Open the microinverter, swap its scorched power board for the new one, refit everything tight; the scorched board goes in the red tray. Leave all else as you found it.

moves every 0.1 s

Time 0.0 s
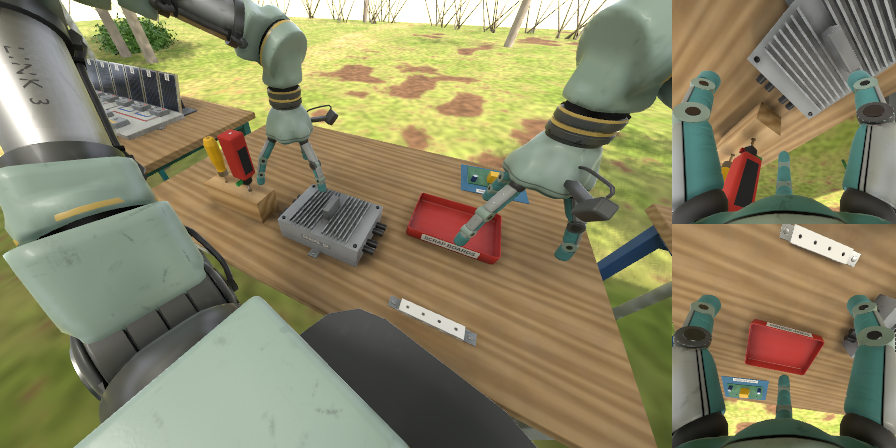C545 R570569317500600500425500566142t500418647i571541647m429541647e608522259 L479577368500600500575500434142t500582647i571459647m429459647e427491327

R500499498 L500498498
R500496498 L500496498
R500490498e499492501 L500489499e502492502
R500480499e499483501 L500480499e502483502
R500471499e498474501 L500470499e502474501
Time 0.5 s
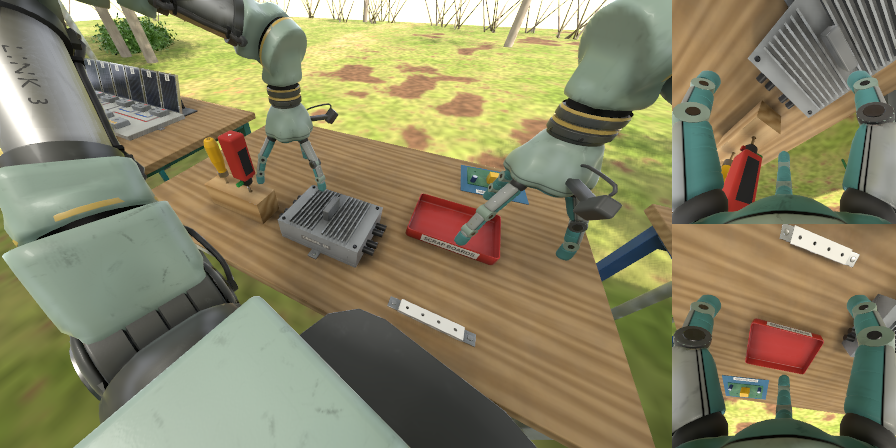C545 R570568317500600500425500566142t500418647i571541647m429541647e608521259 L479577368500600500575500434142t500582647i571459647m429459647e427491327

R500466499e498469501 L500466498e502471501
R500466498e498469501 L500466498e502471501
R500469498e499471501 L500469498e502472502
R500473498e500474502 L500472499e503473503
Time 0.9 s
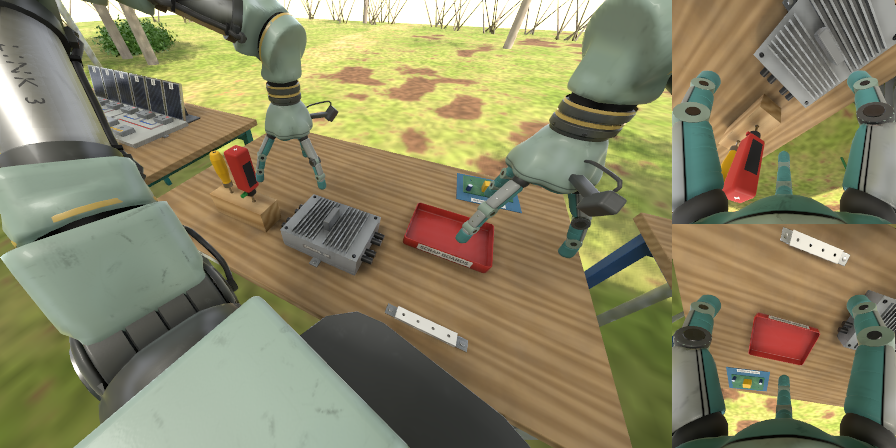C545 R570567317500600500425500566142t500418647i571541647m429541647e608520259 L479576368500600500575500434142t500582647i571459647m429459647e427491327

R500479498e501479502 L500478499e503475505
R500487498 Le503484505
L500494498
hold
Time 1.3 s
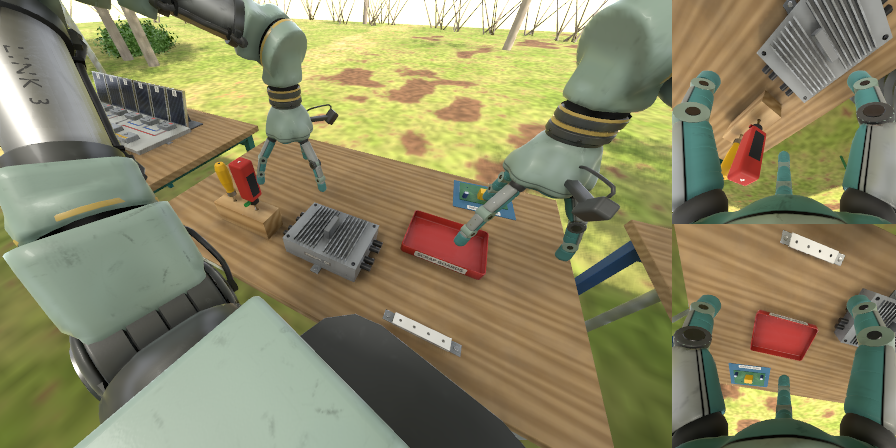C545 R570569317500600500425500566142t500418647i571541647m429541647e608522259 L479577368500600500575500434142t500582647i571459647m429459647e428491327

R500498499
hold
hold
hold
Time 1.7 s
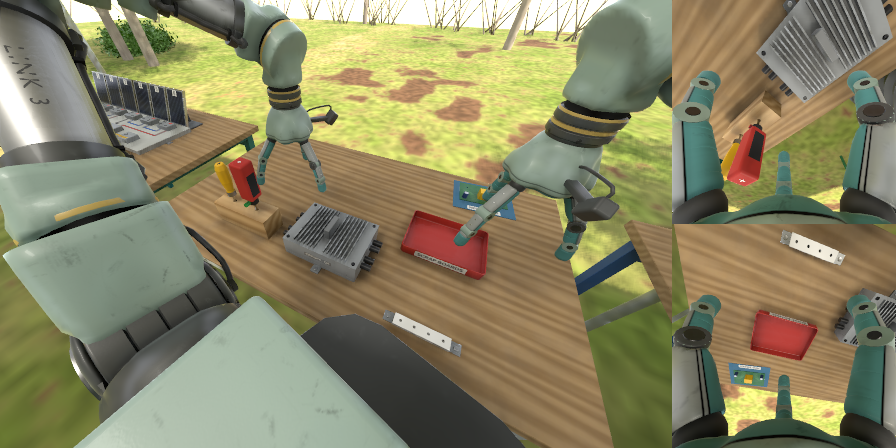C545 R570569317500600500425500566142t500418647i571541647m429541647e608522259 L479577368500600500575500434142t500582647i571459647m429459647e428491327

R509503490t500506500i495497500m505497500 L498503489t500494500i495503500m505503500e493506503
R519508481t500512500i490494500m510494500 L497509479t500488500i489506500m511506500e485511503
R533515470t500511500i490494500m510494500 L495515469t500489500i490506500m510506500e481512501
R542520461t500509499i491495499m509495499 L495517464t500491500i491505500m509505500
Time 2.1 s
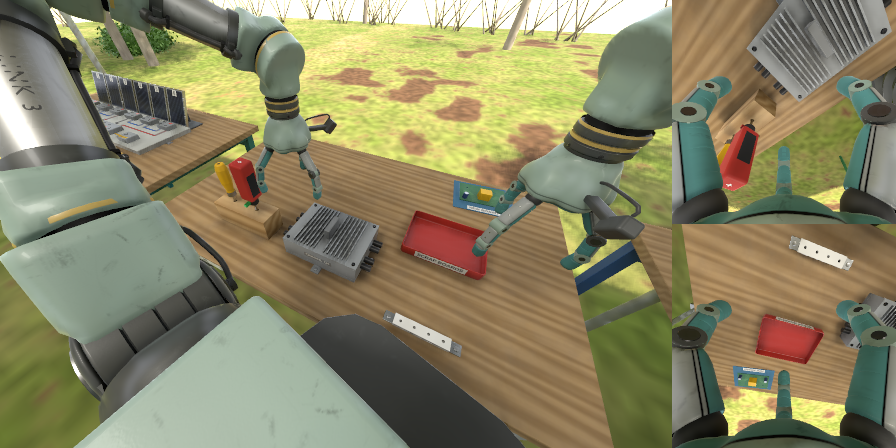C545 R576572312500600500425500566123t500430647i560535647m440535647e613523254 L478581362500600500575500434123t500570647i560465647m440465647e424493327

R548523456t500506500i491495500m509495500 L494518462t500494500i490506500m509506500
R550525453t500505500i490495500m510495500 L494518462t500495500i490506500m510506500
R551525453t500506500i490494500m510494500 L495517465t500495500i491505500m509505500
R551525453t500507500i490494500m510494500 L495514471t500493500i490506500m510505500
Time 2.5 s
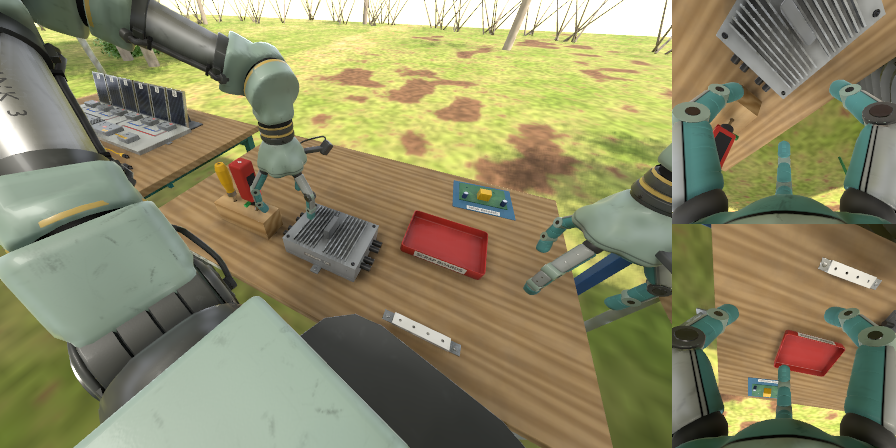C545 R591580298499600500425499566100t500438647i549528647m451528647e625529239 L476587352500600500575500434101t500563647i549472647m451472647e419495326

R551525453t500508500i490494500m510494500 L496509480t500492500i490506500m510505500
R551525453t500508500i490494500m510494500 L498504489t500492500i491505500m509505500
R550524454t500508500i490494500m510494500 Lt500492500i496502500m504503500
R547523456t500508500i490494500m510494500 Lt500492500i498501500m503502500
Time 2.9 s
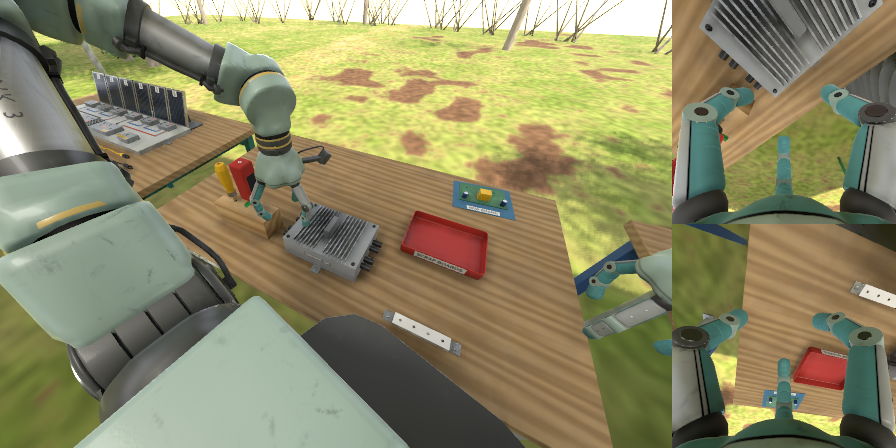C545 R607588284499600500425499566075t500448647i537521647m463521647e632535221 L475589348500600500575500434081t500552647i540477647m460477647e418496325

R539519463500500499500t500508500i495497500m505497500 Lt500492500i499501500
R530514472t500511500i495497500m505497500 Lt500497499i491505498m509505498
R517508482t500512500 Lt500484497i476514493m524514493
Rt500504499i493496498m507496498 Lt500498500i501499500m499499500
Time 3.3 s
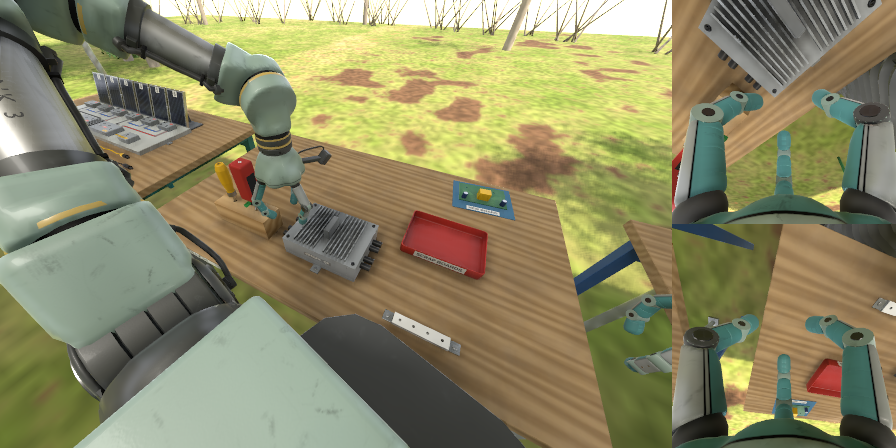C545 R616593276500600500425500566057t500461647i531518647m469518647e635539208 L475589348500600500575500434051t500540645i526485644m474485644e418496326

Rt500518494i475486489m525486489
Rt500503499i496498499m504498499
R500499499t500515497i487493495m513493495
Rt500495503i513508505m487508505
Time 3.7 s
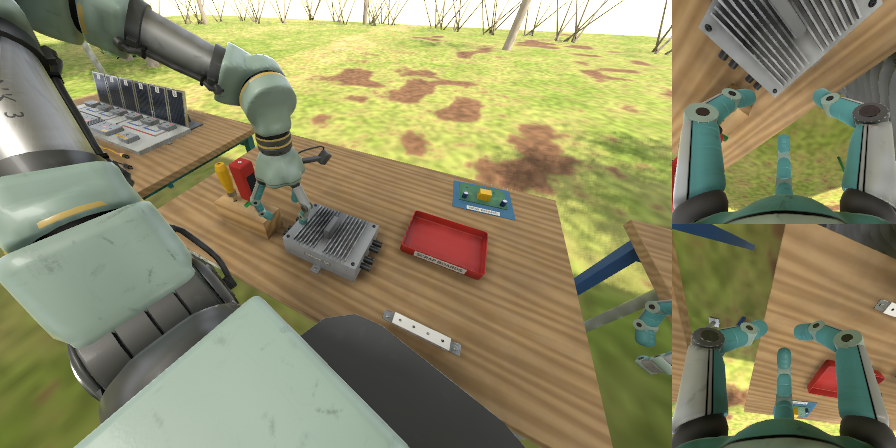C545 R616593275500600500425500566028t500473644i517510642m483510642e635539207 L476589348500600500575500434073t500545647i538478647m462478647e418496325

hold
Lm499500500
R500498499 L499498498
R499497498 L499497498
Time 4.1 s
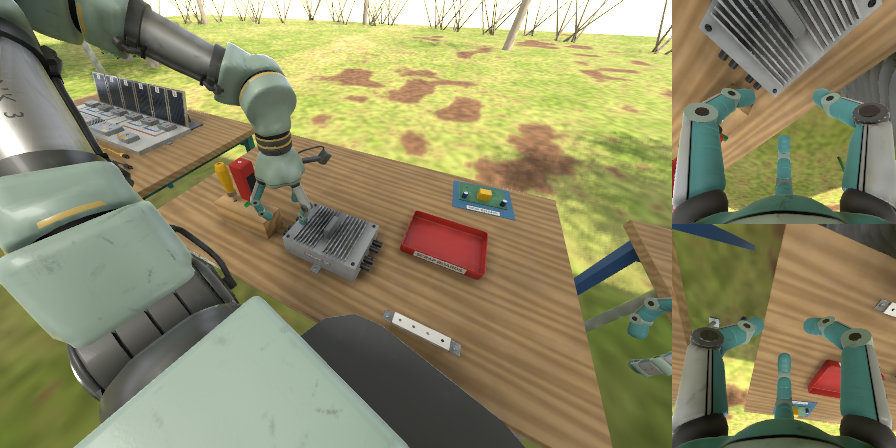C545 R617593275500600500425500566052t500465647i529517647m471517647e635539207 L475589348500600500575500434073t500545647i539478647m461478646e418496325

Ri501500500m499500500
R499498498 L499498498
hold
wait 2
B500500501
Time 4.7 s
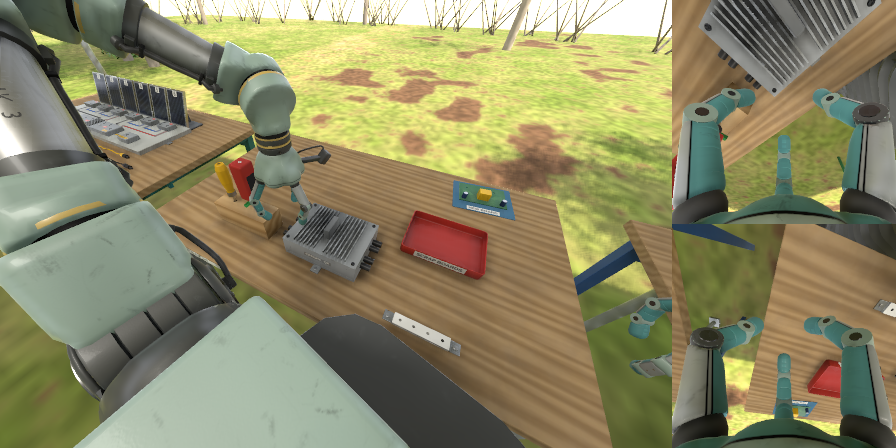C545 R616593275500600500425500566053t500465647i530517647m470517647e635539207 L475588348500600500575500434073t500545647i539478647m461478646e418495325

B500499508
B500498522
B500497538
B501496552
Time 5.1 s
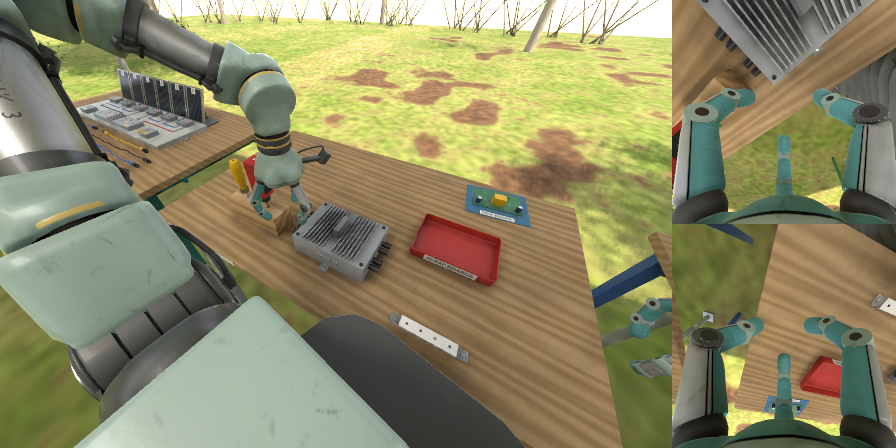C545 R616593275500600500425500566053t500465647i530517647m470517647e634539205 L475588348500600500575500434073t500545647i539478647m461478646e419495327

B501494563
B501493571
B501493576
B501494576
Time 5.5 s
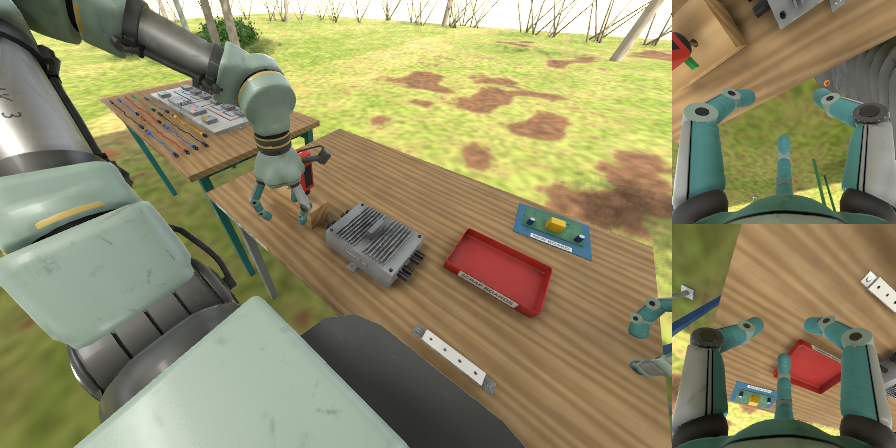C545 R616593275500600500425500566053t500465647i530517647m470517647e634539204 L475588348500600500575500434073t500545647i539478647m461478646e420495328

B501494572
B501495564
B501495553
B501497539
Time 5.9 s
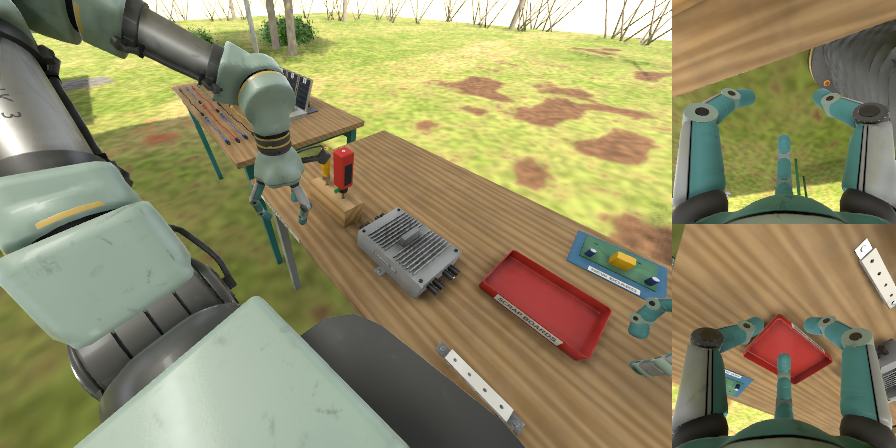C545 R617593275500600500425500566053t500465647i530517647m470517647e635539205 L475589348500600500575500434073t500545647i539477647m461478646e419495326

B500498523
hold
hold
hold
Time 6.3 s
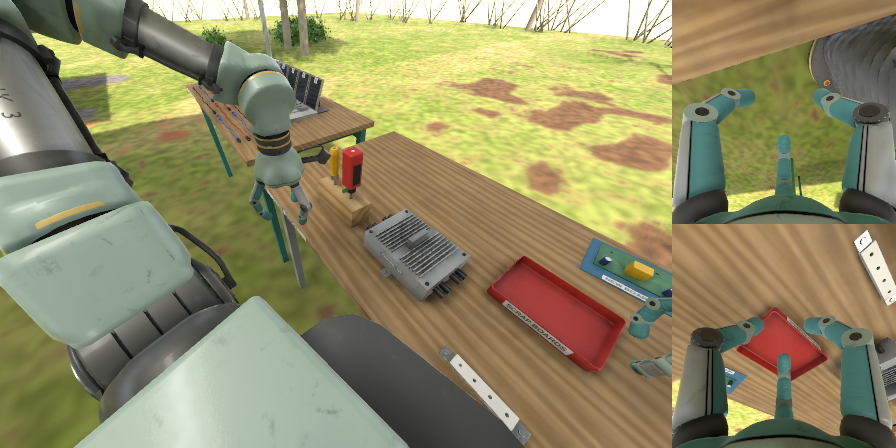C545 R616593275500600500425500566053t500465647i530517647m470517647e635539207 L475588348500600500575500434073t500545647i539477647m461478646e417495325

hold
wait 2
L498498500500499500500
L496497501500497499500
L494497502501494499500
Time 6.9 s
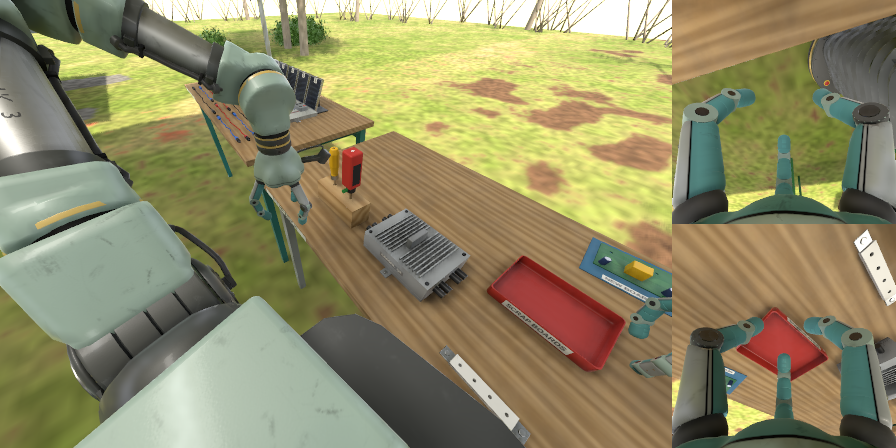C545 R616593275500600500425500566053t500465647i530517647m470517647e635539207 L475588348500600500576500435073t500545647i539477647m461478646e417495325

L491496503501492498500e488507497
L489496504501489498500e484510496
L486495505501487497500e480514495
L484496506500485497500e479515495
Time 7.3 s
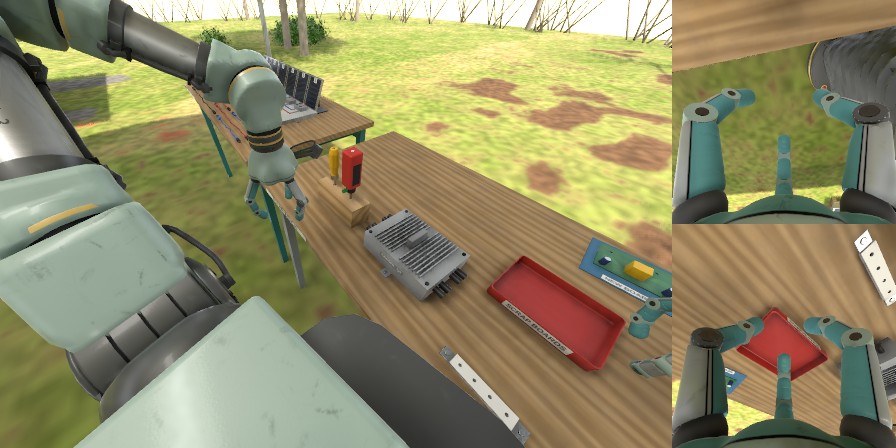C545 R616593275500600500425500566053t500465647i530517647m470517647e635539207 L472587350502600501582498443073t500545647i539477647m461478646e412498323

L483496506500483496500e477517494
L482497507500481496500e475520494
L482498506499480496500e474524494
L481500506498479495500e473528494
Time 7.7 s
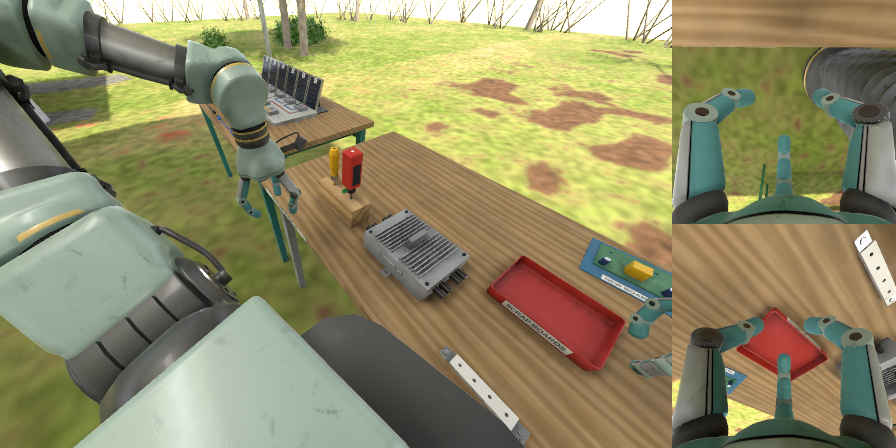C545 R617593275500600500425500566053t500465647i530517647m470517647e635539207 L467587352507600501591494460073t500545647i539477647m461478646e404504321

L482501506497478495500e473531495
L483503505496476494500e474535497
L485505504495476494500e476538499
L488507504494476494500e477542501
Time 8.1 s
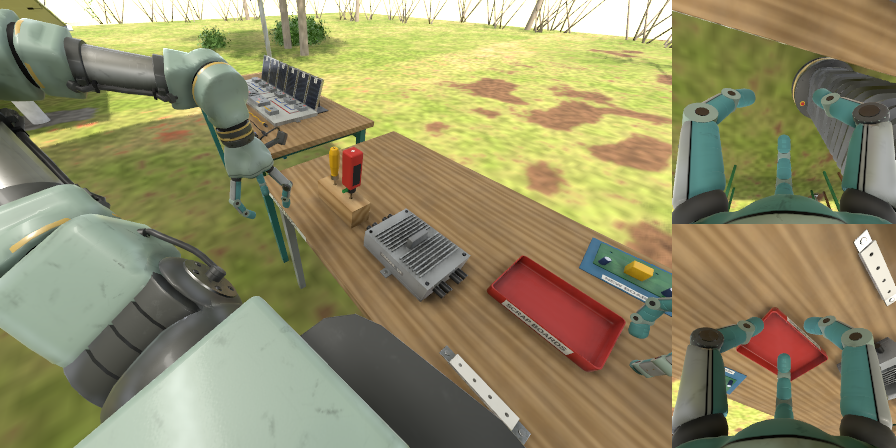C545 R617593275500600500425500566053t500465647i530517647m470517647e635539207 L462588354513599500598487484073t500545647i539477647m461478646e395514318

L491509503493476494500e481544504
L495511503492477494500e484547507
L499511503491477495500e488548511
L504512503491478496500e493548515
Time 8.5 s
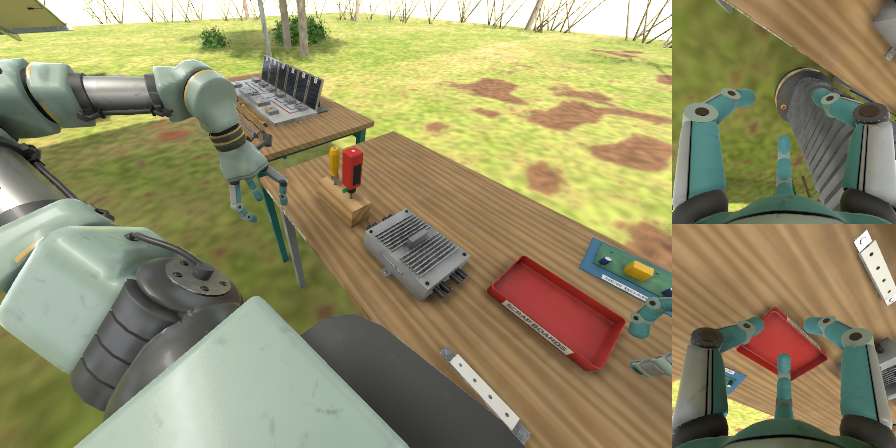C545 R617593275500600500425500566053t500465647i530517647m470517647e635539207 L460591356520598496597480510073t500545647i539477647m461478646e389528319

L508511503490479497500e497548518
L513510503490480497500e504546522
L517508504490482498500e508541524
L520505504490483499500e513538527
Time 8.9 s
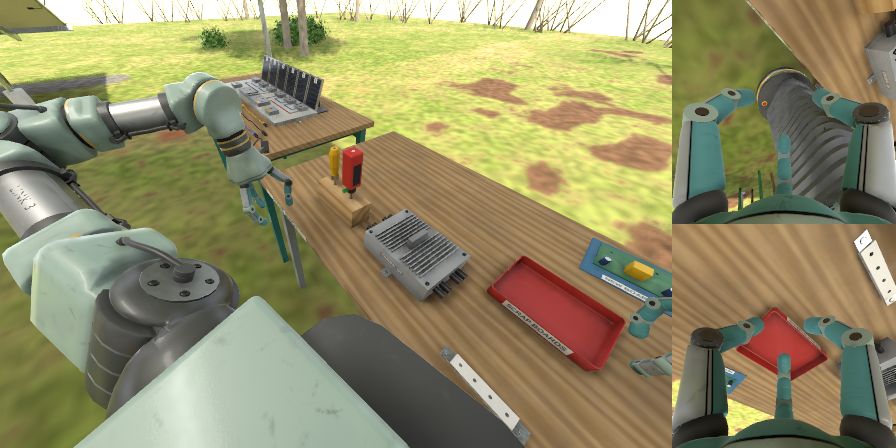C545 R617593275500600500425500566053t500465647i530517647m470517647e635539207 L463595357526596490592479534073t500545647i539477647m461478646e389542325

L523503504490484501500e518532530
L525499505491484502500e522527532
L526496505492485504500e526521532
L527493505494486505500e528516532
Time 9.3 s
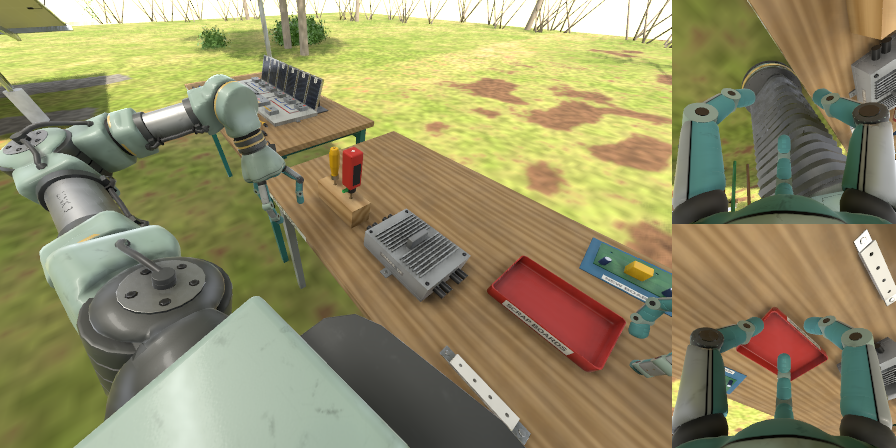C545 R617593275500600500425500566053t500465647i530517647m470517647e635539207 L471595359526595485584485551073t500545647i539477647m461478646e395551333

L527489505495487506500e531512532
Re499499501 L526486505496487507500e532504530
L525483505497487508500e533499528
L523480505499486509500e533492526
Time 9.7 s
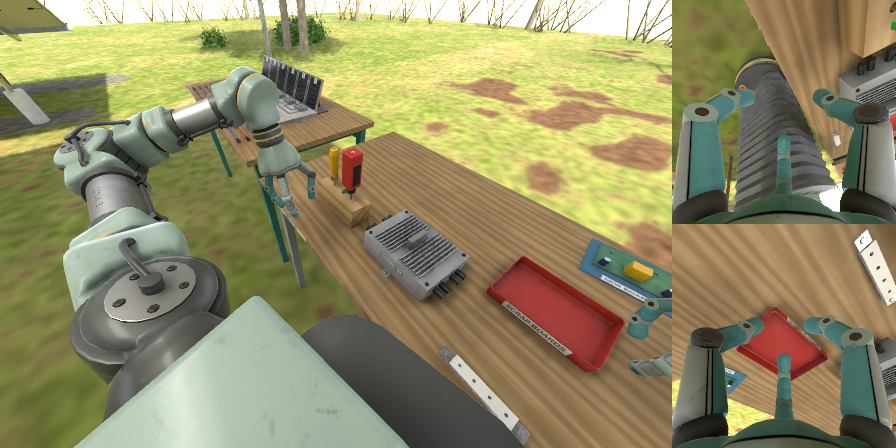C545 R616593275500600500425500566053t500465647i530517647m470517647e635539207 L478593360522596483577493563073t500545647i539477647m461478646e403554342

L523476506500486510500e534485525
L520474506502486510500e531482522
L517474505502487509500e529478518
L514473504504487509500e526478515
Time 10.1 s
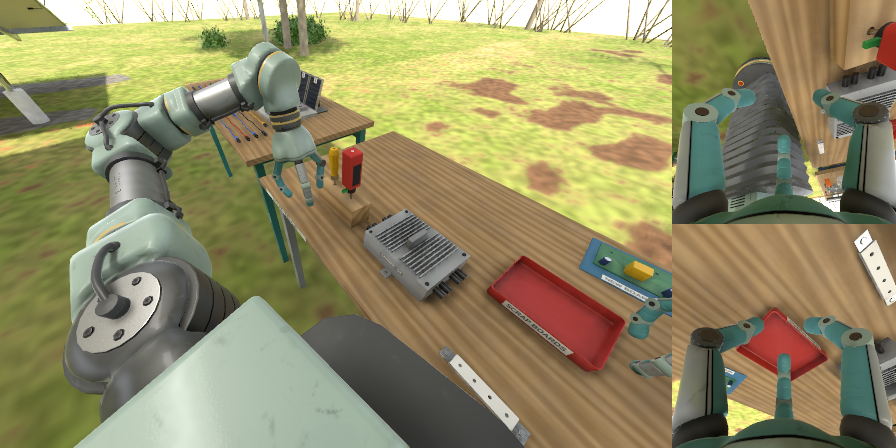C545 R616593275500600500425500566053t500465647i530517647m470517647e635539207 L485586363514598486567500574073t500545647i539477647m461478646e412549349

L512473503504487508500e524476512
L510474503505487508500e522477510
L509475502505488507500e521476508
L507476502505489507500e518477506
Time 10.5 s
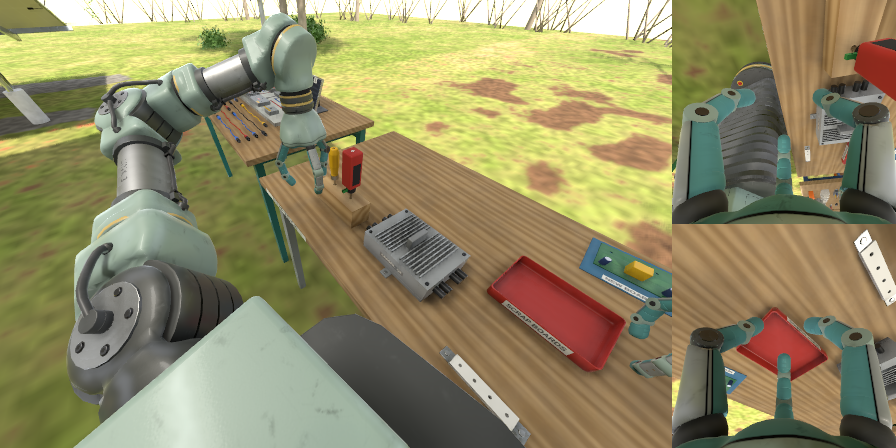C545 R616593275500600500425500566053t500465647i530517647m470517647e635539207 L488578364507599492556502583073t500545647i539477647m461478646e419542352

L506477501504490506500e516477504
L504480501504491505500
L503482500504492504500
L502485500503493503500
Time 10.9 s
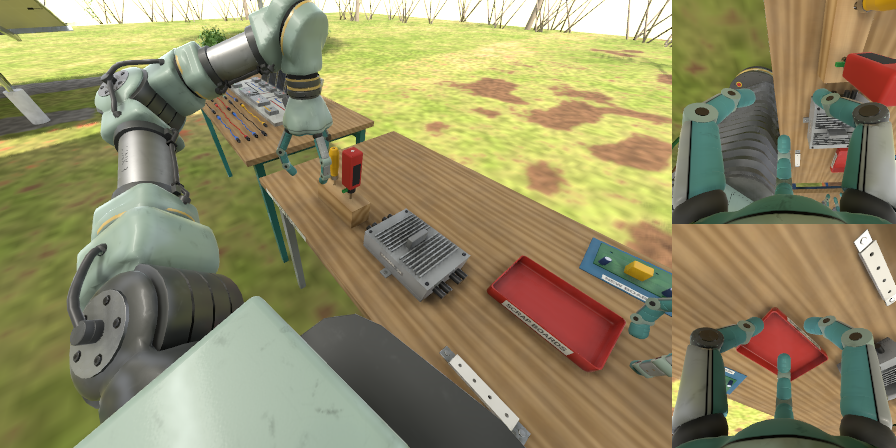C545 R616593275500600500425500566053t500465647i530517647m470517647e635539207 L489572365502600497548501588073t500545647i539477647m461478646e423536353

L501488500503494502500
L500491500
L500495499501498501500
hold
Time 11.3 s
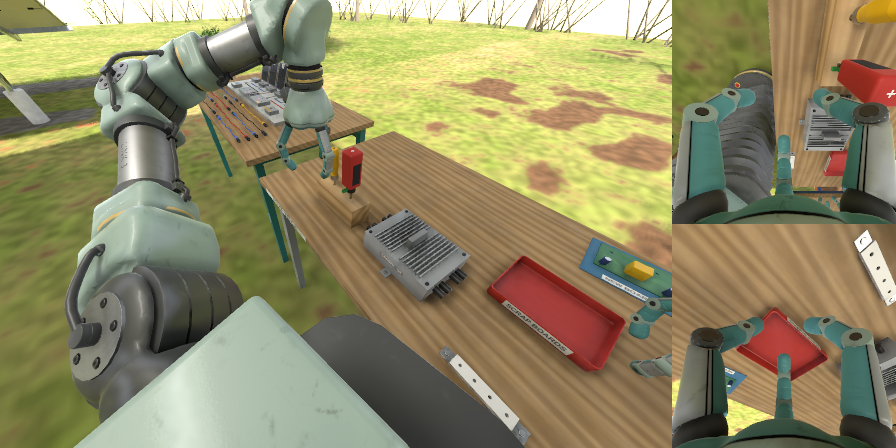C545 R616593275500600500425500566053t500465647i530517647m470517647e635539207 L490569365500600500543500590073t500545647i539477647m461478646e424533353

hold
L501498500
L508497508
L518497517
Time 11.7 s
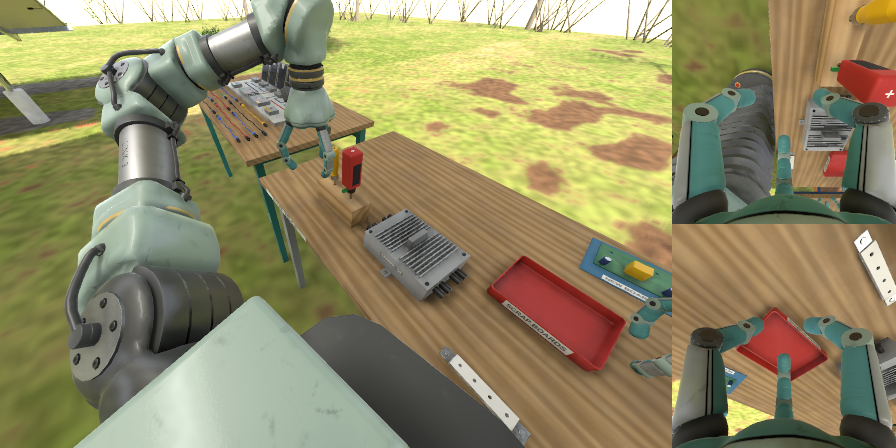C545 R616593275500600500425500566053t500465647i530517647m470517647e635539207 L490569366500600500543500591073t500545647i539477647m461478646e425533353

L530496530
L540495539
L544494544
L544494544501500500500
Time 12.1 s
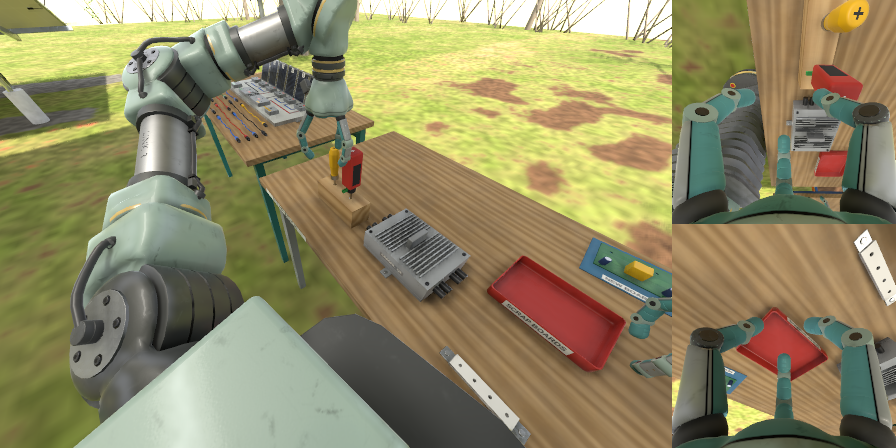C545 R616593275500600500425500566053t500465647i530517647m470517647e635539207 L501568377500600499543501590073t500545647i539477647m461478646e437529357

L537495536
L528496527
L517497516
hold
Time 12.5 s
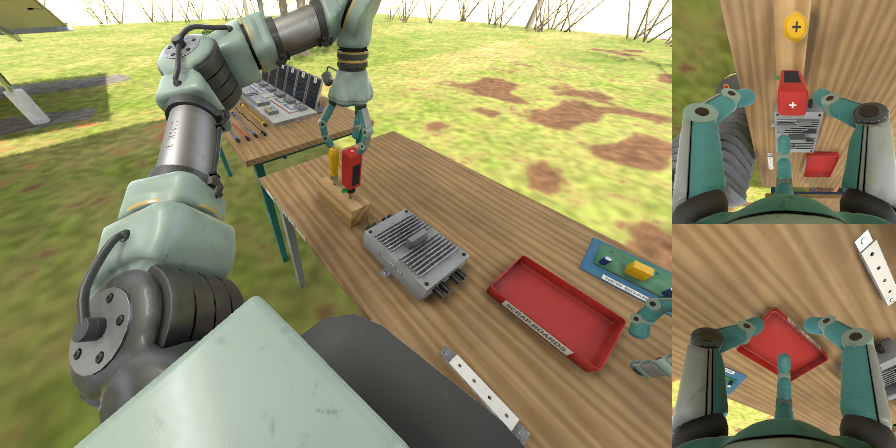C545 R616593275500600500425500566053t500465647i530517647m470517647e635539207 L511567387500600499543501590073t500545647i539477647m461478646e449527359

hold
hold
hold
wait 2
L503509500
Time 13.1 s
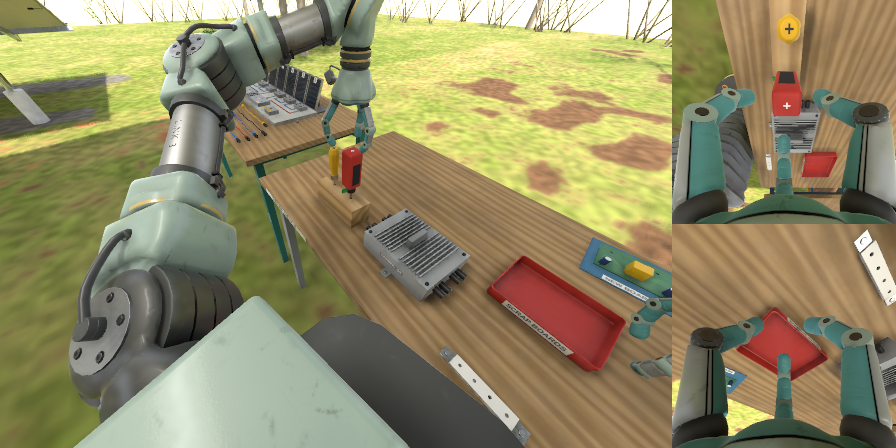C545 R616593275500600500425500566053t500465647i530517647m470517647e635539207 L512567388500600500543500590073t500545647i539477647m461478646e450526359

L506522501500503500500
L507539501500514500500
L505552501500525500500
L502559500500533500500
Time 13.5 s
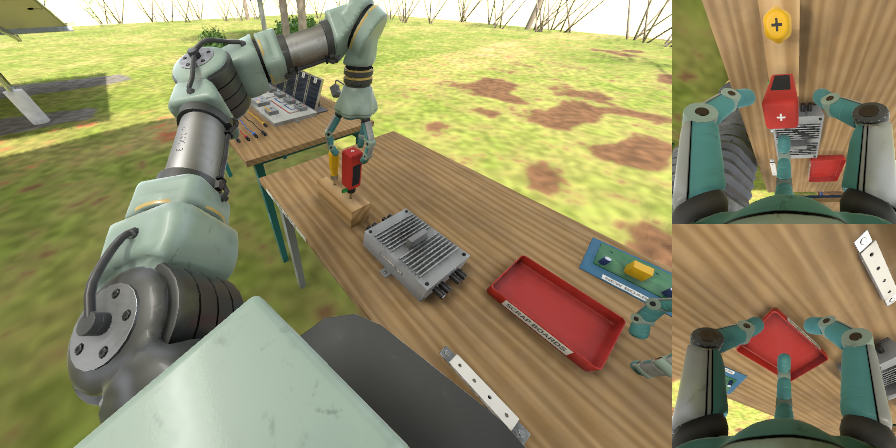C545 R616593275500600500425500566053t500465647i530517647m470517647e635539207 L514576388500600500552500585073t500545647i539477647m461478646e451532360

L500559499500536500500
L499550498500531499500
L499538498500525499500
L499522498500515499500
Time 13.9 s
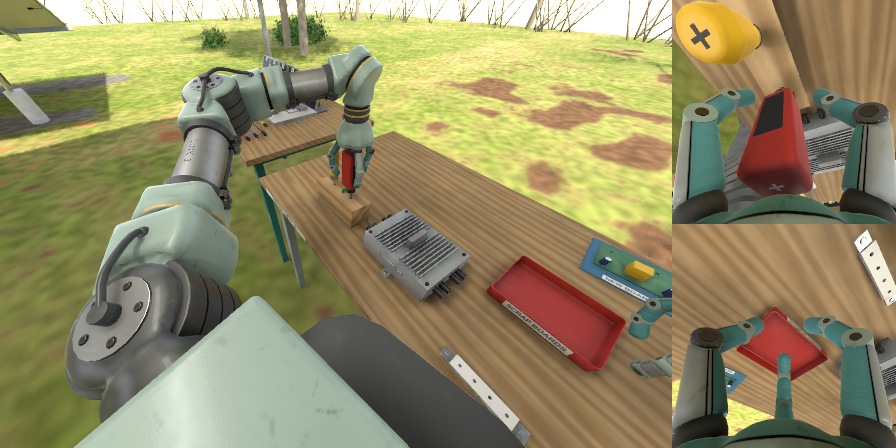C545 R616593275500600500425500566053t500465647i530517647m470517647e635539207 L514593388500600500578500563073t500545647i539477647m461478646e449540362

hold
L500503499
hold
L500499499
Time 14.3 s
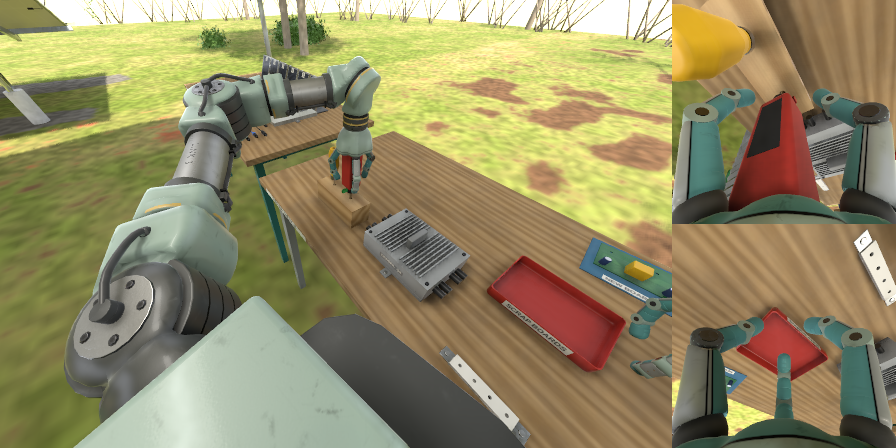C545 R616593275500600500425500566053t500465647i530517647m470517647e635539207 L514596388500600500582500557073t500545647i539477647m461478646e448542362

hold
Lt500496500i497502500m504502500
Lt500488500i490506500m510506500
Lt500488500i490506500m510506500
Lt500487500i490506500m510506500
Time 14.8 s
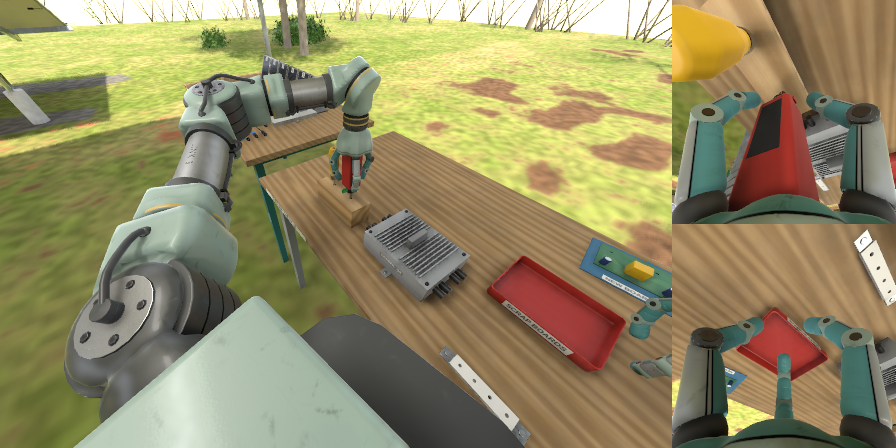C545 R616593275500600500425500566053t500465647i530517647m470517647e635539207 L514596388500600500582500557056t500535647i531482647m469482647e448542362

Lt500487500i490506500m511506500
Lt500497500i495503500m505503500
Lt500491496i486508494m515508494
Lt500477487i467518479m533518479
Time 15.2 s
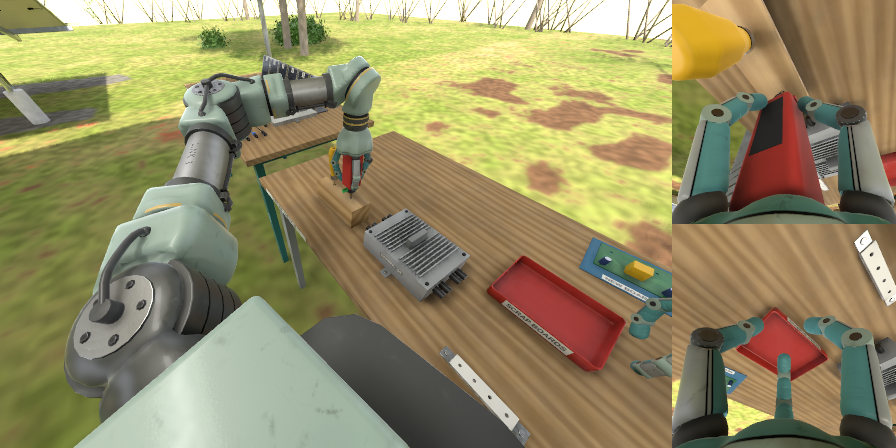C545 R616593275500600500425500566053t500465647i530517647m470517647e635539207 L514596388500600500582500557041t500526646i527486647m473486647e448542362

Lt500464475i453525459m547525459
Lt500462472i451526454m549526453
Li452525455m549525454
Lt500464474
hold
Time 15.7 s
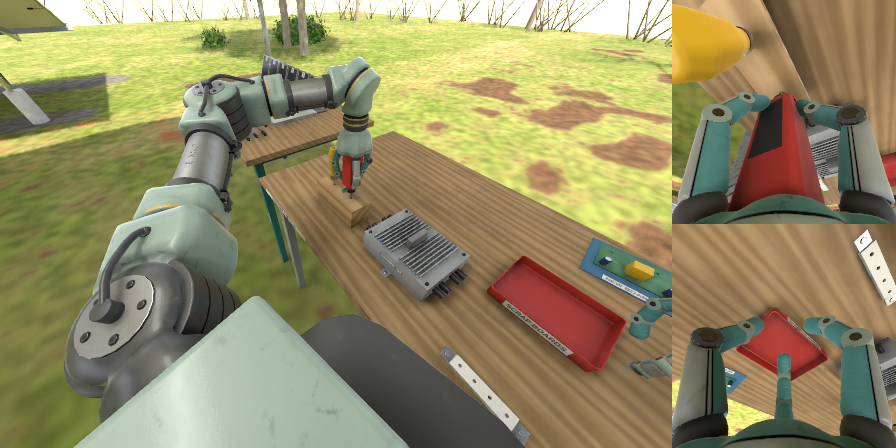C545 R616593275500600500425500566053t500465647i530517647m470517647e635539207 L514597388500600500582500557036t500522644i525488645m475488645e448542362

hold
hold
hold
L499496499
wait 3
L499483498
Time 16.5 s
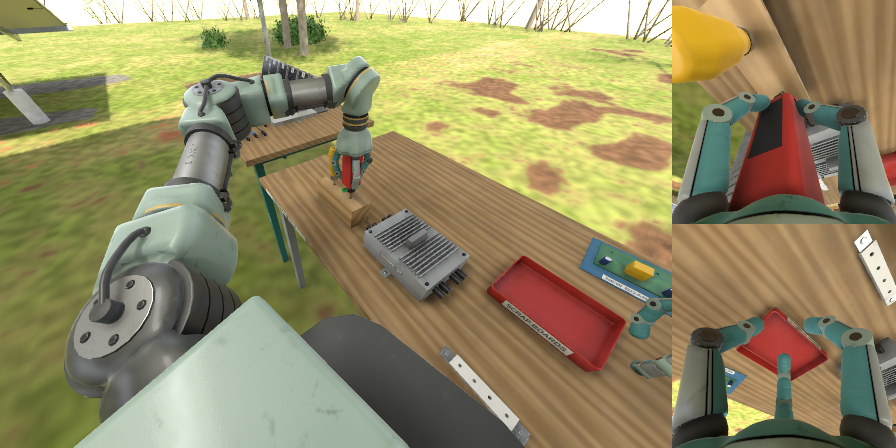C545 R616593275500600500425500566053t500465647i530517647m470517647e635539207 L514596388501600500582500557036t500522644i525488645m475488645e448542362

L499467498
L500447498
L502435497i451524455m549523454
L513434493
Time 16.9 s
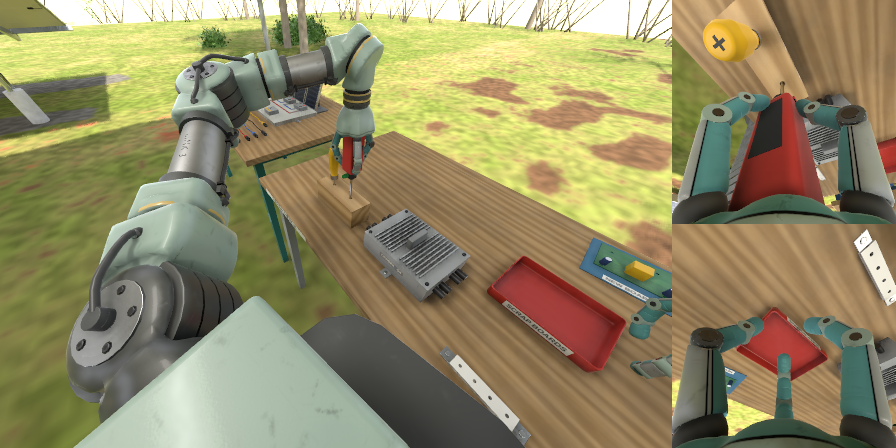C545 R616593275500600500425500566053t500465647i530517647m470517647e635539206 L514582388501600500582500557036t500522644i525488645m475488645e449535361

L528443488
L547463482
L560481478
L569493475
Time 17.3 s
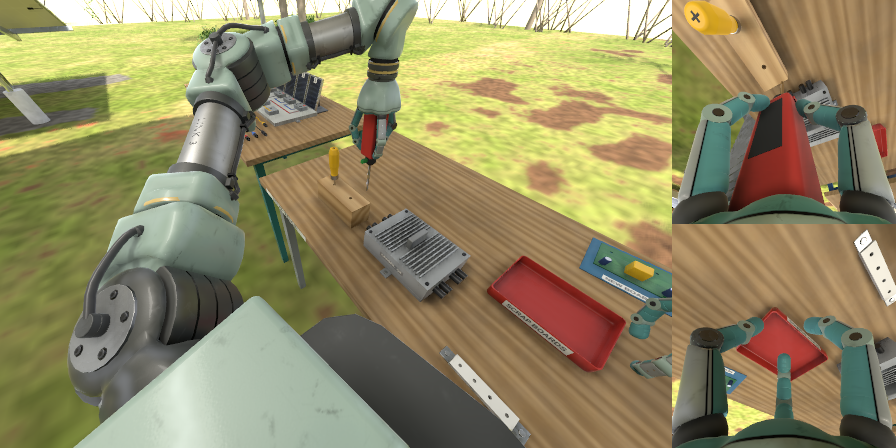C545 R616593275500600500425500566053t500465647i530517647m470517647e635539207 L528570384500600500582500557036t500522644i525488645m475488645e461526360

L572499474
L570503474
L564509476
L546516482
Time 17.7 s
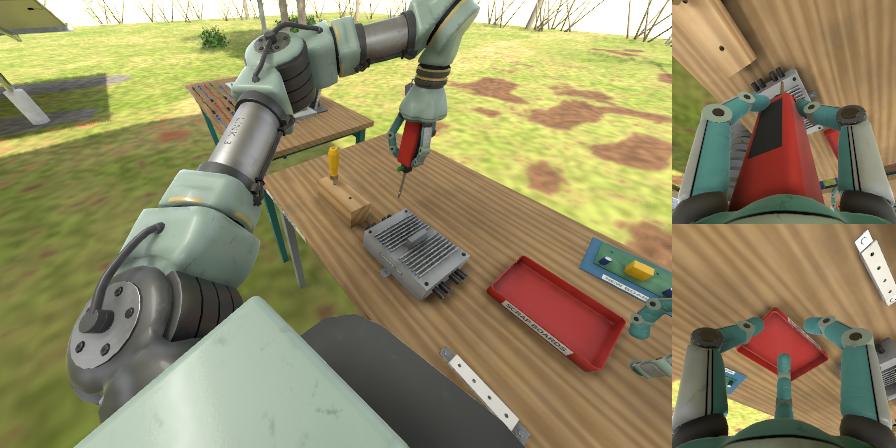C545 R616593275500600500425500566053t500465647i530517647m470517647e634539207 L549572376500600500582500557036t500522644i525488645m475488645e480526358

L527521489
L510517495
L502510498
Lt500465475i451523454
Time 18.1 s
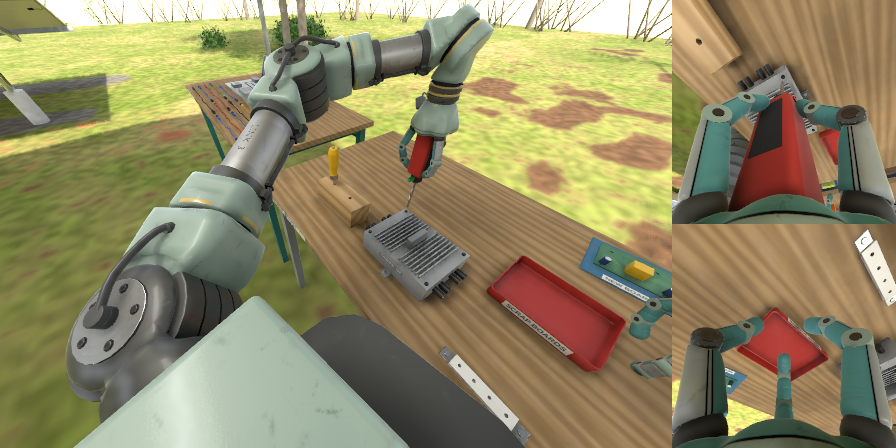C545 R616593275500600500425500566053t500465647i530517647m470517647e634539206 L554578374500600500582500557036t500522644i525488645m475488645e486529357

hold
hold
hold
hold
hold
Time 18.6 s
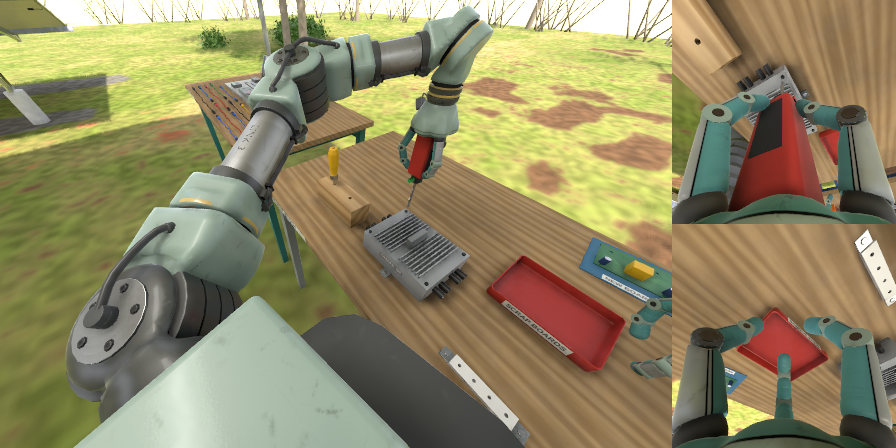C545 R616593275500600500425500566053t500465647i530517647m470517647e634539207 L554578374500600500582500557036t500522644i525488645m475488645e486530358

hold
L498498499
L498499499
hold
L498499499
Lt500466476m550523453
hold
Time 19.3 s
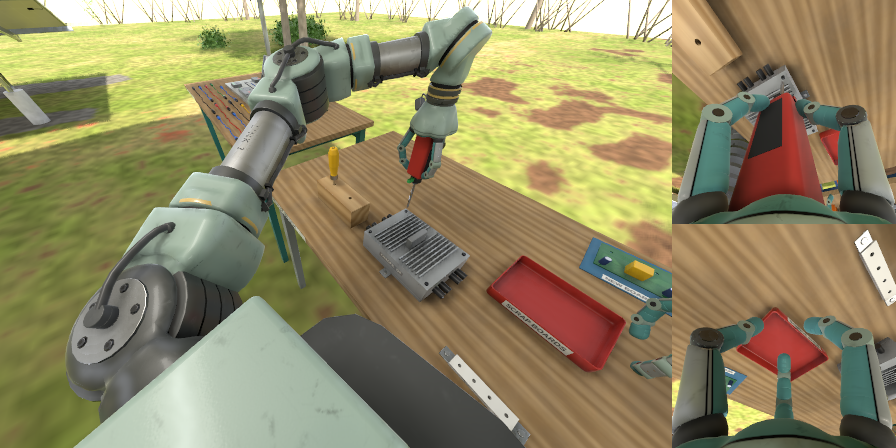C545 R616593275500600500425500566053t500465647i530517647m470517647e634539207 L554578374500600500582500557036t500522644i525488645m475488645e486530358

hold
L499499500501500500500
L499502500
L499505501502500500500
L499507500
L499507500i450523453
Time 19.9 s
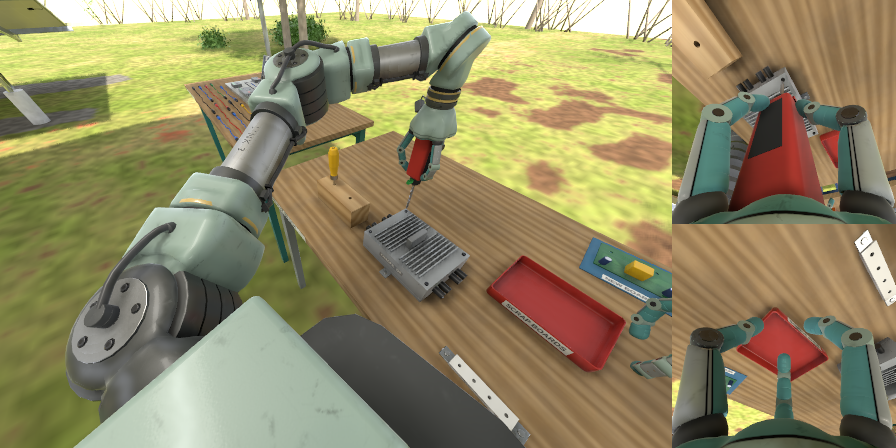C545 R616593275500600500425500566053t500465647i530517647m470517647e634539207 L554580375500600501582499557036t500522644i525488645m475488645e485531358

L499507499
L499507499
L499507499
L498508499
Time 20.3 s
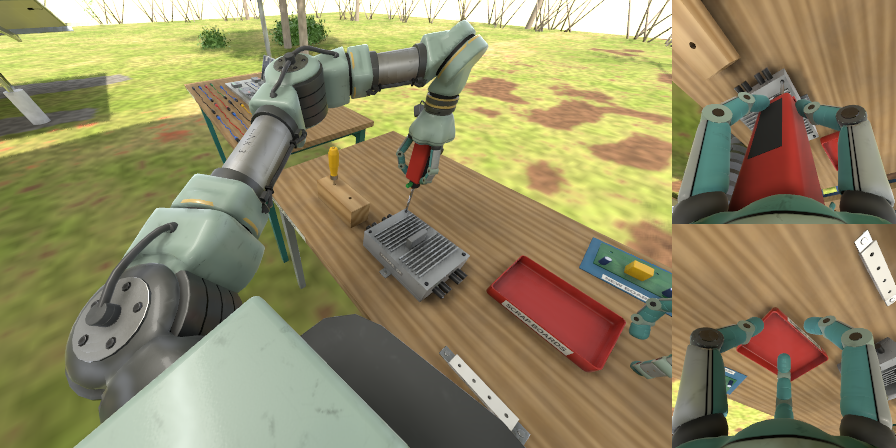C545 R616593275500600500425500566053t500465647i530517647m470517647e634539207 L554582375500600502582499557036t500522644i525488645m475488645e485532359

L498509500
Lt500467477m550523452
hold
hold
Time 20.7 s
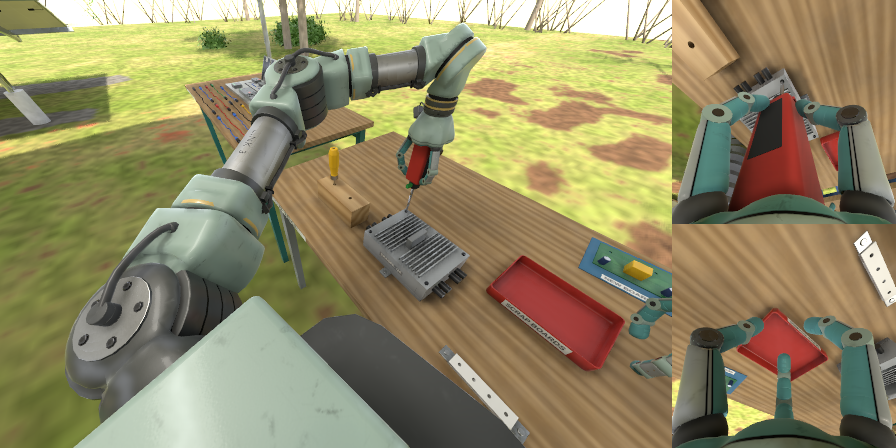C545 R616593275500600500425500566053t500465647i530517647m470517647e635539207 L554583375501600502582498557036t500522644i525488645m475488645e485533359

L498509501
hold
L498509500
Lt500464474i452525455m548525455
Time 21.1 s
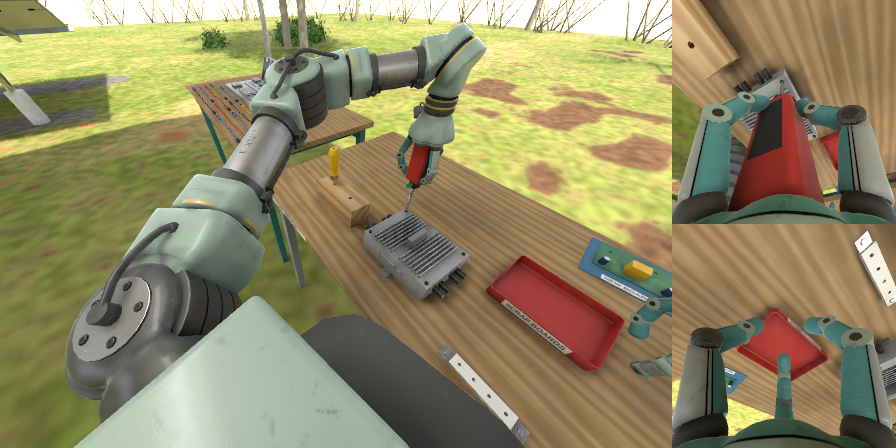C545 R616593275500600500425500566053t500465647i530517647m470517647e635539208 L555583376501600502582498557036t500522644i525488645m475488645e486533359

hold
hold
hold
hold
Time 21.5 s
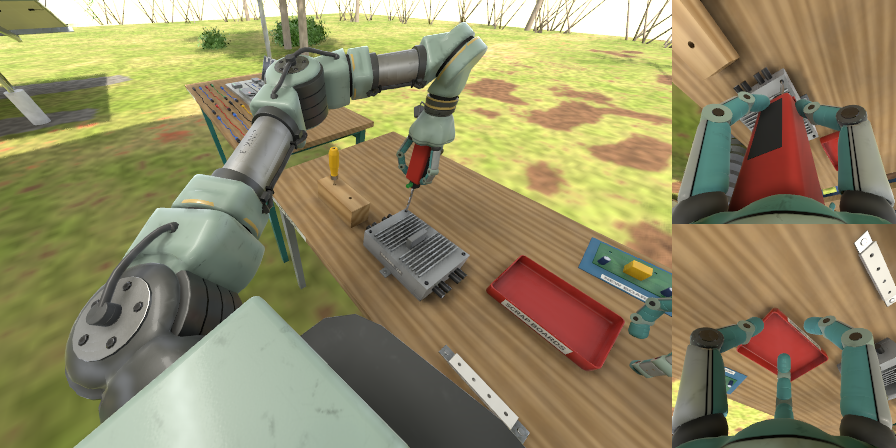C545 R616593275500600500425500566053t500465647i530517647m470517647e635539208 L555583375501600502582498557036t500522644i525488645m475488645e486533359

hold
L498510501
L498509501
hold
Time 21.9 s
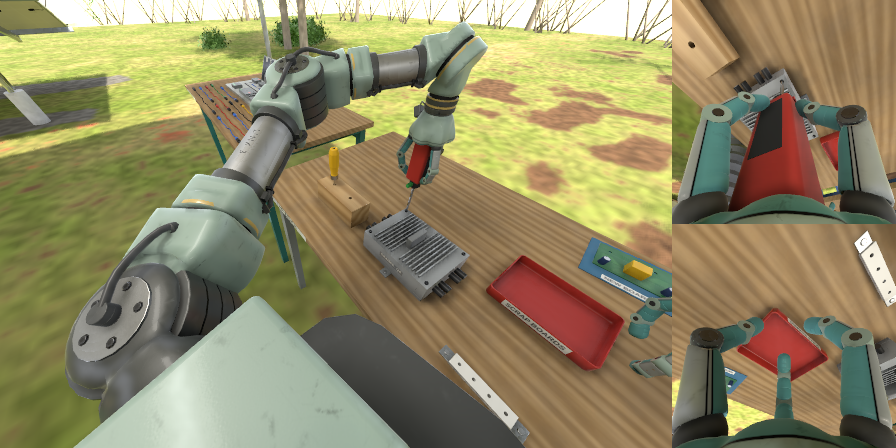C545 R616593275500600500425500566053t500465647i530517647m470517647e635539208 L555582376501600502582498557036t500522644i525488645m475488645e486533359

hold
L498508501
hold
hold
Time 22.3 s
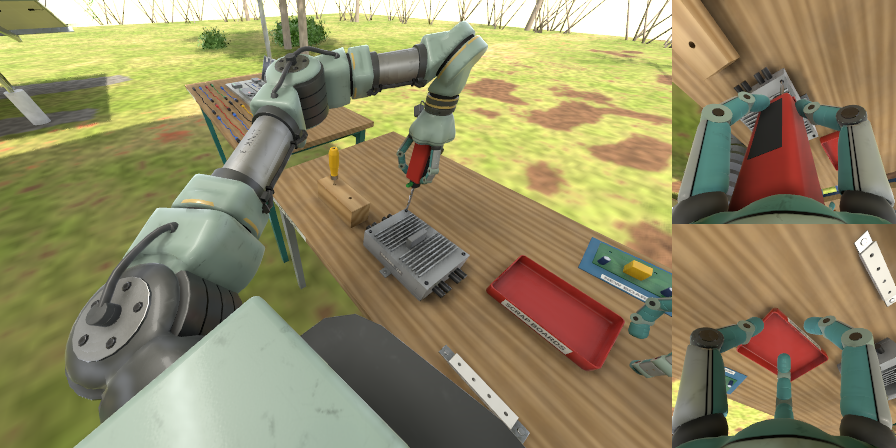C545 R616593275500600500425500566053t500465647i530517647m470517647e635539208 L555582376501600502582498557036t500522644i525488645m475488645e486532359

hold
L498509500
hold
L498508500
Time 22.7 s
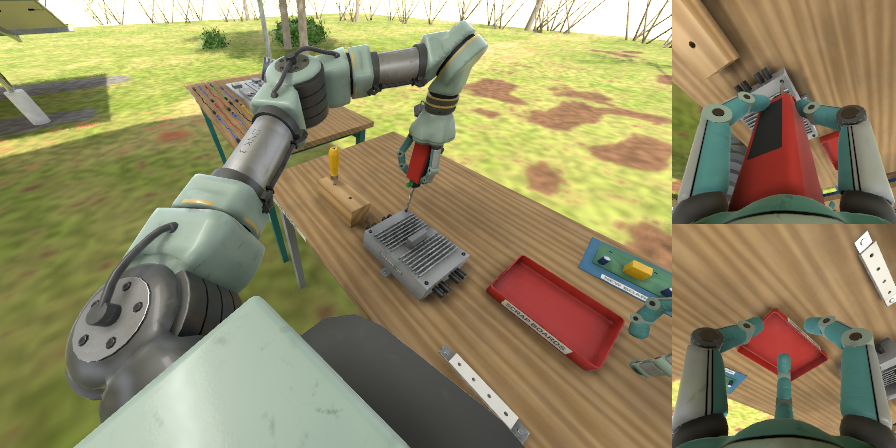C545 R616593275500600500425500566053t500465647i530517647m470517647e635539208 L555582376501600502582498557036t500522644i525488645m475488645e486532359

hold
hold
hold
hold
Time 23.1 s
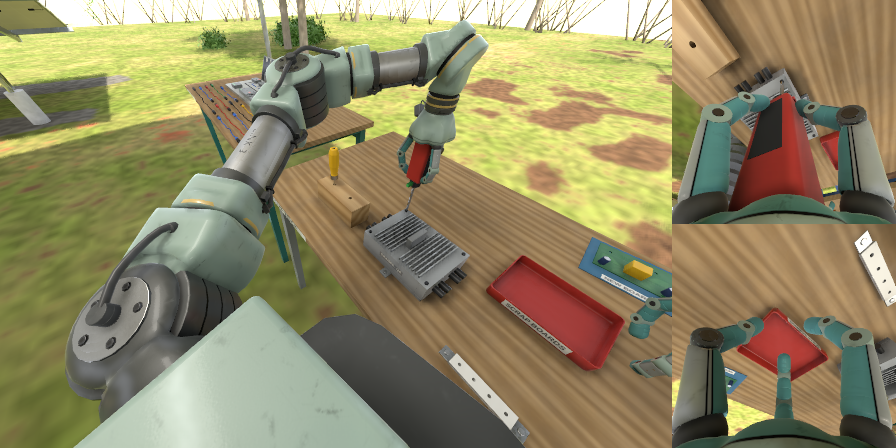C545 R616593275500600500425500566053t500465647i530517647m470517647e635539208 L555582375501600502582498557036t500522644i525488645m475488645e486532359

hold
hold
hold
L498508501
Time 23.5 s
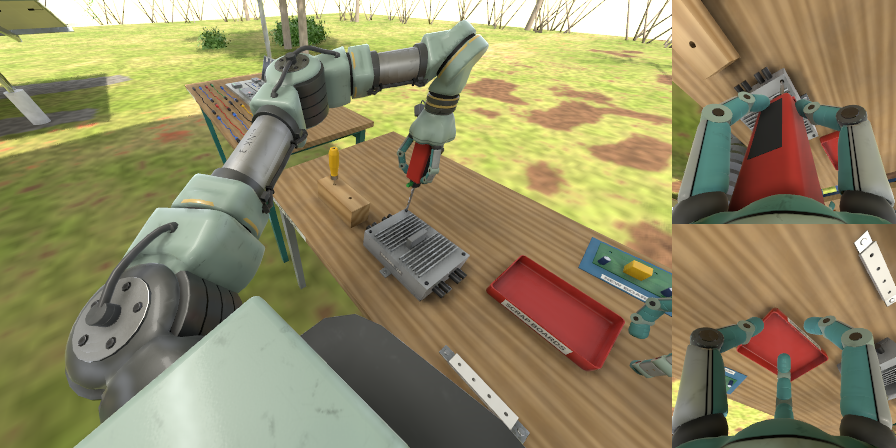C545 R616593275500600500425500566053t500465647i530517647m470517647e635539208 L555582375501600502582498557036t500522644i525488645m475488645e486532359

hold
hold
hold
hold
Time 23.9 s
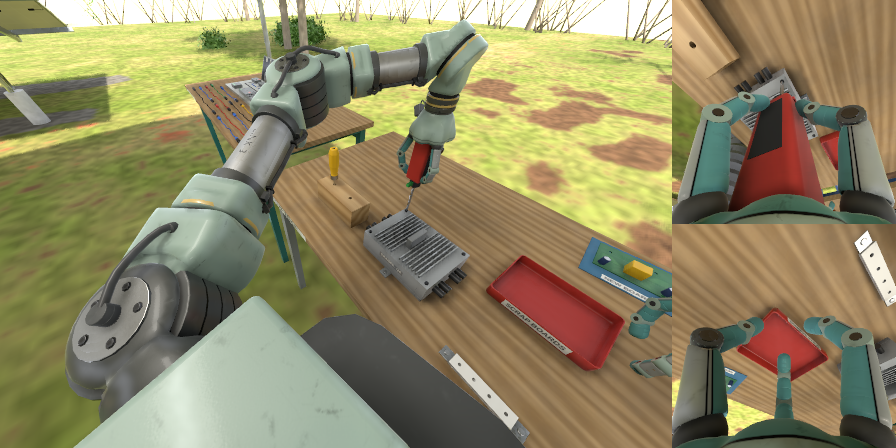C545 R616593275500600500425500566053t500465647i530517647m470517647e635539208 L555582375501600502582498557036t500522644i525488645m475488645e486532359

hold
L498508500
hold
hold
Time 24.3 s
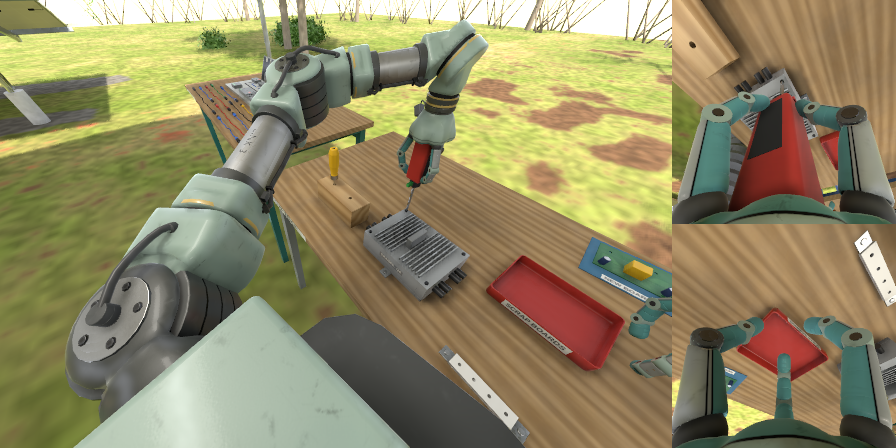C545 R616593275500600500425500566053t500465647i530517647m470517647e635539208 L555582375501600502582498557036t500522644i525488645m475488645e486532359

hold
hold
hold
L498505500
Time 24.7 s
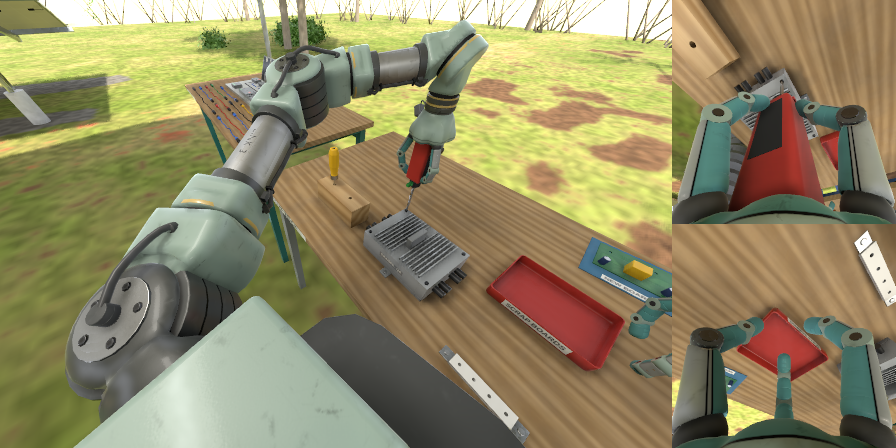C545 R616593275500600500425500566053t500465647i530517647m470517647e635539208 L555582375501600502582499557036t500522644i525488645m475488645e486532359

L498502500
L498500500
L498499500
L498498500
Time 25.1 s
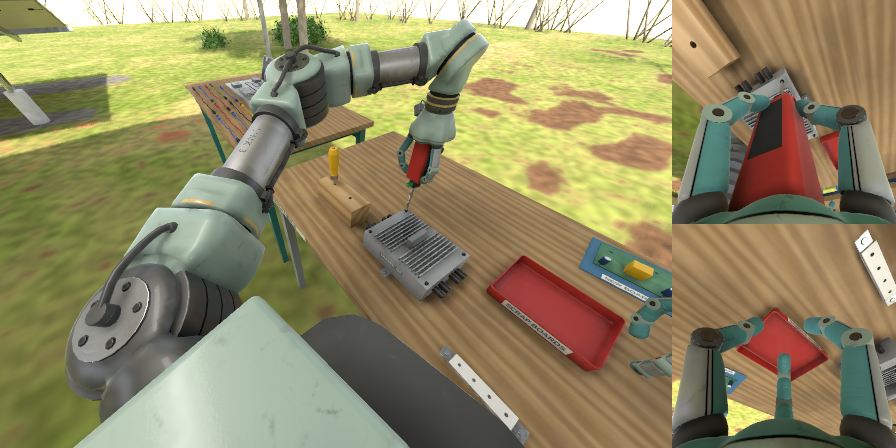C545 R616593275500600500425500566053t500465647i530517647m470517647e634539207 L554582375500600501582499557036t500522644i525488645m475488645e486532359

L498496500
L498494499
L498490499
L500479497
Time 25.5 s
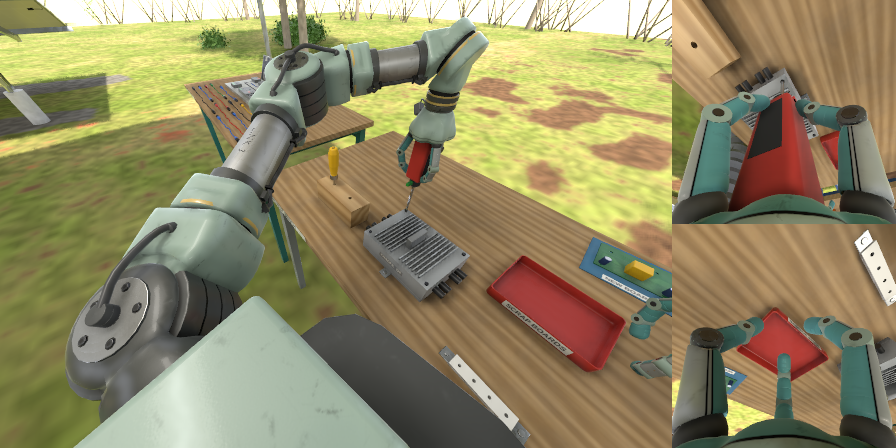C545 R616593275500600500425500566053t500465647i530517647m470517647e634539207 L554581375500600501582499557036t500522644i525488645m475488645e485531358

L504470492
L515471476
L526479459
L536488445
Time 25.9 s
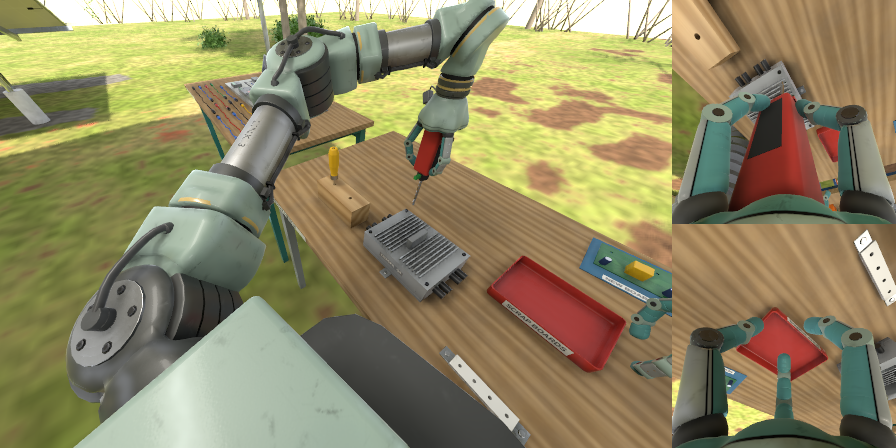C545 R616593275500600500425500566053t500465647i530517647m470517647e635539206 L558574370500600502582499557036t500522644i525488645m475488645e489526356

L541494439
L542496437
L541498437
L539502439
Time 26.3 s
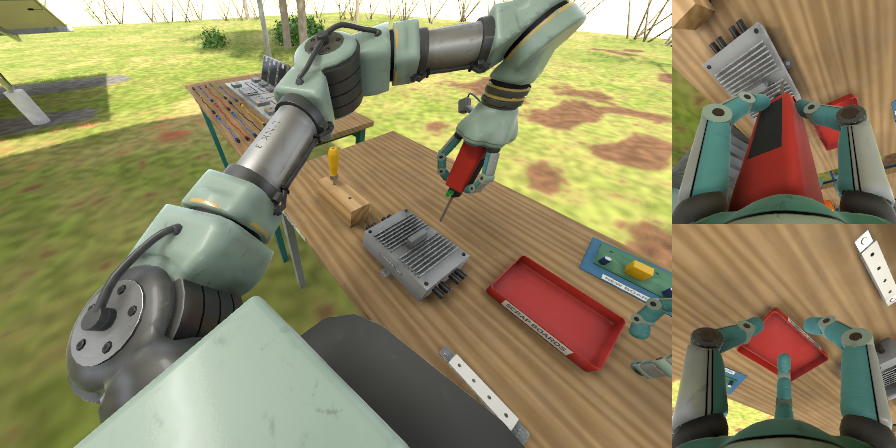C545 R616593275500600500425500566053t500465647i530517647m470517647e634539207 L570572351500600502582499557036t500522644i525488645m475488645e500525350

L535508444
L525515460
L514520476
L505516491
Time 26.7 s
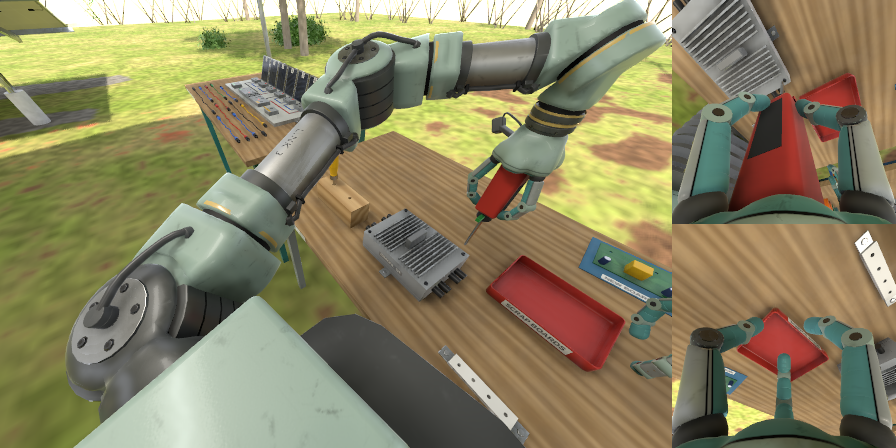C545 R616593275500600500425500566053t500465647i530517647m470517647e634539207 L580576337500600502582499557036t500522644i525488645m475488645e510527346

L500510497
hold
hold
hold
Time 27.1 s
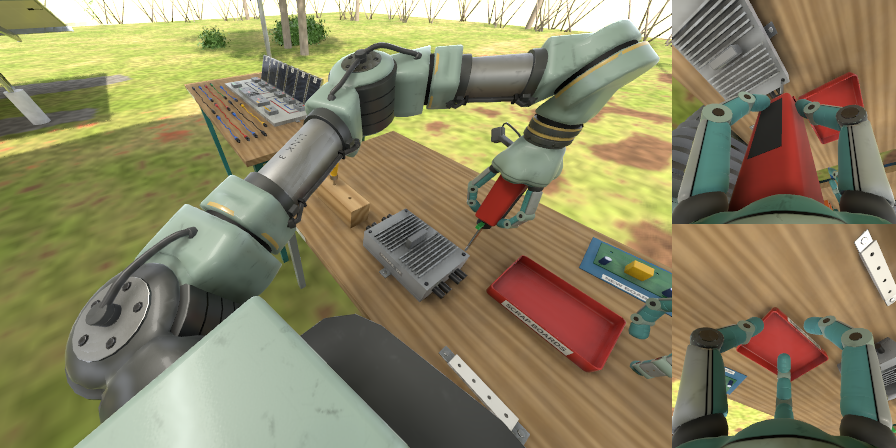C545 R616593275500600500425500566053t500465647i530517647m470517647e634539207 L581579336500600502582499557036t500522644i525488645m475488645e511529346

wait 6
L498497500
hold
hold
L498498500
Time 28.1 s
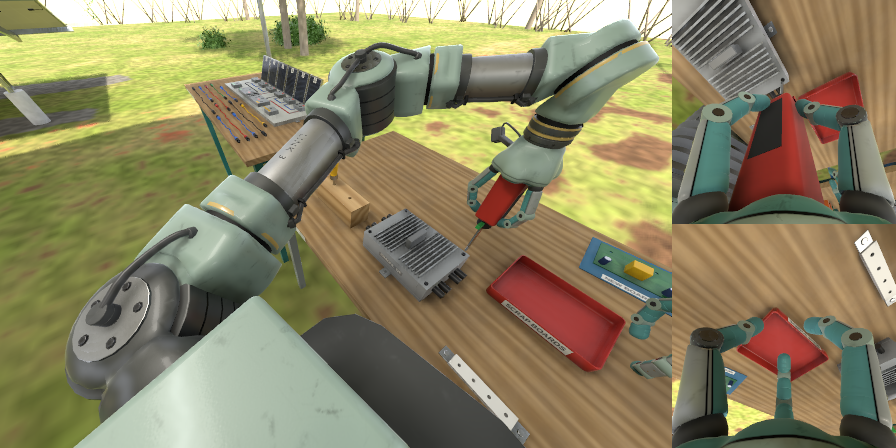C545 R616593275500600500425500566053t500465647i530517647m470517647e634539207 L581579336500600502582499557036t500522644i525488645m475488645e511529346

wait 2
L498500500
L498502500
L498505500499500499500
L498507499
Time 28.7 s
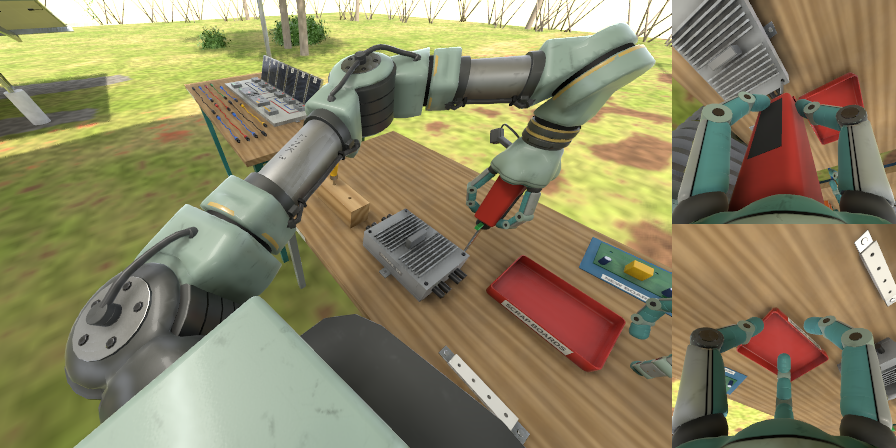C545 R616593275500600500425500566053t500465647i530517647m470517647e634539207 L581580336500600502582499557036t500522644i525488645m475488645e511530347

L498507499
L498507499
L499507499
L498508499
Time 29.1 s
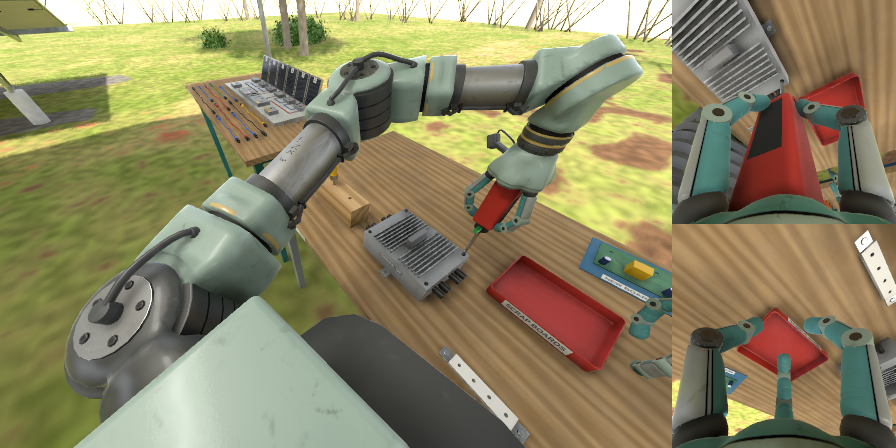C545 R616593275500600500425500566053t500465647i530517647m470517647e634539207 L581583336501600501582499557036t500522644i525488645m475488645e511532347

L498509500
L499508500
hold
hold
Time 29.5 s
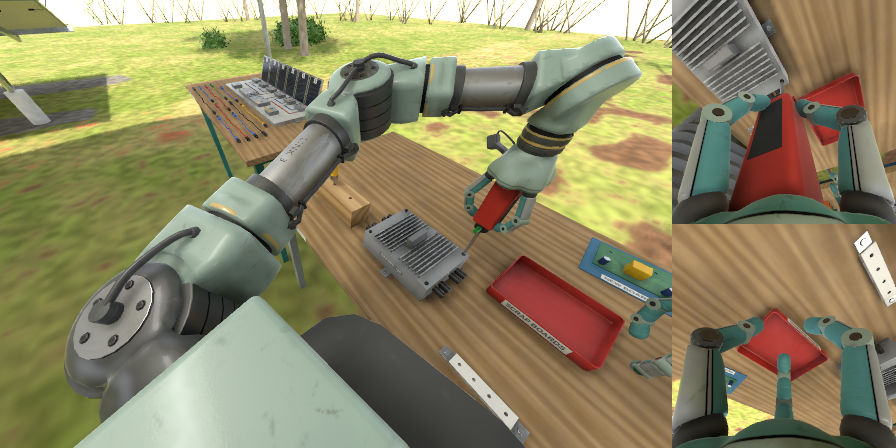C545 R616593275500600500425500566053t500465647i530517647m470517647e635539208 L581583337501600501582498557036t500522644i525488645m475488645e511532348

hold
hold
hold
hold
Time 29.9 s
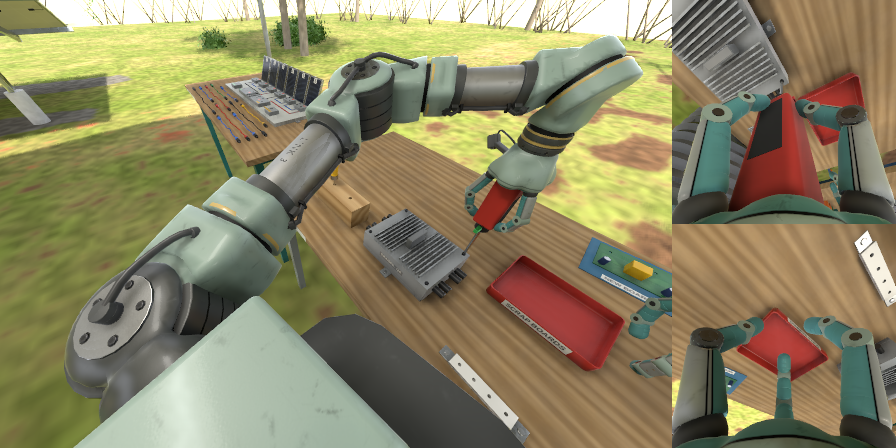C545 R616593275500600500425500566053t500465647i530517647m470517647e635539208 L581582337501600501582498557036t500522644i525488645m475488645e511532348

L498509500
hold
L498509500
L498508500
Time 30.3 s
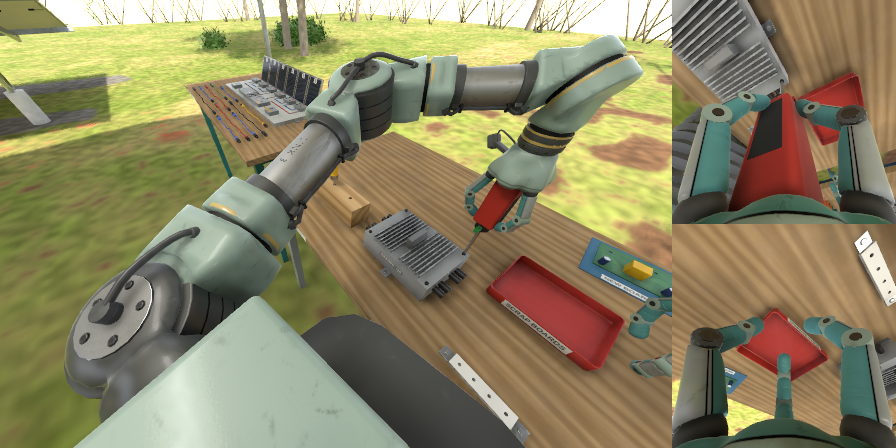C545 R616593275500600500425500566053t500465647i530517647m470517647e635539208 L581582337501600501582498557036t500522644i525488645m475488645e511532348

hold
hold
L498508500
hold
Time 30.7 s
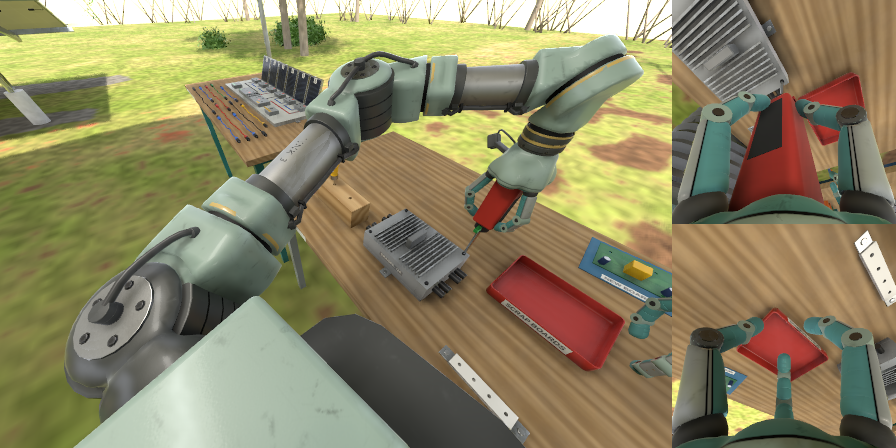C545 R616593275500600500425500566053t500465647i530517647m470517647e635539208 L581582337501600501582498557036t500522644i525488645m475488645e511532348

L498507500
hold
hold
L499508500
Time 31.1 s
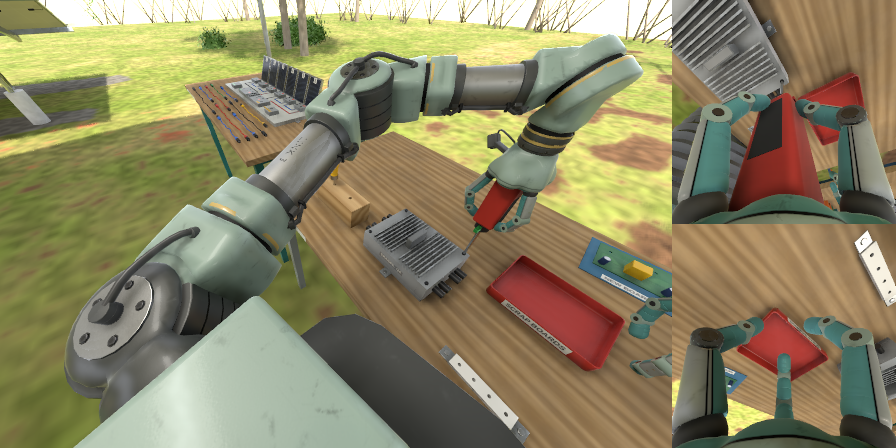C545 R616593275500600500425500566053t500465647i530517647m470517647e635539207 L581582337501600501582498557036t500522644i525488645m475488645e511532348

hold
hold
hold
L498508500
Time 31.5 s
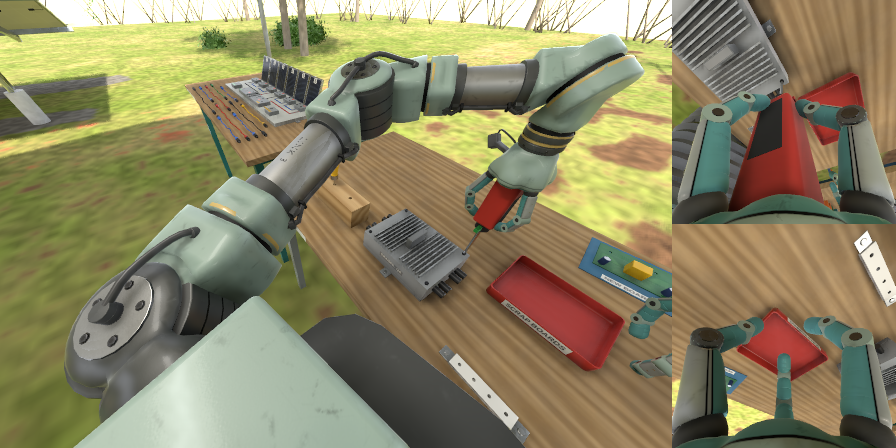C545 R616593275500600500425500566053t500465647i530517647m470517647e635539208 L581582337501600501582498557036t500522644i525488645m475488645e511532348

hold
L498508500
hold
hold
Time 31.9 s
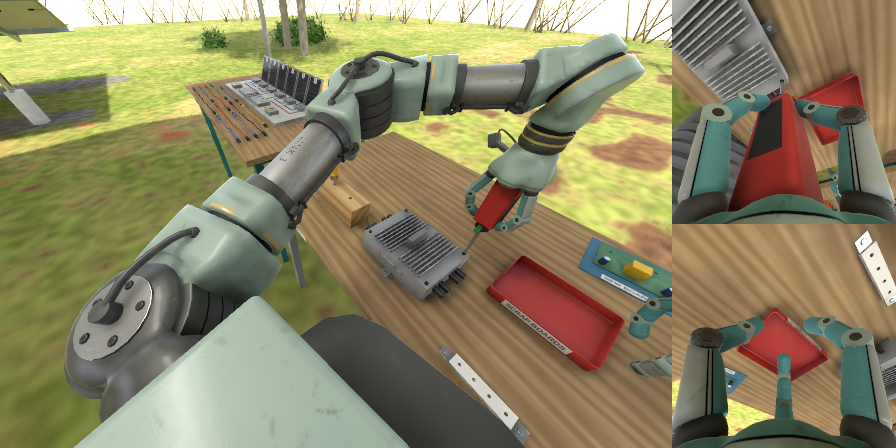C545 R616593275500600500425500566053t500465647i530517647m470517647e635539208 L581582337501600501582498557036t500522644i525488645m475488645e511532348

L498508500
hold
hold
hold
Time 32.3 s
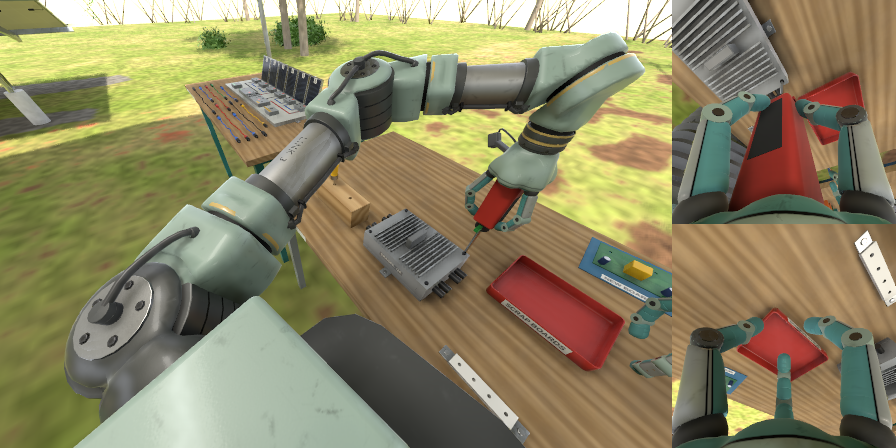C545 R616593275500600500425500566053t500465647i530517647m470517647e635539208 L581582337501600501582498557036t500522644i525488645m475488645e511532348

hold
hold
hold
L498508500
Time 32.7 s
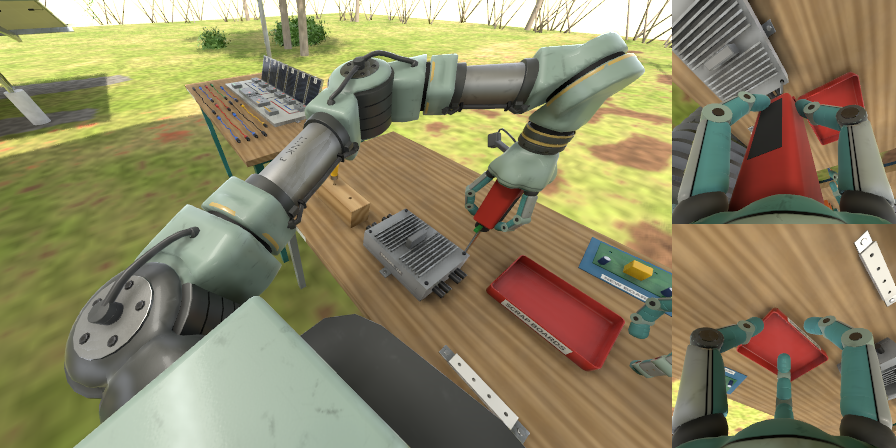C545 R616593275500600500425500566053t500465647i530517647m470517647e635539208 L581582337502600501582498557036t500522644i525488645m475488645e511532348

hold
hold
hold
L499507500
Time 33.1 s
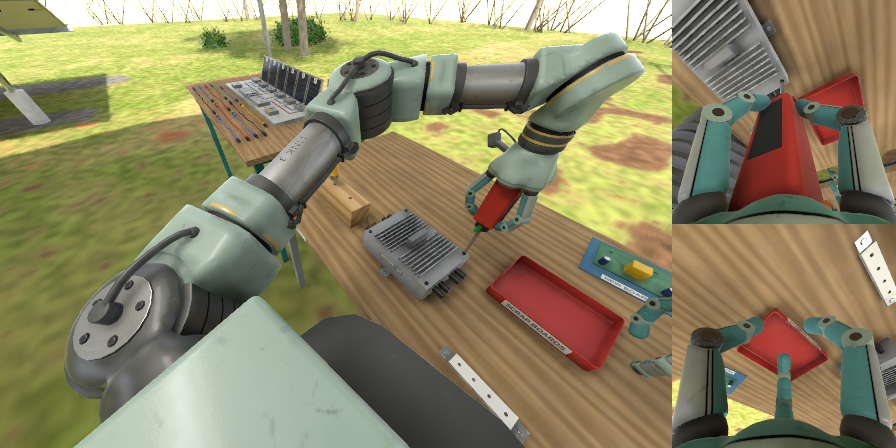C545 R616593275500600500425500566053t500465647i530517647m470517647e635539208 L581582337501600501582498557036t500522644i525488645m475488645e511532348

L499504500
L499502500
L498500500
L498499500
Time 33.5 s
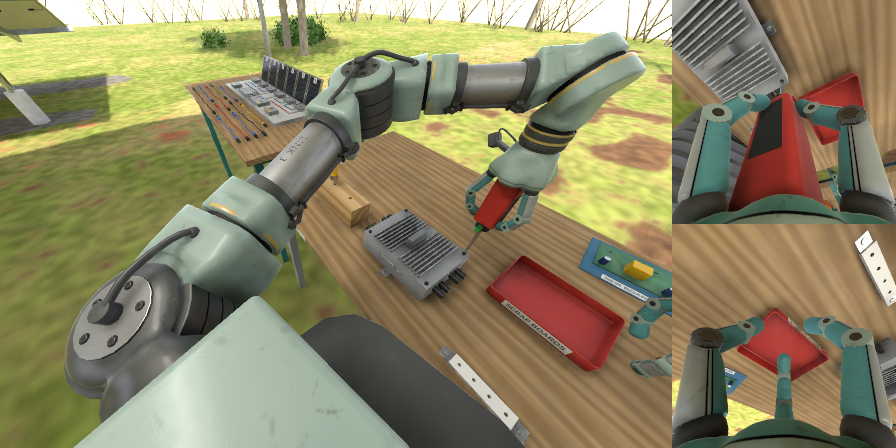C545 R616593275500600500425500566053t500465647i530517647m470517647e634539207 L581582337501600501582499557036t500522644i525488645m475488645e511531347

L498497500
L498496500
L498494499
L497490499
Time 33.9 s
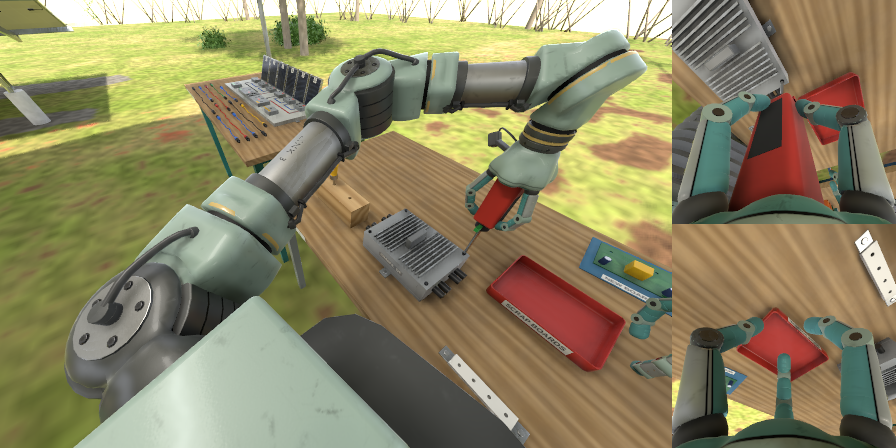C545 R616593275500600500425500566053t500465647i530517647m470517647e634539207 L581581336501600501582499557036t500522644i525488645m475488645e511531347

L495479497
L491471494
L476471484
L460478473
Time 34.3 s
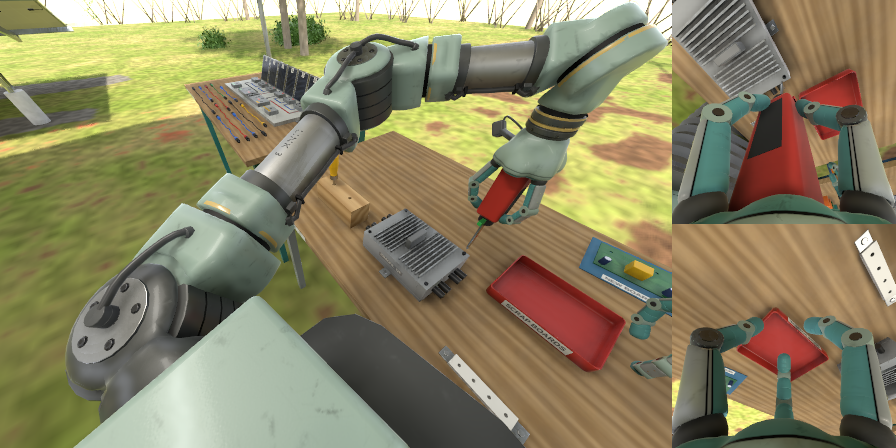C545 R616593275500600500425500566053t500465647i530517647m470517647e634539207 L579575335501600501582499557036t500522644i525488645m475488645e509526346

L446487464
L439493460
L440500461
L445507463500500501500
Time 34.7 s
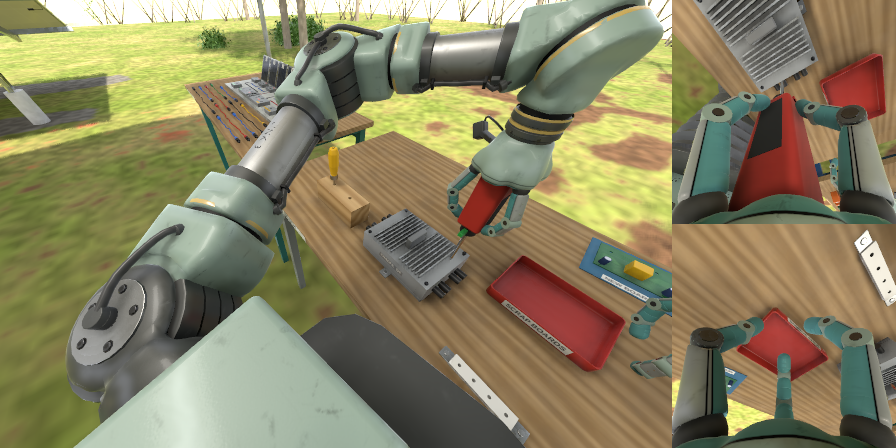C545 R616593275500600500425500566053t500465647i530517647m470517647e634539207 L562572324502600501582498557036t500522644i525488645m475488645e498525352

L460515473e486518512
L475520483
L489517493
L495510497
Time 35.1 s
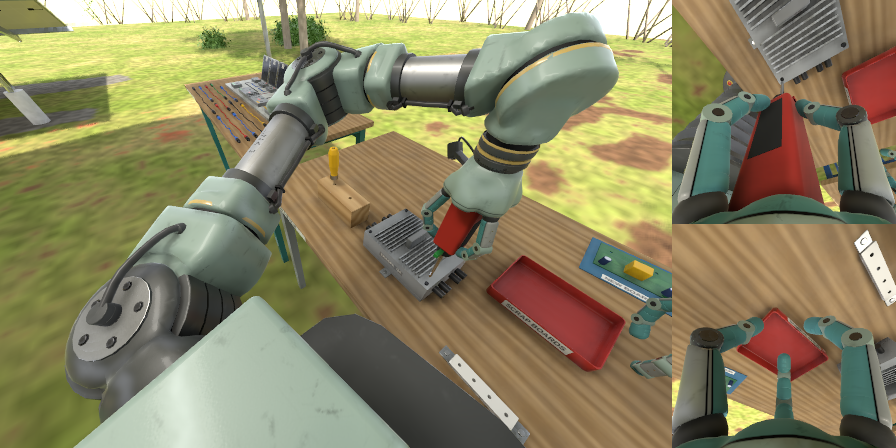C545 R616593275500600500425500566053t500465647i530517647m470517647e634539207 L552578317501600501582499557036t500522644i525488645m475488645e495531355

hold
hold
hold
hold
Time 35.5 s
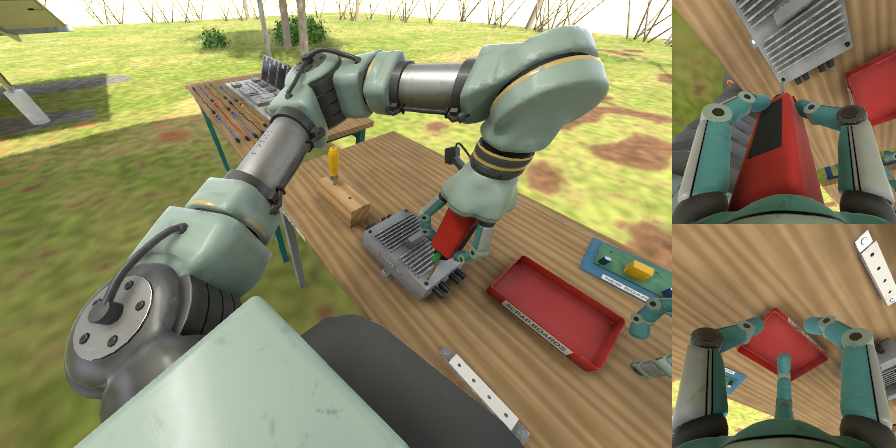C545 R616593275500600500425500566053t500465647i530517647m470517647e634539207 L552579317500600501582499557036t500522644i525488645m475488645e495532355

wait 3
L499498499
L500498499
hold
hold
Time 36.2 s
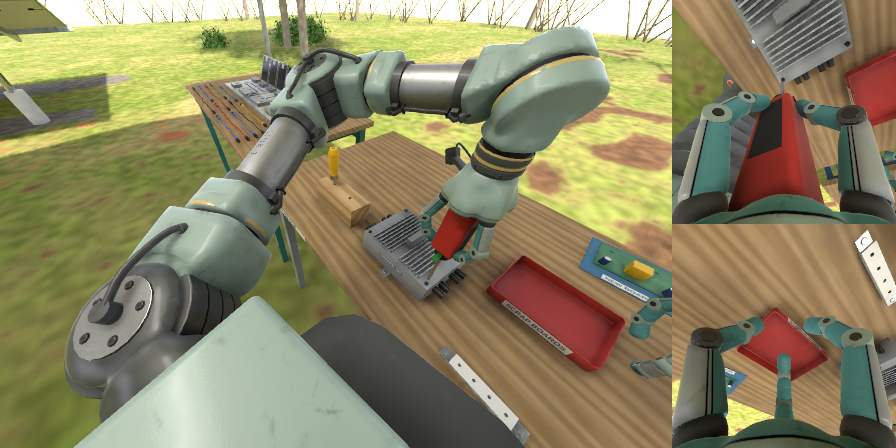C545 R616593275500600500425500566053t500465647i530517647m470517647e634539207 L552579317500600501582499557036t500522644i525488645m475488645e495532355

hold
hold
L499500500
L500502499
L500505499
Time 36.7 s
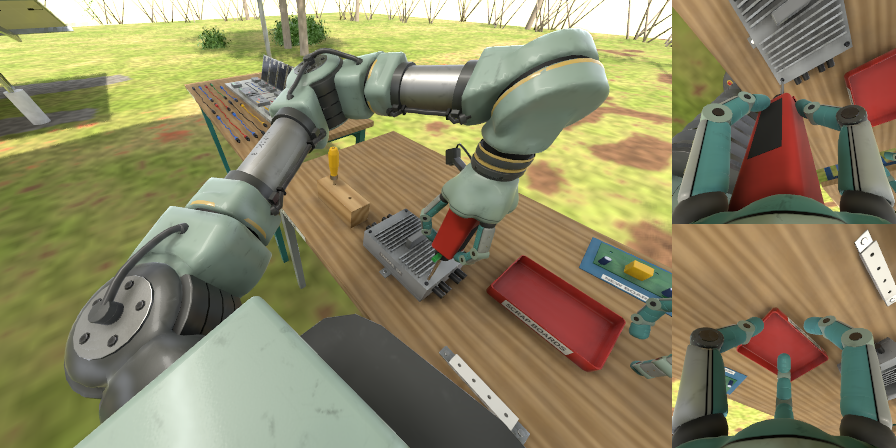C545 R616593275500600500425500566053t500465647i530517647m470517647e634539207 L553580317500600501582499557036t500522644i525488645m475488645e495532355

L500507499
L499508499
L499508500
L499507500
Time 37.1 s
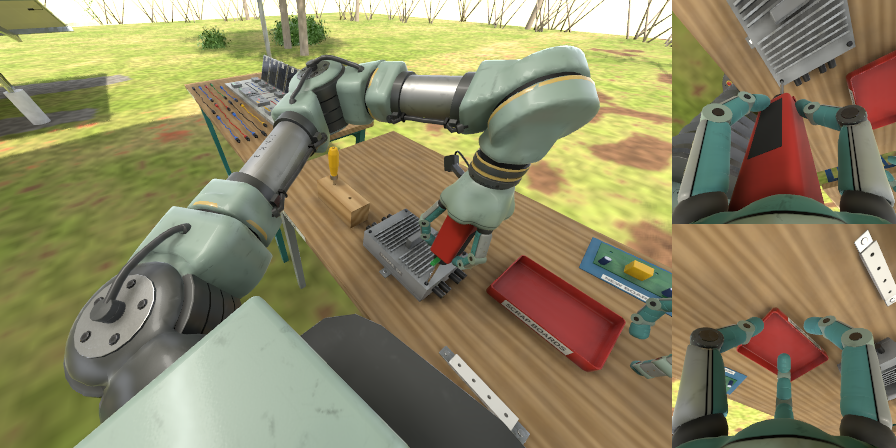C545 R616593275500600500425500566053t500465647i530517647m470517647e634539207 L553583317500600501582499557036t500522644i525488645m475488645e496534356

L499507500
L499507500
hold
L499506500
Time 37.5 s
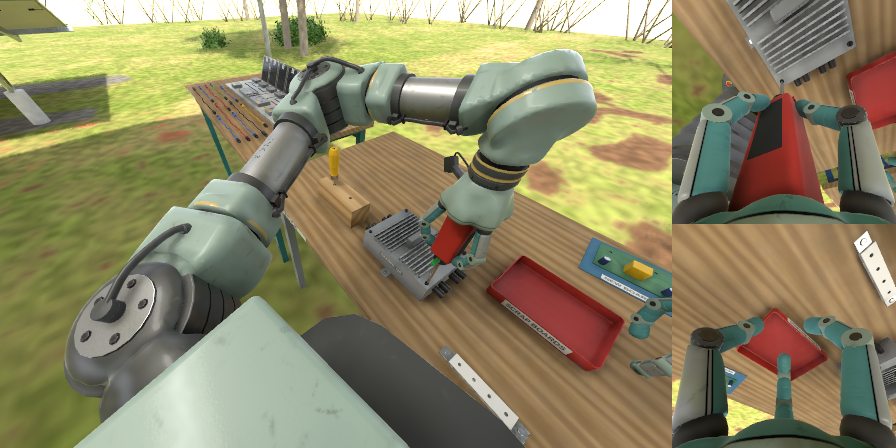C545 R616593275500600500425500566053t500465647i530517647m470517647e635539207 L553583317500600501582499557036t500522644i525488645m475488645e496534356

hold
hold
hold
hold
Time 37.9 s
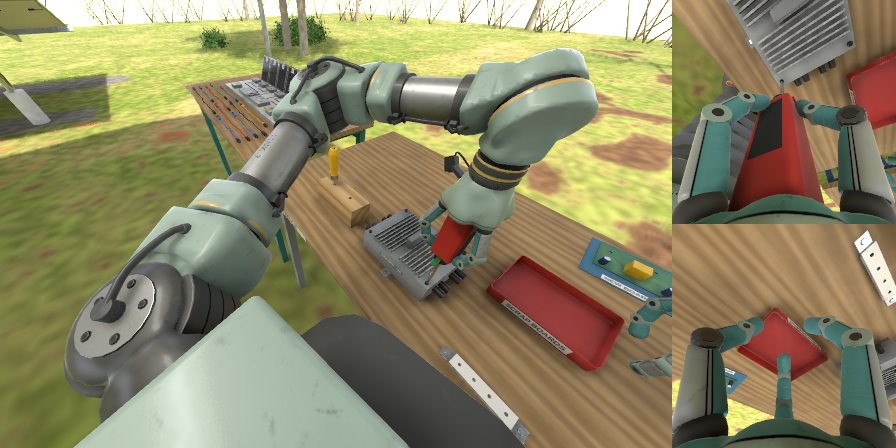C545 R616593275500600500425500566053t500465647i530517647m470517647e635539208 L553583317500600501582499557036t500522644i525488645m475488645e496534356

hold
hold
hold
L499506500
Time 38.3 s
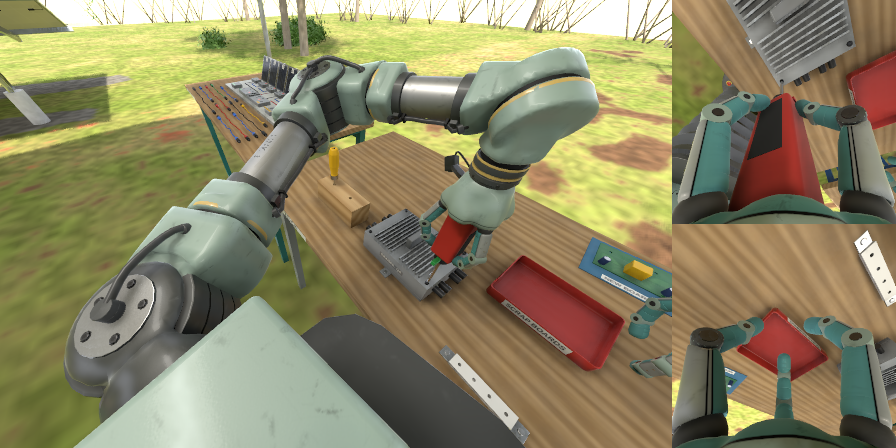C545 R616593275500600500425500566053t500465647i530517647m470517647e635539208 L553582317500600501582499557036t500522644i525488645m475488645e496534356

hold
hold
L499506500500500499500
hold
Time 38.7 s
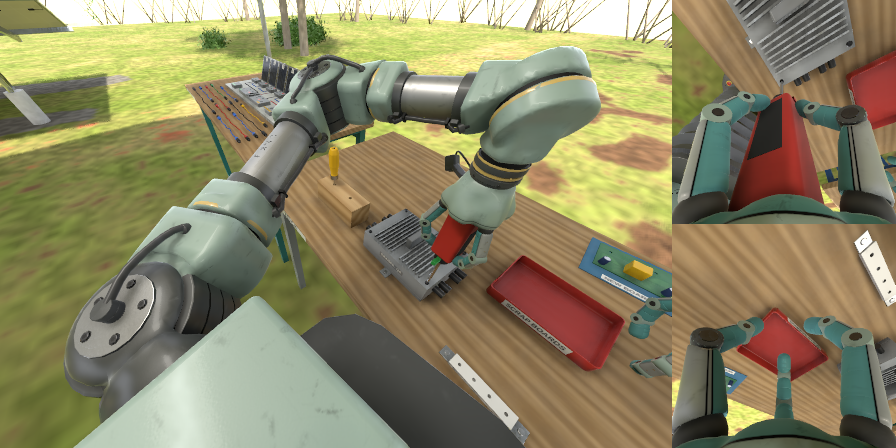C545 R616593275500600500425500566053t500465647i530517647m470517647e635539208 L553582317500600501582499557036t500522644i525488645m475488645e496534356

hold
L499506500
hold
L499506500
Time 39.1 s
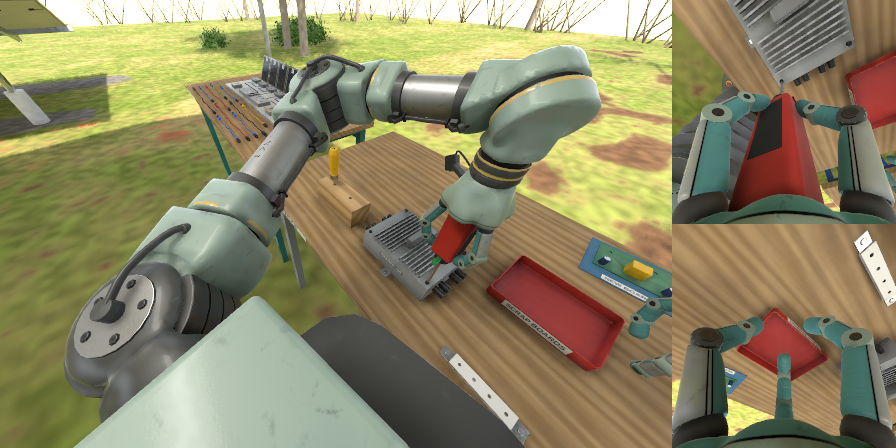C545 R616593275500600500425500566053t500465647i530517647m470517647e635539208 L553582317500600501582499557036t500522644i525488645m475488645e496534356

hold
L499506500
hold
L499506500
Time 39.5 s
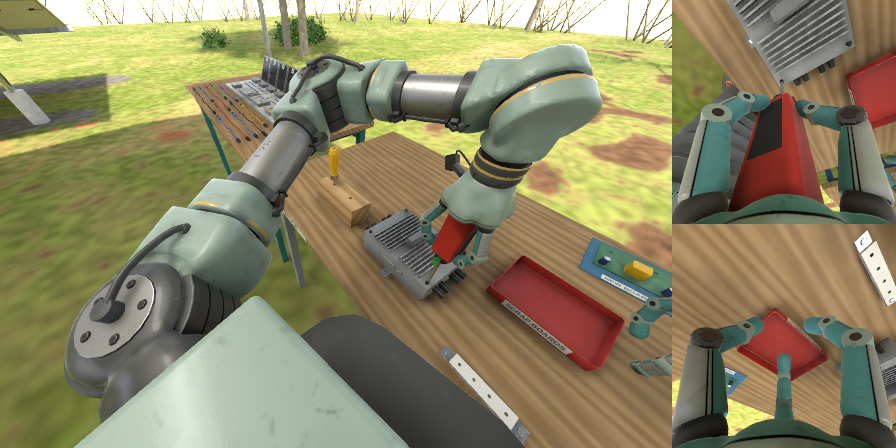C545 R616593275500600500425500566053t500465647i530517647m470517647e635539208 L553582317500600501582499557036t500522644i525488645m475488645e496534356

hold
L499506500
hold
hold
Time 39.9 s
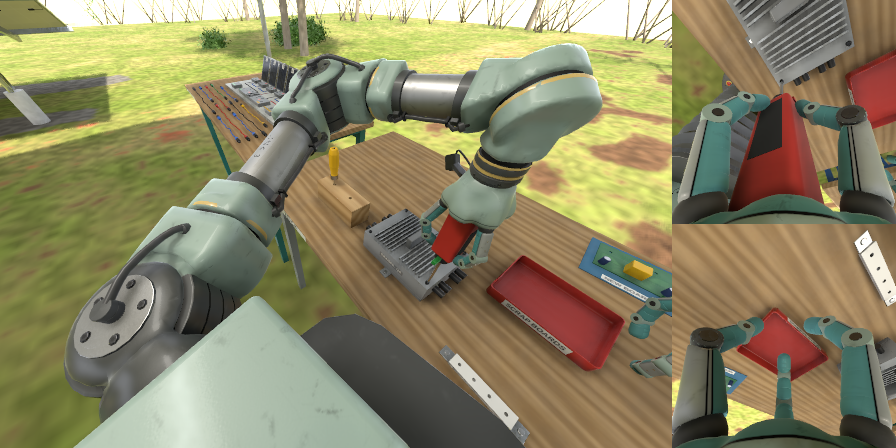C545 R616593275500600500425500566053t500465647i530517647m470517647e635539208 L553582317500600501582499557036t500522644i525488645m475488645e496533356

L499505501
hold
L499506501
hold
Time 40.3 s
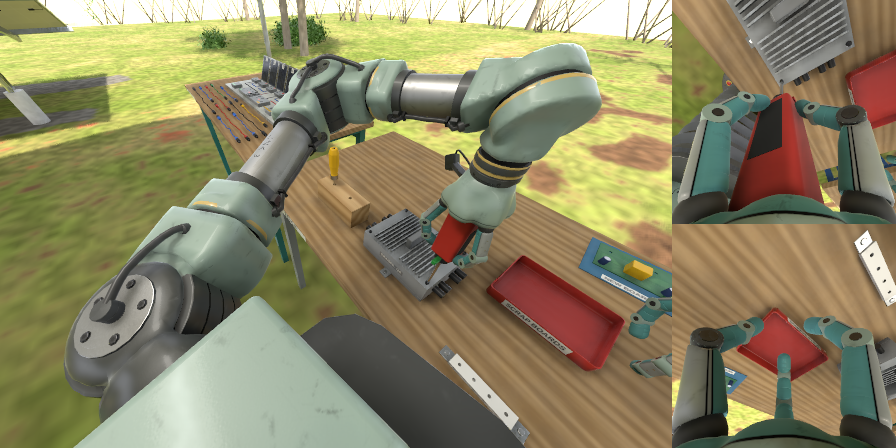C545 R616593275500600500425500566053t500465647i530517647m470517647e635539208 L553582317500600501582499557036t500522644i525488645m475488645e496534356

hold
hold
L499506500
hold
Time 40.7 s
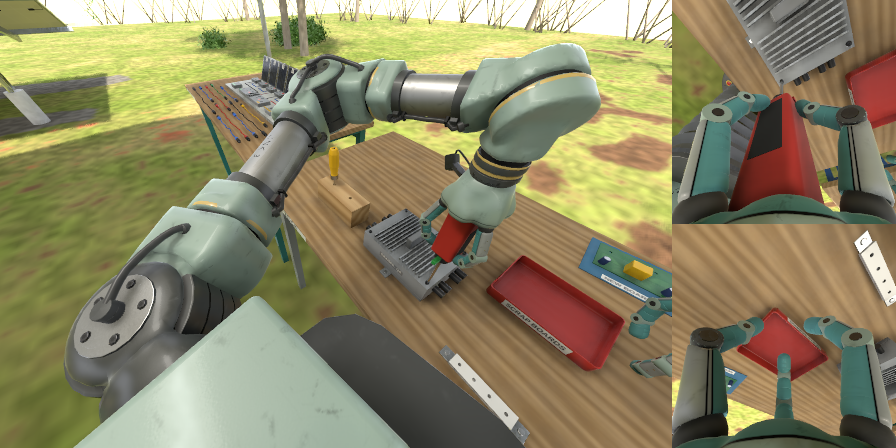C545 R616593275500600500425500566053t500465647i530517647m470517647e635539207 L553582317501600501582499557036t500522644i525488645m475488645e496534356

hold
hold
hold
hold
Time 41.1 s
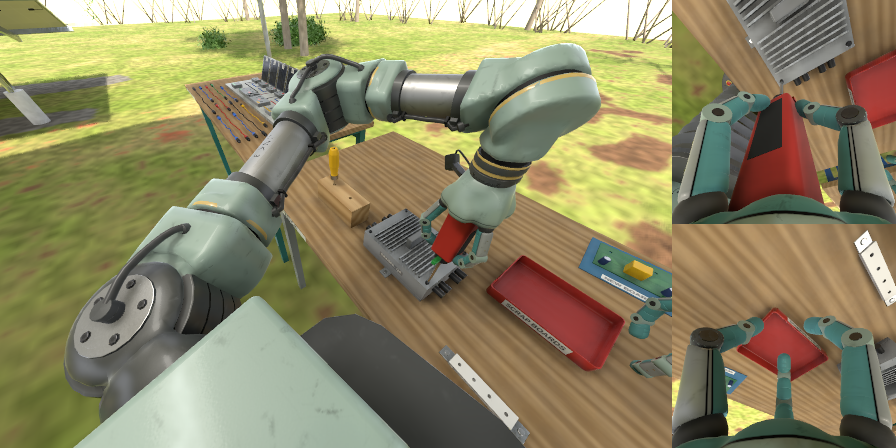C545 R616593275500600500425500566053t500465647i530517647m470517647e635539207 L553582317501600501582499557036t500522644i525488645m475488645e496534356

L499502500
L499500500
L499498500
L499497500
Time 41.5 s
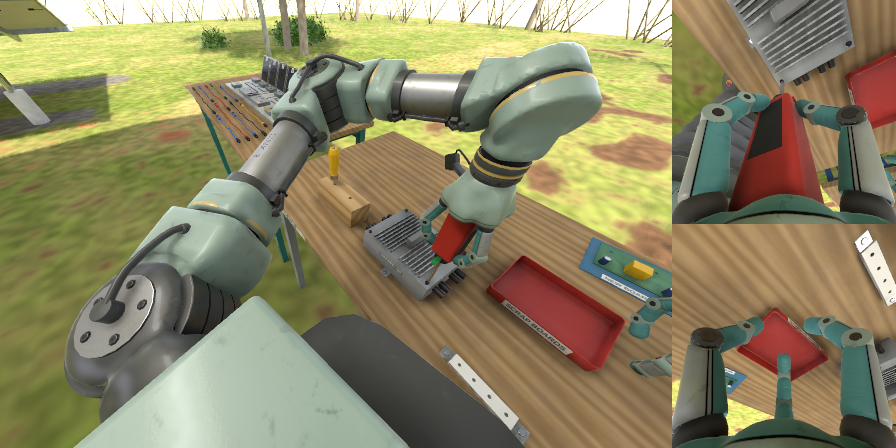C545 R616593275500600500425500566053t500465647i530517647m470517647e635539207 L553582317500600501582499557036t500522644i525488645m475488645e496533356

L499496500
L498494499
L498492499
L498488500
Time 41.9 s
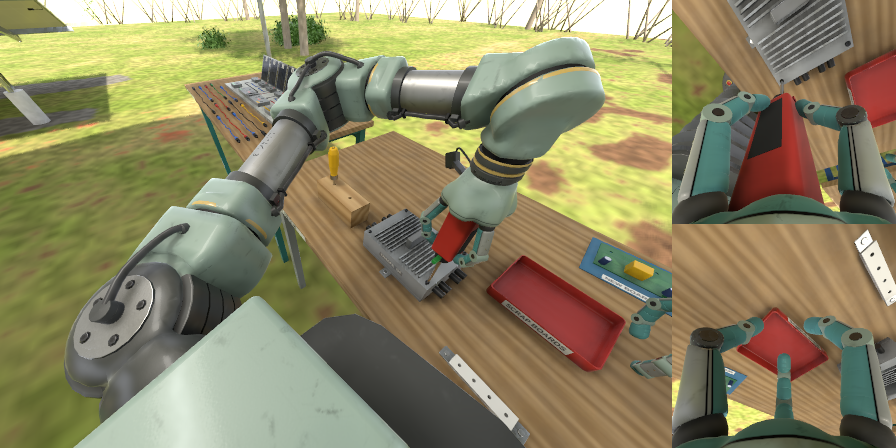C545 R616593275500600500425500566053t500465647i530517647m470517647e634539207 L553581317501600501582499557036t500522644i525488645m475488645e496533355

L497480502
L493471507
L483472522
L471479539
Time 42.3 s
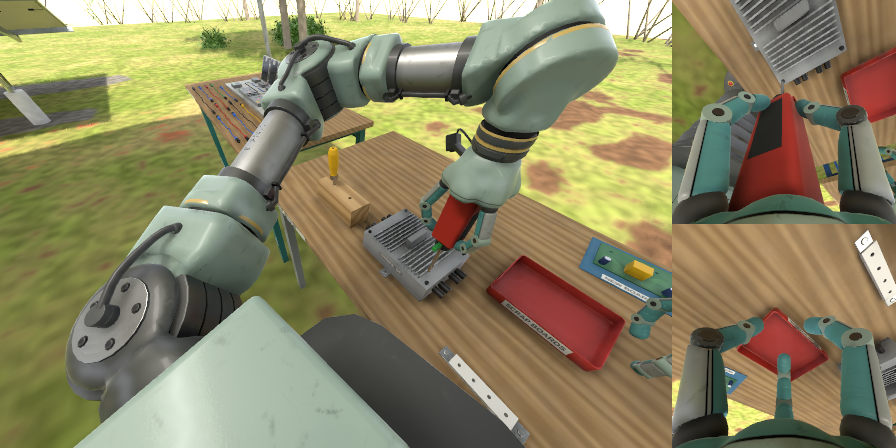C545 R616593275500600500425500566053t500465647i530517647m470517647e634539207 L550573320501600501582498557036t500522644i525488645m475488645e492528355

L461488552
L456494559
L454496561
L454498561
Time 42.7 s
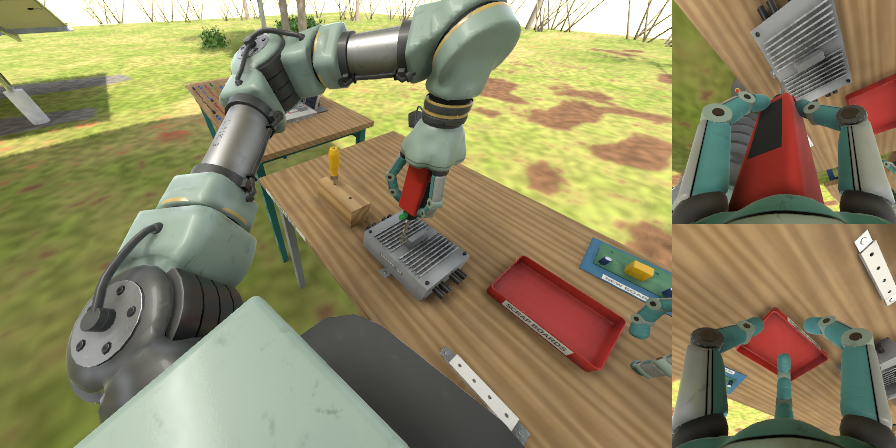C545 R616593275500600500425500566053t500465647i530517647m470517647e635539207 L538572338501600501582499557036t500522644i525488645m475488645e475527359

L456502559
L460507553
L471515538
L483520522
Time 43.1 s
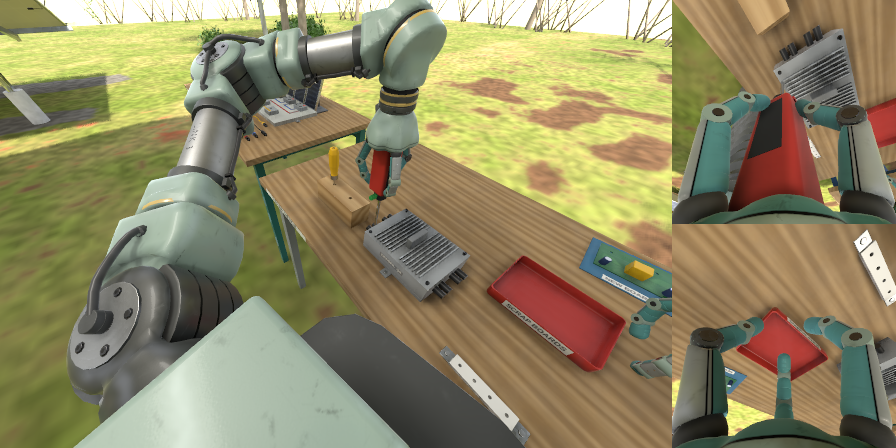C545 R616593275500600500425500566053t500465647i530517647m470517647e635539207 L527575354501600501582499557036t500522644i525488645m475488645e458529360

L492517509
hold
hold
hold
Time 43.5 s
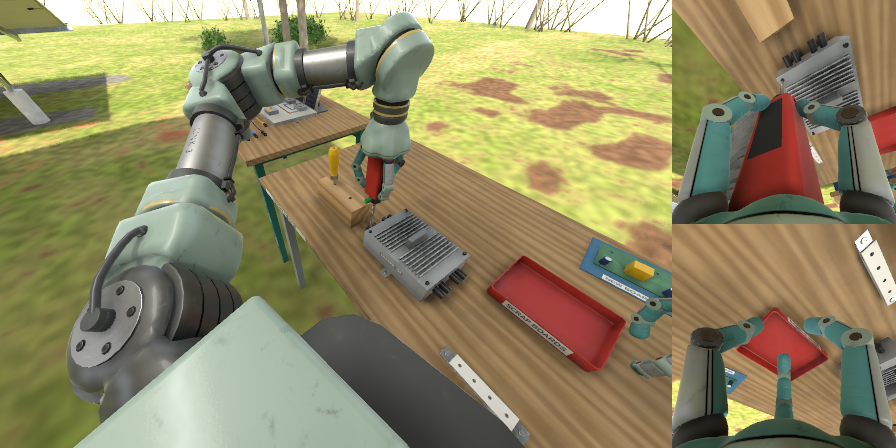C545 R616593275500600500425500566053t500465647i530517647m470517647e635539207 L526579356501600501582498557036t500522644i525488645m475488645e456532361

L500498498
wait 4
L500497498
hold
hold
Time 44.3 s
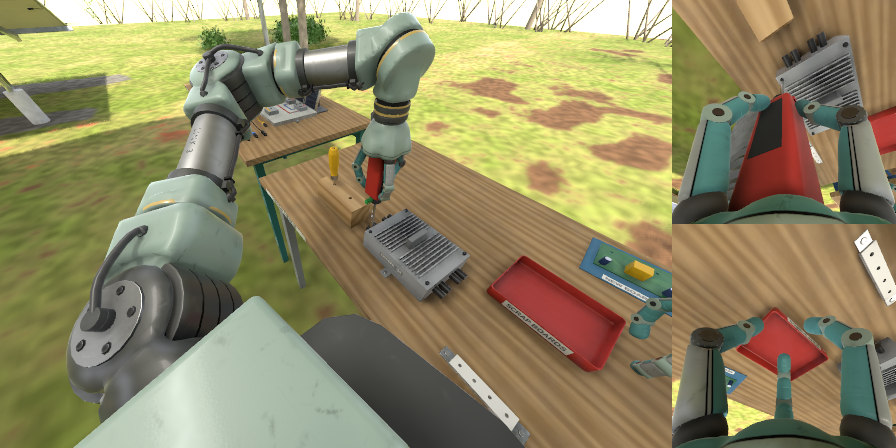C545 R616593275500600500425500566053t500465647i530517647m470517647e635539207 L526579356501600501582498557036t500522644i525488645m475488645e456532361

L500499498
L500502497
L500505497499500501500
L500507497
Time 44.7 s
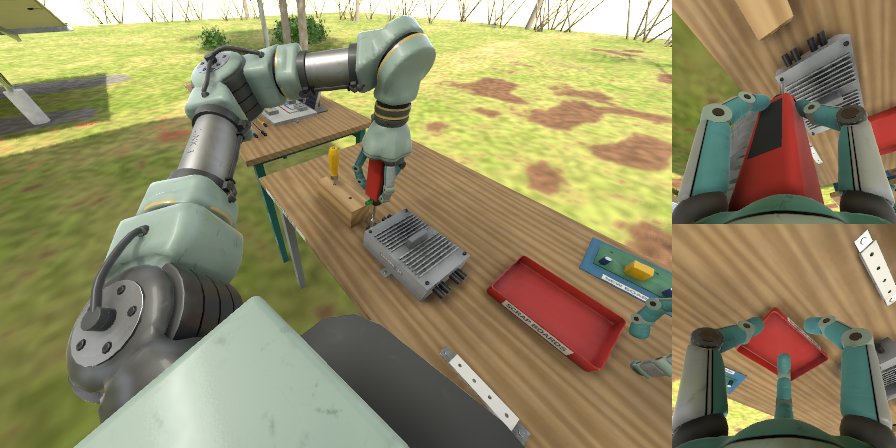C545 R616593275500600500425500566053t500465647i530517647m470517647e635539207 L526580355501600501582499557036t500522644i525488645m475488645e457532361

L499507498
L499507498500500500500
L499507499
L499507499
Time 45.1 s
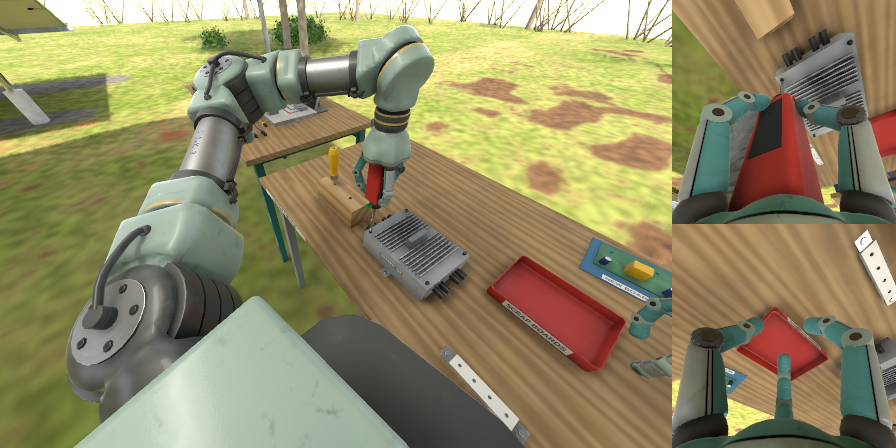C545 R616593275500600500425500566053t500465647i530517647m470517647e635539207 L526582355500600501582499557036t500522644i525488645m475488645e457534362

L499508499
hold
L499507500
hold
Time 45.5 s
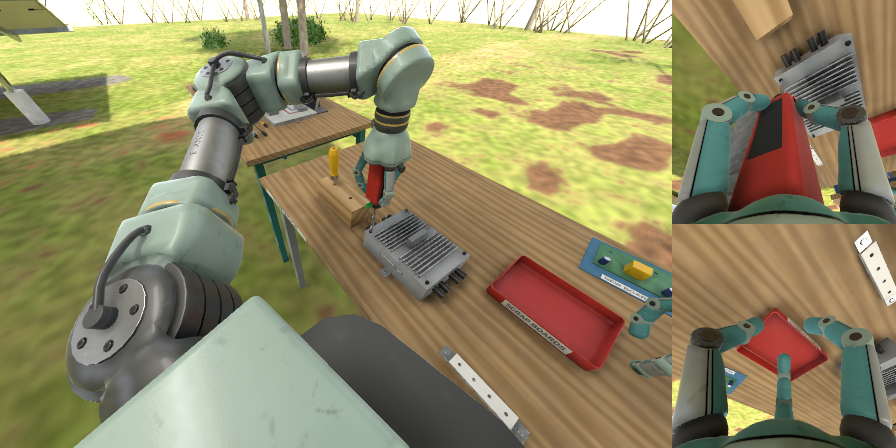C545 R616593275500600500425500566053t500465647i530517647m470517647e635539207 L527582356501600502582498557036t500522644i526489645m475488645e457534362

hold
hold
hold
hold
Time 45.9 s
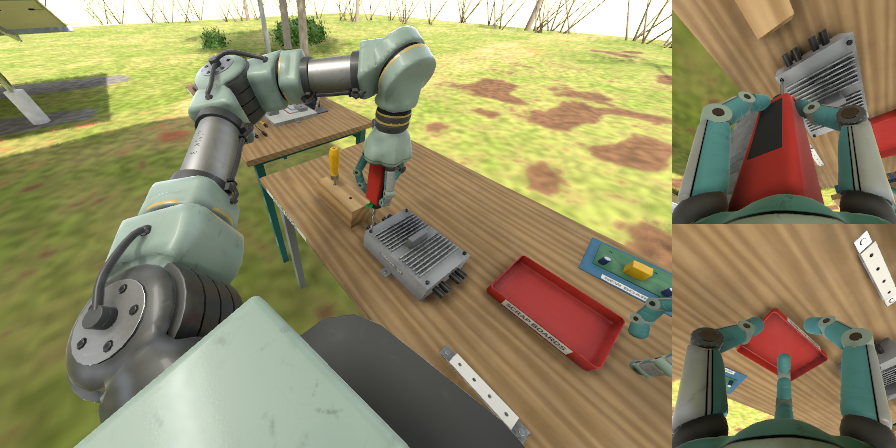C545 R616593275500600500425500566053t500465647i530517647m470517647e635539208 L527582355500600502582499557036t500522644i525489645m475488645e457533362

hold
hold
hold
hold
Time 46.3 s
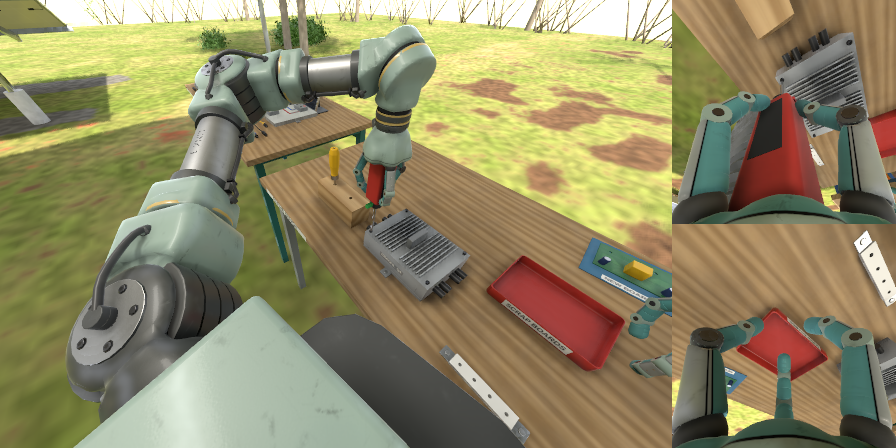C545 R616593275500600500425500566053t500465647i530517647m470517647e635539208 L527582355500600502582499557036t500522644i525489645m475488645e458533362

hold
hold
hold
L499508499
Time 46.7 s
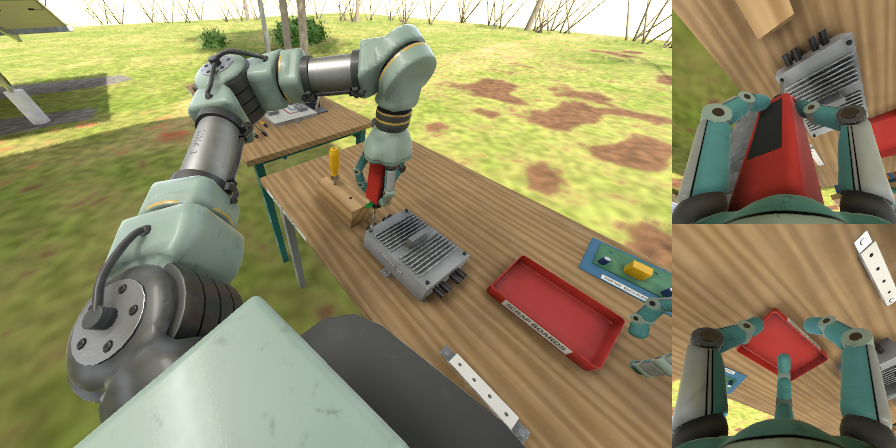C545 R616593275500600500425500566053t500465647i530517647m470517647e635539208 L527581355500600502582499557036t500522644i525489645m475488645e458533362

L499507500
hold
hold
hold
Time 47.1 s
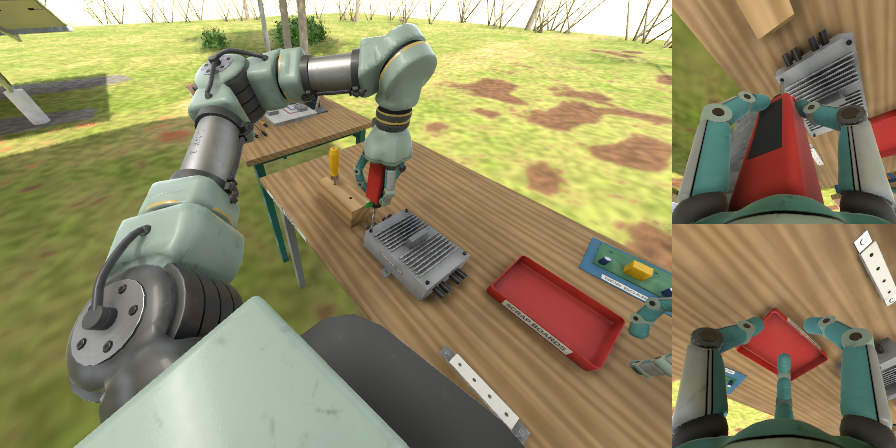C545 R616593275500600500425500566053t500465647i530517647m470517647e635539208 L527581355500600502582499557036t500522644i525489645m475488645e458533362

hold
L497507500
hold
hold
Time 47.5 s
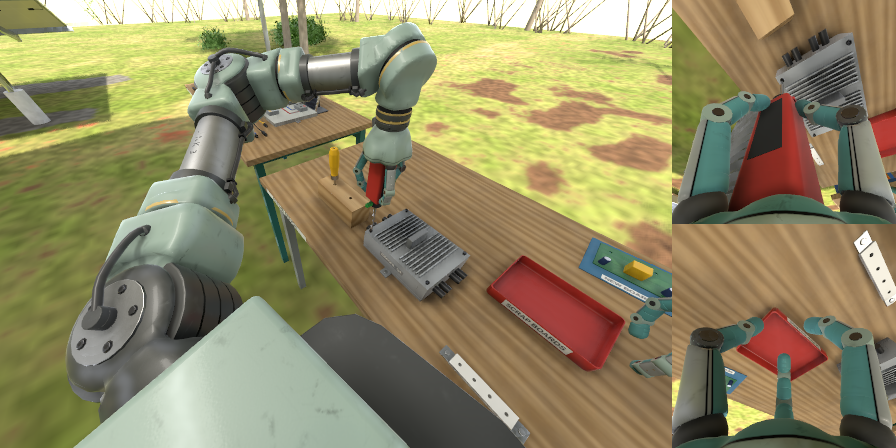C545 R616593275500600500425500566053t500465647i530517647m470517647e635539208 L527581355500600501582499557036t500522644i525489645m475488645e458533362

hold
L498507500
hold
hold
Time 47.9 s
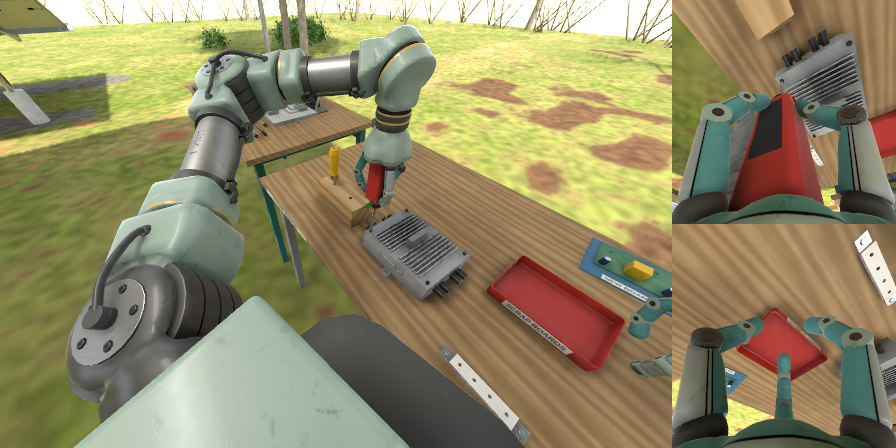C545 R616593275500600500425500566053t500465647i530517647m470517647e635539207 L527582355500600501582499557036t500522644i526489645m475488645e457533362

hold
L499505499
L498506499
hold
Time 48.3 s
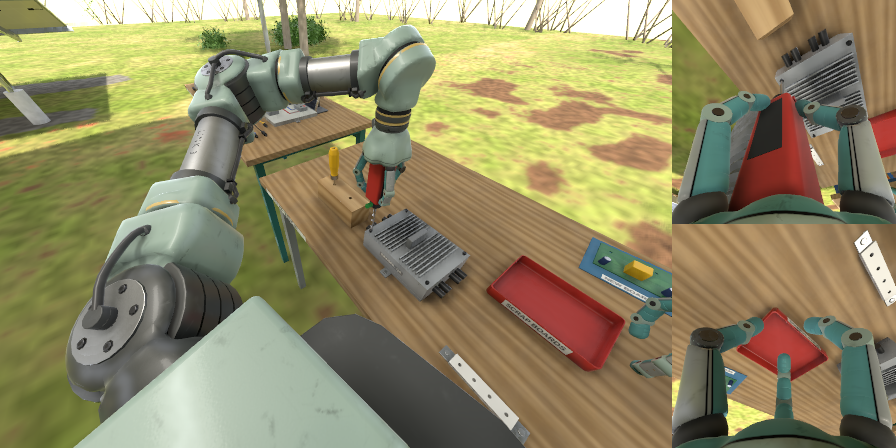C545 R616593275500600500425500566053t500465647i530517647m470517647e635539207 L527582355500600501582499557036t500522644i526489645m475488645e457533362

hold
hold
hold
hold
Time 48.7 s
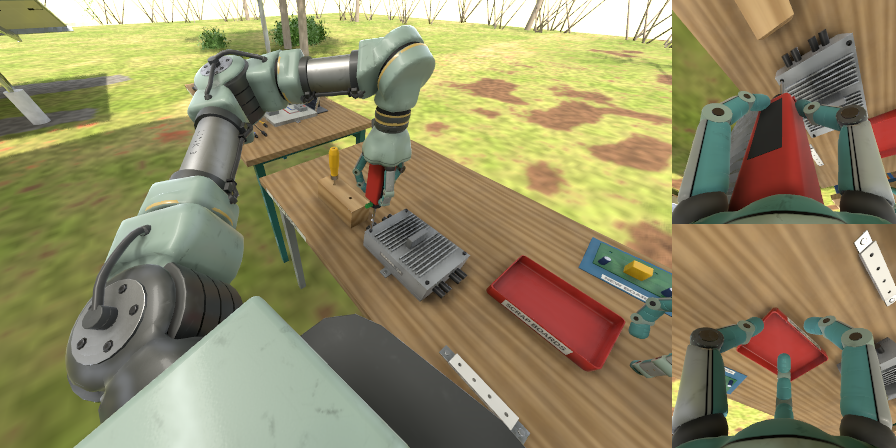C545 R616593275500600500425500566053t500465647i530517647m470517647e635539207 L527582355500600502582499557036t500522644i526489645m475488645e457533362

L499507500
hold
L499506500
L499503499
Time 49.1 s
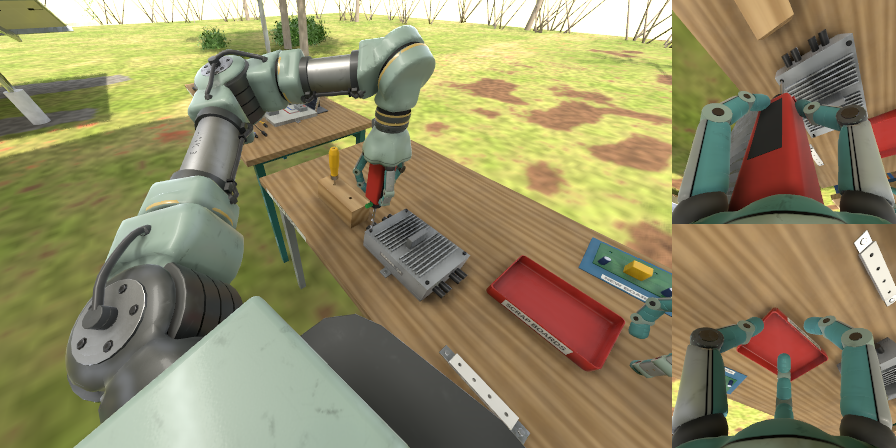C545 R616593275500600500425500566053t500465647i530517647m470517647e635539208 L527582355500600501582499557036t500522644i526489645m475488645e457533362

L499500499
L498499499
L498498499
L498496499
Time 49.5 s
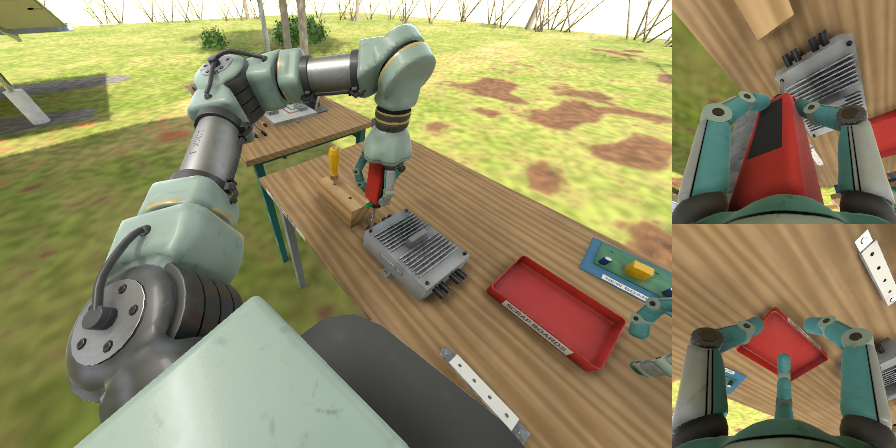C545 R616593275500600500425500566053t500465647i530517647m470517647e635539207 L526582355500600501582499557036t500522644i526489645m475488645e457533361

L498495499
L499492498
L499489499
L500482498
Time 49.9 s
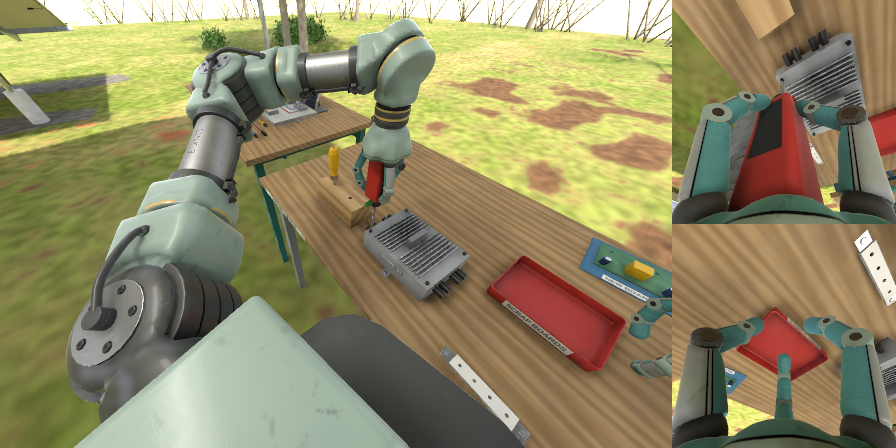C545 R616593275500600500425500566053t500465647i530517647m470517647e635539207 L526580355500600501582499557036t500522644i525489645m475488645e457533361

L500478499
L499483499
L499492500
L499504500
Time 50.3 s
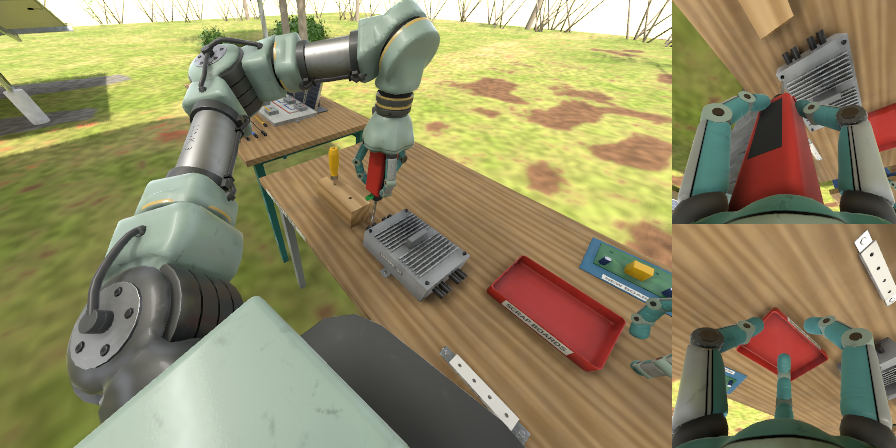C545 R616593275500600500425500566053t500465647i530517647m470517647e635539207 L526576355500600501582499557036t500522644i525489645m475488645e457530361

L499510500
L499509499
hold
hold
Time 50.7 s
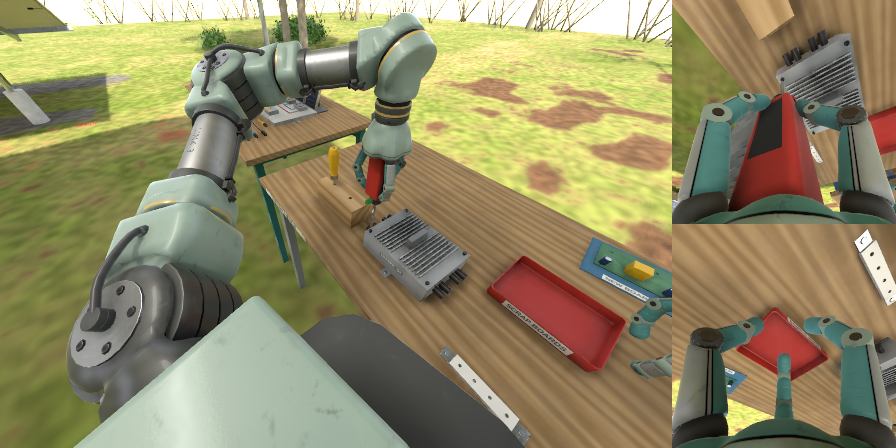C545 R616593275500600500425500566053t500465647i530517647m470517647e635539207 L526579355500600501582499557036t500522644i525489645m475488645e457532361

hold
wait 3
R490500509500488500500 L496495509
R480501520500475500500 L492493520
R467502534500458500500 L487489535
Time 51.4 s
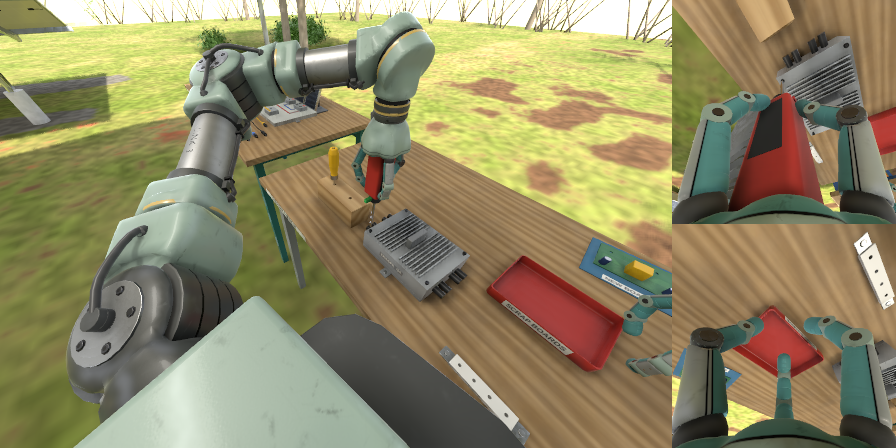C545 R614593277500600500419500559053t500465647i530517647m470517647e634538210 L525578357500600501582499557036t500522644i525489645m475488645e456531361

R458503544500446500500 L483486546500499500500
R452503550500438500500 L480484553
R450504553500434500500 L479484556
R449504554500432500500 L479488554501499500500
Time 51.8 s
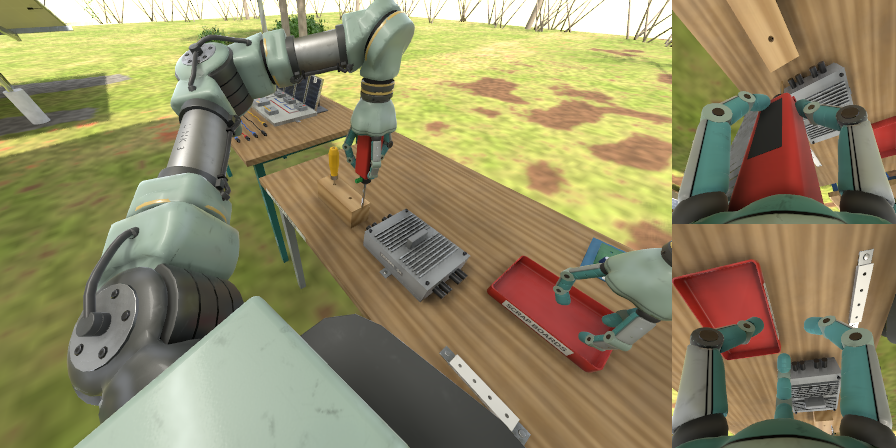C545 R601594291500600500400500502053t500465647i530517647m470517647e631536227 L520575372500600500582500558036t500522644i525489645m475488645e452529360

R448504553500432500500 L482494549
R449504553500432500500 L487503534
R449504553500432500500 L492510520
R449503554500432501500 L497510507
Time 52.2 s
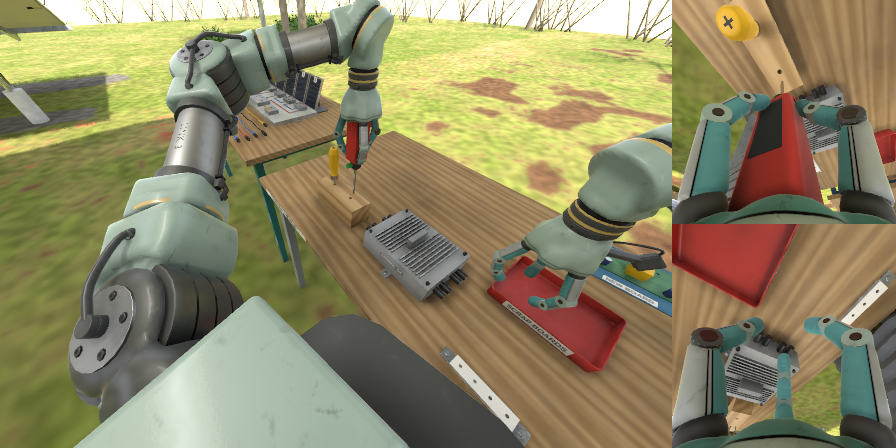C545 R586596309501600499424500435053t500465647i530517647m470517647e621533248 L516575385500600500581500558036t500522644i525489645m475488645e451529359

R449503553501432501500 L499506501
R449503553501432501500
R450504553501432501500
R451504552501433500500
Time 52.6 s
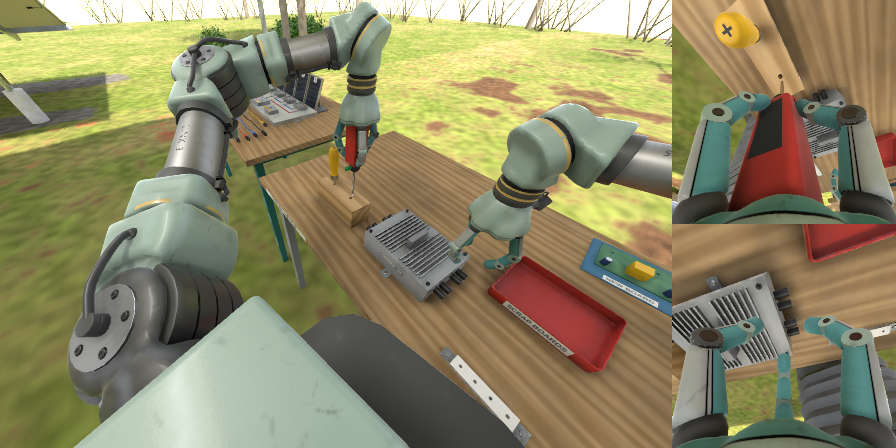C545 R570597326500600499487499401053t500465647i530517647m470517647e606532265 L516577386500600501581499558036t500522644i525489645m475488645e451530359

R453504549501437500500
R460502540501447500500
R470501531501459500500
R482500518501474500500
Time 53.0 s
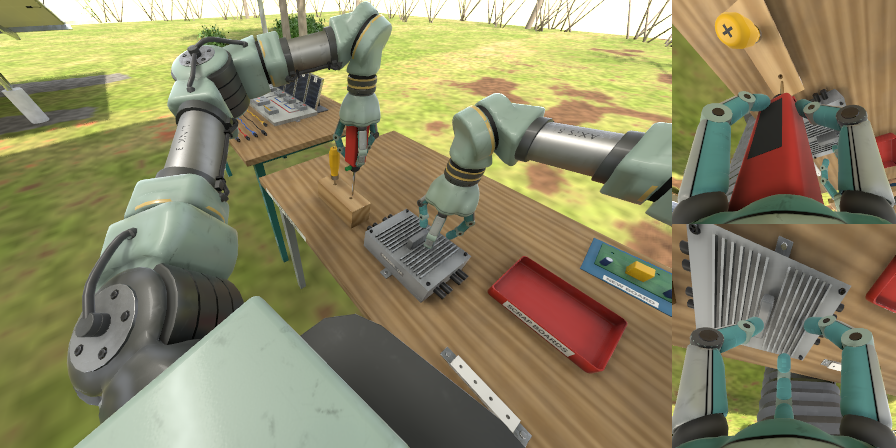C545 R557599340500600499546499411053t500465647i530517647m470517647e590532277 L516577386500600501581499558036t500522644i525489645m475488645e451530359

hold
hold
hold
hold
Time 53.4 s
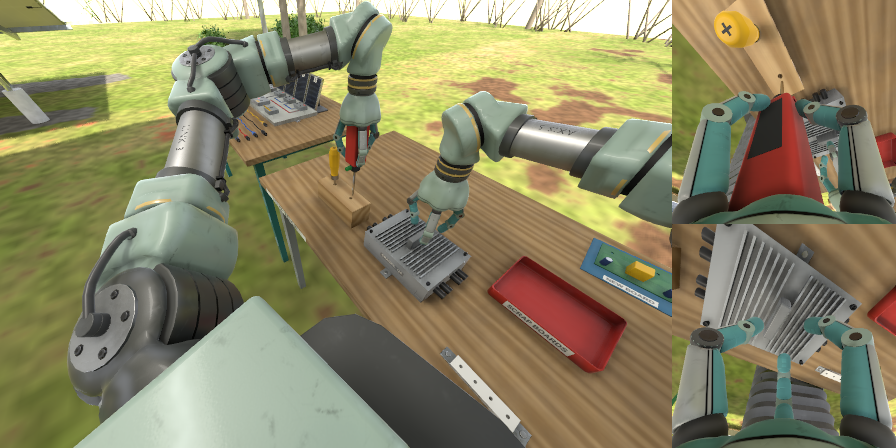C545 R555599343500600500556500417053t500465647i530517647m470517647e587533279 L516577386500600501581499558036t500522644i525489645m475488645e451530359

hold
R499499498500500500500
hold
hold
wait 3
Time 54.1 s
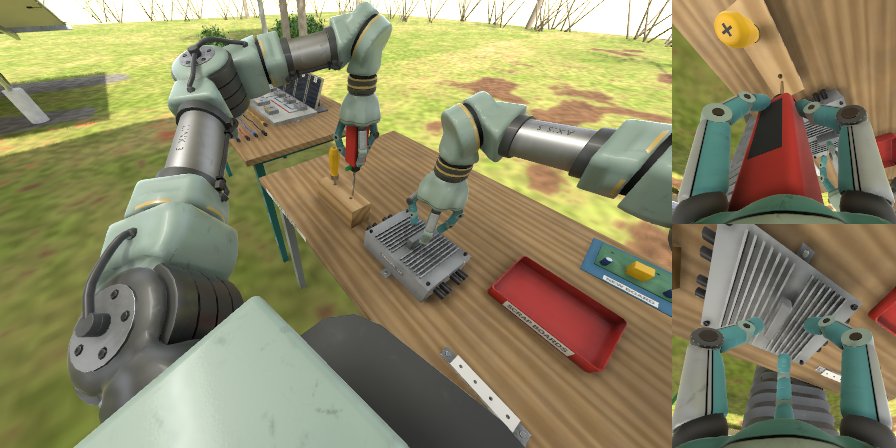C545 R555599343500600500556500417053t500465647i530517647m470517647e587533280 L516577386500600501581499558036t500522644i525489645m475488645e451530359

hold
R501498497
hold
Li452525456
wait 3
L498498500
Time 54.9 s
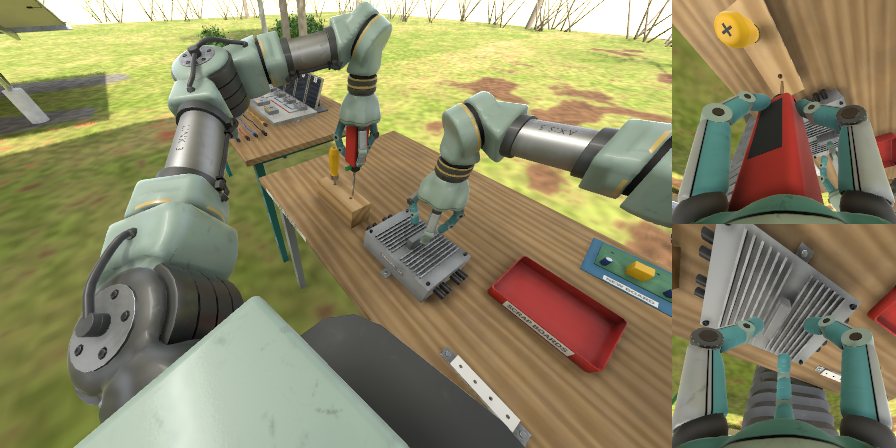C545 R555599342500600500556500417053t500465647i530517647m470517647e587532279 L516577386500600501581499558036t500522644i526489645m475488645e451530359

L497499502500500499500
L496501503
L497502502
L498503500
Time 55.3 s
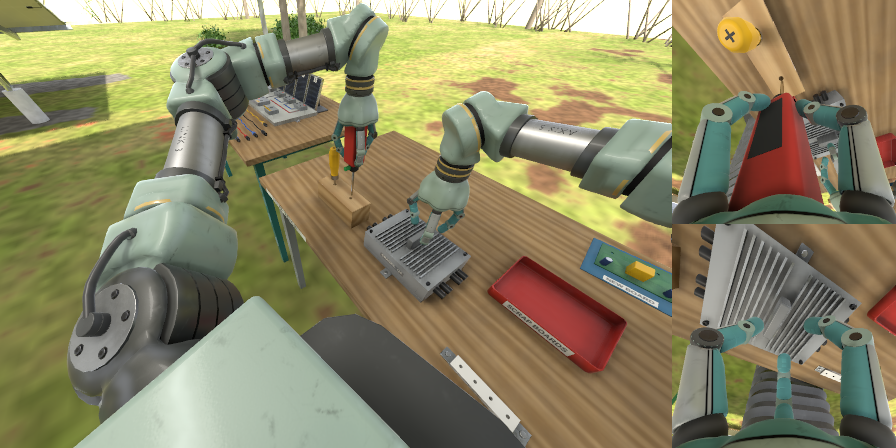C545 R555599342500600500556500417053t500465647i530517647m470517647e587532279 L515578387501600501581499558036t500522644i526489645m475488645e450531359

L499504499
L500504498
L500505498
L500505498
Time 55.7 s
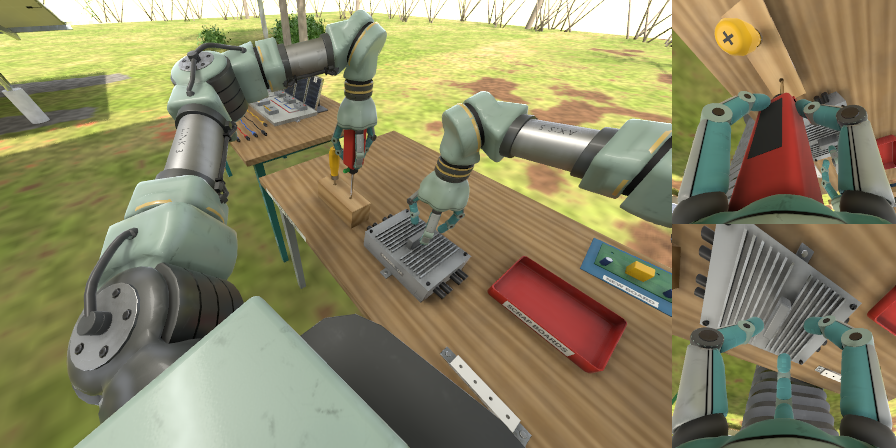C545 R555599342500600500556500417053t500465647i530517647m470517647e587532279 L515580387501600501581499558036t500522644i526489645m475488645e450532360

L500505498
L500505498
L500505498
L500505498
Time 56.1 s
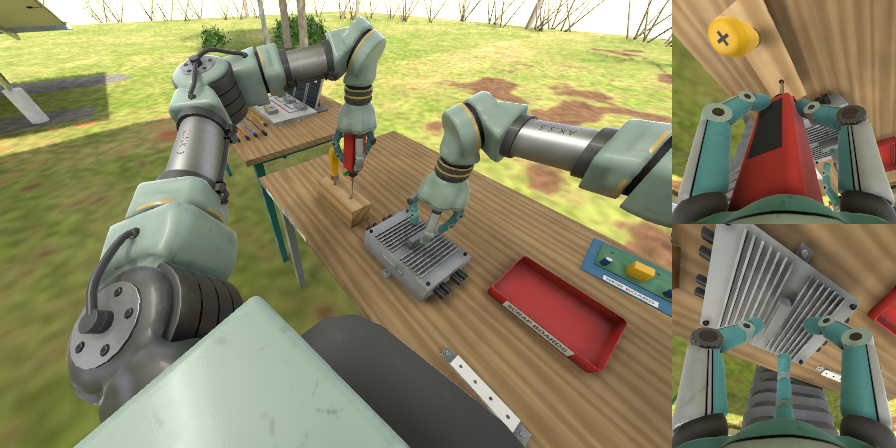C545 R555599342500600500556500417053t500465647i530517647m470517647e587532279 L515582387501600501581499558036t500522644i526489645m475488645e449533360

L500505498
L500505498
L500505498
L500505498
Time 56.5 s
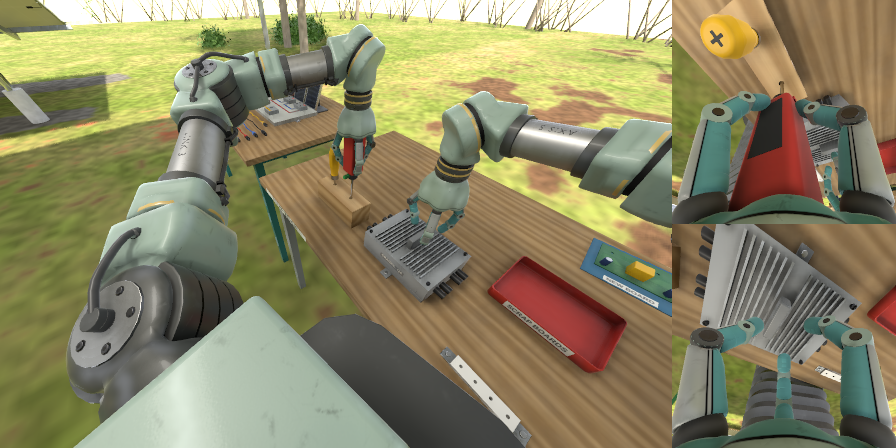C545 R555599342500600500556500417053t500465647i530517647m470517647e587532279 L515585387501600501581499558036t500522644i526489645m475488645e449535360

L500505498
L500504498
L500505498
L500505498
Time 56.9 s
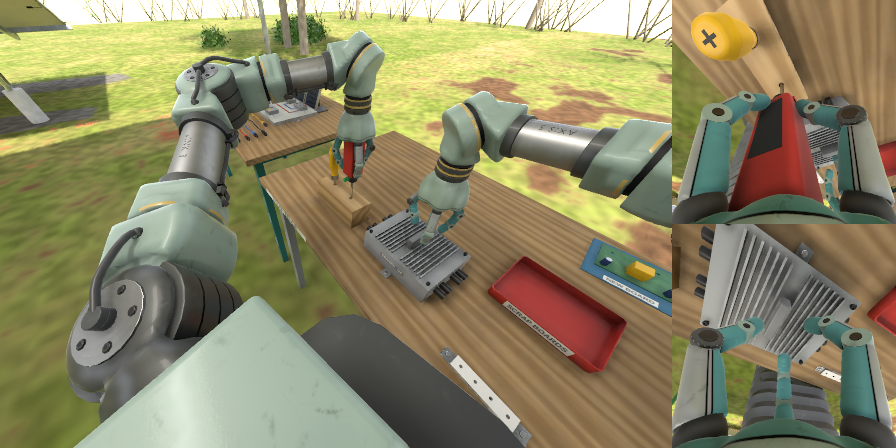C545 R555599342500600500556500417053t500465647i530517647m470517647e587532279 L515587387501600501581499558036t500522644i526489645m475488645e449536360

L500504498
hold
hold
hold
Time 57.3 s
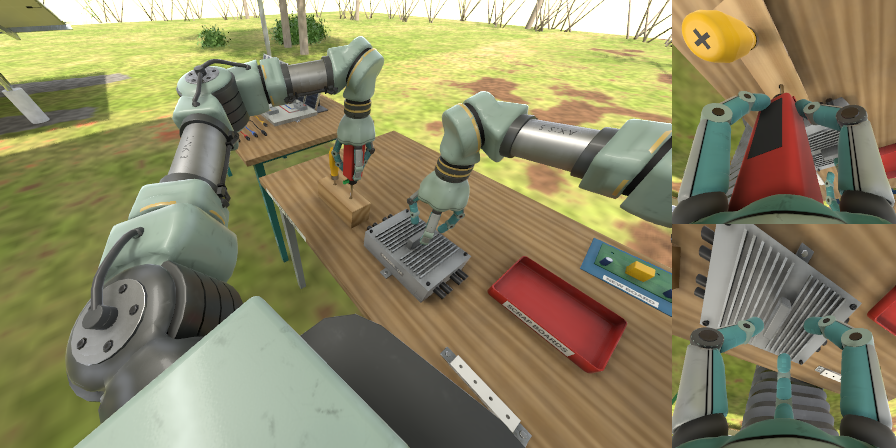C545 R555599342500600500556500417053t500465647i530517647m470517647e587532279 L515589387501600501581499559036t500522644i526489645m475488645e449537361

hold
L500505498
L500513498
L500519499
L500519499
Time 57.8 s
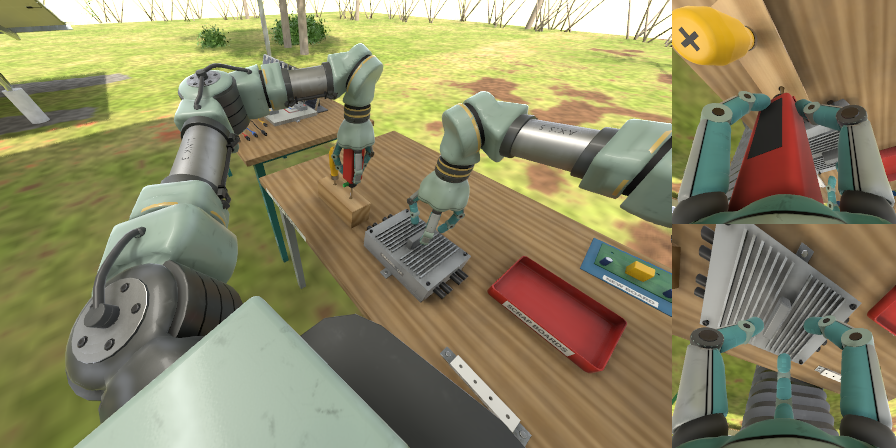C545 R555599342500600500556500417053t500465647i530517647m470517647e587532279 L515592387501600501581499558036t500522644i526489645m475488645e449539361

L500512498
L500505498
hold
hold
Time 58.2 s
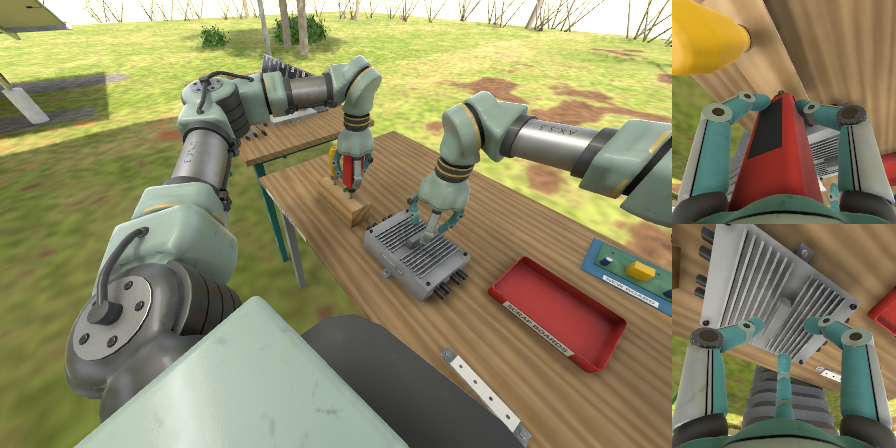C545 R555599342500600500556500417053t500465647i530517647m470517647e587532279 L515596387501600501581499558036t500522644i526489645m475488645e448541361

hold
R500507498 L500499498t500480489i470515483m530515483
R500515498 Lt500499500i499500500m501500500
R499522497 Lt500501500i501500500m499500500
R500524498 Lt500502500i501499500m499499500
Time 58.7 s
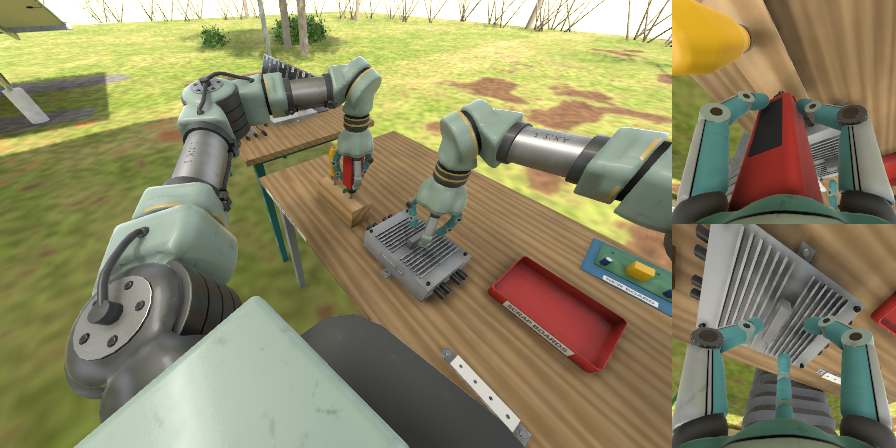C545 R555602342500600500556500417053t500465647i530517647m470517647e587535280 L515596387501600501581499558040t500524645i528488646m473487646e448541361

R500522498 Lt500503500i502499500m498499500
R500518498 Lt500509501i505496500m494496500
Lt500513501i509492500m491493500
R500505498 L499498498t500512501i506493500m494495500
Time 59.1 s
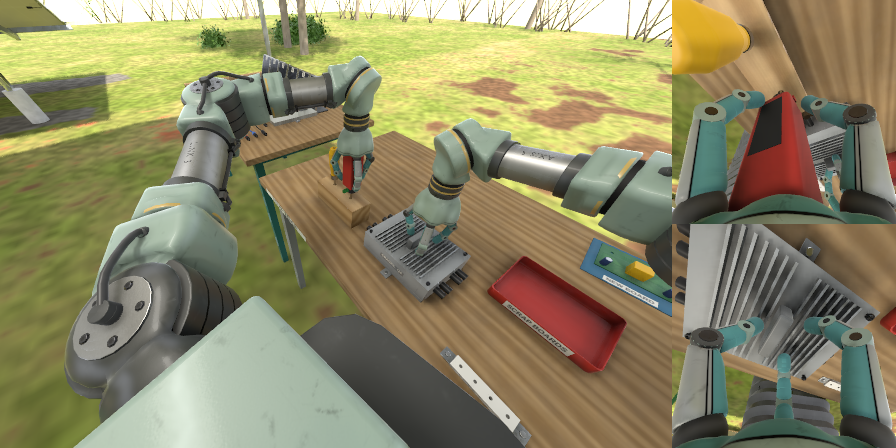C545 R555609342500600500556500417053t500465647i530517647m470517647e588539281 L515596387501600501581499558055t500533645i533484646m468483646e448541361

R500501498 L499498498499500501500t500508501m497497500
hold
L499498498i500500501
hold
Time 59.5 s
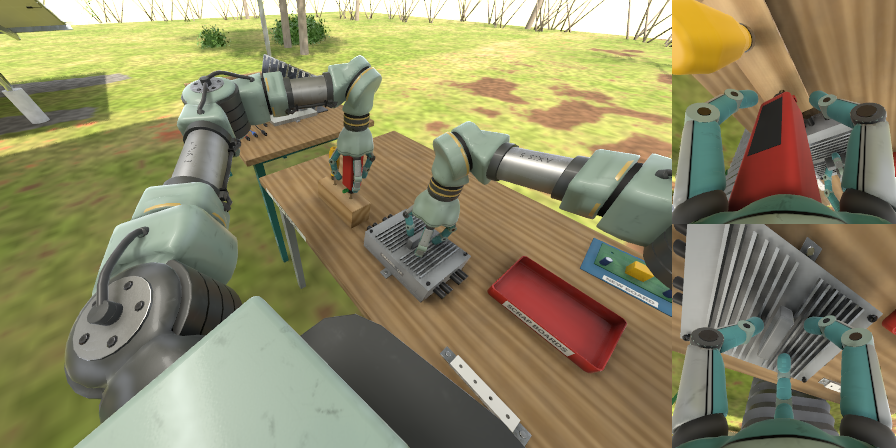C545 R555610342500600500556500417053t500465647i530517647m470517647e588539281 L514596387500600500581500558066t500541646i536480646m465480646e449541361

L499498497
L499497497
L499487497
L499475498
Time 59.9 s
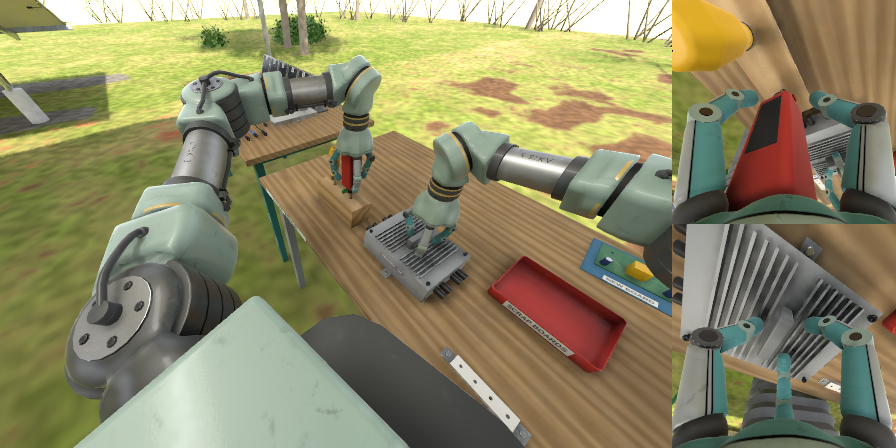C545 R555610342500600500556500417053t500465647i530517647m470517647e588539281 L514595387500600500581500558066t500541646i536480647m465480646e448540361

L500459498
L500447498
L501440498
L500440498
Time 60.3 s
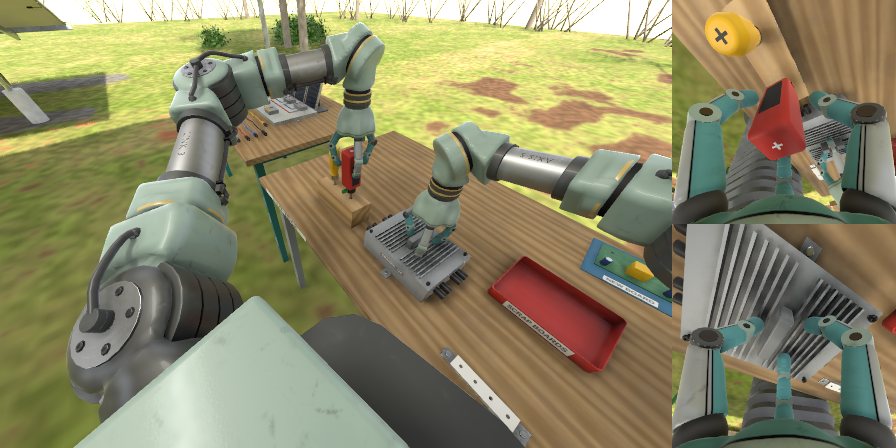C545 R555610342500600500556500417053t500465647i530517647m470517647e588539280 L514582387500600500581500558066t500541646i536480647m465480646e449533360

L500449498
L500461498
L500476498
L500487498
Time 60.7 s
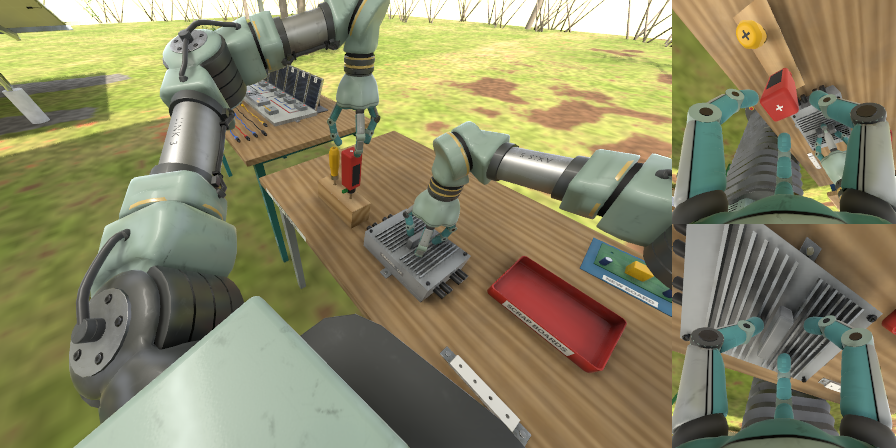C545 R555610342500600500556500417053t500465647i530517647m470517647e588539281 L514568387500600500581500558066t500541646i536480647m465480646e451525358

hold
hold
hold
Rt500504500i497498500m503498500
Rt500505500i496498500m504498500
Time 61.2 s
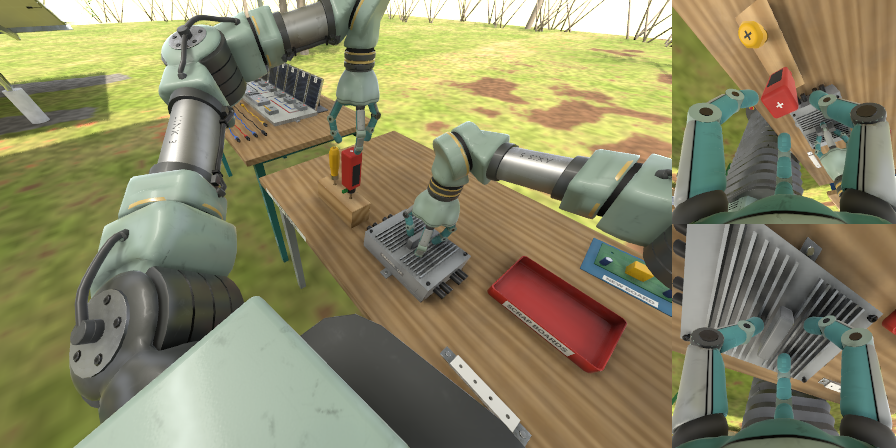C545 R555610342500600500556500417052t500466647i529517647m471517647e588539281 L514567387500600500581500558066t500541646i536480647m465480646e452524358

Rt500505500i496498500m504498500
Rt500505500i496498500m504498500
Rt500505500i496498500m504498500
Rt500505500i496497500m504497500
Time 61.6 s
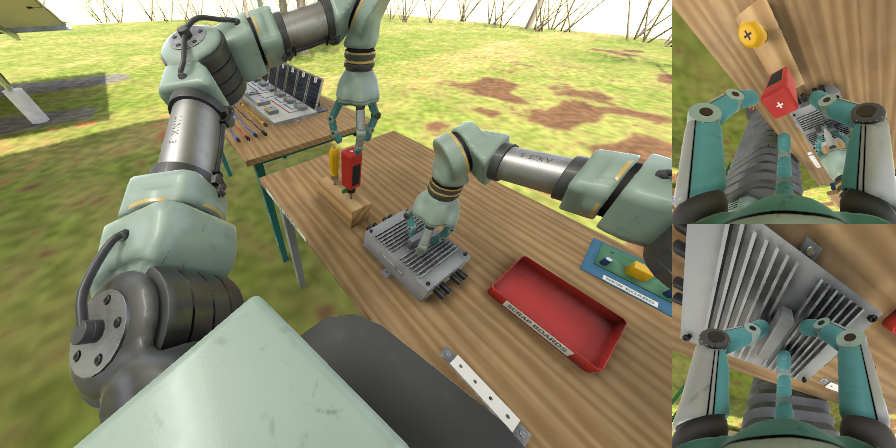C545 R555610342500600500556500417040t500472647i524514647m476514647e588539281 L514567387500600500581500558066t500541646i536480647m465480646e452524358

Rt500500499i496497500m504497500
Rt500499500i496497500m504497500
Ri496498500m504498500
Ri496498500m504498500
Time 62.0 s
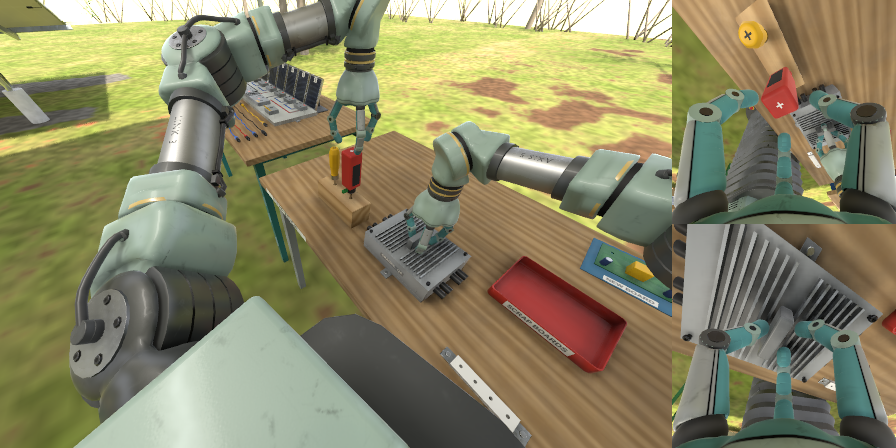C545 R555610342500600500556500417033t500472647i520511647m480511647e588539280 L514567387500600500581500558066t500541646i536480647m465480646e452524358

Ri496498500m504498500
Ri496498500m504498500
Ri496498500m504498500
Ri496498500m504498500
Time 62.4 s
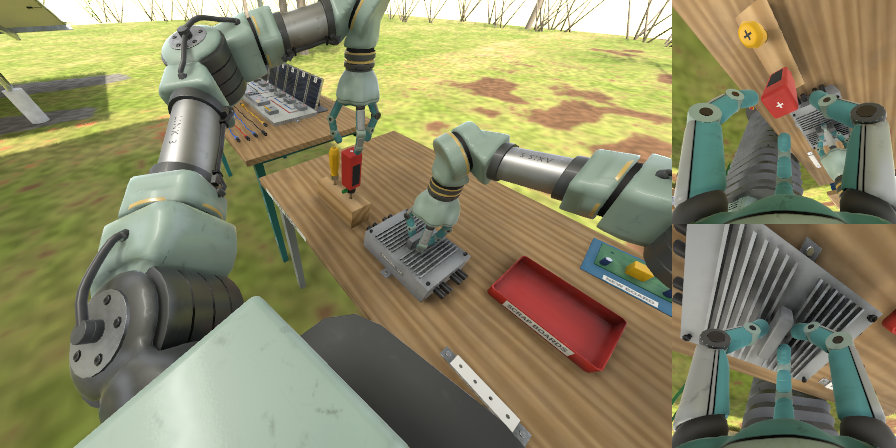C545 R555610342500600500556500417026t500472647i515509647m485509647e588539281 L514567387500600500581500558066t500541646i536480647m465480646e452524358

Ri496497500m504497500
Ri495497500m505497500
Ri495497500m505497500
Ri495497500m505497500
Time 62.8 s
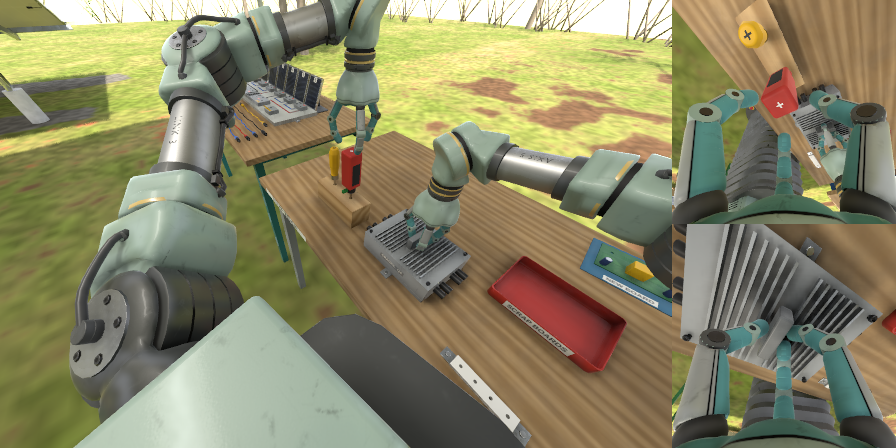C545 R555610342500600500556500417018t500472647i510506647m490506647e588539281 L514567387500600500581500558066t500541646i536480647m465480646e452524358

Ri495497500m505497500
Ri495497500m505497500
Rt500506498i494497496m506497496
Rt500517494i482491487m518491487
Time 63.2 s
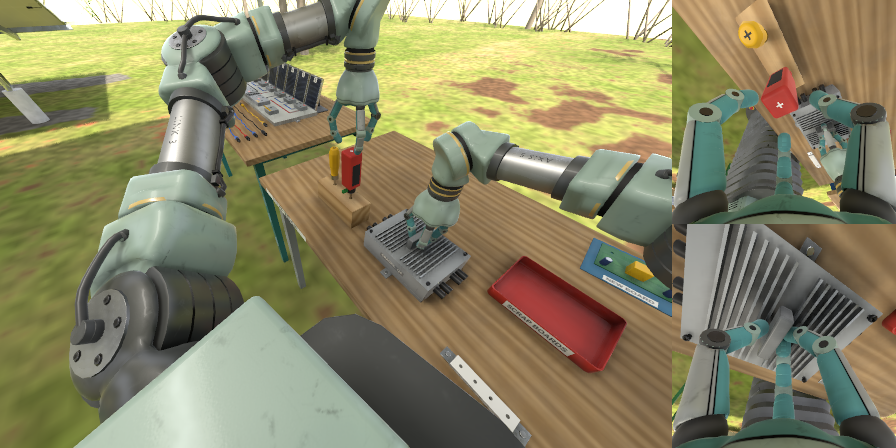C545 R555610342500600500556500417012t500472647i506503647m494503647e588539281 L514567387500600500581500558066t500541646i536480647m465480646e452524358

Rt500528487i471484474m529484474
Rt500532482i465481465m535481465
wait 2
R501495498500499500500
R501492498
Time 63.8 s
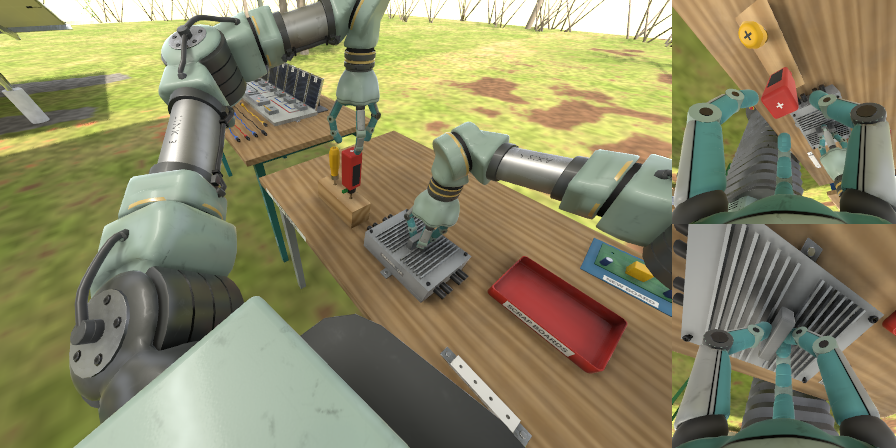C545 R555610342500600500557500418007t500476646i505502645m495502646e588539280 L514567387500600500581500558066t500541646i536480647m465480646e452524357

R501489498
R501486498m534481466 L500498498
R500486498
R500486498
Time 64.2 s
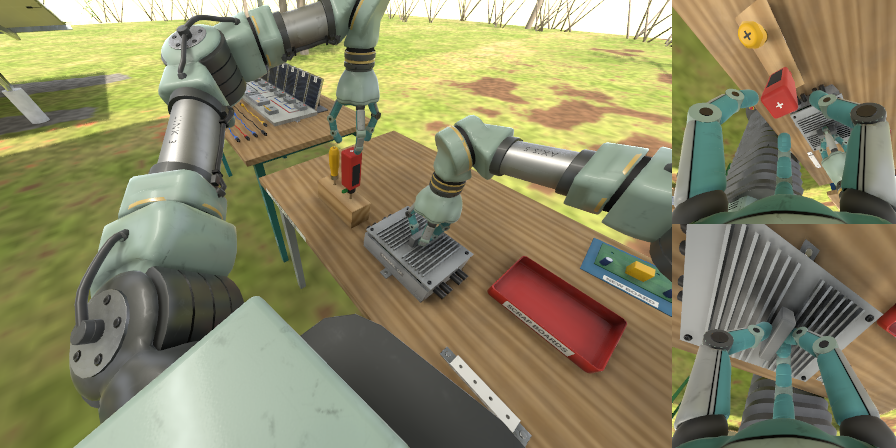C545 R555607342500600500557500418007t500477646i505502646m495502646e588538280 L514567387500600500581500558066t500541646i536480647m465480646e451524357

hold
R499491498
hold
R500495498
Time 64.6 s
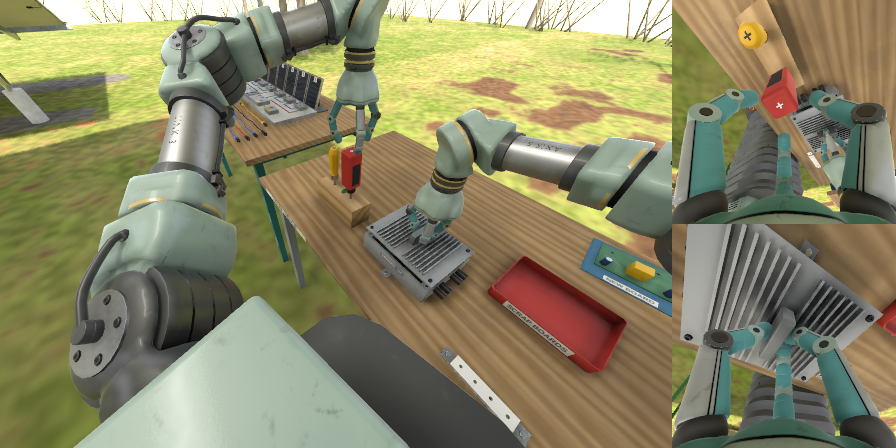C545 R555605342500600500557500418007t500477646i505502646m495502646e587536280 L514567387500600500581500558066t500541646i536480647m465480646e452524357

hold
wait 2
R501484497 L506498491500513500500t500492501i492504500m507503501
R502471494 L513497484500527500500t500489501i489506500m510505501
R509459481501500501500 L522496475500546500500t500488500i489506500m510506500
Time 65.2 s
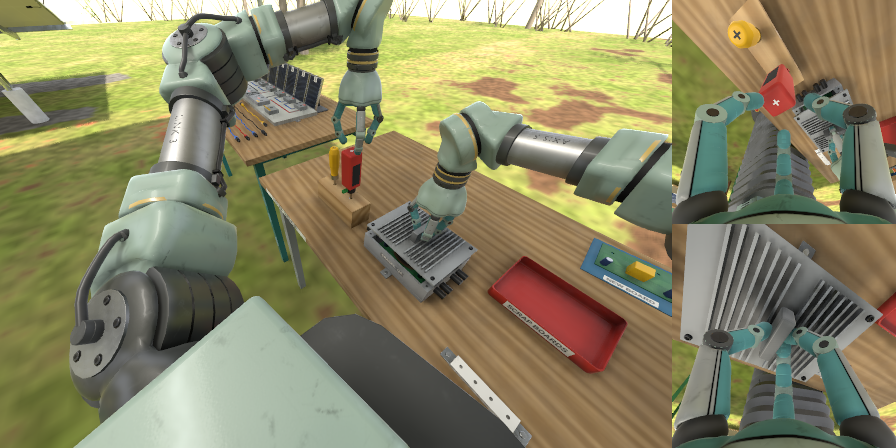C545 R555601342500600500557499418007t500477646i505502646m495502646e588534279 L516567385500600500589500545049t500532647i528484647m471483647e452524357

R518456466 L528497468500559500500t500494498i492505498m508505498
R526458452 L532499464500568500500t500479491i474515487m525515487
R531461444 L534502461500572500500t500494499i493504498m507504498
R533464440e544478454 L535506461500574499500t500486495i484509492m516509492
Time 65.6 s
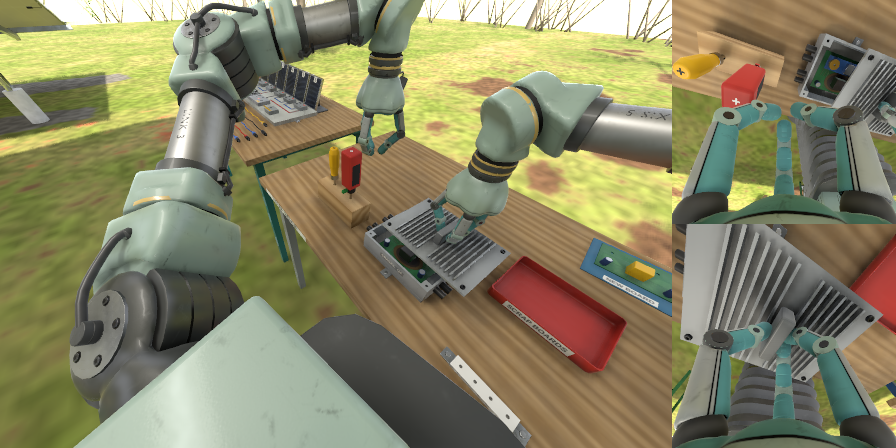C545 R563589328500600501557501418007t500477646i505502646m495502646e598525270 L526567375500600500597500476015t500518643i512493642m487493641e458521357

R533465439 L534511462500574499500t500510505i512493506m489493506
R532466439 L533517463500574499500
R533466439 L533523462500574500500
R533466439 L534530462500574500500
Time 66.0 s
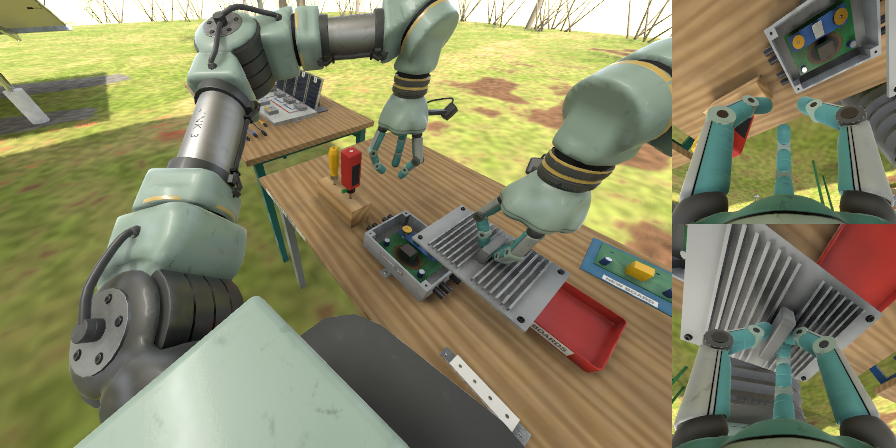C545 R573579310500600501557501418007t500477646i505502646m495502646e611518253 L536573363500600500551500414035t500526647i522488646m478487646e465521357

R533466439 L534537461500574500500
R533466439 L534545462499574500500
R533466440 L533550462499573500500
R532465439 L531554465499568500500
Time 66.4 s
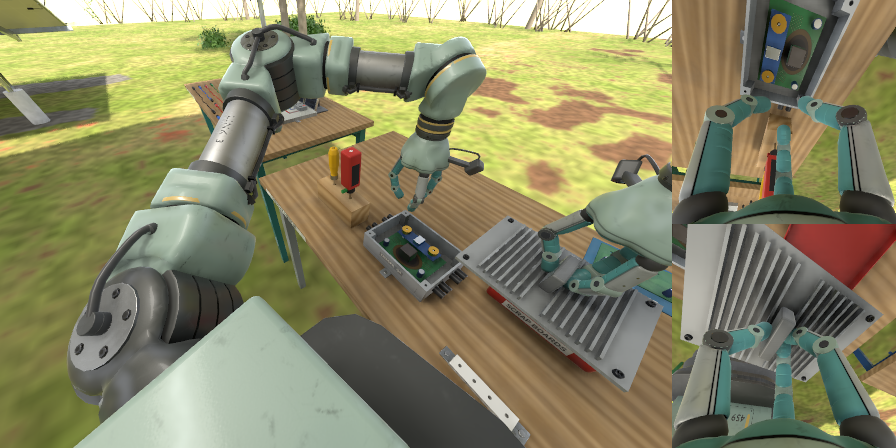C545 R583569292500600501557501418007t500477646i505502646m495502646e619513234 L546587352500600500474500403036t500527647i523487647m478487646e475525358

R532466440 L527555469500561499500
R532466440 L519548477500544499500
R532466440 L511538485500528499500
R531466442 L505523492
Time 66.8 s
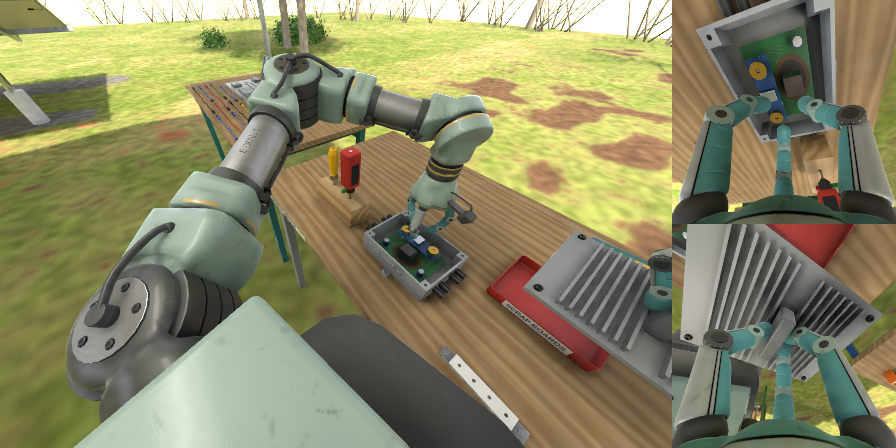C545 R593559273500600501557501418007t500477646i505502646m495502646e623510213 L552602345500600500433500426037t500527647i523487647m478487646e483532359

R529468445 L501512496
R524473454
R518479464
R510486478 L499499500500500500500
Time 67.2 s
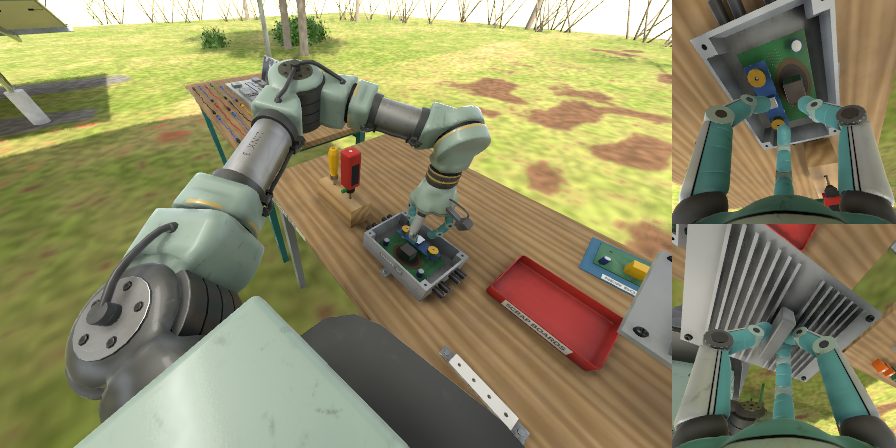C545 R601552259499600501557501418007t500477646i505502646m495502646e623509195 L553604345500600500431500427037t500527647i523487647m478487646e484534360

L499499501
hold
hold
hold
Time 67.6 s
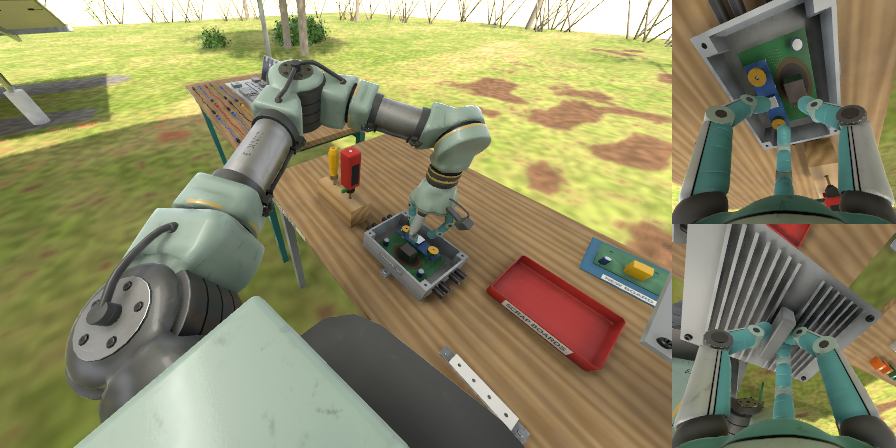C545 R602551258500600500557501418007t500477646i505502646m495502646e623509192 L553604345500600500431500428037t500527647i523487647m478487646e485534359

hold
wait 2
R498497501 L498499500
R497497501 L497499501
hold
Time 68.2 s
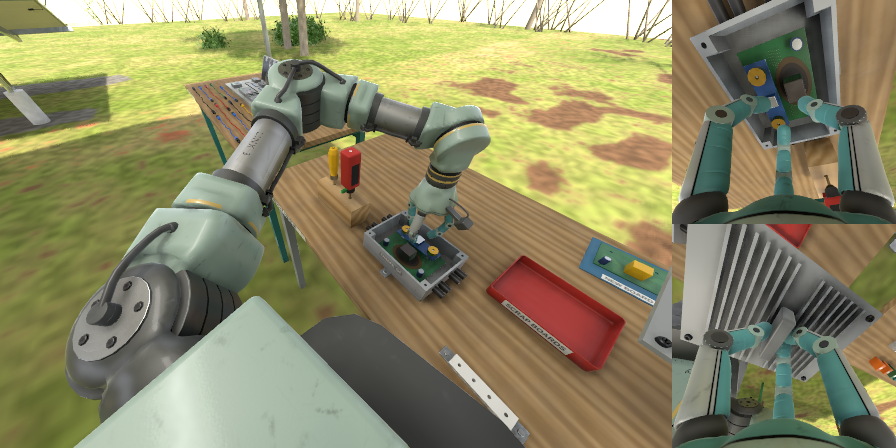C545 R602551258500600500557500418007t500477646i505502646m495502646e623509193 L553604345500600500431500427037t500527647i523487647m478487646e484534359

R497497501
hold
hold
hold
L507501496500505500500
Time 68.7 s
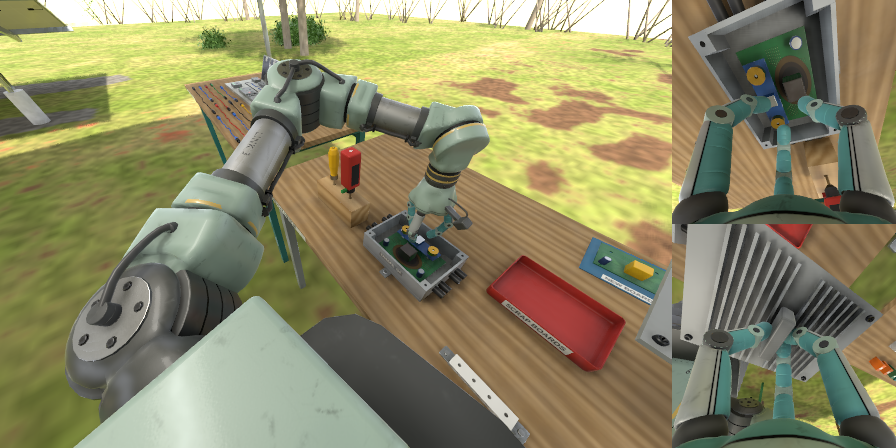C545 R602551258500600500557500418007t500477646i505502646m495502646e623509193 L553604346500600500431500427037t500527647i523487647m478487646e484534360

L516505493500509500500
L528511488500515500500
L533516487500518500500
L527521488500515500500
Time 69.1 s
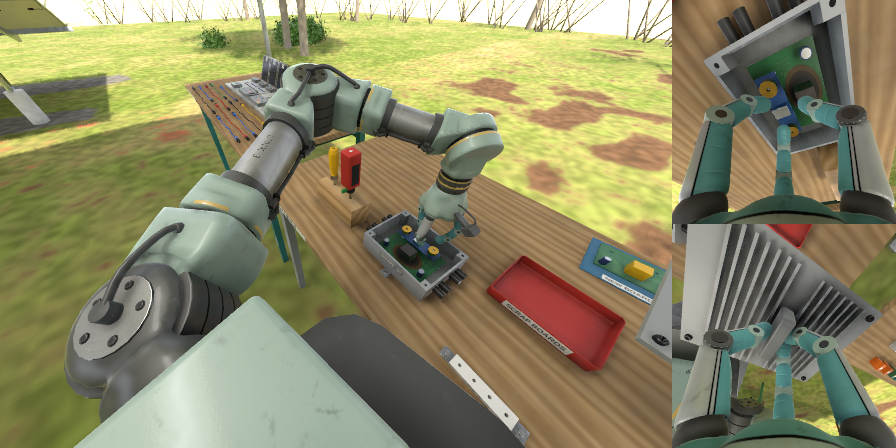C545 R602551258500600500557500418007t500477646i505502646m495502646e623509193 L560607343500600500423500437037t500527647i523487647m478487646e492536358

L517524492500510500500
R498497499 L506523496
L501520499
L499513500
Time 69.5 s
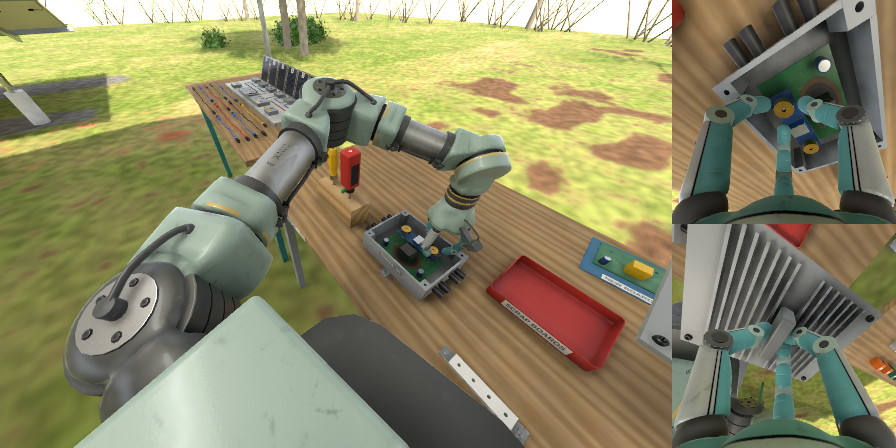C545 R602551258500600500557500418007t500477646i505502646m495502646e623509193 L564615341499600500417499444037t500527647i523487647m478487646e497540357

L499506500500500499500
hold
L498499499
hold
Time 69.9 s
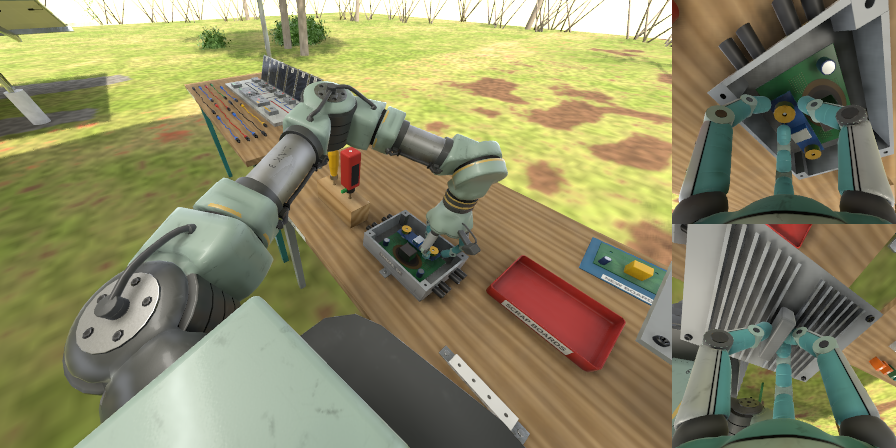C545 R602551258500600500557500418007t500477646i505502646m495502646e623509193 L564617341500600500417500444037t500527647i523487647m478487646e497541357

hold
hold
hold
Lt500494499i496502500m504502500
L498499500500499500500
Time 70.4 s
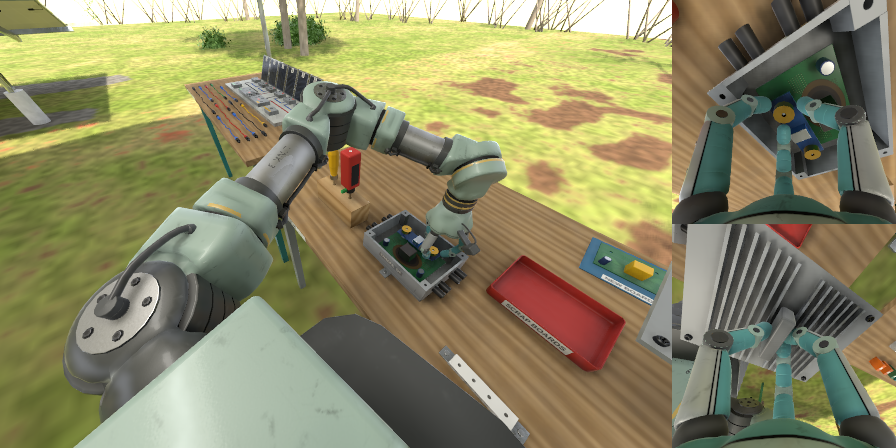C545 R602551258500600500557500418007t500477646i505502646m495502646e623509193 L564617341500600500417500444032t500524647i521488647m479488646e497541357

Lt500494500i496502500m504502500
L498499499500498500500t500496500i496502500m504503500
L498499499500498500500t500496500i496502500m504503500
L499499499500496500500i496502500m504503500
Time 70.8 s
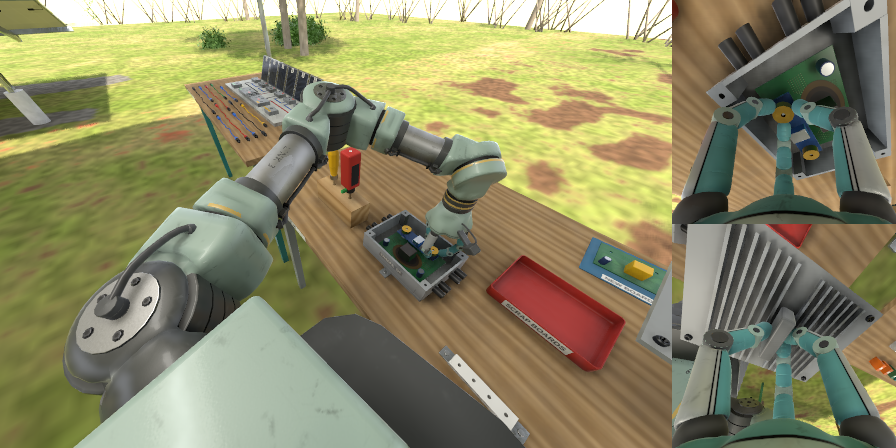C545 R602551258500600500557500418007t500477646i505502646m495502646e623509193 L564617341500600500418500442023t500519647i517490647m483490647e497542357

L499499500500490500500t500501500i499500500m504502500
L499499500500481500500t500493497i490506495m509505495e501509501
L499499500500463500500t500484492i481511488m518511488
L498499499501447500500t500483492i480511488m518511488
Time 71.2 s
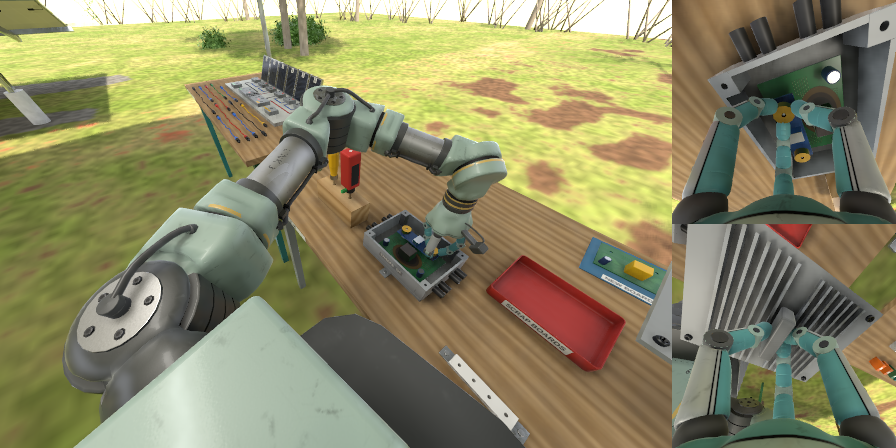C545 R602551258500600500557500418007t500477646i505502646m495502646e623509193 L564617341500600500434499425019t500518646i516493646m486491646e497543357

L498498499501434500500t500485493i481508490m516511490
L498498499501428499500i480507490m516512490
L499498500500426499500i479507489m517513489
L498498500500425499500t500485493
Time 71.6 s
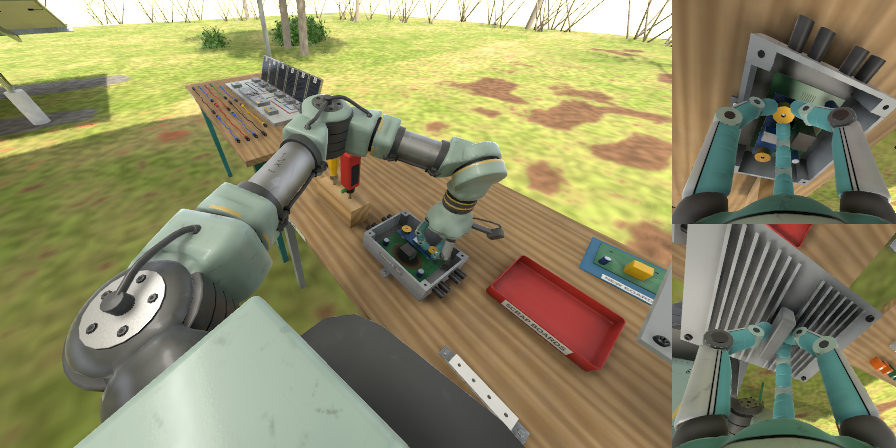C545 R602551258500600500557500418007t500477646i505502646m495502646e623509193 L564617341500600500504500400019t500517646i516492646m486491646e496546358

L498498500500425500500t500485492i479509488m518513488
L498498500500424500500t500484492i478509488m518514488
L498498500500424500500i478509487m519514487
L498498500501425500500t500483491i477509487e500518501
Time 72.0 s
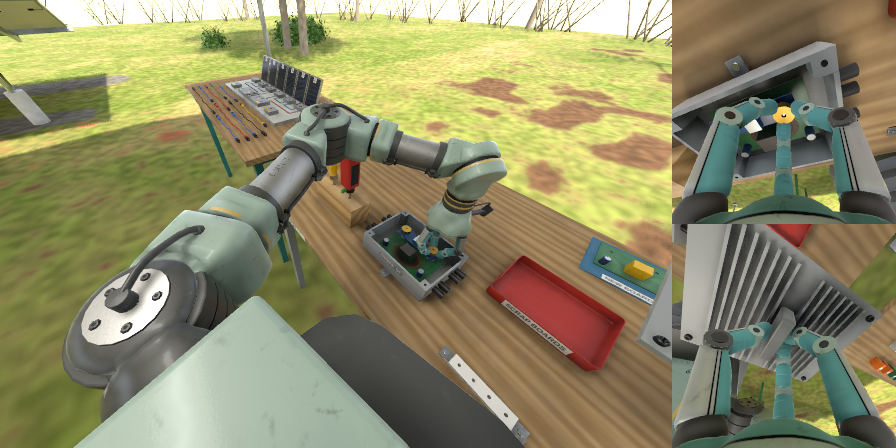C545 R602551258500600500557500418007t500477646i505502646m495502646e623509193 L564617341500600500575500434018t500517646i516492646m485491646e495550358

L498498499501425500500t500482491i476510486m521515486
L498498499501425500500t500480489i474511483m523516483
L498498499500425500500i474511484
L498498499500425500500
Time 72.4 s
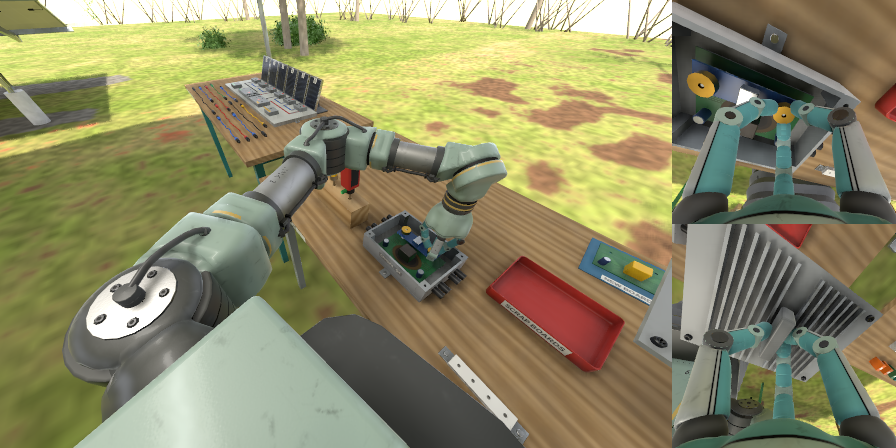C545 R602552258500600500557500418007t500477646i505502646m495502646e623509193 L564617341500600500600500507018t500517646i515493646m485491646e495556358

L498498499500425500500i474510484
L498498499500425500500
L498498499500425500500
L498498499500425500500e504522497
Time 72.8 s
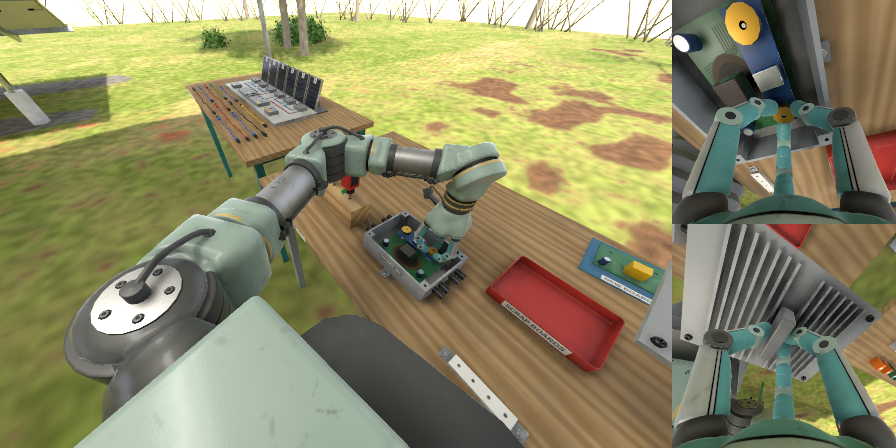C545 R602552258500600500557500418007t500477646i505502646m495502646e623509193 L564617341500600500564500577018t500517646i515492646m485491646e495561358

L498498499500425500500
L498498498500425500500
L498498499500425500500
L499498499500425500500e504511497
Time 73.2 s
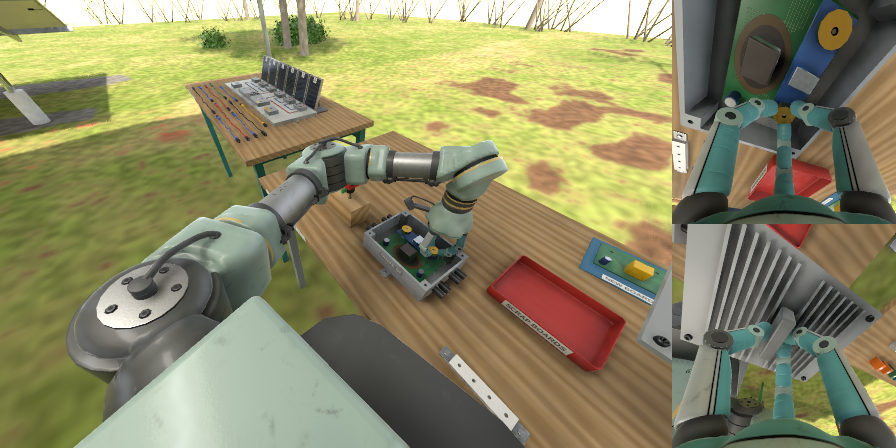C545 R602551258500600500557500418007t500477646i505502646m495502646e623509193 L564617341500600500489500599018t500517646i515492646m485491646e496567357

L499498499500425500500e503506498
L499498499500425500500
L499498499500425500500e504503498
L499498499500424500500e502501499
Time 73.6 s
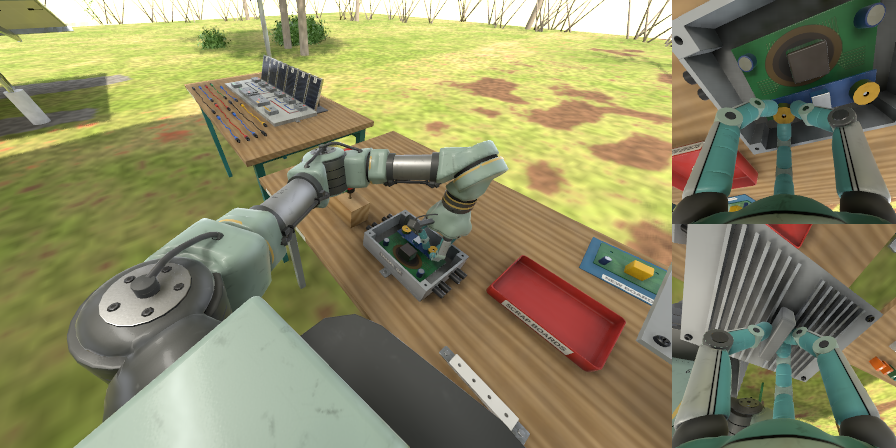C545 R602551258500600500557500418007t500477646i505502646m495502646e623509193 L564617341500600500421500562018t500517646i515492646m485491646e496570357

L499498499500424500500
L499498499500428500500
L499498499500447500500
L499498499500469500500i474510484m524517482
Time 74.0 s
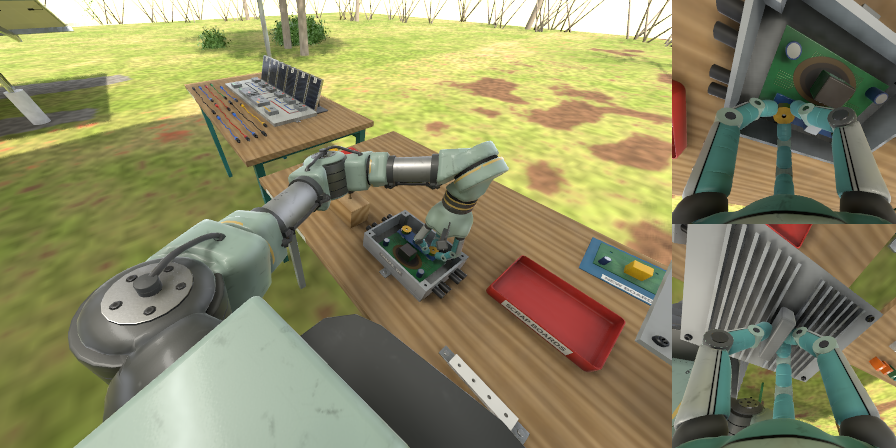C545 R602551258500600500557500418007t500477646i505502646m495502646e623509193 L564617341500600500400500496018t500517646i515492646m485491646e496572357

hold
hold
hold
hold
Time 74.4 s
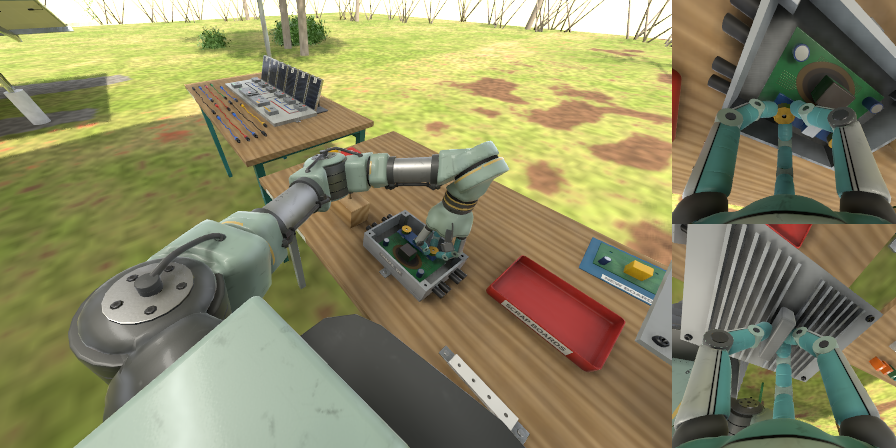C545 R602551258500600500557500418007t500477646i505502646m495502646e623509193 L564617341500600500401500489018t500517646i514491646m484492646e497572356

L498499500500512500500t500485492i481508489m520512488
L498499500500525500500t500495498i493503497m507504497
L499499500500544500500t500501500i501500500m500499500
L499499500500558500500t500502500i502500500m499499500
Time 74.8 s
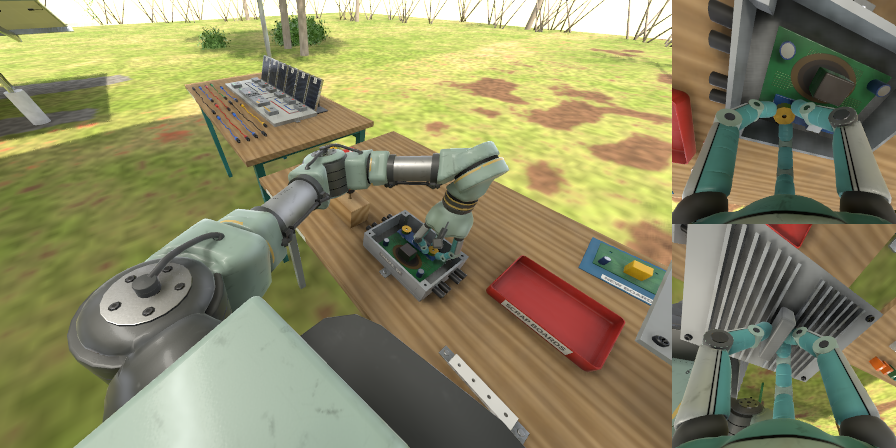C545 R602551258500600500557500418007t500477646i505502646m495502646e623509193 L564617341500600500401500517022t500519646i515490646m482492646e496571357

L499499500500568500500t500503500i503499500m498498500
L499499500500573500500t500503500i504499500m497498500
L498499500500574500500i503499500m498498500
L498499500499575500500i503499500
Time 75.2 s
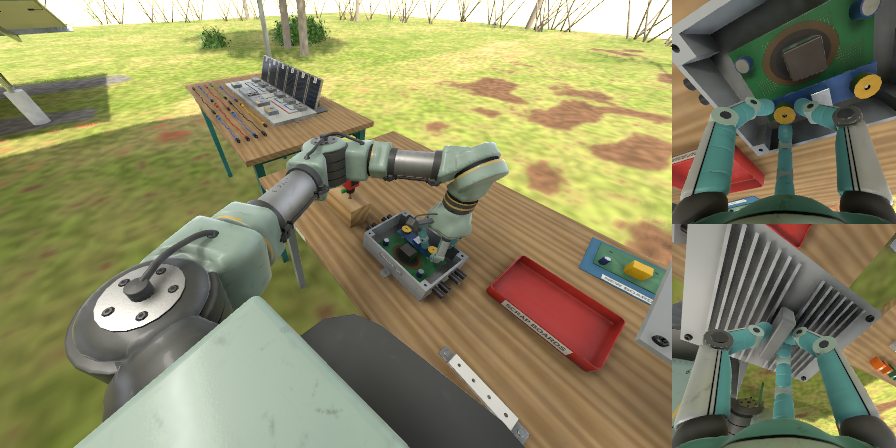C545 R602551258500600500557500418007t500477646i505502646m495502646e623509193 L564617341500600500441500581028t500522646i518489646m479490647e496564358

L498498500499575500500t500501500i502499500m499498500
L498498500499575500500t500502500i502499500
L498498500500575500500
L498499500500575500500i502500500m500499500
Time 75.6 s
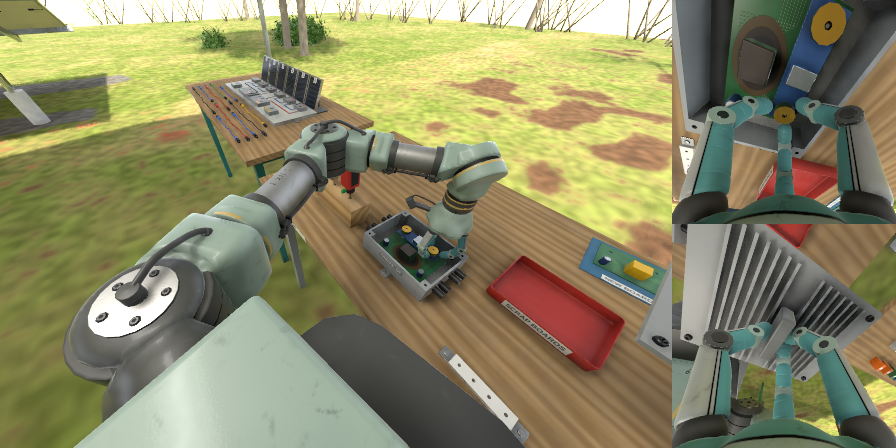C545 R602551258500600500557500418007t500477646i505502646m495502646e623509193 L564617341500600500517500599032t500524646i520488646m478488647e496558358

L498498500500575500500
L498499500500575500500
L499498500500575500500
L499499499499575500500
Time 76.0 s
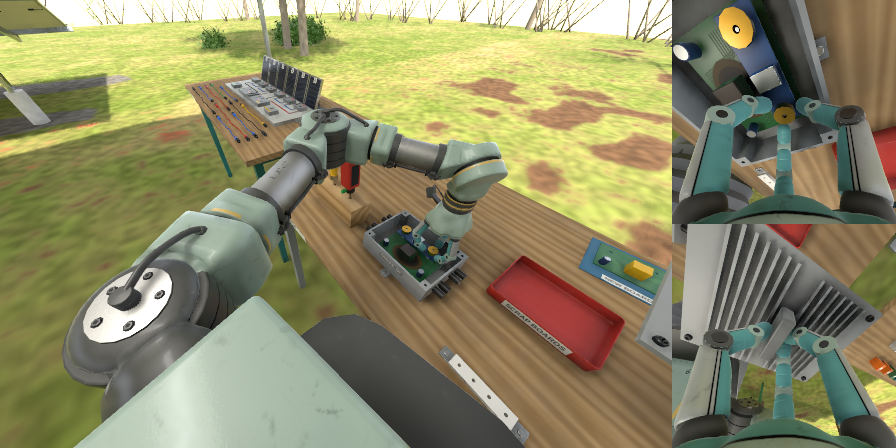C545 R602551258500600500557500418007t500477646i505502646m495502646e623509193 L564617341500600500583500556033t500524646i521488646m479488647e496552358

L499498499499575500500e501491499
L499498500499575500500
L498499500500575499500
L498499500500575499500
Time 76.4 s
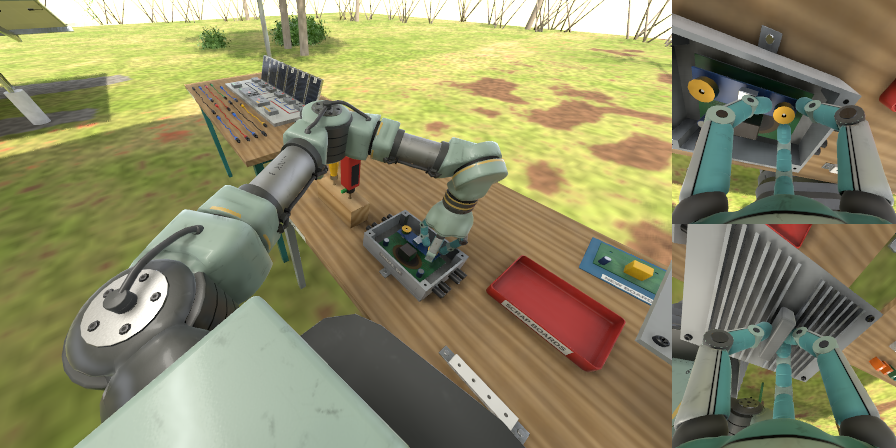C545 R602551258500600500557500418007t500477646i505502646m495502646e623509193 L564617341500600500598500479033t500524646i521488646m479488647e496549358

L498499499500575500500i500500501
L498498500500575500500
L499498500500575500500
L499498500499575500500
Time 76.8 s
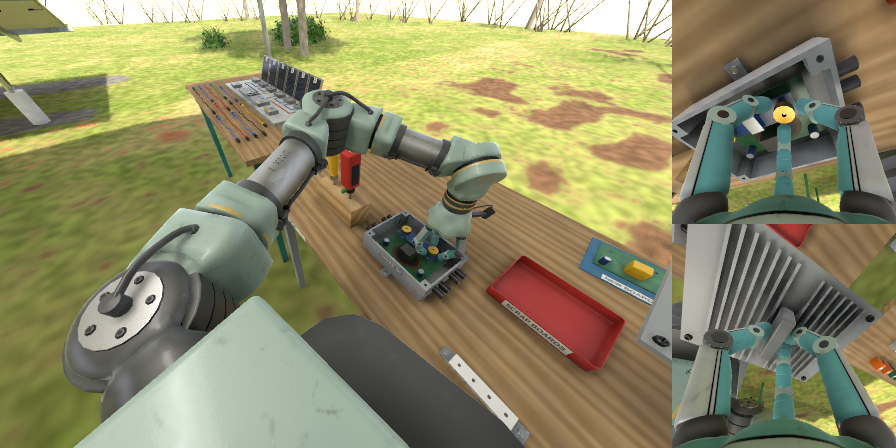C545 R602551258500600500557500418007t500477646i505502646m495502646e623509193 L564617341500600500553500415033t500524646i522488647m479488647e496544358

L499499500499575500500
L498499499500575500500
L498499499500575500500
L498498499500575500500
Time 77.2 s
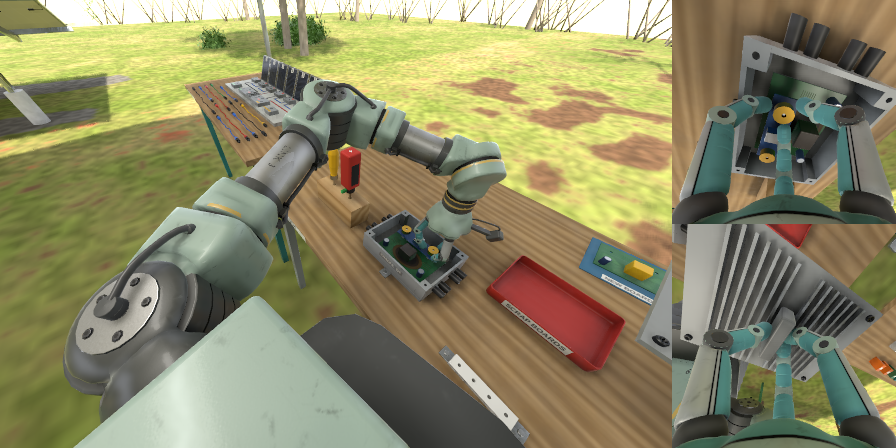C545 R602551258500600500557500418007t500477646i505502646m495502646e623509193 L564617341500600500476500403033t500524646i521488647m479488647e497541357

L498498500500575500500
L499499500500571500500
L499499500500553500500
hold
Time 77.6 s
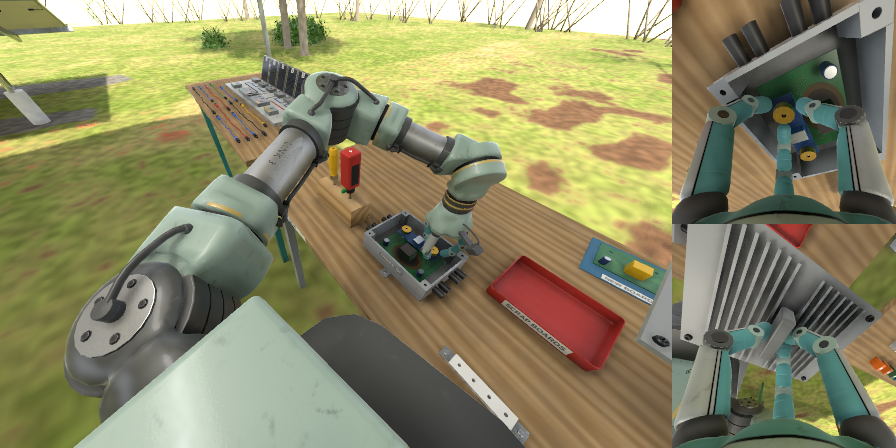C545 R602551258500600500557500418007t500477646i505502646m495502646e623509193 L564617341500600500419500441033t500524646i521488647m479488646e497538356

hold
hold
hold
hold
L498498500500498500500t500496500i495502499m503502500
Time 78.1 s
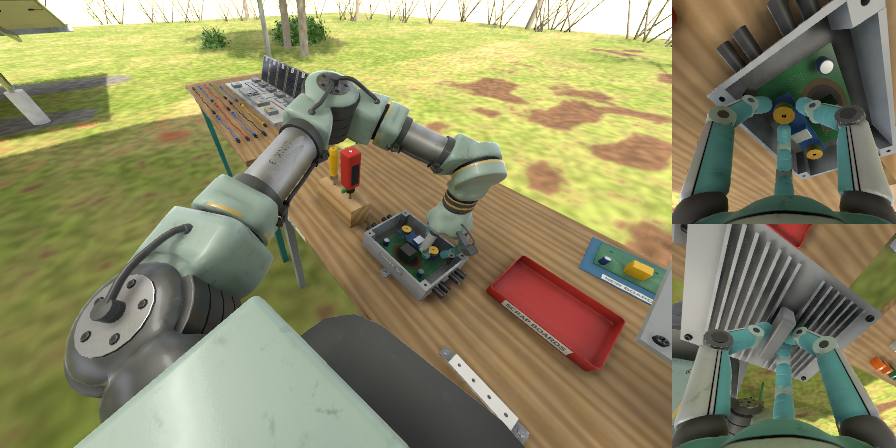C545 R602551258500600500557500418007t500477646i505502646m495502646e623509193 L564617341500600500416500446033t500524646i521488647m479488646e498538356

L498498500500495500500i495503499m504502500
L498499500500489500500t500495500i495503500m504502500
L498499500500480500500t500496500i496502500m504502500
L498499500500463500500t500495500i496502500m504502500
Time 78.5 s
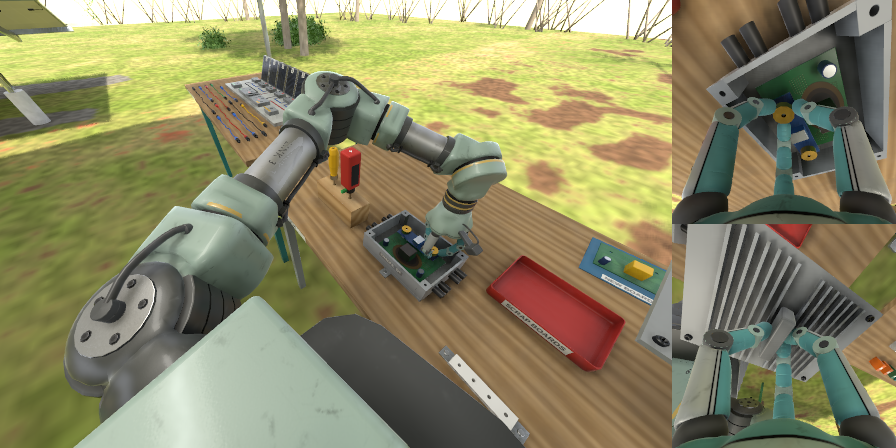C545 R602551258500600500557500418007t500477646i505502646m495502646e623509193 L564617341500600500423500436023t500519647i517491647m483490647e498538356

L498499500500446500500t500501500i500500499m504502500
L499499500500433499500t500498499i495502498m503502498
L499499500500427499500t500493497i489504495m508506495
L498499499500425500500t500492497i488505495m509506495
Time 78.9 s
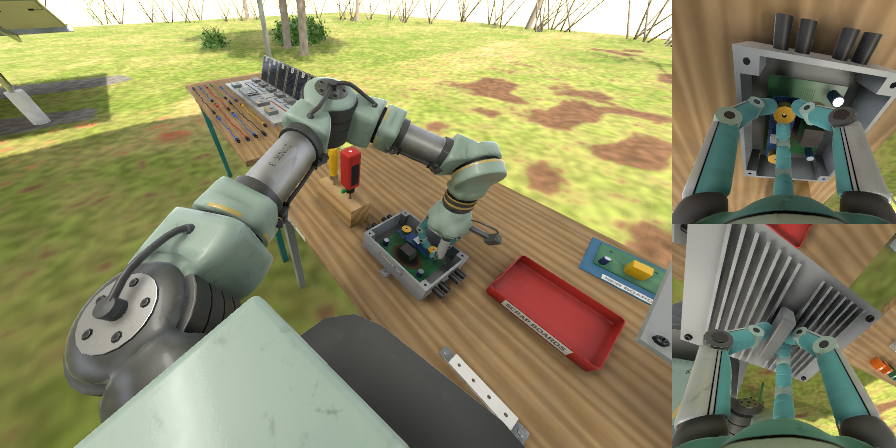C545 R602551258500600500557500418007t500477646i505502646m495502646e623509193 L564617341500600500481500402020t500518647i517492646m485490646e497540356

L498498499500425500500t500491496i488506494m510507494e498514503
L498498499500425500500t500493497i489505496m508506496
L498498499501425500500i489505495
L498498499501424500500t500492496i488505494m509507495
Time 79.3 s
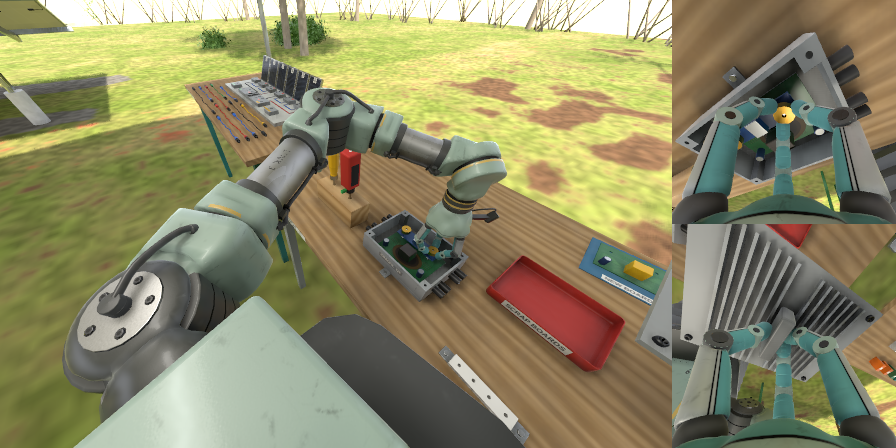C545 R602551258500600500557500418007t500477646i505502646m495502646e623509193 L564617341500600500557500418020t500518646i517492647m485490646e496544357

L498499499501424500500t500491496i486506493m511508494
L498498499500424500500t500490495i485507492m512509493
L498498499500424500500
L498498499500424500500
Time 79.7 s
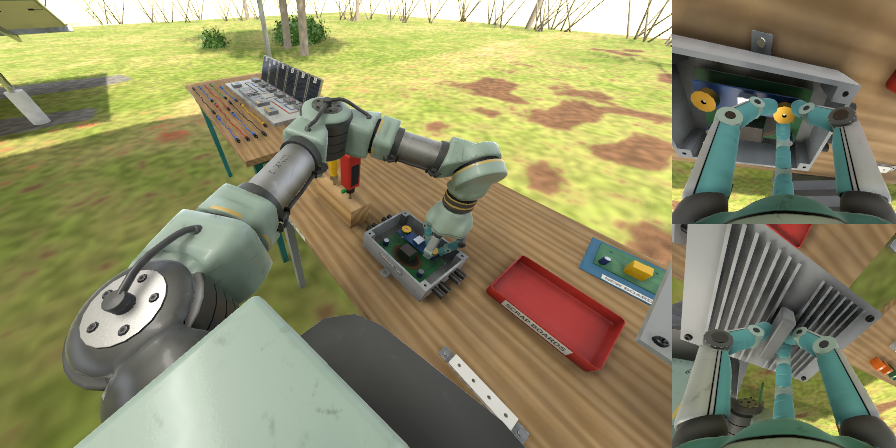C545 R602551258500600500557500418007t500477646i505502646m495502646e623509193 L564617341500600500599500485019t500518646i516493646m485490646e496547358

L498498499500424500500i485506493
L498498499501425500500
L498498499501425500500
L499498499501425500500e501520501
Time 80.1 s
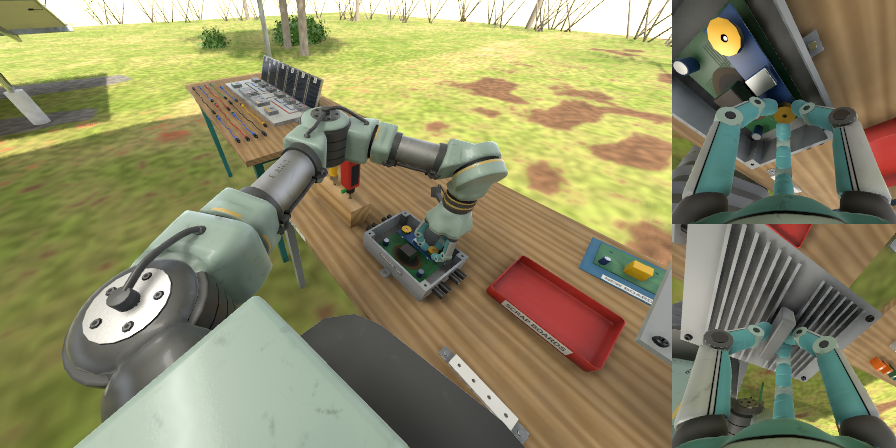C545 R602551258500600500557500418007t500477646i505502646m495502646e623509193 L564617341500600500579500561019t500518646i516492646m485491646e496551358

L499498499500424499500
L499498499500424499500
L499498499500424500500
L499498499500424500500
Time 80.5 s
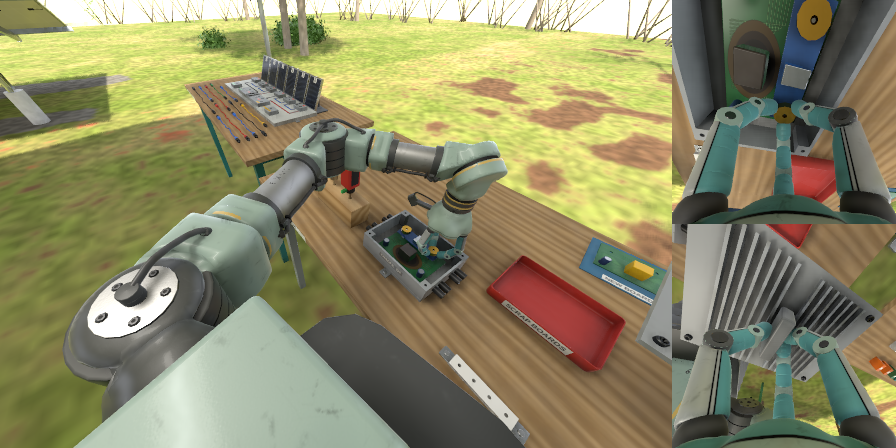C545 R602551258500600500557500418007t500477646i505502646m495502646e623509193 L564617341500600500510500599019t500518646i516492646m485491646e495558358

L499498500500424500500
L499498500501425500500
L498498500501425500500
L498498500501425500500
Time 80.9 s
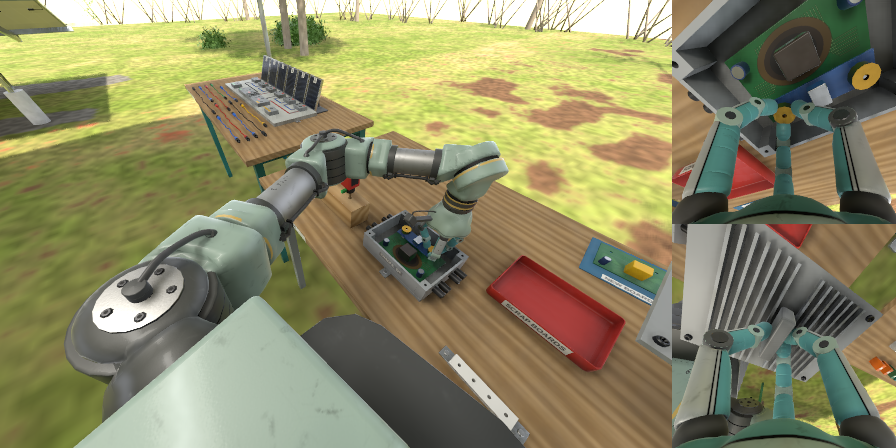C545 R602551258500600500557500418007t500477646i505502646m495502646e623509193 L564617341500600500435500576019t500518646i516492646m485490646e496563358

L498498500500424500500t500493497i489504495m508506496
L498499500500424500500
L498498500500428500500
L498499499500447500500
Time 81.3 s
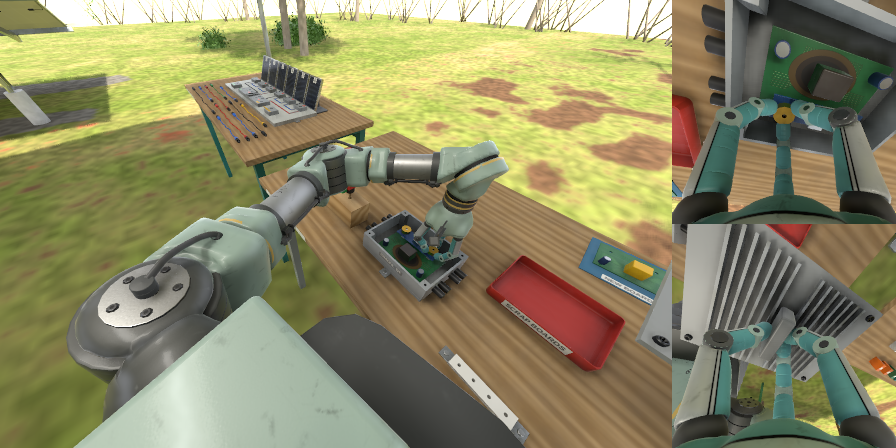C545 R602551258500600500557500418007t500477646i505502646m495502646e623509193 L564617341500600500400500508020t500518646i516492646m485490646e496569357

L498499499500469500500
hold
hold
L498498500
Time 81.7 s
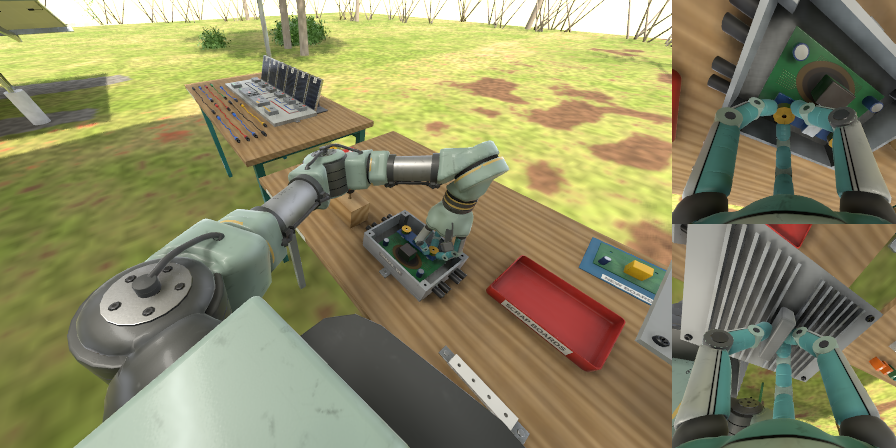C545 R602551258500600500557500418007t500477646i505502646m495502646e623509193 L564617341500600500401500489020t500518646i516492646m484490646e496571357

Lt500492497i487506494m511508495
L498498500500502500500t500493497i490505495m509506495
L498499500500511500500t500498499i496502498m503502498
L498499500500524500500t500501500i501500500m499500500
L498499500500543500500t500502500i502499500m498499500
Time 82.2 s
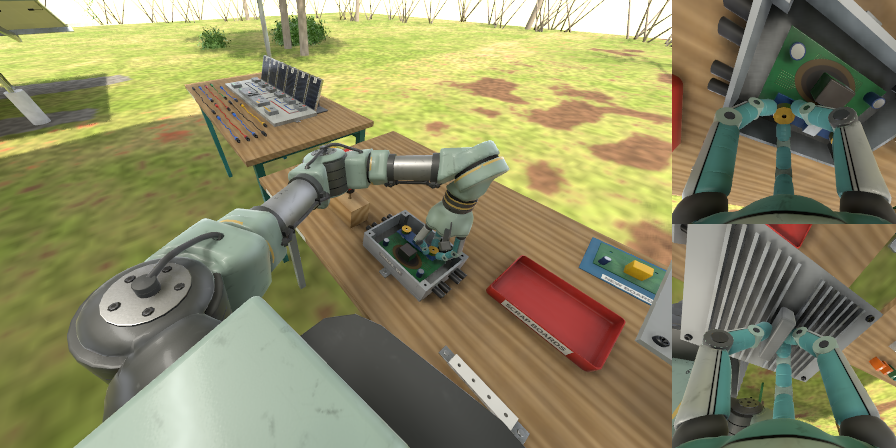C545 R602551258500600500557500418007t500477646i505502646m495502646e623509193 L564617341500600500400500498022t500518646i516491647m483490646e496570357

L498499500500558500500t500503500i503499500m498498500
L499499500500568500500t500504500i504498500m497497500
L499499500500572499500i503498500
L499499500499574500500i502498500m498499500e499484502
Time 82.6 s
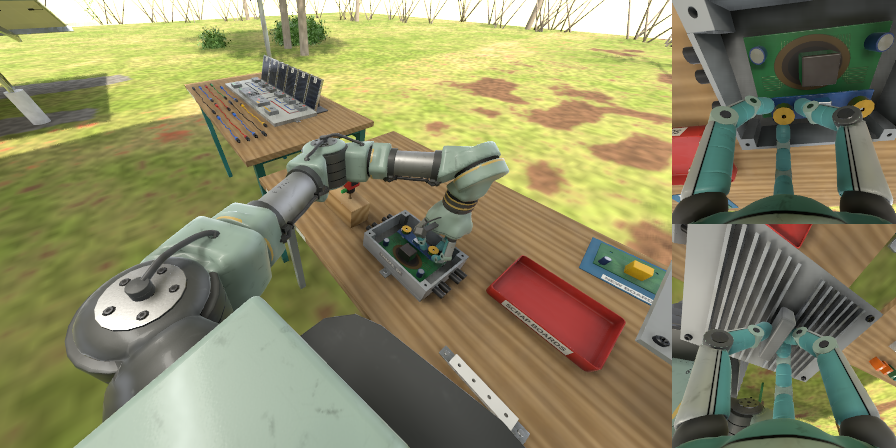C545 R602551258500600500557500418007t500477646i505502646m495502646e623509193 L564617341500600500420500559030t500523646i520489647m480487647e496564358

L498498500499575500500t500501500i501499500
L498498499500575500500t500501500i501499500
L498498499500575500500t500501500
L499498499500575500500
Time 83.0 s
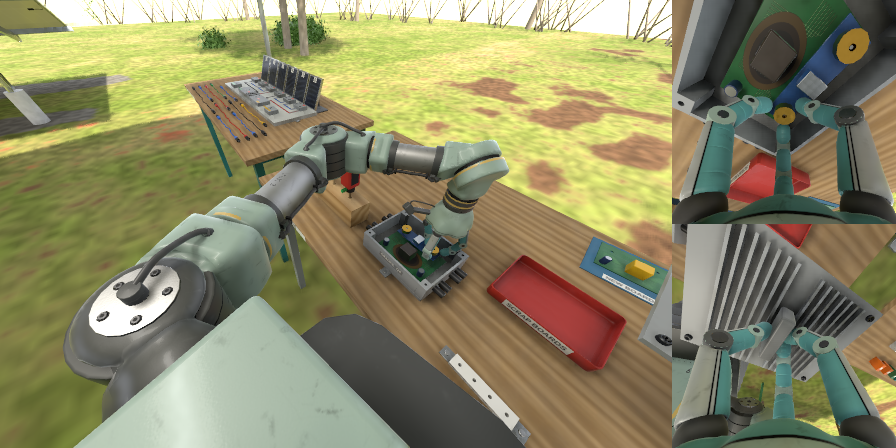C545 R602551258500600500557500418007t500477646i505502646m495502646e623508193 L564616341500600500487500599032t500524646i521488647m479487647e496558358

L499499500499575500500
L499499500499575500500
L498499500499575500500
L498499500500575500500
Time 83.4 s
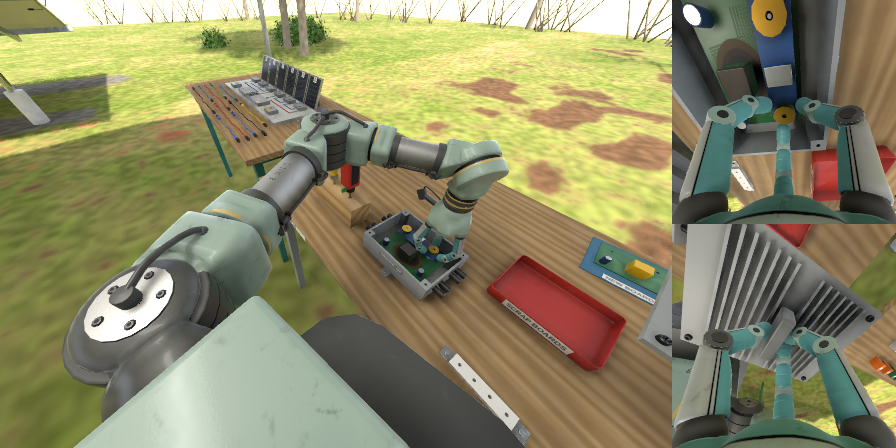C545 R602551258500600500557500418007t500477646i505502646m495502646e623508193 L564616341500600500562500578032t500524646i521488647m479487647e496553358

L498498500500575499500
L498498499500575499500
L499498499499575500500
L498499500500575500500
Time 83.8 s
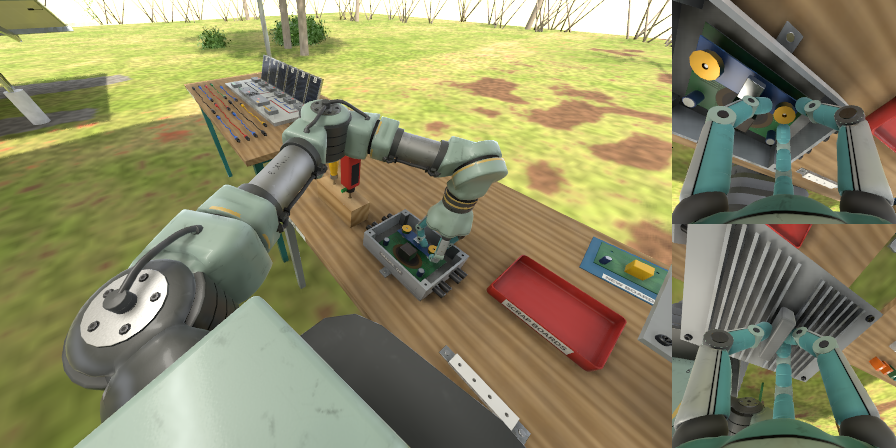C545 R602551258500600500557500418007t500477646i505502646m495502646e623508193 L564616341500600500600500510032t500524646i521488646m479487647e496548358

L499499500500575500500
L499499500500575500500
L499498499500575500500
L498498500500575500500
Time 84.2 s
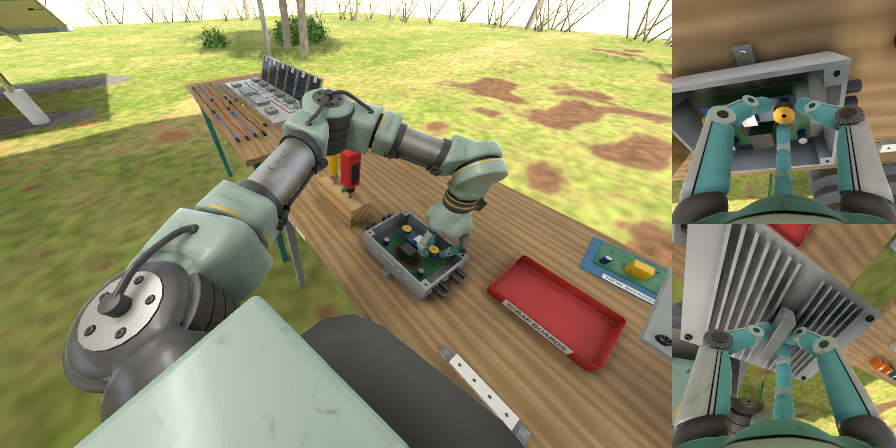C545 R602551258500600500557500418007t500477646i505502646m495502646e623508193 L564616341500600500576500435032t500524646i521488646m479487647e496544357

L498498500499575500500
L498499500499575500500
L498499500500575500500
L499499500500575500500
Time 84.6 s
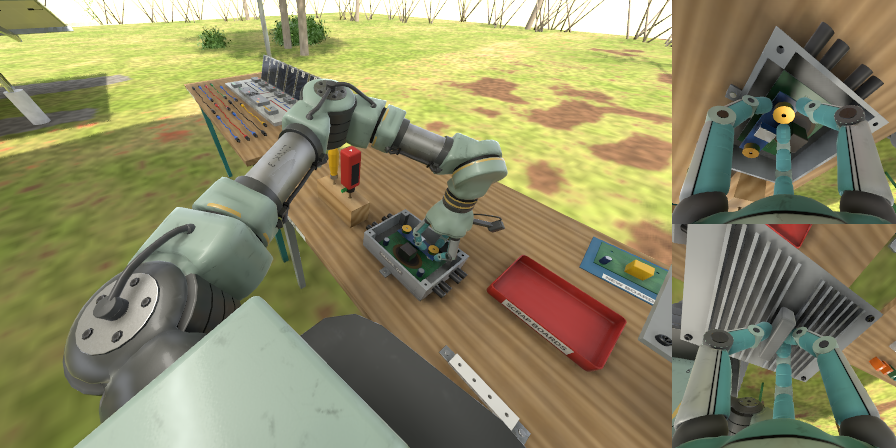C545 R602551258500600500557500418007t500477646i505502646m495502646e623508193 L564616341500600500506500400032t500524646i521488646m479487647e497540357

L498499499500575500500
L499498499500575500500m499500500
L498499500500571500500
L499499500500553500500
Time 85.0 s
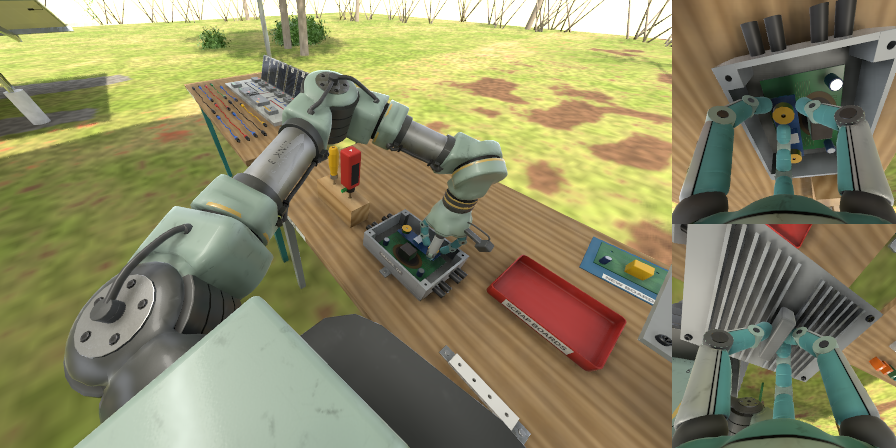C545 R602551258500600500557500418007t500477646i505502646m495502646e623508193 L564616341500600500433500426032t500524646i521488646m479487646e497537356

L498499500500531500500
hold
hold
hold
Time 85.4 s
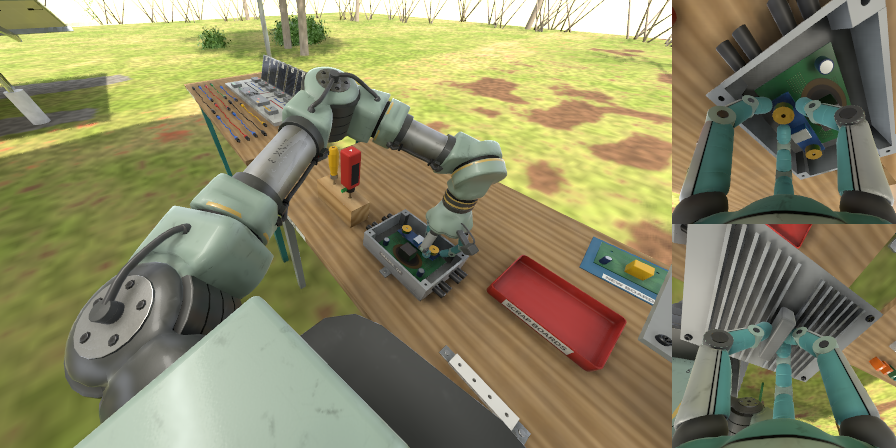C545 R602551258500600500557500418007t500477646i505502646m495502646e623508193 L564616341500600500416500446033t500524646i521488646m479487647e498536356

hold
L499498500500498500500t500496500i497502500m503502500
L499498500500495500500i496502500m504503500
L499498499500489500500t500496500i496502500
L498499499500480500500t500496500i496502500m504503500
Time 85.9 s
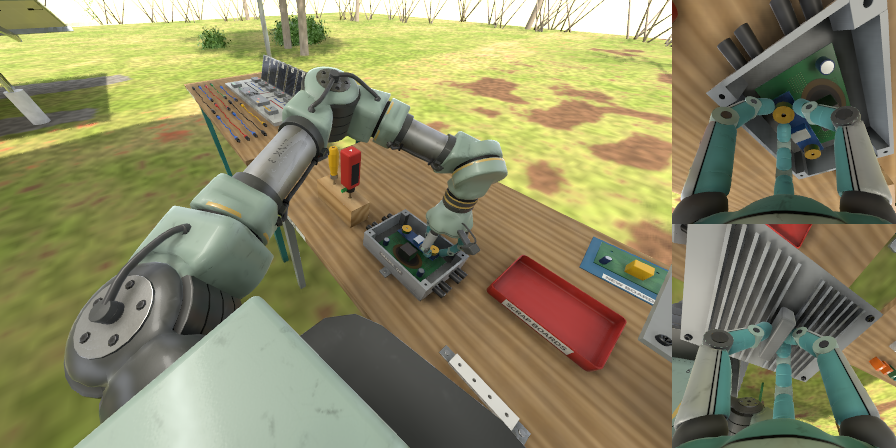C545 R602551258500600500557500418007t500477646i505502646m495502646e623508193 L564616341500600500418500443025t500520646i518490647m482490647e498536356

L498499499500463500500t500496500i496502500m504502500e499511503
L498499500500446500500t500501500i498501500m504502500
L498499500500433500500t500498499i496502498m504502498
L498499500500428499500t500494497i490504495m508506495
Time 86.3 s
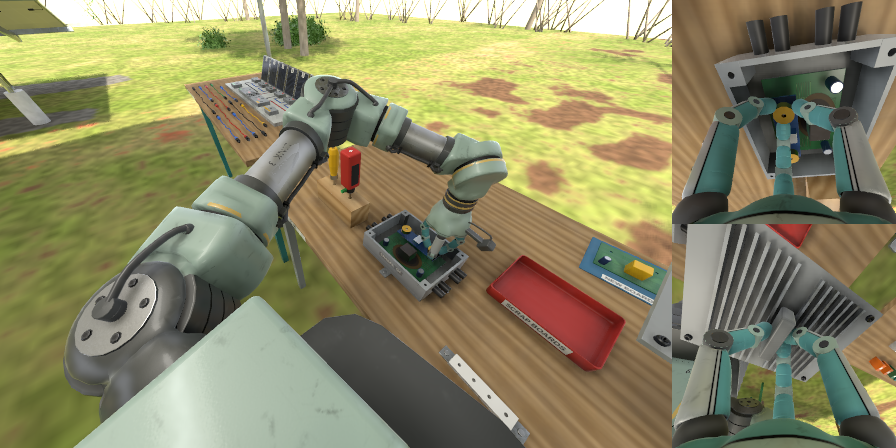C545 R602551258500600500557500418007t500477646i505502646m495502646e623509193 L564616341500600500453500412022t500519647i517491647m484490647e497540356

L498499500500425499500t500489495i486507492m513508492
L498499499500425499500i485507493m513509493
L498498499500424500500
L498498499500424500500m512509493
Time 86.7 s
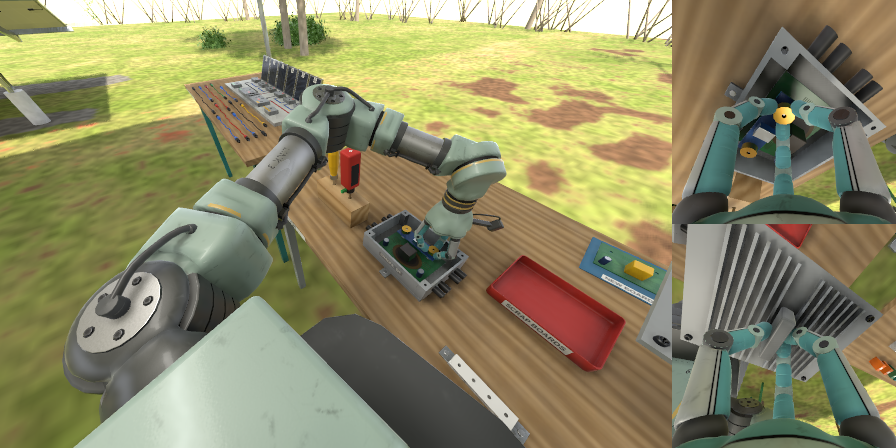C545 R602551258500600500557500418007t500477646i505502646m495502646e623509193 L564617341500600500531500405020t500518646i517492646m486490646e496543357

L498498499500424500500
L498498499500424500500i485506493
L498498499500425500500
L498498499500425500500
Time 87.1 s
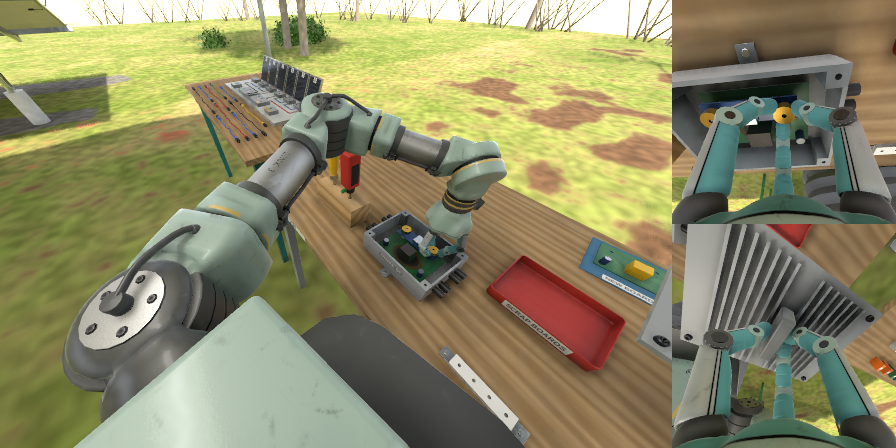C545 R602551258500600500557500418007t500477646i505502646m495502646e623509193 L564617341500600500590500457019t500518646i517492646m486490646e496546358

L498498499500425500500
L498498499501424500500
L498498499501424500500
L499498499500424500500
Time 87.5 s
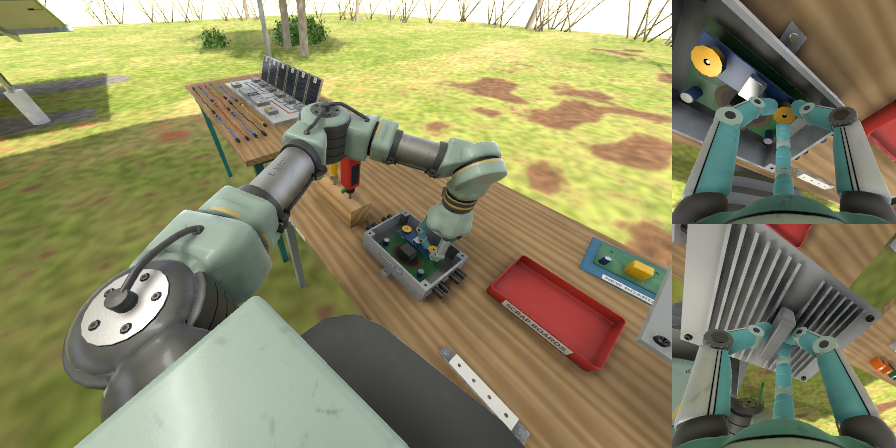C545 R602551258500600500557500418007t500477646i505502646m495502646e623509193 L564617341500600500594500535019t500518646i516492646m486491646e496550358

L499498499500424500500
L498498500500424500500
L498498499500424500500
L498498499500424500500e502521499
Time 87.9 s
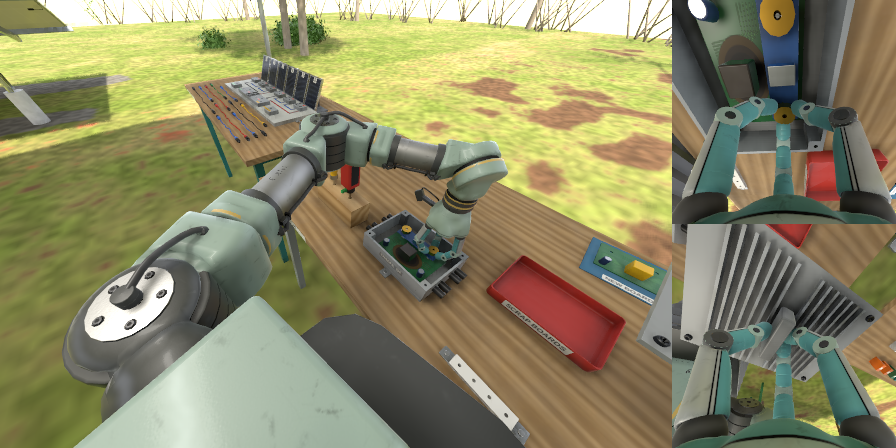C545 R602551258500600500557500418007t500477646i505502646m495502646e623509193 L564617341500600500539500592019t500518646i516493646m485491646e495555358

L499498499500425500500
L499498500500425500500i486504493m512508494
L499499500501425500500t500491497i488503495m510507495
L498499500501424500500t500493497i490502495m508506496
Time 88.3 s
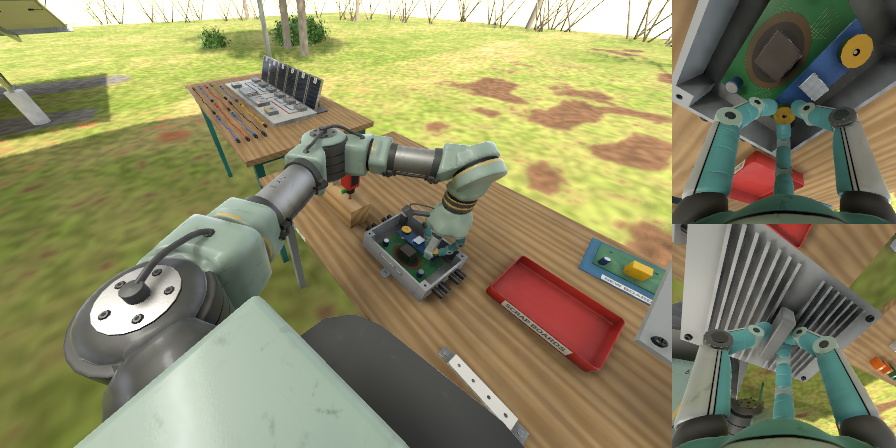C545 R602551258500600500557500418007t500477646i505502646m495502646e623509193 L564617341500600500461500592020t500518646i516492646m485491646e495561358

L498498499501424500500
L498499499500424500500t500492497i489505495m510507495
L499498499500424500500t500491496i488506494m512508494
L499498500500428500500t500494497i490504495m509506495
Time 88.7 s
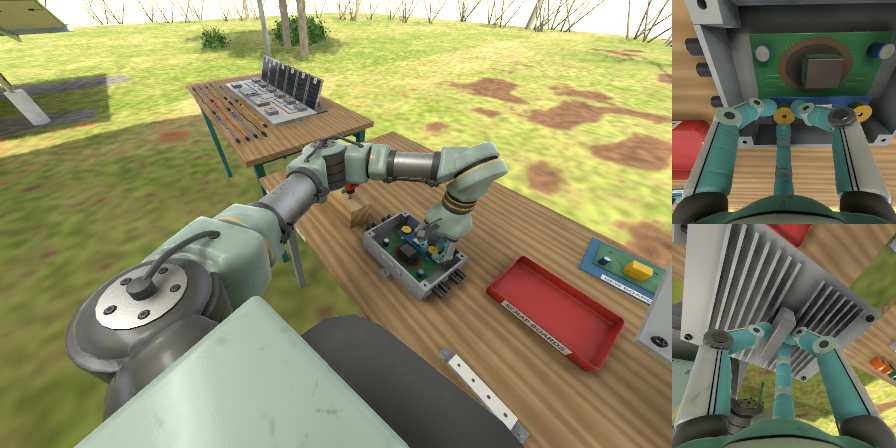C545 R602552258500600500557500418007t500477646i505502646m495502646e623509193 L564617341500600500406500535020t500517646i516491646m485490647e496567358

L498498499500447500500
L498498499500469500500
Li490504496
hold
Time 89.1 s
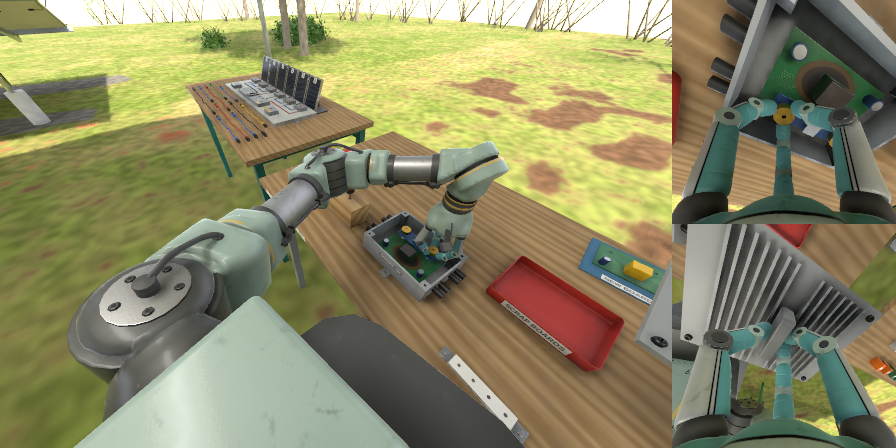C545 R602552258500600500557500418007t500477646i505502646m495502646e623509193 L564617341500600500401500490020t500517646i516491646m484490646e496570357

hold
hold
L498499500500512500500t500495498i493503497m507505497
L498499500500525500500t500498499i498501499m502502499
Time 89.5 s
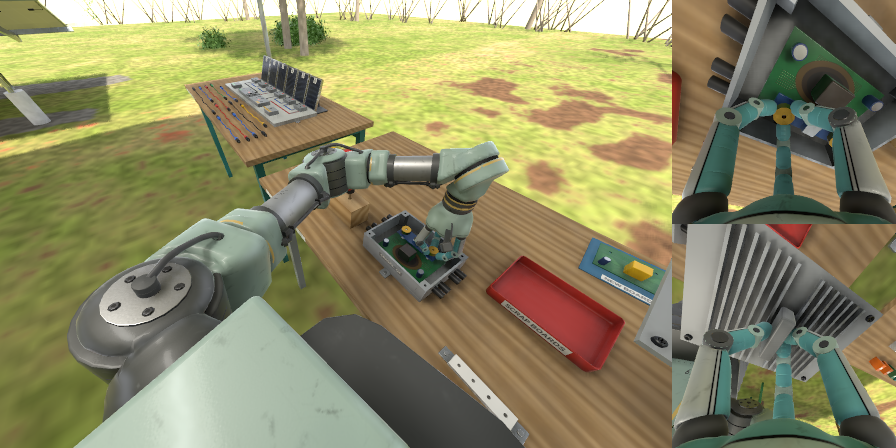C545 R602551258500600500557500418007t500477646i505502646m495502646e623509193 L564617341500600500400500494020t500517646i516491646m484490647e496570357

L498499500500544499500t500501500i501500500m499500500
L499499500500558499500t500502500i502499500m499498500
L499499500500568500500t500503500i503499500m498498500
L499499500500573500500t500504500i504498500m498498500
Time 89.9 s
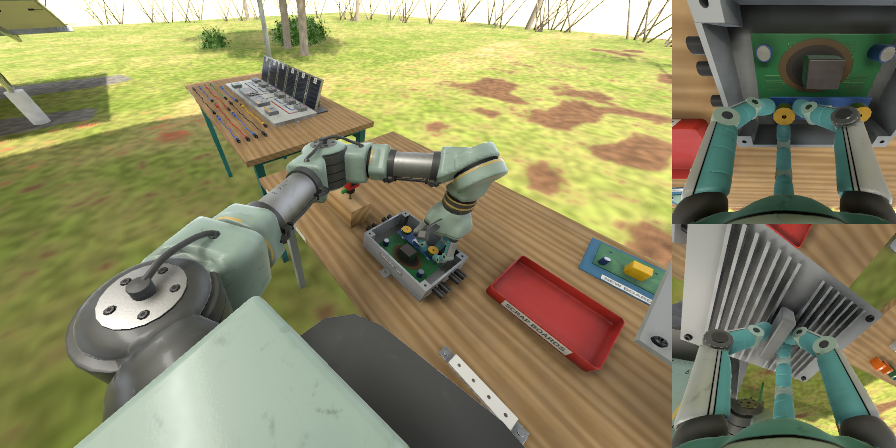C545 R602551258500600500557500418007t500477646i505502646m495502646e623509193 L564617341500600500414500551026t500521646i518490646m481489647e496566358

L499499500500574500500
L498499500499575500500m498499500
L498498500500575500500t500501500e500485501
L498498500500575500500t500501500i501499500
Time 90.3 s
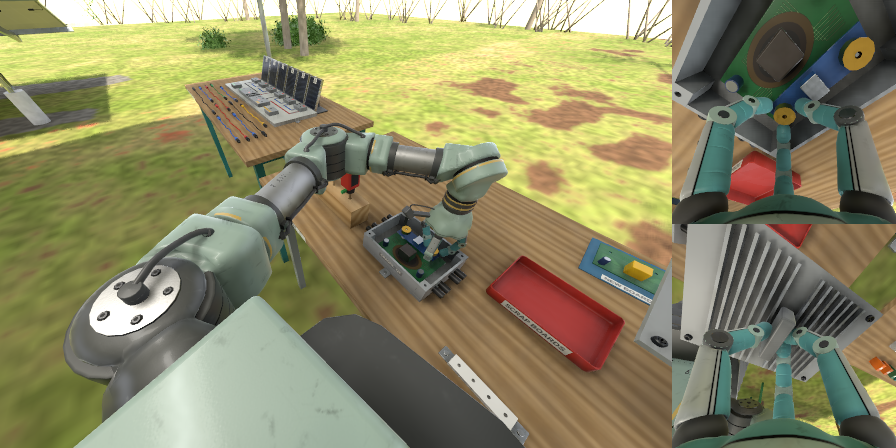C545 R602551258500600500557500418007t500477646i505502646m495502646e623509193 L564617341500600500477500597031t500523646i521488647m480487647e495560358

L498498500500575500500m499500500
L499498500500575500500
L499499500499575500500t500501501
L499499499499575500500
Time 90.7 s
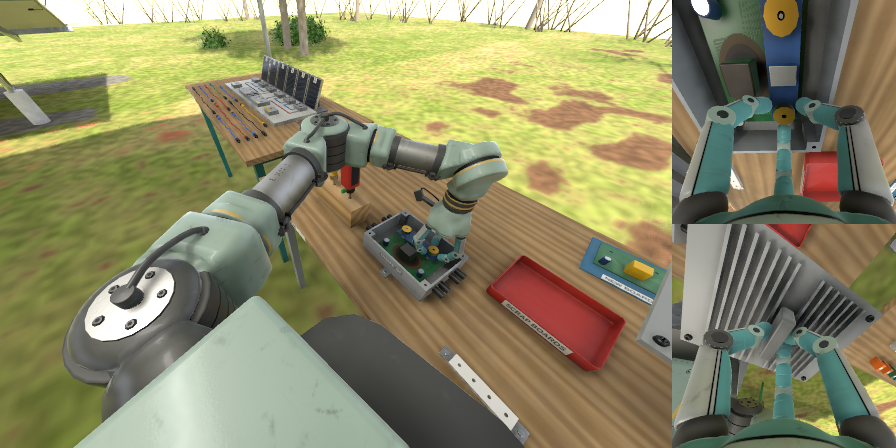C545 R602551258500600500557500418007t500477646i505502646m495502646e623509193 L564617341500600500554500584033t500524647i521488647m479488647e496554358

L498499499499575500500
L498498499500575500500
L498498500500575500500
L499498500500575499500
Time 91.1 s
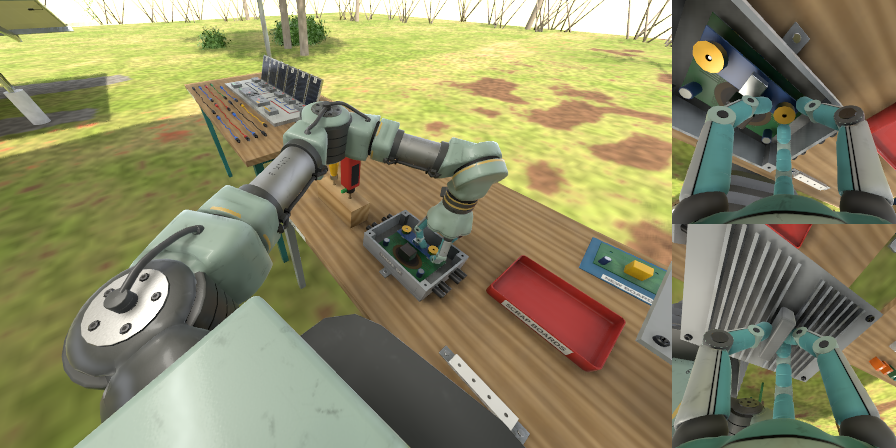C545 R602551258500600500557500418007t500477646i505502646m495502646e623509193 L564617341500600500598500519033t500525647i521488646m479488647e496549358

L499499500500575500500
L498499500499575500500
L498499500500575500500
L498498500499575500500
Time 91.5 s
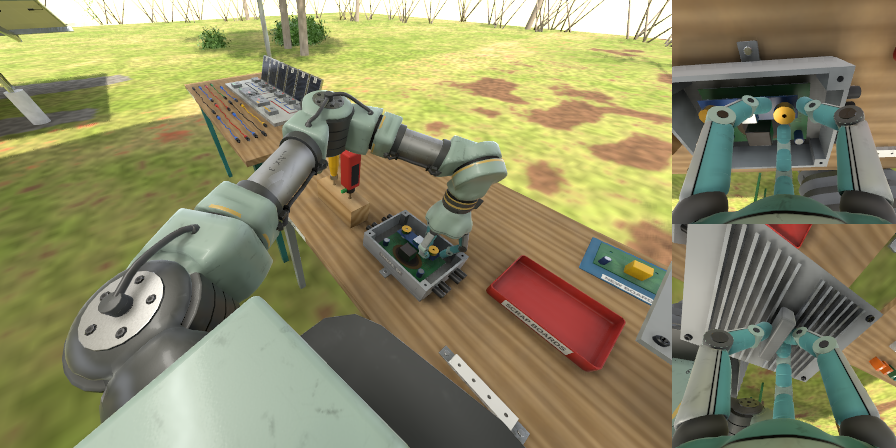C545 R602551258500600500557500418007t500477646i505502646m495502646e623509193 L564617341500600500582500443033t500525647i521488646m479488647e496545358

L499499499500575500500
L499498499500575500500
L499499499500575500500
L498498500499575500500
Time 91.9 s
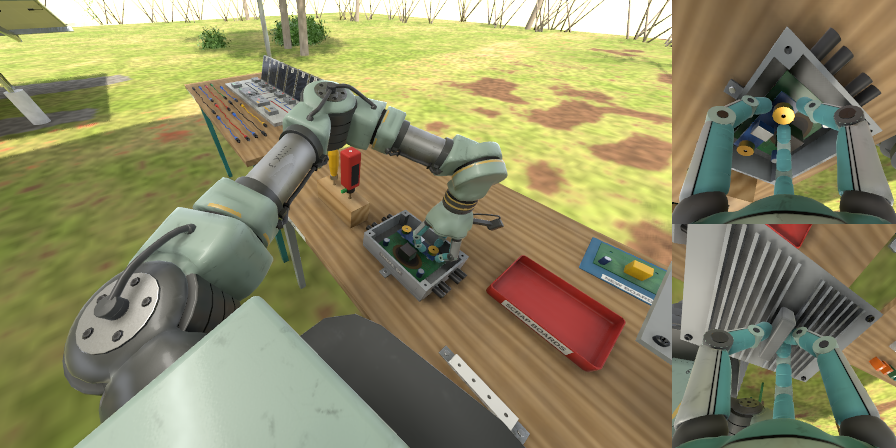C545 R602551258500600500557500418007t500477646i505502646m495502646e623509193 L564617341500600500516500401033t500525647i521488646m479488647e497541357

L498498500499575500500
L498499500499575500500
L499499500500575500500
L498499500500571500500
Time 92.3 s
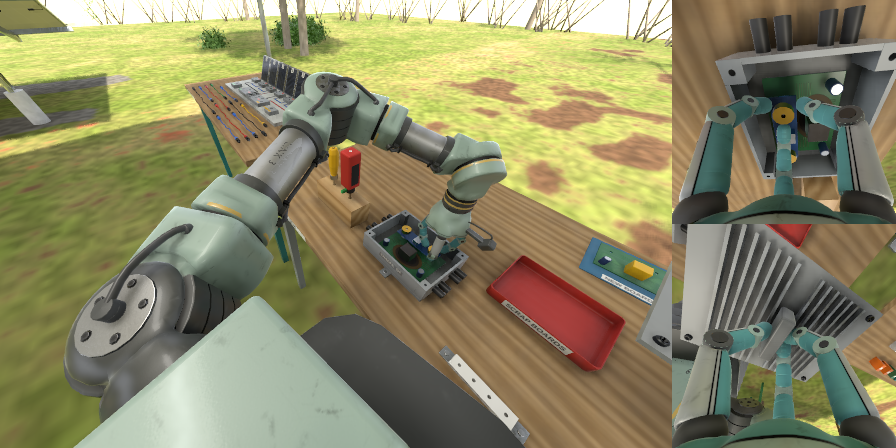C545 R602551258500600500557500418007t500477646i505502646m495502646e623509193 L564617341500600500440500420033t500525647i521488646m479488647e497538356

L499499500500553500500
hold
hold
hold
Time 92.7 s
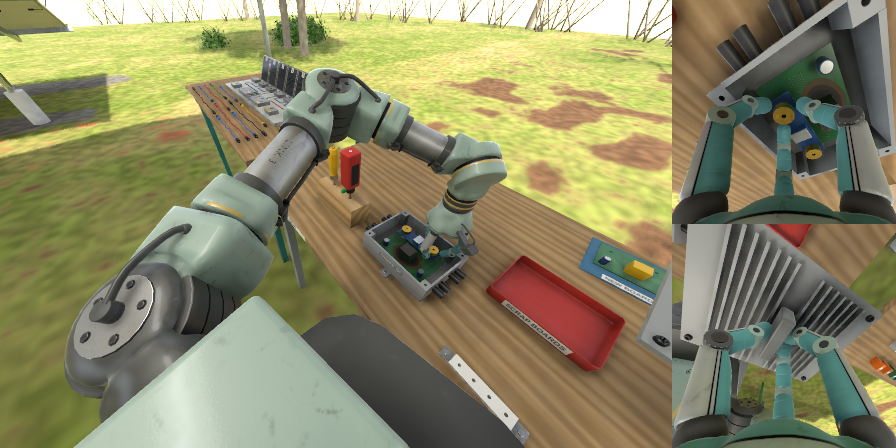C545 R602551258500600500557500418007t500477646i505502646m495502646e623509193 L564617341500600500416500446033t500525647i521488646m479488647e498537355

hold
hold
L498498499500498500500t500495500i497502500m504502500
L498498499500496500500t500494500i496503500m505503500
L498498499500489500500t500494500
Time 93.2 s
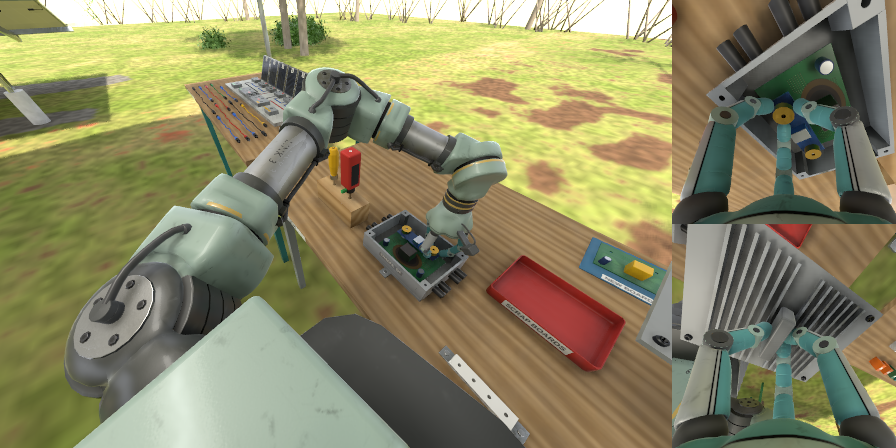C545 R602551258500600500557500418007t500477646i505502646m495502646e623509193 L564617341500600500417500444025t500520647i518489647m482490647e498537355

L498499500500480499500t500494500i496503500m505503500
L498499500500463499500t500499499i496502500m505503500
L498499500500446499500t500497499i498500499m502501499e499511503
L499499500500433500500t500493497i493502497m506505496
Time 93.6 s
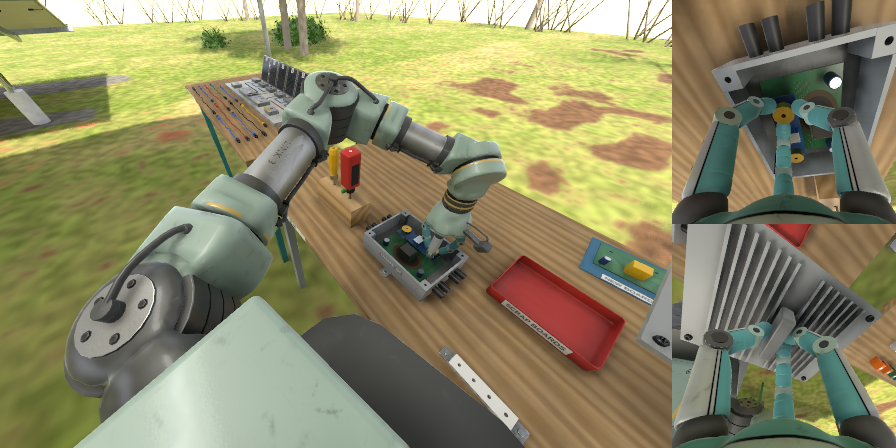C545 R602551258500600500557500418007t500477646i505502646m495502646e623509193 L564617341500600500445500417022t500518647i518491647m484490647e497538356

L498499500500427500500t500489495i488505494m511508493
L499499500500425500500t500488495i485507493m514510492
L498499500500425500500i486506493
L498499500500425500500t500489495i486505493
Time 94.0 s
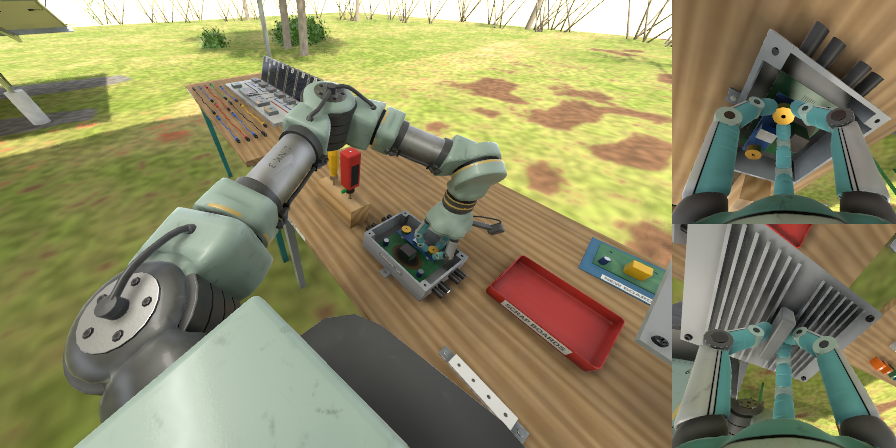C545 R602551258500600500557500418007t500477646i505502646m495502646e623509193 L564617341500600500521500402019t500517647i516492646m485490647e497541357

L498498500501424500500
L498498500501424500500
L498498500501424500500
L497499500500424500500
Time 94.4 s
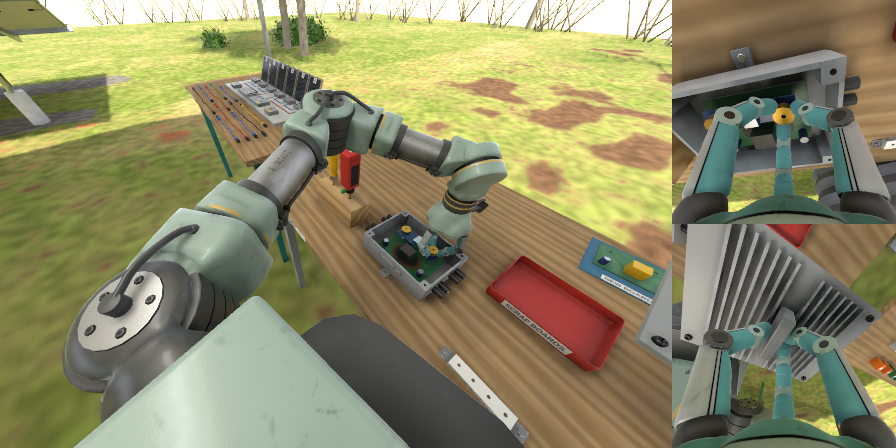C545 R602551258500600500557500418007t500477646i505502646m495502646e623509193 L564617341500600500585500448019t500517647i516492646m485491647e496544357

L497499500500424500500e499516502
L497499499500424500500
L497498499500425500500i486504494
L497498499501425500500
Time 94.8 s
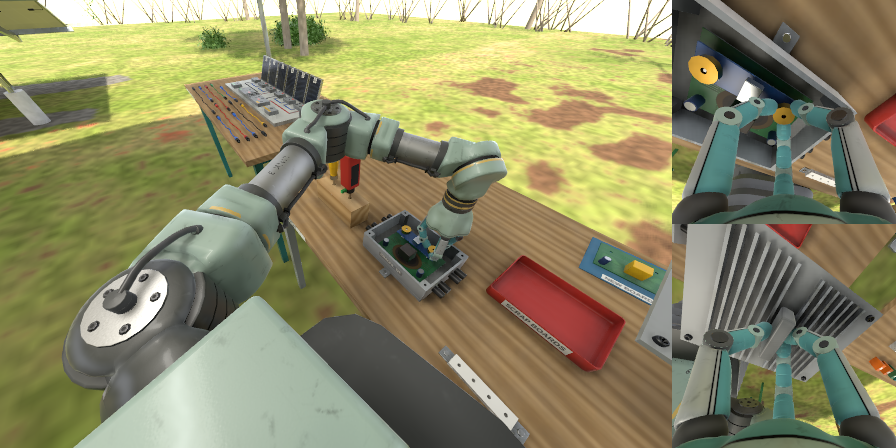C545 R602551258500600500557500418007t500477646i505502646m495502646e623509193 L564617341500600500597500525019t500517647i516492646m485491647e496548358

L498499499500425500500
L498499499500424500500
L498499499500424500500
L498499499500424500500
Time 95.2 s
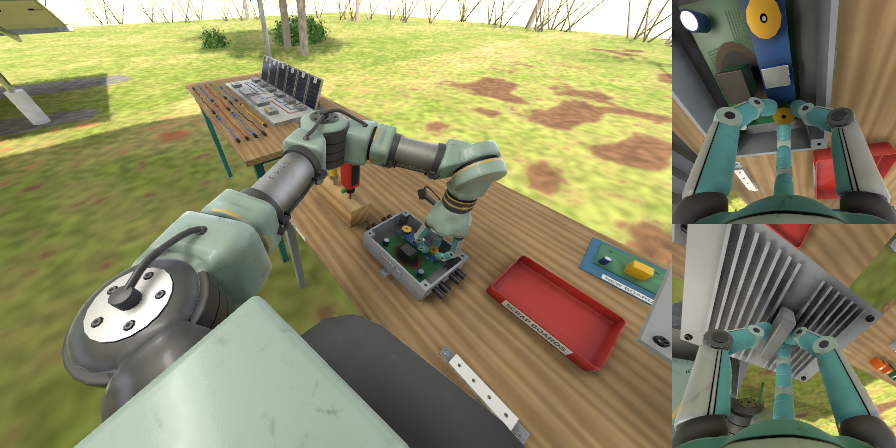C545 R602551258500600500557500418007t500477646i505502646m495502646e623509193 L564617341500600500549500587019t500517647i516492646m484491647e495553358

L498499499500424500500e502521499
L498498499500424500500
L498499498500424500500i486503493m513510492
L498499498500425500500
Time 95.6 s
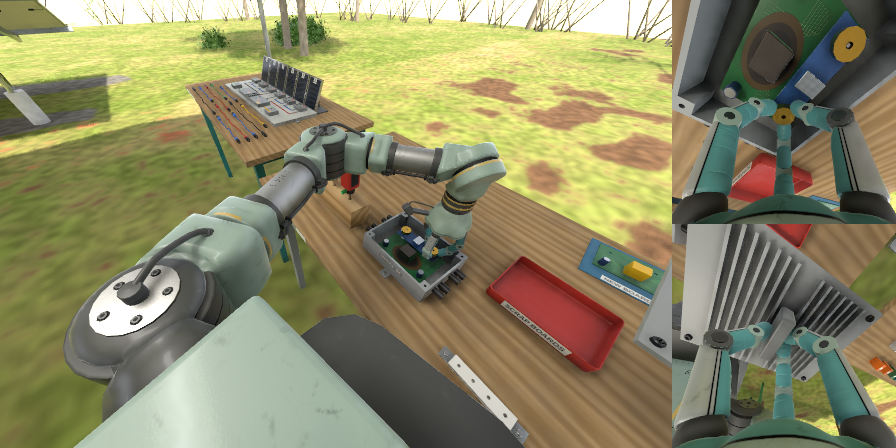C545 R602552258500600500557500418007t500477646i505502646m495502646e623509193 L564617341500600500470500595019t500517647i515491646m484491647e495560358

L499499498500425500500
L499498499500425500500
L499498499500424500500
L499498499500424500500
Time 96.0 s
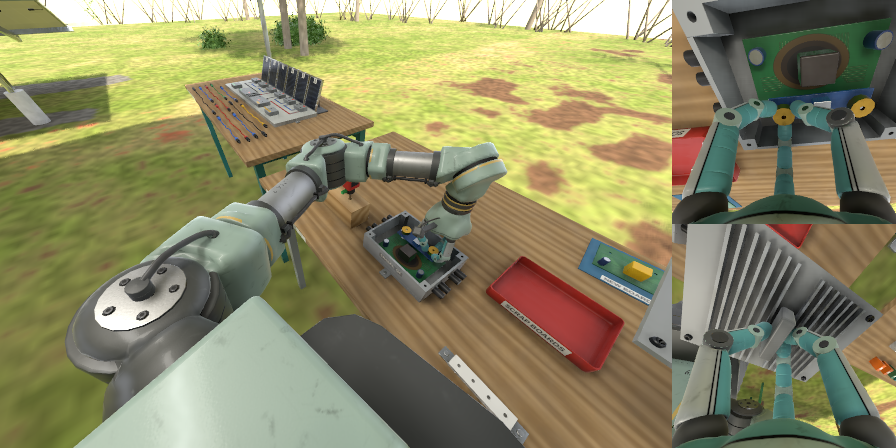C545 R602552258500600500557500418007t500477646i505502646m495502646e623509193 L564617341500600500410500545019t500517647i515491646m483492647e496565358

L499499499500428500500i488505494m515508492
L499499500500447500500
L499499500500469500500
hold
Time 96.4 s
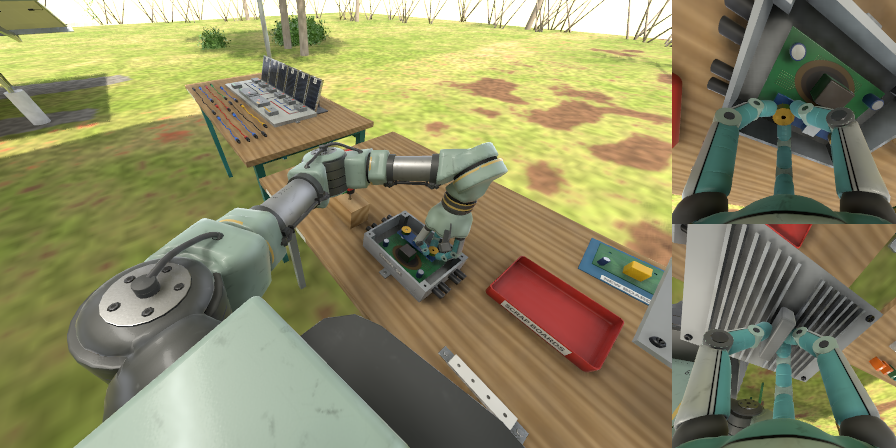C545 R602552258500600500557500418007t500477646i505502646m495502646e623509193 L564617341500600500400500491019t500517646i515491646m484491647e496570357

hold
hold
hold
L499498500500511500500t500492497i490504496m511507495
L499499500500525500500t500497499i497501499m504502499
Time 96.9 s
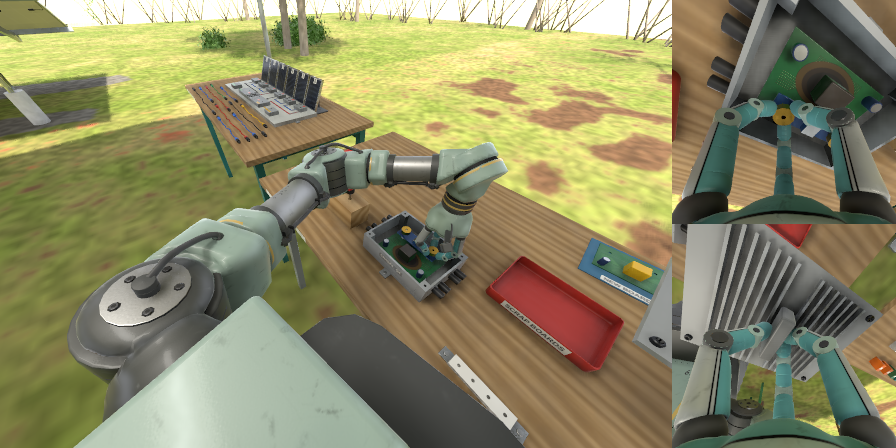C545 R602552258500600500557500418007t500477646i505502646m495502646e623509193 L564617341500600500400500491019t500517647i515491646m484491647e496570357

L499499500500544500500t500501500i501500500m499500500
L499499500500558500500t500502500i502499500m499498500
L499499500500568500500t500503500i503499500m498498500
L498499500500573500500t500503500i504498500m497497500
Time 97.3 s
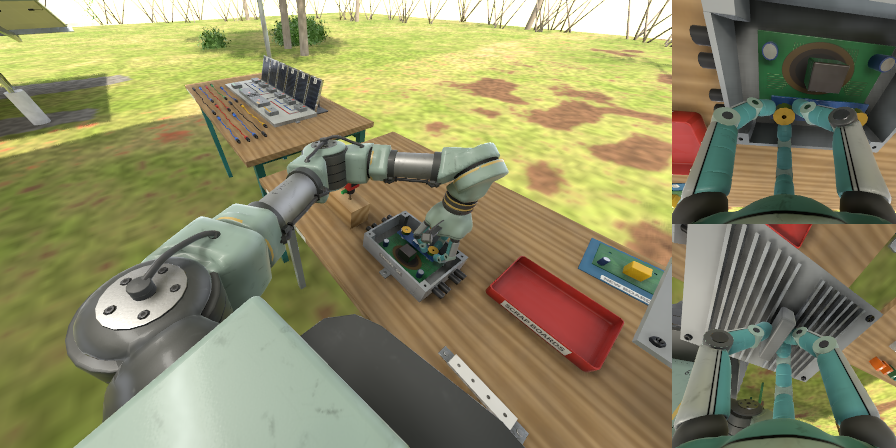C545 R602552258500600500557500418007t500477646i505502646m495502646e623509193 L564617341500600500410500543025t500520647i517490646m482490647e496565358

L498498499499574500500t500505499m496498499e499484502
L498498499499575500500m498498499
L498498500499575500500t500502500m499499500
L498498500500575500500i501499500
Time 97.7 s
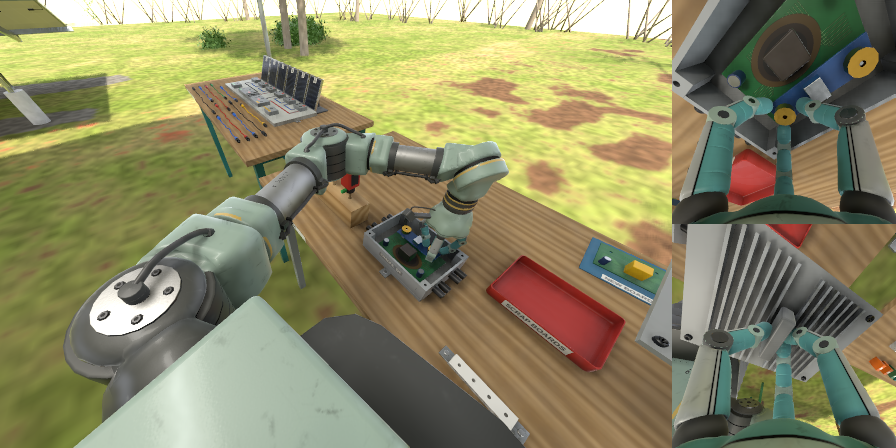C545 R602551258500600500557500418007t500477646i505502646m495502646e623509193 L564617341500600500467500595032t500525646i520488646m479488646e496559358

L498499500500575499500
L498499500500575499500
L498499500500575500500
L499498500500575500500
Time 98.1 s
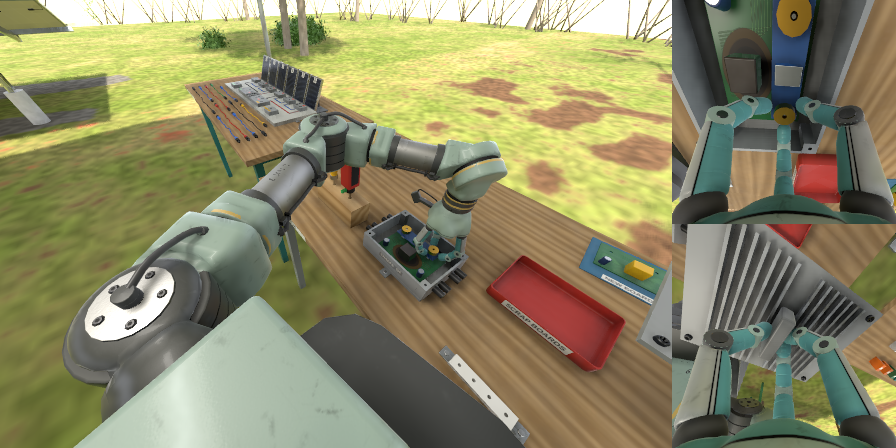C545 R602551258500600500557500418007t500477646i505502646m495502646e623509193 L564617341500600500545500589033t500524647i521488646m478487647e495554359

L499498499500575500500
L499498499499575500500
L498498500500575500500
L498499500500575500500
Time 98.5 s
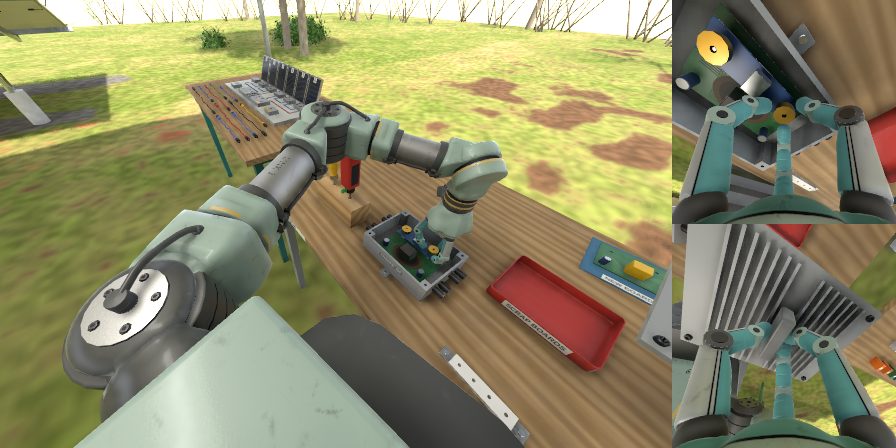C545 R602551258500600500557500418007t500477646i505502646m495502646e623509193 L564616341500600500596500529033t500524647i521487646m478487647e496549358

L498499500500575500500
L499499500500575500500
L499498500500575500500
L499498500499575500500
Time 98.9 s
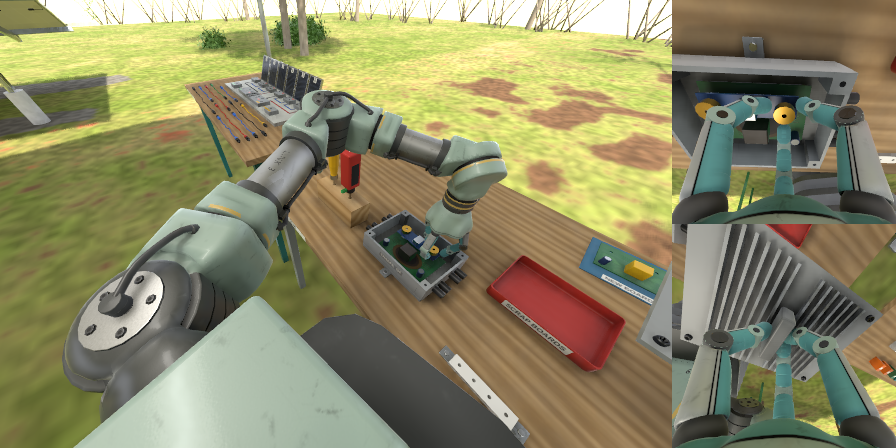C545 R602551258500600500557500418007t500477646i505502646m495502646e623509193 L564617341500600500587500452033t500524647i521487646m478487647e496544357

L499498499499575500500
L498499499500575500500
L498499499500575500500
L498499500500575500500
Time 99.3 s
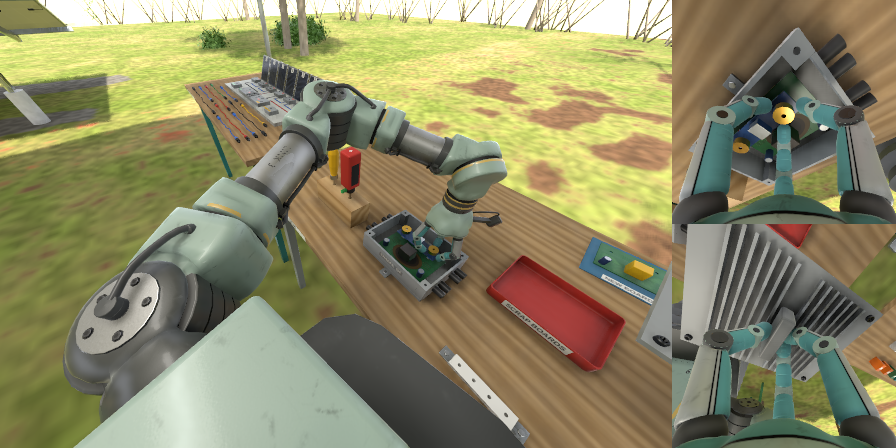C545 R602551258500600500557500418007t500477646i505502646m495502646e623509193 L564616341500600500526500403033t500524647i521487646m478487647e497541357

L498499500500575500500
L499498500500575500500
L498498500500575500500
L499499500500571500500
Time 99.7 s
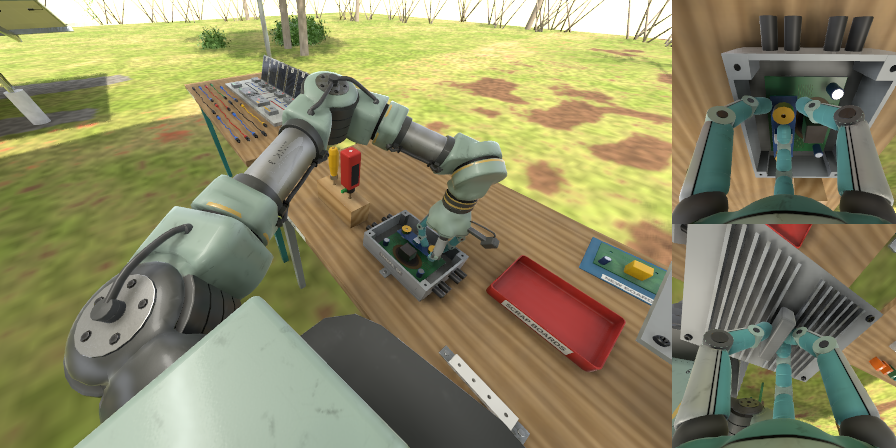C545 R602551258500600500557500418007t500477646i505502646m495502646e623509193 L564616341500600500449500414033t500524647i521487646m479488647e497538356

L498499500499553500500
hold
L499498500500513500500
hold
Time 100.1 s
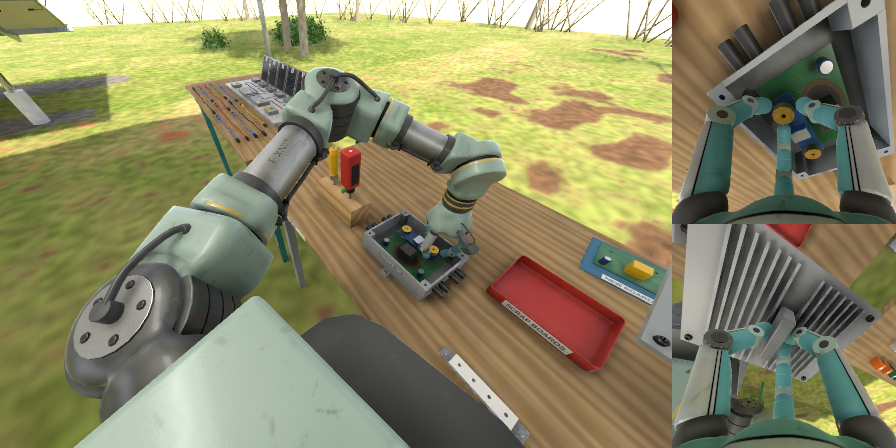C545 R602551258500600500557500418007t500477646i505502646m495502646e623509193 L564616341500600500416500446033t500524647i521487646m479488647e498536356

L498499499
L498499499
Lt500495500i497502501m504502500
L498499500500498500500t500494500m505503500
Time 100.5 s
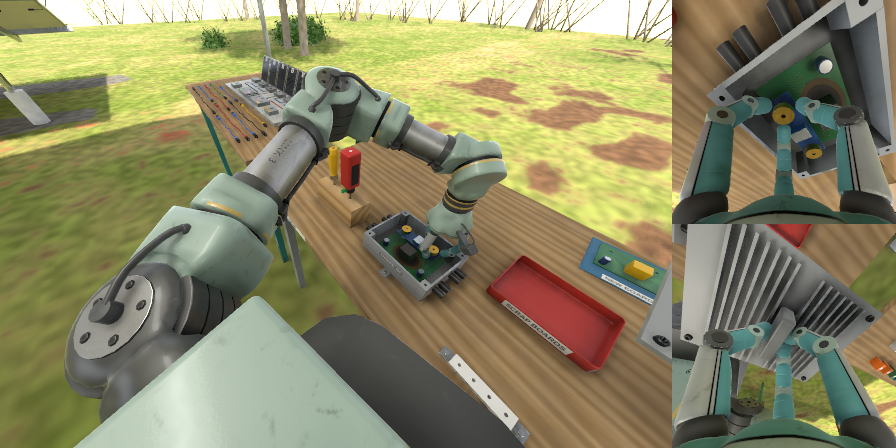C545 R602551258500600500557500418007t500477646i505502646m495502646e623509193 L564616341500600500416500446031t500523647i521488646m479488647e498536355

L498499499500495500500t500494500i496503500
L498499499500489500500t500494500i495503500m505503500
L499499499500480500500t500499500i495503500m505503500
L499499500500463500500t500498499i498501499m502501499e500510502
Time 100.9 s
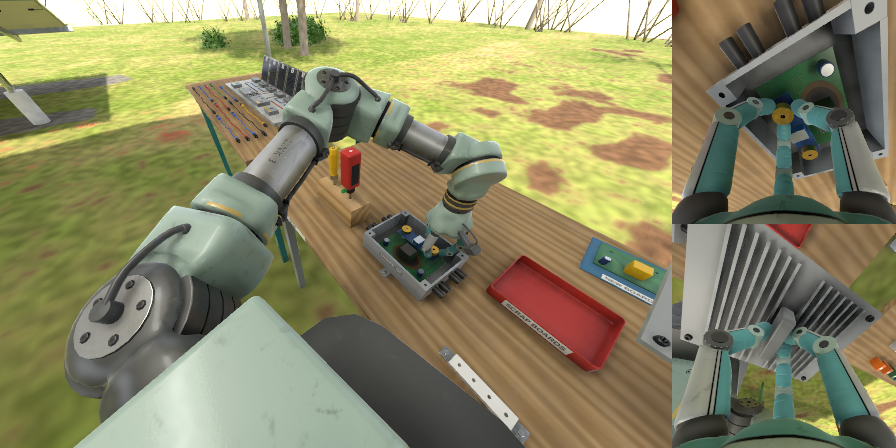C545 R602551258500600500557500418007t500477646i505502646m495502646e623509193 L564616341500600500421500439022t500518648i517490648m484490648e498536356

L499499500500446500500t500494497i493504496m507504496
L498499500500434499500t500489495i488505493m511508493
L498499500500428499500t500488494i485506492m514510492
L498498500500425499500m513510492
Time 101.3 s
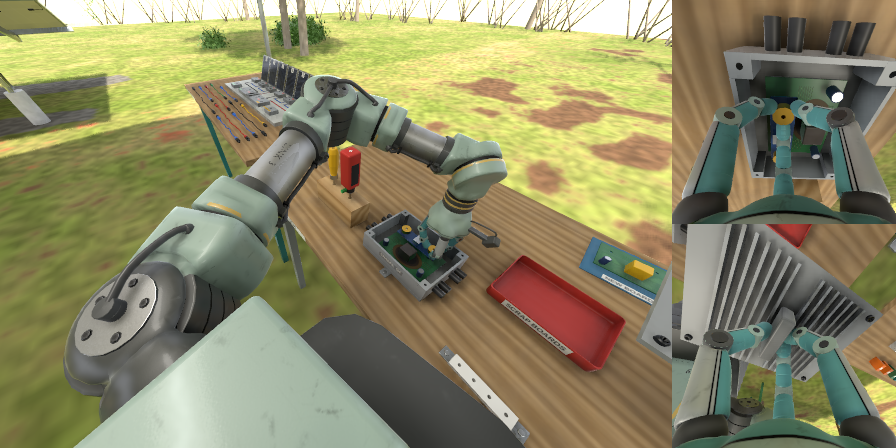C545 R602551258500600500557500418007t500477646i505502646m495502646e623509193 L564617341500600500471500404019t500517646i516492646m485490646e497539356

L498498500500424500500t500489495
L498498500500424500500
L498498500500424500500i485505493
L498498500501424500500
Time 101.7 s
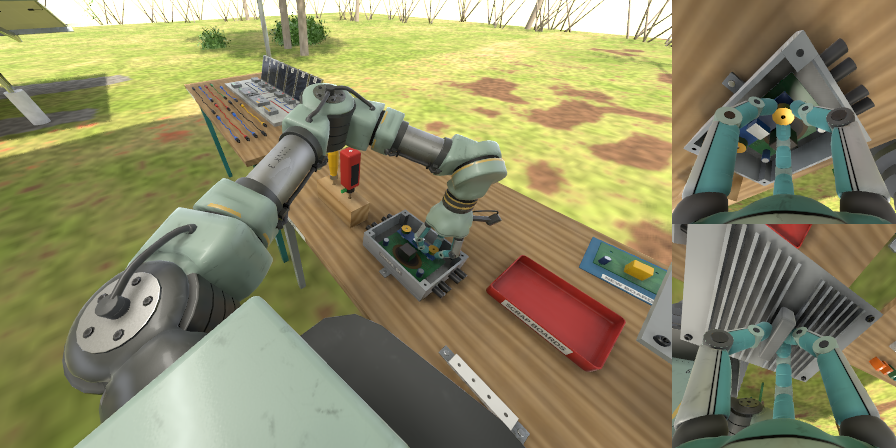C545 R602551258500600500557500418007t500477646i505502646m495502646e622509193 L564616341500600500549500413019t500517646i516492646m485490646e496542357

L497498500501424500500
L497498500501424500500
L497498499500424500500i485504493
L497498499500425500500
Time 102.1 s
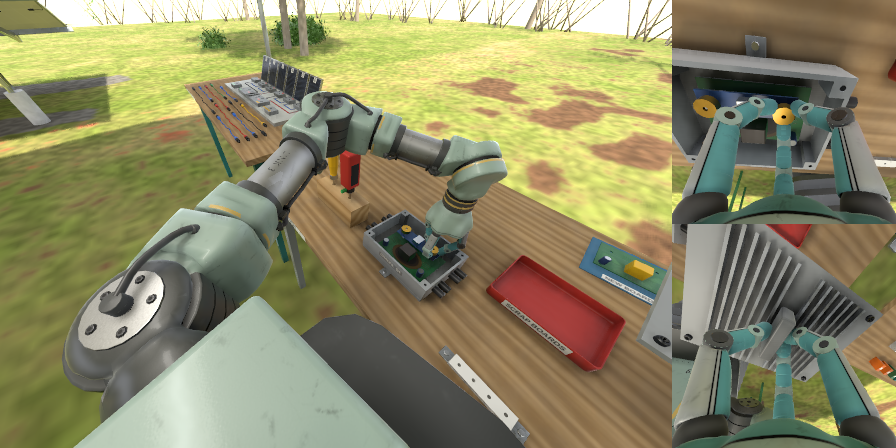C545 R602551258500600500557500418007t500477646i505502646m495502646e622509193 L564616341500600500597500476019t500517647i516492646m485491646e496546358

L497498499500425500500
L497498499500425500500
L497498499500424500500
L497498499500424500500i485503494m512510493e501520501
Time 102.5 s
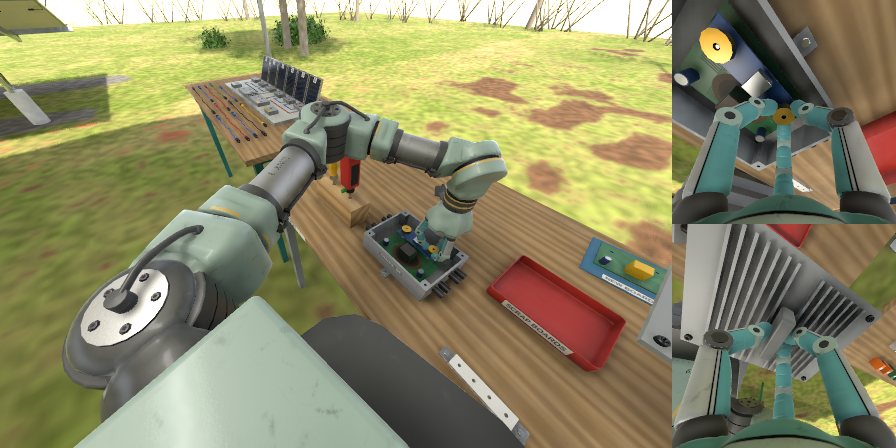C545 R602551258500600500557500418007t500477646i505502646m495502646e622509193 L564616341500600500585500553019t500517647i516492646m484491646e495550358

L498498498500424500500
L498498498500424500500
L498499498500424500500
L499499498500425500500i489505494m515508492
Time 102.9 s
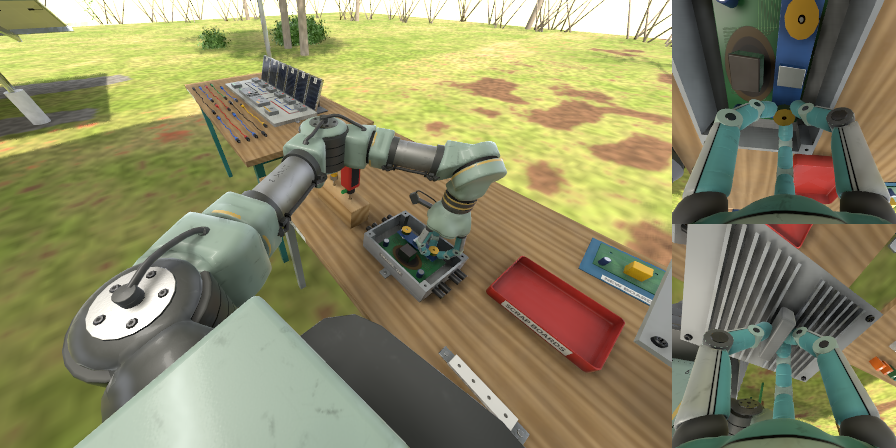C545 R602552258500600500557500418007t500477646i505502646m495502646e623509193 L564617341500600500520500598019t500517647i513490646m482492647e495556358

L499499498500425500500
L499499499500425500500
L499498499500424500500
L499499499500424500500
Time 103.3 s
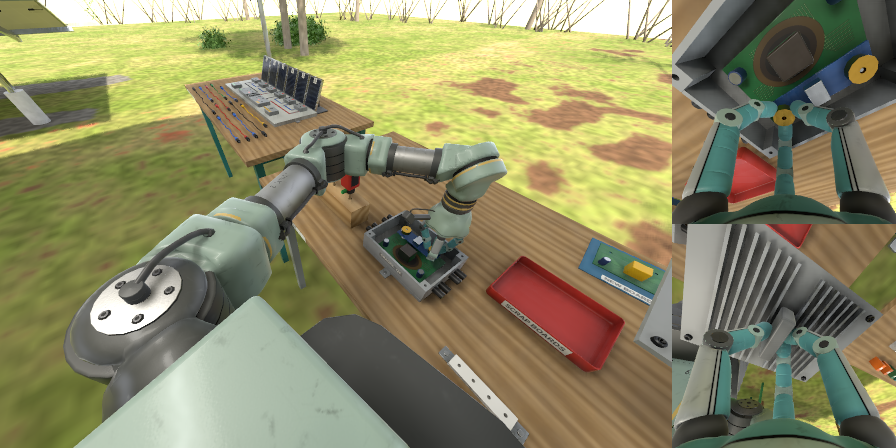C545 R602552258500600500557500418007t500477646i505502646m495502646e623509193 L564617341500600500443500582019t500517646i514490646m483492647e495561358

L499498499500424500500
L499499499500425500500
L499498500500428500500i490506495m516507492
L499497500500447500500
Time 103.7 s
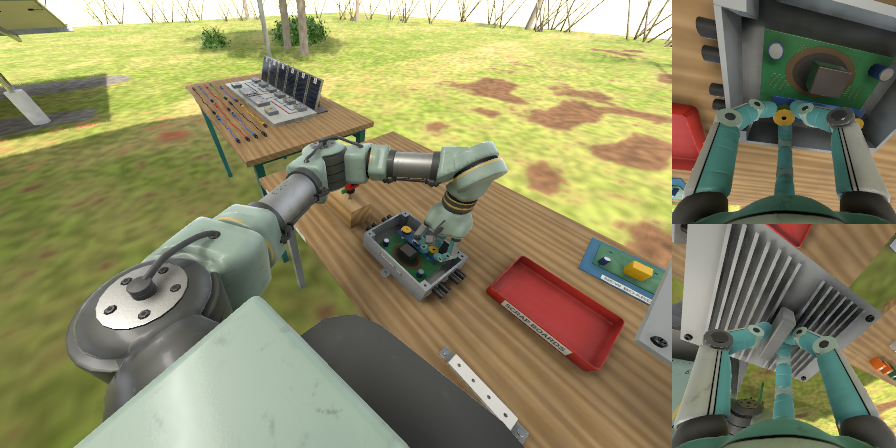C545 R602552258500600500557500418007t500477646i505502646m495502646e623509193 L564617341500600500401500516019t500517646i514490646m483492647e496567358

hold
L499496500501487500500
Li488506494m516509491
hold
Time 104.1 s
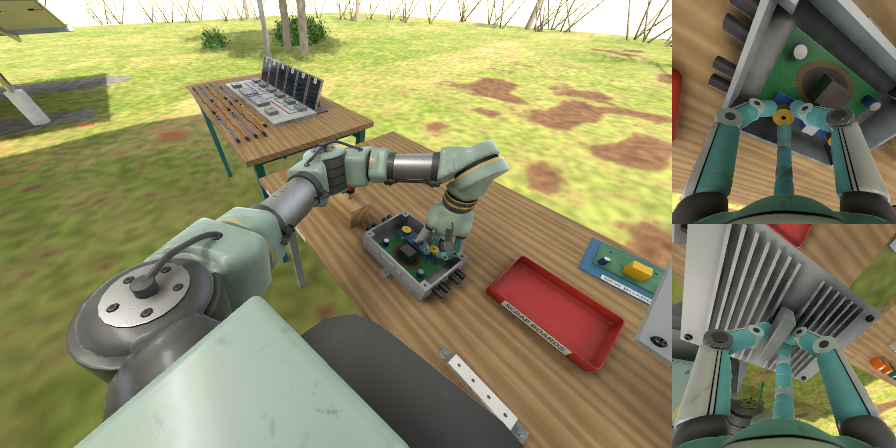C545 R602552258500600500557500418007t500477646i505502646m495502646e623509193 L564616341500600500401500489019t500516646i515491646m483491647e496569357

L498498499500500500500
hold
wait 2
L501489500500507500500
L504480499500516500500
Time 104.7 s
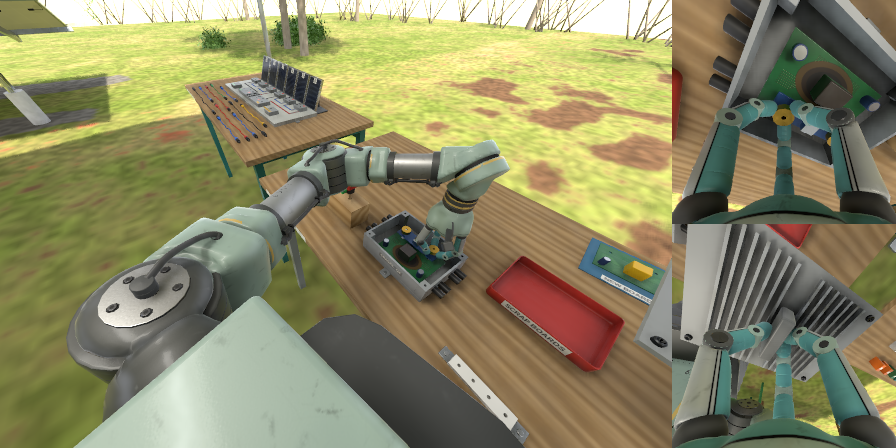C545 R602552258500600500557500418007t500477646i505502646m495502646e623509193 L564616341500600500401500490019t500516646i515491646m483491647e496568357

L511477499500533500500
L516482498500549500500
L521490497500561500500
L523495497500567499500
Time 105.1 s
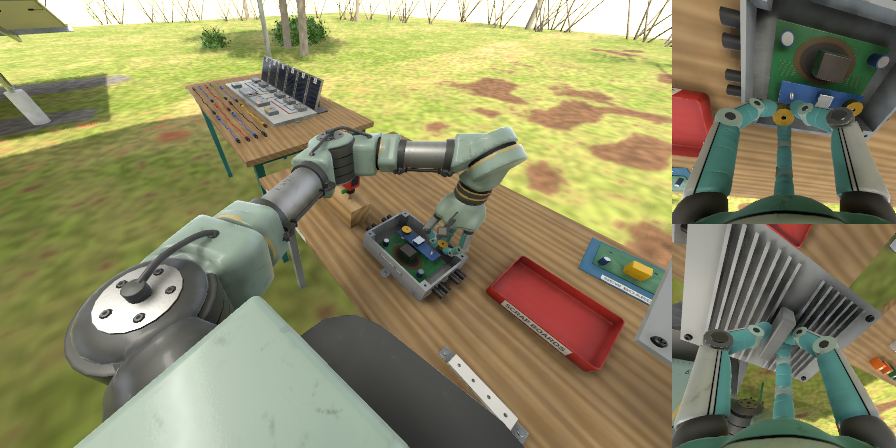C545 R602552258500600500557500418007t500477646i505502646m495502646e623509193 L568610341500600500405499532019t500516646i515491646m483491647e500560356

L523498497499569499500
L523499498499570499500
L523499498500570500500e522488488
L523499497500571500500
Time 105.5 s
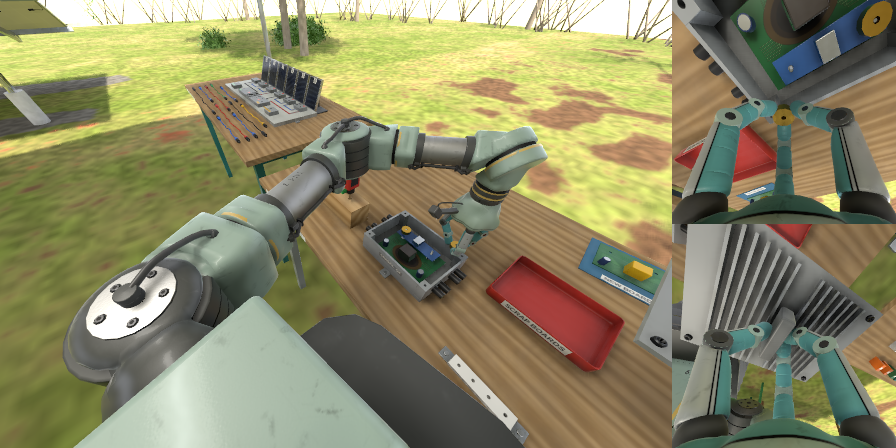C545 R602552258500600500557500418007t500477646i505502646m495502646e623509193 L576610340500600500452500588019t500516646i515491646m483491647e507555353

L523499497500571500500t499490495i489505494
L523499497500571499500
L523499498500570499500
L523499498500570499500
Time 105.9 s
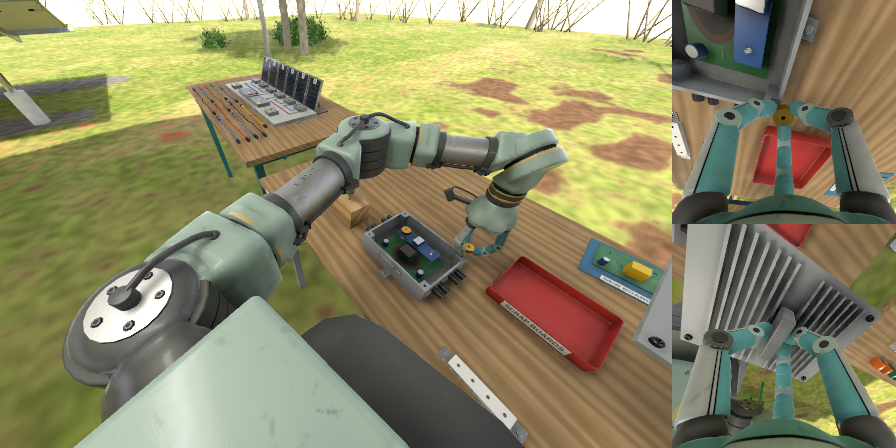C545 R602552258500600500557500418007t500477646i505502646m495502646e623509193 L584611339500600500526500597019t500516646i515491646m484491646e514551349

L523500497500571499500
L523503497500570499500
L521514498500563499500t499490496i489505495
L517527498500553500500
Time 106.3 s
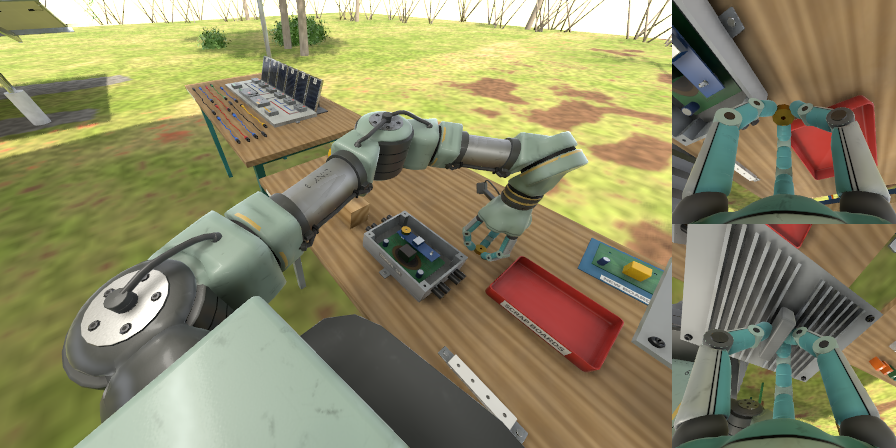C545 R602552258500600500557500418007t500477646i505502646m495502646e623509193 L591612338500600500584500554019t500516646i515491646m484491646e521549344

L510537499500536500500
L504540499
L500533500
L499524499t499490495m516509491
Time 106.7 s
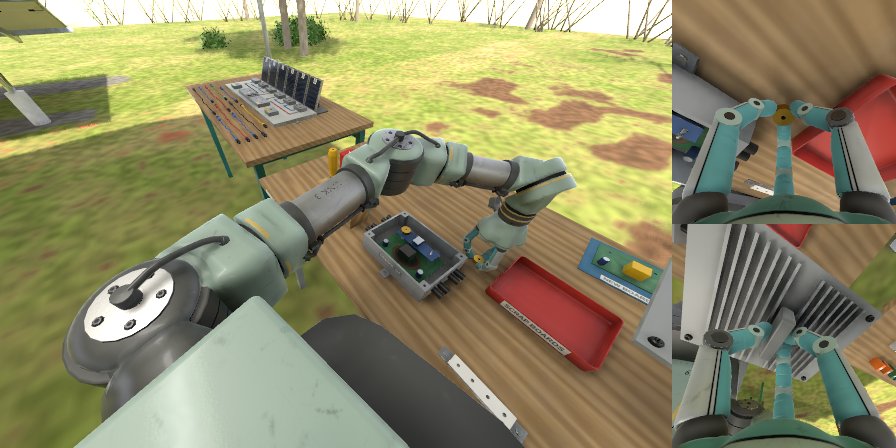C545 R602552258500600500557500418007t500477646i505502646m495502646e623509193 L594624338499600500597501526019t500516646i515491646m484491646e524555341

L498513499t499490495
Lt499490495
Lt499491496
hold
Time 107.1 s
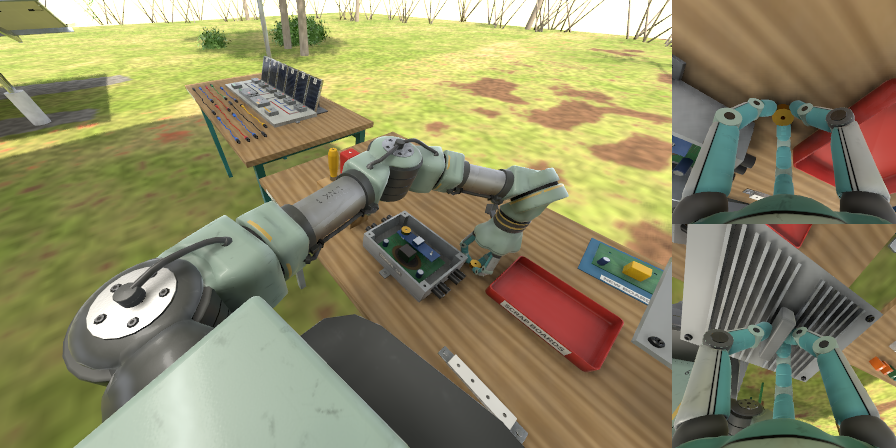C545 R602552258500600500557500418007t500477646i505502646m495502646e623509193 L594628338500600500597500525019t500516646i515491646m484490646e524558341

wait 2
Lt499493497i491504496m512507494
Lt500498499i497501499m504502498
Lt500501500i501500500m499500500
Lt500502500i502499500m498499500
Lt500503500i503498500m498499500
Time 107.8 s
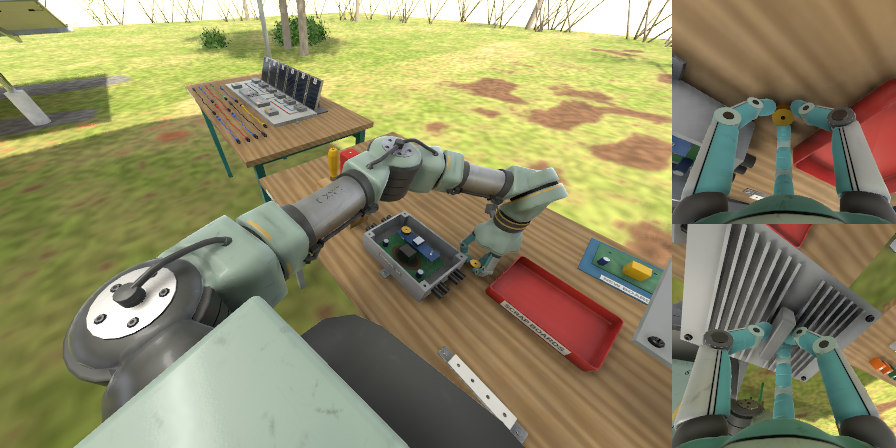C545 R602552258500600500557500418007t500477646i505502646m495502646e623509193 L594628338500600500597500525023t500518647i517490647m482489647e524558341

Lt500504500i503498500m497498500
Lt500508500i505497500m494497500
Lt500508500
Lt500507500
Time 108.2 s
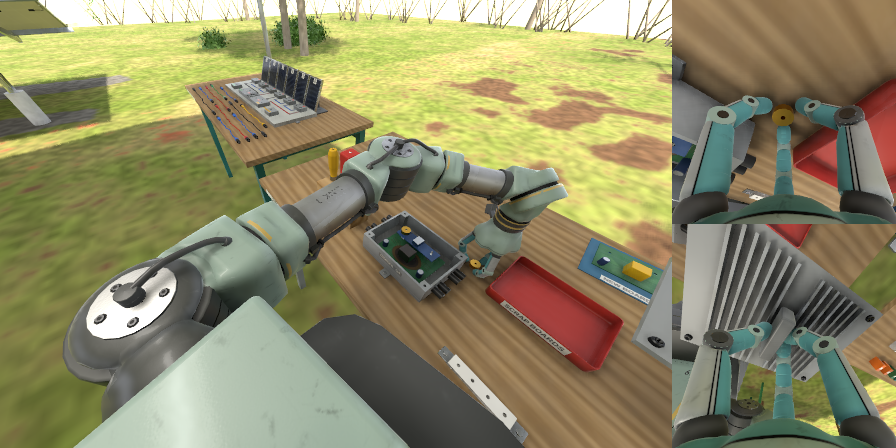C545 R602552258500600500557500418007t500477646i505502646m495502646e623509193 L594628338500600500597500525035t500525646i521487646m478487647e524558341

Lt500502500
hold
Lm500501500
Lt500496499i495503498m506504498
Lt500499500i501500500m501500500
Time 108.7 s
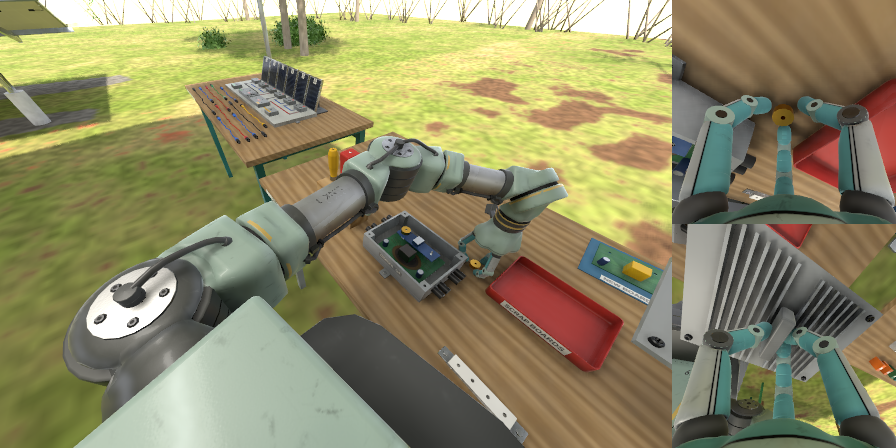C545 R602552258500600500557500418007t500477646i505502646m495502646e623509193 L594628338500600500597500525033t500526646i520488646m479488646e524558341

L499496500
L499485500
L497472500500502500500
L492458502500511499500
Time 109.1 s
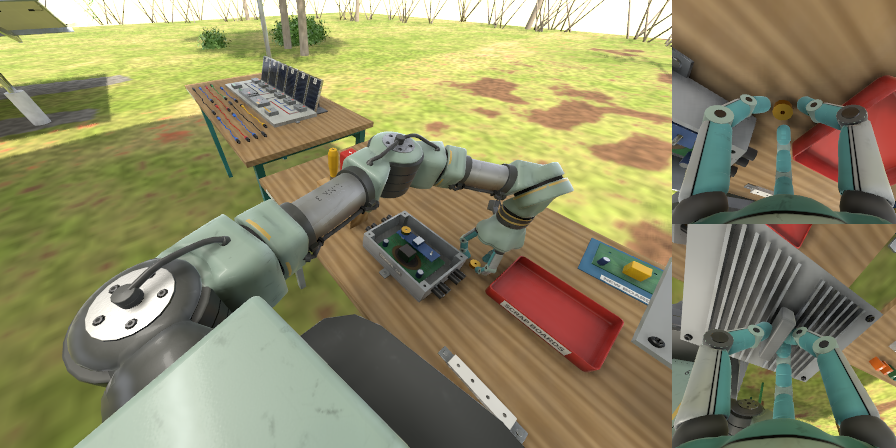C545 R602552258500600500557500418007t500477646i505502646m495502646e623509193 L594623338500600500597500525036t500526646i523487646m478487646e524556341

L485452506500523499500
L474459511500540500500e477474516
L465472516500555500500
L459484518500565500500
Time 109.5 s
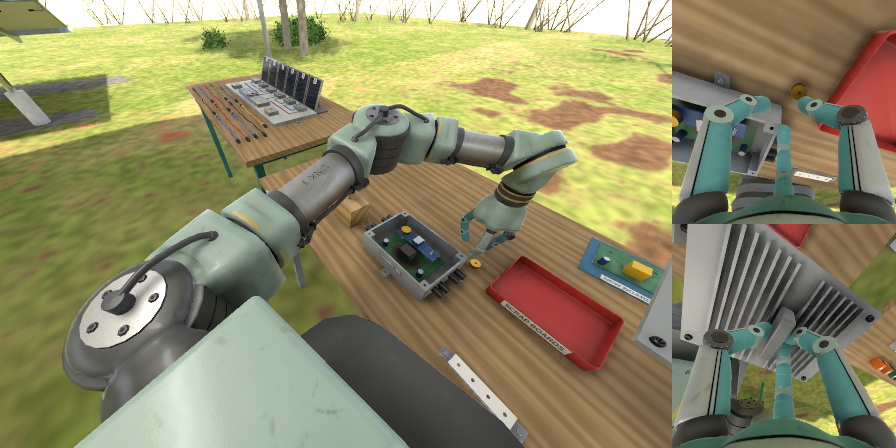C545 R601552258500600500557500418007t500477646i505502646m495502646e623509193 L587612341500600500598500483036t500526646i523487646m478487646e518546346

L457490520500570500500
L457491520500572500500
L456493520500573501500
L456492520500573501500
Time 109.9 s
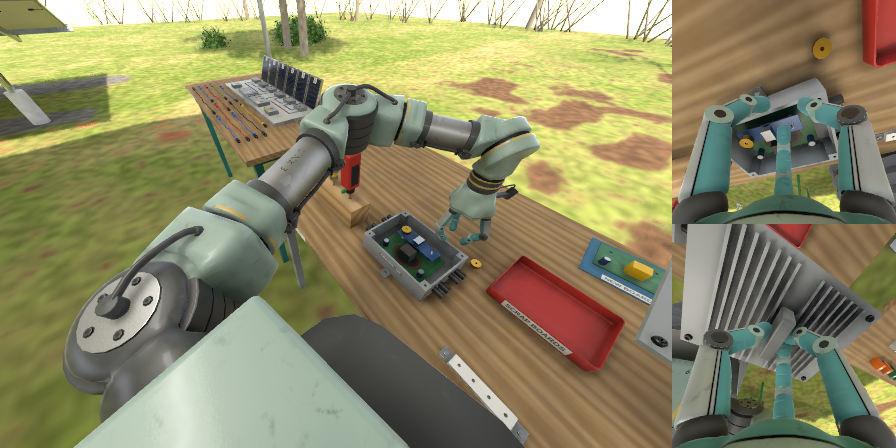C545 R602551258500600500557500418007t500477646i505502646m495502646e623509193 L574609348500600500559500419036t500526646i523487646m478487646e506541353

L456493520500573501500
L456492520499573500500
L456493520499573500500
L456494520500573500500
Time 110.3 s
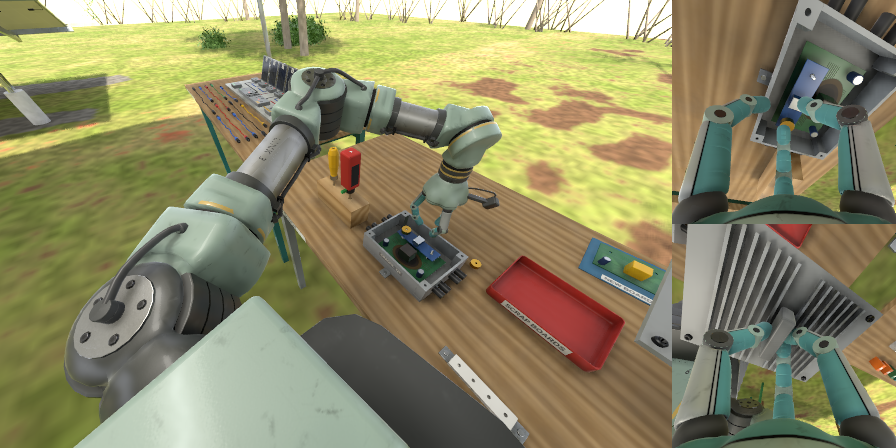C545 R602551258500600500557500418007t500477646i505502646m495502646e623509193 L561607354500600500485500401036t500526646i523487646m478487646e493537357

L458498519500570500500
L467511515500556500500
L477524510500538501500
L488530505500521501500
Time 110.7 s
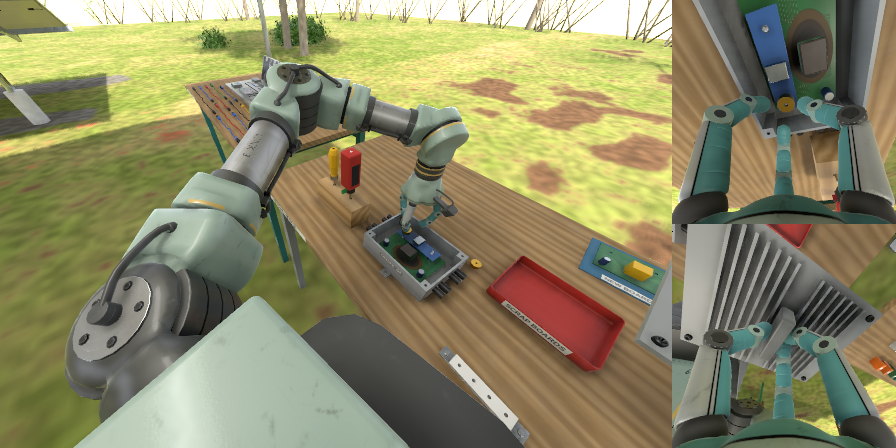C545 R602551258500600500557500418007t500477646i505502646m495502646e623509193 L552611359500600500433500426036t500526646i523487646m478487646e483536360

L494528502
L498518500500503500500
hold
hold
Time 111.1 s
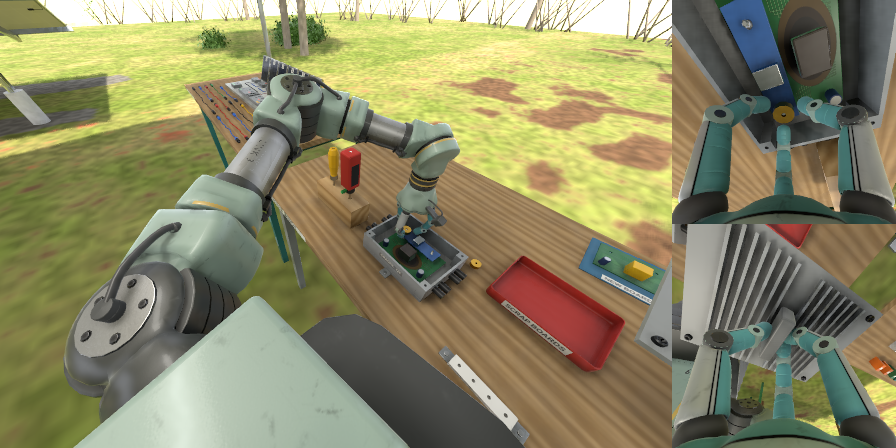C545 R602551258500600500557500418007t500477646i505502646m495502646e623509193 L551617359500600500430500429036t500526646i523487646m478487646e482540361

hold
hold
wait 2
Lt500496500i496502500m504503500
L499498500500499500500
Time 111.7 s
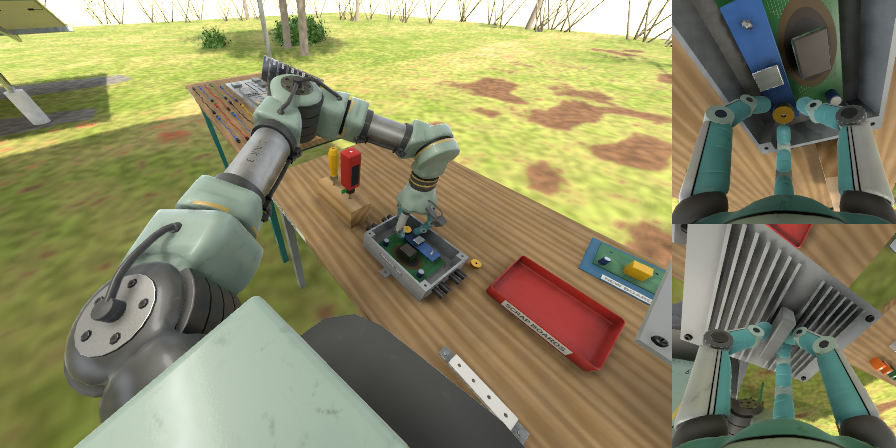C545 R602551258500600500557500418007t500477646i505502646m495502646e623509193 L551617359500600500430500429033t500524646i522488646m479488647e482540361

Lt500496500i496502500
L499498500500498500500t500496500i496502500m504502500
L499498499500498500500t500496500i496502500m504502500
L498499499500496500500t500496500i496502500m504502500
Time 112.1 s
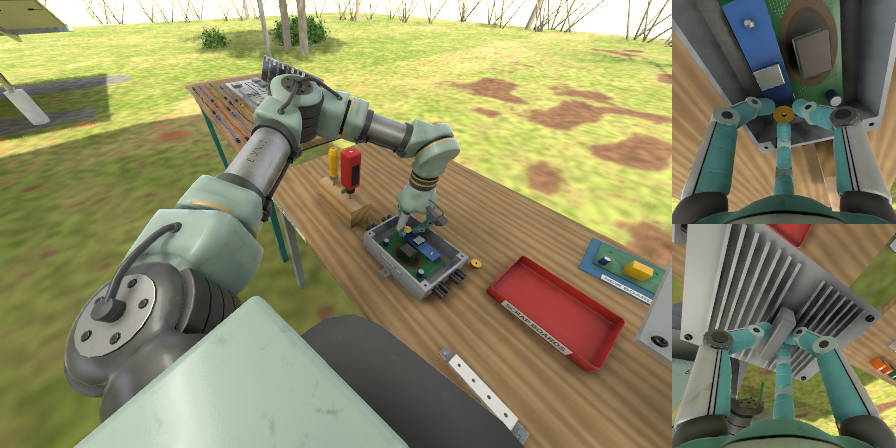C545 R602551258500600500557500418007t500477646i505502646m495502646e623509193 L551617360500600500431500428023t500520646i518490647m483490647e483540361

L498499499500490500500t500498500i500501500m504503500
L498499500500481500500t500497499i495503498m505503498
L499499500500463500500t500489494i484509491m515509491
L499499499500447500500t500485492i479511488m518512488
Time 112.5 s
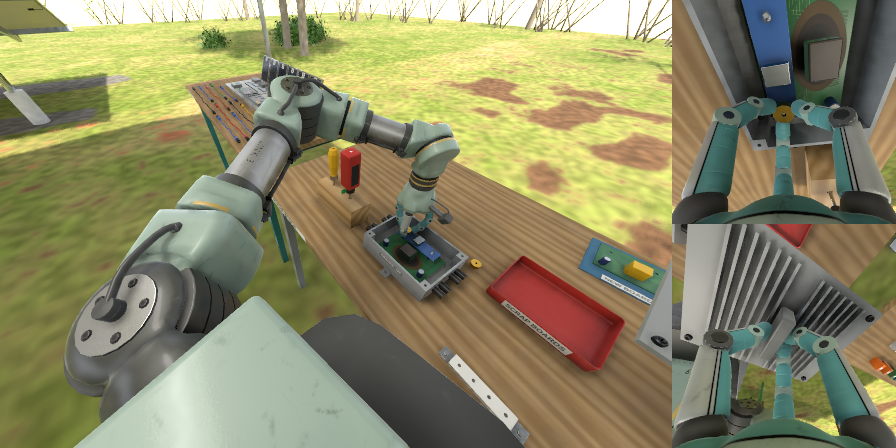C545 R602551258500600500557500418007t500477646i505502646m495502646e623509193 L551617360500600500450500413019t500518646i517492646m486490646e483540361

L499498499501434500500t500486493
L499498499501428500500i481509490m515512490
L499498499501426500500
L499498499500425499500e499514502
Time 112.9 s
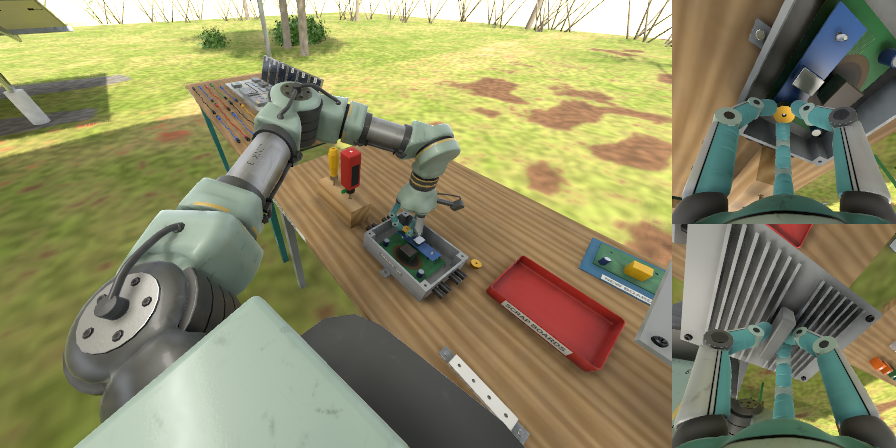C545 R602551258500600500557500418007t500477646i505502646m495502646e623509193 L551617359500600500523500403019t500518646i516491646m486491646e482543361

L499498499500425499500
L499498499500425499500
L499498499501425500500t500486493i481510489m517513489
L499498500501425500500t500483492i478511487m519515487
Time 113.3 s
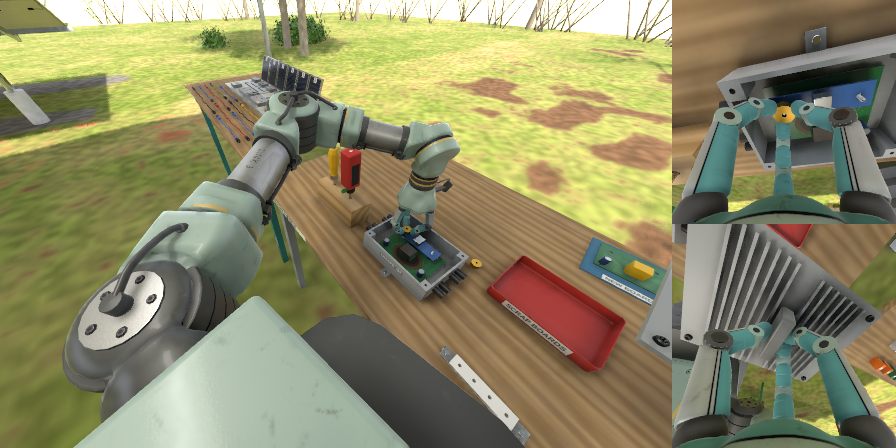C545 R602551258500600500557500418007t500477646i505502646m495502646e623509193 L551617359500600500586500449019t500518646i516491646m486491646e481546362

L499498500500425500500t500481490i476512485m521516485
L499498500500424500500t500483491i478512486m520515486
L499498500500424500500t500487494i483509491m515513490
L499498500501424500500
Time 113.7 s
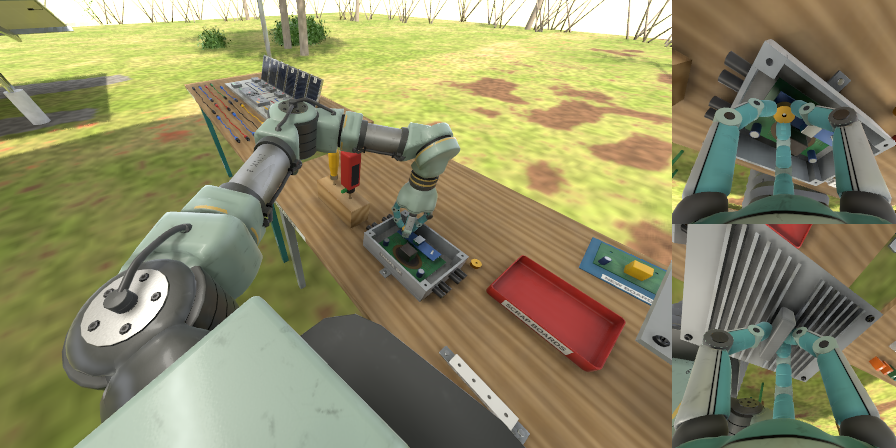C545 R602551258500600500557500418007t500477646i505502646m495502646e623509193 L551617360500600500596500526019t500518646i515491646m486491646e481550363

L499498500501425500500t500484492i481511488m518514488
L499498499501425500500t500482491i478512486m521515485
L499498500500425500500t500480489i476514484m523516483
L499498500500425500500
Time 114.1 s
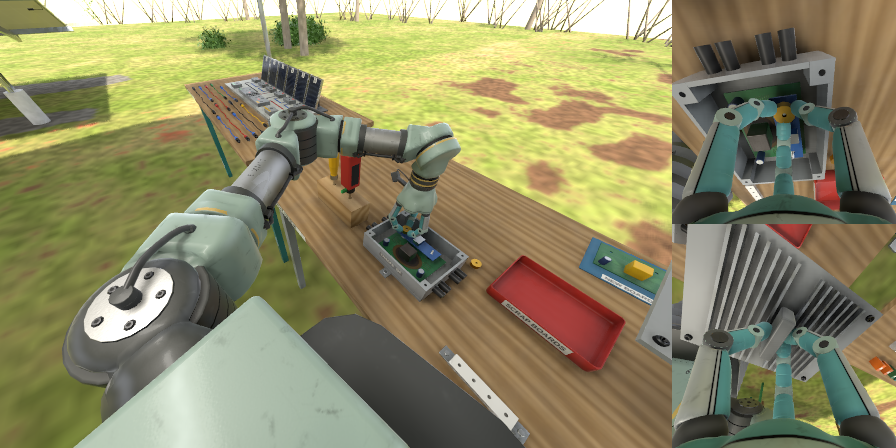C545 R602551258500600500557500418007t500477646i505502646m495502646e623509193 L551617359500600500548500588018t500517646i515491646m486491646e481554363

Re500500503 L499498500500425500500t500486493i483510490m516513489e502519500
L498498500500425500500i482511489m517514489
L498498500500425500500t500484491i480512487m519515486
L498498500500425500500t500482490i477514485m522516484
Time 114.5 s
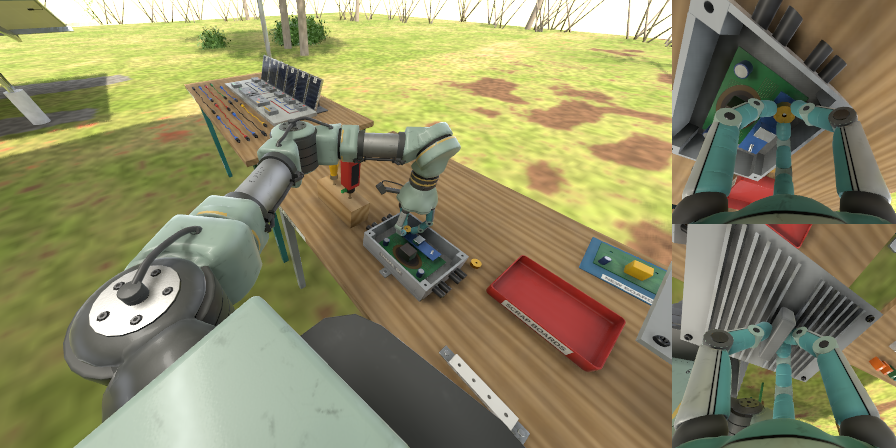C545 R602551258500600500557500418007t500477646i505502646m495502646e623509193 L551617360500600500471500596018t500517646i515491646m486491646e480559363

L498498500501425500500t500481490i476514484m523517483
L498498499501425500500
L498498499501425500500
L498498499500425500500
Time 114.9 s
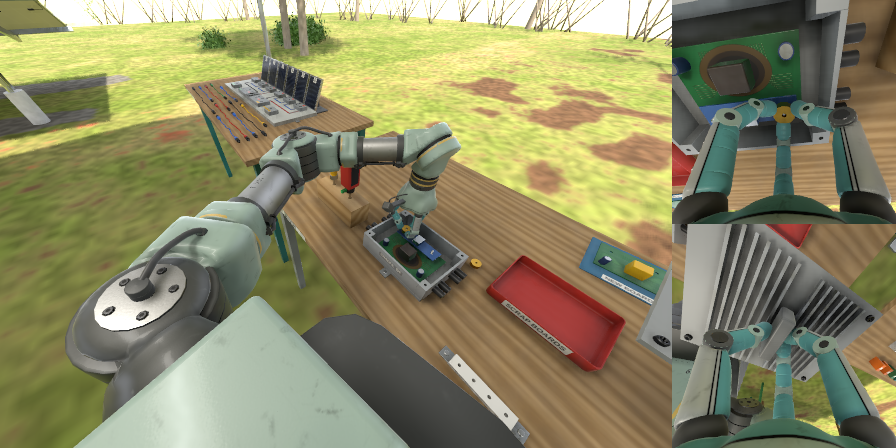C545 R602551258500600500557500418007t500477646i505502646m495502646e623509193 L551617360500600500411500545018t500517645i515491646m486491646e481564362

L498498499500425500500
L498498499500428500500
L498498499500447500500
L498498499500468500500
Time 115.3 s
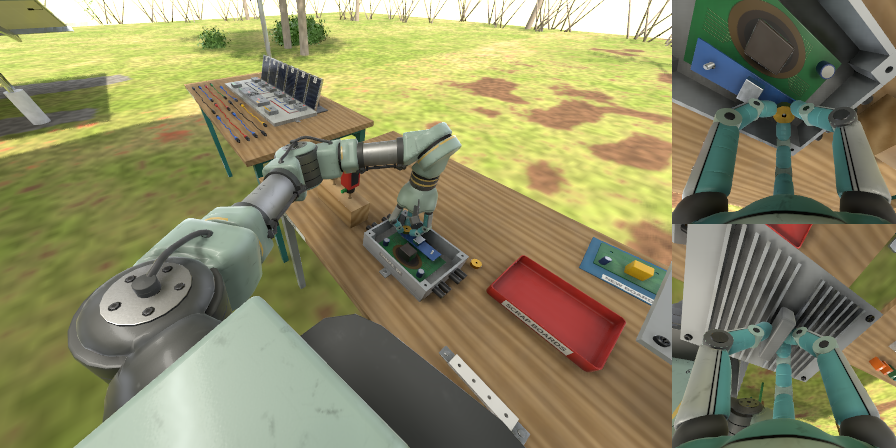C545 R602551258500600500557500418007t500477646i505502646m495502646e623509193 L551617360500600500403500477018t500517645i515490646m486491646e481569361

hold
hold
Li477515484m522518483
hold
L498498499500503500500t500485493i482512489m518514488
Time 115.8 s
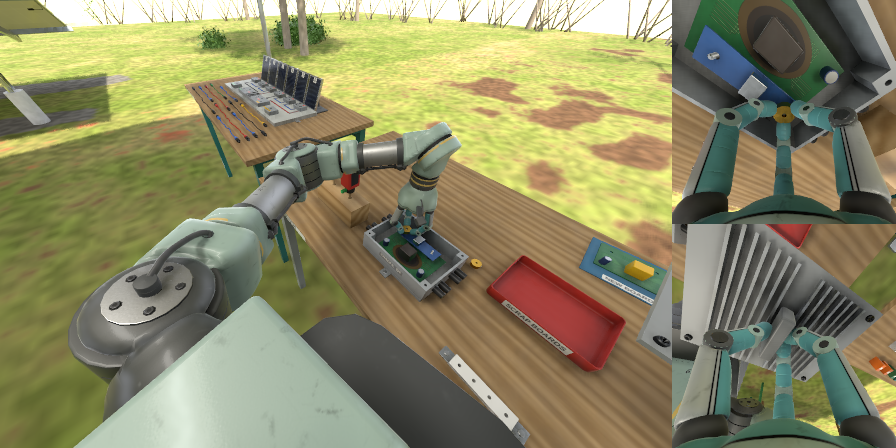C545 R602551258500600500557500418007t500477646i505502646m495502646e623509193 L551617360500600500405500469018t500517646i515491646m486491646e482570361

L498498499500513500500t500495498i494504497m506505497
L498499499500526500500t500501500i500499500m499500500
L498499499500544500500t500502500i502499500m499499500
L498499499500558500500t500503500i503499500m498498500
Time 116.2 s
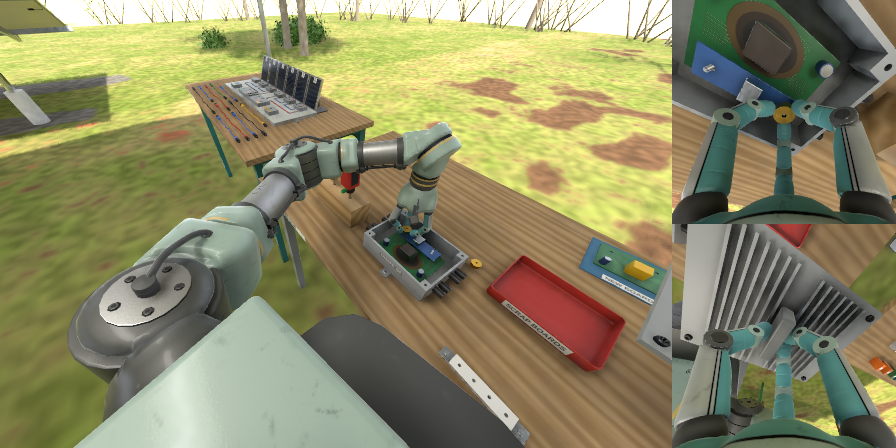C545 R602551258500600500557500418007t500477646i505502646m495502646e623509193 L551616360500600500400500490023t500519646i516489646m483491647e481568362

L498499500500568500500t500503500i503499500m498498500
L499499500499573500500
L499499500499574500500m499499499
L499499499500575500500
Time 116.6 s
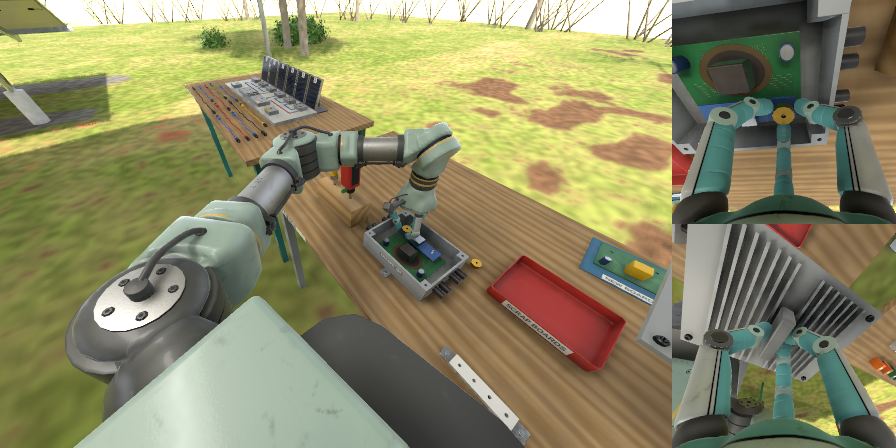C545 R602551258500600500557500418007t500477646i505502646m495502646e623509193 L551617360500600500420500560028t500522646i519488646m481489646e481563362

L499499499500575500500t500501500i501500500m498499500
L499498499500575500500t500502500i502500500
L499498500500575500500
L499498500499575500500
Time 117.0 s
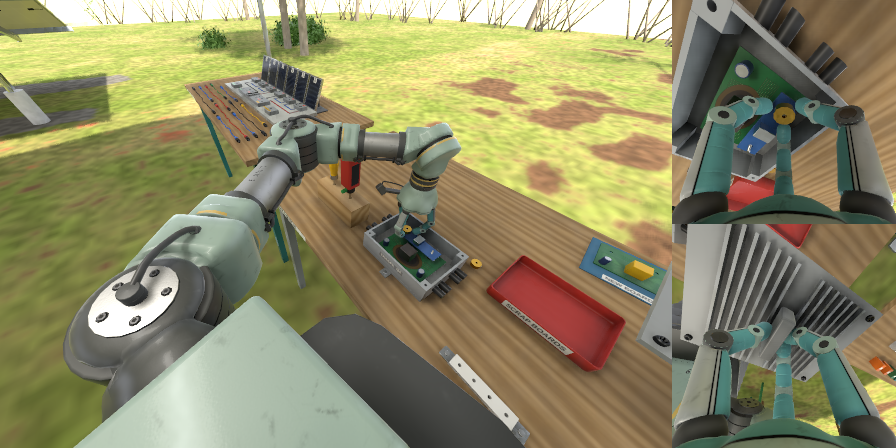C545 R602551258500600500557500418007t500477646i505502646m495502646e623509193 L551617360500600500488500599031t500524646i520488646m480488646e481557363

L499498499499575500500m499500500
L499499499500575500500e501491500
L499499499500575500500
L498498499500575499500
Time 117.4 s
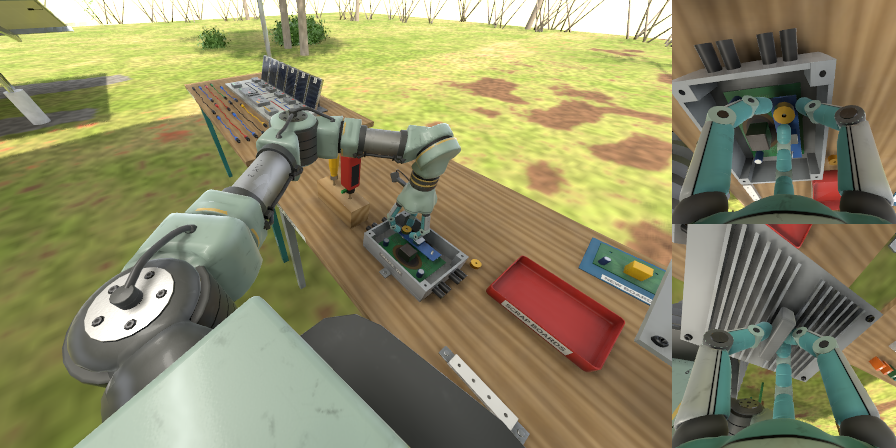C545 R602552258500600500557500418007t500477646i505502646m495502646e623509193 L551617359500600500563500578032t500524646i521488646m479488646e481554363

L498499500500575500500
L498498499500575500500
L499499500500575500500
L499498500500575500500
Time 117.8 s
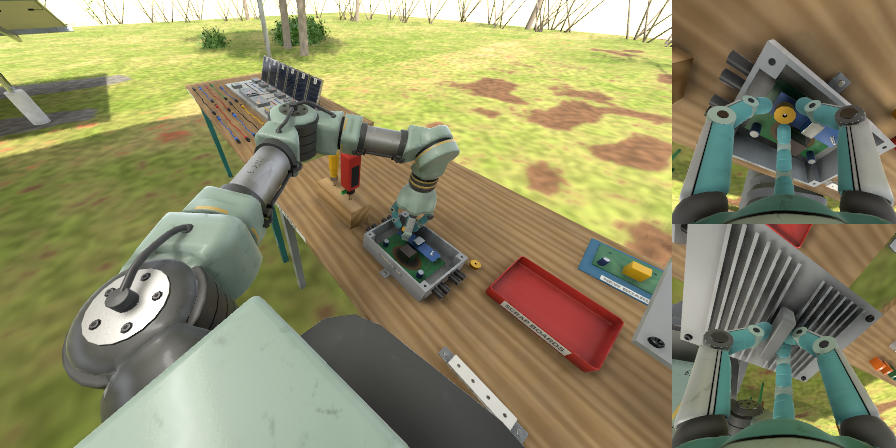C545 R602552258500600500557500418007t500477646i505502646m495502646e623509193 L551618360500600501600500509032t500524646i521488646m479488646e481550363

L499499499499575500500
L499498499499575500500
L499499499500575500500
L498498500500575500500
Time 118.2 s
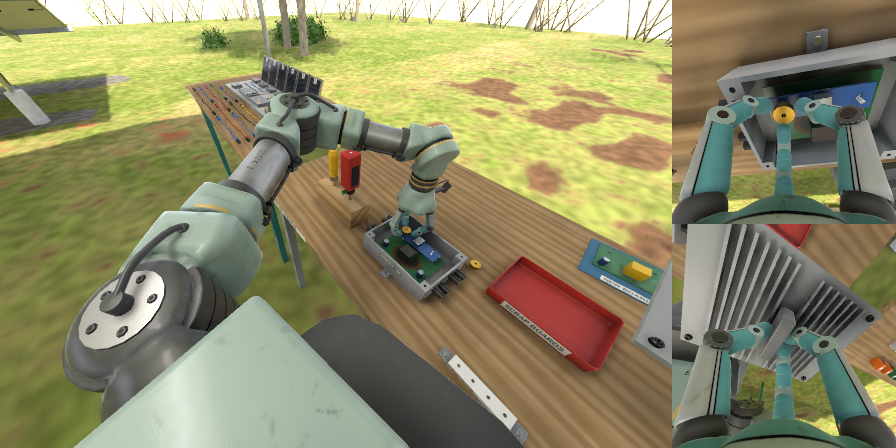C545 R602552258500600500557500418007t500477646i505502646m495502646e623509193 L551618359500600500576500434032t500524646i521488646m479488646e481546362

L498499500500575500500
L499498500500575500500
L499499499500575500500
L499498499500575500500
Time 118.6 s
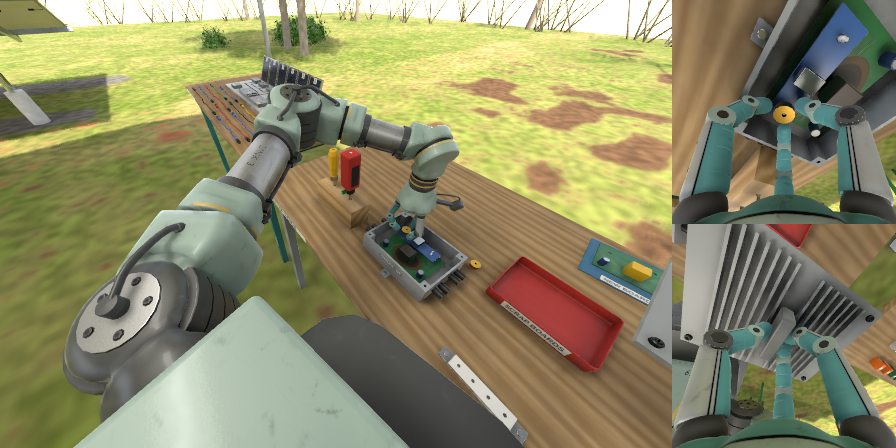C545 R602552258500600500557500418007t500477646i505502646m495502646e623509193 L551618360500600500505500400032t500524646i521488646m479488646e482543362

L499499499499575500500
L499498500500572500500
L499499500500553500500
L499498500500531500500
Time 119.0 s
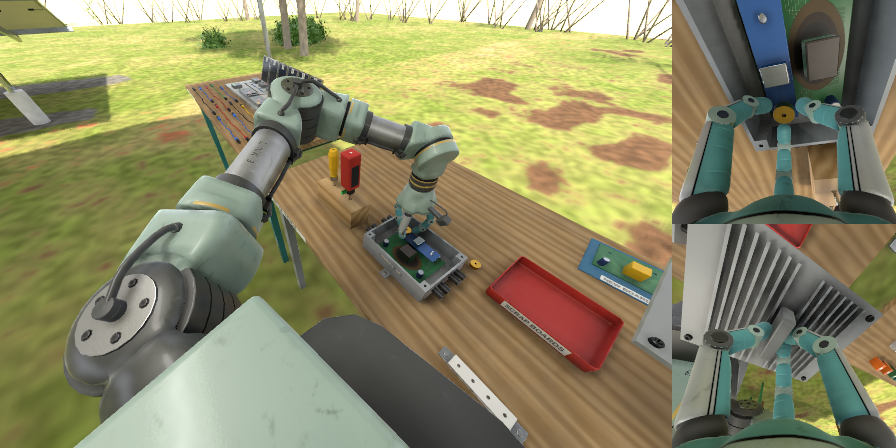C545 R602552258500600500557500418007t500477646i505502646m495502646e623509193 L551618360500600500435500424032t500524646i521488646m479488646e483540361

hold
hold
hold
hold
L498499499500498500500t500497500i497502500m503502500
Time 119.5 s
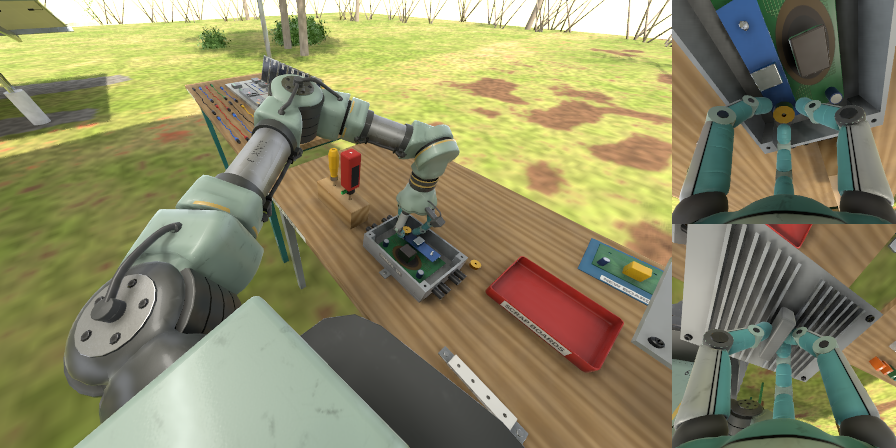C545 R602552258500600500557500418007t500477646i505502646m495502646e623509193 L551618360500600500427500431032t500524646i521488646m479488646e483540361

L498499499500495500500t500496500i496502500
L498499499500489500500i496502500m504502500
L499499499500480500500t500496500i496503500m504502500
L499499499500463500500t500496500i496503500m504502500
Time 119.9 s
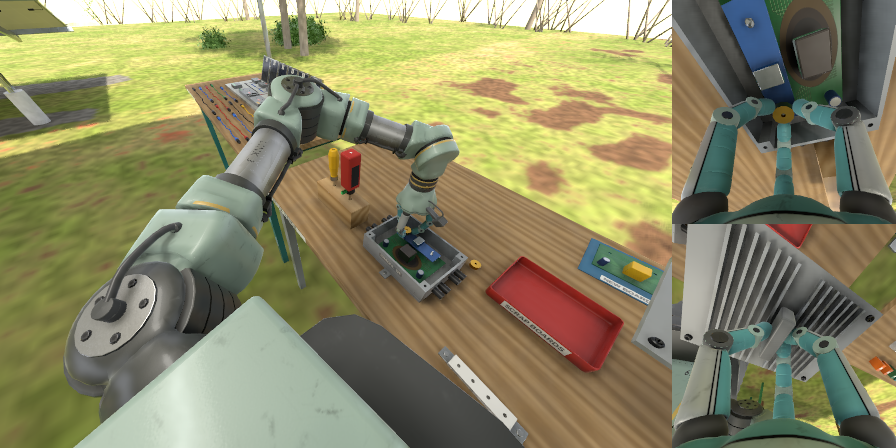C545 R602552258500600500557500418007t500477646i505502646m495502646e623509193 L551618359500600500434500425024t500520646i517490647m483490646e483540361

L499499500500446500500i501500500
L498499500501433500500t500499499i496501498m502502498
L498499500501428500500t500496498i490503496m507506496
L499498499501425499500t500493497i488505495m509507495
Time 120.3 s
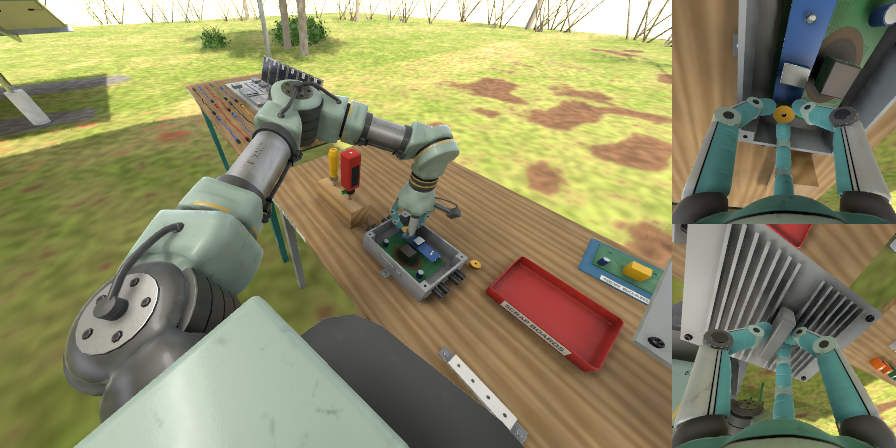C545 R602552258500600500557500418007t500477646i505502646m495502646e623509193 L551618360500600500490500400021t500519646i517491646m485490646e482542361

L499498499500425499500i490505495m508506496
L499498499500424499500i491505496
L499498499500424500500t500492496i490506495m509506495
L499498499500424500500t500491496i488507494m510507495
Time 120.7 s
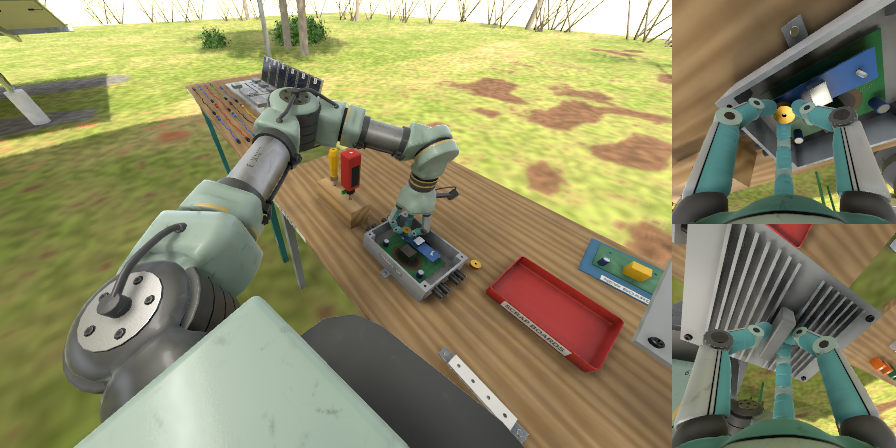C545 R602552258500600500557500418007t500477646i505502646m495502646e623509193 L551618359500600500565500424020t500518646i515491646m485491646e482545362

L499498499500424500500t500492497i490506495m509507496
L499498500501425500500t500493497i491506495m508506496
L499498499501425500500t500492497i490507495m510507495
L499498500501425500500t500491496i488507494m511508494
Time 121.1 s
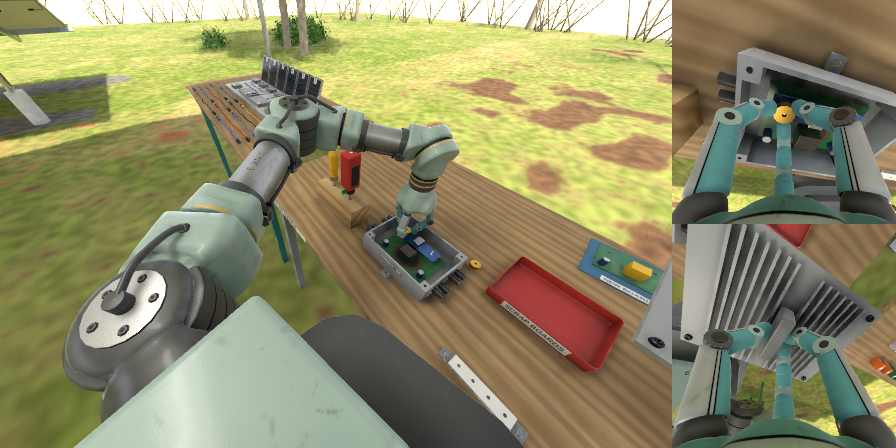C545 R602552258500600500557500418007t500477646i505502646m495502646e623509193 L551618359500600500600500494020t500518646i515491646m485491646e481548362

L499498500500424500500t500492496i490506495m510507495
L499498500500424500500t500493497i492505496m507506496
L499498500500424500500
L499498500501424500500i491506495m509507495
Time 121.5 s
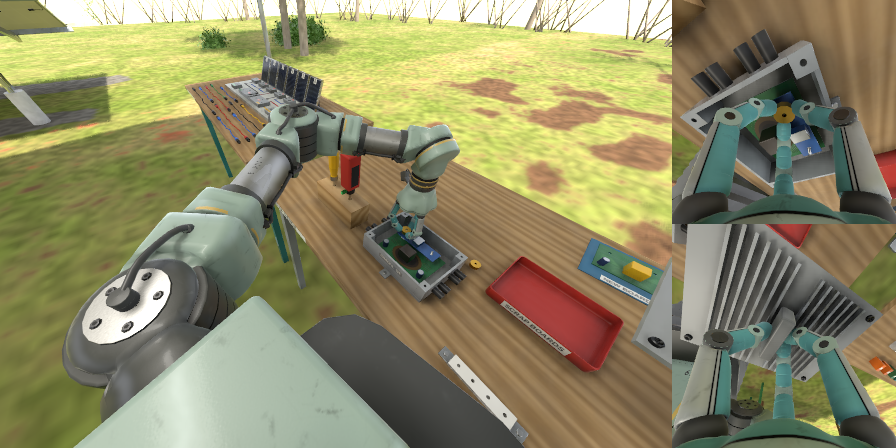C545 R602552258500600500557500418007t500477646i505502646m495502646e623509193 L551618359500600500573500568020t500518646i515491646m484491646e481552363

Re500500503 L498498500501424500500t500491496i489507494m511508494e501518500
L498499500501424500500t500490495i488508493m512509493
L498499500500424500500
L498498500500424500500
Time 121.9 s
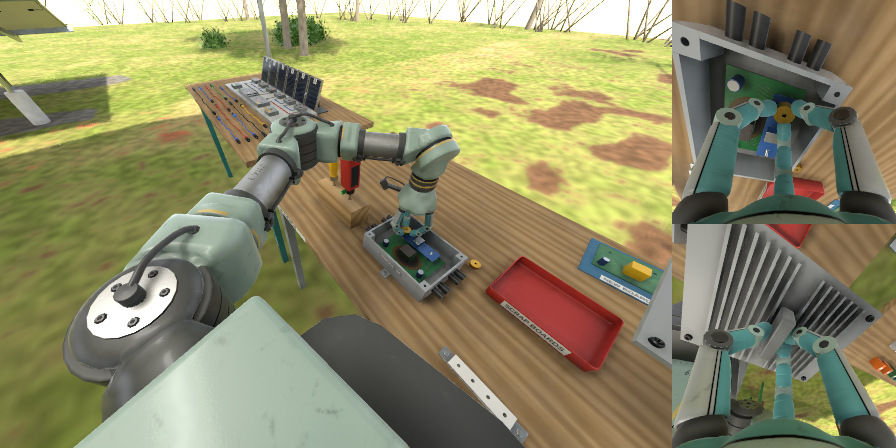C545 R602552258500600500557500418007t500477646i505502646m495502646e623509193 L551618359500600500501500600019t500518646i515491646m485491646e480557363

L498498500500425500500
L498498499500425500500
L498498499500425500500
L498498499500424500500
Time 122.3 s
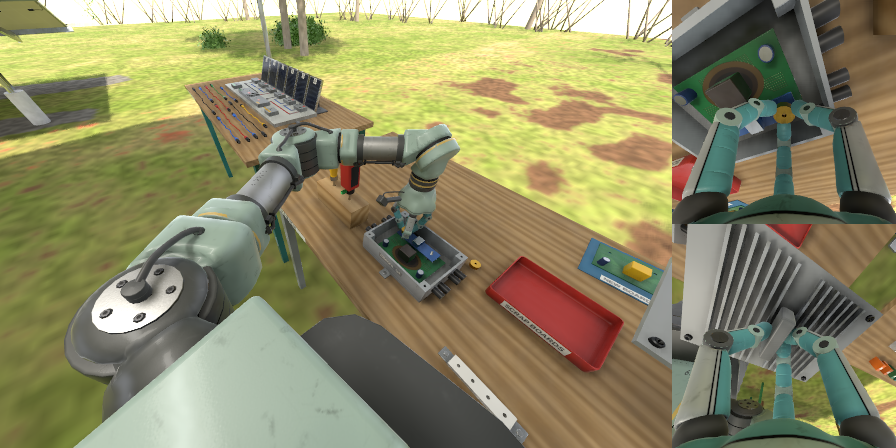C545 R602552258500600500557500418007t500477646i505502646m495502646e623509193 L551618360500600500429500570019t500518646i515491646m485491646e480562363

L498498499500424500500
L498498499500424500500
L498498499500428500500
L498498499500447500500
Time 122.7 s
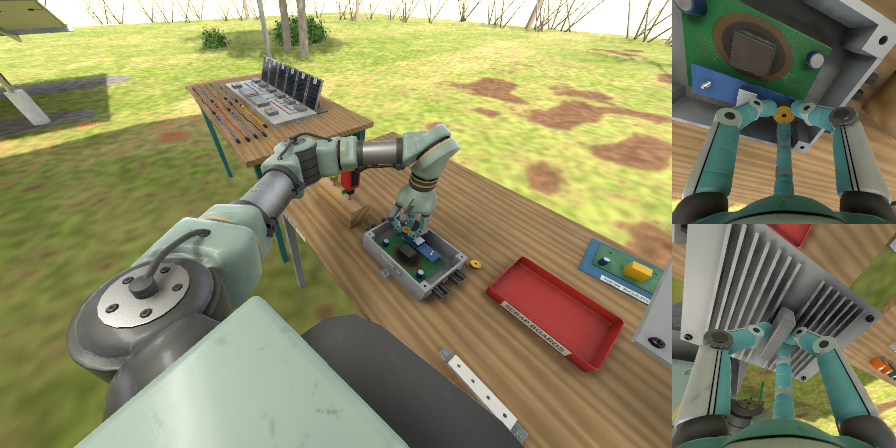C545 R602552258500600500557500418007t500477646i505502646m495502646e623509193 L551618360500600500400500497019t500518646i515491646m485491646e481568362

L498498498500469500500i489509494
hold
hold
hold
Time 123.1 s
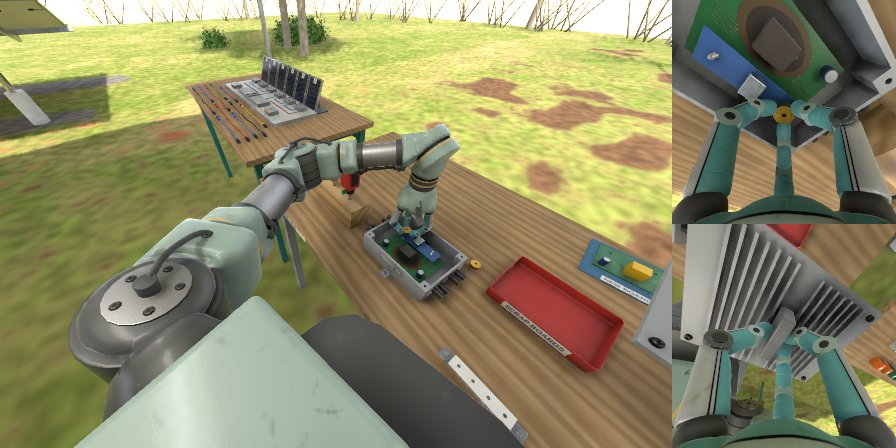C545 R602552258500600500557500418007t500477646i505502646m495502646e623509193 L551618360500600500405500470020t500518646i515491646m485491646e481570361

hold
L498499498500512500500t500493497i491507495m509507495
L498499498500526500500t500498499i497502499m503502499
L498499499500545500500t500501500i501500500m499500500
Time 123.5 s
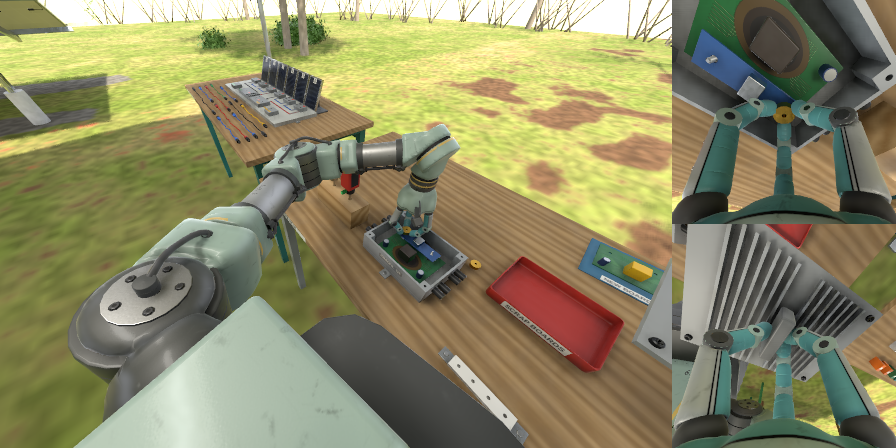C545 R602552258500600500557500418007t500477646i505502646m495502646e623509193 L551618359501600500402501478020t500518646i515490646m484491646e481569361

L498499499500559500500t500502500i503500500m499499500
L498499499500569500500t500503500i504500500m498498500
L499499500500573500500t500504500i503499500m498498500
L499499500500574500500t500502500
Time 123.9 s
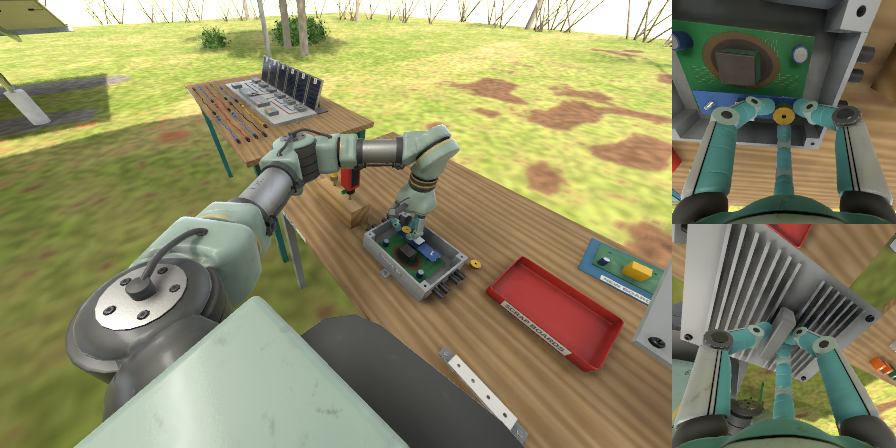C545 R602552258500600500557500418007t500477646i505502646m495502646e623509193 L551618359500600500410500543027t500522646i519490647m481489646e481564362

L499498500500575500500
L499498499500575500500t500501500i502499500m499499500
L499498499500575500500m498499500
L499499499500575500500
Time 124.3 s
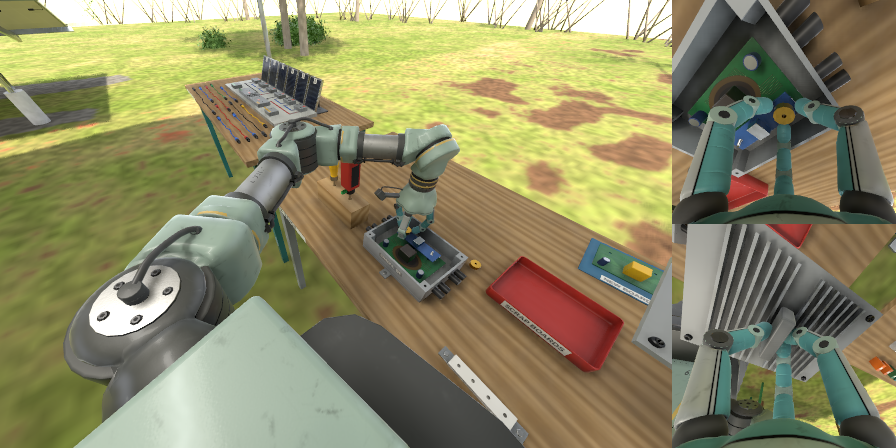C545 R602552258500600500557500418007t500477646i505502646m495502646e623509193 L551618359500600500468500595031t500523646i521488647m480488646e480559363

L499499500500575500500t500501501
L499499500500575500500
L499498500500575500500
L498498499500575500500
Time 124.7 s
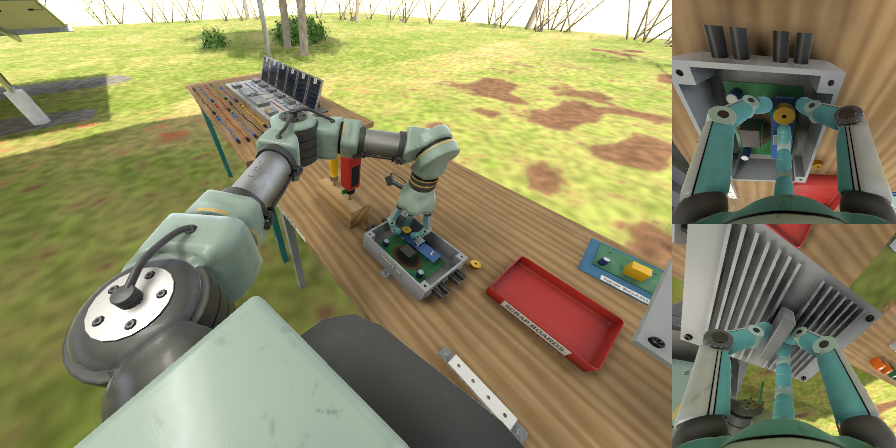C545 R602552258500600500557500418007t500477646i505502646m495502646e623509193 L551618360500600500546500589032t500524647i521488647m479488646e481554363

L499498499500575500500
L498499499500575500500
L499499499500575500500
L498499499500575500500
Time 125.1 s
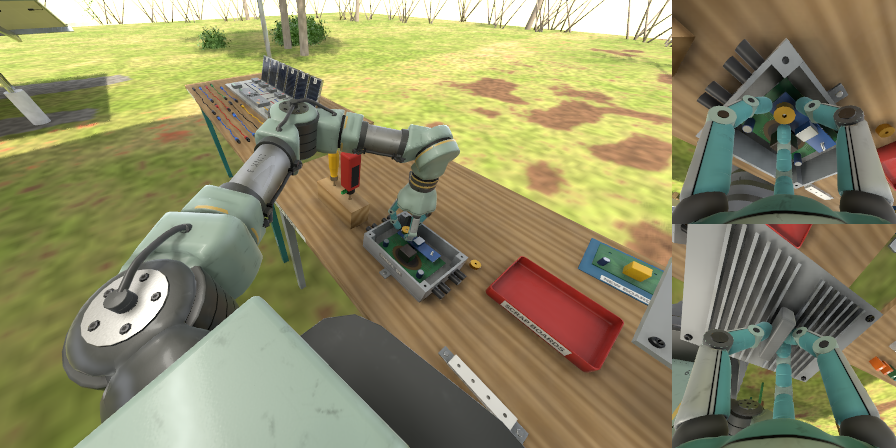C545 R602552258500600500557500418007t500477646i505502646m495502646e623509193 L551618359500600500596500529033t500524647i521488647m479488646e481549363

L499498500499575500500
L499498500500575500500
L499498500500575500500
L499499499500575500500
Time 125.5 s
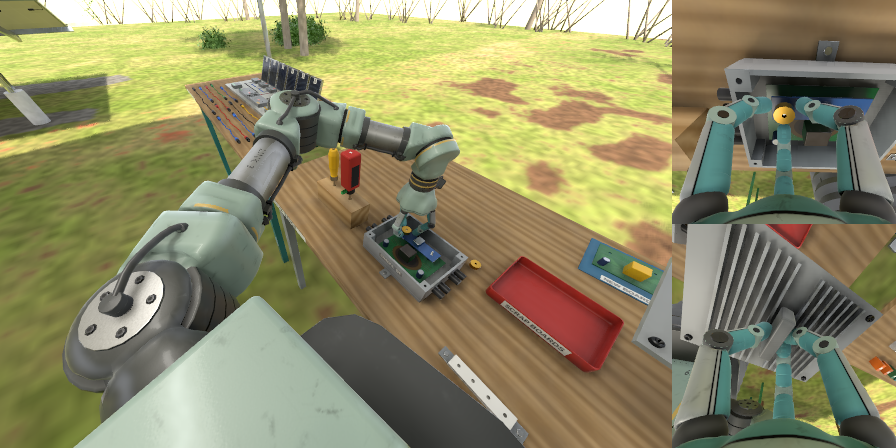C545 R602552258500600500557500418007t500477646i505502646m495502646e623509193 L551618359500600500587500451033t500524647i521488647m479488646e482545362

L498499499500575500500
L498499499499575500500
L499498500499575500500
L499498500500575500500
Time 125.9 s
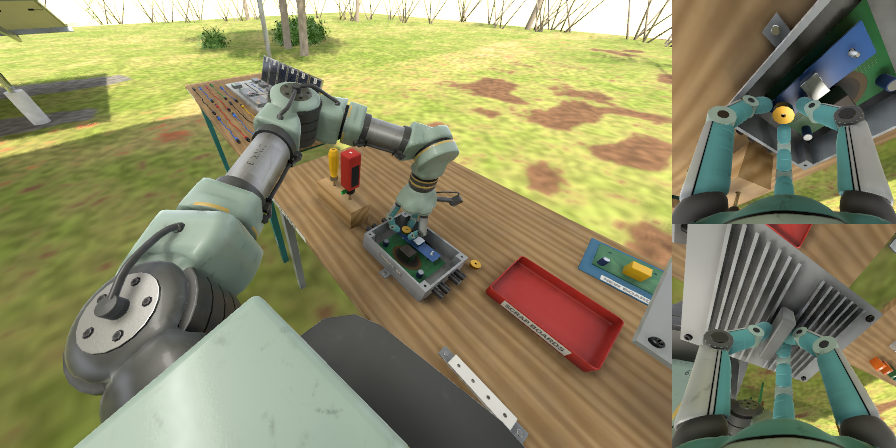C545 R602552258500600500557500418007t500477646i505502646m495502646e623509193 L551618359500600500525500403033t500524647i521488647m479488646e482542362

L499498500500575500500
L499499499500575500500
L499499499500572500500
L499499499500553500500
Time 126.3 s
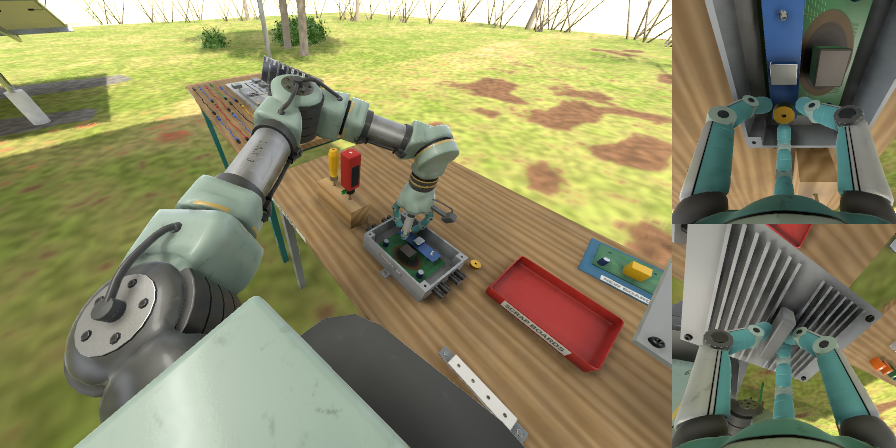C545 R602552258500600500557500418007t500477646i505502646m495502646e623509193 L551618359500600500448500414033t500524647i521488647m479488646e483540361

L498499500500531500500
hold
hold
hold
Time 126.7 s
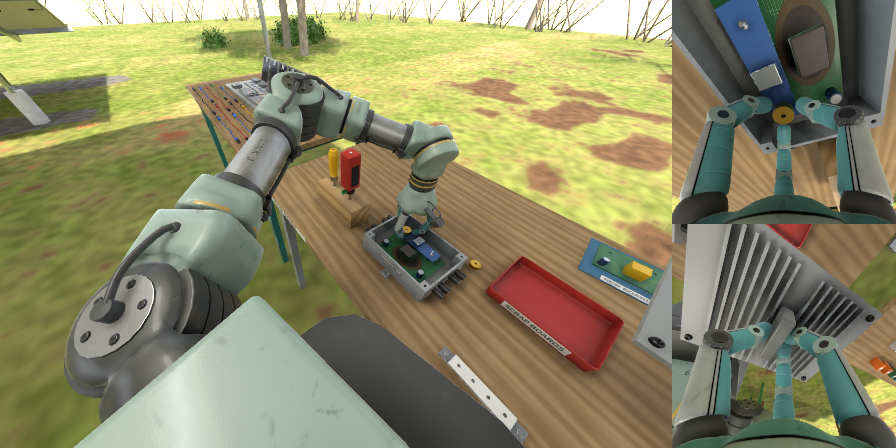C545 R602552258500600500557500418007t500477646i505502646m495502646e623509193 L551618360500600500427500431033t500524647i521488647m479488646e483539361

L499498499
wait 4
L499498499
hold
hold
L499499499500498500500t500494500i495503500m504502500
L499499499500496500500
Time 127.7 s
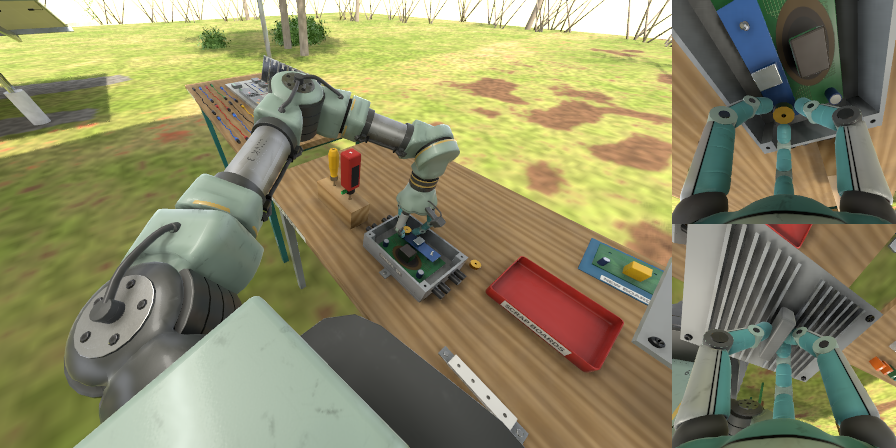C545 R602552258500600500557500418007t500477646i505502646m495502646e623509193 L551617359500600500428500431028t500521647i519489647m480489647e483539361

L499499499500489500500t500494500i495503500m504502500
L499499499500480500500t500494500i495503500m504503500
L499499500500463500500t500499500i499500500m504503500
L498499500500446500500t500497498i496502498m503502498e499511502
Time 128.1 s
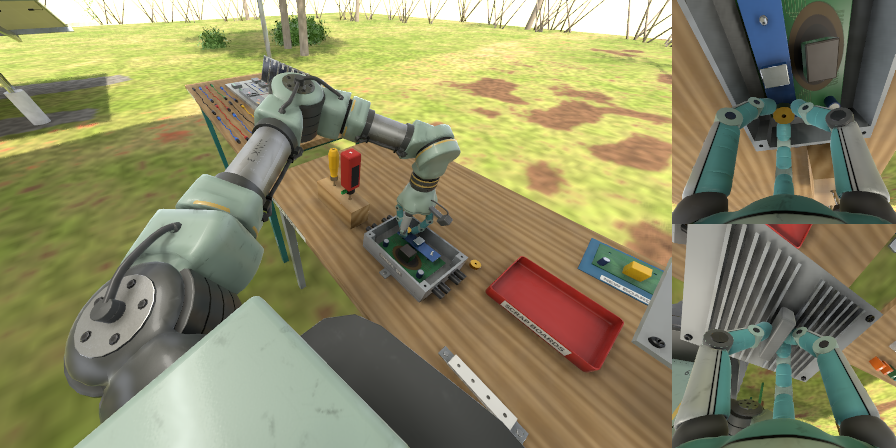C545 R602552258500600500557500418007t500477646i505502646m495502646e623509193 L551617359500600500447500415022t500518648i517491648m483490647e483539361

L498499500500434500500t500492496i490505495m508505495
L498499499500428500500t500491495i489506494m509506494
L499499499501425500500t500491496m508507496
L499498499501424500500m507507496
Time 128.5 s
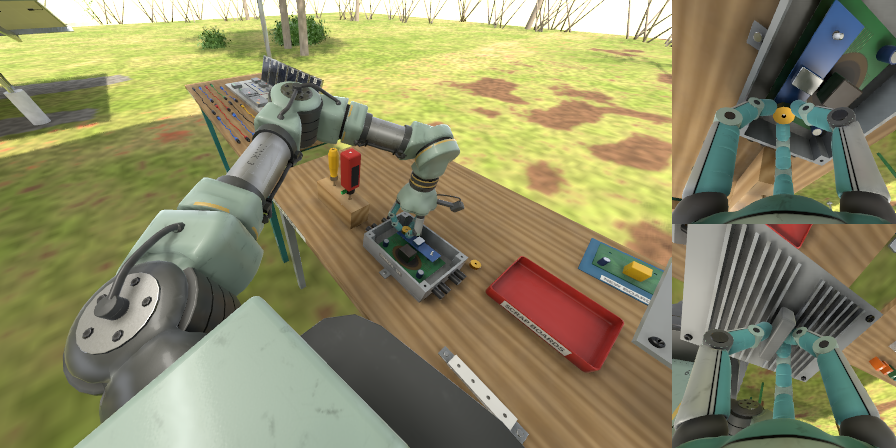C545 R602552258500600500557500418007t500477646i505502646m495502646e623509193 L551618359500600500520500402020t500517646i516491646m485490646e482543361

L499498499501424500500
L498498499501424499500t500491496i489506494m508508495
L498498499500425499500t500490496i487507494m510509495
L498498499500425499500
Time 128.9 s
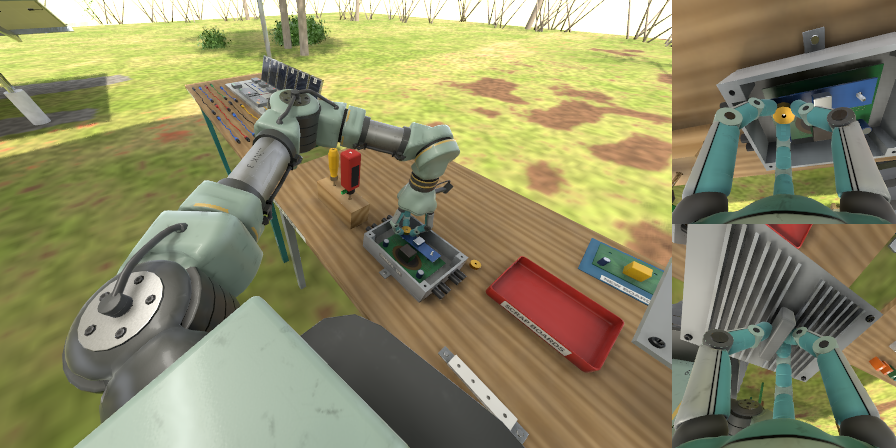C545 R602552258500600500557500418007t500477646i505502646m495502646e623509193 L551618359500600500584500446020t500517647i516491646m485490646e481545362

L499498499500424500500t500488495i486508493m511509494
L499498499500424500500
L499498499500424500500
L499498499500424500500
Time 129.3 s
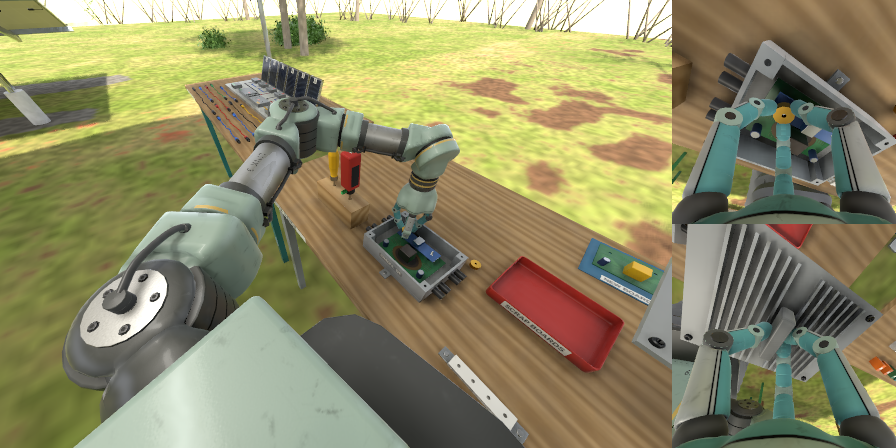C545 R602552258500600500557500418007t500477646i505502646m495502646e623509193 L551618359500600500597500524019t500517647i516491647m485490646e481549362

L499498499500424500500
L499498499500424500500
L499498499500425500500
L499498499500425500500
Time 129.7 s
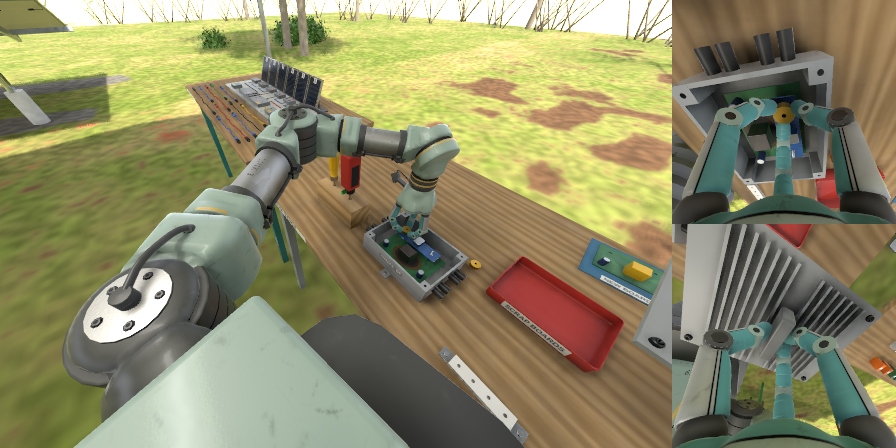C545 R602552258500600500557500418007t500477646i505502646m495502646e623509193 L551617359500600500550500587019t500517647i516491647m485490646e481553363

L499499498500425500500t500490496i488507494m508509495
L499498498500424500500t500492496i491506495m506507496
L499499499500424500500e503519499
L499498499500424500500t500490496i490506495m507507496
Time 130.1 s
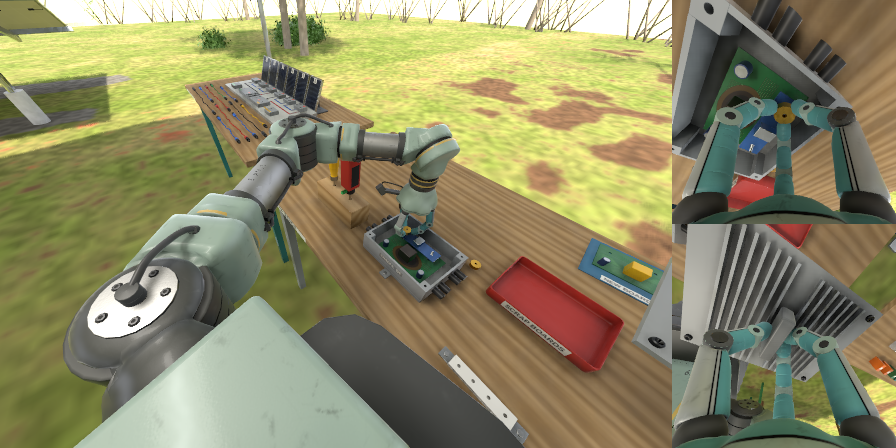C545 R602552258500600500557500418007t500477646i505502646m495502646e623509193 L551618359501600500471500596020t500518647i516492646m484491646e480557363

L499499499500424500500t500489495i489506494m508508495
L499498499500424500500t500491496i491505495m506507496
L499498499500425500500
L499498499500425500500m507507496
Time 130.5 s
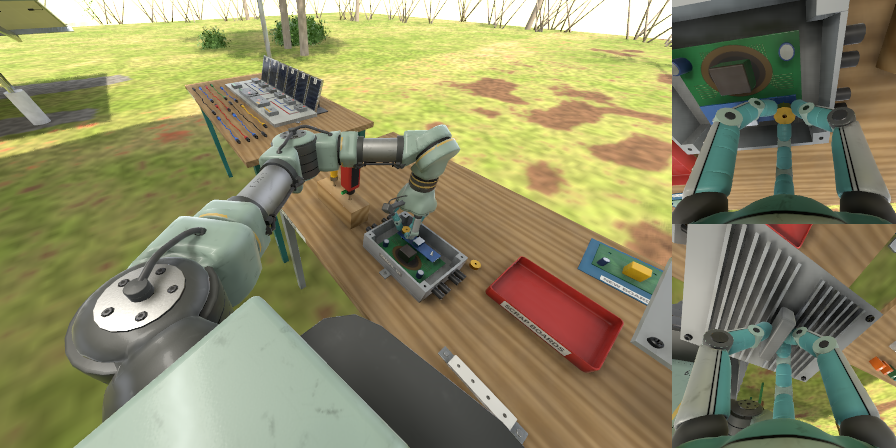C545 R602552258500600500557500418007t500477646i505502646m495502646e623510193 L551618359500600500411500546020t500518647i515491646m484491646e481563362

L499498499500425500500i492506496
L499498499500428500500
L499499499500446500500
hold
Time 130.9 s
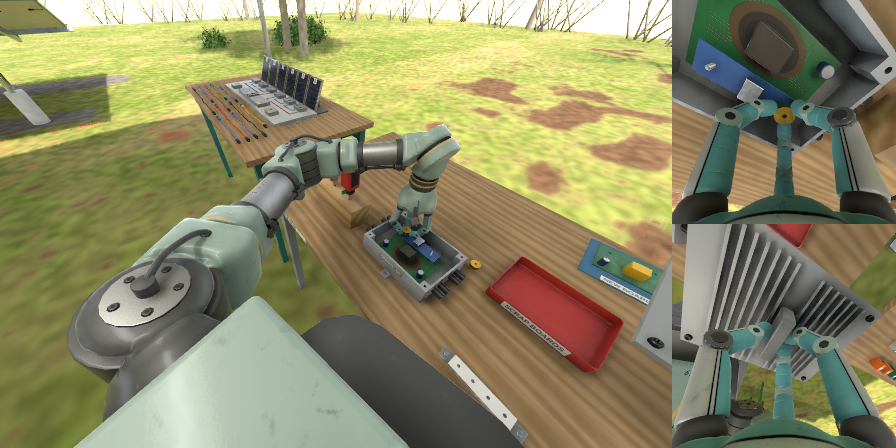C545 R602552258500600500557500418007t500477646i505502646m495502646e623510193 L551618359500600500403500477020t500518647i515491646m484491646e481568362

hold
hold
hold
hold
L498499499500512500500t500493497i494505497m506505497
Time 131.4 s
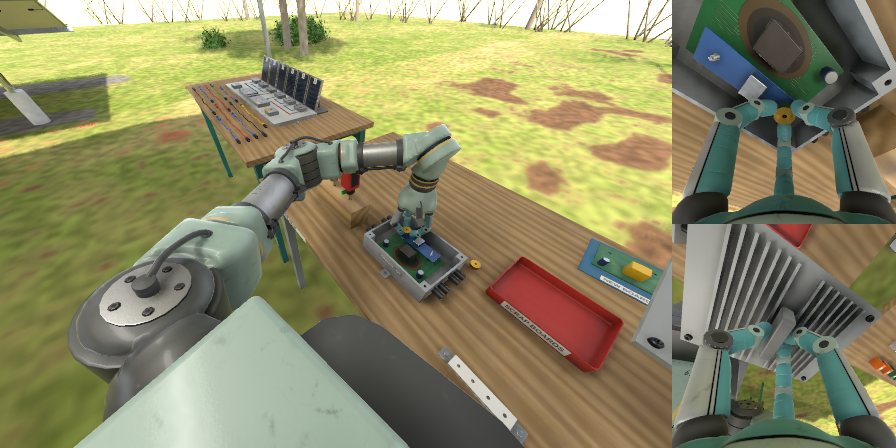C545 R602552258500600500557500418007t500477646i505502646m495502646e623510193 L551618359500600500404500470020t500518647i515491646m484491646e481569361

L498499499500525500500t500498499i498502499m502502499
L498499499500544500500t500501500i501500500m499500500
L499499499500558500500t500502500i502500500m499499500
L499499500500568500500t500503500i503499500m498498500
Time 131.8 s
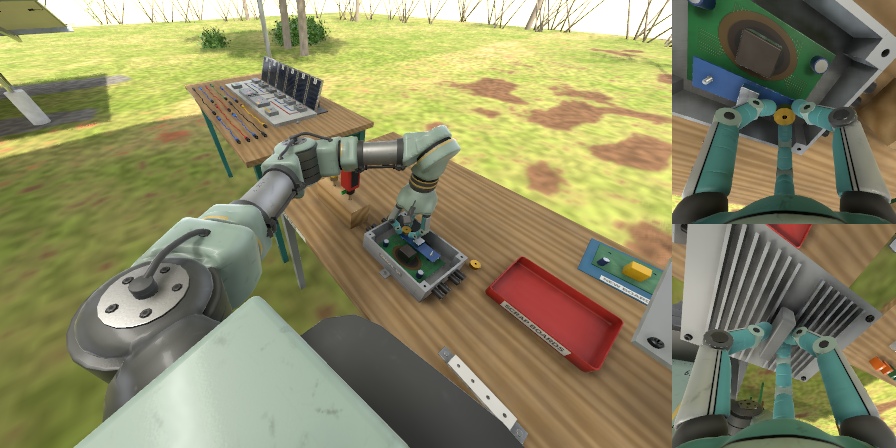C545 R602552258500600500557500418007t500477646i505502646m495502646e623510193 L551618359500600500400500507023t500519647i516491647m481491647e481566362

L499498500500572500500t500504500i504498500m497497500
L499499500500574500500t500505500i504498500m496497500
L499499500500575500500t500503500i503498500m498498500
L499499499500575500500
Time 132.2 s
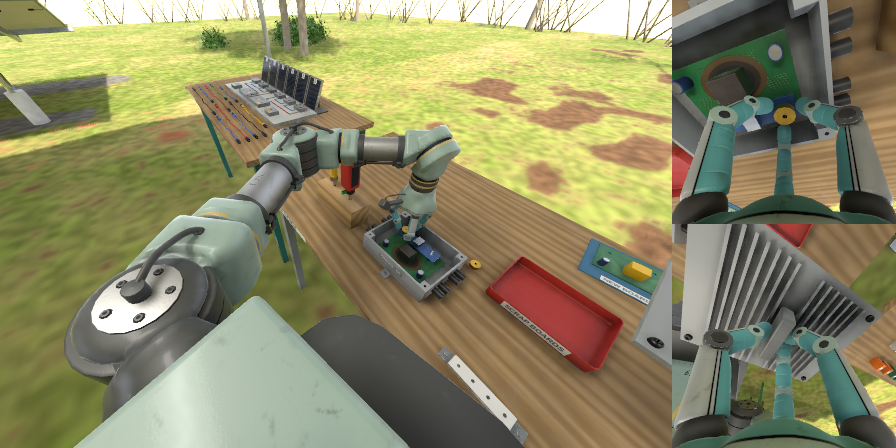C545 R602552258500600500557500418007t500477646i505502646m495502646e623510193 L551618359500600500434500575033t500525647i520488647m478488647e481561363

L498498499500575500500
L498498499500575500500
L498498500499575500500
L499499500499575500500
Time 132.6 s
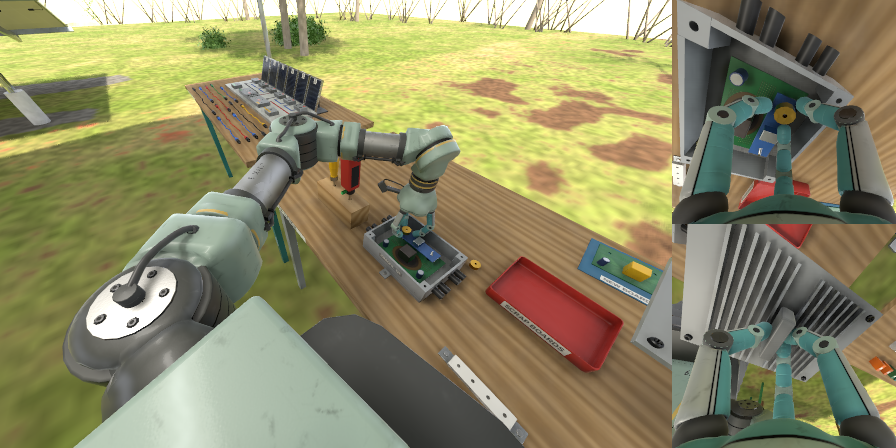C545 R602552258500600500557500418007t500477646i505502646m495502646e623510193 L551618359500600500508500600033t500525647i521488647m478487647e481556363

L499498500500575500500
L499499499500575500500
L499498499500575500500e503491499
L499499499500575500500
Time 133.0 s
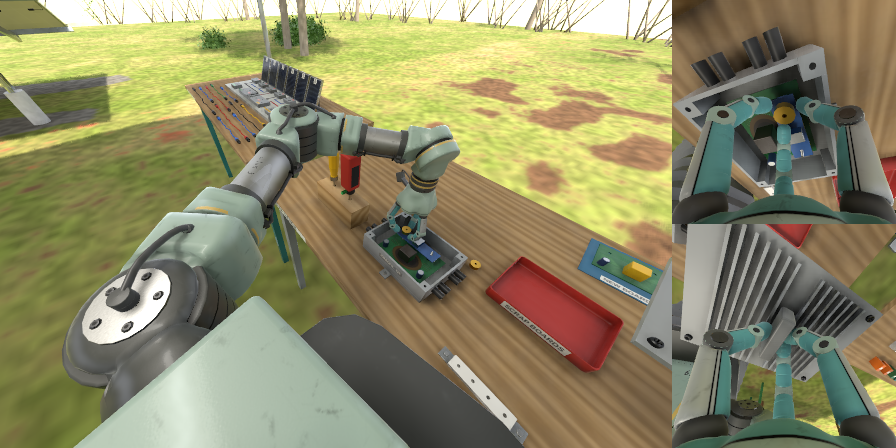C545 R602552258500600500557500418007t500477646i505502646m495502646e623510193 L551618359500600500577500564033t500525647i521488647m479488646e481551363

L499498500500575500500
L499499500500575500500
L499498500500575500500
L498498499499575500500
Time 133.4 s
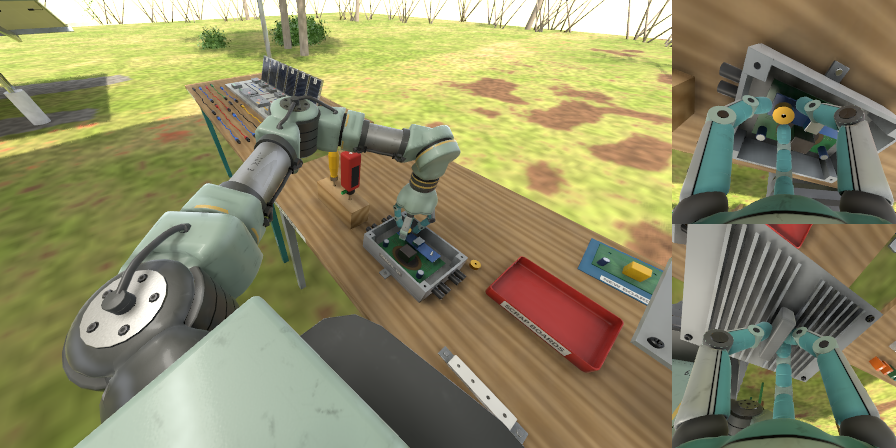C545 R602552258500600500557500418007t500477646i505502646m495502646e623510193 L551618359500600500599500489033t500525647i521488647m479488646e482548362

L498498499499575500500
L498499499500575500500
L499499500500575500500
L499499500500575500500
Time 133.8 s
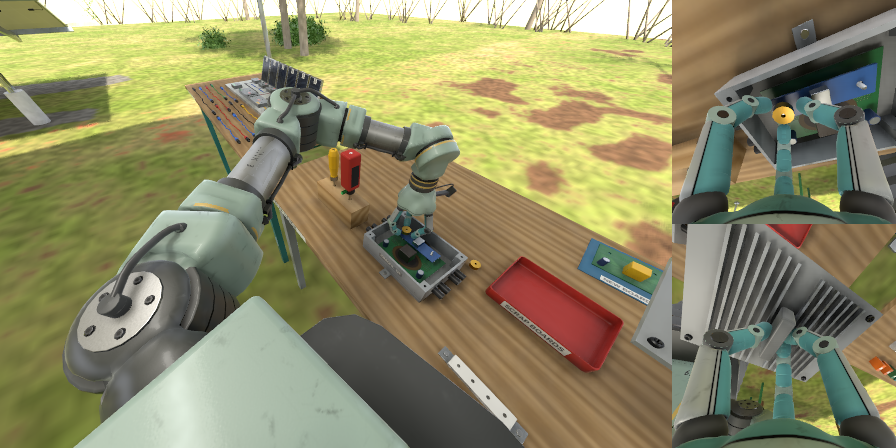C545 R602552258500600500557500418007t500477646i505502646m495502646e623510193 L551618359500600500561500421033t500525647i521488647m479488646e482544362

L499499500499575500500
L499499499499575500500
L499498499500575500500
L499498499500575500500
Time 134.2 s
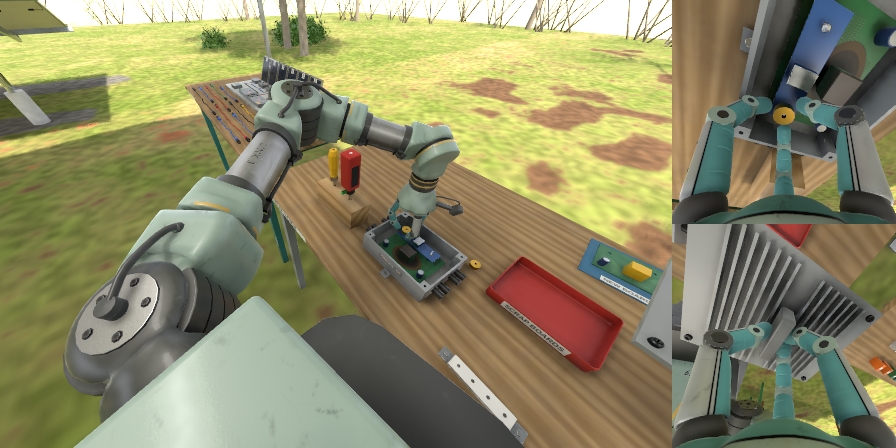C545 R602552258500600500557500418007t500477646i505502646m495502646e623510193 L551618359500600500485500401033t500525647i521488647m479488646e483541361

L499498499500572500500
L499498500500553500500
L498499500500531500500
L498499500
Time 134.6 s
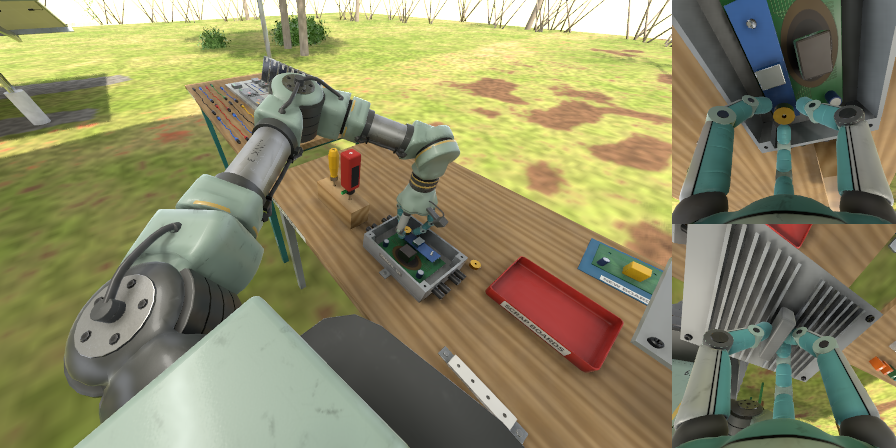C545 R602552258500600500557500418007t500477646i505502646m495502646e623510193 L551618359500600500430500429033t500525647i521488647m479488646e483539361

hold
hold
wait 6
L498499500500498500500t500494500i496503500m504502500
L498499500500495500500
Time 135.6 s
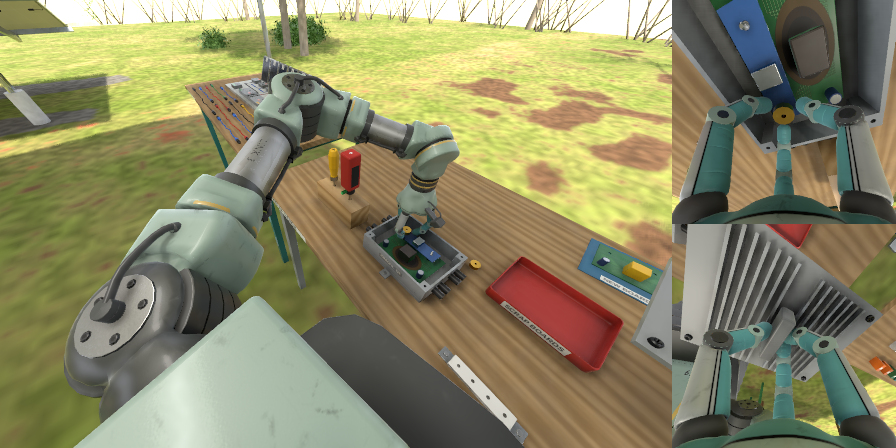C545 R602552258500600500557500418007t500477646i505502646m495502646e623510193 L551618359500600500427500431031t500523647i520488647m479488646e483539361

L499499500500489500500t500494500i496503500m504502500
L499499499500480500500t500494500i495502500m504502500
L499499499500463500500t500499499i499500499m504502500
L499499500500446499500t500500499i500499499m504502500
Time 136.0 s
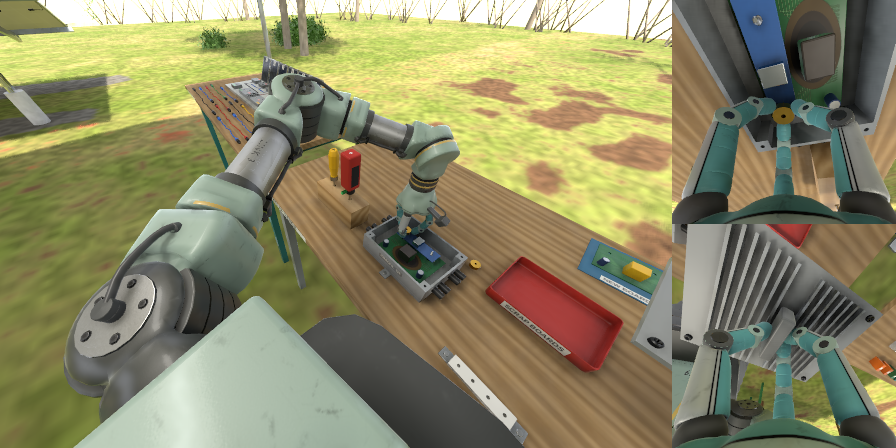C545 R602552258500600500557500418007t500477646i505502646m495502646e623510193 L551618359500600500441500419022t500518647i518491647m483490647e483540361

L498499500500434499500t500495498i495502498m503503498
L498499499500428499500t500490497i490505496m506506496
L499499499500426500500m506506496
L500499500500424500500t500490496i489506495m508505496
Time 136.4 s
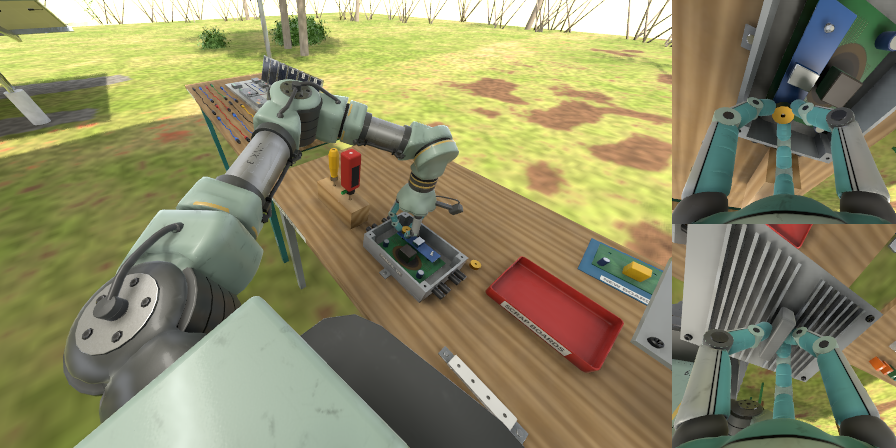C545 R602552258500600500557500418007t500477646i505502646m495502646e623510193 L551618359500600500509500400020t500517647i516490646m485491646e482542362

L499499500500424500500i489507495
L499499500501424500500i490507495
L499499500501424500500t500489495i489508494m510505495
L499499500501424500500t500488495i487509494m511506495
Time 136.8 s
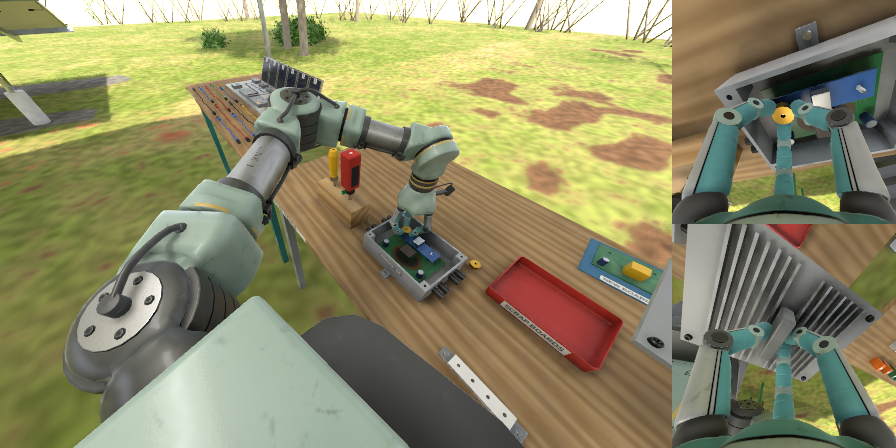C545 R602552258500600500557500418007t500477646i505502646m495502646e623510193 L551618359500600500579500438019t500517647i516490646m485491646e482545362

L498499500500424500500t500487494i486510492m512507493
L498499500500424500500
L498499500500424500500
L498498500500424500500m512506494e501517501
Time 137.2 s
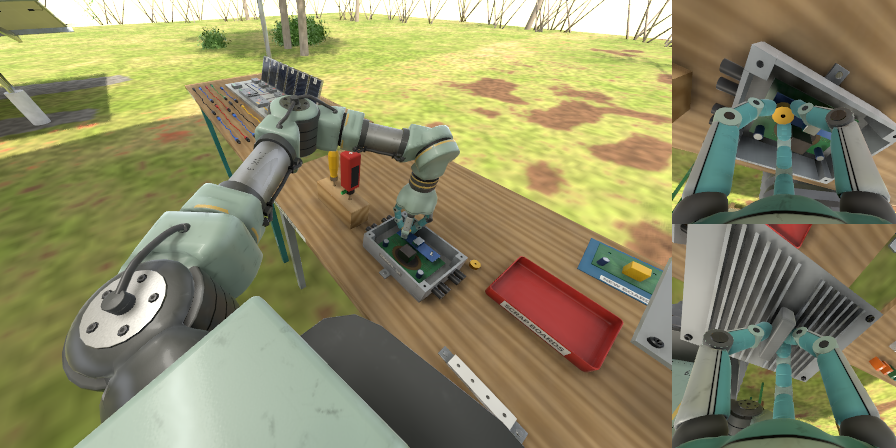C545 R602552258500600500557500418007t500477646i505502646m495502646e623510193 L551618359500600500599500514019t500517647i516491646m485492646e481548362

L498498500500425500500
L497499500500425500500
L497499500500425500500
L497499499500424500500
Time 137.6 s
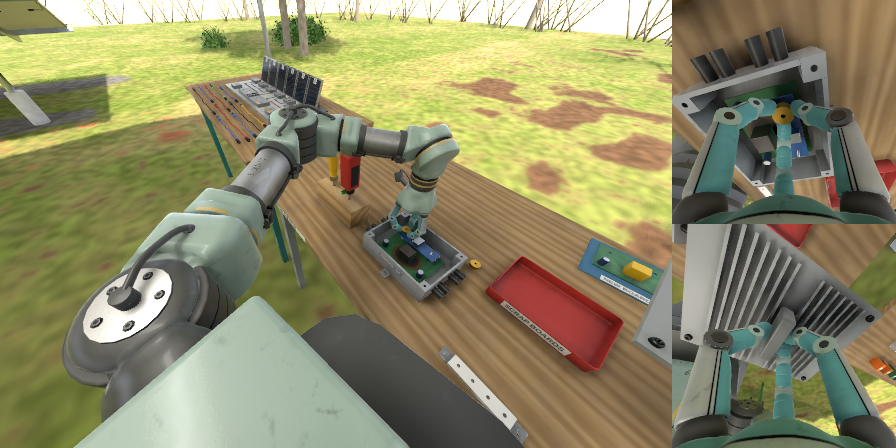C545 R602552258500600500557500418007t500477646i505502646m495502646e623509193 L551618360500600500558500581019t500517647i516491646m485491646e480553363

L497499499500424500500
L498499499500424500500
L498499499500424500500
L498499498500424500500
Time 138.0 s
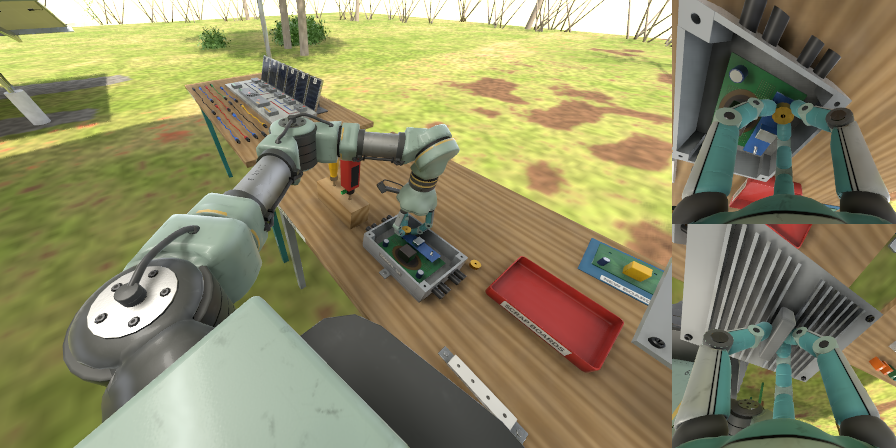C545 R602552258500600500557500418007t500477646i505502646m495502646e623509193 L551618360501600500481500598019t500517647i516491646m485491646e480558363

L498499498500424500500
L498499498500425500500t500488495i487511493
L498499498500425500500
L498499498500425500500
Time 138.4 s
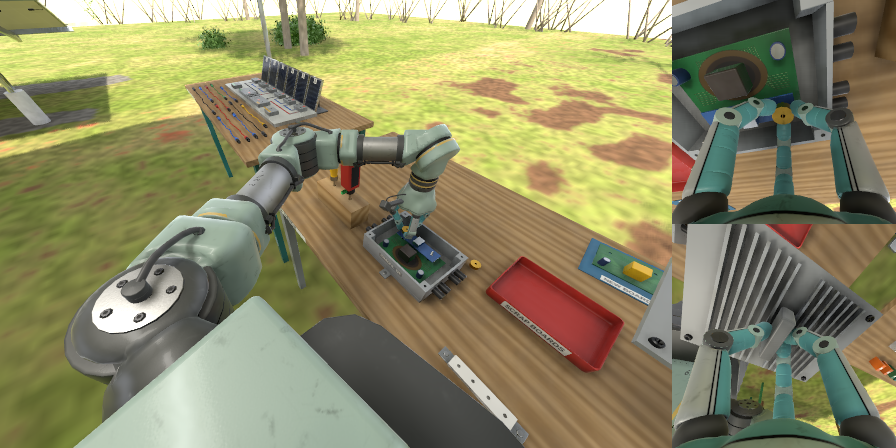C545 R602552258500600500557500418007t500477646i505502646m495502646e623509193 L551618360500600501416500554019t500517647i516491646m485491646e480563362

L498499498500425500500
L499499498499428500500
L499499498500447500500
L499499498500468500500
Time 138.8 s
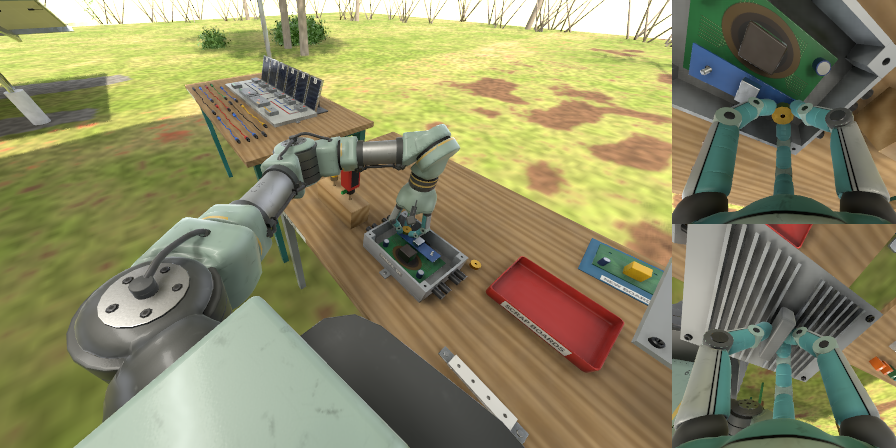C545 R602552258500600500557500418007t500477646i505502646m495502646e623509193 L551618360500600500402500482019t500517647i516491647m485491646e481567362

Li486511492
hold
hold
hold
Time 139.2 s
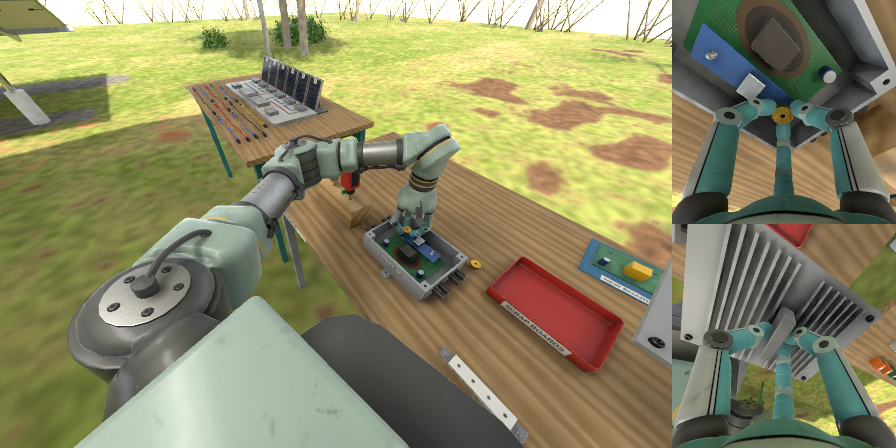C545 R602552258500600500557500418007t500477646i505502646m495502646e623509193 L551618360500600500405500470019t500517647i516491647m485491646e481568362

L499499498500512500500t500491496i489509494m509505496
L499499498500526500500t500497499i496503498m503502499
L499499498500545500500t500501500i501500500m499500500
L499499499500560500500t500502500i502500500m499498500
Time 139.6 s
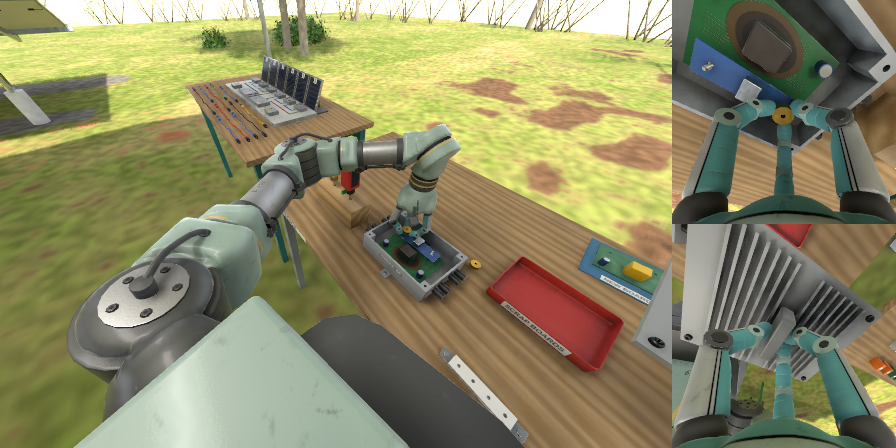C545 R602552258500600500557500418007t500477646i505502646m495502646e623509193 L551618360500600500401500489021t500518647i516490647m483491647e481567362

L499499499499569500500t500503500i504499500m499498500
L499499499499573500500t500504500i504498500m498497499
L499498500499574500500t500506500i504498500m496497500
L499498500500575500500i502499500m497498500
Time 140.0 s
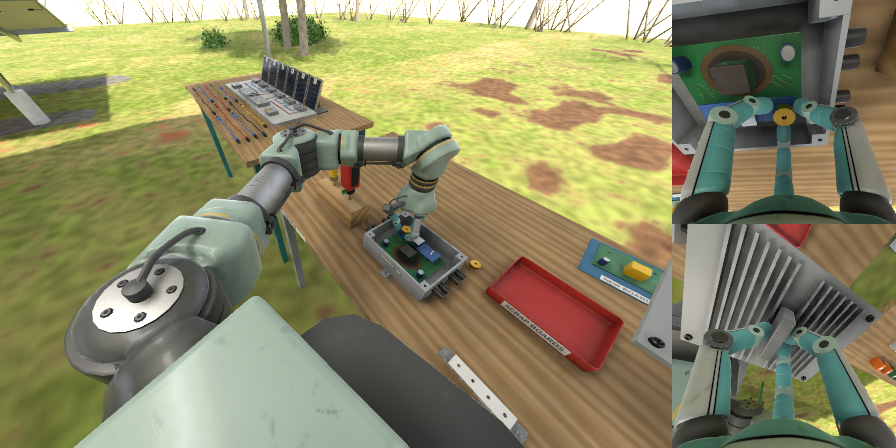C545 R602552258500600500557500418007t500477646i505502646m495502646e623509193 L551618359500600500420500560030t500522647i521488647m480488646e481562363

L499498500500575499500t500502499
L499498499500575499500
L499499499500575500500
L499498499500575500500
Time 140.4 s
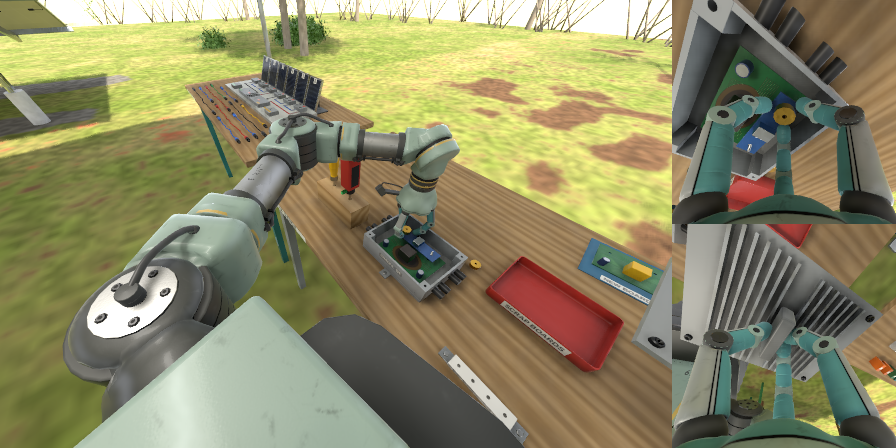C545 R602552258500600500557500418007t500477646i505502646m495502646e623509193 L551618359500600500488500599033t500524646i521488647m479487647e480556363

L499499499500575500500
L499498500500575500500
L499499500500575500500
L498499500500575500500
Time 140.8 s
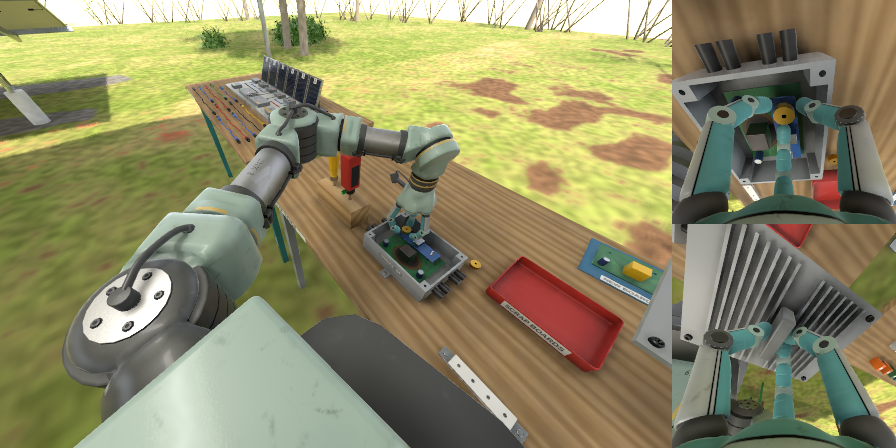C545 R602552258500600500557500418007t500477646i505502646m495502646e623509193 L551618360500600500563500578033t500524646i521488647m479487646e481552363

L498498499500575500500
L498498499500575500500
L499498499500575500500
L499499499500575500500
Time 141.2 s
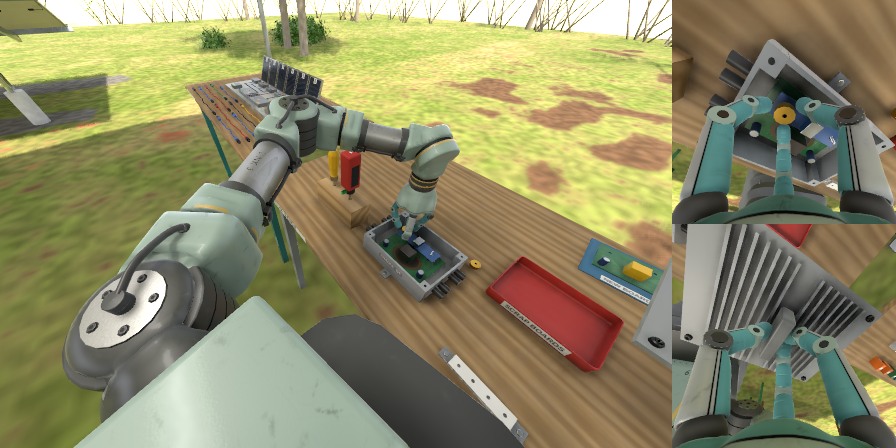C545 R602552258500600500557500418007t500477646i505502646m495502646e623509193 L551618359500600500600500509033t500524646i521488647m479487646e481548362

L499499499500575500500
L499499500500575500500
L498499500500575500500
L499498500500575500500
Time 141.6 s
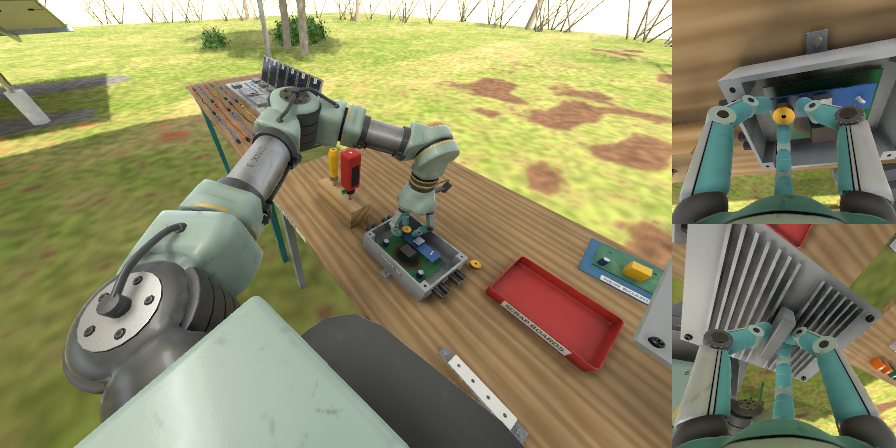C545 R602552258500600500557500418007t500477646i505502646m495502646e623509193 L551618359500600500576500434033t500524646i521488647m479487646e482544362

L498498500499575500500
L499498499500575500500
L499498500500575500500
L499499499500575500500
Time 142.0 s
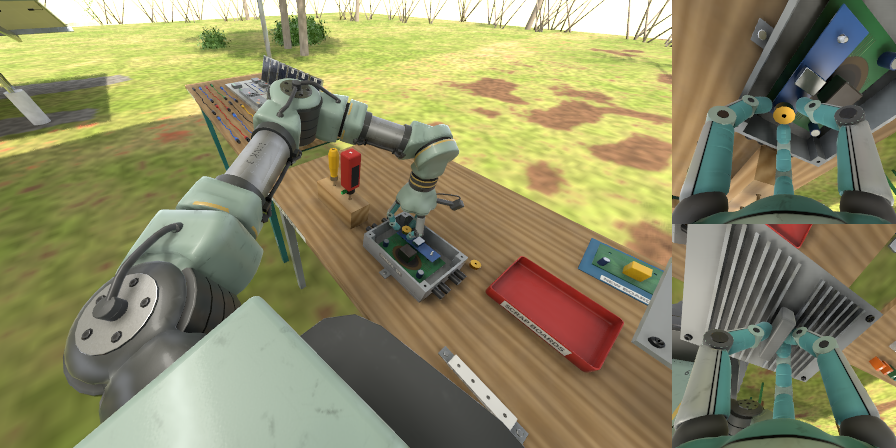C545 R602552258500600500557500418007t500477646i505502646m495502646e623509193 L551618359500600500505500400033t500524646i521488647m479487646e482541361

L499499499500575500500
L499499499500572500500
L499499499500553500500
L498499500500531500500
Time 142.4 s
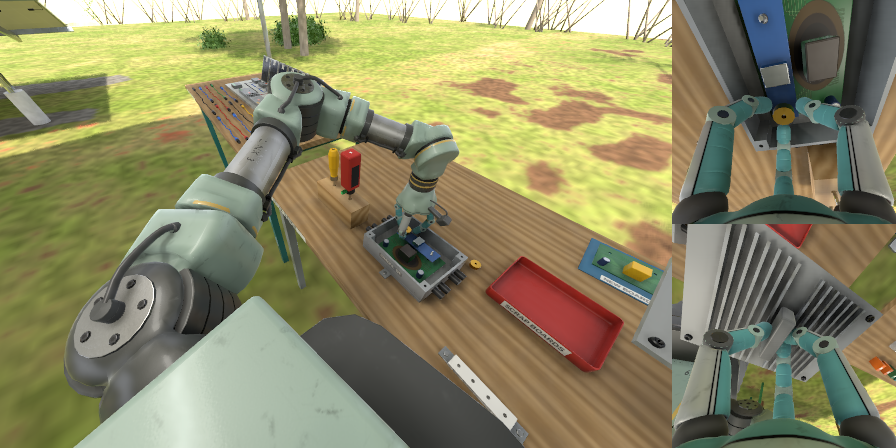C545 R602552258500600500557500418007t500477646i505502646m495502646e623509193 L551618359500600500435500424033t500524646i521488647m479487646e483539361

hold
hold
L499498500500501500500
hold
L499498499
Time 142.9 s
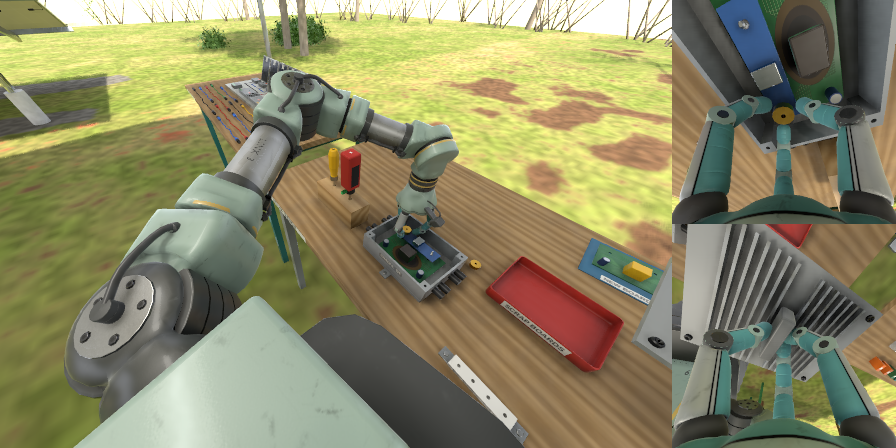C545 R602552258500600500557500418007t500477646i505502646m495502646e623509193 L551618360500600500427500432033t500524646i521488647m479487646e483539361

Lt500496500i496502500m503502500
L499499499500498500500i495503500m504503500
L499499499500495500500t500496500
L499499499500489500500t500496500i495503500m504503500
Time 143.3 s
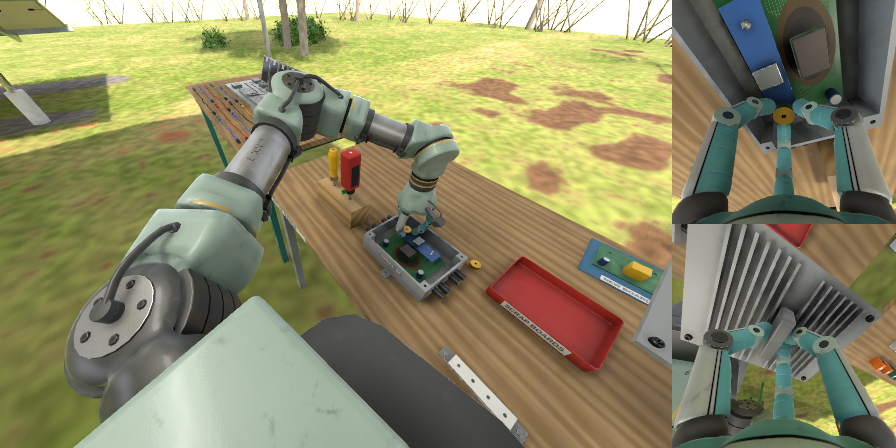C545 R602552258500600500557500418007t500477646i505502646m495502646e623509193 L551618359500600500429500430024t500520646i517490647m482490647e483539361

L498499499500480500500t500496500i495503500m504502500
L498499499500463500500t500498500i499500499m500500499
L498499499500446500500t500497498i494503497m505503497
L499499500500433500500t500493496i488506493m510507494
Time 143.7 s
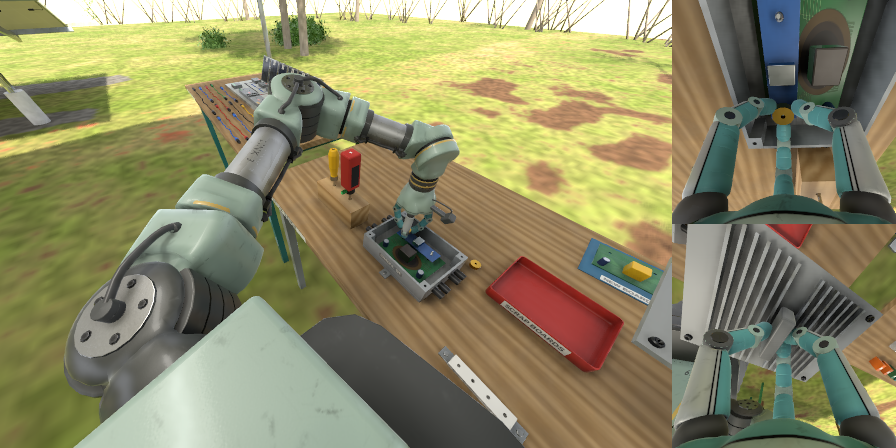C545 R602552258500600500557500418007t500477646i505502646m495502646e623509193 L551618359500600500462500408021t500518646i517492647m484490646e483539361

L499499500501427500500t500491496i486506493m511508495e500513502
L499498500501425500500t500494497i488504494m508506496
L498498500501425500500i489504495
L498498500500425499500t500492497i487504495m510505496
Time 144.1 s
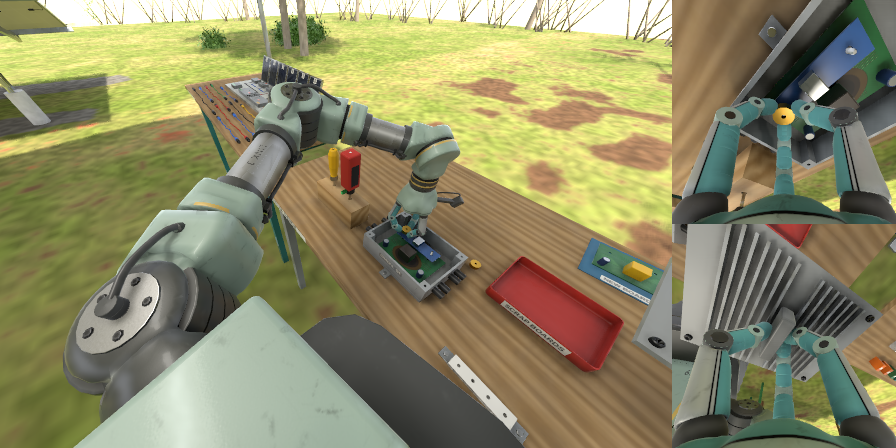C545 R602552258500600500557500418007t500477646i505502646m495502646e623509193 L551618359500600500539500408020t500518646i516492646m484491646e482543362

L498498500500424499500t500491496i486505493m511506495
L498498500500424499500t500490496i485506493m512507494
L498498499500424500500
L498498499500424500500
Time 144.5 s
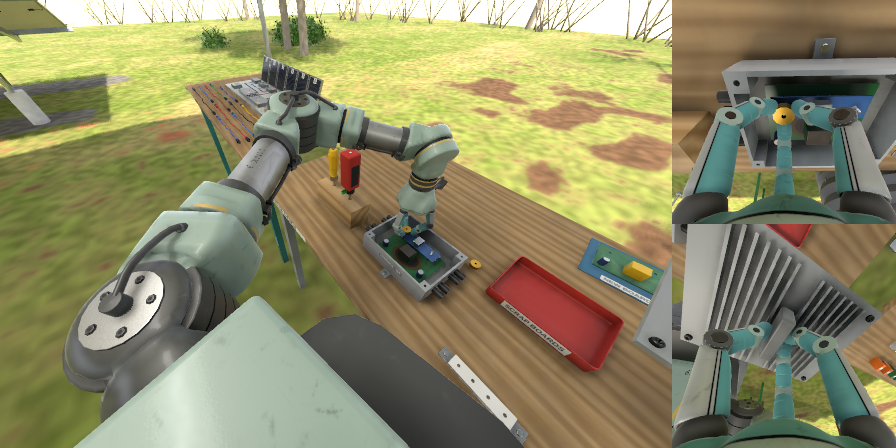C545 R602552258500600500557500418007t500477646i505502646m495502646e623509193 L551618359500600500594500465020t500518646i516492646m484492646e481546362

L498498499500424500500
L498498499500424500500
L498498499500425500500
L498498499500425500500
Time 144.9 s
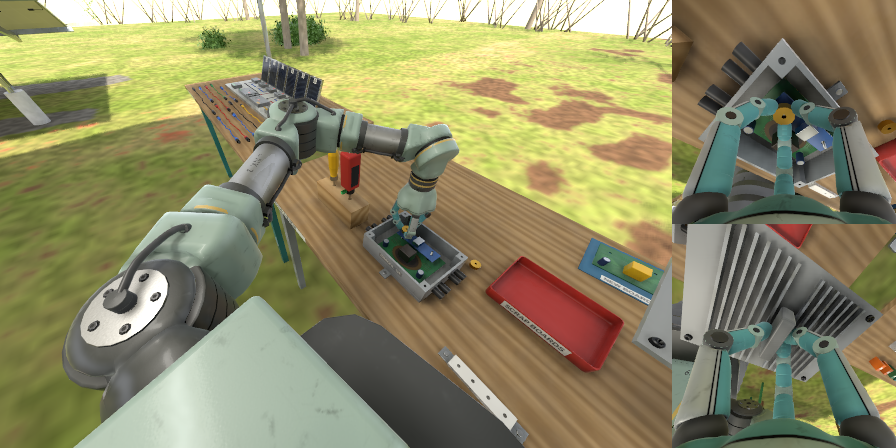C545 R602552258500600500557500418007t500477646i505502646m495502646e623509193 L551617359500600500590500543019t500518646i516493646m484492646e481549362

L498498499500425500500
L498498499500424500500
L499498499500424500500
L499498499500424500500
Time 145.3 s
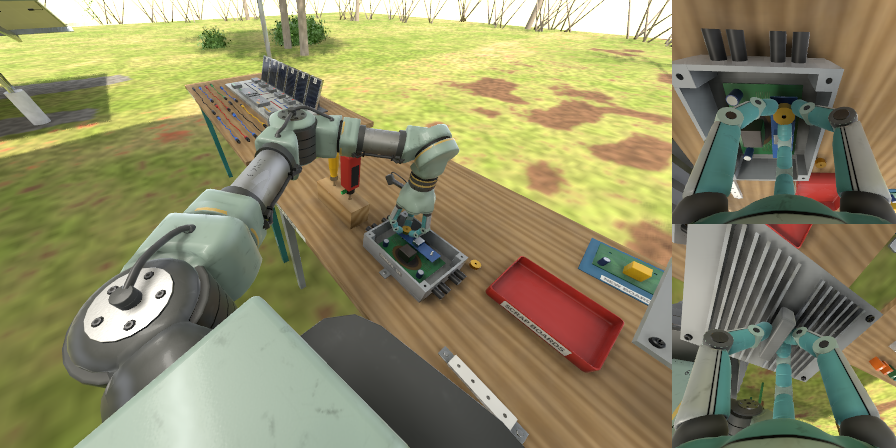C545 R602552258500600500557500418007t500477646i505502646m495502646e623509193 L551617359501600500531500595019t500518646i516493646m484492646e480553363

L499498499500424500500
L499498499500424500500
L498499499500425500500
L499499499500425500500
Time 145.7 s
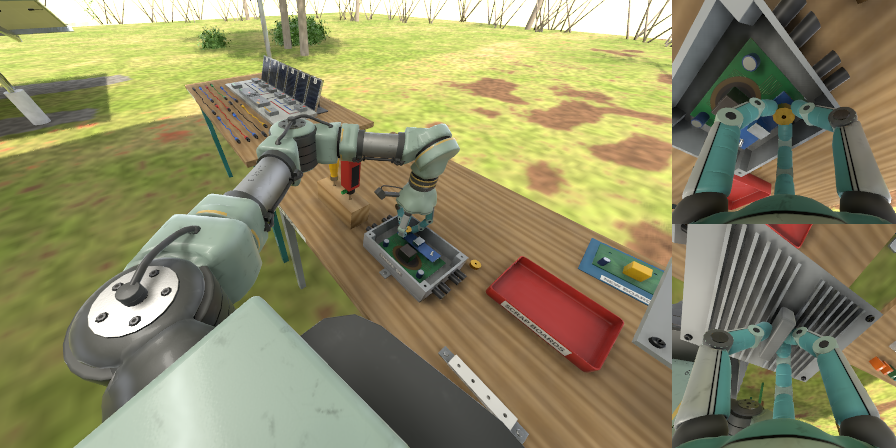C545 R602552258500600500557500418007t500477646i505502646m495502646e623509193 L551617360501600500453500588019t500518646i515492646m484492646e480558363

L499499499500425500500t500490495i486506493m513505494
L499499499500424500500
L499499499500424500500
L499499499500424500500
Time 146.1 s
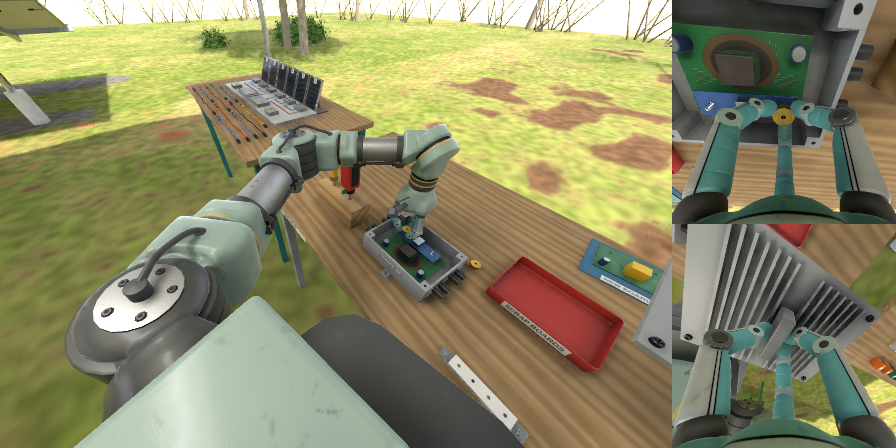C545 R602552258500600500557500418007t500477646i505502646m495502646e623509193 L551617359500600500404500527019t500517646i515491646m484492646e480563362

L499498499500428500500
L499497499500447500500
L499496499500469500500t500491496i486508493m514504494
hold
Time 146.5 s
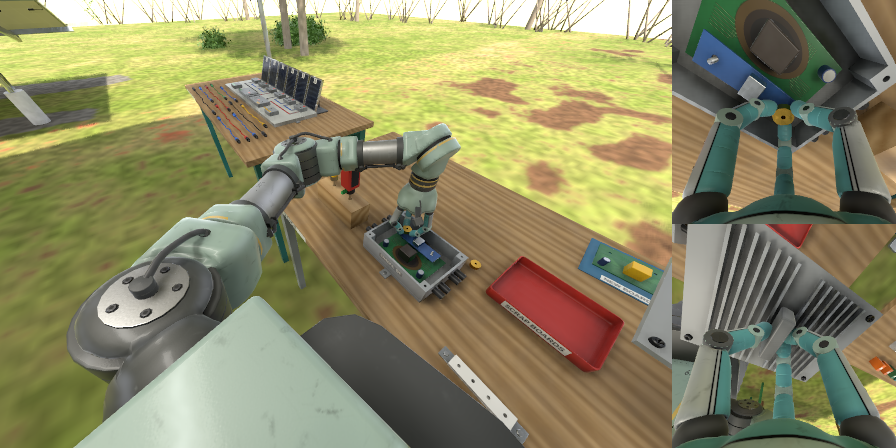C545 R602552258500600500557500418007t500477646i505502646m495502646e623509193 L551617359500600500404500472019t500517646i515491647m484491646e481567362

hold
hold
hold
L500487503500508500500
L501478508500517500500
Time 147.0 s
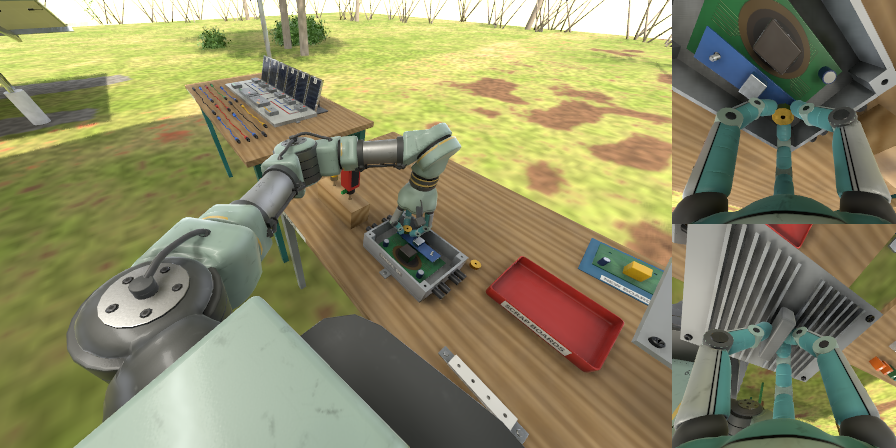C545 R602552258500600500557500418007t500477646i505502646m495502646e623509193 L551616359500600500404500471019t500517646i516491647m484491646e481567362

L505476517500536500500
L507483525500553500500
L509492530500566500500
L510496534500572499500
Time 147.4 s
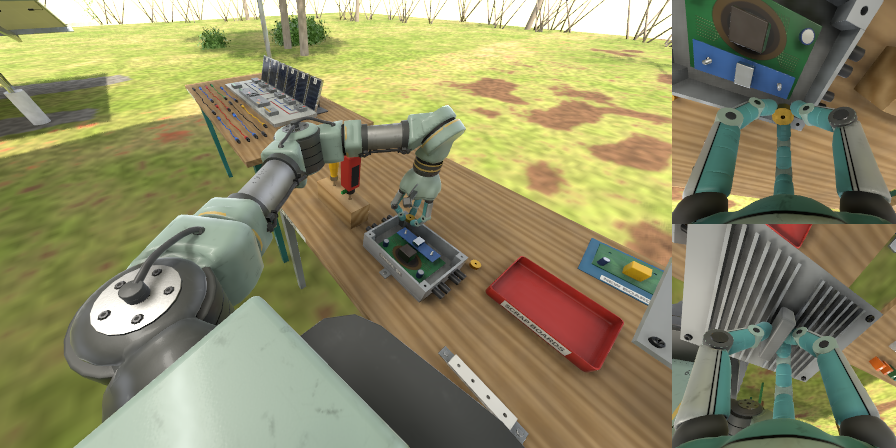C545 R602552258500600500557500418007t500477646i505502646m495502646e623509193 L553611366500600500402500517019t500517646i516492647m484491646e483559362

L511498534500575499500i485507491m513506493
L511499535500576499500
L510499534500575500500
L510501533501573500500
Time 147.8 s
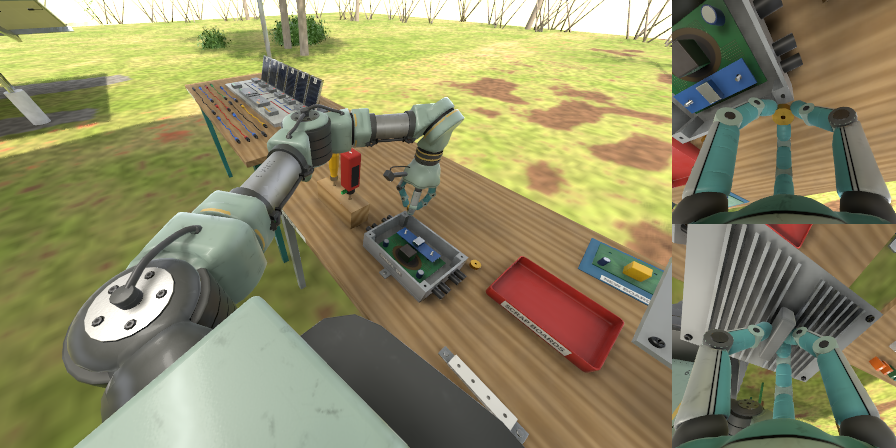C545 R602552258500600500557500418007t500477646i505502646m495502646e623509193 L557611377500600499444501583019t500517646i516491646m484491646e488553361

L509510531501569499500
L508522528501563499500i485506493
L505534520500546499500
L502542512
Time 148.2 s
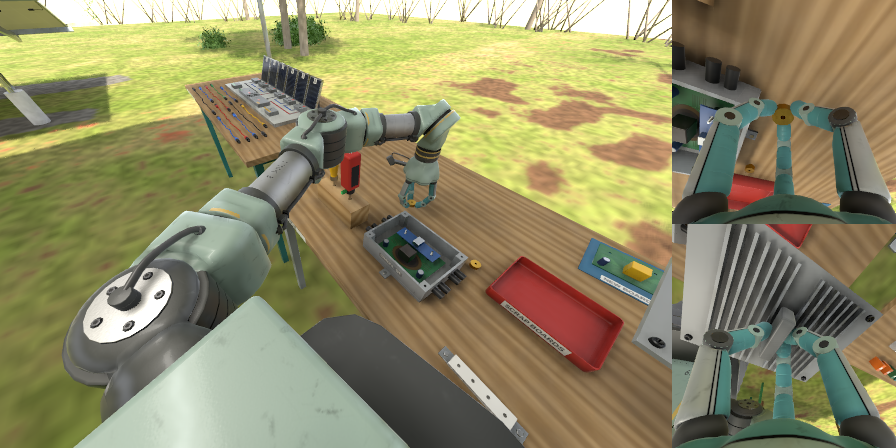C545 R602552258500600500557500418007t500477646i505502646m495502646e623509193 L560616386500600500509500600019t500517645i516491646m484491646e495553359

L500538504
L499529501501504500500
L498516499
hold
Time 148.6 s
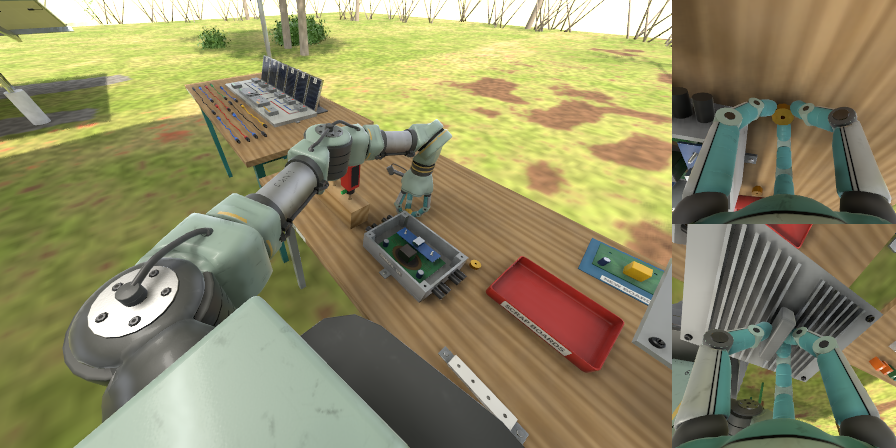C545 R602552258500600500557500418007t500477646i505502646m495502646e623509193 L561627387500600500519500598019t500517645i516491646m484491646e496559358

hold
hold
Lt500493497i488506494m511504495
Lt500498499i495502498m504502498
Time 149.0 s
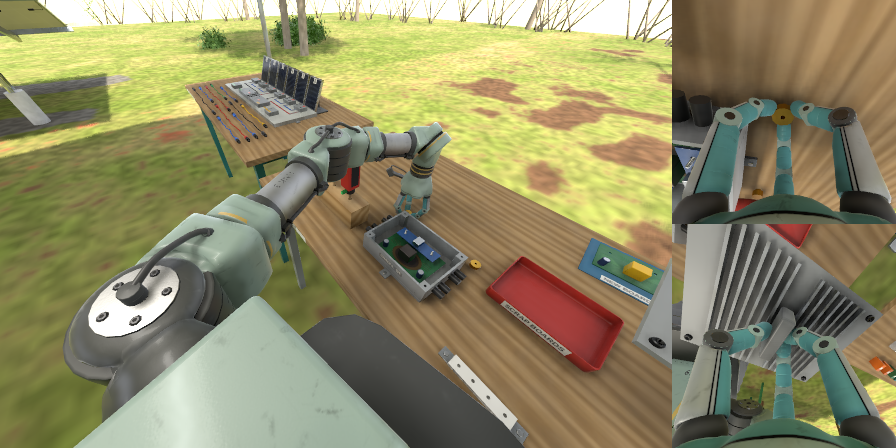C545 R602552258500600500557500418007t500477646i505502646m495502646e623509193 L561628387500600500519500598020t500517646i516491646m484491646e496560358

Lt500501500i501500500m499500500
Lt500502500i502499500m498499500
Lt500503500i502498500m498498500
Lt500504500i503498500m497498500
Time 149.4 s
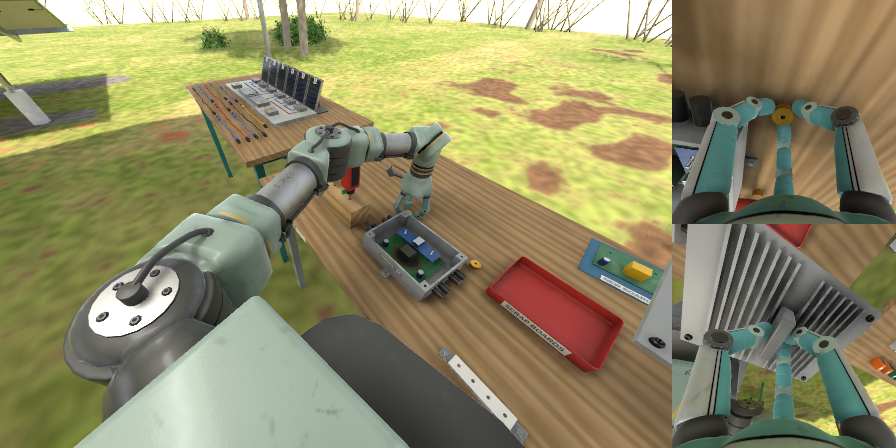C545 R602552258500600500557500418007t500477646i505502646m495502646e623509193 L561628387500600500519500598025t500520646i518489647m482489646e496560358

Lt500506500i506497500m495497500
Lt500506500
Lt500504501
hold
hold
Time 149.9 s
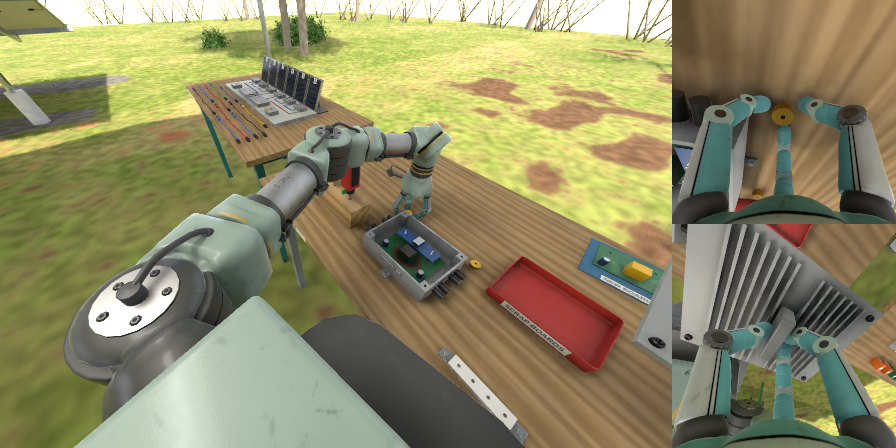C545 R602552258500600500557500418007t500477646i505502646m495502646e623509193 L561628387500600500519500598037t500527647i524487647m477487646e496560358

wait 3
L499497499
L499487499
L499475498
L498460493500503500500e498481501
L497451485500508500500
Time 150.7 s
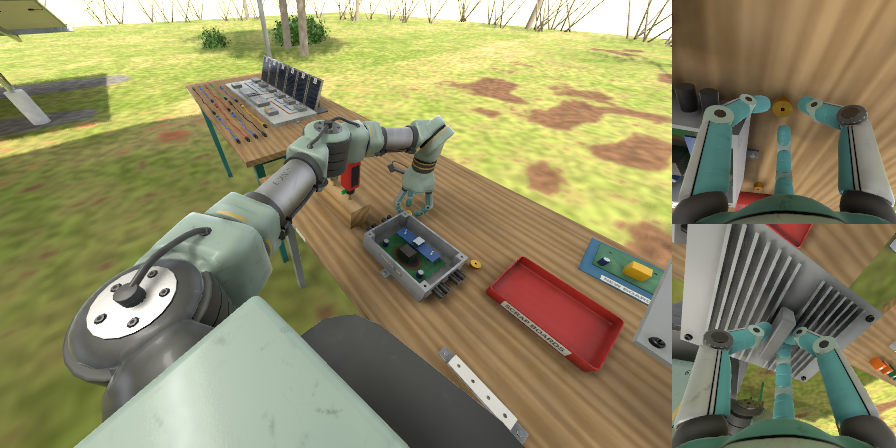C545 R602552258500600500557500418007t500477646i505502646m495502646e623509193 L561622387500600500519500598037t500527647i524487647m477487646e496556358

L496455468500519500500
L495467452500529500500
L494479438499537500500
L494485432499541500500
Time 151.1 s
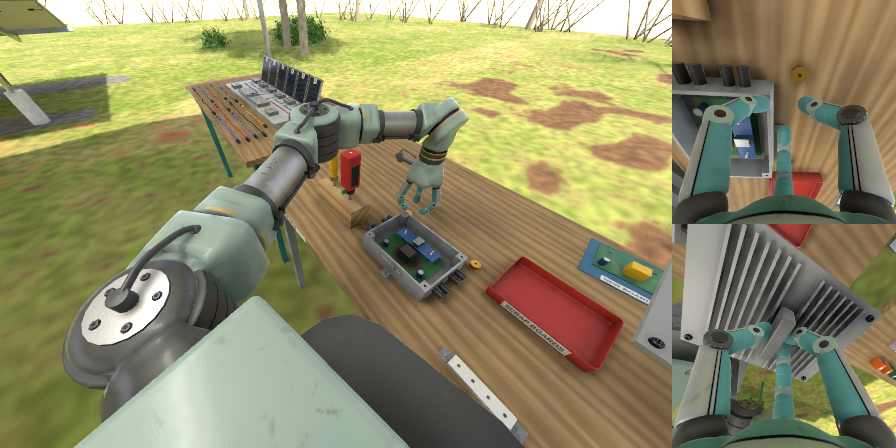C545 R602552258500600500557500418007t500477646i505502646m495502646e623509193 L560611375500600501543499590037t500527647i524487647m477487646e490549360

L493489430499542500500
L494494432500541500500
L494507447500532500500
L496521466499520500500
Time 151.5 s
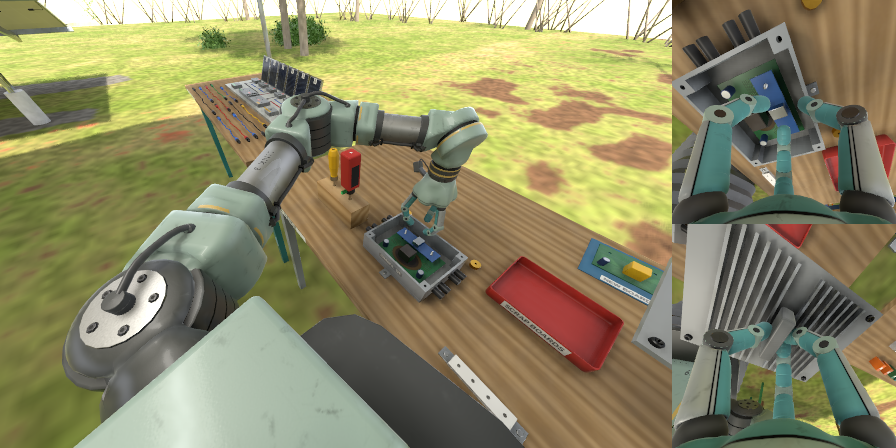C545 R602552258500600500557500418007t500477646i505502646m495502646e623510193 L558609354500600501577499564037t500527647i524487647m477487646e488547361

L497528484499510500500
L498528494
L499518498
hold
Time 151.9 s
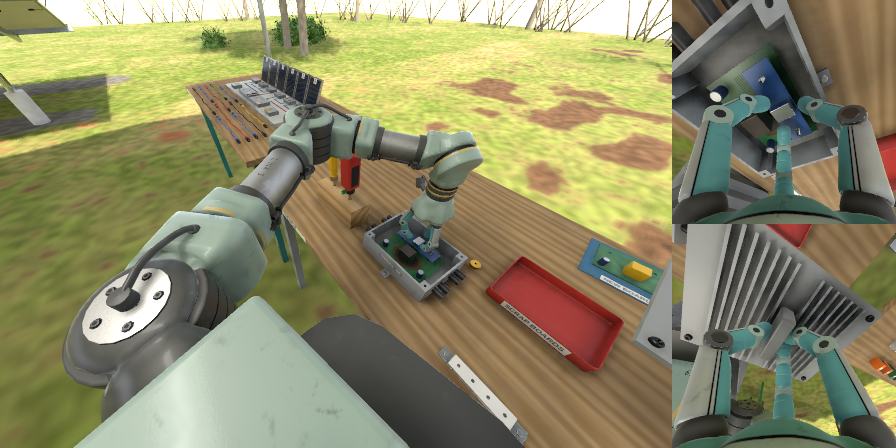C545 R602552258500600500557500418007t500477646i505502646m495502646e623509193 L558617350500600500582500557037t500527647i524487647m477487646e488552361

L499502499
hold
hold
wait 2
Lt500495500i495502500m503502501
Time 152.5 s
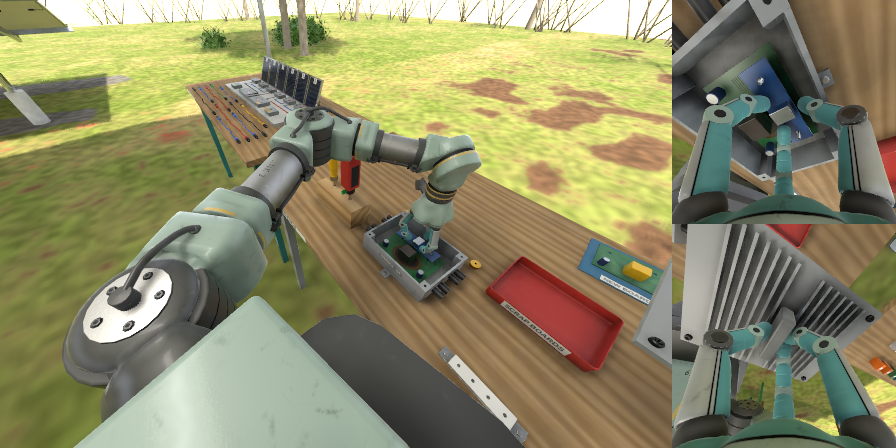C545 R602552258500600500557500418007t500477646i505502646m495502646e623509193 L558618350500600500582500557037t500527647i524487647m477487646e488553361

hold
Lt500495500i495502500m504502500
Lt500495500i496503500m505503500
Lt500495500i496503500m505503500
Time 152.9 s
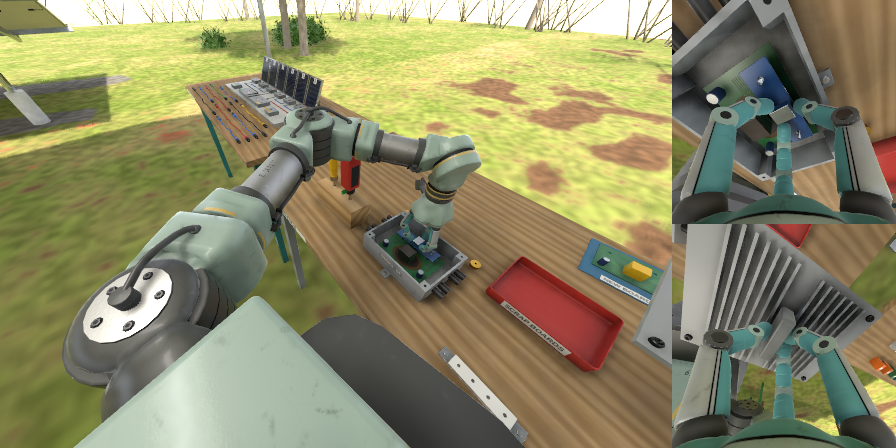C545 R602552258500600500557500418007t500477646i505502646m495502646e623509193 L558618350500600500582500557026t500521647i518489647m481489647e488553361

Lt500495500i496503500m505503500
Li498501500m503501500
Lt500495498i493503497m506504497
Lt500491495i487507493m512507493
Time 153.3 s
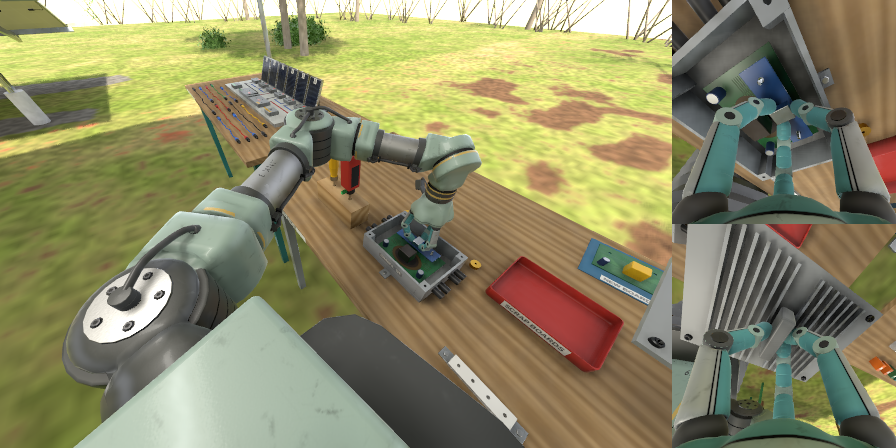C545 R602552258500600500557500418007t500477646i505502646m495502646e623509193 L558618350500600500582500557021t500517647i517491647m484490647e488553361

Lt500487493i483510490m517510490
Lt500489494
Lm516508491
Li484508491
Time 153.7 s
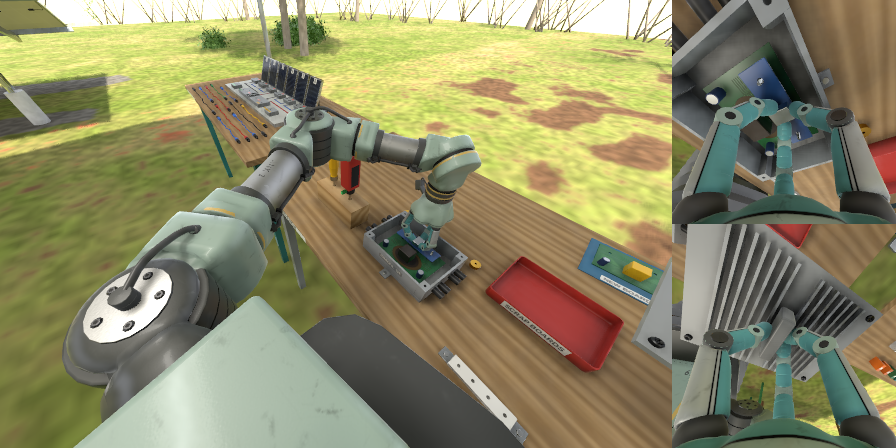C545 R602552258500600500557500418007t500477646i505502646m495502646e623509193 L558618350500600500582500557017t500515646i515492646m485492646e488553361

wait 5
L498493499
L498481499
L492471496i483507491m516507491
L479467489
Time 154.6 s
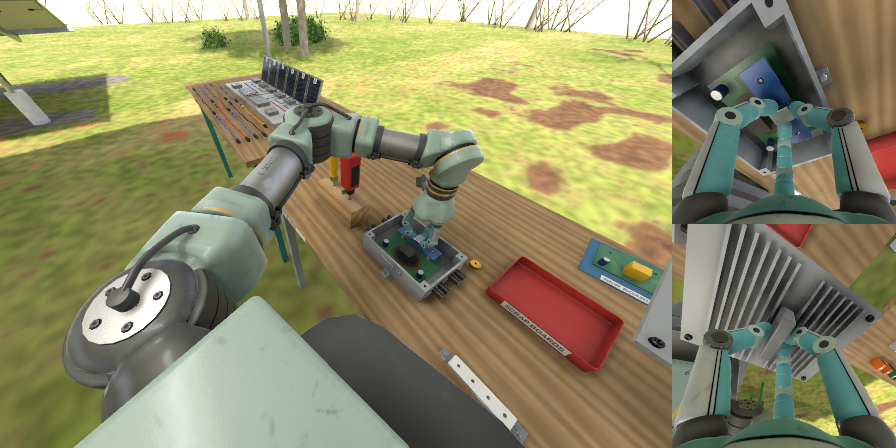C545 R602552258500600500557500418007t500477646i505502646m495502646e623509193 L558615350500600500582500557017t500515646i515492646m485492646e488550361

L463472481
L449483475
L439493474
L433500478
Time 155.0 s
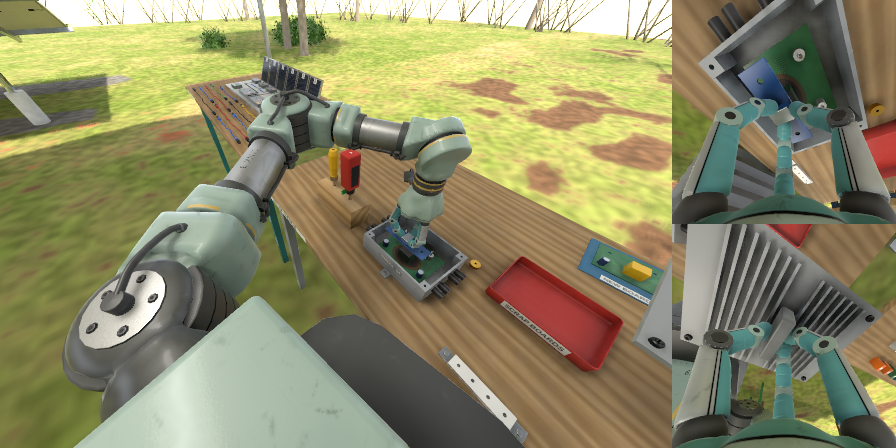C545 R602552258500600500557500418007t500477646i505502646m495502646e623510193 L545608344501600500582499557017t500515645i515492646m485492646e477547363

L431502488
L430504501
L431504513
L433504524
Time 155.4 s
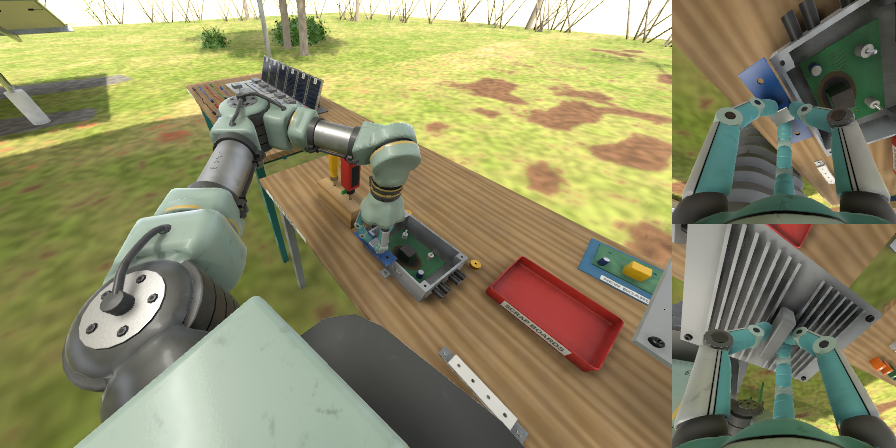C545 R602552258500600500557500418007t500477646i505502646m495502646e623510193 L524609343501600500582499557017t500515645i515492646m485492646e456548364

L440509528i483506491m517506491
L450522526
L464535519
L479542511
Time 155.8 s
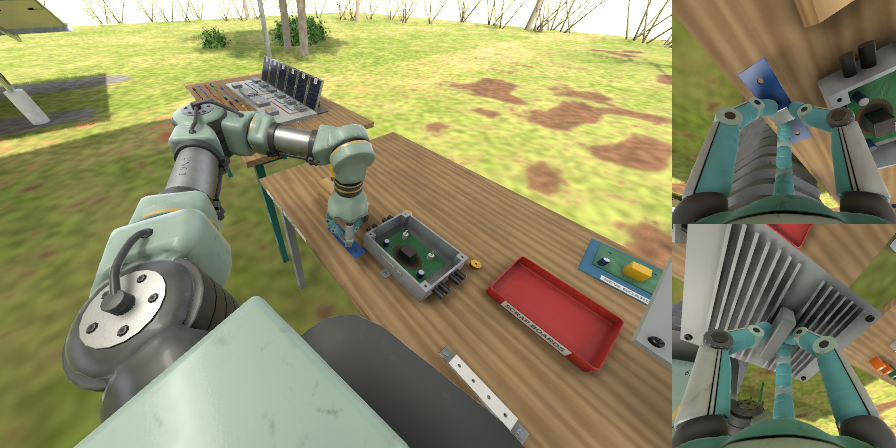C545 R602552258500600500557500418007t500477646i505502646m495502646e624510193 L508615351501600500582499557017t500515645i515492646m485491646e438551361

L490540505
L496530501
L499520499
hold
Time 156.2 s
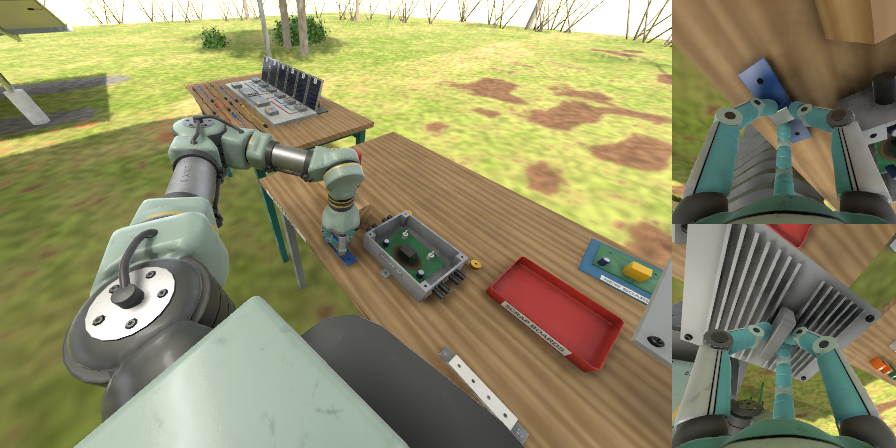C545 R602552258500600500557500418007t500477646i505502646m495502646e624510193 L505626352500600500582500557017t500515645i515492646m485491646e436556360

hold
hold
Lt500491496i482505491
hold
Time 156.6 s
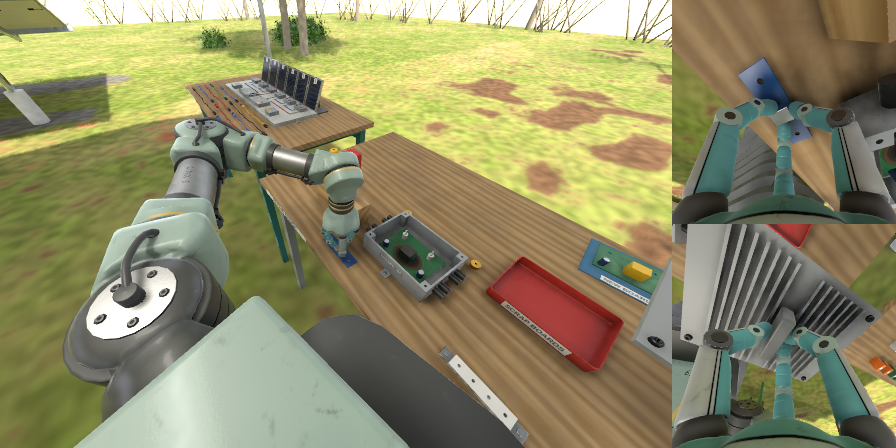C545 R602552258500600500557500418007t500477646i505502646m495502646e624510193 L505627352500600500582500557017t500515645i515492646m485491646e436557360

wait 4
L500499499
hold
hold
Lt500495498i490503496m510503496
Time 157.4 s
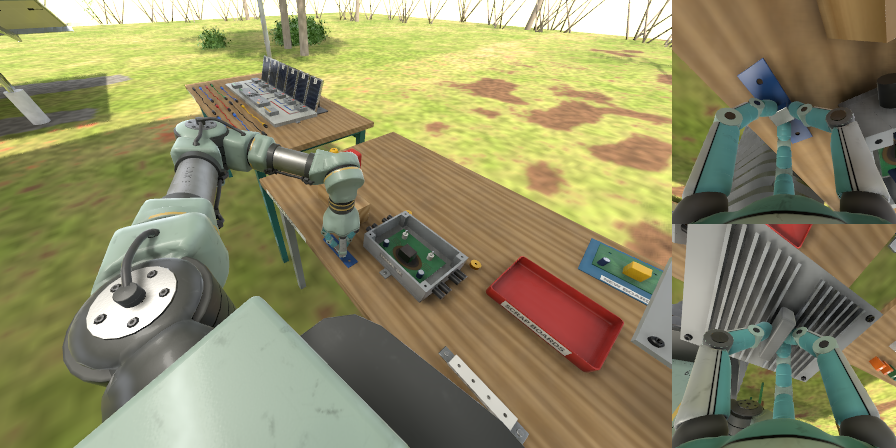C545 R602552258500600500557500418007t500477646i505502646m495502646e624509193 L505627352500600500582500557017t500515645i515491646m485491646e436557361

Lt500499500i499500500m501500500
Lt500501500i501499500m499499500
Lt500502500i502499500m498499500
Lt500504500i503498500m497498500
Lt500506500i504497500m496498500
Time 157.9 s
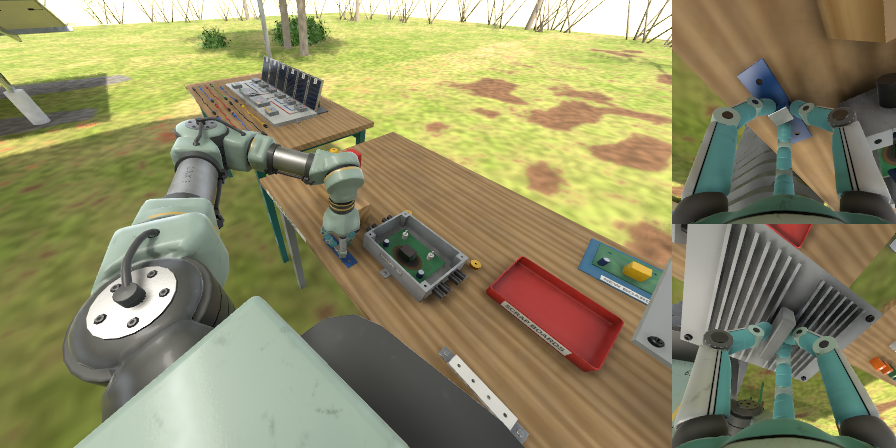C545 R602552258500600500557500418007t500477646i505502646m495502646e624509193 L506627352500600500582500557023t500518646i518490646m482490646e436557361

Lt500506500i505497500m495497500
Li505497500
Lm496497500
Lt500501501
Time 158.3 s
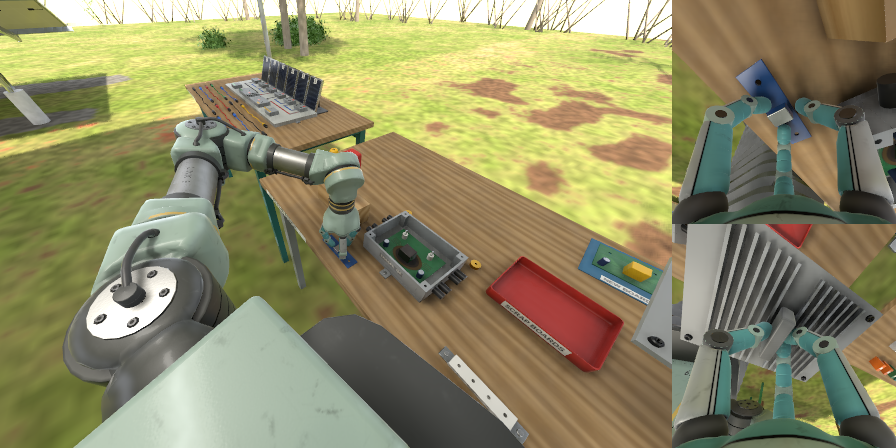C545 R602552258500600500557500418007t500477646i505502646m495502646e624509193 L506627352500600500582500557034t500524646i523487646m477487646e436557361

Li502499501
Lm500500501
Li501500501m501501501
Lm502502501
L499493499i500500501m502502500
L499480500m502501500
L506466498500497500500i498501500
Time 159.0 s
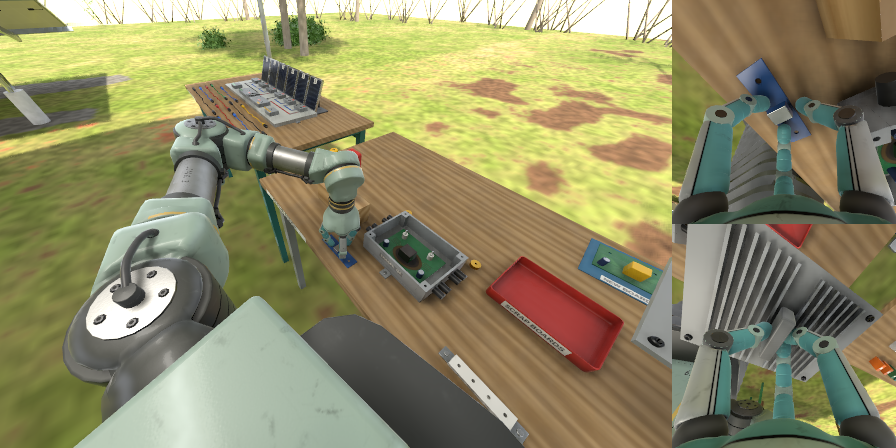C545 R602552258500600500557500418007t500477646i505502646m495502646e624510193 L505626352500600500582500557035t500524647i524486647m478488647e436556360

L521457495500491500500
L539457491500483500500i498501499
L556463488500476500500
L567472486500472500500
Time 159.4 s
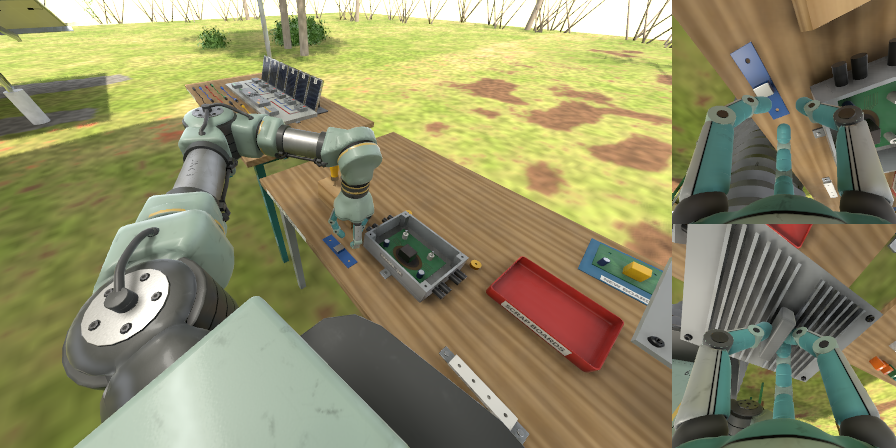C545 R602552258500600500557500418007t500477646i505502646m495502646e624509193 L515613351501600500574500568033t500524647i522488647m479488647e445551363

L572480485500470500500m499500500
L574488484500468500500
L575495484500468500500
L574501484500468500500
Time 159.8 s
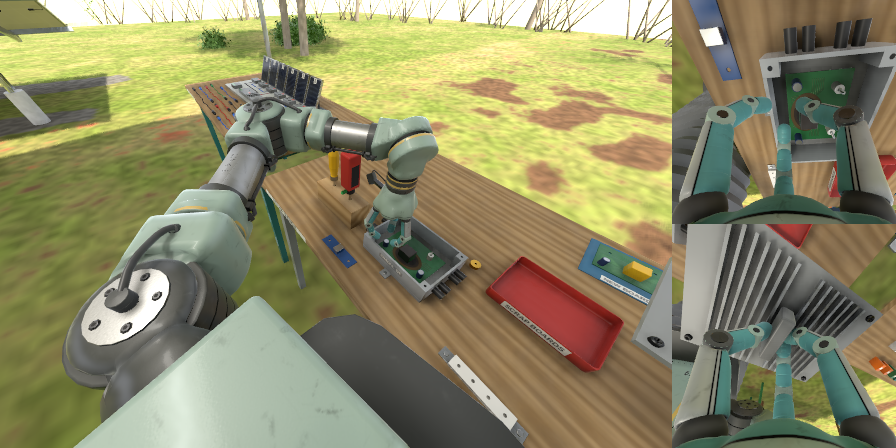C545 R602552258500600500557500418007t500477646i505502646m495502646e623509193 L537609346500600500548500588033t500524647i521488647m478488647e469550364

L573505484500469500500
L566507486501471500500
L553507488501476499500
L537506492501483499500
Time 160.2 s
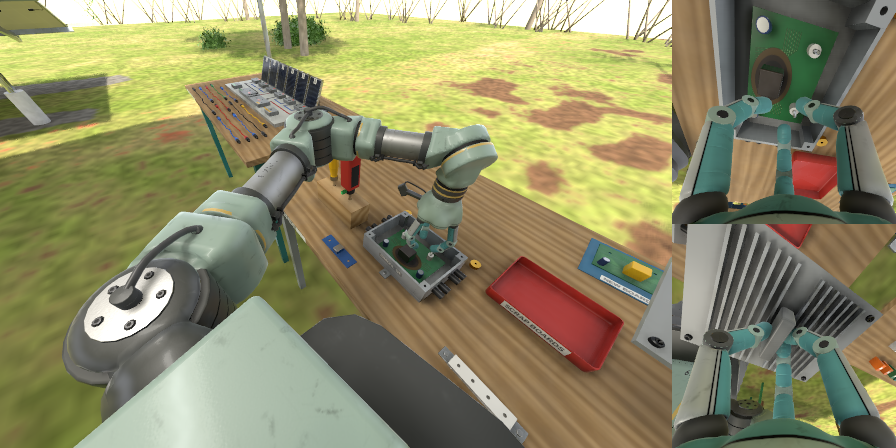C545 R602552258500600500557500418007t500477646i505502646m495502646e623509193 L559611342499600500518500598033t500524647i521488647m478488647e491553360

L520503495
L508501498
hold
hold
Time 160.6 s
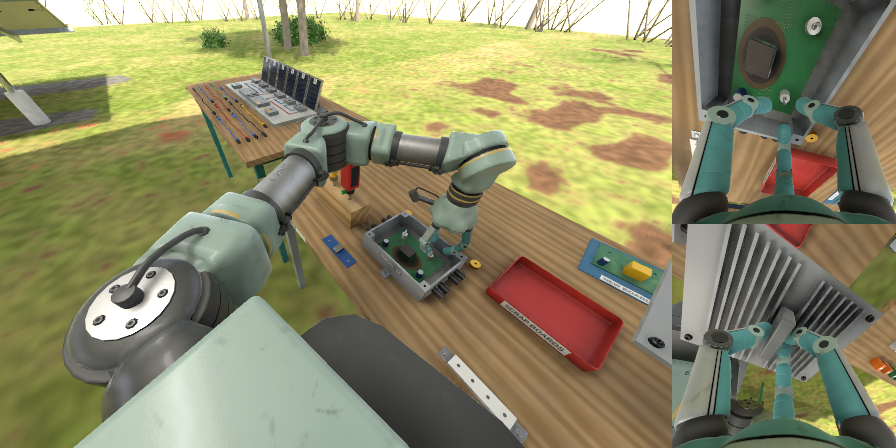C545 R602552258500600500557500418007t500477646i505502646m495502646e623509193 L564612341500600500510500600033t500524647i521488647m478488647e496555358

hold
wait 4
L497499500
hold
hold
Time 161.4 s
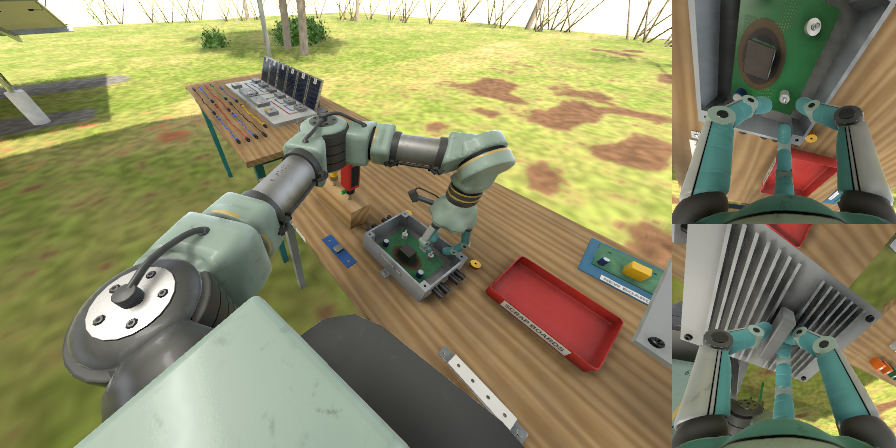C545 R602552258500600500557500418007t500477646i505502646m495502646e623509193 L564612341500600500510500600033t500524647i521488647m478488647e496555358

L498498500
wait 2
L498507500t500498499i499501499m502501499
L498515501t500494498i494503498m507504498
L498523501t500497500i498501500m503502500
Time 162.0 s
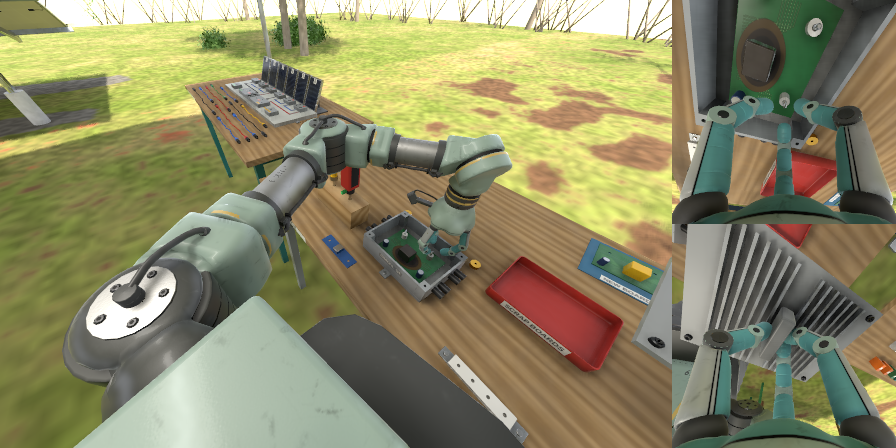C545 R602552258500600500557500418007t500477646i505502646m495502646e623509193 L564615341500600500510500600026t500521646i519489645m482490646e495556359

L499524501t500497499i497502499m504502499
L499522500t500493497i491505496m509505496
L499517499t500499500i499500500m501500500
L498511499t500496499i496502499m505503498
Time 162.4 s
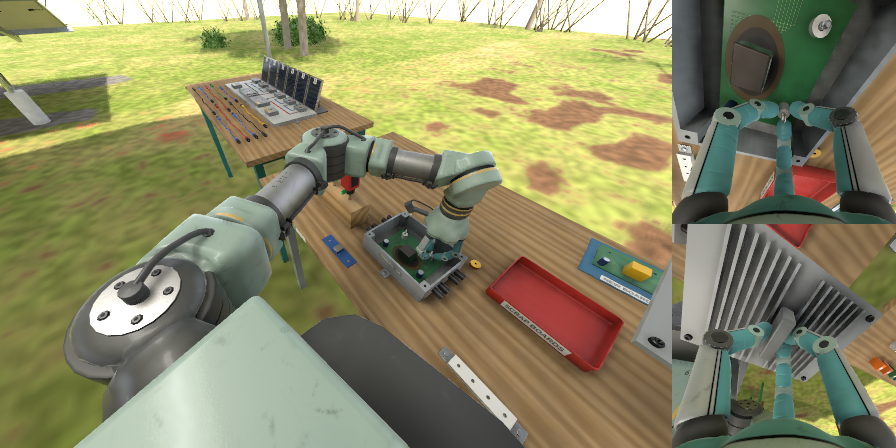C545 R602552258500600500557500418007t500477646i505502646m495502646e623509193 L564622341500600500510500600017t500517645i514492644m487492644e495560358

Lt500504502i504498503m495497503
hold
hold
Lt500502501i502499501
hold
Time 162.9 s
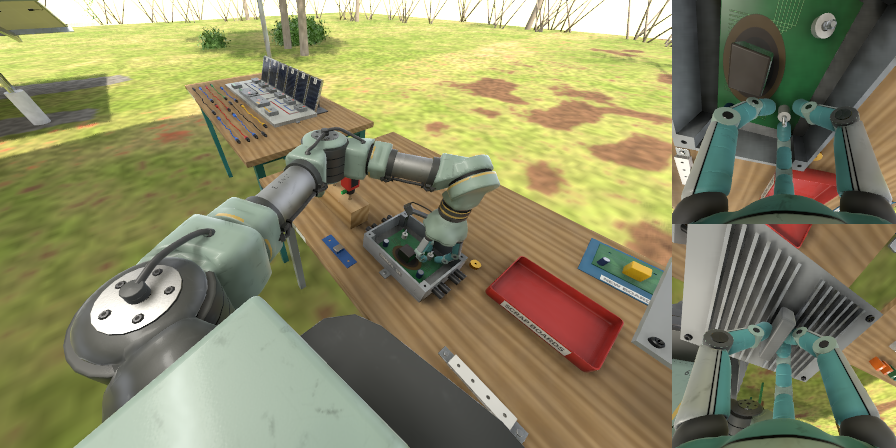C545 R602552258500600500557500418007t500477646i505502646m495502646e623509193 L564623341500600500510500600025t500521647i518490647m483490647e495562358

hold
Lt500495500i496502500m505503500
hold
Lt500495500i495503500m505503500
Lt500495500i495503500m505503500
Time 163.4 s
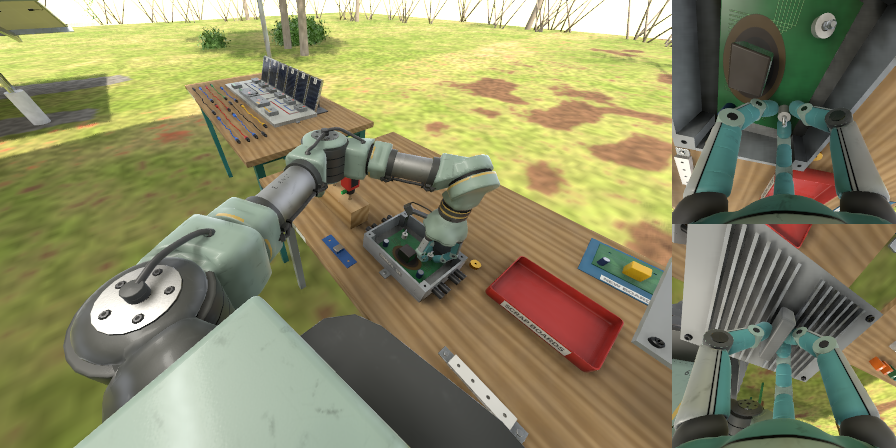C545 R602552258500600500557500418007t500477646i505502646m495502646e623509193 L564623341500600500510500600014t500515647i513492647m487493647e495562358

Lt500495500i495503500m505503500
Lt500499500i495503500m501501500
Lt500497498i496502497m505503497
Lt500494496i492504494m509505494
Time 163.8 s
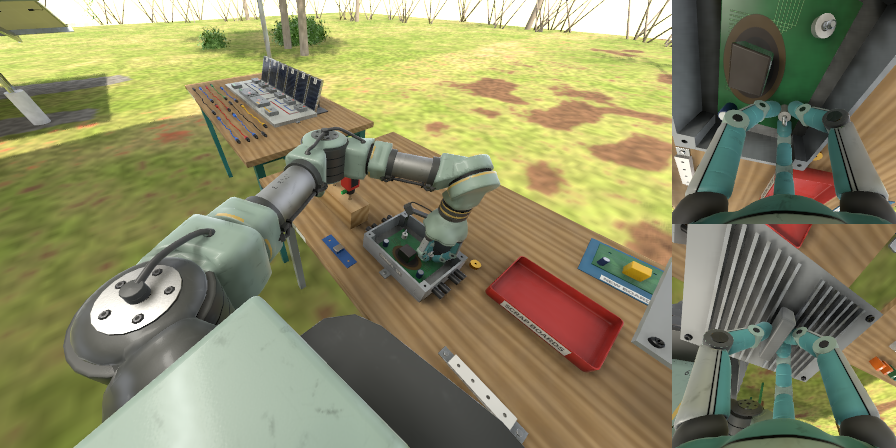C545 R602552258500600500557500418007t500477646i505502646m495502646e623509193 L564623341500600500510500600011t500514647i511494647m488494648e495561358

L499499500t500491496i491505494m512506493
hold
hold
Li490505495m511507494
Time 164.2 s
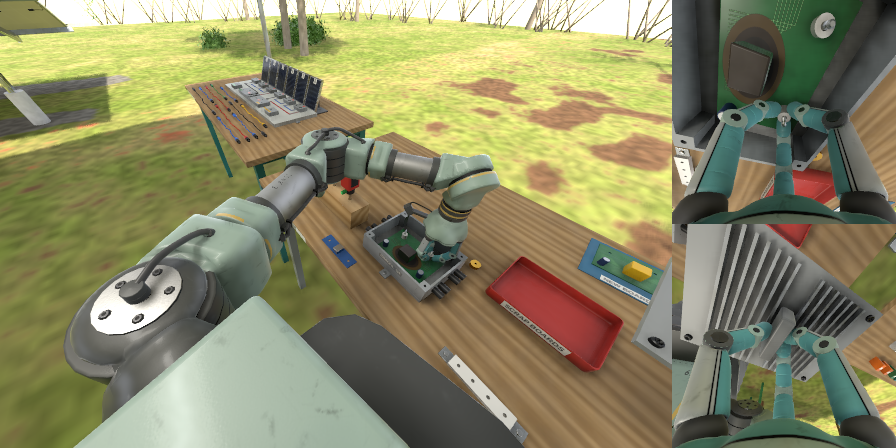C545 R602552258500600500557500418007t500477646i505502646m495502646e623509193 L564623341500600500510500600009t500513647i511494646m489493647e495562358

hold
Lt500492496
Lm512507493
Lm512508493
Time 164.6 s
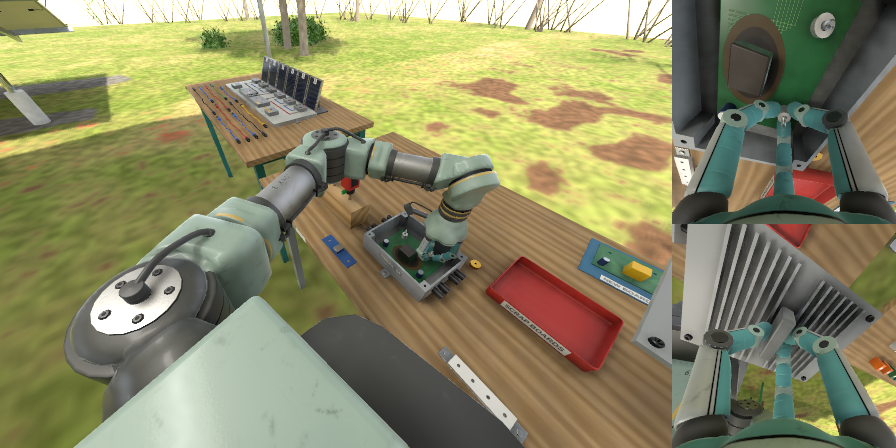C545 R602552258500600500557500418007t500477646i505502646m495502646e623509193 L564623341500600500510500600009t500513646i511494646m489493647e495561358

L499491499i489505494
L498479499
L504465503500504500500
L513456511500512500500
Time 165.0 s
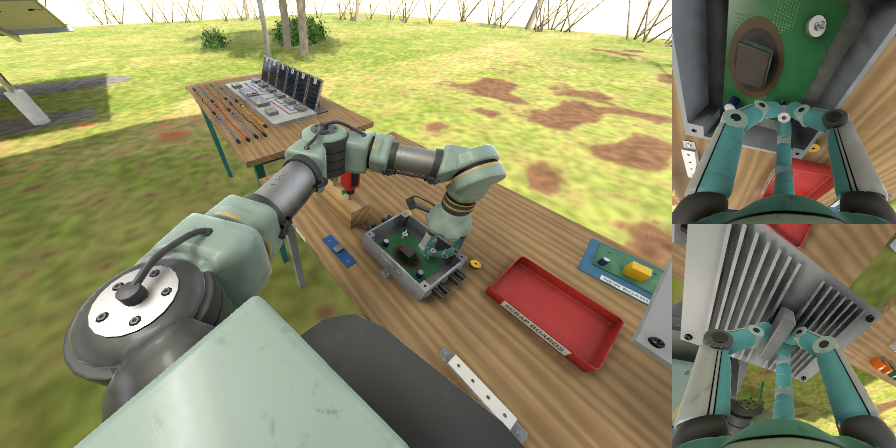C545 R602552258500600500557500418007t500477646i505502646m495502646e623509193 L564617341500600500511500599009t500512646i511494646m489493647e496558358

L527463521499524500500
L541479532500535499500
L548503536500541500500
L549524537500542499500
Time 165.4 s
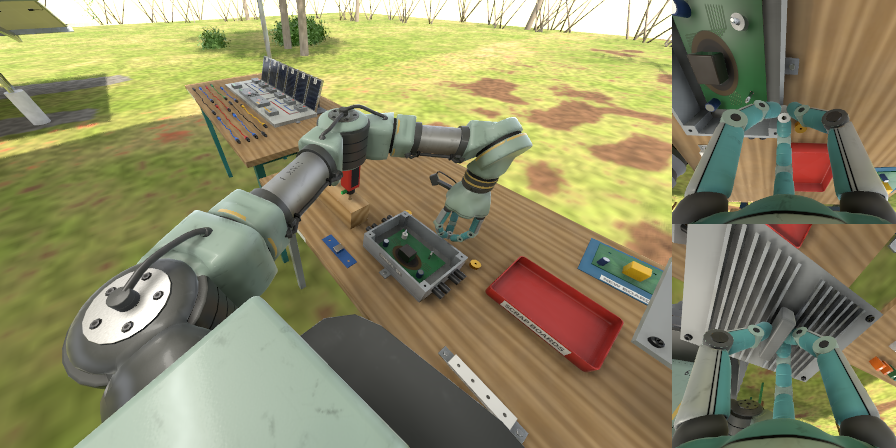C545 R602552258500600500557500418007t500477646i505502646m495502646e623509193 L577611351500600499545501589009t500512646i511494646m489494647e504550355

L542536532500537499500
L531542524500529499500
L518538515501519499500
L508530508
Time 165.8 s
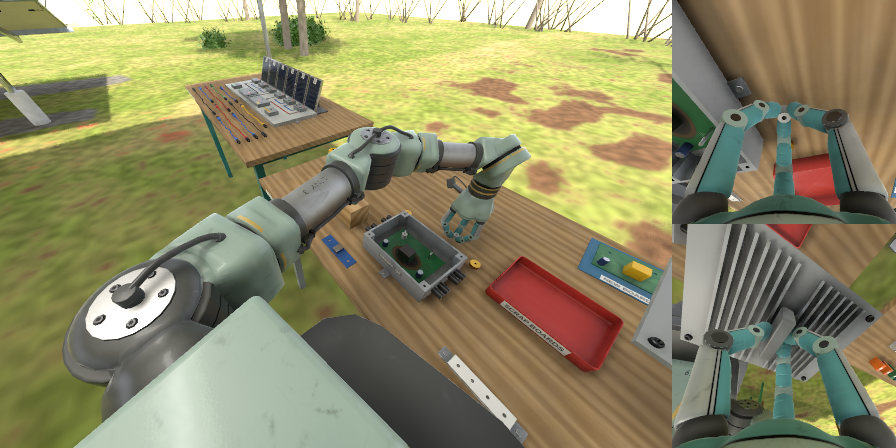C545 R602552258500600500557500418007t500477646i505502646m495502646e623509193 L587623358500600499570501572009t500512646i511494646m489494647e517556347

L502520503
hold
hold
Li490504495
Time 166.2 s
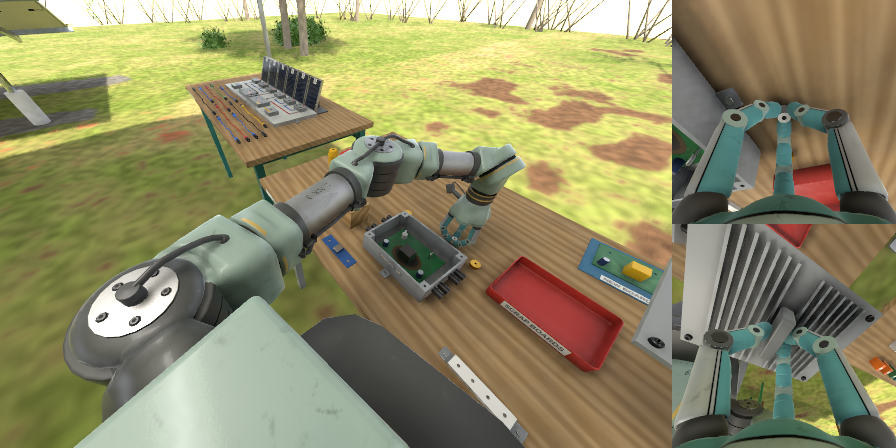C545 R602552258500600500557500418007t500477646i505502646m495502646e623509193 L588627359500600500571500570009t500512646i511494646m489494647e518559346

hold
hold
Lt500496498i495502498m506504497
Lt500501500i500501500m501500500
Lt500501500i501499500m499499500
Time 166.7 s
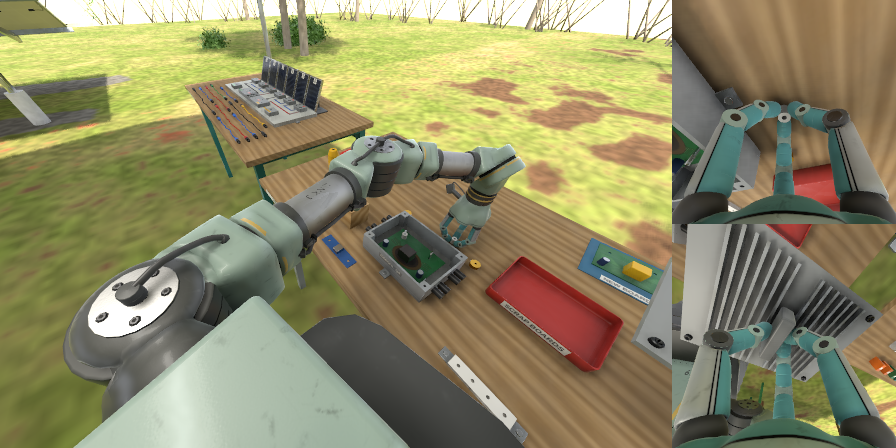C545 R602552258500600500557500418007t500477646i505502646m495502646e623509193 L588627359500600500571500570011t500514647i512494647m488493648e518559346

Lt500502500i502499500m498499500
Lt500503499i503498499m497498499
Lt500506500i505497500m494497499
Lm495498499
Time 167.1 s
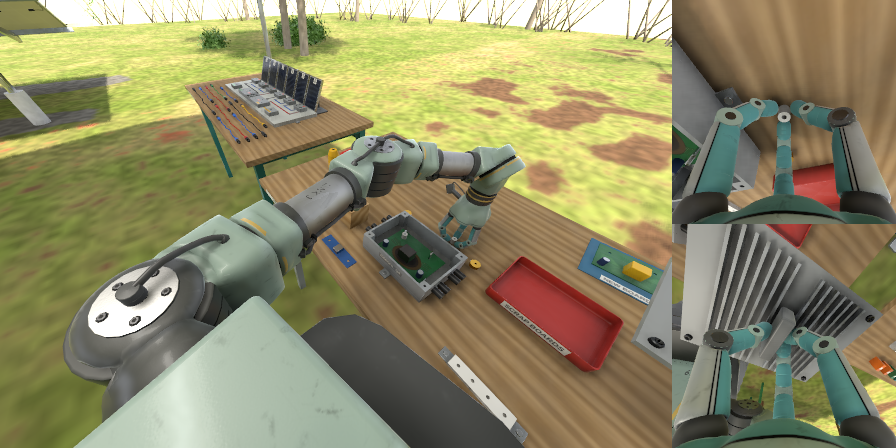C545 R602552258500600500557500418007t500477646i505502646m495502646e623509193 L588627359500600500571500570021t500519646i516491646m484491646e518559346

Lm497498500
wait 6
L498492500
L498481500
L494466500
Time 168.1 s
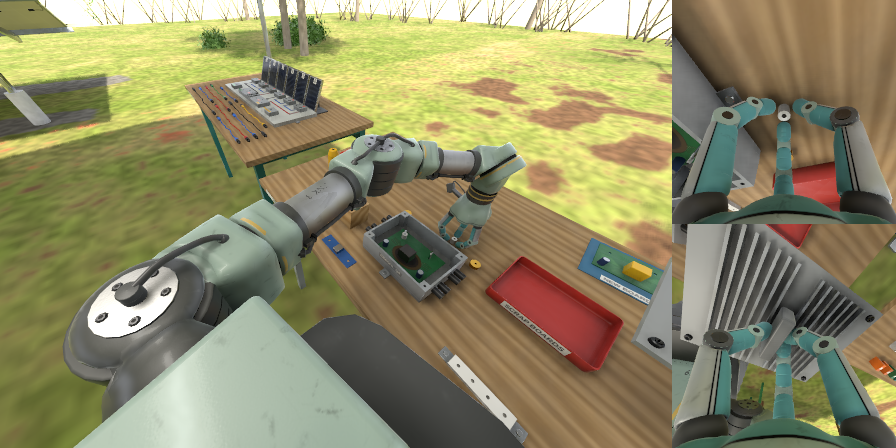C545 R602552258500600500557500418007t500477646i505502646m495502646e623509193 L588626359500600500571500570025t500520647i517490647m482489647e518558346

L488454499500498500500
L474455500500494500500
L456467500500488500500
L440482501500484500500
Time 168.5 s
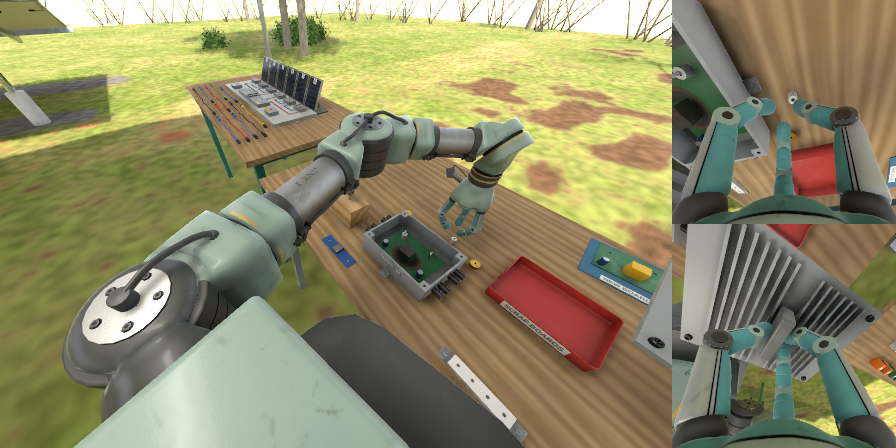C545 R602552258500600500557501418007t500477646i505502646m495502646e623509193 L582613359500600500567500574025t500520647i517490647m482489647e511550351

L431492501499482500500
L429497501499481500500
L430501500499481500500
L441509500500484501500
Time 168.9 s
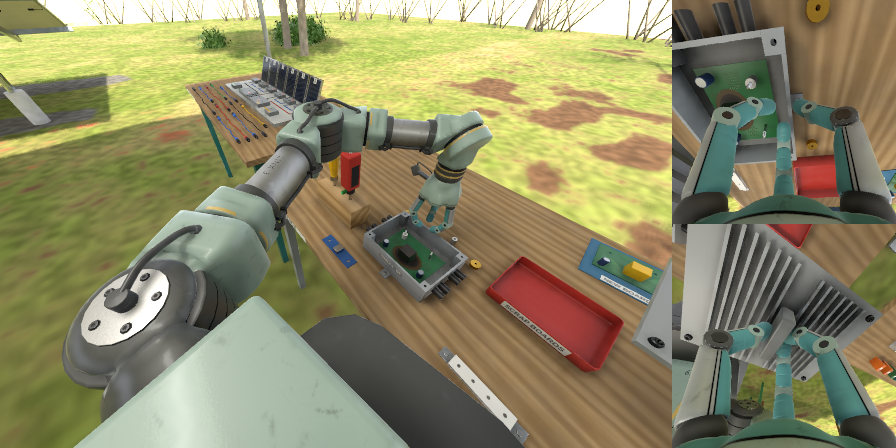C545 R602552258500600500557500418007t500477646i505502646m495502646e623509193 L561612359501600500551500586025t500520647i517490647m482489647e490550360

L459522499500489501500
Re500499502 L478529499e483524504
L491529499
L497522500
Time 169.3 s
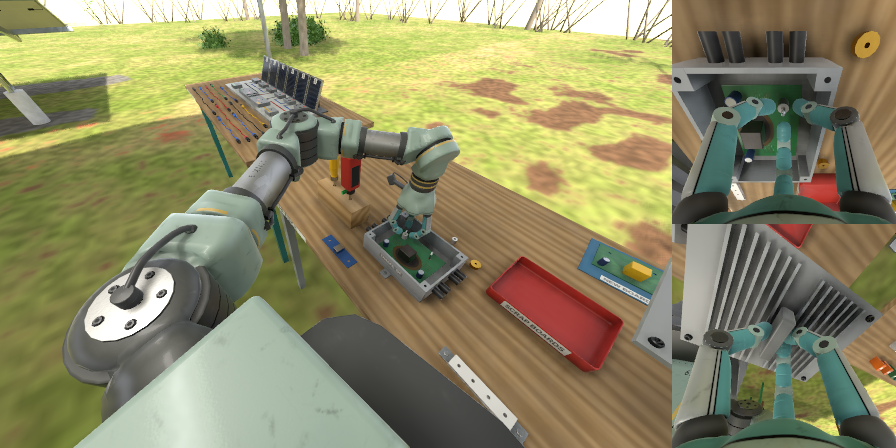C545 R602552258500600500557500418007t500477646i505502646m495502646e623510193 L551619360500600500543500590025t500520647i517490647m482489647e481555363

hold
L498505499
hold
hold
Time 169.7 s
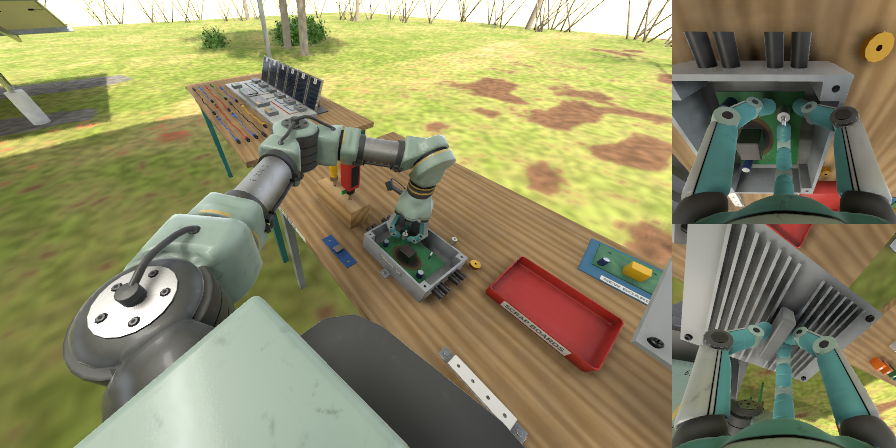C545 R602552258500600500557500418007t500477646i505502646m495502646e623509193 L551623360500600500543500590025t500520647i517490647m482489647e481558363

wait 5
L500498499
hold
hold
hold
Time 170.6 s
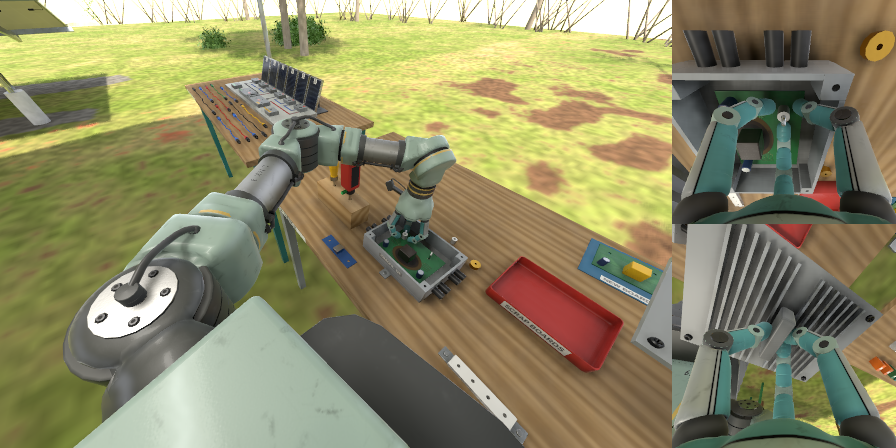C545 R602552258500600500557500418007t500477646i505502646m495502646e623509193 L551623360500600500543500590025t500520647i517490647m482489647e481558363

hold
Lt500495500i496502500m504503500
hold
Lt500495500i496502500m504503500
Lt500495500i496502500m505502500
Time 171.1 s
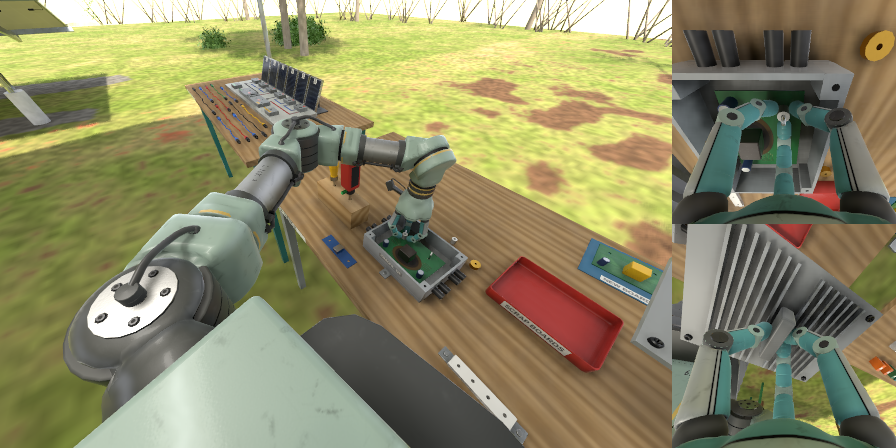C545 R602552258500600500557500418007t500477646i505502646m495502646e623509193 L551623360500600500543500590015t500515647i514492647m486492647e481558363

Lt500495500i496502500m505502500
Lt500495500i496503500m505503500
Lt500498498i497502498m503502498
Lt500495496i492504495m507505495
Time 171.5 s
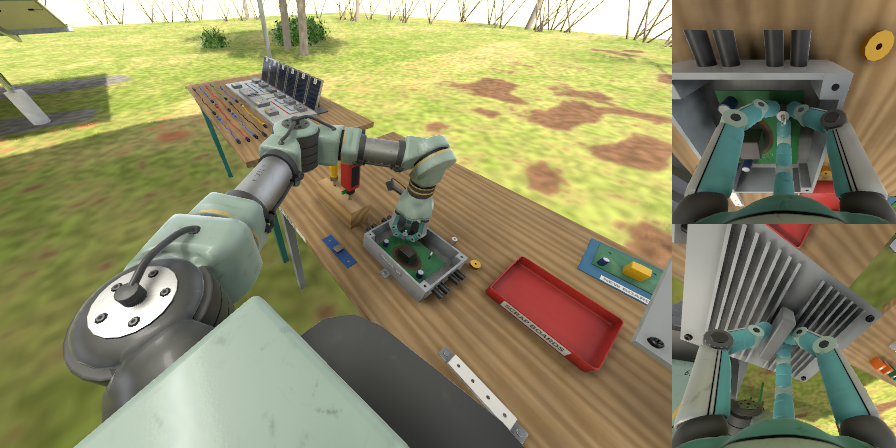C545 R602552258500600500557500418007t500477646i505502646m495502646e623509193 L551623360500600500543500590011t500513647i512493647m488493647e481558363

Lt500492495i488506493m511507493
hold
Lm510505494
hold
hold
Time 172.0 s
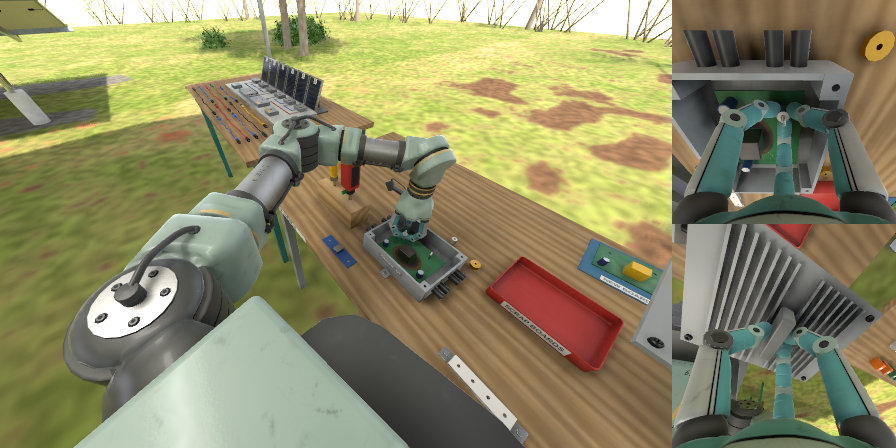C545 R602552258500600500557500418007t500477646i505502646m495502646e623509193 L551623360500600500543500590009t500512646i512493646m489494646e481558363

Li489506494
hold
hold
L499491499
L499479499
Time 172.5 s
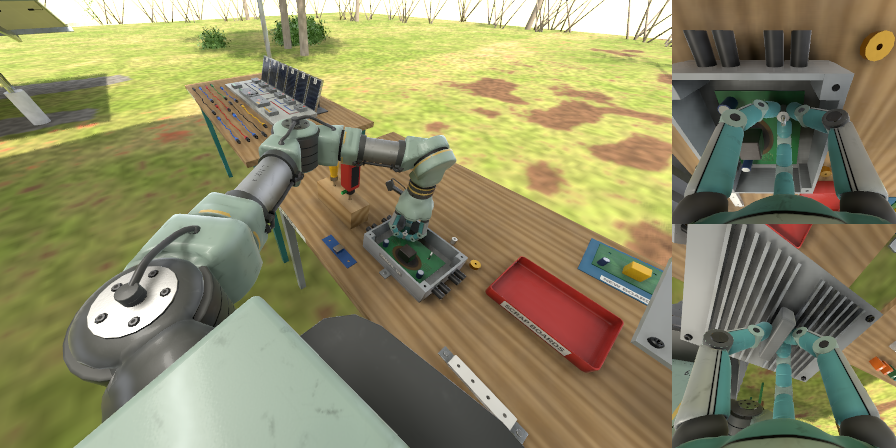C545 R602552258500600500557500418007t500477646i505502646m495502646e623509193 L551623360500600500543500590009t500512646i512493646m489494646e481558363

L505465502500502500500
L515456508500506500500
L530462516500512500500
L546478524500518499500i488508493m509505495
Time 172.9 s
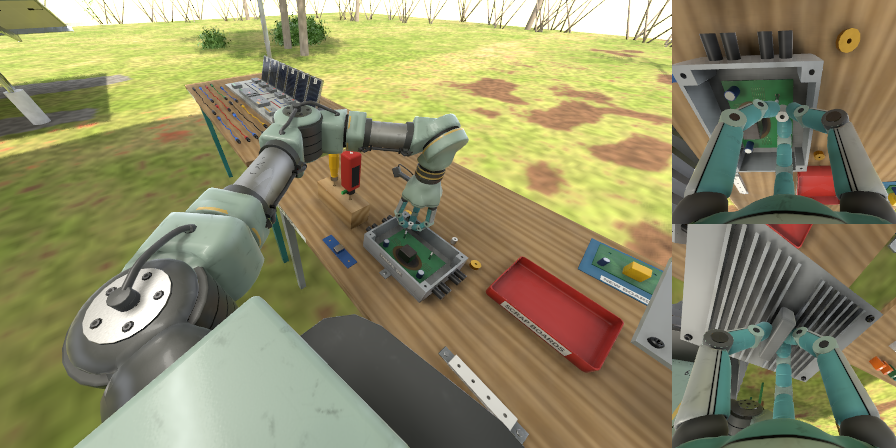C545 R602552258500600500557500418007t500477646i505502646m495502646e624509193 L555612362500600500547500588009t500511646i512493647m489495645e485550362

L554503528500521500500
L555523528500521499500t500495498i490506495m508502497
L548536525500518499500t500494497i489506494m509502496
L535542518501514499500t500493497i488507493m510503496
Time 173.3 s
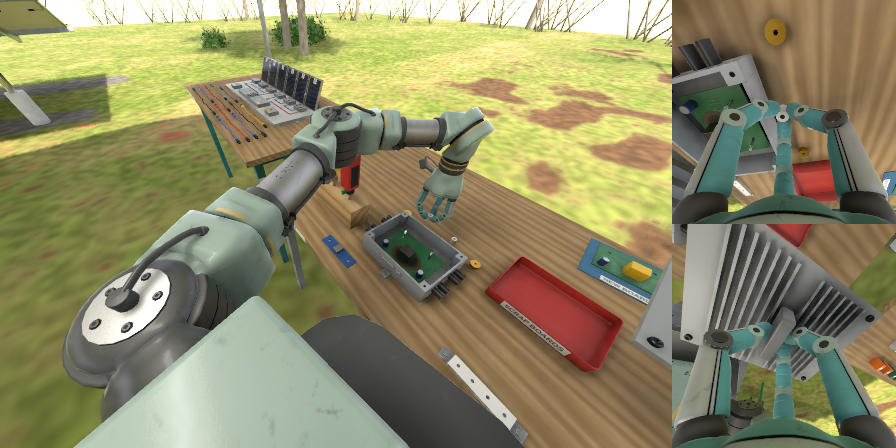C545 R602552258500600500557500418007t500477646i505502646m495502646e623509193 L572615370500600499565501576009t500512646i512493646m489494646e503551355

L521539512501509499500
L509531506
L502520502
hold
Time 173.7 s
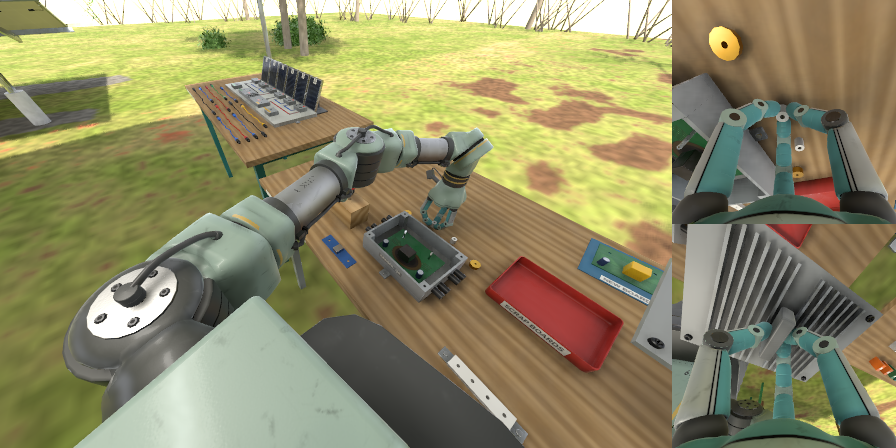C545 R602552258500600500557500418007t500477646i505502646m495502646e623509193 L577626373500600499571501571009t500512646i512494646m489493646e511558351

hold
hold
hold
hold
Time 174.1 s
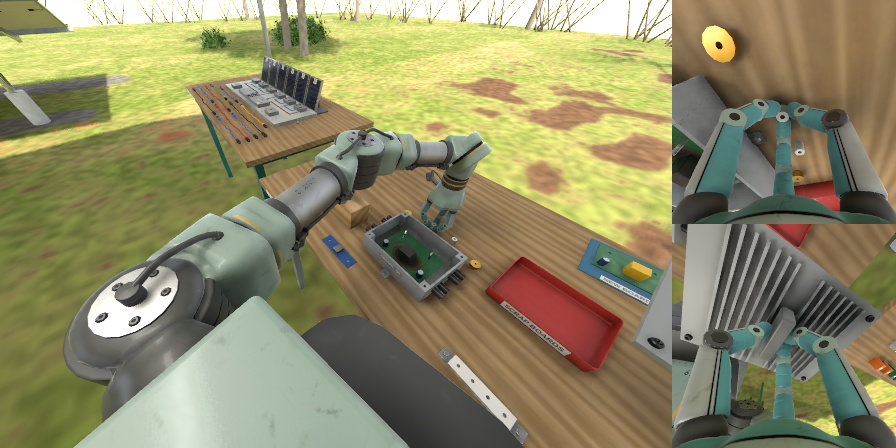C545 R602552258500600500557500418007t500477646i505502646m495502646e623509193 L578627373500600500571500570009t500512646i512494646m489493646e511559351

hold
Li488505494m509505495
Lt500496498i491503496m506503497
hold
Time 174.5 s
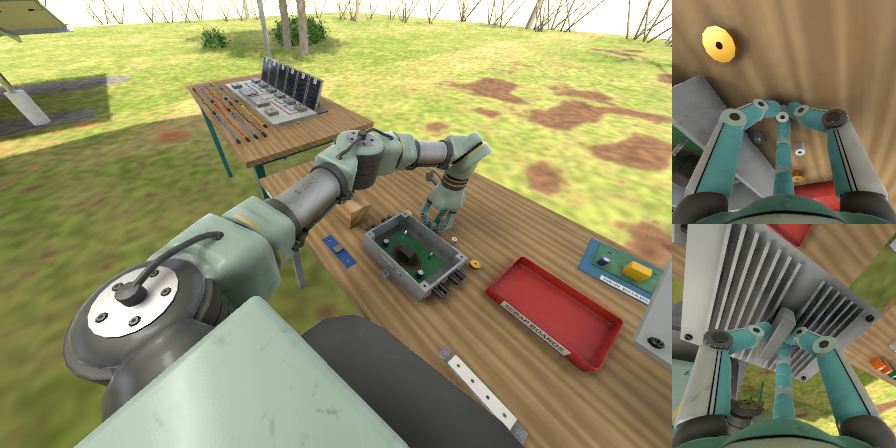C545 R602552258500600500557500418007t500477646i505502646m495502646e623509193 L578627373500600500571500570009t500512646i512494646m489493646e511559351

hold
L497498500500501500500t500498499i495502498m504502498
Lt500499500i500501500m501500500
Lt500501500i501499500m499499500
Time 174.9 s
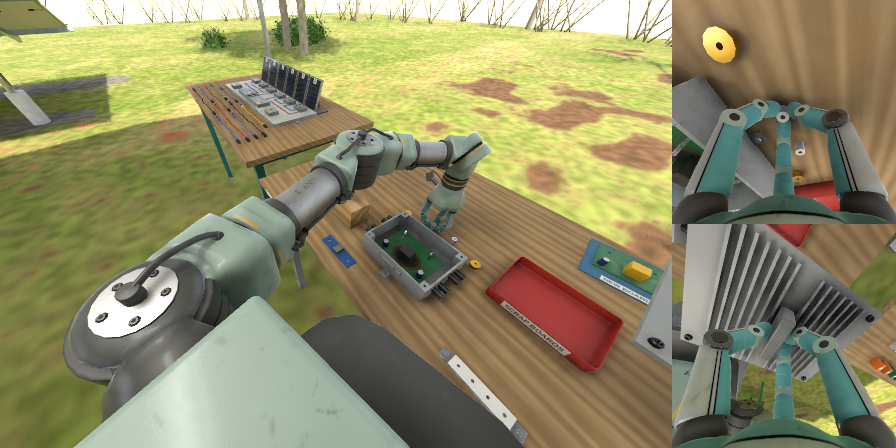C545 R602552258500600500557500418007t500477646i505502646m495502646e623509193 L578627373500600500571500570011t500513647i512493647m488493647e510559351

Lt500503500i502499500m498499500
L498499499t500504499i503498499m497498499
Lt500508500i507496500m493497500
Lt500516500i513492500m487493500
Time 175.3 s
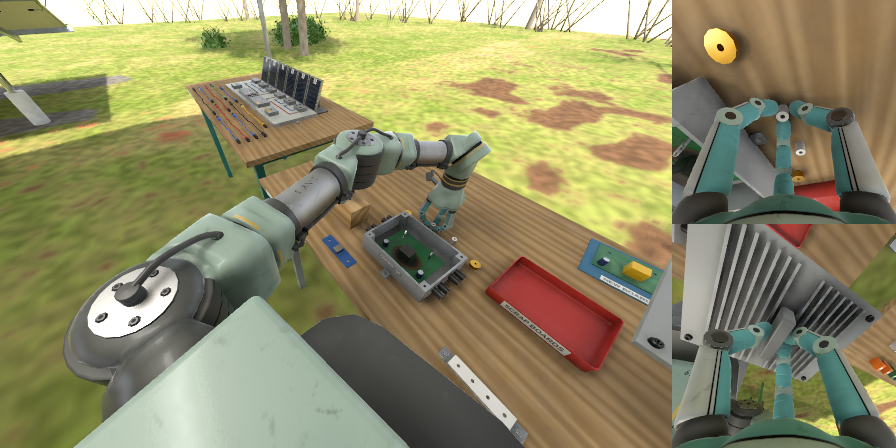C545 R602552258500600500557500418007t500477646i505502646m495502646e623509193 L577627373500600500572500570020t500517646i516491646m485491646e510559351

Lt500516500i513492500m486492500
Lt500511500i509494500m490494500
Lt500505500
hold
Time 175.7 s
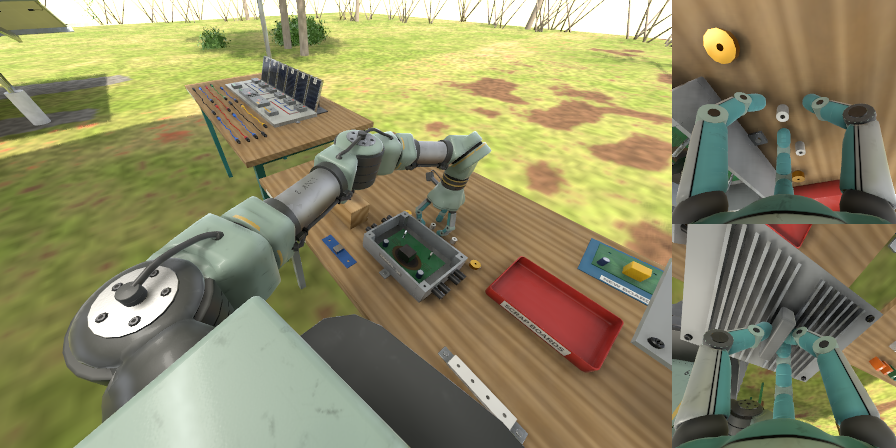C545 R602552258500600500557500418007t500477646i505502646m495502646e623509193 L577627373500600500572500570050t500533646i528484646m472483647e510559351

Lm499500500
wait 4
R500497495 L498491499
R504497486 L498479499
R508497474 L495464496
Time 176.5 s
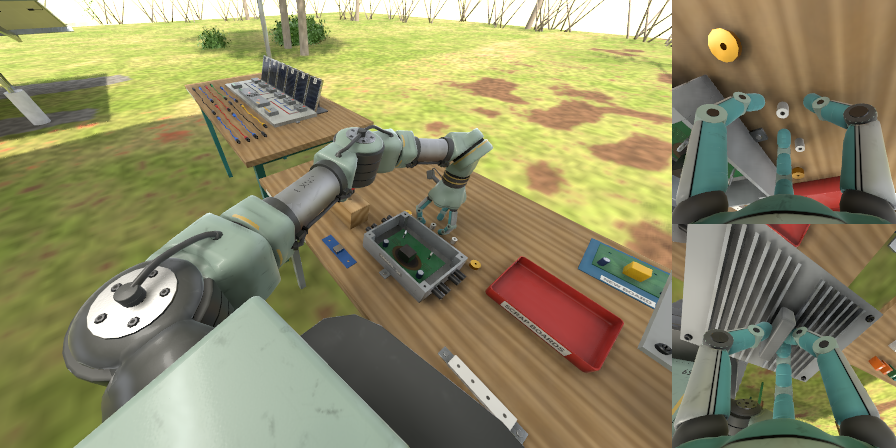C545 R602552256500600500557500418007t500477646i505502646m495502646e623510191 L577625373500600500572500570051t500534646i529483646m471483647e510558351

R513496463 L489453489500501500500
R513496460 L479454478500503500500
R511496465 L467467465500506500500
R507497476 L457481456500508500500
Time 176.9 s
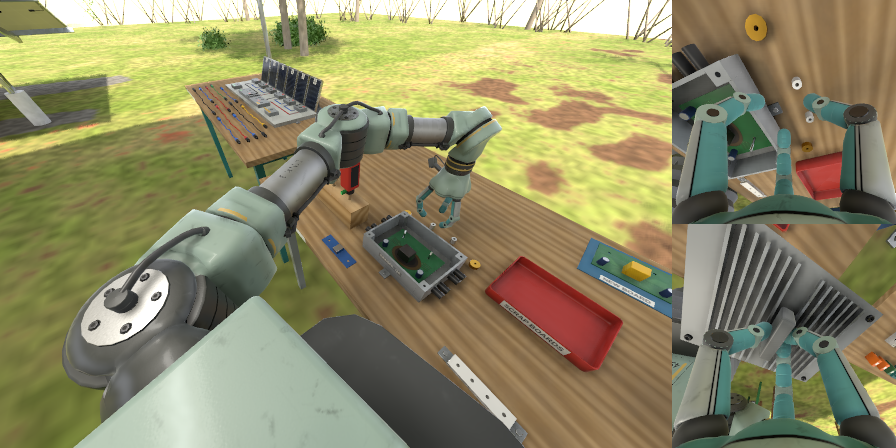C545 R607552245500600501557501418007t500477646i505502646m495502646e623514181 L571612367500600500574500567051t500534646i529483646m471483647e503549355

R503497487 L450490450500509500500
L448494448499509500500
L447496446499509500500e458503513
L453504451499508500500
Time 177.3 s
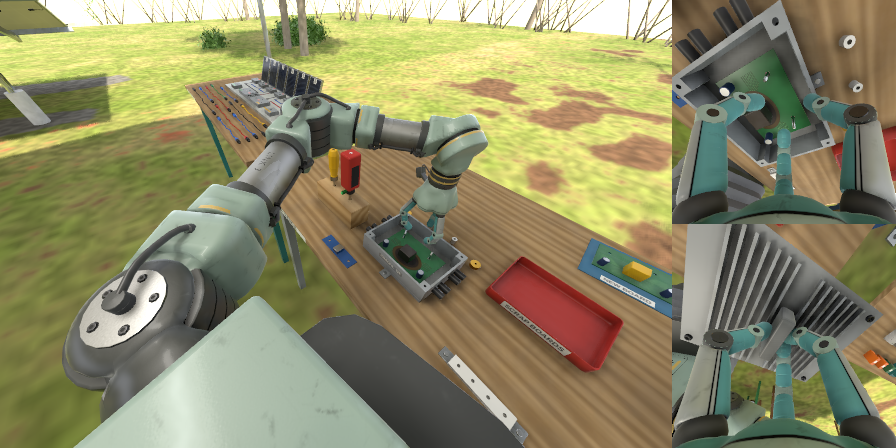C545 R608552243500600500557500418007t500477646i505502646m495502646e623515177 L556610351501600500580499560051t500534646i529483646m471483647e488547361

L465518463
L478529478
L490531489499502501500
L495525496
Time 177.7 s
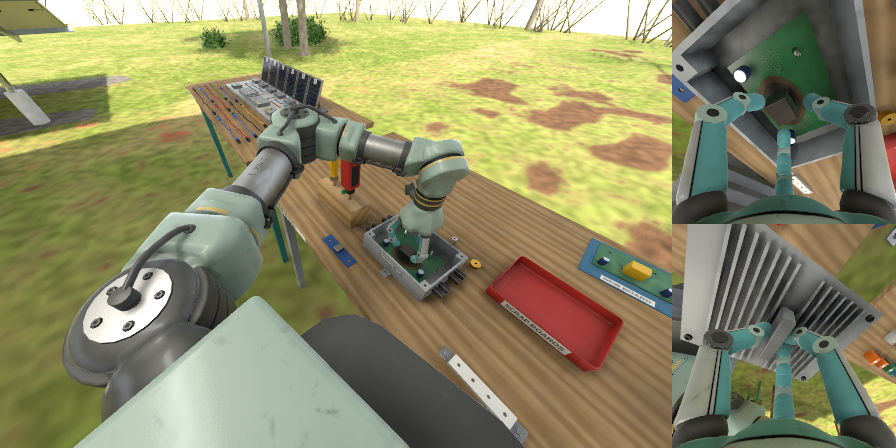C545 R608552243500600500557500418007t500477646i505502646m495502646e623515177 L550618344500600500582500557051t500534646i529483646m471483647e482552363

hold
L498506499500500500500
hold
hold
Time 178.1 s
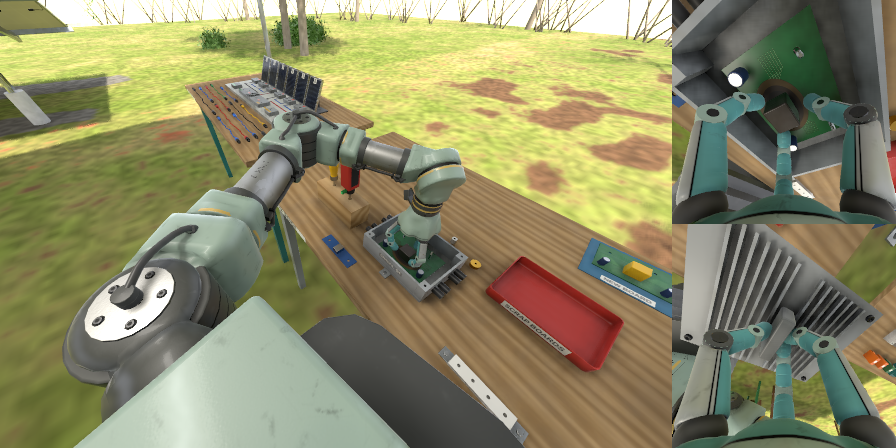C545 R608552243500600500557500418007t500477646i505502646m495502646e623515177 L549621343500600500583500556051t500534646i529483646m471483647e482555363

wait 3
L499499500
hold
L500499500
hold
hold
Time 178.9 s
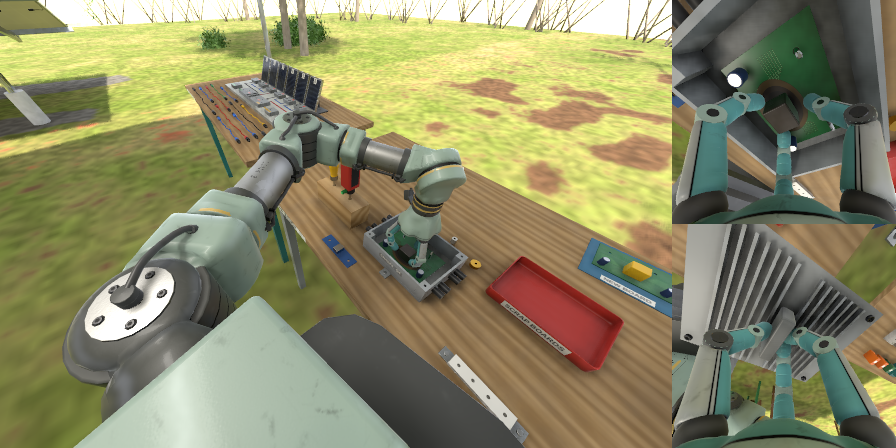C545 R608552243500600500557500418007t500477646i505502646m495502646e623515177 L550621343500600500583500556051t500534646i529483646m471483647e482555363

L499499500
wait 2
Lt500495500i496502500m504503500
hold
Lt500495500i496502500m505502500
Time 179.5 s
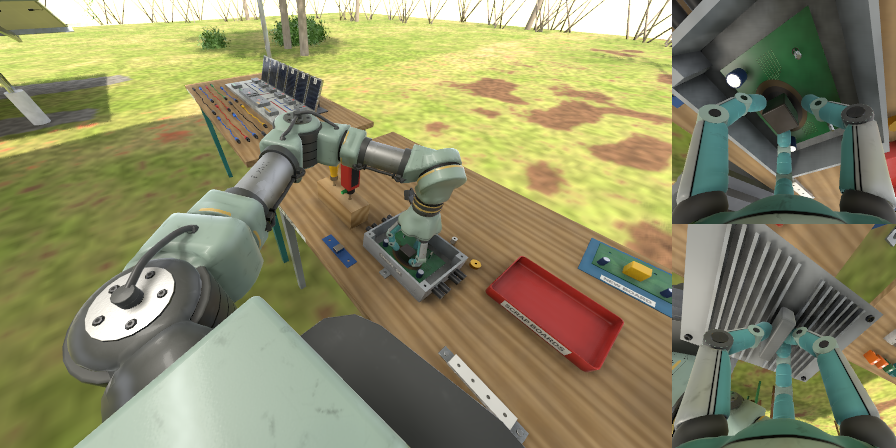C545 R608552243500600500557500418007t500477646i505502646m495502646e623515177 L550621343500600500583500556045t500530646i526484646m473485647e482555363

Lt500495500i496502500m505502500
Lt500496500i496502500m505502500
Lt500496500i501500500m500500499
Lt500496500m500499499
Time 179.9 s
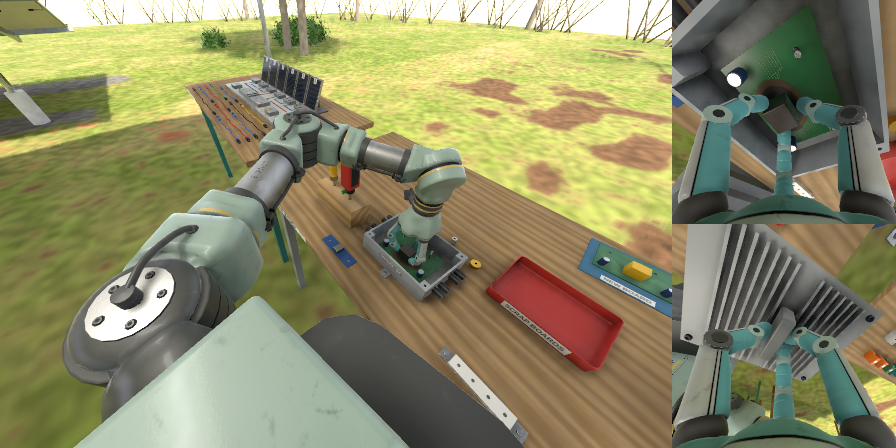C545 R608552243500600500557500418007t500477646i505502646m495502646e623515177 L550621343500600500583500556038t500525646i525486647m476486647e482555363

Lt500496500
Lt500496500
Lt500496500
Lt500496500m499500500
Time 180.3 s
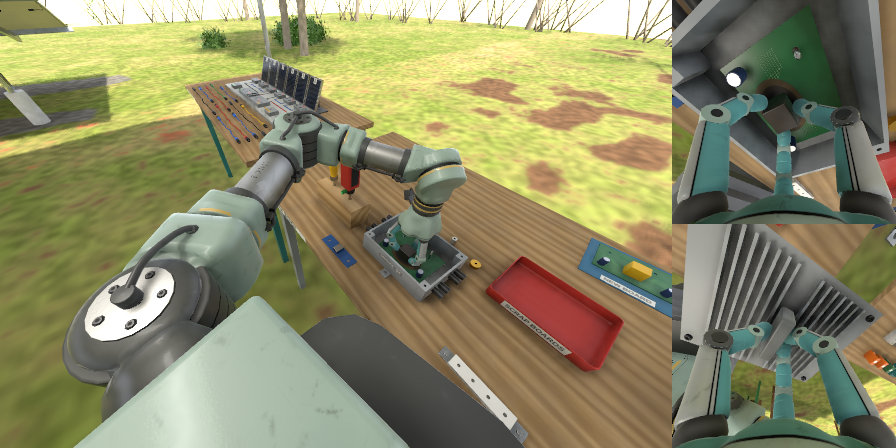C545 R608552243500600500557500418007t500477646i505502646m495502646e623515177 L550621343500600500583500556036t500520646i526485647m475485646e482555363

Lt500496500
Lt500499500i499500500
Lt500495497i492504497m508504497
Lt500492496i487507495m513507495
Li489506496m511506496
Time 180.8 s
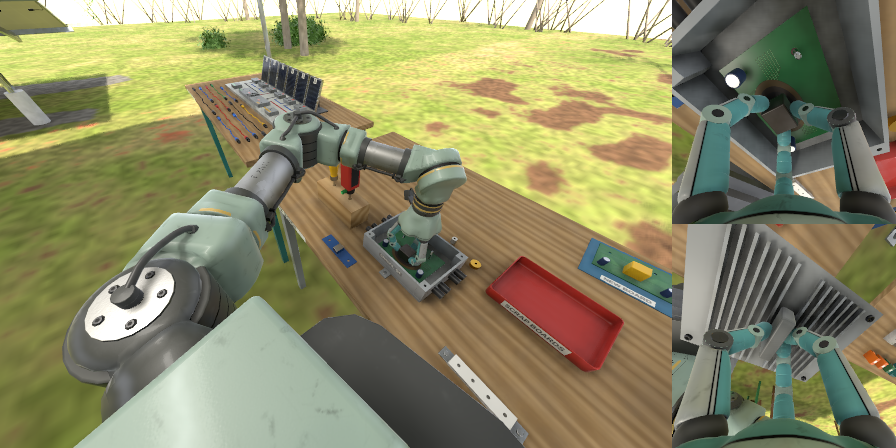C545 R608552243500600500557500418007t500477646i505502646m495502646e623515177 L550621343500600500583500556030t500516645i524487646m477487645e482555363

Lt500492496i488507495m512506495
Lt500490495i486508494m514507494
hold
hold
Lt500491496i486507495
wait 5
L498492500
L498480500
L501465498
L507451494
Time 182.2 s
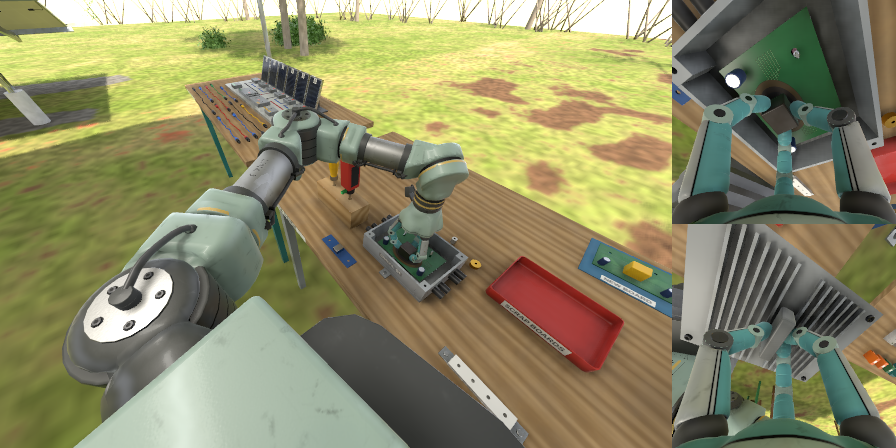C545 R608552242500600500557500418007t500477646i505502646m495502646e623515177 L550617343500600500583500556030t500516646i524488646m477488645e482552362

L520450488t500489495i484507493m516508494
L537461479t500490495i485507493m514507494
L551476471t500491496i486506494m513506495
L560487466t500491495i485507493m514507494
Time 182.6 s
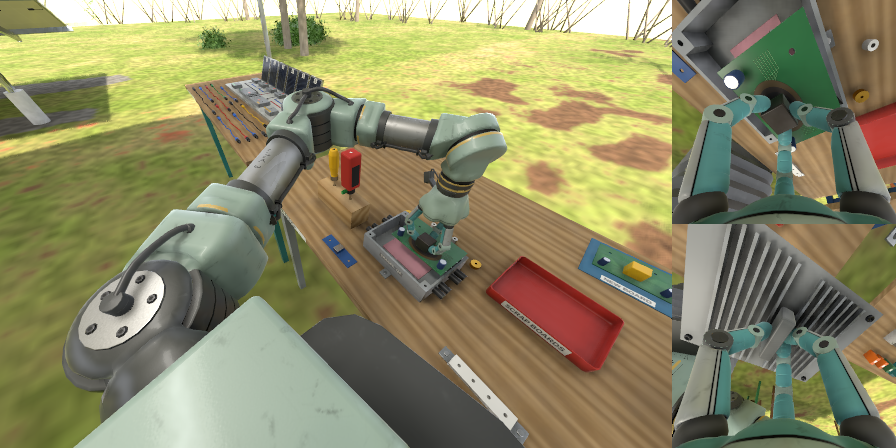C545 R608552243500600500557500418007t500477646i505502646m495502646e623515177 L559604339500600500583500556029t500515645i524488646m477488645e492544359

L563493465t500489494i483508492m517508492
L563497465t500487493i480509491m519509491
L563502465i480510490m520510490
L562506465
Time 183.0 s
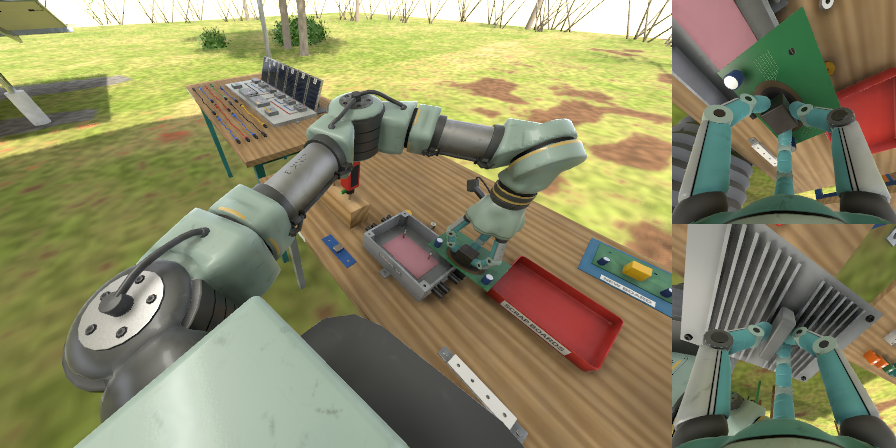C545 R608552243500600500557500418007t500477646i505502646m495502646e622515177 L579604328499600500583501556029t500515645i523487646m477488645e511543350

L562510465
L561513465
L560515465
L558516466
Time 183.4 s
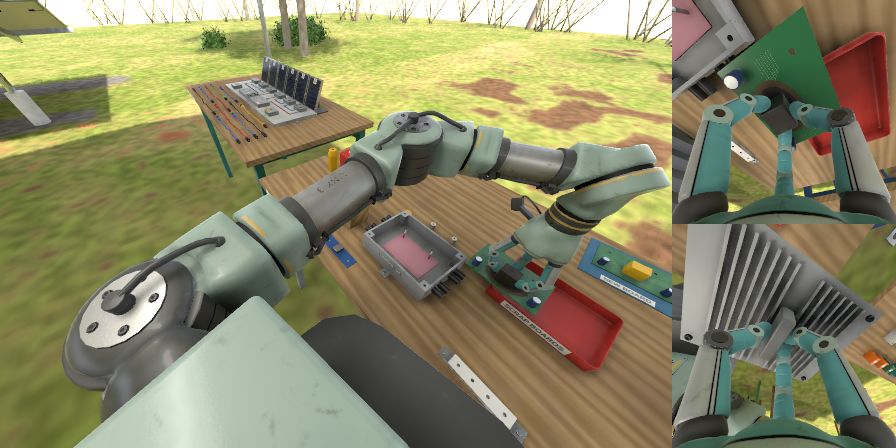C545 R608552243500600500557500418007t500477646i505502646m495502646e622514177 L598608317499600499583501556029t500515645i524488646m477488645e530546334

L552515470
L541512476
L528508484
L515503491
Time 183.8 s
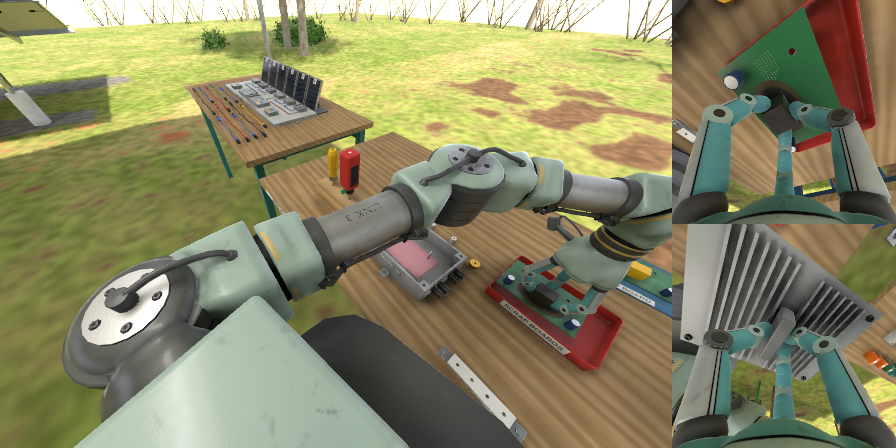C545 R608552243500600500557500418007t500477646i505502646m495502646e622514178 L613613309499600500583501556029t500515645i524488646m477488645e543550317

hold
hold
hold
L497498499
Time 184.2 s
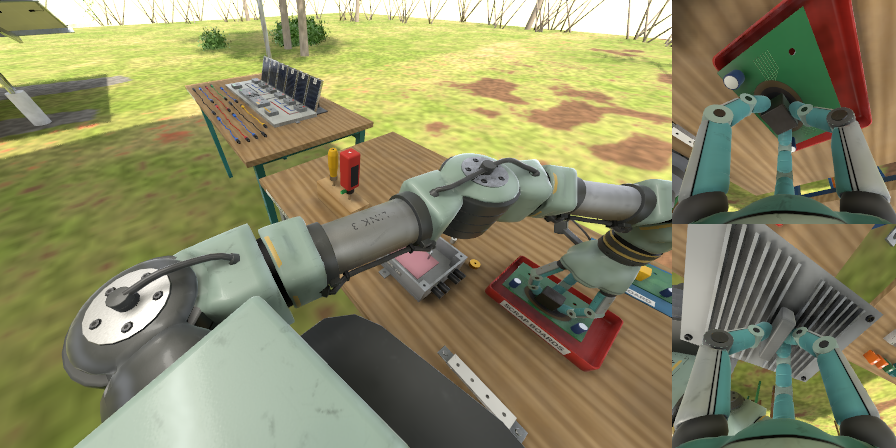C545 R607552243500600500557500418007t500477646i505502646m495502646e622514178 L615613308500600500583501556029t500515645i524488646m477488645e544551313

hold
hold
hold
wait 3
Li479509490m520509491
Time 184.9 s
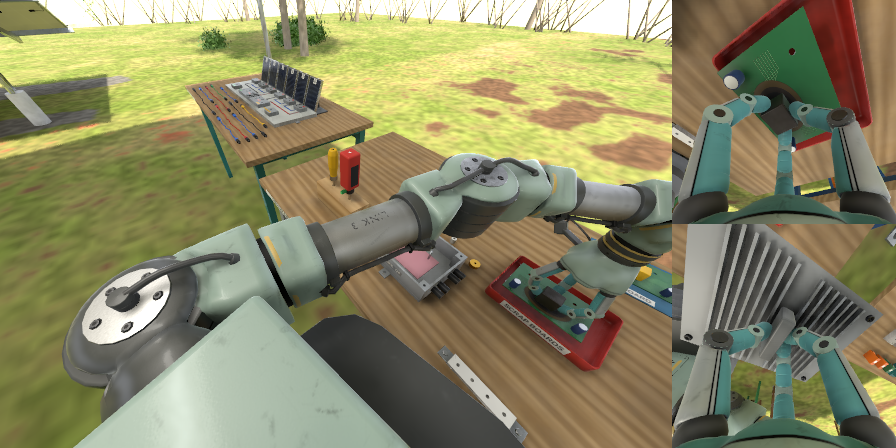C545 R608552243500600500557500418007t500477646i505502646m495502646e622514178 L615613308500600500583500556029t500515645i524488646m477488645e544551314

L496497500
hold
hold
L497498499
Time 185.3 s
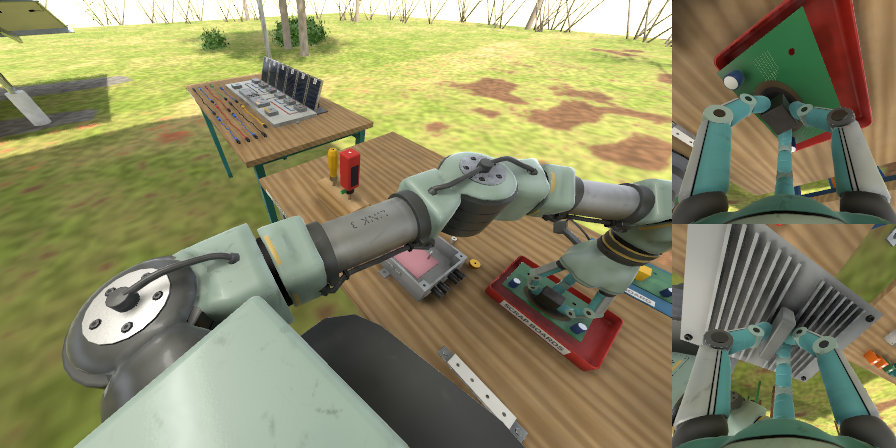C545 R608552243500600500557500418007t500477646i505502646m495502646e622514178 L615613308500600500583500556029t500515645i523487646m477488645e544551314

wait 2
L498507500501501499500t500488494m521508490
L499516502502502498500
L499523502
L499525502502501498500
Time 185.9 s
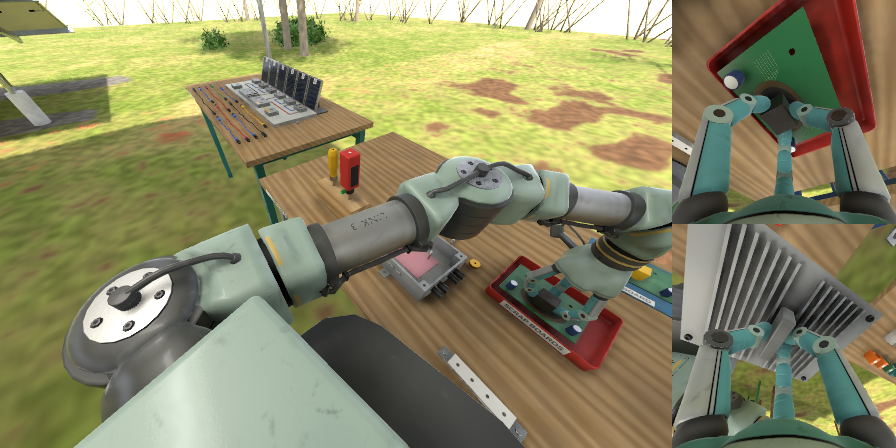C545 R608552243500600500557500418007t500477646i505502646m495502646e622514178 L615617308501600501583499555029t500515645i523487646m477488645e544553315

L498521501
L498515500
L497508500500500499500
hold
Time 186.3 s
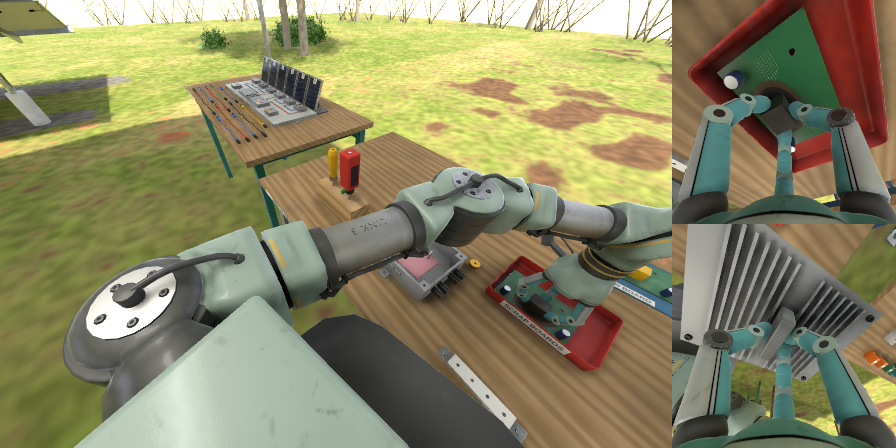C545 R608552243500600500557500418007t500477646i505502646m495502646e622514178 L615624309502600502583497555029t500515645i523487646m477488645e544557315

hold
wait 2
L498498499t500494498i489505496m511504496
Lt500501500i499500500m501500500
Lt500501500i501499500m499499500
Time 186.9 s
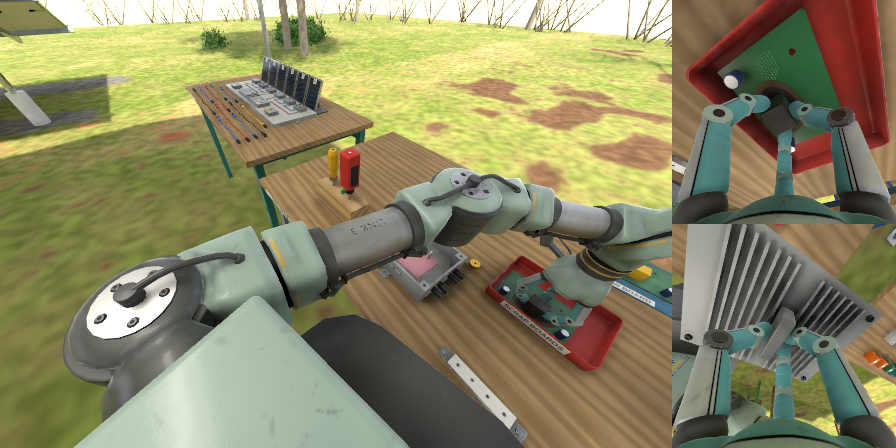C545 R608552243500600500557500418007t500477646i505502646m495502646e622514178 L616624309502600502583497555030t500516645i524487646m477488646e544558315

Lt500502500i502499500m498499500
Lt500503500i502498500m497498500
Lt500513500i506496500m493496500
Lt500517501i509494500m491494501
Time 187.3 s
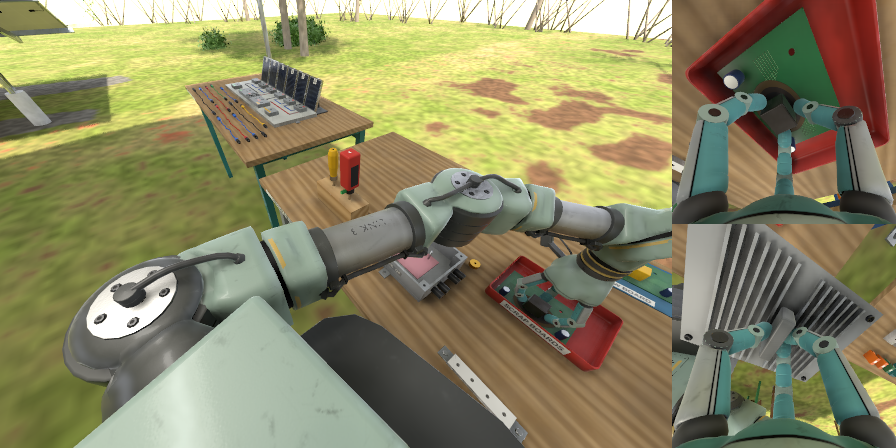C545 R608552243500600500557500418007t500477646i505502646m495502646e622514178 L616624309502600502583497555044t500525646i529484646m471484646e544558315

Lt500514501i506496500m494496501
Li501499500m499499500
Lt500503500i498501500m501500500
hold
Lt500501500
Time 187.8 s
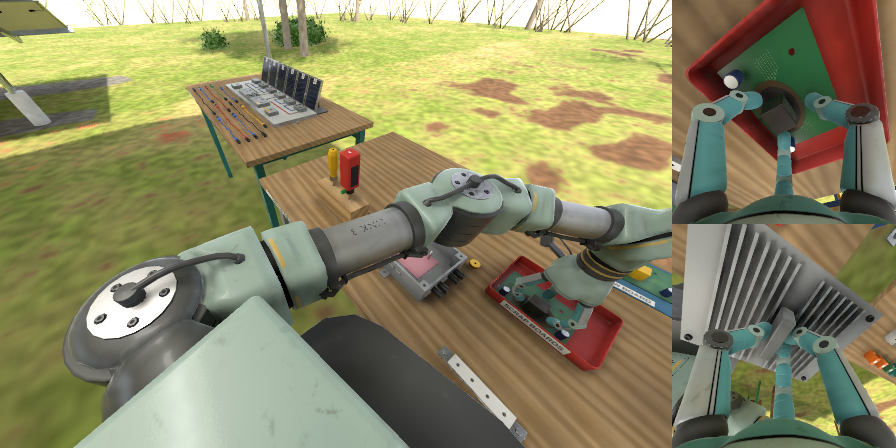C545 R608552243500600500557500418007t500477646i505502646m495502646e622514178 L616624309502600502583497555056t500536646i532482646m468482646e544558315

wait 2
L498494500
L498486500
L498475500
L497466499499500501500
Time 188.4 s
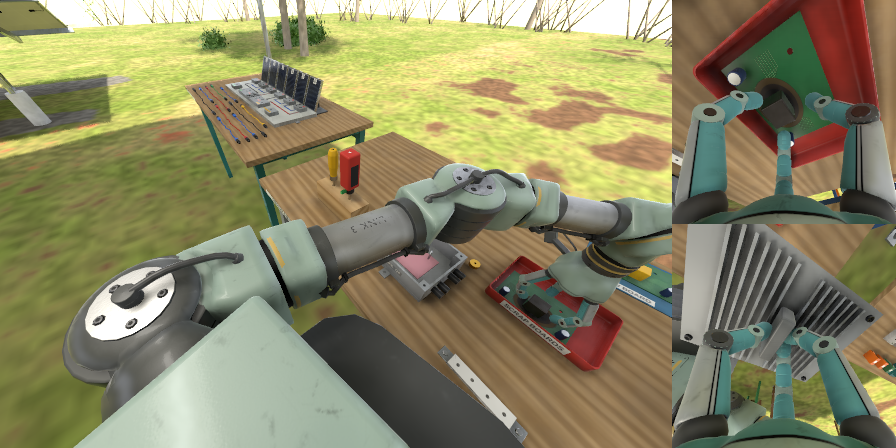C545 R608552243500600500557500418007t500477646i505502646m495502646e622514178 L616620309502600502583497555056t500536646i531482646m468482646e544556315

L497465499
L497469499498500502500
L498478499
hold
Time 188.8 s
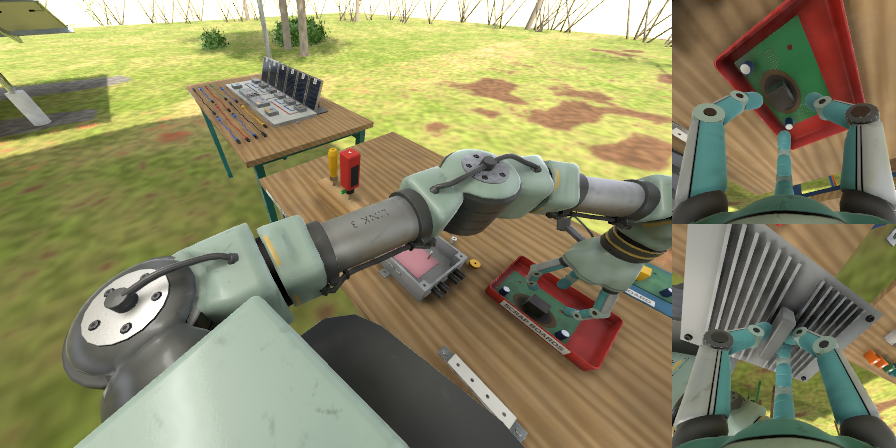C545 R608552243500600500557500418007t500477646i505502646m495502646e622514178 L616611308500600500583500555056t500536646i531482646m468482646e544550314

hold
L497497500
hold
hold
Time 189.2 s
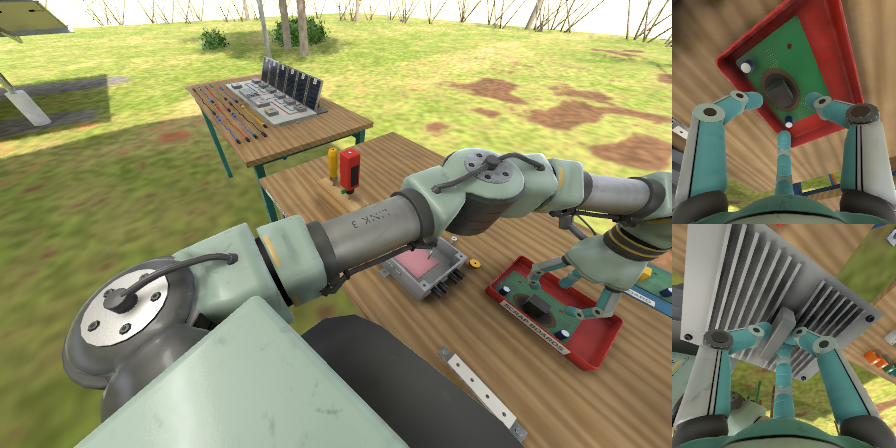C545 R608552243500600500557500418007t500477646i505502646m495502646e622514178 L616610308500600500583500555056t500536646i531482646m468482646e545549313

L497498500
hold
L497498500
L497498501
B500500499
L496499503 B500500498
L495499503500499500500 B500500496
L494499504 B500500495
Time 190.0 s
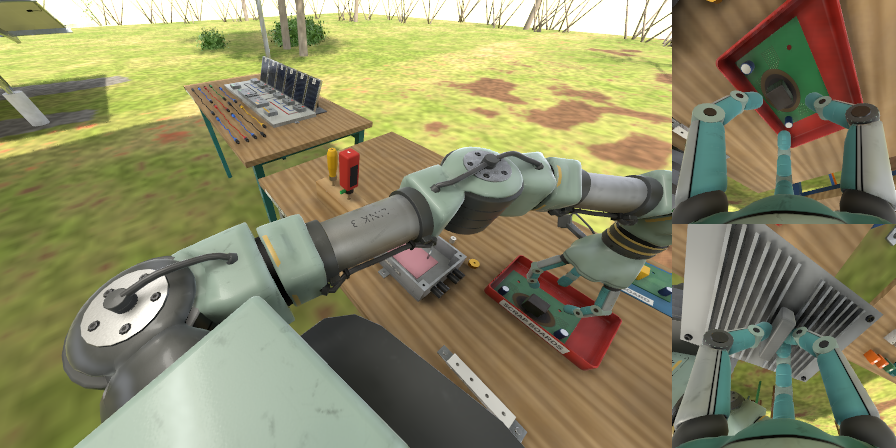C545 R608552243500600500557500418007t500477646i505502646m495502646e622514178 L615610309500600500583500555056t500536646i531482646m468482646e544549314

L494499504 B500500495
L493498505500498500500 B499500495
L493498507 B499500494
L492498508500498500500 B499500492
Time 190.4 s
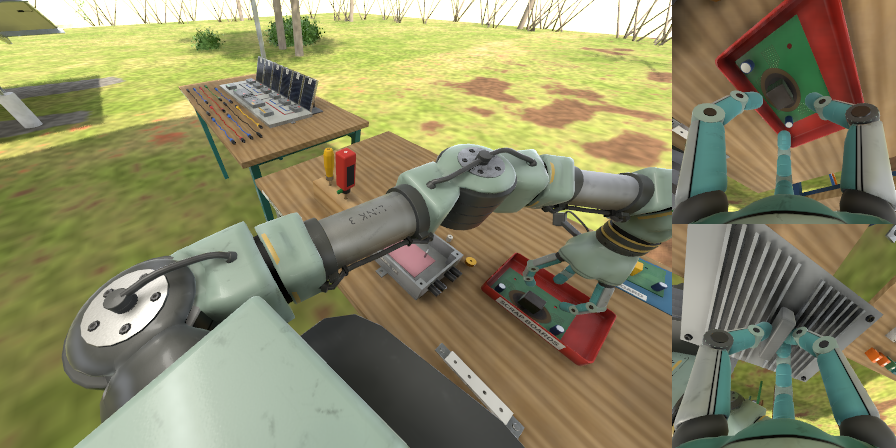C545 R608552243500600500557500418007t500477646i505502646m495502646e622514178 L614610311500600500582500557056t500536646i531482646m468482646e543549316

L491498509500498500500 B500500492
L491499509500498500500 B500500491
L491499510500497500500 B500499491
L490499511500497500500 B499499489
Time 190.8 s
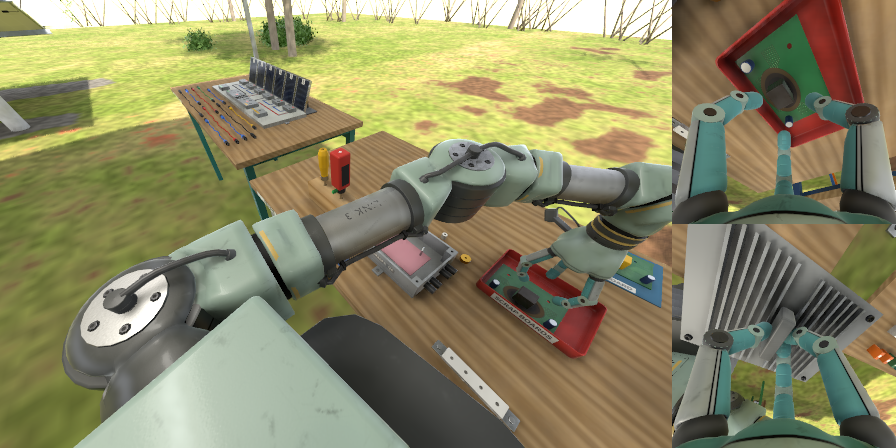C545 R608552243500600500557500418007t500477646i505502646m495502646e622514178 L612610314500600500581500559056t500536646i531482646m468482646e541549319

L489498511500497500500 B499500489
L488498512500497500500e494505511 B499500488
L487498514500497499500 B500500487
L487499515500497500500 B499500486
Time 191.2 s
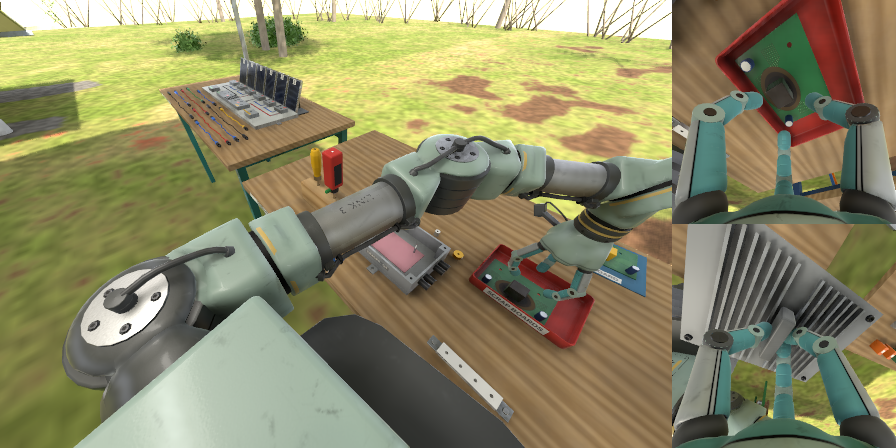C545 R608552243500600500557500418007t500477646i505502646m495502646e622514178 L610610318500600500579500561056t500536646i531482646m468482646e539549324

L487499515500496500500 B499500486
L486499515500496500500 B499500486
L485498515500496500500 B500499485
L485499517500496500500 B499499483
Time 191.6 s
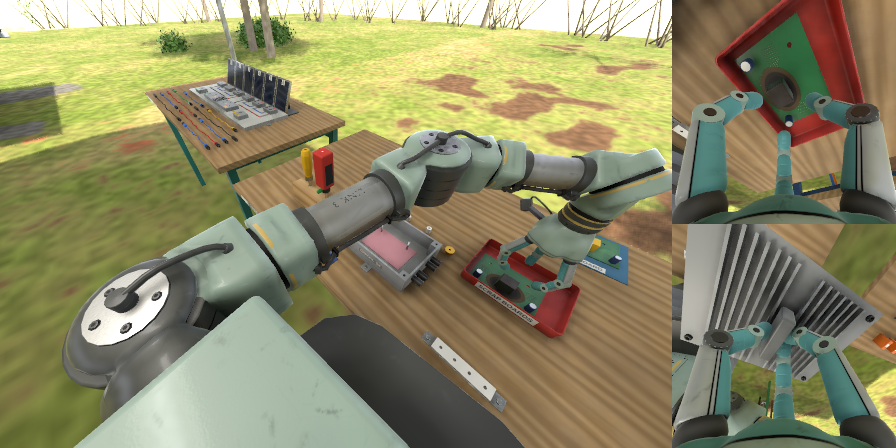C545 R608552243500600500557500418007t500477646i505502646m495502646e622515178 L606610323500600500577500564056t500536646i531482646m468482646e535549329

L484499518500496500500 B499500483
L483499517500495500500 B499500482
L481498518500495500500 B499500482
L481498519500495500500 B499499481
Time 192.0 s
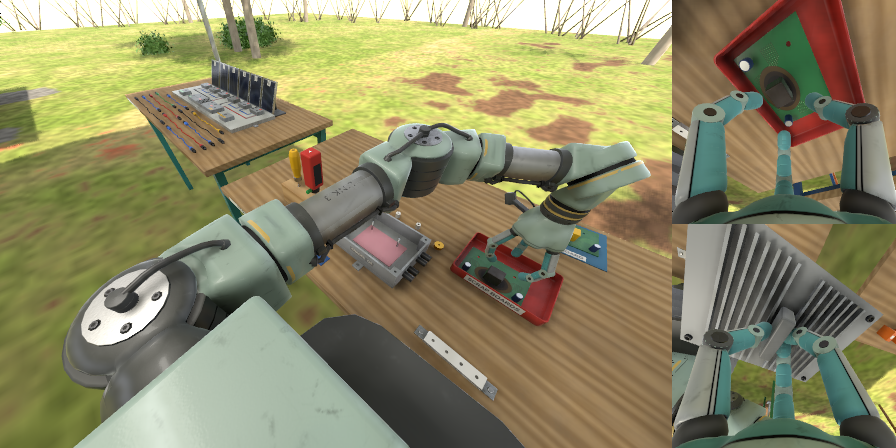C545 R608552243500600500557500418007t500477646i505502646m495502646e622514177 L602611328500600500573500568056t500536646i531482646m468482646e531549334

L481498519500495500500 B499500481
L480498519500495500500 B499500480
L479499520500494500500 B499500480
L478498520500494500500 B499499479
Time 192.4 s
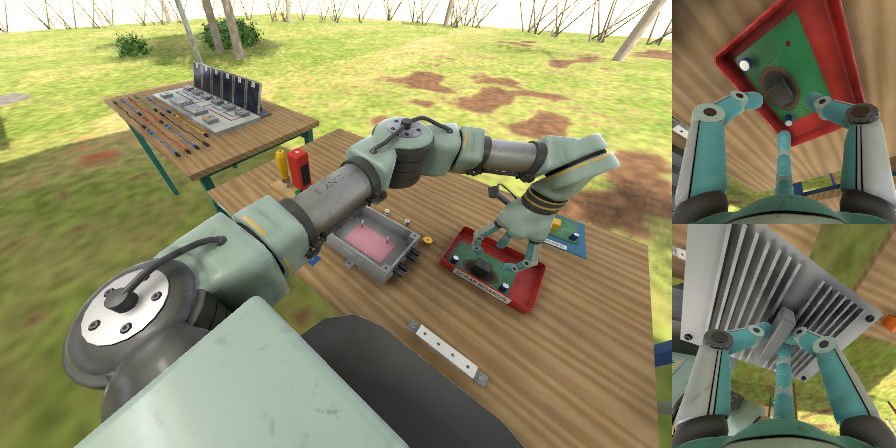C545 R608552243500600500557500418007t500477646i505502646m495502646e622515177 L596610334500600500569500572056t500536646i531482646m468482646e525549339

L477499520500494500500 B499499478
L477499520500495500500 B498500478
L476499520500494500500 B498500478
L475498520500494500500 B499500477
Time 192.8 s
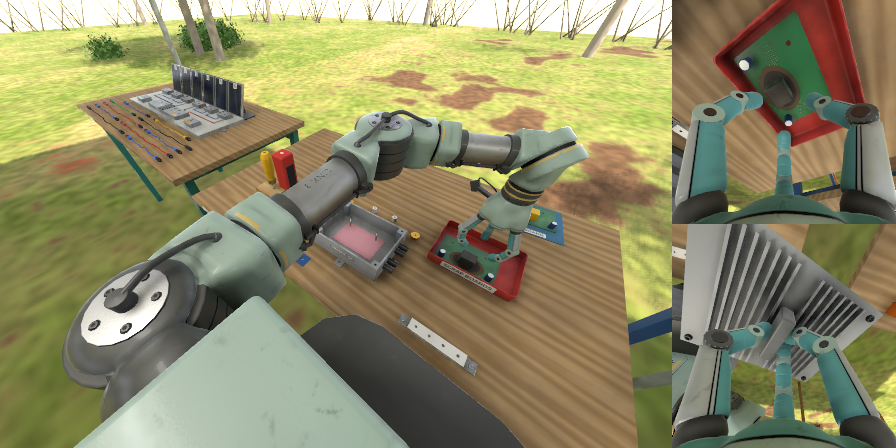C545 R608552243500600500557501418007t500477646i505502646m495502646e622515177 L590611341500600500565500576056t500536646i531482646m468482646e519549345

L474498521500494500500 B499499476
L474499521500494500500 B499499476
L473499520500494500500 B499499476
L472498519500493500500 B499500475
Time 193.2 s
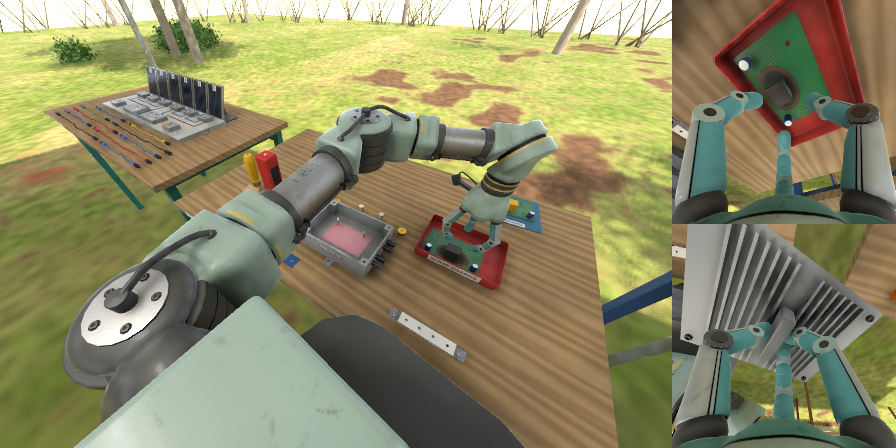C545 R608552243500600500557500418007t500477646i505502646m495502646e622515177 L582611347500600500560500580056t500536646i531482646m468482646e511549350

L471498520500493500500 B498500475
L470498520500493500500 B498500475
L469498519500493500500 B499500475
L469499519500493500500 B499500474
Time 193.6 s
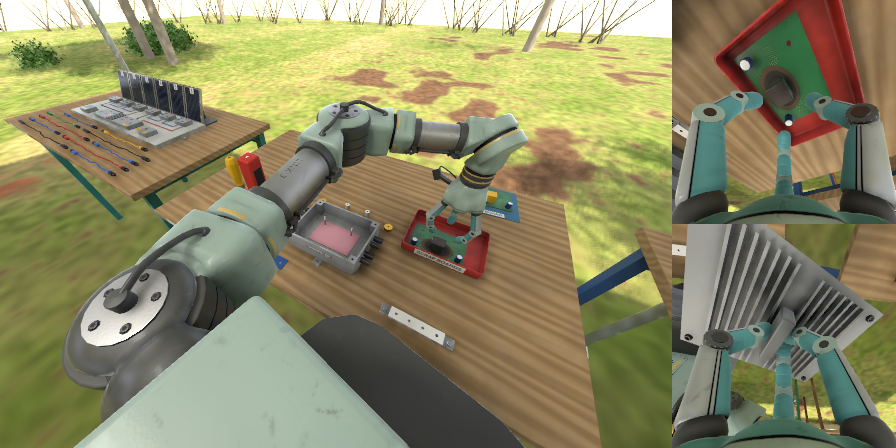C545 R608552243500600500557500418007t500477646i505502646m495502646e623515177 L574610354500600500553500585056t500536646i531482646m468482646e503549355

L469499519500493500500 B498499474
L469499519500493500500 B498499474
L468498517500493500500 B499499474
L467498517500493500500 B499500473
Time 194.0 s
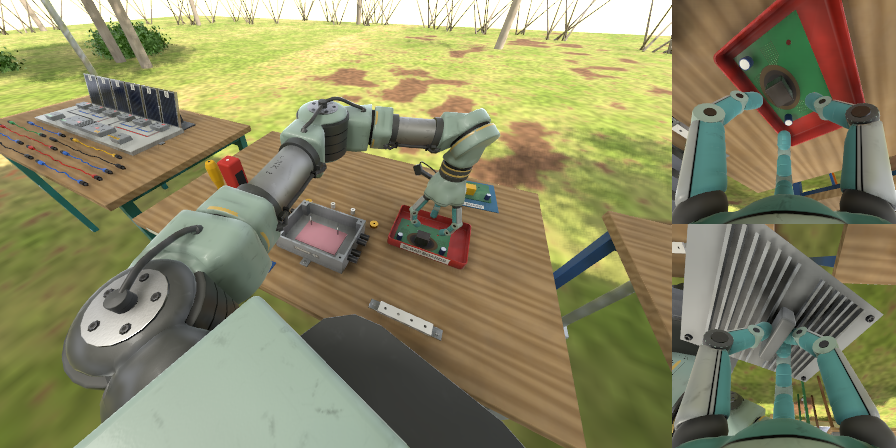C545 R608552242500600500557501418007t500477646i505502646m495502646e623515177 L565610359500600500547500588056t500536646i531482646m468482646e494549359

L466499518500493500500 B498500473
L466499517500493500500 B498500473
L465499516500493500500 B499499473
L465499515500493500500 B499499473
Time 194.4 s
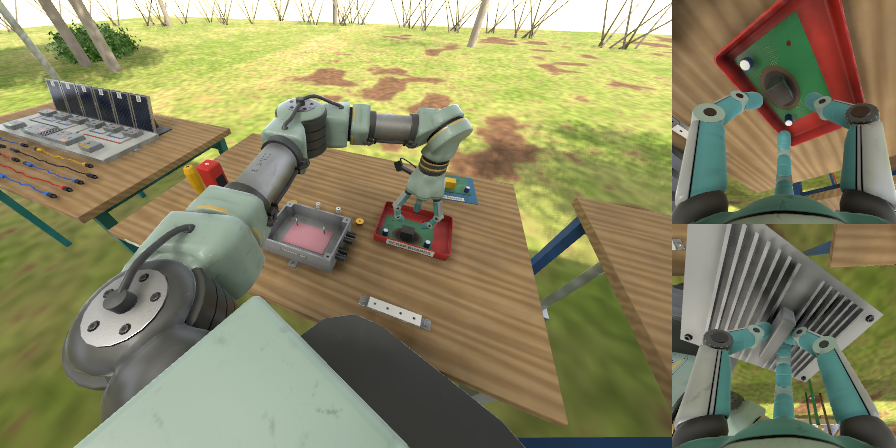C545 R608552242500600500557500418007t500477646i505502646m495502646e623515177 L555610365500600500540500592056t500536646i531482646m468482646e484549362

L466499515500493500500 B499499473
L465499514500493500500 B498500473
L464499513500493500500 B498500473
L463499512500493500500e469505503 B498500473
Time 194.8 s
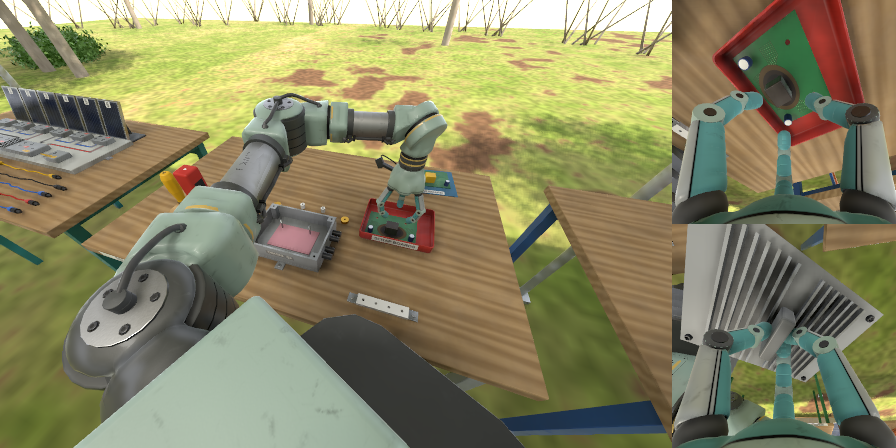C545 R608552242500600500557500418007t500477646i505502646m495502646e622515177 L544610369500600500533500594056t500536646i531482646m468482646e473549364

L463499512500493500500 B499499473
L465499511500493500500 B499499473
L465498510500493500500 B499499473
L465498509500493500500 B498500473
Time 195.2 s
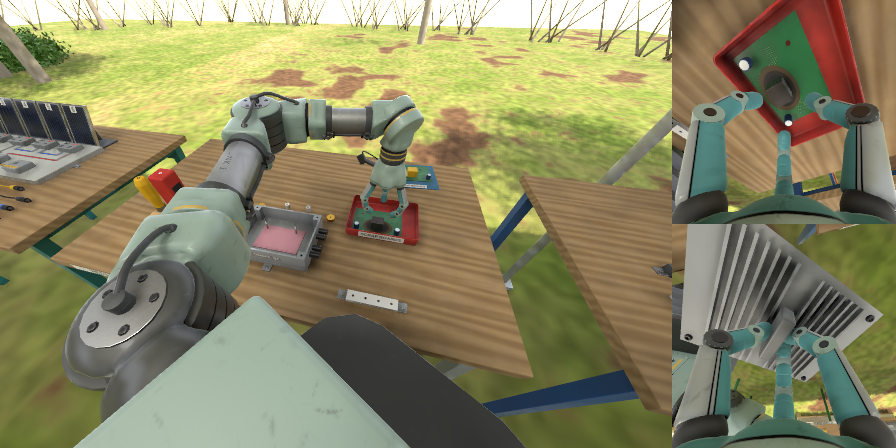C545 R608550243500600500557500418007t500477646i505502646m495502646e622514177 L534609373500600500526500597056t500536646i531482646m468482646e463549364

L464499509500493500500 B498500474
L463499508500493500500 B498500474
L463499508500493500500 B499499474
L465499507500493500500 B499499474
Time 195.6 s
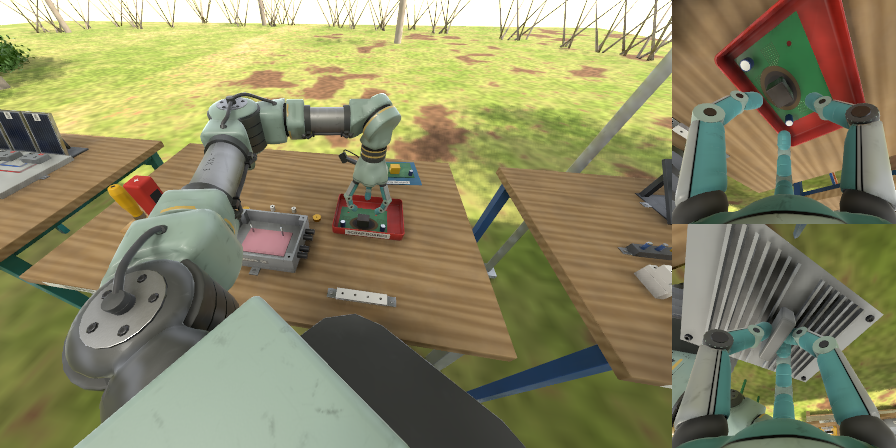C545 R608550243500600500557500418007t500477646i505502646m495502646e623514177 L523609376500600500518500598056t500536646i531482646m468482646e453549364

L466499506500493500500 B499500474
L466499505500493500500 B498500475
L465499504500493500500 B499500475
L464498504500493500500 B499499476
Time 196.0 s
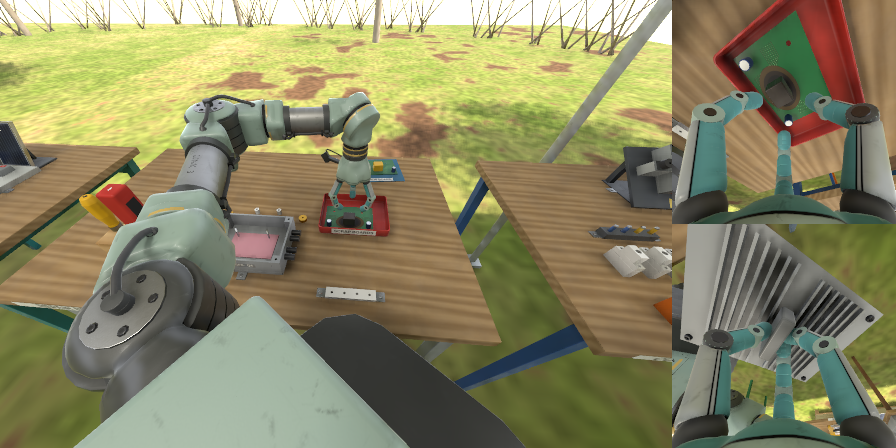C545 R608551243500600500557500418007t500477646i505502646m495502646e622514177 L512609378500600500511500599056t500536646i531482646m468482646e443550362

L466498503500494500500 B499499475
L467499503500494500500 B498499476
L468499502500494500500 B498500476
L468499501500494500500 B499500477
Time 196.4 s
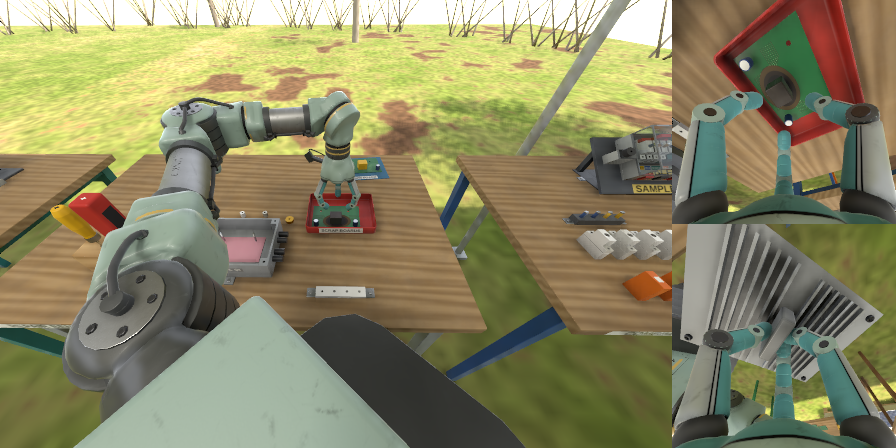C545 R608551243500600500557500418007t500477646i505502646m495502646e622514177 L502609380500600500504500600056t500536646i531482646m468482646e434550360

L468499501500494500500 B499500478
L469499500500494501500 B499500478
L470499500500494501500 B499500478
R499497499 L470499499500494500500 B499499479
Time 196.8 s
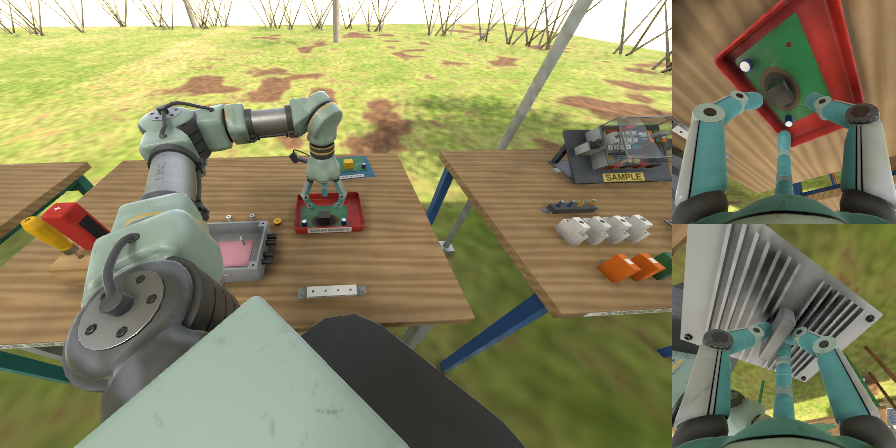C545 R608550243500600500557500418007t500477646i505502646m495502646e623514177 L493609380500600500497500600056t500536646i531482646m468482646e426551357

L471499499500494500500 B499499480
L472498498500495500500 B499499480
L473498497500495500500 B499500480
L473499498500495500500 B499500481
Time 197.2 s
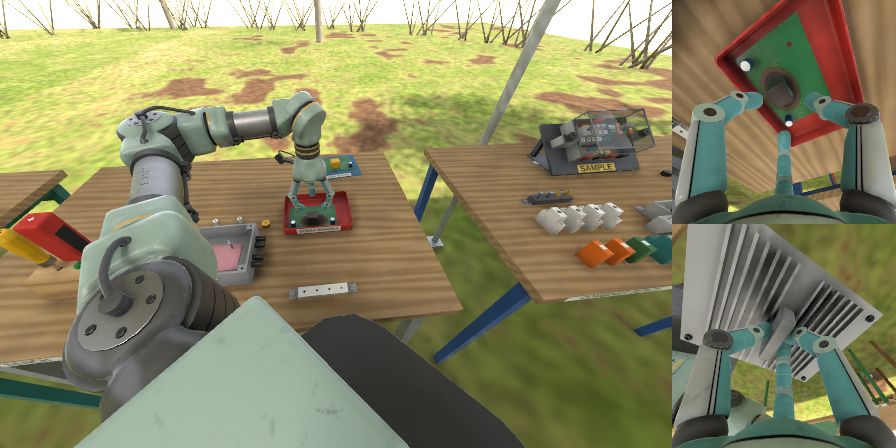C545 R608550243500600500557500418007t500477646i505502646m495502646e623514177 L484609380500600500492500600056t500536646i531482646m468482646e419552353

L474499498500495500500 B499500482
L475499497500495500500 B499500483
L476498497500495500500e483497489 B499500483
L477498496500496500500e485498490 B499500483
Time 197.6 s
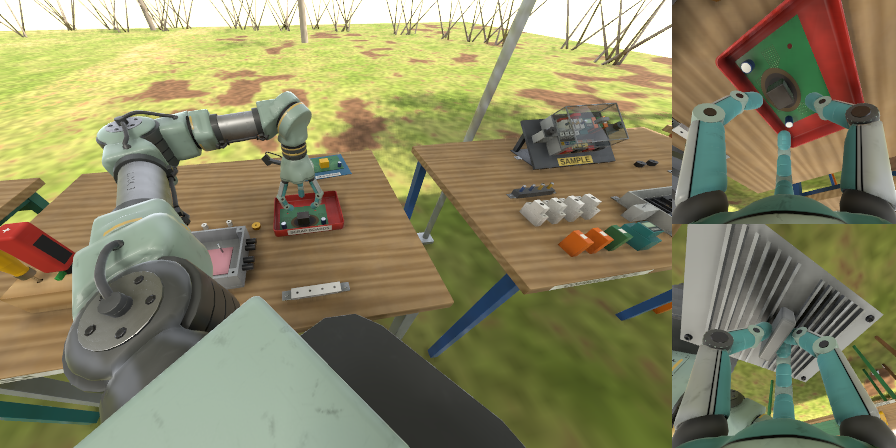C545 R608551243500600500557500418007t500477646i505502646m495502646e623514177 L477609380500600500486500599056t500536646i531482646m468482646e413552349

L478498497500496500500 B499499484
L479500496500496500500 B499499485
L480499496500496500500 B499500486
L481499496500496500500 B499500487
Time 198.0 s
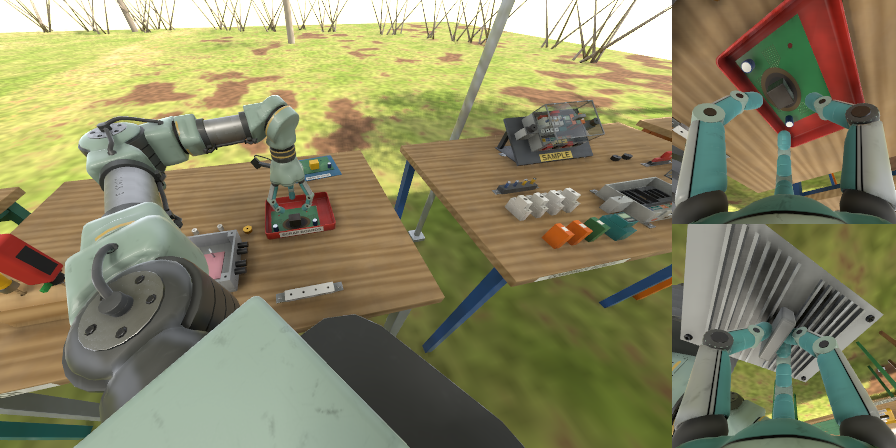C545 R608552243500600500557500418007t500477646i505502646m495502646e623515177 L470610379500600500482500598056t500536646i531482646m468482646e407553346

L482499497500497500500 B499500487
L482499497500497500500 B499500488
L485498496500497500500 B500500488
L485498496500497500500 B500499490
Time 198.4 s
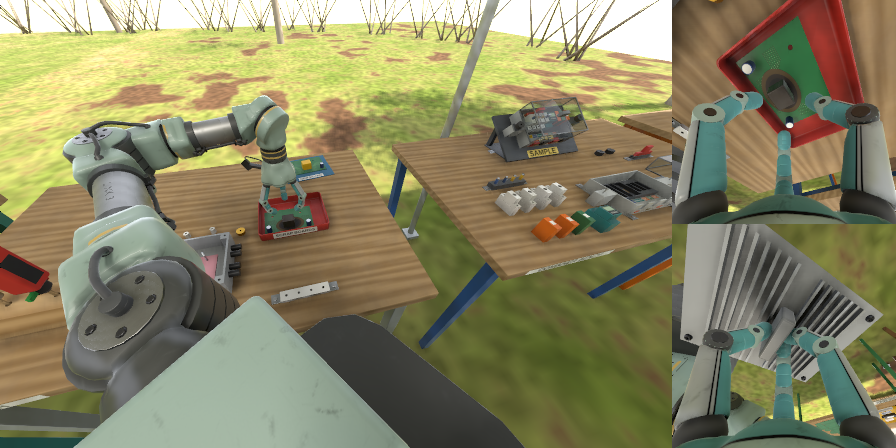C545 R608552243500600500557500418007t500477646i505502646m495502646e623515177 L465610378500600500478500598056t500536646i531482646m468482646e404554343

L487498496500497500500 B500499490
L488499496 B499500491
L488499496500498500500 B499500492
L488499497500498500500 B499500493
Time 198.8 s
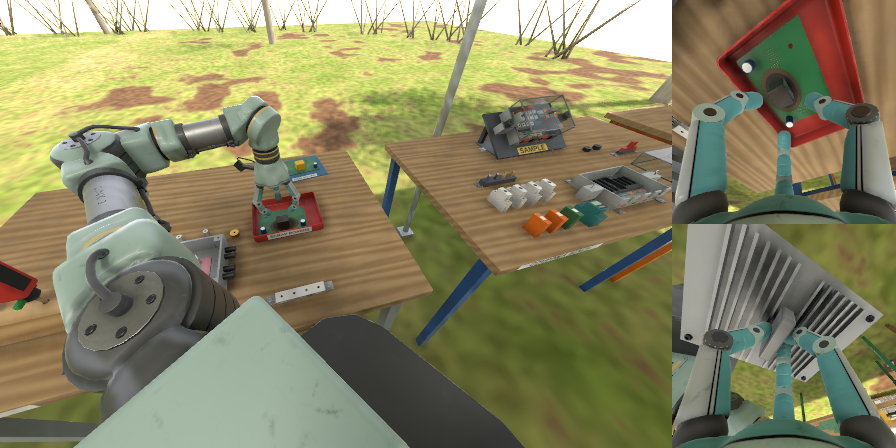C545 R608552243500600500557500418007t500477646i505502646m495502646e623515177 L461610377500600500476500597056t500536646i531482646m468482646e401555340

L489499497500498500500 B500500493
L492498497 B500500494
L493499498500499500500 B500500495
L494498498500499500500 B500500496
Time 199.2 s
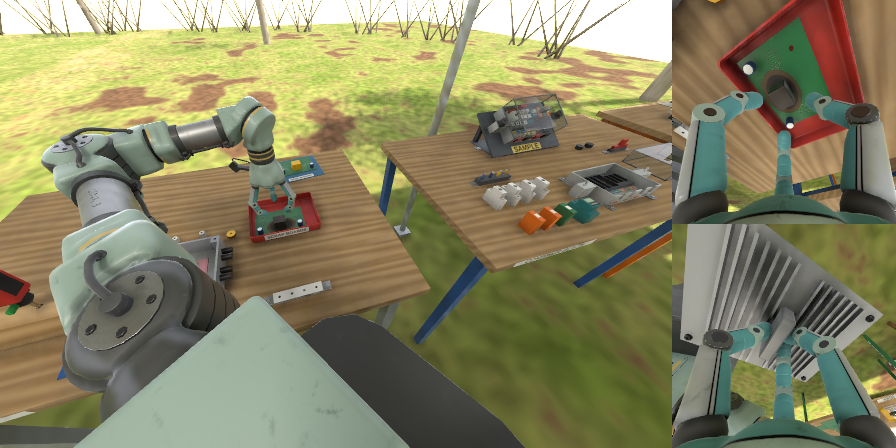C545 R608552243500600500557500418007t500477646i505502646m495502646e623515177 L458610377500600500474500597056t500536646i531482646m468482646e399555338

L495498498 B500500497
L496499498500499500500 B500500498
L497499498 B499500498
hold
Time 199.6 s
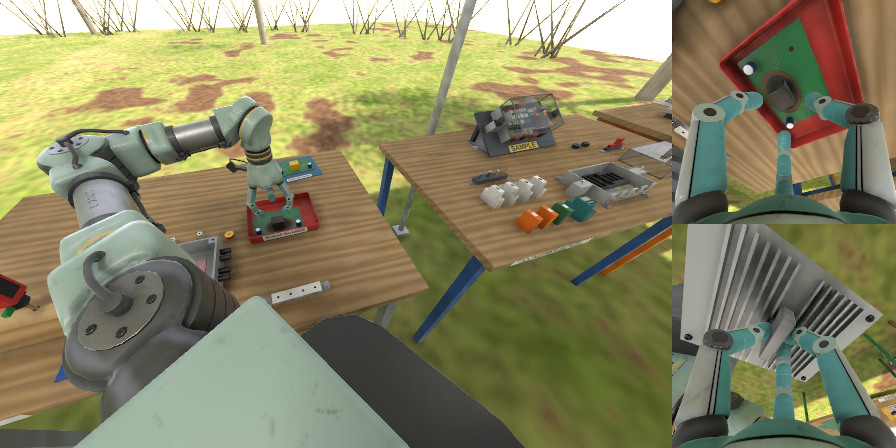C545 R608552243500600500557500418007t500477646i505502646m495502646e623515177 L457610377500600500473500596056t500536646i531482646m468482646e398555337

L500499498
L500498498 B501500498
L498498497 B501501496
L495498496500499500500 B501502493
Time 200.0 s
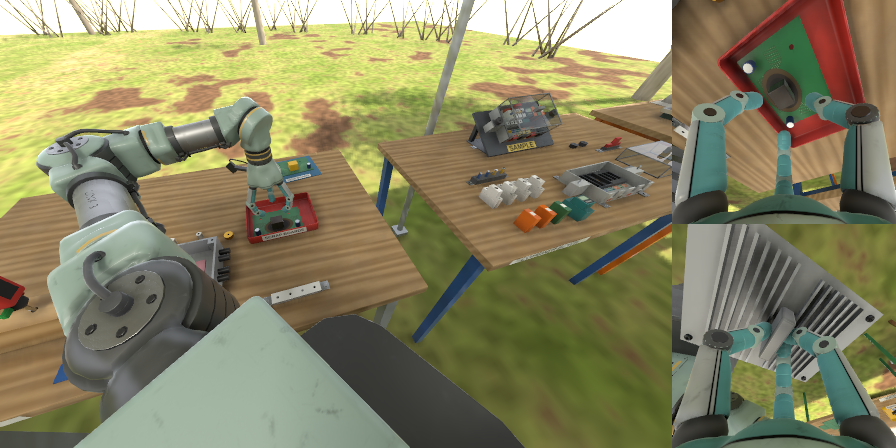C545 R608552243500600500557500418007t500477646i505502646m495502646e623515178 L457610376500600500473500596056t500536646i531482646m468482646e398555338

L491499494500498500500 B500502492
L487499493500497500500 B500502490
L486499491500497500500 B501502488
L484498490500496500500 B501503485
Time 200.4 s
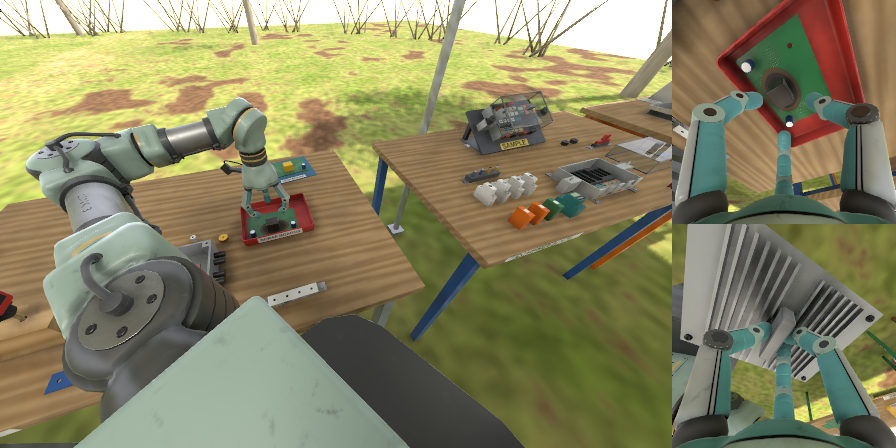C545 R608552243500600500557500418007t500477646i505502646m495502646e624515178 L454610375500600500471500596056t500536646i531482646m468482646e396556335

L483499489500496500500 B501503484
L481499488500495500500 B501504482
L478499486500495500500 B501504481
L477499485500495500500 B501504479
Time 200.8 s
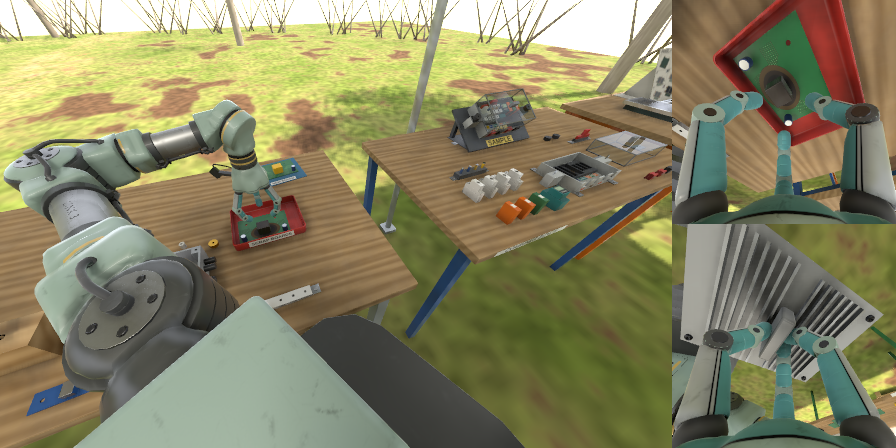C545 R608552243500600500557500418007t500477646i505502646m495502646e623515177 L448610371500600500466500594056t500536646i531482646m468482646e391556330

L476499484500495500500 B502504479
L475498482500494500500 B502505478
L475498481500494500500e485506475 B502505477
L474499480500494500500 B501505475
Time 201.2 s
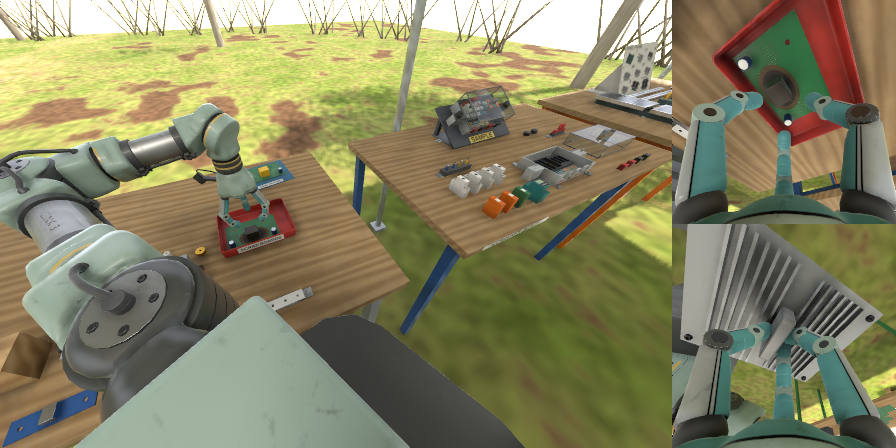C545 R608552243500600500557500418007t500477646i505502646m495502646e623515178 L440610367500600500460500592056t500536646i531482646m468482646e386557322

L473499479500494500500 B501505475
L473499478500493500500 B501505474
L473498478500493500500 B502505474
L474499478500493500500 B502505474
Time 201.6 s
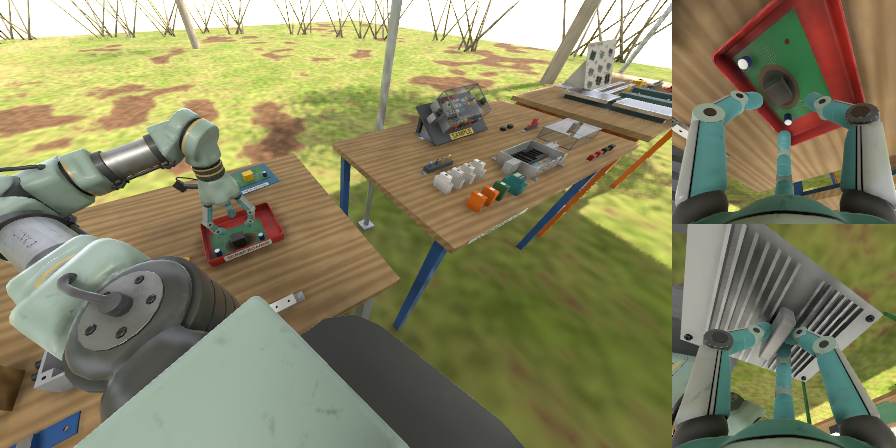C545 R608552243500600500557500418007t500477646i505502646m495502646e624515178 L432611360500600500454500589056t500536646i531482646m468482646e381559313

L475499477500494500500 B502505475
L475499477500494500500e488503468 B502505475
L475498476500494500500e490505469 B502505475
L476499476500493500500 B501505476
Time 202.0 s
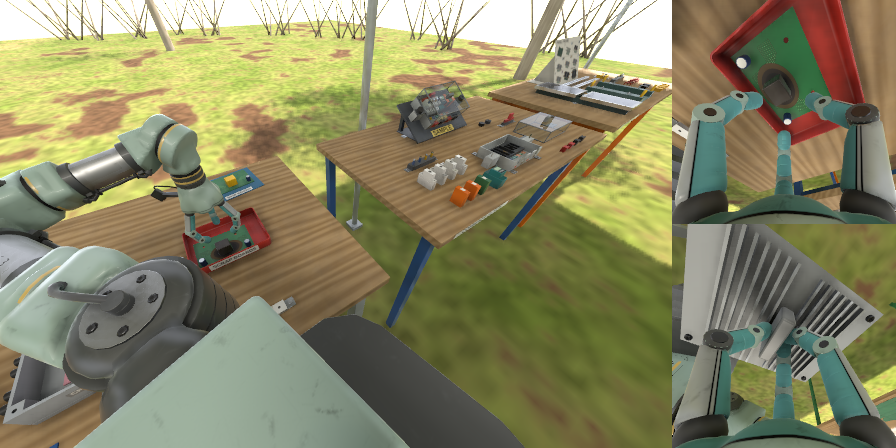C545 R608552243500600500557500418007t500477646i505502646m495502646e624515178 L424610354500600500448500585056t500536646i531482646m468482646e377560302

L478499477500494500500 B501505477
L479499477500494500500 B501505478
L480499478500494500500 B502504479
L482499480500494500500 B501504480
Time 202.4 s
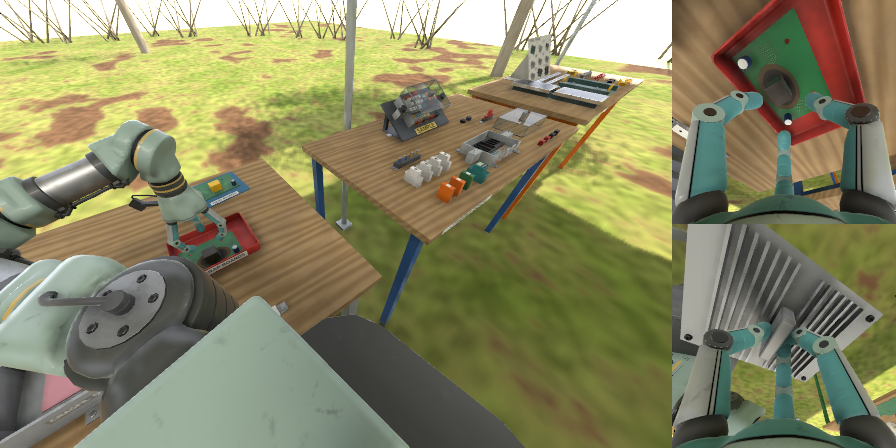C545 R609552243500600500557500418007t500477646i505502646m495502646e624515178 L418610347500600500443500582056t500536646i531482646m468482646e374560293

L483498481500495500500 B501504482
L485498481500496500500 B501504483
L485499482500496500500 B501503485
L488499485500496500500e498503481 B501502486
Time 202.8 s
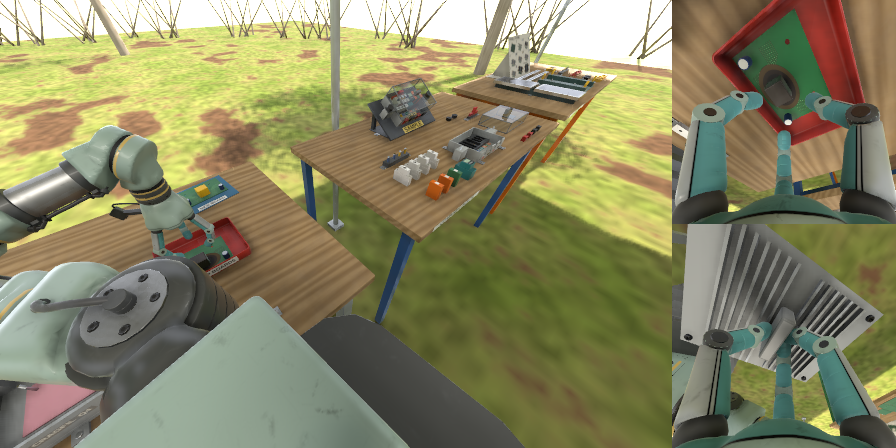C545 R609552243500600500557500418007t500477646i505502646m495502646e624515178 L413610341500600500438500579056t500536646i531482646m468482646e373560284

L489499487 B501502489
L492499489500498500500 B501502491
L493499490500498500500 B500502493
L494499492 B500501494
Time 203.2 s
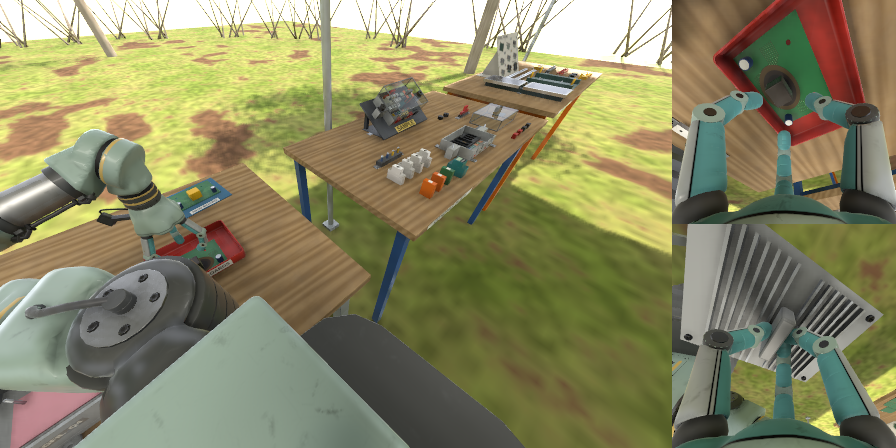C545 R609551243500600500557500418007t500477646i505502646m495502646e623514178 L410610338500600500436500577056t500536646i531482646m468482646e372560279

hold
L497499496500499500500 B500500498
hold
hold
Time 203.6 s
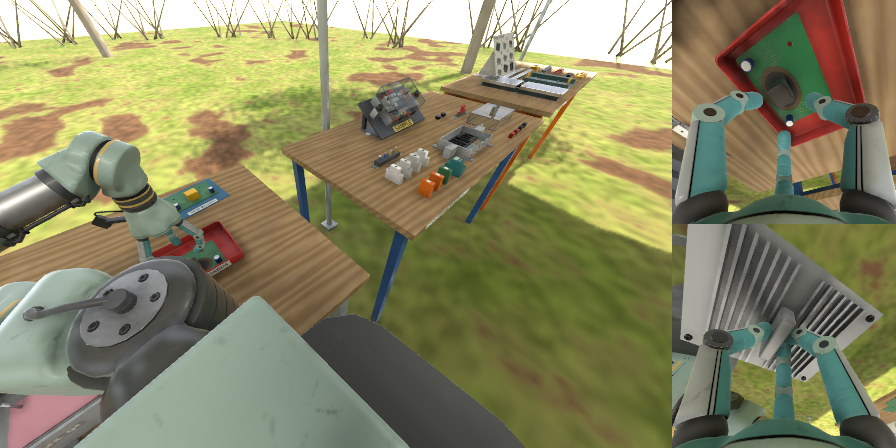C545 R609551243500600500557500418007t500477646i505502646m495502646e624514178 L409610337500600500435500576056t500536646i531482646m468482646e372560278

hold
hold
L494499511
L488500524501499500500
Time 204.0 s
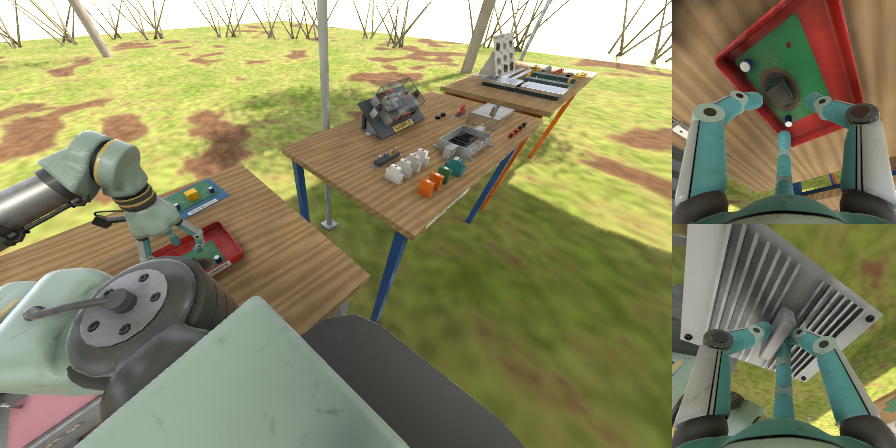C545 R609551243500600500557500418007t500477646i505502646m495502646e624514178 L408610338500600500435500576056t500536646i531482646m468482646e372560278

L480501542501498500500
L475502554501497501500e504496539
L471502563501496501500e506496545
L470502566502496501500e509498549
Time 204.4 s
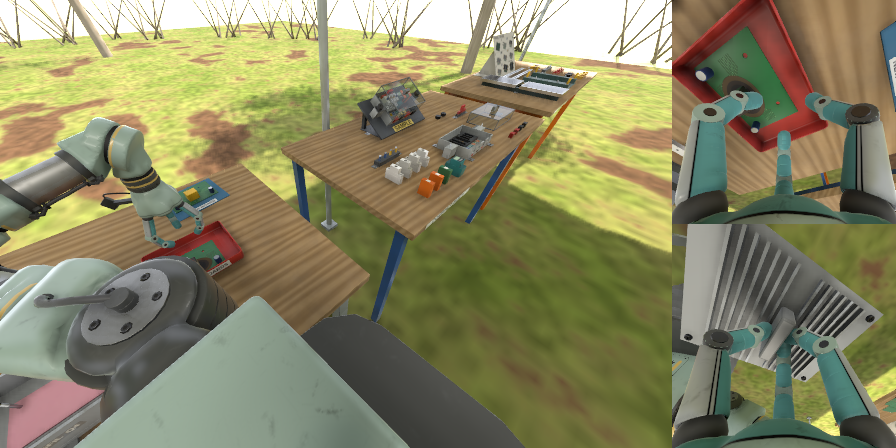C545 R609551243500600500557500418007t500477646i505502646m495502646e624514178 L401611355500600501432499574056t500536646i531482646m468482646e373559288

L469502567502496501500e511497549
L469502567502496502500e514496551
L468502567502496502500e518496555
L468502567502496502500
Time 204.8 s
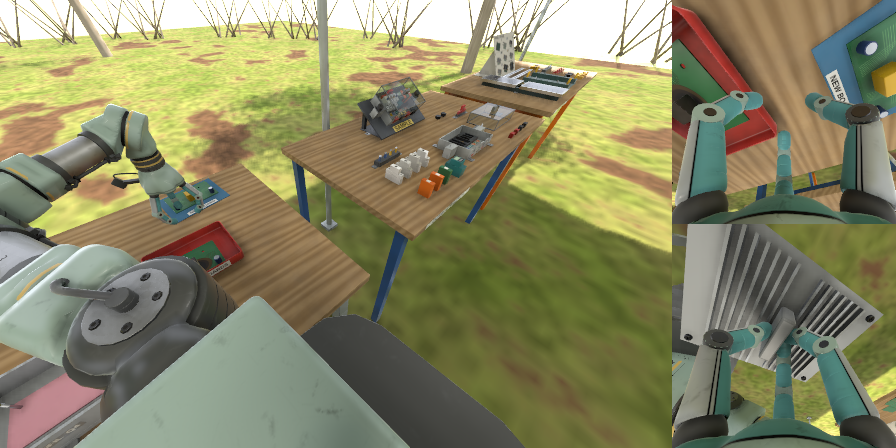C545 R609551243500600500557500418007t500477646i505502646m495502646e624515178 L392612376499600502429498571056t500536646i531482646m468482646e377558304

L469502567502496501500
L469502566503497501500
L472501561503497502500
L474501556502497502500
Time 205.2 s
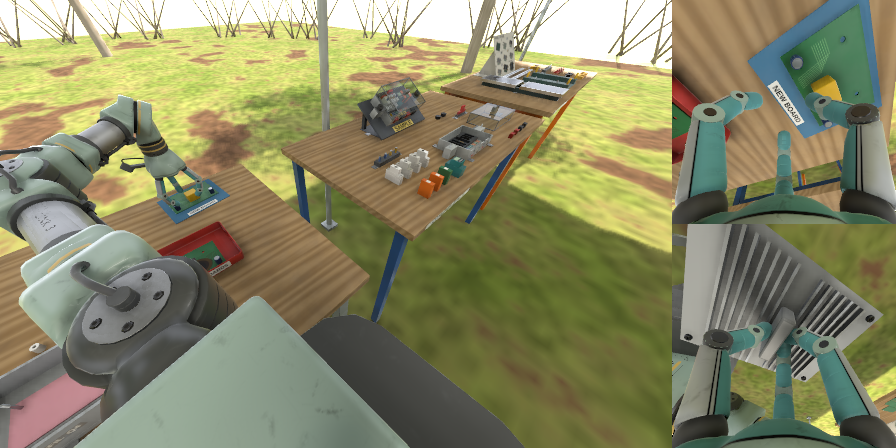C545 R609552243500600500557500418007t500477646i505502646m495502646e624515178 L382614396498600503427496568056t500536646i531482646m468482646e386556322

L478500548502497502500
L481500540
L486499528
L492498516
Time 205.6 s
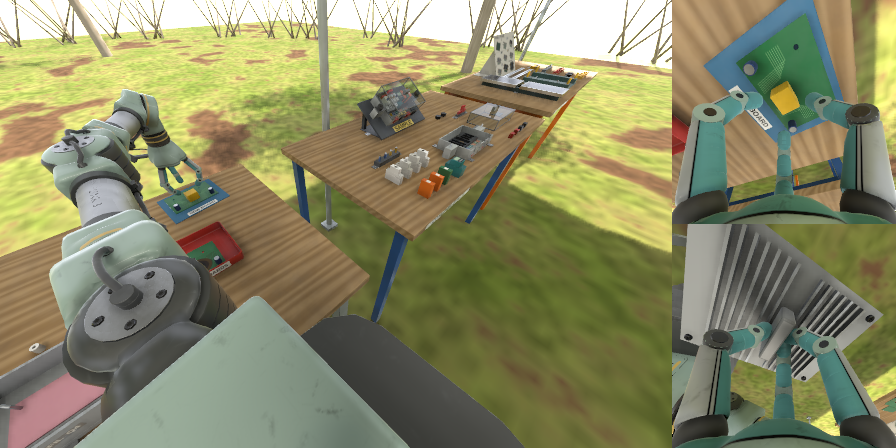C545 R608552243500600500557500418007t500477646i505502646m495502646e624515177 L377614409497600504425495567056t500536646i531482646m468482646e399555338

hold
hold
hold
L500498498501499500500
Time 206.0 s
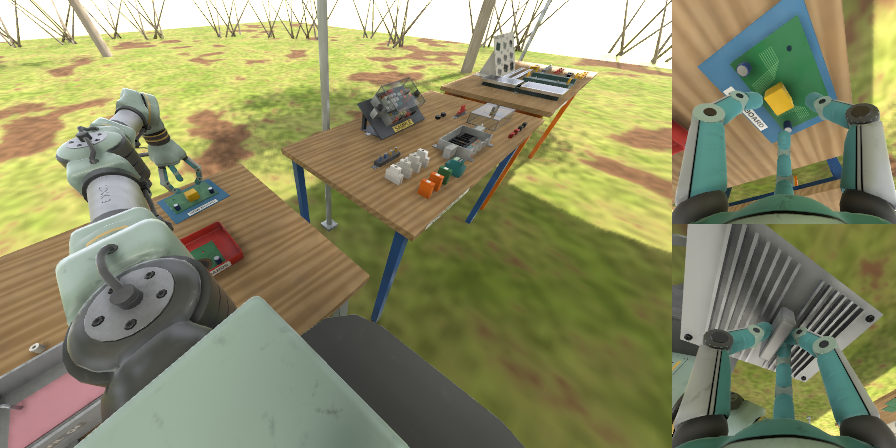C545 R608552243500600500557500418007t500477646i505502646m495502646e624515177 L376614410497600505425495566056t500536646i531482646m468482646e402555341

hold
hold
L500498499500500500500
hold
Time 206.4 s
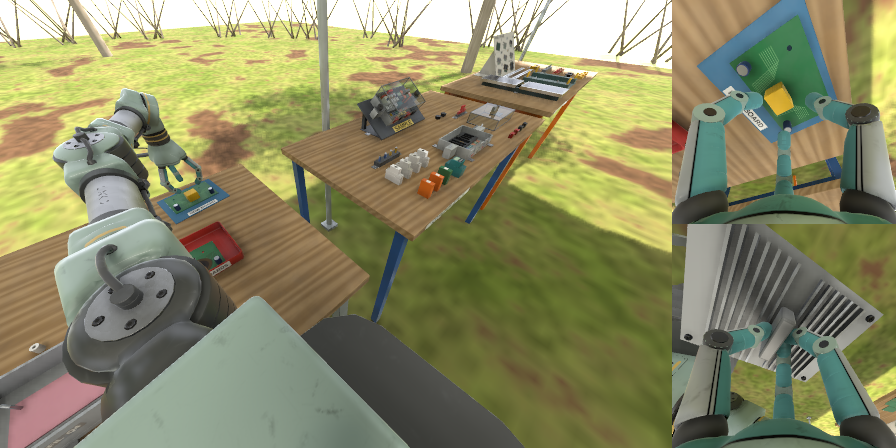C545 R608552243500600500557500418007t500477646i505502646m495502646e624515177 L376614410497600505425494566056t500536646i531482646m468482646e402555341

hold
hold
hold
L500511497
L500522496
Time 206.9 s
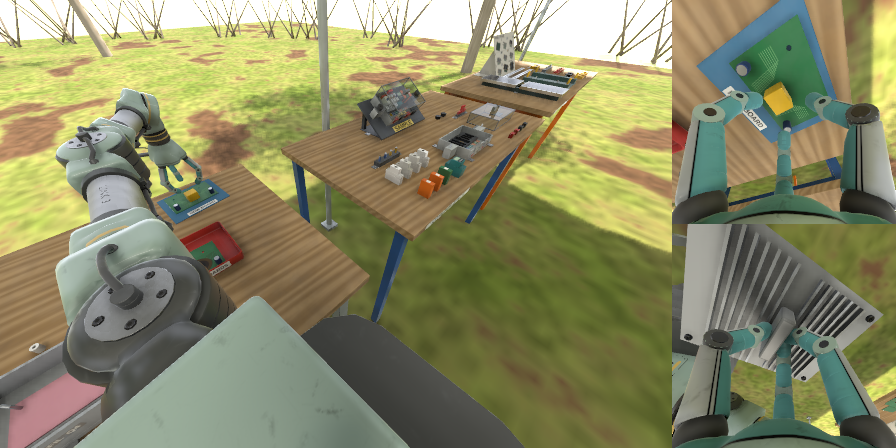C545 R608552243500600500557500418007t500477646i505502646m495502646e624515177 L376614410497600505425494566056t500536646i531482646m468482646e402555341

L500529496
L500528497500501500500
L500519498
hold
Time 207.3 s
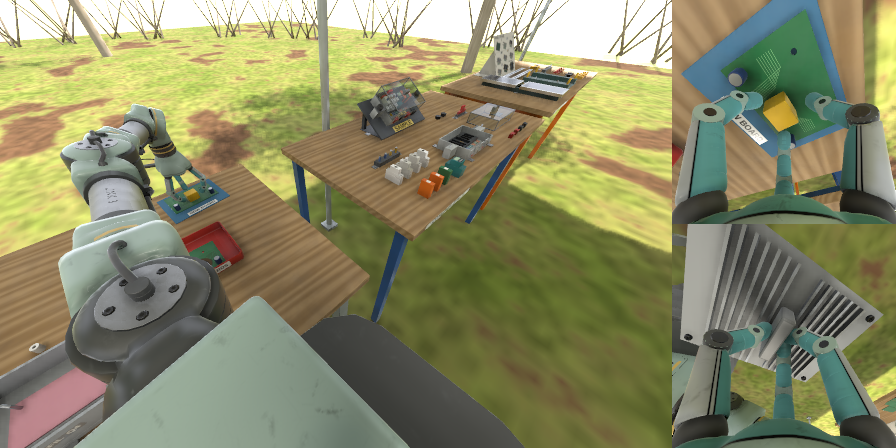C545 R608552243500600500557500418007t500477646i505502646m495502646e624515177 L376624410497600505426495567056t500536646i531482646m468482646e402557341

hold
hold
hold
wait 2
L501498498
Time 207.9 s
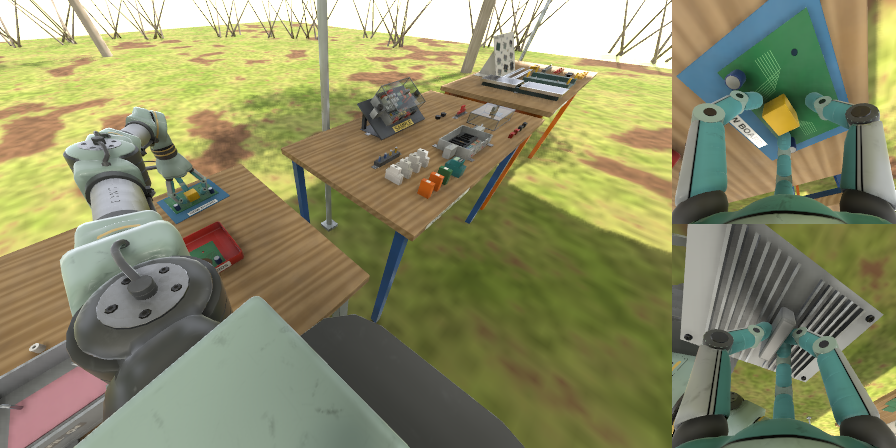C545 R608552243500600500557500418007t500477646i505502646m495502646e624515177 L376625410497600505426495567056t500536646i531482646m468482646e402558341

L503498497
hold
hold
hold
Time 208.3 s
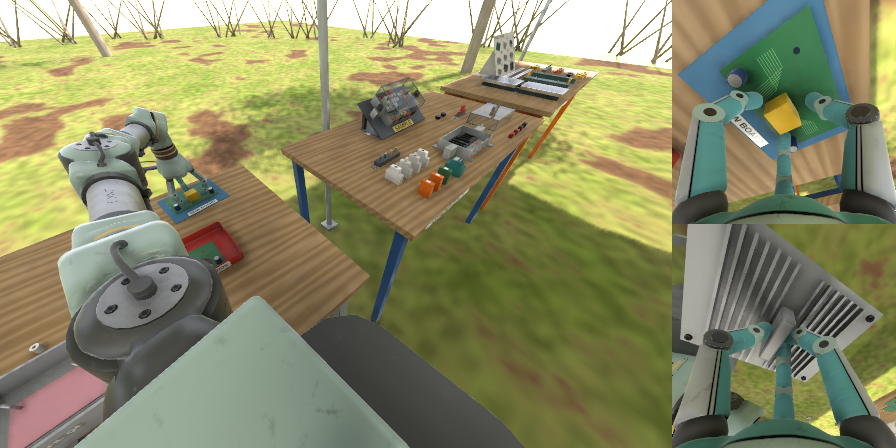C545 R608552243500600500557500418007t500477646i505502646m495502646e624515177 L377624409497600505426494567056t500536646i531482646m468482646e401557340

L501498499
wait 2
Lt500495500i496502500m504502500
hold
Lt500495500i496502500m504502500
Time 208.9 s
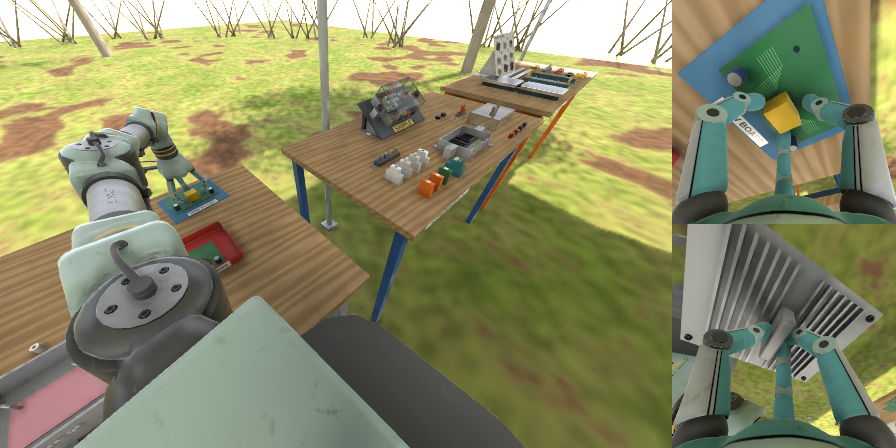C545 R608552243500600500557500418007t500477646i505502646m495502646e624515177 L377624409497600505426495567049t500531646i528484646m471484646e401557340

Lt500495500i496502500m504502500
Lt500495500i496502500m504502500
Lt500495500i496502500m504502500
Lt500495500i499500500m504502500
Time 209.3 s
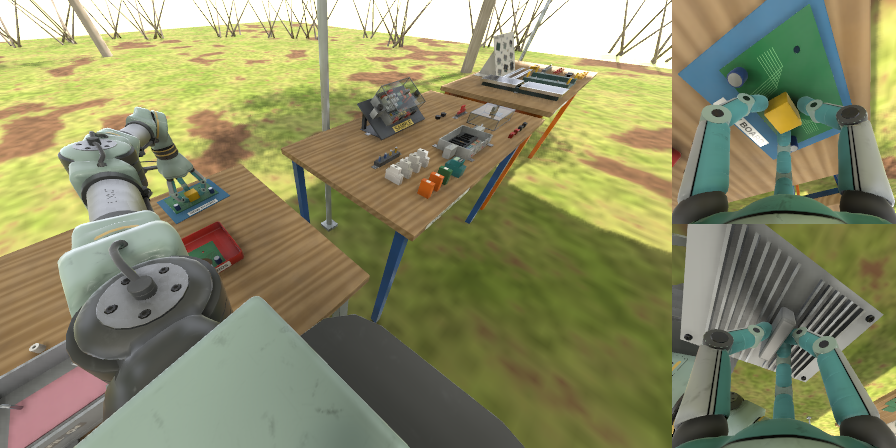C545 R608552243500600500557500418007t500477646i505502646m495502646e624515177 L377624409497600505426495567039t500525646i525486647m475486647e401557340

Lt500495500i501499500m499500500
Lt500495500m499500500
Lt500495500
Lt500499500i499500500m501500500
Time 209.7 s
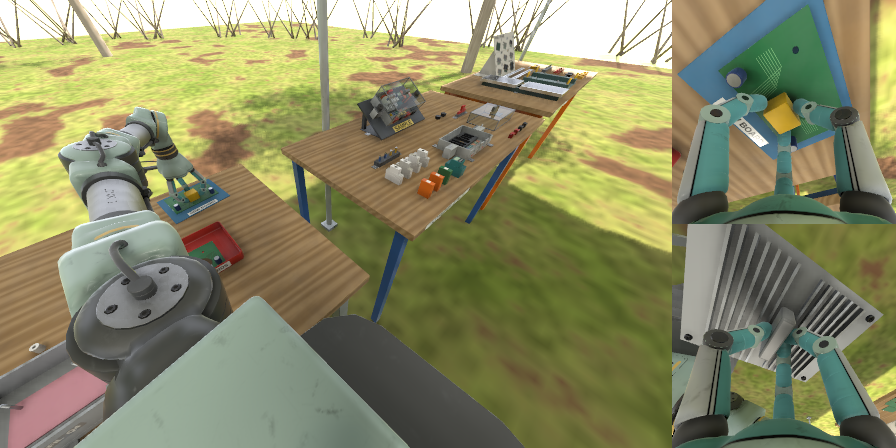C545 R608552243500600500557500418007t500477646i505502646m495502646e624515177 L377624409497600505426495567037t500520647i526485647m475486647e401557340

Lt500495497i491505497m509505497
Lt500489495i483510493m518510493
Lt500484492i477513489m523513489
hold
Lm521510490
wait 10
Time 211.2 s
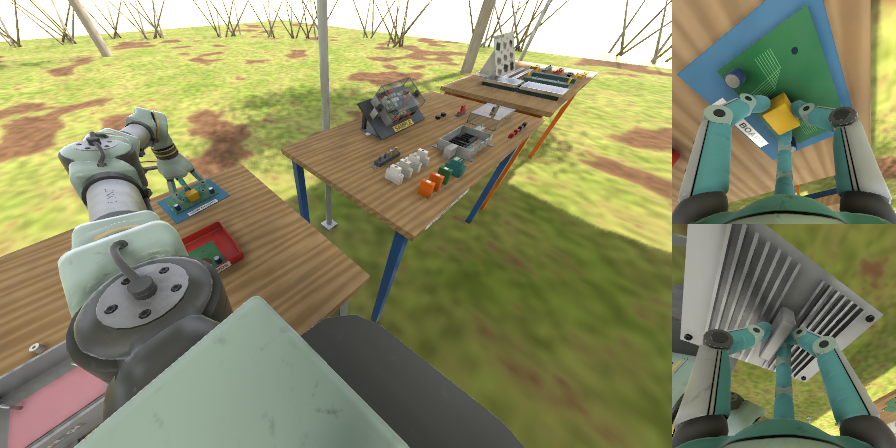C545 R608552243500600500557500418007t500477646i505502646m495502646e624515177 L377625409497600505426495567030t500517645i524487646m477488646e401557340

L502493496
L504483491i478510490m521510489
L508470482e474495473
L512458470e464495461
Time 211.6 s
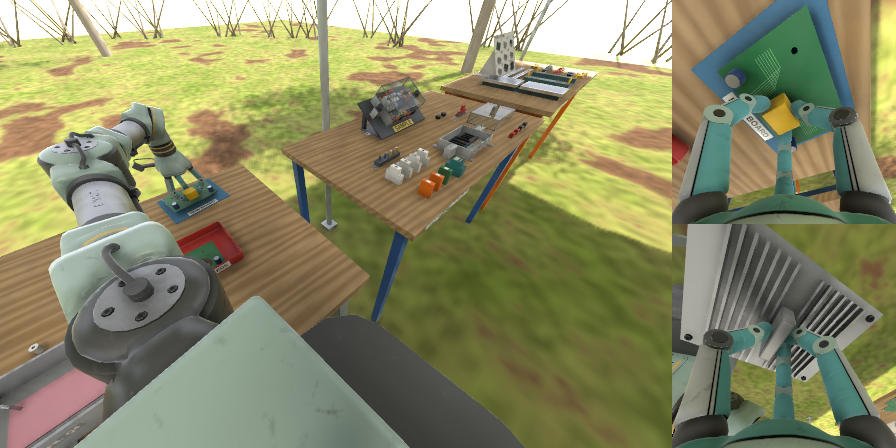C545 R608552243500600500557500418007t500477646i505502646m495502646e624514177 L378620406497600504426495567030t500517645i524487646m477488646e398556336

L517455458e460497451
L522460447501501500500e460499445
L526472439500502500500e463500442
L528484435500503500500e467503442
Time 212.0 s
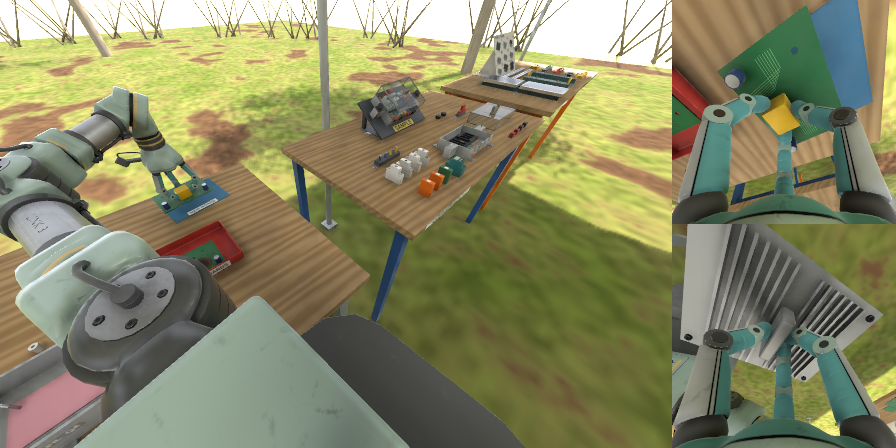C545 R609551243500600500557500418007t500477646i505502646m495502646e624514177 L385608391496600506426494567030t500517645i524487646m477488646e385555320

L530493432499503500500e474505442
L531497431499503500500e477506444
L531499430499504500500e481507446
L531499430499504499500
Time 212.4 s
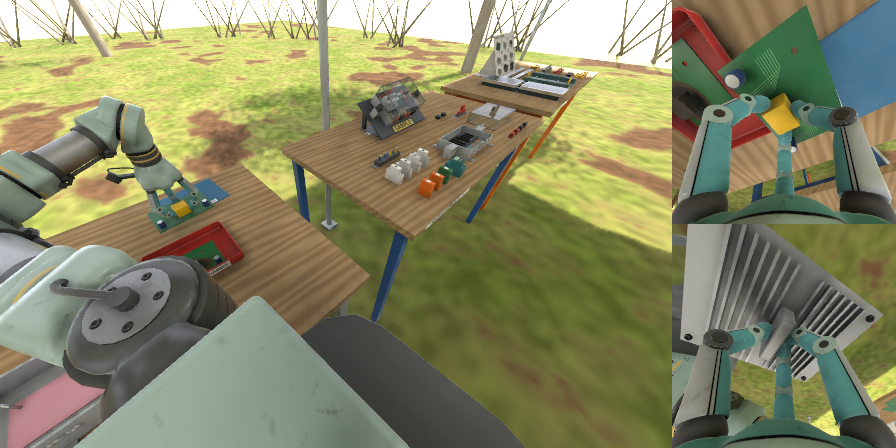C545 R609551243500600500557500418007t500477646i505502646m495502646e624514178 L394608371496600506429493570030t500517645i524487646m477488646e377557302

L531500430499504499500
L531500430499504499500
L531500431e492508452
L530499433499503499500e495509456
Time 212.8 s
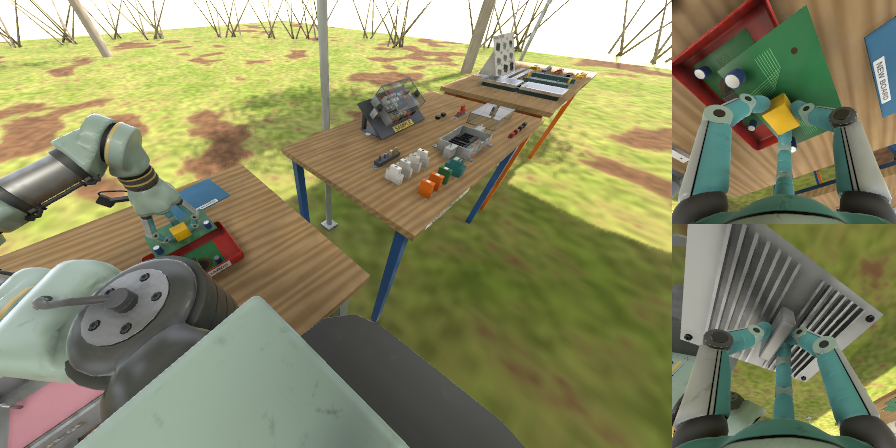C545 R609552243500600500557500418007t500477646i505502646m495502646e624514178 L403608350496600506431493572030t500517645i524487646m477488646e373559287

L527499440499503499500
L522499451
L515499465499502500500
L508499480
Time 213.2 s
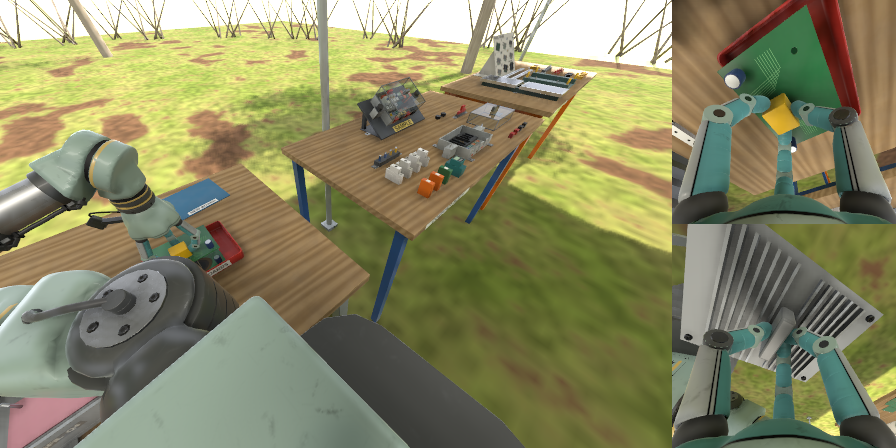C545 R609551243500600500557500418007t500477646i505502646m495502646e624514178 L410608335496600506433493574030t500517645i524487646m477488646e372561276

Lt500487494i478509490m522509489
hold
hold
hold
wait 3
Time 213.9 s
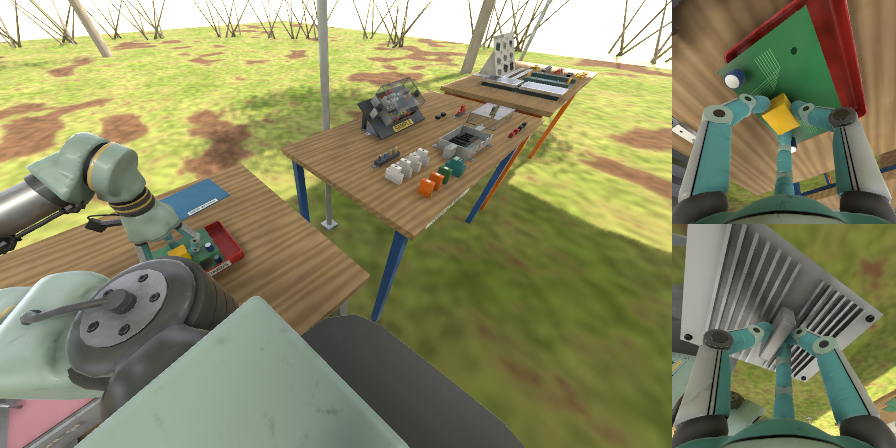C545 R609551243500600500557500418007t500477646i505502646m495502646e624514178 L410608334496600505433494574030t500517645i524487646m478488646e372561275

hold
L500499499
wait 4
L500498500
L501498502500501500500 B500499502
L502498504 B500499505
L504498505500502500500 B499498507
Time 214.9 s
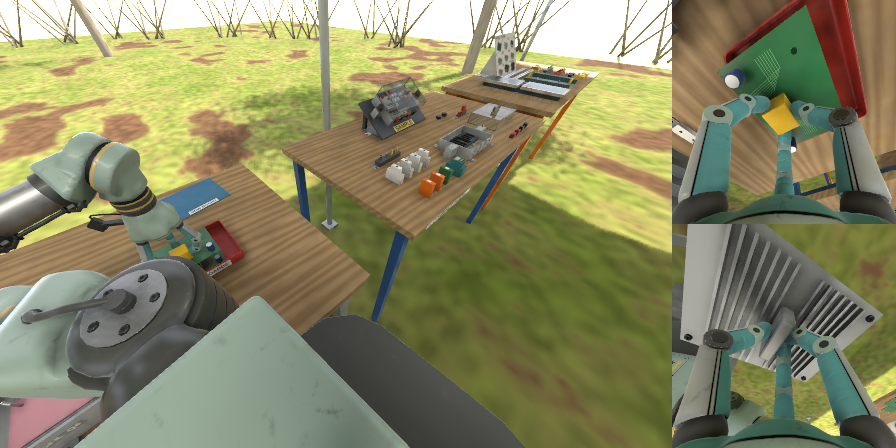C545 R609551243500600500557500418007t500477646i505502646m495502646e624514178 L411608335496600505434494575030t500517645i524487646m478488646e372561276

L506498507500502500500 B499498509
L507499509501503500500 B499498510
L509498511501503500500 B499498512
L510499514501504500500 B499497514
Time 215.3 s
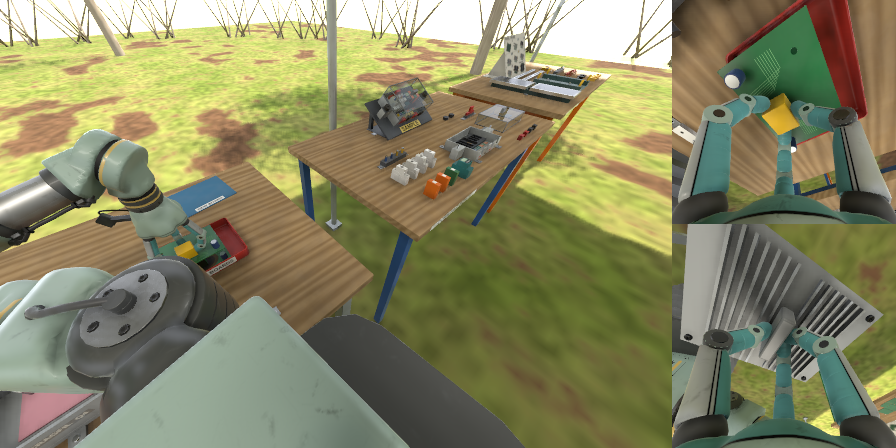C545 R609551243500600500557500418007t500477646i505502646m495502646e624514178 L413608337496600505436494577030t500517645i524487646m478488646e372560280

L512498515500504500500 B499496516
L514498516500504500500e503502527 B499496518
L515498517500505500500 B498495519
L516498518500505499500 B498495520
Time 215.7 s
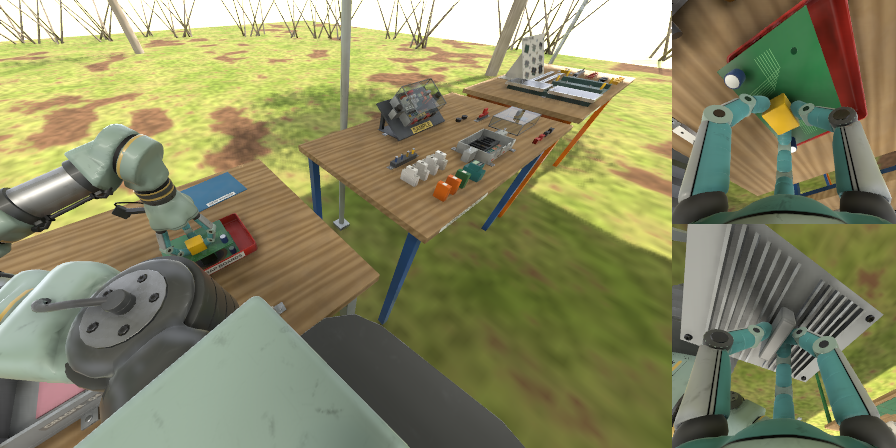C545 R609551243500600500557500418007t500477646i505502646m495502646e623514178 L417608342497600505439494579030t500517645i524487646m478488646e373560287

L517498520500506499500 B498495521
L519498520500506500500 B498495522
L520498522501506500500t500488494i477509489m523508489 B498494523
L522498522501506500500 B498494524
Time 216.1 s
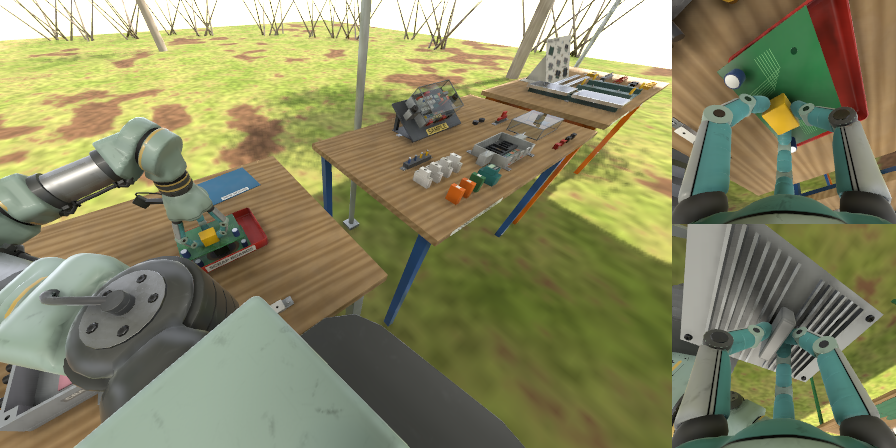C545 R609551243500600500557500418007t500477646i505502646m495502646e624514178 L423608349497600505445494583030t500517645i524487646m478488646e375560297

L523498522501506500500 B498494525
L524498522500506500500e513500537 B498494526
L524498522500506500500 B498494526
L525498522500507500500 B498494526
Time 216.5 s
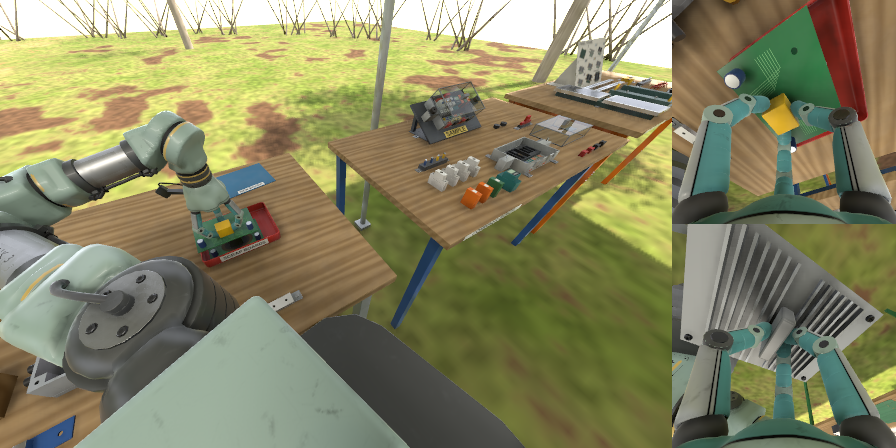C545 R609551243500600500557500418007t500477646i505502646m495502646e623514178 L430608356498600506450494586030t500517645i524487646m478488646e379559308

L525498521500507500500 B498494525
L525498520501507500500 B498494525
L526498520501506500500 B498494525
L526498519501506500500 B498495525
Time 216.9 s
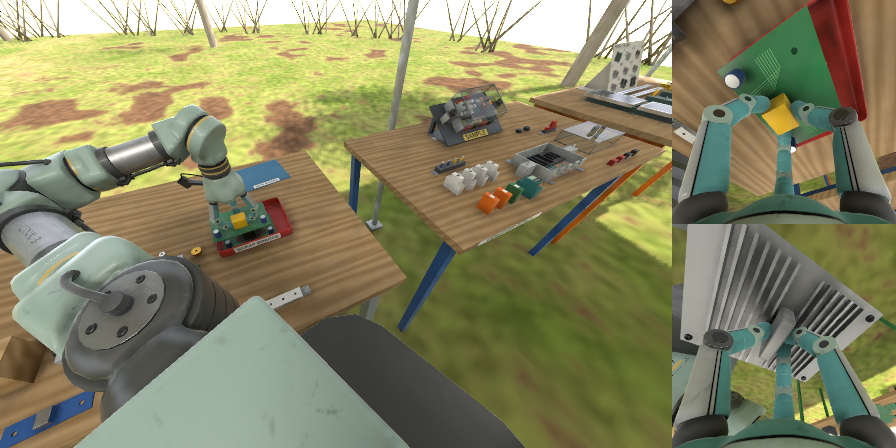C545 R608551243500600500557500418007t500477646i505502646m495502646e623514178 L438608363498600506457494590030t500517645i524487646m478488646e383558317

L526498518500506500500 B498495524
L525498517500506499500 B498495523
L524498517500506499500 B498494523
L523497515500506500500 B498495522
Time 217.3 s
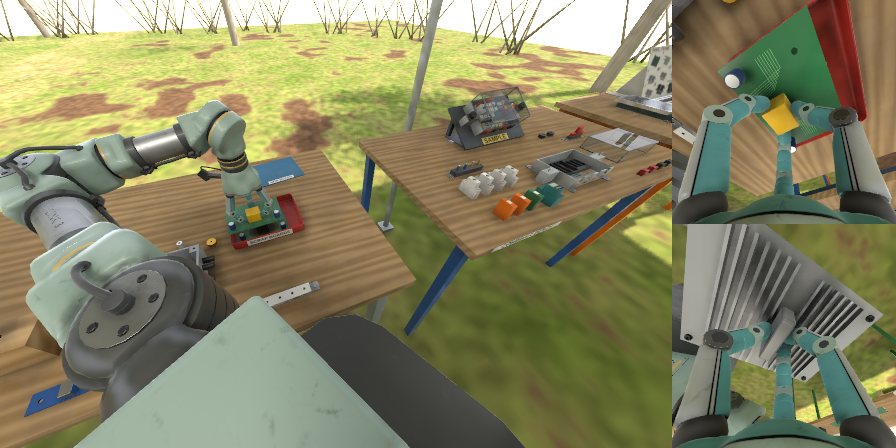C545 R608551243500600500557500418007t500477646i505502646m495502646e623514177 L446608369499600506462494593030t500517645i524487646m478488646e389556326

L522497514500506500500 B498495520
L521497512501505500500 B499496518
L519498511501505500500 B499496517
L518498510501504500500 B499496516
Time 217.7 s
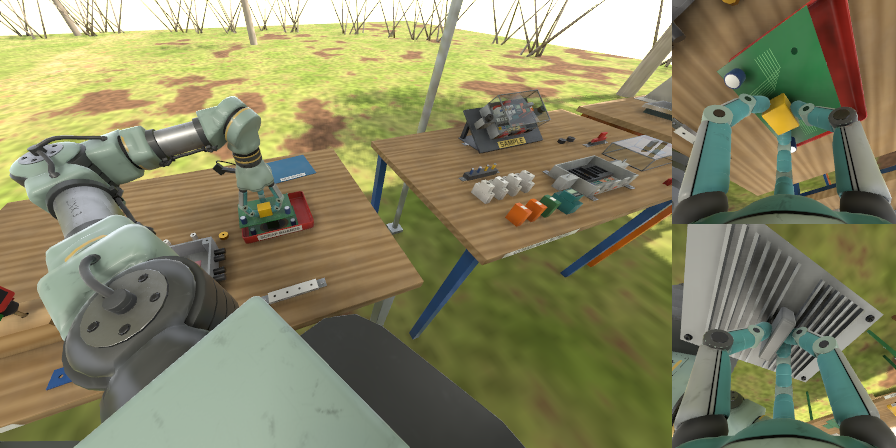C545 R608551243500600500557500418007t500477646i505502646m495502646e623514178 L453608373499600506468494595030t500517645i524487646m478488646e394555333

L517498509500504500500 B499497514
L514498507500503500500 B499497512
L513498506500503500500 B499498510
L510498505 B499498509
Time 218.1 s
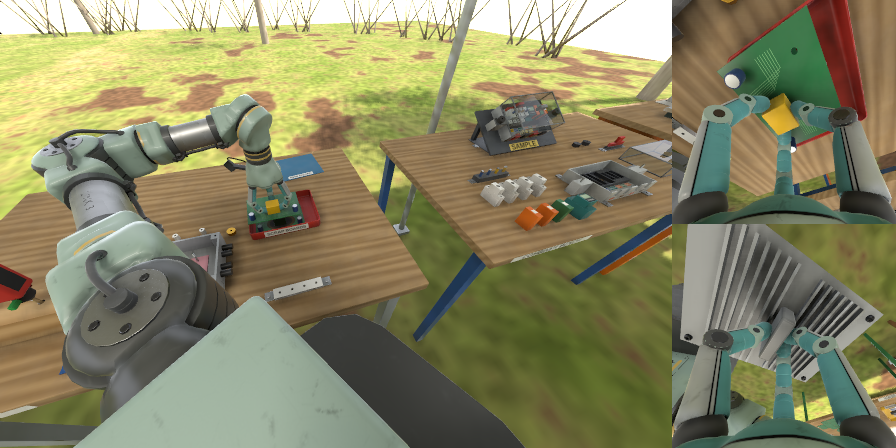C545 R608551243500600500557500418007t500477646i505502646m495502646e623514177 L458608376499600506472494596030t500517645i524487646m478488646e398555337

L508497503500502500500 B499499507
L505498502 B499499505
L503498501
L504498500
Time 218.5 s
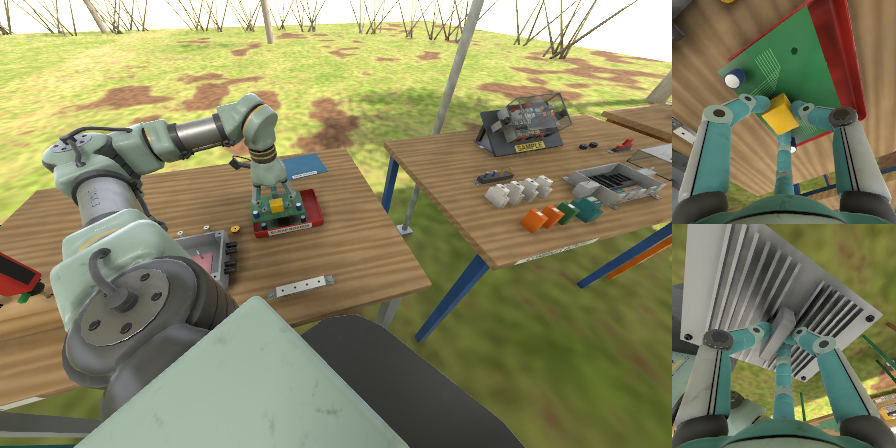C545 R608551243500600500557500418007t500477646i505502646m495502646e623514177 L460608377499600506473494596030t500517645i524487646m478488646e400555339

L505498500501501500500i476508489
L506498500 B501500501
L506498500500501500500 B501500503
L505498500500501500500 B500500504
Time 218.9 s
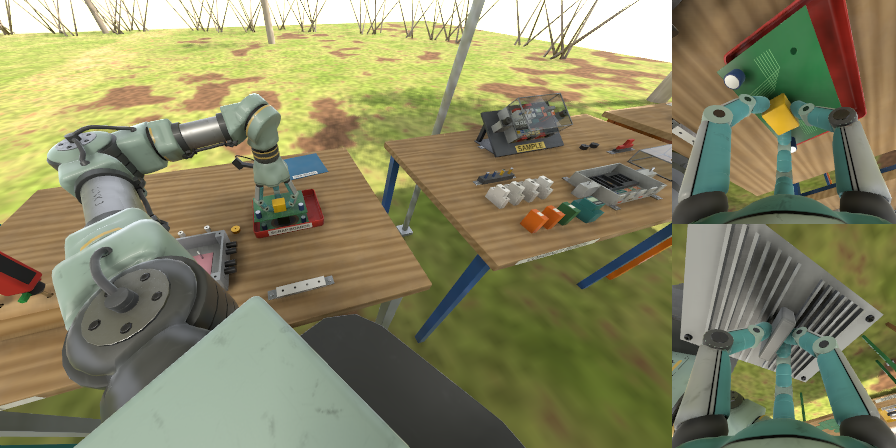C545 R608551243500600500557500418007t500477646i505502646m495502646e623514177 L462608378499600506474494596030t500517645i523486646m478488646e401555340

L505498500 B500500504
L505497500500502499500 B500500505
L507497500 B500500506
L509498501500502500500 B500500507
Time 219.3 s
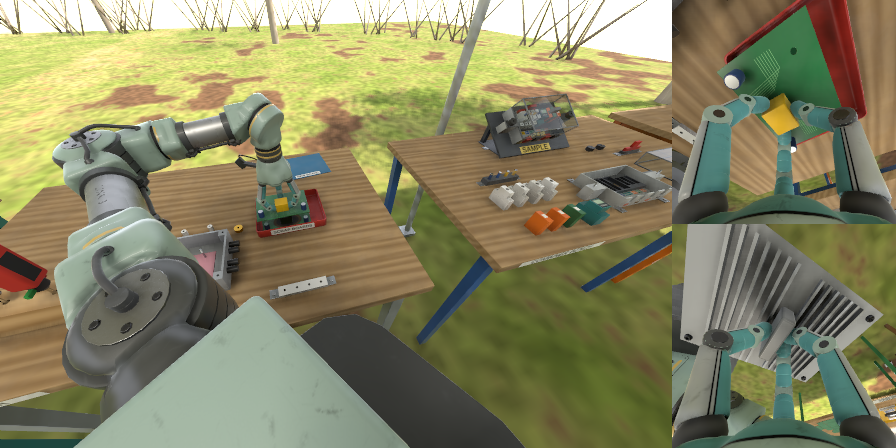C545 R608551243500600500557500418007t500477646i505502646m495502646e623514177 L463608378500600506476494597030t500517645i523486646m478488646e402554341

L509498501500502500500 B501500507
L510498501501502500500 B501500508
L512498501500502500500 B500500509
L513498501500503500500 B500500510
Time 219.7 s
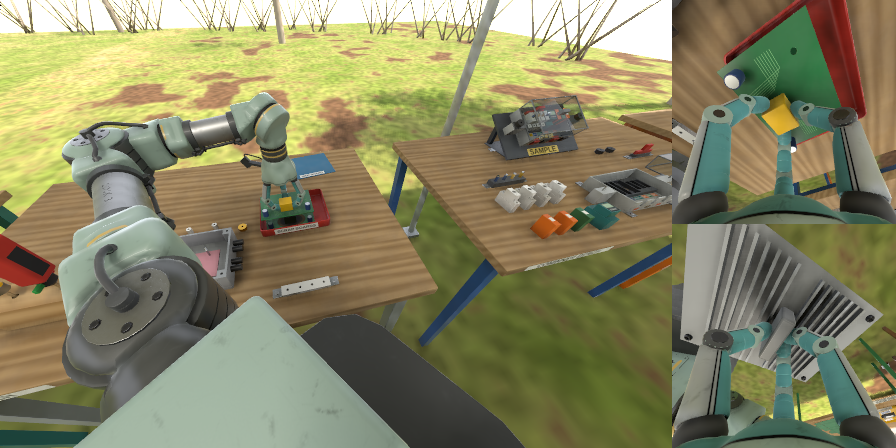C545 R608551243500600500557500418007t500477646i505502646m495502646e623514177 L467608379500600506478494597030t500517645i523486646m478488646e404554343

L513498501500503500500e512496509 B501500511
L514498501501503500500t500489495m524509488e513496509 B501500512
L516498501501503500500e514495510 B501500512
L517498501500503500500 B501500513
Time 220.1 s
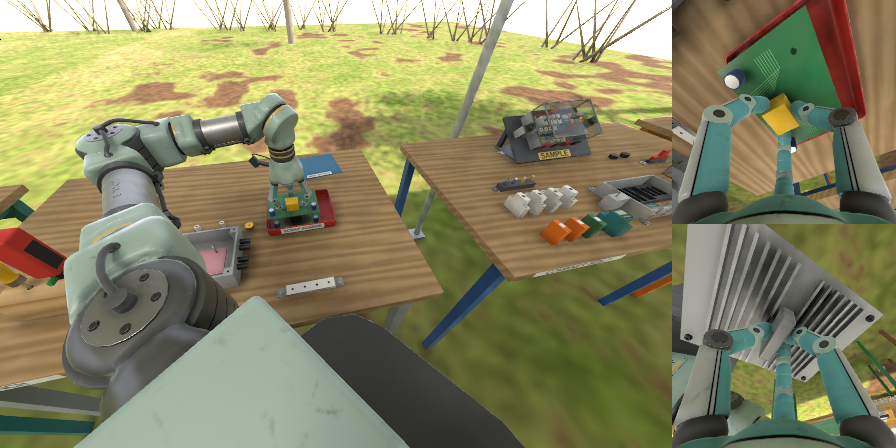C545 R608552243500600500557500418007t500477646i505502646m495502646e623514177 L471609379500600506481494598030t500517645i523486646m478488646e408554346

L518497501500504500500 B501501514
L519497501500504500500 B500501515
L519498501500504500500 B500500515
L520498501500504500500 B501500516
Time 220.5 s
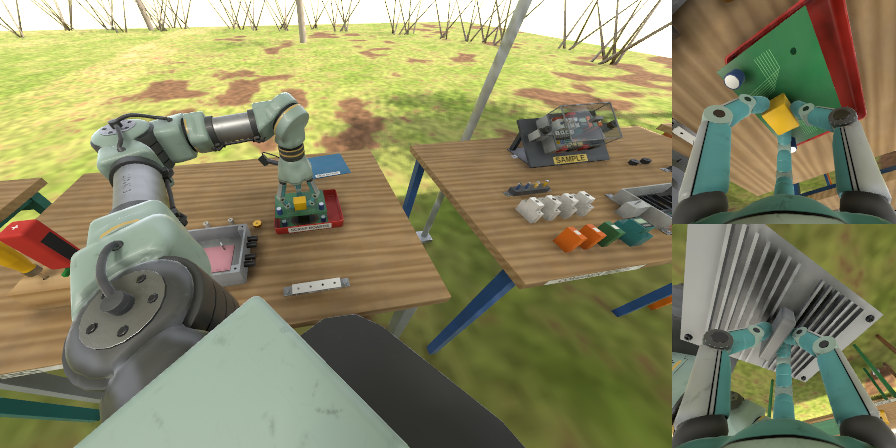C545 R608552243500600500557500418007t500477646i505502646m495502646e623514177 L477609380500600506485494599030t500517645i523486646m478488646e412553349

L522497500500504500500 B501500517
L524497500500505500500 B501501517
L524498500500505499500 B501500518
L524498500501505499500 B501500518
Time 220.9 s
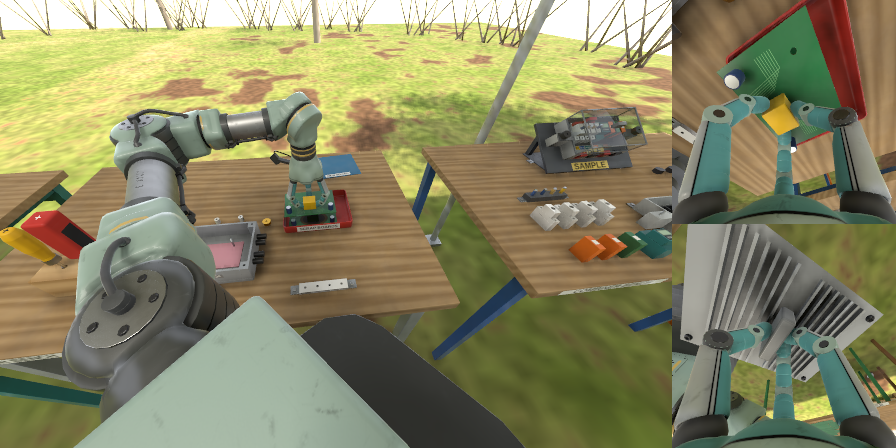C545 R608552243500600500557500418007t500477646i505502646m495502646e623514177 L484608380500600506490494599030t500517645i523486646m478488646e418552353

L524498500501505499500 B501500519
L526498499501505500500 B501501520
L526498499500505500500 B501501521
L527498499500505500500 B501500521
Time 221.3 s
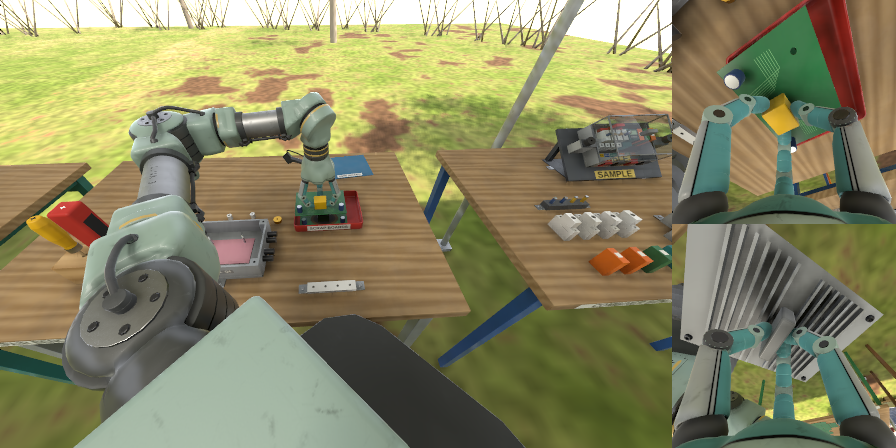C545 R608552243500600500557500418007t500477646i505502646m495502646e623514177 L492608381501600506495494600030t500517645i523486646m478488646e424552356

L528498498500506500500 B501500521
L529498497500506500500 B502500522
L530498496500506500500 B502501523
L530498497500506500500 B501501523
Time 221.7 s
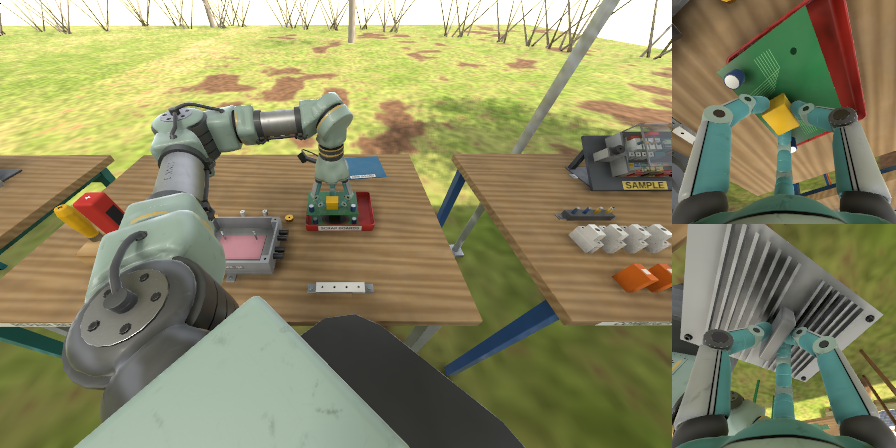C545 R608552243500600500557500418007t500477646i505502646m495502646e623514177 L501608380501600506501494600030t500517645i523486646m478488646e432552359

L531498496500506500500 B501501523
L531497495500506499500 B501500524
L531497494501506499500 B501500524
L532498494501507500500e531495507 B501500525
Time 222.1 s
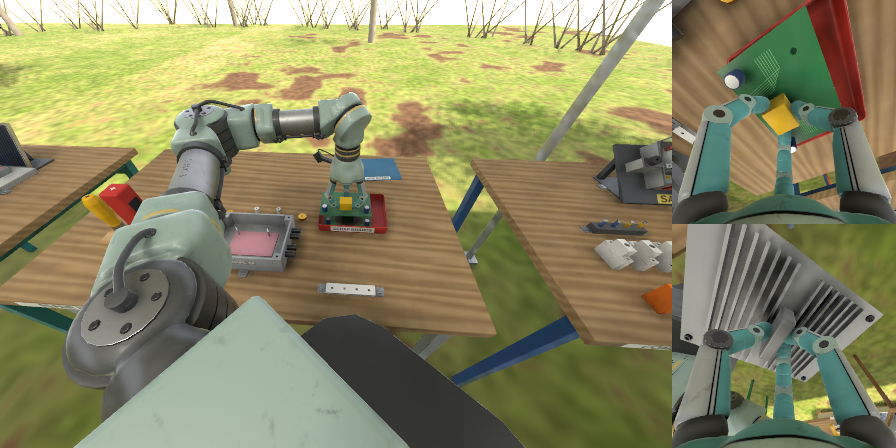C545 R608552243500600500557500418007t500477646i505502646m495502646e623514177 L511608379502600506508494600030t500517645i523486646m478488646e441551362

L533498493501507500500 B502501525
L533498493500507500500 B502501525
L533498493500507500500 B501501525
L533498492500507500500 B501500526
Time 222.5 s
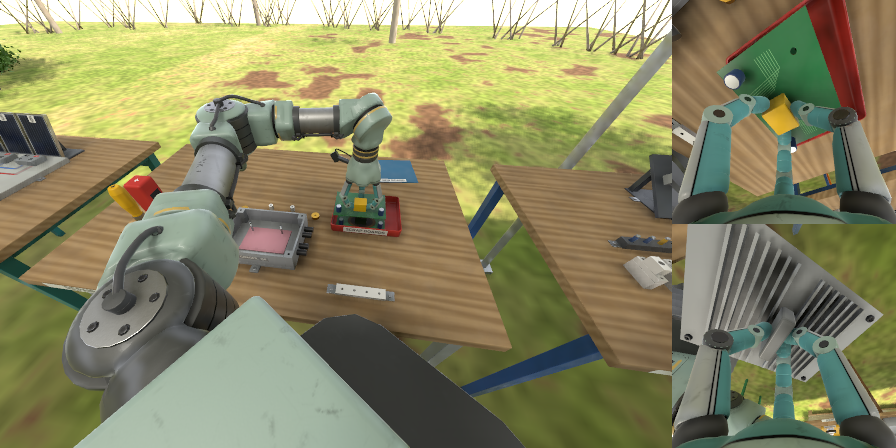C545 R608551243500600500557500418007t500477646i505502646m495502646e623514177 L521608377502600506515494599030t500517645i523486646m478488646e450550363

L533498490500507500500 B501500526
L533498489500507499500 B502500526
L534498489500507499500 B502501526
L533498489500507499500 B502501527
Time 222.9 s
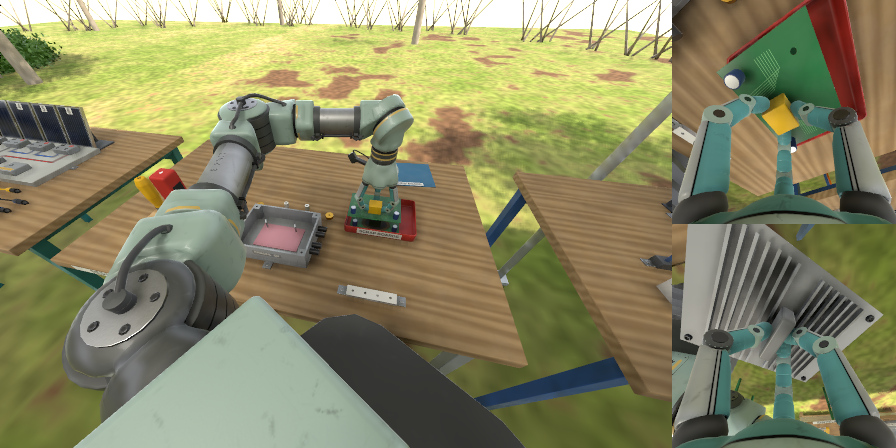C545 R608551243500600500557500418007t500477646i505502646m495502646e623514177 L532608374502600506523494597030t500517645i523486646m478488646e460549365

L533498489500507500500 B501501527
L532498488500507500500 B501500527
L533497486500507500500 B501500527
L533497485500507500500 B502500527
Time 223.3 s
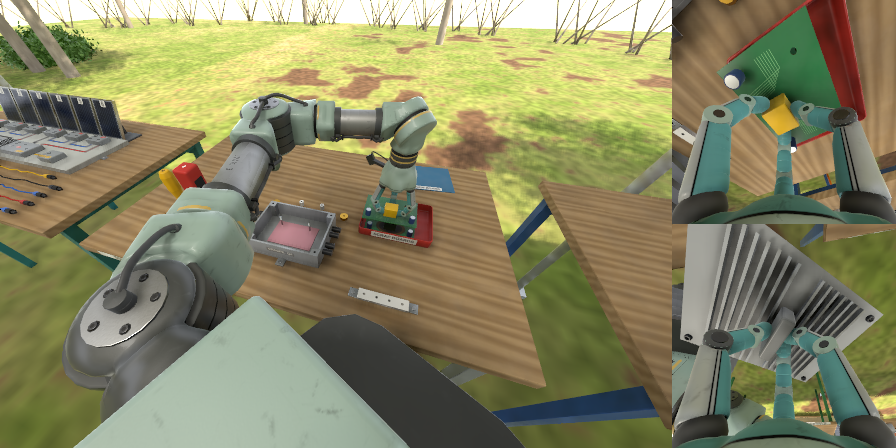C545 R608551243500600500557500418007t500477646i505502646m495502646e623514177 L542608371503600505530494595030t500517645i523486646m478488646e470549364

L533498485500507500500 B502501527
L533498485500507499500 B502501527
L532499485500507499500t500490496m524508488 B501501527
L531498484500507499500 B501500527
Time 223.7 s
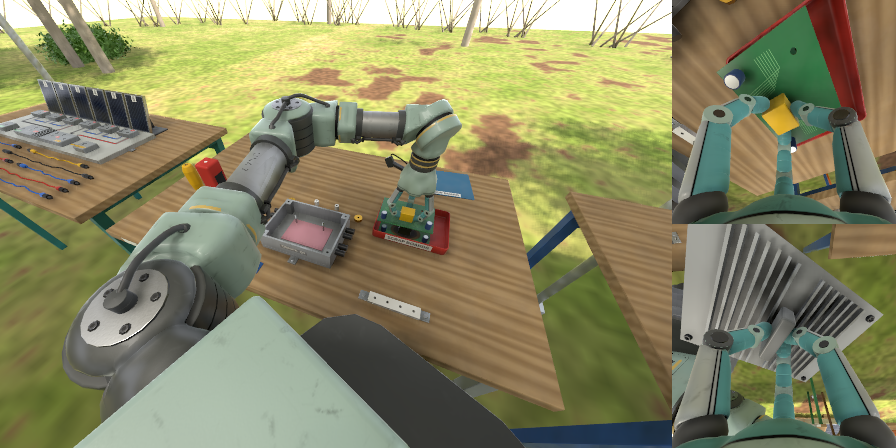C545 R608551243500600500557500418007t500477646i505502646m495502646e622514177 L553608366503600505537494593030t500517645i523486646m478488646e480549362

L531497482501507500500 B501500527
L531497482501507500500 B501500527
L531498481501507500500 B502501527
L530498482500507499500 B502501526
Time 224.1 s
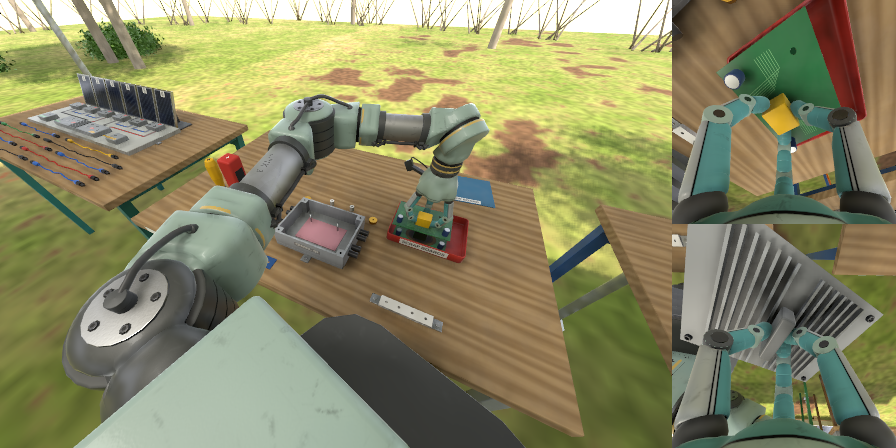C545 R608551243500600500557500418007t500477646i505502646m495502646e622514177 L563608361503600505544494590030t500517646i523486646m478488646e490548360

L529498482500507499500 B502501526
L528498481500507499500 B501500526
L527497480500507500500 B501500526
L526497479500507500500 B501500526
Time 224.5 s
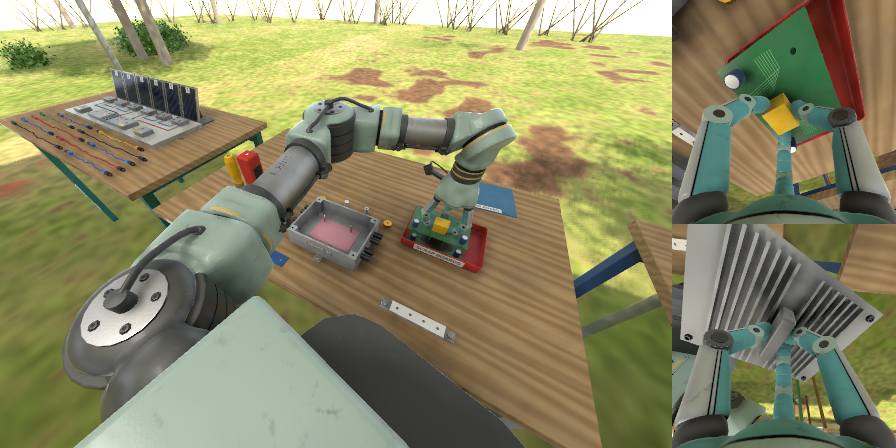C545 R608551242500600500557500418007t500477646i505502646m495502646e622514177 L572608355504600505551494586030t500517646i523486646m478488646e499548356

L526498479500507500500 B501501525
L525499480500507500500 B501501525
L525499480500506499500 B502501524
L524498479500506499500 B502500525
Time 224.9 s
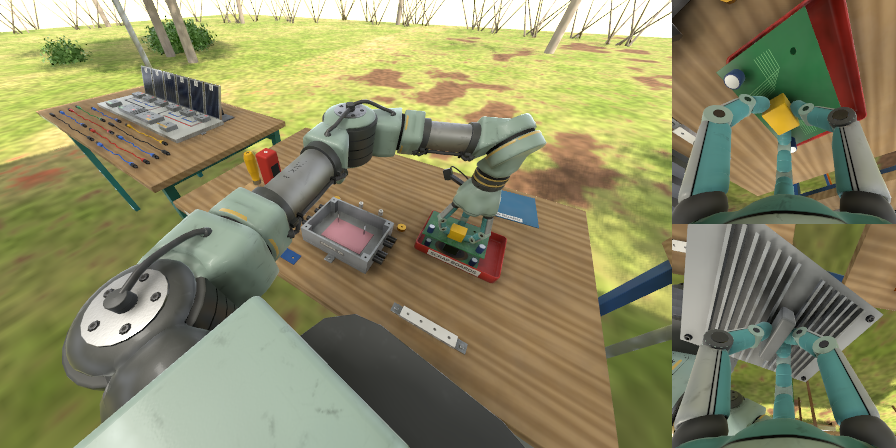C545 R608551243500600500557500418007t500477646i505502646m495502646e622514177 L581608349504600504557494582030t500517646i523486646m478488646e508548353

L524498479500506499500 B502500524
L523498478500506500500 B501500524
L521497478500506500500 B501501523
L520497479500506500500 B501501522
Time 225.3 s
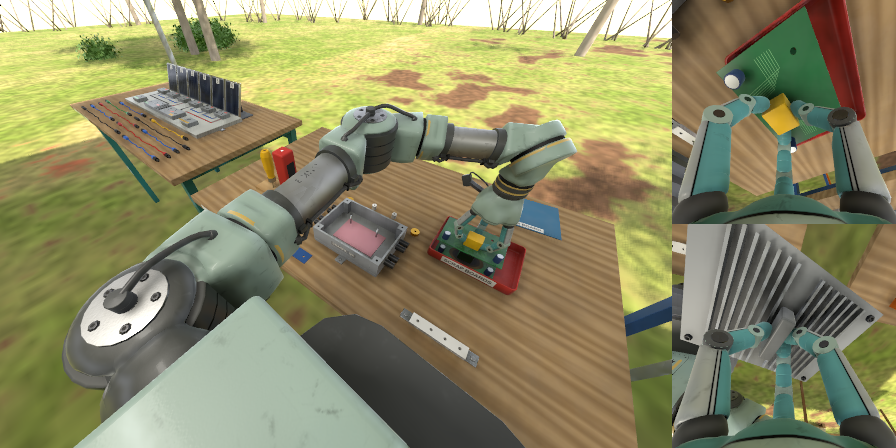C545 R608551243500600500557500418007t500477646i505502646m495502646e622514177 L588608342504600504562494578030t500517646i523486646m478488646e515548348

L519497479500506499500 B501501522
L519498480500506499500 B501500521
L519498479500506500500 B501500521
L518498479500506500500 B501500520
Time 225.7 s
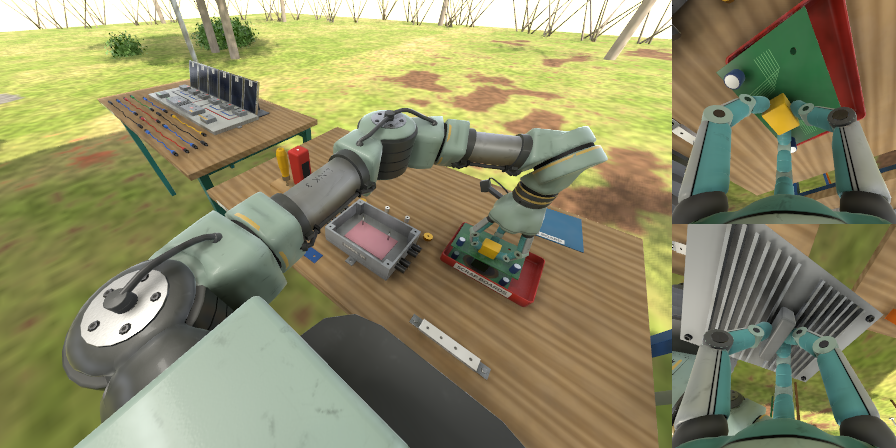C545 R608551243500600500557500418007t500477646i505502646m495502646e622514177 L595608336505600504567494574030t500517646i523486646m478488646e522548342

L517498479500506500500 B501500520
L515498480500505499500 B501500519
L514498481500505499500 B501501519
L514498481500505500500 B501501518
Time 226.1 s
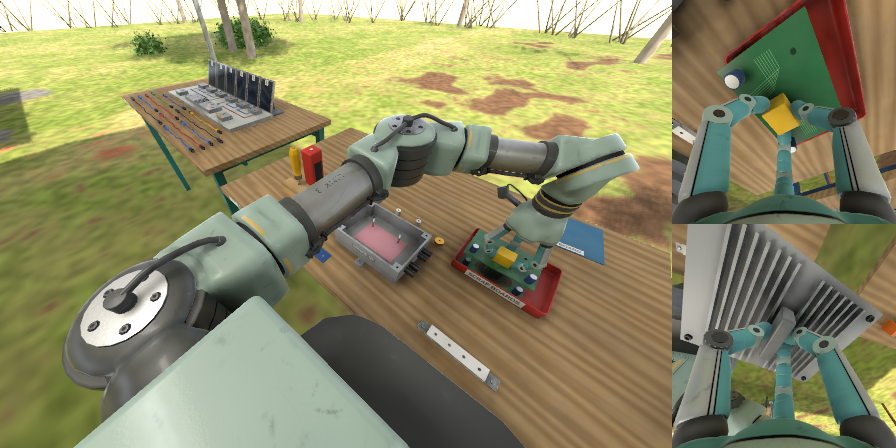C545 R608551243500600500557500418007t500477646i505502646m495502646e622514178 L601608330505600503571494570030t500517646i523486646m478488646e527548338

L513498482500504500500 B501500518
L513497482500504500500 B501500517
L512497482501504500500 B501500516
L511497483500504499500 B501500515
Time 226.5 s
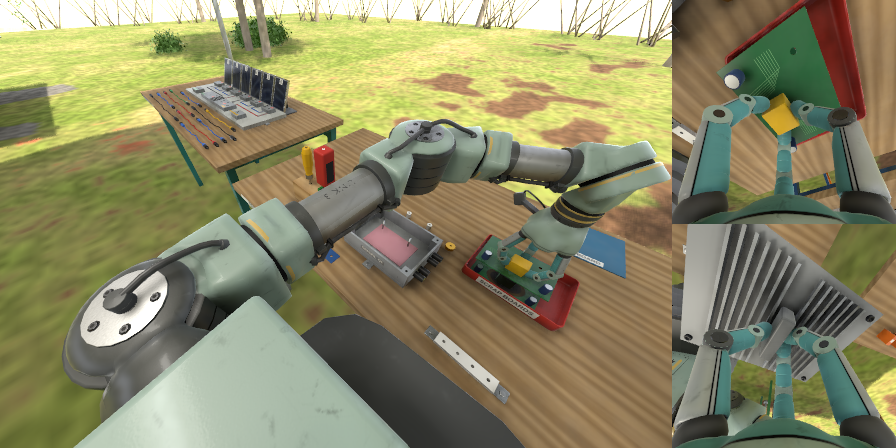C545 R608551243500600500557500418007t500477646i505502646m495502646e622514178 L605608324505600503574494567030t500517646i523486646m478488646e532548332

L510498483500504499500 B501500514
L509498484500504499500 B501501514
L508498485500504500500 B501501513
L508498486 B501500513
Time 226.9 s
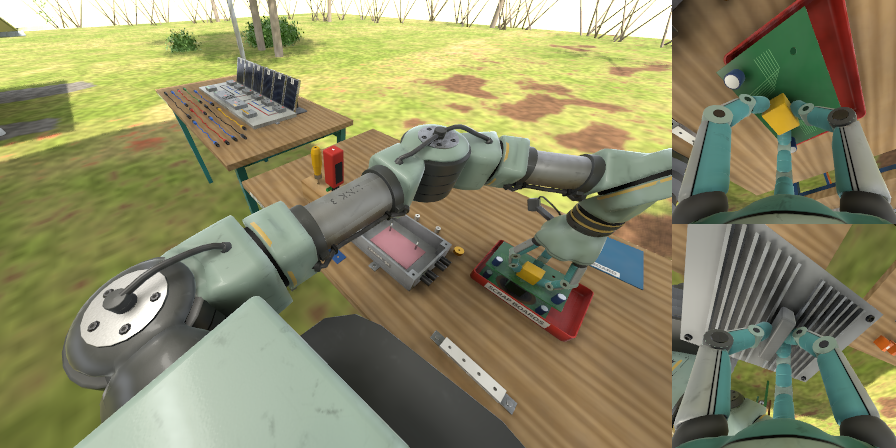C545 R608551243500600500557500418007t500477646i505502646m495502646e622514178 L609608319505600503577494563030t500517646i523486646m478488646e535548328

L507498487500503500500 B500500511
L507498487500503500500 B500500511
L506497487 B500500510
L504497489500503499500 B501500509
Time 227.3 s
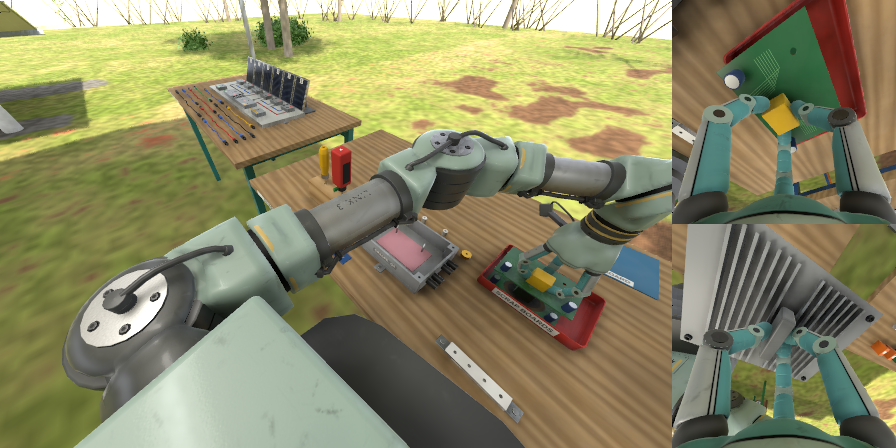C545 R608551243500600500557500418007t500477646i505502646m495502646e622514178 L612608315505600503579494561030t500517646i523486646m478488646e538548324

L504498490 B501500508
L504498491500502500500 B501500508
L503498492500502500500 B500500507
L502498492 B500501506
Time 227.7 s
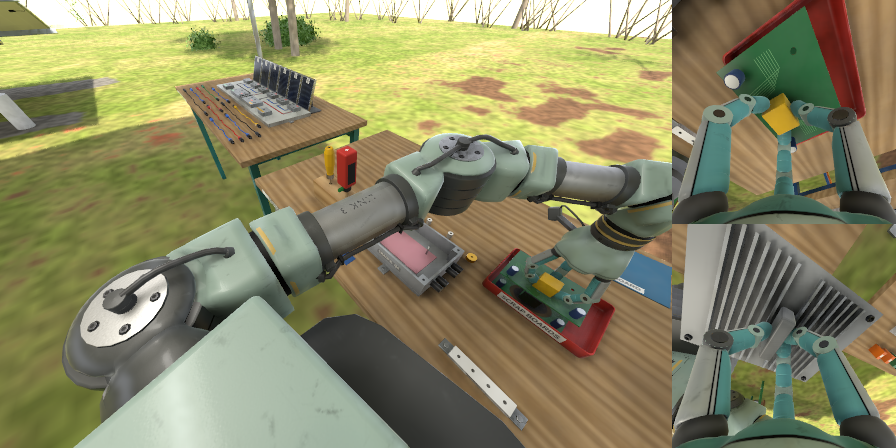C545 R608551243500600500557500418007t500477646i505502646m495502646e622514178 L614608312505600502581494559030t500517646i523486646m478488646e540548321

L501497493 B500500505
L500497494500501500500 B500500504
L501498496500501500500 B500500503
L500498496 B500500502
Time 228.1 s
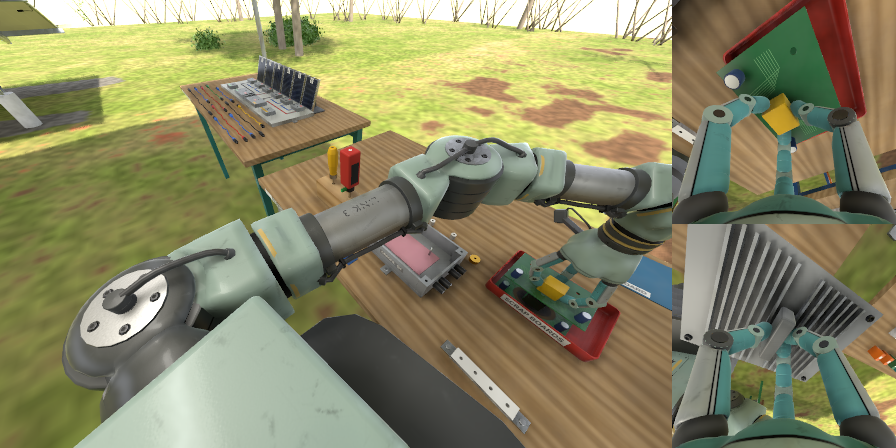C545 R608551243500600500557500418007t500477646i505502646m495502646e622514178 L615608311505600502581494558030t500517646i523486646m478488646e541548319

L499498498
L498498498t500490495i476509489m525507488 B500500501
hold
hold
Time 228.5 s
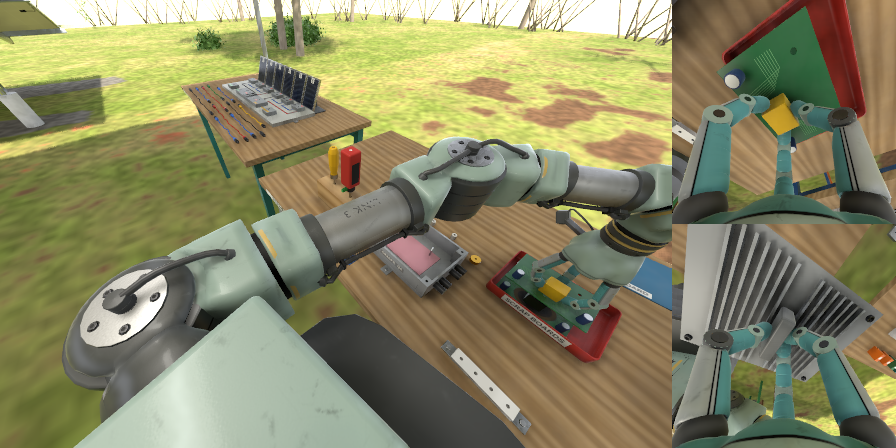C545 R608551243500600500557500418007t500477646i505502646m495502646e622514178 L615608310505600502582494558030t500517645i524487646m478487646e541548319

hold
hold
L487497505
L475497512
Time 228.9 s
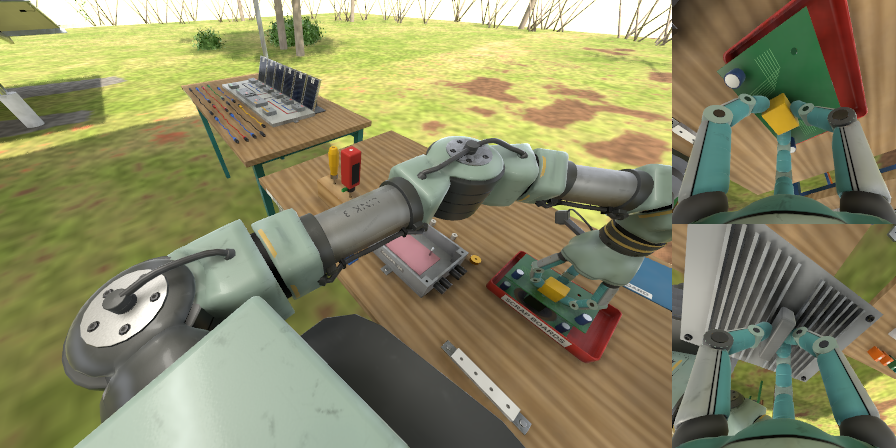C545 R608551243500600500557500418007t500477646i505502646m495502646e622514178 L614608311505600502582494558030t500517645i524487646m478487646e541548319

L459496521
L448496528
L440496531
L437496533
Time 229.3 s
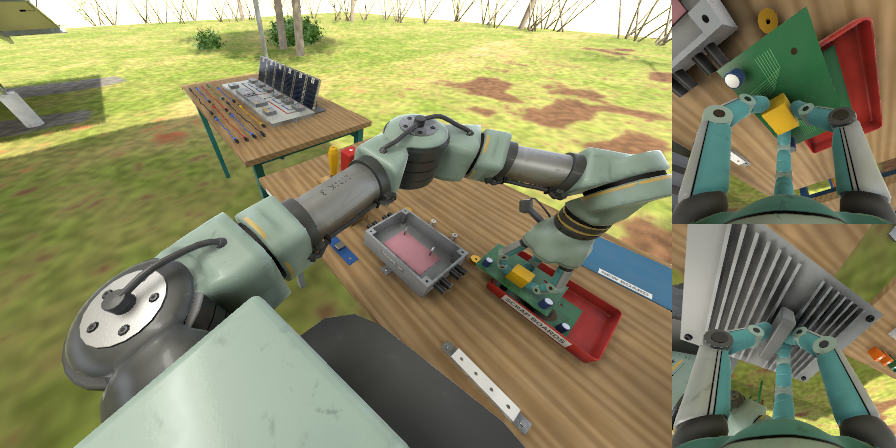C545 R608551243500600500557500418007t500477646i505502646m495502646e622514178 L599607319506600503582494558030t500517645i524487646m478487646e530546335

L436496532
L436496533
L436496533
L436496533499501501500
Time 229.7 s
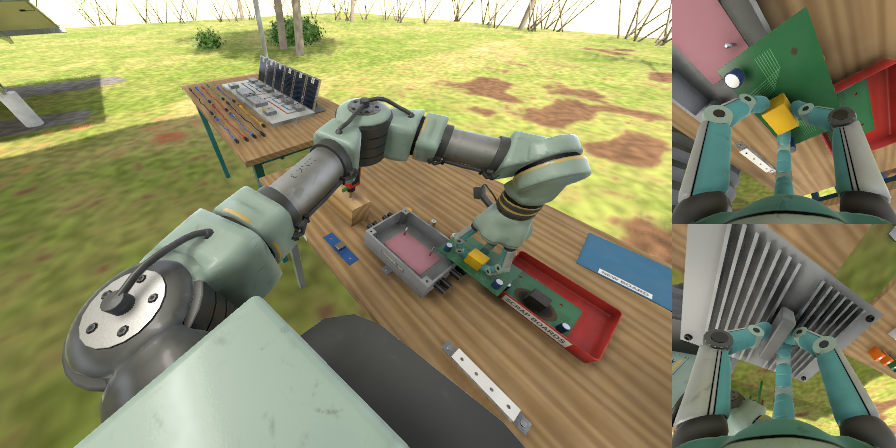C545 R608551243500600500557500418007t500477646i505502646m495502646e622514177 L580607329506600503582494558030t500517645i524487646m478487646e512545350

L436496533
L436496533
L438497532e440502523
L442499530
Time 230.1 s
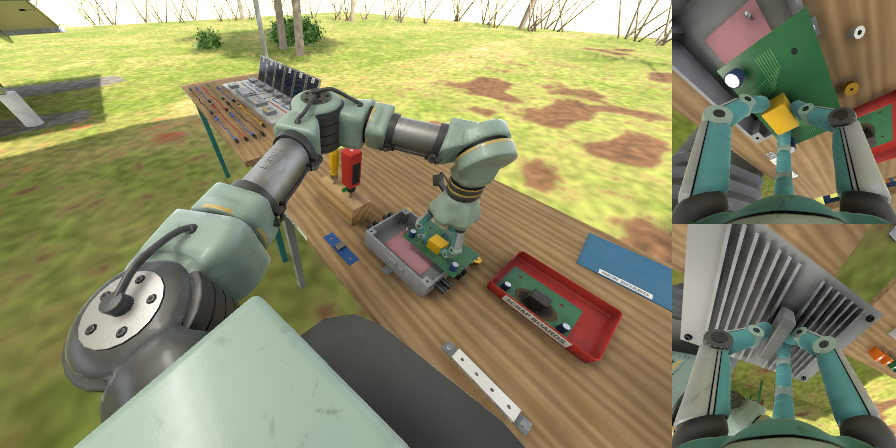C545 R608551243500600500557500418007t500477646i505502646m495502646e622514177 L561606340505600502582494557030t500517645i524487646m478487646e493544359

L454504524
L467507517i476508488m524508488
L481507509
hold
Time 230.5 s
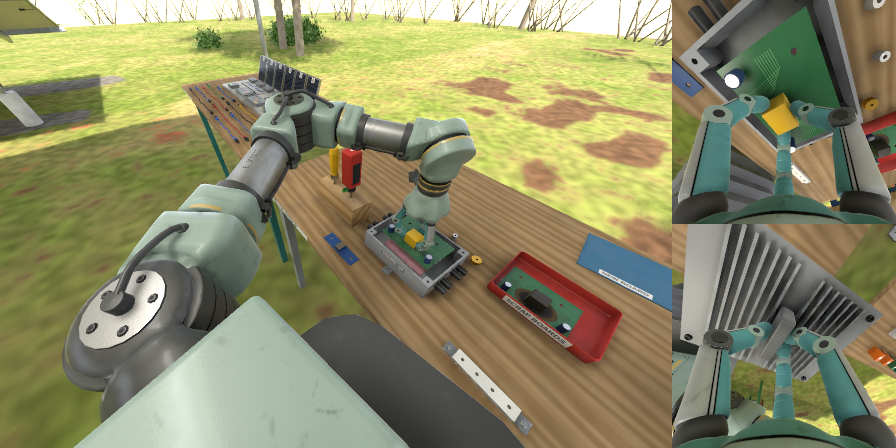C545 R608551243500600500557500418007t500477646i505502646m495502646e623514177 L551609345505600502582495557030t500517645i524486646m478487646e481546362

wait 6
L498498500
hold
L497498500
Li475507489
hold
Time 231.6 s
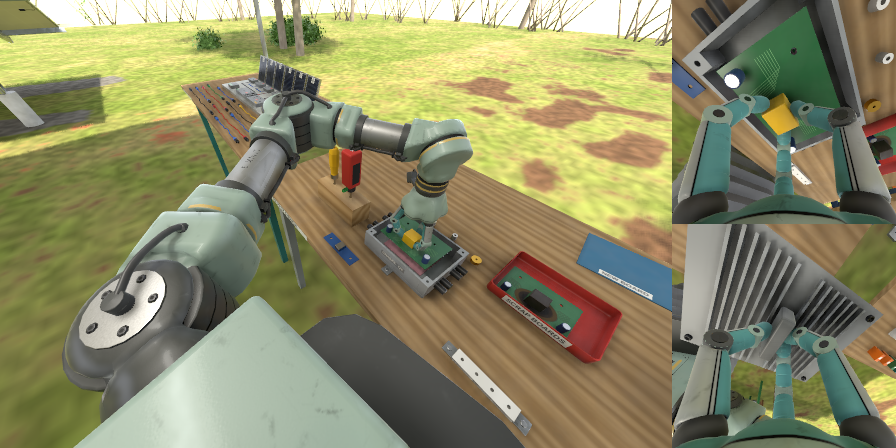C545 R608551243500600500557500418007t500477646i505502646m495502646e622514177 L551609346505600502582495557030t500517645i524486646m478487646e479547363

hold
hold
L499500499501499499500
L500502499501498499500
L500504499
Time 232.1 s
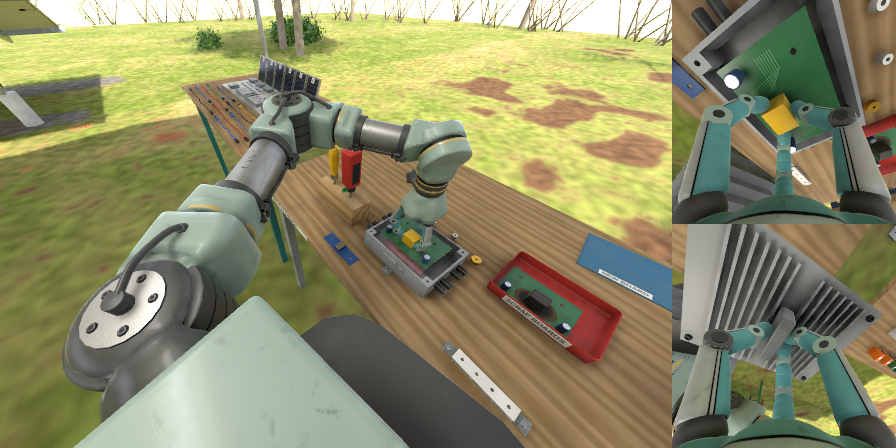C545 R608551243500600500557500418007t500477646i505502646m495502646e622514177 L551609346505600502582494558030t500516645i523486646m478487646e479547363

L500505499
L499506499
L499506499
L498506500
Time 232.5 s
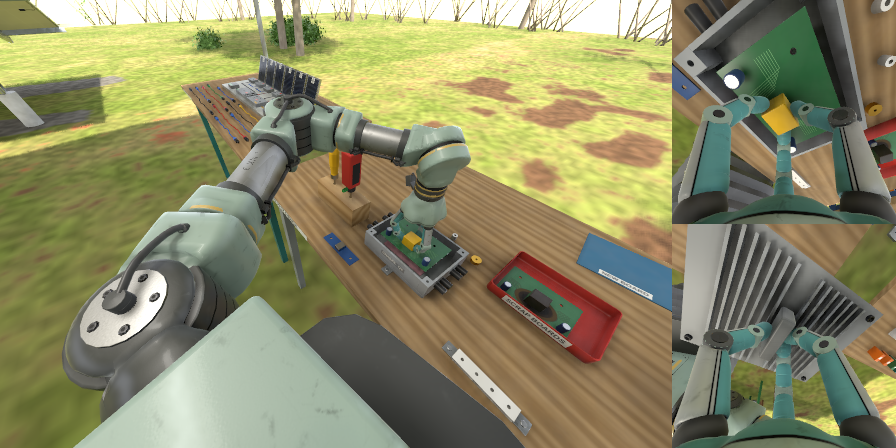C545 R608551243500600500557500418007t500477646i505502646m495502646e622514177 L551612345506600503581494558030t500516645i523486646m478487646e480548363

L498506500
L498506500
L498506500
L498506500
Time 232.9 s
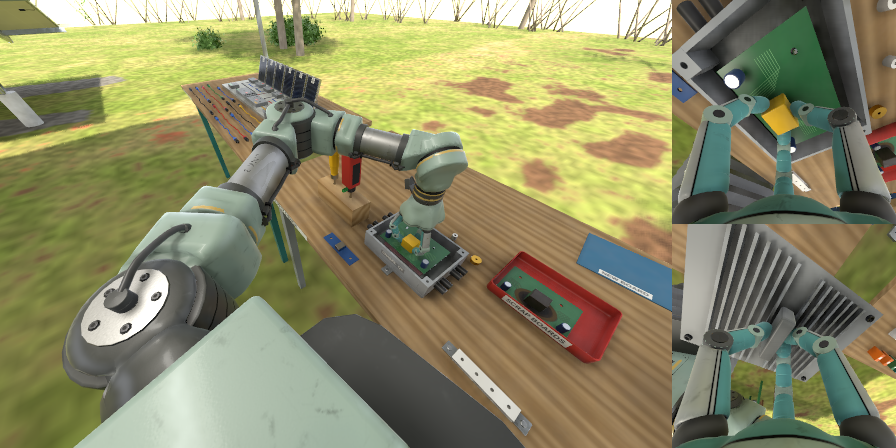C545 R608551243500600500557500418007t500477646i505502646m495502646e622514177 L551614346506600503581494558030t500516645i523486646m478487646e480550363

L498506500
L498506499
L499506499
L499506500
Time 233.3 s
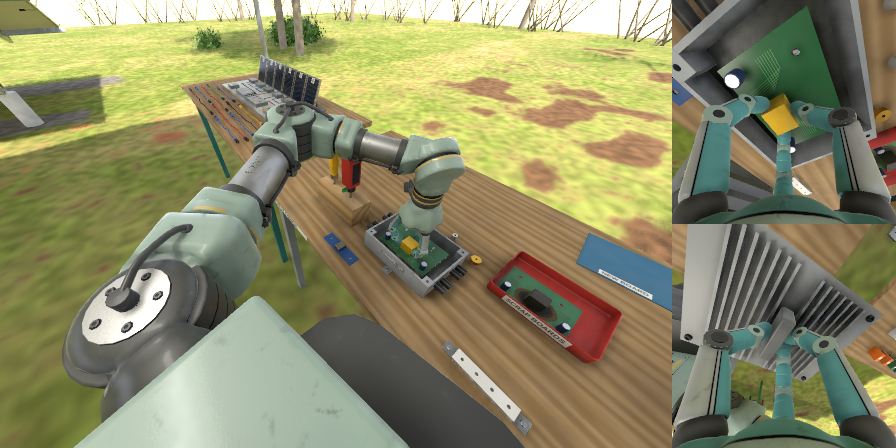C545 R608551243500600500557500418007t500477646i505502646m495502646e622514177 L551616346506600503581494558030t500516645i523486646m478487646e480551363

L499506500
L498506500
L498505499
L498506499
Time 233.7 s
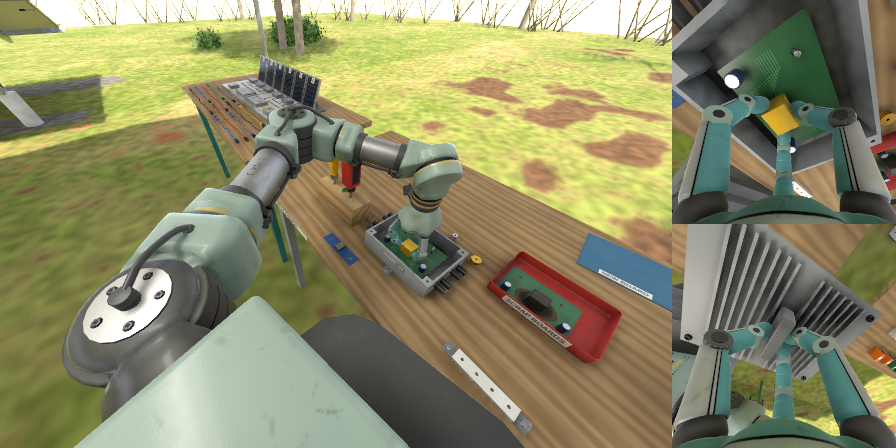C545 R608551243500600500557500418007t500477646i505502646m495502646e622514177 L551619346506600503581494558030t500516645i523486646m478487646e480553363

L498505500
L498504500
hold
hold
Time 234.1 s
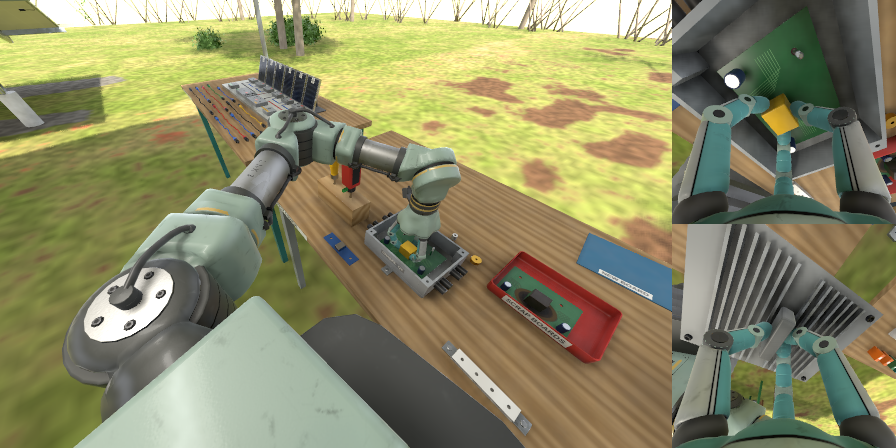C545 R608551243500600500557500418007t500477646i505502646m495502646e622514177 L551621346506600503581494558030t500516645i523486646m478487646e480554363

hold
Lt500496498i487504495m513505495
Lt500499500i499500500m501500500
Lt500501500i501499500m499499500
Lt500502500i502498500m498499500
Lt500504500i503498500m498498500
Lt500512500i506496500m494496500
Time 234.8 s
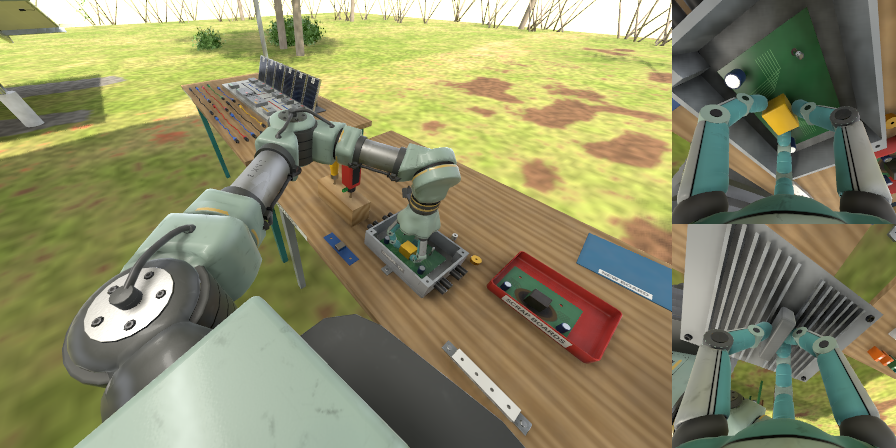C545 R608551243500600500557500418007t500477646i505502646m495502646e622514177 L551621346506600503581494558037t500520646i526485646m475486646e480554363

L499499499t500512500i505497500m494496500
Li502499500m497498500
Lt500504501i498501500m501501500
L499499500
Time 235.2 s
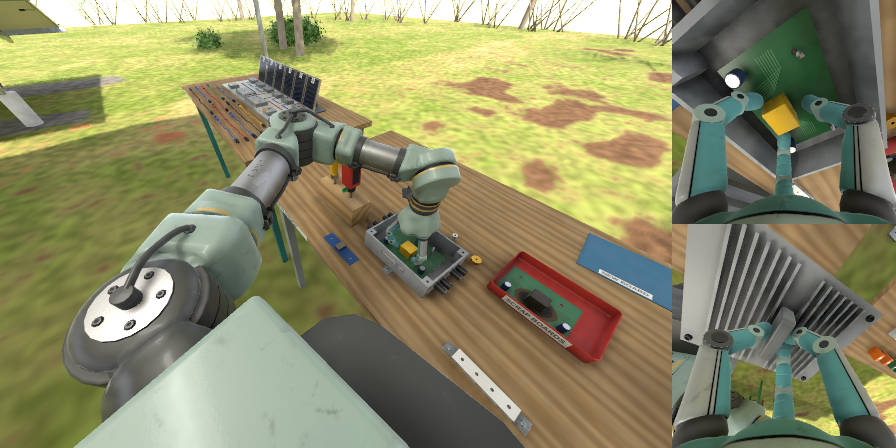C545 R608551243500600500557500418007t500477646i505502646m495502646e623514177 L551621345506600503581494558051t500531646i530482646m470483646e480554363

hold
hold
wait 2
L499492500
L499481500
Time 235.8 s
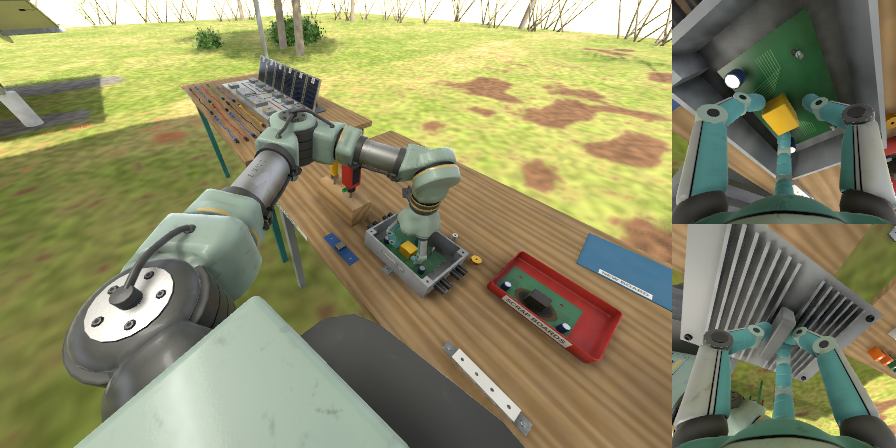C545 R608551243500600500557500418007t500477646i505502646m495502646e622514177 L551620346506600503581494558049t500532647i528483646m472484646e480554363

L505473507
L516471519500500501500
L528476533
L537483543499500502500
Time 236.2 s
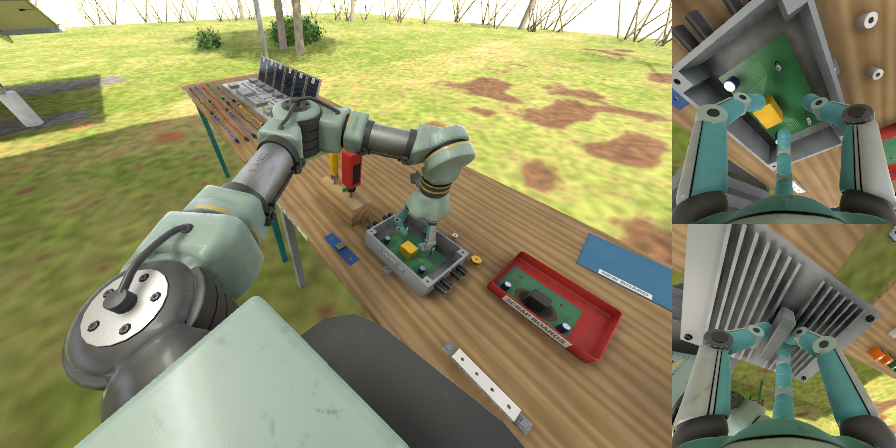C545 R608551243500600500557500418007t500477646i505502646m495502646e623514177 L557612352505600503581495558049t500532647i528483646m472484646e483549362

L542490549499500503500
L543493551499500503500
L542497550499500502500
L539501546499500502500
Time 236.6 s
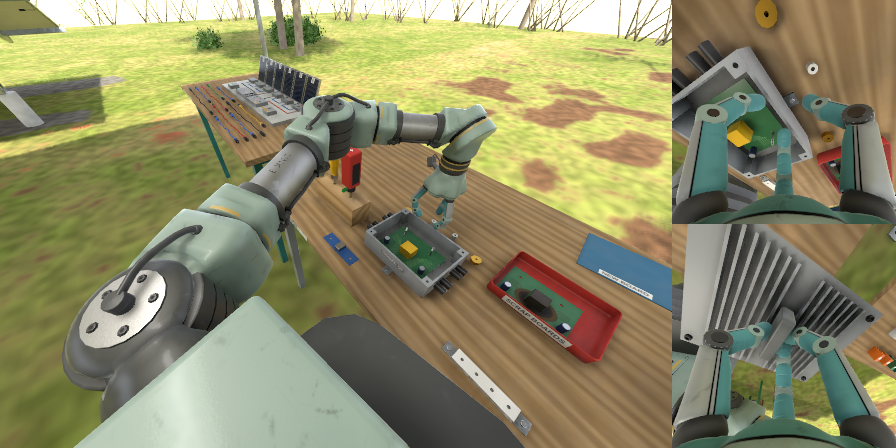C545 R608551243500600500557500418007t500477646i505502646m495502646e622514177 L570611367501600500581499558049t500532647i528483646m472484646e497547357

L532507539
L522513527
L512516516
hold
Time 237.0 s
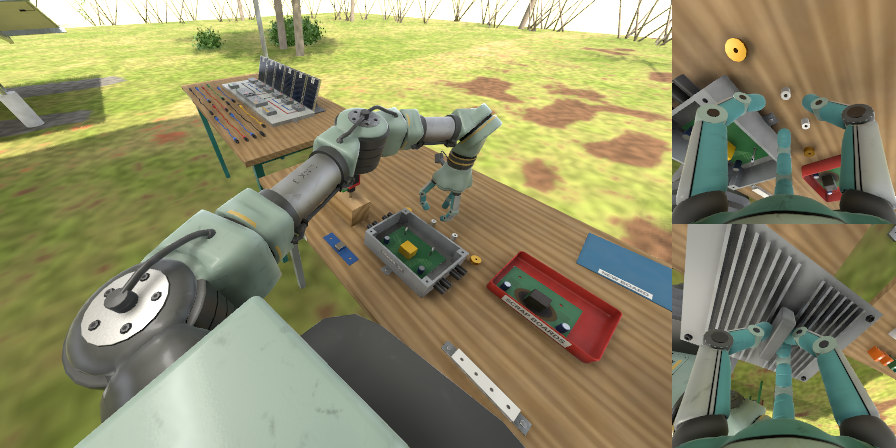C545 R608551243500600500557500418007t500477646i505502646m495502646e622514177 L578615376500600500581500558049t500532647i528483646m472484646e511550351

L500506503
hold
hold
hold
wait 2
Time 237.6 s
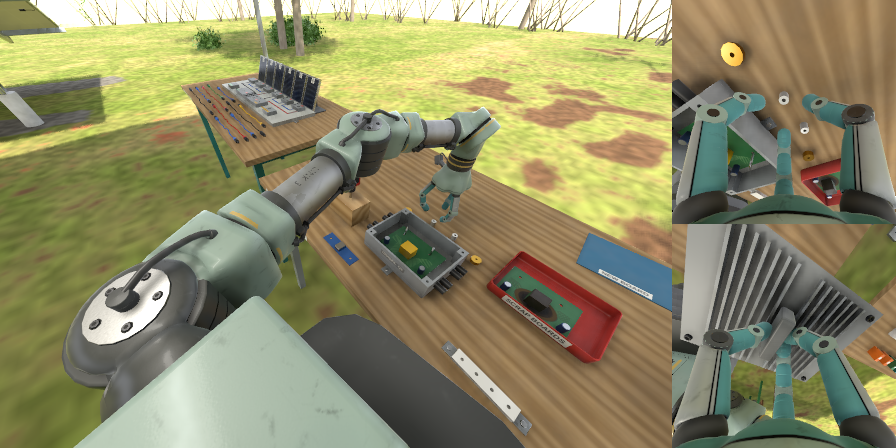C545 R608551243500600500557500418007t500477646i505502646m495502646e622514177 L578616376500600500581500558049t500532647i528483646m472484646e512551350

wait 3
L497498499
hold
hold
L497499499
hold
hold
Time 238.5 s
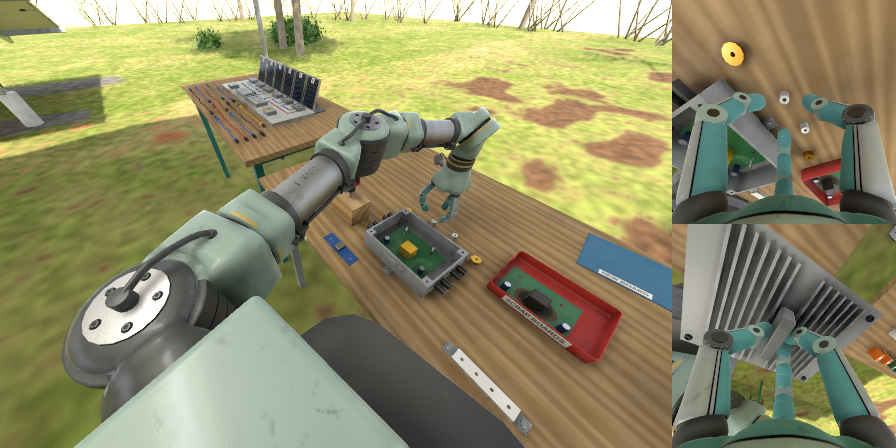C545 R608551243500600500557500418007t500477646i505502646m495502646e622514177 L578616376500600500581500558049t500532647i528483646m472484646e511551350

hold
L498511499t500495500i495503500m505503500
L498523498i492505500m508505500
L498530498t500495500i497502500m504502500
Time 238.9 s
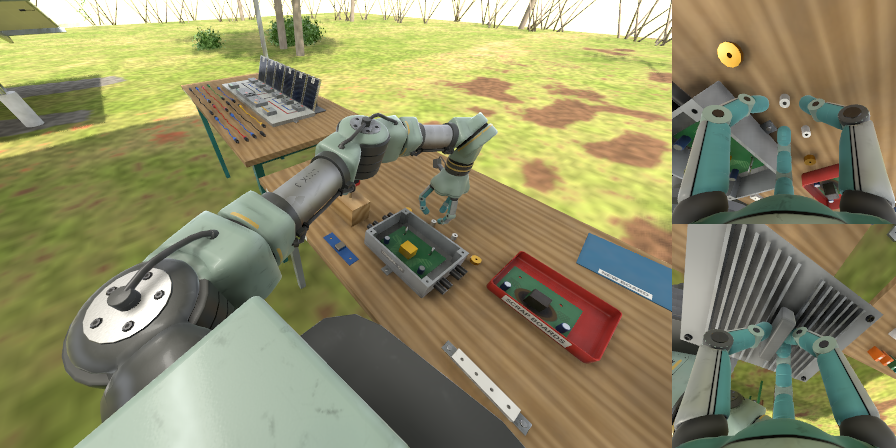C545 R608551243500600500557500418007t500477646i505502646m495502646e622514177 L578620376500600500581500558038t500528647i523487646m477487646e512553350

L498529498t500495500i496502500m504502500
L498520499t500497499i498501499m503501499
L498510499t500492497i490506496m510506496
Lt500498500i499501500m502501500
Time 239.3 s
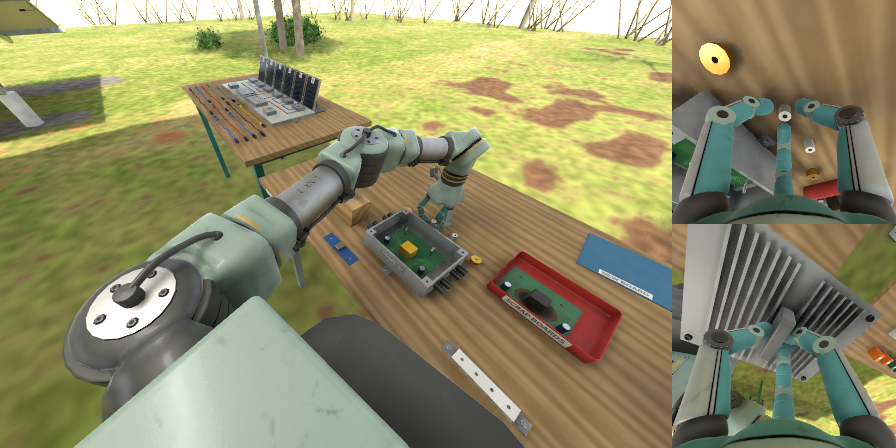C545 R608551243500600500557500418007t500477646i505502646m495502646e622514177 L578626376500600500581500558025t500521645i518490644m483490644e512557350

Lt500493498i493504497m507504497
Lt500502501i503499502m497498502
hold
Lt500500502i501499503m499500503
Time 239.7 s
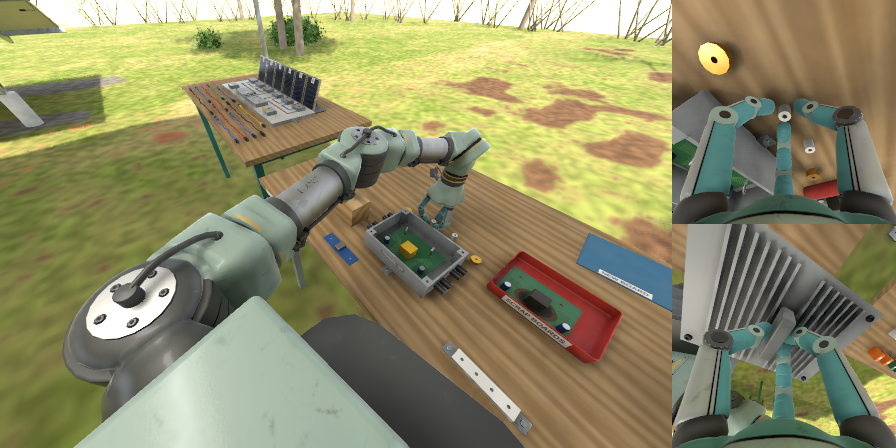C545 R608551243500600500557500418007t500477646i505502646m495502646e622514177 L578627376500600500581500558027t500522646i519490646m482489646e512557350

Li498501501m502501501
Lt500496500i496502500m504502500
Lt500495500i495503500m505503500
Lt500495500i496502500m504503500
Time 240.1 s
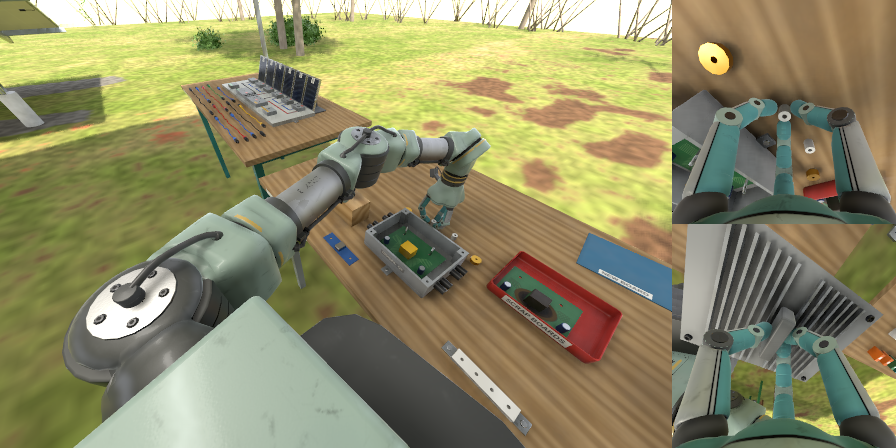C545 R608551243500600500557500418007t500477646i505502646m495502646e622514177 L578627376500600500581500558017t500516647i515492647m486492647e512557350

Lt500495500i496502500m504503500
Lt500495500i495503500m505503500
Lt500495500m505503500
Lt500498499i497502498m504502498
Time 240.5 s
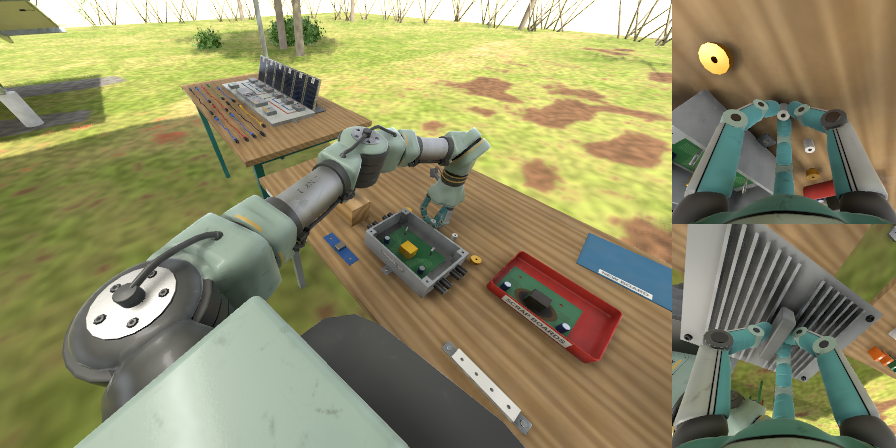C545 R608551243500600500557500418007t500477646i505502646m495502646e622514177 L578626376500600500581500558011t500513648i513493648m489494648e512557350

Lt500495497i492504495m508504495
Lt500492494i488507492m512506492
Li489506493m511506493
Lt500492496
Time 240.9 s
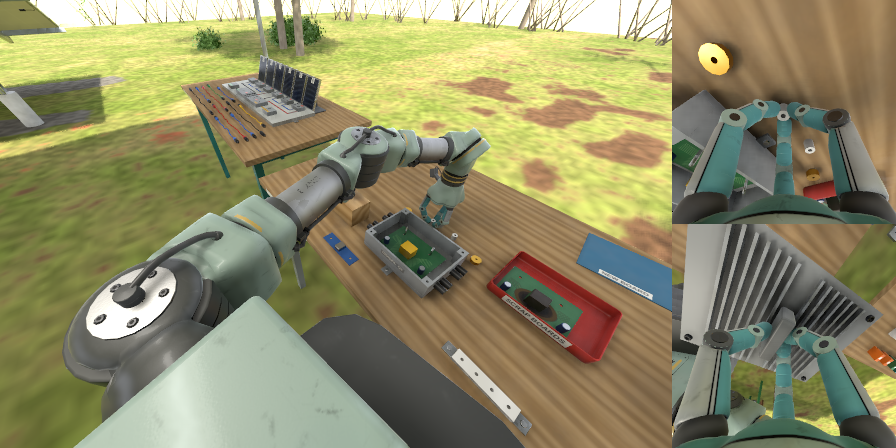C545 R608551243500600500557500418007t500477646i505502646m495502646e622514177 L578627376500600500581500558009t500512646i512493646m490495646e512557350

Lm510505494
hold
hold
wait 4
L498496499
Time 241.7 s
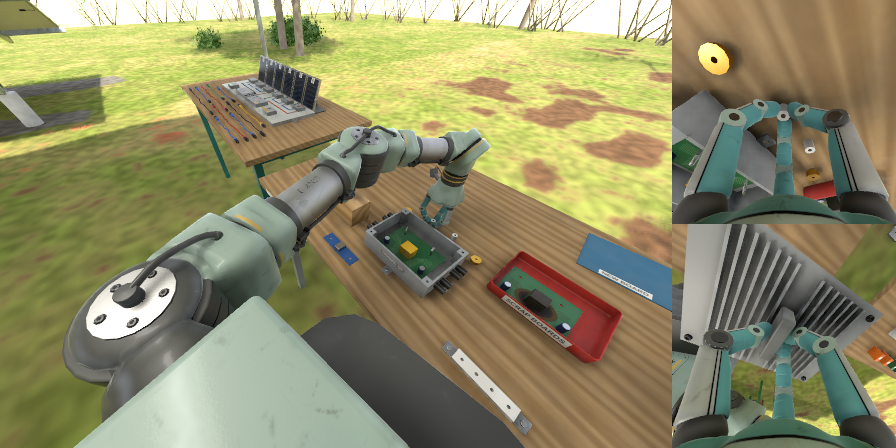C545 R608551243500600500557500418007t500477646i505502646m495502646e622514177 L578627376500600500581500558009t500512646i512493646m490495646e512557350

L498487499
L496475498
L487462494
L475456487
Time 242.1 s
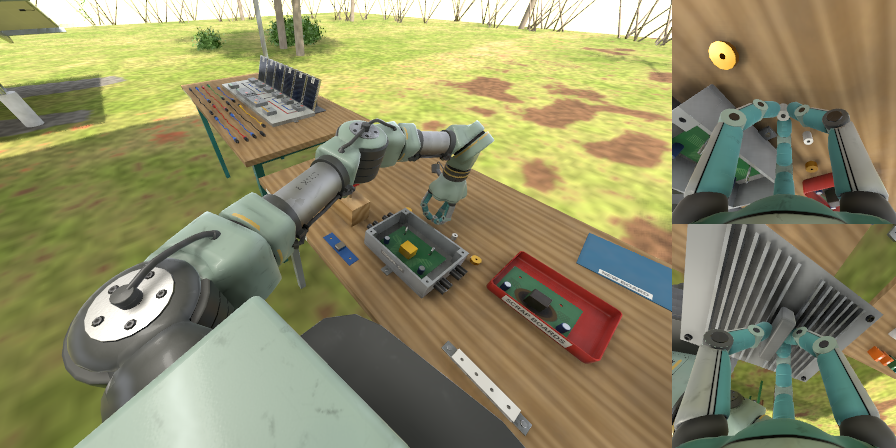C545 R608551243500600500557500418007t500477646i505502646m495502646e622514177 L577621375500600500581500558009t500512646i512493646m490495646e510554351

L461459480
L451469474
L445484471
L446497471
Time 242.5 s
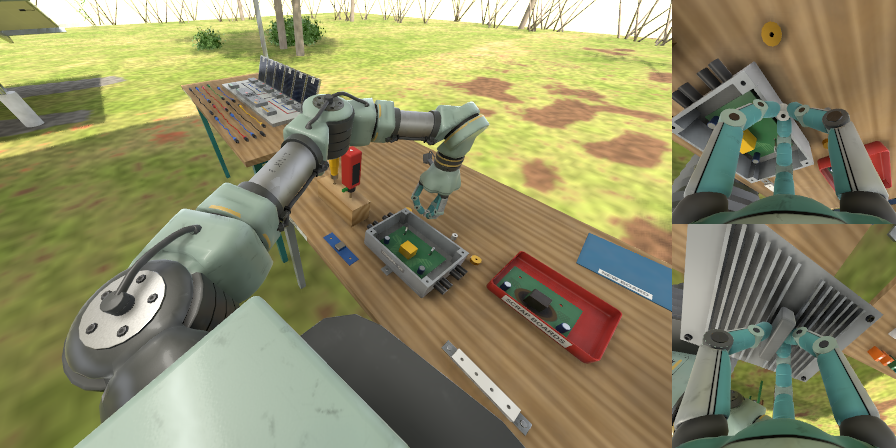C545 R608551243500600500557500418007t500477646i505502646m495502646e622514177 L565611369501600501581499558009t500512646i512493646m490495646e494546359

L454505475
L465508481
L478506488
hold
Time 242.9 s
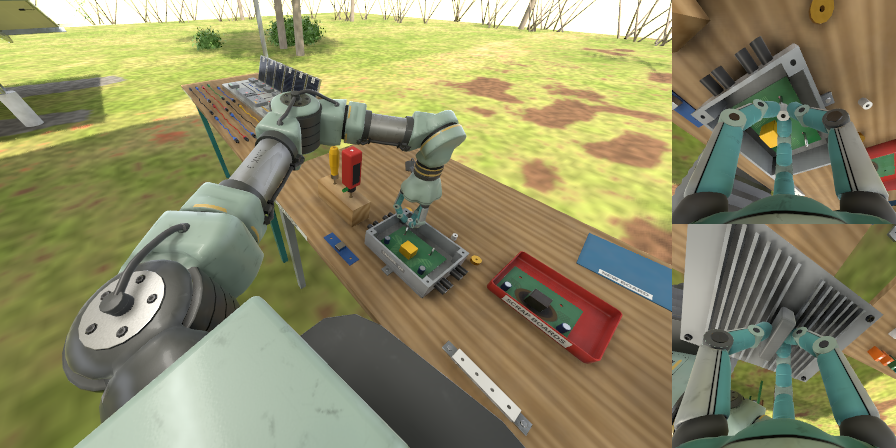C545 R608551243500600500557500418007t500477646i505502646m495502646e623514177 L553612362501600501581499558009t500512646i512493646m490495646e482546362

L495500498499500501500
L498499499
hold
hold
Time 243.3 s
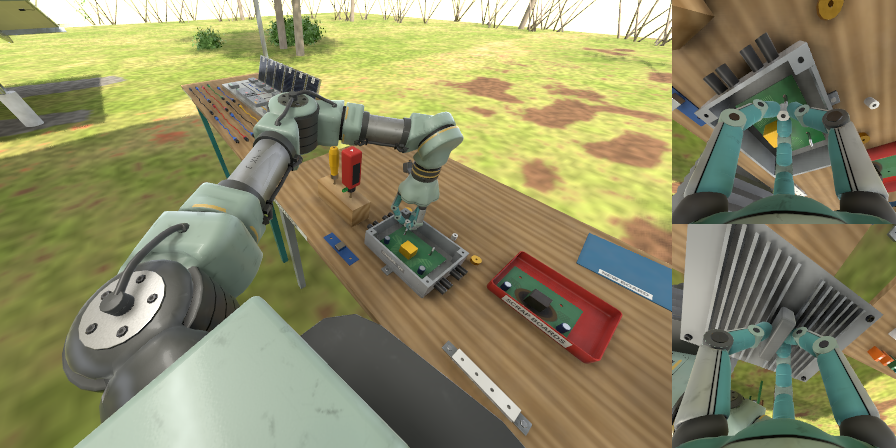C545 R608551243500600500557500418007t500477646i505502646m495502646e622514177 L552613362500600500581500558009t500512646i512493646m490495646e481547362

hold
hold
hold
L499499500
hold
hold
L499499500
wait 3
L499500499
L501501498
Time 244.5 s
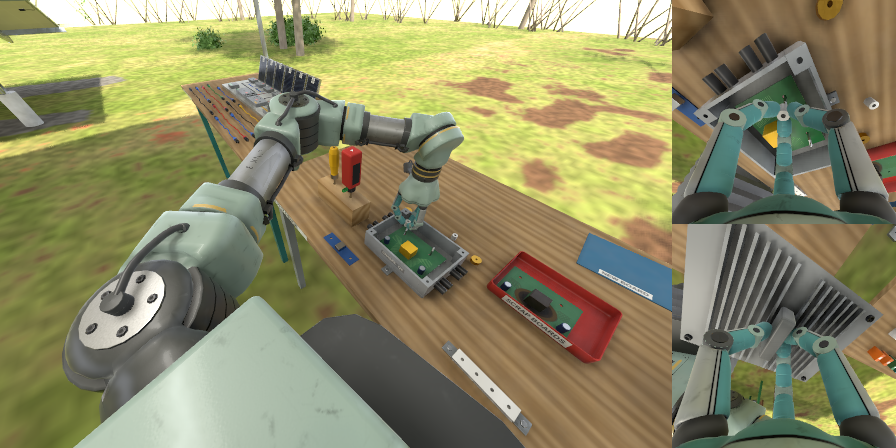C545 R608551243500600500557500418007t500477646i505502646m495502646e622514177 L552613362500600500581501558009t500512646i512493646m490495646e482547362

L501503498500500499500e504508500
L501505498
L500506499
L499506500
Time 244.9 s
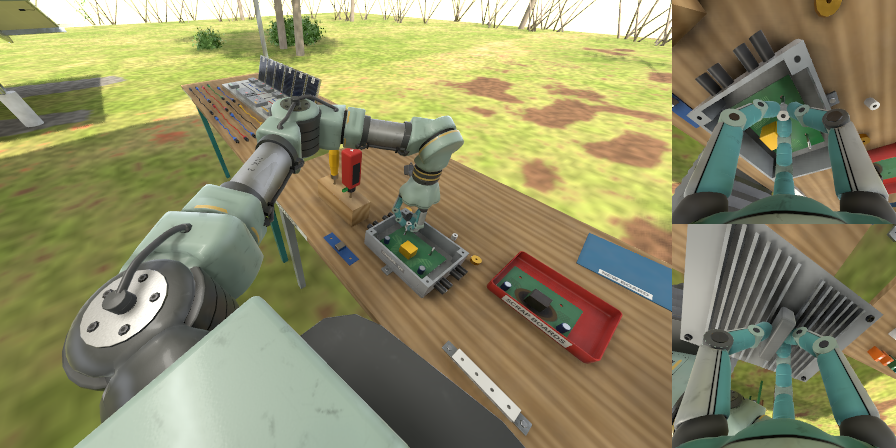C545 R608551243500600500557500418007t500477646i505502646m495502646e622514177 L553615362500600500581500558009t500512646i512493646m490495646e482548362

L498506500
L498506500
L498507499
L498507499
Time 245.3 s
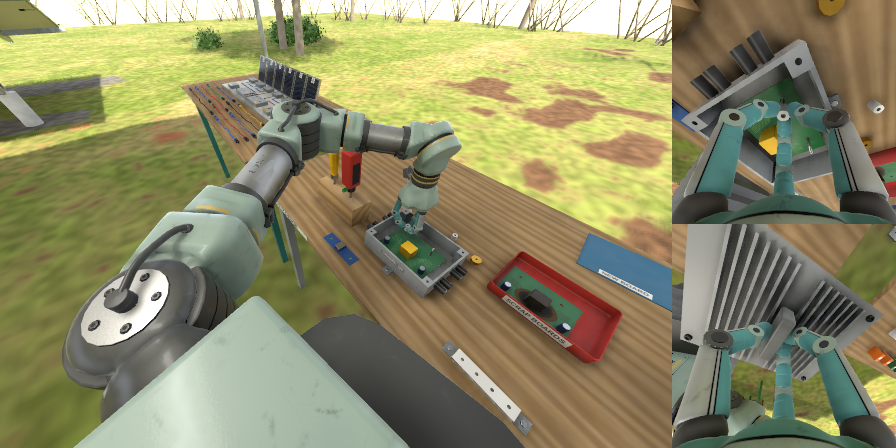C545 R608551243500600500557500418007t500477646i505502646m495502646e622514177 L553617362500600500581500558009t500512646i512493646m490495646e482550362

L499507499
L499507500
L499507500
L498507500
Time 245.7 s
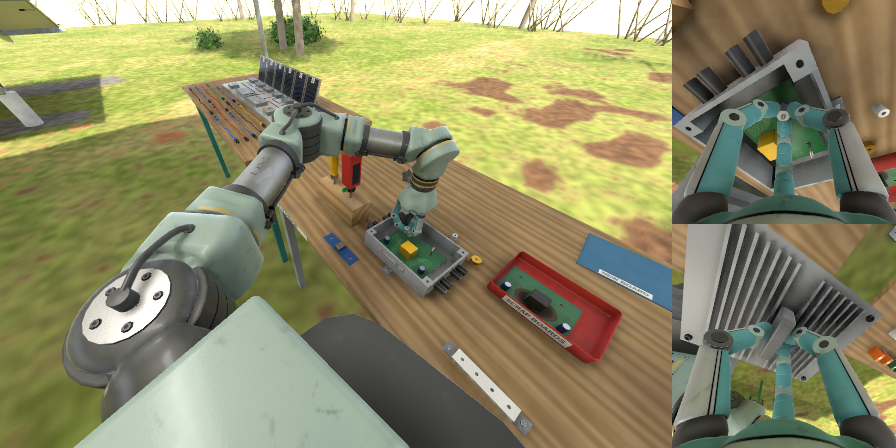C545 R608551243500600500557500418007t500477646i505502646m495502646e622514177 L553620362500600500581500558009t500512646i512493646m490495646e482552362

L498506500
L498506500
L499505500t501492496i489507494m510504495
hold
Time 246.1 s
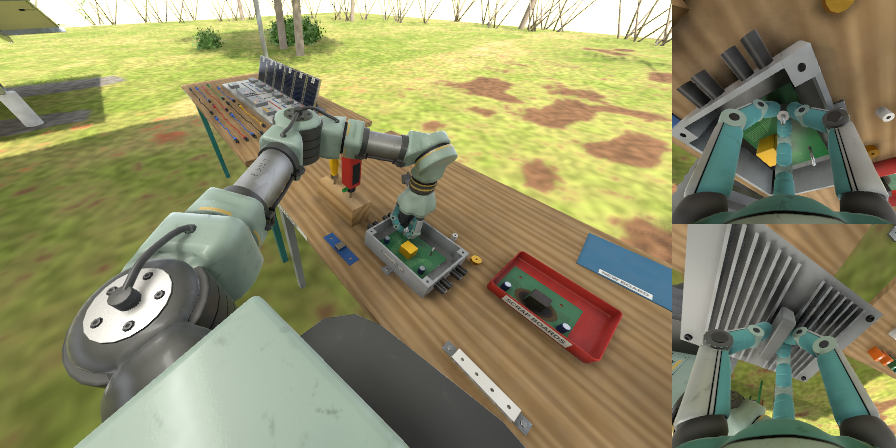C545 R608551243500600500557500418007t500477646i505502646m495502646e622514177 L553622362500600500581500558009t500512646i512494646m490494646e482553363

L499501499
hold
hold
Lt501494497i492504496m507504496
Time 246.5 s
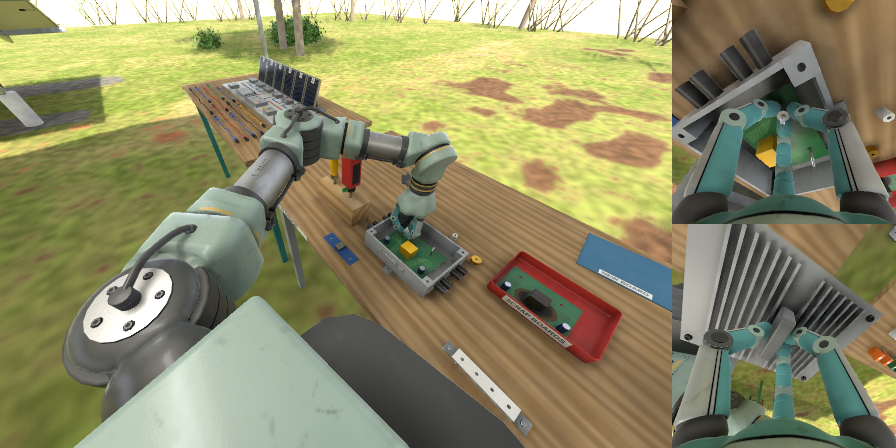C545 R608551243500600500557500418007t500477646i505502646m495502646e622514177 L553622362500600500581500558009t500512646i512494646m490494646e482553363

Lt500498499i497502499m502501499
Lt500501500i501500500m499500500
Lt500502500i502499500m498499500
Lt500503500i503498500m497498500
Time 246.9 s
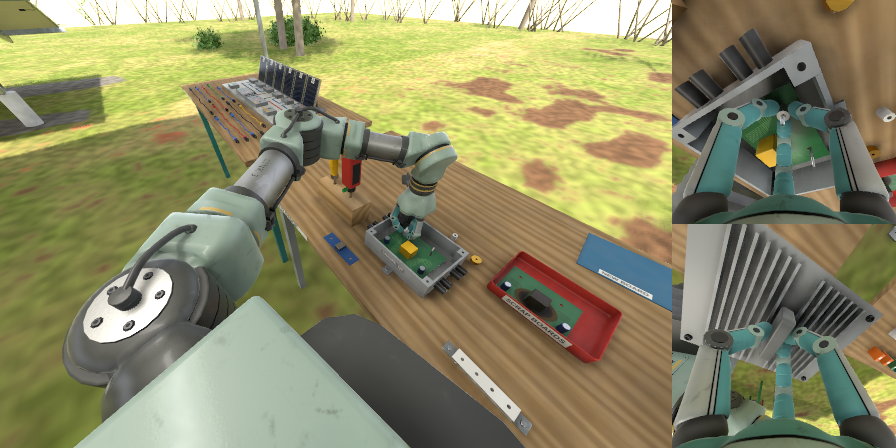C545 R608551243500600500557500418007t500477646i505502646m495502646e622514177 L553622362500600500581500558013t500514646i514493646m488493646e482553363

Lt500504500i503498500m497498500
Lt500505500i504498500m495497500
Li502498500
Lt500503500
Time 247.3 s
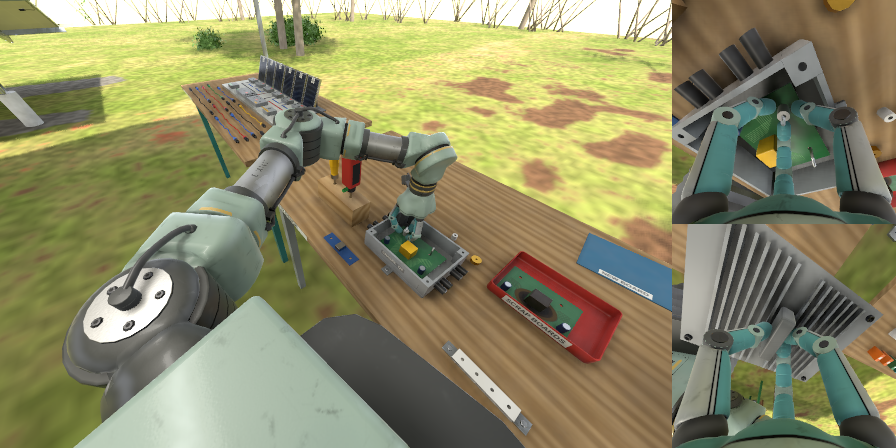C545 R608551243500600500557500418007t500477646i505502646m495502646e623514177 L553622362500600500581500558022t500518646i517490646m484491646e482553363

Lt500503501
Lt500503501
Lt500503501
Lt500503501
Lt500503501
L499497500t500503501
L500486500t500503501
L504473500t500503501
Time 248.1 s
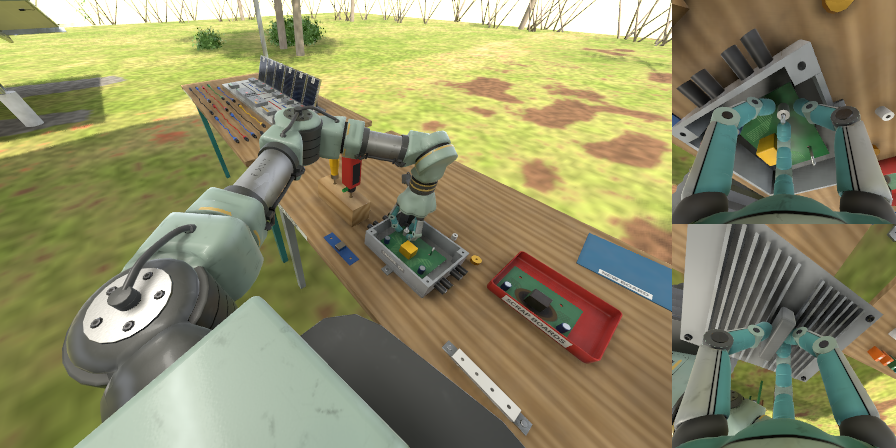C545 R608551243500600500557500418007t500477646i505502646m495502646e623514177 L553621362500600500581500558025t500522647i517490646m483490646e482553363

L519464500t500501500
L538463499t500499499
L555473499
L566486499t500498500
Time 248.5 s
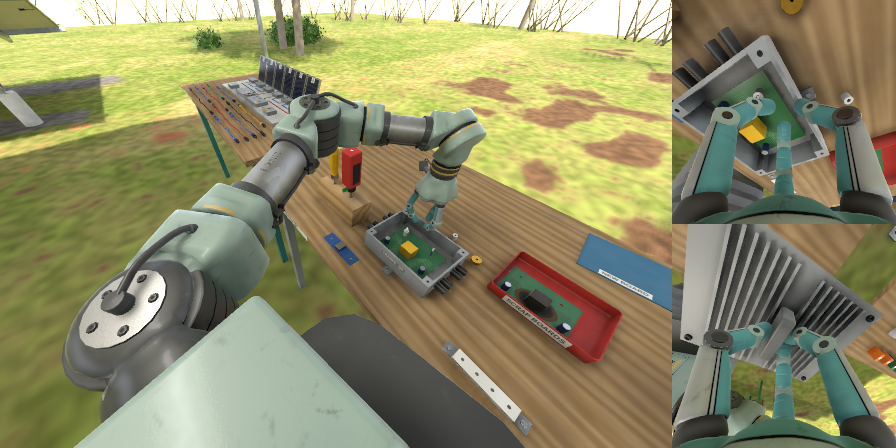C545 R608551243500600500557500418007t500477646i505502646m495502646e623514177 L565611362500600500581500558025t500521646i517490646m483490646e491547360

L568501499t500499500
L565512499
L553516499
L539515499
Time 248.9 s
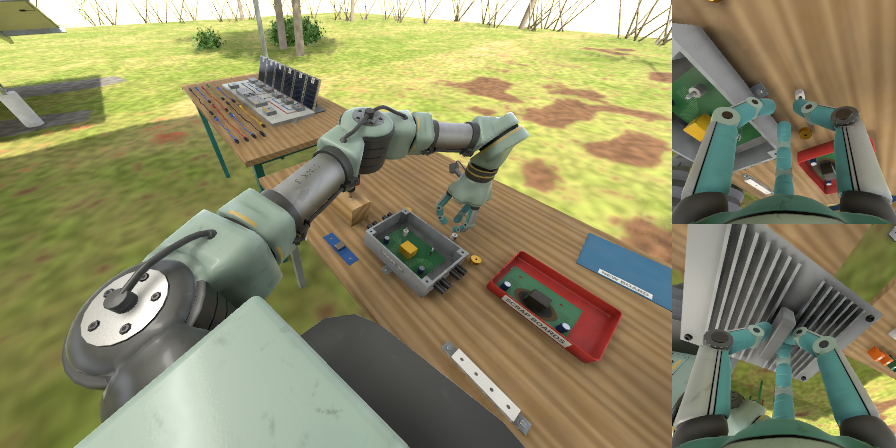C545 R608551243500600500557500418007t500477646i505502646m495502646e622514177 L584614362499600499581501558024t500520646i517490646m483490646e513549349

L523510499
hold
hold
hold
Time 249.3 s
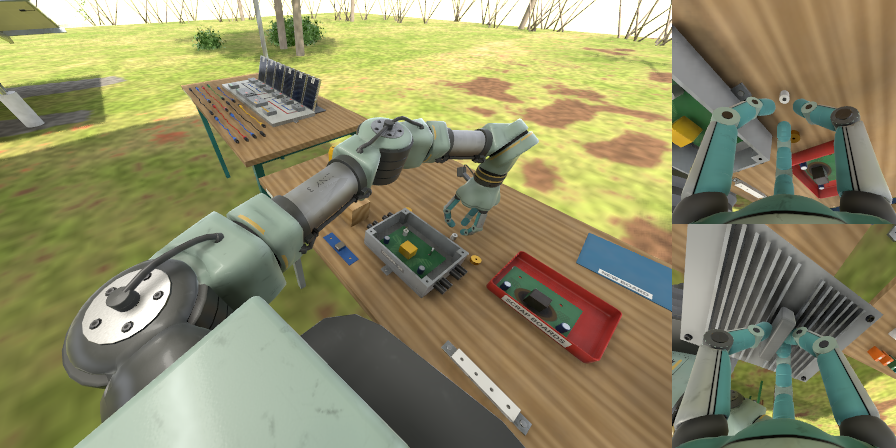C545 R608551243500600500557500418007t500477646i505502646m495502646e622514177 L589616362500600500581500558024t500520646i517490646m483490646e520551344

hold
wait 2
L498510500t500502500i502499500m497499500
L498522500
L498530500m498499500
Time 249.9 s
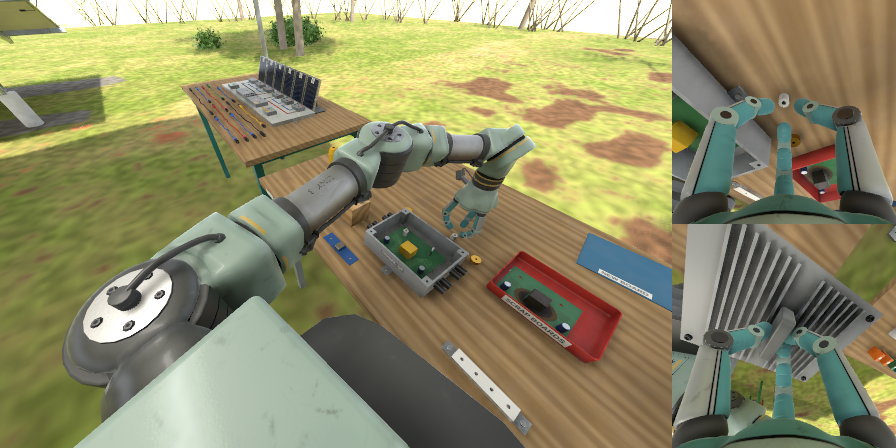C545 R608551243500600500557500418007t500477646i505502646m495502646e622514177 L589620362500600500581500558028t500522646i519489646m481489646e520553344

L498529500
L498519500501500500500
L498510499
hold
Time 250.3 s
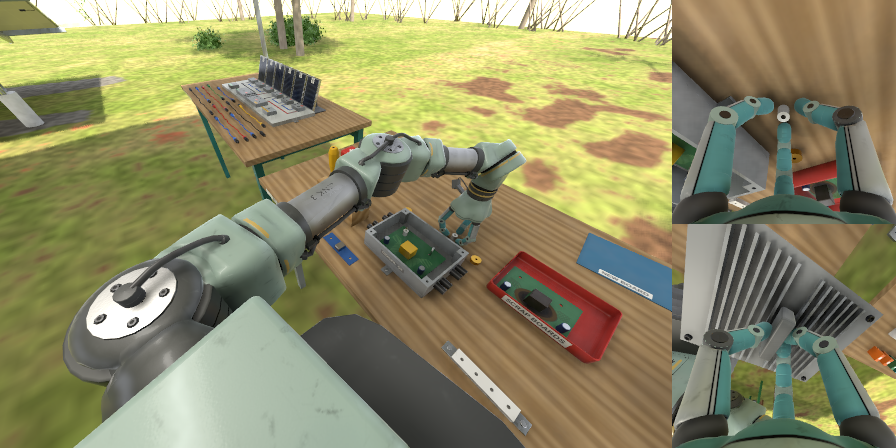C545 R608551243500600500557500418007t500477646i505502646m495502646e622514177 L589627362500600500581500558029t500522646i519489646m480489646e521558344

hold
hold
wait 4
L497498499
hold
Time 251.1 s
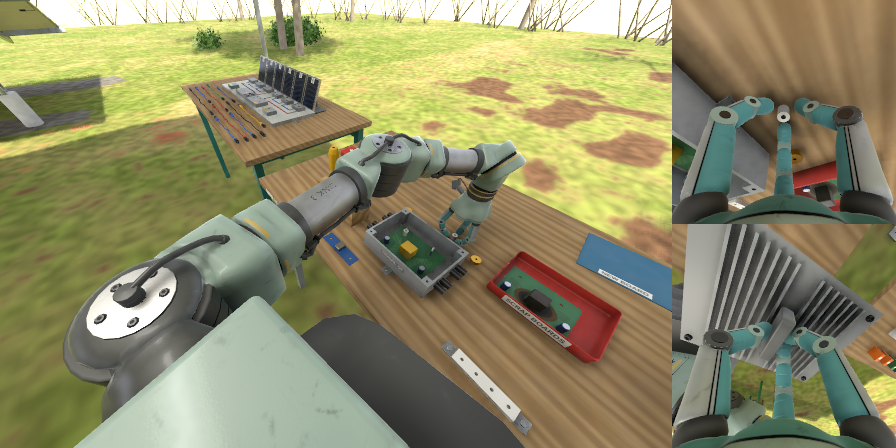C545 R608551243500600500557500418007t500477646i505502646m495502646e622514177 L589627362500600500581500558029t500522646i519489646m480489646e521558344

hold
hold
Lt500496500i497502500m503502500
Li496502500m504502500
Lt500495500i496502500m504502500
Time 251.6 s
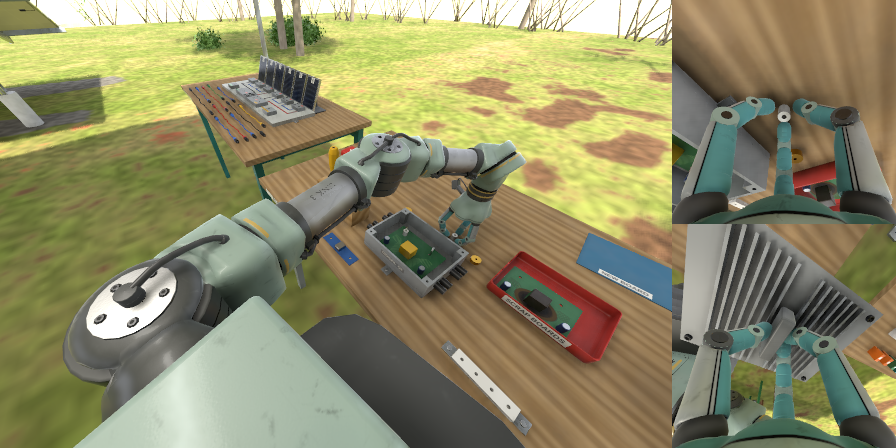C545 R608551243500600500557500418007t500477646i505502646m495502646e622514177 L589627362500600500581500558024t500520646i517490647m482490646e520558344

Lt500495500i496502500m504502500
Lt500495500i496503500m504502500
Lt500495500i496503500m504502500
Lt500495500i496503500m504502500
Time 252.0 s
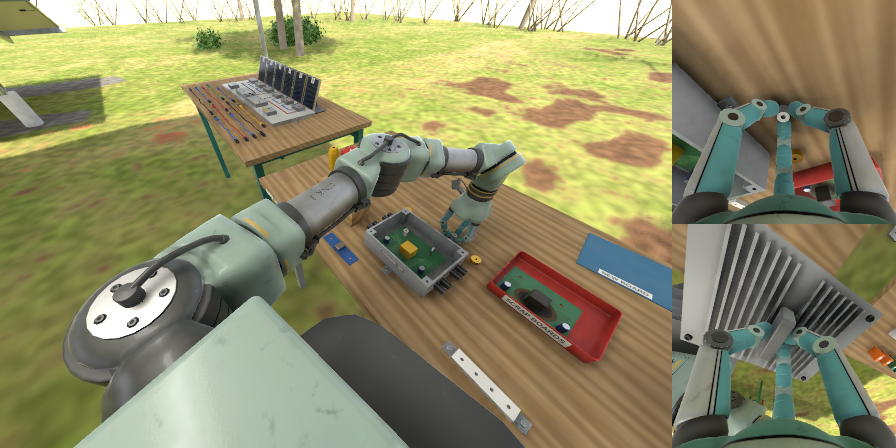C545 R608551243500600500557500418007t500477646i505502646m495502646e622514177 L589627362500600501581500558013t500514647i513493647m487492647e520558344

Lt500495500i495502500m504502500
Lt500498499i496502498m503502498
Lt500495497i492504495m508505495
Lt500492495i489507492m512507492
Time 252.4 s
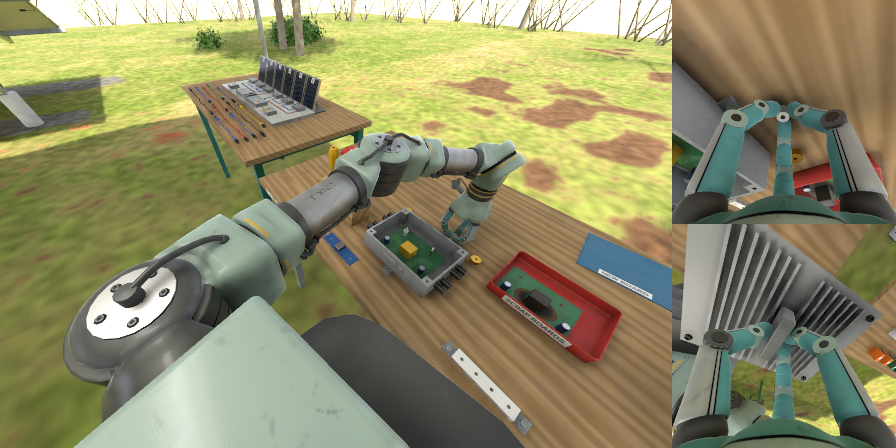C545 R608551243500600500557500418007t500477646i505502646m495502646e622514177 L589627362500600500581500558010t500512647i511493647m488493647e520558344

Li489506493m511506493
Lm510505494
Lt500493496i490505495
hold
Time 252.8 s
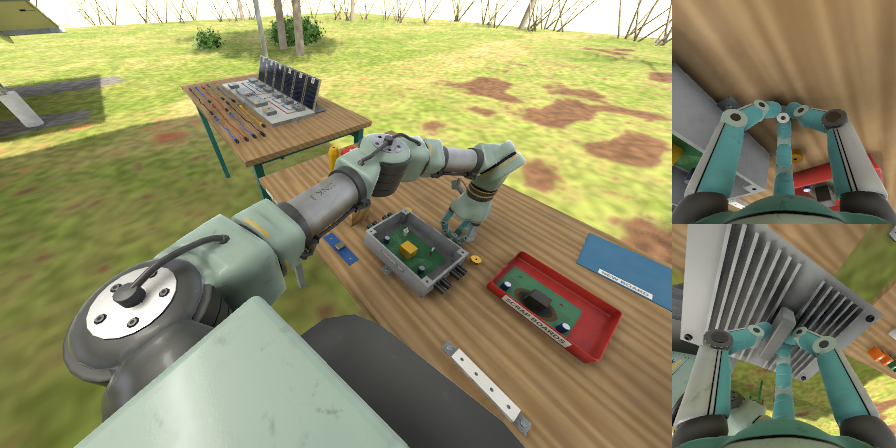C545 R608551243500600500557500418007t500477646i505502646m495502646e622514177 L589627362500600500581500558009t500511646i511494646m488493646e520558344

hold
hold
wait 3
L498496499
L497487499
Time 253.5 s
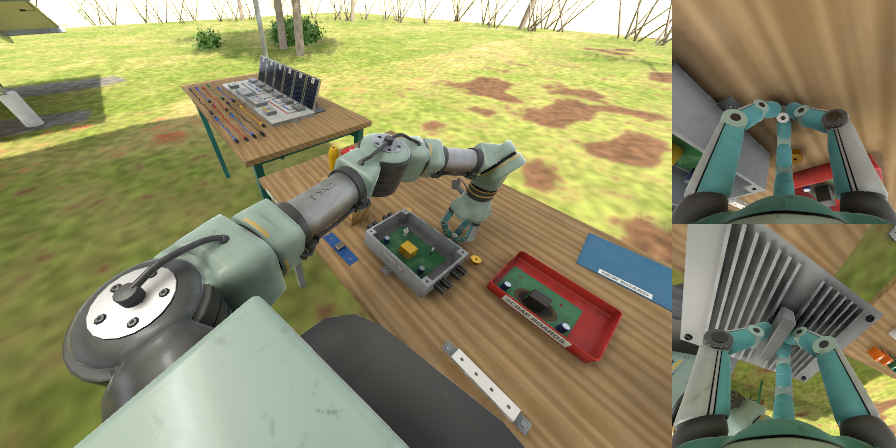C545 R608551243500600500557500418007t500477646i505502646m495502646e622514177 L589627362500600500581500558009t500512646i511494646m488493646e520558344

L494475496
L484463490
L473457480
L462458472
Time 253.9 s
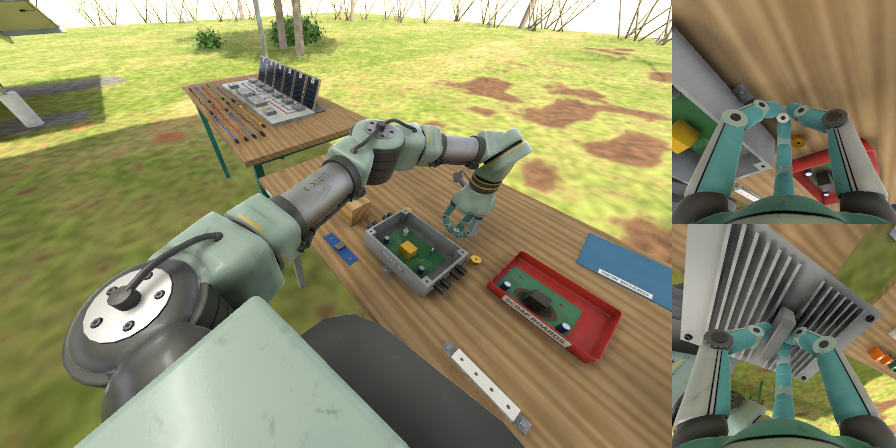C545 R608551243500600500557500418007t500477646i505502646m495502646e622514177 L586618359500600501581499558009t500512646i511494646m488493646e515551348

L454464466
L450479463
L451493464e460500520
L460506470
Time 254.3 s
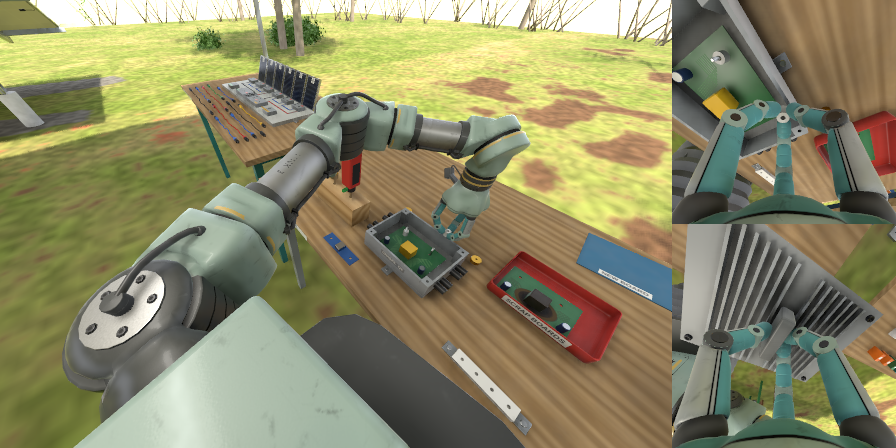C545 R608551243500600500557500418007t500477646i505502646m495502646e622514177 L572610349501600501581499558009t500512646i511494646m488493646e502545355

L471512479
L484511488
hold
L496502497499500500500
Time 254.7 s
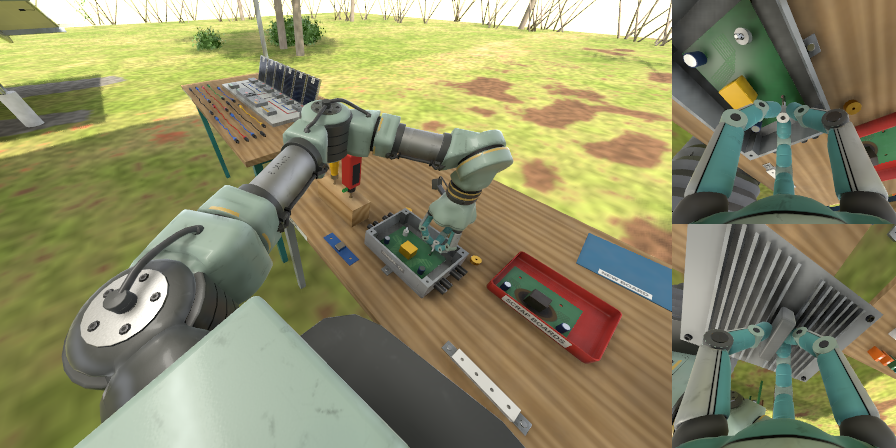C545 R608551243500600500557500418007t500477646i505502646m495502646e622514177 L565613344500600501581499558009t500512646i511494646m488493646e496548358

L498499499
hold
hold
hold
Li489505494m510506495
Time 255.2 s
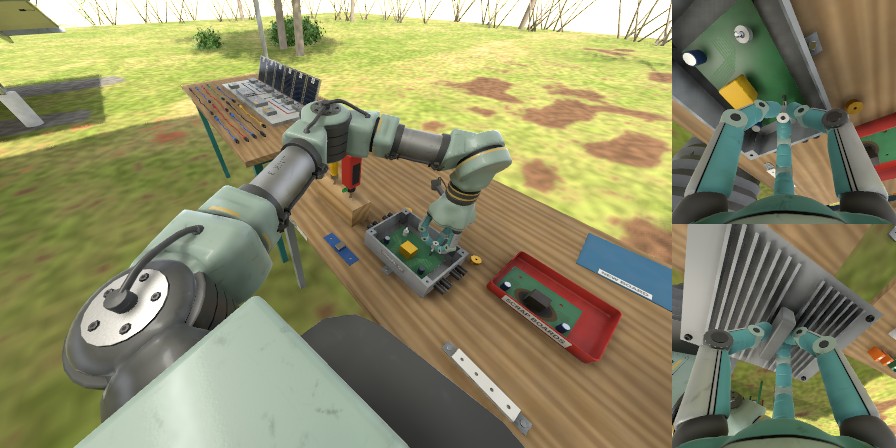C545 R608551243500600500557500418007t500477646i505502646m495502646e622514177 L565613344500600500581500558009t500512646i511494646m488493646e496549358

hold
L499500501
L500502501
L500505501
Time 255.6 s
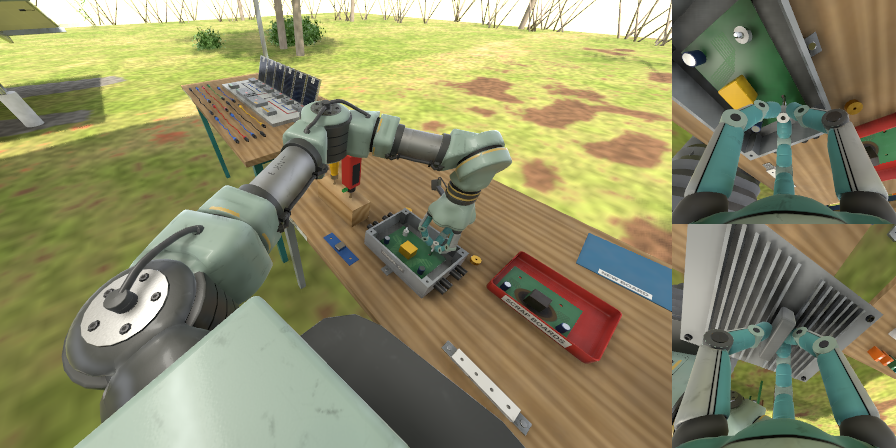C545 R608551243500600500557500418007t500477646i505502646m495502646e622514177 L565614344500600500581500558009t500512646i511494646m488493646e496549358

L499506501
L498506500
L498506500
L498507500
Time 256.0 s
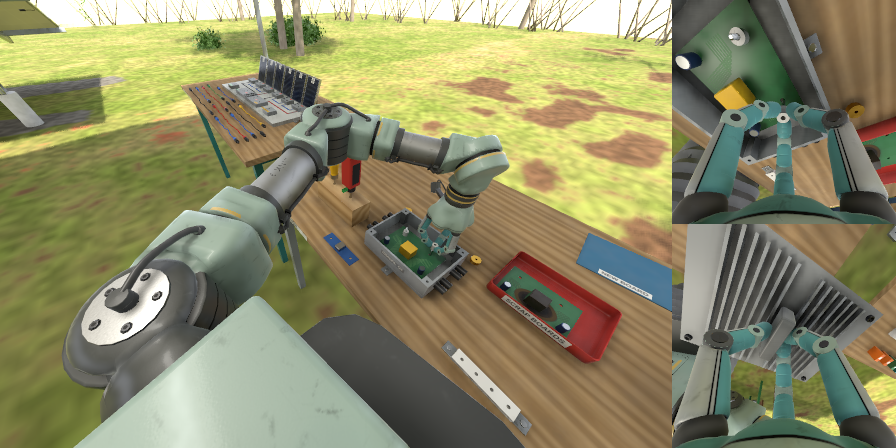C545 R608551243500600500557500418007t500477646i505502646m495502646e622514177 L566616344500600500581500558009t500512646i511494646m488493646e496550358

L498507500
L499507500
L499506500
L499506500
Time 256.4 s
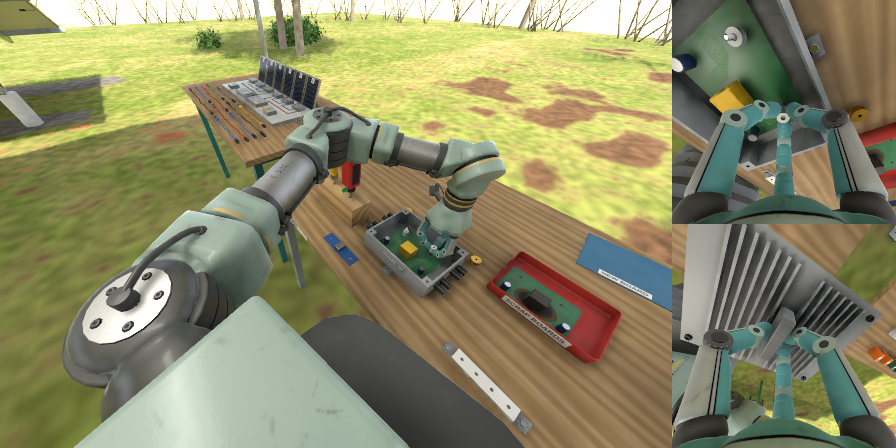C545 R608551243500600500557500418007t500477646i505502646m495502646e622514177 L566618344500600500581500558009t500512646i511494646m488493646e497552358

L498506500
L498506500
L498507500
L498507500
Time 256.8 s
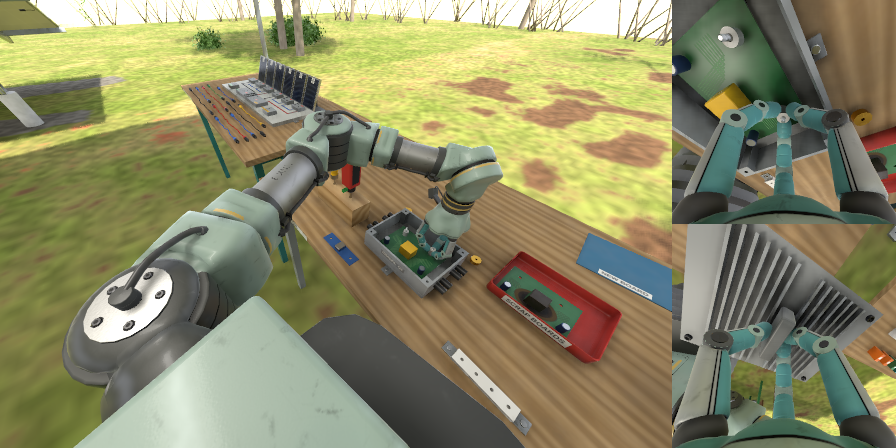C545 R608551243500600500557500418007t500477646i505502646m495502646e622514177 L566621344500600500581500558009t500512646i511494646m488493646e497553358

L498506499
L498504499
hold
hold
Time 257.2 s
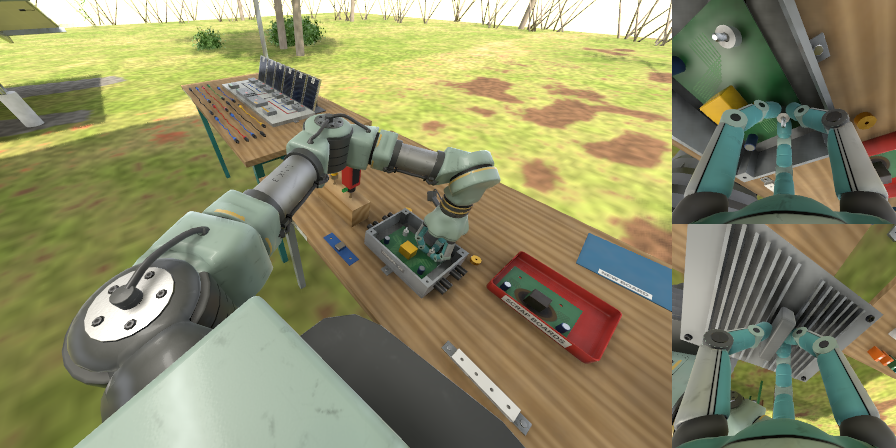C545 R608551243500600500557500418007t500477646i505502646m495502646e622514177 L565622344500600500581500558009t500512646i511494646m488493646e497554358

Lt500495498i492504496m508504496
Lt500498499i497501499m503501499
Lt500501500i501500500m499500500
Lt500502500i502499500m498499500
Lt500503500i503498500m497498500
L499499500t500504500i504498500m497498500
Lt500506500i504497500m496498500
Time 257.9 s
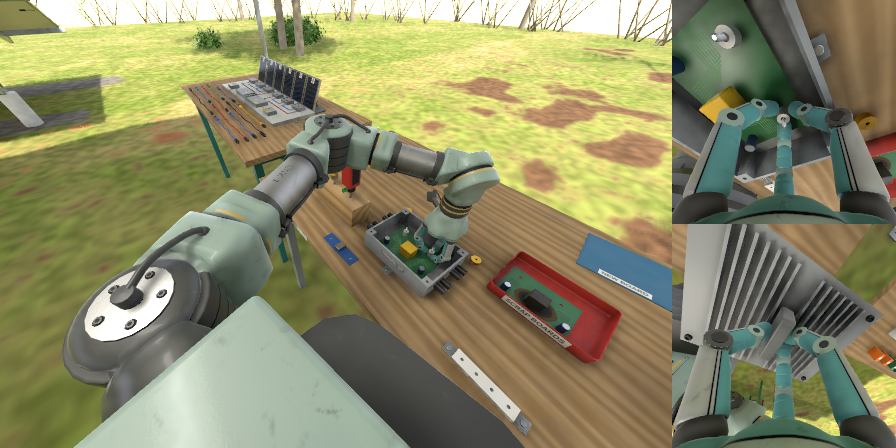C545 R608551243500600500557500418007t500477646i505502646m495502646e622514177 L565623344500600500581500558017t500515646i514492646m485492646e497555358

Li503498500m498498500
Lt500505501
Lt500504501
Lt500504501
Lt500504501i501500500
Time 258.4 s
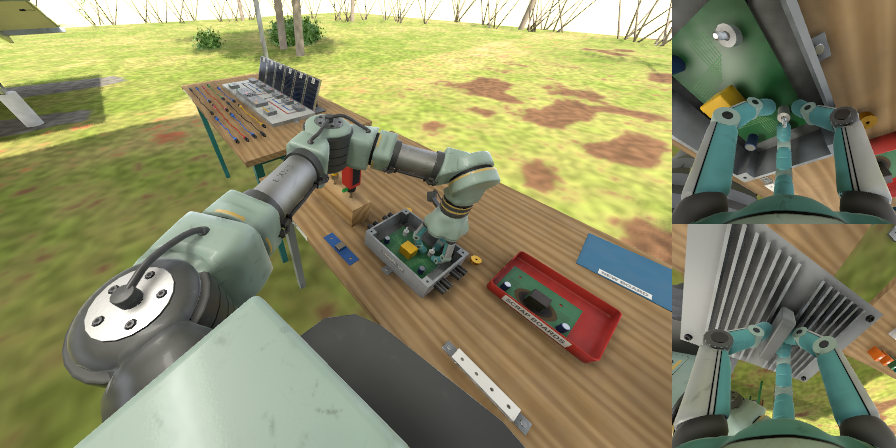C545 R608551243500600500557500418007t500477646i505502646m495502646e623514177 L566622344500600500581500558023t500519646i517490646m483490646e497555358

Lt500505501
hold
L499497501
L500487501t500504501
L497474500t500504502
L485465496
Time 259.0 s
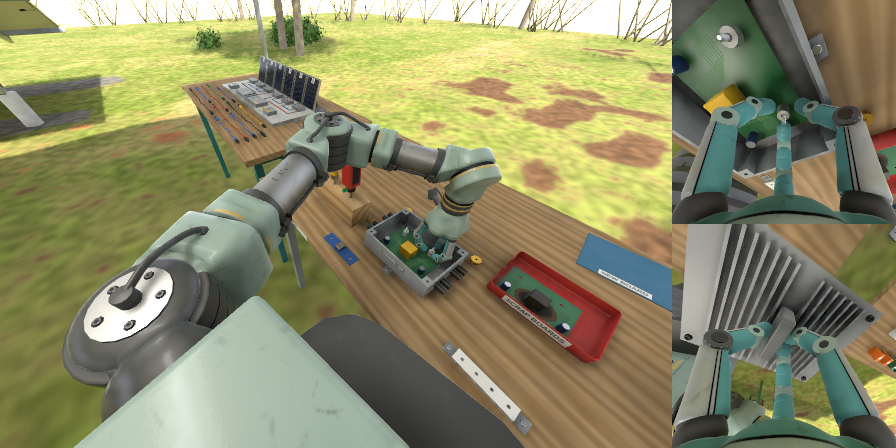C545 R608551243500600500557500418007t500477646i505502646m495502646e622514177 L566620344500600500581500558026t500523647i518490646m483490646e496553358

L469464490t500499500
L451472485t500497499
L438483482
L431492485
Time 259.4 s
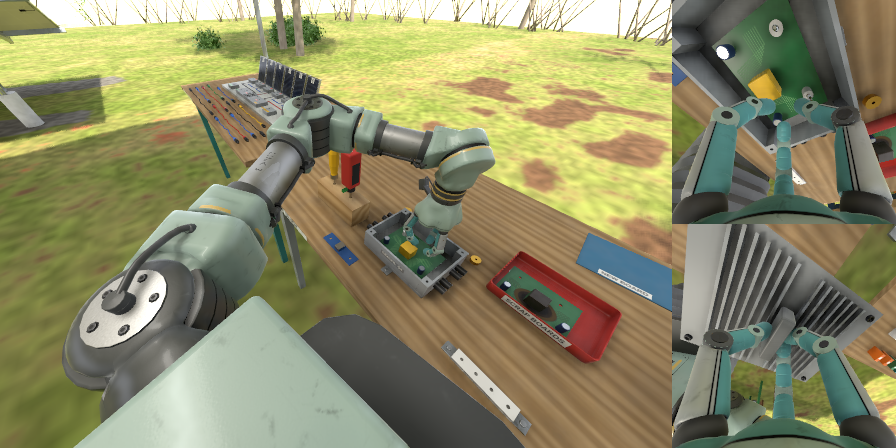C545 R608551243500600500557500418007t500477646i505502646m495502646e622514177 L554611341501600500581499558025t500522647i518490646m483490646e486547361

L427497490
L427498500
L428498510
L431498522
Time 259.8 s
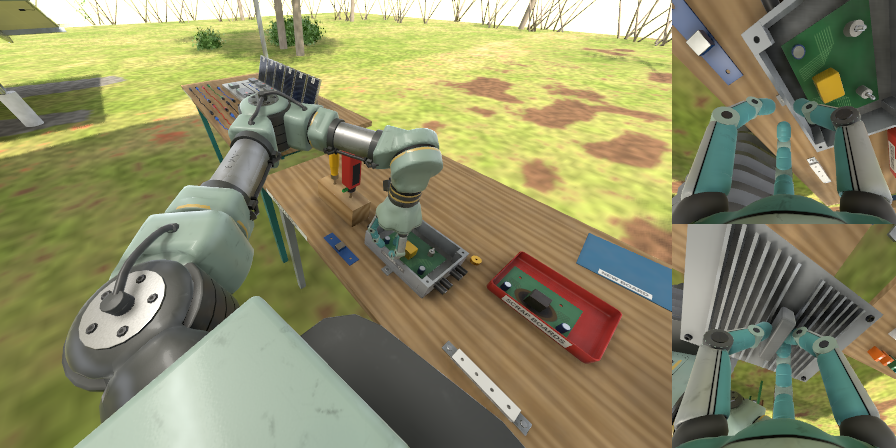C545 R608551243500600500557500418007t500477646i505502646m495502646e623514177 L532610340501600500581499558025t500521647i518490646m483490646e466547364

L434499530
L439503535
L445507535
L458514528
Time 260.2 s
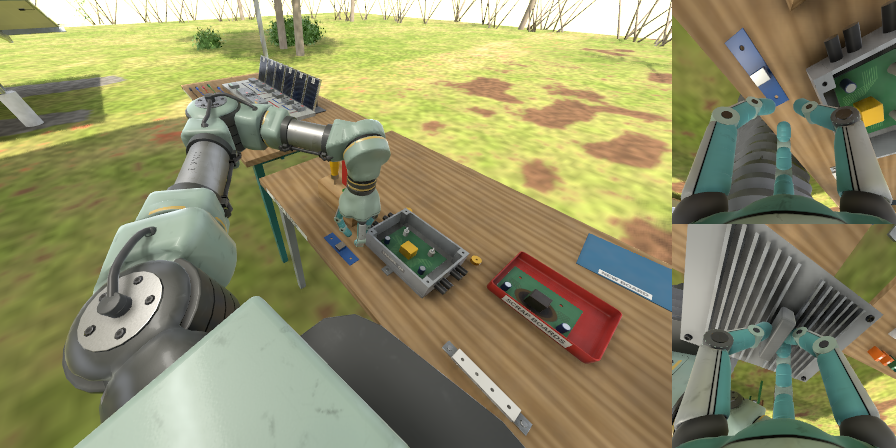C545 R608551243500600500557500418007t500477646i505502646m495502646e623514177 L513611350501600500581500558025t500521647i518490646m483490646e444548362

L473518518
L486515508
hold
hold
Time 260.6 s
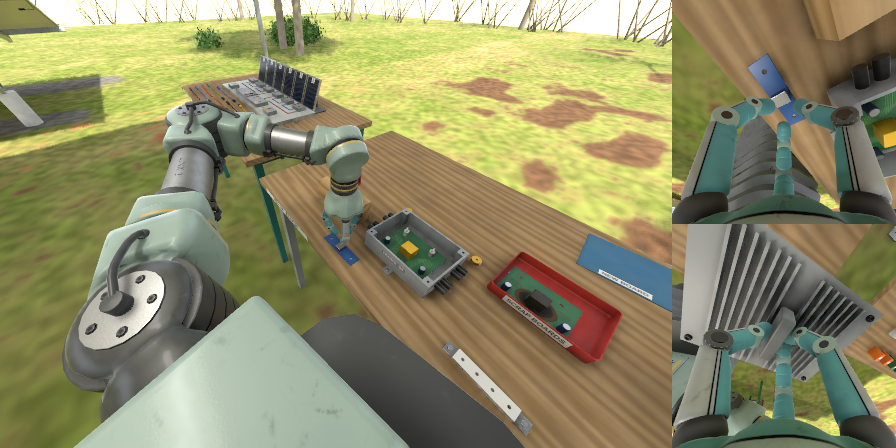C545 R608551243500600500557500418007t500477646i505502646m495502646e623514177 L507616354500600500581500558025t500521647i518490646m483490646e437550361

L499500500
hold
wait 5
L500499499
L501499499
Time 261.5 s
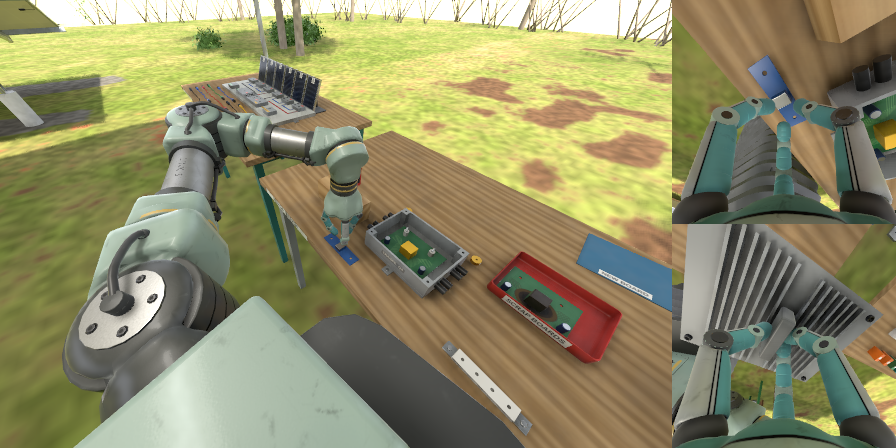C545 R608551243500600500557500418007t500477646i505502646m495502646e623514177 L506616355500600500581500558025t500521647i518490646m483490646e436551361

hold
L500499499
hold
hold
L498511497t500508500i508495500m492496500
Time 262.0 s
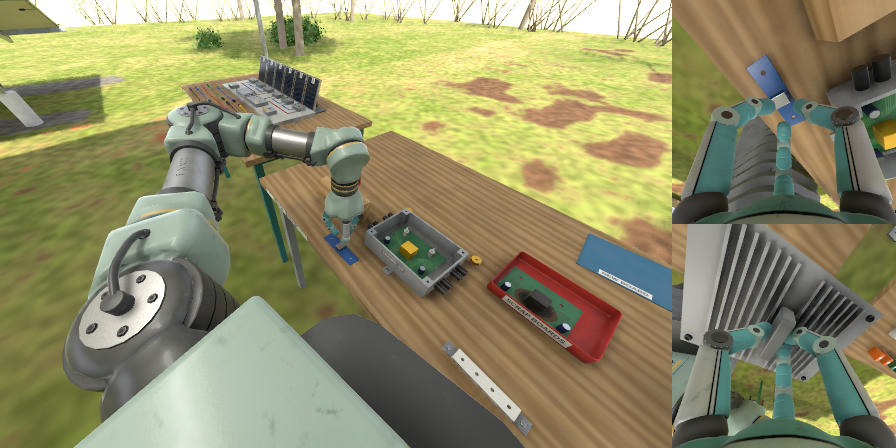C545 R608551243500600500557500418007t500477646i505502646m495502646e623514177 L507616354500600500581500558025t500521647i518490646m483490646e437551361

L497522496500499500500
L497530496m493496500
L497529497
L498520498t500501500
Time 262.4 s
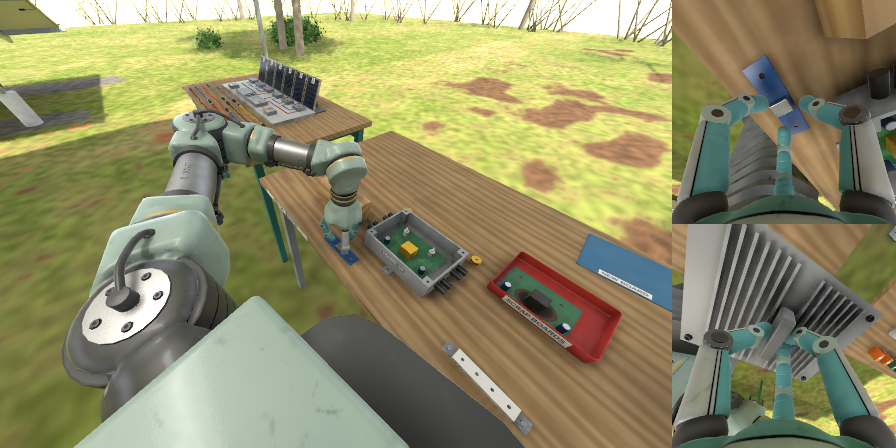C545 R608551243500600500557500418007t500477646i505502646m495502646e623514177 L506624354500600500581500559042t500529647i525486646m475486646e437554361

hold
hold
hold
hold
Lt500495500i497502500m503502500
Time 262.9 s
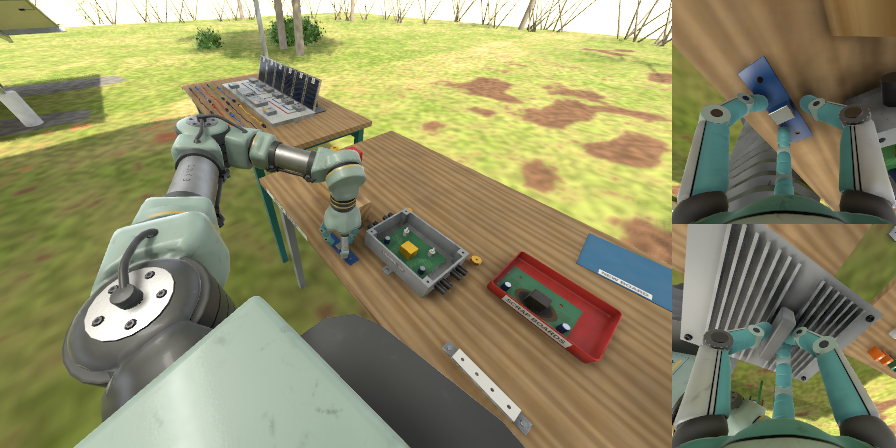C545 R608551243500600500557500418007t500477646i505502646m495502646e623514177 L506627353500600500581500559043t500529647i526485646m474485646e437556361

Li496502500m504502500
Lt500495500
Lt500495500i496502500m504502500
Lt500495500i496502500m504502500
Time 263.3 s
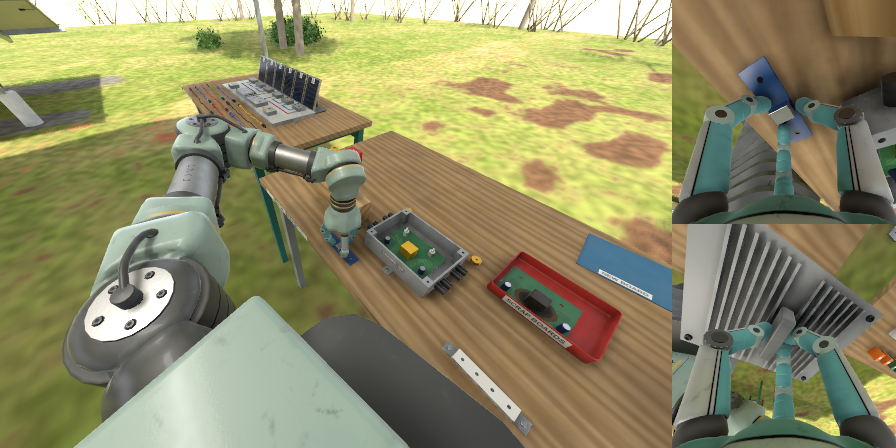C545 R608551243500600500557500418007t500477646i505502646m495502646e623514177 L506627353500600500581500559033t500523647i522487646m478487646e437556361

Lt500495500i496502500m504502500
Lt500495500i496502500m504502500
Lt500495500i496502500m504502500
Lt500495500i496502500m504502500
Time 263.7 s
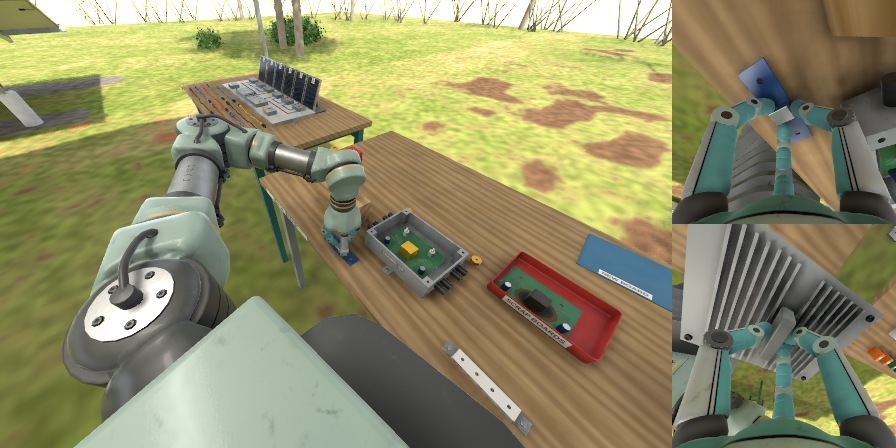C545 R608551243500600500557500418007t500477646i505502646m495502646e623514177 L506627353500600500581500559022t500517647i518490647m483490647e437556361

Li498501500m504503500
Lt500496497i494503497m505503497
Lt500491495i488507494m511507494
Lt500488493i483510490m516509490
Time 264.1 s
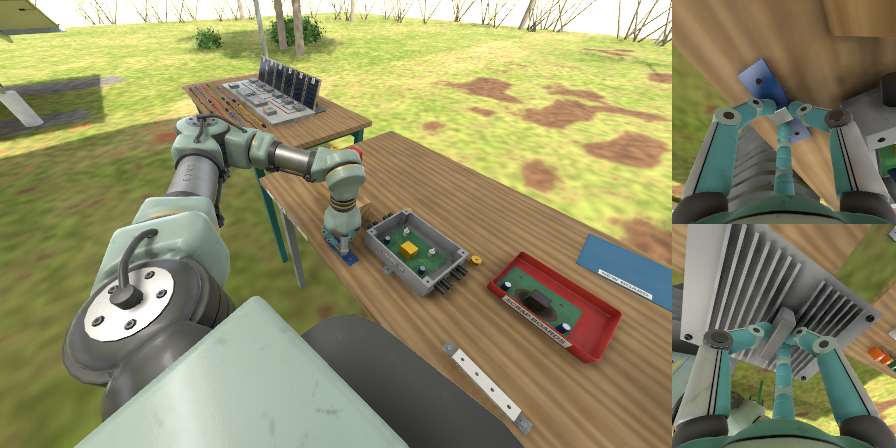C545 R608551243500600500557500418007t500477646i505502646m495502646e623514177 L506627353500600500581500559018t500514646i516491646m484491646e437556361

hold
Lm515507492
Li485508492
hold
Lt500490495
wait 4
L499496500
L499487500
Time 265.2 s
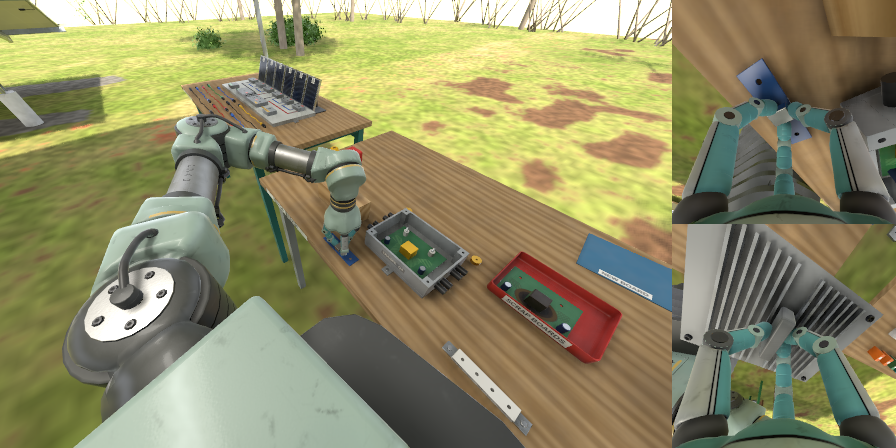C545 R608551243500600500557500418007t500477646i505502646m495502646e623514177 L506627353500600500581500559016t500513645i516492646m485492646e437556361

L500474499i484507491m516506492
L503458497
L508448493
L524455485
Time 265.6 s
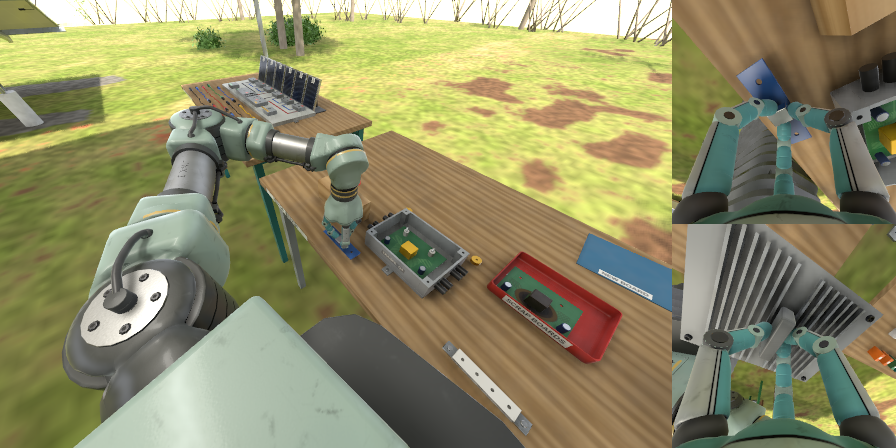C545 R608551243500600500557500418007t500477646i505502646m495502646e623514177 L507617353500600500581500559016t500513645i516492646m485492646e437551361

L540470476e547483510
L554485471e566489511
L561493471
L565496479500501500500
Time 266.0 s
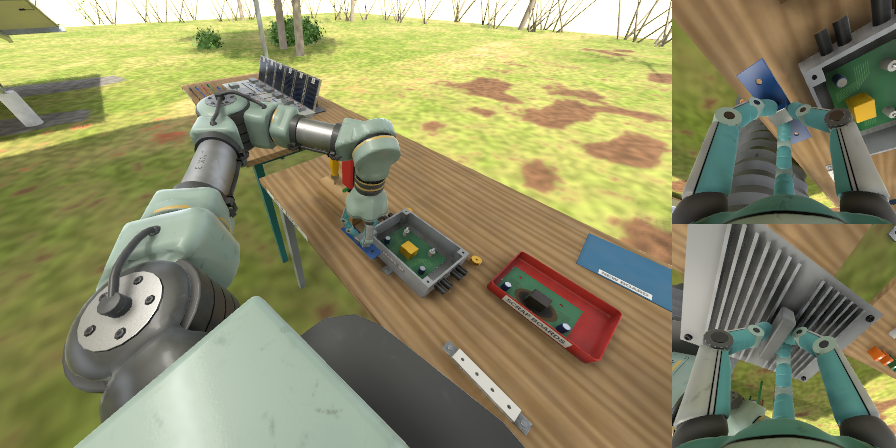C545 R608551243500600500557500418007t500477646i505502646m495502646e623514177 L521609346500600500581500559016t500513645i516492646m485492646e453547364

L566497488
L566497502
L564497514
L561498523
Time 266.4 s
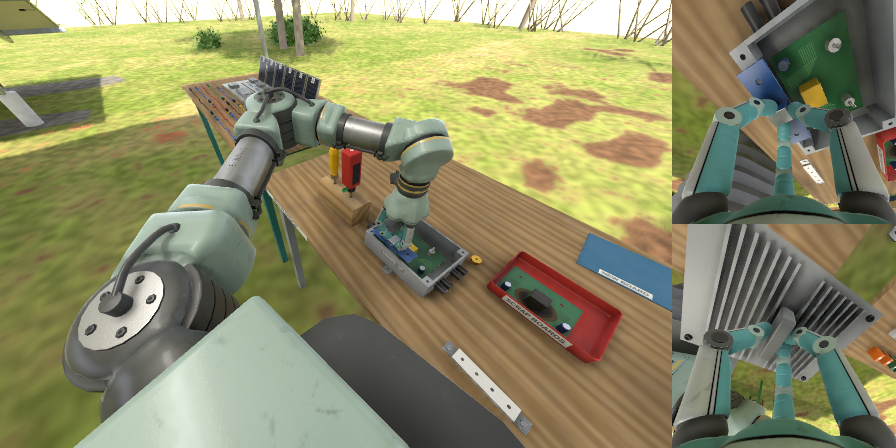C545 R608551243500600500557500418007t500477646i505502646m495502646e622514177 L542608344499600500581501558016t500513645i516492646m485492646e474546364

L556500527
L544505523
L530508517
L515508509
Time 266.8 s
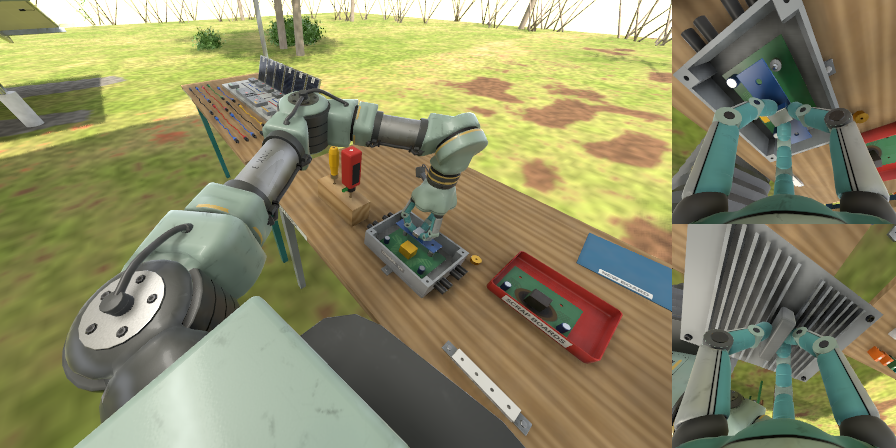C545 R608551243500600500557500418007t500477646i505502646m495502646e622514177 L557610352499600499581501558016t500513645i516492646m485492646e487546361

L506504505
Lt500491496i483506492m516505492
hold
hold
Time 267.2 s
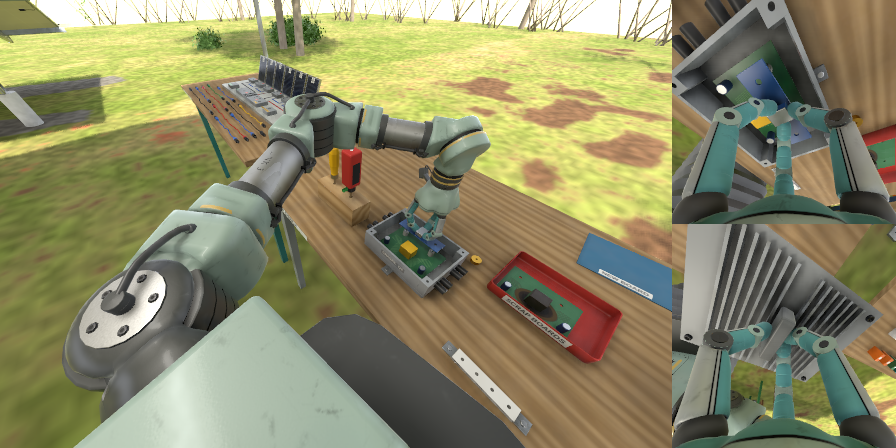C545 R608551243500600500557500418007t500477646i505502646m495502646e622514177 L559611353500600500581500558016t500513645i516491646m485491646e489547360

L499499499500501500500
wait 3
L498498500
hold
L497498500i482507491m517505492
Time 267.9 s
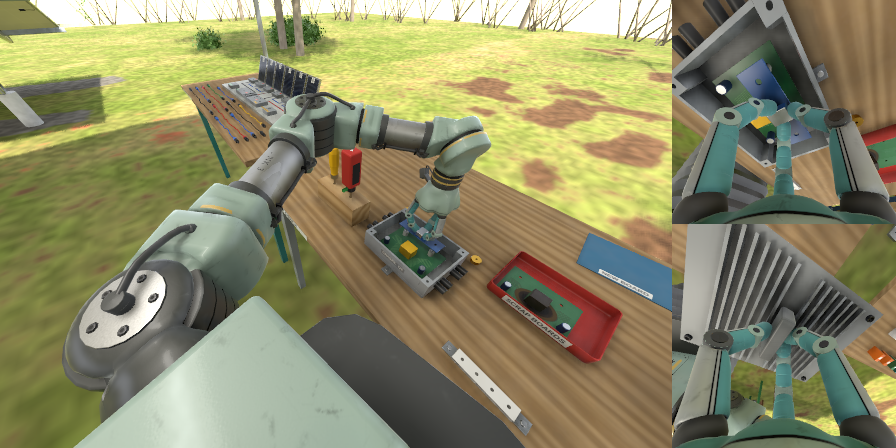C545 R608551243500600500557500418007t500477646i505502646m495502646e622514177 L560611353500600500582500557016t500513645i516491646m485491646e489547360

L497498501
hold
hold
hold
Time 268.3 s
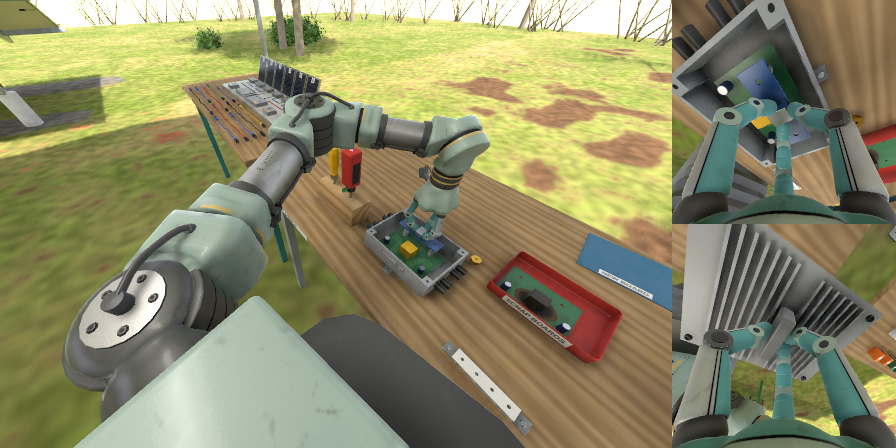C545 R608551243500600500557500418007t500477646i505502646m495502646e622514177 L559611353500600500582500558016t500513645i516491646m485491646e489547360

hold
L499499500500499501500
L501500501498499503500
L502501502
L501503502498499503500
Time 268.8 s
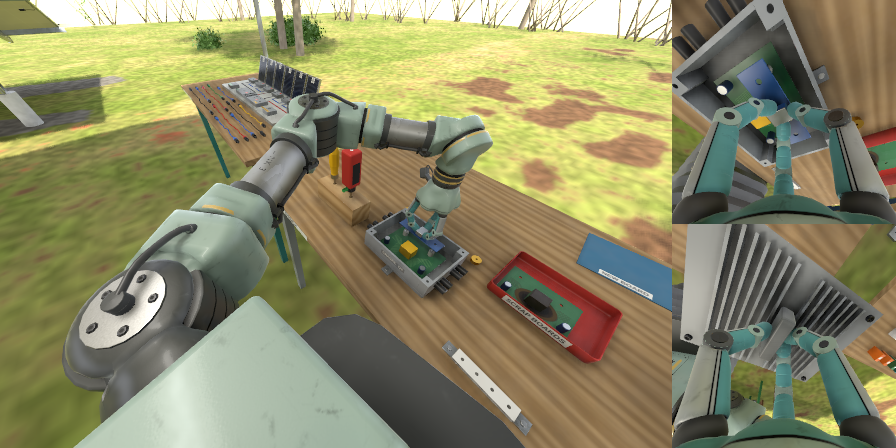C545 R608551243500600500557500418007t500477646i505502646m495502646e622514177 L560611354497600498581503558016t500513645i516491646m485491646e491546360

L500505501
L499506500
L498506499
L498506500
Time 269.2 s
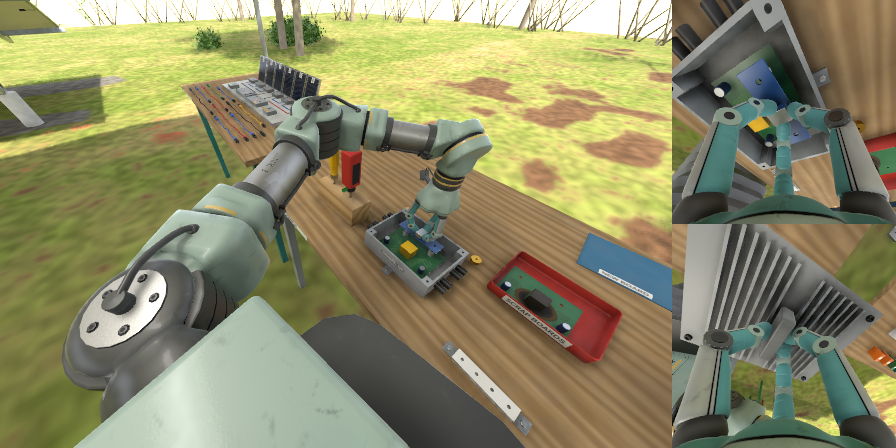C545 R608551243500600500557500418007t500477646i505502646m495502646e622514177 L560613354496600498581505559016t500513645i516491646m485491646e492547360

L498506500t500493496i482506490m517506491
L498506500
L498506500
L498506500
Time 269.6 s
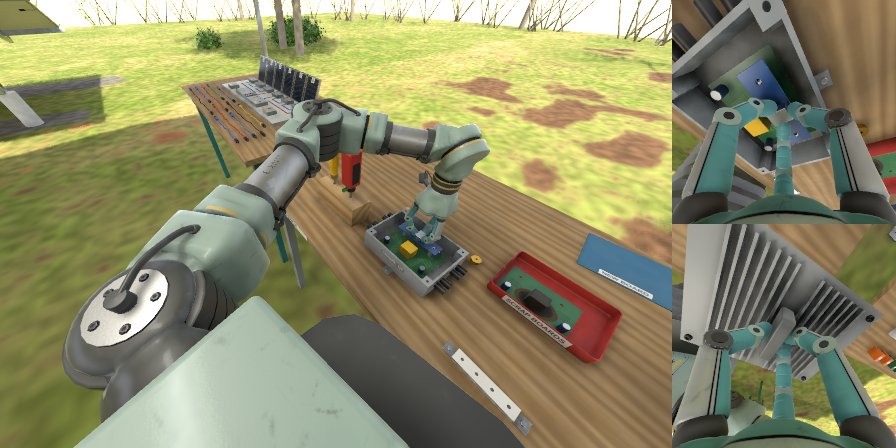C545 R608551243500600500557500418007t500477646i505502646m495502646e622514177 L560616354496600498581505559016t500513645i515491646m485491646e492549360

L498506500
L499506500
L499505500
hold
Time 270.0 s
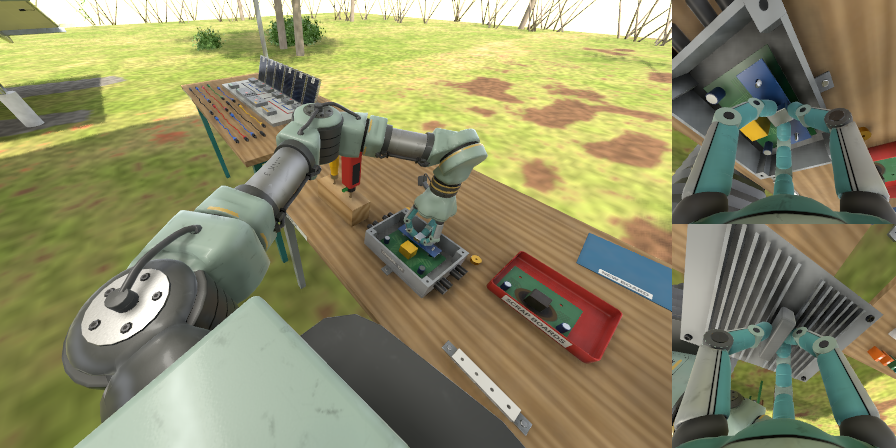C545 R608551243500600500557500418007t500477646i505502646m495502646e622514177 L560618354496600498581505559016t500513645i515491646m485491646e492550360

L498501499
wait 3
Lt500495498i486504493m513504494
Lt500498499i495502498m505501498
Lt500501500i501500500m499500500
Lt500502500i502499500m498499500
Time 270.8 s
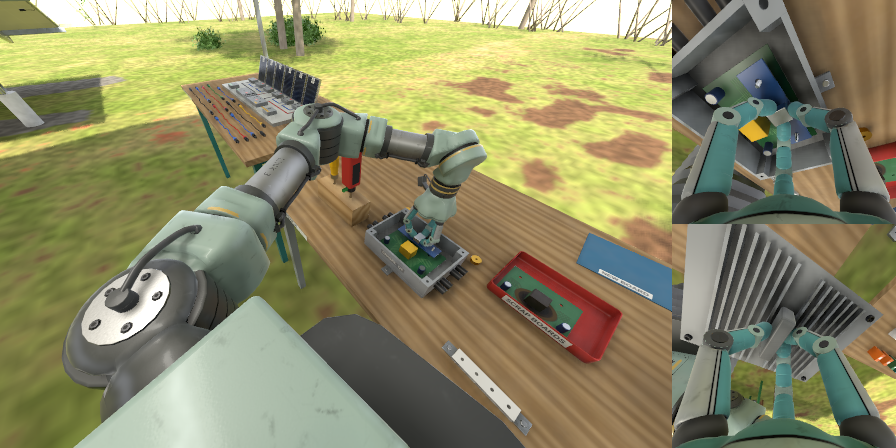C545 R608551243500600500557500418007t500477646i505502646m495502646e622514177 L560618354496600498581505559019t500515646i517491646m484491646e492551360

Lt500503500i502498500m497498500
Lt500504500i503498500m497498500
Lt500507501i505496501m495496501
Lt500507501i506496501m494496501
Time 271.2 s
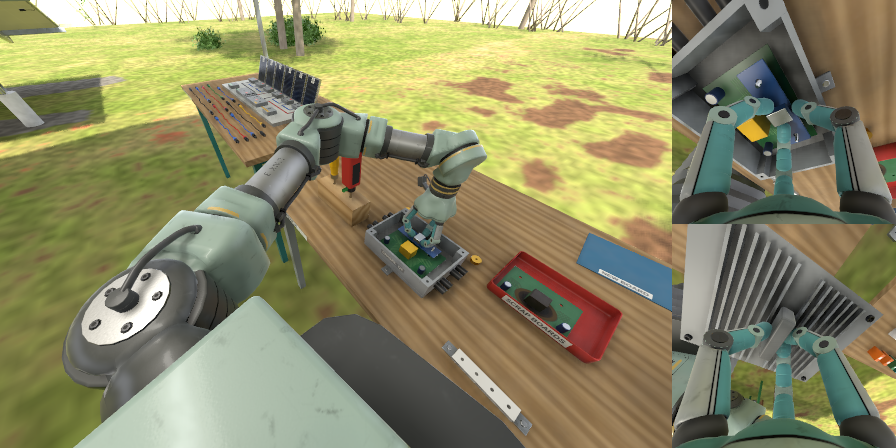C545 R608551243500600500557500418007t500477646i505502646m495502646e622514177 L560618354496600498581505559028t500521646i520488646m481489645e492551360

Li506496501m494496501
Li505497501m494497501
Lt500501500
Lm496498502
hold
Lm498499502
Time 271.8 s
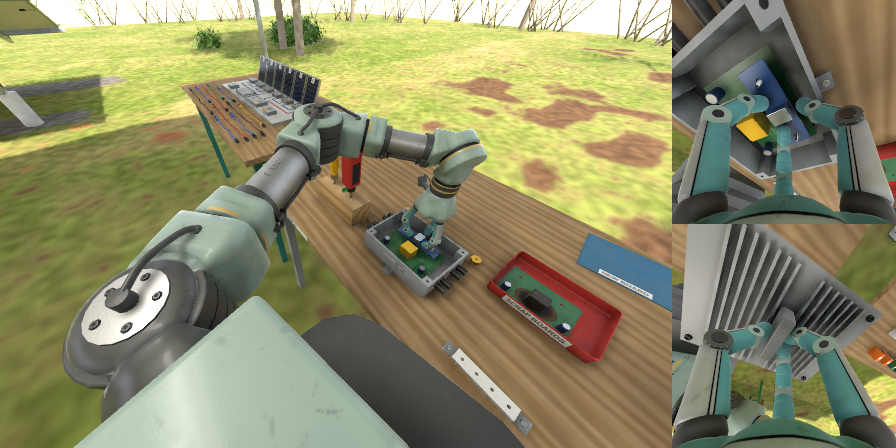C545 R608551243500600500557500418007t500477646i505502646m495502646e622514177 L560618354496600498581505559038t500524647i525485647m476486646e492550360

L498498500
L498487501i499501500
L499475506500496500500i497502500m498499501
L500471524501483499500i496502500m501501500
L500476544502469499500m503502499
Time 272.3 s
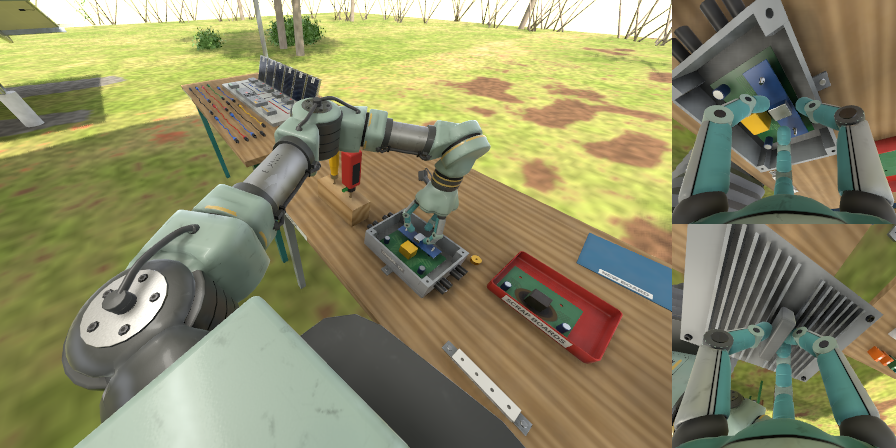C545 R608551243500600500557500418007t500477646i505502646m495502646e622514177 L560613355496600498578505562037t500524647i523487647m475486648e492547360

L500486562503456499500i498501500m504502499
L500494571503450498500
L500502573503449498500
L499509568503452498500
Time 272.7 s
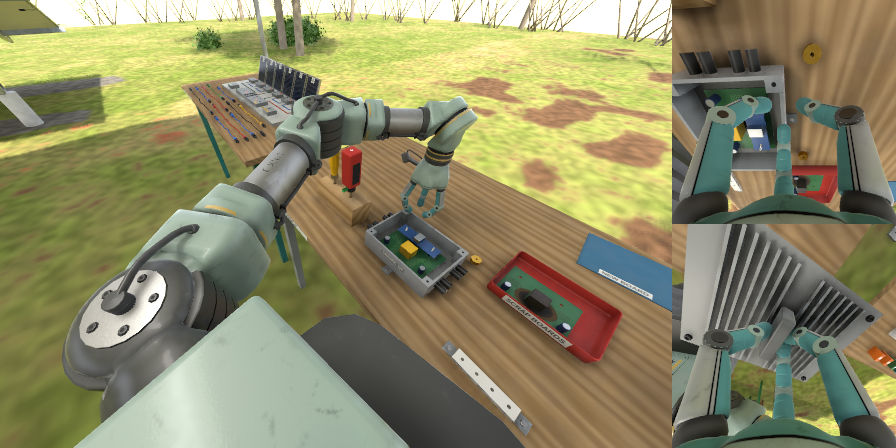C545 R608551243500600500557500418007t500477646i505502646m495502646e622514177 L561610376498600499540502592033t500524647i521487647m478487647e493547359

L499516552502463499500
L498519533502476499500
L498516516501488499500
hold
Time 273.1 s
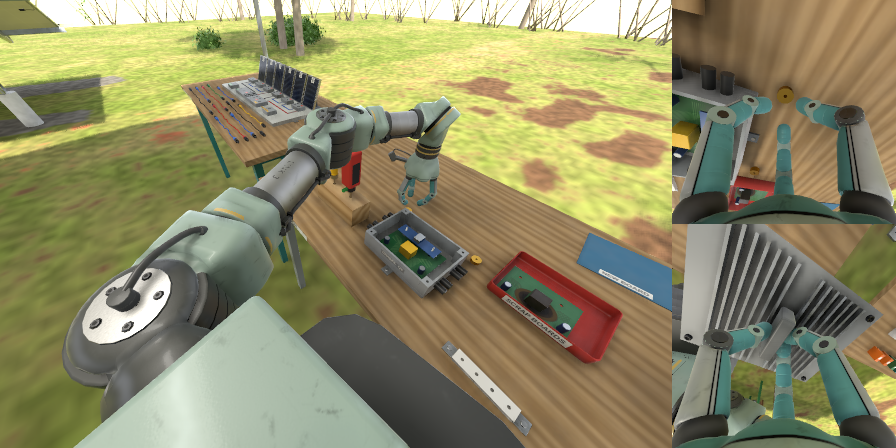C545 R608551242500600500557500418007t500477646i505502646m495502646e622514177 L561615389499600500508501600033t500524647i521488647m479488647e498552357

L498503502
hold
hold
hold
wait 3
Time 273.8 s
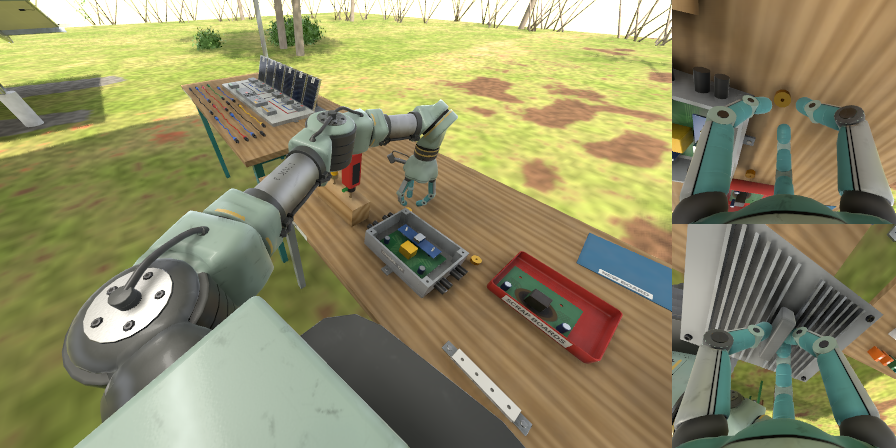C545 R608551243500600500557500418007t500477646i505502646m495502646e622514177 L561617390500600500507500600033t500524647i521488647m479488647e498553357

L498499498
hold
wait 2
L499504498500508500500t500504500i504498500m497498500
L498510497500515500500
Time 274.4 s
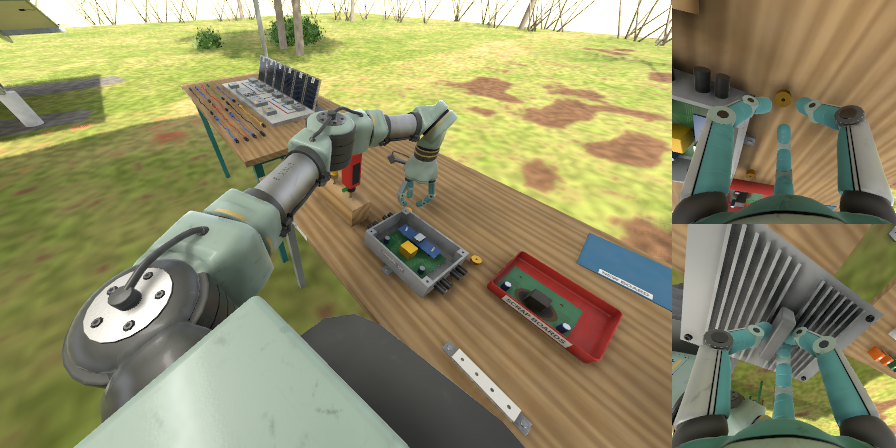C545 R608551243500600500557500418007t500477646i505502646m495502646e622514177 L561617390500600500508500600034t500525647i522487647m478487647e498553358

L498518497500517500500
L498524498500513500500m498499500
L498524499
L499521499
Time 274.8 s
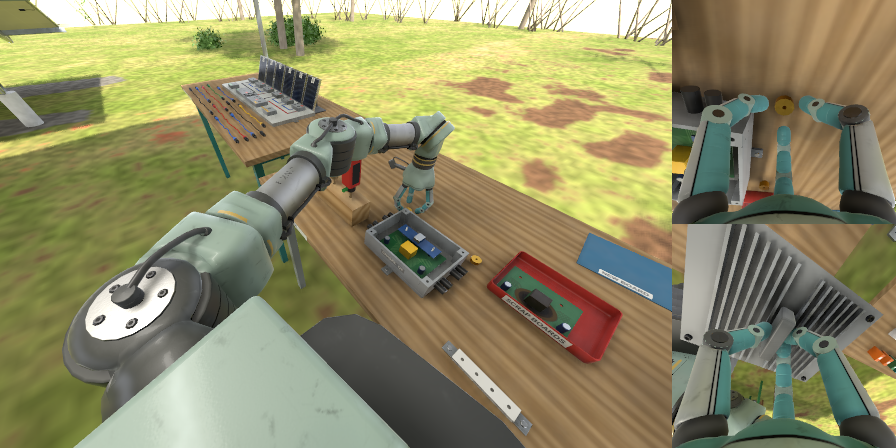C545 R608551243500600500557500418007t500477646i505502646m495502646e622514177 L561624389500600500523500597041t500528647i525486647m475486647e498557357

L498513499
hold
hold
hold
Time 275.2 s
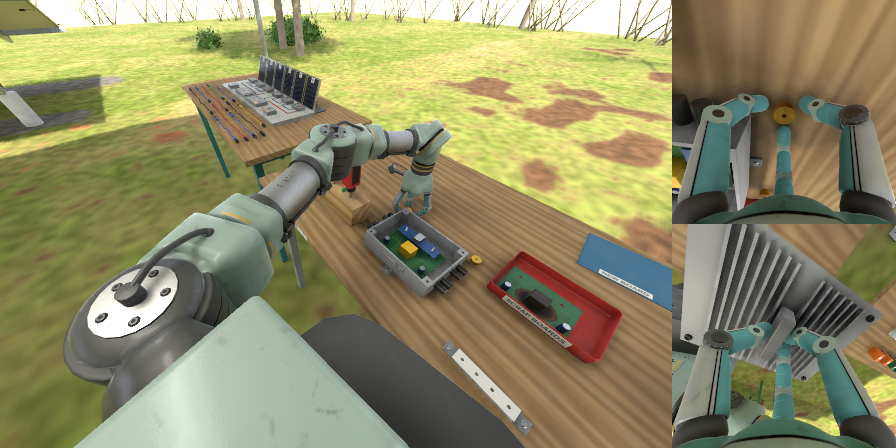C545 R608551242500600500557500418007t500477646i505502646m495502646e622514177 L561627389500600500524500597041t500528647i525485647m475485647e498559357

hold
Lt500495500i495503500m505503500
hold
Lt500495500i495503500m505503500
Lt500495500i495503500m505503500
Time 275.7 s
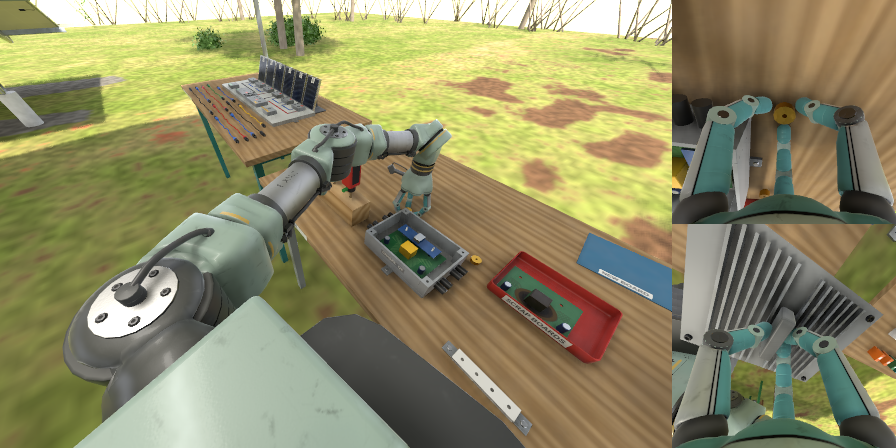C545 R608551243500600500557500418007t500477646i505502646m495502646e622514177 L561627389500600500524500597031t500523647i521488647m479488647e498559357

Lt500495500i495503500m505503500
Lt500495500i495503500m505503500
Lt500495500i495503500m505503500
Lt500499499i497502498m503502498
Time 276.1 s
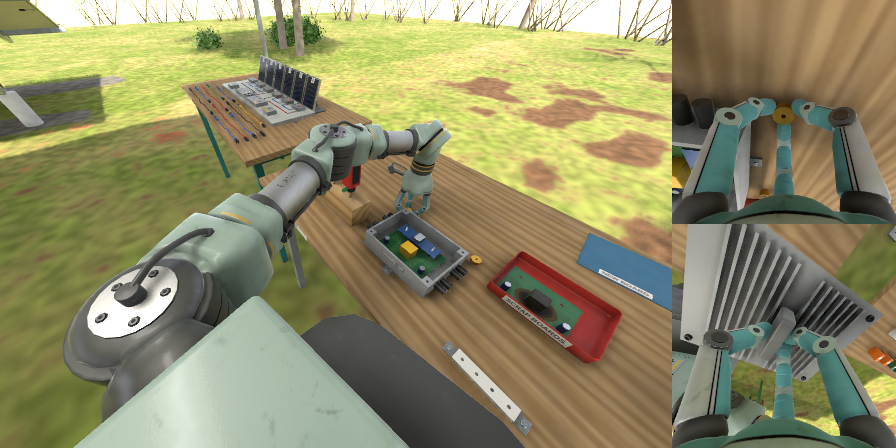C545 R608551243500600500557500418007t500477646i505502646m495502646e622514177 L561627389500600500524500597022t500519647i517490648m483490648e498559357

Lt500495497i493504496m507504496
Lt500491495i488507493m512507493
Lt500490495i487507493m513507493
Lt500491496
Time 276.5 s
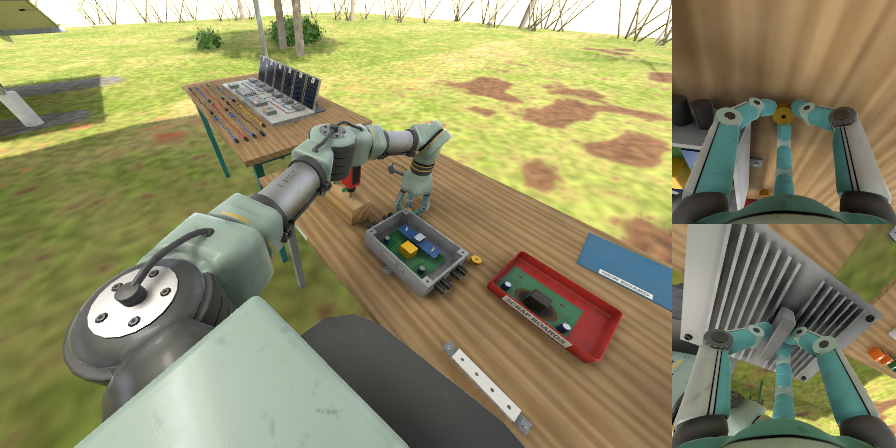C545 R608551243500600500557500418007t500477646i505502646m495502646e622514177 L561627389500600500524500597020t500518646i516491646m485491646e498559357

Lm512506494
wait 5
L499492499
L499480499
L498464497500496500500
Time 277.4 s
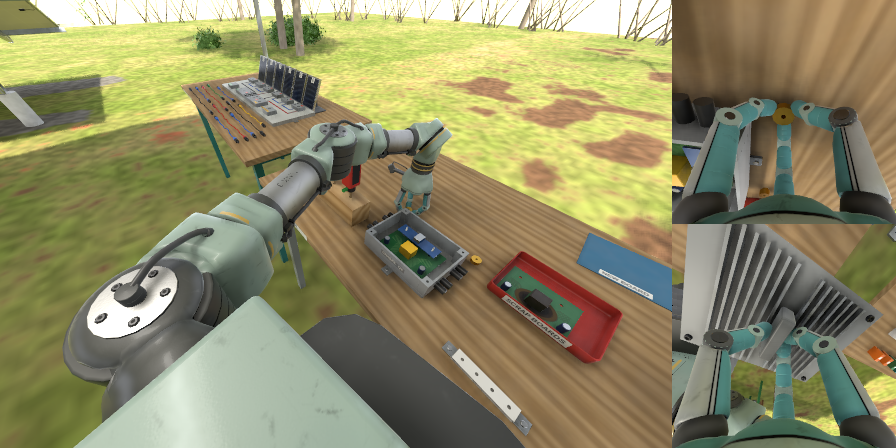C545 R608551242500600500557500418007t500477646i505502646m495502646e622514177 L561626389500600500524500597020t500518646i516491646m485491646e498558357

L497451494500489500500
L494450488500475500500
L492462480500457500500
L489477473500442500500
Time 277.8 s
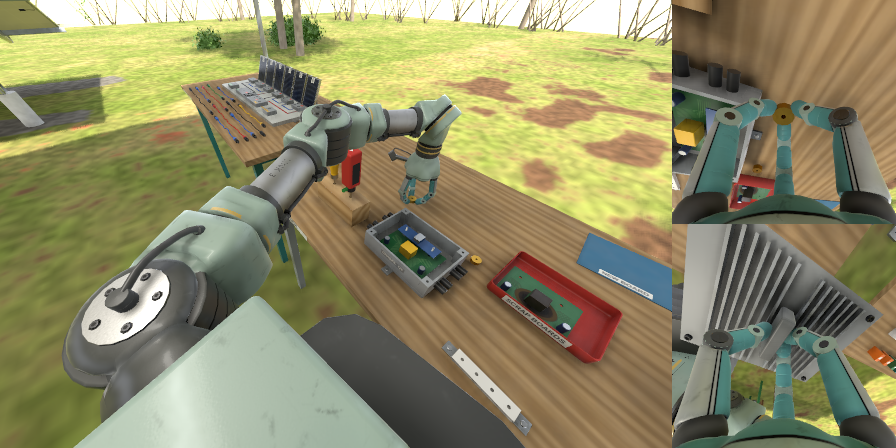C545 R608551242500600500557500418007t500477646i505502646m495502646e622514177 L560612386500600500503500600020t500518646i516491646m485491646e495550358

L488488469500433500500
L488493468500430500500
L488495468500429500500e484514506
L488496468500429500500e485515504
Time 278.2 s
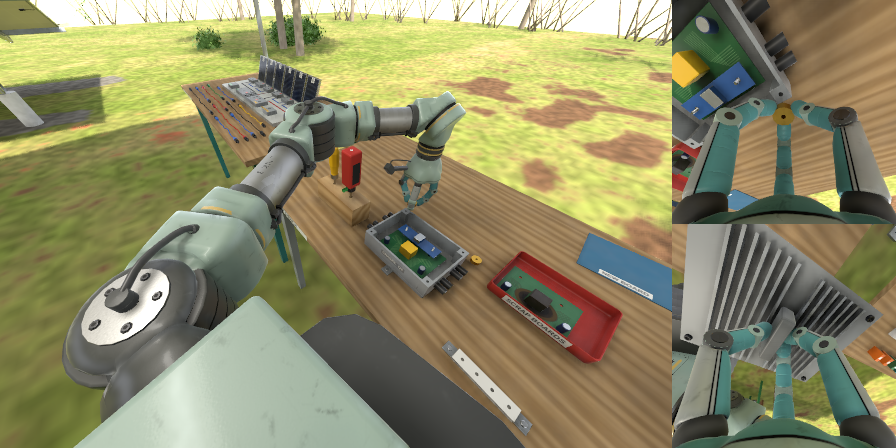C545 R608551243500600500557500418007t500477646i505502646m495502646e622514177 L557609377500600500436500577020t500518646i516491646m485491646e488550361

L488496467500428500500e487517504
L488499468500429500500
L489502469500431500500
L490507474500440500500
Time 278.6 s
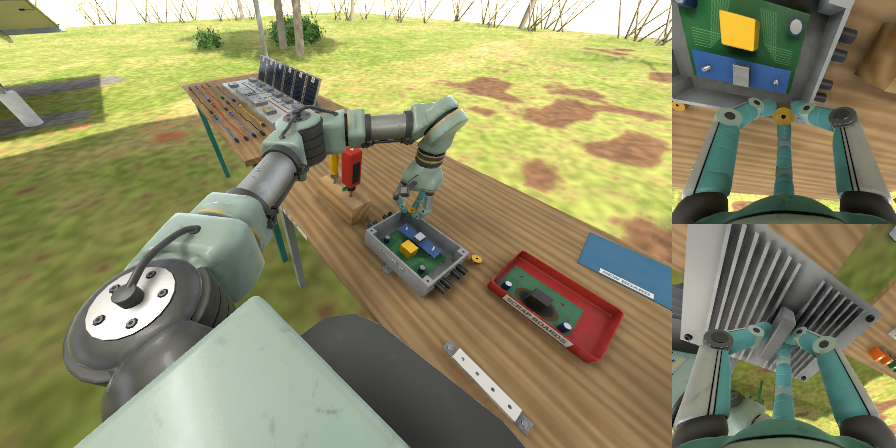C545 R608551243500600500557500418007t500477646i505502646m495502646e622514177 L554608367500600500401500512020t500518646i516491646m485491646e484555362

L492515480500455500500
L495515487500471500500
L497511494
hold
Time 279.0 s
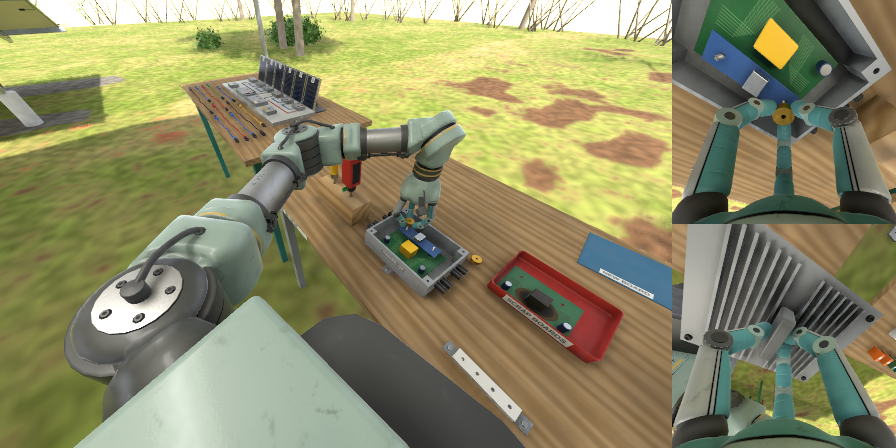C545 R608551243500600500557500418007t500477646i505502646m495502646e622514177 L552613362500600500404500472020t500518646i516491646m485491646e482561362

L498501499
hold
Li488508493m512505494
hold
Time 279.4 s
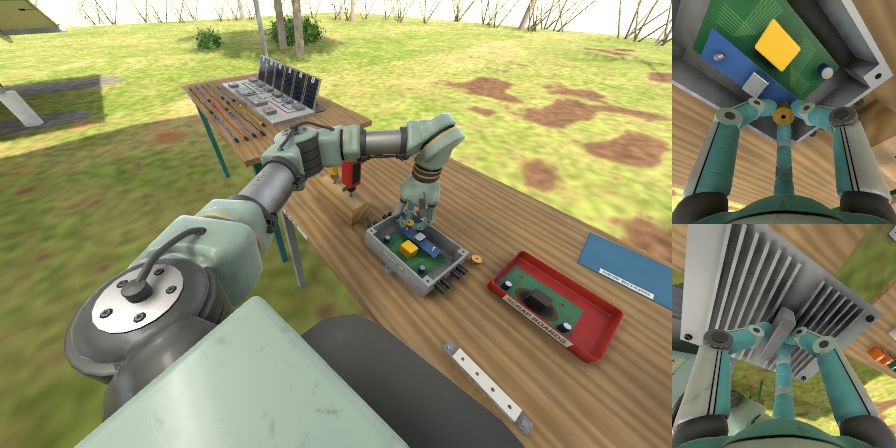C545 R608551243500600500557500418007t500477646i505502646m495502646e622514177 L552613362500600500404500471019t500518646i516491646m485491646e482562362

hold
L499500500
L498502500
L498504500
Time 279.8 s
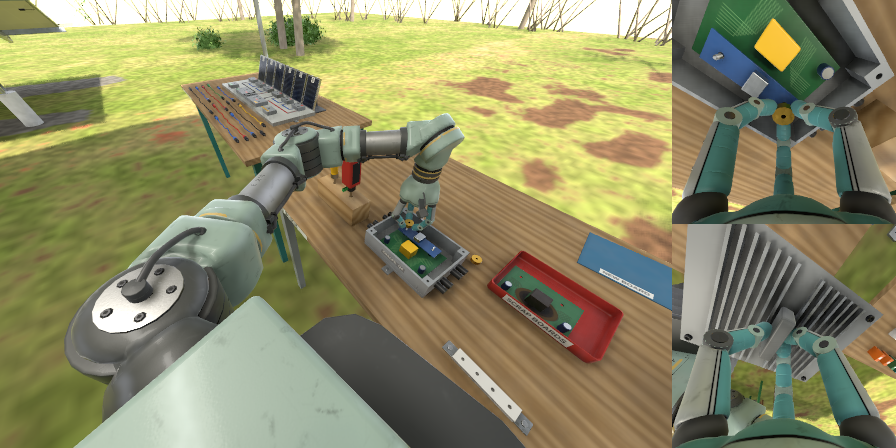C545 R608551243500600500557500418007t500477646i505502646m495502646e622514177 L552614362500600500404500471020t500518646i516491646m485491646e482562362

L498505500
L499506500
L499506499
L499505499
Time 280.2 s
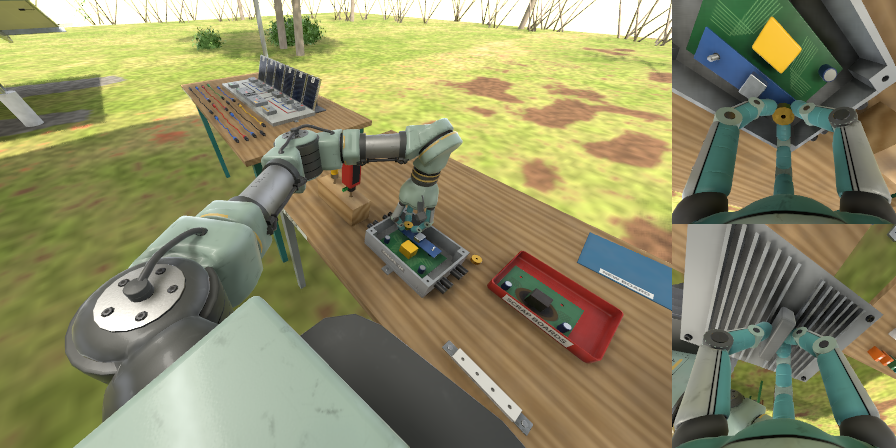C545 R608551243500600500557500418007t500477646i505502646m495502646e622514177 L552616362500600500404500471020t500518646i516491646m485491646e482563362

hold
hold
hold
L498499499500508500500
L498499499500518500500
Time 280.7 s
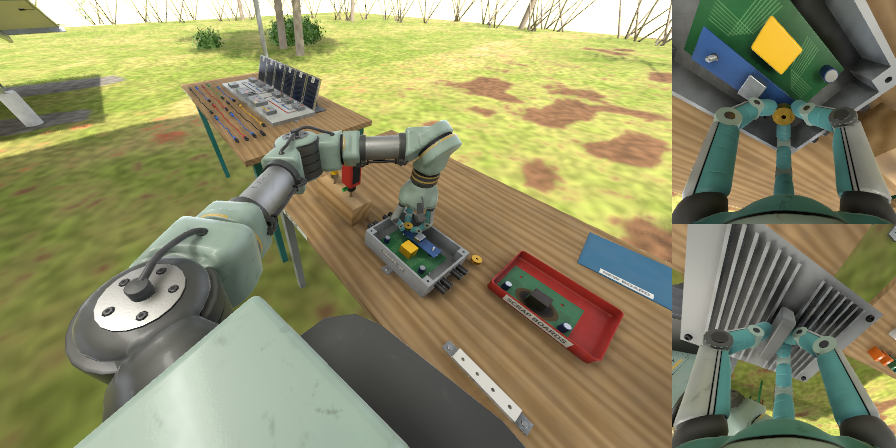C545 R608551243500600500557500418007t500477646i505502646m495502646e622514177 L552617362500600500404500472019t500518646i516491646m485491646e482564362

L498499500500537500500
L499499500500553500500
L499499500500566500500
L499499500500572500500
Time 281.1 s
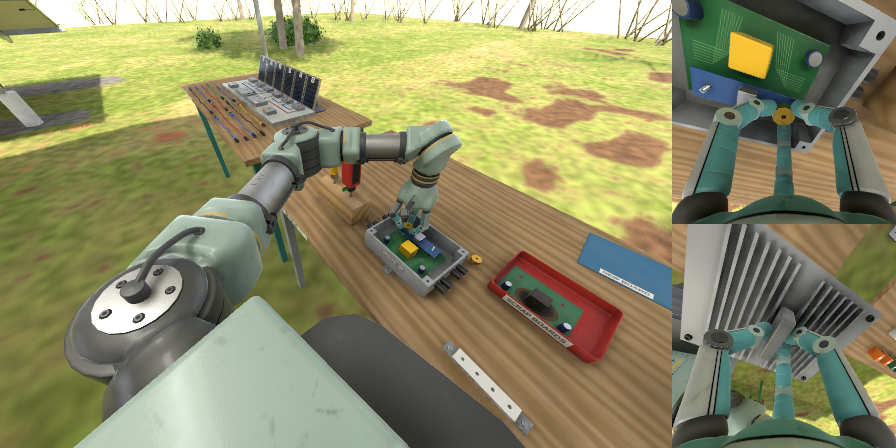C545 R608551243500600500557500418007t500477646i505502646m495502646e622514177 L552617362500600500402500518019t500518646i515491646m485491646e482560363

L499499500500575500500
L499499500499575500500
L498499500499575500500
L498499500499575500500
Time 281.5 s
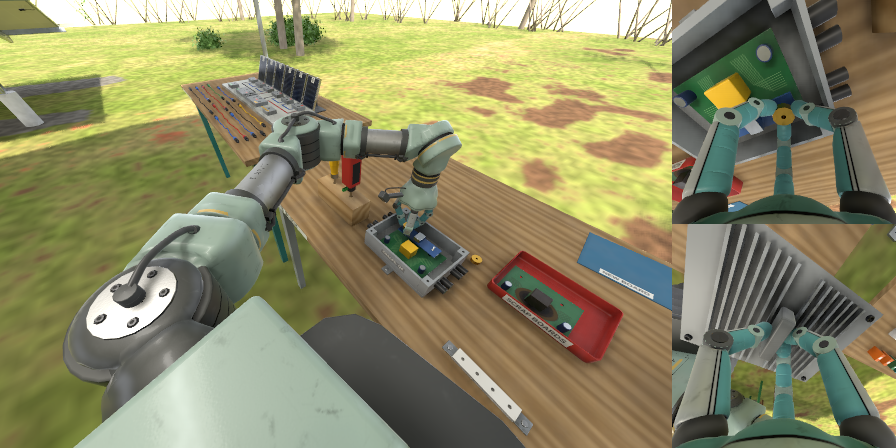C545 R608551243500600500557500418007t500477646i505502646m495502646e622514177 L552617362500600500445500583019t500518646i516491646m485491646e482556363

L498499500500576499500
L498499500500576499500
L498499500500576499500
L498499500500576500500
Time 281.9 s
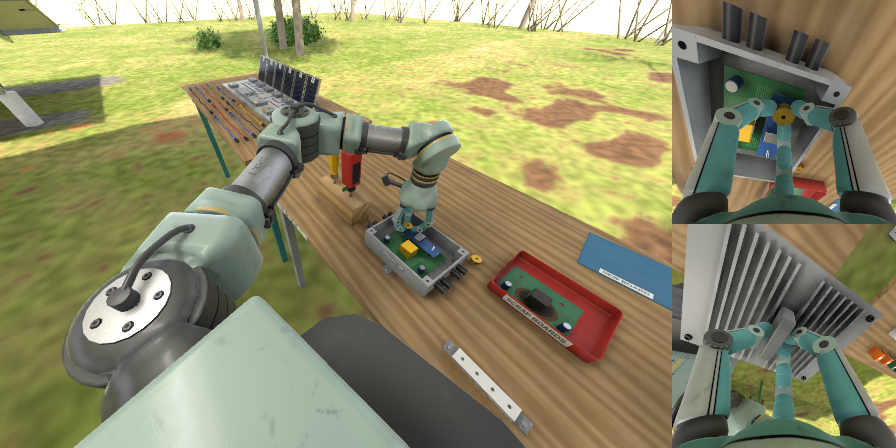C545 R608551243500600500557500418007t500477646i505502646m495502646e622514177 L552617362500600500522500598019t500518646i515491646m484491646e482551363

L498499500500575500500
L498499500500575500500
L498499500500575500500
L498499500500576500500
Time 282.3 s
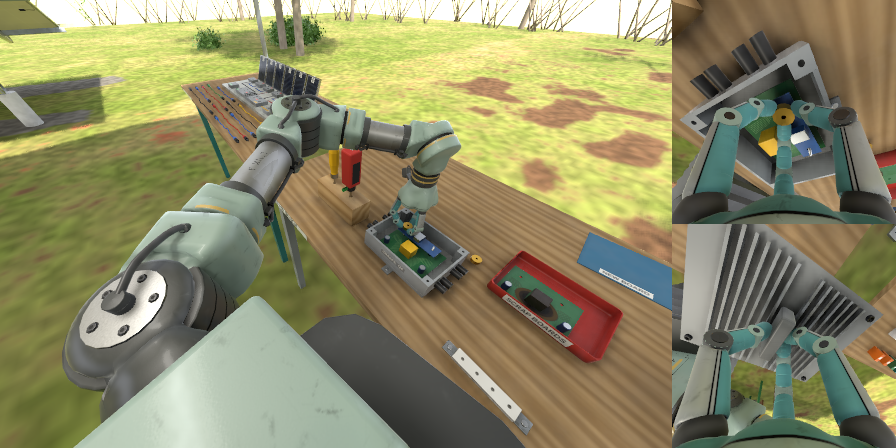C545 R608551243500600500557500418007t500477646i505502646m495502646e622514177 L552617362500600500586500552019t500518646i515491646m484491646e482548362

L498499500500576500500
L498499500500576500500
L498499500500576500500
L498499500500576500500
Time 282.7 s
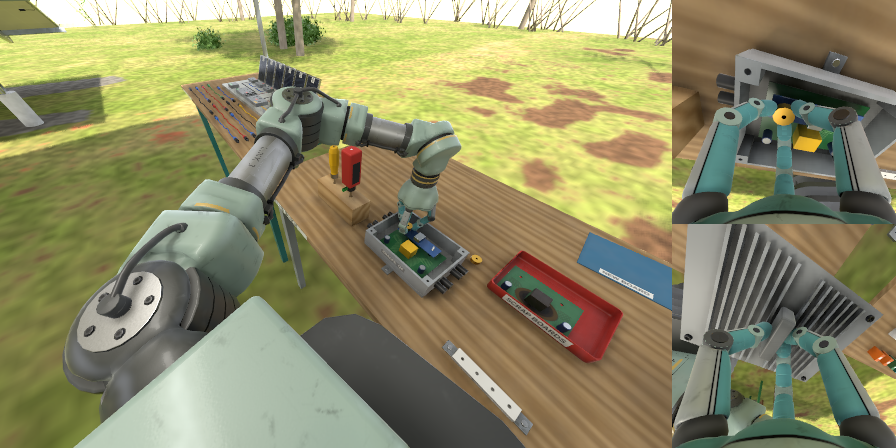C545 R608551243500600500557500418007t500477646i505502646m495502646e622514177 L552617362500600500596500474019t500518646i515491646m484492646e483544362

L498499500500576500500
L498499500499576500500
L498499500499576500500
L498499500499575500500
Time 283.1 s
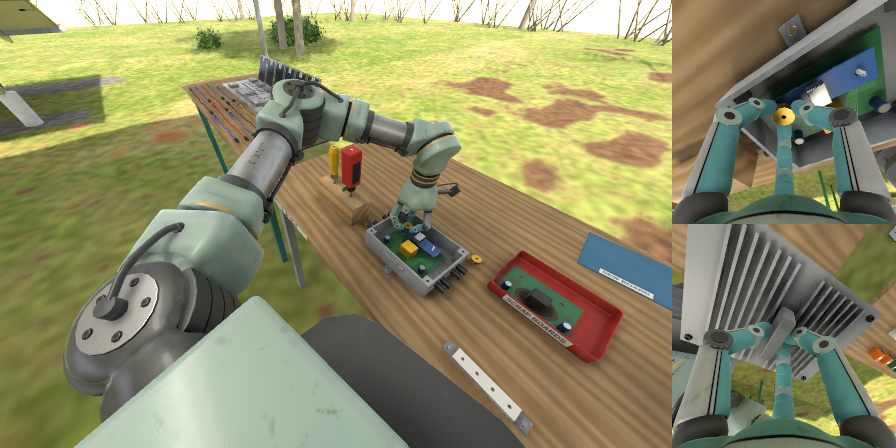C545 R608551243500600500557500418007t500477646i505502646m495502646e622514177 L552617362500600500547500412019t500518646i515491646m484492646e483541361

L498499500500575499500
L498499500500575499500
L499499500500576500500
L498499500500572500500
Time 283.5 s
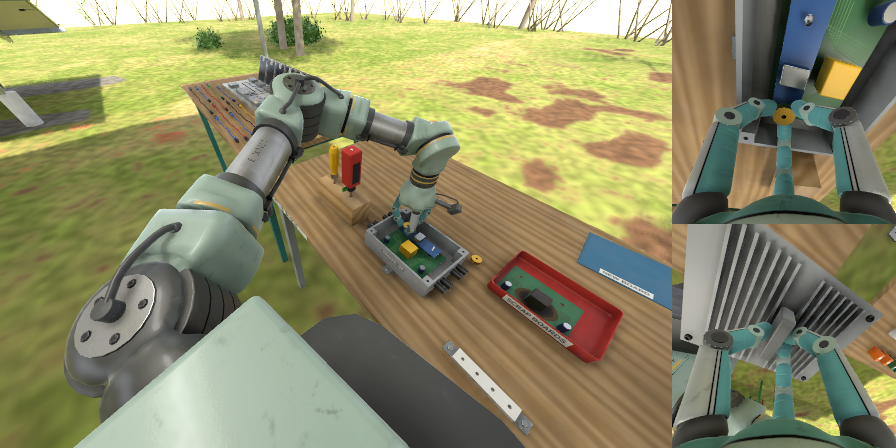C545 R608551243500600500557500418007t500477646i505502646m495502646e622514177 L552617362500600500470500405019t500518646i516491646m485491646e484539361

L499499500500554500500m512504495
hold
hold
hold
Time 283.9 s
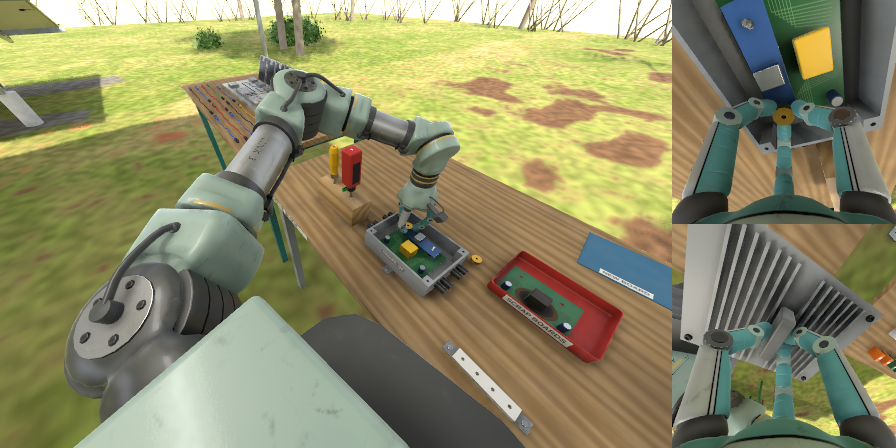C545 R608551243500600500557500418007t500477646i505502646m495502646e622514177 L552617362500600500430500428019t500518646i516491646m485491646e484538361

hold
hold
L498498500500489500500t500493497i491506495m509503496
L498497499500475500500t500498499i497502499m503501499
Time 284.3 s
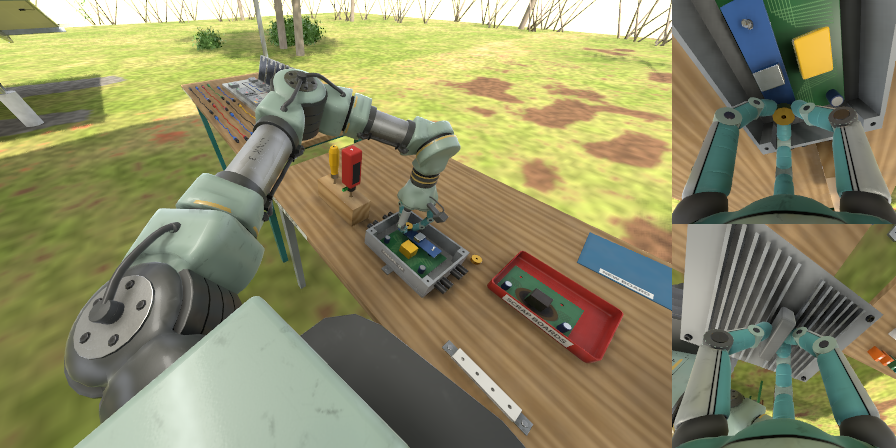C545 R608551243500600500557500418007t500477646i505502646m495502646e622514177 L552617362500600500433500426020t500518646i516491646m485491646e484538361

L499497499500456500500t500501500i501500500m499500500
L499498499500442500500t500502500i501499500m498500500
L499498499500432500500t500503500i502498500m497499500
L499498500500427500500t500503500i502498500m497498500
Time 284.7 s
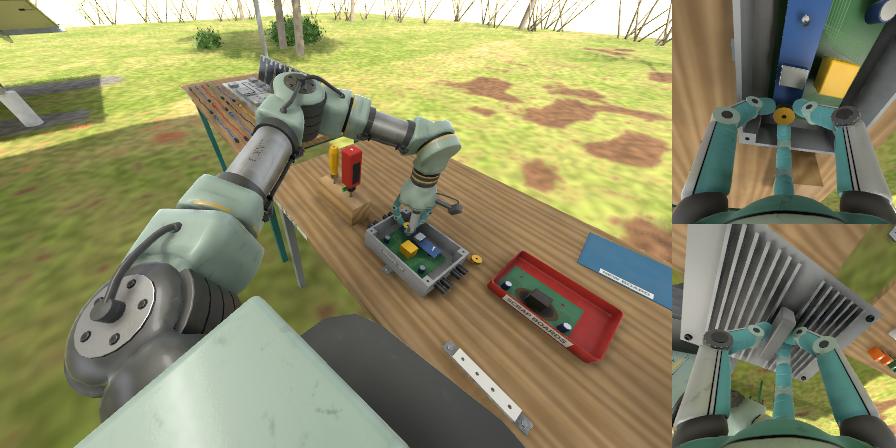C545 R608551243500600500557500418007t500477646i505502646m495502646e622514177 L552616362500600500486500401026t500521646i518490646m482490646e484539361

L498499500500425500500
L498499500500425500500i502499500m498499500
L498499500501425500500t500501500i502499500m498499500
L498499499501425500500t500502500i501499500
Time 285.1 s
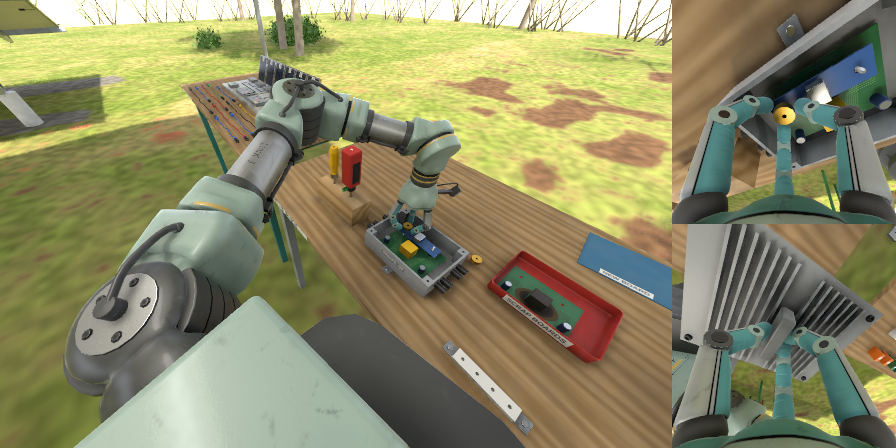C545 R608551243500600500557500418007t500477646i505502646m495502646e622514177 L552616362500600500562500421031t500523646i521489646m480488646e483541361

L499499499501425500500i501499500
L498499499500425500500
L499499499500425500500
L498498500500425500500
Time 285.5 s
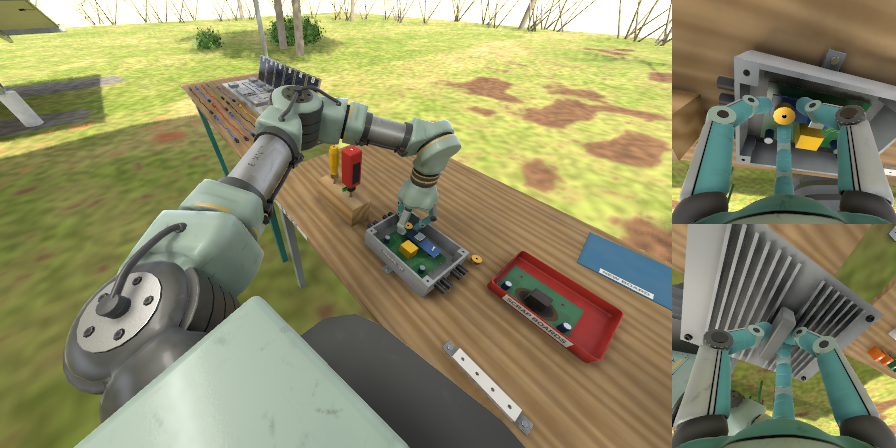C545 R608551243500600500557500418007t500477646i505502646m495502646e622514177 L552616362500600500599500490033t500525646i521488647m479488646e483544362

L499499499500425500500
L498499500501425500500
L499499499501425500500
L499499500501425500500
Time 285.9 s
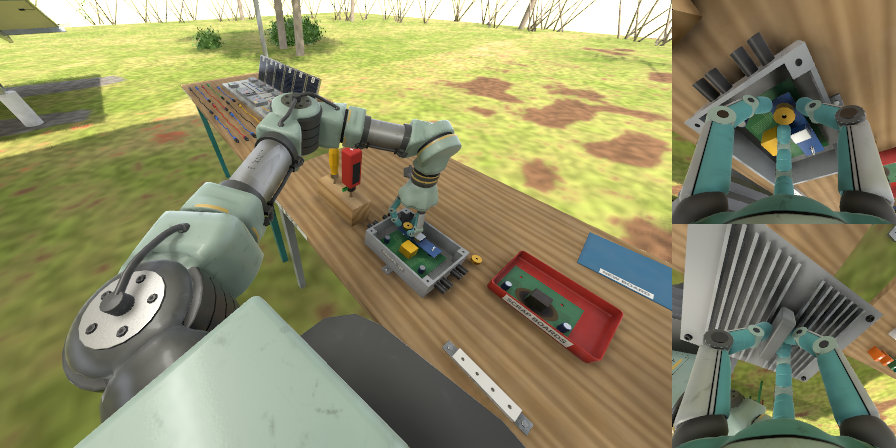C545 R608551243500600500557500418007t500477646i505502646m495502646e622514177 L552616362500600500577500564033t500525646i521488647m479488646e482547362

L499499499500425500500
L498498500500425499500
L498499500500425500500
L498499499500425500500
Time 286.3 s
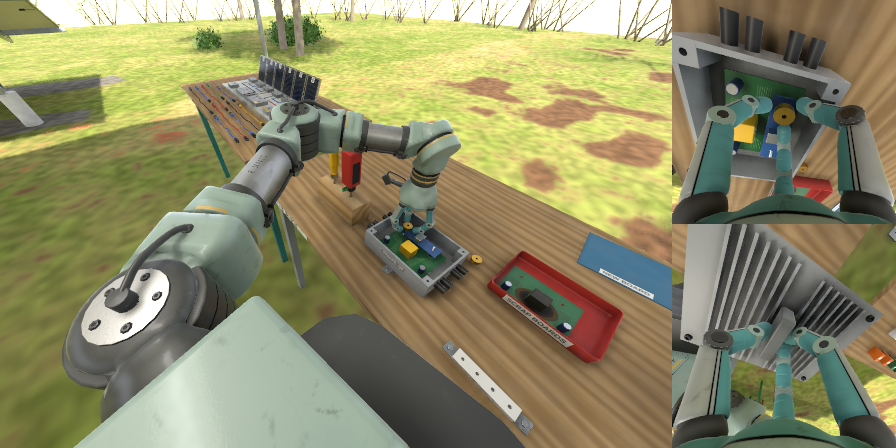C545 R608551243500600500557500418007t500477646i505502646m495502646e622514177 L552616362500600500507500600033t500525646i521488647m479488646e482550363

L499499499500425500500
Re501499502 L499499499500425500500e502518500
L499499499500425500500
L498499500500425500500
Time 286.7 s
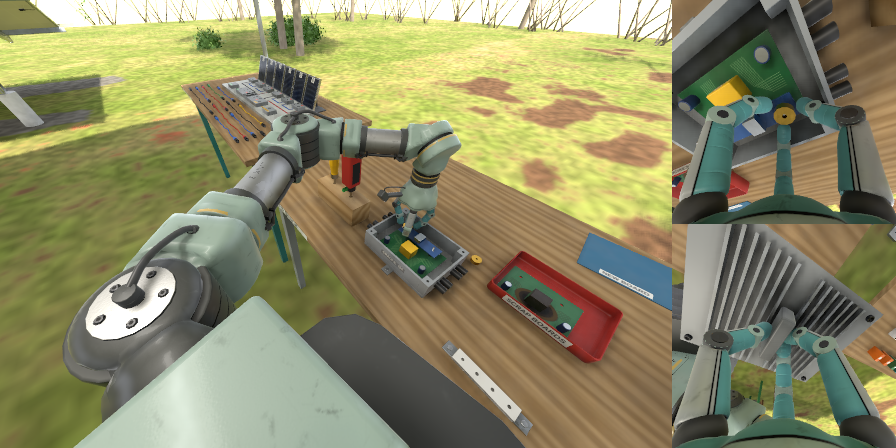C545 R608551243500600500557500418007t500477646i505502646m495502646e622514177 L552617362500600500433500575033t500525646i521488647m479488646e482556363

L498499500500424500500
L498499500500425500500
L499499499500425500500
L499499499500429500500
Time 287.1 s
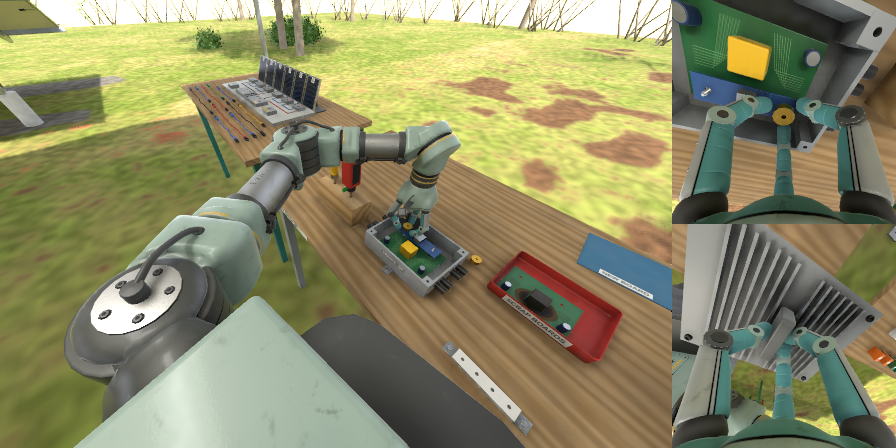C545 R608551243500600500557500418007t500477646i505502646m495502646e622514177 L552617362500600500400500504033t500525646i521488647m479488646e481561363

L499499499500447500500
L498499499500469500500
hold
hold
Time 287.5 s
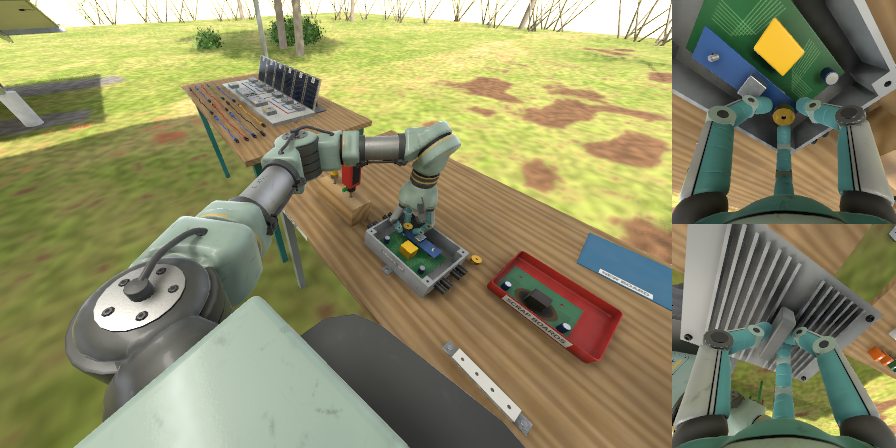C545 R608551243500600500557500418007t500477646i505502646m495502646e622514177 L552617362500600500405500468032t500525646i521488646m479488646e482564362

hold
hold
L499498500500502500500t500497500i497502500m503502500
L499498500500505500500t500496500i496502500m504502500
L499498500500511500500t500496500i496502500m504502500
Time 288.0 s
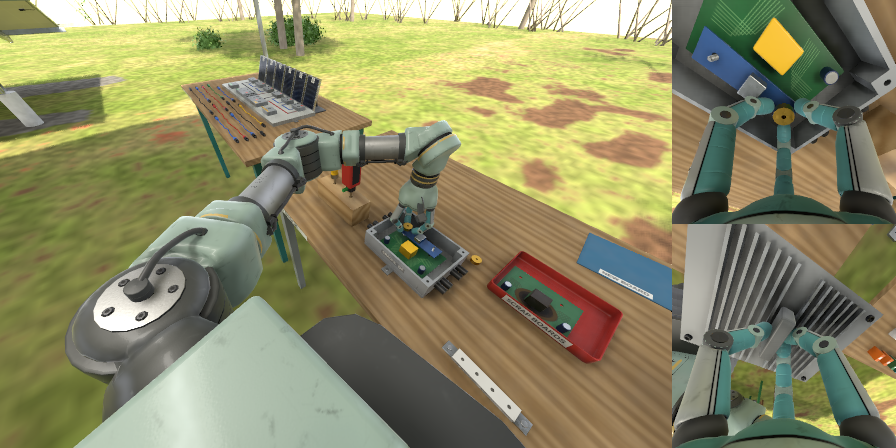C545 R608551243500600500557500418007t500477646i505502646m495502646e622514177 L552617362500600500405500470026t500521646i518490646m482489646e482563362

L499499500500520500500t500496500i496502500m504502500
L499499500500537500500t500496500i496502500m504503500
L498499500500554500500t500501500i496502500m500501500
L498499500500566500500t500499500i498502499m503501499
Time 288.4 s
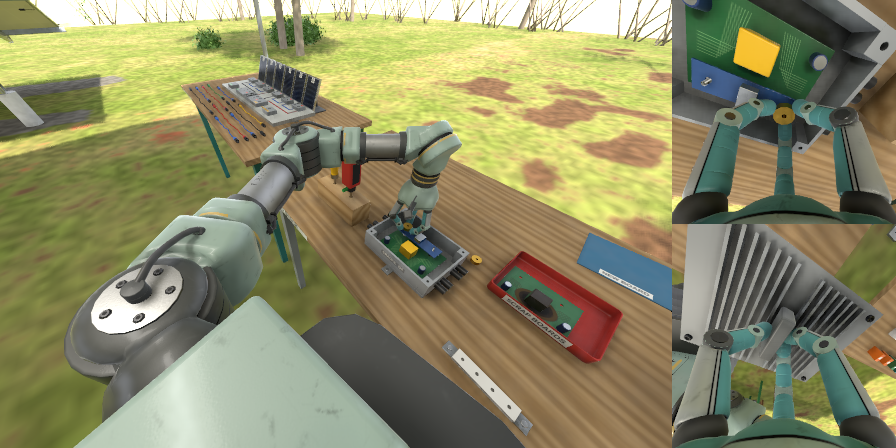C545 R608551243500600500557500418007t500477646i505502646m495502646e622514177 L552617362500600500400500510023t500520646i516490647m482491647e482561362

L498499499500572500500t500495498i493505496m509503496
L498499499500574500500t500491497i490507494m512506494
L498498500500575499500t500491496i489508494m512507494
L498498500500576499500t500493497i491507495m510505495
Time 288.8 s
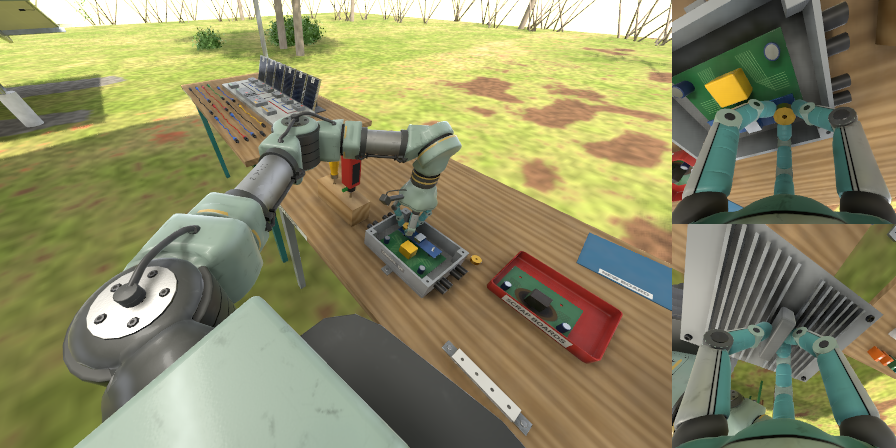C545 R608551243500600500557500418007t500477646i505502646m495502646e622514177 L552617362500600500436500577020t500518646i514490646m484492646e482556363

L498498500500576499500
L498498500500576500500t500492496i490508494m511506494
L498498500500576500500t500491496i489509494m512507494
L499498500500575500500i488510493m513507493
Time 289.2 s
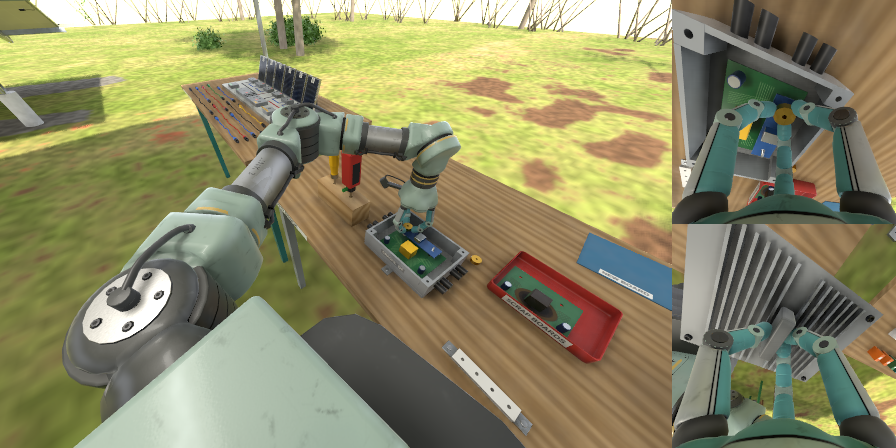C545 R608551243500600500557500418007t500477646i505502646m495502646e622514177 L552617362500600500512500599019t500518646i514490646m484492646e482552363

L499498500500575500500
L499498500500575500500
L499498500500576500500t500494498i493507496m508505496
L499498500500576500500t500494497
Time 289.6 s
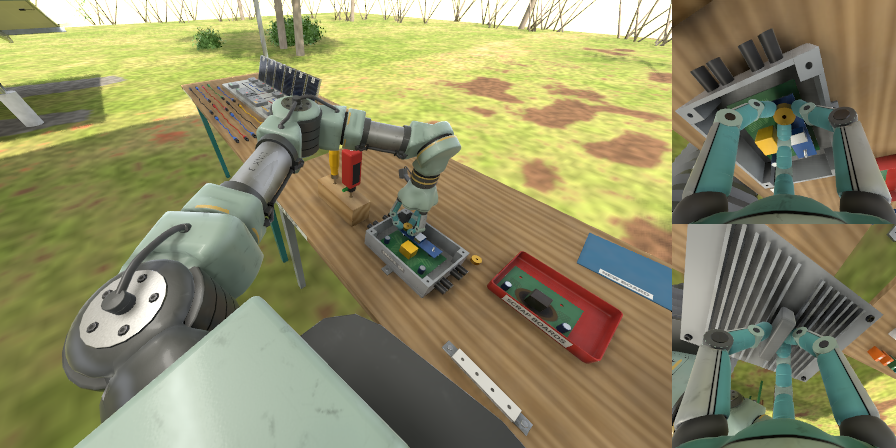C545 R608551243500600500557500418007t500477646i505502646m495502646e623514177 L552617362500600500580500560020t500518646i514490646m484492646e482548362

L499498500500576500500
L499498500500576500500t500492497i491508495m510506495
L499498499500576500500t500491496i490509494m512506494
L499498499500576500500t500490496i489510493m513507493
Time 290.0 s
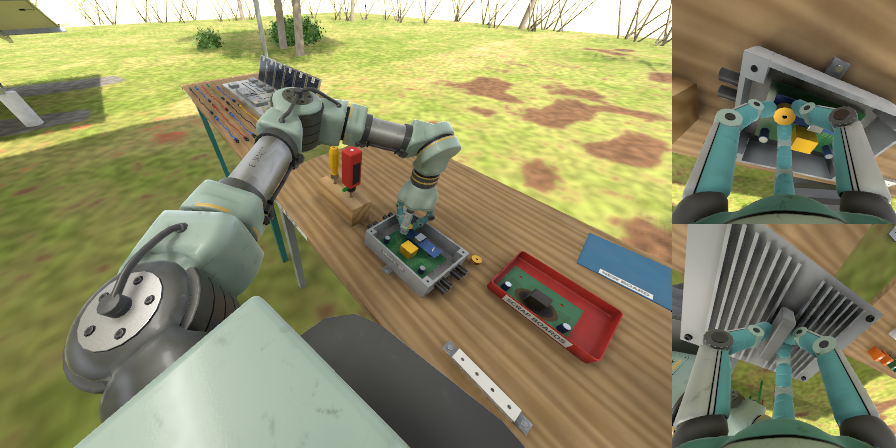C545 R608551243500600500557500418007t500477646i505502646m495502646e623514177 L552617362500600500599500483020t500518646i514490646m484491646e483545362

L499498499499576500500
L499498499499575500500
L499498499499575500500
L498498499500575500500t500492497i491509495m510507495
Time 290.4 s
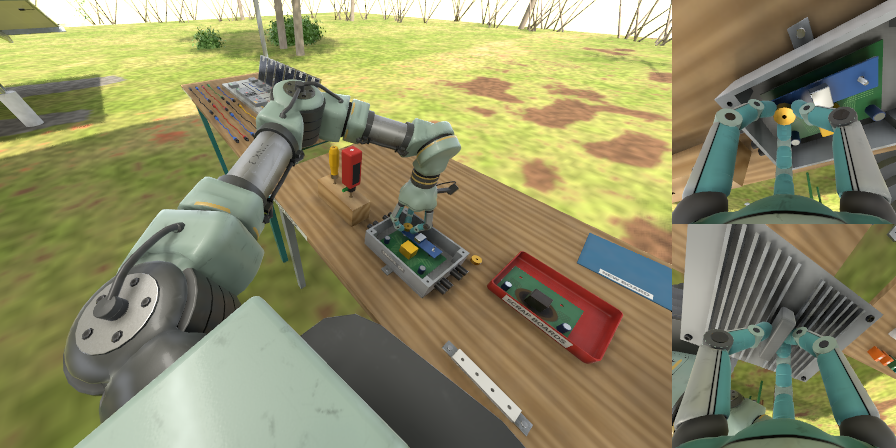C545 R608551243500600500557500418007t500477646i505502646m495502646e622514177 L552617362500600500556500417019t500518646i514490646m485491646e483542361

L498498499500576500500t500493497i492508495m509506496
L498498499500576500500t500492496i491508494m510506494
L498498499499576500500t500493496i492508495m509505495
L498498499499576500500t500493497i492507496m508505496
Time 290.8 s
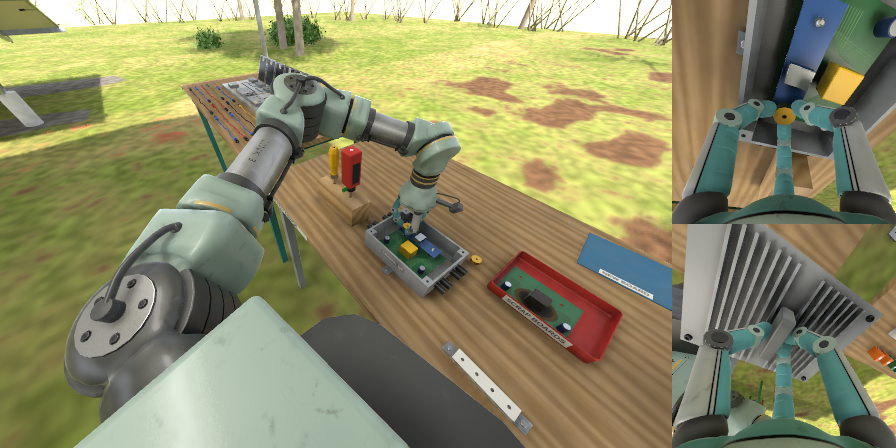C545 R608551243500600500557500418007t500477646i505502646m495502646e622514177 L552617362500600500479500402020t500518646i515490646m485491646e484539361

L498498499500572500500i492508495m509506496
L498498499500553500500t500492497i490509495m510507495
L498498499500531500500t500491496i489509494m511507494
Lt500493497i492507496m508505496
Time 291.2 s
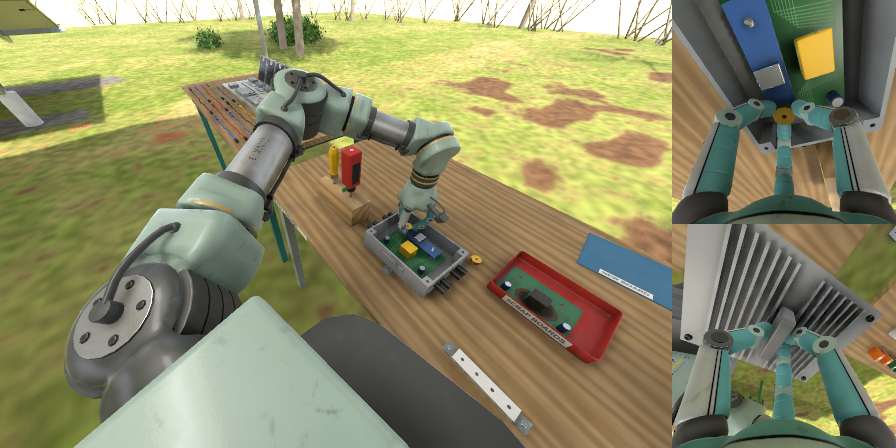C545 R608551242500600500557500418007t500477646i505502646m495502646e622514177 L552617362500600500431500428020t500518646i515490646m485491646e484538360

Lt500492497i491508495m509506495
Lt500491496i490509494m511507494
Lt500490495i488510492m512508493
L498498499500498500500t500493497i491507495m509506495
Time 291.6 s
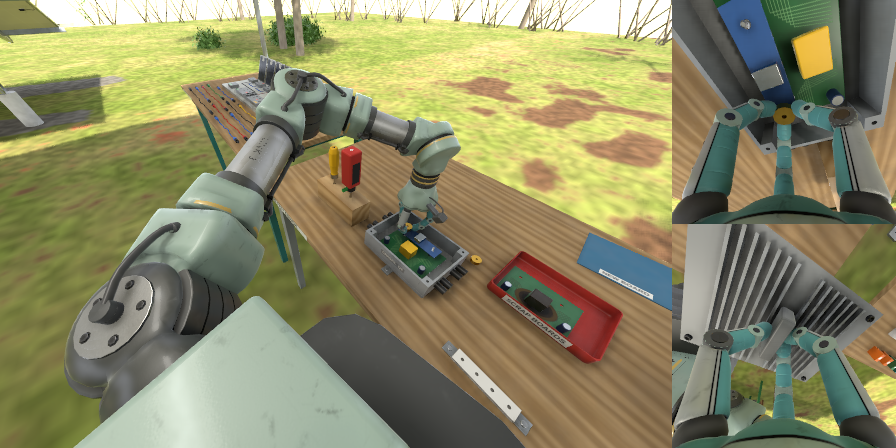C545 R608551242500600500557500418007t500477646i505502646m495502646e622514177 L552617362500600500429500429019t500518646i514490646m485491646e484538360

L498498499500488500500t500498499i497503499m503502499
L498497499500475500500t500501500i501500500m499500500
L498498499500457500500t500502500i502499500m498499500
L498498500500442500500t500503500i503498500m497499500
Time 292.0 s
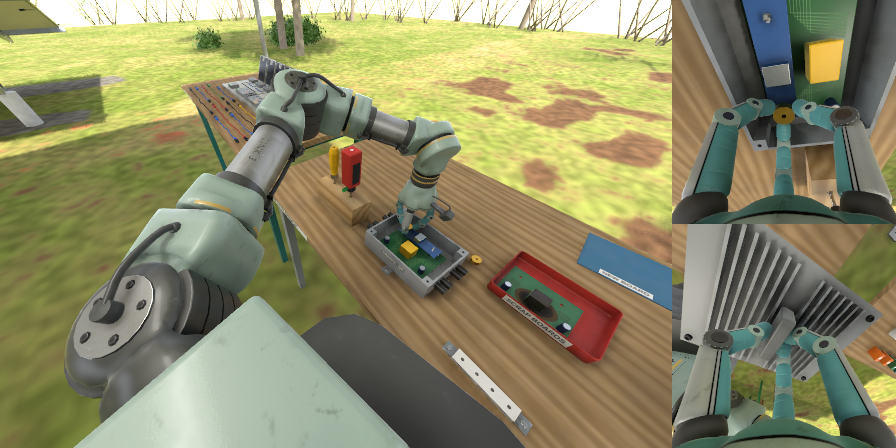C545 R608551242500600500557500418007t500477646i505502646m495502646e622514177 L552617362500600500452500412024t500520646i517489647m483489647e484538360

L498499500500432500500t500504500i503498500m497499500
L499499500501427500500t500503500m497499500
L499499500501426500500i503499500
L498499500501425500500m498499500
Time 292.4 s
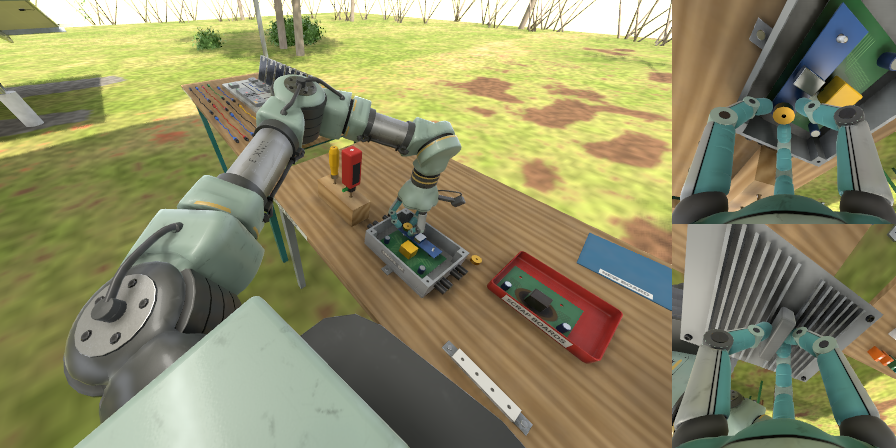C545 R608551243500600500557500418007t500477646i505502646m495502646e622514177 L552617362500600500526500403031t500523646i520487647m480489647e484540361

L498499500500425499500t500501501
L498499500500425499500
L498498499500425499500t500501500
L499499499500425500500
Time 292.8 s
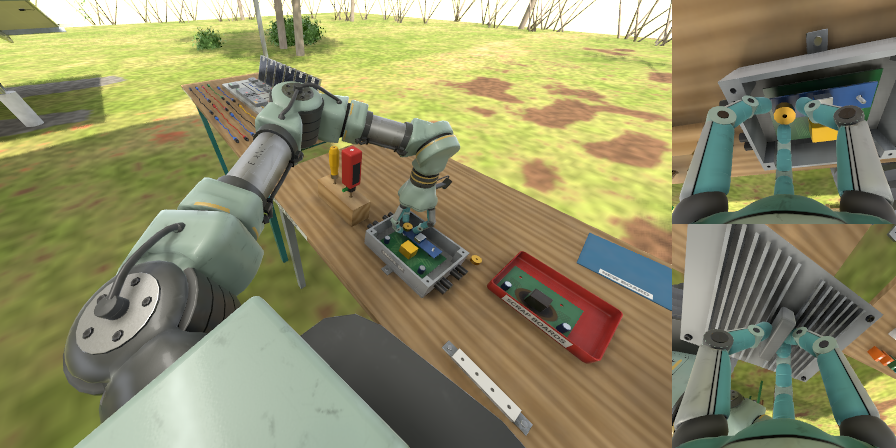C545 R608551243500600500557500418007t500477646i505502646m495502646e622514177 L552617362500600500587500451033t500524647i521487647m479488647e483543362

L499499499500425500500
L499499500500425500500
L499499499500425500500
L498499499500425500500
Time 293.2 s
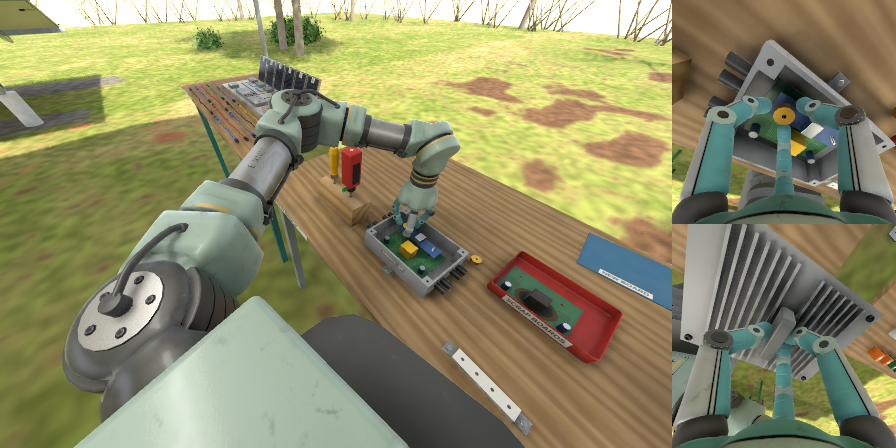C545 R608551243500600500557500418007t500477646i505502646m495502646e622514177 L552617362500600500596500529033t500525646i521487647m479488647e482545362

L498498499500425500500
L498499500500425500500
L499499500500425500500
L499499500500425500500
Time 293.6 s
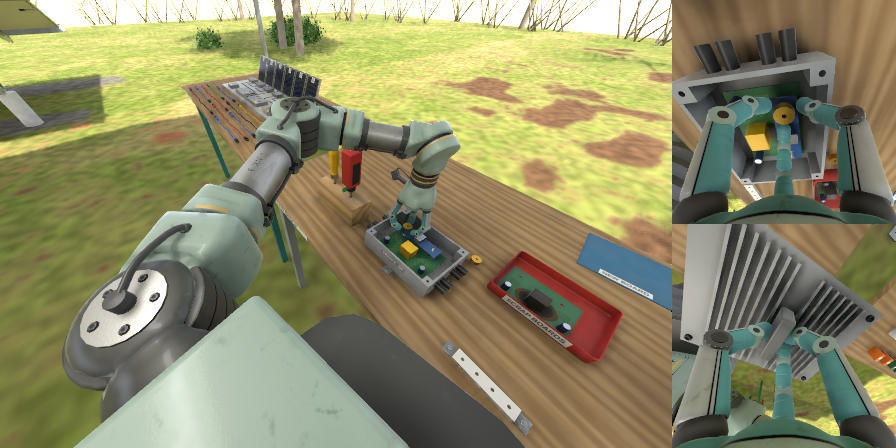C545 R608551243500600500557500418007t500477646i505502646m495502646e622514177 L552617362500600500546500589033t500525646i521487647m479488647e482549362

L498499499500425500500
L499498499500425500500
L498499499500425500500
Re500498502 L499499500500424500500e503518500
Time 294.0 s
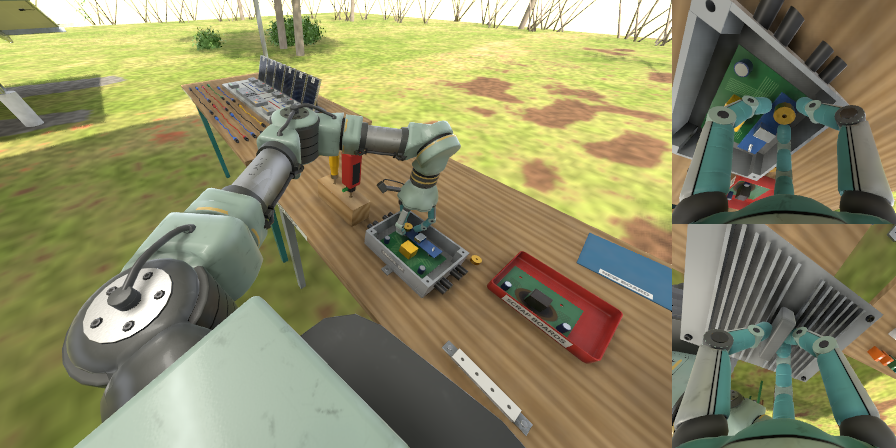C545 R608551243500600500557500418007t500477646i505502646m495502646e622514177 L552617362501600500468500595033t500525646i521487647m479488647e481553363

L499499500500424500500
L499499500500425500500
L498499499500425500500
L498499499500425500500
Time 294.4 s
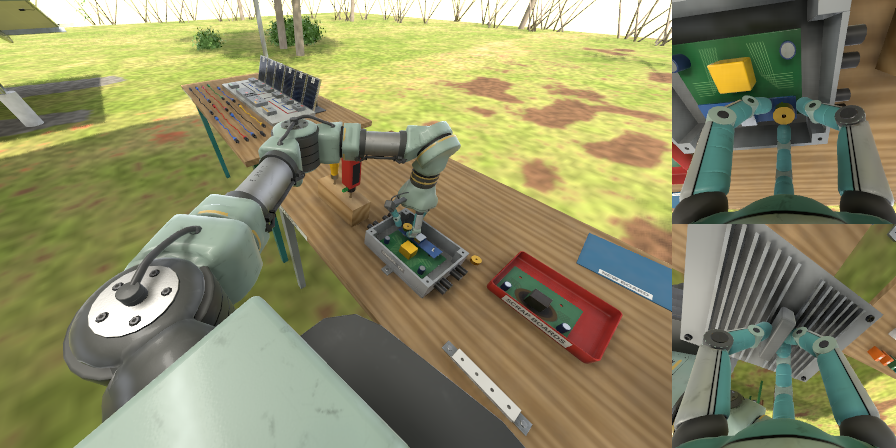C545 R608551243500600500557500418007t500477646i505502646m495502646e622514177 L552617362500600500409500542033t500525646i521487647m479488647e481558363

L498499499500425500500
L499499499500429500500
L499498500500447500500
L499499500
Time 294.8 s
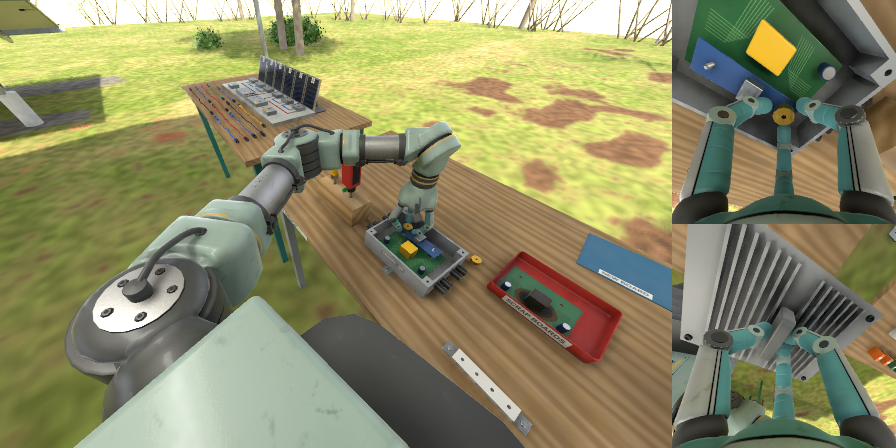C545 R608551243500600500557500418007t500477646i505502646m495502646e622514177 L552617362500600500404500474033t500525646i521488647m479488647e482563362

Li501500500
L498499499500496500500
hold
hold
hold
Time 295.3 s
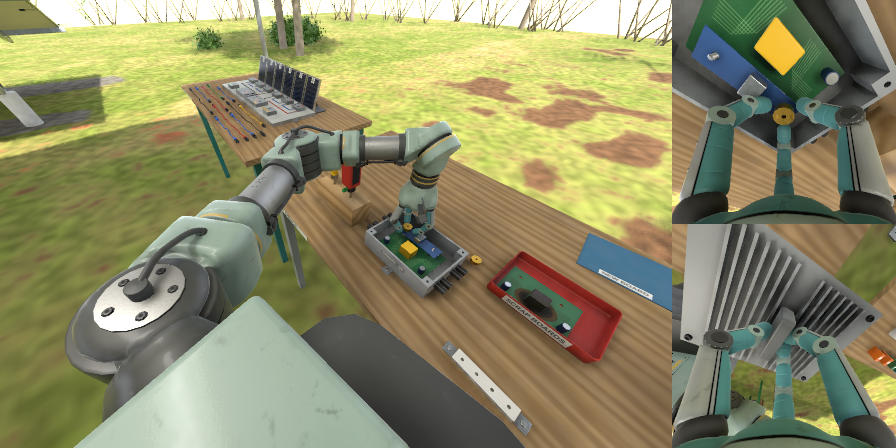C545 R608551243500600500557500418007t500477646i505502646m495502646e622514177 L552617362500600500405500467033t500525646i521488647m479488647e482563362

L499499500500502500500t500496500i496502500m504502500
L499499500500505500500m505503500
L499499500500511500500t500496500i496503500
L499498499500520500500t500496500i495503500m505503500
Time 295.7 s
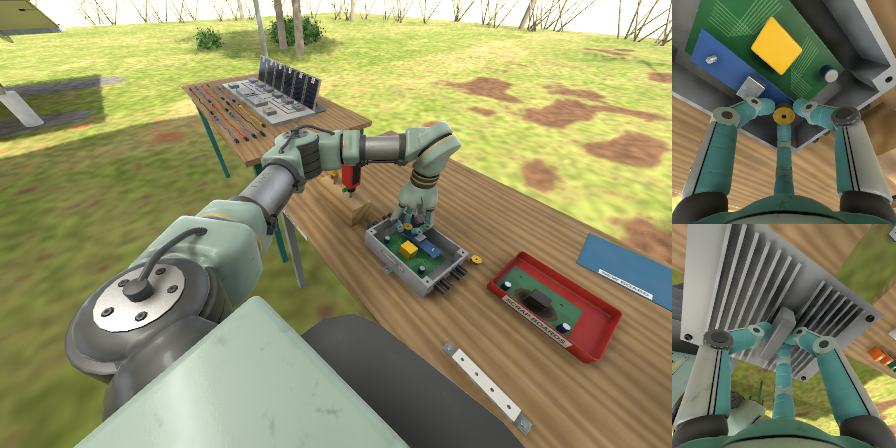C545 R608551243500600500557500418007t500477646i505502646m495502646e622514177 L552617362500600500404500474024t500520646i518490647m483490647e482563362

L498498499500537500500t500496500m501500500
L498498499500554500500t500495500i498501500
L498499500500567500500t500498499i496503498m507503497
L498499500500572500500t500495497i492507495m511506495
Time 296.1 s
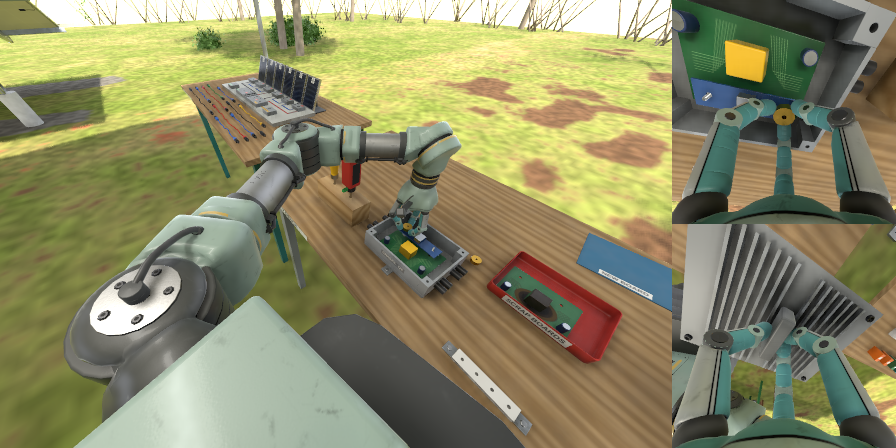C545 R608551243500600500557500418007t500477646i505502646m495502646e622514177 L552617362500600500404500528021t500518647i516490647m483491647e482560363

L499499500500575500500t500494496i490507494m513507494
L499499500499575500500
L499498500499576500500
L499498500499575500500m511505495
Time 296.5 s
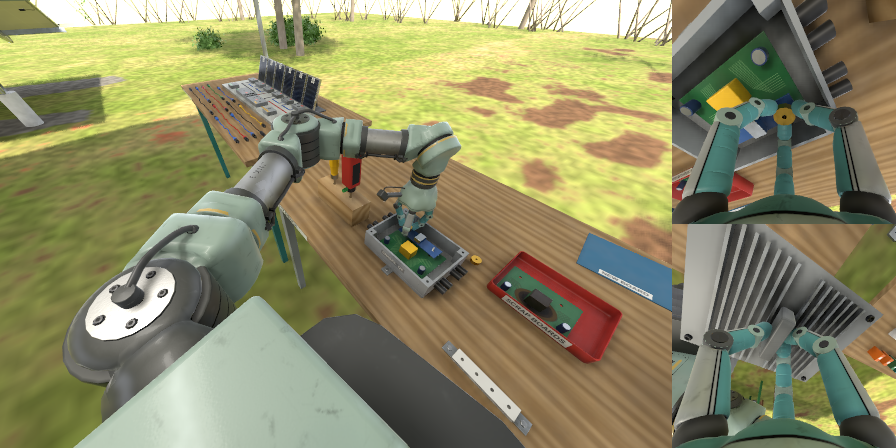C545 R608551243500600500557500418007t500477646i505502646m495502646e622514177 L552617362500600500454500589020t500518646i515492646m484492647e482555363

L499498500500576499500t500492497i489505495m512506494
L499498500500575499500t500491496i488506494m514507493
L499498500500576499500t500492497i489505495m512506494
L499498500500576500500t500491496i488506494m513507493
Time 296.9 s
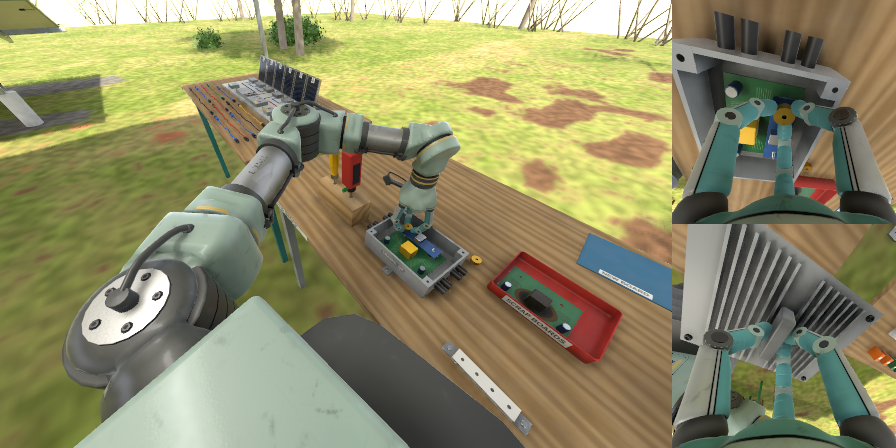C545 R608551243500600500557500418007t500477646i505502646m495502646e623514177 L552617362500600500532500595020t500518646i515491646m484492647e482551363

L499498499500576500500i486507493m515508492
L499498499500576500500
L499498499500575500500i488506494m514507493
L499498499500575500500i487507493m515507492
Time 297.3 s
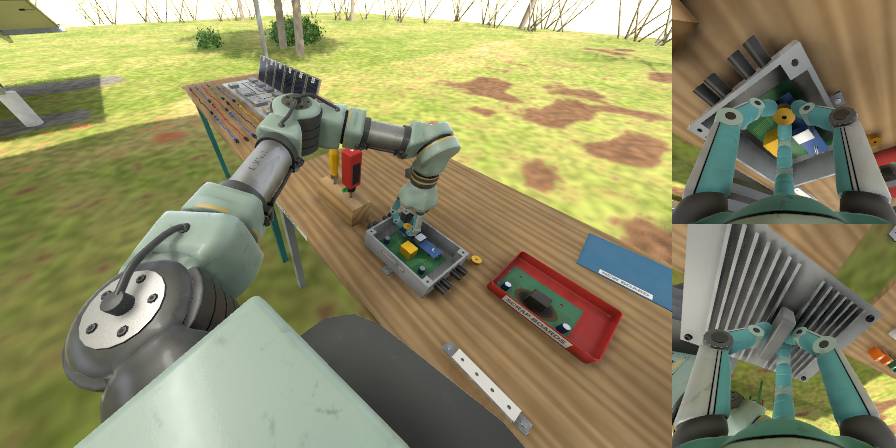C545 R608551243500600500557500418007t500477646i505502646m495502646e622514177 L552617362500600500591500543019t500518646i515492646m484492647e482547362

L499498499500575500500
L498498499500576500500t500492497i489506495m513506494
L498498499500576500500t500493497i490505495m511505495
L498498499500576500500t500494497i491504495
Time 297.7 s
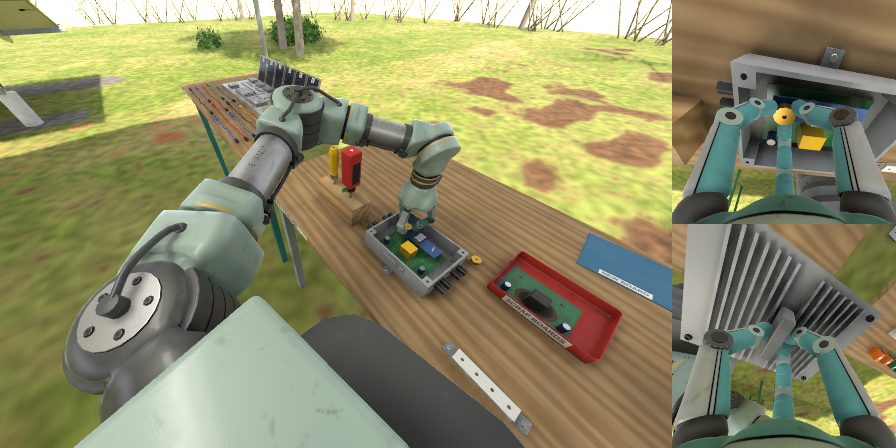C545 R608551243500600500557500418007t500477646i505502646m495502646e622514177 L552617362500600500593500464020t500518646i515492646m484492647e483544362

L498498499499576500500
L498498499499576500500t500492496i489505494m512506494
L498498499499576500500t500491496i487506494m513507493
L498498499500575500500t500490496i486507493m515508492
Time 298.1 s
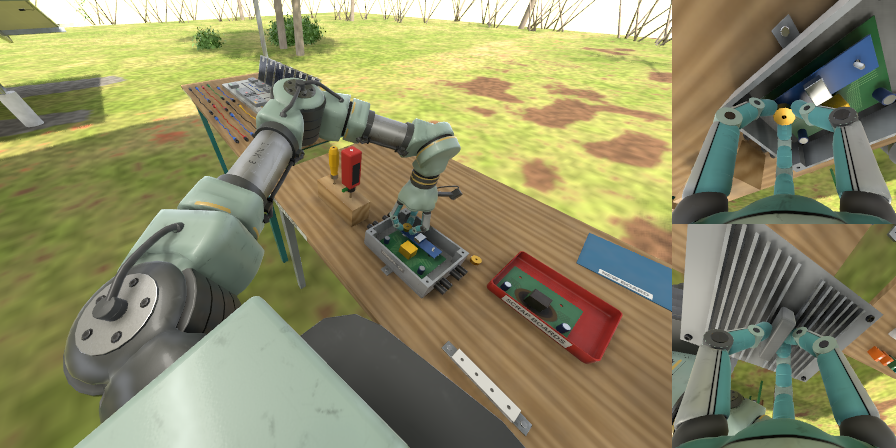C545 R608551242500600500557500418007t500477646i505502646m495502646e622514177 L552617362500600500538500408020t500518646i515491646m484492647e483541361

L498498499500575500500
L498498500500575500500
L498498500500576500500
L498498500500572500500t500492496i488506494m513507493
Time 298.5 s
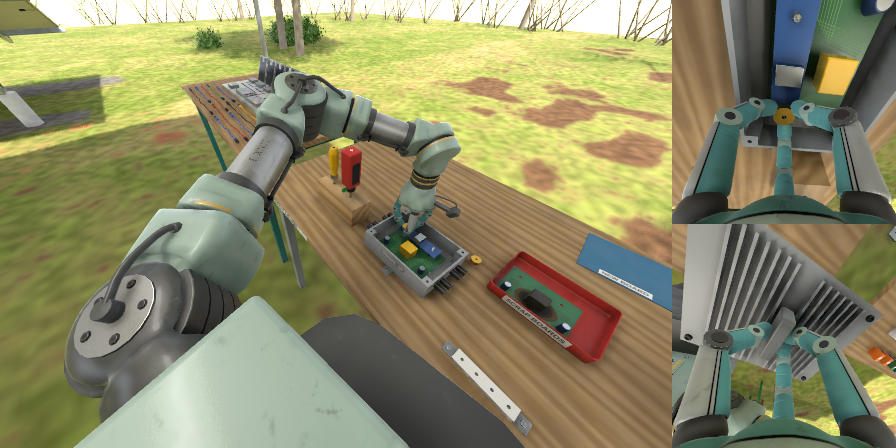C545 R608551242500600500557500418007t500477646i505502646m495502646e622514177 L552617362500600500460500408019t500518646i515492646m484492647e484539361

L498498500500554500500t500491496i486507493m515508493
Lt500492497i488506495m513507494
Lt500493497i490505495m511506495
Lt500492496i488506494m513507493
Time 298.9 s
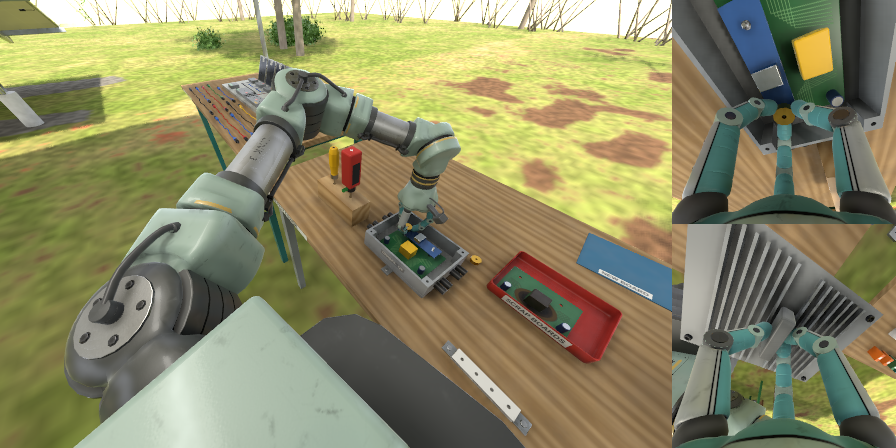C545 R608551243500600500557500418007t500477646i505502646m495502646e622514177 L552617362500600500430500429020t500518646i516491646m484492647e484538360

Lt500491496i487506493m514507493
Li486507492m515508492
L498498500500498499500t500493497i489505495m511506495
L498498500500488499500t500498499i496502499m504502499
L498497500500475499500t500501500i501500500m499500500
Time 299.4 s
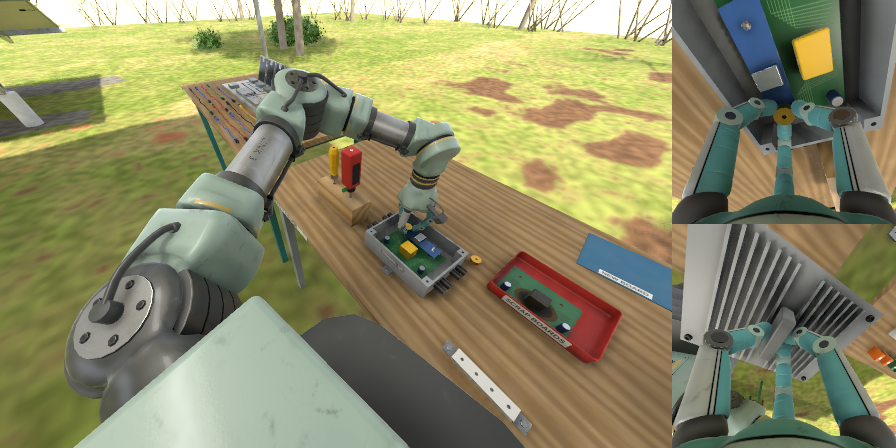C545 R608551243500600500557500418007t500477646i505502646m495502646e622514177 L552617362500600500431500427020t500518646i516492647m484491647e484538360

L498498500500457500500t500502500i502499500m498499500
L498498500500442500500t500503500i502498500m497499500
L498499500500432500500t500504500i503497500m496498500
L498499499500428500500m496498499
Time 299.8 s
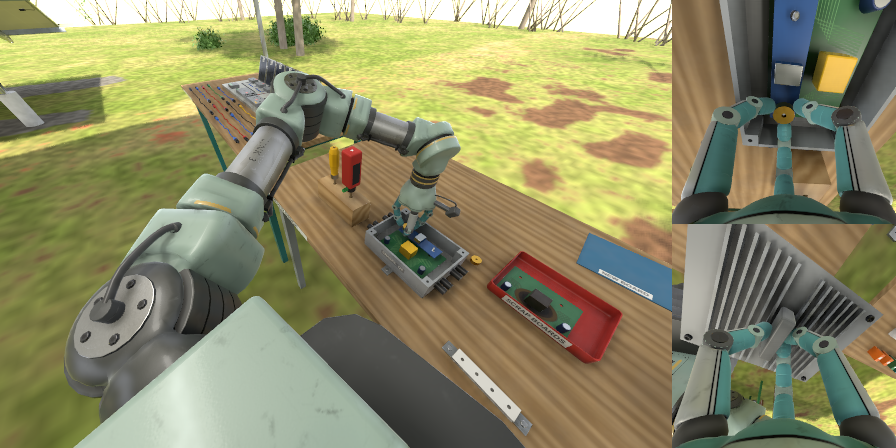C545 R608551243500600500557500418007t500477646i505502646m495502646e622514177 L552617362500600500477500403027t500522646i519490647m481490647e484539361

L499499499500426500500t500502500
L498499499500425500500t500501500
L498499500500425500500t500501500i501499499m500499500
L498498500500425499500
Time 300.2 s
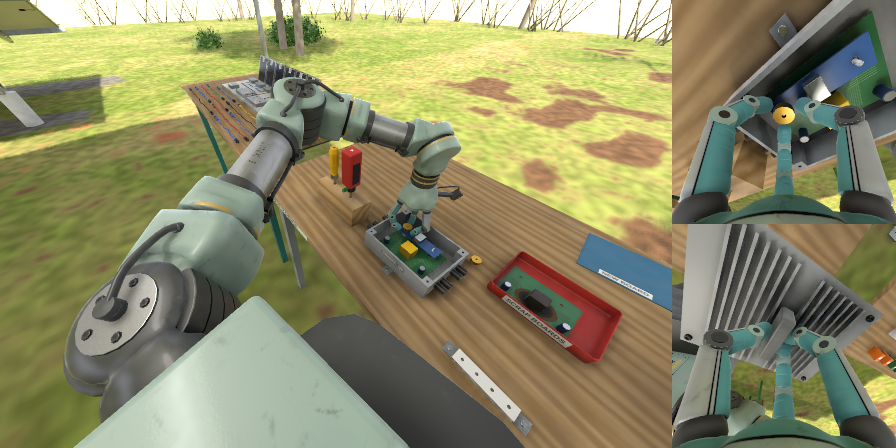C545 R608551243500600500557500418007t500477646i505502646m495502646e622514177 L552617362500600500553500415032t500524646i521489647m478488646e484541361

L498498500500425499500
L499499499501425500500i500499500
L499499499500425500500
L499499499500425500500
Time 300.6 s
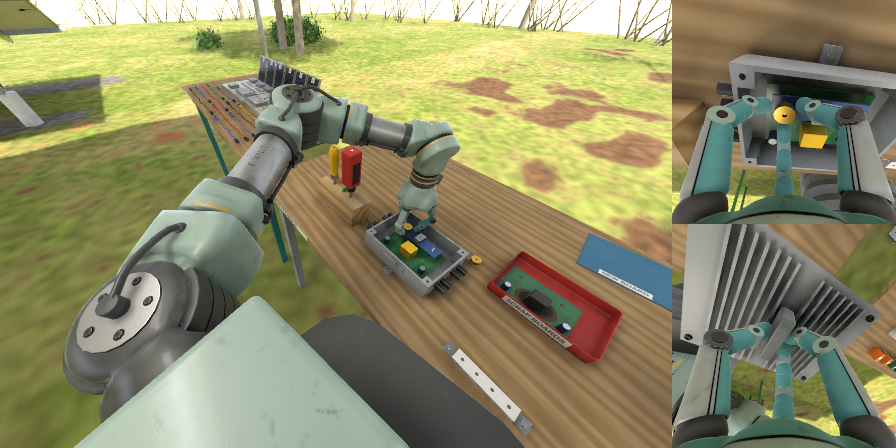C545 R608551243500600500557500418007t500477646i505502646m495502646e622514177 L552617362500600500598500480033t500524646i521488646m479487647e483544362

L499499499500425500500
L498499500500425500500
L499498500500425500500
L498499500500425500500
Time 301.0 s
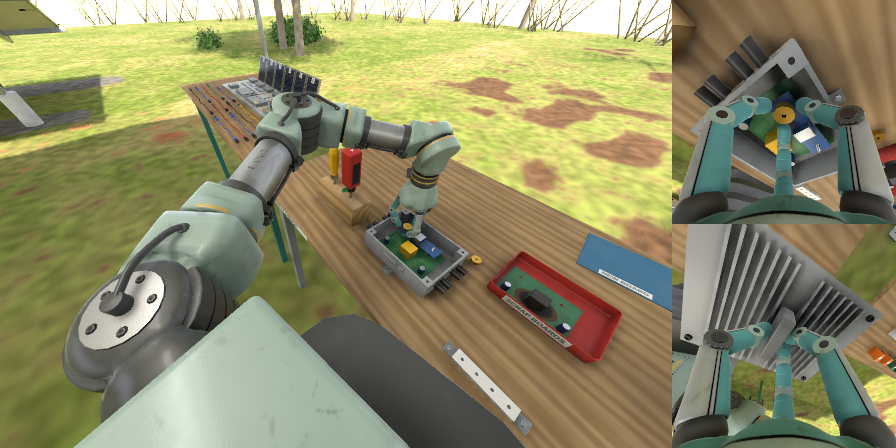C545 R608551243500600500557500418007t500477646i505502646m495502646e622514177 L552617362500600500583500556033t500524646i521487646m479487647e482547362

L499499499500425500500
L498499499501425500500
L498499499500425500500
L499499500500425500500
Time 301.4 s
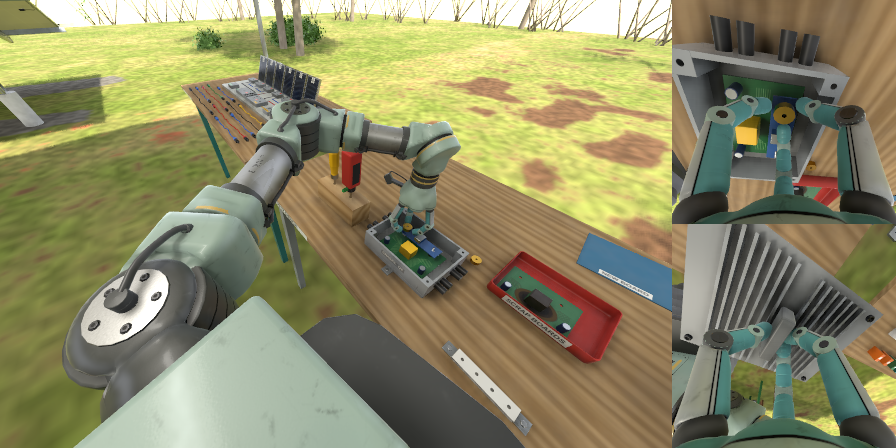C545 R608551243500600500557500418007t500477646i505502646m495502646e622514177 L552617362500600500517500598033t500524646i521487646m479488646e482550363

L499499500500424500500
L499499500500424500500
L499498499500425500500
L498499499500425500500
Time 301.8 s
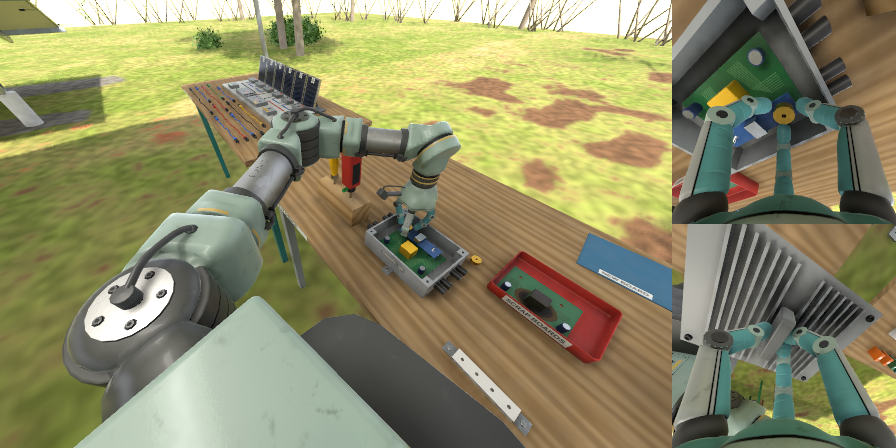C545 R608551243500600500557500418007t500477646i505502646m495502646e622514177 L552617362500600500441500581033t500524646i521487646m479488646e482555363

L498499499500425500500
L498499499500425500500
L499499500500425500500
L499499500500429500500
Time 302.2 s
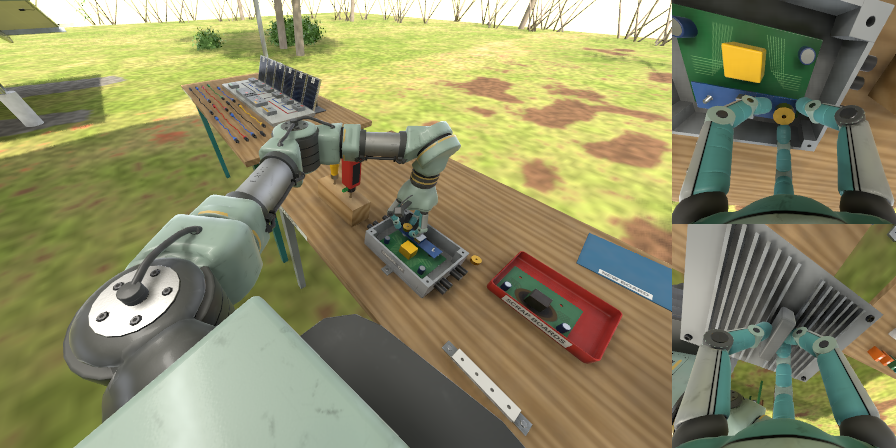C545 R608551243500600500557500418007t500477646i505502646m495502646e622514177 L552617362500600500401500513033t500524646i521487646m479488646e481559363

L499499500500447500500
hold
L498499499500487500500
L498499499
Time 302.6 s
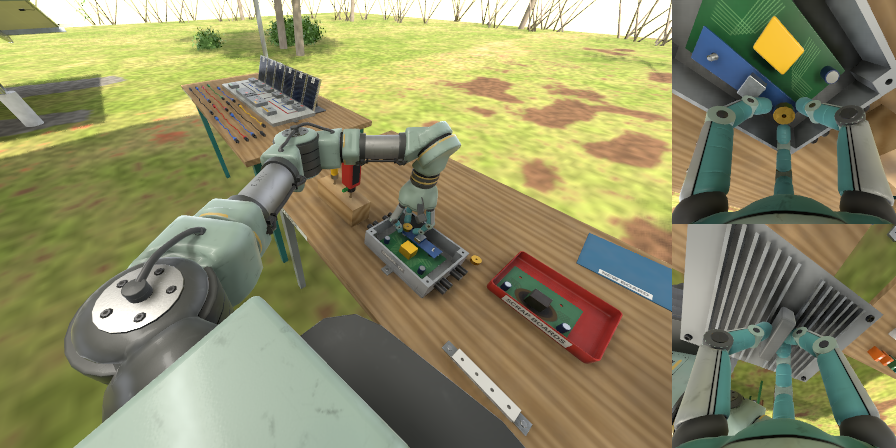C545 R608551243500600500557500418007t500477646i505502646m495502646e622514177 L552617362500600500405500468033t500524646i521487646m479488646e482562362

hold
hold
L499498500500502500500t500496500i497502500m503502500
L499498500500505500500m504503500
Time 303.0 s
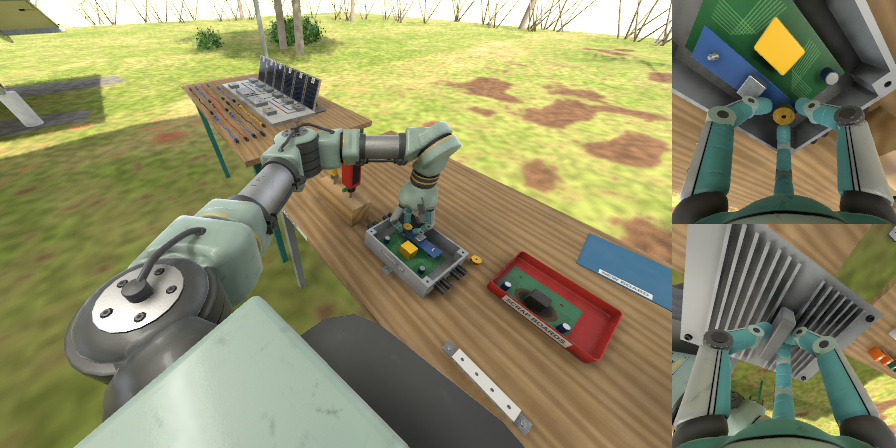C545 R608551243500600500557500418007t500477646i505502646m495502646e622514177 L552617362500600500405500468029t500522646i520488646m480488647e482562362

L499498500500511500500t500496500i497502500
L498499500500520500500t500496500i497502500m504503500
L498499499500537500500t500496500i497502500m504502500
L498499499500554500500t500496500i497502500m501500500
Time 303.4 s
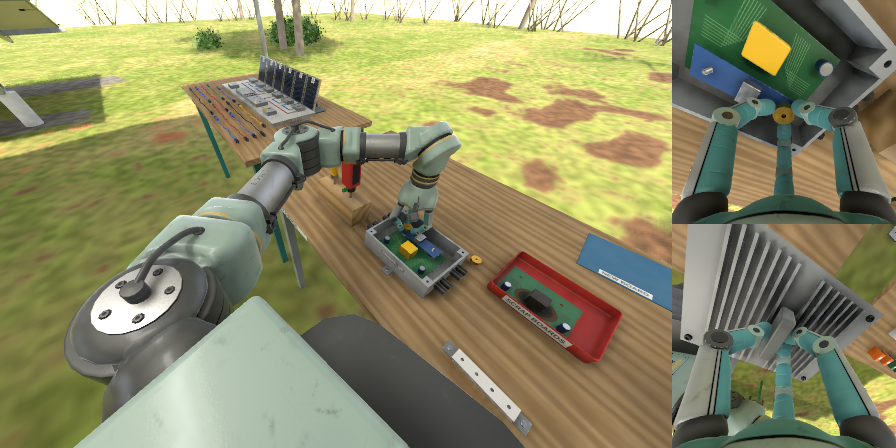C545 R608551243500600500557500418007t500477646i505502646m495502646e622514177 L552617362500600500400500492022t500518647i517490647m483491647e482561362

L499499499500567499500t500497498i495503498m506503497
L499498500500572499500t500489494i486509492m516509491
L499498500500574499500t500482490i478513486m525514484
L499498500500575500500t500480489i476513484m527515482
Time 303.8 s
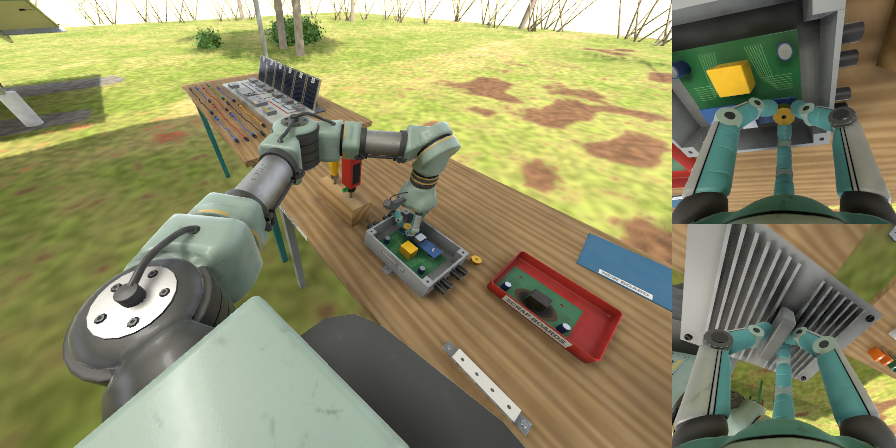C545 R608551243500600500557500418007t500477646i505502646m495502646e622514177 L552617362500600500422500563018t500517646i515492645m484492646e481557363

L499498500500576500500
L499497500500576500500
L499497500500576500500
L499497499500576500500
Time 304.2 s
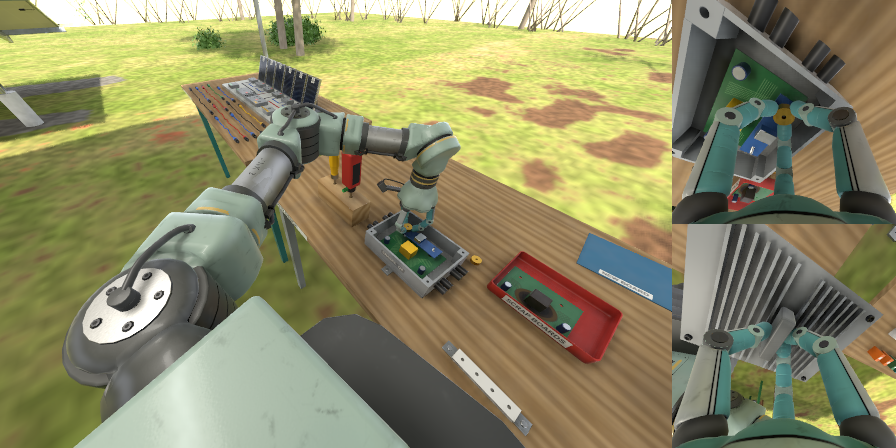C545 R608551243500600500557500418007t500477646i505502646m495502646e622514177 L552617362500600500492500600018t500517645i515492645m484492646e482552363

L499497499500576500500
L499497499500575500500
L499497499500575500500
L499497499500575500500
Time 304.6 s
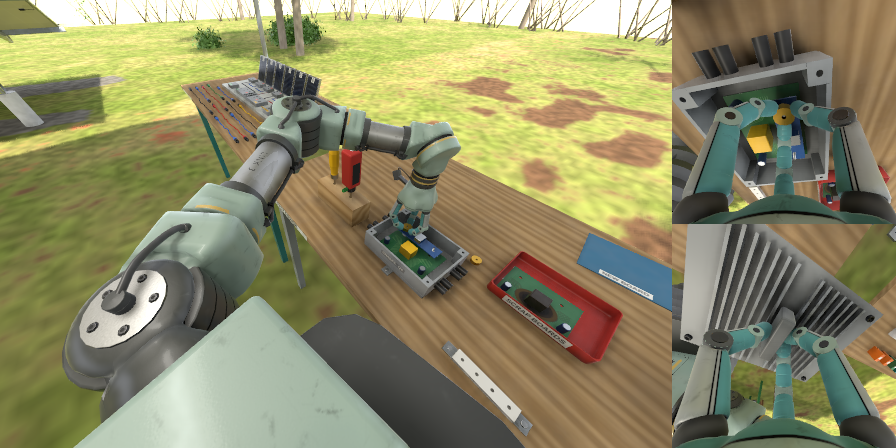C545 R608551242500600500557500418007t500477646i505502646m495502646e622514177 L552617362500600500566500575018t500517645i515492645m484492646e482548362

L499497499500576500500
L498497499499576500500
L498497499499576500500
L498497499499576500500
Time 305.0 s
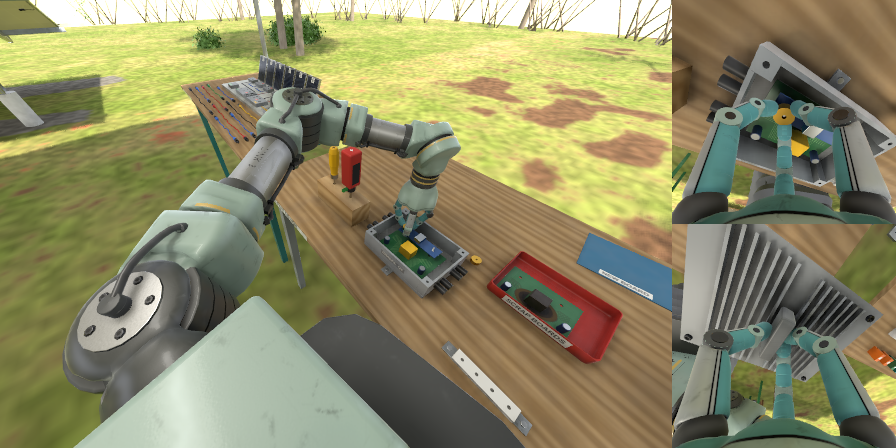C545 R608551242500600500557500418007t500477646i505502646m495502646e622514177 L552617362500600500600500503018t500517645i515492645m484492646e483545362

L498497499500576499500t500481490i477511485
L498497499500575499500
L498497499500575499500
L498497499500575500500
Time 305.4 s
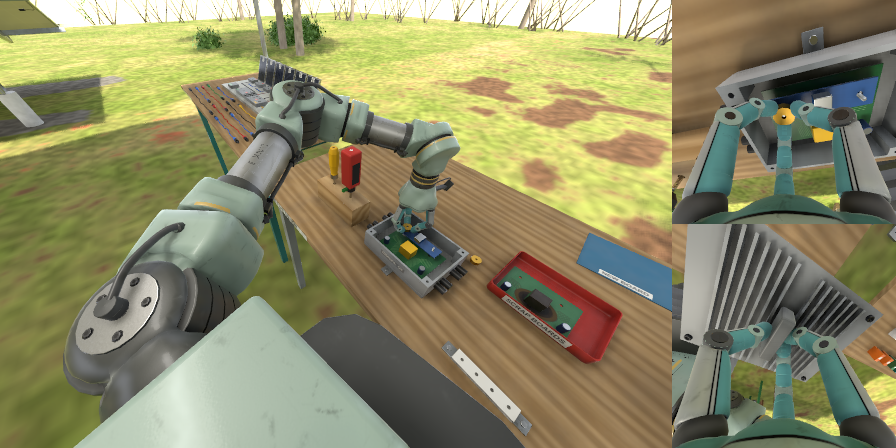C545 R608551242500600500557500418007t500477646i505502646m495502646e622514177 L552617362500600500572500430018t500517645i515492645m484492646e483542361

L498497499500576500500
L497497499500576500500
L497497500500576500500
L497497500500576500500
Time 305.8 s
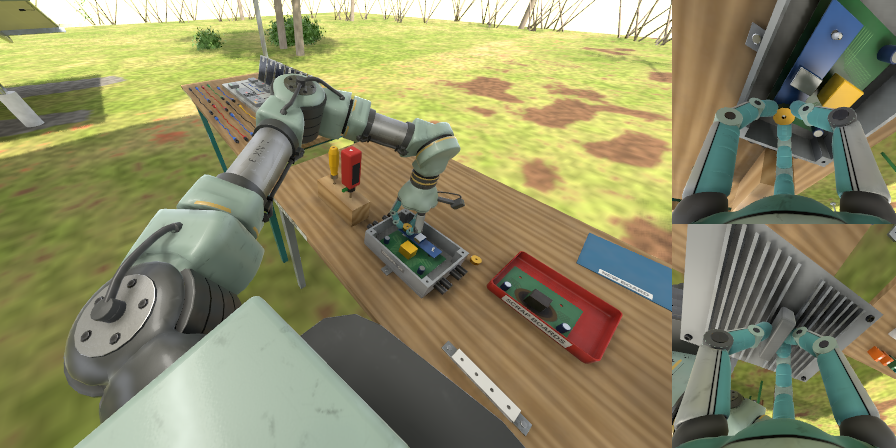C545 R608551242500600500557500418007t500477646i505502646m495502646e622514177 L552617362500600500499500400018t500517645i515492645m484492646e483540361

L497497500500575500500i476510485m526515482
L498497500500572500500
L498497501500553500500
L498497501500531500500
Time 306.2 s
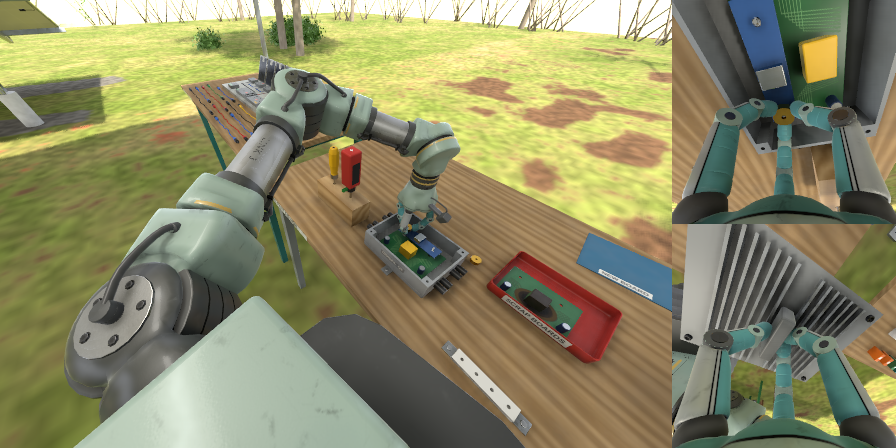C545 R608551243500600500557500418007t500477646i505502646m495502646e622514177 L552617362500600500434500425018t500517645i514491645m484492646e484538360

hold
hold
hold
hold
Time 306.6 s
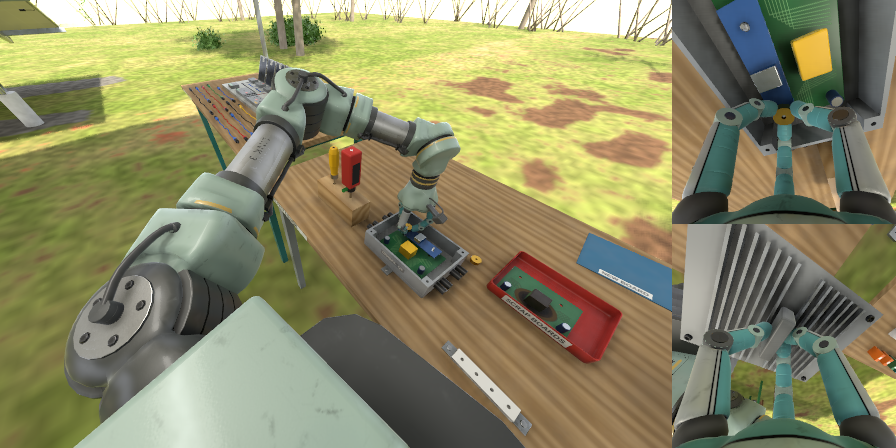C545 R608551243500600500557500418007t500477646i505502646m495502646e622514177 L552617362500600500429500429018t500517645i514491645m484492646e484538360

L498497501500488500500t500486493i482508489m521512487
L498497501500475500500t500495498i493503497m507504497
L498497501501456500500t500501500i500499500m499500500
L498497500501441499500t500502500i501498500m498499500
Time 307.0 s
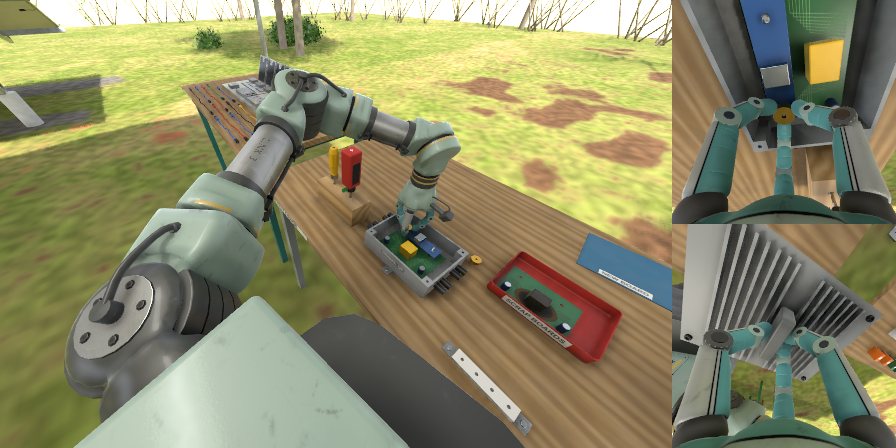C545 R608551243500600500557500418007t500477646i505502646m495502646e622514177 L552617362500600500451500413022t500519646i517491646m483491647e484538360

L498498500501431500500t500503500i502498500m497499500
L498499500500427500500t500503499i502498499m497499499
L498499500500426500500m497499500
L498499500500425499500t500502500i502499500
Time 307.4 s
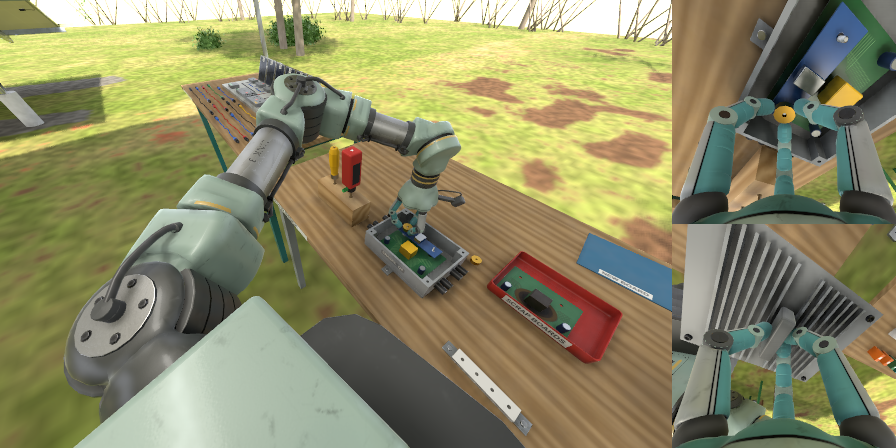C545 R608551243500600500557500418007t500477646i505502646m495502646e622514177 L552617362500600500526500403028t500522645i519489645m480489646e484540361

L498499499500425500500t500502501i502499501m498498501
L499499499500425500500i502499501m499499500
L499499499500425500500m499499500
L499499500501425500500t500501500
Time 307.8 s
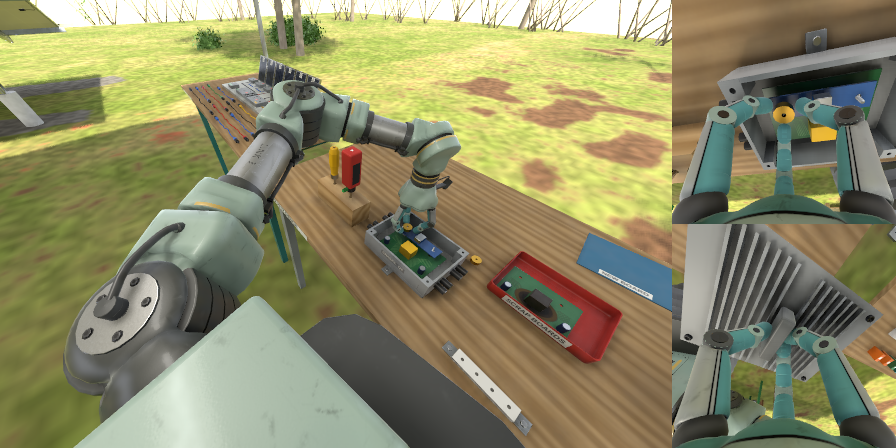C545 R608551243500600500557500418007t500477646i505502646m495502646e622514177 L552617362500600500587500451032t500524646i520488646m479488647e483542361

L498499500501425500500
L498499499500425500500
L498498499500425500500
L498499499500425500500
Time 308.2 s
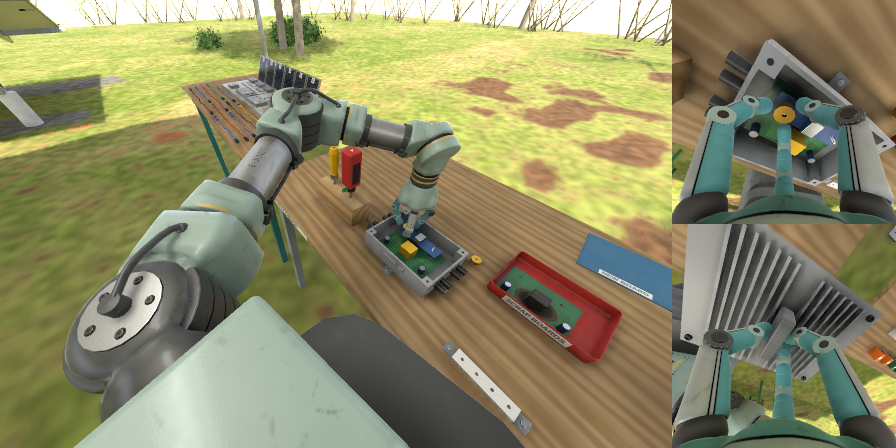C545 R608551243500600500557500418007t500477646i505502646m495502646e622514177 L552617362500600500596500529032t500524646i521488646m478488647e483545362

L499499500501425500500
L499499500501425500500
L499499500501425500500
L498499499500424500500
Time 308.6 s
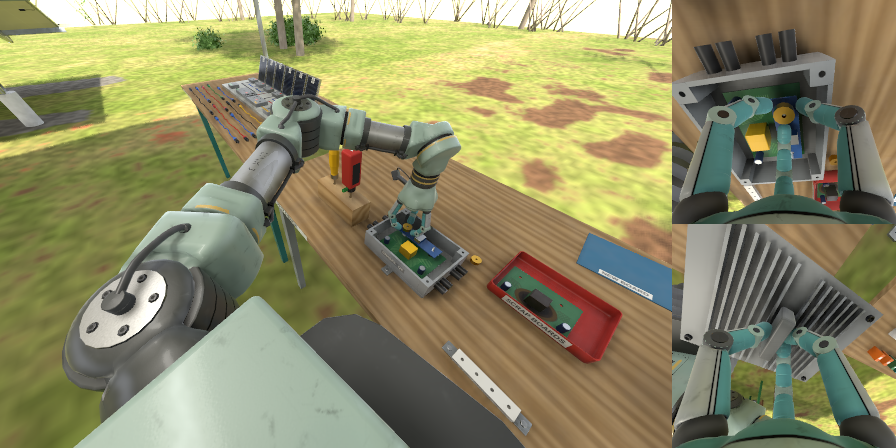C545 R608551243500600500557500418007t500477646i505502646m495502646e622514177 L552617362500600500546500589032t500524646i521488646m479488647e482548362

L498498499500424499500
L498499499500425500500
L499498500500425500500
L499499499500425500500
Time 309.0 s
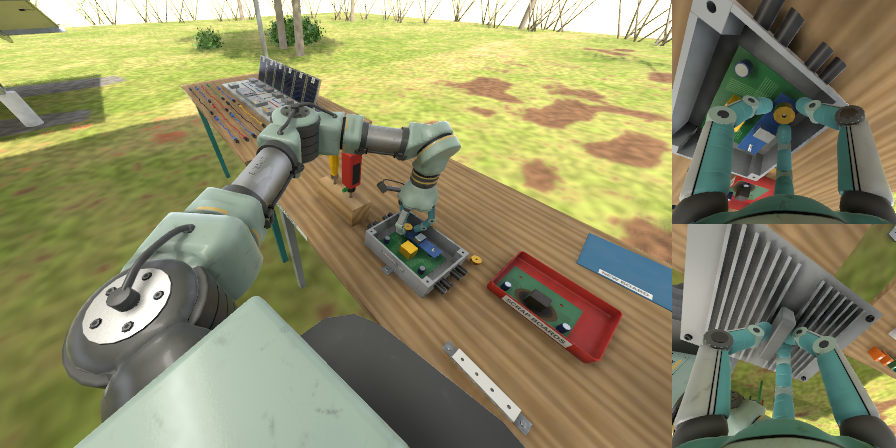C545 R608551243500600500557500418007t500477646i505502646m495502646e622514177 L552617362500600500467500595032t500524646i521488646m478488647e482552363

L499499500500425500500
L498499499500425500500
Re500499503 L498499500500425500500e502519499
L498499499501425500500
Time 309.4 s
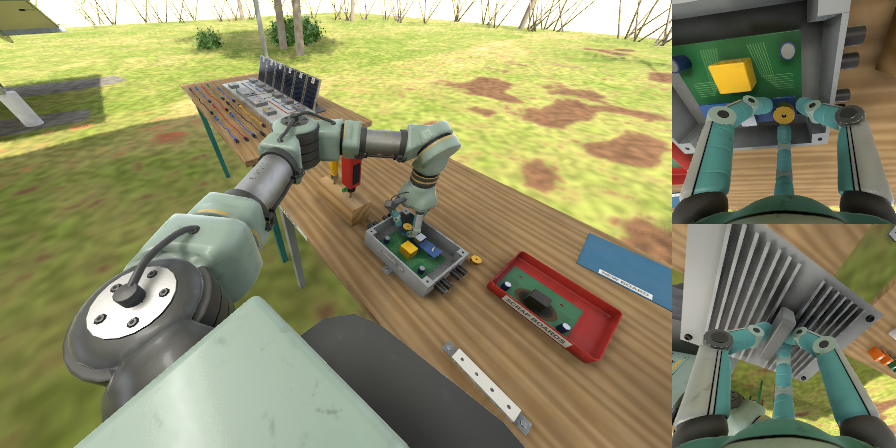C545 R608551243500600500557500418007t500477646i505502646m495502646e622514177 L552617362500600500409500542032t500524646i521488646m478488647e481556363

L499499499501425500500
L499499499500429500500
L499499500500447500500
hold
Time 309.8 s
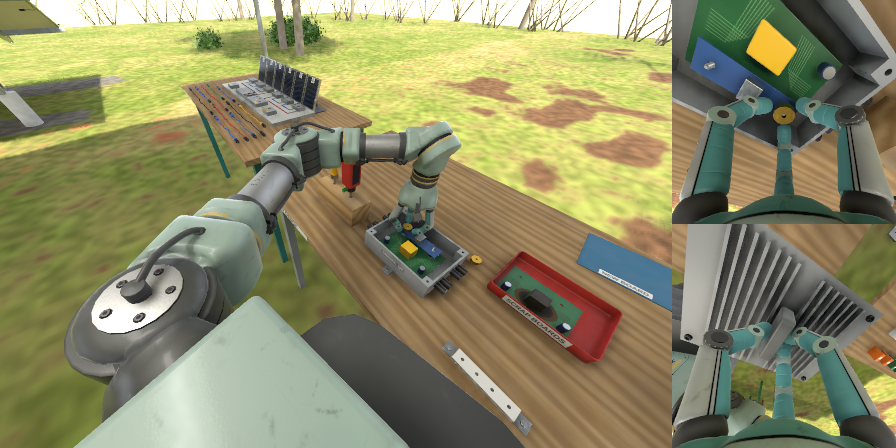C545 R608551243500600500557500418007t500477646i505502646m495502646e622514177 L552617362500600500403500474032t500524646i521488646m478488647e482561362

L498499500500487500500
hold
hold
hold
L499498499500502500500t500497500i497502500m504502500
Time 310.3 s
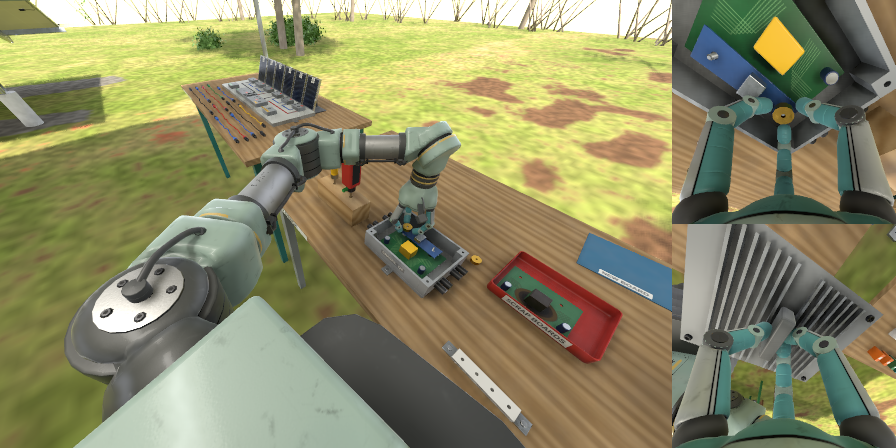C545 R608551243500600500557500418007t500477646i505502646m495502646e622514177 L552617362500600500405500467032t500524646i521488646m478488647e482562362

L499498499500505500500t500496500i496502500
L499498500500511500500t500496500i496502500m505502500
L499499500500520499500t500496500i496502500m505502500
L499499500500537499500t500496500i496502500m505502500
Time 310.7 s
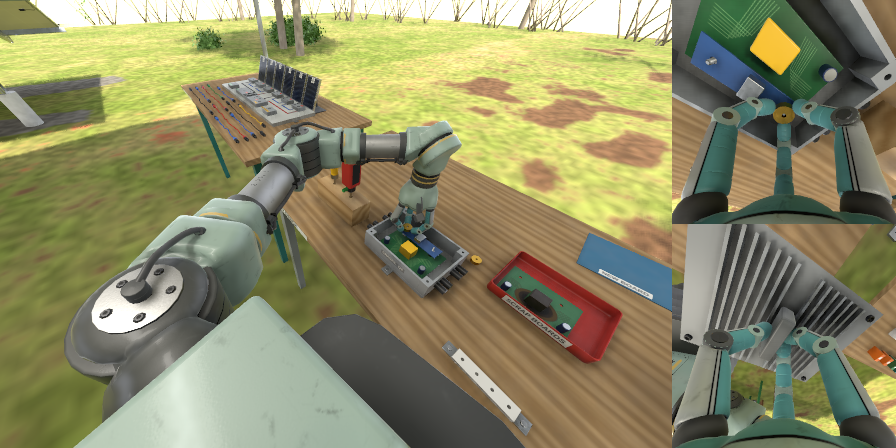C545 R608551243500600500557500418007t500477646i505502646m495502646e622514177 L552617362500600500403500476023t500520646i517490647m483490647e482561362

L498499500500554500500t500501500i499500500m501501500
L498499500500566500500t500493497i491506495m510506495
L498499500500572500500t500486493i483511490m518510489
L499499499500575500500t500491496i488508493m513506493
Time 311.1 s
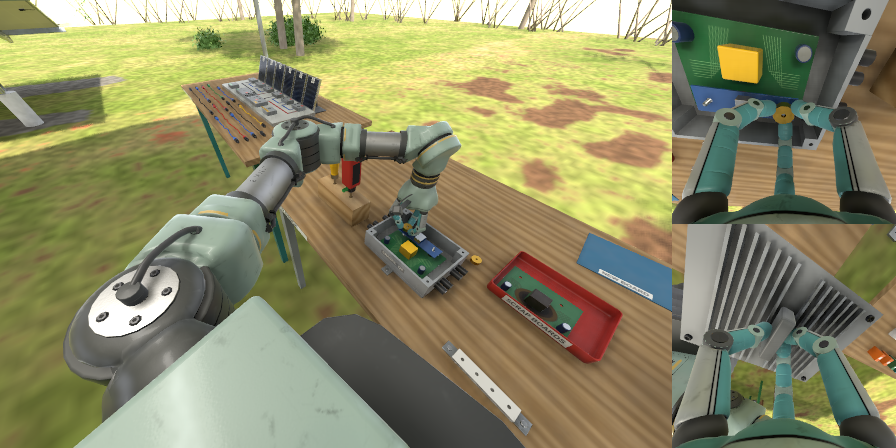C545 R608551243500600500557500418007t500477646i505502646m495502646e622514177 L552617362500600500407500537019t500518646i515490646m484493646e482558363

L498498499500576500500t500491496i486509492m515506492
L498498499500576500500t500489495i484511490m518507490
L498498499500575500500t500488494i483512489m519507489
L498498499500575500500t500487493i482513488m521508488
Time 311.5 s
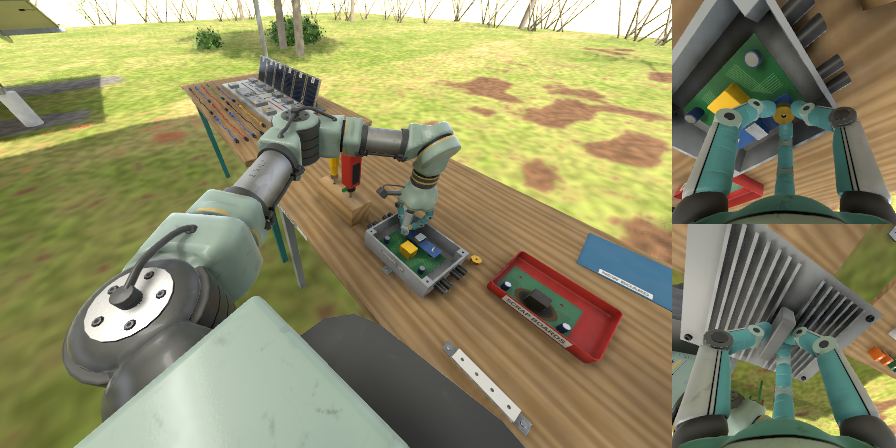C545 R608551243500600500557500418007t500477646i505502646m495502646e622514177 L552617362500600500463500593019t500517645i515490646m484494646e482553363

L498497499500575500500t500485492i480514486m523509486
L498497499499576500500t500483491i477515484m525510484
L498497499499576500500t500482490i476516483m526510483
L498497500499576500500
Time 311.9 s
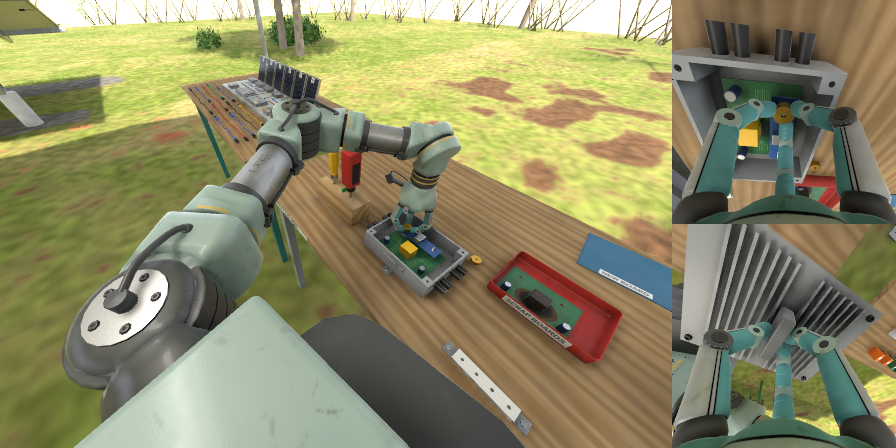C545 R608551242500600500557500418007t500477646i505502646m495502646e622514177 L552617362500600500541500591018t500517645i514490646m484494646e482549362

L498497500500575499500
L498497500500575499500
L498497500500576499500
L498497500500576500500
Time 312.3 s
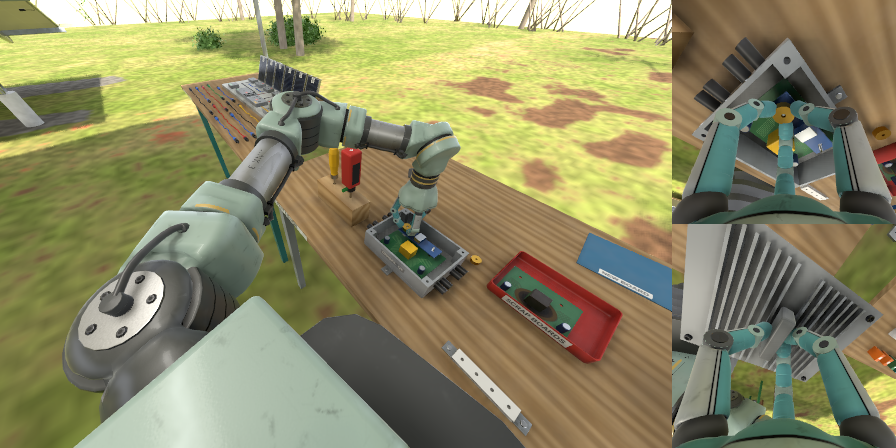C545 R608551242500600500557500418007t500477646i505502646m495502646e622514177 L552617362500600500594500533018t500517645i514490646m484494646e482546362

L498497500500576500500
L498497500500575500500m527509484
L498497500500575500500
L498497500500576499500
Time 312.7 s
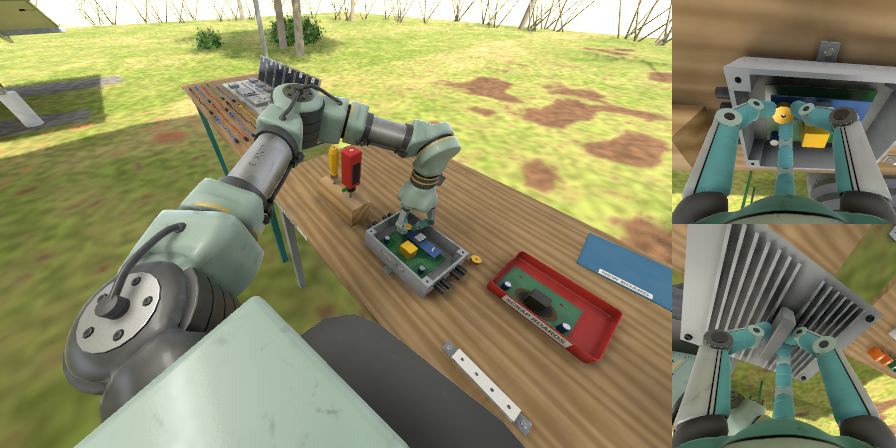C545 R608551243500600500557500418007t500477646i505502646m495502646e622514177 L552617362500600500589500455018t500517645i514490646m485494646e483543361

L498497500500576499500
L498497500500576500500
L499497500500576500500t500488494i483513489m521504489
L499497500500576500500t500486493i481514487m523505488
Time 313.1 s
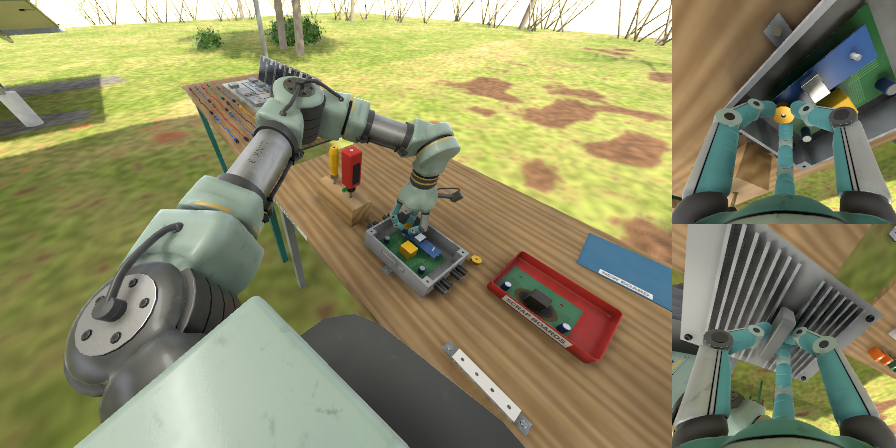C545 R608551243500600500557500418007t500477646i505502646m495502646e622514177 L552617362500600500529500404018t500517645i515490646m485494646e484540361

L499497500500576500500t500488494i484513489m520503490
L499497500500576500500t500487494i483514489m522504489
L499497500500572500500t500485493i480515487m524505487
L499497500500553500500t500483491i478517484m527506484
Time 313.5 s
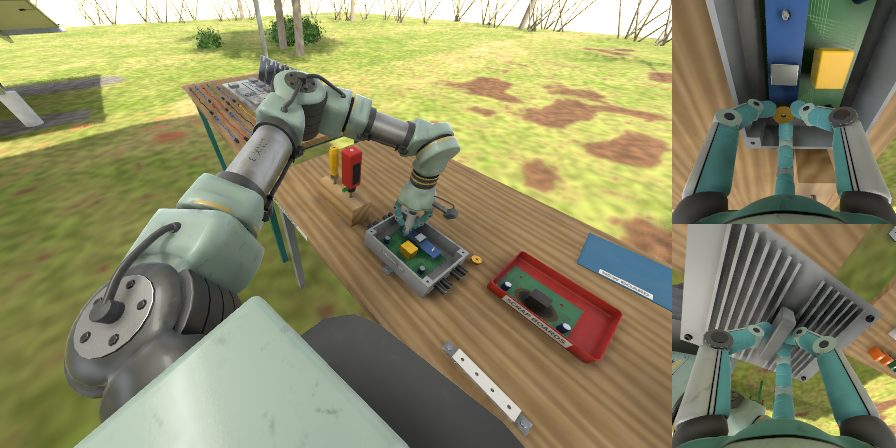C545 R608551243500600500557500418007t500477646i505502646m495502646e622514177 L552617362500600500451500413018t500517645i514489646m484494646e484538360

L499497500500532500500t500482490i477518483m528506483
Li478520483
Lm529505484
L499499499500499500500
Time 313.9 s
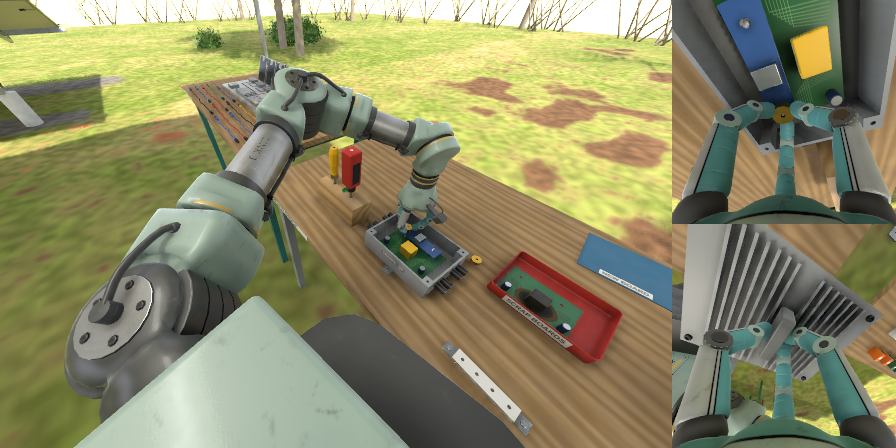C545 R608551243500600500557500418007t500477646i505502646m495502646e622514177 L552617362500600500430500429018t500516645i513488646m484495646e484538360

Lt500483491i479521483m529503484
hold
hold
Li479522483m530502484
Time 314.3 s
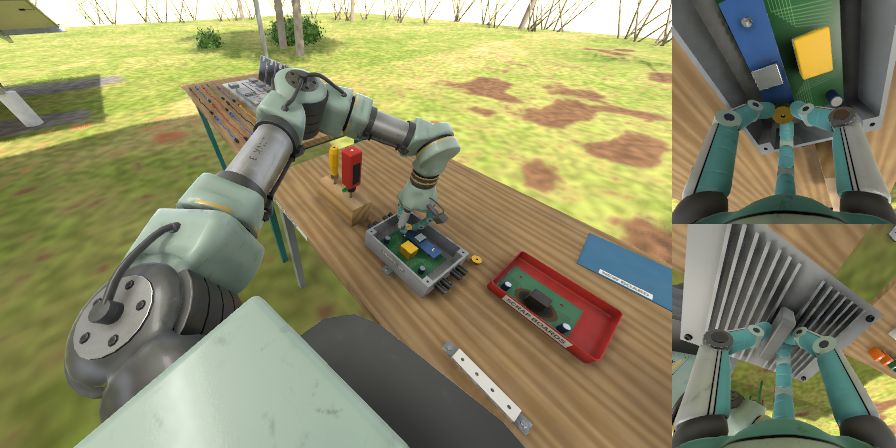C545 R608551243500600500557500418007t500477646i505502646m495502646e622514177 L552617362500600500431500427018t500516645i514488646m484495646e485538360

Lt500487494i482514488m523505488
Lt500495498i494506497m508501497
Lt500501500i501500500m499500500
Lt500502500i502499500m499499500
L498499500t500503500i503499500m498498500
Lt500503500i503499500
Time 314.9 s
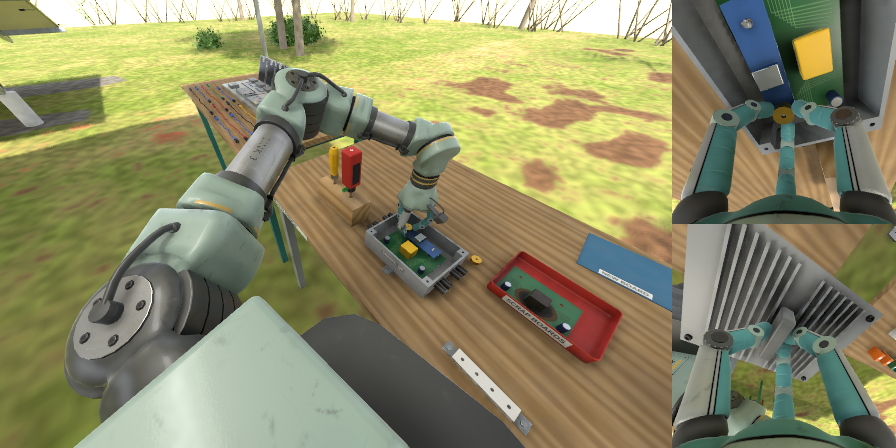C545 R608551243500600500557500418007t500477646i505502646m495502646e622514177 L552617362500600500431500428024t500520645i516487646m481494646e485538360

Lm499497500
hold
Lt500501500i502500500m498497500
Lt500502501i503501500m498496500
Lt500502501
Lt500502501
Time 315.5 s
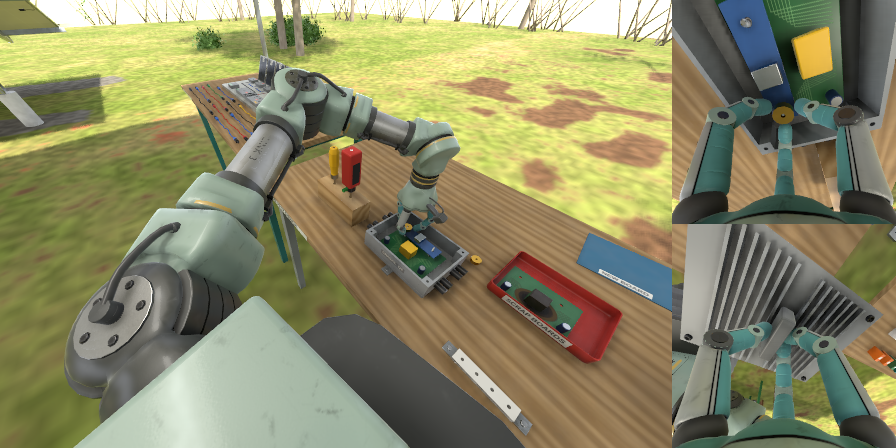C545 R608551243500600500557500418007t500477646i505502646m495502646e622514177 L552617362500600500431500428031t500523646i520487646m479489646e484538360

Li502501500m500499500
Lt500501500m500499500
L499497499t500501500
L499492499
L499486499
L499481499
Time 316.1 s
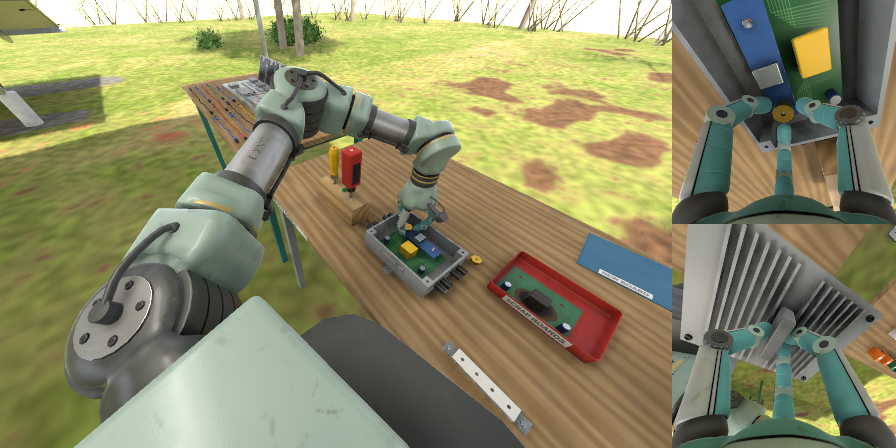C545 R608551243500600500557500418007t500477646i505502646m495502646e622514177 L552616362500600500431500428033t500525647i521488646m479488646e484537360

L498480500
L498484500
hold
hold
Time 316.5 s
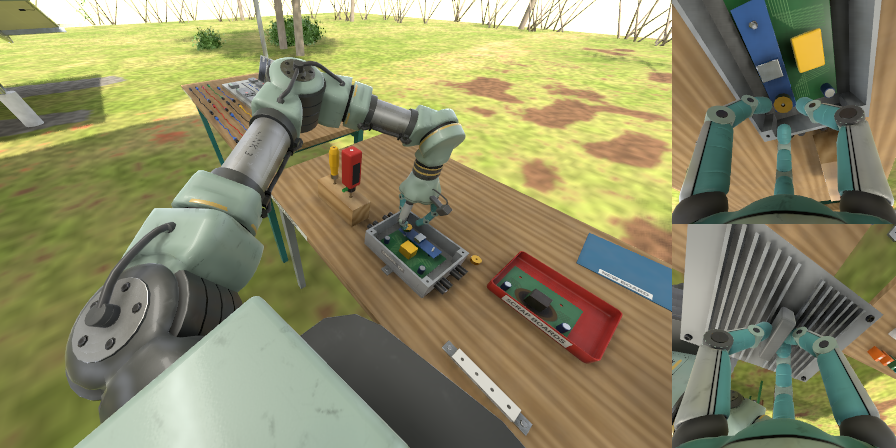C545 R608551243500600500557500418007t500477646i505502646m495502646e622514177 L552611362500600500431500428033t500525647i522488646m479488646e484534360

hold
hold
L506498496500487500500t500504500i503498500m497498500
L514498492500473500500
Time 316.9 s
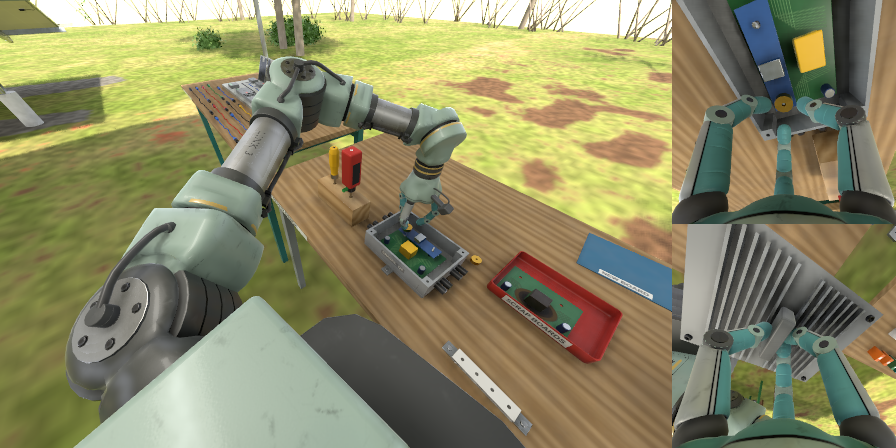C545 R608551243500600500557500418007t500477646i505502646m495502646e622514177 L553611362500600500435500424037t500527647i523487646m477487646e484534360

L525498487500455500500
L533499484501443500500
L538499481501434499500m499499500
L540498480501430499500
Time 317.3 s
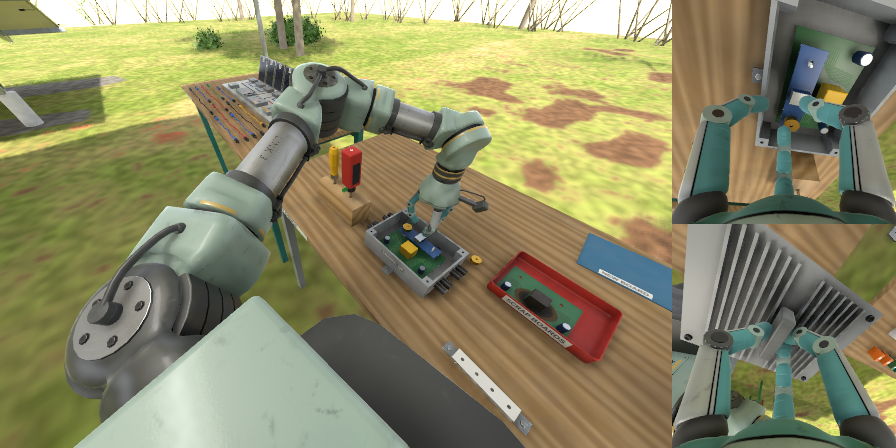C545 R608551243500600500557500418007t500477646i505502646m495502646e622514177 L563611357499600500489500401041t500528647i524486646m475486646e493535357

L540498479500428499500
L541498479500427499500
L541498479500427499500
L541498480501427499500
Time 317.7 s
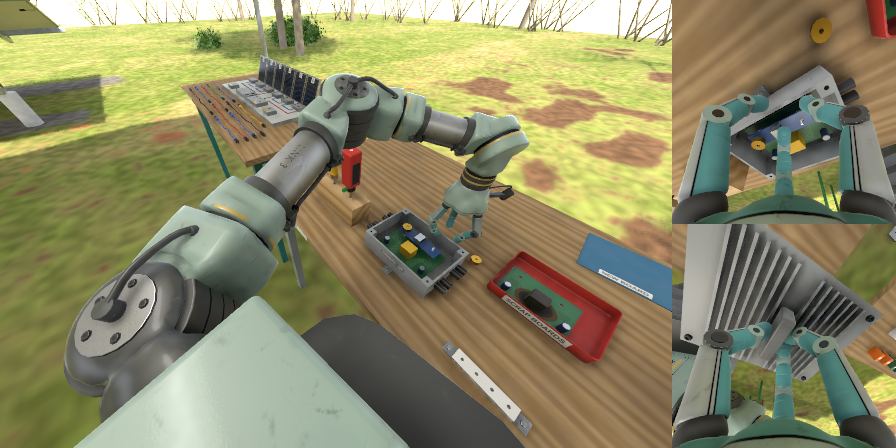C545 R608551243500600500557500418007t500477646i505502646m495502646e622514177 L576610350500600500561500421041t500528647i524486646m475486646e505538352

L540498480500427500500
L540499480500427500500
L539502480500428499500
L537507481501433499500
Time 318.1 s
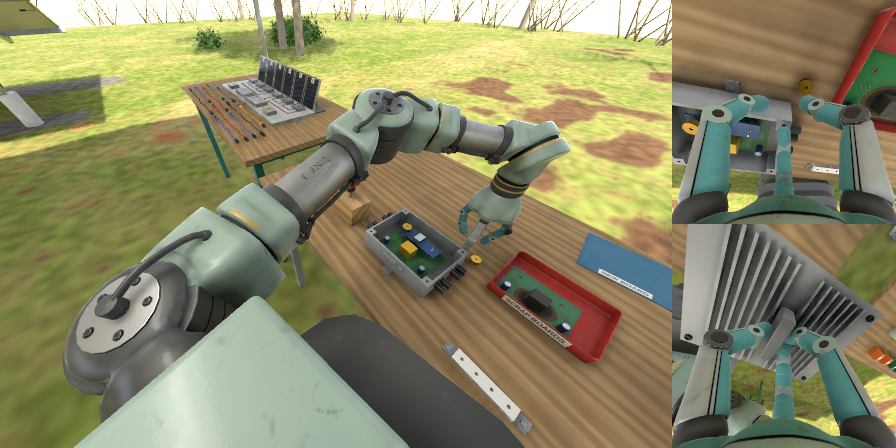C545 R608551243500600500557500418007t500477646i505502646m495502646e622514177 L589611344500600500599500487041t500528647i524486646m475486646e517541345

L529513485501447499500
L519517490500464500500
L509515494500480500500
hold
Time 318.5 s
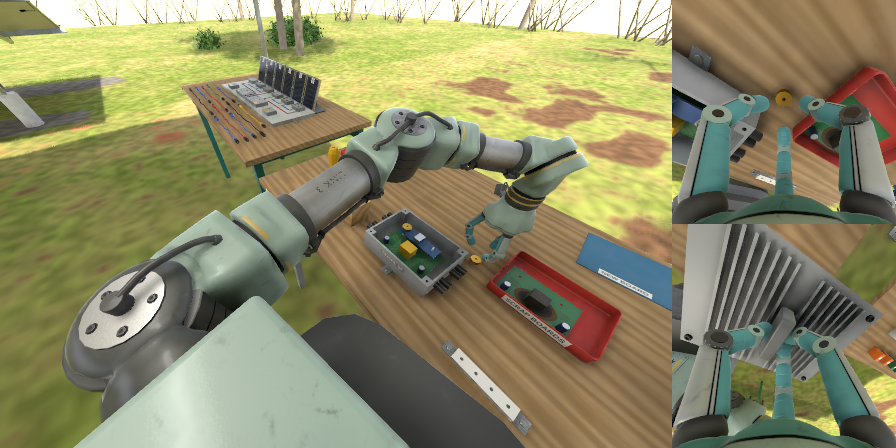C545 R608551243500600500557500418007t500477646i505502646m495502646e622514178 L596616341500600500596500526041t500528647i524486646m475486646e525546339

hold
hold
hold
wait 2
L496511499
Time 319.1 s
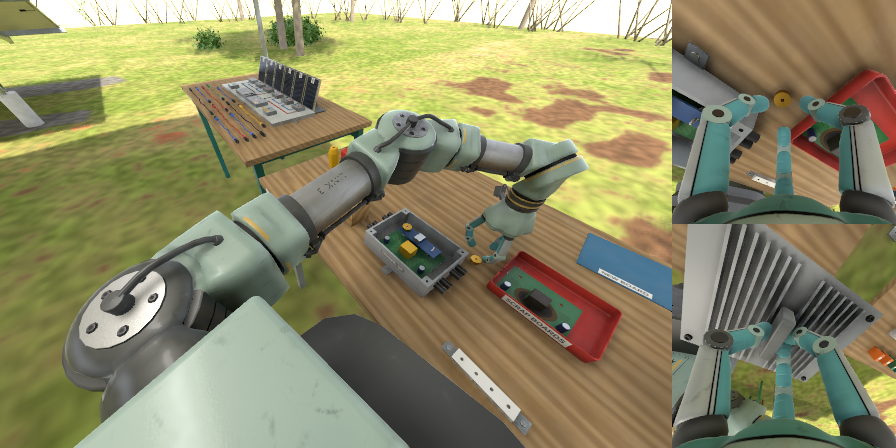C545 R608551243500600500557500418007t500477646i505502646m495502646e622514177 L596616341500600500596500528041t500528647i524486646m475486646e526547339

L495523498
L495531498
L496529499
L498520499
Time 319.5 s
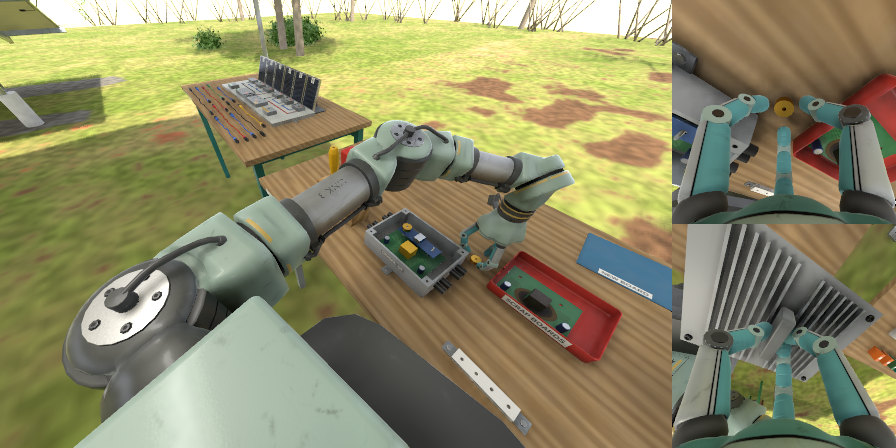C545 R608551243500600500557500418007t500477646i505502646m495502646e622514177 L595624341500600500596500528041t500528647i524486646m475486646e526551339

hold
hold
hold
hold
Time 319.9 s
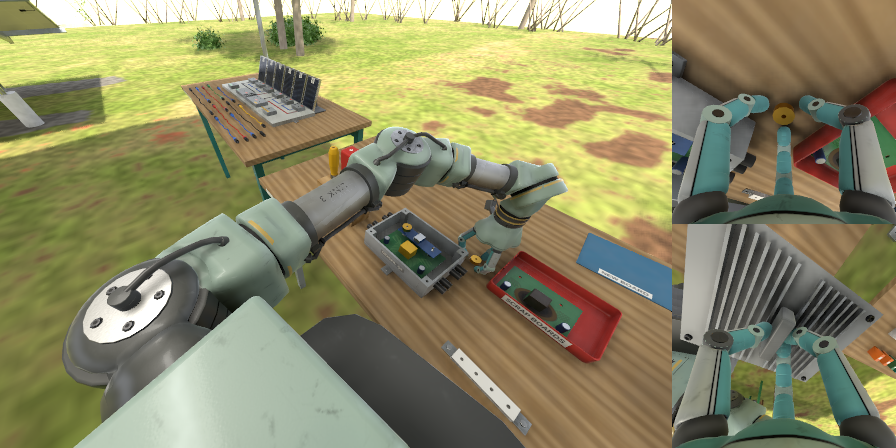C545 R608551243500600500557500418007t500477646i505502646m495502646e622514177 L595627341500600500596500528041t500528647i524486646m475486646e526553339

Lt500496500i497502500m503502500
Lt500495500m504502500
Lt500495500i496502500m504502500
Lt500495500i496502500m504502500
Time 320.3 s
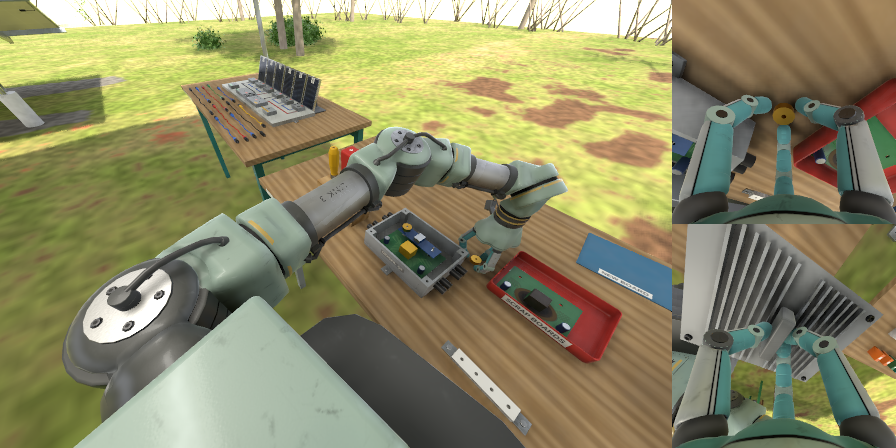C545 R608551243500600500557500418007t500477646i505502646m495502646e622514177 L595627341500600500596500528032t500523647i521488646m479488646e526553339

Lt500495500m504502500
Lt500495500i496502500m504502500
Lt500495500i496502500m504503500
Lt500495500i496502500m504503500
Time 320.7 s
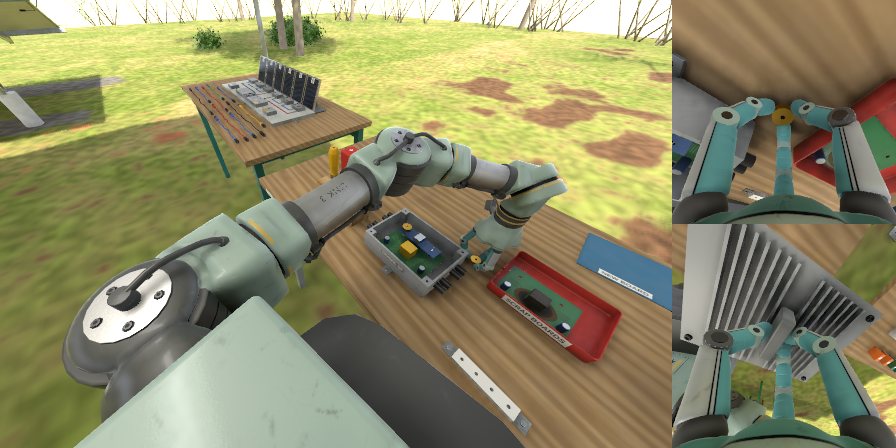C545 R608551243500600500557500418007t500477646i505502646m495502646e622514177 L595627341500600500596500528023t500518647i517490647m483490647e526553339

Lt500499500i501500500m502501500
Lt500497498i496503498m505503498
Lt500493496i491506495m509505495
Lt500491496i489506495m510506494
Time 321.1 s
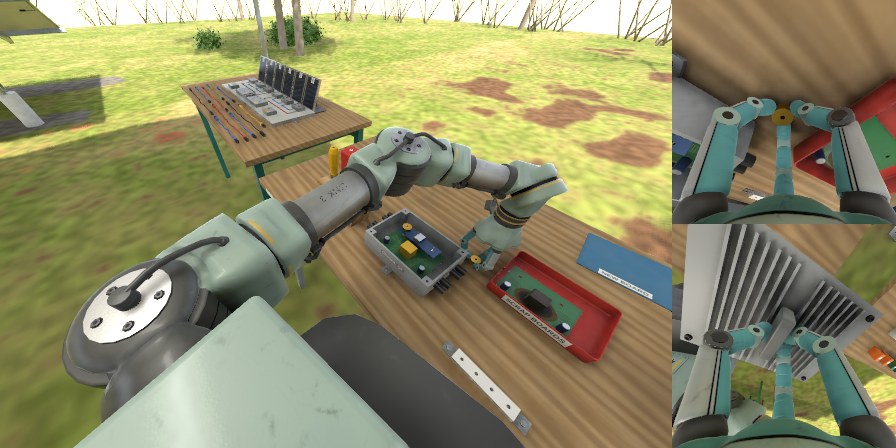C545 R608551243500600500557500418007t500477646i505502646m495502646e622514177 L595627341500600500596500528020t500516646i517491646m484490646e526553339

L498498500t500494497i492504496m508505495
Lm508505496
Lt500494497
hold
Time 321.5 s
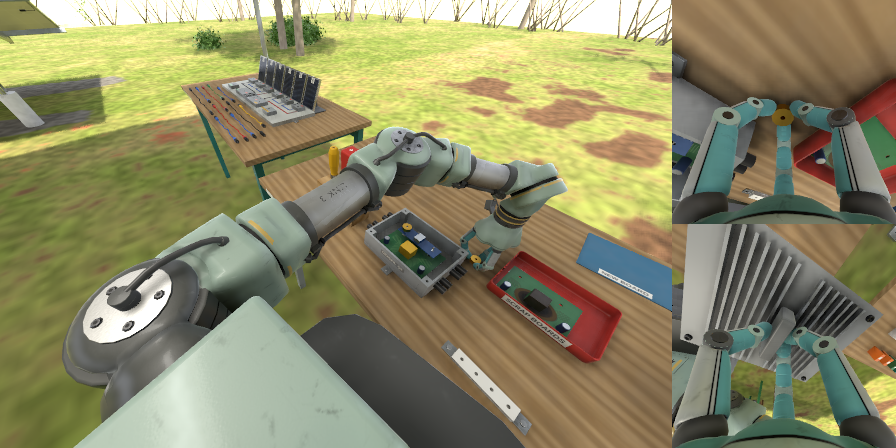C545 R608551243500600500557500418007t500477646i505502646m495502646e622514177 L595627341500600500596500528020t500516646i516491646m484490646e526553339

hold
Lt500493497i491504496m509505496
hold
Li491505496m510506495
L498496499
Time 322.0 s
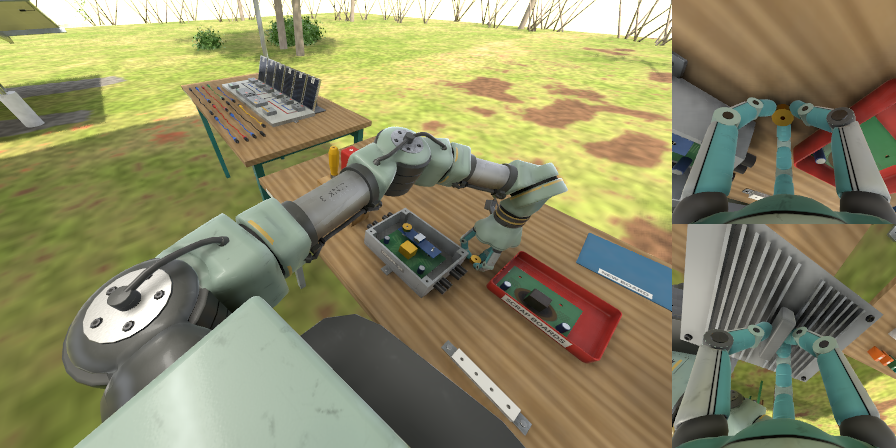C545 R608551243500600500557500418007t500477646i505502646m495502646e622514177 L595627341500600500596500528020t500516646i516490646m484491646e526553339

L498486499
L497472499500498499500t500492497i490505496
L495457500500491499500m511506495
L491449500500480500500i490505495
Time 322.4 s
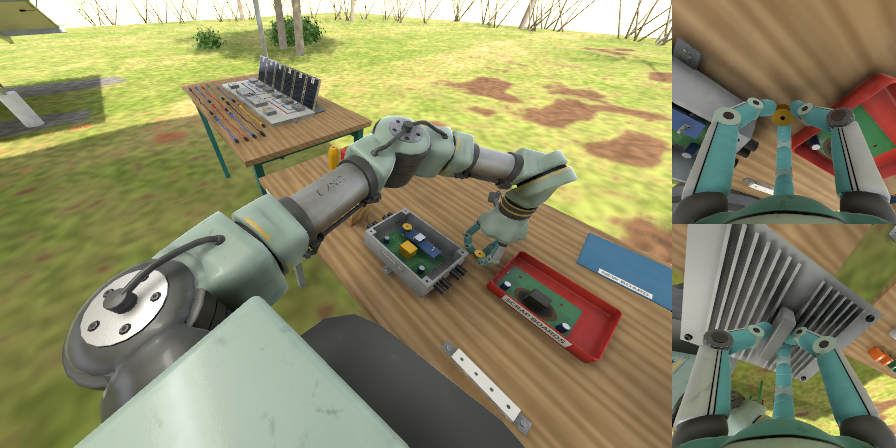C545 R608551243500600500557500418007t500477646i505502646m495502646e622514177 L595619341500600500595500532020t500516646i516490646m484490646e525549340

L484456501500463500500t500492496i490506495
L478470502500447500500m512507494
L474484502500436500500i489506495
L473491503500430500500
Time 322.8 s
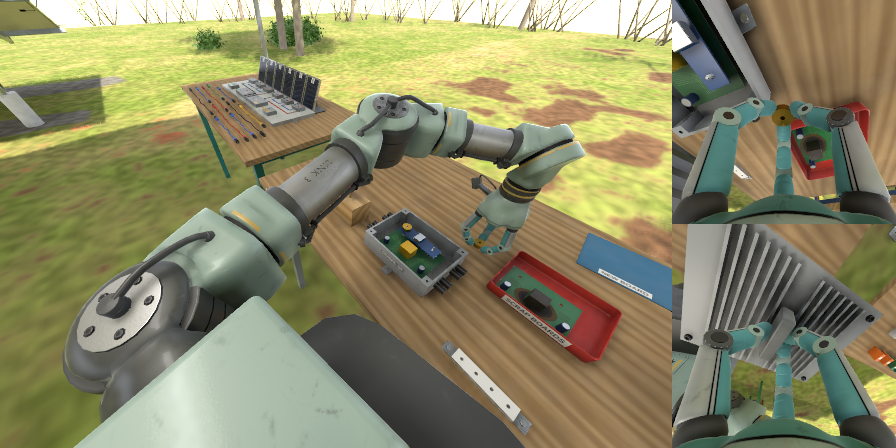C545 R608551243500600500557500418007t500477646i505502646m495502646e622514178 L589610341500600500565500576019t500516646i516491646m484490646e519542344

L473495502500428500500e478507517
L473496502500427500500e479508516
L472497501500427500500
L472496502500427500500
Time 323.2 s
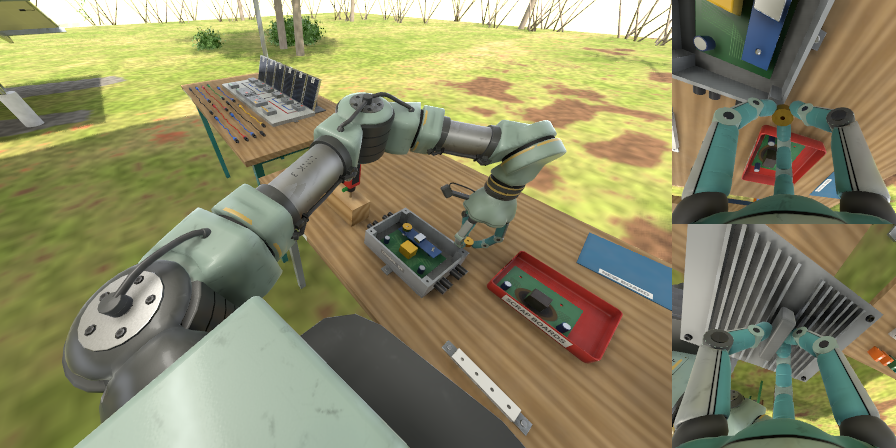C545 R608551243500600500557500418007t500477646i505502646m495502646e622514177 L581609342500600500493500600019t500516646i516491646m484490646e512543349

L472496502500427500500
L473496502500427500500
L473498502500427500500
L473499502500427500500
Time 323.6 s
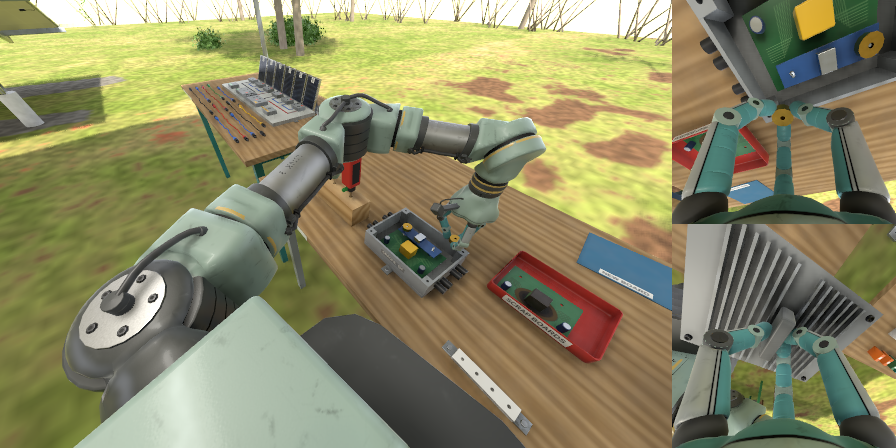C545 R608551243500600500557500418007t500477646i505502646m495502646e622514177 L573608343500600500425500566019t500516646i516491646m484490646e505545354

L473502502500429499500
L475506502500433500500
L479512502500446500500
L485515501500461500500
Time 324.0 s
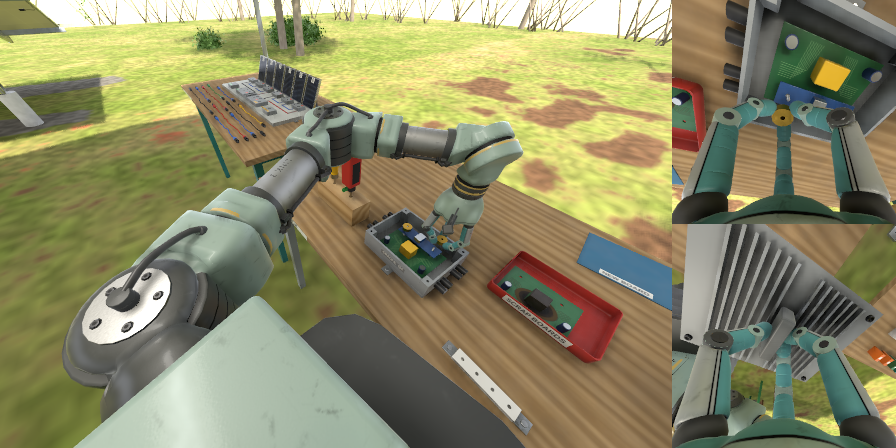C545 R608551243500600500557500418007t500477646i505502646m495502646e622514177 L567610344500600500400500504019t500516646i516491646m484490646e498550358

L490513500500477500500
L495507500
hold
hold
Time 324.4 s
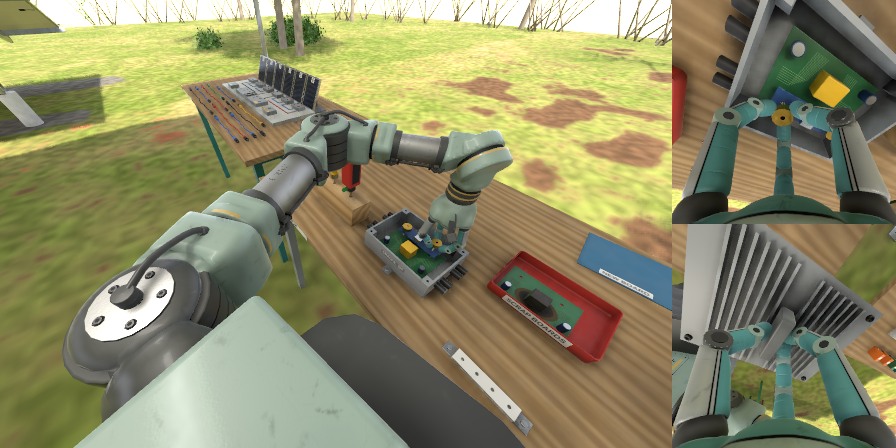C545 R608551243500600500557500418007t500477646i505502646m495502646e622514177 L565613344500600500401500489019t500516646i516491646m484490646e496554358

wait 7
L498499500
L498501499
L498503499
L498504499
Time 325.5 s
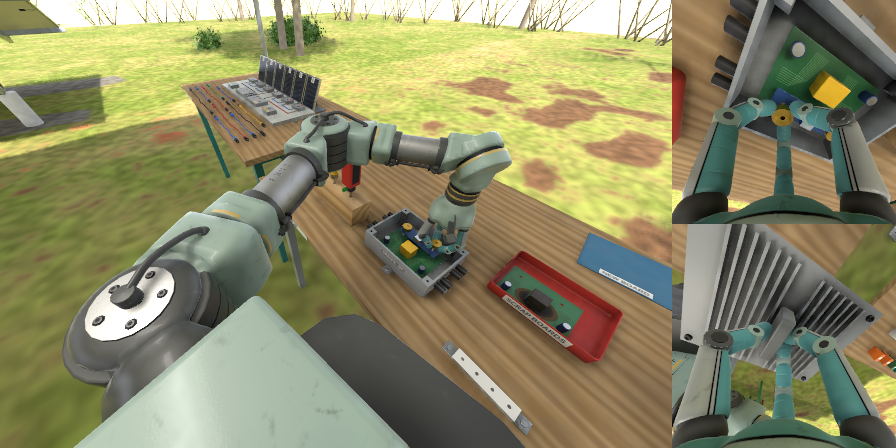C545 R608551243500600500557500418007t500477646i505502646m495502646e622514177 L565614344500600500401500490019t500516646i516491646m484490646e496554358

L498505499
L498505500
L498505500
L498505500
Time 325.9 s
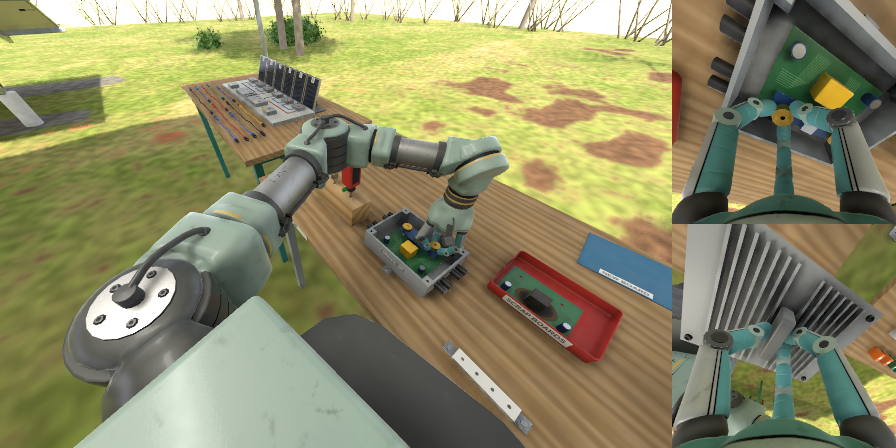C545 R608551243500600500557500418007t500477646i505502646m495502646e622514177 L565616344500600500401500490019t500516646i516491646m484490646e496556358

hold
hold
L499500500i488505494
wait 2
L499499500500508499500
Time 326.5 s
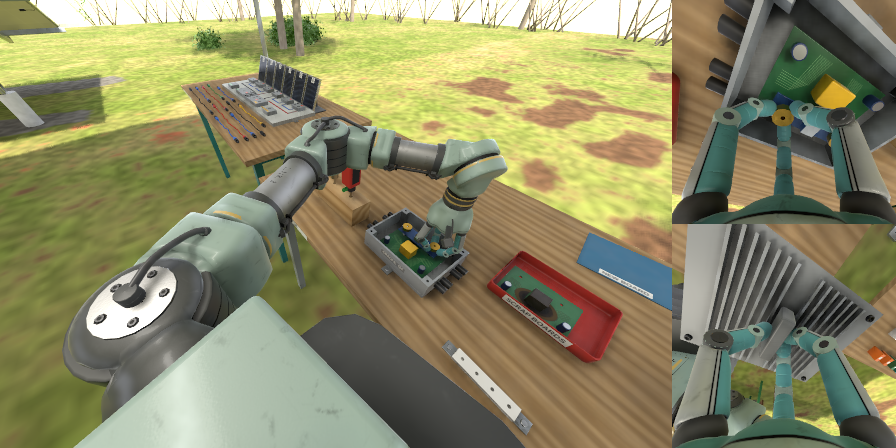C545 R608551243500600500557500418007t500477646i505502646m495502646e622514177 L565617344500600500401500490019t500516646i516491646m484491646e496556359

L498499501500518499500
L498499501500537500500
L498499502500553500500
L499499502500566500500
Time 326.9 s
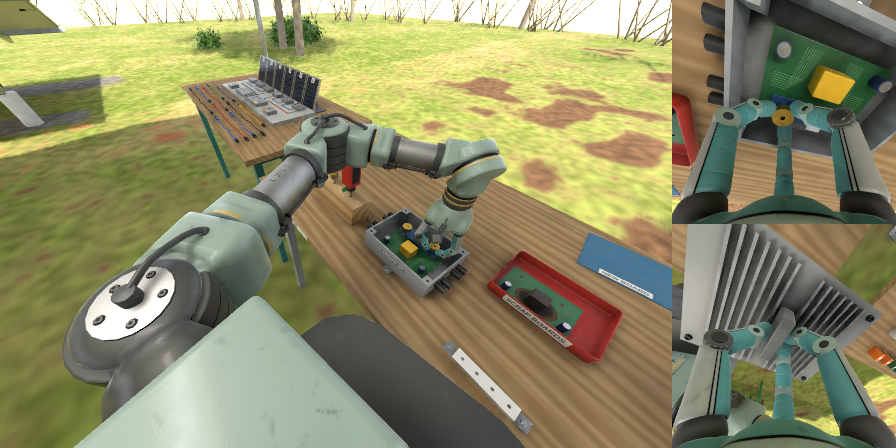C545 R608551243500600500557500418007t500477646i505502646m495502646e622514177 L565617344500600500402500520019t500516646i515490646m483491646e496555359

L499499502500572500500
L499499502500575500500
L499499502500575500500
L500499501500576500500
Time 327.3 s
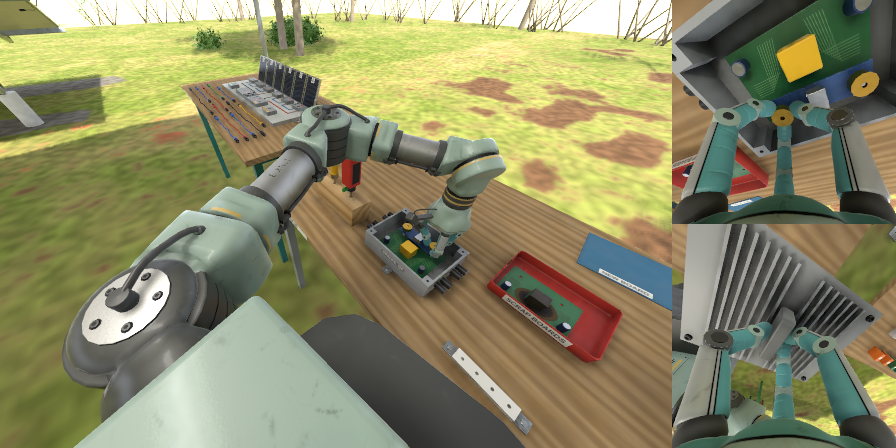C545 R608551243500600500557500418007t500477646i505502646m495502646e622514178 L565617344500600500444500583019t500516646i515490646m483491646e496550358

L500499501500576500500i490507495m513505494
L500499501500576500500
L500499500500576500500
L500499500500575500500
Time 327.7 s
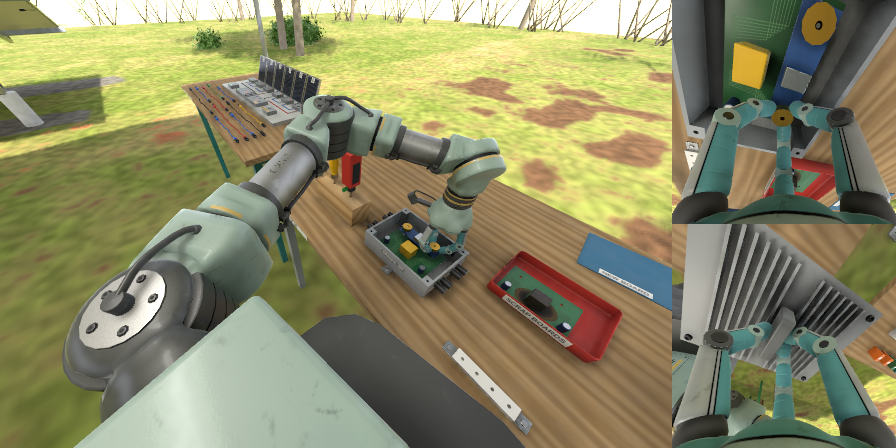C545 R608551243500600500557500418007t500477646i505502646m495502646e622514178 L565617344500600500521500598019t500516646i516490646m484490646e497546358

L500499500500575500500
L500499500500575500500
L499499500500576499500
L499499499500576499500
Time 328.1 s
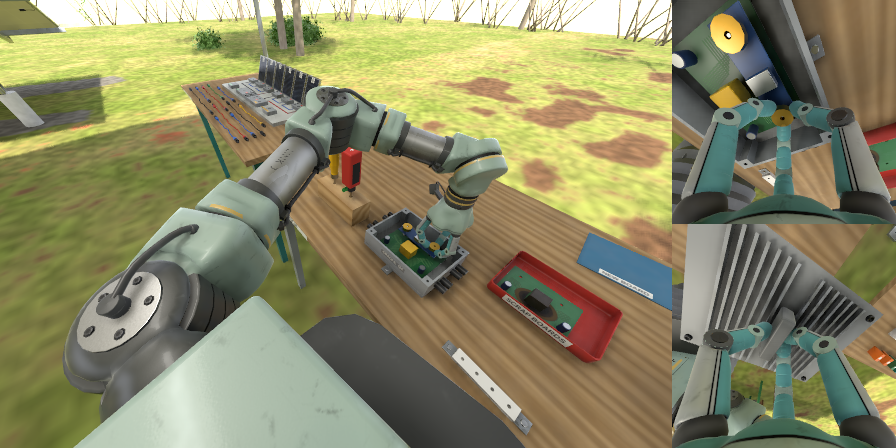C545 R608551243500600500557500418007t500477646i505502646m495502646e622514177 L566617344500600500585500553019t500516646i516490646m484490646e498543357

L499499499500576499500
L499499499500576500500
L498499499500576500500
L498499499500576500500
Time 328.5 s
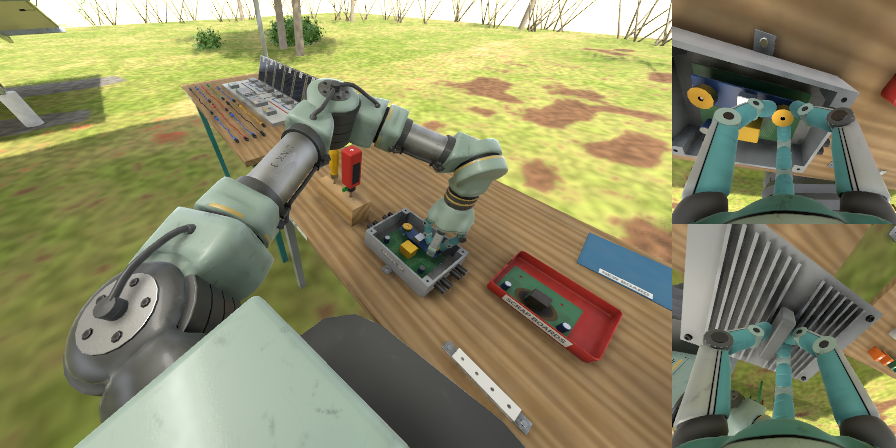C545 R608551243500600500557500418007t500477646i505502646m495502646e622514177 L566617344500600500597500474019t500516646i515490646m483490646e498540356

L498499499500576500500
L498499499500575500500
L498499500500575500500
L497499500500575499500
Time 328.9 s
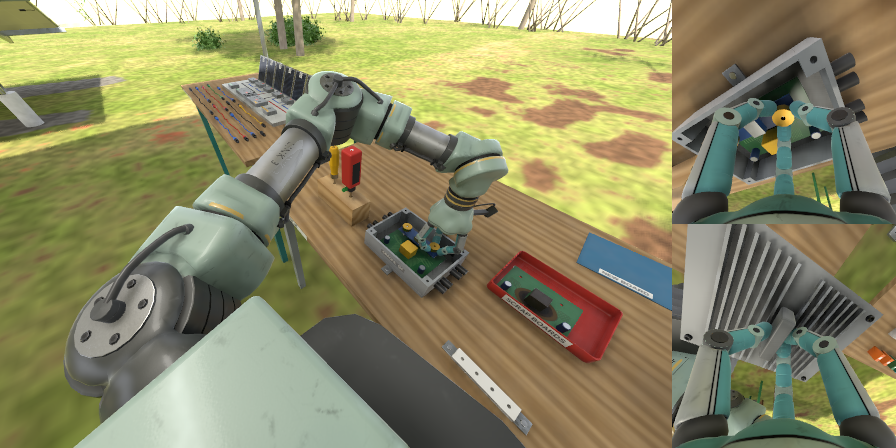C545 R608551243500600500557500418007t500477646i505502646m495502646e622514178 L566617344500600500549500413019t500516646i515491646m483491646e499537355

L497499500500576499500
L497499500500576500500
L497499500500576500500
L497499500500576500500
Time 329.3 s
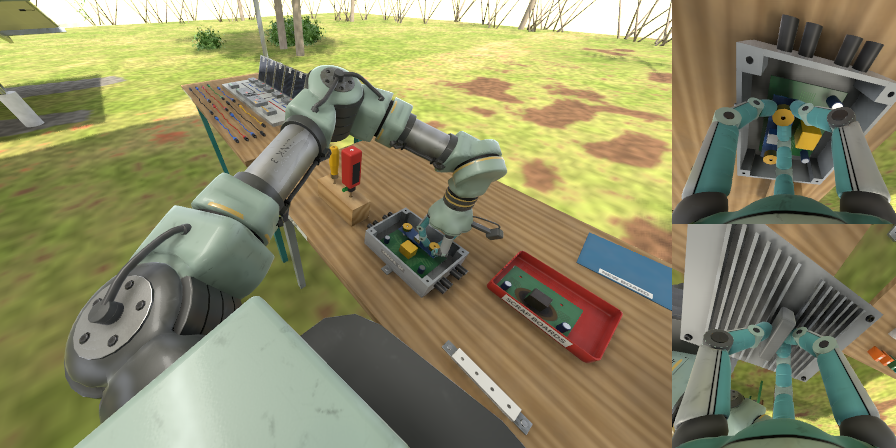C545 R608551243500600500557500418007t500477646i505502646m495502646e622514178 L565617343500600500470500405019t500517646i516491646m484491646e499536355

L497499501500572500500
L498499501500553500500
L498499501500531500500
hold
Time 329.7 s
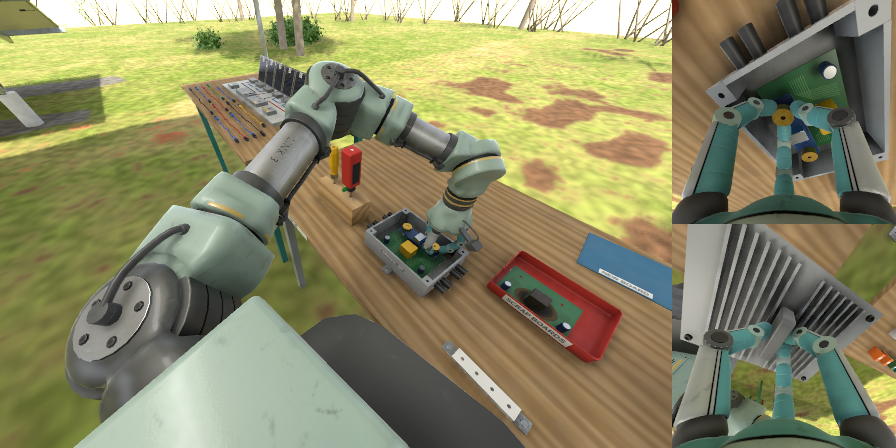C545 R608551243500600500557500418007t500477646i505502646m495502646e622514178 L565617344500600500419500441019t500517646i516491646m484491646e499534355

hold
hold
hold
L499498501500488500500t499494497i492504496m510504495
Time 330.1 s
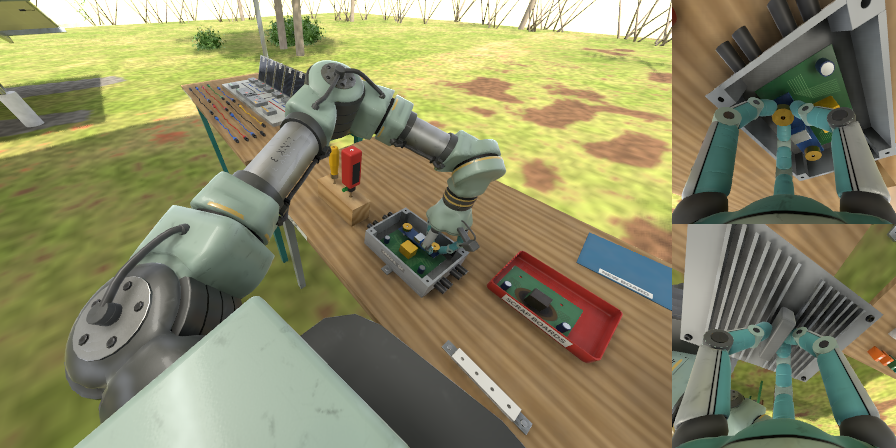C545 R608551243500600500557500418007t500477646i505502646m495502646e622514178 L565617344500600500417500444019t500517646i516491646m484491646e499534355

L499497502500475500500t500498499i497501499m503502499
L499497501500456500500t500501500i500499500m499500500
L499497501500441500500t500502500i501498500m498499500
L499498501500431500500t500502500i502497500m497498500
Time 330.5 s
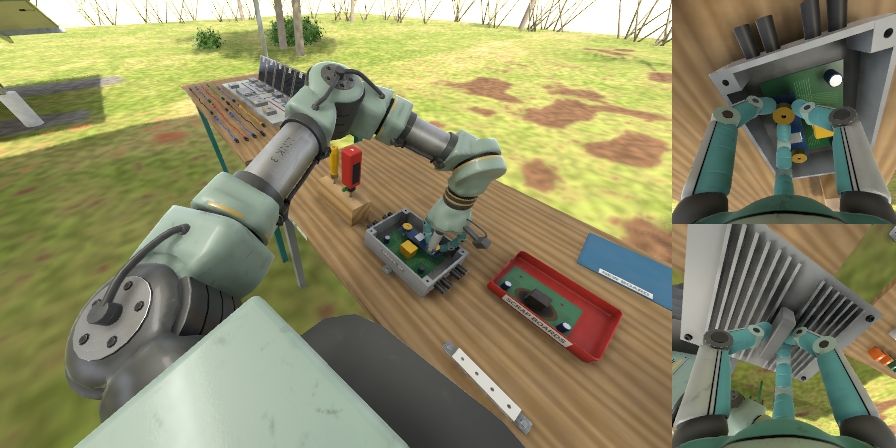C545 R608551243500600500557500418007t500477646i505502646m495502646e622514178 L565617344500600500442500419023t500519647i518491646m483490646e499535355

L499498500500426500500t500503500i502498500m496498500
L499499500500425500500t500502499m497499500
L499499499501425500500
L498499499500425500500t500502500
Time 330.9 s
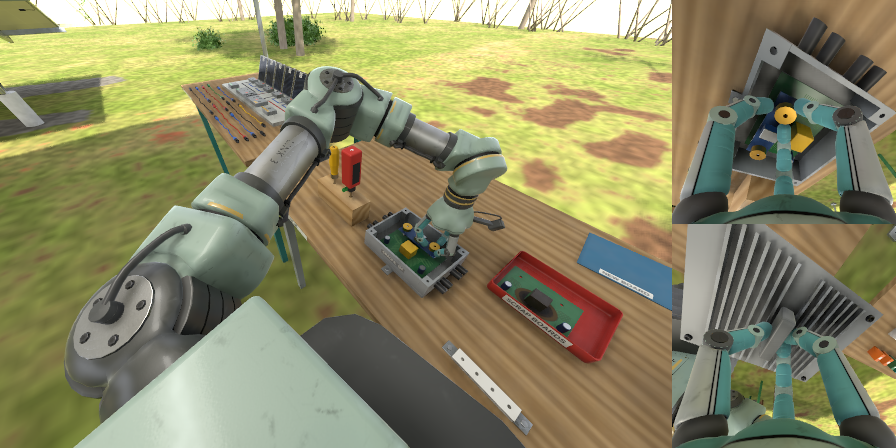C545 R608551243500600500557500418007t500477646i505502646m495502646e622514177 L566617344500600500517500401029t500522646i520489646m480489646e499536355

L498499499500425500500
L498499500500425499500i501499500m499499500
L498499500500425500500
L498499499500425500500t500501500
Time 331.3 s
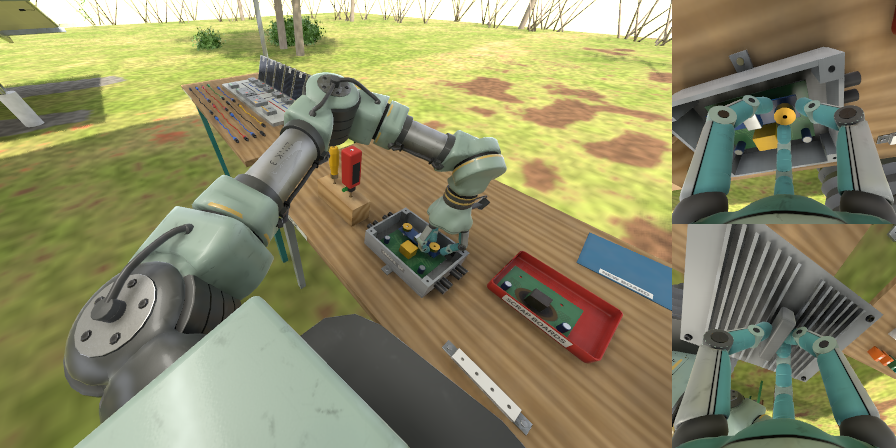C545 R608551243500600500557500418007t500477646i505502646m495502646e622514177 L565617344500600499583499444032t500524646i521488646m479488646e498539356

L498499499500425500500
L499498499500425500500
L498499500501425500500
L498499500500425500500i501499501m500500501
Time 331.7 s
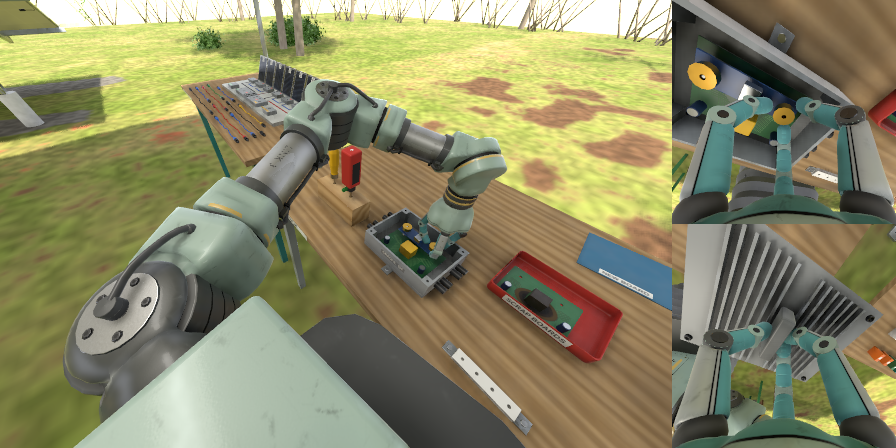C545 R608551243500600500557500418007t500477646i505502646m495502646e622514177 L565616344500600500598500520032t500525646i521488646m479488646e497541357

L498499500500424500500
L498499500500425500500
L499499500500425500500
L499499499500425500500
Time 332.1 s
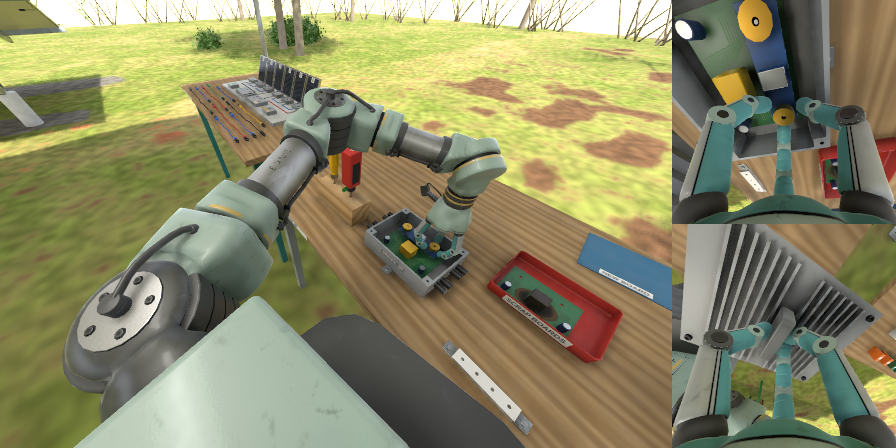C545 R608551243500600500557500418007t500477646i505502646m495502646e622514177 L565617344500600500554500584033t500525646i522488647m479488647e497544357

L499498499500425500500
L498498499500425500500
L498499500500425500500
L498499500500425500500
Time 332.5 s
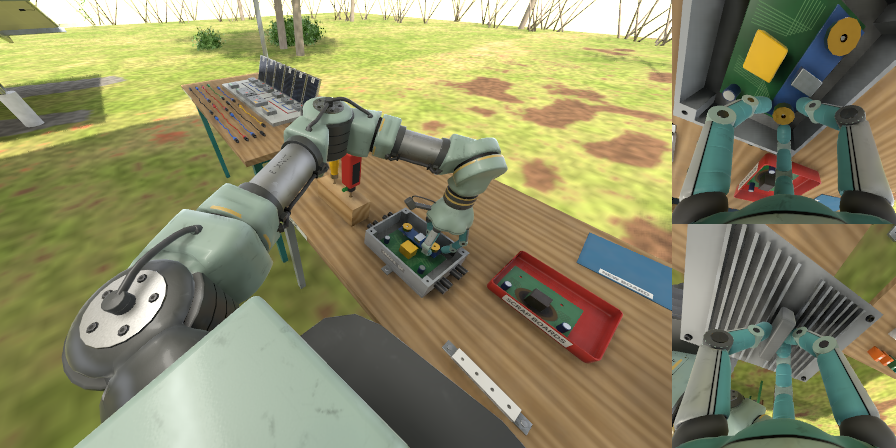C545 R608551243500600500557500418007t500477646i505502646m495502646e622514177 L565616344500600500477500597033t500525646i522488647m479488647e496548358

L498499500500425500500
L498499500500425500500
L499499499500424500500
L499499499500424500500
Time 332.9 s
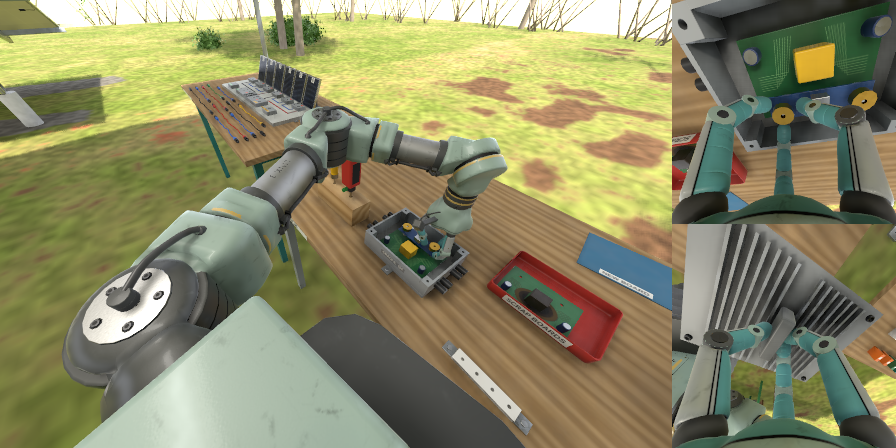C545 R608551243500600500557500418007t500477646i505502646m495502646e622514177 L565617344500600500414500551033t500525646i522488647m479488647e496552358

L499499500500428500500
L498499500500447500500
hold
hold
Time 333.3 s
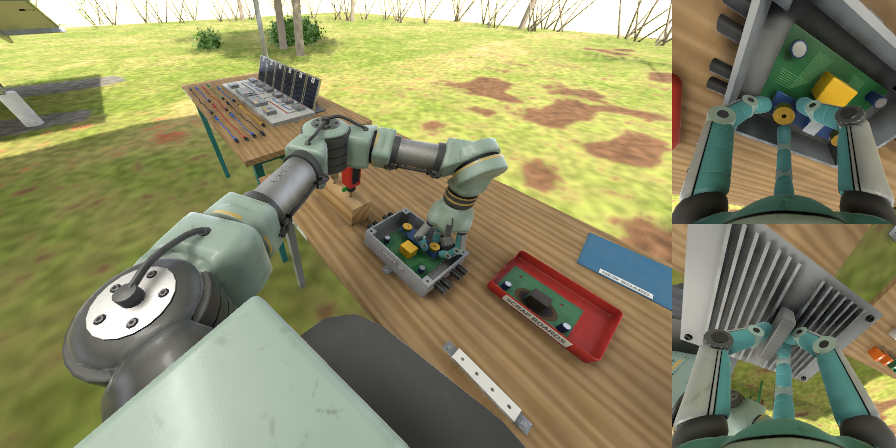C545 R608551243500600500557500418007t500477646i505502646m495502646e622514177 L565617344500600500401500489033t500525646i522488647m479488647e496556358

hold
hold
hold
L499498500500502500500t500497501i495502500m504503500
L499498500500505500500t500496501i495503500m505503500
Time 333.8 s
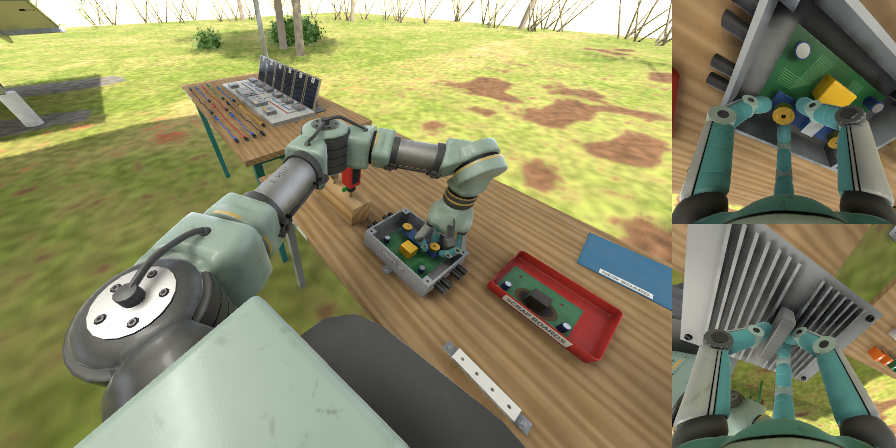C545 R608551243500600500557500418007t500477646i505502646m495502646e622514177 L565617344500600500401500486032t500524647i521488647m479488647e496556358

L499498500500511500500t500495500i495503500m505503500
L498499499500520499500t500494499i495503499m505503499
L498499499500537499500t500494499i499501499m505503499
L498499500500554499500t500499499i498501499m501500499
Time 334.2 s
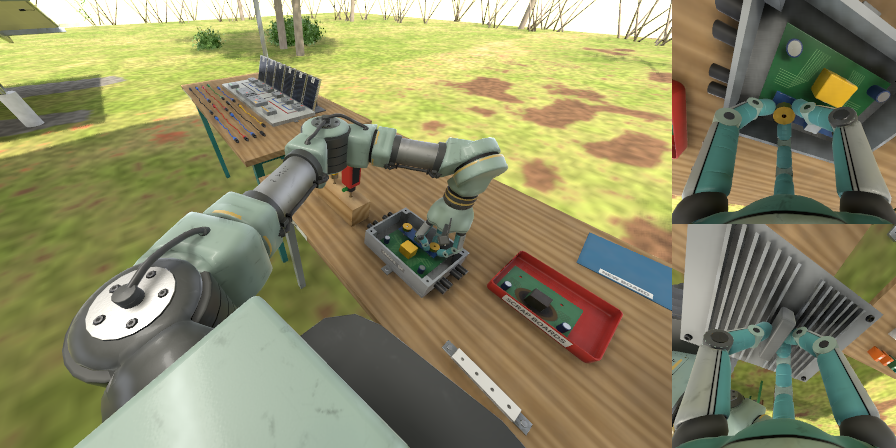C545 R608551243500600500557500418007t500477646i505502646m495502646e622514177 L565617344500600500400500505022t500519647i517489647m484491647e496555358

L498499500500566500500t500496498i493505497m507503497
L499499500500572500500t500492496i488508494m511506494
L499498500500575500500m512506494
L499498500500576500500i490507495m511504495
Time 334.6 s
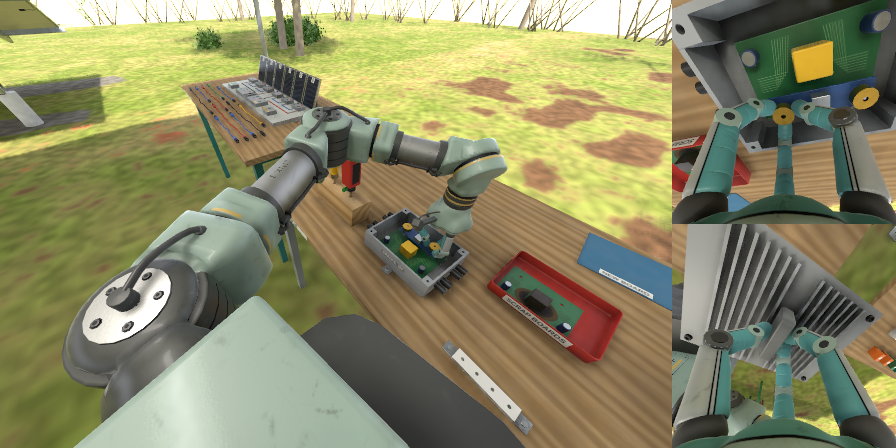C545 R608551243500600500557500418007t500477646i505502646m495502646e622514177 L565617344500600500428500570020t500518646i516490647m484493646e496551358

L498498500500576500500
L498498500500575499500i490508495m512504495
L498498500500575499500t500491496i488508494m513505494
L498498500500575499500t500493497i490507495m511504495
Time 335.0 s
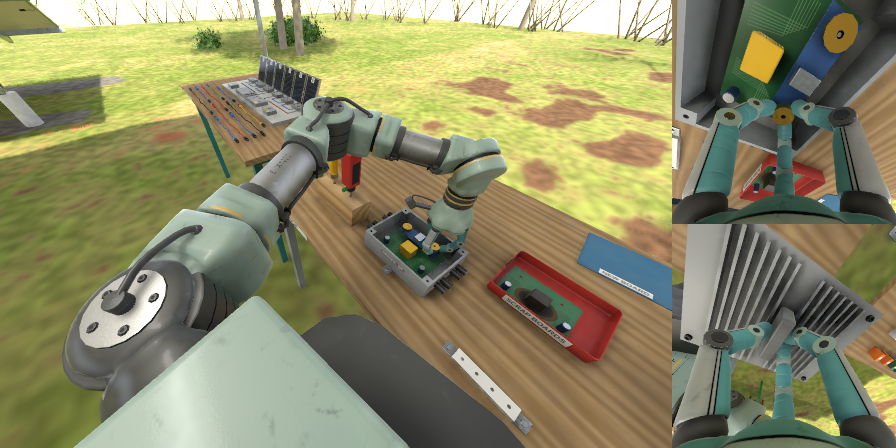C545 R608551243500600500557500418007t500477646i505502646m495502646e622514177 L565617344500600500501500600020t500518646i516490647m484492646e496547358

L498498500500576500500
L498498500501576500500t500492497i489508494m513505494
L498498500500576500500t500493497i490508495m513504494
L498498500500576500500t500492497i489509494m514505494
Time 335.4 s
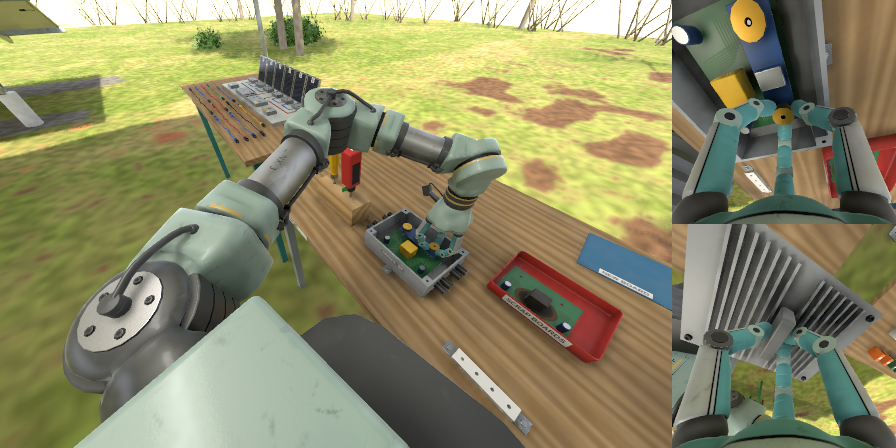C545 R608551243500600500557500418007t500477646i505502646m495502646e622514177 L565617344500600500573500568020t500518646i515490647m484492646e497543357

L498498500500576500500t500490496i488510493m516506493
L498498500500575499500i487510492m516506492
L498498500500575499500t500490495i487509493
L498498501500575499500
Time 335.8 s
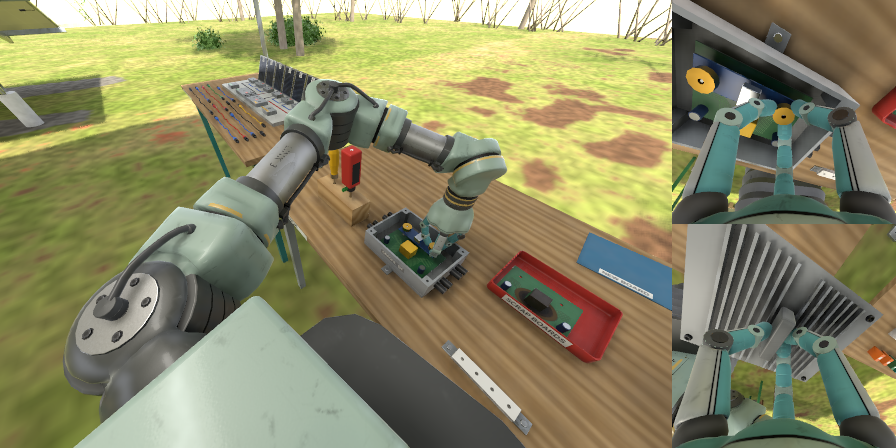C545 R608551243500600500557500418007t500477646i505502646m495502646e622514177 L565617344500600500600500495019t500518646i515491647m484492647e498540357

L498498501500576500500
L498498501500576500500
L499498501500576500500
L499498501500576500500
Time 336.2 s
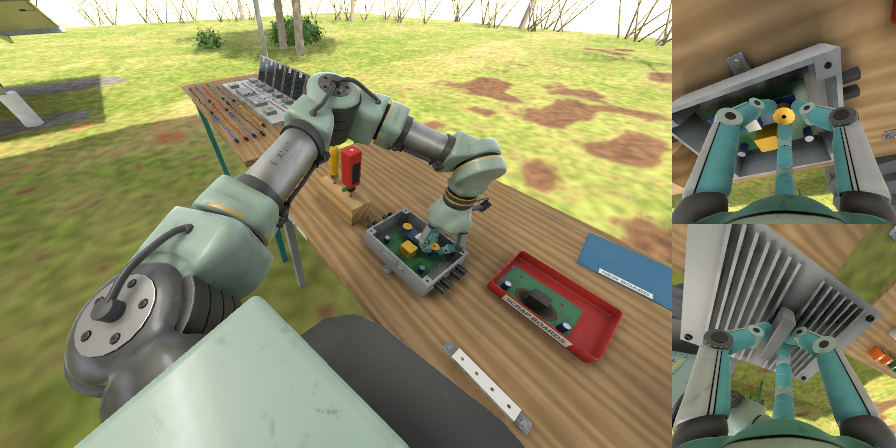C545 R608551243500600500557500418007t500477646i505502646m495502646e622514177 L565617344500600500565500424019t500518646i515491646m484492646e498538356

L499498501500576499500
L499498501500576499500
L499498501500575499500
L499498500500575500500
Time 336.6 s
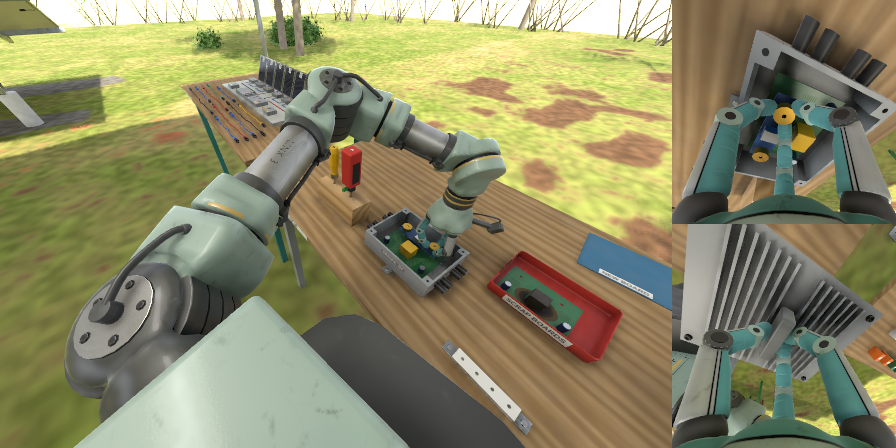C545 R608551243500600500557500418007t500477646i505502646m495502646e622514177 L565617344500600500490500401020t500519646i516491647m485493646e499536355

L499498500500575500500
L499498500500572500500
L499498500500554499500
Lt500489495m516504493
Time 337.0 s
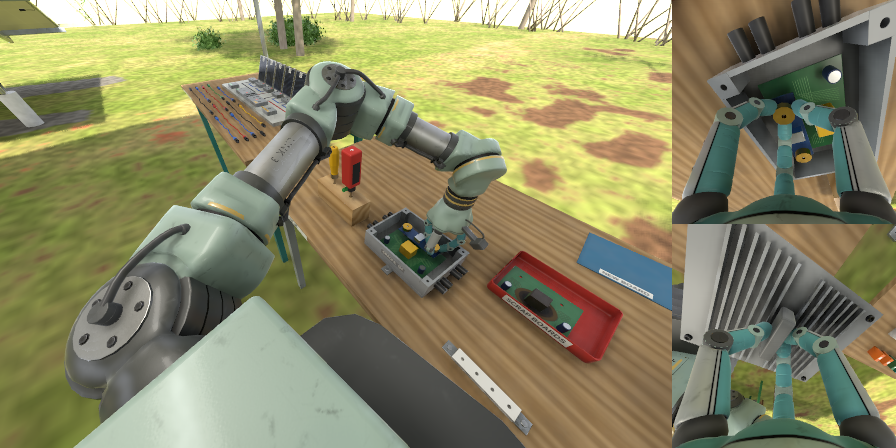C545 R608551243500600500557500418007t500477646i505502646m495502646e622514177 L565617344500600500424500435019t500519646i516491647m485493646e499535355

Lt500492497i491506495m512502495
Lt500491496i490507494m513503494
Lt500490496i488507494m514504494
Lt500489495i486508493m515505493
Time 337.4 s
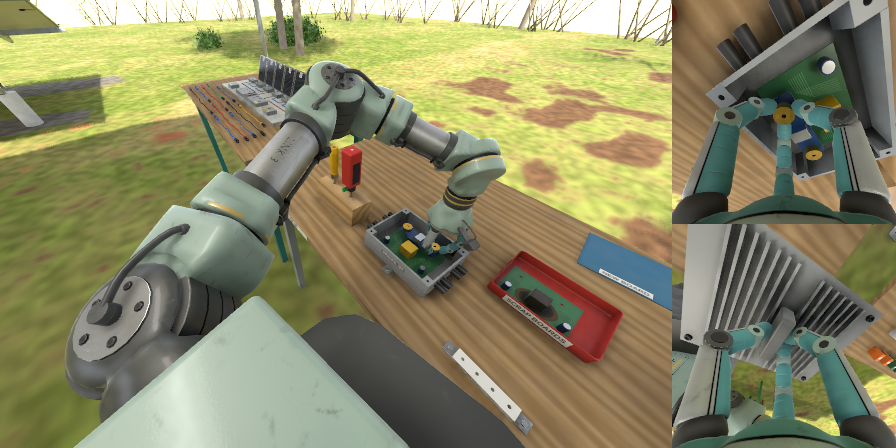C545 R608551243500600500557500418007t500477646i505502646m495502646e622514177 L565617344500600500417500444020t500519646i516492647m485492646e499534355

L499498500500498500500t500491497i489506495m511504495
L499498500500489500500t500497499i496502499m504501499
L499497500500476500500t500501500i501500500m499500500
L499498500500457500500t500502500i502499500m498499500
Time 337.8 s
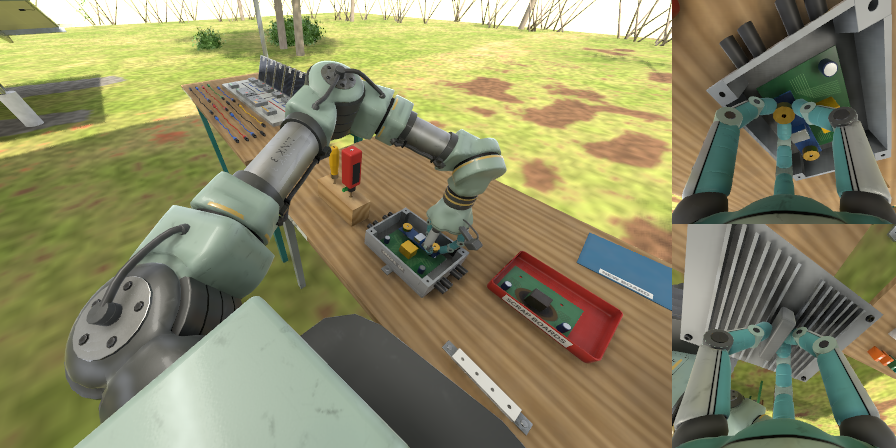C545 R608551243500600500557500418007t500477646i505502646m495502646e622514177 L566617344500600500423500437022t500520647i517492647m484492647e499534355

L498498500500442500500t500503499i502498499m497498499
L498499500500432500500t500504499i503497499m497498499
L497499499500427500500t500504500i503497500m496497500
L498499499500425500500t500502500
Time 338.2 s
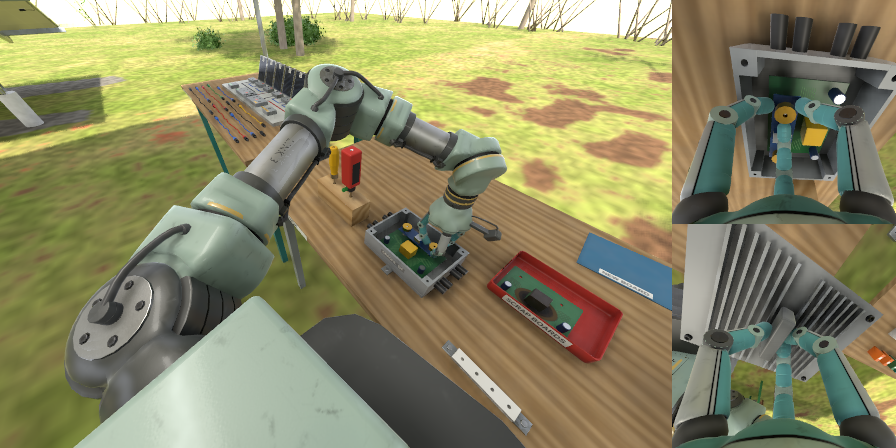C545 R608551243500600500557500418007t500477646i505502646m495502646e622514177 L565617344500600500477500403030t500524646i520489646m481489646e499536355

L498499499500425500500
L498499499500425500500
L498499500500425500500
L498499500500425500500
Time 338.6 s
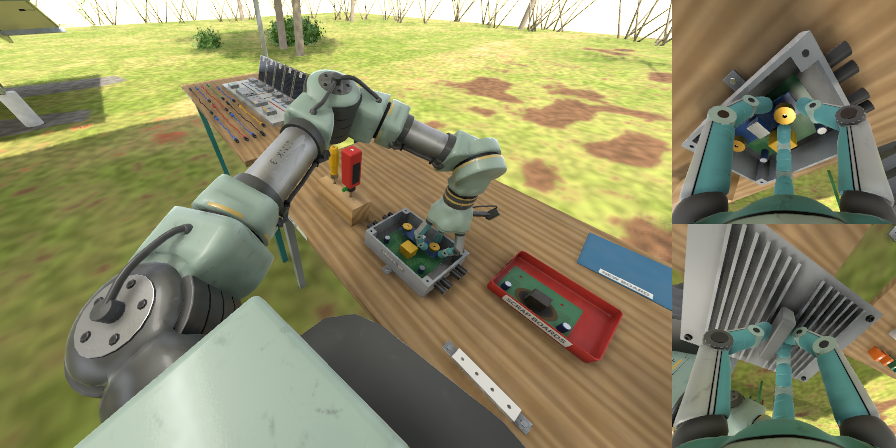C545 R608551243500600500557500418007t500477646i505502646m495502646e622514177 L565617344500600500554500416032t500525646i521488647m479488646e498538356

L498499500500425500500
L498499499500425500500
L499499499500425500500
L499498499500425500500
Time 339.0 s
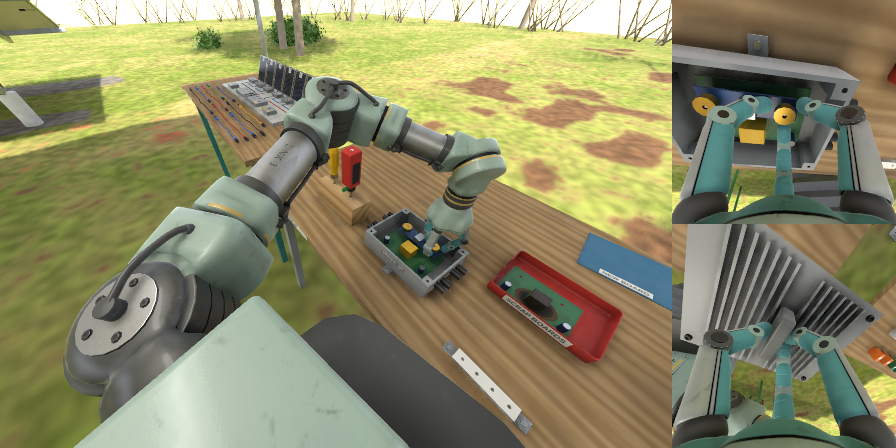C545 R608551243500600500557500418007t500477646i505502646m495502646e622514177 L565617344500600500598500480032t500525646i521488647m479488646e498540356

L498499500500425500500i500499500
L498499500500425500500
L498499500500425500500
L498499500500425500500
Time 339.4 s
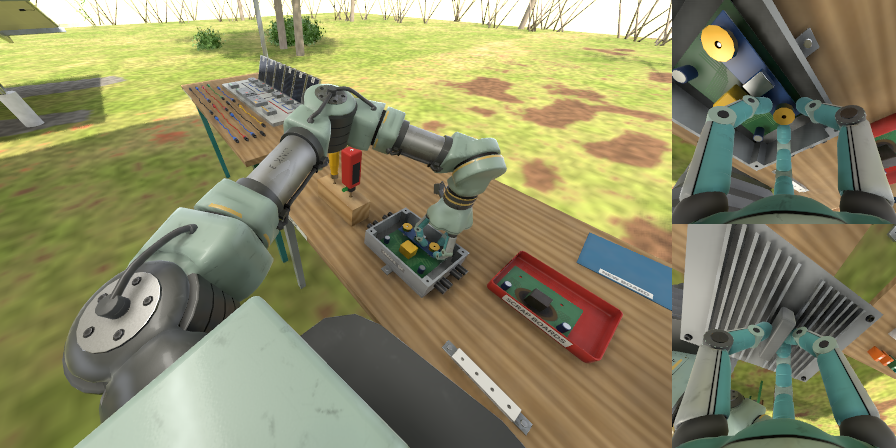C545 R608551243500600500557500418007t500477646i505502646m495502646e622514177 L565617344500600500582500557032t500525646i521488647m479488646e497543357

L498499500500424500500
L498499499500424500500
L499498499500425500500
L499498499500425500500
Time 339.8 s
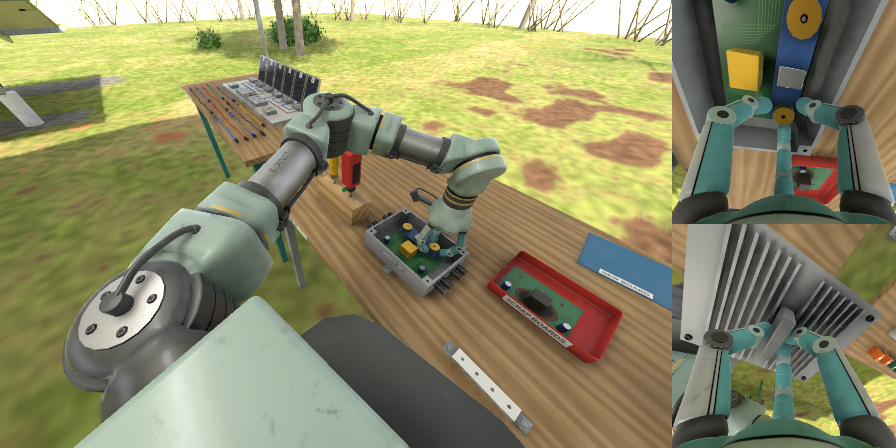C545 R608551243500600500557500418007t500477646i505502646m495502646e622514177 L565617344500600500516500599033t500525646i521488647m479488646e497546358

L499499500500425500500
L498499500500425500500
L498499500500425500500
L498499500500425500500
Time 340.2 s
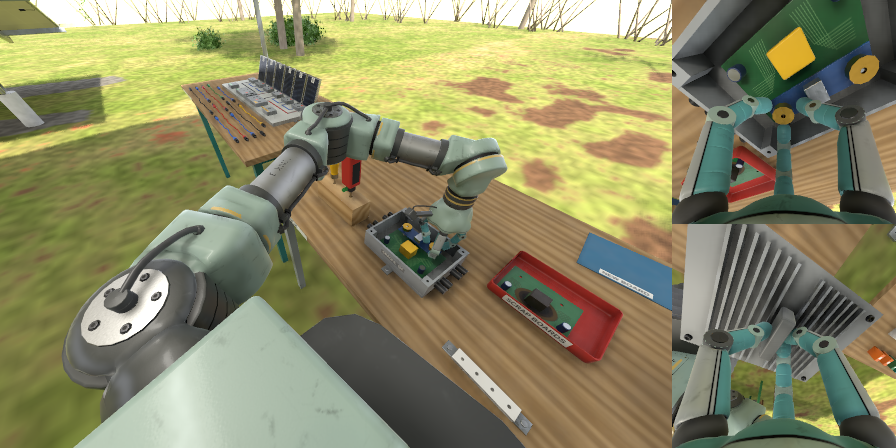C545 R608551243500600500557500418007t500477646i505502646m495502646e622514177 L565617344500600500440500580033t500525646i521488647m479488646e496550358

L499499500500425500500
L499499499500425500500
L498499500500428500500
L498499500500447500500
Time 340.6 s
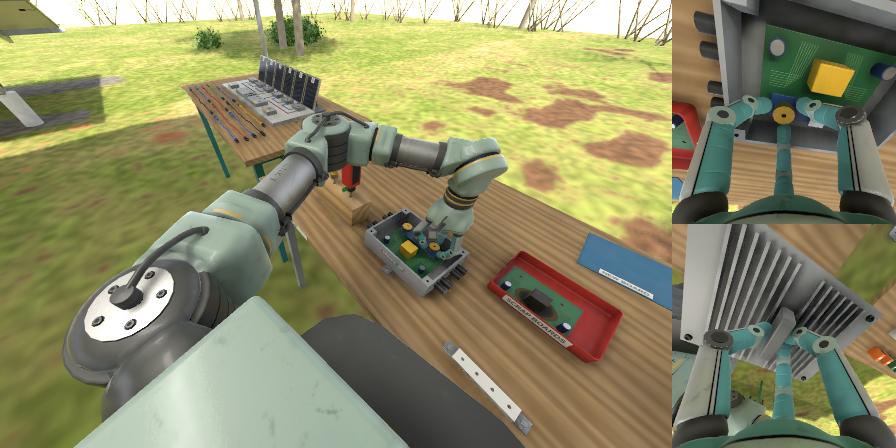C545 R608551243500600500557500418007t500477646i505502646m495502646e622514177 L565617344500600500401500513033t500525646i521488647m479488646e496555358

L498498500500469500500
hold
hold
hold
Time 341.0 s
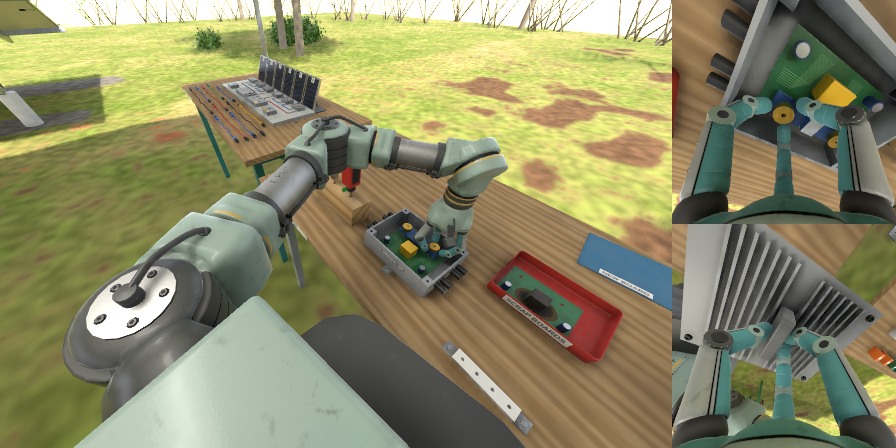C545 R608551243500600500557500418007t500477646i505502646m495502646e622514177 L565616344500600500401500486033t500525646i521488647m479488646e496556358

hold
L499499499500502500500t500497500i497502500m503502500
L499499499500505500500t500496500i496503500m504502500
L498499500500511500500i496503500m504503500
L498499500500520499500t500496500i496503500m504503500
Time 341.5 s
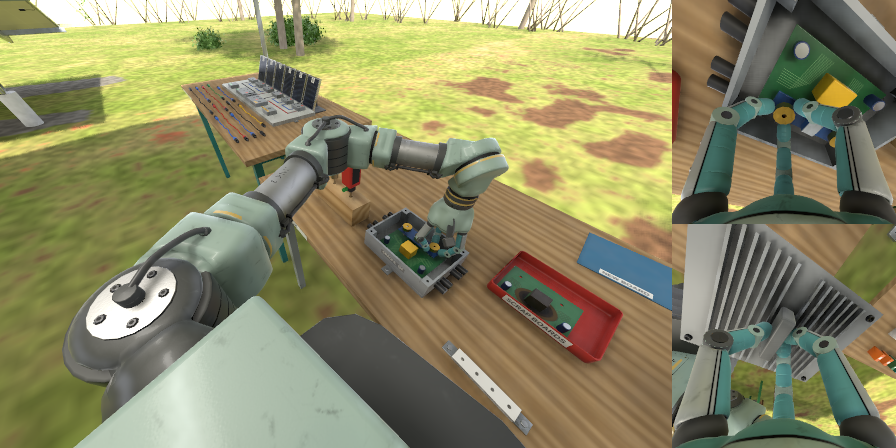C545 R608551243500600500557500418007t500477646i505502646m495502646e622514177 L565617344500600500400500490025t500521646i518490647m482490647e496556358

L498499500500537499500t500496500i495502500m504503500
L498499500500554499500t500496501i499500500m505502500
L498499500500566500500t500498499i496503498m504501498
L498499500500572500500t500494497i491507495m509504495
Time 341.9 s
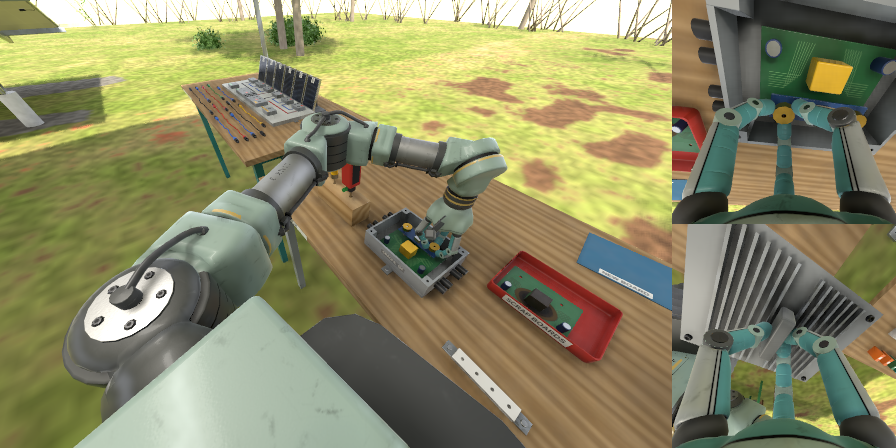C545 R608551243500600500557500418007t500477646i505502646m495502646e622514177 L565617344501600500407501537022t500519647i517489647m484491647e496553359

L499499500500575500500t500494496i489509494m510505494
L498499500500576500500i490508494
L498498500500576500500
L498498500500575500500i490507495
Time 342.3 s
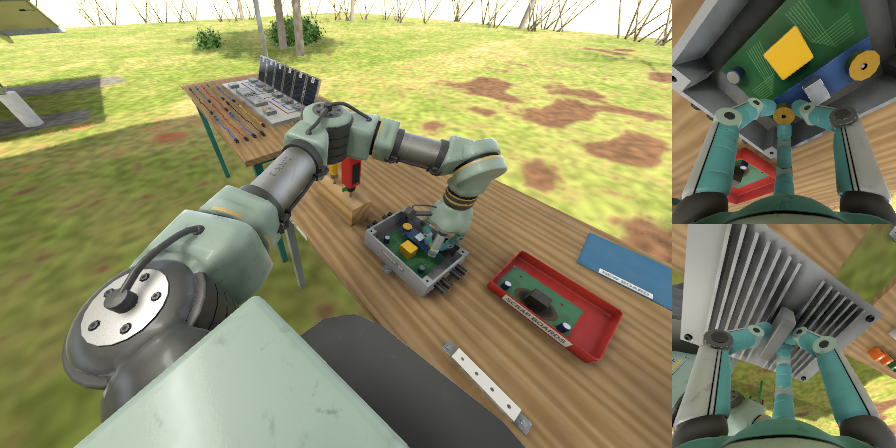C545 R608551243500600500557500418007t500477646i505502646m495502646e622514177 L565617344500600500462500592020t500519646i516491646m485492646e496549358

L498498500500575499500t500493497i489508494m511505494
L499498500500575499500t500492497i488509494m513506494
L499498501500576499500t500491496i487509493m514507493
L499498501500576500500
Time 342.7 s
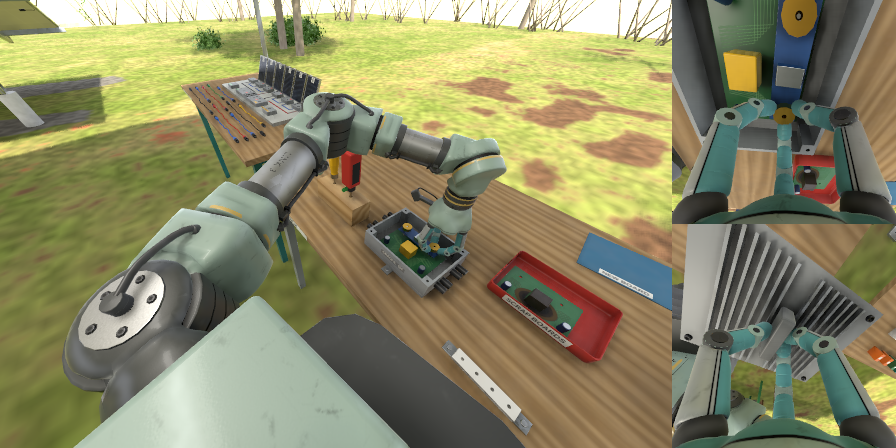C545 R608551243500600500557500418007t500477646i505502646m495502646e622514177 L565617344500600500540500592020t500518646i516491647m485492646e497545358

L499498500500576500500t500492497i488509494m513506494
L499498500501576500500t500491496i487510493m514506493
L499498500500576499500
L498498500500576499500t500492497i489509494m513506494
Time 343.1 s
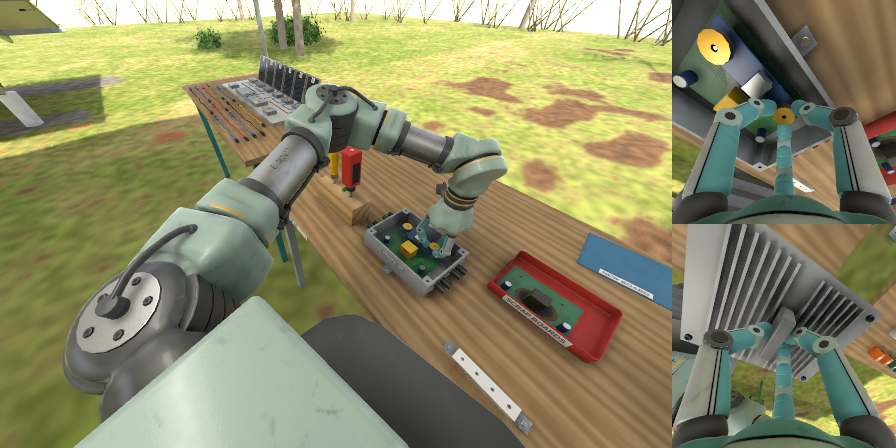C545 R608551243500600500557500418007t500477646i505502646m495502646e622514177 L565617344500600500594500534020t500518646i515491647m485492646e498542357

L498498500500576499500t500491496i487509493m514507493
L498498500500575500500
L499498500500575500500
L499498500500575500500t500494497i492507495m510504495
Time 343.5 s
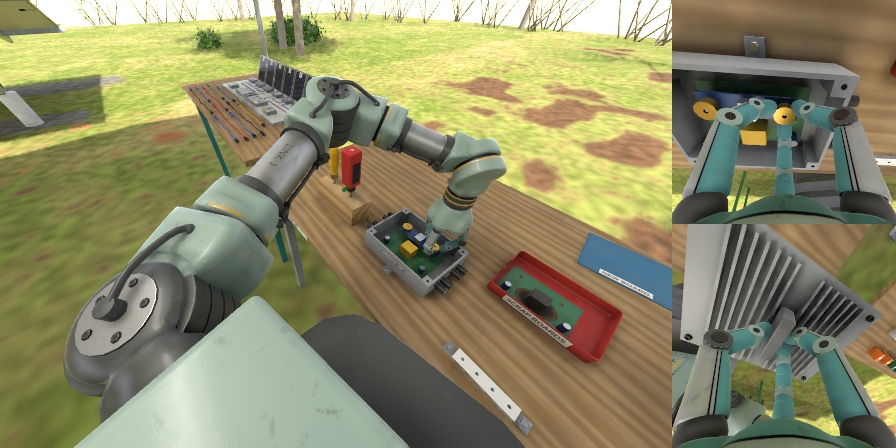C545 R608551243500600500557500418007t500477646i505502646m495502646e622514177 L565617344500600500590500456020t500518646i515491647m484492646e498539356

L499498500500576500500
L499498500500576499500t500493497i490508495m512504495
L498498500500576500500t500491496i489508494m513505494
L498498500500576500500t500490496i488509493m515506493
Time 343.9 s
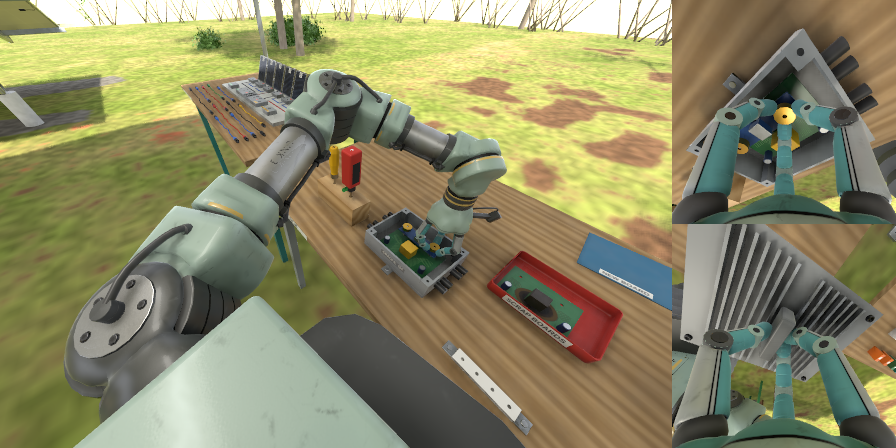C545 R608551243500600500557500418007t500477646i505502646m495502646e622514177 L565617344500600500530500405020t500519646i515491647m484492646e498537355

L498498500500576500500
L498498500500576500500t500492496i490507494m512504494
L498498500500576500500t500490496i488508494m513505494
L498498500500572500500t500492496i489507494m511504494
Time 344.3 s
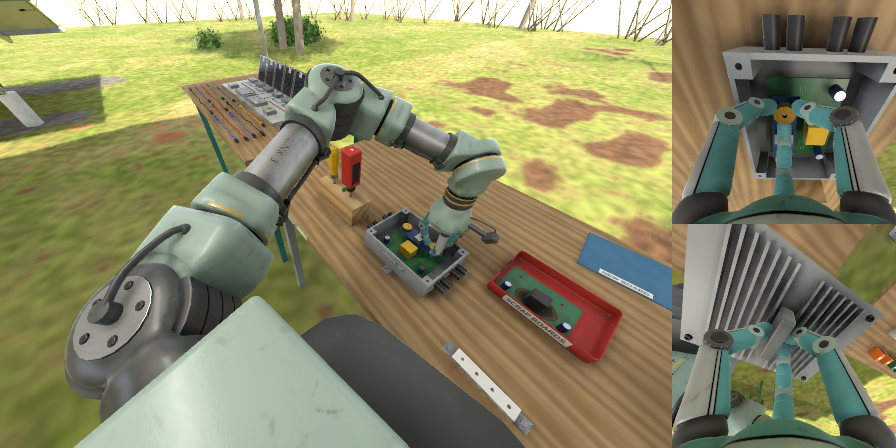C545 R608551243500600500557500418007t500477646i505502646m495502646e622514177 L565617344500600500451500413020t500519646i516492647m485492646e499535355

L498498500500553500500t500493497i491506495m509503496
L498498500500531500500i490506495m509504496
hold
hold
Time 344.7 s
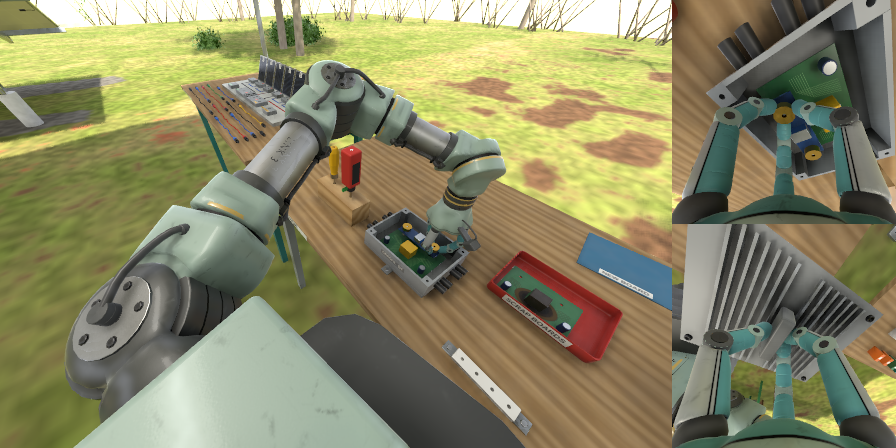C545 R608551243500600500557500418007t500477646i505502646m495502646e622514177 L565617344500600500418500443020t500519646i517491647m485491646e499534355

hold
hold
L498498500500488500500t500494498i491505496m507504497
L498498500500475500500t500498499i497502499m503501499
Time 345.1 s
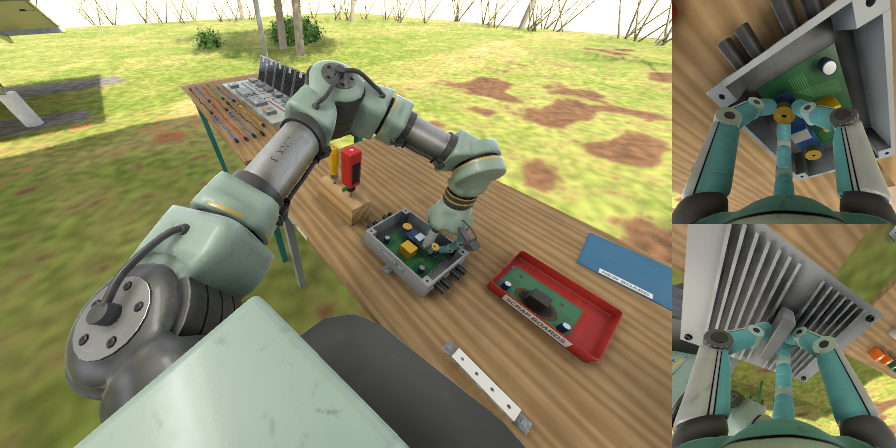C545 R608551243500600500557500418007t500477646i505502646m495502646e622514177 L565617344500600500420500440021t500519646i517491647m485491646e499534355

L498498500500456500500t500501500i501500500m499500500
L498498499500442500500t500502500i502499500m498499500
L498498499500432500500t500503500i502498500m497499500
L499498499500427500500t500504500i503497500m496499500
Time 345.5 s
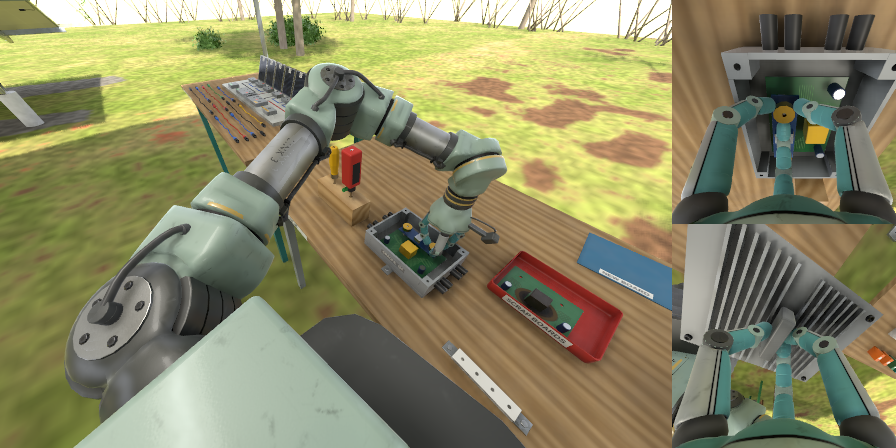C545 R608551243500600500557500418007t500477646i505502646m495502646e622514177 L565617344500600500468500405026t500522646i519490647m483490647e499535355

L499499500500426499500t500503500i503497500m496499500
L499499500500425499500t500501500m497498500
L498499500500425499500
L498499499500425500500m499499500
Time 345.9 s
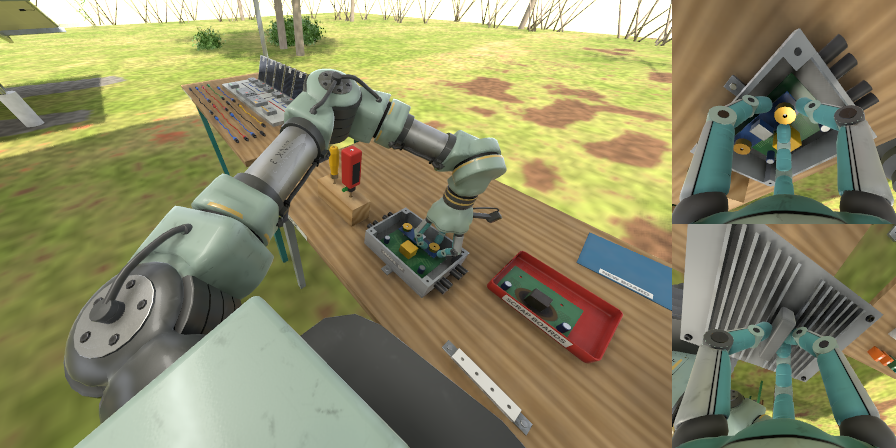C545 R608551243500600500557500418007t500477646i505502646m495502646e622514177 L565617344500600500545500411032t500524646i522488647m480488647e498537356

L498499499500425500500t500501500
L499499499500425500500m499500500
L498499500500425500500
L498499500500425500500
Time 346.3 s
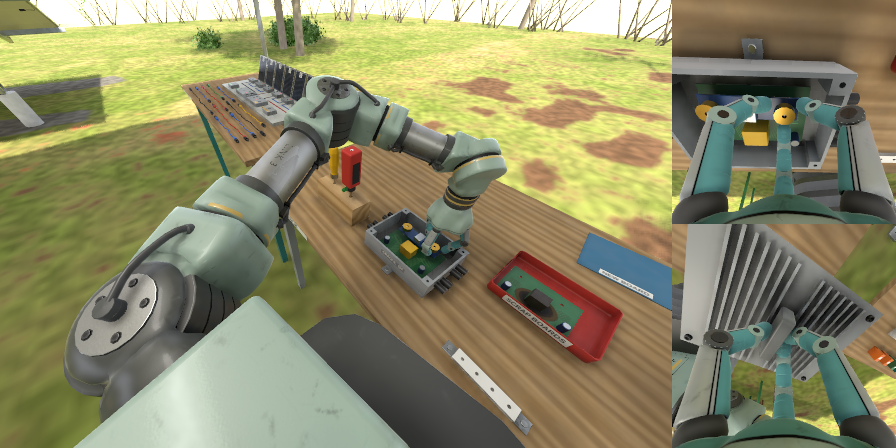C545 R608551243500600500557500418007t500477646i505502646m495502646e622514177 L565617344500600500596500470033t500525646i522488647m479488647e498539356

L498498500500425500500
L498499500500425500500i500499500
L498499500500424500500
L498499500500424500500i501498500
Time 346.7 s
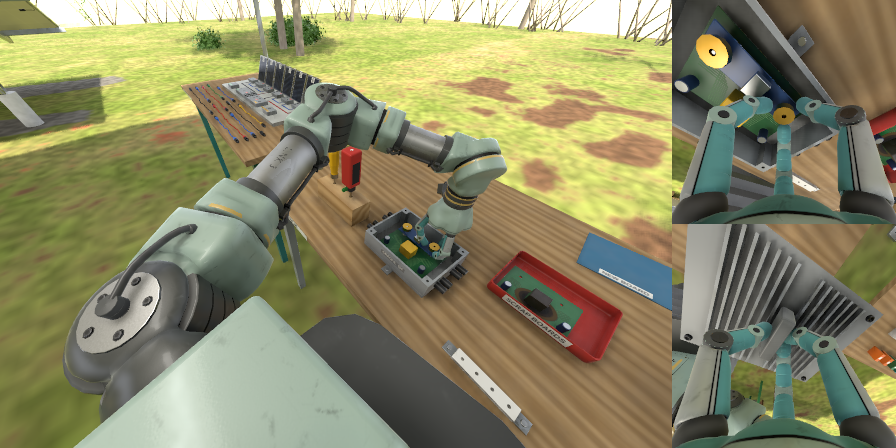C545 R608551243500600500557500418007t500477646i505502646m495502646e622514177 L565617344500600500588500548033t500525646i521488647m479488647e497542357

L498499500500425500500
L499499499500425500500
L499499499500425500500i500501500
L499498499500425500500i500501500
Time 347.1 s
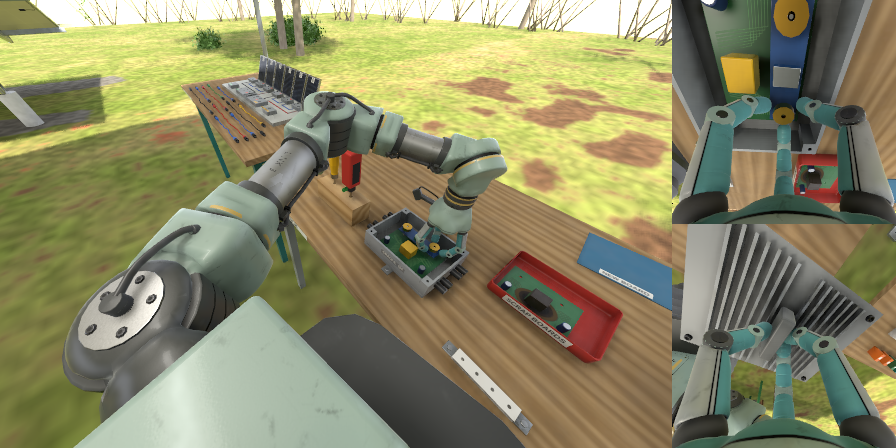C545 R608551243500600500557500418007t500477646i505502646m495502646e622514177 L565617344500600500526500597033t500525646i522487647m479488647e497545357

L498498500500425500500
L498499500500425500500
L498499500500425500500e500511501
L498499499500425500500
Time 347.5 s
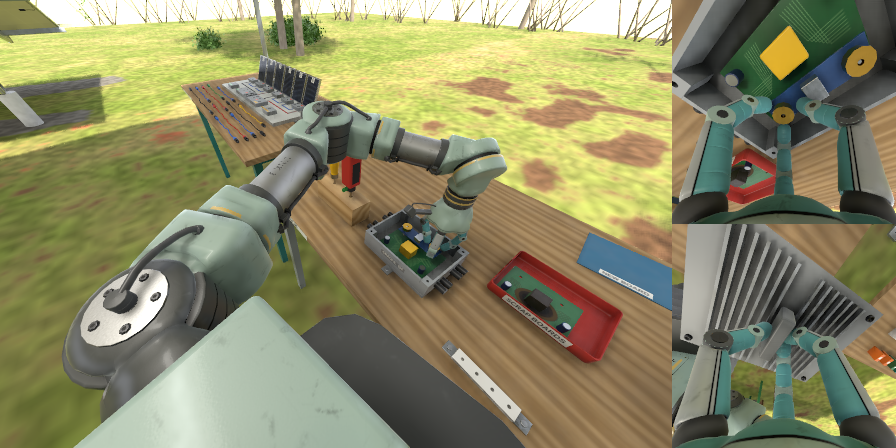C545 R608551243500600500557500418007t500477646i505502646m495502646e622514177 L565617344500600500449501586033t500525646i522488647m479488647e496549358

L499499499500425500500
L499499499500425500500
L498499500500425500500
L498498500500428500500
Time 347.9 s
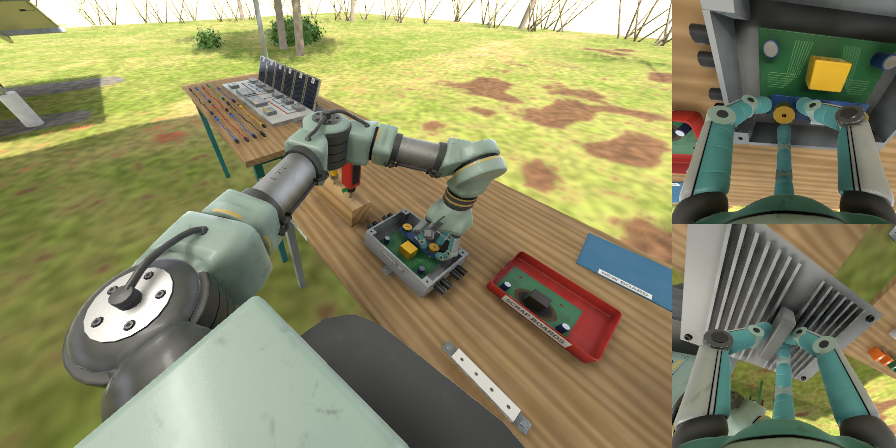C545 R608551243500600500557500418007t500477646i505502646m495502646e622514177 L565617344500600500403500523033t500525646i522488647m479488647e496553358

L498499500500447500500
L498499500500469500500
hold
hold
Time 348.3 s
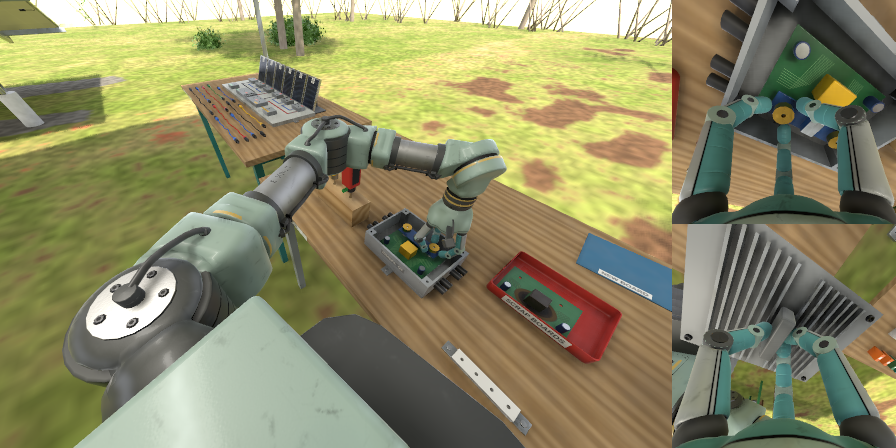C545 R608551243500600500557500418007t500477646i505502646m495502646e622514177 L565617344500600500401500487033t500525646i522488647m479488647e496556358

hold
hold
L499498499500502500500t500497500i496502500m504502500
L499498499500505500500t500496500
L499498499500511500500t500496500i495502500m505503500
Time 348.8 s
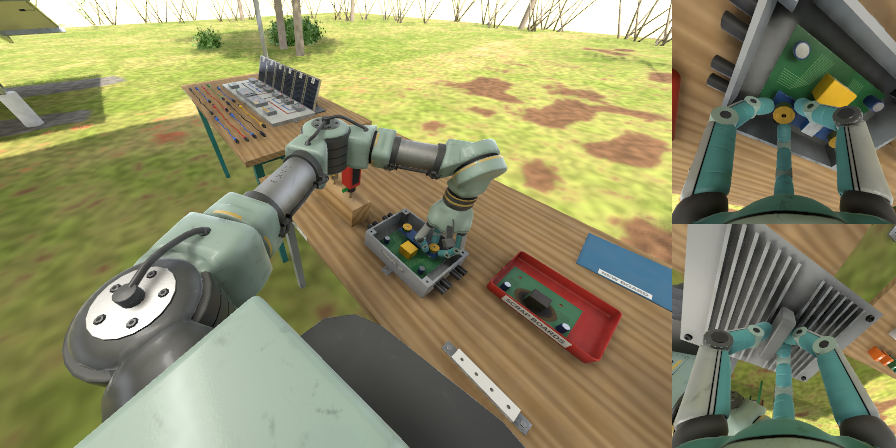C545 R608551243500600500557500418007t500477646i505502646m495502646e622514177 L565617344500600500401500489027t500522646i519489647m482489647e496556358

L499499500500520500500t500496500i495502500m505503500
L498499500500537500500t500496500i496503500m505503500
L498499500500554500500t500496501i500501500m501500500
L498499500500566499500t500496498i494505496m507503496
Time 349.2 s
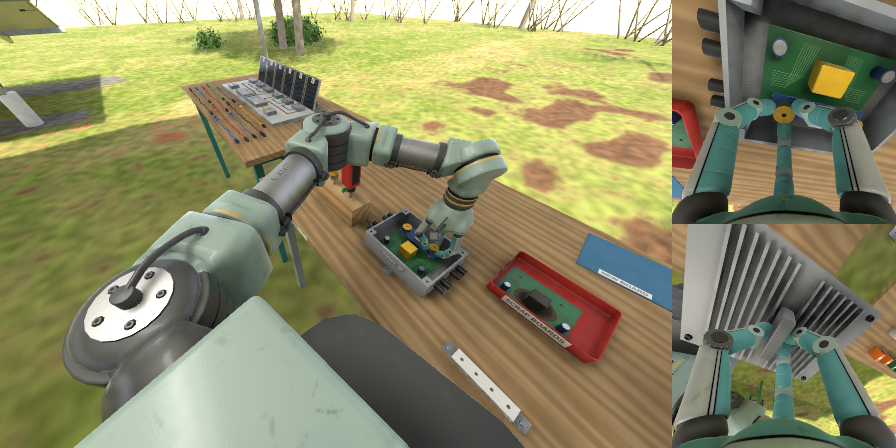C545 R608551243500600500557500418007t500477646i505502646m495502646e622514177 L565617344500600500404500528022t500519647i517489647m484491648e496554358

L498499500500572499500t500489494i483511490m517509490
L498499500500575499500t500482489i475516483m525514483
L498498500500576500500t500480489i474516482m526515482
L498498500500576500500t500481490
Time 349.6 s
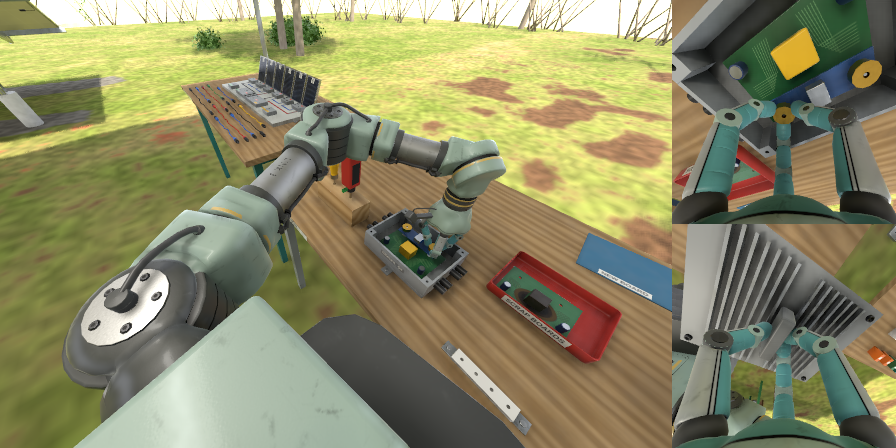C545 R608551243500600500557500418007t500477646i505502646m495502646e622514177 L565617344500600500453500588018t500517646i514490646m486491646e496550358

L498498500500575500500i476517483
L498498500500575500500
L498498500500575499500m525515483
L498497500500576499500
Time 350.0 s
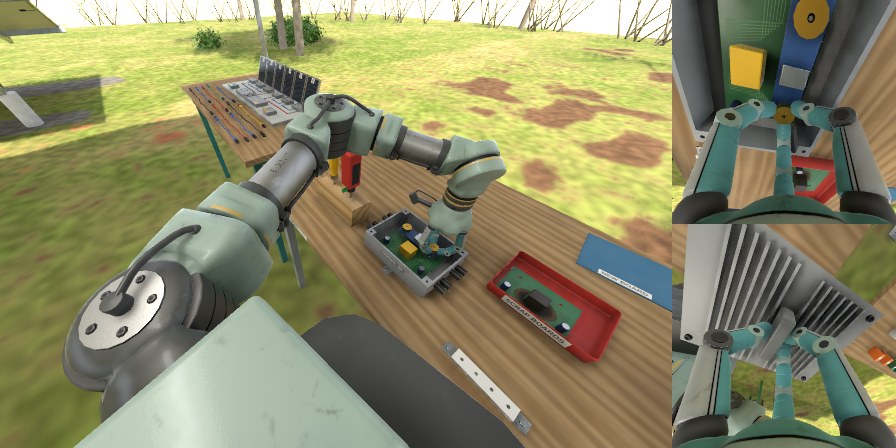C545 R608551243500600500557500418007t500477646i505502646m495502646e622514177 L565617344500600499531500595018t500517646i514490646m486491646e497546358

L498497501500576499500
L499497501500576500500
L499497501501576500500
L499498500501576499500
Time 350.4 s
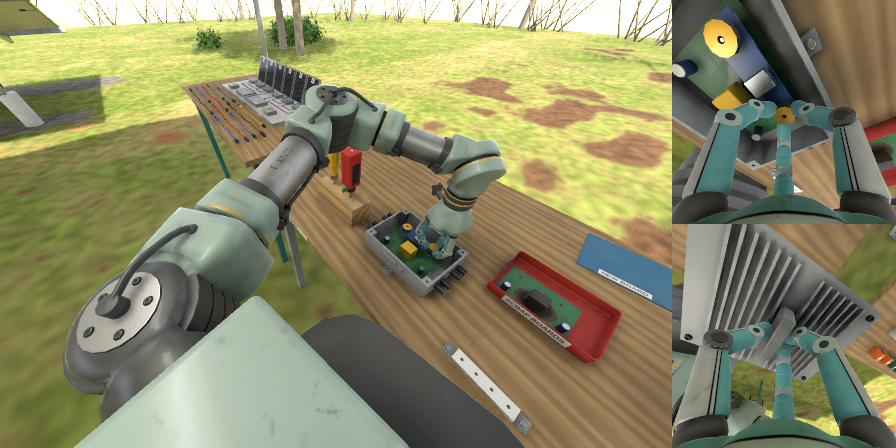C545 R608551243500600500557500418007t500477646i505502646m495502646e622514177 L565617344500600500590500543018t500517646i514490646m486491646e498542357

L499497500500576499500
L499497501500575499500
L499497500500575500500
L499497500500575500500
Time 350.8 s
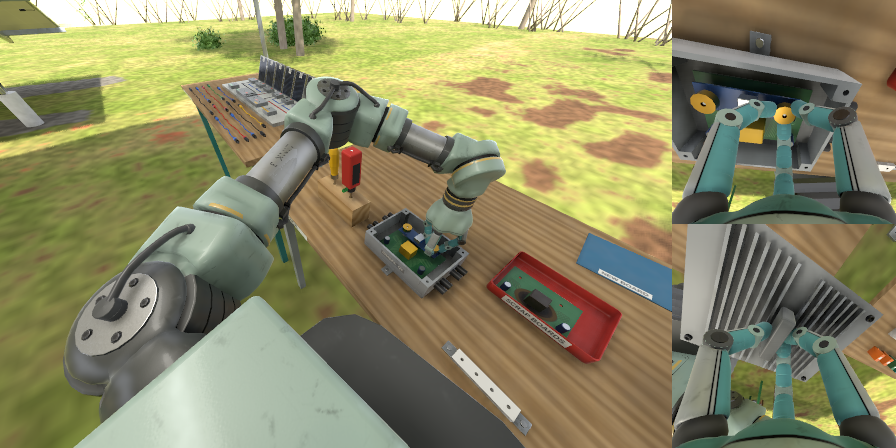C545 R608551243500600500557500418007t500477646i505502646m495502646e622514177 L565617344500600500594500465018t500518646i514490646m485492646e498540356

L499497500500576500500
L499497500500576500500i477518483
L499497500500576499500
L499497500500576499500
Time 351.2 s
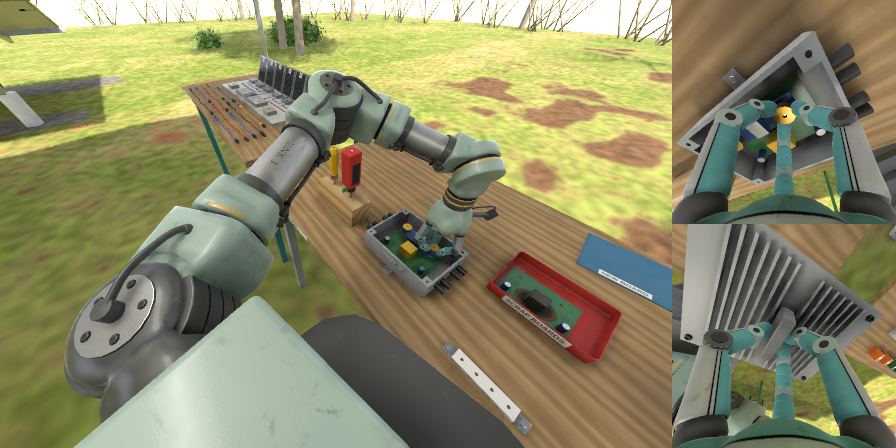C545 R608551243500600500557500418007t500477646i505502646m495502646e622514177 L565617344500600500539500408018t500518646i514491646m485492646e499537355

L499497500500576499500
L499497500500576500500
L499497499500576500500
L498497499500576500500
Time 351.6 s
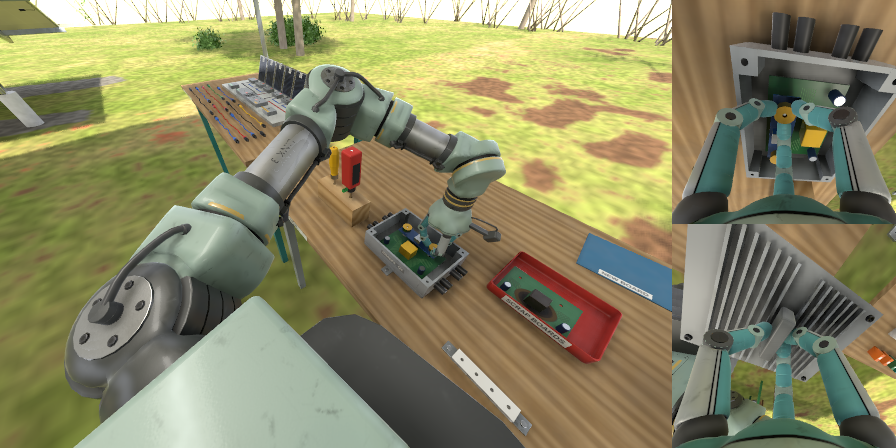C545 R608551243500600500557500418007t500477646i505502646m495502646e622514177 L565617344500600500461500408018t500518646i514491646m486492646e499536355

L498497499500572500500
L498497499500553500500
L498497500500531500500
hold
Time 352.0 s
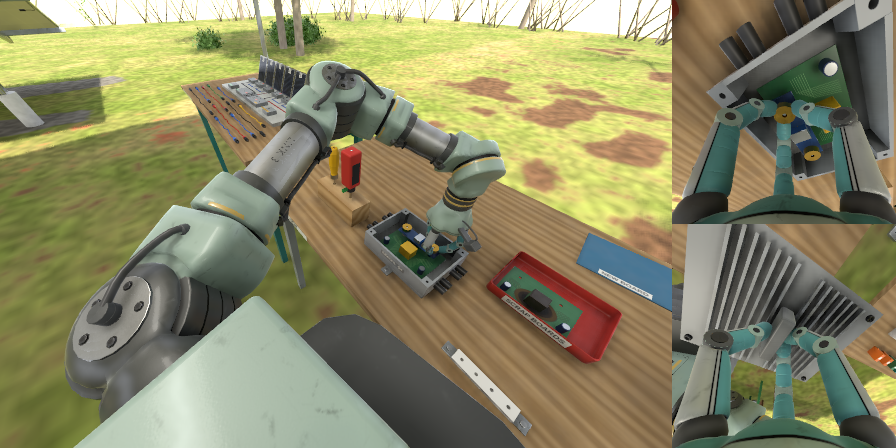C545 R608551243500600500557500418007t500477646i505502646m495502646e622514177 L565618344500600500418500442018t500518646i515491646m486492646e499534354

hold
hold
hold
L498497499500488500500t500485492i482513488m518512489
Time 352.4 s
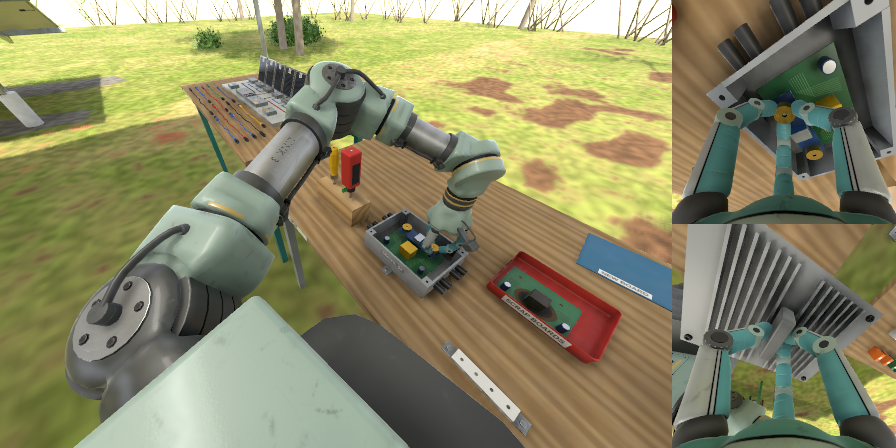C545 R608551243500600500557500418007t500477646i505502646m495502646e622514177 L565618344500600500417500444018t500518646i515491646m486492646e499534354

L498497499500475500500t500495498i493505497m506504497
L498497499500456500500t500501500i500499500m499500500
L498497499500442500500t500502500i501498500m498499500
L498498499500432500500t500503499i502498499m498499499
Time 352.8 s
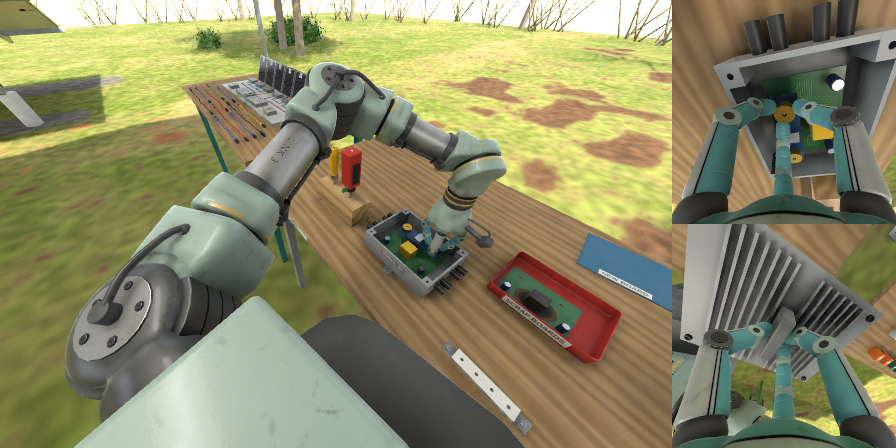C545 R608551243500600500557500418007t500477646i505502646m495502646e622514177 L565617344500600500450500413023t500521646i517490647m484489647e499535355

L498499499500427500500t500504499i503498499m497499499
L498499500500426500500t500504500i504498500m495498500
L498499500500425500500t500502501
L498499500500425500500
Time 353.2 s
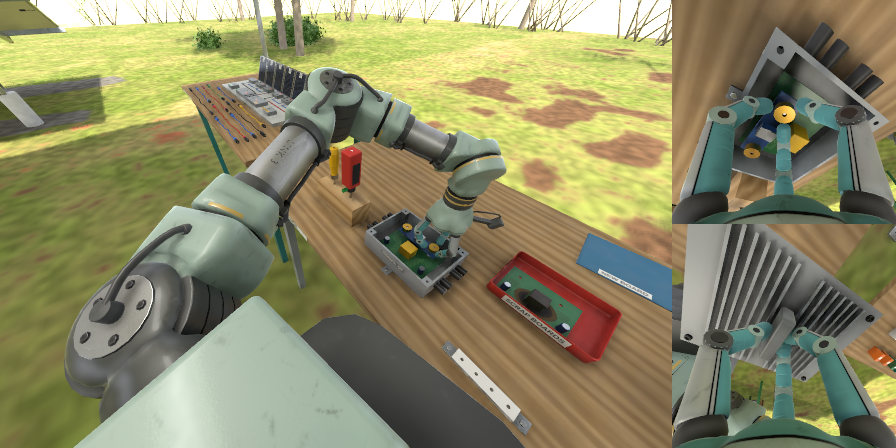C545 R608551243500600500557500418007t500477646i505502646m495502646e622514177 L565617344500600499527499404032t500524646i520488646m480488646e499537355

L498499500500425500500m499500500
L498499500501425500500
L499499500501425500500
L499499499500425500500
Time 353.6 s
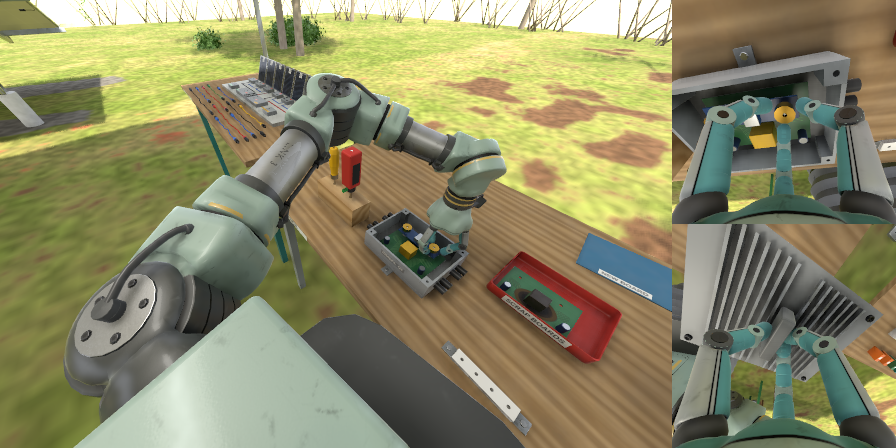C545 R608551243500600500557500418007t500477646i505502646m495502646e622514177 L565617344500600500588500452032t500524647i520488646m479488646e498539356

L498499499500425500500i501500500
L498499499500425499500
L498498500500425500500
L498499500500425500500
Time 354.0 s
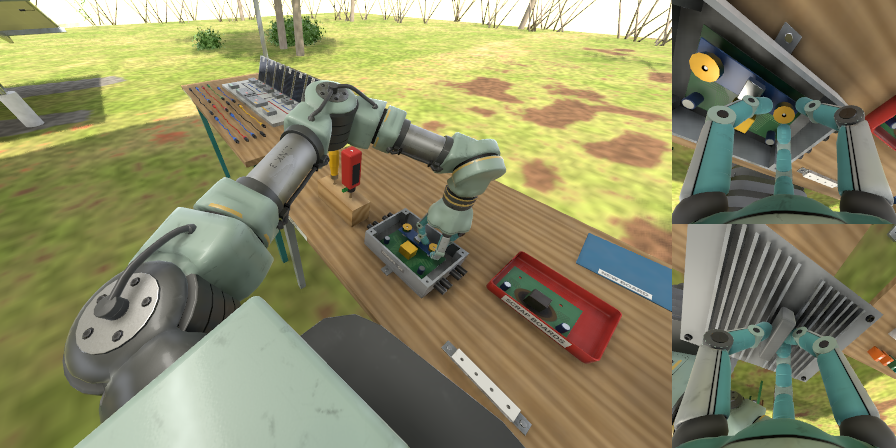C545 R608551243500600500557500418007t500477646i505502646m495502646e622514177 L565617344500600500596500530032t500524647i521488646m479488646e497541357

L498499500500425500500
L498499500500424500500
L499499499500425500500
L499499499500425500500
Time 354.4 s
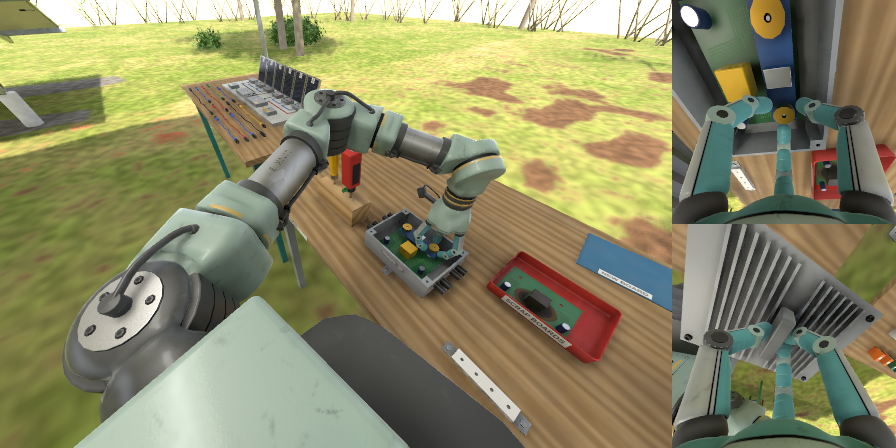C545 R608551243500600500557500418007t500477646i505502646m495502646e622514177 L565617344500600500545500589032t500524647i521488646m479488646e497544357

L499499499500425500500
L498499500500425500500
L498499500500425500500
L498498500500425500500
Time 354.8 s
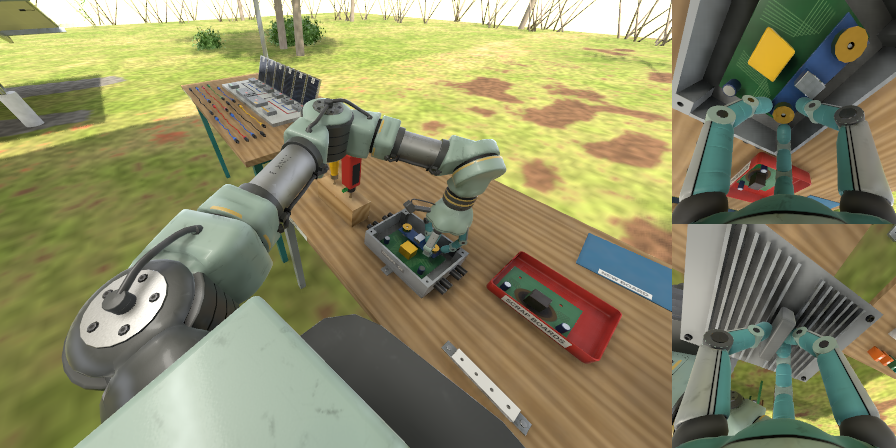C545 R608551243500600500557500418007t500477646i505502646m495502646e622514177 L565617344500600500467500594032t500524647i521488646m479488646e496548358

L498499500500425500500
L499499500500425500500
L499499499500425500500e501512500
L498499499500424500500
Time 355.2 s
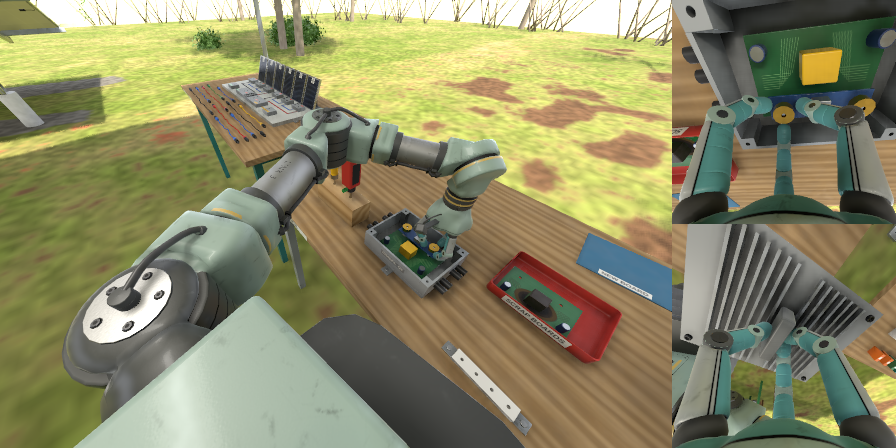C545 R608551243500600500557500418007t500477646i505502646m495502646e622514177 L565617344500600500409500542032t500524647i521488646m479488646e496552358

L498498500500428500500
L498499500500447500500
L498498500500469500500
hold
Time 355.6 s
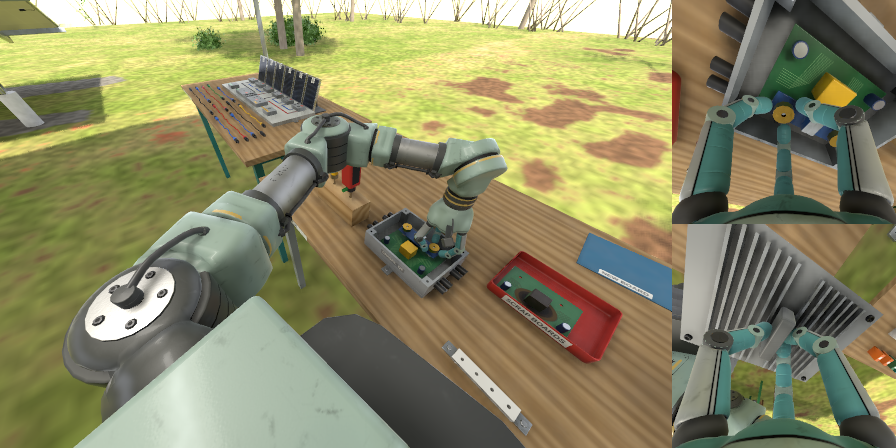C545 R608551243500600500557500418007t500477646i505502646m495502646e622514177 L565617344500600500401500488032t500524647i521488646m479488646e496555358

hold
hold
hold
L499499500500502500500t500496500i497501500m503502500
L499499500500505500500t500495500i496502500m504502500
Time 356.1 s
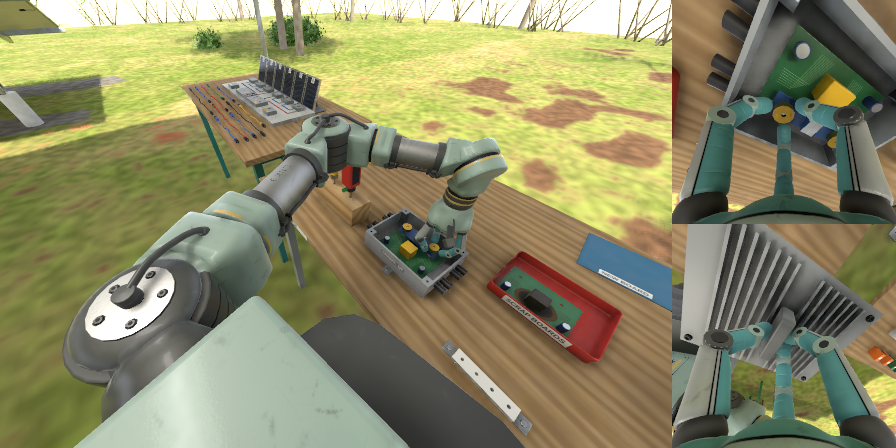C545 R608551243500600500557500418007t500477646i505502646m495502646e622514177 L565617344500600500401500487029t500522647i520489646m480489646e496555358

L499499500500511500500t500495500m504502500
L498499499500520500500t500495500i496502500m504502500
L498499499500537499500t500495500i496502500m504502500
L498499499500554499500t500501500i501500500m504503500
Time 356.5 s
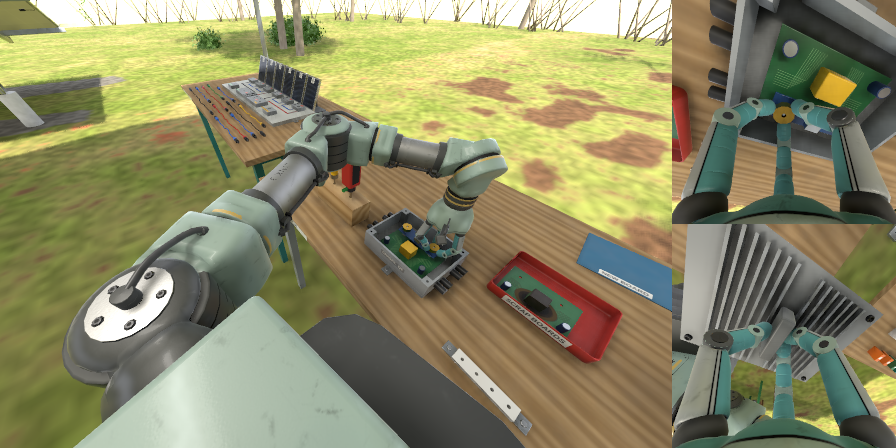C545 R608551243500600500557500418007t500477646i505502646m495502646e622514177 L565617344500600500401500511022t500518647i517489647m483490647e496554358

L499499500500567499500t500492496i492506495m509506495
L499499500500573500500t500484492i482512489m519510488
L499498500500575500500t500483492i481511489m520509488
L499498500500575500500t500485493i483510491m518508490
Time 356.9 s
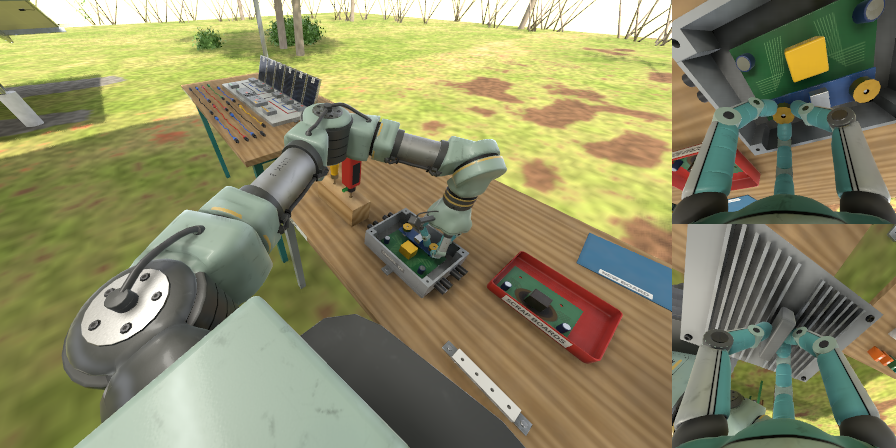C545 R608551243500600500557500418007t500477646i505502646m495502646e622514177 L565617344500600500436500577019t500517646i516491645m485492646e496550358

L499498500500575500500t500484492i482510490m520510489
L499498499500575500500i481510489m520510488
L499498499500576500500
L498497499500576499500t500483491i480511488m521511487
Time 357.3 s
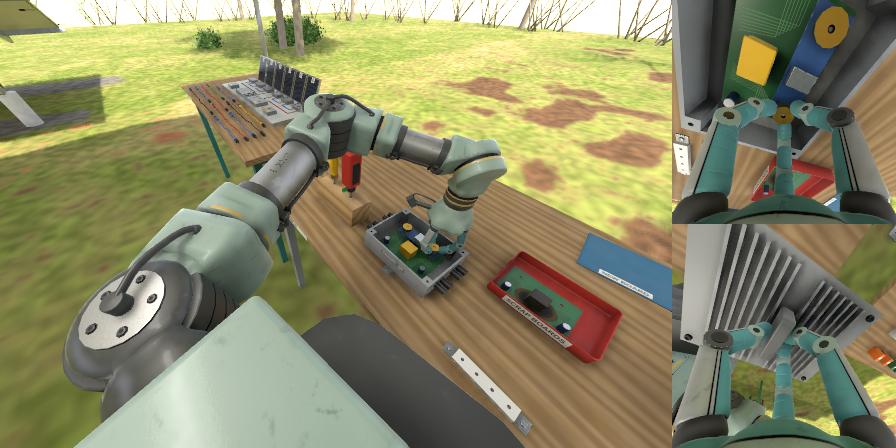C545 R608551243500600500557500418007t500477646i505502646m495502646e622514177 L565617344500600500511500599019t500517646i516491645m485492646e497546357

L498498499500576499500t500482490i479512487m522512485
L498497499500576500500t500480489i476513485m525513483
L498497499500576500500
L498497499500576500500
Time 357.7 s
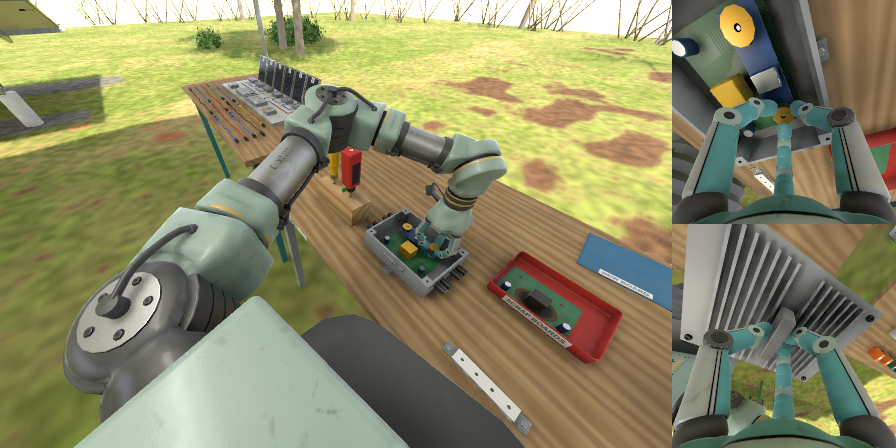C545 R608551242500600500557500418007t500477646i505502646m495502646e622514177 L565617344500600500580500560018t500516646i515492645m485492646e497542357

L498497499500575500500
L498497499500575500500
L498497500500575500500
L498497500500576500500
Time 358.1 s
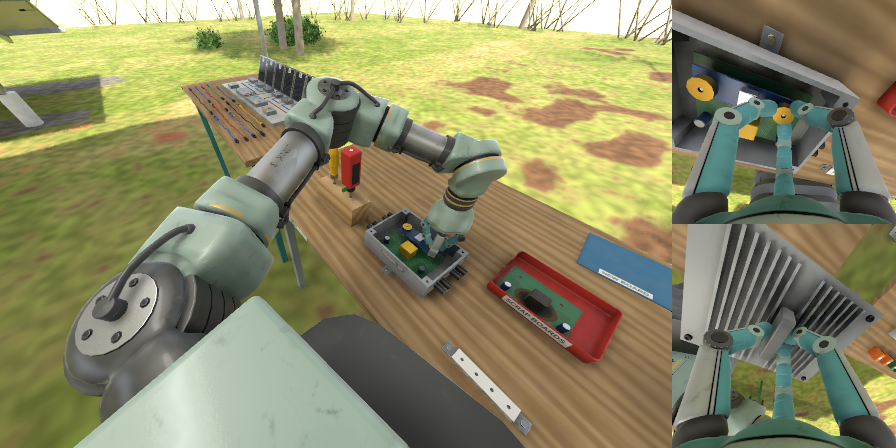C545 R608551242500600500557500418007t500477646i505502646m495502646e622514177 L565617343500600500599500485018t500517646i515491645m484492646e498540356

L498497500500576500500
L497497500500576499500
L497497500500576500500
L497497500500576500500
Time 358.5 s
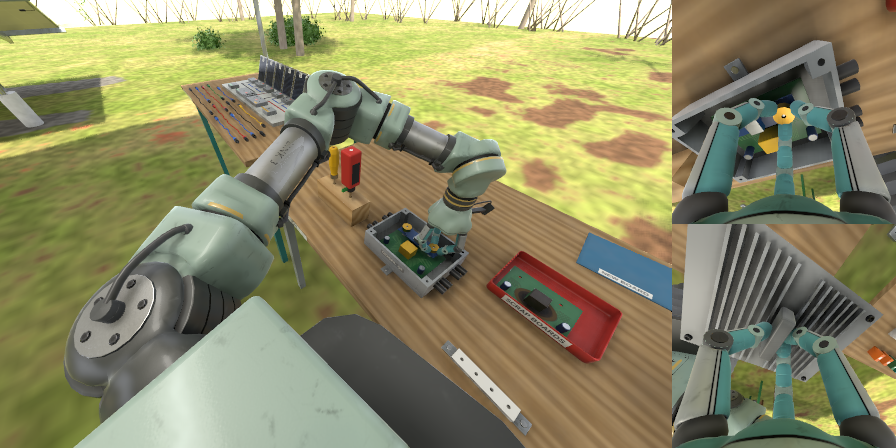C545 R608551243500600500557500418007t500477646i505502646m495502646e622514177 L565617343500600500557500418018t500517646i514491645m484492646e498537356

L498497500500576500500
L497497501500575500500m527511483
L498497501500576500500i480517485m528509483
L499497501500576499500i481521485m528504484
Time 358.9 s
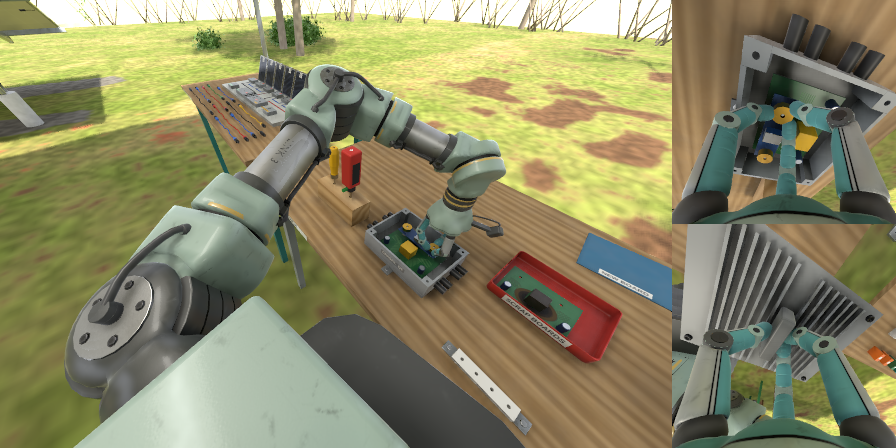C545 R608551243500600500557500418007t500477646i505502646m495502646e622514177 L565617343500600500480500402017t500516646i511485645m484498645e499536355

L499497502500576500500i483523485m528501484
L499497501500572499500i483524485m529501484
L499497501500553500500i484525484m529500484
L500497501500532499500i484526484m530499484
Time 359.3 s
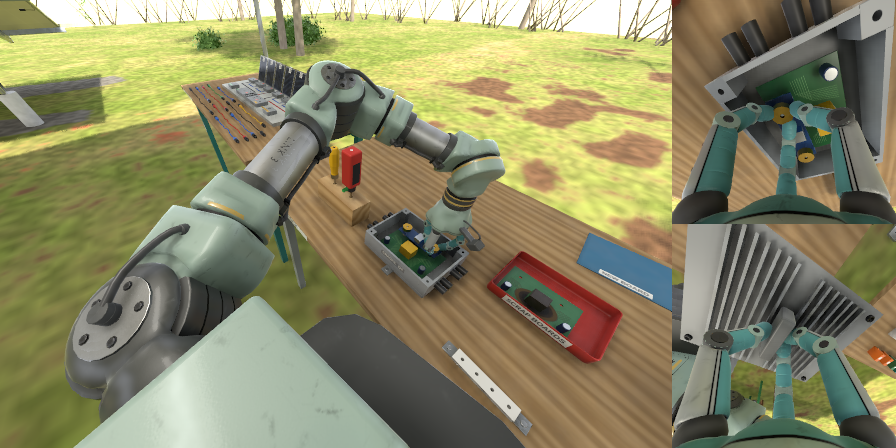C545 R608551243500600500557500418007t500477646i505502646m495502646e622514177 L565617343500600499422500438017t500516646i511485645m484499645e499534354

L499499499500486500500i485528484m530498484
L499499499t499481489m530497484
Lt499481489i486529484m530496484
hold
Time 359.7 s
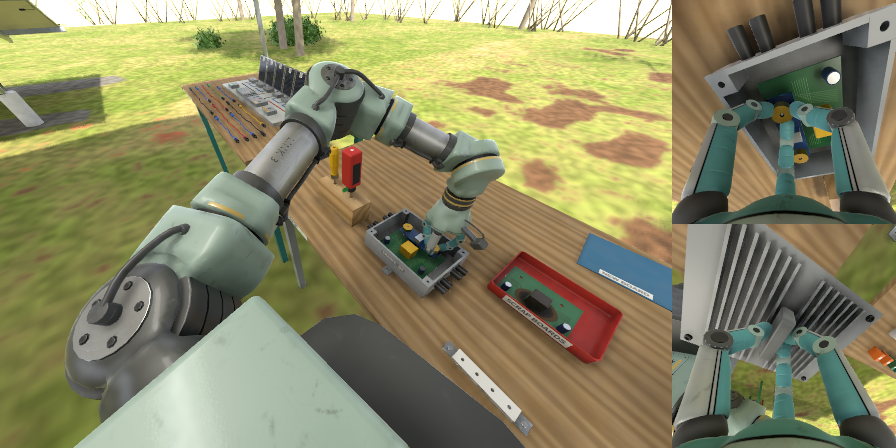C545 R608551243500600500557500418007t500477646i505502646m495502646e623514177 L565617344500600499433499426017t500515645i515488646m486496645e499535354

hold
L499498499500501500500t499482490m529497485
hold
hold
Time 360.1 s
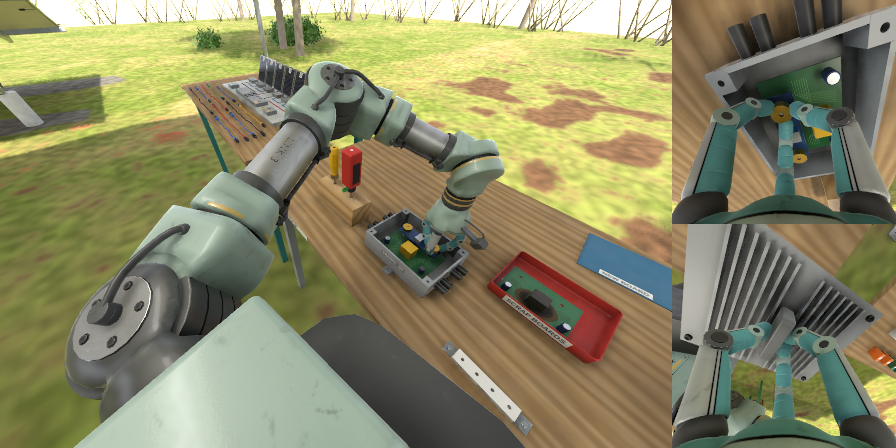C545 R608551243500600500557500418007t500477646i505502646m495502646e622514177 L565617344500600499433499426017t500515645i517489646m486495645e499535355

Lt499482490i481527482m528497485
Lt499488494i485518489m520499491
Lt500497499i497505499m505500499
L500498498500500499500t500501500i501499500m499500500
Lt500502500i502499500m498499500
L500499499t500503499i503499499m498497499
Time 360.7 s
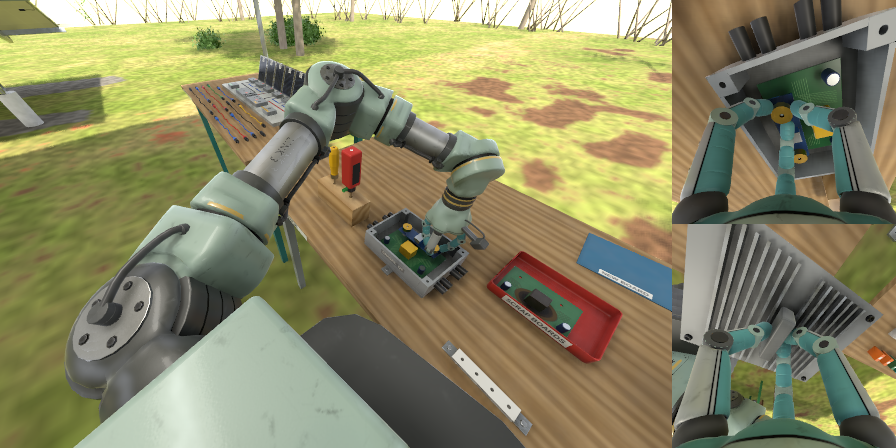C545 R608551243500600500557500418007t500477646i505502646m495502646e622514177 L565617343500600499433499426023t500517646i518487646m482495646e499535355

L500499500500499500500t500504500i504499500m499497500
L499499500t500503500i502499500m499497499
Li500501500
Li499501500m500498499
Lm501499500
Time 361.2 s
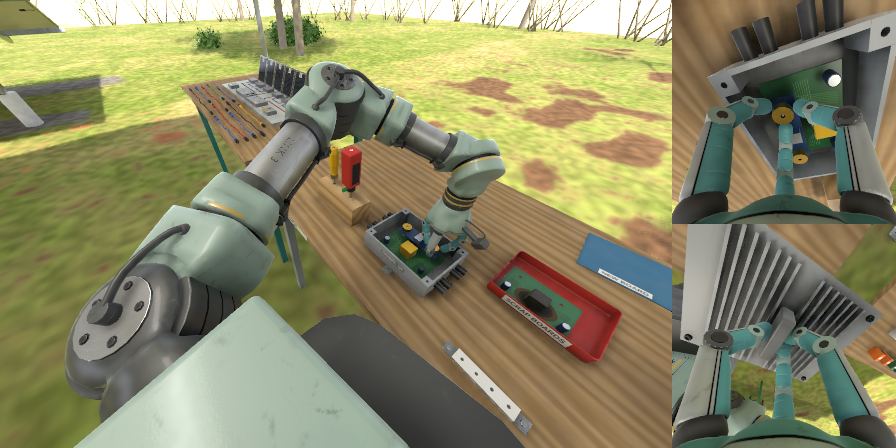C545 R608551243500600500557500418007t500477646i505502646m495502646e622514177 L565617343500600499433499426027t500521646i520487646m481491645e499535355

Lm501500500
hold
L499497500
L499491500
L499485499
L498480499
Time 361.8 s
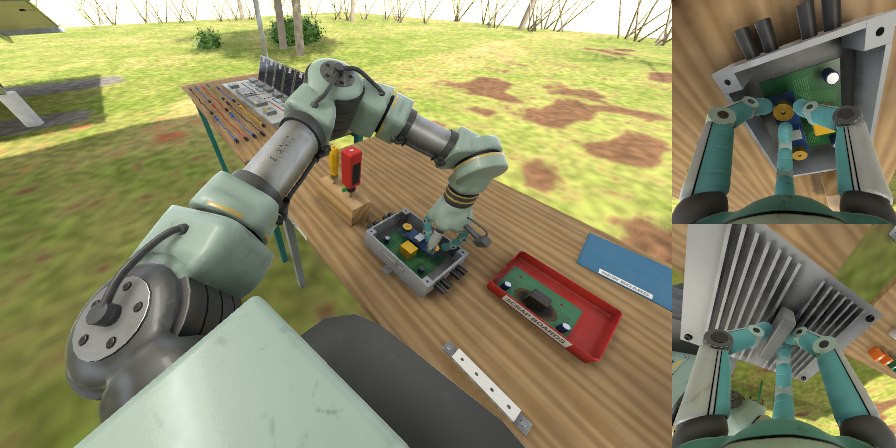C545 R608551243500600500557500418007t500477646i505502646m495502646e622514177 L565615343500600499433499426027t500521646i520487646m482492645e499534354

L498481499t500502500m498499501
L498486500i501500500m498497501
Lt500503501m498497501
L498496500
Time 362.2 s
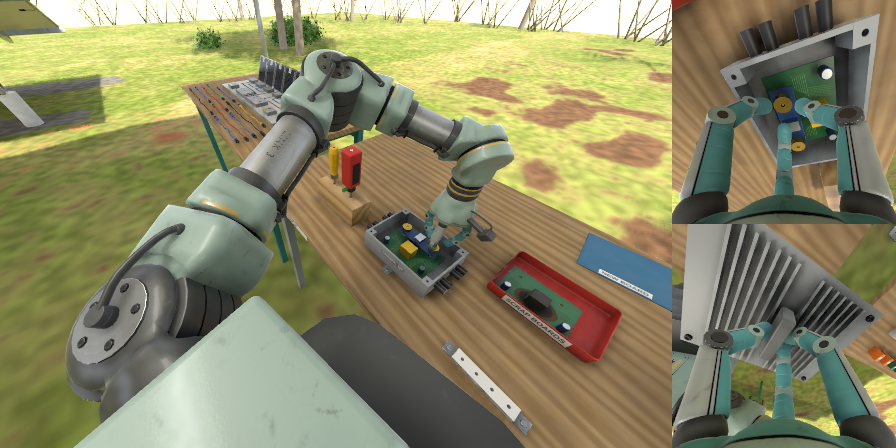C545 R608551243500600500557500418007t500477646i505502646m495502646e622514177 L565611343500600499433499426031t500523646i520487646m480489646e498531354

Lm499498501
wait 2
R492501510 L496486502500495500500
R486507522 L492472505500488500500
R478514538 L483456513501470500500
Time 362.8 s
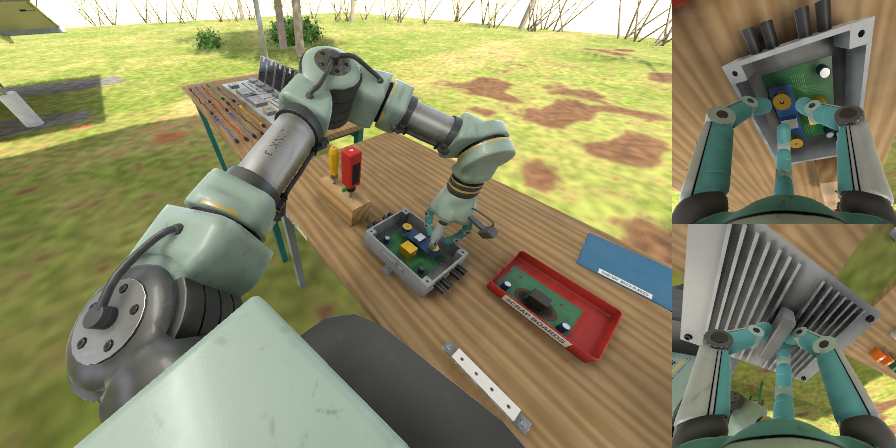C545 R607552245500600500557500418007t500477646i505502646m495502646e623514180 L564608344500600499436499423032t500524646i521487646m479488647e497529354

R473518548 L473447522501453500500
R469521556 L465443528500438500500
R467522558500500500500 L461443532500430500500
R466523560 L460445533500427500500
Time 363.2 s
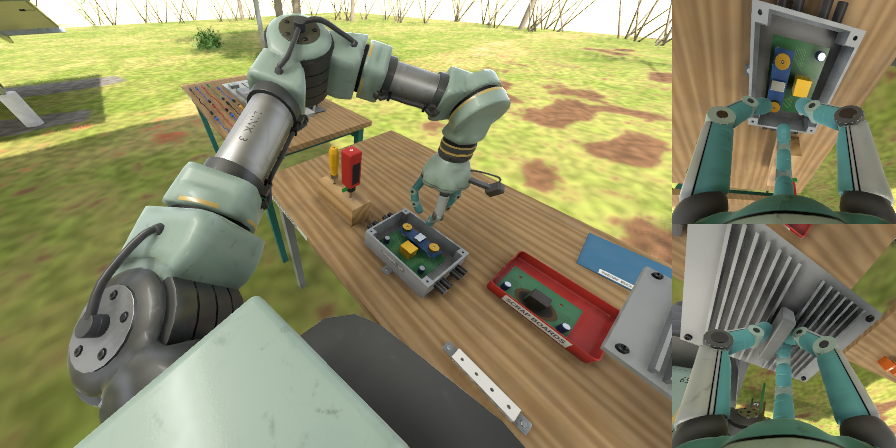C545 R599559261500600500557500418007t500477646i505502646m495502646e625512197 L556592351500600500487500401032t500524646i521487646m479488647e486520354

R466524559 L459449533500425500500
R467524560 L459455533500425500500
R467524559 L459461533500424501500
R467524560501499499500 L460467534500424501500
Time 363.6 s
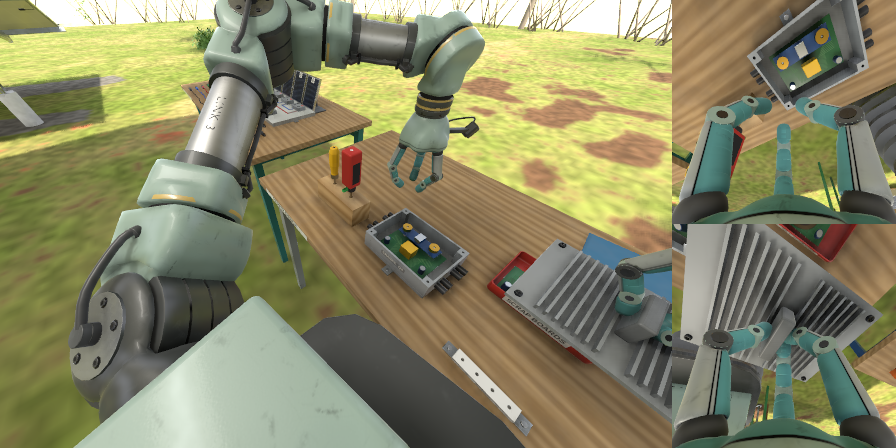C545 R589567279500600499557499418007t500477646i505502646m495502646e624513219 L544577362501600500563499422032t500524646i521487646m479488647e473514354

R467524560 L460472533500424501500
R467524559 L460477533501424500500
R468524559500500500500 L459481533501425500500e475495498
R468524559 L459485533501425500500
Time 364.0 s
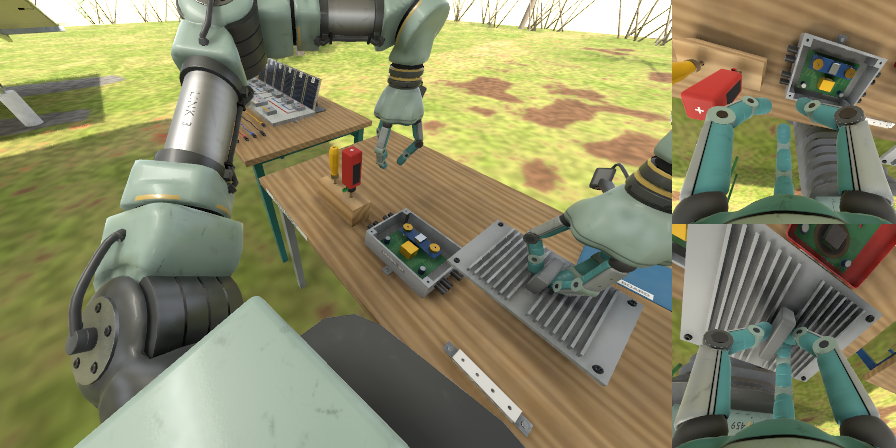C545 R579575298501600499558499418007t500477646i505502646m495502646e618516240 L532570373500600500600500492032t500524646i521487646m479488647e463512353

R468523558 L460488533500425500500
R468523559 L462491532500426500500
R469523558 L463494530500429501500
R469524558 L469495525500440501500
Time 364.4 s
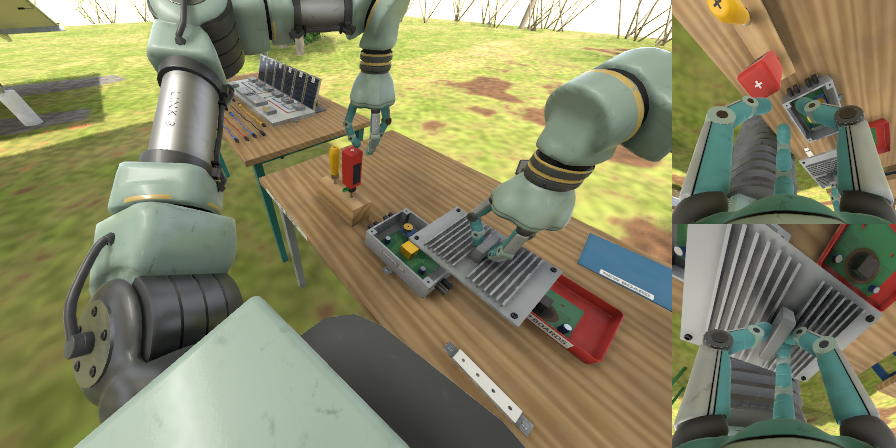C545 R570584317501600498557498418007t500477646i505502646m495502646e608521259 L520567384501600500575500566032t500524646i521487646m479488647e456512353

R469524558 L476496518501454501500
R469524558 L486497510501471500500
R470525556501500499500
R474532547 L498498500
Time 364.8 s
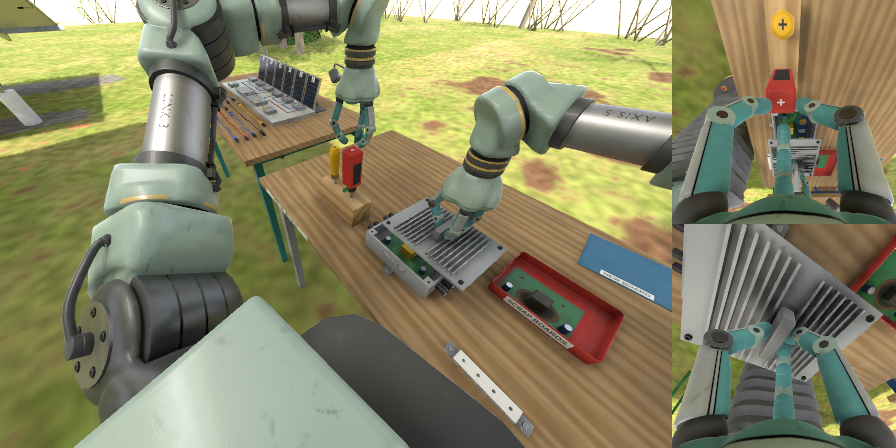C545 R561592336501600498557498418007t500477646i505502646m495502646e593528274 L514566389500600500543500590032t500524646i521487646m479488647e453513353

R480538536
R488539521
R495533509
R499521501
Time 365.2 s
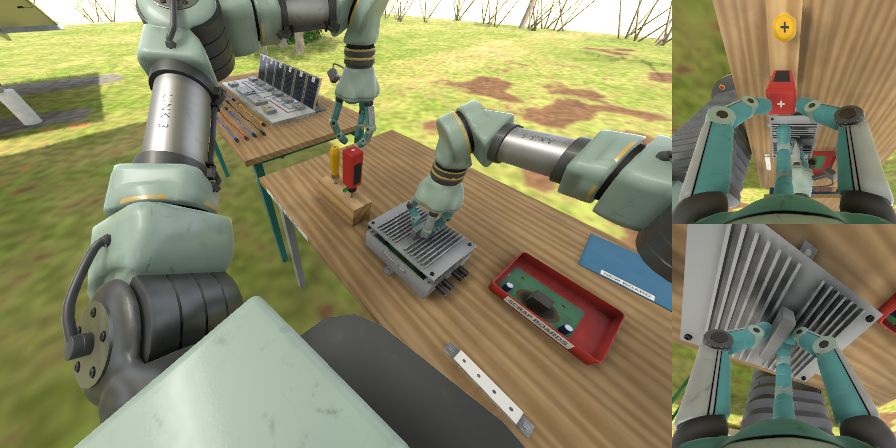C545 R556604345502600498557498418007t500477646i505502646m495502646e584537282 L514566389500600501542499591032t500524646i521487646m479488647e453513352

R500509498
hold
hold
hold
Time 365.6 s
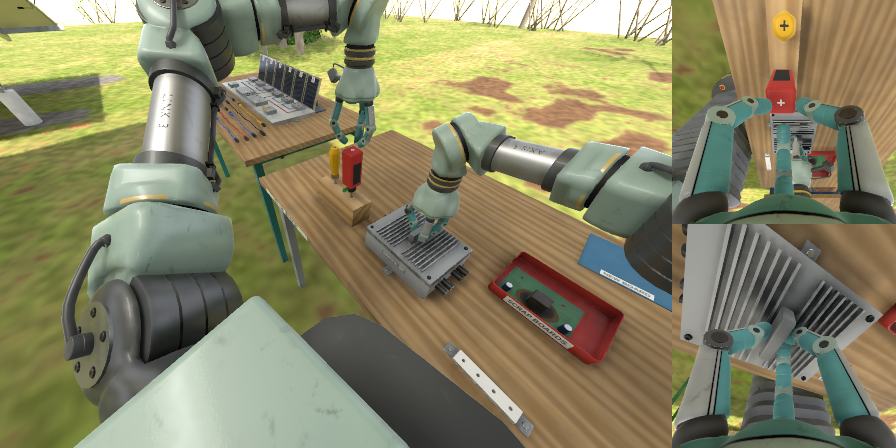C545 R555607345502600499557498418007t500477646i505502646m495502646e584539282 L514566389500600501542499591032t500524646i521487646m479488647e453513353

hold
hold
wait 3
R501497497 L501498496
R502496496
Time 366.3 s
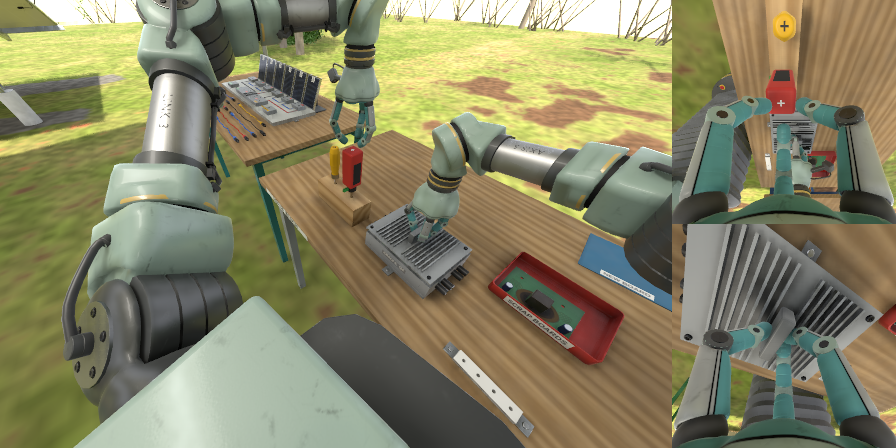C545 R555608345502600499557498418007t500477646i505502646m495502646e584539282 L514566389500600501542499591032t500524646i521487646m479488647e453513353

hold
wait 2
R500497498
hold
Lt500502500i502500500m498499500
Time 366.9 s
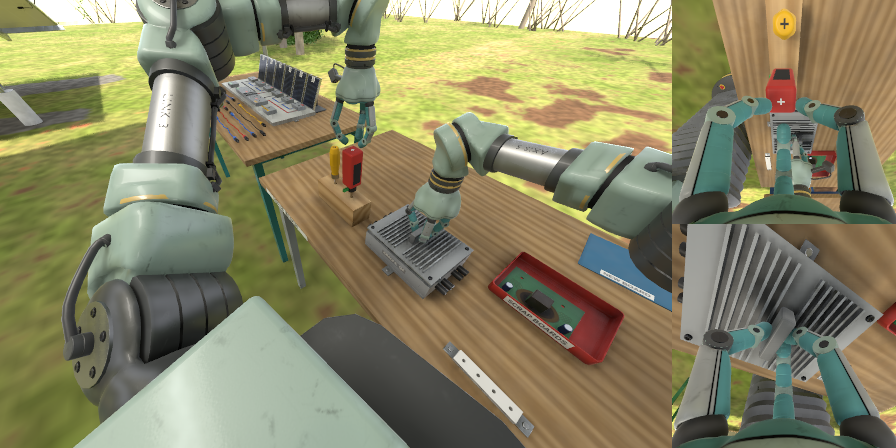C545 R556607345502600499557498418007t500477646i505502646m495502646e585539282 L514566388500600501542499591032t500524646i521487646m479488647e453513353

R500498498500499500500 Lt500511500i509495500m491495500
Lt500519500i516491500m484491500
R500498498499499501500 Lt500517500i516491500m484491500
hold
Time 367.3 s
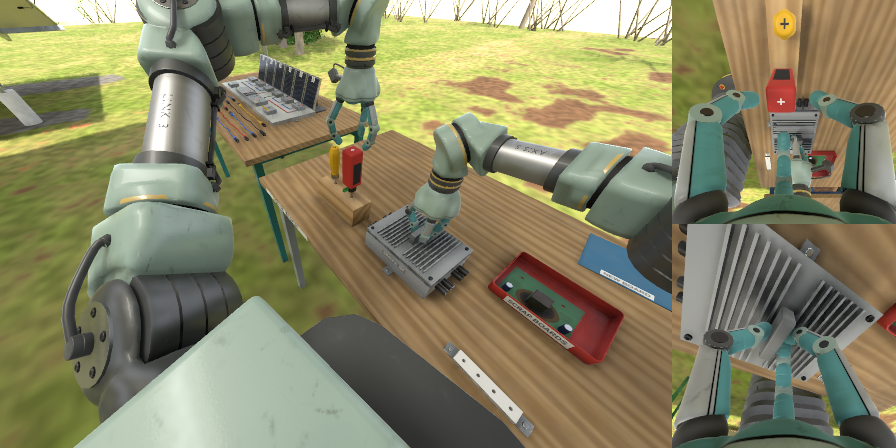C545 R556608345501600498558498419007t500477646i505502646m495502646e585539282 L514566388500600501542499591068t500543647i536479646m464479647e453513353

R500499498 Lt500504500
R500502498
R499503498
R499503499i467481466
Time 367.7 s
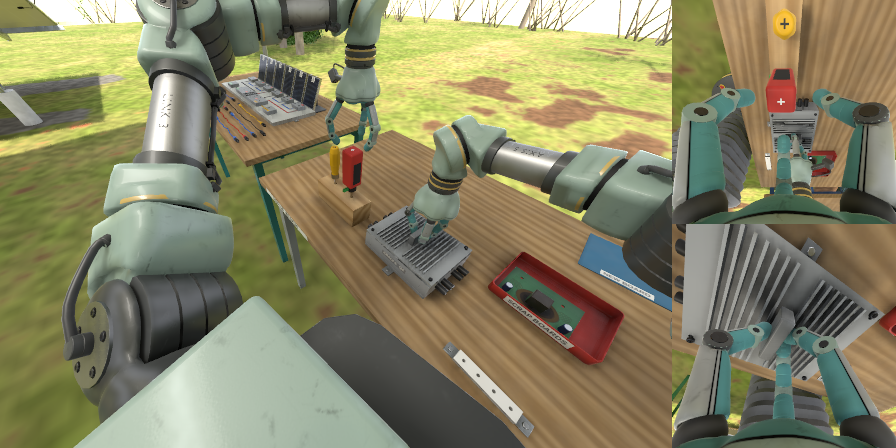C545 R556609345501600498558497419007t500477646i505502645m495502646e585540282 L514566388500600501542499591074t500545647i539477646m461477647e453513353

R500502498
R500503498 L500498498
R500503498
R500503498
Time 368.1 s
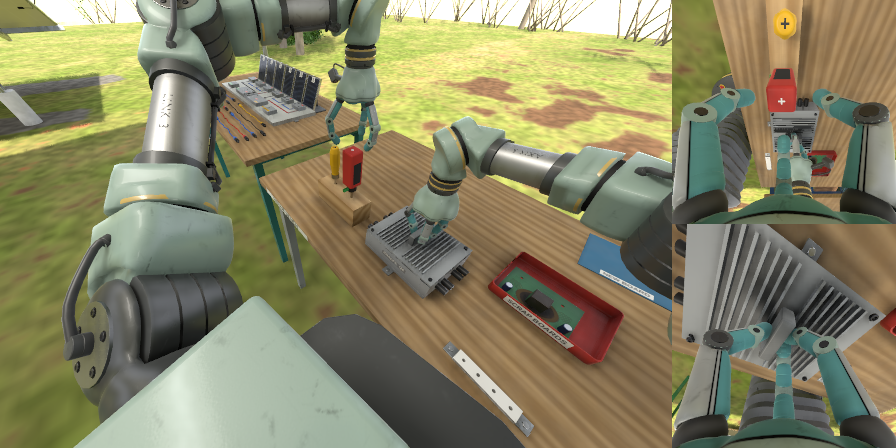C545 R556609345501600498558498419006t500477645i505502645m495502646e585540283 L515566388500600501542499591074t500545647i539477646m461477647e453513353

hold
hold
hold
Rt500529484
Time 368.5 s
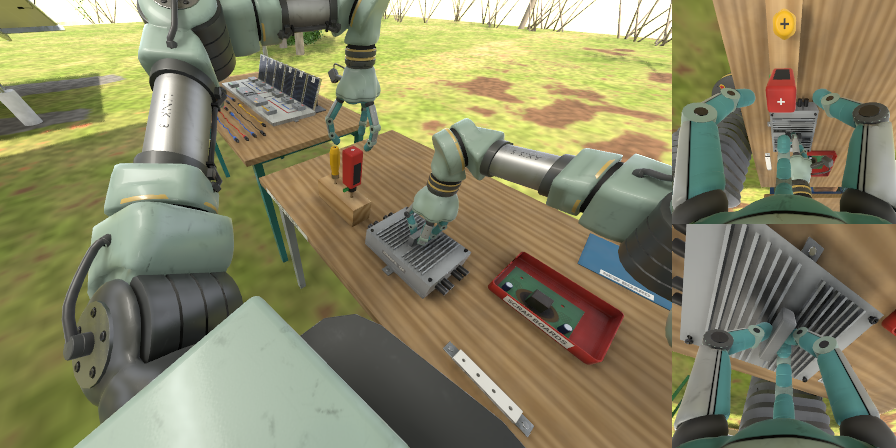C545 R556610345501600498558498419006t500477645i504503645m495503646e585541283 L515566389500600501542499591074t500545647i539477646m461477647e453513353

R500497498
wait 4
R500497498
Rm533481466
Ri468481466m532481466
Ri469481466
R500499498t500519491i480487482m520487482 L500503498
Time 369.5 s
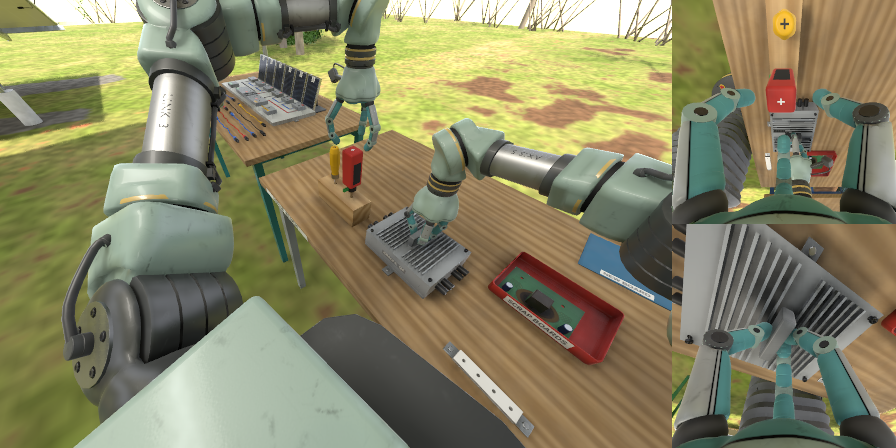C545 R556610345501600498558498419006t500477645i505503645m495503645e585541282 L514566388500600501542499591074t500545647i539477646m461477647e453513353

R500500498t500503499i499498498m501498498 L500513500499501501500
R500501498t500499500i505500500m495500500 L501528501499506501500
Rt500498500i506501500m494501500 L501545501499516501500
Rt500497500i506501500m494501500 L501556500500526500500
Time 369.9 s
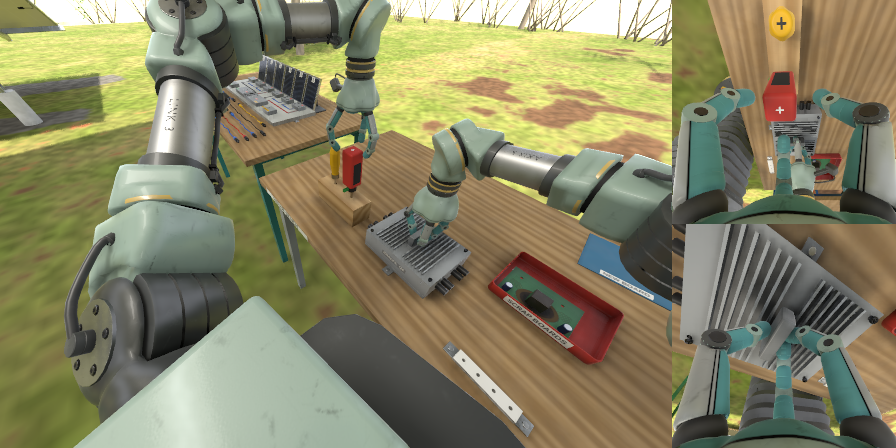C545 R556610345501600498558498419013t500474646i508504645m492504645e585541283 L515573389500600500546501589074t500545647i539477646m461477647e453516355

R499499499t500494500i509504501m491504501 L500562499500533500500
Rt500483500i523513501m477513501 L499558498500534500500
Rt500482500i527516500m473516500 L499547498500529500500
R500495498t500485501i524515499m476515499 L500533498500521499500
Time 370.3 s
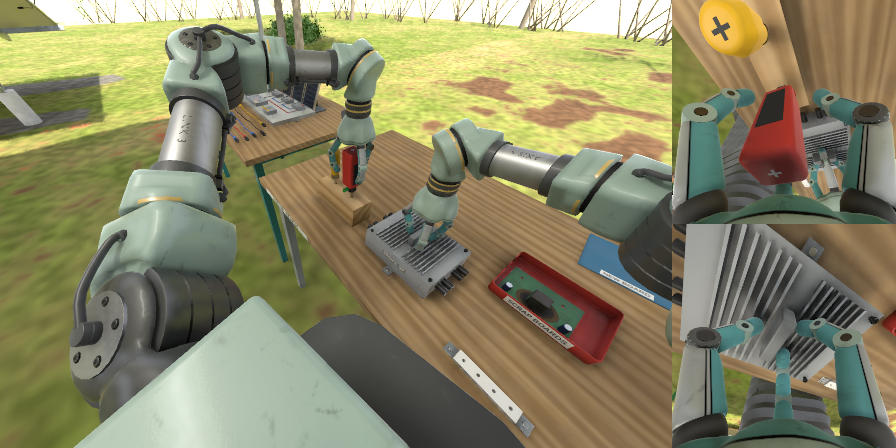C545 R556610345501600498558498419051t500461646i527514646m473514646e585541283 L515592389499600500574501568074t500545647i539477646m461477647e452525358

R500485498t500496501i508505500m493505500 L500518498500512499500
R500473499t500502501i499500501m502499501
R500461498t500504500i498499501m503499501
R500456498t500505500i497499500m503498500
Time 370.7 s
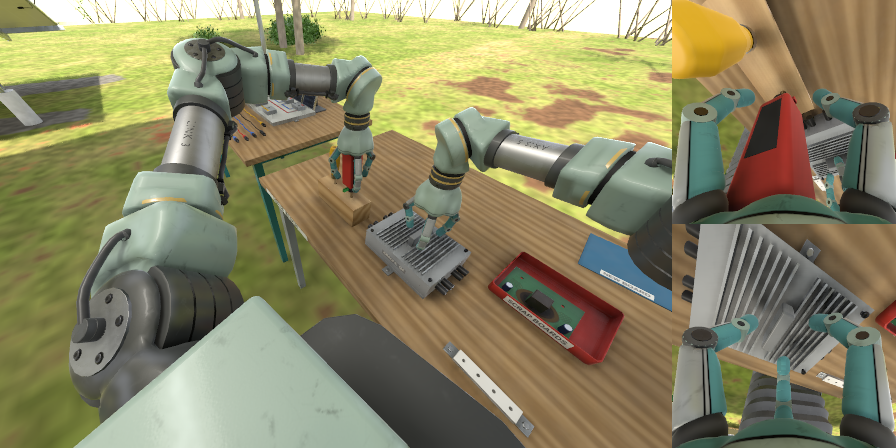C545 R556604345501600498558498419064t500460646i535519646m466519647e584537282 L515596389500600500580500560074t500545647i539477646m461477647e451528359

R500460498t500505500i496498500m504498500
R500469498i496498500
Rm503499500
Rt500515496i481490494m519490494
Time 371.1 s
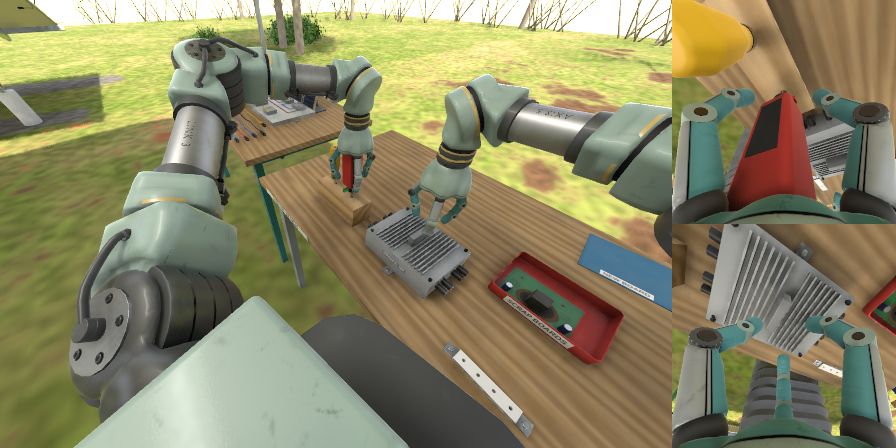C545 R556594345501600498558498419055t500465646i531518646m469517646e583530281 L515596389500600499580500560074t500545647i539477646m461477647e451528359

R500496498t500503499i496498499m504498499
Rt500497501i503502501m497502501
Ri508505503
hold
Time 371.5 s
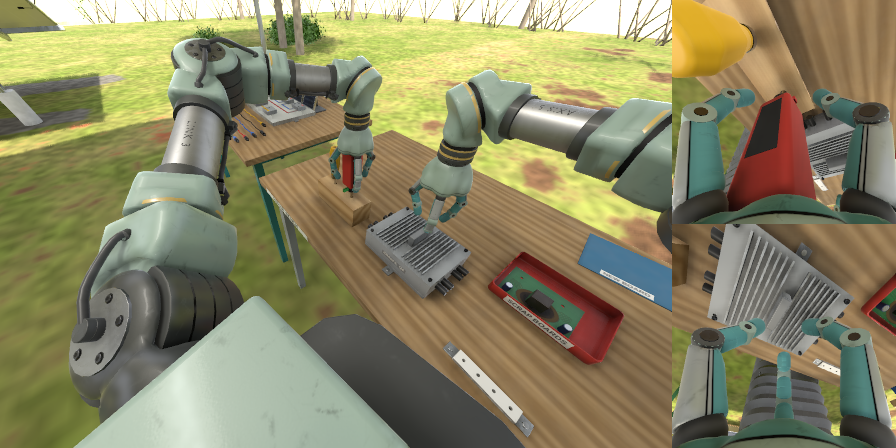C545 R556593345501600498558498419050t500466646i528516646m472516646e582530281 L515596389500600499580500560074t500545647i539477646m461477647e451528359

Lt500493500i495503501m506504500
Lt500488500i490506501m510506500
Lt500488500i490506500m510506500
Lt500488500i489506500m511506500
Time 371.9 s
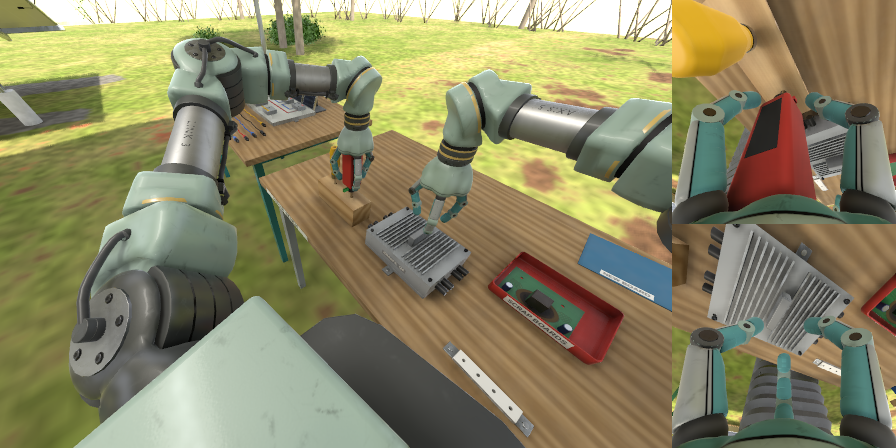C545 R556593345501600498558498419053t500465647i529517647m471517646e582530281 L515596389500600499580500560055t500534647i531482647m469482647e451528359

Lt500488500i489506500m511506500
Lt500498499i496502499m503502499
Lt500487494i480511490m520511490
Lt500473484i462521473m538521473
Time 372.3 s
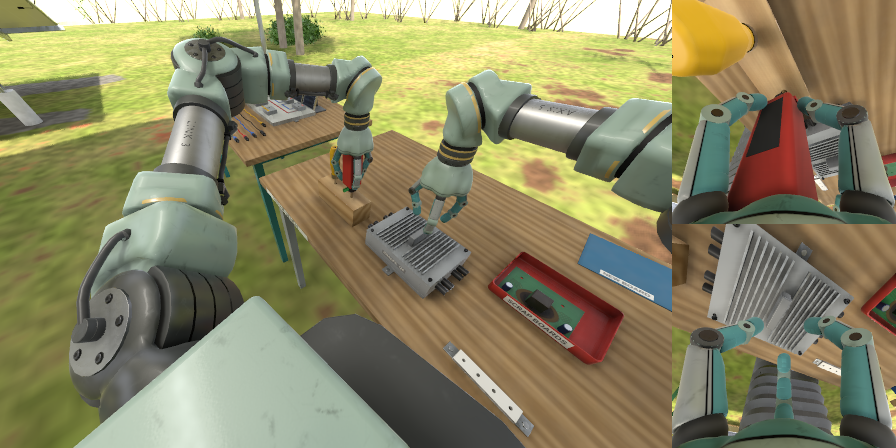C545 R556593345501600498558498419053t500465647i529517647m471517646e583530281 L515597389500600499580501560041t500525645i527486647m473486647e451528359

Lt500461472i451527453m549527453
Lt500463473
hold
hold
R504494491503510503500 L500484498i451525455
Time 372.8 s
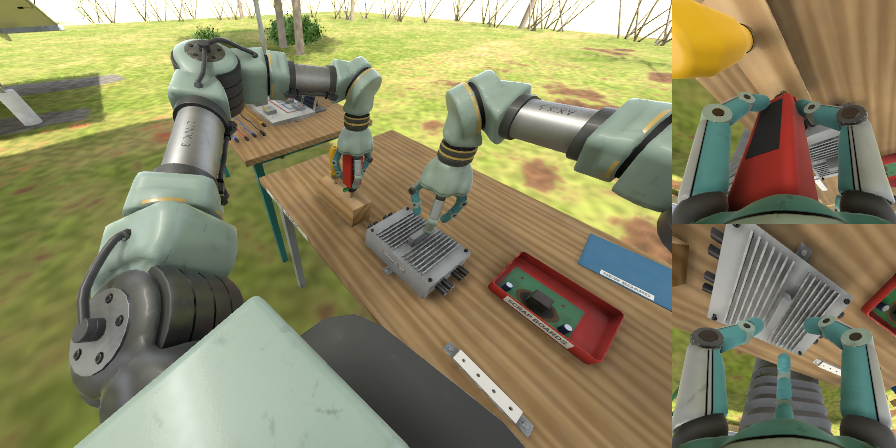C545 R556593345501600498558498419053t500465647i529517647m471517646e582530281 L515597389500600500580500560036t500522644i525488645m475487645e451528359

R508490484506520507500 L500469498t500465475
R513484474509534513500 L501447498
R517480466510543518500 L502434495500499500500
R519477461509549523500 L508433485499493499500
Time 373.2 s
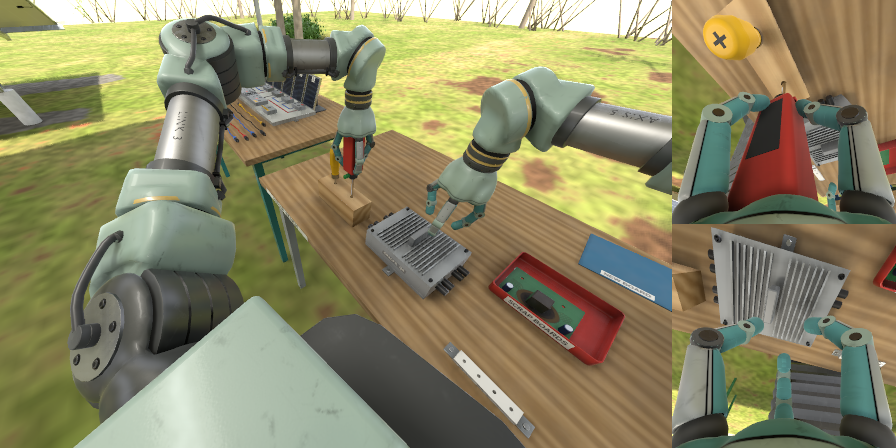C545 R559589338489599509527511404053t500465647i529517647m471517646e597530272 L515582389500600499580500560036t500522644i525488645m475488645e452522357

R519476459508551527500 L515443472497484497500
R519476459505551530500 L524463457495474495500
R519476460502551532500 L531481445492466494500e505495498
R519477460498549534500 L535493437490462494500
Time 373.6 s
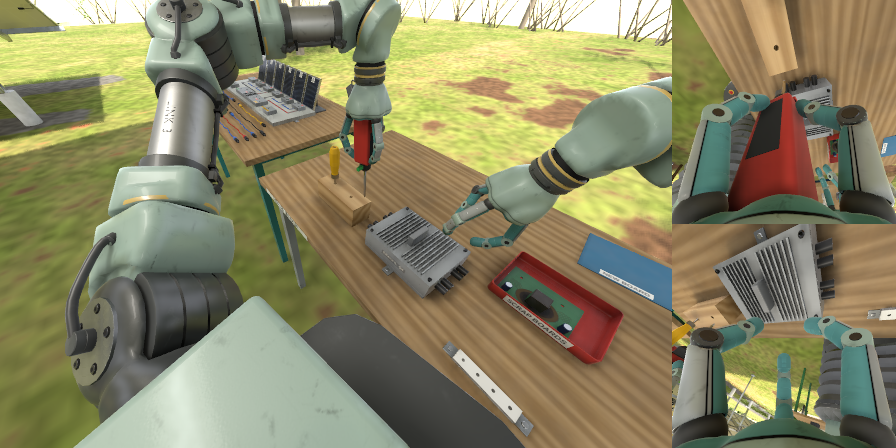C545 R564581327468591527469516406053t500465647i529517647m471517646e617537254 L522571376506600495561500579036t500522644i525488645m475488645e452516355

R519477460496548536500e543544439 L537498433489459495500i451524454m549524454
R520477460494546538500 L538499431488459495500
R520477460492544540500 L538500431486458496500
R520477460489541543500 L538500431485459496500
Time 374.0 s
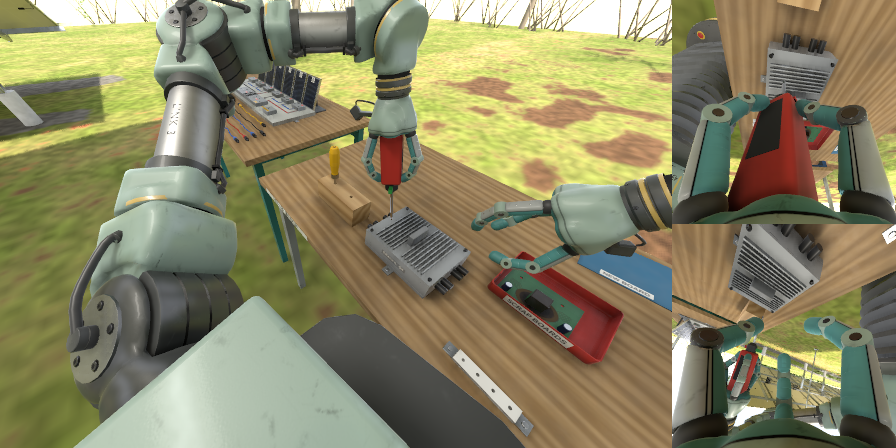C545 R570574316451576542426489433053t500465647i529517647m470517646e630551235 L534572356515598487522510597036t500522644i525488645m475487645e454518356

R519478460487538544500 L538501431484459497500
R519478461485535546500 L538501432483459498500
R519478461484532547500 L538501432482459499500e528505503
R519478461482529549500 L538501432481460500500e531504502
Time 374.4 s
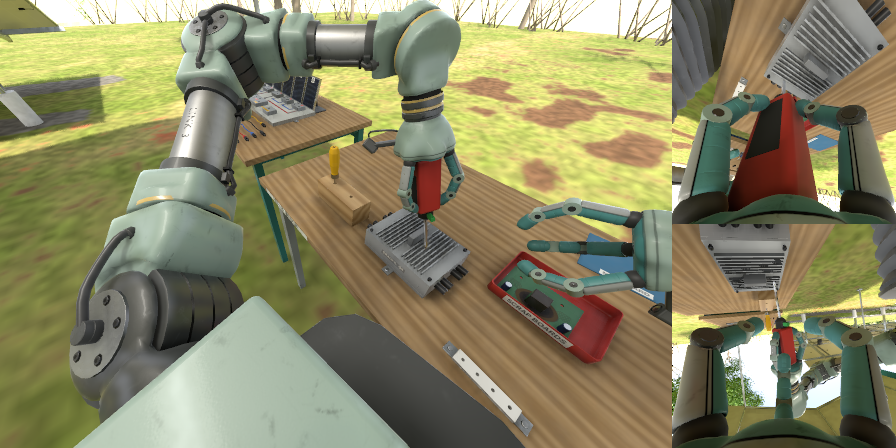C545 R575567304436555554424443468053t500465647i529517647m470517646e635563215 L546572335525594479480527594036t500522644i525488645m475487645e460520357

R518478461480526550500 L537500432480461500500e534504501
R518478462479522551500 L537500433480462501500e536504500
R515480465479519551500 L535500437480464501500e537502498
R502490478482514544500 L529501447482470502500
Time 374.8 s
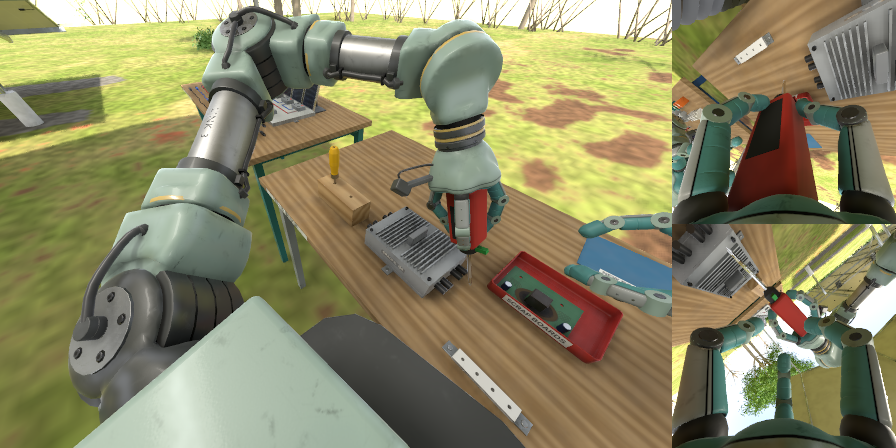C545 R580560293427530562462408500053t500465647i529517647m470517646e634572197 L557573314533590471445543572036t500522644i525488645m475487645e471520357

R489501494485509535500 L522500459485477501500
R479510508491505522500 L513499474490486501500
R477513514 Li450523454
R482510512
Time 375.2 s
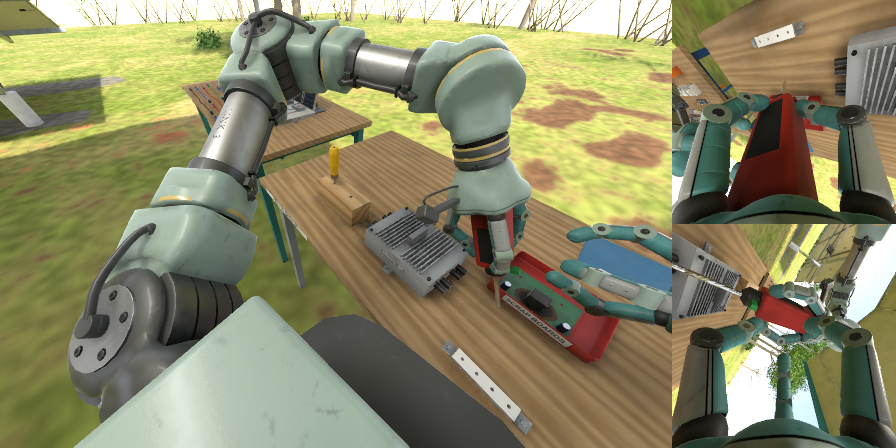C545 R576562295425518564486402511053t500465647i529517647m470517646e632579193 L562573306537587467434549557036t500522644i525487645m475487645e477521357

hold
R495501502500500500500
hold
L499498499
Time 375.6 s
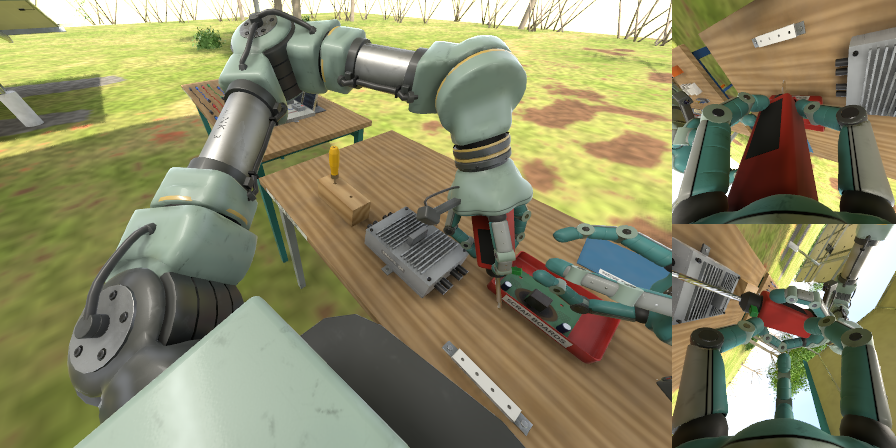C545 R574563296425517564487402511053t500465647i529517647m470517646e632580195 L562573306537587467434550557036t500522644i525487645m475487645e477521357

hold
Lt500466476i450523453m550524453
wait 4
R498499500 L498499501
hold
hold
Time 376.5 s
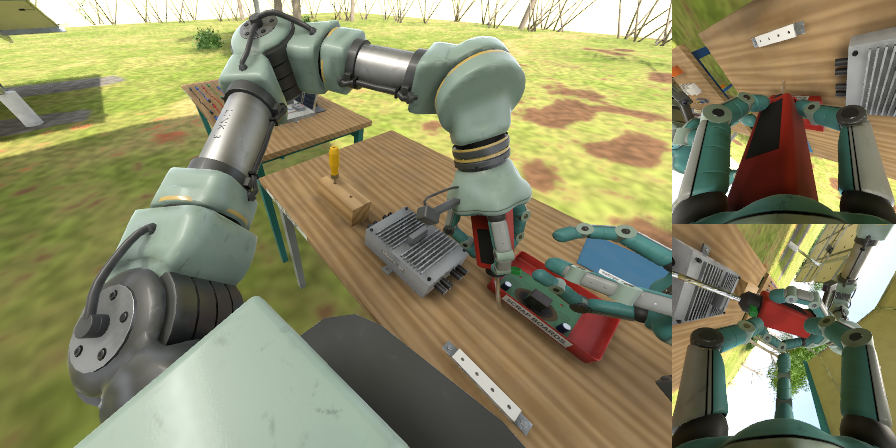C545 R574563296425517564487402511053t500465647i529517647m470517646e632580195 L562573306537587467434550557036t500522644i525487645m475487645e477521357

R498499500
R498499500
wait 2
L503494496499498499500
L507491492497497498500t500467478m550524452
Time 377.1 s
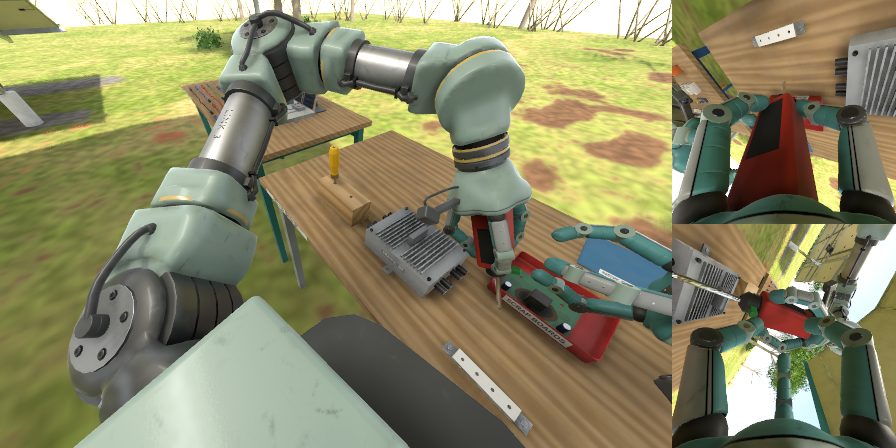C545 R574564296425517564487402511053t500465647i529517647m470517646e632580195 L563573306538586467434550556036t500522644i525487645m475487645e477521357

L510488489
L510489489
L506492492
L503494495
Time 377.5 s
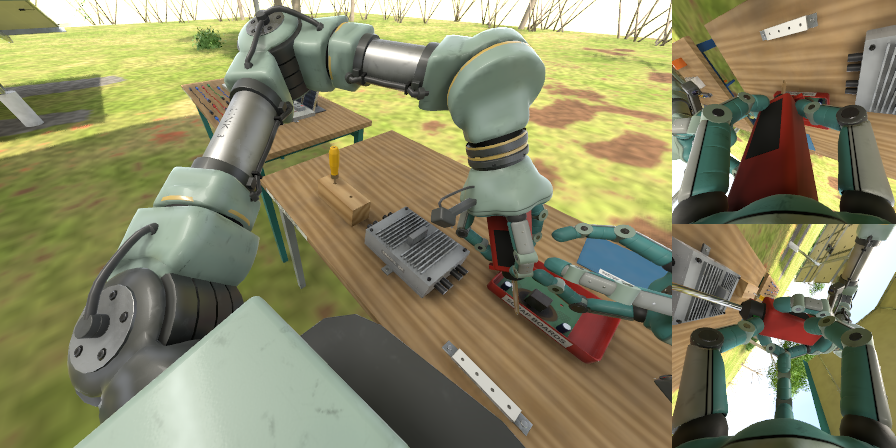C545 R574564296425517564487402511053t500466647i529517647m470517646e632580195 L566571303539585466434552554036t500522644i525488645m475487645e480520356

hold
L499497499
hold
hold
R506493493 L490499507
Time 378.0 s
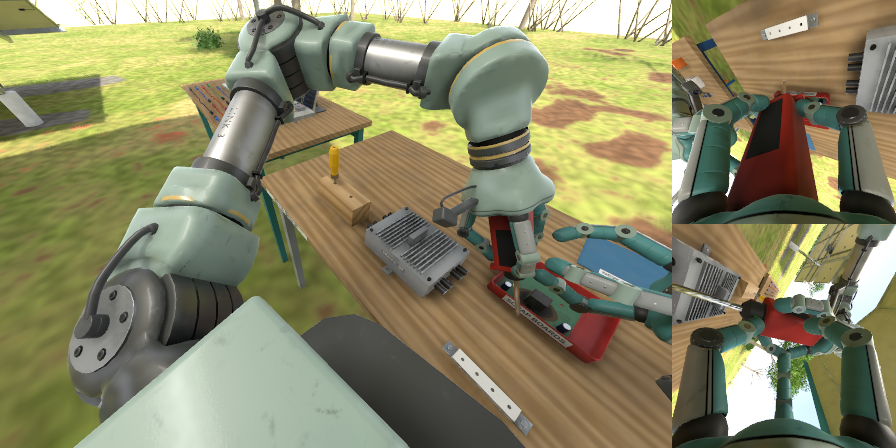C545 R574563296425518564487402511052t500466646i529517647m470517646e632580195 L566570303539585466434552554036t500522644i525488645m475487645e481520356

R515488485499500499500 L481501516501500501500
R526487476495500494500 L470501530503500504500i449523452m551523451
R531492470491500488500 L463500541505500507500
R530504470485499480500 L460498548508500510500
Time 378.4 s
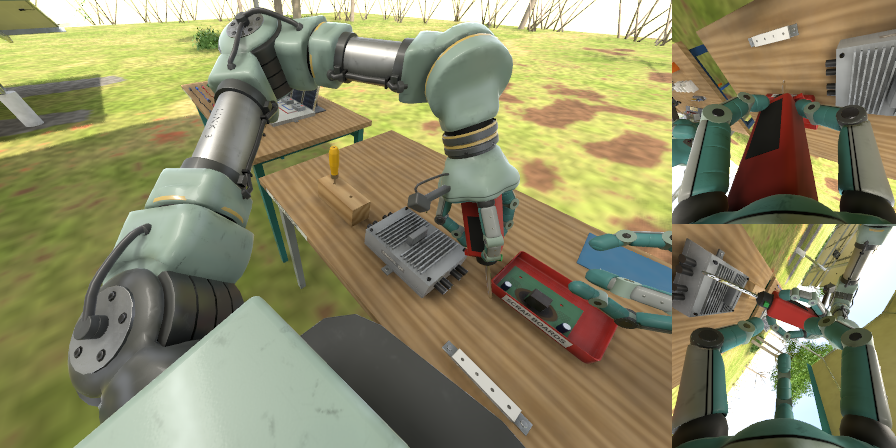C545 R582561289427526563480403517053t500465647i529517647m470517646e633575189 L558571312536588469432548555036t500522644i525487645m475487645e473521357

R527515472481499475500 L459497552510500511500
R524523475479499472500 L459498554511500513500
R523527477478499471500 L459497555511500513500
R522529478477499471500 L459497555511500514500
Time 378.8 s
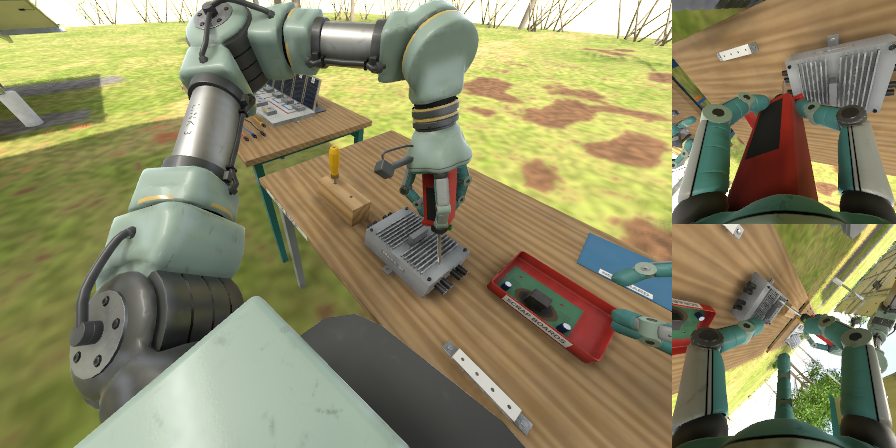C545 R590569281438559553454419536053t500465647i529517647m470517646e634564186 L546571329524595479427532560036t500522644i525487645m475487645e463518357

R521529478477499470500 L459497555511500513500e481485492
R520529479476499470500 L459497554511500514500
R520529478477499470500 L460498554512500513500
R520529479476499471500 L462502551511500513500t500468479i449522451m551524450
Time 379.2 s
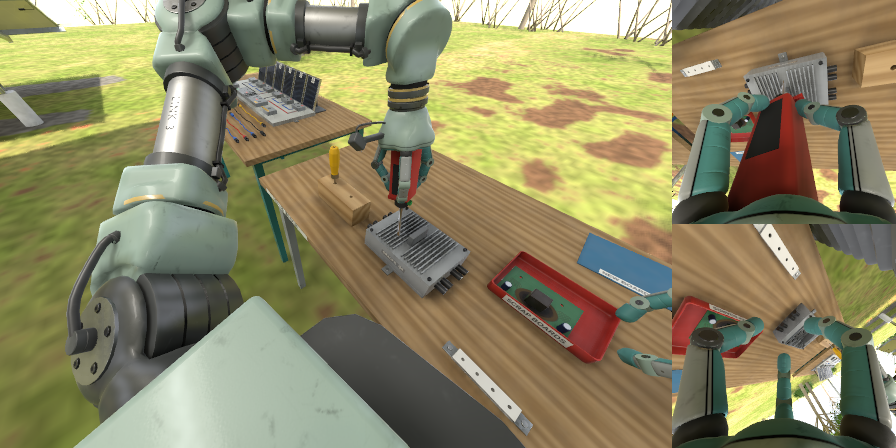C545 R597580274461586534432448552053t500465647i529517647m470517646e636555190 L533571347511599490423515562036t500522644i525487645m475487645e457514354

R520529479477499471500 L466508545510500511500
R519529480477499472500 L476515532507500508500
R518527481478498473500 L485519518
R515522483482499478500 L493515507
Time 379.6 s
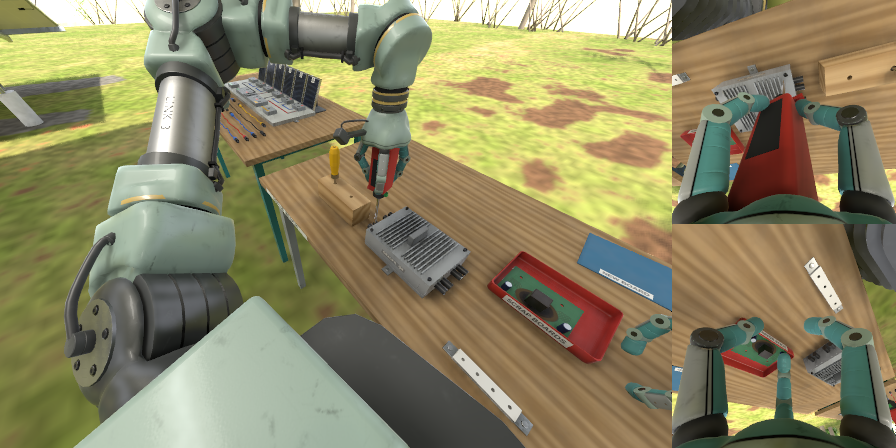C545 R604590267488599510421484559053t500465647i529517647m470517646e636548196 L526576357503600497423504563036t500522644i525487645m475487645e454514354

R511517487486499483500
R506510491491499489500 L499501499501500501500
hold
hold
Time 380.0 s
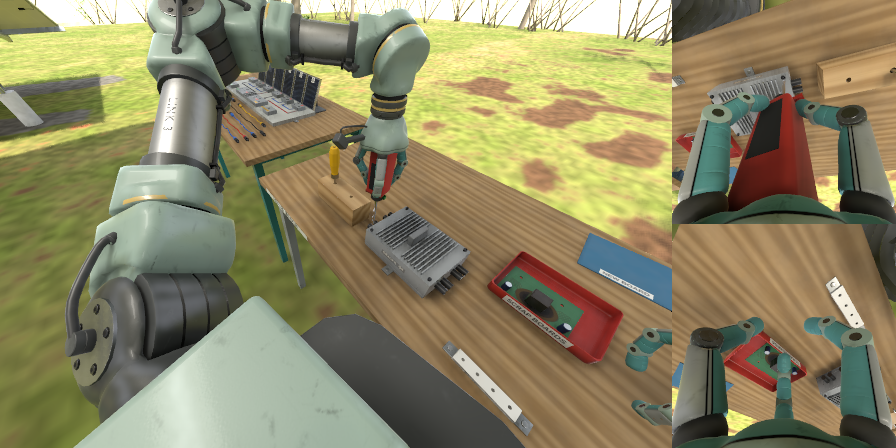C545 R607593264500600500420500559053t500465647i529517647m470517646e636545201 L525578357502600498423503563036t500522644i525487645m475487645e454515355

L500498499
hold
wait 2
L498502493
L496507488t500469480i449522450m551523449
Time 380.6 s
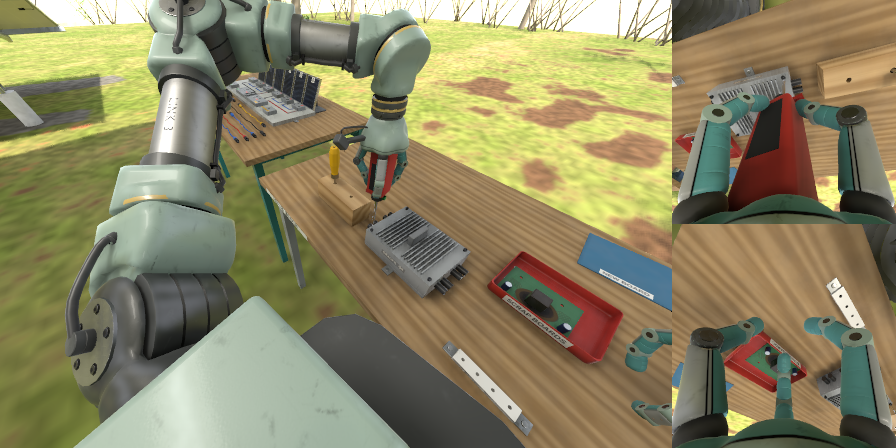C545 R607593264500600500419500559053t500465647i529517647m470517646e636545201 L525578356501600498423503563036t500522644i525487645m475487645e454515355

L496511488
L497511493
L499507498
R500499499 L500502501
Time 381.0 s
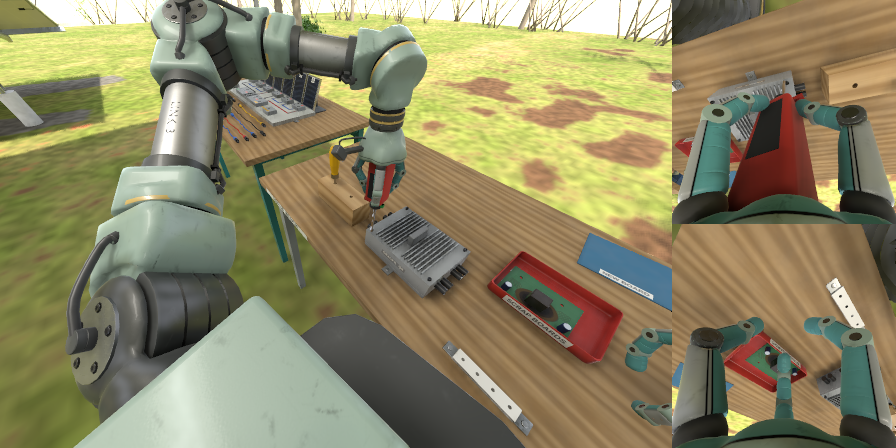C545 R607593264500600500419500559053t500465647i529517647m470517646e636545201 L525582355501600498423503563036t500522644i525487645m475487645e453517355

L501498502
L501497503
L501497504
L501497504
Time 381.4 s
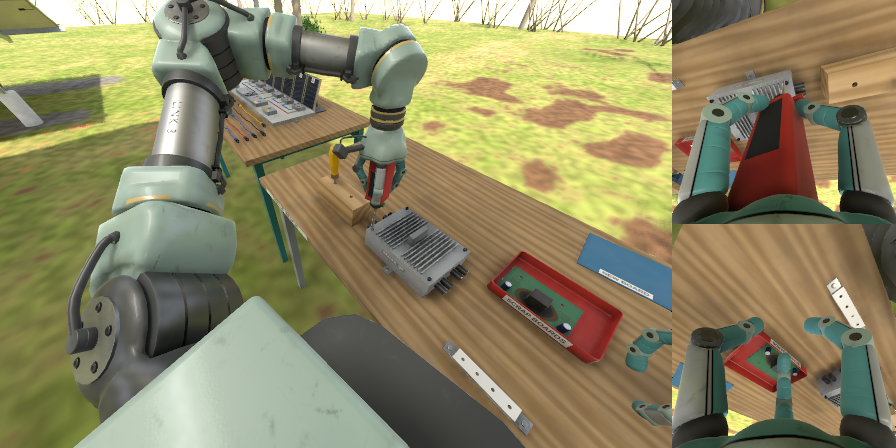C545 R607593264500600500419500559053t500465647i529517647m470517646e636545201 L525582356501600497423503563036t500522644i525487645m475487645e454517356

hold
L500498502
L499496499
L498493497
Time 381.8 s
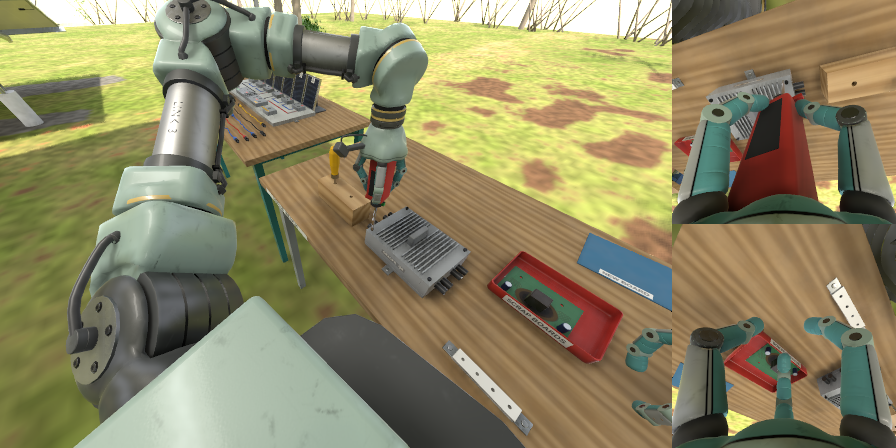C545 R607593264500600500420500559053t500465647i529517647m470517646e636545201 L526582356501600497423503563036t500522644i525487645m475487645e454517356

L499488499t500470481m551524448
L500484503
L501486504
hold
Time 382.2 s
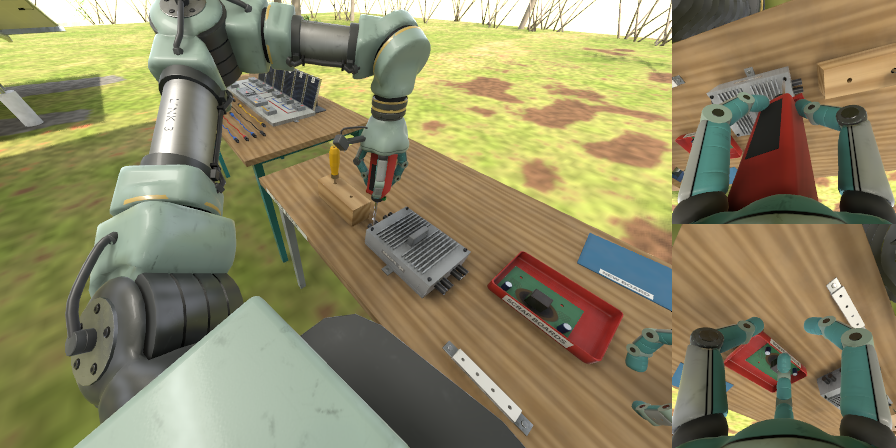C545 R607593264500600500419500559053t500465647i529517647m470517646e636545201 L526578357502600498423503563036t500522644i525487645m475487645e454515355

L500495500
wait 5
Lt500470482i448522449m552523448
L499501499
L499503499
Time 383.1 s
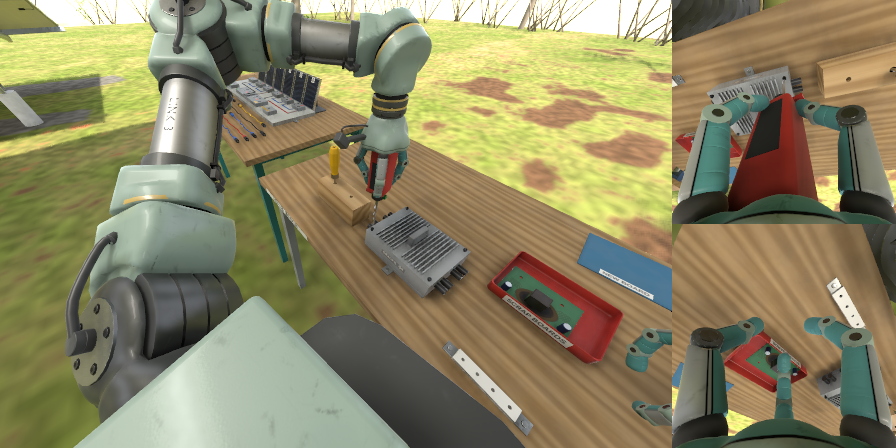C545 R607593264500600500419500559053t500465647i529517647m470517646e636545201 L526578357502600498423503563036t500522644i525487645m475487645e454515355

L499506499
L499507499
L499508499
L499508499
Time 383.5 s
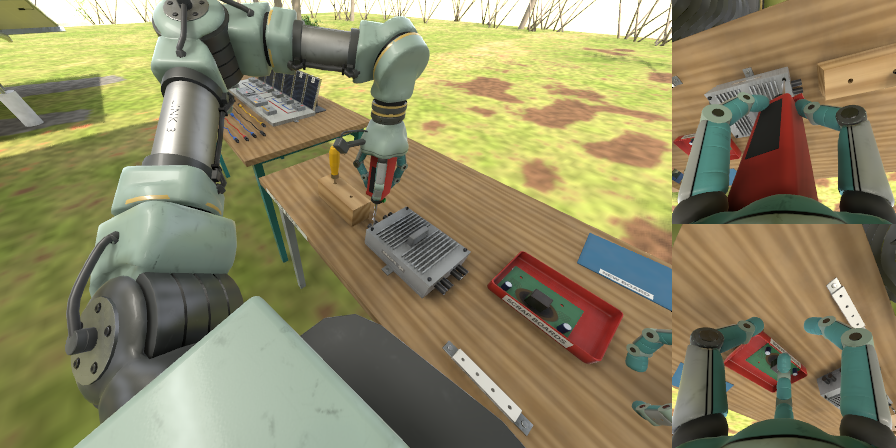C545 R607593264500600500419500559053t500465647i529517647m470517646e636545201 L526580357501600498423503563036t500522644i525487645m475487645e454516355

L499507499
L499507498
L499507498
hold
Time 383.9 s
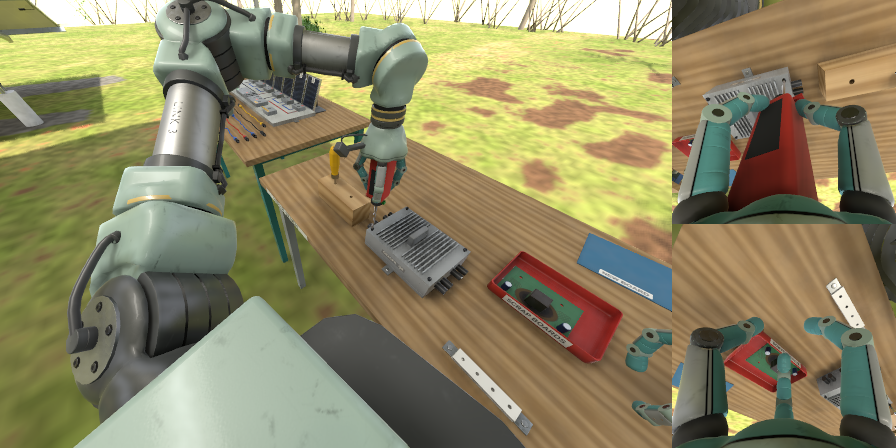C545 R607593265500600500419500559053t500465647i529517647m470517646e636545202 L526582357502600498423503563036t500522644i525487645m475487645e455517356

hold
hold
L499507500
Lt500471482m552523447
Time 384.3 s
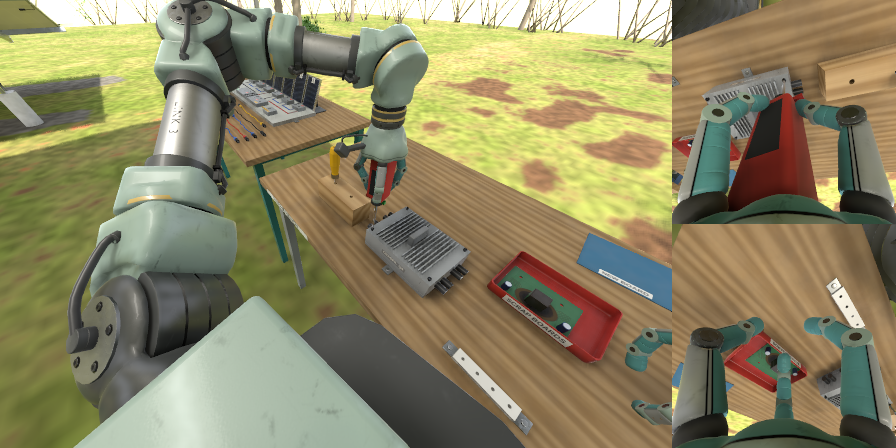C545 R607593265500600500419500559053t500465647i529517647m470517646e636545202 L526582357502600498423502563036t500522644i525487645m475487645e455517356

hold
L499507499
hold
hold
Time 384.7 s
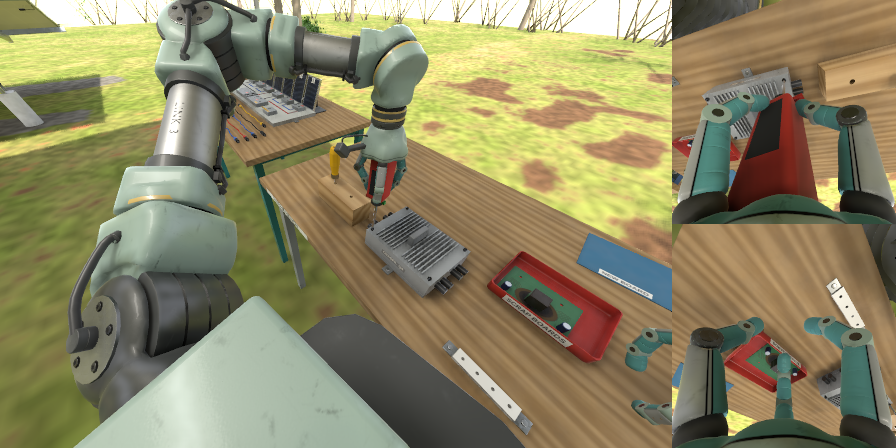C545 R607593265500600500419500559053t500465647i529517647m470517646e636545202 L526582358502600498422502563036t500522644i525487645m475487645e455517356

hold
hold
L499507499500500500500
Lt500472483i447521448m552523448
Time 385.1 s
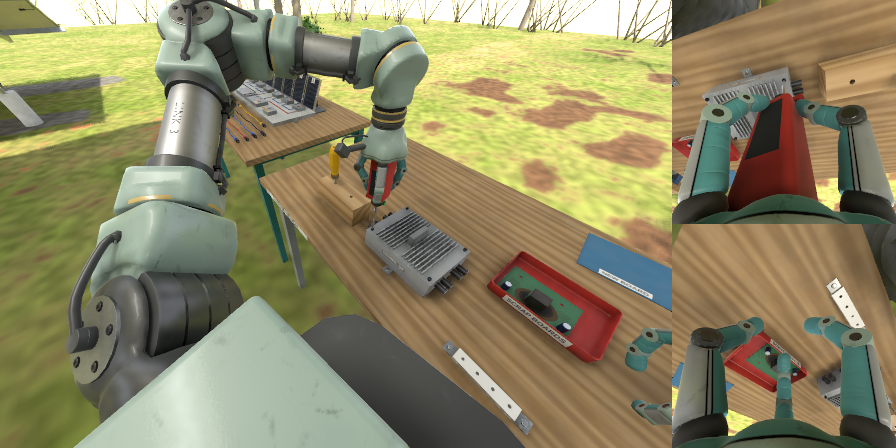C545 R607593265500600500419500559053t500465647i529517647m470517646e636545202 L526582357502600498422502563036t500522644i525487645m475487645e455517356

hold
hold
L498507500i448521449
hold
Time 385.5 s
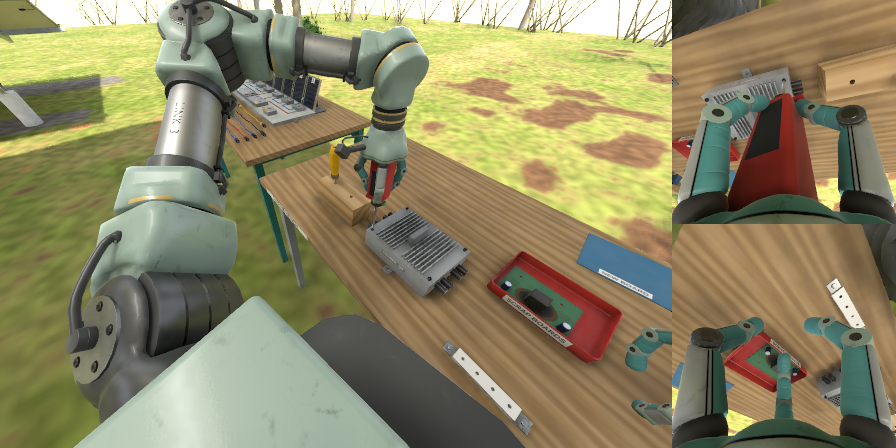C545 R607593265500600500419500559053t500465647i529517647m470517646e636545202 L526582357501600499422502563036t500522644i525487645m475487645e455517356

hold
hold
hold
L499507499
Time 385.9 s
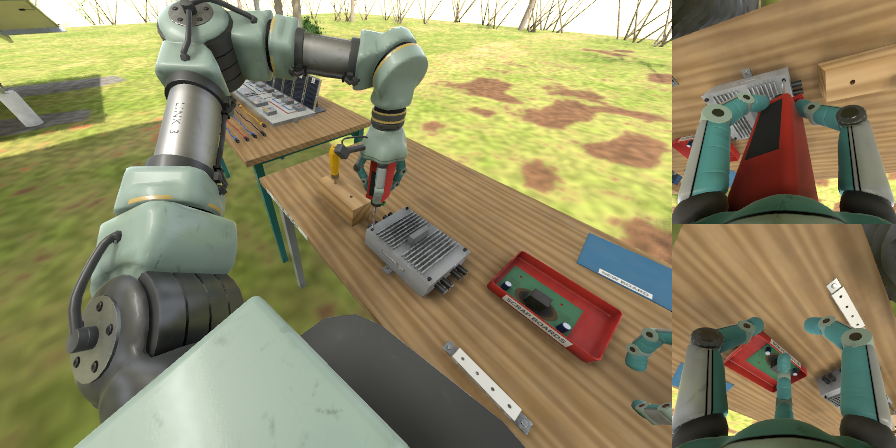C545 R607593265500600500419500559053t500465647i529517647m470517646e636545202 L526583357502600499422502563036t500522644i525487645m475487645e455517356

hold
hold
hold
L499506500t500464474i452526455m548526455
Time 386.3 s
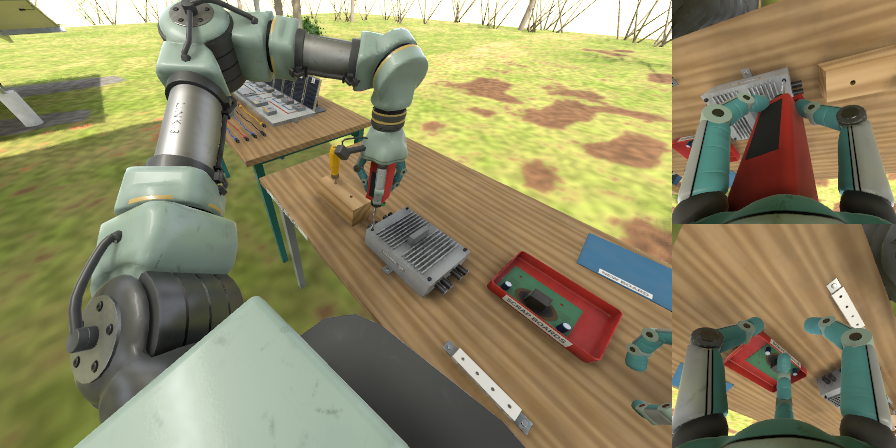C545 R607593265500600500419500559053t500465647i529517647m470517646e636545202 L526583357501600499422502563036t500522644i525487645m475487645e455518356

hold
hold
hold
L499507500
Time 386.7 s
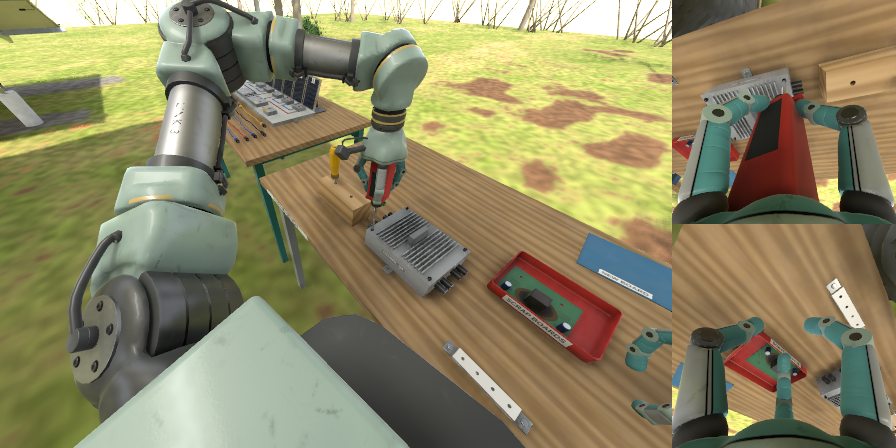C545 R607593265500600500419500559053t500465647i529517647m470517646e636545202 L526583357502600499422502562036t500522644i524487645m474489645e455518357

hold
Li455528455m551522454
hold
Li457530456m553518454
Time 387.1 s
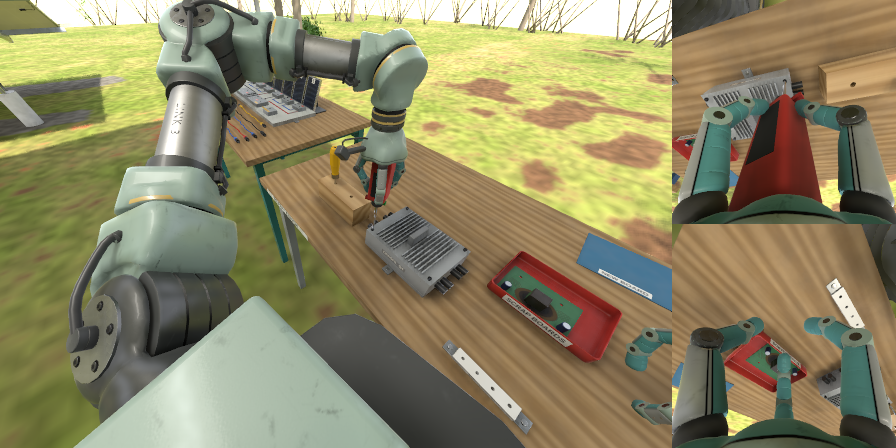C545 R607593265500600500419500559053t500465647i529517647m470517646e636545202 L526583357501600498421502562036t500522644i521484645m471492645e455518357

hold
Li456529455m551521455
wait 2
L499505501500498500500
L499503500500493500500
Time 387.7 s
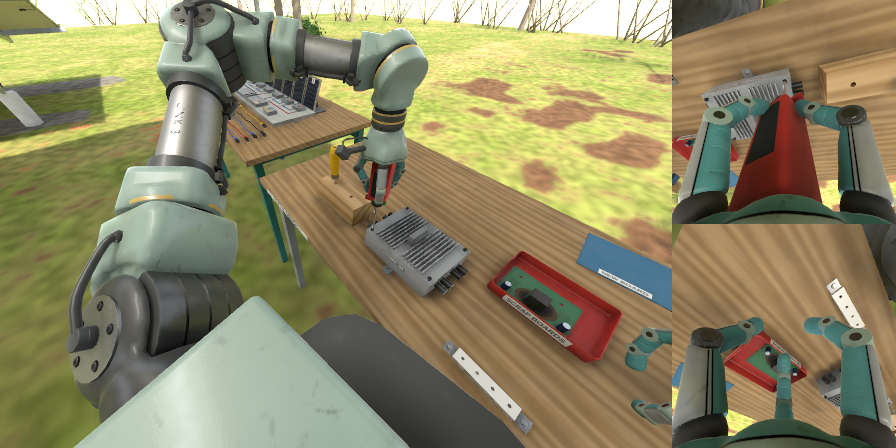C545 R607593265500600500419500559053t500465647i529517647m470517646e636545202 L526583357501600498421502561036t500522644i521485645m471492645e455518357

L498502500500491500500
L498499500500492500500
L499488498
L503476494
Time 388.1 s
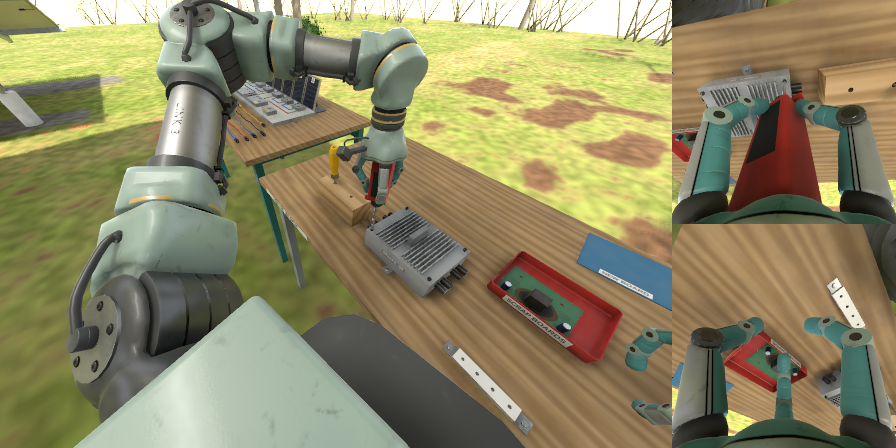C545 R607593265500600500419500559053t500465647i529517647m470517646e636545202 L526583357501600497416502554036t500522644i522485645m472492645e455518356

L514469479501501499500
L526471461501503499500
L536479447501504500500
L542485440501505500500
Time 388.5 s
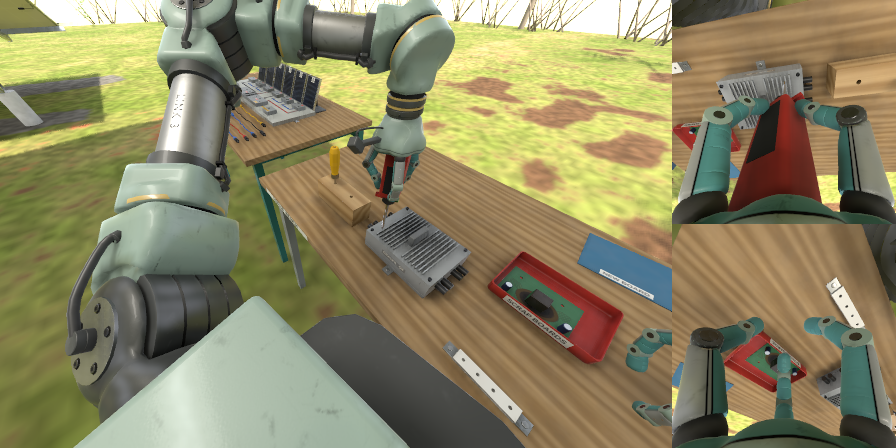C545 R607593264500600500419500559053t500465647i529517647m470517646e636545201 L532575348502600498417502556036t500522644i522485645m472492645e461512354

L545489438500506500500
L545491438500506500500e557486486
L542495440500505499500e557490485
L538501445500505499500e554494485
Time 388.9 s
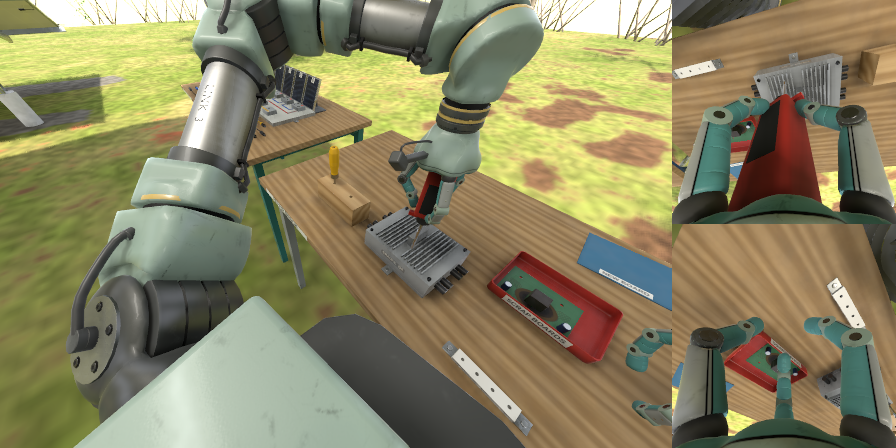C545 R607593264500600500419500559053t500465647i529517647m470517646e635545201 L546572329501600499421501561036t500522644i522485645m472492645e478508350

L527510459e541502491
L516517475e527508497
L506516489
hold
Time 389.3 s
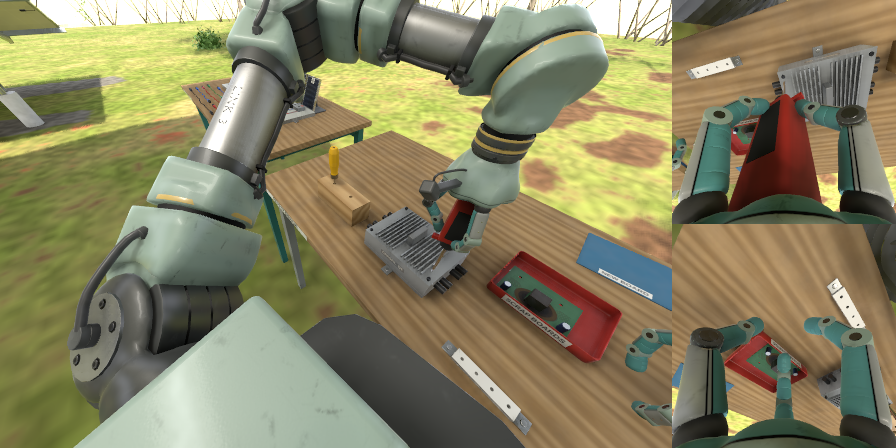C545 R607594264500600500419500559053t500465647i529517647m470517646e635545202 L553577319501600499422502563036t500522644i522485645m472492645e488509348

hold
hold
hold
hold
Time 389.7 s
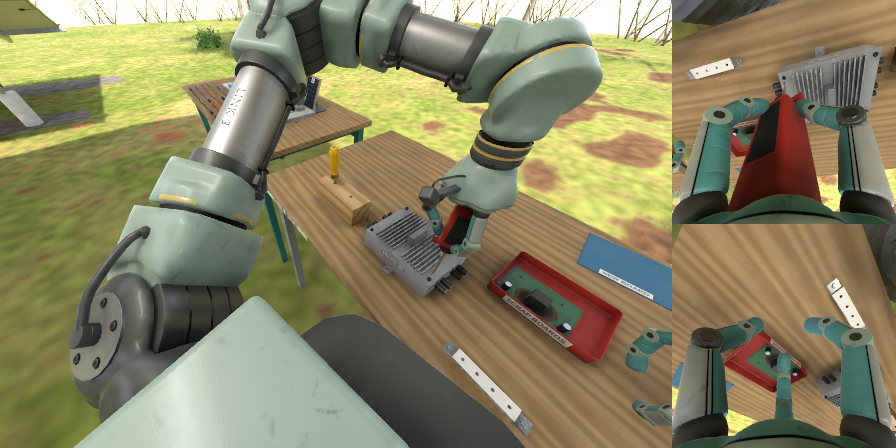C545 R607593264500600500419500559053t500465647i529517647m470517646e635545201 L553578319501600498422502563036t500522644i522485645m472492645e488509348

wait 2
L498499500i455527455
L497502498499500500500
L496505498
L497507498
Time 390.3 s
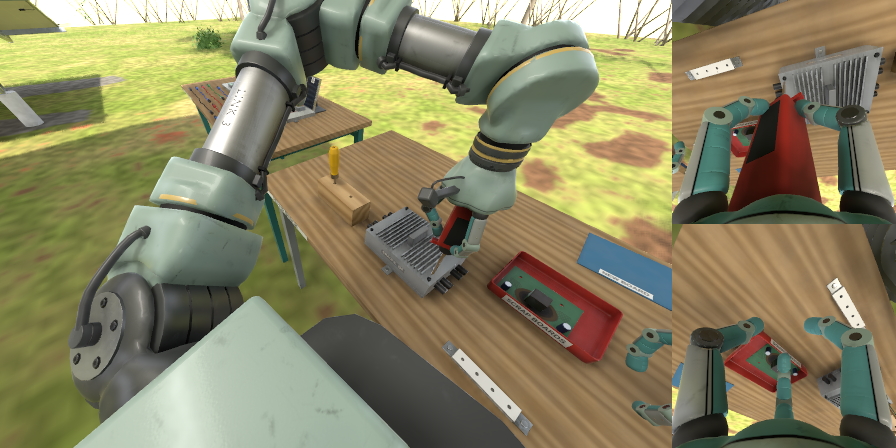C545 R607593264500600500419500559053t500465647i529517647m470517646e635545201 L553579319501600498422502563036t500522644i521485645m471492645e488510348

L497508499
L498508499
L498508499
L499507499
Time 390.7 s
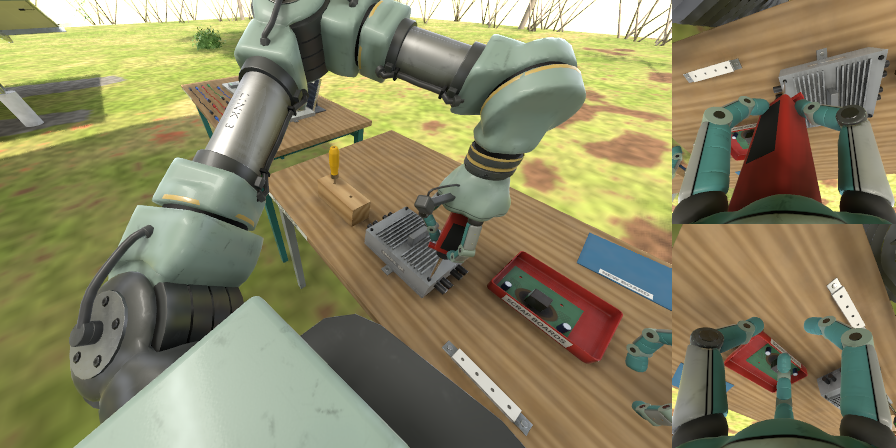C545 R607593264500600500419500559053t500465647i529517647m470517646e635545201 L553582318501600497422503563036t500522644i521485645m471492645e489512349

L498508499
hold
L499507500
hold
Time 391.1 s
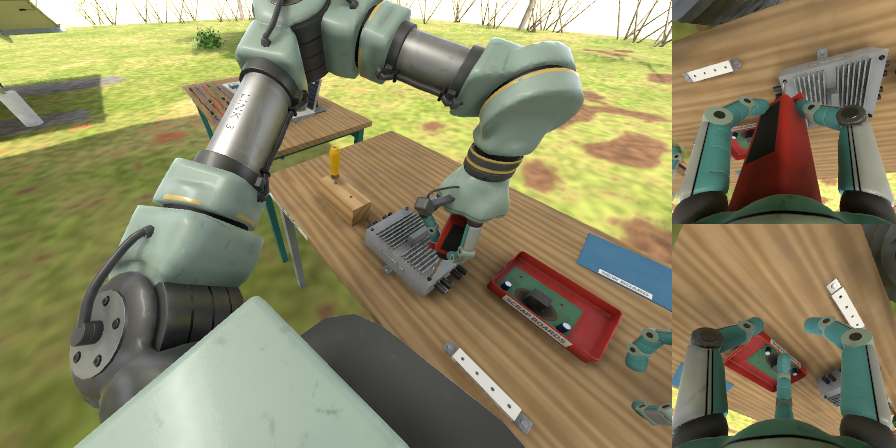C545 R607593265500600500420500559053t500465647i529517647m470517646e636545202 L553582319502600498422503563036t500522644i521485645m471492645e489512350

hold
hold
hold
hold
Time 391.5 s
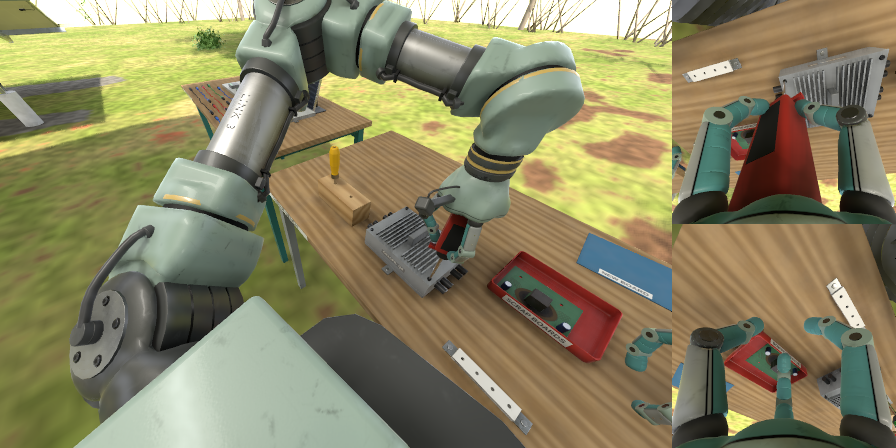C545 R607593265500600500419500559053t500465647i529517647m470517646e636545202 L553582319501600498422503563036t500522644i521485645m471492645e489512350

hold
hold
hold
L498506500
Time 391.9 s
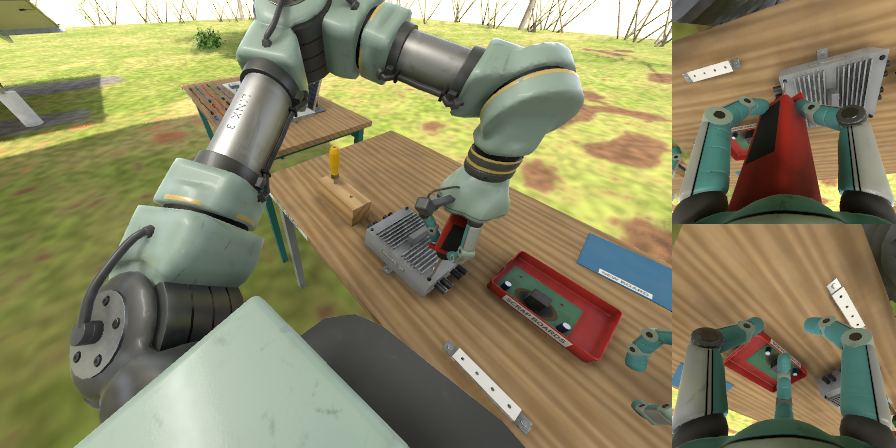C545 R607593265500600500419500559053t500465647i529517647m470517646e636545202 L553582319501600498422502563036t500522644i521485645m471492645e489512350

hold
L498506500
hold
L499507500
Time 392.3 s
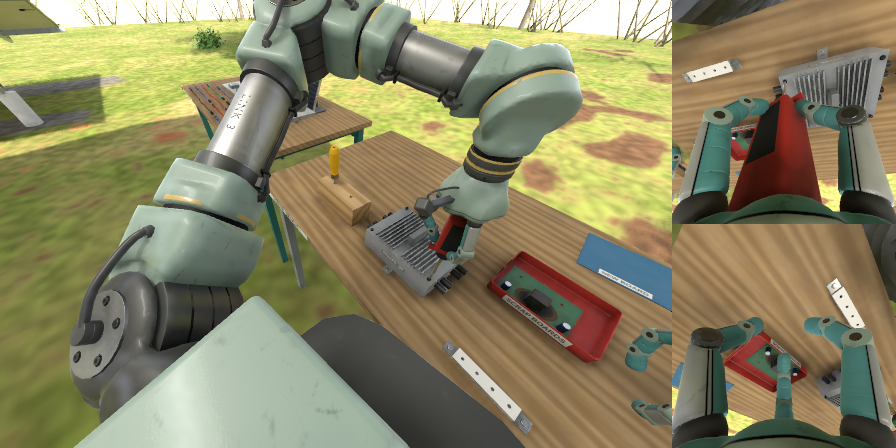C545 R607593265500600500419500559053t500465647i529517647m470517646e636545202 L553582319502600498422503563036t500522644i521485645m471492645e489512350

hold
hold
hold
hold
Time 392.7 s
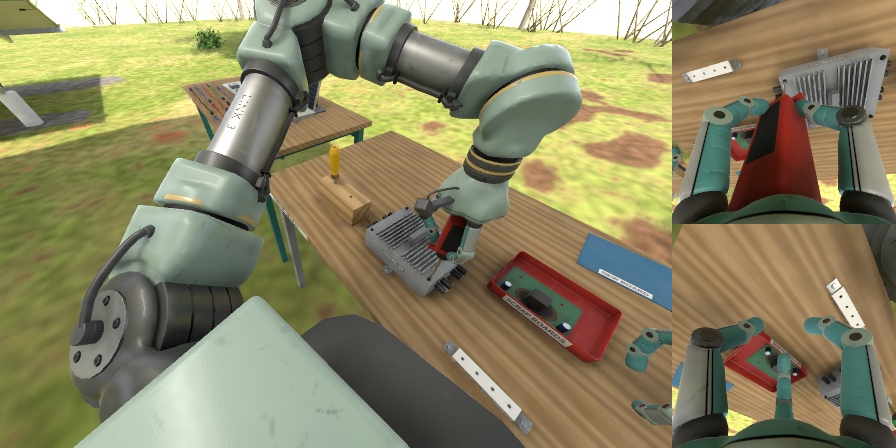C545 R607593265500600500419500559053t500465647i529517647m470517646e636545202 L553582319502600498422503563036t500522644i521485645m471492645e489512350

hold
hold
L498506500
hold
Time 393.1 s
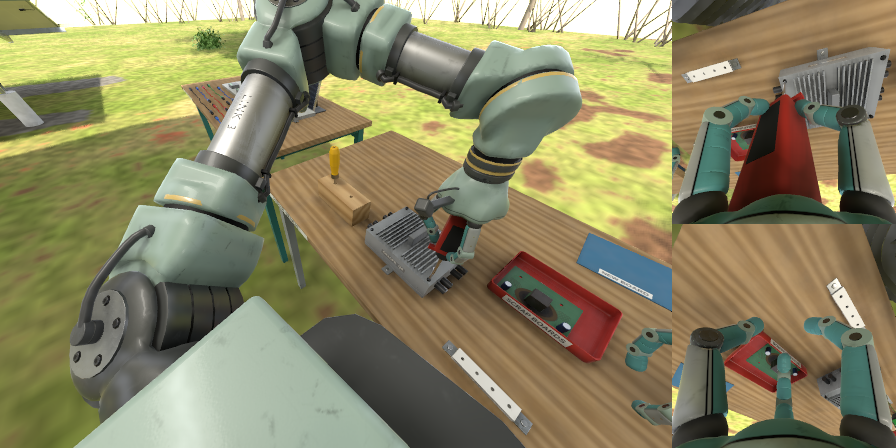C545 R607593265500600500419500559053t500465647i529517647m470517646e636545202 L553583319501600498422502563036t500522644i521485645m471492645e489512350

L498507500
hold
Li456529455
hold
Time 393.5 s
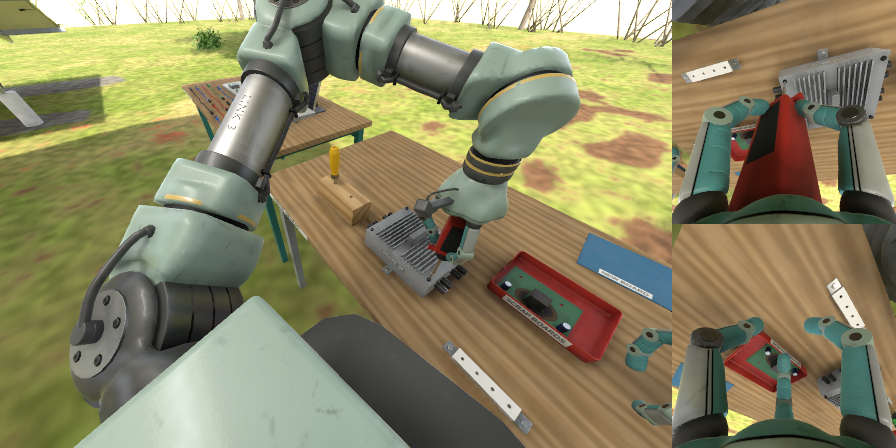C545 R607593265500600500419500559053t500465647i529517647m470517646e636545202 L553583319502600498422503563036t500522644i521484645m471492645e489513350

hold
hold
L499507500
hold
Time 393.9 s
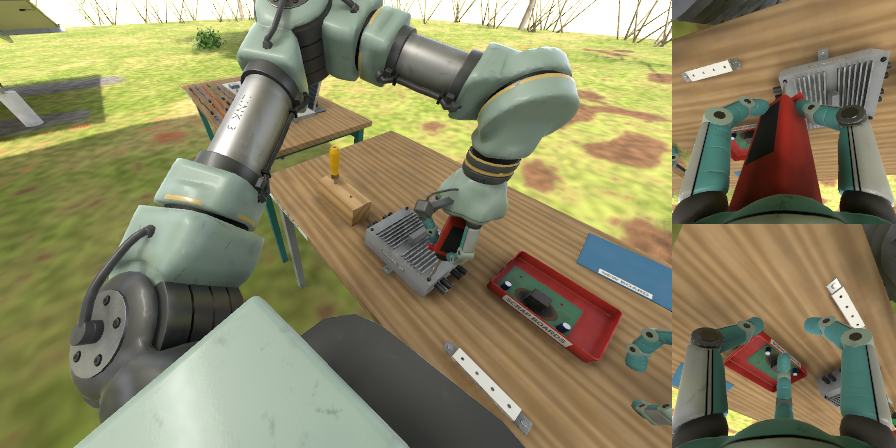C545 R607593265500600500419500559053t500465647i529517647m470517646e636545202 L553583319502600498421503562036t500522644i521484645m471493645e489513350

hold
hold
hold
hold
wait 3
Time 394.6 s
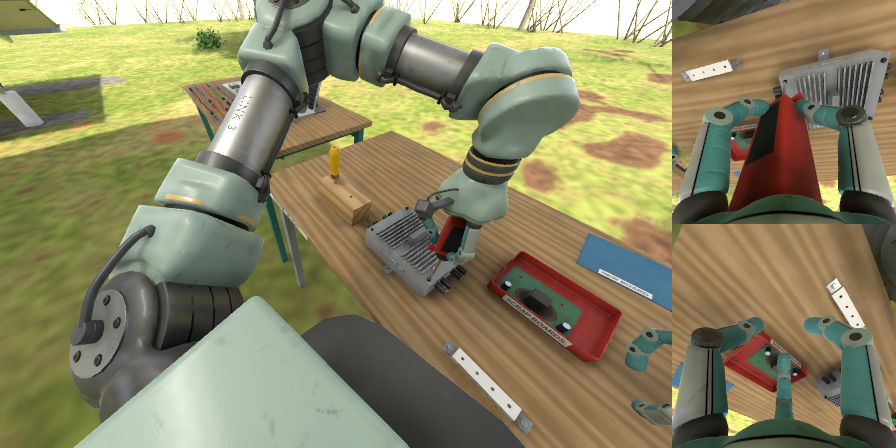C545 R607593265500600500419500559053t500465647i529517647m470517646e636545202 L553583319501600498421503561036t500522644i520484645m471494645e490513350

hold
L499506500
hold
hold
L499507500
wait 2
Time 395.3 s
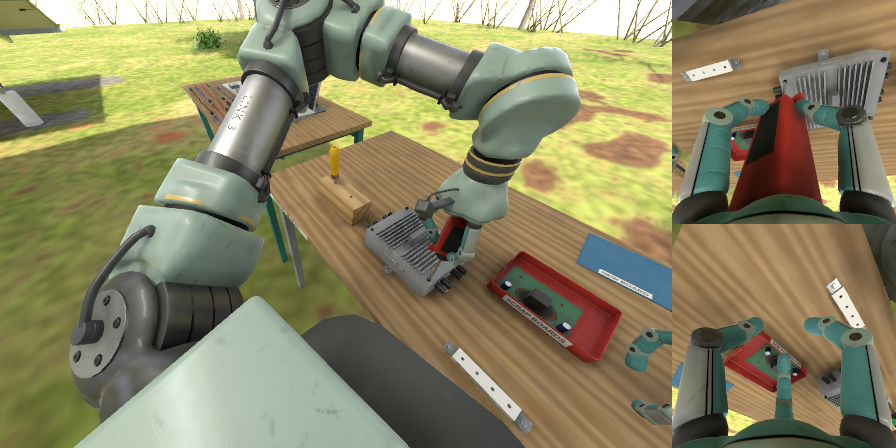C545 R607593265500600500419500559053t500465647i529517647m470517646e636545202 L553583319501600498421503562036t500522644i521484645m471494645e490513350

hold
L498506500
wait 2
L499504500500498500500
L499502500500495500500
L499501500500494500500
L499498500500494500500
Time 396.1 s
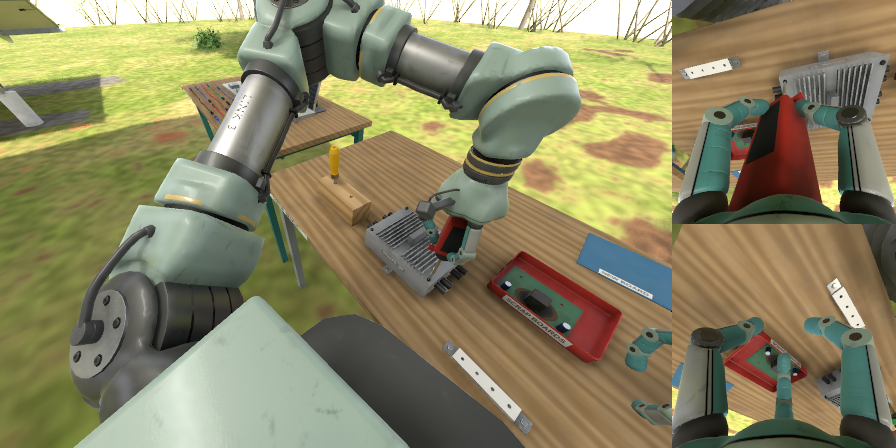C545 R607593265500600500419500559053t500465647i529517647m470517646e636545202 L553583319501600498419502559036t500522644i521485645m471493645e489512350

L500487501
L504475504
L518469514500501499500
L534470525500503499500
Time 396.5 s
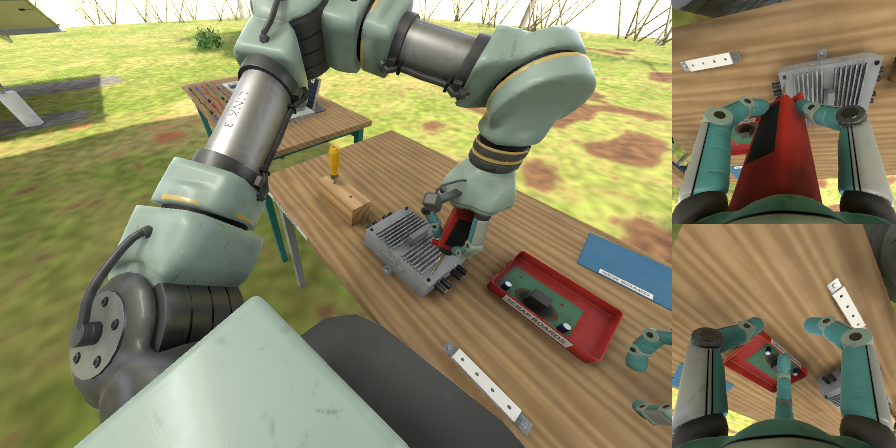C545 R607593264500600500419500559053t500465647i529517647m470517646e635545201 L554578320501600498417502556036t500522644i521485645m471493645e489510348

L548478535500505500500
L556484541500505500500
L557492541500505500500
L553498538500505499500
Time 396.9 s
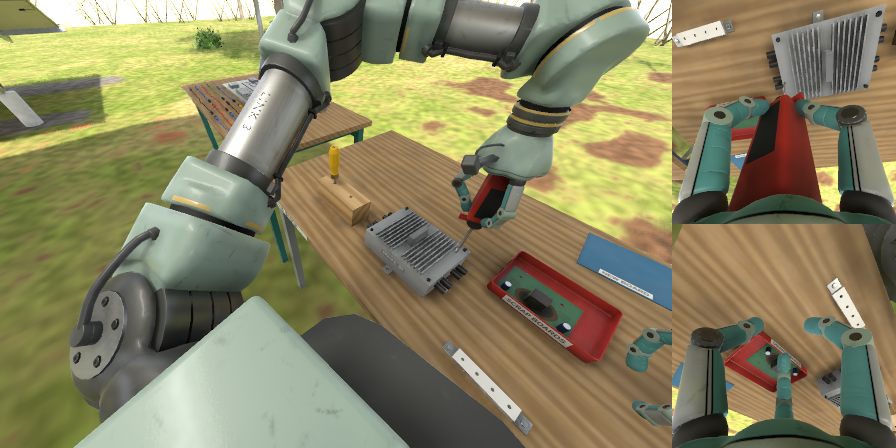C545 R607593264500600500419500559053t500465647i529517647m470517646e635545201 L571573331501600497420503560036t500522644i521485645m471493645e500510343

L537508528
L521516516
L507515507501501499500i456528455m551521455
hold
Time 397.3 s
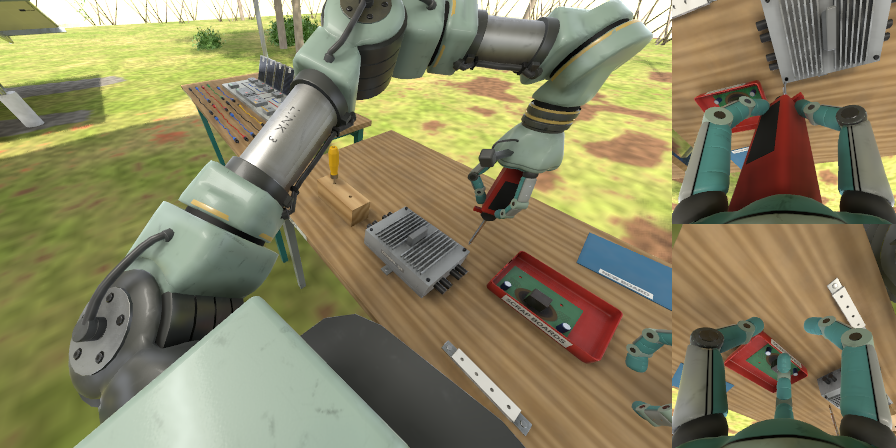C545 R607593264500600500419500559053t500465647i529517647m470517646e635545201 L580577338501600497422503563036t500522644i521484645m471493645e508515341

hold
hold
hold
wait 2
L498500500
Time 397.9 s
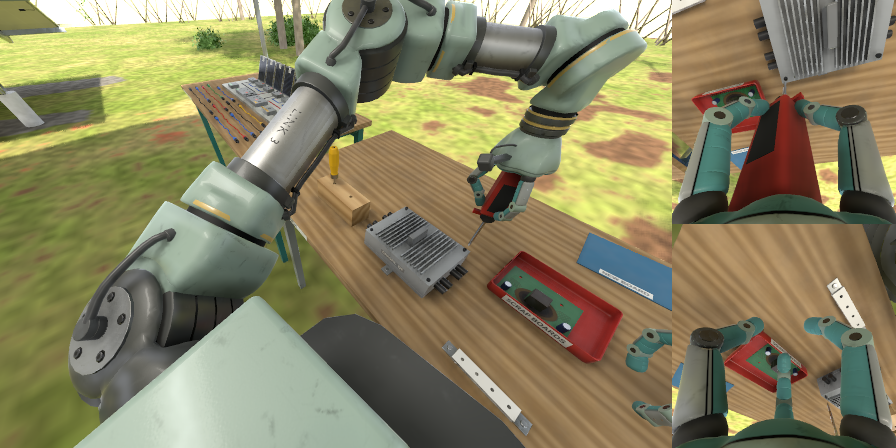C545 R607593264500600500419500559053t500465647i529517647m470517646e635545201 L581578338501600497422503563036t500522644i521484645m471493645e509515341

L497503500
L497505500
L497507499500500501500
L498507499
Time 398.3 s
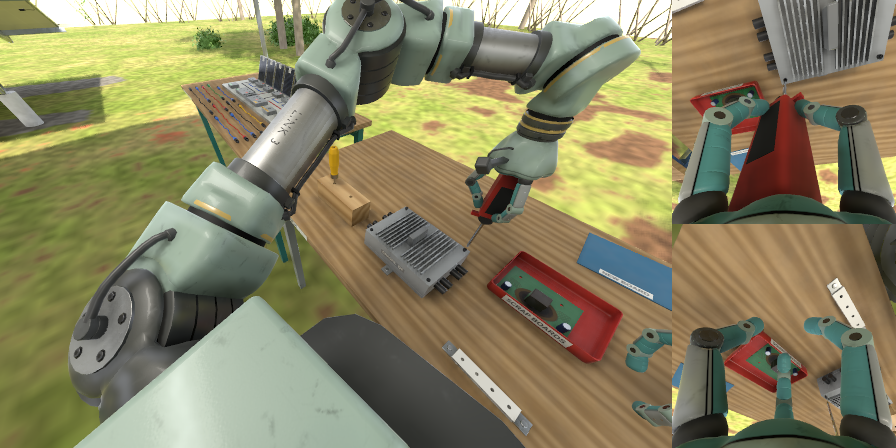C545 R607593264500600500419500559053t500465647i529517647m470517646e635545201 L580579338501600497422503563036t500522644i521484645m471493645e509516342

L498508499
L499507500
L498507500
L498508500
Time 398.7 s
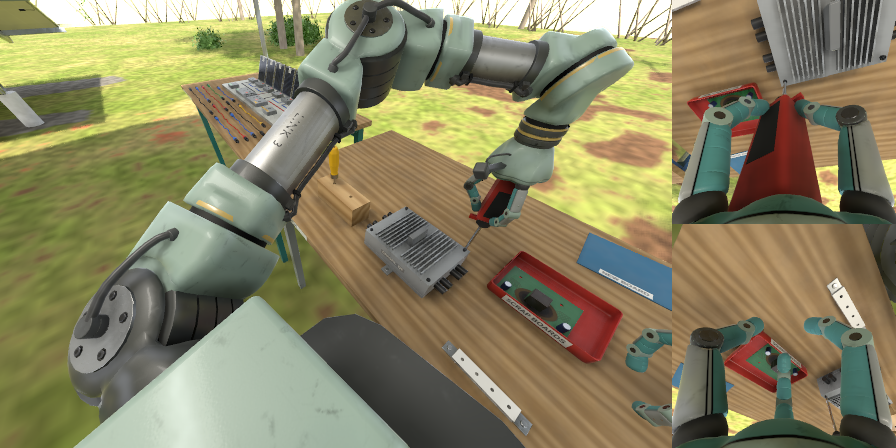C545 R607593264500600500419500559053t500465647i529517647m470517646e635545201 L581582338501600497422502563036t500522644i521484645m471493645e509517342

hold
hold
hold
hold
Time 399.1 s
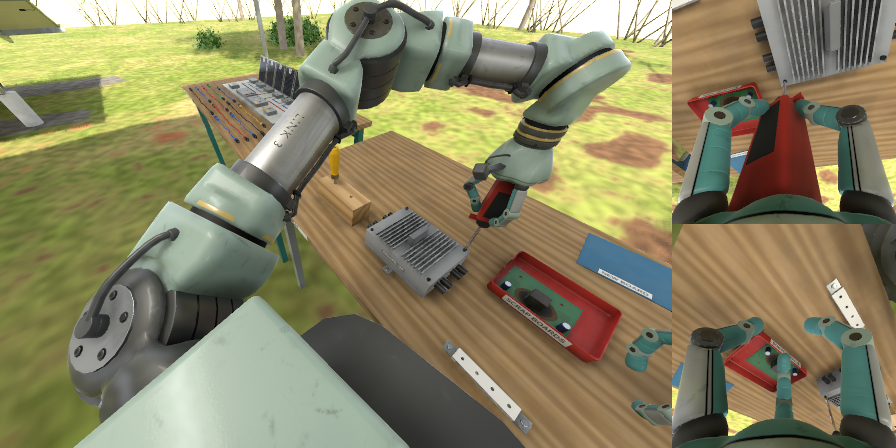C545 R607593265500600500420500559053t500465647i529517647m470517646e636545202 L581582339501600498422502563036t500522644i521484645m471493645e510518343

hold
L498508500
hold
L498507500
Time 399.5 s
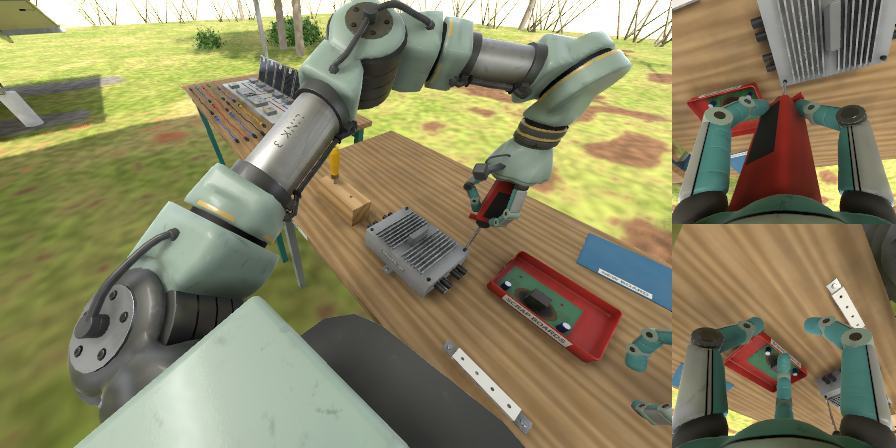C545 R607593265500600500419500559053t500465647i529517647m470517646e636545202 L581582339501600498422502563036t500522644i521484645m471493645e510518343

hold
L498507500
hold
L498507500
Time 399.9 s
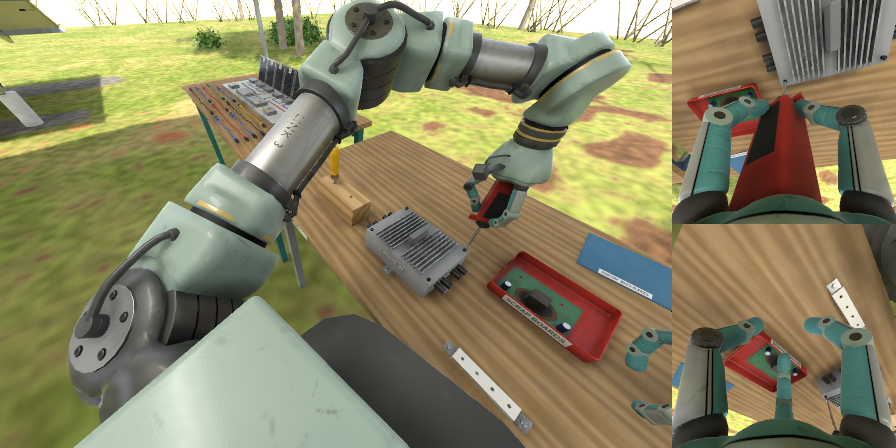C545 R607593265500600500419500559053t500465647i529517647m470517646e636545202 L581582339501600498422502563036t500522644i521484645m471493645e510518343

hold
L498507500i456527455
hold
L498508500
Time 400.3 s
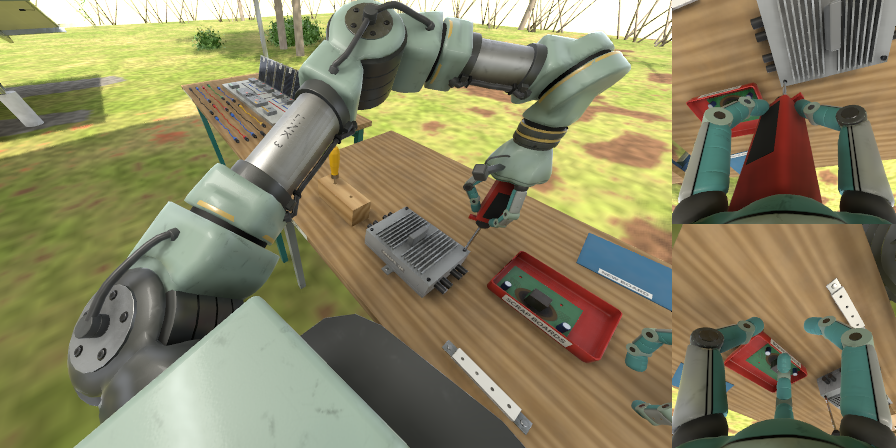C545 R607593265500600500419500559053t500465647i529517647m470517646e636545202 L581582339501600498422502563036t500522644i521484645m471493645e510518343

hold
L498507500
hold
L498507500
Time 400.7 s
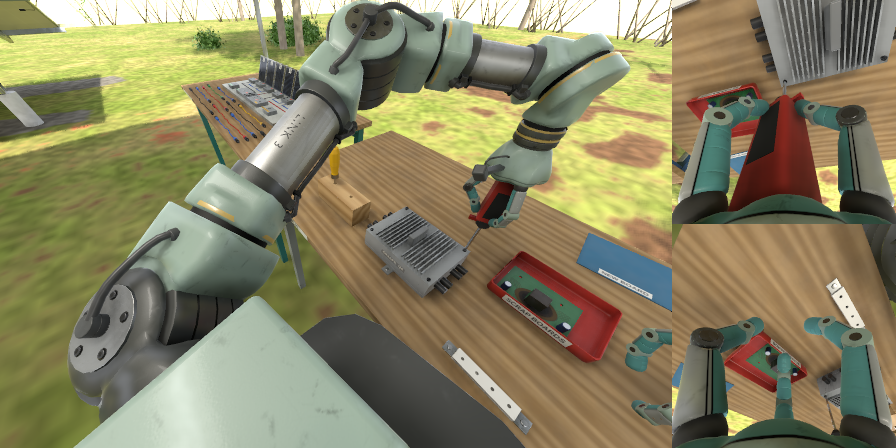C545 R607593265500600500419500559053t500465647i529517647m470517646e636545202 L581582339501600498422502563036t500522644i521484645m471493645e510518343

hold
L498507500
hold
L498508500
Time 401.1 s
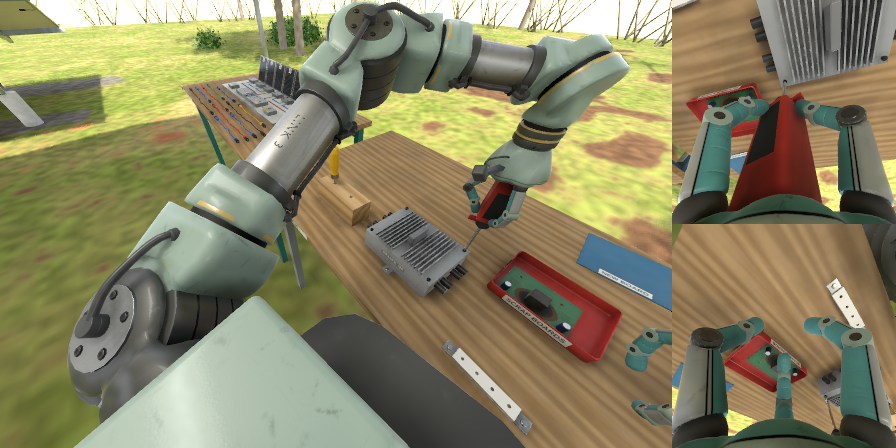C545 R607593265500600500419500559053t500465647i529517647m470517646e636545202 L581583339501600498422502563036t500522644i521484645m471493645e510518343

hold
L498507500
hold
hold
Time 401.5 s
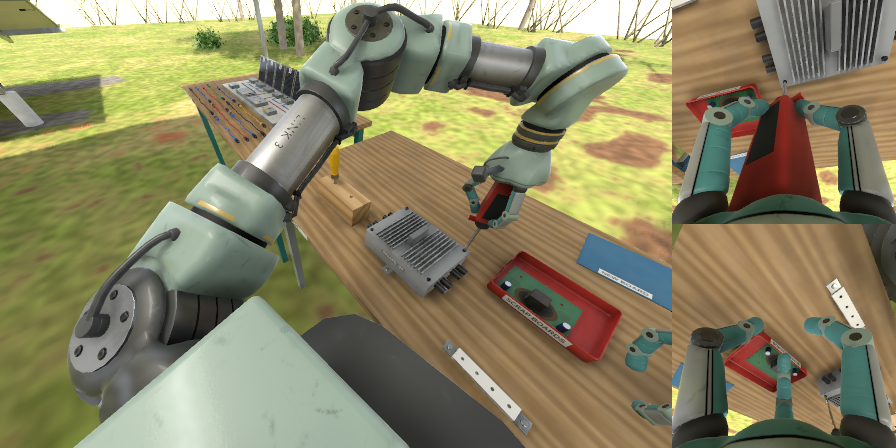C545 R607593265500600500419500559053t500465647i529517647m470517646e636545202 L581583339501600498422502563036t500522643i520484645m471494645e510518343

L498507500i457529455m552519455
hold
L498508500
hold
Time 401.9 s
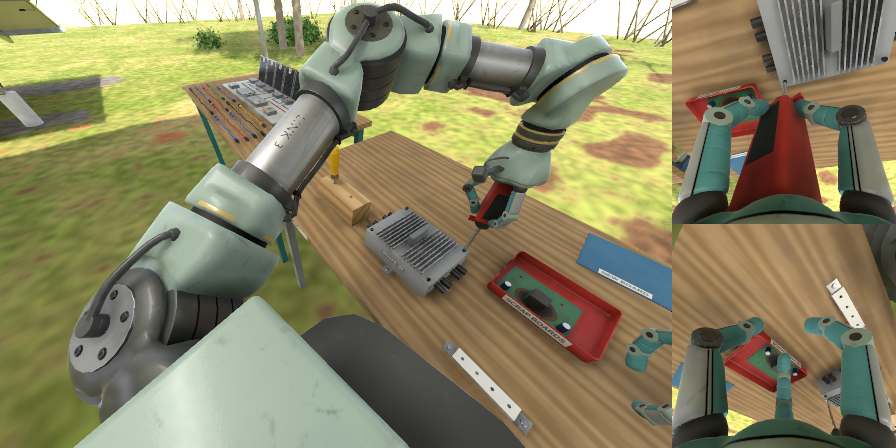C545 R607593265500600500419500559053t500465647i529517647m470517646e636545202 L581583339501600498422502562036t500522643i520484645m471494645e510518343

hold
hold
hold
hold
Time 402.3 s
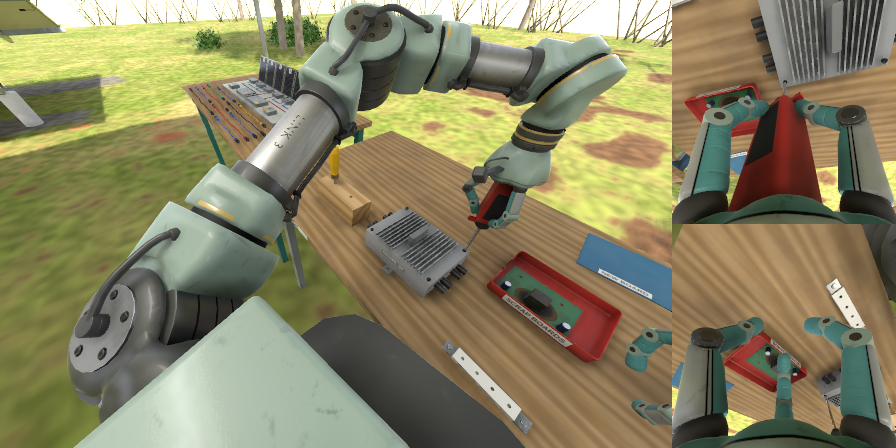C545 R607593265500600500419500559053t500465647i529517647m470517646e636545202 L581583339501600498421502561036t500521643i520483645m471494645e510518343

hold
hold
hold
hold
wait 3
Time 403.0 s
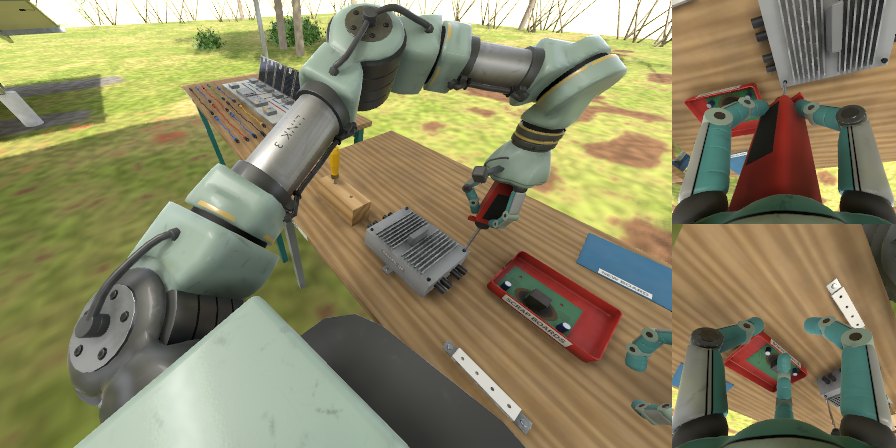C545 R607593265500600500419500559053t500465647i529517647m470517646e636545202 L581583339501600497421502562036t500521643i520483645m471494645e510518343

hold
L498508499500502500500
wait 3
L499506500500498500500
L499504500500495500500
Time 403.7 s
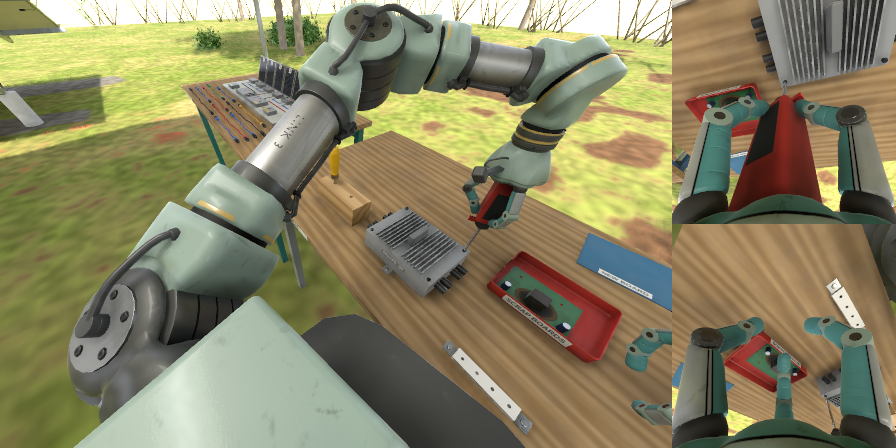C545 R607593265500600500419500559053t500465647i529517647m470517646e636545202 L581583339501600498421502562036t500522643i520484645m471494645e510518343

L499503500500493500500
L498500500500494500500
L497489501
L494477505
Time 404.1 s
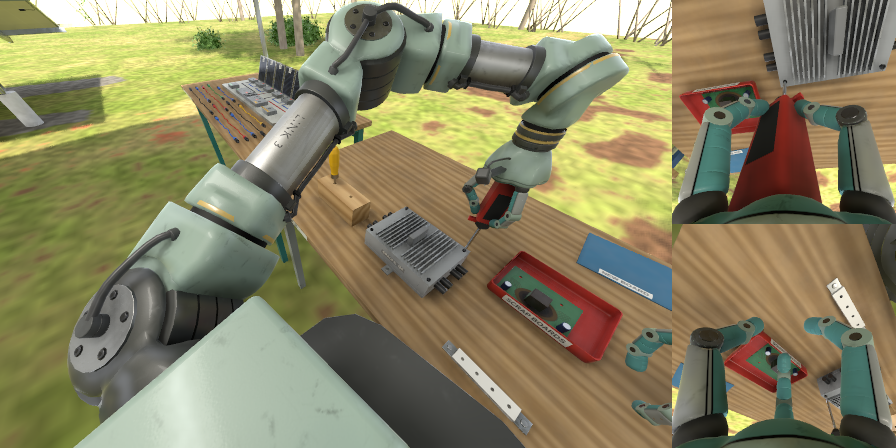C545 R607593265500600500419500559053t500465647i529517647m470517646e635545202 L581583339501600498417502556035t500522643i521484645m471494645e509518343

L483471520500500500500
L470471535500502500500
L460478550500503500500
L455484558500504500500
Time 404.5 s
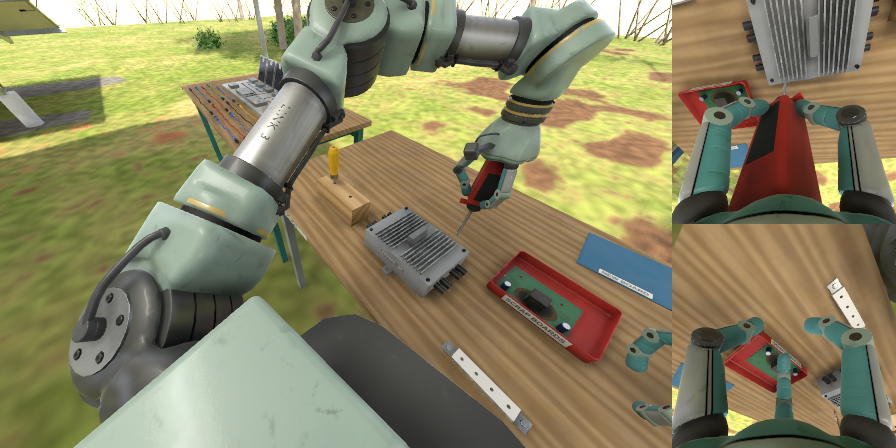C545 R607593264500600500419500559053t500465647i529517647m470517646e635545202 L574575347501600498418502557036t500522643i521484645m471494645e502514345

L454488561500504500500
L454491560500505500500
L455495558500505500500
L458500553
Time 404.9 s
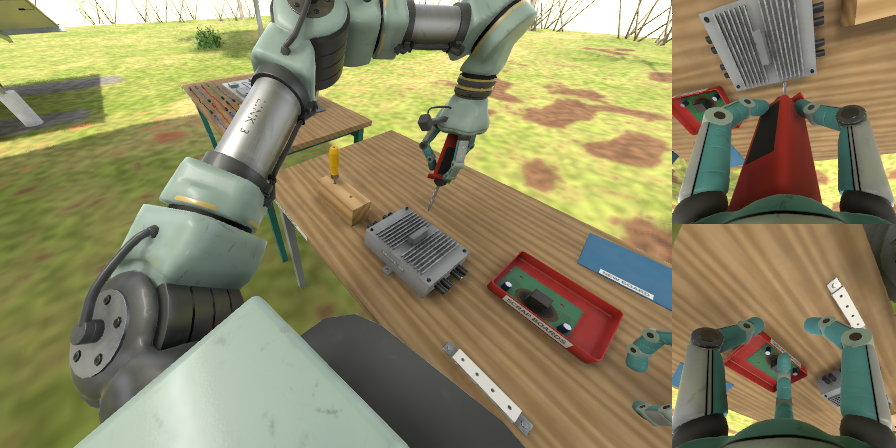C545 R607593264500600500419500559053t500465647i529517647m470517646e635545201 L561572366501600497421502561036t500522643i521484645m471494645e491514349

L469510538500503500500
L481517522
L491516509
hold
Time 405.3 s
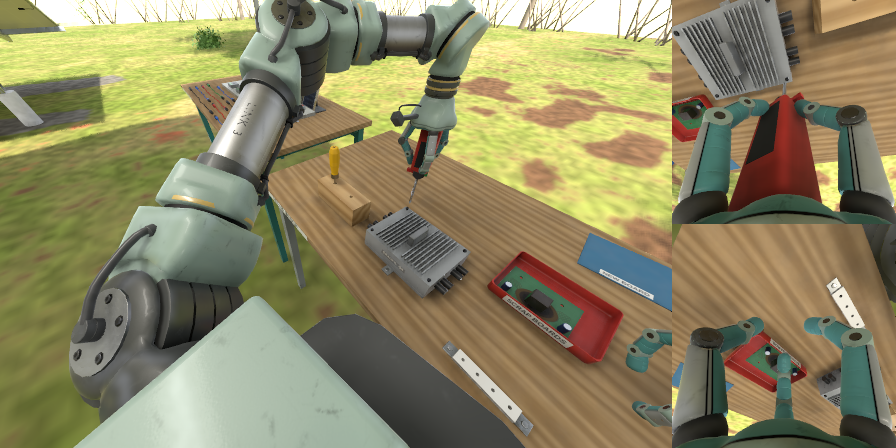C545 R607593264500600500419500559053t500465647i529517647m470517646e636545201 L553577376501600497423503563036t500522643i521484645m471494645e486517352

hold
Li456528455m551520455
hold
hold
hold
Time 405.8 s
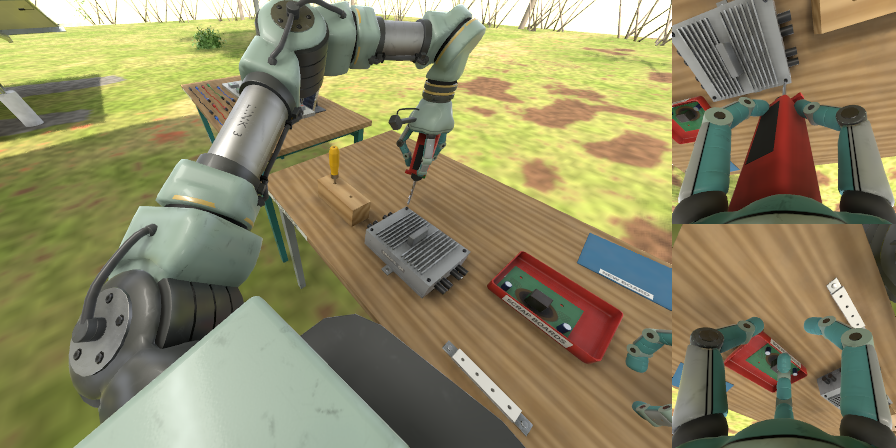C545 R607593264500600500419500559053t500465647i529517647m470517646e636545201 L553578376501600497423502563036t500522643i520484645m471494645e486518353

L499500499
L499503500500500499500
L499505500
L499507500
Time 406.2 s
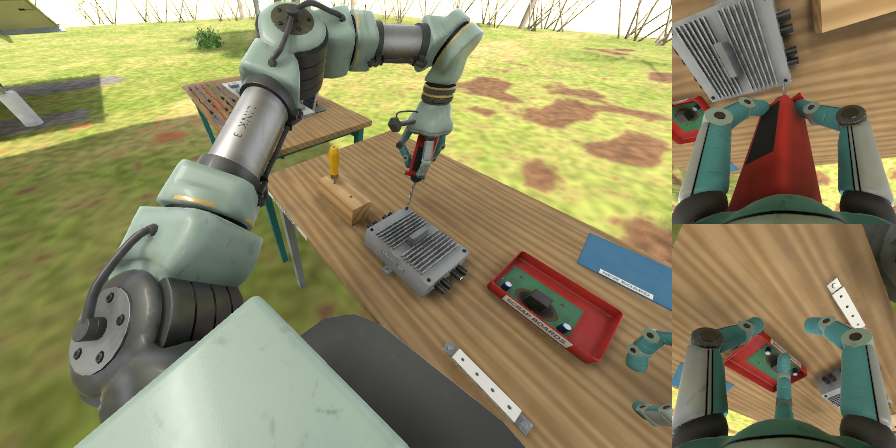C545 R607593264500600500419500559053t500465647i529517647m470517646e635545201 L553579376501600497423503563036t500522643i520484645m471494645e486518353

L499507500
L499507499
L499507499
L499507499
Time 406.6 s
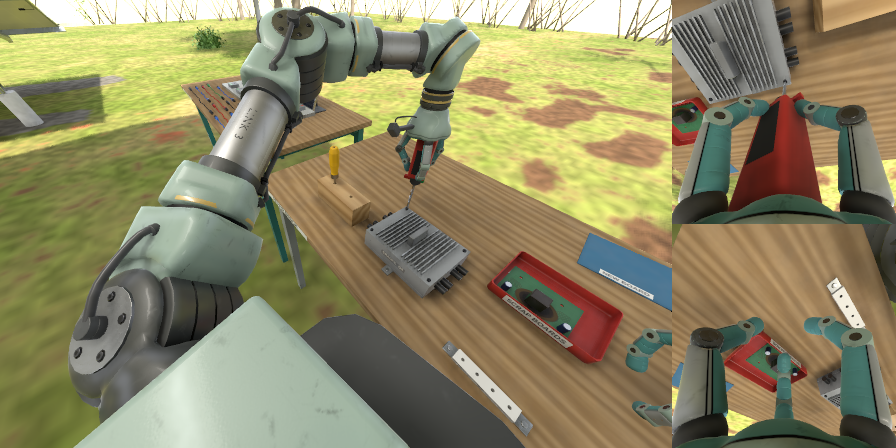C545 R607593264500600500419500559053t500465647i529517647m470517646e636545201 L553582377501600497423503563036t500522643i520484645m471494645e485520354

L499508499
L499509499
L499509500500500500500
hold
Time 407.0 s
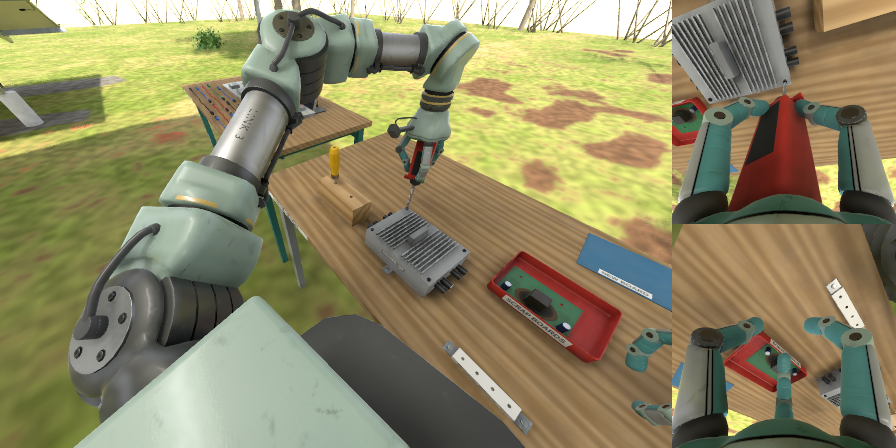C545 R607593265500600500420500559053t500465647i529517647m470517646e636545202 L554582377502600498423503563036t500522643i520484645m471494645e486520355

L499508500
hold
hold
hold
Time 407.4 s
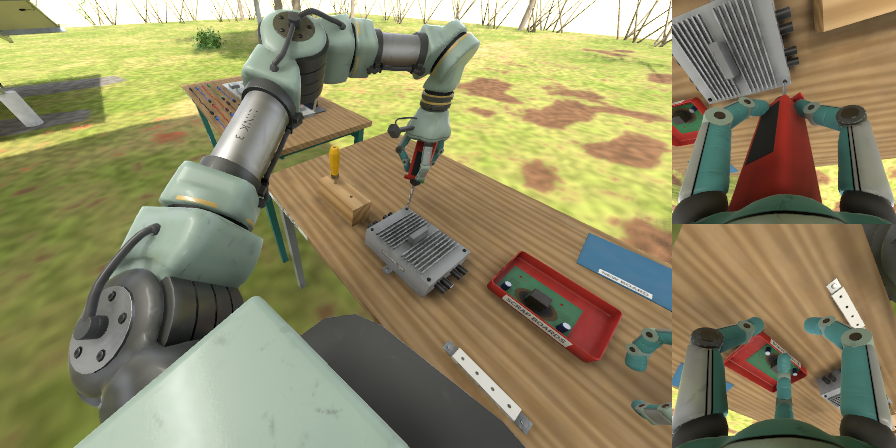C545 R607593265500600500419500559053t500465647i529517647m470517646e636545202 L554582377502600498423503563036t500522643i520484645m471494645e486520355

hold
hold
L499508500
hold
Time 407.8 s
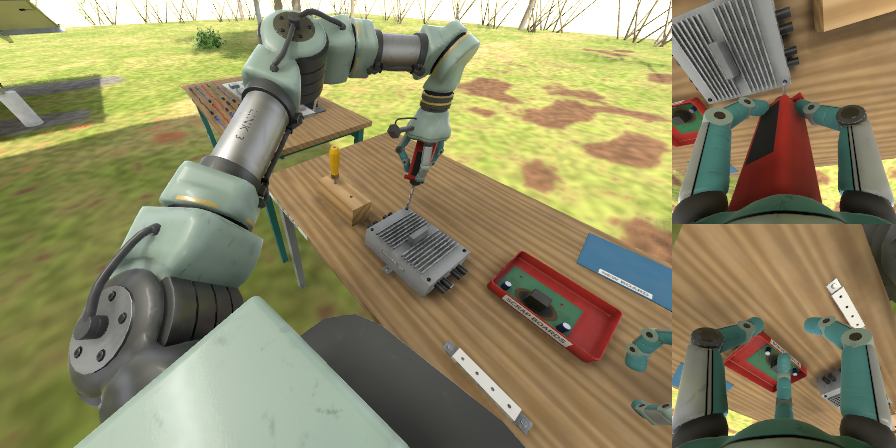C545 R607593265500600500419500559053t500465647i529517647m470517646e636545202 L554582377502600498423503563036t500522643i520484645m471494645e486520355

hold
hold
hold
hold
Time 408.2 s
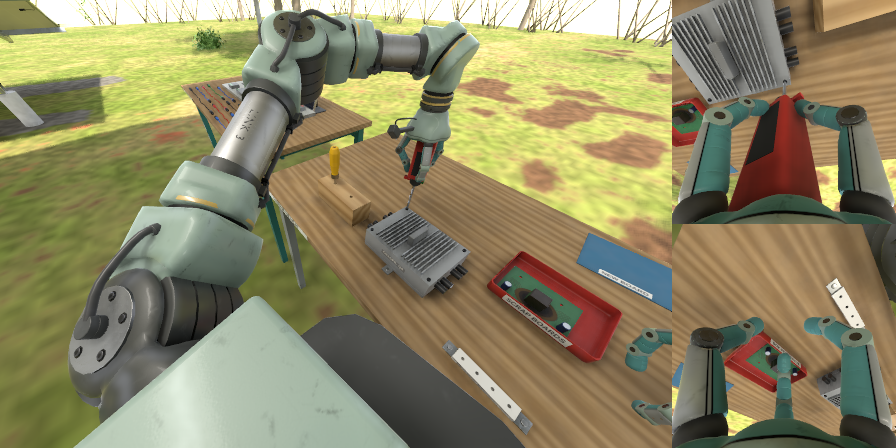C545 R607593265500600500419500559053t500465647i529517647m470517646e636545202 L554582377501600498423503563036t500522643i520484645m471494645e486520355

hold
L499508499
hold
hold
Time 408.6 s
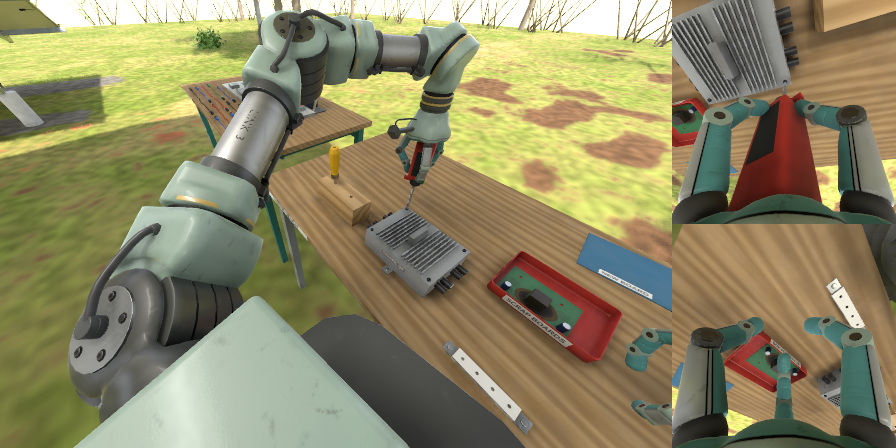C545 R607593265500600500419500559053t500465647i529517647m470517646e636545202 L554582377501600498423502563036t500522643i520484645m471494645e486521355

L499507500
hold
L499507500i456527455m551521455
hold
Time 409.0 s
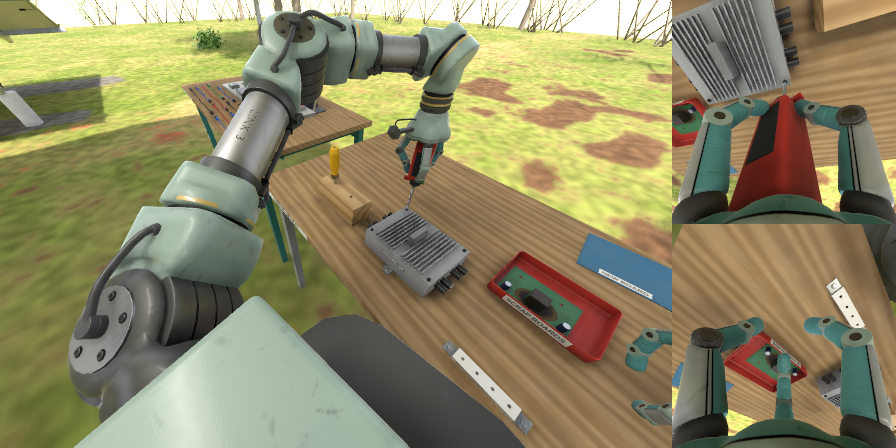C545 R607593265500600500419500559053t500465647i529517647m470517646e636545202 L554583377501600498423503563036t500522643i520484645m471494645e486521355

L499508500
hold
L499507500
Li457530456m552518456
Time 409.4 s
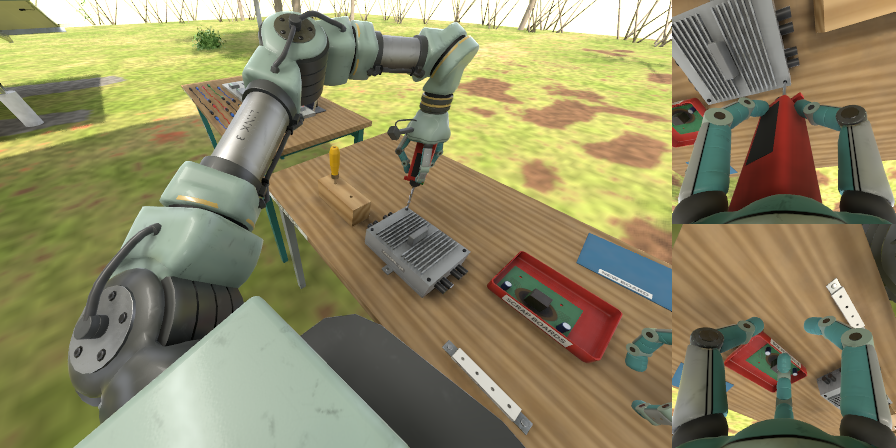C545 R607593265500600500419500559053t500465647i529517647m470517646e636545202 L554583377501600498422502563036t500522643i520483645m471495645e486521355

hold
L499507500
hold
L499508500
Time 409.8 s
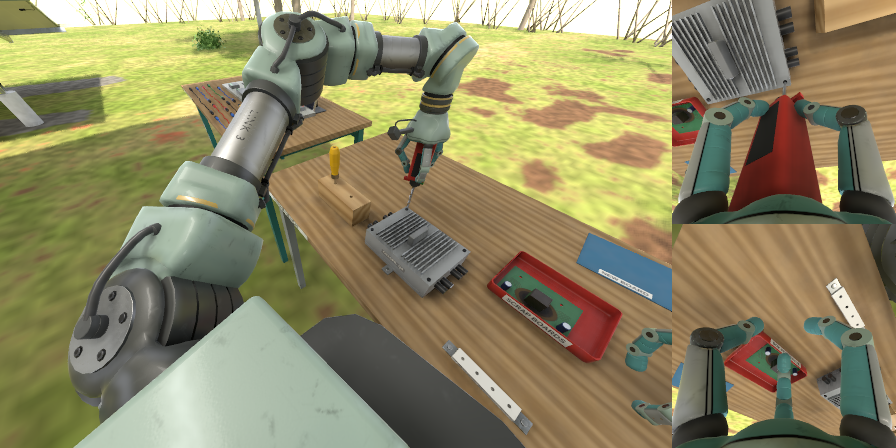C545 R607593265500600500419500559053t500465647i529517647m470517646e636545202 L554583377502600498422503562035t500522643i520483645m471495645e486521355

hold
hold
hold
hold
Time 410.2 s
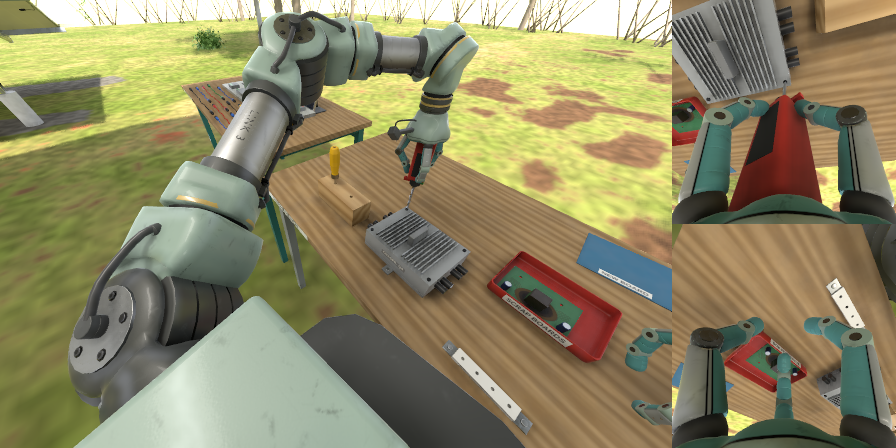C545 R607593265500600500419500559053t500465647i529517647m470517646e636545202 L554583377502600498421503562035t500522643i520484645m471495645e486521355

hold
hold
L499507500
hold
hold
L499508500
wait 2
L499507500
hold
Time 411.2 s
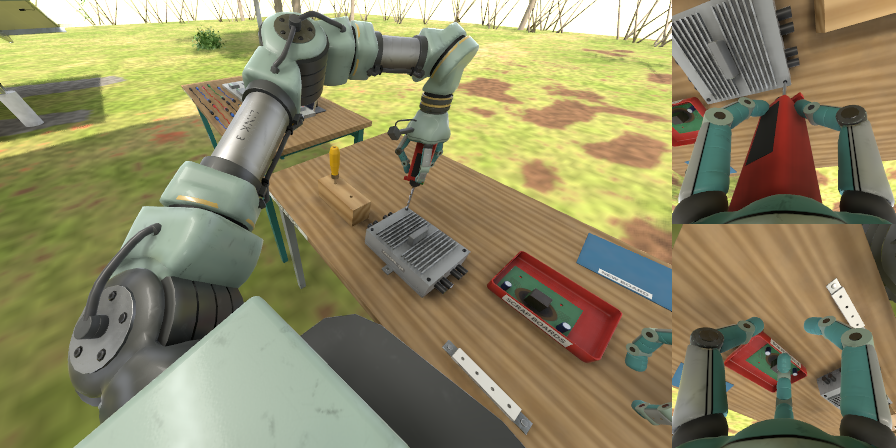C545 R607593265500600500419500559053t500465647i529517647m470517646e636545202 L554583377501600498422503562035t500522643i520484645m471495645e486521355

hold
L499508500
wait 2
L499506500500498500500
L499504500500495500500
L499503499500494500500
L498500499500495500500
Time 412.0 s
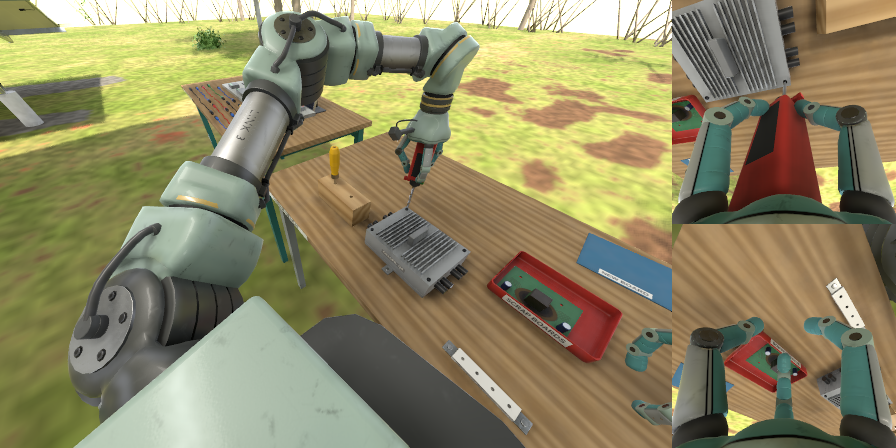C545 R607593265500600500419500559053t500465647i529517647m470517646e636545202 L554583377501600498420502559035t500522643i520484645m471494645e486521355

L497489500500499500500
L493477501500506500500
L481471505500525499500
L468472508501545499500
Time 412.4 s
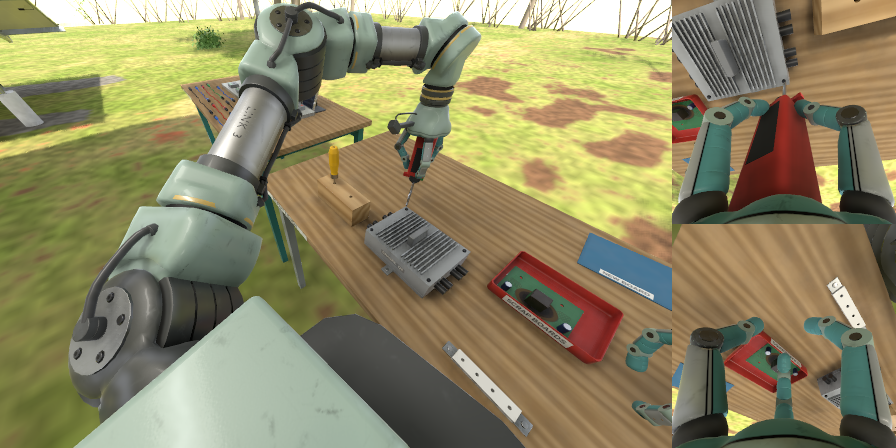C545 R607593264500600500419500559053t500465647i529517647m470517646e635545201 L552579377501600497423502563035t500522643i520484645m471494645e484518353

L457480511501562499500
L453487514501570500500
L452491515501573500500
L452493515501574501500
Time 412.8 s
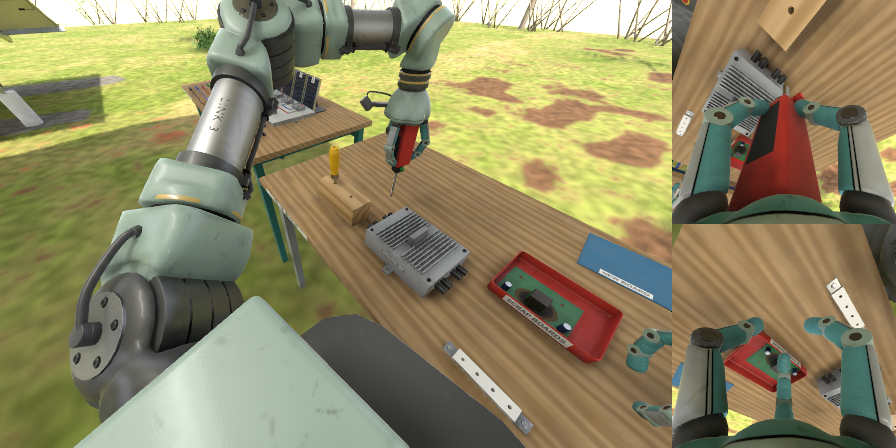C545 R607593264500600500419500559053t500465647i529517647m470517646e636545201 L539574381500600498480502598035t500522643i520484645m471494645e473515354

L452494515501574501500
L452494514500574501500
L453496514500573501500
L456500513499568501500e471506502
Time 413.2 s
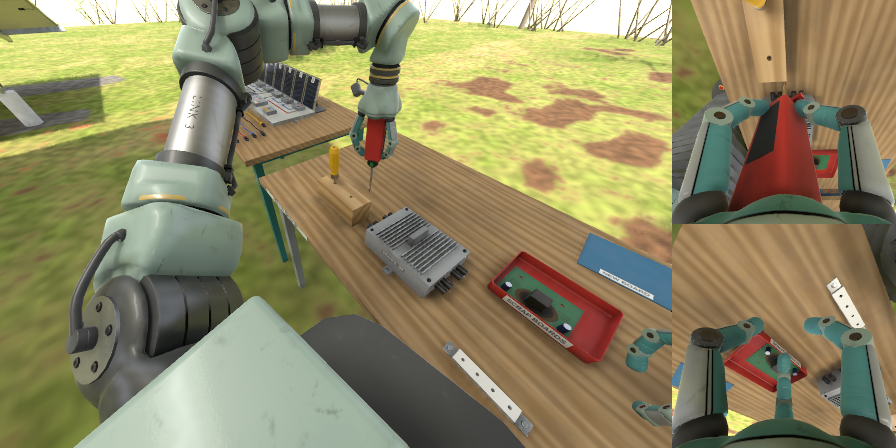C545 R607593264500600500419500559053t500465647i529517647m470517646e636545201 L524573386499600500556501583035t500522643i520484645m471494645e461514355

L467508510499553501500e478512504
L478515506499534501500
L490515502500518501500t500465475i457528455m552520455
hold
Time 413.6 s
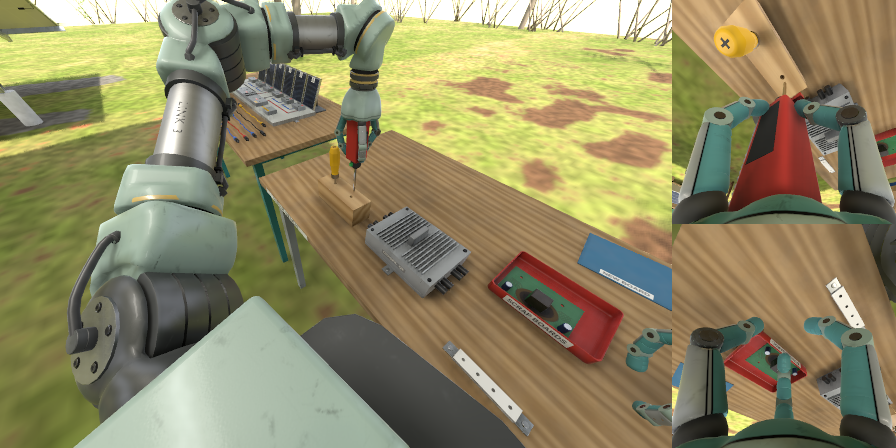C545 R607593264500600500419500559053t500465647i529517647m470517646e636545201 L516577389498600500587502549035t500522643i520484645m471494645e455518356

hold
L499498498
hold
hold
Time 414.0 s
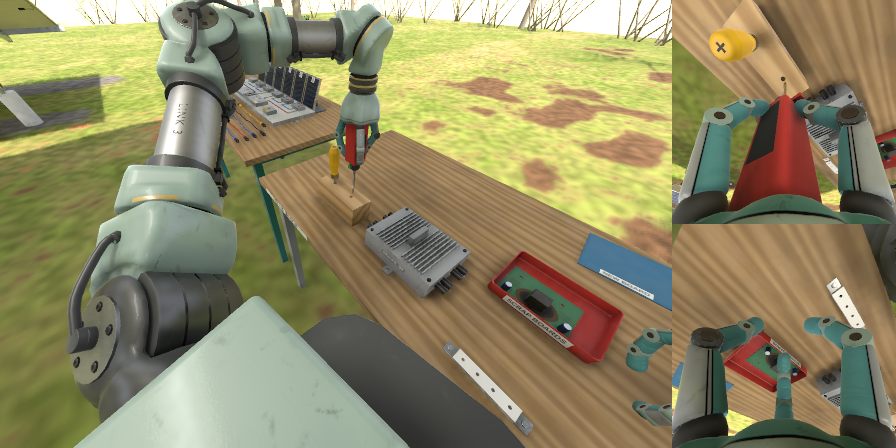C545 R607593264500600500419500559053t500465647i529517647m470517646e636545201 L516578390497600500588502547035t500522643i520484645m471494645e454518356

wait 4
L500497498
hold
hold
L500498499
L498500500
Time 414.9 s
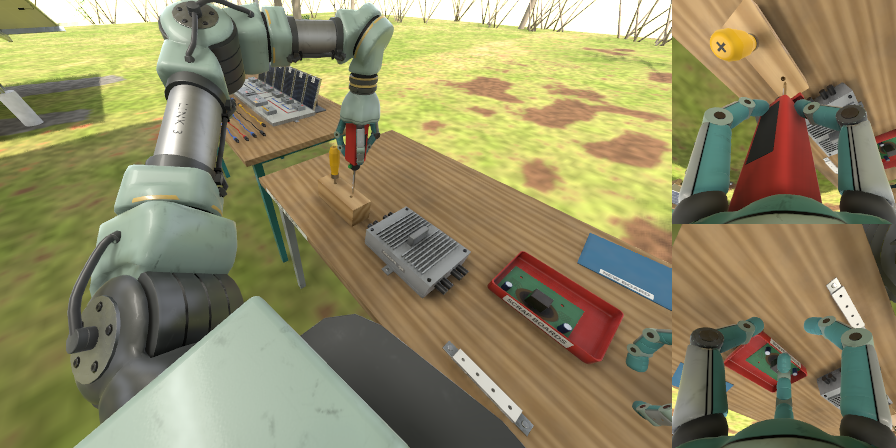C545 R607593264500600500419500559053t500465647i529517647m470517646e636545201 L516578389497600500588502547035t500522643i520484645m471494645e454518356

L497502501
L497504501
L497505500
L498505499
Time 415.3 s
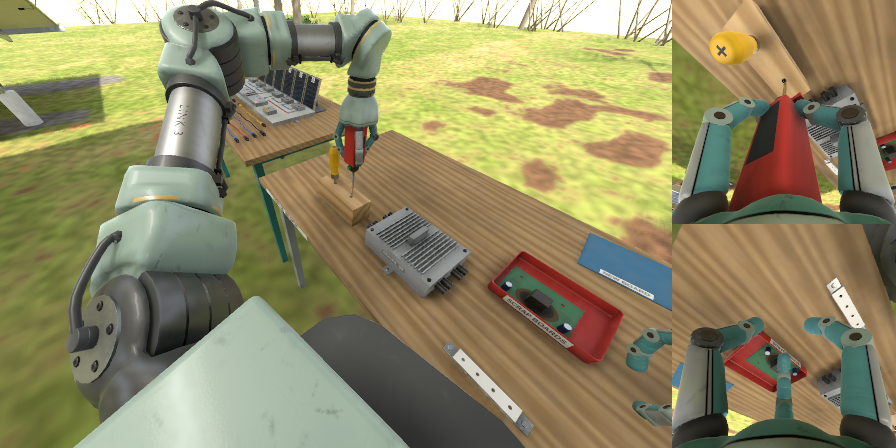C545 R607593264500600500419500559053t500465647i529517647m470517646e636545201 L515579390497600500588502547035t500522643i520484645m471494645e454519356

L499505499
L500505498
L500505498
L500505498
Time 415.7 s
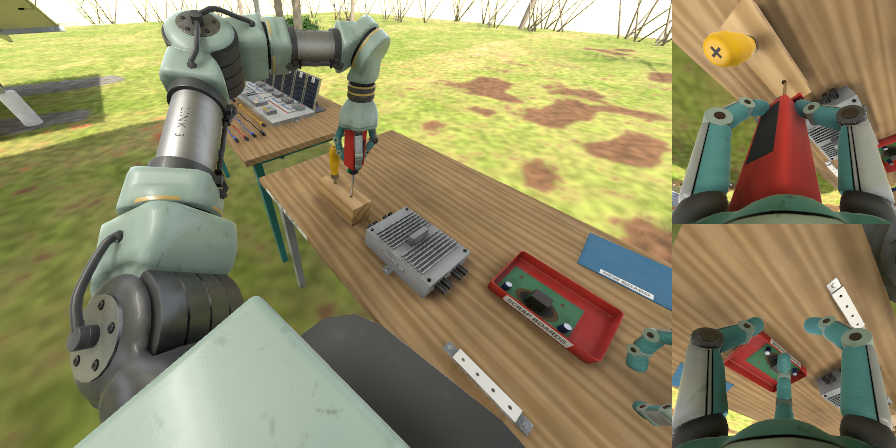C545 R607593264500600500419500559053t500465647i529517647m470517646e636545201 L515582390497600500588502547035t500522643i520484645m471494645e454520357

L499505499
L499505499
L500506498
L500506498
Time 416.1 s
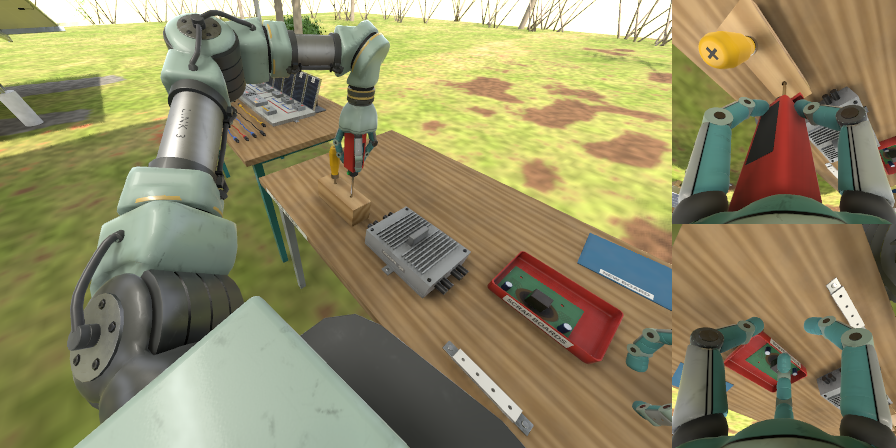C545 R607593264500600500419500559053t500465647i529517647m470517646e636545201 L515583390497600501588502547035t500521643i520484645m471494645e454521357

L500508498
L500498499
hold
hold
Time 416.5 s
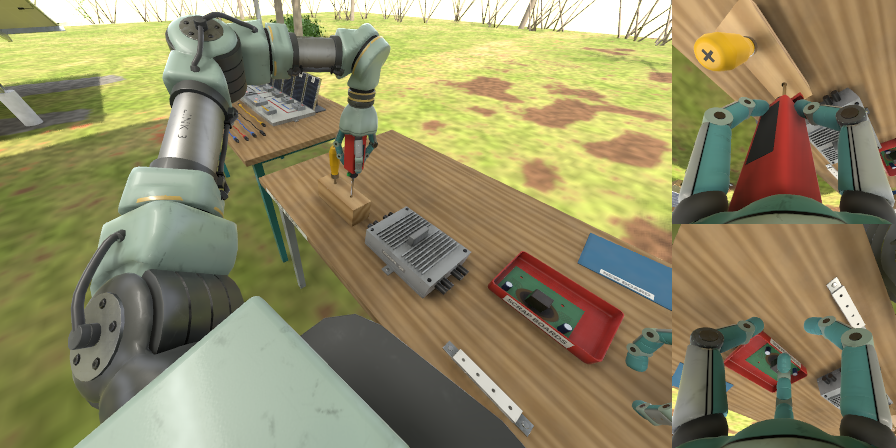C545 R607593264500600500419500559053t500465647i529517647m470517646e636545201 L515584390497600500588503547035t500521643i520484645m471494645e454521357

hold
hold
hold
L499497498i456527455m551520455
L498497499
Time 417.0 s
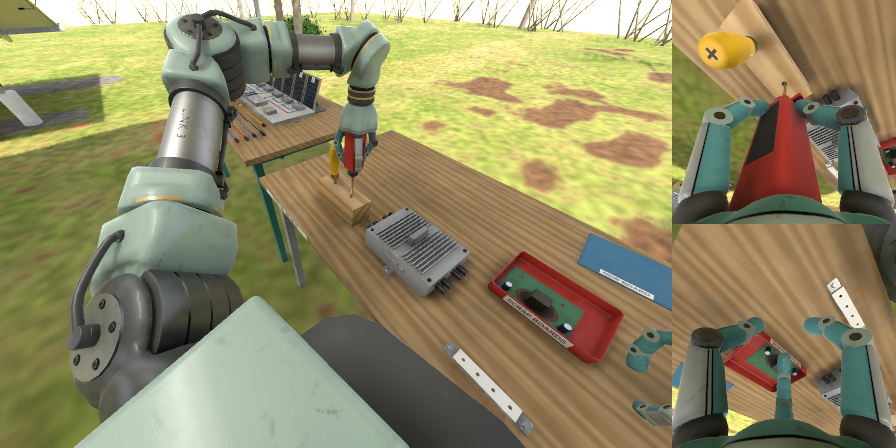C545 R607593264500600500419500559053t500465647i529517647m470517646e636545201 L515583390497600501588502547035t500521643i520484645m471494645e454521357

L498498499
L498500499
L499502498
L499504498
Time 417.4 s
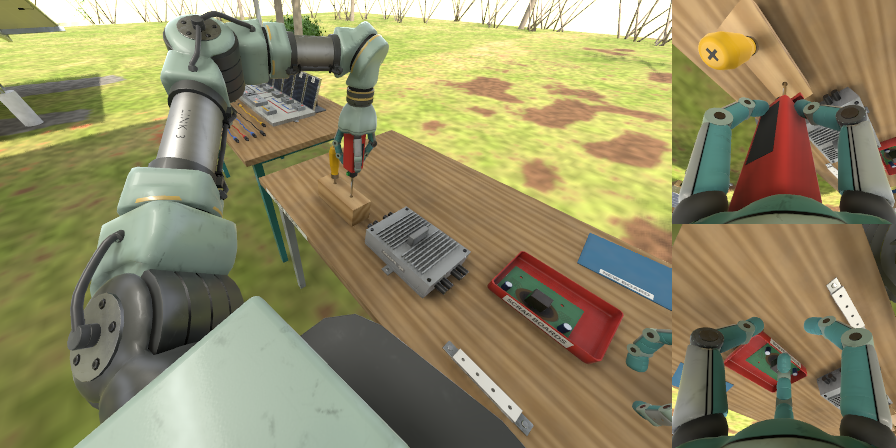C545 R607593264500600500419500559053t500465647i529517647m470517646e636545201 L515584390497600500588502547036t500521643i520483645m471494645e453521357

L500505499
L500506499
L500505499
L499505498
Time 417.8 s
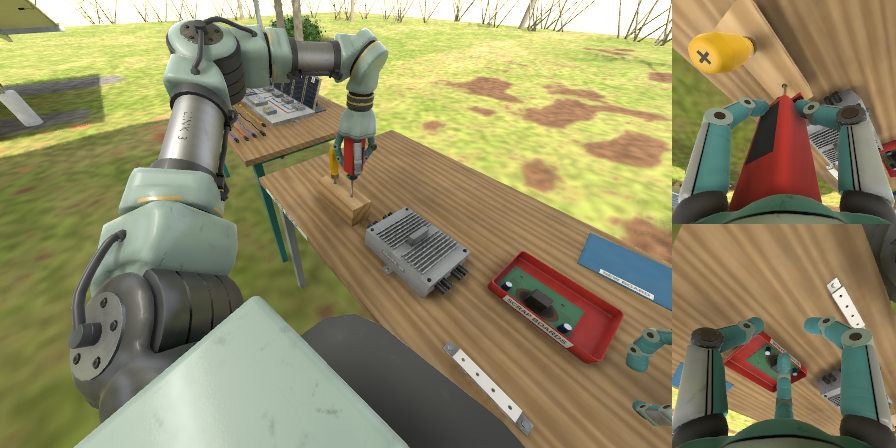C545 R607593264500600500419500559053t500465647i529517647m470517646e636545201 L515586390497600500588502547036t500521643i520483645m471494645e453523358

L499505498
L499505498
L499504499
hold
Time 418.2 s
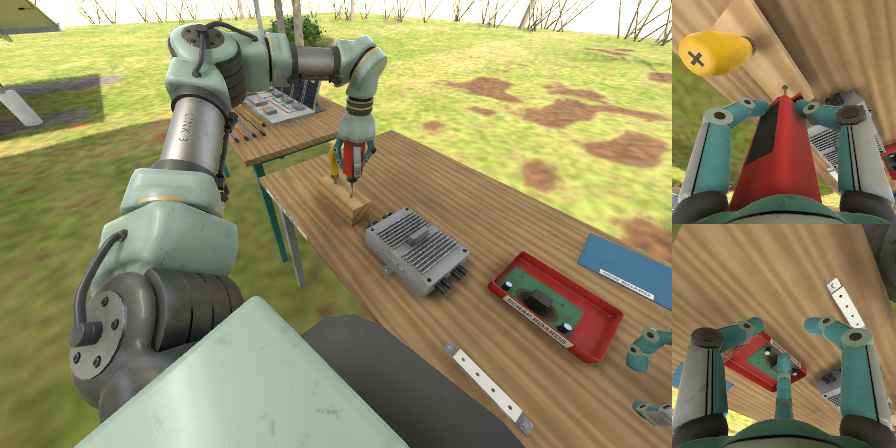C545 R607593264500600500419500559053t500465647i529517647m470517646e636545201 L515589390497600500588502547036t500521643i520483645m471494645e453524358

hold
L500498498
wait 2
L500506499
L500514499
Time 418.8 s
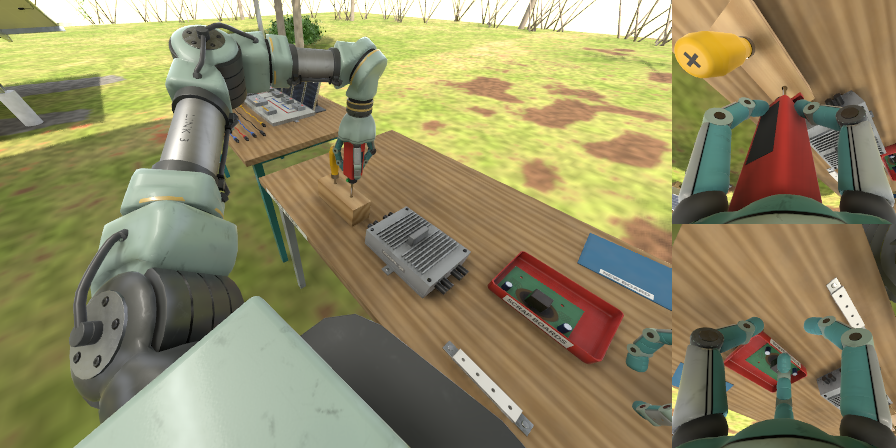C545 R607593264500600500419500559053t500465647i529517647m470517646e636545201 L515590390497600500588502547035t500521643i520483645m471494645e453524358

L499519499
L499519499
L499512498
L500506498
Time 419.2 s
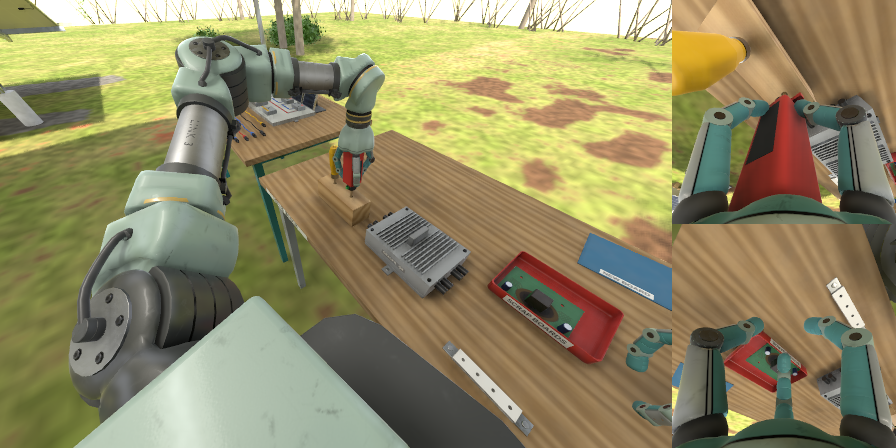C545 R607593264500600500419500559053t500465647i529517647m470517646e636545201 L514596390497600500588502547036t500521643i520483645m470494645e453528359

L500501498501500500500
hold
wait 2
Lt500472483i463523470m543518470
Lt500490495i485509493m517507493
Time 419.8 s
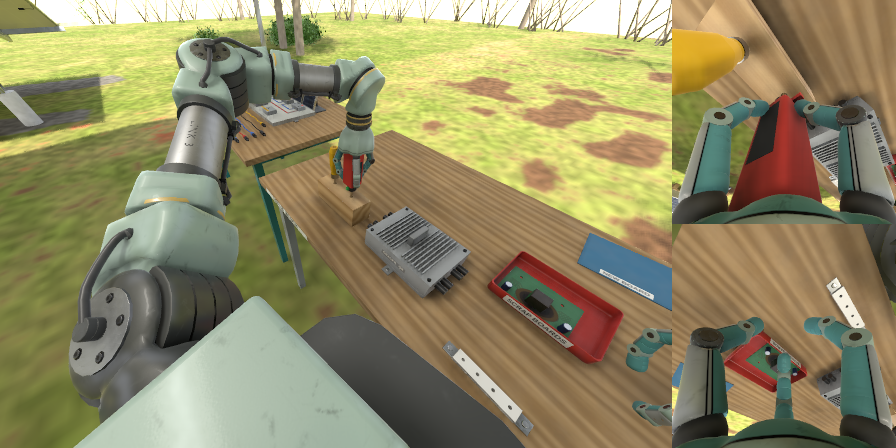C545 R607593264500600500419500559053t500465647i529517647m470517646e636545201 L515596390497600501588502547036t500522644i520483645m470494645e453528360

Lt500501500i501500500m500500501
Lt500502500i501499500m499499500
Lt500502500i502499500m498499500
Lt500503500i502498500m498499500
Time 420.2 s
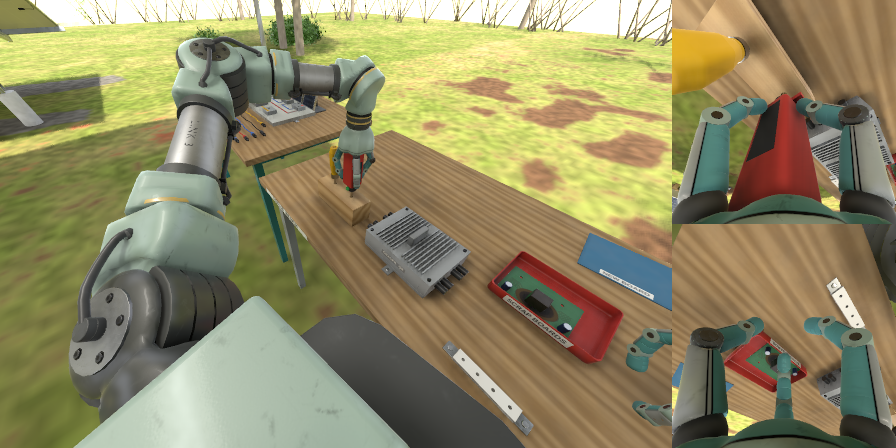C545 R607593264500600500419500559053t500465647i529517647m470517646e636545201 L515596390497600501588502547042t500525644i523482646m468493646e453528360

L499499499t500514501i511495500m492491500
Lt500514502i512496500m494487501
Lt500511502i509498500m497489501
Li504500500
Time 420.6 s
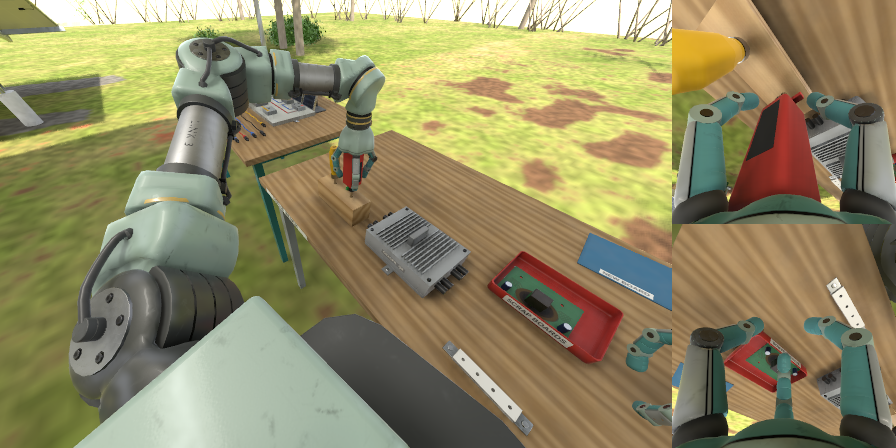C545 R607593264500600500419500559053t500465647i529517647m470517646e636545201 L515596390497600501588502547064t500539646i534478646m462482647e453528360

Lm501497500
Lt500501500i501501500
Lt500501500
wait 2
L499499498
L499499498500500499500
L499499497
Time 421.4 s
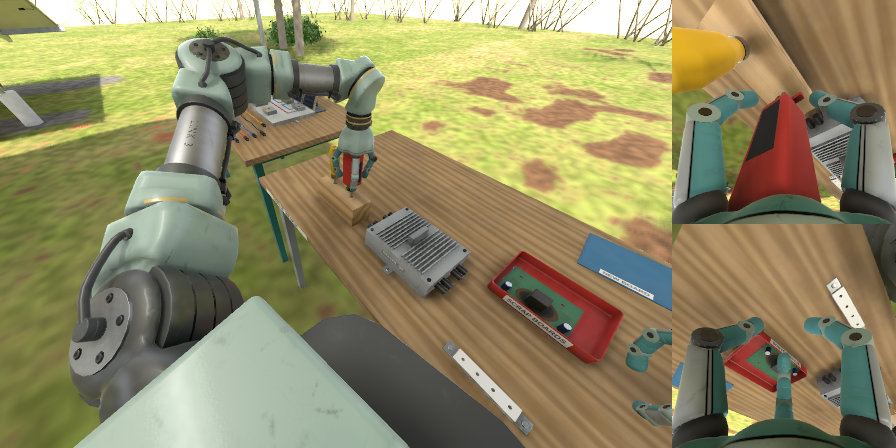C545 R607593264500600500419500559053t500465647i529517647m470517646e636545201 L514596390497600501588502547067t500541646i535480646m463479647e452528360

L499499497
L499499497500500499500
L499499497500500498500
L499499497
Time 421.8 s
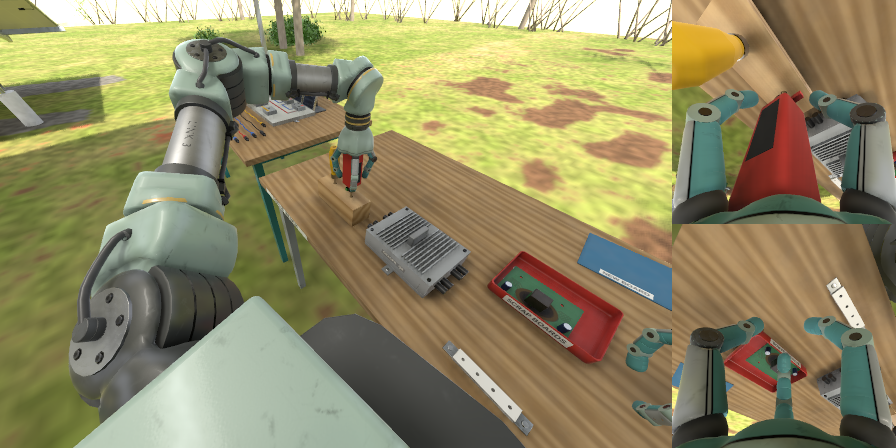C545 R607593264500600500419500559053t500465647i529517647m470517646e636545201 L514596390499600501588501547067t500541646i535480646m463479647e451528360

L499497497
L499486497500500499500m501501500
L499472498
L499454498
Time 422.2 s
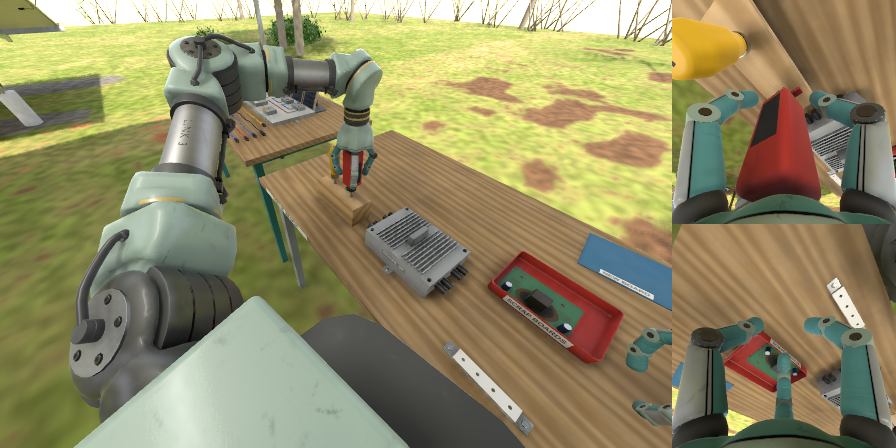C545 R607593264500600500419500559053t500465647i529517647m470517646e636545201 L514592389500600501588500547066t500541646i535480646m464479647e450527359

L499441498
L499432498
L499429496
L497432487
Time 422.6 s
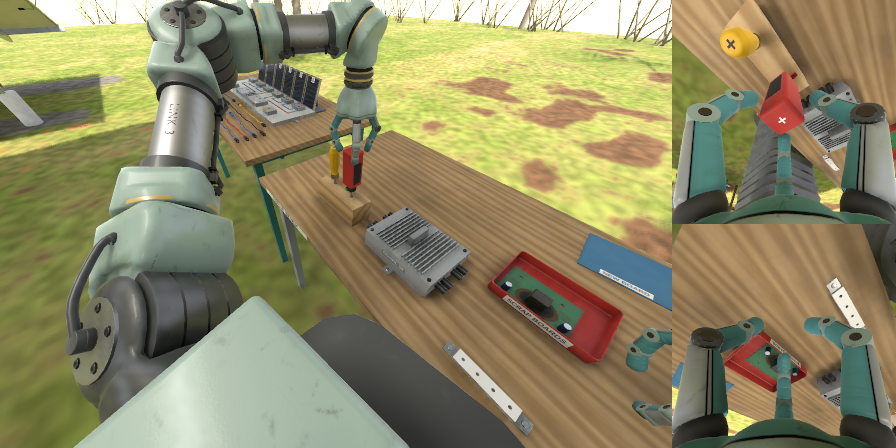C545 R607593264500600500419500559053t500465647i529517647m470517646e636545201 L514572389500600501588499547066t500541646i535480646m464480647e451518356

L493440475
L487457460
L483473450
L483486452
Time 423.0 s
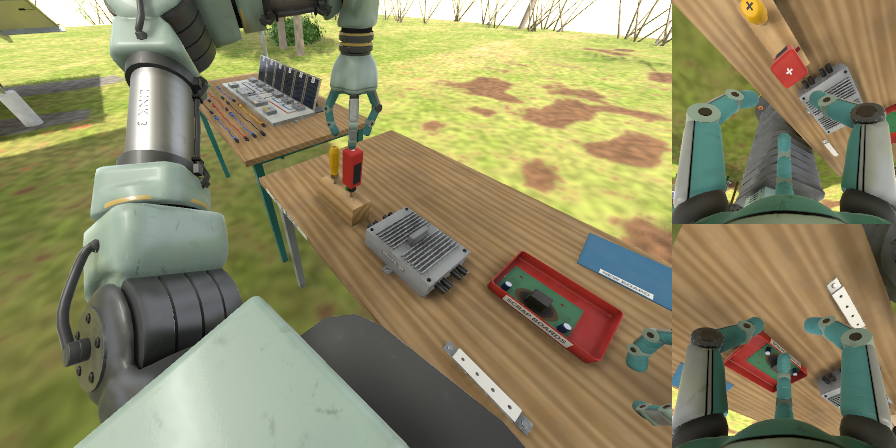C545 R607593264500600500419500559053t500465647i529517647m470517646e636545201 L511559378500600501588499547066t500541646i535480646m464480647e447510351

L486493460
L492496475
L496498487
hold
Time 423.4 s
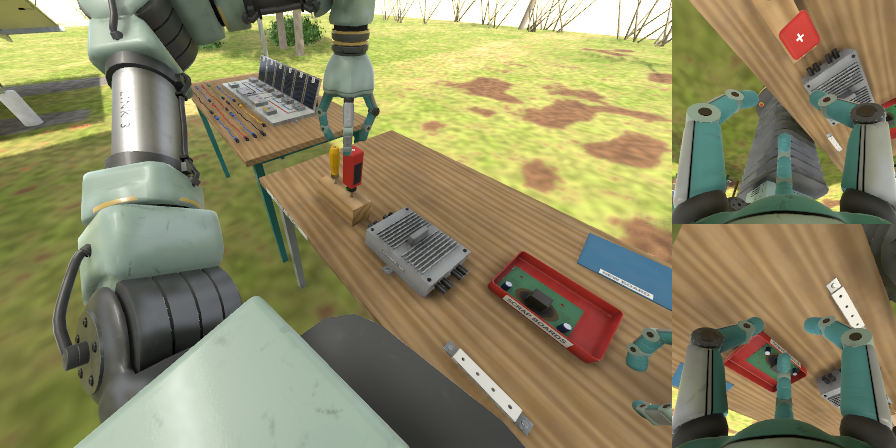C545 R607593265500600500419500559053t500465647i529517647m470517646e636545201 L508558370500600501588499547066t500541646i535480646m464480647e441510349

hold
hold
hold
hold
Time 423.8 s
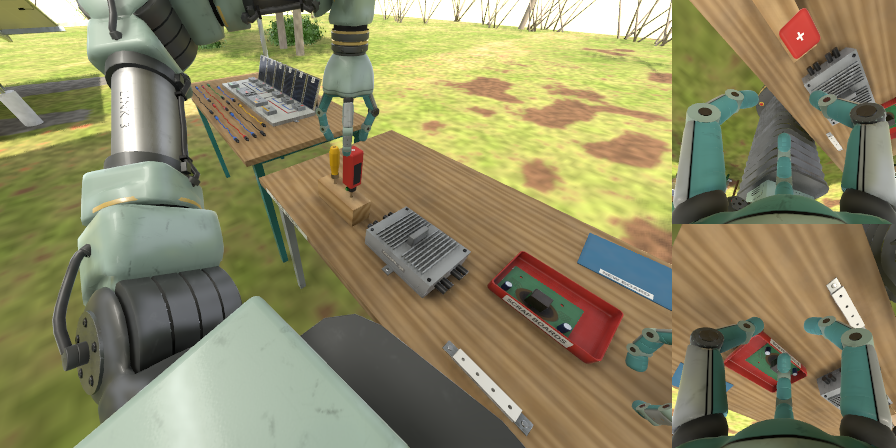C545 R607593264500600500419500559053t500465647i529517647m470517646e636545201 L508558370500600501588500547066t500541646i535480646m464480647e441509349

hold
hold
hold
hold
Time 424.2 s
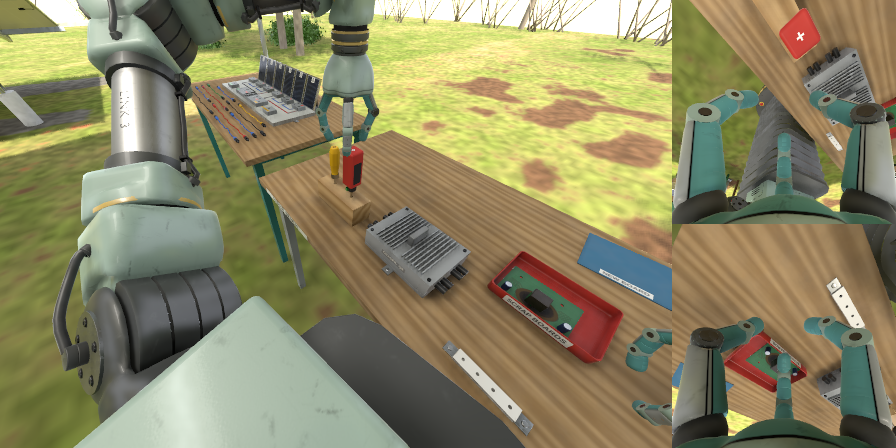C545 R607593264500600500419500559053t500465647i529517647m470517646e636545201 L508558370500600501588500547066t500541646i535480646m464480647e441510349

done
